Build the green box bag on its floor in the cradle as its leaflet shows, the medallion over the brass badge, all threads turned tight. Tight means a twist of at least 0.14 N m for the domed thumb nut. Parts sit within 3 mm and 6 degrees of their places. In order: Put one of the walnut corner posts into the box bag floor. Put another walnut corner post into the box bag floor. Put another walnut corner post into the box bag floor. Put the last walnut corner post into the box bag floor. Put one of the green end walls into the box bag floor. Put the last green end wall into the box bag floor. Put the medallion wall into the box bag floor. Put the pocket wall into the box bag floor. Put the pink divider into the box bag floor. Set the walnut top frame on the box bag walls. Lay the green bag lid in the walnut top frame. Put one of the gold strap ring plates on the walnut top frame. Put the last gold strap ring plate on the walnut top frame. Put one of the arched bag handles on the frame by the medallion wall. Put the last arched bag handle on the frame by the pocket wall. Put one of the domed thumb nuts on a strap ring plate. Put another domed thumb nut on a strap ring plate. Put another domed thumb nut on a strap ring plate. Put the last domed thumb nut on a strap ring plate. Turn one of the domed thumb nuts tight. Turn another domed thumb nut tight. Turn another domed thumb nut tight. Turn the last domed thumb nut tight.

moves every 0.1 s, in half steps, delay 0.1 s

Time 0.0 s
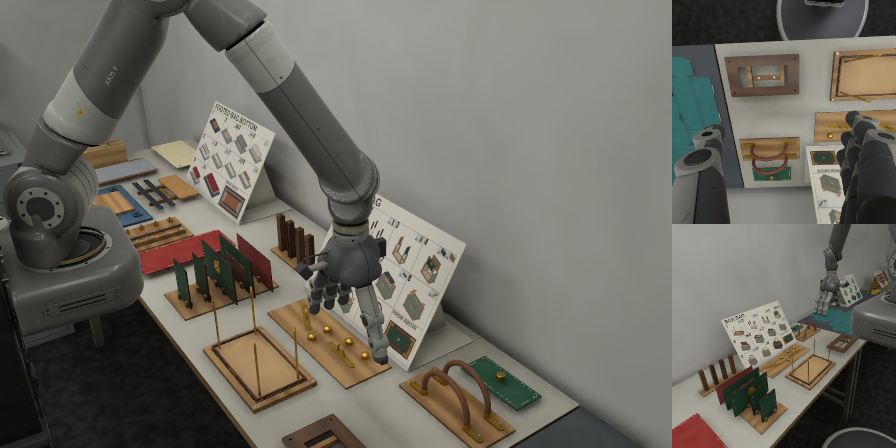C528 R502678499500600500452500588152t500408676i530590678m500590678r470590678e440532502

hold
B495500500
B484500500
B474500500
B474500500
B485500500
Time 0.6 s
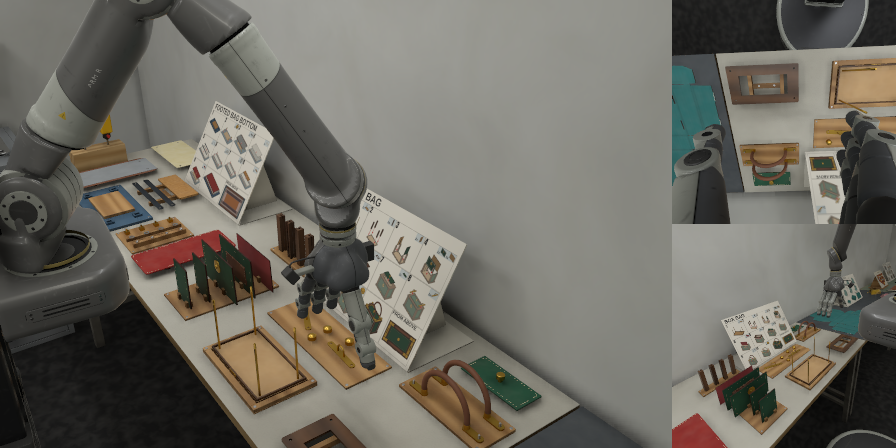C528 R495678495500600500452500588152t500408676i530590678m500590678r470590678e434532499

hold
hold
hold
hold
hold
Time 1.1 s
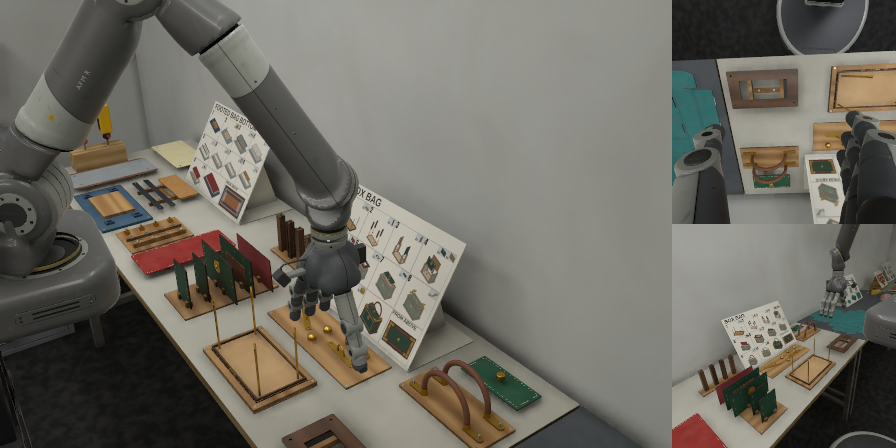C528 R493678494500600500452500588152t500408676i530590678m500590678r470590678e431532498

hold
hold
hold
hold
hold
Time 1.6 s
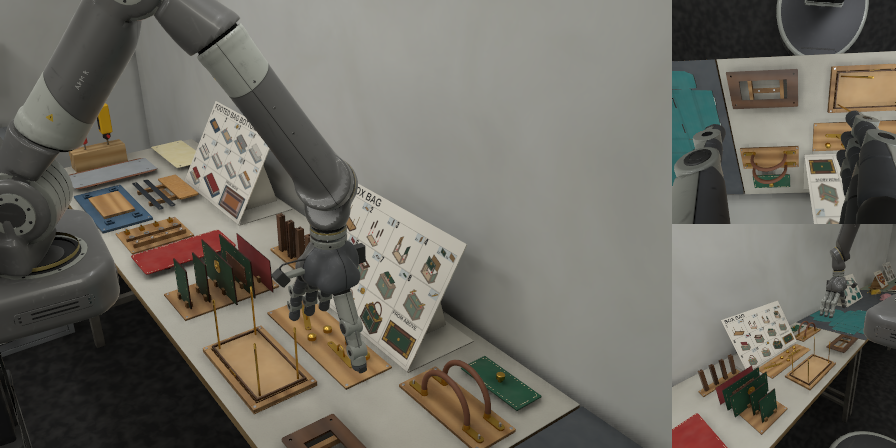C528 R493678494500600500452500588152t500408676i530590678m500590678r470590678e431532498

R500506500
R500518500e500518500
R500532500e498534499
R500544500e500544500
R500552500e506546500
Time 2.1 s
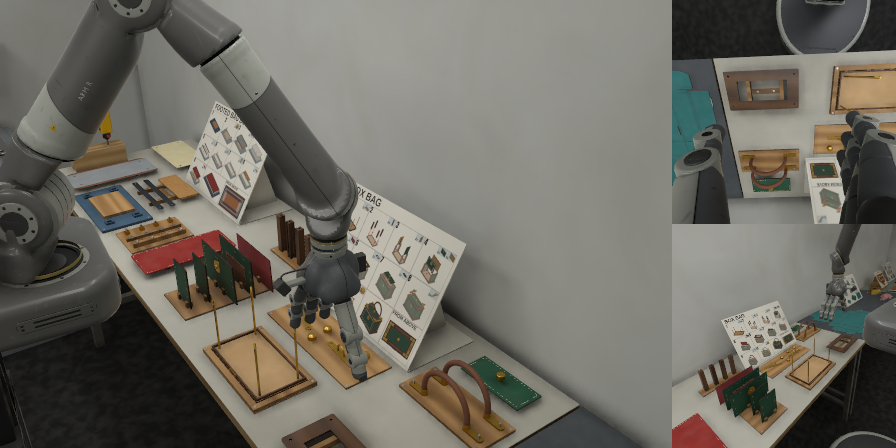C528 R493683494500600500452500588152t500408676i530590678m500590678r470590678e431536498

R500548500e504544499
R500542500e502542501
R500538500e500540500
R500538500e498538499
R500538500e498538499
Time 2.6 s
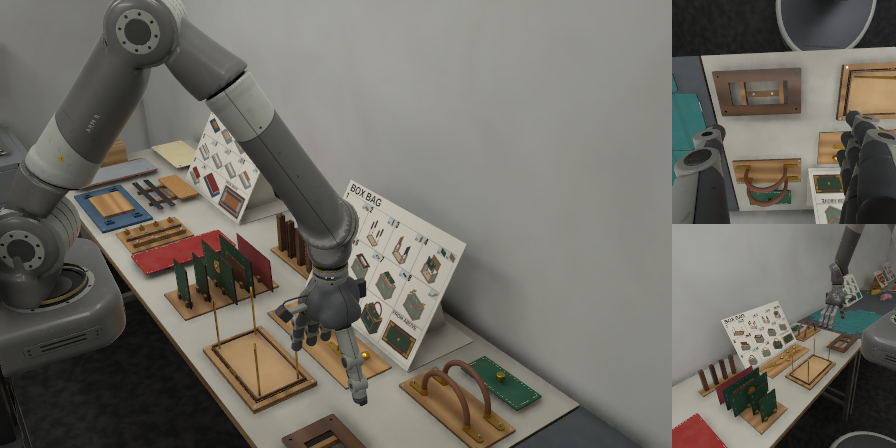C528 R493697494500600500452500588152t500408676i530590678m500590678r470590678e432551498

R498540499e500540500
R498540499e500540500
R500534500e496538501
R500524500e489532501
hold
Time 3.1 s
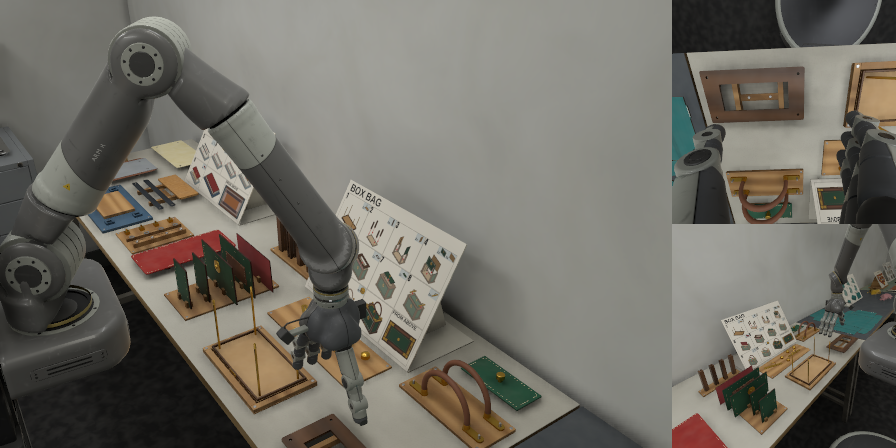C528 R493707494500600500452500588152t500408676i530590678m500590678r470590678e431561498

hold
hold
hold
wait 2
Ri500506497r500506497
Ri500517492r500517492
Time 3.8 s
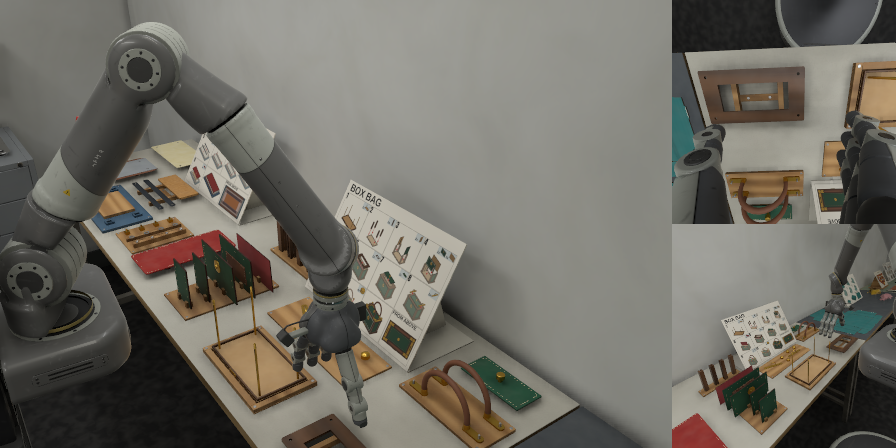C528 R493707494500600500452500588152t500408676i530590678m500590678r470590678e431561498

Ri500522488r500522488
Ri500522487r500522487
Ri500517488r500517488
Ri500513490r500513490
Ri500508493r500508493
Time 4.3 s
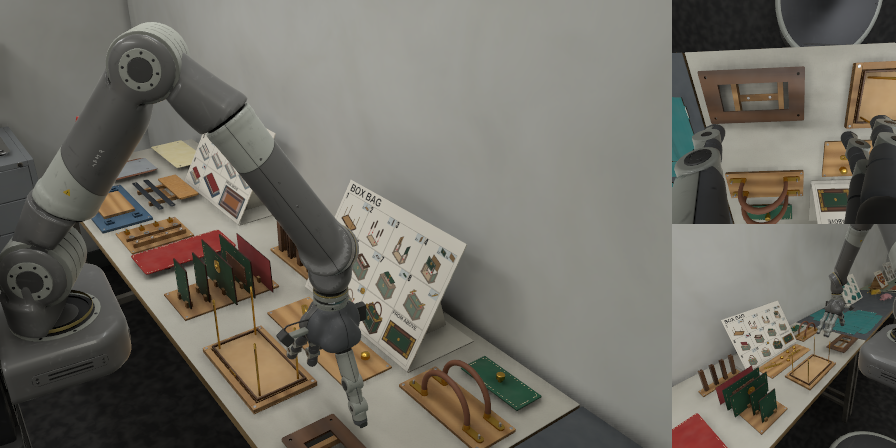C528 R493707494500600500452500588152t500407676i530619662m500590678r470619662e431561498

hold
R501498504t500504500m500496500
R497490524500506500500t500512500m500488500
R494478548501514498500
R490470576501522496500t500510499m500490499
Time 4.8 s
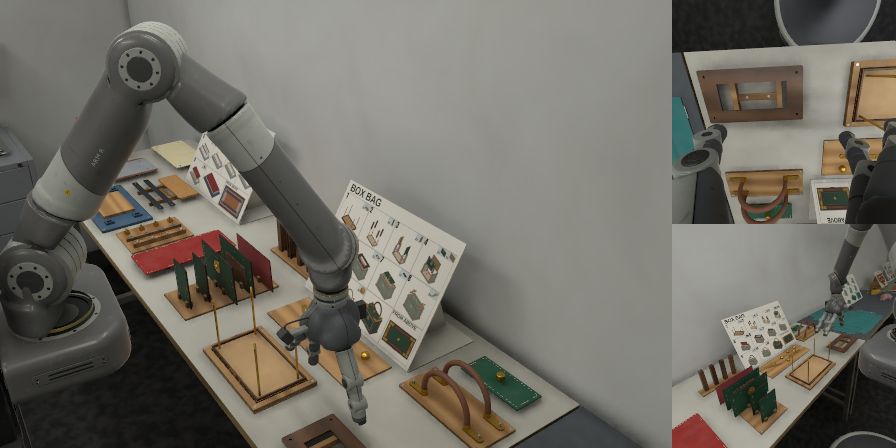C528 R493706496500600500454500589149t500412677i530625657m500585679r470625657e430561499

R488466597503528497500t500508499m500490499
R487464607503530497500t500507500m500489500
R487464609503528497500t500507500m500488500
R487464609501528496500t500507500m500488500
R487464609501530496500t500507500m500488500
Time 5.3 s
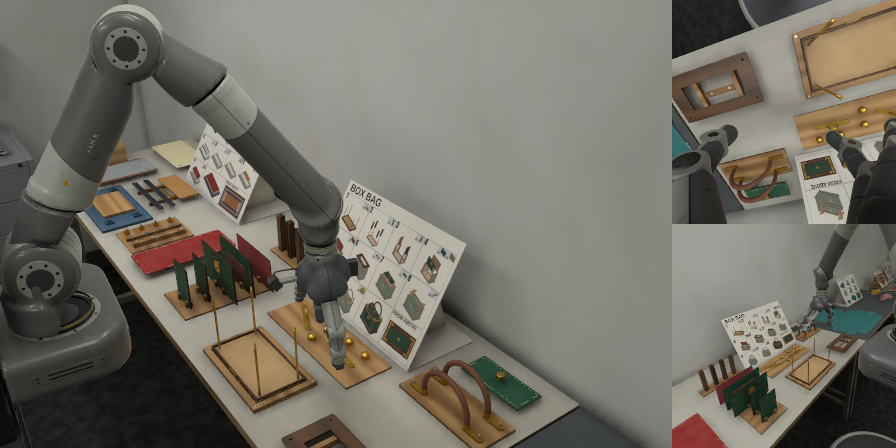C528 R490697522504600502478499598118t500425676i530625657m500567678r470625657e420556509

R488464611503530497500t500508500m500488500
R489464609503530497500t500508500m500488500
R487464609501530496500t500509500m500488500
R486462611501530496500t500509500m500488500
R488462611501530496500t500510499m500488500
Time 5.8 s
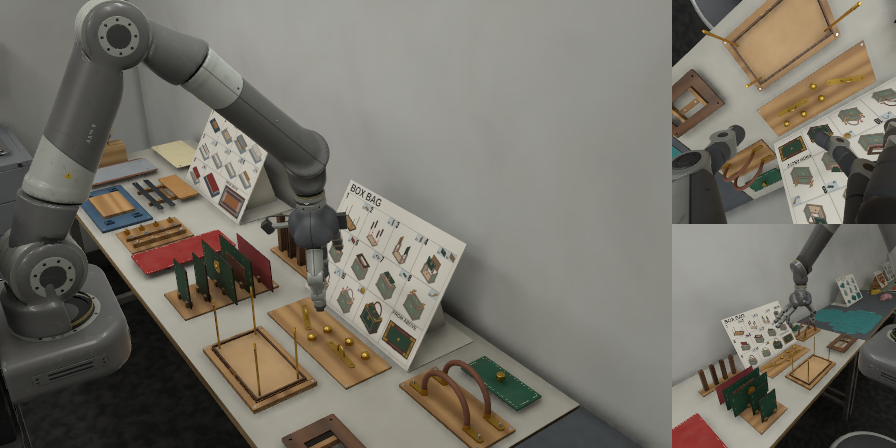C528 R487686553508600501508499600090t500436676i530625657m500549678r470625657e412555521

R489464609499530496500t500510500m500488500
R487466609499530496500t500510500m500488500e480514553
R486464611501530496500t500511500m500489500e482516555
R486464611501530496500t500512500m500495500
R489464609499530496500t500512500m500496500
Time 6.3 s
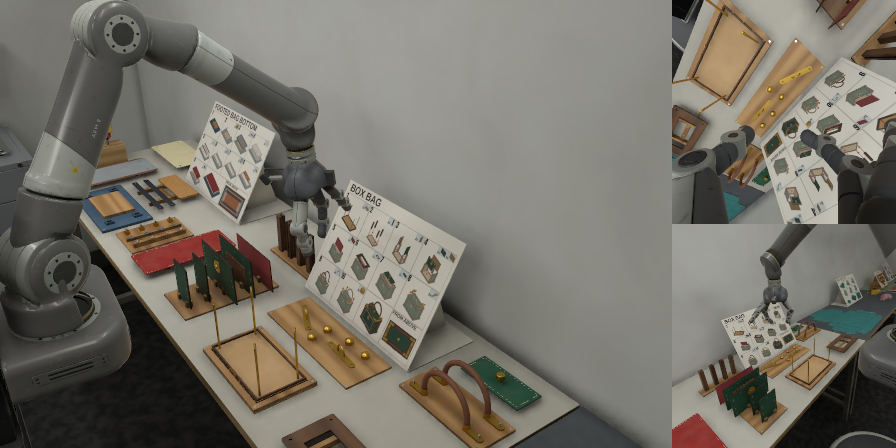C528 R483675587512599497540498592055t500451676i530625657m500530678r470625657e406559537

R488466611497530495500t500512500
R487468615499530496500t500512500
R488472619499532496500t500502499m500497499
R488480619497532495500t500508498i500496504m500487496r500496504
R488498611497530495500t500503500i500500501m500499500r500500501
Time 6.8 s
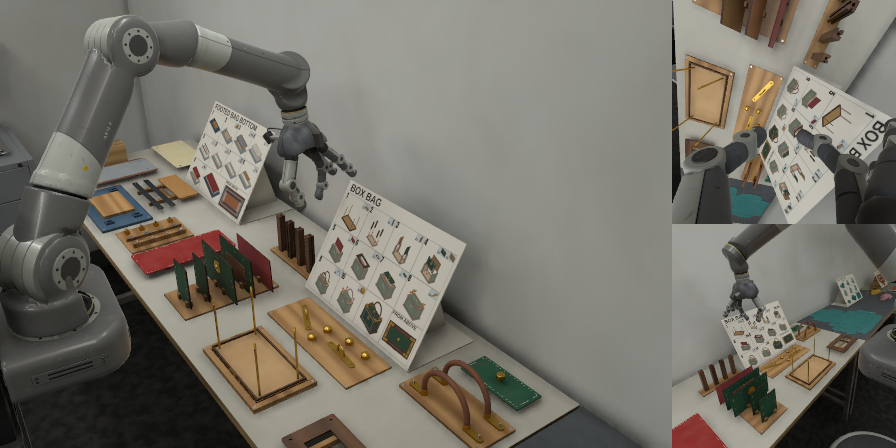C528 R480666615514599491563498577039t500465676i530625657m500527678r470625657e405569552

R489512601499526496500t500509498i500497503m500491497r500497503
R492528589499524496500t500502501i500501499m500507502r500501499
R494574571499520498500t500502501
R495620553501514498500
R500634527i500502498r500502498
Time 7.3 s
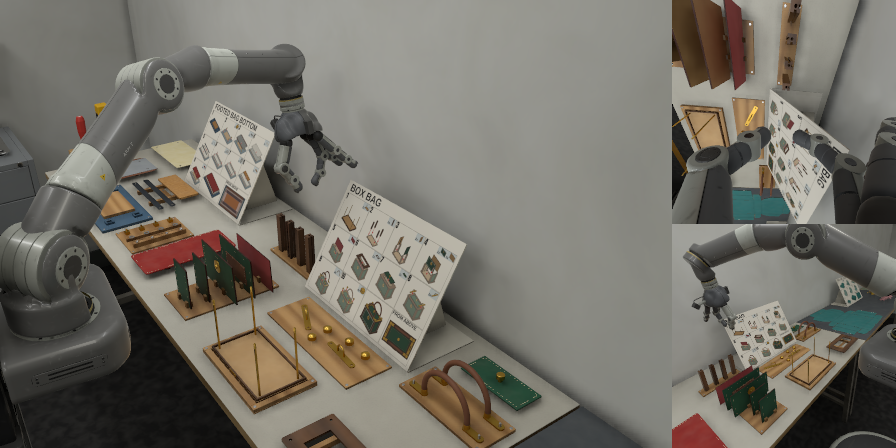C528 R476673642515598485581497559031t500470675i530623659m500524677r470623659e409594572

R503620505
R504594495i500503497
R503570497r500503497
R502542499
R502522499
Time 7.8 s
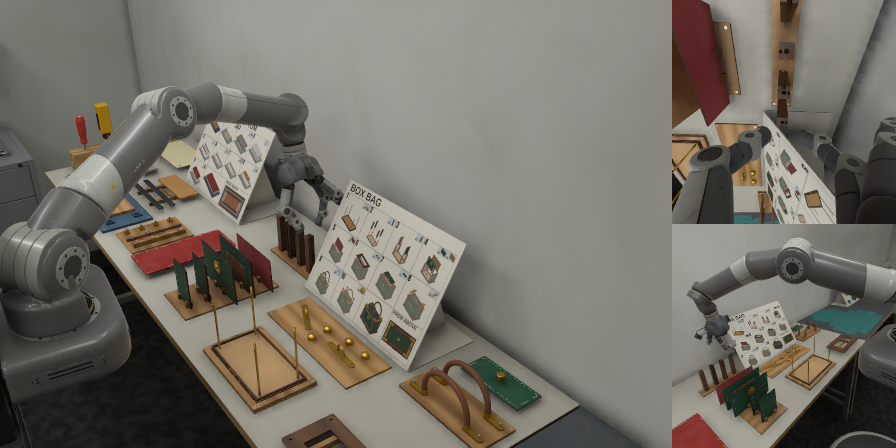C528 R476704645515598484582497556033t500470676i530622659m500527678r470622659e412608578

R502506499
R501502498500500500500
hold
hold
R501508498
R499516498
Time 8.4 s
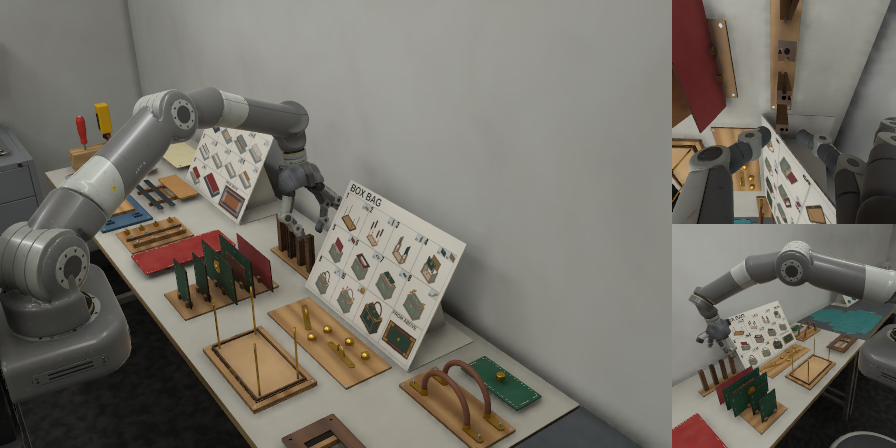C528 R476706645515598485582496556033t500470676i530622659m500527678r470622659e412608579

R499524498
R500524500
R500522500
R500516500
R500510500
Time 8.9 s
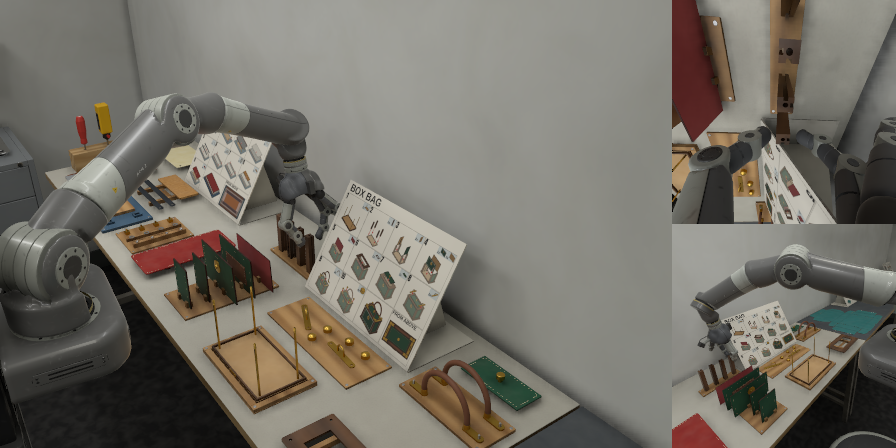C528 R476711645515598485582496557033t500470676i530622659m500527678r470622659e412611579

hold
R500502500
hold
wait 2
Rt500509500i500502498m500492500r500503497
Rt500513500m500489500
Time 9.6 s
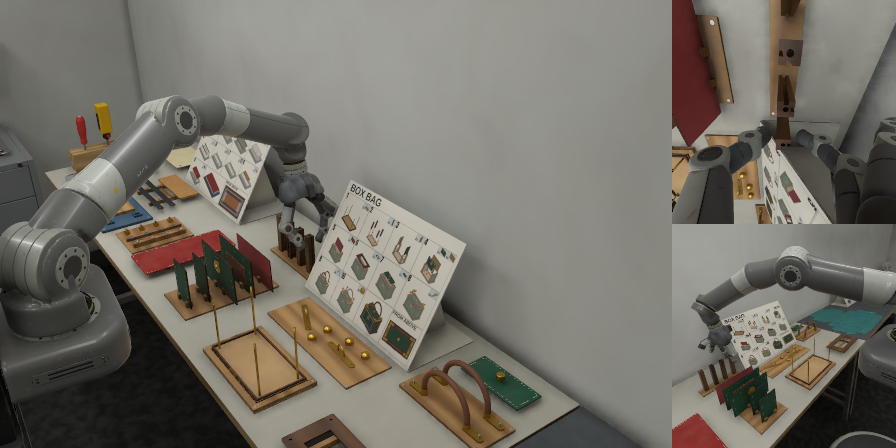C528 R476713645515598485582496557033t500470676i530622659m500527678r470622659e412612580

Rm500489500
Rt500506498i500502498m500492498r500502498
Rt500512495i500499501m500481492r500499501
Rt500519491i500495504m500471485r500495504
R501496498i500493506r500493506
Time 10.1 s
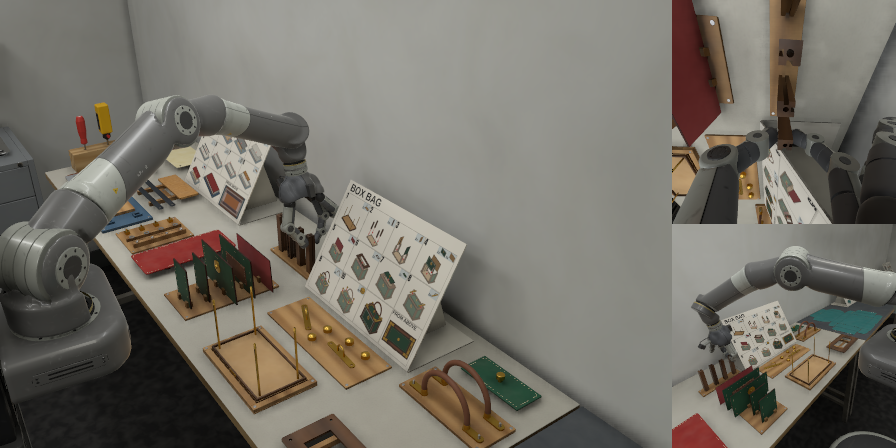C528 R476713645515598485582496557012t500481676i530620661m500517677r470620661e412612580

R501490498t500520491i500492506m500471485r500492506
R500482500i500492506r500492506
R500476500i500493505r500493505
R500470500
R501464498
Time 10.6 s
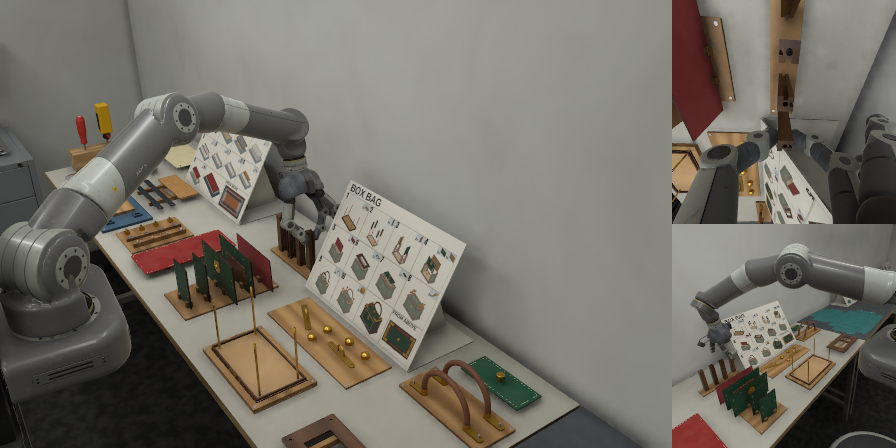C528 R476708645515598485582496557011t500482675i530609669m500516677r470609669e412609579

R500450500
R500426500
R500404500
R500386500
R495376494
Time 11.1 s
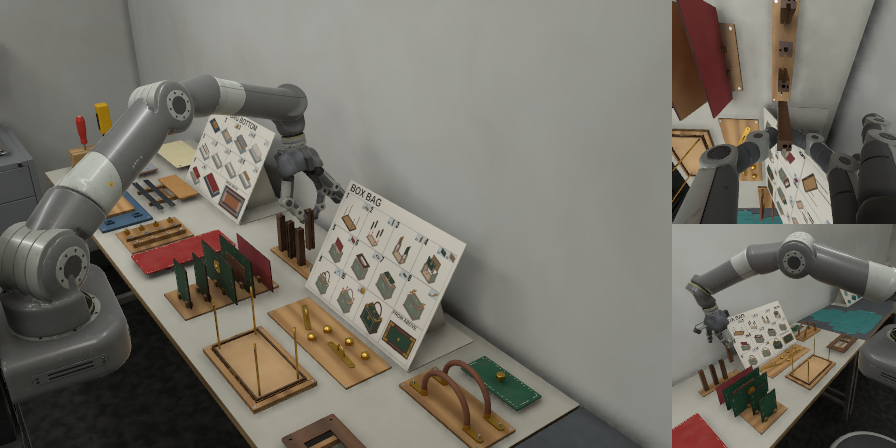C528 R476689645515598485582496557011t500482675i530608670m500516677r470608670e410600575

R489374488
R474390476
R452418457e450420464
R436444441e436410454
R429474435e437414446
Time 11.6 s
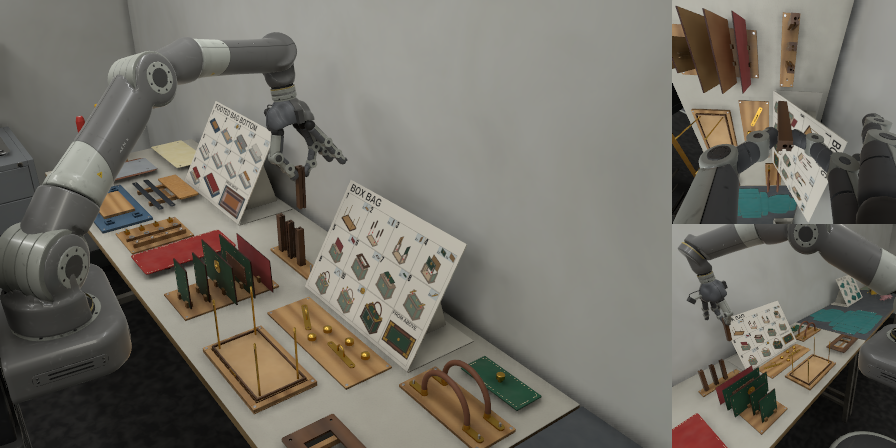C528 R470662640515598486582496557011t500482675i530608670m500516677r470608670e404585569

R429498431
R425514423
R419520414
R423524402
R431524394
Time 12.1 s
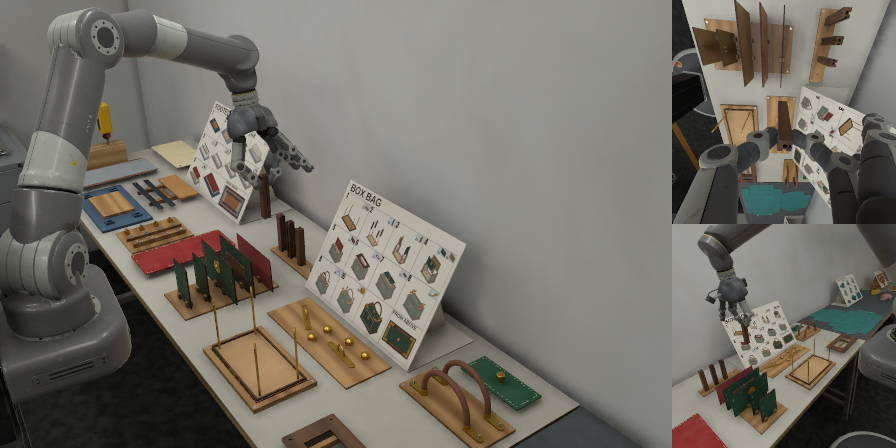C528 R447662617515598486582495557011t500482675i530608670m500516677r470608670e385559546

R441524391
R450524387
R459524384
R469524380
R472522381
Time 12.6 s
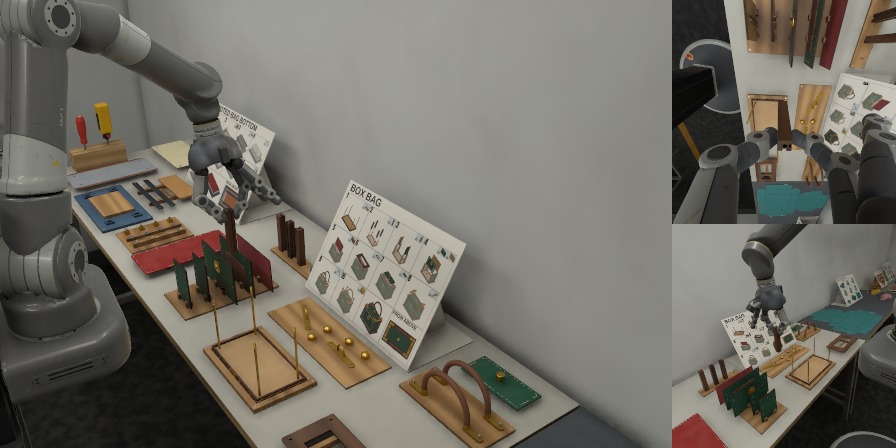C528 R433669585515598486582495557011t500482675i530608670m500516677r470608670e380547520

R475522388
R481522415
R489524447
R495522476
R500516494
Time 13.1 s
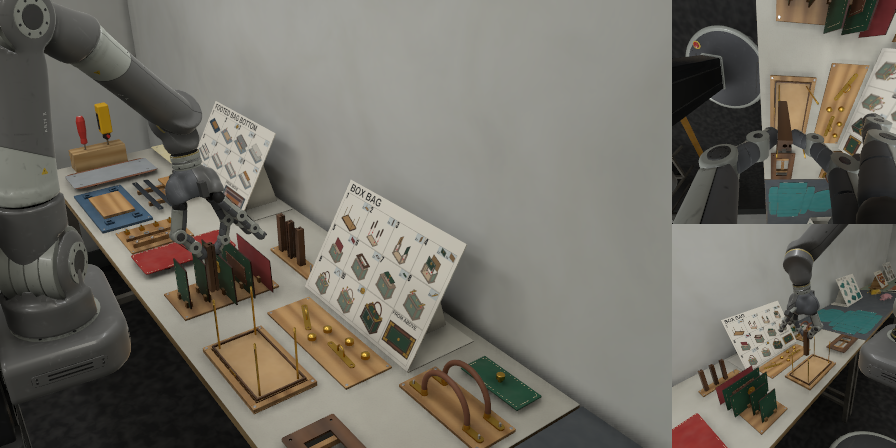C528 R428675563515598486582496557011t500482675i530608670m500516677r470608670e380545506

R500510500
hold
R500500500
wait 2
R500502500
R498506499
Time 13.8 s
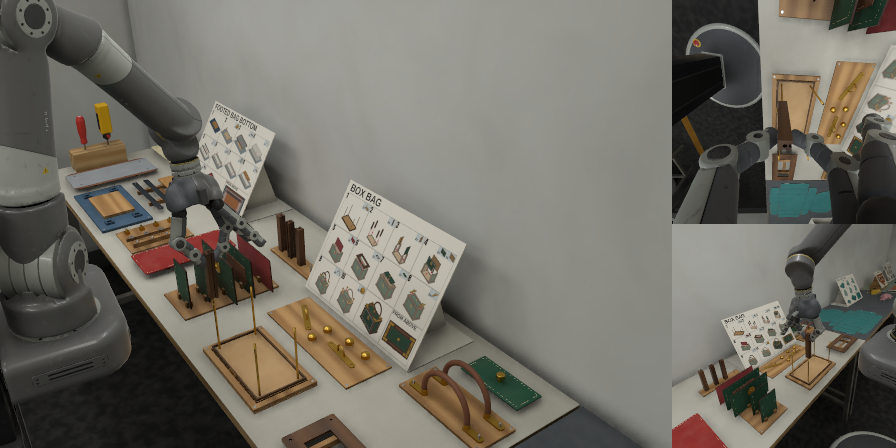C528 R428677562515598485582496557011t500482675i530608670m500516677r470608670e380545508

R498506499
R500506500
R500506500
R500506500
R500506500
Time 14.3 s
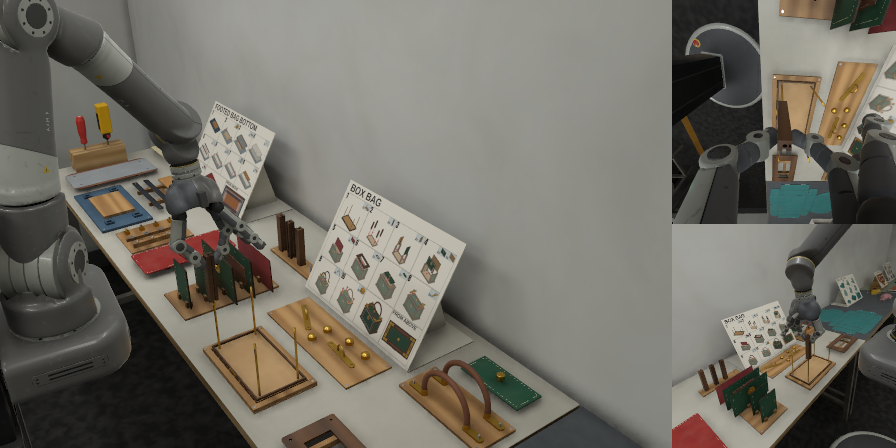C528 R428679562515598485582496557011t500482675i530608670m500516677r470608670e380545509

R500506500
R500504500
hold
hold
R501514498
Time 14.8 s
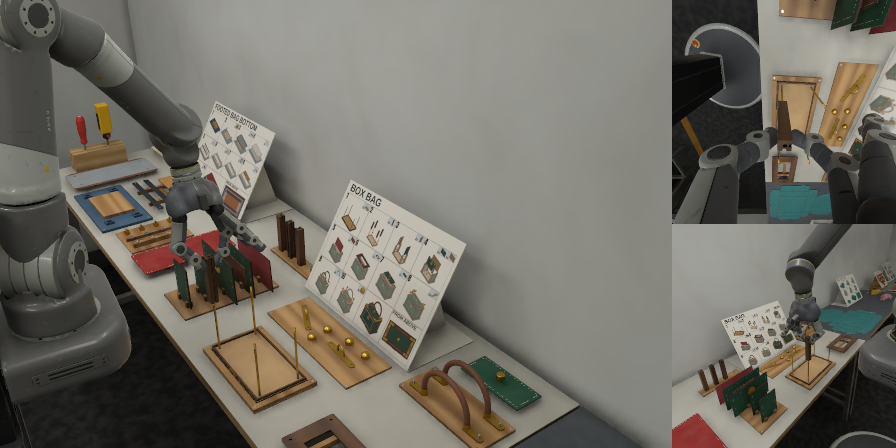C528 R428680562515598485582496557011t500482675i530608670m500516677r470608670e380545510

R499532498502500499500
R498548499
R498560499
R500568500e500518571
R500572500501500498500e501522575
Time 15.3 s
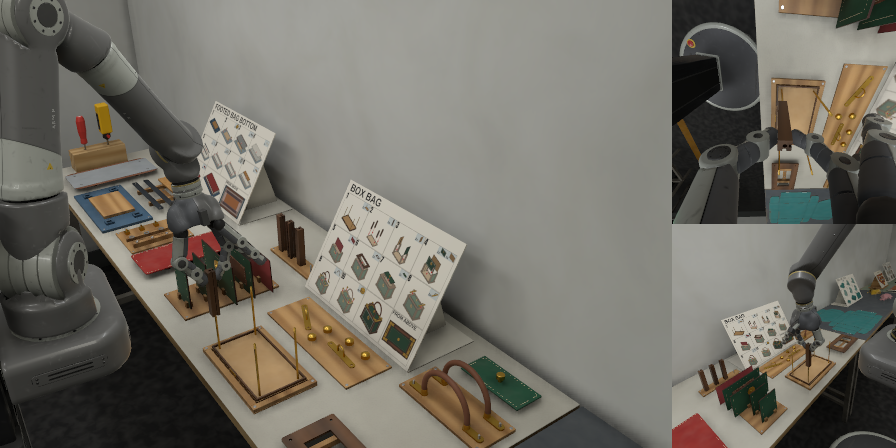C528 R427692562515598485583496556011t500482675i530608670m500516677r470608670e381548523

R500564500
R501554498501500498500
R501542498
R500534500
R500524500
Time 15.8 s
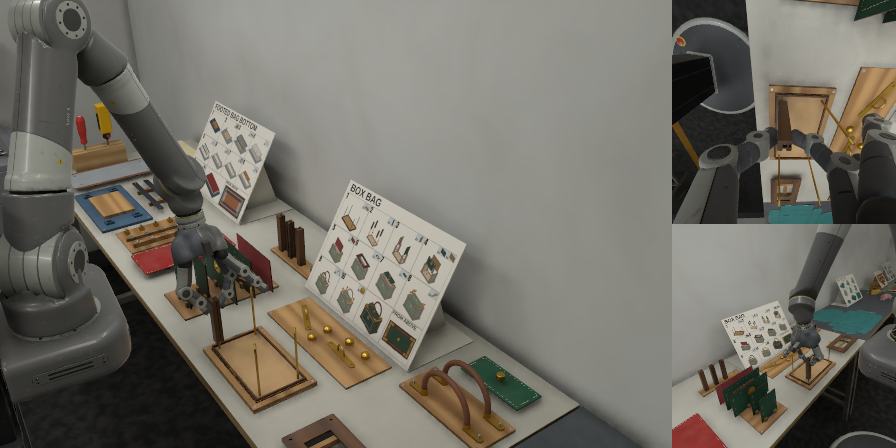C528 R428707562517597485582495556011t500482675i530608670m500516677r470608670e382554537

R500516500
R498510499501500502500
R500506500503500505500
hold
hold
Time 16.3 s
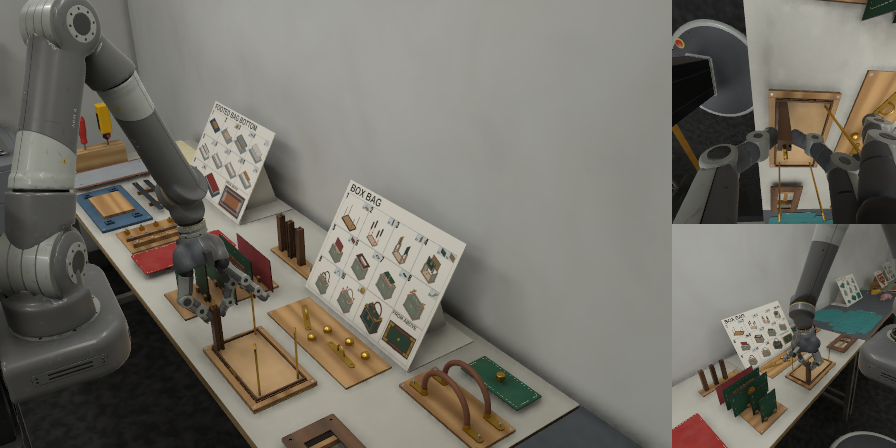C528 R427712562515598486583496556011t500482675i530608670m500516677r470608670e385556540

hold
Rt500515494m500477490
R500498500t500505498m500492497
Rt500499500m500501500
Rt500498500m500502500
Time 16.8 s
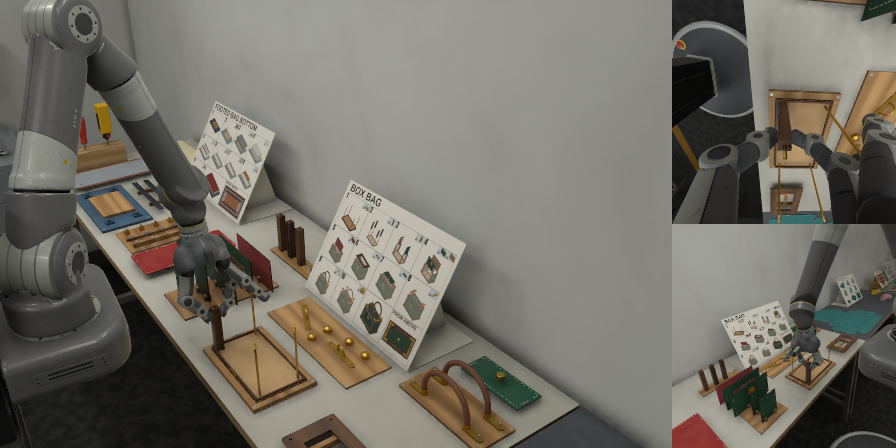C528 R428711562515598486583496556013t500481675i530608670m500517677r470608670e385556540

R500498500t500497500m500502500
R501496498t500496500m500503500
R501488498t500491500i500508494m500508500r500508494
R500480500i500509493r500512491
R500468500i500509493r500513490
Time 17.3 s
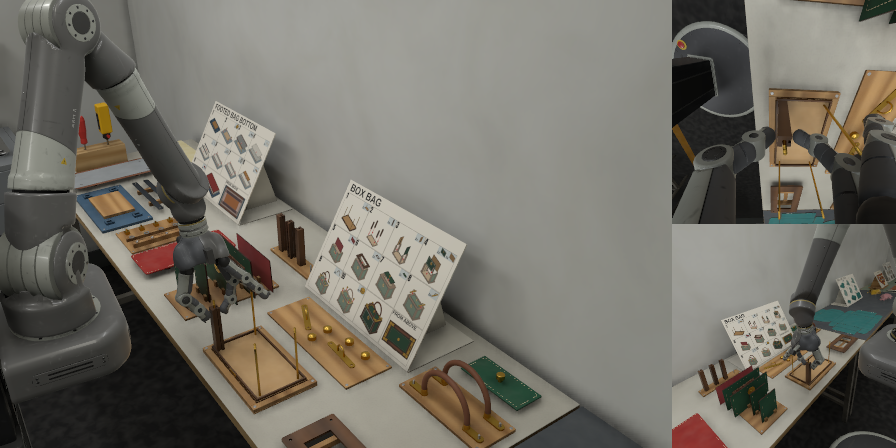C528 R428709562515598486583496556026t500475675i530611668m500524678r470611668e385555539

R501460504i500511491r500510492
R504460530r500506495
R508468565501500502500
R513484596503500503500i500503497r500502498
R517498611505500504500
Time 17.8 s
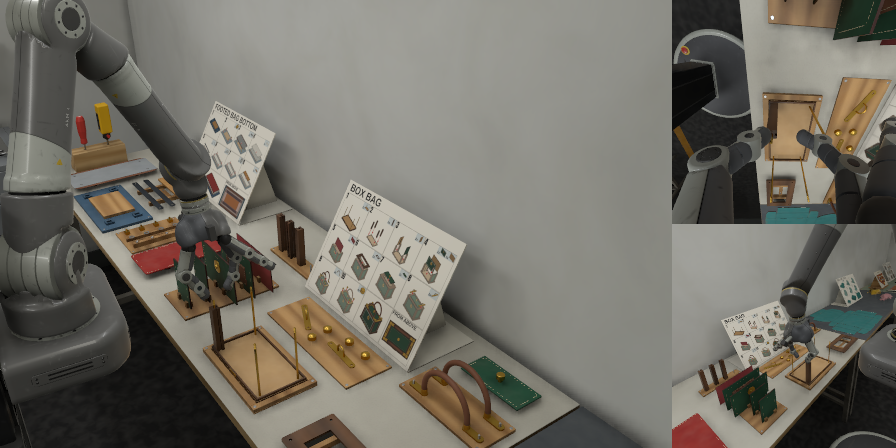C528 R429700572514598487583496556033t500471675i530623658m500527678r470623658e383552533

R517502618505500504500
R521502619505500504500r500503497
R528502617507500504500
R536502613507500504500
R542502611507500504500
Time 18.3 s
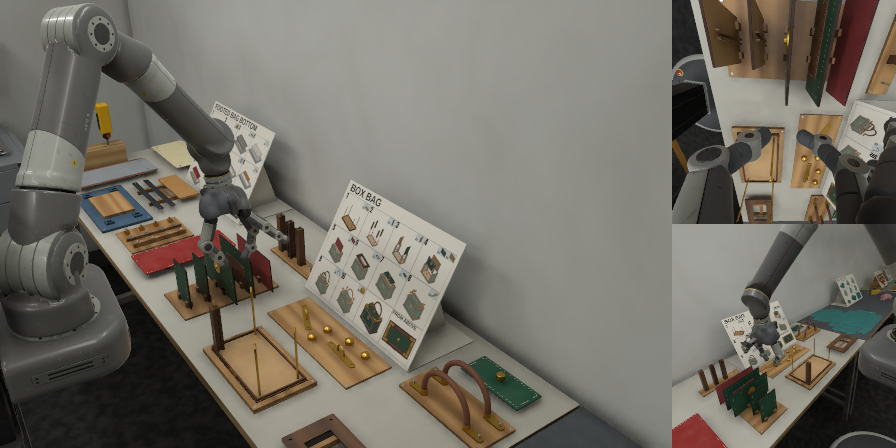C528 R435700604510599491583497556033t500471675i530624657m500527678r470622659e388562549

R551502609509500505500
R561502604509500505500
R569502598508500502500
R574502595508500502500
R577502592508500502500
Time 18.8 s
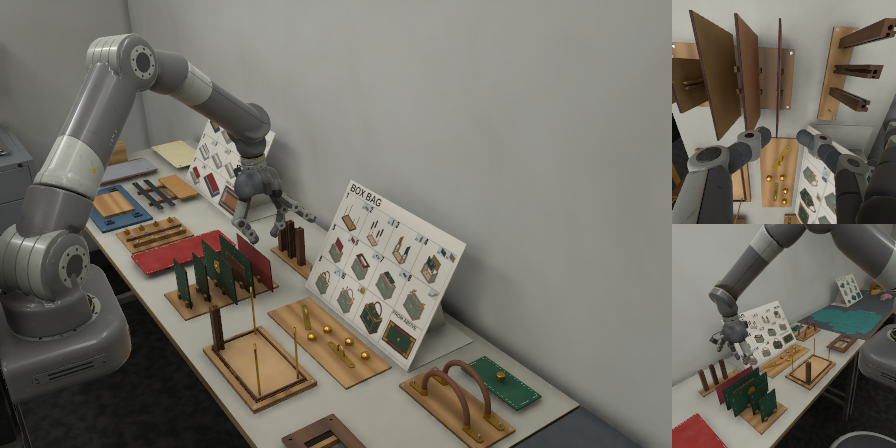C528 R450701634506600496583497556033t500471675i530625657m500527678r470622659e399578564

R576502583508500502500
R570502575508500502500
R553512560508500502500
R537526538
R520536518
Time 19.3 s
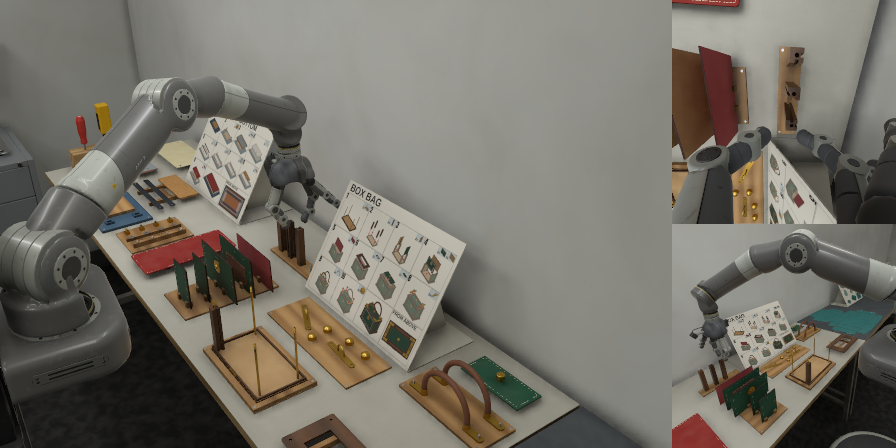C528 R468704654502600501583498555033t500471675i530625657m500527678r470622659e415604575

R508540507
R502536501
R501528498
R501516498
R500506500
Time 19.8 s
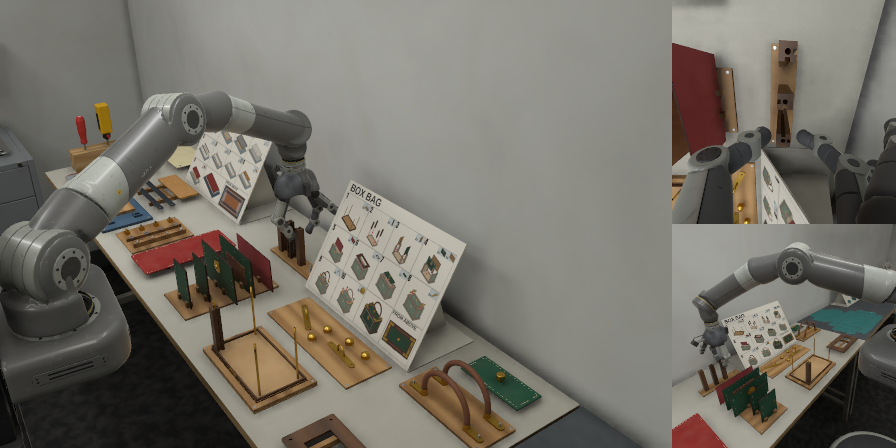C528 R469712655503600502583497555033t500471675i530625657m500527678r470622659e416609577

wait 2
Rt500505500m500495500r500502498
Rt500511500m500489500
Rt500511500
Rt500501500m500498500
Rt500507498i500496503m500489496r500501499
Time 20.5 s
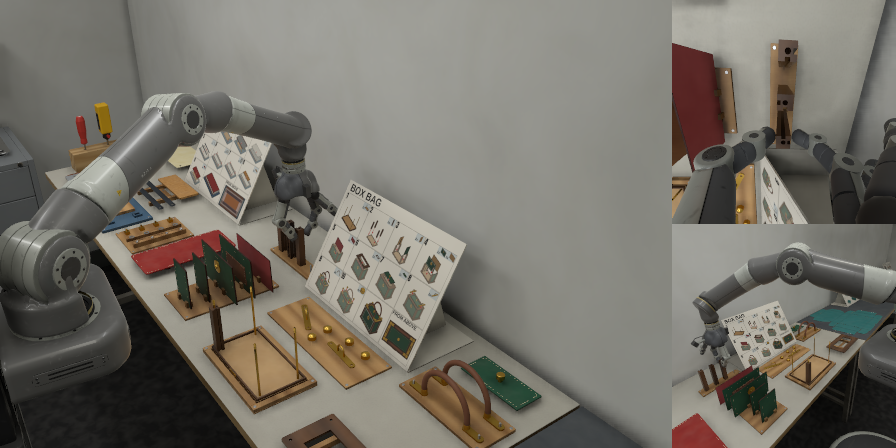C528 R469713655503600502583496555016t500479676i530625657m500519678r470621660e416609577

Rt500514494i500494505m500478490r500498502
Rt500522491i500492506m500469485r500494504
Ri500492506r500492506
R500498500i500492506r500492506
R500492500i500492505r500492505
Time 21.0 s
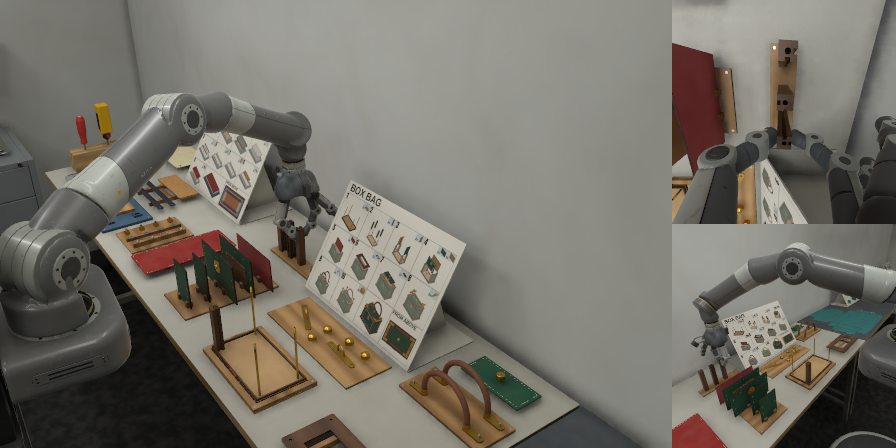C528 R469713655503600502583496555011t500481675i530615664m500516676r470614666e416609577

R500484500i500492505r500492505
R501476498i500492505r500493504
R501472498i500493504r500492505
R500466500i500494504r500493504
R497458495i500494504
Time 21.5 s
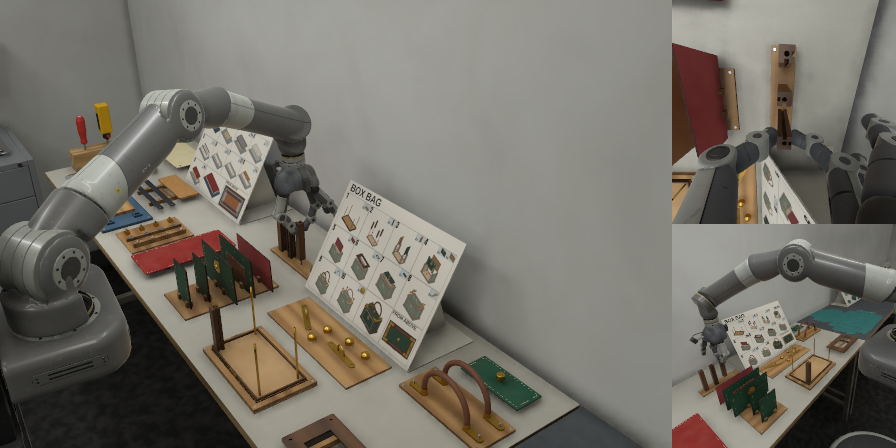C528 R469707655503600502583496555011t500481675i530604671m500516676r470603673e416605576

R492438479i500494503
R485428458i500493504r500498501e473422471
R476438434e466406459
R468456418e465404448
R465460406
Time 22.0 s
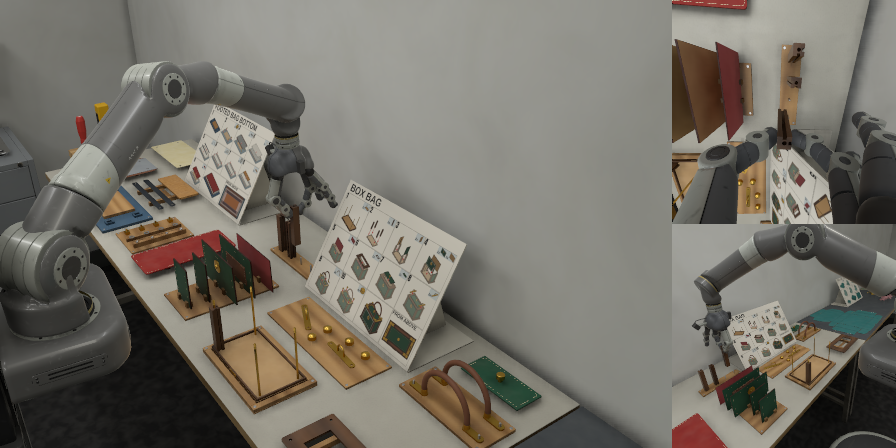C528 R466692647504600503583496555011t500481675i530596676m500516676r470599675e410589569

R462456397
R461454393
R461456393
R465460392
R468464388
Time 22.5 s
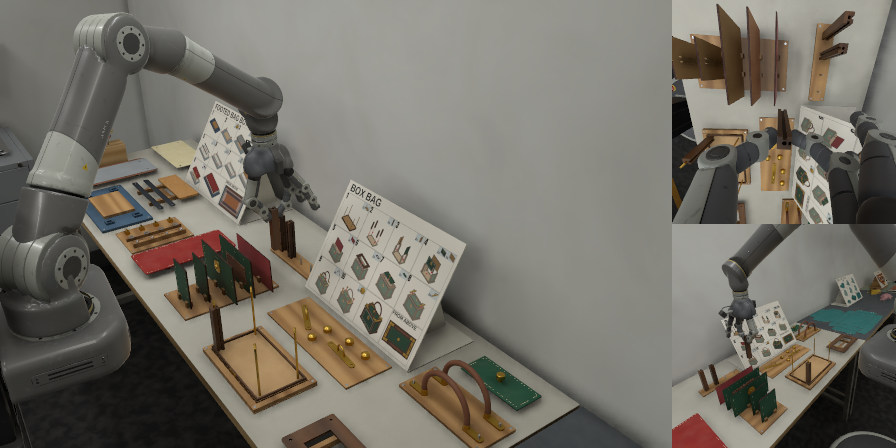C528 R454680616504600503583495555011t500481675i530595676m500516676r470598675e398560543

R474468384
R480474384
R487480381
R492486379
R498492379
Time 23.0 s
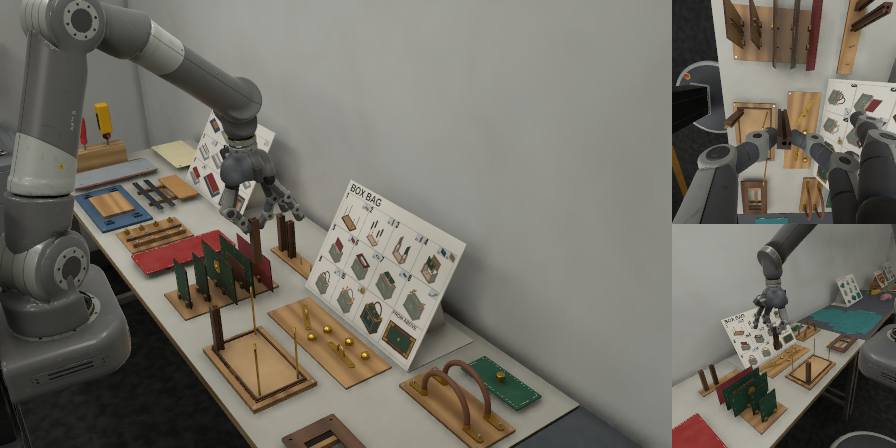C528 R448672584504600503583495555011t500481675i530595676m500516676r470598675e390548518

R505498378
R511504378
R515508379
R517512380
R519514380
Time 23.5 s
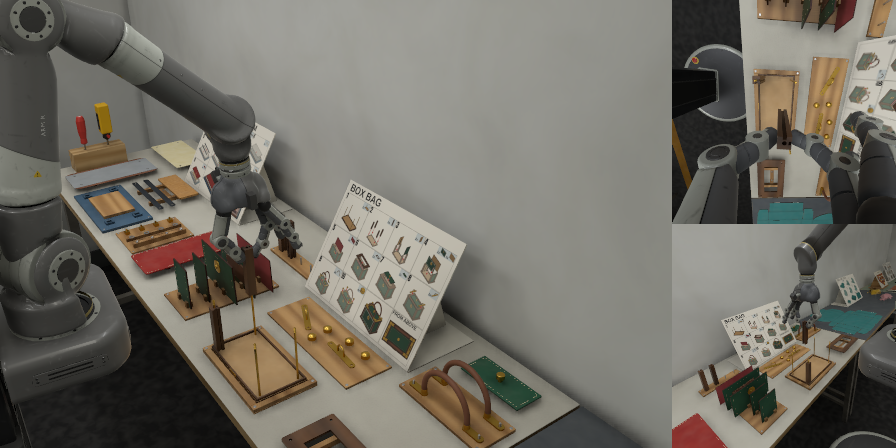C528 R450673553503600503583496555011t500481675i530595676m500516676r470598675e385544503

R519512387
R518510397
R513510422
R508510450498500499500
R505508476
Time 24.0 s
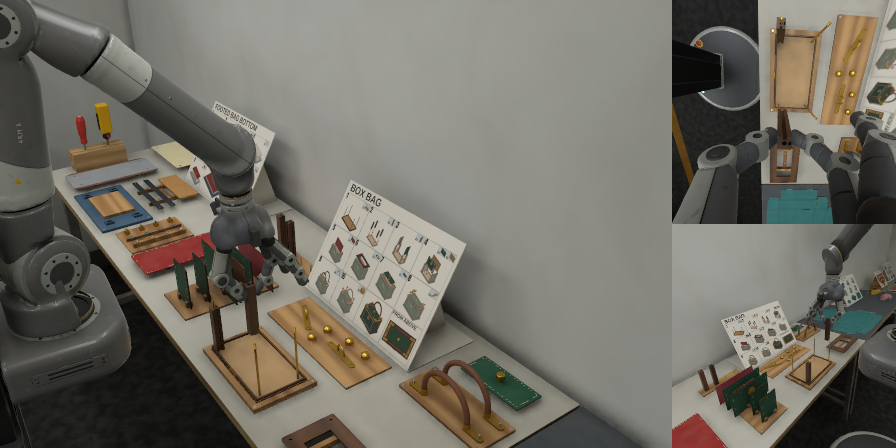C528 R454676525503600503583496555011t500481675i530595676m500516676r470598675e381544494

hold
hold
hold
R500504500
R500508500
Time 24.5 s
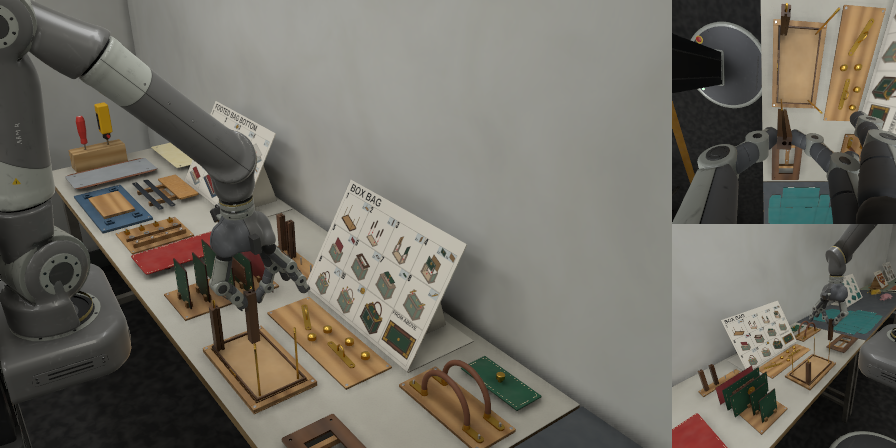C528 R454677522503600502583496555011t500481675i530595676m500516676r470598675e382544494

R500508500
R500506500
R500504500
R500504500
R500506500
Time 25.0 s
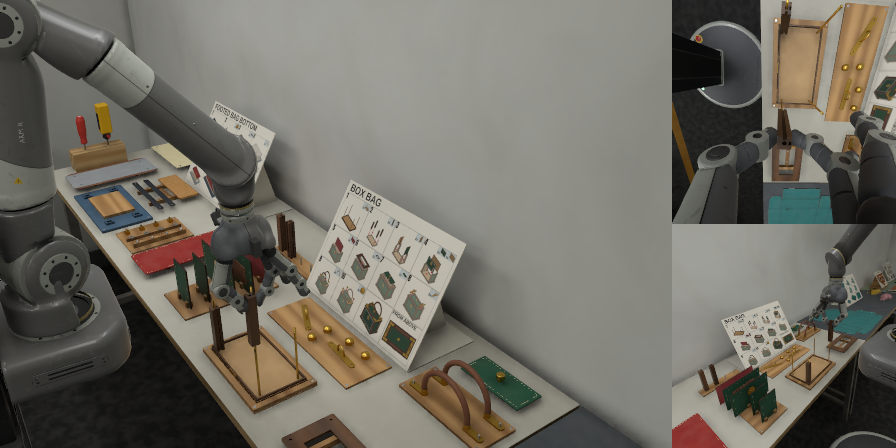C528 R455679522503600502583496555011t500481675i530595676m500516676r470598675e383544496

R500508500
R500506500
hold
hold
R500514500
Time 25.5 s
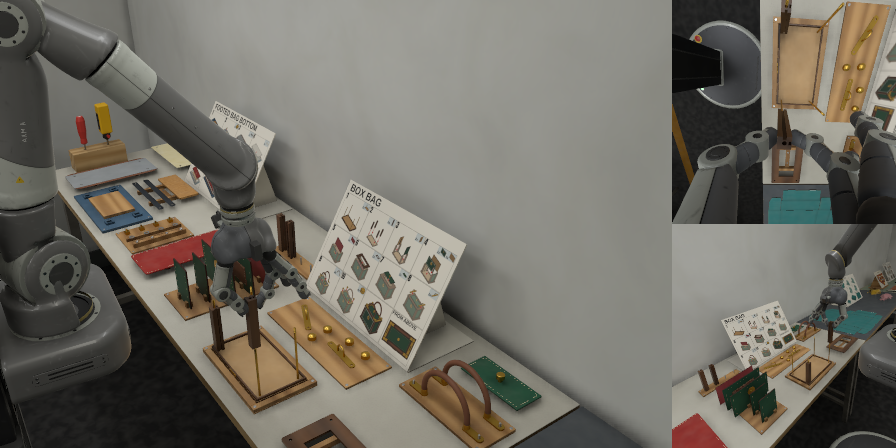C528 R455680522503600502583496555011t500481675i530595676m500516676r470598675e384544497

R500530500500498500500
R500548500
R500562500
R500570500502500499500
R500570500
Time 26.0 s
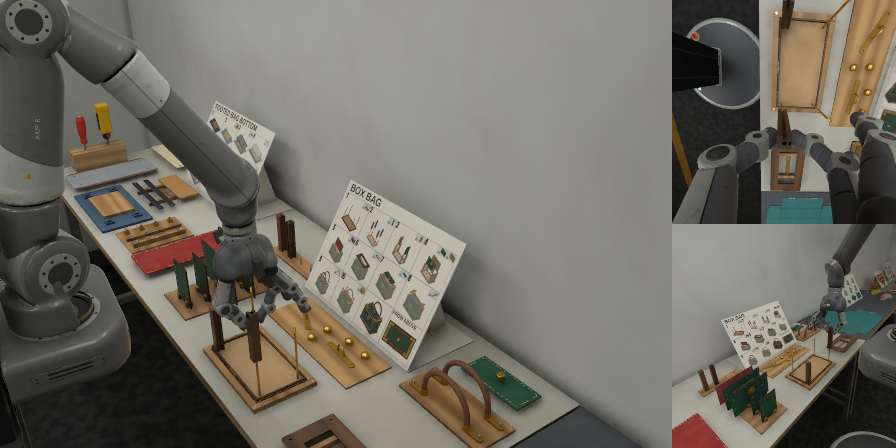C528 R455692522503600502583496556011t500481675i530595676m500516676r470598675e394546507

R501564498502500499500e553522547
R501556498
R498544499502500499500
R498532499
R498522499
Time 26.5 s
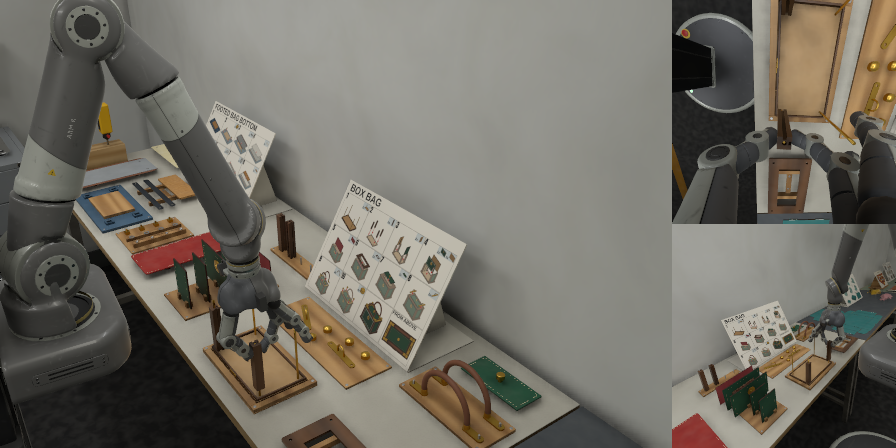C528 R455707522503600504583495556011t500481675i530595676m500516676r470598675e406551516

R500514500500500500500
R500510500498500501500
R500506500496500501500
hold
R500502500
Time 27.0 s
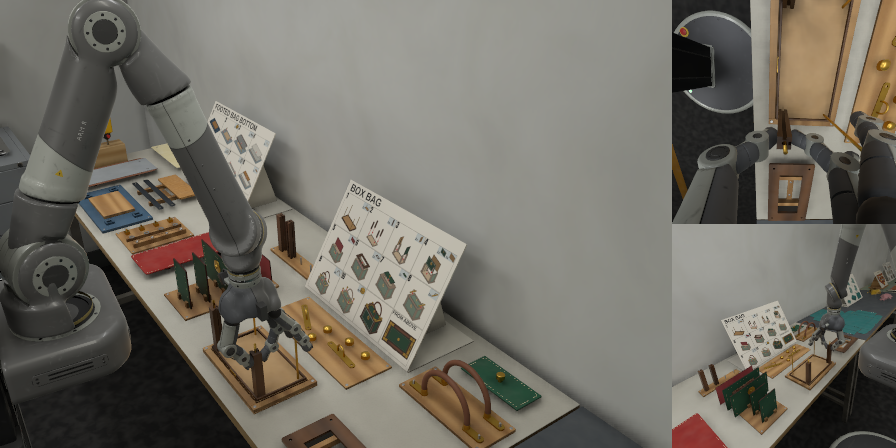C528 R455711522503600502583497556011t500481675i530595676m500516676r470598675e410553519

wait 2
R500500500t500515494m500478491r500499500
Rt500505498m500492497
R500500500t500499500m500501500r500501500
R500498500t500498500m500502500r500501500
Rt500497500m500503500
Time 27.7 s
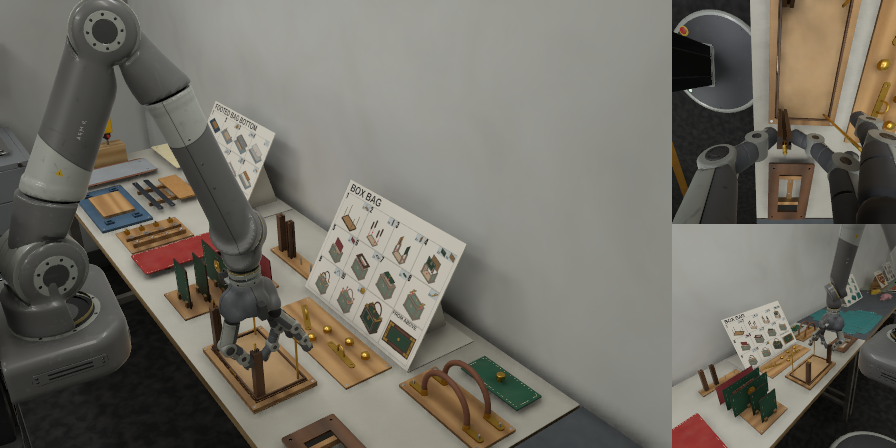C528 R455711522503600502583497556015t500480675i530595676m500518677r470598675e410553519

R500496500t500496500m500503500
R500490500t500492500i500514492m500507500r500513492
R500480500i500522487m500507501r500519488
R500468500t500495501i500523485r500519487
R499458504i500515489m500503501r500513490
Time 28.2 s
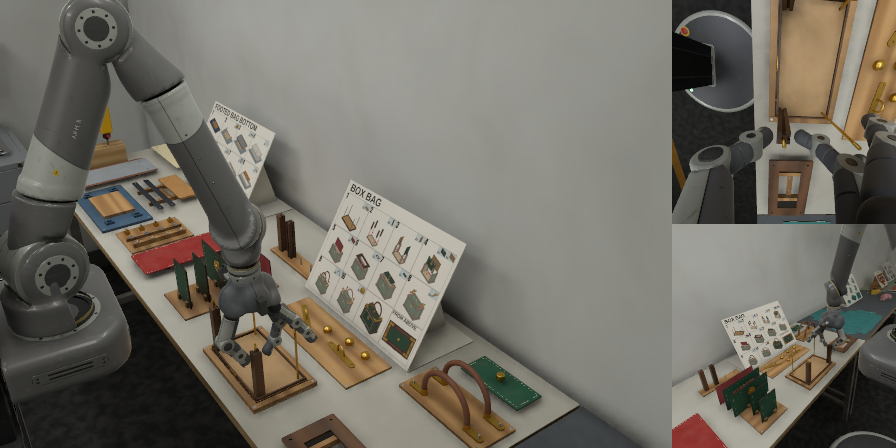C528 R455707522503600502583496556030t500472675i530614666m500526678r470615665e405551517

R495448524i500510492r500509493
R492444550t500499500r500506495
R488466584m500501500
R486492611
R483504622i500501499r500501499
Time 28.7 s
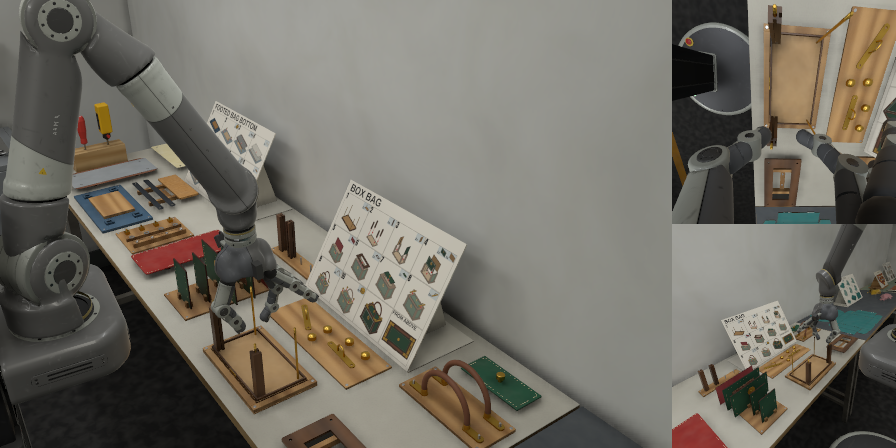C528 R452696536503600502583496556033t500470676i530624658m500527678r470624658e395548514

R480506623
R481504622e492518562
R483504622
R487504623
R493504621
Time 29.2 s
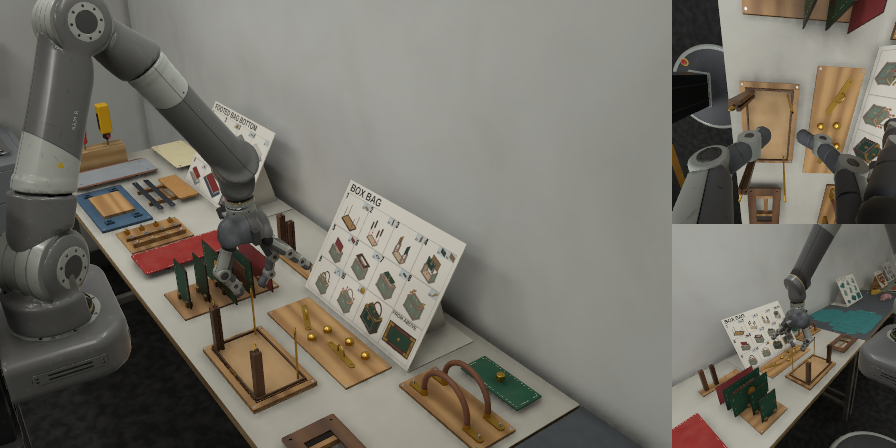C528 R447698570503600501583497556034t500470676i530625657m500527678r470624657e393553531

R497506622
R502506621
R506504623
R512504620
R519504620
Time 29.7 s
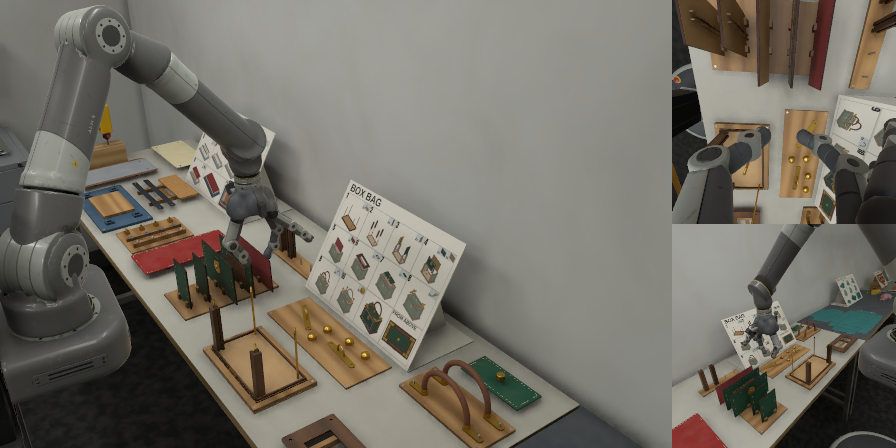C528 R448699607503600501583497556034t500470676i530625657m500527678r470624657e394566553

R523504621502502499500
R526504618e512566564
R530504617e517574561
R531504613e523578557
R531504607
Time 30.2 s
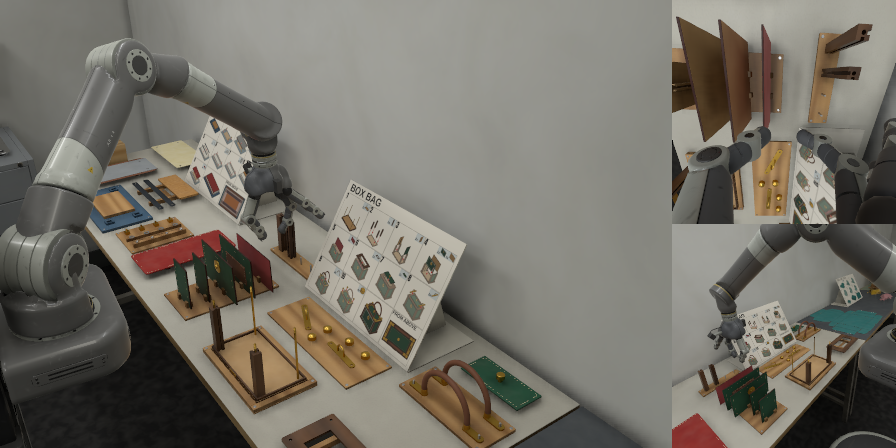C528 R455700641503600500583497555034t500470676i530625657m500527678r470624657e399586571

R529504594
R524504580
R525504572
R520514558
R515528542
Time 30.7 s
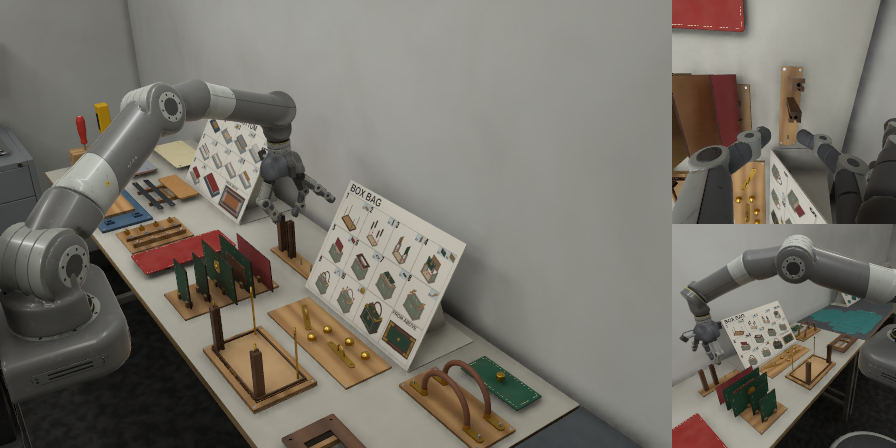C528 R461702661503600501583497555034t500470676i530625657m500527678r470624657e406605580

R508536523
R504540507
R502536501
R501528498
R501514498
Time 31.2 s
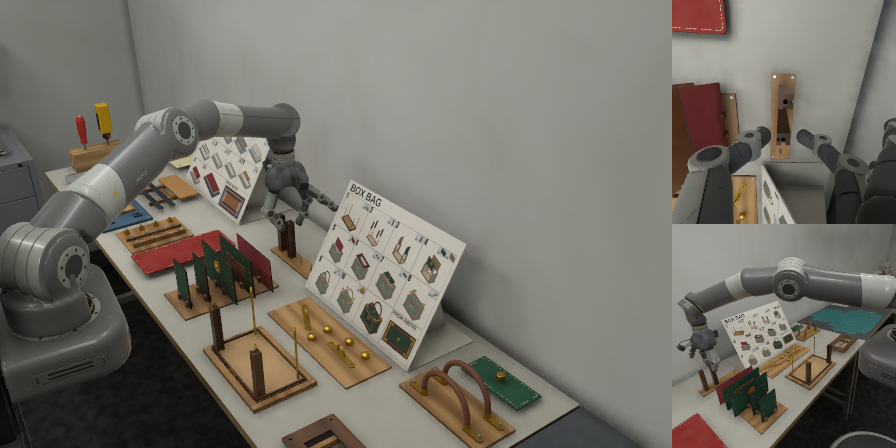C528 R462712666503600501583497555034t500470676i530625657m500527678r470624657e410619583

R500504500
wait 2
Rt500502500m500498500
Rt500511500m500489500
Rt500512500m500488500
Rt500502500m500498500
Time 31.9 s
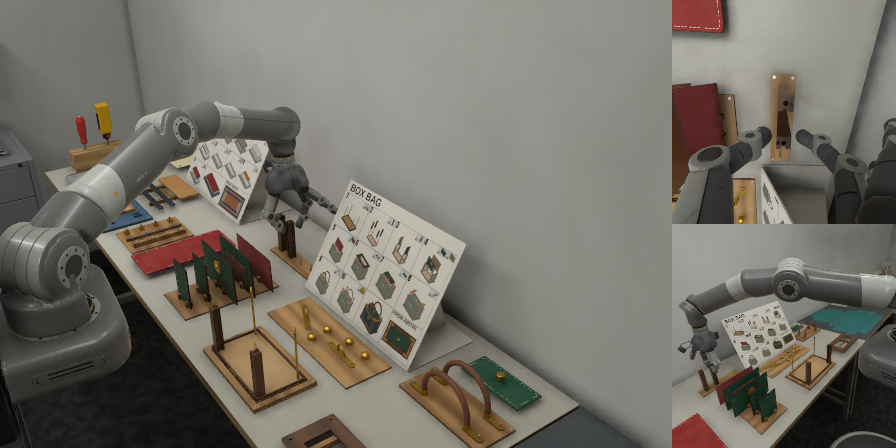C528 R462713666503600502583496555029t500473676i530625657m500525678r470624657e410619583

Rt500508498i500497503m500489496r500497503
Rt500515494i500493506m500477490r500493506
Rt500523490i500493506m500467484r500493506
Rt500521491i500492506m500470485r500492506
Ri500492506r500492506
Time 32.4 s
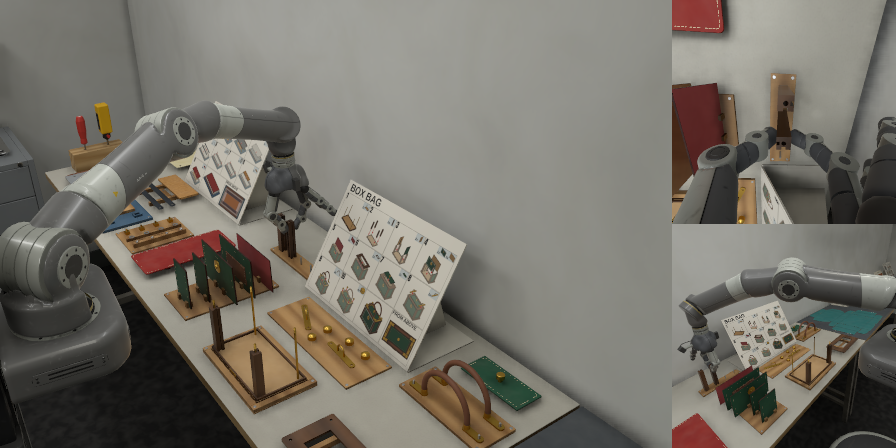C528 R462713666503600502583496555012t500481675i530619662m500516677r470619662e410619583

R500494500i500492506r500492506
R500488500i500492505r500492505
R501480498i500492505r500492505
R501474498i500492505r500492505
R500468500i500492505r500492505
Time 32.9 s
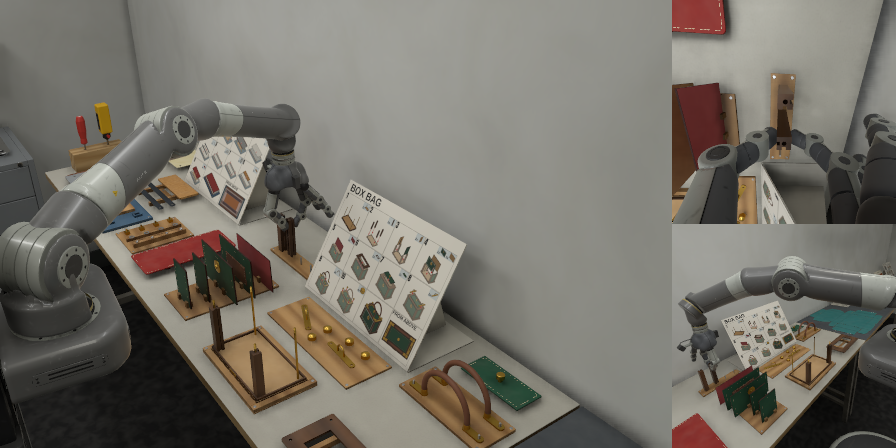C528 R462710666503600502583496555011t500481675i530607670m500516677r470607670e410618582

R500462500
R498448485
R494434465
R490440443
R486464427
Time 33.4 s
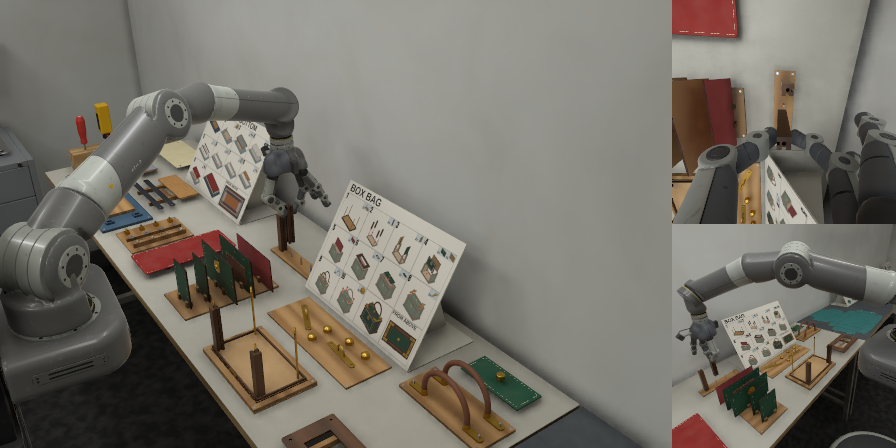C528 R461696661503600502583496555011t500481675i530600675m500516677r470600675e405600577

R485478416
R485476404
R482470392e465410442
R482470386e467416436
R483472387e474424432
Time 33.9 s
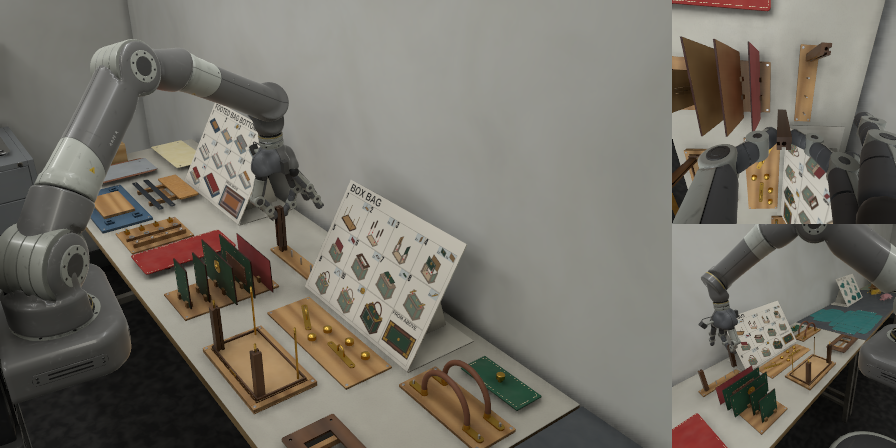C528 R457688634504600503583495555011t500481675i530600675m500516677r470599675e397574562

R483472389e477432429
R483470389498500501500e478436427
R481470388e478442425
R483472389
R483472389
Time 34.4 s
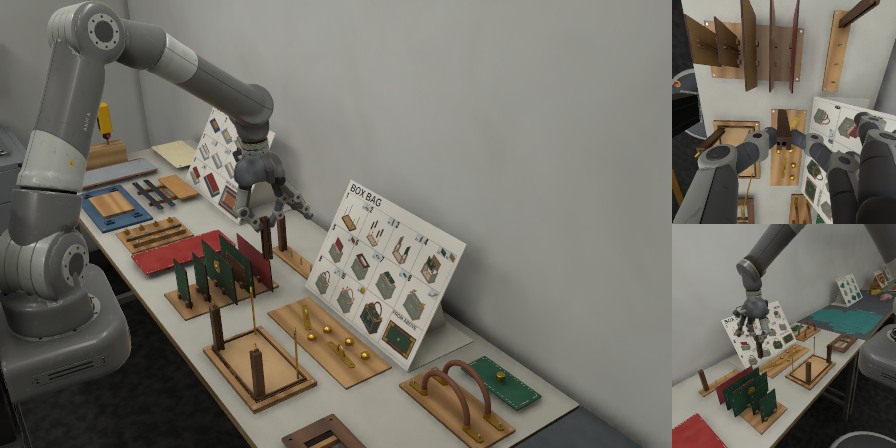C528 R452681603504600503583495556011t500481675i530600675m500516677r470599675e390556540

R484472391
R484474399
R488480415
R494496442
R496508470
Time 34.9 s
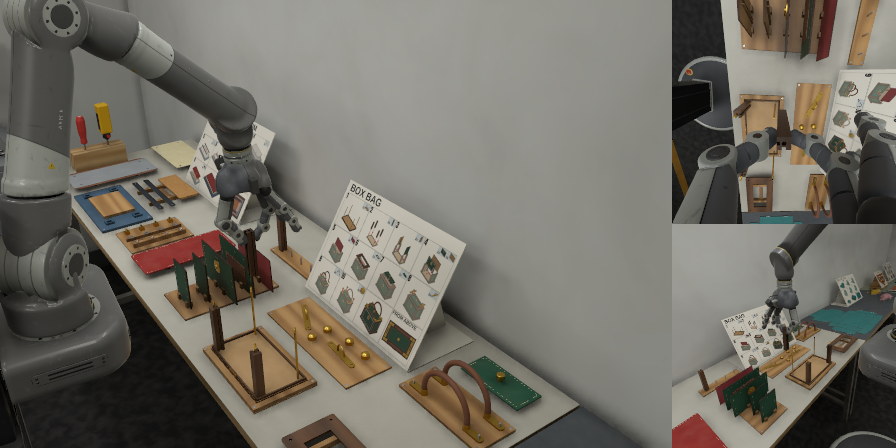C528 R447675578503600503583495556011t500481675i530600675m500516677r470599675e386548521

R501514490
R502512499
hold
hold
hold
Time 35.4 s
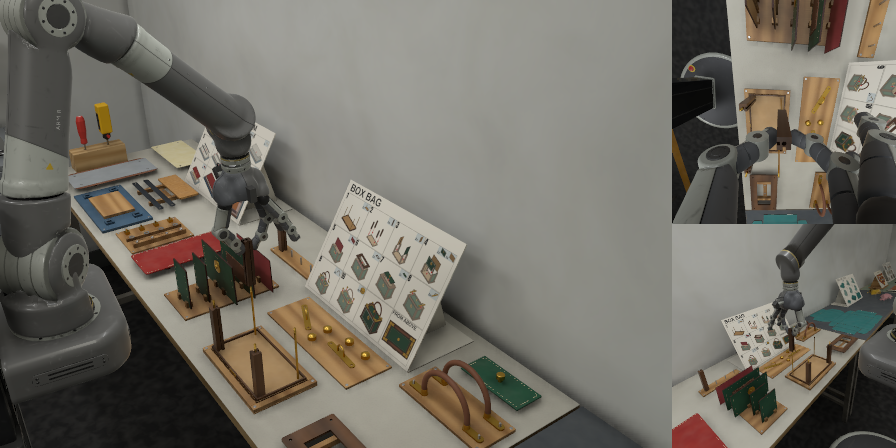C528 R447677574503600502583496556011t500481675i530600675m500516677r470599675e387548520

R500500500
R500504500
R499508502
R499508502
R500506500
R500504500
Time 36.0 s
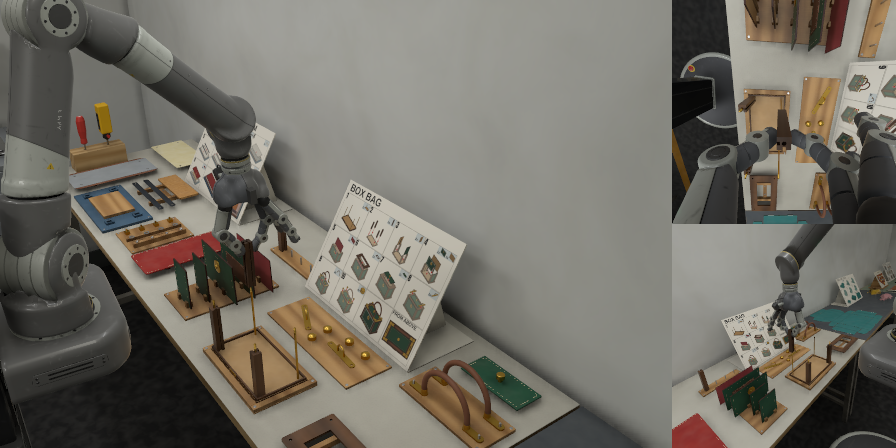C528 R447678574503600502583496556011t500481675i530600675m500516677r470599675e387548521

R500504500
R500506500
R500508500
hold
hold
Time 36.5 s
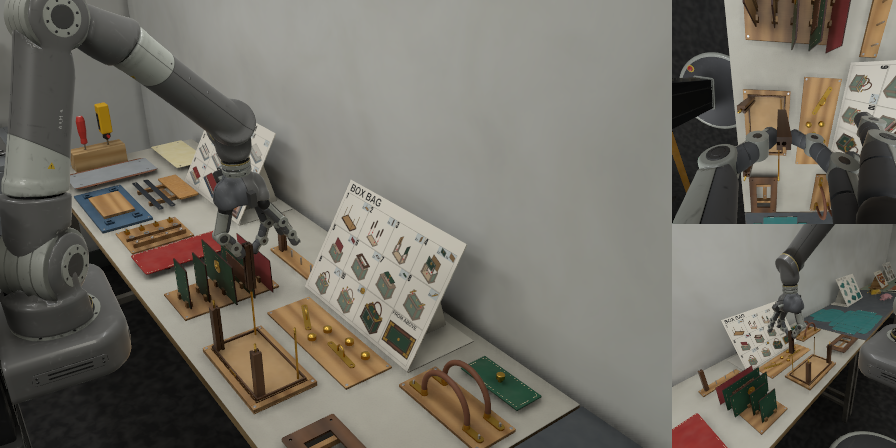C528 R447680574503600502583496556011t500481675i530600675m500516677r470599675e387549522

hold
R501514498
R501530496502502499500
R501548498
R498562499
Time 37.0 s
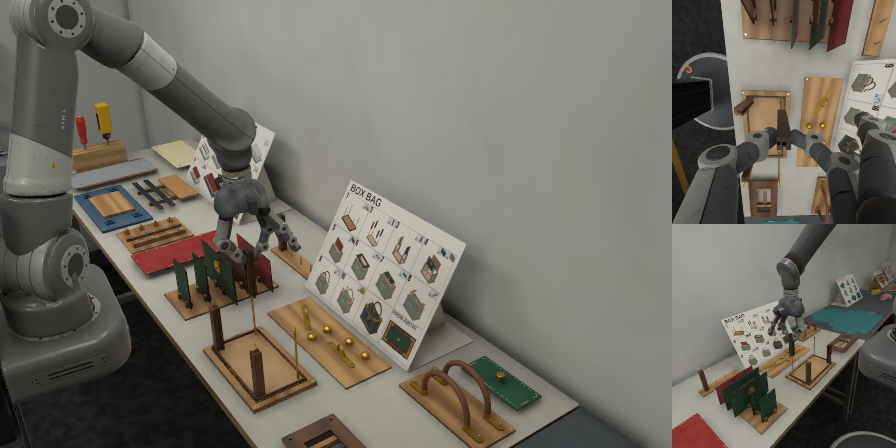C528 R447687574503600503584496555011t500481675i530600675m500516677r470599675e389550526

R500570500500500500500
R500570500
R501564498498500499500
R501556498
R500544500500500500500e515522534
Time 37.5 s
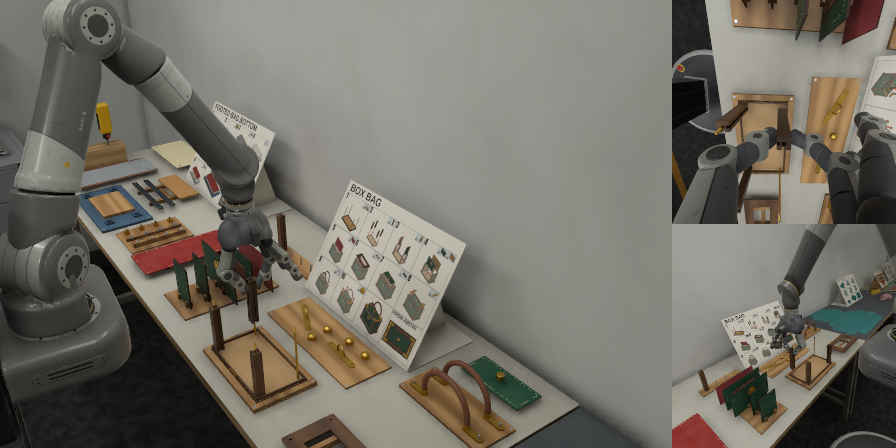C528 R447704574503600501584497555011t500481675i530600675m500516677r470599675e395556537

R500532500
R500522500
R501516498502500499500
R501510498504500499500
R500506500504500499500
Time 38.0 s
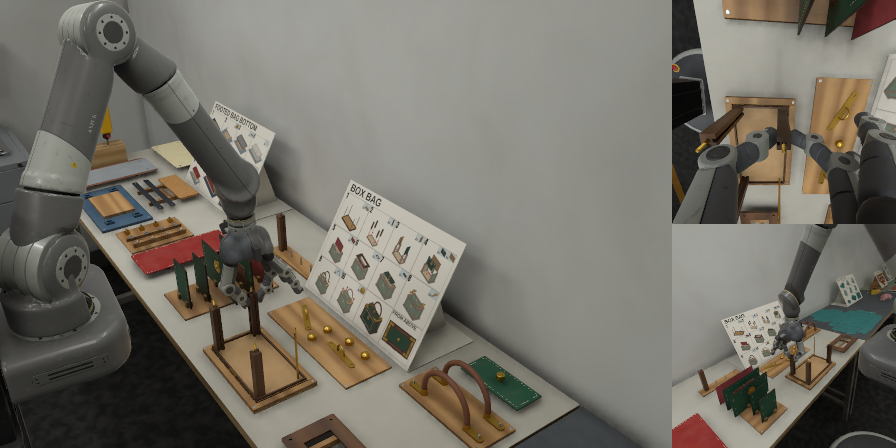C528 R447711574503600502584496555011t500481675i530600675m500516677r470599675e399560543

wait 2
Rt500515494m500478490
Rt500505498m500492497
R500498500t500499500m500501500
Rt500498500m500502500
Rt500497500m500503500
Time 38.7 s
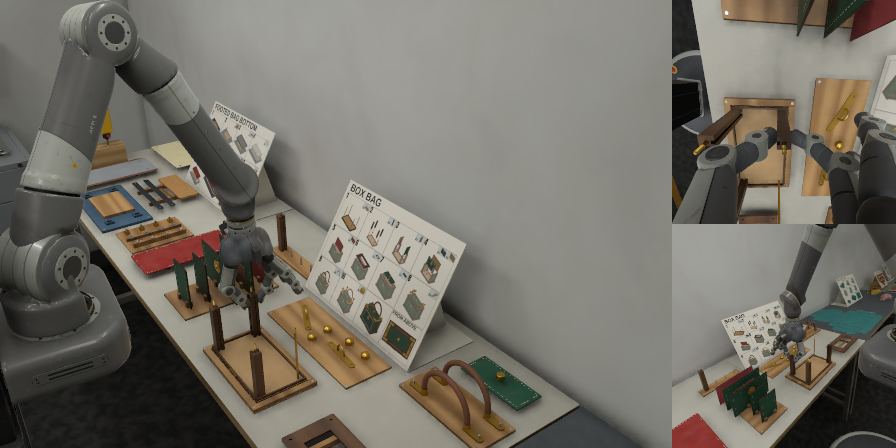C528 R447711574504600503584495555015t500479675i530600675m500518677r470599675e399560542

R500496500t500496500m500503500
R500488500t500491500i500512493m500508500r500512492
R500480500t500493500i500518488r500518488
R500468500i500518487m500506501r500519487
R499460504i500514489r500514489
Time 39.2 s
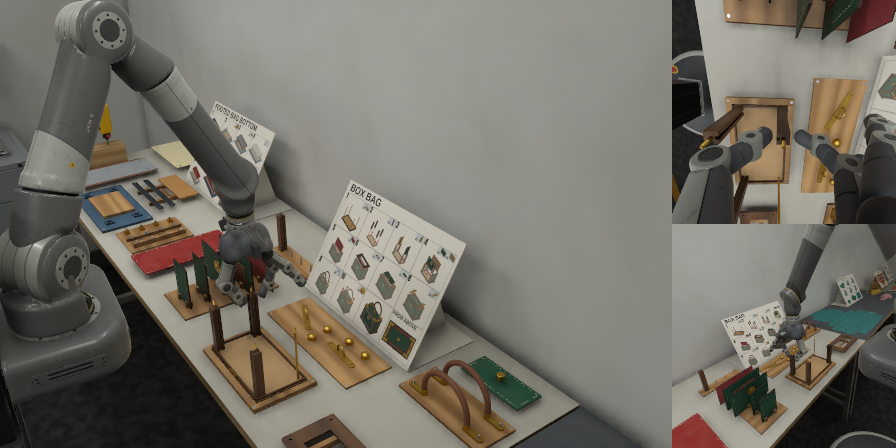C528 R447707574504600504584495555031t500471675i530615665m500526677r470615665e397557539

R502460530502500501500i500509493r500509493
R507468562503500503500i500506495
R508484592r500503498
R509498609503500503500
R510502615505500504500i500503497
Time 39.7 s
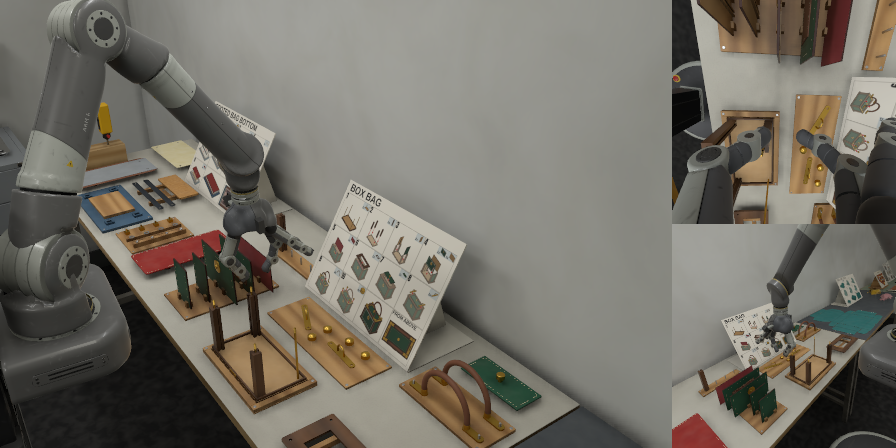C528 R448700593502600506584495555033t500471675i530622660m500527678r470624658e395560544

R512500616505498504500r500501499
R512500616505498504500r500502498
R509502617505500504500
R510502615508500502500e509552555
R510502615508500502500
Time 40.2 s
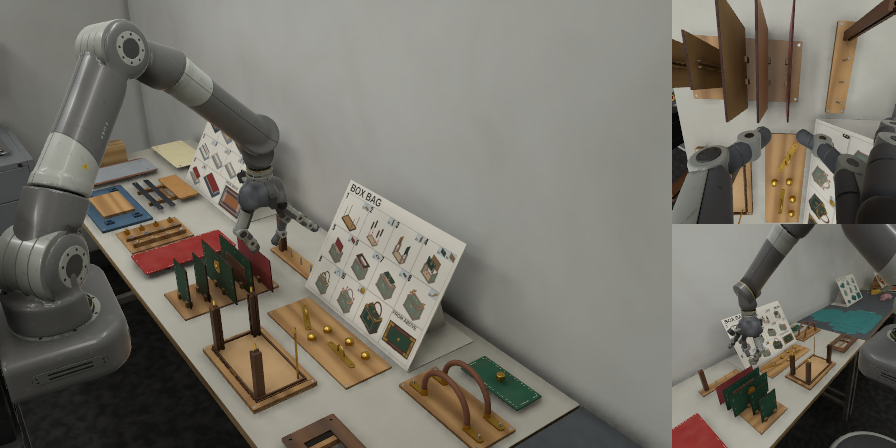C528 R451700622498600509583497555033t500471675i530622659m500527678r470623659e399570557

R510502615508500502500
R512502616508500502500
R512502616506500502500r500503497
R510502615506500502500
R509502603508500502500
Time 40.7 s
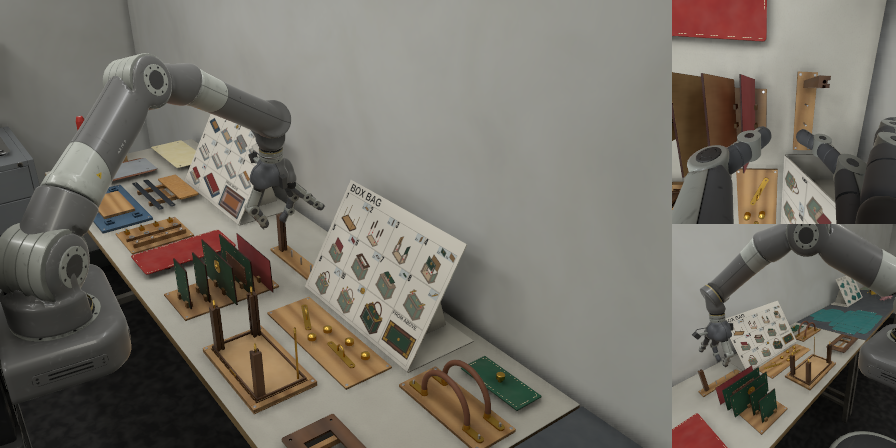C528 R453701658496599513583497555033t500471675i530622659m500527678r470623659e404594575

R511502589508500502500
R510506572506500502500
R506522552
R505534531504500501500
R505540512
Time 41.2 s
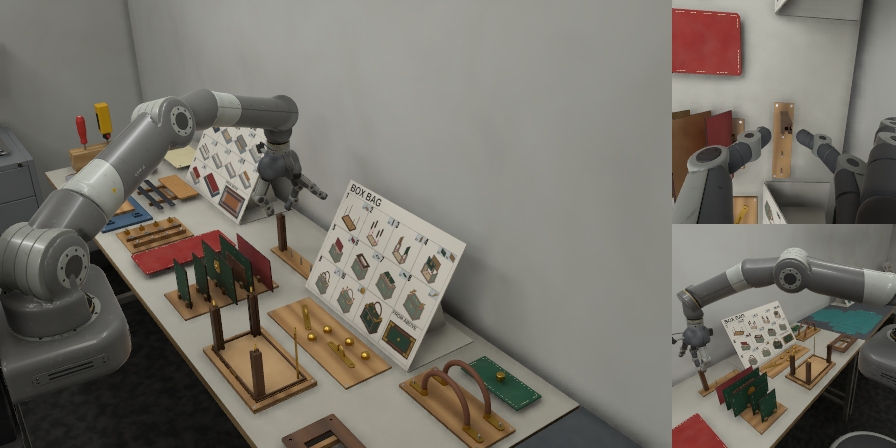C528 R455705675494599515583497555033t500471675i530622659m500527678r470622659e410616582

R504538501
R500532500
R500520500
R500508500
hold
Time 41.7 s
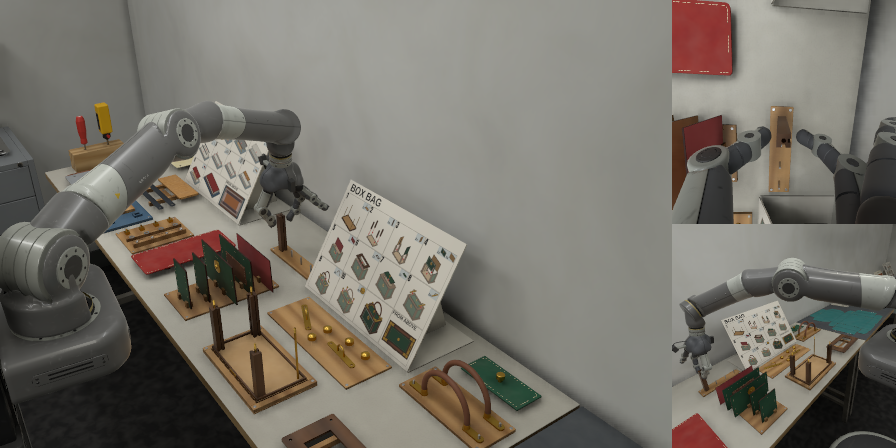C528 R455713676493598516583496555033t500471675i530622659m500527678r470622659e411619582

hold
hold
Rt500502501i500502498m500497500r500502498
Rt500511501m500488500
Rm500488500
Rt500502499m500497499
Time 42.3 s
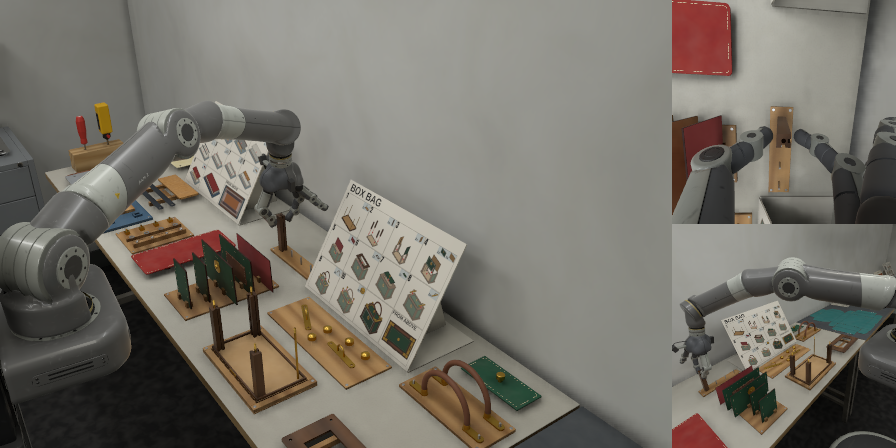C528 R455712676493598517583496555022t500475676i530622660m500521678r470622660e411619582

Rt500509497i500501499m500487495r500501499
Rt500516493i500498502m500476489r500498502
Rt500523491i500494505m500468485r500494505
R500494500i500492506r500492506
R500488500i500491506r500492506
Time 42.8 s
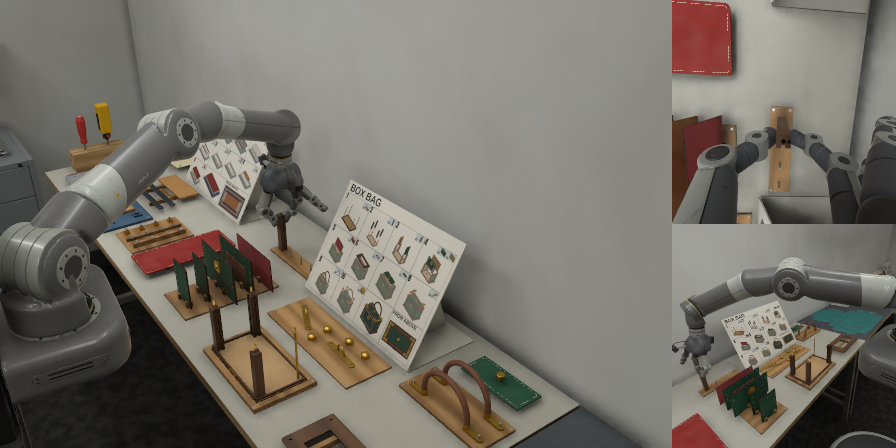C528 R455712676493598516583496555011t500481675i530616664m500515677r470616664e411619582

R500480500i500493505r500493505
R501474498t500520491i500492505r500493504
R501466498i500492505r500494504
R501462498r500495503
R502460478500514500500i500495503r500494503
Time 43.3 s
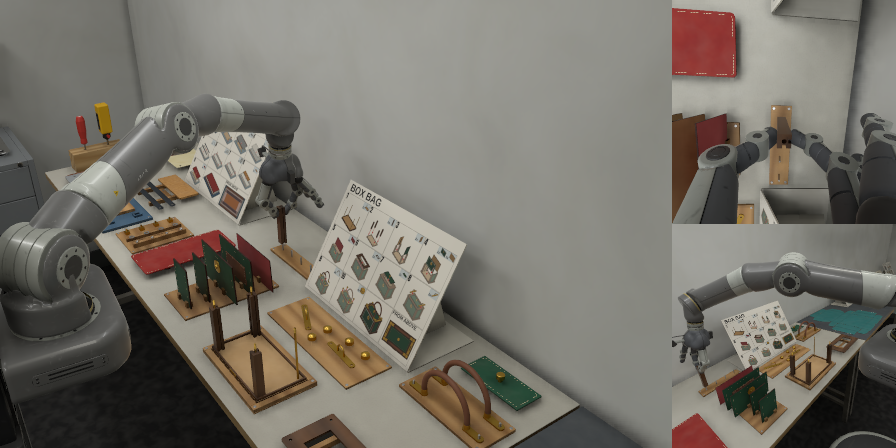C528 R455705676494598517583496555011t500481675i530605672m500515677r470607671e411616581

R506462452500530500500i500496502r500496502
R507464433500542500500r500496502
R509476419498550499500r500496502
R509484413498554499500i500498501e452420471
R511484407498558499500e450430471
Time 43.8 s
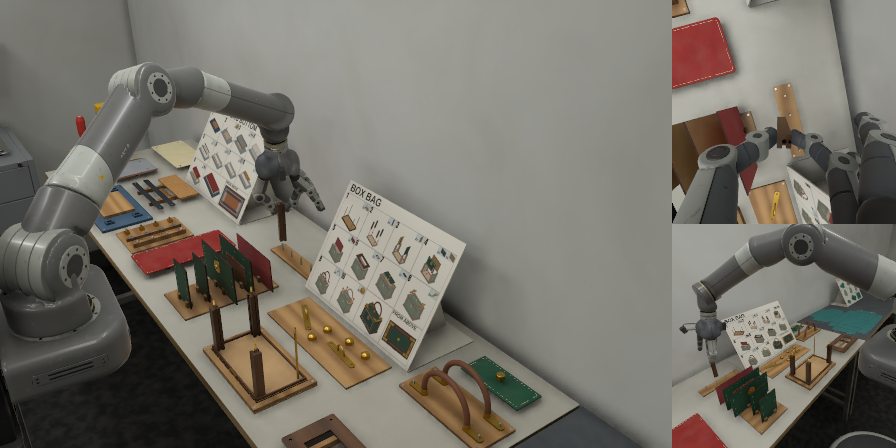C528 R458697657501598518598496517011t500481675i530600674m500515677r470599675e401590573

R510482403500560500500i500498501r500497501e453436467
R512484401500562500500
R512484403498562501500
R511484405496562501500i500498500r500498501
R512484403496562499500
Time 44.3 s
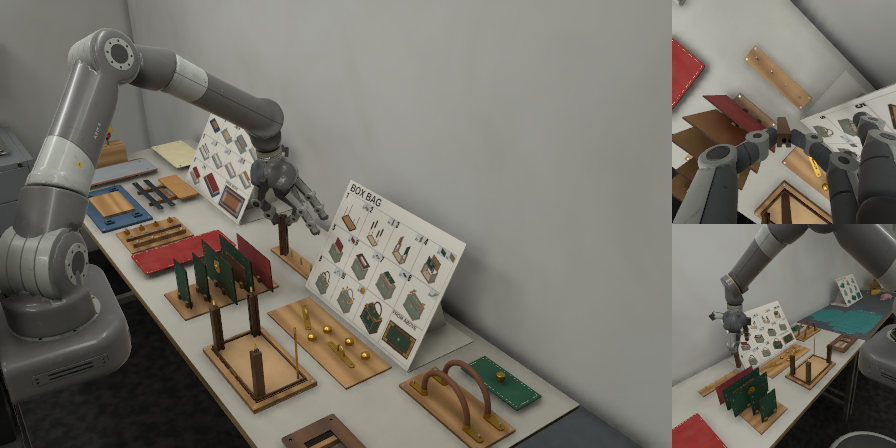C528 R461692630510598515591497458011t500481675i530597676m500515677r470596676e389574564

R512484403498562499500
R512482403498562499500i500498501
R514482404498562501500
R513484406498562501500
R513484406498562499500e464494496
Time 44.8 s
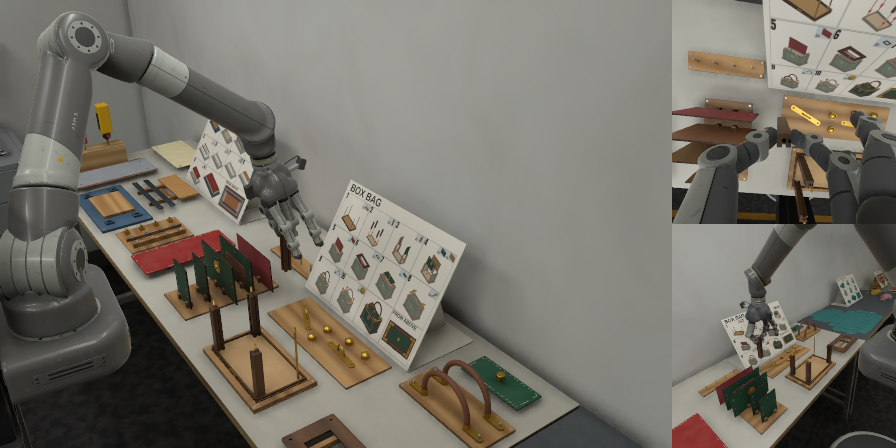C528 R464688605516598508556497417011t500481675i530595676m500515677r470594677e381568558

R514484404496562499500
R513484406496562501500
R513484406498562501500
R514482404498562499500
R516482405498562499500
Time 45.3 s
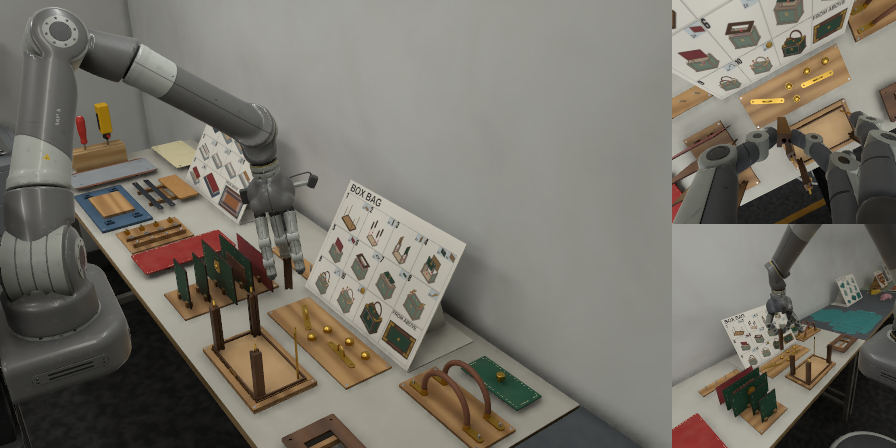C528 R467683576517598496493498400011t500481675i530594677m500515677r470594677e373566556

R516484405498562501500
R516484405496562501500
R516482405496562501500
R516482405498562499500
R515484406498560499500
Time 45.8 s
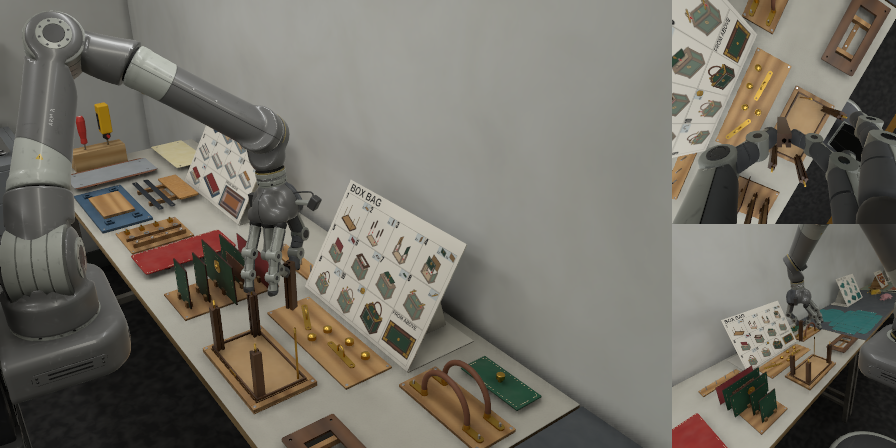C528 R471679552512599488442497418011t500481675i530594677m500515677r470594677e373568559

R514486419498552501500
R511492443498536501500
R506500466498522499500
hold
hold
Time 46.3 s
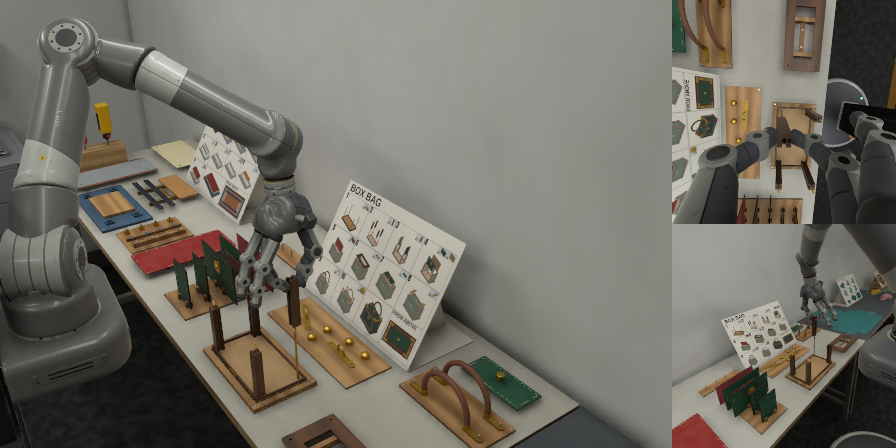C528 R473677535507598484417497445011t500481675i530594677m500515677r470594677e378572562

R500500500
hold
hold
R499504498
R499508498
R499508498
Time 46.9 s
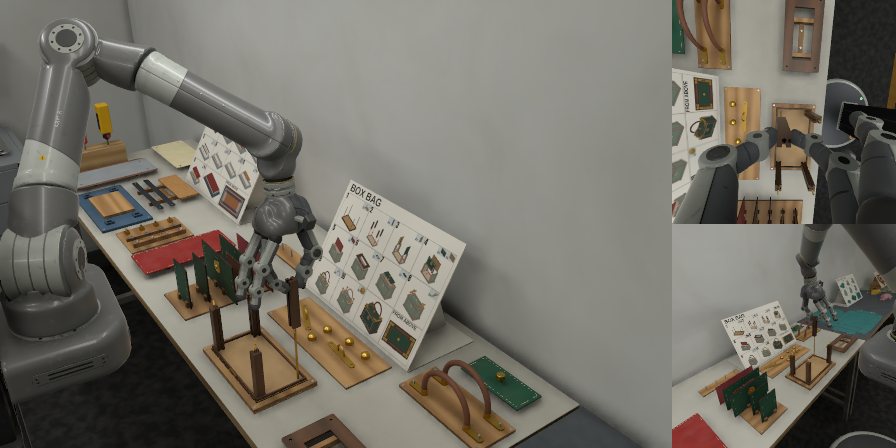C528 R473678535507598483417496445011t500481675i530594677m500515677r470594677e378572563

R499506498
R500504500
R500506500
R500508500
R500506500
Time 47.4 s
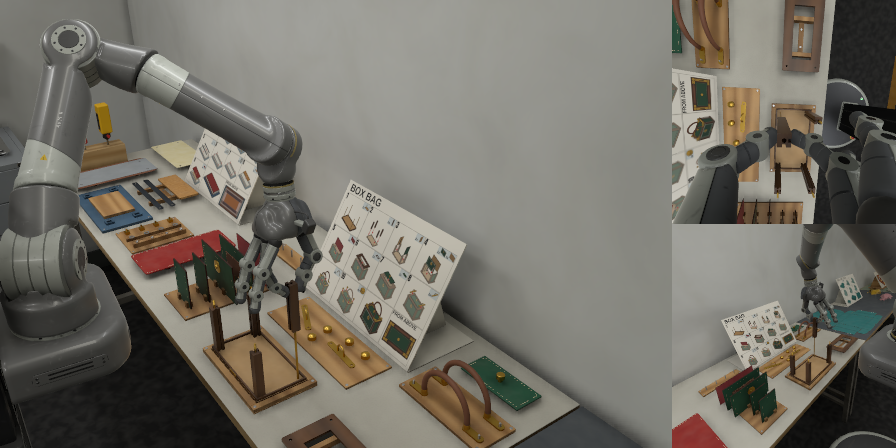C528 R473680534507598483417496445011t500481675i530594677m500515677r470594677e379573564

hold
hold
R501514502498502501500
R501532504496502501500
R501550504
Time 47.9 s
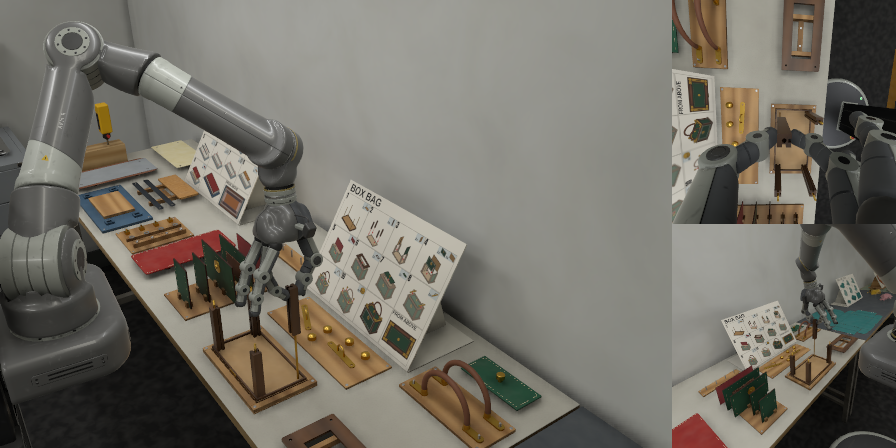C528 R473683535506598482416495445011t500481675i530594677m500515677r470594677e380575566

R499560502
R501568498
R501570498501500502500
R500564500
R500554500
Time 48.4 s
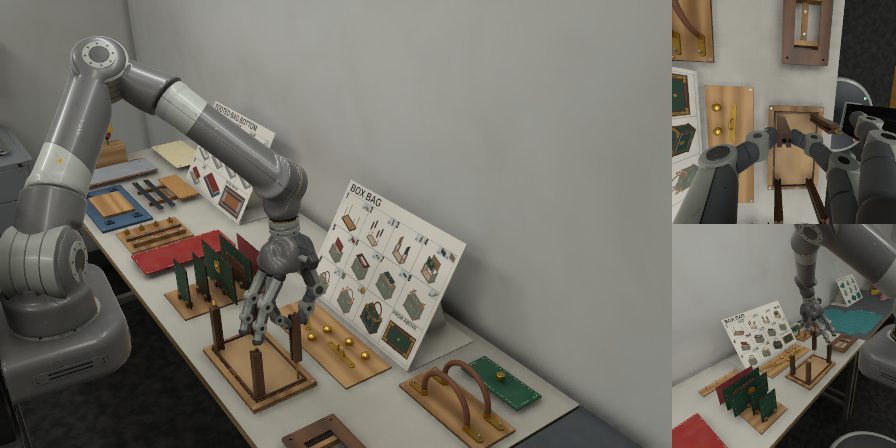C528 R473702535504598481416493446011t500481675i530594677m500515677r470594677e388584572

R498544499
R500532500
R500522500
R500516500
R498512499501500498500
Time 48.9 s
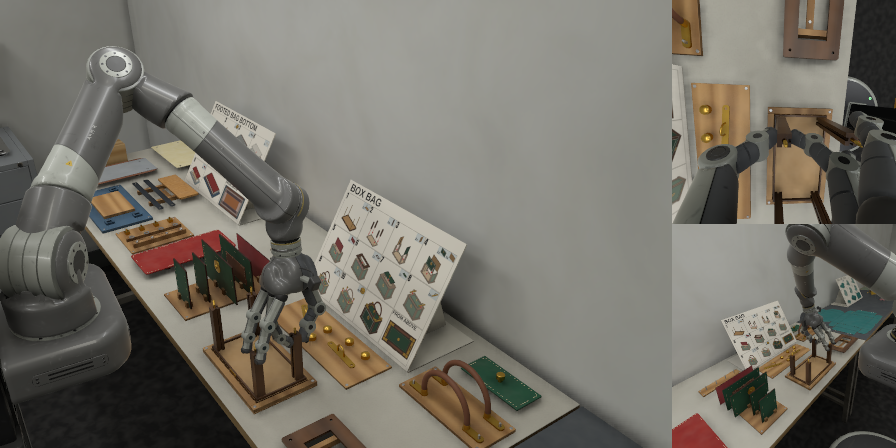C528 R473711535505598481416494446011t500481675i530594677m500516677r470594677e392588574

R500506500499500496500e496498499
R500504500
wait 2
Rt500514494m500476489
R500502500t500505498m500491497
Rt500499500m500501500
Rt500498500m500502500
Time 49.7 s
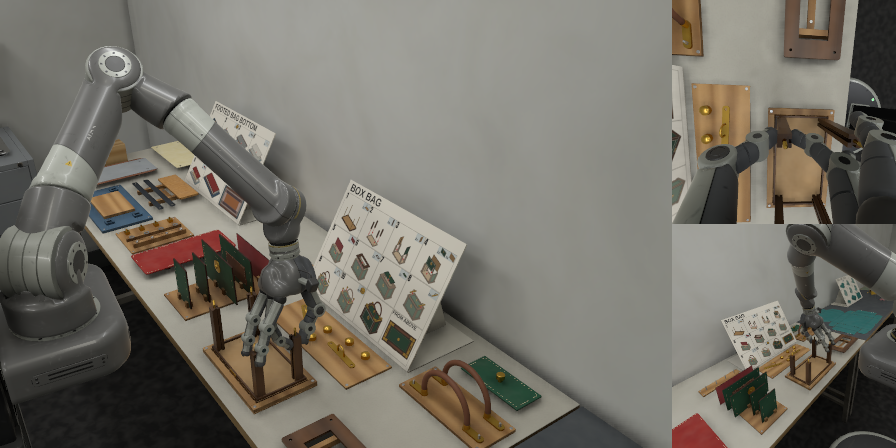C528 R473711535507598481416495446012t500481675i530594677m500517677r470594677e391587574

R500500500t500497500m500502500
R501496498t500496500m500503500
R500488500t500493500i500515492m500507500r500515492
R500480500t500494501i500517491m500506500r500522487
R500468500t500496501i500517490r500523486
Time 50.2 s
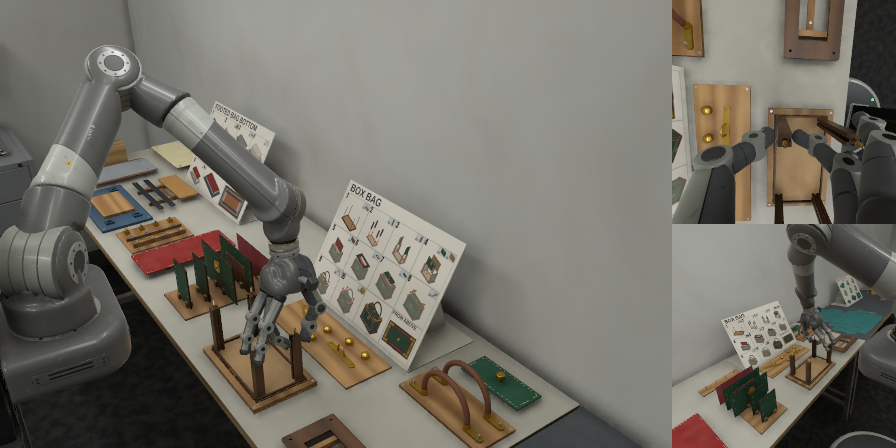C528 R473709535507598481416495446026t500474675i530605671m500524678r470606671e390586573

R497458503500496500500i500516489r500516489
R485454516500480500500i500514490r500510492
R468456532501462502500i500510492
R456468543501450504500i500505496r500503497
R452478548501442504500i500502498r500504496
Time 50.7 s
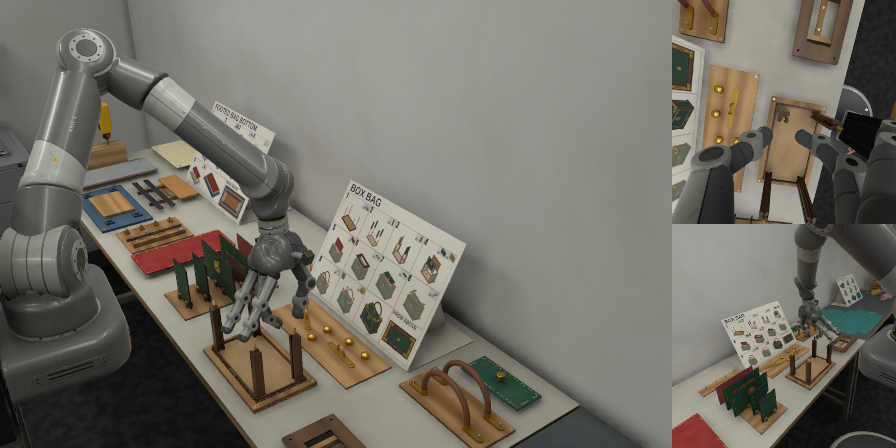C528 R467698541510598484433495426029t500473676i530622660m500525678r470621660e379575566

R449484554499438504500i500504496
R447484553498438506500i500503497
R447484551498440506500i500504497r500505496
R449484552498440506500
R449486552498438506500i500502498r500503497
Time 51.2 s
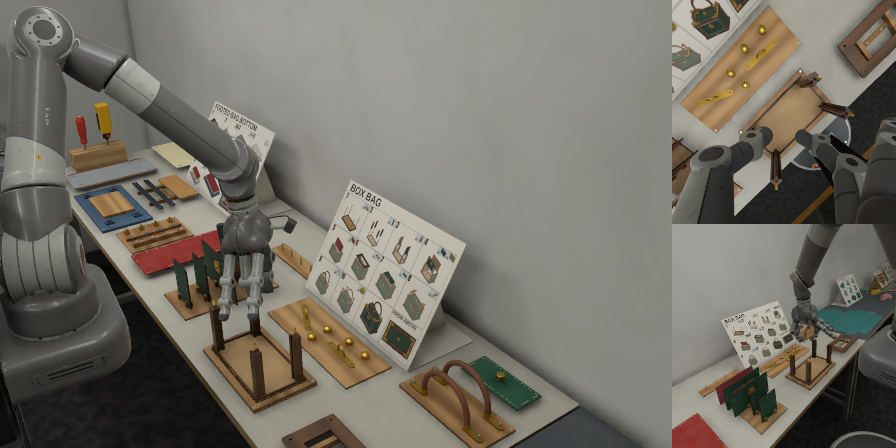C528 R454693555513599490481492402029t500473676i530623658m500525678r470624658e368565555

R449488552499438504500
R449492554499440504500
R449494554496440505500
R449496552497438503500
R449498552497438503500
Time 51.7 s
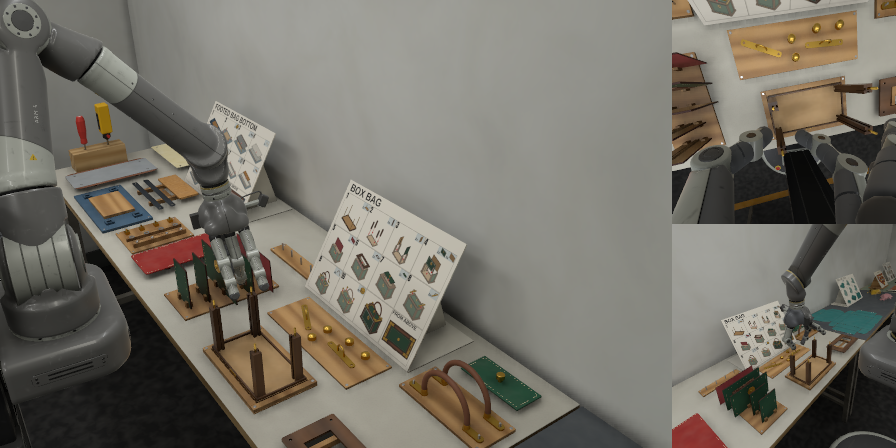C528 R440691570514599495541490409029t500473676i530625657m500525678r470625656e363557543

R447500551497440503500
R449504554497440503500
R449508554498440501500
R449508552496440501500
R449510552496438501500
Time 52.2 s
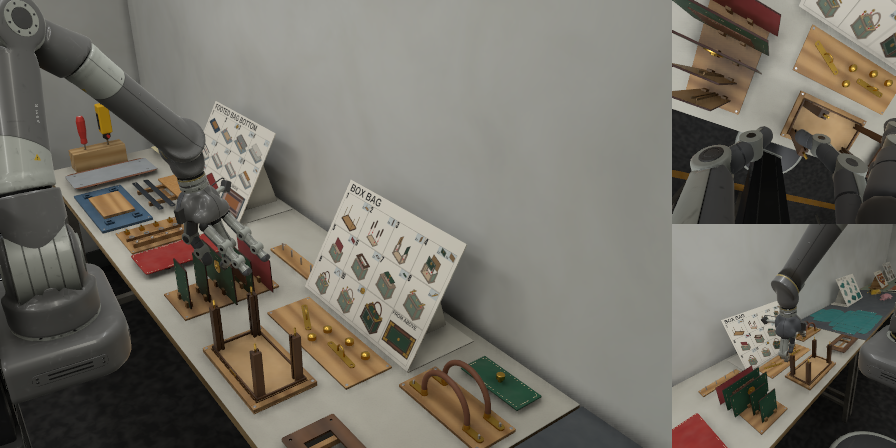C528 R424692586514599500588487454029t500473676i530625657m500525678r470625656e362555537

R449514552496438501500
R449516552498440499500
R449516552498440499500
R449516552496438499500
R449518552496438499500
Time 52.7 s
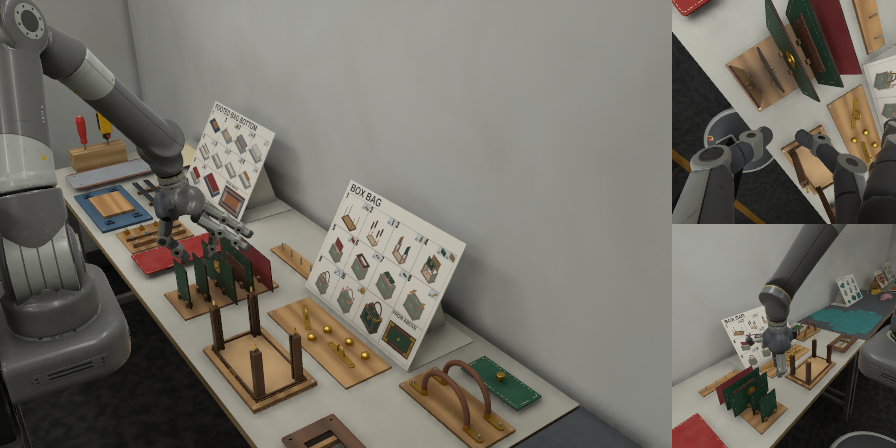C528 R409697601514599504598486513029t500473676i530625657m500525678r470625656e362557541

R449518552499440498500
R453518547499444498500
R466520536500460500500
R481522522500476500500
R491518508500488500500
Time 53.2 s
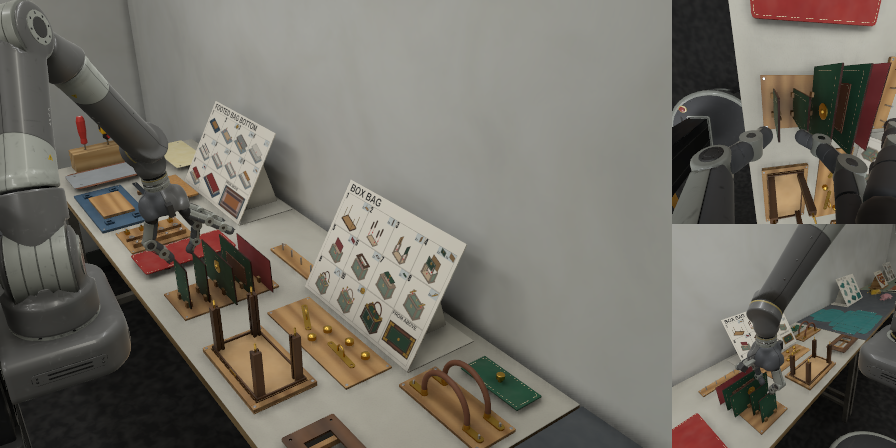C528 R399702612513599508584485552029t500473676i530625657m500525678r470625656e362559546

R496514501
hold
hold
hold
R500508500
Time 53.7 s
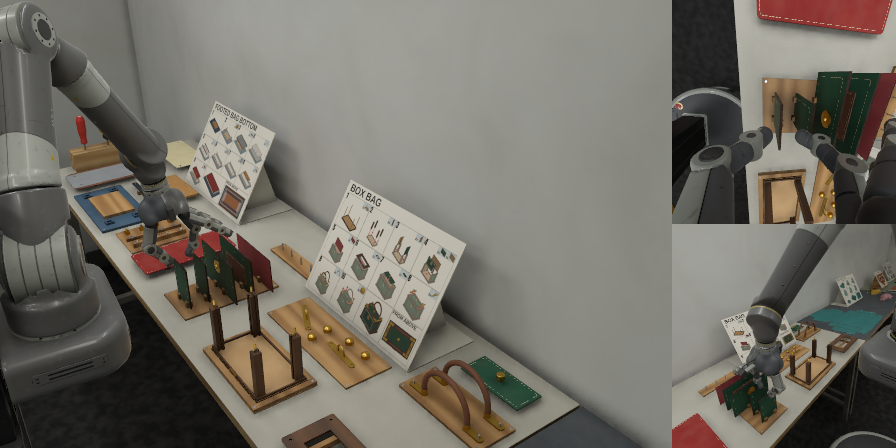C528 R398704612513599508582485555029t500473676i530625657m500525678r470625656e362561548

R500518500
R500524500
R501524498
R501520498502500501500
R500516500
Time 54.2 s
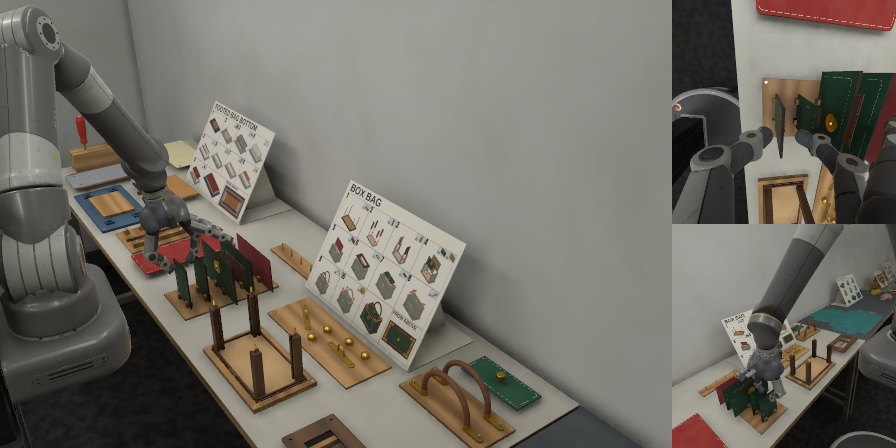C528 R398710612513599509582485555029t500473676i530625657m500525678r470625656e363563552

R502510501
R500506500
hold
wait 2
Rt500505500m500496500
hold
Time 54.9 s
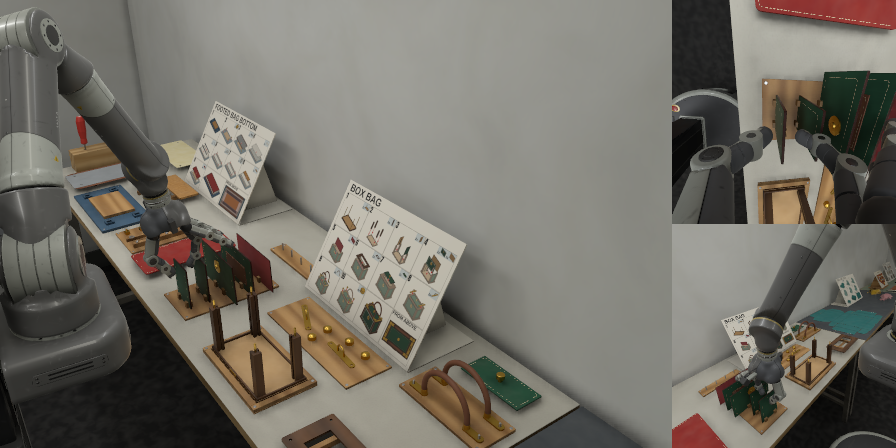C528 R398712612513599509582484555029t500473676i530625657m500525678r470625656e363564553

Rt500505500m500496500
Rt500505500m500496500
Rt500505500m500496500
Rt500505500m500496500
Rt500505500m500496500
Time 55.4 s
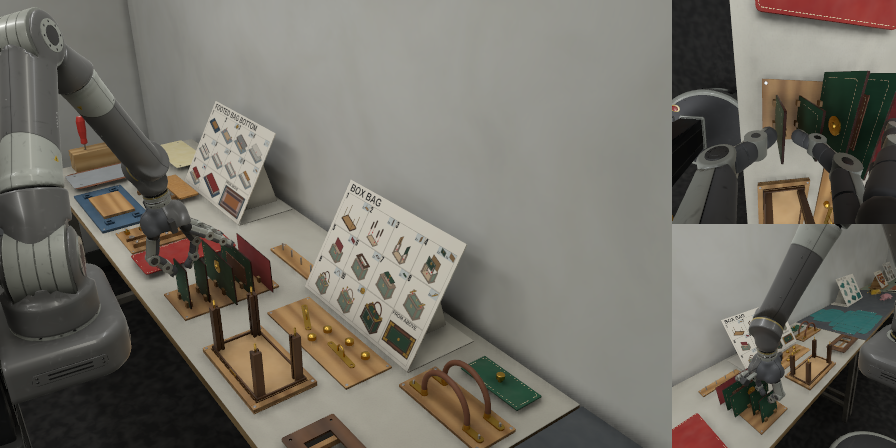C528 R398712612513599509582484555017t500479676i530625657m500520678r470625656e363564553

Rt500505500m500496500
Rt500505500m500496500
Rt500505500m500496500
Rt500505500m500496500
Rt500505500m500496500
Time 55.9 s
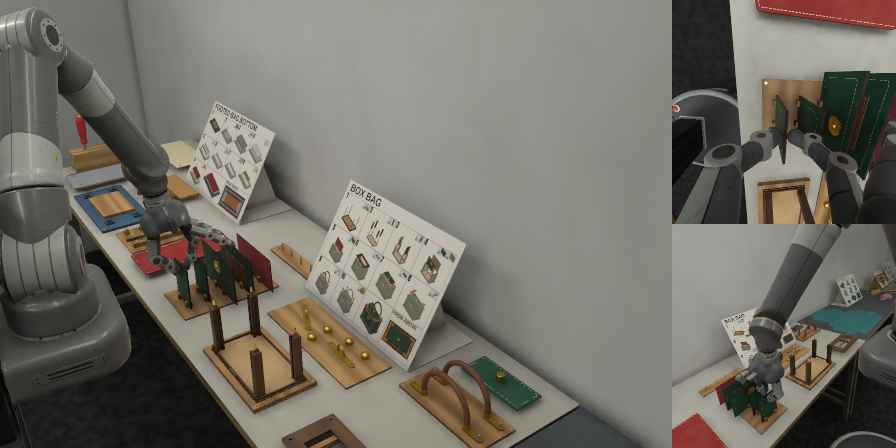C528 R398712612513599509582484555003t500487676i530625657m500513678r470625656e363564553

Rt500501500m500499500
Rt500503498i500498501m500495497r500498502
Rt500506497i500493506m500489495r500493506
Rt500509496i500493506m500485494r500493506
R500494500i500492506m500487494r500492506
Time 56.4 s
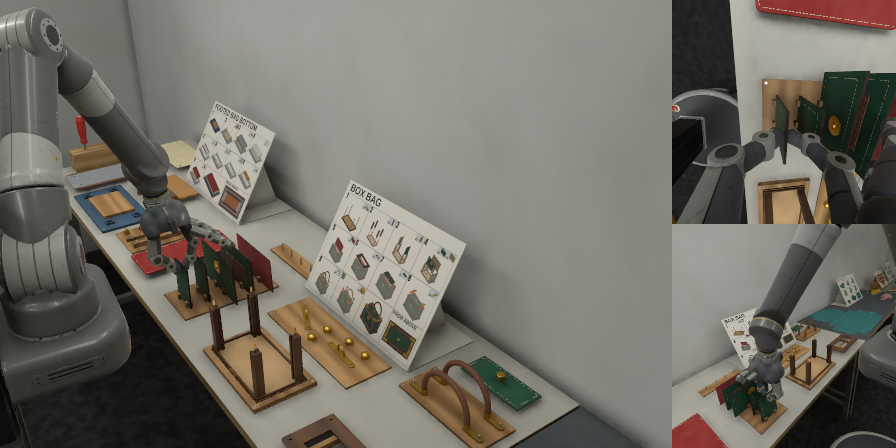C528 R398712612513599509582484555000t500489676i530621660m500512677r470621660e363564553

R500486500t500509496i500492506m500487495r500492506
R500474500i500492506r500492506
R501462498i500492505r500492505
R509454490500510500500i500492505r500492505
R522448475498526499500i500492505r500492505
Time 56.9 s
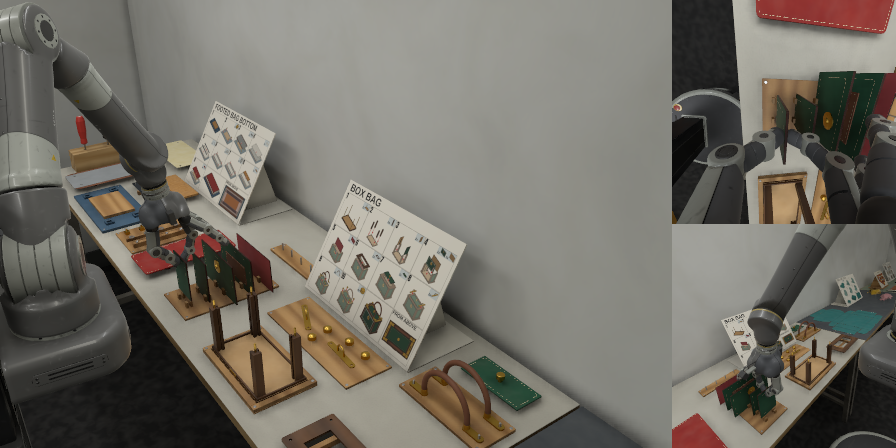C528 R399703612513599509584484552000t500489675i530607670m500511677r470608669e363560547

R537450459498540499500i500492505r500492505e485480464
R546460449498552499500i500492504r500492505e486486471
R550468444496558499500
R552470442496560499500
R554470443496560499500i500497501
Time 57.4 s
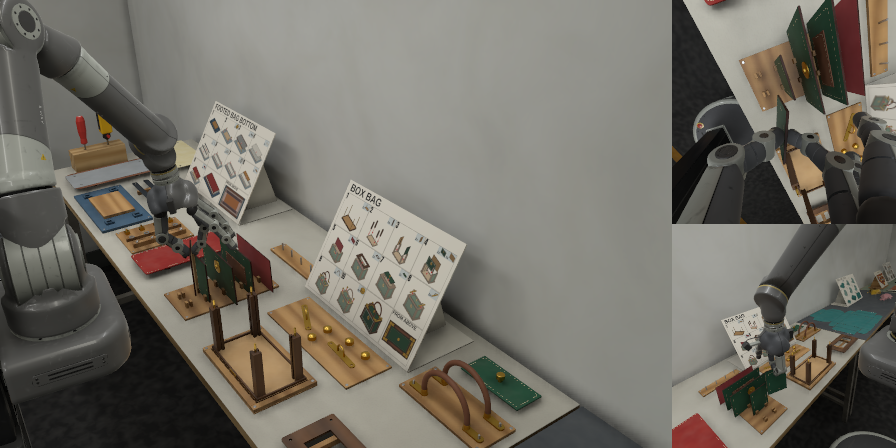C528 R411692598515599500599485507000t500489675i530597675m500511677r470599675e361555538

R555470441496560499500
R554468443496560499500
R552468442496558501500
R553470441496558501500
R555470441496560501500
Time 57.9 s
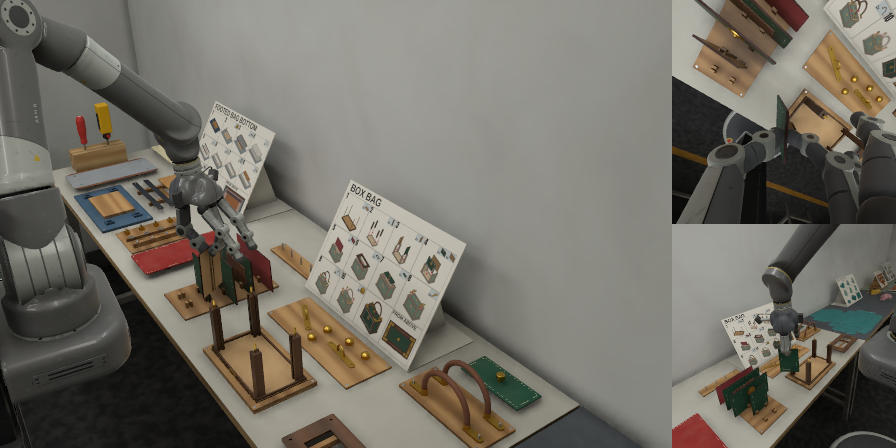C528 R424684583512599491590485458000t500489675i530595676m500511677r470598675e362553535

R554470443496558501500
R551470446498556501500
R542480456498546499500
R527498471498530499500
R513510485498514499500
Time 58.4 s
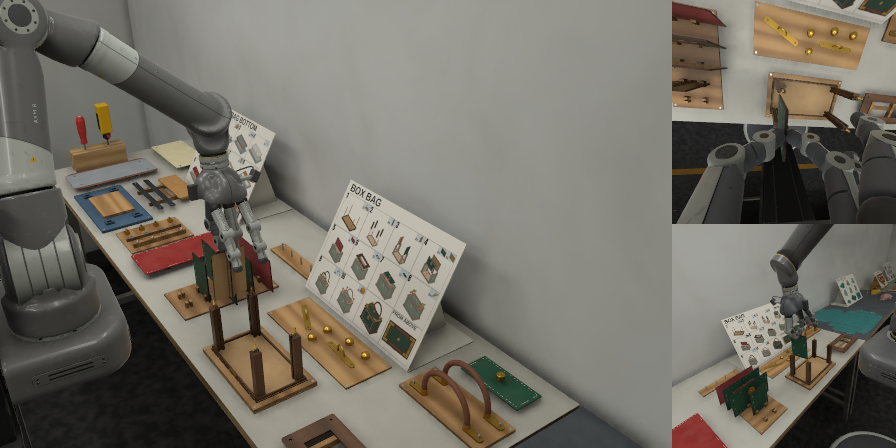C528 R437678569505599485559485421000t500489675i530595676m500511678r470598675e366553534

R506514495498504499500
R502510499
R500504500
hold
hold
hold
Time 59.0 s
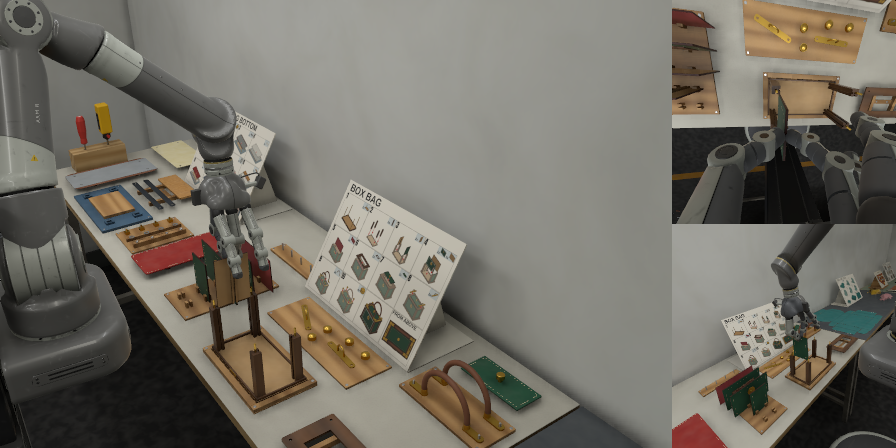C528 R438680568505599484556484419000t500489675i530595676m500511678r470598675e366554537

R498502501503502503500
R498504501505502506500
R500504500503500503500
hold
hold
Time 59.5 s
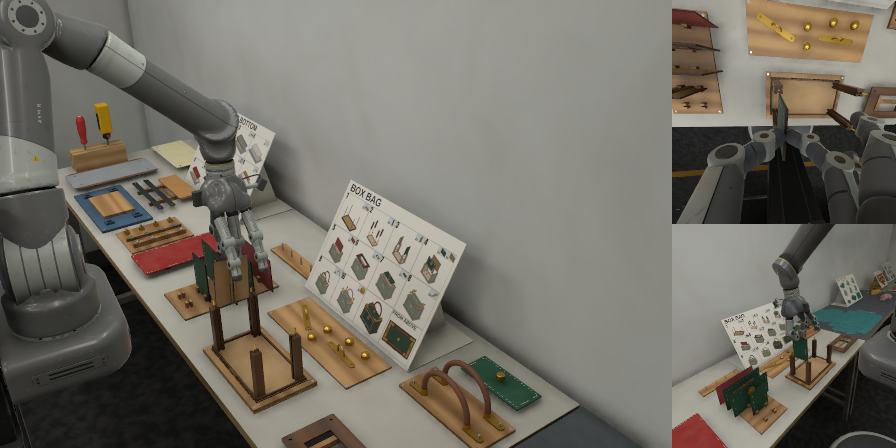C528 R438681568502599486556488418000t500489675i530595676m500511678r470598675e368554537

R500500500
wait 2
R500502500
R499506502
R499508502
R500508500
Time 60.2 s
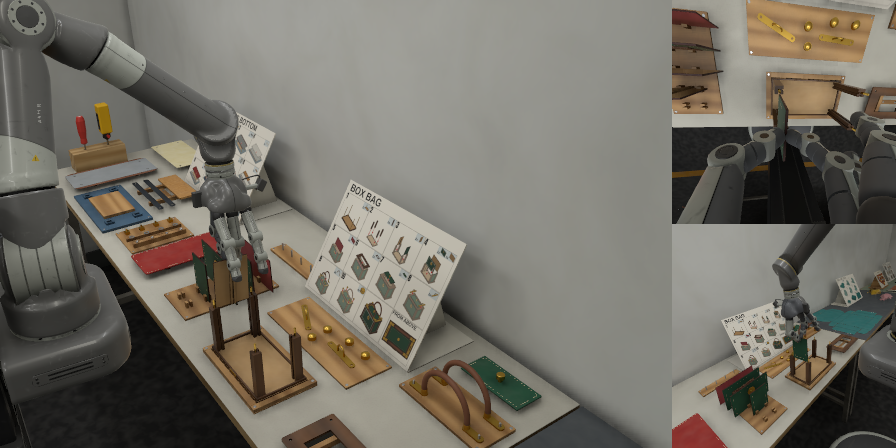C528 R438681569502599487556488418000t500490675i530595676m500511678r470598675e368554538

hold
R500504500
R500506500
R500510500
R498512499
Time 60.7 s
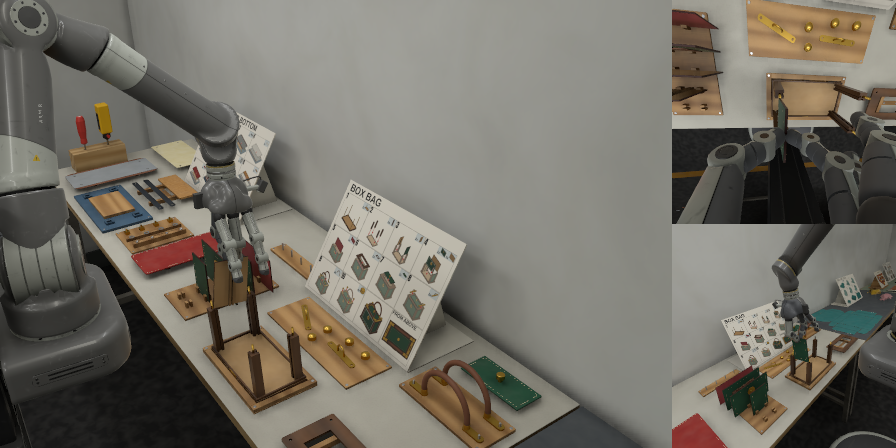C528 R438683569502599487556488418000t500490675i530595676m500512678r470598675e368555539

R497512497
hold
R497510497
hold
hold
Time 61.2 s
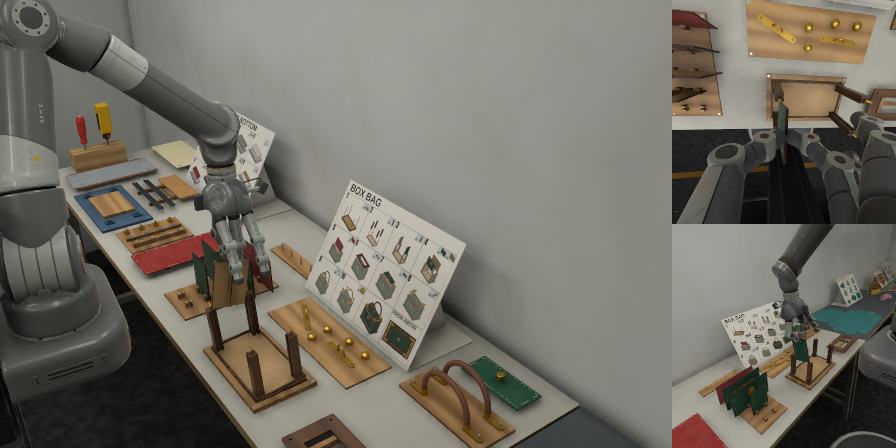C528 R438683569502599487556488418000t500490675i530595676m500512677r470598675e368555540

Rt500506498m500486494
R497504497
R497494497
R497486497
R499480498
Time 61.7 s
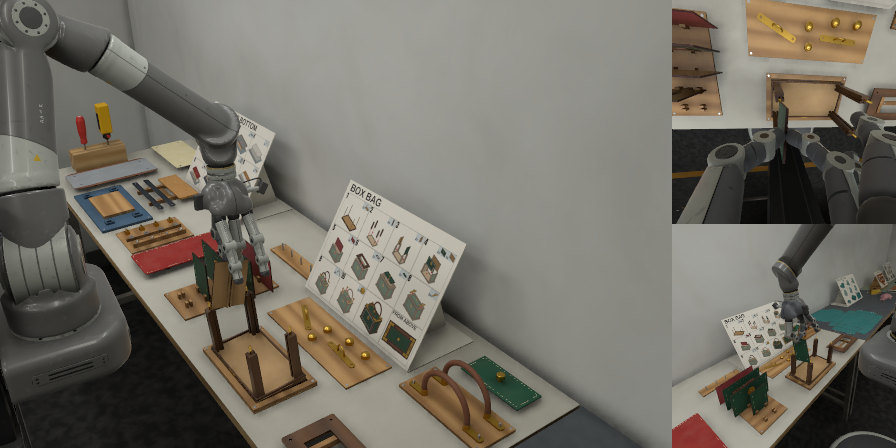C528 R438682569502599487556488418000t500490675i530595676m500511677r470598675e368554538

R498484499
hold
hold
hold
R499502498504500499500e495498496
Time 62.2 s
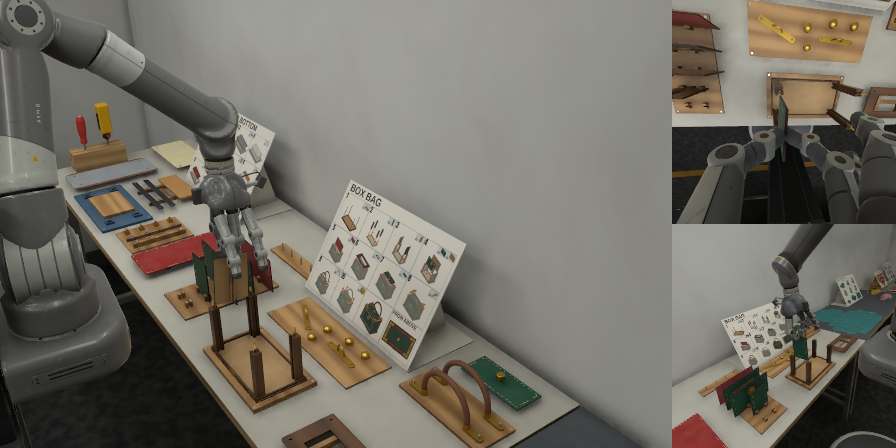C528 R438680569502599487556488418000t500489675i530595676m500511677r470598675e368554536

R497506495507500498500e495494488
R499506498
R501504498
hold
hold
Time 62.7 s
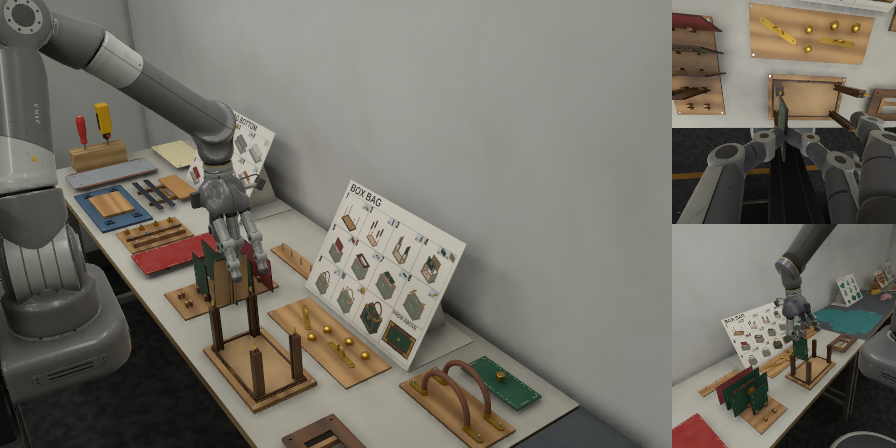C528 R438681568503599490556490417000t500489675i530595676m500511677r470598675e367553535

hold
R500502500
R499506502
R500508500
R500508500
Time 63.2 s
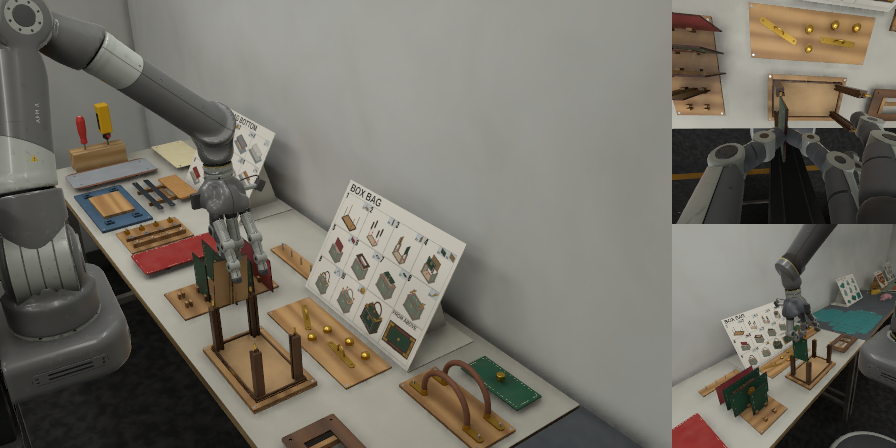C528 R438682569503599490555490417000t500490675i530595676m500511677r470598675e367553536

R500506500
R502504501
R500506500
R498508499
R499510498
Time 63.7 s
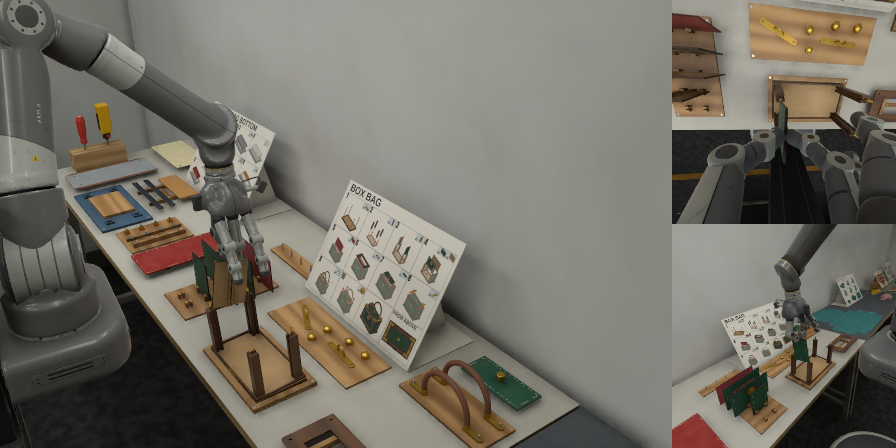C528 R438683569503599490555490417000t500490675i530595676m500511677r470598675e367554537

R499510498
R497510497
hold
hold
R497498497
R497490497
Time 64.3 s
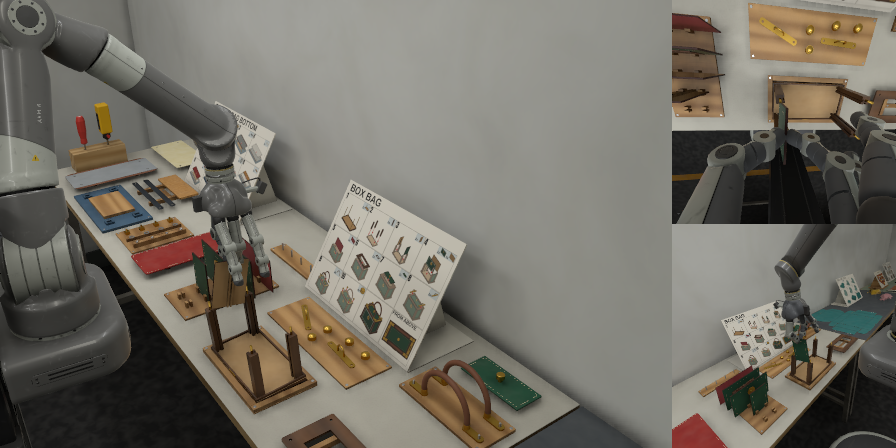C528 R438683569503599490555490417000t500490675i530595676m500512677r470598675e368554538

R499484498
R498482499
hold
R500496500
hold
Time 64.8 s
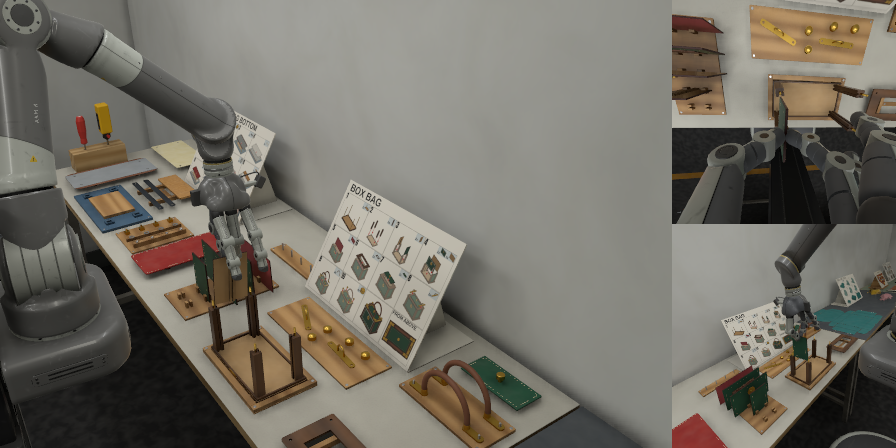C528 R438680569503599490555490417000t500489675i530595676m500511677r470598675e367553534

hold
R499504498496500505500
R497506497495500509500
R498506499496500507500
R498504499
hold
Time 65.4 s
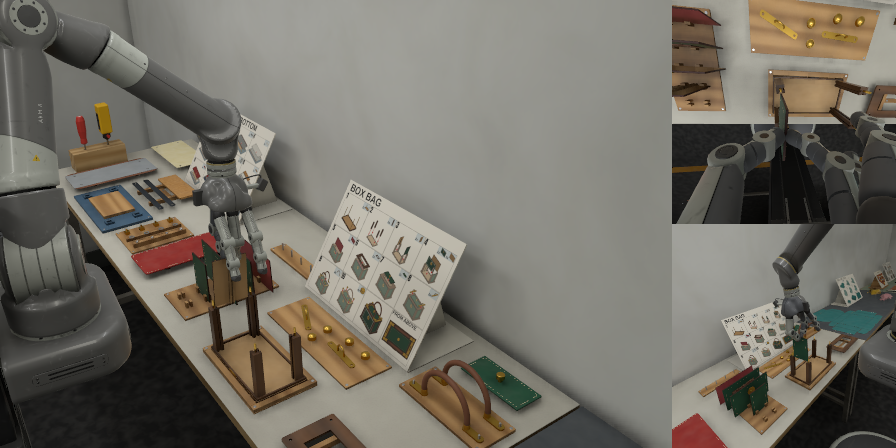C528 R437681568499599487556490418000t500489675i530595676m500511677r470598675e368554538

hold
hold
R500502500
R500504500
R500506500
R500508500
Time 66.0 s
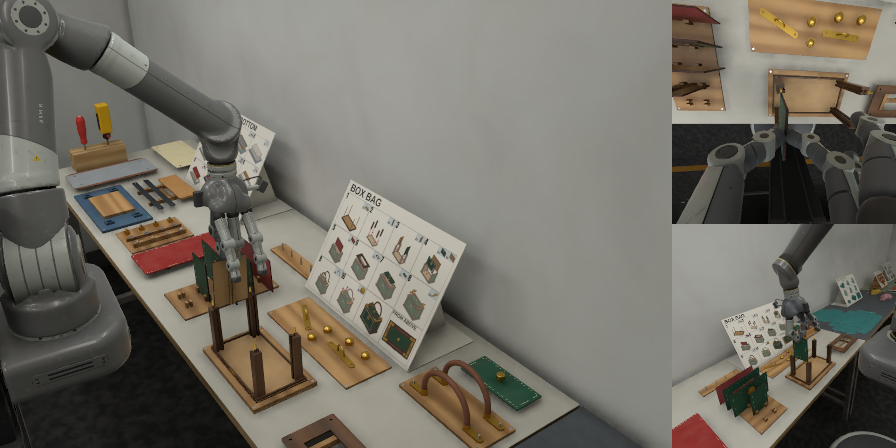C528 R437681568499599487556490418000t500490675i530595676m500511677r470598675e369554538

hold
R502504501
R502504501
R500508500
R498510499
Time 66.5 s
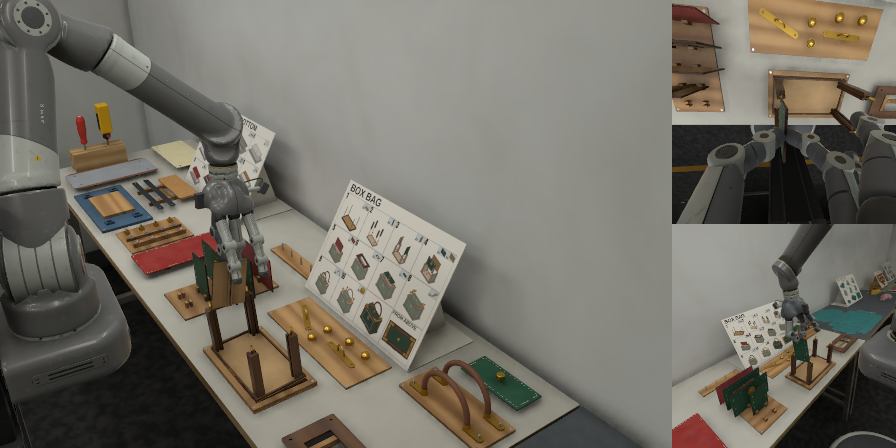C528 R438683569499599487556490418000t500490675i530595676m500511677r470598675e369555540

R497510497
hold
hold
R497498497
R497490497
R499484498
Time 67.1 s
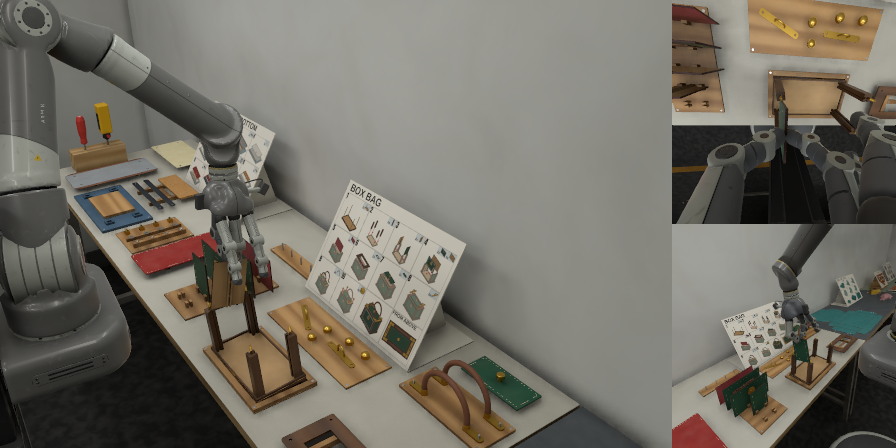C528 R437682569499599487556490418000t500490675i530595676m500511677r470598675e369555539

R500482500
R500488500
hold
hold
hold
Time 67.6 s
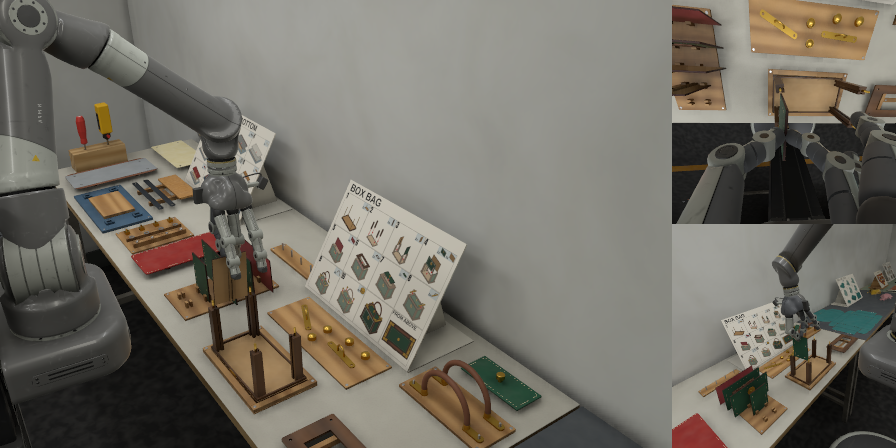C528 R437680568499599487556490418000t500489675i530595676m500511677r470598675e369554537

R501500502
R503502505
hold
R500504500
R501506498
R501506498
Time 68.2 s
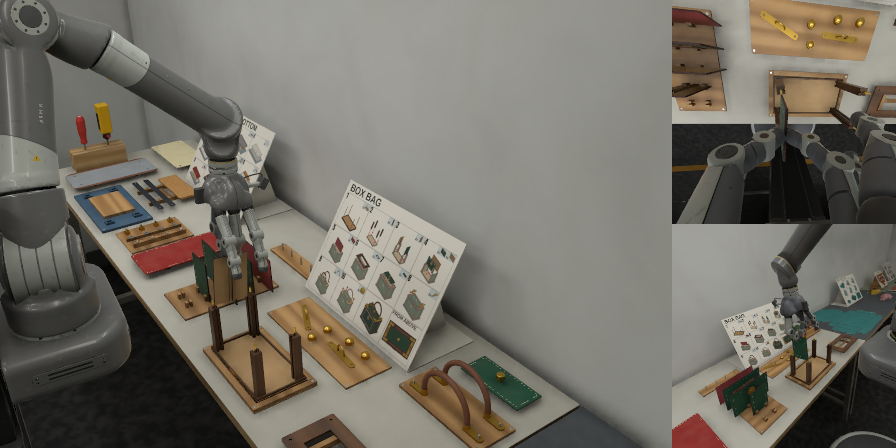C528 R438680569499599487556490418000t500489675i530595676m500511677r470598675e369554538

R502504501
R502502501
R502504501
R500506500
R500506500
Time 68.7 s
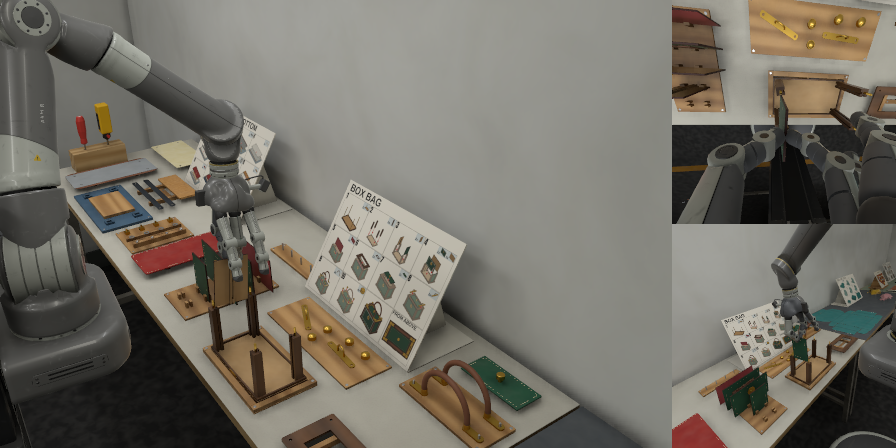C528 R438682569499599487556490418000t500489675i530595676m500511677r470598675e369555540

R500506500
R498506499
hold
hold
R499498498
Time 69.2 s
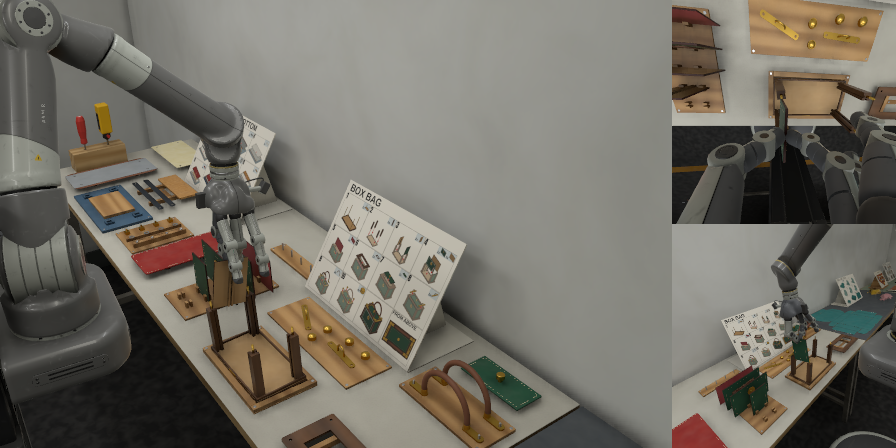C528 R438683569499599487556490418000t500490675i530595676m500511677r470598675e369555540

R501496498
R500494500
R498490499
R500488500
R500488500
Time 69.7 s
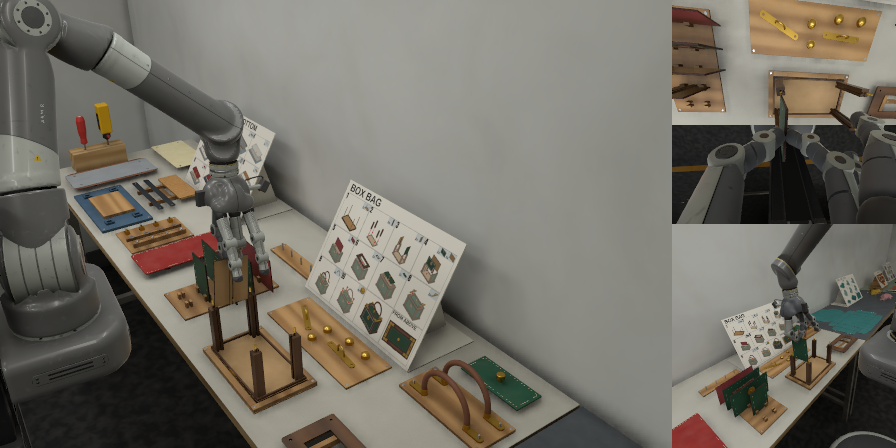C528 R438681569499599487556490418000t500489675i530595676m500511677r470598675e369554538

hold
R500498500
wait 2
R502500501
R504500501
R504500501
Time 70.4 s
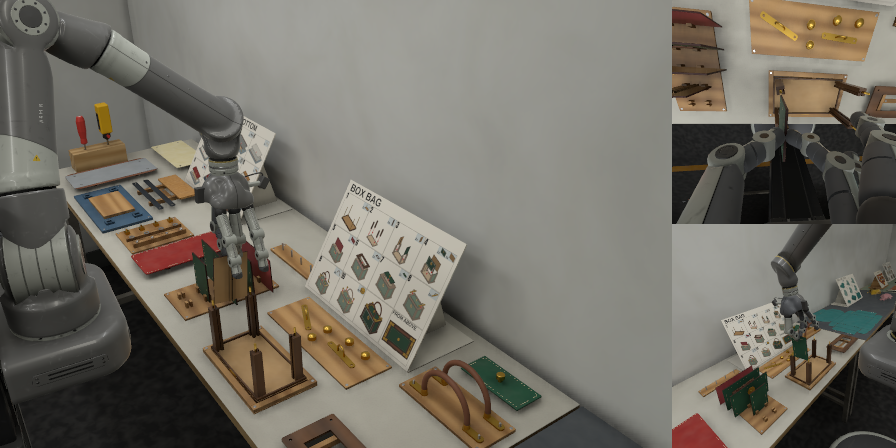C528 R438680569499599487556490418000t500489675i530595676m500511677r470598675e369554538

R503502503
R502506501
R500508500
hold
R498500501
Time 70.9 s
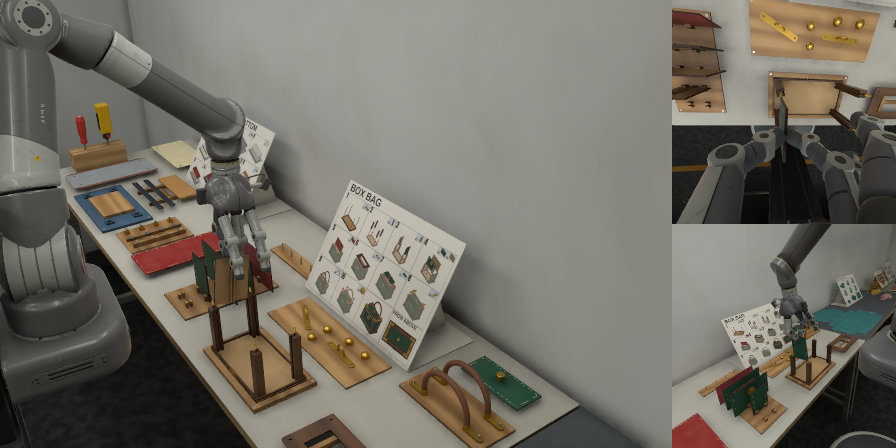C528 R439681570499599487556490418000t500489675i530595676m500511677r470598675e369555540

R497500503
hold
R499500502
hold
hold
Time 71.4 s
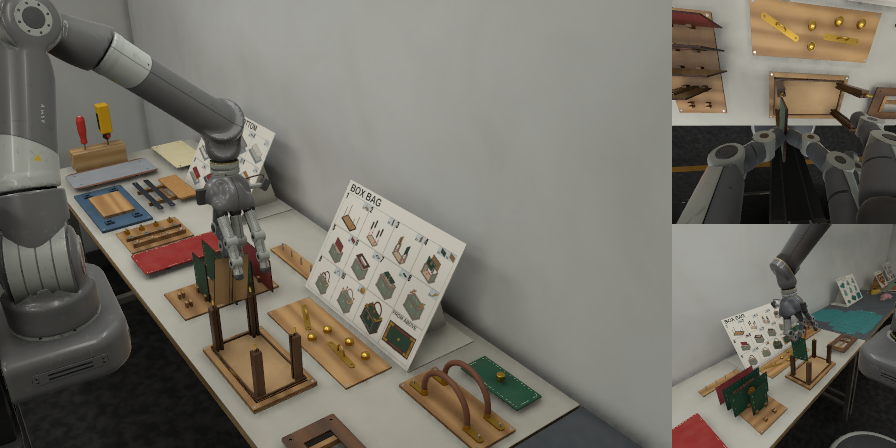C528 R438681570499599487556490418000t500489675i530595676m500511677r470598675e369555540

R500494500
R501488498
R499488496503500497500
R498494493506500493500
R494496492506500493500
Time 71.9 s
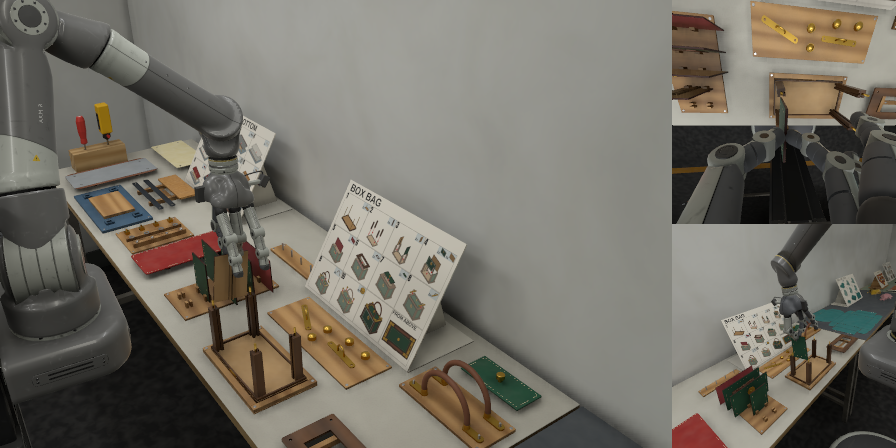C528 R438679570500599488556490418000t500489675i530595676m500511677r470598675e369554537

R496496493506500493500
R497498497504500493500
R499500498503500497500
hold
R501500498
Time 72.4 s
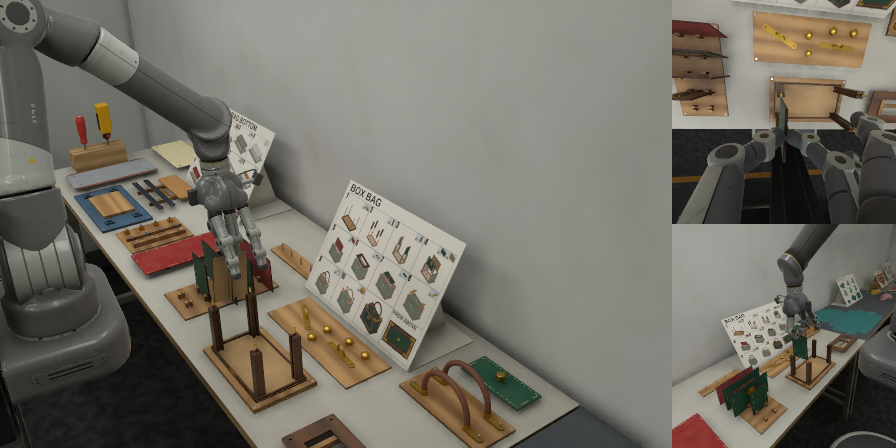C528 R438679569505600493555491417000t500489675i530595676m500511677r470598675e367551530

hold
hold
R502502501
hold
R502502501
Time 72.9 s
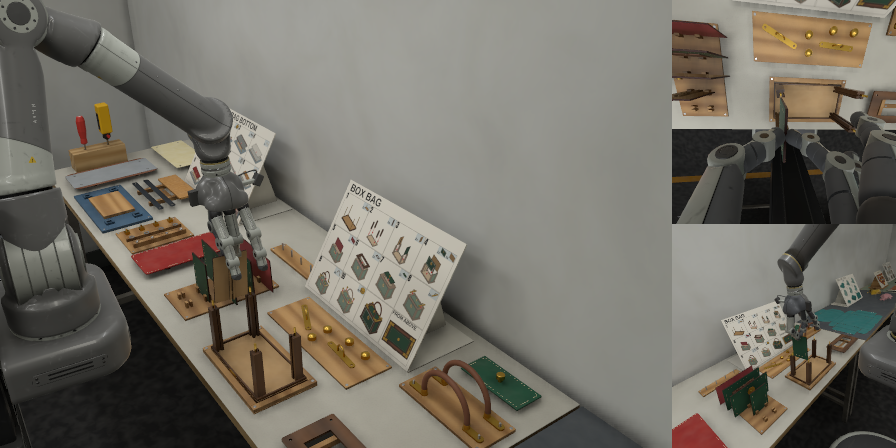C528 R438679569505600493555491417000t500489675i530595676m500511677r470598675e368551530

R502502501
R502502501
hold
hold
R498502499
hold
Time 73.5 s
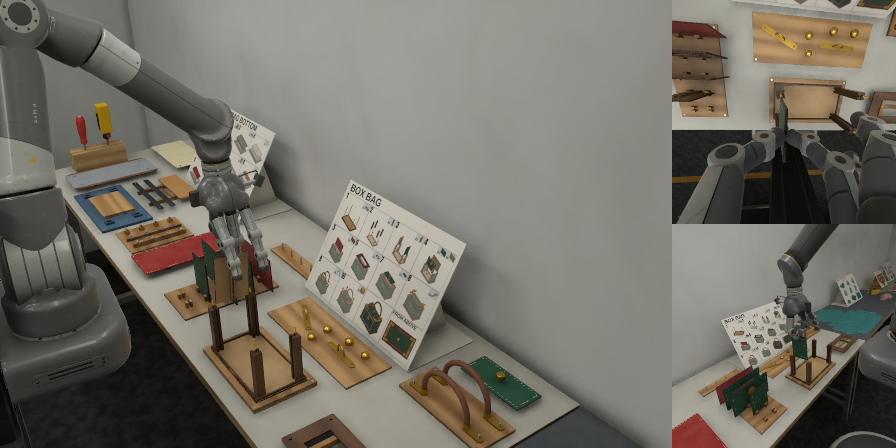C528 R438679569505600493555491417000t500489675i530595676m500511677r470598675e368551531

R500504500
R500506500
R500506500
hold
hold
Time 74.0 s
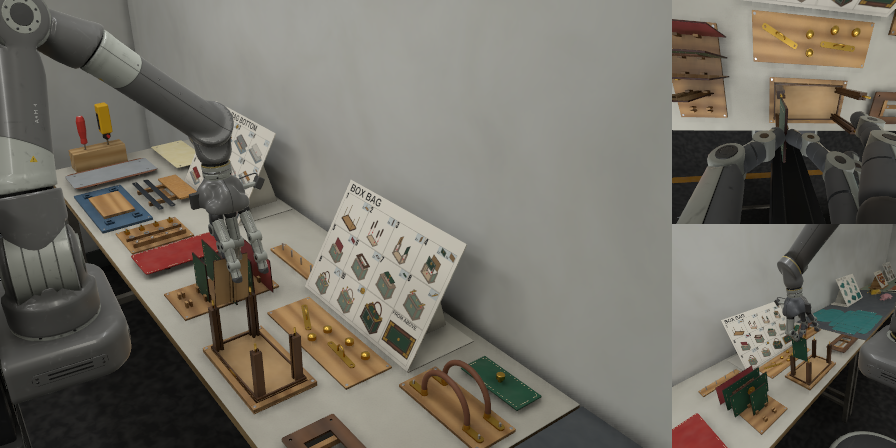C528 R438681569505600493555491417000t500489675i530595676m500511677r470598675e368552533

R501500498
hold
R500500500
hold
R502500501
hold
R502500501
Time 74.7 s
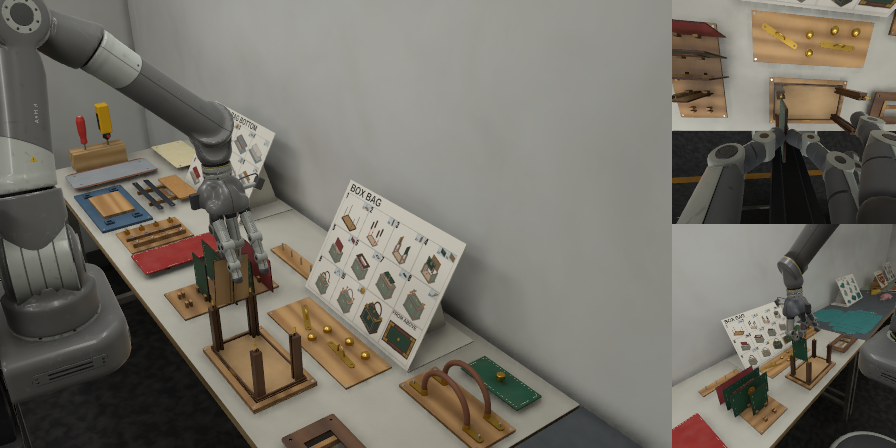C528 R438681569505600493555491417000t500489675i530595676m500511677r470598675e368552533

R502502501
R500504500
R500506500
R500506500
R500506500
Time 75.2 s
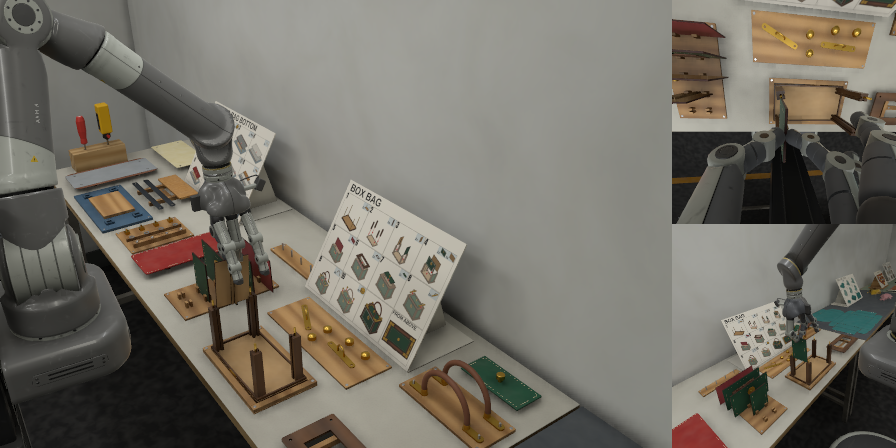C528 R438682569505600493555491417000t500489675i530595676m500511677r470598675e368552534

hold
hold
hold
R496504499501498496500
R493508496504494493500
R491512495504496493500
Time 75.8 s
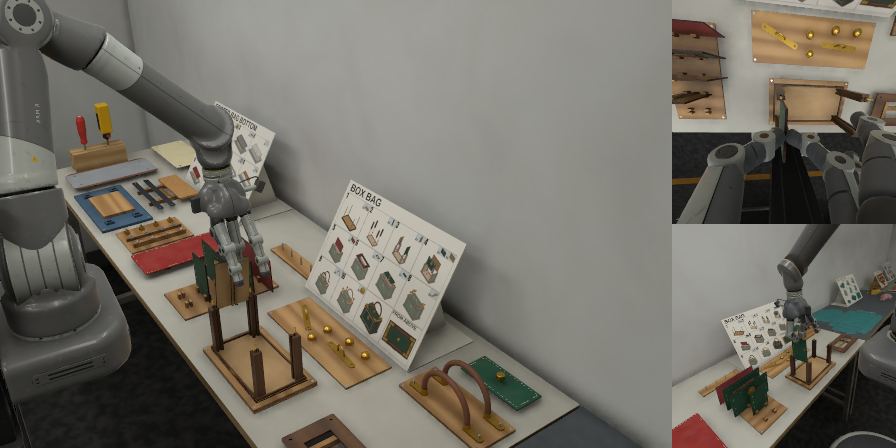C528 R438684569507600494556491418000t500489675i530595676m500511677r470598675e367552533

R492520493504500493500
R495534496
R496548499
R500554500
R501556498
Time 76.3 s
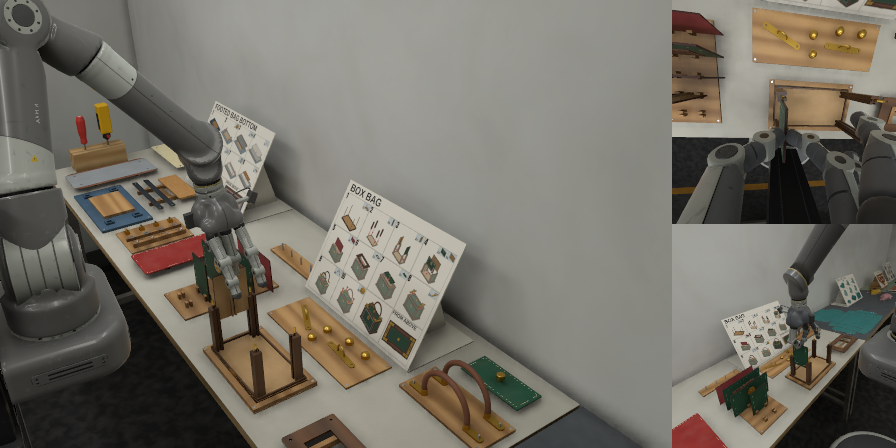C528 R436693568511599496557490418000t500489675i530595676m500511677r470598675e368555539

R499550498502498499500
R498542499
R500534500
R500528500
R500520500
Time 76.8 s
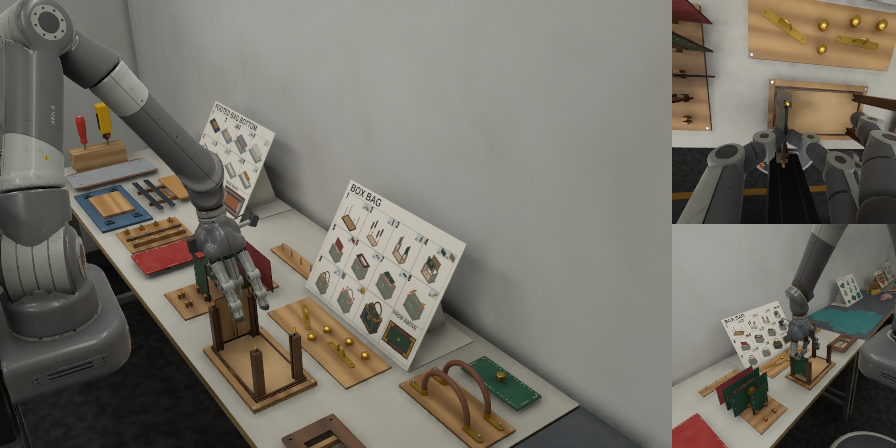C528 R436705568511599497557491419000t500489675i530595676m500511677r470598675e372559547

R500514500
R501510498
R498506499
hold
hold
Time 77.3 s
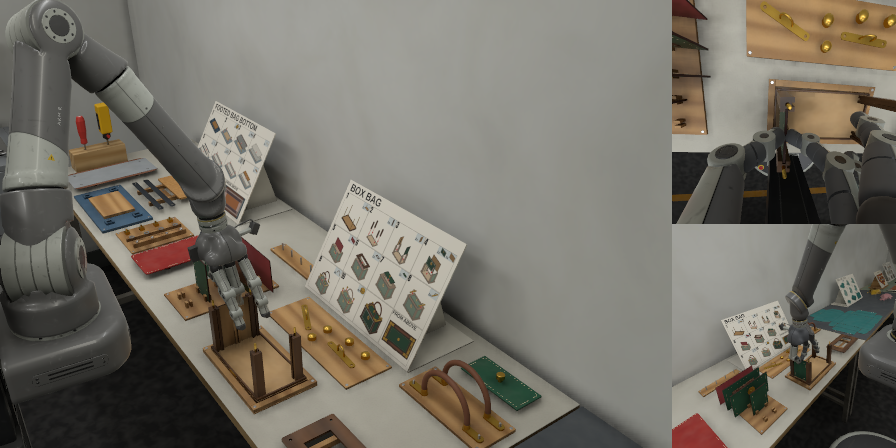C528 R436708568511599497557491419000t500489675i530595676m500511677r470598675e373560549

hold
Rt500506498m500489496
R500500500t500502499m500496499
Rt500499500m500501500
R500498500t500498500m500502500
Rt500497500m500503500
R500498500t500496500m500504500
R500492500t500490500i500514493m500507500r500513492
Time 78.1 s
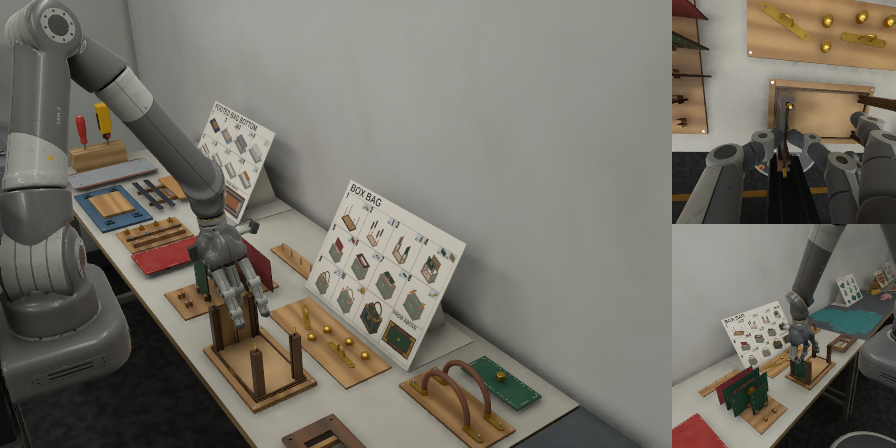C528 R436708568511599497557491418004t500487676i530595676m500514678r470598675e373560548

R500484500i500520489m500505500r500516490
R501476498i500520488r500516490
R499470502500498500500i500515489r500515489
R489468522498484501500i500511491r500511491
R478470539498466501500r500508493
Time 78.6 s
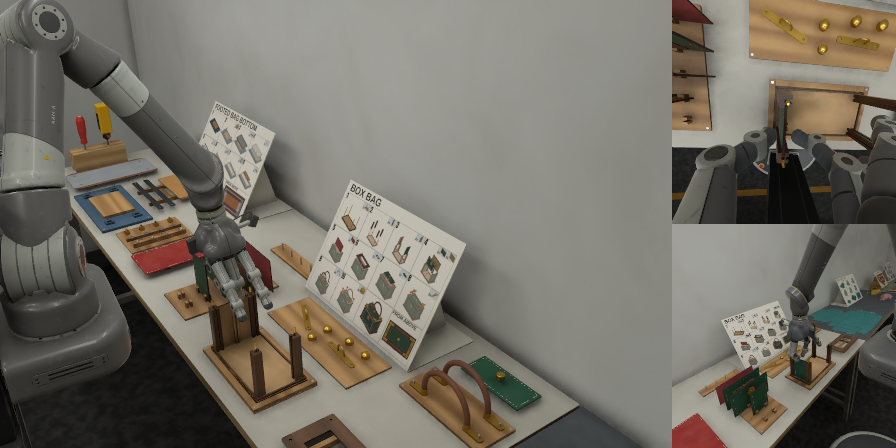C528 R436702569511599497559491420019t500478676i530618662m500520678r470619662e370557543

R471482554496452499500i500504496
R467496561496446499500i500502498
R466504567496444501500
R466504567496444501500
R464502565498444499500
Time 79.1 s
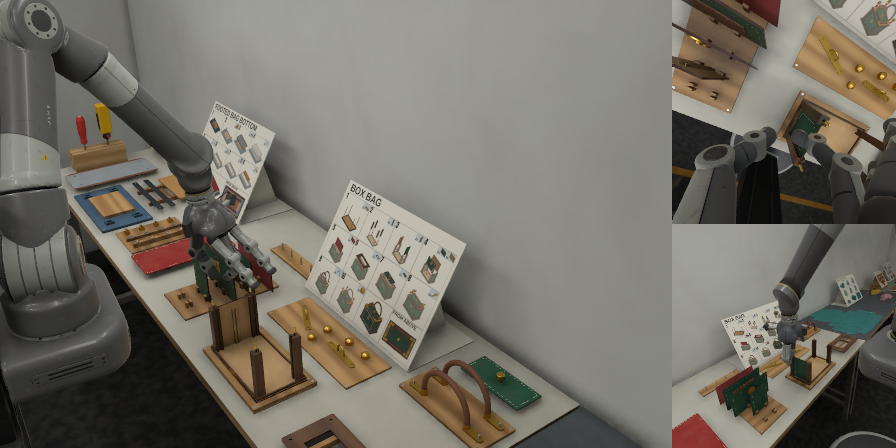C528 R428699583512599499587489452019t500478676i530624657m500520678r470624657e368557543

R464500565498444499500i500501500
R464500565499444498500
R464502565499444498500
R464502565498444499500
R466502565500444500500e499510516
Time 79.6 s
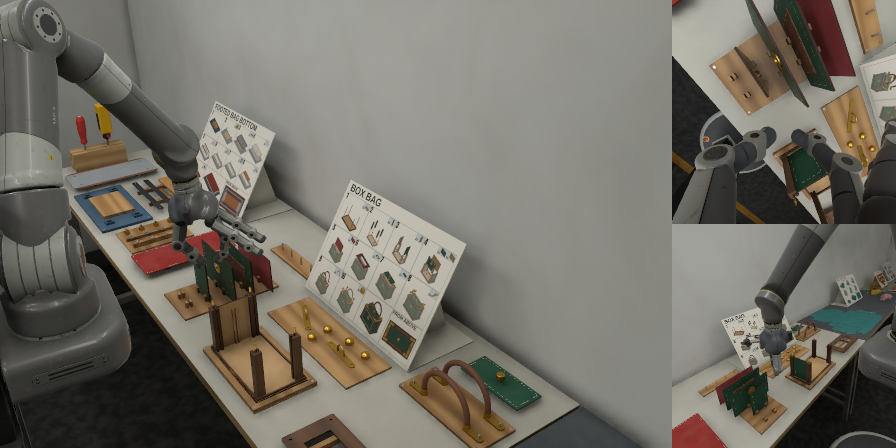C528 R418700601514599503599486505019t500478676i530625657m500520678r470624657e367559546

R467502563501446498500e497510516
R466504559501450498500
R477514543501462498500
R488528528501476498500
R494538513
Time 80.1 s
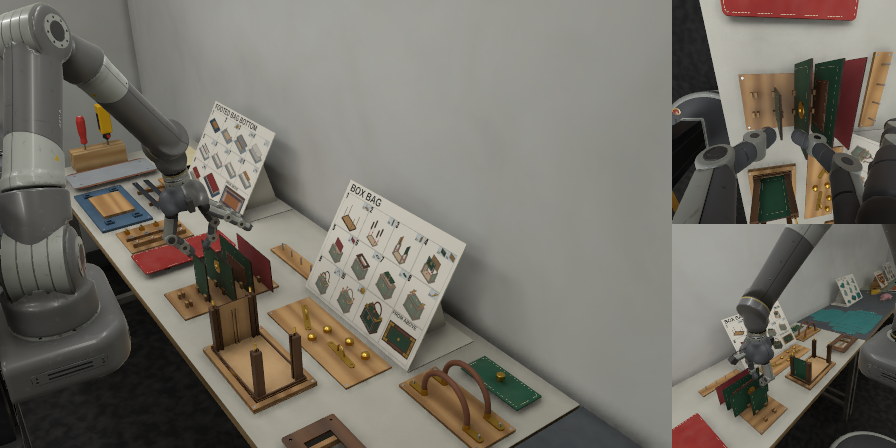C528 R409702618513599508585485551019t500478676i530625657m500520678r470624657e368562551

R498542501502498501500
R501534498
R501522498
R501512498
R500504500500500500500
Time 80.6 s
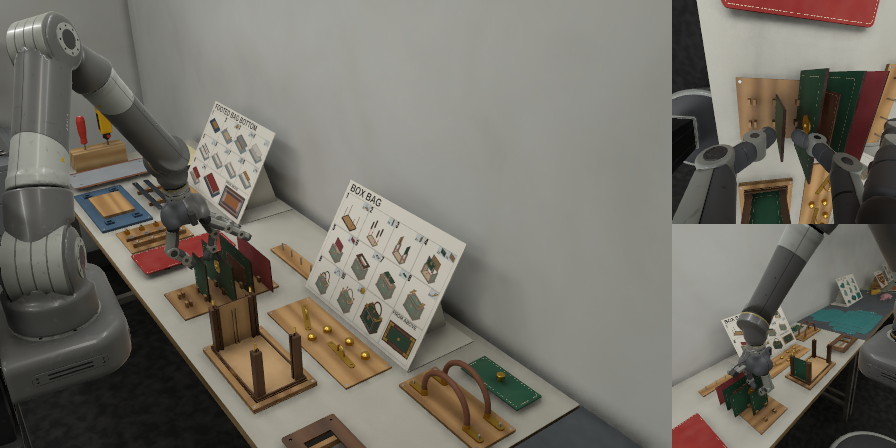C528 R409711619513599509582484555019t500478676i530625657m500520678r470624657e369567557

hold
hold
Rt500503500m500496500
Rt500504500
Rt500504500m500496500
Rt500504500m500495500
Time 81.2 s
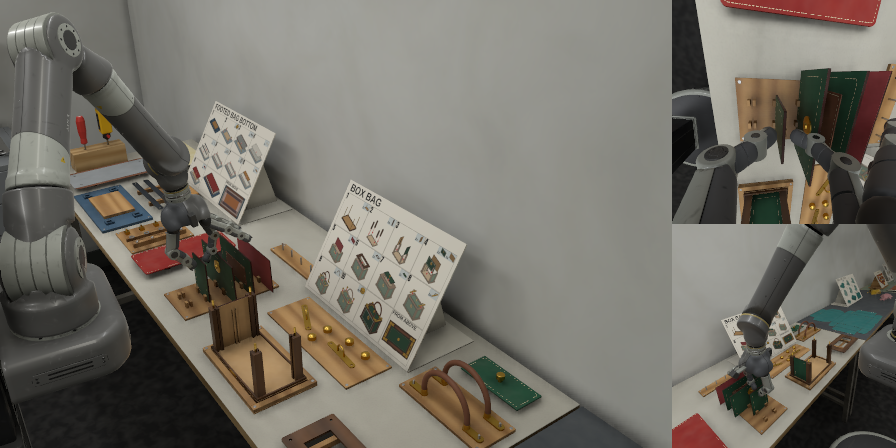C528 R409711619513599509582484555014t500480676i530625657m500517678r470624657e369567558

Rt500504500
Rt500504500m500495500
Rt500504500m500495500
Rt500504500m500495500
Rt500504500m500495500
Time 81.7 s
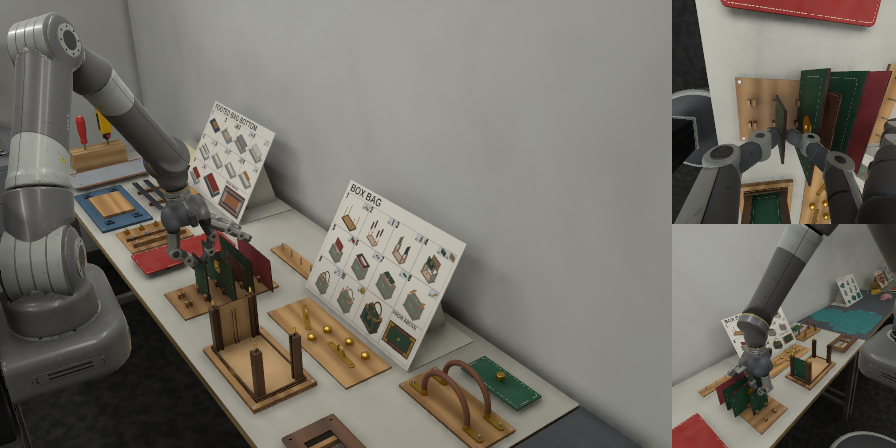C528 R409711619513599509582484555003t500485676i530625657m500511678r470624657e369567558

Rt500501499m500497498
Rt500504498i500497503m500492496r500496504
Rt500508496i500493506m500487493r500493506
R501498498i500492506m500487494r500493506
R501490498t500509496i500492506m500487494r500492506
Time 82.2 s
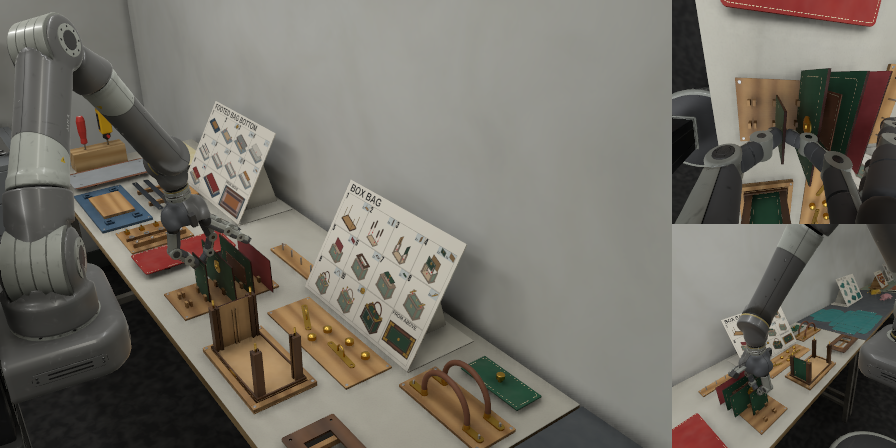C528 R409711619513599509582484555000t500486675i530619662m500509677r470619662e369567558

R500480500i500492506r500492506
R500468500t500508497i500492505r500492506
R501454498i500492505r500492505
R504432493500496500500i500492505r500492505
R509414484498492499500i500492505r500494504
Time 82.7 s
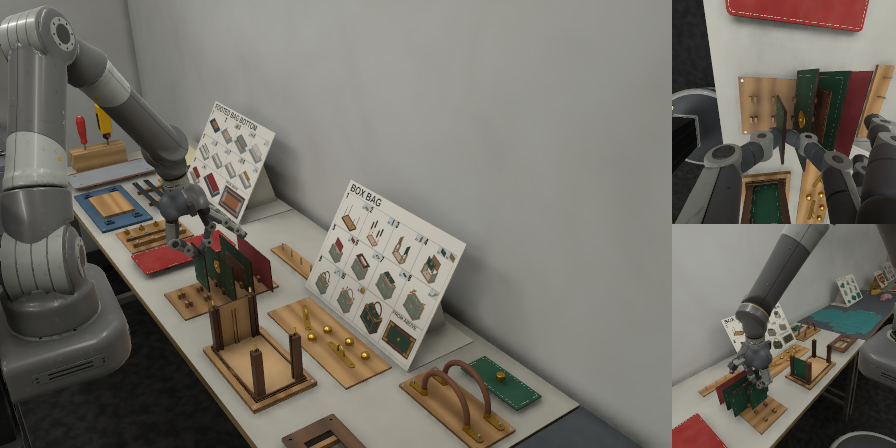C528 R409700619513599509581484556000t500487675i530607670m500509677r470607671e368561550

R524406461498482499500i500492505r500493504
R537410440498470499500i500492504r500495502
R549428419498460499500r500498501
R557450404498454499500r500497501
R561464399496452499500i500497501r500496502
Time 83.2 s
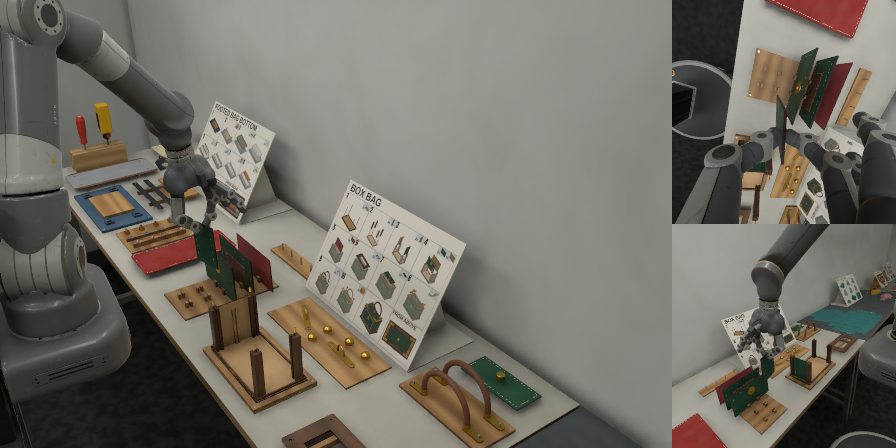C528 R418680604511599512564484575000t500487675i530597675m500509677r470601674e375550530

R562468397496450499500
R562474395498448499500
R562482395499448498500
R561490399497450497500
R560496403497452497500
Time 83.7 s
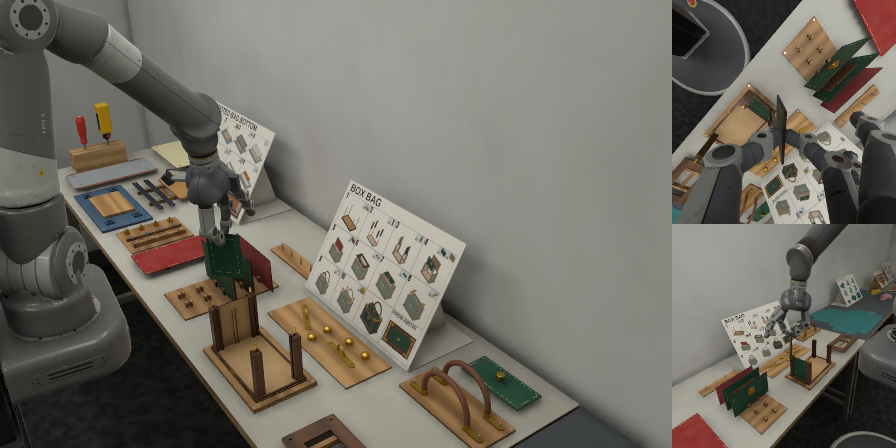C528 R436673572505599516516483597000t500487675i530595676m500509677r470597676e382544502

R559504407499456498500
R554508410498458499500
R552512415496458499500
R551514419497458497500
R549516419499460498500
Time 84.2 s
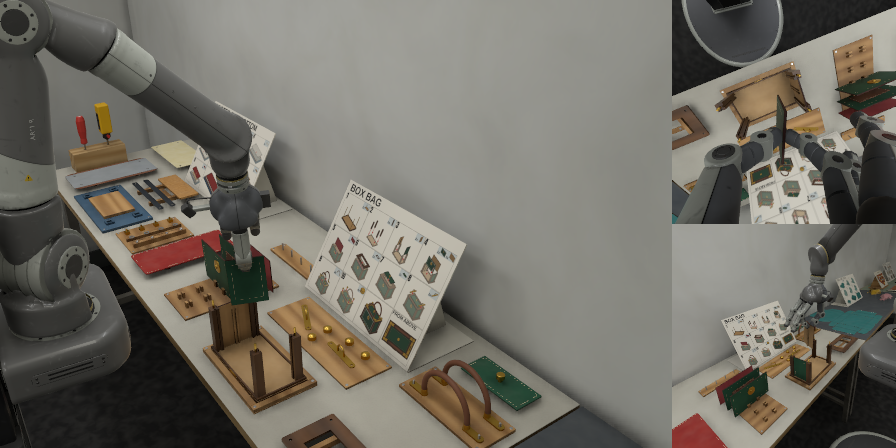C528 R450675550500599517478484596000t500487675i530595676m500509677r470597676e383544499

R549516419501460498500
R550518421499460498500e529508544
R540516435499468498500e529510544
R525514457499478498500e524508532
R516510475499488498500e516506517
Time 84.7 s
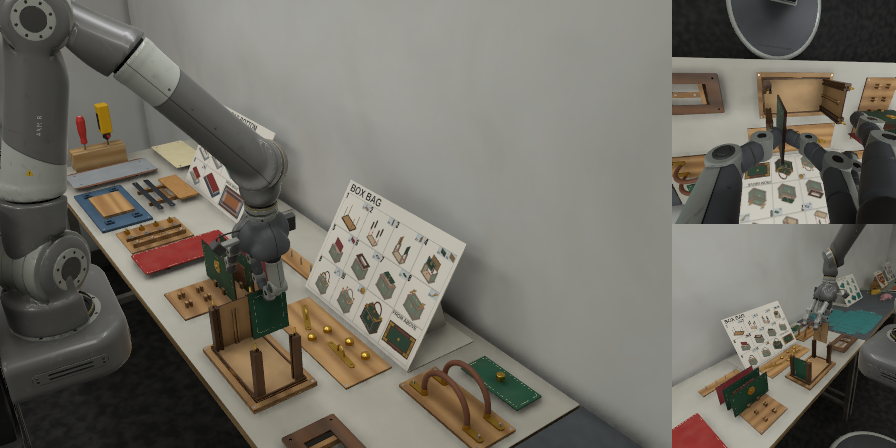C528 R462679529495599516445484582000t500487675i530595676m500509677r470597676e391546509

R507504492e507504506
R501500498
hold
hold
R499502502498498499500
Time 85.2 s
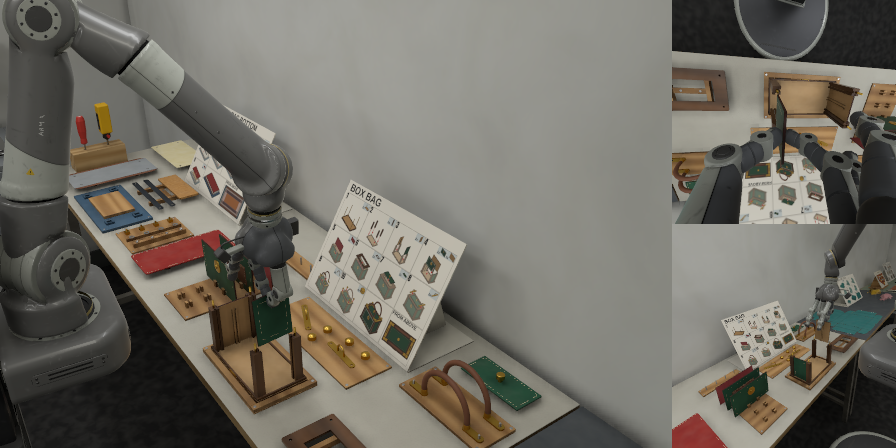C528 R463680528496599516444484581000t500487675i530595676m500509677r470597676e392546510

R498504501496496499500
R498506499
hold
R500502500
hold
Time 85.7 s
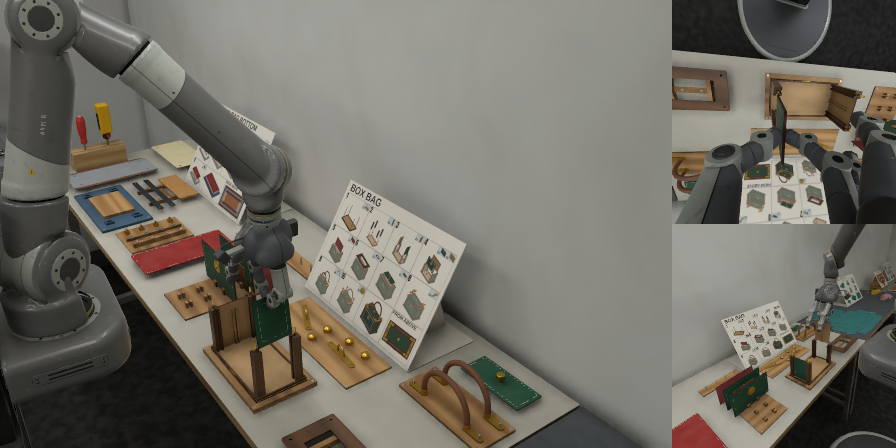C528 R463681528496599514442486580000t500487675i530595676m500509677r470597676e392547511

hold
hold
R501502498
R502504501
R502506501
R500508500
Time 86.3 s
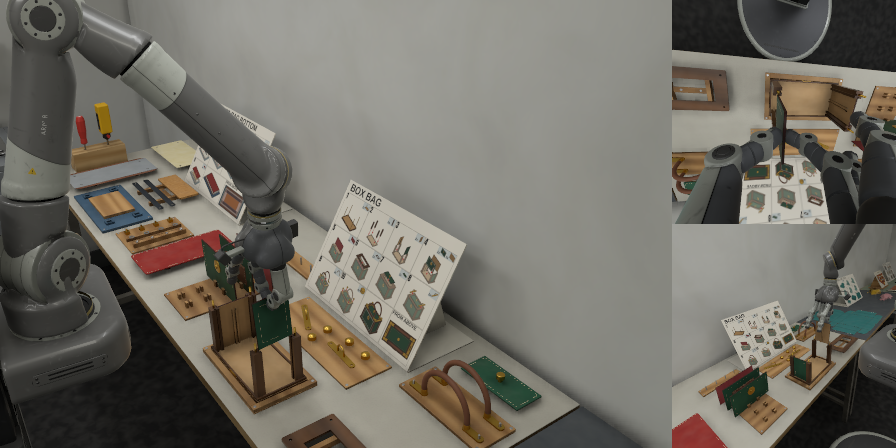C528 R463682528496599514442486580000t500487675i530595676m500509677r470597676e393547511

hold
R497502497
R499502498
R500504500
R502508501
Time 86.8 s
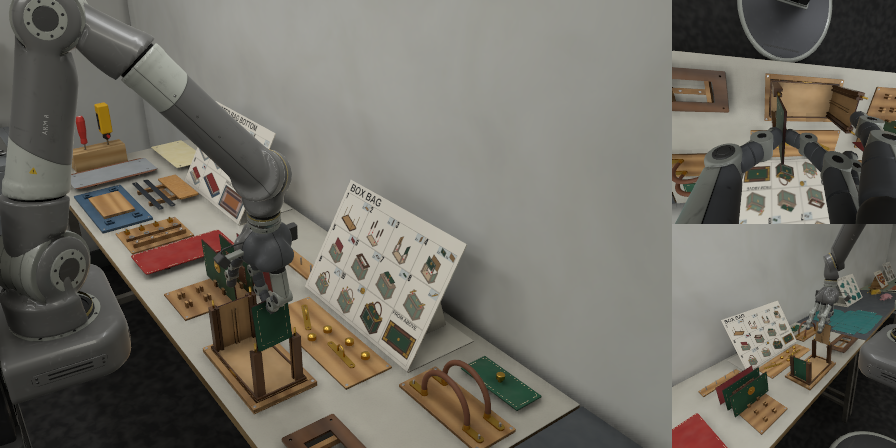C528 R462683528496599514442486580000t500487675i530595676m500509677r470597676e393547512

R500508500
R500504500
hold
hold
R505512504497500503500
R508524507493500508500
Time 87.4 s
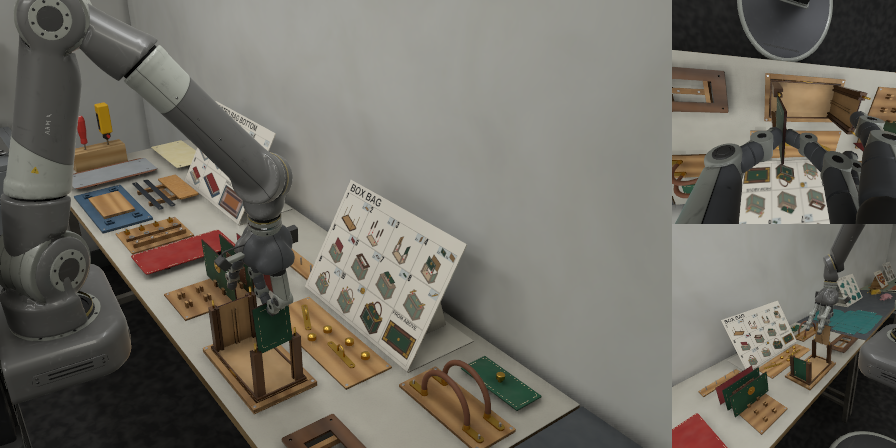C528 R463684528496599514442486580000t500487675i530595676m500509677r470597676e394547513

R507538506
R502548501
R499554498
R500556500
R500552500
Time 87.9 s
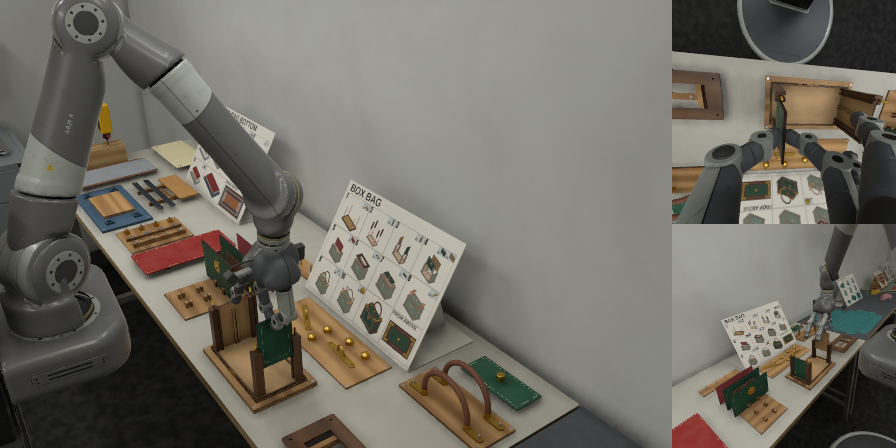C528 R464697528492599511443486581000t500487675i530595676m500509677r470597676e406554526

R499544498
R499534498e523518519
R500528500e518516516
R499522502e517510505
R500514500e514504496
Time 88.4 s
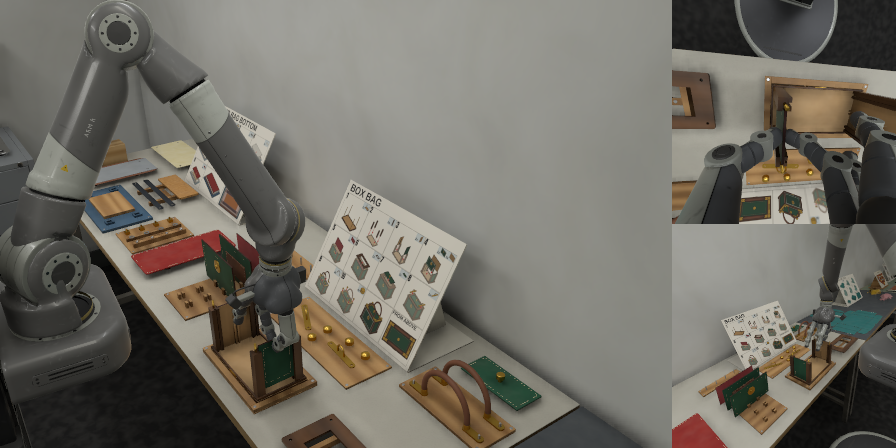C528 R464707528492599511443486581000t500487675i530595676m500509677r470597676e412559530

R501508498t500509496m500488495r500498500e511502491
R500506500e509500490
Re504500493
hold
R500502500
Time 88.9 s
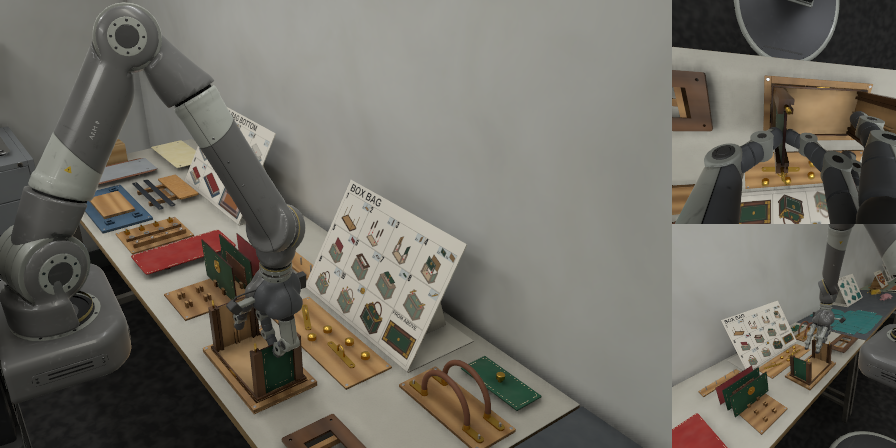C528 R464710529492599511443486581000t500487675i530595676m500509677r470594676e415559529

hold
Rt500506498m500491497
R500500500t500502499m500497499
Rt500499500m500501500
R500500500t500498500m500502500
Rt500497500m500503500
R500498500t500496500m500504500
R500494500t500492500i500514493m500509500r500514493
R501480498t500494500i500520489r500520489
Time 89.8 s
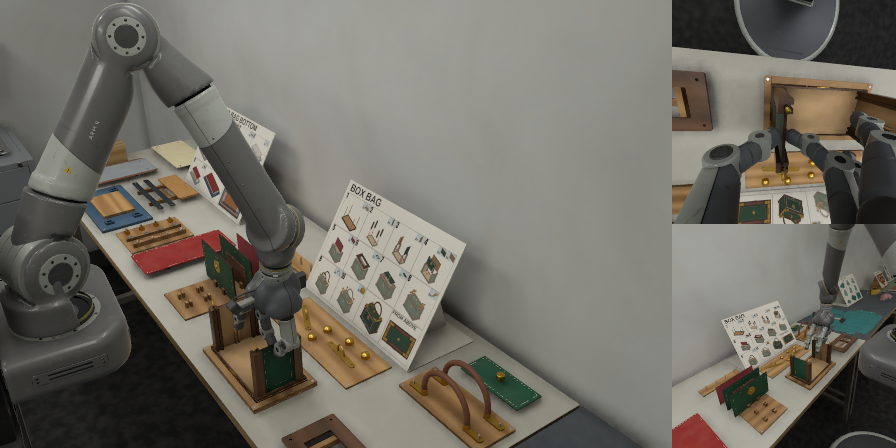C528 R464709529492599511443486581007t500483675i530595676m500513678r470595676e414559528

R500462500i500522486
R498446499t500498501i500516489r500515490
R500440500i500511491r500512491
R500450500i500506495r500509493
R500468500i500502498r500505495
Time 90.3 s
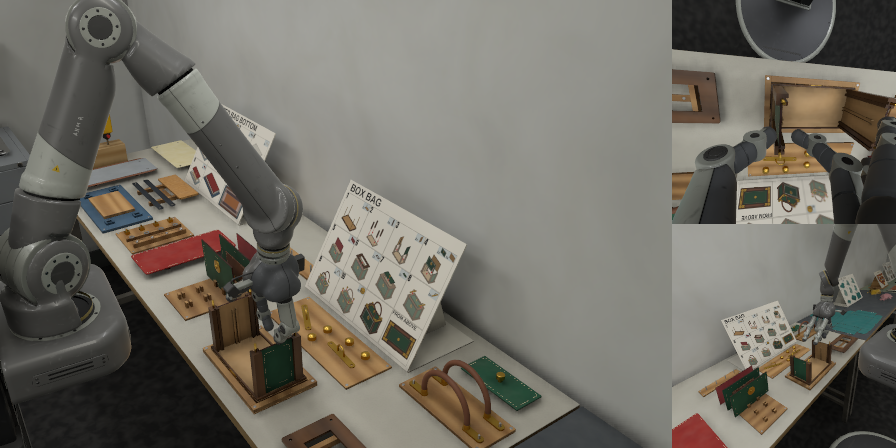C528 R464697528493599512443486581020t500477676i530622660m500520678r470621660e404552522

R500486500
Ri500505496
hold
R500500500
B499500499
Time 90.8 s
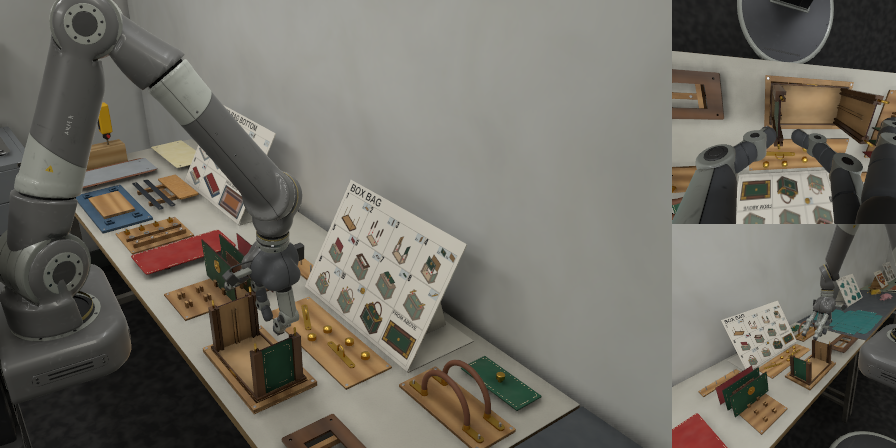C528 R464694528492599511443486581020t500477676i530624658m500520678r470624657e403552521

B492500489
B482500474
B476501464
B478501467
R502500500 B488500483
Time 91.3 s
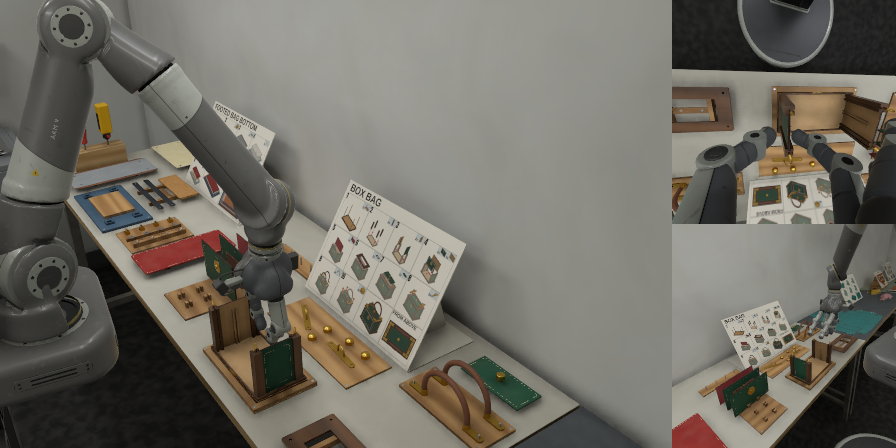C528 R459694516493599512450486585020t500477676i530625657m500520678r470624657e398552513

hold
hold
hold
hold
Rt500498501i500499501m500502501r500500501
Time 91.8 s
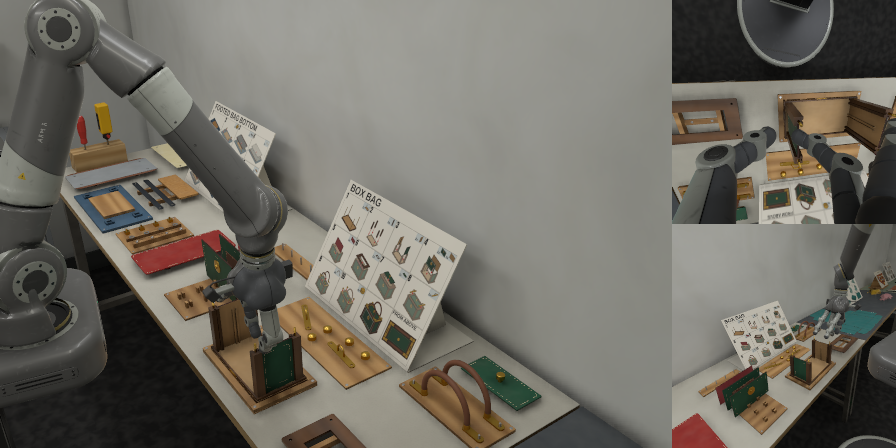C528 R459694514493599512451486586020t500477676i530625657m500520678r470624657e398552512

Rt500484505i500492506m500516505r500493506
Rt500460507i500482513m500537506r500481514
Rt500442502i500476516m500550504r500472518
Rt500448496i500474515m500547498r500480512
Rt500463493m500536494
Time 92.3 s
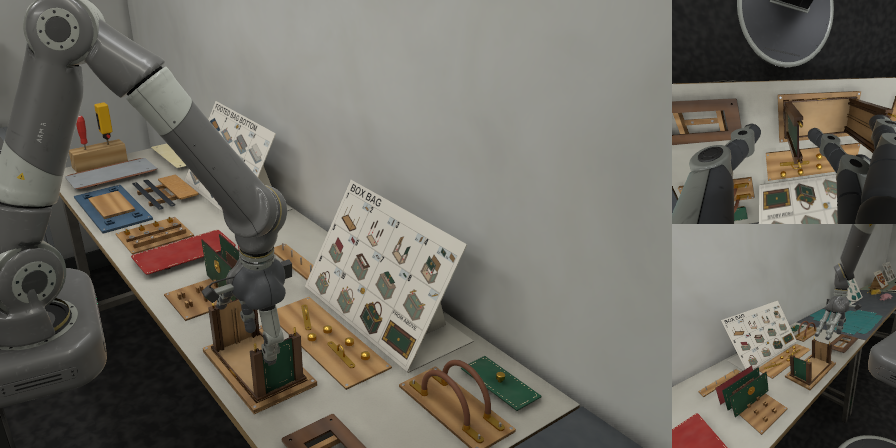C528 R459694514493599512451486586104t500435683i530605671m500562685r470602674e398552512

Ri500489505m500521494r500492503
Rt500490497r500494502
Rt500495498
R499498504t500504498i500493500m500495499r500492500
R496496511500504500500t500511499i500488500m500489500r500488500
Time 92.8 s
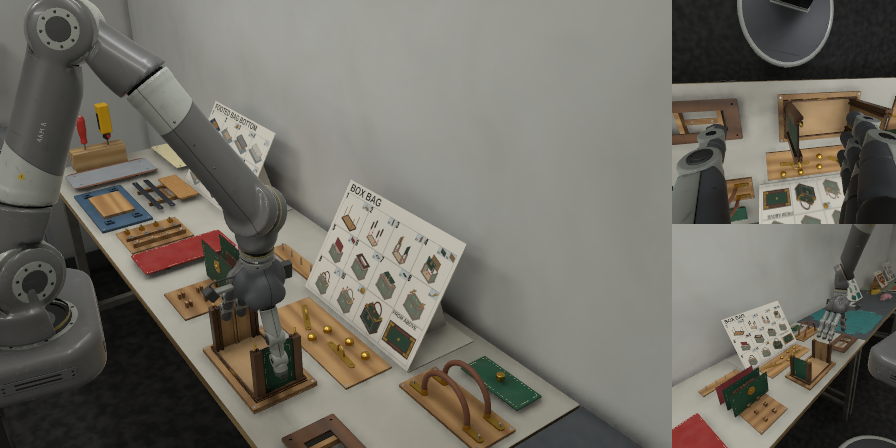C528 R459694514493599512451486586152t500408677i530591678m500590678r470591678e398552512

R492496523500510500500i500488500m500489500r500489500
R485498538500514500500t500509499i500489499m500489499r500490499
R482500552500520500500t500508500i500489500m500490500r500489500
R478502561500524500500t500507500i500488500m500489500r500489500
R475502567500526500500t500507500i500488500m500488500r500488500
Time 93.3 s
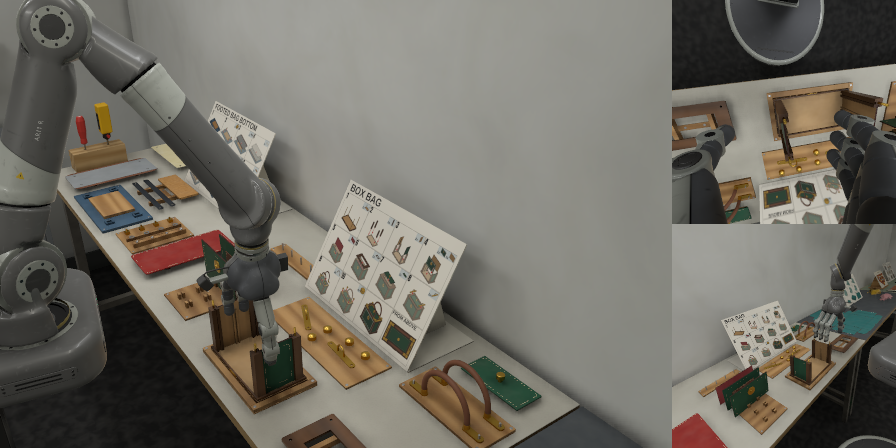C528 R456693522495599512461487591127t500422676i530573678m500573678r470573678e394551513

R474502570500526500500t500507500i500488500m500489500r500489500
R474502570500526500500t500508500i500488500m500489500r500489500e474500521
R474502570500526500500t500508500i500488500m500489500r500489500e473502523
R474502570502526500500t500509500i500488500m500489500r500489500e475502524
R474502570502528500500t500510500i500488500m500488500r500488500
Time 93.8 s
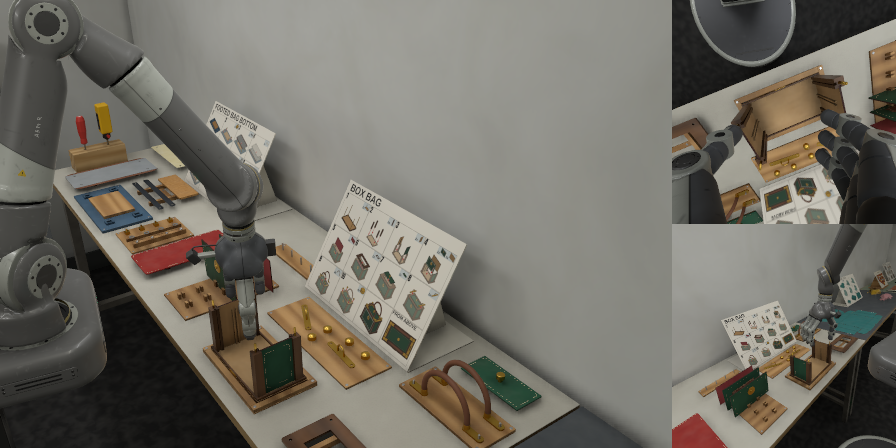C528 R448694544498599513488487598098t500433676i530553678m500554678r470555678e386551520

R474502570500526500500t500511499i500488500m500488500r500488500
R474500570500526498500t500511499i500488500m500488500r500488500
R476500571502526498500t500510500i500488500m500488500r500488500
R474502570502526500500t500511500i500488500m500488500r500488500
R474502570500528500500t500512500i500488500m500487500r500487500e470514539
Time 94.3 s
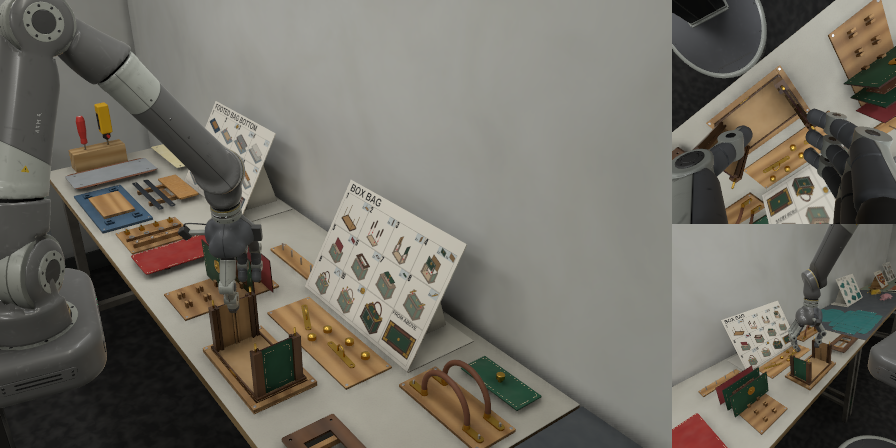C528 R442695561502599513511487599069t500446676i530537678m500539678r470539678e380552526

R474502572500528500500t500512500i500488500m500487500r500487500e465516542
R474502572502526500500t500512500i500495500m500493500r500489500e466518540
R474502570502526500500t500512500i500495500m500494500r500494500
R475502568502526500500t500512500i500497500m500496500r500497500
R474502570500526500500t500512500
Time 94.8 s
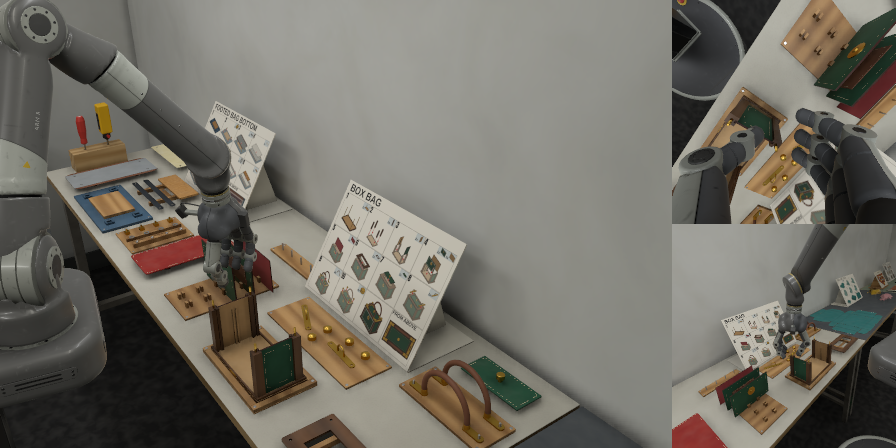C528 R434695583505599511539487591036t500464676i530523678m500523678r470522678e369558540

R474502570500526500500t500506500i500499500r500499500
R476502571500526500500t500506498i500496499m500496499r500496499
R476500571502528500500t500505500i500499500m500500499r500499500e458534541
R474502570502528500500t500506498i500497499m500497499r500497499
R472502570500526500500t500500501i500501500m500502500r500501500
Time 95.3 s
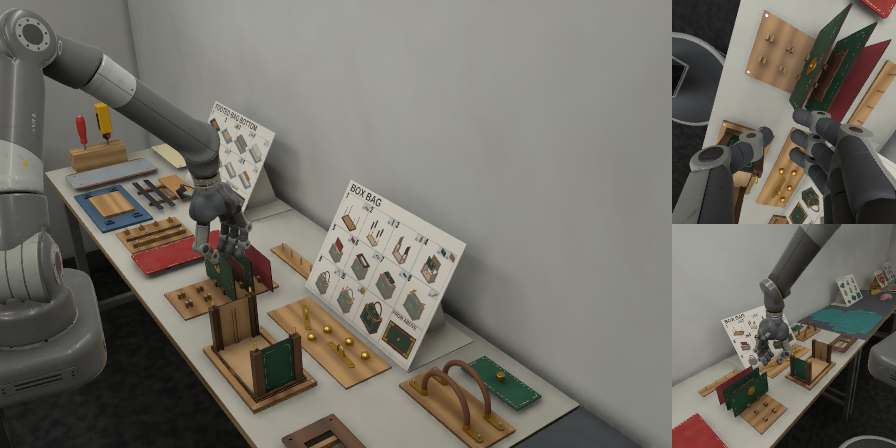C528 R427696603508599510562488577021t500475675i530519678m500519678r470519678e358567552

R474502570500526500500t500502500i500499500m500499500r500500499
R477502569502526500500t500507498i500497499m500497499r500497499
R477504567502526500500t500500501i500501500m500501500r500501500
R481510557500522500500t500500501m500502501r500502501e473544534
R487522538500514500500i500503501m500503501e482538529
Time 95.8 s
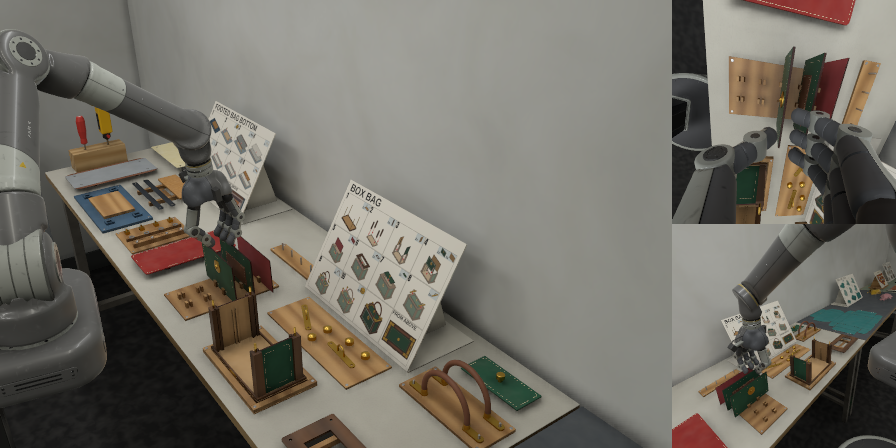C528 R420697622510599507580488559017t500479675i530518677m500518677r470518677e349579562

R492530521502508500500e494526519
R499528506e500514512
R502520500
R500512500
R500506500
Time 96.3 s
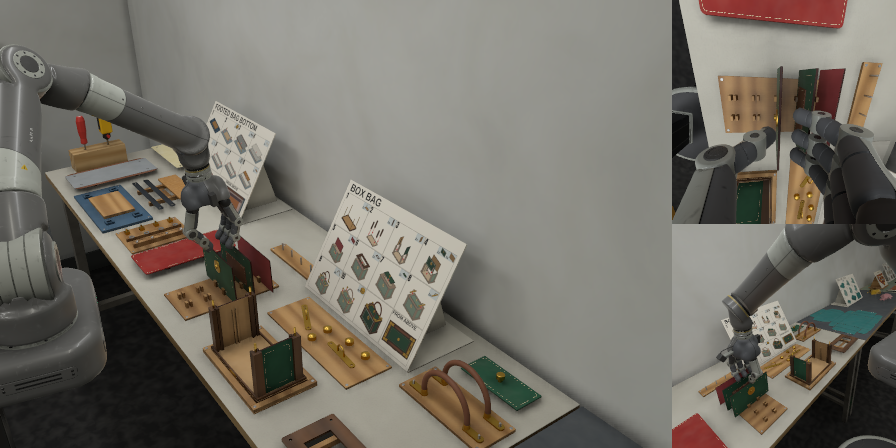C528 R419703626510599506583488555020t500477676i530520678m500520678r470520678e349584565

R500502498
hold
hold
R498508500
R496518497
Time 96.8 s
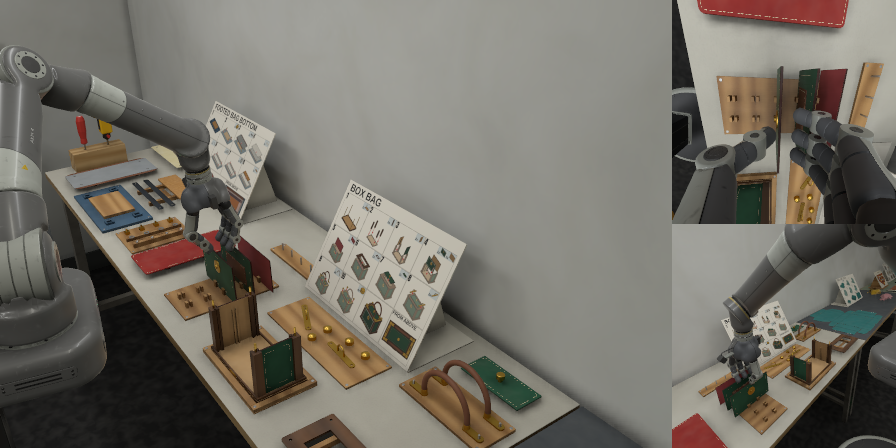C528 R419704626510599507583488555020t500477676i530520678m500520678r470520678e349584566

R498524498
R498524500
R500520500
R500516498
R500510498
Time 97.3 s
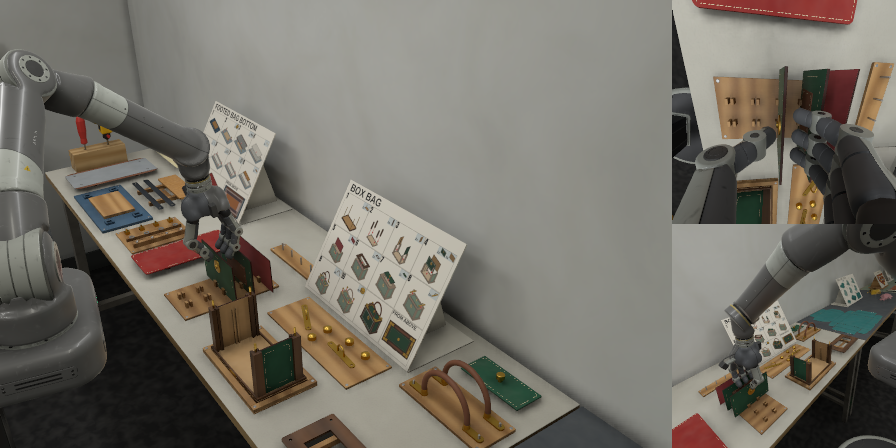C528 R418710626510599507583488555020t500477676i530520678m500520678r470520678e349586568

R500506500
R500502500
hold
hold
Rt500505500i500495500m500495500r500495500
hold
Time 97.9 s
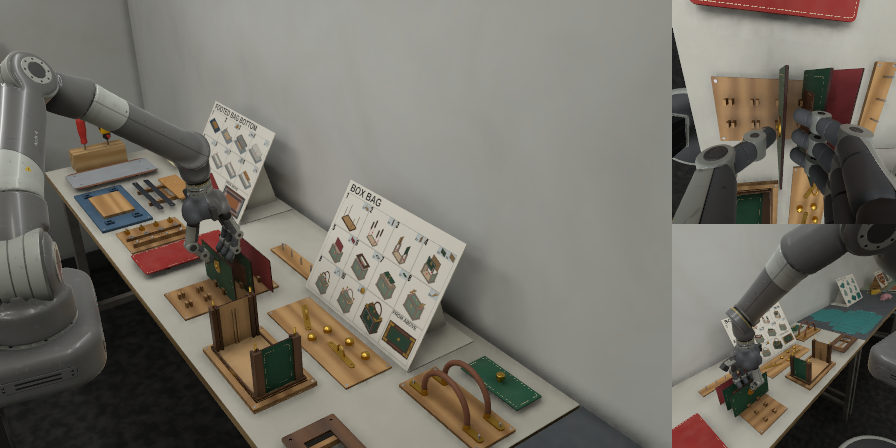C528 R418711626510599507583488555020t500477676i530520678m500520678r470520678e350587568

Rt500505500i500495500m500495500r500495500
Rt500505500i500495500m500495500r500495500
Rt500505500i500495500m500495500r500495500
Rt500505500i500495500m500495500r500494500
Rt500505500i500495500m500495500r500494500
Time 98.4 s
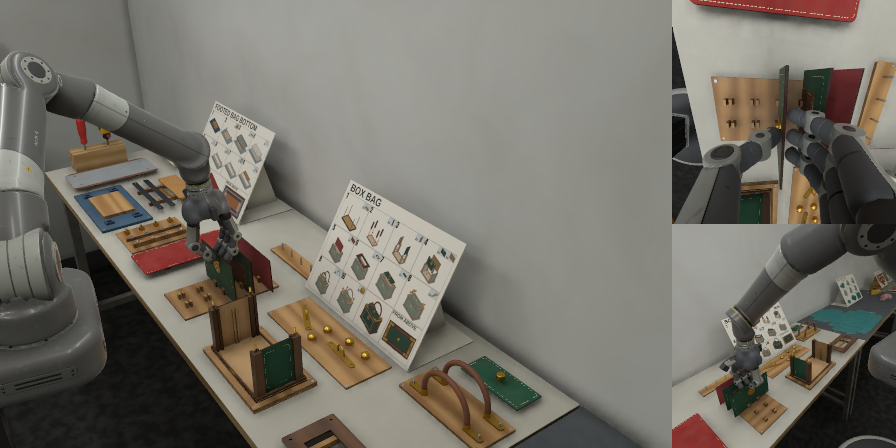C528 R418711626510599507583488555003t500485676i530512678m500512678r470512678e350587568

Rt500505500i500495500m500495500r500495500
Rt500505498i500498499m500498499r500498499
Rt500510495i500496498m500496498r500496497
Rt500514493i500494497m500494497r500494496
Ri500494497m500494497
R500494500t500513494i500492497m500493497r500492497
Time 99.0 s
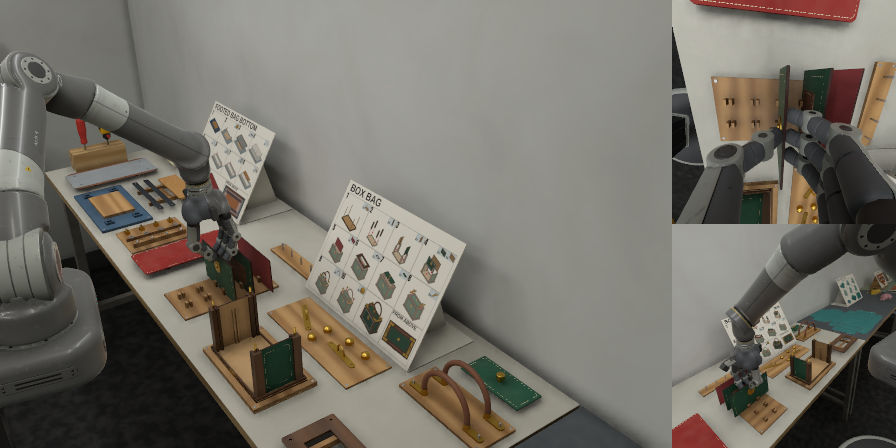C528 R418711626510599507583488555000t500488676i530510678m500510678r470510678e350587568

R500484500
R500472500
R500462498
R504446491
R507426475e490460466
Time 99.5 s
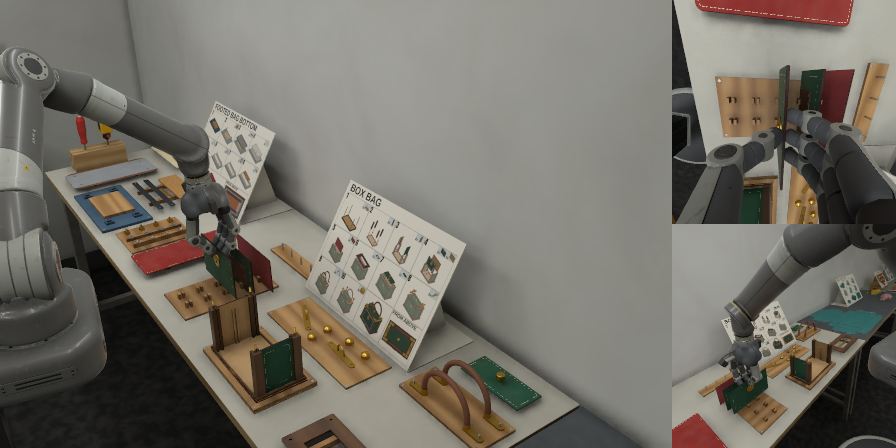C528 R419705626510599507583488555000t500488676i530510678m500510678r470510678e349582564

R512420447498498500500
R520426418
R527434401498500500500
R530440396
R529444391496500499500e508444426
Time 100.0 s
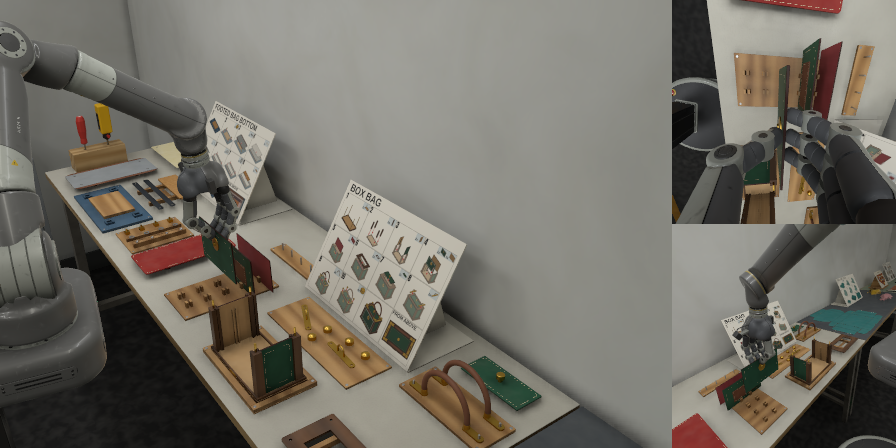C528 R424685606511599507582487556000t500488676i530510678m500510678r470510678e350564546

R529450390e506450424
R530458388496500499500e513452421
R532466384e520456418
R533476380496500499500e521460421
R531486380e523468425
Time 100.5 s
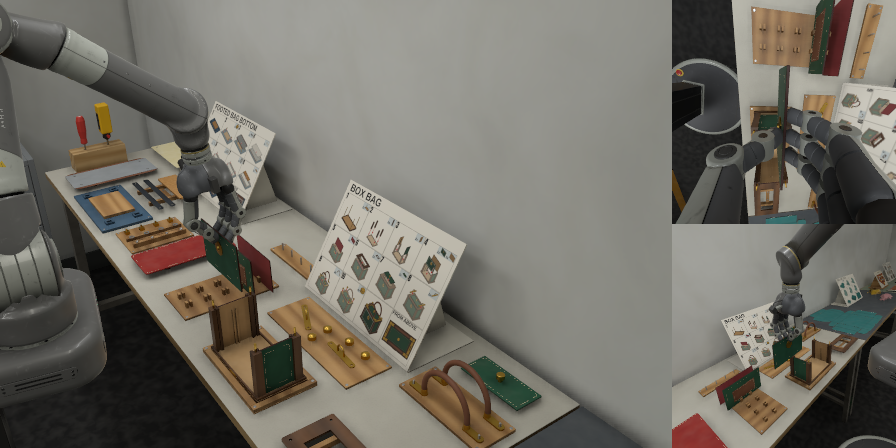C528 R432673575511599506582487556000t500488676i530510678m500510678r470510678e355551523

R531494380496498499500e517476432
R533500380e488496475
R527512399496500499500e476508520
R516530436e499506524
R511536463
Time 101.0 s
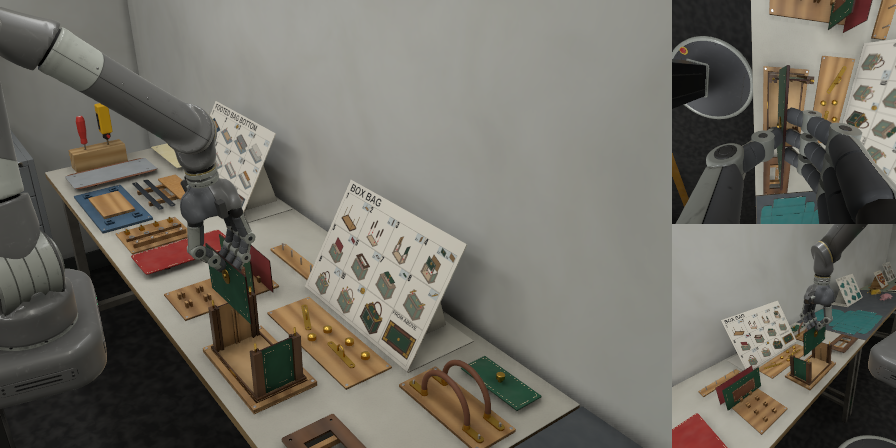C528 R439673547511599506581488557000t500488676i530510678m500510678r470510678e355548515

R507528483
R501514496498500498500
hold
hold
hold
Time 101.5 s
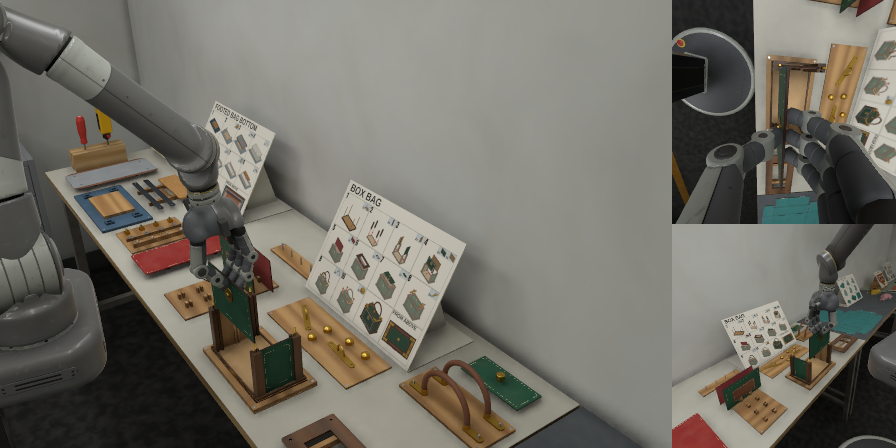C528 R441679542512599504581488557000t500488676i530510678m500510678r470510678e359548517

R500500500
hold
R498502500
R498506498
R498510498
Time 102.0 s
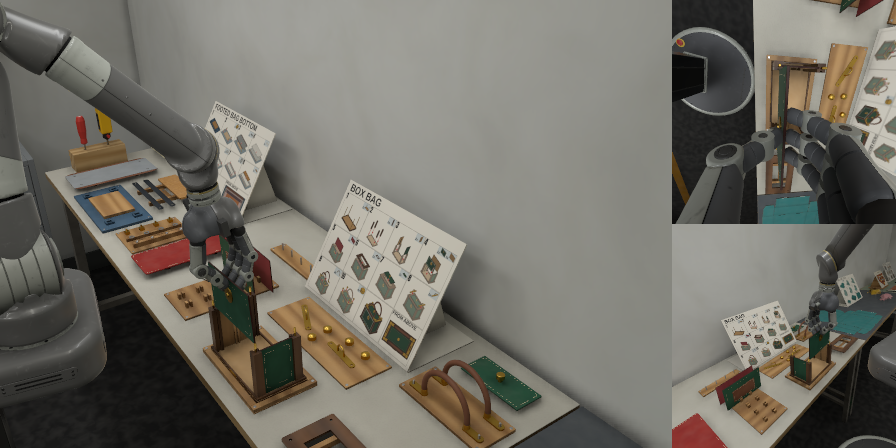C528 R440680542512599504581488557000t500488676i530510678m500510678r470510678e359548517

R498508500
R498506500
R500506500
R500506500
R500506502
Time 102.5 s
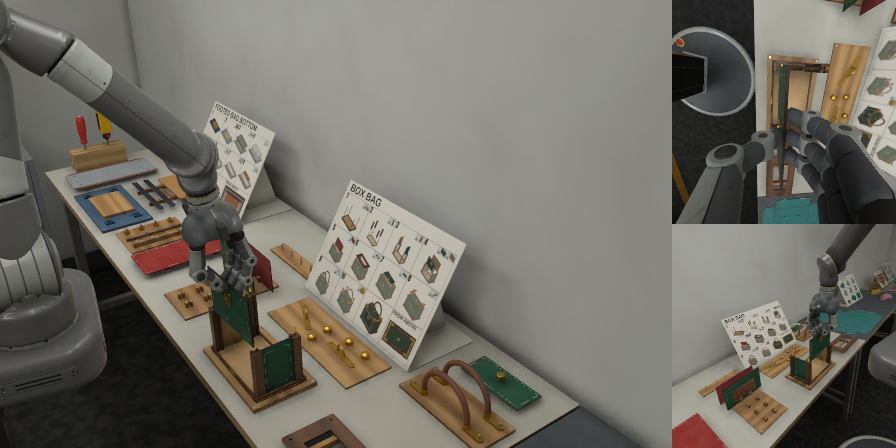C528 R440682542512599504581488557000t500488676i530510678m500510678r470510678e360548518

R498506502
R500506502
R500506500
R500506498
R500504498
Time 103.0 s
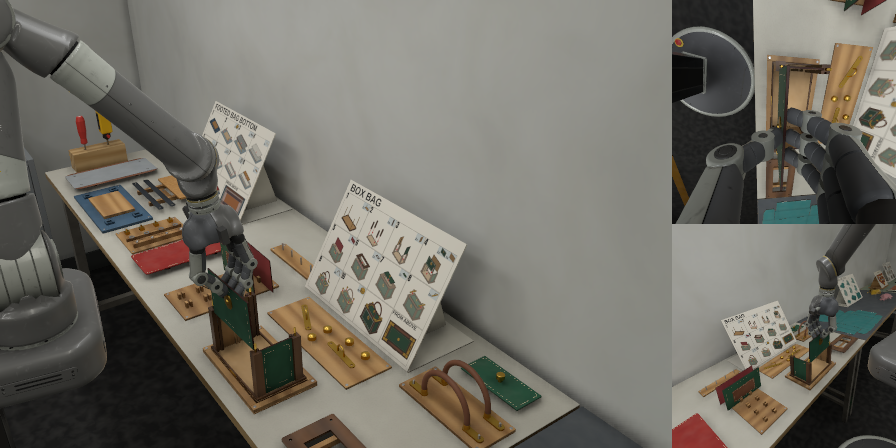C528 R440684542512599504581488557000t500488676i530510678m500510678r470510678e362549519

R500502500
hold
hold
hold
R505510497502500502500
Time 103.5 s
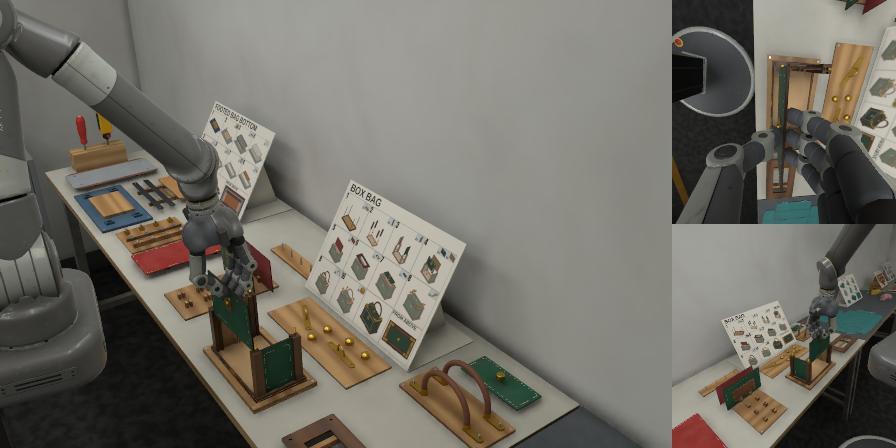C528 R440684542512599504581488557000t500488676i530510678m500510678r470510678e362549519

R507522493505500505500
R507536495
R502546498502500502500
R500554500
R500556500
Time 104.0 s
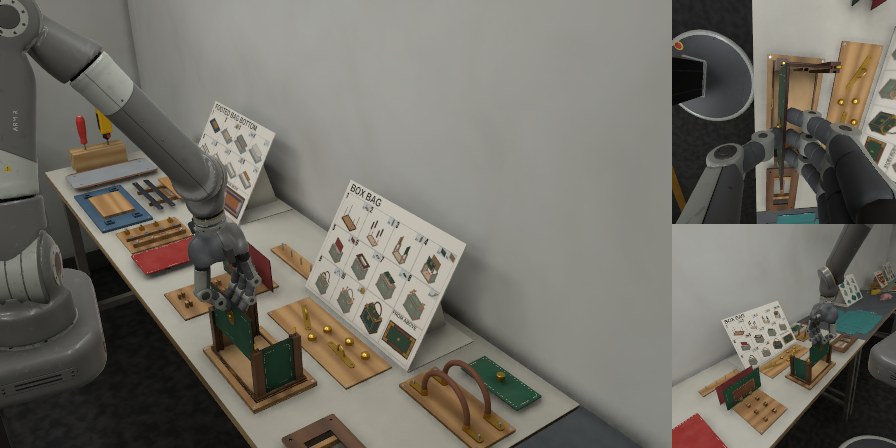C528 R441694542509599506582489557000t500488676i530510678m500510678r470510678e370550523

R500550498
R498542498
R498534500
R500526500
R500518500
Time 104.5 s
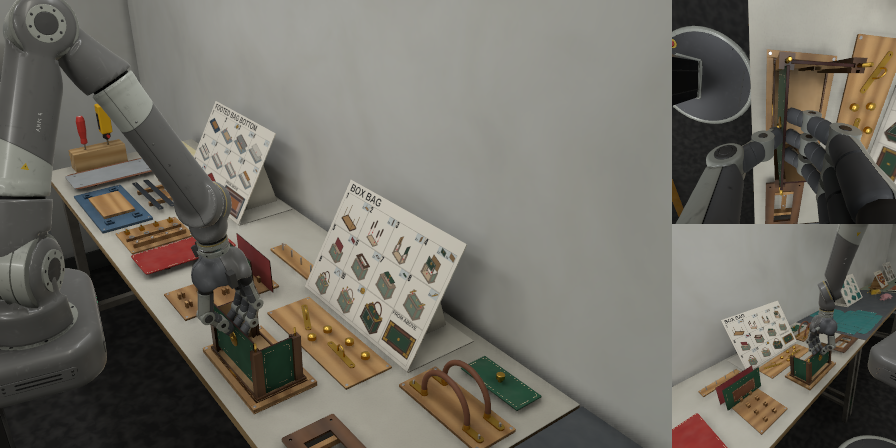C528 R441706542509599506582489557000t500488676i530510678m500510678r470510678e379555532

R500514500
R500510500
R500506500
hold
R500500498
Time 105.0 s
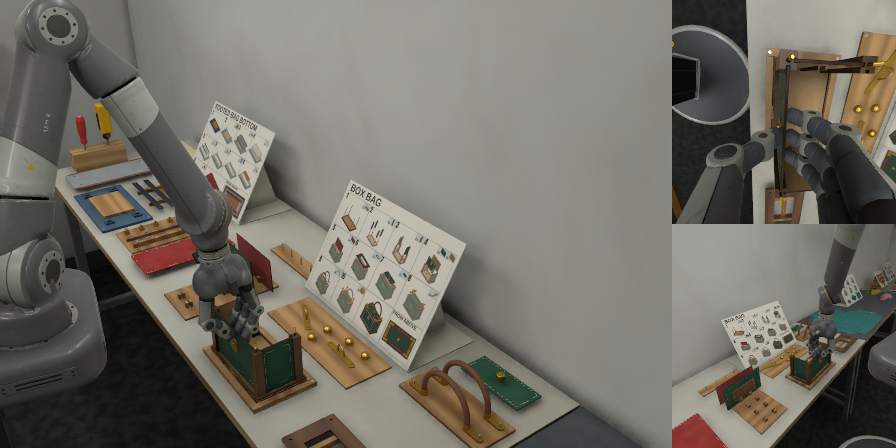C528 R441709542509599506582489557000t500488676i530510678m500510678r470510678e383557534

hold
R500500500
Rt500510496i500494497m500495498r500495498
Rt500503498i500498499m500498499r500498499
R500498500t500499500i500501500m500501500r500501500
Rt500498500i500502500m500502500r500502500
Rt500497500i500504500m500504500r500503500
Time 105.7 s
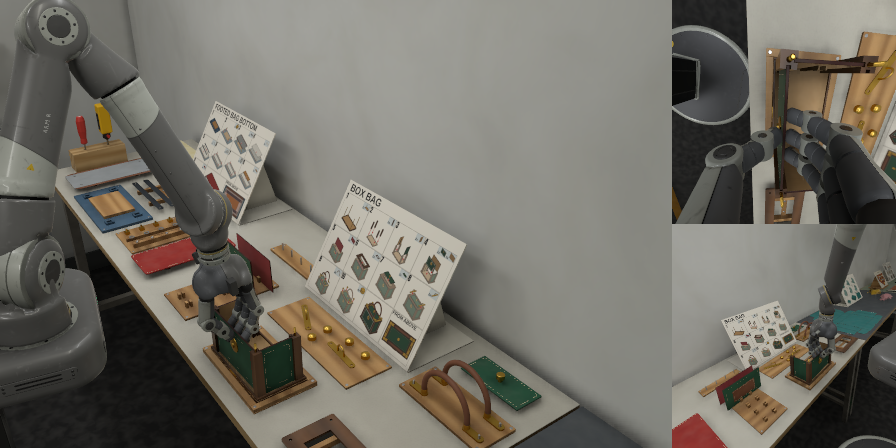C528 R441709542509599506582489557001t500486676i530510678m500510678r470511678e383556534

R500498500t500496500i500504500m500504500r500504500
R500496500t500491500i500509500m500508500r500508500
R500490500t500493500m500507500
R500484500
R500478500e479492492
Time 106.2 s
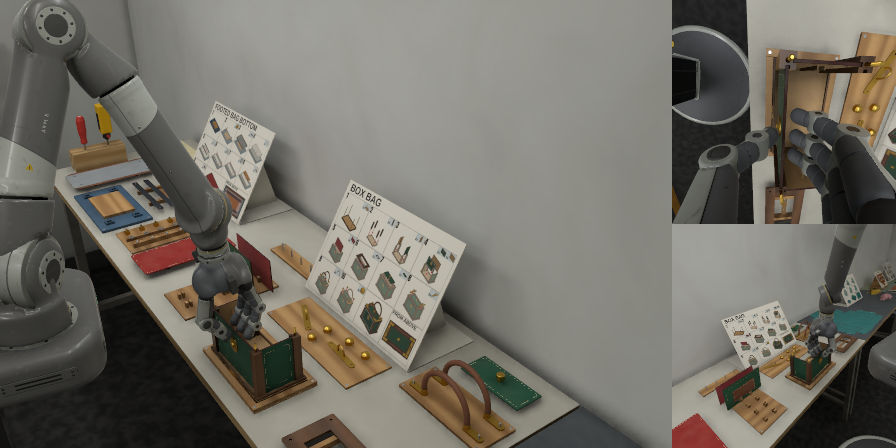C528 R441708542509599506582489556016t500479676i530518678m500518678r470518678e382556533

R499470504r500501500
R497454526e465482471
R494444552e457482471
R488462585e457502512
R484488615e463522554
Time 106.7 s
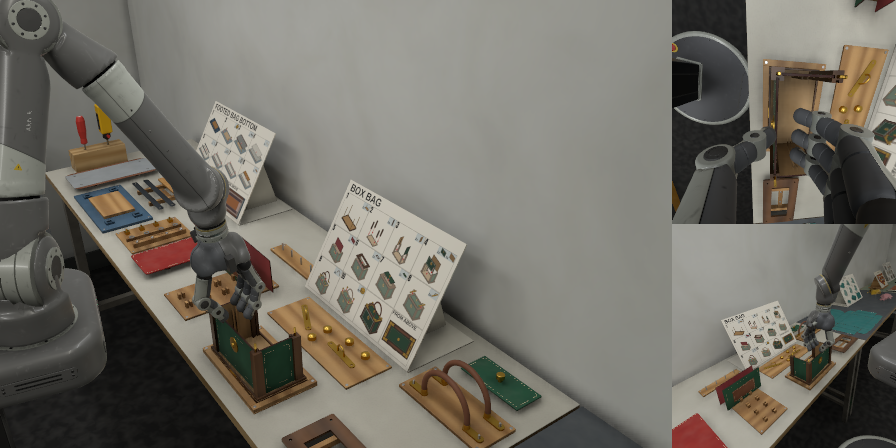C528 R440697547510599507582488557020t500477676i530521678m500520678r470520678e373552527

R486502628e466534569
R484504627e467538565
R483502623e470540561
R484500625502502498500e473542558
R484500627e477544557
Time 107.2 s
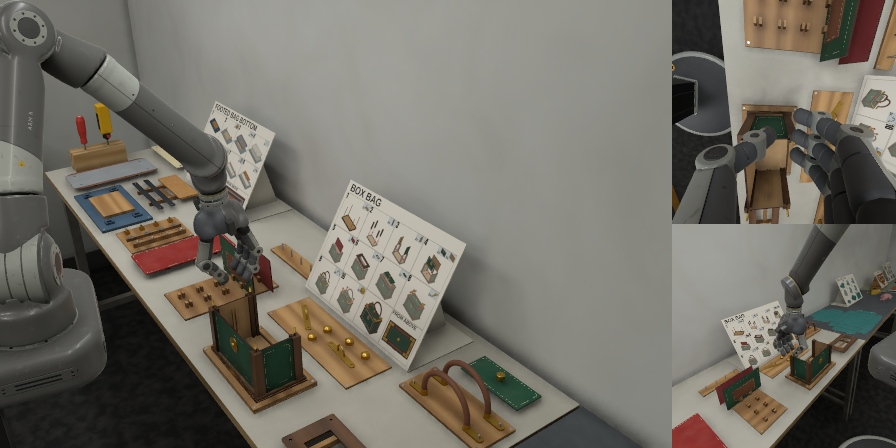C528 R436696580510599505582489557020t500477676i530521678m500520678r470520678e363561544

R484500625e481548555
R485502623e486550552
R485502623e490554551
R485504621e495556550
R486510613504500501500e501558547
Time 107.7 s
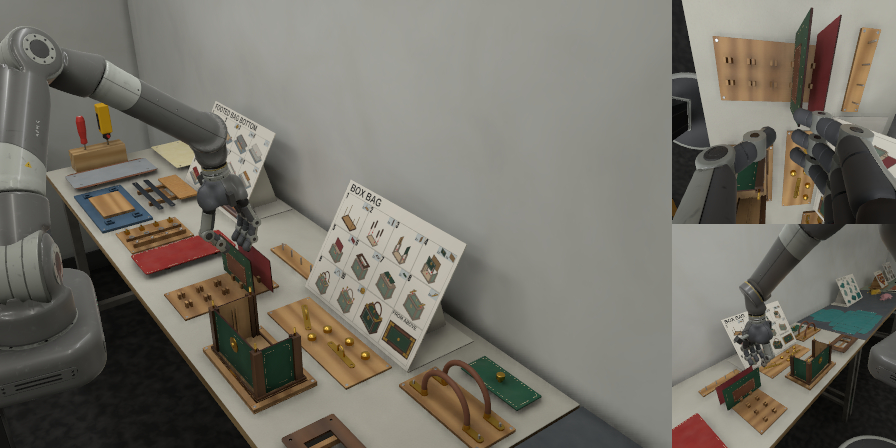C528 R431697619510599505582489556020t500477676i530521678m500520678r470520678e358579563

R492530576
R500548535
R502552511
R502546502
R500536498
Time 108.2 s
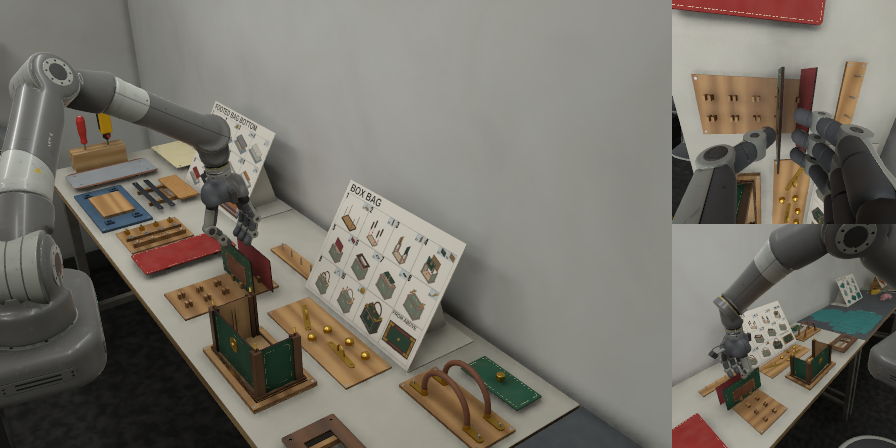C528 R429706633510599506582488556020t500477676i530521678m500520678r470520678e359589570

R500522498
R500510498
R500504498
hold
hold
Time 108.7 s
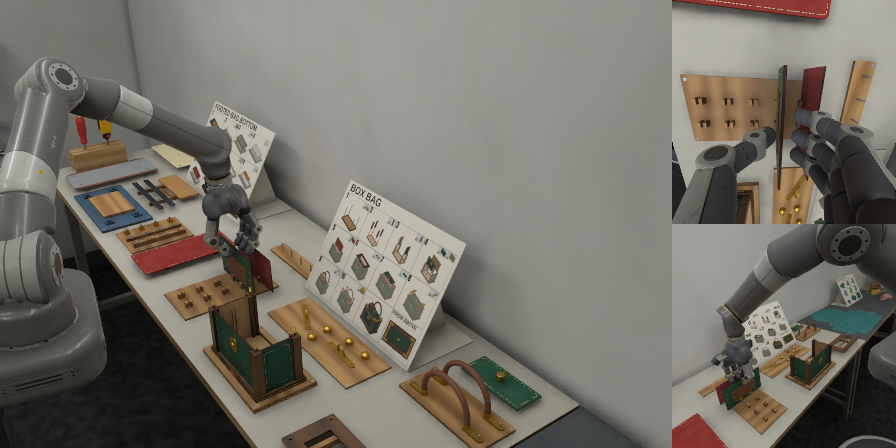C528 R429712633510599507582488556020t500477676i530521678m500520678r470520678e360591572

Rt500505500i500496500m500496500r500495500
Ri500495500m500495500
Rt500505500i500495500m500495500r500494500
Rt500505500i500495500m500495500r500494500
Rt500505500i500495500m500495500r500494500
Rt500505500i500495500m500495500r500494500
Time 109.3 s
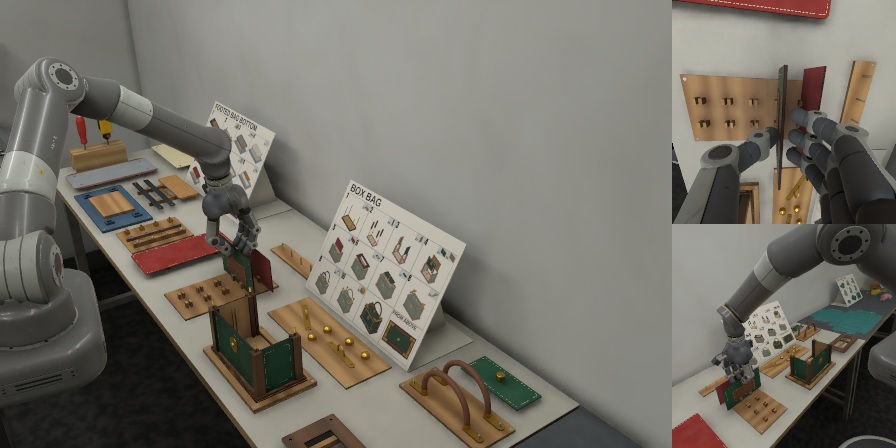C528 R429712633510599507582488555009t500482676i530515678m500515678r470514678e360591572

Rt500505500i500495500m500495500r500494500
Rt500501500i500495500m500495500r500499500
Rt500503498i500499499m500499499r500497498
Rt500508496i500497498m500497498r500495497
Rt500514494i500496497m500495497r500493497
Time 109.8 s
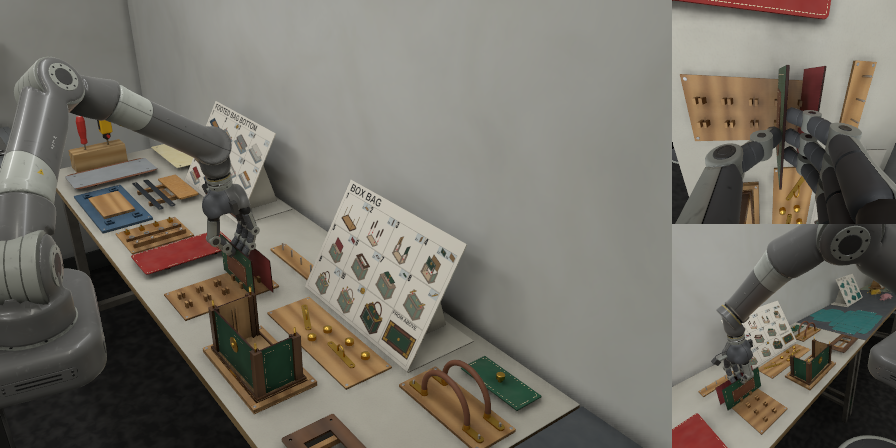C528 R429711633510599507582488556001t500485676i530510679m500510679r470510679e360591572

Rt500514494i500494497r500493497
R500496500
R500488500m500494498
R500480500
R500468500
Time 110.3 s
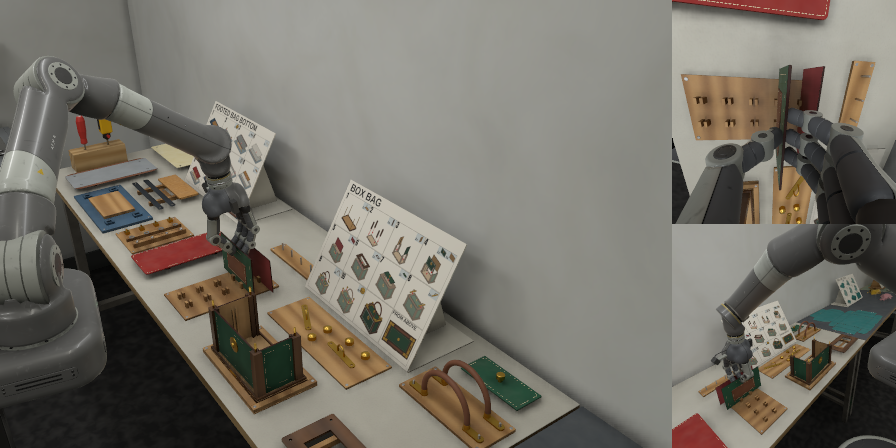C528 R429710633510599507582488556000t500487675i530510677m500510678r470509678e360591572

R500454498500502500500
R504430489500512500500e481472480
R508414477500526500500
R513420464498542500500
R520438451498556500500
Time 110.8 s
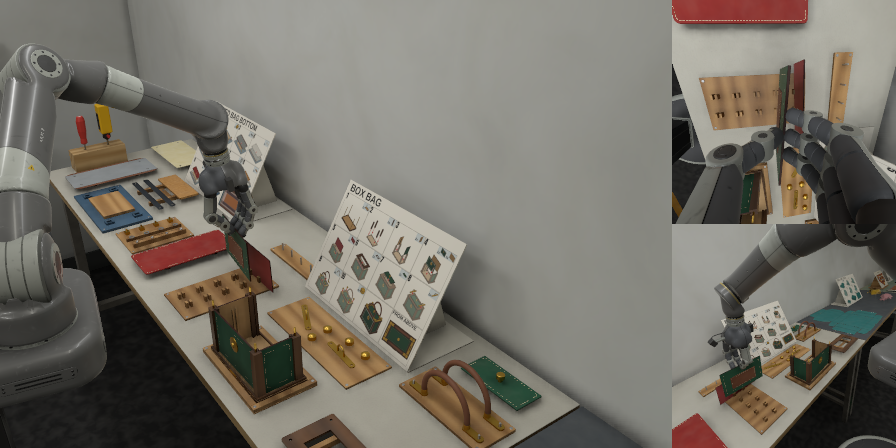C528 R431693630511599506589487543000t500488675i530510678m500510678r470509678e357584567

R523456445498562500500
R521466443498564500500
R523470443498564500500e481508503
R523472445498564502500e484512507
R523474445498564502500
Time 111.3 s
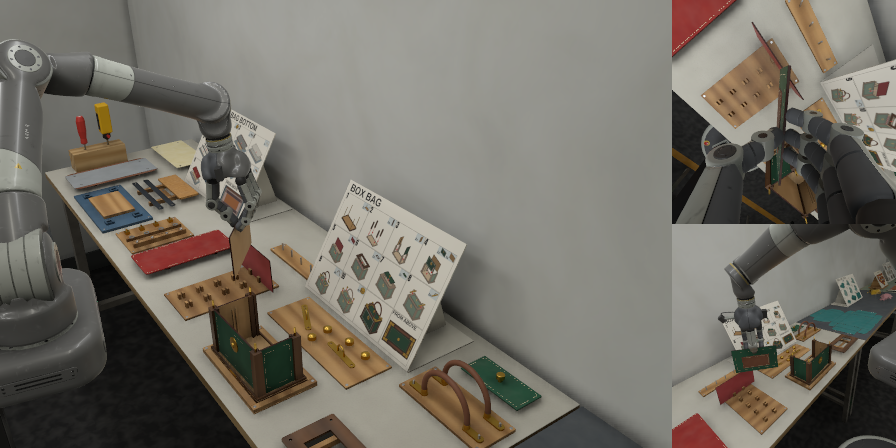C528 R437681613512599498597488480000t500488675i530510678m500510678r470509678e350581564

R523476443498566500500
R523478443498564500500
R521480443498562502500
R523484445498562502500
R523486445498564502500
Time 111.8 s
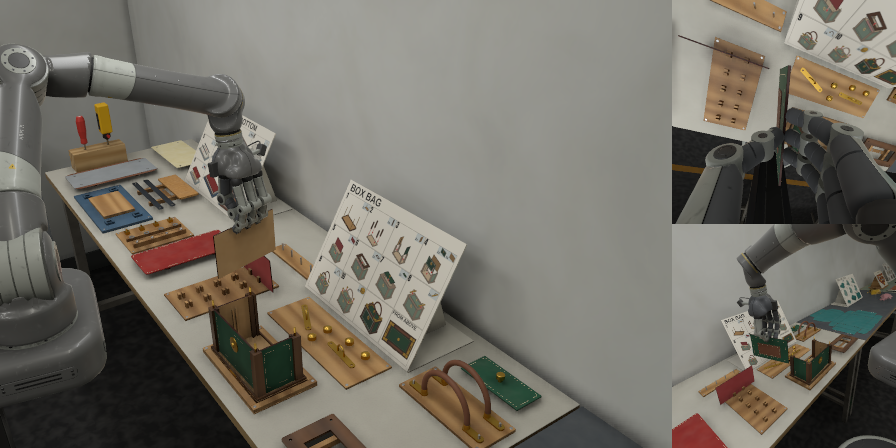C528 R443675598507599491568488427000t500488675i530510678m500510678r470509678e350584566

R523490443498564502500e511522518
R523492443498562500500e513524519
R523494445500562500500e517522518
R523496443500562502500
R523500443500562502500
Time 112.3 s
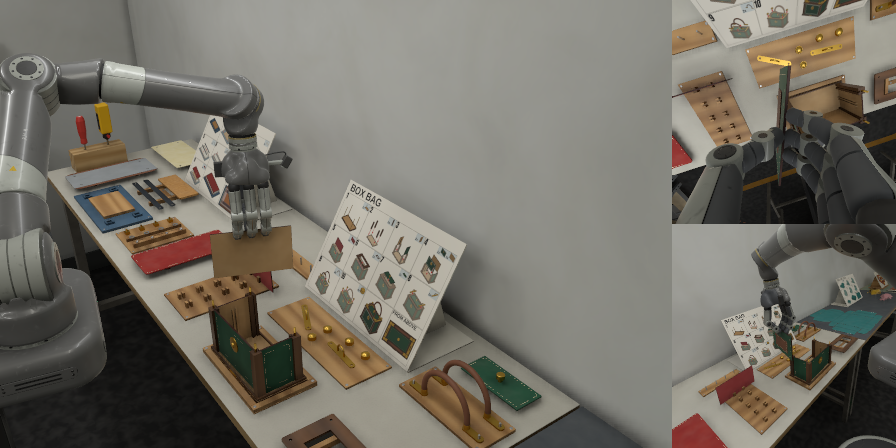C528 R448673583501599488519488403000t500488675i530510678m500510678r470509678e352588569

R523502443500562500500
R523504443500562500500
R523504443498562502500
R523506443498562502500
R523506443500562502500
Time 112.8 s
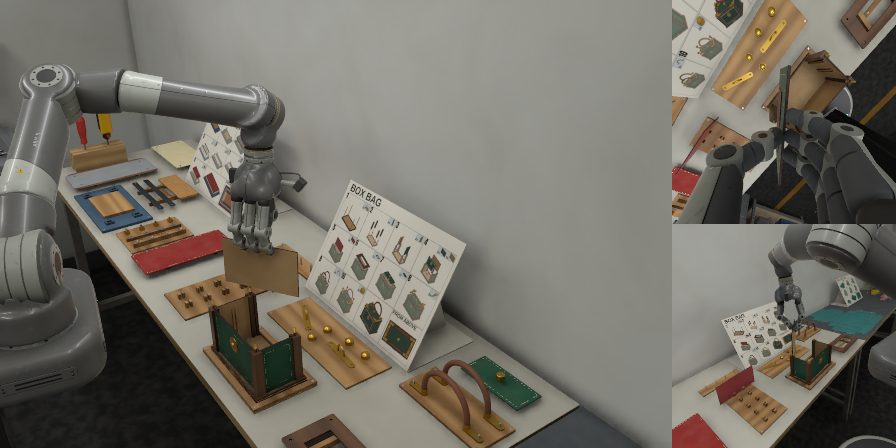C528 R455674568493599490460488409000t500488675i530510678m500510678r470509678e360594574

R521506443500562500500
R520508447500558500500
R514514460500544500500
R509518473500528500500t500512495i500494498m500493497
R504516489500512500500
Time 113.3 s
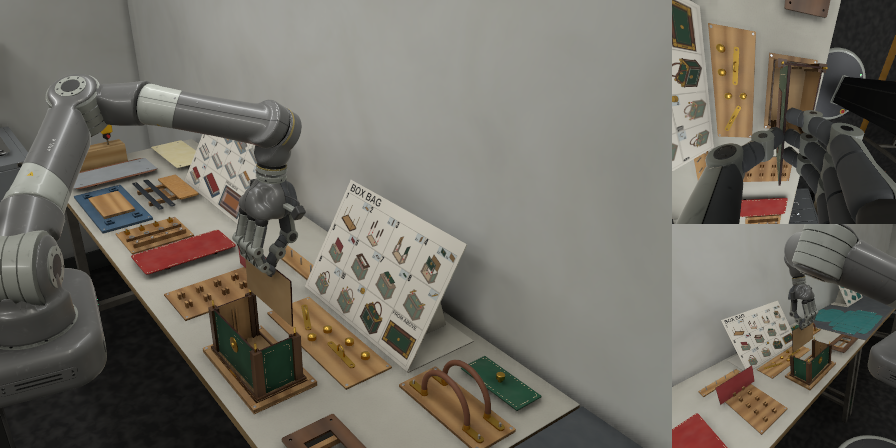C528 R460678554488599496419488442000t500488675i530510678m500510678r470509678e371602578

R501514496
hold
hold
hold
R500496500
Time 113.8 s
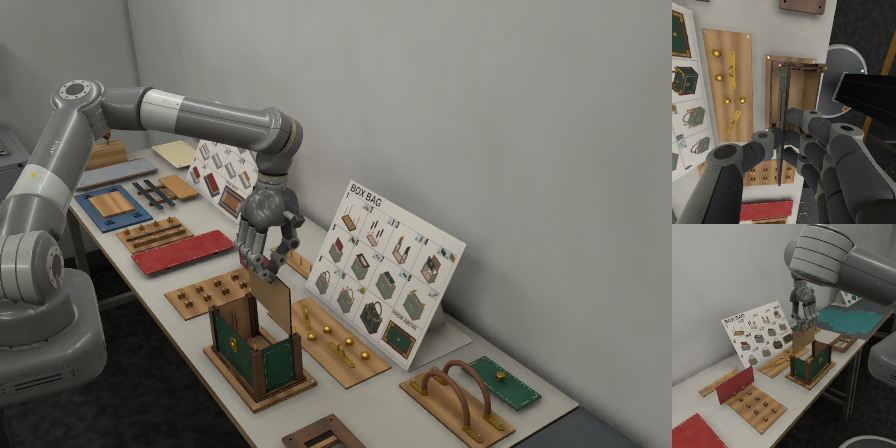C528 R460679554488599496419488443000t500488675i530511678m500510678r470509678e372603578

hold
R502494500500498498500
R502494502500496498500
hold
hold
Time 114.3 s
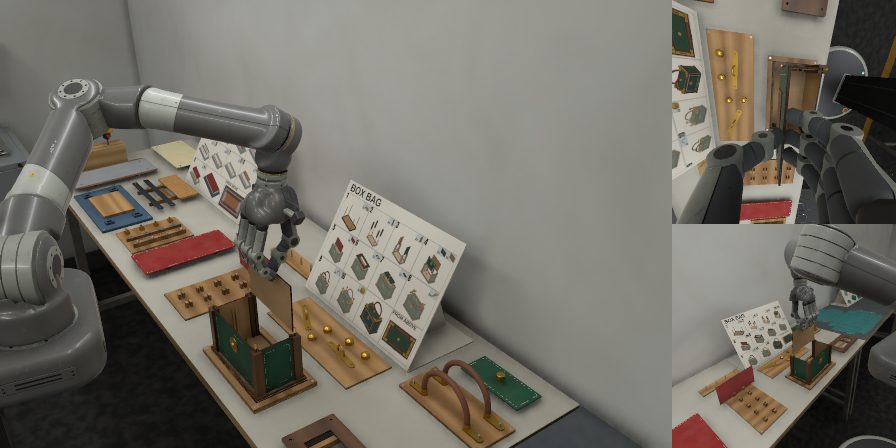C528 R460678554489599495420489441000t500488675i530511678m500510678r470509678e371602578

hold
R500500500502498500500
hold
R500500498500500500500
hold
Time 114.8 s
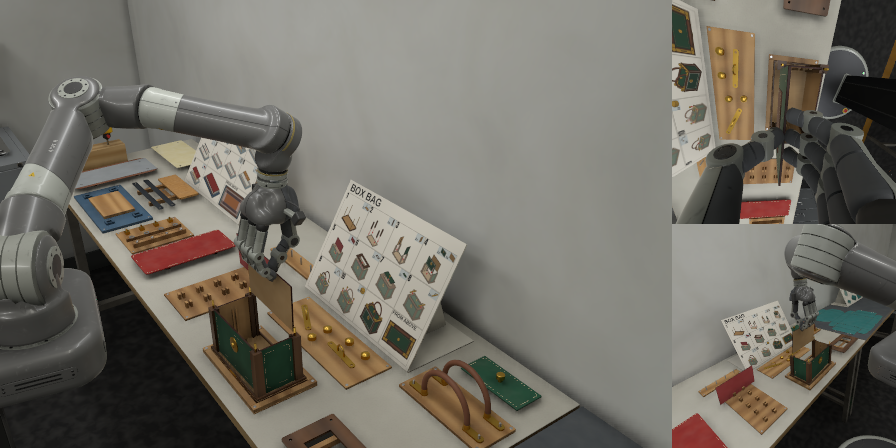C528 R460679554489599496420489441000t500488675i530511678m500510678r470509678e371602578

hold
R498502500
R498504500
R498506500
R500506498
R502506498
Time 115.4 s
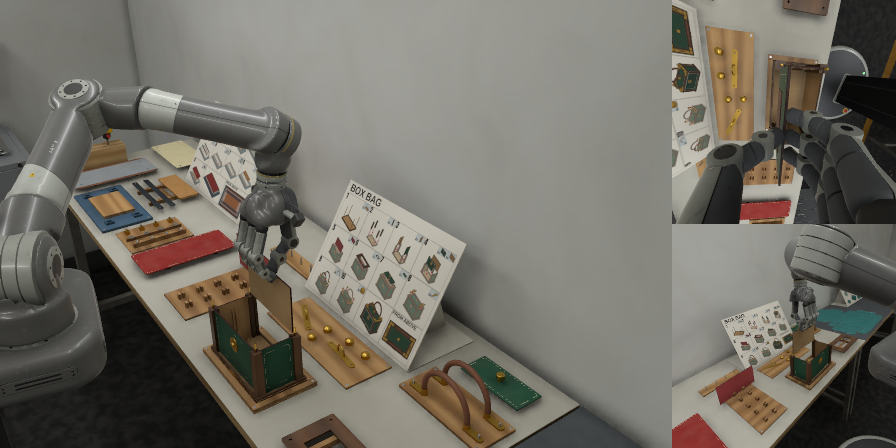C528 R460680554489599496420489441000t500488675i530511678m500510678r470509678e371603578

R503506496
R500506498
R500506498
R500506500e501512504
R500508500
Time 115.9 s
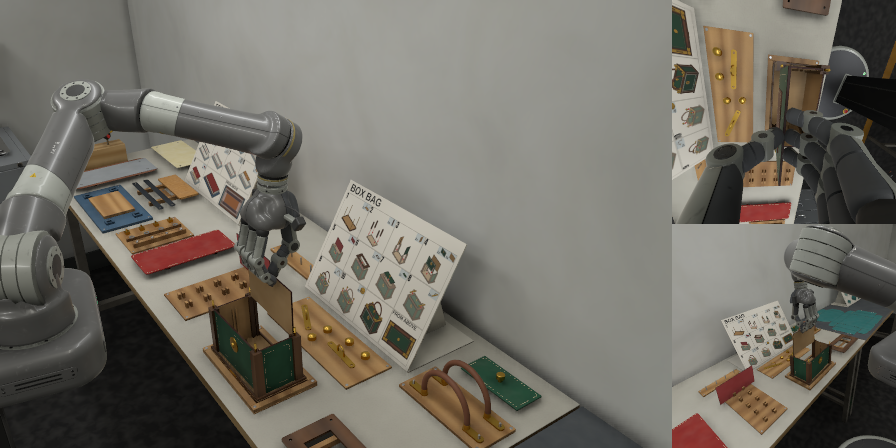C528 R460681554489599496420489441000t500488675i530511678m500510678r470509678e372604579

hold
hold
hold
R497510504496500497500
R495522507494500497500
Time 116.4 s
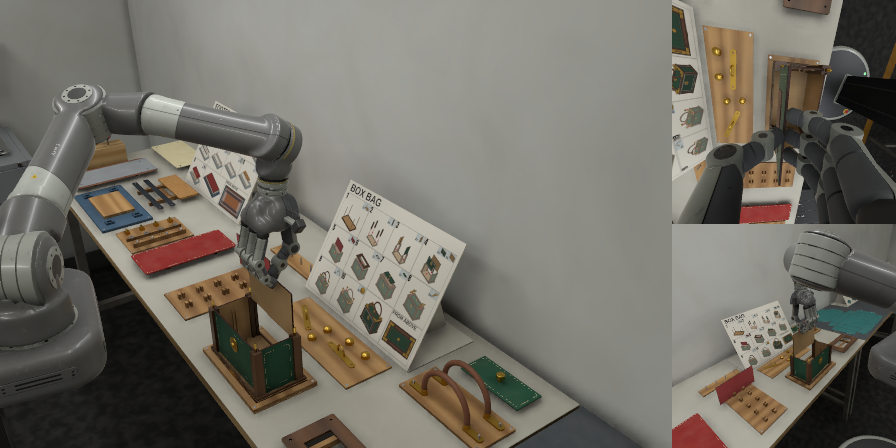C528 R460683554489599496420489441000t500488675i530511678m500510678r470509678e372605579

R497538506494500497500
R500548502
R500554500
R500554500
R498552500
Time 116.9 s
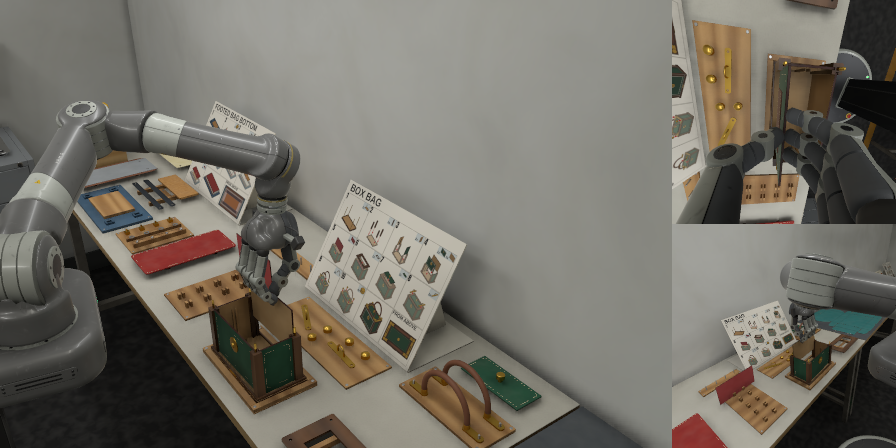C528 R459697555491599492420488441000t500488675i530511678m500510678r470509678e370617583

R500544498
R500534498
R500526500
R500520500
R500516500
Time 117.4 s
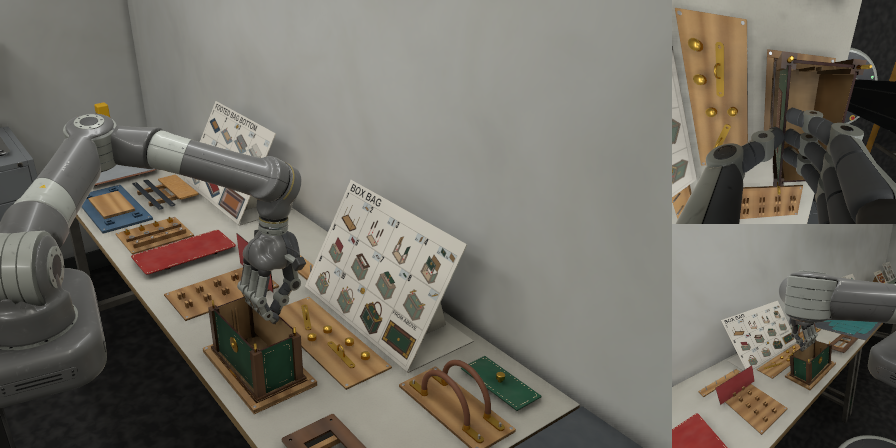C528 R459706555491599492420488441000t500488675i530511678m500510678r470509678e371623584

R500510500t500511495i500493497m500492496r500494498
R500506500
hold
hold
hold
Rt500506498i500497499m500496498r500497499
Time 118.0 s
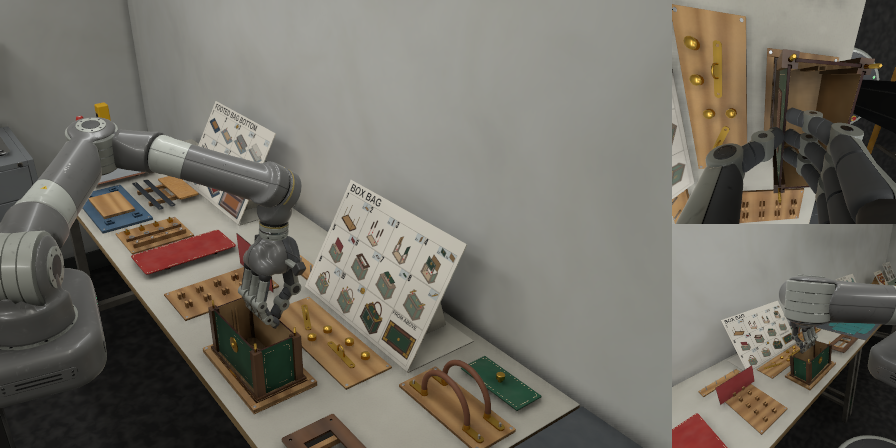C528 R459708555491599493420488441000t500487676i530511678m500510678r470509678e371624585

Rt500501500i500499500m500499500r500499500
R500498500t500498500i500502500m500501500r500502500
Rt500497500i500503500m500503500r500503500
R500498500t500496499i500504499m500504499r500504499
R500496498t500492500i500508500m500508500r500509500
R500490498m500508500r500509500
R500484500
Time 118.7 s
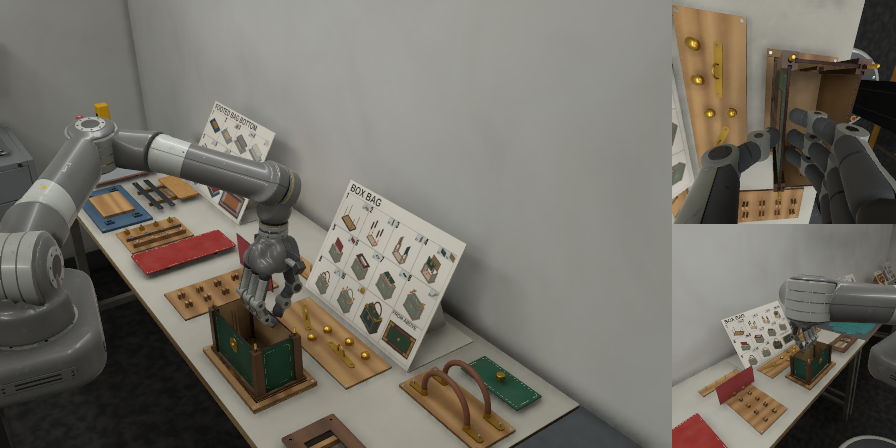C528 R459707555491599492420488441012t500481676i530517678m500516678r470516678e371624585

R500476500r500503500
R500468502500498500500
R495456515500484500500
R492450533500466502500e475460491
R489468549500452502500
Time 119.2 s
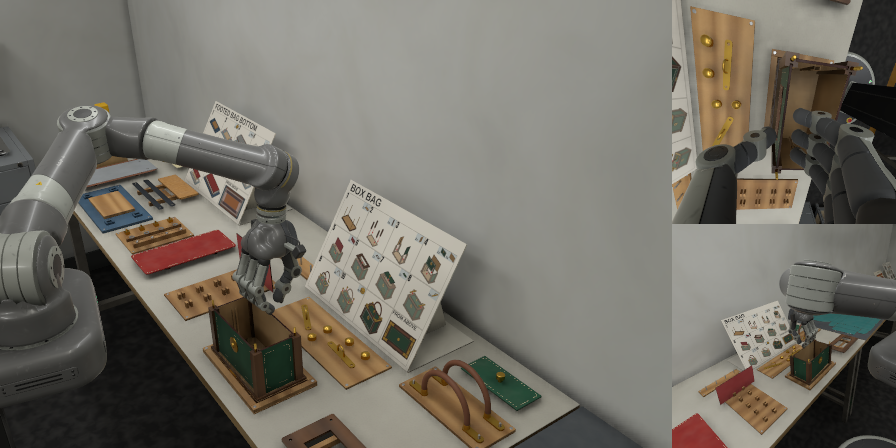C528 R459696558492599492428489431020t500478676i530520678m500520678r470521678e368616583

R487492557500442500500
R486502561500438500500
R485504558500440500500
R485506558500440500500
R486506561500438500500
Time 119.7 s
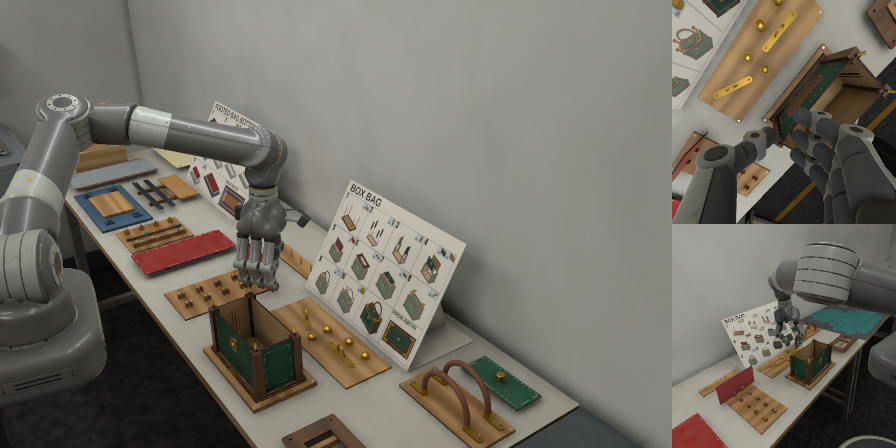C528 R455696573497599488472488405020t500478676i530520678m500520678r470521678e361611581

R486506561502438500500e477488494
R485504558502440500500
R485506556500440500500
R485506558500440498500
R485504558502440498500
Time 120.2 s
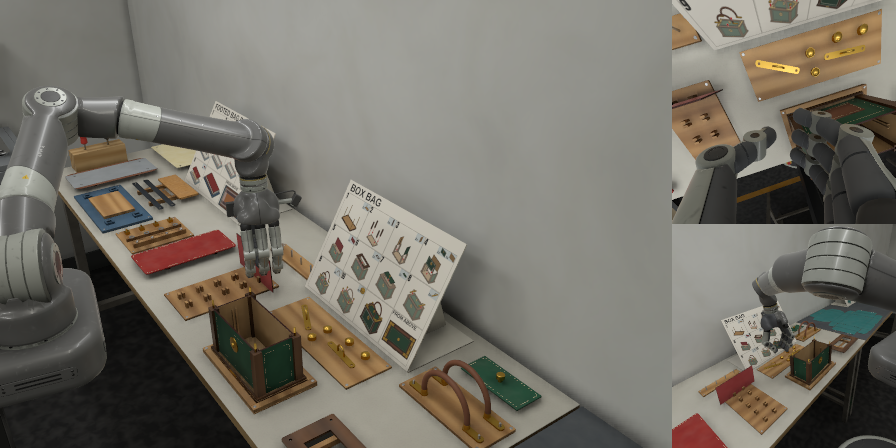C528 R451698591505599489536488408020t500478676i530520678m500520678r470521678e354606579

R485504558502440500500
R487504559500440500500
R487506559500440500500e495490495
R485506556500438500500e497490495
R487504557502438500500e501486494
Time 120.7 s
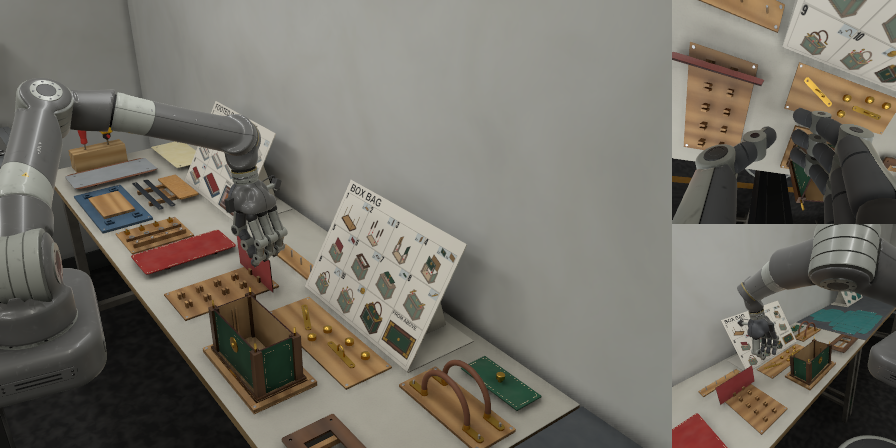C528 R448699606509599492578488439020t500478676i530520678m500520678r470521678e353602577

R487504557502440500500e505484493
R487506557500440500500
R487504559500440498500
R487504559502440498500
R485504556502440500500
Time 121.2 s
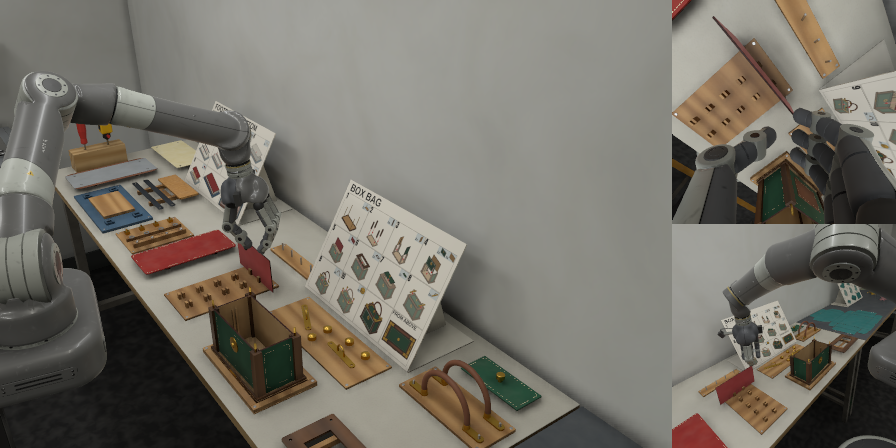C528 R443701624512599500599488499020t500478676i530520678m500520678r470521678e356598575

R487504557502440500500e520494500
R487506557502440500500
R488508555500442500500
R492518541500456500500
R495530526502472500500
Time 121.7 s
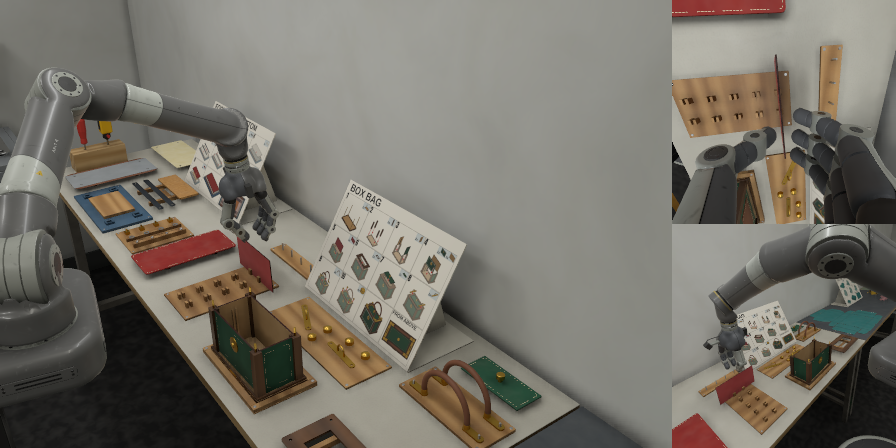C528 R440704639510599505586488550020t500478676i530520678m500520678r470521678e363598576

R498538512502486500500
R500542502
R500534500
R498524500
R498512498
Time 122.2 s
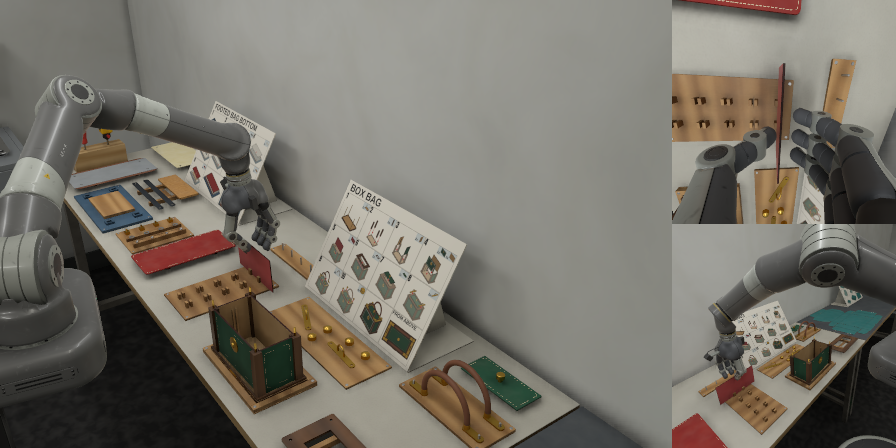C528 R440713641510599507582488556020t500478676i530520678m500520678r470521678e365601578

R500504498
hold
hold
Rt500505500i500495500m500496500r500495500
hold
Rt500505500i500495500m500496500r500495500
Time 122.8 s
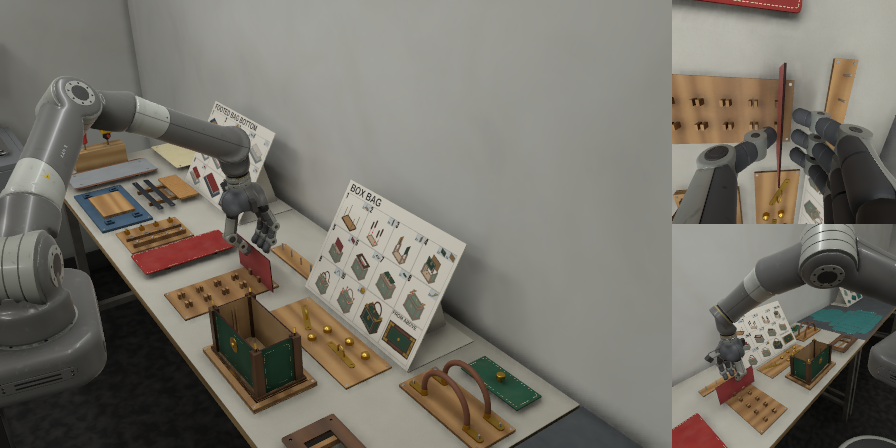C528 R440714640510599507582488556014t500480676i530517678m500518678r470517678e365602578

Rt500505500i500495500m500496500r500495500
Rt500505500i500495500m500496500r500495500
Rt500505500i500495500m500496500r500495500
Rt500505500i500495500m500496500r500494500
Rt500505500i500495500m500496500r500495500
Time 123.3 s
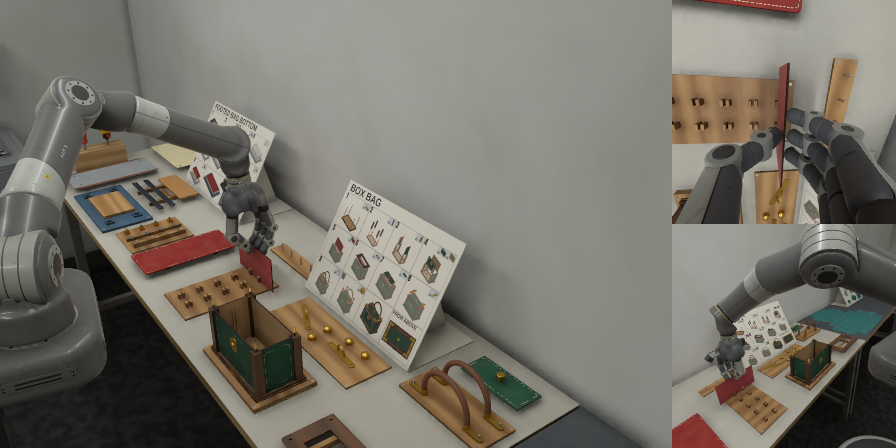C528 R440714640510599507582488555003t500487676i530511678m500513678r470511678e365602578

Rt500500499i500499500m500496501r500499500
Rt500500499m500495500
R500496500t500505498i500497498m500499499r500496498
R500486500t500511496i500494498m500498498r500494498e492498498
R500472500t500516494i500492497m500496497r500492497
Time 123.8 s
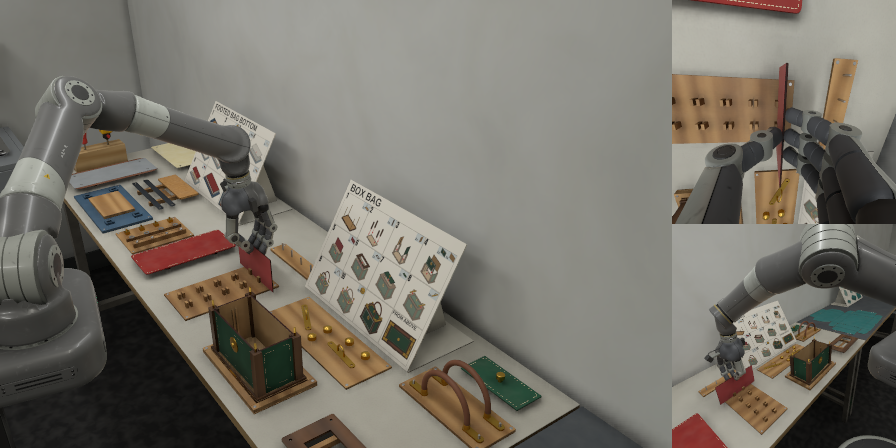C528 R440712640510599507582488555000t500487676i530510678m500510678r470509678e364602578

R500462498r500492497
R503450484t500514494i500492497m500494498
R506436456r500491497
R510430429
R510432404e483426450
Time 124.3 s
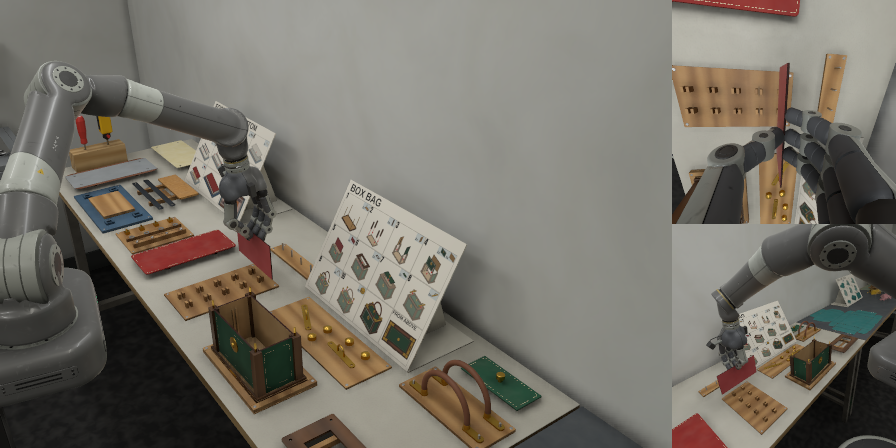C528 R441699634510599507582487555000t500488676i530509678m500510678r470509679e363594574

R513436390e484424444
R511438388e489424439
R514442387e494428436
R512450382e499434433
R513458380e501438429
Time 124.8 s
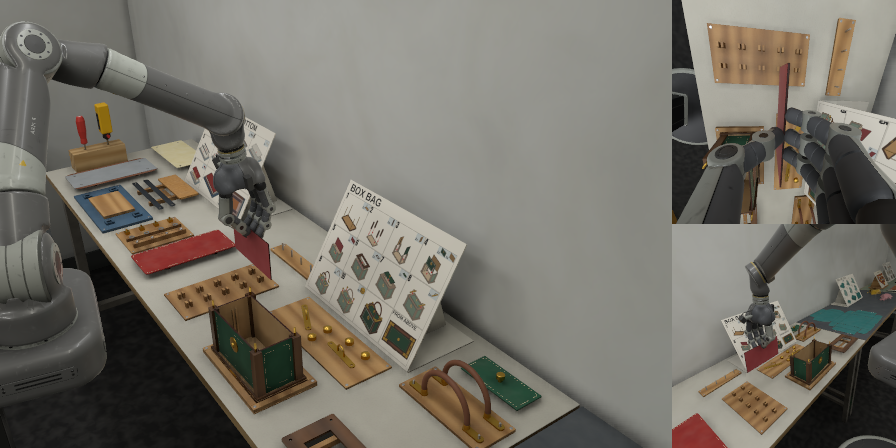C528 R444682604510599508582487555000t500488676i530510678m500510678r470509679e359572557

R515464377e506444428
R516474375498498500500e508450428
R516484373
R514490372
R514494372
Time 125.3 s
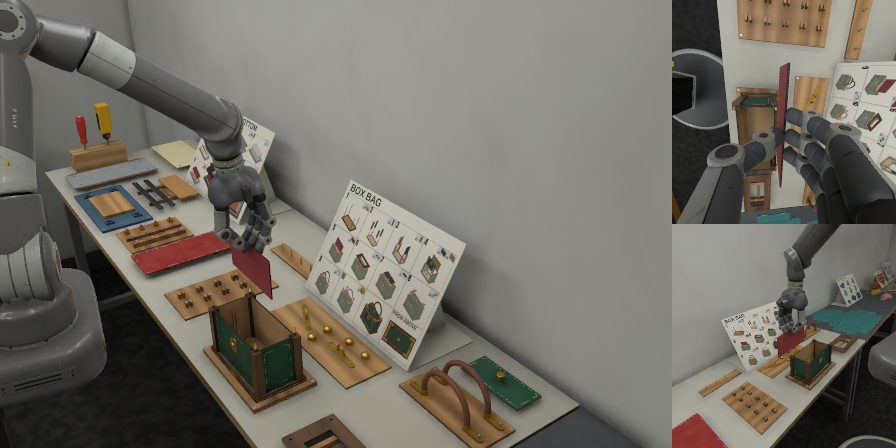C528 R448675570510599508582487556000t500488676i530510678m500510678r470509679e362556536

R512508392e517478452
R508530424
R506536458
R503528484
R501516496
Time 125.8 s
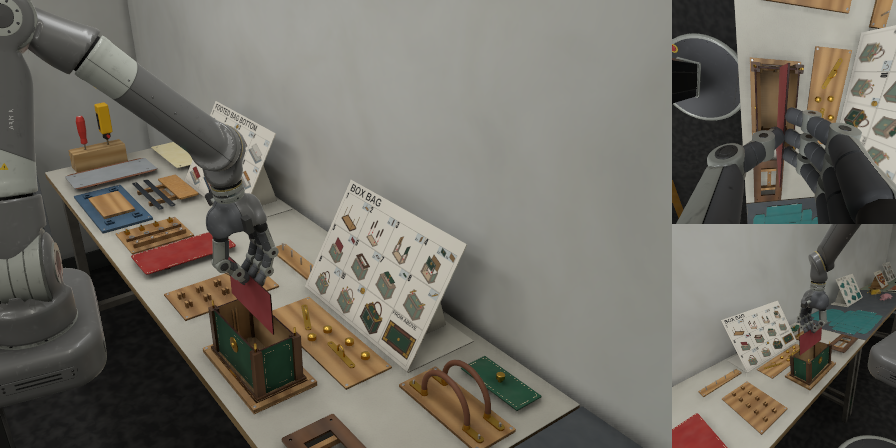C528 R450680548510599508582487556000t500488676i530510678m500510678r470509679e367550524

R500506500498500500500
hold
hold
hold
R500502500
R498506500500498500500
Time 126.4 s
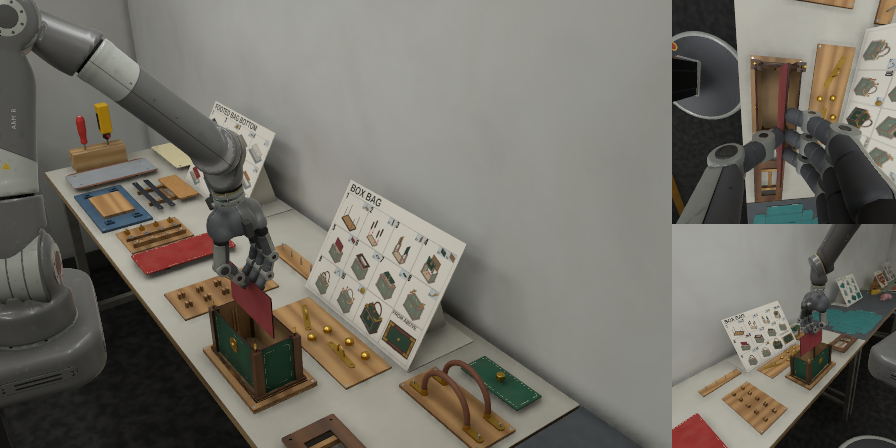C528 R450682548510599507582488556000t500488676i530510678m500510678r470509679e368551526

R498506498
R500504498
hold
hold
hold
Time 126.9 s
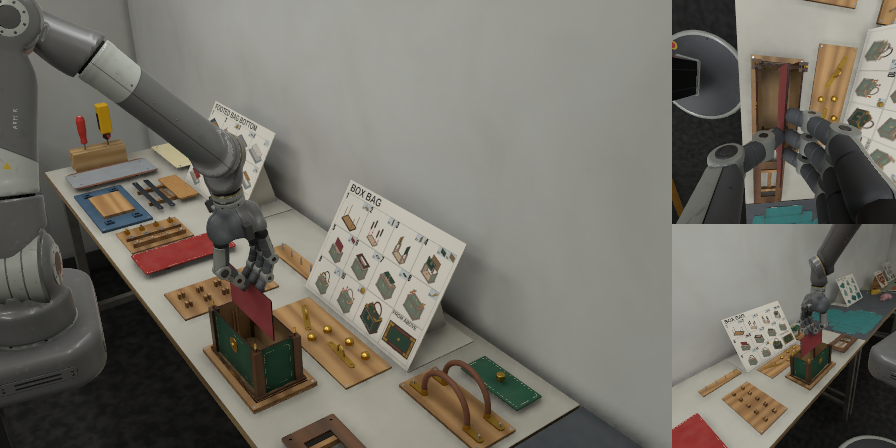C528 R450683548510599507581488557000t500488676i530510678m500510678r470509679e369551527

hold
R500502502
R500506502
R500508500
R500510500
R500510500
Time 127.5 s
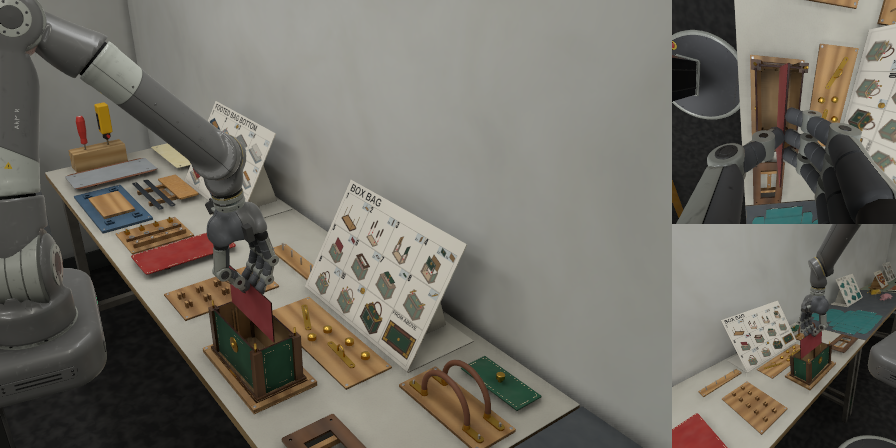C528 R450685548510599507581488557000t500488676i530509678m500510678r470509679e369552528

R500510500t500513494m500494497r500490495
R500512500
R500514500
R500514500
R498514500
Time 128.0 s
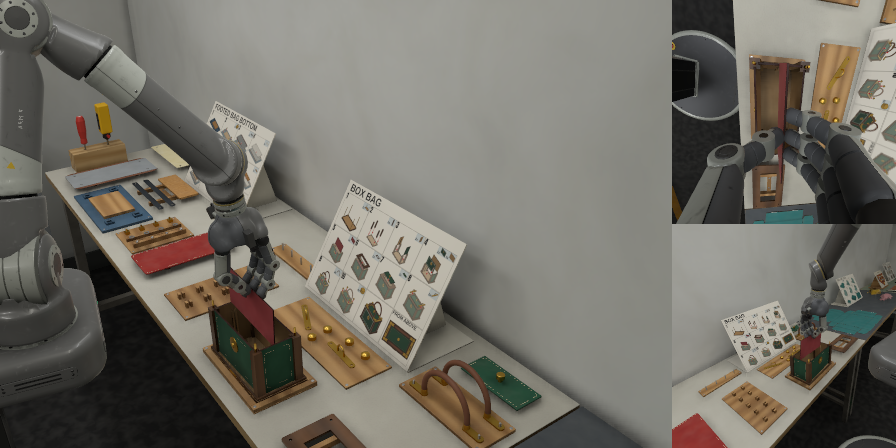C528 R450687548510599508581488557000t500489676i530509678m500510677r470510679e371552529

R498496500
hold
hold
hold
hold
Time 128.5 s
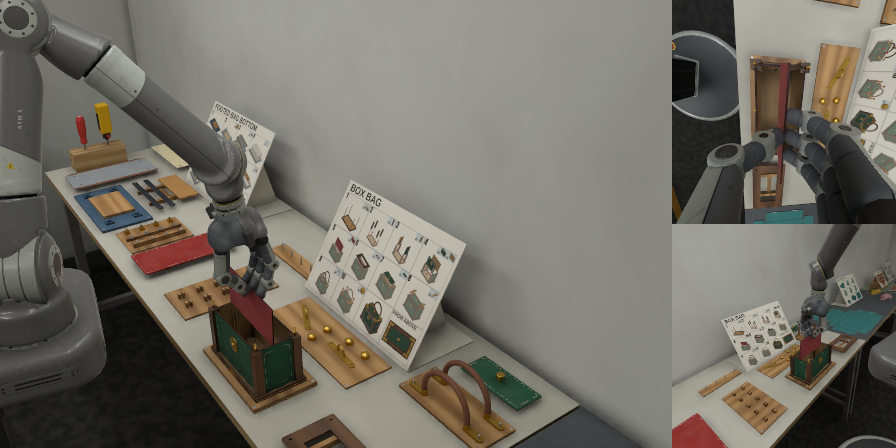C528 R450687548510599508581488557000t500489676i530509678m500510677r470509679e371552529

hold
R500490500
R500482500
R500478500
R500480500
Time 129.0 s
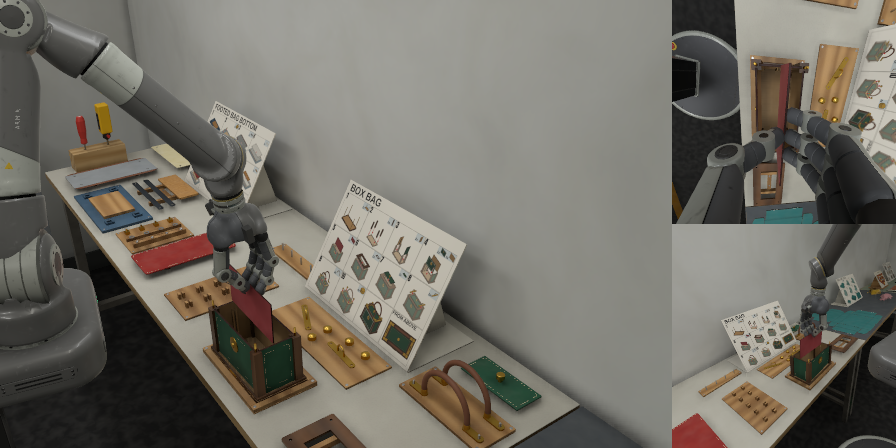C528 R450684548510599507581488557000t500489676i530510679m500510677r470509678e369551526

R500488500
hold
Rt500512495i500490496
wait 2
R500502500498500498500
R500506500494498497500
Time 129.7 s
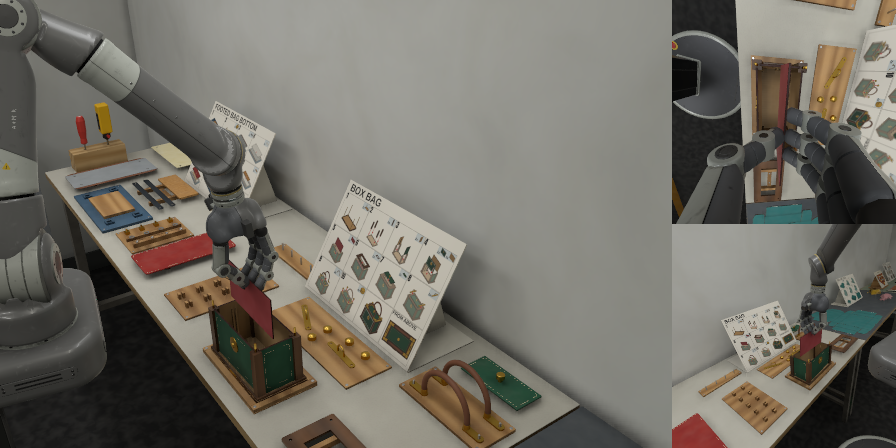C528 R450682548510599507581488557000t500488676i530510679m500510677r470509678e368551526

R500506500
hold
hold
R500500500
hold
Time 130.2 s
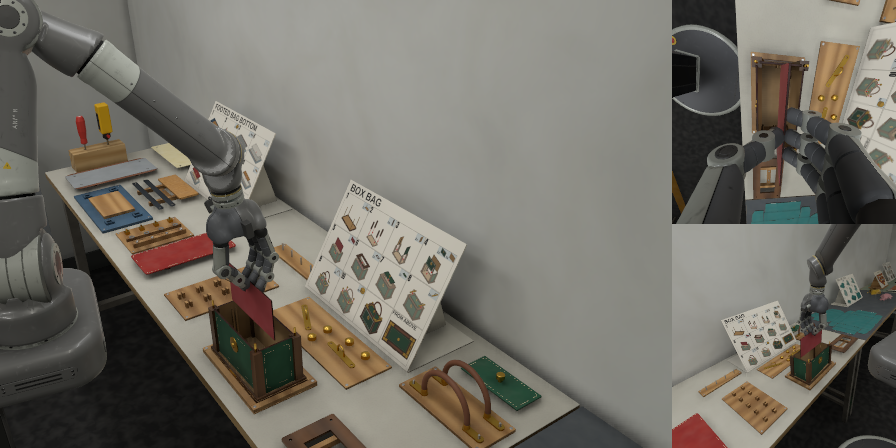C528 R450683548511599505580488558000t500488676i530510679m500510677r470509678e368552527

hold
hold
R498502500
R498506500
R498508500
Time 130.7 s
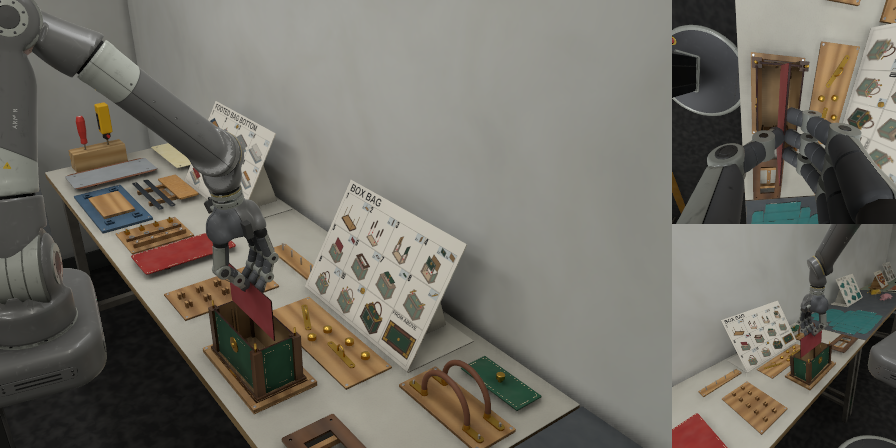C528 R450684548511599505580488558000t500488676i530510679m500510677r470509678e368552528

R500508498
R500510498
R500510500
R500512500
R500514500
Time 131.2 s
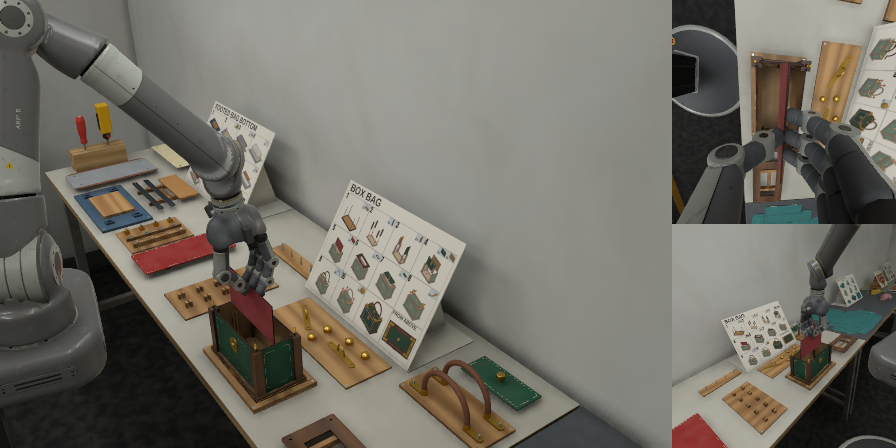C528 R450686548511599505581488558000t500489676i530509678m500510677r470509679e370552529

R500500500500500500500
hold
hold
hold
hold
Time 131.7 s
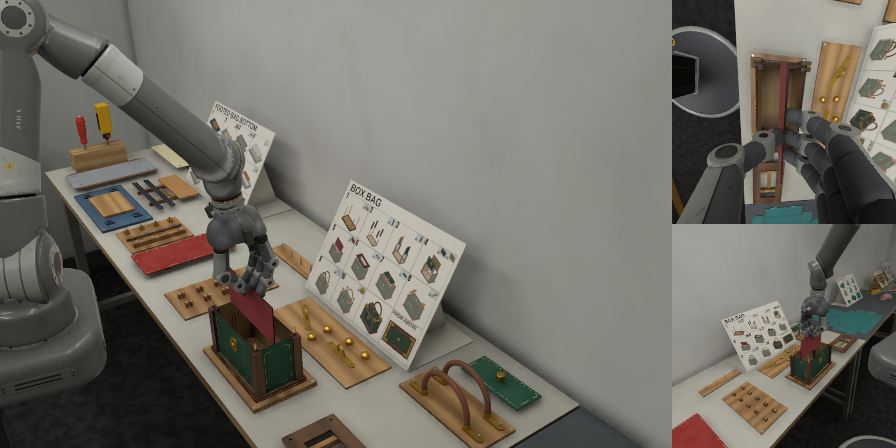C528 R450686548511599506581488558000t500488676i530509678m500510677r470510679e370552529

hold
R500500500
R500492500
R500484500t500511495m500495498r500488494
R500480500
R500482500
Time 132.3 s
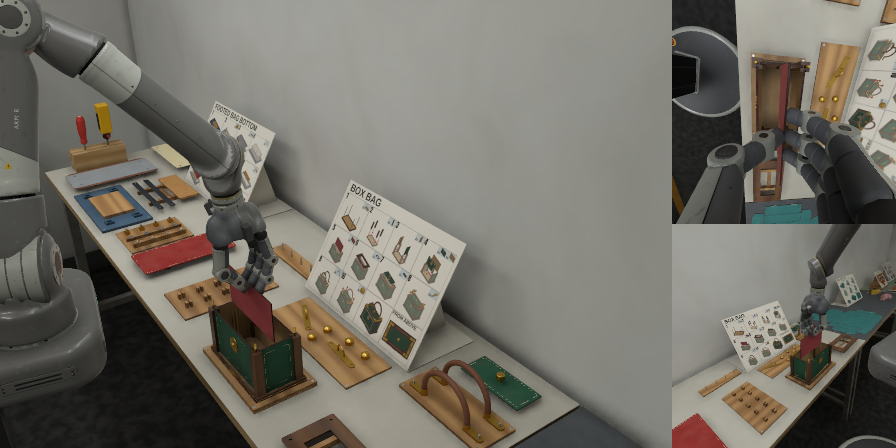C528 R450683548511599505581488558000t500488676i530510679m500510677r470508678e368551526

R500490500i500490495r500490496
hold
hold
R502504502496500501500
R504508503494500501500
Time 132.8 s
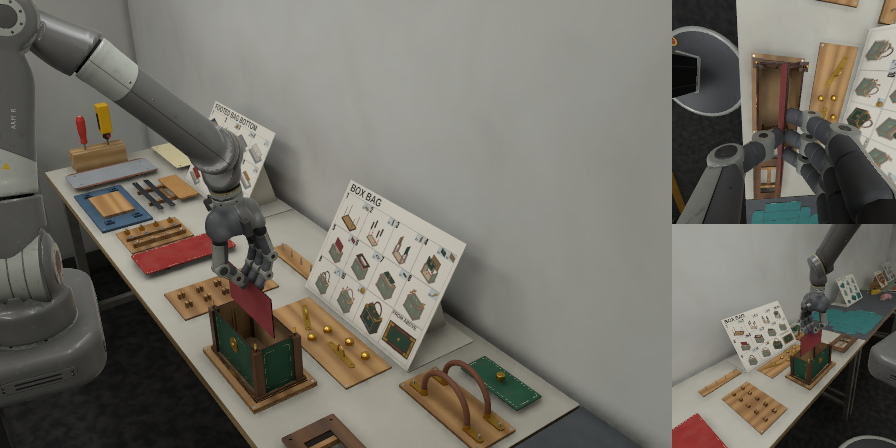C528 R450682548511599505581488558000t500488676i530509678m500510677r470509678e368551526

R504508503496502501500
R500504500
hold
hold
hold
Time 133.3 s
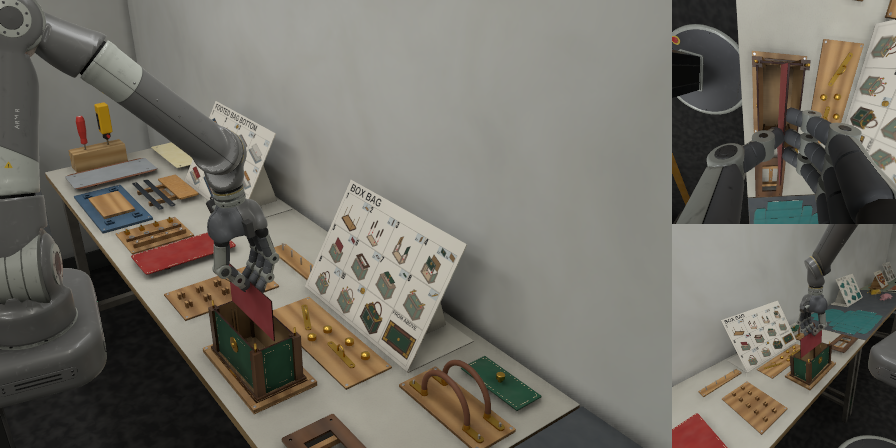C528 R450684548510599502581490558000t500488676i530509678m500510677r470509678e368553530

R500502500
R500504500
R500506500
R500508502
R500510500
R500512500
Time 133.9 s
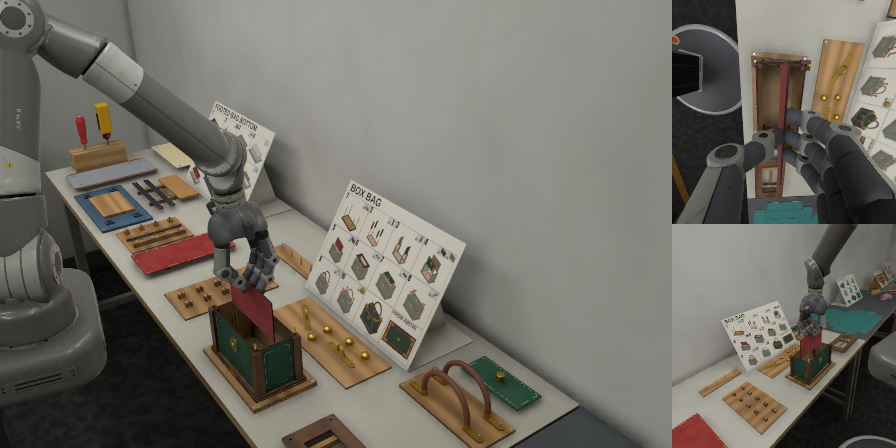C528 R450685549510599502581490558000t500488676i530509678m500510677r470509678e369553531

R500510500
R500510500
R500510500
R500512498
R500510498
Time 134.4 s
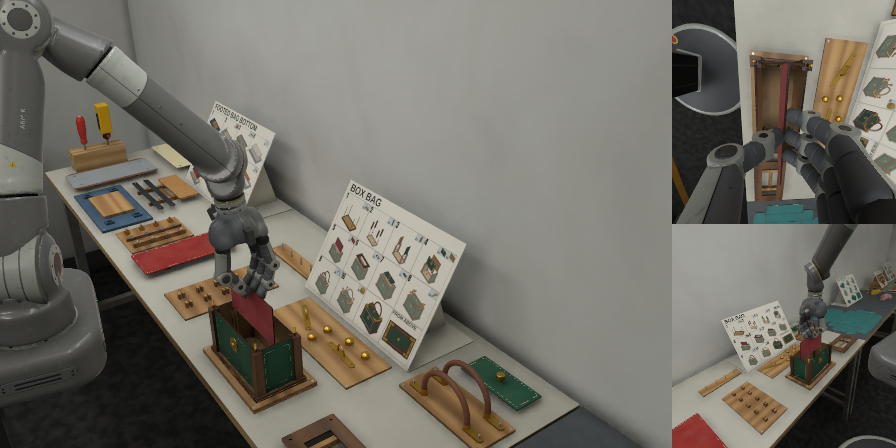C528 R450688549510599502581490558000t500488676i530509678m500510677r470509678e370554533

R500508500
R500508500
R498510500
hold
R500502500
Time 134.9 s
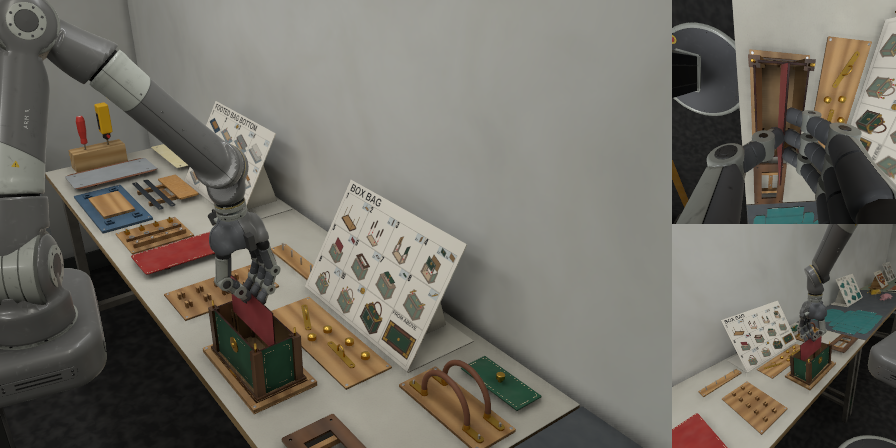C528 R450691548510599502581491558000t500488676i530509678m500510677r470509678e371555535

hold
hold
hold
R500508498
R500518498
R500530498
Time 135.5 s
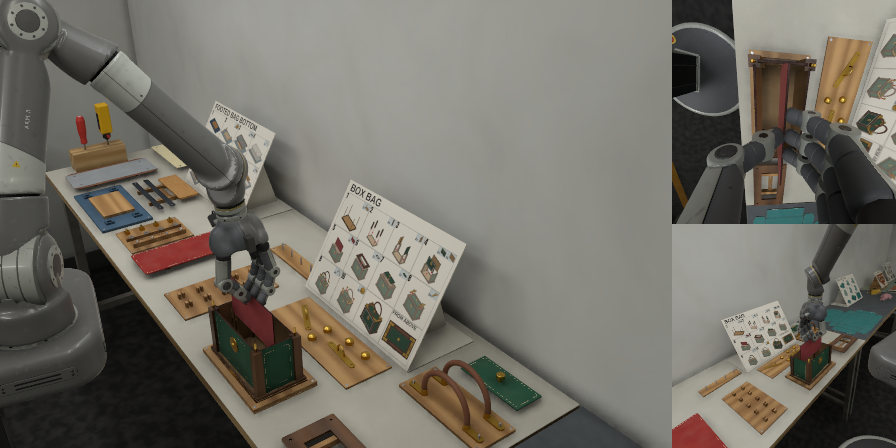C528 R450692548510599502581490558000t500488676i530509678m500510677r470509678e372555535

R500538500
R500542500e523520529
R500544500500500502500
R500540500499500504500
R502534498497500504500
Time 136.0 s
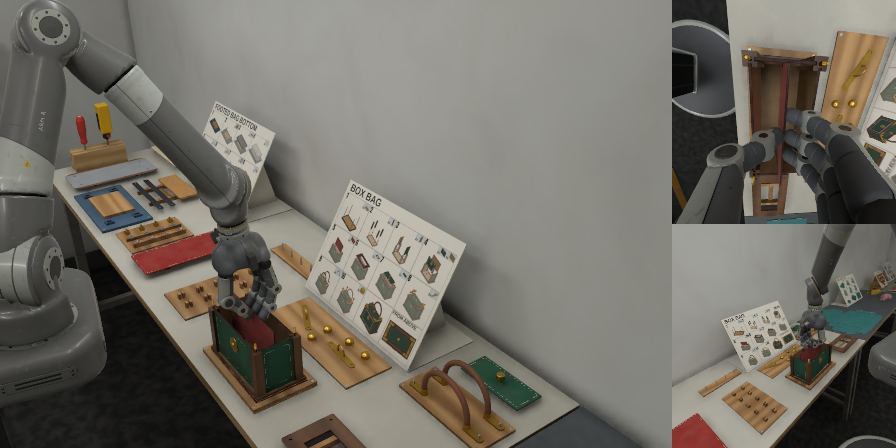C528 R450703548509600501581491558000t500488676i530509678m500510677r470509678e378560542

R502528498497500504500
R500522500
R500516500500500502500
R500512500500500502500
R500508500
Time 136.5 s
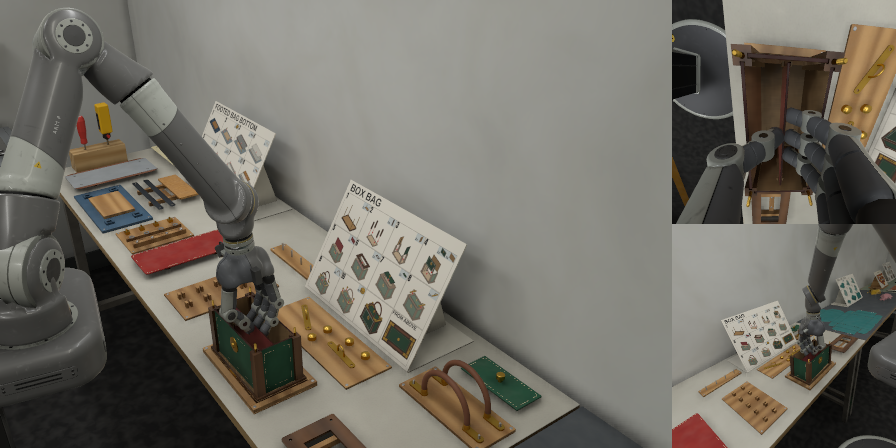C528 R450710548506600499582495558000t500488676i530509678m500510677r470509678e383565547

R500504500
hold
hold
Rt500494500i500499500m500499500r500499500
Rt500495499i500499500m500499500r500499500
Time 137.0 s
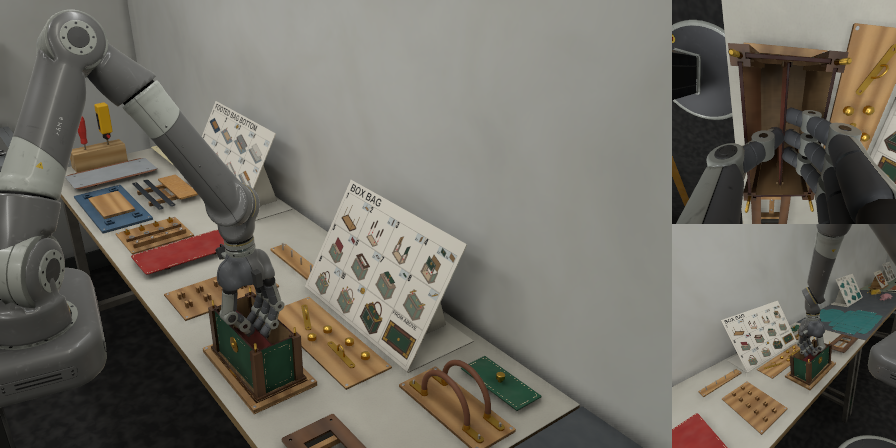C528 R450712548506600499582495558000t500487676i530509678m500509677r470509678e384565548

Rt500495499i500499500m500501500r500499500
Rt500495499i500500499m500501500r500500499
Rt500495499i500500499m500501500r500500499
Ri500501500r500501500
Rt500497501
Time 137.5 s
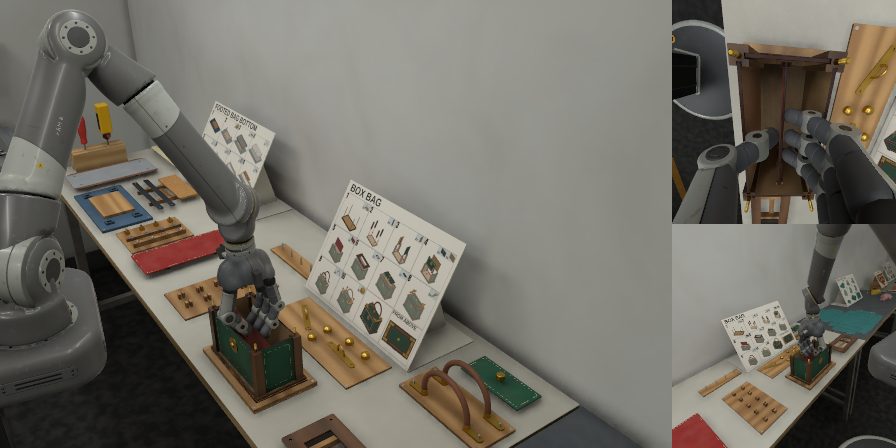C528 R450711548506600499582495558006t500481674i530509678m500510677r470509678e384565548

Rt500499503i500500501r500500501
Rt500504502m500499500
Rt500504502
R500502500t500505501
Rt500501500
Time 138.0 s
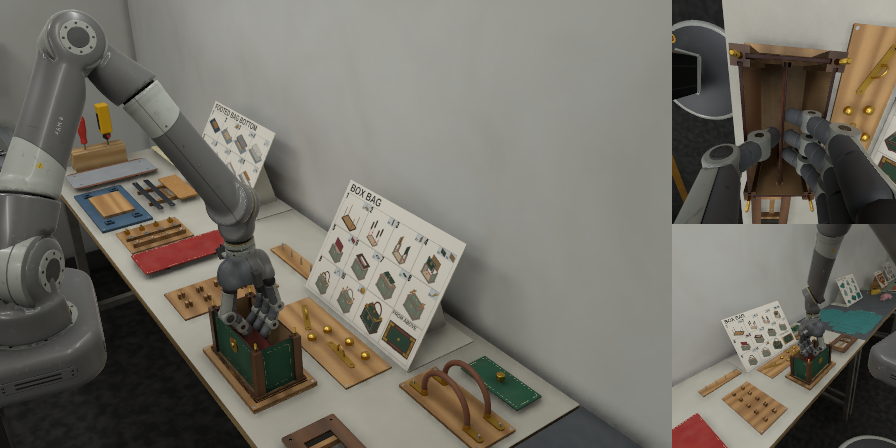C528 R450712548506600499582496558003t500483676i530510679m500509677r470509679e384565548

Rt500499499
R500496500t500496498
R500494500t500495498
R500488500t500498500
R500480500
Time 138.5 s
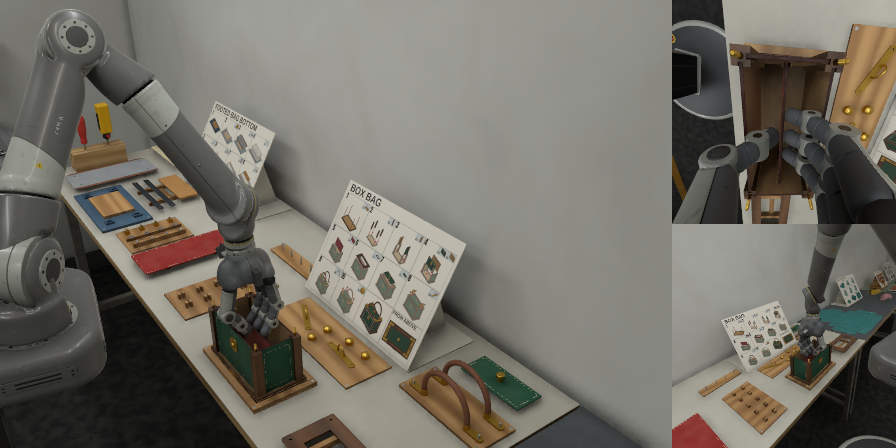C528 R450711548506600499582495558005t500481675i530510679m500509677r470509679e384565548

R500474500t500501501
R500472500
R500476500
R500482500
R500490500e489502504
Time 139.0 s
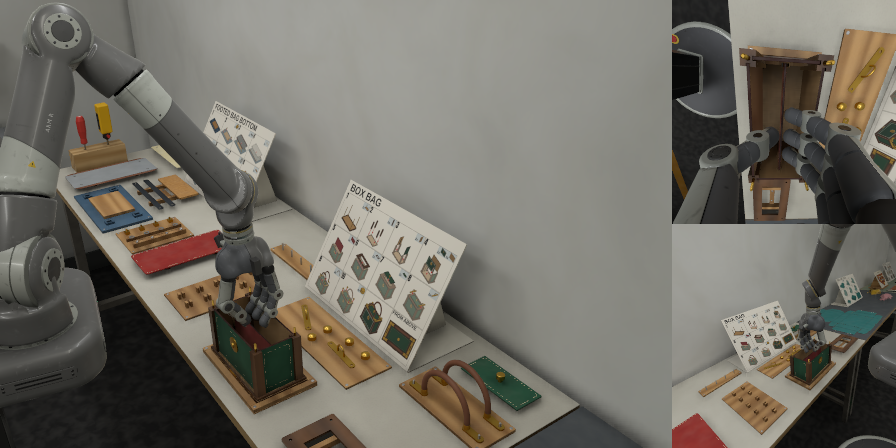C528 R450704548506600500582495558005t500481676i530509679m500509677r470509679e380562544

Re493504507
hold
hold
R509484483i500507499m500507500r500508499
R521472463t500491500i500515499m500516501r500514499
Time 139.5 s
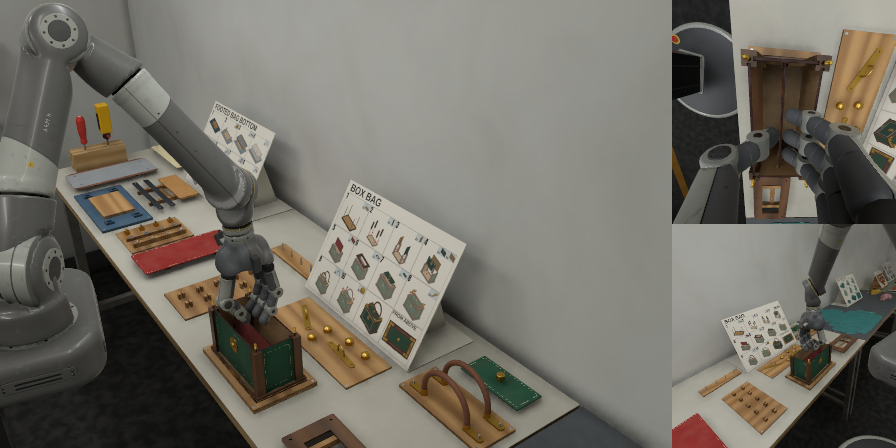C528 R451702547506600499582495558005t500481676i530510678m500510677r470510679e379561543

R539480436500502502500t500483500i500521500m500516500r500516499
R555496415t500476500i500525500m500520501r500520500
R563506404500500502500t500472500i500527500m500522501r500523501
R562510400502500502500t500471500i500524501m500529501r500530501e577512482
R560520399t500473499i500529500m500529501r500529501
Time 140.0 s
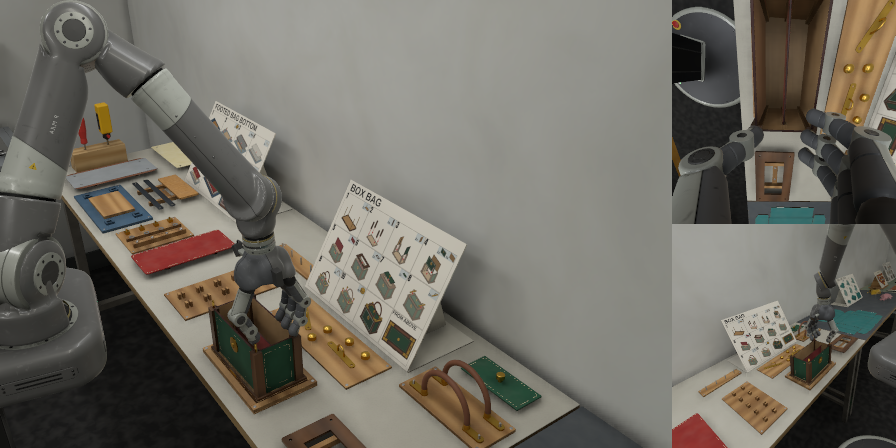C528 R464700528504600500582496557056t500458676i530541678m500537679r470537679e390560537

R560534401500500502500t500462498i500527499m500531499r500531499
R559546403t500477499i500520499m500526499r500524499
R560556410498502500500i500514499m500528496r500516498
R555558415500502500500t500495500m500513498r500507499e594550477
R550560418500502500500i500504500m500504500
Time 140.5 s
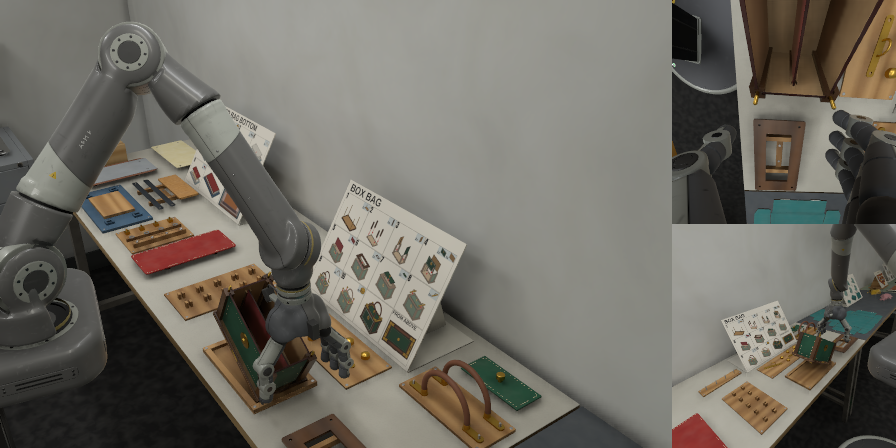C528 R480711501502600500582498557131t500422676i530574678m500576677r470574678e415568531

R547560424m500498501r500501500
R541554435500500500500t500501500
R527542456t500501500
R514532478
R505522495
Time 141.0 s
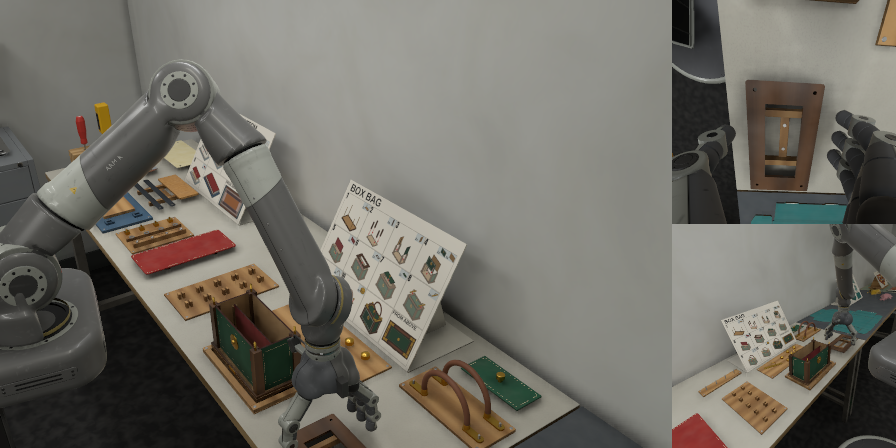C528 R490726484501600501583499556132t500422676i530577678m500577678r470576678e436581523

R500514500
R500506500
hold
hold
R500506500
R500514500
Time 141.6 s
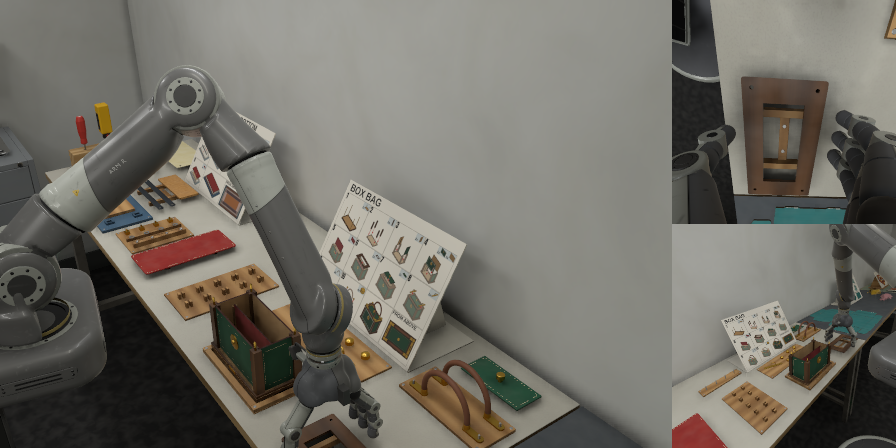C528 R490728484501600500583499556131t500422676i530577678m500577678r470576678e439583522

R500518500
R500518500e510514502
R500516500e507512503
R500512502e506508499
R500508500e504504499
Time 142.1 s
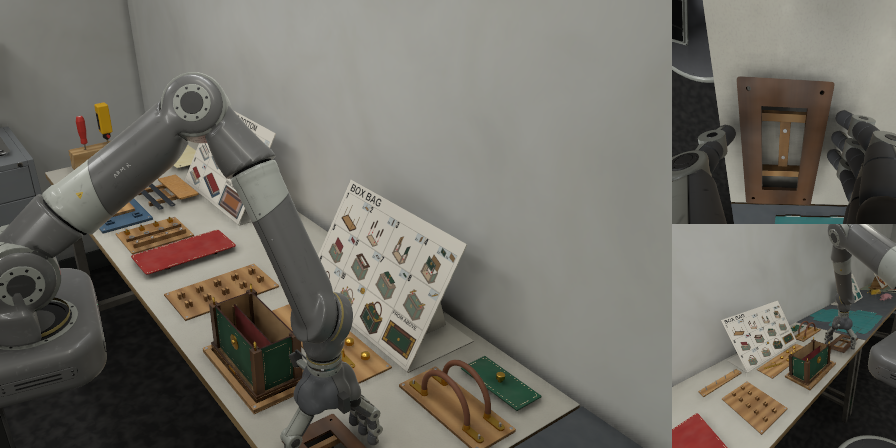C528 R490733484501600500583499556131t500422676i530577678m500577678r470576678e441587522

Re502502498
R500502500
hold
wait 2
Rt500505500i500494500m500494500r500494500
hold
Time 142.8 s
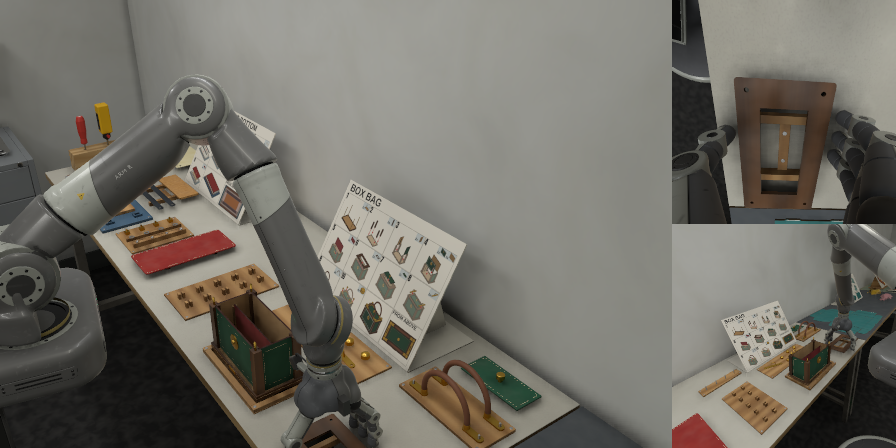C528 R490734484501600500583499556131t500422676i530576678m500576678r470576678e442587521

Ri500494500m500494500r500494500
Rt500503500i500494500m500494500r500494500
Ri500494500m500494500r500494500
Rt500502500i500494500m500494500r500494500
Rt500503500i500494500m500494500r500494500
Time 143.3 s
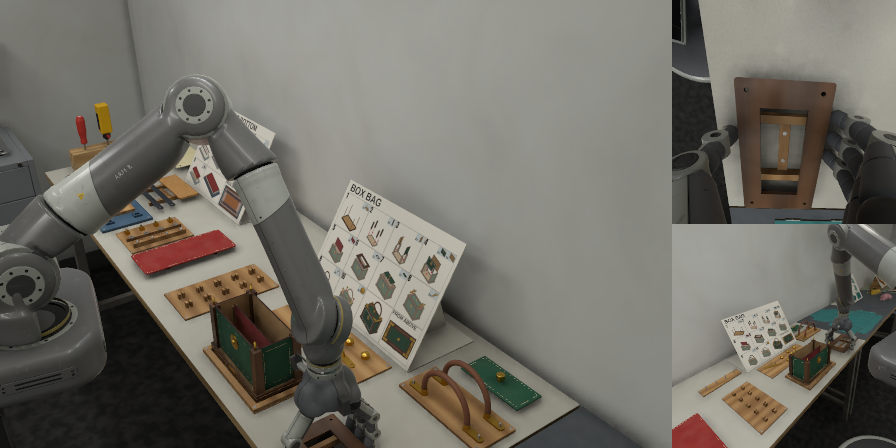C528 R490734484501600500583499556117t500427676i530567678m500567678r470567678e442587521

Rt500499500i500494500m500494500r500499500
Rt500503501i500498501m500499501r500498501
Rt500509502i500498501m500498501r500497501
Rt500515502i500496501m500496501r500494501
Rt500515501i500494500m500494500r500493500
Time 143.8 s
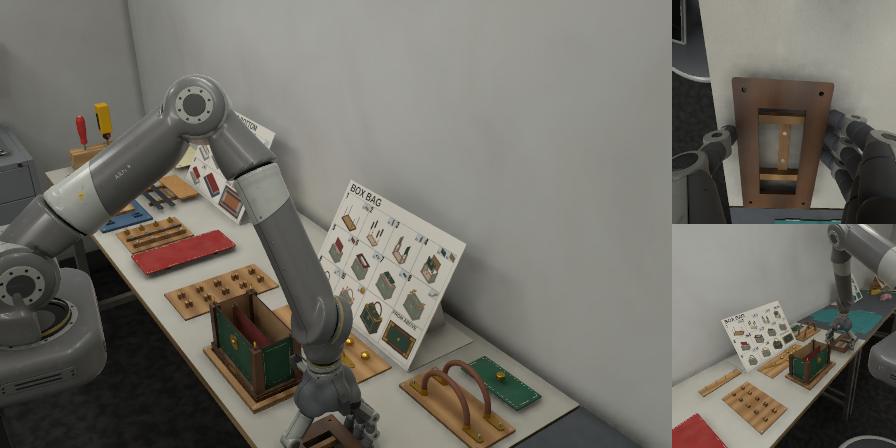C528 R490734484501600500583499556114t500427676i530564678m500564678r470564678e442587522

R500500500t500515501i500492500m500492500r500491500
hold
R500496500
R500488500
R500478500
R500468500
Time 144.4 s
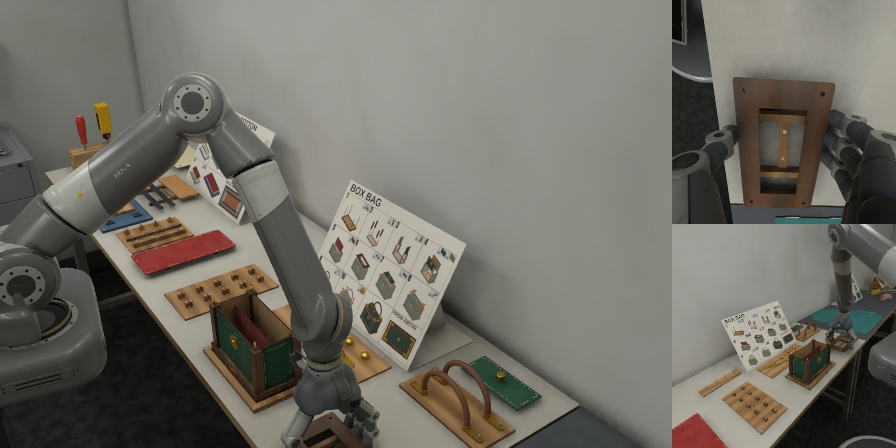C528 R490731484502600500583499556112t500428676i530564678m500564678r470563678e440585522

R497450506
R491426513500502500500e454454516
R480412531e434446524
R465414556e419442531
R453424576e410444534
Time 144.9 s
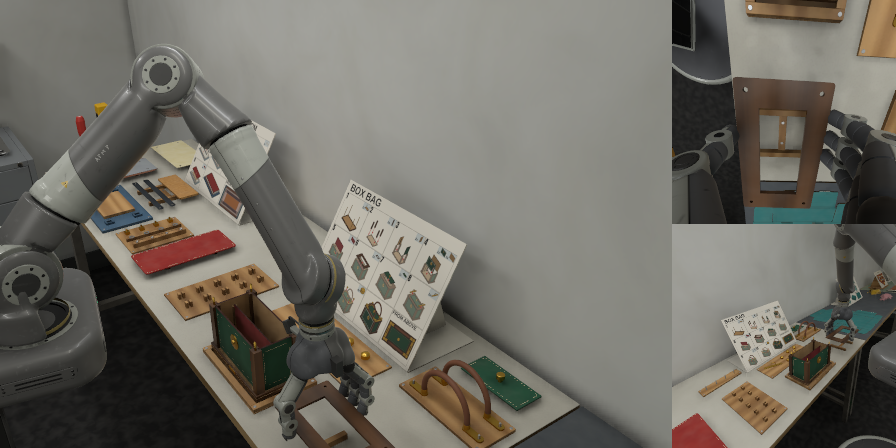C528 R486712491502600501583498556112t500428676i530564678m500564678r470563678e425572526

R447434586500498502500e406450533
R444444591e405458529
R443450597e406464523
R440460601e411470520
R438472602e417476519
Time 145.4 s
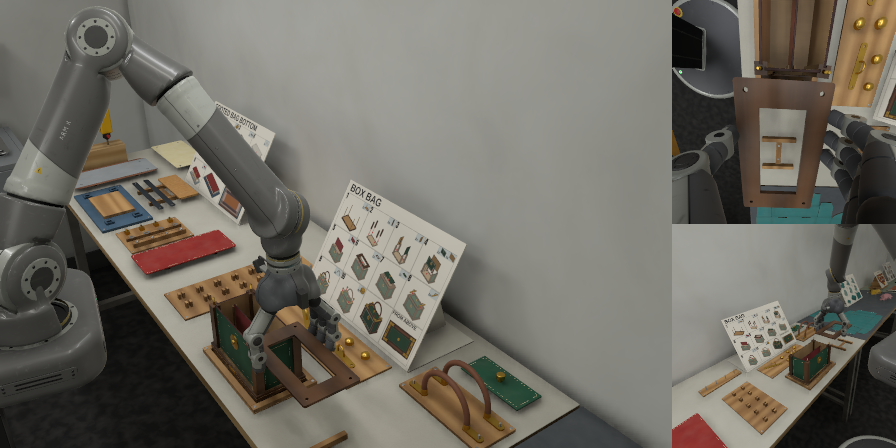C528 R470696516502600501583498556112t500428676i530564678m500564678r470563678e398560533

R437484604e425486518
R437496606e435494520
R438502600e443498522
R444506593e451502523
R455512575e465506522
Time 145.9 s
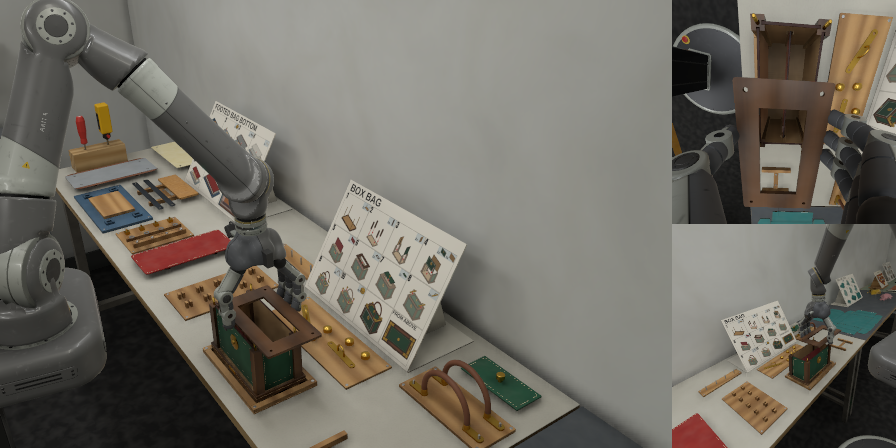C528 R455695542502600500583498556112t500428676i530564678m500564678r470563678e383558537

R473518548502498500500e484510517
R488518522
R495516505
R498510500
hold
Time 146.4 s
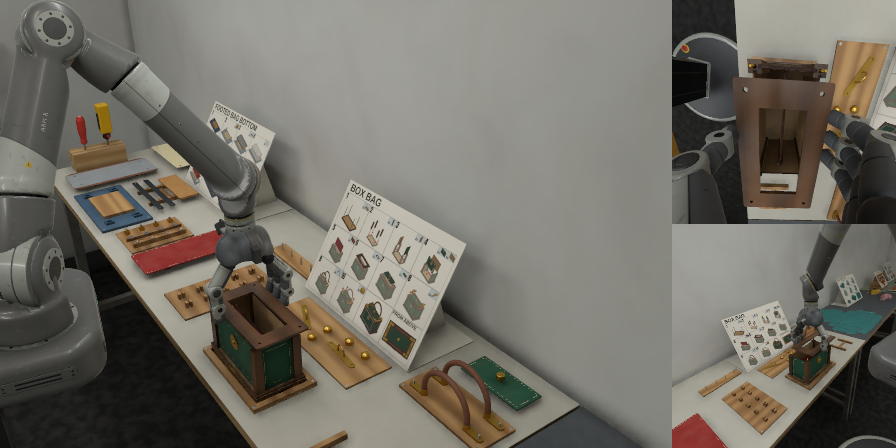C528 R449699551502600501582498557112t500428676i530564678m500564678r470563678e379560542

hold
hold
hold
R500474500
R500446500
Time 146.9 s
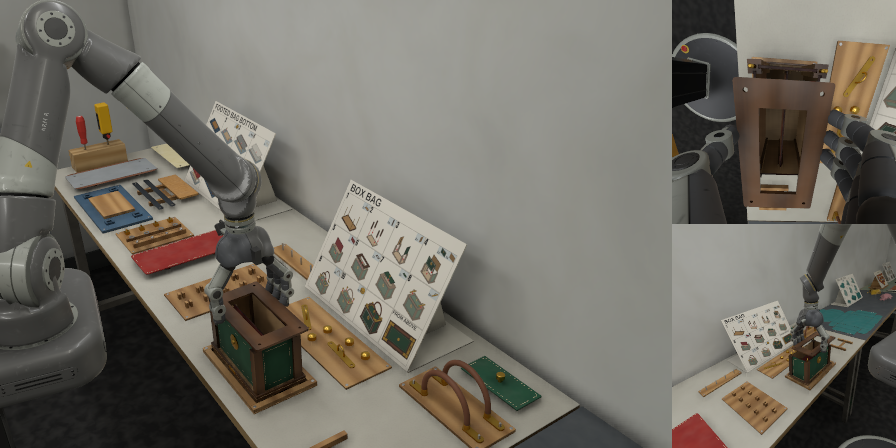C528 R449699551502600501582498557112t500428676i530564678m500564678r470563678e379560542

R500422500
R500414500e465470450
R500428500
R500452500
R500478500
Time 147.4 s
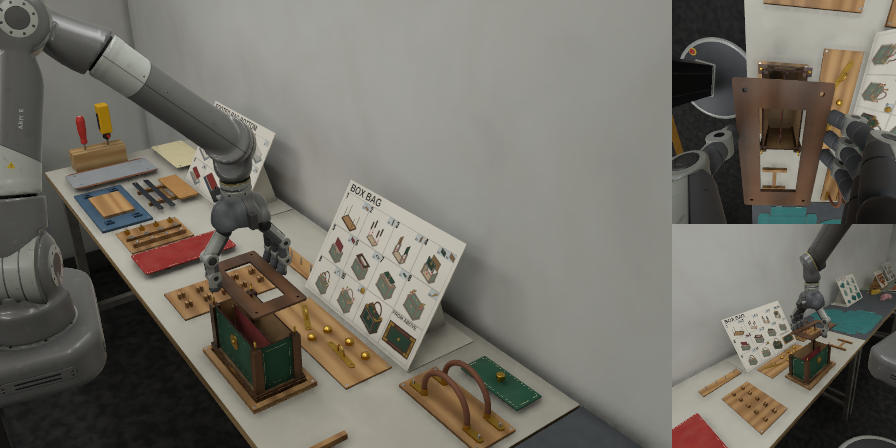C528 R449679551502600502582497557112t500428676i530564678m500564678r470563678e371552529

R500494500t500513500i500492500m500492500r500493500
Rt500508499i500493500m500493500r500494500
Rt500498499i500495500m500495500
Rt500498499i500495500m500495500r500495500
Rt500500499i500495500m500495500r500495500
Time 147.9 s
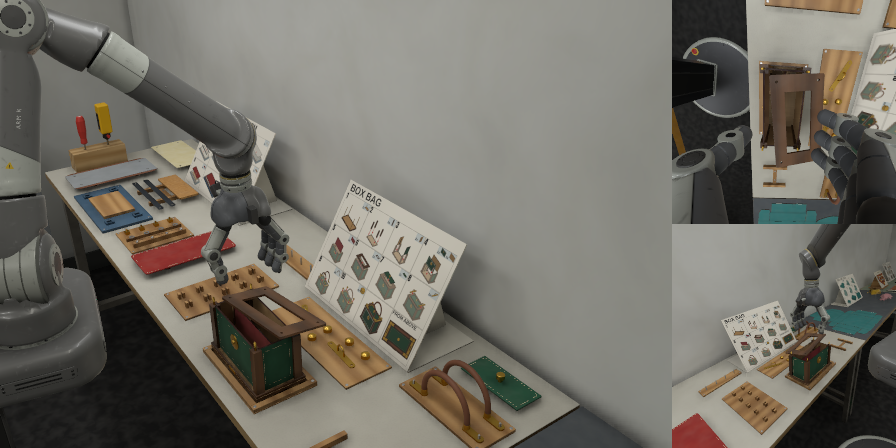C528 R449677551502600501582498557085t500443676i530552678m500552678r470551678e370552528

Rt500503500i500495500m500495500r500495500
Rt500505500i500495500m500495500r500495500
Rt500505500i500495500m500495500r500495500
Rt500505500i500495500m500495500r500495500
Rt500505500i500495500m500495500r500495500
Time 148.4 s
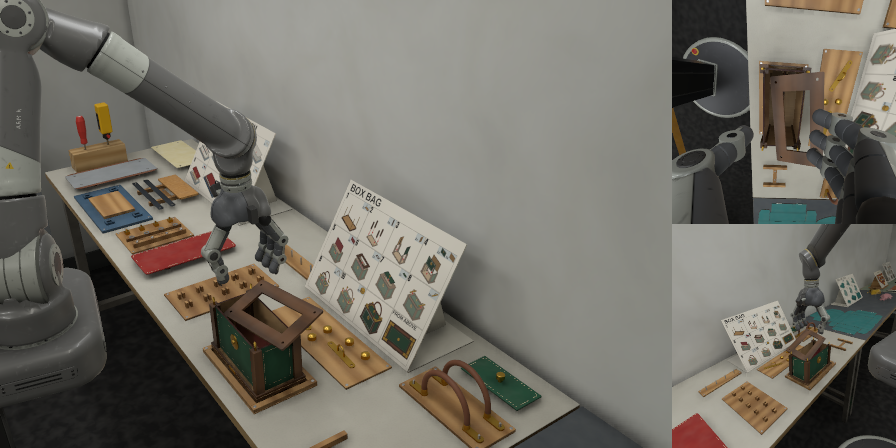C528 R449677551502600501582498557075t500447676i530545678m500545678r470544678e370552528

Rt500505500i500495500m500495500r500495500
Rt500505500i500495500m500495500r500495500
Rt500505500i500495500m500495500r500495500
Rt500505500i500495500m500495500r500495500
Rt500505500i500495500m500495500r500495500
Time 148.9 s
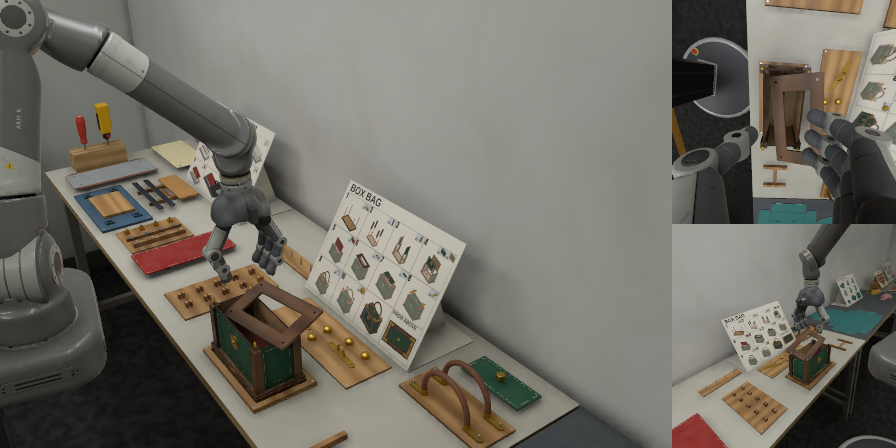C528 R449677551502600501582498557061t500453676i530538678m500538678r470537678e370552528

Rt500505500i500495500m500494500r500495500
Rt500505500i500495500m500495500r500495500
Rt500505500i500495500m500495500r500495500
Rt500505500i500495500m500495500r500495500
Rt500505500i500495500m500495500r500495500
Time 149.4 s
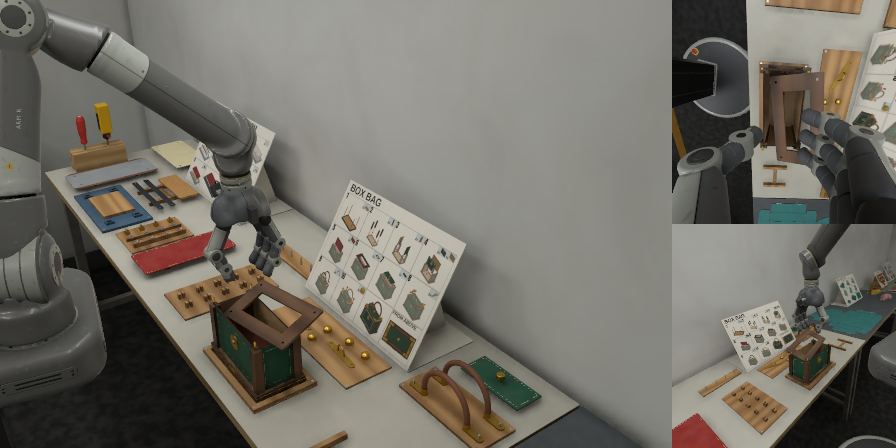C528 R449677551502600501582498557046t500460676i530530678m500529678r470529678e370552528

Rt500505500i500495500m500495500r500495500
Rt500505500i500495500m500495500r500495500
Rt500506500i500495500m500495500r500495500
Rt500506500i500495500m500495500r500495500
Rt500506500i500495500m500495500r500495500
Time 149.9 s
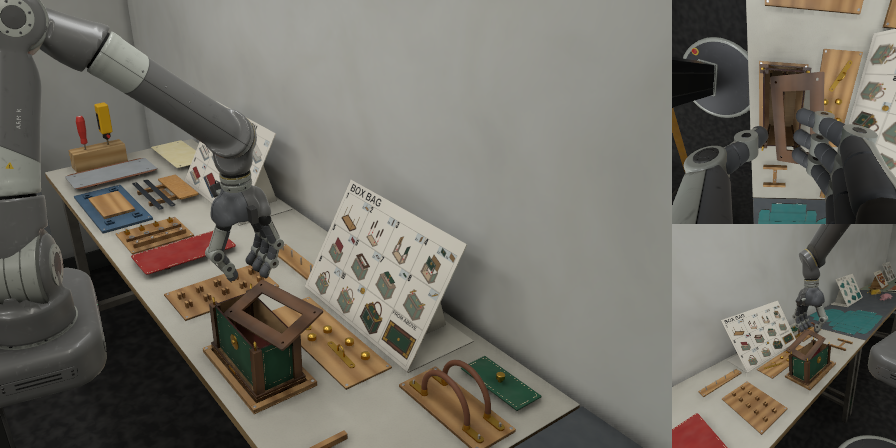C528 R449677551502600501582498557033t500467676i530523678m500523678r470523678e370552528

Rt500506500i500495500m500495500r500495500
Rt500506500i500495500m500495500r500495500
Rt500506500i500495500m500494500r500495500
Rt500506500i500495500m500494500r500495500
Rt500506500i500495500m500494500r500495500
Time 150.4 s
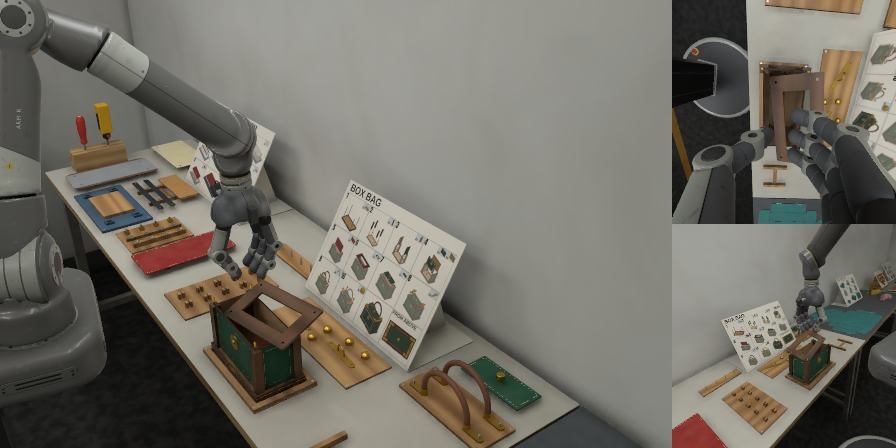C528 R449677551502600501582498557017t500475676i530516678m500515678r470515678e370552528

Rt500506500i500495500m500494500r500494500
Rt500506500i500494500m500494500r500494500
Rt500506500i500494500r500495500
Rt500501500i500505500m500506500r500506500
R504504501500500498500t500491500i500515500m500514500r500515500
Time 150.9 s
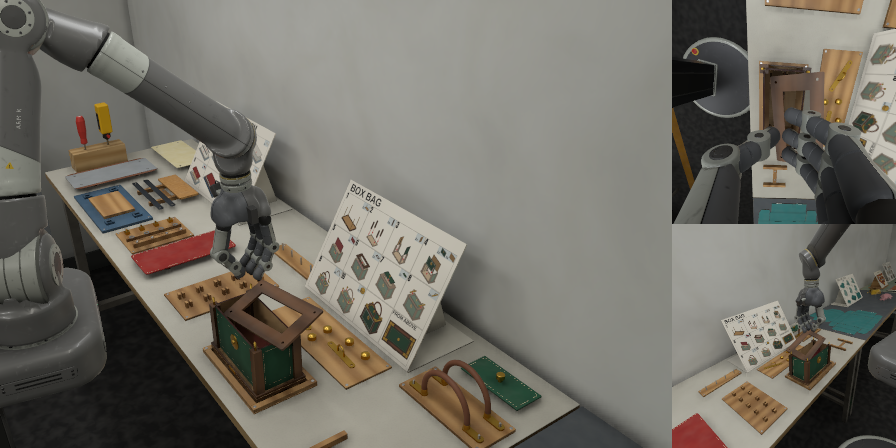C528 R449677551502600501582498557001t500484676i530509678m500508678r470509678e370552528

R507508503501498494500t500482499i500518499m500517499r500522499
R513516509504496491500t500484500i500516500m500516500r500516500
R516522511505496487500i500512500m500513500r500511500
R522528512505494483500
R523530517508492479500r500503500
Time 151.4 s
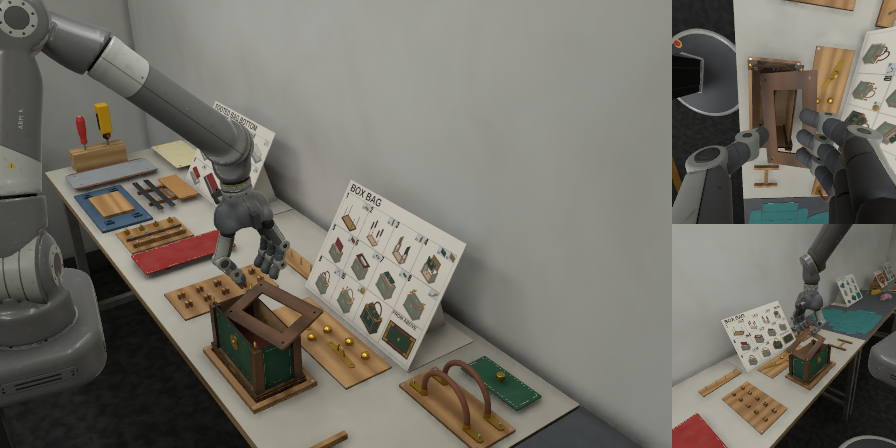C528 R453682553510599504580490559039t500467676i530530678m500529678r470530678e371552529

R523532517510492480500i500501500m500502500
R524530515510492481500
R522528512507494483500
R520524512507494483500
R515520509507494485500
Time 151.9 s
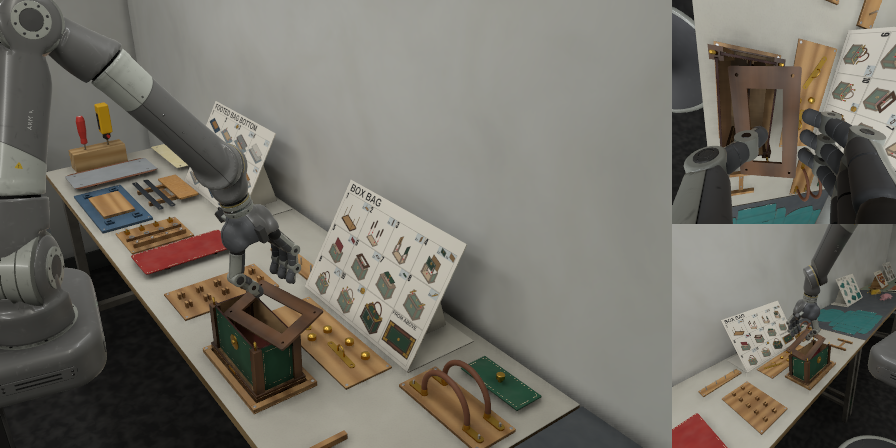C528 R460691558527595513572471563043t500466676i530532678m500532678r470532678e376553530

R513514507504496489500
R507508503503498494500
R502504502503498496500
hold
R500500500
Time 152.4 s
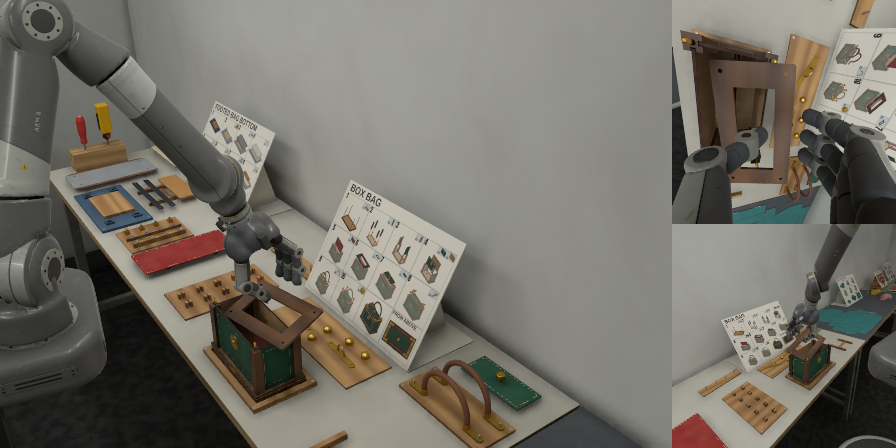C528 R462693559533593516568465564043t500466676i530532678m500532678r470532678e379553529

hold
hold
R504508501
R506516501
R508522502
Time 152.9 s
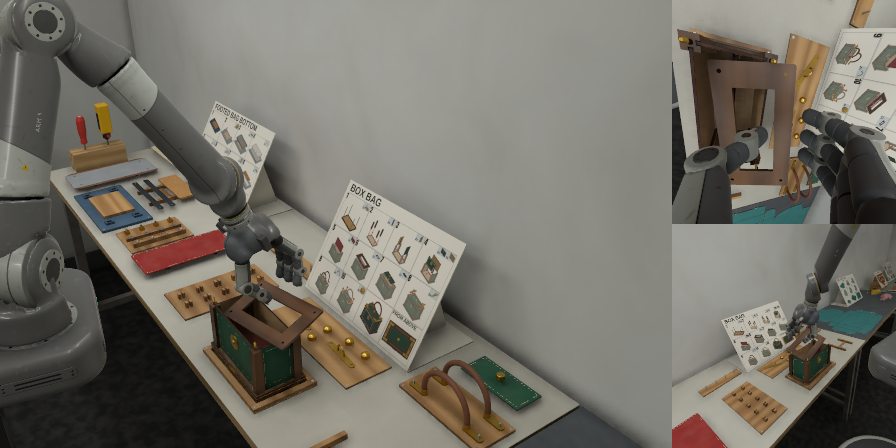C528 R463695559533593516568465564043t500466676i530532678m500532678r470532678e381554530

R507524503500500498500
R507522503
R506518503500500500500
R504512503
R502506500
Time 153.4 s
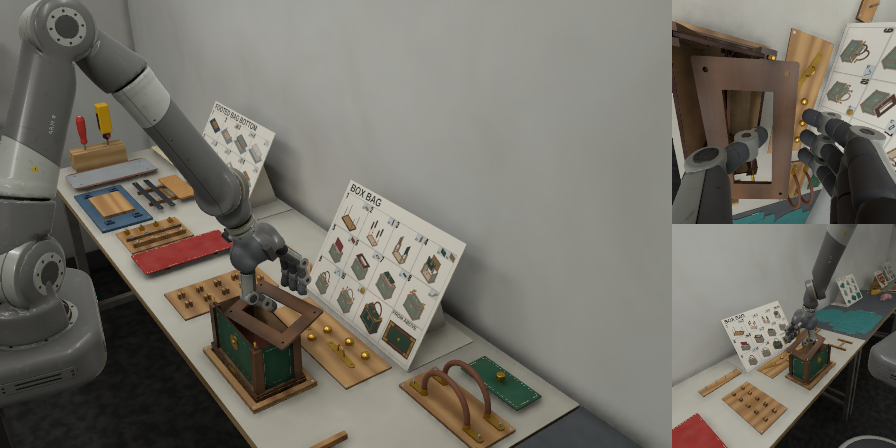C528 R465700560533593515568465564042t500466676i530532678m500532678r470532678e386555531

hold
hold
hold
Rt500505500i500495500m500495500r500495500
hold
Rt500505500i500495500m500495500r500495500
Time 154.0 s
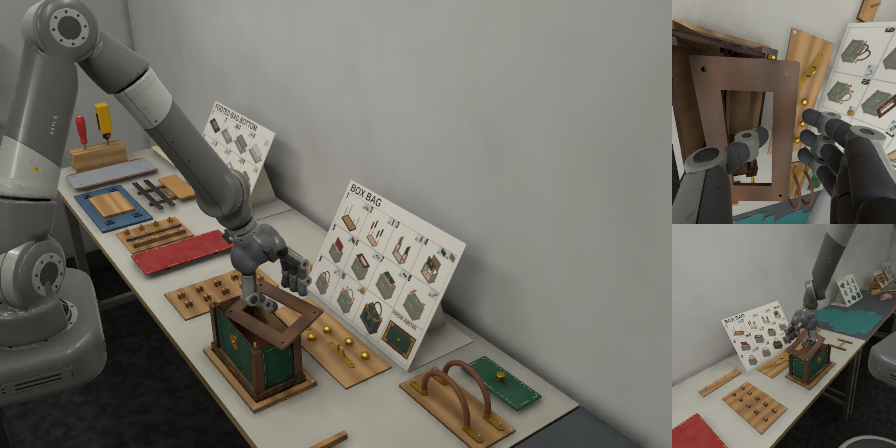C528 R465701560533593516568465564041t500467676i530531678m500531678r470531678e387556531

Rt500505500i500495500m500495500r500495500
Rt500505500i500495500m500495500r500495500
Rt500505500i500495500m500495500r500495500
Rt500505500i500495500m500495500r500495500
Rt500501500i500499500m500499500r500499500
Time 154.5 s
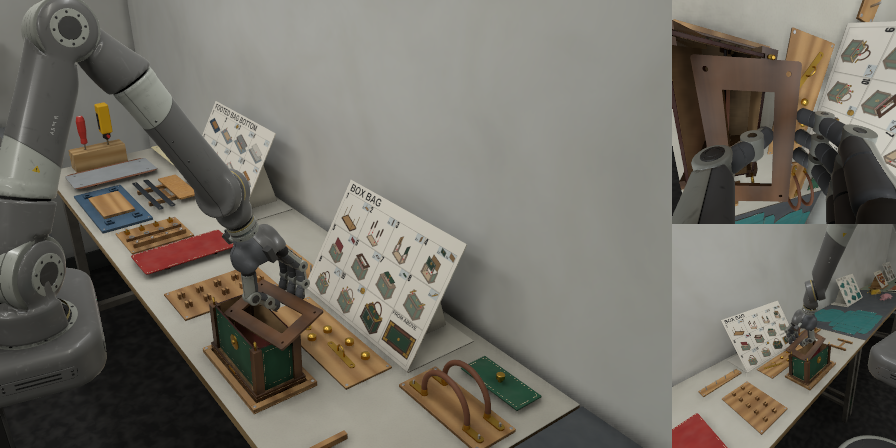C528 R465701560533593516568465564026t500474676i530524678m500524678r470524678e388556531

Rt500507498i500497499m500497499r500497499
Rt500514495i500494498m500494498r500494498
Rt500518493i500491497m500491497r500491497
hold
Rt500517494i500490497m500489497r500490497
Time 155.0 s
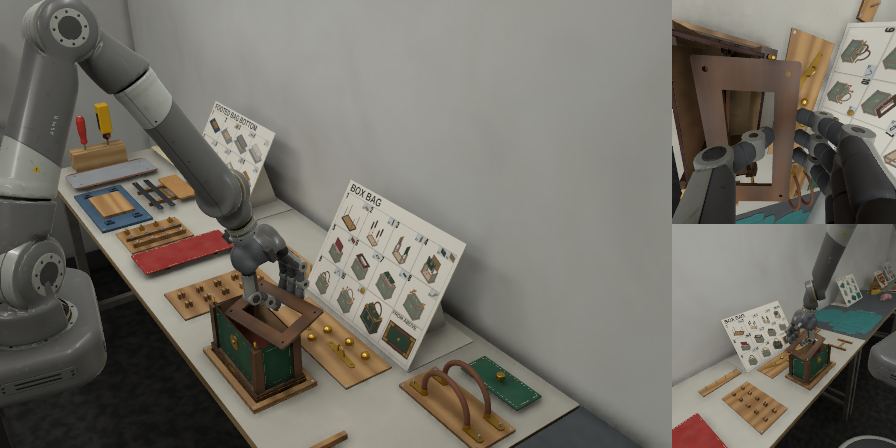C528 R465701560533593516568465564024t500476676i530523678m500523678r470523678e388556531

hold
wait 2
R500498498
R502496498
R502492498499502504500
R502488498498504508500
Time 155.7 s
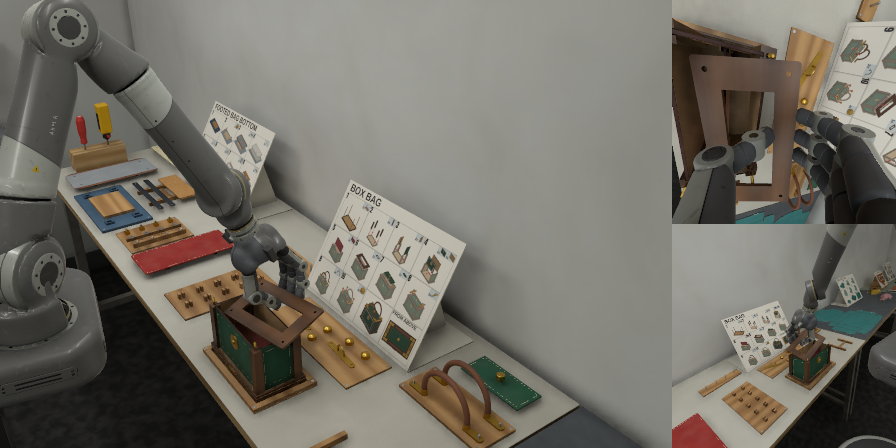C528 R465700560533593516568465564023t500476676i530522678m500522678r470522678e387556531

R502488498495506513500e476516538
R504490499494508519500
R503492505494510523500
R501496504491510525500
R499498506493508525500
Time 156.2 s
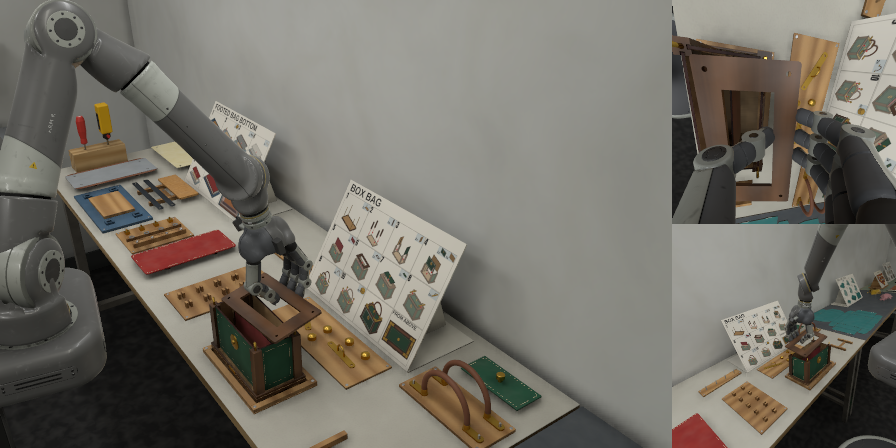C528 R465697560518598510578480560023t500476676i530522678m500522678r470522678e384559540

R498502508496508522500
R498504508497506516500
R497504507498504512500
R495504505
R497502504500500502500
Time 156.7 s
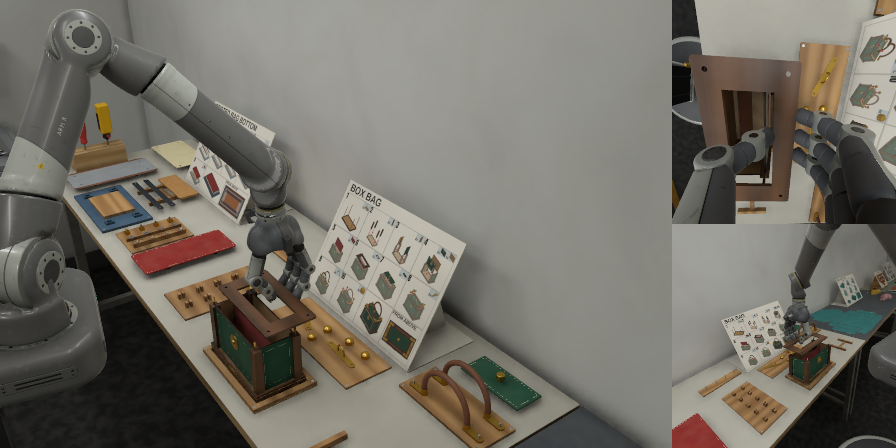C528 R464698562503600505583495556023t500476676i530522678m500522678r470522678e388565546

R498500502500500502500
R500500502
hold
hold
hold
R496500497
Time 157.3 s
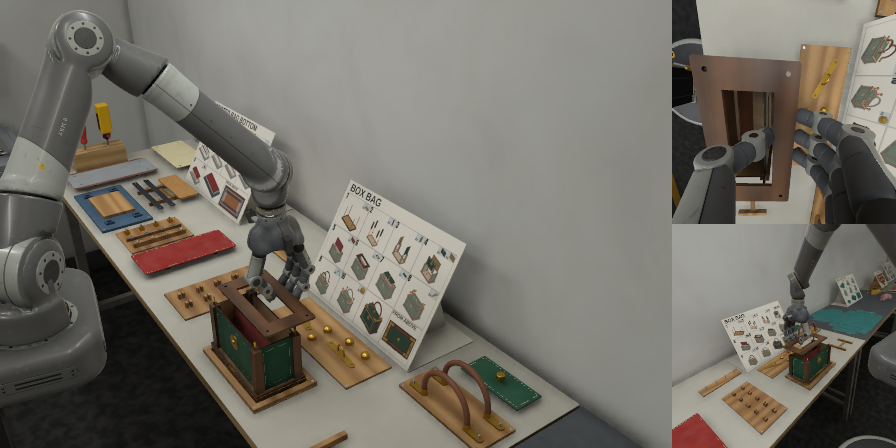C528 R464699562502600505583496556023t500476676i530522678m500522678r470522678e388566547

R491500494
R484502489
R480502486
R480504486
R484504489
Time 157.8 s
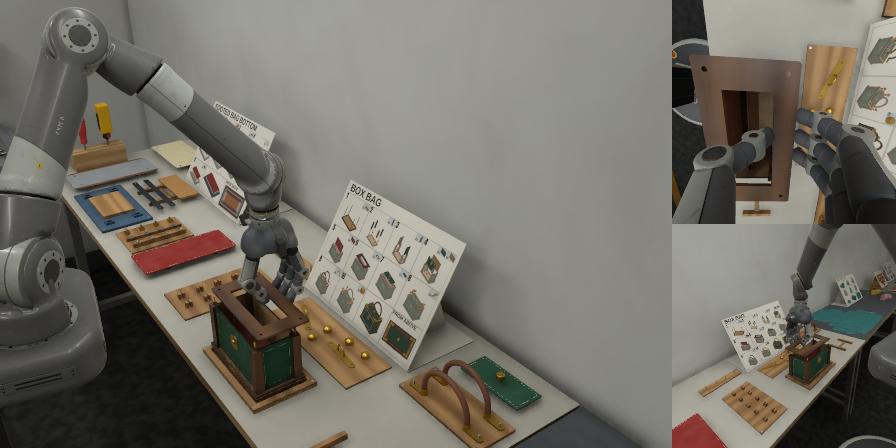C528 R460699560502600505583496556023t500476676i530522678m500522678r470522678e387564545

R487504491498500500500
R491504494
R494504497
hold
hold
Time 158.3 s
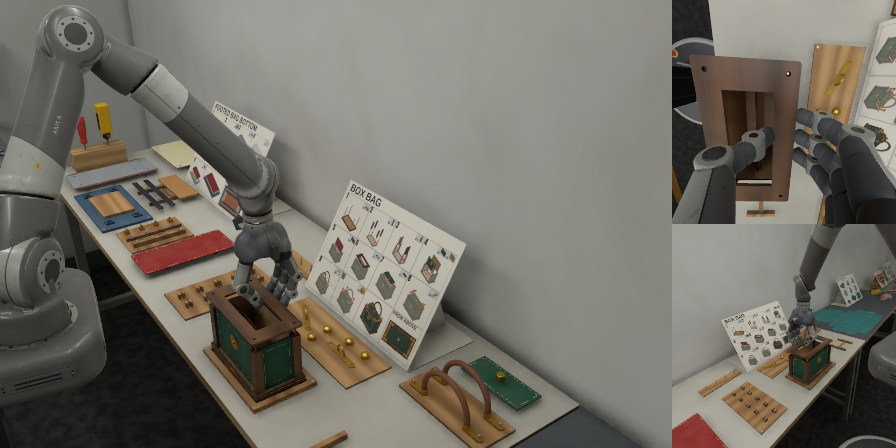C528 R458700558502600504583496556023t500476676i530522678m500522678r470522678e386563544

hold
R500502500
R500504500
R500504500
R500504500
R500506500
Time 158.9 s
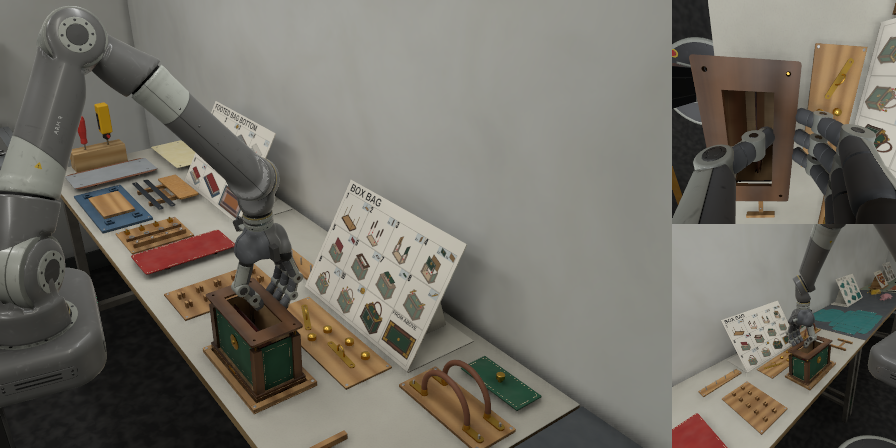C528 R458701558502600504583496556023t500476676i530522678m500522678r470522678e386563545

R500506500
R500504500
hold
R500500500
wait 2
R500504500
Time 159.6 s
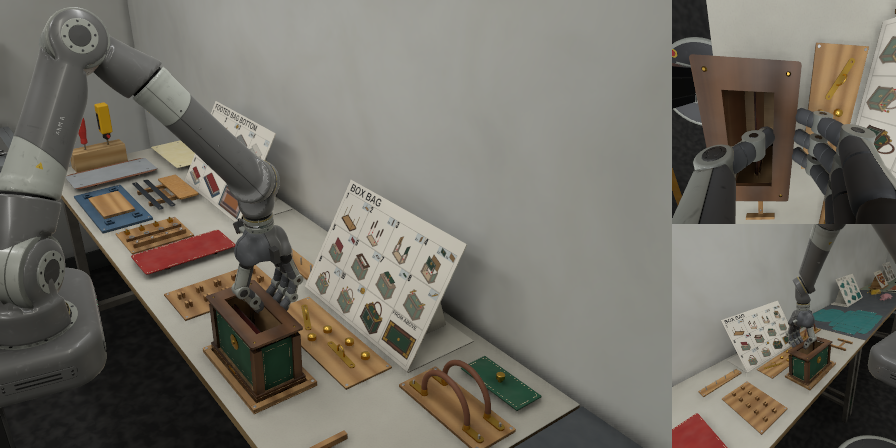C528 R458702558502600504583496556023t500476676i530522678m500522678r470522678e387564545

R500508500
R500512500
R500512500e502508511
R500508500
R498504498
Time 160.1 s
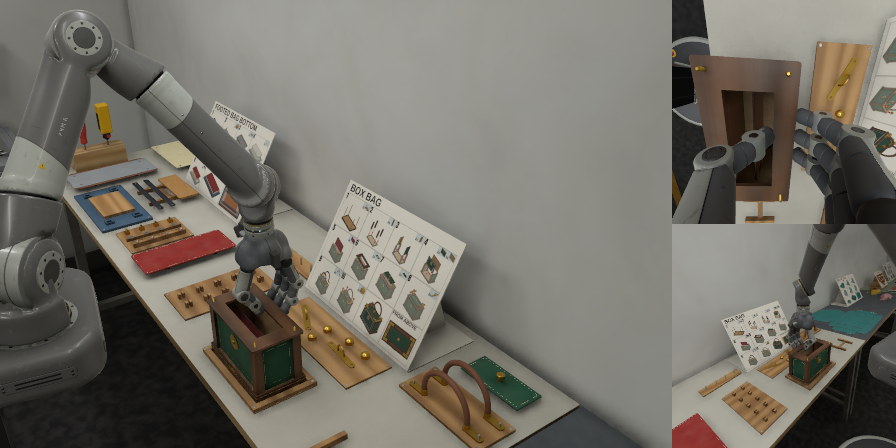C528 R458705558502600504583496556023t500476676i530522678m500522678r470522678e388565547

R501502496
R501502494
R501500494
R503500493
R503500493
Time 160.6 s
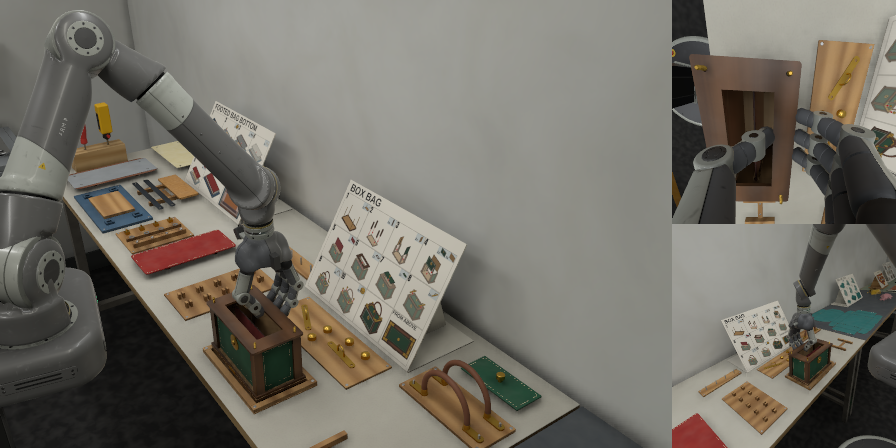C528 R458706557502600504583496556023t500476676i530522678m500522678r470522678e388565547

R503500494
hold
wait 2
R500498498
R501498496
R501500494500498500500
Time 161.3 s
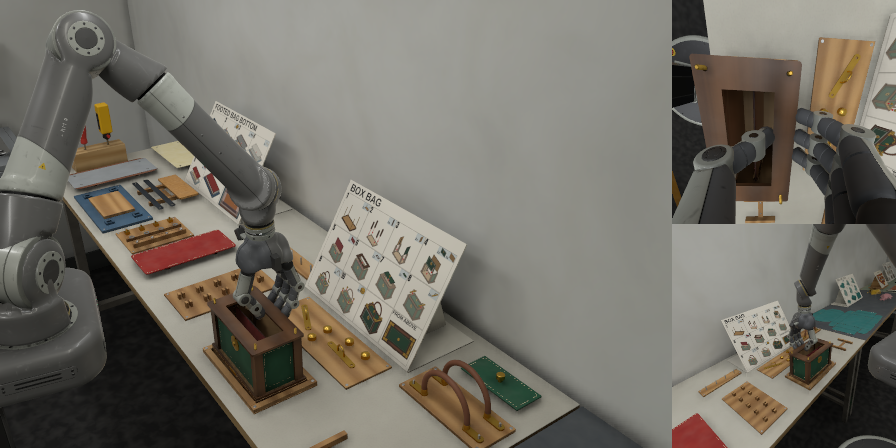C528 R458706557502600504583496556023t500476676i530522678m500522678r470522678e389565546

hold
hold
hold
R500500498
R500500502498500500500
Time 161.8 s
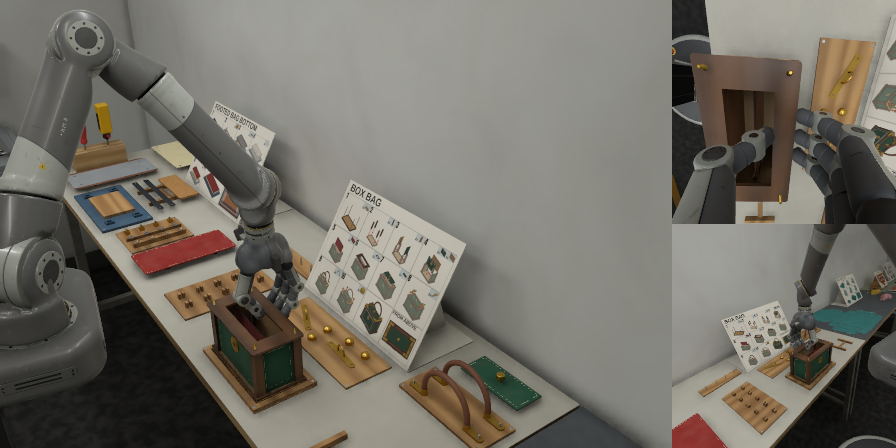C528 R458706556502600504583496556023t500476676i530522678m500522678r470522678e389565546

R499502504496500499500
R499504504
R499506504
R500504502
R500502500
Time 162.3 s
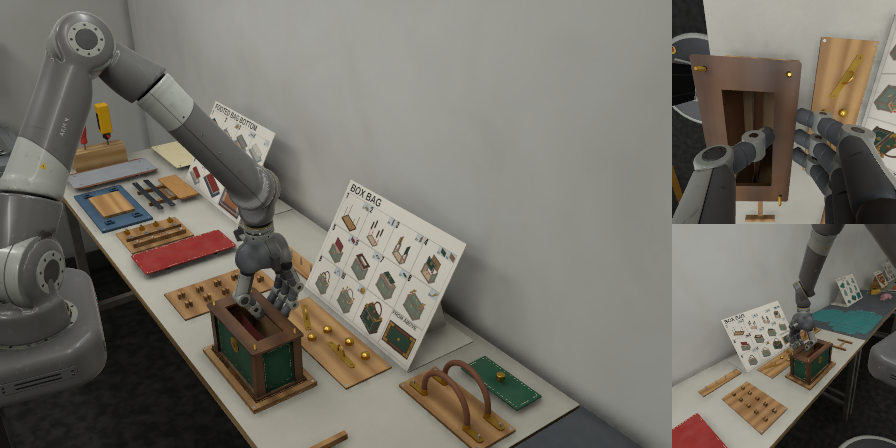C528 R458707557502600503583497556023t500476676i530522678m500522678r470522678e388566548

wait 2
R500500500t500509497i500495498m500495498r500495498
R500498500t500501500i500499500m500499500r500499500
Rt500498500i500502500m500502500r500502500
Rt500497500i500503500m500503500r500503500
R500498500t500497500i500504500m500504500r500504500
R500494500t500493500i500507500m500508500r500507500
R500482500m500506500
R500468500
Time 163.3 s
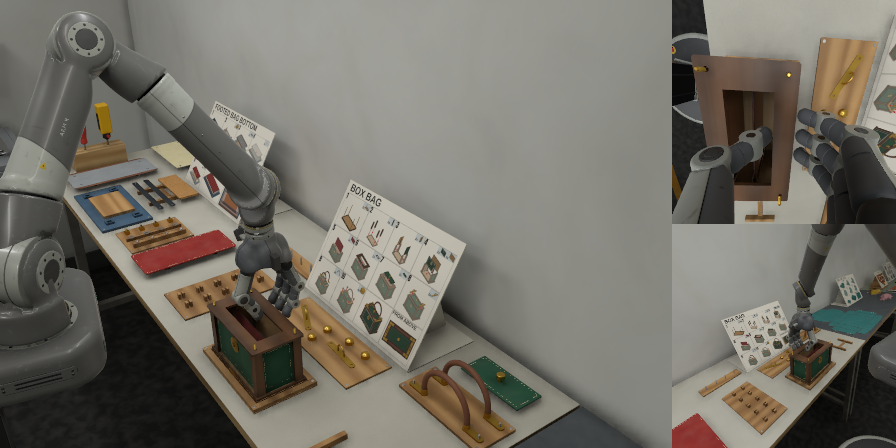C528 R458706557502600503583497556033t500471676i530527679m500527679r470527678e388566548

R500456500
R500450500
R500458500e476486485
R500472500
R500488500498500500500
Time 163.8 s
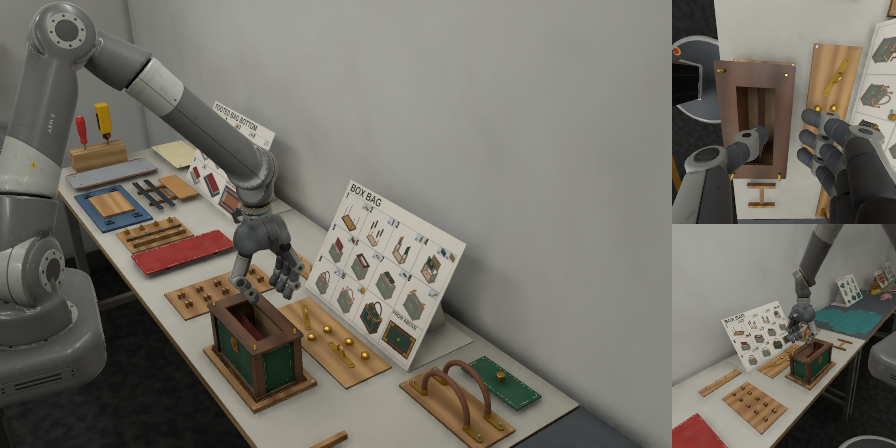C528 R458694557503600503582496556041t500466676i530531679m500531679r470531678e382561542

hold
hold
hold
B504500495
B517500481
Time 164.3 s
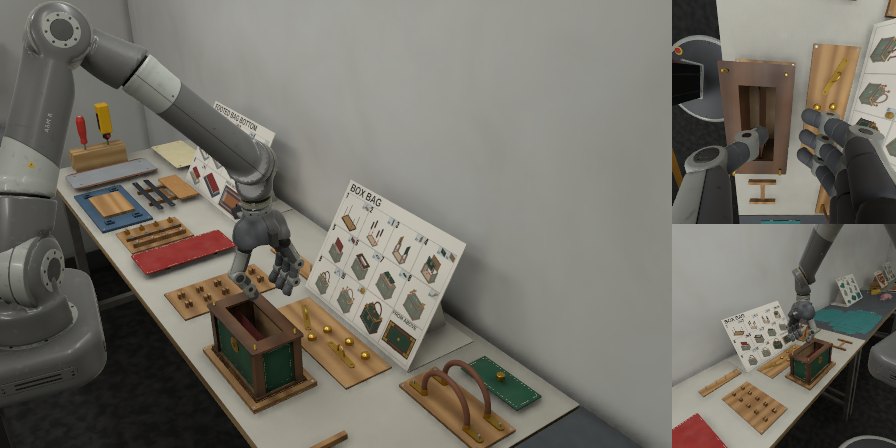C528 R458693557503600502583496556041t500466676i530531679m500531679r470531678e381561542

R504502499 B532499465
B543498454
R504502499 B546498452
B540499458
B528499470
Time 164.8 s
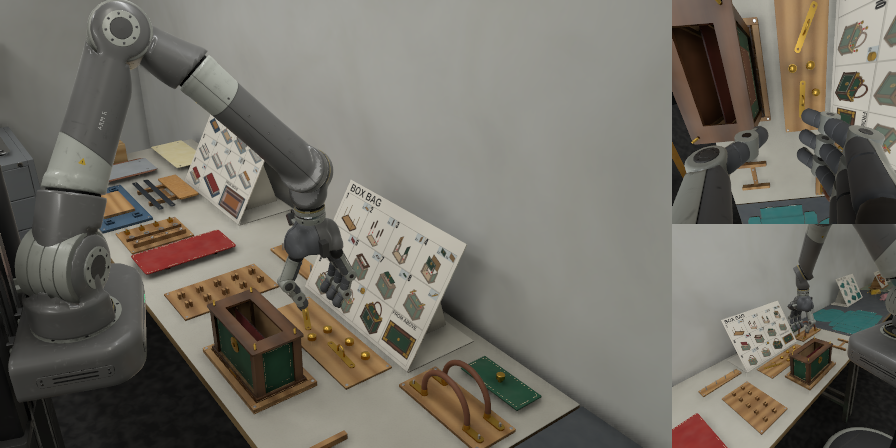C528 R488694546503600502590497543041t500466676i530531679m500531679r470531678e406561543

B512500486
R494496502
R494496502
hold
hold
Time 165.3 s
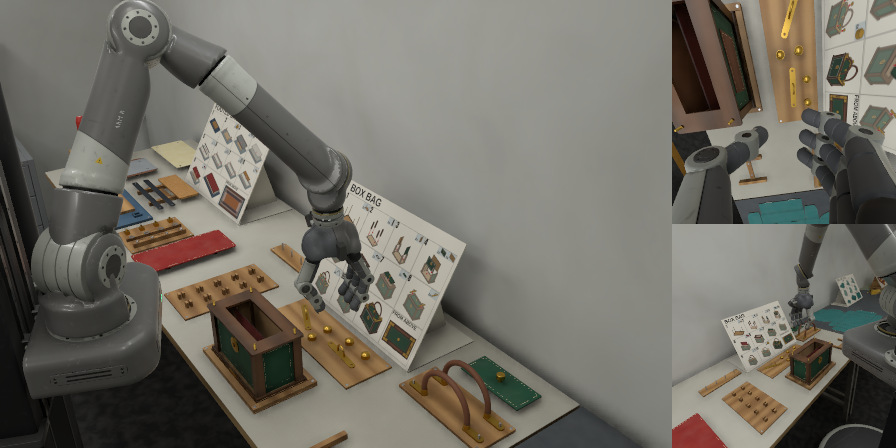C528 R494693543503600502592496539041t500466676i530531679m500531679r470531678e416561543

hold
hold
hold
hold
E509500
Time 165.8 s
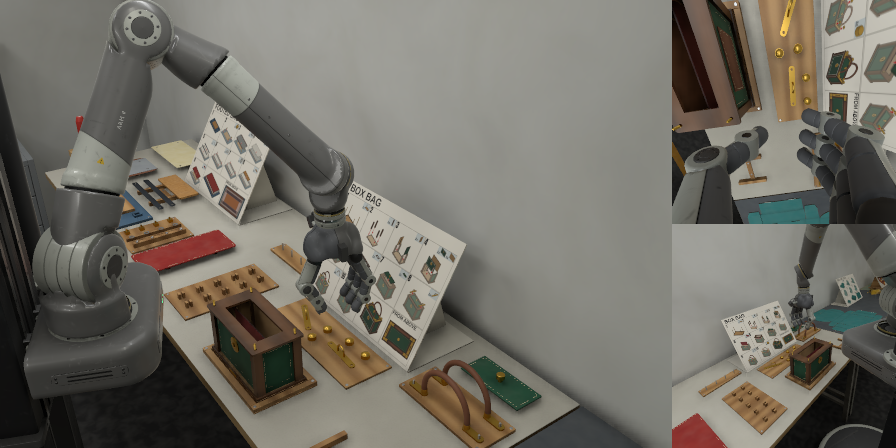C528 R494693543503600502592496539041t500466676i530531679m500531679r470531678e416561543

E533500
E565500
E592500
E603500
E593500
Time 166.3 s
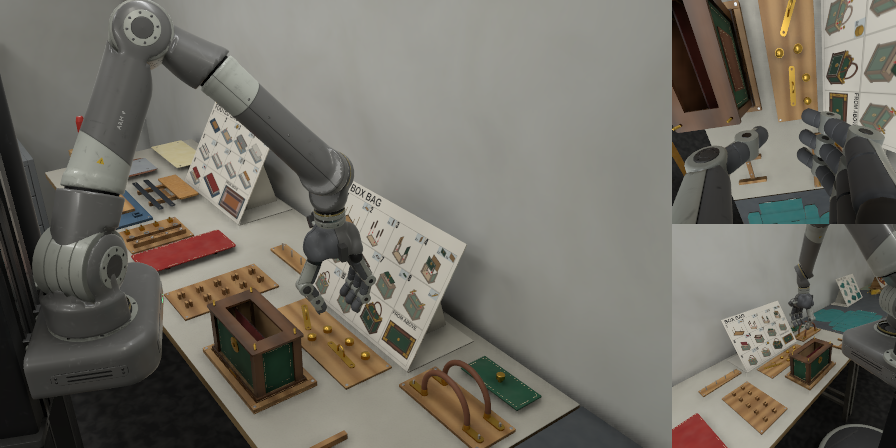C528 R494693543503600502592496539041t500466676i530531679m500531679r470531678e416561543

E565500
hold
hold
hold
hold
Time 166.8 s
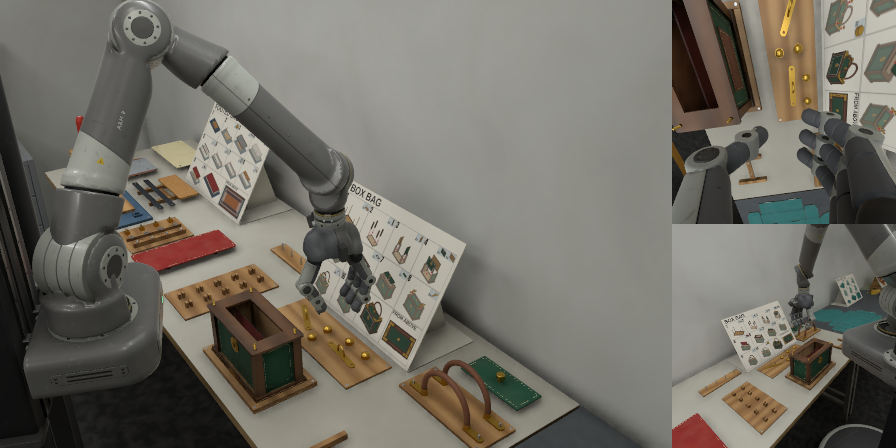C528 R494693543503600502592496539041t500466676i530531679m500531679r470531678e416561543

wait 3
Rt500496502i500508502m500505501r500508502
Rt500482505i500533504m500521504r500534504
Rt500462505i500559498m500542504r500560498
Rt500450499i500579479m500546499r500580479
Rt500457495i500560476m500539495r500560476
hold
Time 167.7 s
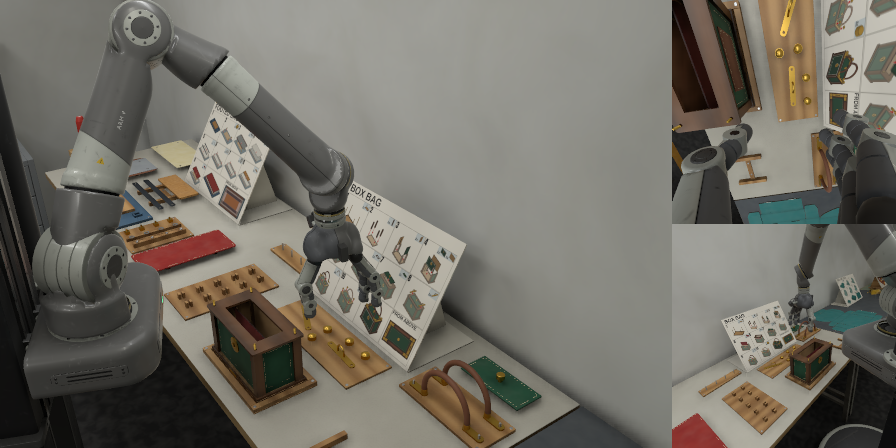C528 R494693543503600502592496539124t500427681i530602673m500575682r470603673e416561543

Ri500513490r500513490
Rt500493498i500506495r500506495
Rt500498499m500499500
R507500497500504500500t500508500m500490500
R515500491500508500500t500512500m500489500
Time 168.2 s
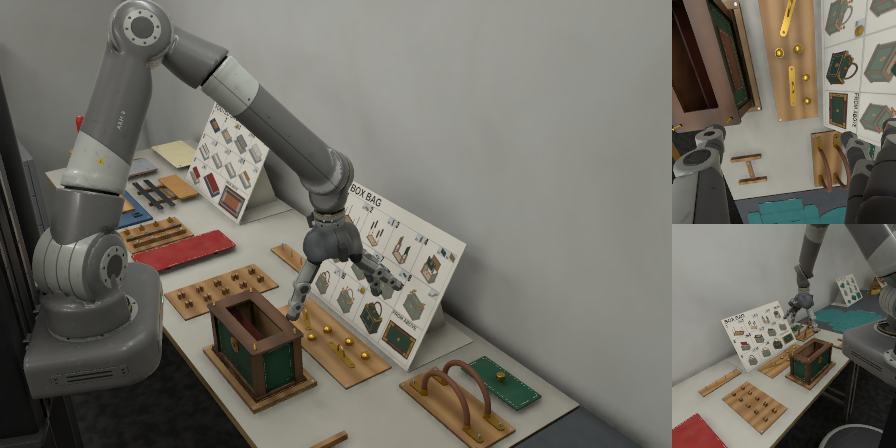C528 R494693543503600502592496539152t500408676i530624657m500590678r470624657e416561543

R527504484500514500500t500510499m500490499
R537510479500518500500t500508499m500490499
R546512477500522500500t500507499m500489499
R550514473500526500500t500507500m500489500
R555516469500528500500t500507500m500488500
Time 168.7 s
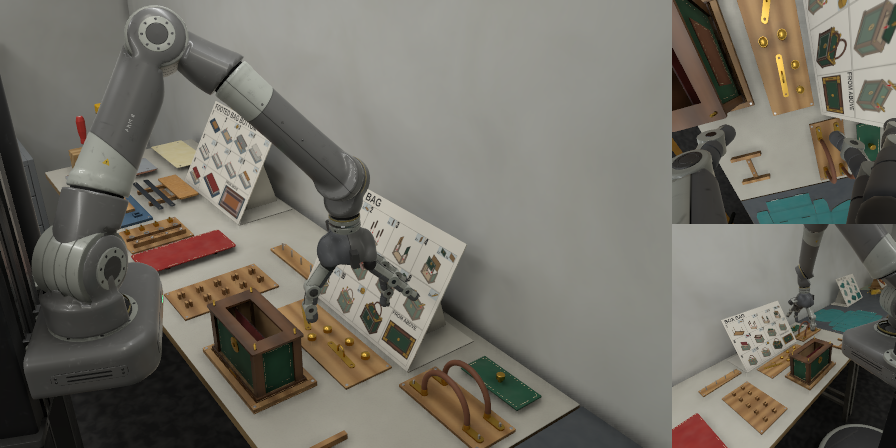C528 R502695538503600501597497525125t500423676i530624657m500571678r470625657e423565546

R557516470500528500500t500507499m500487500
R557516470500528500500t500508499m500488500
R559516471500530500500t500508499m500488500e550544515
R559518474500530500500t500509500m500488497e548546514
R559518478501528498500t500509500m500488492e550544508
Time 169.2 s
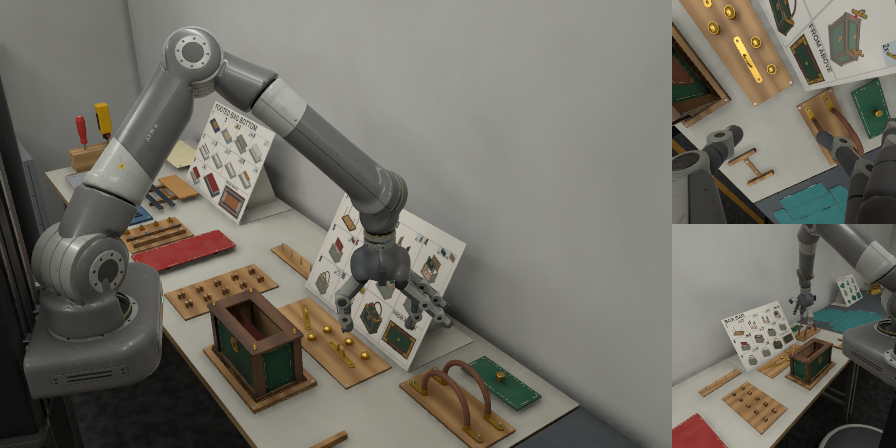C528 R518699530502600500600498497097t500433676i530624657m500554678r470625657e437576550

R561516482501530498500t500510500m500487486
R563516483500530500500t500510500m500487485
R562518487500530500500t500510500m500489490
R564518493501530498500t500511496m500490496
R564516496501530498500t500512490m500497499
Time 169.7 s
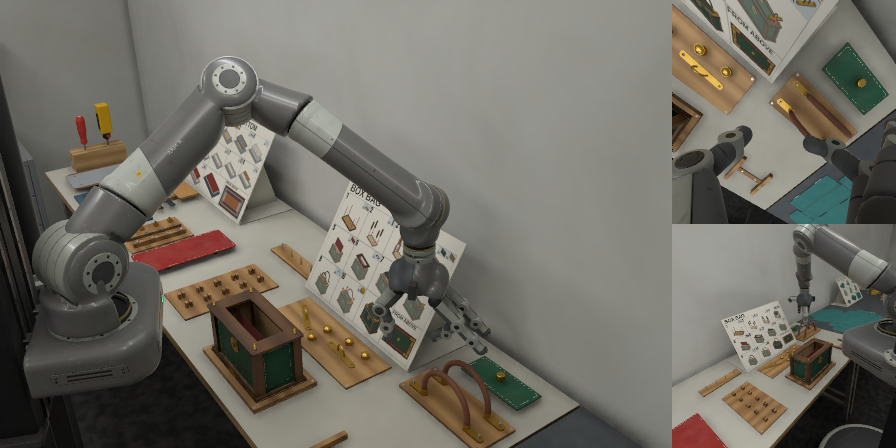C528 R535705525501600499595499469063t500446676i530624657m500532661r470625657e451590551

R565516498501530498500t500512486m500496500
R564518503501528498500t500513486e539558494
R564518507501528498500t500510491
R562516511501528498500t500508495
R565516510501528498500t500506499m500499500
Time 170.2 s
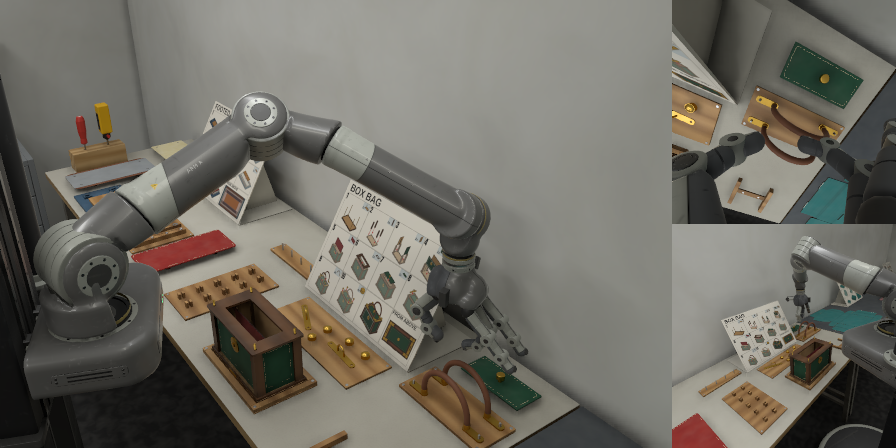C528 R553709525500600499582499443037t500466659i530624657m500526660r470625657e464606549

R565516510501528498500t500494504m500498499
R562518511501528498500t500499502m500499500
R557522510501526498500t500503500
R553526510501524498500
R542532508503518499500
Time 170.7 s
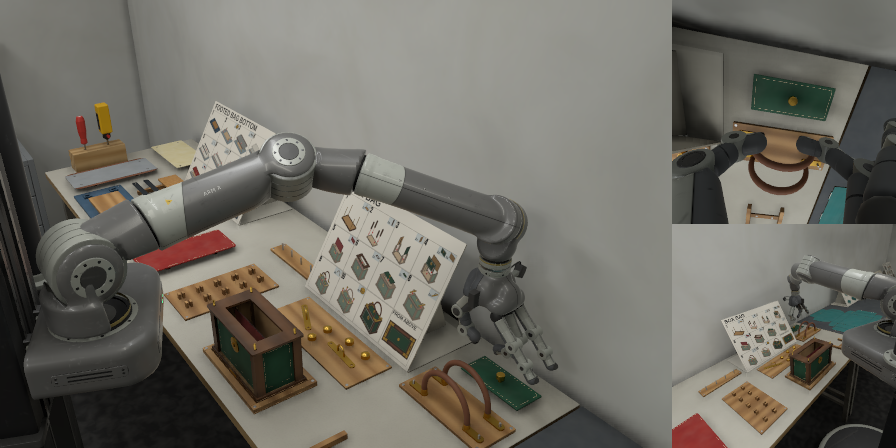C528 R570715528499600499563500423034t500468660i530624657m500525660r470625657e475623540

R529540507504512498500t500502499
R517540503502506497500
R506536502
R501528498
R501518498
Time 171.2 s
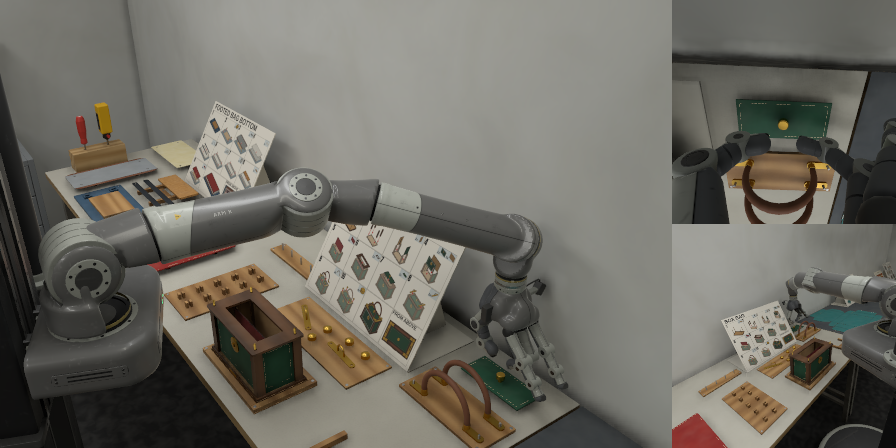C528 R577725530500600500555500416030t500472658i530624657m500525660r470625657e481635532

R500512500
R499508502
R499504502
hold
hold
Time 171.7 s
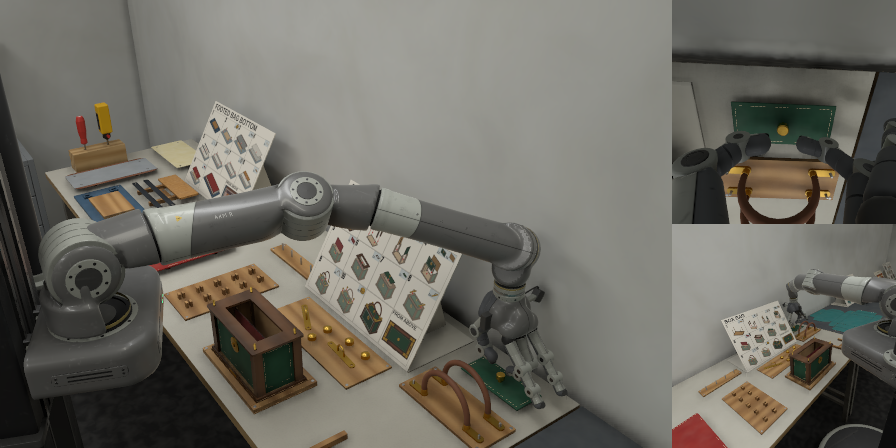C528 R577728530500600500555500417030t500472658i530624657m500525660r470625657e481636532

R502506501
R502514501500498500500
R503520499
R501520498
R500516500
R500512500
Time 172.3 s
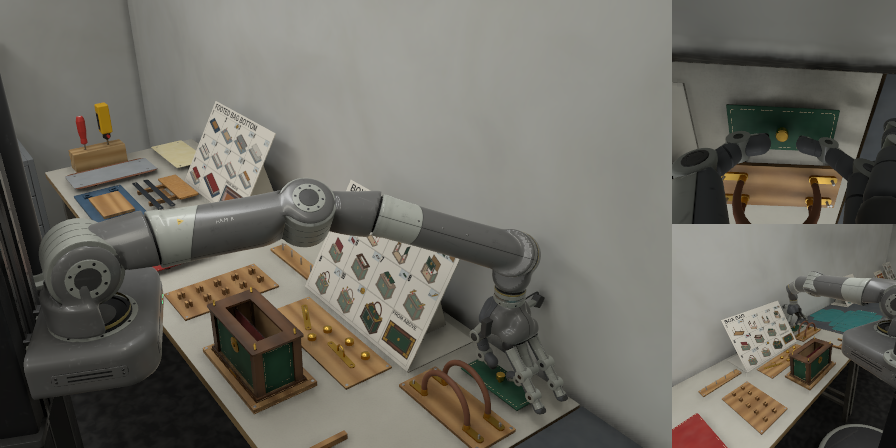C528 R577733530500600500556500417030t500472658i530624657m500525660r470625657e482640530

R500508500
R500506500
R500502500
hold
hold
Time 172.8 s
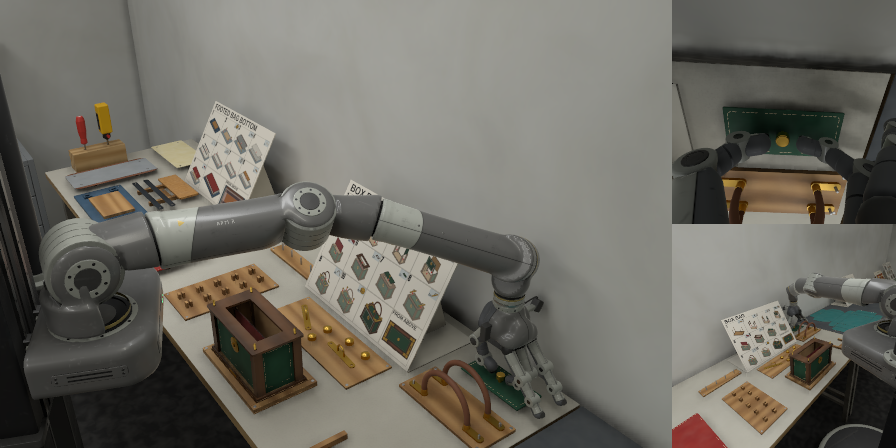C528 R578734530500600500556500417030t500472658i530624657m500525660r470625657e482641530

Rt500505500m500495500
hold
Rm500495500
Rt500503500m500495500
Rt500503500m500495500
Rt500503500m500495500
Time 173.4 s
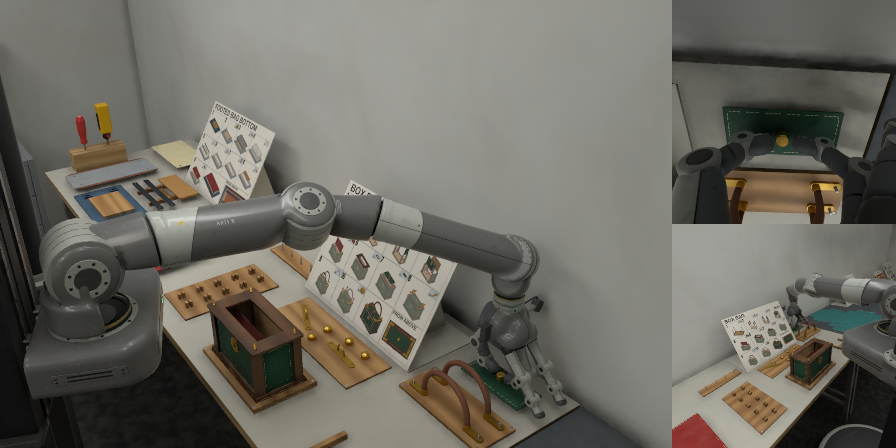C528 R578734530500600500556500417020t500476658i530624657m500520660r470625657e482640530

Rt500504500m500495500
Rt500504500m500495500
Rt500500499m500499499
Rt500502498i500498502m500495497r500498502
Ri500494505r500496504
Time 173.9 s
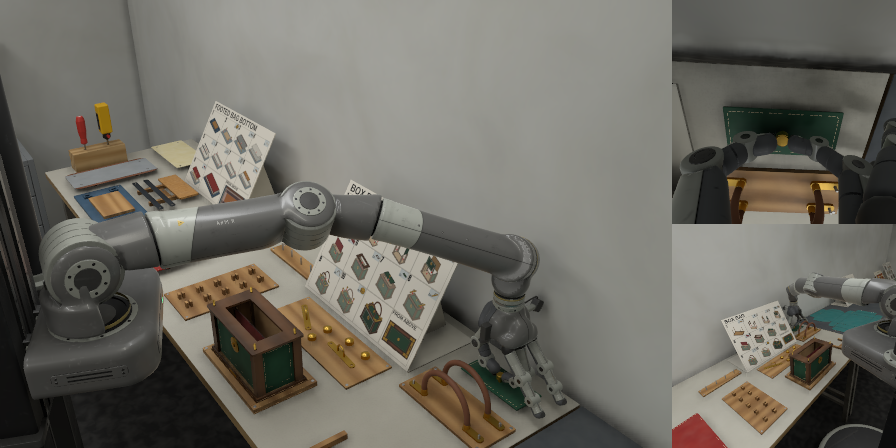C528 R578734530500600500556500417012t500479659i530624657m500515661r470625657e482640530

Rt500504498i500493506m500494497r500495504
Rr500496504
Ri500495504m500495498r500496503
Ri500496503r500495504
Ri500506495r500505495
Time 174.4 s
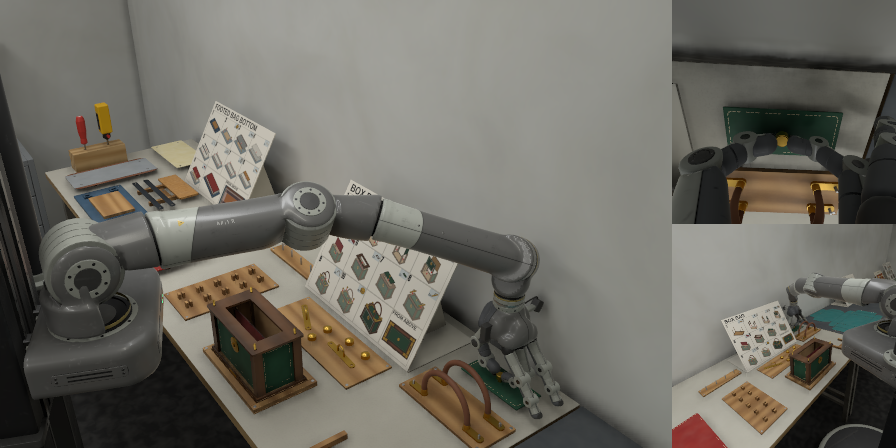C528 R578734530500600500556500417011t500480658i530617664m500514660r470618662e482640530

Ri500506495r500506495
Ri500506495
Ri500505496r500504496
Ri500505496r500503497
hold
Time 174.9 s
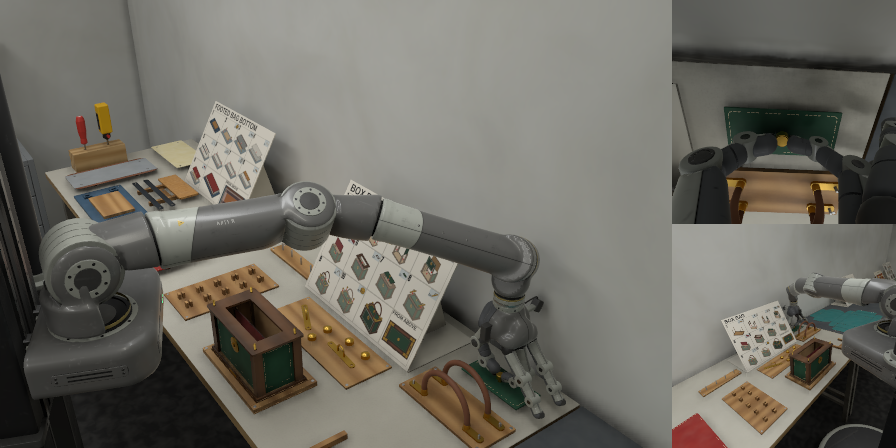C528 R578734530500600500556500417011t500480658i530625657m500514660r470624657e482640530

hold
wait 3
R500492500
R500482500
R500470500
R500460500e494482510
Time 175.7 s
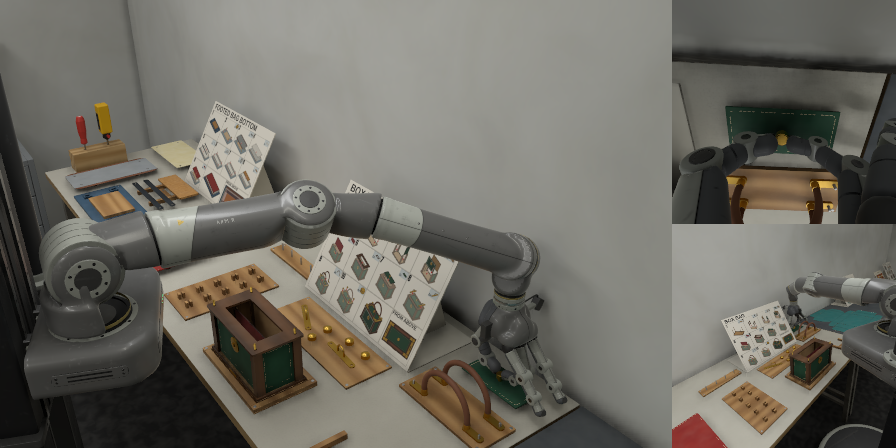C528 R578732530500600500556500417009t500480658i530625657m500513660r470626656e482639531

R497436501
R493410500
R483390497
R470384495
R454386494e458412540
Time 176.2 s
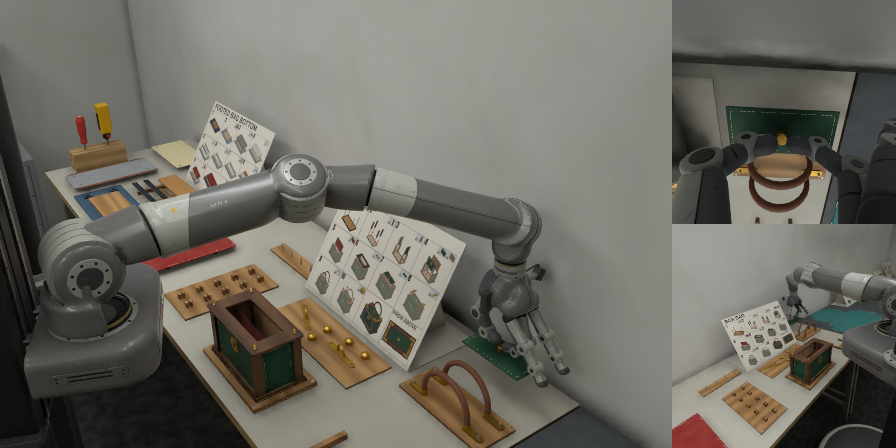C528 R575709529501600500556500417009t500480658i530625657m500513660r470626656e476621537

R436394493e445410546
R418410491e432408547
R404426487e424410544
R394444485e418416540
R385458487e414424535
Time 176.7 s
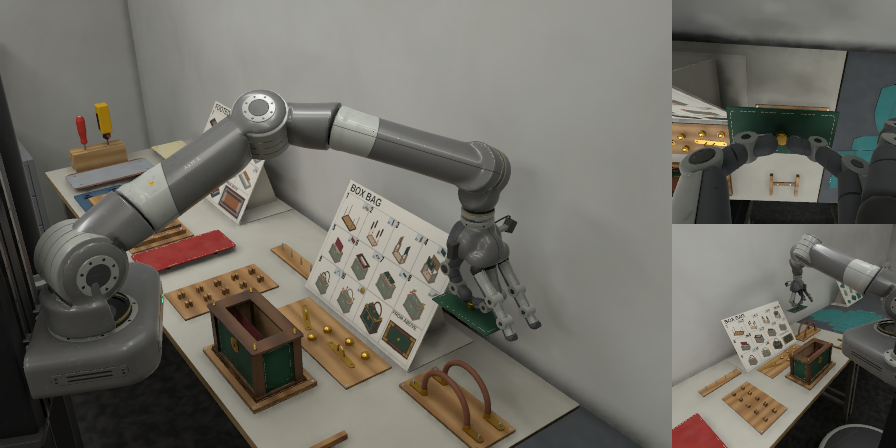C528 R557686527502600501556500417009t500480658i530625657m500513660r470626656e461600548

R380472488e410432530
R378482491e407438527
R375490499
R375496506
R375502513
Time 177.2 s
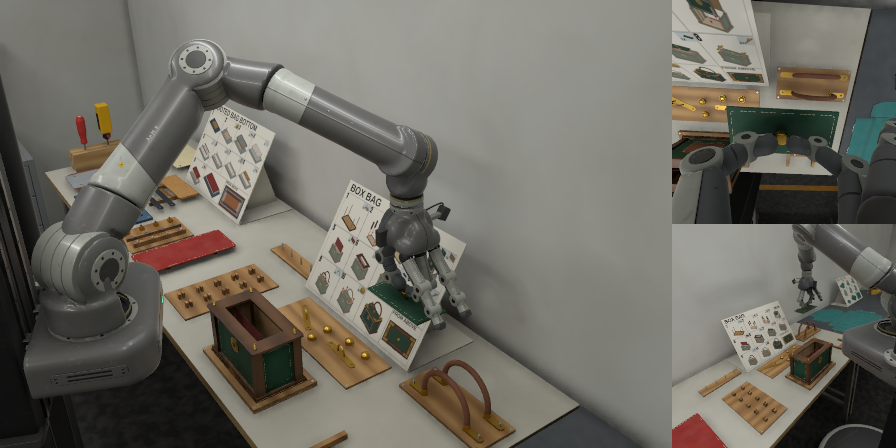C528 R521678525502600501556500417009t500480658i530625657m500513660r470626656e429577557

R377510519e399472517
R380518526
R383524532
R385530539
R389534544498500503500
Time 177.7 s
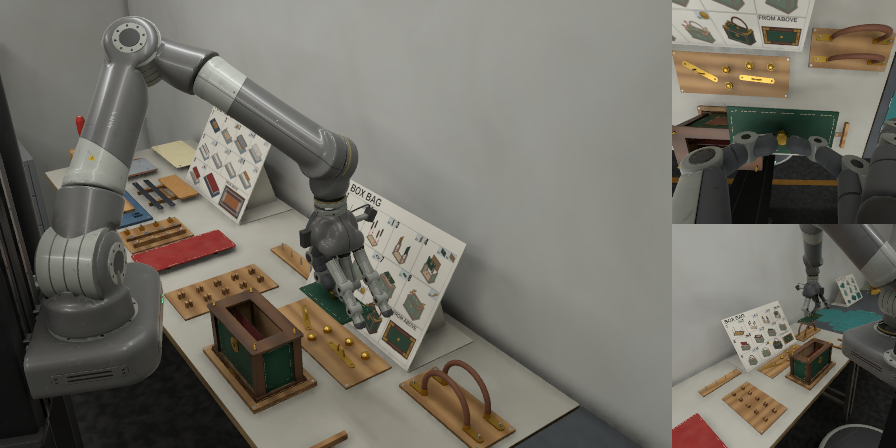C528 R491682531501600501556500417009t500480658i530625657m500513660r470626656e405571560

R390536546e400514515
R393536546
R398536542
R408534537
R437530524
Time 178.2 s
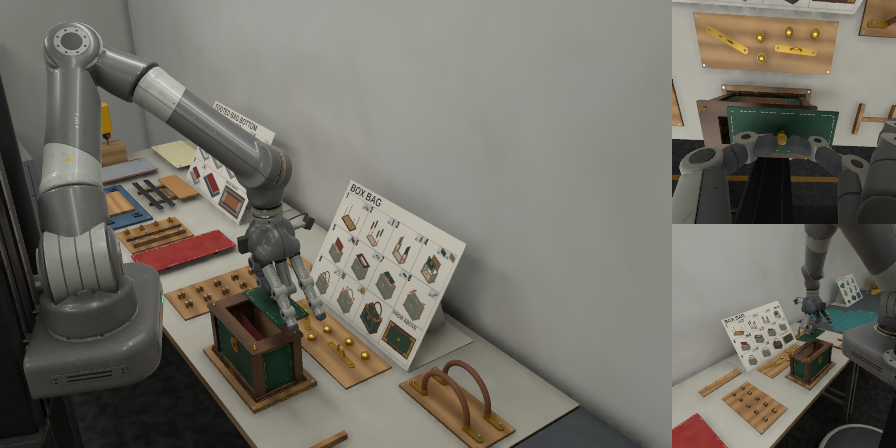C528 R458693544501600499556499417009t500480658i530625657m500513660r470626656e371575562

R465526514
R489522507
R497514501
R500506500
hold
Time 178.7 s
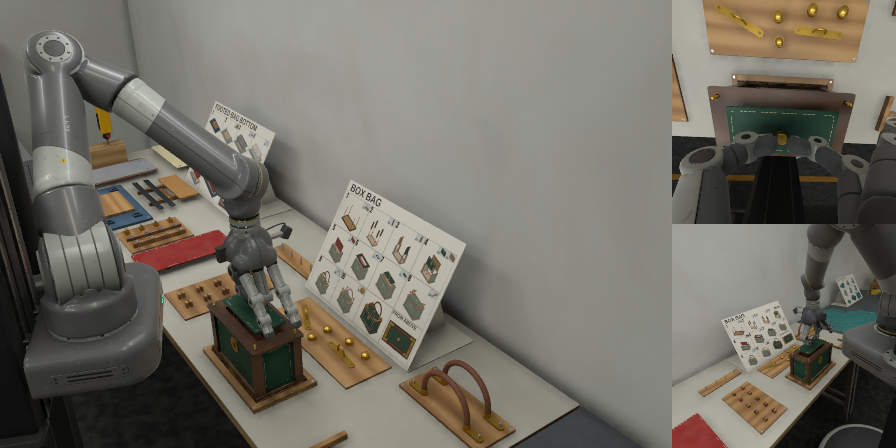C528 R451699547500600499556500417009t500480658i530625657m500513660r470626656e369577563

hold
hold
R500504500
R497508501
R497508501
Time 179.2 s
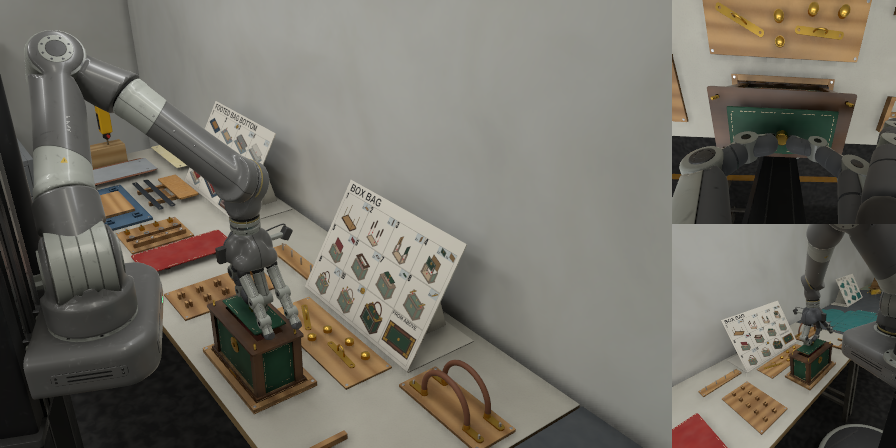C528 R451699547500600500556500417009t500480658i530625657m500513660r470626656e369577563

R500506500
R500506500
R500506500
R500506500
R500508500
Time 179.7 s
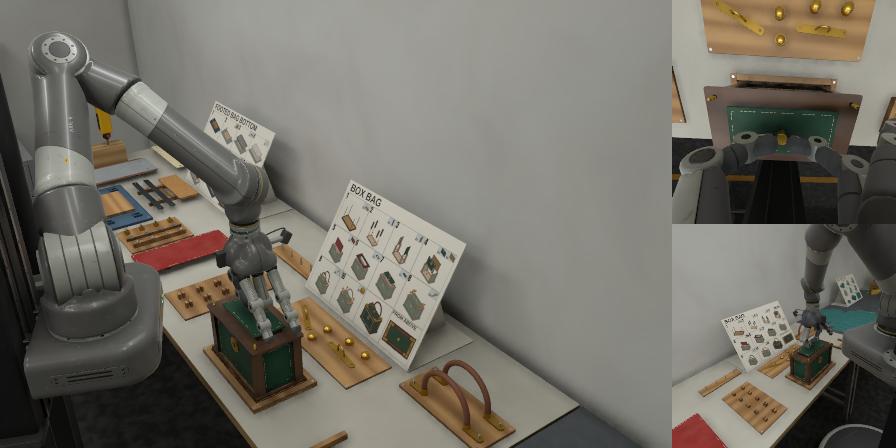C528 R451701547500600500556500417009t500480658i530625657m500513660r470626656e370578564

R501508498
hold
R500502500
hold
hold
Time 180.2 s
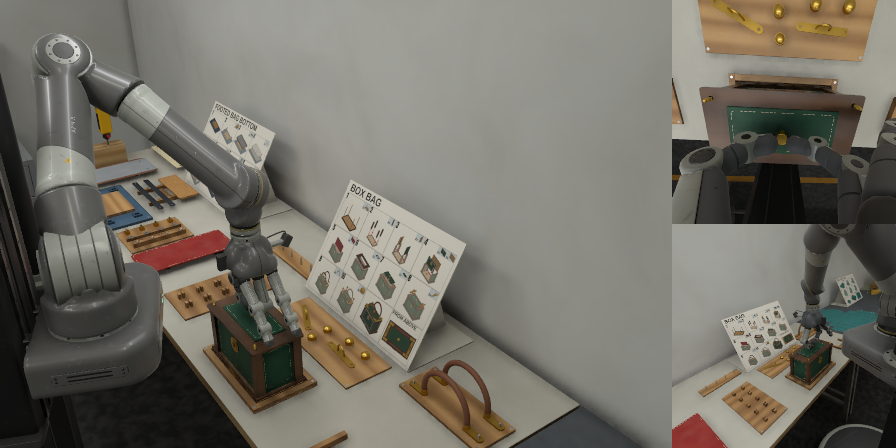C528 R451703547500600500556500417009t500480658i530625657m500513660r470626656e371579565

R500490500
R500480500
R498480499
R500484500500502500500
R500490500
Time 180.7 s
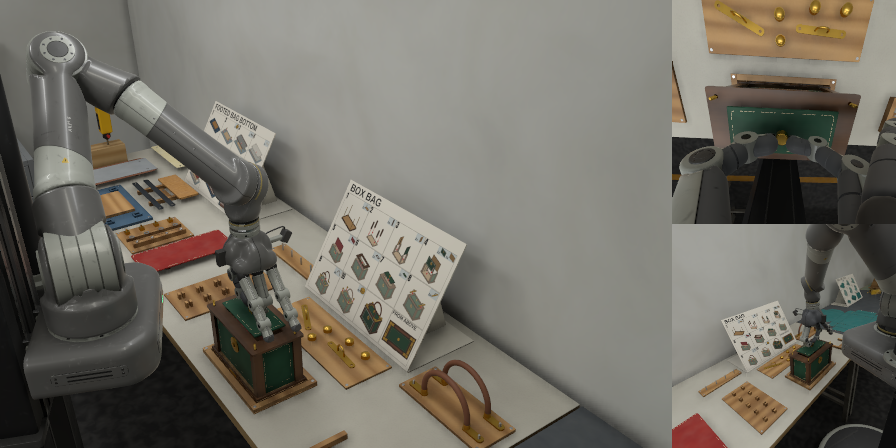C528 R451700547500600500556500417009t500480658i530625657m500513660r470626656e369577563

hold
hold
hold
R498506499
R498510499
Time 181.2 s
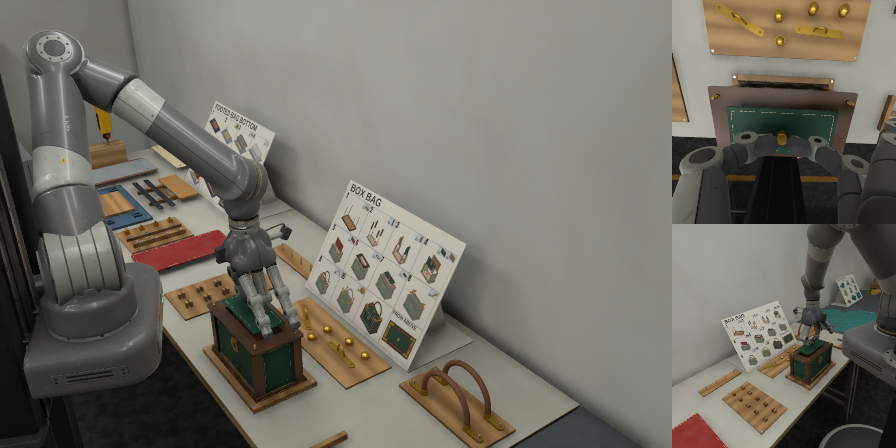C528 R451699547500600500555500417009t500480658i530625657m500513660r470626656e369577563

R499510497
R500506500
R500504500
R500504500
R501508498
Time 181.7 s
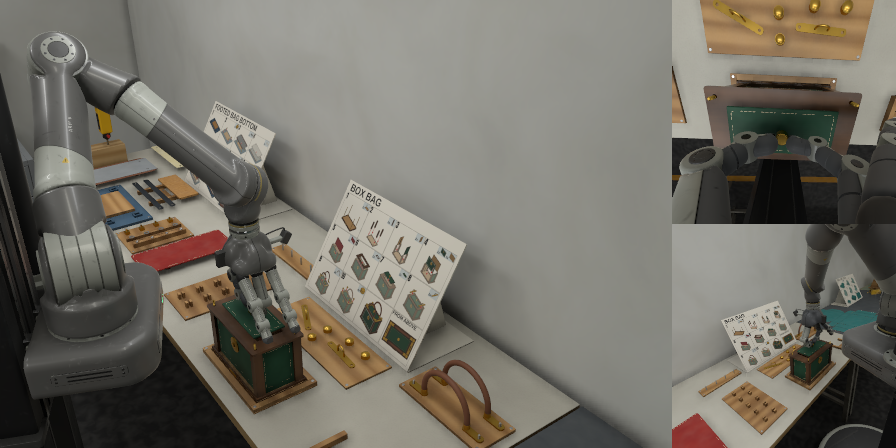C528 R451701547500600500555500417009t500480658i530625657m500513660r470626656e370578564

R501510498
R500508500
R500504500
hold
hold
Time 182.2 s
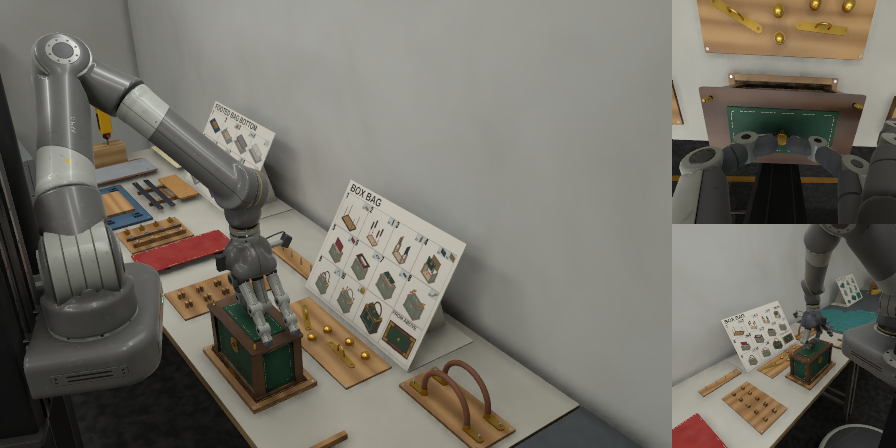C528 R451703547500600500555500417009t500480658i530625657m500513660r470626656e371579565

R500492500
R498484499
R498480499
R500482500
R502490501
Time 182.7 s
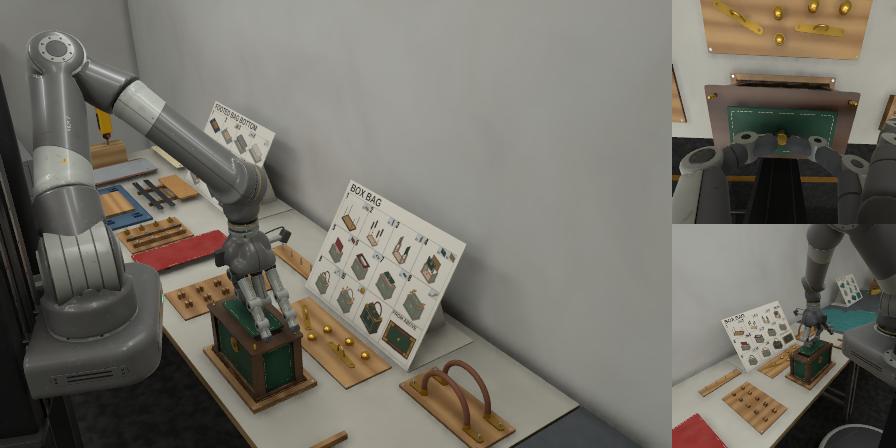C528 R451700547500600500555500417009t500480658i530625657m500513660r470626656e369577563

hold
hold
hold
R502504501
R502508504
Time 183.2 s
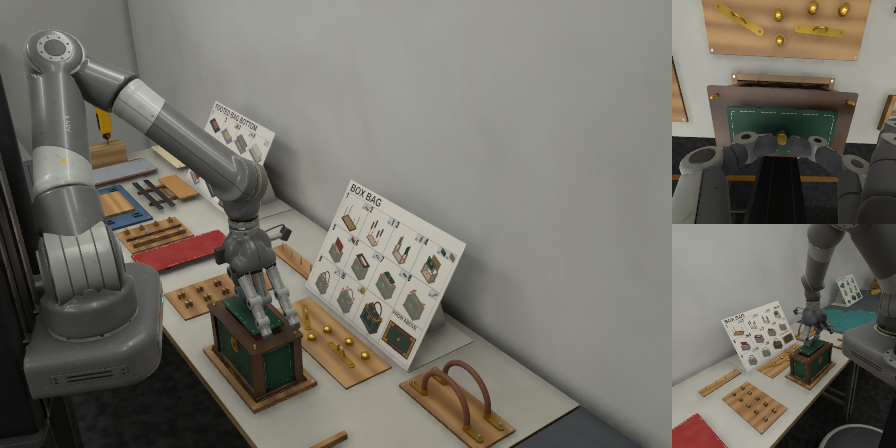C528 R451699547500600500555500417009t500480658i530625657m500513660r470626656e369577563

R502506504
R500504500
R499504497
R501506498
R500508500e502508508
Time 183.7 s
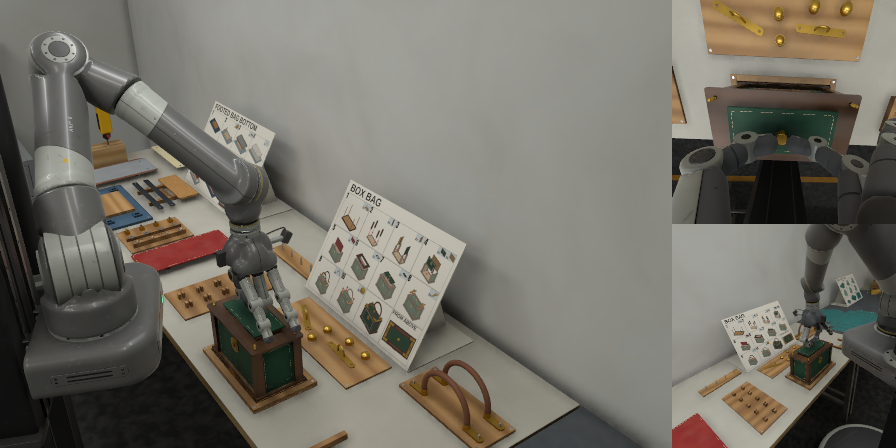C528 R451701548500600500555500417009t500480658i530625657m500513660r470626656e370578564

R500510500e502510508
R500508500e504506505
R502506501e502502504
Re502502501
hold
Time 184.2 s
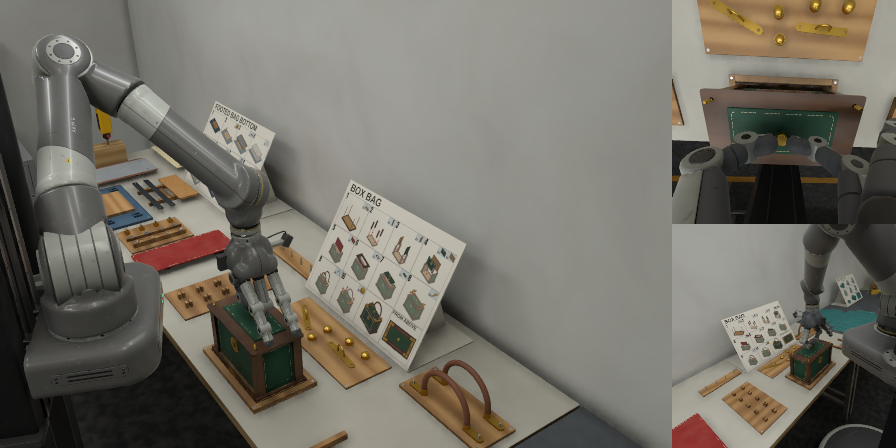C528 R451703548500600500555500417009t500480658i530625657m500513660r470626656e371579566

hold
hold
R500492500
R500482500
R498480499
R499484497
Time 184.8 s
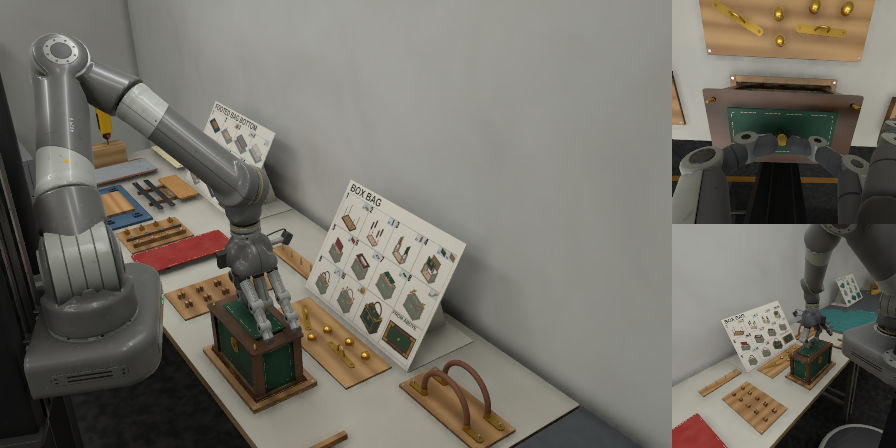C528 R451701548500600500555500417009t500481658i530625657m500513660r470626656e370579565

R500490500
hold
hold
hold
R499506497
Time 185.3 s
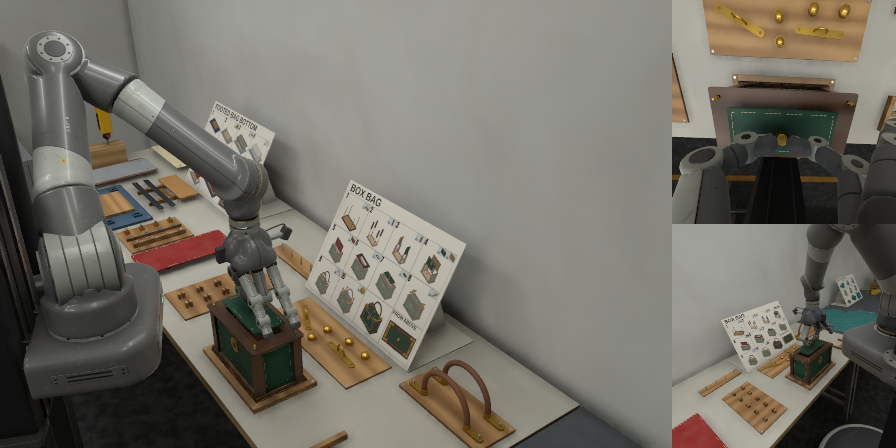C528 R451699548500600500555500417009t500481658i530625657m500513660r470626656e369578563

R498510496
R498508499
R500506500
R500506500
R500506500
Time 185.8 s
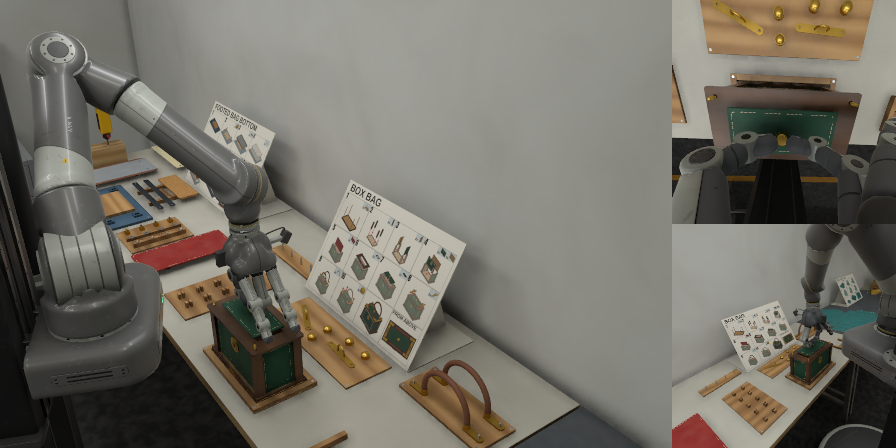C528 R451701547500600500555500417009t500481658i530625657m500513660r470626656e370578564

R501506498
R501508498
R498508499
R498506499
hold
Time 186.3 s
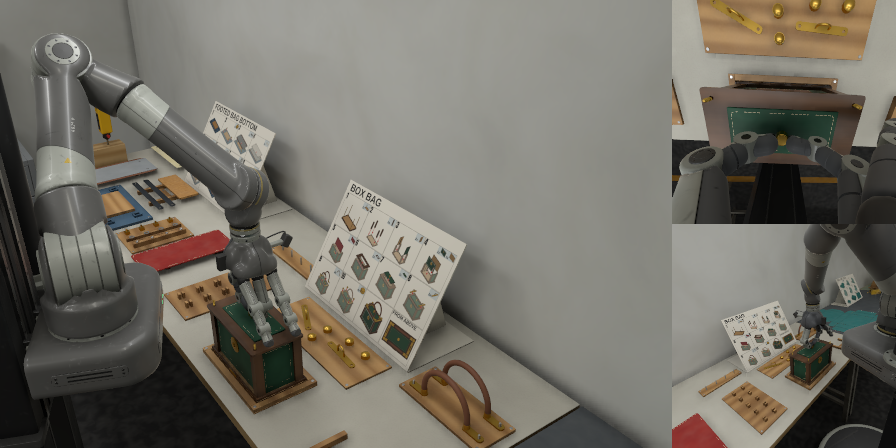C528 R451703547500600500555500417009t500481658i530625657m500513660r470626656e371579565

R500502500
hold
hold
R500492500
R500484500
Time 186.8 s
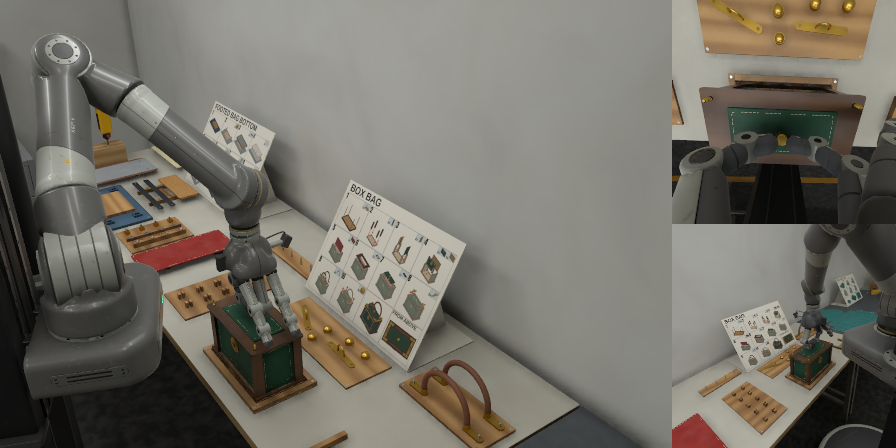C528 R451703547500600500555500417009t500481658i530625657m500513660r470626656e371579565

R500480500
R500482500
R500490500
hold
hold
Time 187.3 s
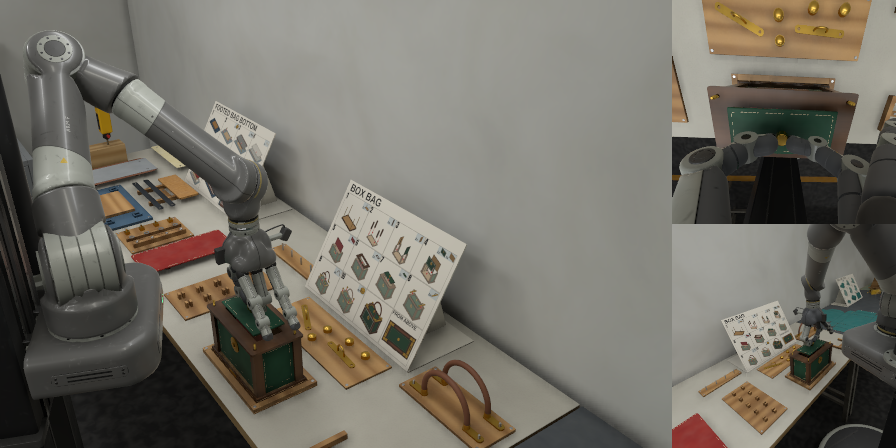C528 R451699547500600500555500417009t500481658i530625657m500513660r470626656e369577563

R502504501
R501508503498502499500
R500510500
R500510500
R500510500
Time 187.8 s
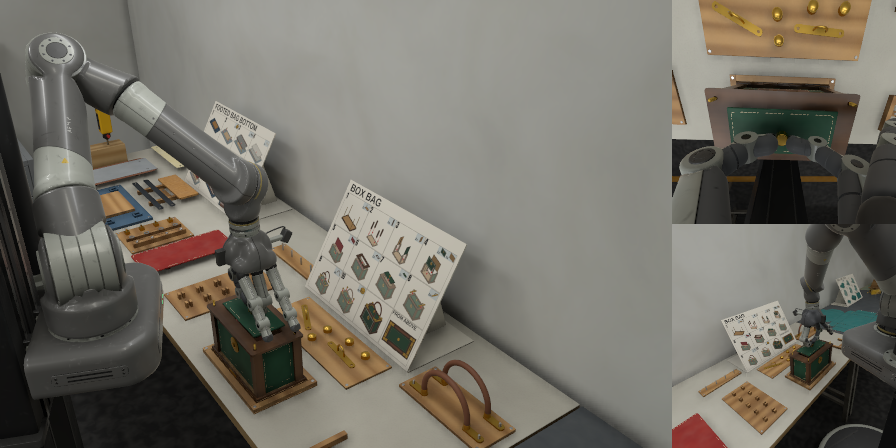C528 R451701548500600499554499416009t500481658i530625657m500513660r470626656e369579564

R500508500
R501506498
R501506498
hold
hold
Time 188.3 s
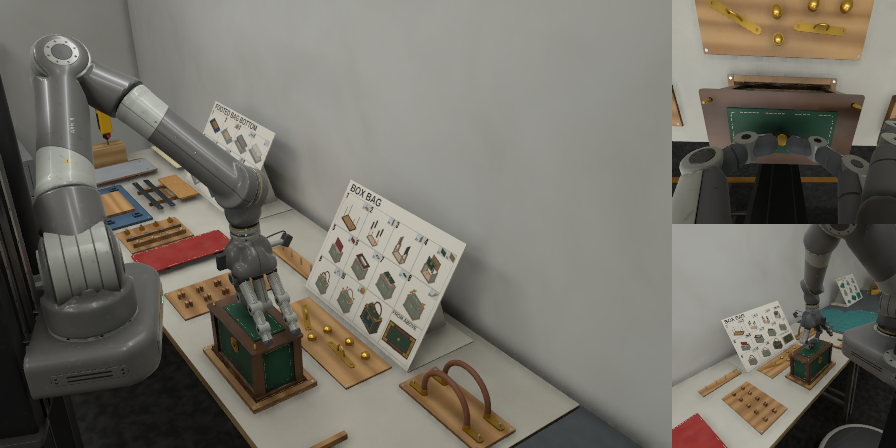C528 R451703547500600499554499416009t500481658i530625657m500513660r470626656e370580566

Rt500502499m500497499
R500498500t500501500i500501499m500499500
Rt500499500i500501500m500501500
Rt500497500m500502500
R500498500t500496500m500504500
R500496500t500491500i500501499m500511500
R500486500t500494500m500511500r500499501
R500476500
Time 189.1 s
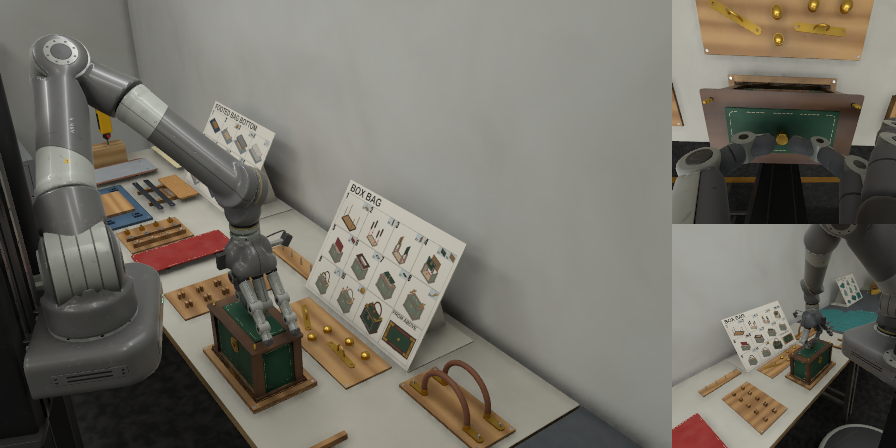C528 R451702548500600499554499416021t500475658i530623659m500519660r470626656e369579565

R498474499
R498480499t500499500i500502498
R500490500
Ri500503497
hold
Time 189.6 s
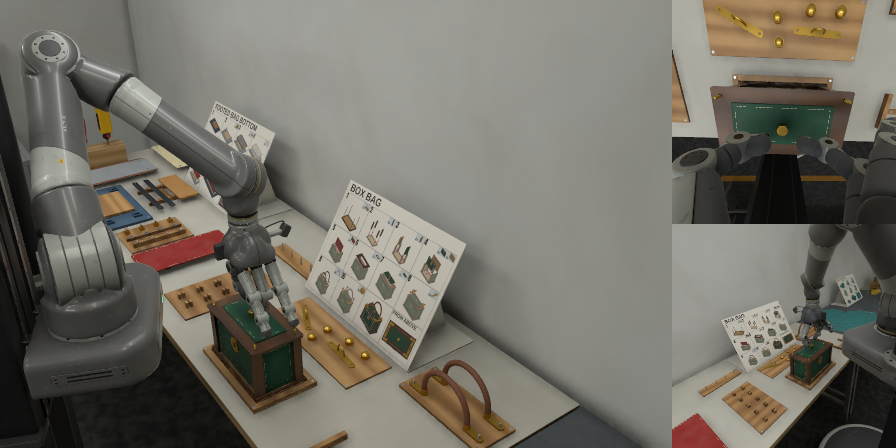C528 R451697547500600499554499416030t500472658i530622659m500525660r470625656e367577562

hold
Rt500498503i500502498m500503503r500498502
Rt500485513i500495504m500516513r500490508
Rt500464521i500483512m500540520r500478516
Rt500448516i500474516m500550515r500474517
Rt500450506i500479511m500543505r500475514
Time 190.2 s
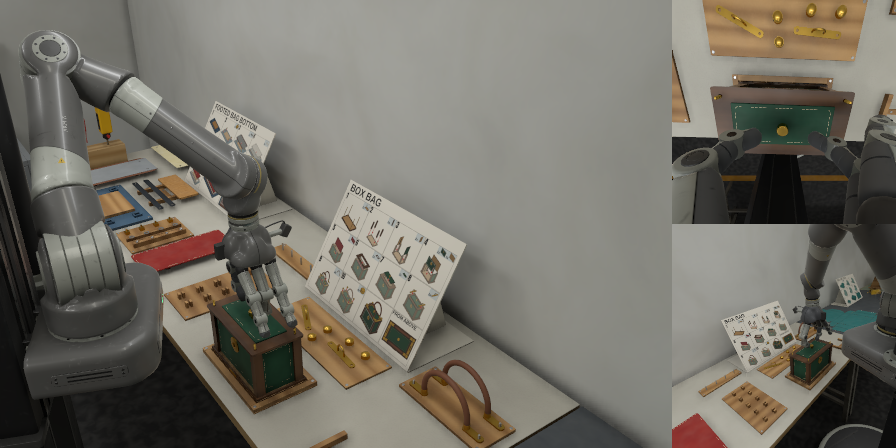C528 R451697548500600499554499416079t500450675i530609670m500552678r470611667e367577562

Rt500469499i500489504m500524499
Rt500483497m500512499
Ri500499499m500508498
Rt500497499m500505499
R502496501500498500500t500507499i500491500m500492499r500491500
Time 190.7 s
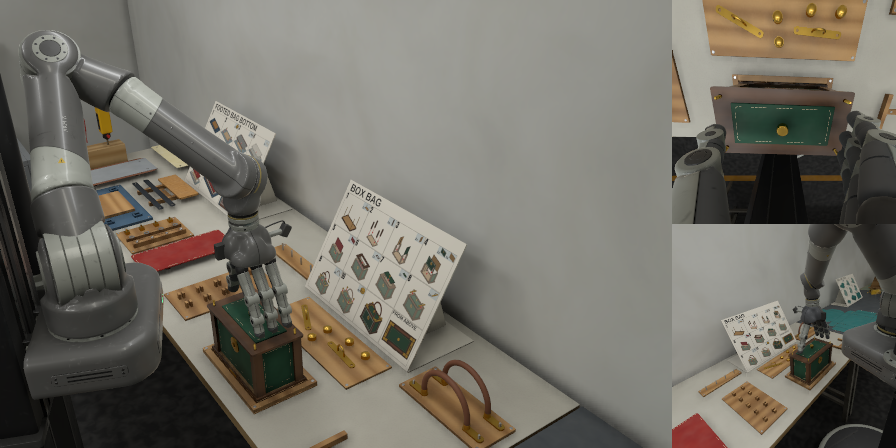C528 R451697548500600499554499416152t500408676i530591678m500589678r470591678e367577562

R505494508500494500500t500512499i500487500m500488500r500488500
R508492514498490499500t500510499i500488500m500489500r500489500
R510494518497486498500t500509499i500488500m500490499r500489499
R513494525498484499500t500507500i500488500m500489500r500489500
R515494528498480499500t500507500i500488500m500489500r500489500
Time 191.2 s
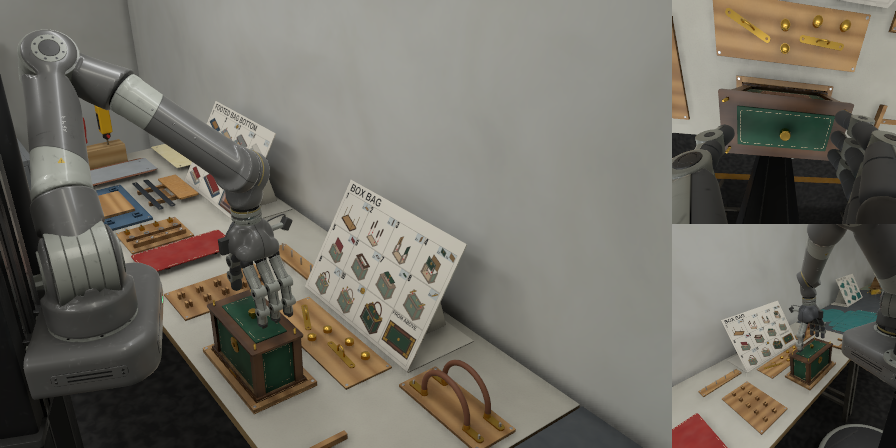C528 R453696551501600498562497421129t500421676i530574678m500573678r470574678e367577562

R516494531498478496500t500507500i500488500m500488500r500488500
R515494533498478496500t500507500i500488500m500489500r500488500
R516494534498476496500t500508500i500488500m500489500r500488500e503504507
R519496533499476497500t500509500i500488500m500488500r500488500e506504506
R517498532499476497500t500510500i500488500m500488500r500488500e507502504
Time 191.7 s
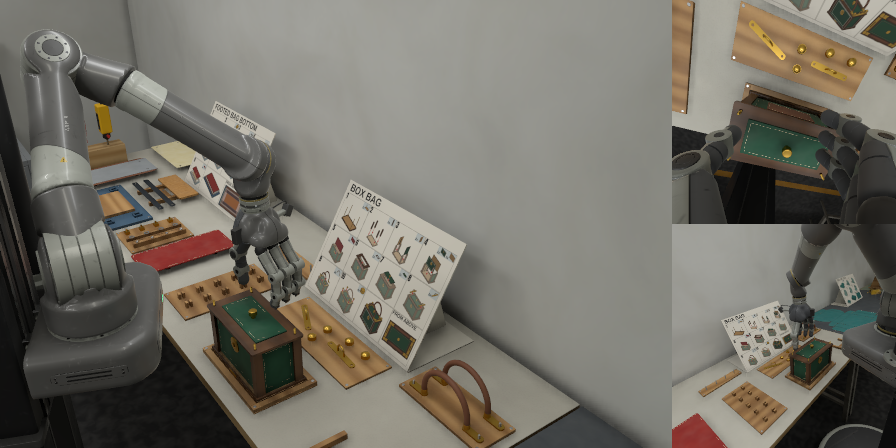C528 R457694560505600496577494437102t500431676i530555678m500557678r470557678e368577562

R516500531498476496500t500510500i500488500m500488500r500488500e508500503
R517502532498478496500t500511500i500488500m500488500r500488500e508502505
R516506534499478497500t500511500i500488500m500488500r500488500
R516508534499476497500t500511500i500488500m500488500r500488500
R517510532500476496500t500511500i500488500m500488500r500488500
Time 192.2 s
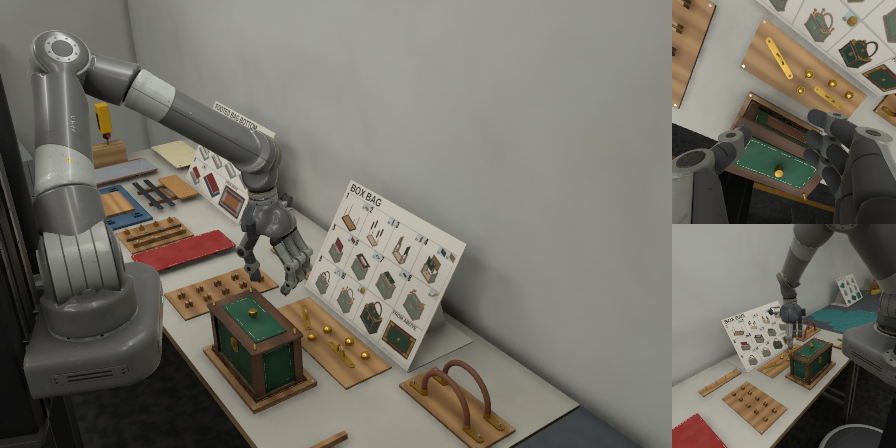C528 R463695570509600496590490458066t500447676i530536678m500537678r470537678e371578564

R517514532499476494500t500511500i500488500m500487500r500488500
R516518534498476496500t500512500i500488500m500487500r500488500
R516520531499476497500t500512500i500495500m500494500r500494500
R516522531500478496500t500513500i500495500m500494500r500495500
R517524532502478494500t500513500i500497500r500496500
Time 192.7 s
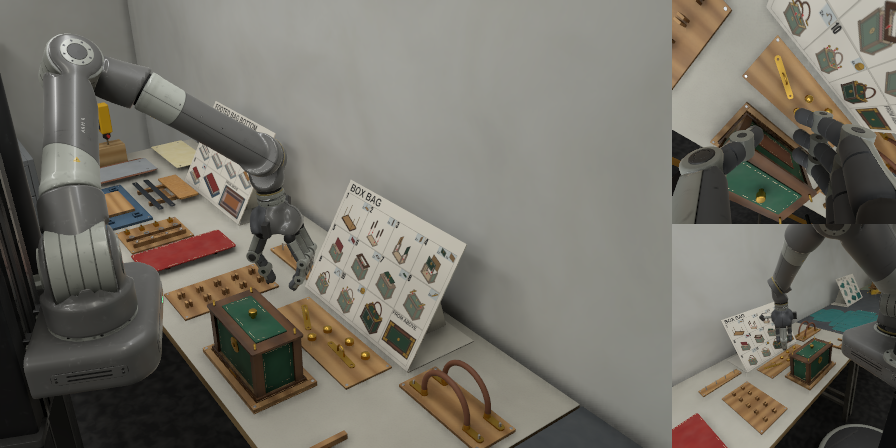C528 R467700579513599497597487480036t500463677i530522678m500522678r470523678e375580568

R517528532500476496500t500514499
R516530531500476496500t500504498i500498499m500498499
R514530530502478497500t500509497i500495498m500495498r500494498e516516515
R512528529502480497500t500502500i500499500m500499500r500499500
R514530526500480496500t500509498i500497499m500497499r500496499
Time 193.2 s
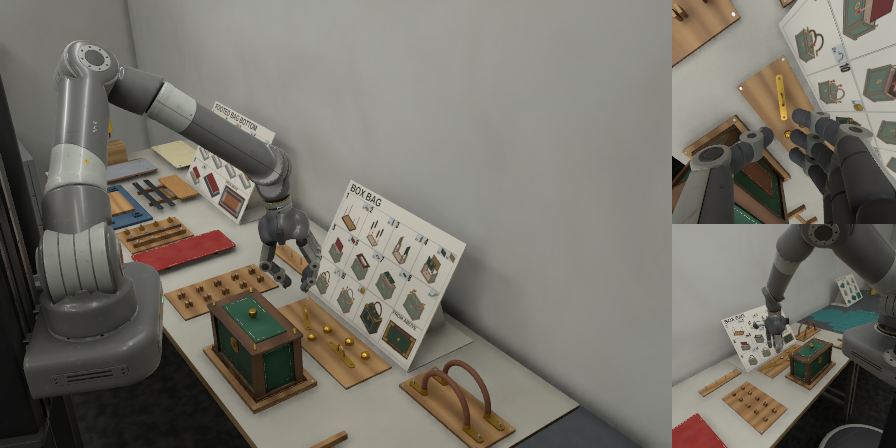C528 R471708588516599500599484500019t500475675i530518677m500517677r470518677e379584571

R512532522502482497500t500514496i500494498m500494498r500494498
R510532518501486498500t500501501i500502501m500502501r500502501
R507532511501490498500m500504501r500504501
R505534508
R502530504501498498500
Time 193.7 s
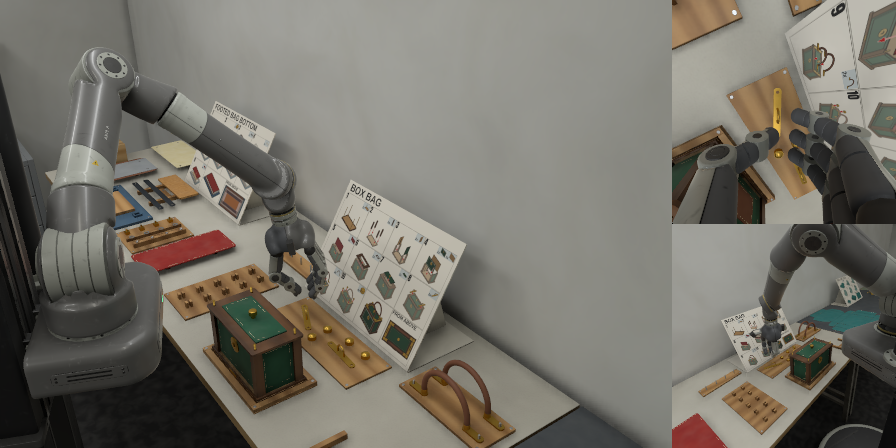C528 R474717593518598502597482513014t500480675i530518678m500518678r470518678e385588575

R500526500
R500522500
R498518499
R500512500
R501508498
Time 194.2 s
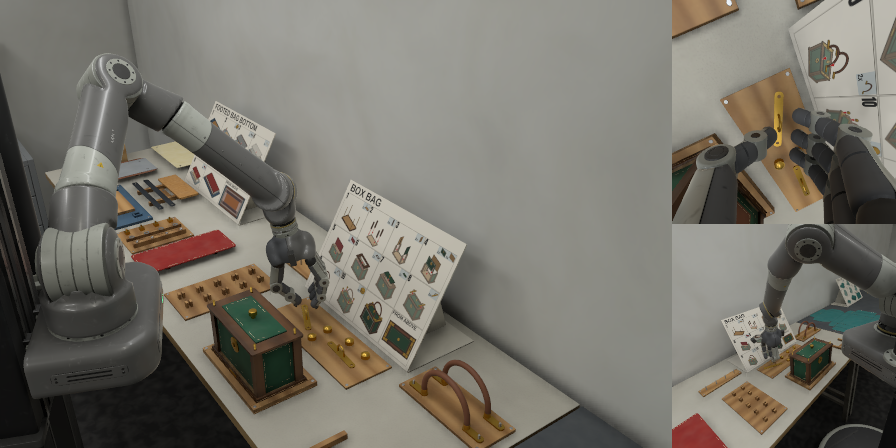C528 R474724593519598502597481513018t500479676i530519678m500519678r470519678e388592577

R500506500
R500504500
R500502500
hold
hold
R500506500
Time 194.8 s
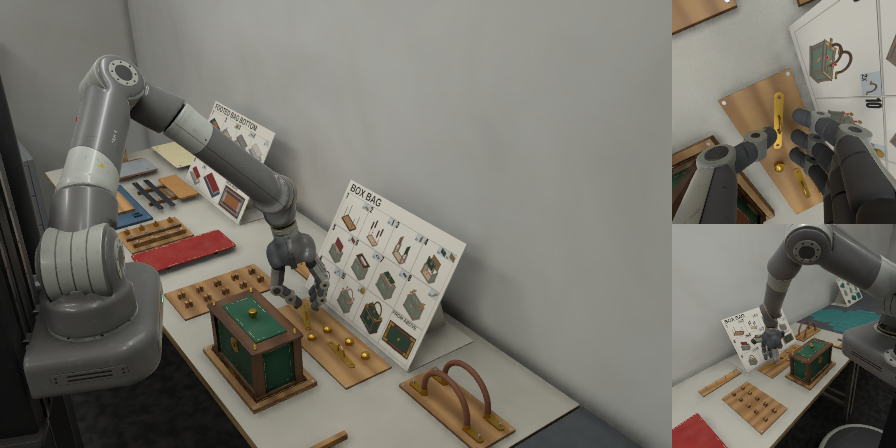C528 R475725593519598503597481513018t500479676i530519678m500519678r470519678e388592578

R500514500500498500500
R501518498e503512507
R501518498
R500516500
R500512500
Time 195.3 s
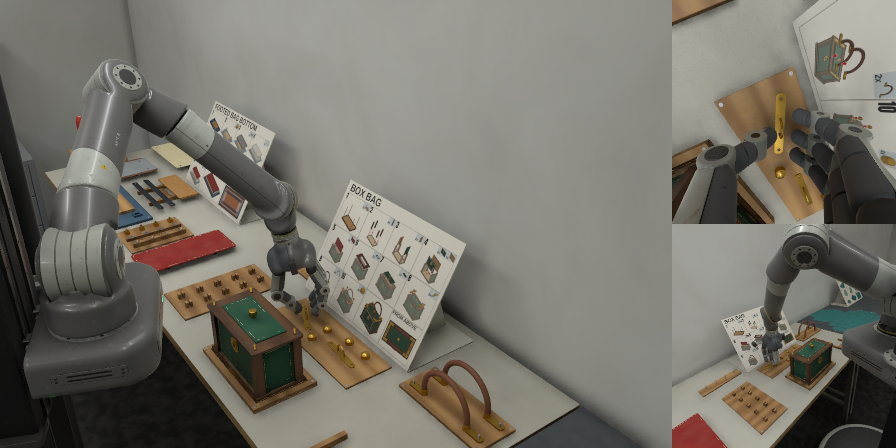C528 R475729593519598503597481514018t500479676i530519678m500519678r470519678e389595579

R500508500
hold
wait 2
Rt500505500i500495500m500496500r500495500
hold
Ri500494500m500495500r500495500
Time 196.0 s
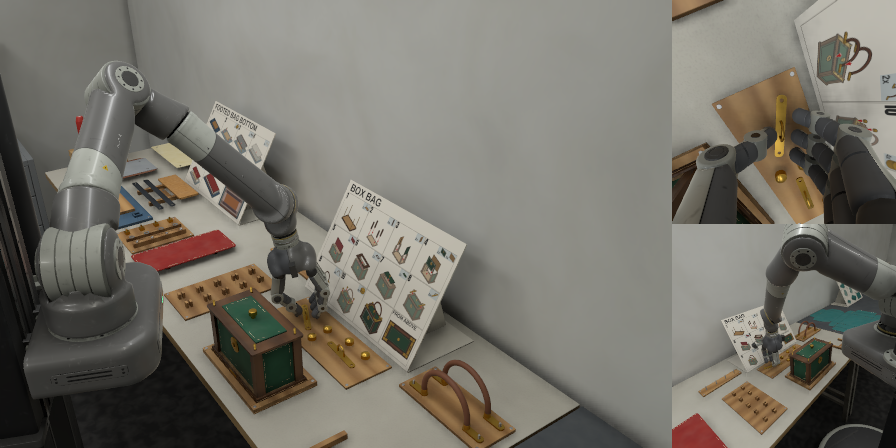C528 R475731593519598503597481514014t500480676i530517678m500518678r470518678e390596579

Rt500505500i500494500m500495500r500495500
Rt500505500i500494500m500495500r500495500
Ri500494500m500495500r500495500
Rt500505500i500495500m500495500r500495500
Rt500501499i500499499m500499499r500499499
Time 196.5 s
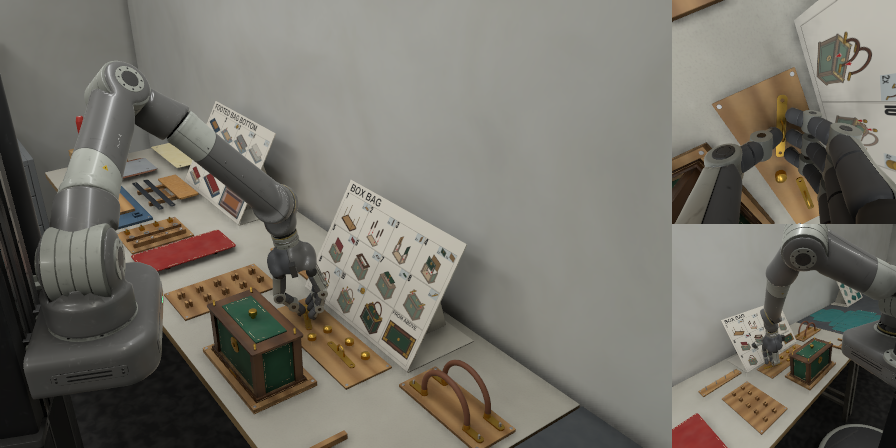C528 R475731593519598503597481514003t500486676i530510678m500512678r470511678e390596579

Rt500505497i500498498m500497498r500498498
Rt500509495i500497497m500495497r500497498
Rt500510495i500496498
Rt500509496m500494497r500497499
R501500498t500507497m500493497e513490494
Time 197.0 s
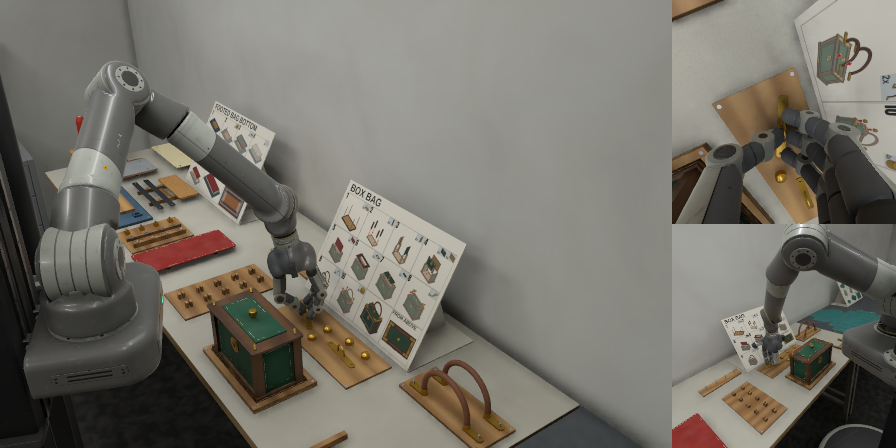C528 R475731593519598503597481514000t500490674i530505676m500513678r470506676e390596579

Rt500506498m500492497e534470484
Re546460477
Re548462473
Rm500491497e545466474
Re544470476
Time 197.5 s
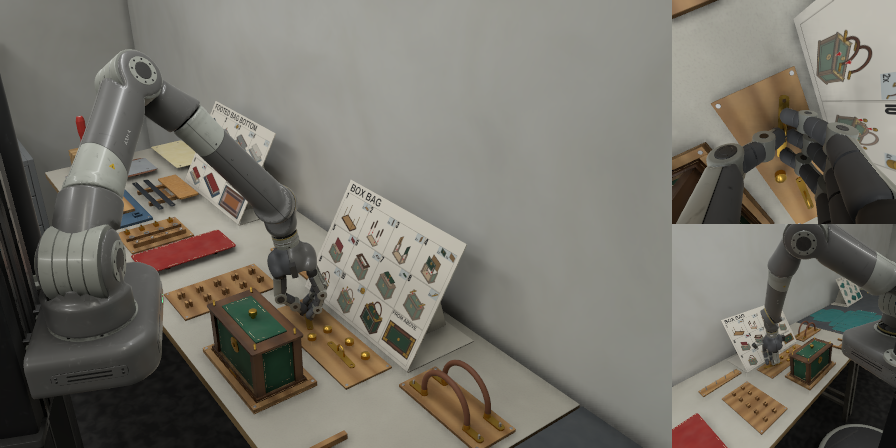C528 R475731593519598503597481514000t500490674i530503675m500513678r470505676e399588575

Re541474476
Re538478477
R498500499e536482478
Re534484479
Re532486480
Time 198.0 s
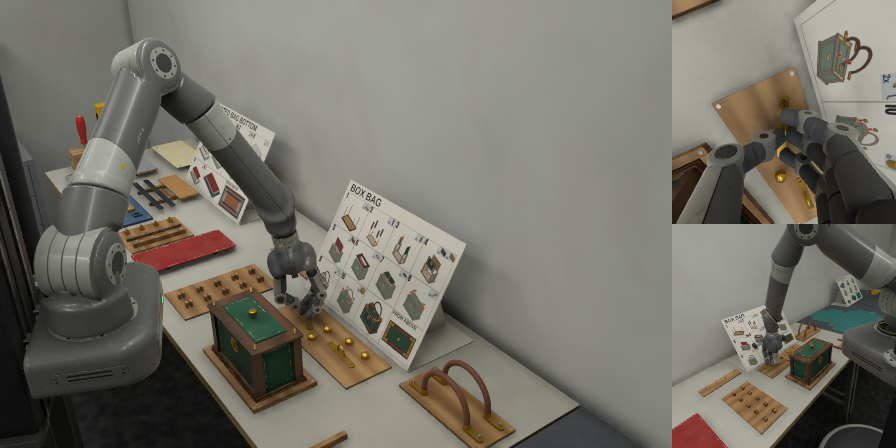C528 R475731593519598503597481514000t500490674i530503675m500513678r470505676e410582568

Re531488482
Re528490482
Re528492482
Re527492484
Rm500490496e525492483
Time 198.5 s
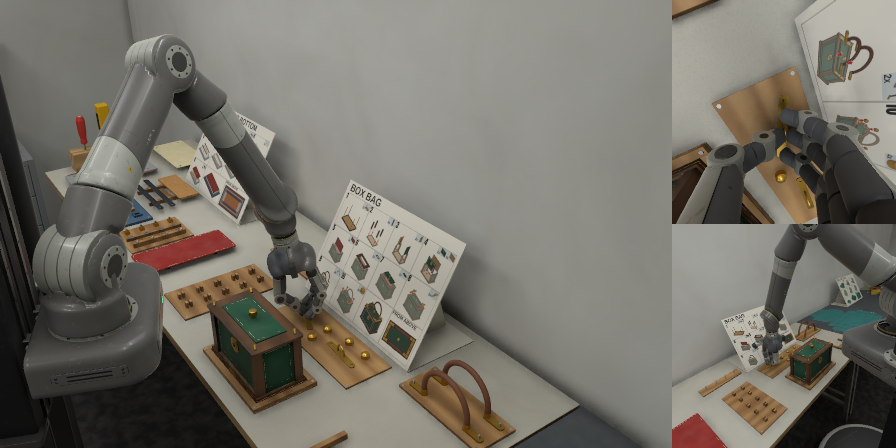C528 R475731593519598503597481514000t500490674i530503675m500513678r470505676e418579563

Re525494483
R500500500e524494484
Re524494484
R500496500
R500490500
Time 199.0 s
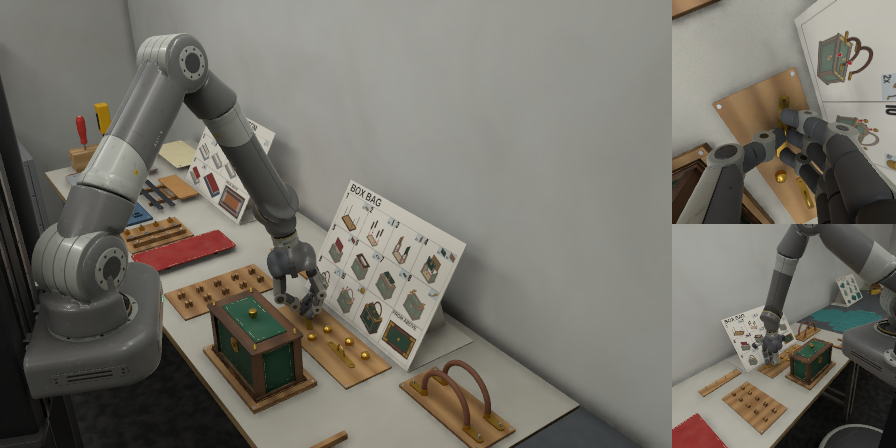C528 R474731593519598503597481514000t500490674i530503675m500513678r470505676e424577559

R500484500
R500476500
R499462497e494474475
R493438496500506500500
R484418488500514500500
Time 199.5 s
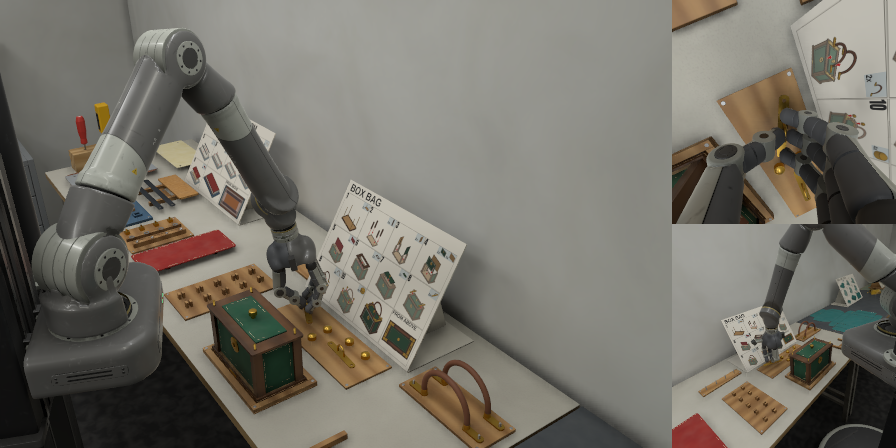C528 R474723593519598503597481514000t500490674i530503675m500513678r470505676e422570553

R468408475500528500500
R454408464499542502500
R444416457499550502500
R439430454497556501500
R437448453497558501500
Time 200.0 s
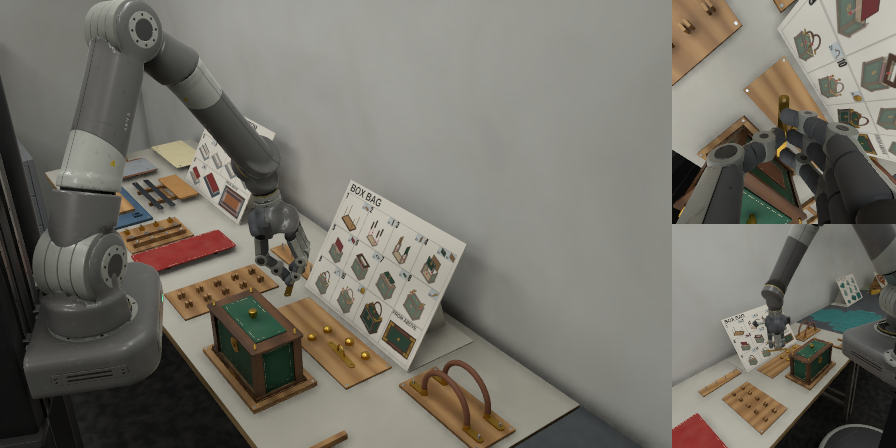C528 R463699584519598497596481479000t500490674i530503675m500513678r470505676e404555538

R437464453497558501500
R436480452497558501500
R437494453497558501500
R442504454497554501500
R449508461499546502500
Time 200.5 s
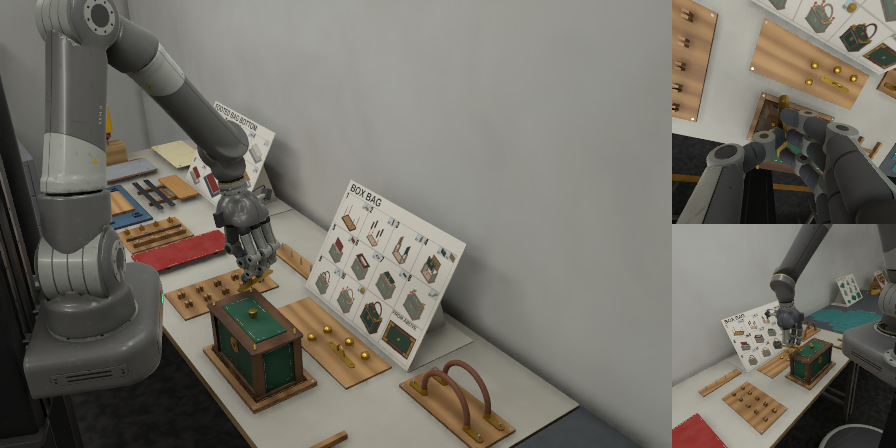C528 R446692571514598487571481432000t500490674i530503675m500513678r470505676e394550528

R463508472499532502500
R480508483497520501500
hold
hold
R498500499
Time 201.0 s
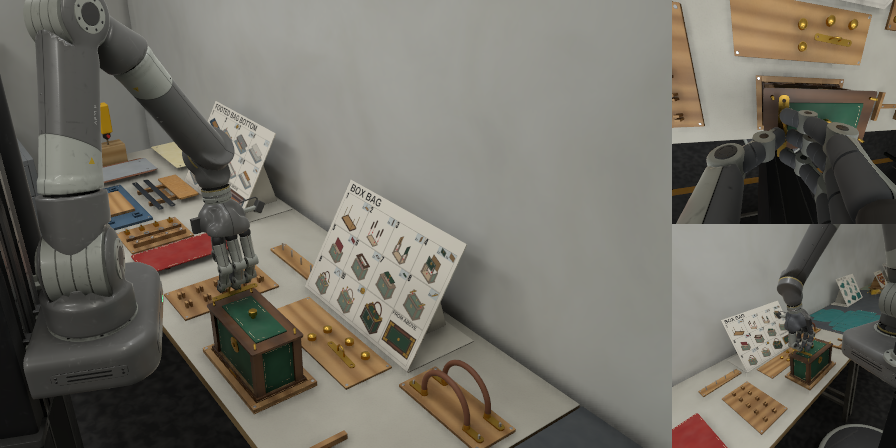C528 R439694566511598484554481418000t500490674i530503675m500513678r470505676e393550527

hold
R498500503
R493500512
R489502517
R493506512500502500500
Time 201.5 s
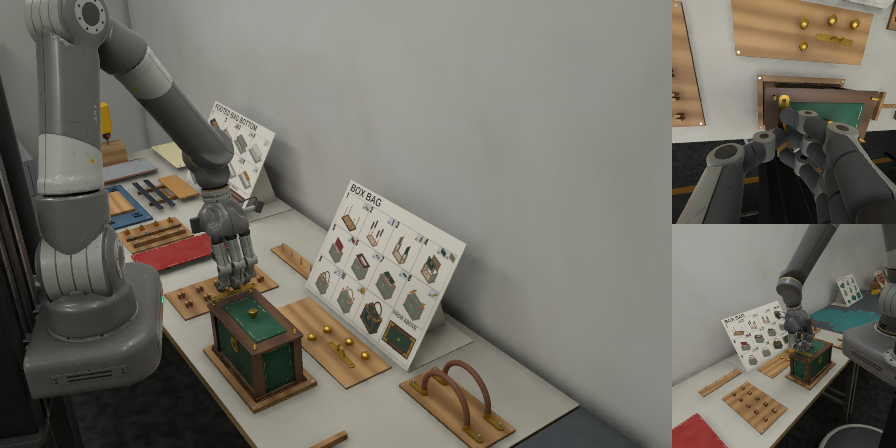C528 R438694567510598484555481418000t500490674i530503675m500513678r470505676e392550529

R497506505
Rt500505498m500489495
hold
hold
R500504500
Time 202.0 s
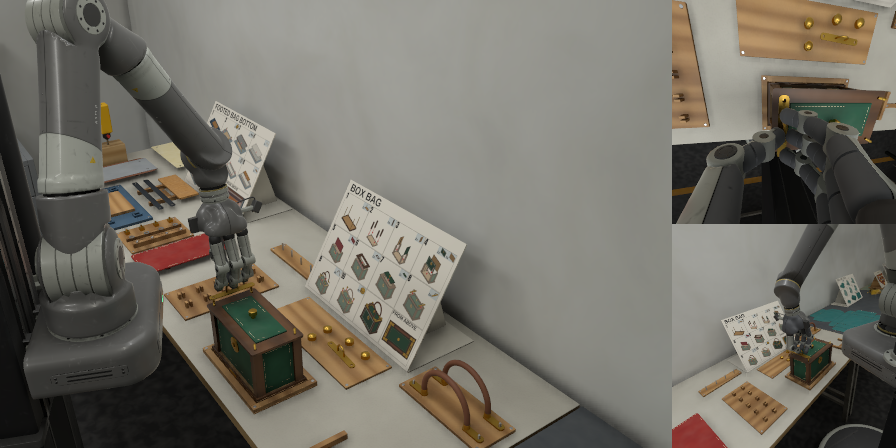C528 R437695568510598484554481418000t500490675i530503675m500512678r470505676e392551530

R500506500
R500506500
R500504500
R500506500
R500508500
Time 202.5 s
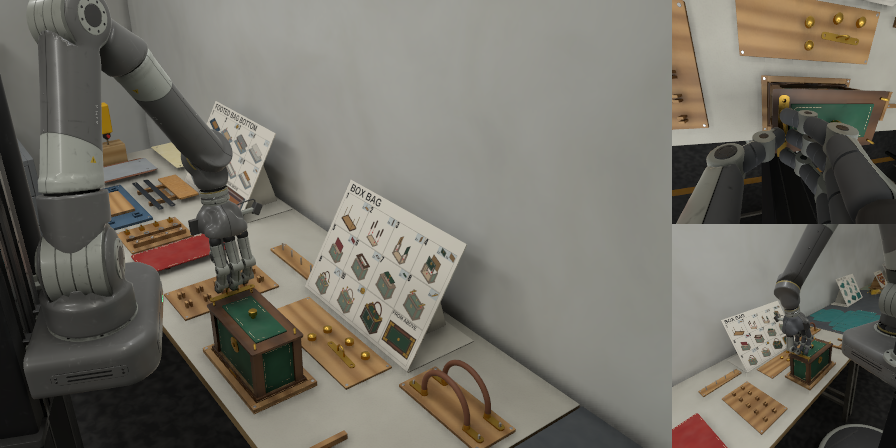C528 R437697568510598484554481418000t500490675i530503675m500512678r470505676e392551531

hold
hold
hold
R498504499
R500508500
R500508500
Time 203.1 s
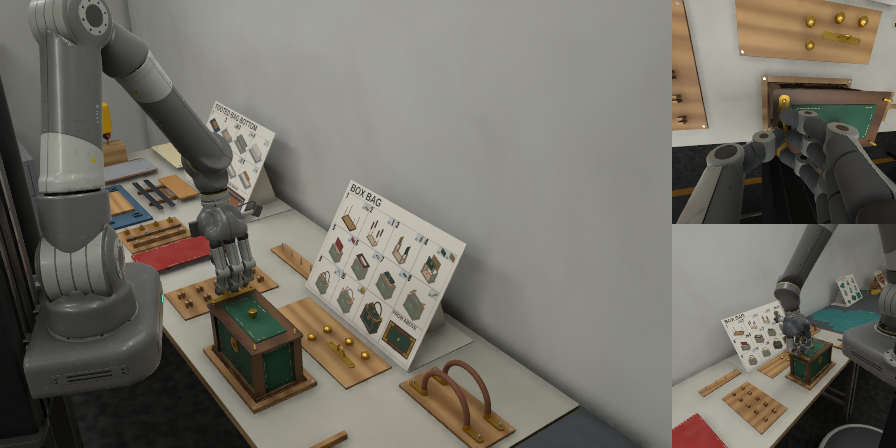C528 R437698568510598484554481418000t500490675i530503675m500512678r470505676e392552532

R500508500
R501506498
R500504500
R500502500
hold
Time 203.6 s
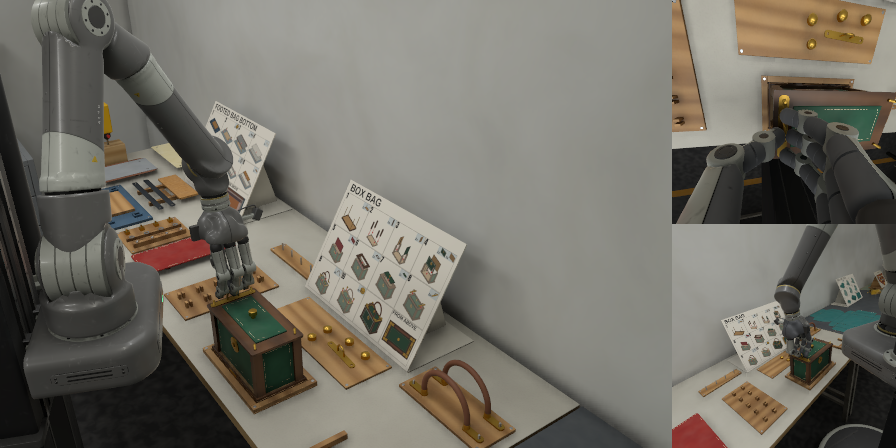C528 R437700569510598484554481418000t500490675i530503675m500512678r470505676e392553534

hold
Rt500502499m500494498
R500498500t500501500m500499500
R500496500t500499500i500502500m500502500r500502500
Rt500497500i500503500m500503500r500503500
Rt500496499i500505500m500503499r500505500
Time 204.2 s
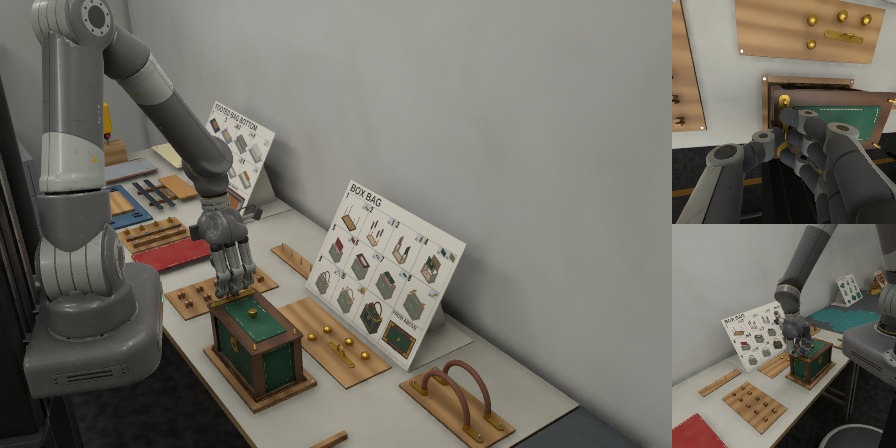C528 R437700568510598484554481418003t500488675i530505675m500515678r470506676e392552534

R500498500t500492500i500511501m500507500r500510501
R500492500t500492501i500511502m500506500r500510502
R500484500i500510502m500502500r500508502
R501476498t500496501r500505501
R504470498500502500500m500499500r500503501
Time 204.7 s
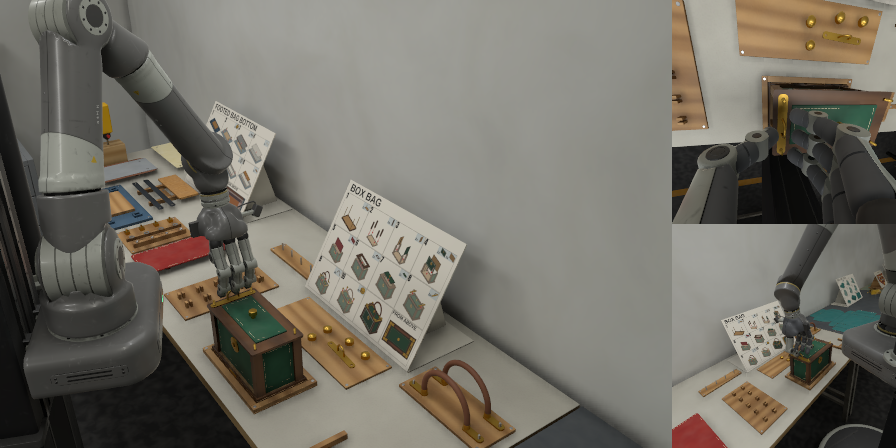C528 R437697569510598484554481418017t500480675i530517677m500520678r470517677e392552532

R524470496500518500500i500502501
R549474491500538500500
R567488488499550502500
R576504484499556502500
R579514484500560500500
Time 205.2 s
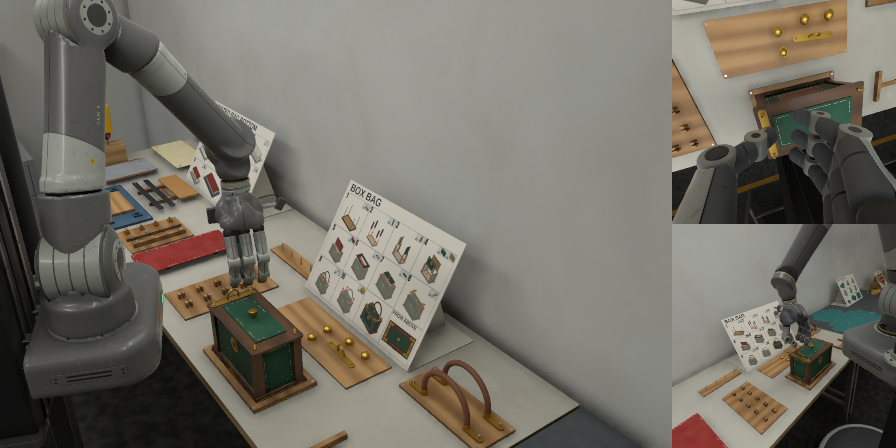C528 R450692566503598481521481404017t500479676i530519678m500519678r470519678e397552533

R579518484501560498500
R579526484501560498500
R579536484500560500500
R579546484500558500500
R579554484500558500500
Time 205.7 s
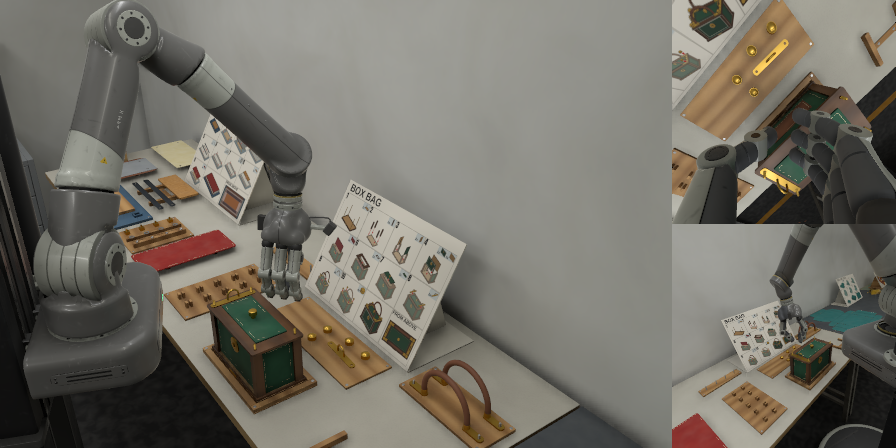C528 R470699562493598482470481407017t500479676i530519678m500519678r470519678e407561546

R577562483501560498500
R577570483501558498500
R573570485501556498500
R566564485501552498500
R545552488501534498500
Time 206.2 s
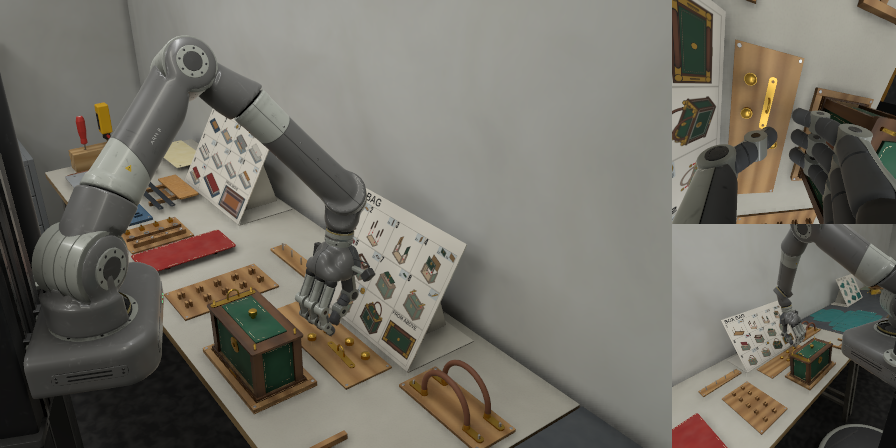C528 R493719557483598488422480441017t500479676i530519678m500519678r470519678e432584561

R522538495502518497500
R507522500
R502512501
R500506500
hold
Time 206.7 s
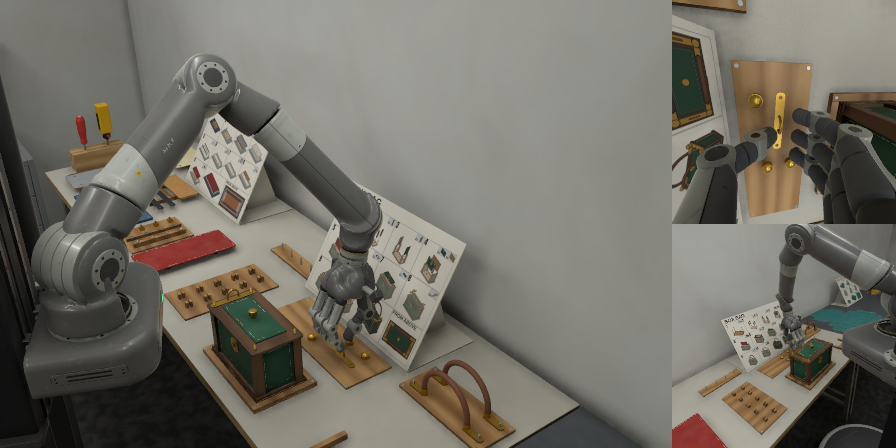C528 R496725556484598490417481447017t500479676i530519678m500519678r470519678e436589562

R500500500500500500500
hold
R500502500
R500506496500504500500
R502512494500506500500
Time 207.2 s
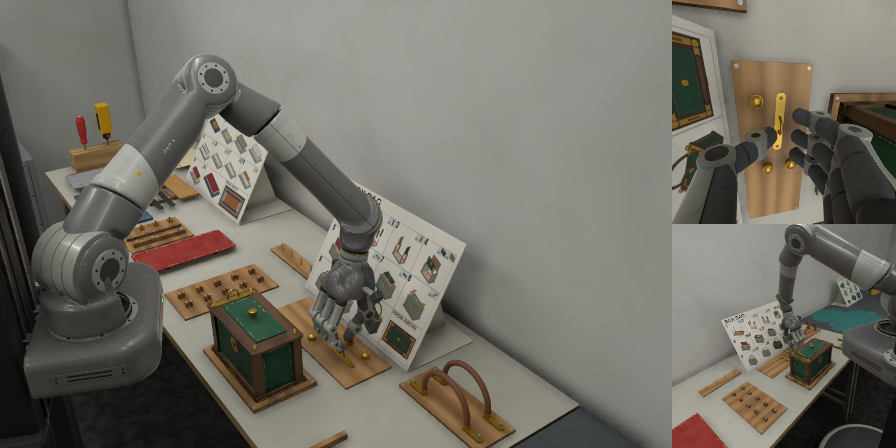C528 R496726556484598490417481448017t500479676i530519678m500519678r470519678e436589562

R503516495500504500500
R501518498500502500500
R500516500
R500512500
R500508500
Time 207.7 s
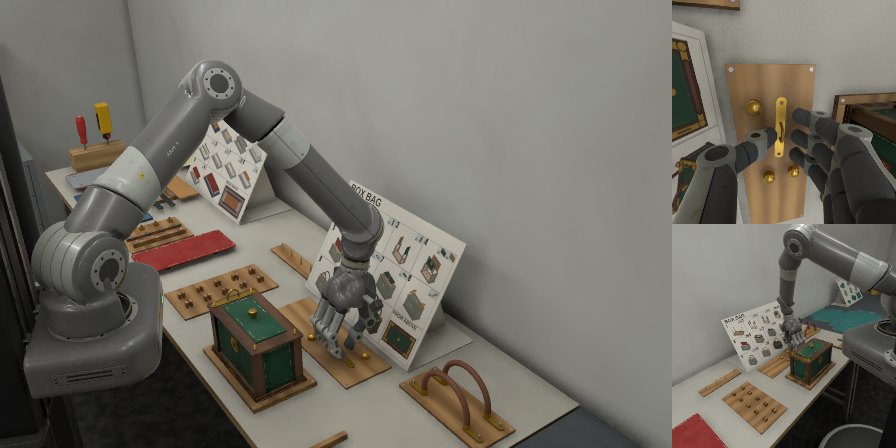C528 R496730556483598491415481450017t500479676i530519678m500519678r470519678e438592563

hold
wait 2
Rt500505500i500495500m500496500r500495500
hold
Ri500495500m500496500r500495500
Rt500505500i500495500m500496500r500495500
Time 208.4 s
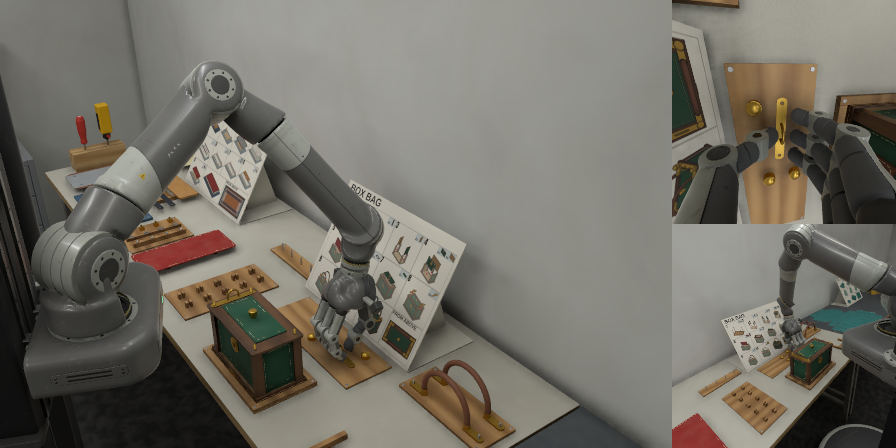C528 R496731556483598491415481450011t500482676i530515678m500516678r470515678e439592563

Rt500505500i500495500m500496500r500495500
Ri500495500m500496500r500495500
Rt500505500i500494500m500495500r500495500
Rt500500501i500496500m500495500r500496500
Rt500503498i500499499m500499499r500499499
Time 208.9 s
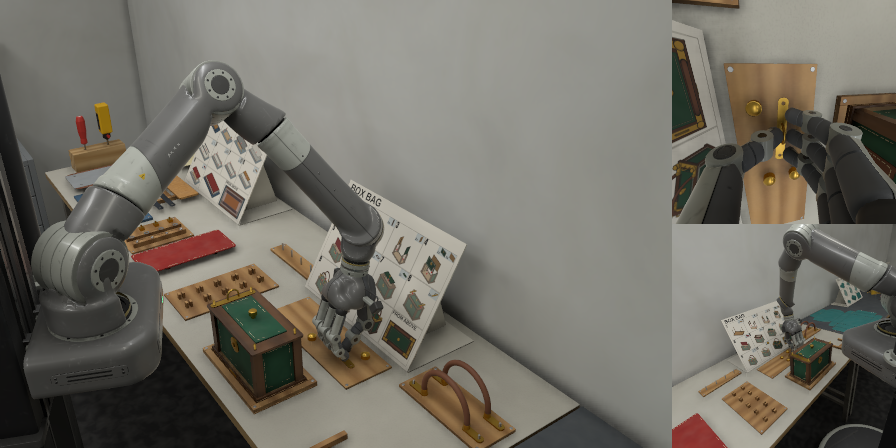C528 R496731556483598491415481450002t500487676i530509678m500512678r470509678e439592563

Rt500507496i500498498m500497498r500498498
Rt500511494i500497497m500495497r500496497
Ri500497498
Rt500508497i500497499m500492497r500497499
hold
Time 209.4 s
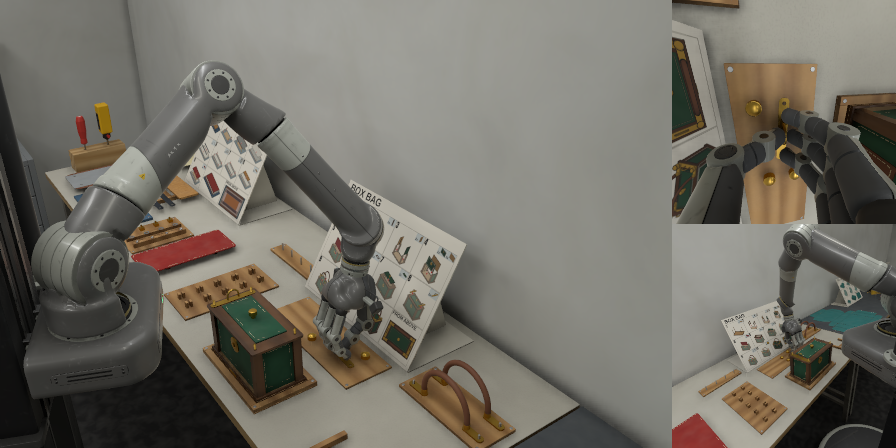C528 R496731556483598491415481450000t500490674i530505676m500513678r470504676e439592564

R501496498t500506498i500499500
R501490498
R498482499m500490496
R497476501
R498458499500498500500
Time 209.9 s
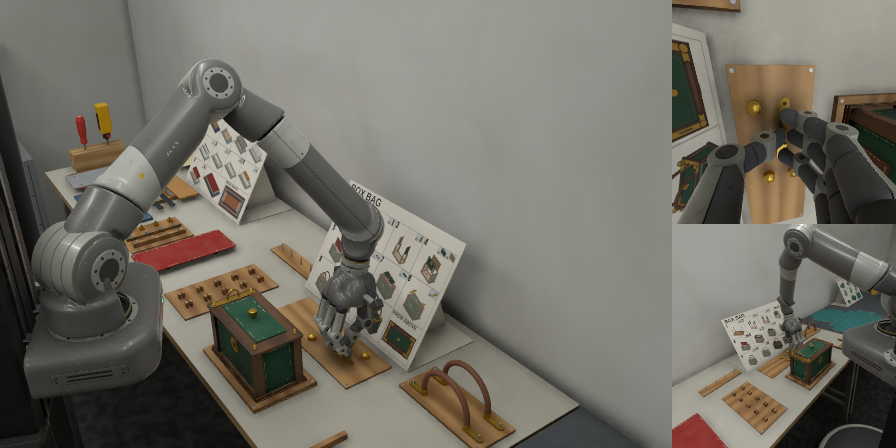C528 R496729555484598491415481450000t500491674i530503676m500513678r470503675e438591563

R495430497500494500500
R485410490500482500500
R470404483499464502500
R463414476499450502500
R458434473499444502500
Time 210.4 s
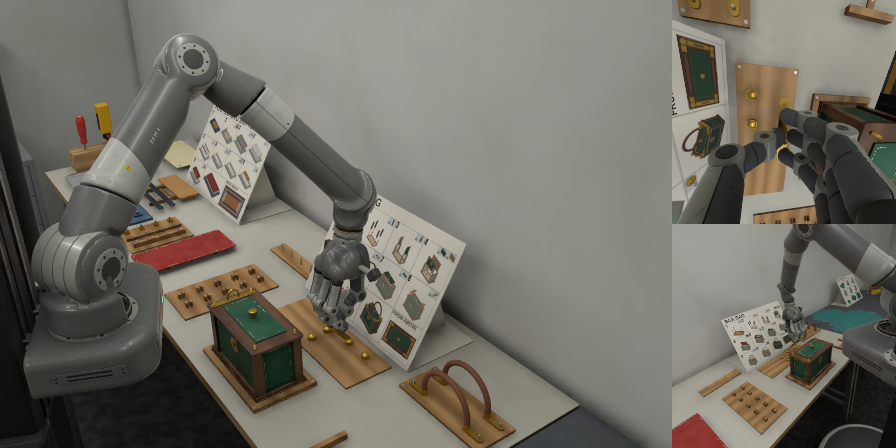C528 R492707553486598488427482434000t500491674i530503676m500513678r470503675e425572554

R454454471497442501500
R453468473497442501500
R453478473499442502500
R453484473499442502500
R454486471497442501500
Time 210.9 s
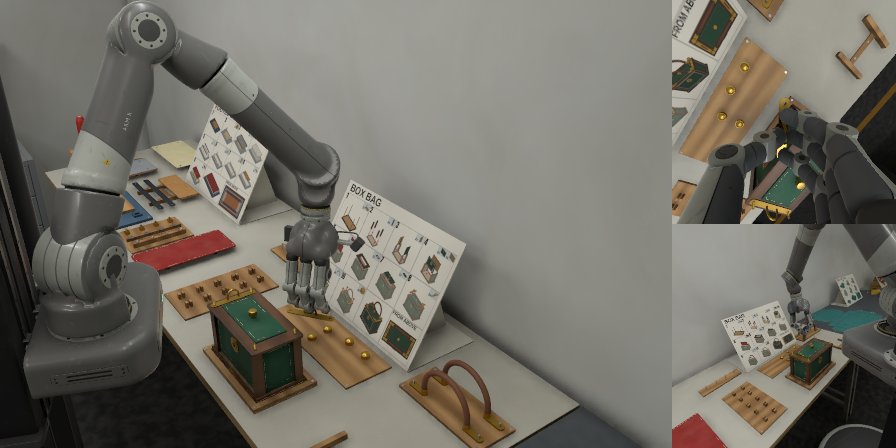C528 R479696545495598483473482406000t500491674i530503676m500513678r470503675e413558540

R453486473497442501500
R453486473500442500500
R454486471500442500500
R454488471499444502500
R456490472499446502500
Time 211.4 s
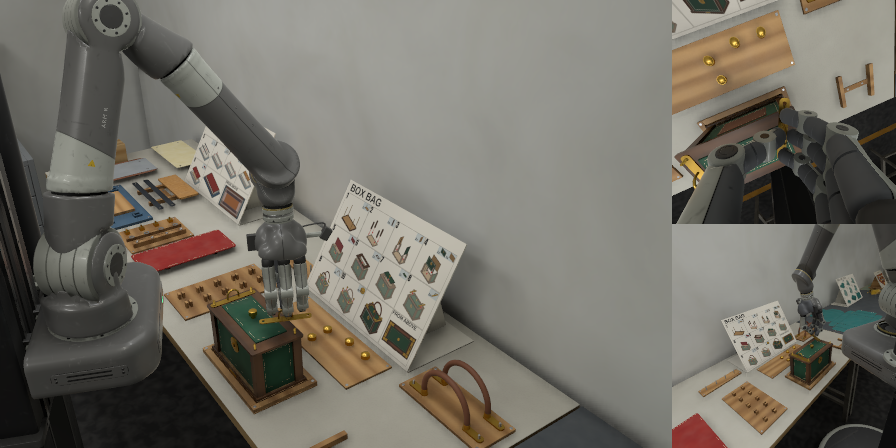C528 R468693538505598482522481404000t500491674i530503676m500513678r470503675e405550525

R465496478500456500500
R476506485500472500500
R487514494497486501500
R496514500
R500510500
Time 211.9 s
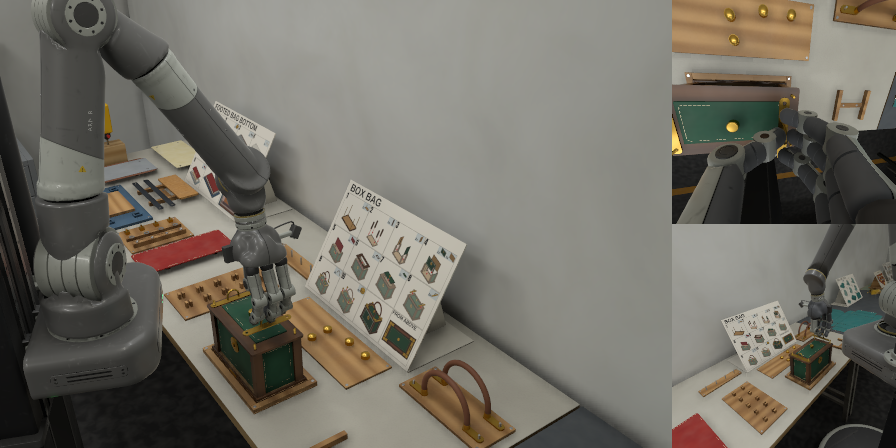C528 R460693533511598484554481418000t500491674i530503676m500513678r470503675e402546514

hold
Rt500505498m500489495
hold
hold
R511500490500498500500
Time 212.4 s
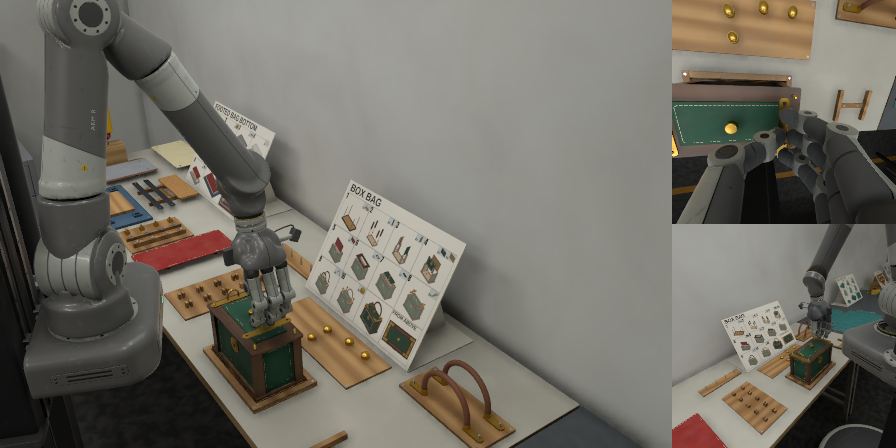C528 R460694533510598484554481418000t500490674i530503676m500513678r470503675e402547516

R521502482
R521504482
R512506489
R506504494
R501502498
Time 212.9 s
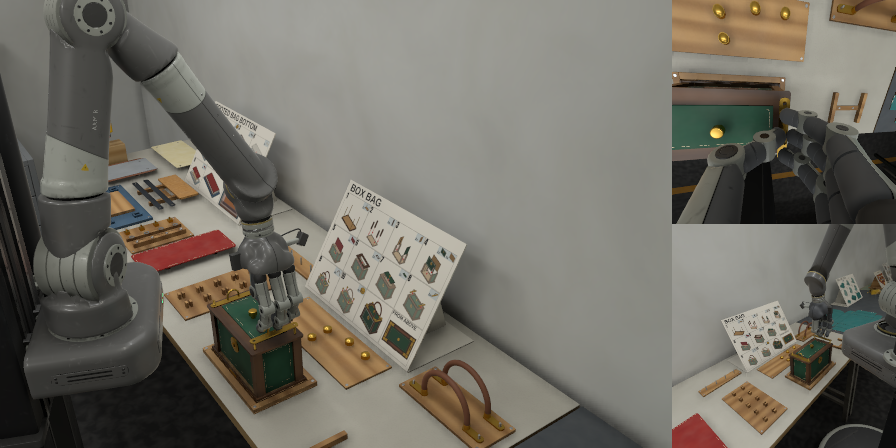C528 R464695530510598484555481419000t500490675i530503676m500513678r470503675e404547517

hold
hold
R500502500
R500504500
R500504500
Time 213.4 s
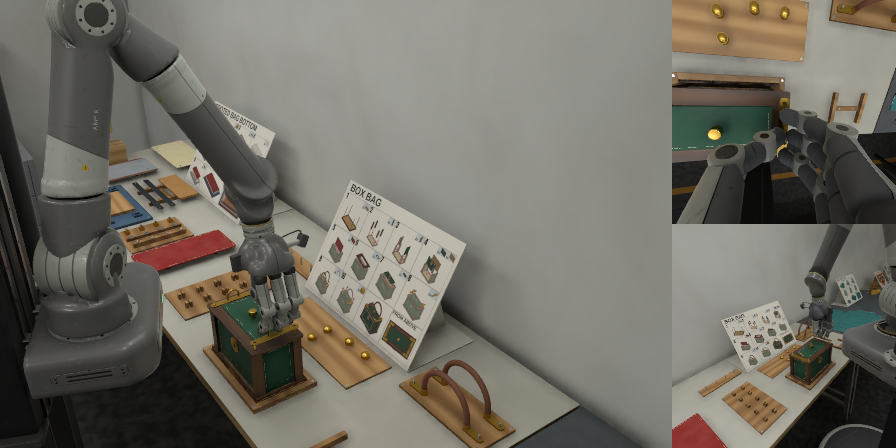C528 R464696530511598484555481419000t500490675i530503676m500513678r470503675e404547518

R498504499
R498506499
R500508500
hold
hold
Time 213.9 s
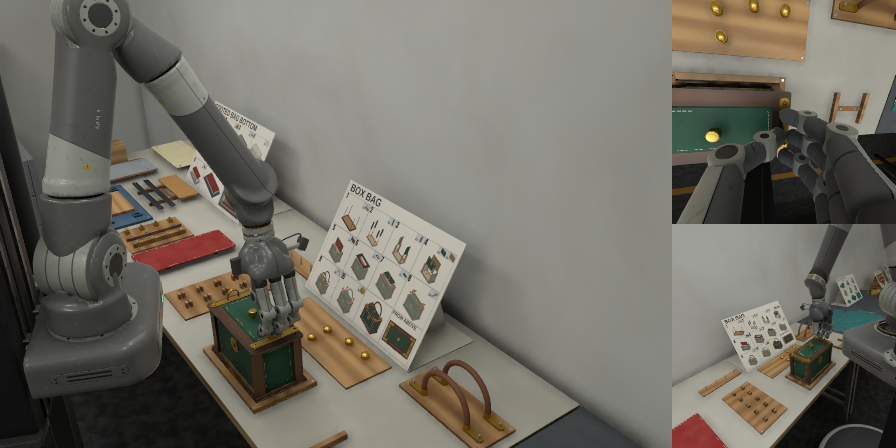C528 R464698529510598484555481419000t500490675i530503676m500513678r470503675e405548520

hold
R500504500
R500510500
R500510500
R500508500
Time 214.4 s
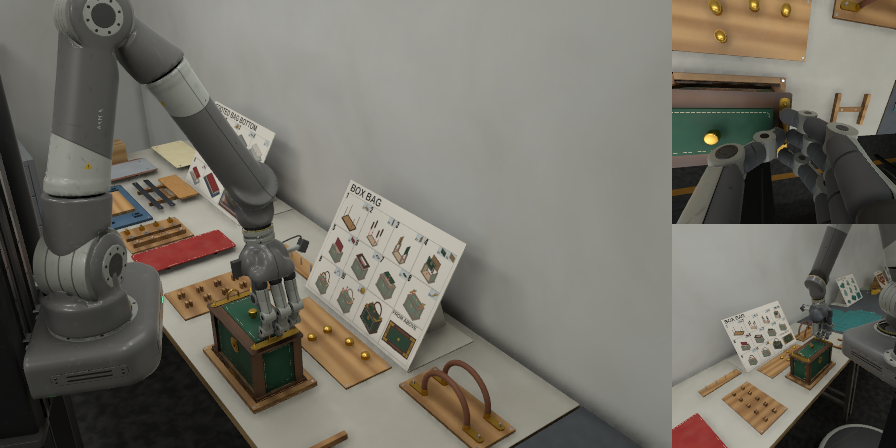C528 R464699530510598484555481419000t500490675i530503676m500513678r470503675e406549522

R501506498
R501504498
R500502500
Rm500488495
hold
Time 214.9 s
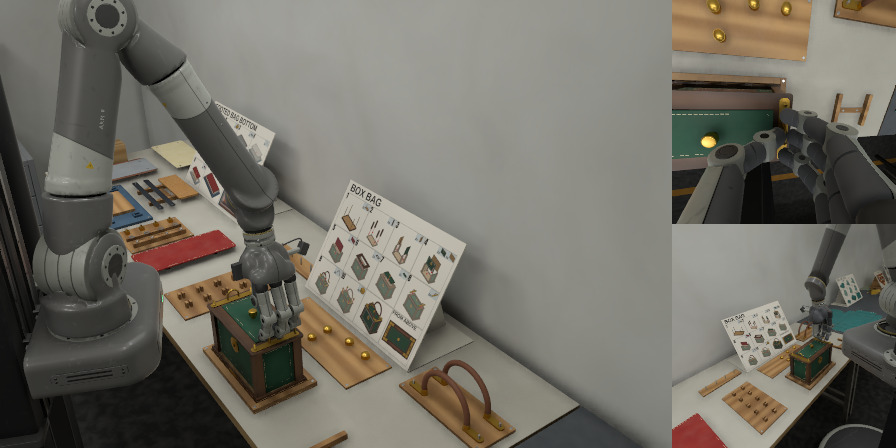C528 R464700529511598484555481419000t500490675i530503676m500513678r470503675e406549523

hold
Rt500502499m500494498
R500498500t500501500m500499500
Rt500498500i500502500m500502500r500502500
Rt500497500i500503500m500503500r500503500
R500498500t500496499i500505500m500503499r500505500
R500494500t500491500i500511501m500507499r500511501
R500482500t500492501i500512502m500505500r500512502
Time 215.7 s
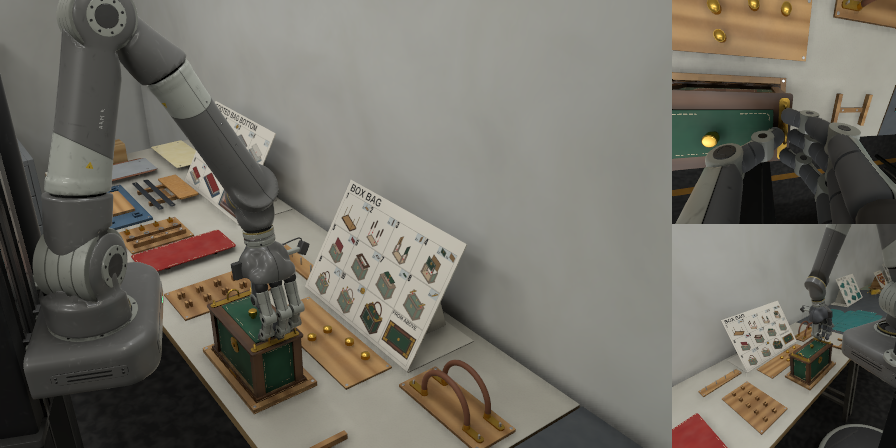C528 R464700530510598484555481419006t500487674i530507675m500517678r470507675e406549522

R501468498t500493501i500510502m500502500r500510502
R499456497t500496501r500506502
R498450499i500503501
R500458500r500502501
R502474501
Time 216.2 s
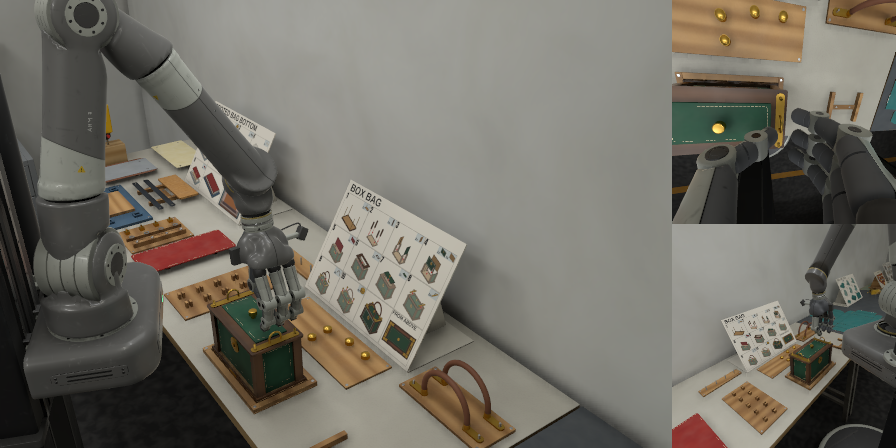C528 R464690529511598484555481419017t500479675i530518678m500520678r470518678e402546510

R502488501i500501500r500501500
hold
hold
hold
B496500500
B483500500
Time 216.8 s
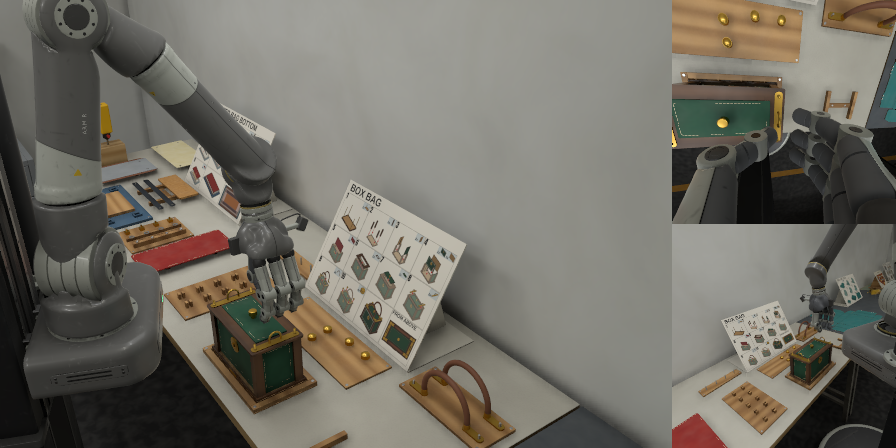C528 R464687529511598484555481419018t500479676i530519678m500520678r470519678e401545506

B468500501
B461500503
B465500503
B477500503
hold
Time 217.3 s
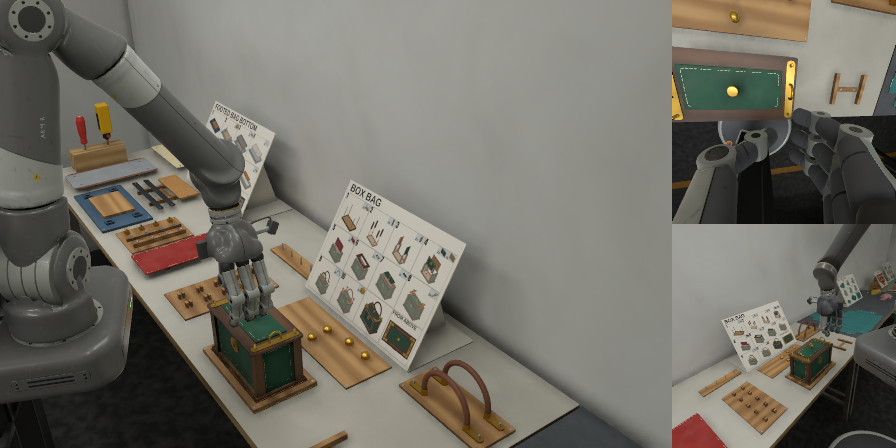C528 R447687526511598484555481419018t500479676i530519678m500520678r470519678e384545503

hold
hold
hold
hold
hold
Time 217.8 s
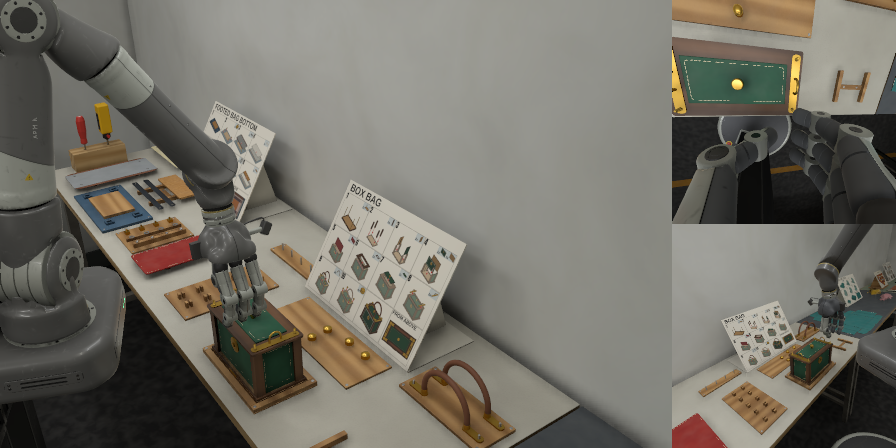C528 R447687526511598484555481419018t500479676i530519678m500520678r470519678e384545503

hold
hold
hold
Rt500497501i500504502m500502501r500504501
Rt500482506i500528506m500518506r500528506
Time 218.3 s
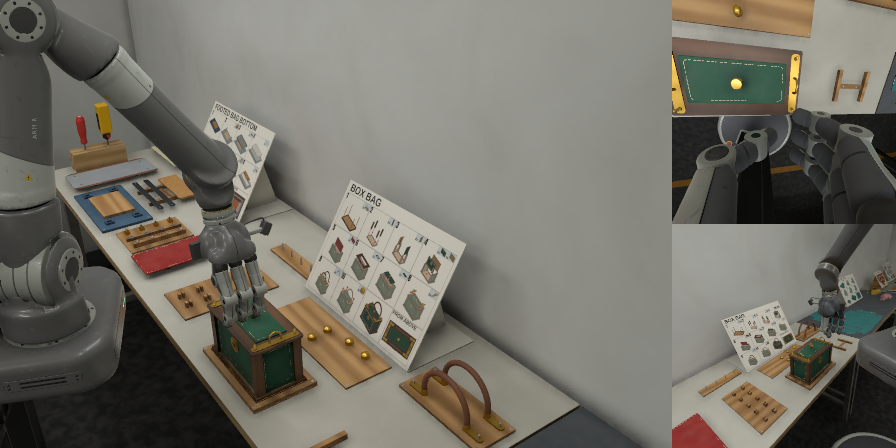C528 R447687526510598484555481419018t500479676i530520678m500520678r470520678e384545503

Rt500456507i500564502m500543506r500564501
Rt500438501i500590483m500555501r500590483
Rt500444495i500575475m500552495r500575475
Rt500467494m500533494r500544477
Rt500483495i500519486r500518487
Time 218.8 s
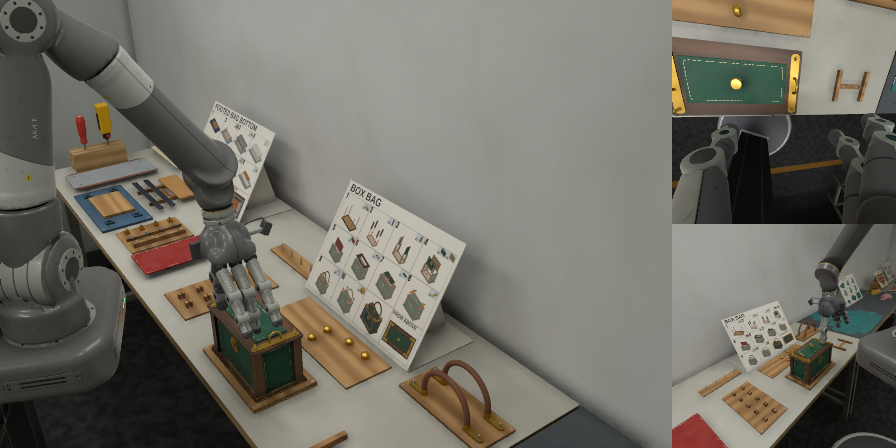C528 R447687526511598484555481419139t500418680i530613666m500581681r470613666e384545503

Rt500491496r500508494
Rt500495498m500502499
R503494499t500505499m500493500
R508484498500496500500t500511500m500489500
R519482496502490501500t500511499m500489499
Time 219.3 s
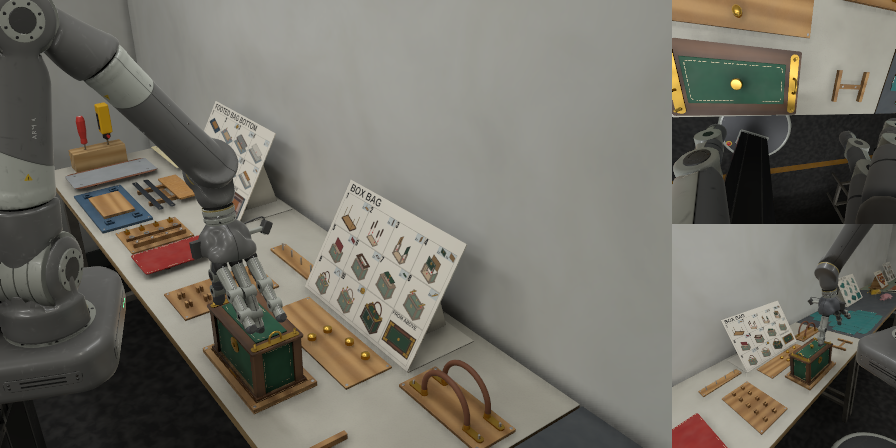C528 R447686526511598484555481419151t500411677i530625657m500585679r470625657e384545502

R535494494502484501500t500509499m500491499
R548506492502478501500t500507499m500490499
R559510492502474501500t500507500m500489500
R564512488502472501500t500507500m500488500
R565514487502470501500t500507500m500488500
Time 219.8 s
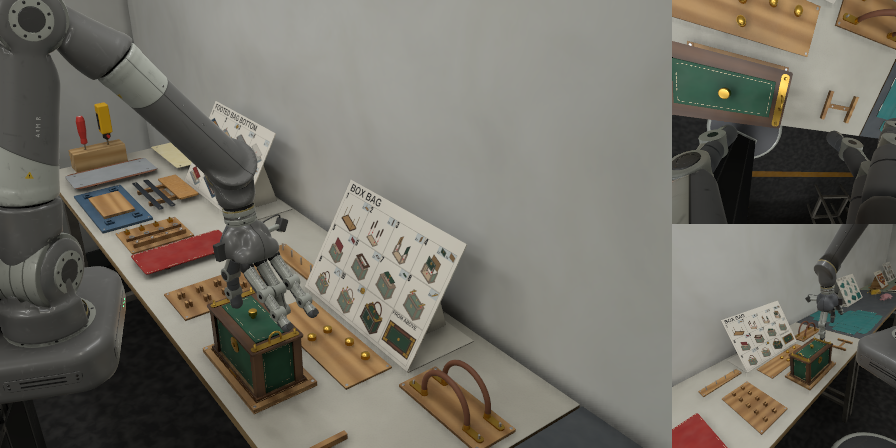C528 R460686524512599488570483431120t500425676i530625657m500568678r470625657e387546506

R567514488502470501500t500507500m500488500
R566514490502470501500t500508500m500488500
R566514490502470501500t500508499m500488500
R567512488502470501500t500509499m500488500
R565512487502472501500t500509500m500488500
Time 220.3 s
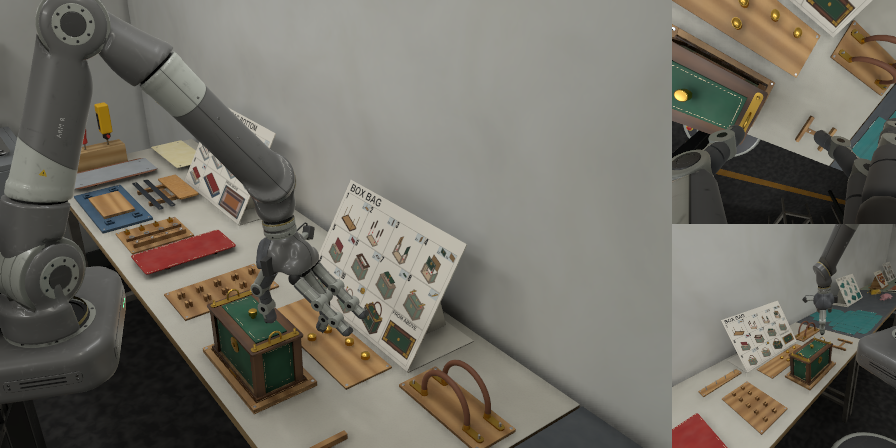C528 R478690521512599492588486454091t500435676i530625657m500550678r470625657e399550516

R564512488503472499500t500510500m500488500
R566512490503470499500t500510500m500488500
R567514488502470501500t500510500m500488500
R567514488501470503500t500511500m500488500
R566514490502470501500t500512500m500489500
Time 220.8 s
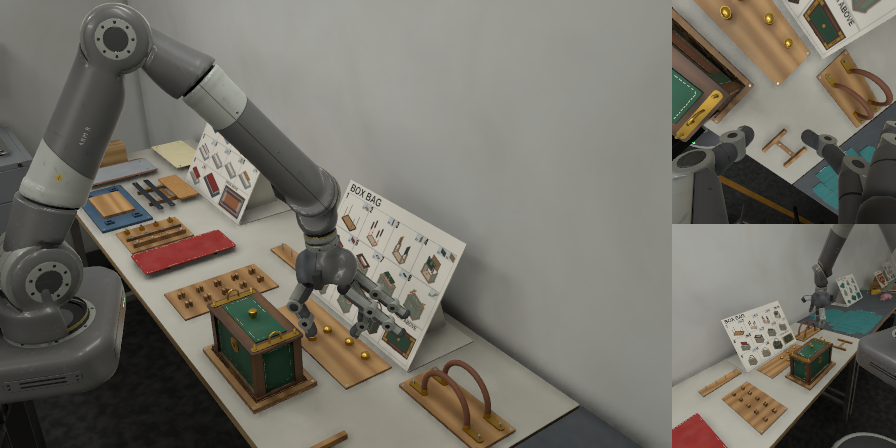C528 R496694518512599497597488481060t500449676i530625657m500532678r470625657e415556517

R566512490502470501500t500512500m500495500
R564512488502472501500t500512500m500495500
R566514490502472501500t500512500
R566514490501470503500t500512500m500498500
R566514490501470503500
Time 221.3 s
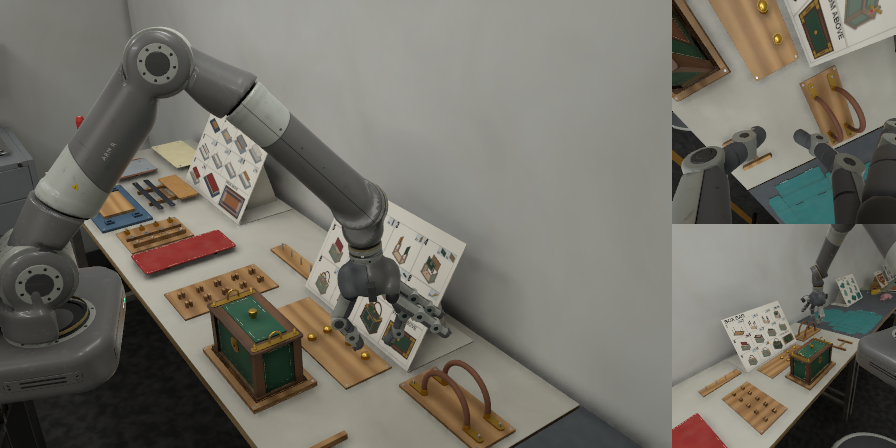C528 R517698515509600501599491513032t500467676i530625657m500523678r470625657e434567513

R567514488500470500500t500504499i500499501m500492498r500498501
R567512488500472500500t500502500i500500499m500499500r500499500
R564512488502472501500t500504499i500499500m500496499
R563514490499472502500t500511497i500497502m500489495r500496503
R561514489499472502500t500501500i500503497m500502500r500501499
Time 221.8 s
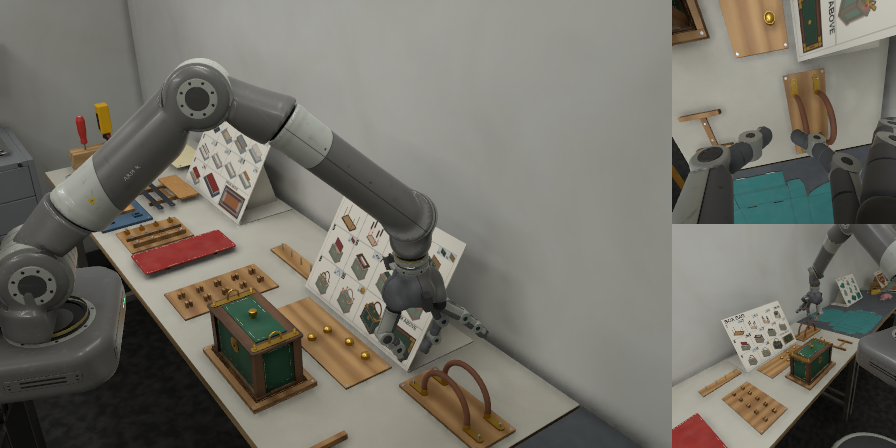C528 R535702512506600502591494540019t500474675i530619662m500517676r470623658e448579508

R555512492500476500500t500501501i500503497m500506502r500501500
R546512491500480500500i500507494
R534512495500484500500r500501499
R518514497
R508514498501498498500i500504496
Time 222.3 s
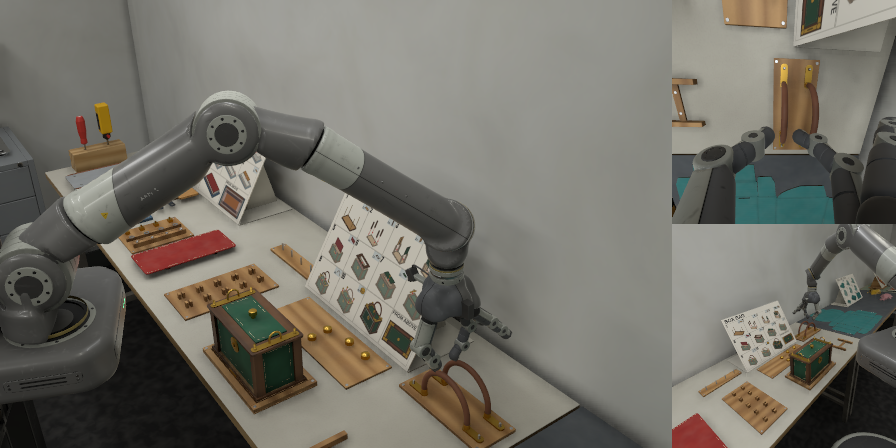C528 R546706510503600503583496555023t500475676i530623659m500522678r470624657e456590505

R503510499
R500508500
R499508502i500504496
Ri500503497
R500502500
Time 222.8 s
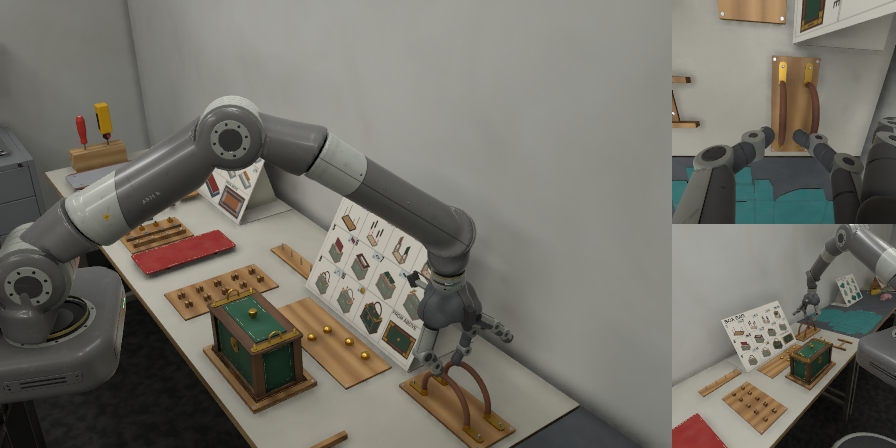C528 R546708510504600503583495555023t500475676i530621660m500522678r470624657e457591504

hold
hold
R500508500498498499500i500503497
R500518500
R500524500
R500524500i500503497e506514509
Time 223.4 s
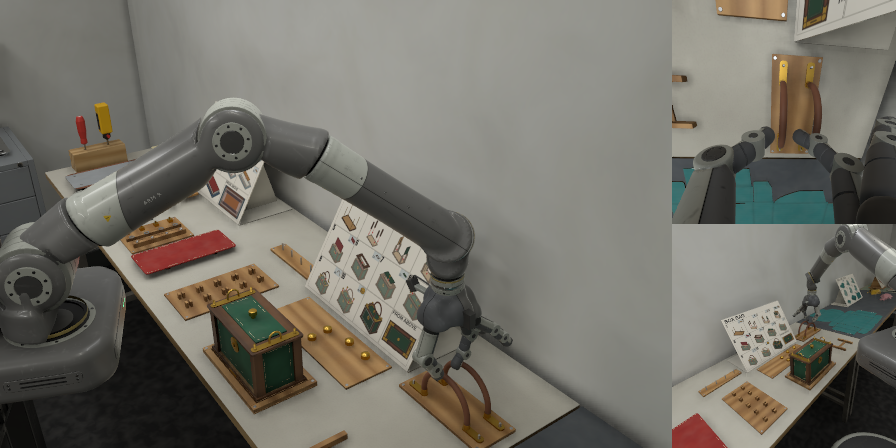C528 R546711510505600503583495556023t500475676i530619662m500522678r470624657e457592505

R500520500
R500516500i500503497
R501510498i500506494
R500506500
hold
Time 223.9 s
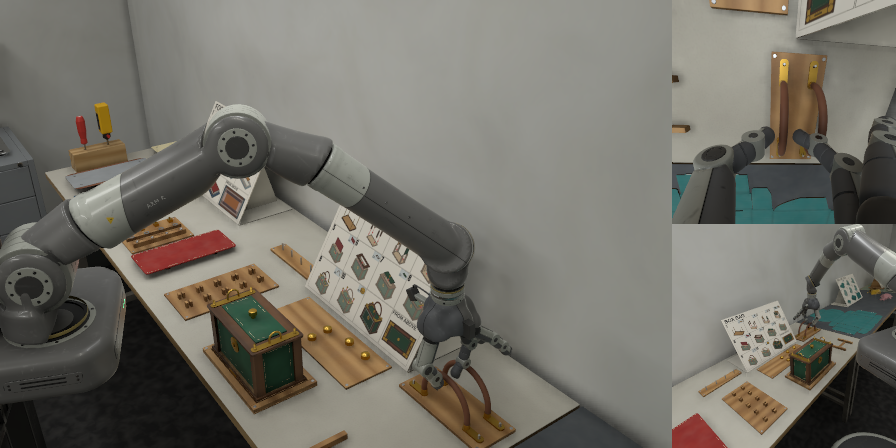C528 R546715510505600503583495556023t500475676i530618663m500522678r470624657e459595506

hold
hold
Rt500504500m500495500
Rt500505500
Rt500505500m500495500
Rt500505500m500494500
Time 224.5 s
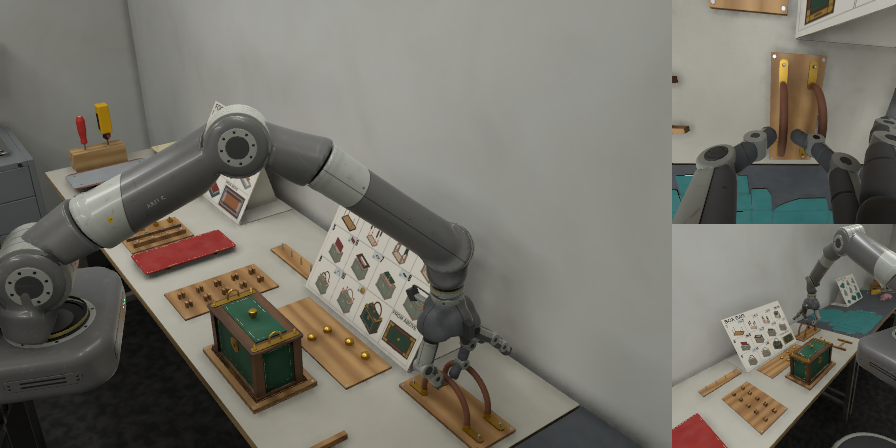C528 R546715510505600503583495556015t500479676i530619662m500518678r470624657e459595506

Rt500505500m500495500
Rt500505500m500494500
Rt500501500m500498499
Rt500505498i500504496m500491496r500498502
Rt500510495i500501500m500483492r500496504
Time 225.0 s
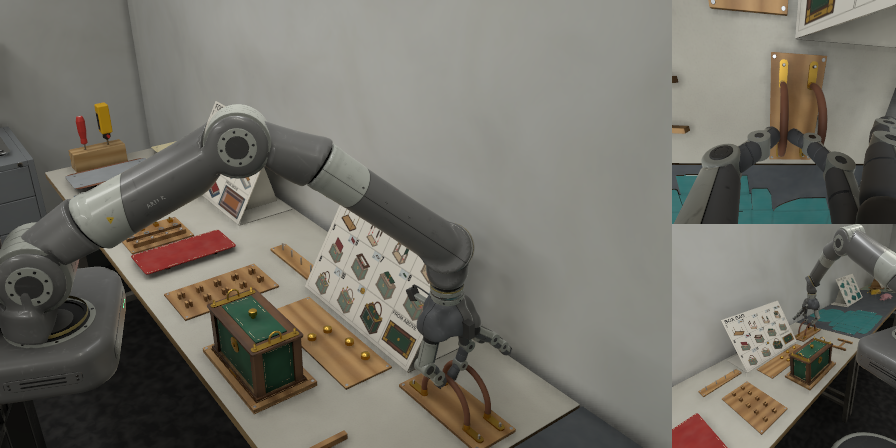C528 R546715510505600503583495556009t500482676i530619662m500514679r470624657e459595506

Rt500513494i500496503m500479490r500493506
Ri500494505m500481491r500492506
Rt500512495i500492506m500480491r500492506
Ri500492505r500492506
R500492500i500494504m500481492r500492505
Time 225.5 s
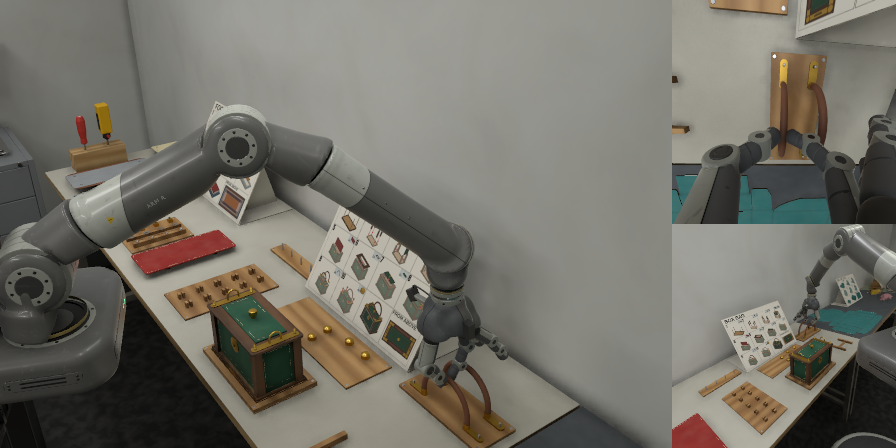C528 R546715510505600503583495556005t500484675i530612668m500512677r470615665e459595506

R500484500t500512495i500494503r500492505
R498474499i500493504r500492505
R496466500r500492505
R475452506i500494503r500492505
R451440514i500495502r500491504
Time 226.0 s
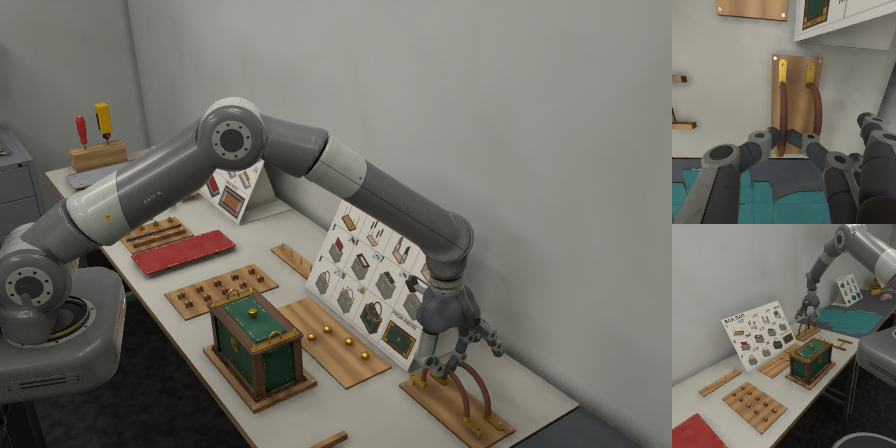C528 R545709510505600503583495556004t500484675i530602673m500512678r470603672e457592506

R424436523
R406440528i500496502r500496502
R400444531
R398444530502500501500
R395446531
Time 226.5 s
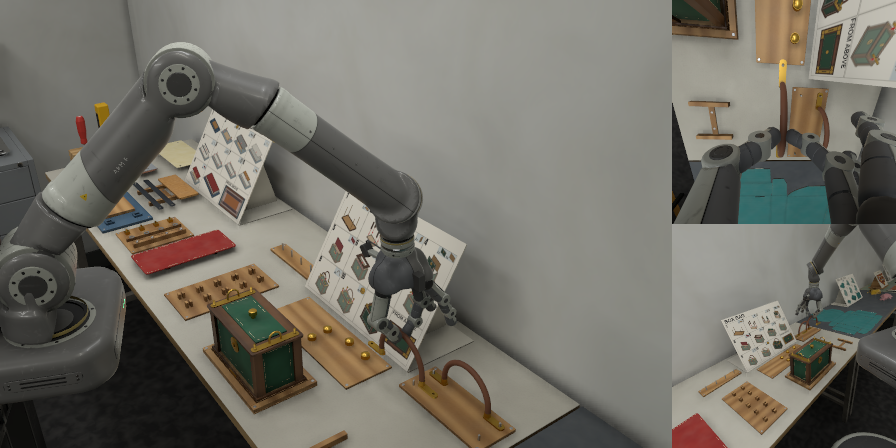C528 R520691518506600504583493556004t500484675i530595676m500512678r470595676e434566508

R395450531
R394454532
R393458531
R390462532
R389468534500500500500
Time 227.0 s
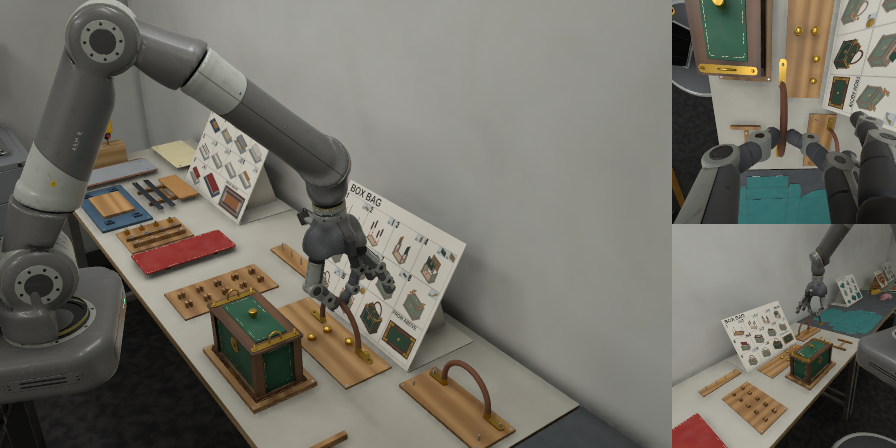C528 R493680526506600504583492556004t500484675i530595676m500512678r470595676e413553506

R389476534
R387480533
R388484535
R386488534501500503500
R386492534
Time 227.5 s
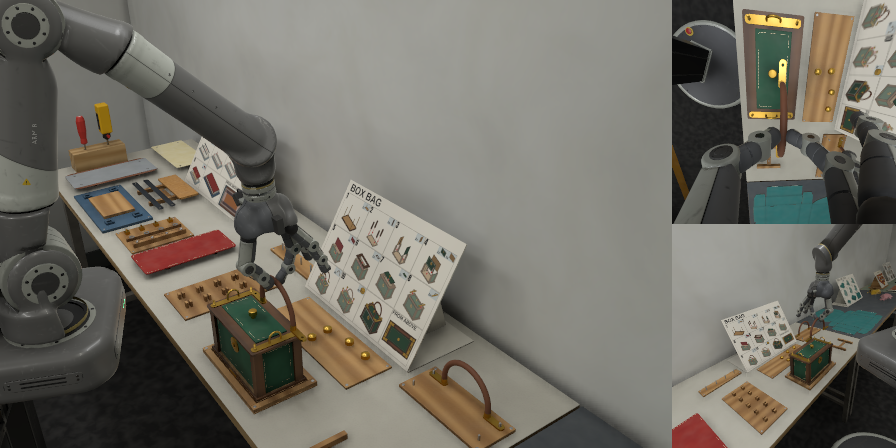C528 R462674535508600504583491556004t500484675i530595676m500512678r470595676e389545498

R394498532
R424516523
R456534513
R484532506502500501500
R496520502
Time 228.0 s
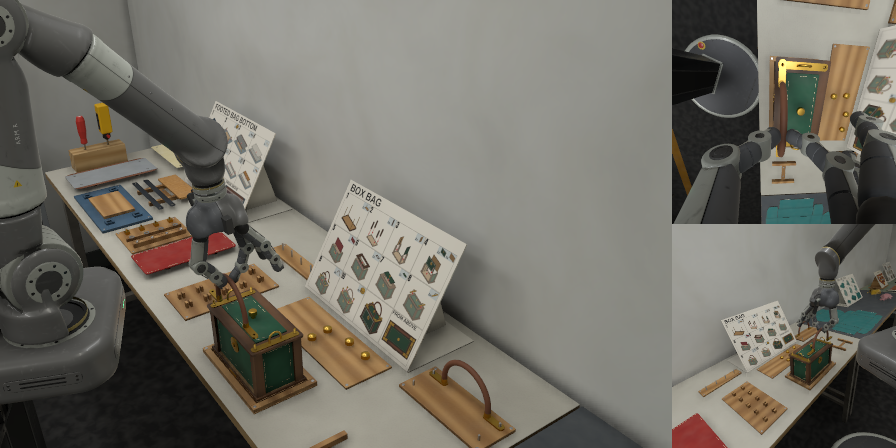C528 R441678541507600504583491556004t500484675i530595676m500512678r470595676e378544492

R497508501
hold
hold
hold
R501504498
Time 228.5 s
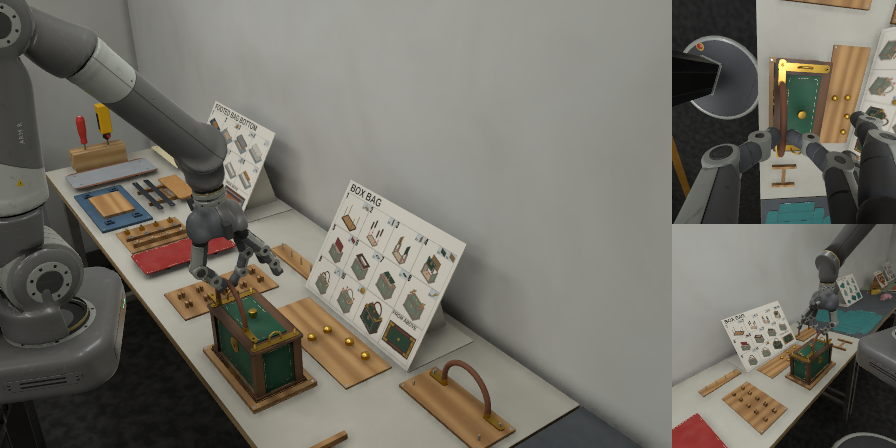C528 R441679541507600505583491556004t500484675i530595676m500512678r470595676e379544493

R503508499
R502508501
R500506500
R498504499
R500504500
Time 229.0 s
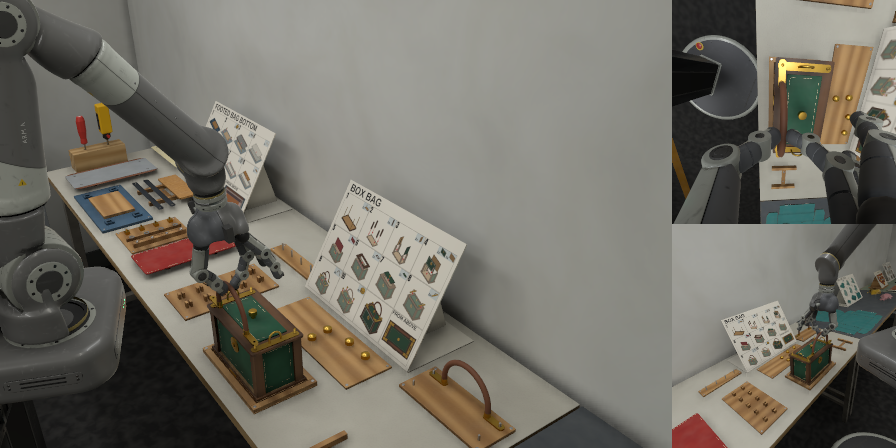C528 R441681541507600505583491556004t500484675i530595676m500512678r470595676e380544494

R500506500
R500508500
hold
hold
hold
R500502500
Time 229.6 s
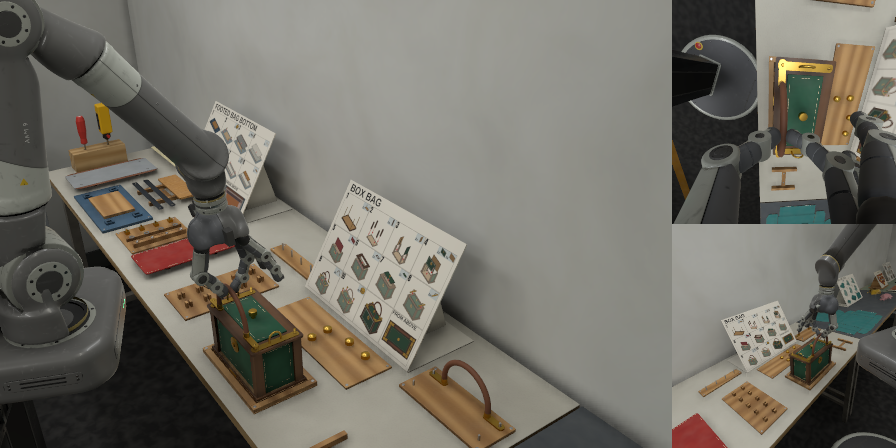C528 R441683541507600505583491556004t500484675i530595676m500512678r470595676e381544495

R502506501499500502500
R502506501
R500506500
R498504499
R500504500
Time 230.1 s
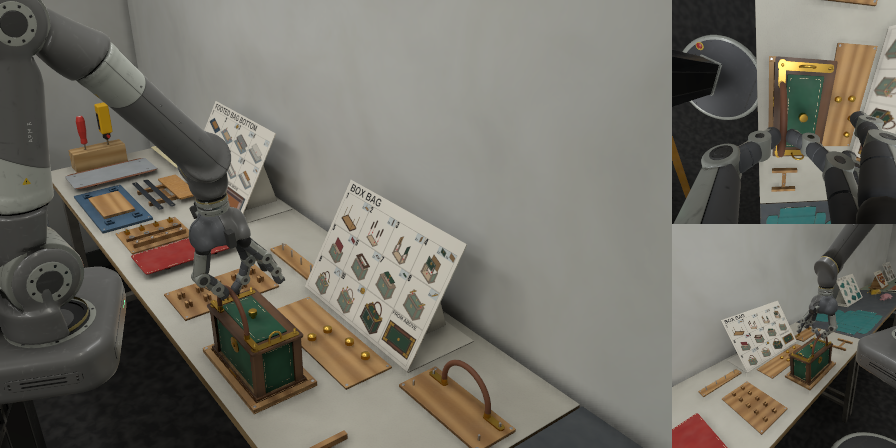C528 R441684542506600504583492556004t500484675i530595676m500512678r470595676e383544496

hold
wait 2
Rt500506497m500490496
R500498500t500501500m500499500
Rt500498500m500501500
Rt500497500m500502500
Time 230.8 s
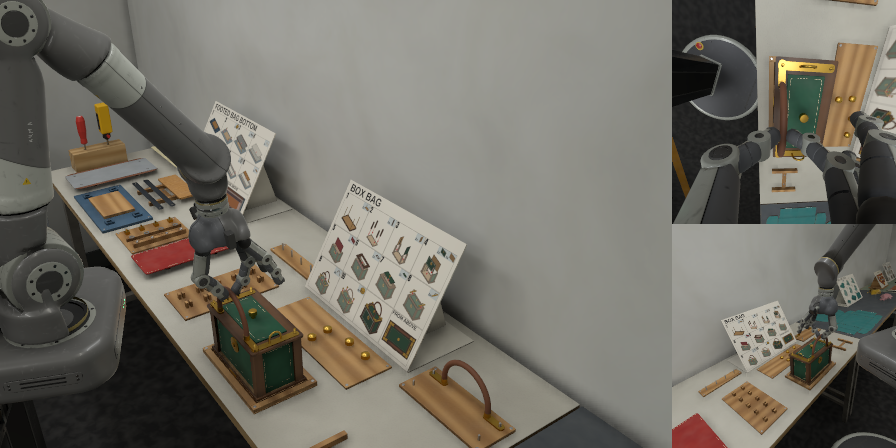C528 R441685542506600505583492556007t500483676i530595676m500513678r470595676e383544496

R500498500t500496499m500503499
R500496500t500493500i500508496m500508500r500508496
R500490500i500517491m500508500r500517491
R500484500t500496500i500517490r500520488
R500478500t500499500i500515490r500519487
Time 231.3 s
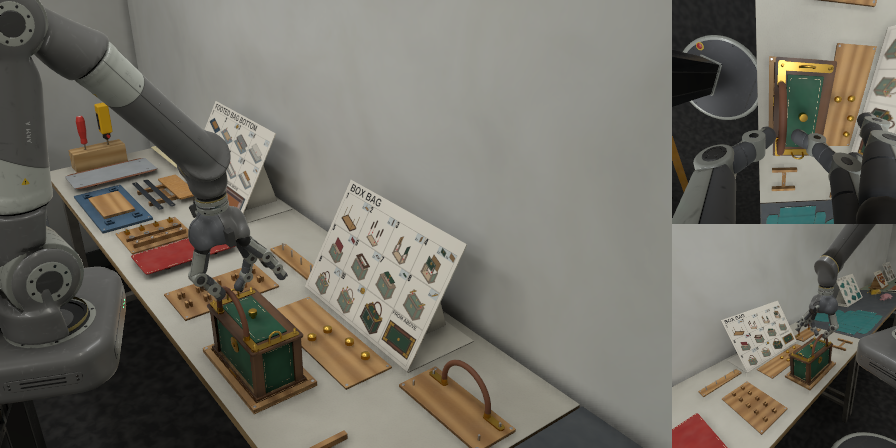C528 R441683542506600505583492556022t500476675i530607671m500521678r470606671e382544496

R506472499i500511491r500513490
R533476493i500511491r500509492
R566486485i500508493
R596506480r500503497
R611522478i500503498
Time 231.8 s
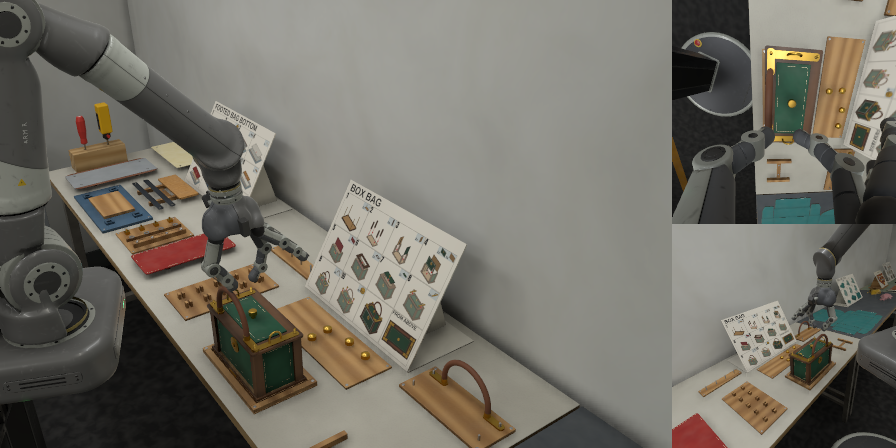C528 R454678539506600505583492556024t500475675i530623658m500523678r470623658e386545497

R617530477497500501500
R619530473
R618530475r500501500
R618528475
R618528475e587542527
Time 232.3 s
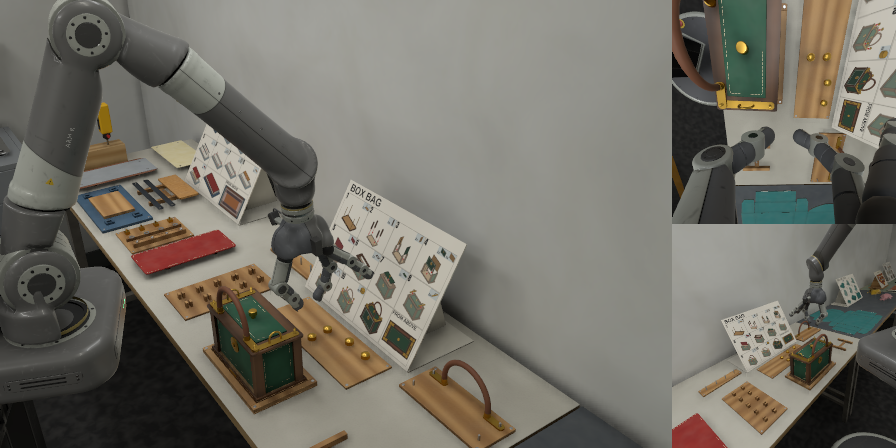C528 R487686532505600503583494556024t500475675i530625657m500523678r470625656e412553507

R619530476
R618530478501500498500
R618530475
R618530475
R618530478
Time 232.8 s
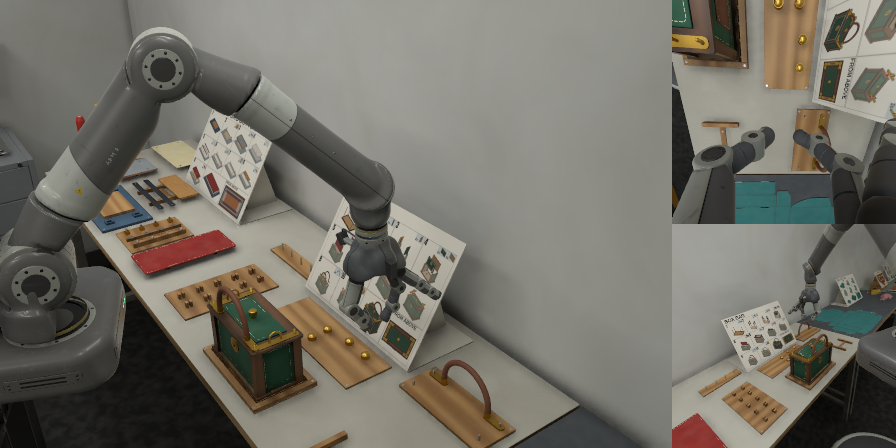C528 R517694526504600503583495556024t500475675i530625657m500523678r470625657e432565511

R618528478498500499500
R617528477
R611528478
R603526480
R578530485
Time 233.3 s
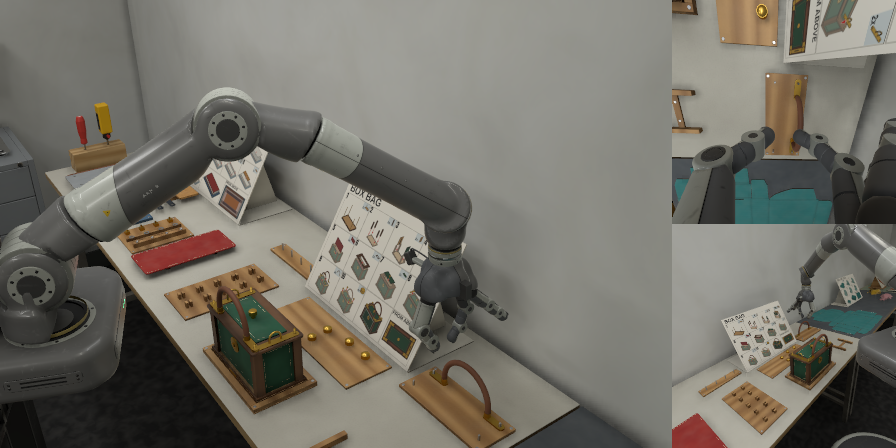C528 R551702518503600502583496556024t500475675i530625657m500523678r470625657e458594508

R548538492
R523542498
R509542501
R502536501
R499526502
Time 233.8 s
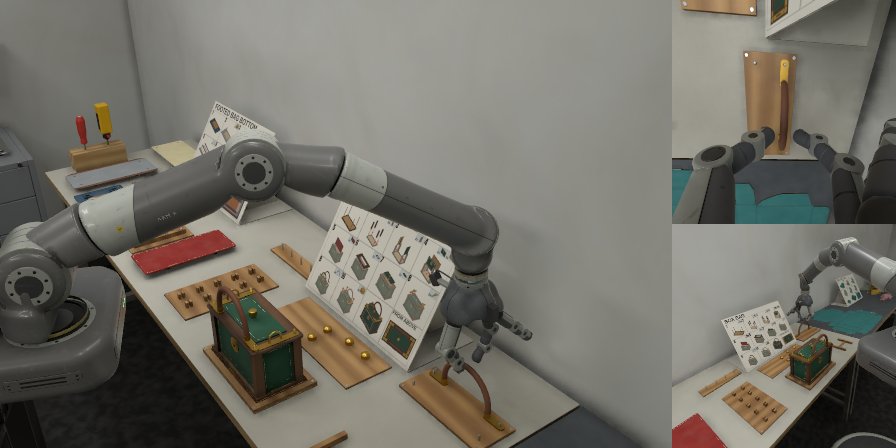C528 R558713517504600502583495556024t500475675i530625657m500523678r470625657e464606507

R499514502
hold
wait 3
Rt500501500m500498500
Rt500504500m500495500
hold
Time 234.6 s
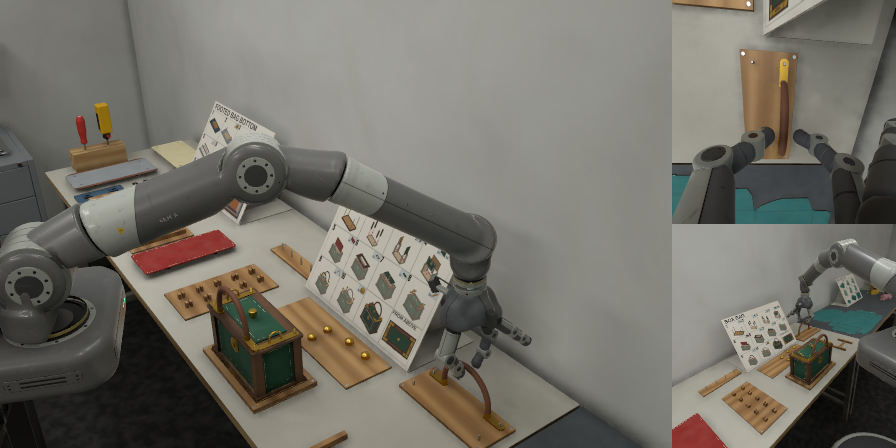C528 R558715517505600503583495556024t500476675i530625657m500522678r470625657e464607507

Rt500504500m500495500
Rt500504500m500495500
Rt500504500m500495500
Rt500504501m500495500
Rt500504501m500495500
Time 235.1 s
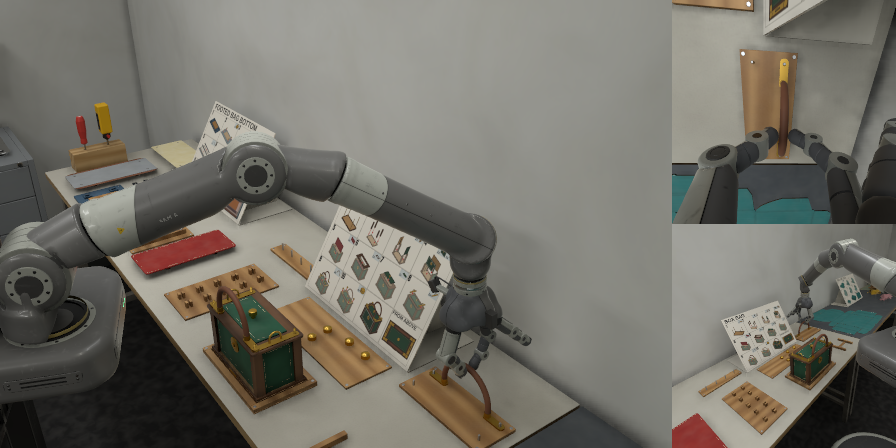C528 R558715517505600503583495556011t500481675i530625657m500515678r470625657e464607507

Rt500502499i500499501m500494498r500499501
Rt500507496i500496504m500486493r500496504
Rt500511494i500492507m500480490r500492507
Rt500512495i500491507r500491507
Rt500513495i500492507m500481492r500492507
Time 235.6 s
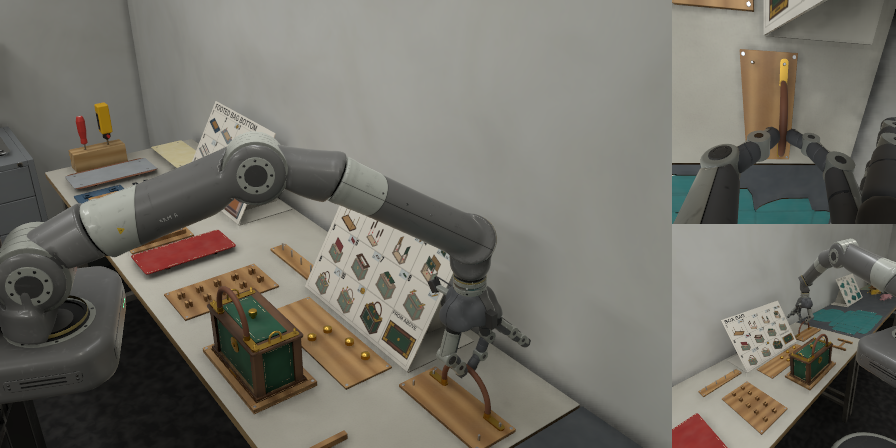C528 R557715517504600503583495556006t500483675i530621660m500512677r470621660e464607507

R500494500t500512495i500492506r500492506
R500486500i500492505r500492505
R500476500i500492505r500492505
R498468499i500493504r500493504
R492446502i500493504r500493504
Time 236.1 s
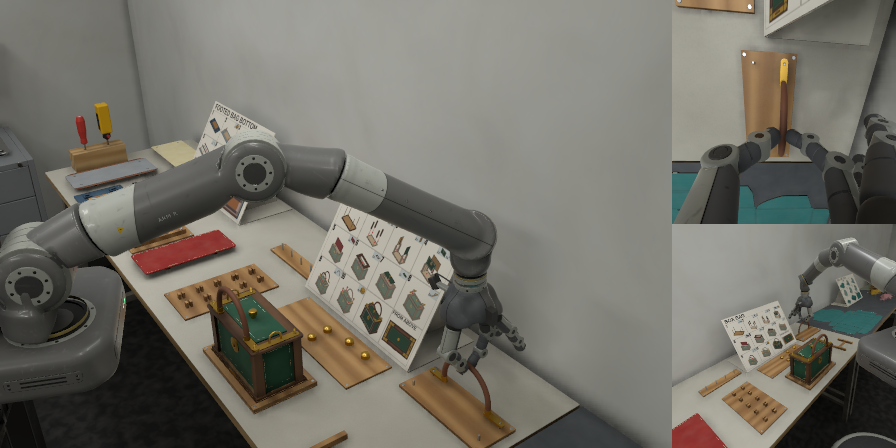C528 R557713517505600503583495556005t500484675i530608670m500511677r470608670e464605507

R479424508i500493504r500493504
R450424518
R420440530i500496502r500496502
R403456538502502501500
R394468540
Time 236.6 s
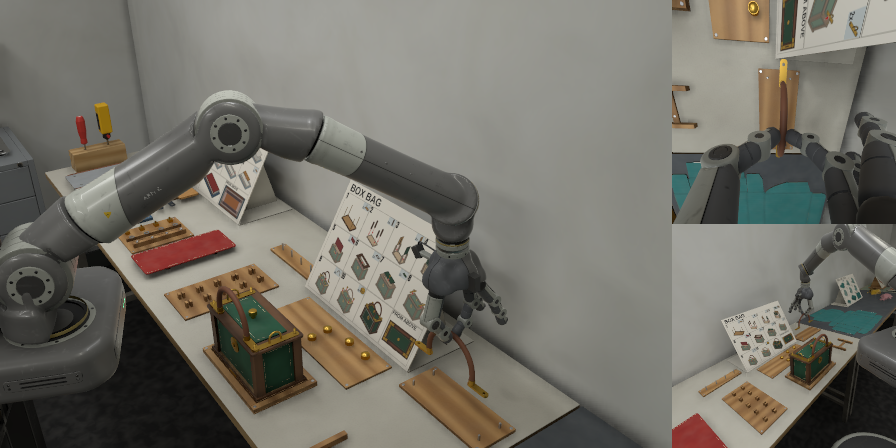C528 R547696521505600503583494556005t500484675i530600675m500511678r470600675e453587509

R392474540i500498501r500498501
R392476540
R392476540500500500500e421438516
R392476540
R392474540
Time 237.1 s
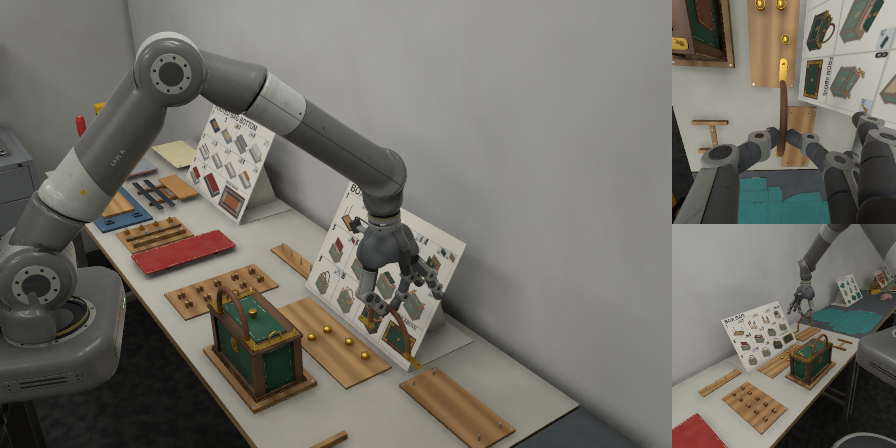C528 R514688533507600504583492555005t500484675i530597676m500511678r470597676e427562513

R392476540
R392476540
R393476541
R393476541502500501500
R394476540
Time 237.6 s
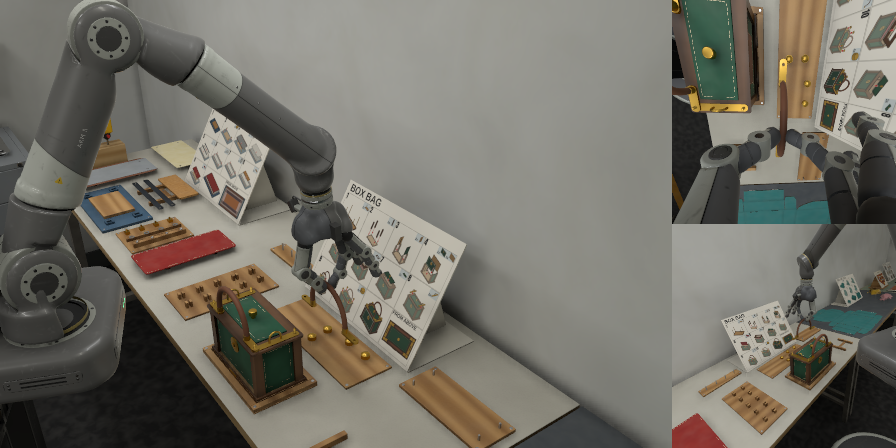C528 R487682544507600504583492555005t500484675i530597676m500511678r470597676e410553511

R399476536
R410480533
R436494526
R463508514
R486514508500500500500
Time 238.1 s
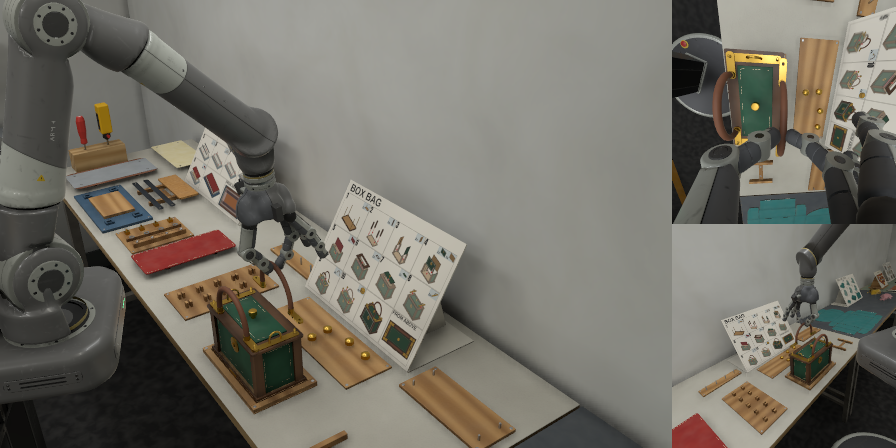C528 R462677553507600505583491555005t500484675i530597676m500511678r470597676e393547505

R496512502
R498506499
hold
hold
R502504501499498502500
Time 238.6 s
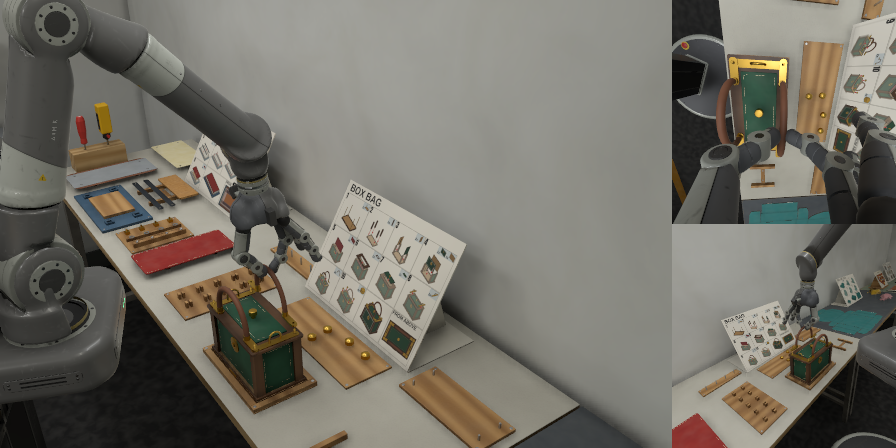C528 R460679554507600505583491555005t500484675i530597676m500511678r470597676e393547506

R503506502498496503500
R503506502
hold
hold
hold
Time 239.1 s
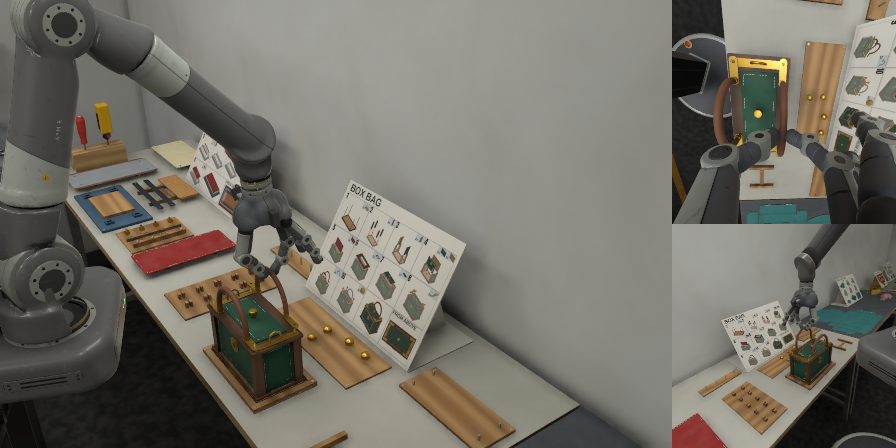C528 R460681554506600504582493556005t500484675i530597676m500511678r470597676e395547508

hold
R500502500
R500504500
R500506500
R500506500
R500506500
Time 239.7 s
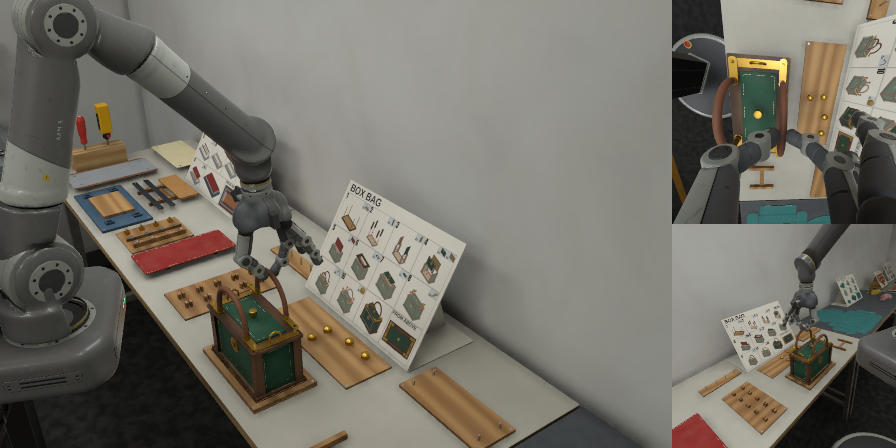C528 R460682554506600504582493556005t500484675i530597676m500511678r470597676e396548508

R500506500
R501504498
hold
R498500499
hold
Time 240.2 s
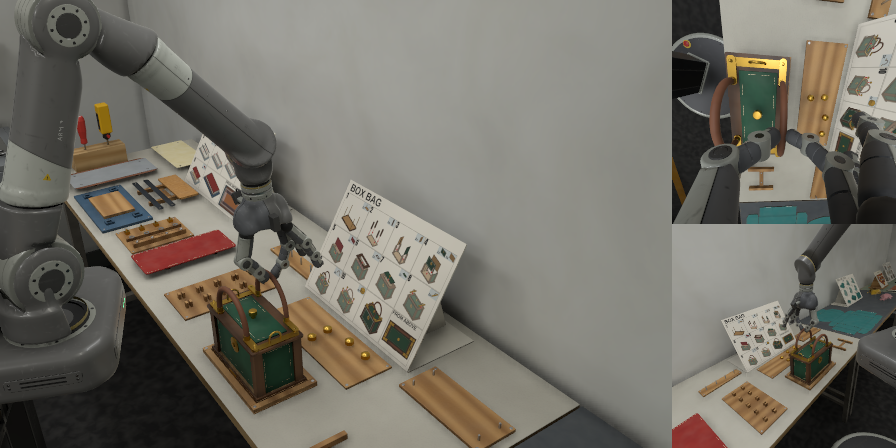C528 R460683554506600504582493556005t500484675i530597676m500511678r470597676e396548509

hold
hold
R501502498
R501506498
R500506500
R500506500
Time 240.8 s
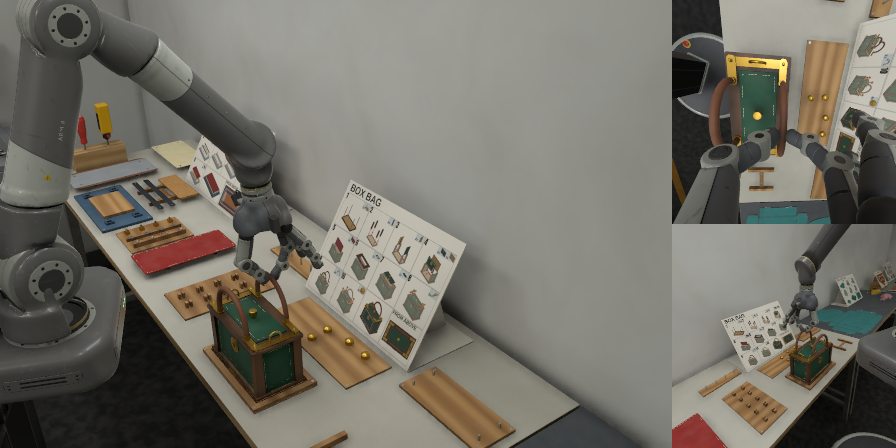C528 R460684554506600504582493556005t500484675i530597676m500511678r470597676e397548509

R500504500
R500504500
hold
hold
Rt500509496i500499500m500487494r500499500
R500498500t500503499m500495498
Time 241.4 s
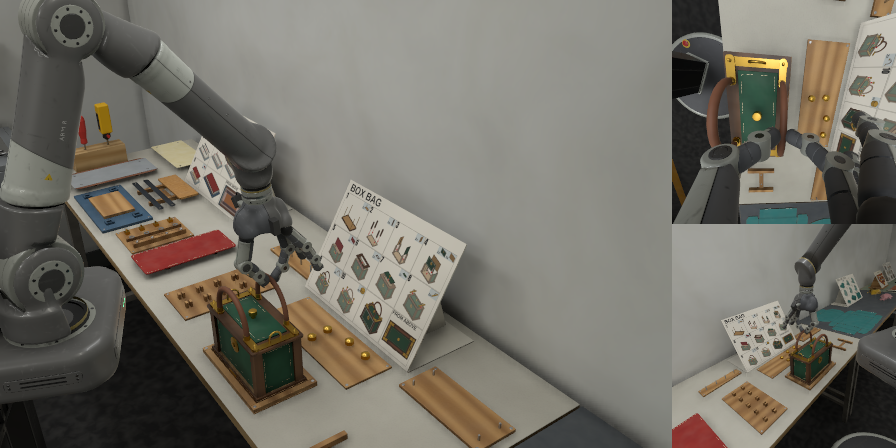C528 R460685554506600504582493556005t500484675i530597676m500511678r470597676e397548509

Rt500499500i500501500m500501500r500501500
Rt500498500i500501500m500502500r500501500
R500498500t500497500m500503500
R500494500t500496500m500503500
R500478500t500493500i500513492m500508500r500513492
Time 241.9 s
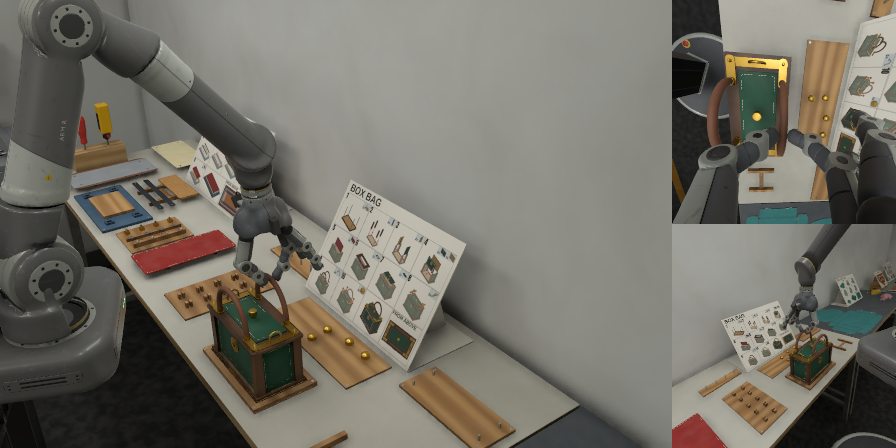C528 R460684554506600504582493556011t500481675i530597676m500515678r470597676e397548509

R500464500i500520487r500520487
R500464500t500497500i500520487r500520487
R500472500i500515489r500515489
R500484500i500509493r500509493
Ri500506495r500506495
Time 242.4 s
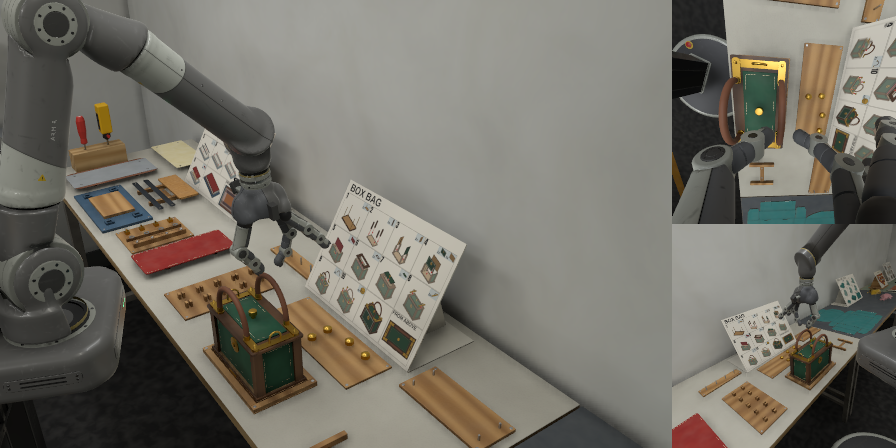C528 R460676554506600504582493556024t500475675i530620661m500522678r470620661e393547506

hold
hold
Rt500497502i500501499m500503501r500501499
Rt500482506m500520505
Rt500456507m500543506
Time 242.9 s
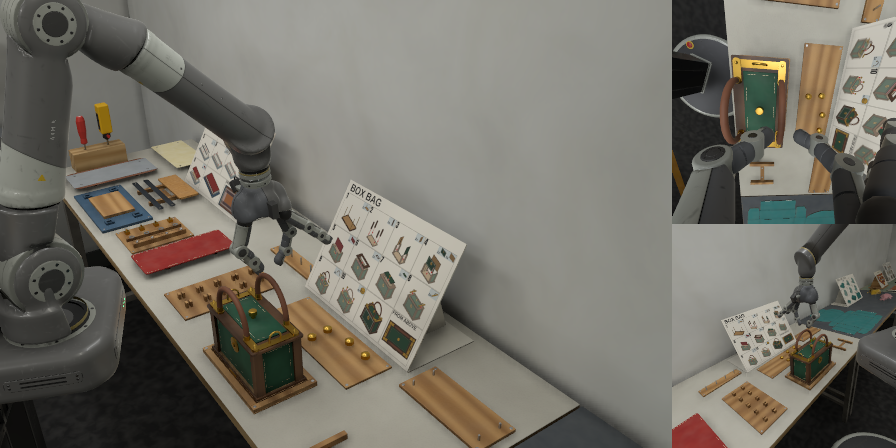C528 R460676554506600504582493556027t500474676i530624657m500524679r470624657e393547505

Rt500441500m500558500
Rt500449495m500545495
Rm500529493
Rt500485495
Rt500493497
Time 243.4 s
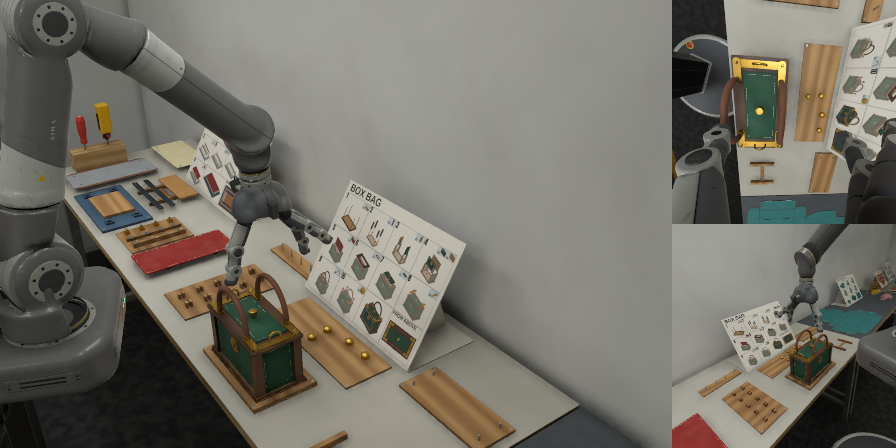C528 R460676554506600504582493556152t500412678i530624657m500587679r470625657e393547505

hold
R504498500500506500500t500506499m500491500
R511496502500514500500t500511500m500488500
R516498505499524502500t500512500m500489500
R522502507499534502500t500510499m500489499
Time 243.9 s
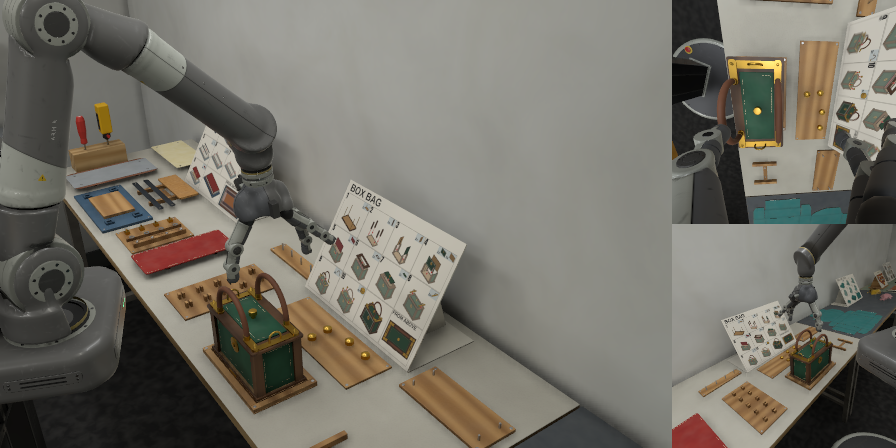C528 R462676554506600503588494547137t500419676i530624657m500579678r470625657e394547507

R526502507500538500500t500507500m500489500
R526502507500538500500t500506500m500489500
R525502509499538502500t500506500m500488500
R525504509501540503500t500507499m500488500
R526506507502540501500t500508499m500488500
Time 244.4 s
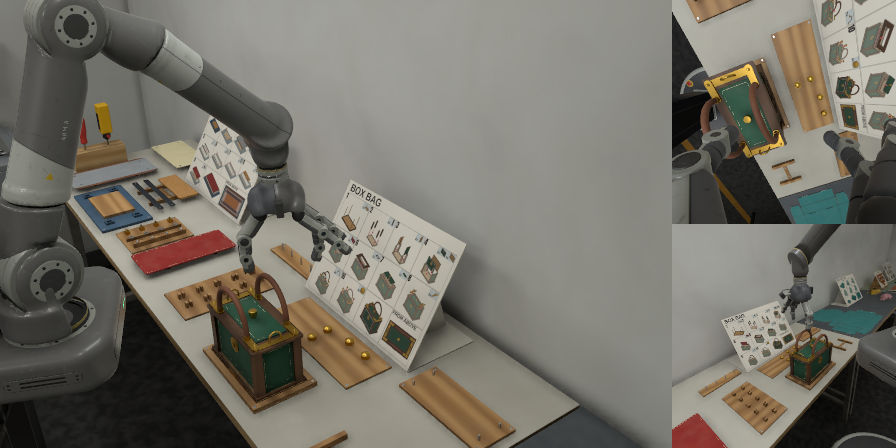C528 R469676557505600501599495515112t500428677i530624657m500563678r470625657e398549511

R527506505500540500500t500508499m500488500
R526506507500540500500t500508500m500488499
R526510507500538500500t500509500m500488493
R526512507500538500500t500510500m500488488
R526514507500540500500t500510500m500487484
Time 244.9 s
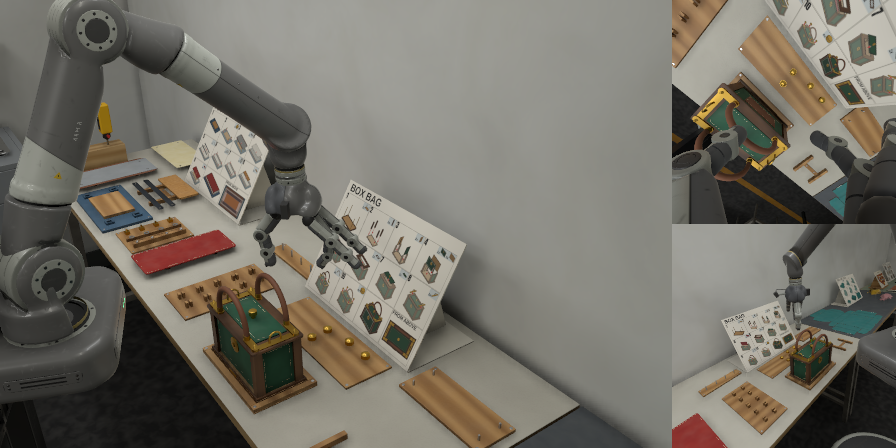C528 R477679559504600499596496472078t500440676i530625657m500541672r470625657e405553518

R526518507502540501500t500510500m500489488
R526520507502540501500t500509498m500490494
R527522505500538500500t500512491m500491498
R526524507500538500500t500512487m500495500
R526526507502540501500t500512484m500495500e519524533
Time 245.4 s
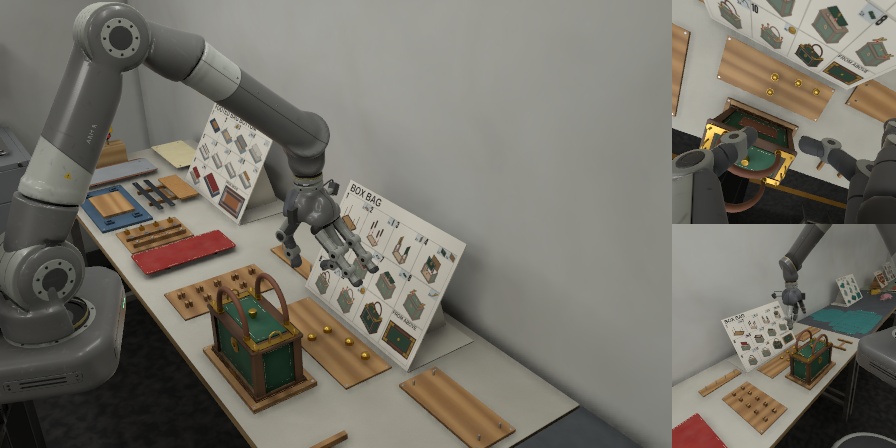C528 R484685561502600498578497438045t500457669i530625657m500526660r470625657e411558526

R526528507502540501500t500511489
R528532508501540498500t500509494m500497500
R526534507501540498500t500507499
R526536507503538499500t500505500
R527540505503538499500t500506501
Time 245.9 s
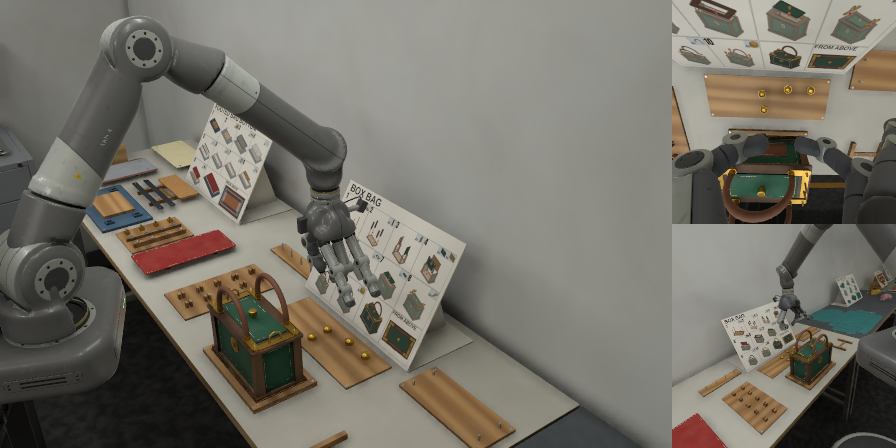C528 R491693563500600498552498415030t500470657i530625657m500523660r470625657e416564533

R527546505502540501500t500504500i500499501m500497499r500499501
R526550507502540501500i500501500m500499500r500500499
R525558506501538498500t500501499i500499501m500496498r500499501
R522566507501534498500t500501500i500500499m500501500r500501499
R516572505501524498500
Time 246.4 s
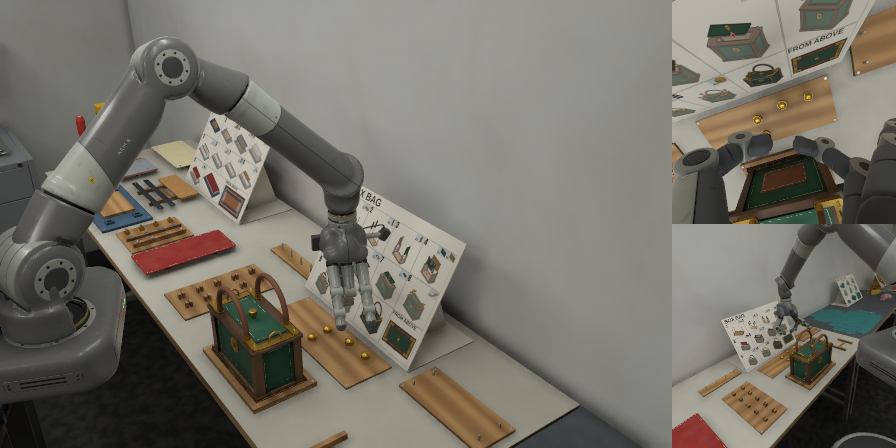C528 R499709565499600499513499401022t500474657i530623659m500520659r470624657e426578543

R511574502501514498500i500503497
R504568500501506498500i500503497
R500560500i500503497
R498546499501500498500i500503497
R498532499i500503497
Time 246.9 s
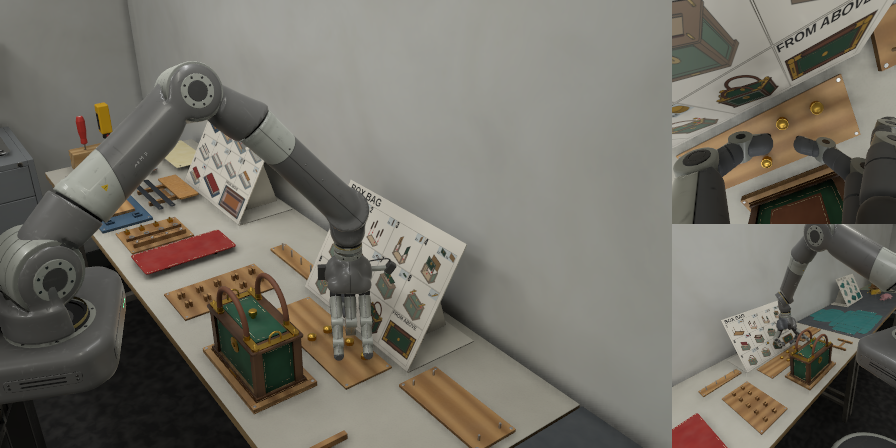C528 R500727565499600499507500400024t500475658i530619662m500522660r470625657e433588548

R498520499i500503497
R500512500
R500508500i500506495
Ri500507494
Ri500507493
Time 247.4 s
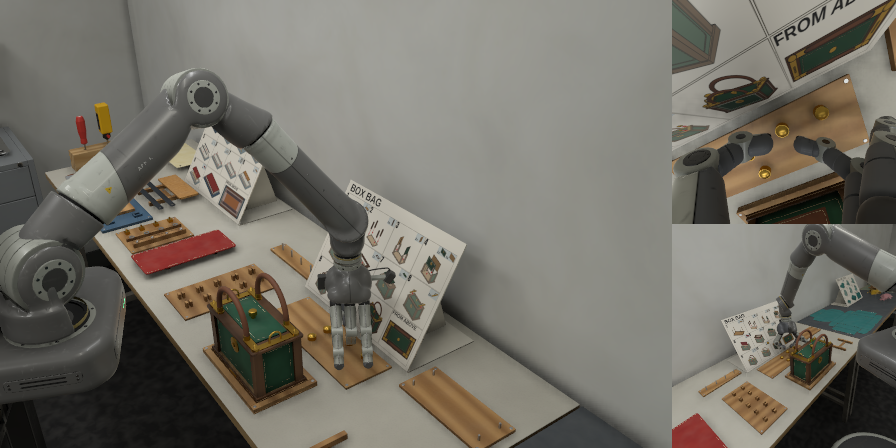C528 R500731565500600500507500400024t500475658i530622660m500522660r470625657e434590548

Ri500503497
Ri500502498
R500504500i500503498
R502510501i500504496
R502516501i500502498
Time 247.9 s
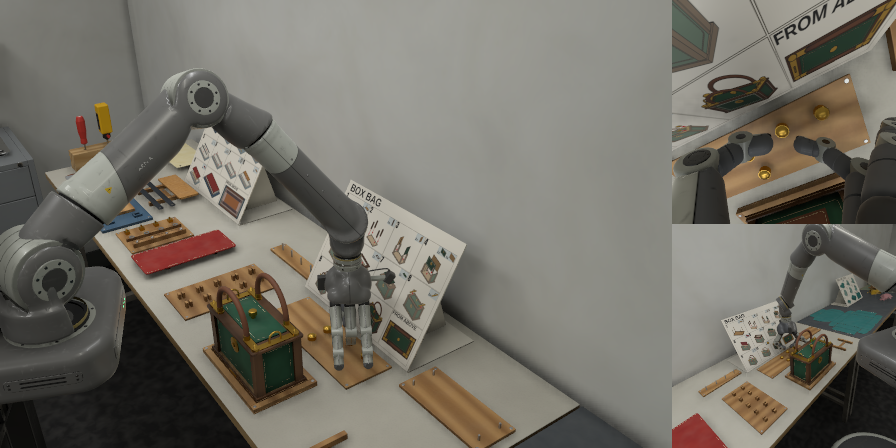C528 R500731565500600500507500400024t500475658i530623658m500522660r470625657e434590548

R502518501
R500518500
R500516500
R500512500
R500506500
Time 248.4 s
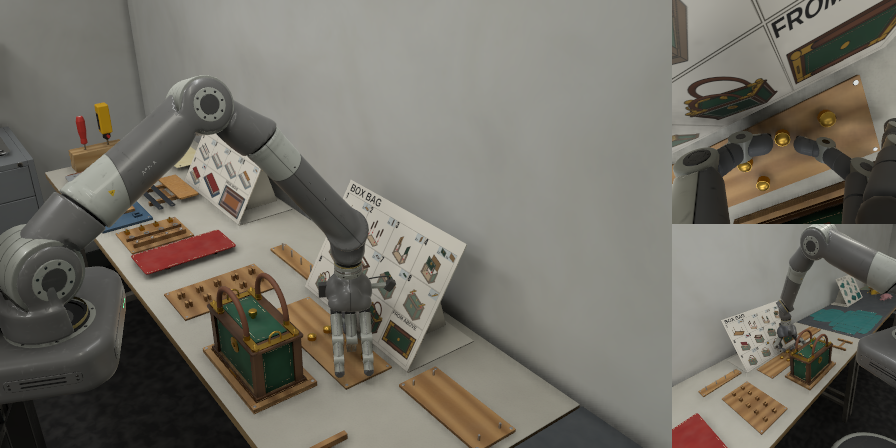C528 R500736565500600500507500400024t500475658i530625657m500522660r470625657e436594549

hold
hold
Rt500505500m500496500
hold
Rt500505500m500496500
Rt500504500m500496500
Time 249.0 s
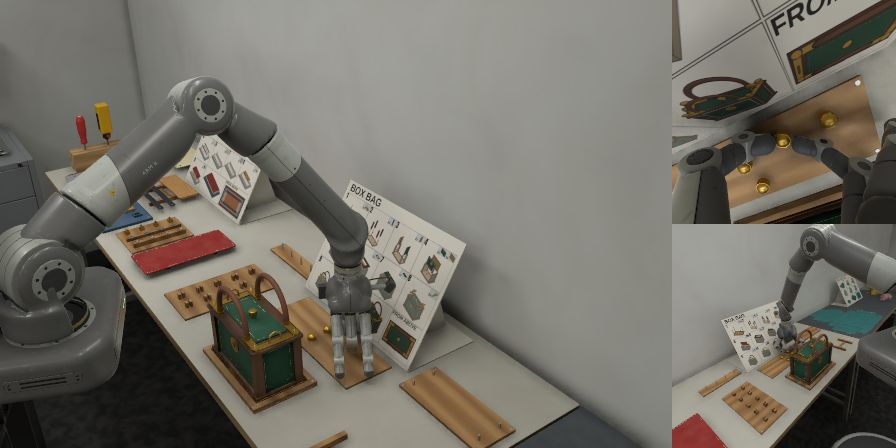C528 R500736565500600500507500400017t500478658i530625657m500519660r470625657e436594549

Rt500503500m500496500
Rt500499500m500499500
Rt500500498i500497502m500497498r500497503
Rt500501498i500493506m500496497r500493506
Rt500503499i500493506m500495498r500493506
Rt500503499i500493506r500492506
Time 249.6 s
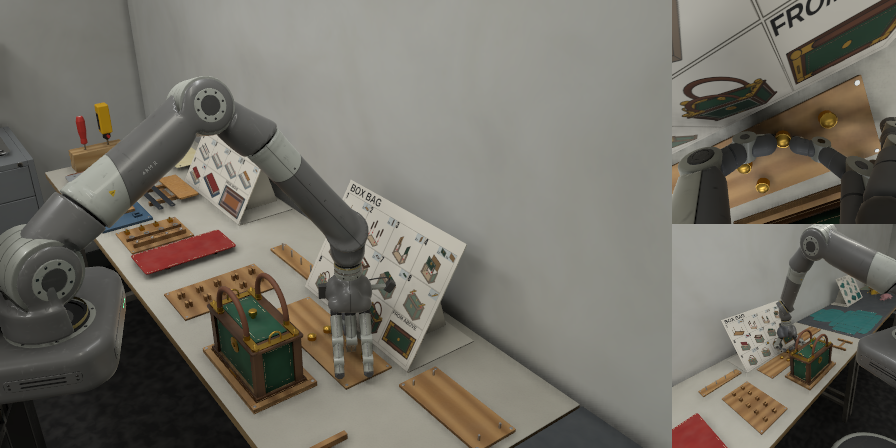C528 R500736565500600500507500400014t500479657i530620660m500517659r470621660e436594549

Ri500492506r500492506
R500494500r500493505
R500488500r500493504
R501478498t500504499i500496503m500495498r500495503
R501468498t500504498i500495503m500494497r500494503
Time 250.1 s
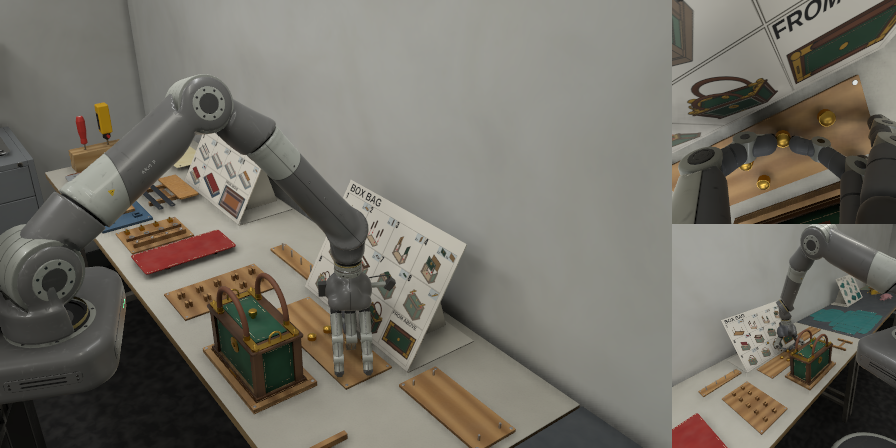C528 R500735565500600500507500400014t500480658i530612667m500516660r470609668e435593549

R498444496t500505498i500494504m500493497r500494504
R493418493500502500500i500494503m500492497r500493504
R481402481500504500500i500494504r500493504
R470400465500508500500i500494503m500492496r500493504
R455414448499512502500i500494503r500494503
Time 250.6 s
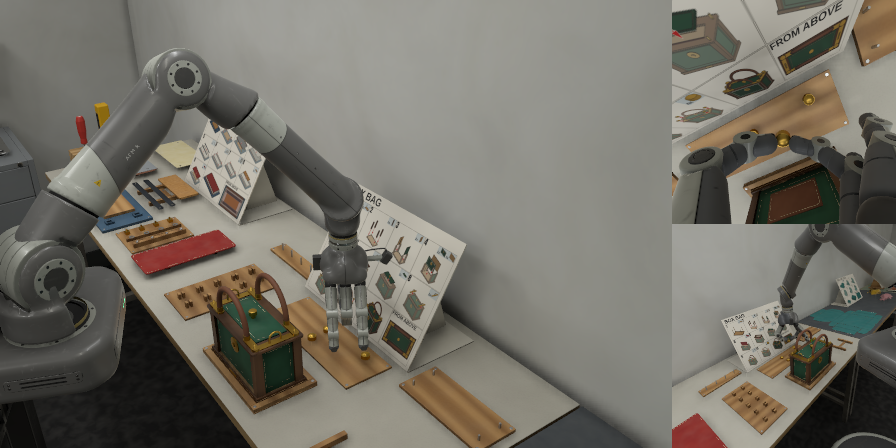C528 R497712561501600501503501400013t500480658i530602673m500516660r470599674e425576543

R443430433499516502500
R434448425499518502500i500496502r500497501
R430464420499520502500
R432474424499520502500i500496501
R441480432498518503500
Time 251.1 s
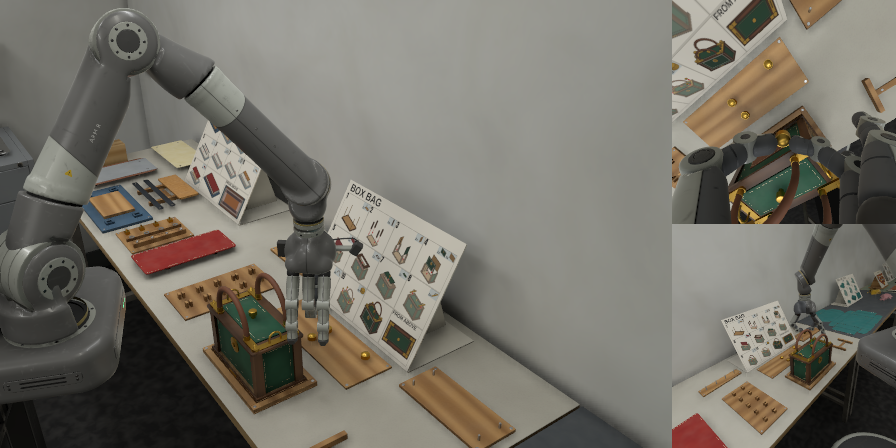C528 R481699543501600501488501401013t500480658i530597676m500516660r470595676e412562532

R459494453498512503500
R478508474
R492516490499502502500
R498514496
R498508499
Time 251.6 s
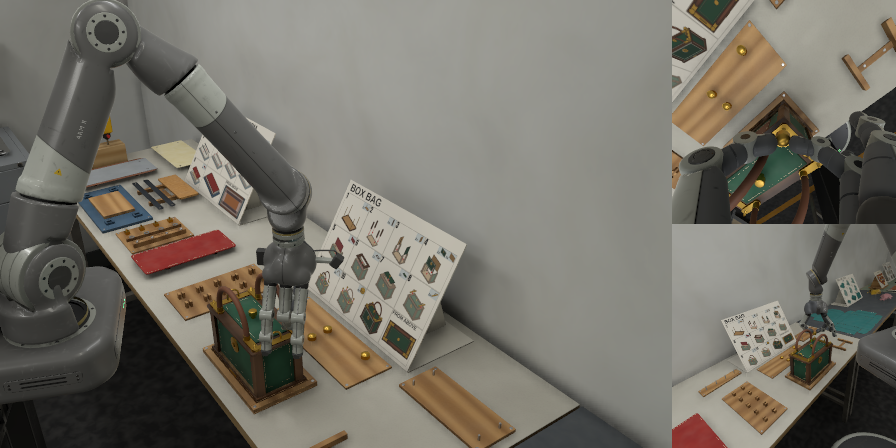C528 R473699534500600501480501402013t500480658i530594676m500516660r470595676e407557526

hold
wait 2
R501502498
R501506498
R500508500
R500506500
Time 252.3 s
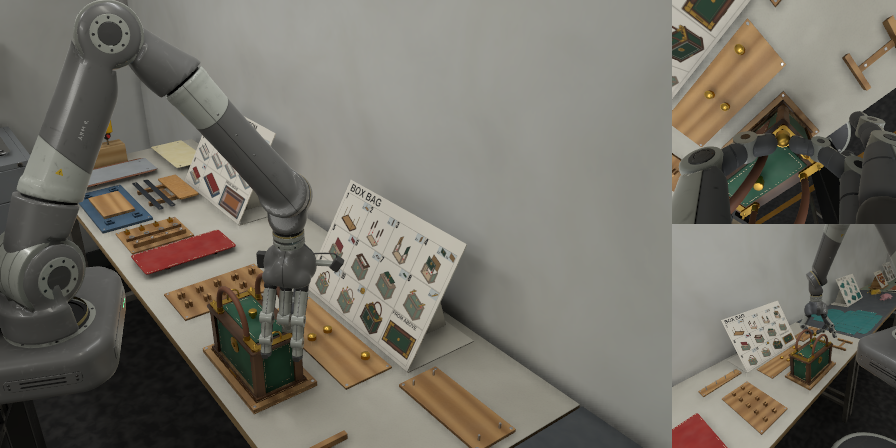C528 R473700534500600500480500402013t500480658i530594676m500516660r470595676e408557527

R500506500
R500506500
R500506500
R500506500
R498506499
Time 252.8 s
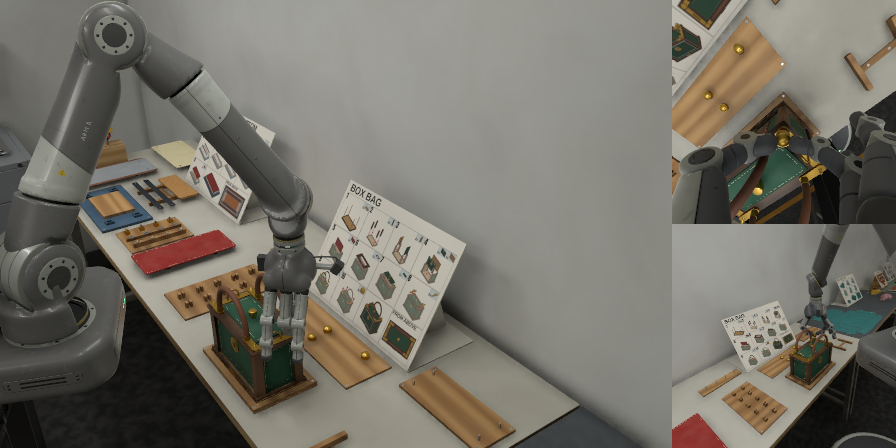C528 R473702534500600500480500402013t500480658i530594676m500516660r470595676e409558527

R500504500
R500502500
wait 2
R501500498t500503498m500496498
Rt500500499m500499500
R501498498t500498500m500502500
Rt500497500m500503500
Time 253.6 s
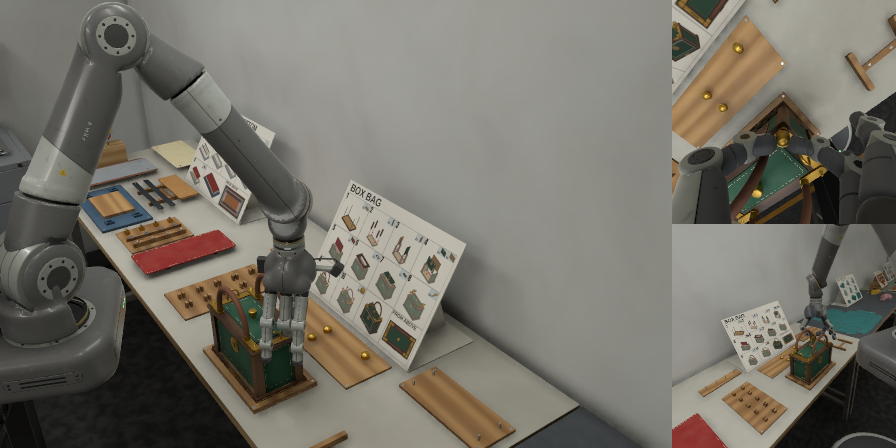C528 R473703534500600500480500402013t500479658i530594676m500516660r470595676e410558528

R500498500t500496500m500505500
R499496502i500511495m500505500r500511494
R500492500i500520489m500504500r500517491
R500486500i500517490r500517491
R500476500i500516490r500515490
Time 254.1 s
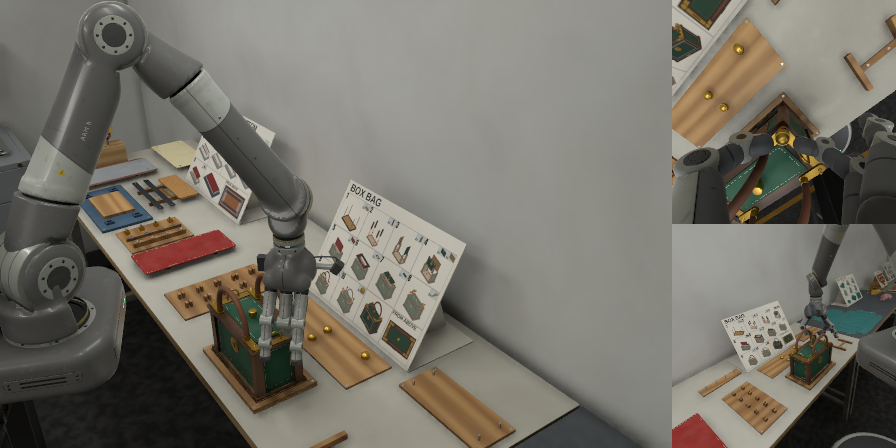C528 R473701534500600501480500402023t500475658i530610668m500522660r470609669e408558527

R503474502i500511492r500514490
R525492513500494500500i500510492r500511491
R552518526500488500500
R572548536499486502500i500503497r500503497
R580570541500484500500
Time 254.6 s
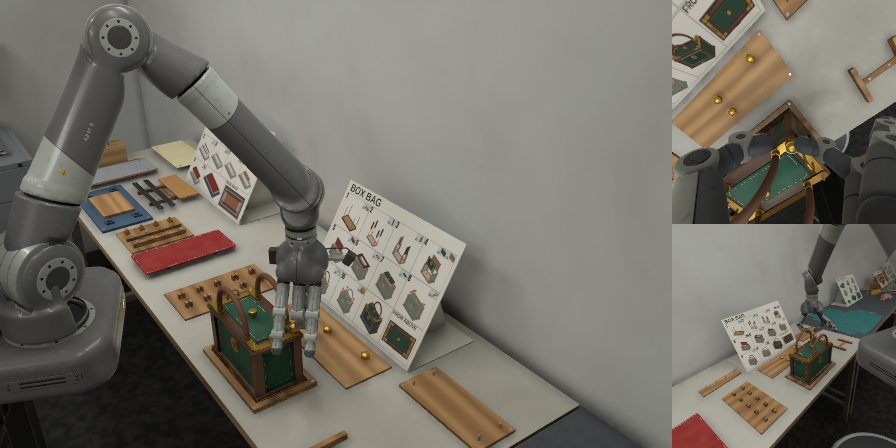C528 R483703539499600500487500401024t500475658i530619662m500522660r470624658e415563532

R585578542501482498500i500503497
R583578541501482498500t500501500i500503497
R579574540501482498500
R572568536502484497500i500505496
R549554524502490497500
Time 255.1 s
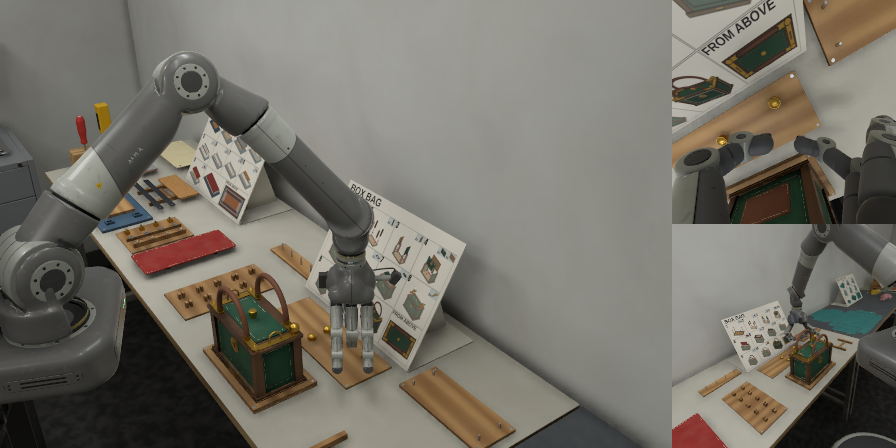C528 R503722549499600499503499400024t500475658i530616665m500522660r470624657e433581540

R525540513502494497500i500505496
R511526505i500505496
R503514502i500504496
R500506500
Ri500504496
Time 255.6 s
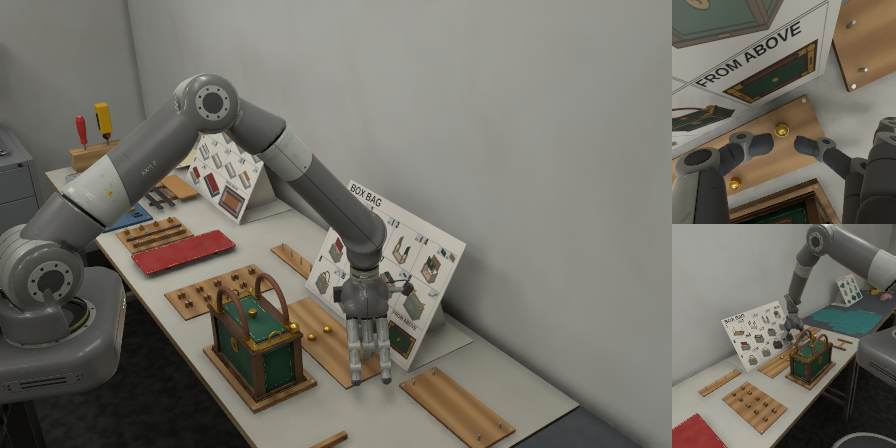C528 R509730552500600500507500400024t500475658i530621660m500522660r470624657e440591542

R500500500
hold
hold
R502506501
R502514501
R502520501
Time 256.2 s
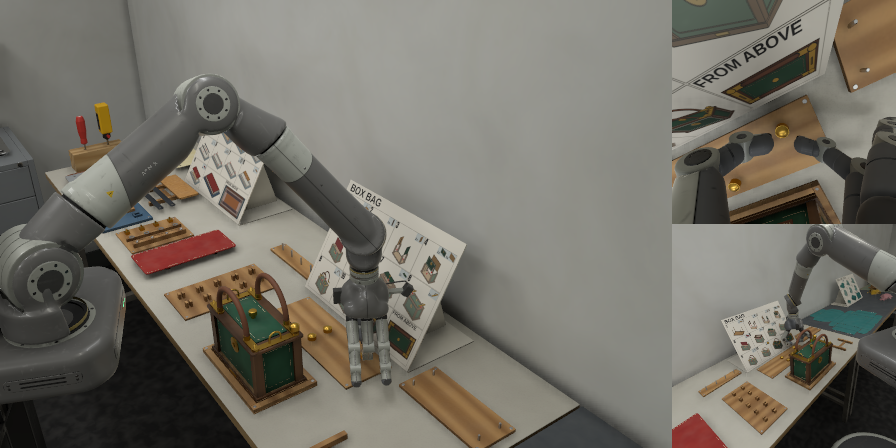C528 R509732552500600500507500400024t500475658i530621660m500522660r470624657e440592542

R500520500
R498518499
R500514500
R500508500
R501504498
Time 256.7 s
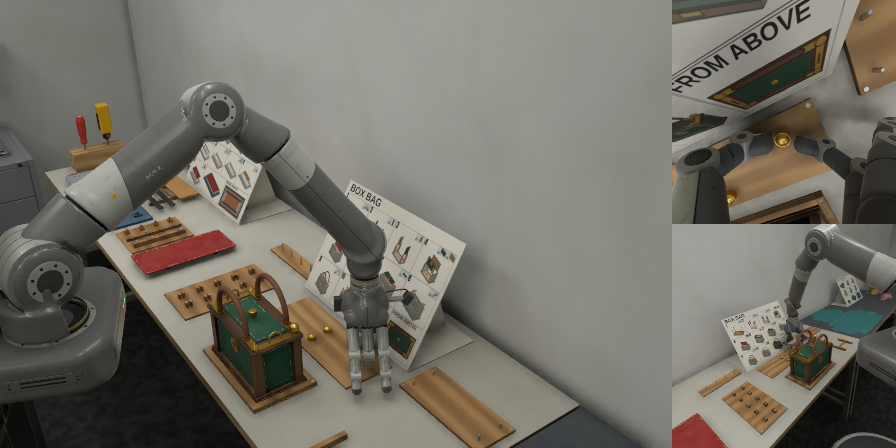C528 R509736552500600500507500400024t500475658i530621660m500522660r470624657e442595543

hold
R500500500
hold
hold
Rt500504500i500504497m500496500
Rt500505500m500495500
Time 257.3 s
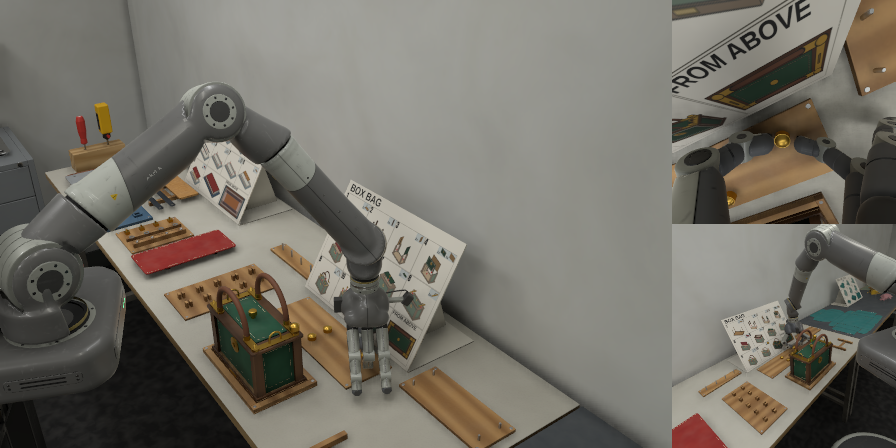C528 R509737552500600500507500400023t500476658i530621660m500522660r470624657e442595543

Rm500495500
Rt500504500m500495500
Rt500500499m500495500
Ri500499501m500498499r500499501
Rt500501498i500495504m500496497r500496504
Ri500493506r500494505
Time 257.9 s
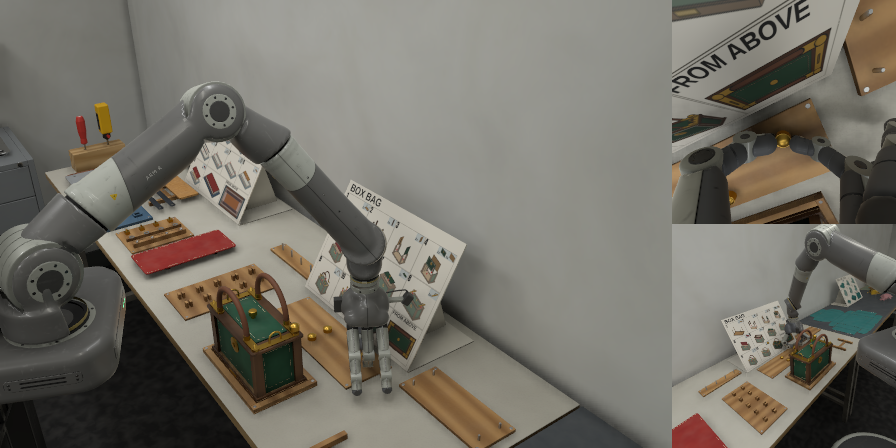C528 R509736552500600500507500400014t500479658i530625657m500517661r470624657e442595543

Rt500504499i500493506m500496498r500492506
Ri500492506r500492506
Rr500492505
R500494500t500503499i500495503r500494504
R500488500i500495503r500494504
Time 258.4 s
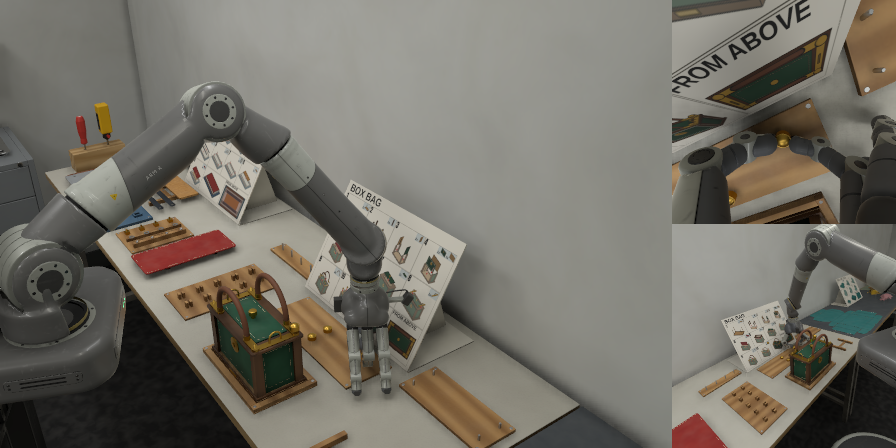C528 R509736552500600500507500400013t500480658i530613666m500516660r470612666e442595543

R500478500t500503498i500495503m500495498
R498468496t500504498i500494504m500494498r500495503
R488444481499490502500i500493504m500493497r500494504
R477424462499476502500t500505498i500492505m500492497r500493504
R466412441500464500500i500492504m500492496r500493504
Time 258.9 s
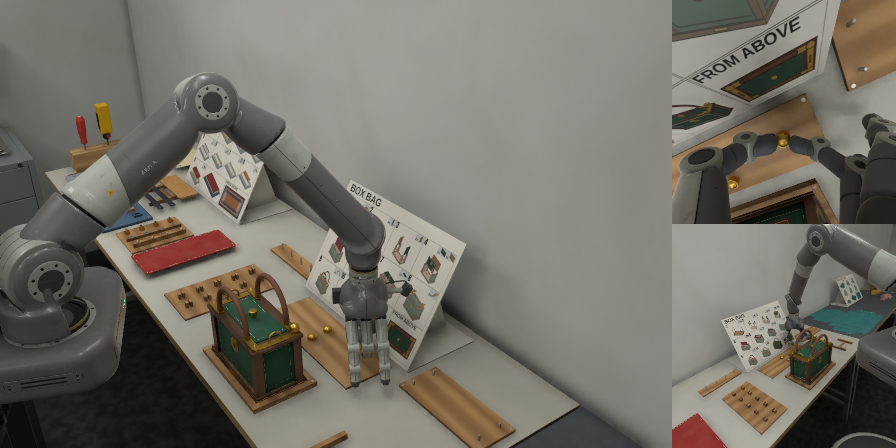C528 R507726549500600500513500401013t500480658i530605671m500516660r470605671e437584539

R456412427500456500500i500493504r500492504
R449412423499452502500
R443414426499448502500i500496502r500496502
R431422433499444502500
R419432441498440503500
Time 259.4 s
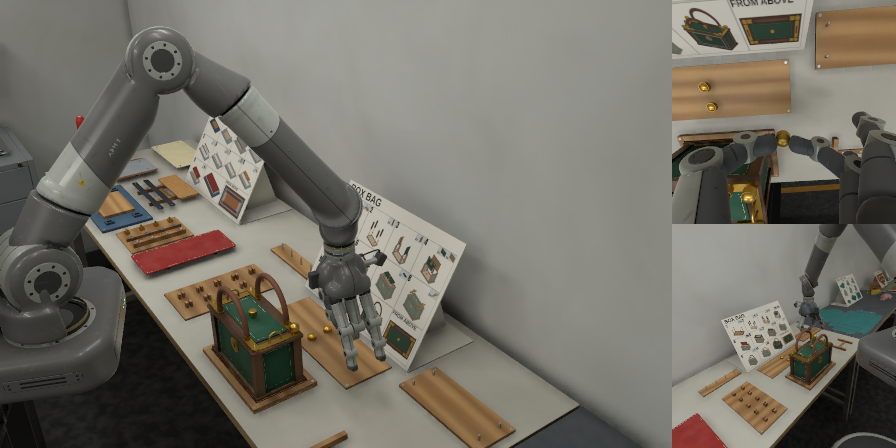C528 R494702530502600501555500416013t500480658i530596676m500516660r470596675e421561519

R404450458498438503500
R393468475498438503500
R385486487498436503500
R386500497498438503500
R412520501499454502500
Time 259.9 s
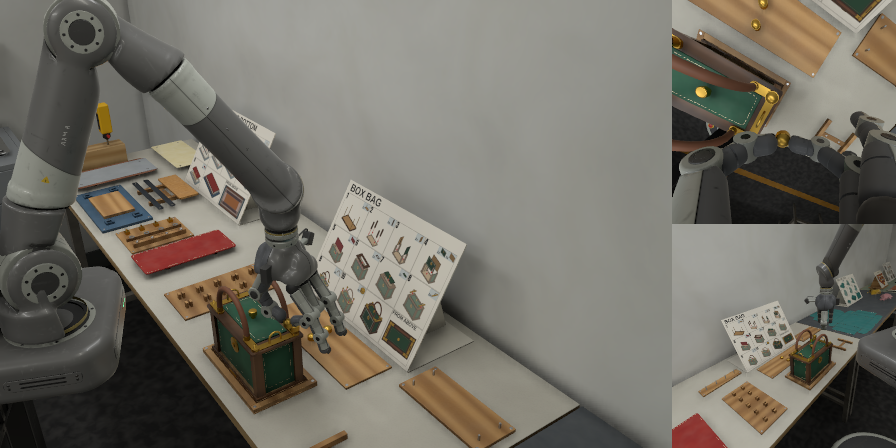C528 R468692522501600500590499457013t500480658i530595676m500516660r470596676e404550506

R445536501499472502500
R476534501501486503500
R493522500501496503500
R497510498
R500504500
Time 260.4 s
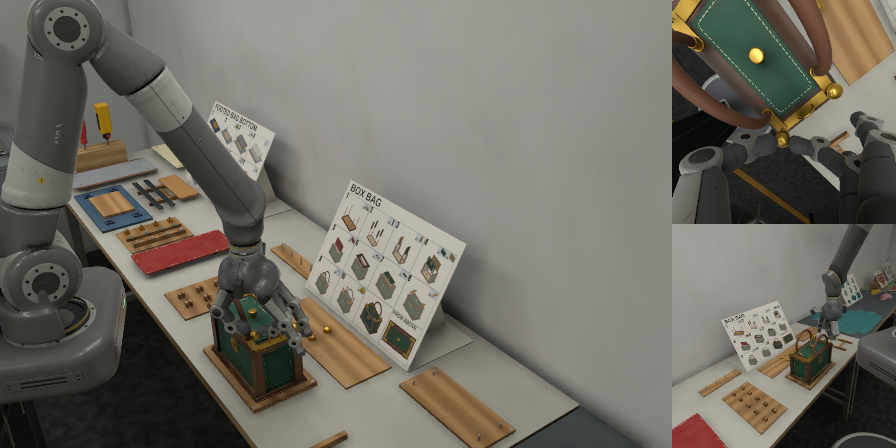C528 R455699522500600500598500481013t500480658i530595676m500516660r470596676e401548505

hold
hold
R500502500
R500506500
R500508500
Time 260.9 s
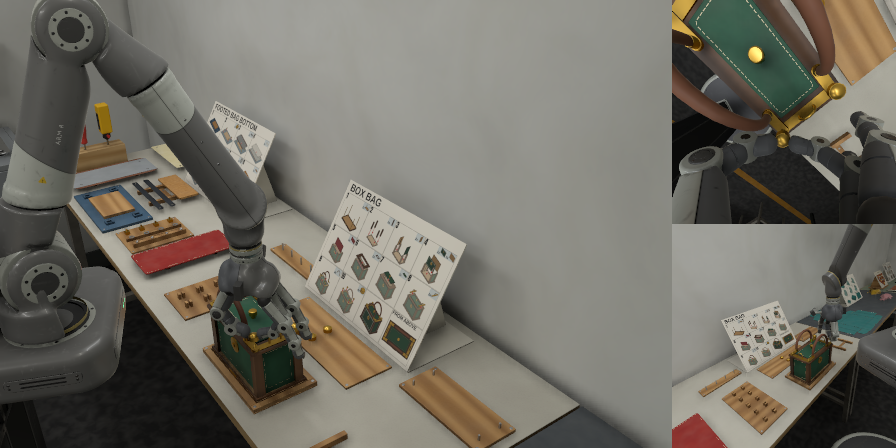C528 R455700522500600500598500480013t500480658i530595676m500516660r470596676e402549505

R500506500
R500504500
R500504500
R500506500
R500506500
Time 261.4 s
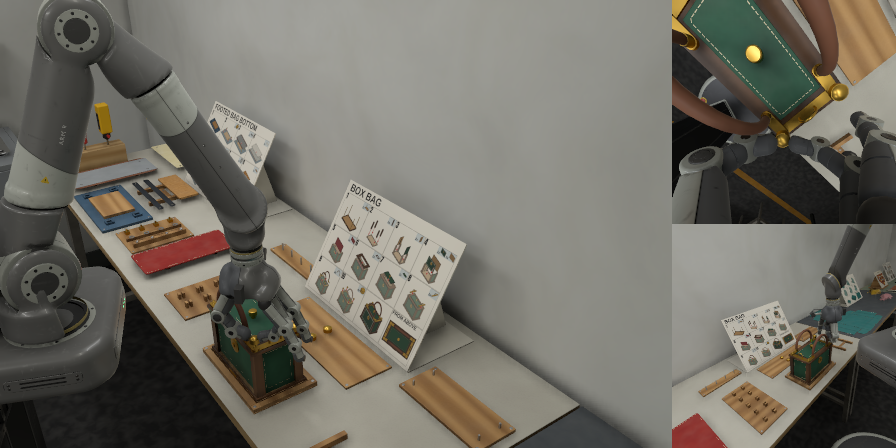C528 R455702522500600500598500480013t500480658i530595676m500516660r470596676e404550507

R500506500
R500506500
hold
hold
hold
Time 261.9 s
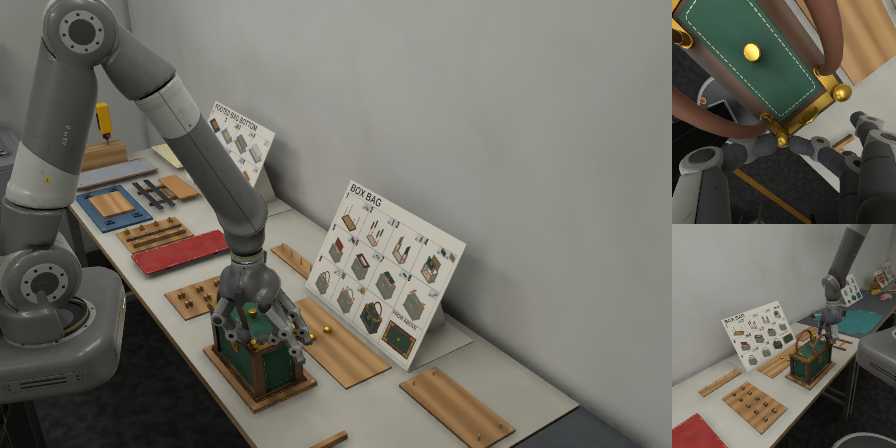C528 R455703522500600500598500480013t500480658i530595676m500516660r470595676e405550507

R500498500t500503498m500496498r500499500
Rt500499500m500499500r500501500
R500496500t500498500m500502500r500501500
Rt500497500m500503500
R500498500t500496500i500502499m500506500r500501499
R500498500t500496500i500515492m500506500r500514492
R500492500i500519489m500504500r500517490
R500484500t500499500i500522486r500516490
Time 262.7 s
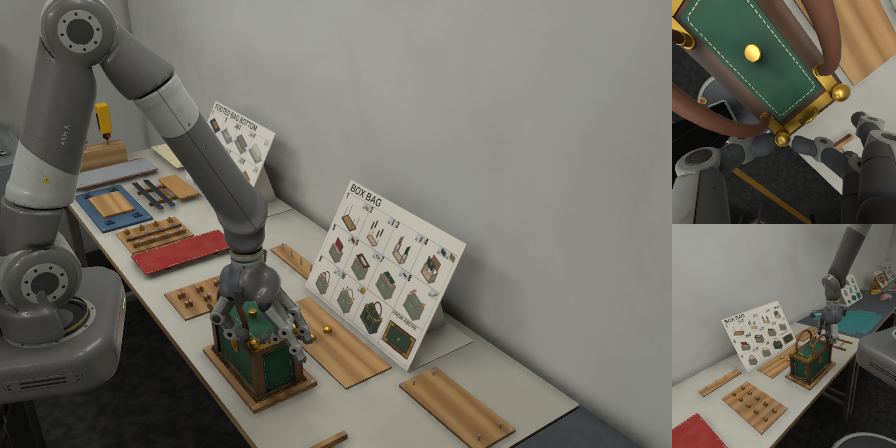C528 R455702522500600500598500480021t500476658i530599674m500521660r470599674e404550507

R500476500i500515489r500515489
R500466500i500510492r500512491
R506442509500504500500i500505495r500509493
R511422524500508500500i500504497
R526422552499514502500
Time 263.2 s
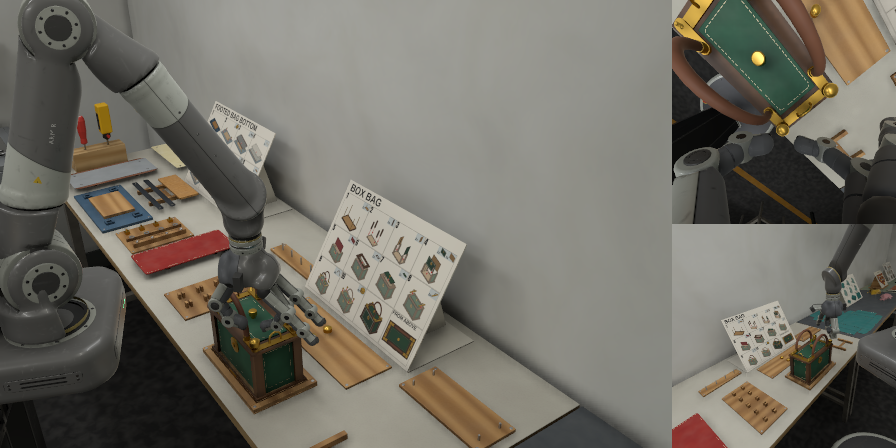C528 R456691523500600500598500478024t500475658i530623658m500522660r470623658e393546501

R540434580499524502500r500501499
R551458599499530502500
R554482605500532500500
R554510605500532500500
R551534603500530500500
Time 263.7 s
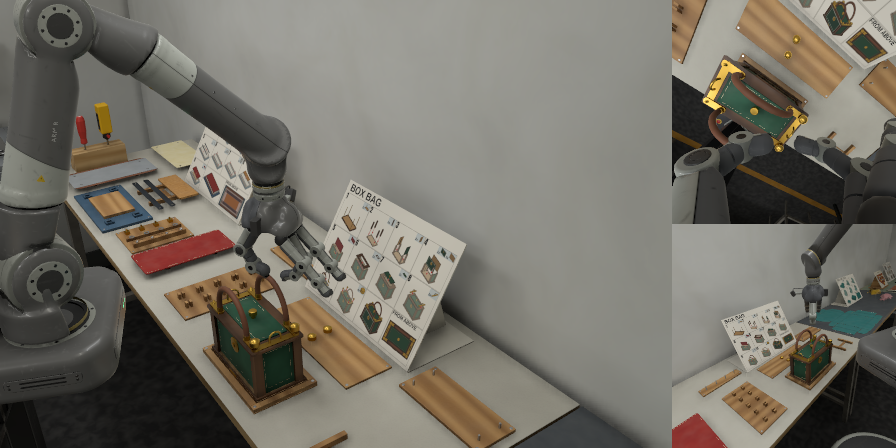C528 R466678544500600500590500457024t500475658i530625657m500522660r470624657e398548508

R547560594501528498500
R541580581503524499500
R531604560503518499500
R520624539502512497500
R509632520502506497500
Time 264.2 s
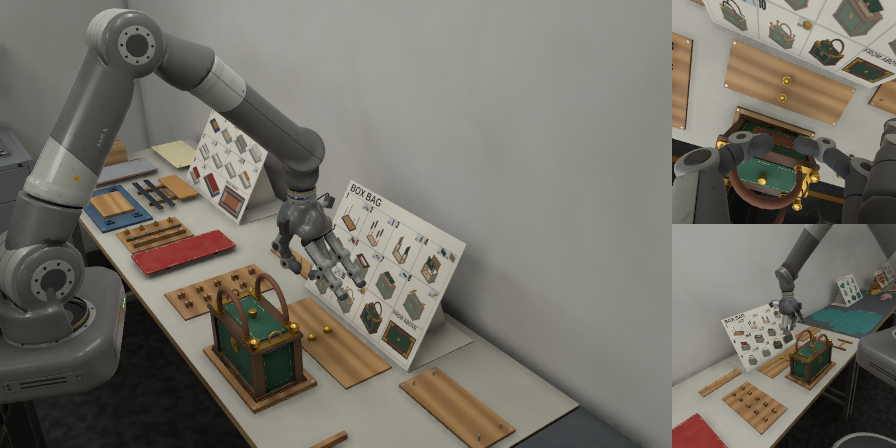C528 R479700569499600499576500435024t500475658i530625657m500522660r470624657e419566533

R501628506
R501606498
R500578496
R499546497
R498524499
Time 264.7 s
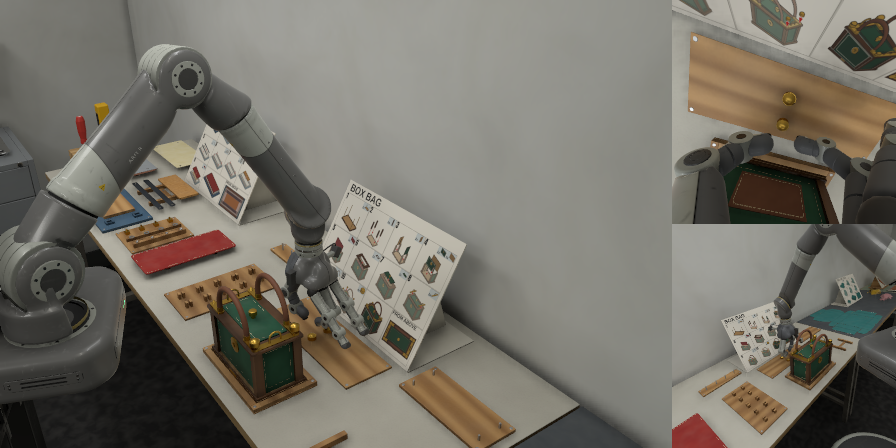C528 R479728570499600499575500434024t500475658i530625657m500522660r470624657e430580542

R500510500
hold
hold
hold
R498506499
R498514499
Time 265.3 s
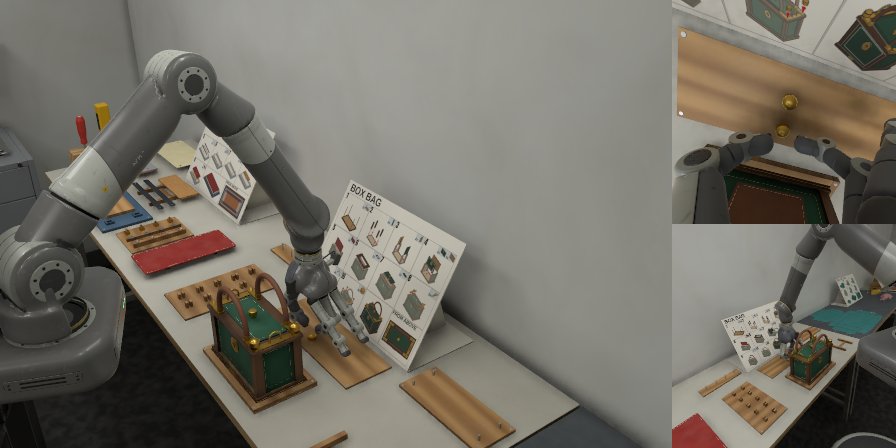C528 R479731570500600500575500434024t500475658i530625657m500522660r470624657e431581542

R498520499
R500520500
R500516500
R500512500
R500508500
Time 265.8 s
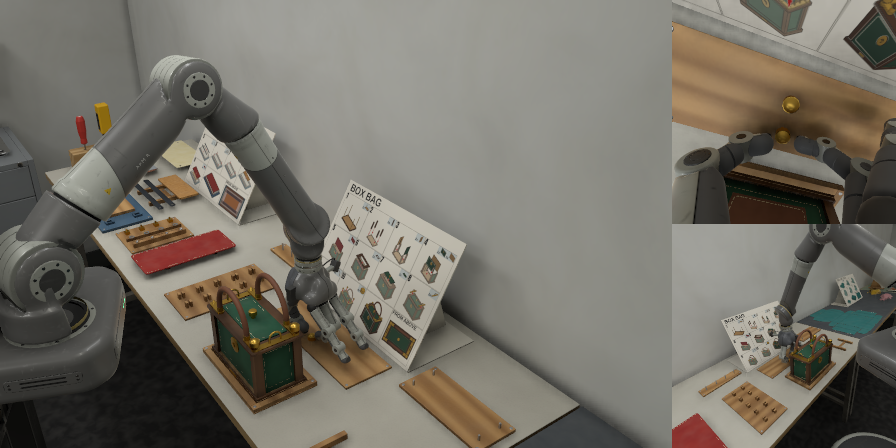C528 R479735570500600500575500434024t500475658i530625657m500522660r470624657e432583543

R500504500
R498502499
hold
hold
hold
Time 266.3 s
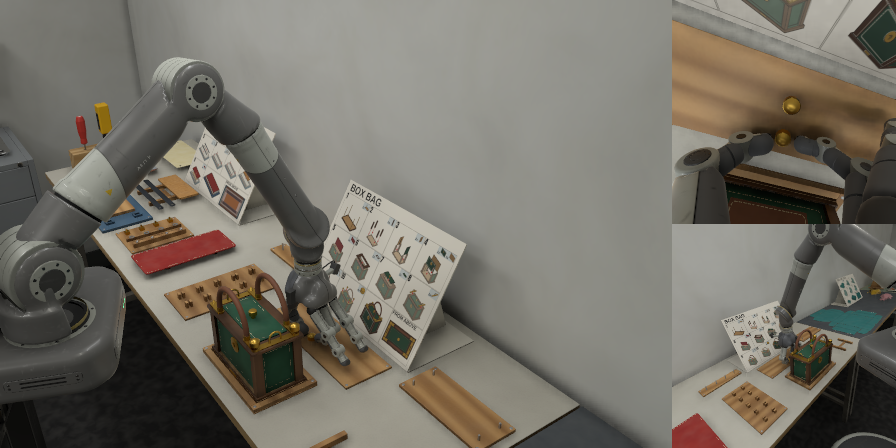C528 R479737570500600500575500434024t500475658i530625657m500522660r470624657e433584543

Rt500505500m500495500
hold
Rt500505500m500495500
Rt500504500m500495500
Rt500499500m500495500
Rt500500498i500499501m500497498r500499501
Rt500501498i500496503m500495497r500495505
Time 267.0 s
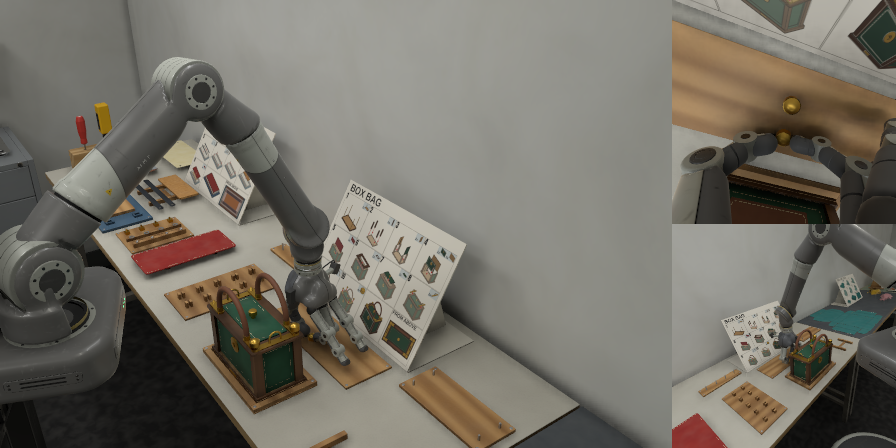C528 R479736570500600500575500434014t500479659i530625657m500517661r470624657e433584543

Ri500494505m500497497r500493506
Rt500504499i500493506m500496498r500493506
Ri500492506r500494505
R500496500i500493505r500495504
R500492500r500497502
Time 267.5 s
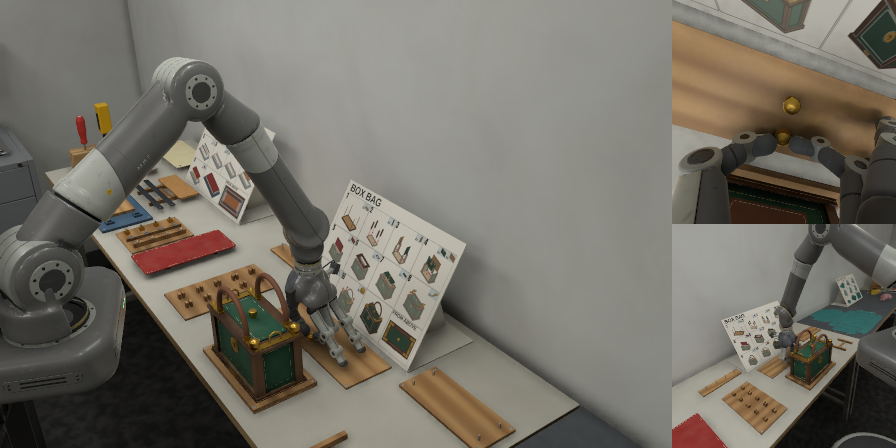C528 R479736570500600500575500434014t500479658i530617663m500516660r470617664e433584543

R500482500i500495503m500495498r500499500
R500474500t500504498i500493504m500494498r500498501
R497454501500496500500t500505498i500492505m500493497r500493504
R491426504500488500500t500505497i500492505m500492496r500492505
R475408510500474500500t500506497i500492504r500492505
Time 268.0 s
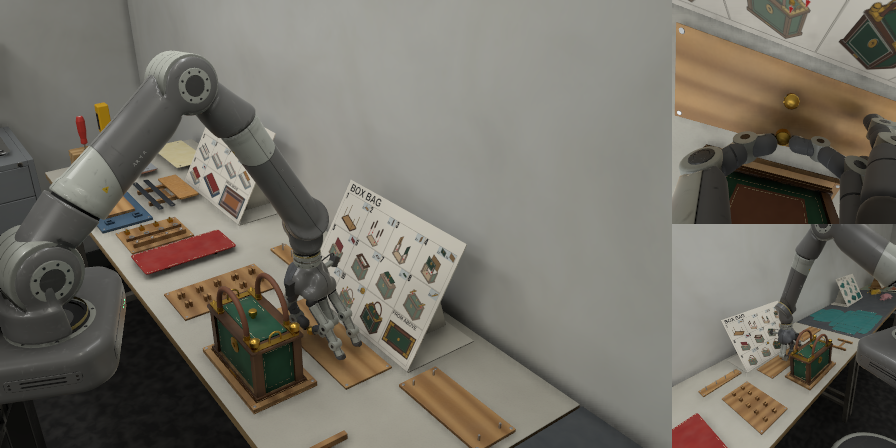C528 R479728571500600500577500436013t500480658i530606671m500516660r470610668e427576540

R455406519500456500500i500492504r500492505
R443416526499442502500i500493503r500492505
R441430529499436502500r500493504
R442440525499436502500
R441446519497438501500
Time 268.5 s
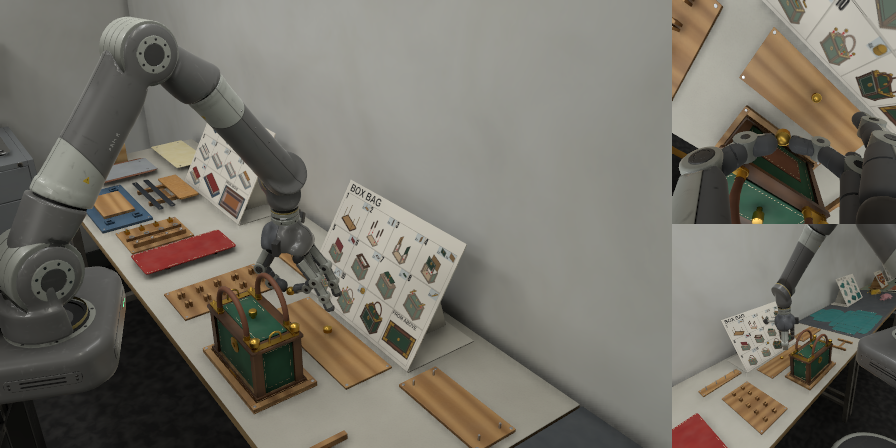C528 R465705577501600501598500480013t500480658i530596675m500516660r470599675e414562530

R442452513499438502500
R444462507499436502500
R447470497499438502500
R448478488499438502500
R449486480499438502500
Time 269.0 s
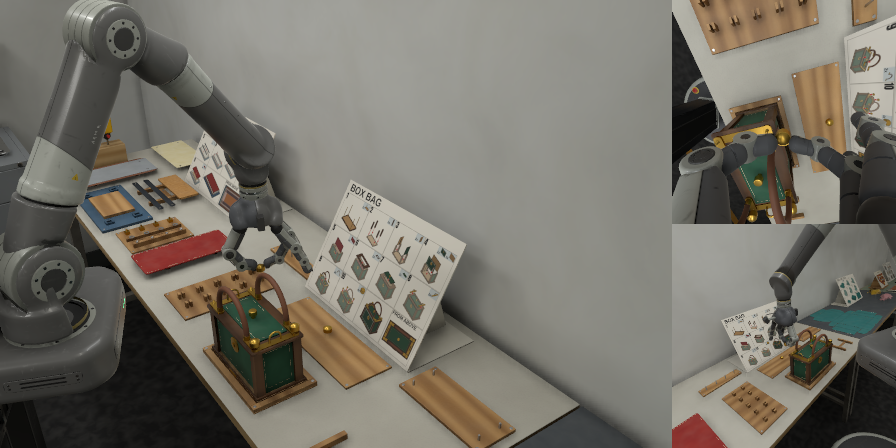C528 R450694578501600500592499540013t500480658i530596675m500516660r470598675e405554522

R452496472499438502500
R451504465499438502500
R453508458499438502500
R454510457500440500500
R454512457500440500500
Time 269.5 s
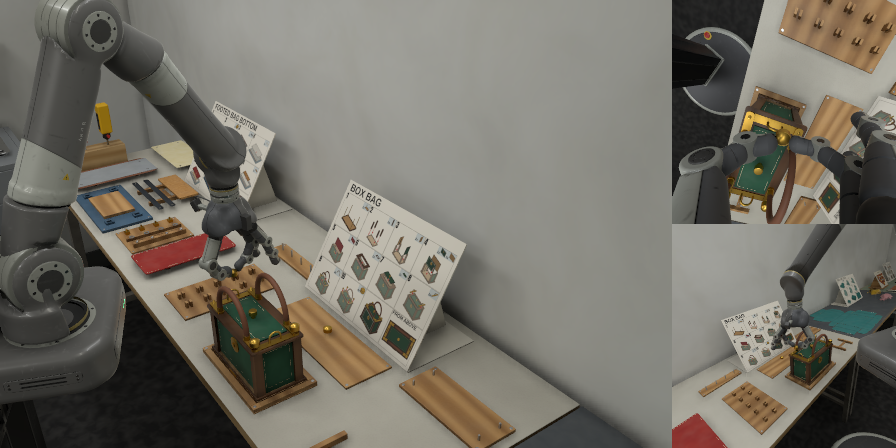C528 R437693570500600500557500582013t500480658i530596675m500516660r470598675e401551515

R462516462499450502500
R474520474499466502500
R485520486499480502500
R494516494
R498510499
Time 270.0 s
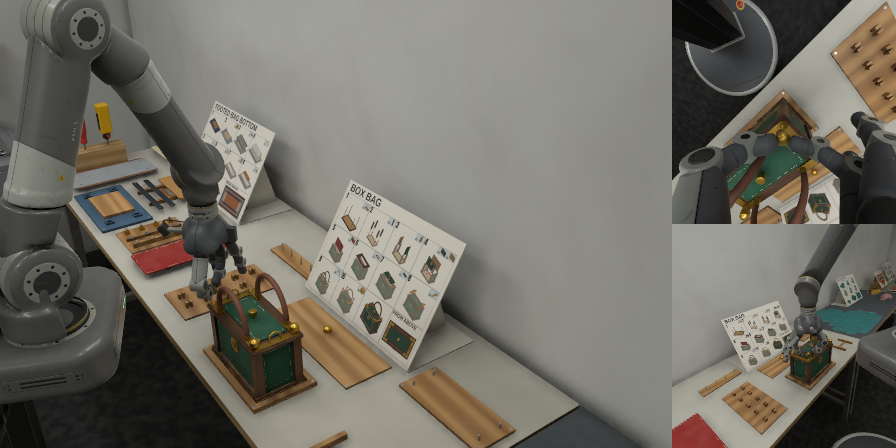C528 R428698562500600500519500598013t500480658i530596675m500516660r470598675e399549512

hold
R502500501
hold
hold
R501504498
R501510498
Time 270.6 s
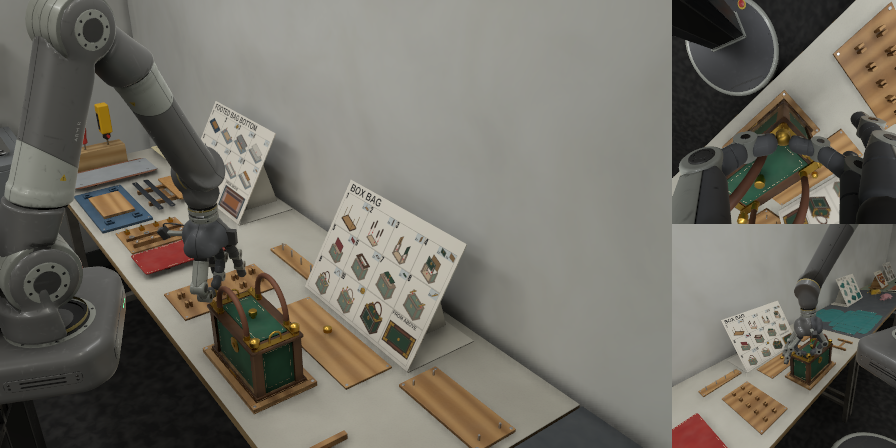C528 R428699562500600500520500598013t500480658i530596675m500516660r470598675e400550512

R501510498
R500506500
R500504500
R500504500
R500506500
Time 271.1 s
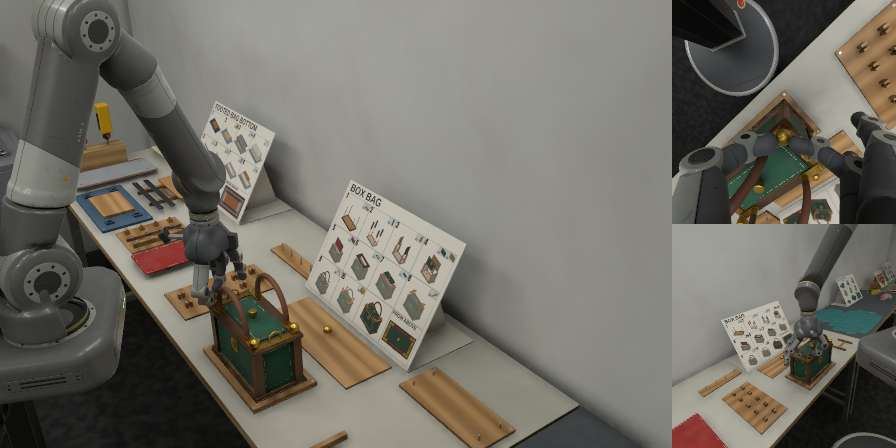C528 R429702561500600500520500598013t500480658i530596675m500516660r470598675e402551514

R500506500
R500506500
R500506500
hold
hold
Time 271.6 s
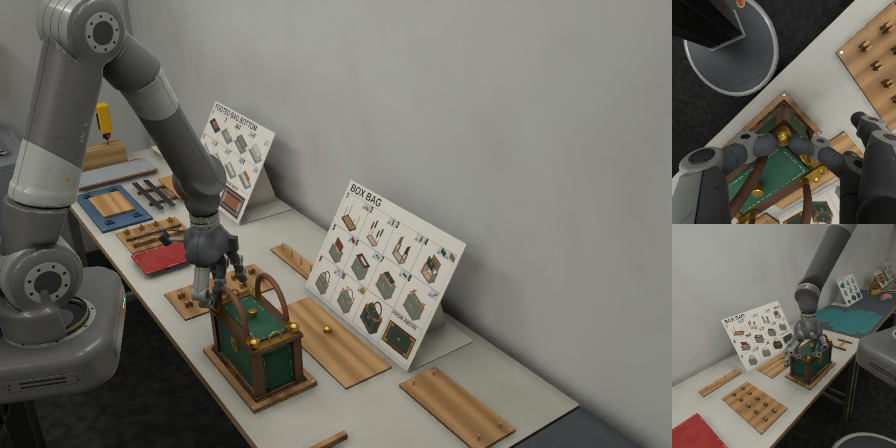C528 R429703562500600500520500598013t500480658i530596675m500516660r470598675e402551515

R501500498t500503499m500496498
Rt500499500m500499500
R500498500t500498500m500501500
Rt500497500m500503500
Rt500495500m500505500
R500498500i500513493m500506500r500513492
R500492500t500498500i500517491m500504500r500520488
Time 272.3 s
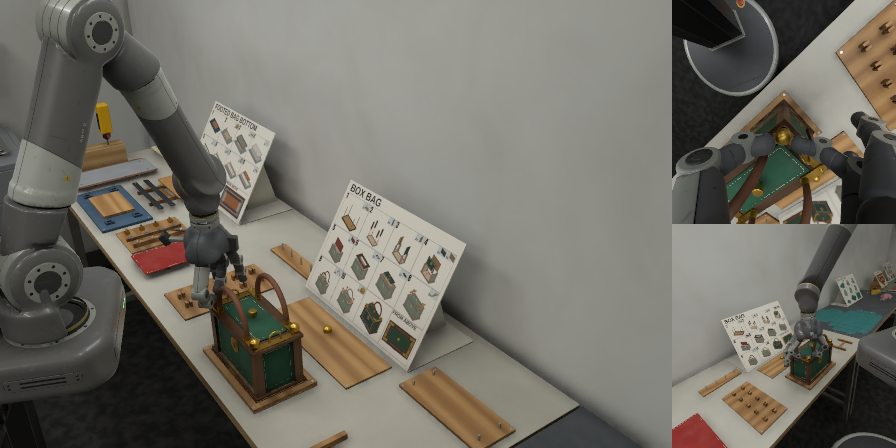C528 R429703562500600500520500598022t500476658i530598674m500521660r470600674e402551514

R498484499i500521487r500520487
R499476497i500517488r500514490
R503466499500498500500i500512491
R512444503500494500500i500507494r500505496
R526426507500484500500i500504497r500505496
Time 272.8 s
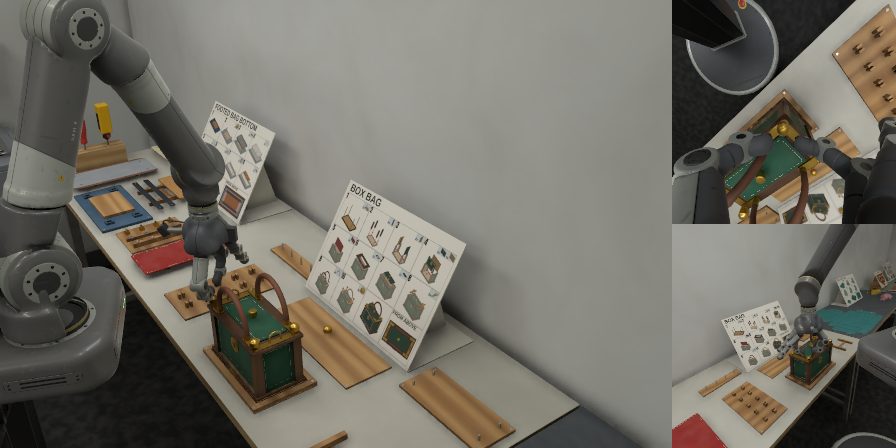C528 R429696561500600500518500598024t500475658i530622659m500523660r470620661e398549511

R552430514500466500500
R577448520499452502500
R592470527499444502500r500502498
R594488527500442500500
R591502524498440499500r500503497
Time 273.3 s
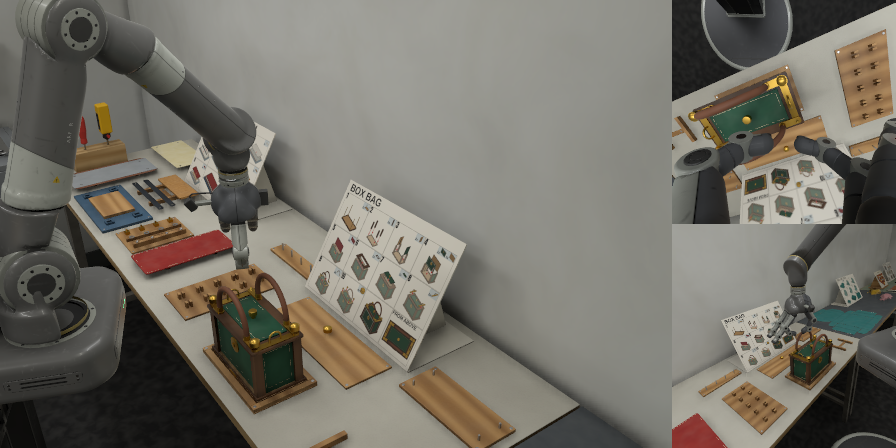C528 R450681567500600501473499596024t500475658i530625657m500523660r470622659e402549508

R591514524498442499500
R593528526501442498500
R591542524501442498500
R588558525501444498500
R584572525501446498500
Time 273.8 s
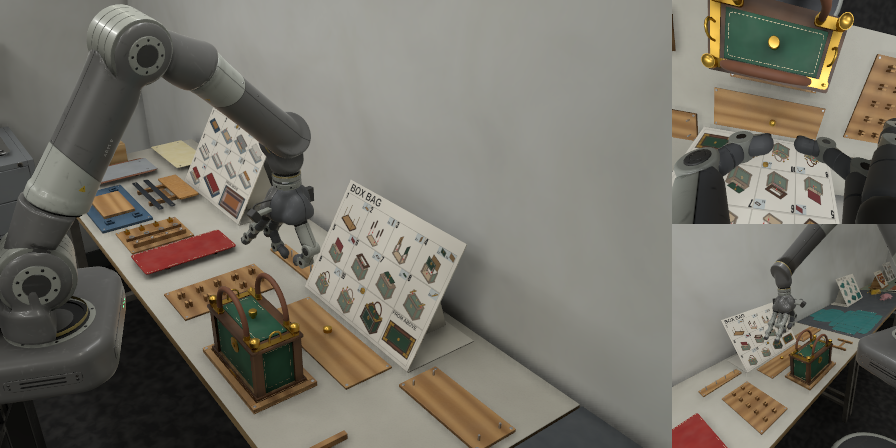C528 R473689573499600500429500570024t500475658i530625657m500523660r470622659e420558513

R570590521501456498500
R552604514502468497500
R529614507502480497500
R510612504
R501594503
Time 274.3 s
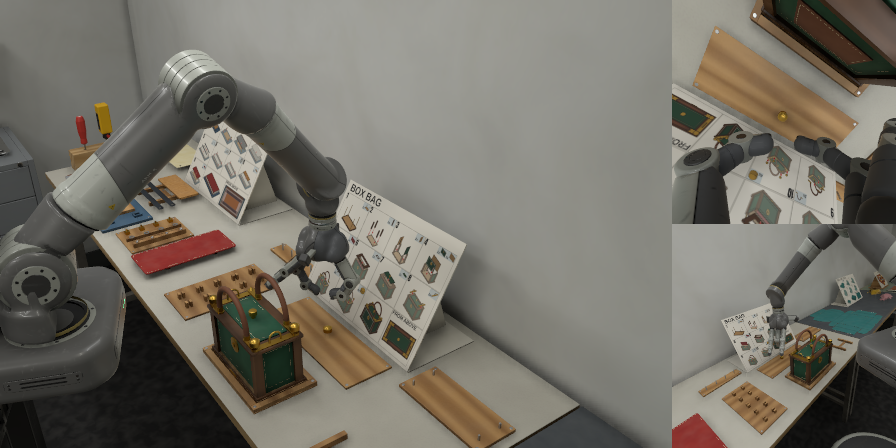C528 R487716577499600499410499544024t500475658i530625657m500523660r470622659e442578520

R497570501
R498542499
R498522499501500498500
hold
R498502499
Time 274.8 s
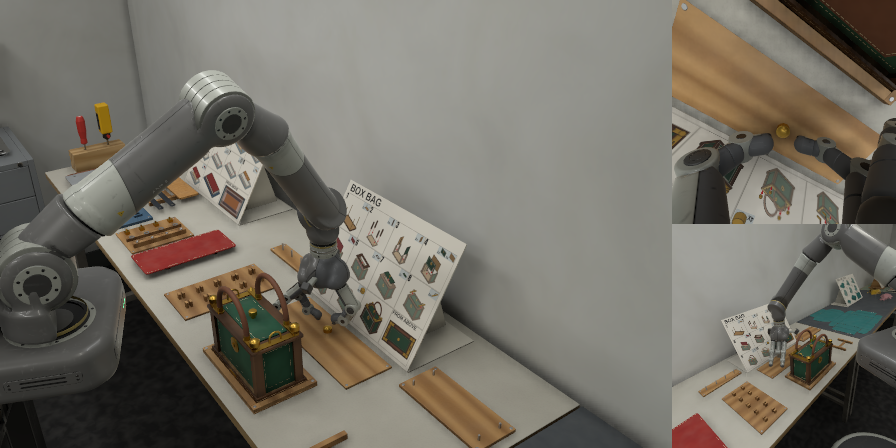C528 R487730578500600500410500544024t500475658i530625657m500523660r470622659e448588525

hold
hold
R502506501
R502514501
R502520501
R502520501
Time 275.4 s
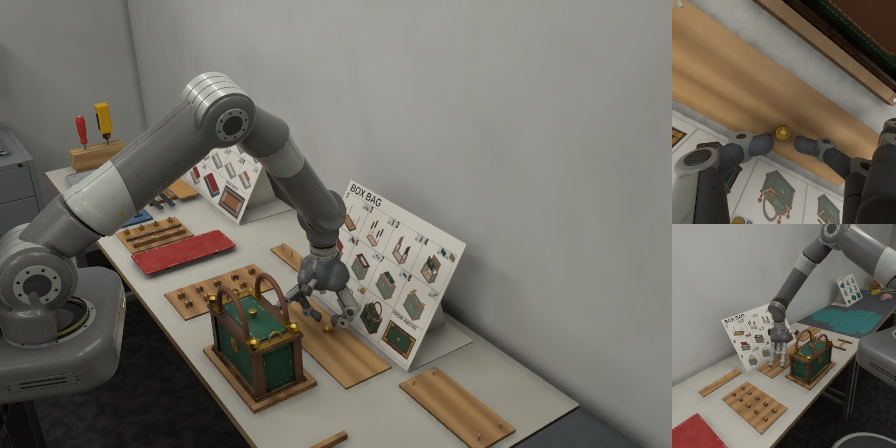C528 R487732578500600500410500544024t500475658i530625657m500523660r470622659e449589525

R500516500
R498514499
R498510499
hold
hold
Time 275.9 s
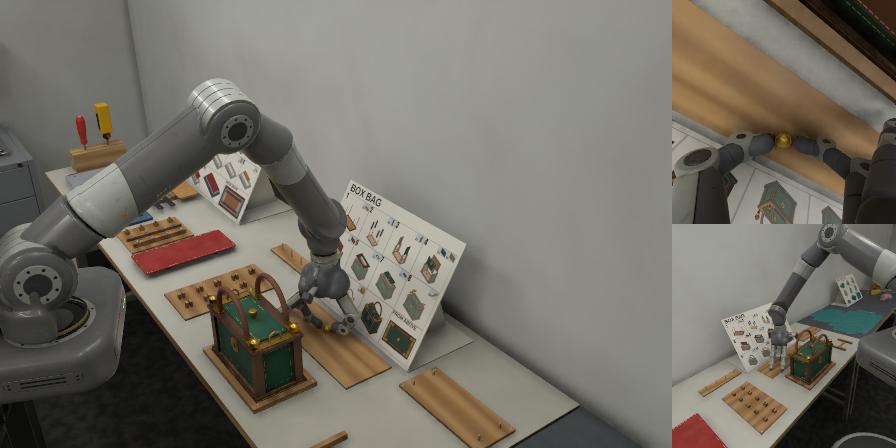C528 R488736578500600500410500544024t500475658i530625657m500523660r470622659e450591527

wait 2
Rt500504500m500495500r500503498
R500500500t500505500
Rt500505500m500495500
Rt500504500m500495500
Rt500499500m500495500
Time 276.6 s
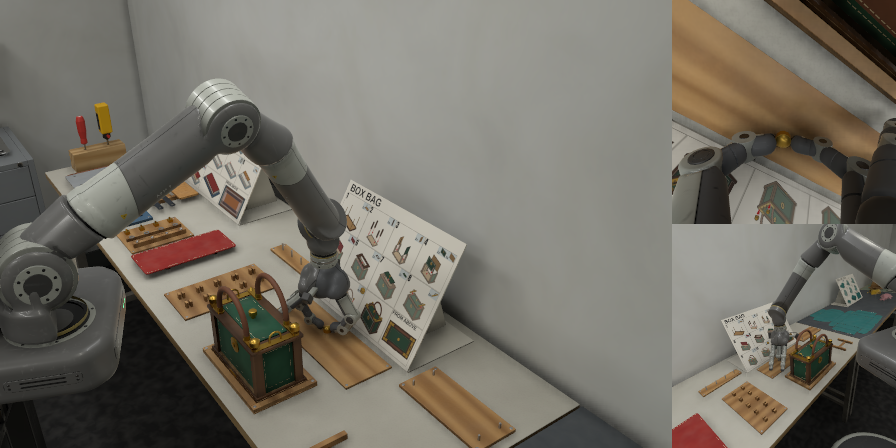C528 R487736578500600500410500544016t500479658i530625657m500518660r470624657e450591527

Rt500499499m500498498
Rt500501498i500497502m500495497r500496504
Ri500495505r500493506
Rt500504499i500494505r500493506
Ri500492506r500494505
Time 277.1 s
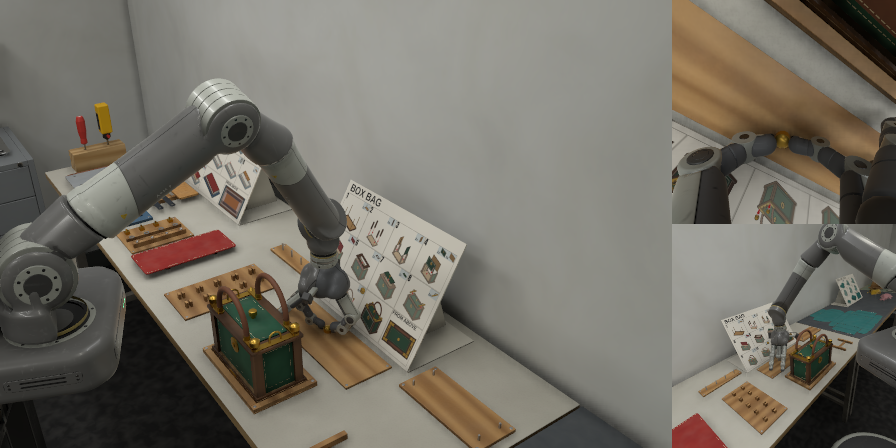C528 R487736578500600500410500544014t500479658i530621660m500516659r470620661e450591527

Ri500492506r500493505
R500494500t500504498i500493505m500495498
R500488500i500492505r500494504
R500478500t500505497i500492505m500493497r500493505
R496470502i500492505r500492505
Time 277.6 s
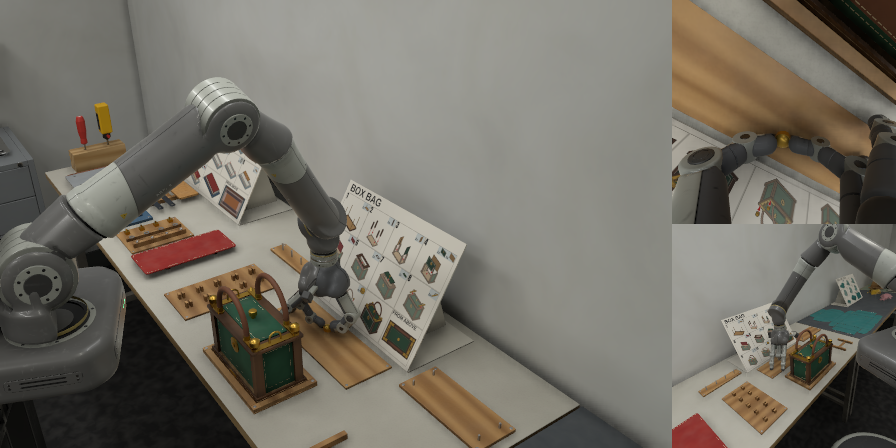C528 R488735578500600500410500544013t500479658i530609668m500516660r470611667e449590526

R482456510500496500500i500492505r500492505
R463442521500494500500i500492504
R438440534500490500500i500494503r500495503
R422442541499486502500
R415442526499486502500i500496502r500497501
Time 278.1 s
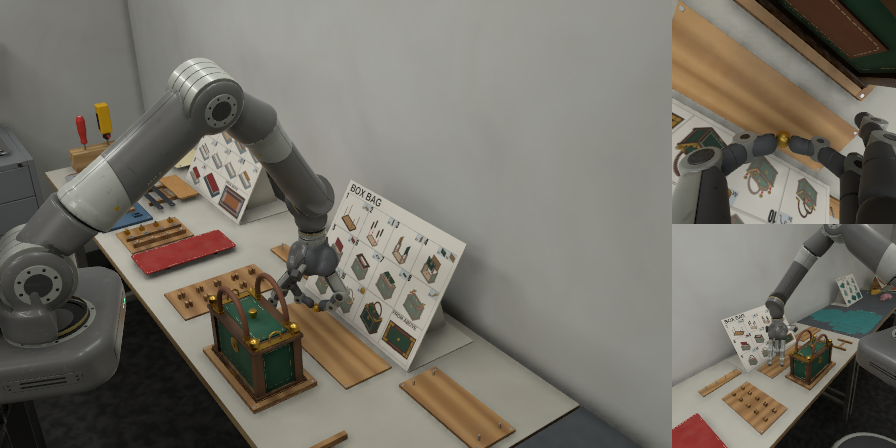C528 R477721584500600501408500538013t500479658i530599675m500516660r470601674e440578526

R412440508500486500500
R415440481500484500500r500498501
R423442461499484502500r500496501
R434448451499488502500
R444458450499490502500
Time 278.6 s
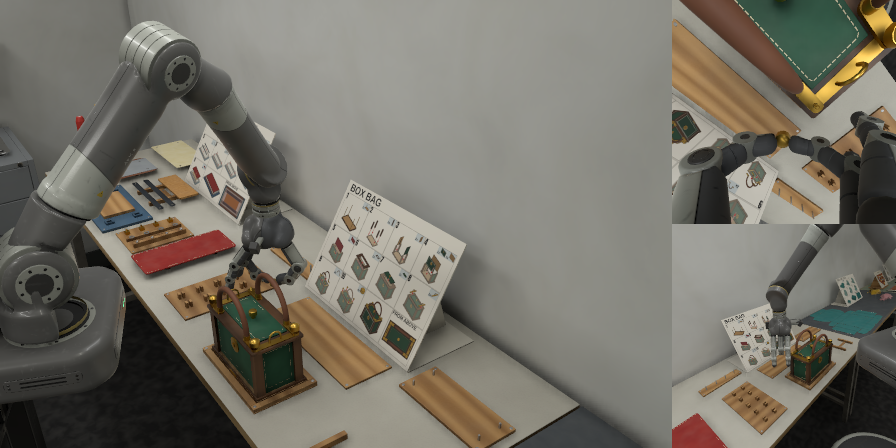C528 R454704581501600501403501525013t500479658i530595676m500516660r470596676e424562518

R460474463499492502500
R476488478498496503500
R492496490498498503500
hold
hold
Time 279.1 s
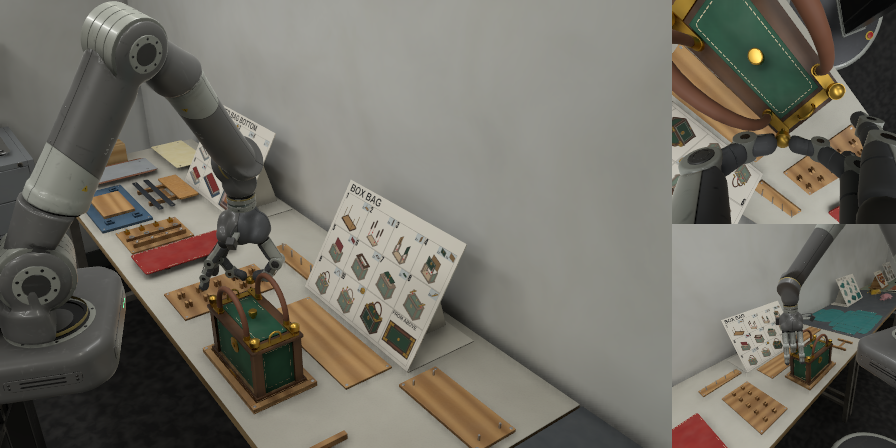C528 R446699574500600500402500520013t500479658i530595676m500516660r470595676e418557513

hold
R501504498
R499508497
R498508499
R500506500
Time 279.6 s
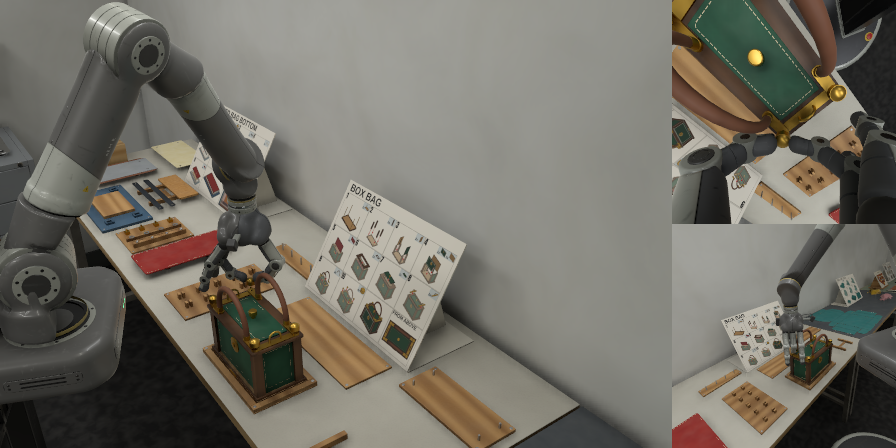C528 R446701573500600500402500520013t500479658i530595676m500516660r470595676e419558513

R500506500
R500506500
R500506500
R500506500e496500507
R500506500e496500507
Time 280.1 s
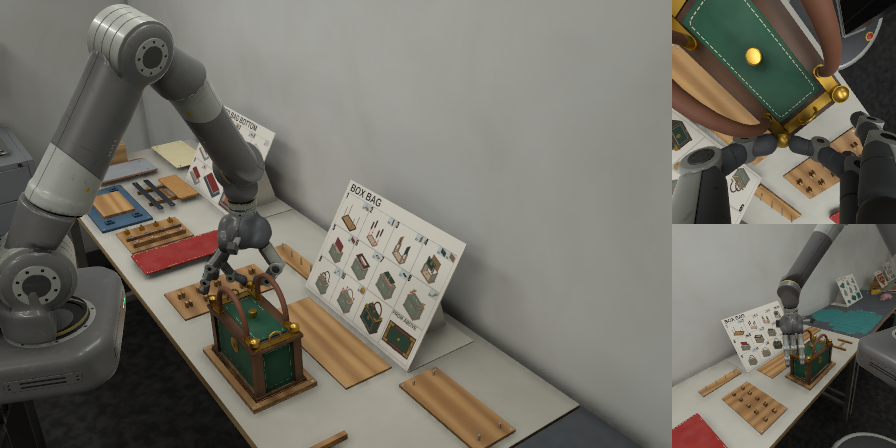C528 R446702573500600500402500520013t500479658i530595676m500516660r470595676e420558514

R500506500e502502504
hold
R500500500
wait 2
Rt500503499m500496499
R500498500t500499500m500499500
Rt500498500m500502500
Rt500497500m500503500
R500498500t500496500i500502499m500506500r500502499
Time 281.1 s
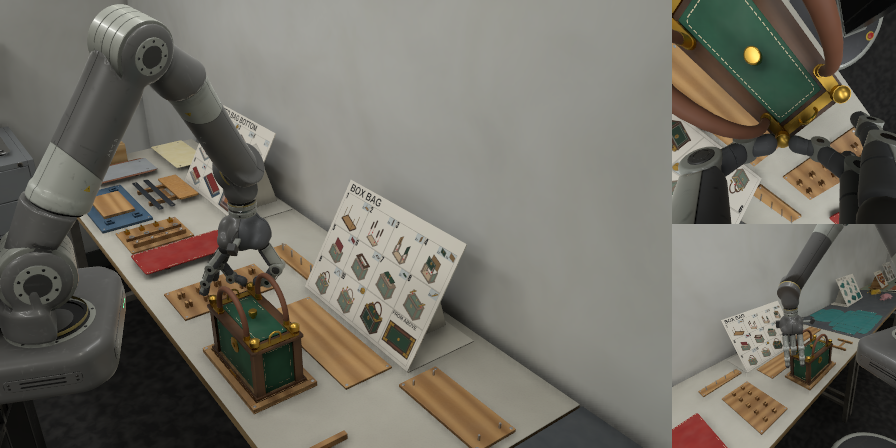C528 R446703573500600500402500520013t500479658i530595676m500516660r470595676e420559515

R500496500i500515492r500514493
R501484498i500517491m500504500r500517491
R501474498i500516490r500520488
R498476499i500514490r500517488
R498482499i500511491r500512491
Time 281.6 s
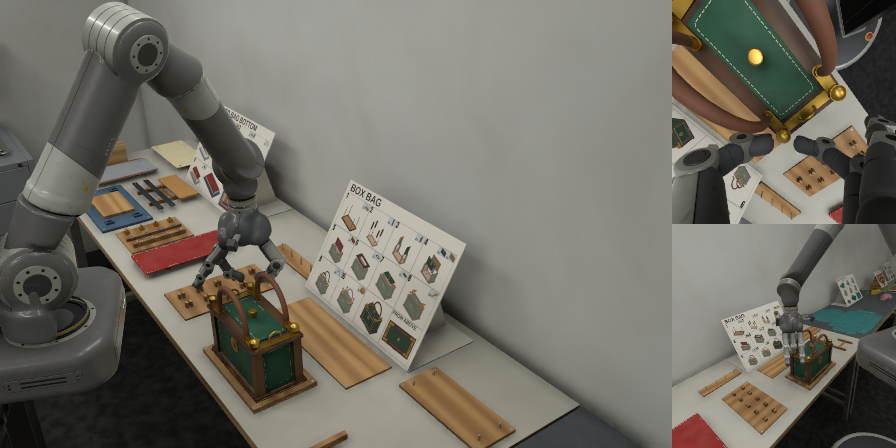C528 R446699573500600500402500520023t500476657i530613667m500522660r470614665e417557513

R500490500i500509492r500507494
Ri500505495
R500500500i500504497r500502498
hold
Rt500500501
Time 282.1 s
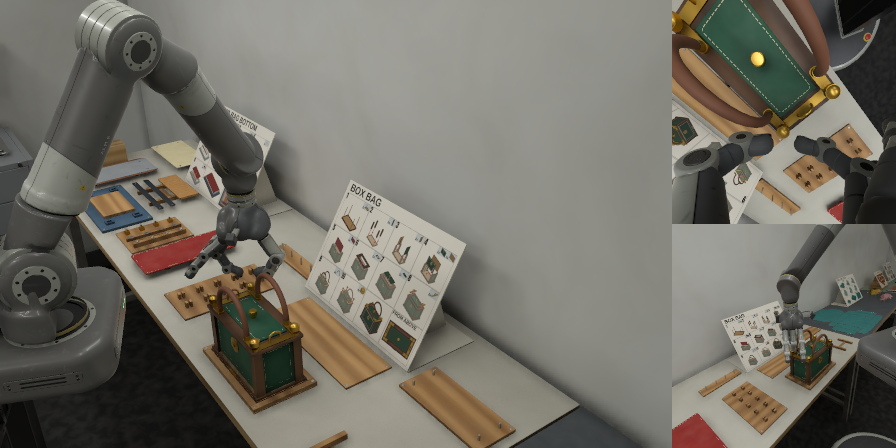C528 R446697573500600500402500520024t500475658i530624657m500522660r470624658e417556512

Rt500492508m500508507
Rt500473519m500529518
Rt500449520m500546519
Rt500443511m500553510
Rt500460502
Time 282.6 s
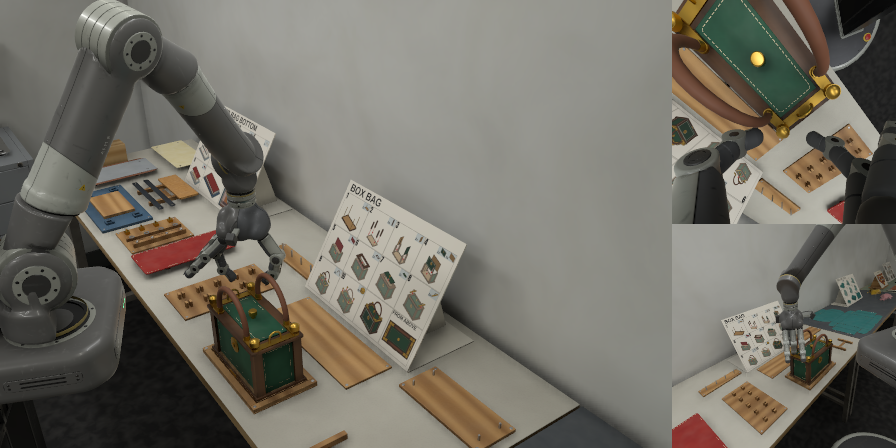C528 R446697573500600500402500520074t500452676i530625657m500549678r470624657e417556512

Rt500479497m500524497
Rt500490497m500511498
Rt500494498
Rt500498498m500502498
Rm500493502
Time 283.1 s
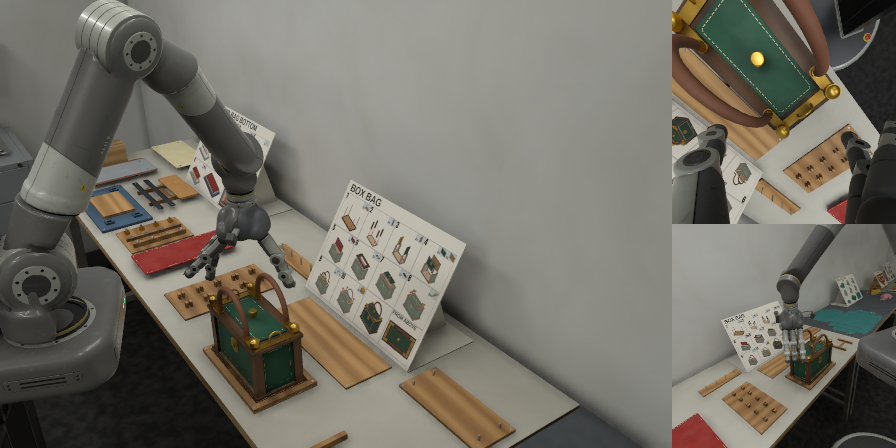C528 R446697573500600500402500520152t500409677i530625657m500591678r470624657e417556512

Rt500521507m500486504
Rt500521507m500486504
Rt500521507m500486504
Rt500522505m500486503
Rt500522504m500486503
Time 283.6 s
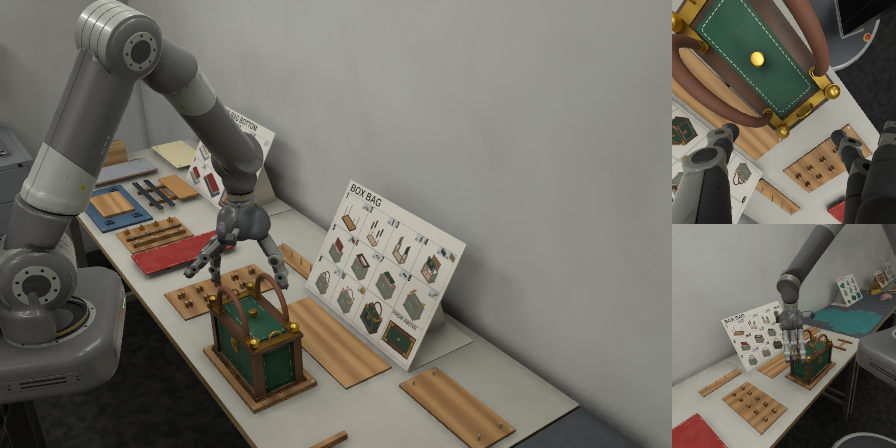C528 R446697573500600500402500520122t500429683i530625657m500574683r470624657e417556512

Rt500521503m500486502
Rt500516501m500486501
Rt500511500m500486501
Rt500508499m500486500
Rt500508499m500486500
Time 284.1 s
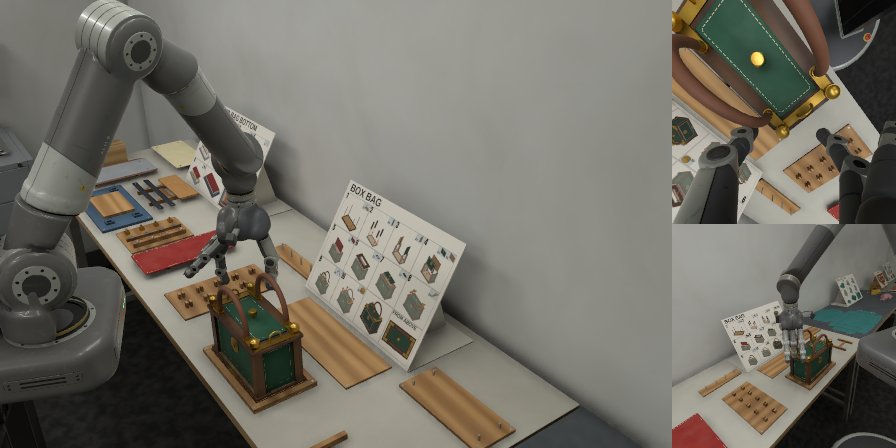C528 R446697573500600500402500520079t500452686i530625657m500555685r470624657e417556512

Rt500509498m500486499
R500496500500502500500t500525492m500505497
R500476500500512500500t500521493m500473493
R500458500500524500500t500516494m500474494
R500462500500540500500t500510495
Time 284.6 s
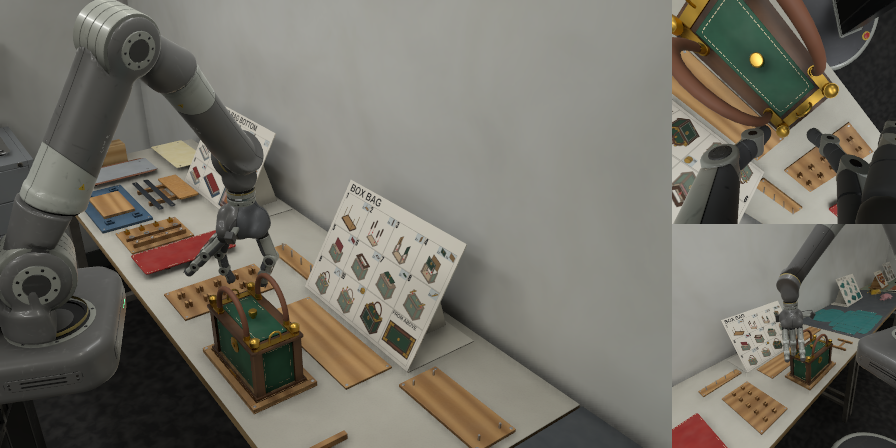C528 R446694573500600500403500526032t500476680i530625657m500532682r470624657e413554511

R502478501500554500500
R503490502500558500500
R502496501500558500500
R500498500500560500500
R500498500500560500500
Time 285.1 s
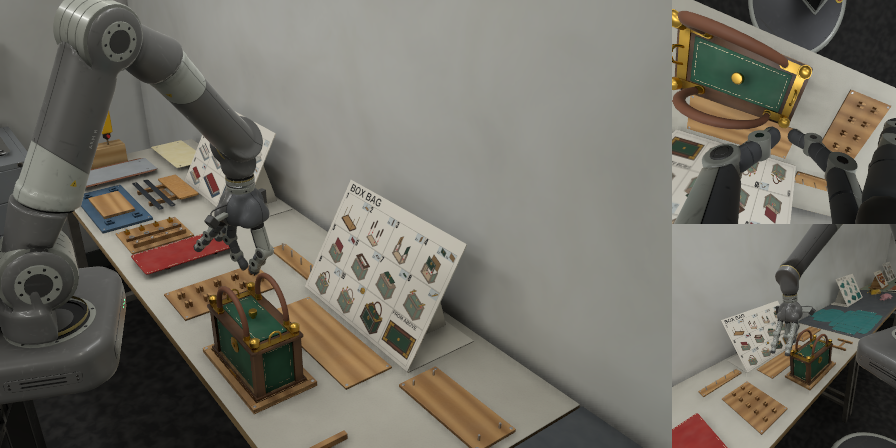C528 R446689574500600500425500567009t500483676i530625657m500515678r470624657e409553511

R502498501500558500500
R502498501500558500500
R500500500500558500500
R500506500500556500500
R500522500500544500500
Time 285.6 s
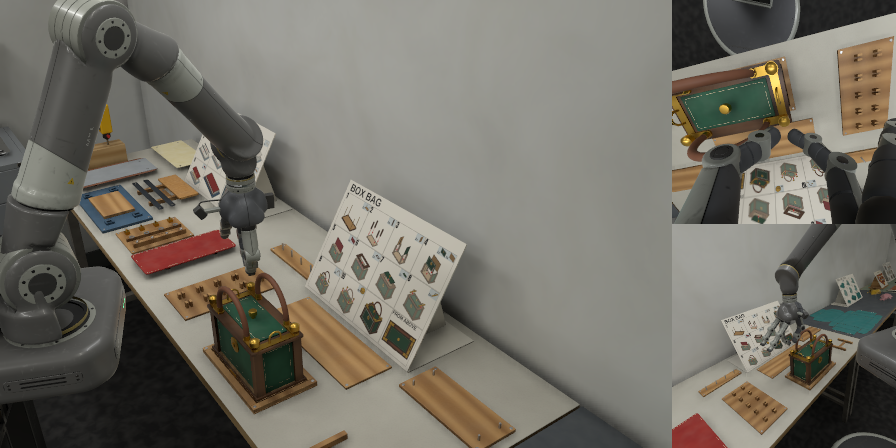C528 R447689574500600500474500597009t500483676i530625657m500515678r470624657e407552513

R500534500500530500500
R500530500500514500500
R499520502
hold
R501502498
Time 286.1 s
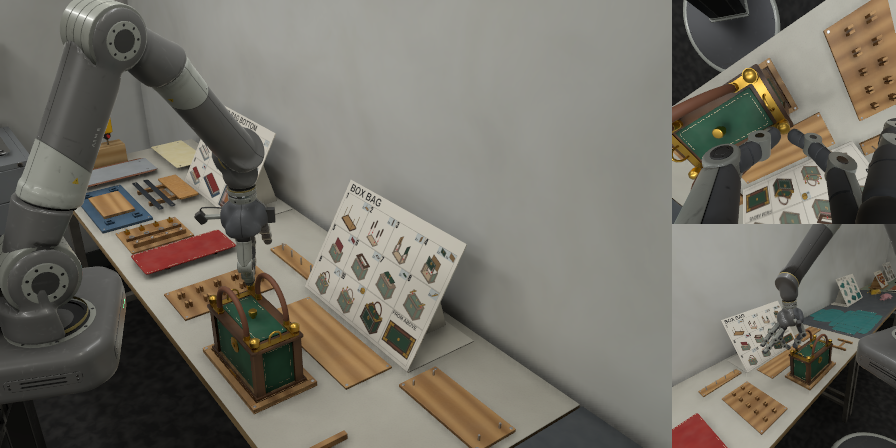C528 R447695574500600500499500600009t500483676i530625657m500515678r470624657e410554517

hold
hold
R500506500
R500514500
R500518500
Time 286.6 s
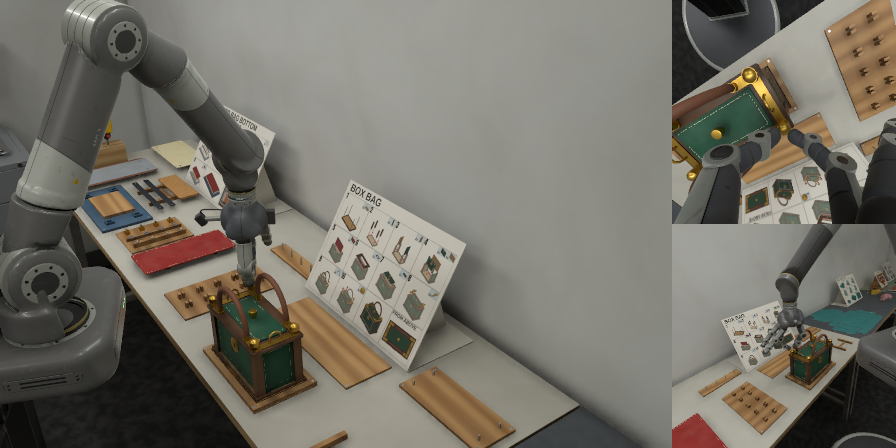C528 R447696574500600500498500600009t500483676i530625657m500515678r470624657e410555517

R500518500502508501500
R500510500502548501500
R501508498500588500500
R500508500500606500500
R500506500500610500500
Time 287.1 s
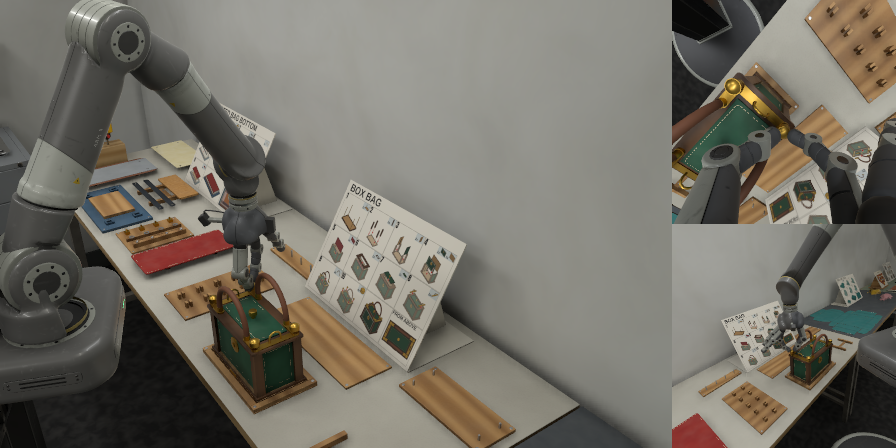C528 R447699574500600501533500594008t500483676i530625657m500515678r470624657e410555520

R501506498500610500500
R501506498500610500500m500499500
R500506500500610500500
R500506500500608500500m500499500
R500498500500552500500
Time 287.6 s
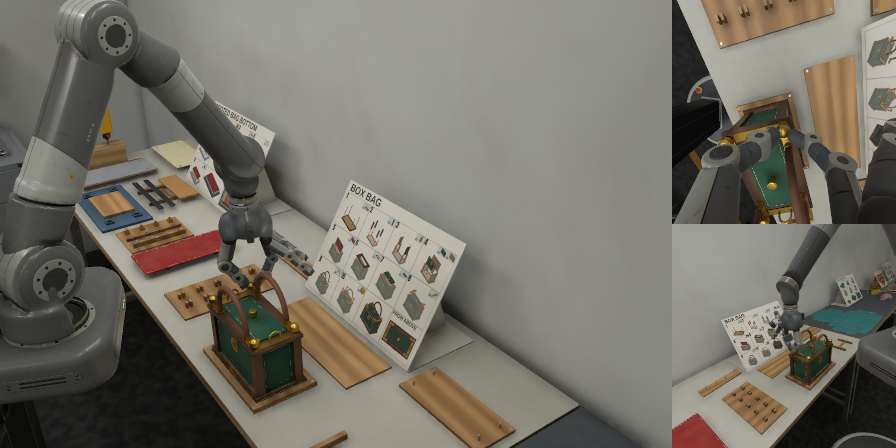C528 R447699574500600500598500517009t500483676i530625657m500515678r470624657e404555525

R502486501500464500500
R502482501500410500500
R500484500500396500500
R499492502500396500500
R499500502500394500500
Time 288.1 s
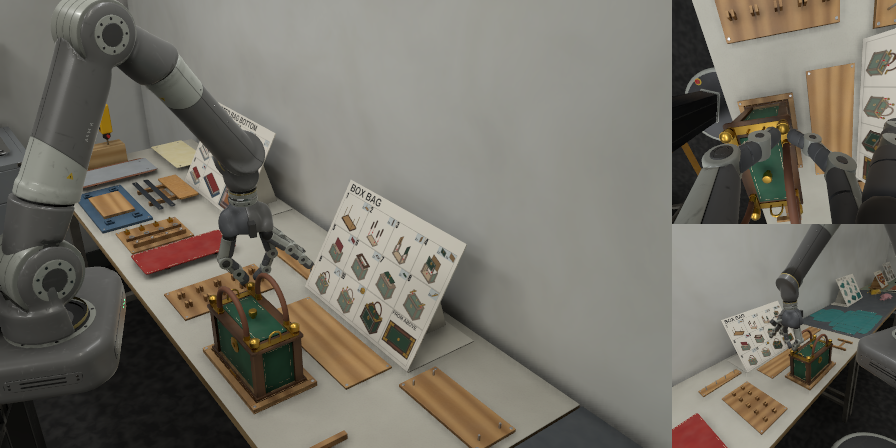C528 R447696574500600500584500555008t500484676i530625657m500514678r470624657e405554521

R500508500500392500500
R498518499500390500500
R498524499500410500500
R500516500500492500500
R501508498500572500500
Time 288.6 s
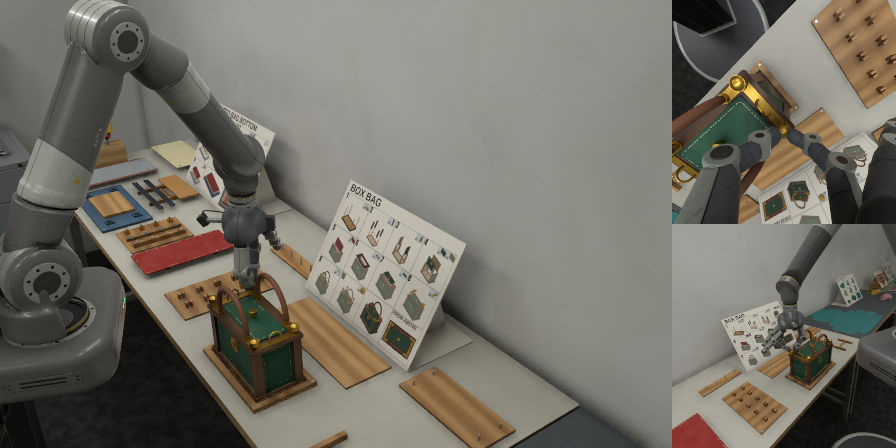C528 R447699574500600500510500599007t500483676i530625657m500514677r470624657e411555519

R501508498500606500500m500501501
R501508498499612502500
R501508498499612502500
R501508498500612500500e476502527
R501508498500612500500
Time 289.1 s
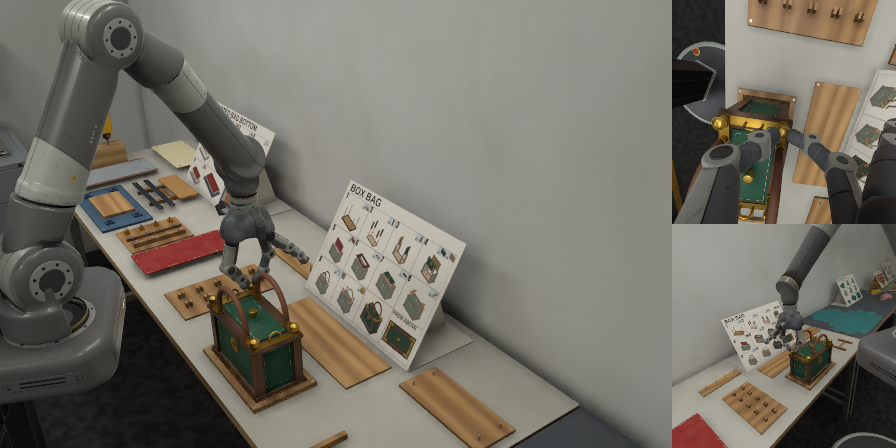C528 R447699574500600500588500547007t500483676i530625657m500514677r470624657e405555525

R501506498500608500500m500502502
R501498498500546500500
R500486500500460500500
R500482500500410500500
R500484500500394500500m500499500
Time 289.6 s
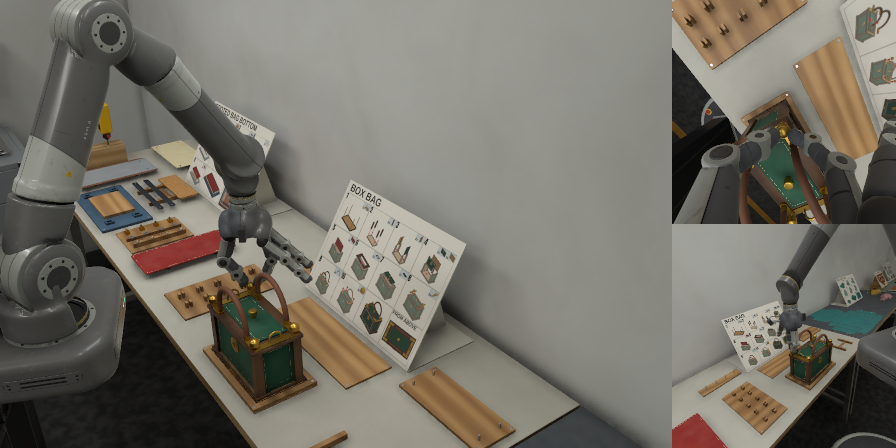C528 R447698574500600501600500510009t500483676i530625657m500516679r470624657e402555525

R500494500500390500500m500499499
R499502502500392500500
R499510502500392500500
R500520500500390500500
R500522500500424500500
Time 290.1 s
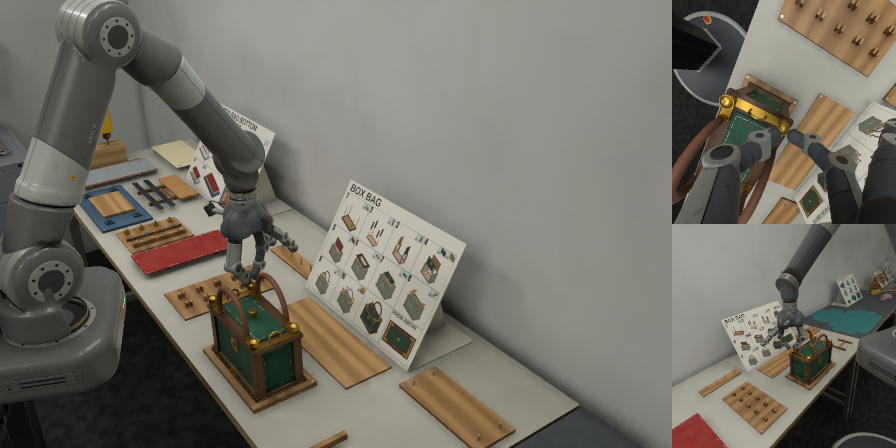C528 R447697574500600500542500591008t500483676i530625657m500515678r470624657e407554520

R500514500500510500500
R499508497500582500500
R501508498500608500500
R501508498500612500500
R501508498500612500500
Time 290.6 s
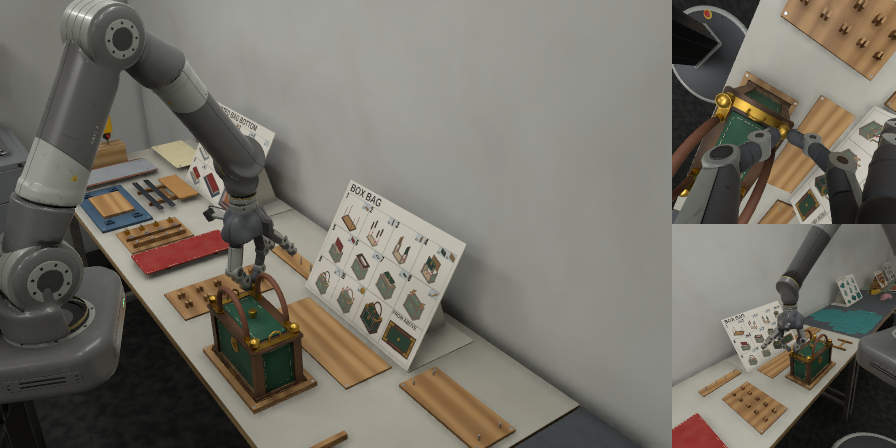C528 R447699574500600501556500583008t500483676i530625657m500514677r470624657e408555522

R501508498499612502500m500501501
R501508498499612502500
R501506498500602500500
R500496500500528500500m500502502
R500484500500446500500
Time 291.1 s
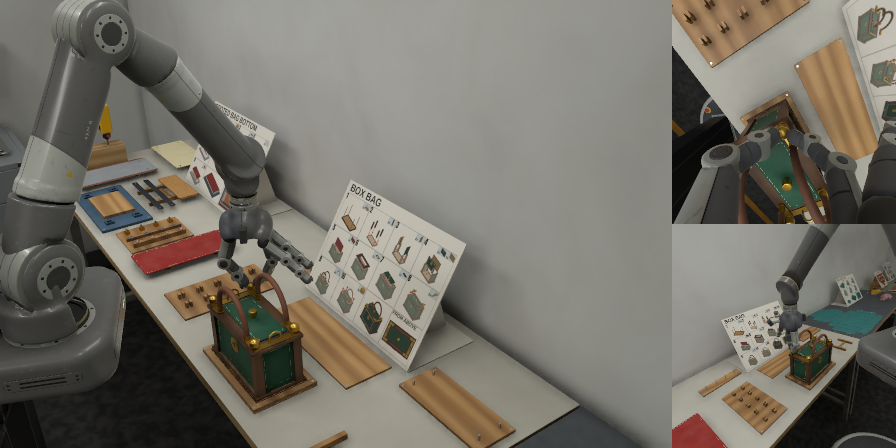C528 R447699574500600501600500493008t500483676i530625657m500514678r470624657e402555526

R501484498500438500500
R500490500500472500500m500499499
R499498502500494500500
hold
R500500500500500500500
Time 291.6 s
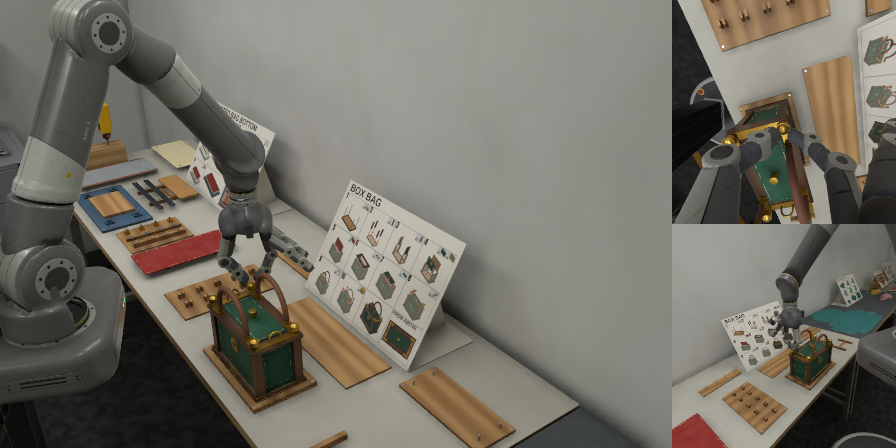C528 R447696574500600500597500526008t500484676i530625657m500515678r470624657e403554524

R500498500500468500500
R499496502500422500500
R501496503501398498500
R500502500501392498500
R498512499500390500500
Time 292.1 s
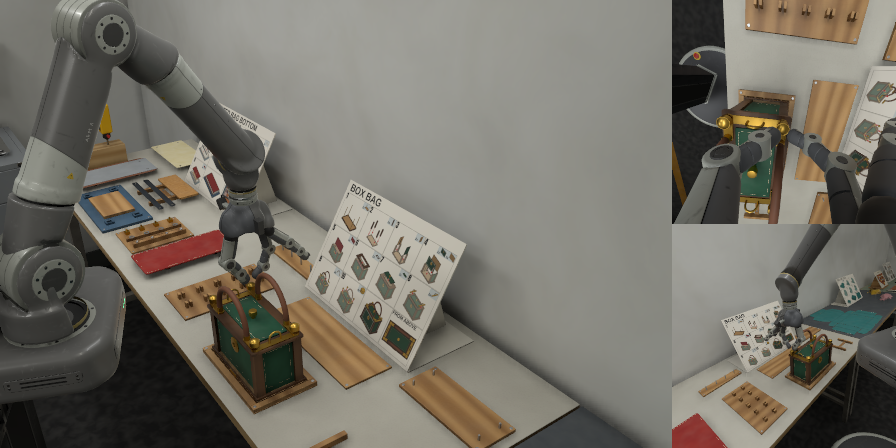C528 R447696574500600501565499576008t500484676i530625657m500514678r470624657e406554521

R500524500500388500500
R502522501500440500500e516510508
R500510500500532500500
R499508502500592500500t500499500
R500508500499610502500
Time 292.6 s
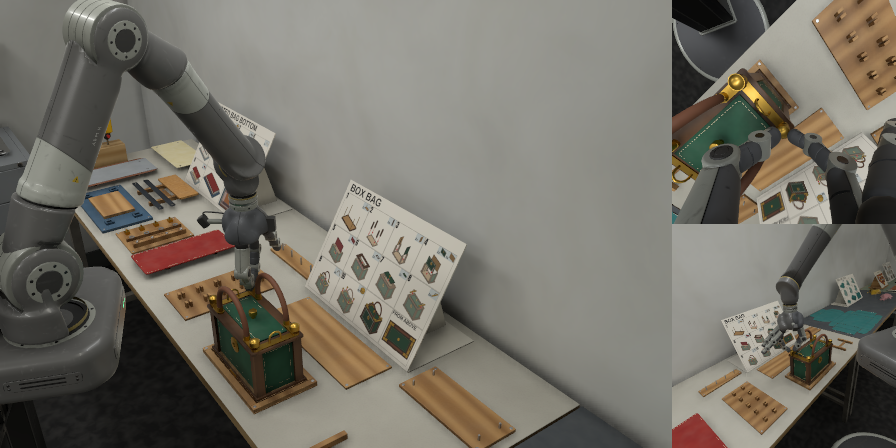C528 R447699574500600501533499595008t500484676i530625657m500515678r470624657e408555522

R500506500500612500500
R500506500500610500500
R500506500500610500500t500498501
R500506500500612500500t500501500i500499501m500496499r500499501
R500504500500590500500t500504499i500496503m500493497r500495504
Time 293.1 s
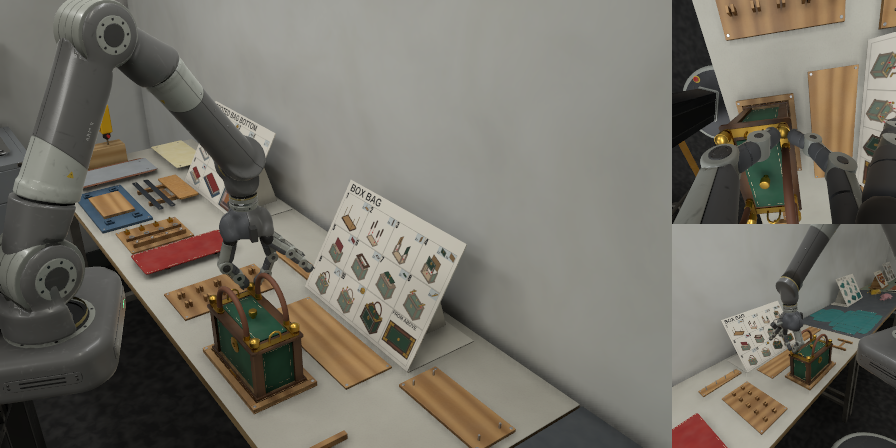C528 R447699574500600500598500519009t500483675i530625657m500515678r470624657e402555527

R499492502500510500500i500494505r500493506
R501482503500430500500i500494505m500494498r500493506
R502482501501396498500i500492506m500495498r500493505
R500488500501392498500t500498501i500505495m500505502r500506495
R499496502500392500500i500507494
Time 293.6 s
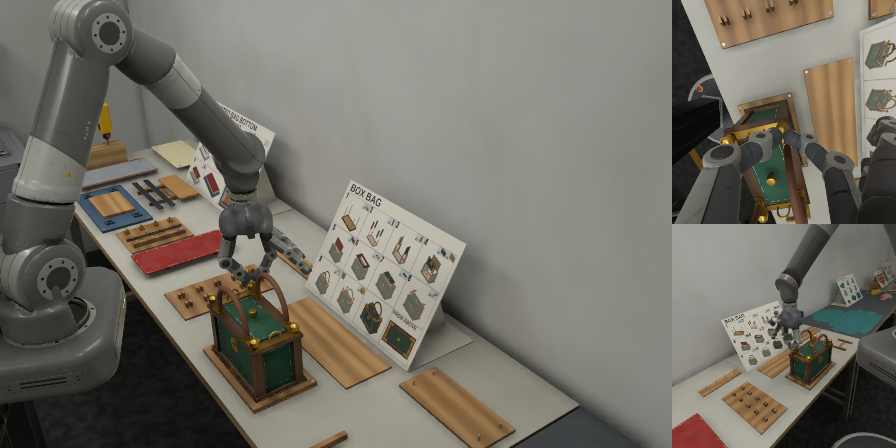C528 R447696574500600501587499549000t500486675i530616664m500508675r470615664e403554523

R499504502500392500500
R500516500500390500500
R498524499500394500500
R500520500500466500500
R500508500500556500500
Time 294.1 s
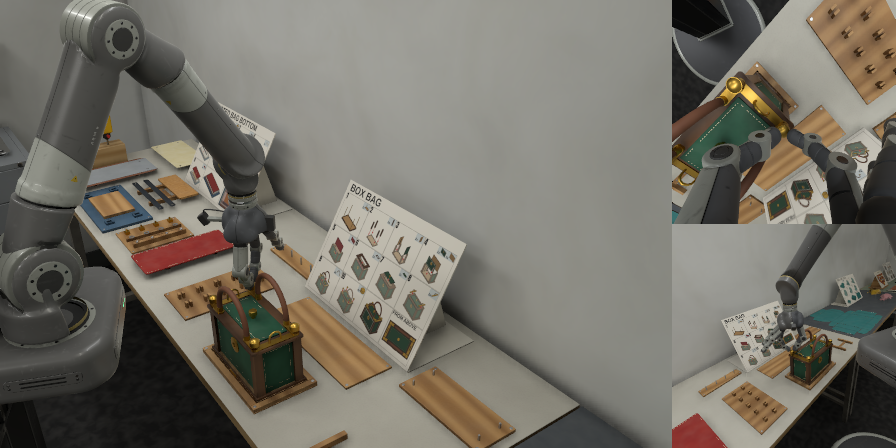C528 R447699574500600501509499600007t500484675i530624657m500514678r470624657e409555521

R500508500500600500500t500499501
R500508500499610502500
R500506500499612502500t500499501
R500508500500612500500e477502526
R500508500500612500500e474502526
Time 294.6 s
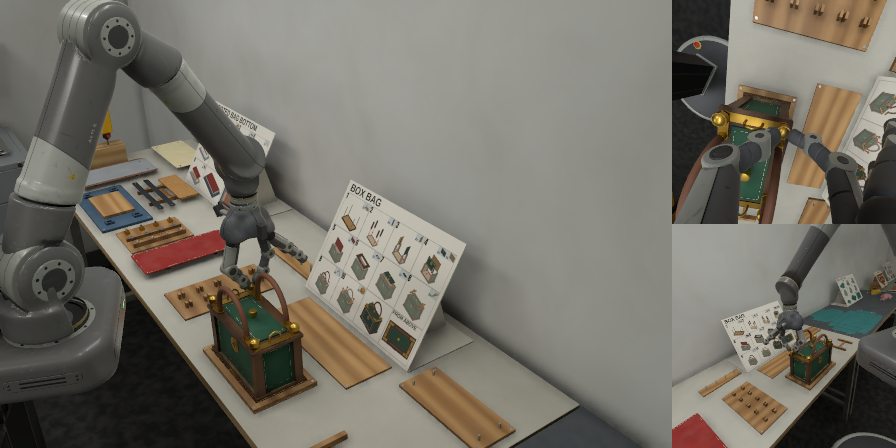C528 R447699574500600500585500552008t500484675i530625657m500515678r470624657e404555526

R500506500500612500500t500498502m500499501
R502500501500570500500m500499501
R502488501501482498500
R502482501501416498500
R500484500500394500500t500500499
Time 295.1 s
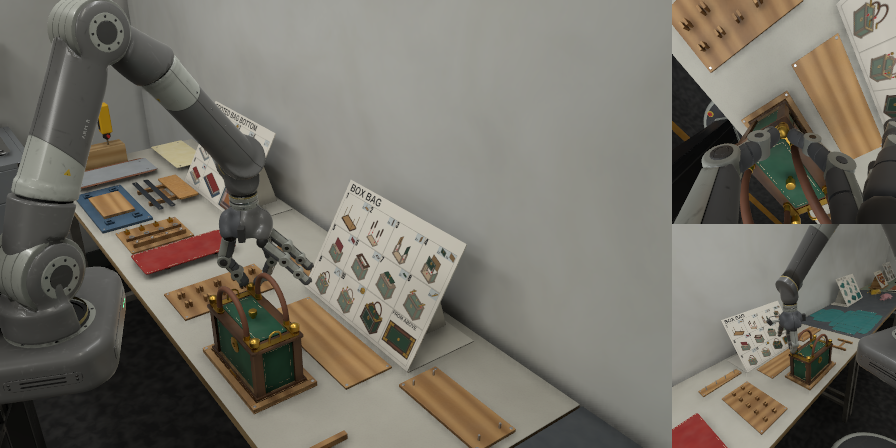C528 R447698574500600500600500505009t500482677i530625657m500514679r470624657e401555527

R499492502500390500500t500501499m500500499
R499500502500392500500
R500506500500392500500
R500518500500390500500
R500524500500410500500
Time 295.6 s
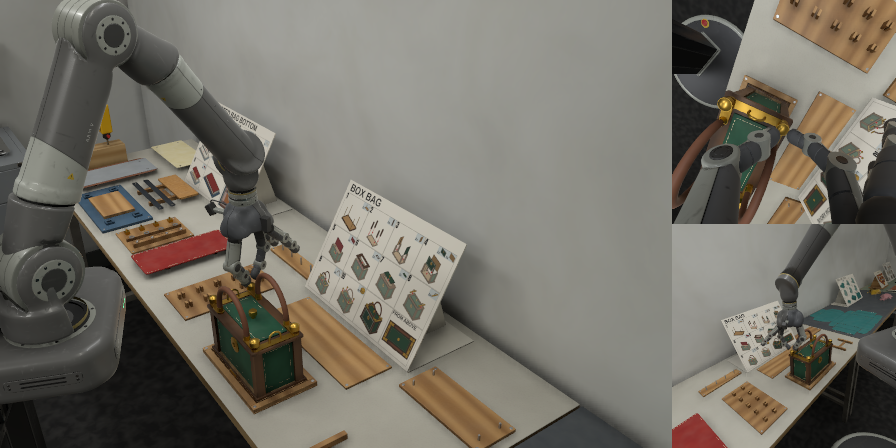C528 R447697574500600500536500593008t500483676i530625657m500514678r470624657e407555522

R500516500500492500500
R500506500500572500500t500501500
R500508500500606500500
R501508498500612500500m500500501
R501506498500612500500
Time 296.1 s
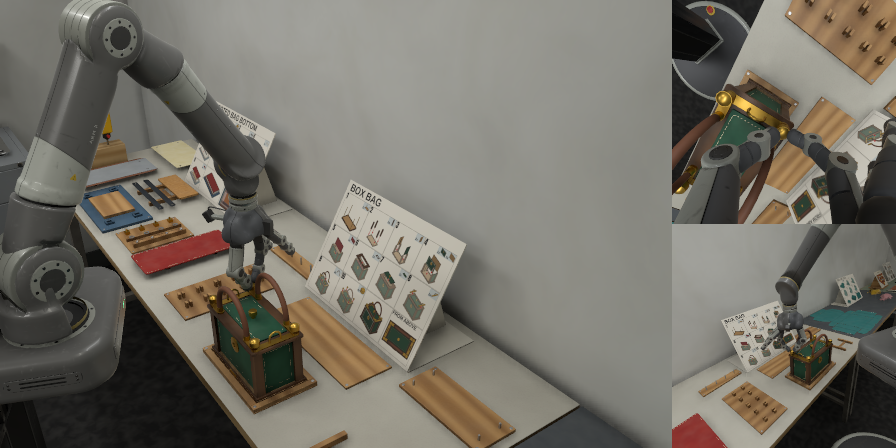C528 R447699574500600500562500579008t500483676i530625657m500514677r470624657e405555525

R500506500500612500500
R500508500500612500500
R501506498500608500500e477504526
R500498500500544500500
R499486502500456500500m500501501
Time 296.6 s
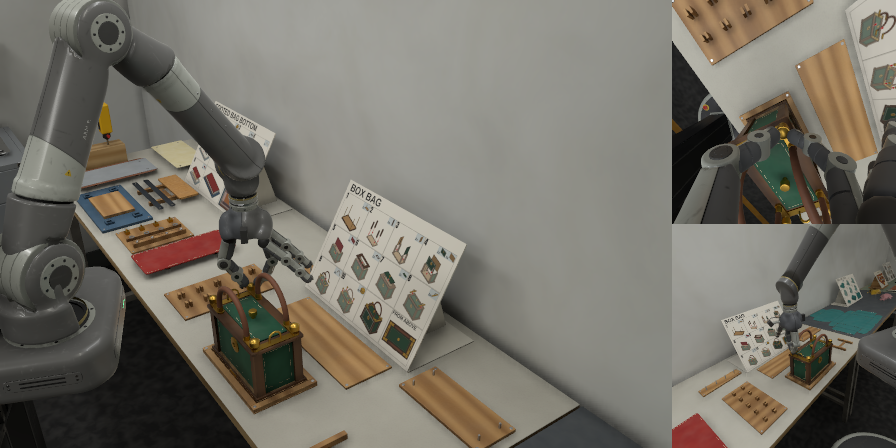C528 R447699574500600500600500497008t500483676i530625657m500514678r470624657e400556529

R502482501500436500500
R501488498500466500500m500500499
Rm500499499
hold
hold
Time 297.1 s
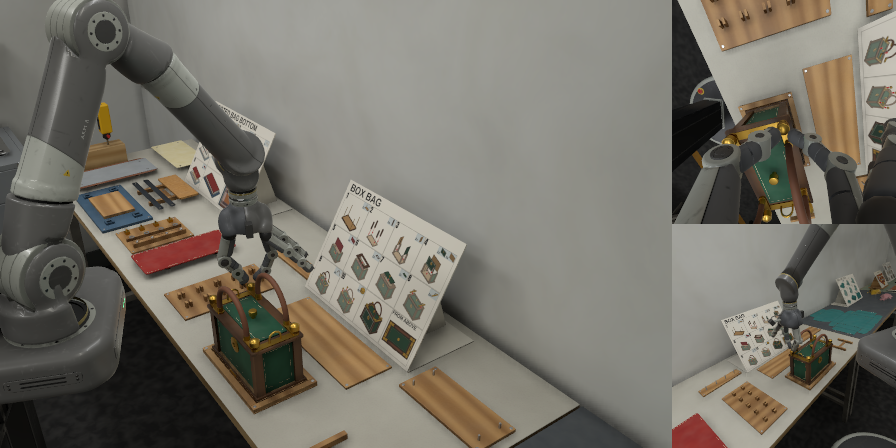C528 R447696574500600500597500526008t500484676i530625657m500515678r470624657e401554526

R500498500500472500500
R500496500501426498500
R502498501501400498500
R500502500500392500500
R500510500500392500500
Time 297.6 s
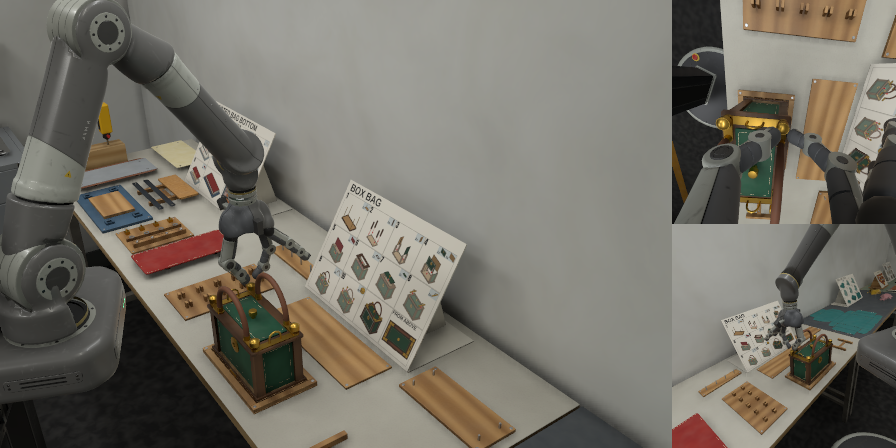C528 R447696574500600500566499575008t500484676i530625657m500515678r470624657e404554523

R500520500500392500500
R498524499500428500500
R500514500500514500500
R500508500500582500500
R500508500499608502500t500499500
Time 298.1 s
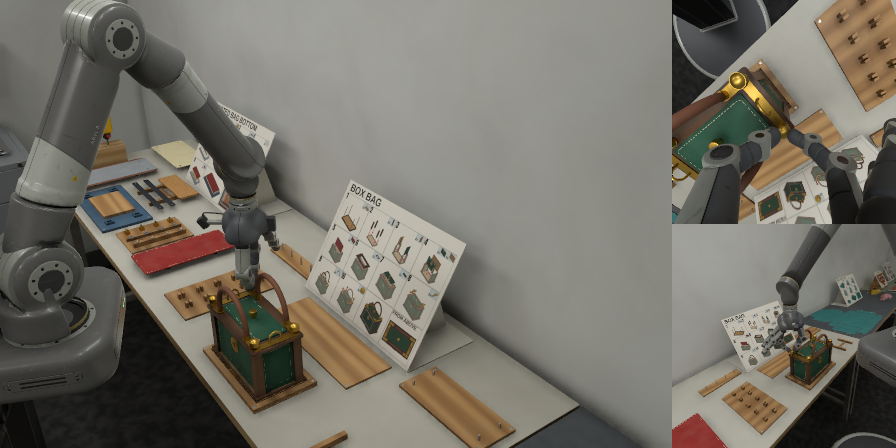C528 R447699574500600500529499596008t500484676i530625657m500515678r470624657e407555523

R500506500499612502500
R500508500500612500500
R500506500500612500500e475502524
R500506500500612500500
R500506500500600500500t500500501m500500501
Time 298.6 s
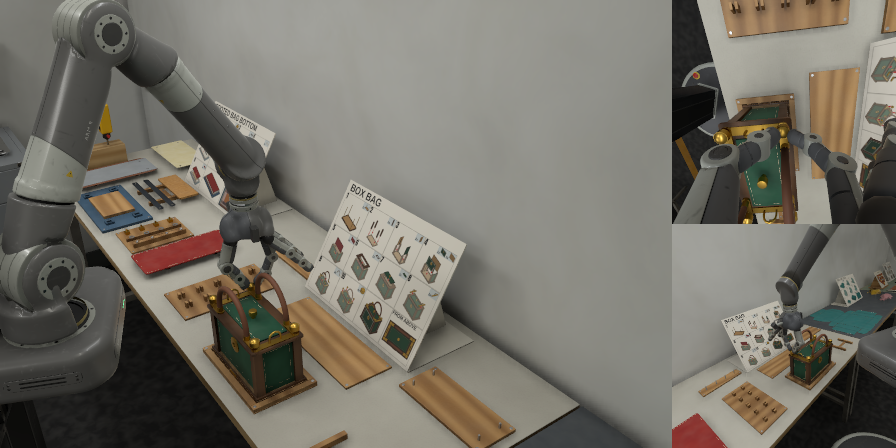C528 R447699574500600500594500533008t500483675i530625657m500515678r470624657e402555528

R500494500501526498500
R501482503501442498500
R501482503500402500500
R500488500500392500500
R500496500500392500500
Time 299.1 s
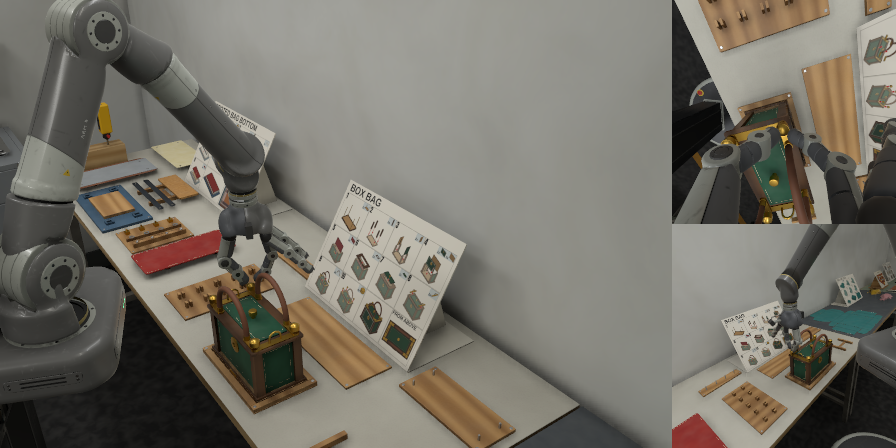C528 R447696574500600500589500545009t500483676i530625657m500515679r470624657e402554525

R500502500500392500500m500500499
R499512502500392500500
R499522502500392500500
R500522500500442500500
R501512498500532500500
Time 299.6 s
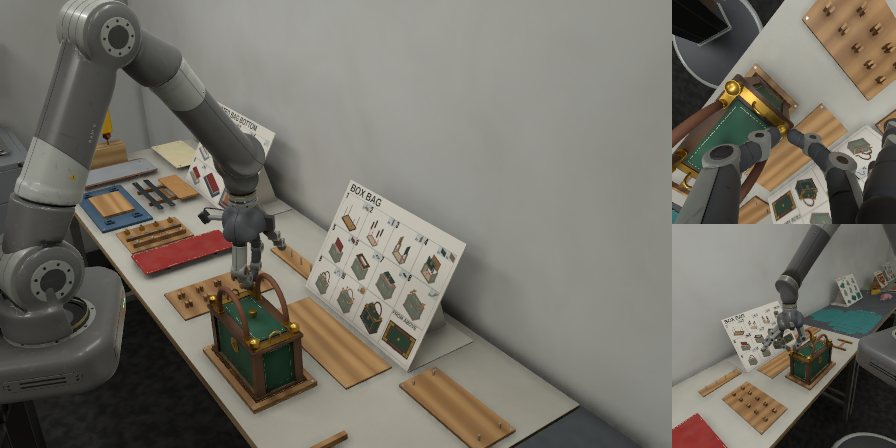C528 R447698574500600500516500599008t500483676i530625657m500515678r470624657e407555523

R500508500500592500500
R500506500500610500500
R500506500500612500500e475502524
R500508500500612500500m500499501
R500506500500612500500
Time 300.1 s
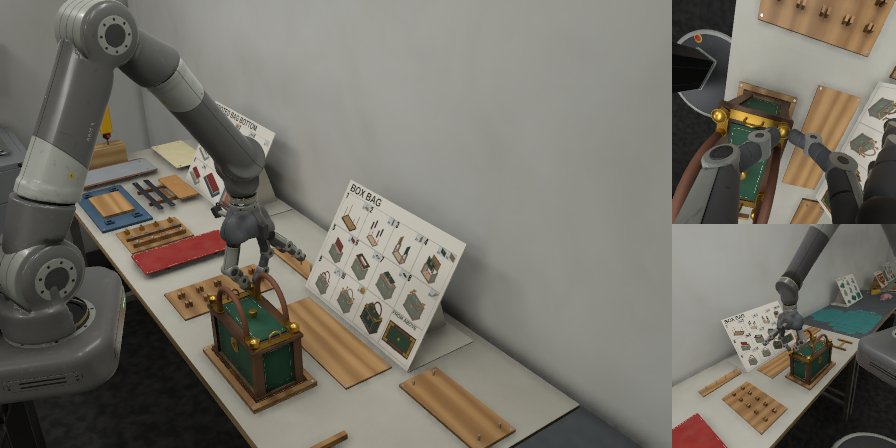C528 R447699574500600500582500557009t500483676i530625657m500515678r470624657e402556528

R500506500500612500500
R500504500500590500500
R502492501501510498500
R502482501501430498500
R500482500500398500500m500499499
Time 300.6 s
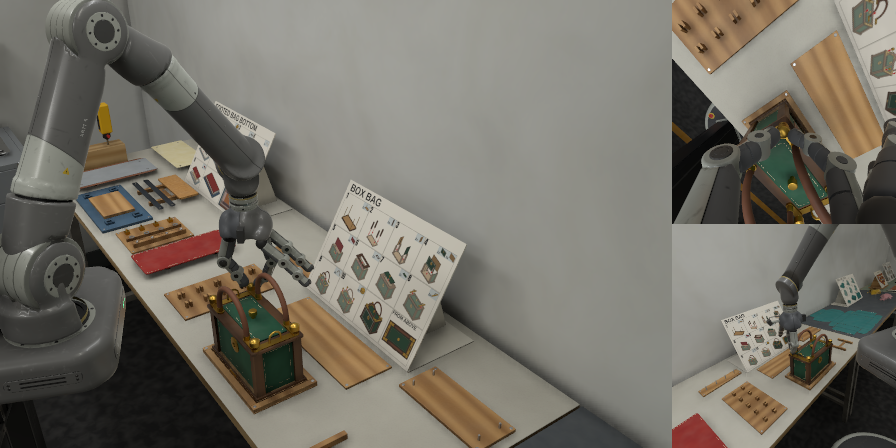C528 R447698574500600500600500500009t500483676i530624657m500515679r470624657e399555529

R499488502500392500500
R501498503500392500500
R500504500500392500500m500501500
R498514499500392500500
R498524499500396500500
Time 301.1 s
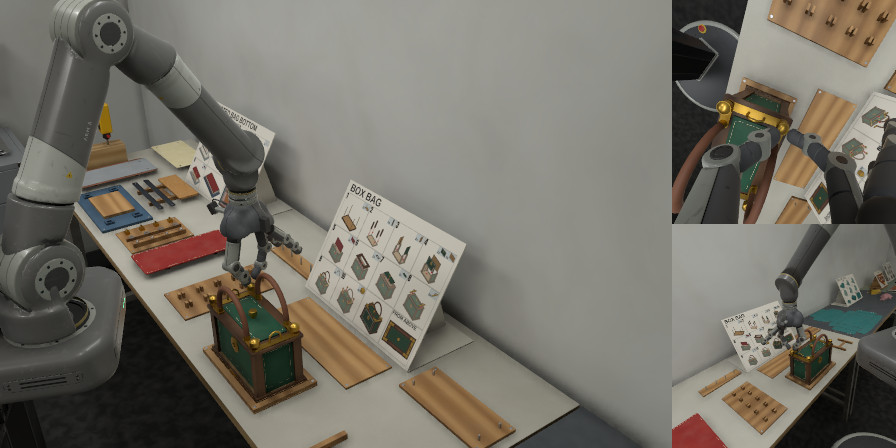C528 R447696574500600500551500586008t500483676i530624657m500514678r470624657e404554523

R500520500500458500500e512508510
R500508500500548500500
R500508500500598500500
R502508501500612500500
R503506499500614500500t500501499
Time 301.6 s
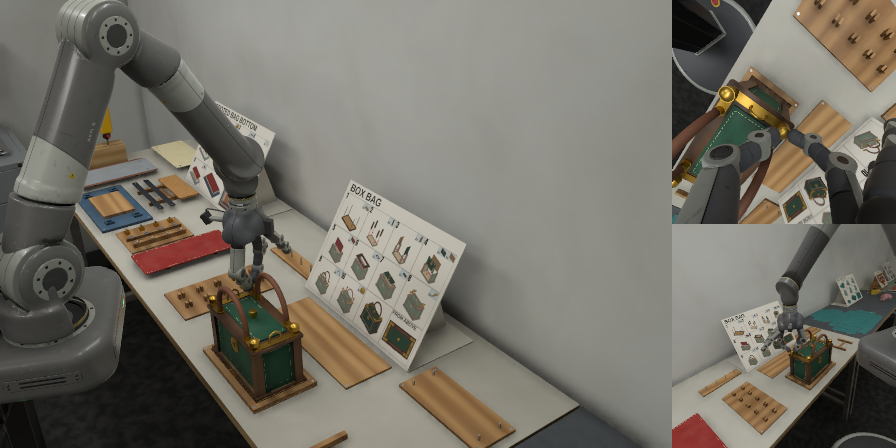C528 R447699574500600500545500589009t500483676i530624657m500515678r470624657e405555525

R501506498502612501500
R500506500502612501500
R501506498500614500500
R500500500500574500500m500499501
R502488501500484500500
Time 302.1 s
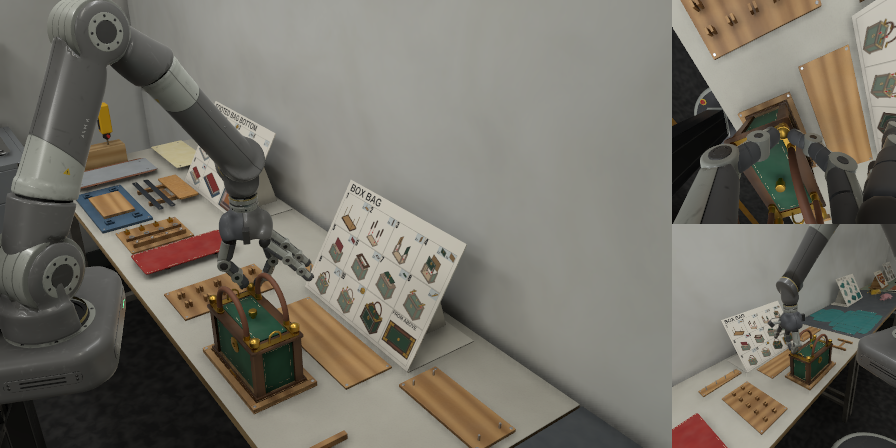C528 R447699574500600501600500497009t500482675i530624657m500515678r470624657e399556530

R502482501500434500500t500502500
R500486500500454500500
Rt500500501m500500499
hold
Rt500499500
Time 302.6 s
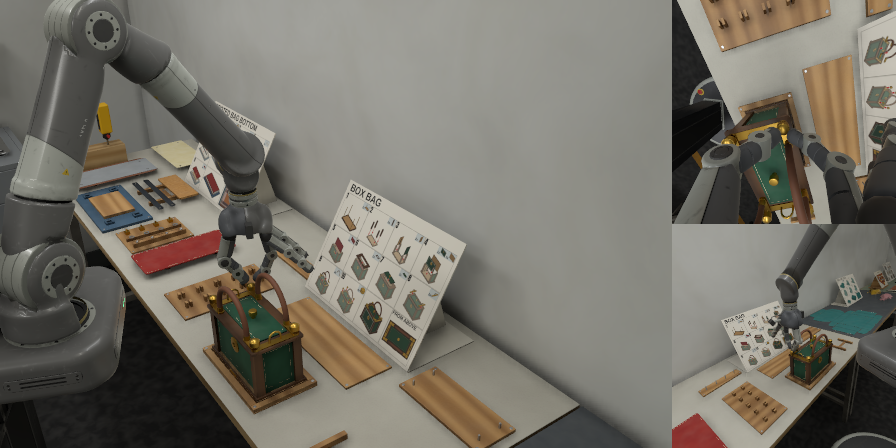C528 R447697574500600500597500526007t500484676i530624657m500514678r470624657e399554527

R501498498500484500500
R500496500500440500500
R499496502501404498500
R500500500501394498500
R500506500500392500500e516502494
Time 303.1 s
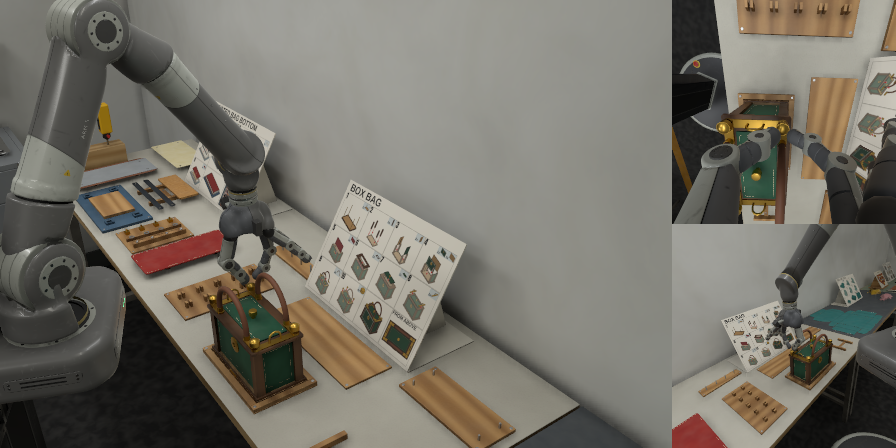C528 R447696574500600501578500563008t500483676i530624657m500514678r470624657e401554525

R500518500500392500500
R499524502500408500500
R500516500500486500500
R500508500500568500500
R500508500500604500500
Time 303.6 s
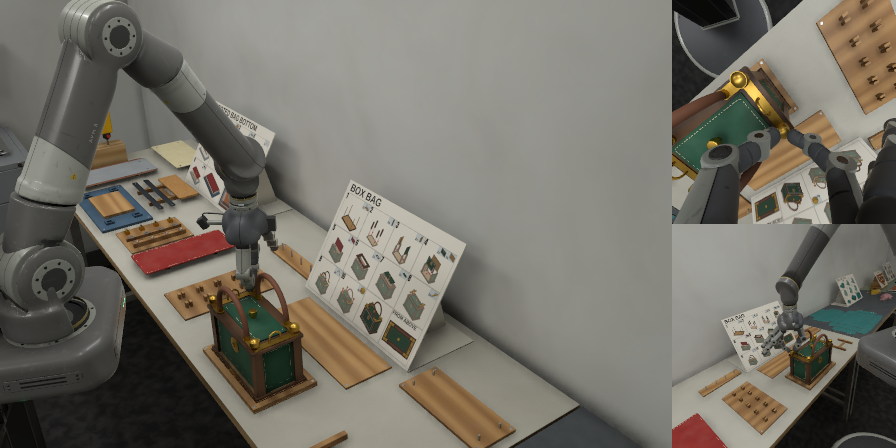C528 R447699574500600501515499599008t500483675i530624657m500514678r470624657e406555524

R500506500500612500500t500500501m500500501
R500506500500612500500
R500506500499612502500
R500506500500614500500
R500506500500612500500
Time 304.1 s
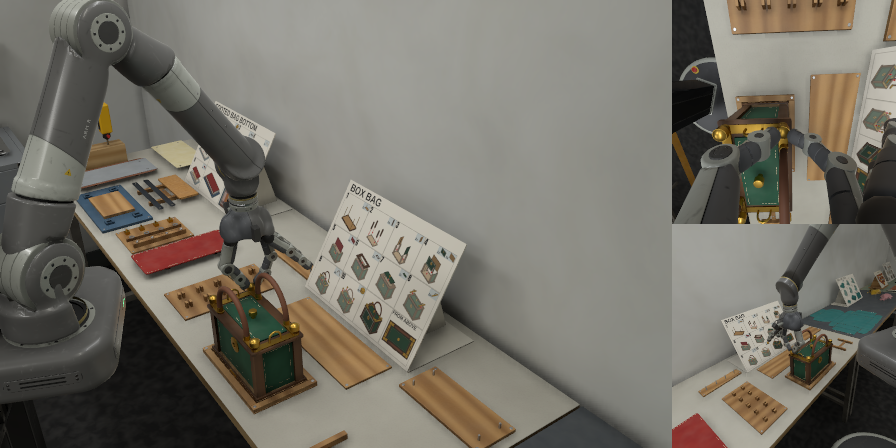C528 R447699574500600500592500539008t500483676i530624657m500515678r470624657e401556529

R500498500500548500500
R501486503500456500500
R502482501501406498500
R500484500501392498500
R498494499500392500500e511498486
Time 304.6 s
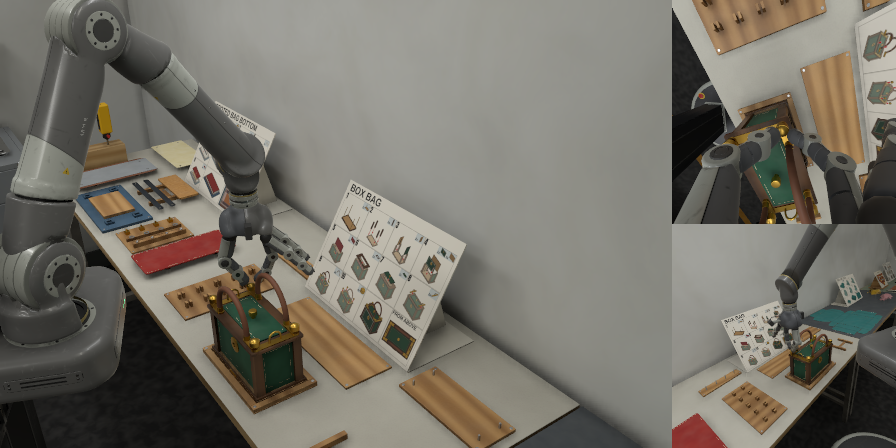C528 R447697574500600500595500531008t500483676i530624657m500515679r470624657e399555528

R499502502500392500500
R499510502500392500500
R500520500500392500500
R500522500500426500500
R500514500500514500500
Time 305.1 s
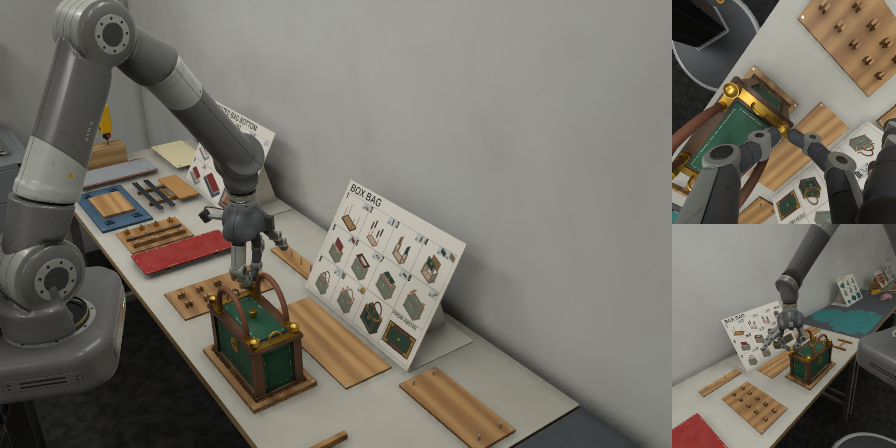C528 R447699574500600500513500599008t500483676i530624657m500515678r470624657e406555524

R500508500500584500500
R500508500500608500500
R500508500500612500500
R501508498500614500500m500500499
R501508498500616500500
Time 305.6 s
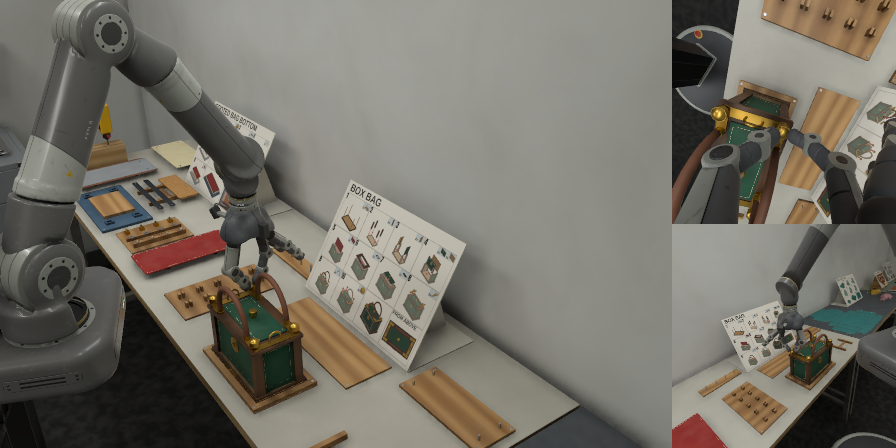C528 R447699574500600500573500569008t500483676i530624657m500515678r470624657e402555528

R500506500500618500500
R500504500500596500500e476504523
R502492501500512500500m500499500
R502482501500430500500
R502482501501398498500
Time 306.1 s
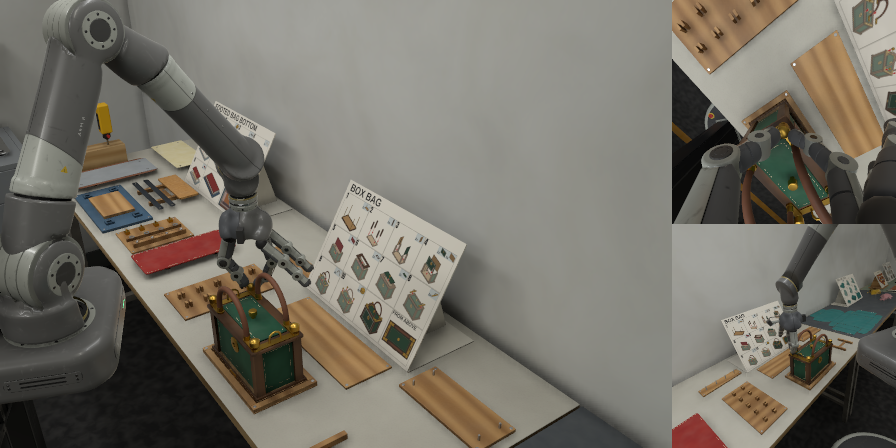C528 R447699574500600500600500501009t500483676i530624657m500515678r470624657e397556531

R500488500501392498500
R499498502500392500500
R499504502499392502500
R500514500500392500500
R500524500500396500500
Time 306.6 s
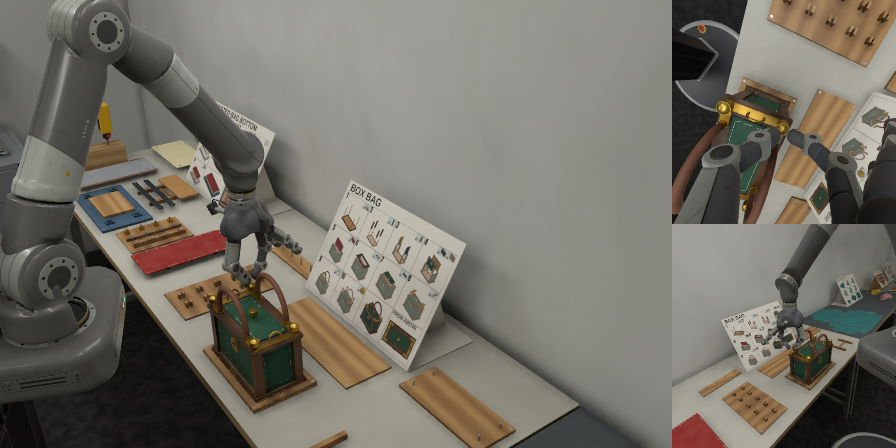C528 R447697574500600500542500591008t500483676i530624657m500514678r470624657e403555525

R500520500500460500500
R500508500500548500500e489504517
R500508500500598500500m500500501e478504524
R500508500500610500500e479504522
R501506498500614500500e479504522
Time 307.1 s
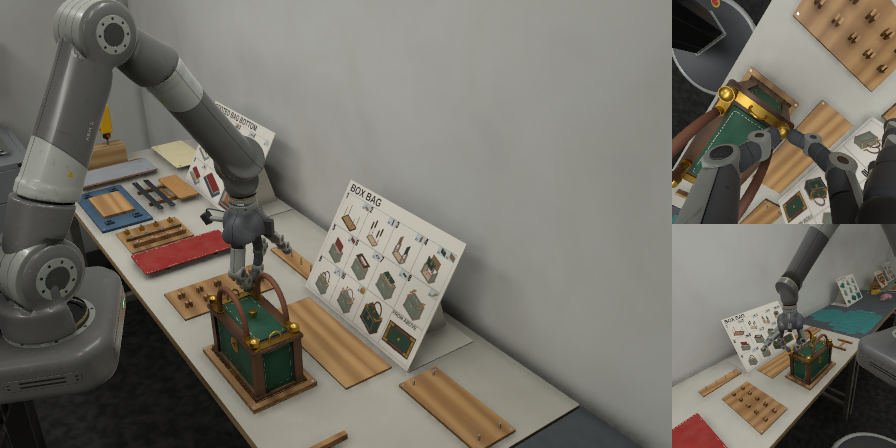C528 R447699574500600500555500584008t500483676i530624657m500515678r470624657e402556528

R501508498500616500500
R500508500500616500500t500501500
R500506500500616500500
R500500500
R502488501501474498500
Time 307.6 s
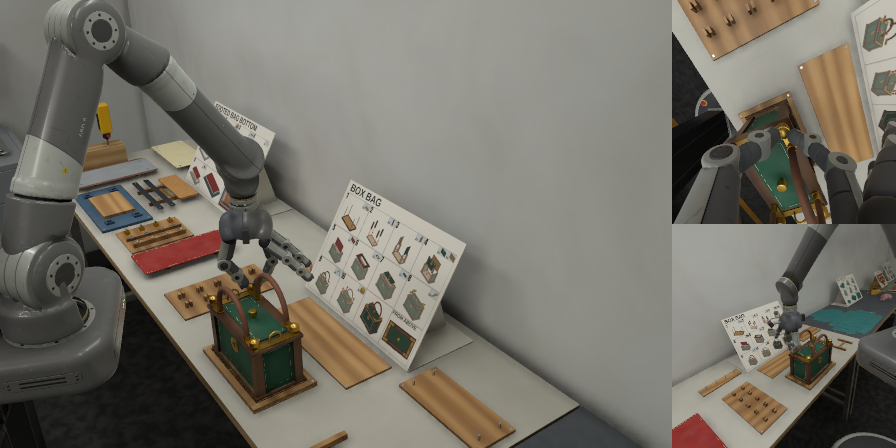C528 R447699574500600500600500501008t500483676i530624657m500515678r470624657e397556532

R502482501501434498500
R501486498500460500500
hold
R499500502500498500500
hold
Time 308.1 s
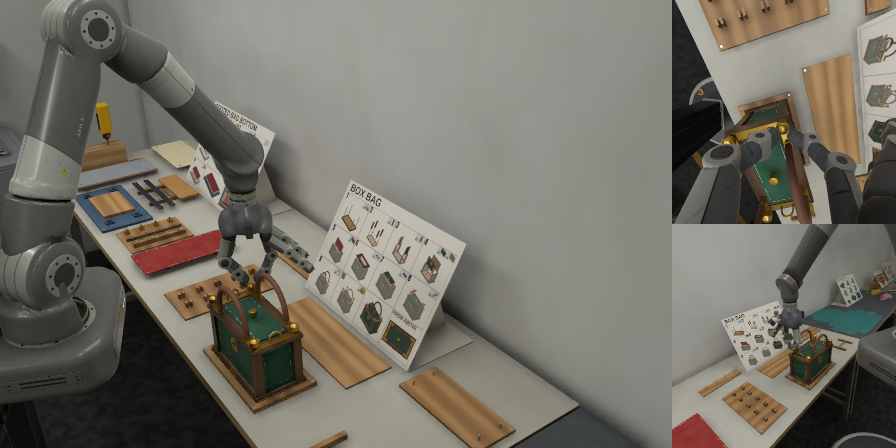C528 R447697574500600500597500525008t500484676i530624657m500515678r470624657e397555529

Rt500499500
R500500500500480500500
R500496500500436500500
R500496500500404500500
R500500500500394500500
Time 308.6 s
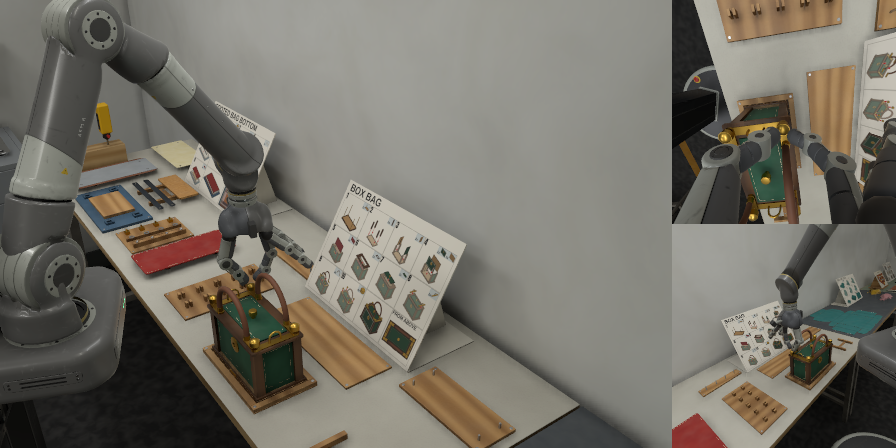C528 R447696574500600500583500556008t500483676i530624657m500515678r470624657e399554526

R500508500500392500500
R500518500500392500500e523506498
R500524500500414500500
R499516502500494500500
R500508500500574500500
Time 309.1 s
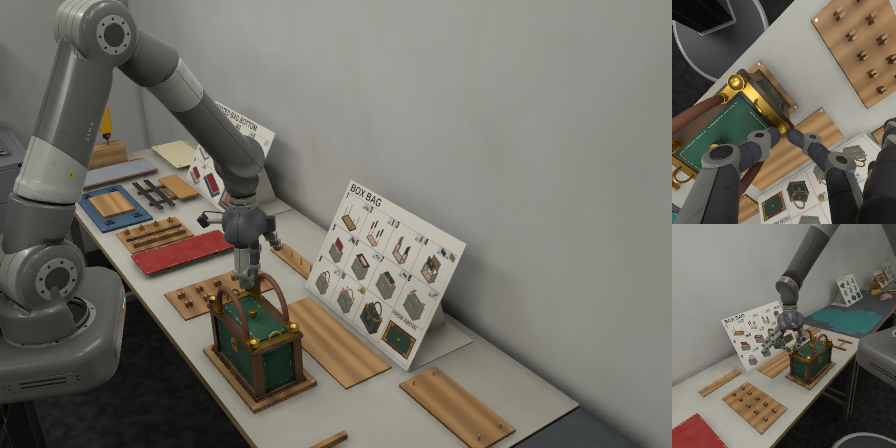C528 R447699574500600500510500599008t500483676i530624657m500514678r470624657e404555525

R500508500499606502500t500501500
R498506499499612502500
R498506499500614500500
R500508500500616500500
R500508500500616500500
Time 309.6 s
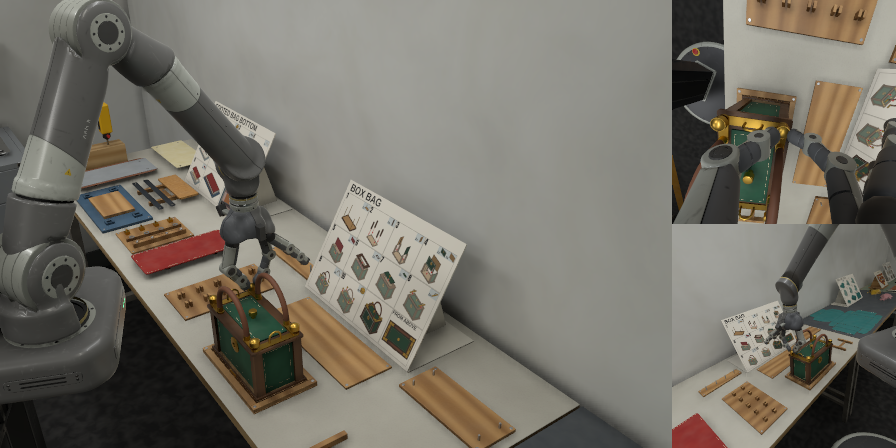C528 R447699574500600500589500545009t500483676i530624657m500515678r470624657e399556531

R500504500500606500500e472506525
R500494500500528500500
R499482502501438498500t500502500m500500499
R502482501501398498500t500501500m500500499
R500488500500392500500
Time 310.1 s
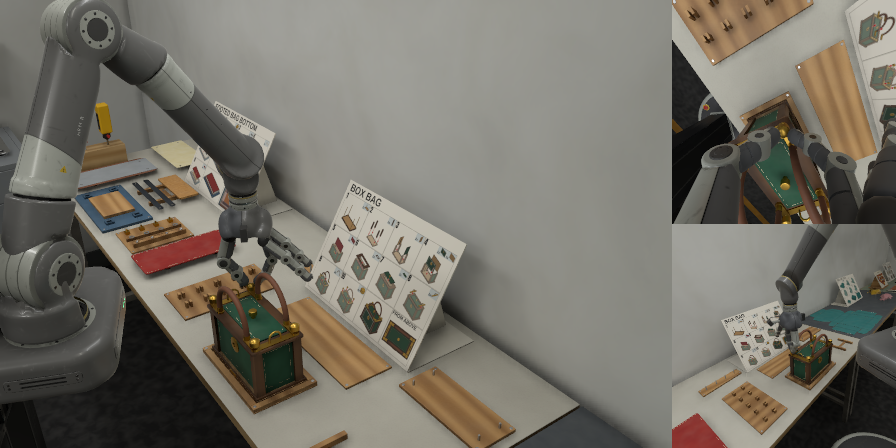C528 R447698574500600500599500516008t500483676i530624657m500515678r470624657e396555531

R499496502500390500500
R499502502500392500500t500499500
R498514499500392500500
R500524500500392500500
R502520501500452500500
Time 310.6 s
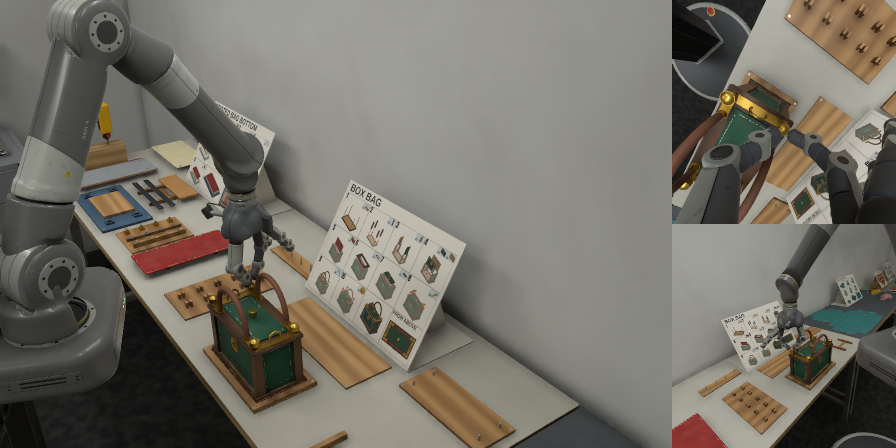C528 R447697574500600501534500594008t500483676i530624657m500515678r470624657e402555525

R501510498500542500500
R500506500500596500500m500500501e480504525
R500506500500614500500
R500506500500618500500m500499501
R501506498500618500500
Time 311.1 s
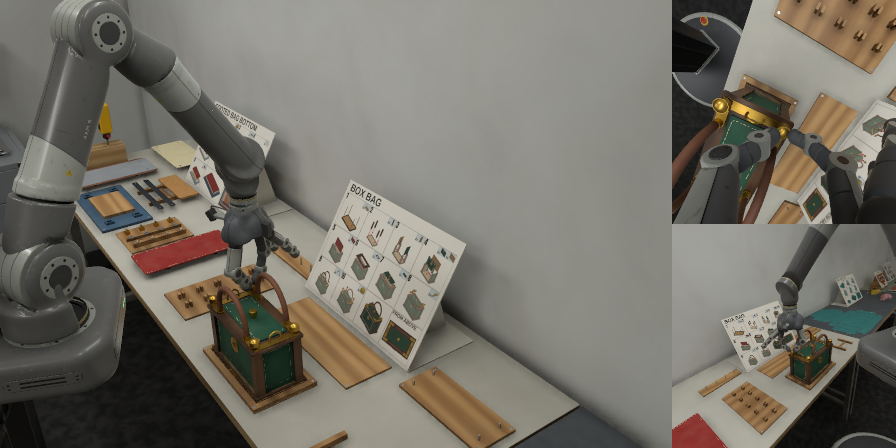C528 R447699574500600500571500570009t500483675i530624657m500515678r470624657e400556530

R500506500500616500500t500500501
R500506500500616500500
R500498500500564500500m500499500
R500486500500472500500
R502482501500410500500m500498499
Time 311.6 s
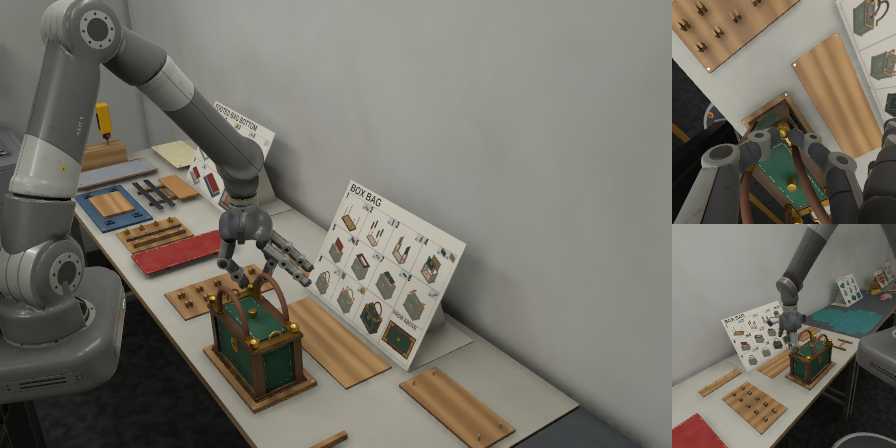C528 R447699574500600500600500495009t500483676i530624657m500515679r470624657e395556533

R502484501500392500500m500499500
R499492502500390500500e513494482
R499500502500392500500m500501500e513498487
R500508500500392500500
R500520500500392500500
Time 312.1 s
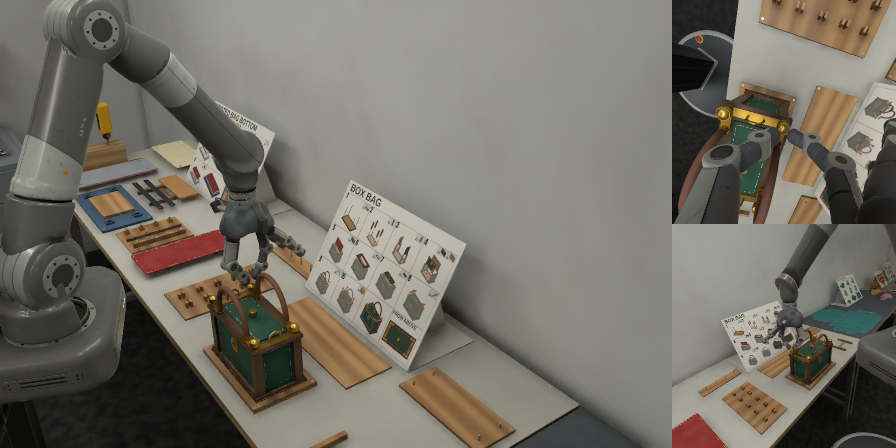C528 R447697574500600500551500586008t500483676i530624657m500514678r470624657e401555526

R500524500500420500500
R500514500500504500500
R500506500502580501500
R500508500502610501500m500499500
R500508500500616500500t500500499
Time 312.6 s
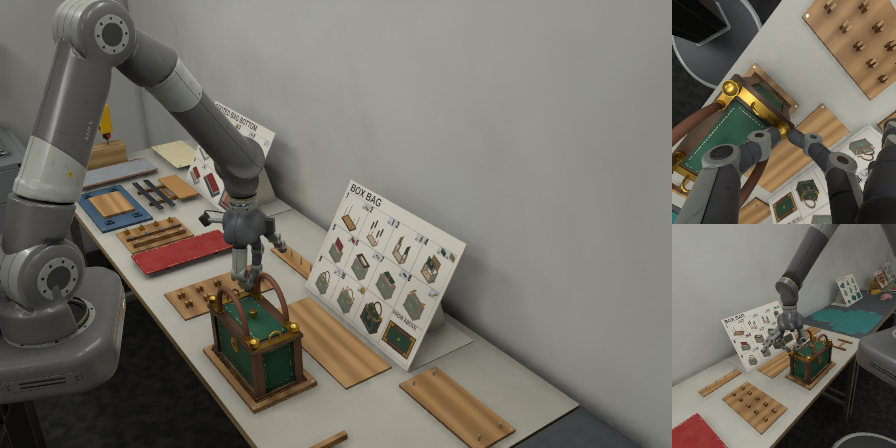C528 R447699574500600501546500589009t500483676i530624657m500515678r470624657e401556528

R500506500500618500500e474506531
R500506500500618500500t500501500
R500506500500616500500
R501502498500594500500
R500492500500510500500
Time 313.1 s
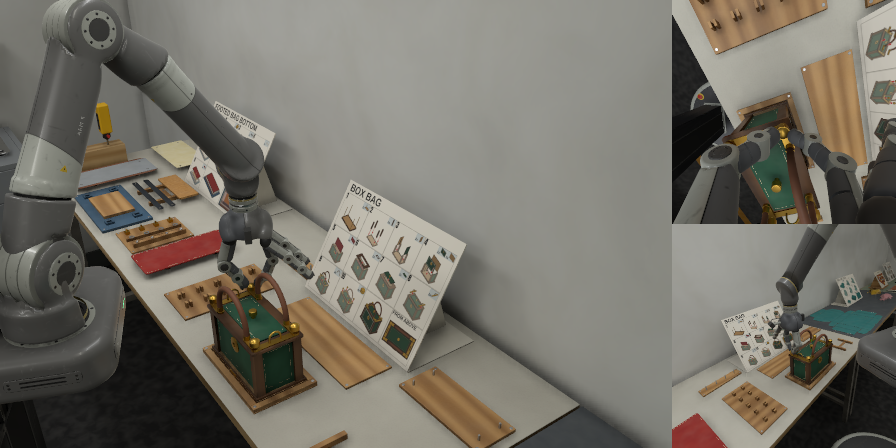C528 R447699574500600500600500510009t500483676i530624657m500515678r470624657e396556533

R502482501500438500500m500499500
R502484501500446500500
hold
R497500501500498500500
R500500500
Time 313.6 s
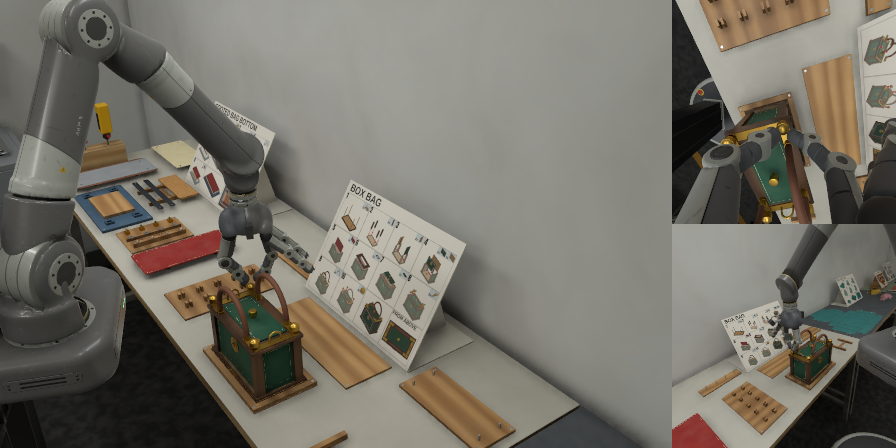C528 R447697574500600500597500525007t500484676i530624657m500514678r470624657e396555531

R501498498500490500500
R500496500500450500500m500501500
R499496502500410500500t500499500
R500500500500394500500
R500504500500392500500
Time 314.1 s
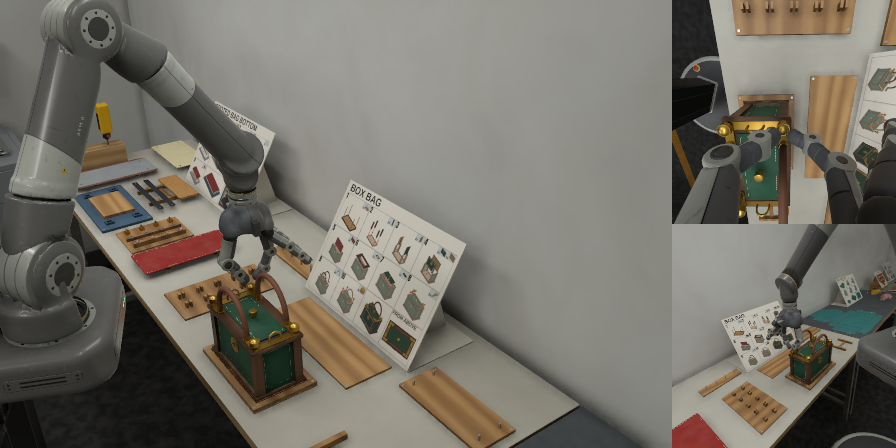C528 R447696574500600500574500567008t500483676i530624657m500515678r470624657e399554528

R500514500500392500500e520504494
R500524500500398500500e523508501
R500520500500468500500e512508507
R500508500500556500500e491504514
R500506500500602500500m500499500e483504520
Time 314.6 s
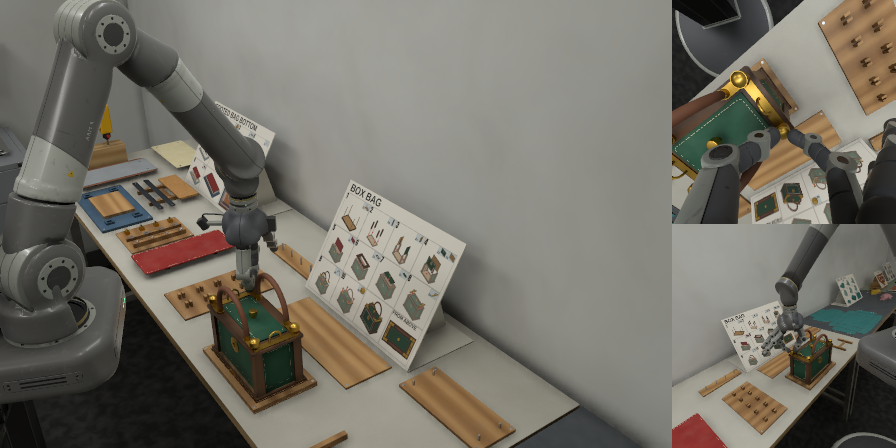C528 R447699574500600500513500599009t500483676i530624657m500515678r470624657e403556527

R500506500500614500500
R501506498500618500500t500501500
R501506498500618500500
R500506500500616500500
R500506500500614500500e471506527
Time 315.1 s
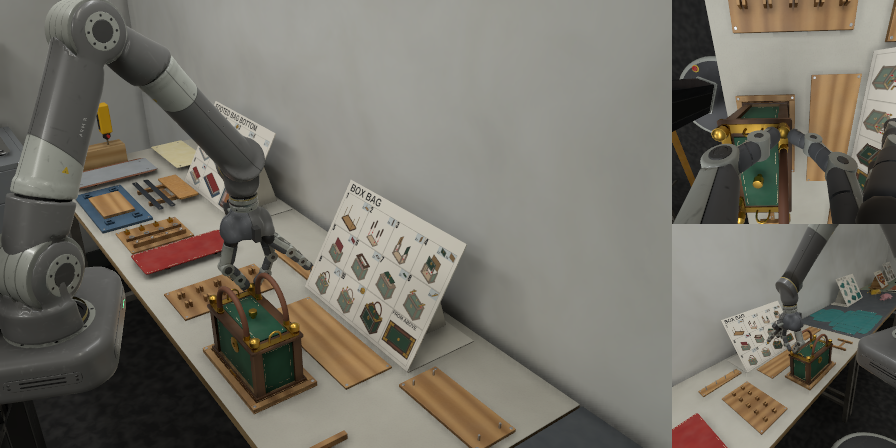C528 R447700574500600500592500539009t500483676i530624657m500515678r470624657e397556532

R500496500501548498500m500499500
R500484500501452498500t500501501
R500480500500402500500
R500486500500392500500
R499496502500392500500
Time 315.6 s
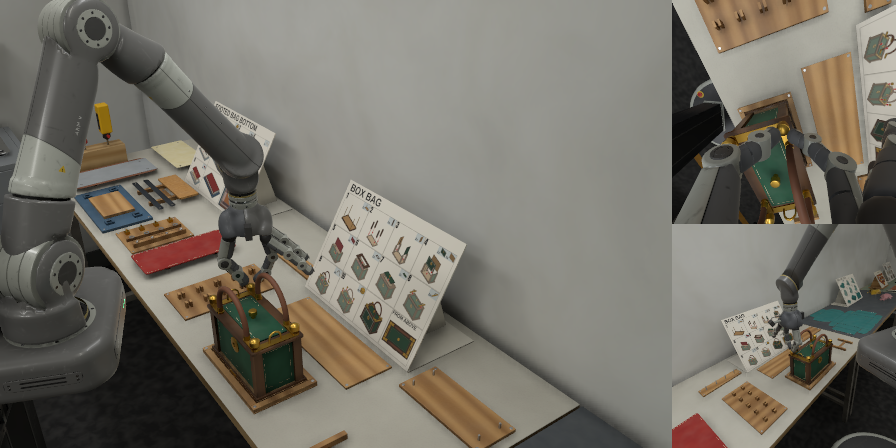C528 R447697574500600500594500533008t500483676i530624657m500514678r470624657e395555531

R499502502500392500500t500500499
R500510500500392500500
R500520500500392500500e523506501
R500522500500434500500
R500512500500522500500
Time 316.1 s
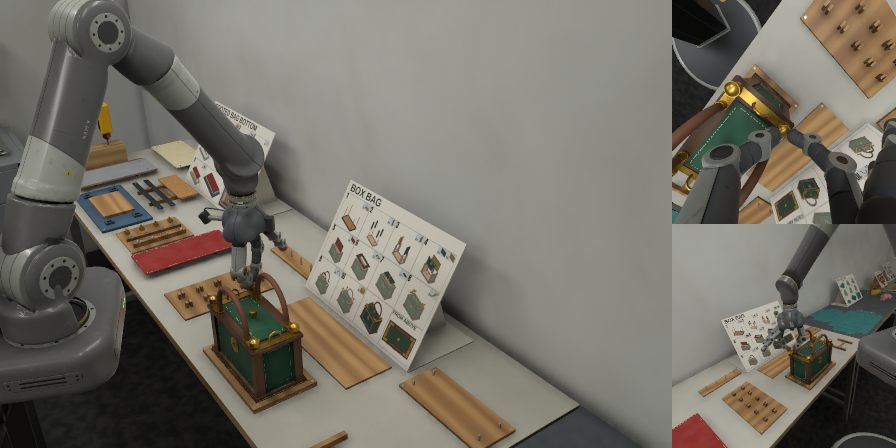C528 R447699574500600500512500599007t500484675i530624657m500514678r470624657e402555527

R501508498500588500500
R501508498500612500500t500499501m500501501
R500506500500618500500
R500506500500618500500
R500508500500616500500
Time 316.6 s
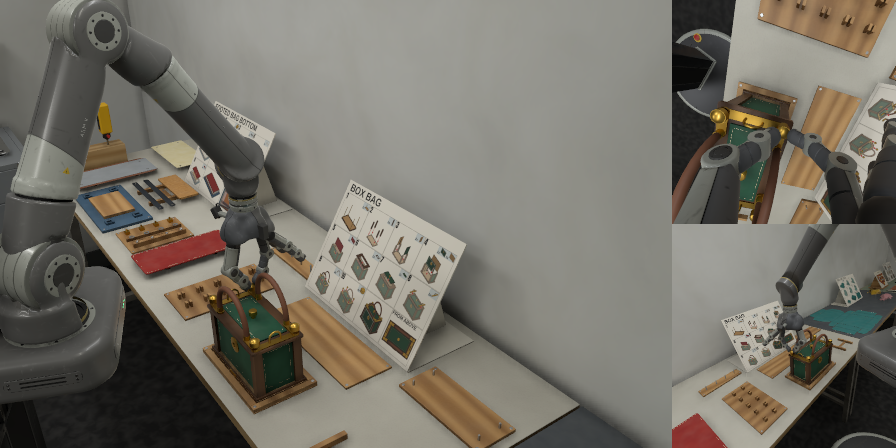C528 R447699574500600500582500557008t500483675i530624657m500515678r470624657e397556532

R500508500500618500500e472510530
R500502500500580500500e477506521
R500488500500490500500
R500480500500418500500t500500501m500499500
R500482500500392500500
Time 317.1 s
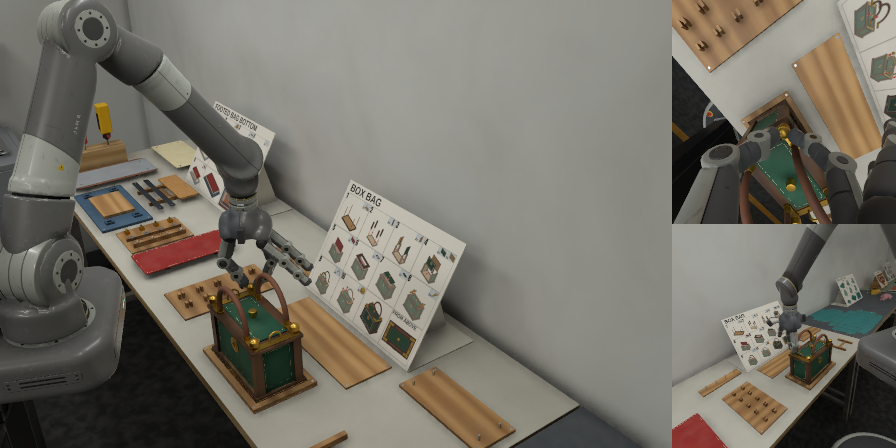C528 R447699574500600500600500505010t500483676i530624657m500515679r470624657e393556534

R500492500500390500500t500501500
R501500503500392500500
R500506500500392500500
R500516500500392500500
R499524502500408500500e522508502
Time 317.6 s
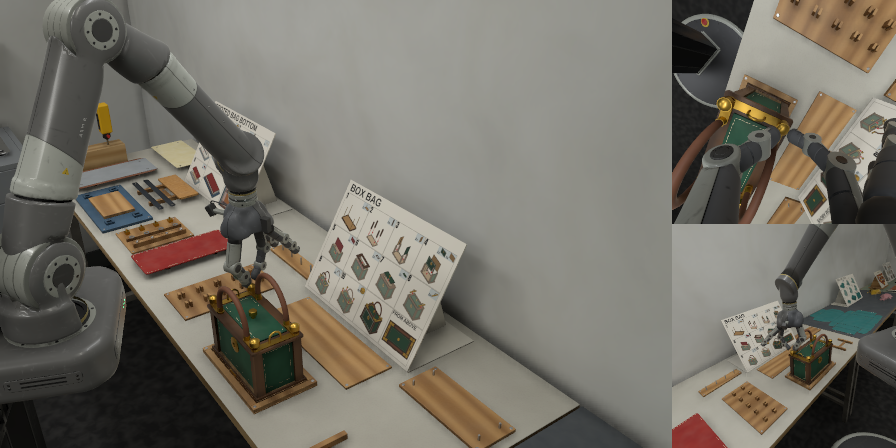C528 R447697574500600500536500593008t500483676i530624657m500514678r470624657e401555527

R500518500502488501500e504506512
R501508498502574501500
R500508500500610500500
R500506500499616502500
R500508500500618500500
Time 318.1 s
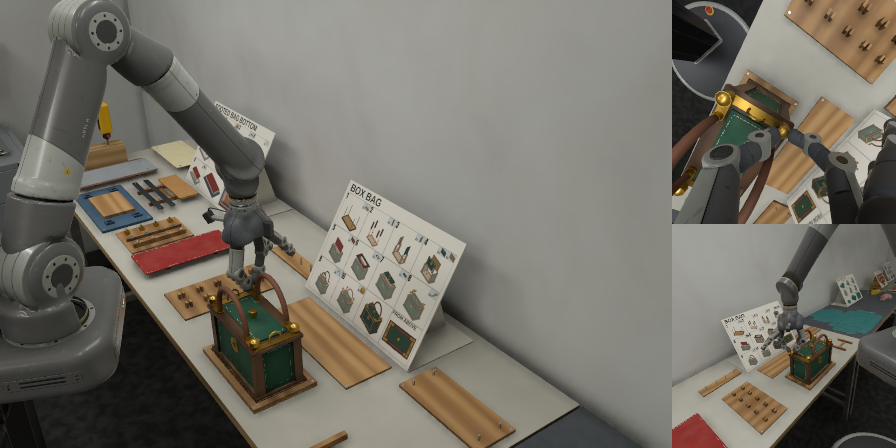C528 R447699574500600500562500578008t500483676i530624657m500515678r470624657e398556531

R500508500500618500500
R500506500500618500500
R500504500500602500500
R500494500500518500500m500500499
R502482501500440500500e502492482
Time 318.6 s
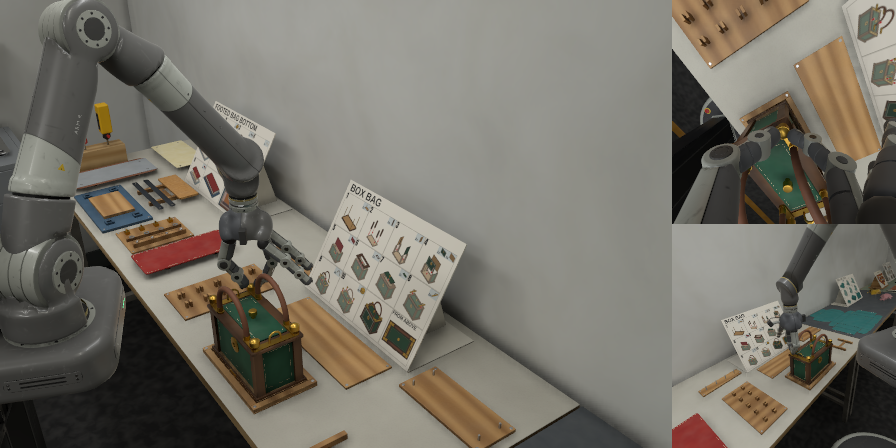C528 R447699574500600500600500494009t500483676i530624657m500515678r470624657e393557535

R503484499500442500500
hold
Rm500500501
hold
R500498500500492500500
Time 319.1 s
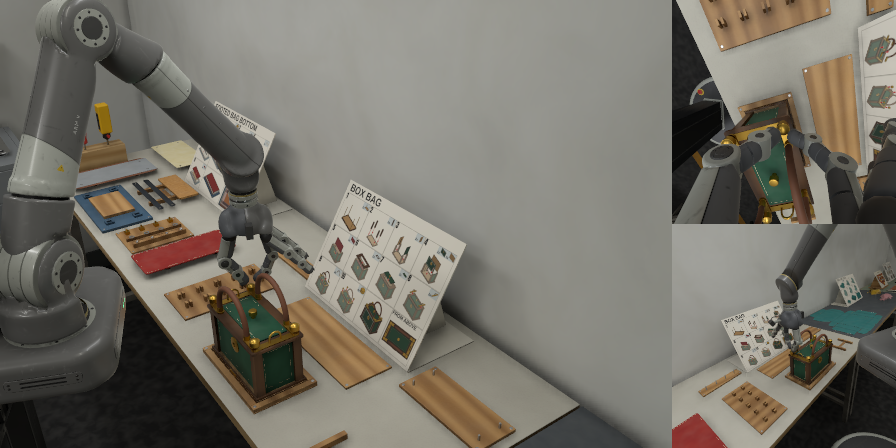C528 R447697574500600500597500525008t500483676i530624657m500515678r470624657e394556533

R499496502500454500500
R499496502501412498500
R500498500501394498500
R498504499500392500500
R499514502500392500500
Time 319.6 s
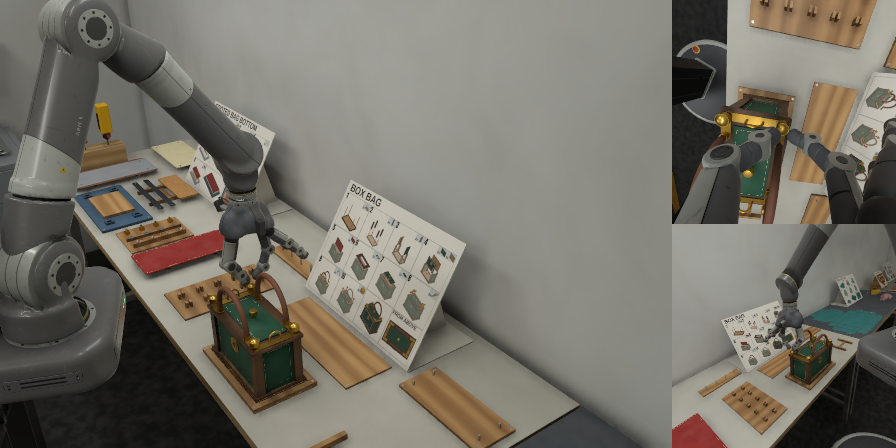C528 R447696574500600501568499573008t500483676i530624657m500515678r470624657e397555529

R500524500500396500500
R500520500500460500500
R500510500500548500500
R500508500500600500500e478506527
R500508500499616502500t500499500e475506529
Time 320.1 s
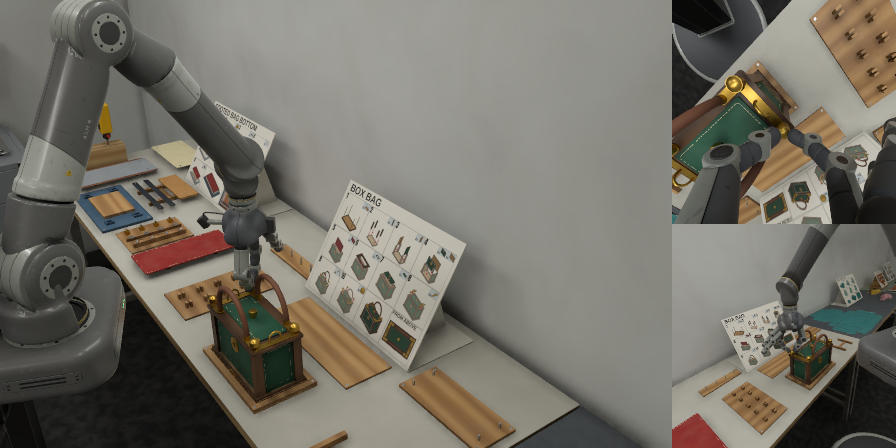C528 R447700574500600500536500593008t500484676i530624657m500515678r470624657e399556530

R500508500500616500500e476508527
R500508500500616500500e476508527
R500506500500618500500m500499499e475508529
R500506500500616500500
R500498500500556500500
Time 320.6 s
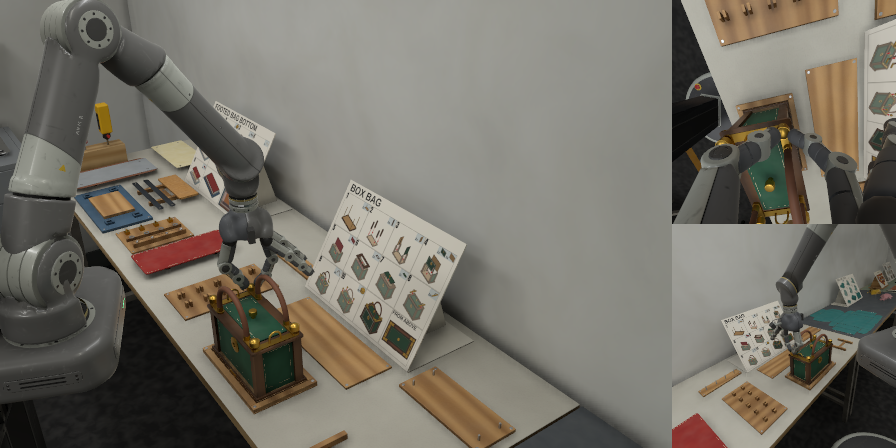C528 R447700574500600500598500520009t500483675i530624657m500515678r470624657e394557535

R500484500500462500500
R500478500500406500500t500500501
R500482500501390498500
R499492502501390498500
R499500502500392500500m500500501e517498485
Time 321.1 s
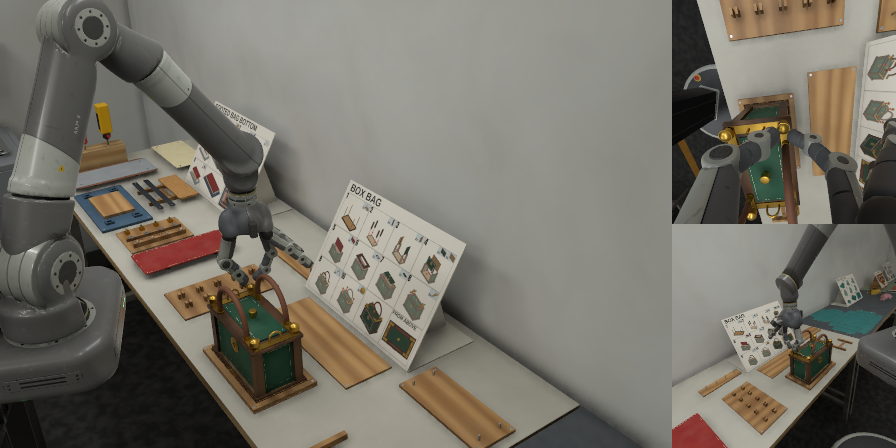C528 R447696574500600500586500550009t500483676i530624657m500514677r470624657e395555531

R500510500499392502500
R500524500500392500500
R500530500500428500500
R501518498500516500500
R500510500500590500500
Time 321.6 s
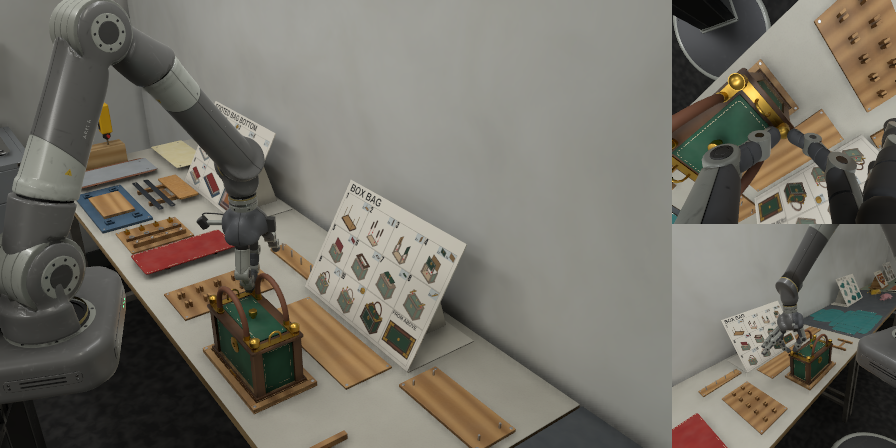C528 R447700574500600500512500599009t500483676i530624657m500515678r470624657e401556529

R500510500500614500500
R500510500500618500500t500501500e472508530
R500510500500618500500m500499499e472510532
R500510500500616500500e474510531
R500510500500618500500m500498499e474510531
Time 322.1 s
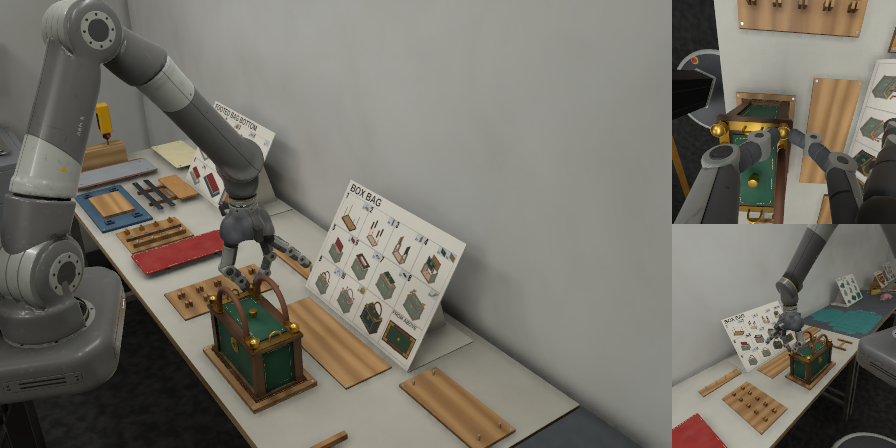C528 R447700574500600500588500547010t500483676i530624657m500516678r470624657e395557534

R500502500500580500500e479506518
R502486501500490500500m500497500
R502476501501418498500
R503478499501394498500
R500488500500390500500m500501500
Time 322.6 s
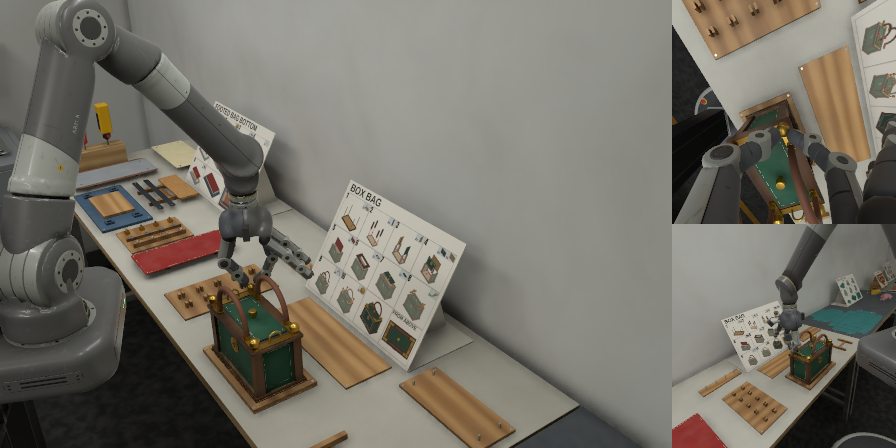C528 R447697574500600500597500524007t500484676i530624657m500514678r470624657e392556534

R499500502500390500500m500501500
R499508502500392500500t500499500e520500491
R498520499500392500500e523506501
R498530499500408500500
R501524498500488500500
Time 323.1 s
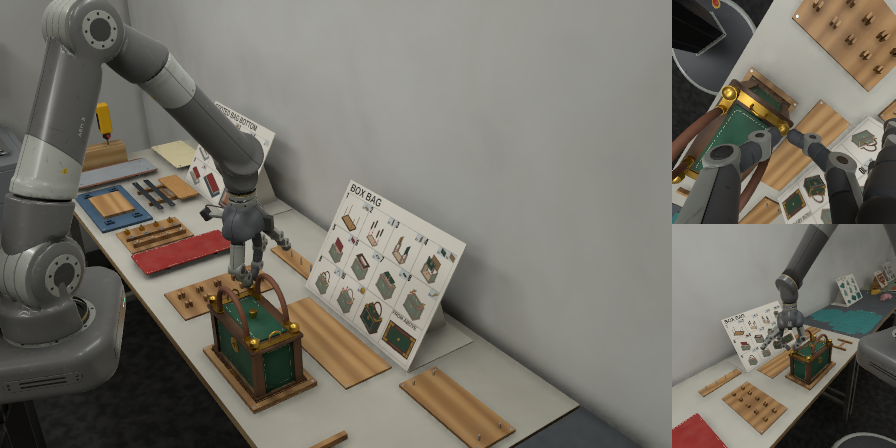C528 R447699574500600500517500599008t500483676i530624657m500514678r470624657e400556530

R501510498500574500500
R500510500500610500500
R500510500500618500500
R501508498500618500500t500501500m500499501
R498508499499618502500e472512532
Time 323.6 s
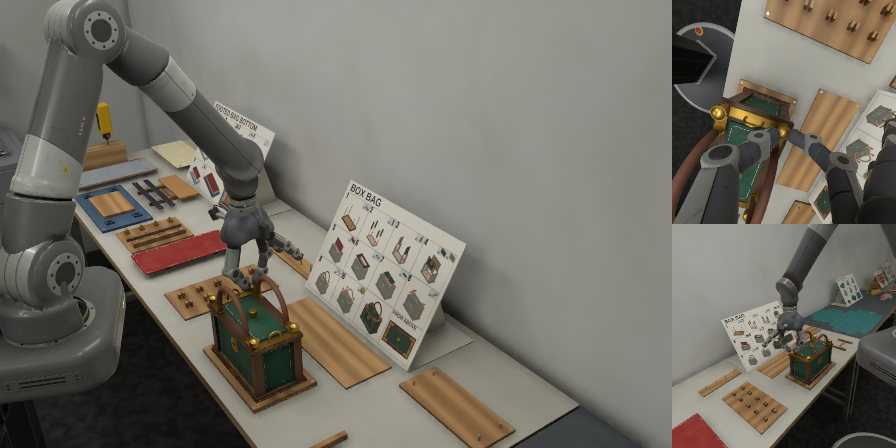C528 R447700574500600500578499562009t500483676i530624657m500515678r470624657e395557534

R498508499499618502500e470512533
R501506498500600500500e474510526
R500492500500518500500t500501501
R500478500500440500500
R501480498501442498500
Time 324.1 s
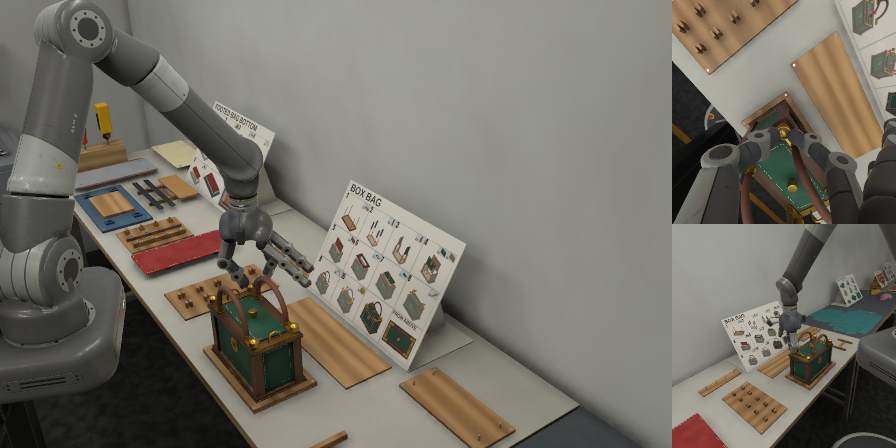C528 R447698574500600500600500508008t500483676i530624657m500515679r470624657e391557535

hold
R499498502t500499500
hold
R501498498499492502500
R500496500500452500500
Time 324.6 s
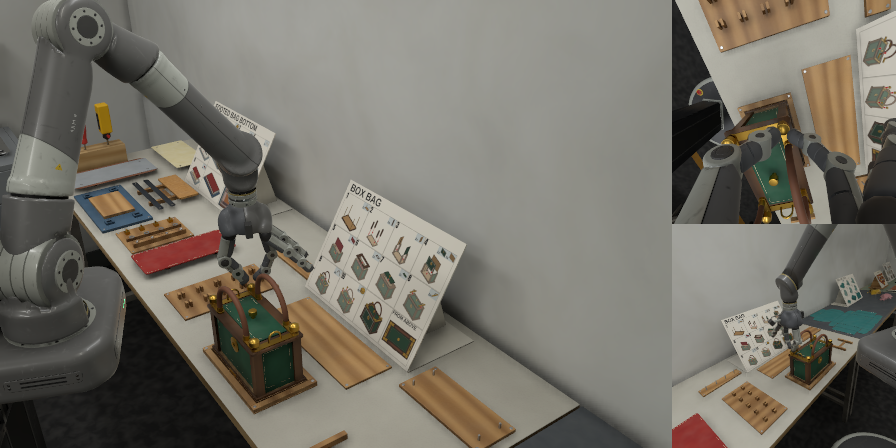C528 R447696574500600501597500525008t500483676i530624657m500514679r470624657e391556534

R501496503500408500500
R500500500500392500500
R500506500500392500500
R497518501500392500500e524504496
R497530501500398500500e526508504
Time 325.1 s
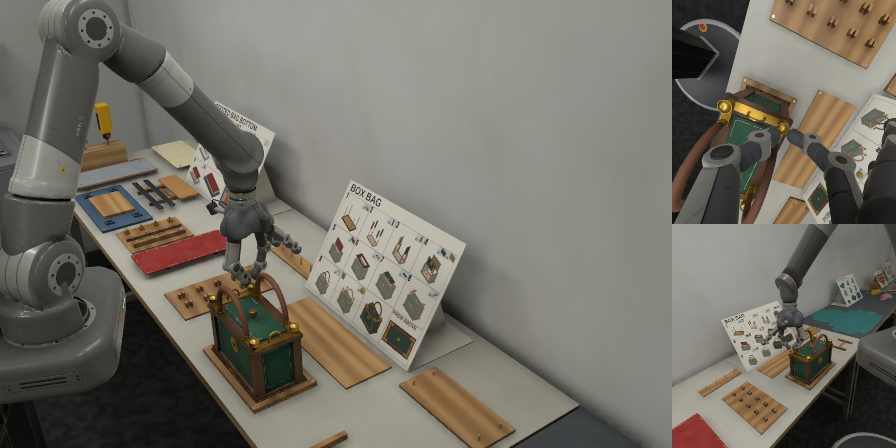C528 R447697574500600500540500592008t500483676i530624657m500514679r470624657e398555530

R500524500500470500500
R501510498500560500500
R501510498500606500500
R501510498500618500500
R499508497500618500500t500501500m500498499e474510531
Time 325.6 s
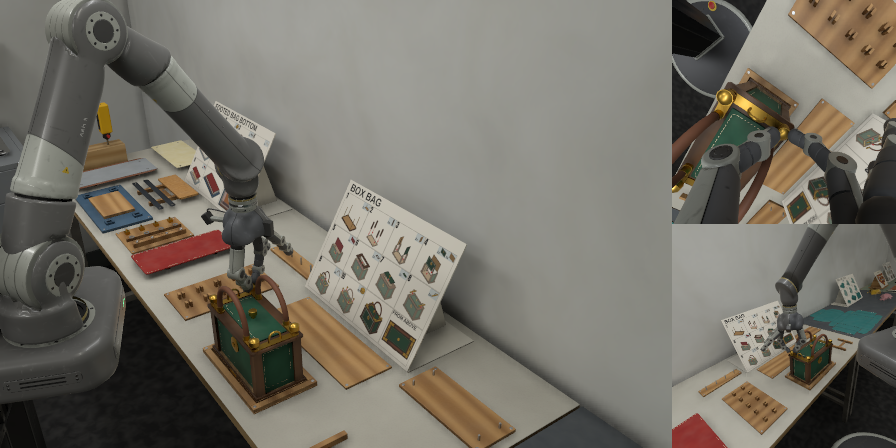C528 R447700574500600500550500587010t500482676i530624657m500516679r470624657e397556532

R498508499500618500500e471510531
R499508502500618500500t500502499m500496498e471512531
R500504500500610500500m500495498e470512528
R500490500500536500500t500503499m500494498
R501476503500446500500t500504499
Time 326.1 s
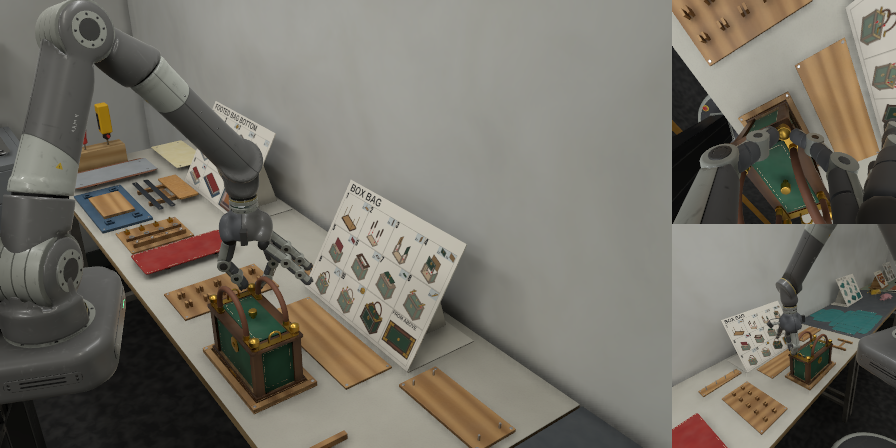C528 R447700574500600500600500496014t500481676i530624657m500518679r470624657e390559539

R502474501502398501500m500494498
R501484498502388501500t500501500m500500501
R500496500500388500500t500499500m500502501
R499502502501390498500e517496487
R499514502501392498500
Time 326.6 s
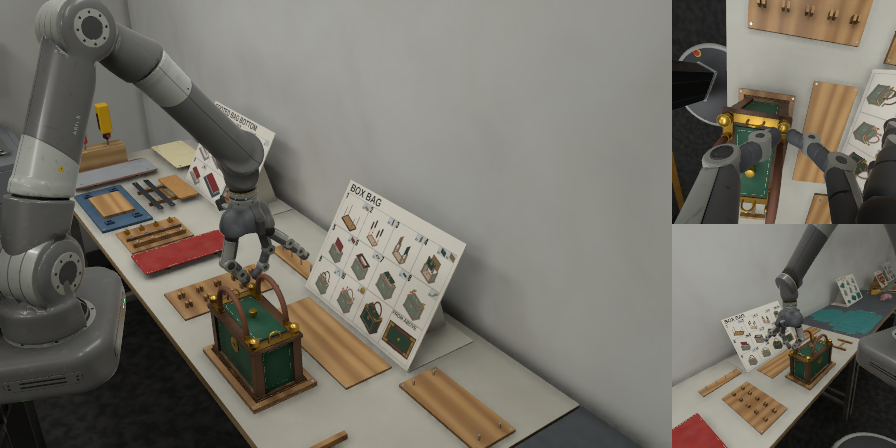C528 R447696574500600500570500572006t500484676i530624657m500513678r470624657e395555531

R498530499500394500500
R499528497500452500500
R500512500500544500500
R498510499499600502500
R501510498499616502500m500500501
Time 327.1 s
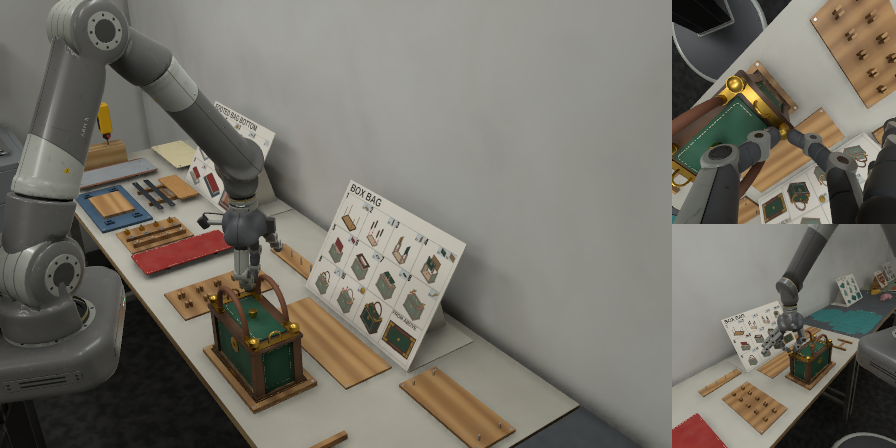C528 R447700574500600501536499593009t500483675i530624657m500515677r470624657e397556533

R501508498500618500500t500501501e469510530
R498508499500618500500
R497506501500618500500
R501506498499618502500t500503500m500495499
R501504498500586500500t500504499
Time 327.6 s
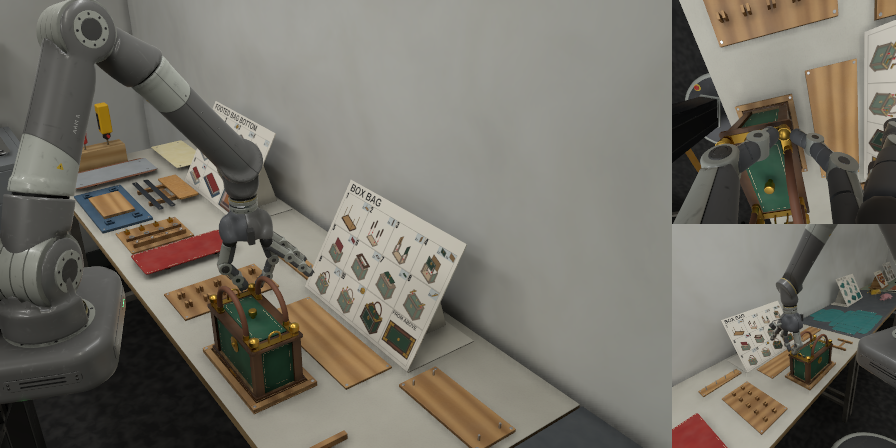C528 R447700574500600501598500520014t500481677i530624657m500518679r470624657e391558538

R500504500500538500500m500493498
R501504503500510500500t500506498m500492498
R502502501m500491497
Rt500506498m500490497
Rt500507498
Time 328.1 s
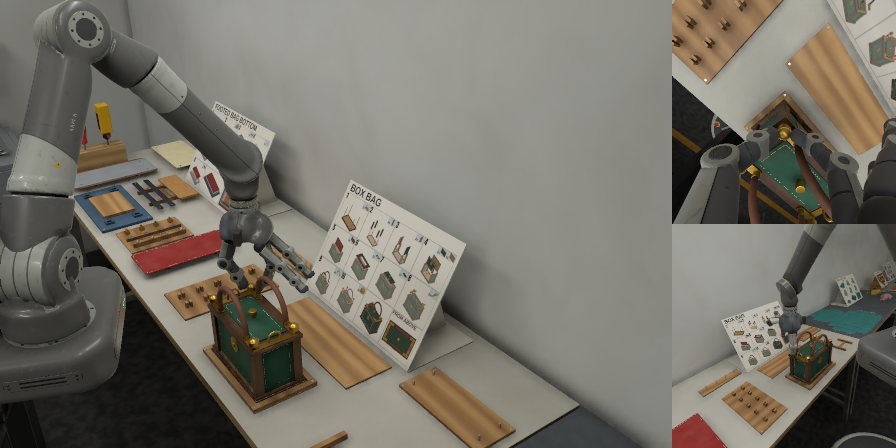C528 R447701574499600500598501482015t500481677i530624657m500519680r470624657e389559541

Rm500489496
R502500501t500501497m500496496
R503492502t500500497
R502486504501480498500t500499497m500497496
R501484503501434498500
R500488500500400500500t500497501m500504502e519488474
R500494500500388500500t500497502m500506503e521492478
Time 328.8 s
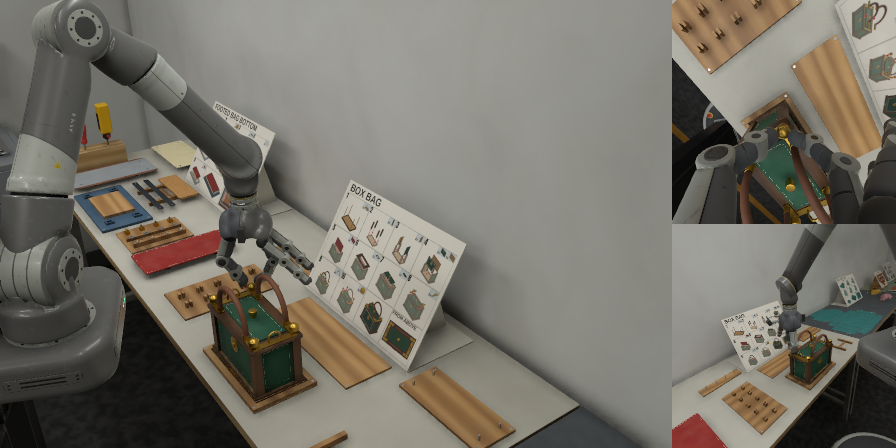C528 R447698574500600501600500506012t500480674i530624657m500515675r470624657e390557538

R499498502500386500500
R500500500500386500500
R500502500500388500500
R500508500500392500500
R500514500500410500500
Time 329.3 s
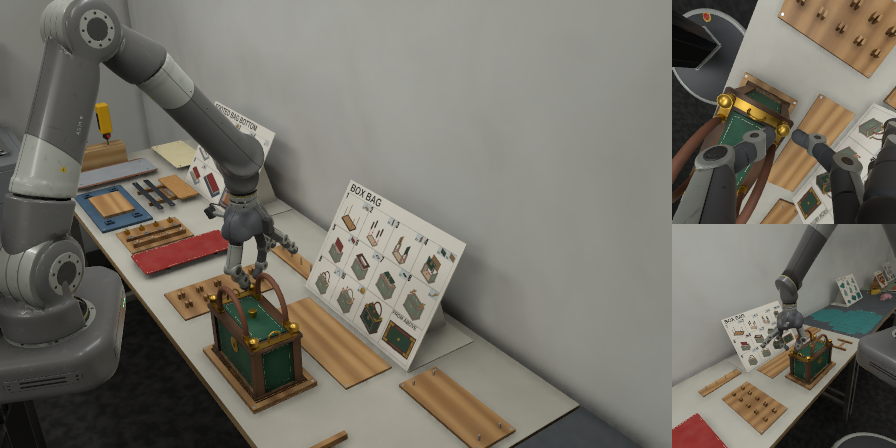C528 R447698575500600500540500592020t500477676i530624657m500521678r470624657e396556531

R500516500500452500500
R498512499
R499506497
hold
hold
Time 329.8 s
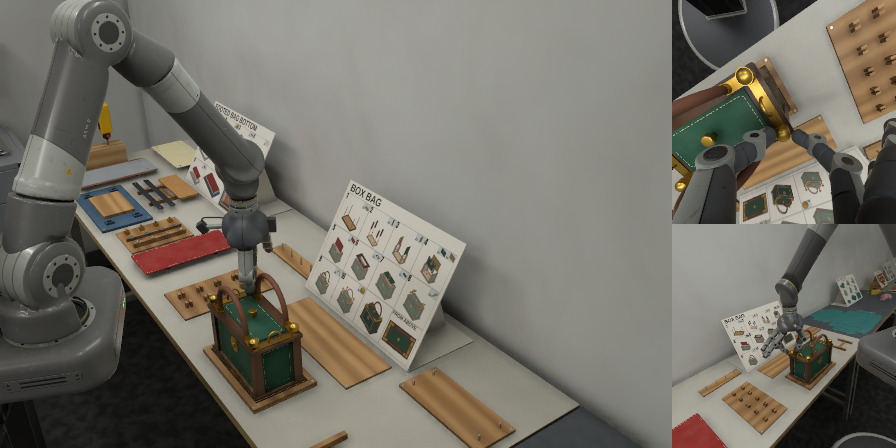C528 R447701574500600500499500600020t500477676i530624657m500521678r470624657e400556531

hold
Rt500505500m500495500
R501502498
Rt500501500m500495500
Rt500507497i500498502m500488495r500498502
Rt500515494i500493506m500476489r500493506
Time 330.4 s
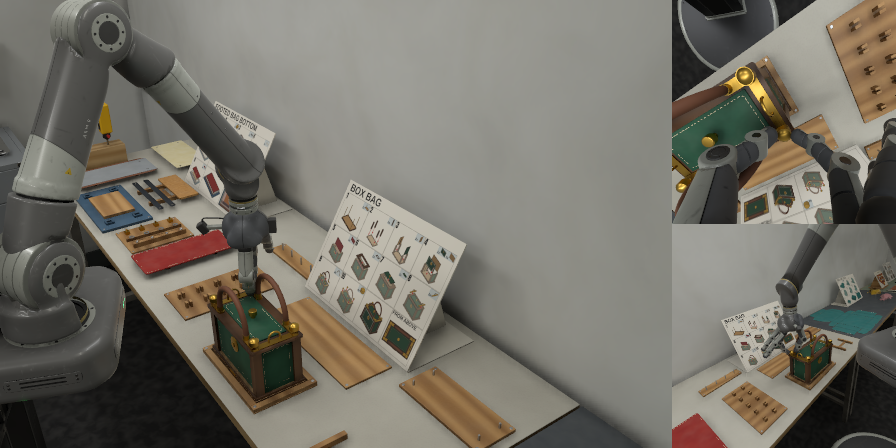C528 R447701574500600500500500600016t500479676i530624657m500519679r470624657e400556531

Rt500522490m500467483
R501504498i500492506m500469484r500492506
R501506498500506500500i500492506m500468484r500492506
R501506498500530500500i500492506r500492506
R501506498500556500500i500492505r500492505e485504516
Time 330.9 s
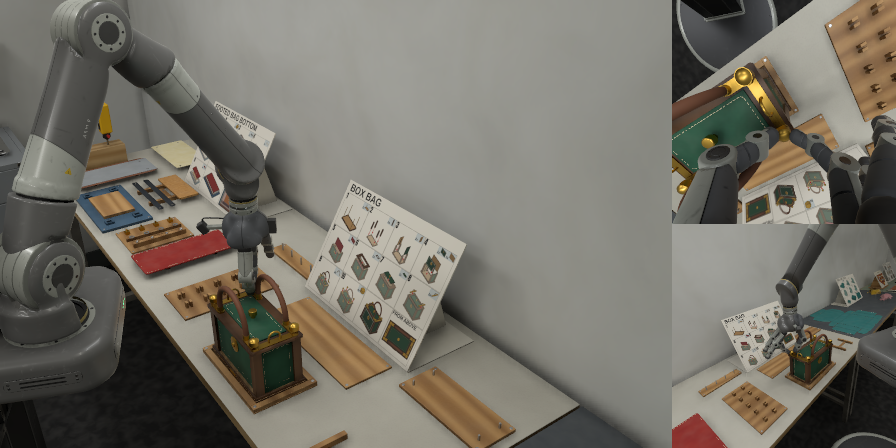C528 R447701574500600500504500600013t500481675i530614666m500518678r470614666e400556531

R500506500500570500500i500492505r500492505
R498506499500570500500i500492505r500492505
R499508497500544500500t500519492i500492505m500470486r500492505
R499512497499516502500t500514495m500479491
R499514497
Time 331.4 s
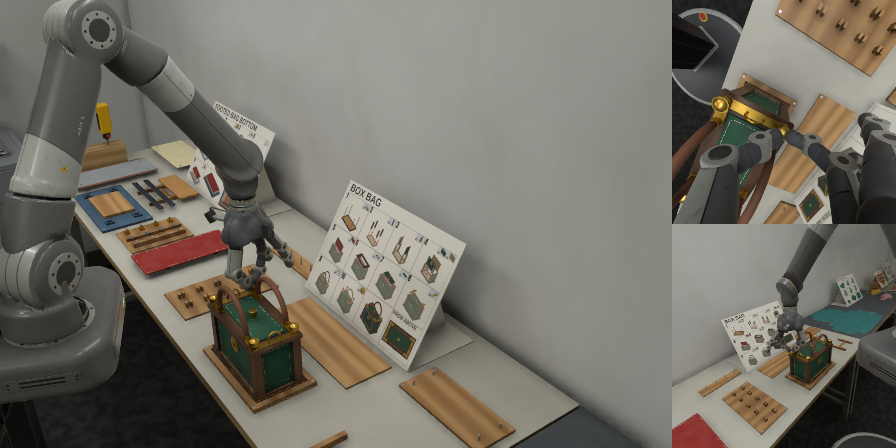C528 R447700574501600501552499586003t500486673i530602673m500513676r470602673e396556533

Rt500508497i500500499m500483493r500500499
R499514497t500505499i500501499m500489496r500501499
R499512497t500502500m500496499
R499510497t500499500i500500501m500501500r500500501
R501508498t500498500i500500501m500502500r500500501
R500506500
R500502500
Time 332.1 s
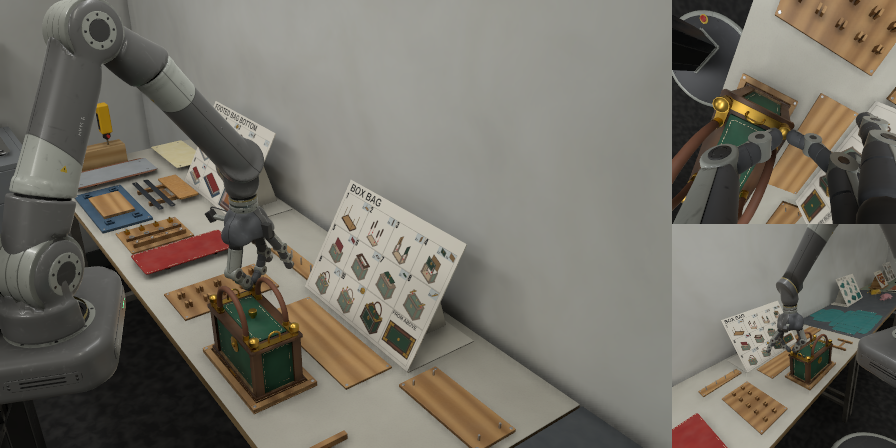C528 R447700574500600501552499585005t500485673i530601674m500513675r470601674e396557533

R500498500
R500494500t500498501
R500490500
R500488500i500504497m500501501r500504497
R500488500t500497501i500513491m500503501r500514491
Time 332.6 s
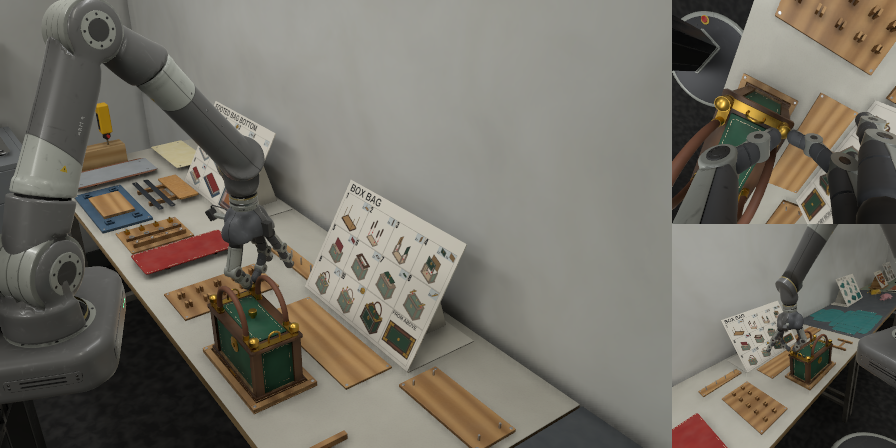C528 R447699574500600500553500585007t500484673i530601674m500514676r470601675e396556533

R500492500t500496502i500516489m500504502r500516489
Rt500495502i500517488m500504501r500517488
Ri500512491m500503501
Ri500508494r500508493
R500502500500506500500t500496501m500504501
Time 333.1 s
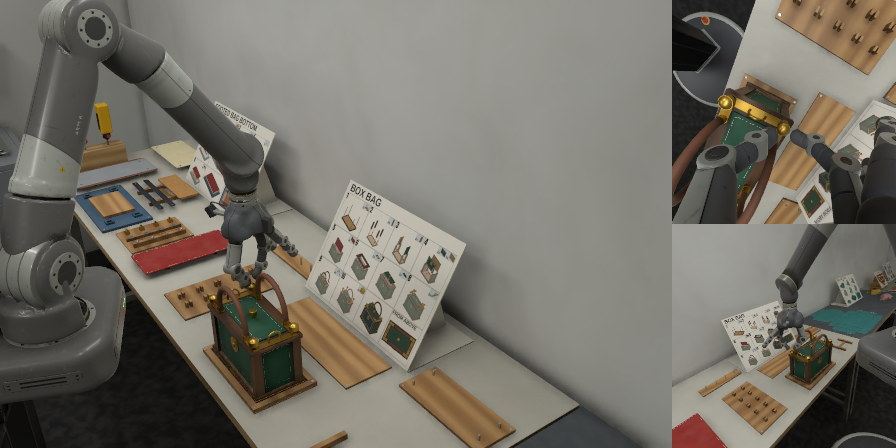C528 R447697574500600500553500585016t500480675i530621661m500519678r470620661e395555532

R500504500500530500500i500502498r500503497
R502510501500556500500i500502498m500503500
R502514501500566500500
R500516500500568500500i500503497e486512529
R498514499500568500500e483512527
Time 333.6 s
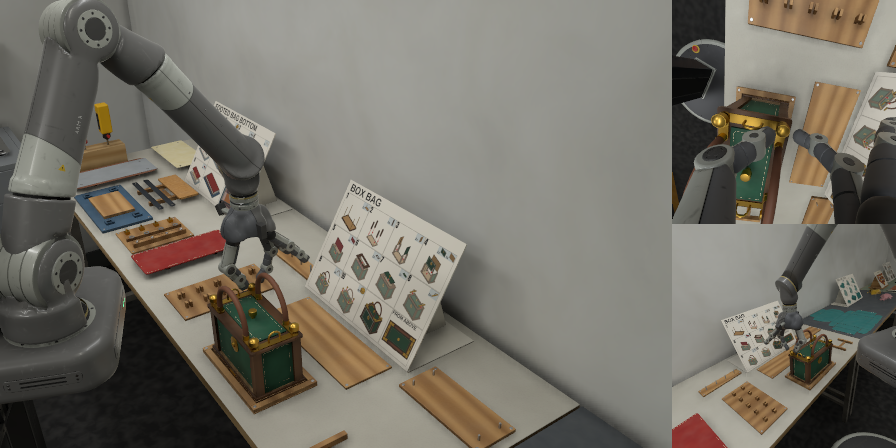C528 R448699574500600500579500561023t500476676i530622659m500522678r470624657e394557535

R498512499500564500500t500499500e486510522
R499508497500538500500
R498506499500512500500t500497500i500504496
Rt500498500
hold
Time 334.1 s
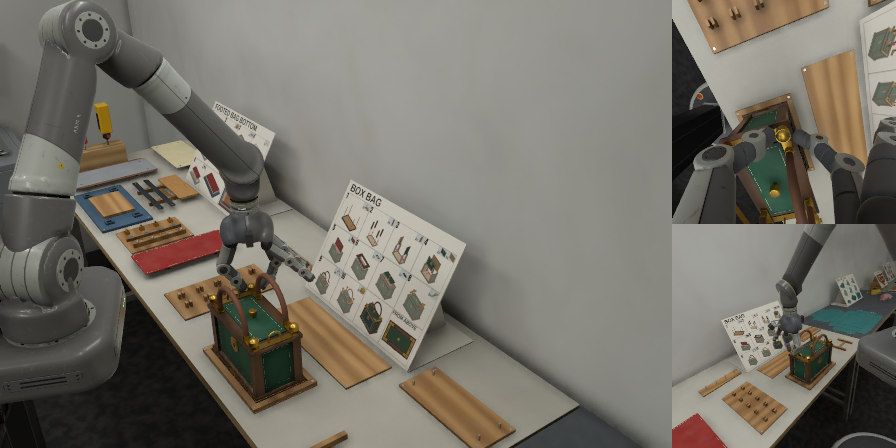C528 R447702574500600500598500521023t500476676i530622659m500523678r470624657e391559540

Rt500498501
hold
Rt500502501i500503498m500496500
Rt500504500
R498500499t500505500m500495500
Rt500501500m500495500
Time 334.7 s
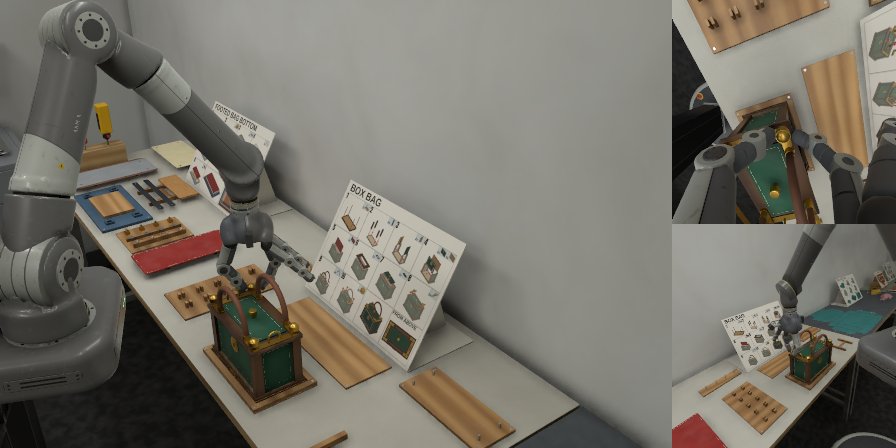C528 R447702574500600500598500521020t500477676i530623658m500520678r470624657e391559540

R500500500t500503499m500495498
Rt500511496i500495505m500484493r500495505
Rt500513495i500493506m500482492r500493506
R500502500500504500500t500510497i500493506m500487495r500493506
R500504500500510500500t500510497i500492506m500486495r500490508
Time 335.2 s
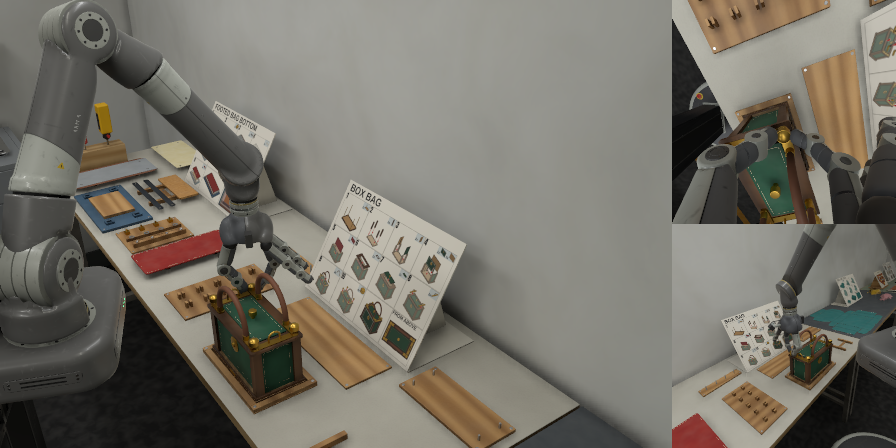C528 R447702574500600500598500521015t500479676i530620661m500518677r470619662e391559540

R500504500500526500500i500492506r500493505
R500504500500542500500t500512495i500492506m500483493
R500504500500550500500t500514494i500492505m500479491r500497502
R500504500500548500500t500516494i500492505m500476490
R500502500500528500500t500518493i500493504m500473488
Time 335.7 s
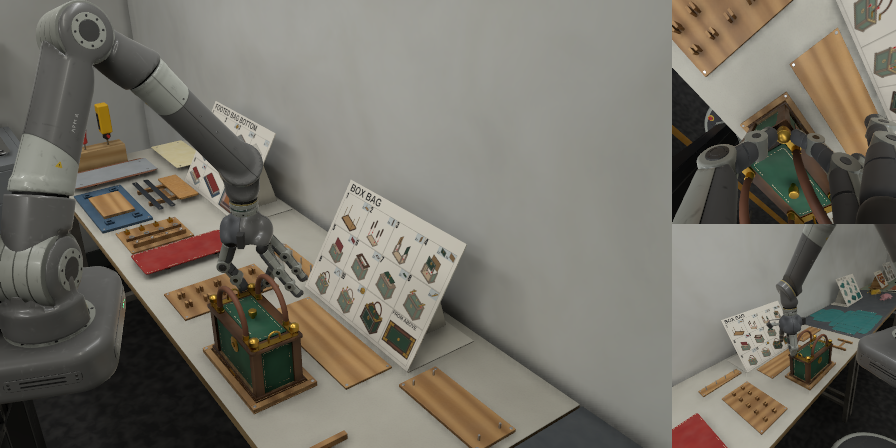C528 R447702574500600500599500488015t500480675i530608670m500518677r470606671e389560542

R500502500500510500500t500520492i500493504m500470486
R500502500t500521491i500494503m500468484
Ri500495502r500502499
Rt500516493i500498501m500476489
Rt500505498i500502499m500491497r500501500
R500500500t500499500i500503499m500501500r500499501
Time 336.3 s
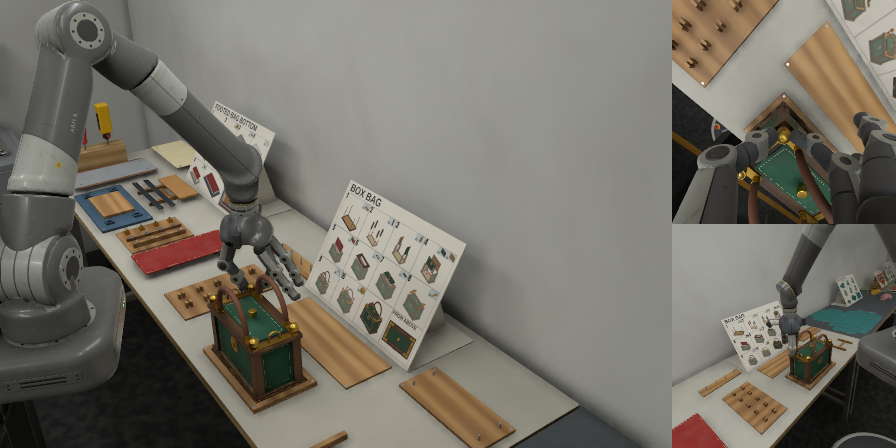C528 R447702574500600500598500480015t500480675i530599674m500518677r470607671e388560543

R501498498t500498500m500502500
hold
R500496500t500499500
R500494500
R500488500
R501484498
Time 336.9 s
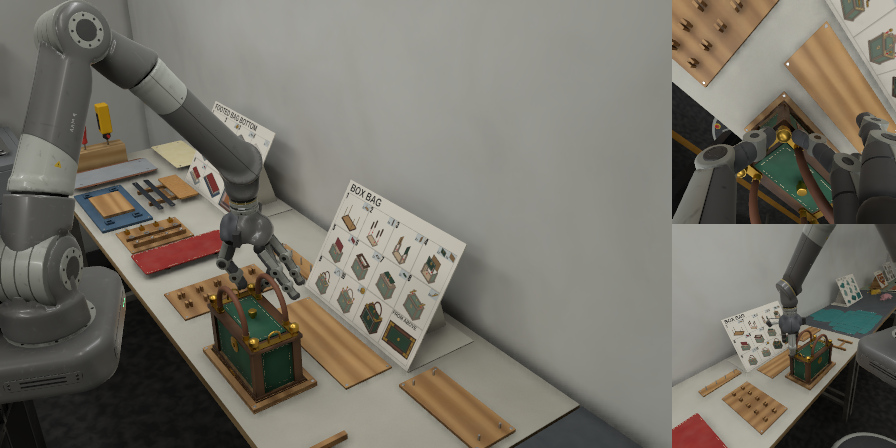C528 R447701574500600500598500479020t500477676i530602674m500520678r470606672e388560542

R501482498i500503498r500503498
R500482500i500513492m500501500r500511493
R499488502t500499500i500515490
Ri500514490r500509494
Ri500511491r500506495
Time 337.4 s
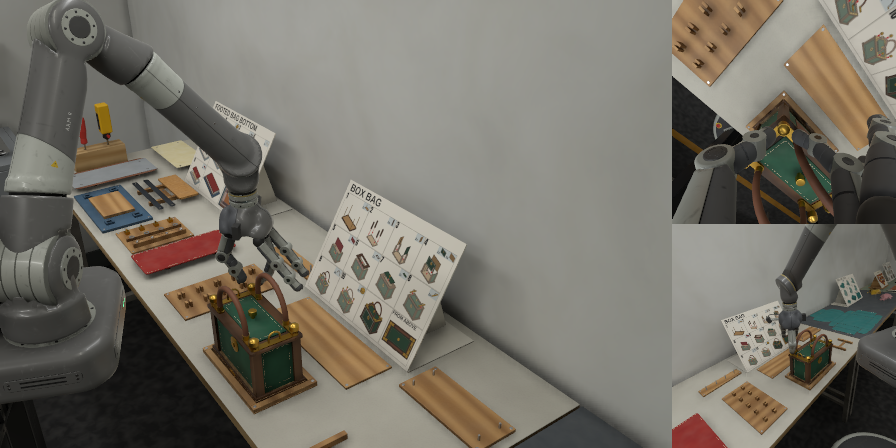C528 R447697574500600500598500479021t500477676i530614666m500521678r470615666e387558540

Ri500508493r500506495
R501498498t500504500i500506495m500497500r500508493
R500494500m500496500
R500492500t500505500
R500488500t500505500m500496500
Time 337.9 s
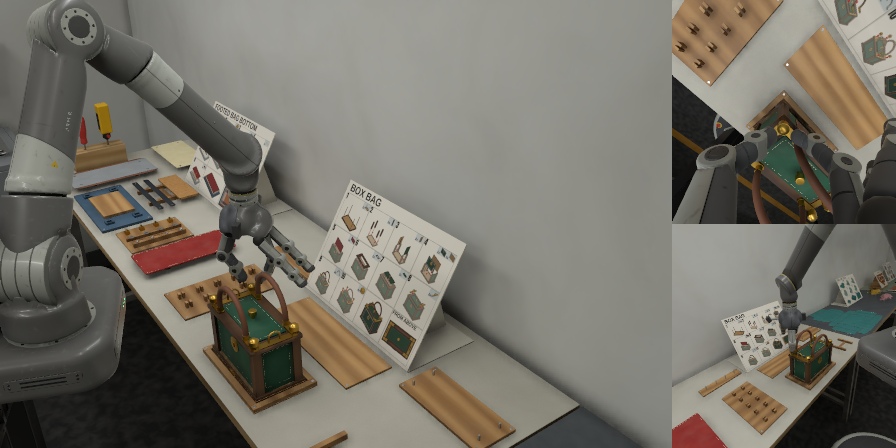C528 R447696574500600500598500479015t500480676i530625657m500518678r470624657e386558539

R501478498500498500500t500502499m500497499
R506450490500490500500t500508497i500496503m500487495r500496504
R513426480500478500500t500502499i500499500m500497499r500500501
R522426465500462500500t500508497i500496503m500489496r500496504
R530440453500446500500t500498502i500503498m500505503r500502498e506478442
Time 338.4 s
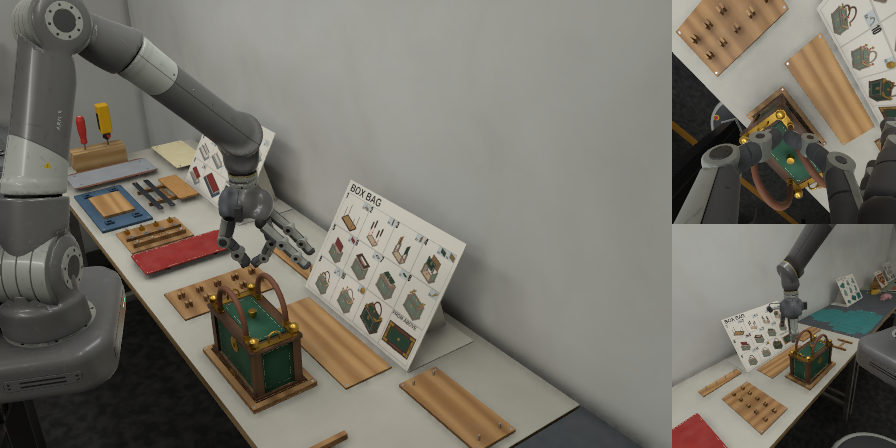C528 R449684571500600501600500492001t500485674i530622659m500510675r470623658e385553531

R536460447500440500500t500502500i500500501m500497500r500500499
R536476447497440501500t500496502i500502498m500506503r500503497
R536488447497440501500i500501499
R535498449500440500500
R534508446500440500500
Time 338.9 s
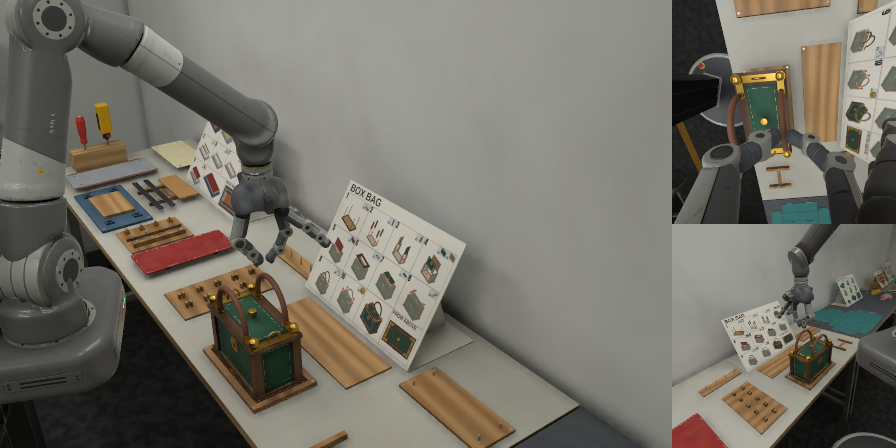C528 R460676555500600501585500552006t500484675i530625657m500513678r470625657e389548517

R534518446498440499500
R535528449498440499500
R535536449500440500500
R534542446500440500500
R533546448498444499500
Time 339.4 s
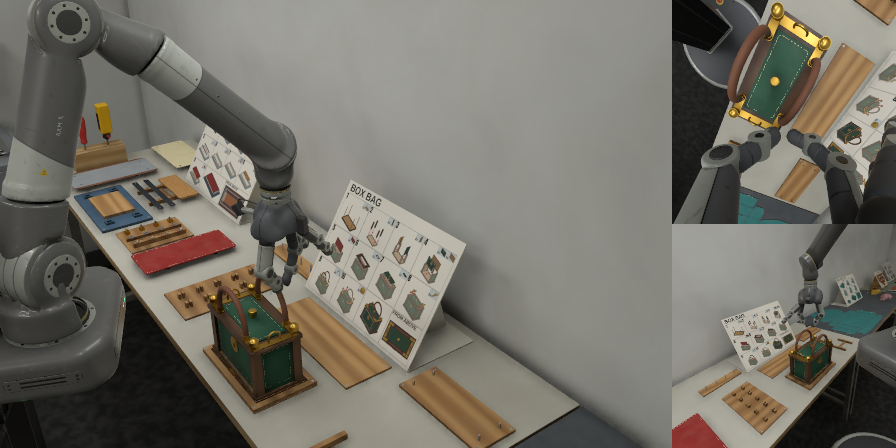C528 R468683542499600501547500588007t500483676i530625657m500514678r470625657e396550517

R524552463501458498500e539516517
R514554478501474498500
R506540490498488499500
R502522497
R500508500501500498500
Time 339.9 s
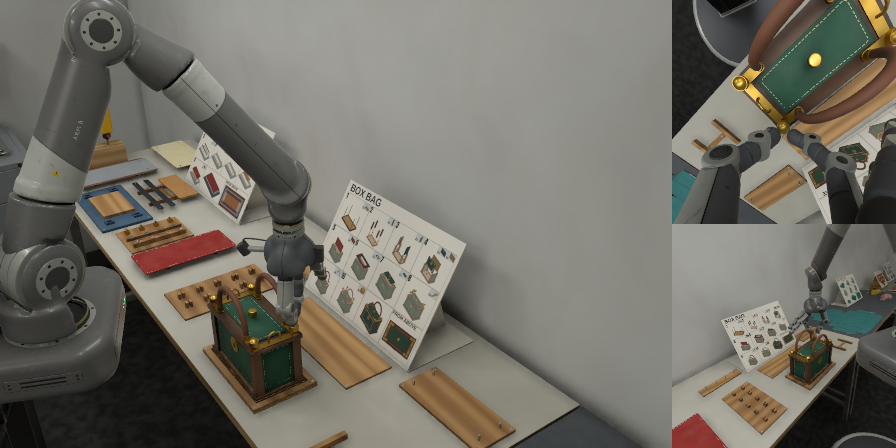C528 R473695535499600500520500598007t500483676i530625657m500514678r470625657e406554521

hold
hold
R500506500
R500512500
R500518500
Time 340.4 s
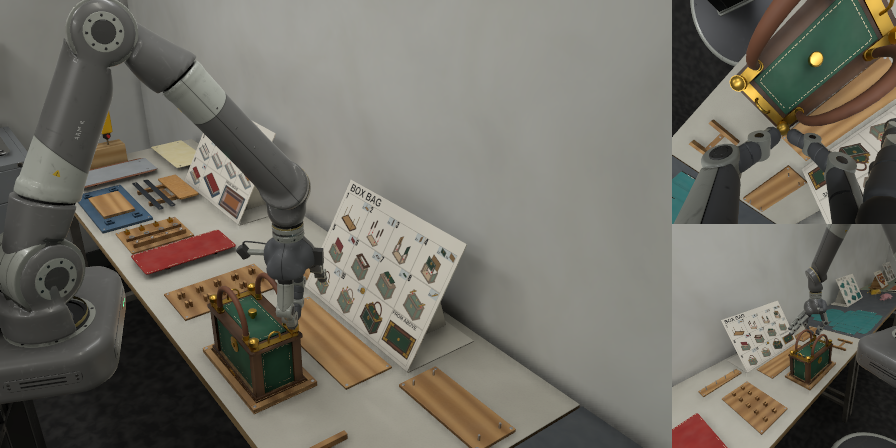C528 R473697535500600500520500598007t500483676i530625657m500514678r470625657e408555522

R498518499500510500500
R498510499500550500500
R500508500500592500500
R500508500499612502500e488516542
R500508500500616500500t500500501e484518547
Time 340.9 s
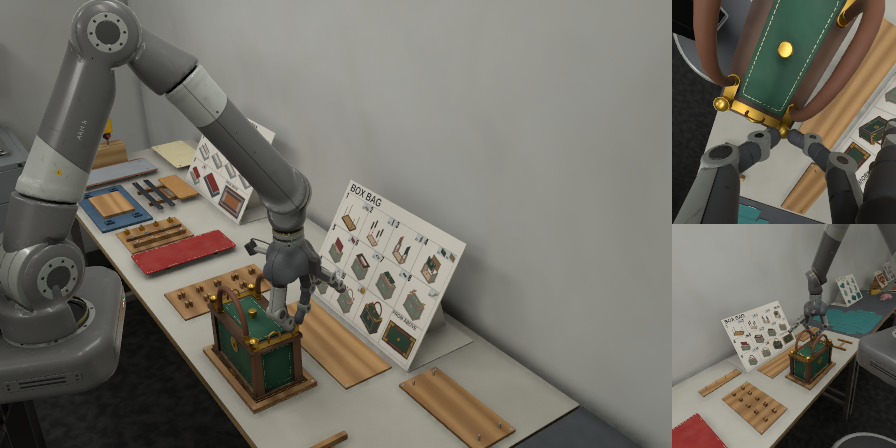C528 R473699534500600500563500578008t500483675i530625657m500514678r470625657e408556526

R500508500500614500500e484518547
R500508500500614500500e486520548
R500508500500616500500t500502499i500497502m500495498r500497502e484524551
R500506500500600500500t500504499i500493506m500493498r500493506e484522547
R500494500500516500500i500493506r500493506
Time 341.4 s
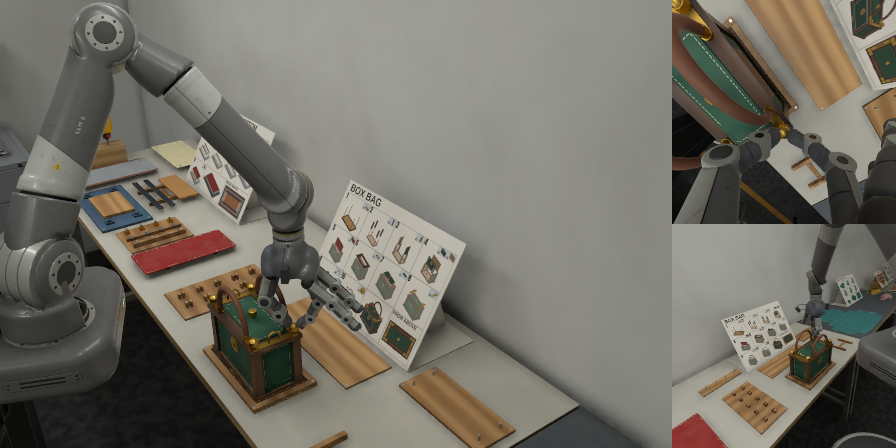C528 R473699534500600500598500480007t500484675i530623658m500514677r470623658e402561538

R502482501500430500500t500503499i500492506m500494498r500493506
R500482500500392500500t500503499i500492506m500495498r500492506
R500488500500386500500t500497501i500507494m500505502r500507494e508478453
R501498503500386500500t500497501e512486463
R501506503500386500500
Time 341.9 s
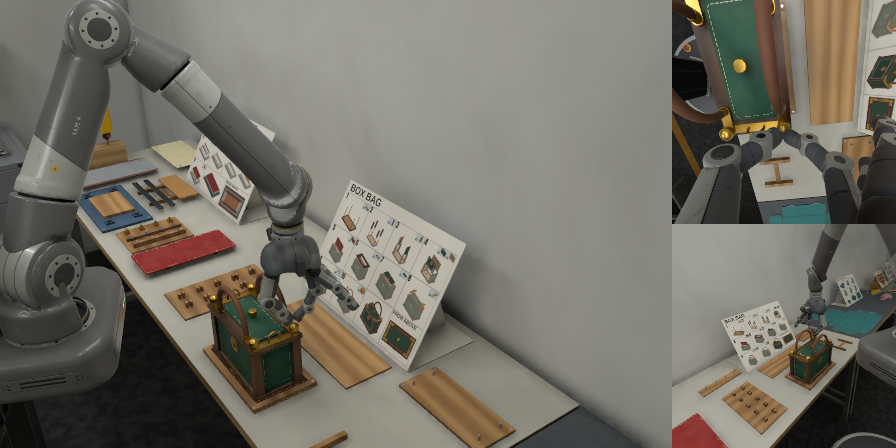C528 R473696534500600500587500550002t500485675i530618662m500511677r470618662e403557531

R500516500500390500500
R498522499500402500500
R500518500500478500500e511506505
R500508500500568500500e493510529
R500508500500608500500e489514540
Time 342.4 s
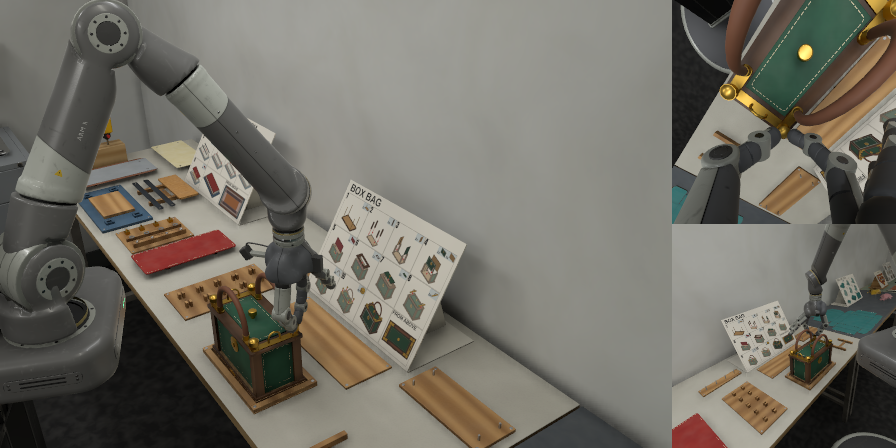C528 R473699534500600500552500586008t500484675i530624657m500515678r470624657e407557526

R500508500500616500500t500499501e487516544
R500508500500618500500e484518547
R500506500500618500500e483520549
R500508500500618500500
R500506500500606500500m500499500
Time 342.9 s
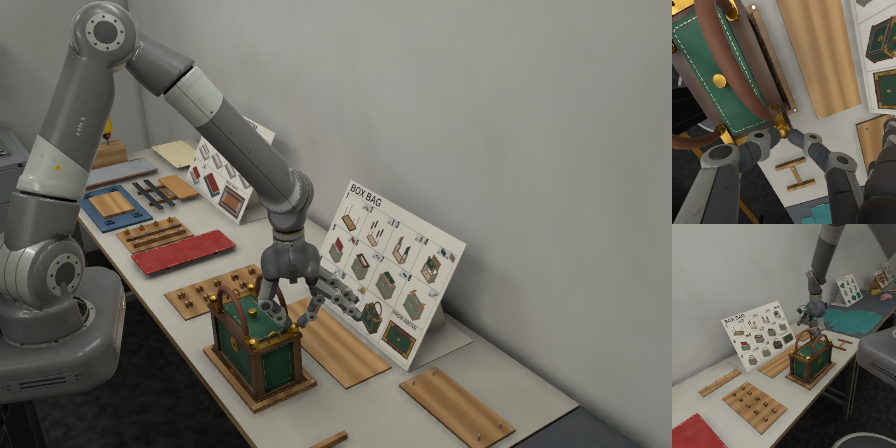C528 R473699534500600500600500492009t500483675i530624657m500515678r470624657e403561538

R500494500500528500500t500500501e490504512
R502482501501438498500
R502482501501396498500
R500486500500386500500
R499496502500386500500e513486461
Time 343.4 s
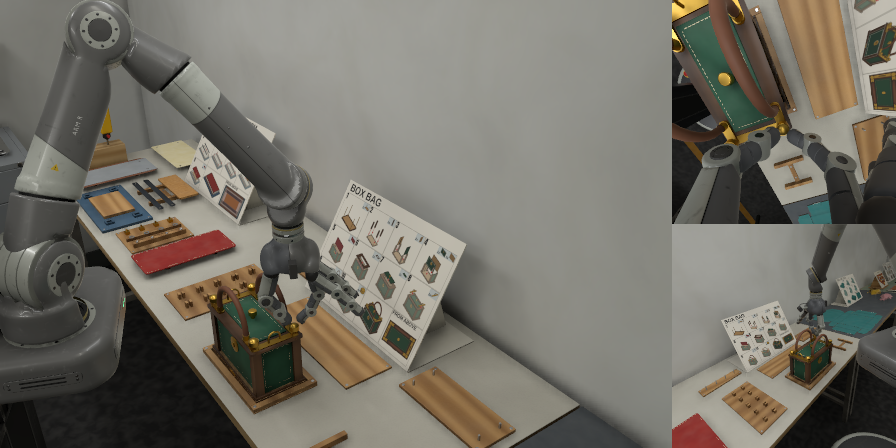C528 R473696534500600500596500528008t500483676i530624657m500514678r470624657e402558534

R501504503500388500500m500501500
R500516500500390500500
R501524498500396500500
R498520499500468500500
R499508502500560500500t500500499e495508527
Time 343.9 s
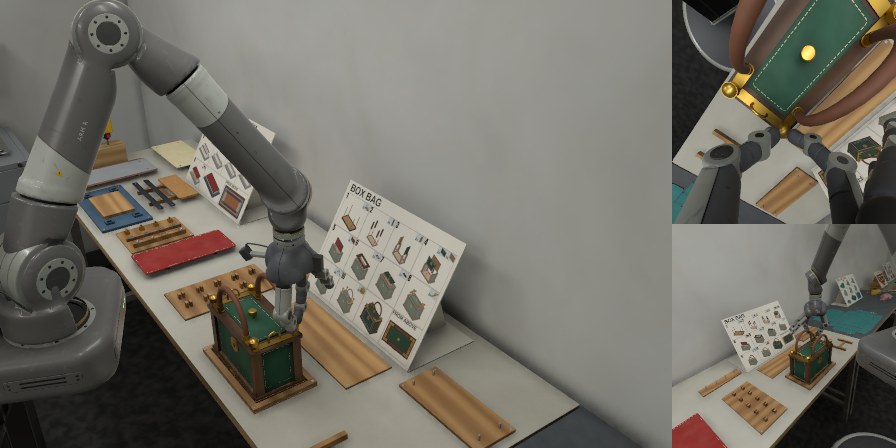C528 R473699534500600500534500594009t500483676i530624657m500515678r470624657e408556524

R500508500500608500500m500499500e487514544
R500508500500618500500e486516545
R500506500500618500500t500501500e484518547
R500506500500618500500m500499501
R500506500500616500500
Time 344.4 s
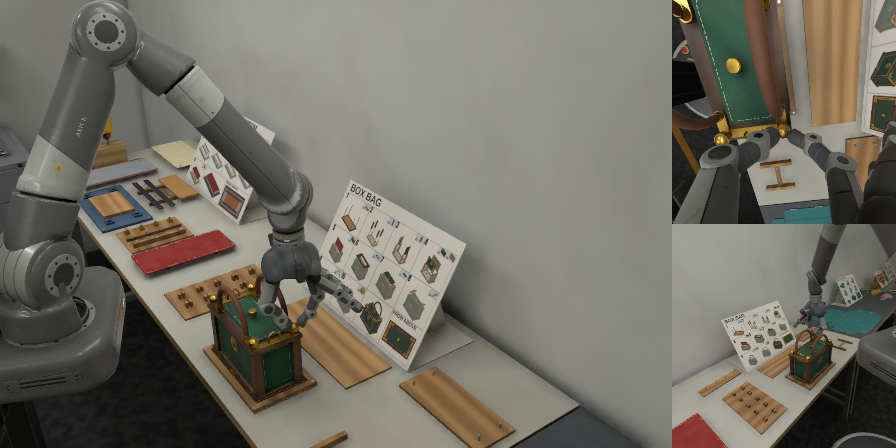C528 R473699534500600500599500516009t500482676i530624657m500515678r470624657e404560536

R500506500500610500500t500502500e480528554
R500496500500538500500
R501482503500448500500
R502482501500438500500t500502500
R501490498501474498500
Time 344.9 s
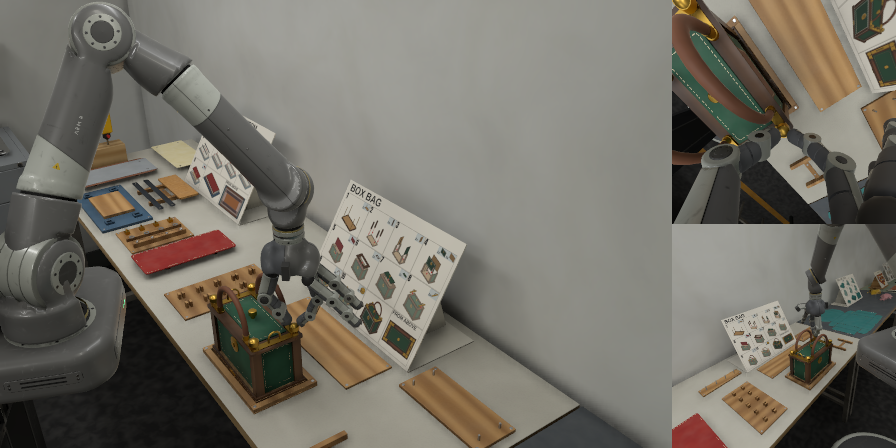C528 R473697534500600500600500498007t500484676i530624657m500514679r470624657e401561538

Rt500499500
R500500500500500500500t500499500m500501499
R501500498
R500500500500498500500
R499498502500462500500
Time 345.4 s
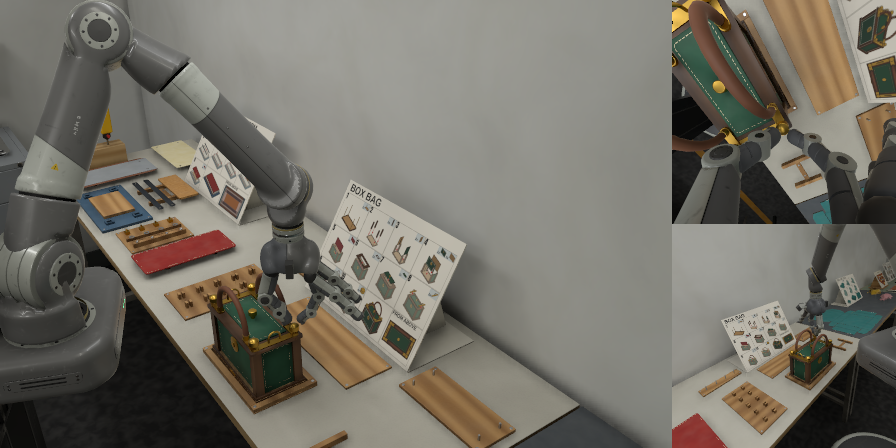C528 R473696534500600500600500505008t500483676i530624657m500515678r470624657e401559536

R498494499500414500500e510486469
R498496499500392500500
R499504502500388500500
R499516502500388500500
R500524500500394500500
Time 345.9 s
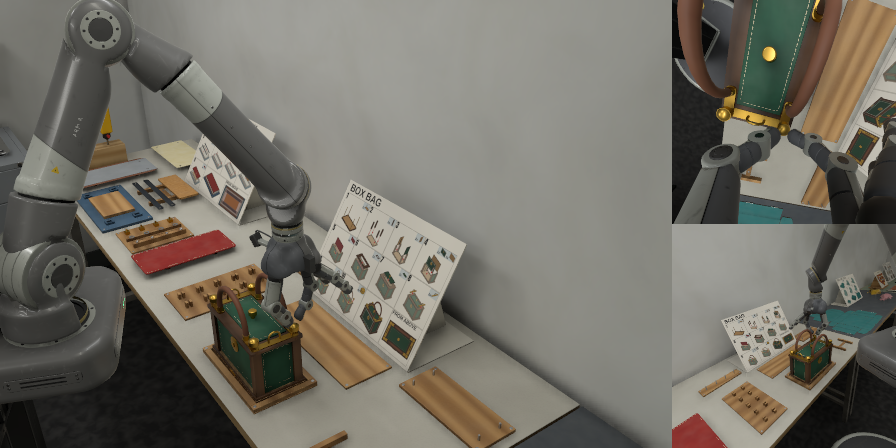C528 R473697535500600500561500579008t500483676i530624657m500515678r470624657e404556528

R500518500500462500500
R500508500500552500500e496510526
R500506500500602500500m500499501e487516544
R500506500500616500500
R501506498500618500500
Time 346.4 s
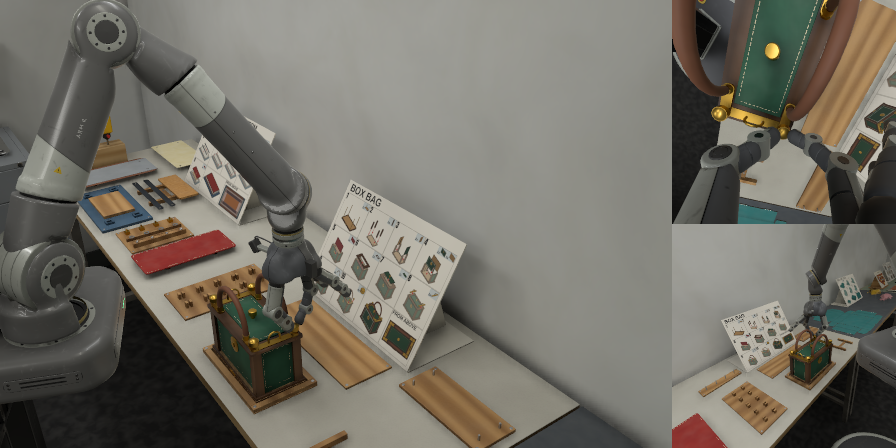C528 R473699534500600500574500568009t500483676i530624657m500515678r470624657e406557529

R501506498500618500500e484522551
R501508498500618500500
R498506499500614500500t500501501m500500501
R500496500500546500500
R500484500500452500500e498486477
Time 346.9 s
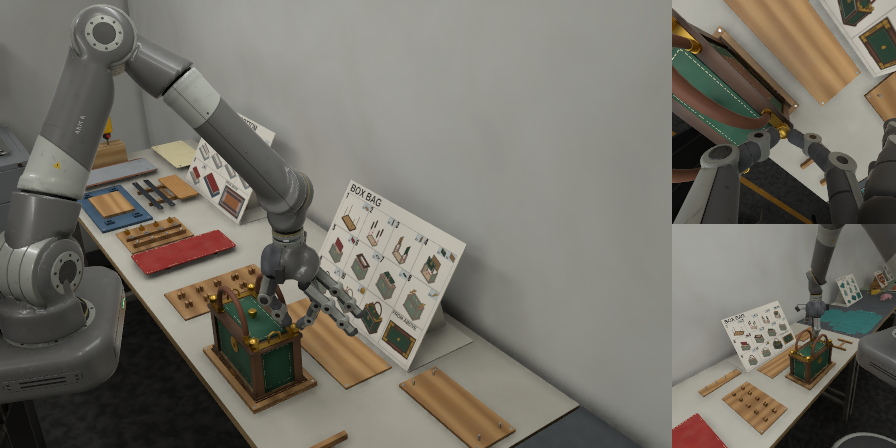C528 R473698534500600500597500475009t500483676i530624657m500515678r470624657e401562541

R500482500500400500500
R500486500500388500500
R502494501500386500500t500500499m500500499
R502502501500386500500
R499512502500390500500e520496472
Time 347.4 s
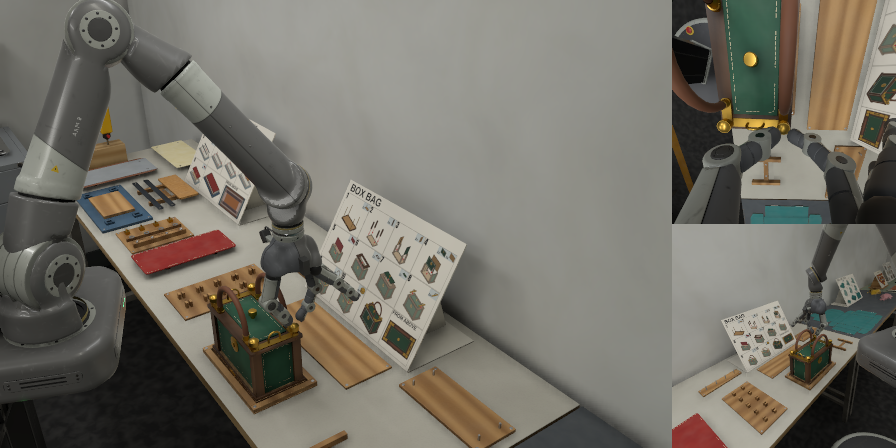C528 R473696534500600500578500563008t500484676i530624657m500514678r470624657e403557530

R499522502500392500500e523502482
R499522502500452500500e517506496
R501510498500544500500e500508519
R499506497500600500500e491512537
R500508500500616500500
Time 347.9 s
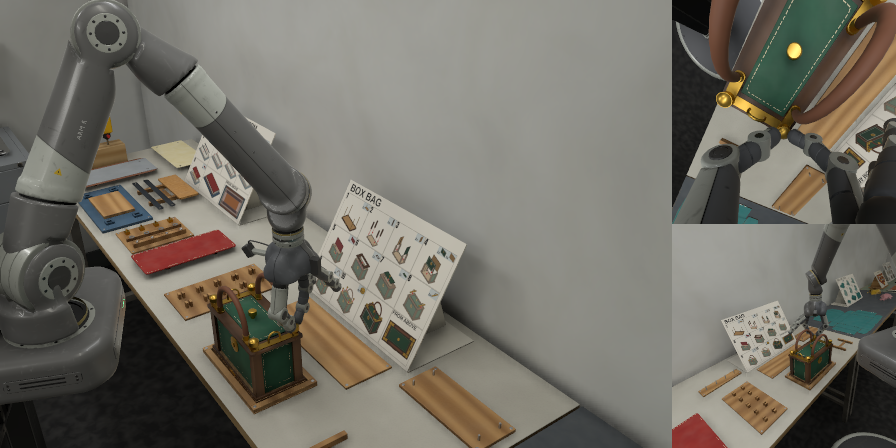C528 R473699534500600500555500583008t500484675i530624657m500515678r470624657e407557527

R501506498500618500500t500500501
R501506498500618500500m500499501e482522550
R500506500500618500500
R500506500500616500500e480530558
R500498500500556500500t500500501
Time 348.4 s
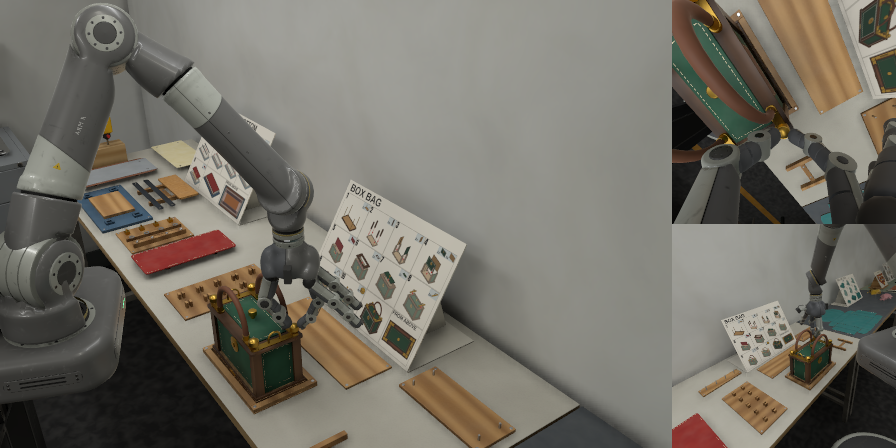C528 R473699534500600500597500477009t500483676i530624657m500515678r470624657e401563542

R501486503500462500500
R502482501500404500500
R501484498501388498500
R500492500501386498500t500500499e513480454
R499500502500386500500
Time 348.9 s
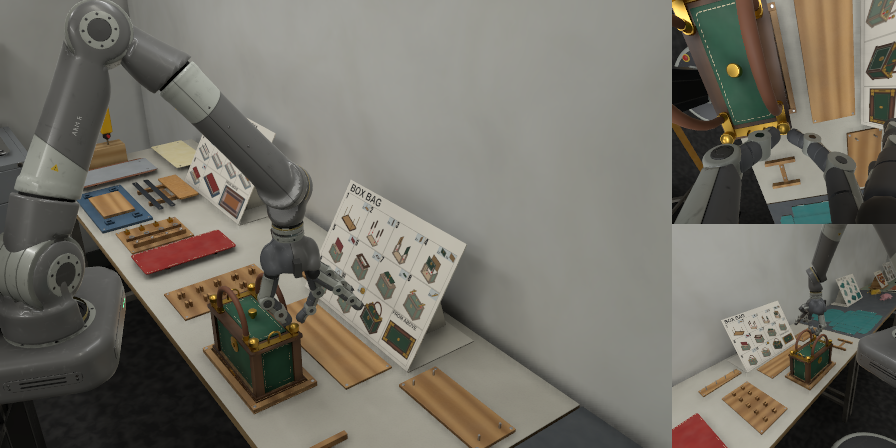C528 R473696534500600500586499552008t500483676i530624657m500514679r470624657e403557531

R499512502500388500500
R500522500500390500500
R500522500500444500500
R500510500500536500500e501510522
R498508499499598502500m500501500e488514542
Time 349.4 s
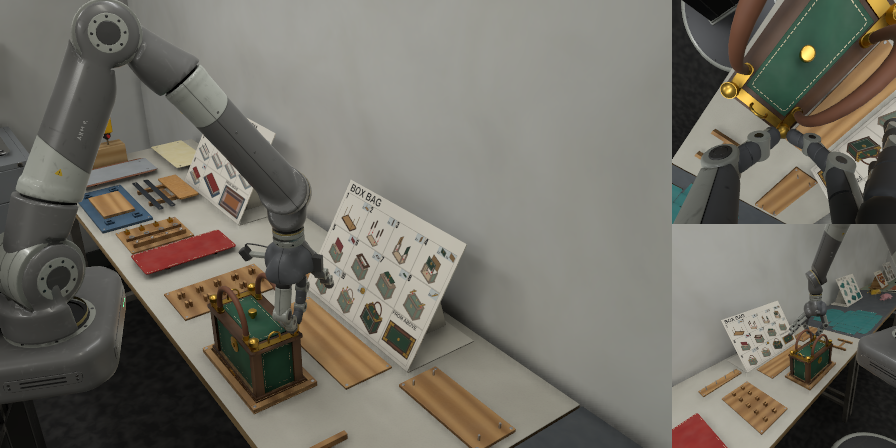C528 R473699534500600501545499589008t500483675i530624657m500514678r470624657e407557527

R500508500499616502500m500501500e484518547
R499508497500618500500e483520549
R499506497500618500500t500501501e484522551
R500506500500616500500m500501501
R500508500500616500500
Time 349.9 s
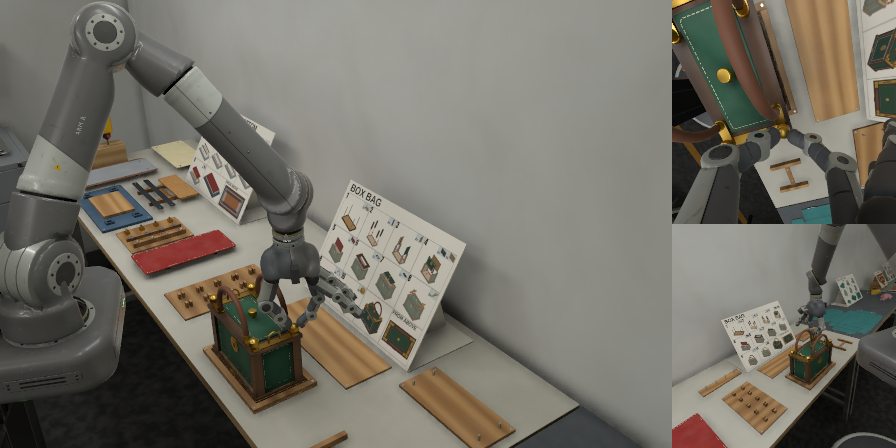C528 R473699534500600500600500501008t500483676i530624657m500514677r470624657e402561539

R501500498500564500500
R500486500500470500500
R502482501500434500500m500501501e500480467
R501488498500462500500
Rm500499500
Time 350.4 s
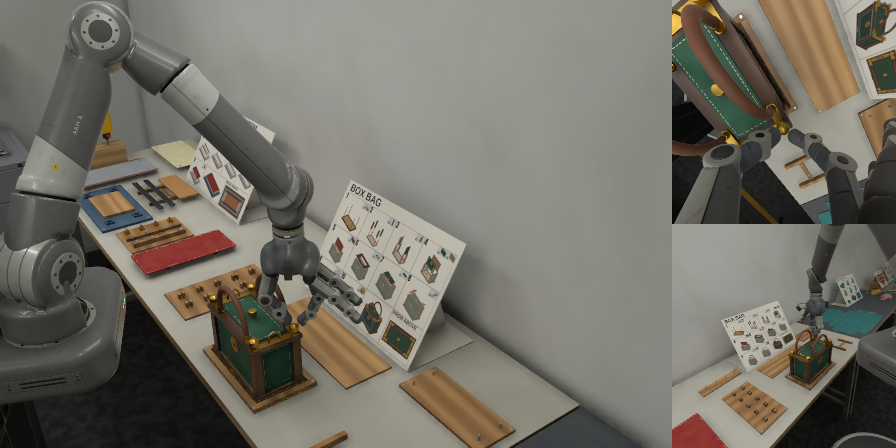C528 R473696534500600500600500504009t500484676i530624657m500516679r470624657e401560538

hold
hold
R500496500500452500500
R501496503500402500500
R500498500500388500500
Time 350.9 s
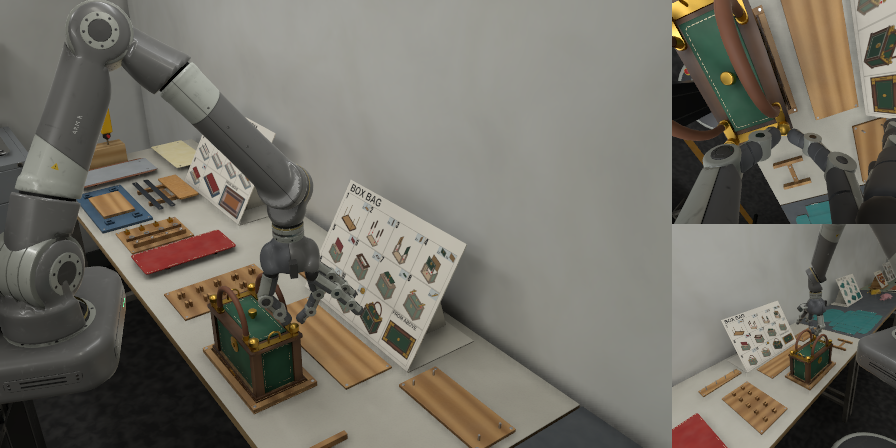C528 R473696534500600500596500530008t500484676i530624657m500515678r470624657e401559536

R500504500500388500500e517488466
R499516502500390500500
R499524502500402500500
R500518500500478500500
R500508500501566498500t500499500e493510529
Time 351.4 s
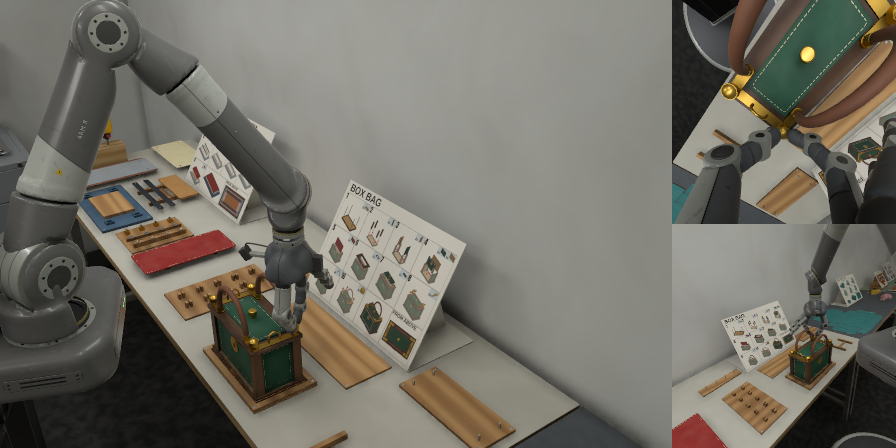C528 R473699534500600500531500595008t500484676i530624657m500515678r470624657e407557526

R500508500500608500500e487516544
R500508500500618500500t500499500e484520547
R501508498500618500500e483522549
R500508500500618500500e484524551
R500508500500618500500e482528555
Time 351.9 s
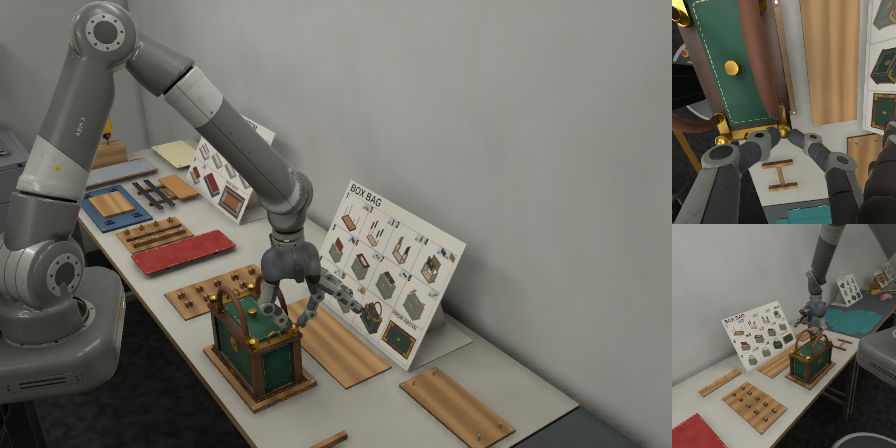C528 R473699534500600500599500513009t500483676i530624657m500515678r470624657e403561538

R500506500500606500500e481528552
R500494500500528500500
R500482500500438500500m500498499
R500482500501394498500m500498499e508468446
R500488500501386498500m500499500e510474450
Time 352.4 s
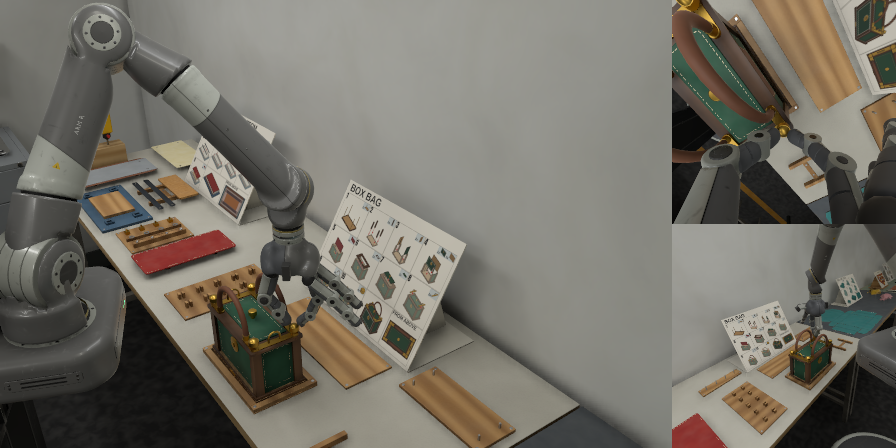C528 R473697534500600500600500505008t500483676i530624657m500514678r470624657e401561539

R501496503500386500500e516482456
R502504501500388500500m500501500
R500514500500390500500
R497524501500398500500
R499518502500470500500
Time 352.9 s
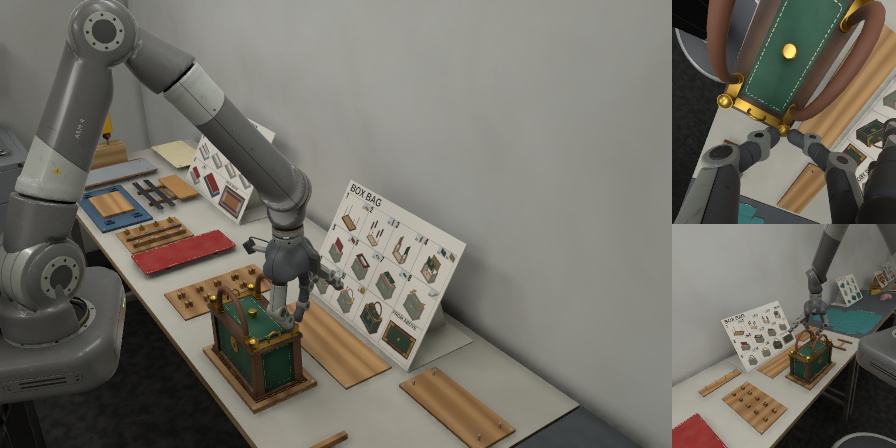C528 R473699535500600500533500594009t500483676i530624657m500515678r470624657e407557526

R500508500500560500500t500501500e495510527
R500508500500606500500e487516546
R500506500500618500500m500499501e483520549
R501506498500618500500
R501506498500616500500
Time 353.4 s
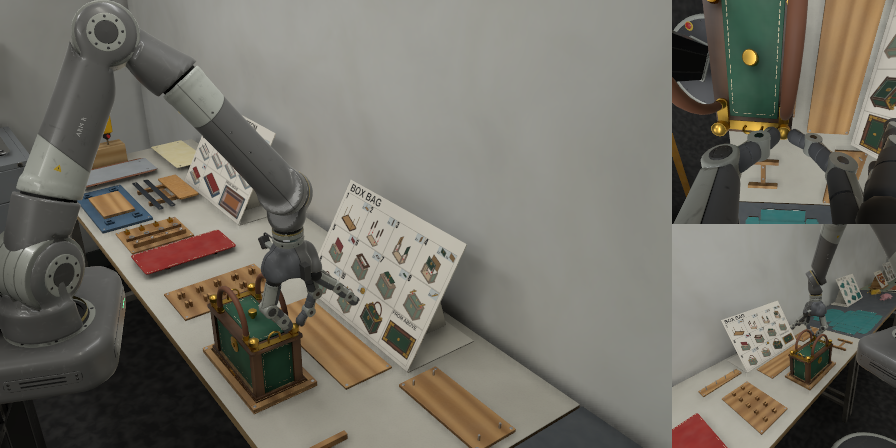C528 R473699534500600500593500537009t500483676i530624657m500515678r470624657e404560535

R500506500500618500500e484528556
R500506500500610500500
R500496500500538500500
R500484500500446500500e499480468
R500482500500398500500t500501500e506470449
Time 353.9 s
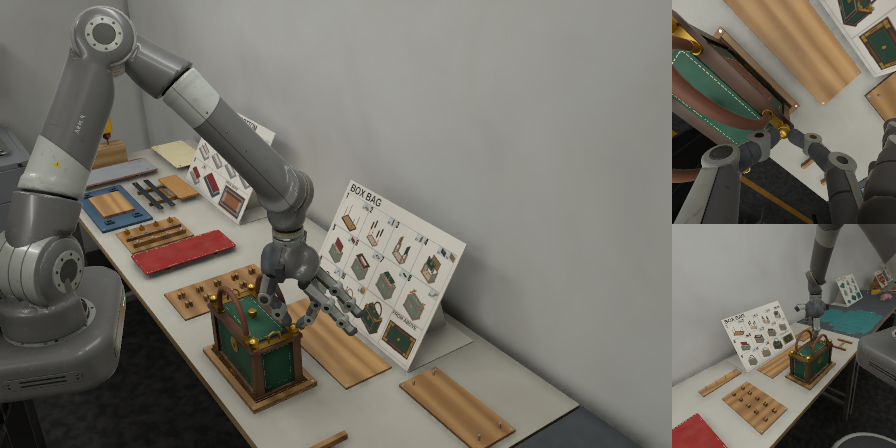C528 R473698534500600500598500482009t500483676i530624657m500515679r470624657e400563543

R500486500500386500500e512472448
R502494501500386500500e516480453
R502502501500388500500
R500514500500390500500
R497524501500394500500
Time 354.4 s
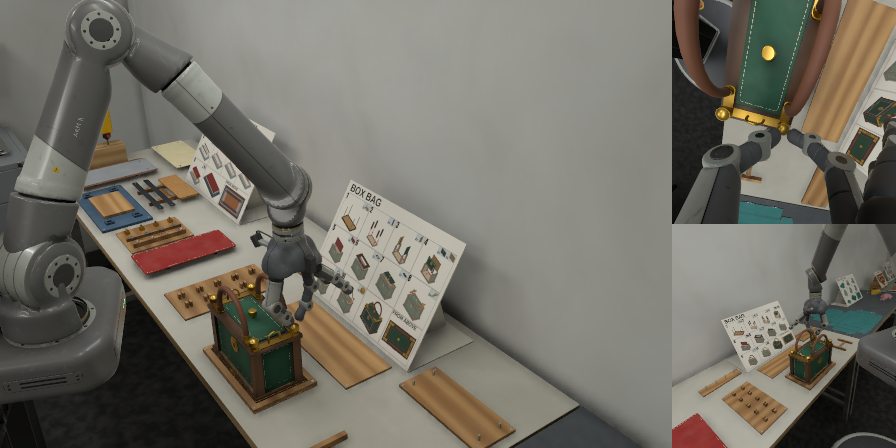C528 R473697535500600500561500579007t500484676i530624657m500514678r470624657e404557530

R499520502500460500500e515506498
R500508500502552501500m500501500e496510526
R500510500500604500500e489516543
R501510498500618500500t500499500e486520548
R501508498500618500500e484522551
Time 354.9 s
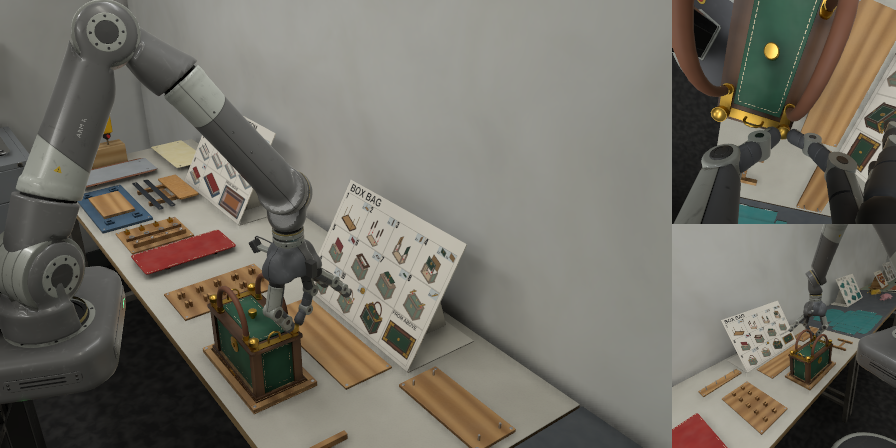C528 R473699534500600500574500567007t500483676i530624657m500514677r470624657e406558531

R500508500499618502500e485526554
R500508500499618502500m500501501e484528556
R498508499500614500500e481532556
R500498500501546498500
R500484500500454500500
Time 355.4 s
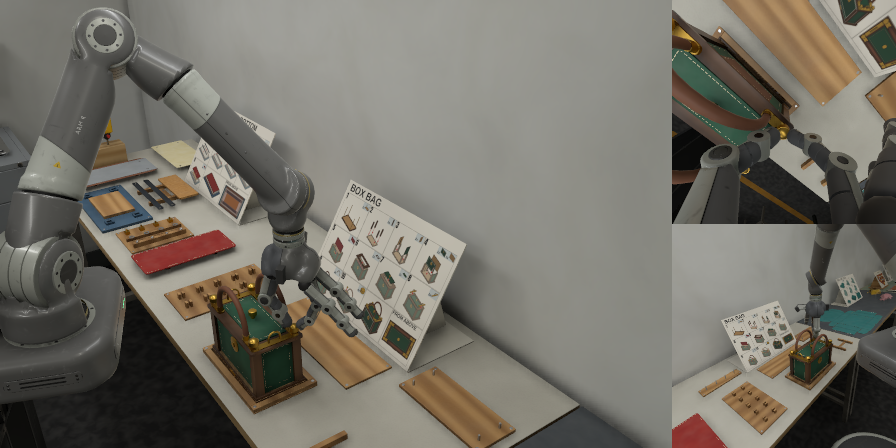C528 R473699534500600500596500472008t500483676i530624657m500514677r470624657e400564544

R501482498500436500500t500501500m500501501
R501490498500470500500t500501500m500499500
R499498502500494500500
hold
R500500500500500500500
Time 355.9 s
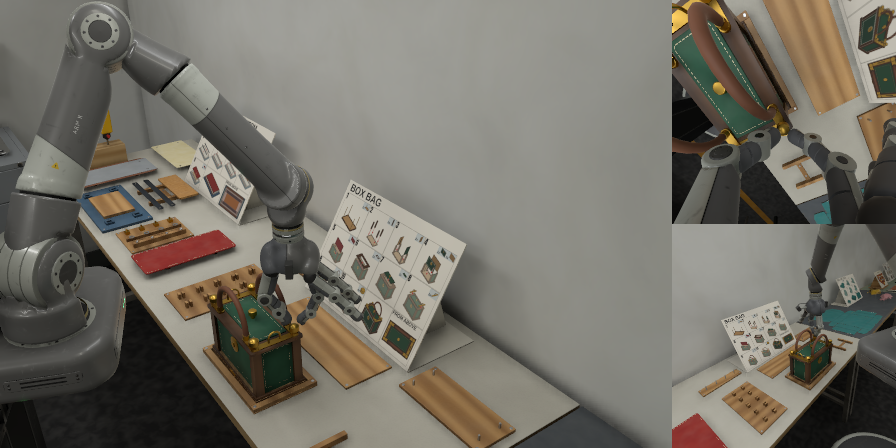C528 R473697534500600500600500504008t500483676i530624657m500515678r470624657e400561539

R500498500500466500500
R499496502500418500500e510484466
R500496500500392500500
R500502500500388500500
R500514500500388500500
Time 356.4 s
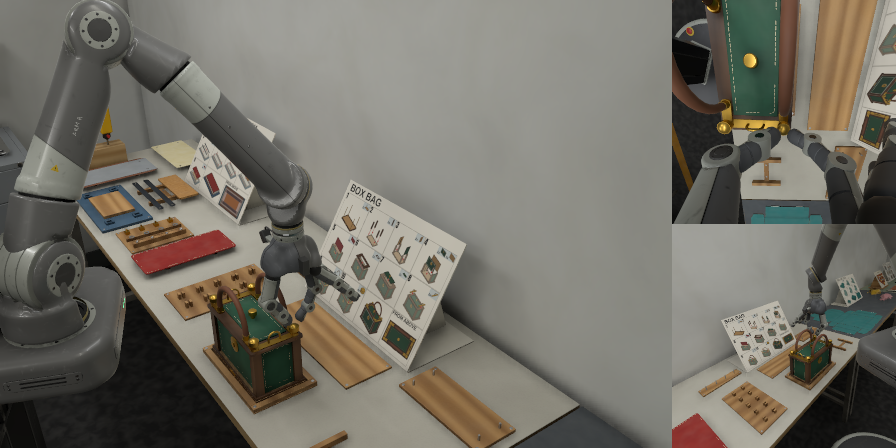C528 R473696535500600500578500562008t500483676i530624657m500515678r470624657e402558532

R500524500500390500500e528500478
R500520500500456500500e514506500
R500508500500550500500e497510524
R500508500500604500500e489514540
R500508500500618500500e487518546
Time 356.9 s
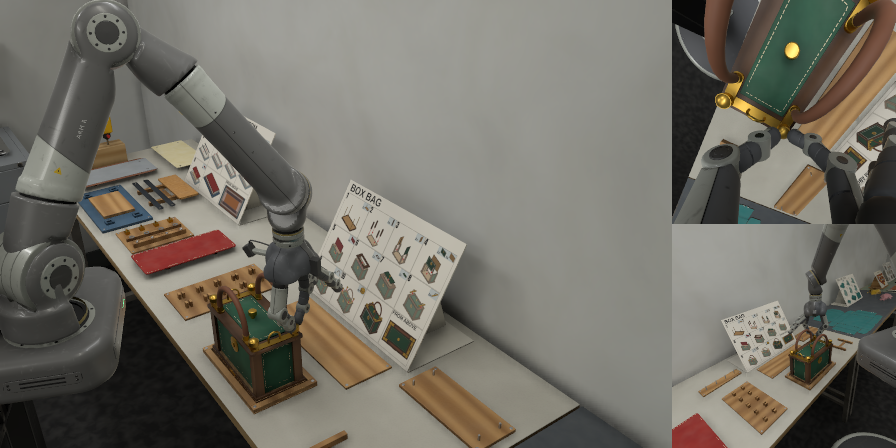C528 R473699534500600500557500582008t500483676i530624657m500515678r470624657e406558529

R500508500500618500500e485522550
R500508500500616500500e483526553
R500508500500616500500e481530556
R500508500500614500500t500500501e481532556
R500498500500548500500e489510521
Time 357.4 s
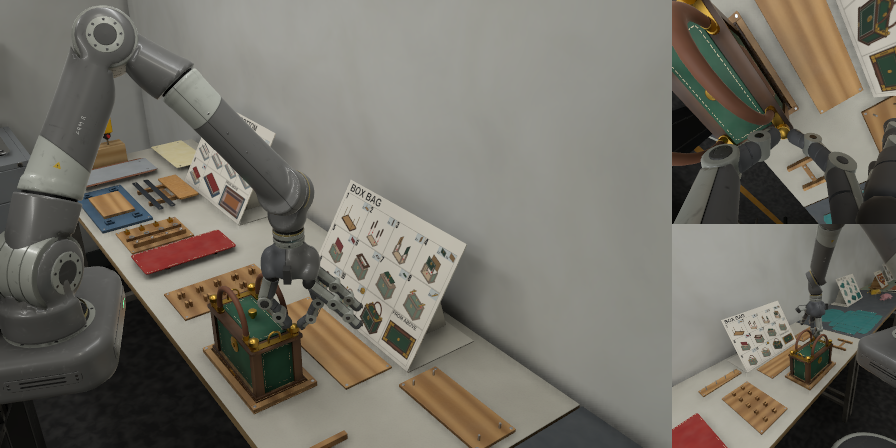C528 R473699534500600500597500475008t500483676i530624657m500515678r470624657e400565545

R502484501500454500500
R500482500500400500500
R500486500501386498500e509470444
R499494502500386500500e513480454
R499502502500388500500
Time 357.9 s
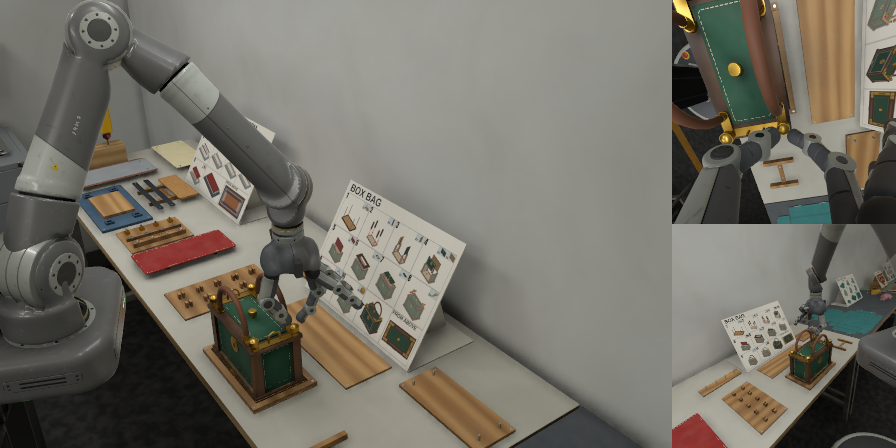C528 R473696534500600500590500544008t500483676i530624657m500514678r470624657e401559535

R500514500500388500500
R500524500500390500500e529498476
R500520500500458500500e516504501
R500508500500550500500t500500499e497510524
R500508500500602500500e489516540
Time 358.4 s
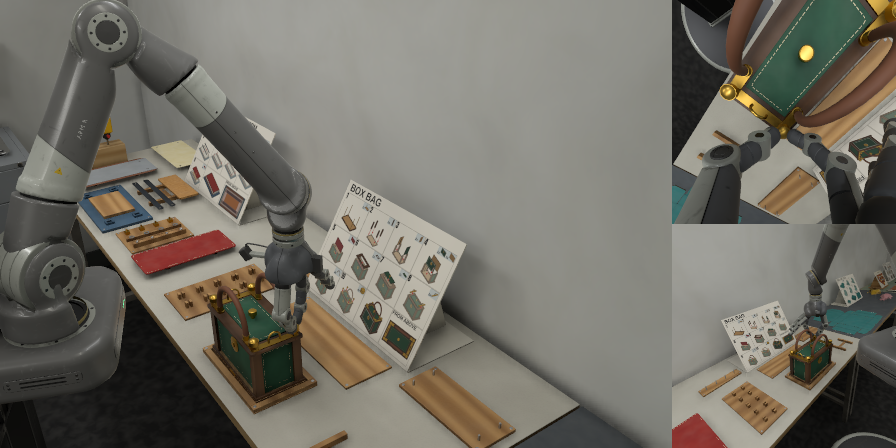C528 R473699534500600500548500587008t500483676i530624657m500514678r470624657e406558529

R500508500500616500500e486520548
R500508500500618500500e485522550
R500508500500618500500t500501500e483526553
R500506500500618500500m500501500e481530556
R500506500500614500500
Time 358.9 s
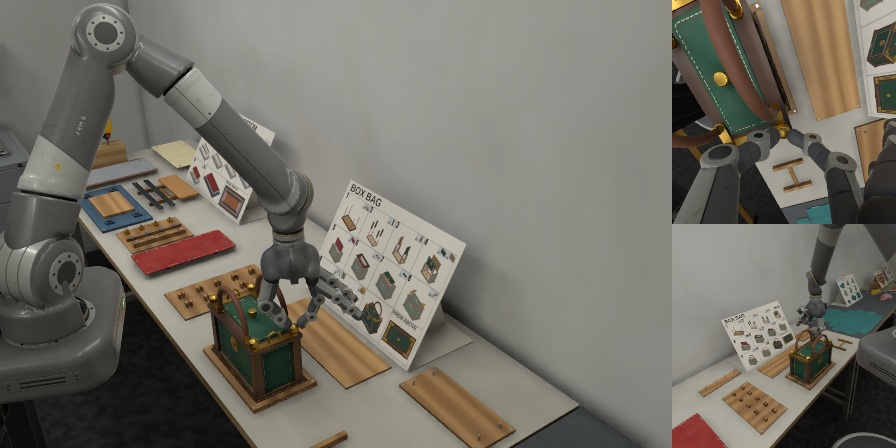C528 R473699534500600500600500507009t500483675i530624657m500514678r470624657e402562539

R500496500500546500500
R500484500500454500500m500500501
R501480498500402500500e507468448
R500484500500388500500e510472447
R500496504500386500500e516478453
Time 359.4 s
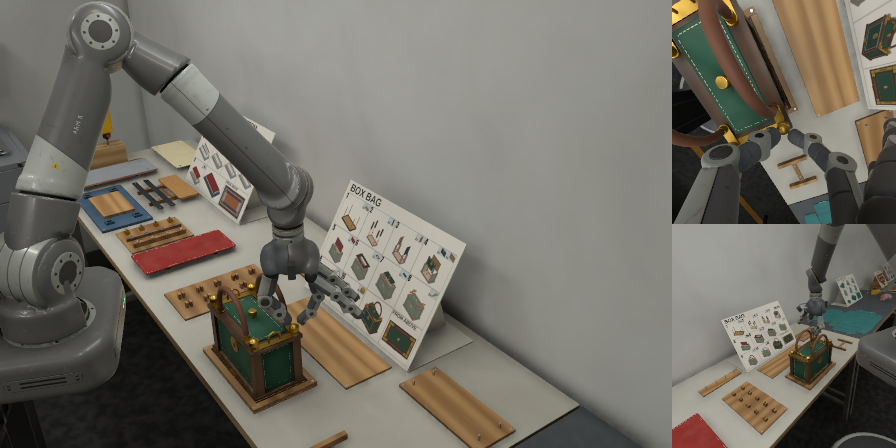C528 R473696534500600500594500533008t500483675i530624657m500515678r470624657e401559536

R501504503500386500500
R501512498500386500500
R498522499500390500500e528498475
R500520500500458500500e514506500
R500510500500550500500e498512522
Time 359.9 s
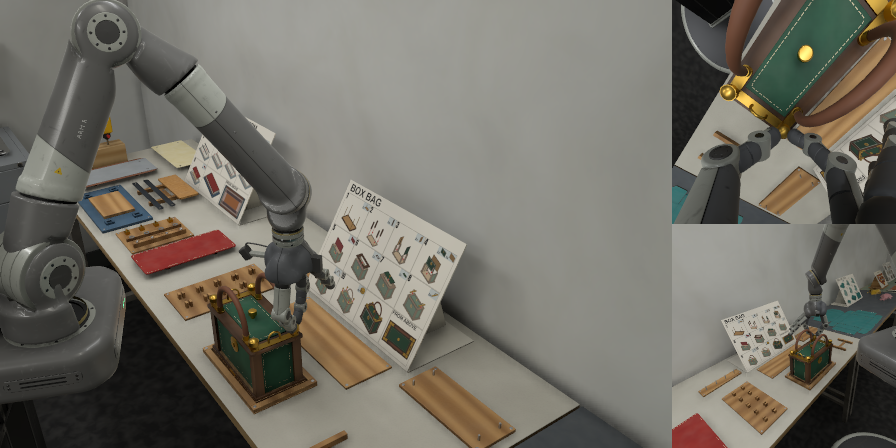C528 R473699535500600500534500594008t500483675i530624657m500515678r470624657e407557528

R500508500500602500500e489516540
R500508500500616500500t500500501e486520548
R500508500502618501500e484522551
R500508500500618500500m500499500
R500508500500618500500
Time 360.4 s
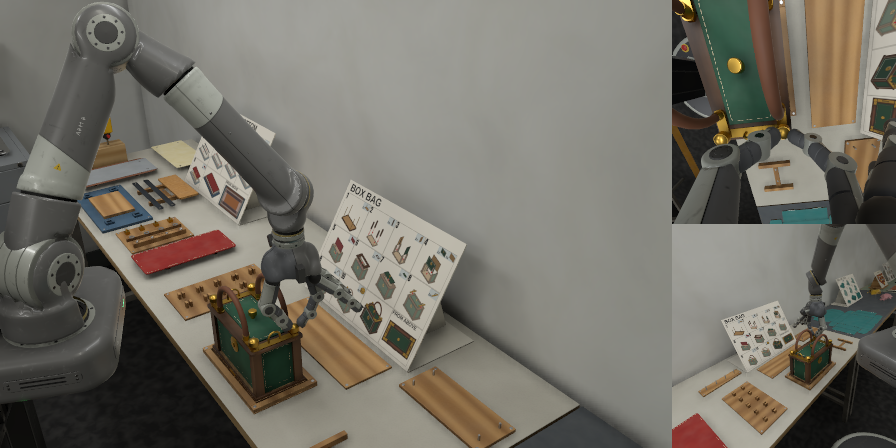C528 R473699534500600500598500518008t500483676i530624657m500515678r470624657e402562540

R500506500500614500500
R500498500500548500500e487514525
R502486501500454500500
R502482501500436500500
R501488498500470500500
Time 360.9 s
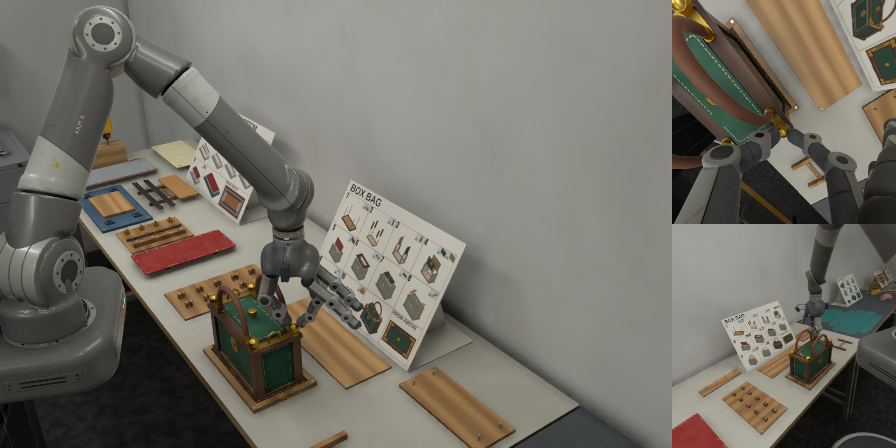C528 R473697534500600500600500496008t500483676i530624657m500514678r470624657e400563543

hold
R501500503500500500500
hold
R498498499500466500500
R499496502500418500500e511482464
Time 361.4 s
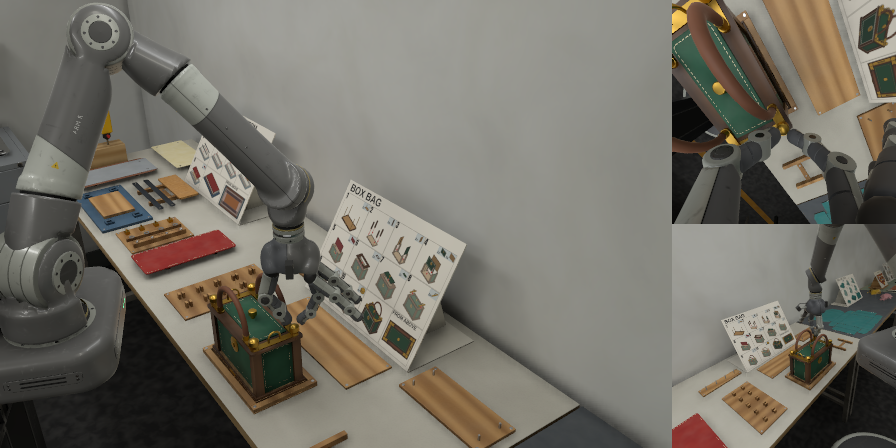C528 R473697534500600500600500507008t500483676i530624657m500514678r470624657e400562540

R500498500500392500500
R500502500500386500500
R500512500500386500500e522490465
R500524500500390500500e527498477
R498522499500458500500e517504496
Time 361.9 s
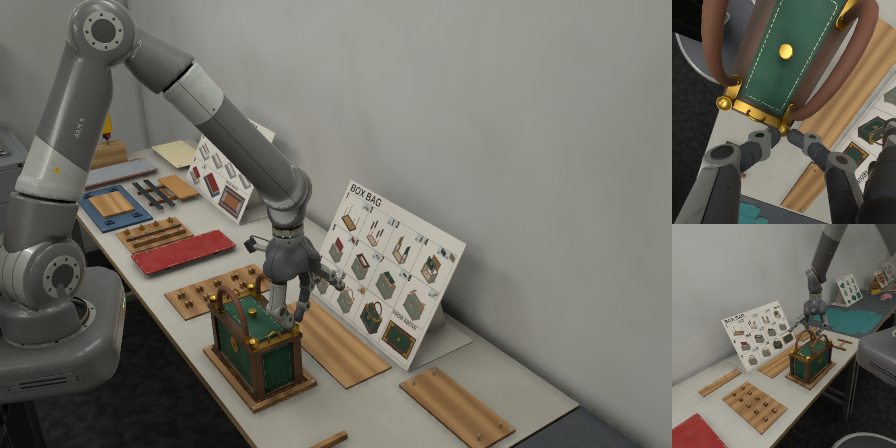C528 R473698535500600500544500590008t500483676i530624657m500514678r470624657e405557529

R500510500502552501500e498510522
R500510500500604500500e489516540
R500508500500616500500t500500499m500500501e484520547
R498508499500618500500e484522551
R498508499500618500500e485526554
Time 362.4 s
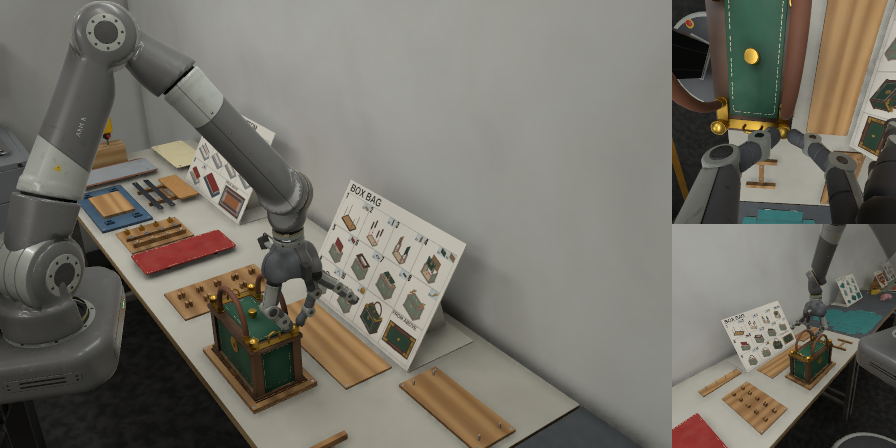C528 R473699534500600500587500549008t500483676i530624657m500514678r470624657e404560534

R500508500500616500500m500501500e483532558
R498508499500614500500e481536559
R500498500500546500500e489512521
R500484500500452500500t500501501
R500480500500402500500m500500501
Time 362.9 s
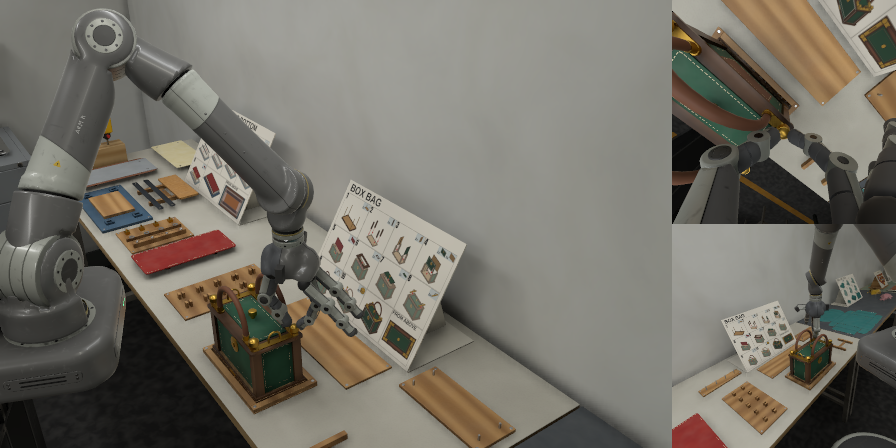C528 R473698534500600500600500490009t500483675i530624657m500515678r470624657e400563543

R500484500500388500500e511470445
R501496503500386500500m500499500e516480453
R501504503500386500500
R500512500500386500500
R498522499500390500500e529496476
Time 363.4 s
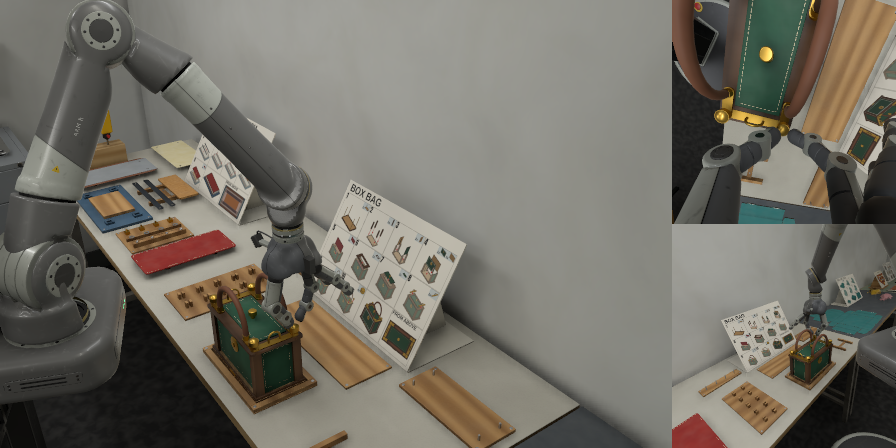C528 R473697535500600500563500578008t500484676i530624657m500515678r470624657e403558531

R500520500500458500500
R500510500500552500500
R500508500500604500500
R500508500500616500500t500499500e483522549
R500508500500618500500e482526555
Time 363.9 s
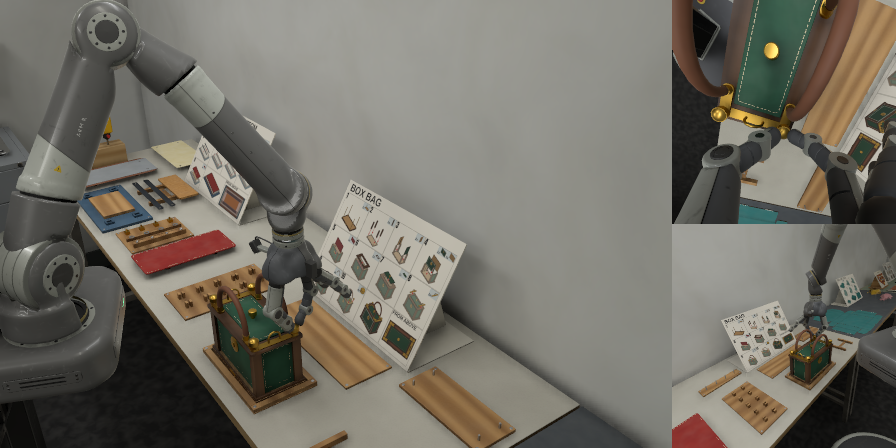C528 R473699534500600500581500558008t500484676i530624657m500515678r470624657e404559534

R500508500500618500500e484528556
R500508500500618500500e482532558
R500506500500614500500e480536558
R500496500500546500500
R500484500500452500500
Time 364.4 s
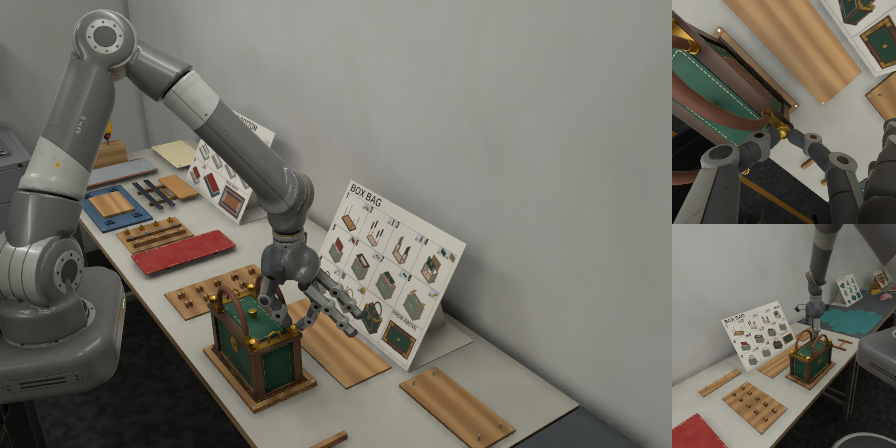C528 R473699534500600500597500474009t500483676i530624657m500515678r470624657e399565546

R500482500500400500500
R500486500501388498500e511468445
R501494503500388500500e516478453
R501502503500386500500t500501500
R500512500500386500500e525490464
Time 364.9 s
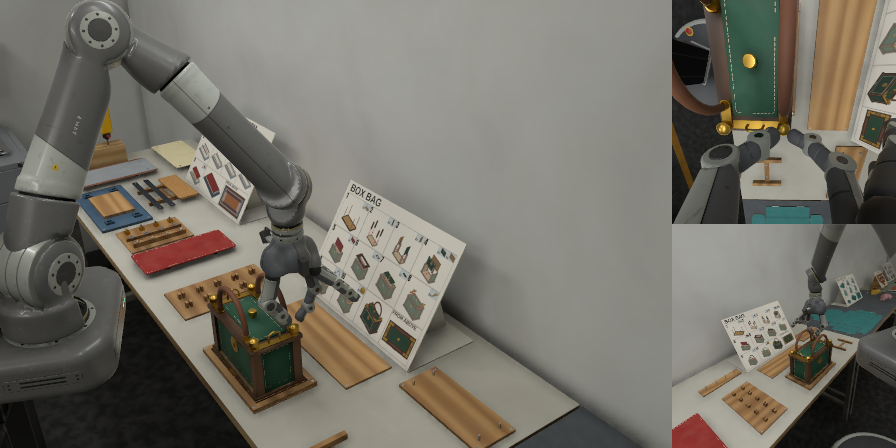C528 R473697535500600500578500562009t500483676i530624657m500515678r470624657e402559534

R498522499500390500500e527498477
R499522502500458500500
R501510498500552500500
R501508498500604500500
R500508500500616500500e485522550
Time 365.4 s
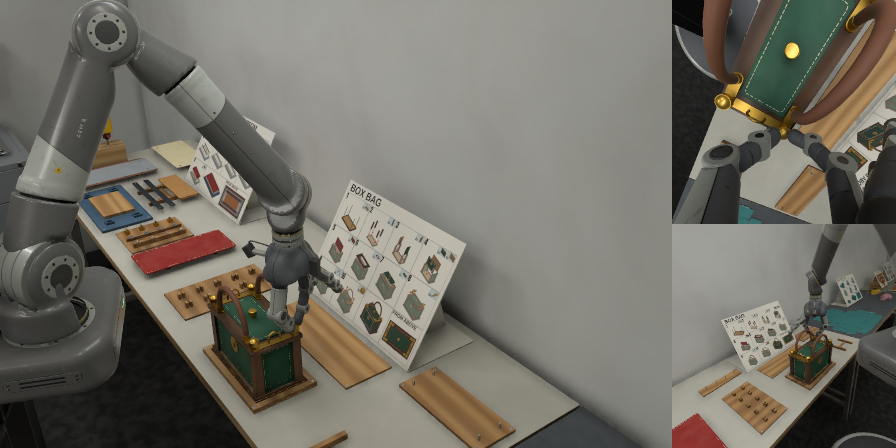C528 R473699534500600500558500582008t500484676i530624657m500515678r470624657e406558530

R501508498500618500500e482526555
R501508498500618500500e484528556
R501506498500618500500e482532558
R501506498500614500500
R500498500500546500500t500500501
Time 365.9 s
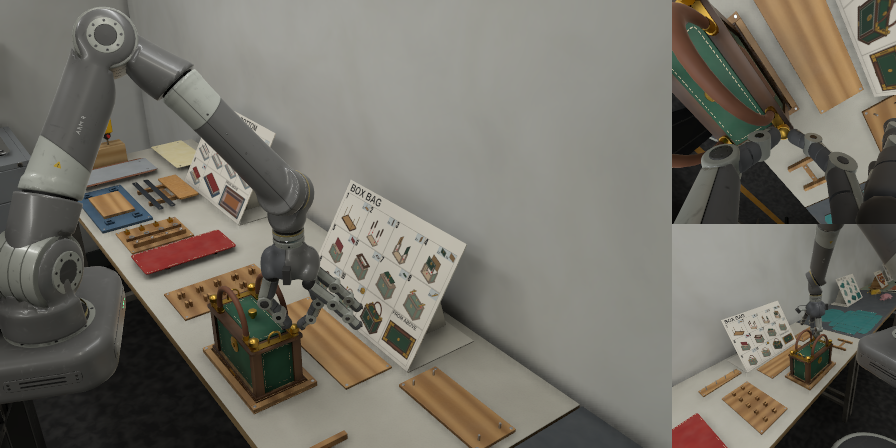C528 R473700534500600500599500485008t500483676i530624657m500515678r470624657e401564544

R500484500500454500500
R501482498500436500500e501476465
R501490498501470498500
R500498504
R501500503500500500500t500500499
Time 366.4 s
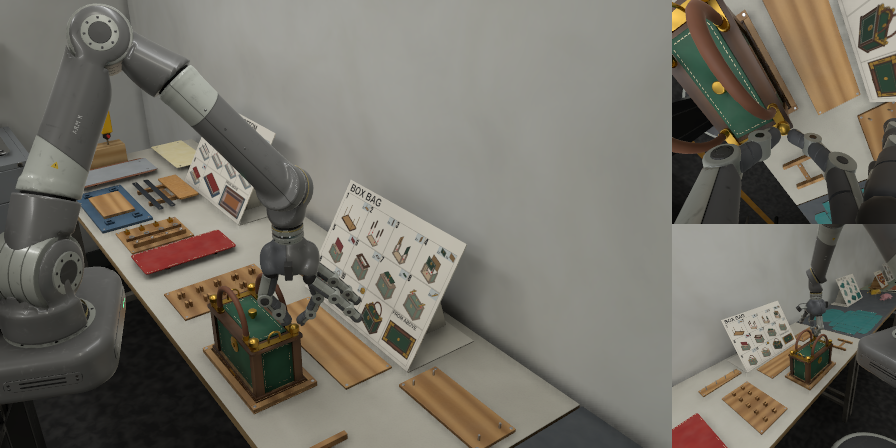C528 R473697535500600500600500503008t500483676i530624657m500515678r470624657e399562541

hold
R500498500500466500500
R499494502500418500500
R500496500500392500500e517478454
R501502498500386500500
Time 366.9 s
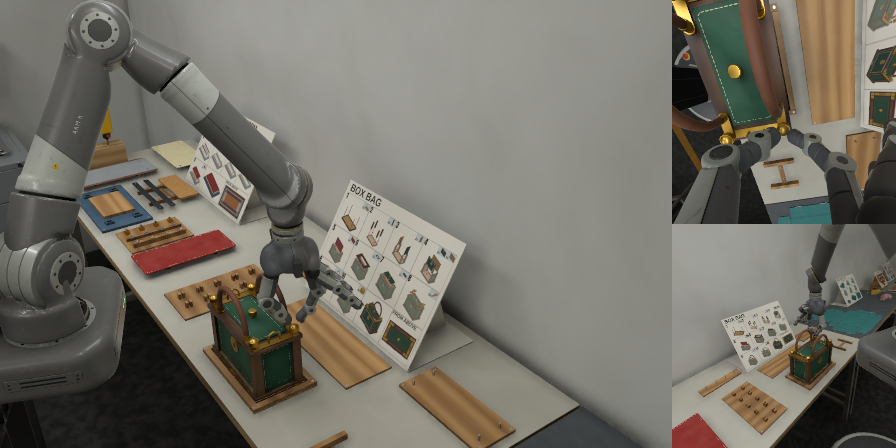C528 R473696534500600500585500553008t500483676i530624657m500515678r470624657e402559534

R499514502500386500500
R499524502500390500500e528498475
R500520500500458500500
R500510500500552500500
R500508500500602500500t500500501
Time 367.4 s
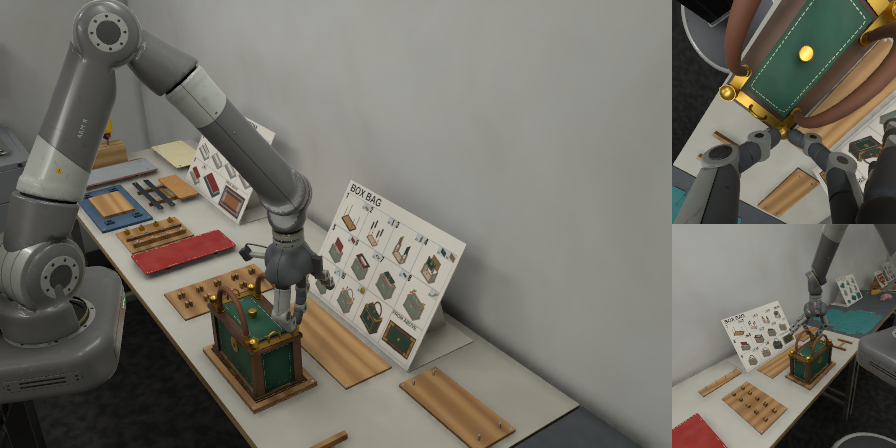C528 R473700535500600500549500587008t500484675i530624657m500515678r470624657e406558530

R501508498500616500500e483522549
R501508498500618500500e481526556
R500506500500618500500t500499501e481528556
R501508498500618500500
R501508498500614500500t500499501
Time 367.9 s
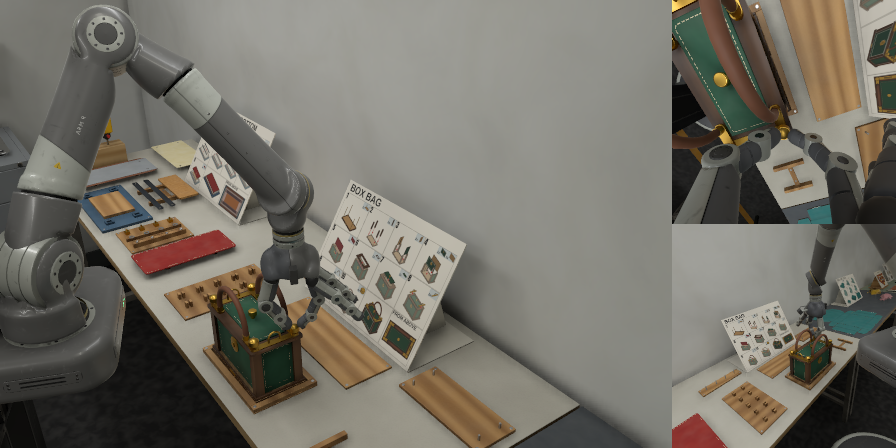C528 R473700534500600500600500496008t500484675i530624657m500515678r470624657e401564544

R500498500500546500500
R500484500500452500500m500498500e497480475
R500482500500400500500t500499501e504466448
R500486500500388500500m500499500e510468443
R501494503500386500500t500501500e516474449
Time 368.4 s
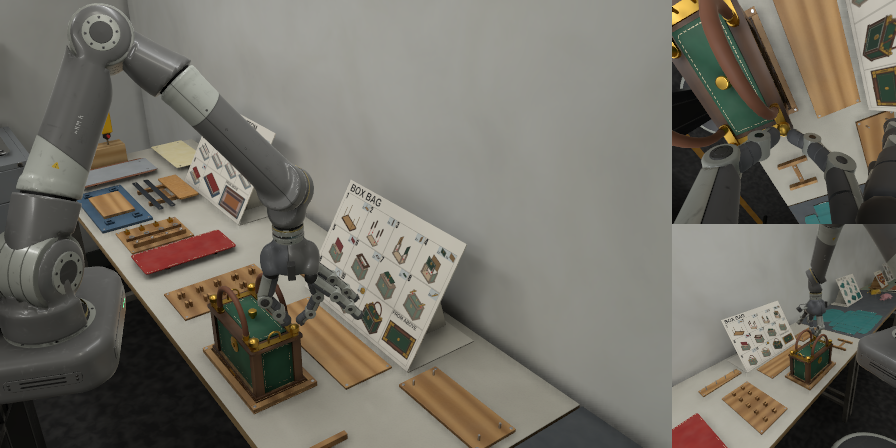C528 R473697534500600500597500523008t500482676i530624657m500514678r470624657e400562541

R501502503500386500500m500501500
R500512500500388500500
R498524499500392500500e527498472
R500520500501456498500e515504498
R500510500500550500500e497510524
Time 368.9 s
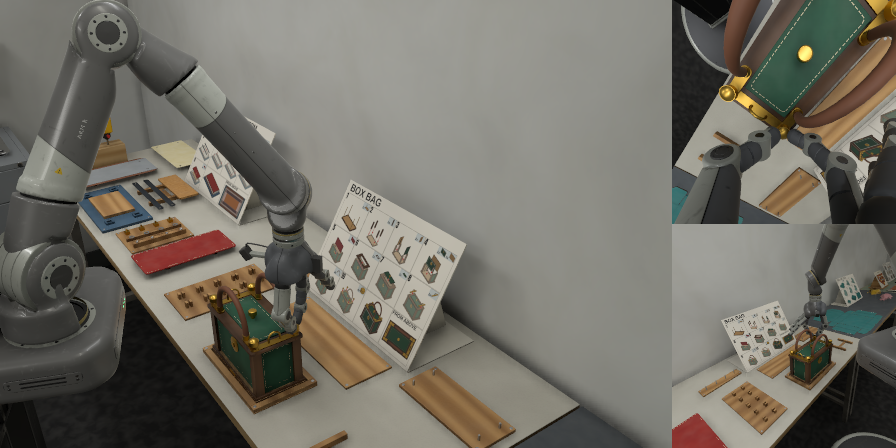C528 R473699535500600500534500594008t500484676i530624657m500515678r470624657e406557529

R500510500500604500500e489518543
R500508500500618500500e483522549
R500508500500618500500e483526553
R500508500500618500500e484530556
R500508500500616500500t500499500e482532558
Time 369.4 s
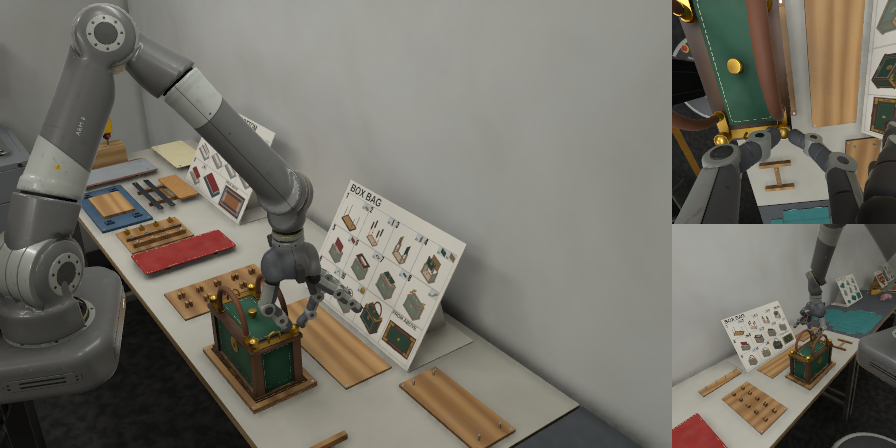C528 R473700534500600500596500529009t500484676i530624657m500515678r470624657e403561538

R500508500500614500500m500498501e481536559
R500498500500548500500m500498500e488514523
R502484501501452498500m500498500
R500482500503400499500
R500484500500388500500e512468444
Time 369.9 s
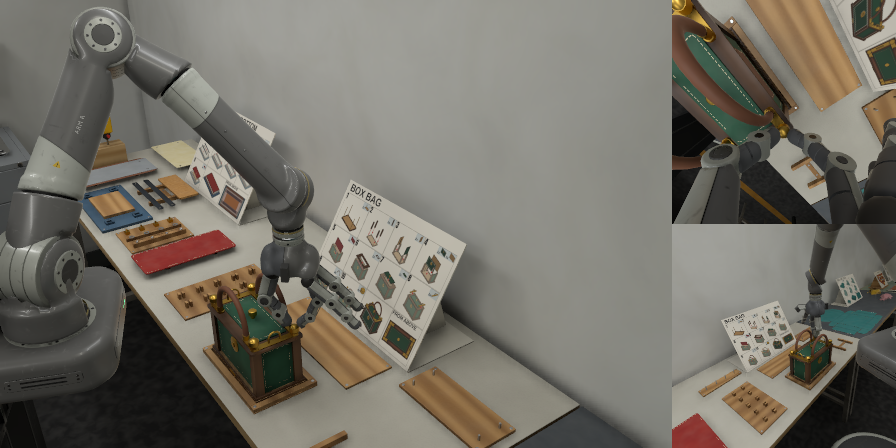C528 R473697534500600501599500512008t500483676i530624657m500514678r470624657e400562540

R501494503500386500500m500501500e514478455
R501504503500386500500
R500514500500388500500
R498522499500390500500
R500520500500456500500e515504498
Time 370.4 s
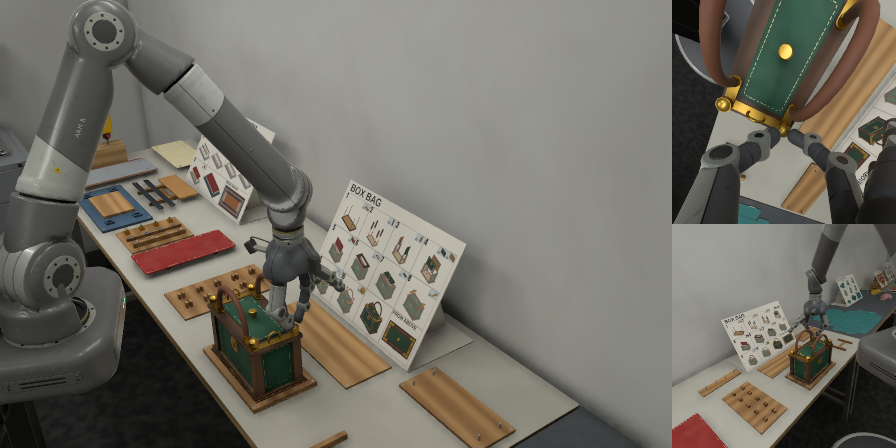C528 R473699535500600500545500590009t500483676i530624657m500515678r470624657e405558530

R500510500500552500500m500499500e496512528
R500506500500604500500t500500501m500499500e487516544
R501506498500616500500
R500508500500618500500
R500508500500618500500m500498500e481530556
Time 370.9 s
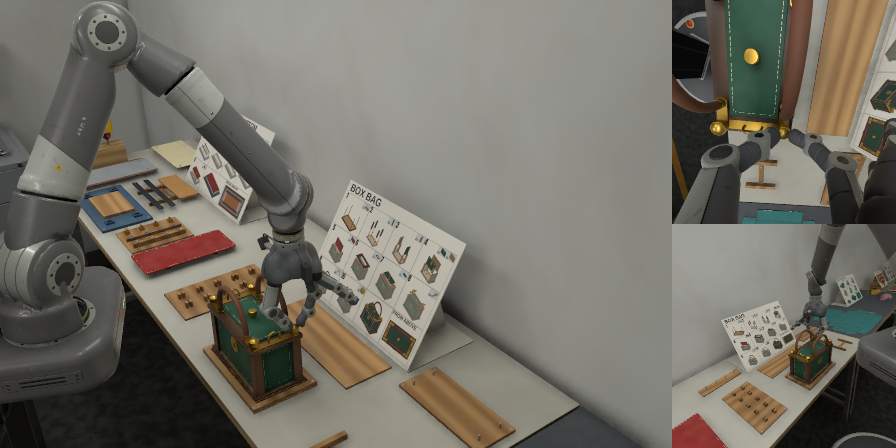C528 R473700534500600500592500539009t500483676i530624657m500516678r470624657e403561538

R501506498500618500500e478536562
R500506500500614500500
R500498500500546500500
R500484500500454500500
R500482500500436500500m500497499
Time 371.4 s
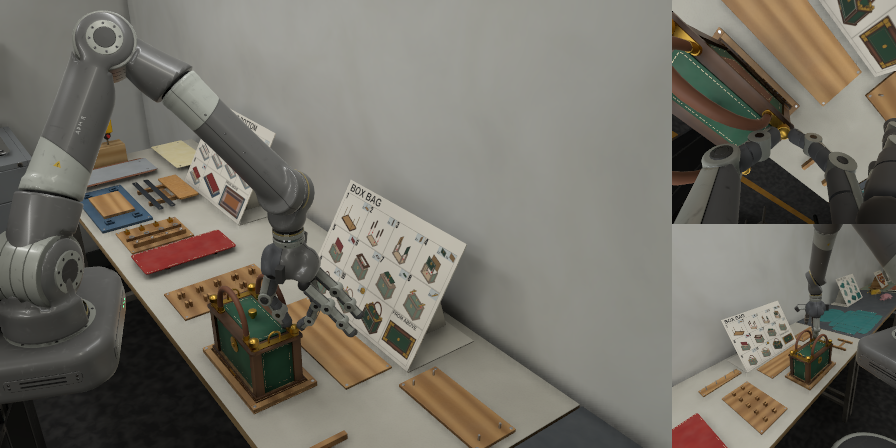C528 R473699534500600500598500480009t500483676i530624657m500515679r470624657e399566547

R500490500501470498500m500499499
R501498503500494500500
R502500501t500500499m500501500
R501500498500500500500
R498498499500466500500e502492489
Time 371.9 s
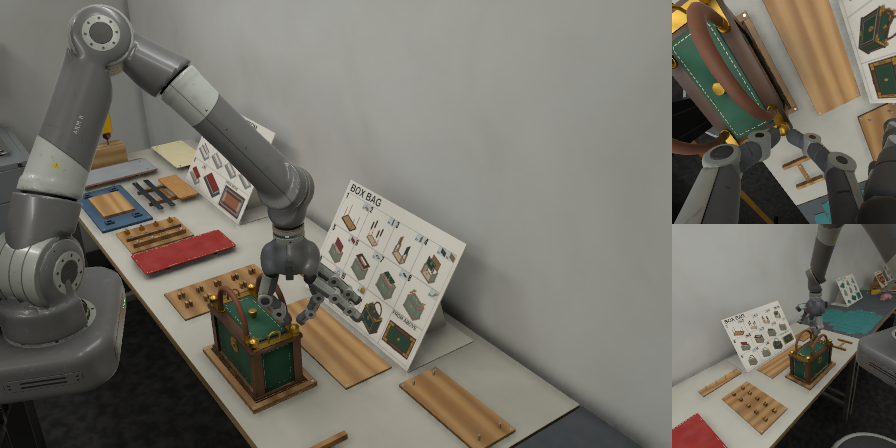C528 R473697534500600500600500504007t500483676i530624657m500514678r470624657e400562542

R499494502500418500500
R500498500500392500500
R501502498500388500500e519482455
R500512500500388500500
R499524502500390500500
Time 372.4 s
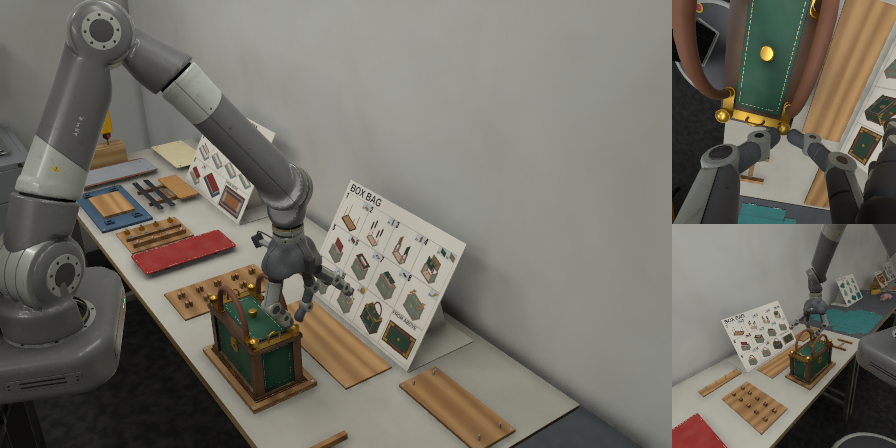C528 R473698535500600500554500584008t500483676i530624657m500514678r470624657e404558531

R500520500500456500500e517504496
R501508498500550500500e495510527
R500508500500604500500t500500501e487518544
R501508498500618500500e483522549
R501506498500618500500m500500501e483524553
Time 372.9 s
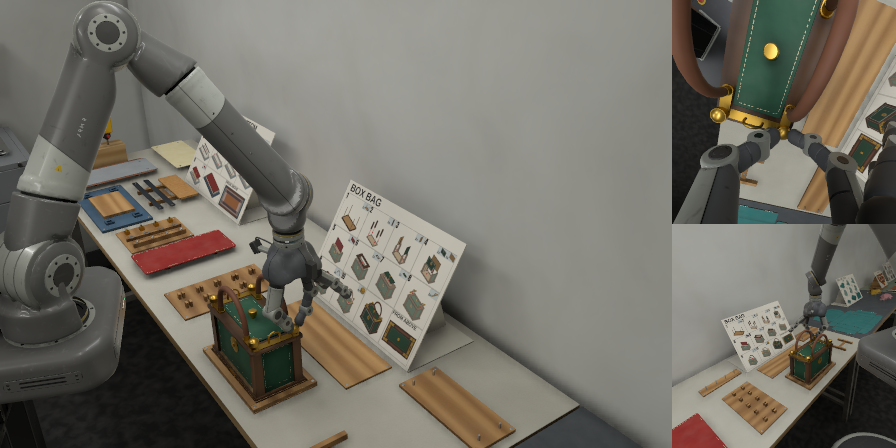C528 R473700535500600500574500567008t500483675i530624657m500514677r470624657e405559534

R501508498500616500500
R501508498500616500500
R499506497500614500500e478538562
R500498500500548500500t500501501
R500484500500454500500
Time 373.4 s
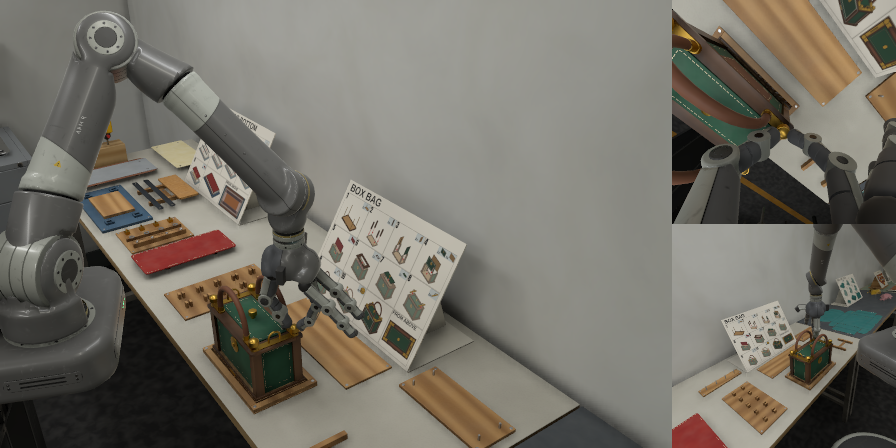C528 R473700534500600500596500472009t500483676i530624657m500515678r470624657e399566548

R501480498500400500500t500501500
R500482500501386498500
R500492504500386500500t500500499e510474450
R499500502498388499500e515484462
R500514500500390500500
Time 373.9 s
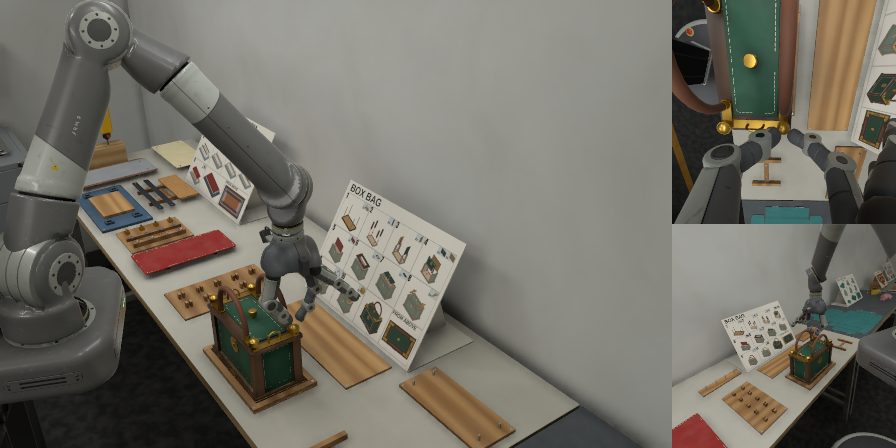C528 R473696535500600500571500570008t500484676i530624657m500515678r470624657e402558533

R499530497500392500500
R501528498500452500500
R500512500500544500500e498512525
R498512499500600500500e486522548
R498512499500616500500e483524553
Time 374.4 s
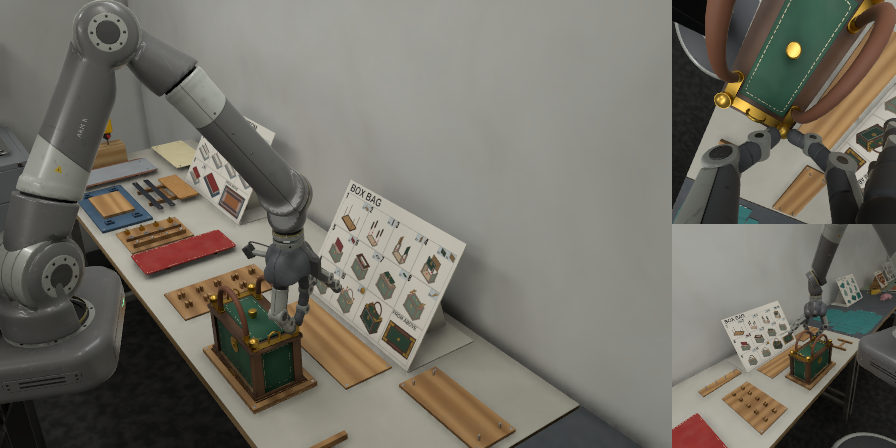C528 R473700534500600500556500583008t500483676i530624657m500514678r470624657e406558531

R498510499499618502500e485526554
R500510500499618502500t500500501e484532559
R500510500500618500500e480536561
R499510502500616500500e480540561
R499500502500556500500e487516527
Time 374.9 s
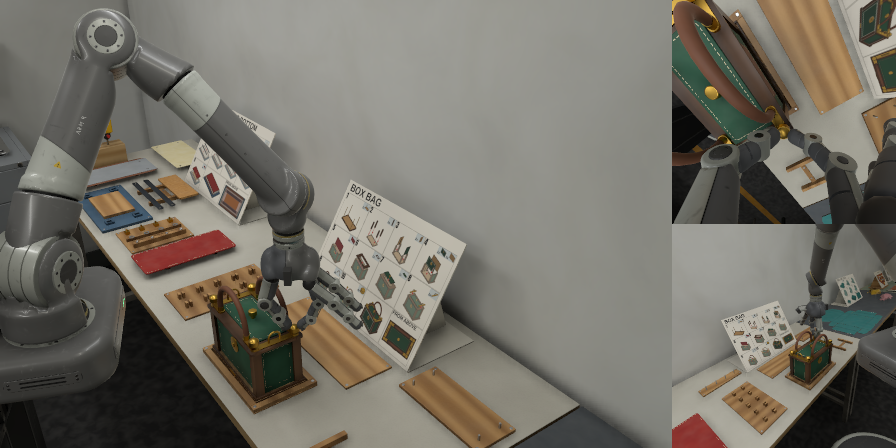C528 R473700534500600500599500487009t500483676i530624657m500515678r470624657e400565545

R501482503500460500500
R502476501500404500500
R501480498501388498500e509464442
R500494500500386500500e515474450
R499502502500386500500
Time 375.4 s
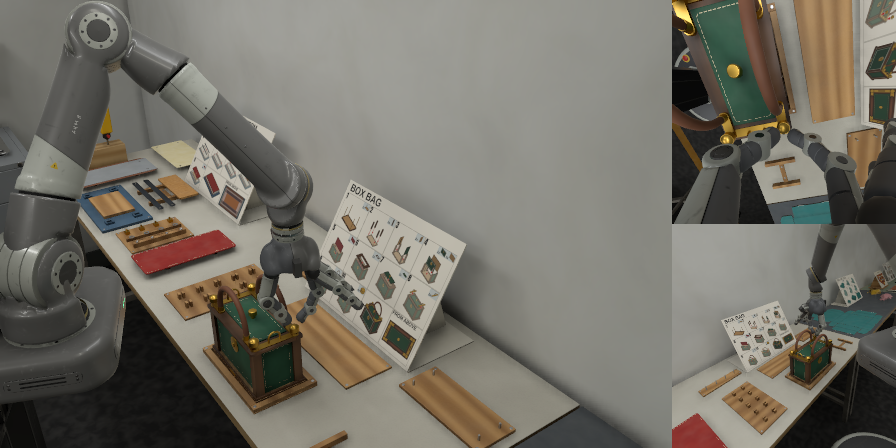C528 R473696534500600500586500551008t500483676i530624657m500515678r470624657e401559536

R502514501500388500500
R500528500500392500500e529500476
R500528500500444500500e521506497
R498514499500536500500e501510522
R498510499500596500500m500499500e489518543
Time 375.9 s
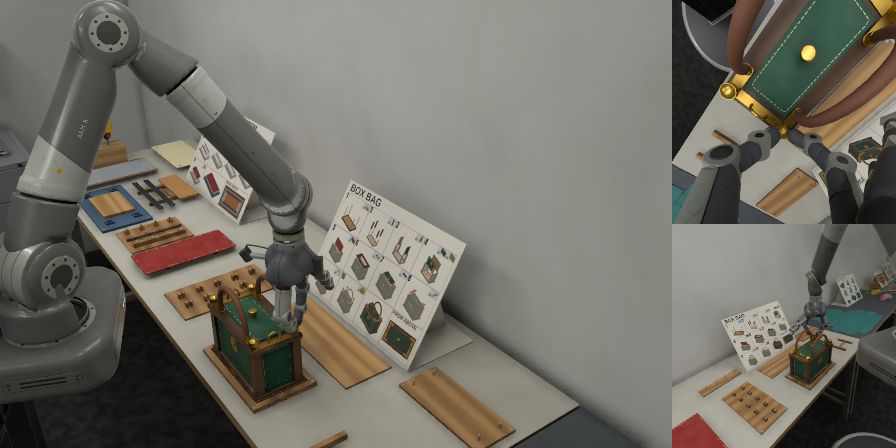C528 R473700534500600500537500593009t500483676i530624657m500515678r470624657e406558530

R500510500500616500500e485522550
R500510500500618500500t500501499e483526553
R500510500500618500500e484530556
R500510500500618500500m500498499e481534559
R500508500500616500500e480540561
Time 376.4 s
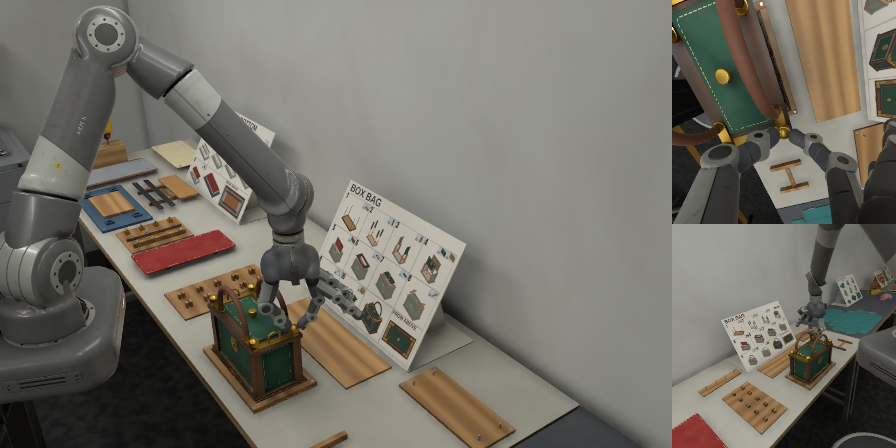C528 R473700534500600500600500500010t500482675i530624657m500516678r470624657e401565545

R500498500500564500500t500502500
R502482501500470500500m500497500
R503476499500434500500
R501484498500462500500m500499500
Rt500500501m500501500
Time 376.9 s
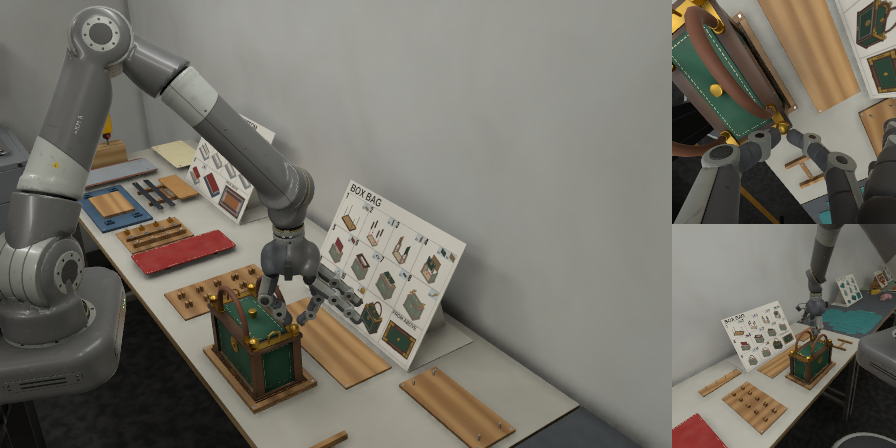C528 R473697534500600500600500502006t500484675i530624657m500513678r470624657e399563544

hold
Rt500499500
R499498497500474500500
R499496502500428500500e510480466
R499496502500396500500
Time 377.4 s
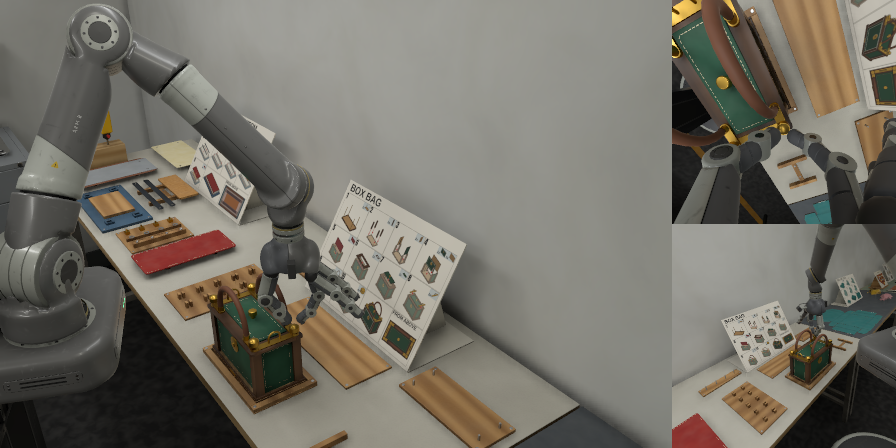C528 R473696535500600500596500529008t500483676i530624657m500514678r470624657e400561539

R500500500500388500500e517480454
R500512500500388500500
R499528502500390500500
R500528500502436501500
R501514498502526501500e504510519
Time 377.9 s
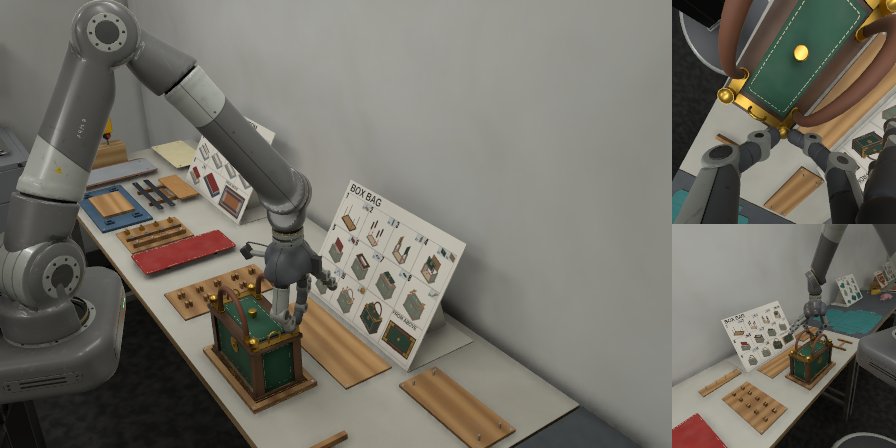C528 R473700535500600500532500595008t500483675i530624657m500515677r470624657e407558529

R500510500500592500500e488518545
R500510500500614500500t500500501m500499501e482522550
R497508501500618500500e480526554
R500508500500618500500e481530556
R499508502500618500500m500496499e481534559
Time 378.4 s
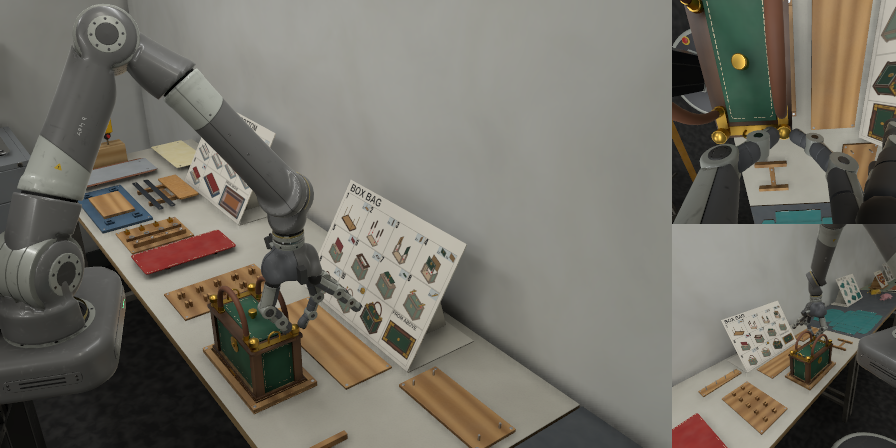C528 R473700534500600500594500535013t500481676i530624657m500518679r470624657e403562539

R499506502500618500500t500503500m500495499e479538560
R502496501500572500500t500504499m500493498
R503480502500480500500t500505499
R502472501501412498500t500506498m500492497
R500478500501388498500t500503499e508458439
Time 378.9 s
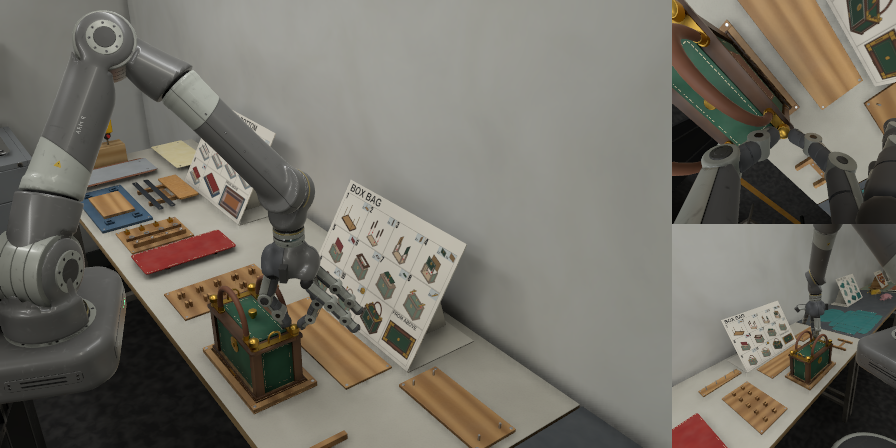C528 R473697534500600500600500505006t500484676i530624657m500513678r470624657e399563543

R499490502500386500500t500500499m500501500e513472449
R501502503500386500500t500499500m500503501e520480453
R500512500500388500500
R498524499500392500500
R500528500500428500500
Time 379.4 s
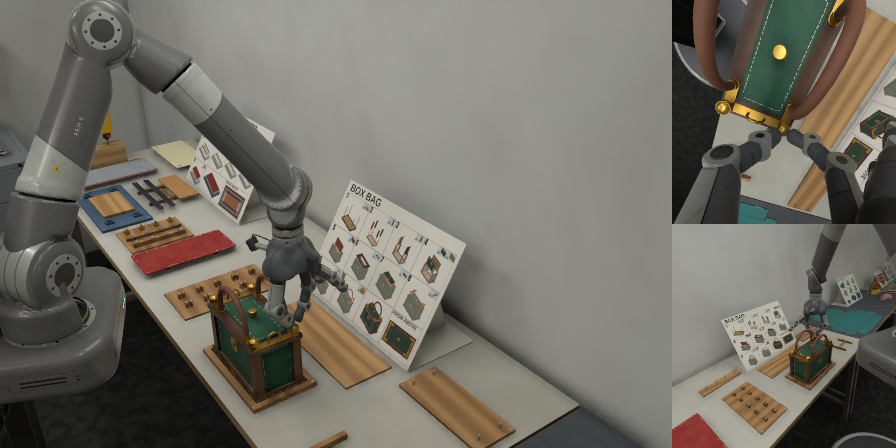C528 R473698535500600500551500586006t500484676i530624657m500514678r470624657e403558532

R500516500500516500500t500499500
R500512500500588500500e489518543
R500512500500614500500t500499501e484524556
R500510500499618502500e484528556
R500508500499618502500e483530558
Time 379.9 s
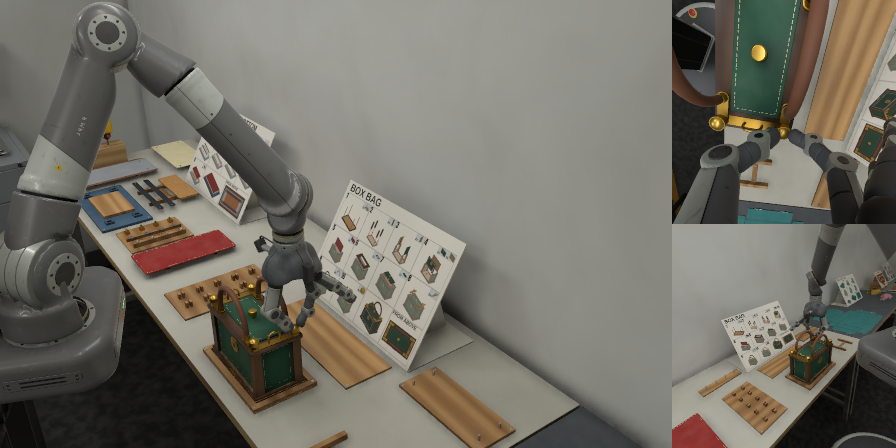C528 R473700534500600500582500557011t500482676i530624657m500516678r470624657e404560536

R500508500500618500500e480534558
R500508500500616500500m500497500e478538562
R501508503500598500500t500502500
R502506501500554500500m500495499
R502504501t500504499m500493498
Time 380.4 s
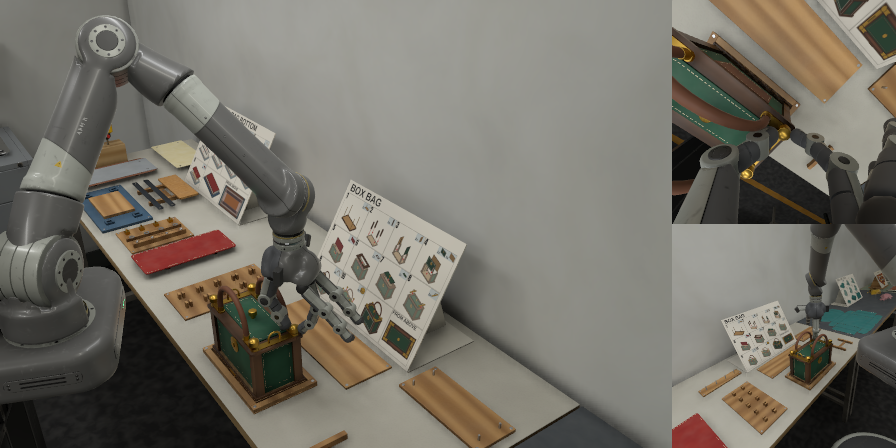C528 R473701534499600500592501462015t500480677i530624657m500519680r470624657e399570551

R502504501501504498500t500505499m500492498
hold
Rt500506498m500491497
R503500502t500500499m500497497
R503494502t500499498m500498496
R503488502500484500500t500498498m500499497
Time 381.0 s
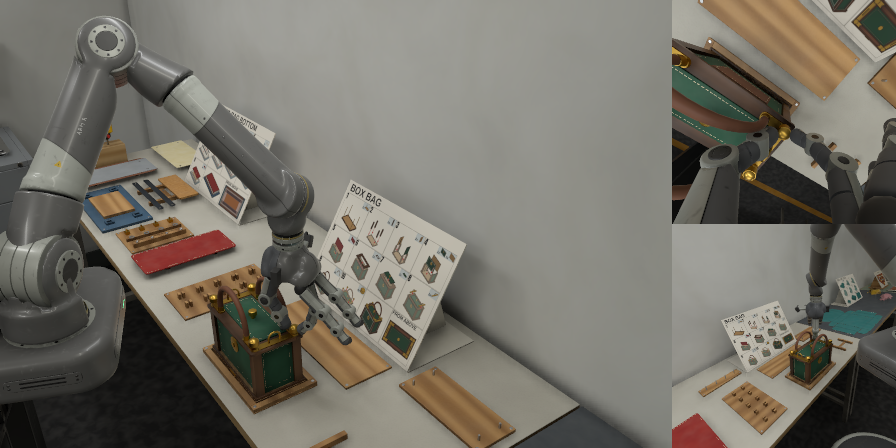C528 R473700534500600500592501461015t500480677i530624657m500518679r470624657e398569551

R502484501500438500500m500500498
R500488500500402500500t500498500m500503501e512462448
R500494500501390498500m500504502e514466448
R501498503501386498500
R500498500500386500500
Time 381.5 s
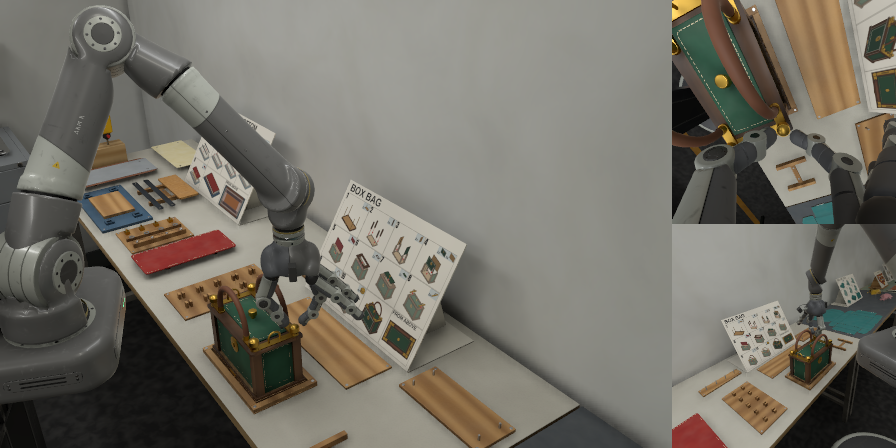C528 R473698534500600501594500535018t500478675i530624657m500519677r470624657e402561538

R501502498500386500500e518482457
R500508500500388500500
R499514502500406500500
R500514500500450500500
R498512499
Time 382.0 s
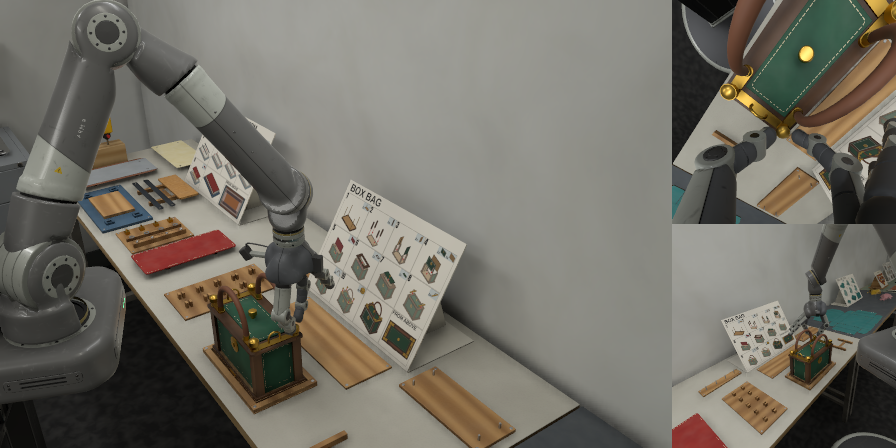C528 R473699535500600500526500596019t500478675i530624657m500520678r470624657e406558529

R498508499
hold
hold
hold
Rt500504500m500495500
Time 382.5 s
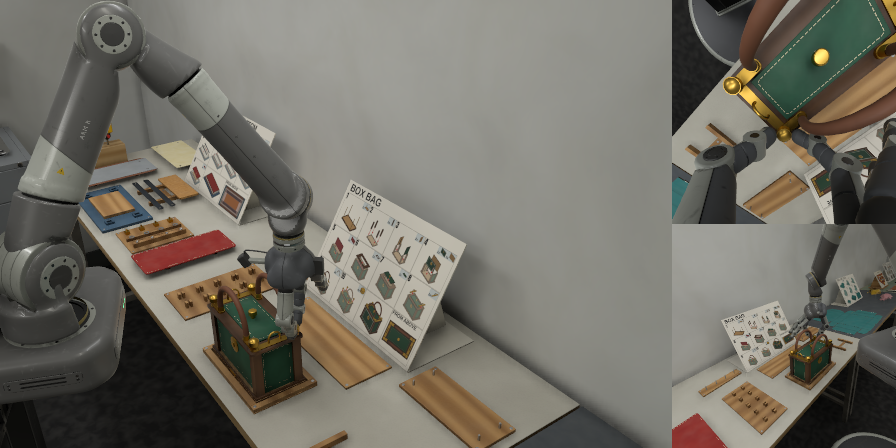C528 R473701534500600500521500598020t500478675i530624657m500521678r470624657e408558529

hold
Rt500501500m500499500
Rt500506498i500498502m500488495r500497502
Rt500514494i500493506m500476489r500493506
Rt500520491m500468484r500492506
R500502500i500492506r500492506
R500506500501504498500t500520492i500492506m500469485r500492506
R500506500500528500500i500492506r500492505
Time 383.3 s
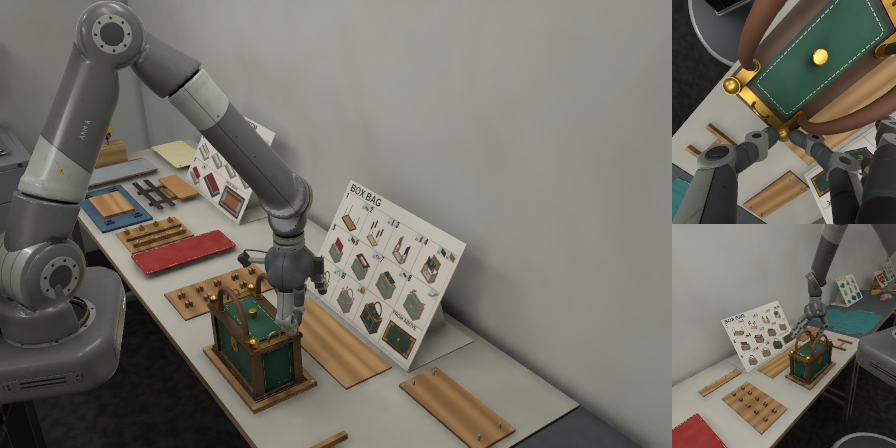C528 R473701534500600500521500598013t500480675i530617663m500517677r470616663e408558529

R500504500500556500500i500492505r500492505e493510526
R500504500500570500500i500492505r500492505
R497506501500570500500i500492505r500493504
R500506500500544500500i500492505r500493504
R500506500500516500500i500492504r500493504
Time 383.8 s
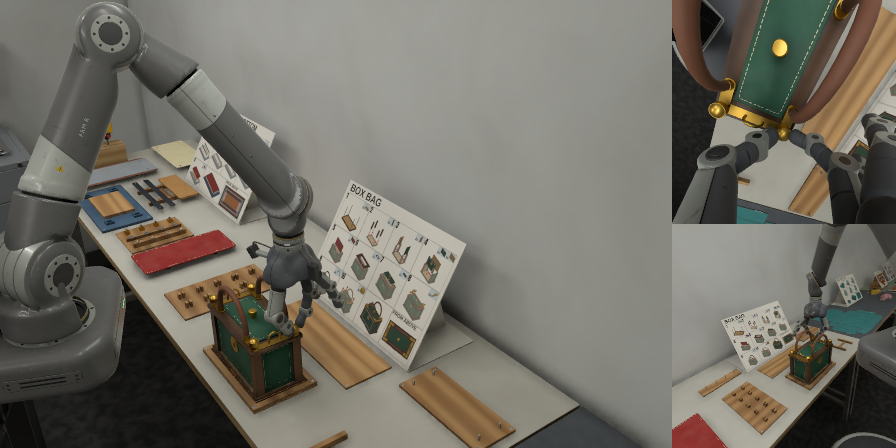C528 R473701534500600500567500574013t500481675i530604672m500517677r470604671e405560535

hold
R497508501t500518493m500473488r500494503
Rt500512496i500499501m500482493r500498501
R497506501t500504499i500501500m500494498r500501500
R497504501t500499500m500501500r500503498
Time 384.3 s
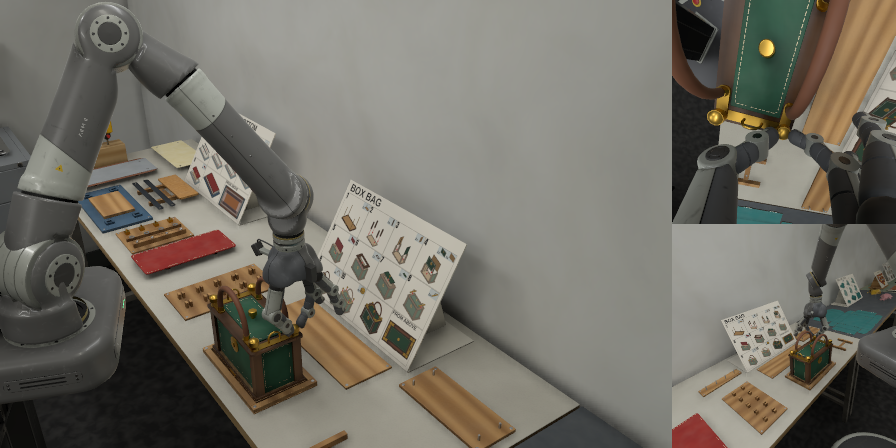C528 R473701534500600500569499572012t500480675i530598675m500516677r470597675e405560535

R497502501r500502499
R499498502
R499496502
R500494500
R500492500m500498499
R500490500
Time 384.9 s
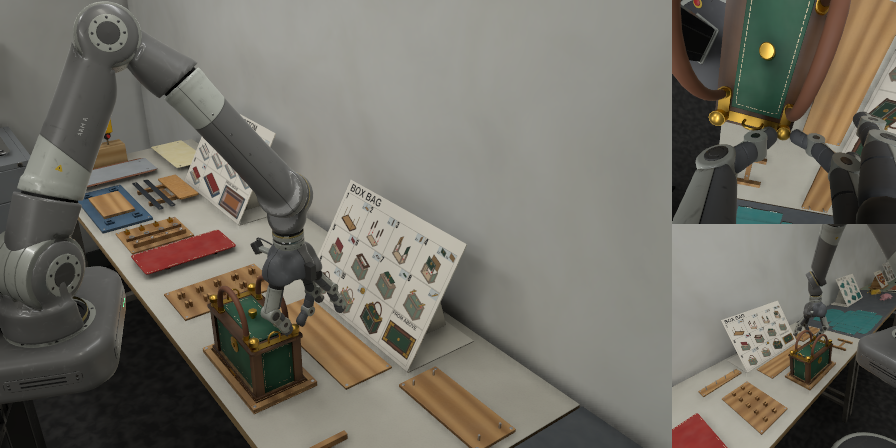C528 R473700534500600500569500572016t500479675i530598675m500518677r470599674e404560535

R500488500i500511493m500501500r500511494
R500486500t500499500i500516490m500502501r500518489
Rt500499501i500520487r500518488
Ri500515490m500502501r500514490
Ri500510492r500509493
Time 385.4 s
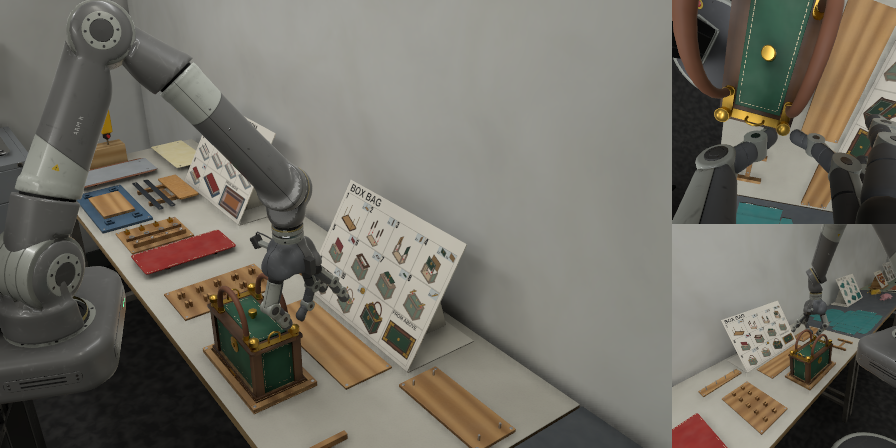C528 R473697534500600500569499572016t500479675i530613666m500518677r470615665e403558533

Ri500505495
R501500498500506500500t500497500i500504496m500503501r500502498
R501504498500530500500r500502498e496510521
R500510500500556500500i500505496m500503500
R501514503500566500500i500505496
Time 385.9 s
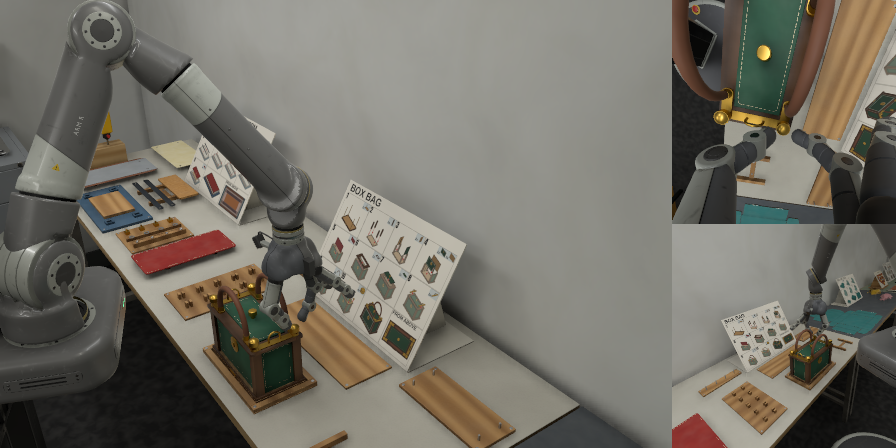C528 R473698534500600500576500564021t500477676i530620661m500521678r470624658e402559535

R500516500500568500500
R499514497500570500500e494526539
R498512499500564500500e493524538
R499508502500538500500e496516521
Re500506507
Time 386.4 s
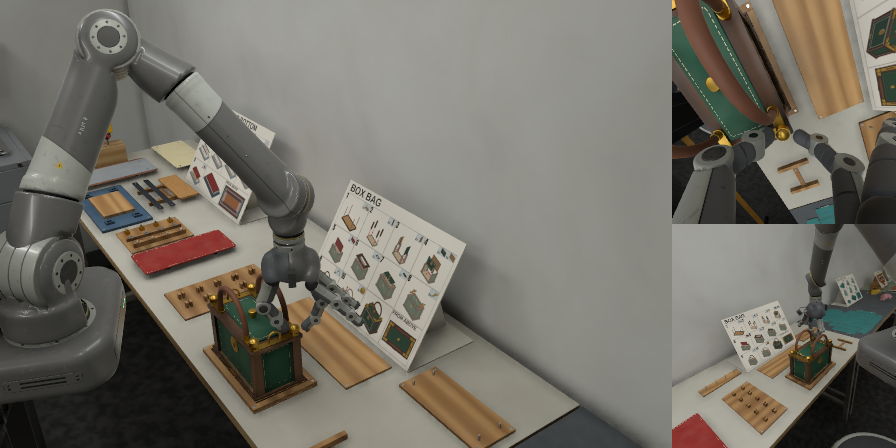C528 R473701534500600500600500505024t500476676i530623658m500523678r470625657e401566546

R500502500
hold
hold
Rt500504500m500495500
R498502499
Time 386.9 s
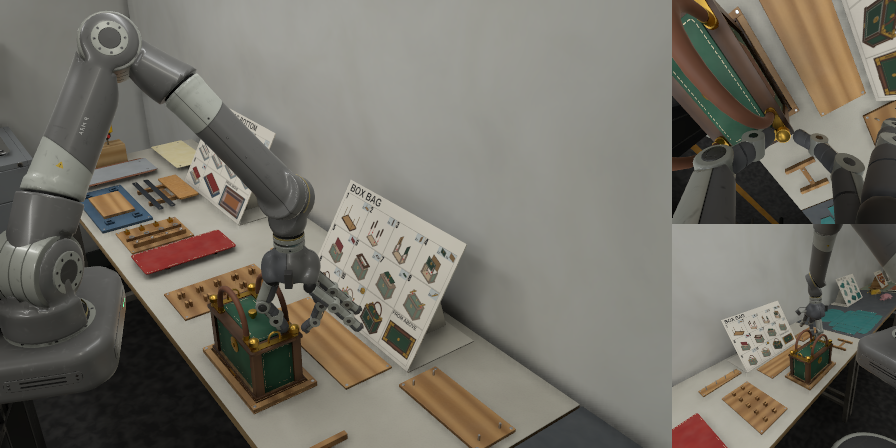C528 R473702534500600500600500500023t500476676i530623658m500522678r470625657e401566547

Rt500504500
Rt500505500m500500501
R500502500500500500500t500504499i500501499m500493498r500499501
Rt500511496i500498502m500481492r500494505
R503506499500502500500t500518492i500494505m500469485r500493506
R503508499500510500500t500520491i500491507m500468484r500492506
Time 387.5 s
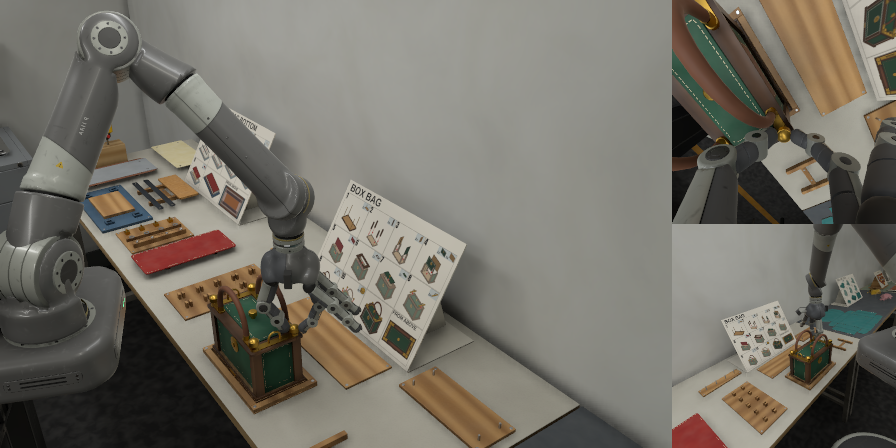C528 R473702534499600500600501499015t500480676i530622660m500518678r470622659e401566546

R500508500501526498500t500521491i500491507m500468484r500492506
R500506500499540497500t500520491i500494505r500492506
R502506501498548499500i500497502r500492505
R502506501500546500500r500492505
R501506503500528500500i500498501r500492505e493516522
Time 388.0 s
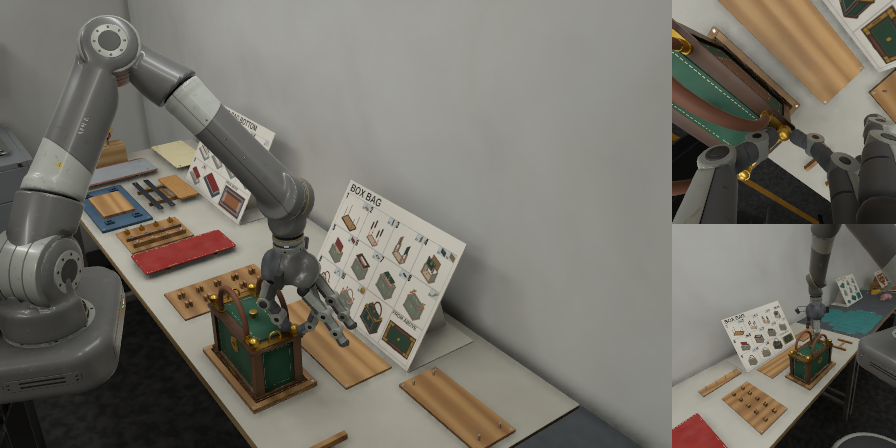C528 R473702534500600500594500467013t500481675i530609670m500517677r470609668e400569550

Rt500519492i500497502r500492505
R502506504501502498500i500497502r500492505
Ri500497502r500492504
hold
Rt500514495i500499500m500475489r500498501
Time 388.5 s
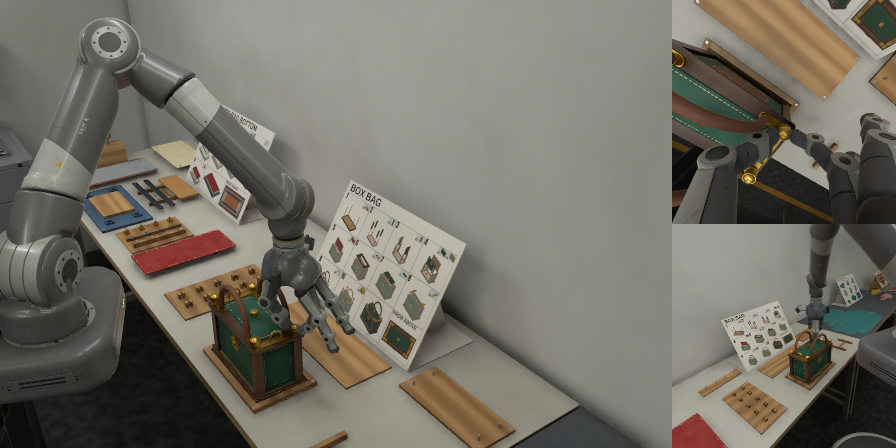C528 R473702534500600501591501459013t500481674i530605672m500517677r470597676e399570552

Rt500505498i500501500m500491497r500502499
R501504503t500499500m500501500r500503499
R501502503t500498500m500502500r500503499
hold
R502500504
R501496503
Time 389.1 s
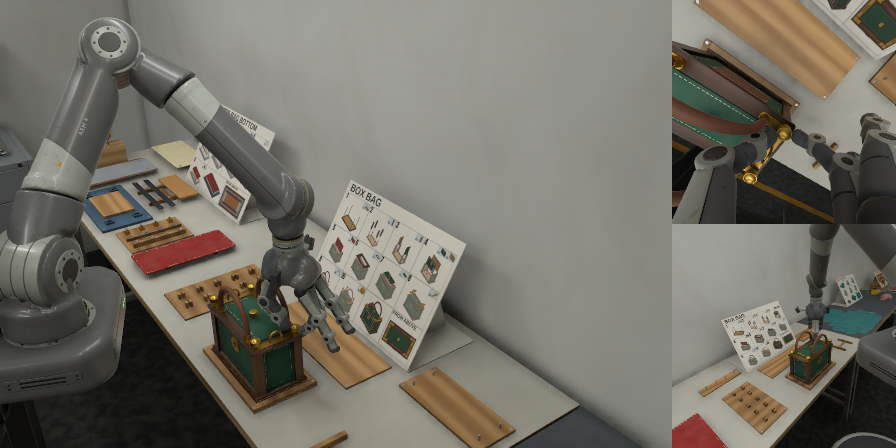C528 R473702534500600501591500459018t500479675i530606672m500520678r470600674e399570552

R502490501
R501484498m500499500
R501480498
R500480500i500507495m500501500r500509495
R500488500t500499501i500510493r500514491
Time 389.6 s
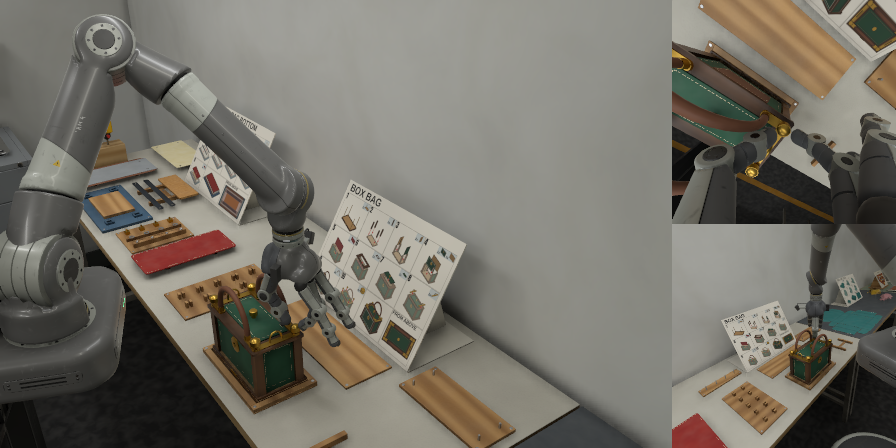C528 R473698534500600501591500459018t500479675i530606671m500519678r470601674e397569551

Rt500498501i500514489m500502500r500517488
Rr500515489
Ri500509493r500511491
R500502500499498502500t500498500i500506495m500501500
R502504501500484500500r500503497
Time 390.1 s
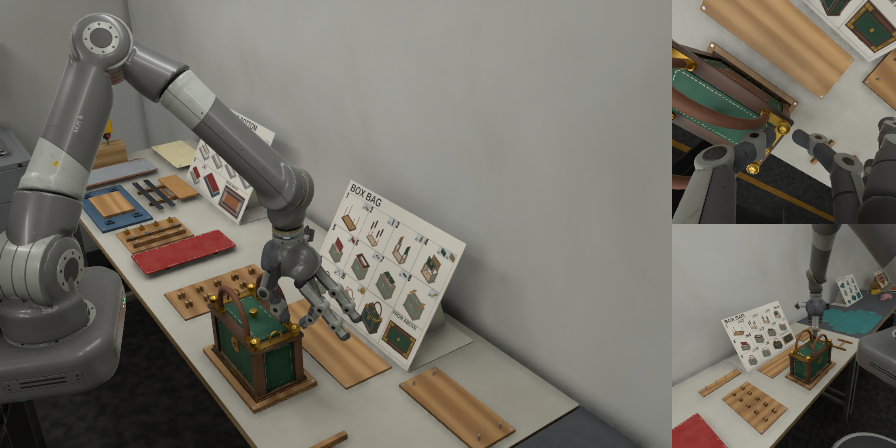C528 R473697534500600500592500460021t500477675i530623658m500521678r470622659e397568551

R503508502500470500500m500501500r500502498
R502514501500464500500i500501499
R502516501500462500500
R500514500500462500500
R499510502500466500500e507496493
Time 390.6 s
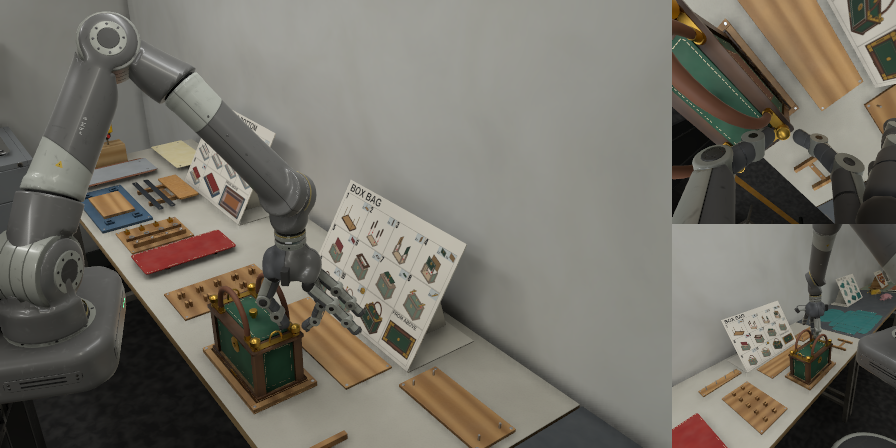C528 R474701535499600500599501489023t500476675i530624657m500522678r470624657e400567548

R500506500501480498500
R499504502
hold
Rt500499501
hold
hold
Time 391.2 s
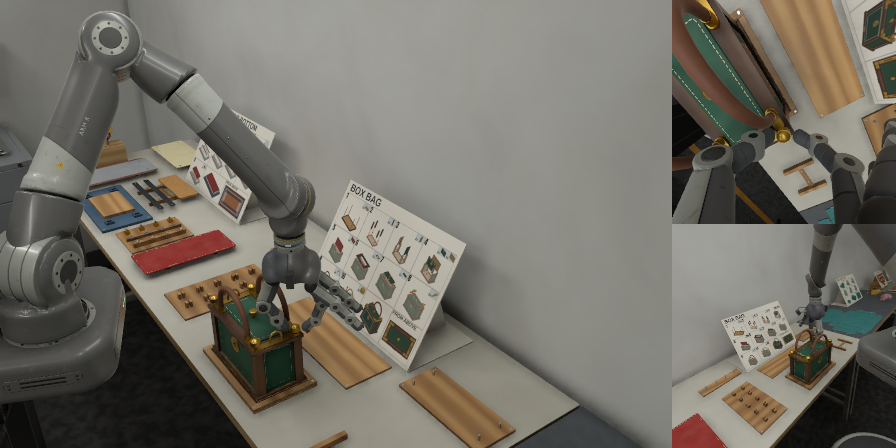C528 R474702535500600501600500501023t500476676i530625657m500522678r470624657e401566546

Rt500504500m500496500
hold
Rt500504500m500496500
Rt500504500m500499500
Rt500504499i500499501m500493498r500499501
R501504498t500511495i500494505m500481492r500495505
R501506498498504499500t500519492i500493506m500470486r500493506
R501508498498512499500t500520491i500492506m500469484r500492506
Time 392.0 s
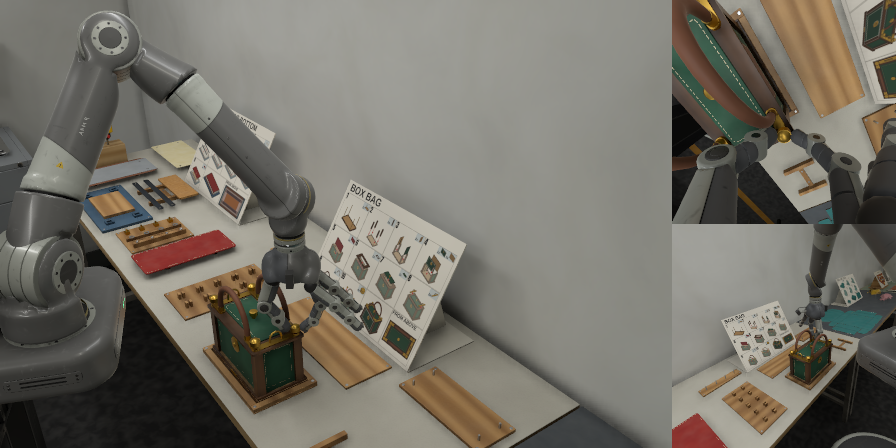C528 R473702535500600501600500501016t500479675i530623658m500518678r470623658e402566546

R501506498500528500500i500492506m500469485r500492506
R501506498500542500500i500492506r500492506
R500506500498548499500i500492505r500492505
R502506501498548499500i500492505r500492505
R502506504500530500500i500492505r500492505
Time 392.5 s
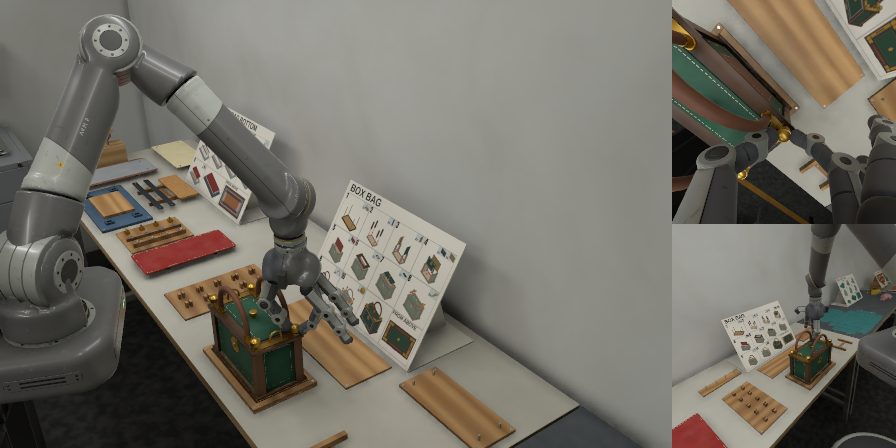C528 R473702534500600500596500473014t500480675i530611668m500517677r470611668e400569550

R502506504i500492505r500492505
R501506503501504498500i500492505r500492505
hold
hold
R502500501500500500500
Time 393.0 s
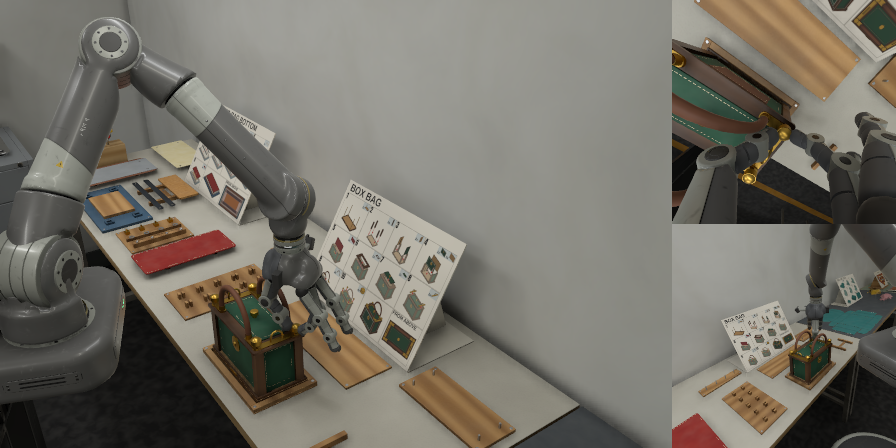C528 R473702534500600501592500461013t500481674i530599675m500517677r470599675e400570552

hold
hold
hold
R500500500500500500500
hold
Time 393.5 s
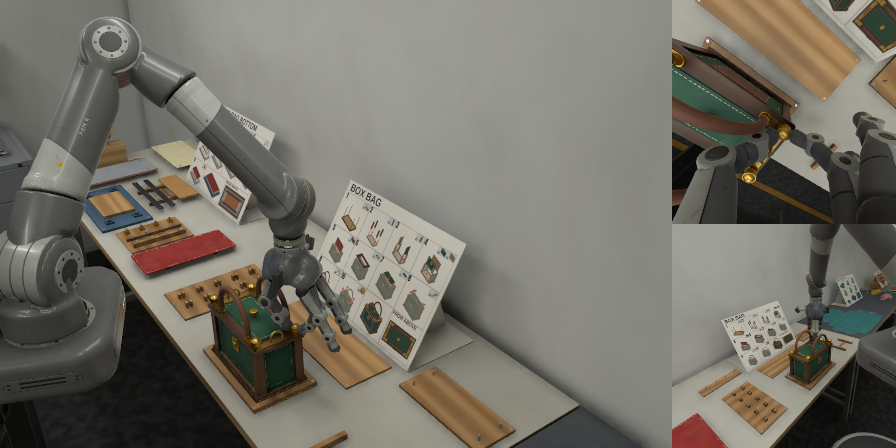C528 R473702534500600501592501461013t500481674i530598675m500517677r470598675e400570551

hold
hold
R500500500500500500500
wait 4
Rt500510496m500482493
Rt500501500m500498500
Rt500499500m500501500
Rt500498500m500502500
hold
hold
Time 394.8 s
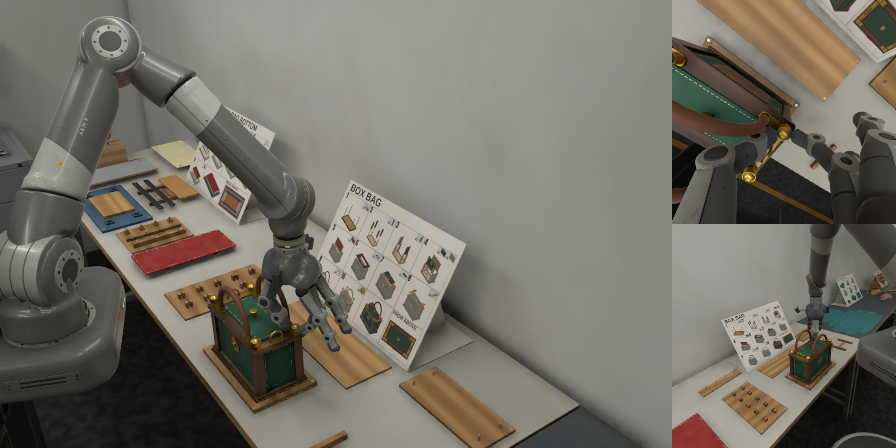C528 R473702534499600501592501462018t500478675i530598675m500520678r470598675e400569551

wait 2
R501502503500502500500
R501502506
R504498505498502499500
R503494502m500499499
R500490500
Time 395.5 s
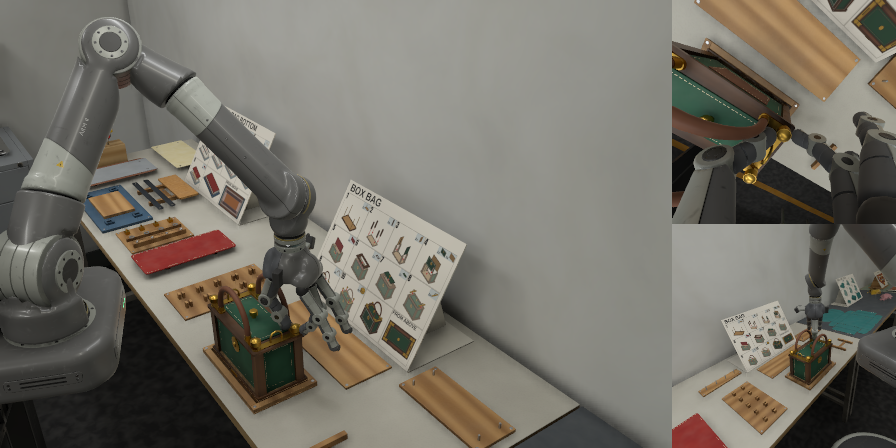C528 R474701535500600500592500460019t500477675i530598675m500520678r470598675e399570552

R500484500t500501499
R500482500
R500482500t500500501i500513492m500502501r500513492
Rt500499501i500516490r500519487
R501496498t500498501i500516490m500503501r500519487
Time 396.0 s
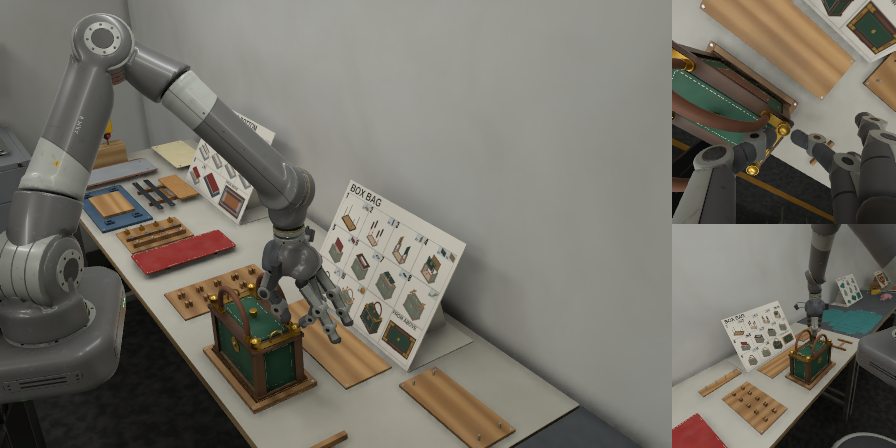C528 R474697534500600500592500460019t500478675i530607670m500520677r470608670e397568550

Rt500498501i500515489r500515489
Ri500511491r500509493
R500496500t500503500i500508493m500496500r500506495
R500478500t500504500
R500458500t500505500m500496500
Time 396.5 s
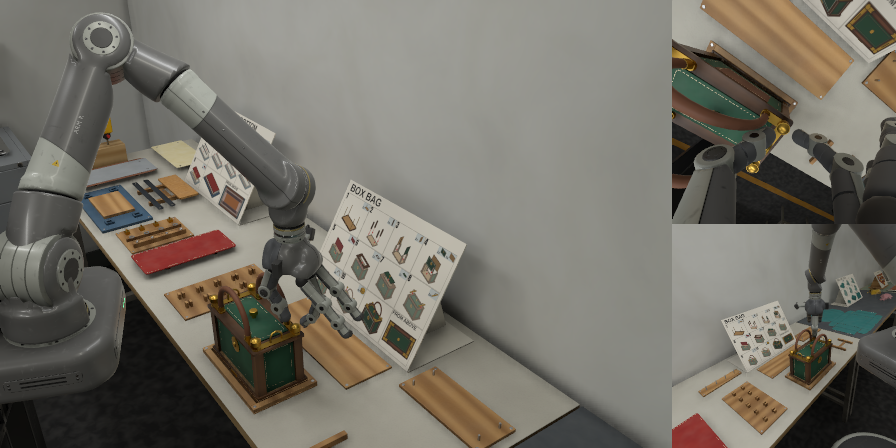C528 R474696534500600500592500460019t500477676i530623658m500520678r470623658e397568550

R500454500t500504500m500496500
R500464500t500501500
R500480500t500507497i500496503m500487495r500496503
Rt500502500i500501500m500496499r500500499
Rt500509497i500496504m500488495r500496504
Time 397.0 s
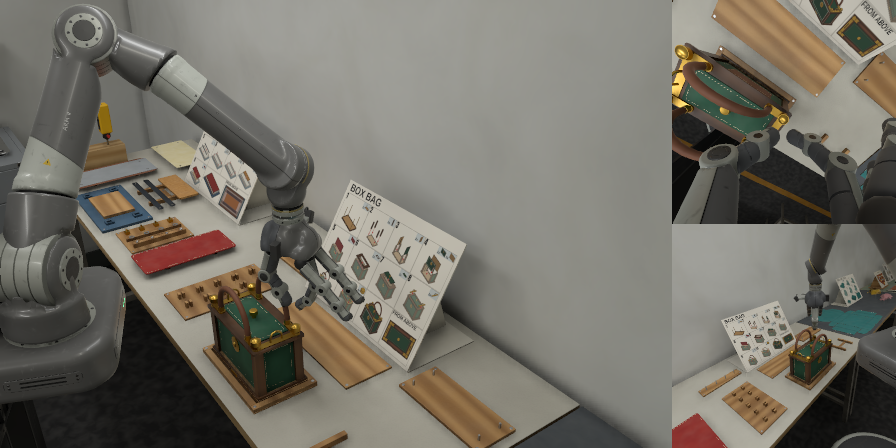C528 R474687534500600500592500460004t500484674i530622659m500510676r470622659e392563546

Rt500499501i500502498m500502502r500503498
Ri500502499m500506503
Rt500497502 B500500494
B500500484
B500500473
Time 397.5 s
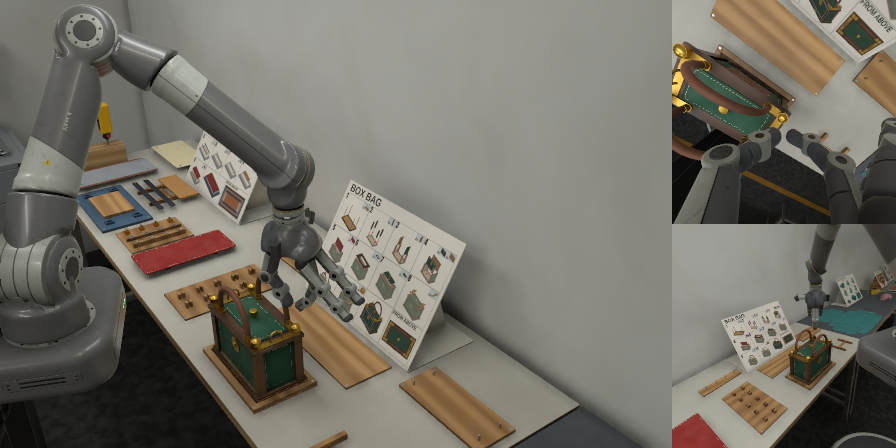C528 R474687533500600500591500459007t500484675i530623658m500514678r470624657e393563546

R501500498 B500500463
R501500498 B500500453
R501500498 B500500445
B500500438
B500500432
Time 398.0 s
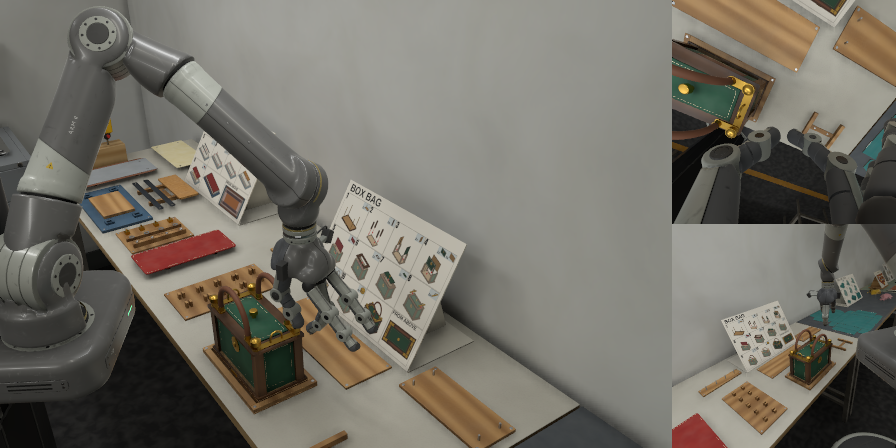C528 R481687513500600500583500444008t500483676i530625657m500514678r470624657e401563540

R499500497 B500500426
B500500424
B500500423
B500500423
B500500425
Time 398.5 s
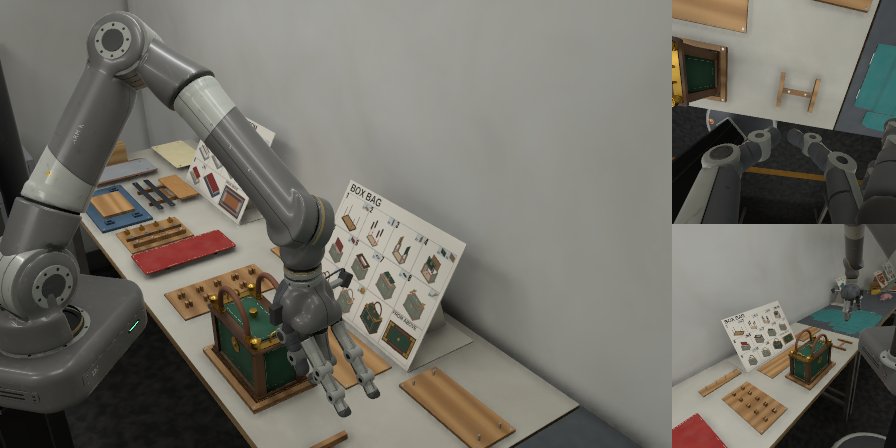C528 R483687477500600500564500423008t500483676i530625657m500514678r470624657e415563526

B500500429
B501500434
B501500441
B500500449
B500500457
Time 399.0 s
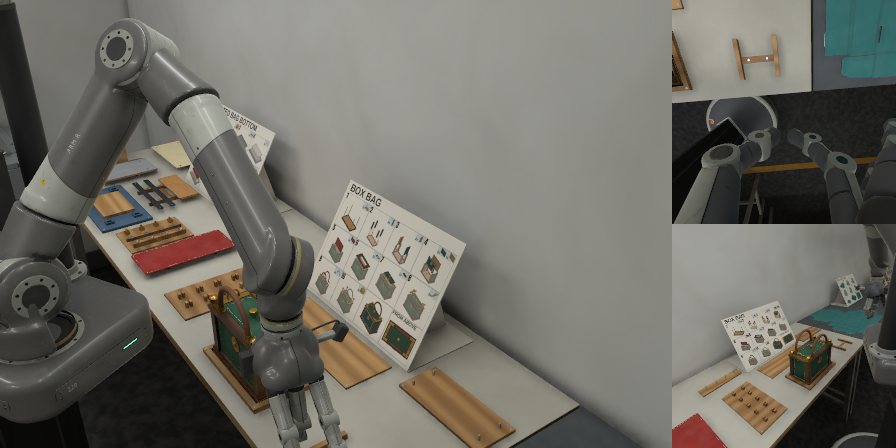C528 R476687444500600500540500408008t500483676i530625657m500514678r470624657e424563508

R500498502 B500500467
B500500478
R500500502 B500500489
R500500502 B497500497
R501500502 B491500501
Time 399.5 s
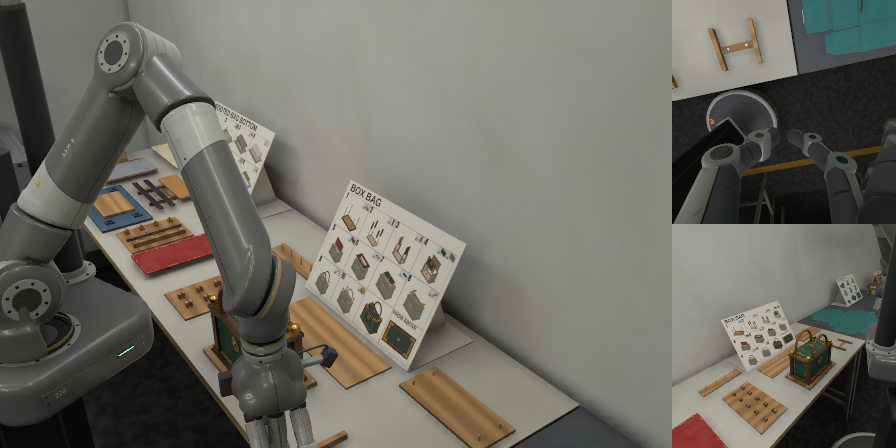C528 R472687436500600500533500406008t500483676i530625657m500514678r470624657e425563503

B482500501
B472500501
B463500501
B456500501
B449500500
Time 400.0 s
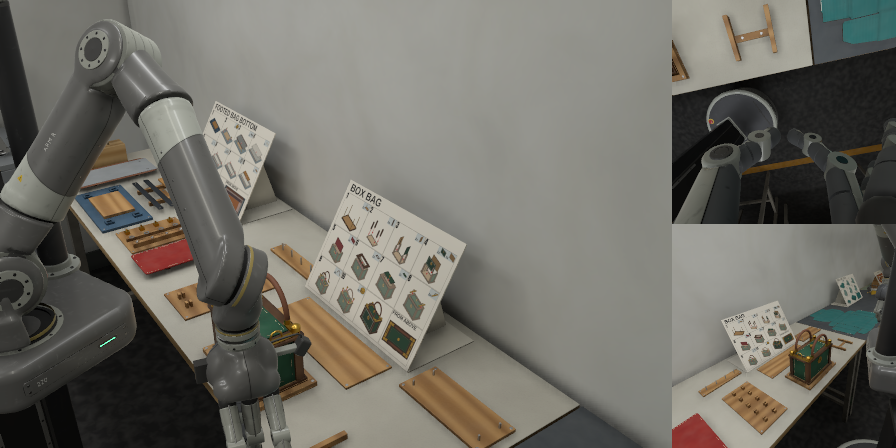C528 R460687444500600500533500406008t500483676i530625657m500514678r470624657e415563510

B443500499
B439500499
B435500499
B433500499
B432500499
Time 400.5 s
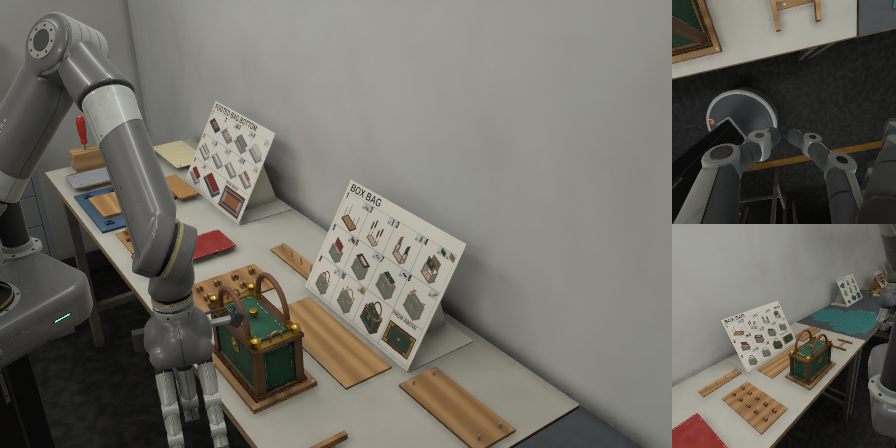C528 R433687463500600500533500406008t500483676i530625657m500514678r470624657e389563529

B433500499
B435500499
B439500499
B443500499
B449500499
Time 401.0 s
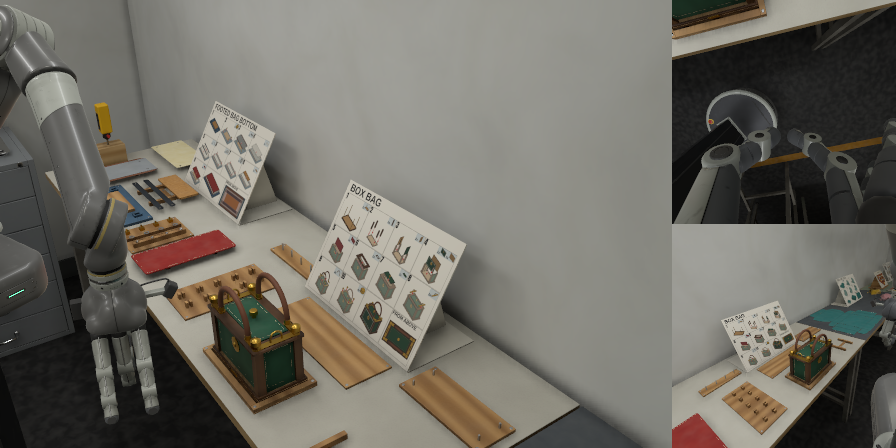C528 R401687486500600500533500405008t500483676i530625657m500514678r470624657e355563553

B455500499
B463500500
B471500500
B481500500
B490500500
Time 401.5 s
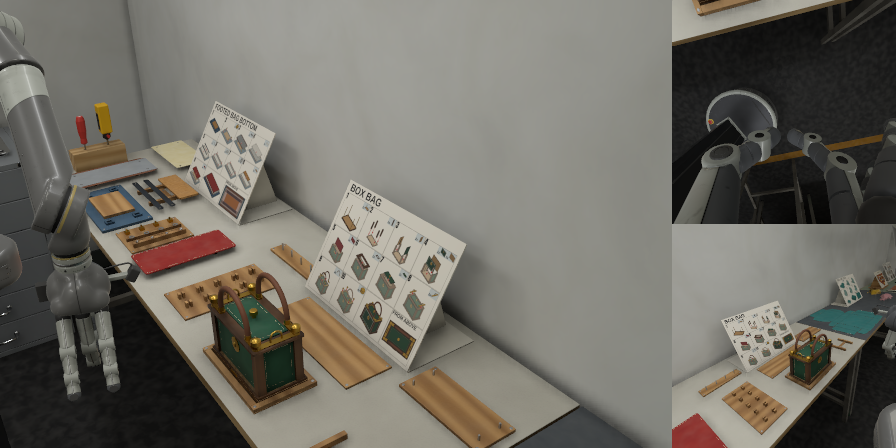C528 R386687496500600500533500405008t500483676i530625657m500514678r470624657e341563563

hold
hold
hold
hold
R523498508500504500500
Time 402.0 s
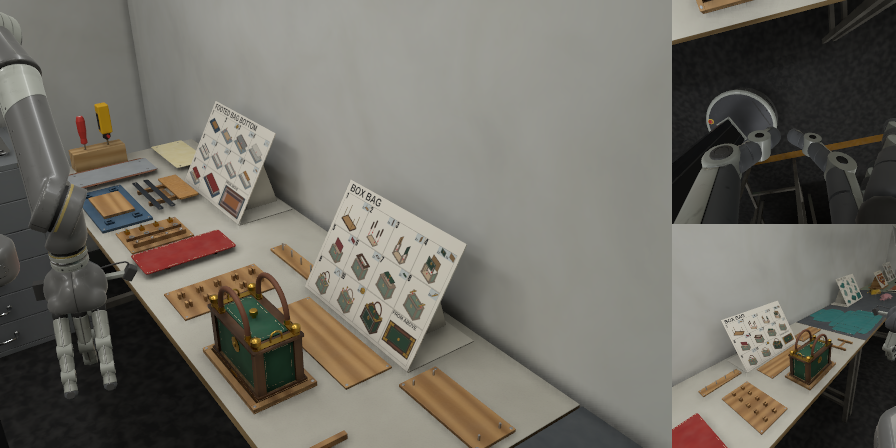C528 R385687497500600500533500405008t500483676i530625657m500514678r470624657e339563565

R552496517500506500500
R580498528500508500500
R597500536500512500500
R606502538500514500500
R610504538499514498500e549556522
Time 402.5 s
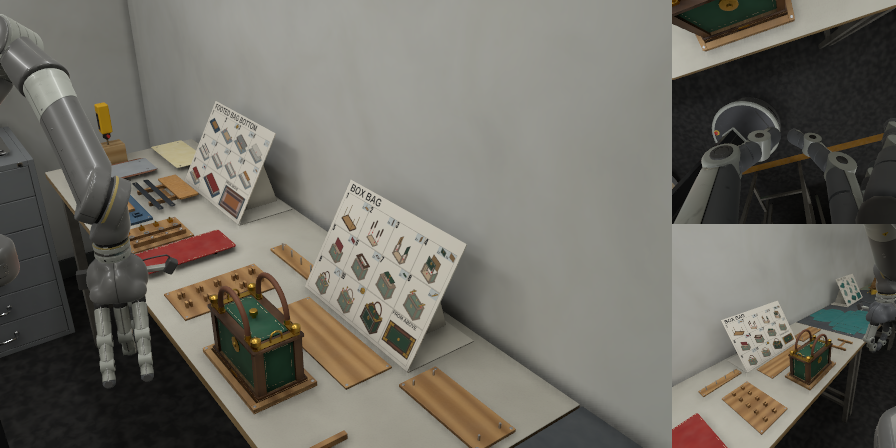C528 R408687505499600500523500403008t500483676i530625657m500515678r470624657e349573570

R610504538499514498500e548558518
R609502541501514498500e546558508
R610502538501514498500
R609502536501514498500
R609504536501514498500
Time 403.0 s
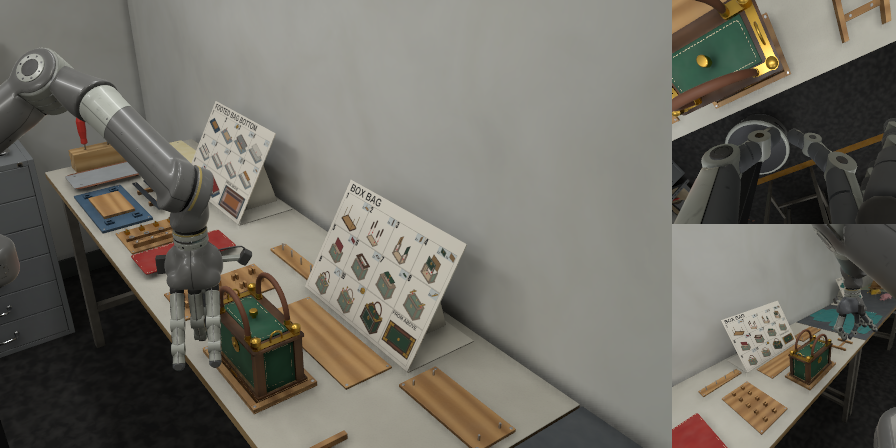C528 R435688515499600500511500401008t500483676i530625657m500515678r470624657e360587572

R601508535499512496500
R571524524499508496500
R539538514501506498500
R518532504
R505518496
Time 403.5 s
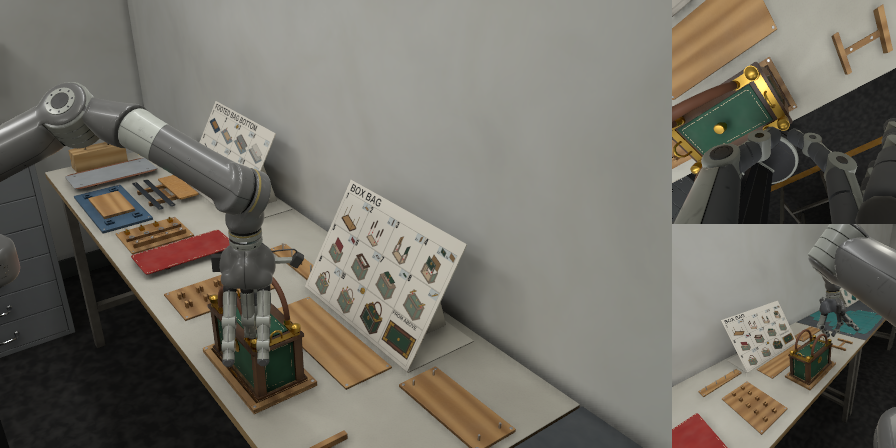C528 R455695522498600500502500400008t500483676i530625657m500515678r470624657e371603568

R500508500
R498502501
hold
hold
hold
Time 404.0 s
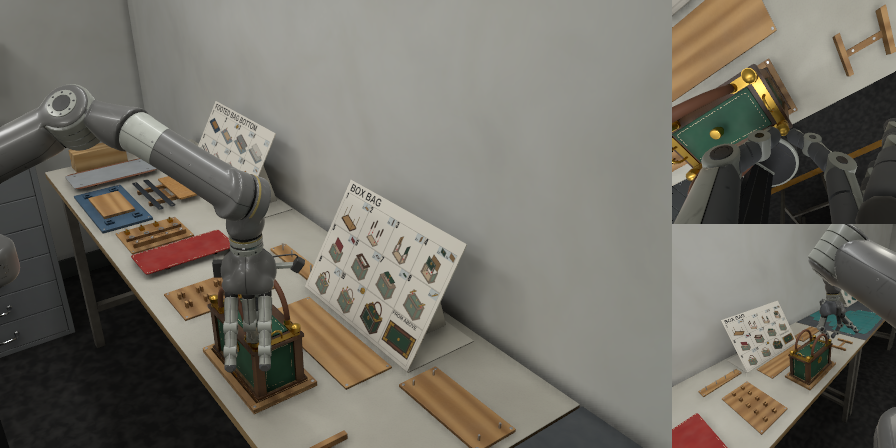C528 R455696522500600500502500400008t500483676i530625657m500515678r470624657e371603568

R500506500
R498512501e502508508
R498518499e502510508
R500518500499508498500e502510506
R499512498500546500500e501520512
R498508499500588500500e504530522
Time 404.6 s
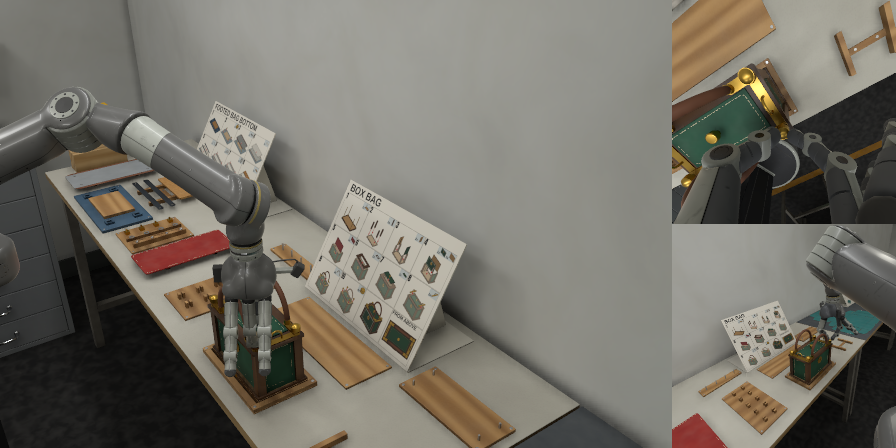C528 R455699522500600500495500400008t500483676i530625657m500515678r470624657e372606570

R499508498500606500500e505538526
R498508499500610500500e507544525
R499506498500610500500e506542521
R499506498500610500500m500499500
R499506498501610502500
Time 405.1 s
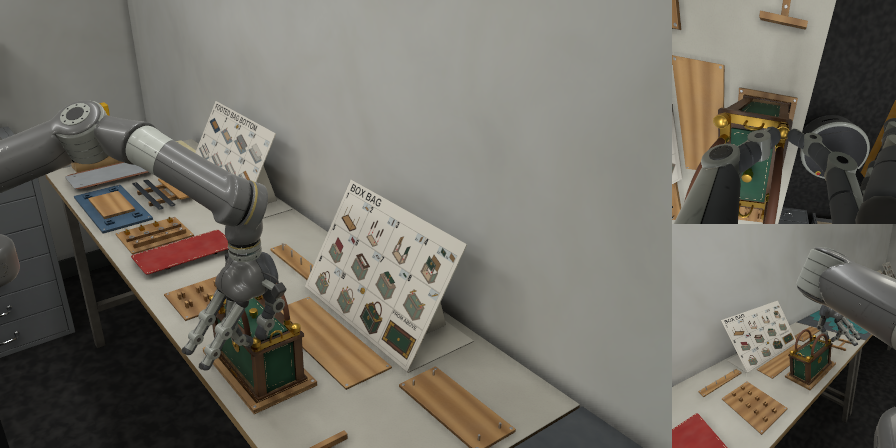C528 R455699522501600500413501451009t500483676i530625657m500515678r470624657e373616576

R500506500501608502500e508550512
R500500500500552500500
R499488498500464500500
R499480496500410500500
R499482498500394500500
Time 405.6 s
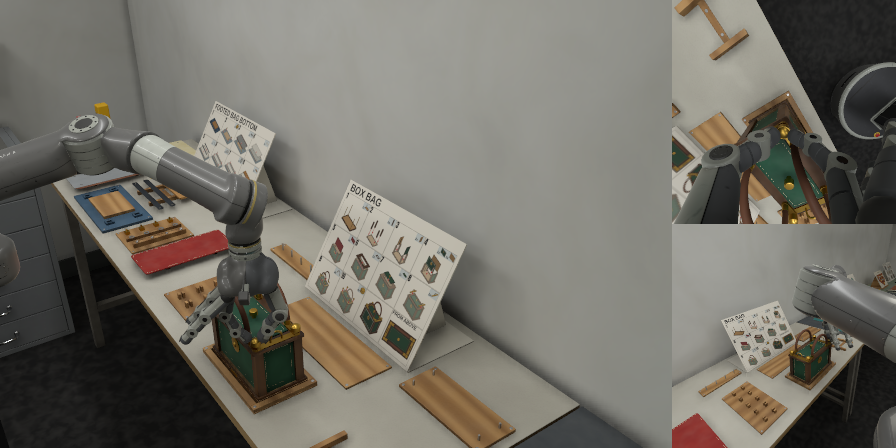C528 R455697522500600500402500482008t500483676i530625657m500515678r470624657e373616576

R500492500500392500500e493460483
R500500500498392501500
R499508498498392501500
R500516500500392500500
R502522499500414500500
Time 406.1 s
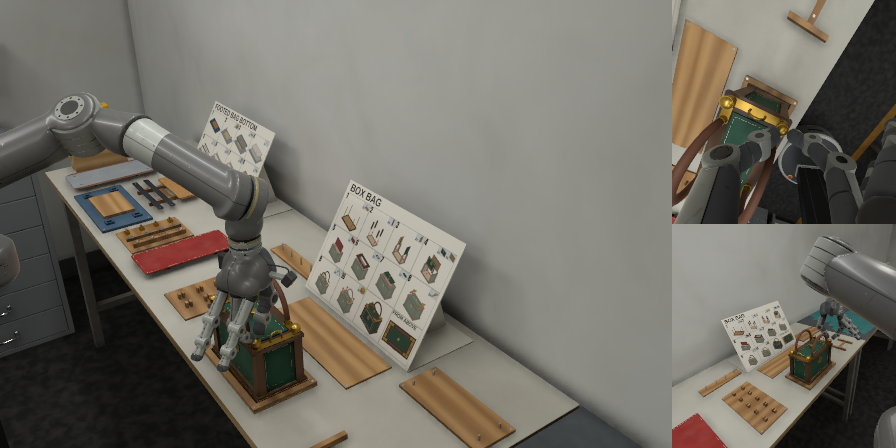C528 R455697522500600500457500410008t500483676i530625657m500514678r470624657e372608572

R500514500500494500500e503510503
R498508499500574500500e504534524
R498508499500608500500e505542528
R498508499500612500500
R498508501500612500500
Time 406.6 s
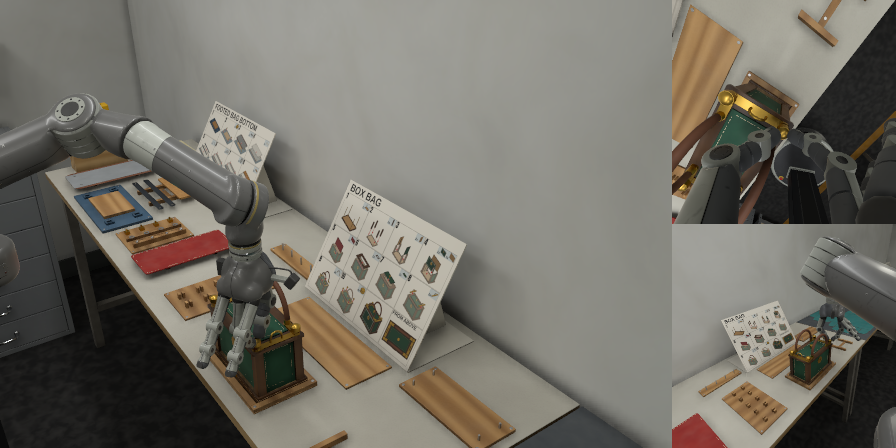C528 R455699522500600500439500421008t500483676i530625657m500515678r470624657e372612574

R500508500500612500500
R500508500501612502500e507550517
R500508500501608502500e506552515
R500498500500546500500
R499486498500458500500
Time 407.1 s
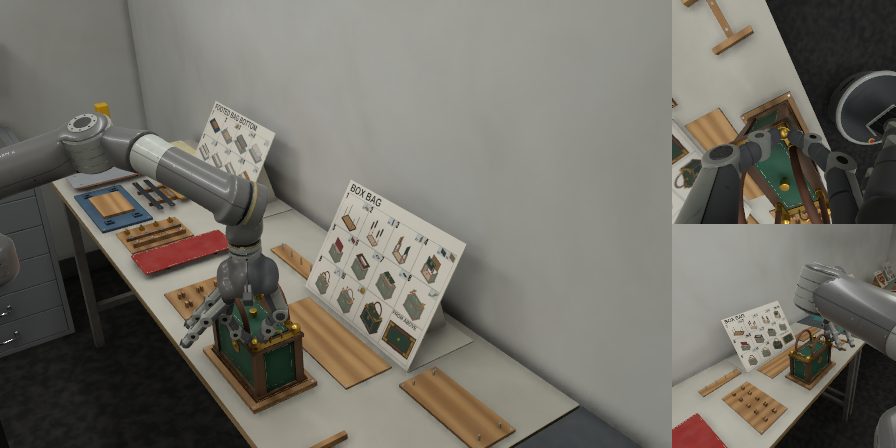C528 R455699522500600500400500502008t500484676i530625657m500515678r470624657e373621578

R499482498500408500500
R499484498500394500500
R500492500500392500500e495462483
R502500499500392500500
R502508499500392500500
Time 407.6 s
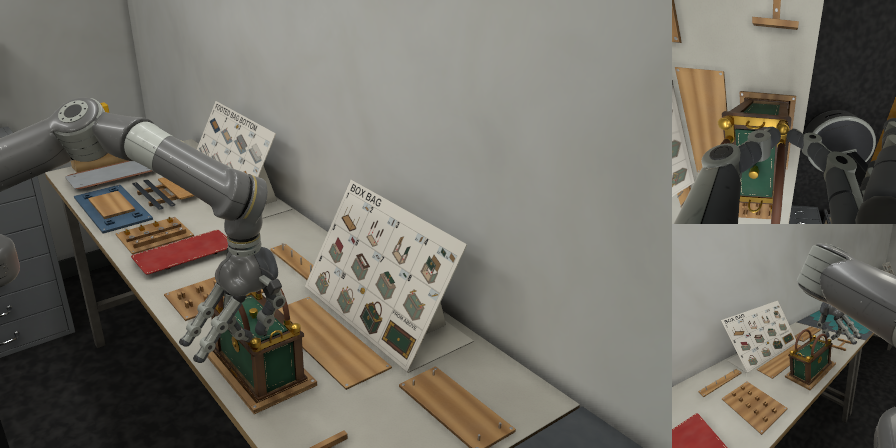C528 R455696522500600500433500426008t500483676i530625657m500514678r470624657e372609573

R500518500500392500500
R499522498500420500500
R500514500500504500500e502514508
R498508499500580500500
R498508501500608500500
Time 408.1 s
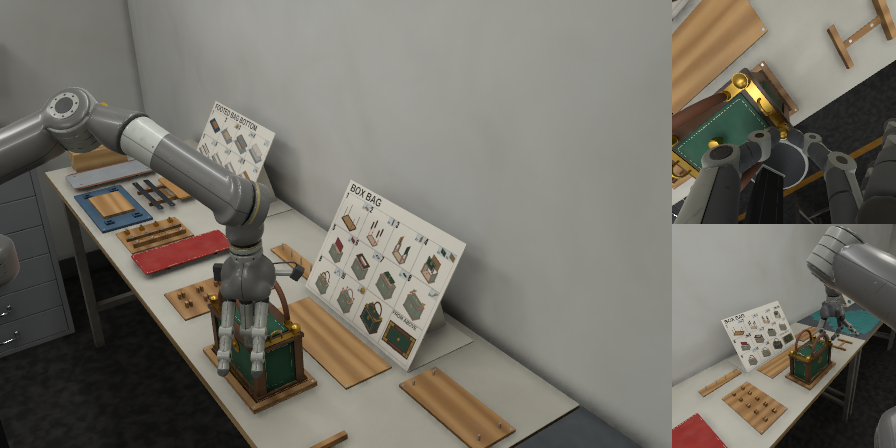C528 R455699522500600501483501401008t500483676i530625657m500514678r470624657e372606570

R498508501500612500500
R498508499500612500500e507548525
R498508501501612502500
R500508500501612502500
R500506500501606502500
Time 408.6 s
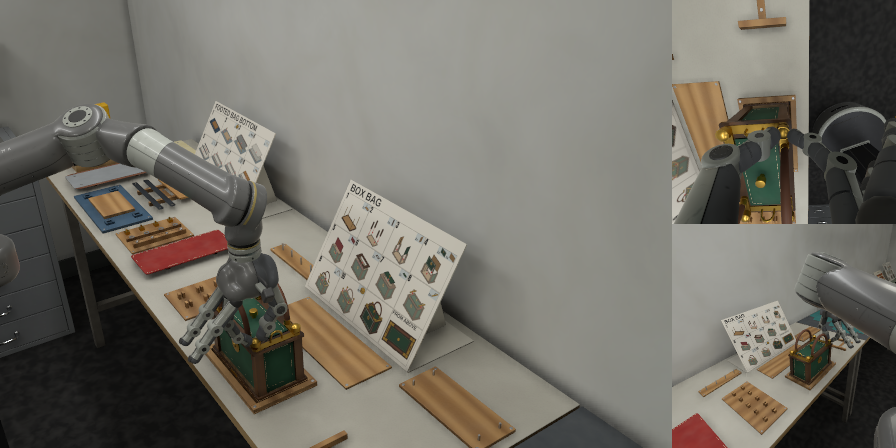C528 R454699522501600500407501464008t500483676i530625657m500515678r470624657e373616576

R500498500498538501500
R500486500498452501500e497480497
R499482498500434500500e497472490
R500488500500468500500
R500498500500492500500
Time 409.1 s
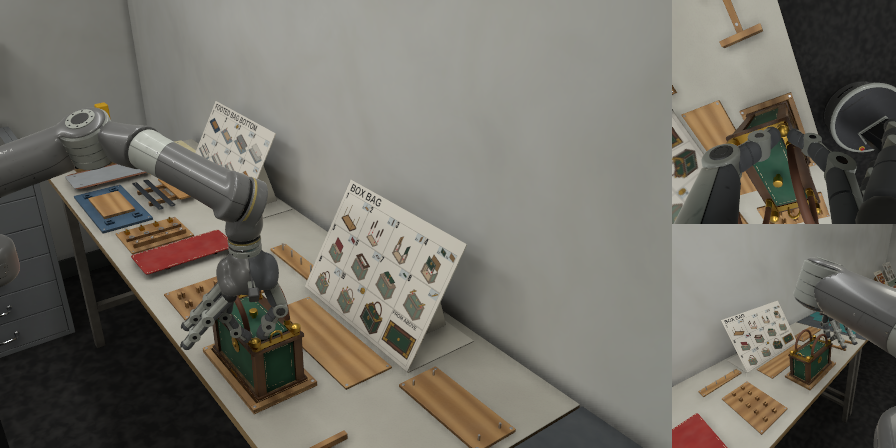C528 R455696522500600500403500477008t500483676i530625657m500514678r470624657e373617576

R501500502
hold
R500496500500472500500
R500496500500428500500
R501496498500400500500
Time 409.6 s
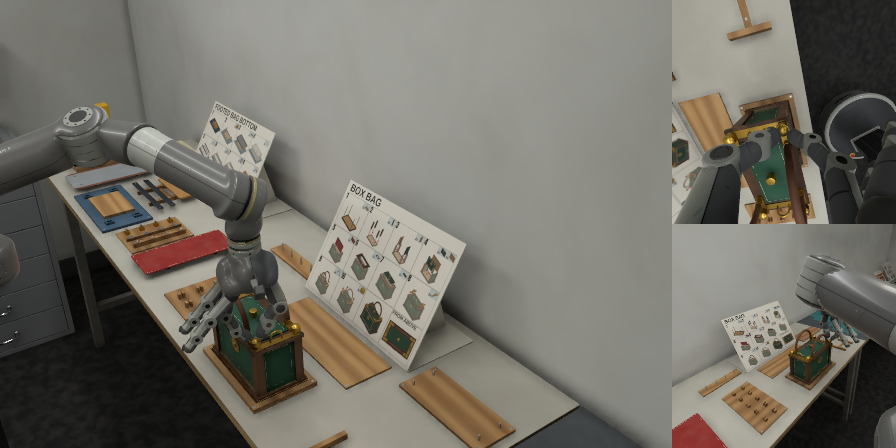C528 R455696522500600500410500457008t500483676i530625657m500514678r470624657e372613575

R501500498500392500500e496466478
R500510500500392500500
R501522502500392500500
R500522500500428500500
R499512498500514500500
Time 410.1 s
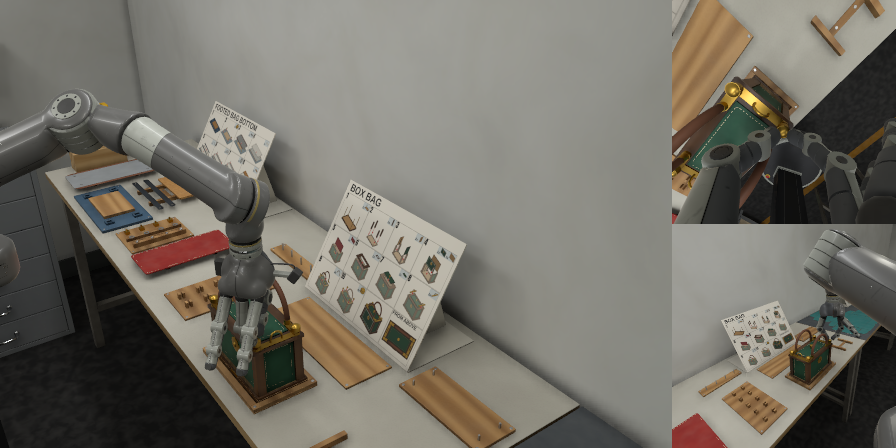C528 R455698522500600500481500402008t500483676i530625657m500514678r470624657e372606569

R498508499500584500500e505534526
R498508501500608500500m500501500e506544531
R498508501500612500500e507544525
R498508501500612500500e506546523
R500508500500612500500e507546519
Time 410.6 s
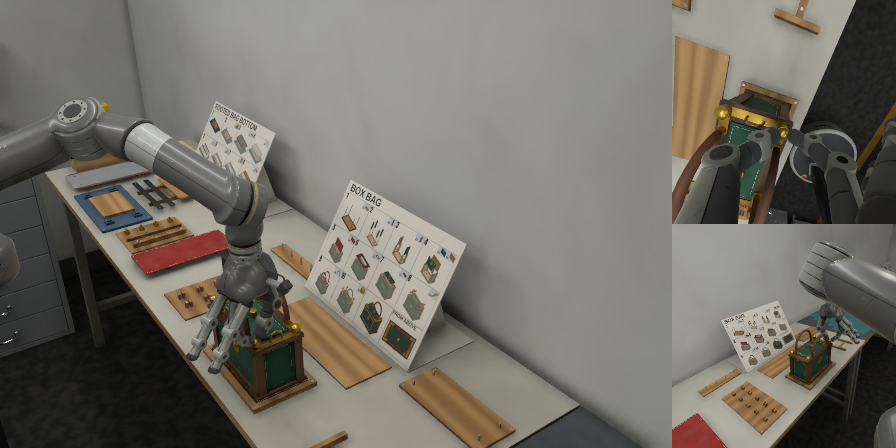C528 R455699522501600500428501431008t500483676i530625657m500515678r470624657e372612574

R500508500501612502500e506548515
R498506501501600502500
R500496500500528500500m500499500
R499484498500446500500
R499480498500404500500
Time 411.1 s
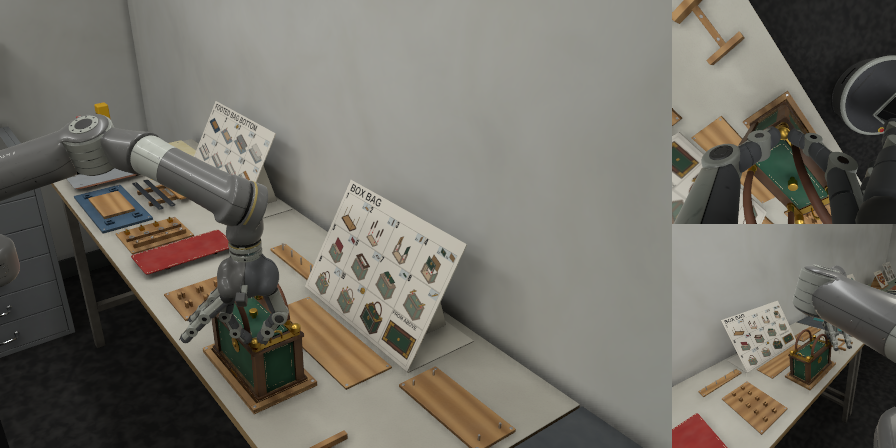C528 R455699522500600500400500502009t500483676i530625657m500515678r470624657e373620577

R500484500500392500500e493456483
R500494500500392500500e495464483
R502502499500392500500
R502510499500392500500
R500520500500394500500
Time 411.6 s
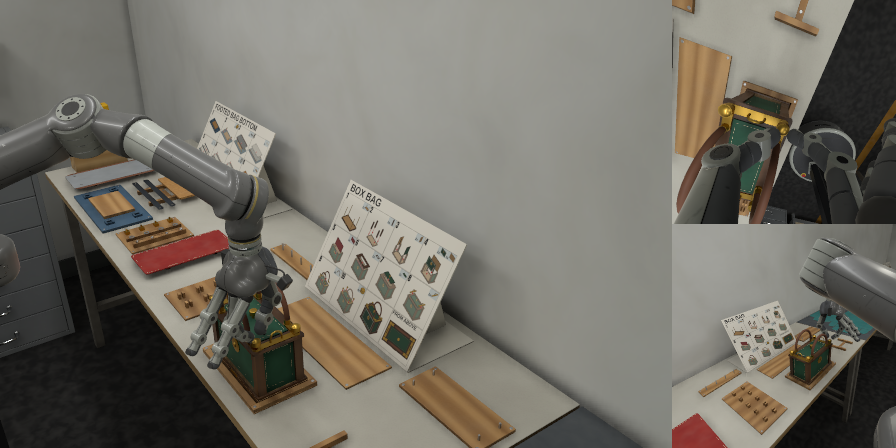C528 R455696522500600500454500411008t500483676i530625657m500514678r470624657e372607570

R500522500500436500500
R499512498500522500500e501518512
R498508499500586500500
R498508501500610500500
R498508501500614500500
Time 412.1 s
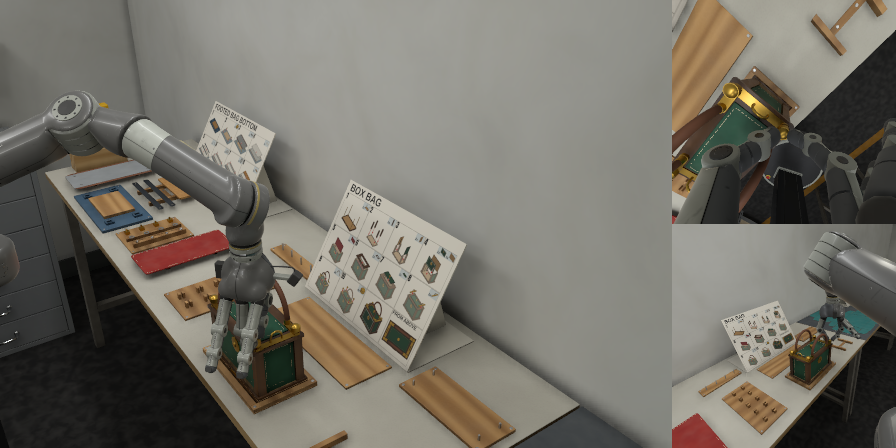C528 R455699522500600500452500412008t500483676i530625657m500515678r470624657e372610572

R498508501500612500500e505546526
R498508501501610502500e504550524
R500508500501610502500e503550520
R500506500500596500500
R500494500500520500500
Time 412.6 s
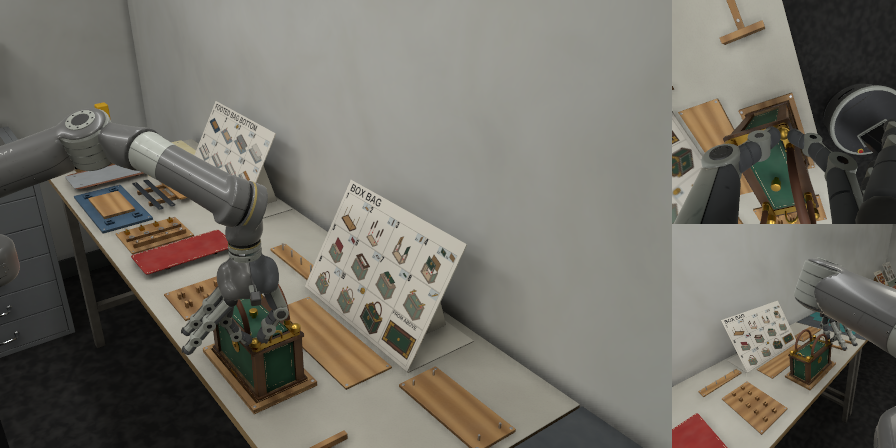C528 R455699522500600500401501488008t500483676i530625657m500515678r470624657e373619577

R500484500501440502500
R499482498500402500500
R500486500500392500500e493456483
R500494500498392501500e495464483
R502502499500392500500
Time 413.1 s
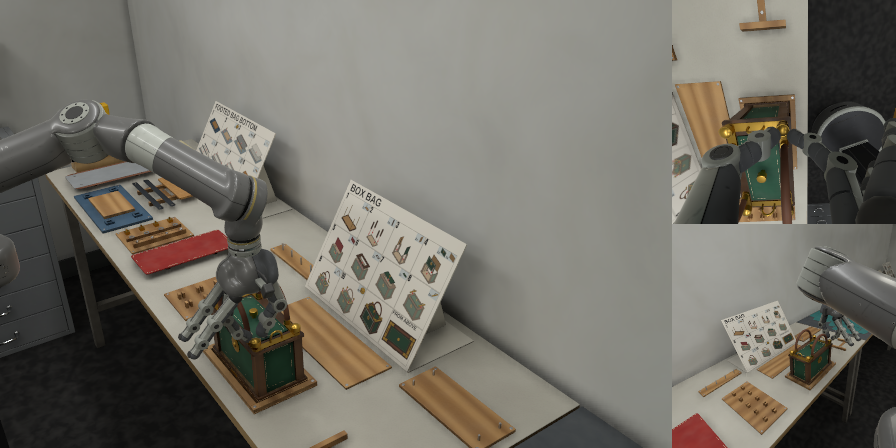C528 R455696522500600500416500445008t500483676i530625657m500514678r470624657e372612574

R500510500500392500500
R499520498500392500500e499478480
R500522500500442500500
R500512500500532500500
R498508499500592500500
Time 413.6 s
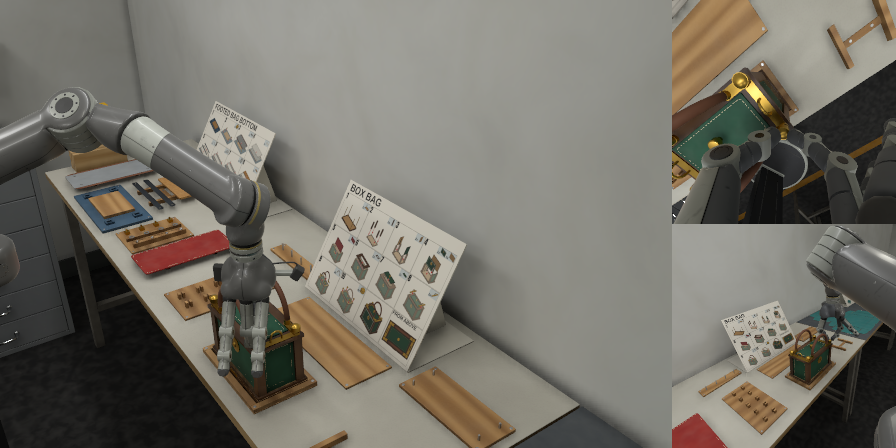C528 R455699522500600500491500400008t500484676i530625657m500514678r470624657e372605569

R498508499500610500500
R498508501500614500500e505546528
R500508500500614500500e507550525
R500508500501612502500e504548522
R500508500501610502500e505548517
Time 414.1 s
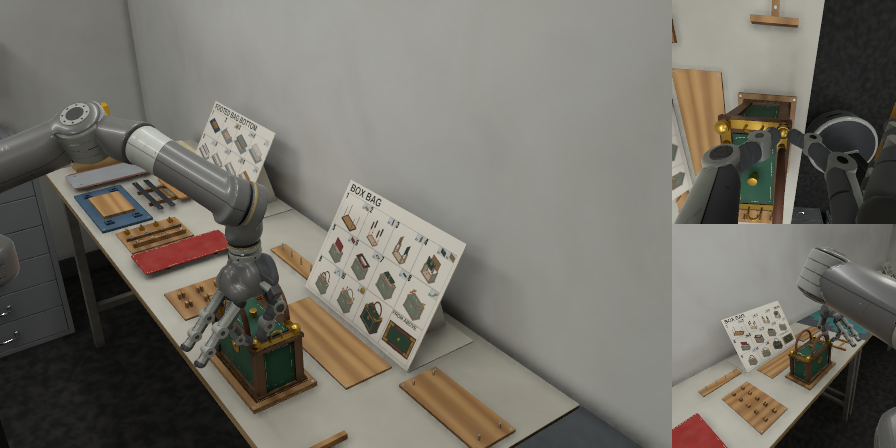C528 R455699522501600500413501451008t500484676i530625657m500515678r470624657e373614575

R500506500500590500500
R500494500500510500500
R500484500500438500500
R499484498500442500500
hold
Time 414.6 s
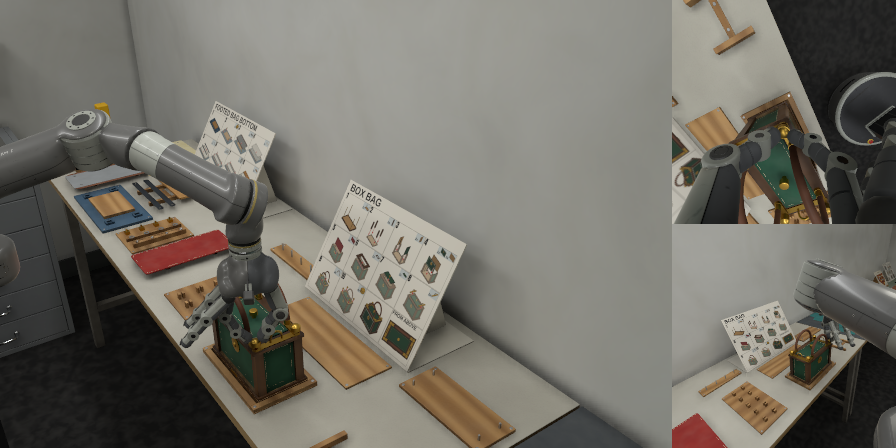C528 R455698522500600500401500483008t500483676i530625657m500515678r470624657e373617576

R501498502
R501500502500500500500
hold
R500498500500496500500
R501498498500458500500
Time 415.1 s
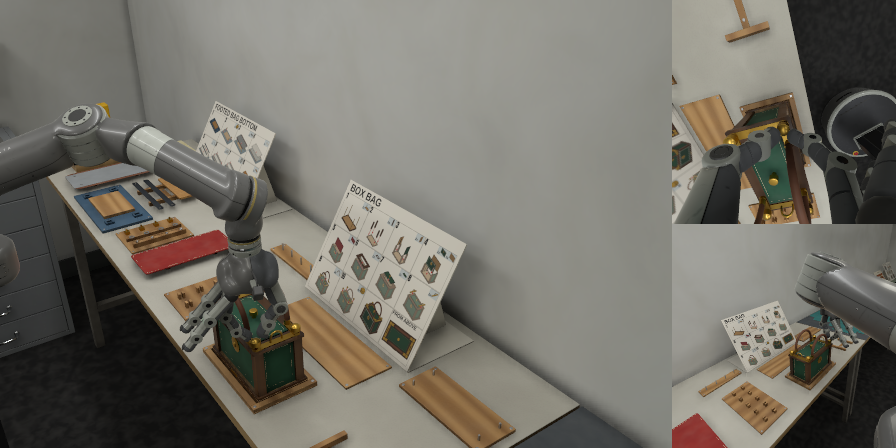C528 R455696522500600500404500473008t500483676i530625657m500514678r470624657e372615576

R501496498500416500500e498472484
R501496498500396500500
R499502498500392500500
R500512500500392500500
R502522499500392500500e498480478
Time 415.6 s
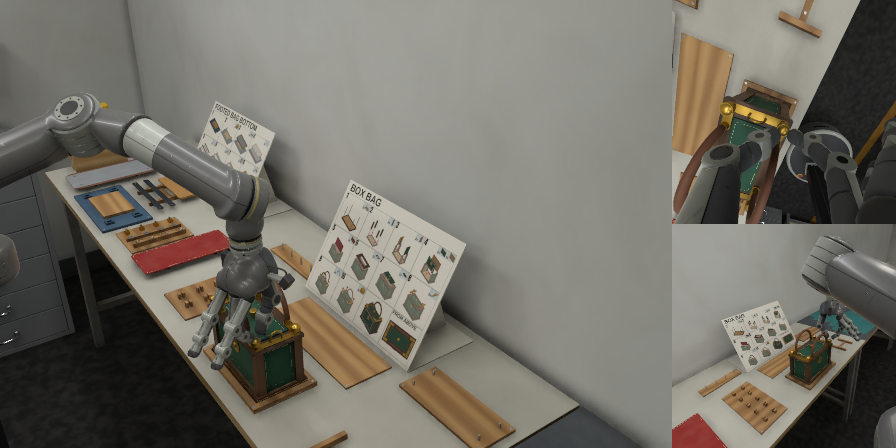C528 R455697522500600500457500410008t500483676i530625657m500514678r470624657e372606570

R502520499500450500500e500500494
R498510499500542500500e502520516
R496508499500596500500
R498508501500610500500
R498508501500612500500
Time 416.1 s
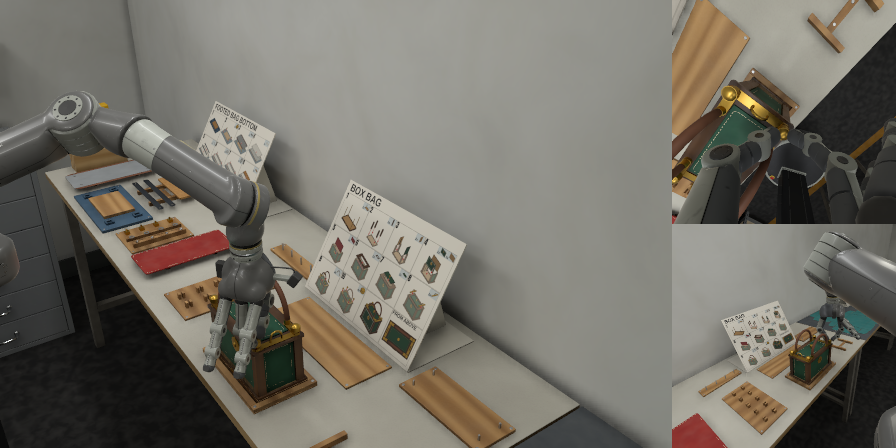C528 R455699522500600500448501415008t500483676i530625657m500515678r470624657e372610572

R498508501500612500500e505546526
R501508502501612502500e506552521
R501508502501612502500
R501504502500584500500
R501492502500502500500
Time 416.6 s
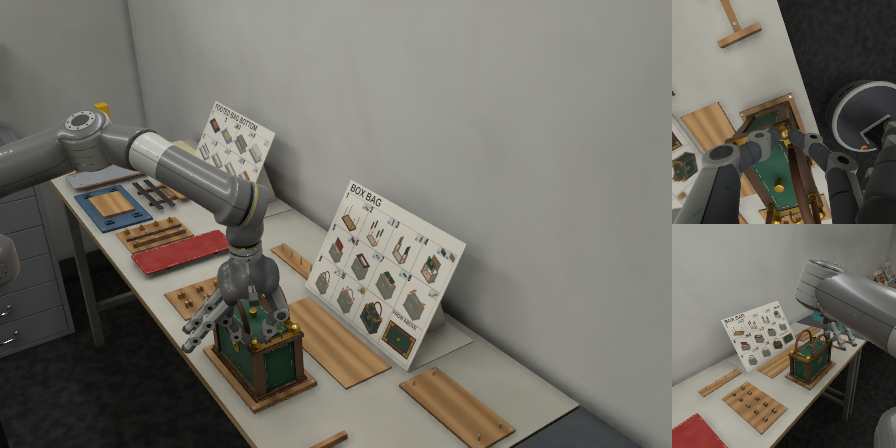C528 R455699522500600500400500501009t500483676i530625657m500516678r470624657e373620577

R500482500500428500500
R500480500500398500500e495456483
R500488500500392500500e495460481
R502498499500392500500e496462478
R501504498500392500500
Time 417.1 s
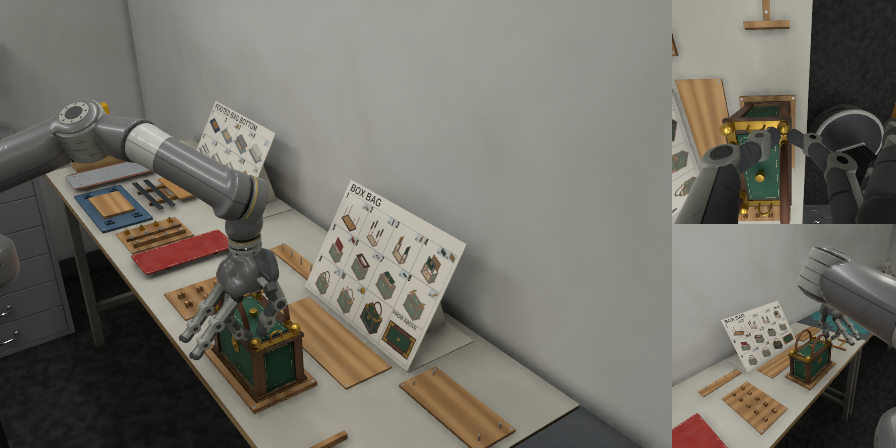C528 R455696522500600500425500434008t500483676i530625657m500514678r470624657e372609572

R499512498500392500500
R500522500500396500500
R500520500500460500500e501500496
R498508499500548500500e503526520
R498508501500598500500
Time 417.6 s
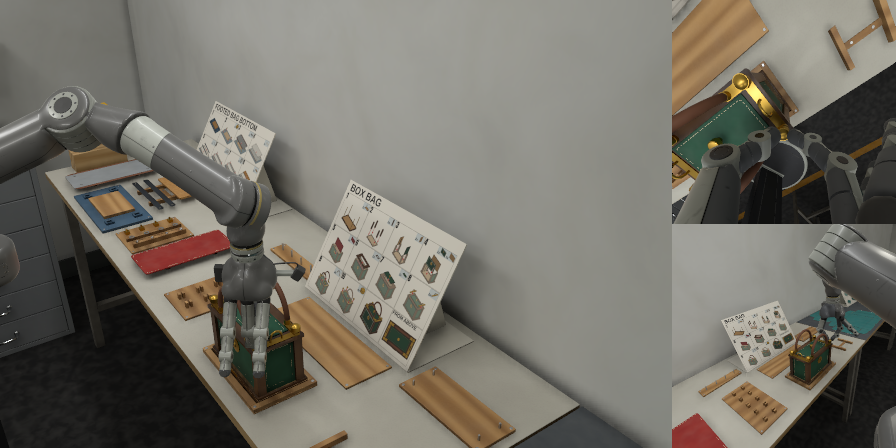C528 R455699522500600500483500401008t500483676i530625657m500515678r470624657e372607570

R498508501500612500500
R498508501500612500500
R498508501501612502500
R501508502501612502500e506550521
R501508502500612500500e506550521
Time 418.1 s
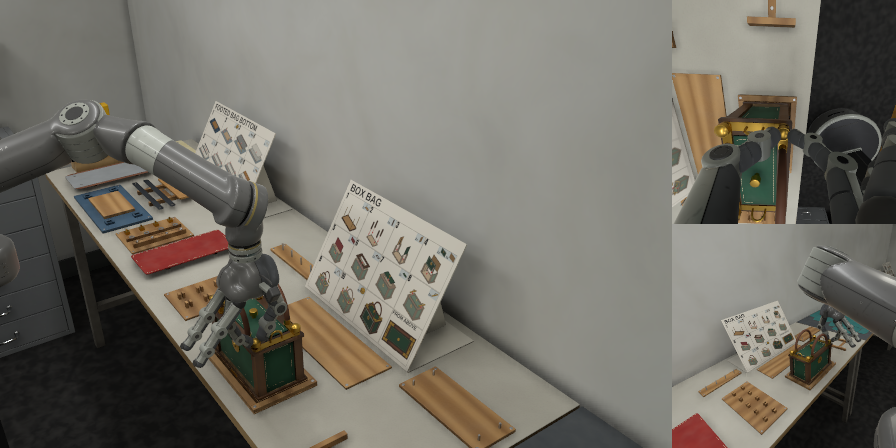C528 R455699522501600500411501455008t500483676i530625657m500515678r470624657e373614574

R501502502500576500500e502532514
R501492502500492500500
R500482500500424500500m500498500
R500480500500398500500
R500488500500392500500e495460481
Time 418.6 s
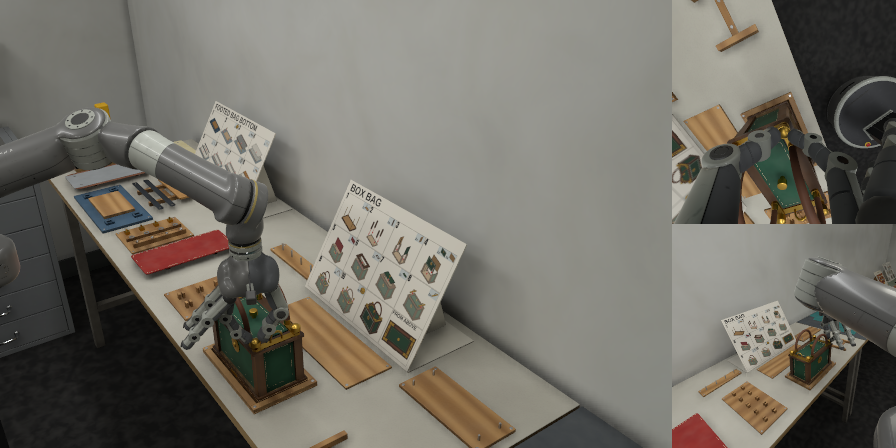C528 R455697522501600500402501478008t500483676i530625657m500515678r470624657e373616576

R502498499500392500500m500501500
R502504499500392500500m500501500
R499514498500392500500
R499524498500398500500
R500518500500468500500e502504499
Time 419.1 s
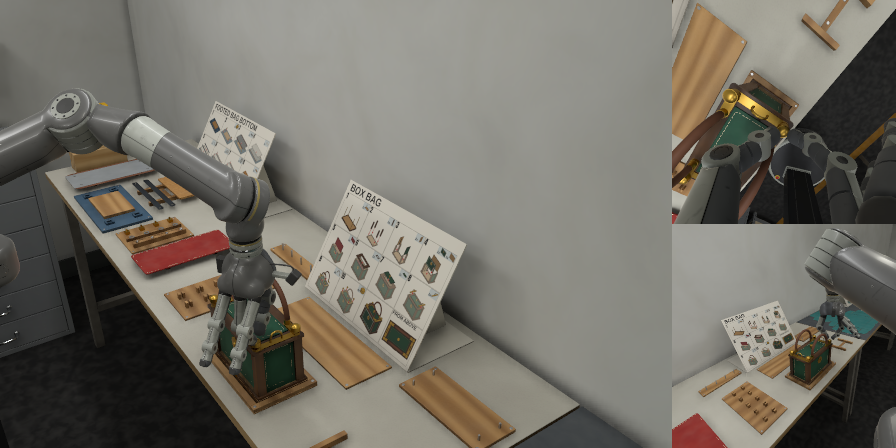C528 R455698522500600500471500404008t500483676i530625657m500515678r470624657e372605569

R498508501498558501500
R498508501498602501500
R498508499500610500500m500499500
R498508501500612500500
R498508501500612500500m500498500e505546526
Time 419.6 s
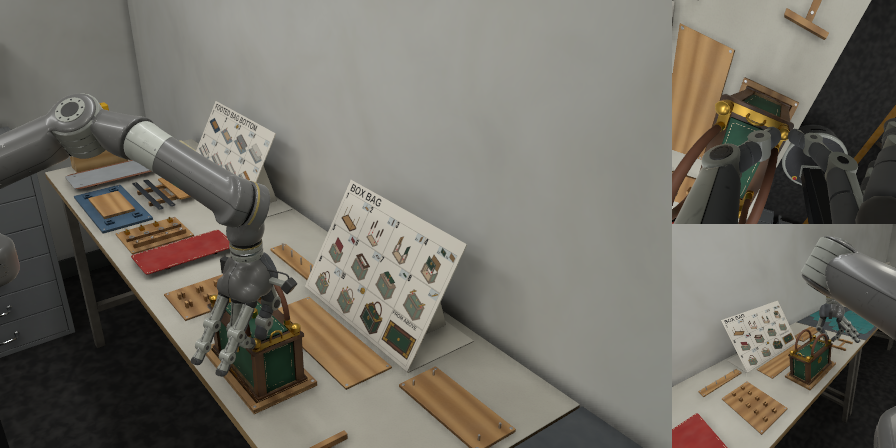C528 R455699522500600500436500423009t500484676i530625657m500516678r470624657e372610572

R501508502500612500500e506552523
R501508502500612500500e507546517
R501502502500570500500m500497499e503524510
R501490502500484500500
R501482502500432500500
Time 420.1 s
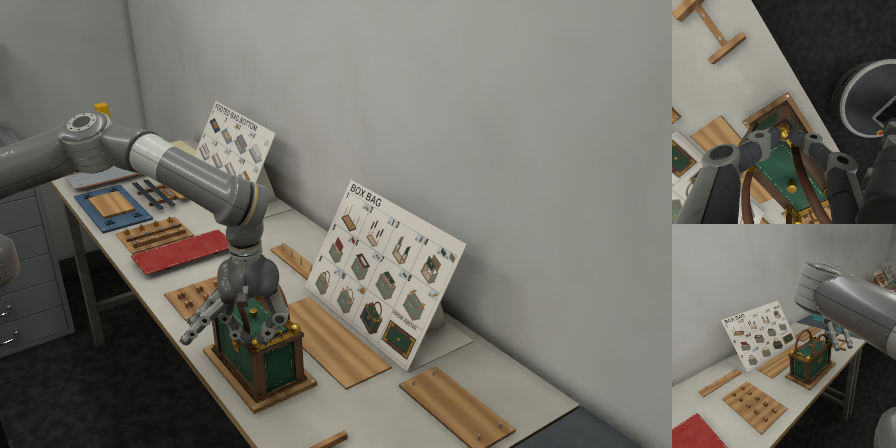C528 R455699522500600499400500506009t500483676i530625657m500516679r470624657e373619577

R500484500502452499500e498480492
R500494500500486500500m500501500e501498498
hold
hold
hold
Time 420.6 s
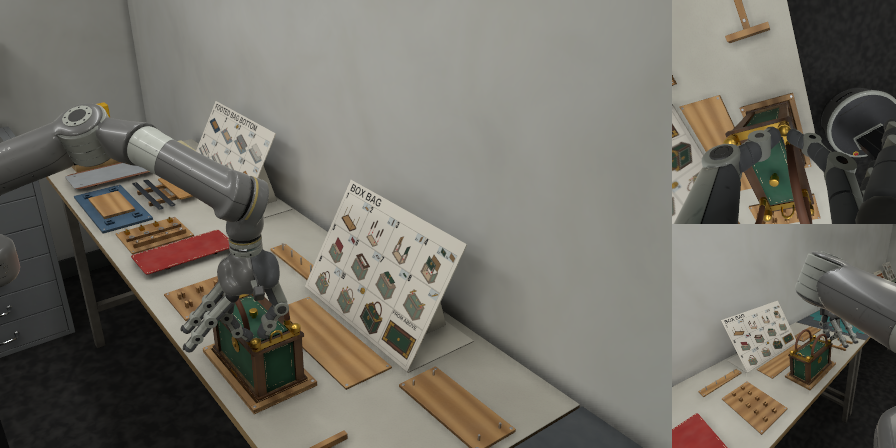C528 R455697522500600500404500473008t500483676i530625657m500514678r470624657e372615576

R499496498500454500500
R501496498500406500500
R501496498500392500500e496464478
R500502500500392500500
R501514502500392500500
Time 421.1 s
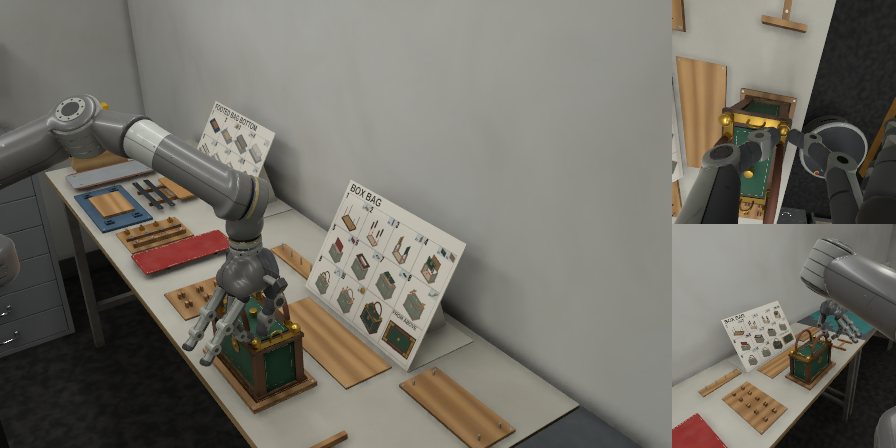C528 R455696521500600500433500426008t500483676i530625657m500515678r470624657e372609572

R500522500500396500500
R499518498500460500500e502500493
R499508498500550500500e504524515
R498508501500598500500e507536525
R498508501500610500500e505540528
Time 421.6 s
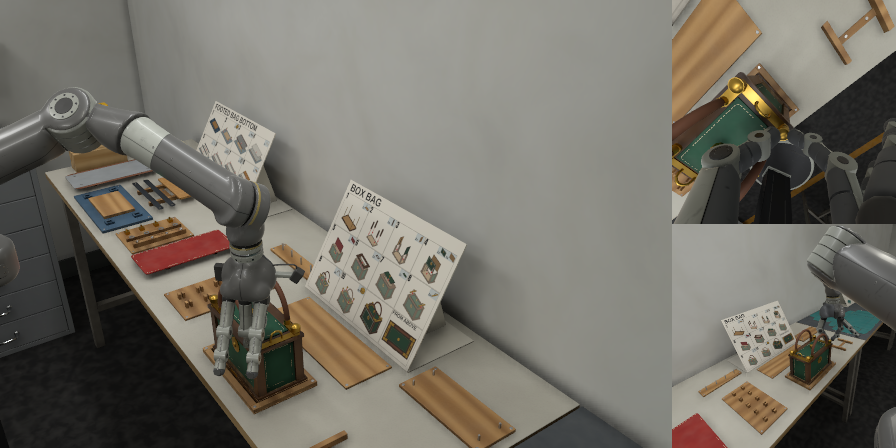C528 R455699522500600500465500406009t500483676i530625657m500515678r470624657e372608571

R498508501500612500500e507542525
R498506501500612500500m500499500e506542523
R500506500501612502500
R501508502501612502500m500498500
R501502502500578500500
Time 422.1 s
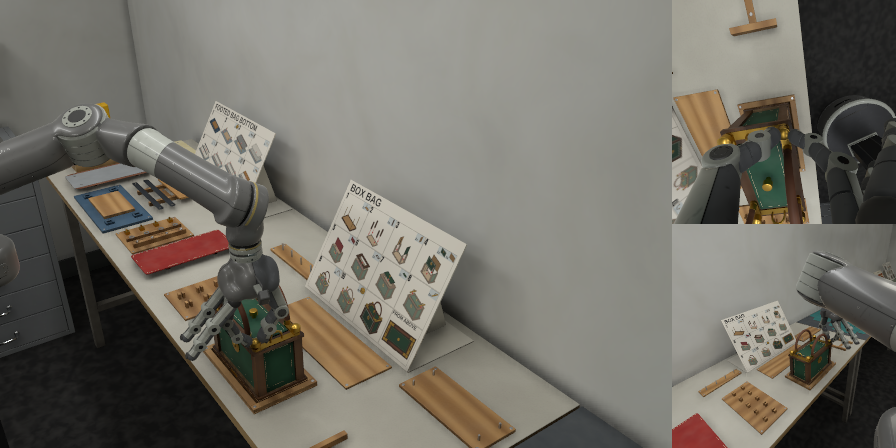C528 R455699522500600500401500485009t500484676i530625657m500516678r470624657e373618576

R500490500500494500500e499500502
R500482500500424500500
R500482500500396500500
R500488500500392500500
R502498499500392500500m500501500
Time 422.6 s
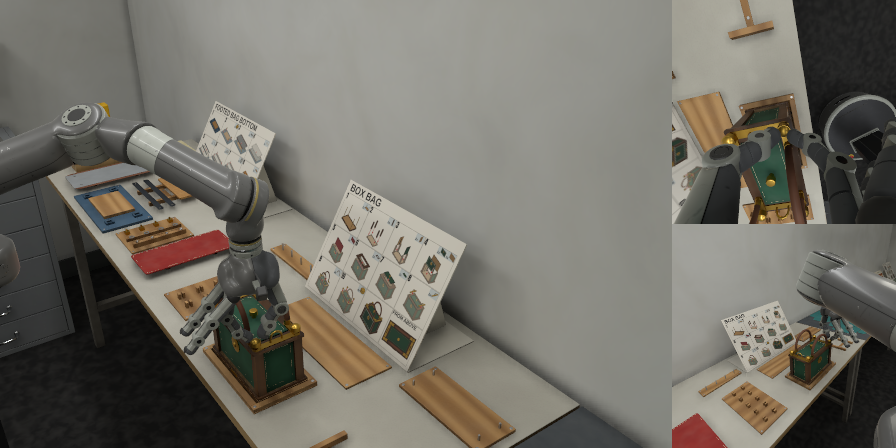C528 R455697522500600500409500458007t500483676i530625657m500514678r470624657e372613574

R502504499500392500500e498470478
R499514498500392500500
R500524500500398500500
R500518500500468500500
R498508499500556500500e503524518
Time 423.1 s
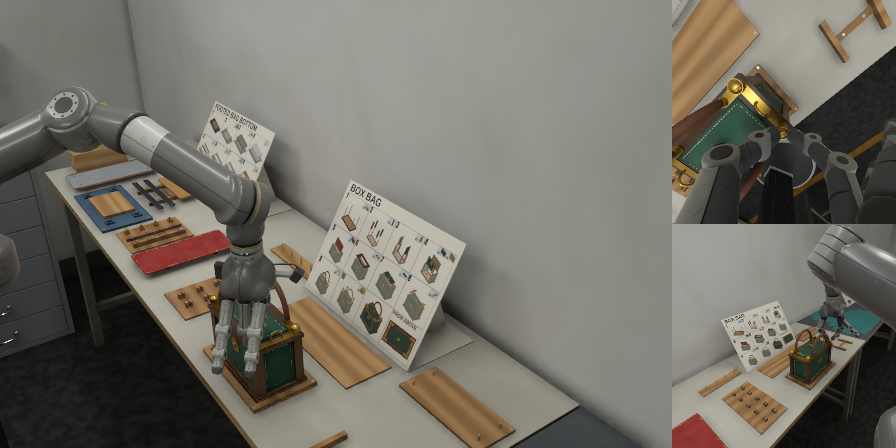C528 R455699522500600500492500400008t500484676i530625657m500515678r470624657e372604568

R498508501500602500500e506540529
R498508501500612500500m500499500e506542529
R498508501500612500500e507542525
R498506501500612500500e506542523
R499506502500612500500m500498500
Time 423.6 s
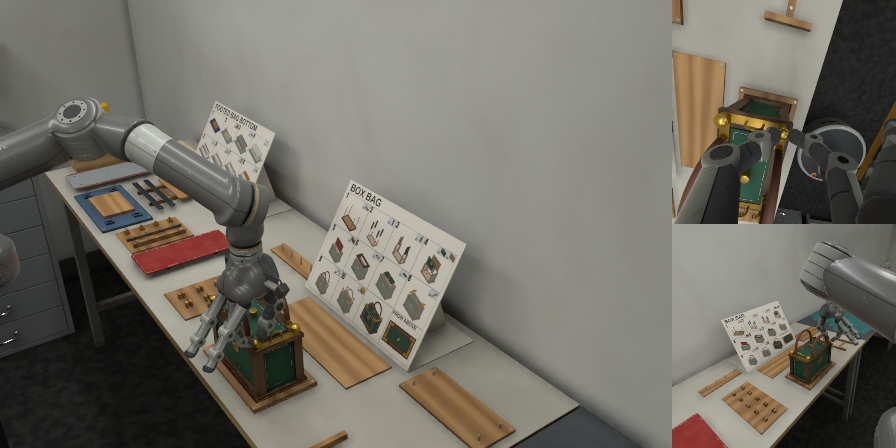C528 R455699522501600500421500439009t500483676i530625657m500516678r470624657e373612573

R501508502501612502500
R501502502501570502500
R501490502500484500500m500497499
R501480502500420500500e494466491
R500482500500396500500e495460483
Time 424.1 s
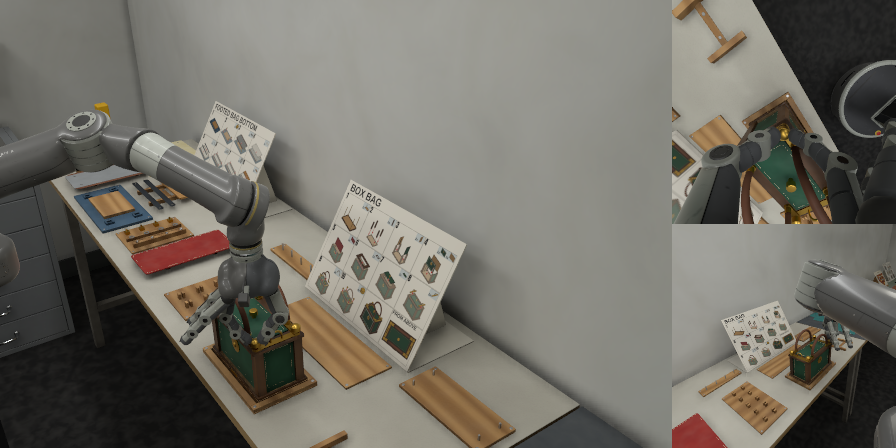C528 R455698522500600500401500486008t500483676i530625657m500514678r470624657e373615575

R501490498500392500500m500501500e494458479
R501498498500392500500m500501500e496462476
R500504500500392500500
R500516500500392500500
R500524500500402500500e501482479
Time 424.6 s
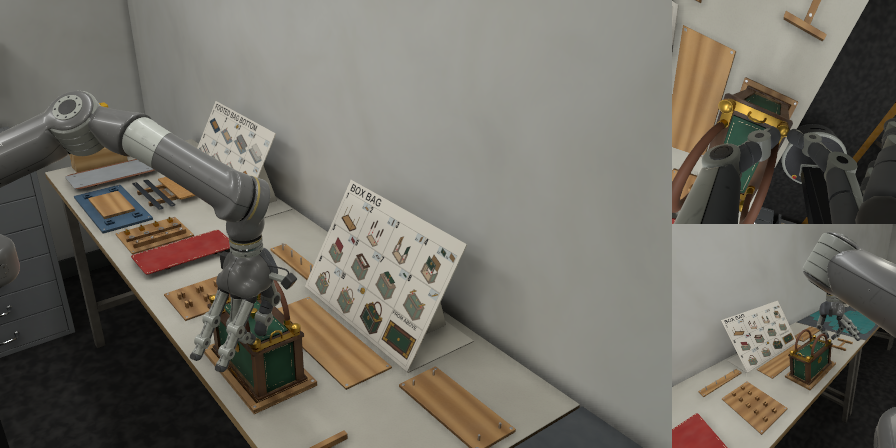C528 R455697522500600500463500407008t500483676i530625657m500514678r470624657e371605569

R499518498500476500500e503504497
R498508499500562500500e505524517
R498508501500604500500e505538528
R498508501500612500500e507542527
R498508501500612500500e507542525
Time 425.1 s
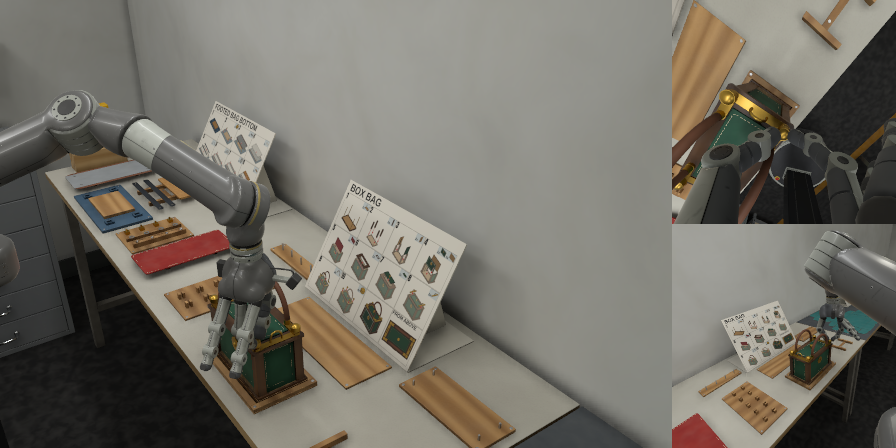C528 R455699522500600500442500418008t500483676i530625657m500515678r470624657e372610572

R498508501500612500500e506542523
R500506500500612500500m500499501e506546521
R501506502500612500500
R501500502
R501488502501474502500m500498500
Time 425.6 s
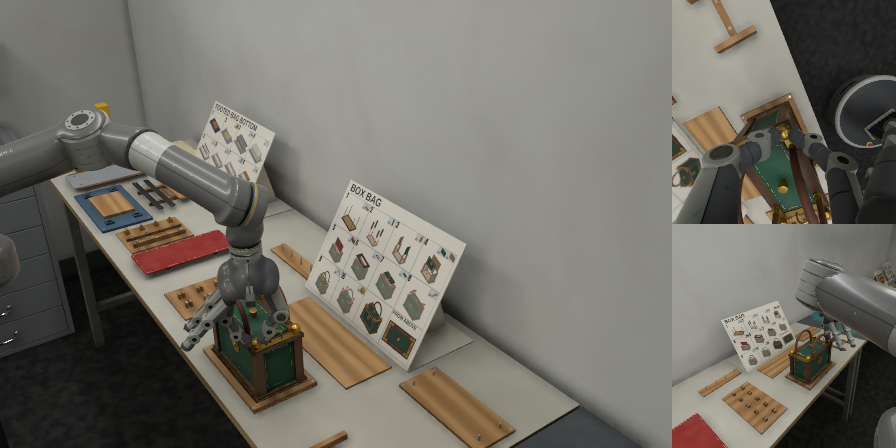C528 R455699522500600500400500505009t500483676i530625657m500516679r470624657e373619577

R501482502500432500500
R500486500500456500500
hold
Rm500500499
hold
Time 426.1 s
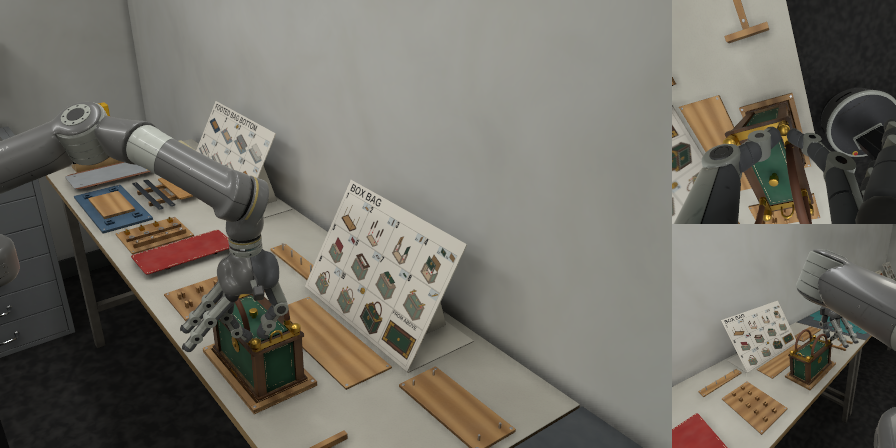C528 R455697522500600500404500474008t500483676i530625657m500514679r470624657e372614575

R500498500502482499500
R500496500500440500500
R498496499500406500500e494468487
R498500499500394500500
R500506500500392500500
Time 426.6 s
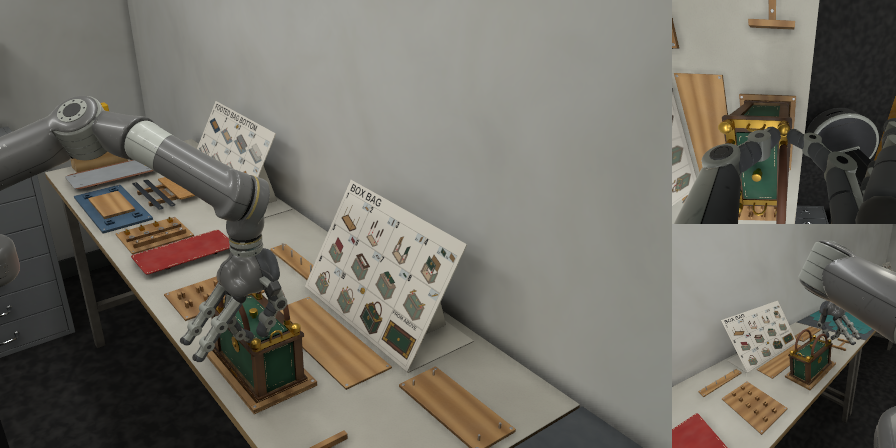C528 R455696522500600500422500437008t500483676i530625657m500514678r470624657e372610573

R502516499500392500500
R500522500500406500500e499486482
R498516501500484500500
R498508501500568500500
R498508499500606500500
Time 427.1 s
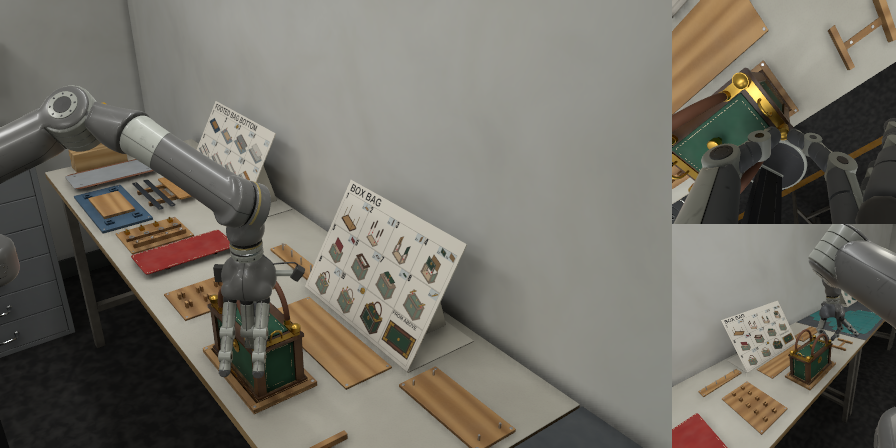C528 R455699522500600500486500401008t500483676i530625657m500515678r470624657e372604568

R498508501500614500500
R498508501500612500500e507546527
R498508501500612500500e505548528
R499508502500612500500m500499501e508546521
R499508502501610502500e505546517
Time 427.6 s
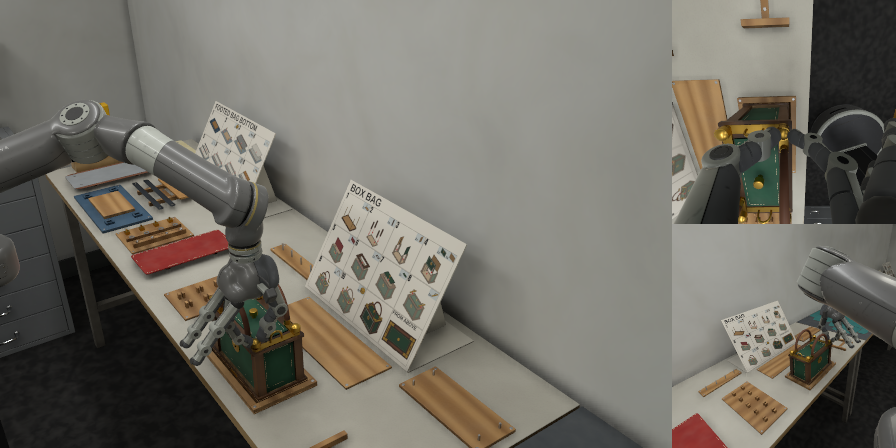C528 R455699522501600500408501461008t500484676i530625657m500515678r470624657e373614575

R501500502501552502500
R500488500500466500500
R500482500500412500500
R500484500500394500500
R502492499500392500500m500500499e495462481
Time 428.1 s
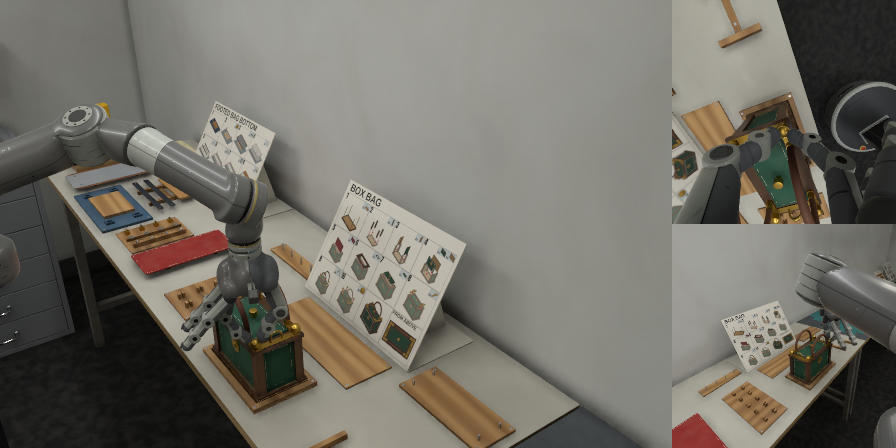C528 R455697522500600500407500462008t500483676i530625657m500514679r470624657e372611574

R501500498500392500500e495468481
R500506500500392500500
R499516498500392500500
R500522500500414500500
R500516500500496500500e503510503
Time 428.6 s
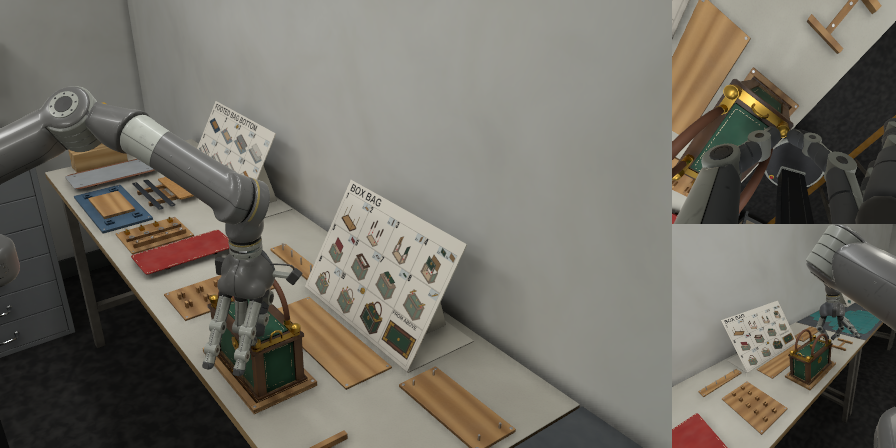C528 R455698522500600500477500403008t500483676i530625657m500514678r470624657e371604568

R498508501500574500500e505532526
R498508501500606500500
R498508501500612500500
R498508501501612502500
R498508501501612502500e506548523
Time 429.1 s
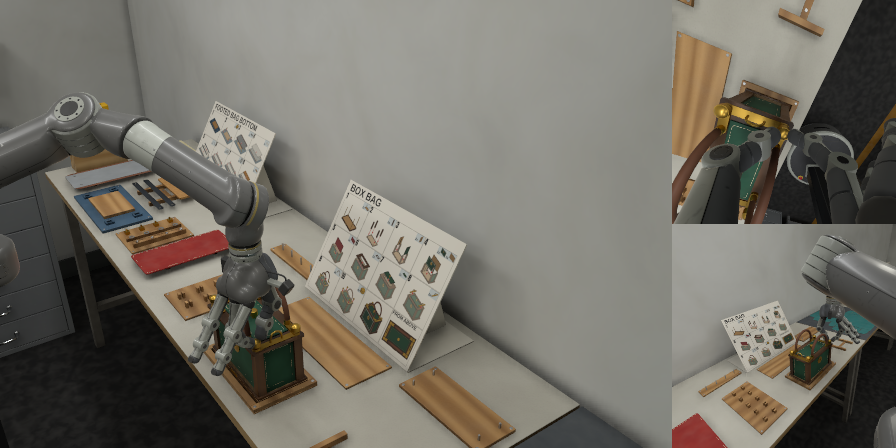C528 R455699522501600500431500428008t500483676i530625657m500515678r470624657e372609572

R500508500500612500500
R501506502500608500500m500499501
R500498500500546500500
R500486500500458500500
R500482500500408500500
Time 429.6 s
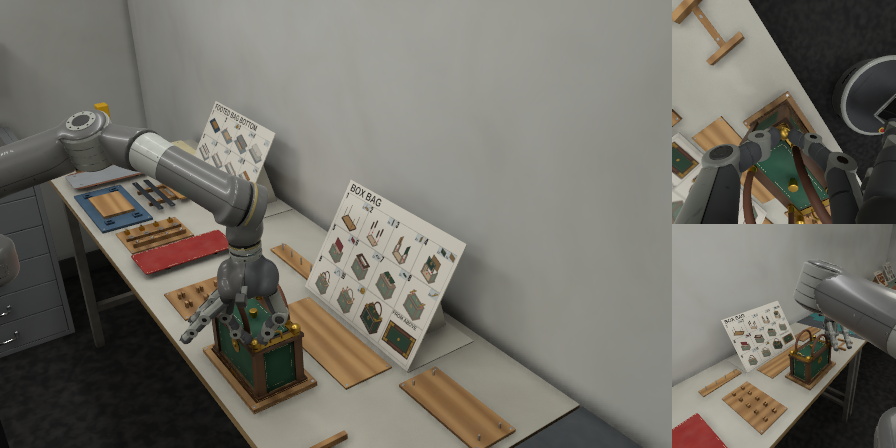C528 R455699522500600500400500498009t500483676i530625657m500515679r470624657e373616576

R499484498500394500500e495460481
R500492500500392500500m500500499e497466480
R502500499500392500500e496466478
R502508499500392500500
R499518498500394500500
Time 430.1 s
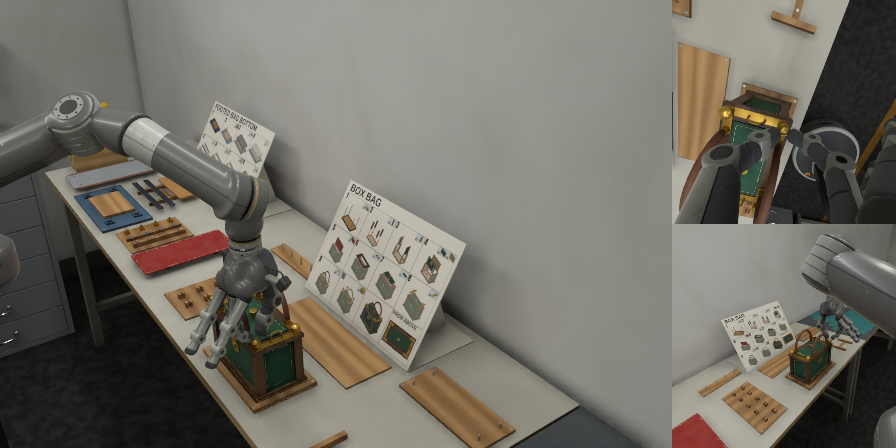C528 R455696522500600500441500419007t500483676i530625657m500514678r470624657e372607571

R500522500500422500500
R498514501500504500500
R498508499500578500500e503532526
R498508501500608500500
R498508501500612500500
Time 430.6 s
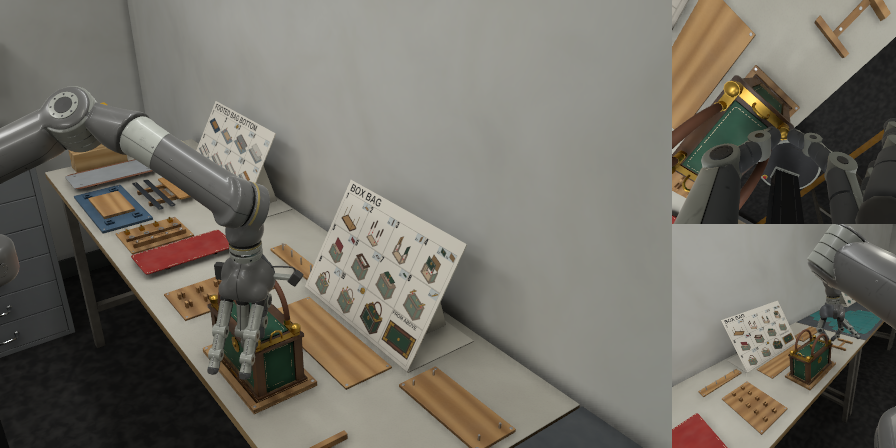C528 R455699522501600500455501411008t500484676i530625657m500515678r470624657e372608571

R498508501501612502500
R498508501501612502500
R500508500500612500500e506548523
R501506502500606500500m500499501e504550524
R501498502501538502500
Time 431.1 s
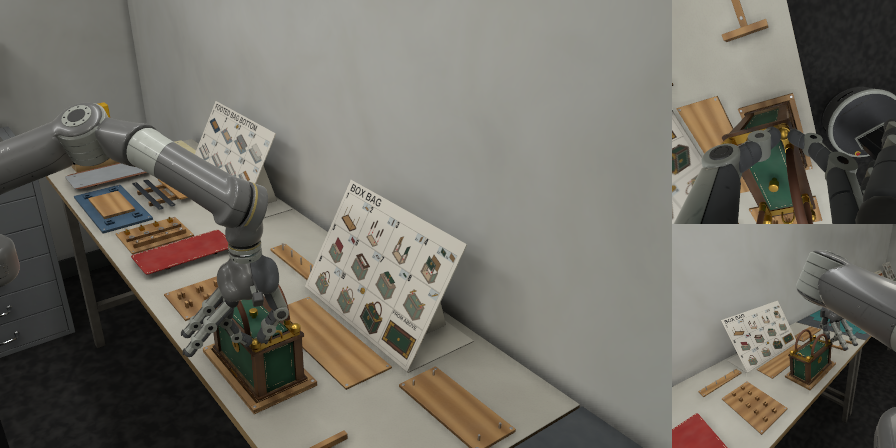C528 R455699522501600500400501495008t500484676i530625657m500515678r470624657e373618577

R500486500501450502500
R500482500500434500500m500499500
R500488500499468498500
Rm500500499
hold
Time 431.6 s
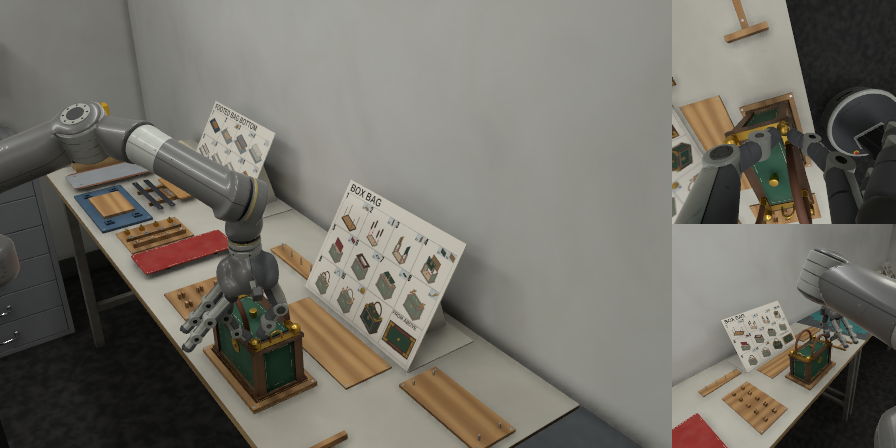C528 R455697522500600500404500474008t500483676i530625657m500514679r470624657e372613575

hold
R499498498500472500500
R499496498500426500500
R501496496500398500500
R499500498500392500500e496470478
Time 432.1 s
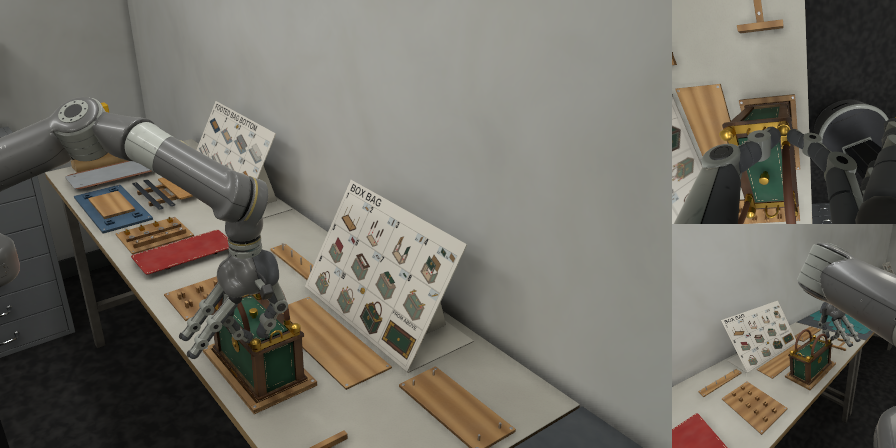C528 R455697522500600500414500449008t500483676i530625657m500514678r470624657e372610573

R500508500500392500500
R501520502500392500500
R502520499500428500500
R499512498500514500500
R498510499498584501500
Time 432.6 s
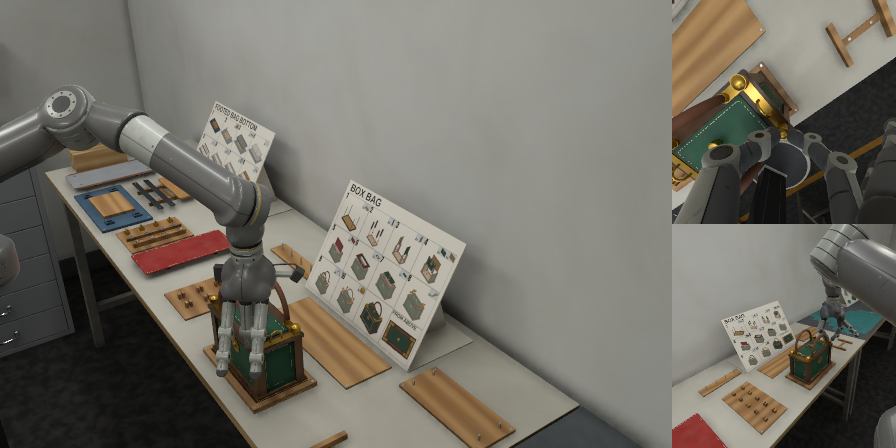C528 R455699522500600501491501400008t500483676i530625657m500514678r470624657e371603567

R498508499498610501500e505542534
R498508499500612500500e505546534
R498508501500612500500
R498508501500612500500
R500508500500610500500
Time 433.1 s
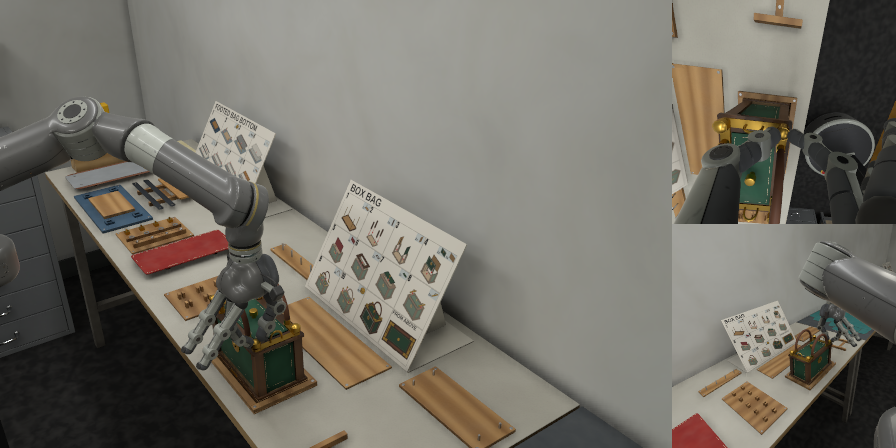C528 R455699522500600500415500448008t500483676i530625657m500515678r470624657e372612574

R500506500501600502500
R500496500501528502500e501514504
R500484500500446500500
R499482498500404500500m500499500
R499484498500394500500
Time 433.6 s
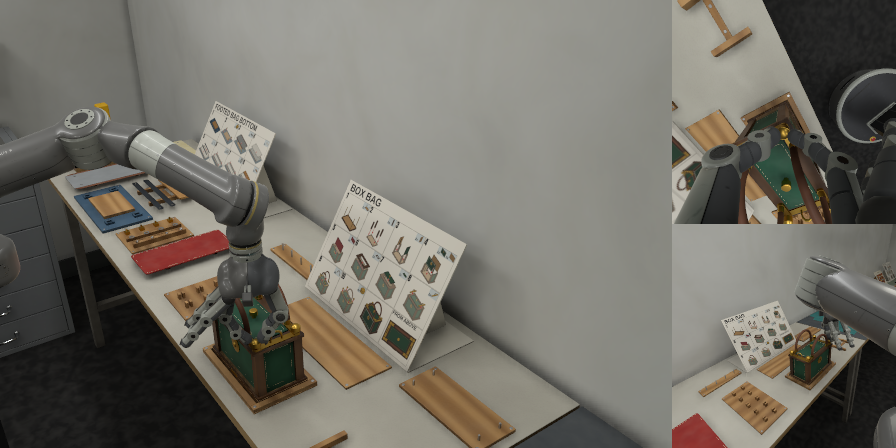C528 R455698522500600500401500486008t500483676i530625657m500515678r470624657e373615575

R502494499500392500500e493462481
R502502499500392500500
R499510498500392500500
R499520498500392500500
R500522500500434500500
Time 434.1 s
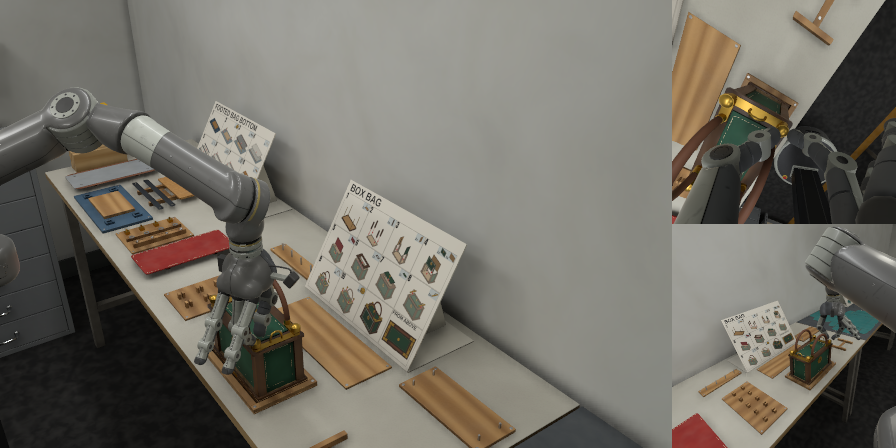C528 R455698521500600500473500404008t500483676i530625657m500514678r470624657e371603567

R501512502500522500500e503516512
R498510499500588500500e506536529
R498510499500610500500e505540532
R498508499500612500500e505542528
R498508499501612502500t500499501
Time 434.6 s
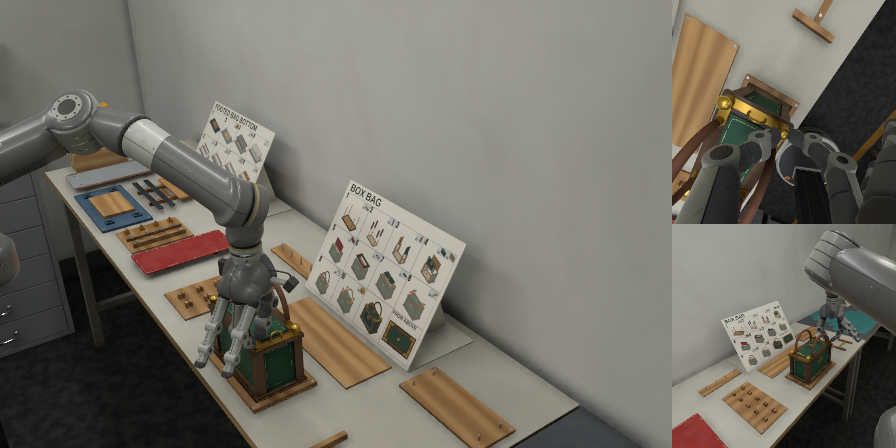C528 R455699522501600500442501418008t500484675i530625657m500515678r470624657e372608571

R498508501501612502500t500499501
R500508500498612501500
R501506502498596501500t500499501
R500496500500520500500e502510506
R500484500500440500500
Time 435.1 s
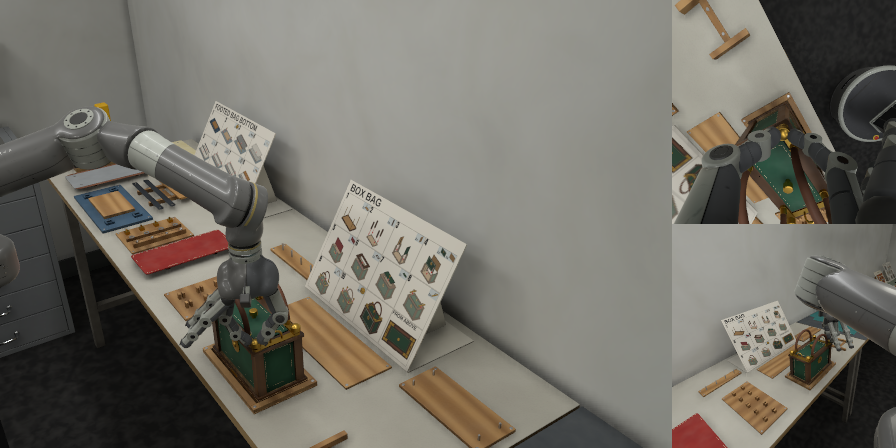C528 R455699522500600500400500505008t500484676i530625657m500515678r470624657e373617576

R499482498500402500500
R500484500500392500500
R502494499500392500500t500501499
R502502499500392500500e498472478
R499512498500392500500
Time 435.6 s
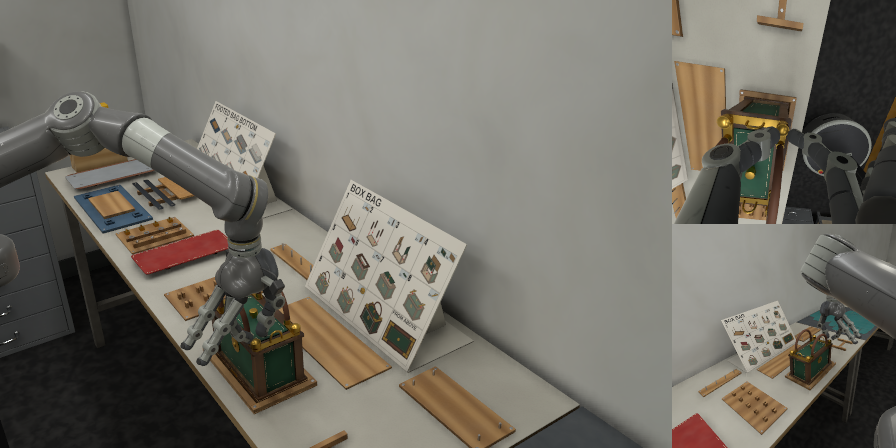C528 R455696522500600500429500429009t500483676i530625657m500515678r470624657e371607571

R500522500500392500500
R500520500500442500500
R500510500500532500500
R498510499500592500500t500499501
R498508499500610500500e506542531
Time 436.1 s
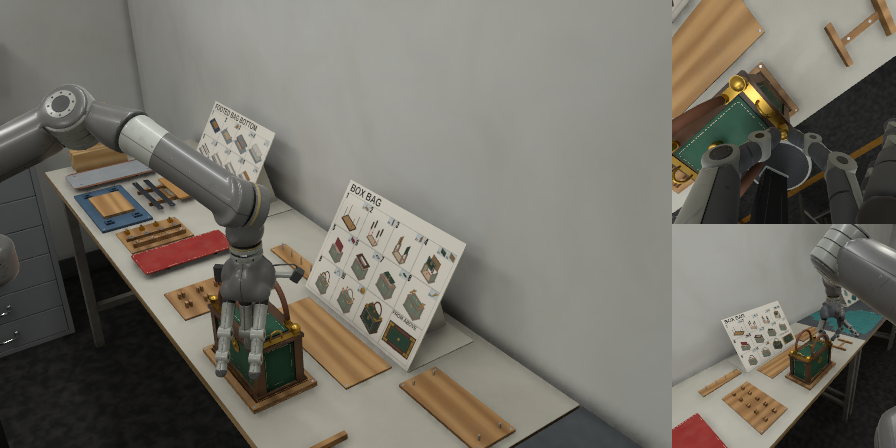C528 R455699522501600500478501402007t500484675i530625657m500515678r470624657e372604567

R498508499501612502500
R498508501501612502500t500498501
R500508500499612502500
R500508500498612501500t500498502e505550526
R501506502500590500500
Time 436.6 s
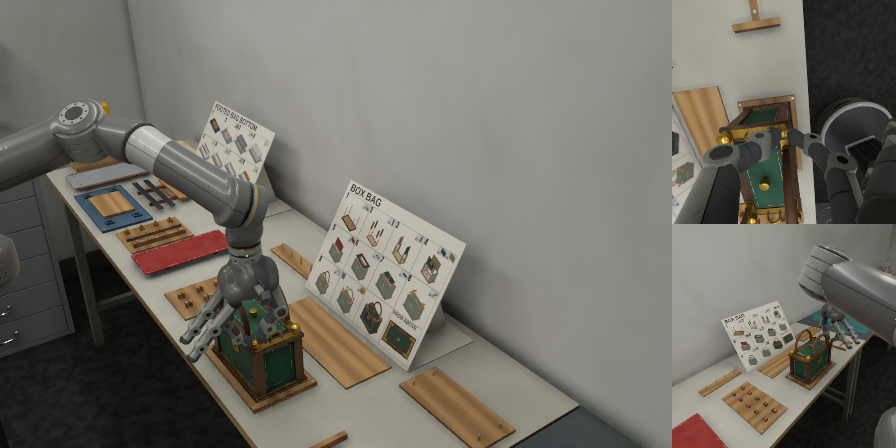C528 R455699522500600500405500470008t500484675i530625657m500515678r470624657e373614574

R501494502500512500500
R500484500500438500500
R500484500500442500500
R500490500500478500500t500501499
hold
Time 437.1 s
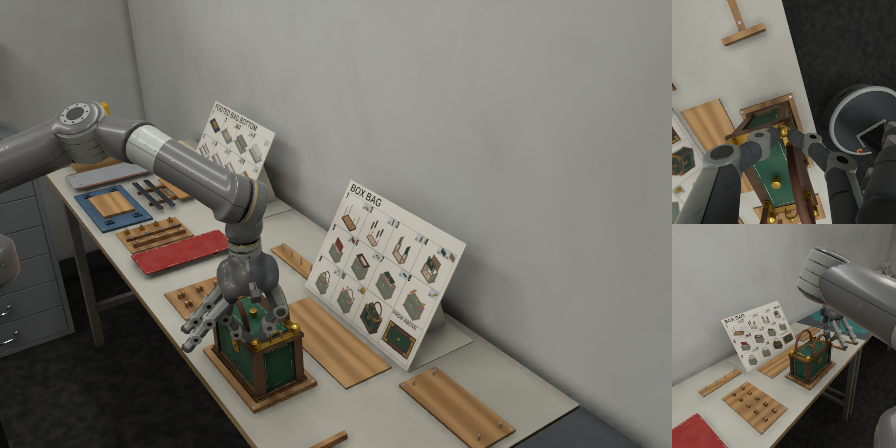C528 R455697522500600500403500474009t500482677i530625657m500515678r470624657e372613574

R500500500
hold
hold
R500498500500454500500
R500496500500406500500e497470482
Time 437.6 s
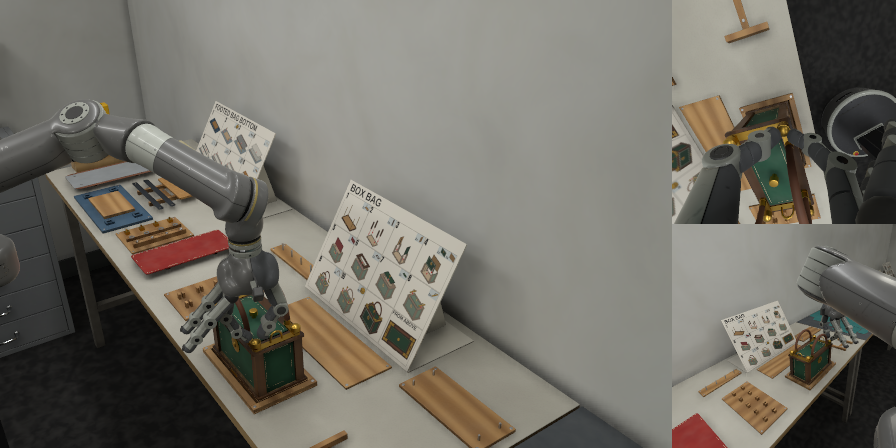C528 R455697522500600500405500469008t500483676i530625657m500515678r470624657e372613574

R500496500500392500500
R500502500500392500500
R502512499500392500500
R502524499500396500500e502484477
R500520500500460500500
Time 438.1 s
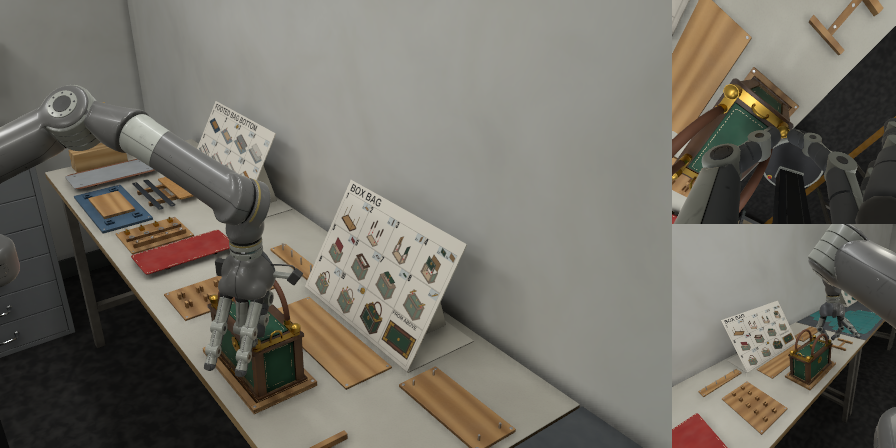C528 R455699522500600500488500401008t500483676i530625657m500515678r470624657e371603567

R498510501500548500500
R498508499500598500500
R498508501500612500500
R498508501500612500500e506544529
R498508501501612502500e505550528
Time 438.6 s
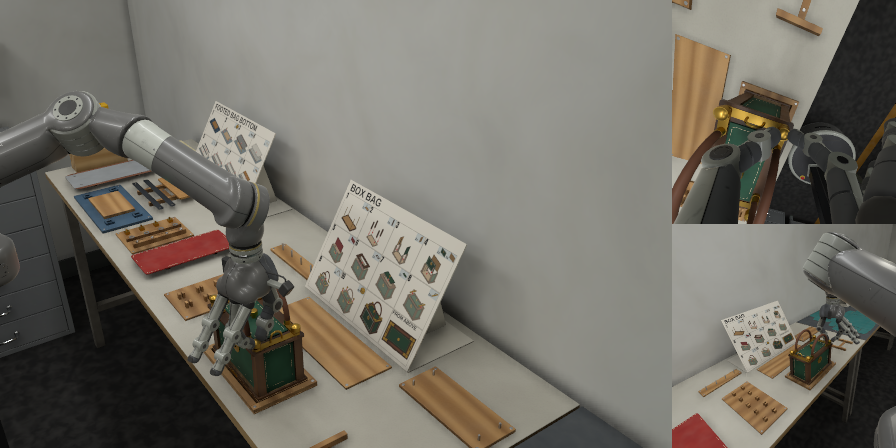C528 R455700522501600500422500437008t500484676i530625657m500515678r470624657e372610572

R499508502501612502500
R501508502500612500500
R501502502500576500500
R501490502500490500500t500499501m500498500
R500482500500420500500
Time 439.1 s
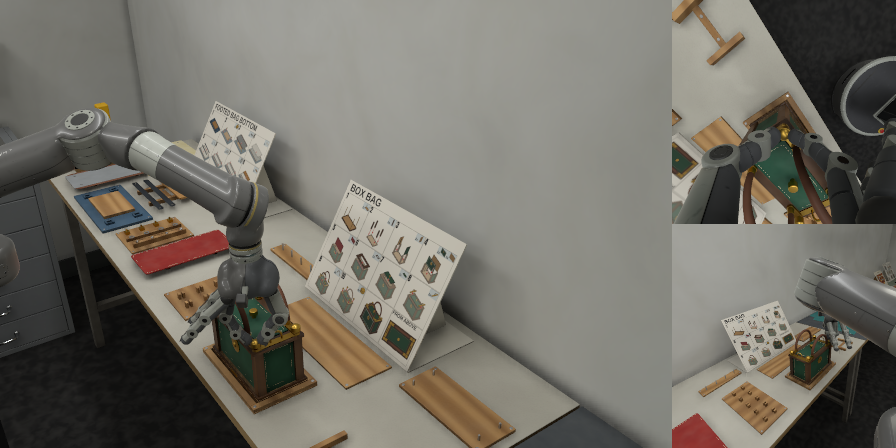C528 R455699522500600500400500503009t500483676i530625657m500516678r470624657e373617576

R500478500500394500500e495456481
R499484498500392500500e496462478
R502496499500392500500m500501500e496464476
R500506500500392500500t500501499
R500520500500392500500
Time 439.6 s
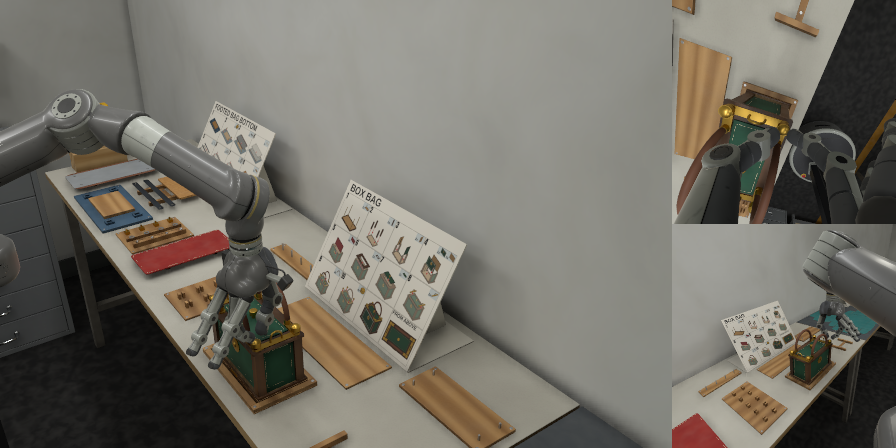C528 R455697522500600500453500412008t500483676i530625657m500514678r470624657e371605569

R501530502500402500500
R502522499500478500500
R498510499500564500500e506528521
R498510501500602500500m500499500e506540531
R498510501500610500500t500498501e506540529
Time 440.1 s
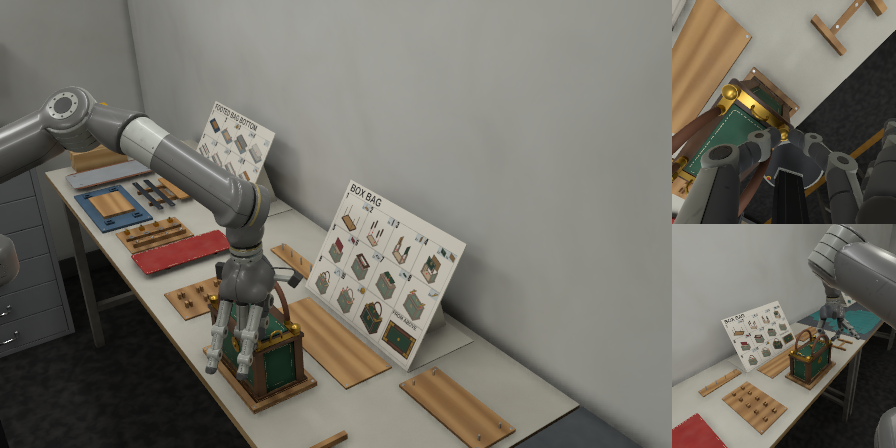C528 R455700522501600500452500412009t500484675i530625657m500516678r470624657e372607570

R498510501501612502500t500501500i500499501m500495498e507544525
R498510501501614502500t500503499i500494505m500492497r500497503e506544523
R501510502500612500500i500493506r500495505e504544524
R501510502500612500500i500492506r500494505e504546522
R501500502500562500500i500492506r500495504
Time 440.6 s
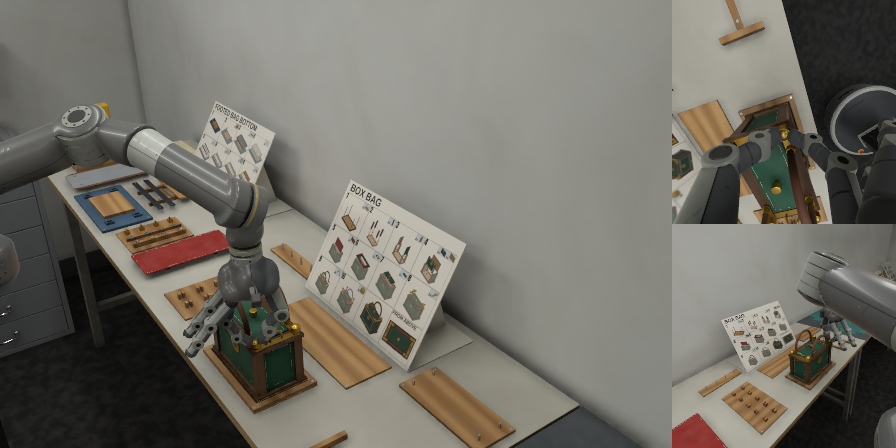C528 R455700522500600500401500489007t500484675i530619661m500515677r470621660e373615575

R501486502500474500500
R500476500500416500500
R500478500500396500500
R502488499500392500500t500497501i500512491m500505502r500508493e496462478
R502500499500392500500e498470478
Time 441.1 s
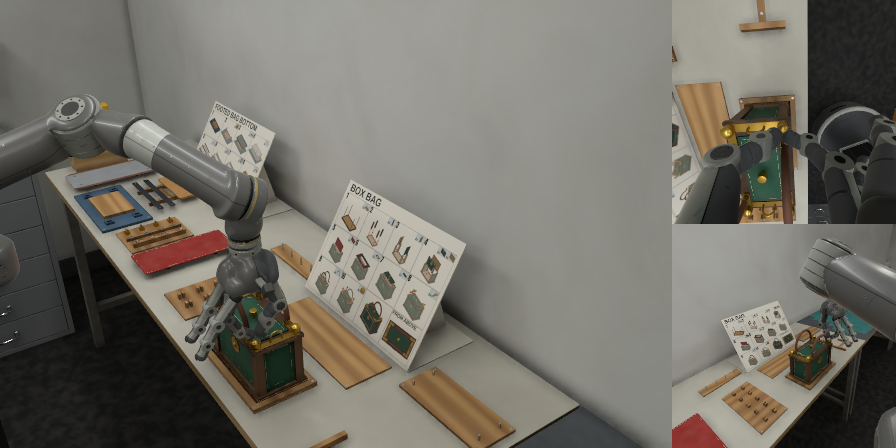C528 R455696522500600500422500437000t500486674i530615665m500509676r470614666e372608572

R499508498500392500500
R500520500500392500500t500499501r500506495
R500528500500408500500r500505496
R501520502500486500500
R498510501500568500500r500505496e504528524
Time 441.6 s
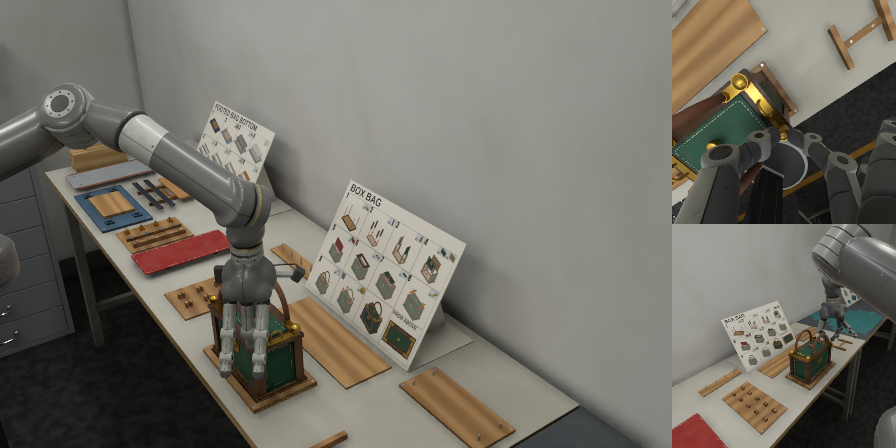C528 R455700522500600500486500401008t500483675i530623658m500515678r470620661e371603566

R498510501500604500500r500505495e507542533
R500510500500612500500
R498510501500614500500r500504496
R498510501501612502500m500498501r500503497
R500510500501612502500r500503497e506548521
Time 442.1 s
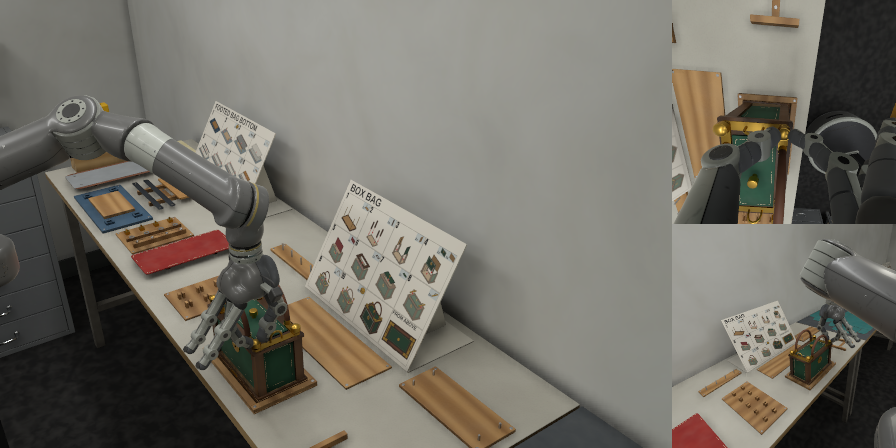C528 R455700522501600500413500451009t500483675i530623658m500516678r470621661e372610573

R501508502500610500500t500500501e506550523
R501500502500554500500r500503497
R500484500500466500500m500497500r500503497
R500478500500434500500m500497499r500503497
R500482500500460500500m500498499r500503497
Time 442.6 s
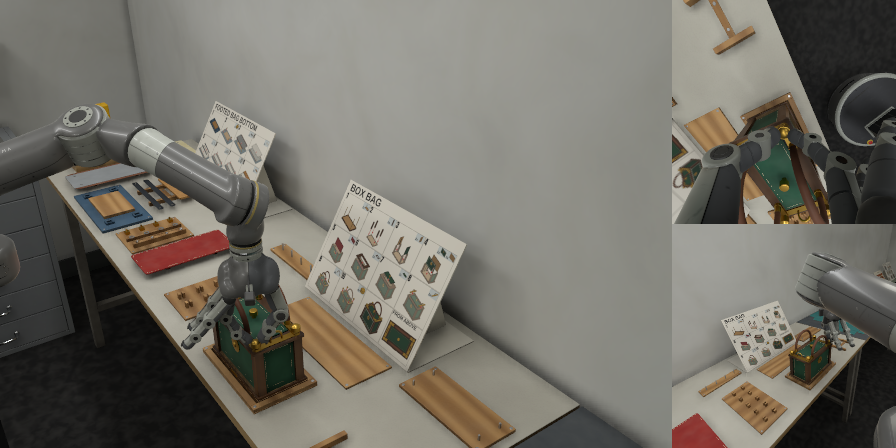C528 R455698522500600500401500484008t500483676i530623658m500514679r470618663e373615575

Rm500500499r500503497
Rm500501500
hold
R500498500500480500500
R499496498500436500500r500506495
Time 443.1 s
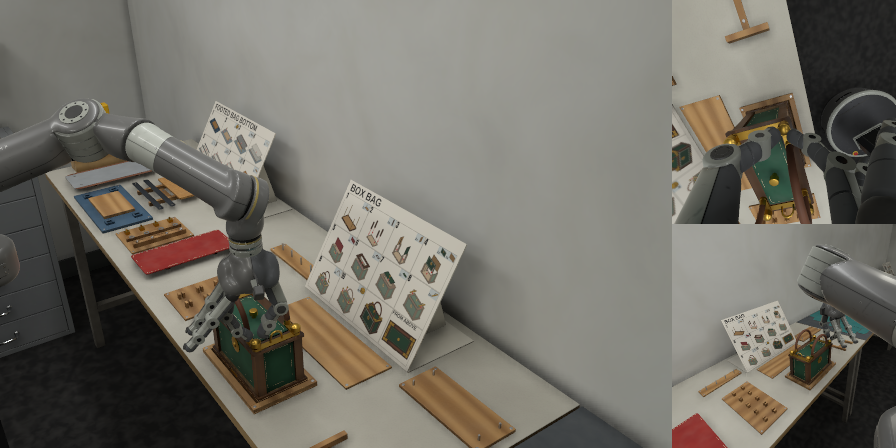C528 R455696522500600500404500471007t500483676i530623658m500514678r470616665e372612574

R501496498502404499500
R501500498500392500500e496468476
R501508498500390500500r500505496
R501524502500390500500r500505496
R500530500500416500500r500505496
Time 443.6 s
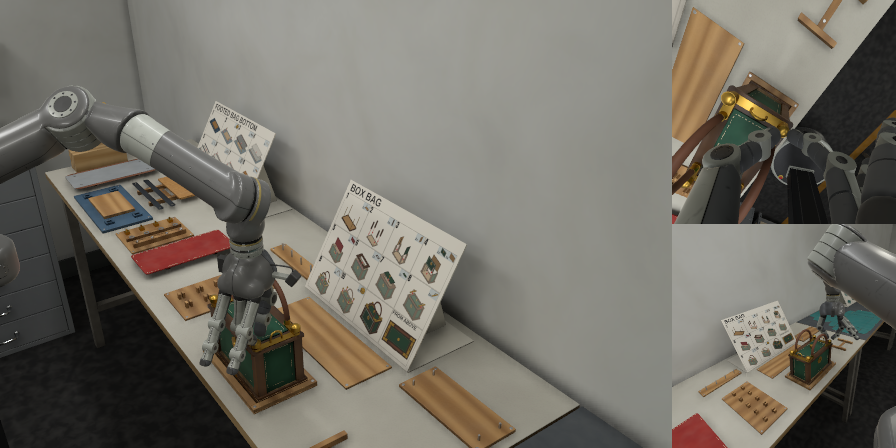C528 R455698522500600500467500405007t500483676i530623658m500514678r470620662e371604568

R498518501500502500500t500500499r500504496e504512505
R498512499500578500500e505532526
R498512501500608500500e506540531
R498510501500612500500e506540529
R498510501501612502500e505542526
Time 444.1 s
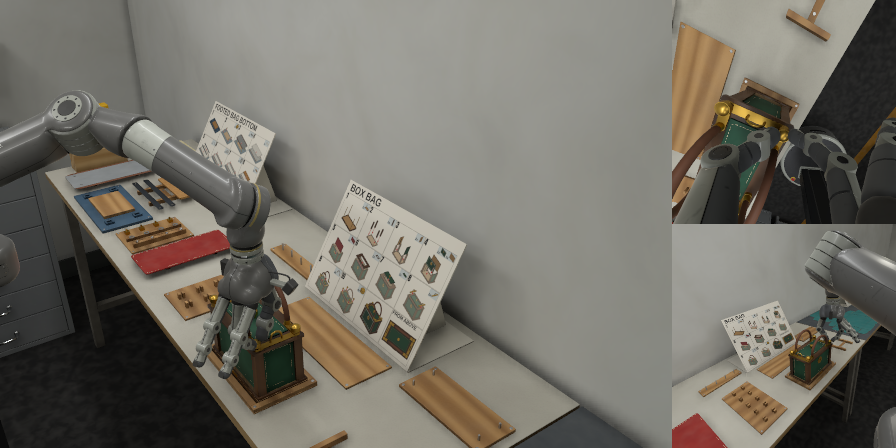C528 R455700522501600500437500422010t500483675i530623658m500516678r470624657e372607570

R499510502501612502500e506544523
R499508502500612500500e506544523
R499506504500606500500m500497499e504542522
R501494504500538500500t500501501
R501480504500450500500t500502501m500496499
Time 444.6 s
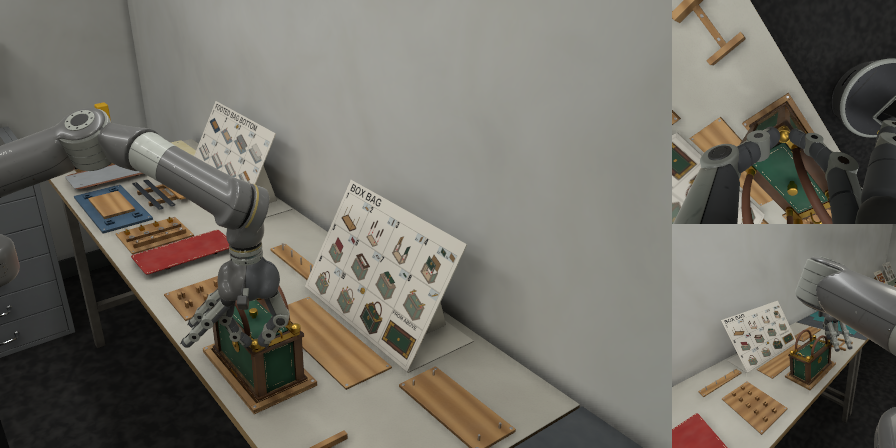C528 R455700521500600500400500507011t500482676i530623658m500517678r470624657e373617576

R501474502502406499500
R499480498500394500500t500501500
R499494498500392500500m500501500e494464479
R500502500500392500500t500499499
R500510500500390500500
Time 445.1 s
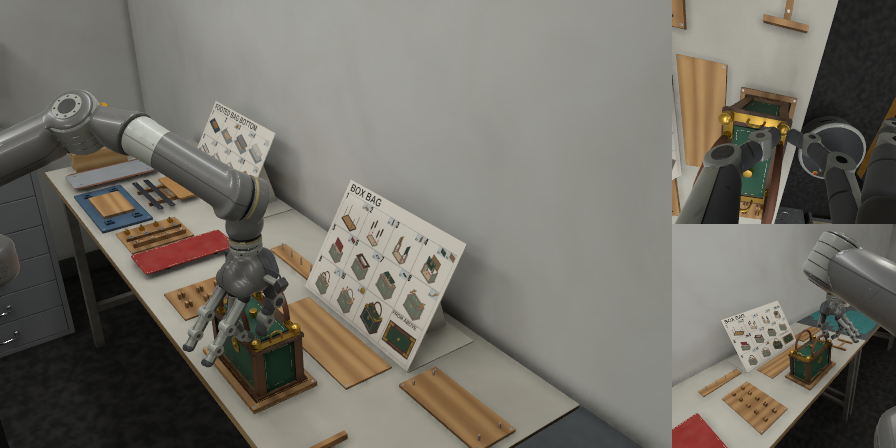C528 R455696522500600500434500425007t500484676i530623658m500514678r470625657e372607571

R502524499500388500500
R502528499500432500500
R500516500500522500500e505518511
R498510499500588500500t500500501e506536529
R498510501500610500500
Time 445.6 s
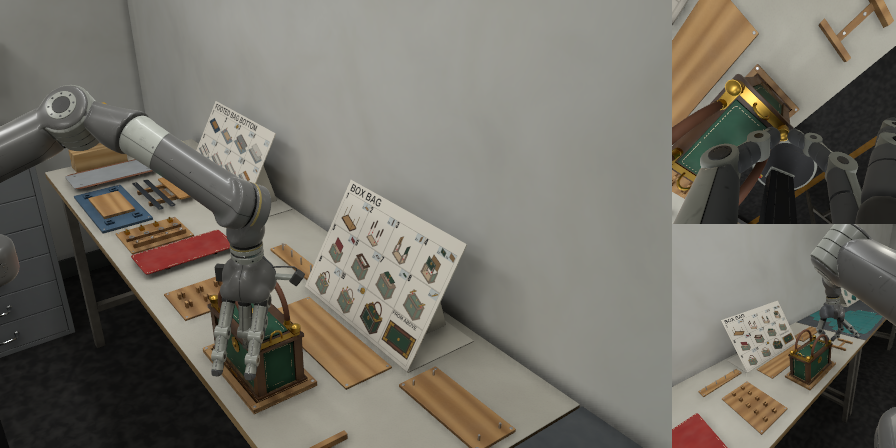C528 R455700522500600500461500408009t500483675i530623658m500516678r470625657e372605568

R498508501500612500500
R498508501501612502500m500498500
R498508501501612502500t500502500m500497500
R500508500500612500500m500496500e505548526
R499506504500604500500t500503500
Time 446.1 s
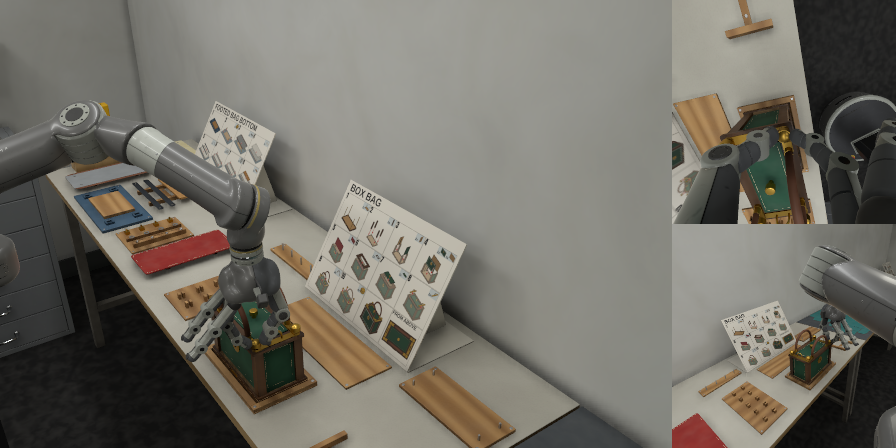C528 R455700521500600500401500489013t500481677i530623658m500518679r470625657e373615574

R500506506500564500500t500504499m500494499
R501504504500522500500
Rt500505499m500492498
R502504506t500505498m500491497
R502502506t500501498m500494497
R500496506t500498498m500497497
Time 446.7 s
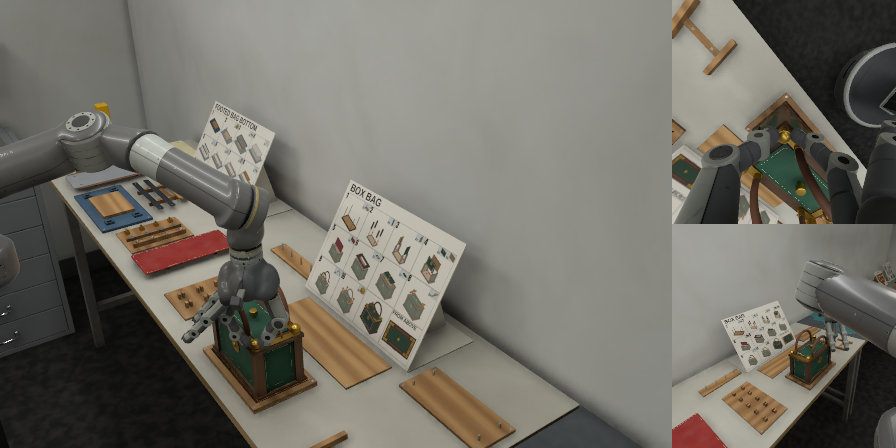C528 R455701521500600500401500517014t500481677i530623658m500519680r470625657e373618576

R499490504502494499500t500497498
R499484502500456500500t500497499m500499497
R499484498500414500500
R500490500500396500500t500498501m500504501e497460480
R500496500500392500500m500504502e495466483
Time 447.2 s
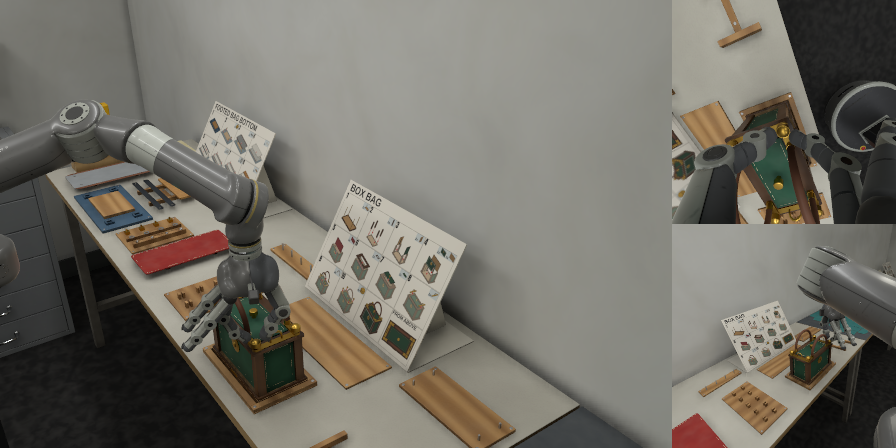C528 R455698522500600500407500462017t500478675i530623658m500517676r470625657e372611573

R500498500500392500500
R501500498500392500500
R501504498500392500500
R500510500500392500500m500501500
R501512502500422500500e498486484
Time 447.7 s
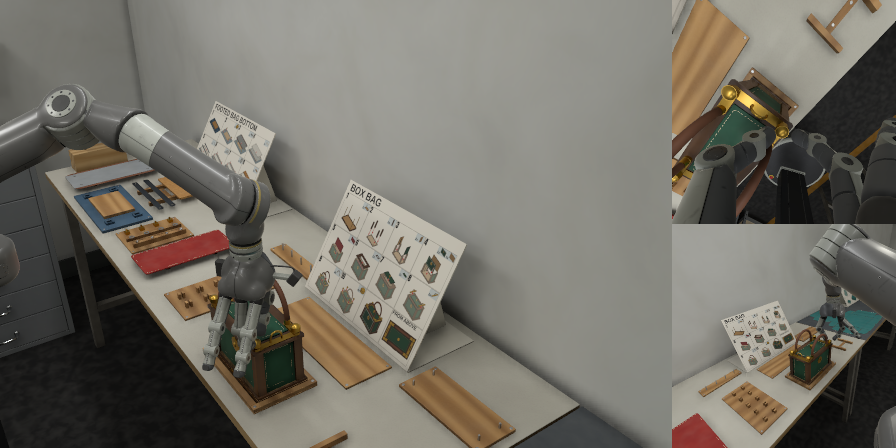C528 R455699522500600500488500401020t500477676i530623658m500520678r470625657e371601566

R500514500500468500500e501502498
R501512502500494500500
hold
hold
hold
Rm500495500
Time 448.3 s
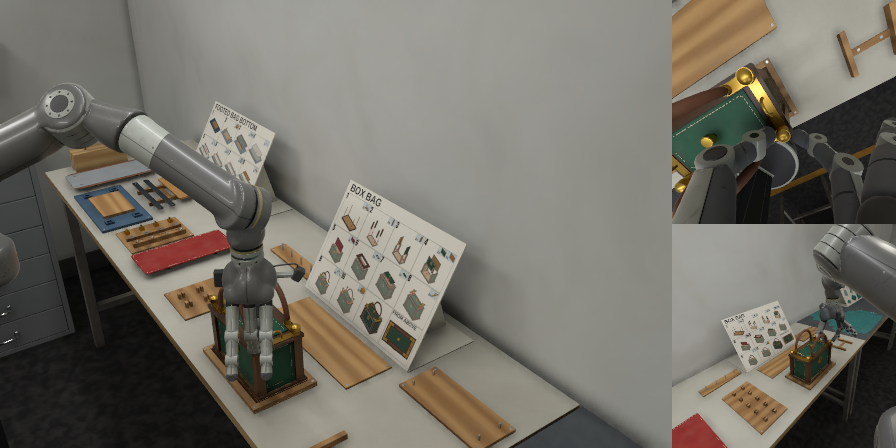C528 R455701522500600500502500400021t500477676i530623658m500521678r470625657e371602565

hold
hold
Rt500504499m500495498
Rt500512496i500498501m500484493r500495505
Rt500520492i500494505m500473487r500493506
R498502501t500522491i500491507m500469485r500493506
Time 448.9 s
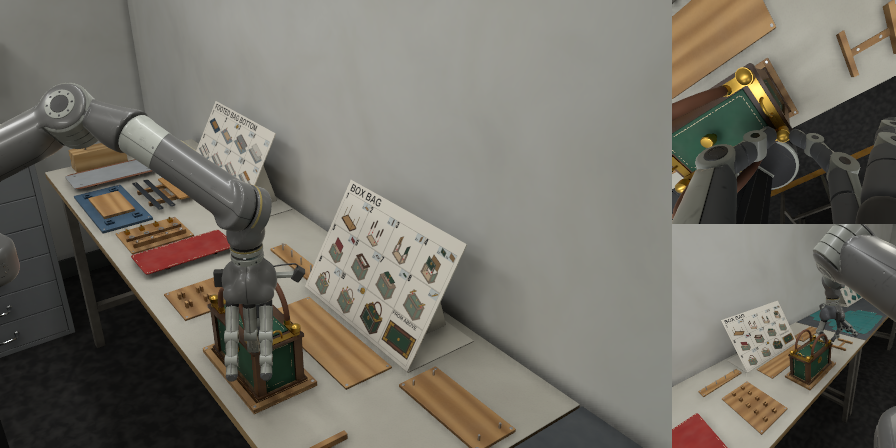C528 R455701522500600500502500400015t500478676i530621661m500517677r470623659e371602565

R498506499500504500500i500493505r500492506
R498506499500528500500i500495503m500470485r500492506
R498506499500556500500i500498501r500492506
R498508501500570500500r500492505
R496512501501570502500t500514494m500479490r500492505
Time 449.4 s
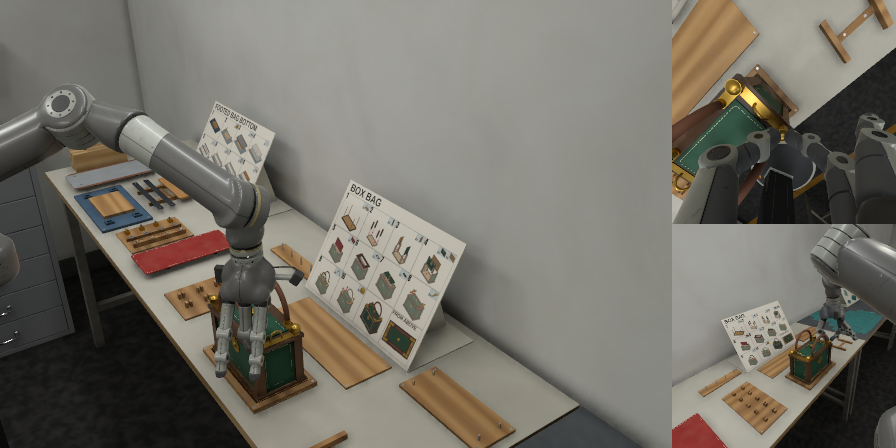C528 R455700522501600500474500403003t500484674i530604673m500511675r470611668e371603567

R497514503501546502500
Rt500508497i500507496m500484493r500494503
Rt500506498i500508495m500486495r500497501
Rt500505499i500509494m500489496r500499500
Rt500504499i500505497m500491497
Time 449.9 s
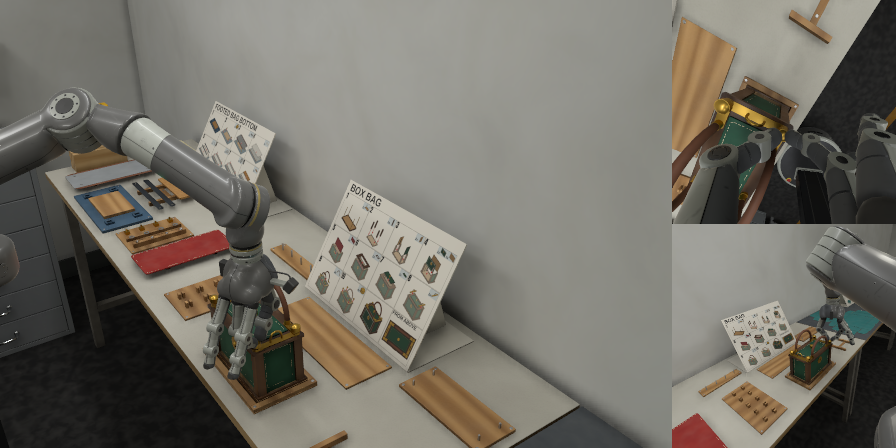C528 R455700521501600499449500414003t500485673i530608671m500511675r470602673e372606569

R497514503t500501500i500498501m500497499r500501500
R497512503t500499500i500495503m500501500
R496508501t500498500m500502500
R496506501i500496503
R496502501i500496503r500499500
R498498501t500498500i500499501m500503500r500501499
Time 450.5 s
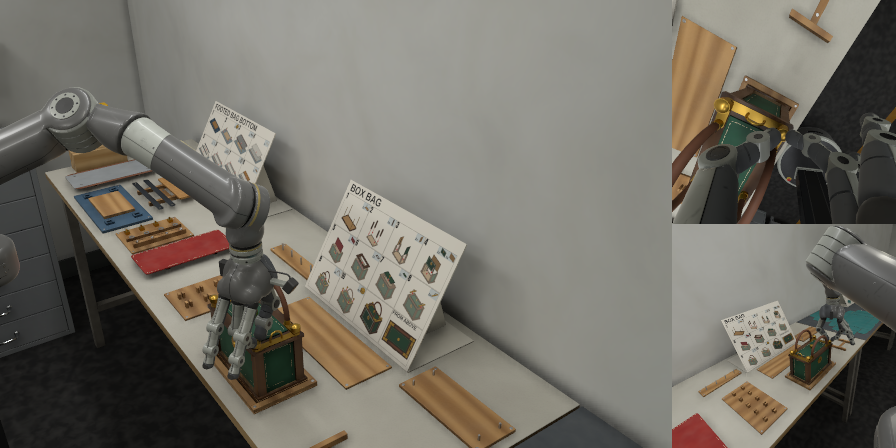C528 R455700522501600500449500414005t500484673i530605672m500512675r470603673e372605569

R498494501i500502499
R499490498t500499500m500502500
R499488498t500499501i500508494m500502501r500507496
R500488500t500497502m500503502r500513492e499500502
R500492500t500497502i500514490m500504502r500515490e502504501
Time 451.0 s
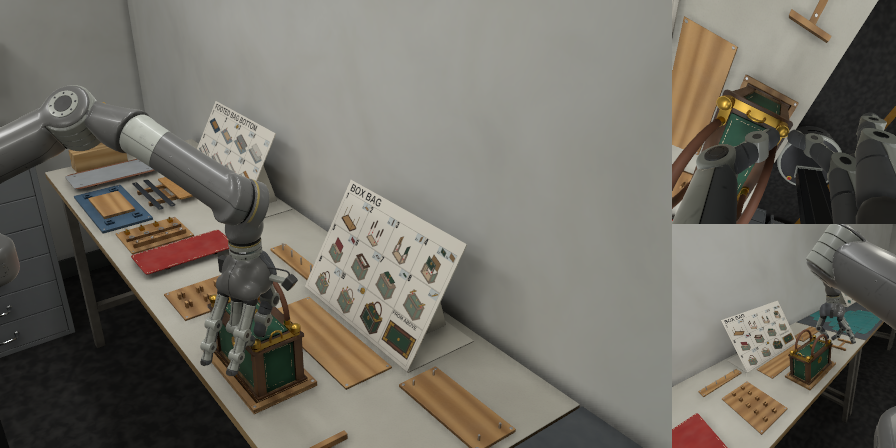C528 R455697522500600500449500414011t500481674i530606671m500516676r470610669e371604569

Rt500497502m500504502r500513490
Ri500511492r500509493
Rt500498501r500506495
R500500500500506500500t500496500i500505496m500503500
R500506500500530500500i500505495m500503500
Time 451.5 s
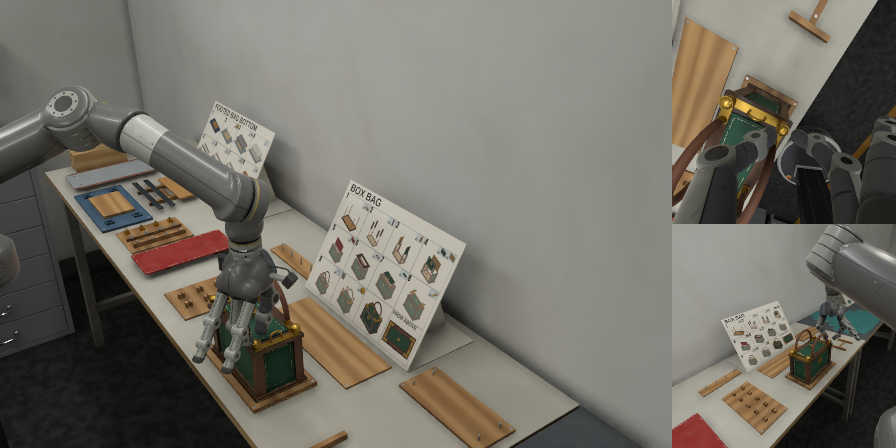C528 R455697522500600500447500415019t500478676i530619662m500520678r470624657e371605569

R498510501500556500500i500505495
R498516501502568499500t500499500i500505496
R501516502500568500500i500503497
R500514500500568500500
R501512502500564500500i500505496e503532518
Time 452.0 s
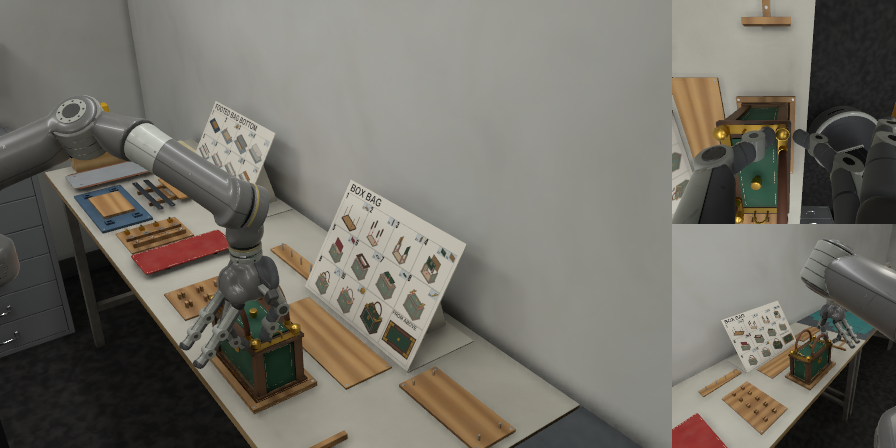C528 R455700522500600500411500455022t500477675i530620661m500522678r470625657e372610572

R502510501500538500500t500498501i500505496
R502508501t500497501
R500504500500500500500i500504496
Rt500497501i500502498
hold
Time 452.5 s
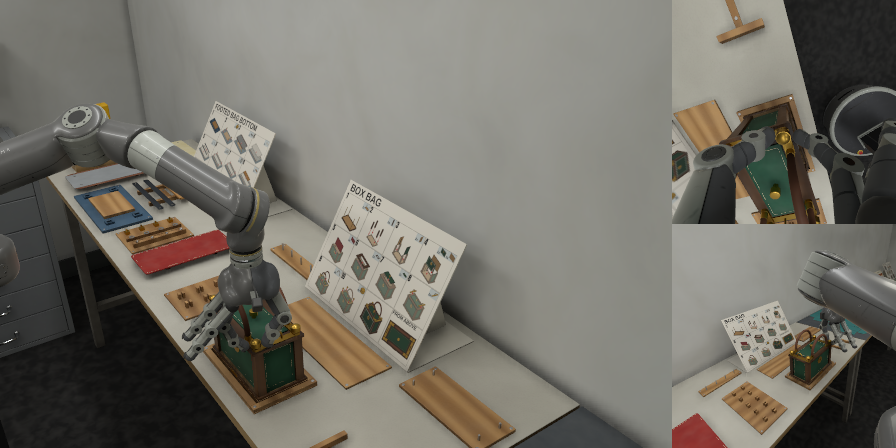C528 R455702522500600500403500477023t500476675i530624658m500522678r470625657e373615574

hold
R501500502t500504501m500495500
R502500501t500504500
Rt500505500m500495500
Rt500501500m500499500
Rt500508497i500497503m500486495r500498501
Rt500516493i500493506m500475488r500495505
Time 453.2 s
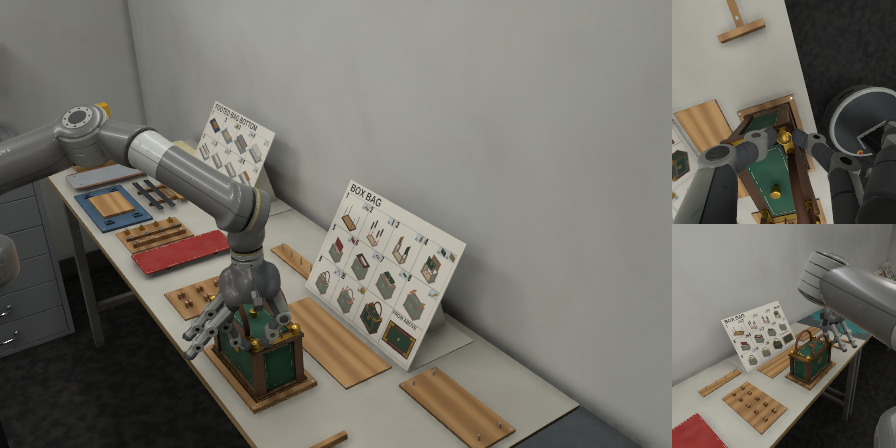C528 R455702522500600500403500477018t500479676i530625657m500520679r470625657e373615574

R500502500500504500500t500518492m500471486r500493506
R501504502500510500500t500515494i500492506m500476489r500492506
R501504502500526500500t500517493i500492506m500473488r500492506
R501504502500542500500t500518492i500492506m500470486r500492506
R501504502500550500500t500519491i500492505m500469484r500492505
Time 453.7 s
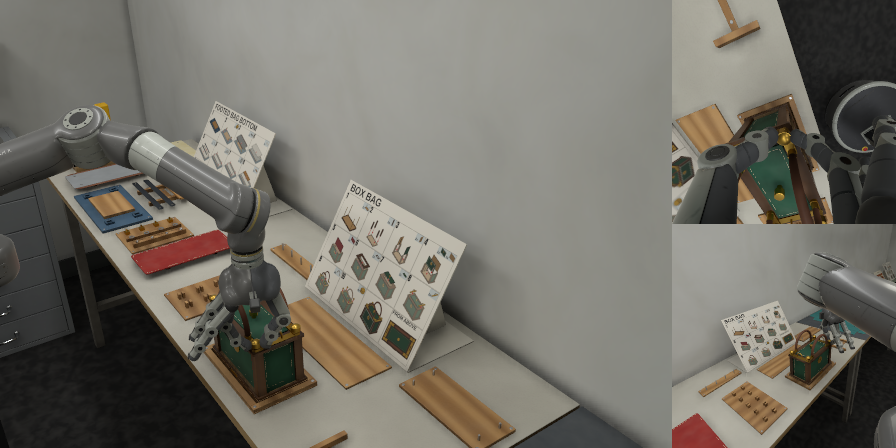C528 R455702522500600500400500491014t500481675i530614666m500518677r470614666e373617575

R501502502500548500500t500519492i500492505r500492505
R500502500500530500500i500492505r500492505
Ri500492505m500469485r500492505
hold
hold
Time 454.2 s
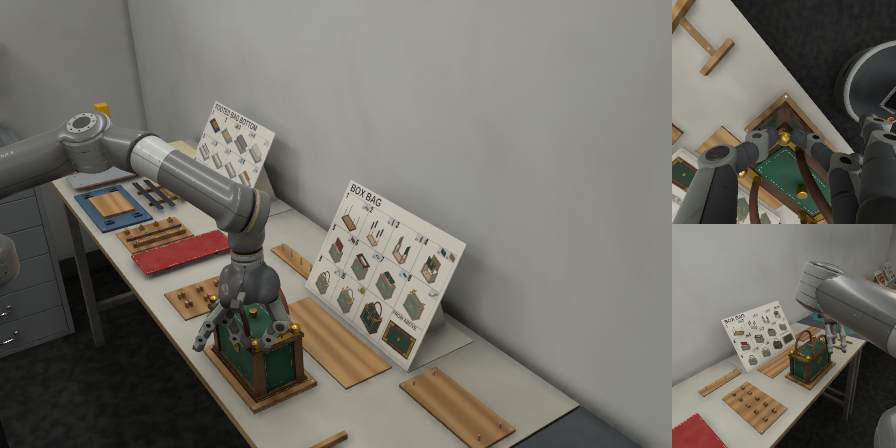C528 R455702522500600500402500518014t500481675i530602674m500518677r470602673e374619576

Rt500510496i500500499m500483493r500500499
R501500502t500499500i500503498m500499500r500503498
R501498502t500498500m500501500
Rm500501500
R502496499i500501500
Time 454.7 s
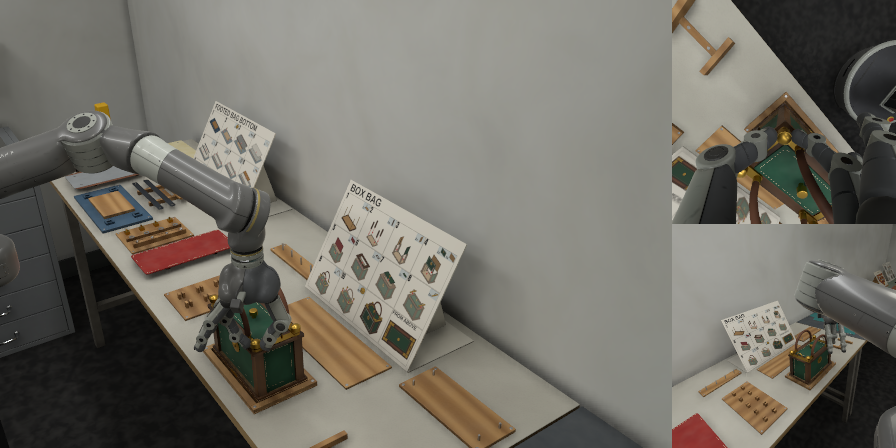C528 R455702522500600500402500518018t500478675i530602673m500520678r470602673e373619576

R500492500
R499488498
R498484499
R498482499
R500480500t500499500i500506496m500500499r500507496
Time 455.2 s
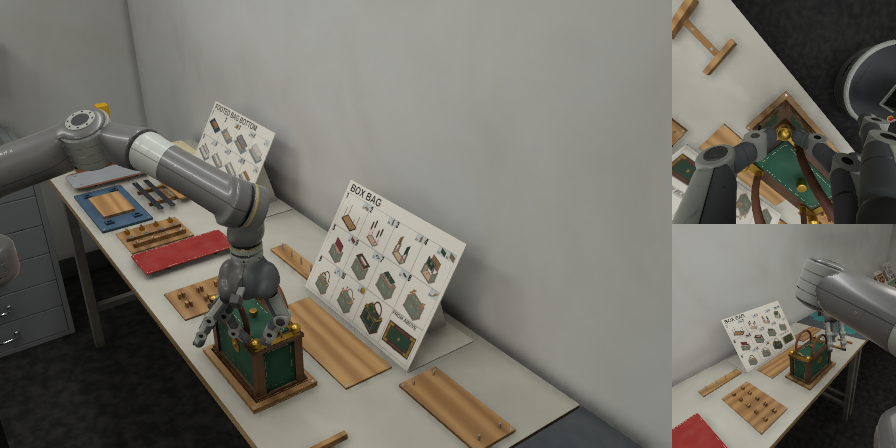C528 R455699522500600500402500518018t500478675i530603673m500520678r470602673e373617576

R500486500i500512492m500501500r500514491
Rt500498501i500513491r500516489
Ri500513490r500513490
Ri500511491r500509492
Rt500504500i500508493m500497500r500507494
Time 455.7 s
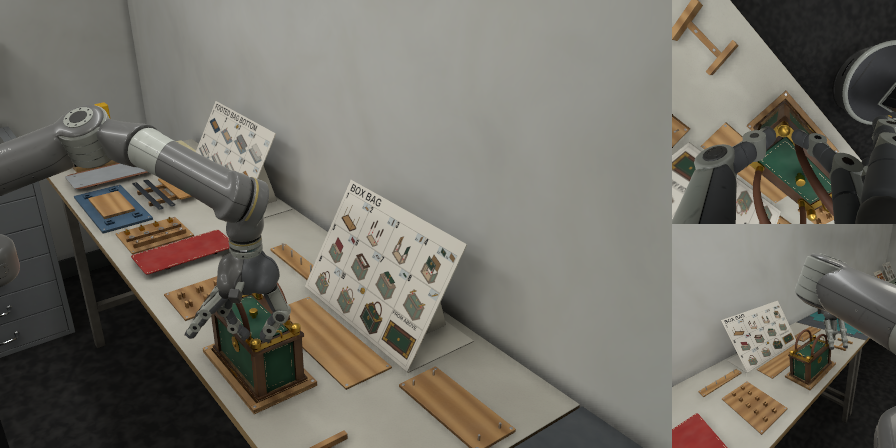C528 R455697522500600500402500518021t500477676i530620661m500521678r470620660e373616576

R500496500t500505500i500505496m500496500
R500492500t500505500
R500486500t500504500m500496500
R498478501t500505498i500499501m500493498r500498502e497494503
R494450508500490500500t500502500i500499500m500498500r500499500e491476505
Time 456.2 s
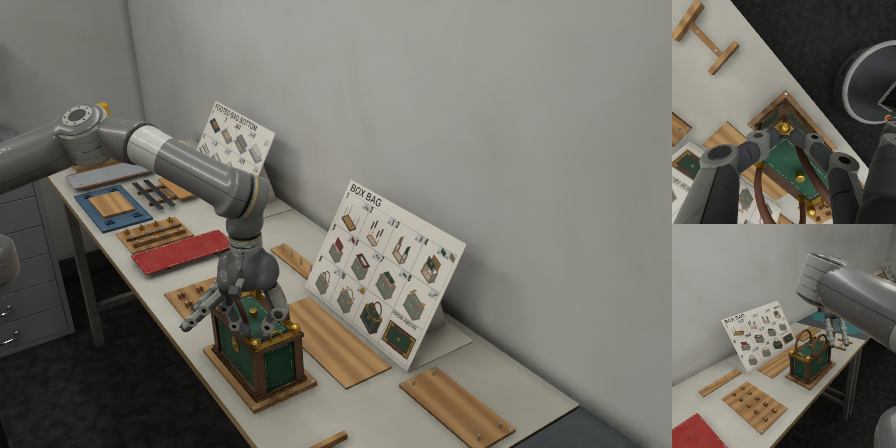C528 R455695522500600500402500518011t500482676i530625657m500516678r470625656e373615576

R486426518500478500500t500506498i500499501m500493497r500497502
R476424534500462500500t500499501i500501499m500502501r500501499
R467440546500448500500t500504499i500501499m500494498r500499502
R465460553501440502500t500498501i500503497m500503502r500502499
R465476553501438502500t500498501
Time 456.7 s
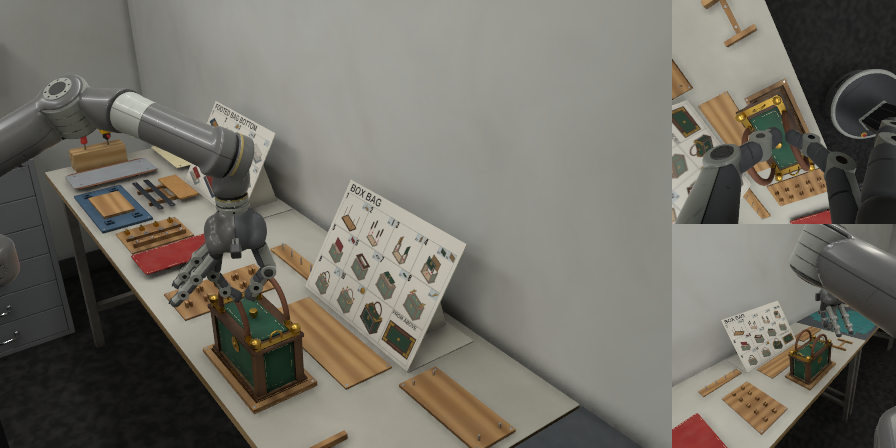C528 R449678531501600500401501485002t500486675i530622660m500511676r470624658e365602580

R464488551501440502500m500504502
R462496552498440501500i500504496
R465508553498440501500e460468528
R465516553501442502500e463474525
R464526551501442502500i500504496
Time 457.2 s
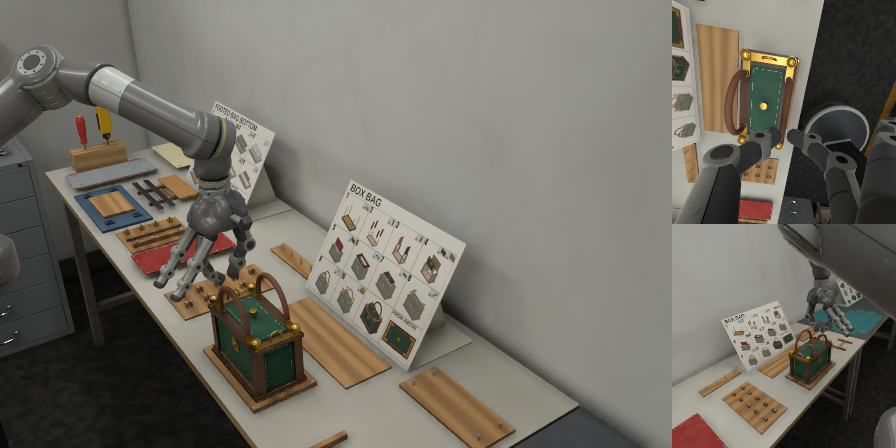C528 R439677545501600500427501432007t500484676i530622659m500514678r470625657e353589588

R464534551500440500500
R462540552500440500500
R466546549499444502500
R475552538501458502500
R484554523500474500500
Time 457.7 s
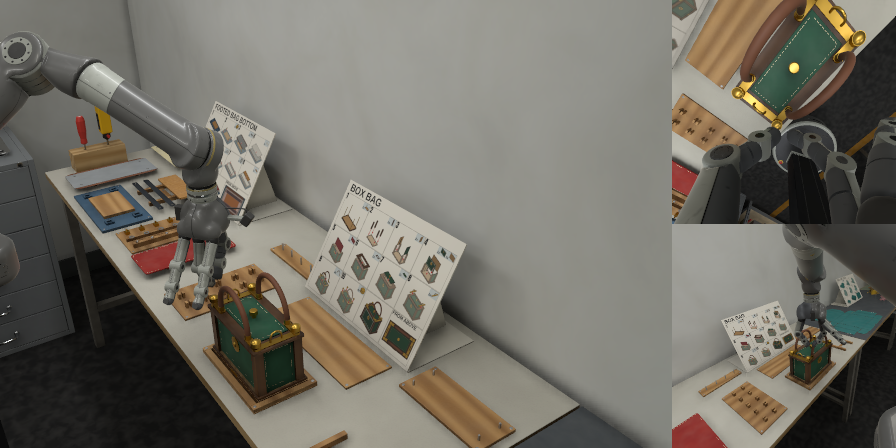C528 R429690560500600500477500403007t500484676i530622659m500514678r470625657e344583593

R492540510
R497522503500498500500
R500510500
hold
hold
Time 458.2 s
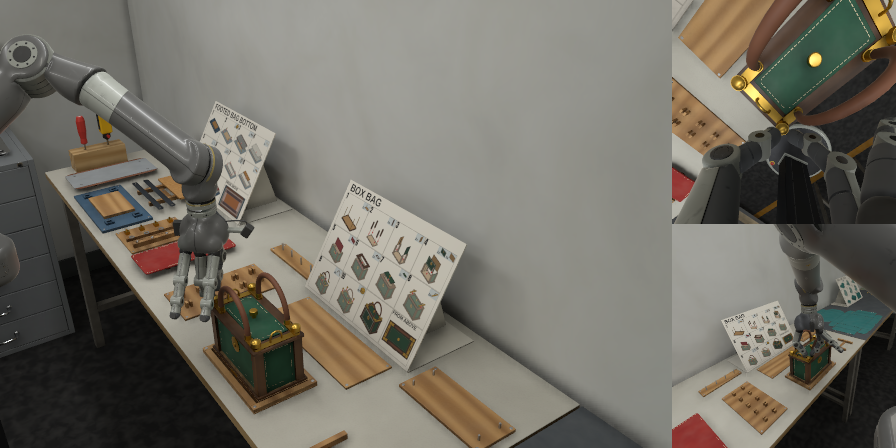C528 R428696561500600500482500402007t500484676i530622659m500514678r470625657e345585594

R499498498
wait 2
R501506502
R501514502
R502518499
R502516499500508500500
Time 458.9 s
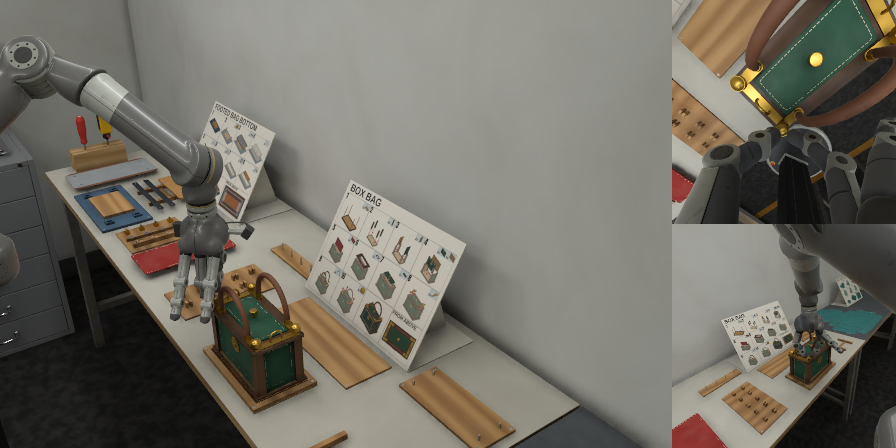C528 R428697561500600500482500402007t500484676i530622659m500514678r470625657e345585594

R500512500500550500500e501530527
R498510499500594500500e498548544
R498508501500612500500e496554547
R500508500500616500500t500498501e498556544
R499508498500616500500e499560542
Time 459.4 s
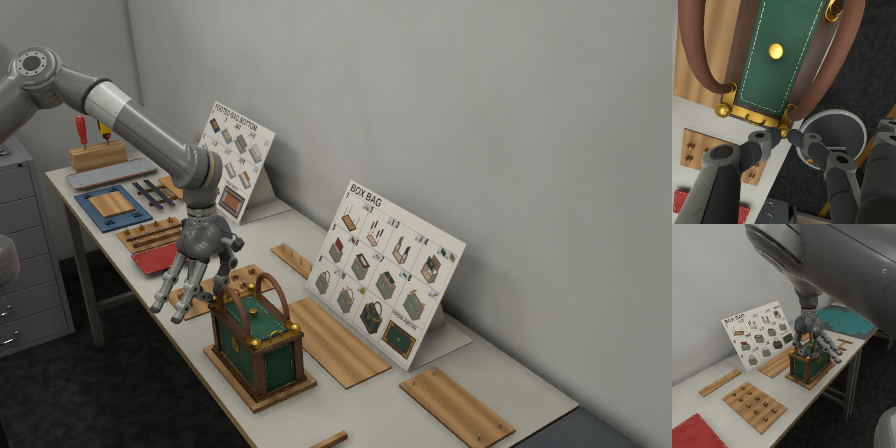C528 R428699561501600500422501437007t500484675i530622659m500515678r470625657e345597603

R498508501501614502500e500564539
R498508501501614502500e501564535
R500506500500600500500
R500494500500518500500
R499482498501430502500
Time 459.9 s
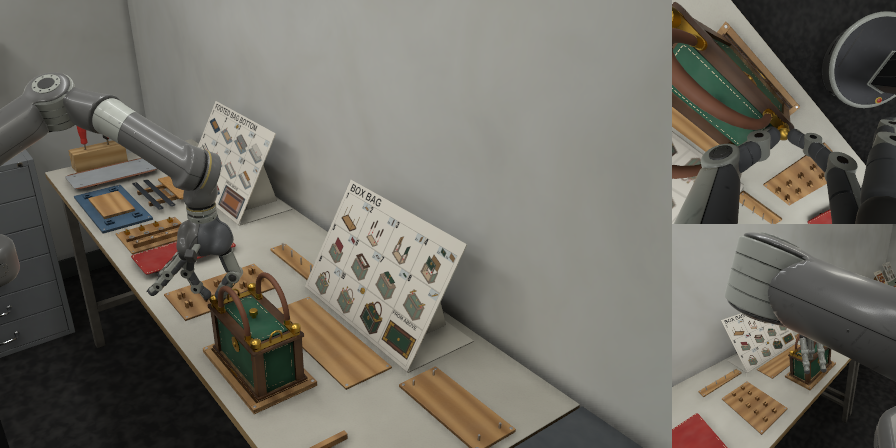C528 R428699562501600500403501526009t500483676i530622659m500515678r470625657e345609611

R499480498500392500500
R499486498500386500500t500501500
R500498500498386501500
R502506499500386500500e502456462
R502516499500386500500
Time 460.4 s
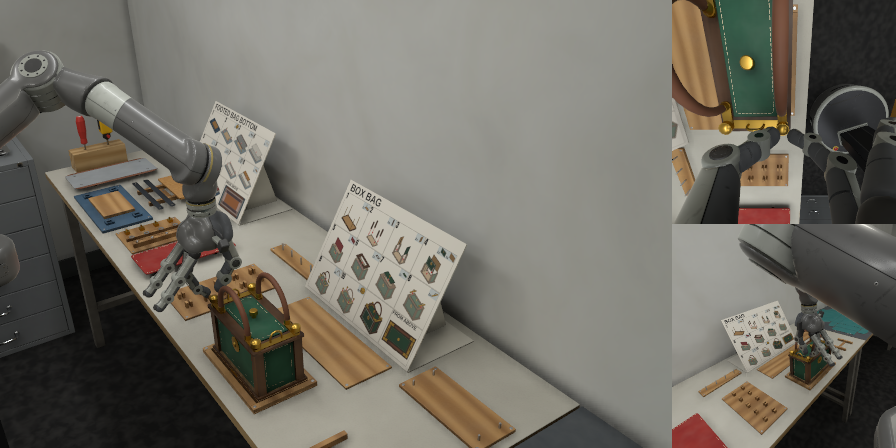C528 R428696561500600500420500440008t500483676i530622659m500515678r470625657e344593601

R500522500500404500500
R500516500500486500500
R498508499500572500500
R496508501500610500500e497552549
R498508501500616500500e497560551
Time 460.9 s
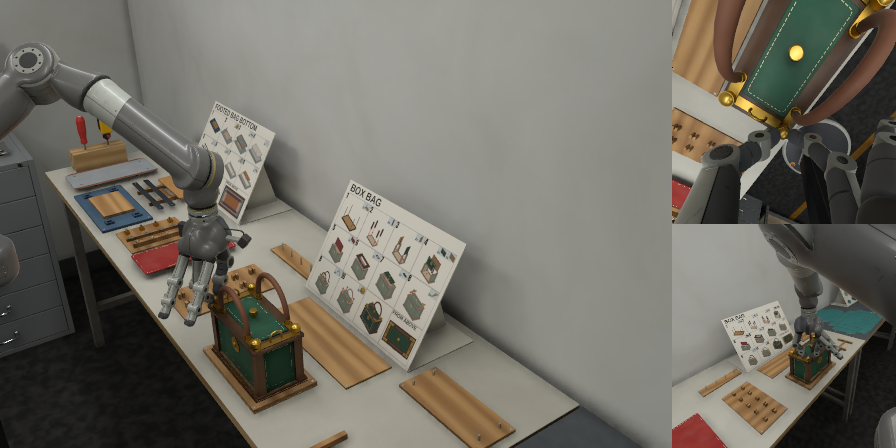C528 R428699561500600500448500415008t500483676i530622659m500515678r470625657e345590598

R498508501500618500500e498562546
R498508501500618500500e498564540
R498508501501616502500e499566535
R498506501501600502500
R500494500500520500500
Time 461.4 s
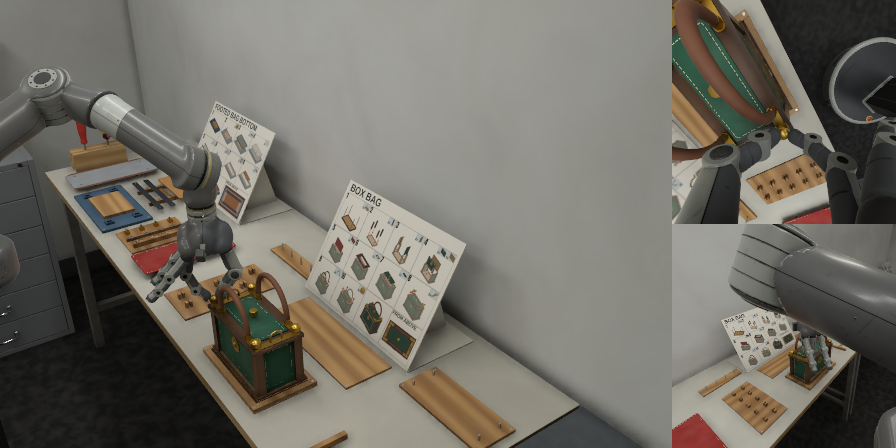C528 R428699561501600500400501508008t500483676i530622659m500515678r470625657e345606609

R500482500500432500500
R499482498500394500500
R499488498500386500500
R500496500498386501500
R502504499500386500500e502454462
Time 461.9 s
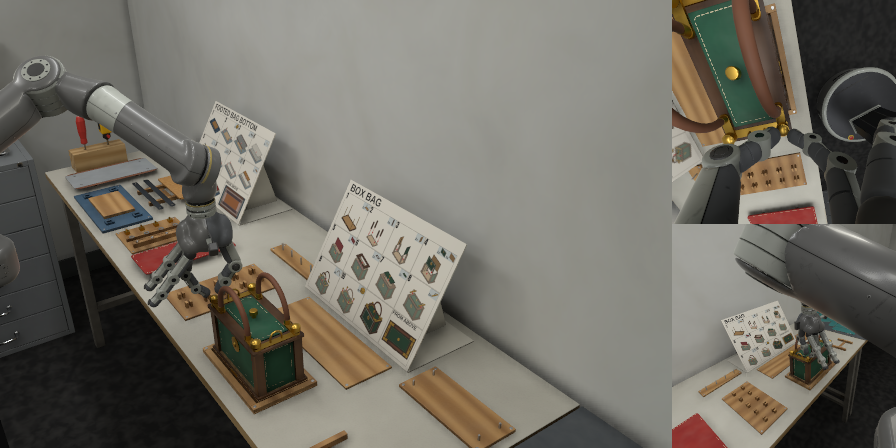C528 R428696561500600500414500449008t500483676i530622659m500515678r470625657e344593601

R502516499500386500500
R500524500500404500500
R500516500500486500500
R496508499500572500500
R496508501500610500500e497552549
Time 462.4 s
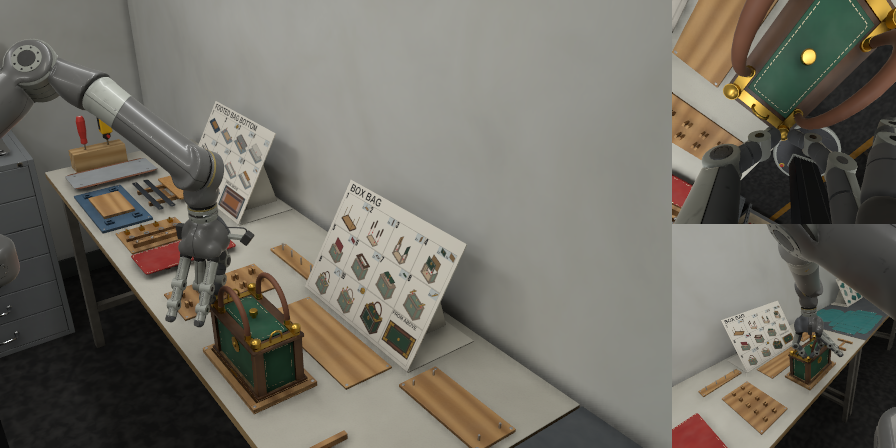C528 R428699561500600500457500410008t500483676i530622659m500515678r470625657e345590597

R498508501500618500500e497560551
R498508501500618500500e500564546
R498508501501618502500e502564539
R498508501501616502500e502568537
R500506500500600500500e502558529
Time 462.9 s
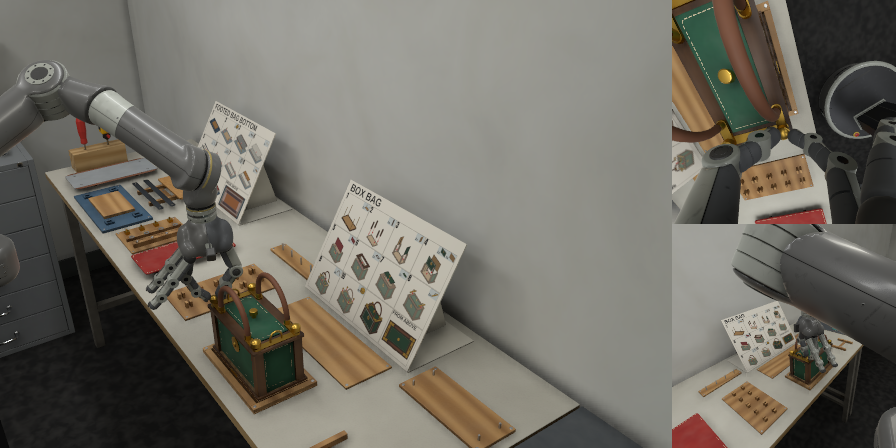C528 R428699562501600500401501486009t500483676i530622659m500515678r470625657e345602607

R500494500500520500500
R499482498500440500500m500498500
R499484498500442500500
Rm500499500
R501498502m500501500
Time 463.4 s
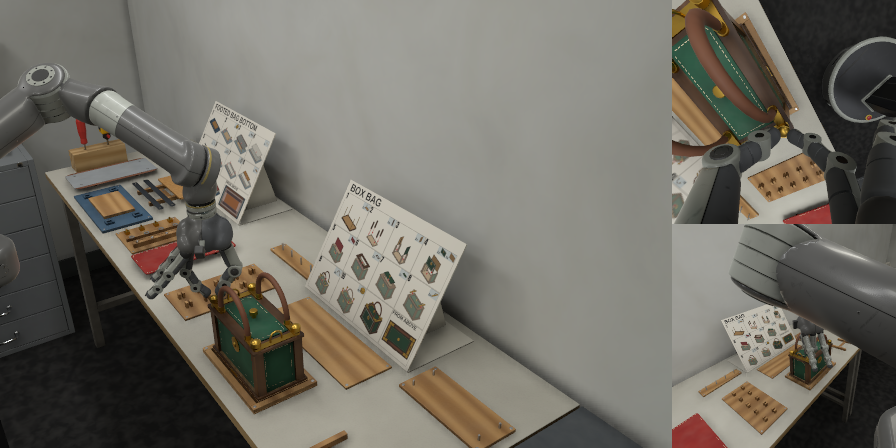C528 R428696561501600500400501495008t500483676i530622659m500514678r470625657e344602607

R500498500500500500500m500501500
hold
hold
hold
hold
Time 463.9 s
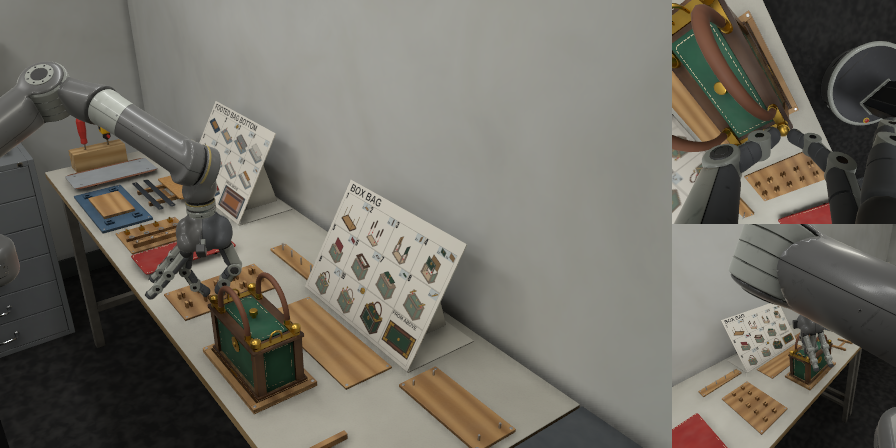C528 R428696561500600500400501494008t500483676i530622659m500515678r470625657e344601607

R500498500500452500500
R500496500500402500500
R501498498500386500500
R501504498500386500500e504456462
R502516499500388500500
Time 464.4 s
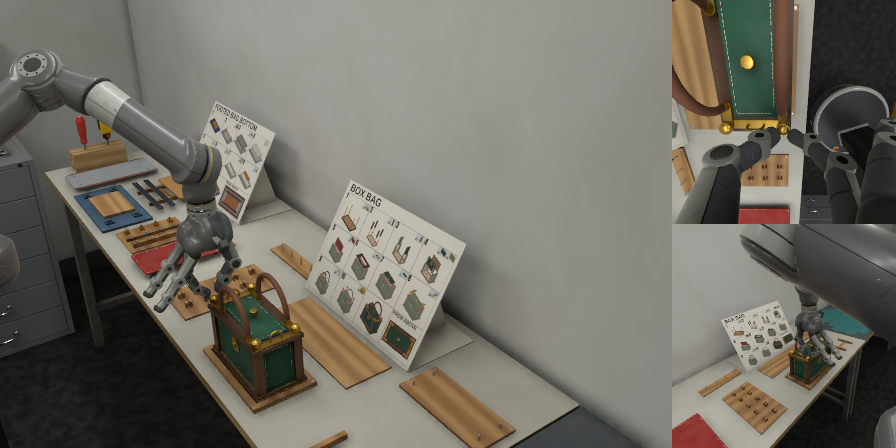C528 R428696561500600500428500431008t500483676i530622659m500515678r470625657e345590599

R501524502500404500500
R500516500500484500500
R498508499500572500500
R498508501498610501500
R498508501498618501500m500499500e495560551
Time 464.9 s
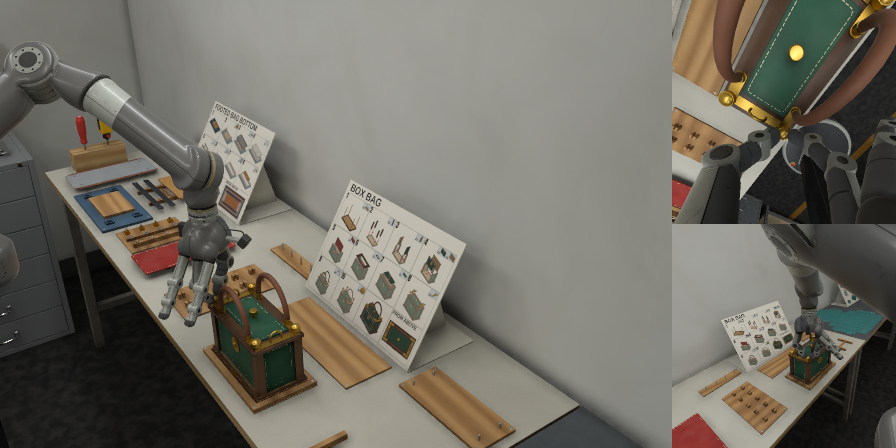C528 R428699561500600501448501415009t500483676i530622659m500515678r470625657e346590597

R498508501500618500500e497564549
R498508501500618500500e499564542
R498506501500616500500e500564537
R500504500500600500500
R500494500501520502500
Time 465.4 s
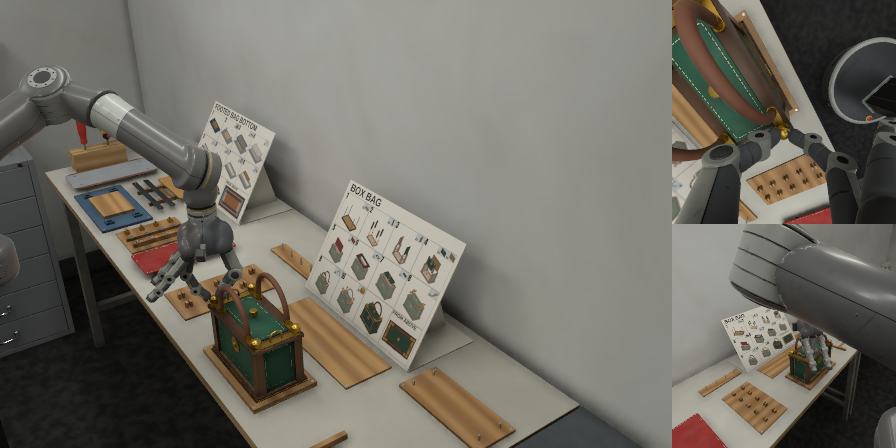C528 R428699561501600500400501508009t500483676i530622659m500515678r470625657e345605609

R500482500501432502500m500498499
R499480498500394500500
R499486498499386498500m500499500
R500498500500386500500m500501501e500448463
R502506499500386500500
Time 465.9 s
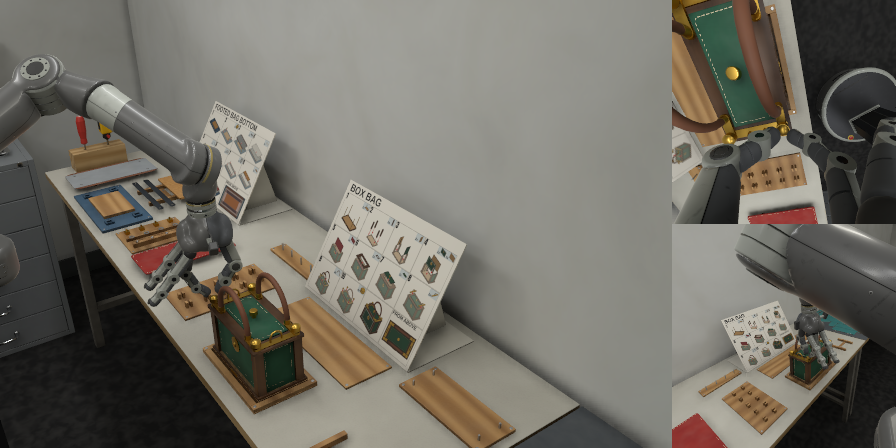C528 R428696561500600500409500459007t500483676i530622659m500514678r470625657e344595603

R502516499500386500500
R500522500500404500500
R500516500500486500500e504506501
R498508499500572500500e497536536
R496508501500610500500m500499499e496550547
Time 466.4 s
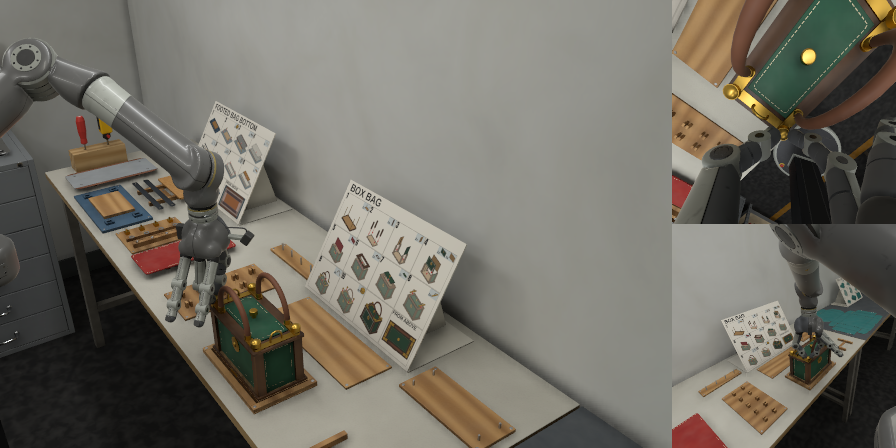C528 R428699561500600500457500410009t500483676i530622659m500515679r470625657e346590597

R498508501500618500500e498556546
R498508501501618502500e498562546
R499508502501618502500
R499508502500616500500
R499504502500600500500
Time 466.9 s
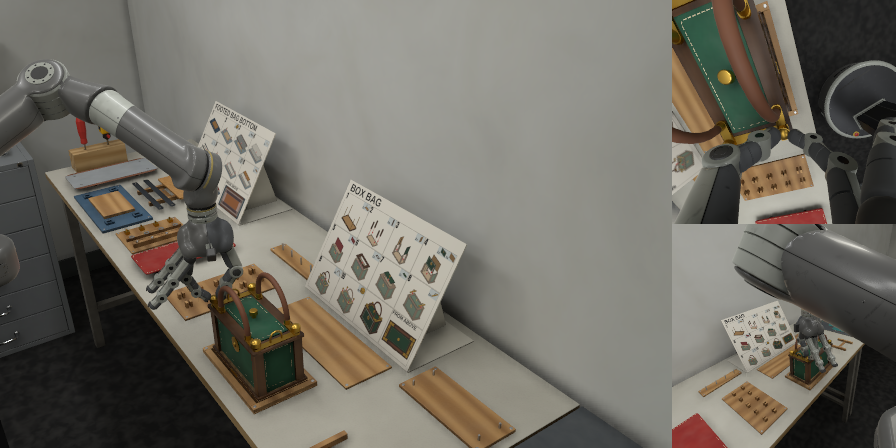C528 R428699561500600500401500487009t500483676i530622659m500515678r470625657e345601606

R500494500501520502500m500498500
R500482500501432502500
R499480498500394500500
R499486498499386498500e497442466
R500498500500386500500m500501500
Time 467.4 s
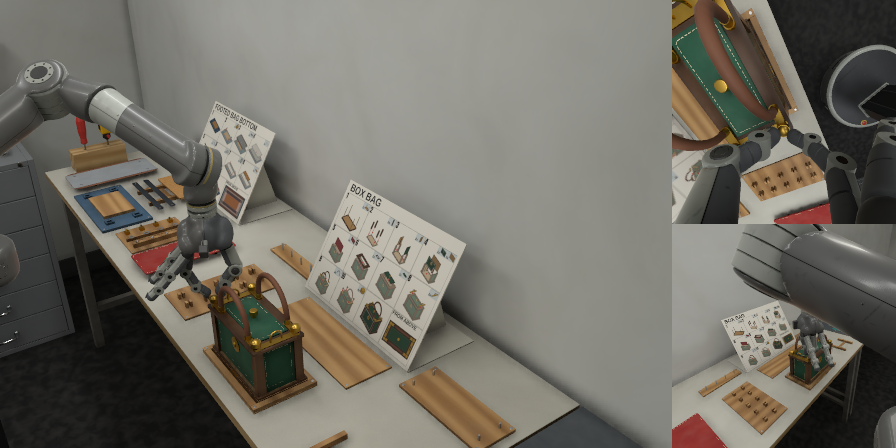C528 R428696561500600500402500480008t500483676i530622659m500514678r470625657e344598605

R502506499500386500500
R501514498500386500500
R500522500500404500500
R501516502500486500500e504506501
R498508501500572500500e497536536
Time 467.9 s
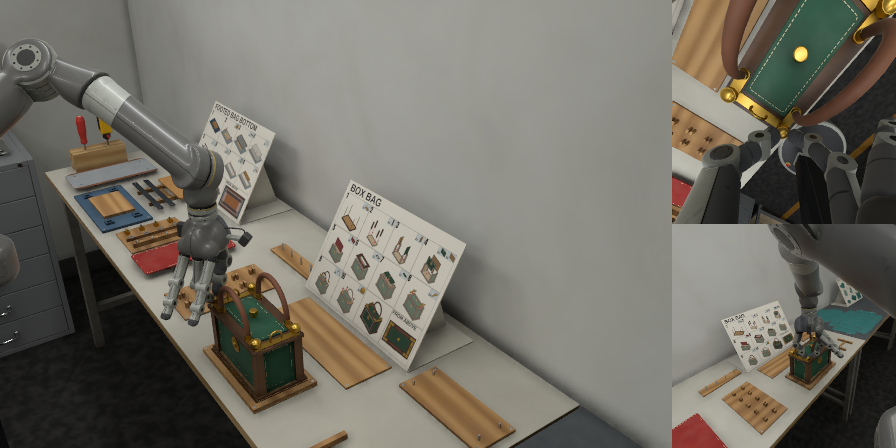C528 R429699561500600500470500405008t500483676i530622659m500515678r470625657e346586594

R496508499500610500500m500499500e497552549
R498508499500618500500
R498508501500618500500
R498508501501616502500
R500506500501616502500m500498500
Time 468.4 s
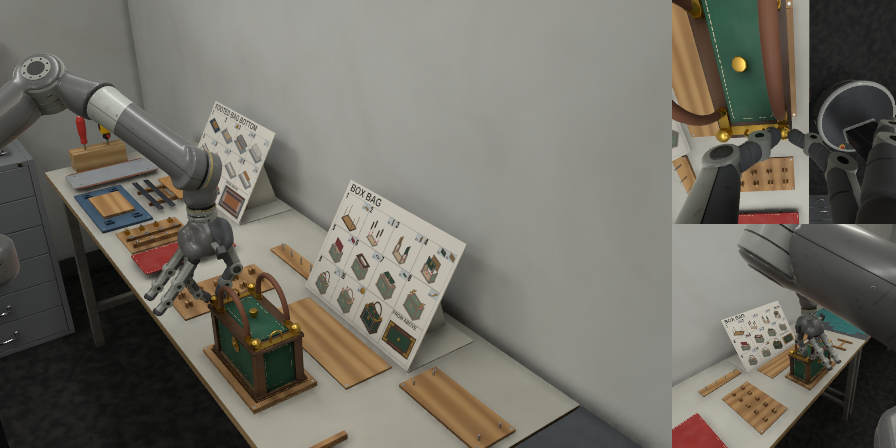C528 R428699562501600500406501465009t500483676i530622659m500515678r470625657e345598604

R500504500498602501500
R500494500498520501500
R500482500500440500500e499464482
R499484498502442499500e498468484
R498492501e498488494
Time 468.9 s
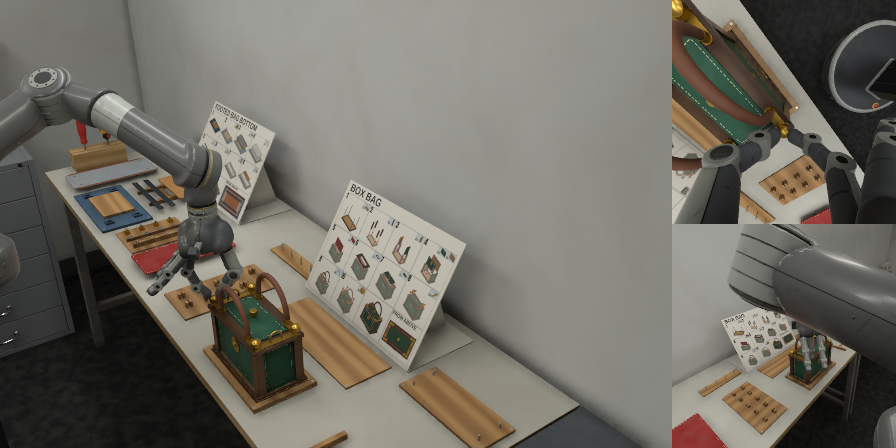C528 R428697561500600500400500504008t500483676i530622659m500514678r470625657e344602608

Rm500501500
R500500500498500501500
hold
R500498500500492500500
R500496500500452500500
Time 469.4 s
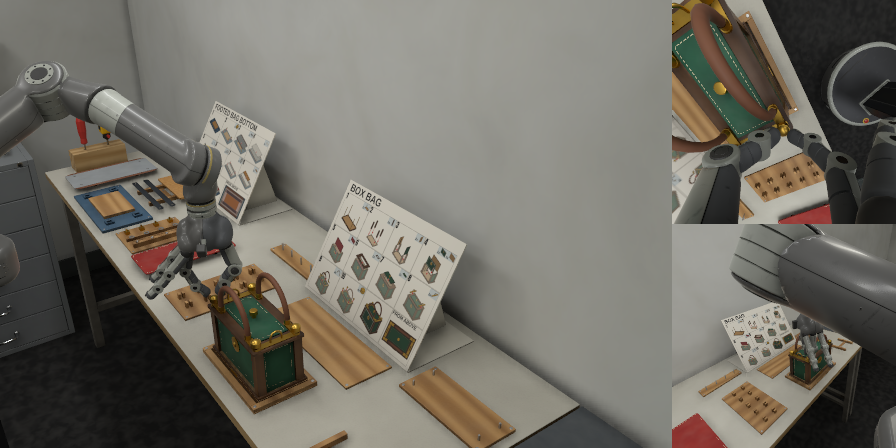C528 R428696562500600500400500493008t500483676i530622659m500515678r470625657e344600607

R499496498500408500500
R499498496500390500500
R499504498500388500500
R502516499500386500500e509464458
R502524499500402500500e511478466
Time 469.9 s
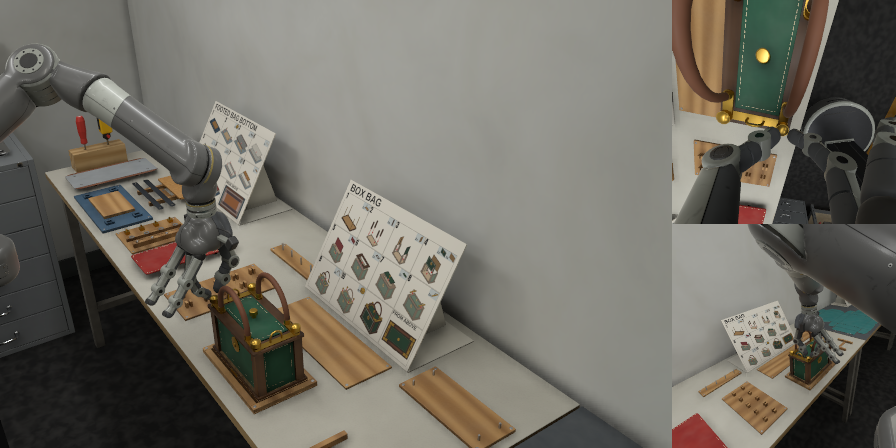C528 R428697561500600500435500424008t500483676i530622659m500515678r470625657e344589598

R500516500500484500500e506504498
R496508499500572500500
R496508501500610500500
R498508501501618502500m500499500
R498508501501618502500
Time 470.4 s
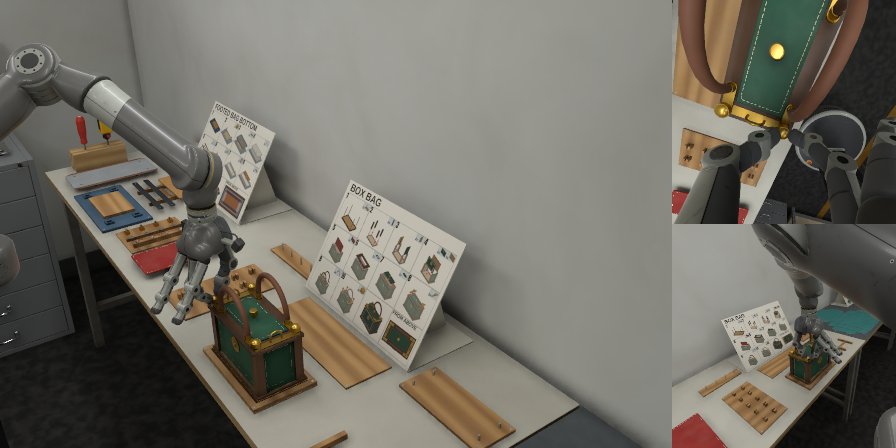C528 R428699561501600500423501436009t500483676i530622659m500516678r470625657e345594601

R498508501500618500500e498566546
R498508501498618501500e499568542
R500506500501600502500m500498499e500558531
R500494500501518502500
R500482500500432500500
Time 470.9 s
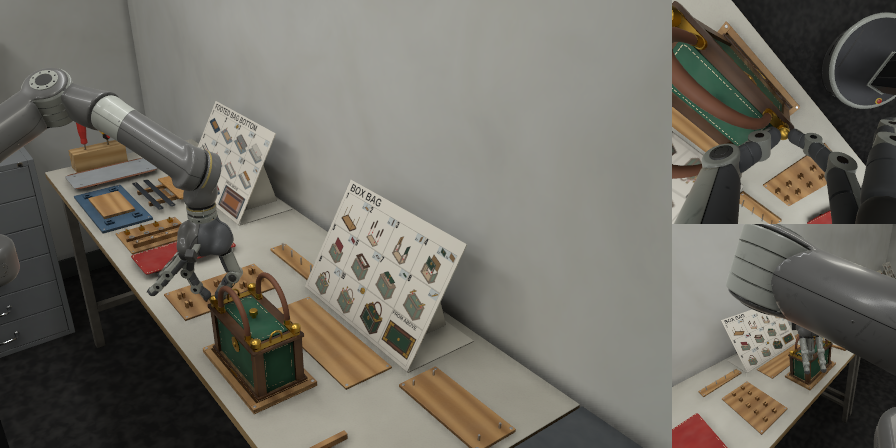C528 R428699562501600500403500525009t500484676i530622659m500516678r470625657e345606609

R499480498500394500500
R499486498500386500500
R500498500500386500500m500500501
R500506500500388500500
R499516498500388500500e506466461
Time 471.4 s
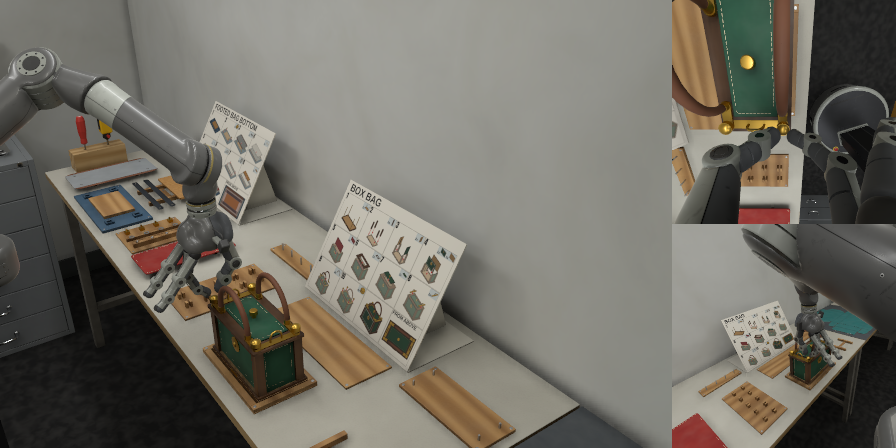C528 R428696561500600500420500439008t500483676i530622659m500514678r470625657e344591600

R501522498500402500500e510480468
R500516500500484500500
R498508501500572500500
R498508501500610500500m500500499
R498508501500618500500
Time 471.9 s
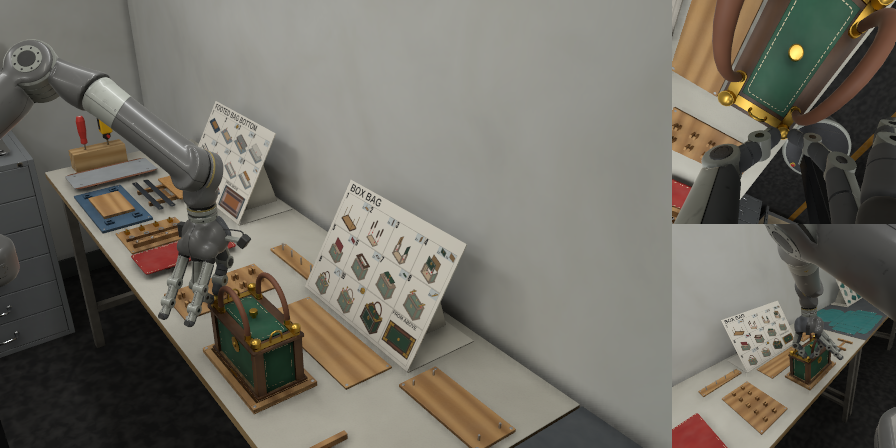C528 R428699561500600500448501415008t500483676i530622659m500515679r470625657e346589596

R498508501500618500500e497562549
R498508501501618502500e500568546
R498508501501618502500
R500506500499600502500m500499500
R500494500498518501500
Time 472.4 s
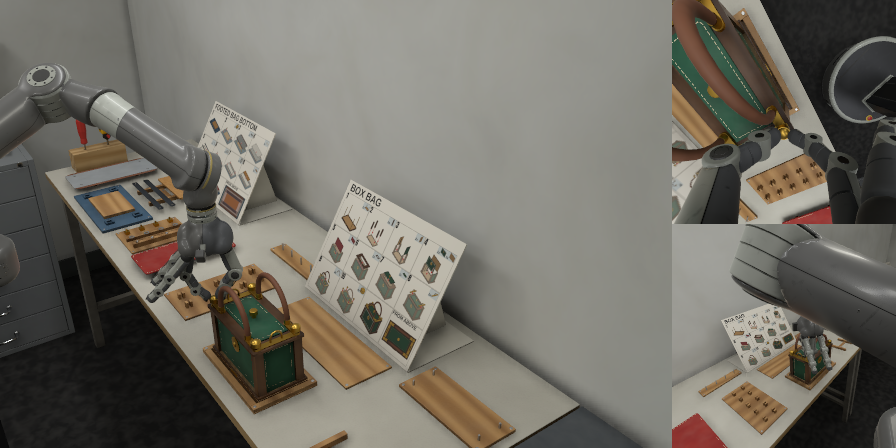C528 R428699562500600500402500518009t500484676i530622659m500515678r470625657e345606609

R499482498500432500500t500499500m500498500
R498480499500394500500
R499486498500386500500m500499500
R500498500500386500500m500501500
R502506499500388500500m500501500e506458461
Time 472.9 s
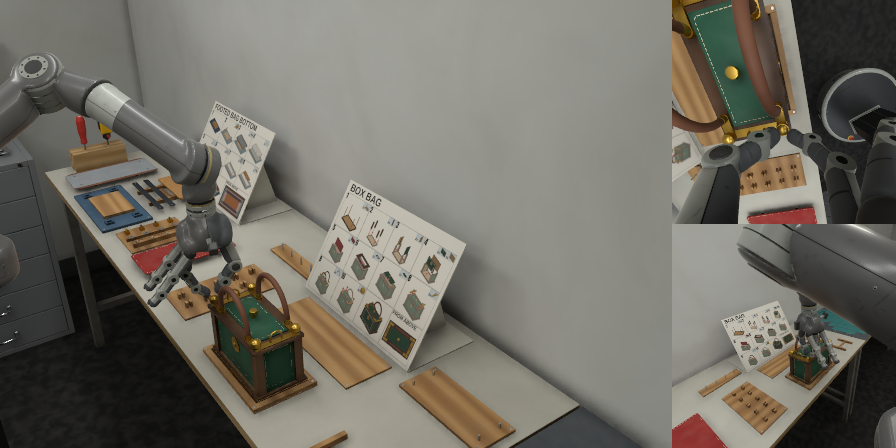C528 R428696561500600500414500448008t500483676i530622659m500514678r470625657e344591600

R501516498500388500500
R500522500500402500500
R500516500500484500500
R498506499500572500500t500501500
R496506501500610500500i500502498m500497499r500499501e495552551
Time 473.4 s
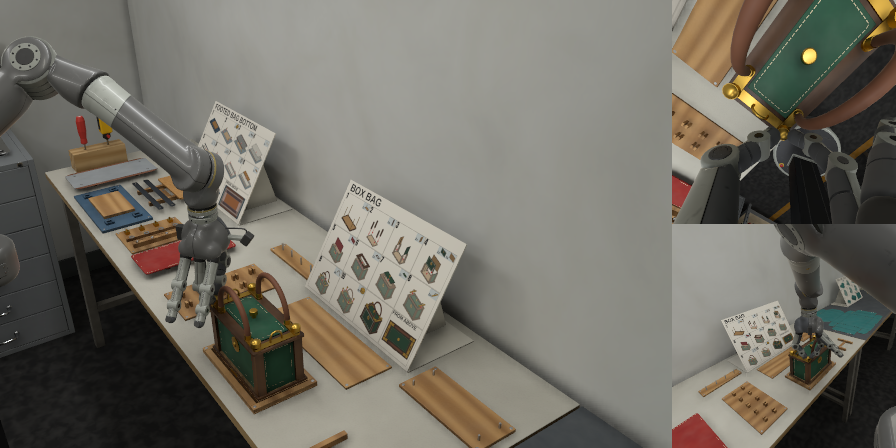C528 R428699561500600500457500410009t500483675i530622659m500515678r470625657e346588596

R498508501500618500500t500504499i500499500m500493498r500497503
R498506501500618500500i500498502r500495505
R498506501501618502500i500498502r500494505
R500508500501618502500i500499501m500494498r500494505
R500504500500600500500i500498501
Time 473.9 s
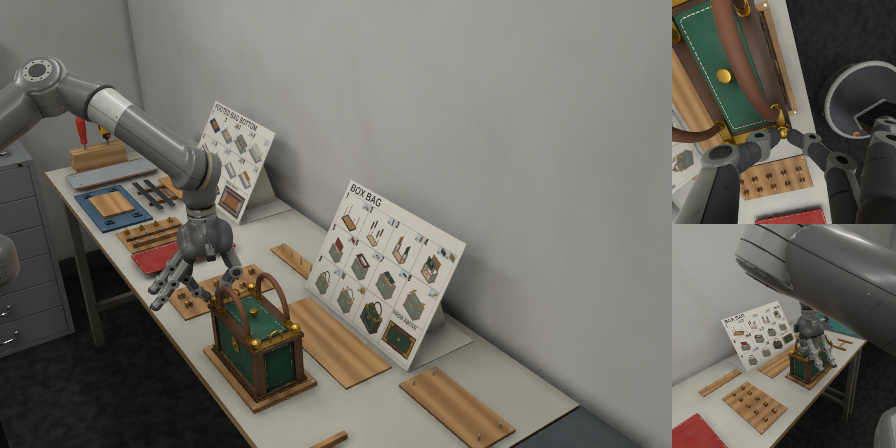C528 R428699562500600500401501486007t500483675i530618663m500514678r470620662e345600605

R500494500500518500500i500497502r500499501
R499482498498440501500r500499500e498466484
R499482498500444500500t500504499i500494504m500495498r500499500e498468484
R500492500500480500500t500498501i500509492m500504502r500507494
Rr500511491
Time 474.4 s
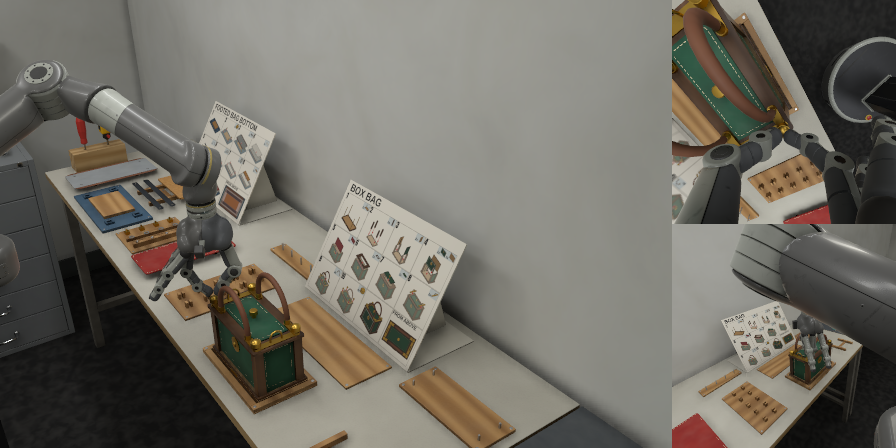C528 R428696561500600500400500495000t500486675i530613666m500509676r470614666e344600606

R500500500500500500500r500510492
hold
R500498500500492500500i500502499m500501500
R502496499500452500500
R502494499500408500500
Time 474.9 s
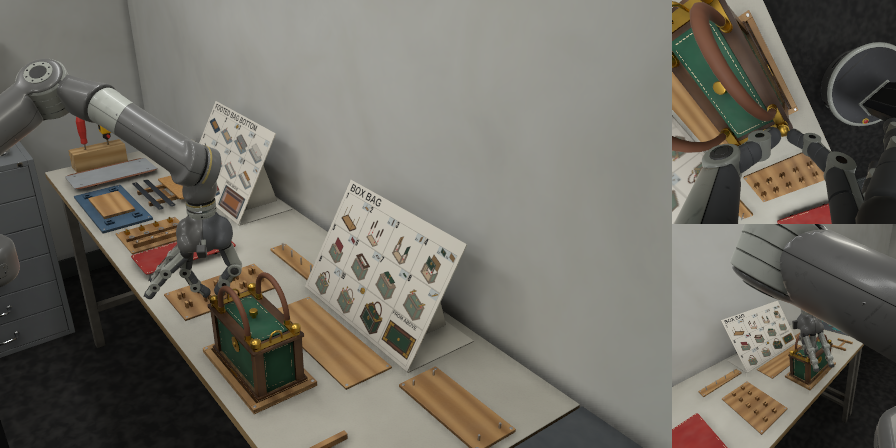C528 R428697561500600500400500492007t500484676i530625657m500514678r470625657e344599606

R499498498500390500500
R499506498500386500500
R500516500500386500500e507464459
R500522500500404500500e510478468
R500516500500486500500e506504498
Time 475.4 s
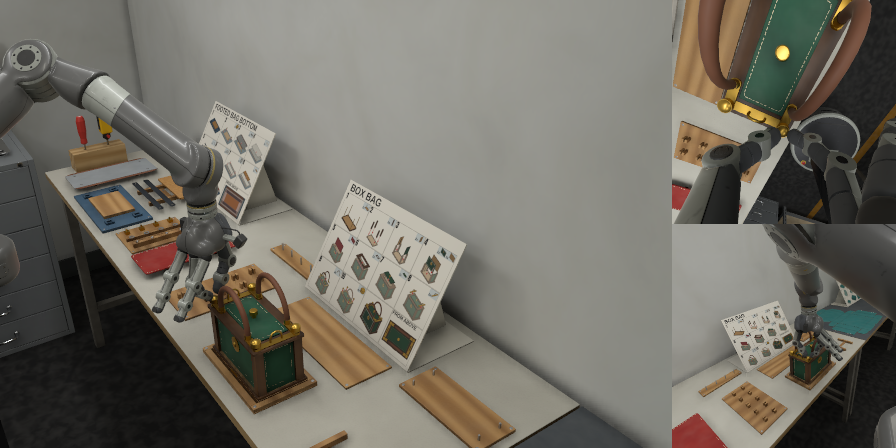C528 R428698561500600500454500411008t500484676i530625657m500514678r470625657e345587595

R498508499500572500500e498532532
R498508501500610500500
R498508501500618500500
R498508501500618500500
R498508501501616502500
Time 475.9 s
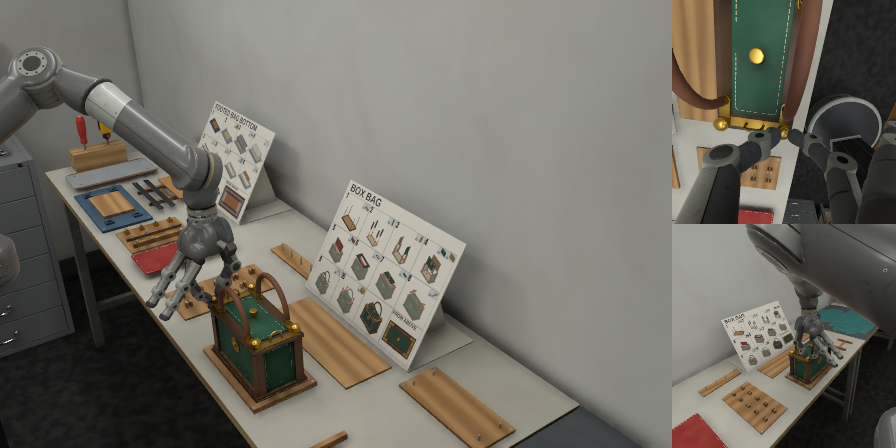C528 R428699561501600500411501455008t500484675i530625657m500515678r470625657e345596603

R498508501501616502500t500499501m500499500e501566541
R501506502500600500500
R501494502500518500500
R500482500500432500500
R499482498500394500500
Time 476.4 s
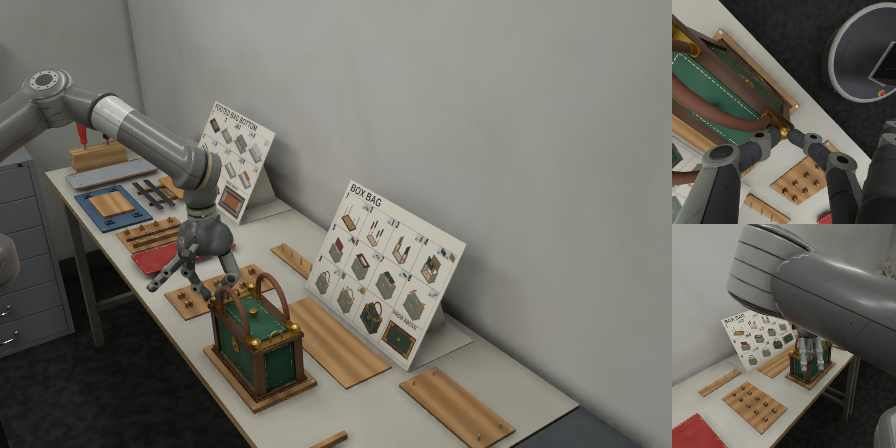C528 R428698562500600500401500512009t500483676i530625657m500515678r470625657e344601607

R499486498500386500500
R500496500500386500500
R501504498498388501500e503458460
R499516498500388500500
R500524500500402500500
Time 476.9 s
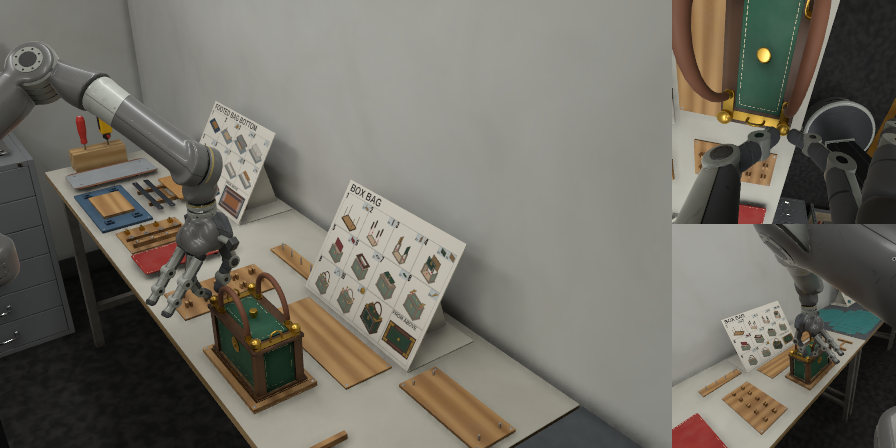C528 R428697561500600500444500417008t500483676i530625657m500514678r470625657e345586594

R502516499500484500500
R498508501500572500500e498536538
R496508501500610500500t500501500
R498508501500618500500
R500508500500618500500
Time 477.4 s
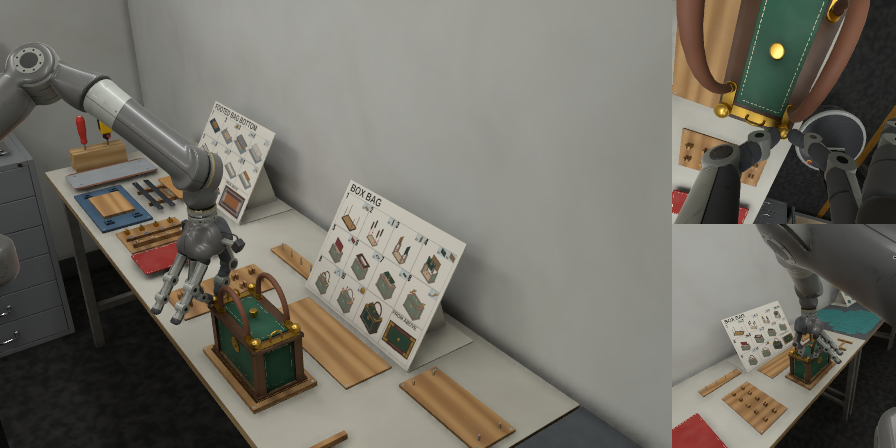C528 R428699561501600500423501436009t500483676i530625657m500515678r470625657e345593600

R498508501501618502500
R498508501501618502500e499566542
R500506500500602500500e499562535
R500494500498518501500
R500482500498432501500
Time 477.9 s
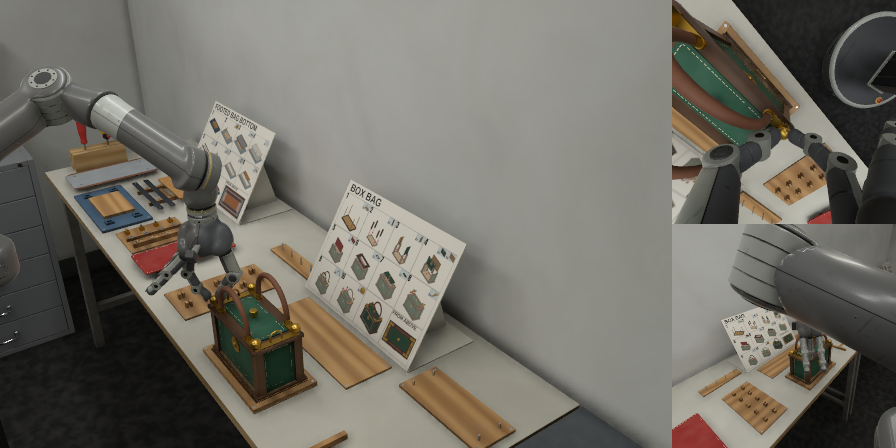C528 R428699562501600500403501526009t500484676i530625657m500515678r470625657e345605609

R499480498500394500500
R499486498500386500500
R500498500500386500500
R502506499501386502500e505458459
R499516498500386500500
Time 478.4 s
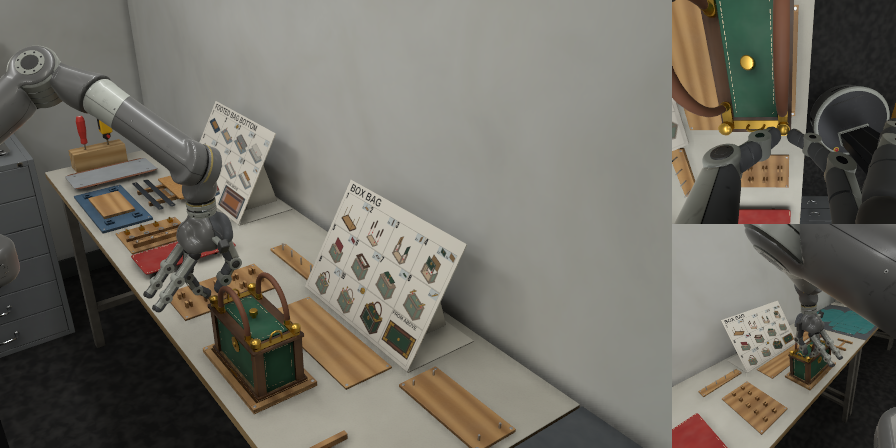C528 R428696561500600500420500440007t500484676i530625657m500514678r470625657e344590599

R500522500500404500500
R500516500500486500500
R498508499500572500500t500499500
R496508501500610500500e497550551
R498508501500618500500
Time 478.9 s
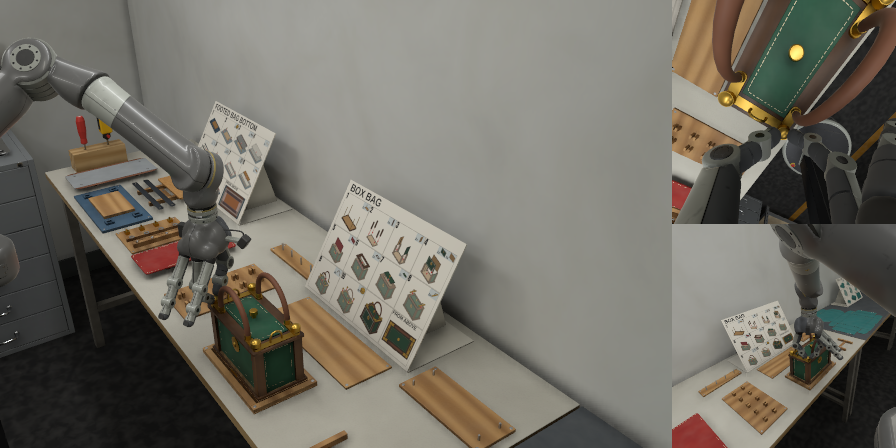C528 R428699561500600500439501421008t500484676i530625657m500515678r470625657e345590598

R498508501500618500500
R498508501501618502500
R500508500501618502500
R501506502500600500500
R500494500500518500500t500499501e496512509
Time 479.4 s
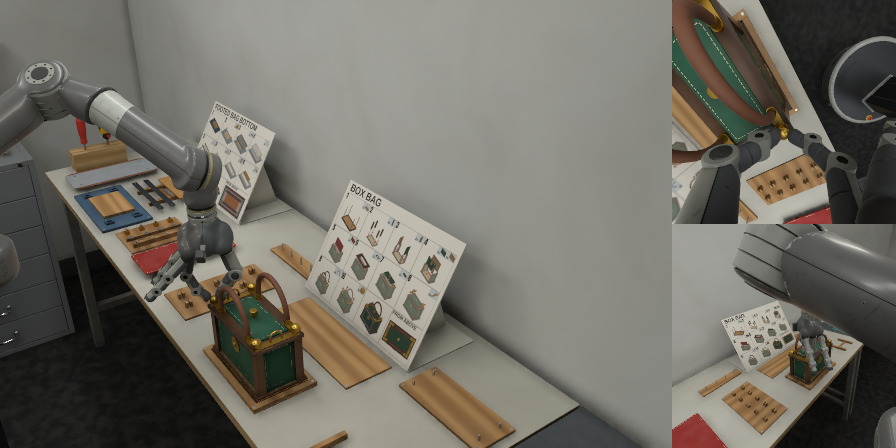C528 R428699561500600500402500518008t500484675i530625657m500515678r470625657e345604608

R500482500500440500500
R500484500500442500500
hold
R500498500t500501500
R500500500500500500500
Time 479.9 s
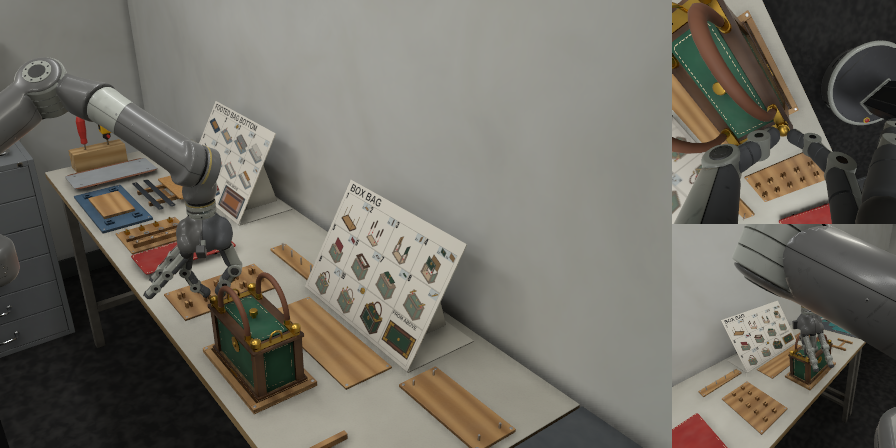C528 R428697562500600500400500495009t500482676i530625657m500514678r470625657e344599606

hold
R500498500500492500500
R500496500500452500500
R499496498500408500500
R501498498500390500500
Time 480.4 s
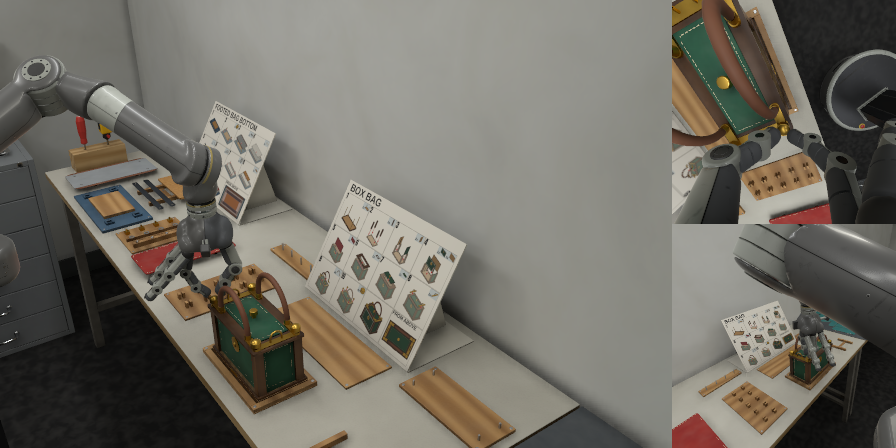C528 R428696562500600500405500468008t500483676i530625657m500514678r470625657e344593601

R501504498500388500500
R500516500500386500500e508466461
R500524500500402500500
R500516500500484500500
R498508499500572500500
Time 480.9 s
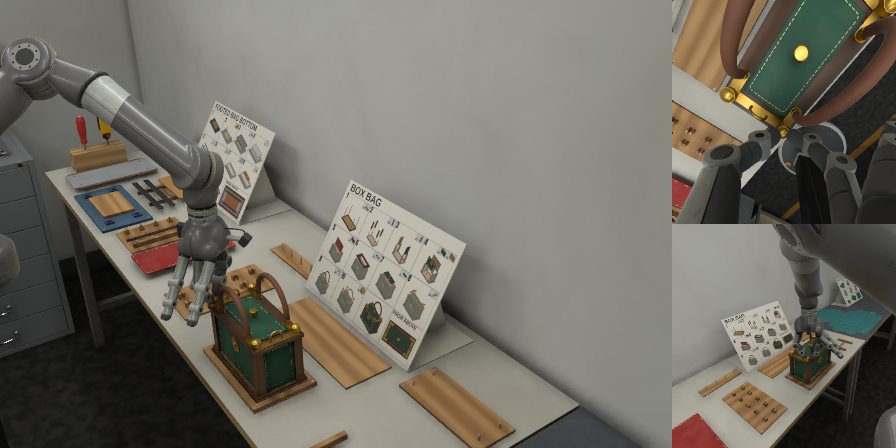C528 R428699561500600500470500405007t500484676i530625657m500514678r470625657e346585592

R496508501500610500500
R498508501500618500500
R498508501501618502500t500499500e499562550
R498508501501618502500
R501508502498618501500
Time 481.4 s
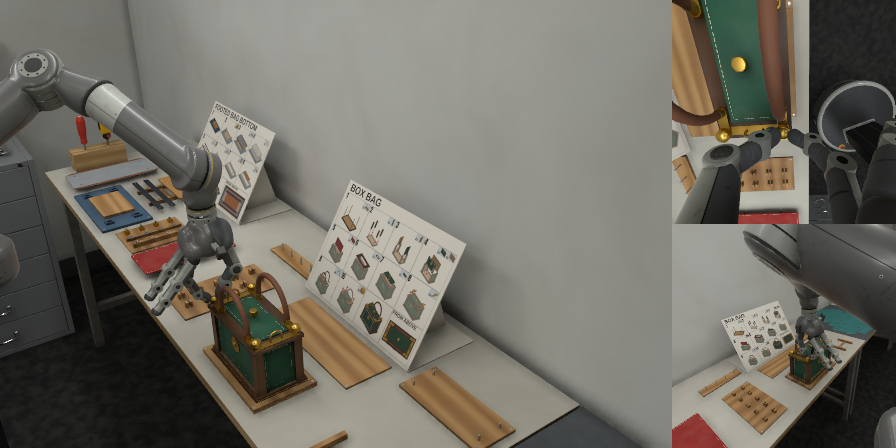C528 R428699561500600501406501465008t500484676i530625657m500515678r470625657e345595602

R501506502500600500500
R500494500500518500500
R499482498501432502500
R499482498500394500500
R499488498500386500500
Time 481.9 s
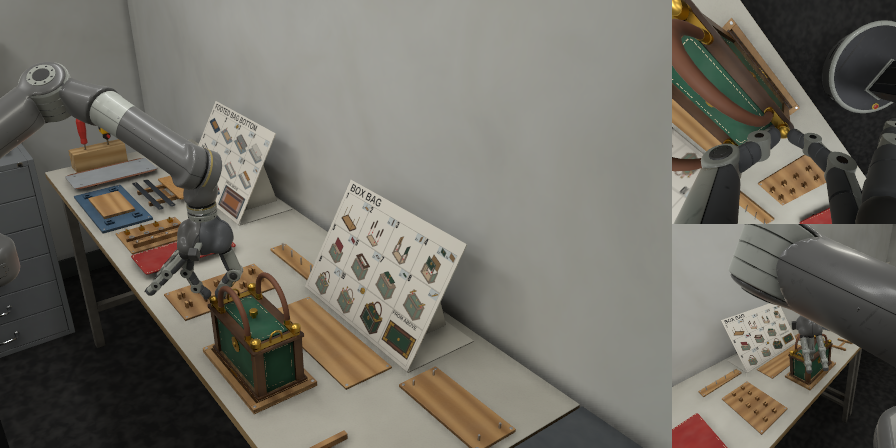C528 R428697561500600500400500491008t500483676i530625657m500514678r470625657e344596603

R500496500500386500500e502452460
R502504499500386500500
R500516500500386500500
R502522499500404500500
R500516500500486500500
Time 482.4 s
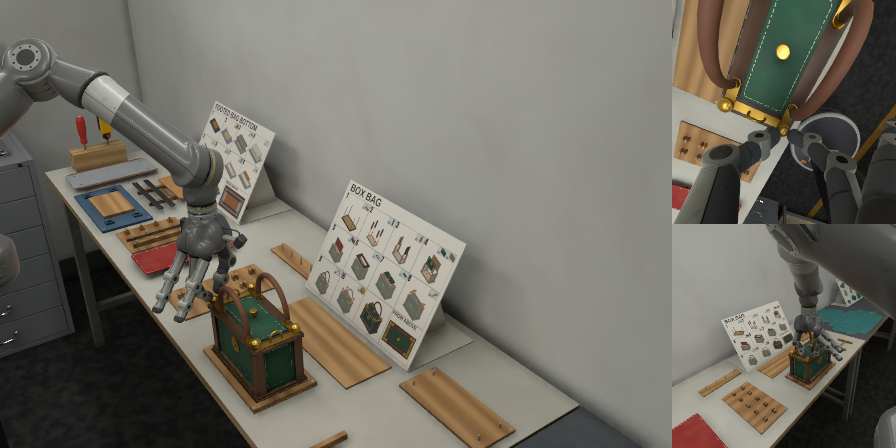C528 R428698561500600500454500411008t500483676i530625657m500514678r470625657e345586594

R498508501500572500500
R498508501500610500500e495550551
R498508501500618500500t500500501
R498508501500618500500
R498508501500618500500
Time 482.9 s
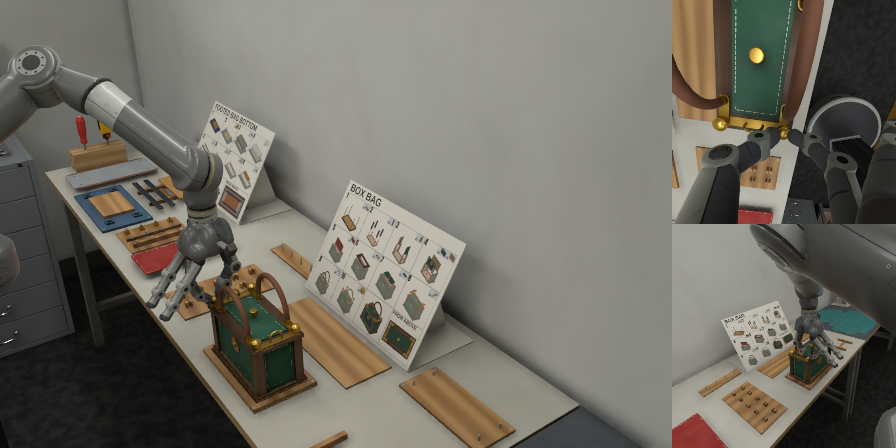C528 R428699561500600500411501455009t500483676i530625657m500515678r470625657e345595602

R501508502500618500500
R501504502501600502500
R500494500501518502500e500512508
R499482498500432500500
R499480498500394500500t500501500
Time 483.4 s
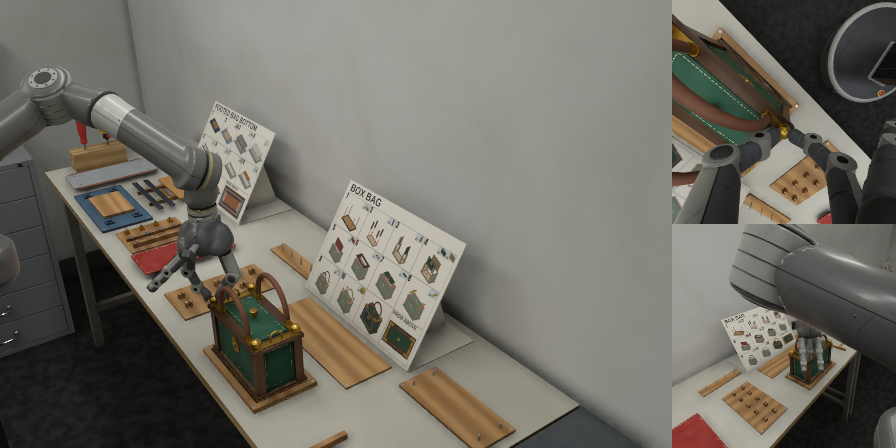C528 R428699562500600500402500520009t500483676i530625657m500515678r470625657e345603608

R499486498500386500500
R502498499500386500500
R502506499500388500500
R500516500500388500500
R500522500500402500500e508478467
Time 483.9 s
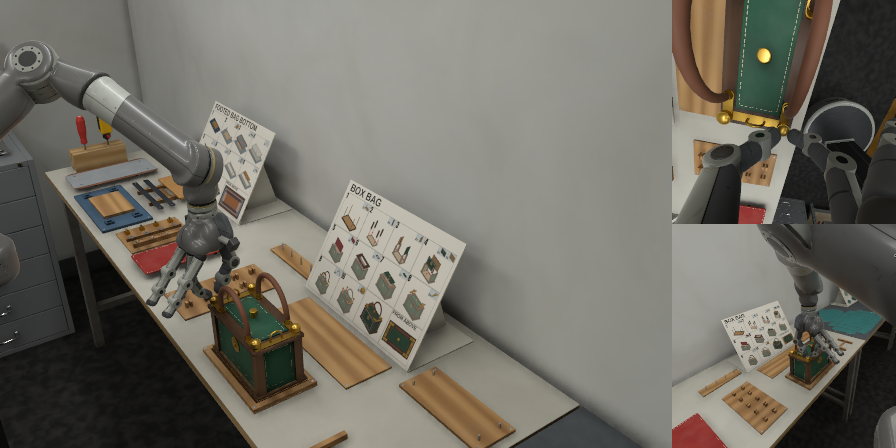C528 R428697561500600500436500423008t500484676i530625657m500514678r470625657e345587596

R500516500500484500500e502506501
R498508499500572500500t500499500e497532534
R496510501500612500500e497548549
R498510501500618500500e497554551
R498508501500618500500
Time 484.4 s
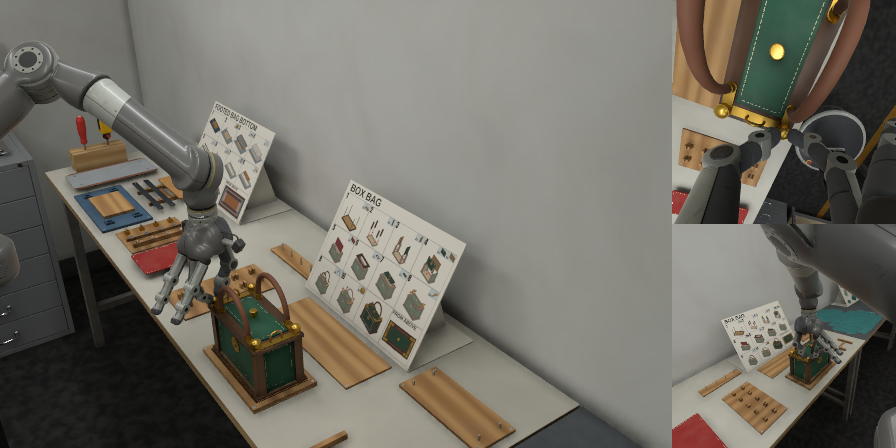C528 R428699561500600500423501436008t500484676i530625657m500515678r470625657e345592600

R498508501501618502500
R499508502501618502500
R501506502500600500500
R500494500500518500500
R500482500500440500500
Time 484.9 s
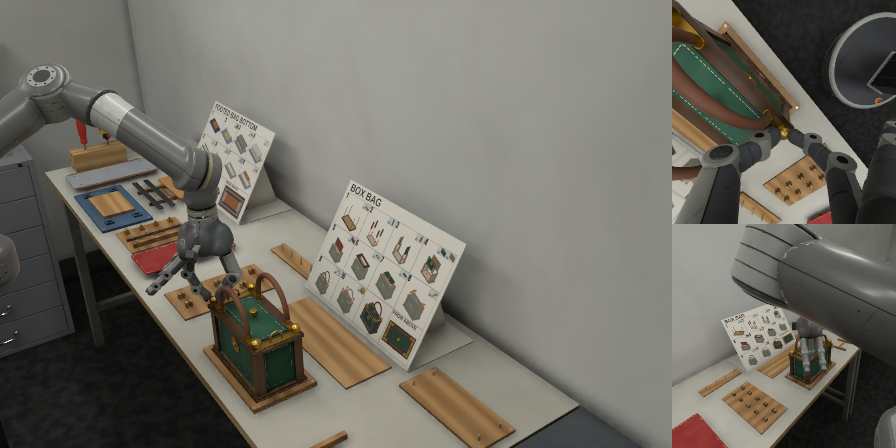C528 R428699562500600500403500526008t500483676i530625657m500515678r470625657e345602607

R500484500500442500500
hold
hold
hold
R499496498500452500500e500480485
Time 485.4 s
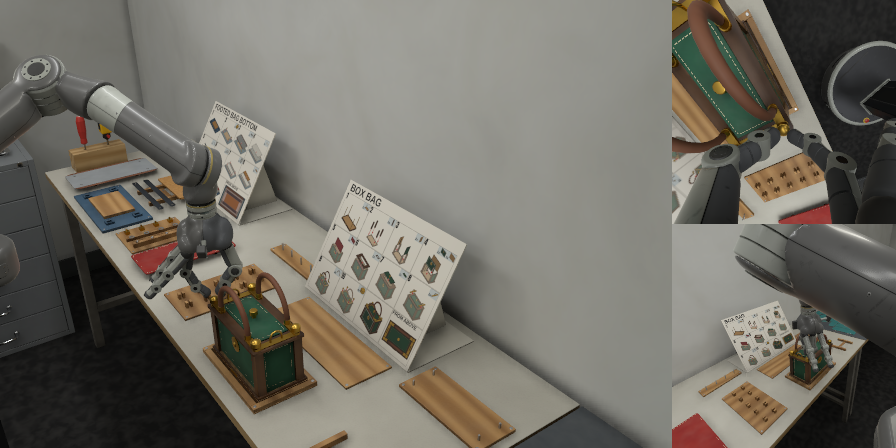C528 R428697562500600500400500494008t500483676i530625657m500514678r470625657e344597605

R499494498500402500500
R501498498500388500500
R501504498500386500500
R500516500500386500500e509466458
R500522500500402500500e510480468
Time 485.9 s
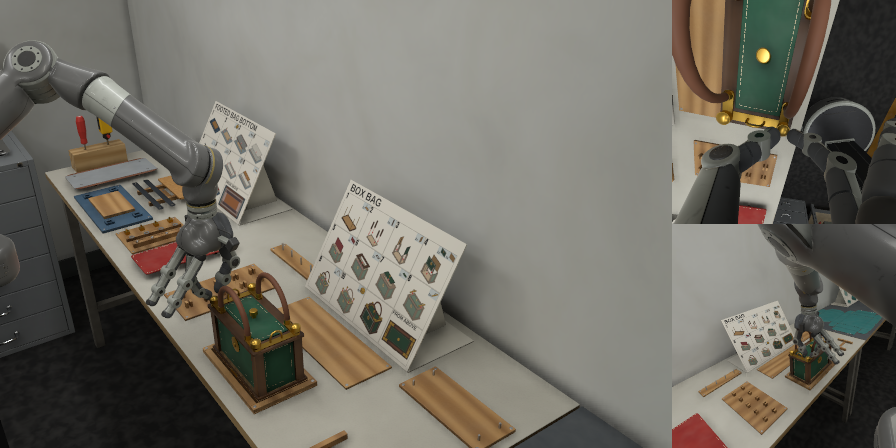C528 R428697561500600500445500417008t500483676i530625657m500514678r470625657e345586593

R500516500500484500500
R498508501500572500500
R498508501500610500500
R498508501500618500500
R498508501500618500500
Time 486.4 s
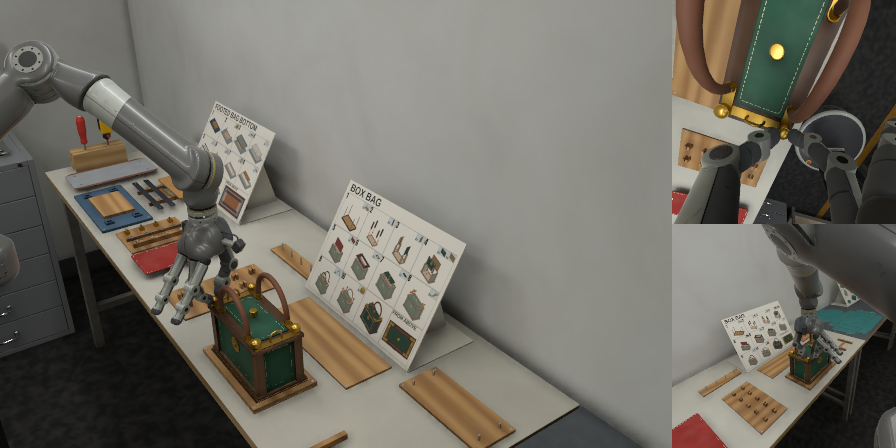C528 R428699561500600500431500428008t500483676i530625657m500515678r470625657e346589597

R498508501500618500500e499564548
R499508502501618502500
R501506502501600502500
R500494500500518500500
R500482500500432500500
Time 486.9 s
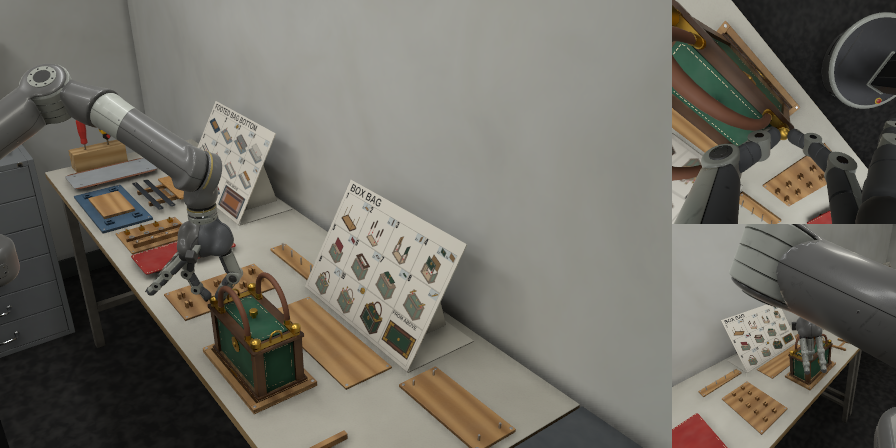C528 R428699562500600500403500525009t500483676i530625657m500515678r470625657e345604608

R499482498500394500500
R501488498500386500500
R500496500500386500500e502452460
R500504500500386500500
R500516500500388500500
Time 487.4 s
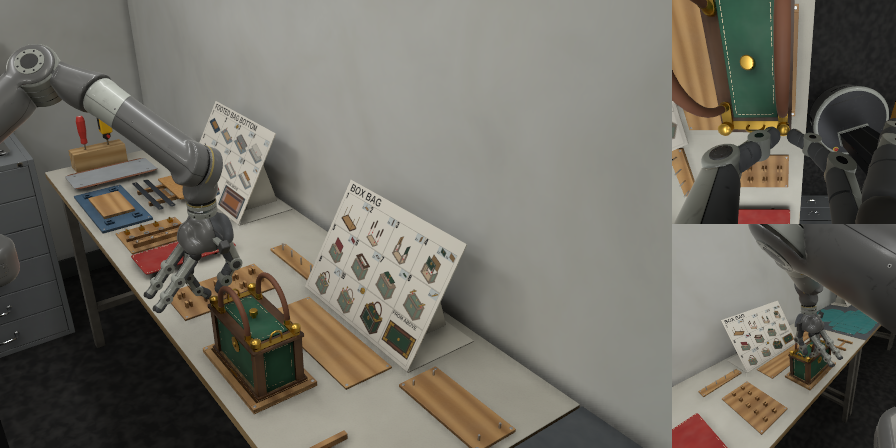C528 R428697561500600500421500439008t500483676i530625657m500514678r470625657e345590598

R502522499500404500500
R500516500500484500500
R498508501500572500500
R498508501500610500500e495548551
R498508501500618500500t500501500e496556555
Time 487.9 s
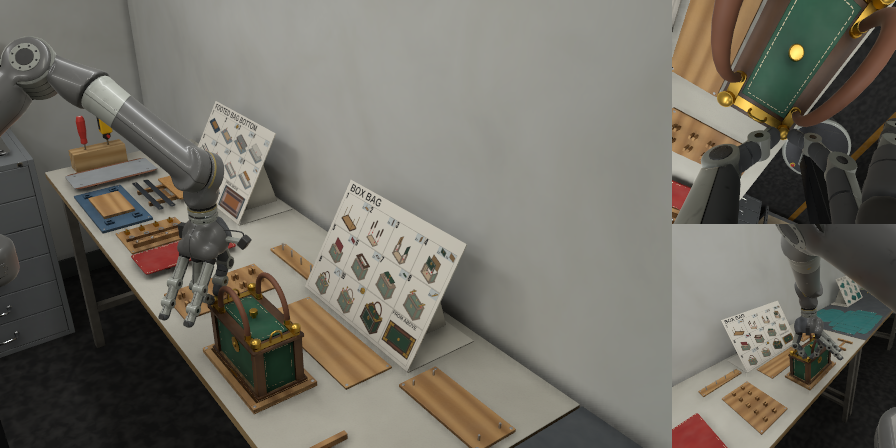C528 R428699561500600500439500421009t500483676i530625657m500515678r470625657e346589597

R498508501500618500500e497558551
R498508501500618500500
R499508502500618500500
R501504502501600502500
R500494500501518502500
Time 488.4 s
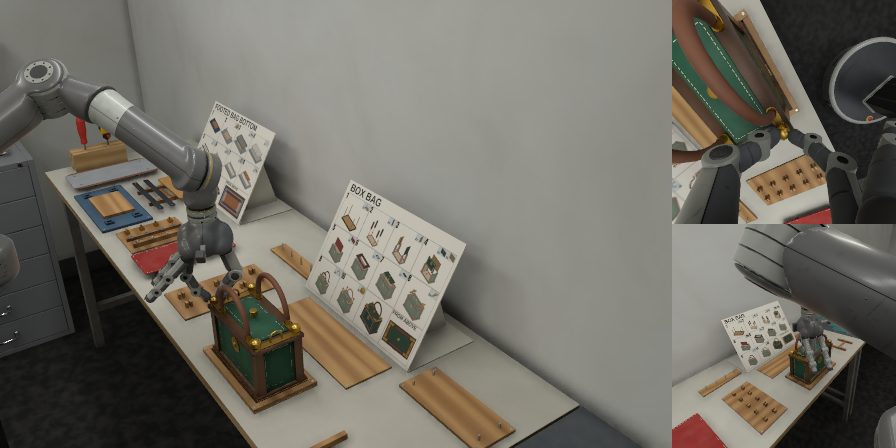C528 R428699562501600500402501518009t500483676i530625657m500515678r470625657e345603607

R499482498500432500500
R499480498500394500500
R500486500500388500500e498446461
R502498499500386500500e502454460
R500506500500386500500
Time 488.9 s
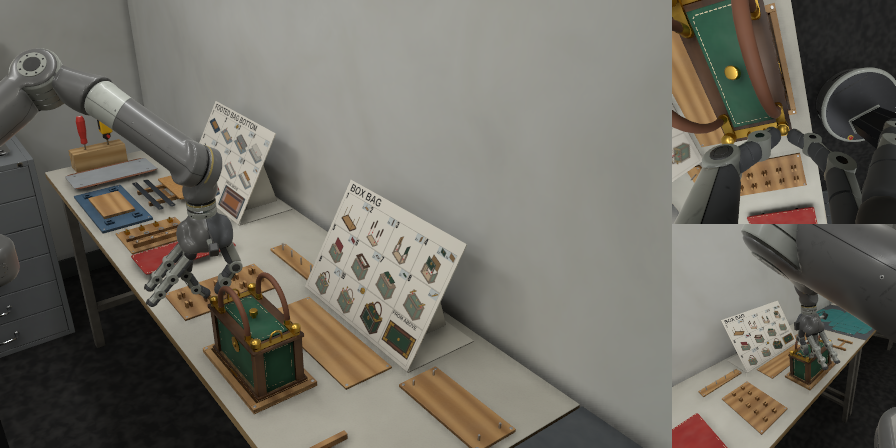C528 R428696561500600500409500459008t500484676i530625657m500514678r470625657e344592600

R499514498500386500500
R500522500500404500500
R502518501500486500500
R498508501500572500500t500499500
R498508501500610500500e495548551
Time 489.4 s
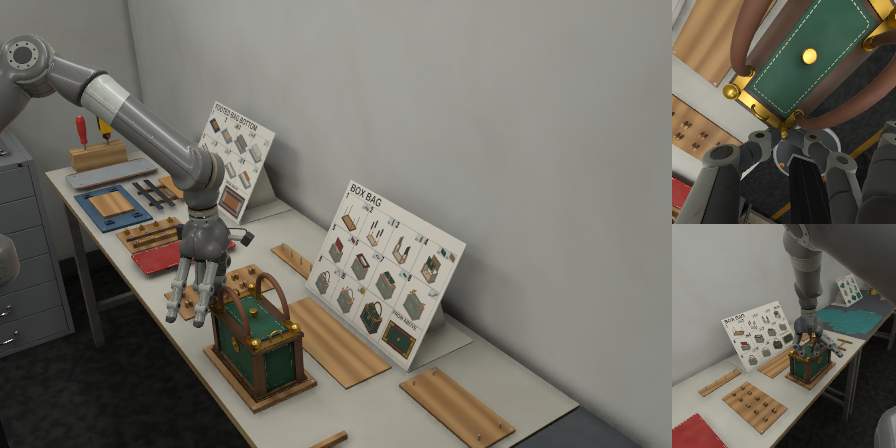C528 R428699561500600500457500410007t500484675i530625657m500515678r470625657e346586593

R498508501500618500500t500499501e496556555
R498508501500618500500t500499501e497558551
R498508501500618500500
R499508502500618500500t500499501
R501506502500600500500
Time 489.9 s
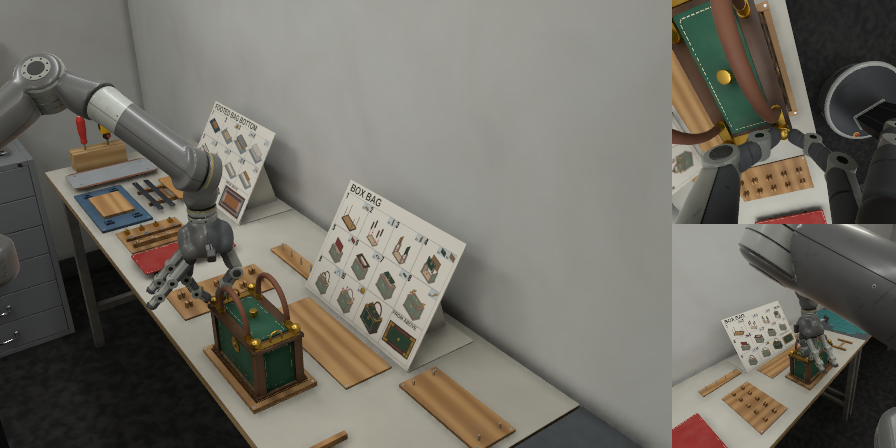C528 R428699561501600500401501486008t500484676i530625657m500515678r470625657e345597604

R500494500501518502500
R500482500501440502500
R500484500500442500500
R500492500
R501498502500498500500
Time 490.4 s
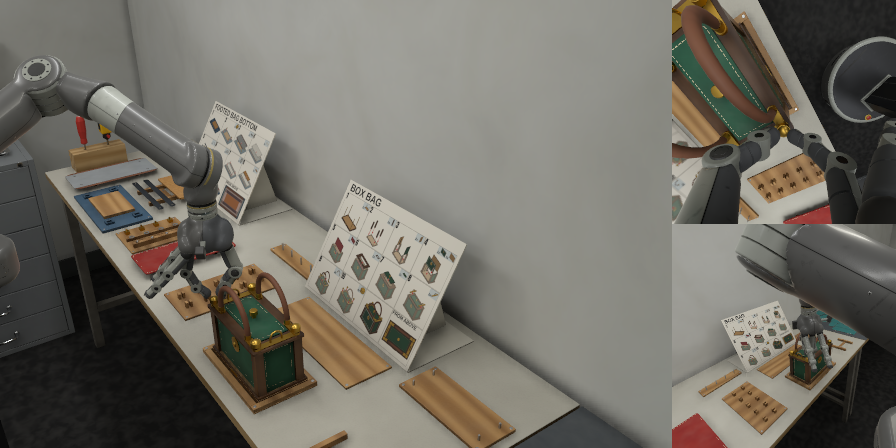C528 R428697561500600500400500494009t500483676i530625657m500514678r470625657e344597604

hold
hold
Rt500501499
hold
R498500501
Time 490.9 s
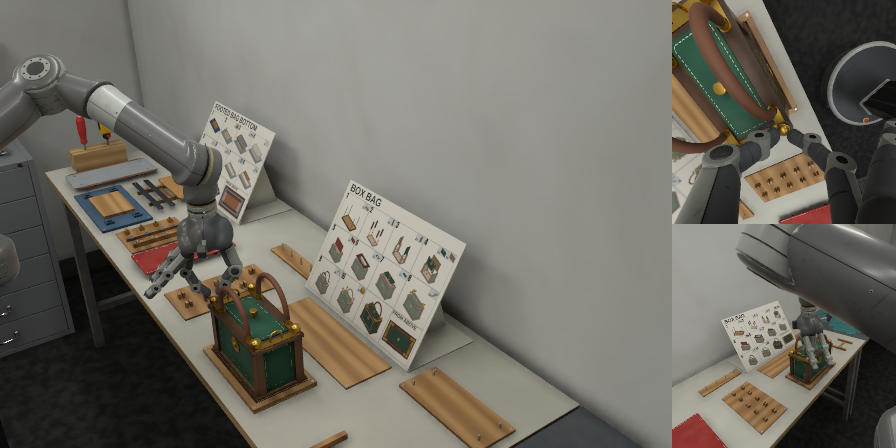C528 R428697562500600500400500495008t500483676i530625657m500514678r470625657e344597604

hold
hold
hold
R500498500500450500500
R499494498500402500500e501456466
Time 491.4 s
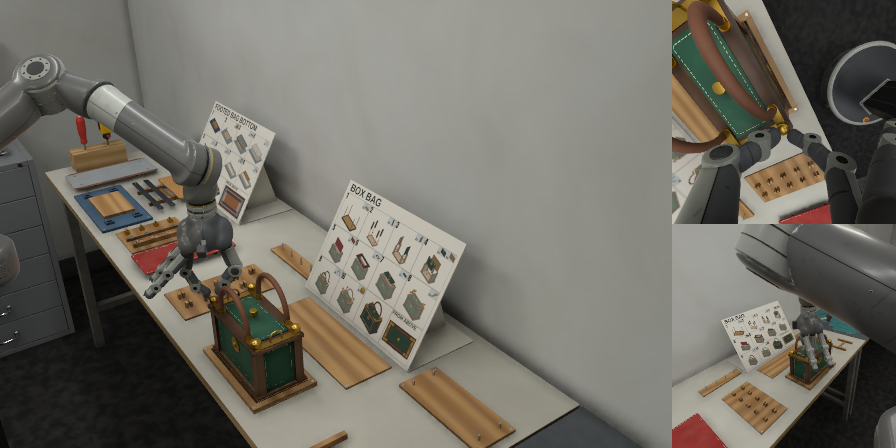C528 R428697562500600500402500479007t500484675i530625657m500514678r470625657e344594602

R501496496500388500500
R499506498500386500500
R500516500500386500500
R500522500500402500500
R500516500500484500500
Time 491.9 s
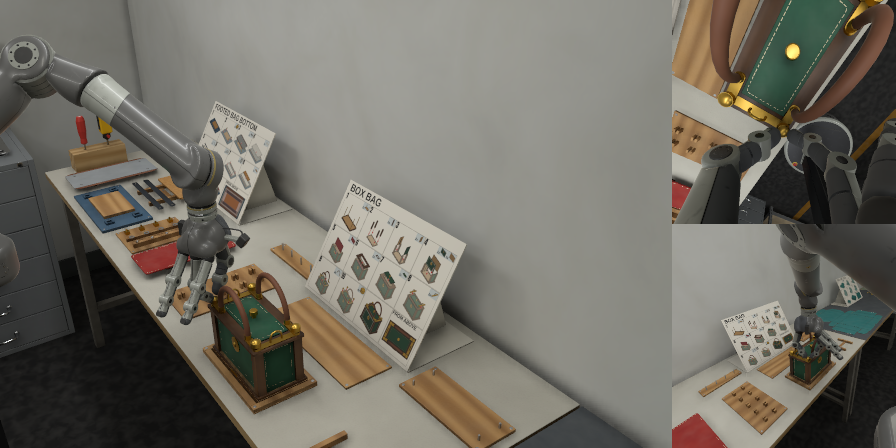C528 R428699561500600500463500407007t500484675i530625657m500514678r470625657e345585593

R498508501500572500500e499534535
R498508501500610500500t500499501e496550553
R498508501500618500500e495552551
R498508501500618500500e497556549
R498506501500618500500
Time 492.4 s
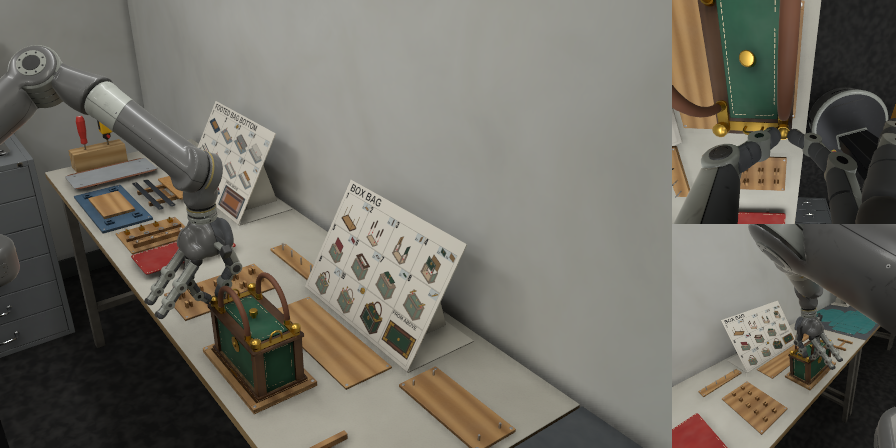C528 R428699562500600500411500454008t500483675i530625657m500515678r470625657e345591599

R500508500500618500500
R500506500501602502500
R500492500501518502500
R499482498500432500500t500500501
R499478498500394500500
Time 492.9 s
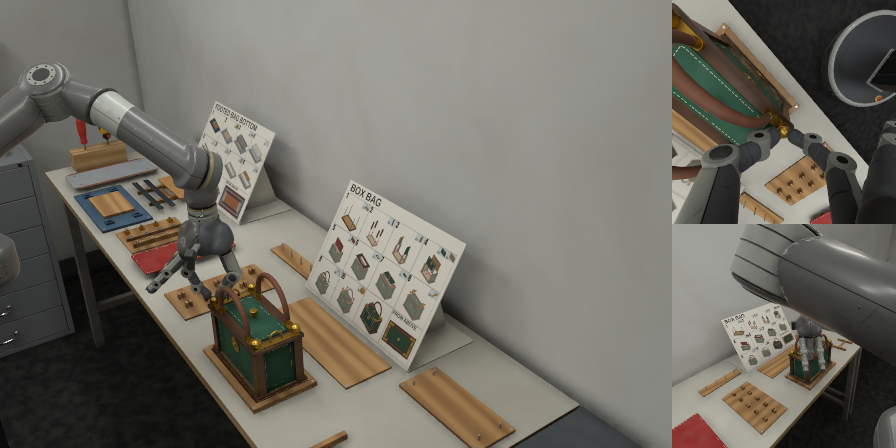C528 R428698562500600500401500512009t500483676i530625657m500515678r470625657e345601607

R500484500500386500500e497444459
R500494500500386500500e502452460
R500504500500386500500t500500499
R501518498500386500500
R502530499500404500500
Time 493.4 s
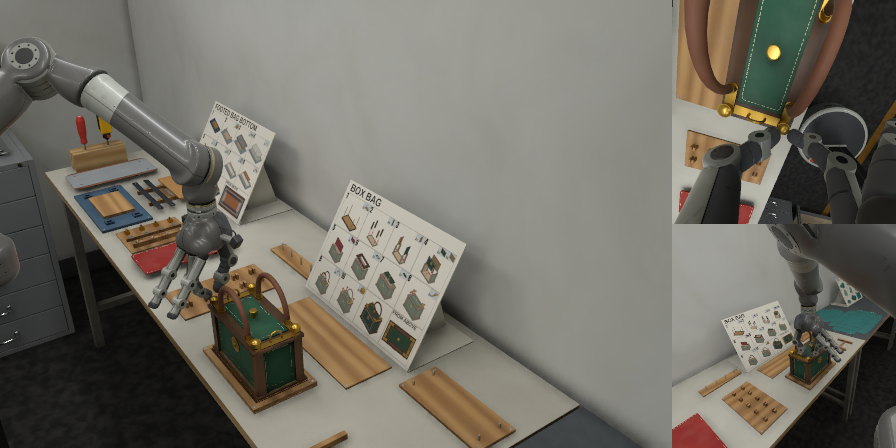C528 R428698561500600500454500411008t500483676i530625657m500514678r470625657e346584592

R501522502500486500500
R496510501500572500500
R498510501500610500500t500500501e495548551
R498510501500618500500e496556555
R499510502500618500500e497558551
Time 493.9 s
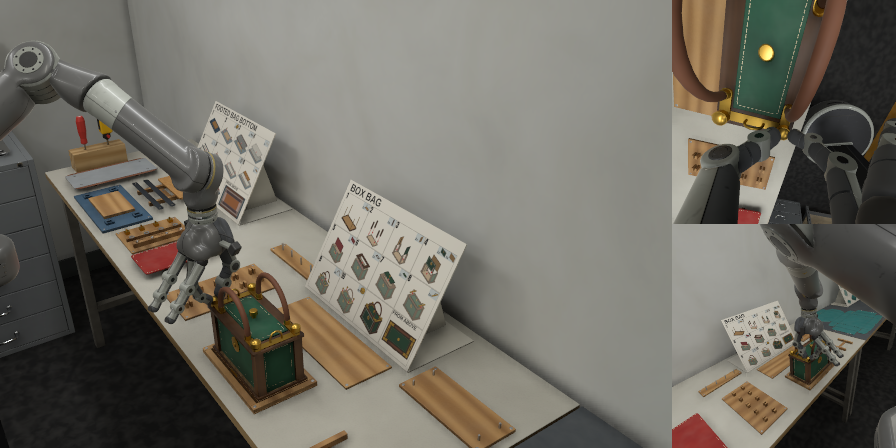C528 R428700561501600500416500445008t500484675i530625657m500515678r470625657e345591599

R499510502500618500500e498560546
R498510501501616502500t500499501e499562542
R498506501501600502500
R500492500500518500500
R498478501500432500500m500498500
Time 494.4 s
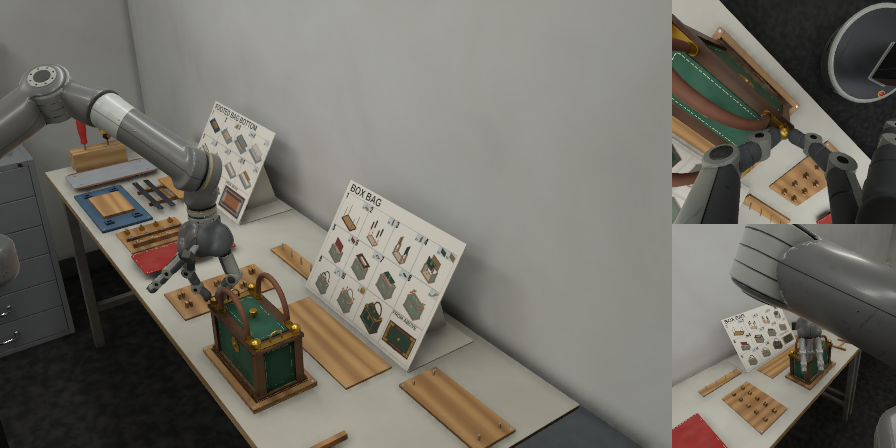C528 R428699562500600500403500525009t500483676i530625657m500515678r470625657e345602607

R499476498500394500500
R499486498500386500500m500500499
R500498500500386500500t500501500m500501500
R502504499500388500500m500501500
R502518499500388500500e510472460
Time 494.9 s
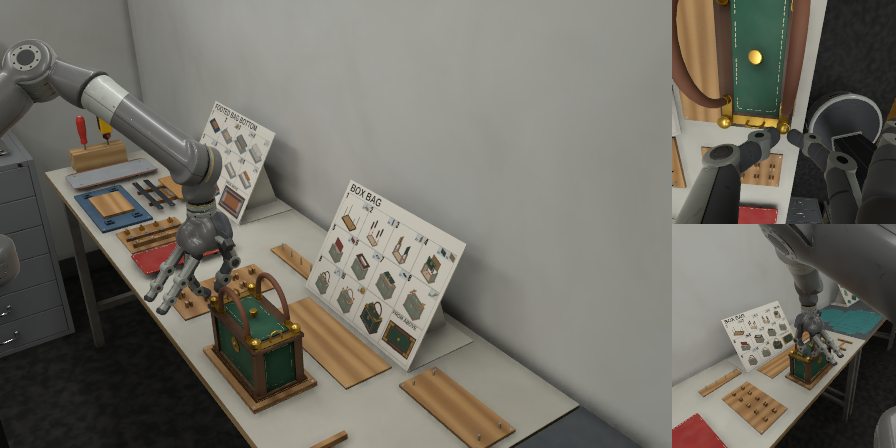C528 R428697561500600500436500423008t500483676i530625657m500514678r470625657e345585594

R500530500500402500500
R500522500500484500500
R498510501500572500500
R498510501500610500500
R498510501500618500500
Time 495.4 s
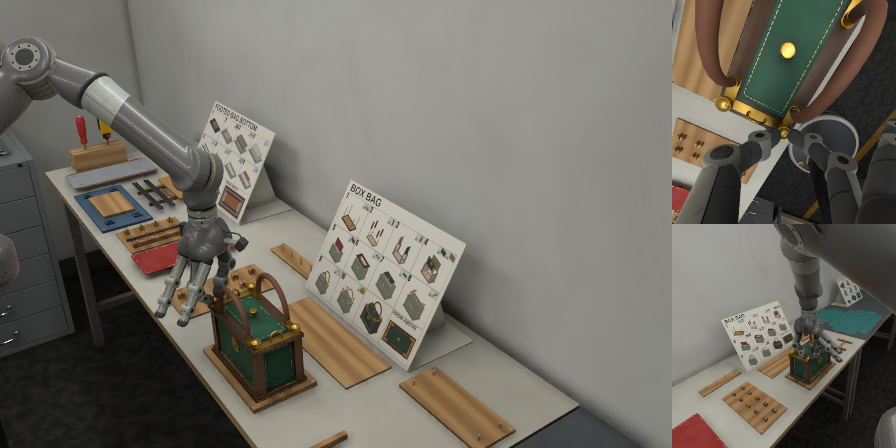C528 R428700562501600500439501420008t500484676i530625657m500515678r470625657e346586593

R498510501501618502500t500499500e498560552
R498510501501618502500
R500510500498618501500m500499501
R500506500500602500500
R498492501501518502500
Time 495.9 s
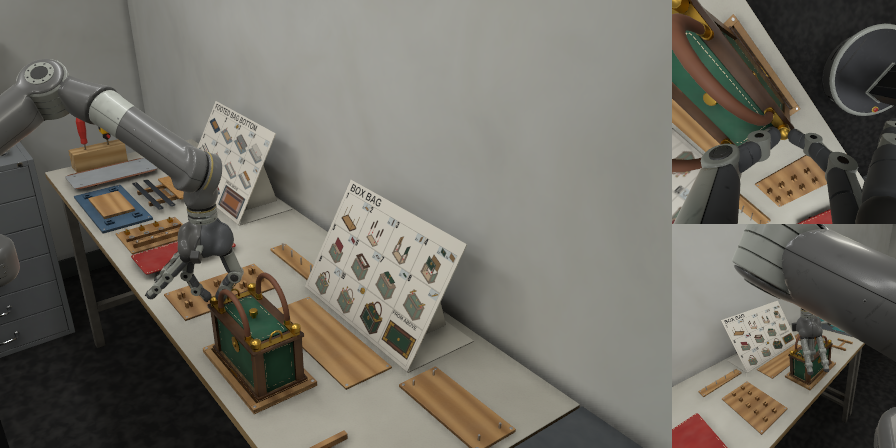C528 R428700562501600500403501525009t500483676i530625657m500515678r470625657e345602607

R498478499501440502500m500498500
R499478498500442500500m500499500
hold
Rm500501499
Rt500501500
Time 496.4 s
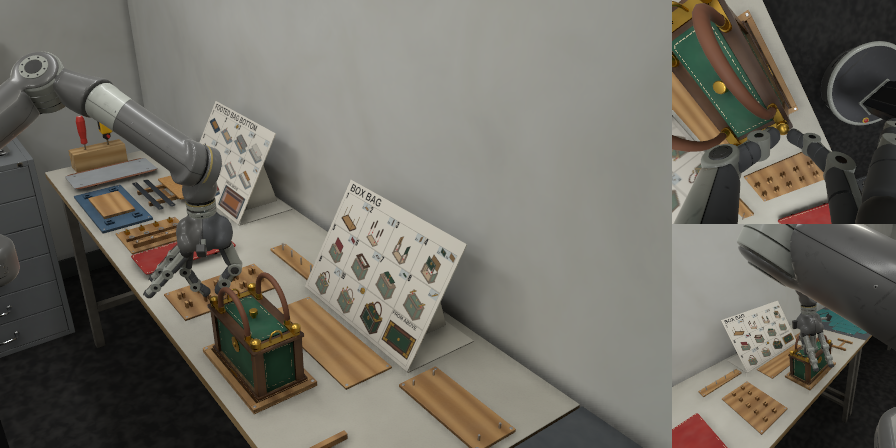C528 R428696562500600500400500494008t500483676i530625657m500514679r470625657e344595603

R499498498500492500500
R499496498500452500500
R499496498500408500500e500460469
R499498498500390500500
R500506500500386500500
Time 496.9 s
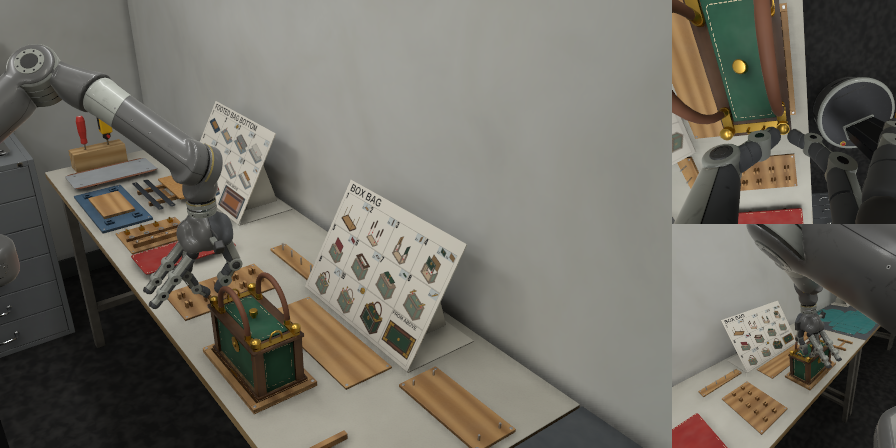C528 R428696561500600500414500449008t500483676i530625657m500515678r470625657e344591600

R502520499500386500500
R502530499500404500500
R500522500502486499500
R498510501500572500500e499532535
R496510501500610500500m500499501e496548553
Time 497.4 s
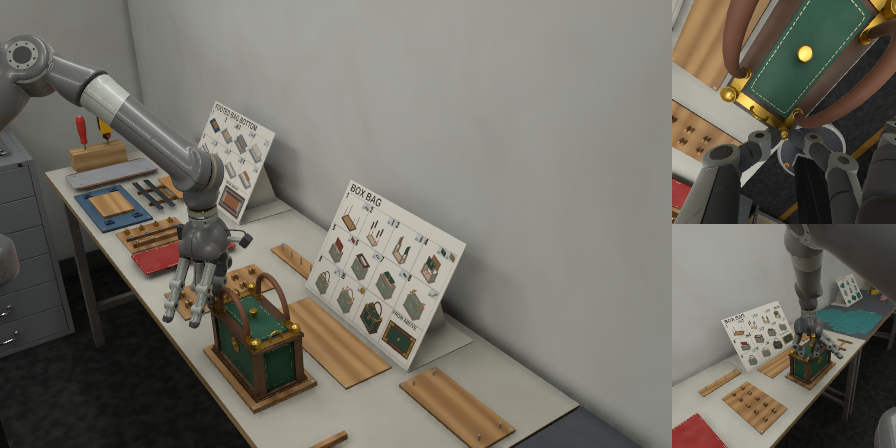C528 R428700561500600500457501410008t500484675i530625657m500515678r470625657e346583590

R498510501500618500500t500499501e496552553
R499508498500618500500m500497500e499556548
R499508498499616502500e498560546
R499508498499618502500m500495499
R498504501500602500500
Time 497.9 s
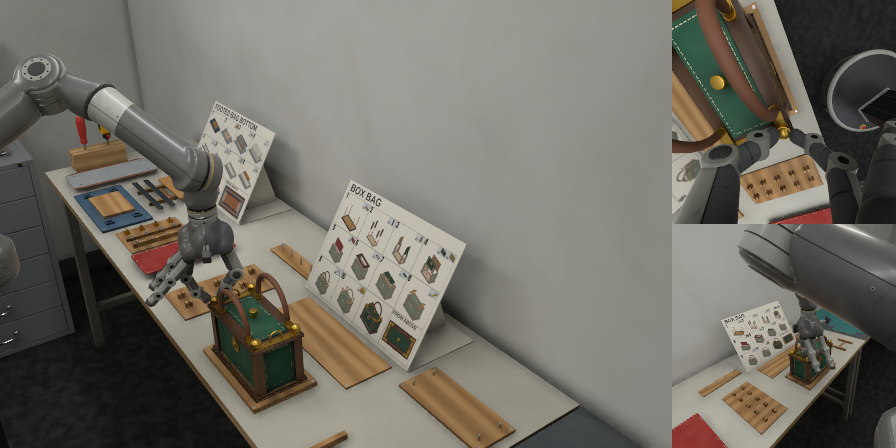C528 R428700562500600500400500497012t500482676i530625657m500517679r470625657e345597603

R498490499500518500500t500502500m500495499
R498476499500432500500t500503499m500494498
R499476496500394500500
R499484498500386500500t500501499m500500499
R501496502500386500500m500502501
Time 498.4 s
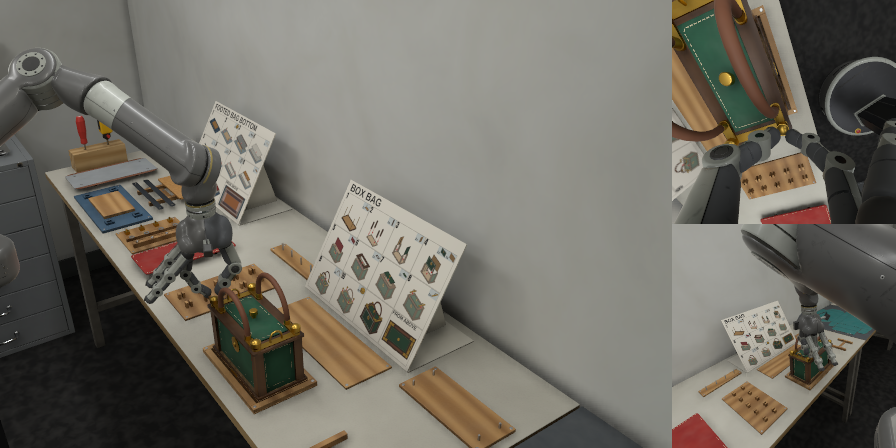C528 R428696561500600500405500469005t500483676i530625657m500512677r470625657e344593602

R502506499500386500500m500503501e505462459
R502520499500386500500
R501530502500404500500
R500522500500486500500
R498510501500572500500
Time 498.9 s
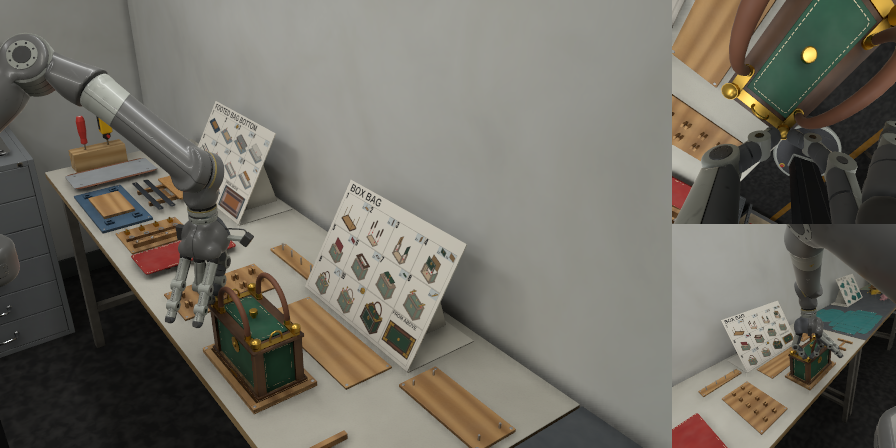C528 R428700561500600500465500406008t500483676i530625657m500514678r470625657e346583590

R499510502500610500500
R499510502500618500500e496552553
R498508501500618500500t500500501e498560552
R500508500500618500500e499560548
R499508498501618502500m500497499e501560541
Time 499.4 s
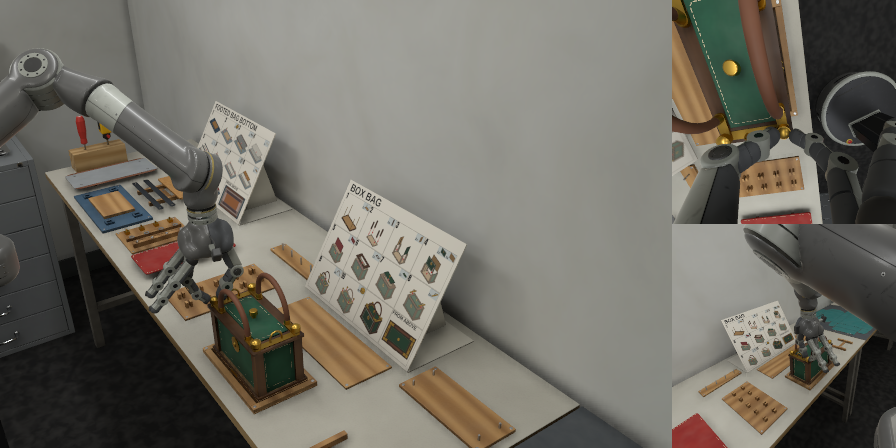C528 R428700562501600500403501475012t500482676i530625657m500517679r470625657e345593601

R498506501501608502500t500502500m500496499e500558537
R499506498500568500500t500503500m500495499
R498506501500524500500t500504499
Rt500505499m500494498
Rm500494498
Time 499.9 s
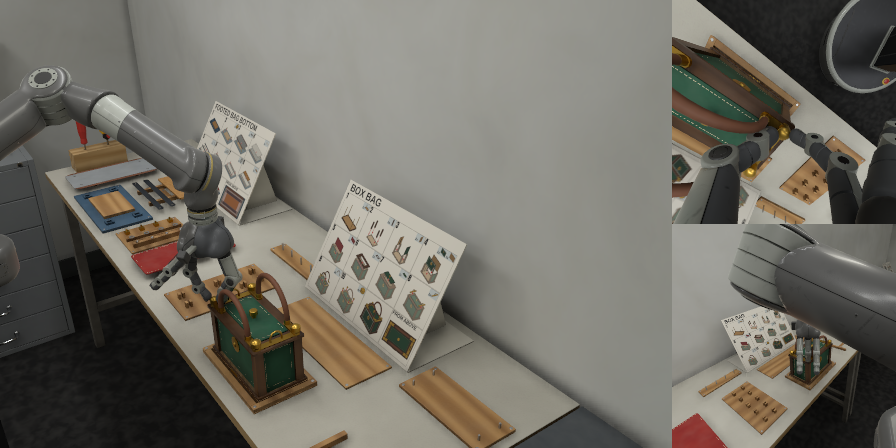C528 R428700562501600500407500537014t500481677i530625657m500517679r470625657e345604608

R498504499t500501498m500497498
R498498499t500498498m500501498
R498492499500496500500t500498498
R498486499500454500500t500498499m500502499
R500484500500408500500t500498500m500503501
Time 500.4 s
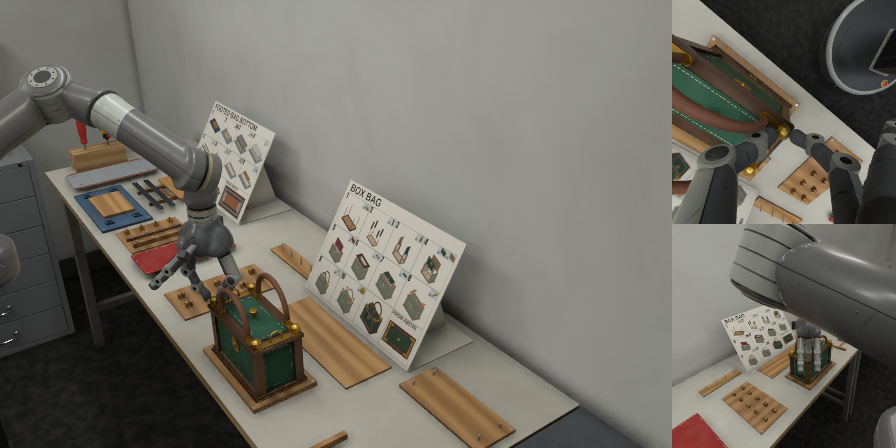C528 R428699562500600500405500530015t500479675i530625657m500518677r470625657e345603608

R501490498500390500500
R499496498500388500500m500502501
R500498500500388500500
R500500500500386500500
R502506499500386500500e505466457
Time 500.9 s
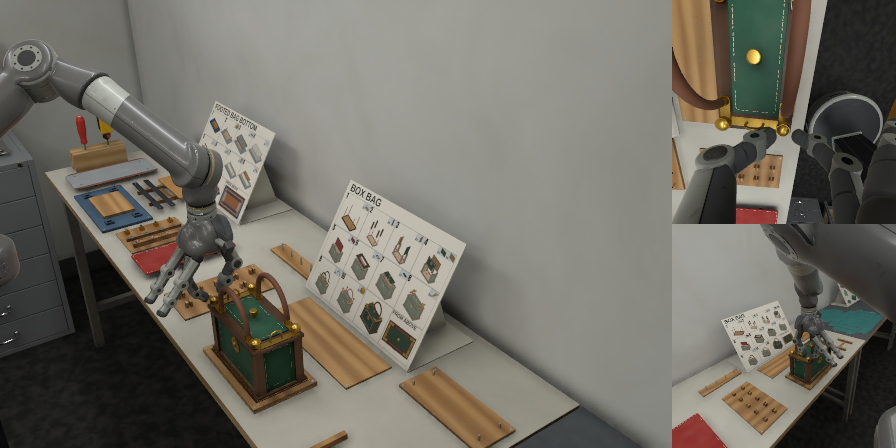C528 R428698562500600500428500431020t500478675i530625657m500521678r470625657e345588596

R502512499500396500500
R500514500500436500500
R500512500
R498508501
hold
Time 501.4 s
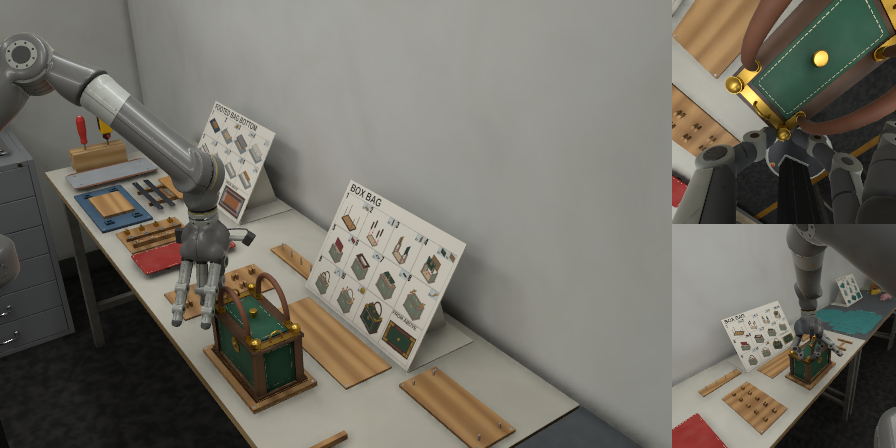C528 R428701562500600500481500402020t500478675i530625657m500521678r470625657e347582588

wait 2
R500500500500500500500t500504501m500495500
hold
R499500498t500499500m500495500
Rt500504498i500499500m500493497r500499501
Rt500512494i500496503m500481491r500496504
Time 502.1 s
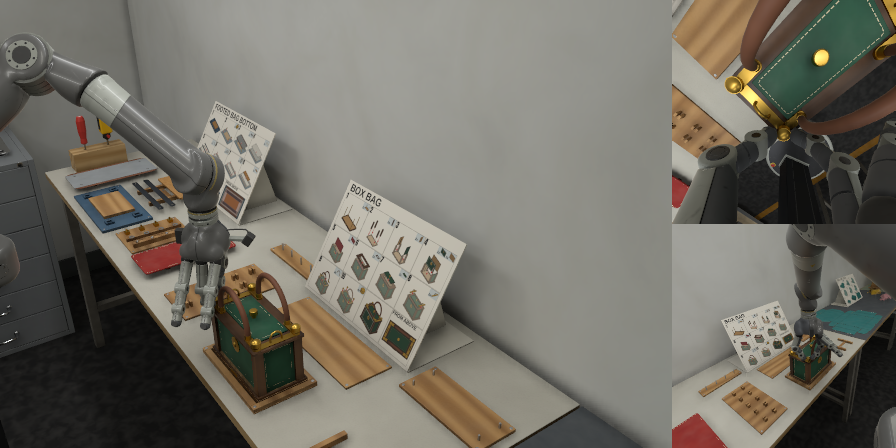C528 R428701561500600500481500402017t500478676i530625657m500518679r470625657e347582588

Rt500521491i500493506m500471485r500493506
R500504500t500522491i500492506m500470485r500491507
R500506500500504500500t500521491i500492506r500490508
R500506500500528500500t500518493i500492506m500475488r500494505
R500508500500556500500t500514495i500492505m500480492
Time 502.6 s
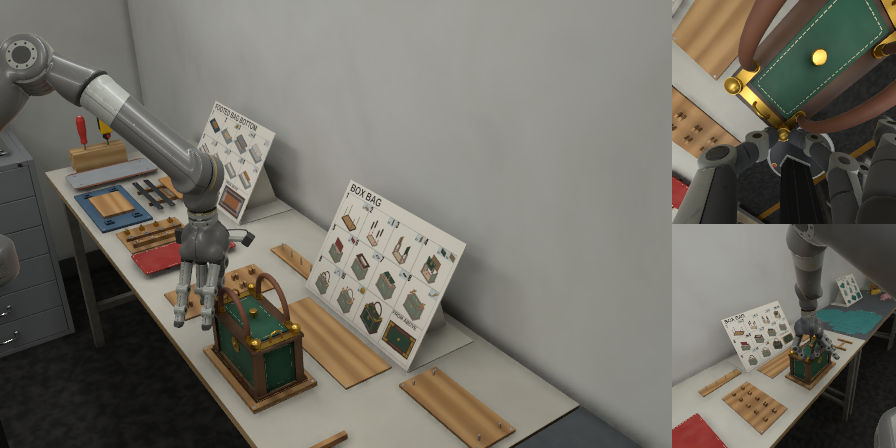C528 R428701561500600500477500403010t500481675i530614665m500515677r470611668e347582588

R498512501500570500500t500507498i500492505m500489496r500501499
R499512502501570502500i500493504m500488496r500502498
R499512502501544502500t500508497m500487495r500501499
R499512502500516500500m500486494r500498501
Rt500510496m500485493r500496502
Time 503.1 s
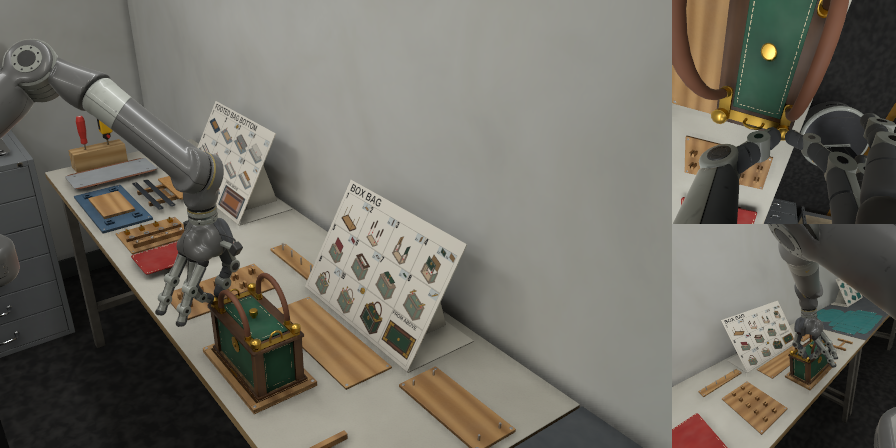C528 R428700561500600500432500426005t500484674i530605671m500512675r470611668e346587594

hold
Ri500499501m500484493r500497502
Rt500507498i500504498m500489496r500503498
R500508500t500499500i500513491m500500501r500512492
R498506501t500495502i500517488m500507503r500516489
R498504501t500494502i500515489m500509503r500514489
R498502501t500494502i500510492m500510503
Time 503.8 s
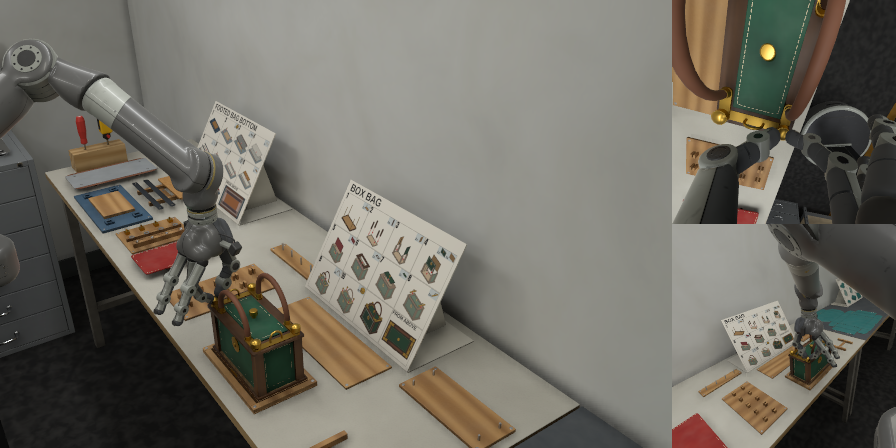C528 R428700561501600500432500427008t500482675i530618662m500513676r470620661e346587594

R498498501t500495502m500509503
R500492500t500496501m500503501r500504496
R500488500t500498500m500499500r500504496
R500488500t500499500
R500488500t500501499r500504496
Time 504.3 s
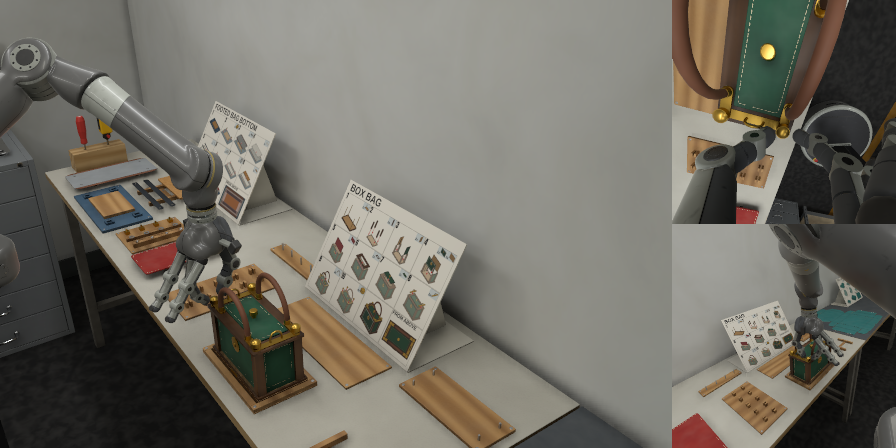C528 R428699561500600500432500427023t500476676i530625657m500522679r470622659e345586594

R500490500t500502500e499502504
hold
Rt500501500
hold
R499502498500506500500t500498500m500502500
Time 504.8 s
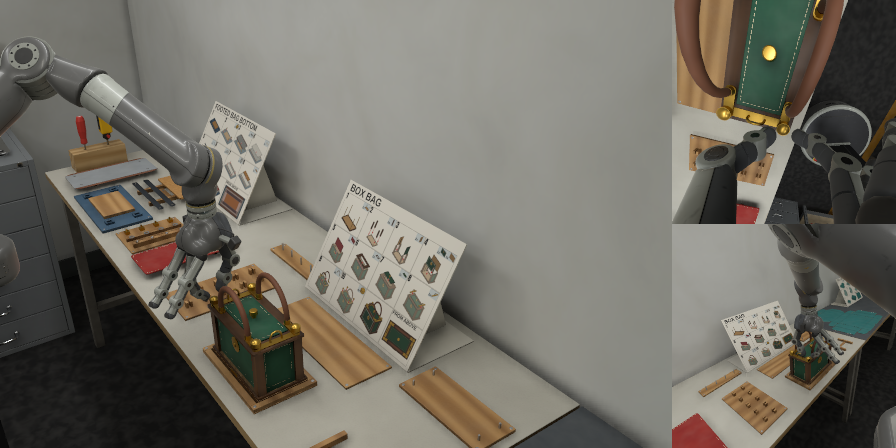C528 R428697562500600500432500427020t500477676i530625657m500520679r470622659e345586595

R500506500500530500500
R500510500500556500500
R500514500500566500500
R500516500500568500500
R500516500500568500500
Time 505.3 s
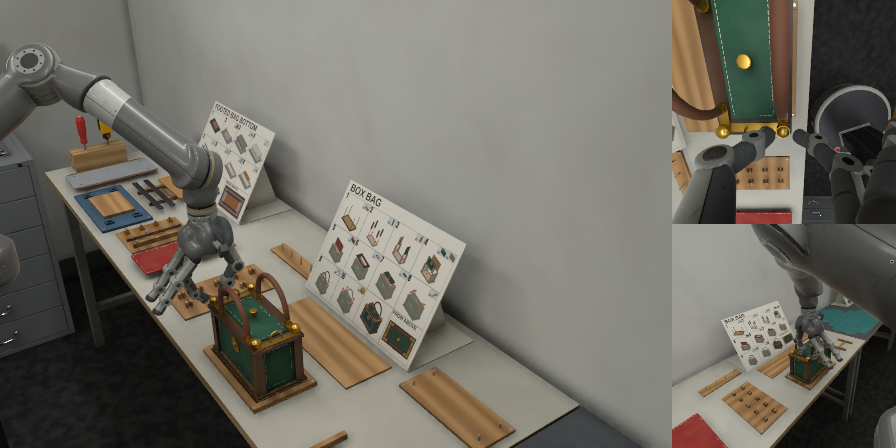C528 R428699561500600500410500455023t500476676i530625657m500522679r470622659e345591599

R502514501500562500500t500498500
R502508501500538500500
R500504500500512500500
hold
hold
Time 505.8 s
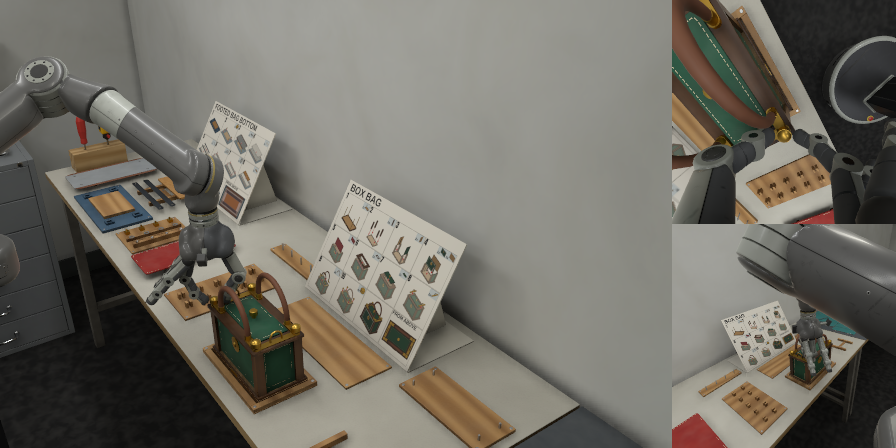C528 R428702562500600500400500498024t500475676i530625657m500522679r470622659e346598604

R498502499t500504500m500494499r500503497
hold
Rt500504500
Rt500501500m500499500
Rt500507497i500496503m500487495r500502499
Rt500515494i500493506m500475489r500498502
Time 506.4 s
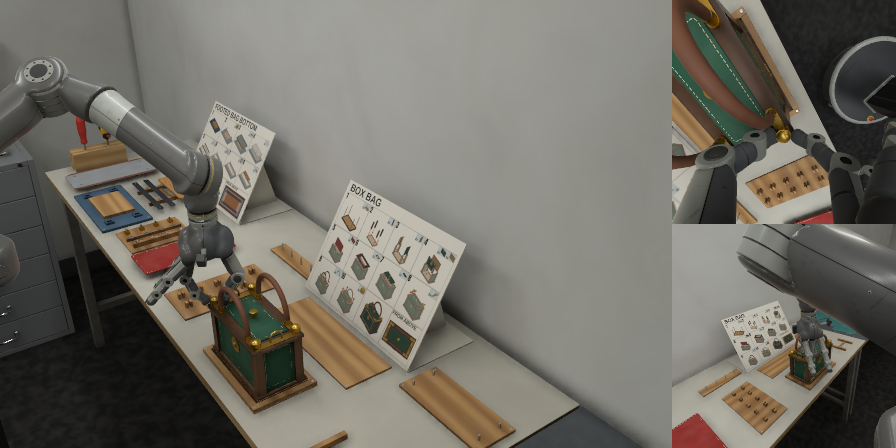C528 R428702562501600500400501498018t500478676i530624657m500519678r470621660e345598604

R498504499500504500500t500521491i500493506m500467484r500494505
R499506498500512500500i500492506m500469484r500492506
R500506500501526502500i500492506m500469484r500491507
R500506500501542502500i500492506r500493505
R499506498500548500500i500492505r500492505
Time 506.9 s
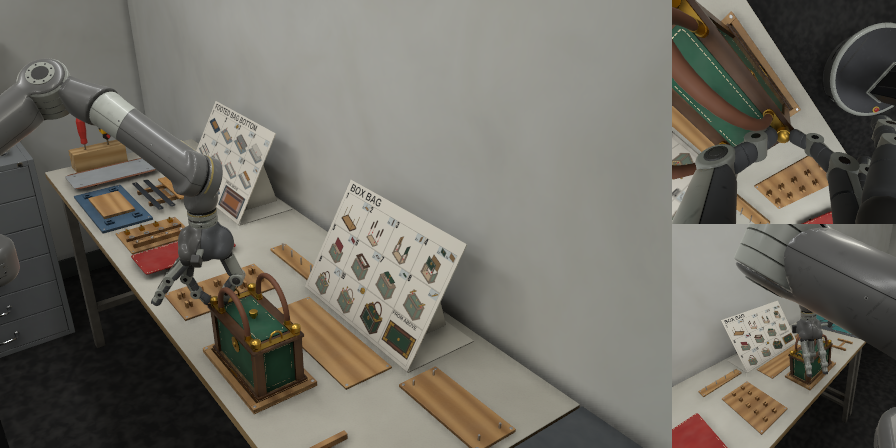C528 R428702562500600500401500513014t500479675i530613666m500517677r470613667e345599605

R498504499500546500500i500492505r500495503e501532518
R499504498501530502500i500492505r500495503
Ri500492505r500494503
Ri500492504
Rr500495502
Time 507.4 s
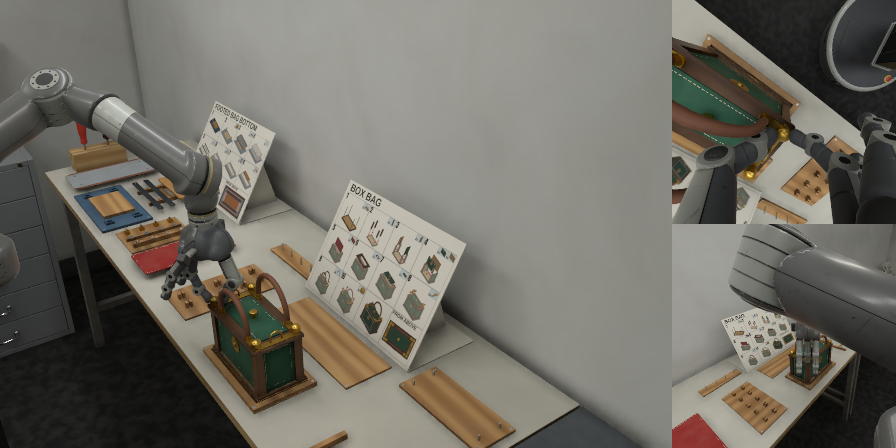C528 R428702562501600501408501538014t500479675i530600674m500517677r470602673e345604608

Rt500515494i500498501m500476489r500497501
Rt500505498i500503499m500491497r500501500
R496502495t500499500m500501500r500503499
Rt500498500m500501500
R499500496
R499498496
R499496496
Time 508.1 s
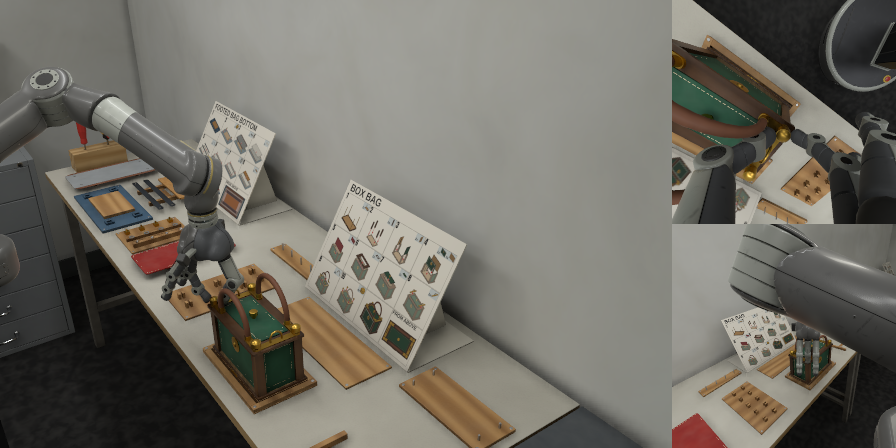C528 R428702562500600500408500538019t500477675i530601674m500519678r470603673e345604608

R497490497
R498484499t500501500
R498480501
R500480500
R500486500i500509494m500502500r500508495
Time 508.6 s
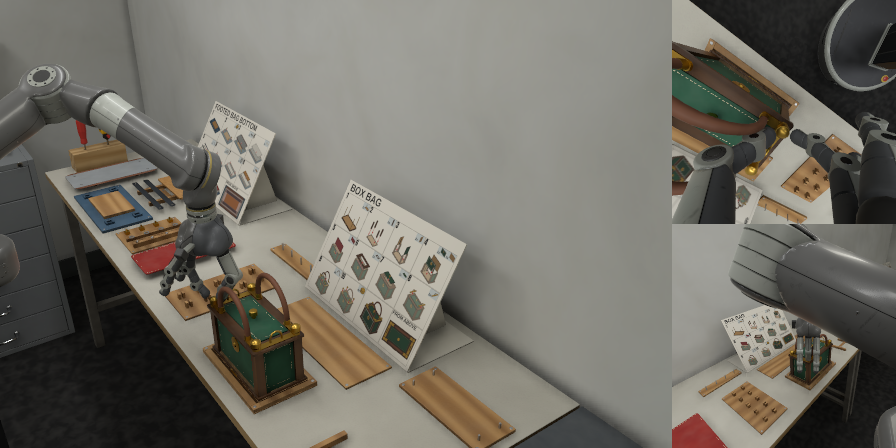C528 R428698562500600500408500539018t500477675i530601674m500519678r470603673e344602607

Ri500514491r500514491
Rt500499501i500516490r500515490
Ri500515489m500502501r500513490
Rt500495501i500510492m500506501r500509492
R500494500t500494500i500507494m500507500r500505496
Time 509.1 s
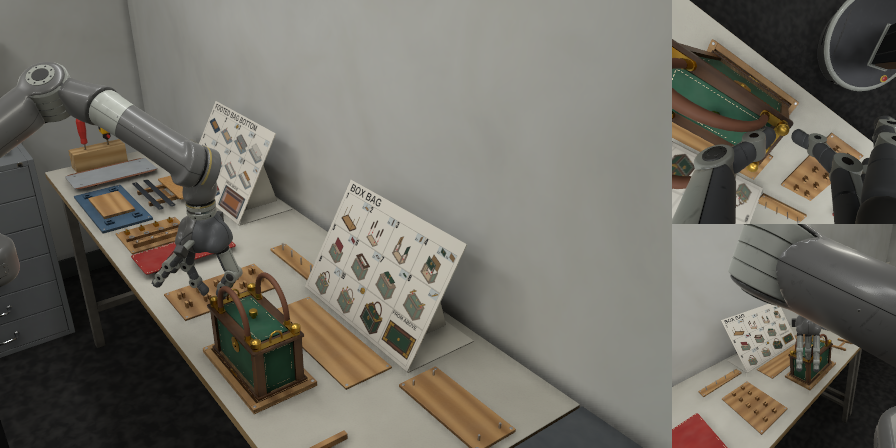C528 R428697562500600500408500539021t500476676i530619662m500521678r470619662e344602607

R500486500r500503497
R500468500r500505496
R500446500t500498500
R500422500
R500408500r500501499
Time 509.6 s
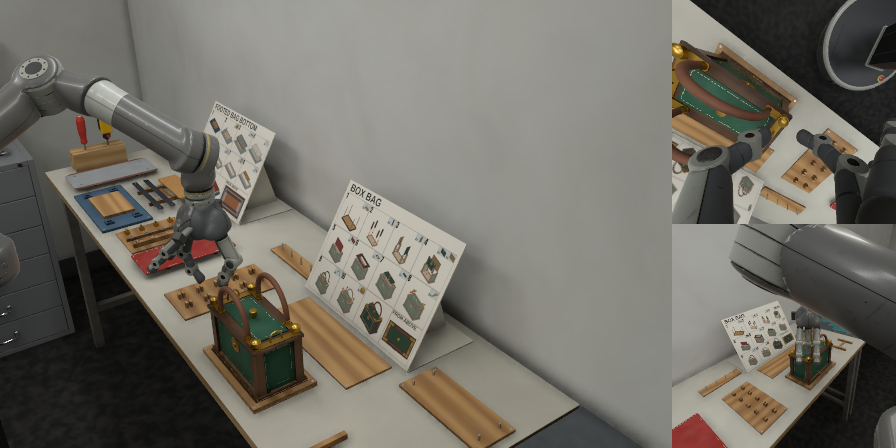C528 R428685562500600500408500539033t500471676i530624657m500527678r470624658e341595606

R499402498
R499408498
R499428498
R500454500
R500480500
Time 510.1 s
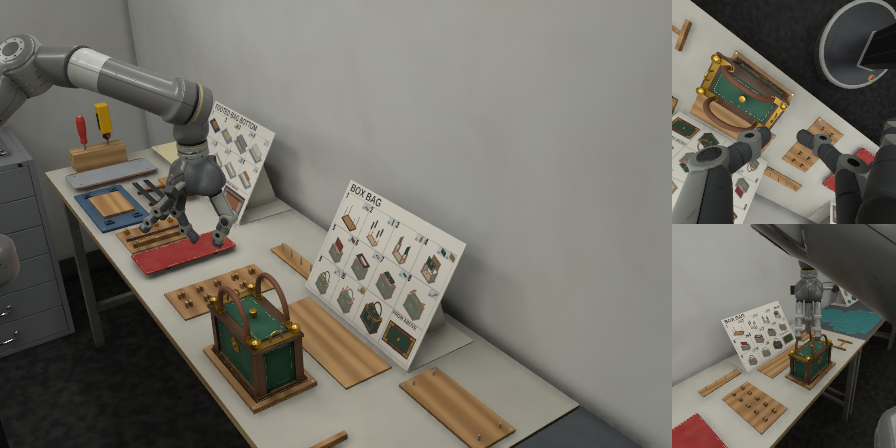C528 R428663562501600500408500539034t500470676i530624657m500527678r470624657e337585601

R500494500
hold
hold
hold
hold
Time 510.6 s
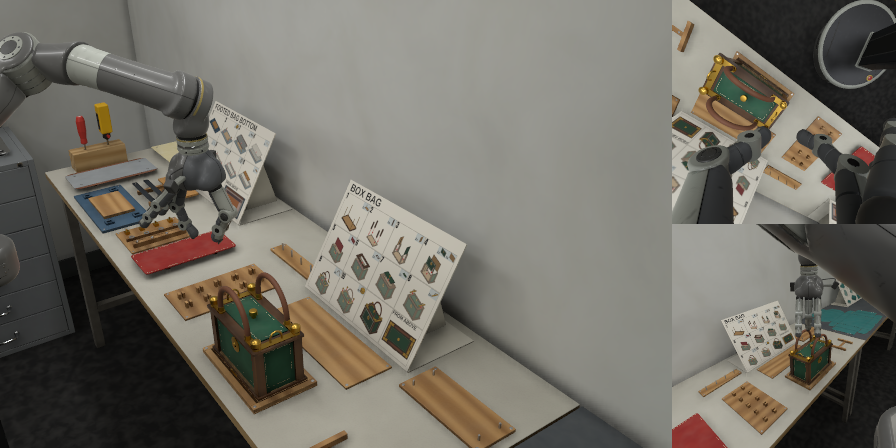C528 R428663562500600500408500539034t500470676i530624657m500527678r470624657e337585601

hold
hold
hold
hold
hold
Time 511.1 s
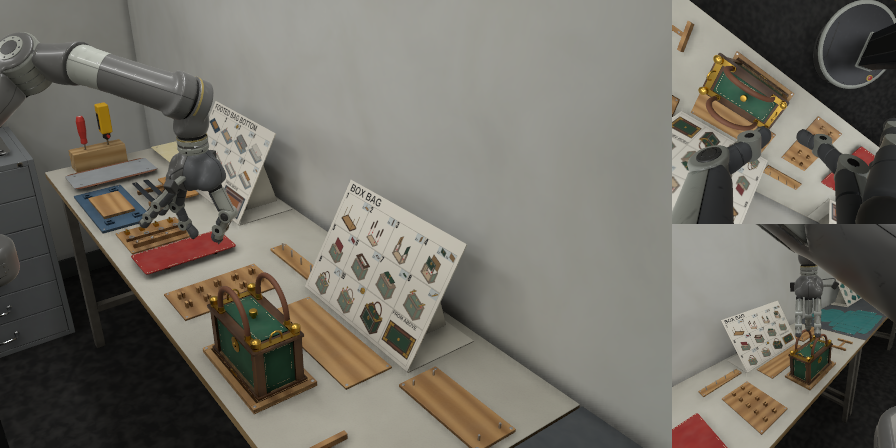C528 R428663562500600500408500539034t500470676i530624657m500527678r470624657e337585601

done
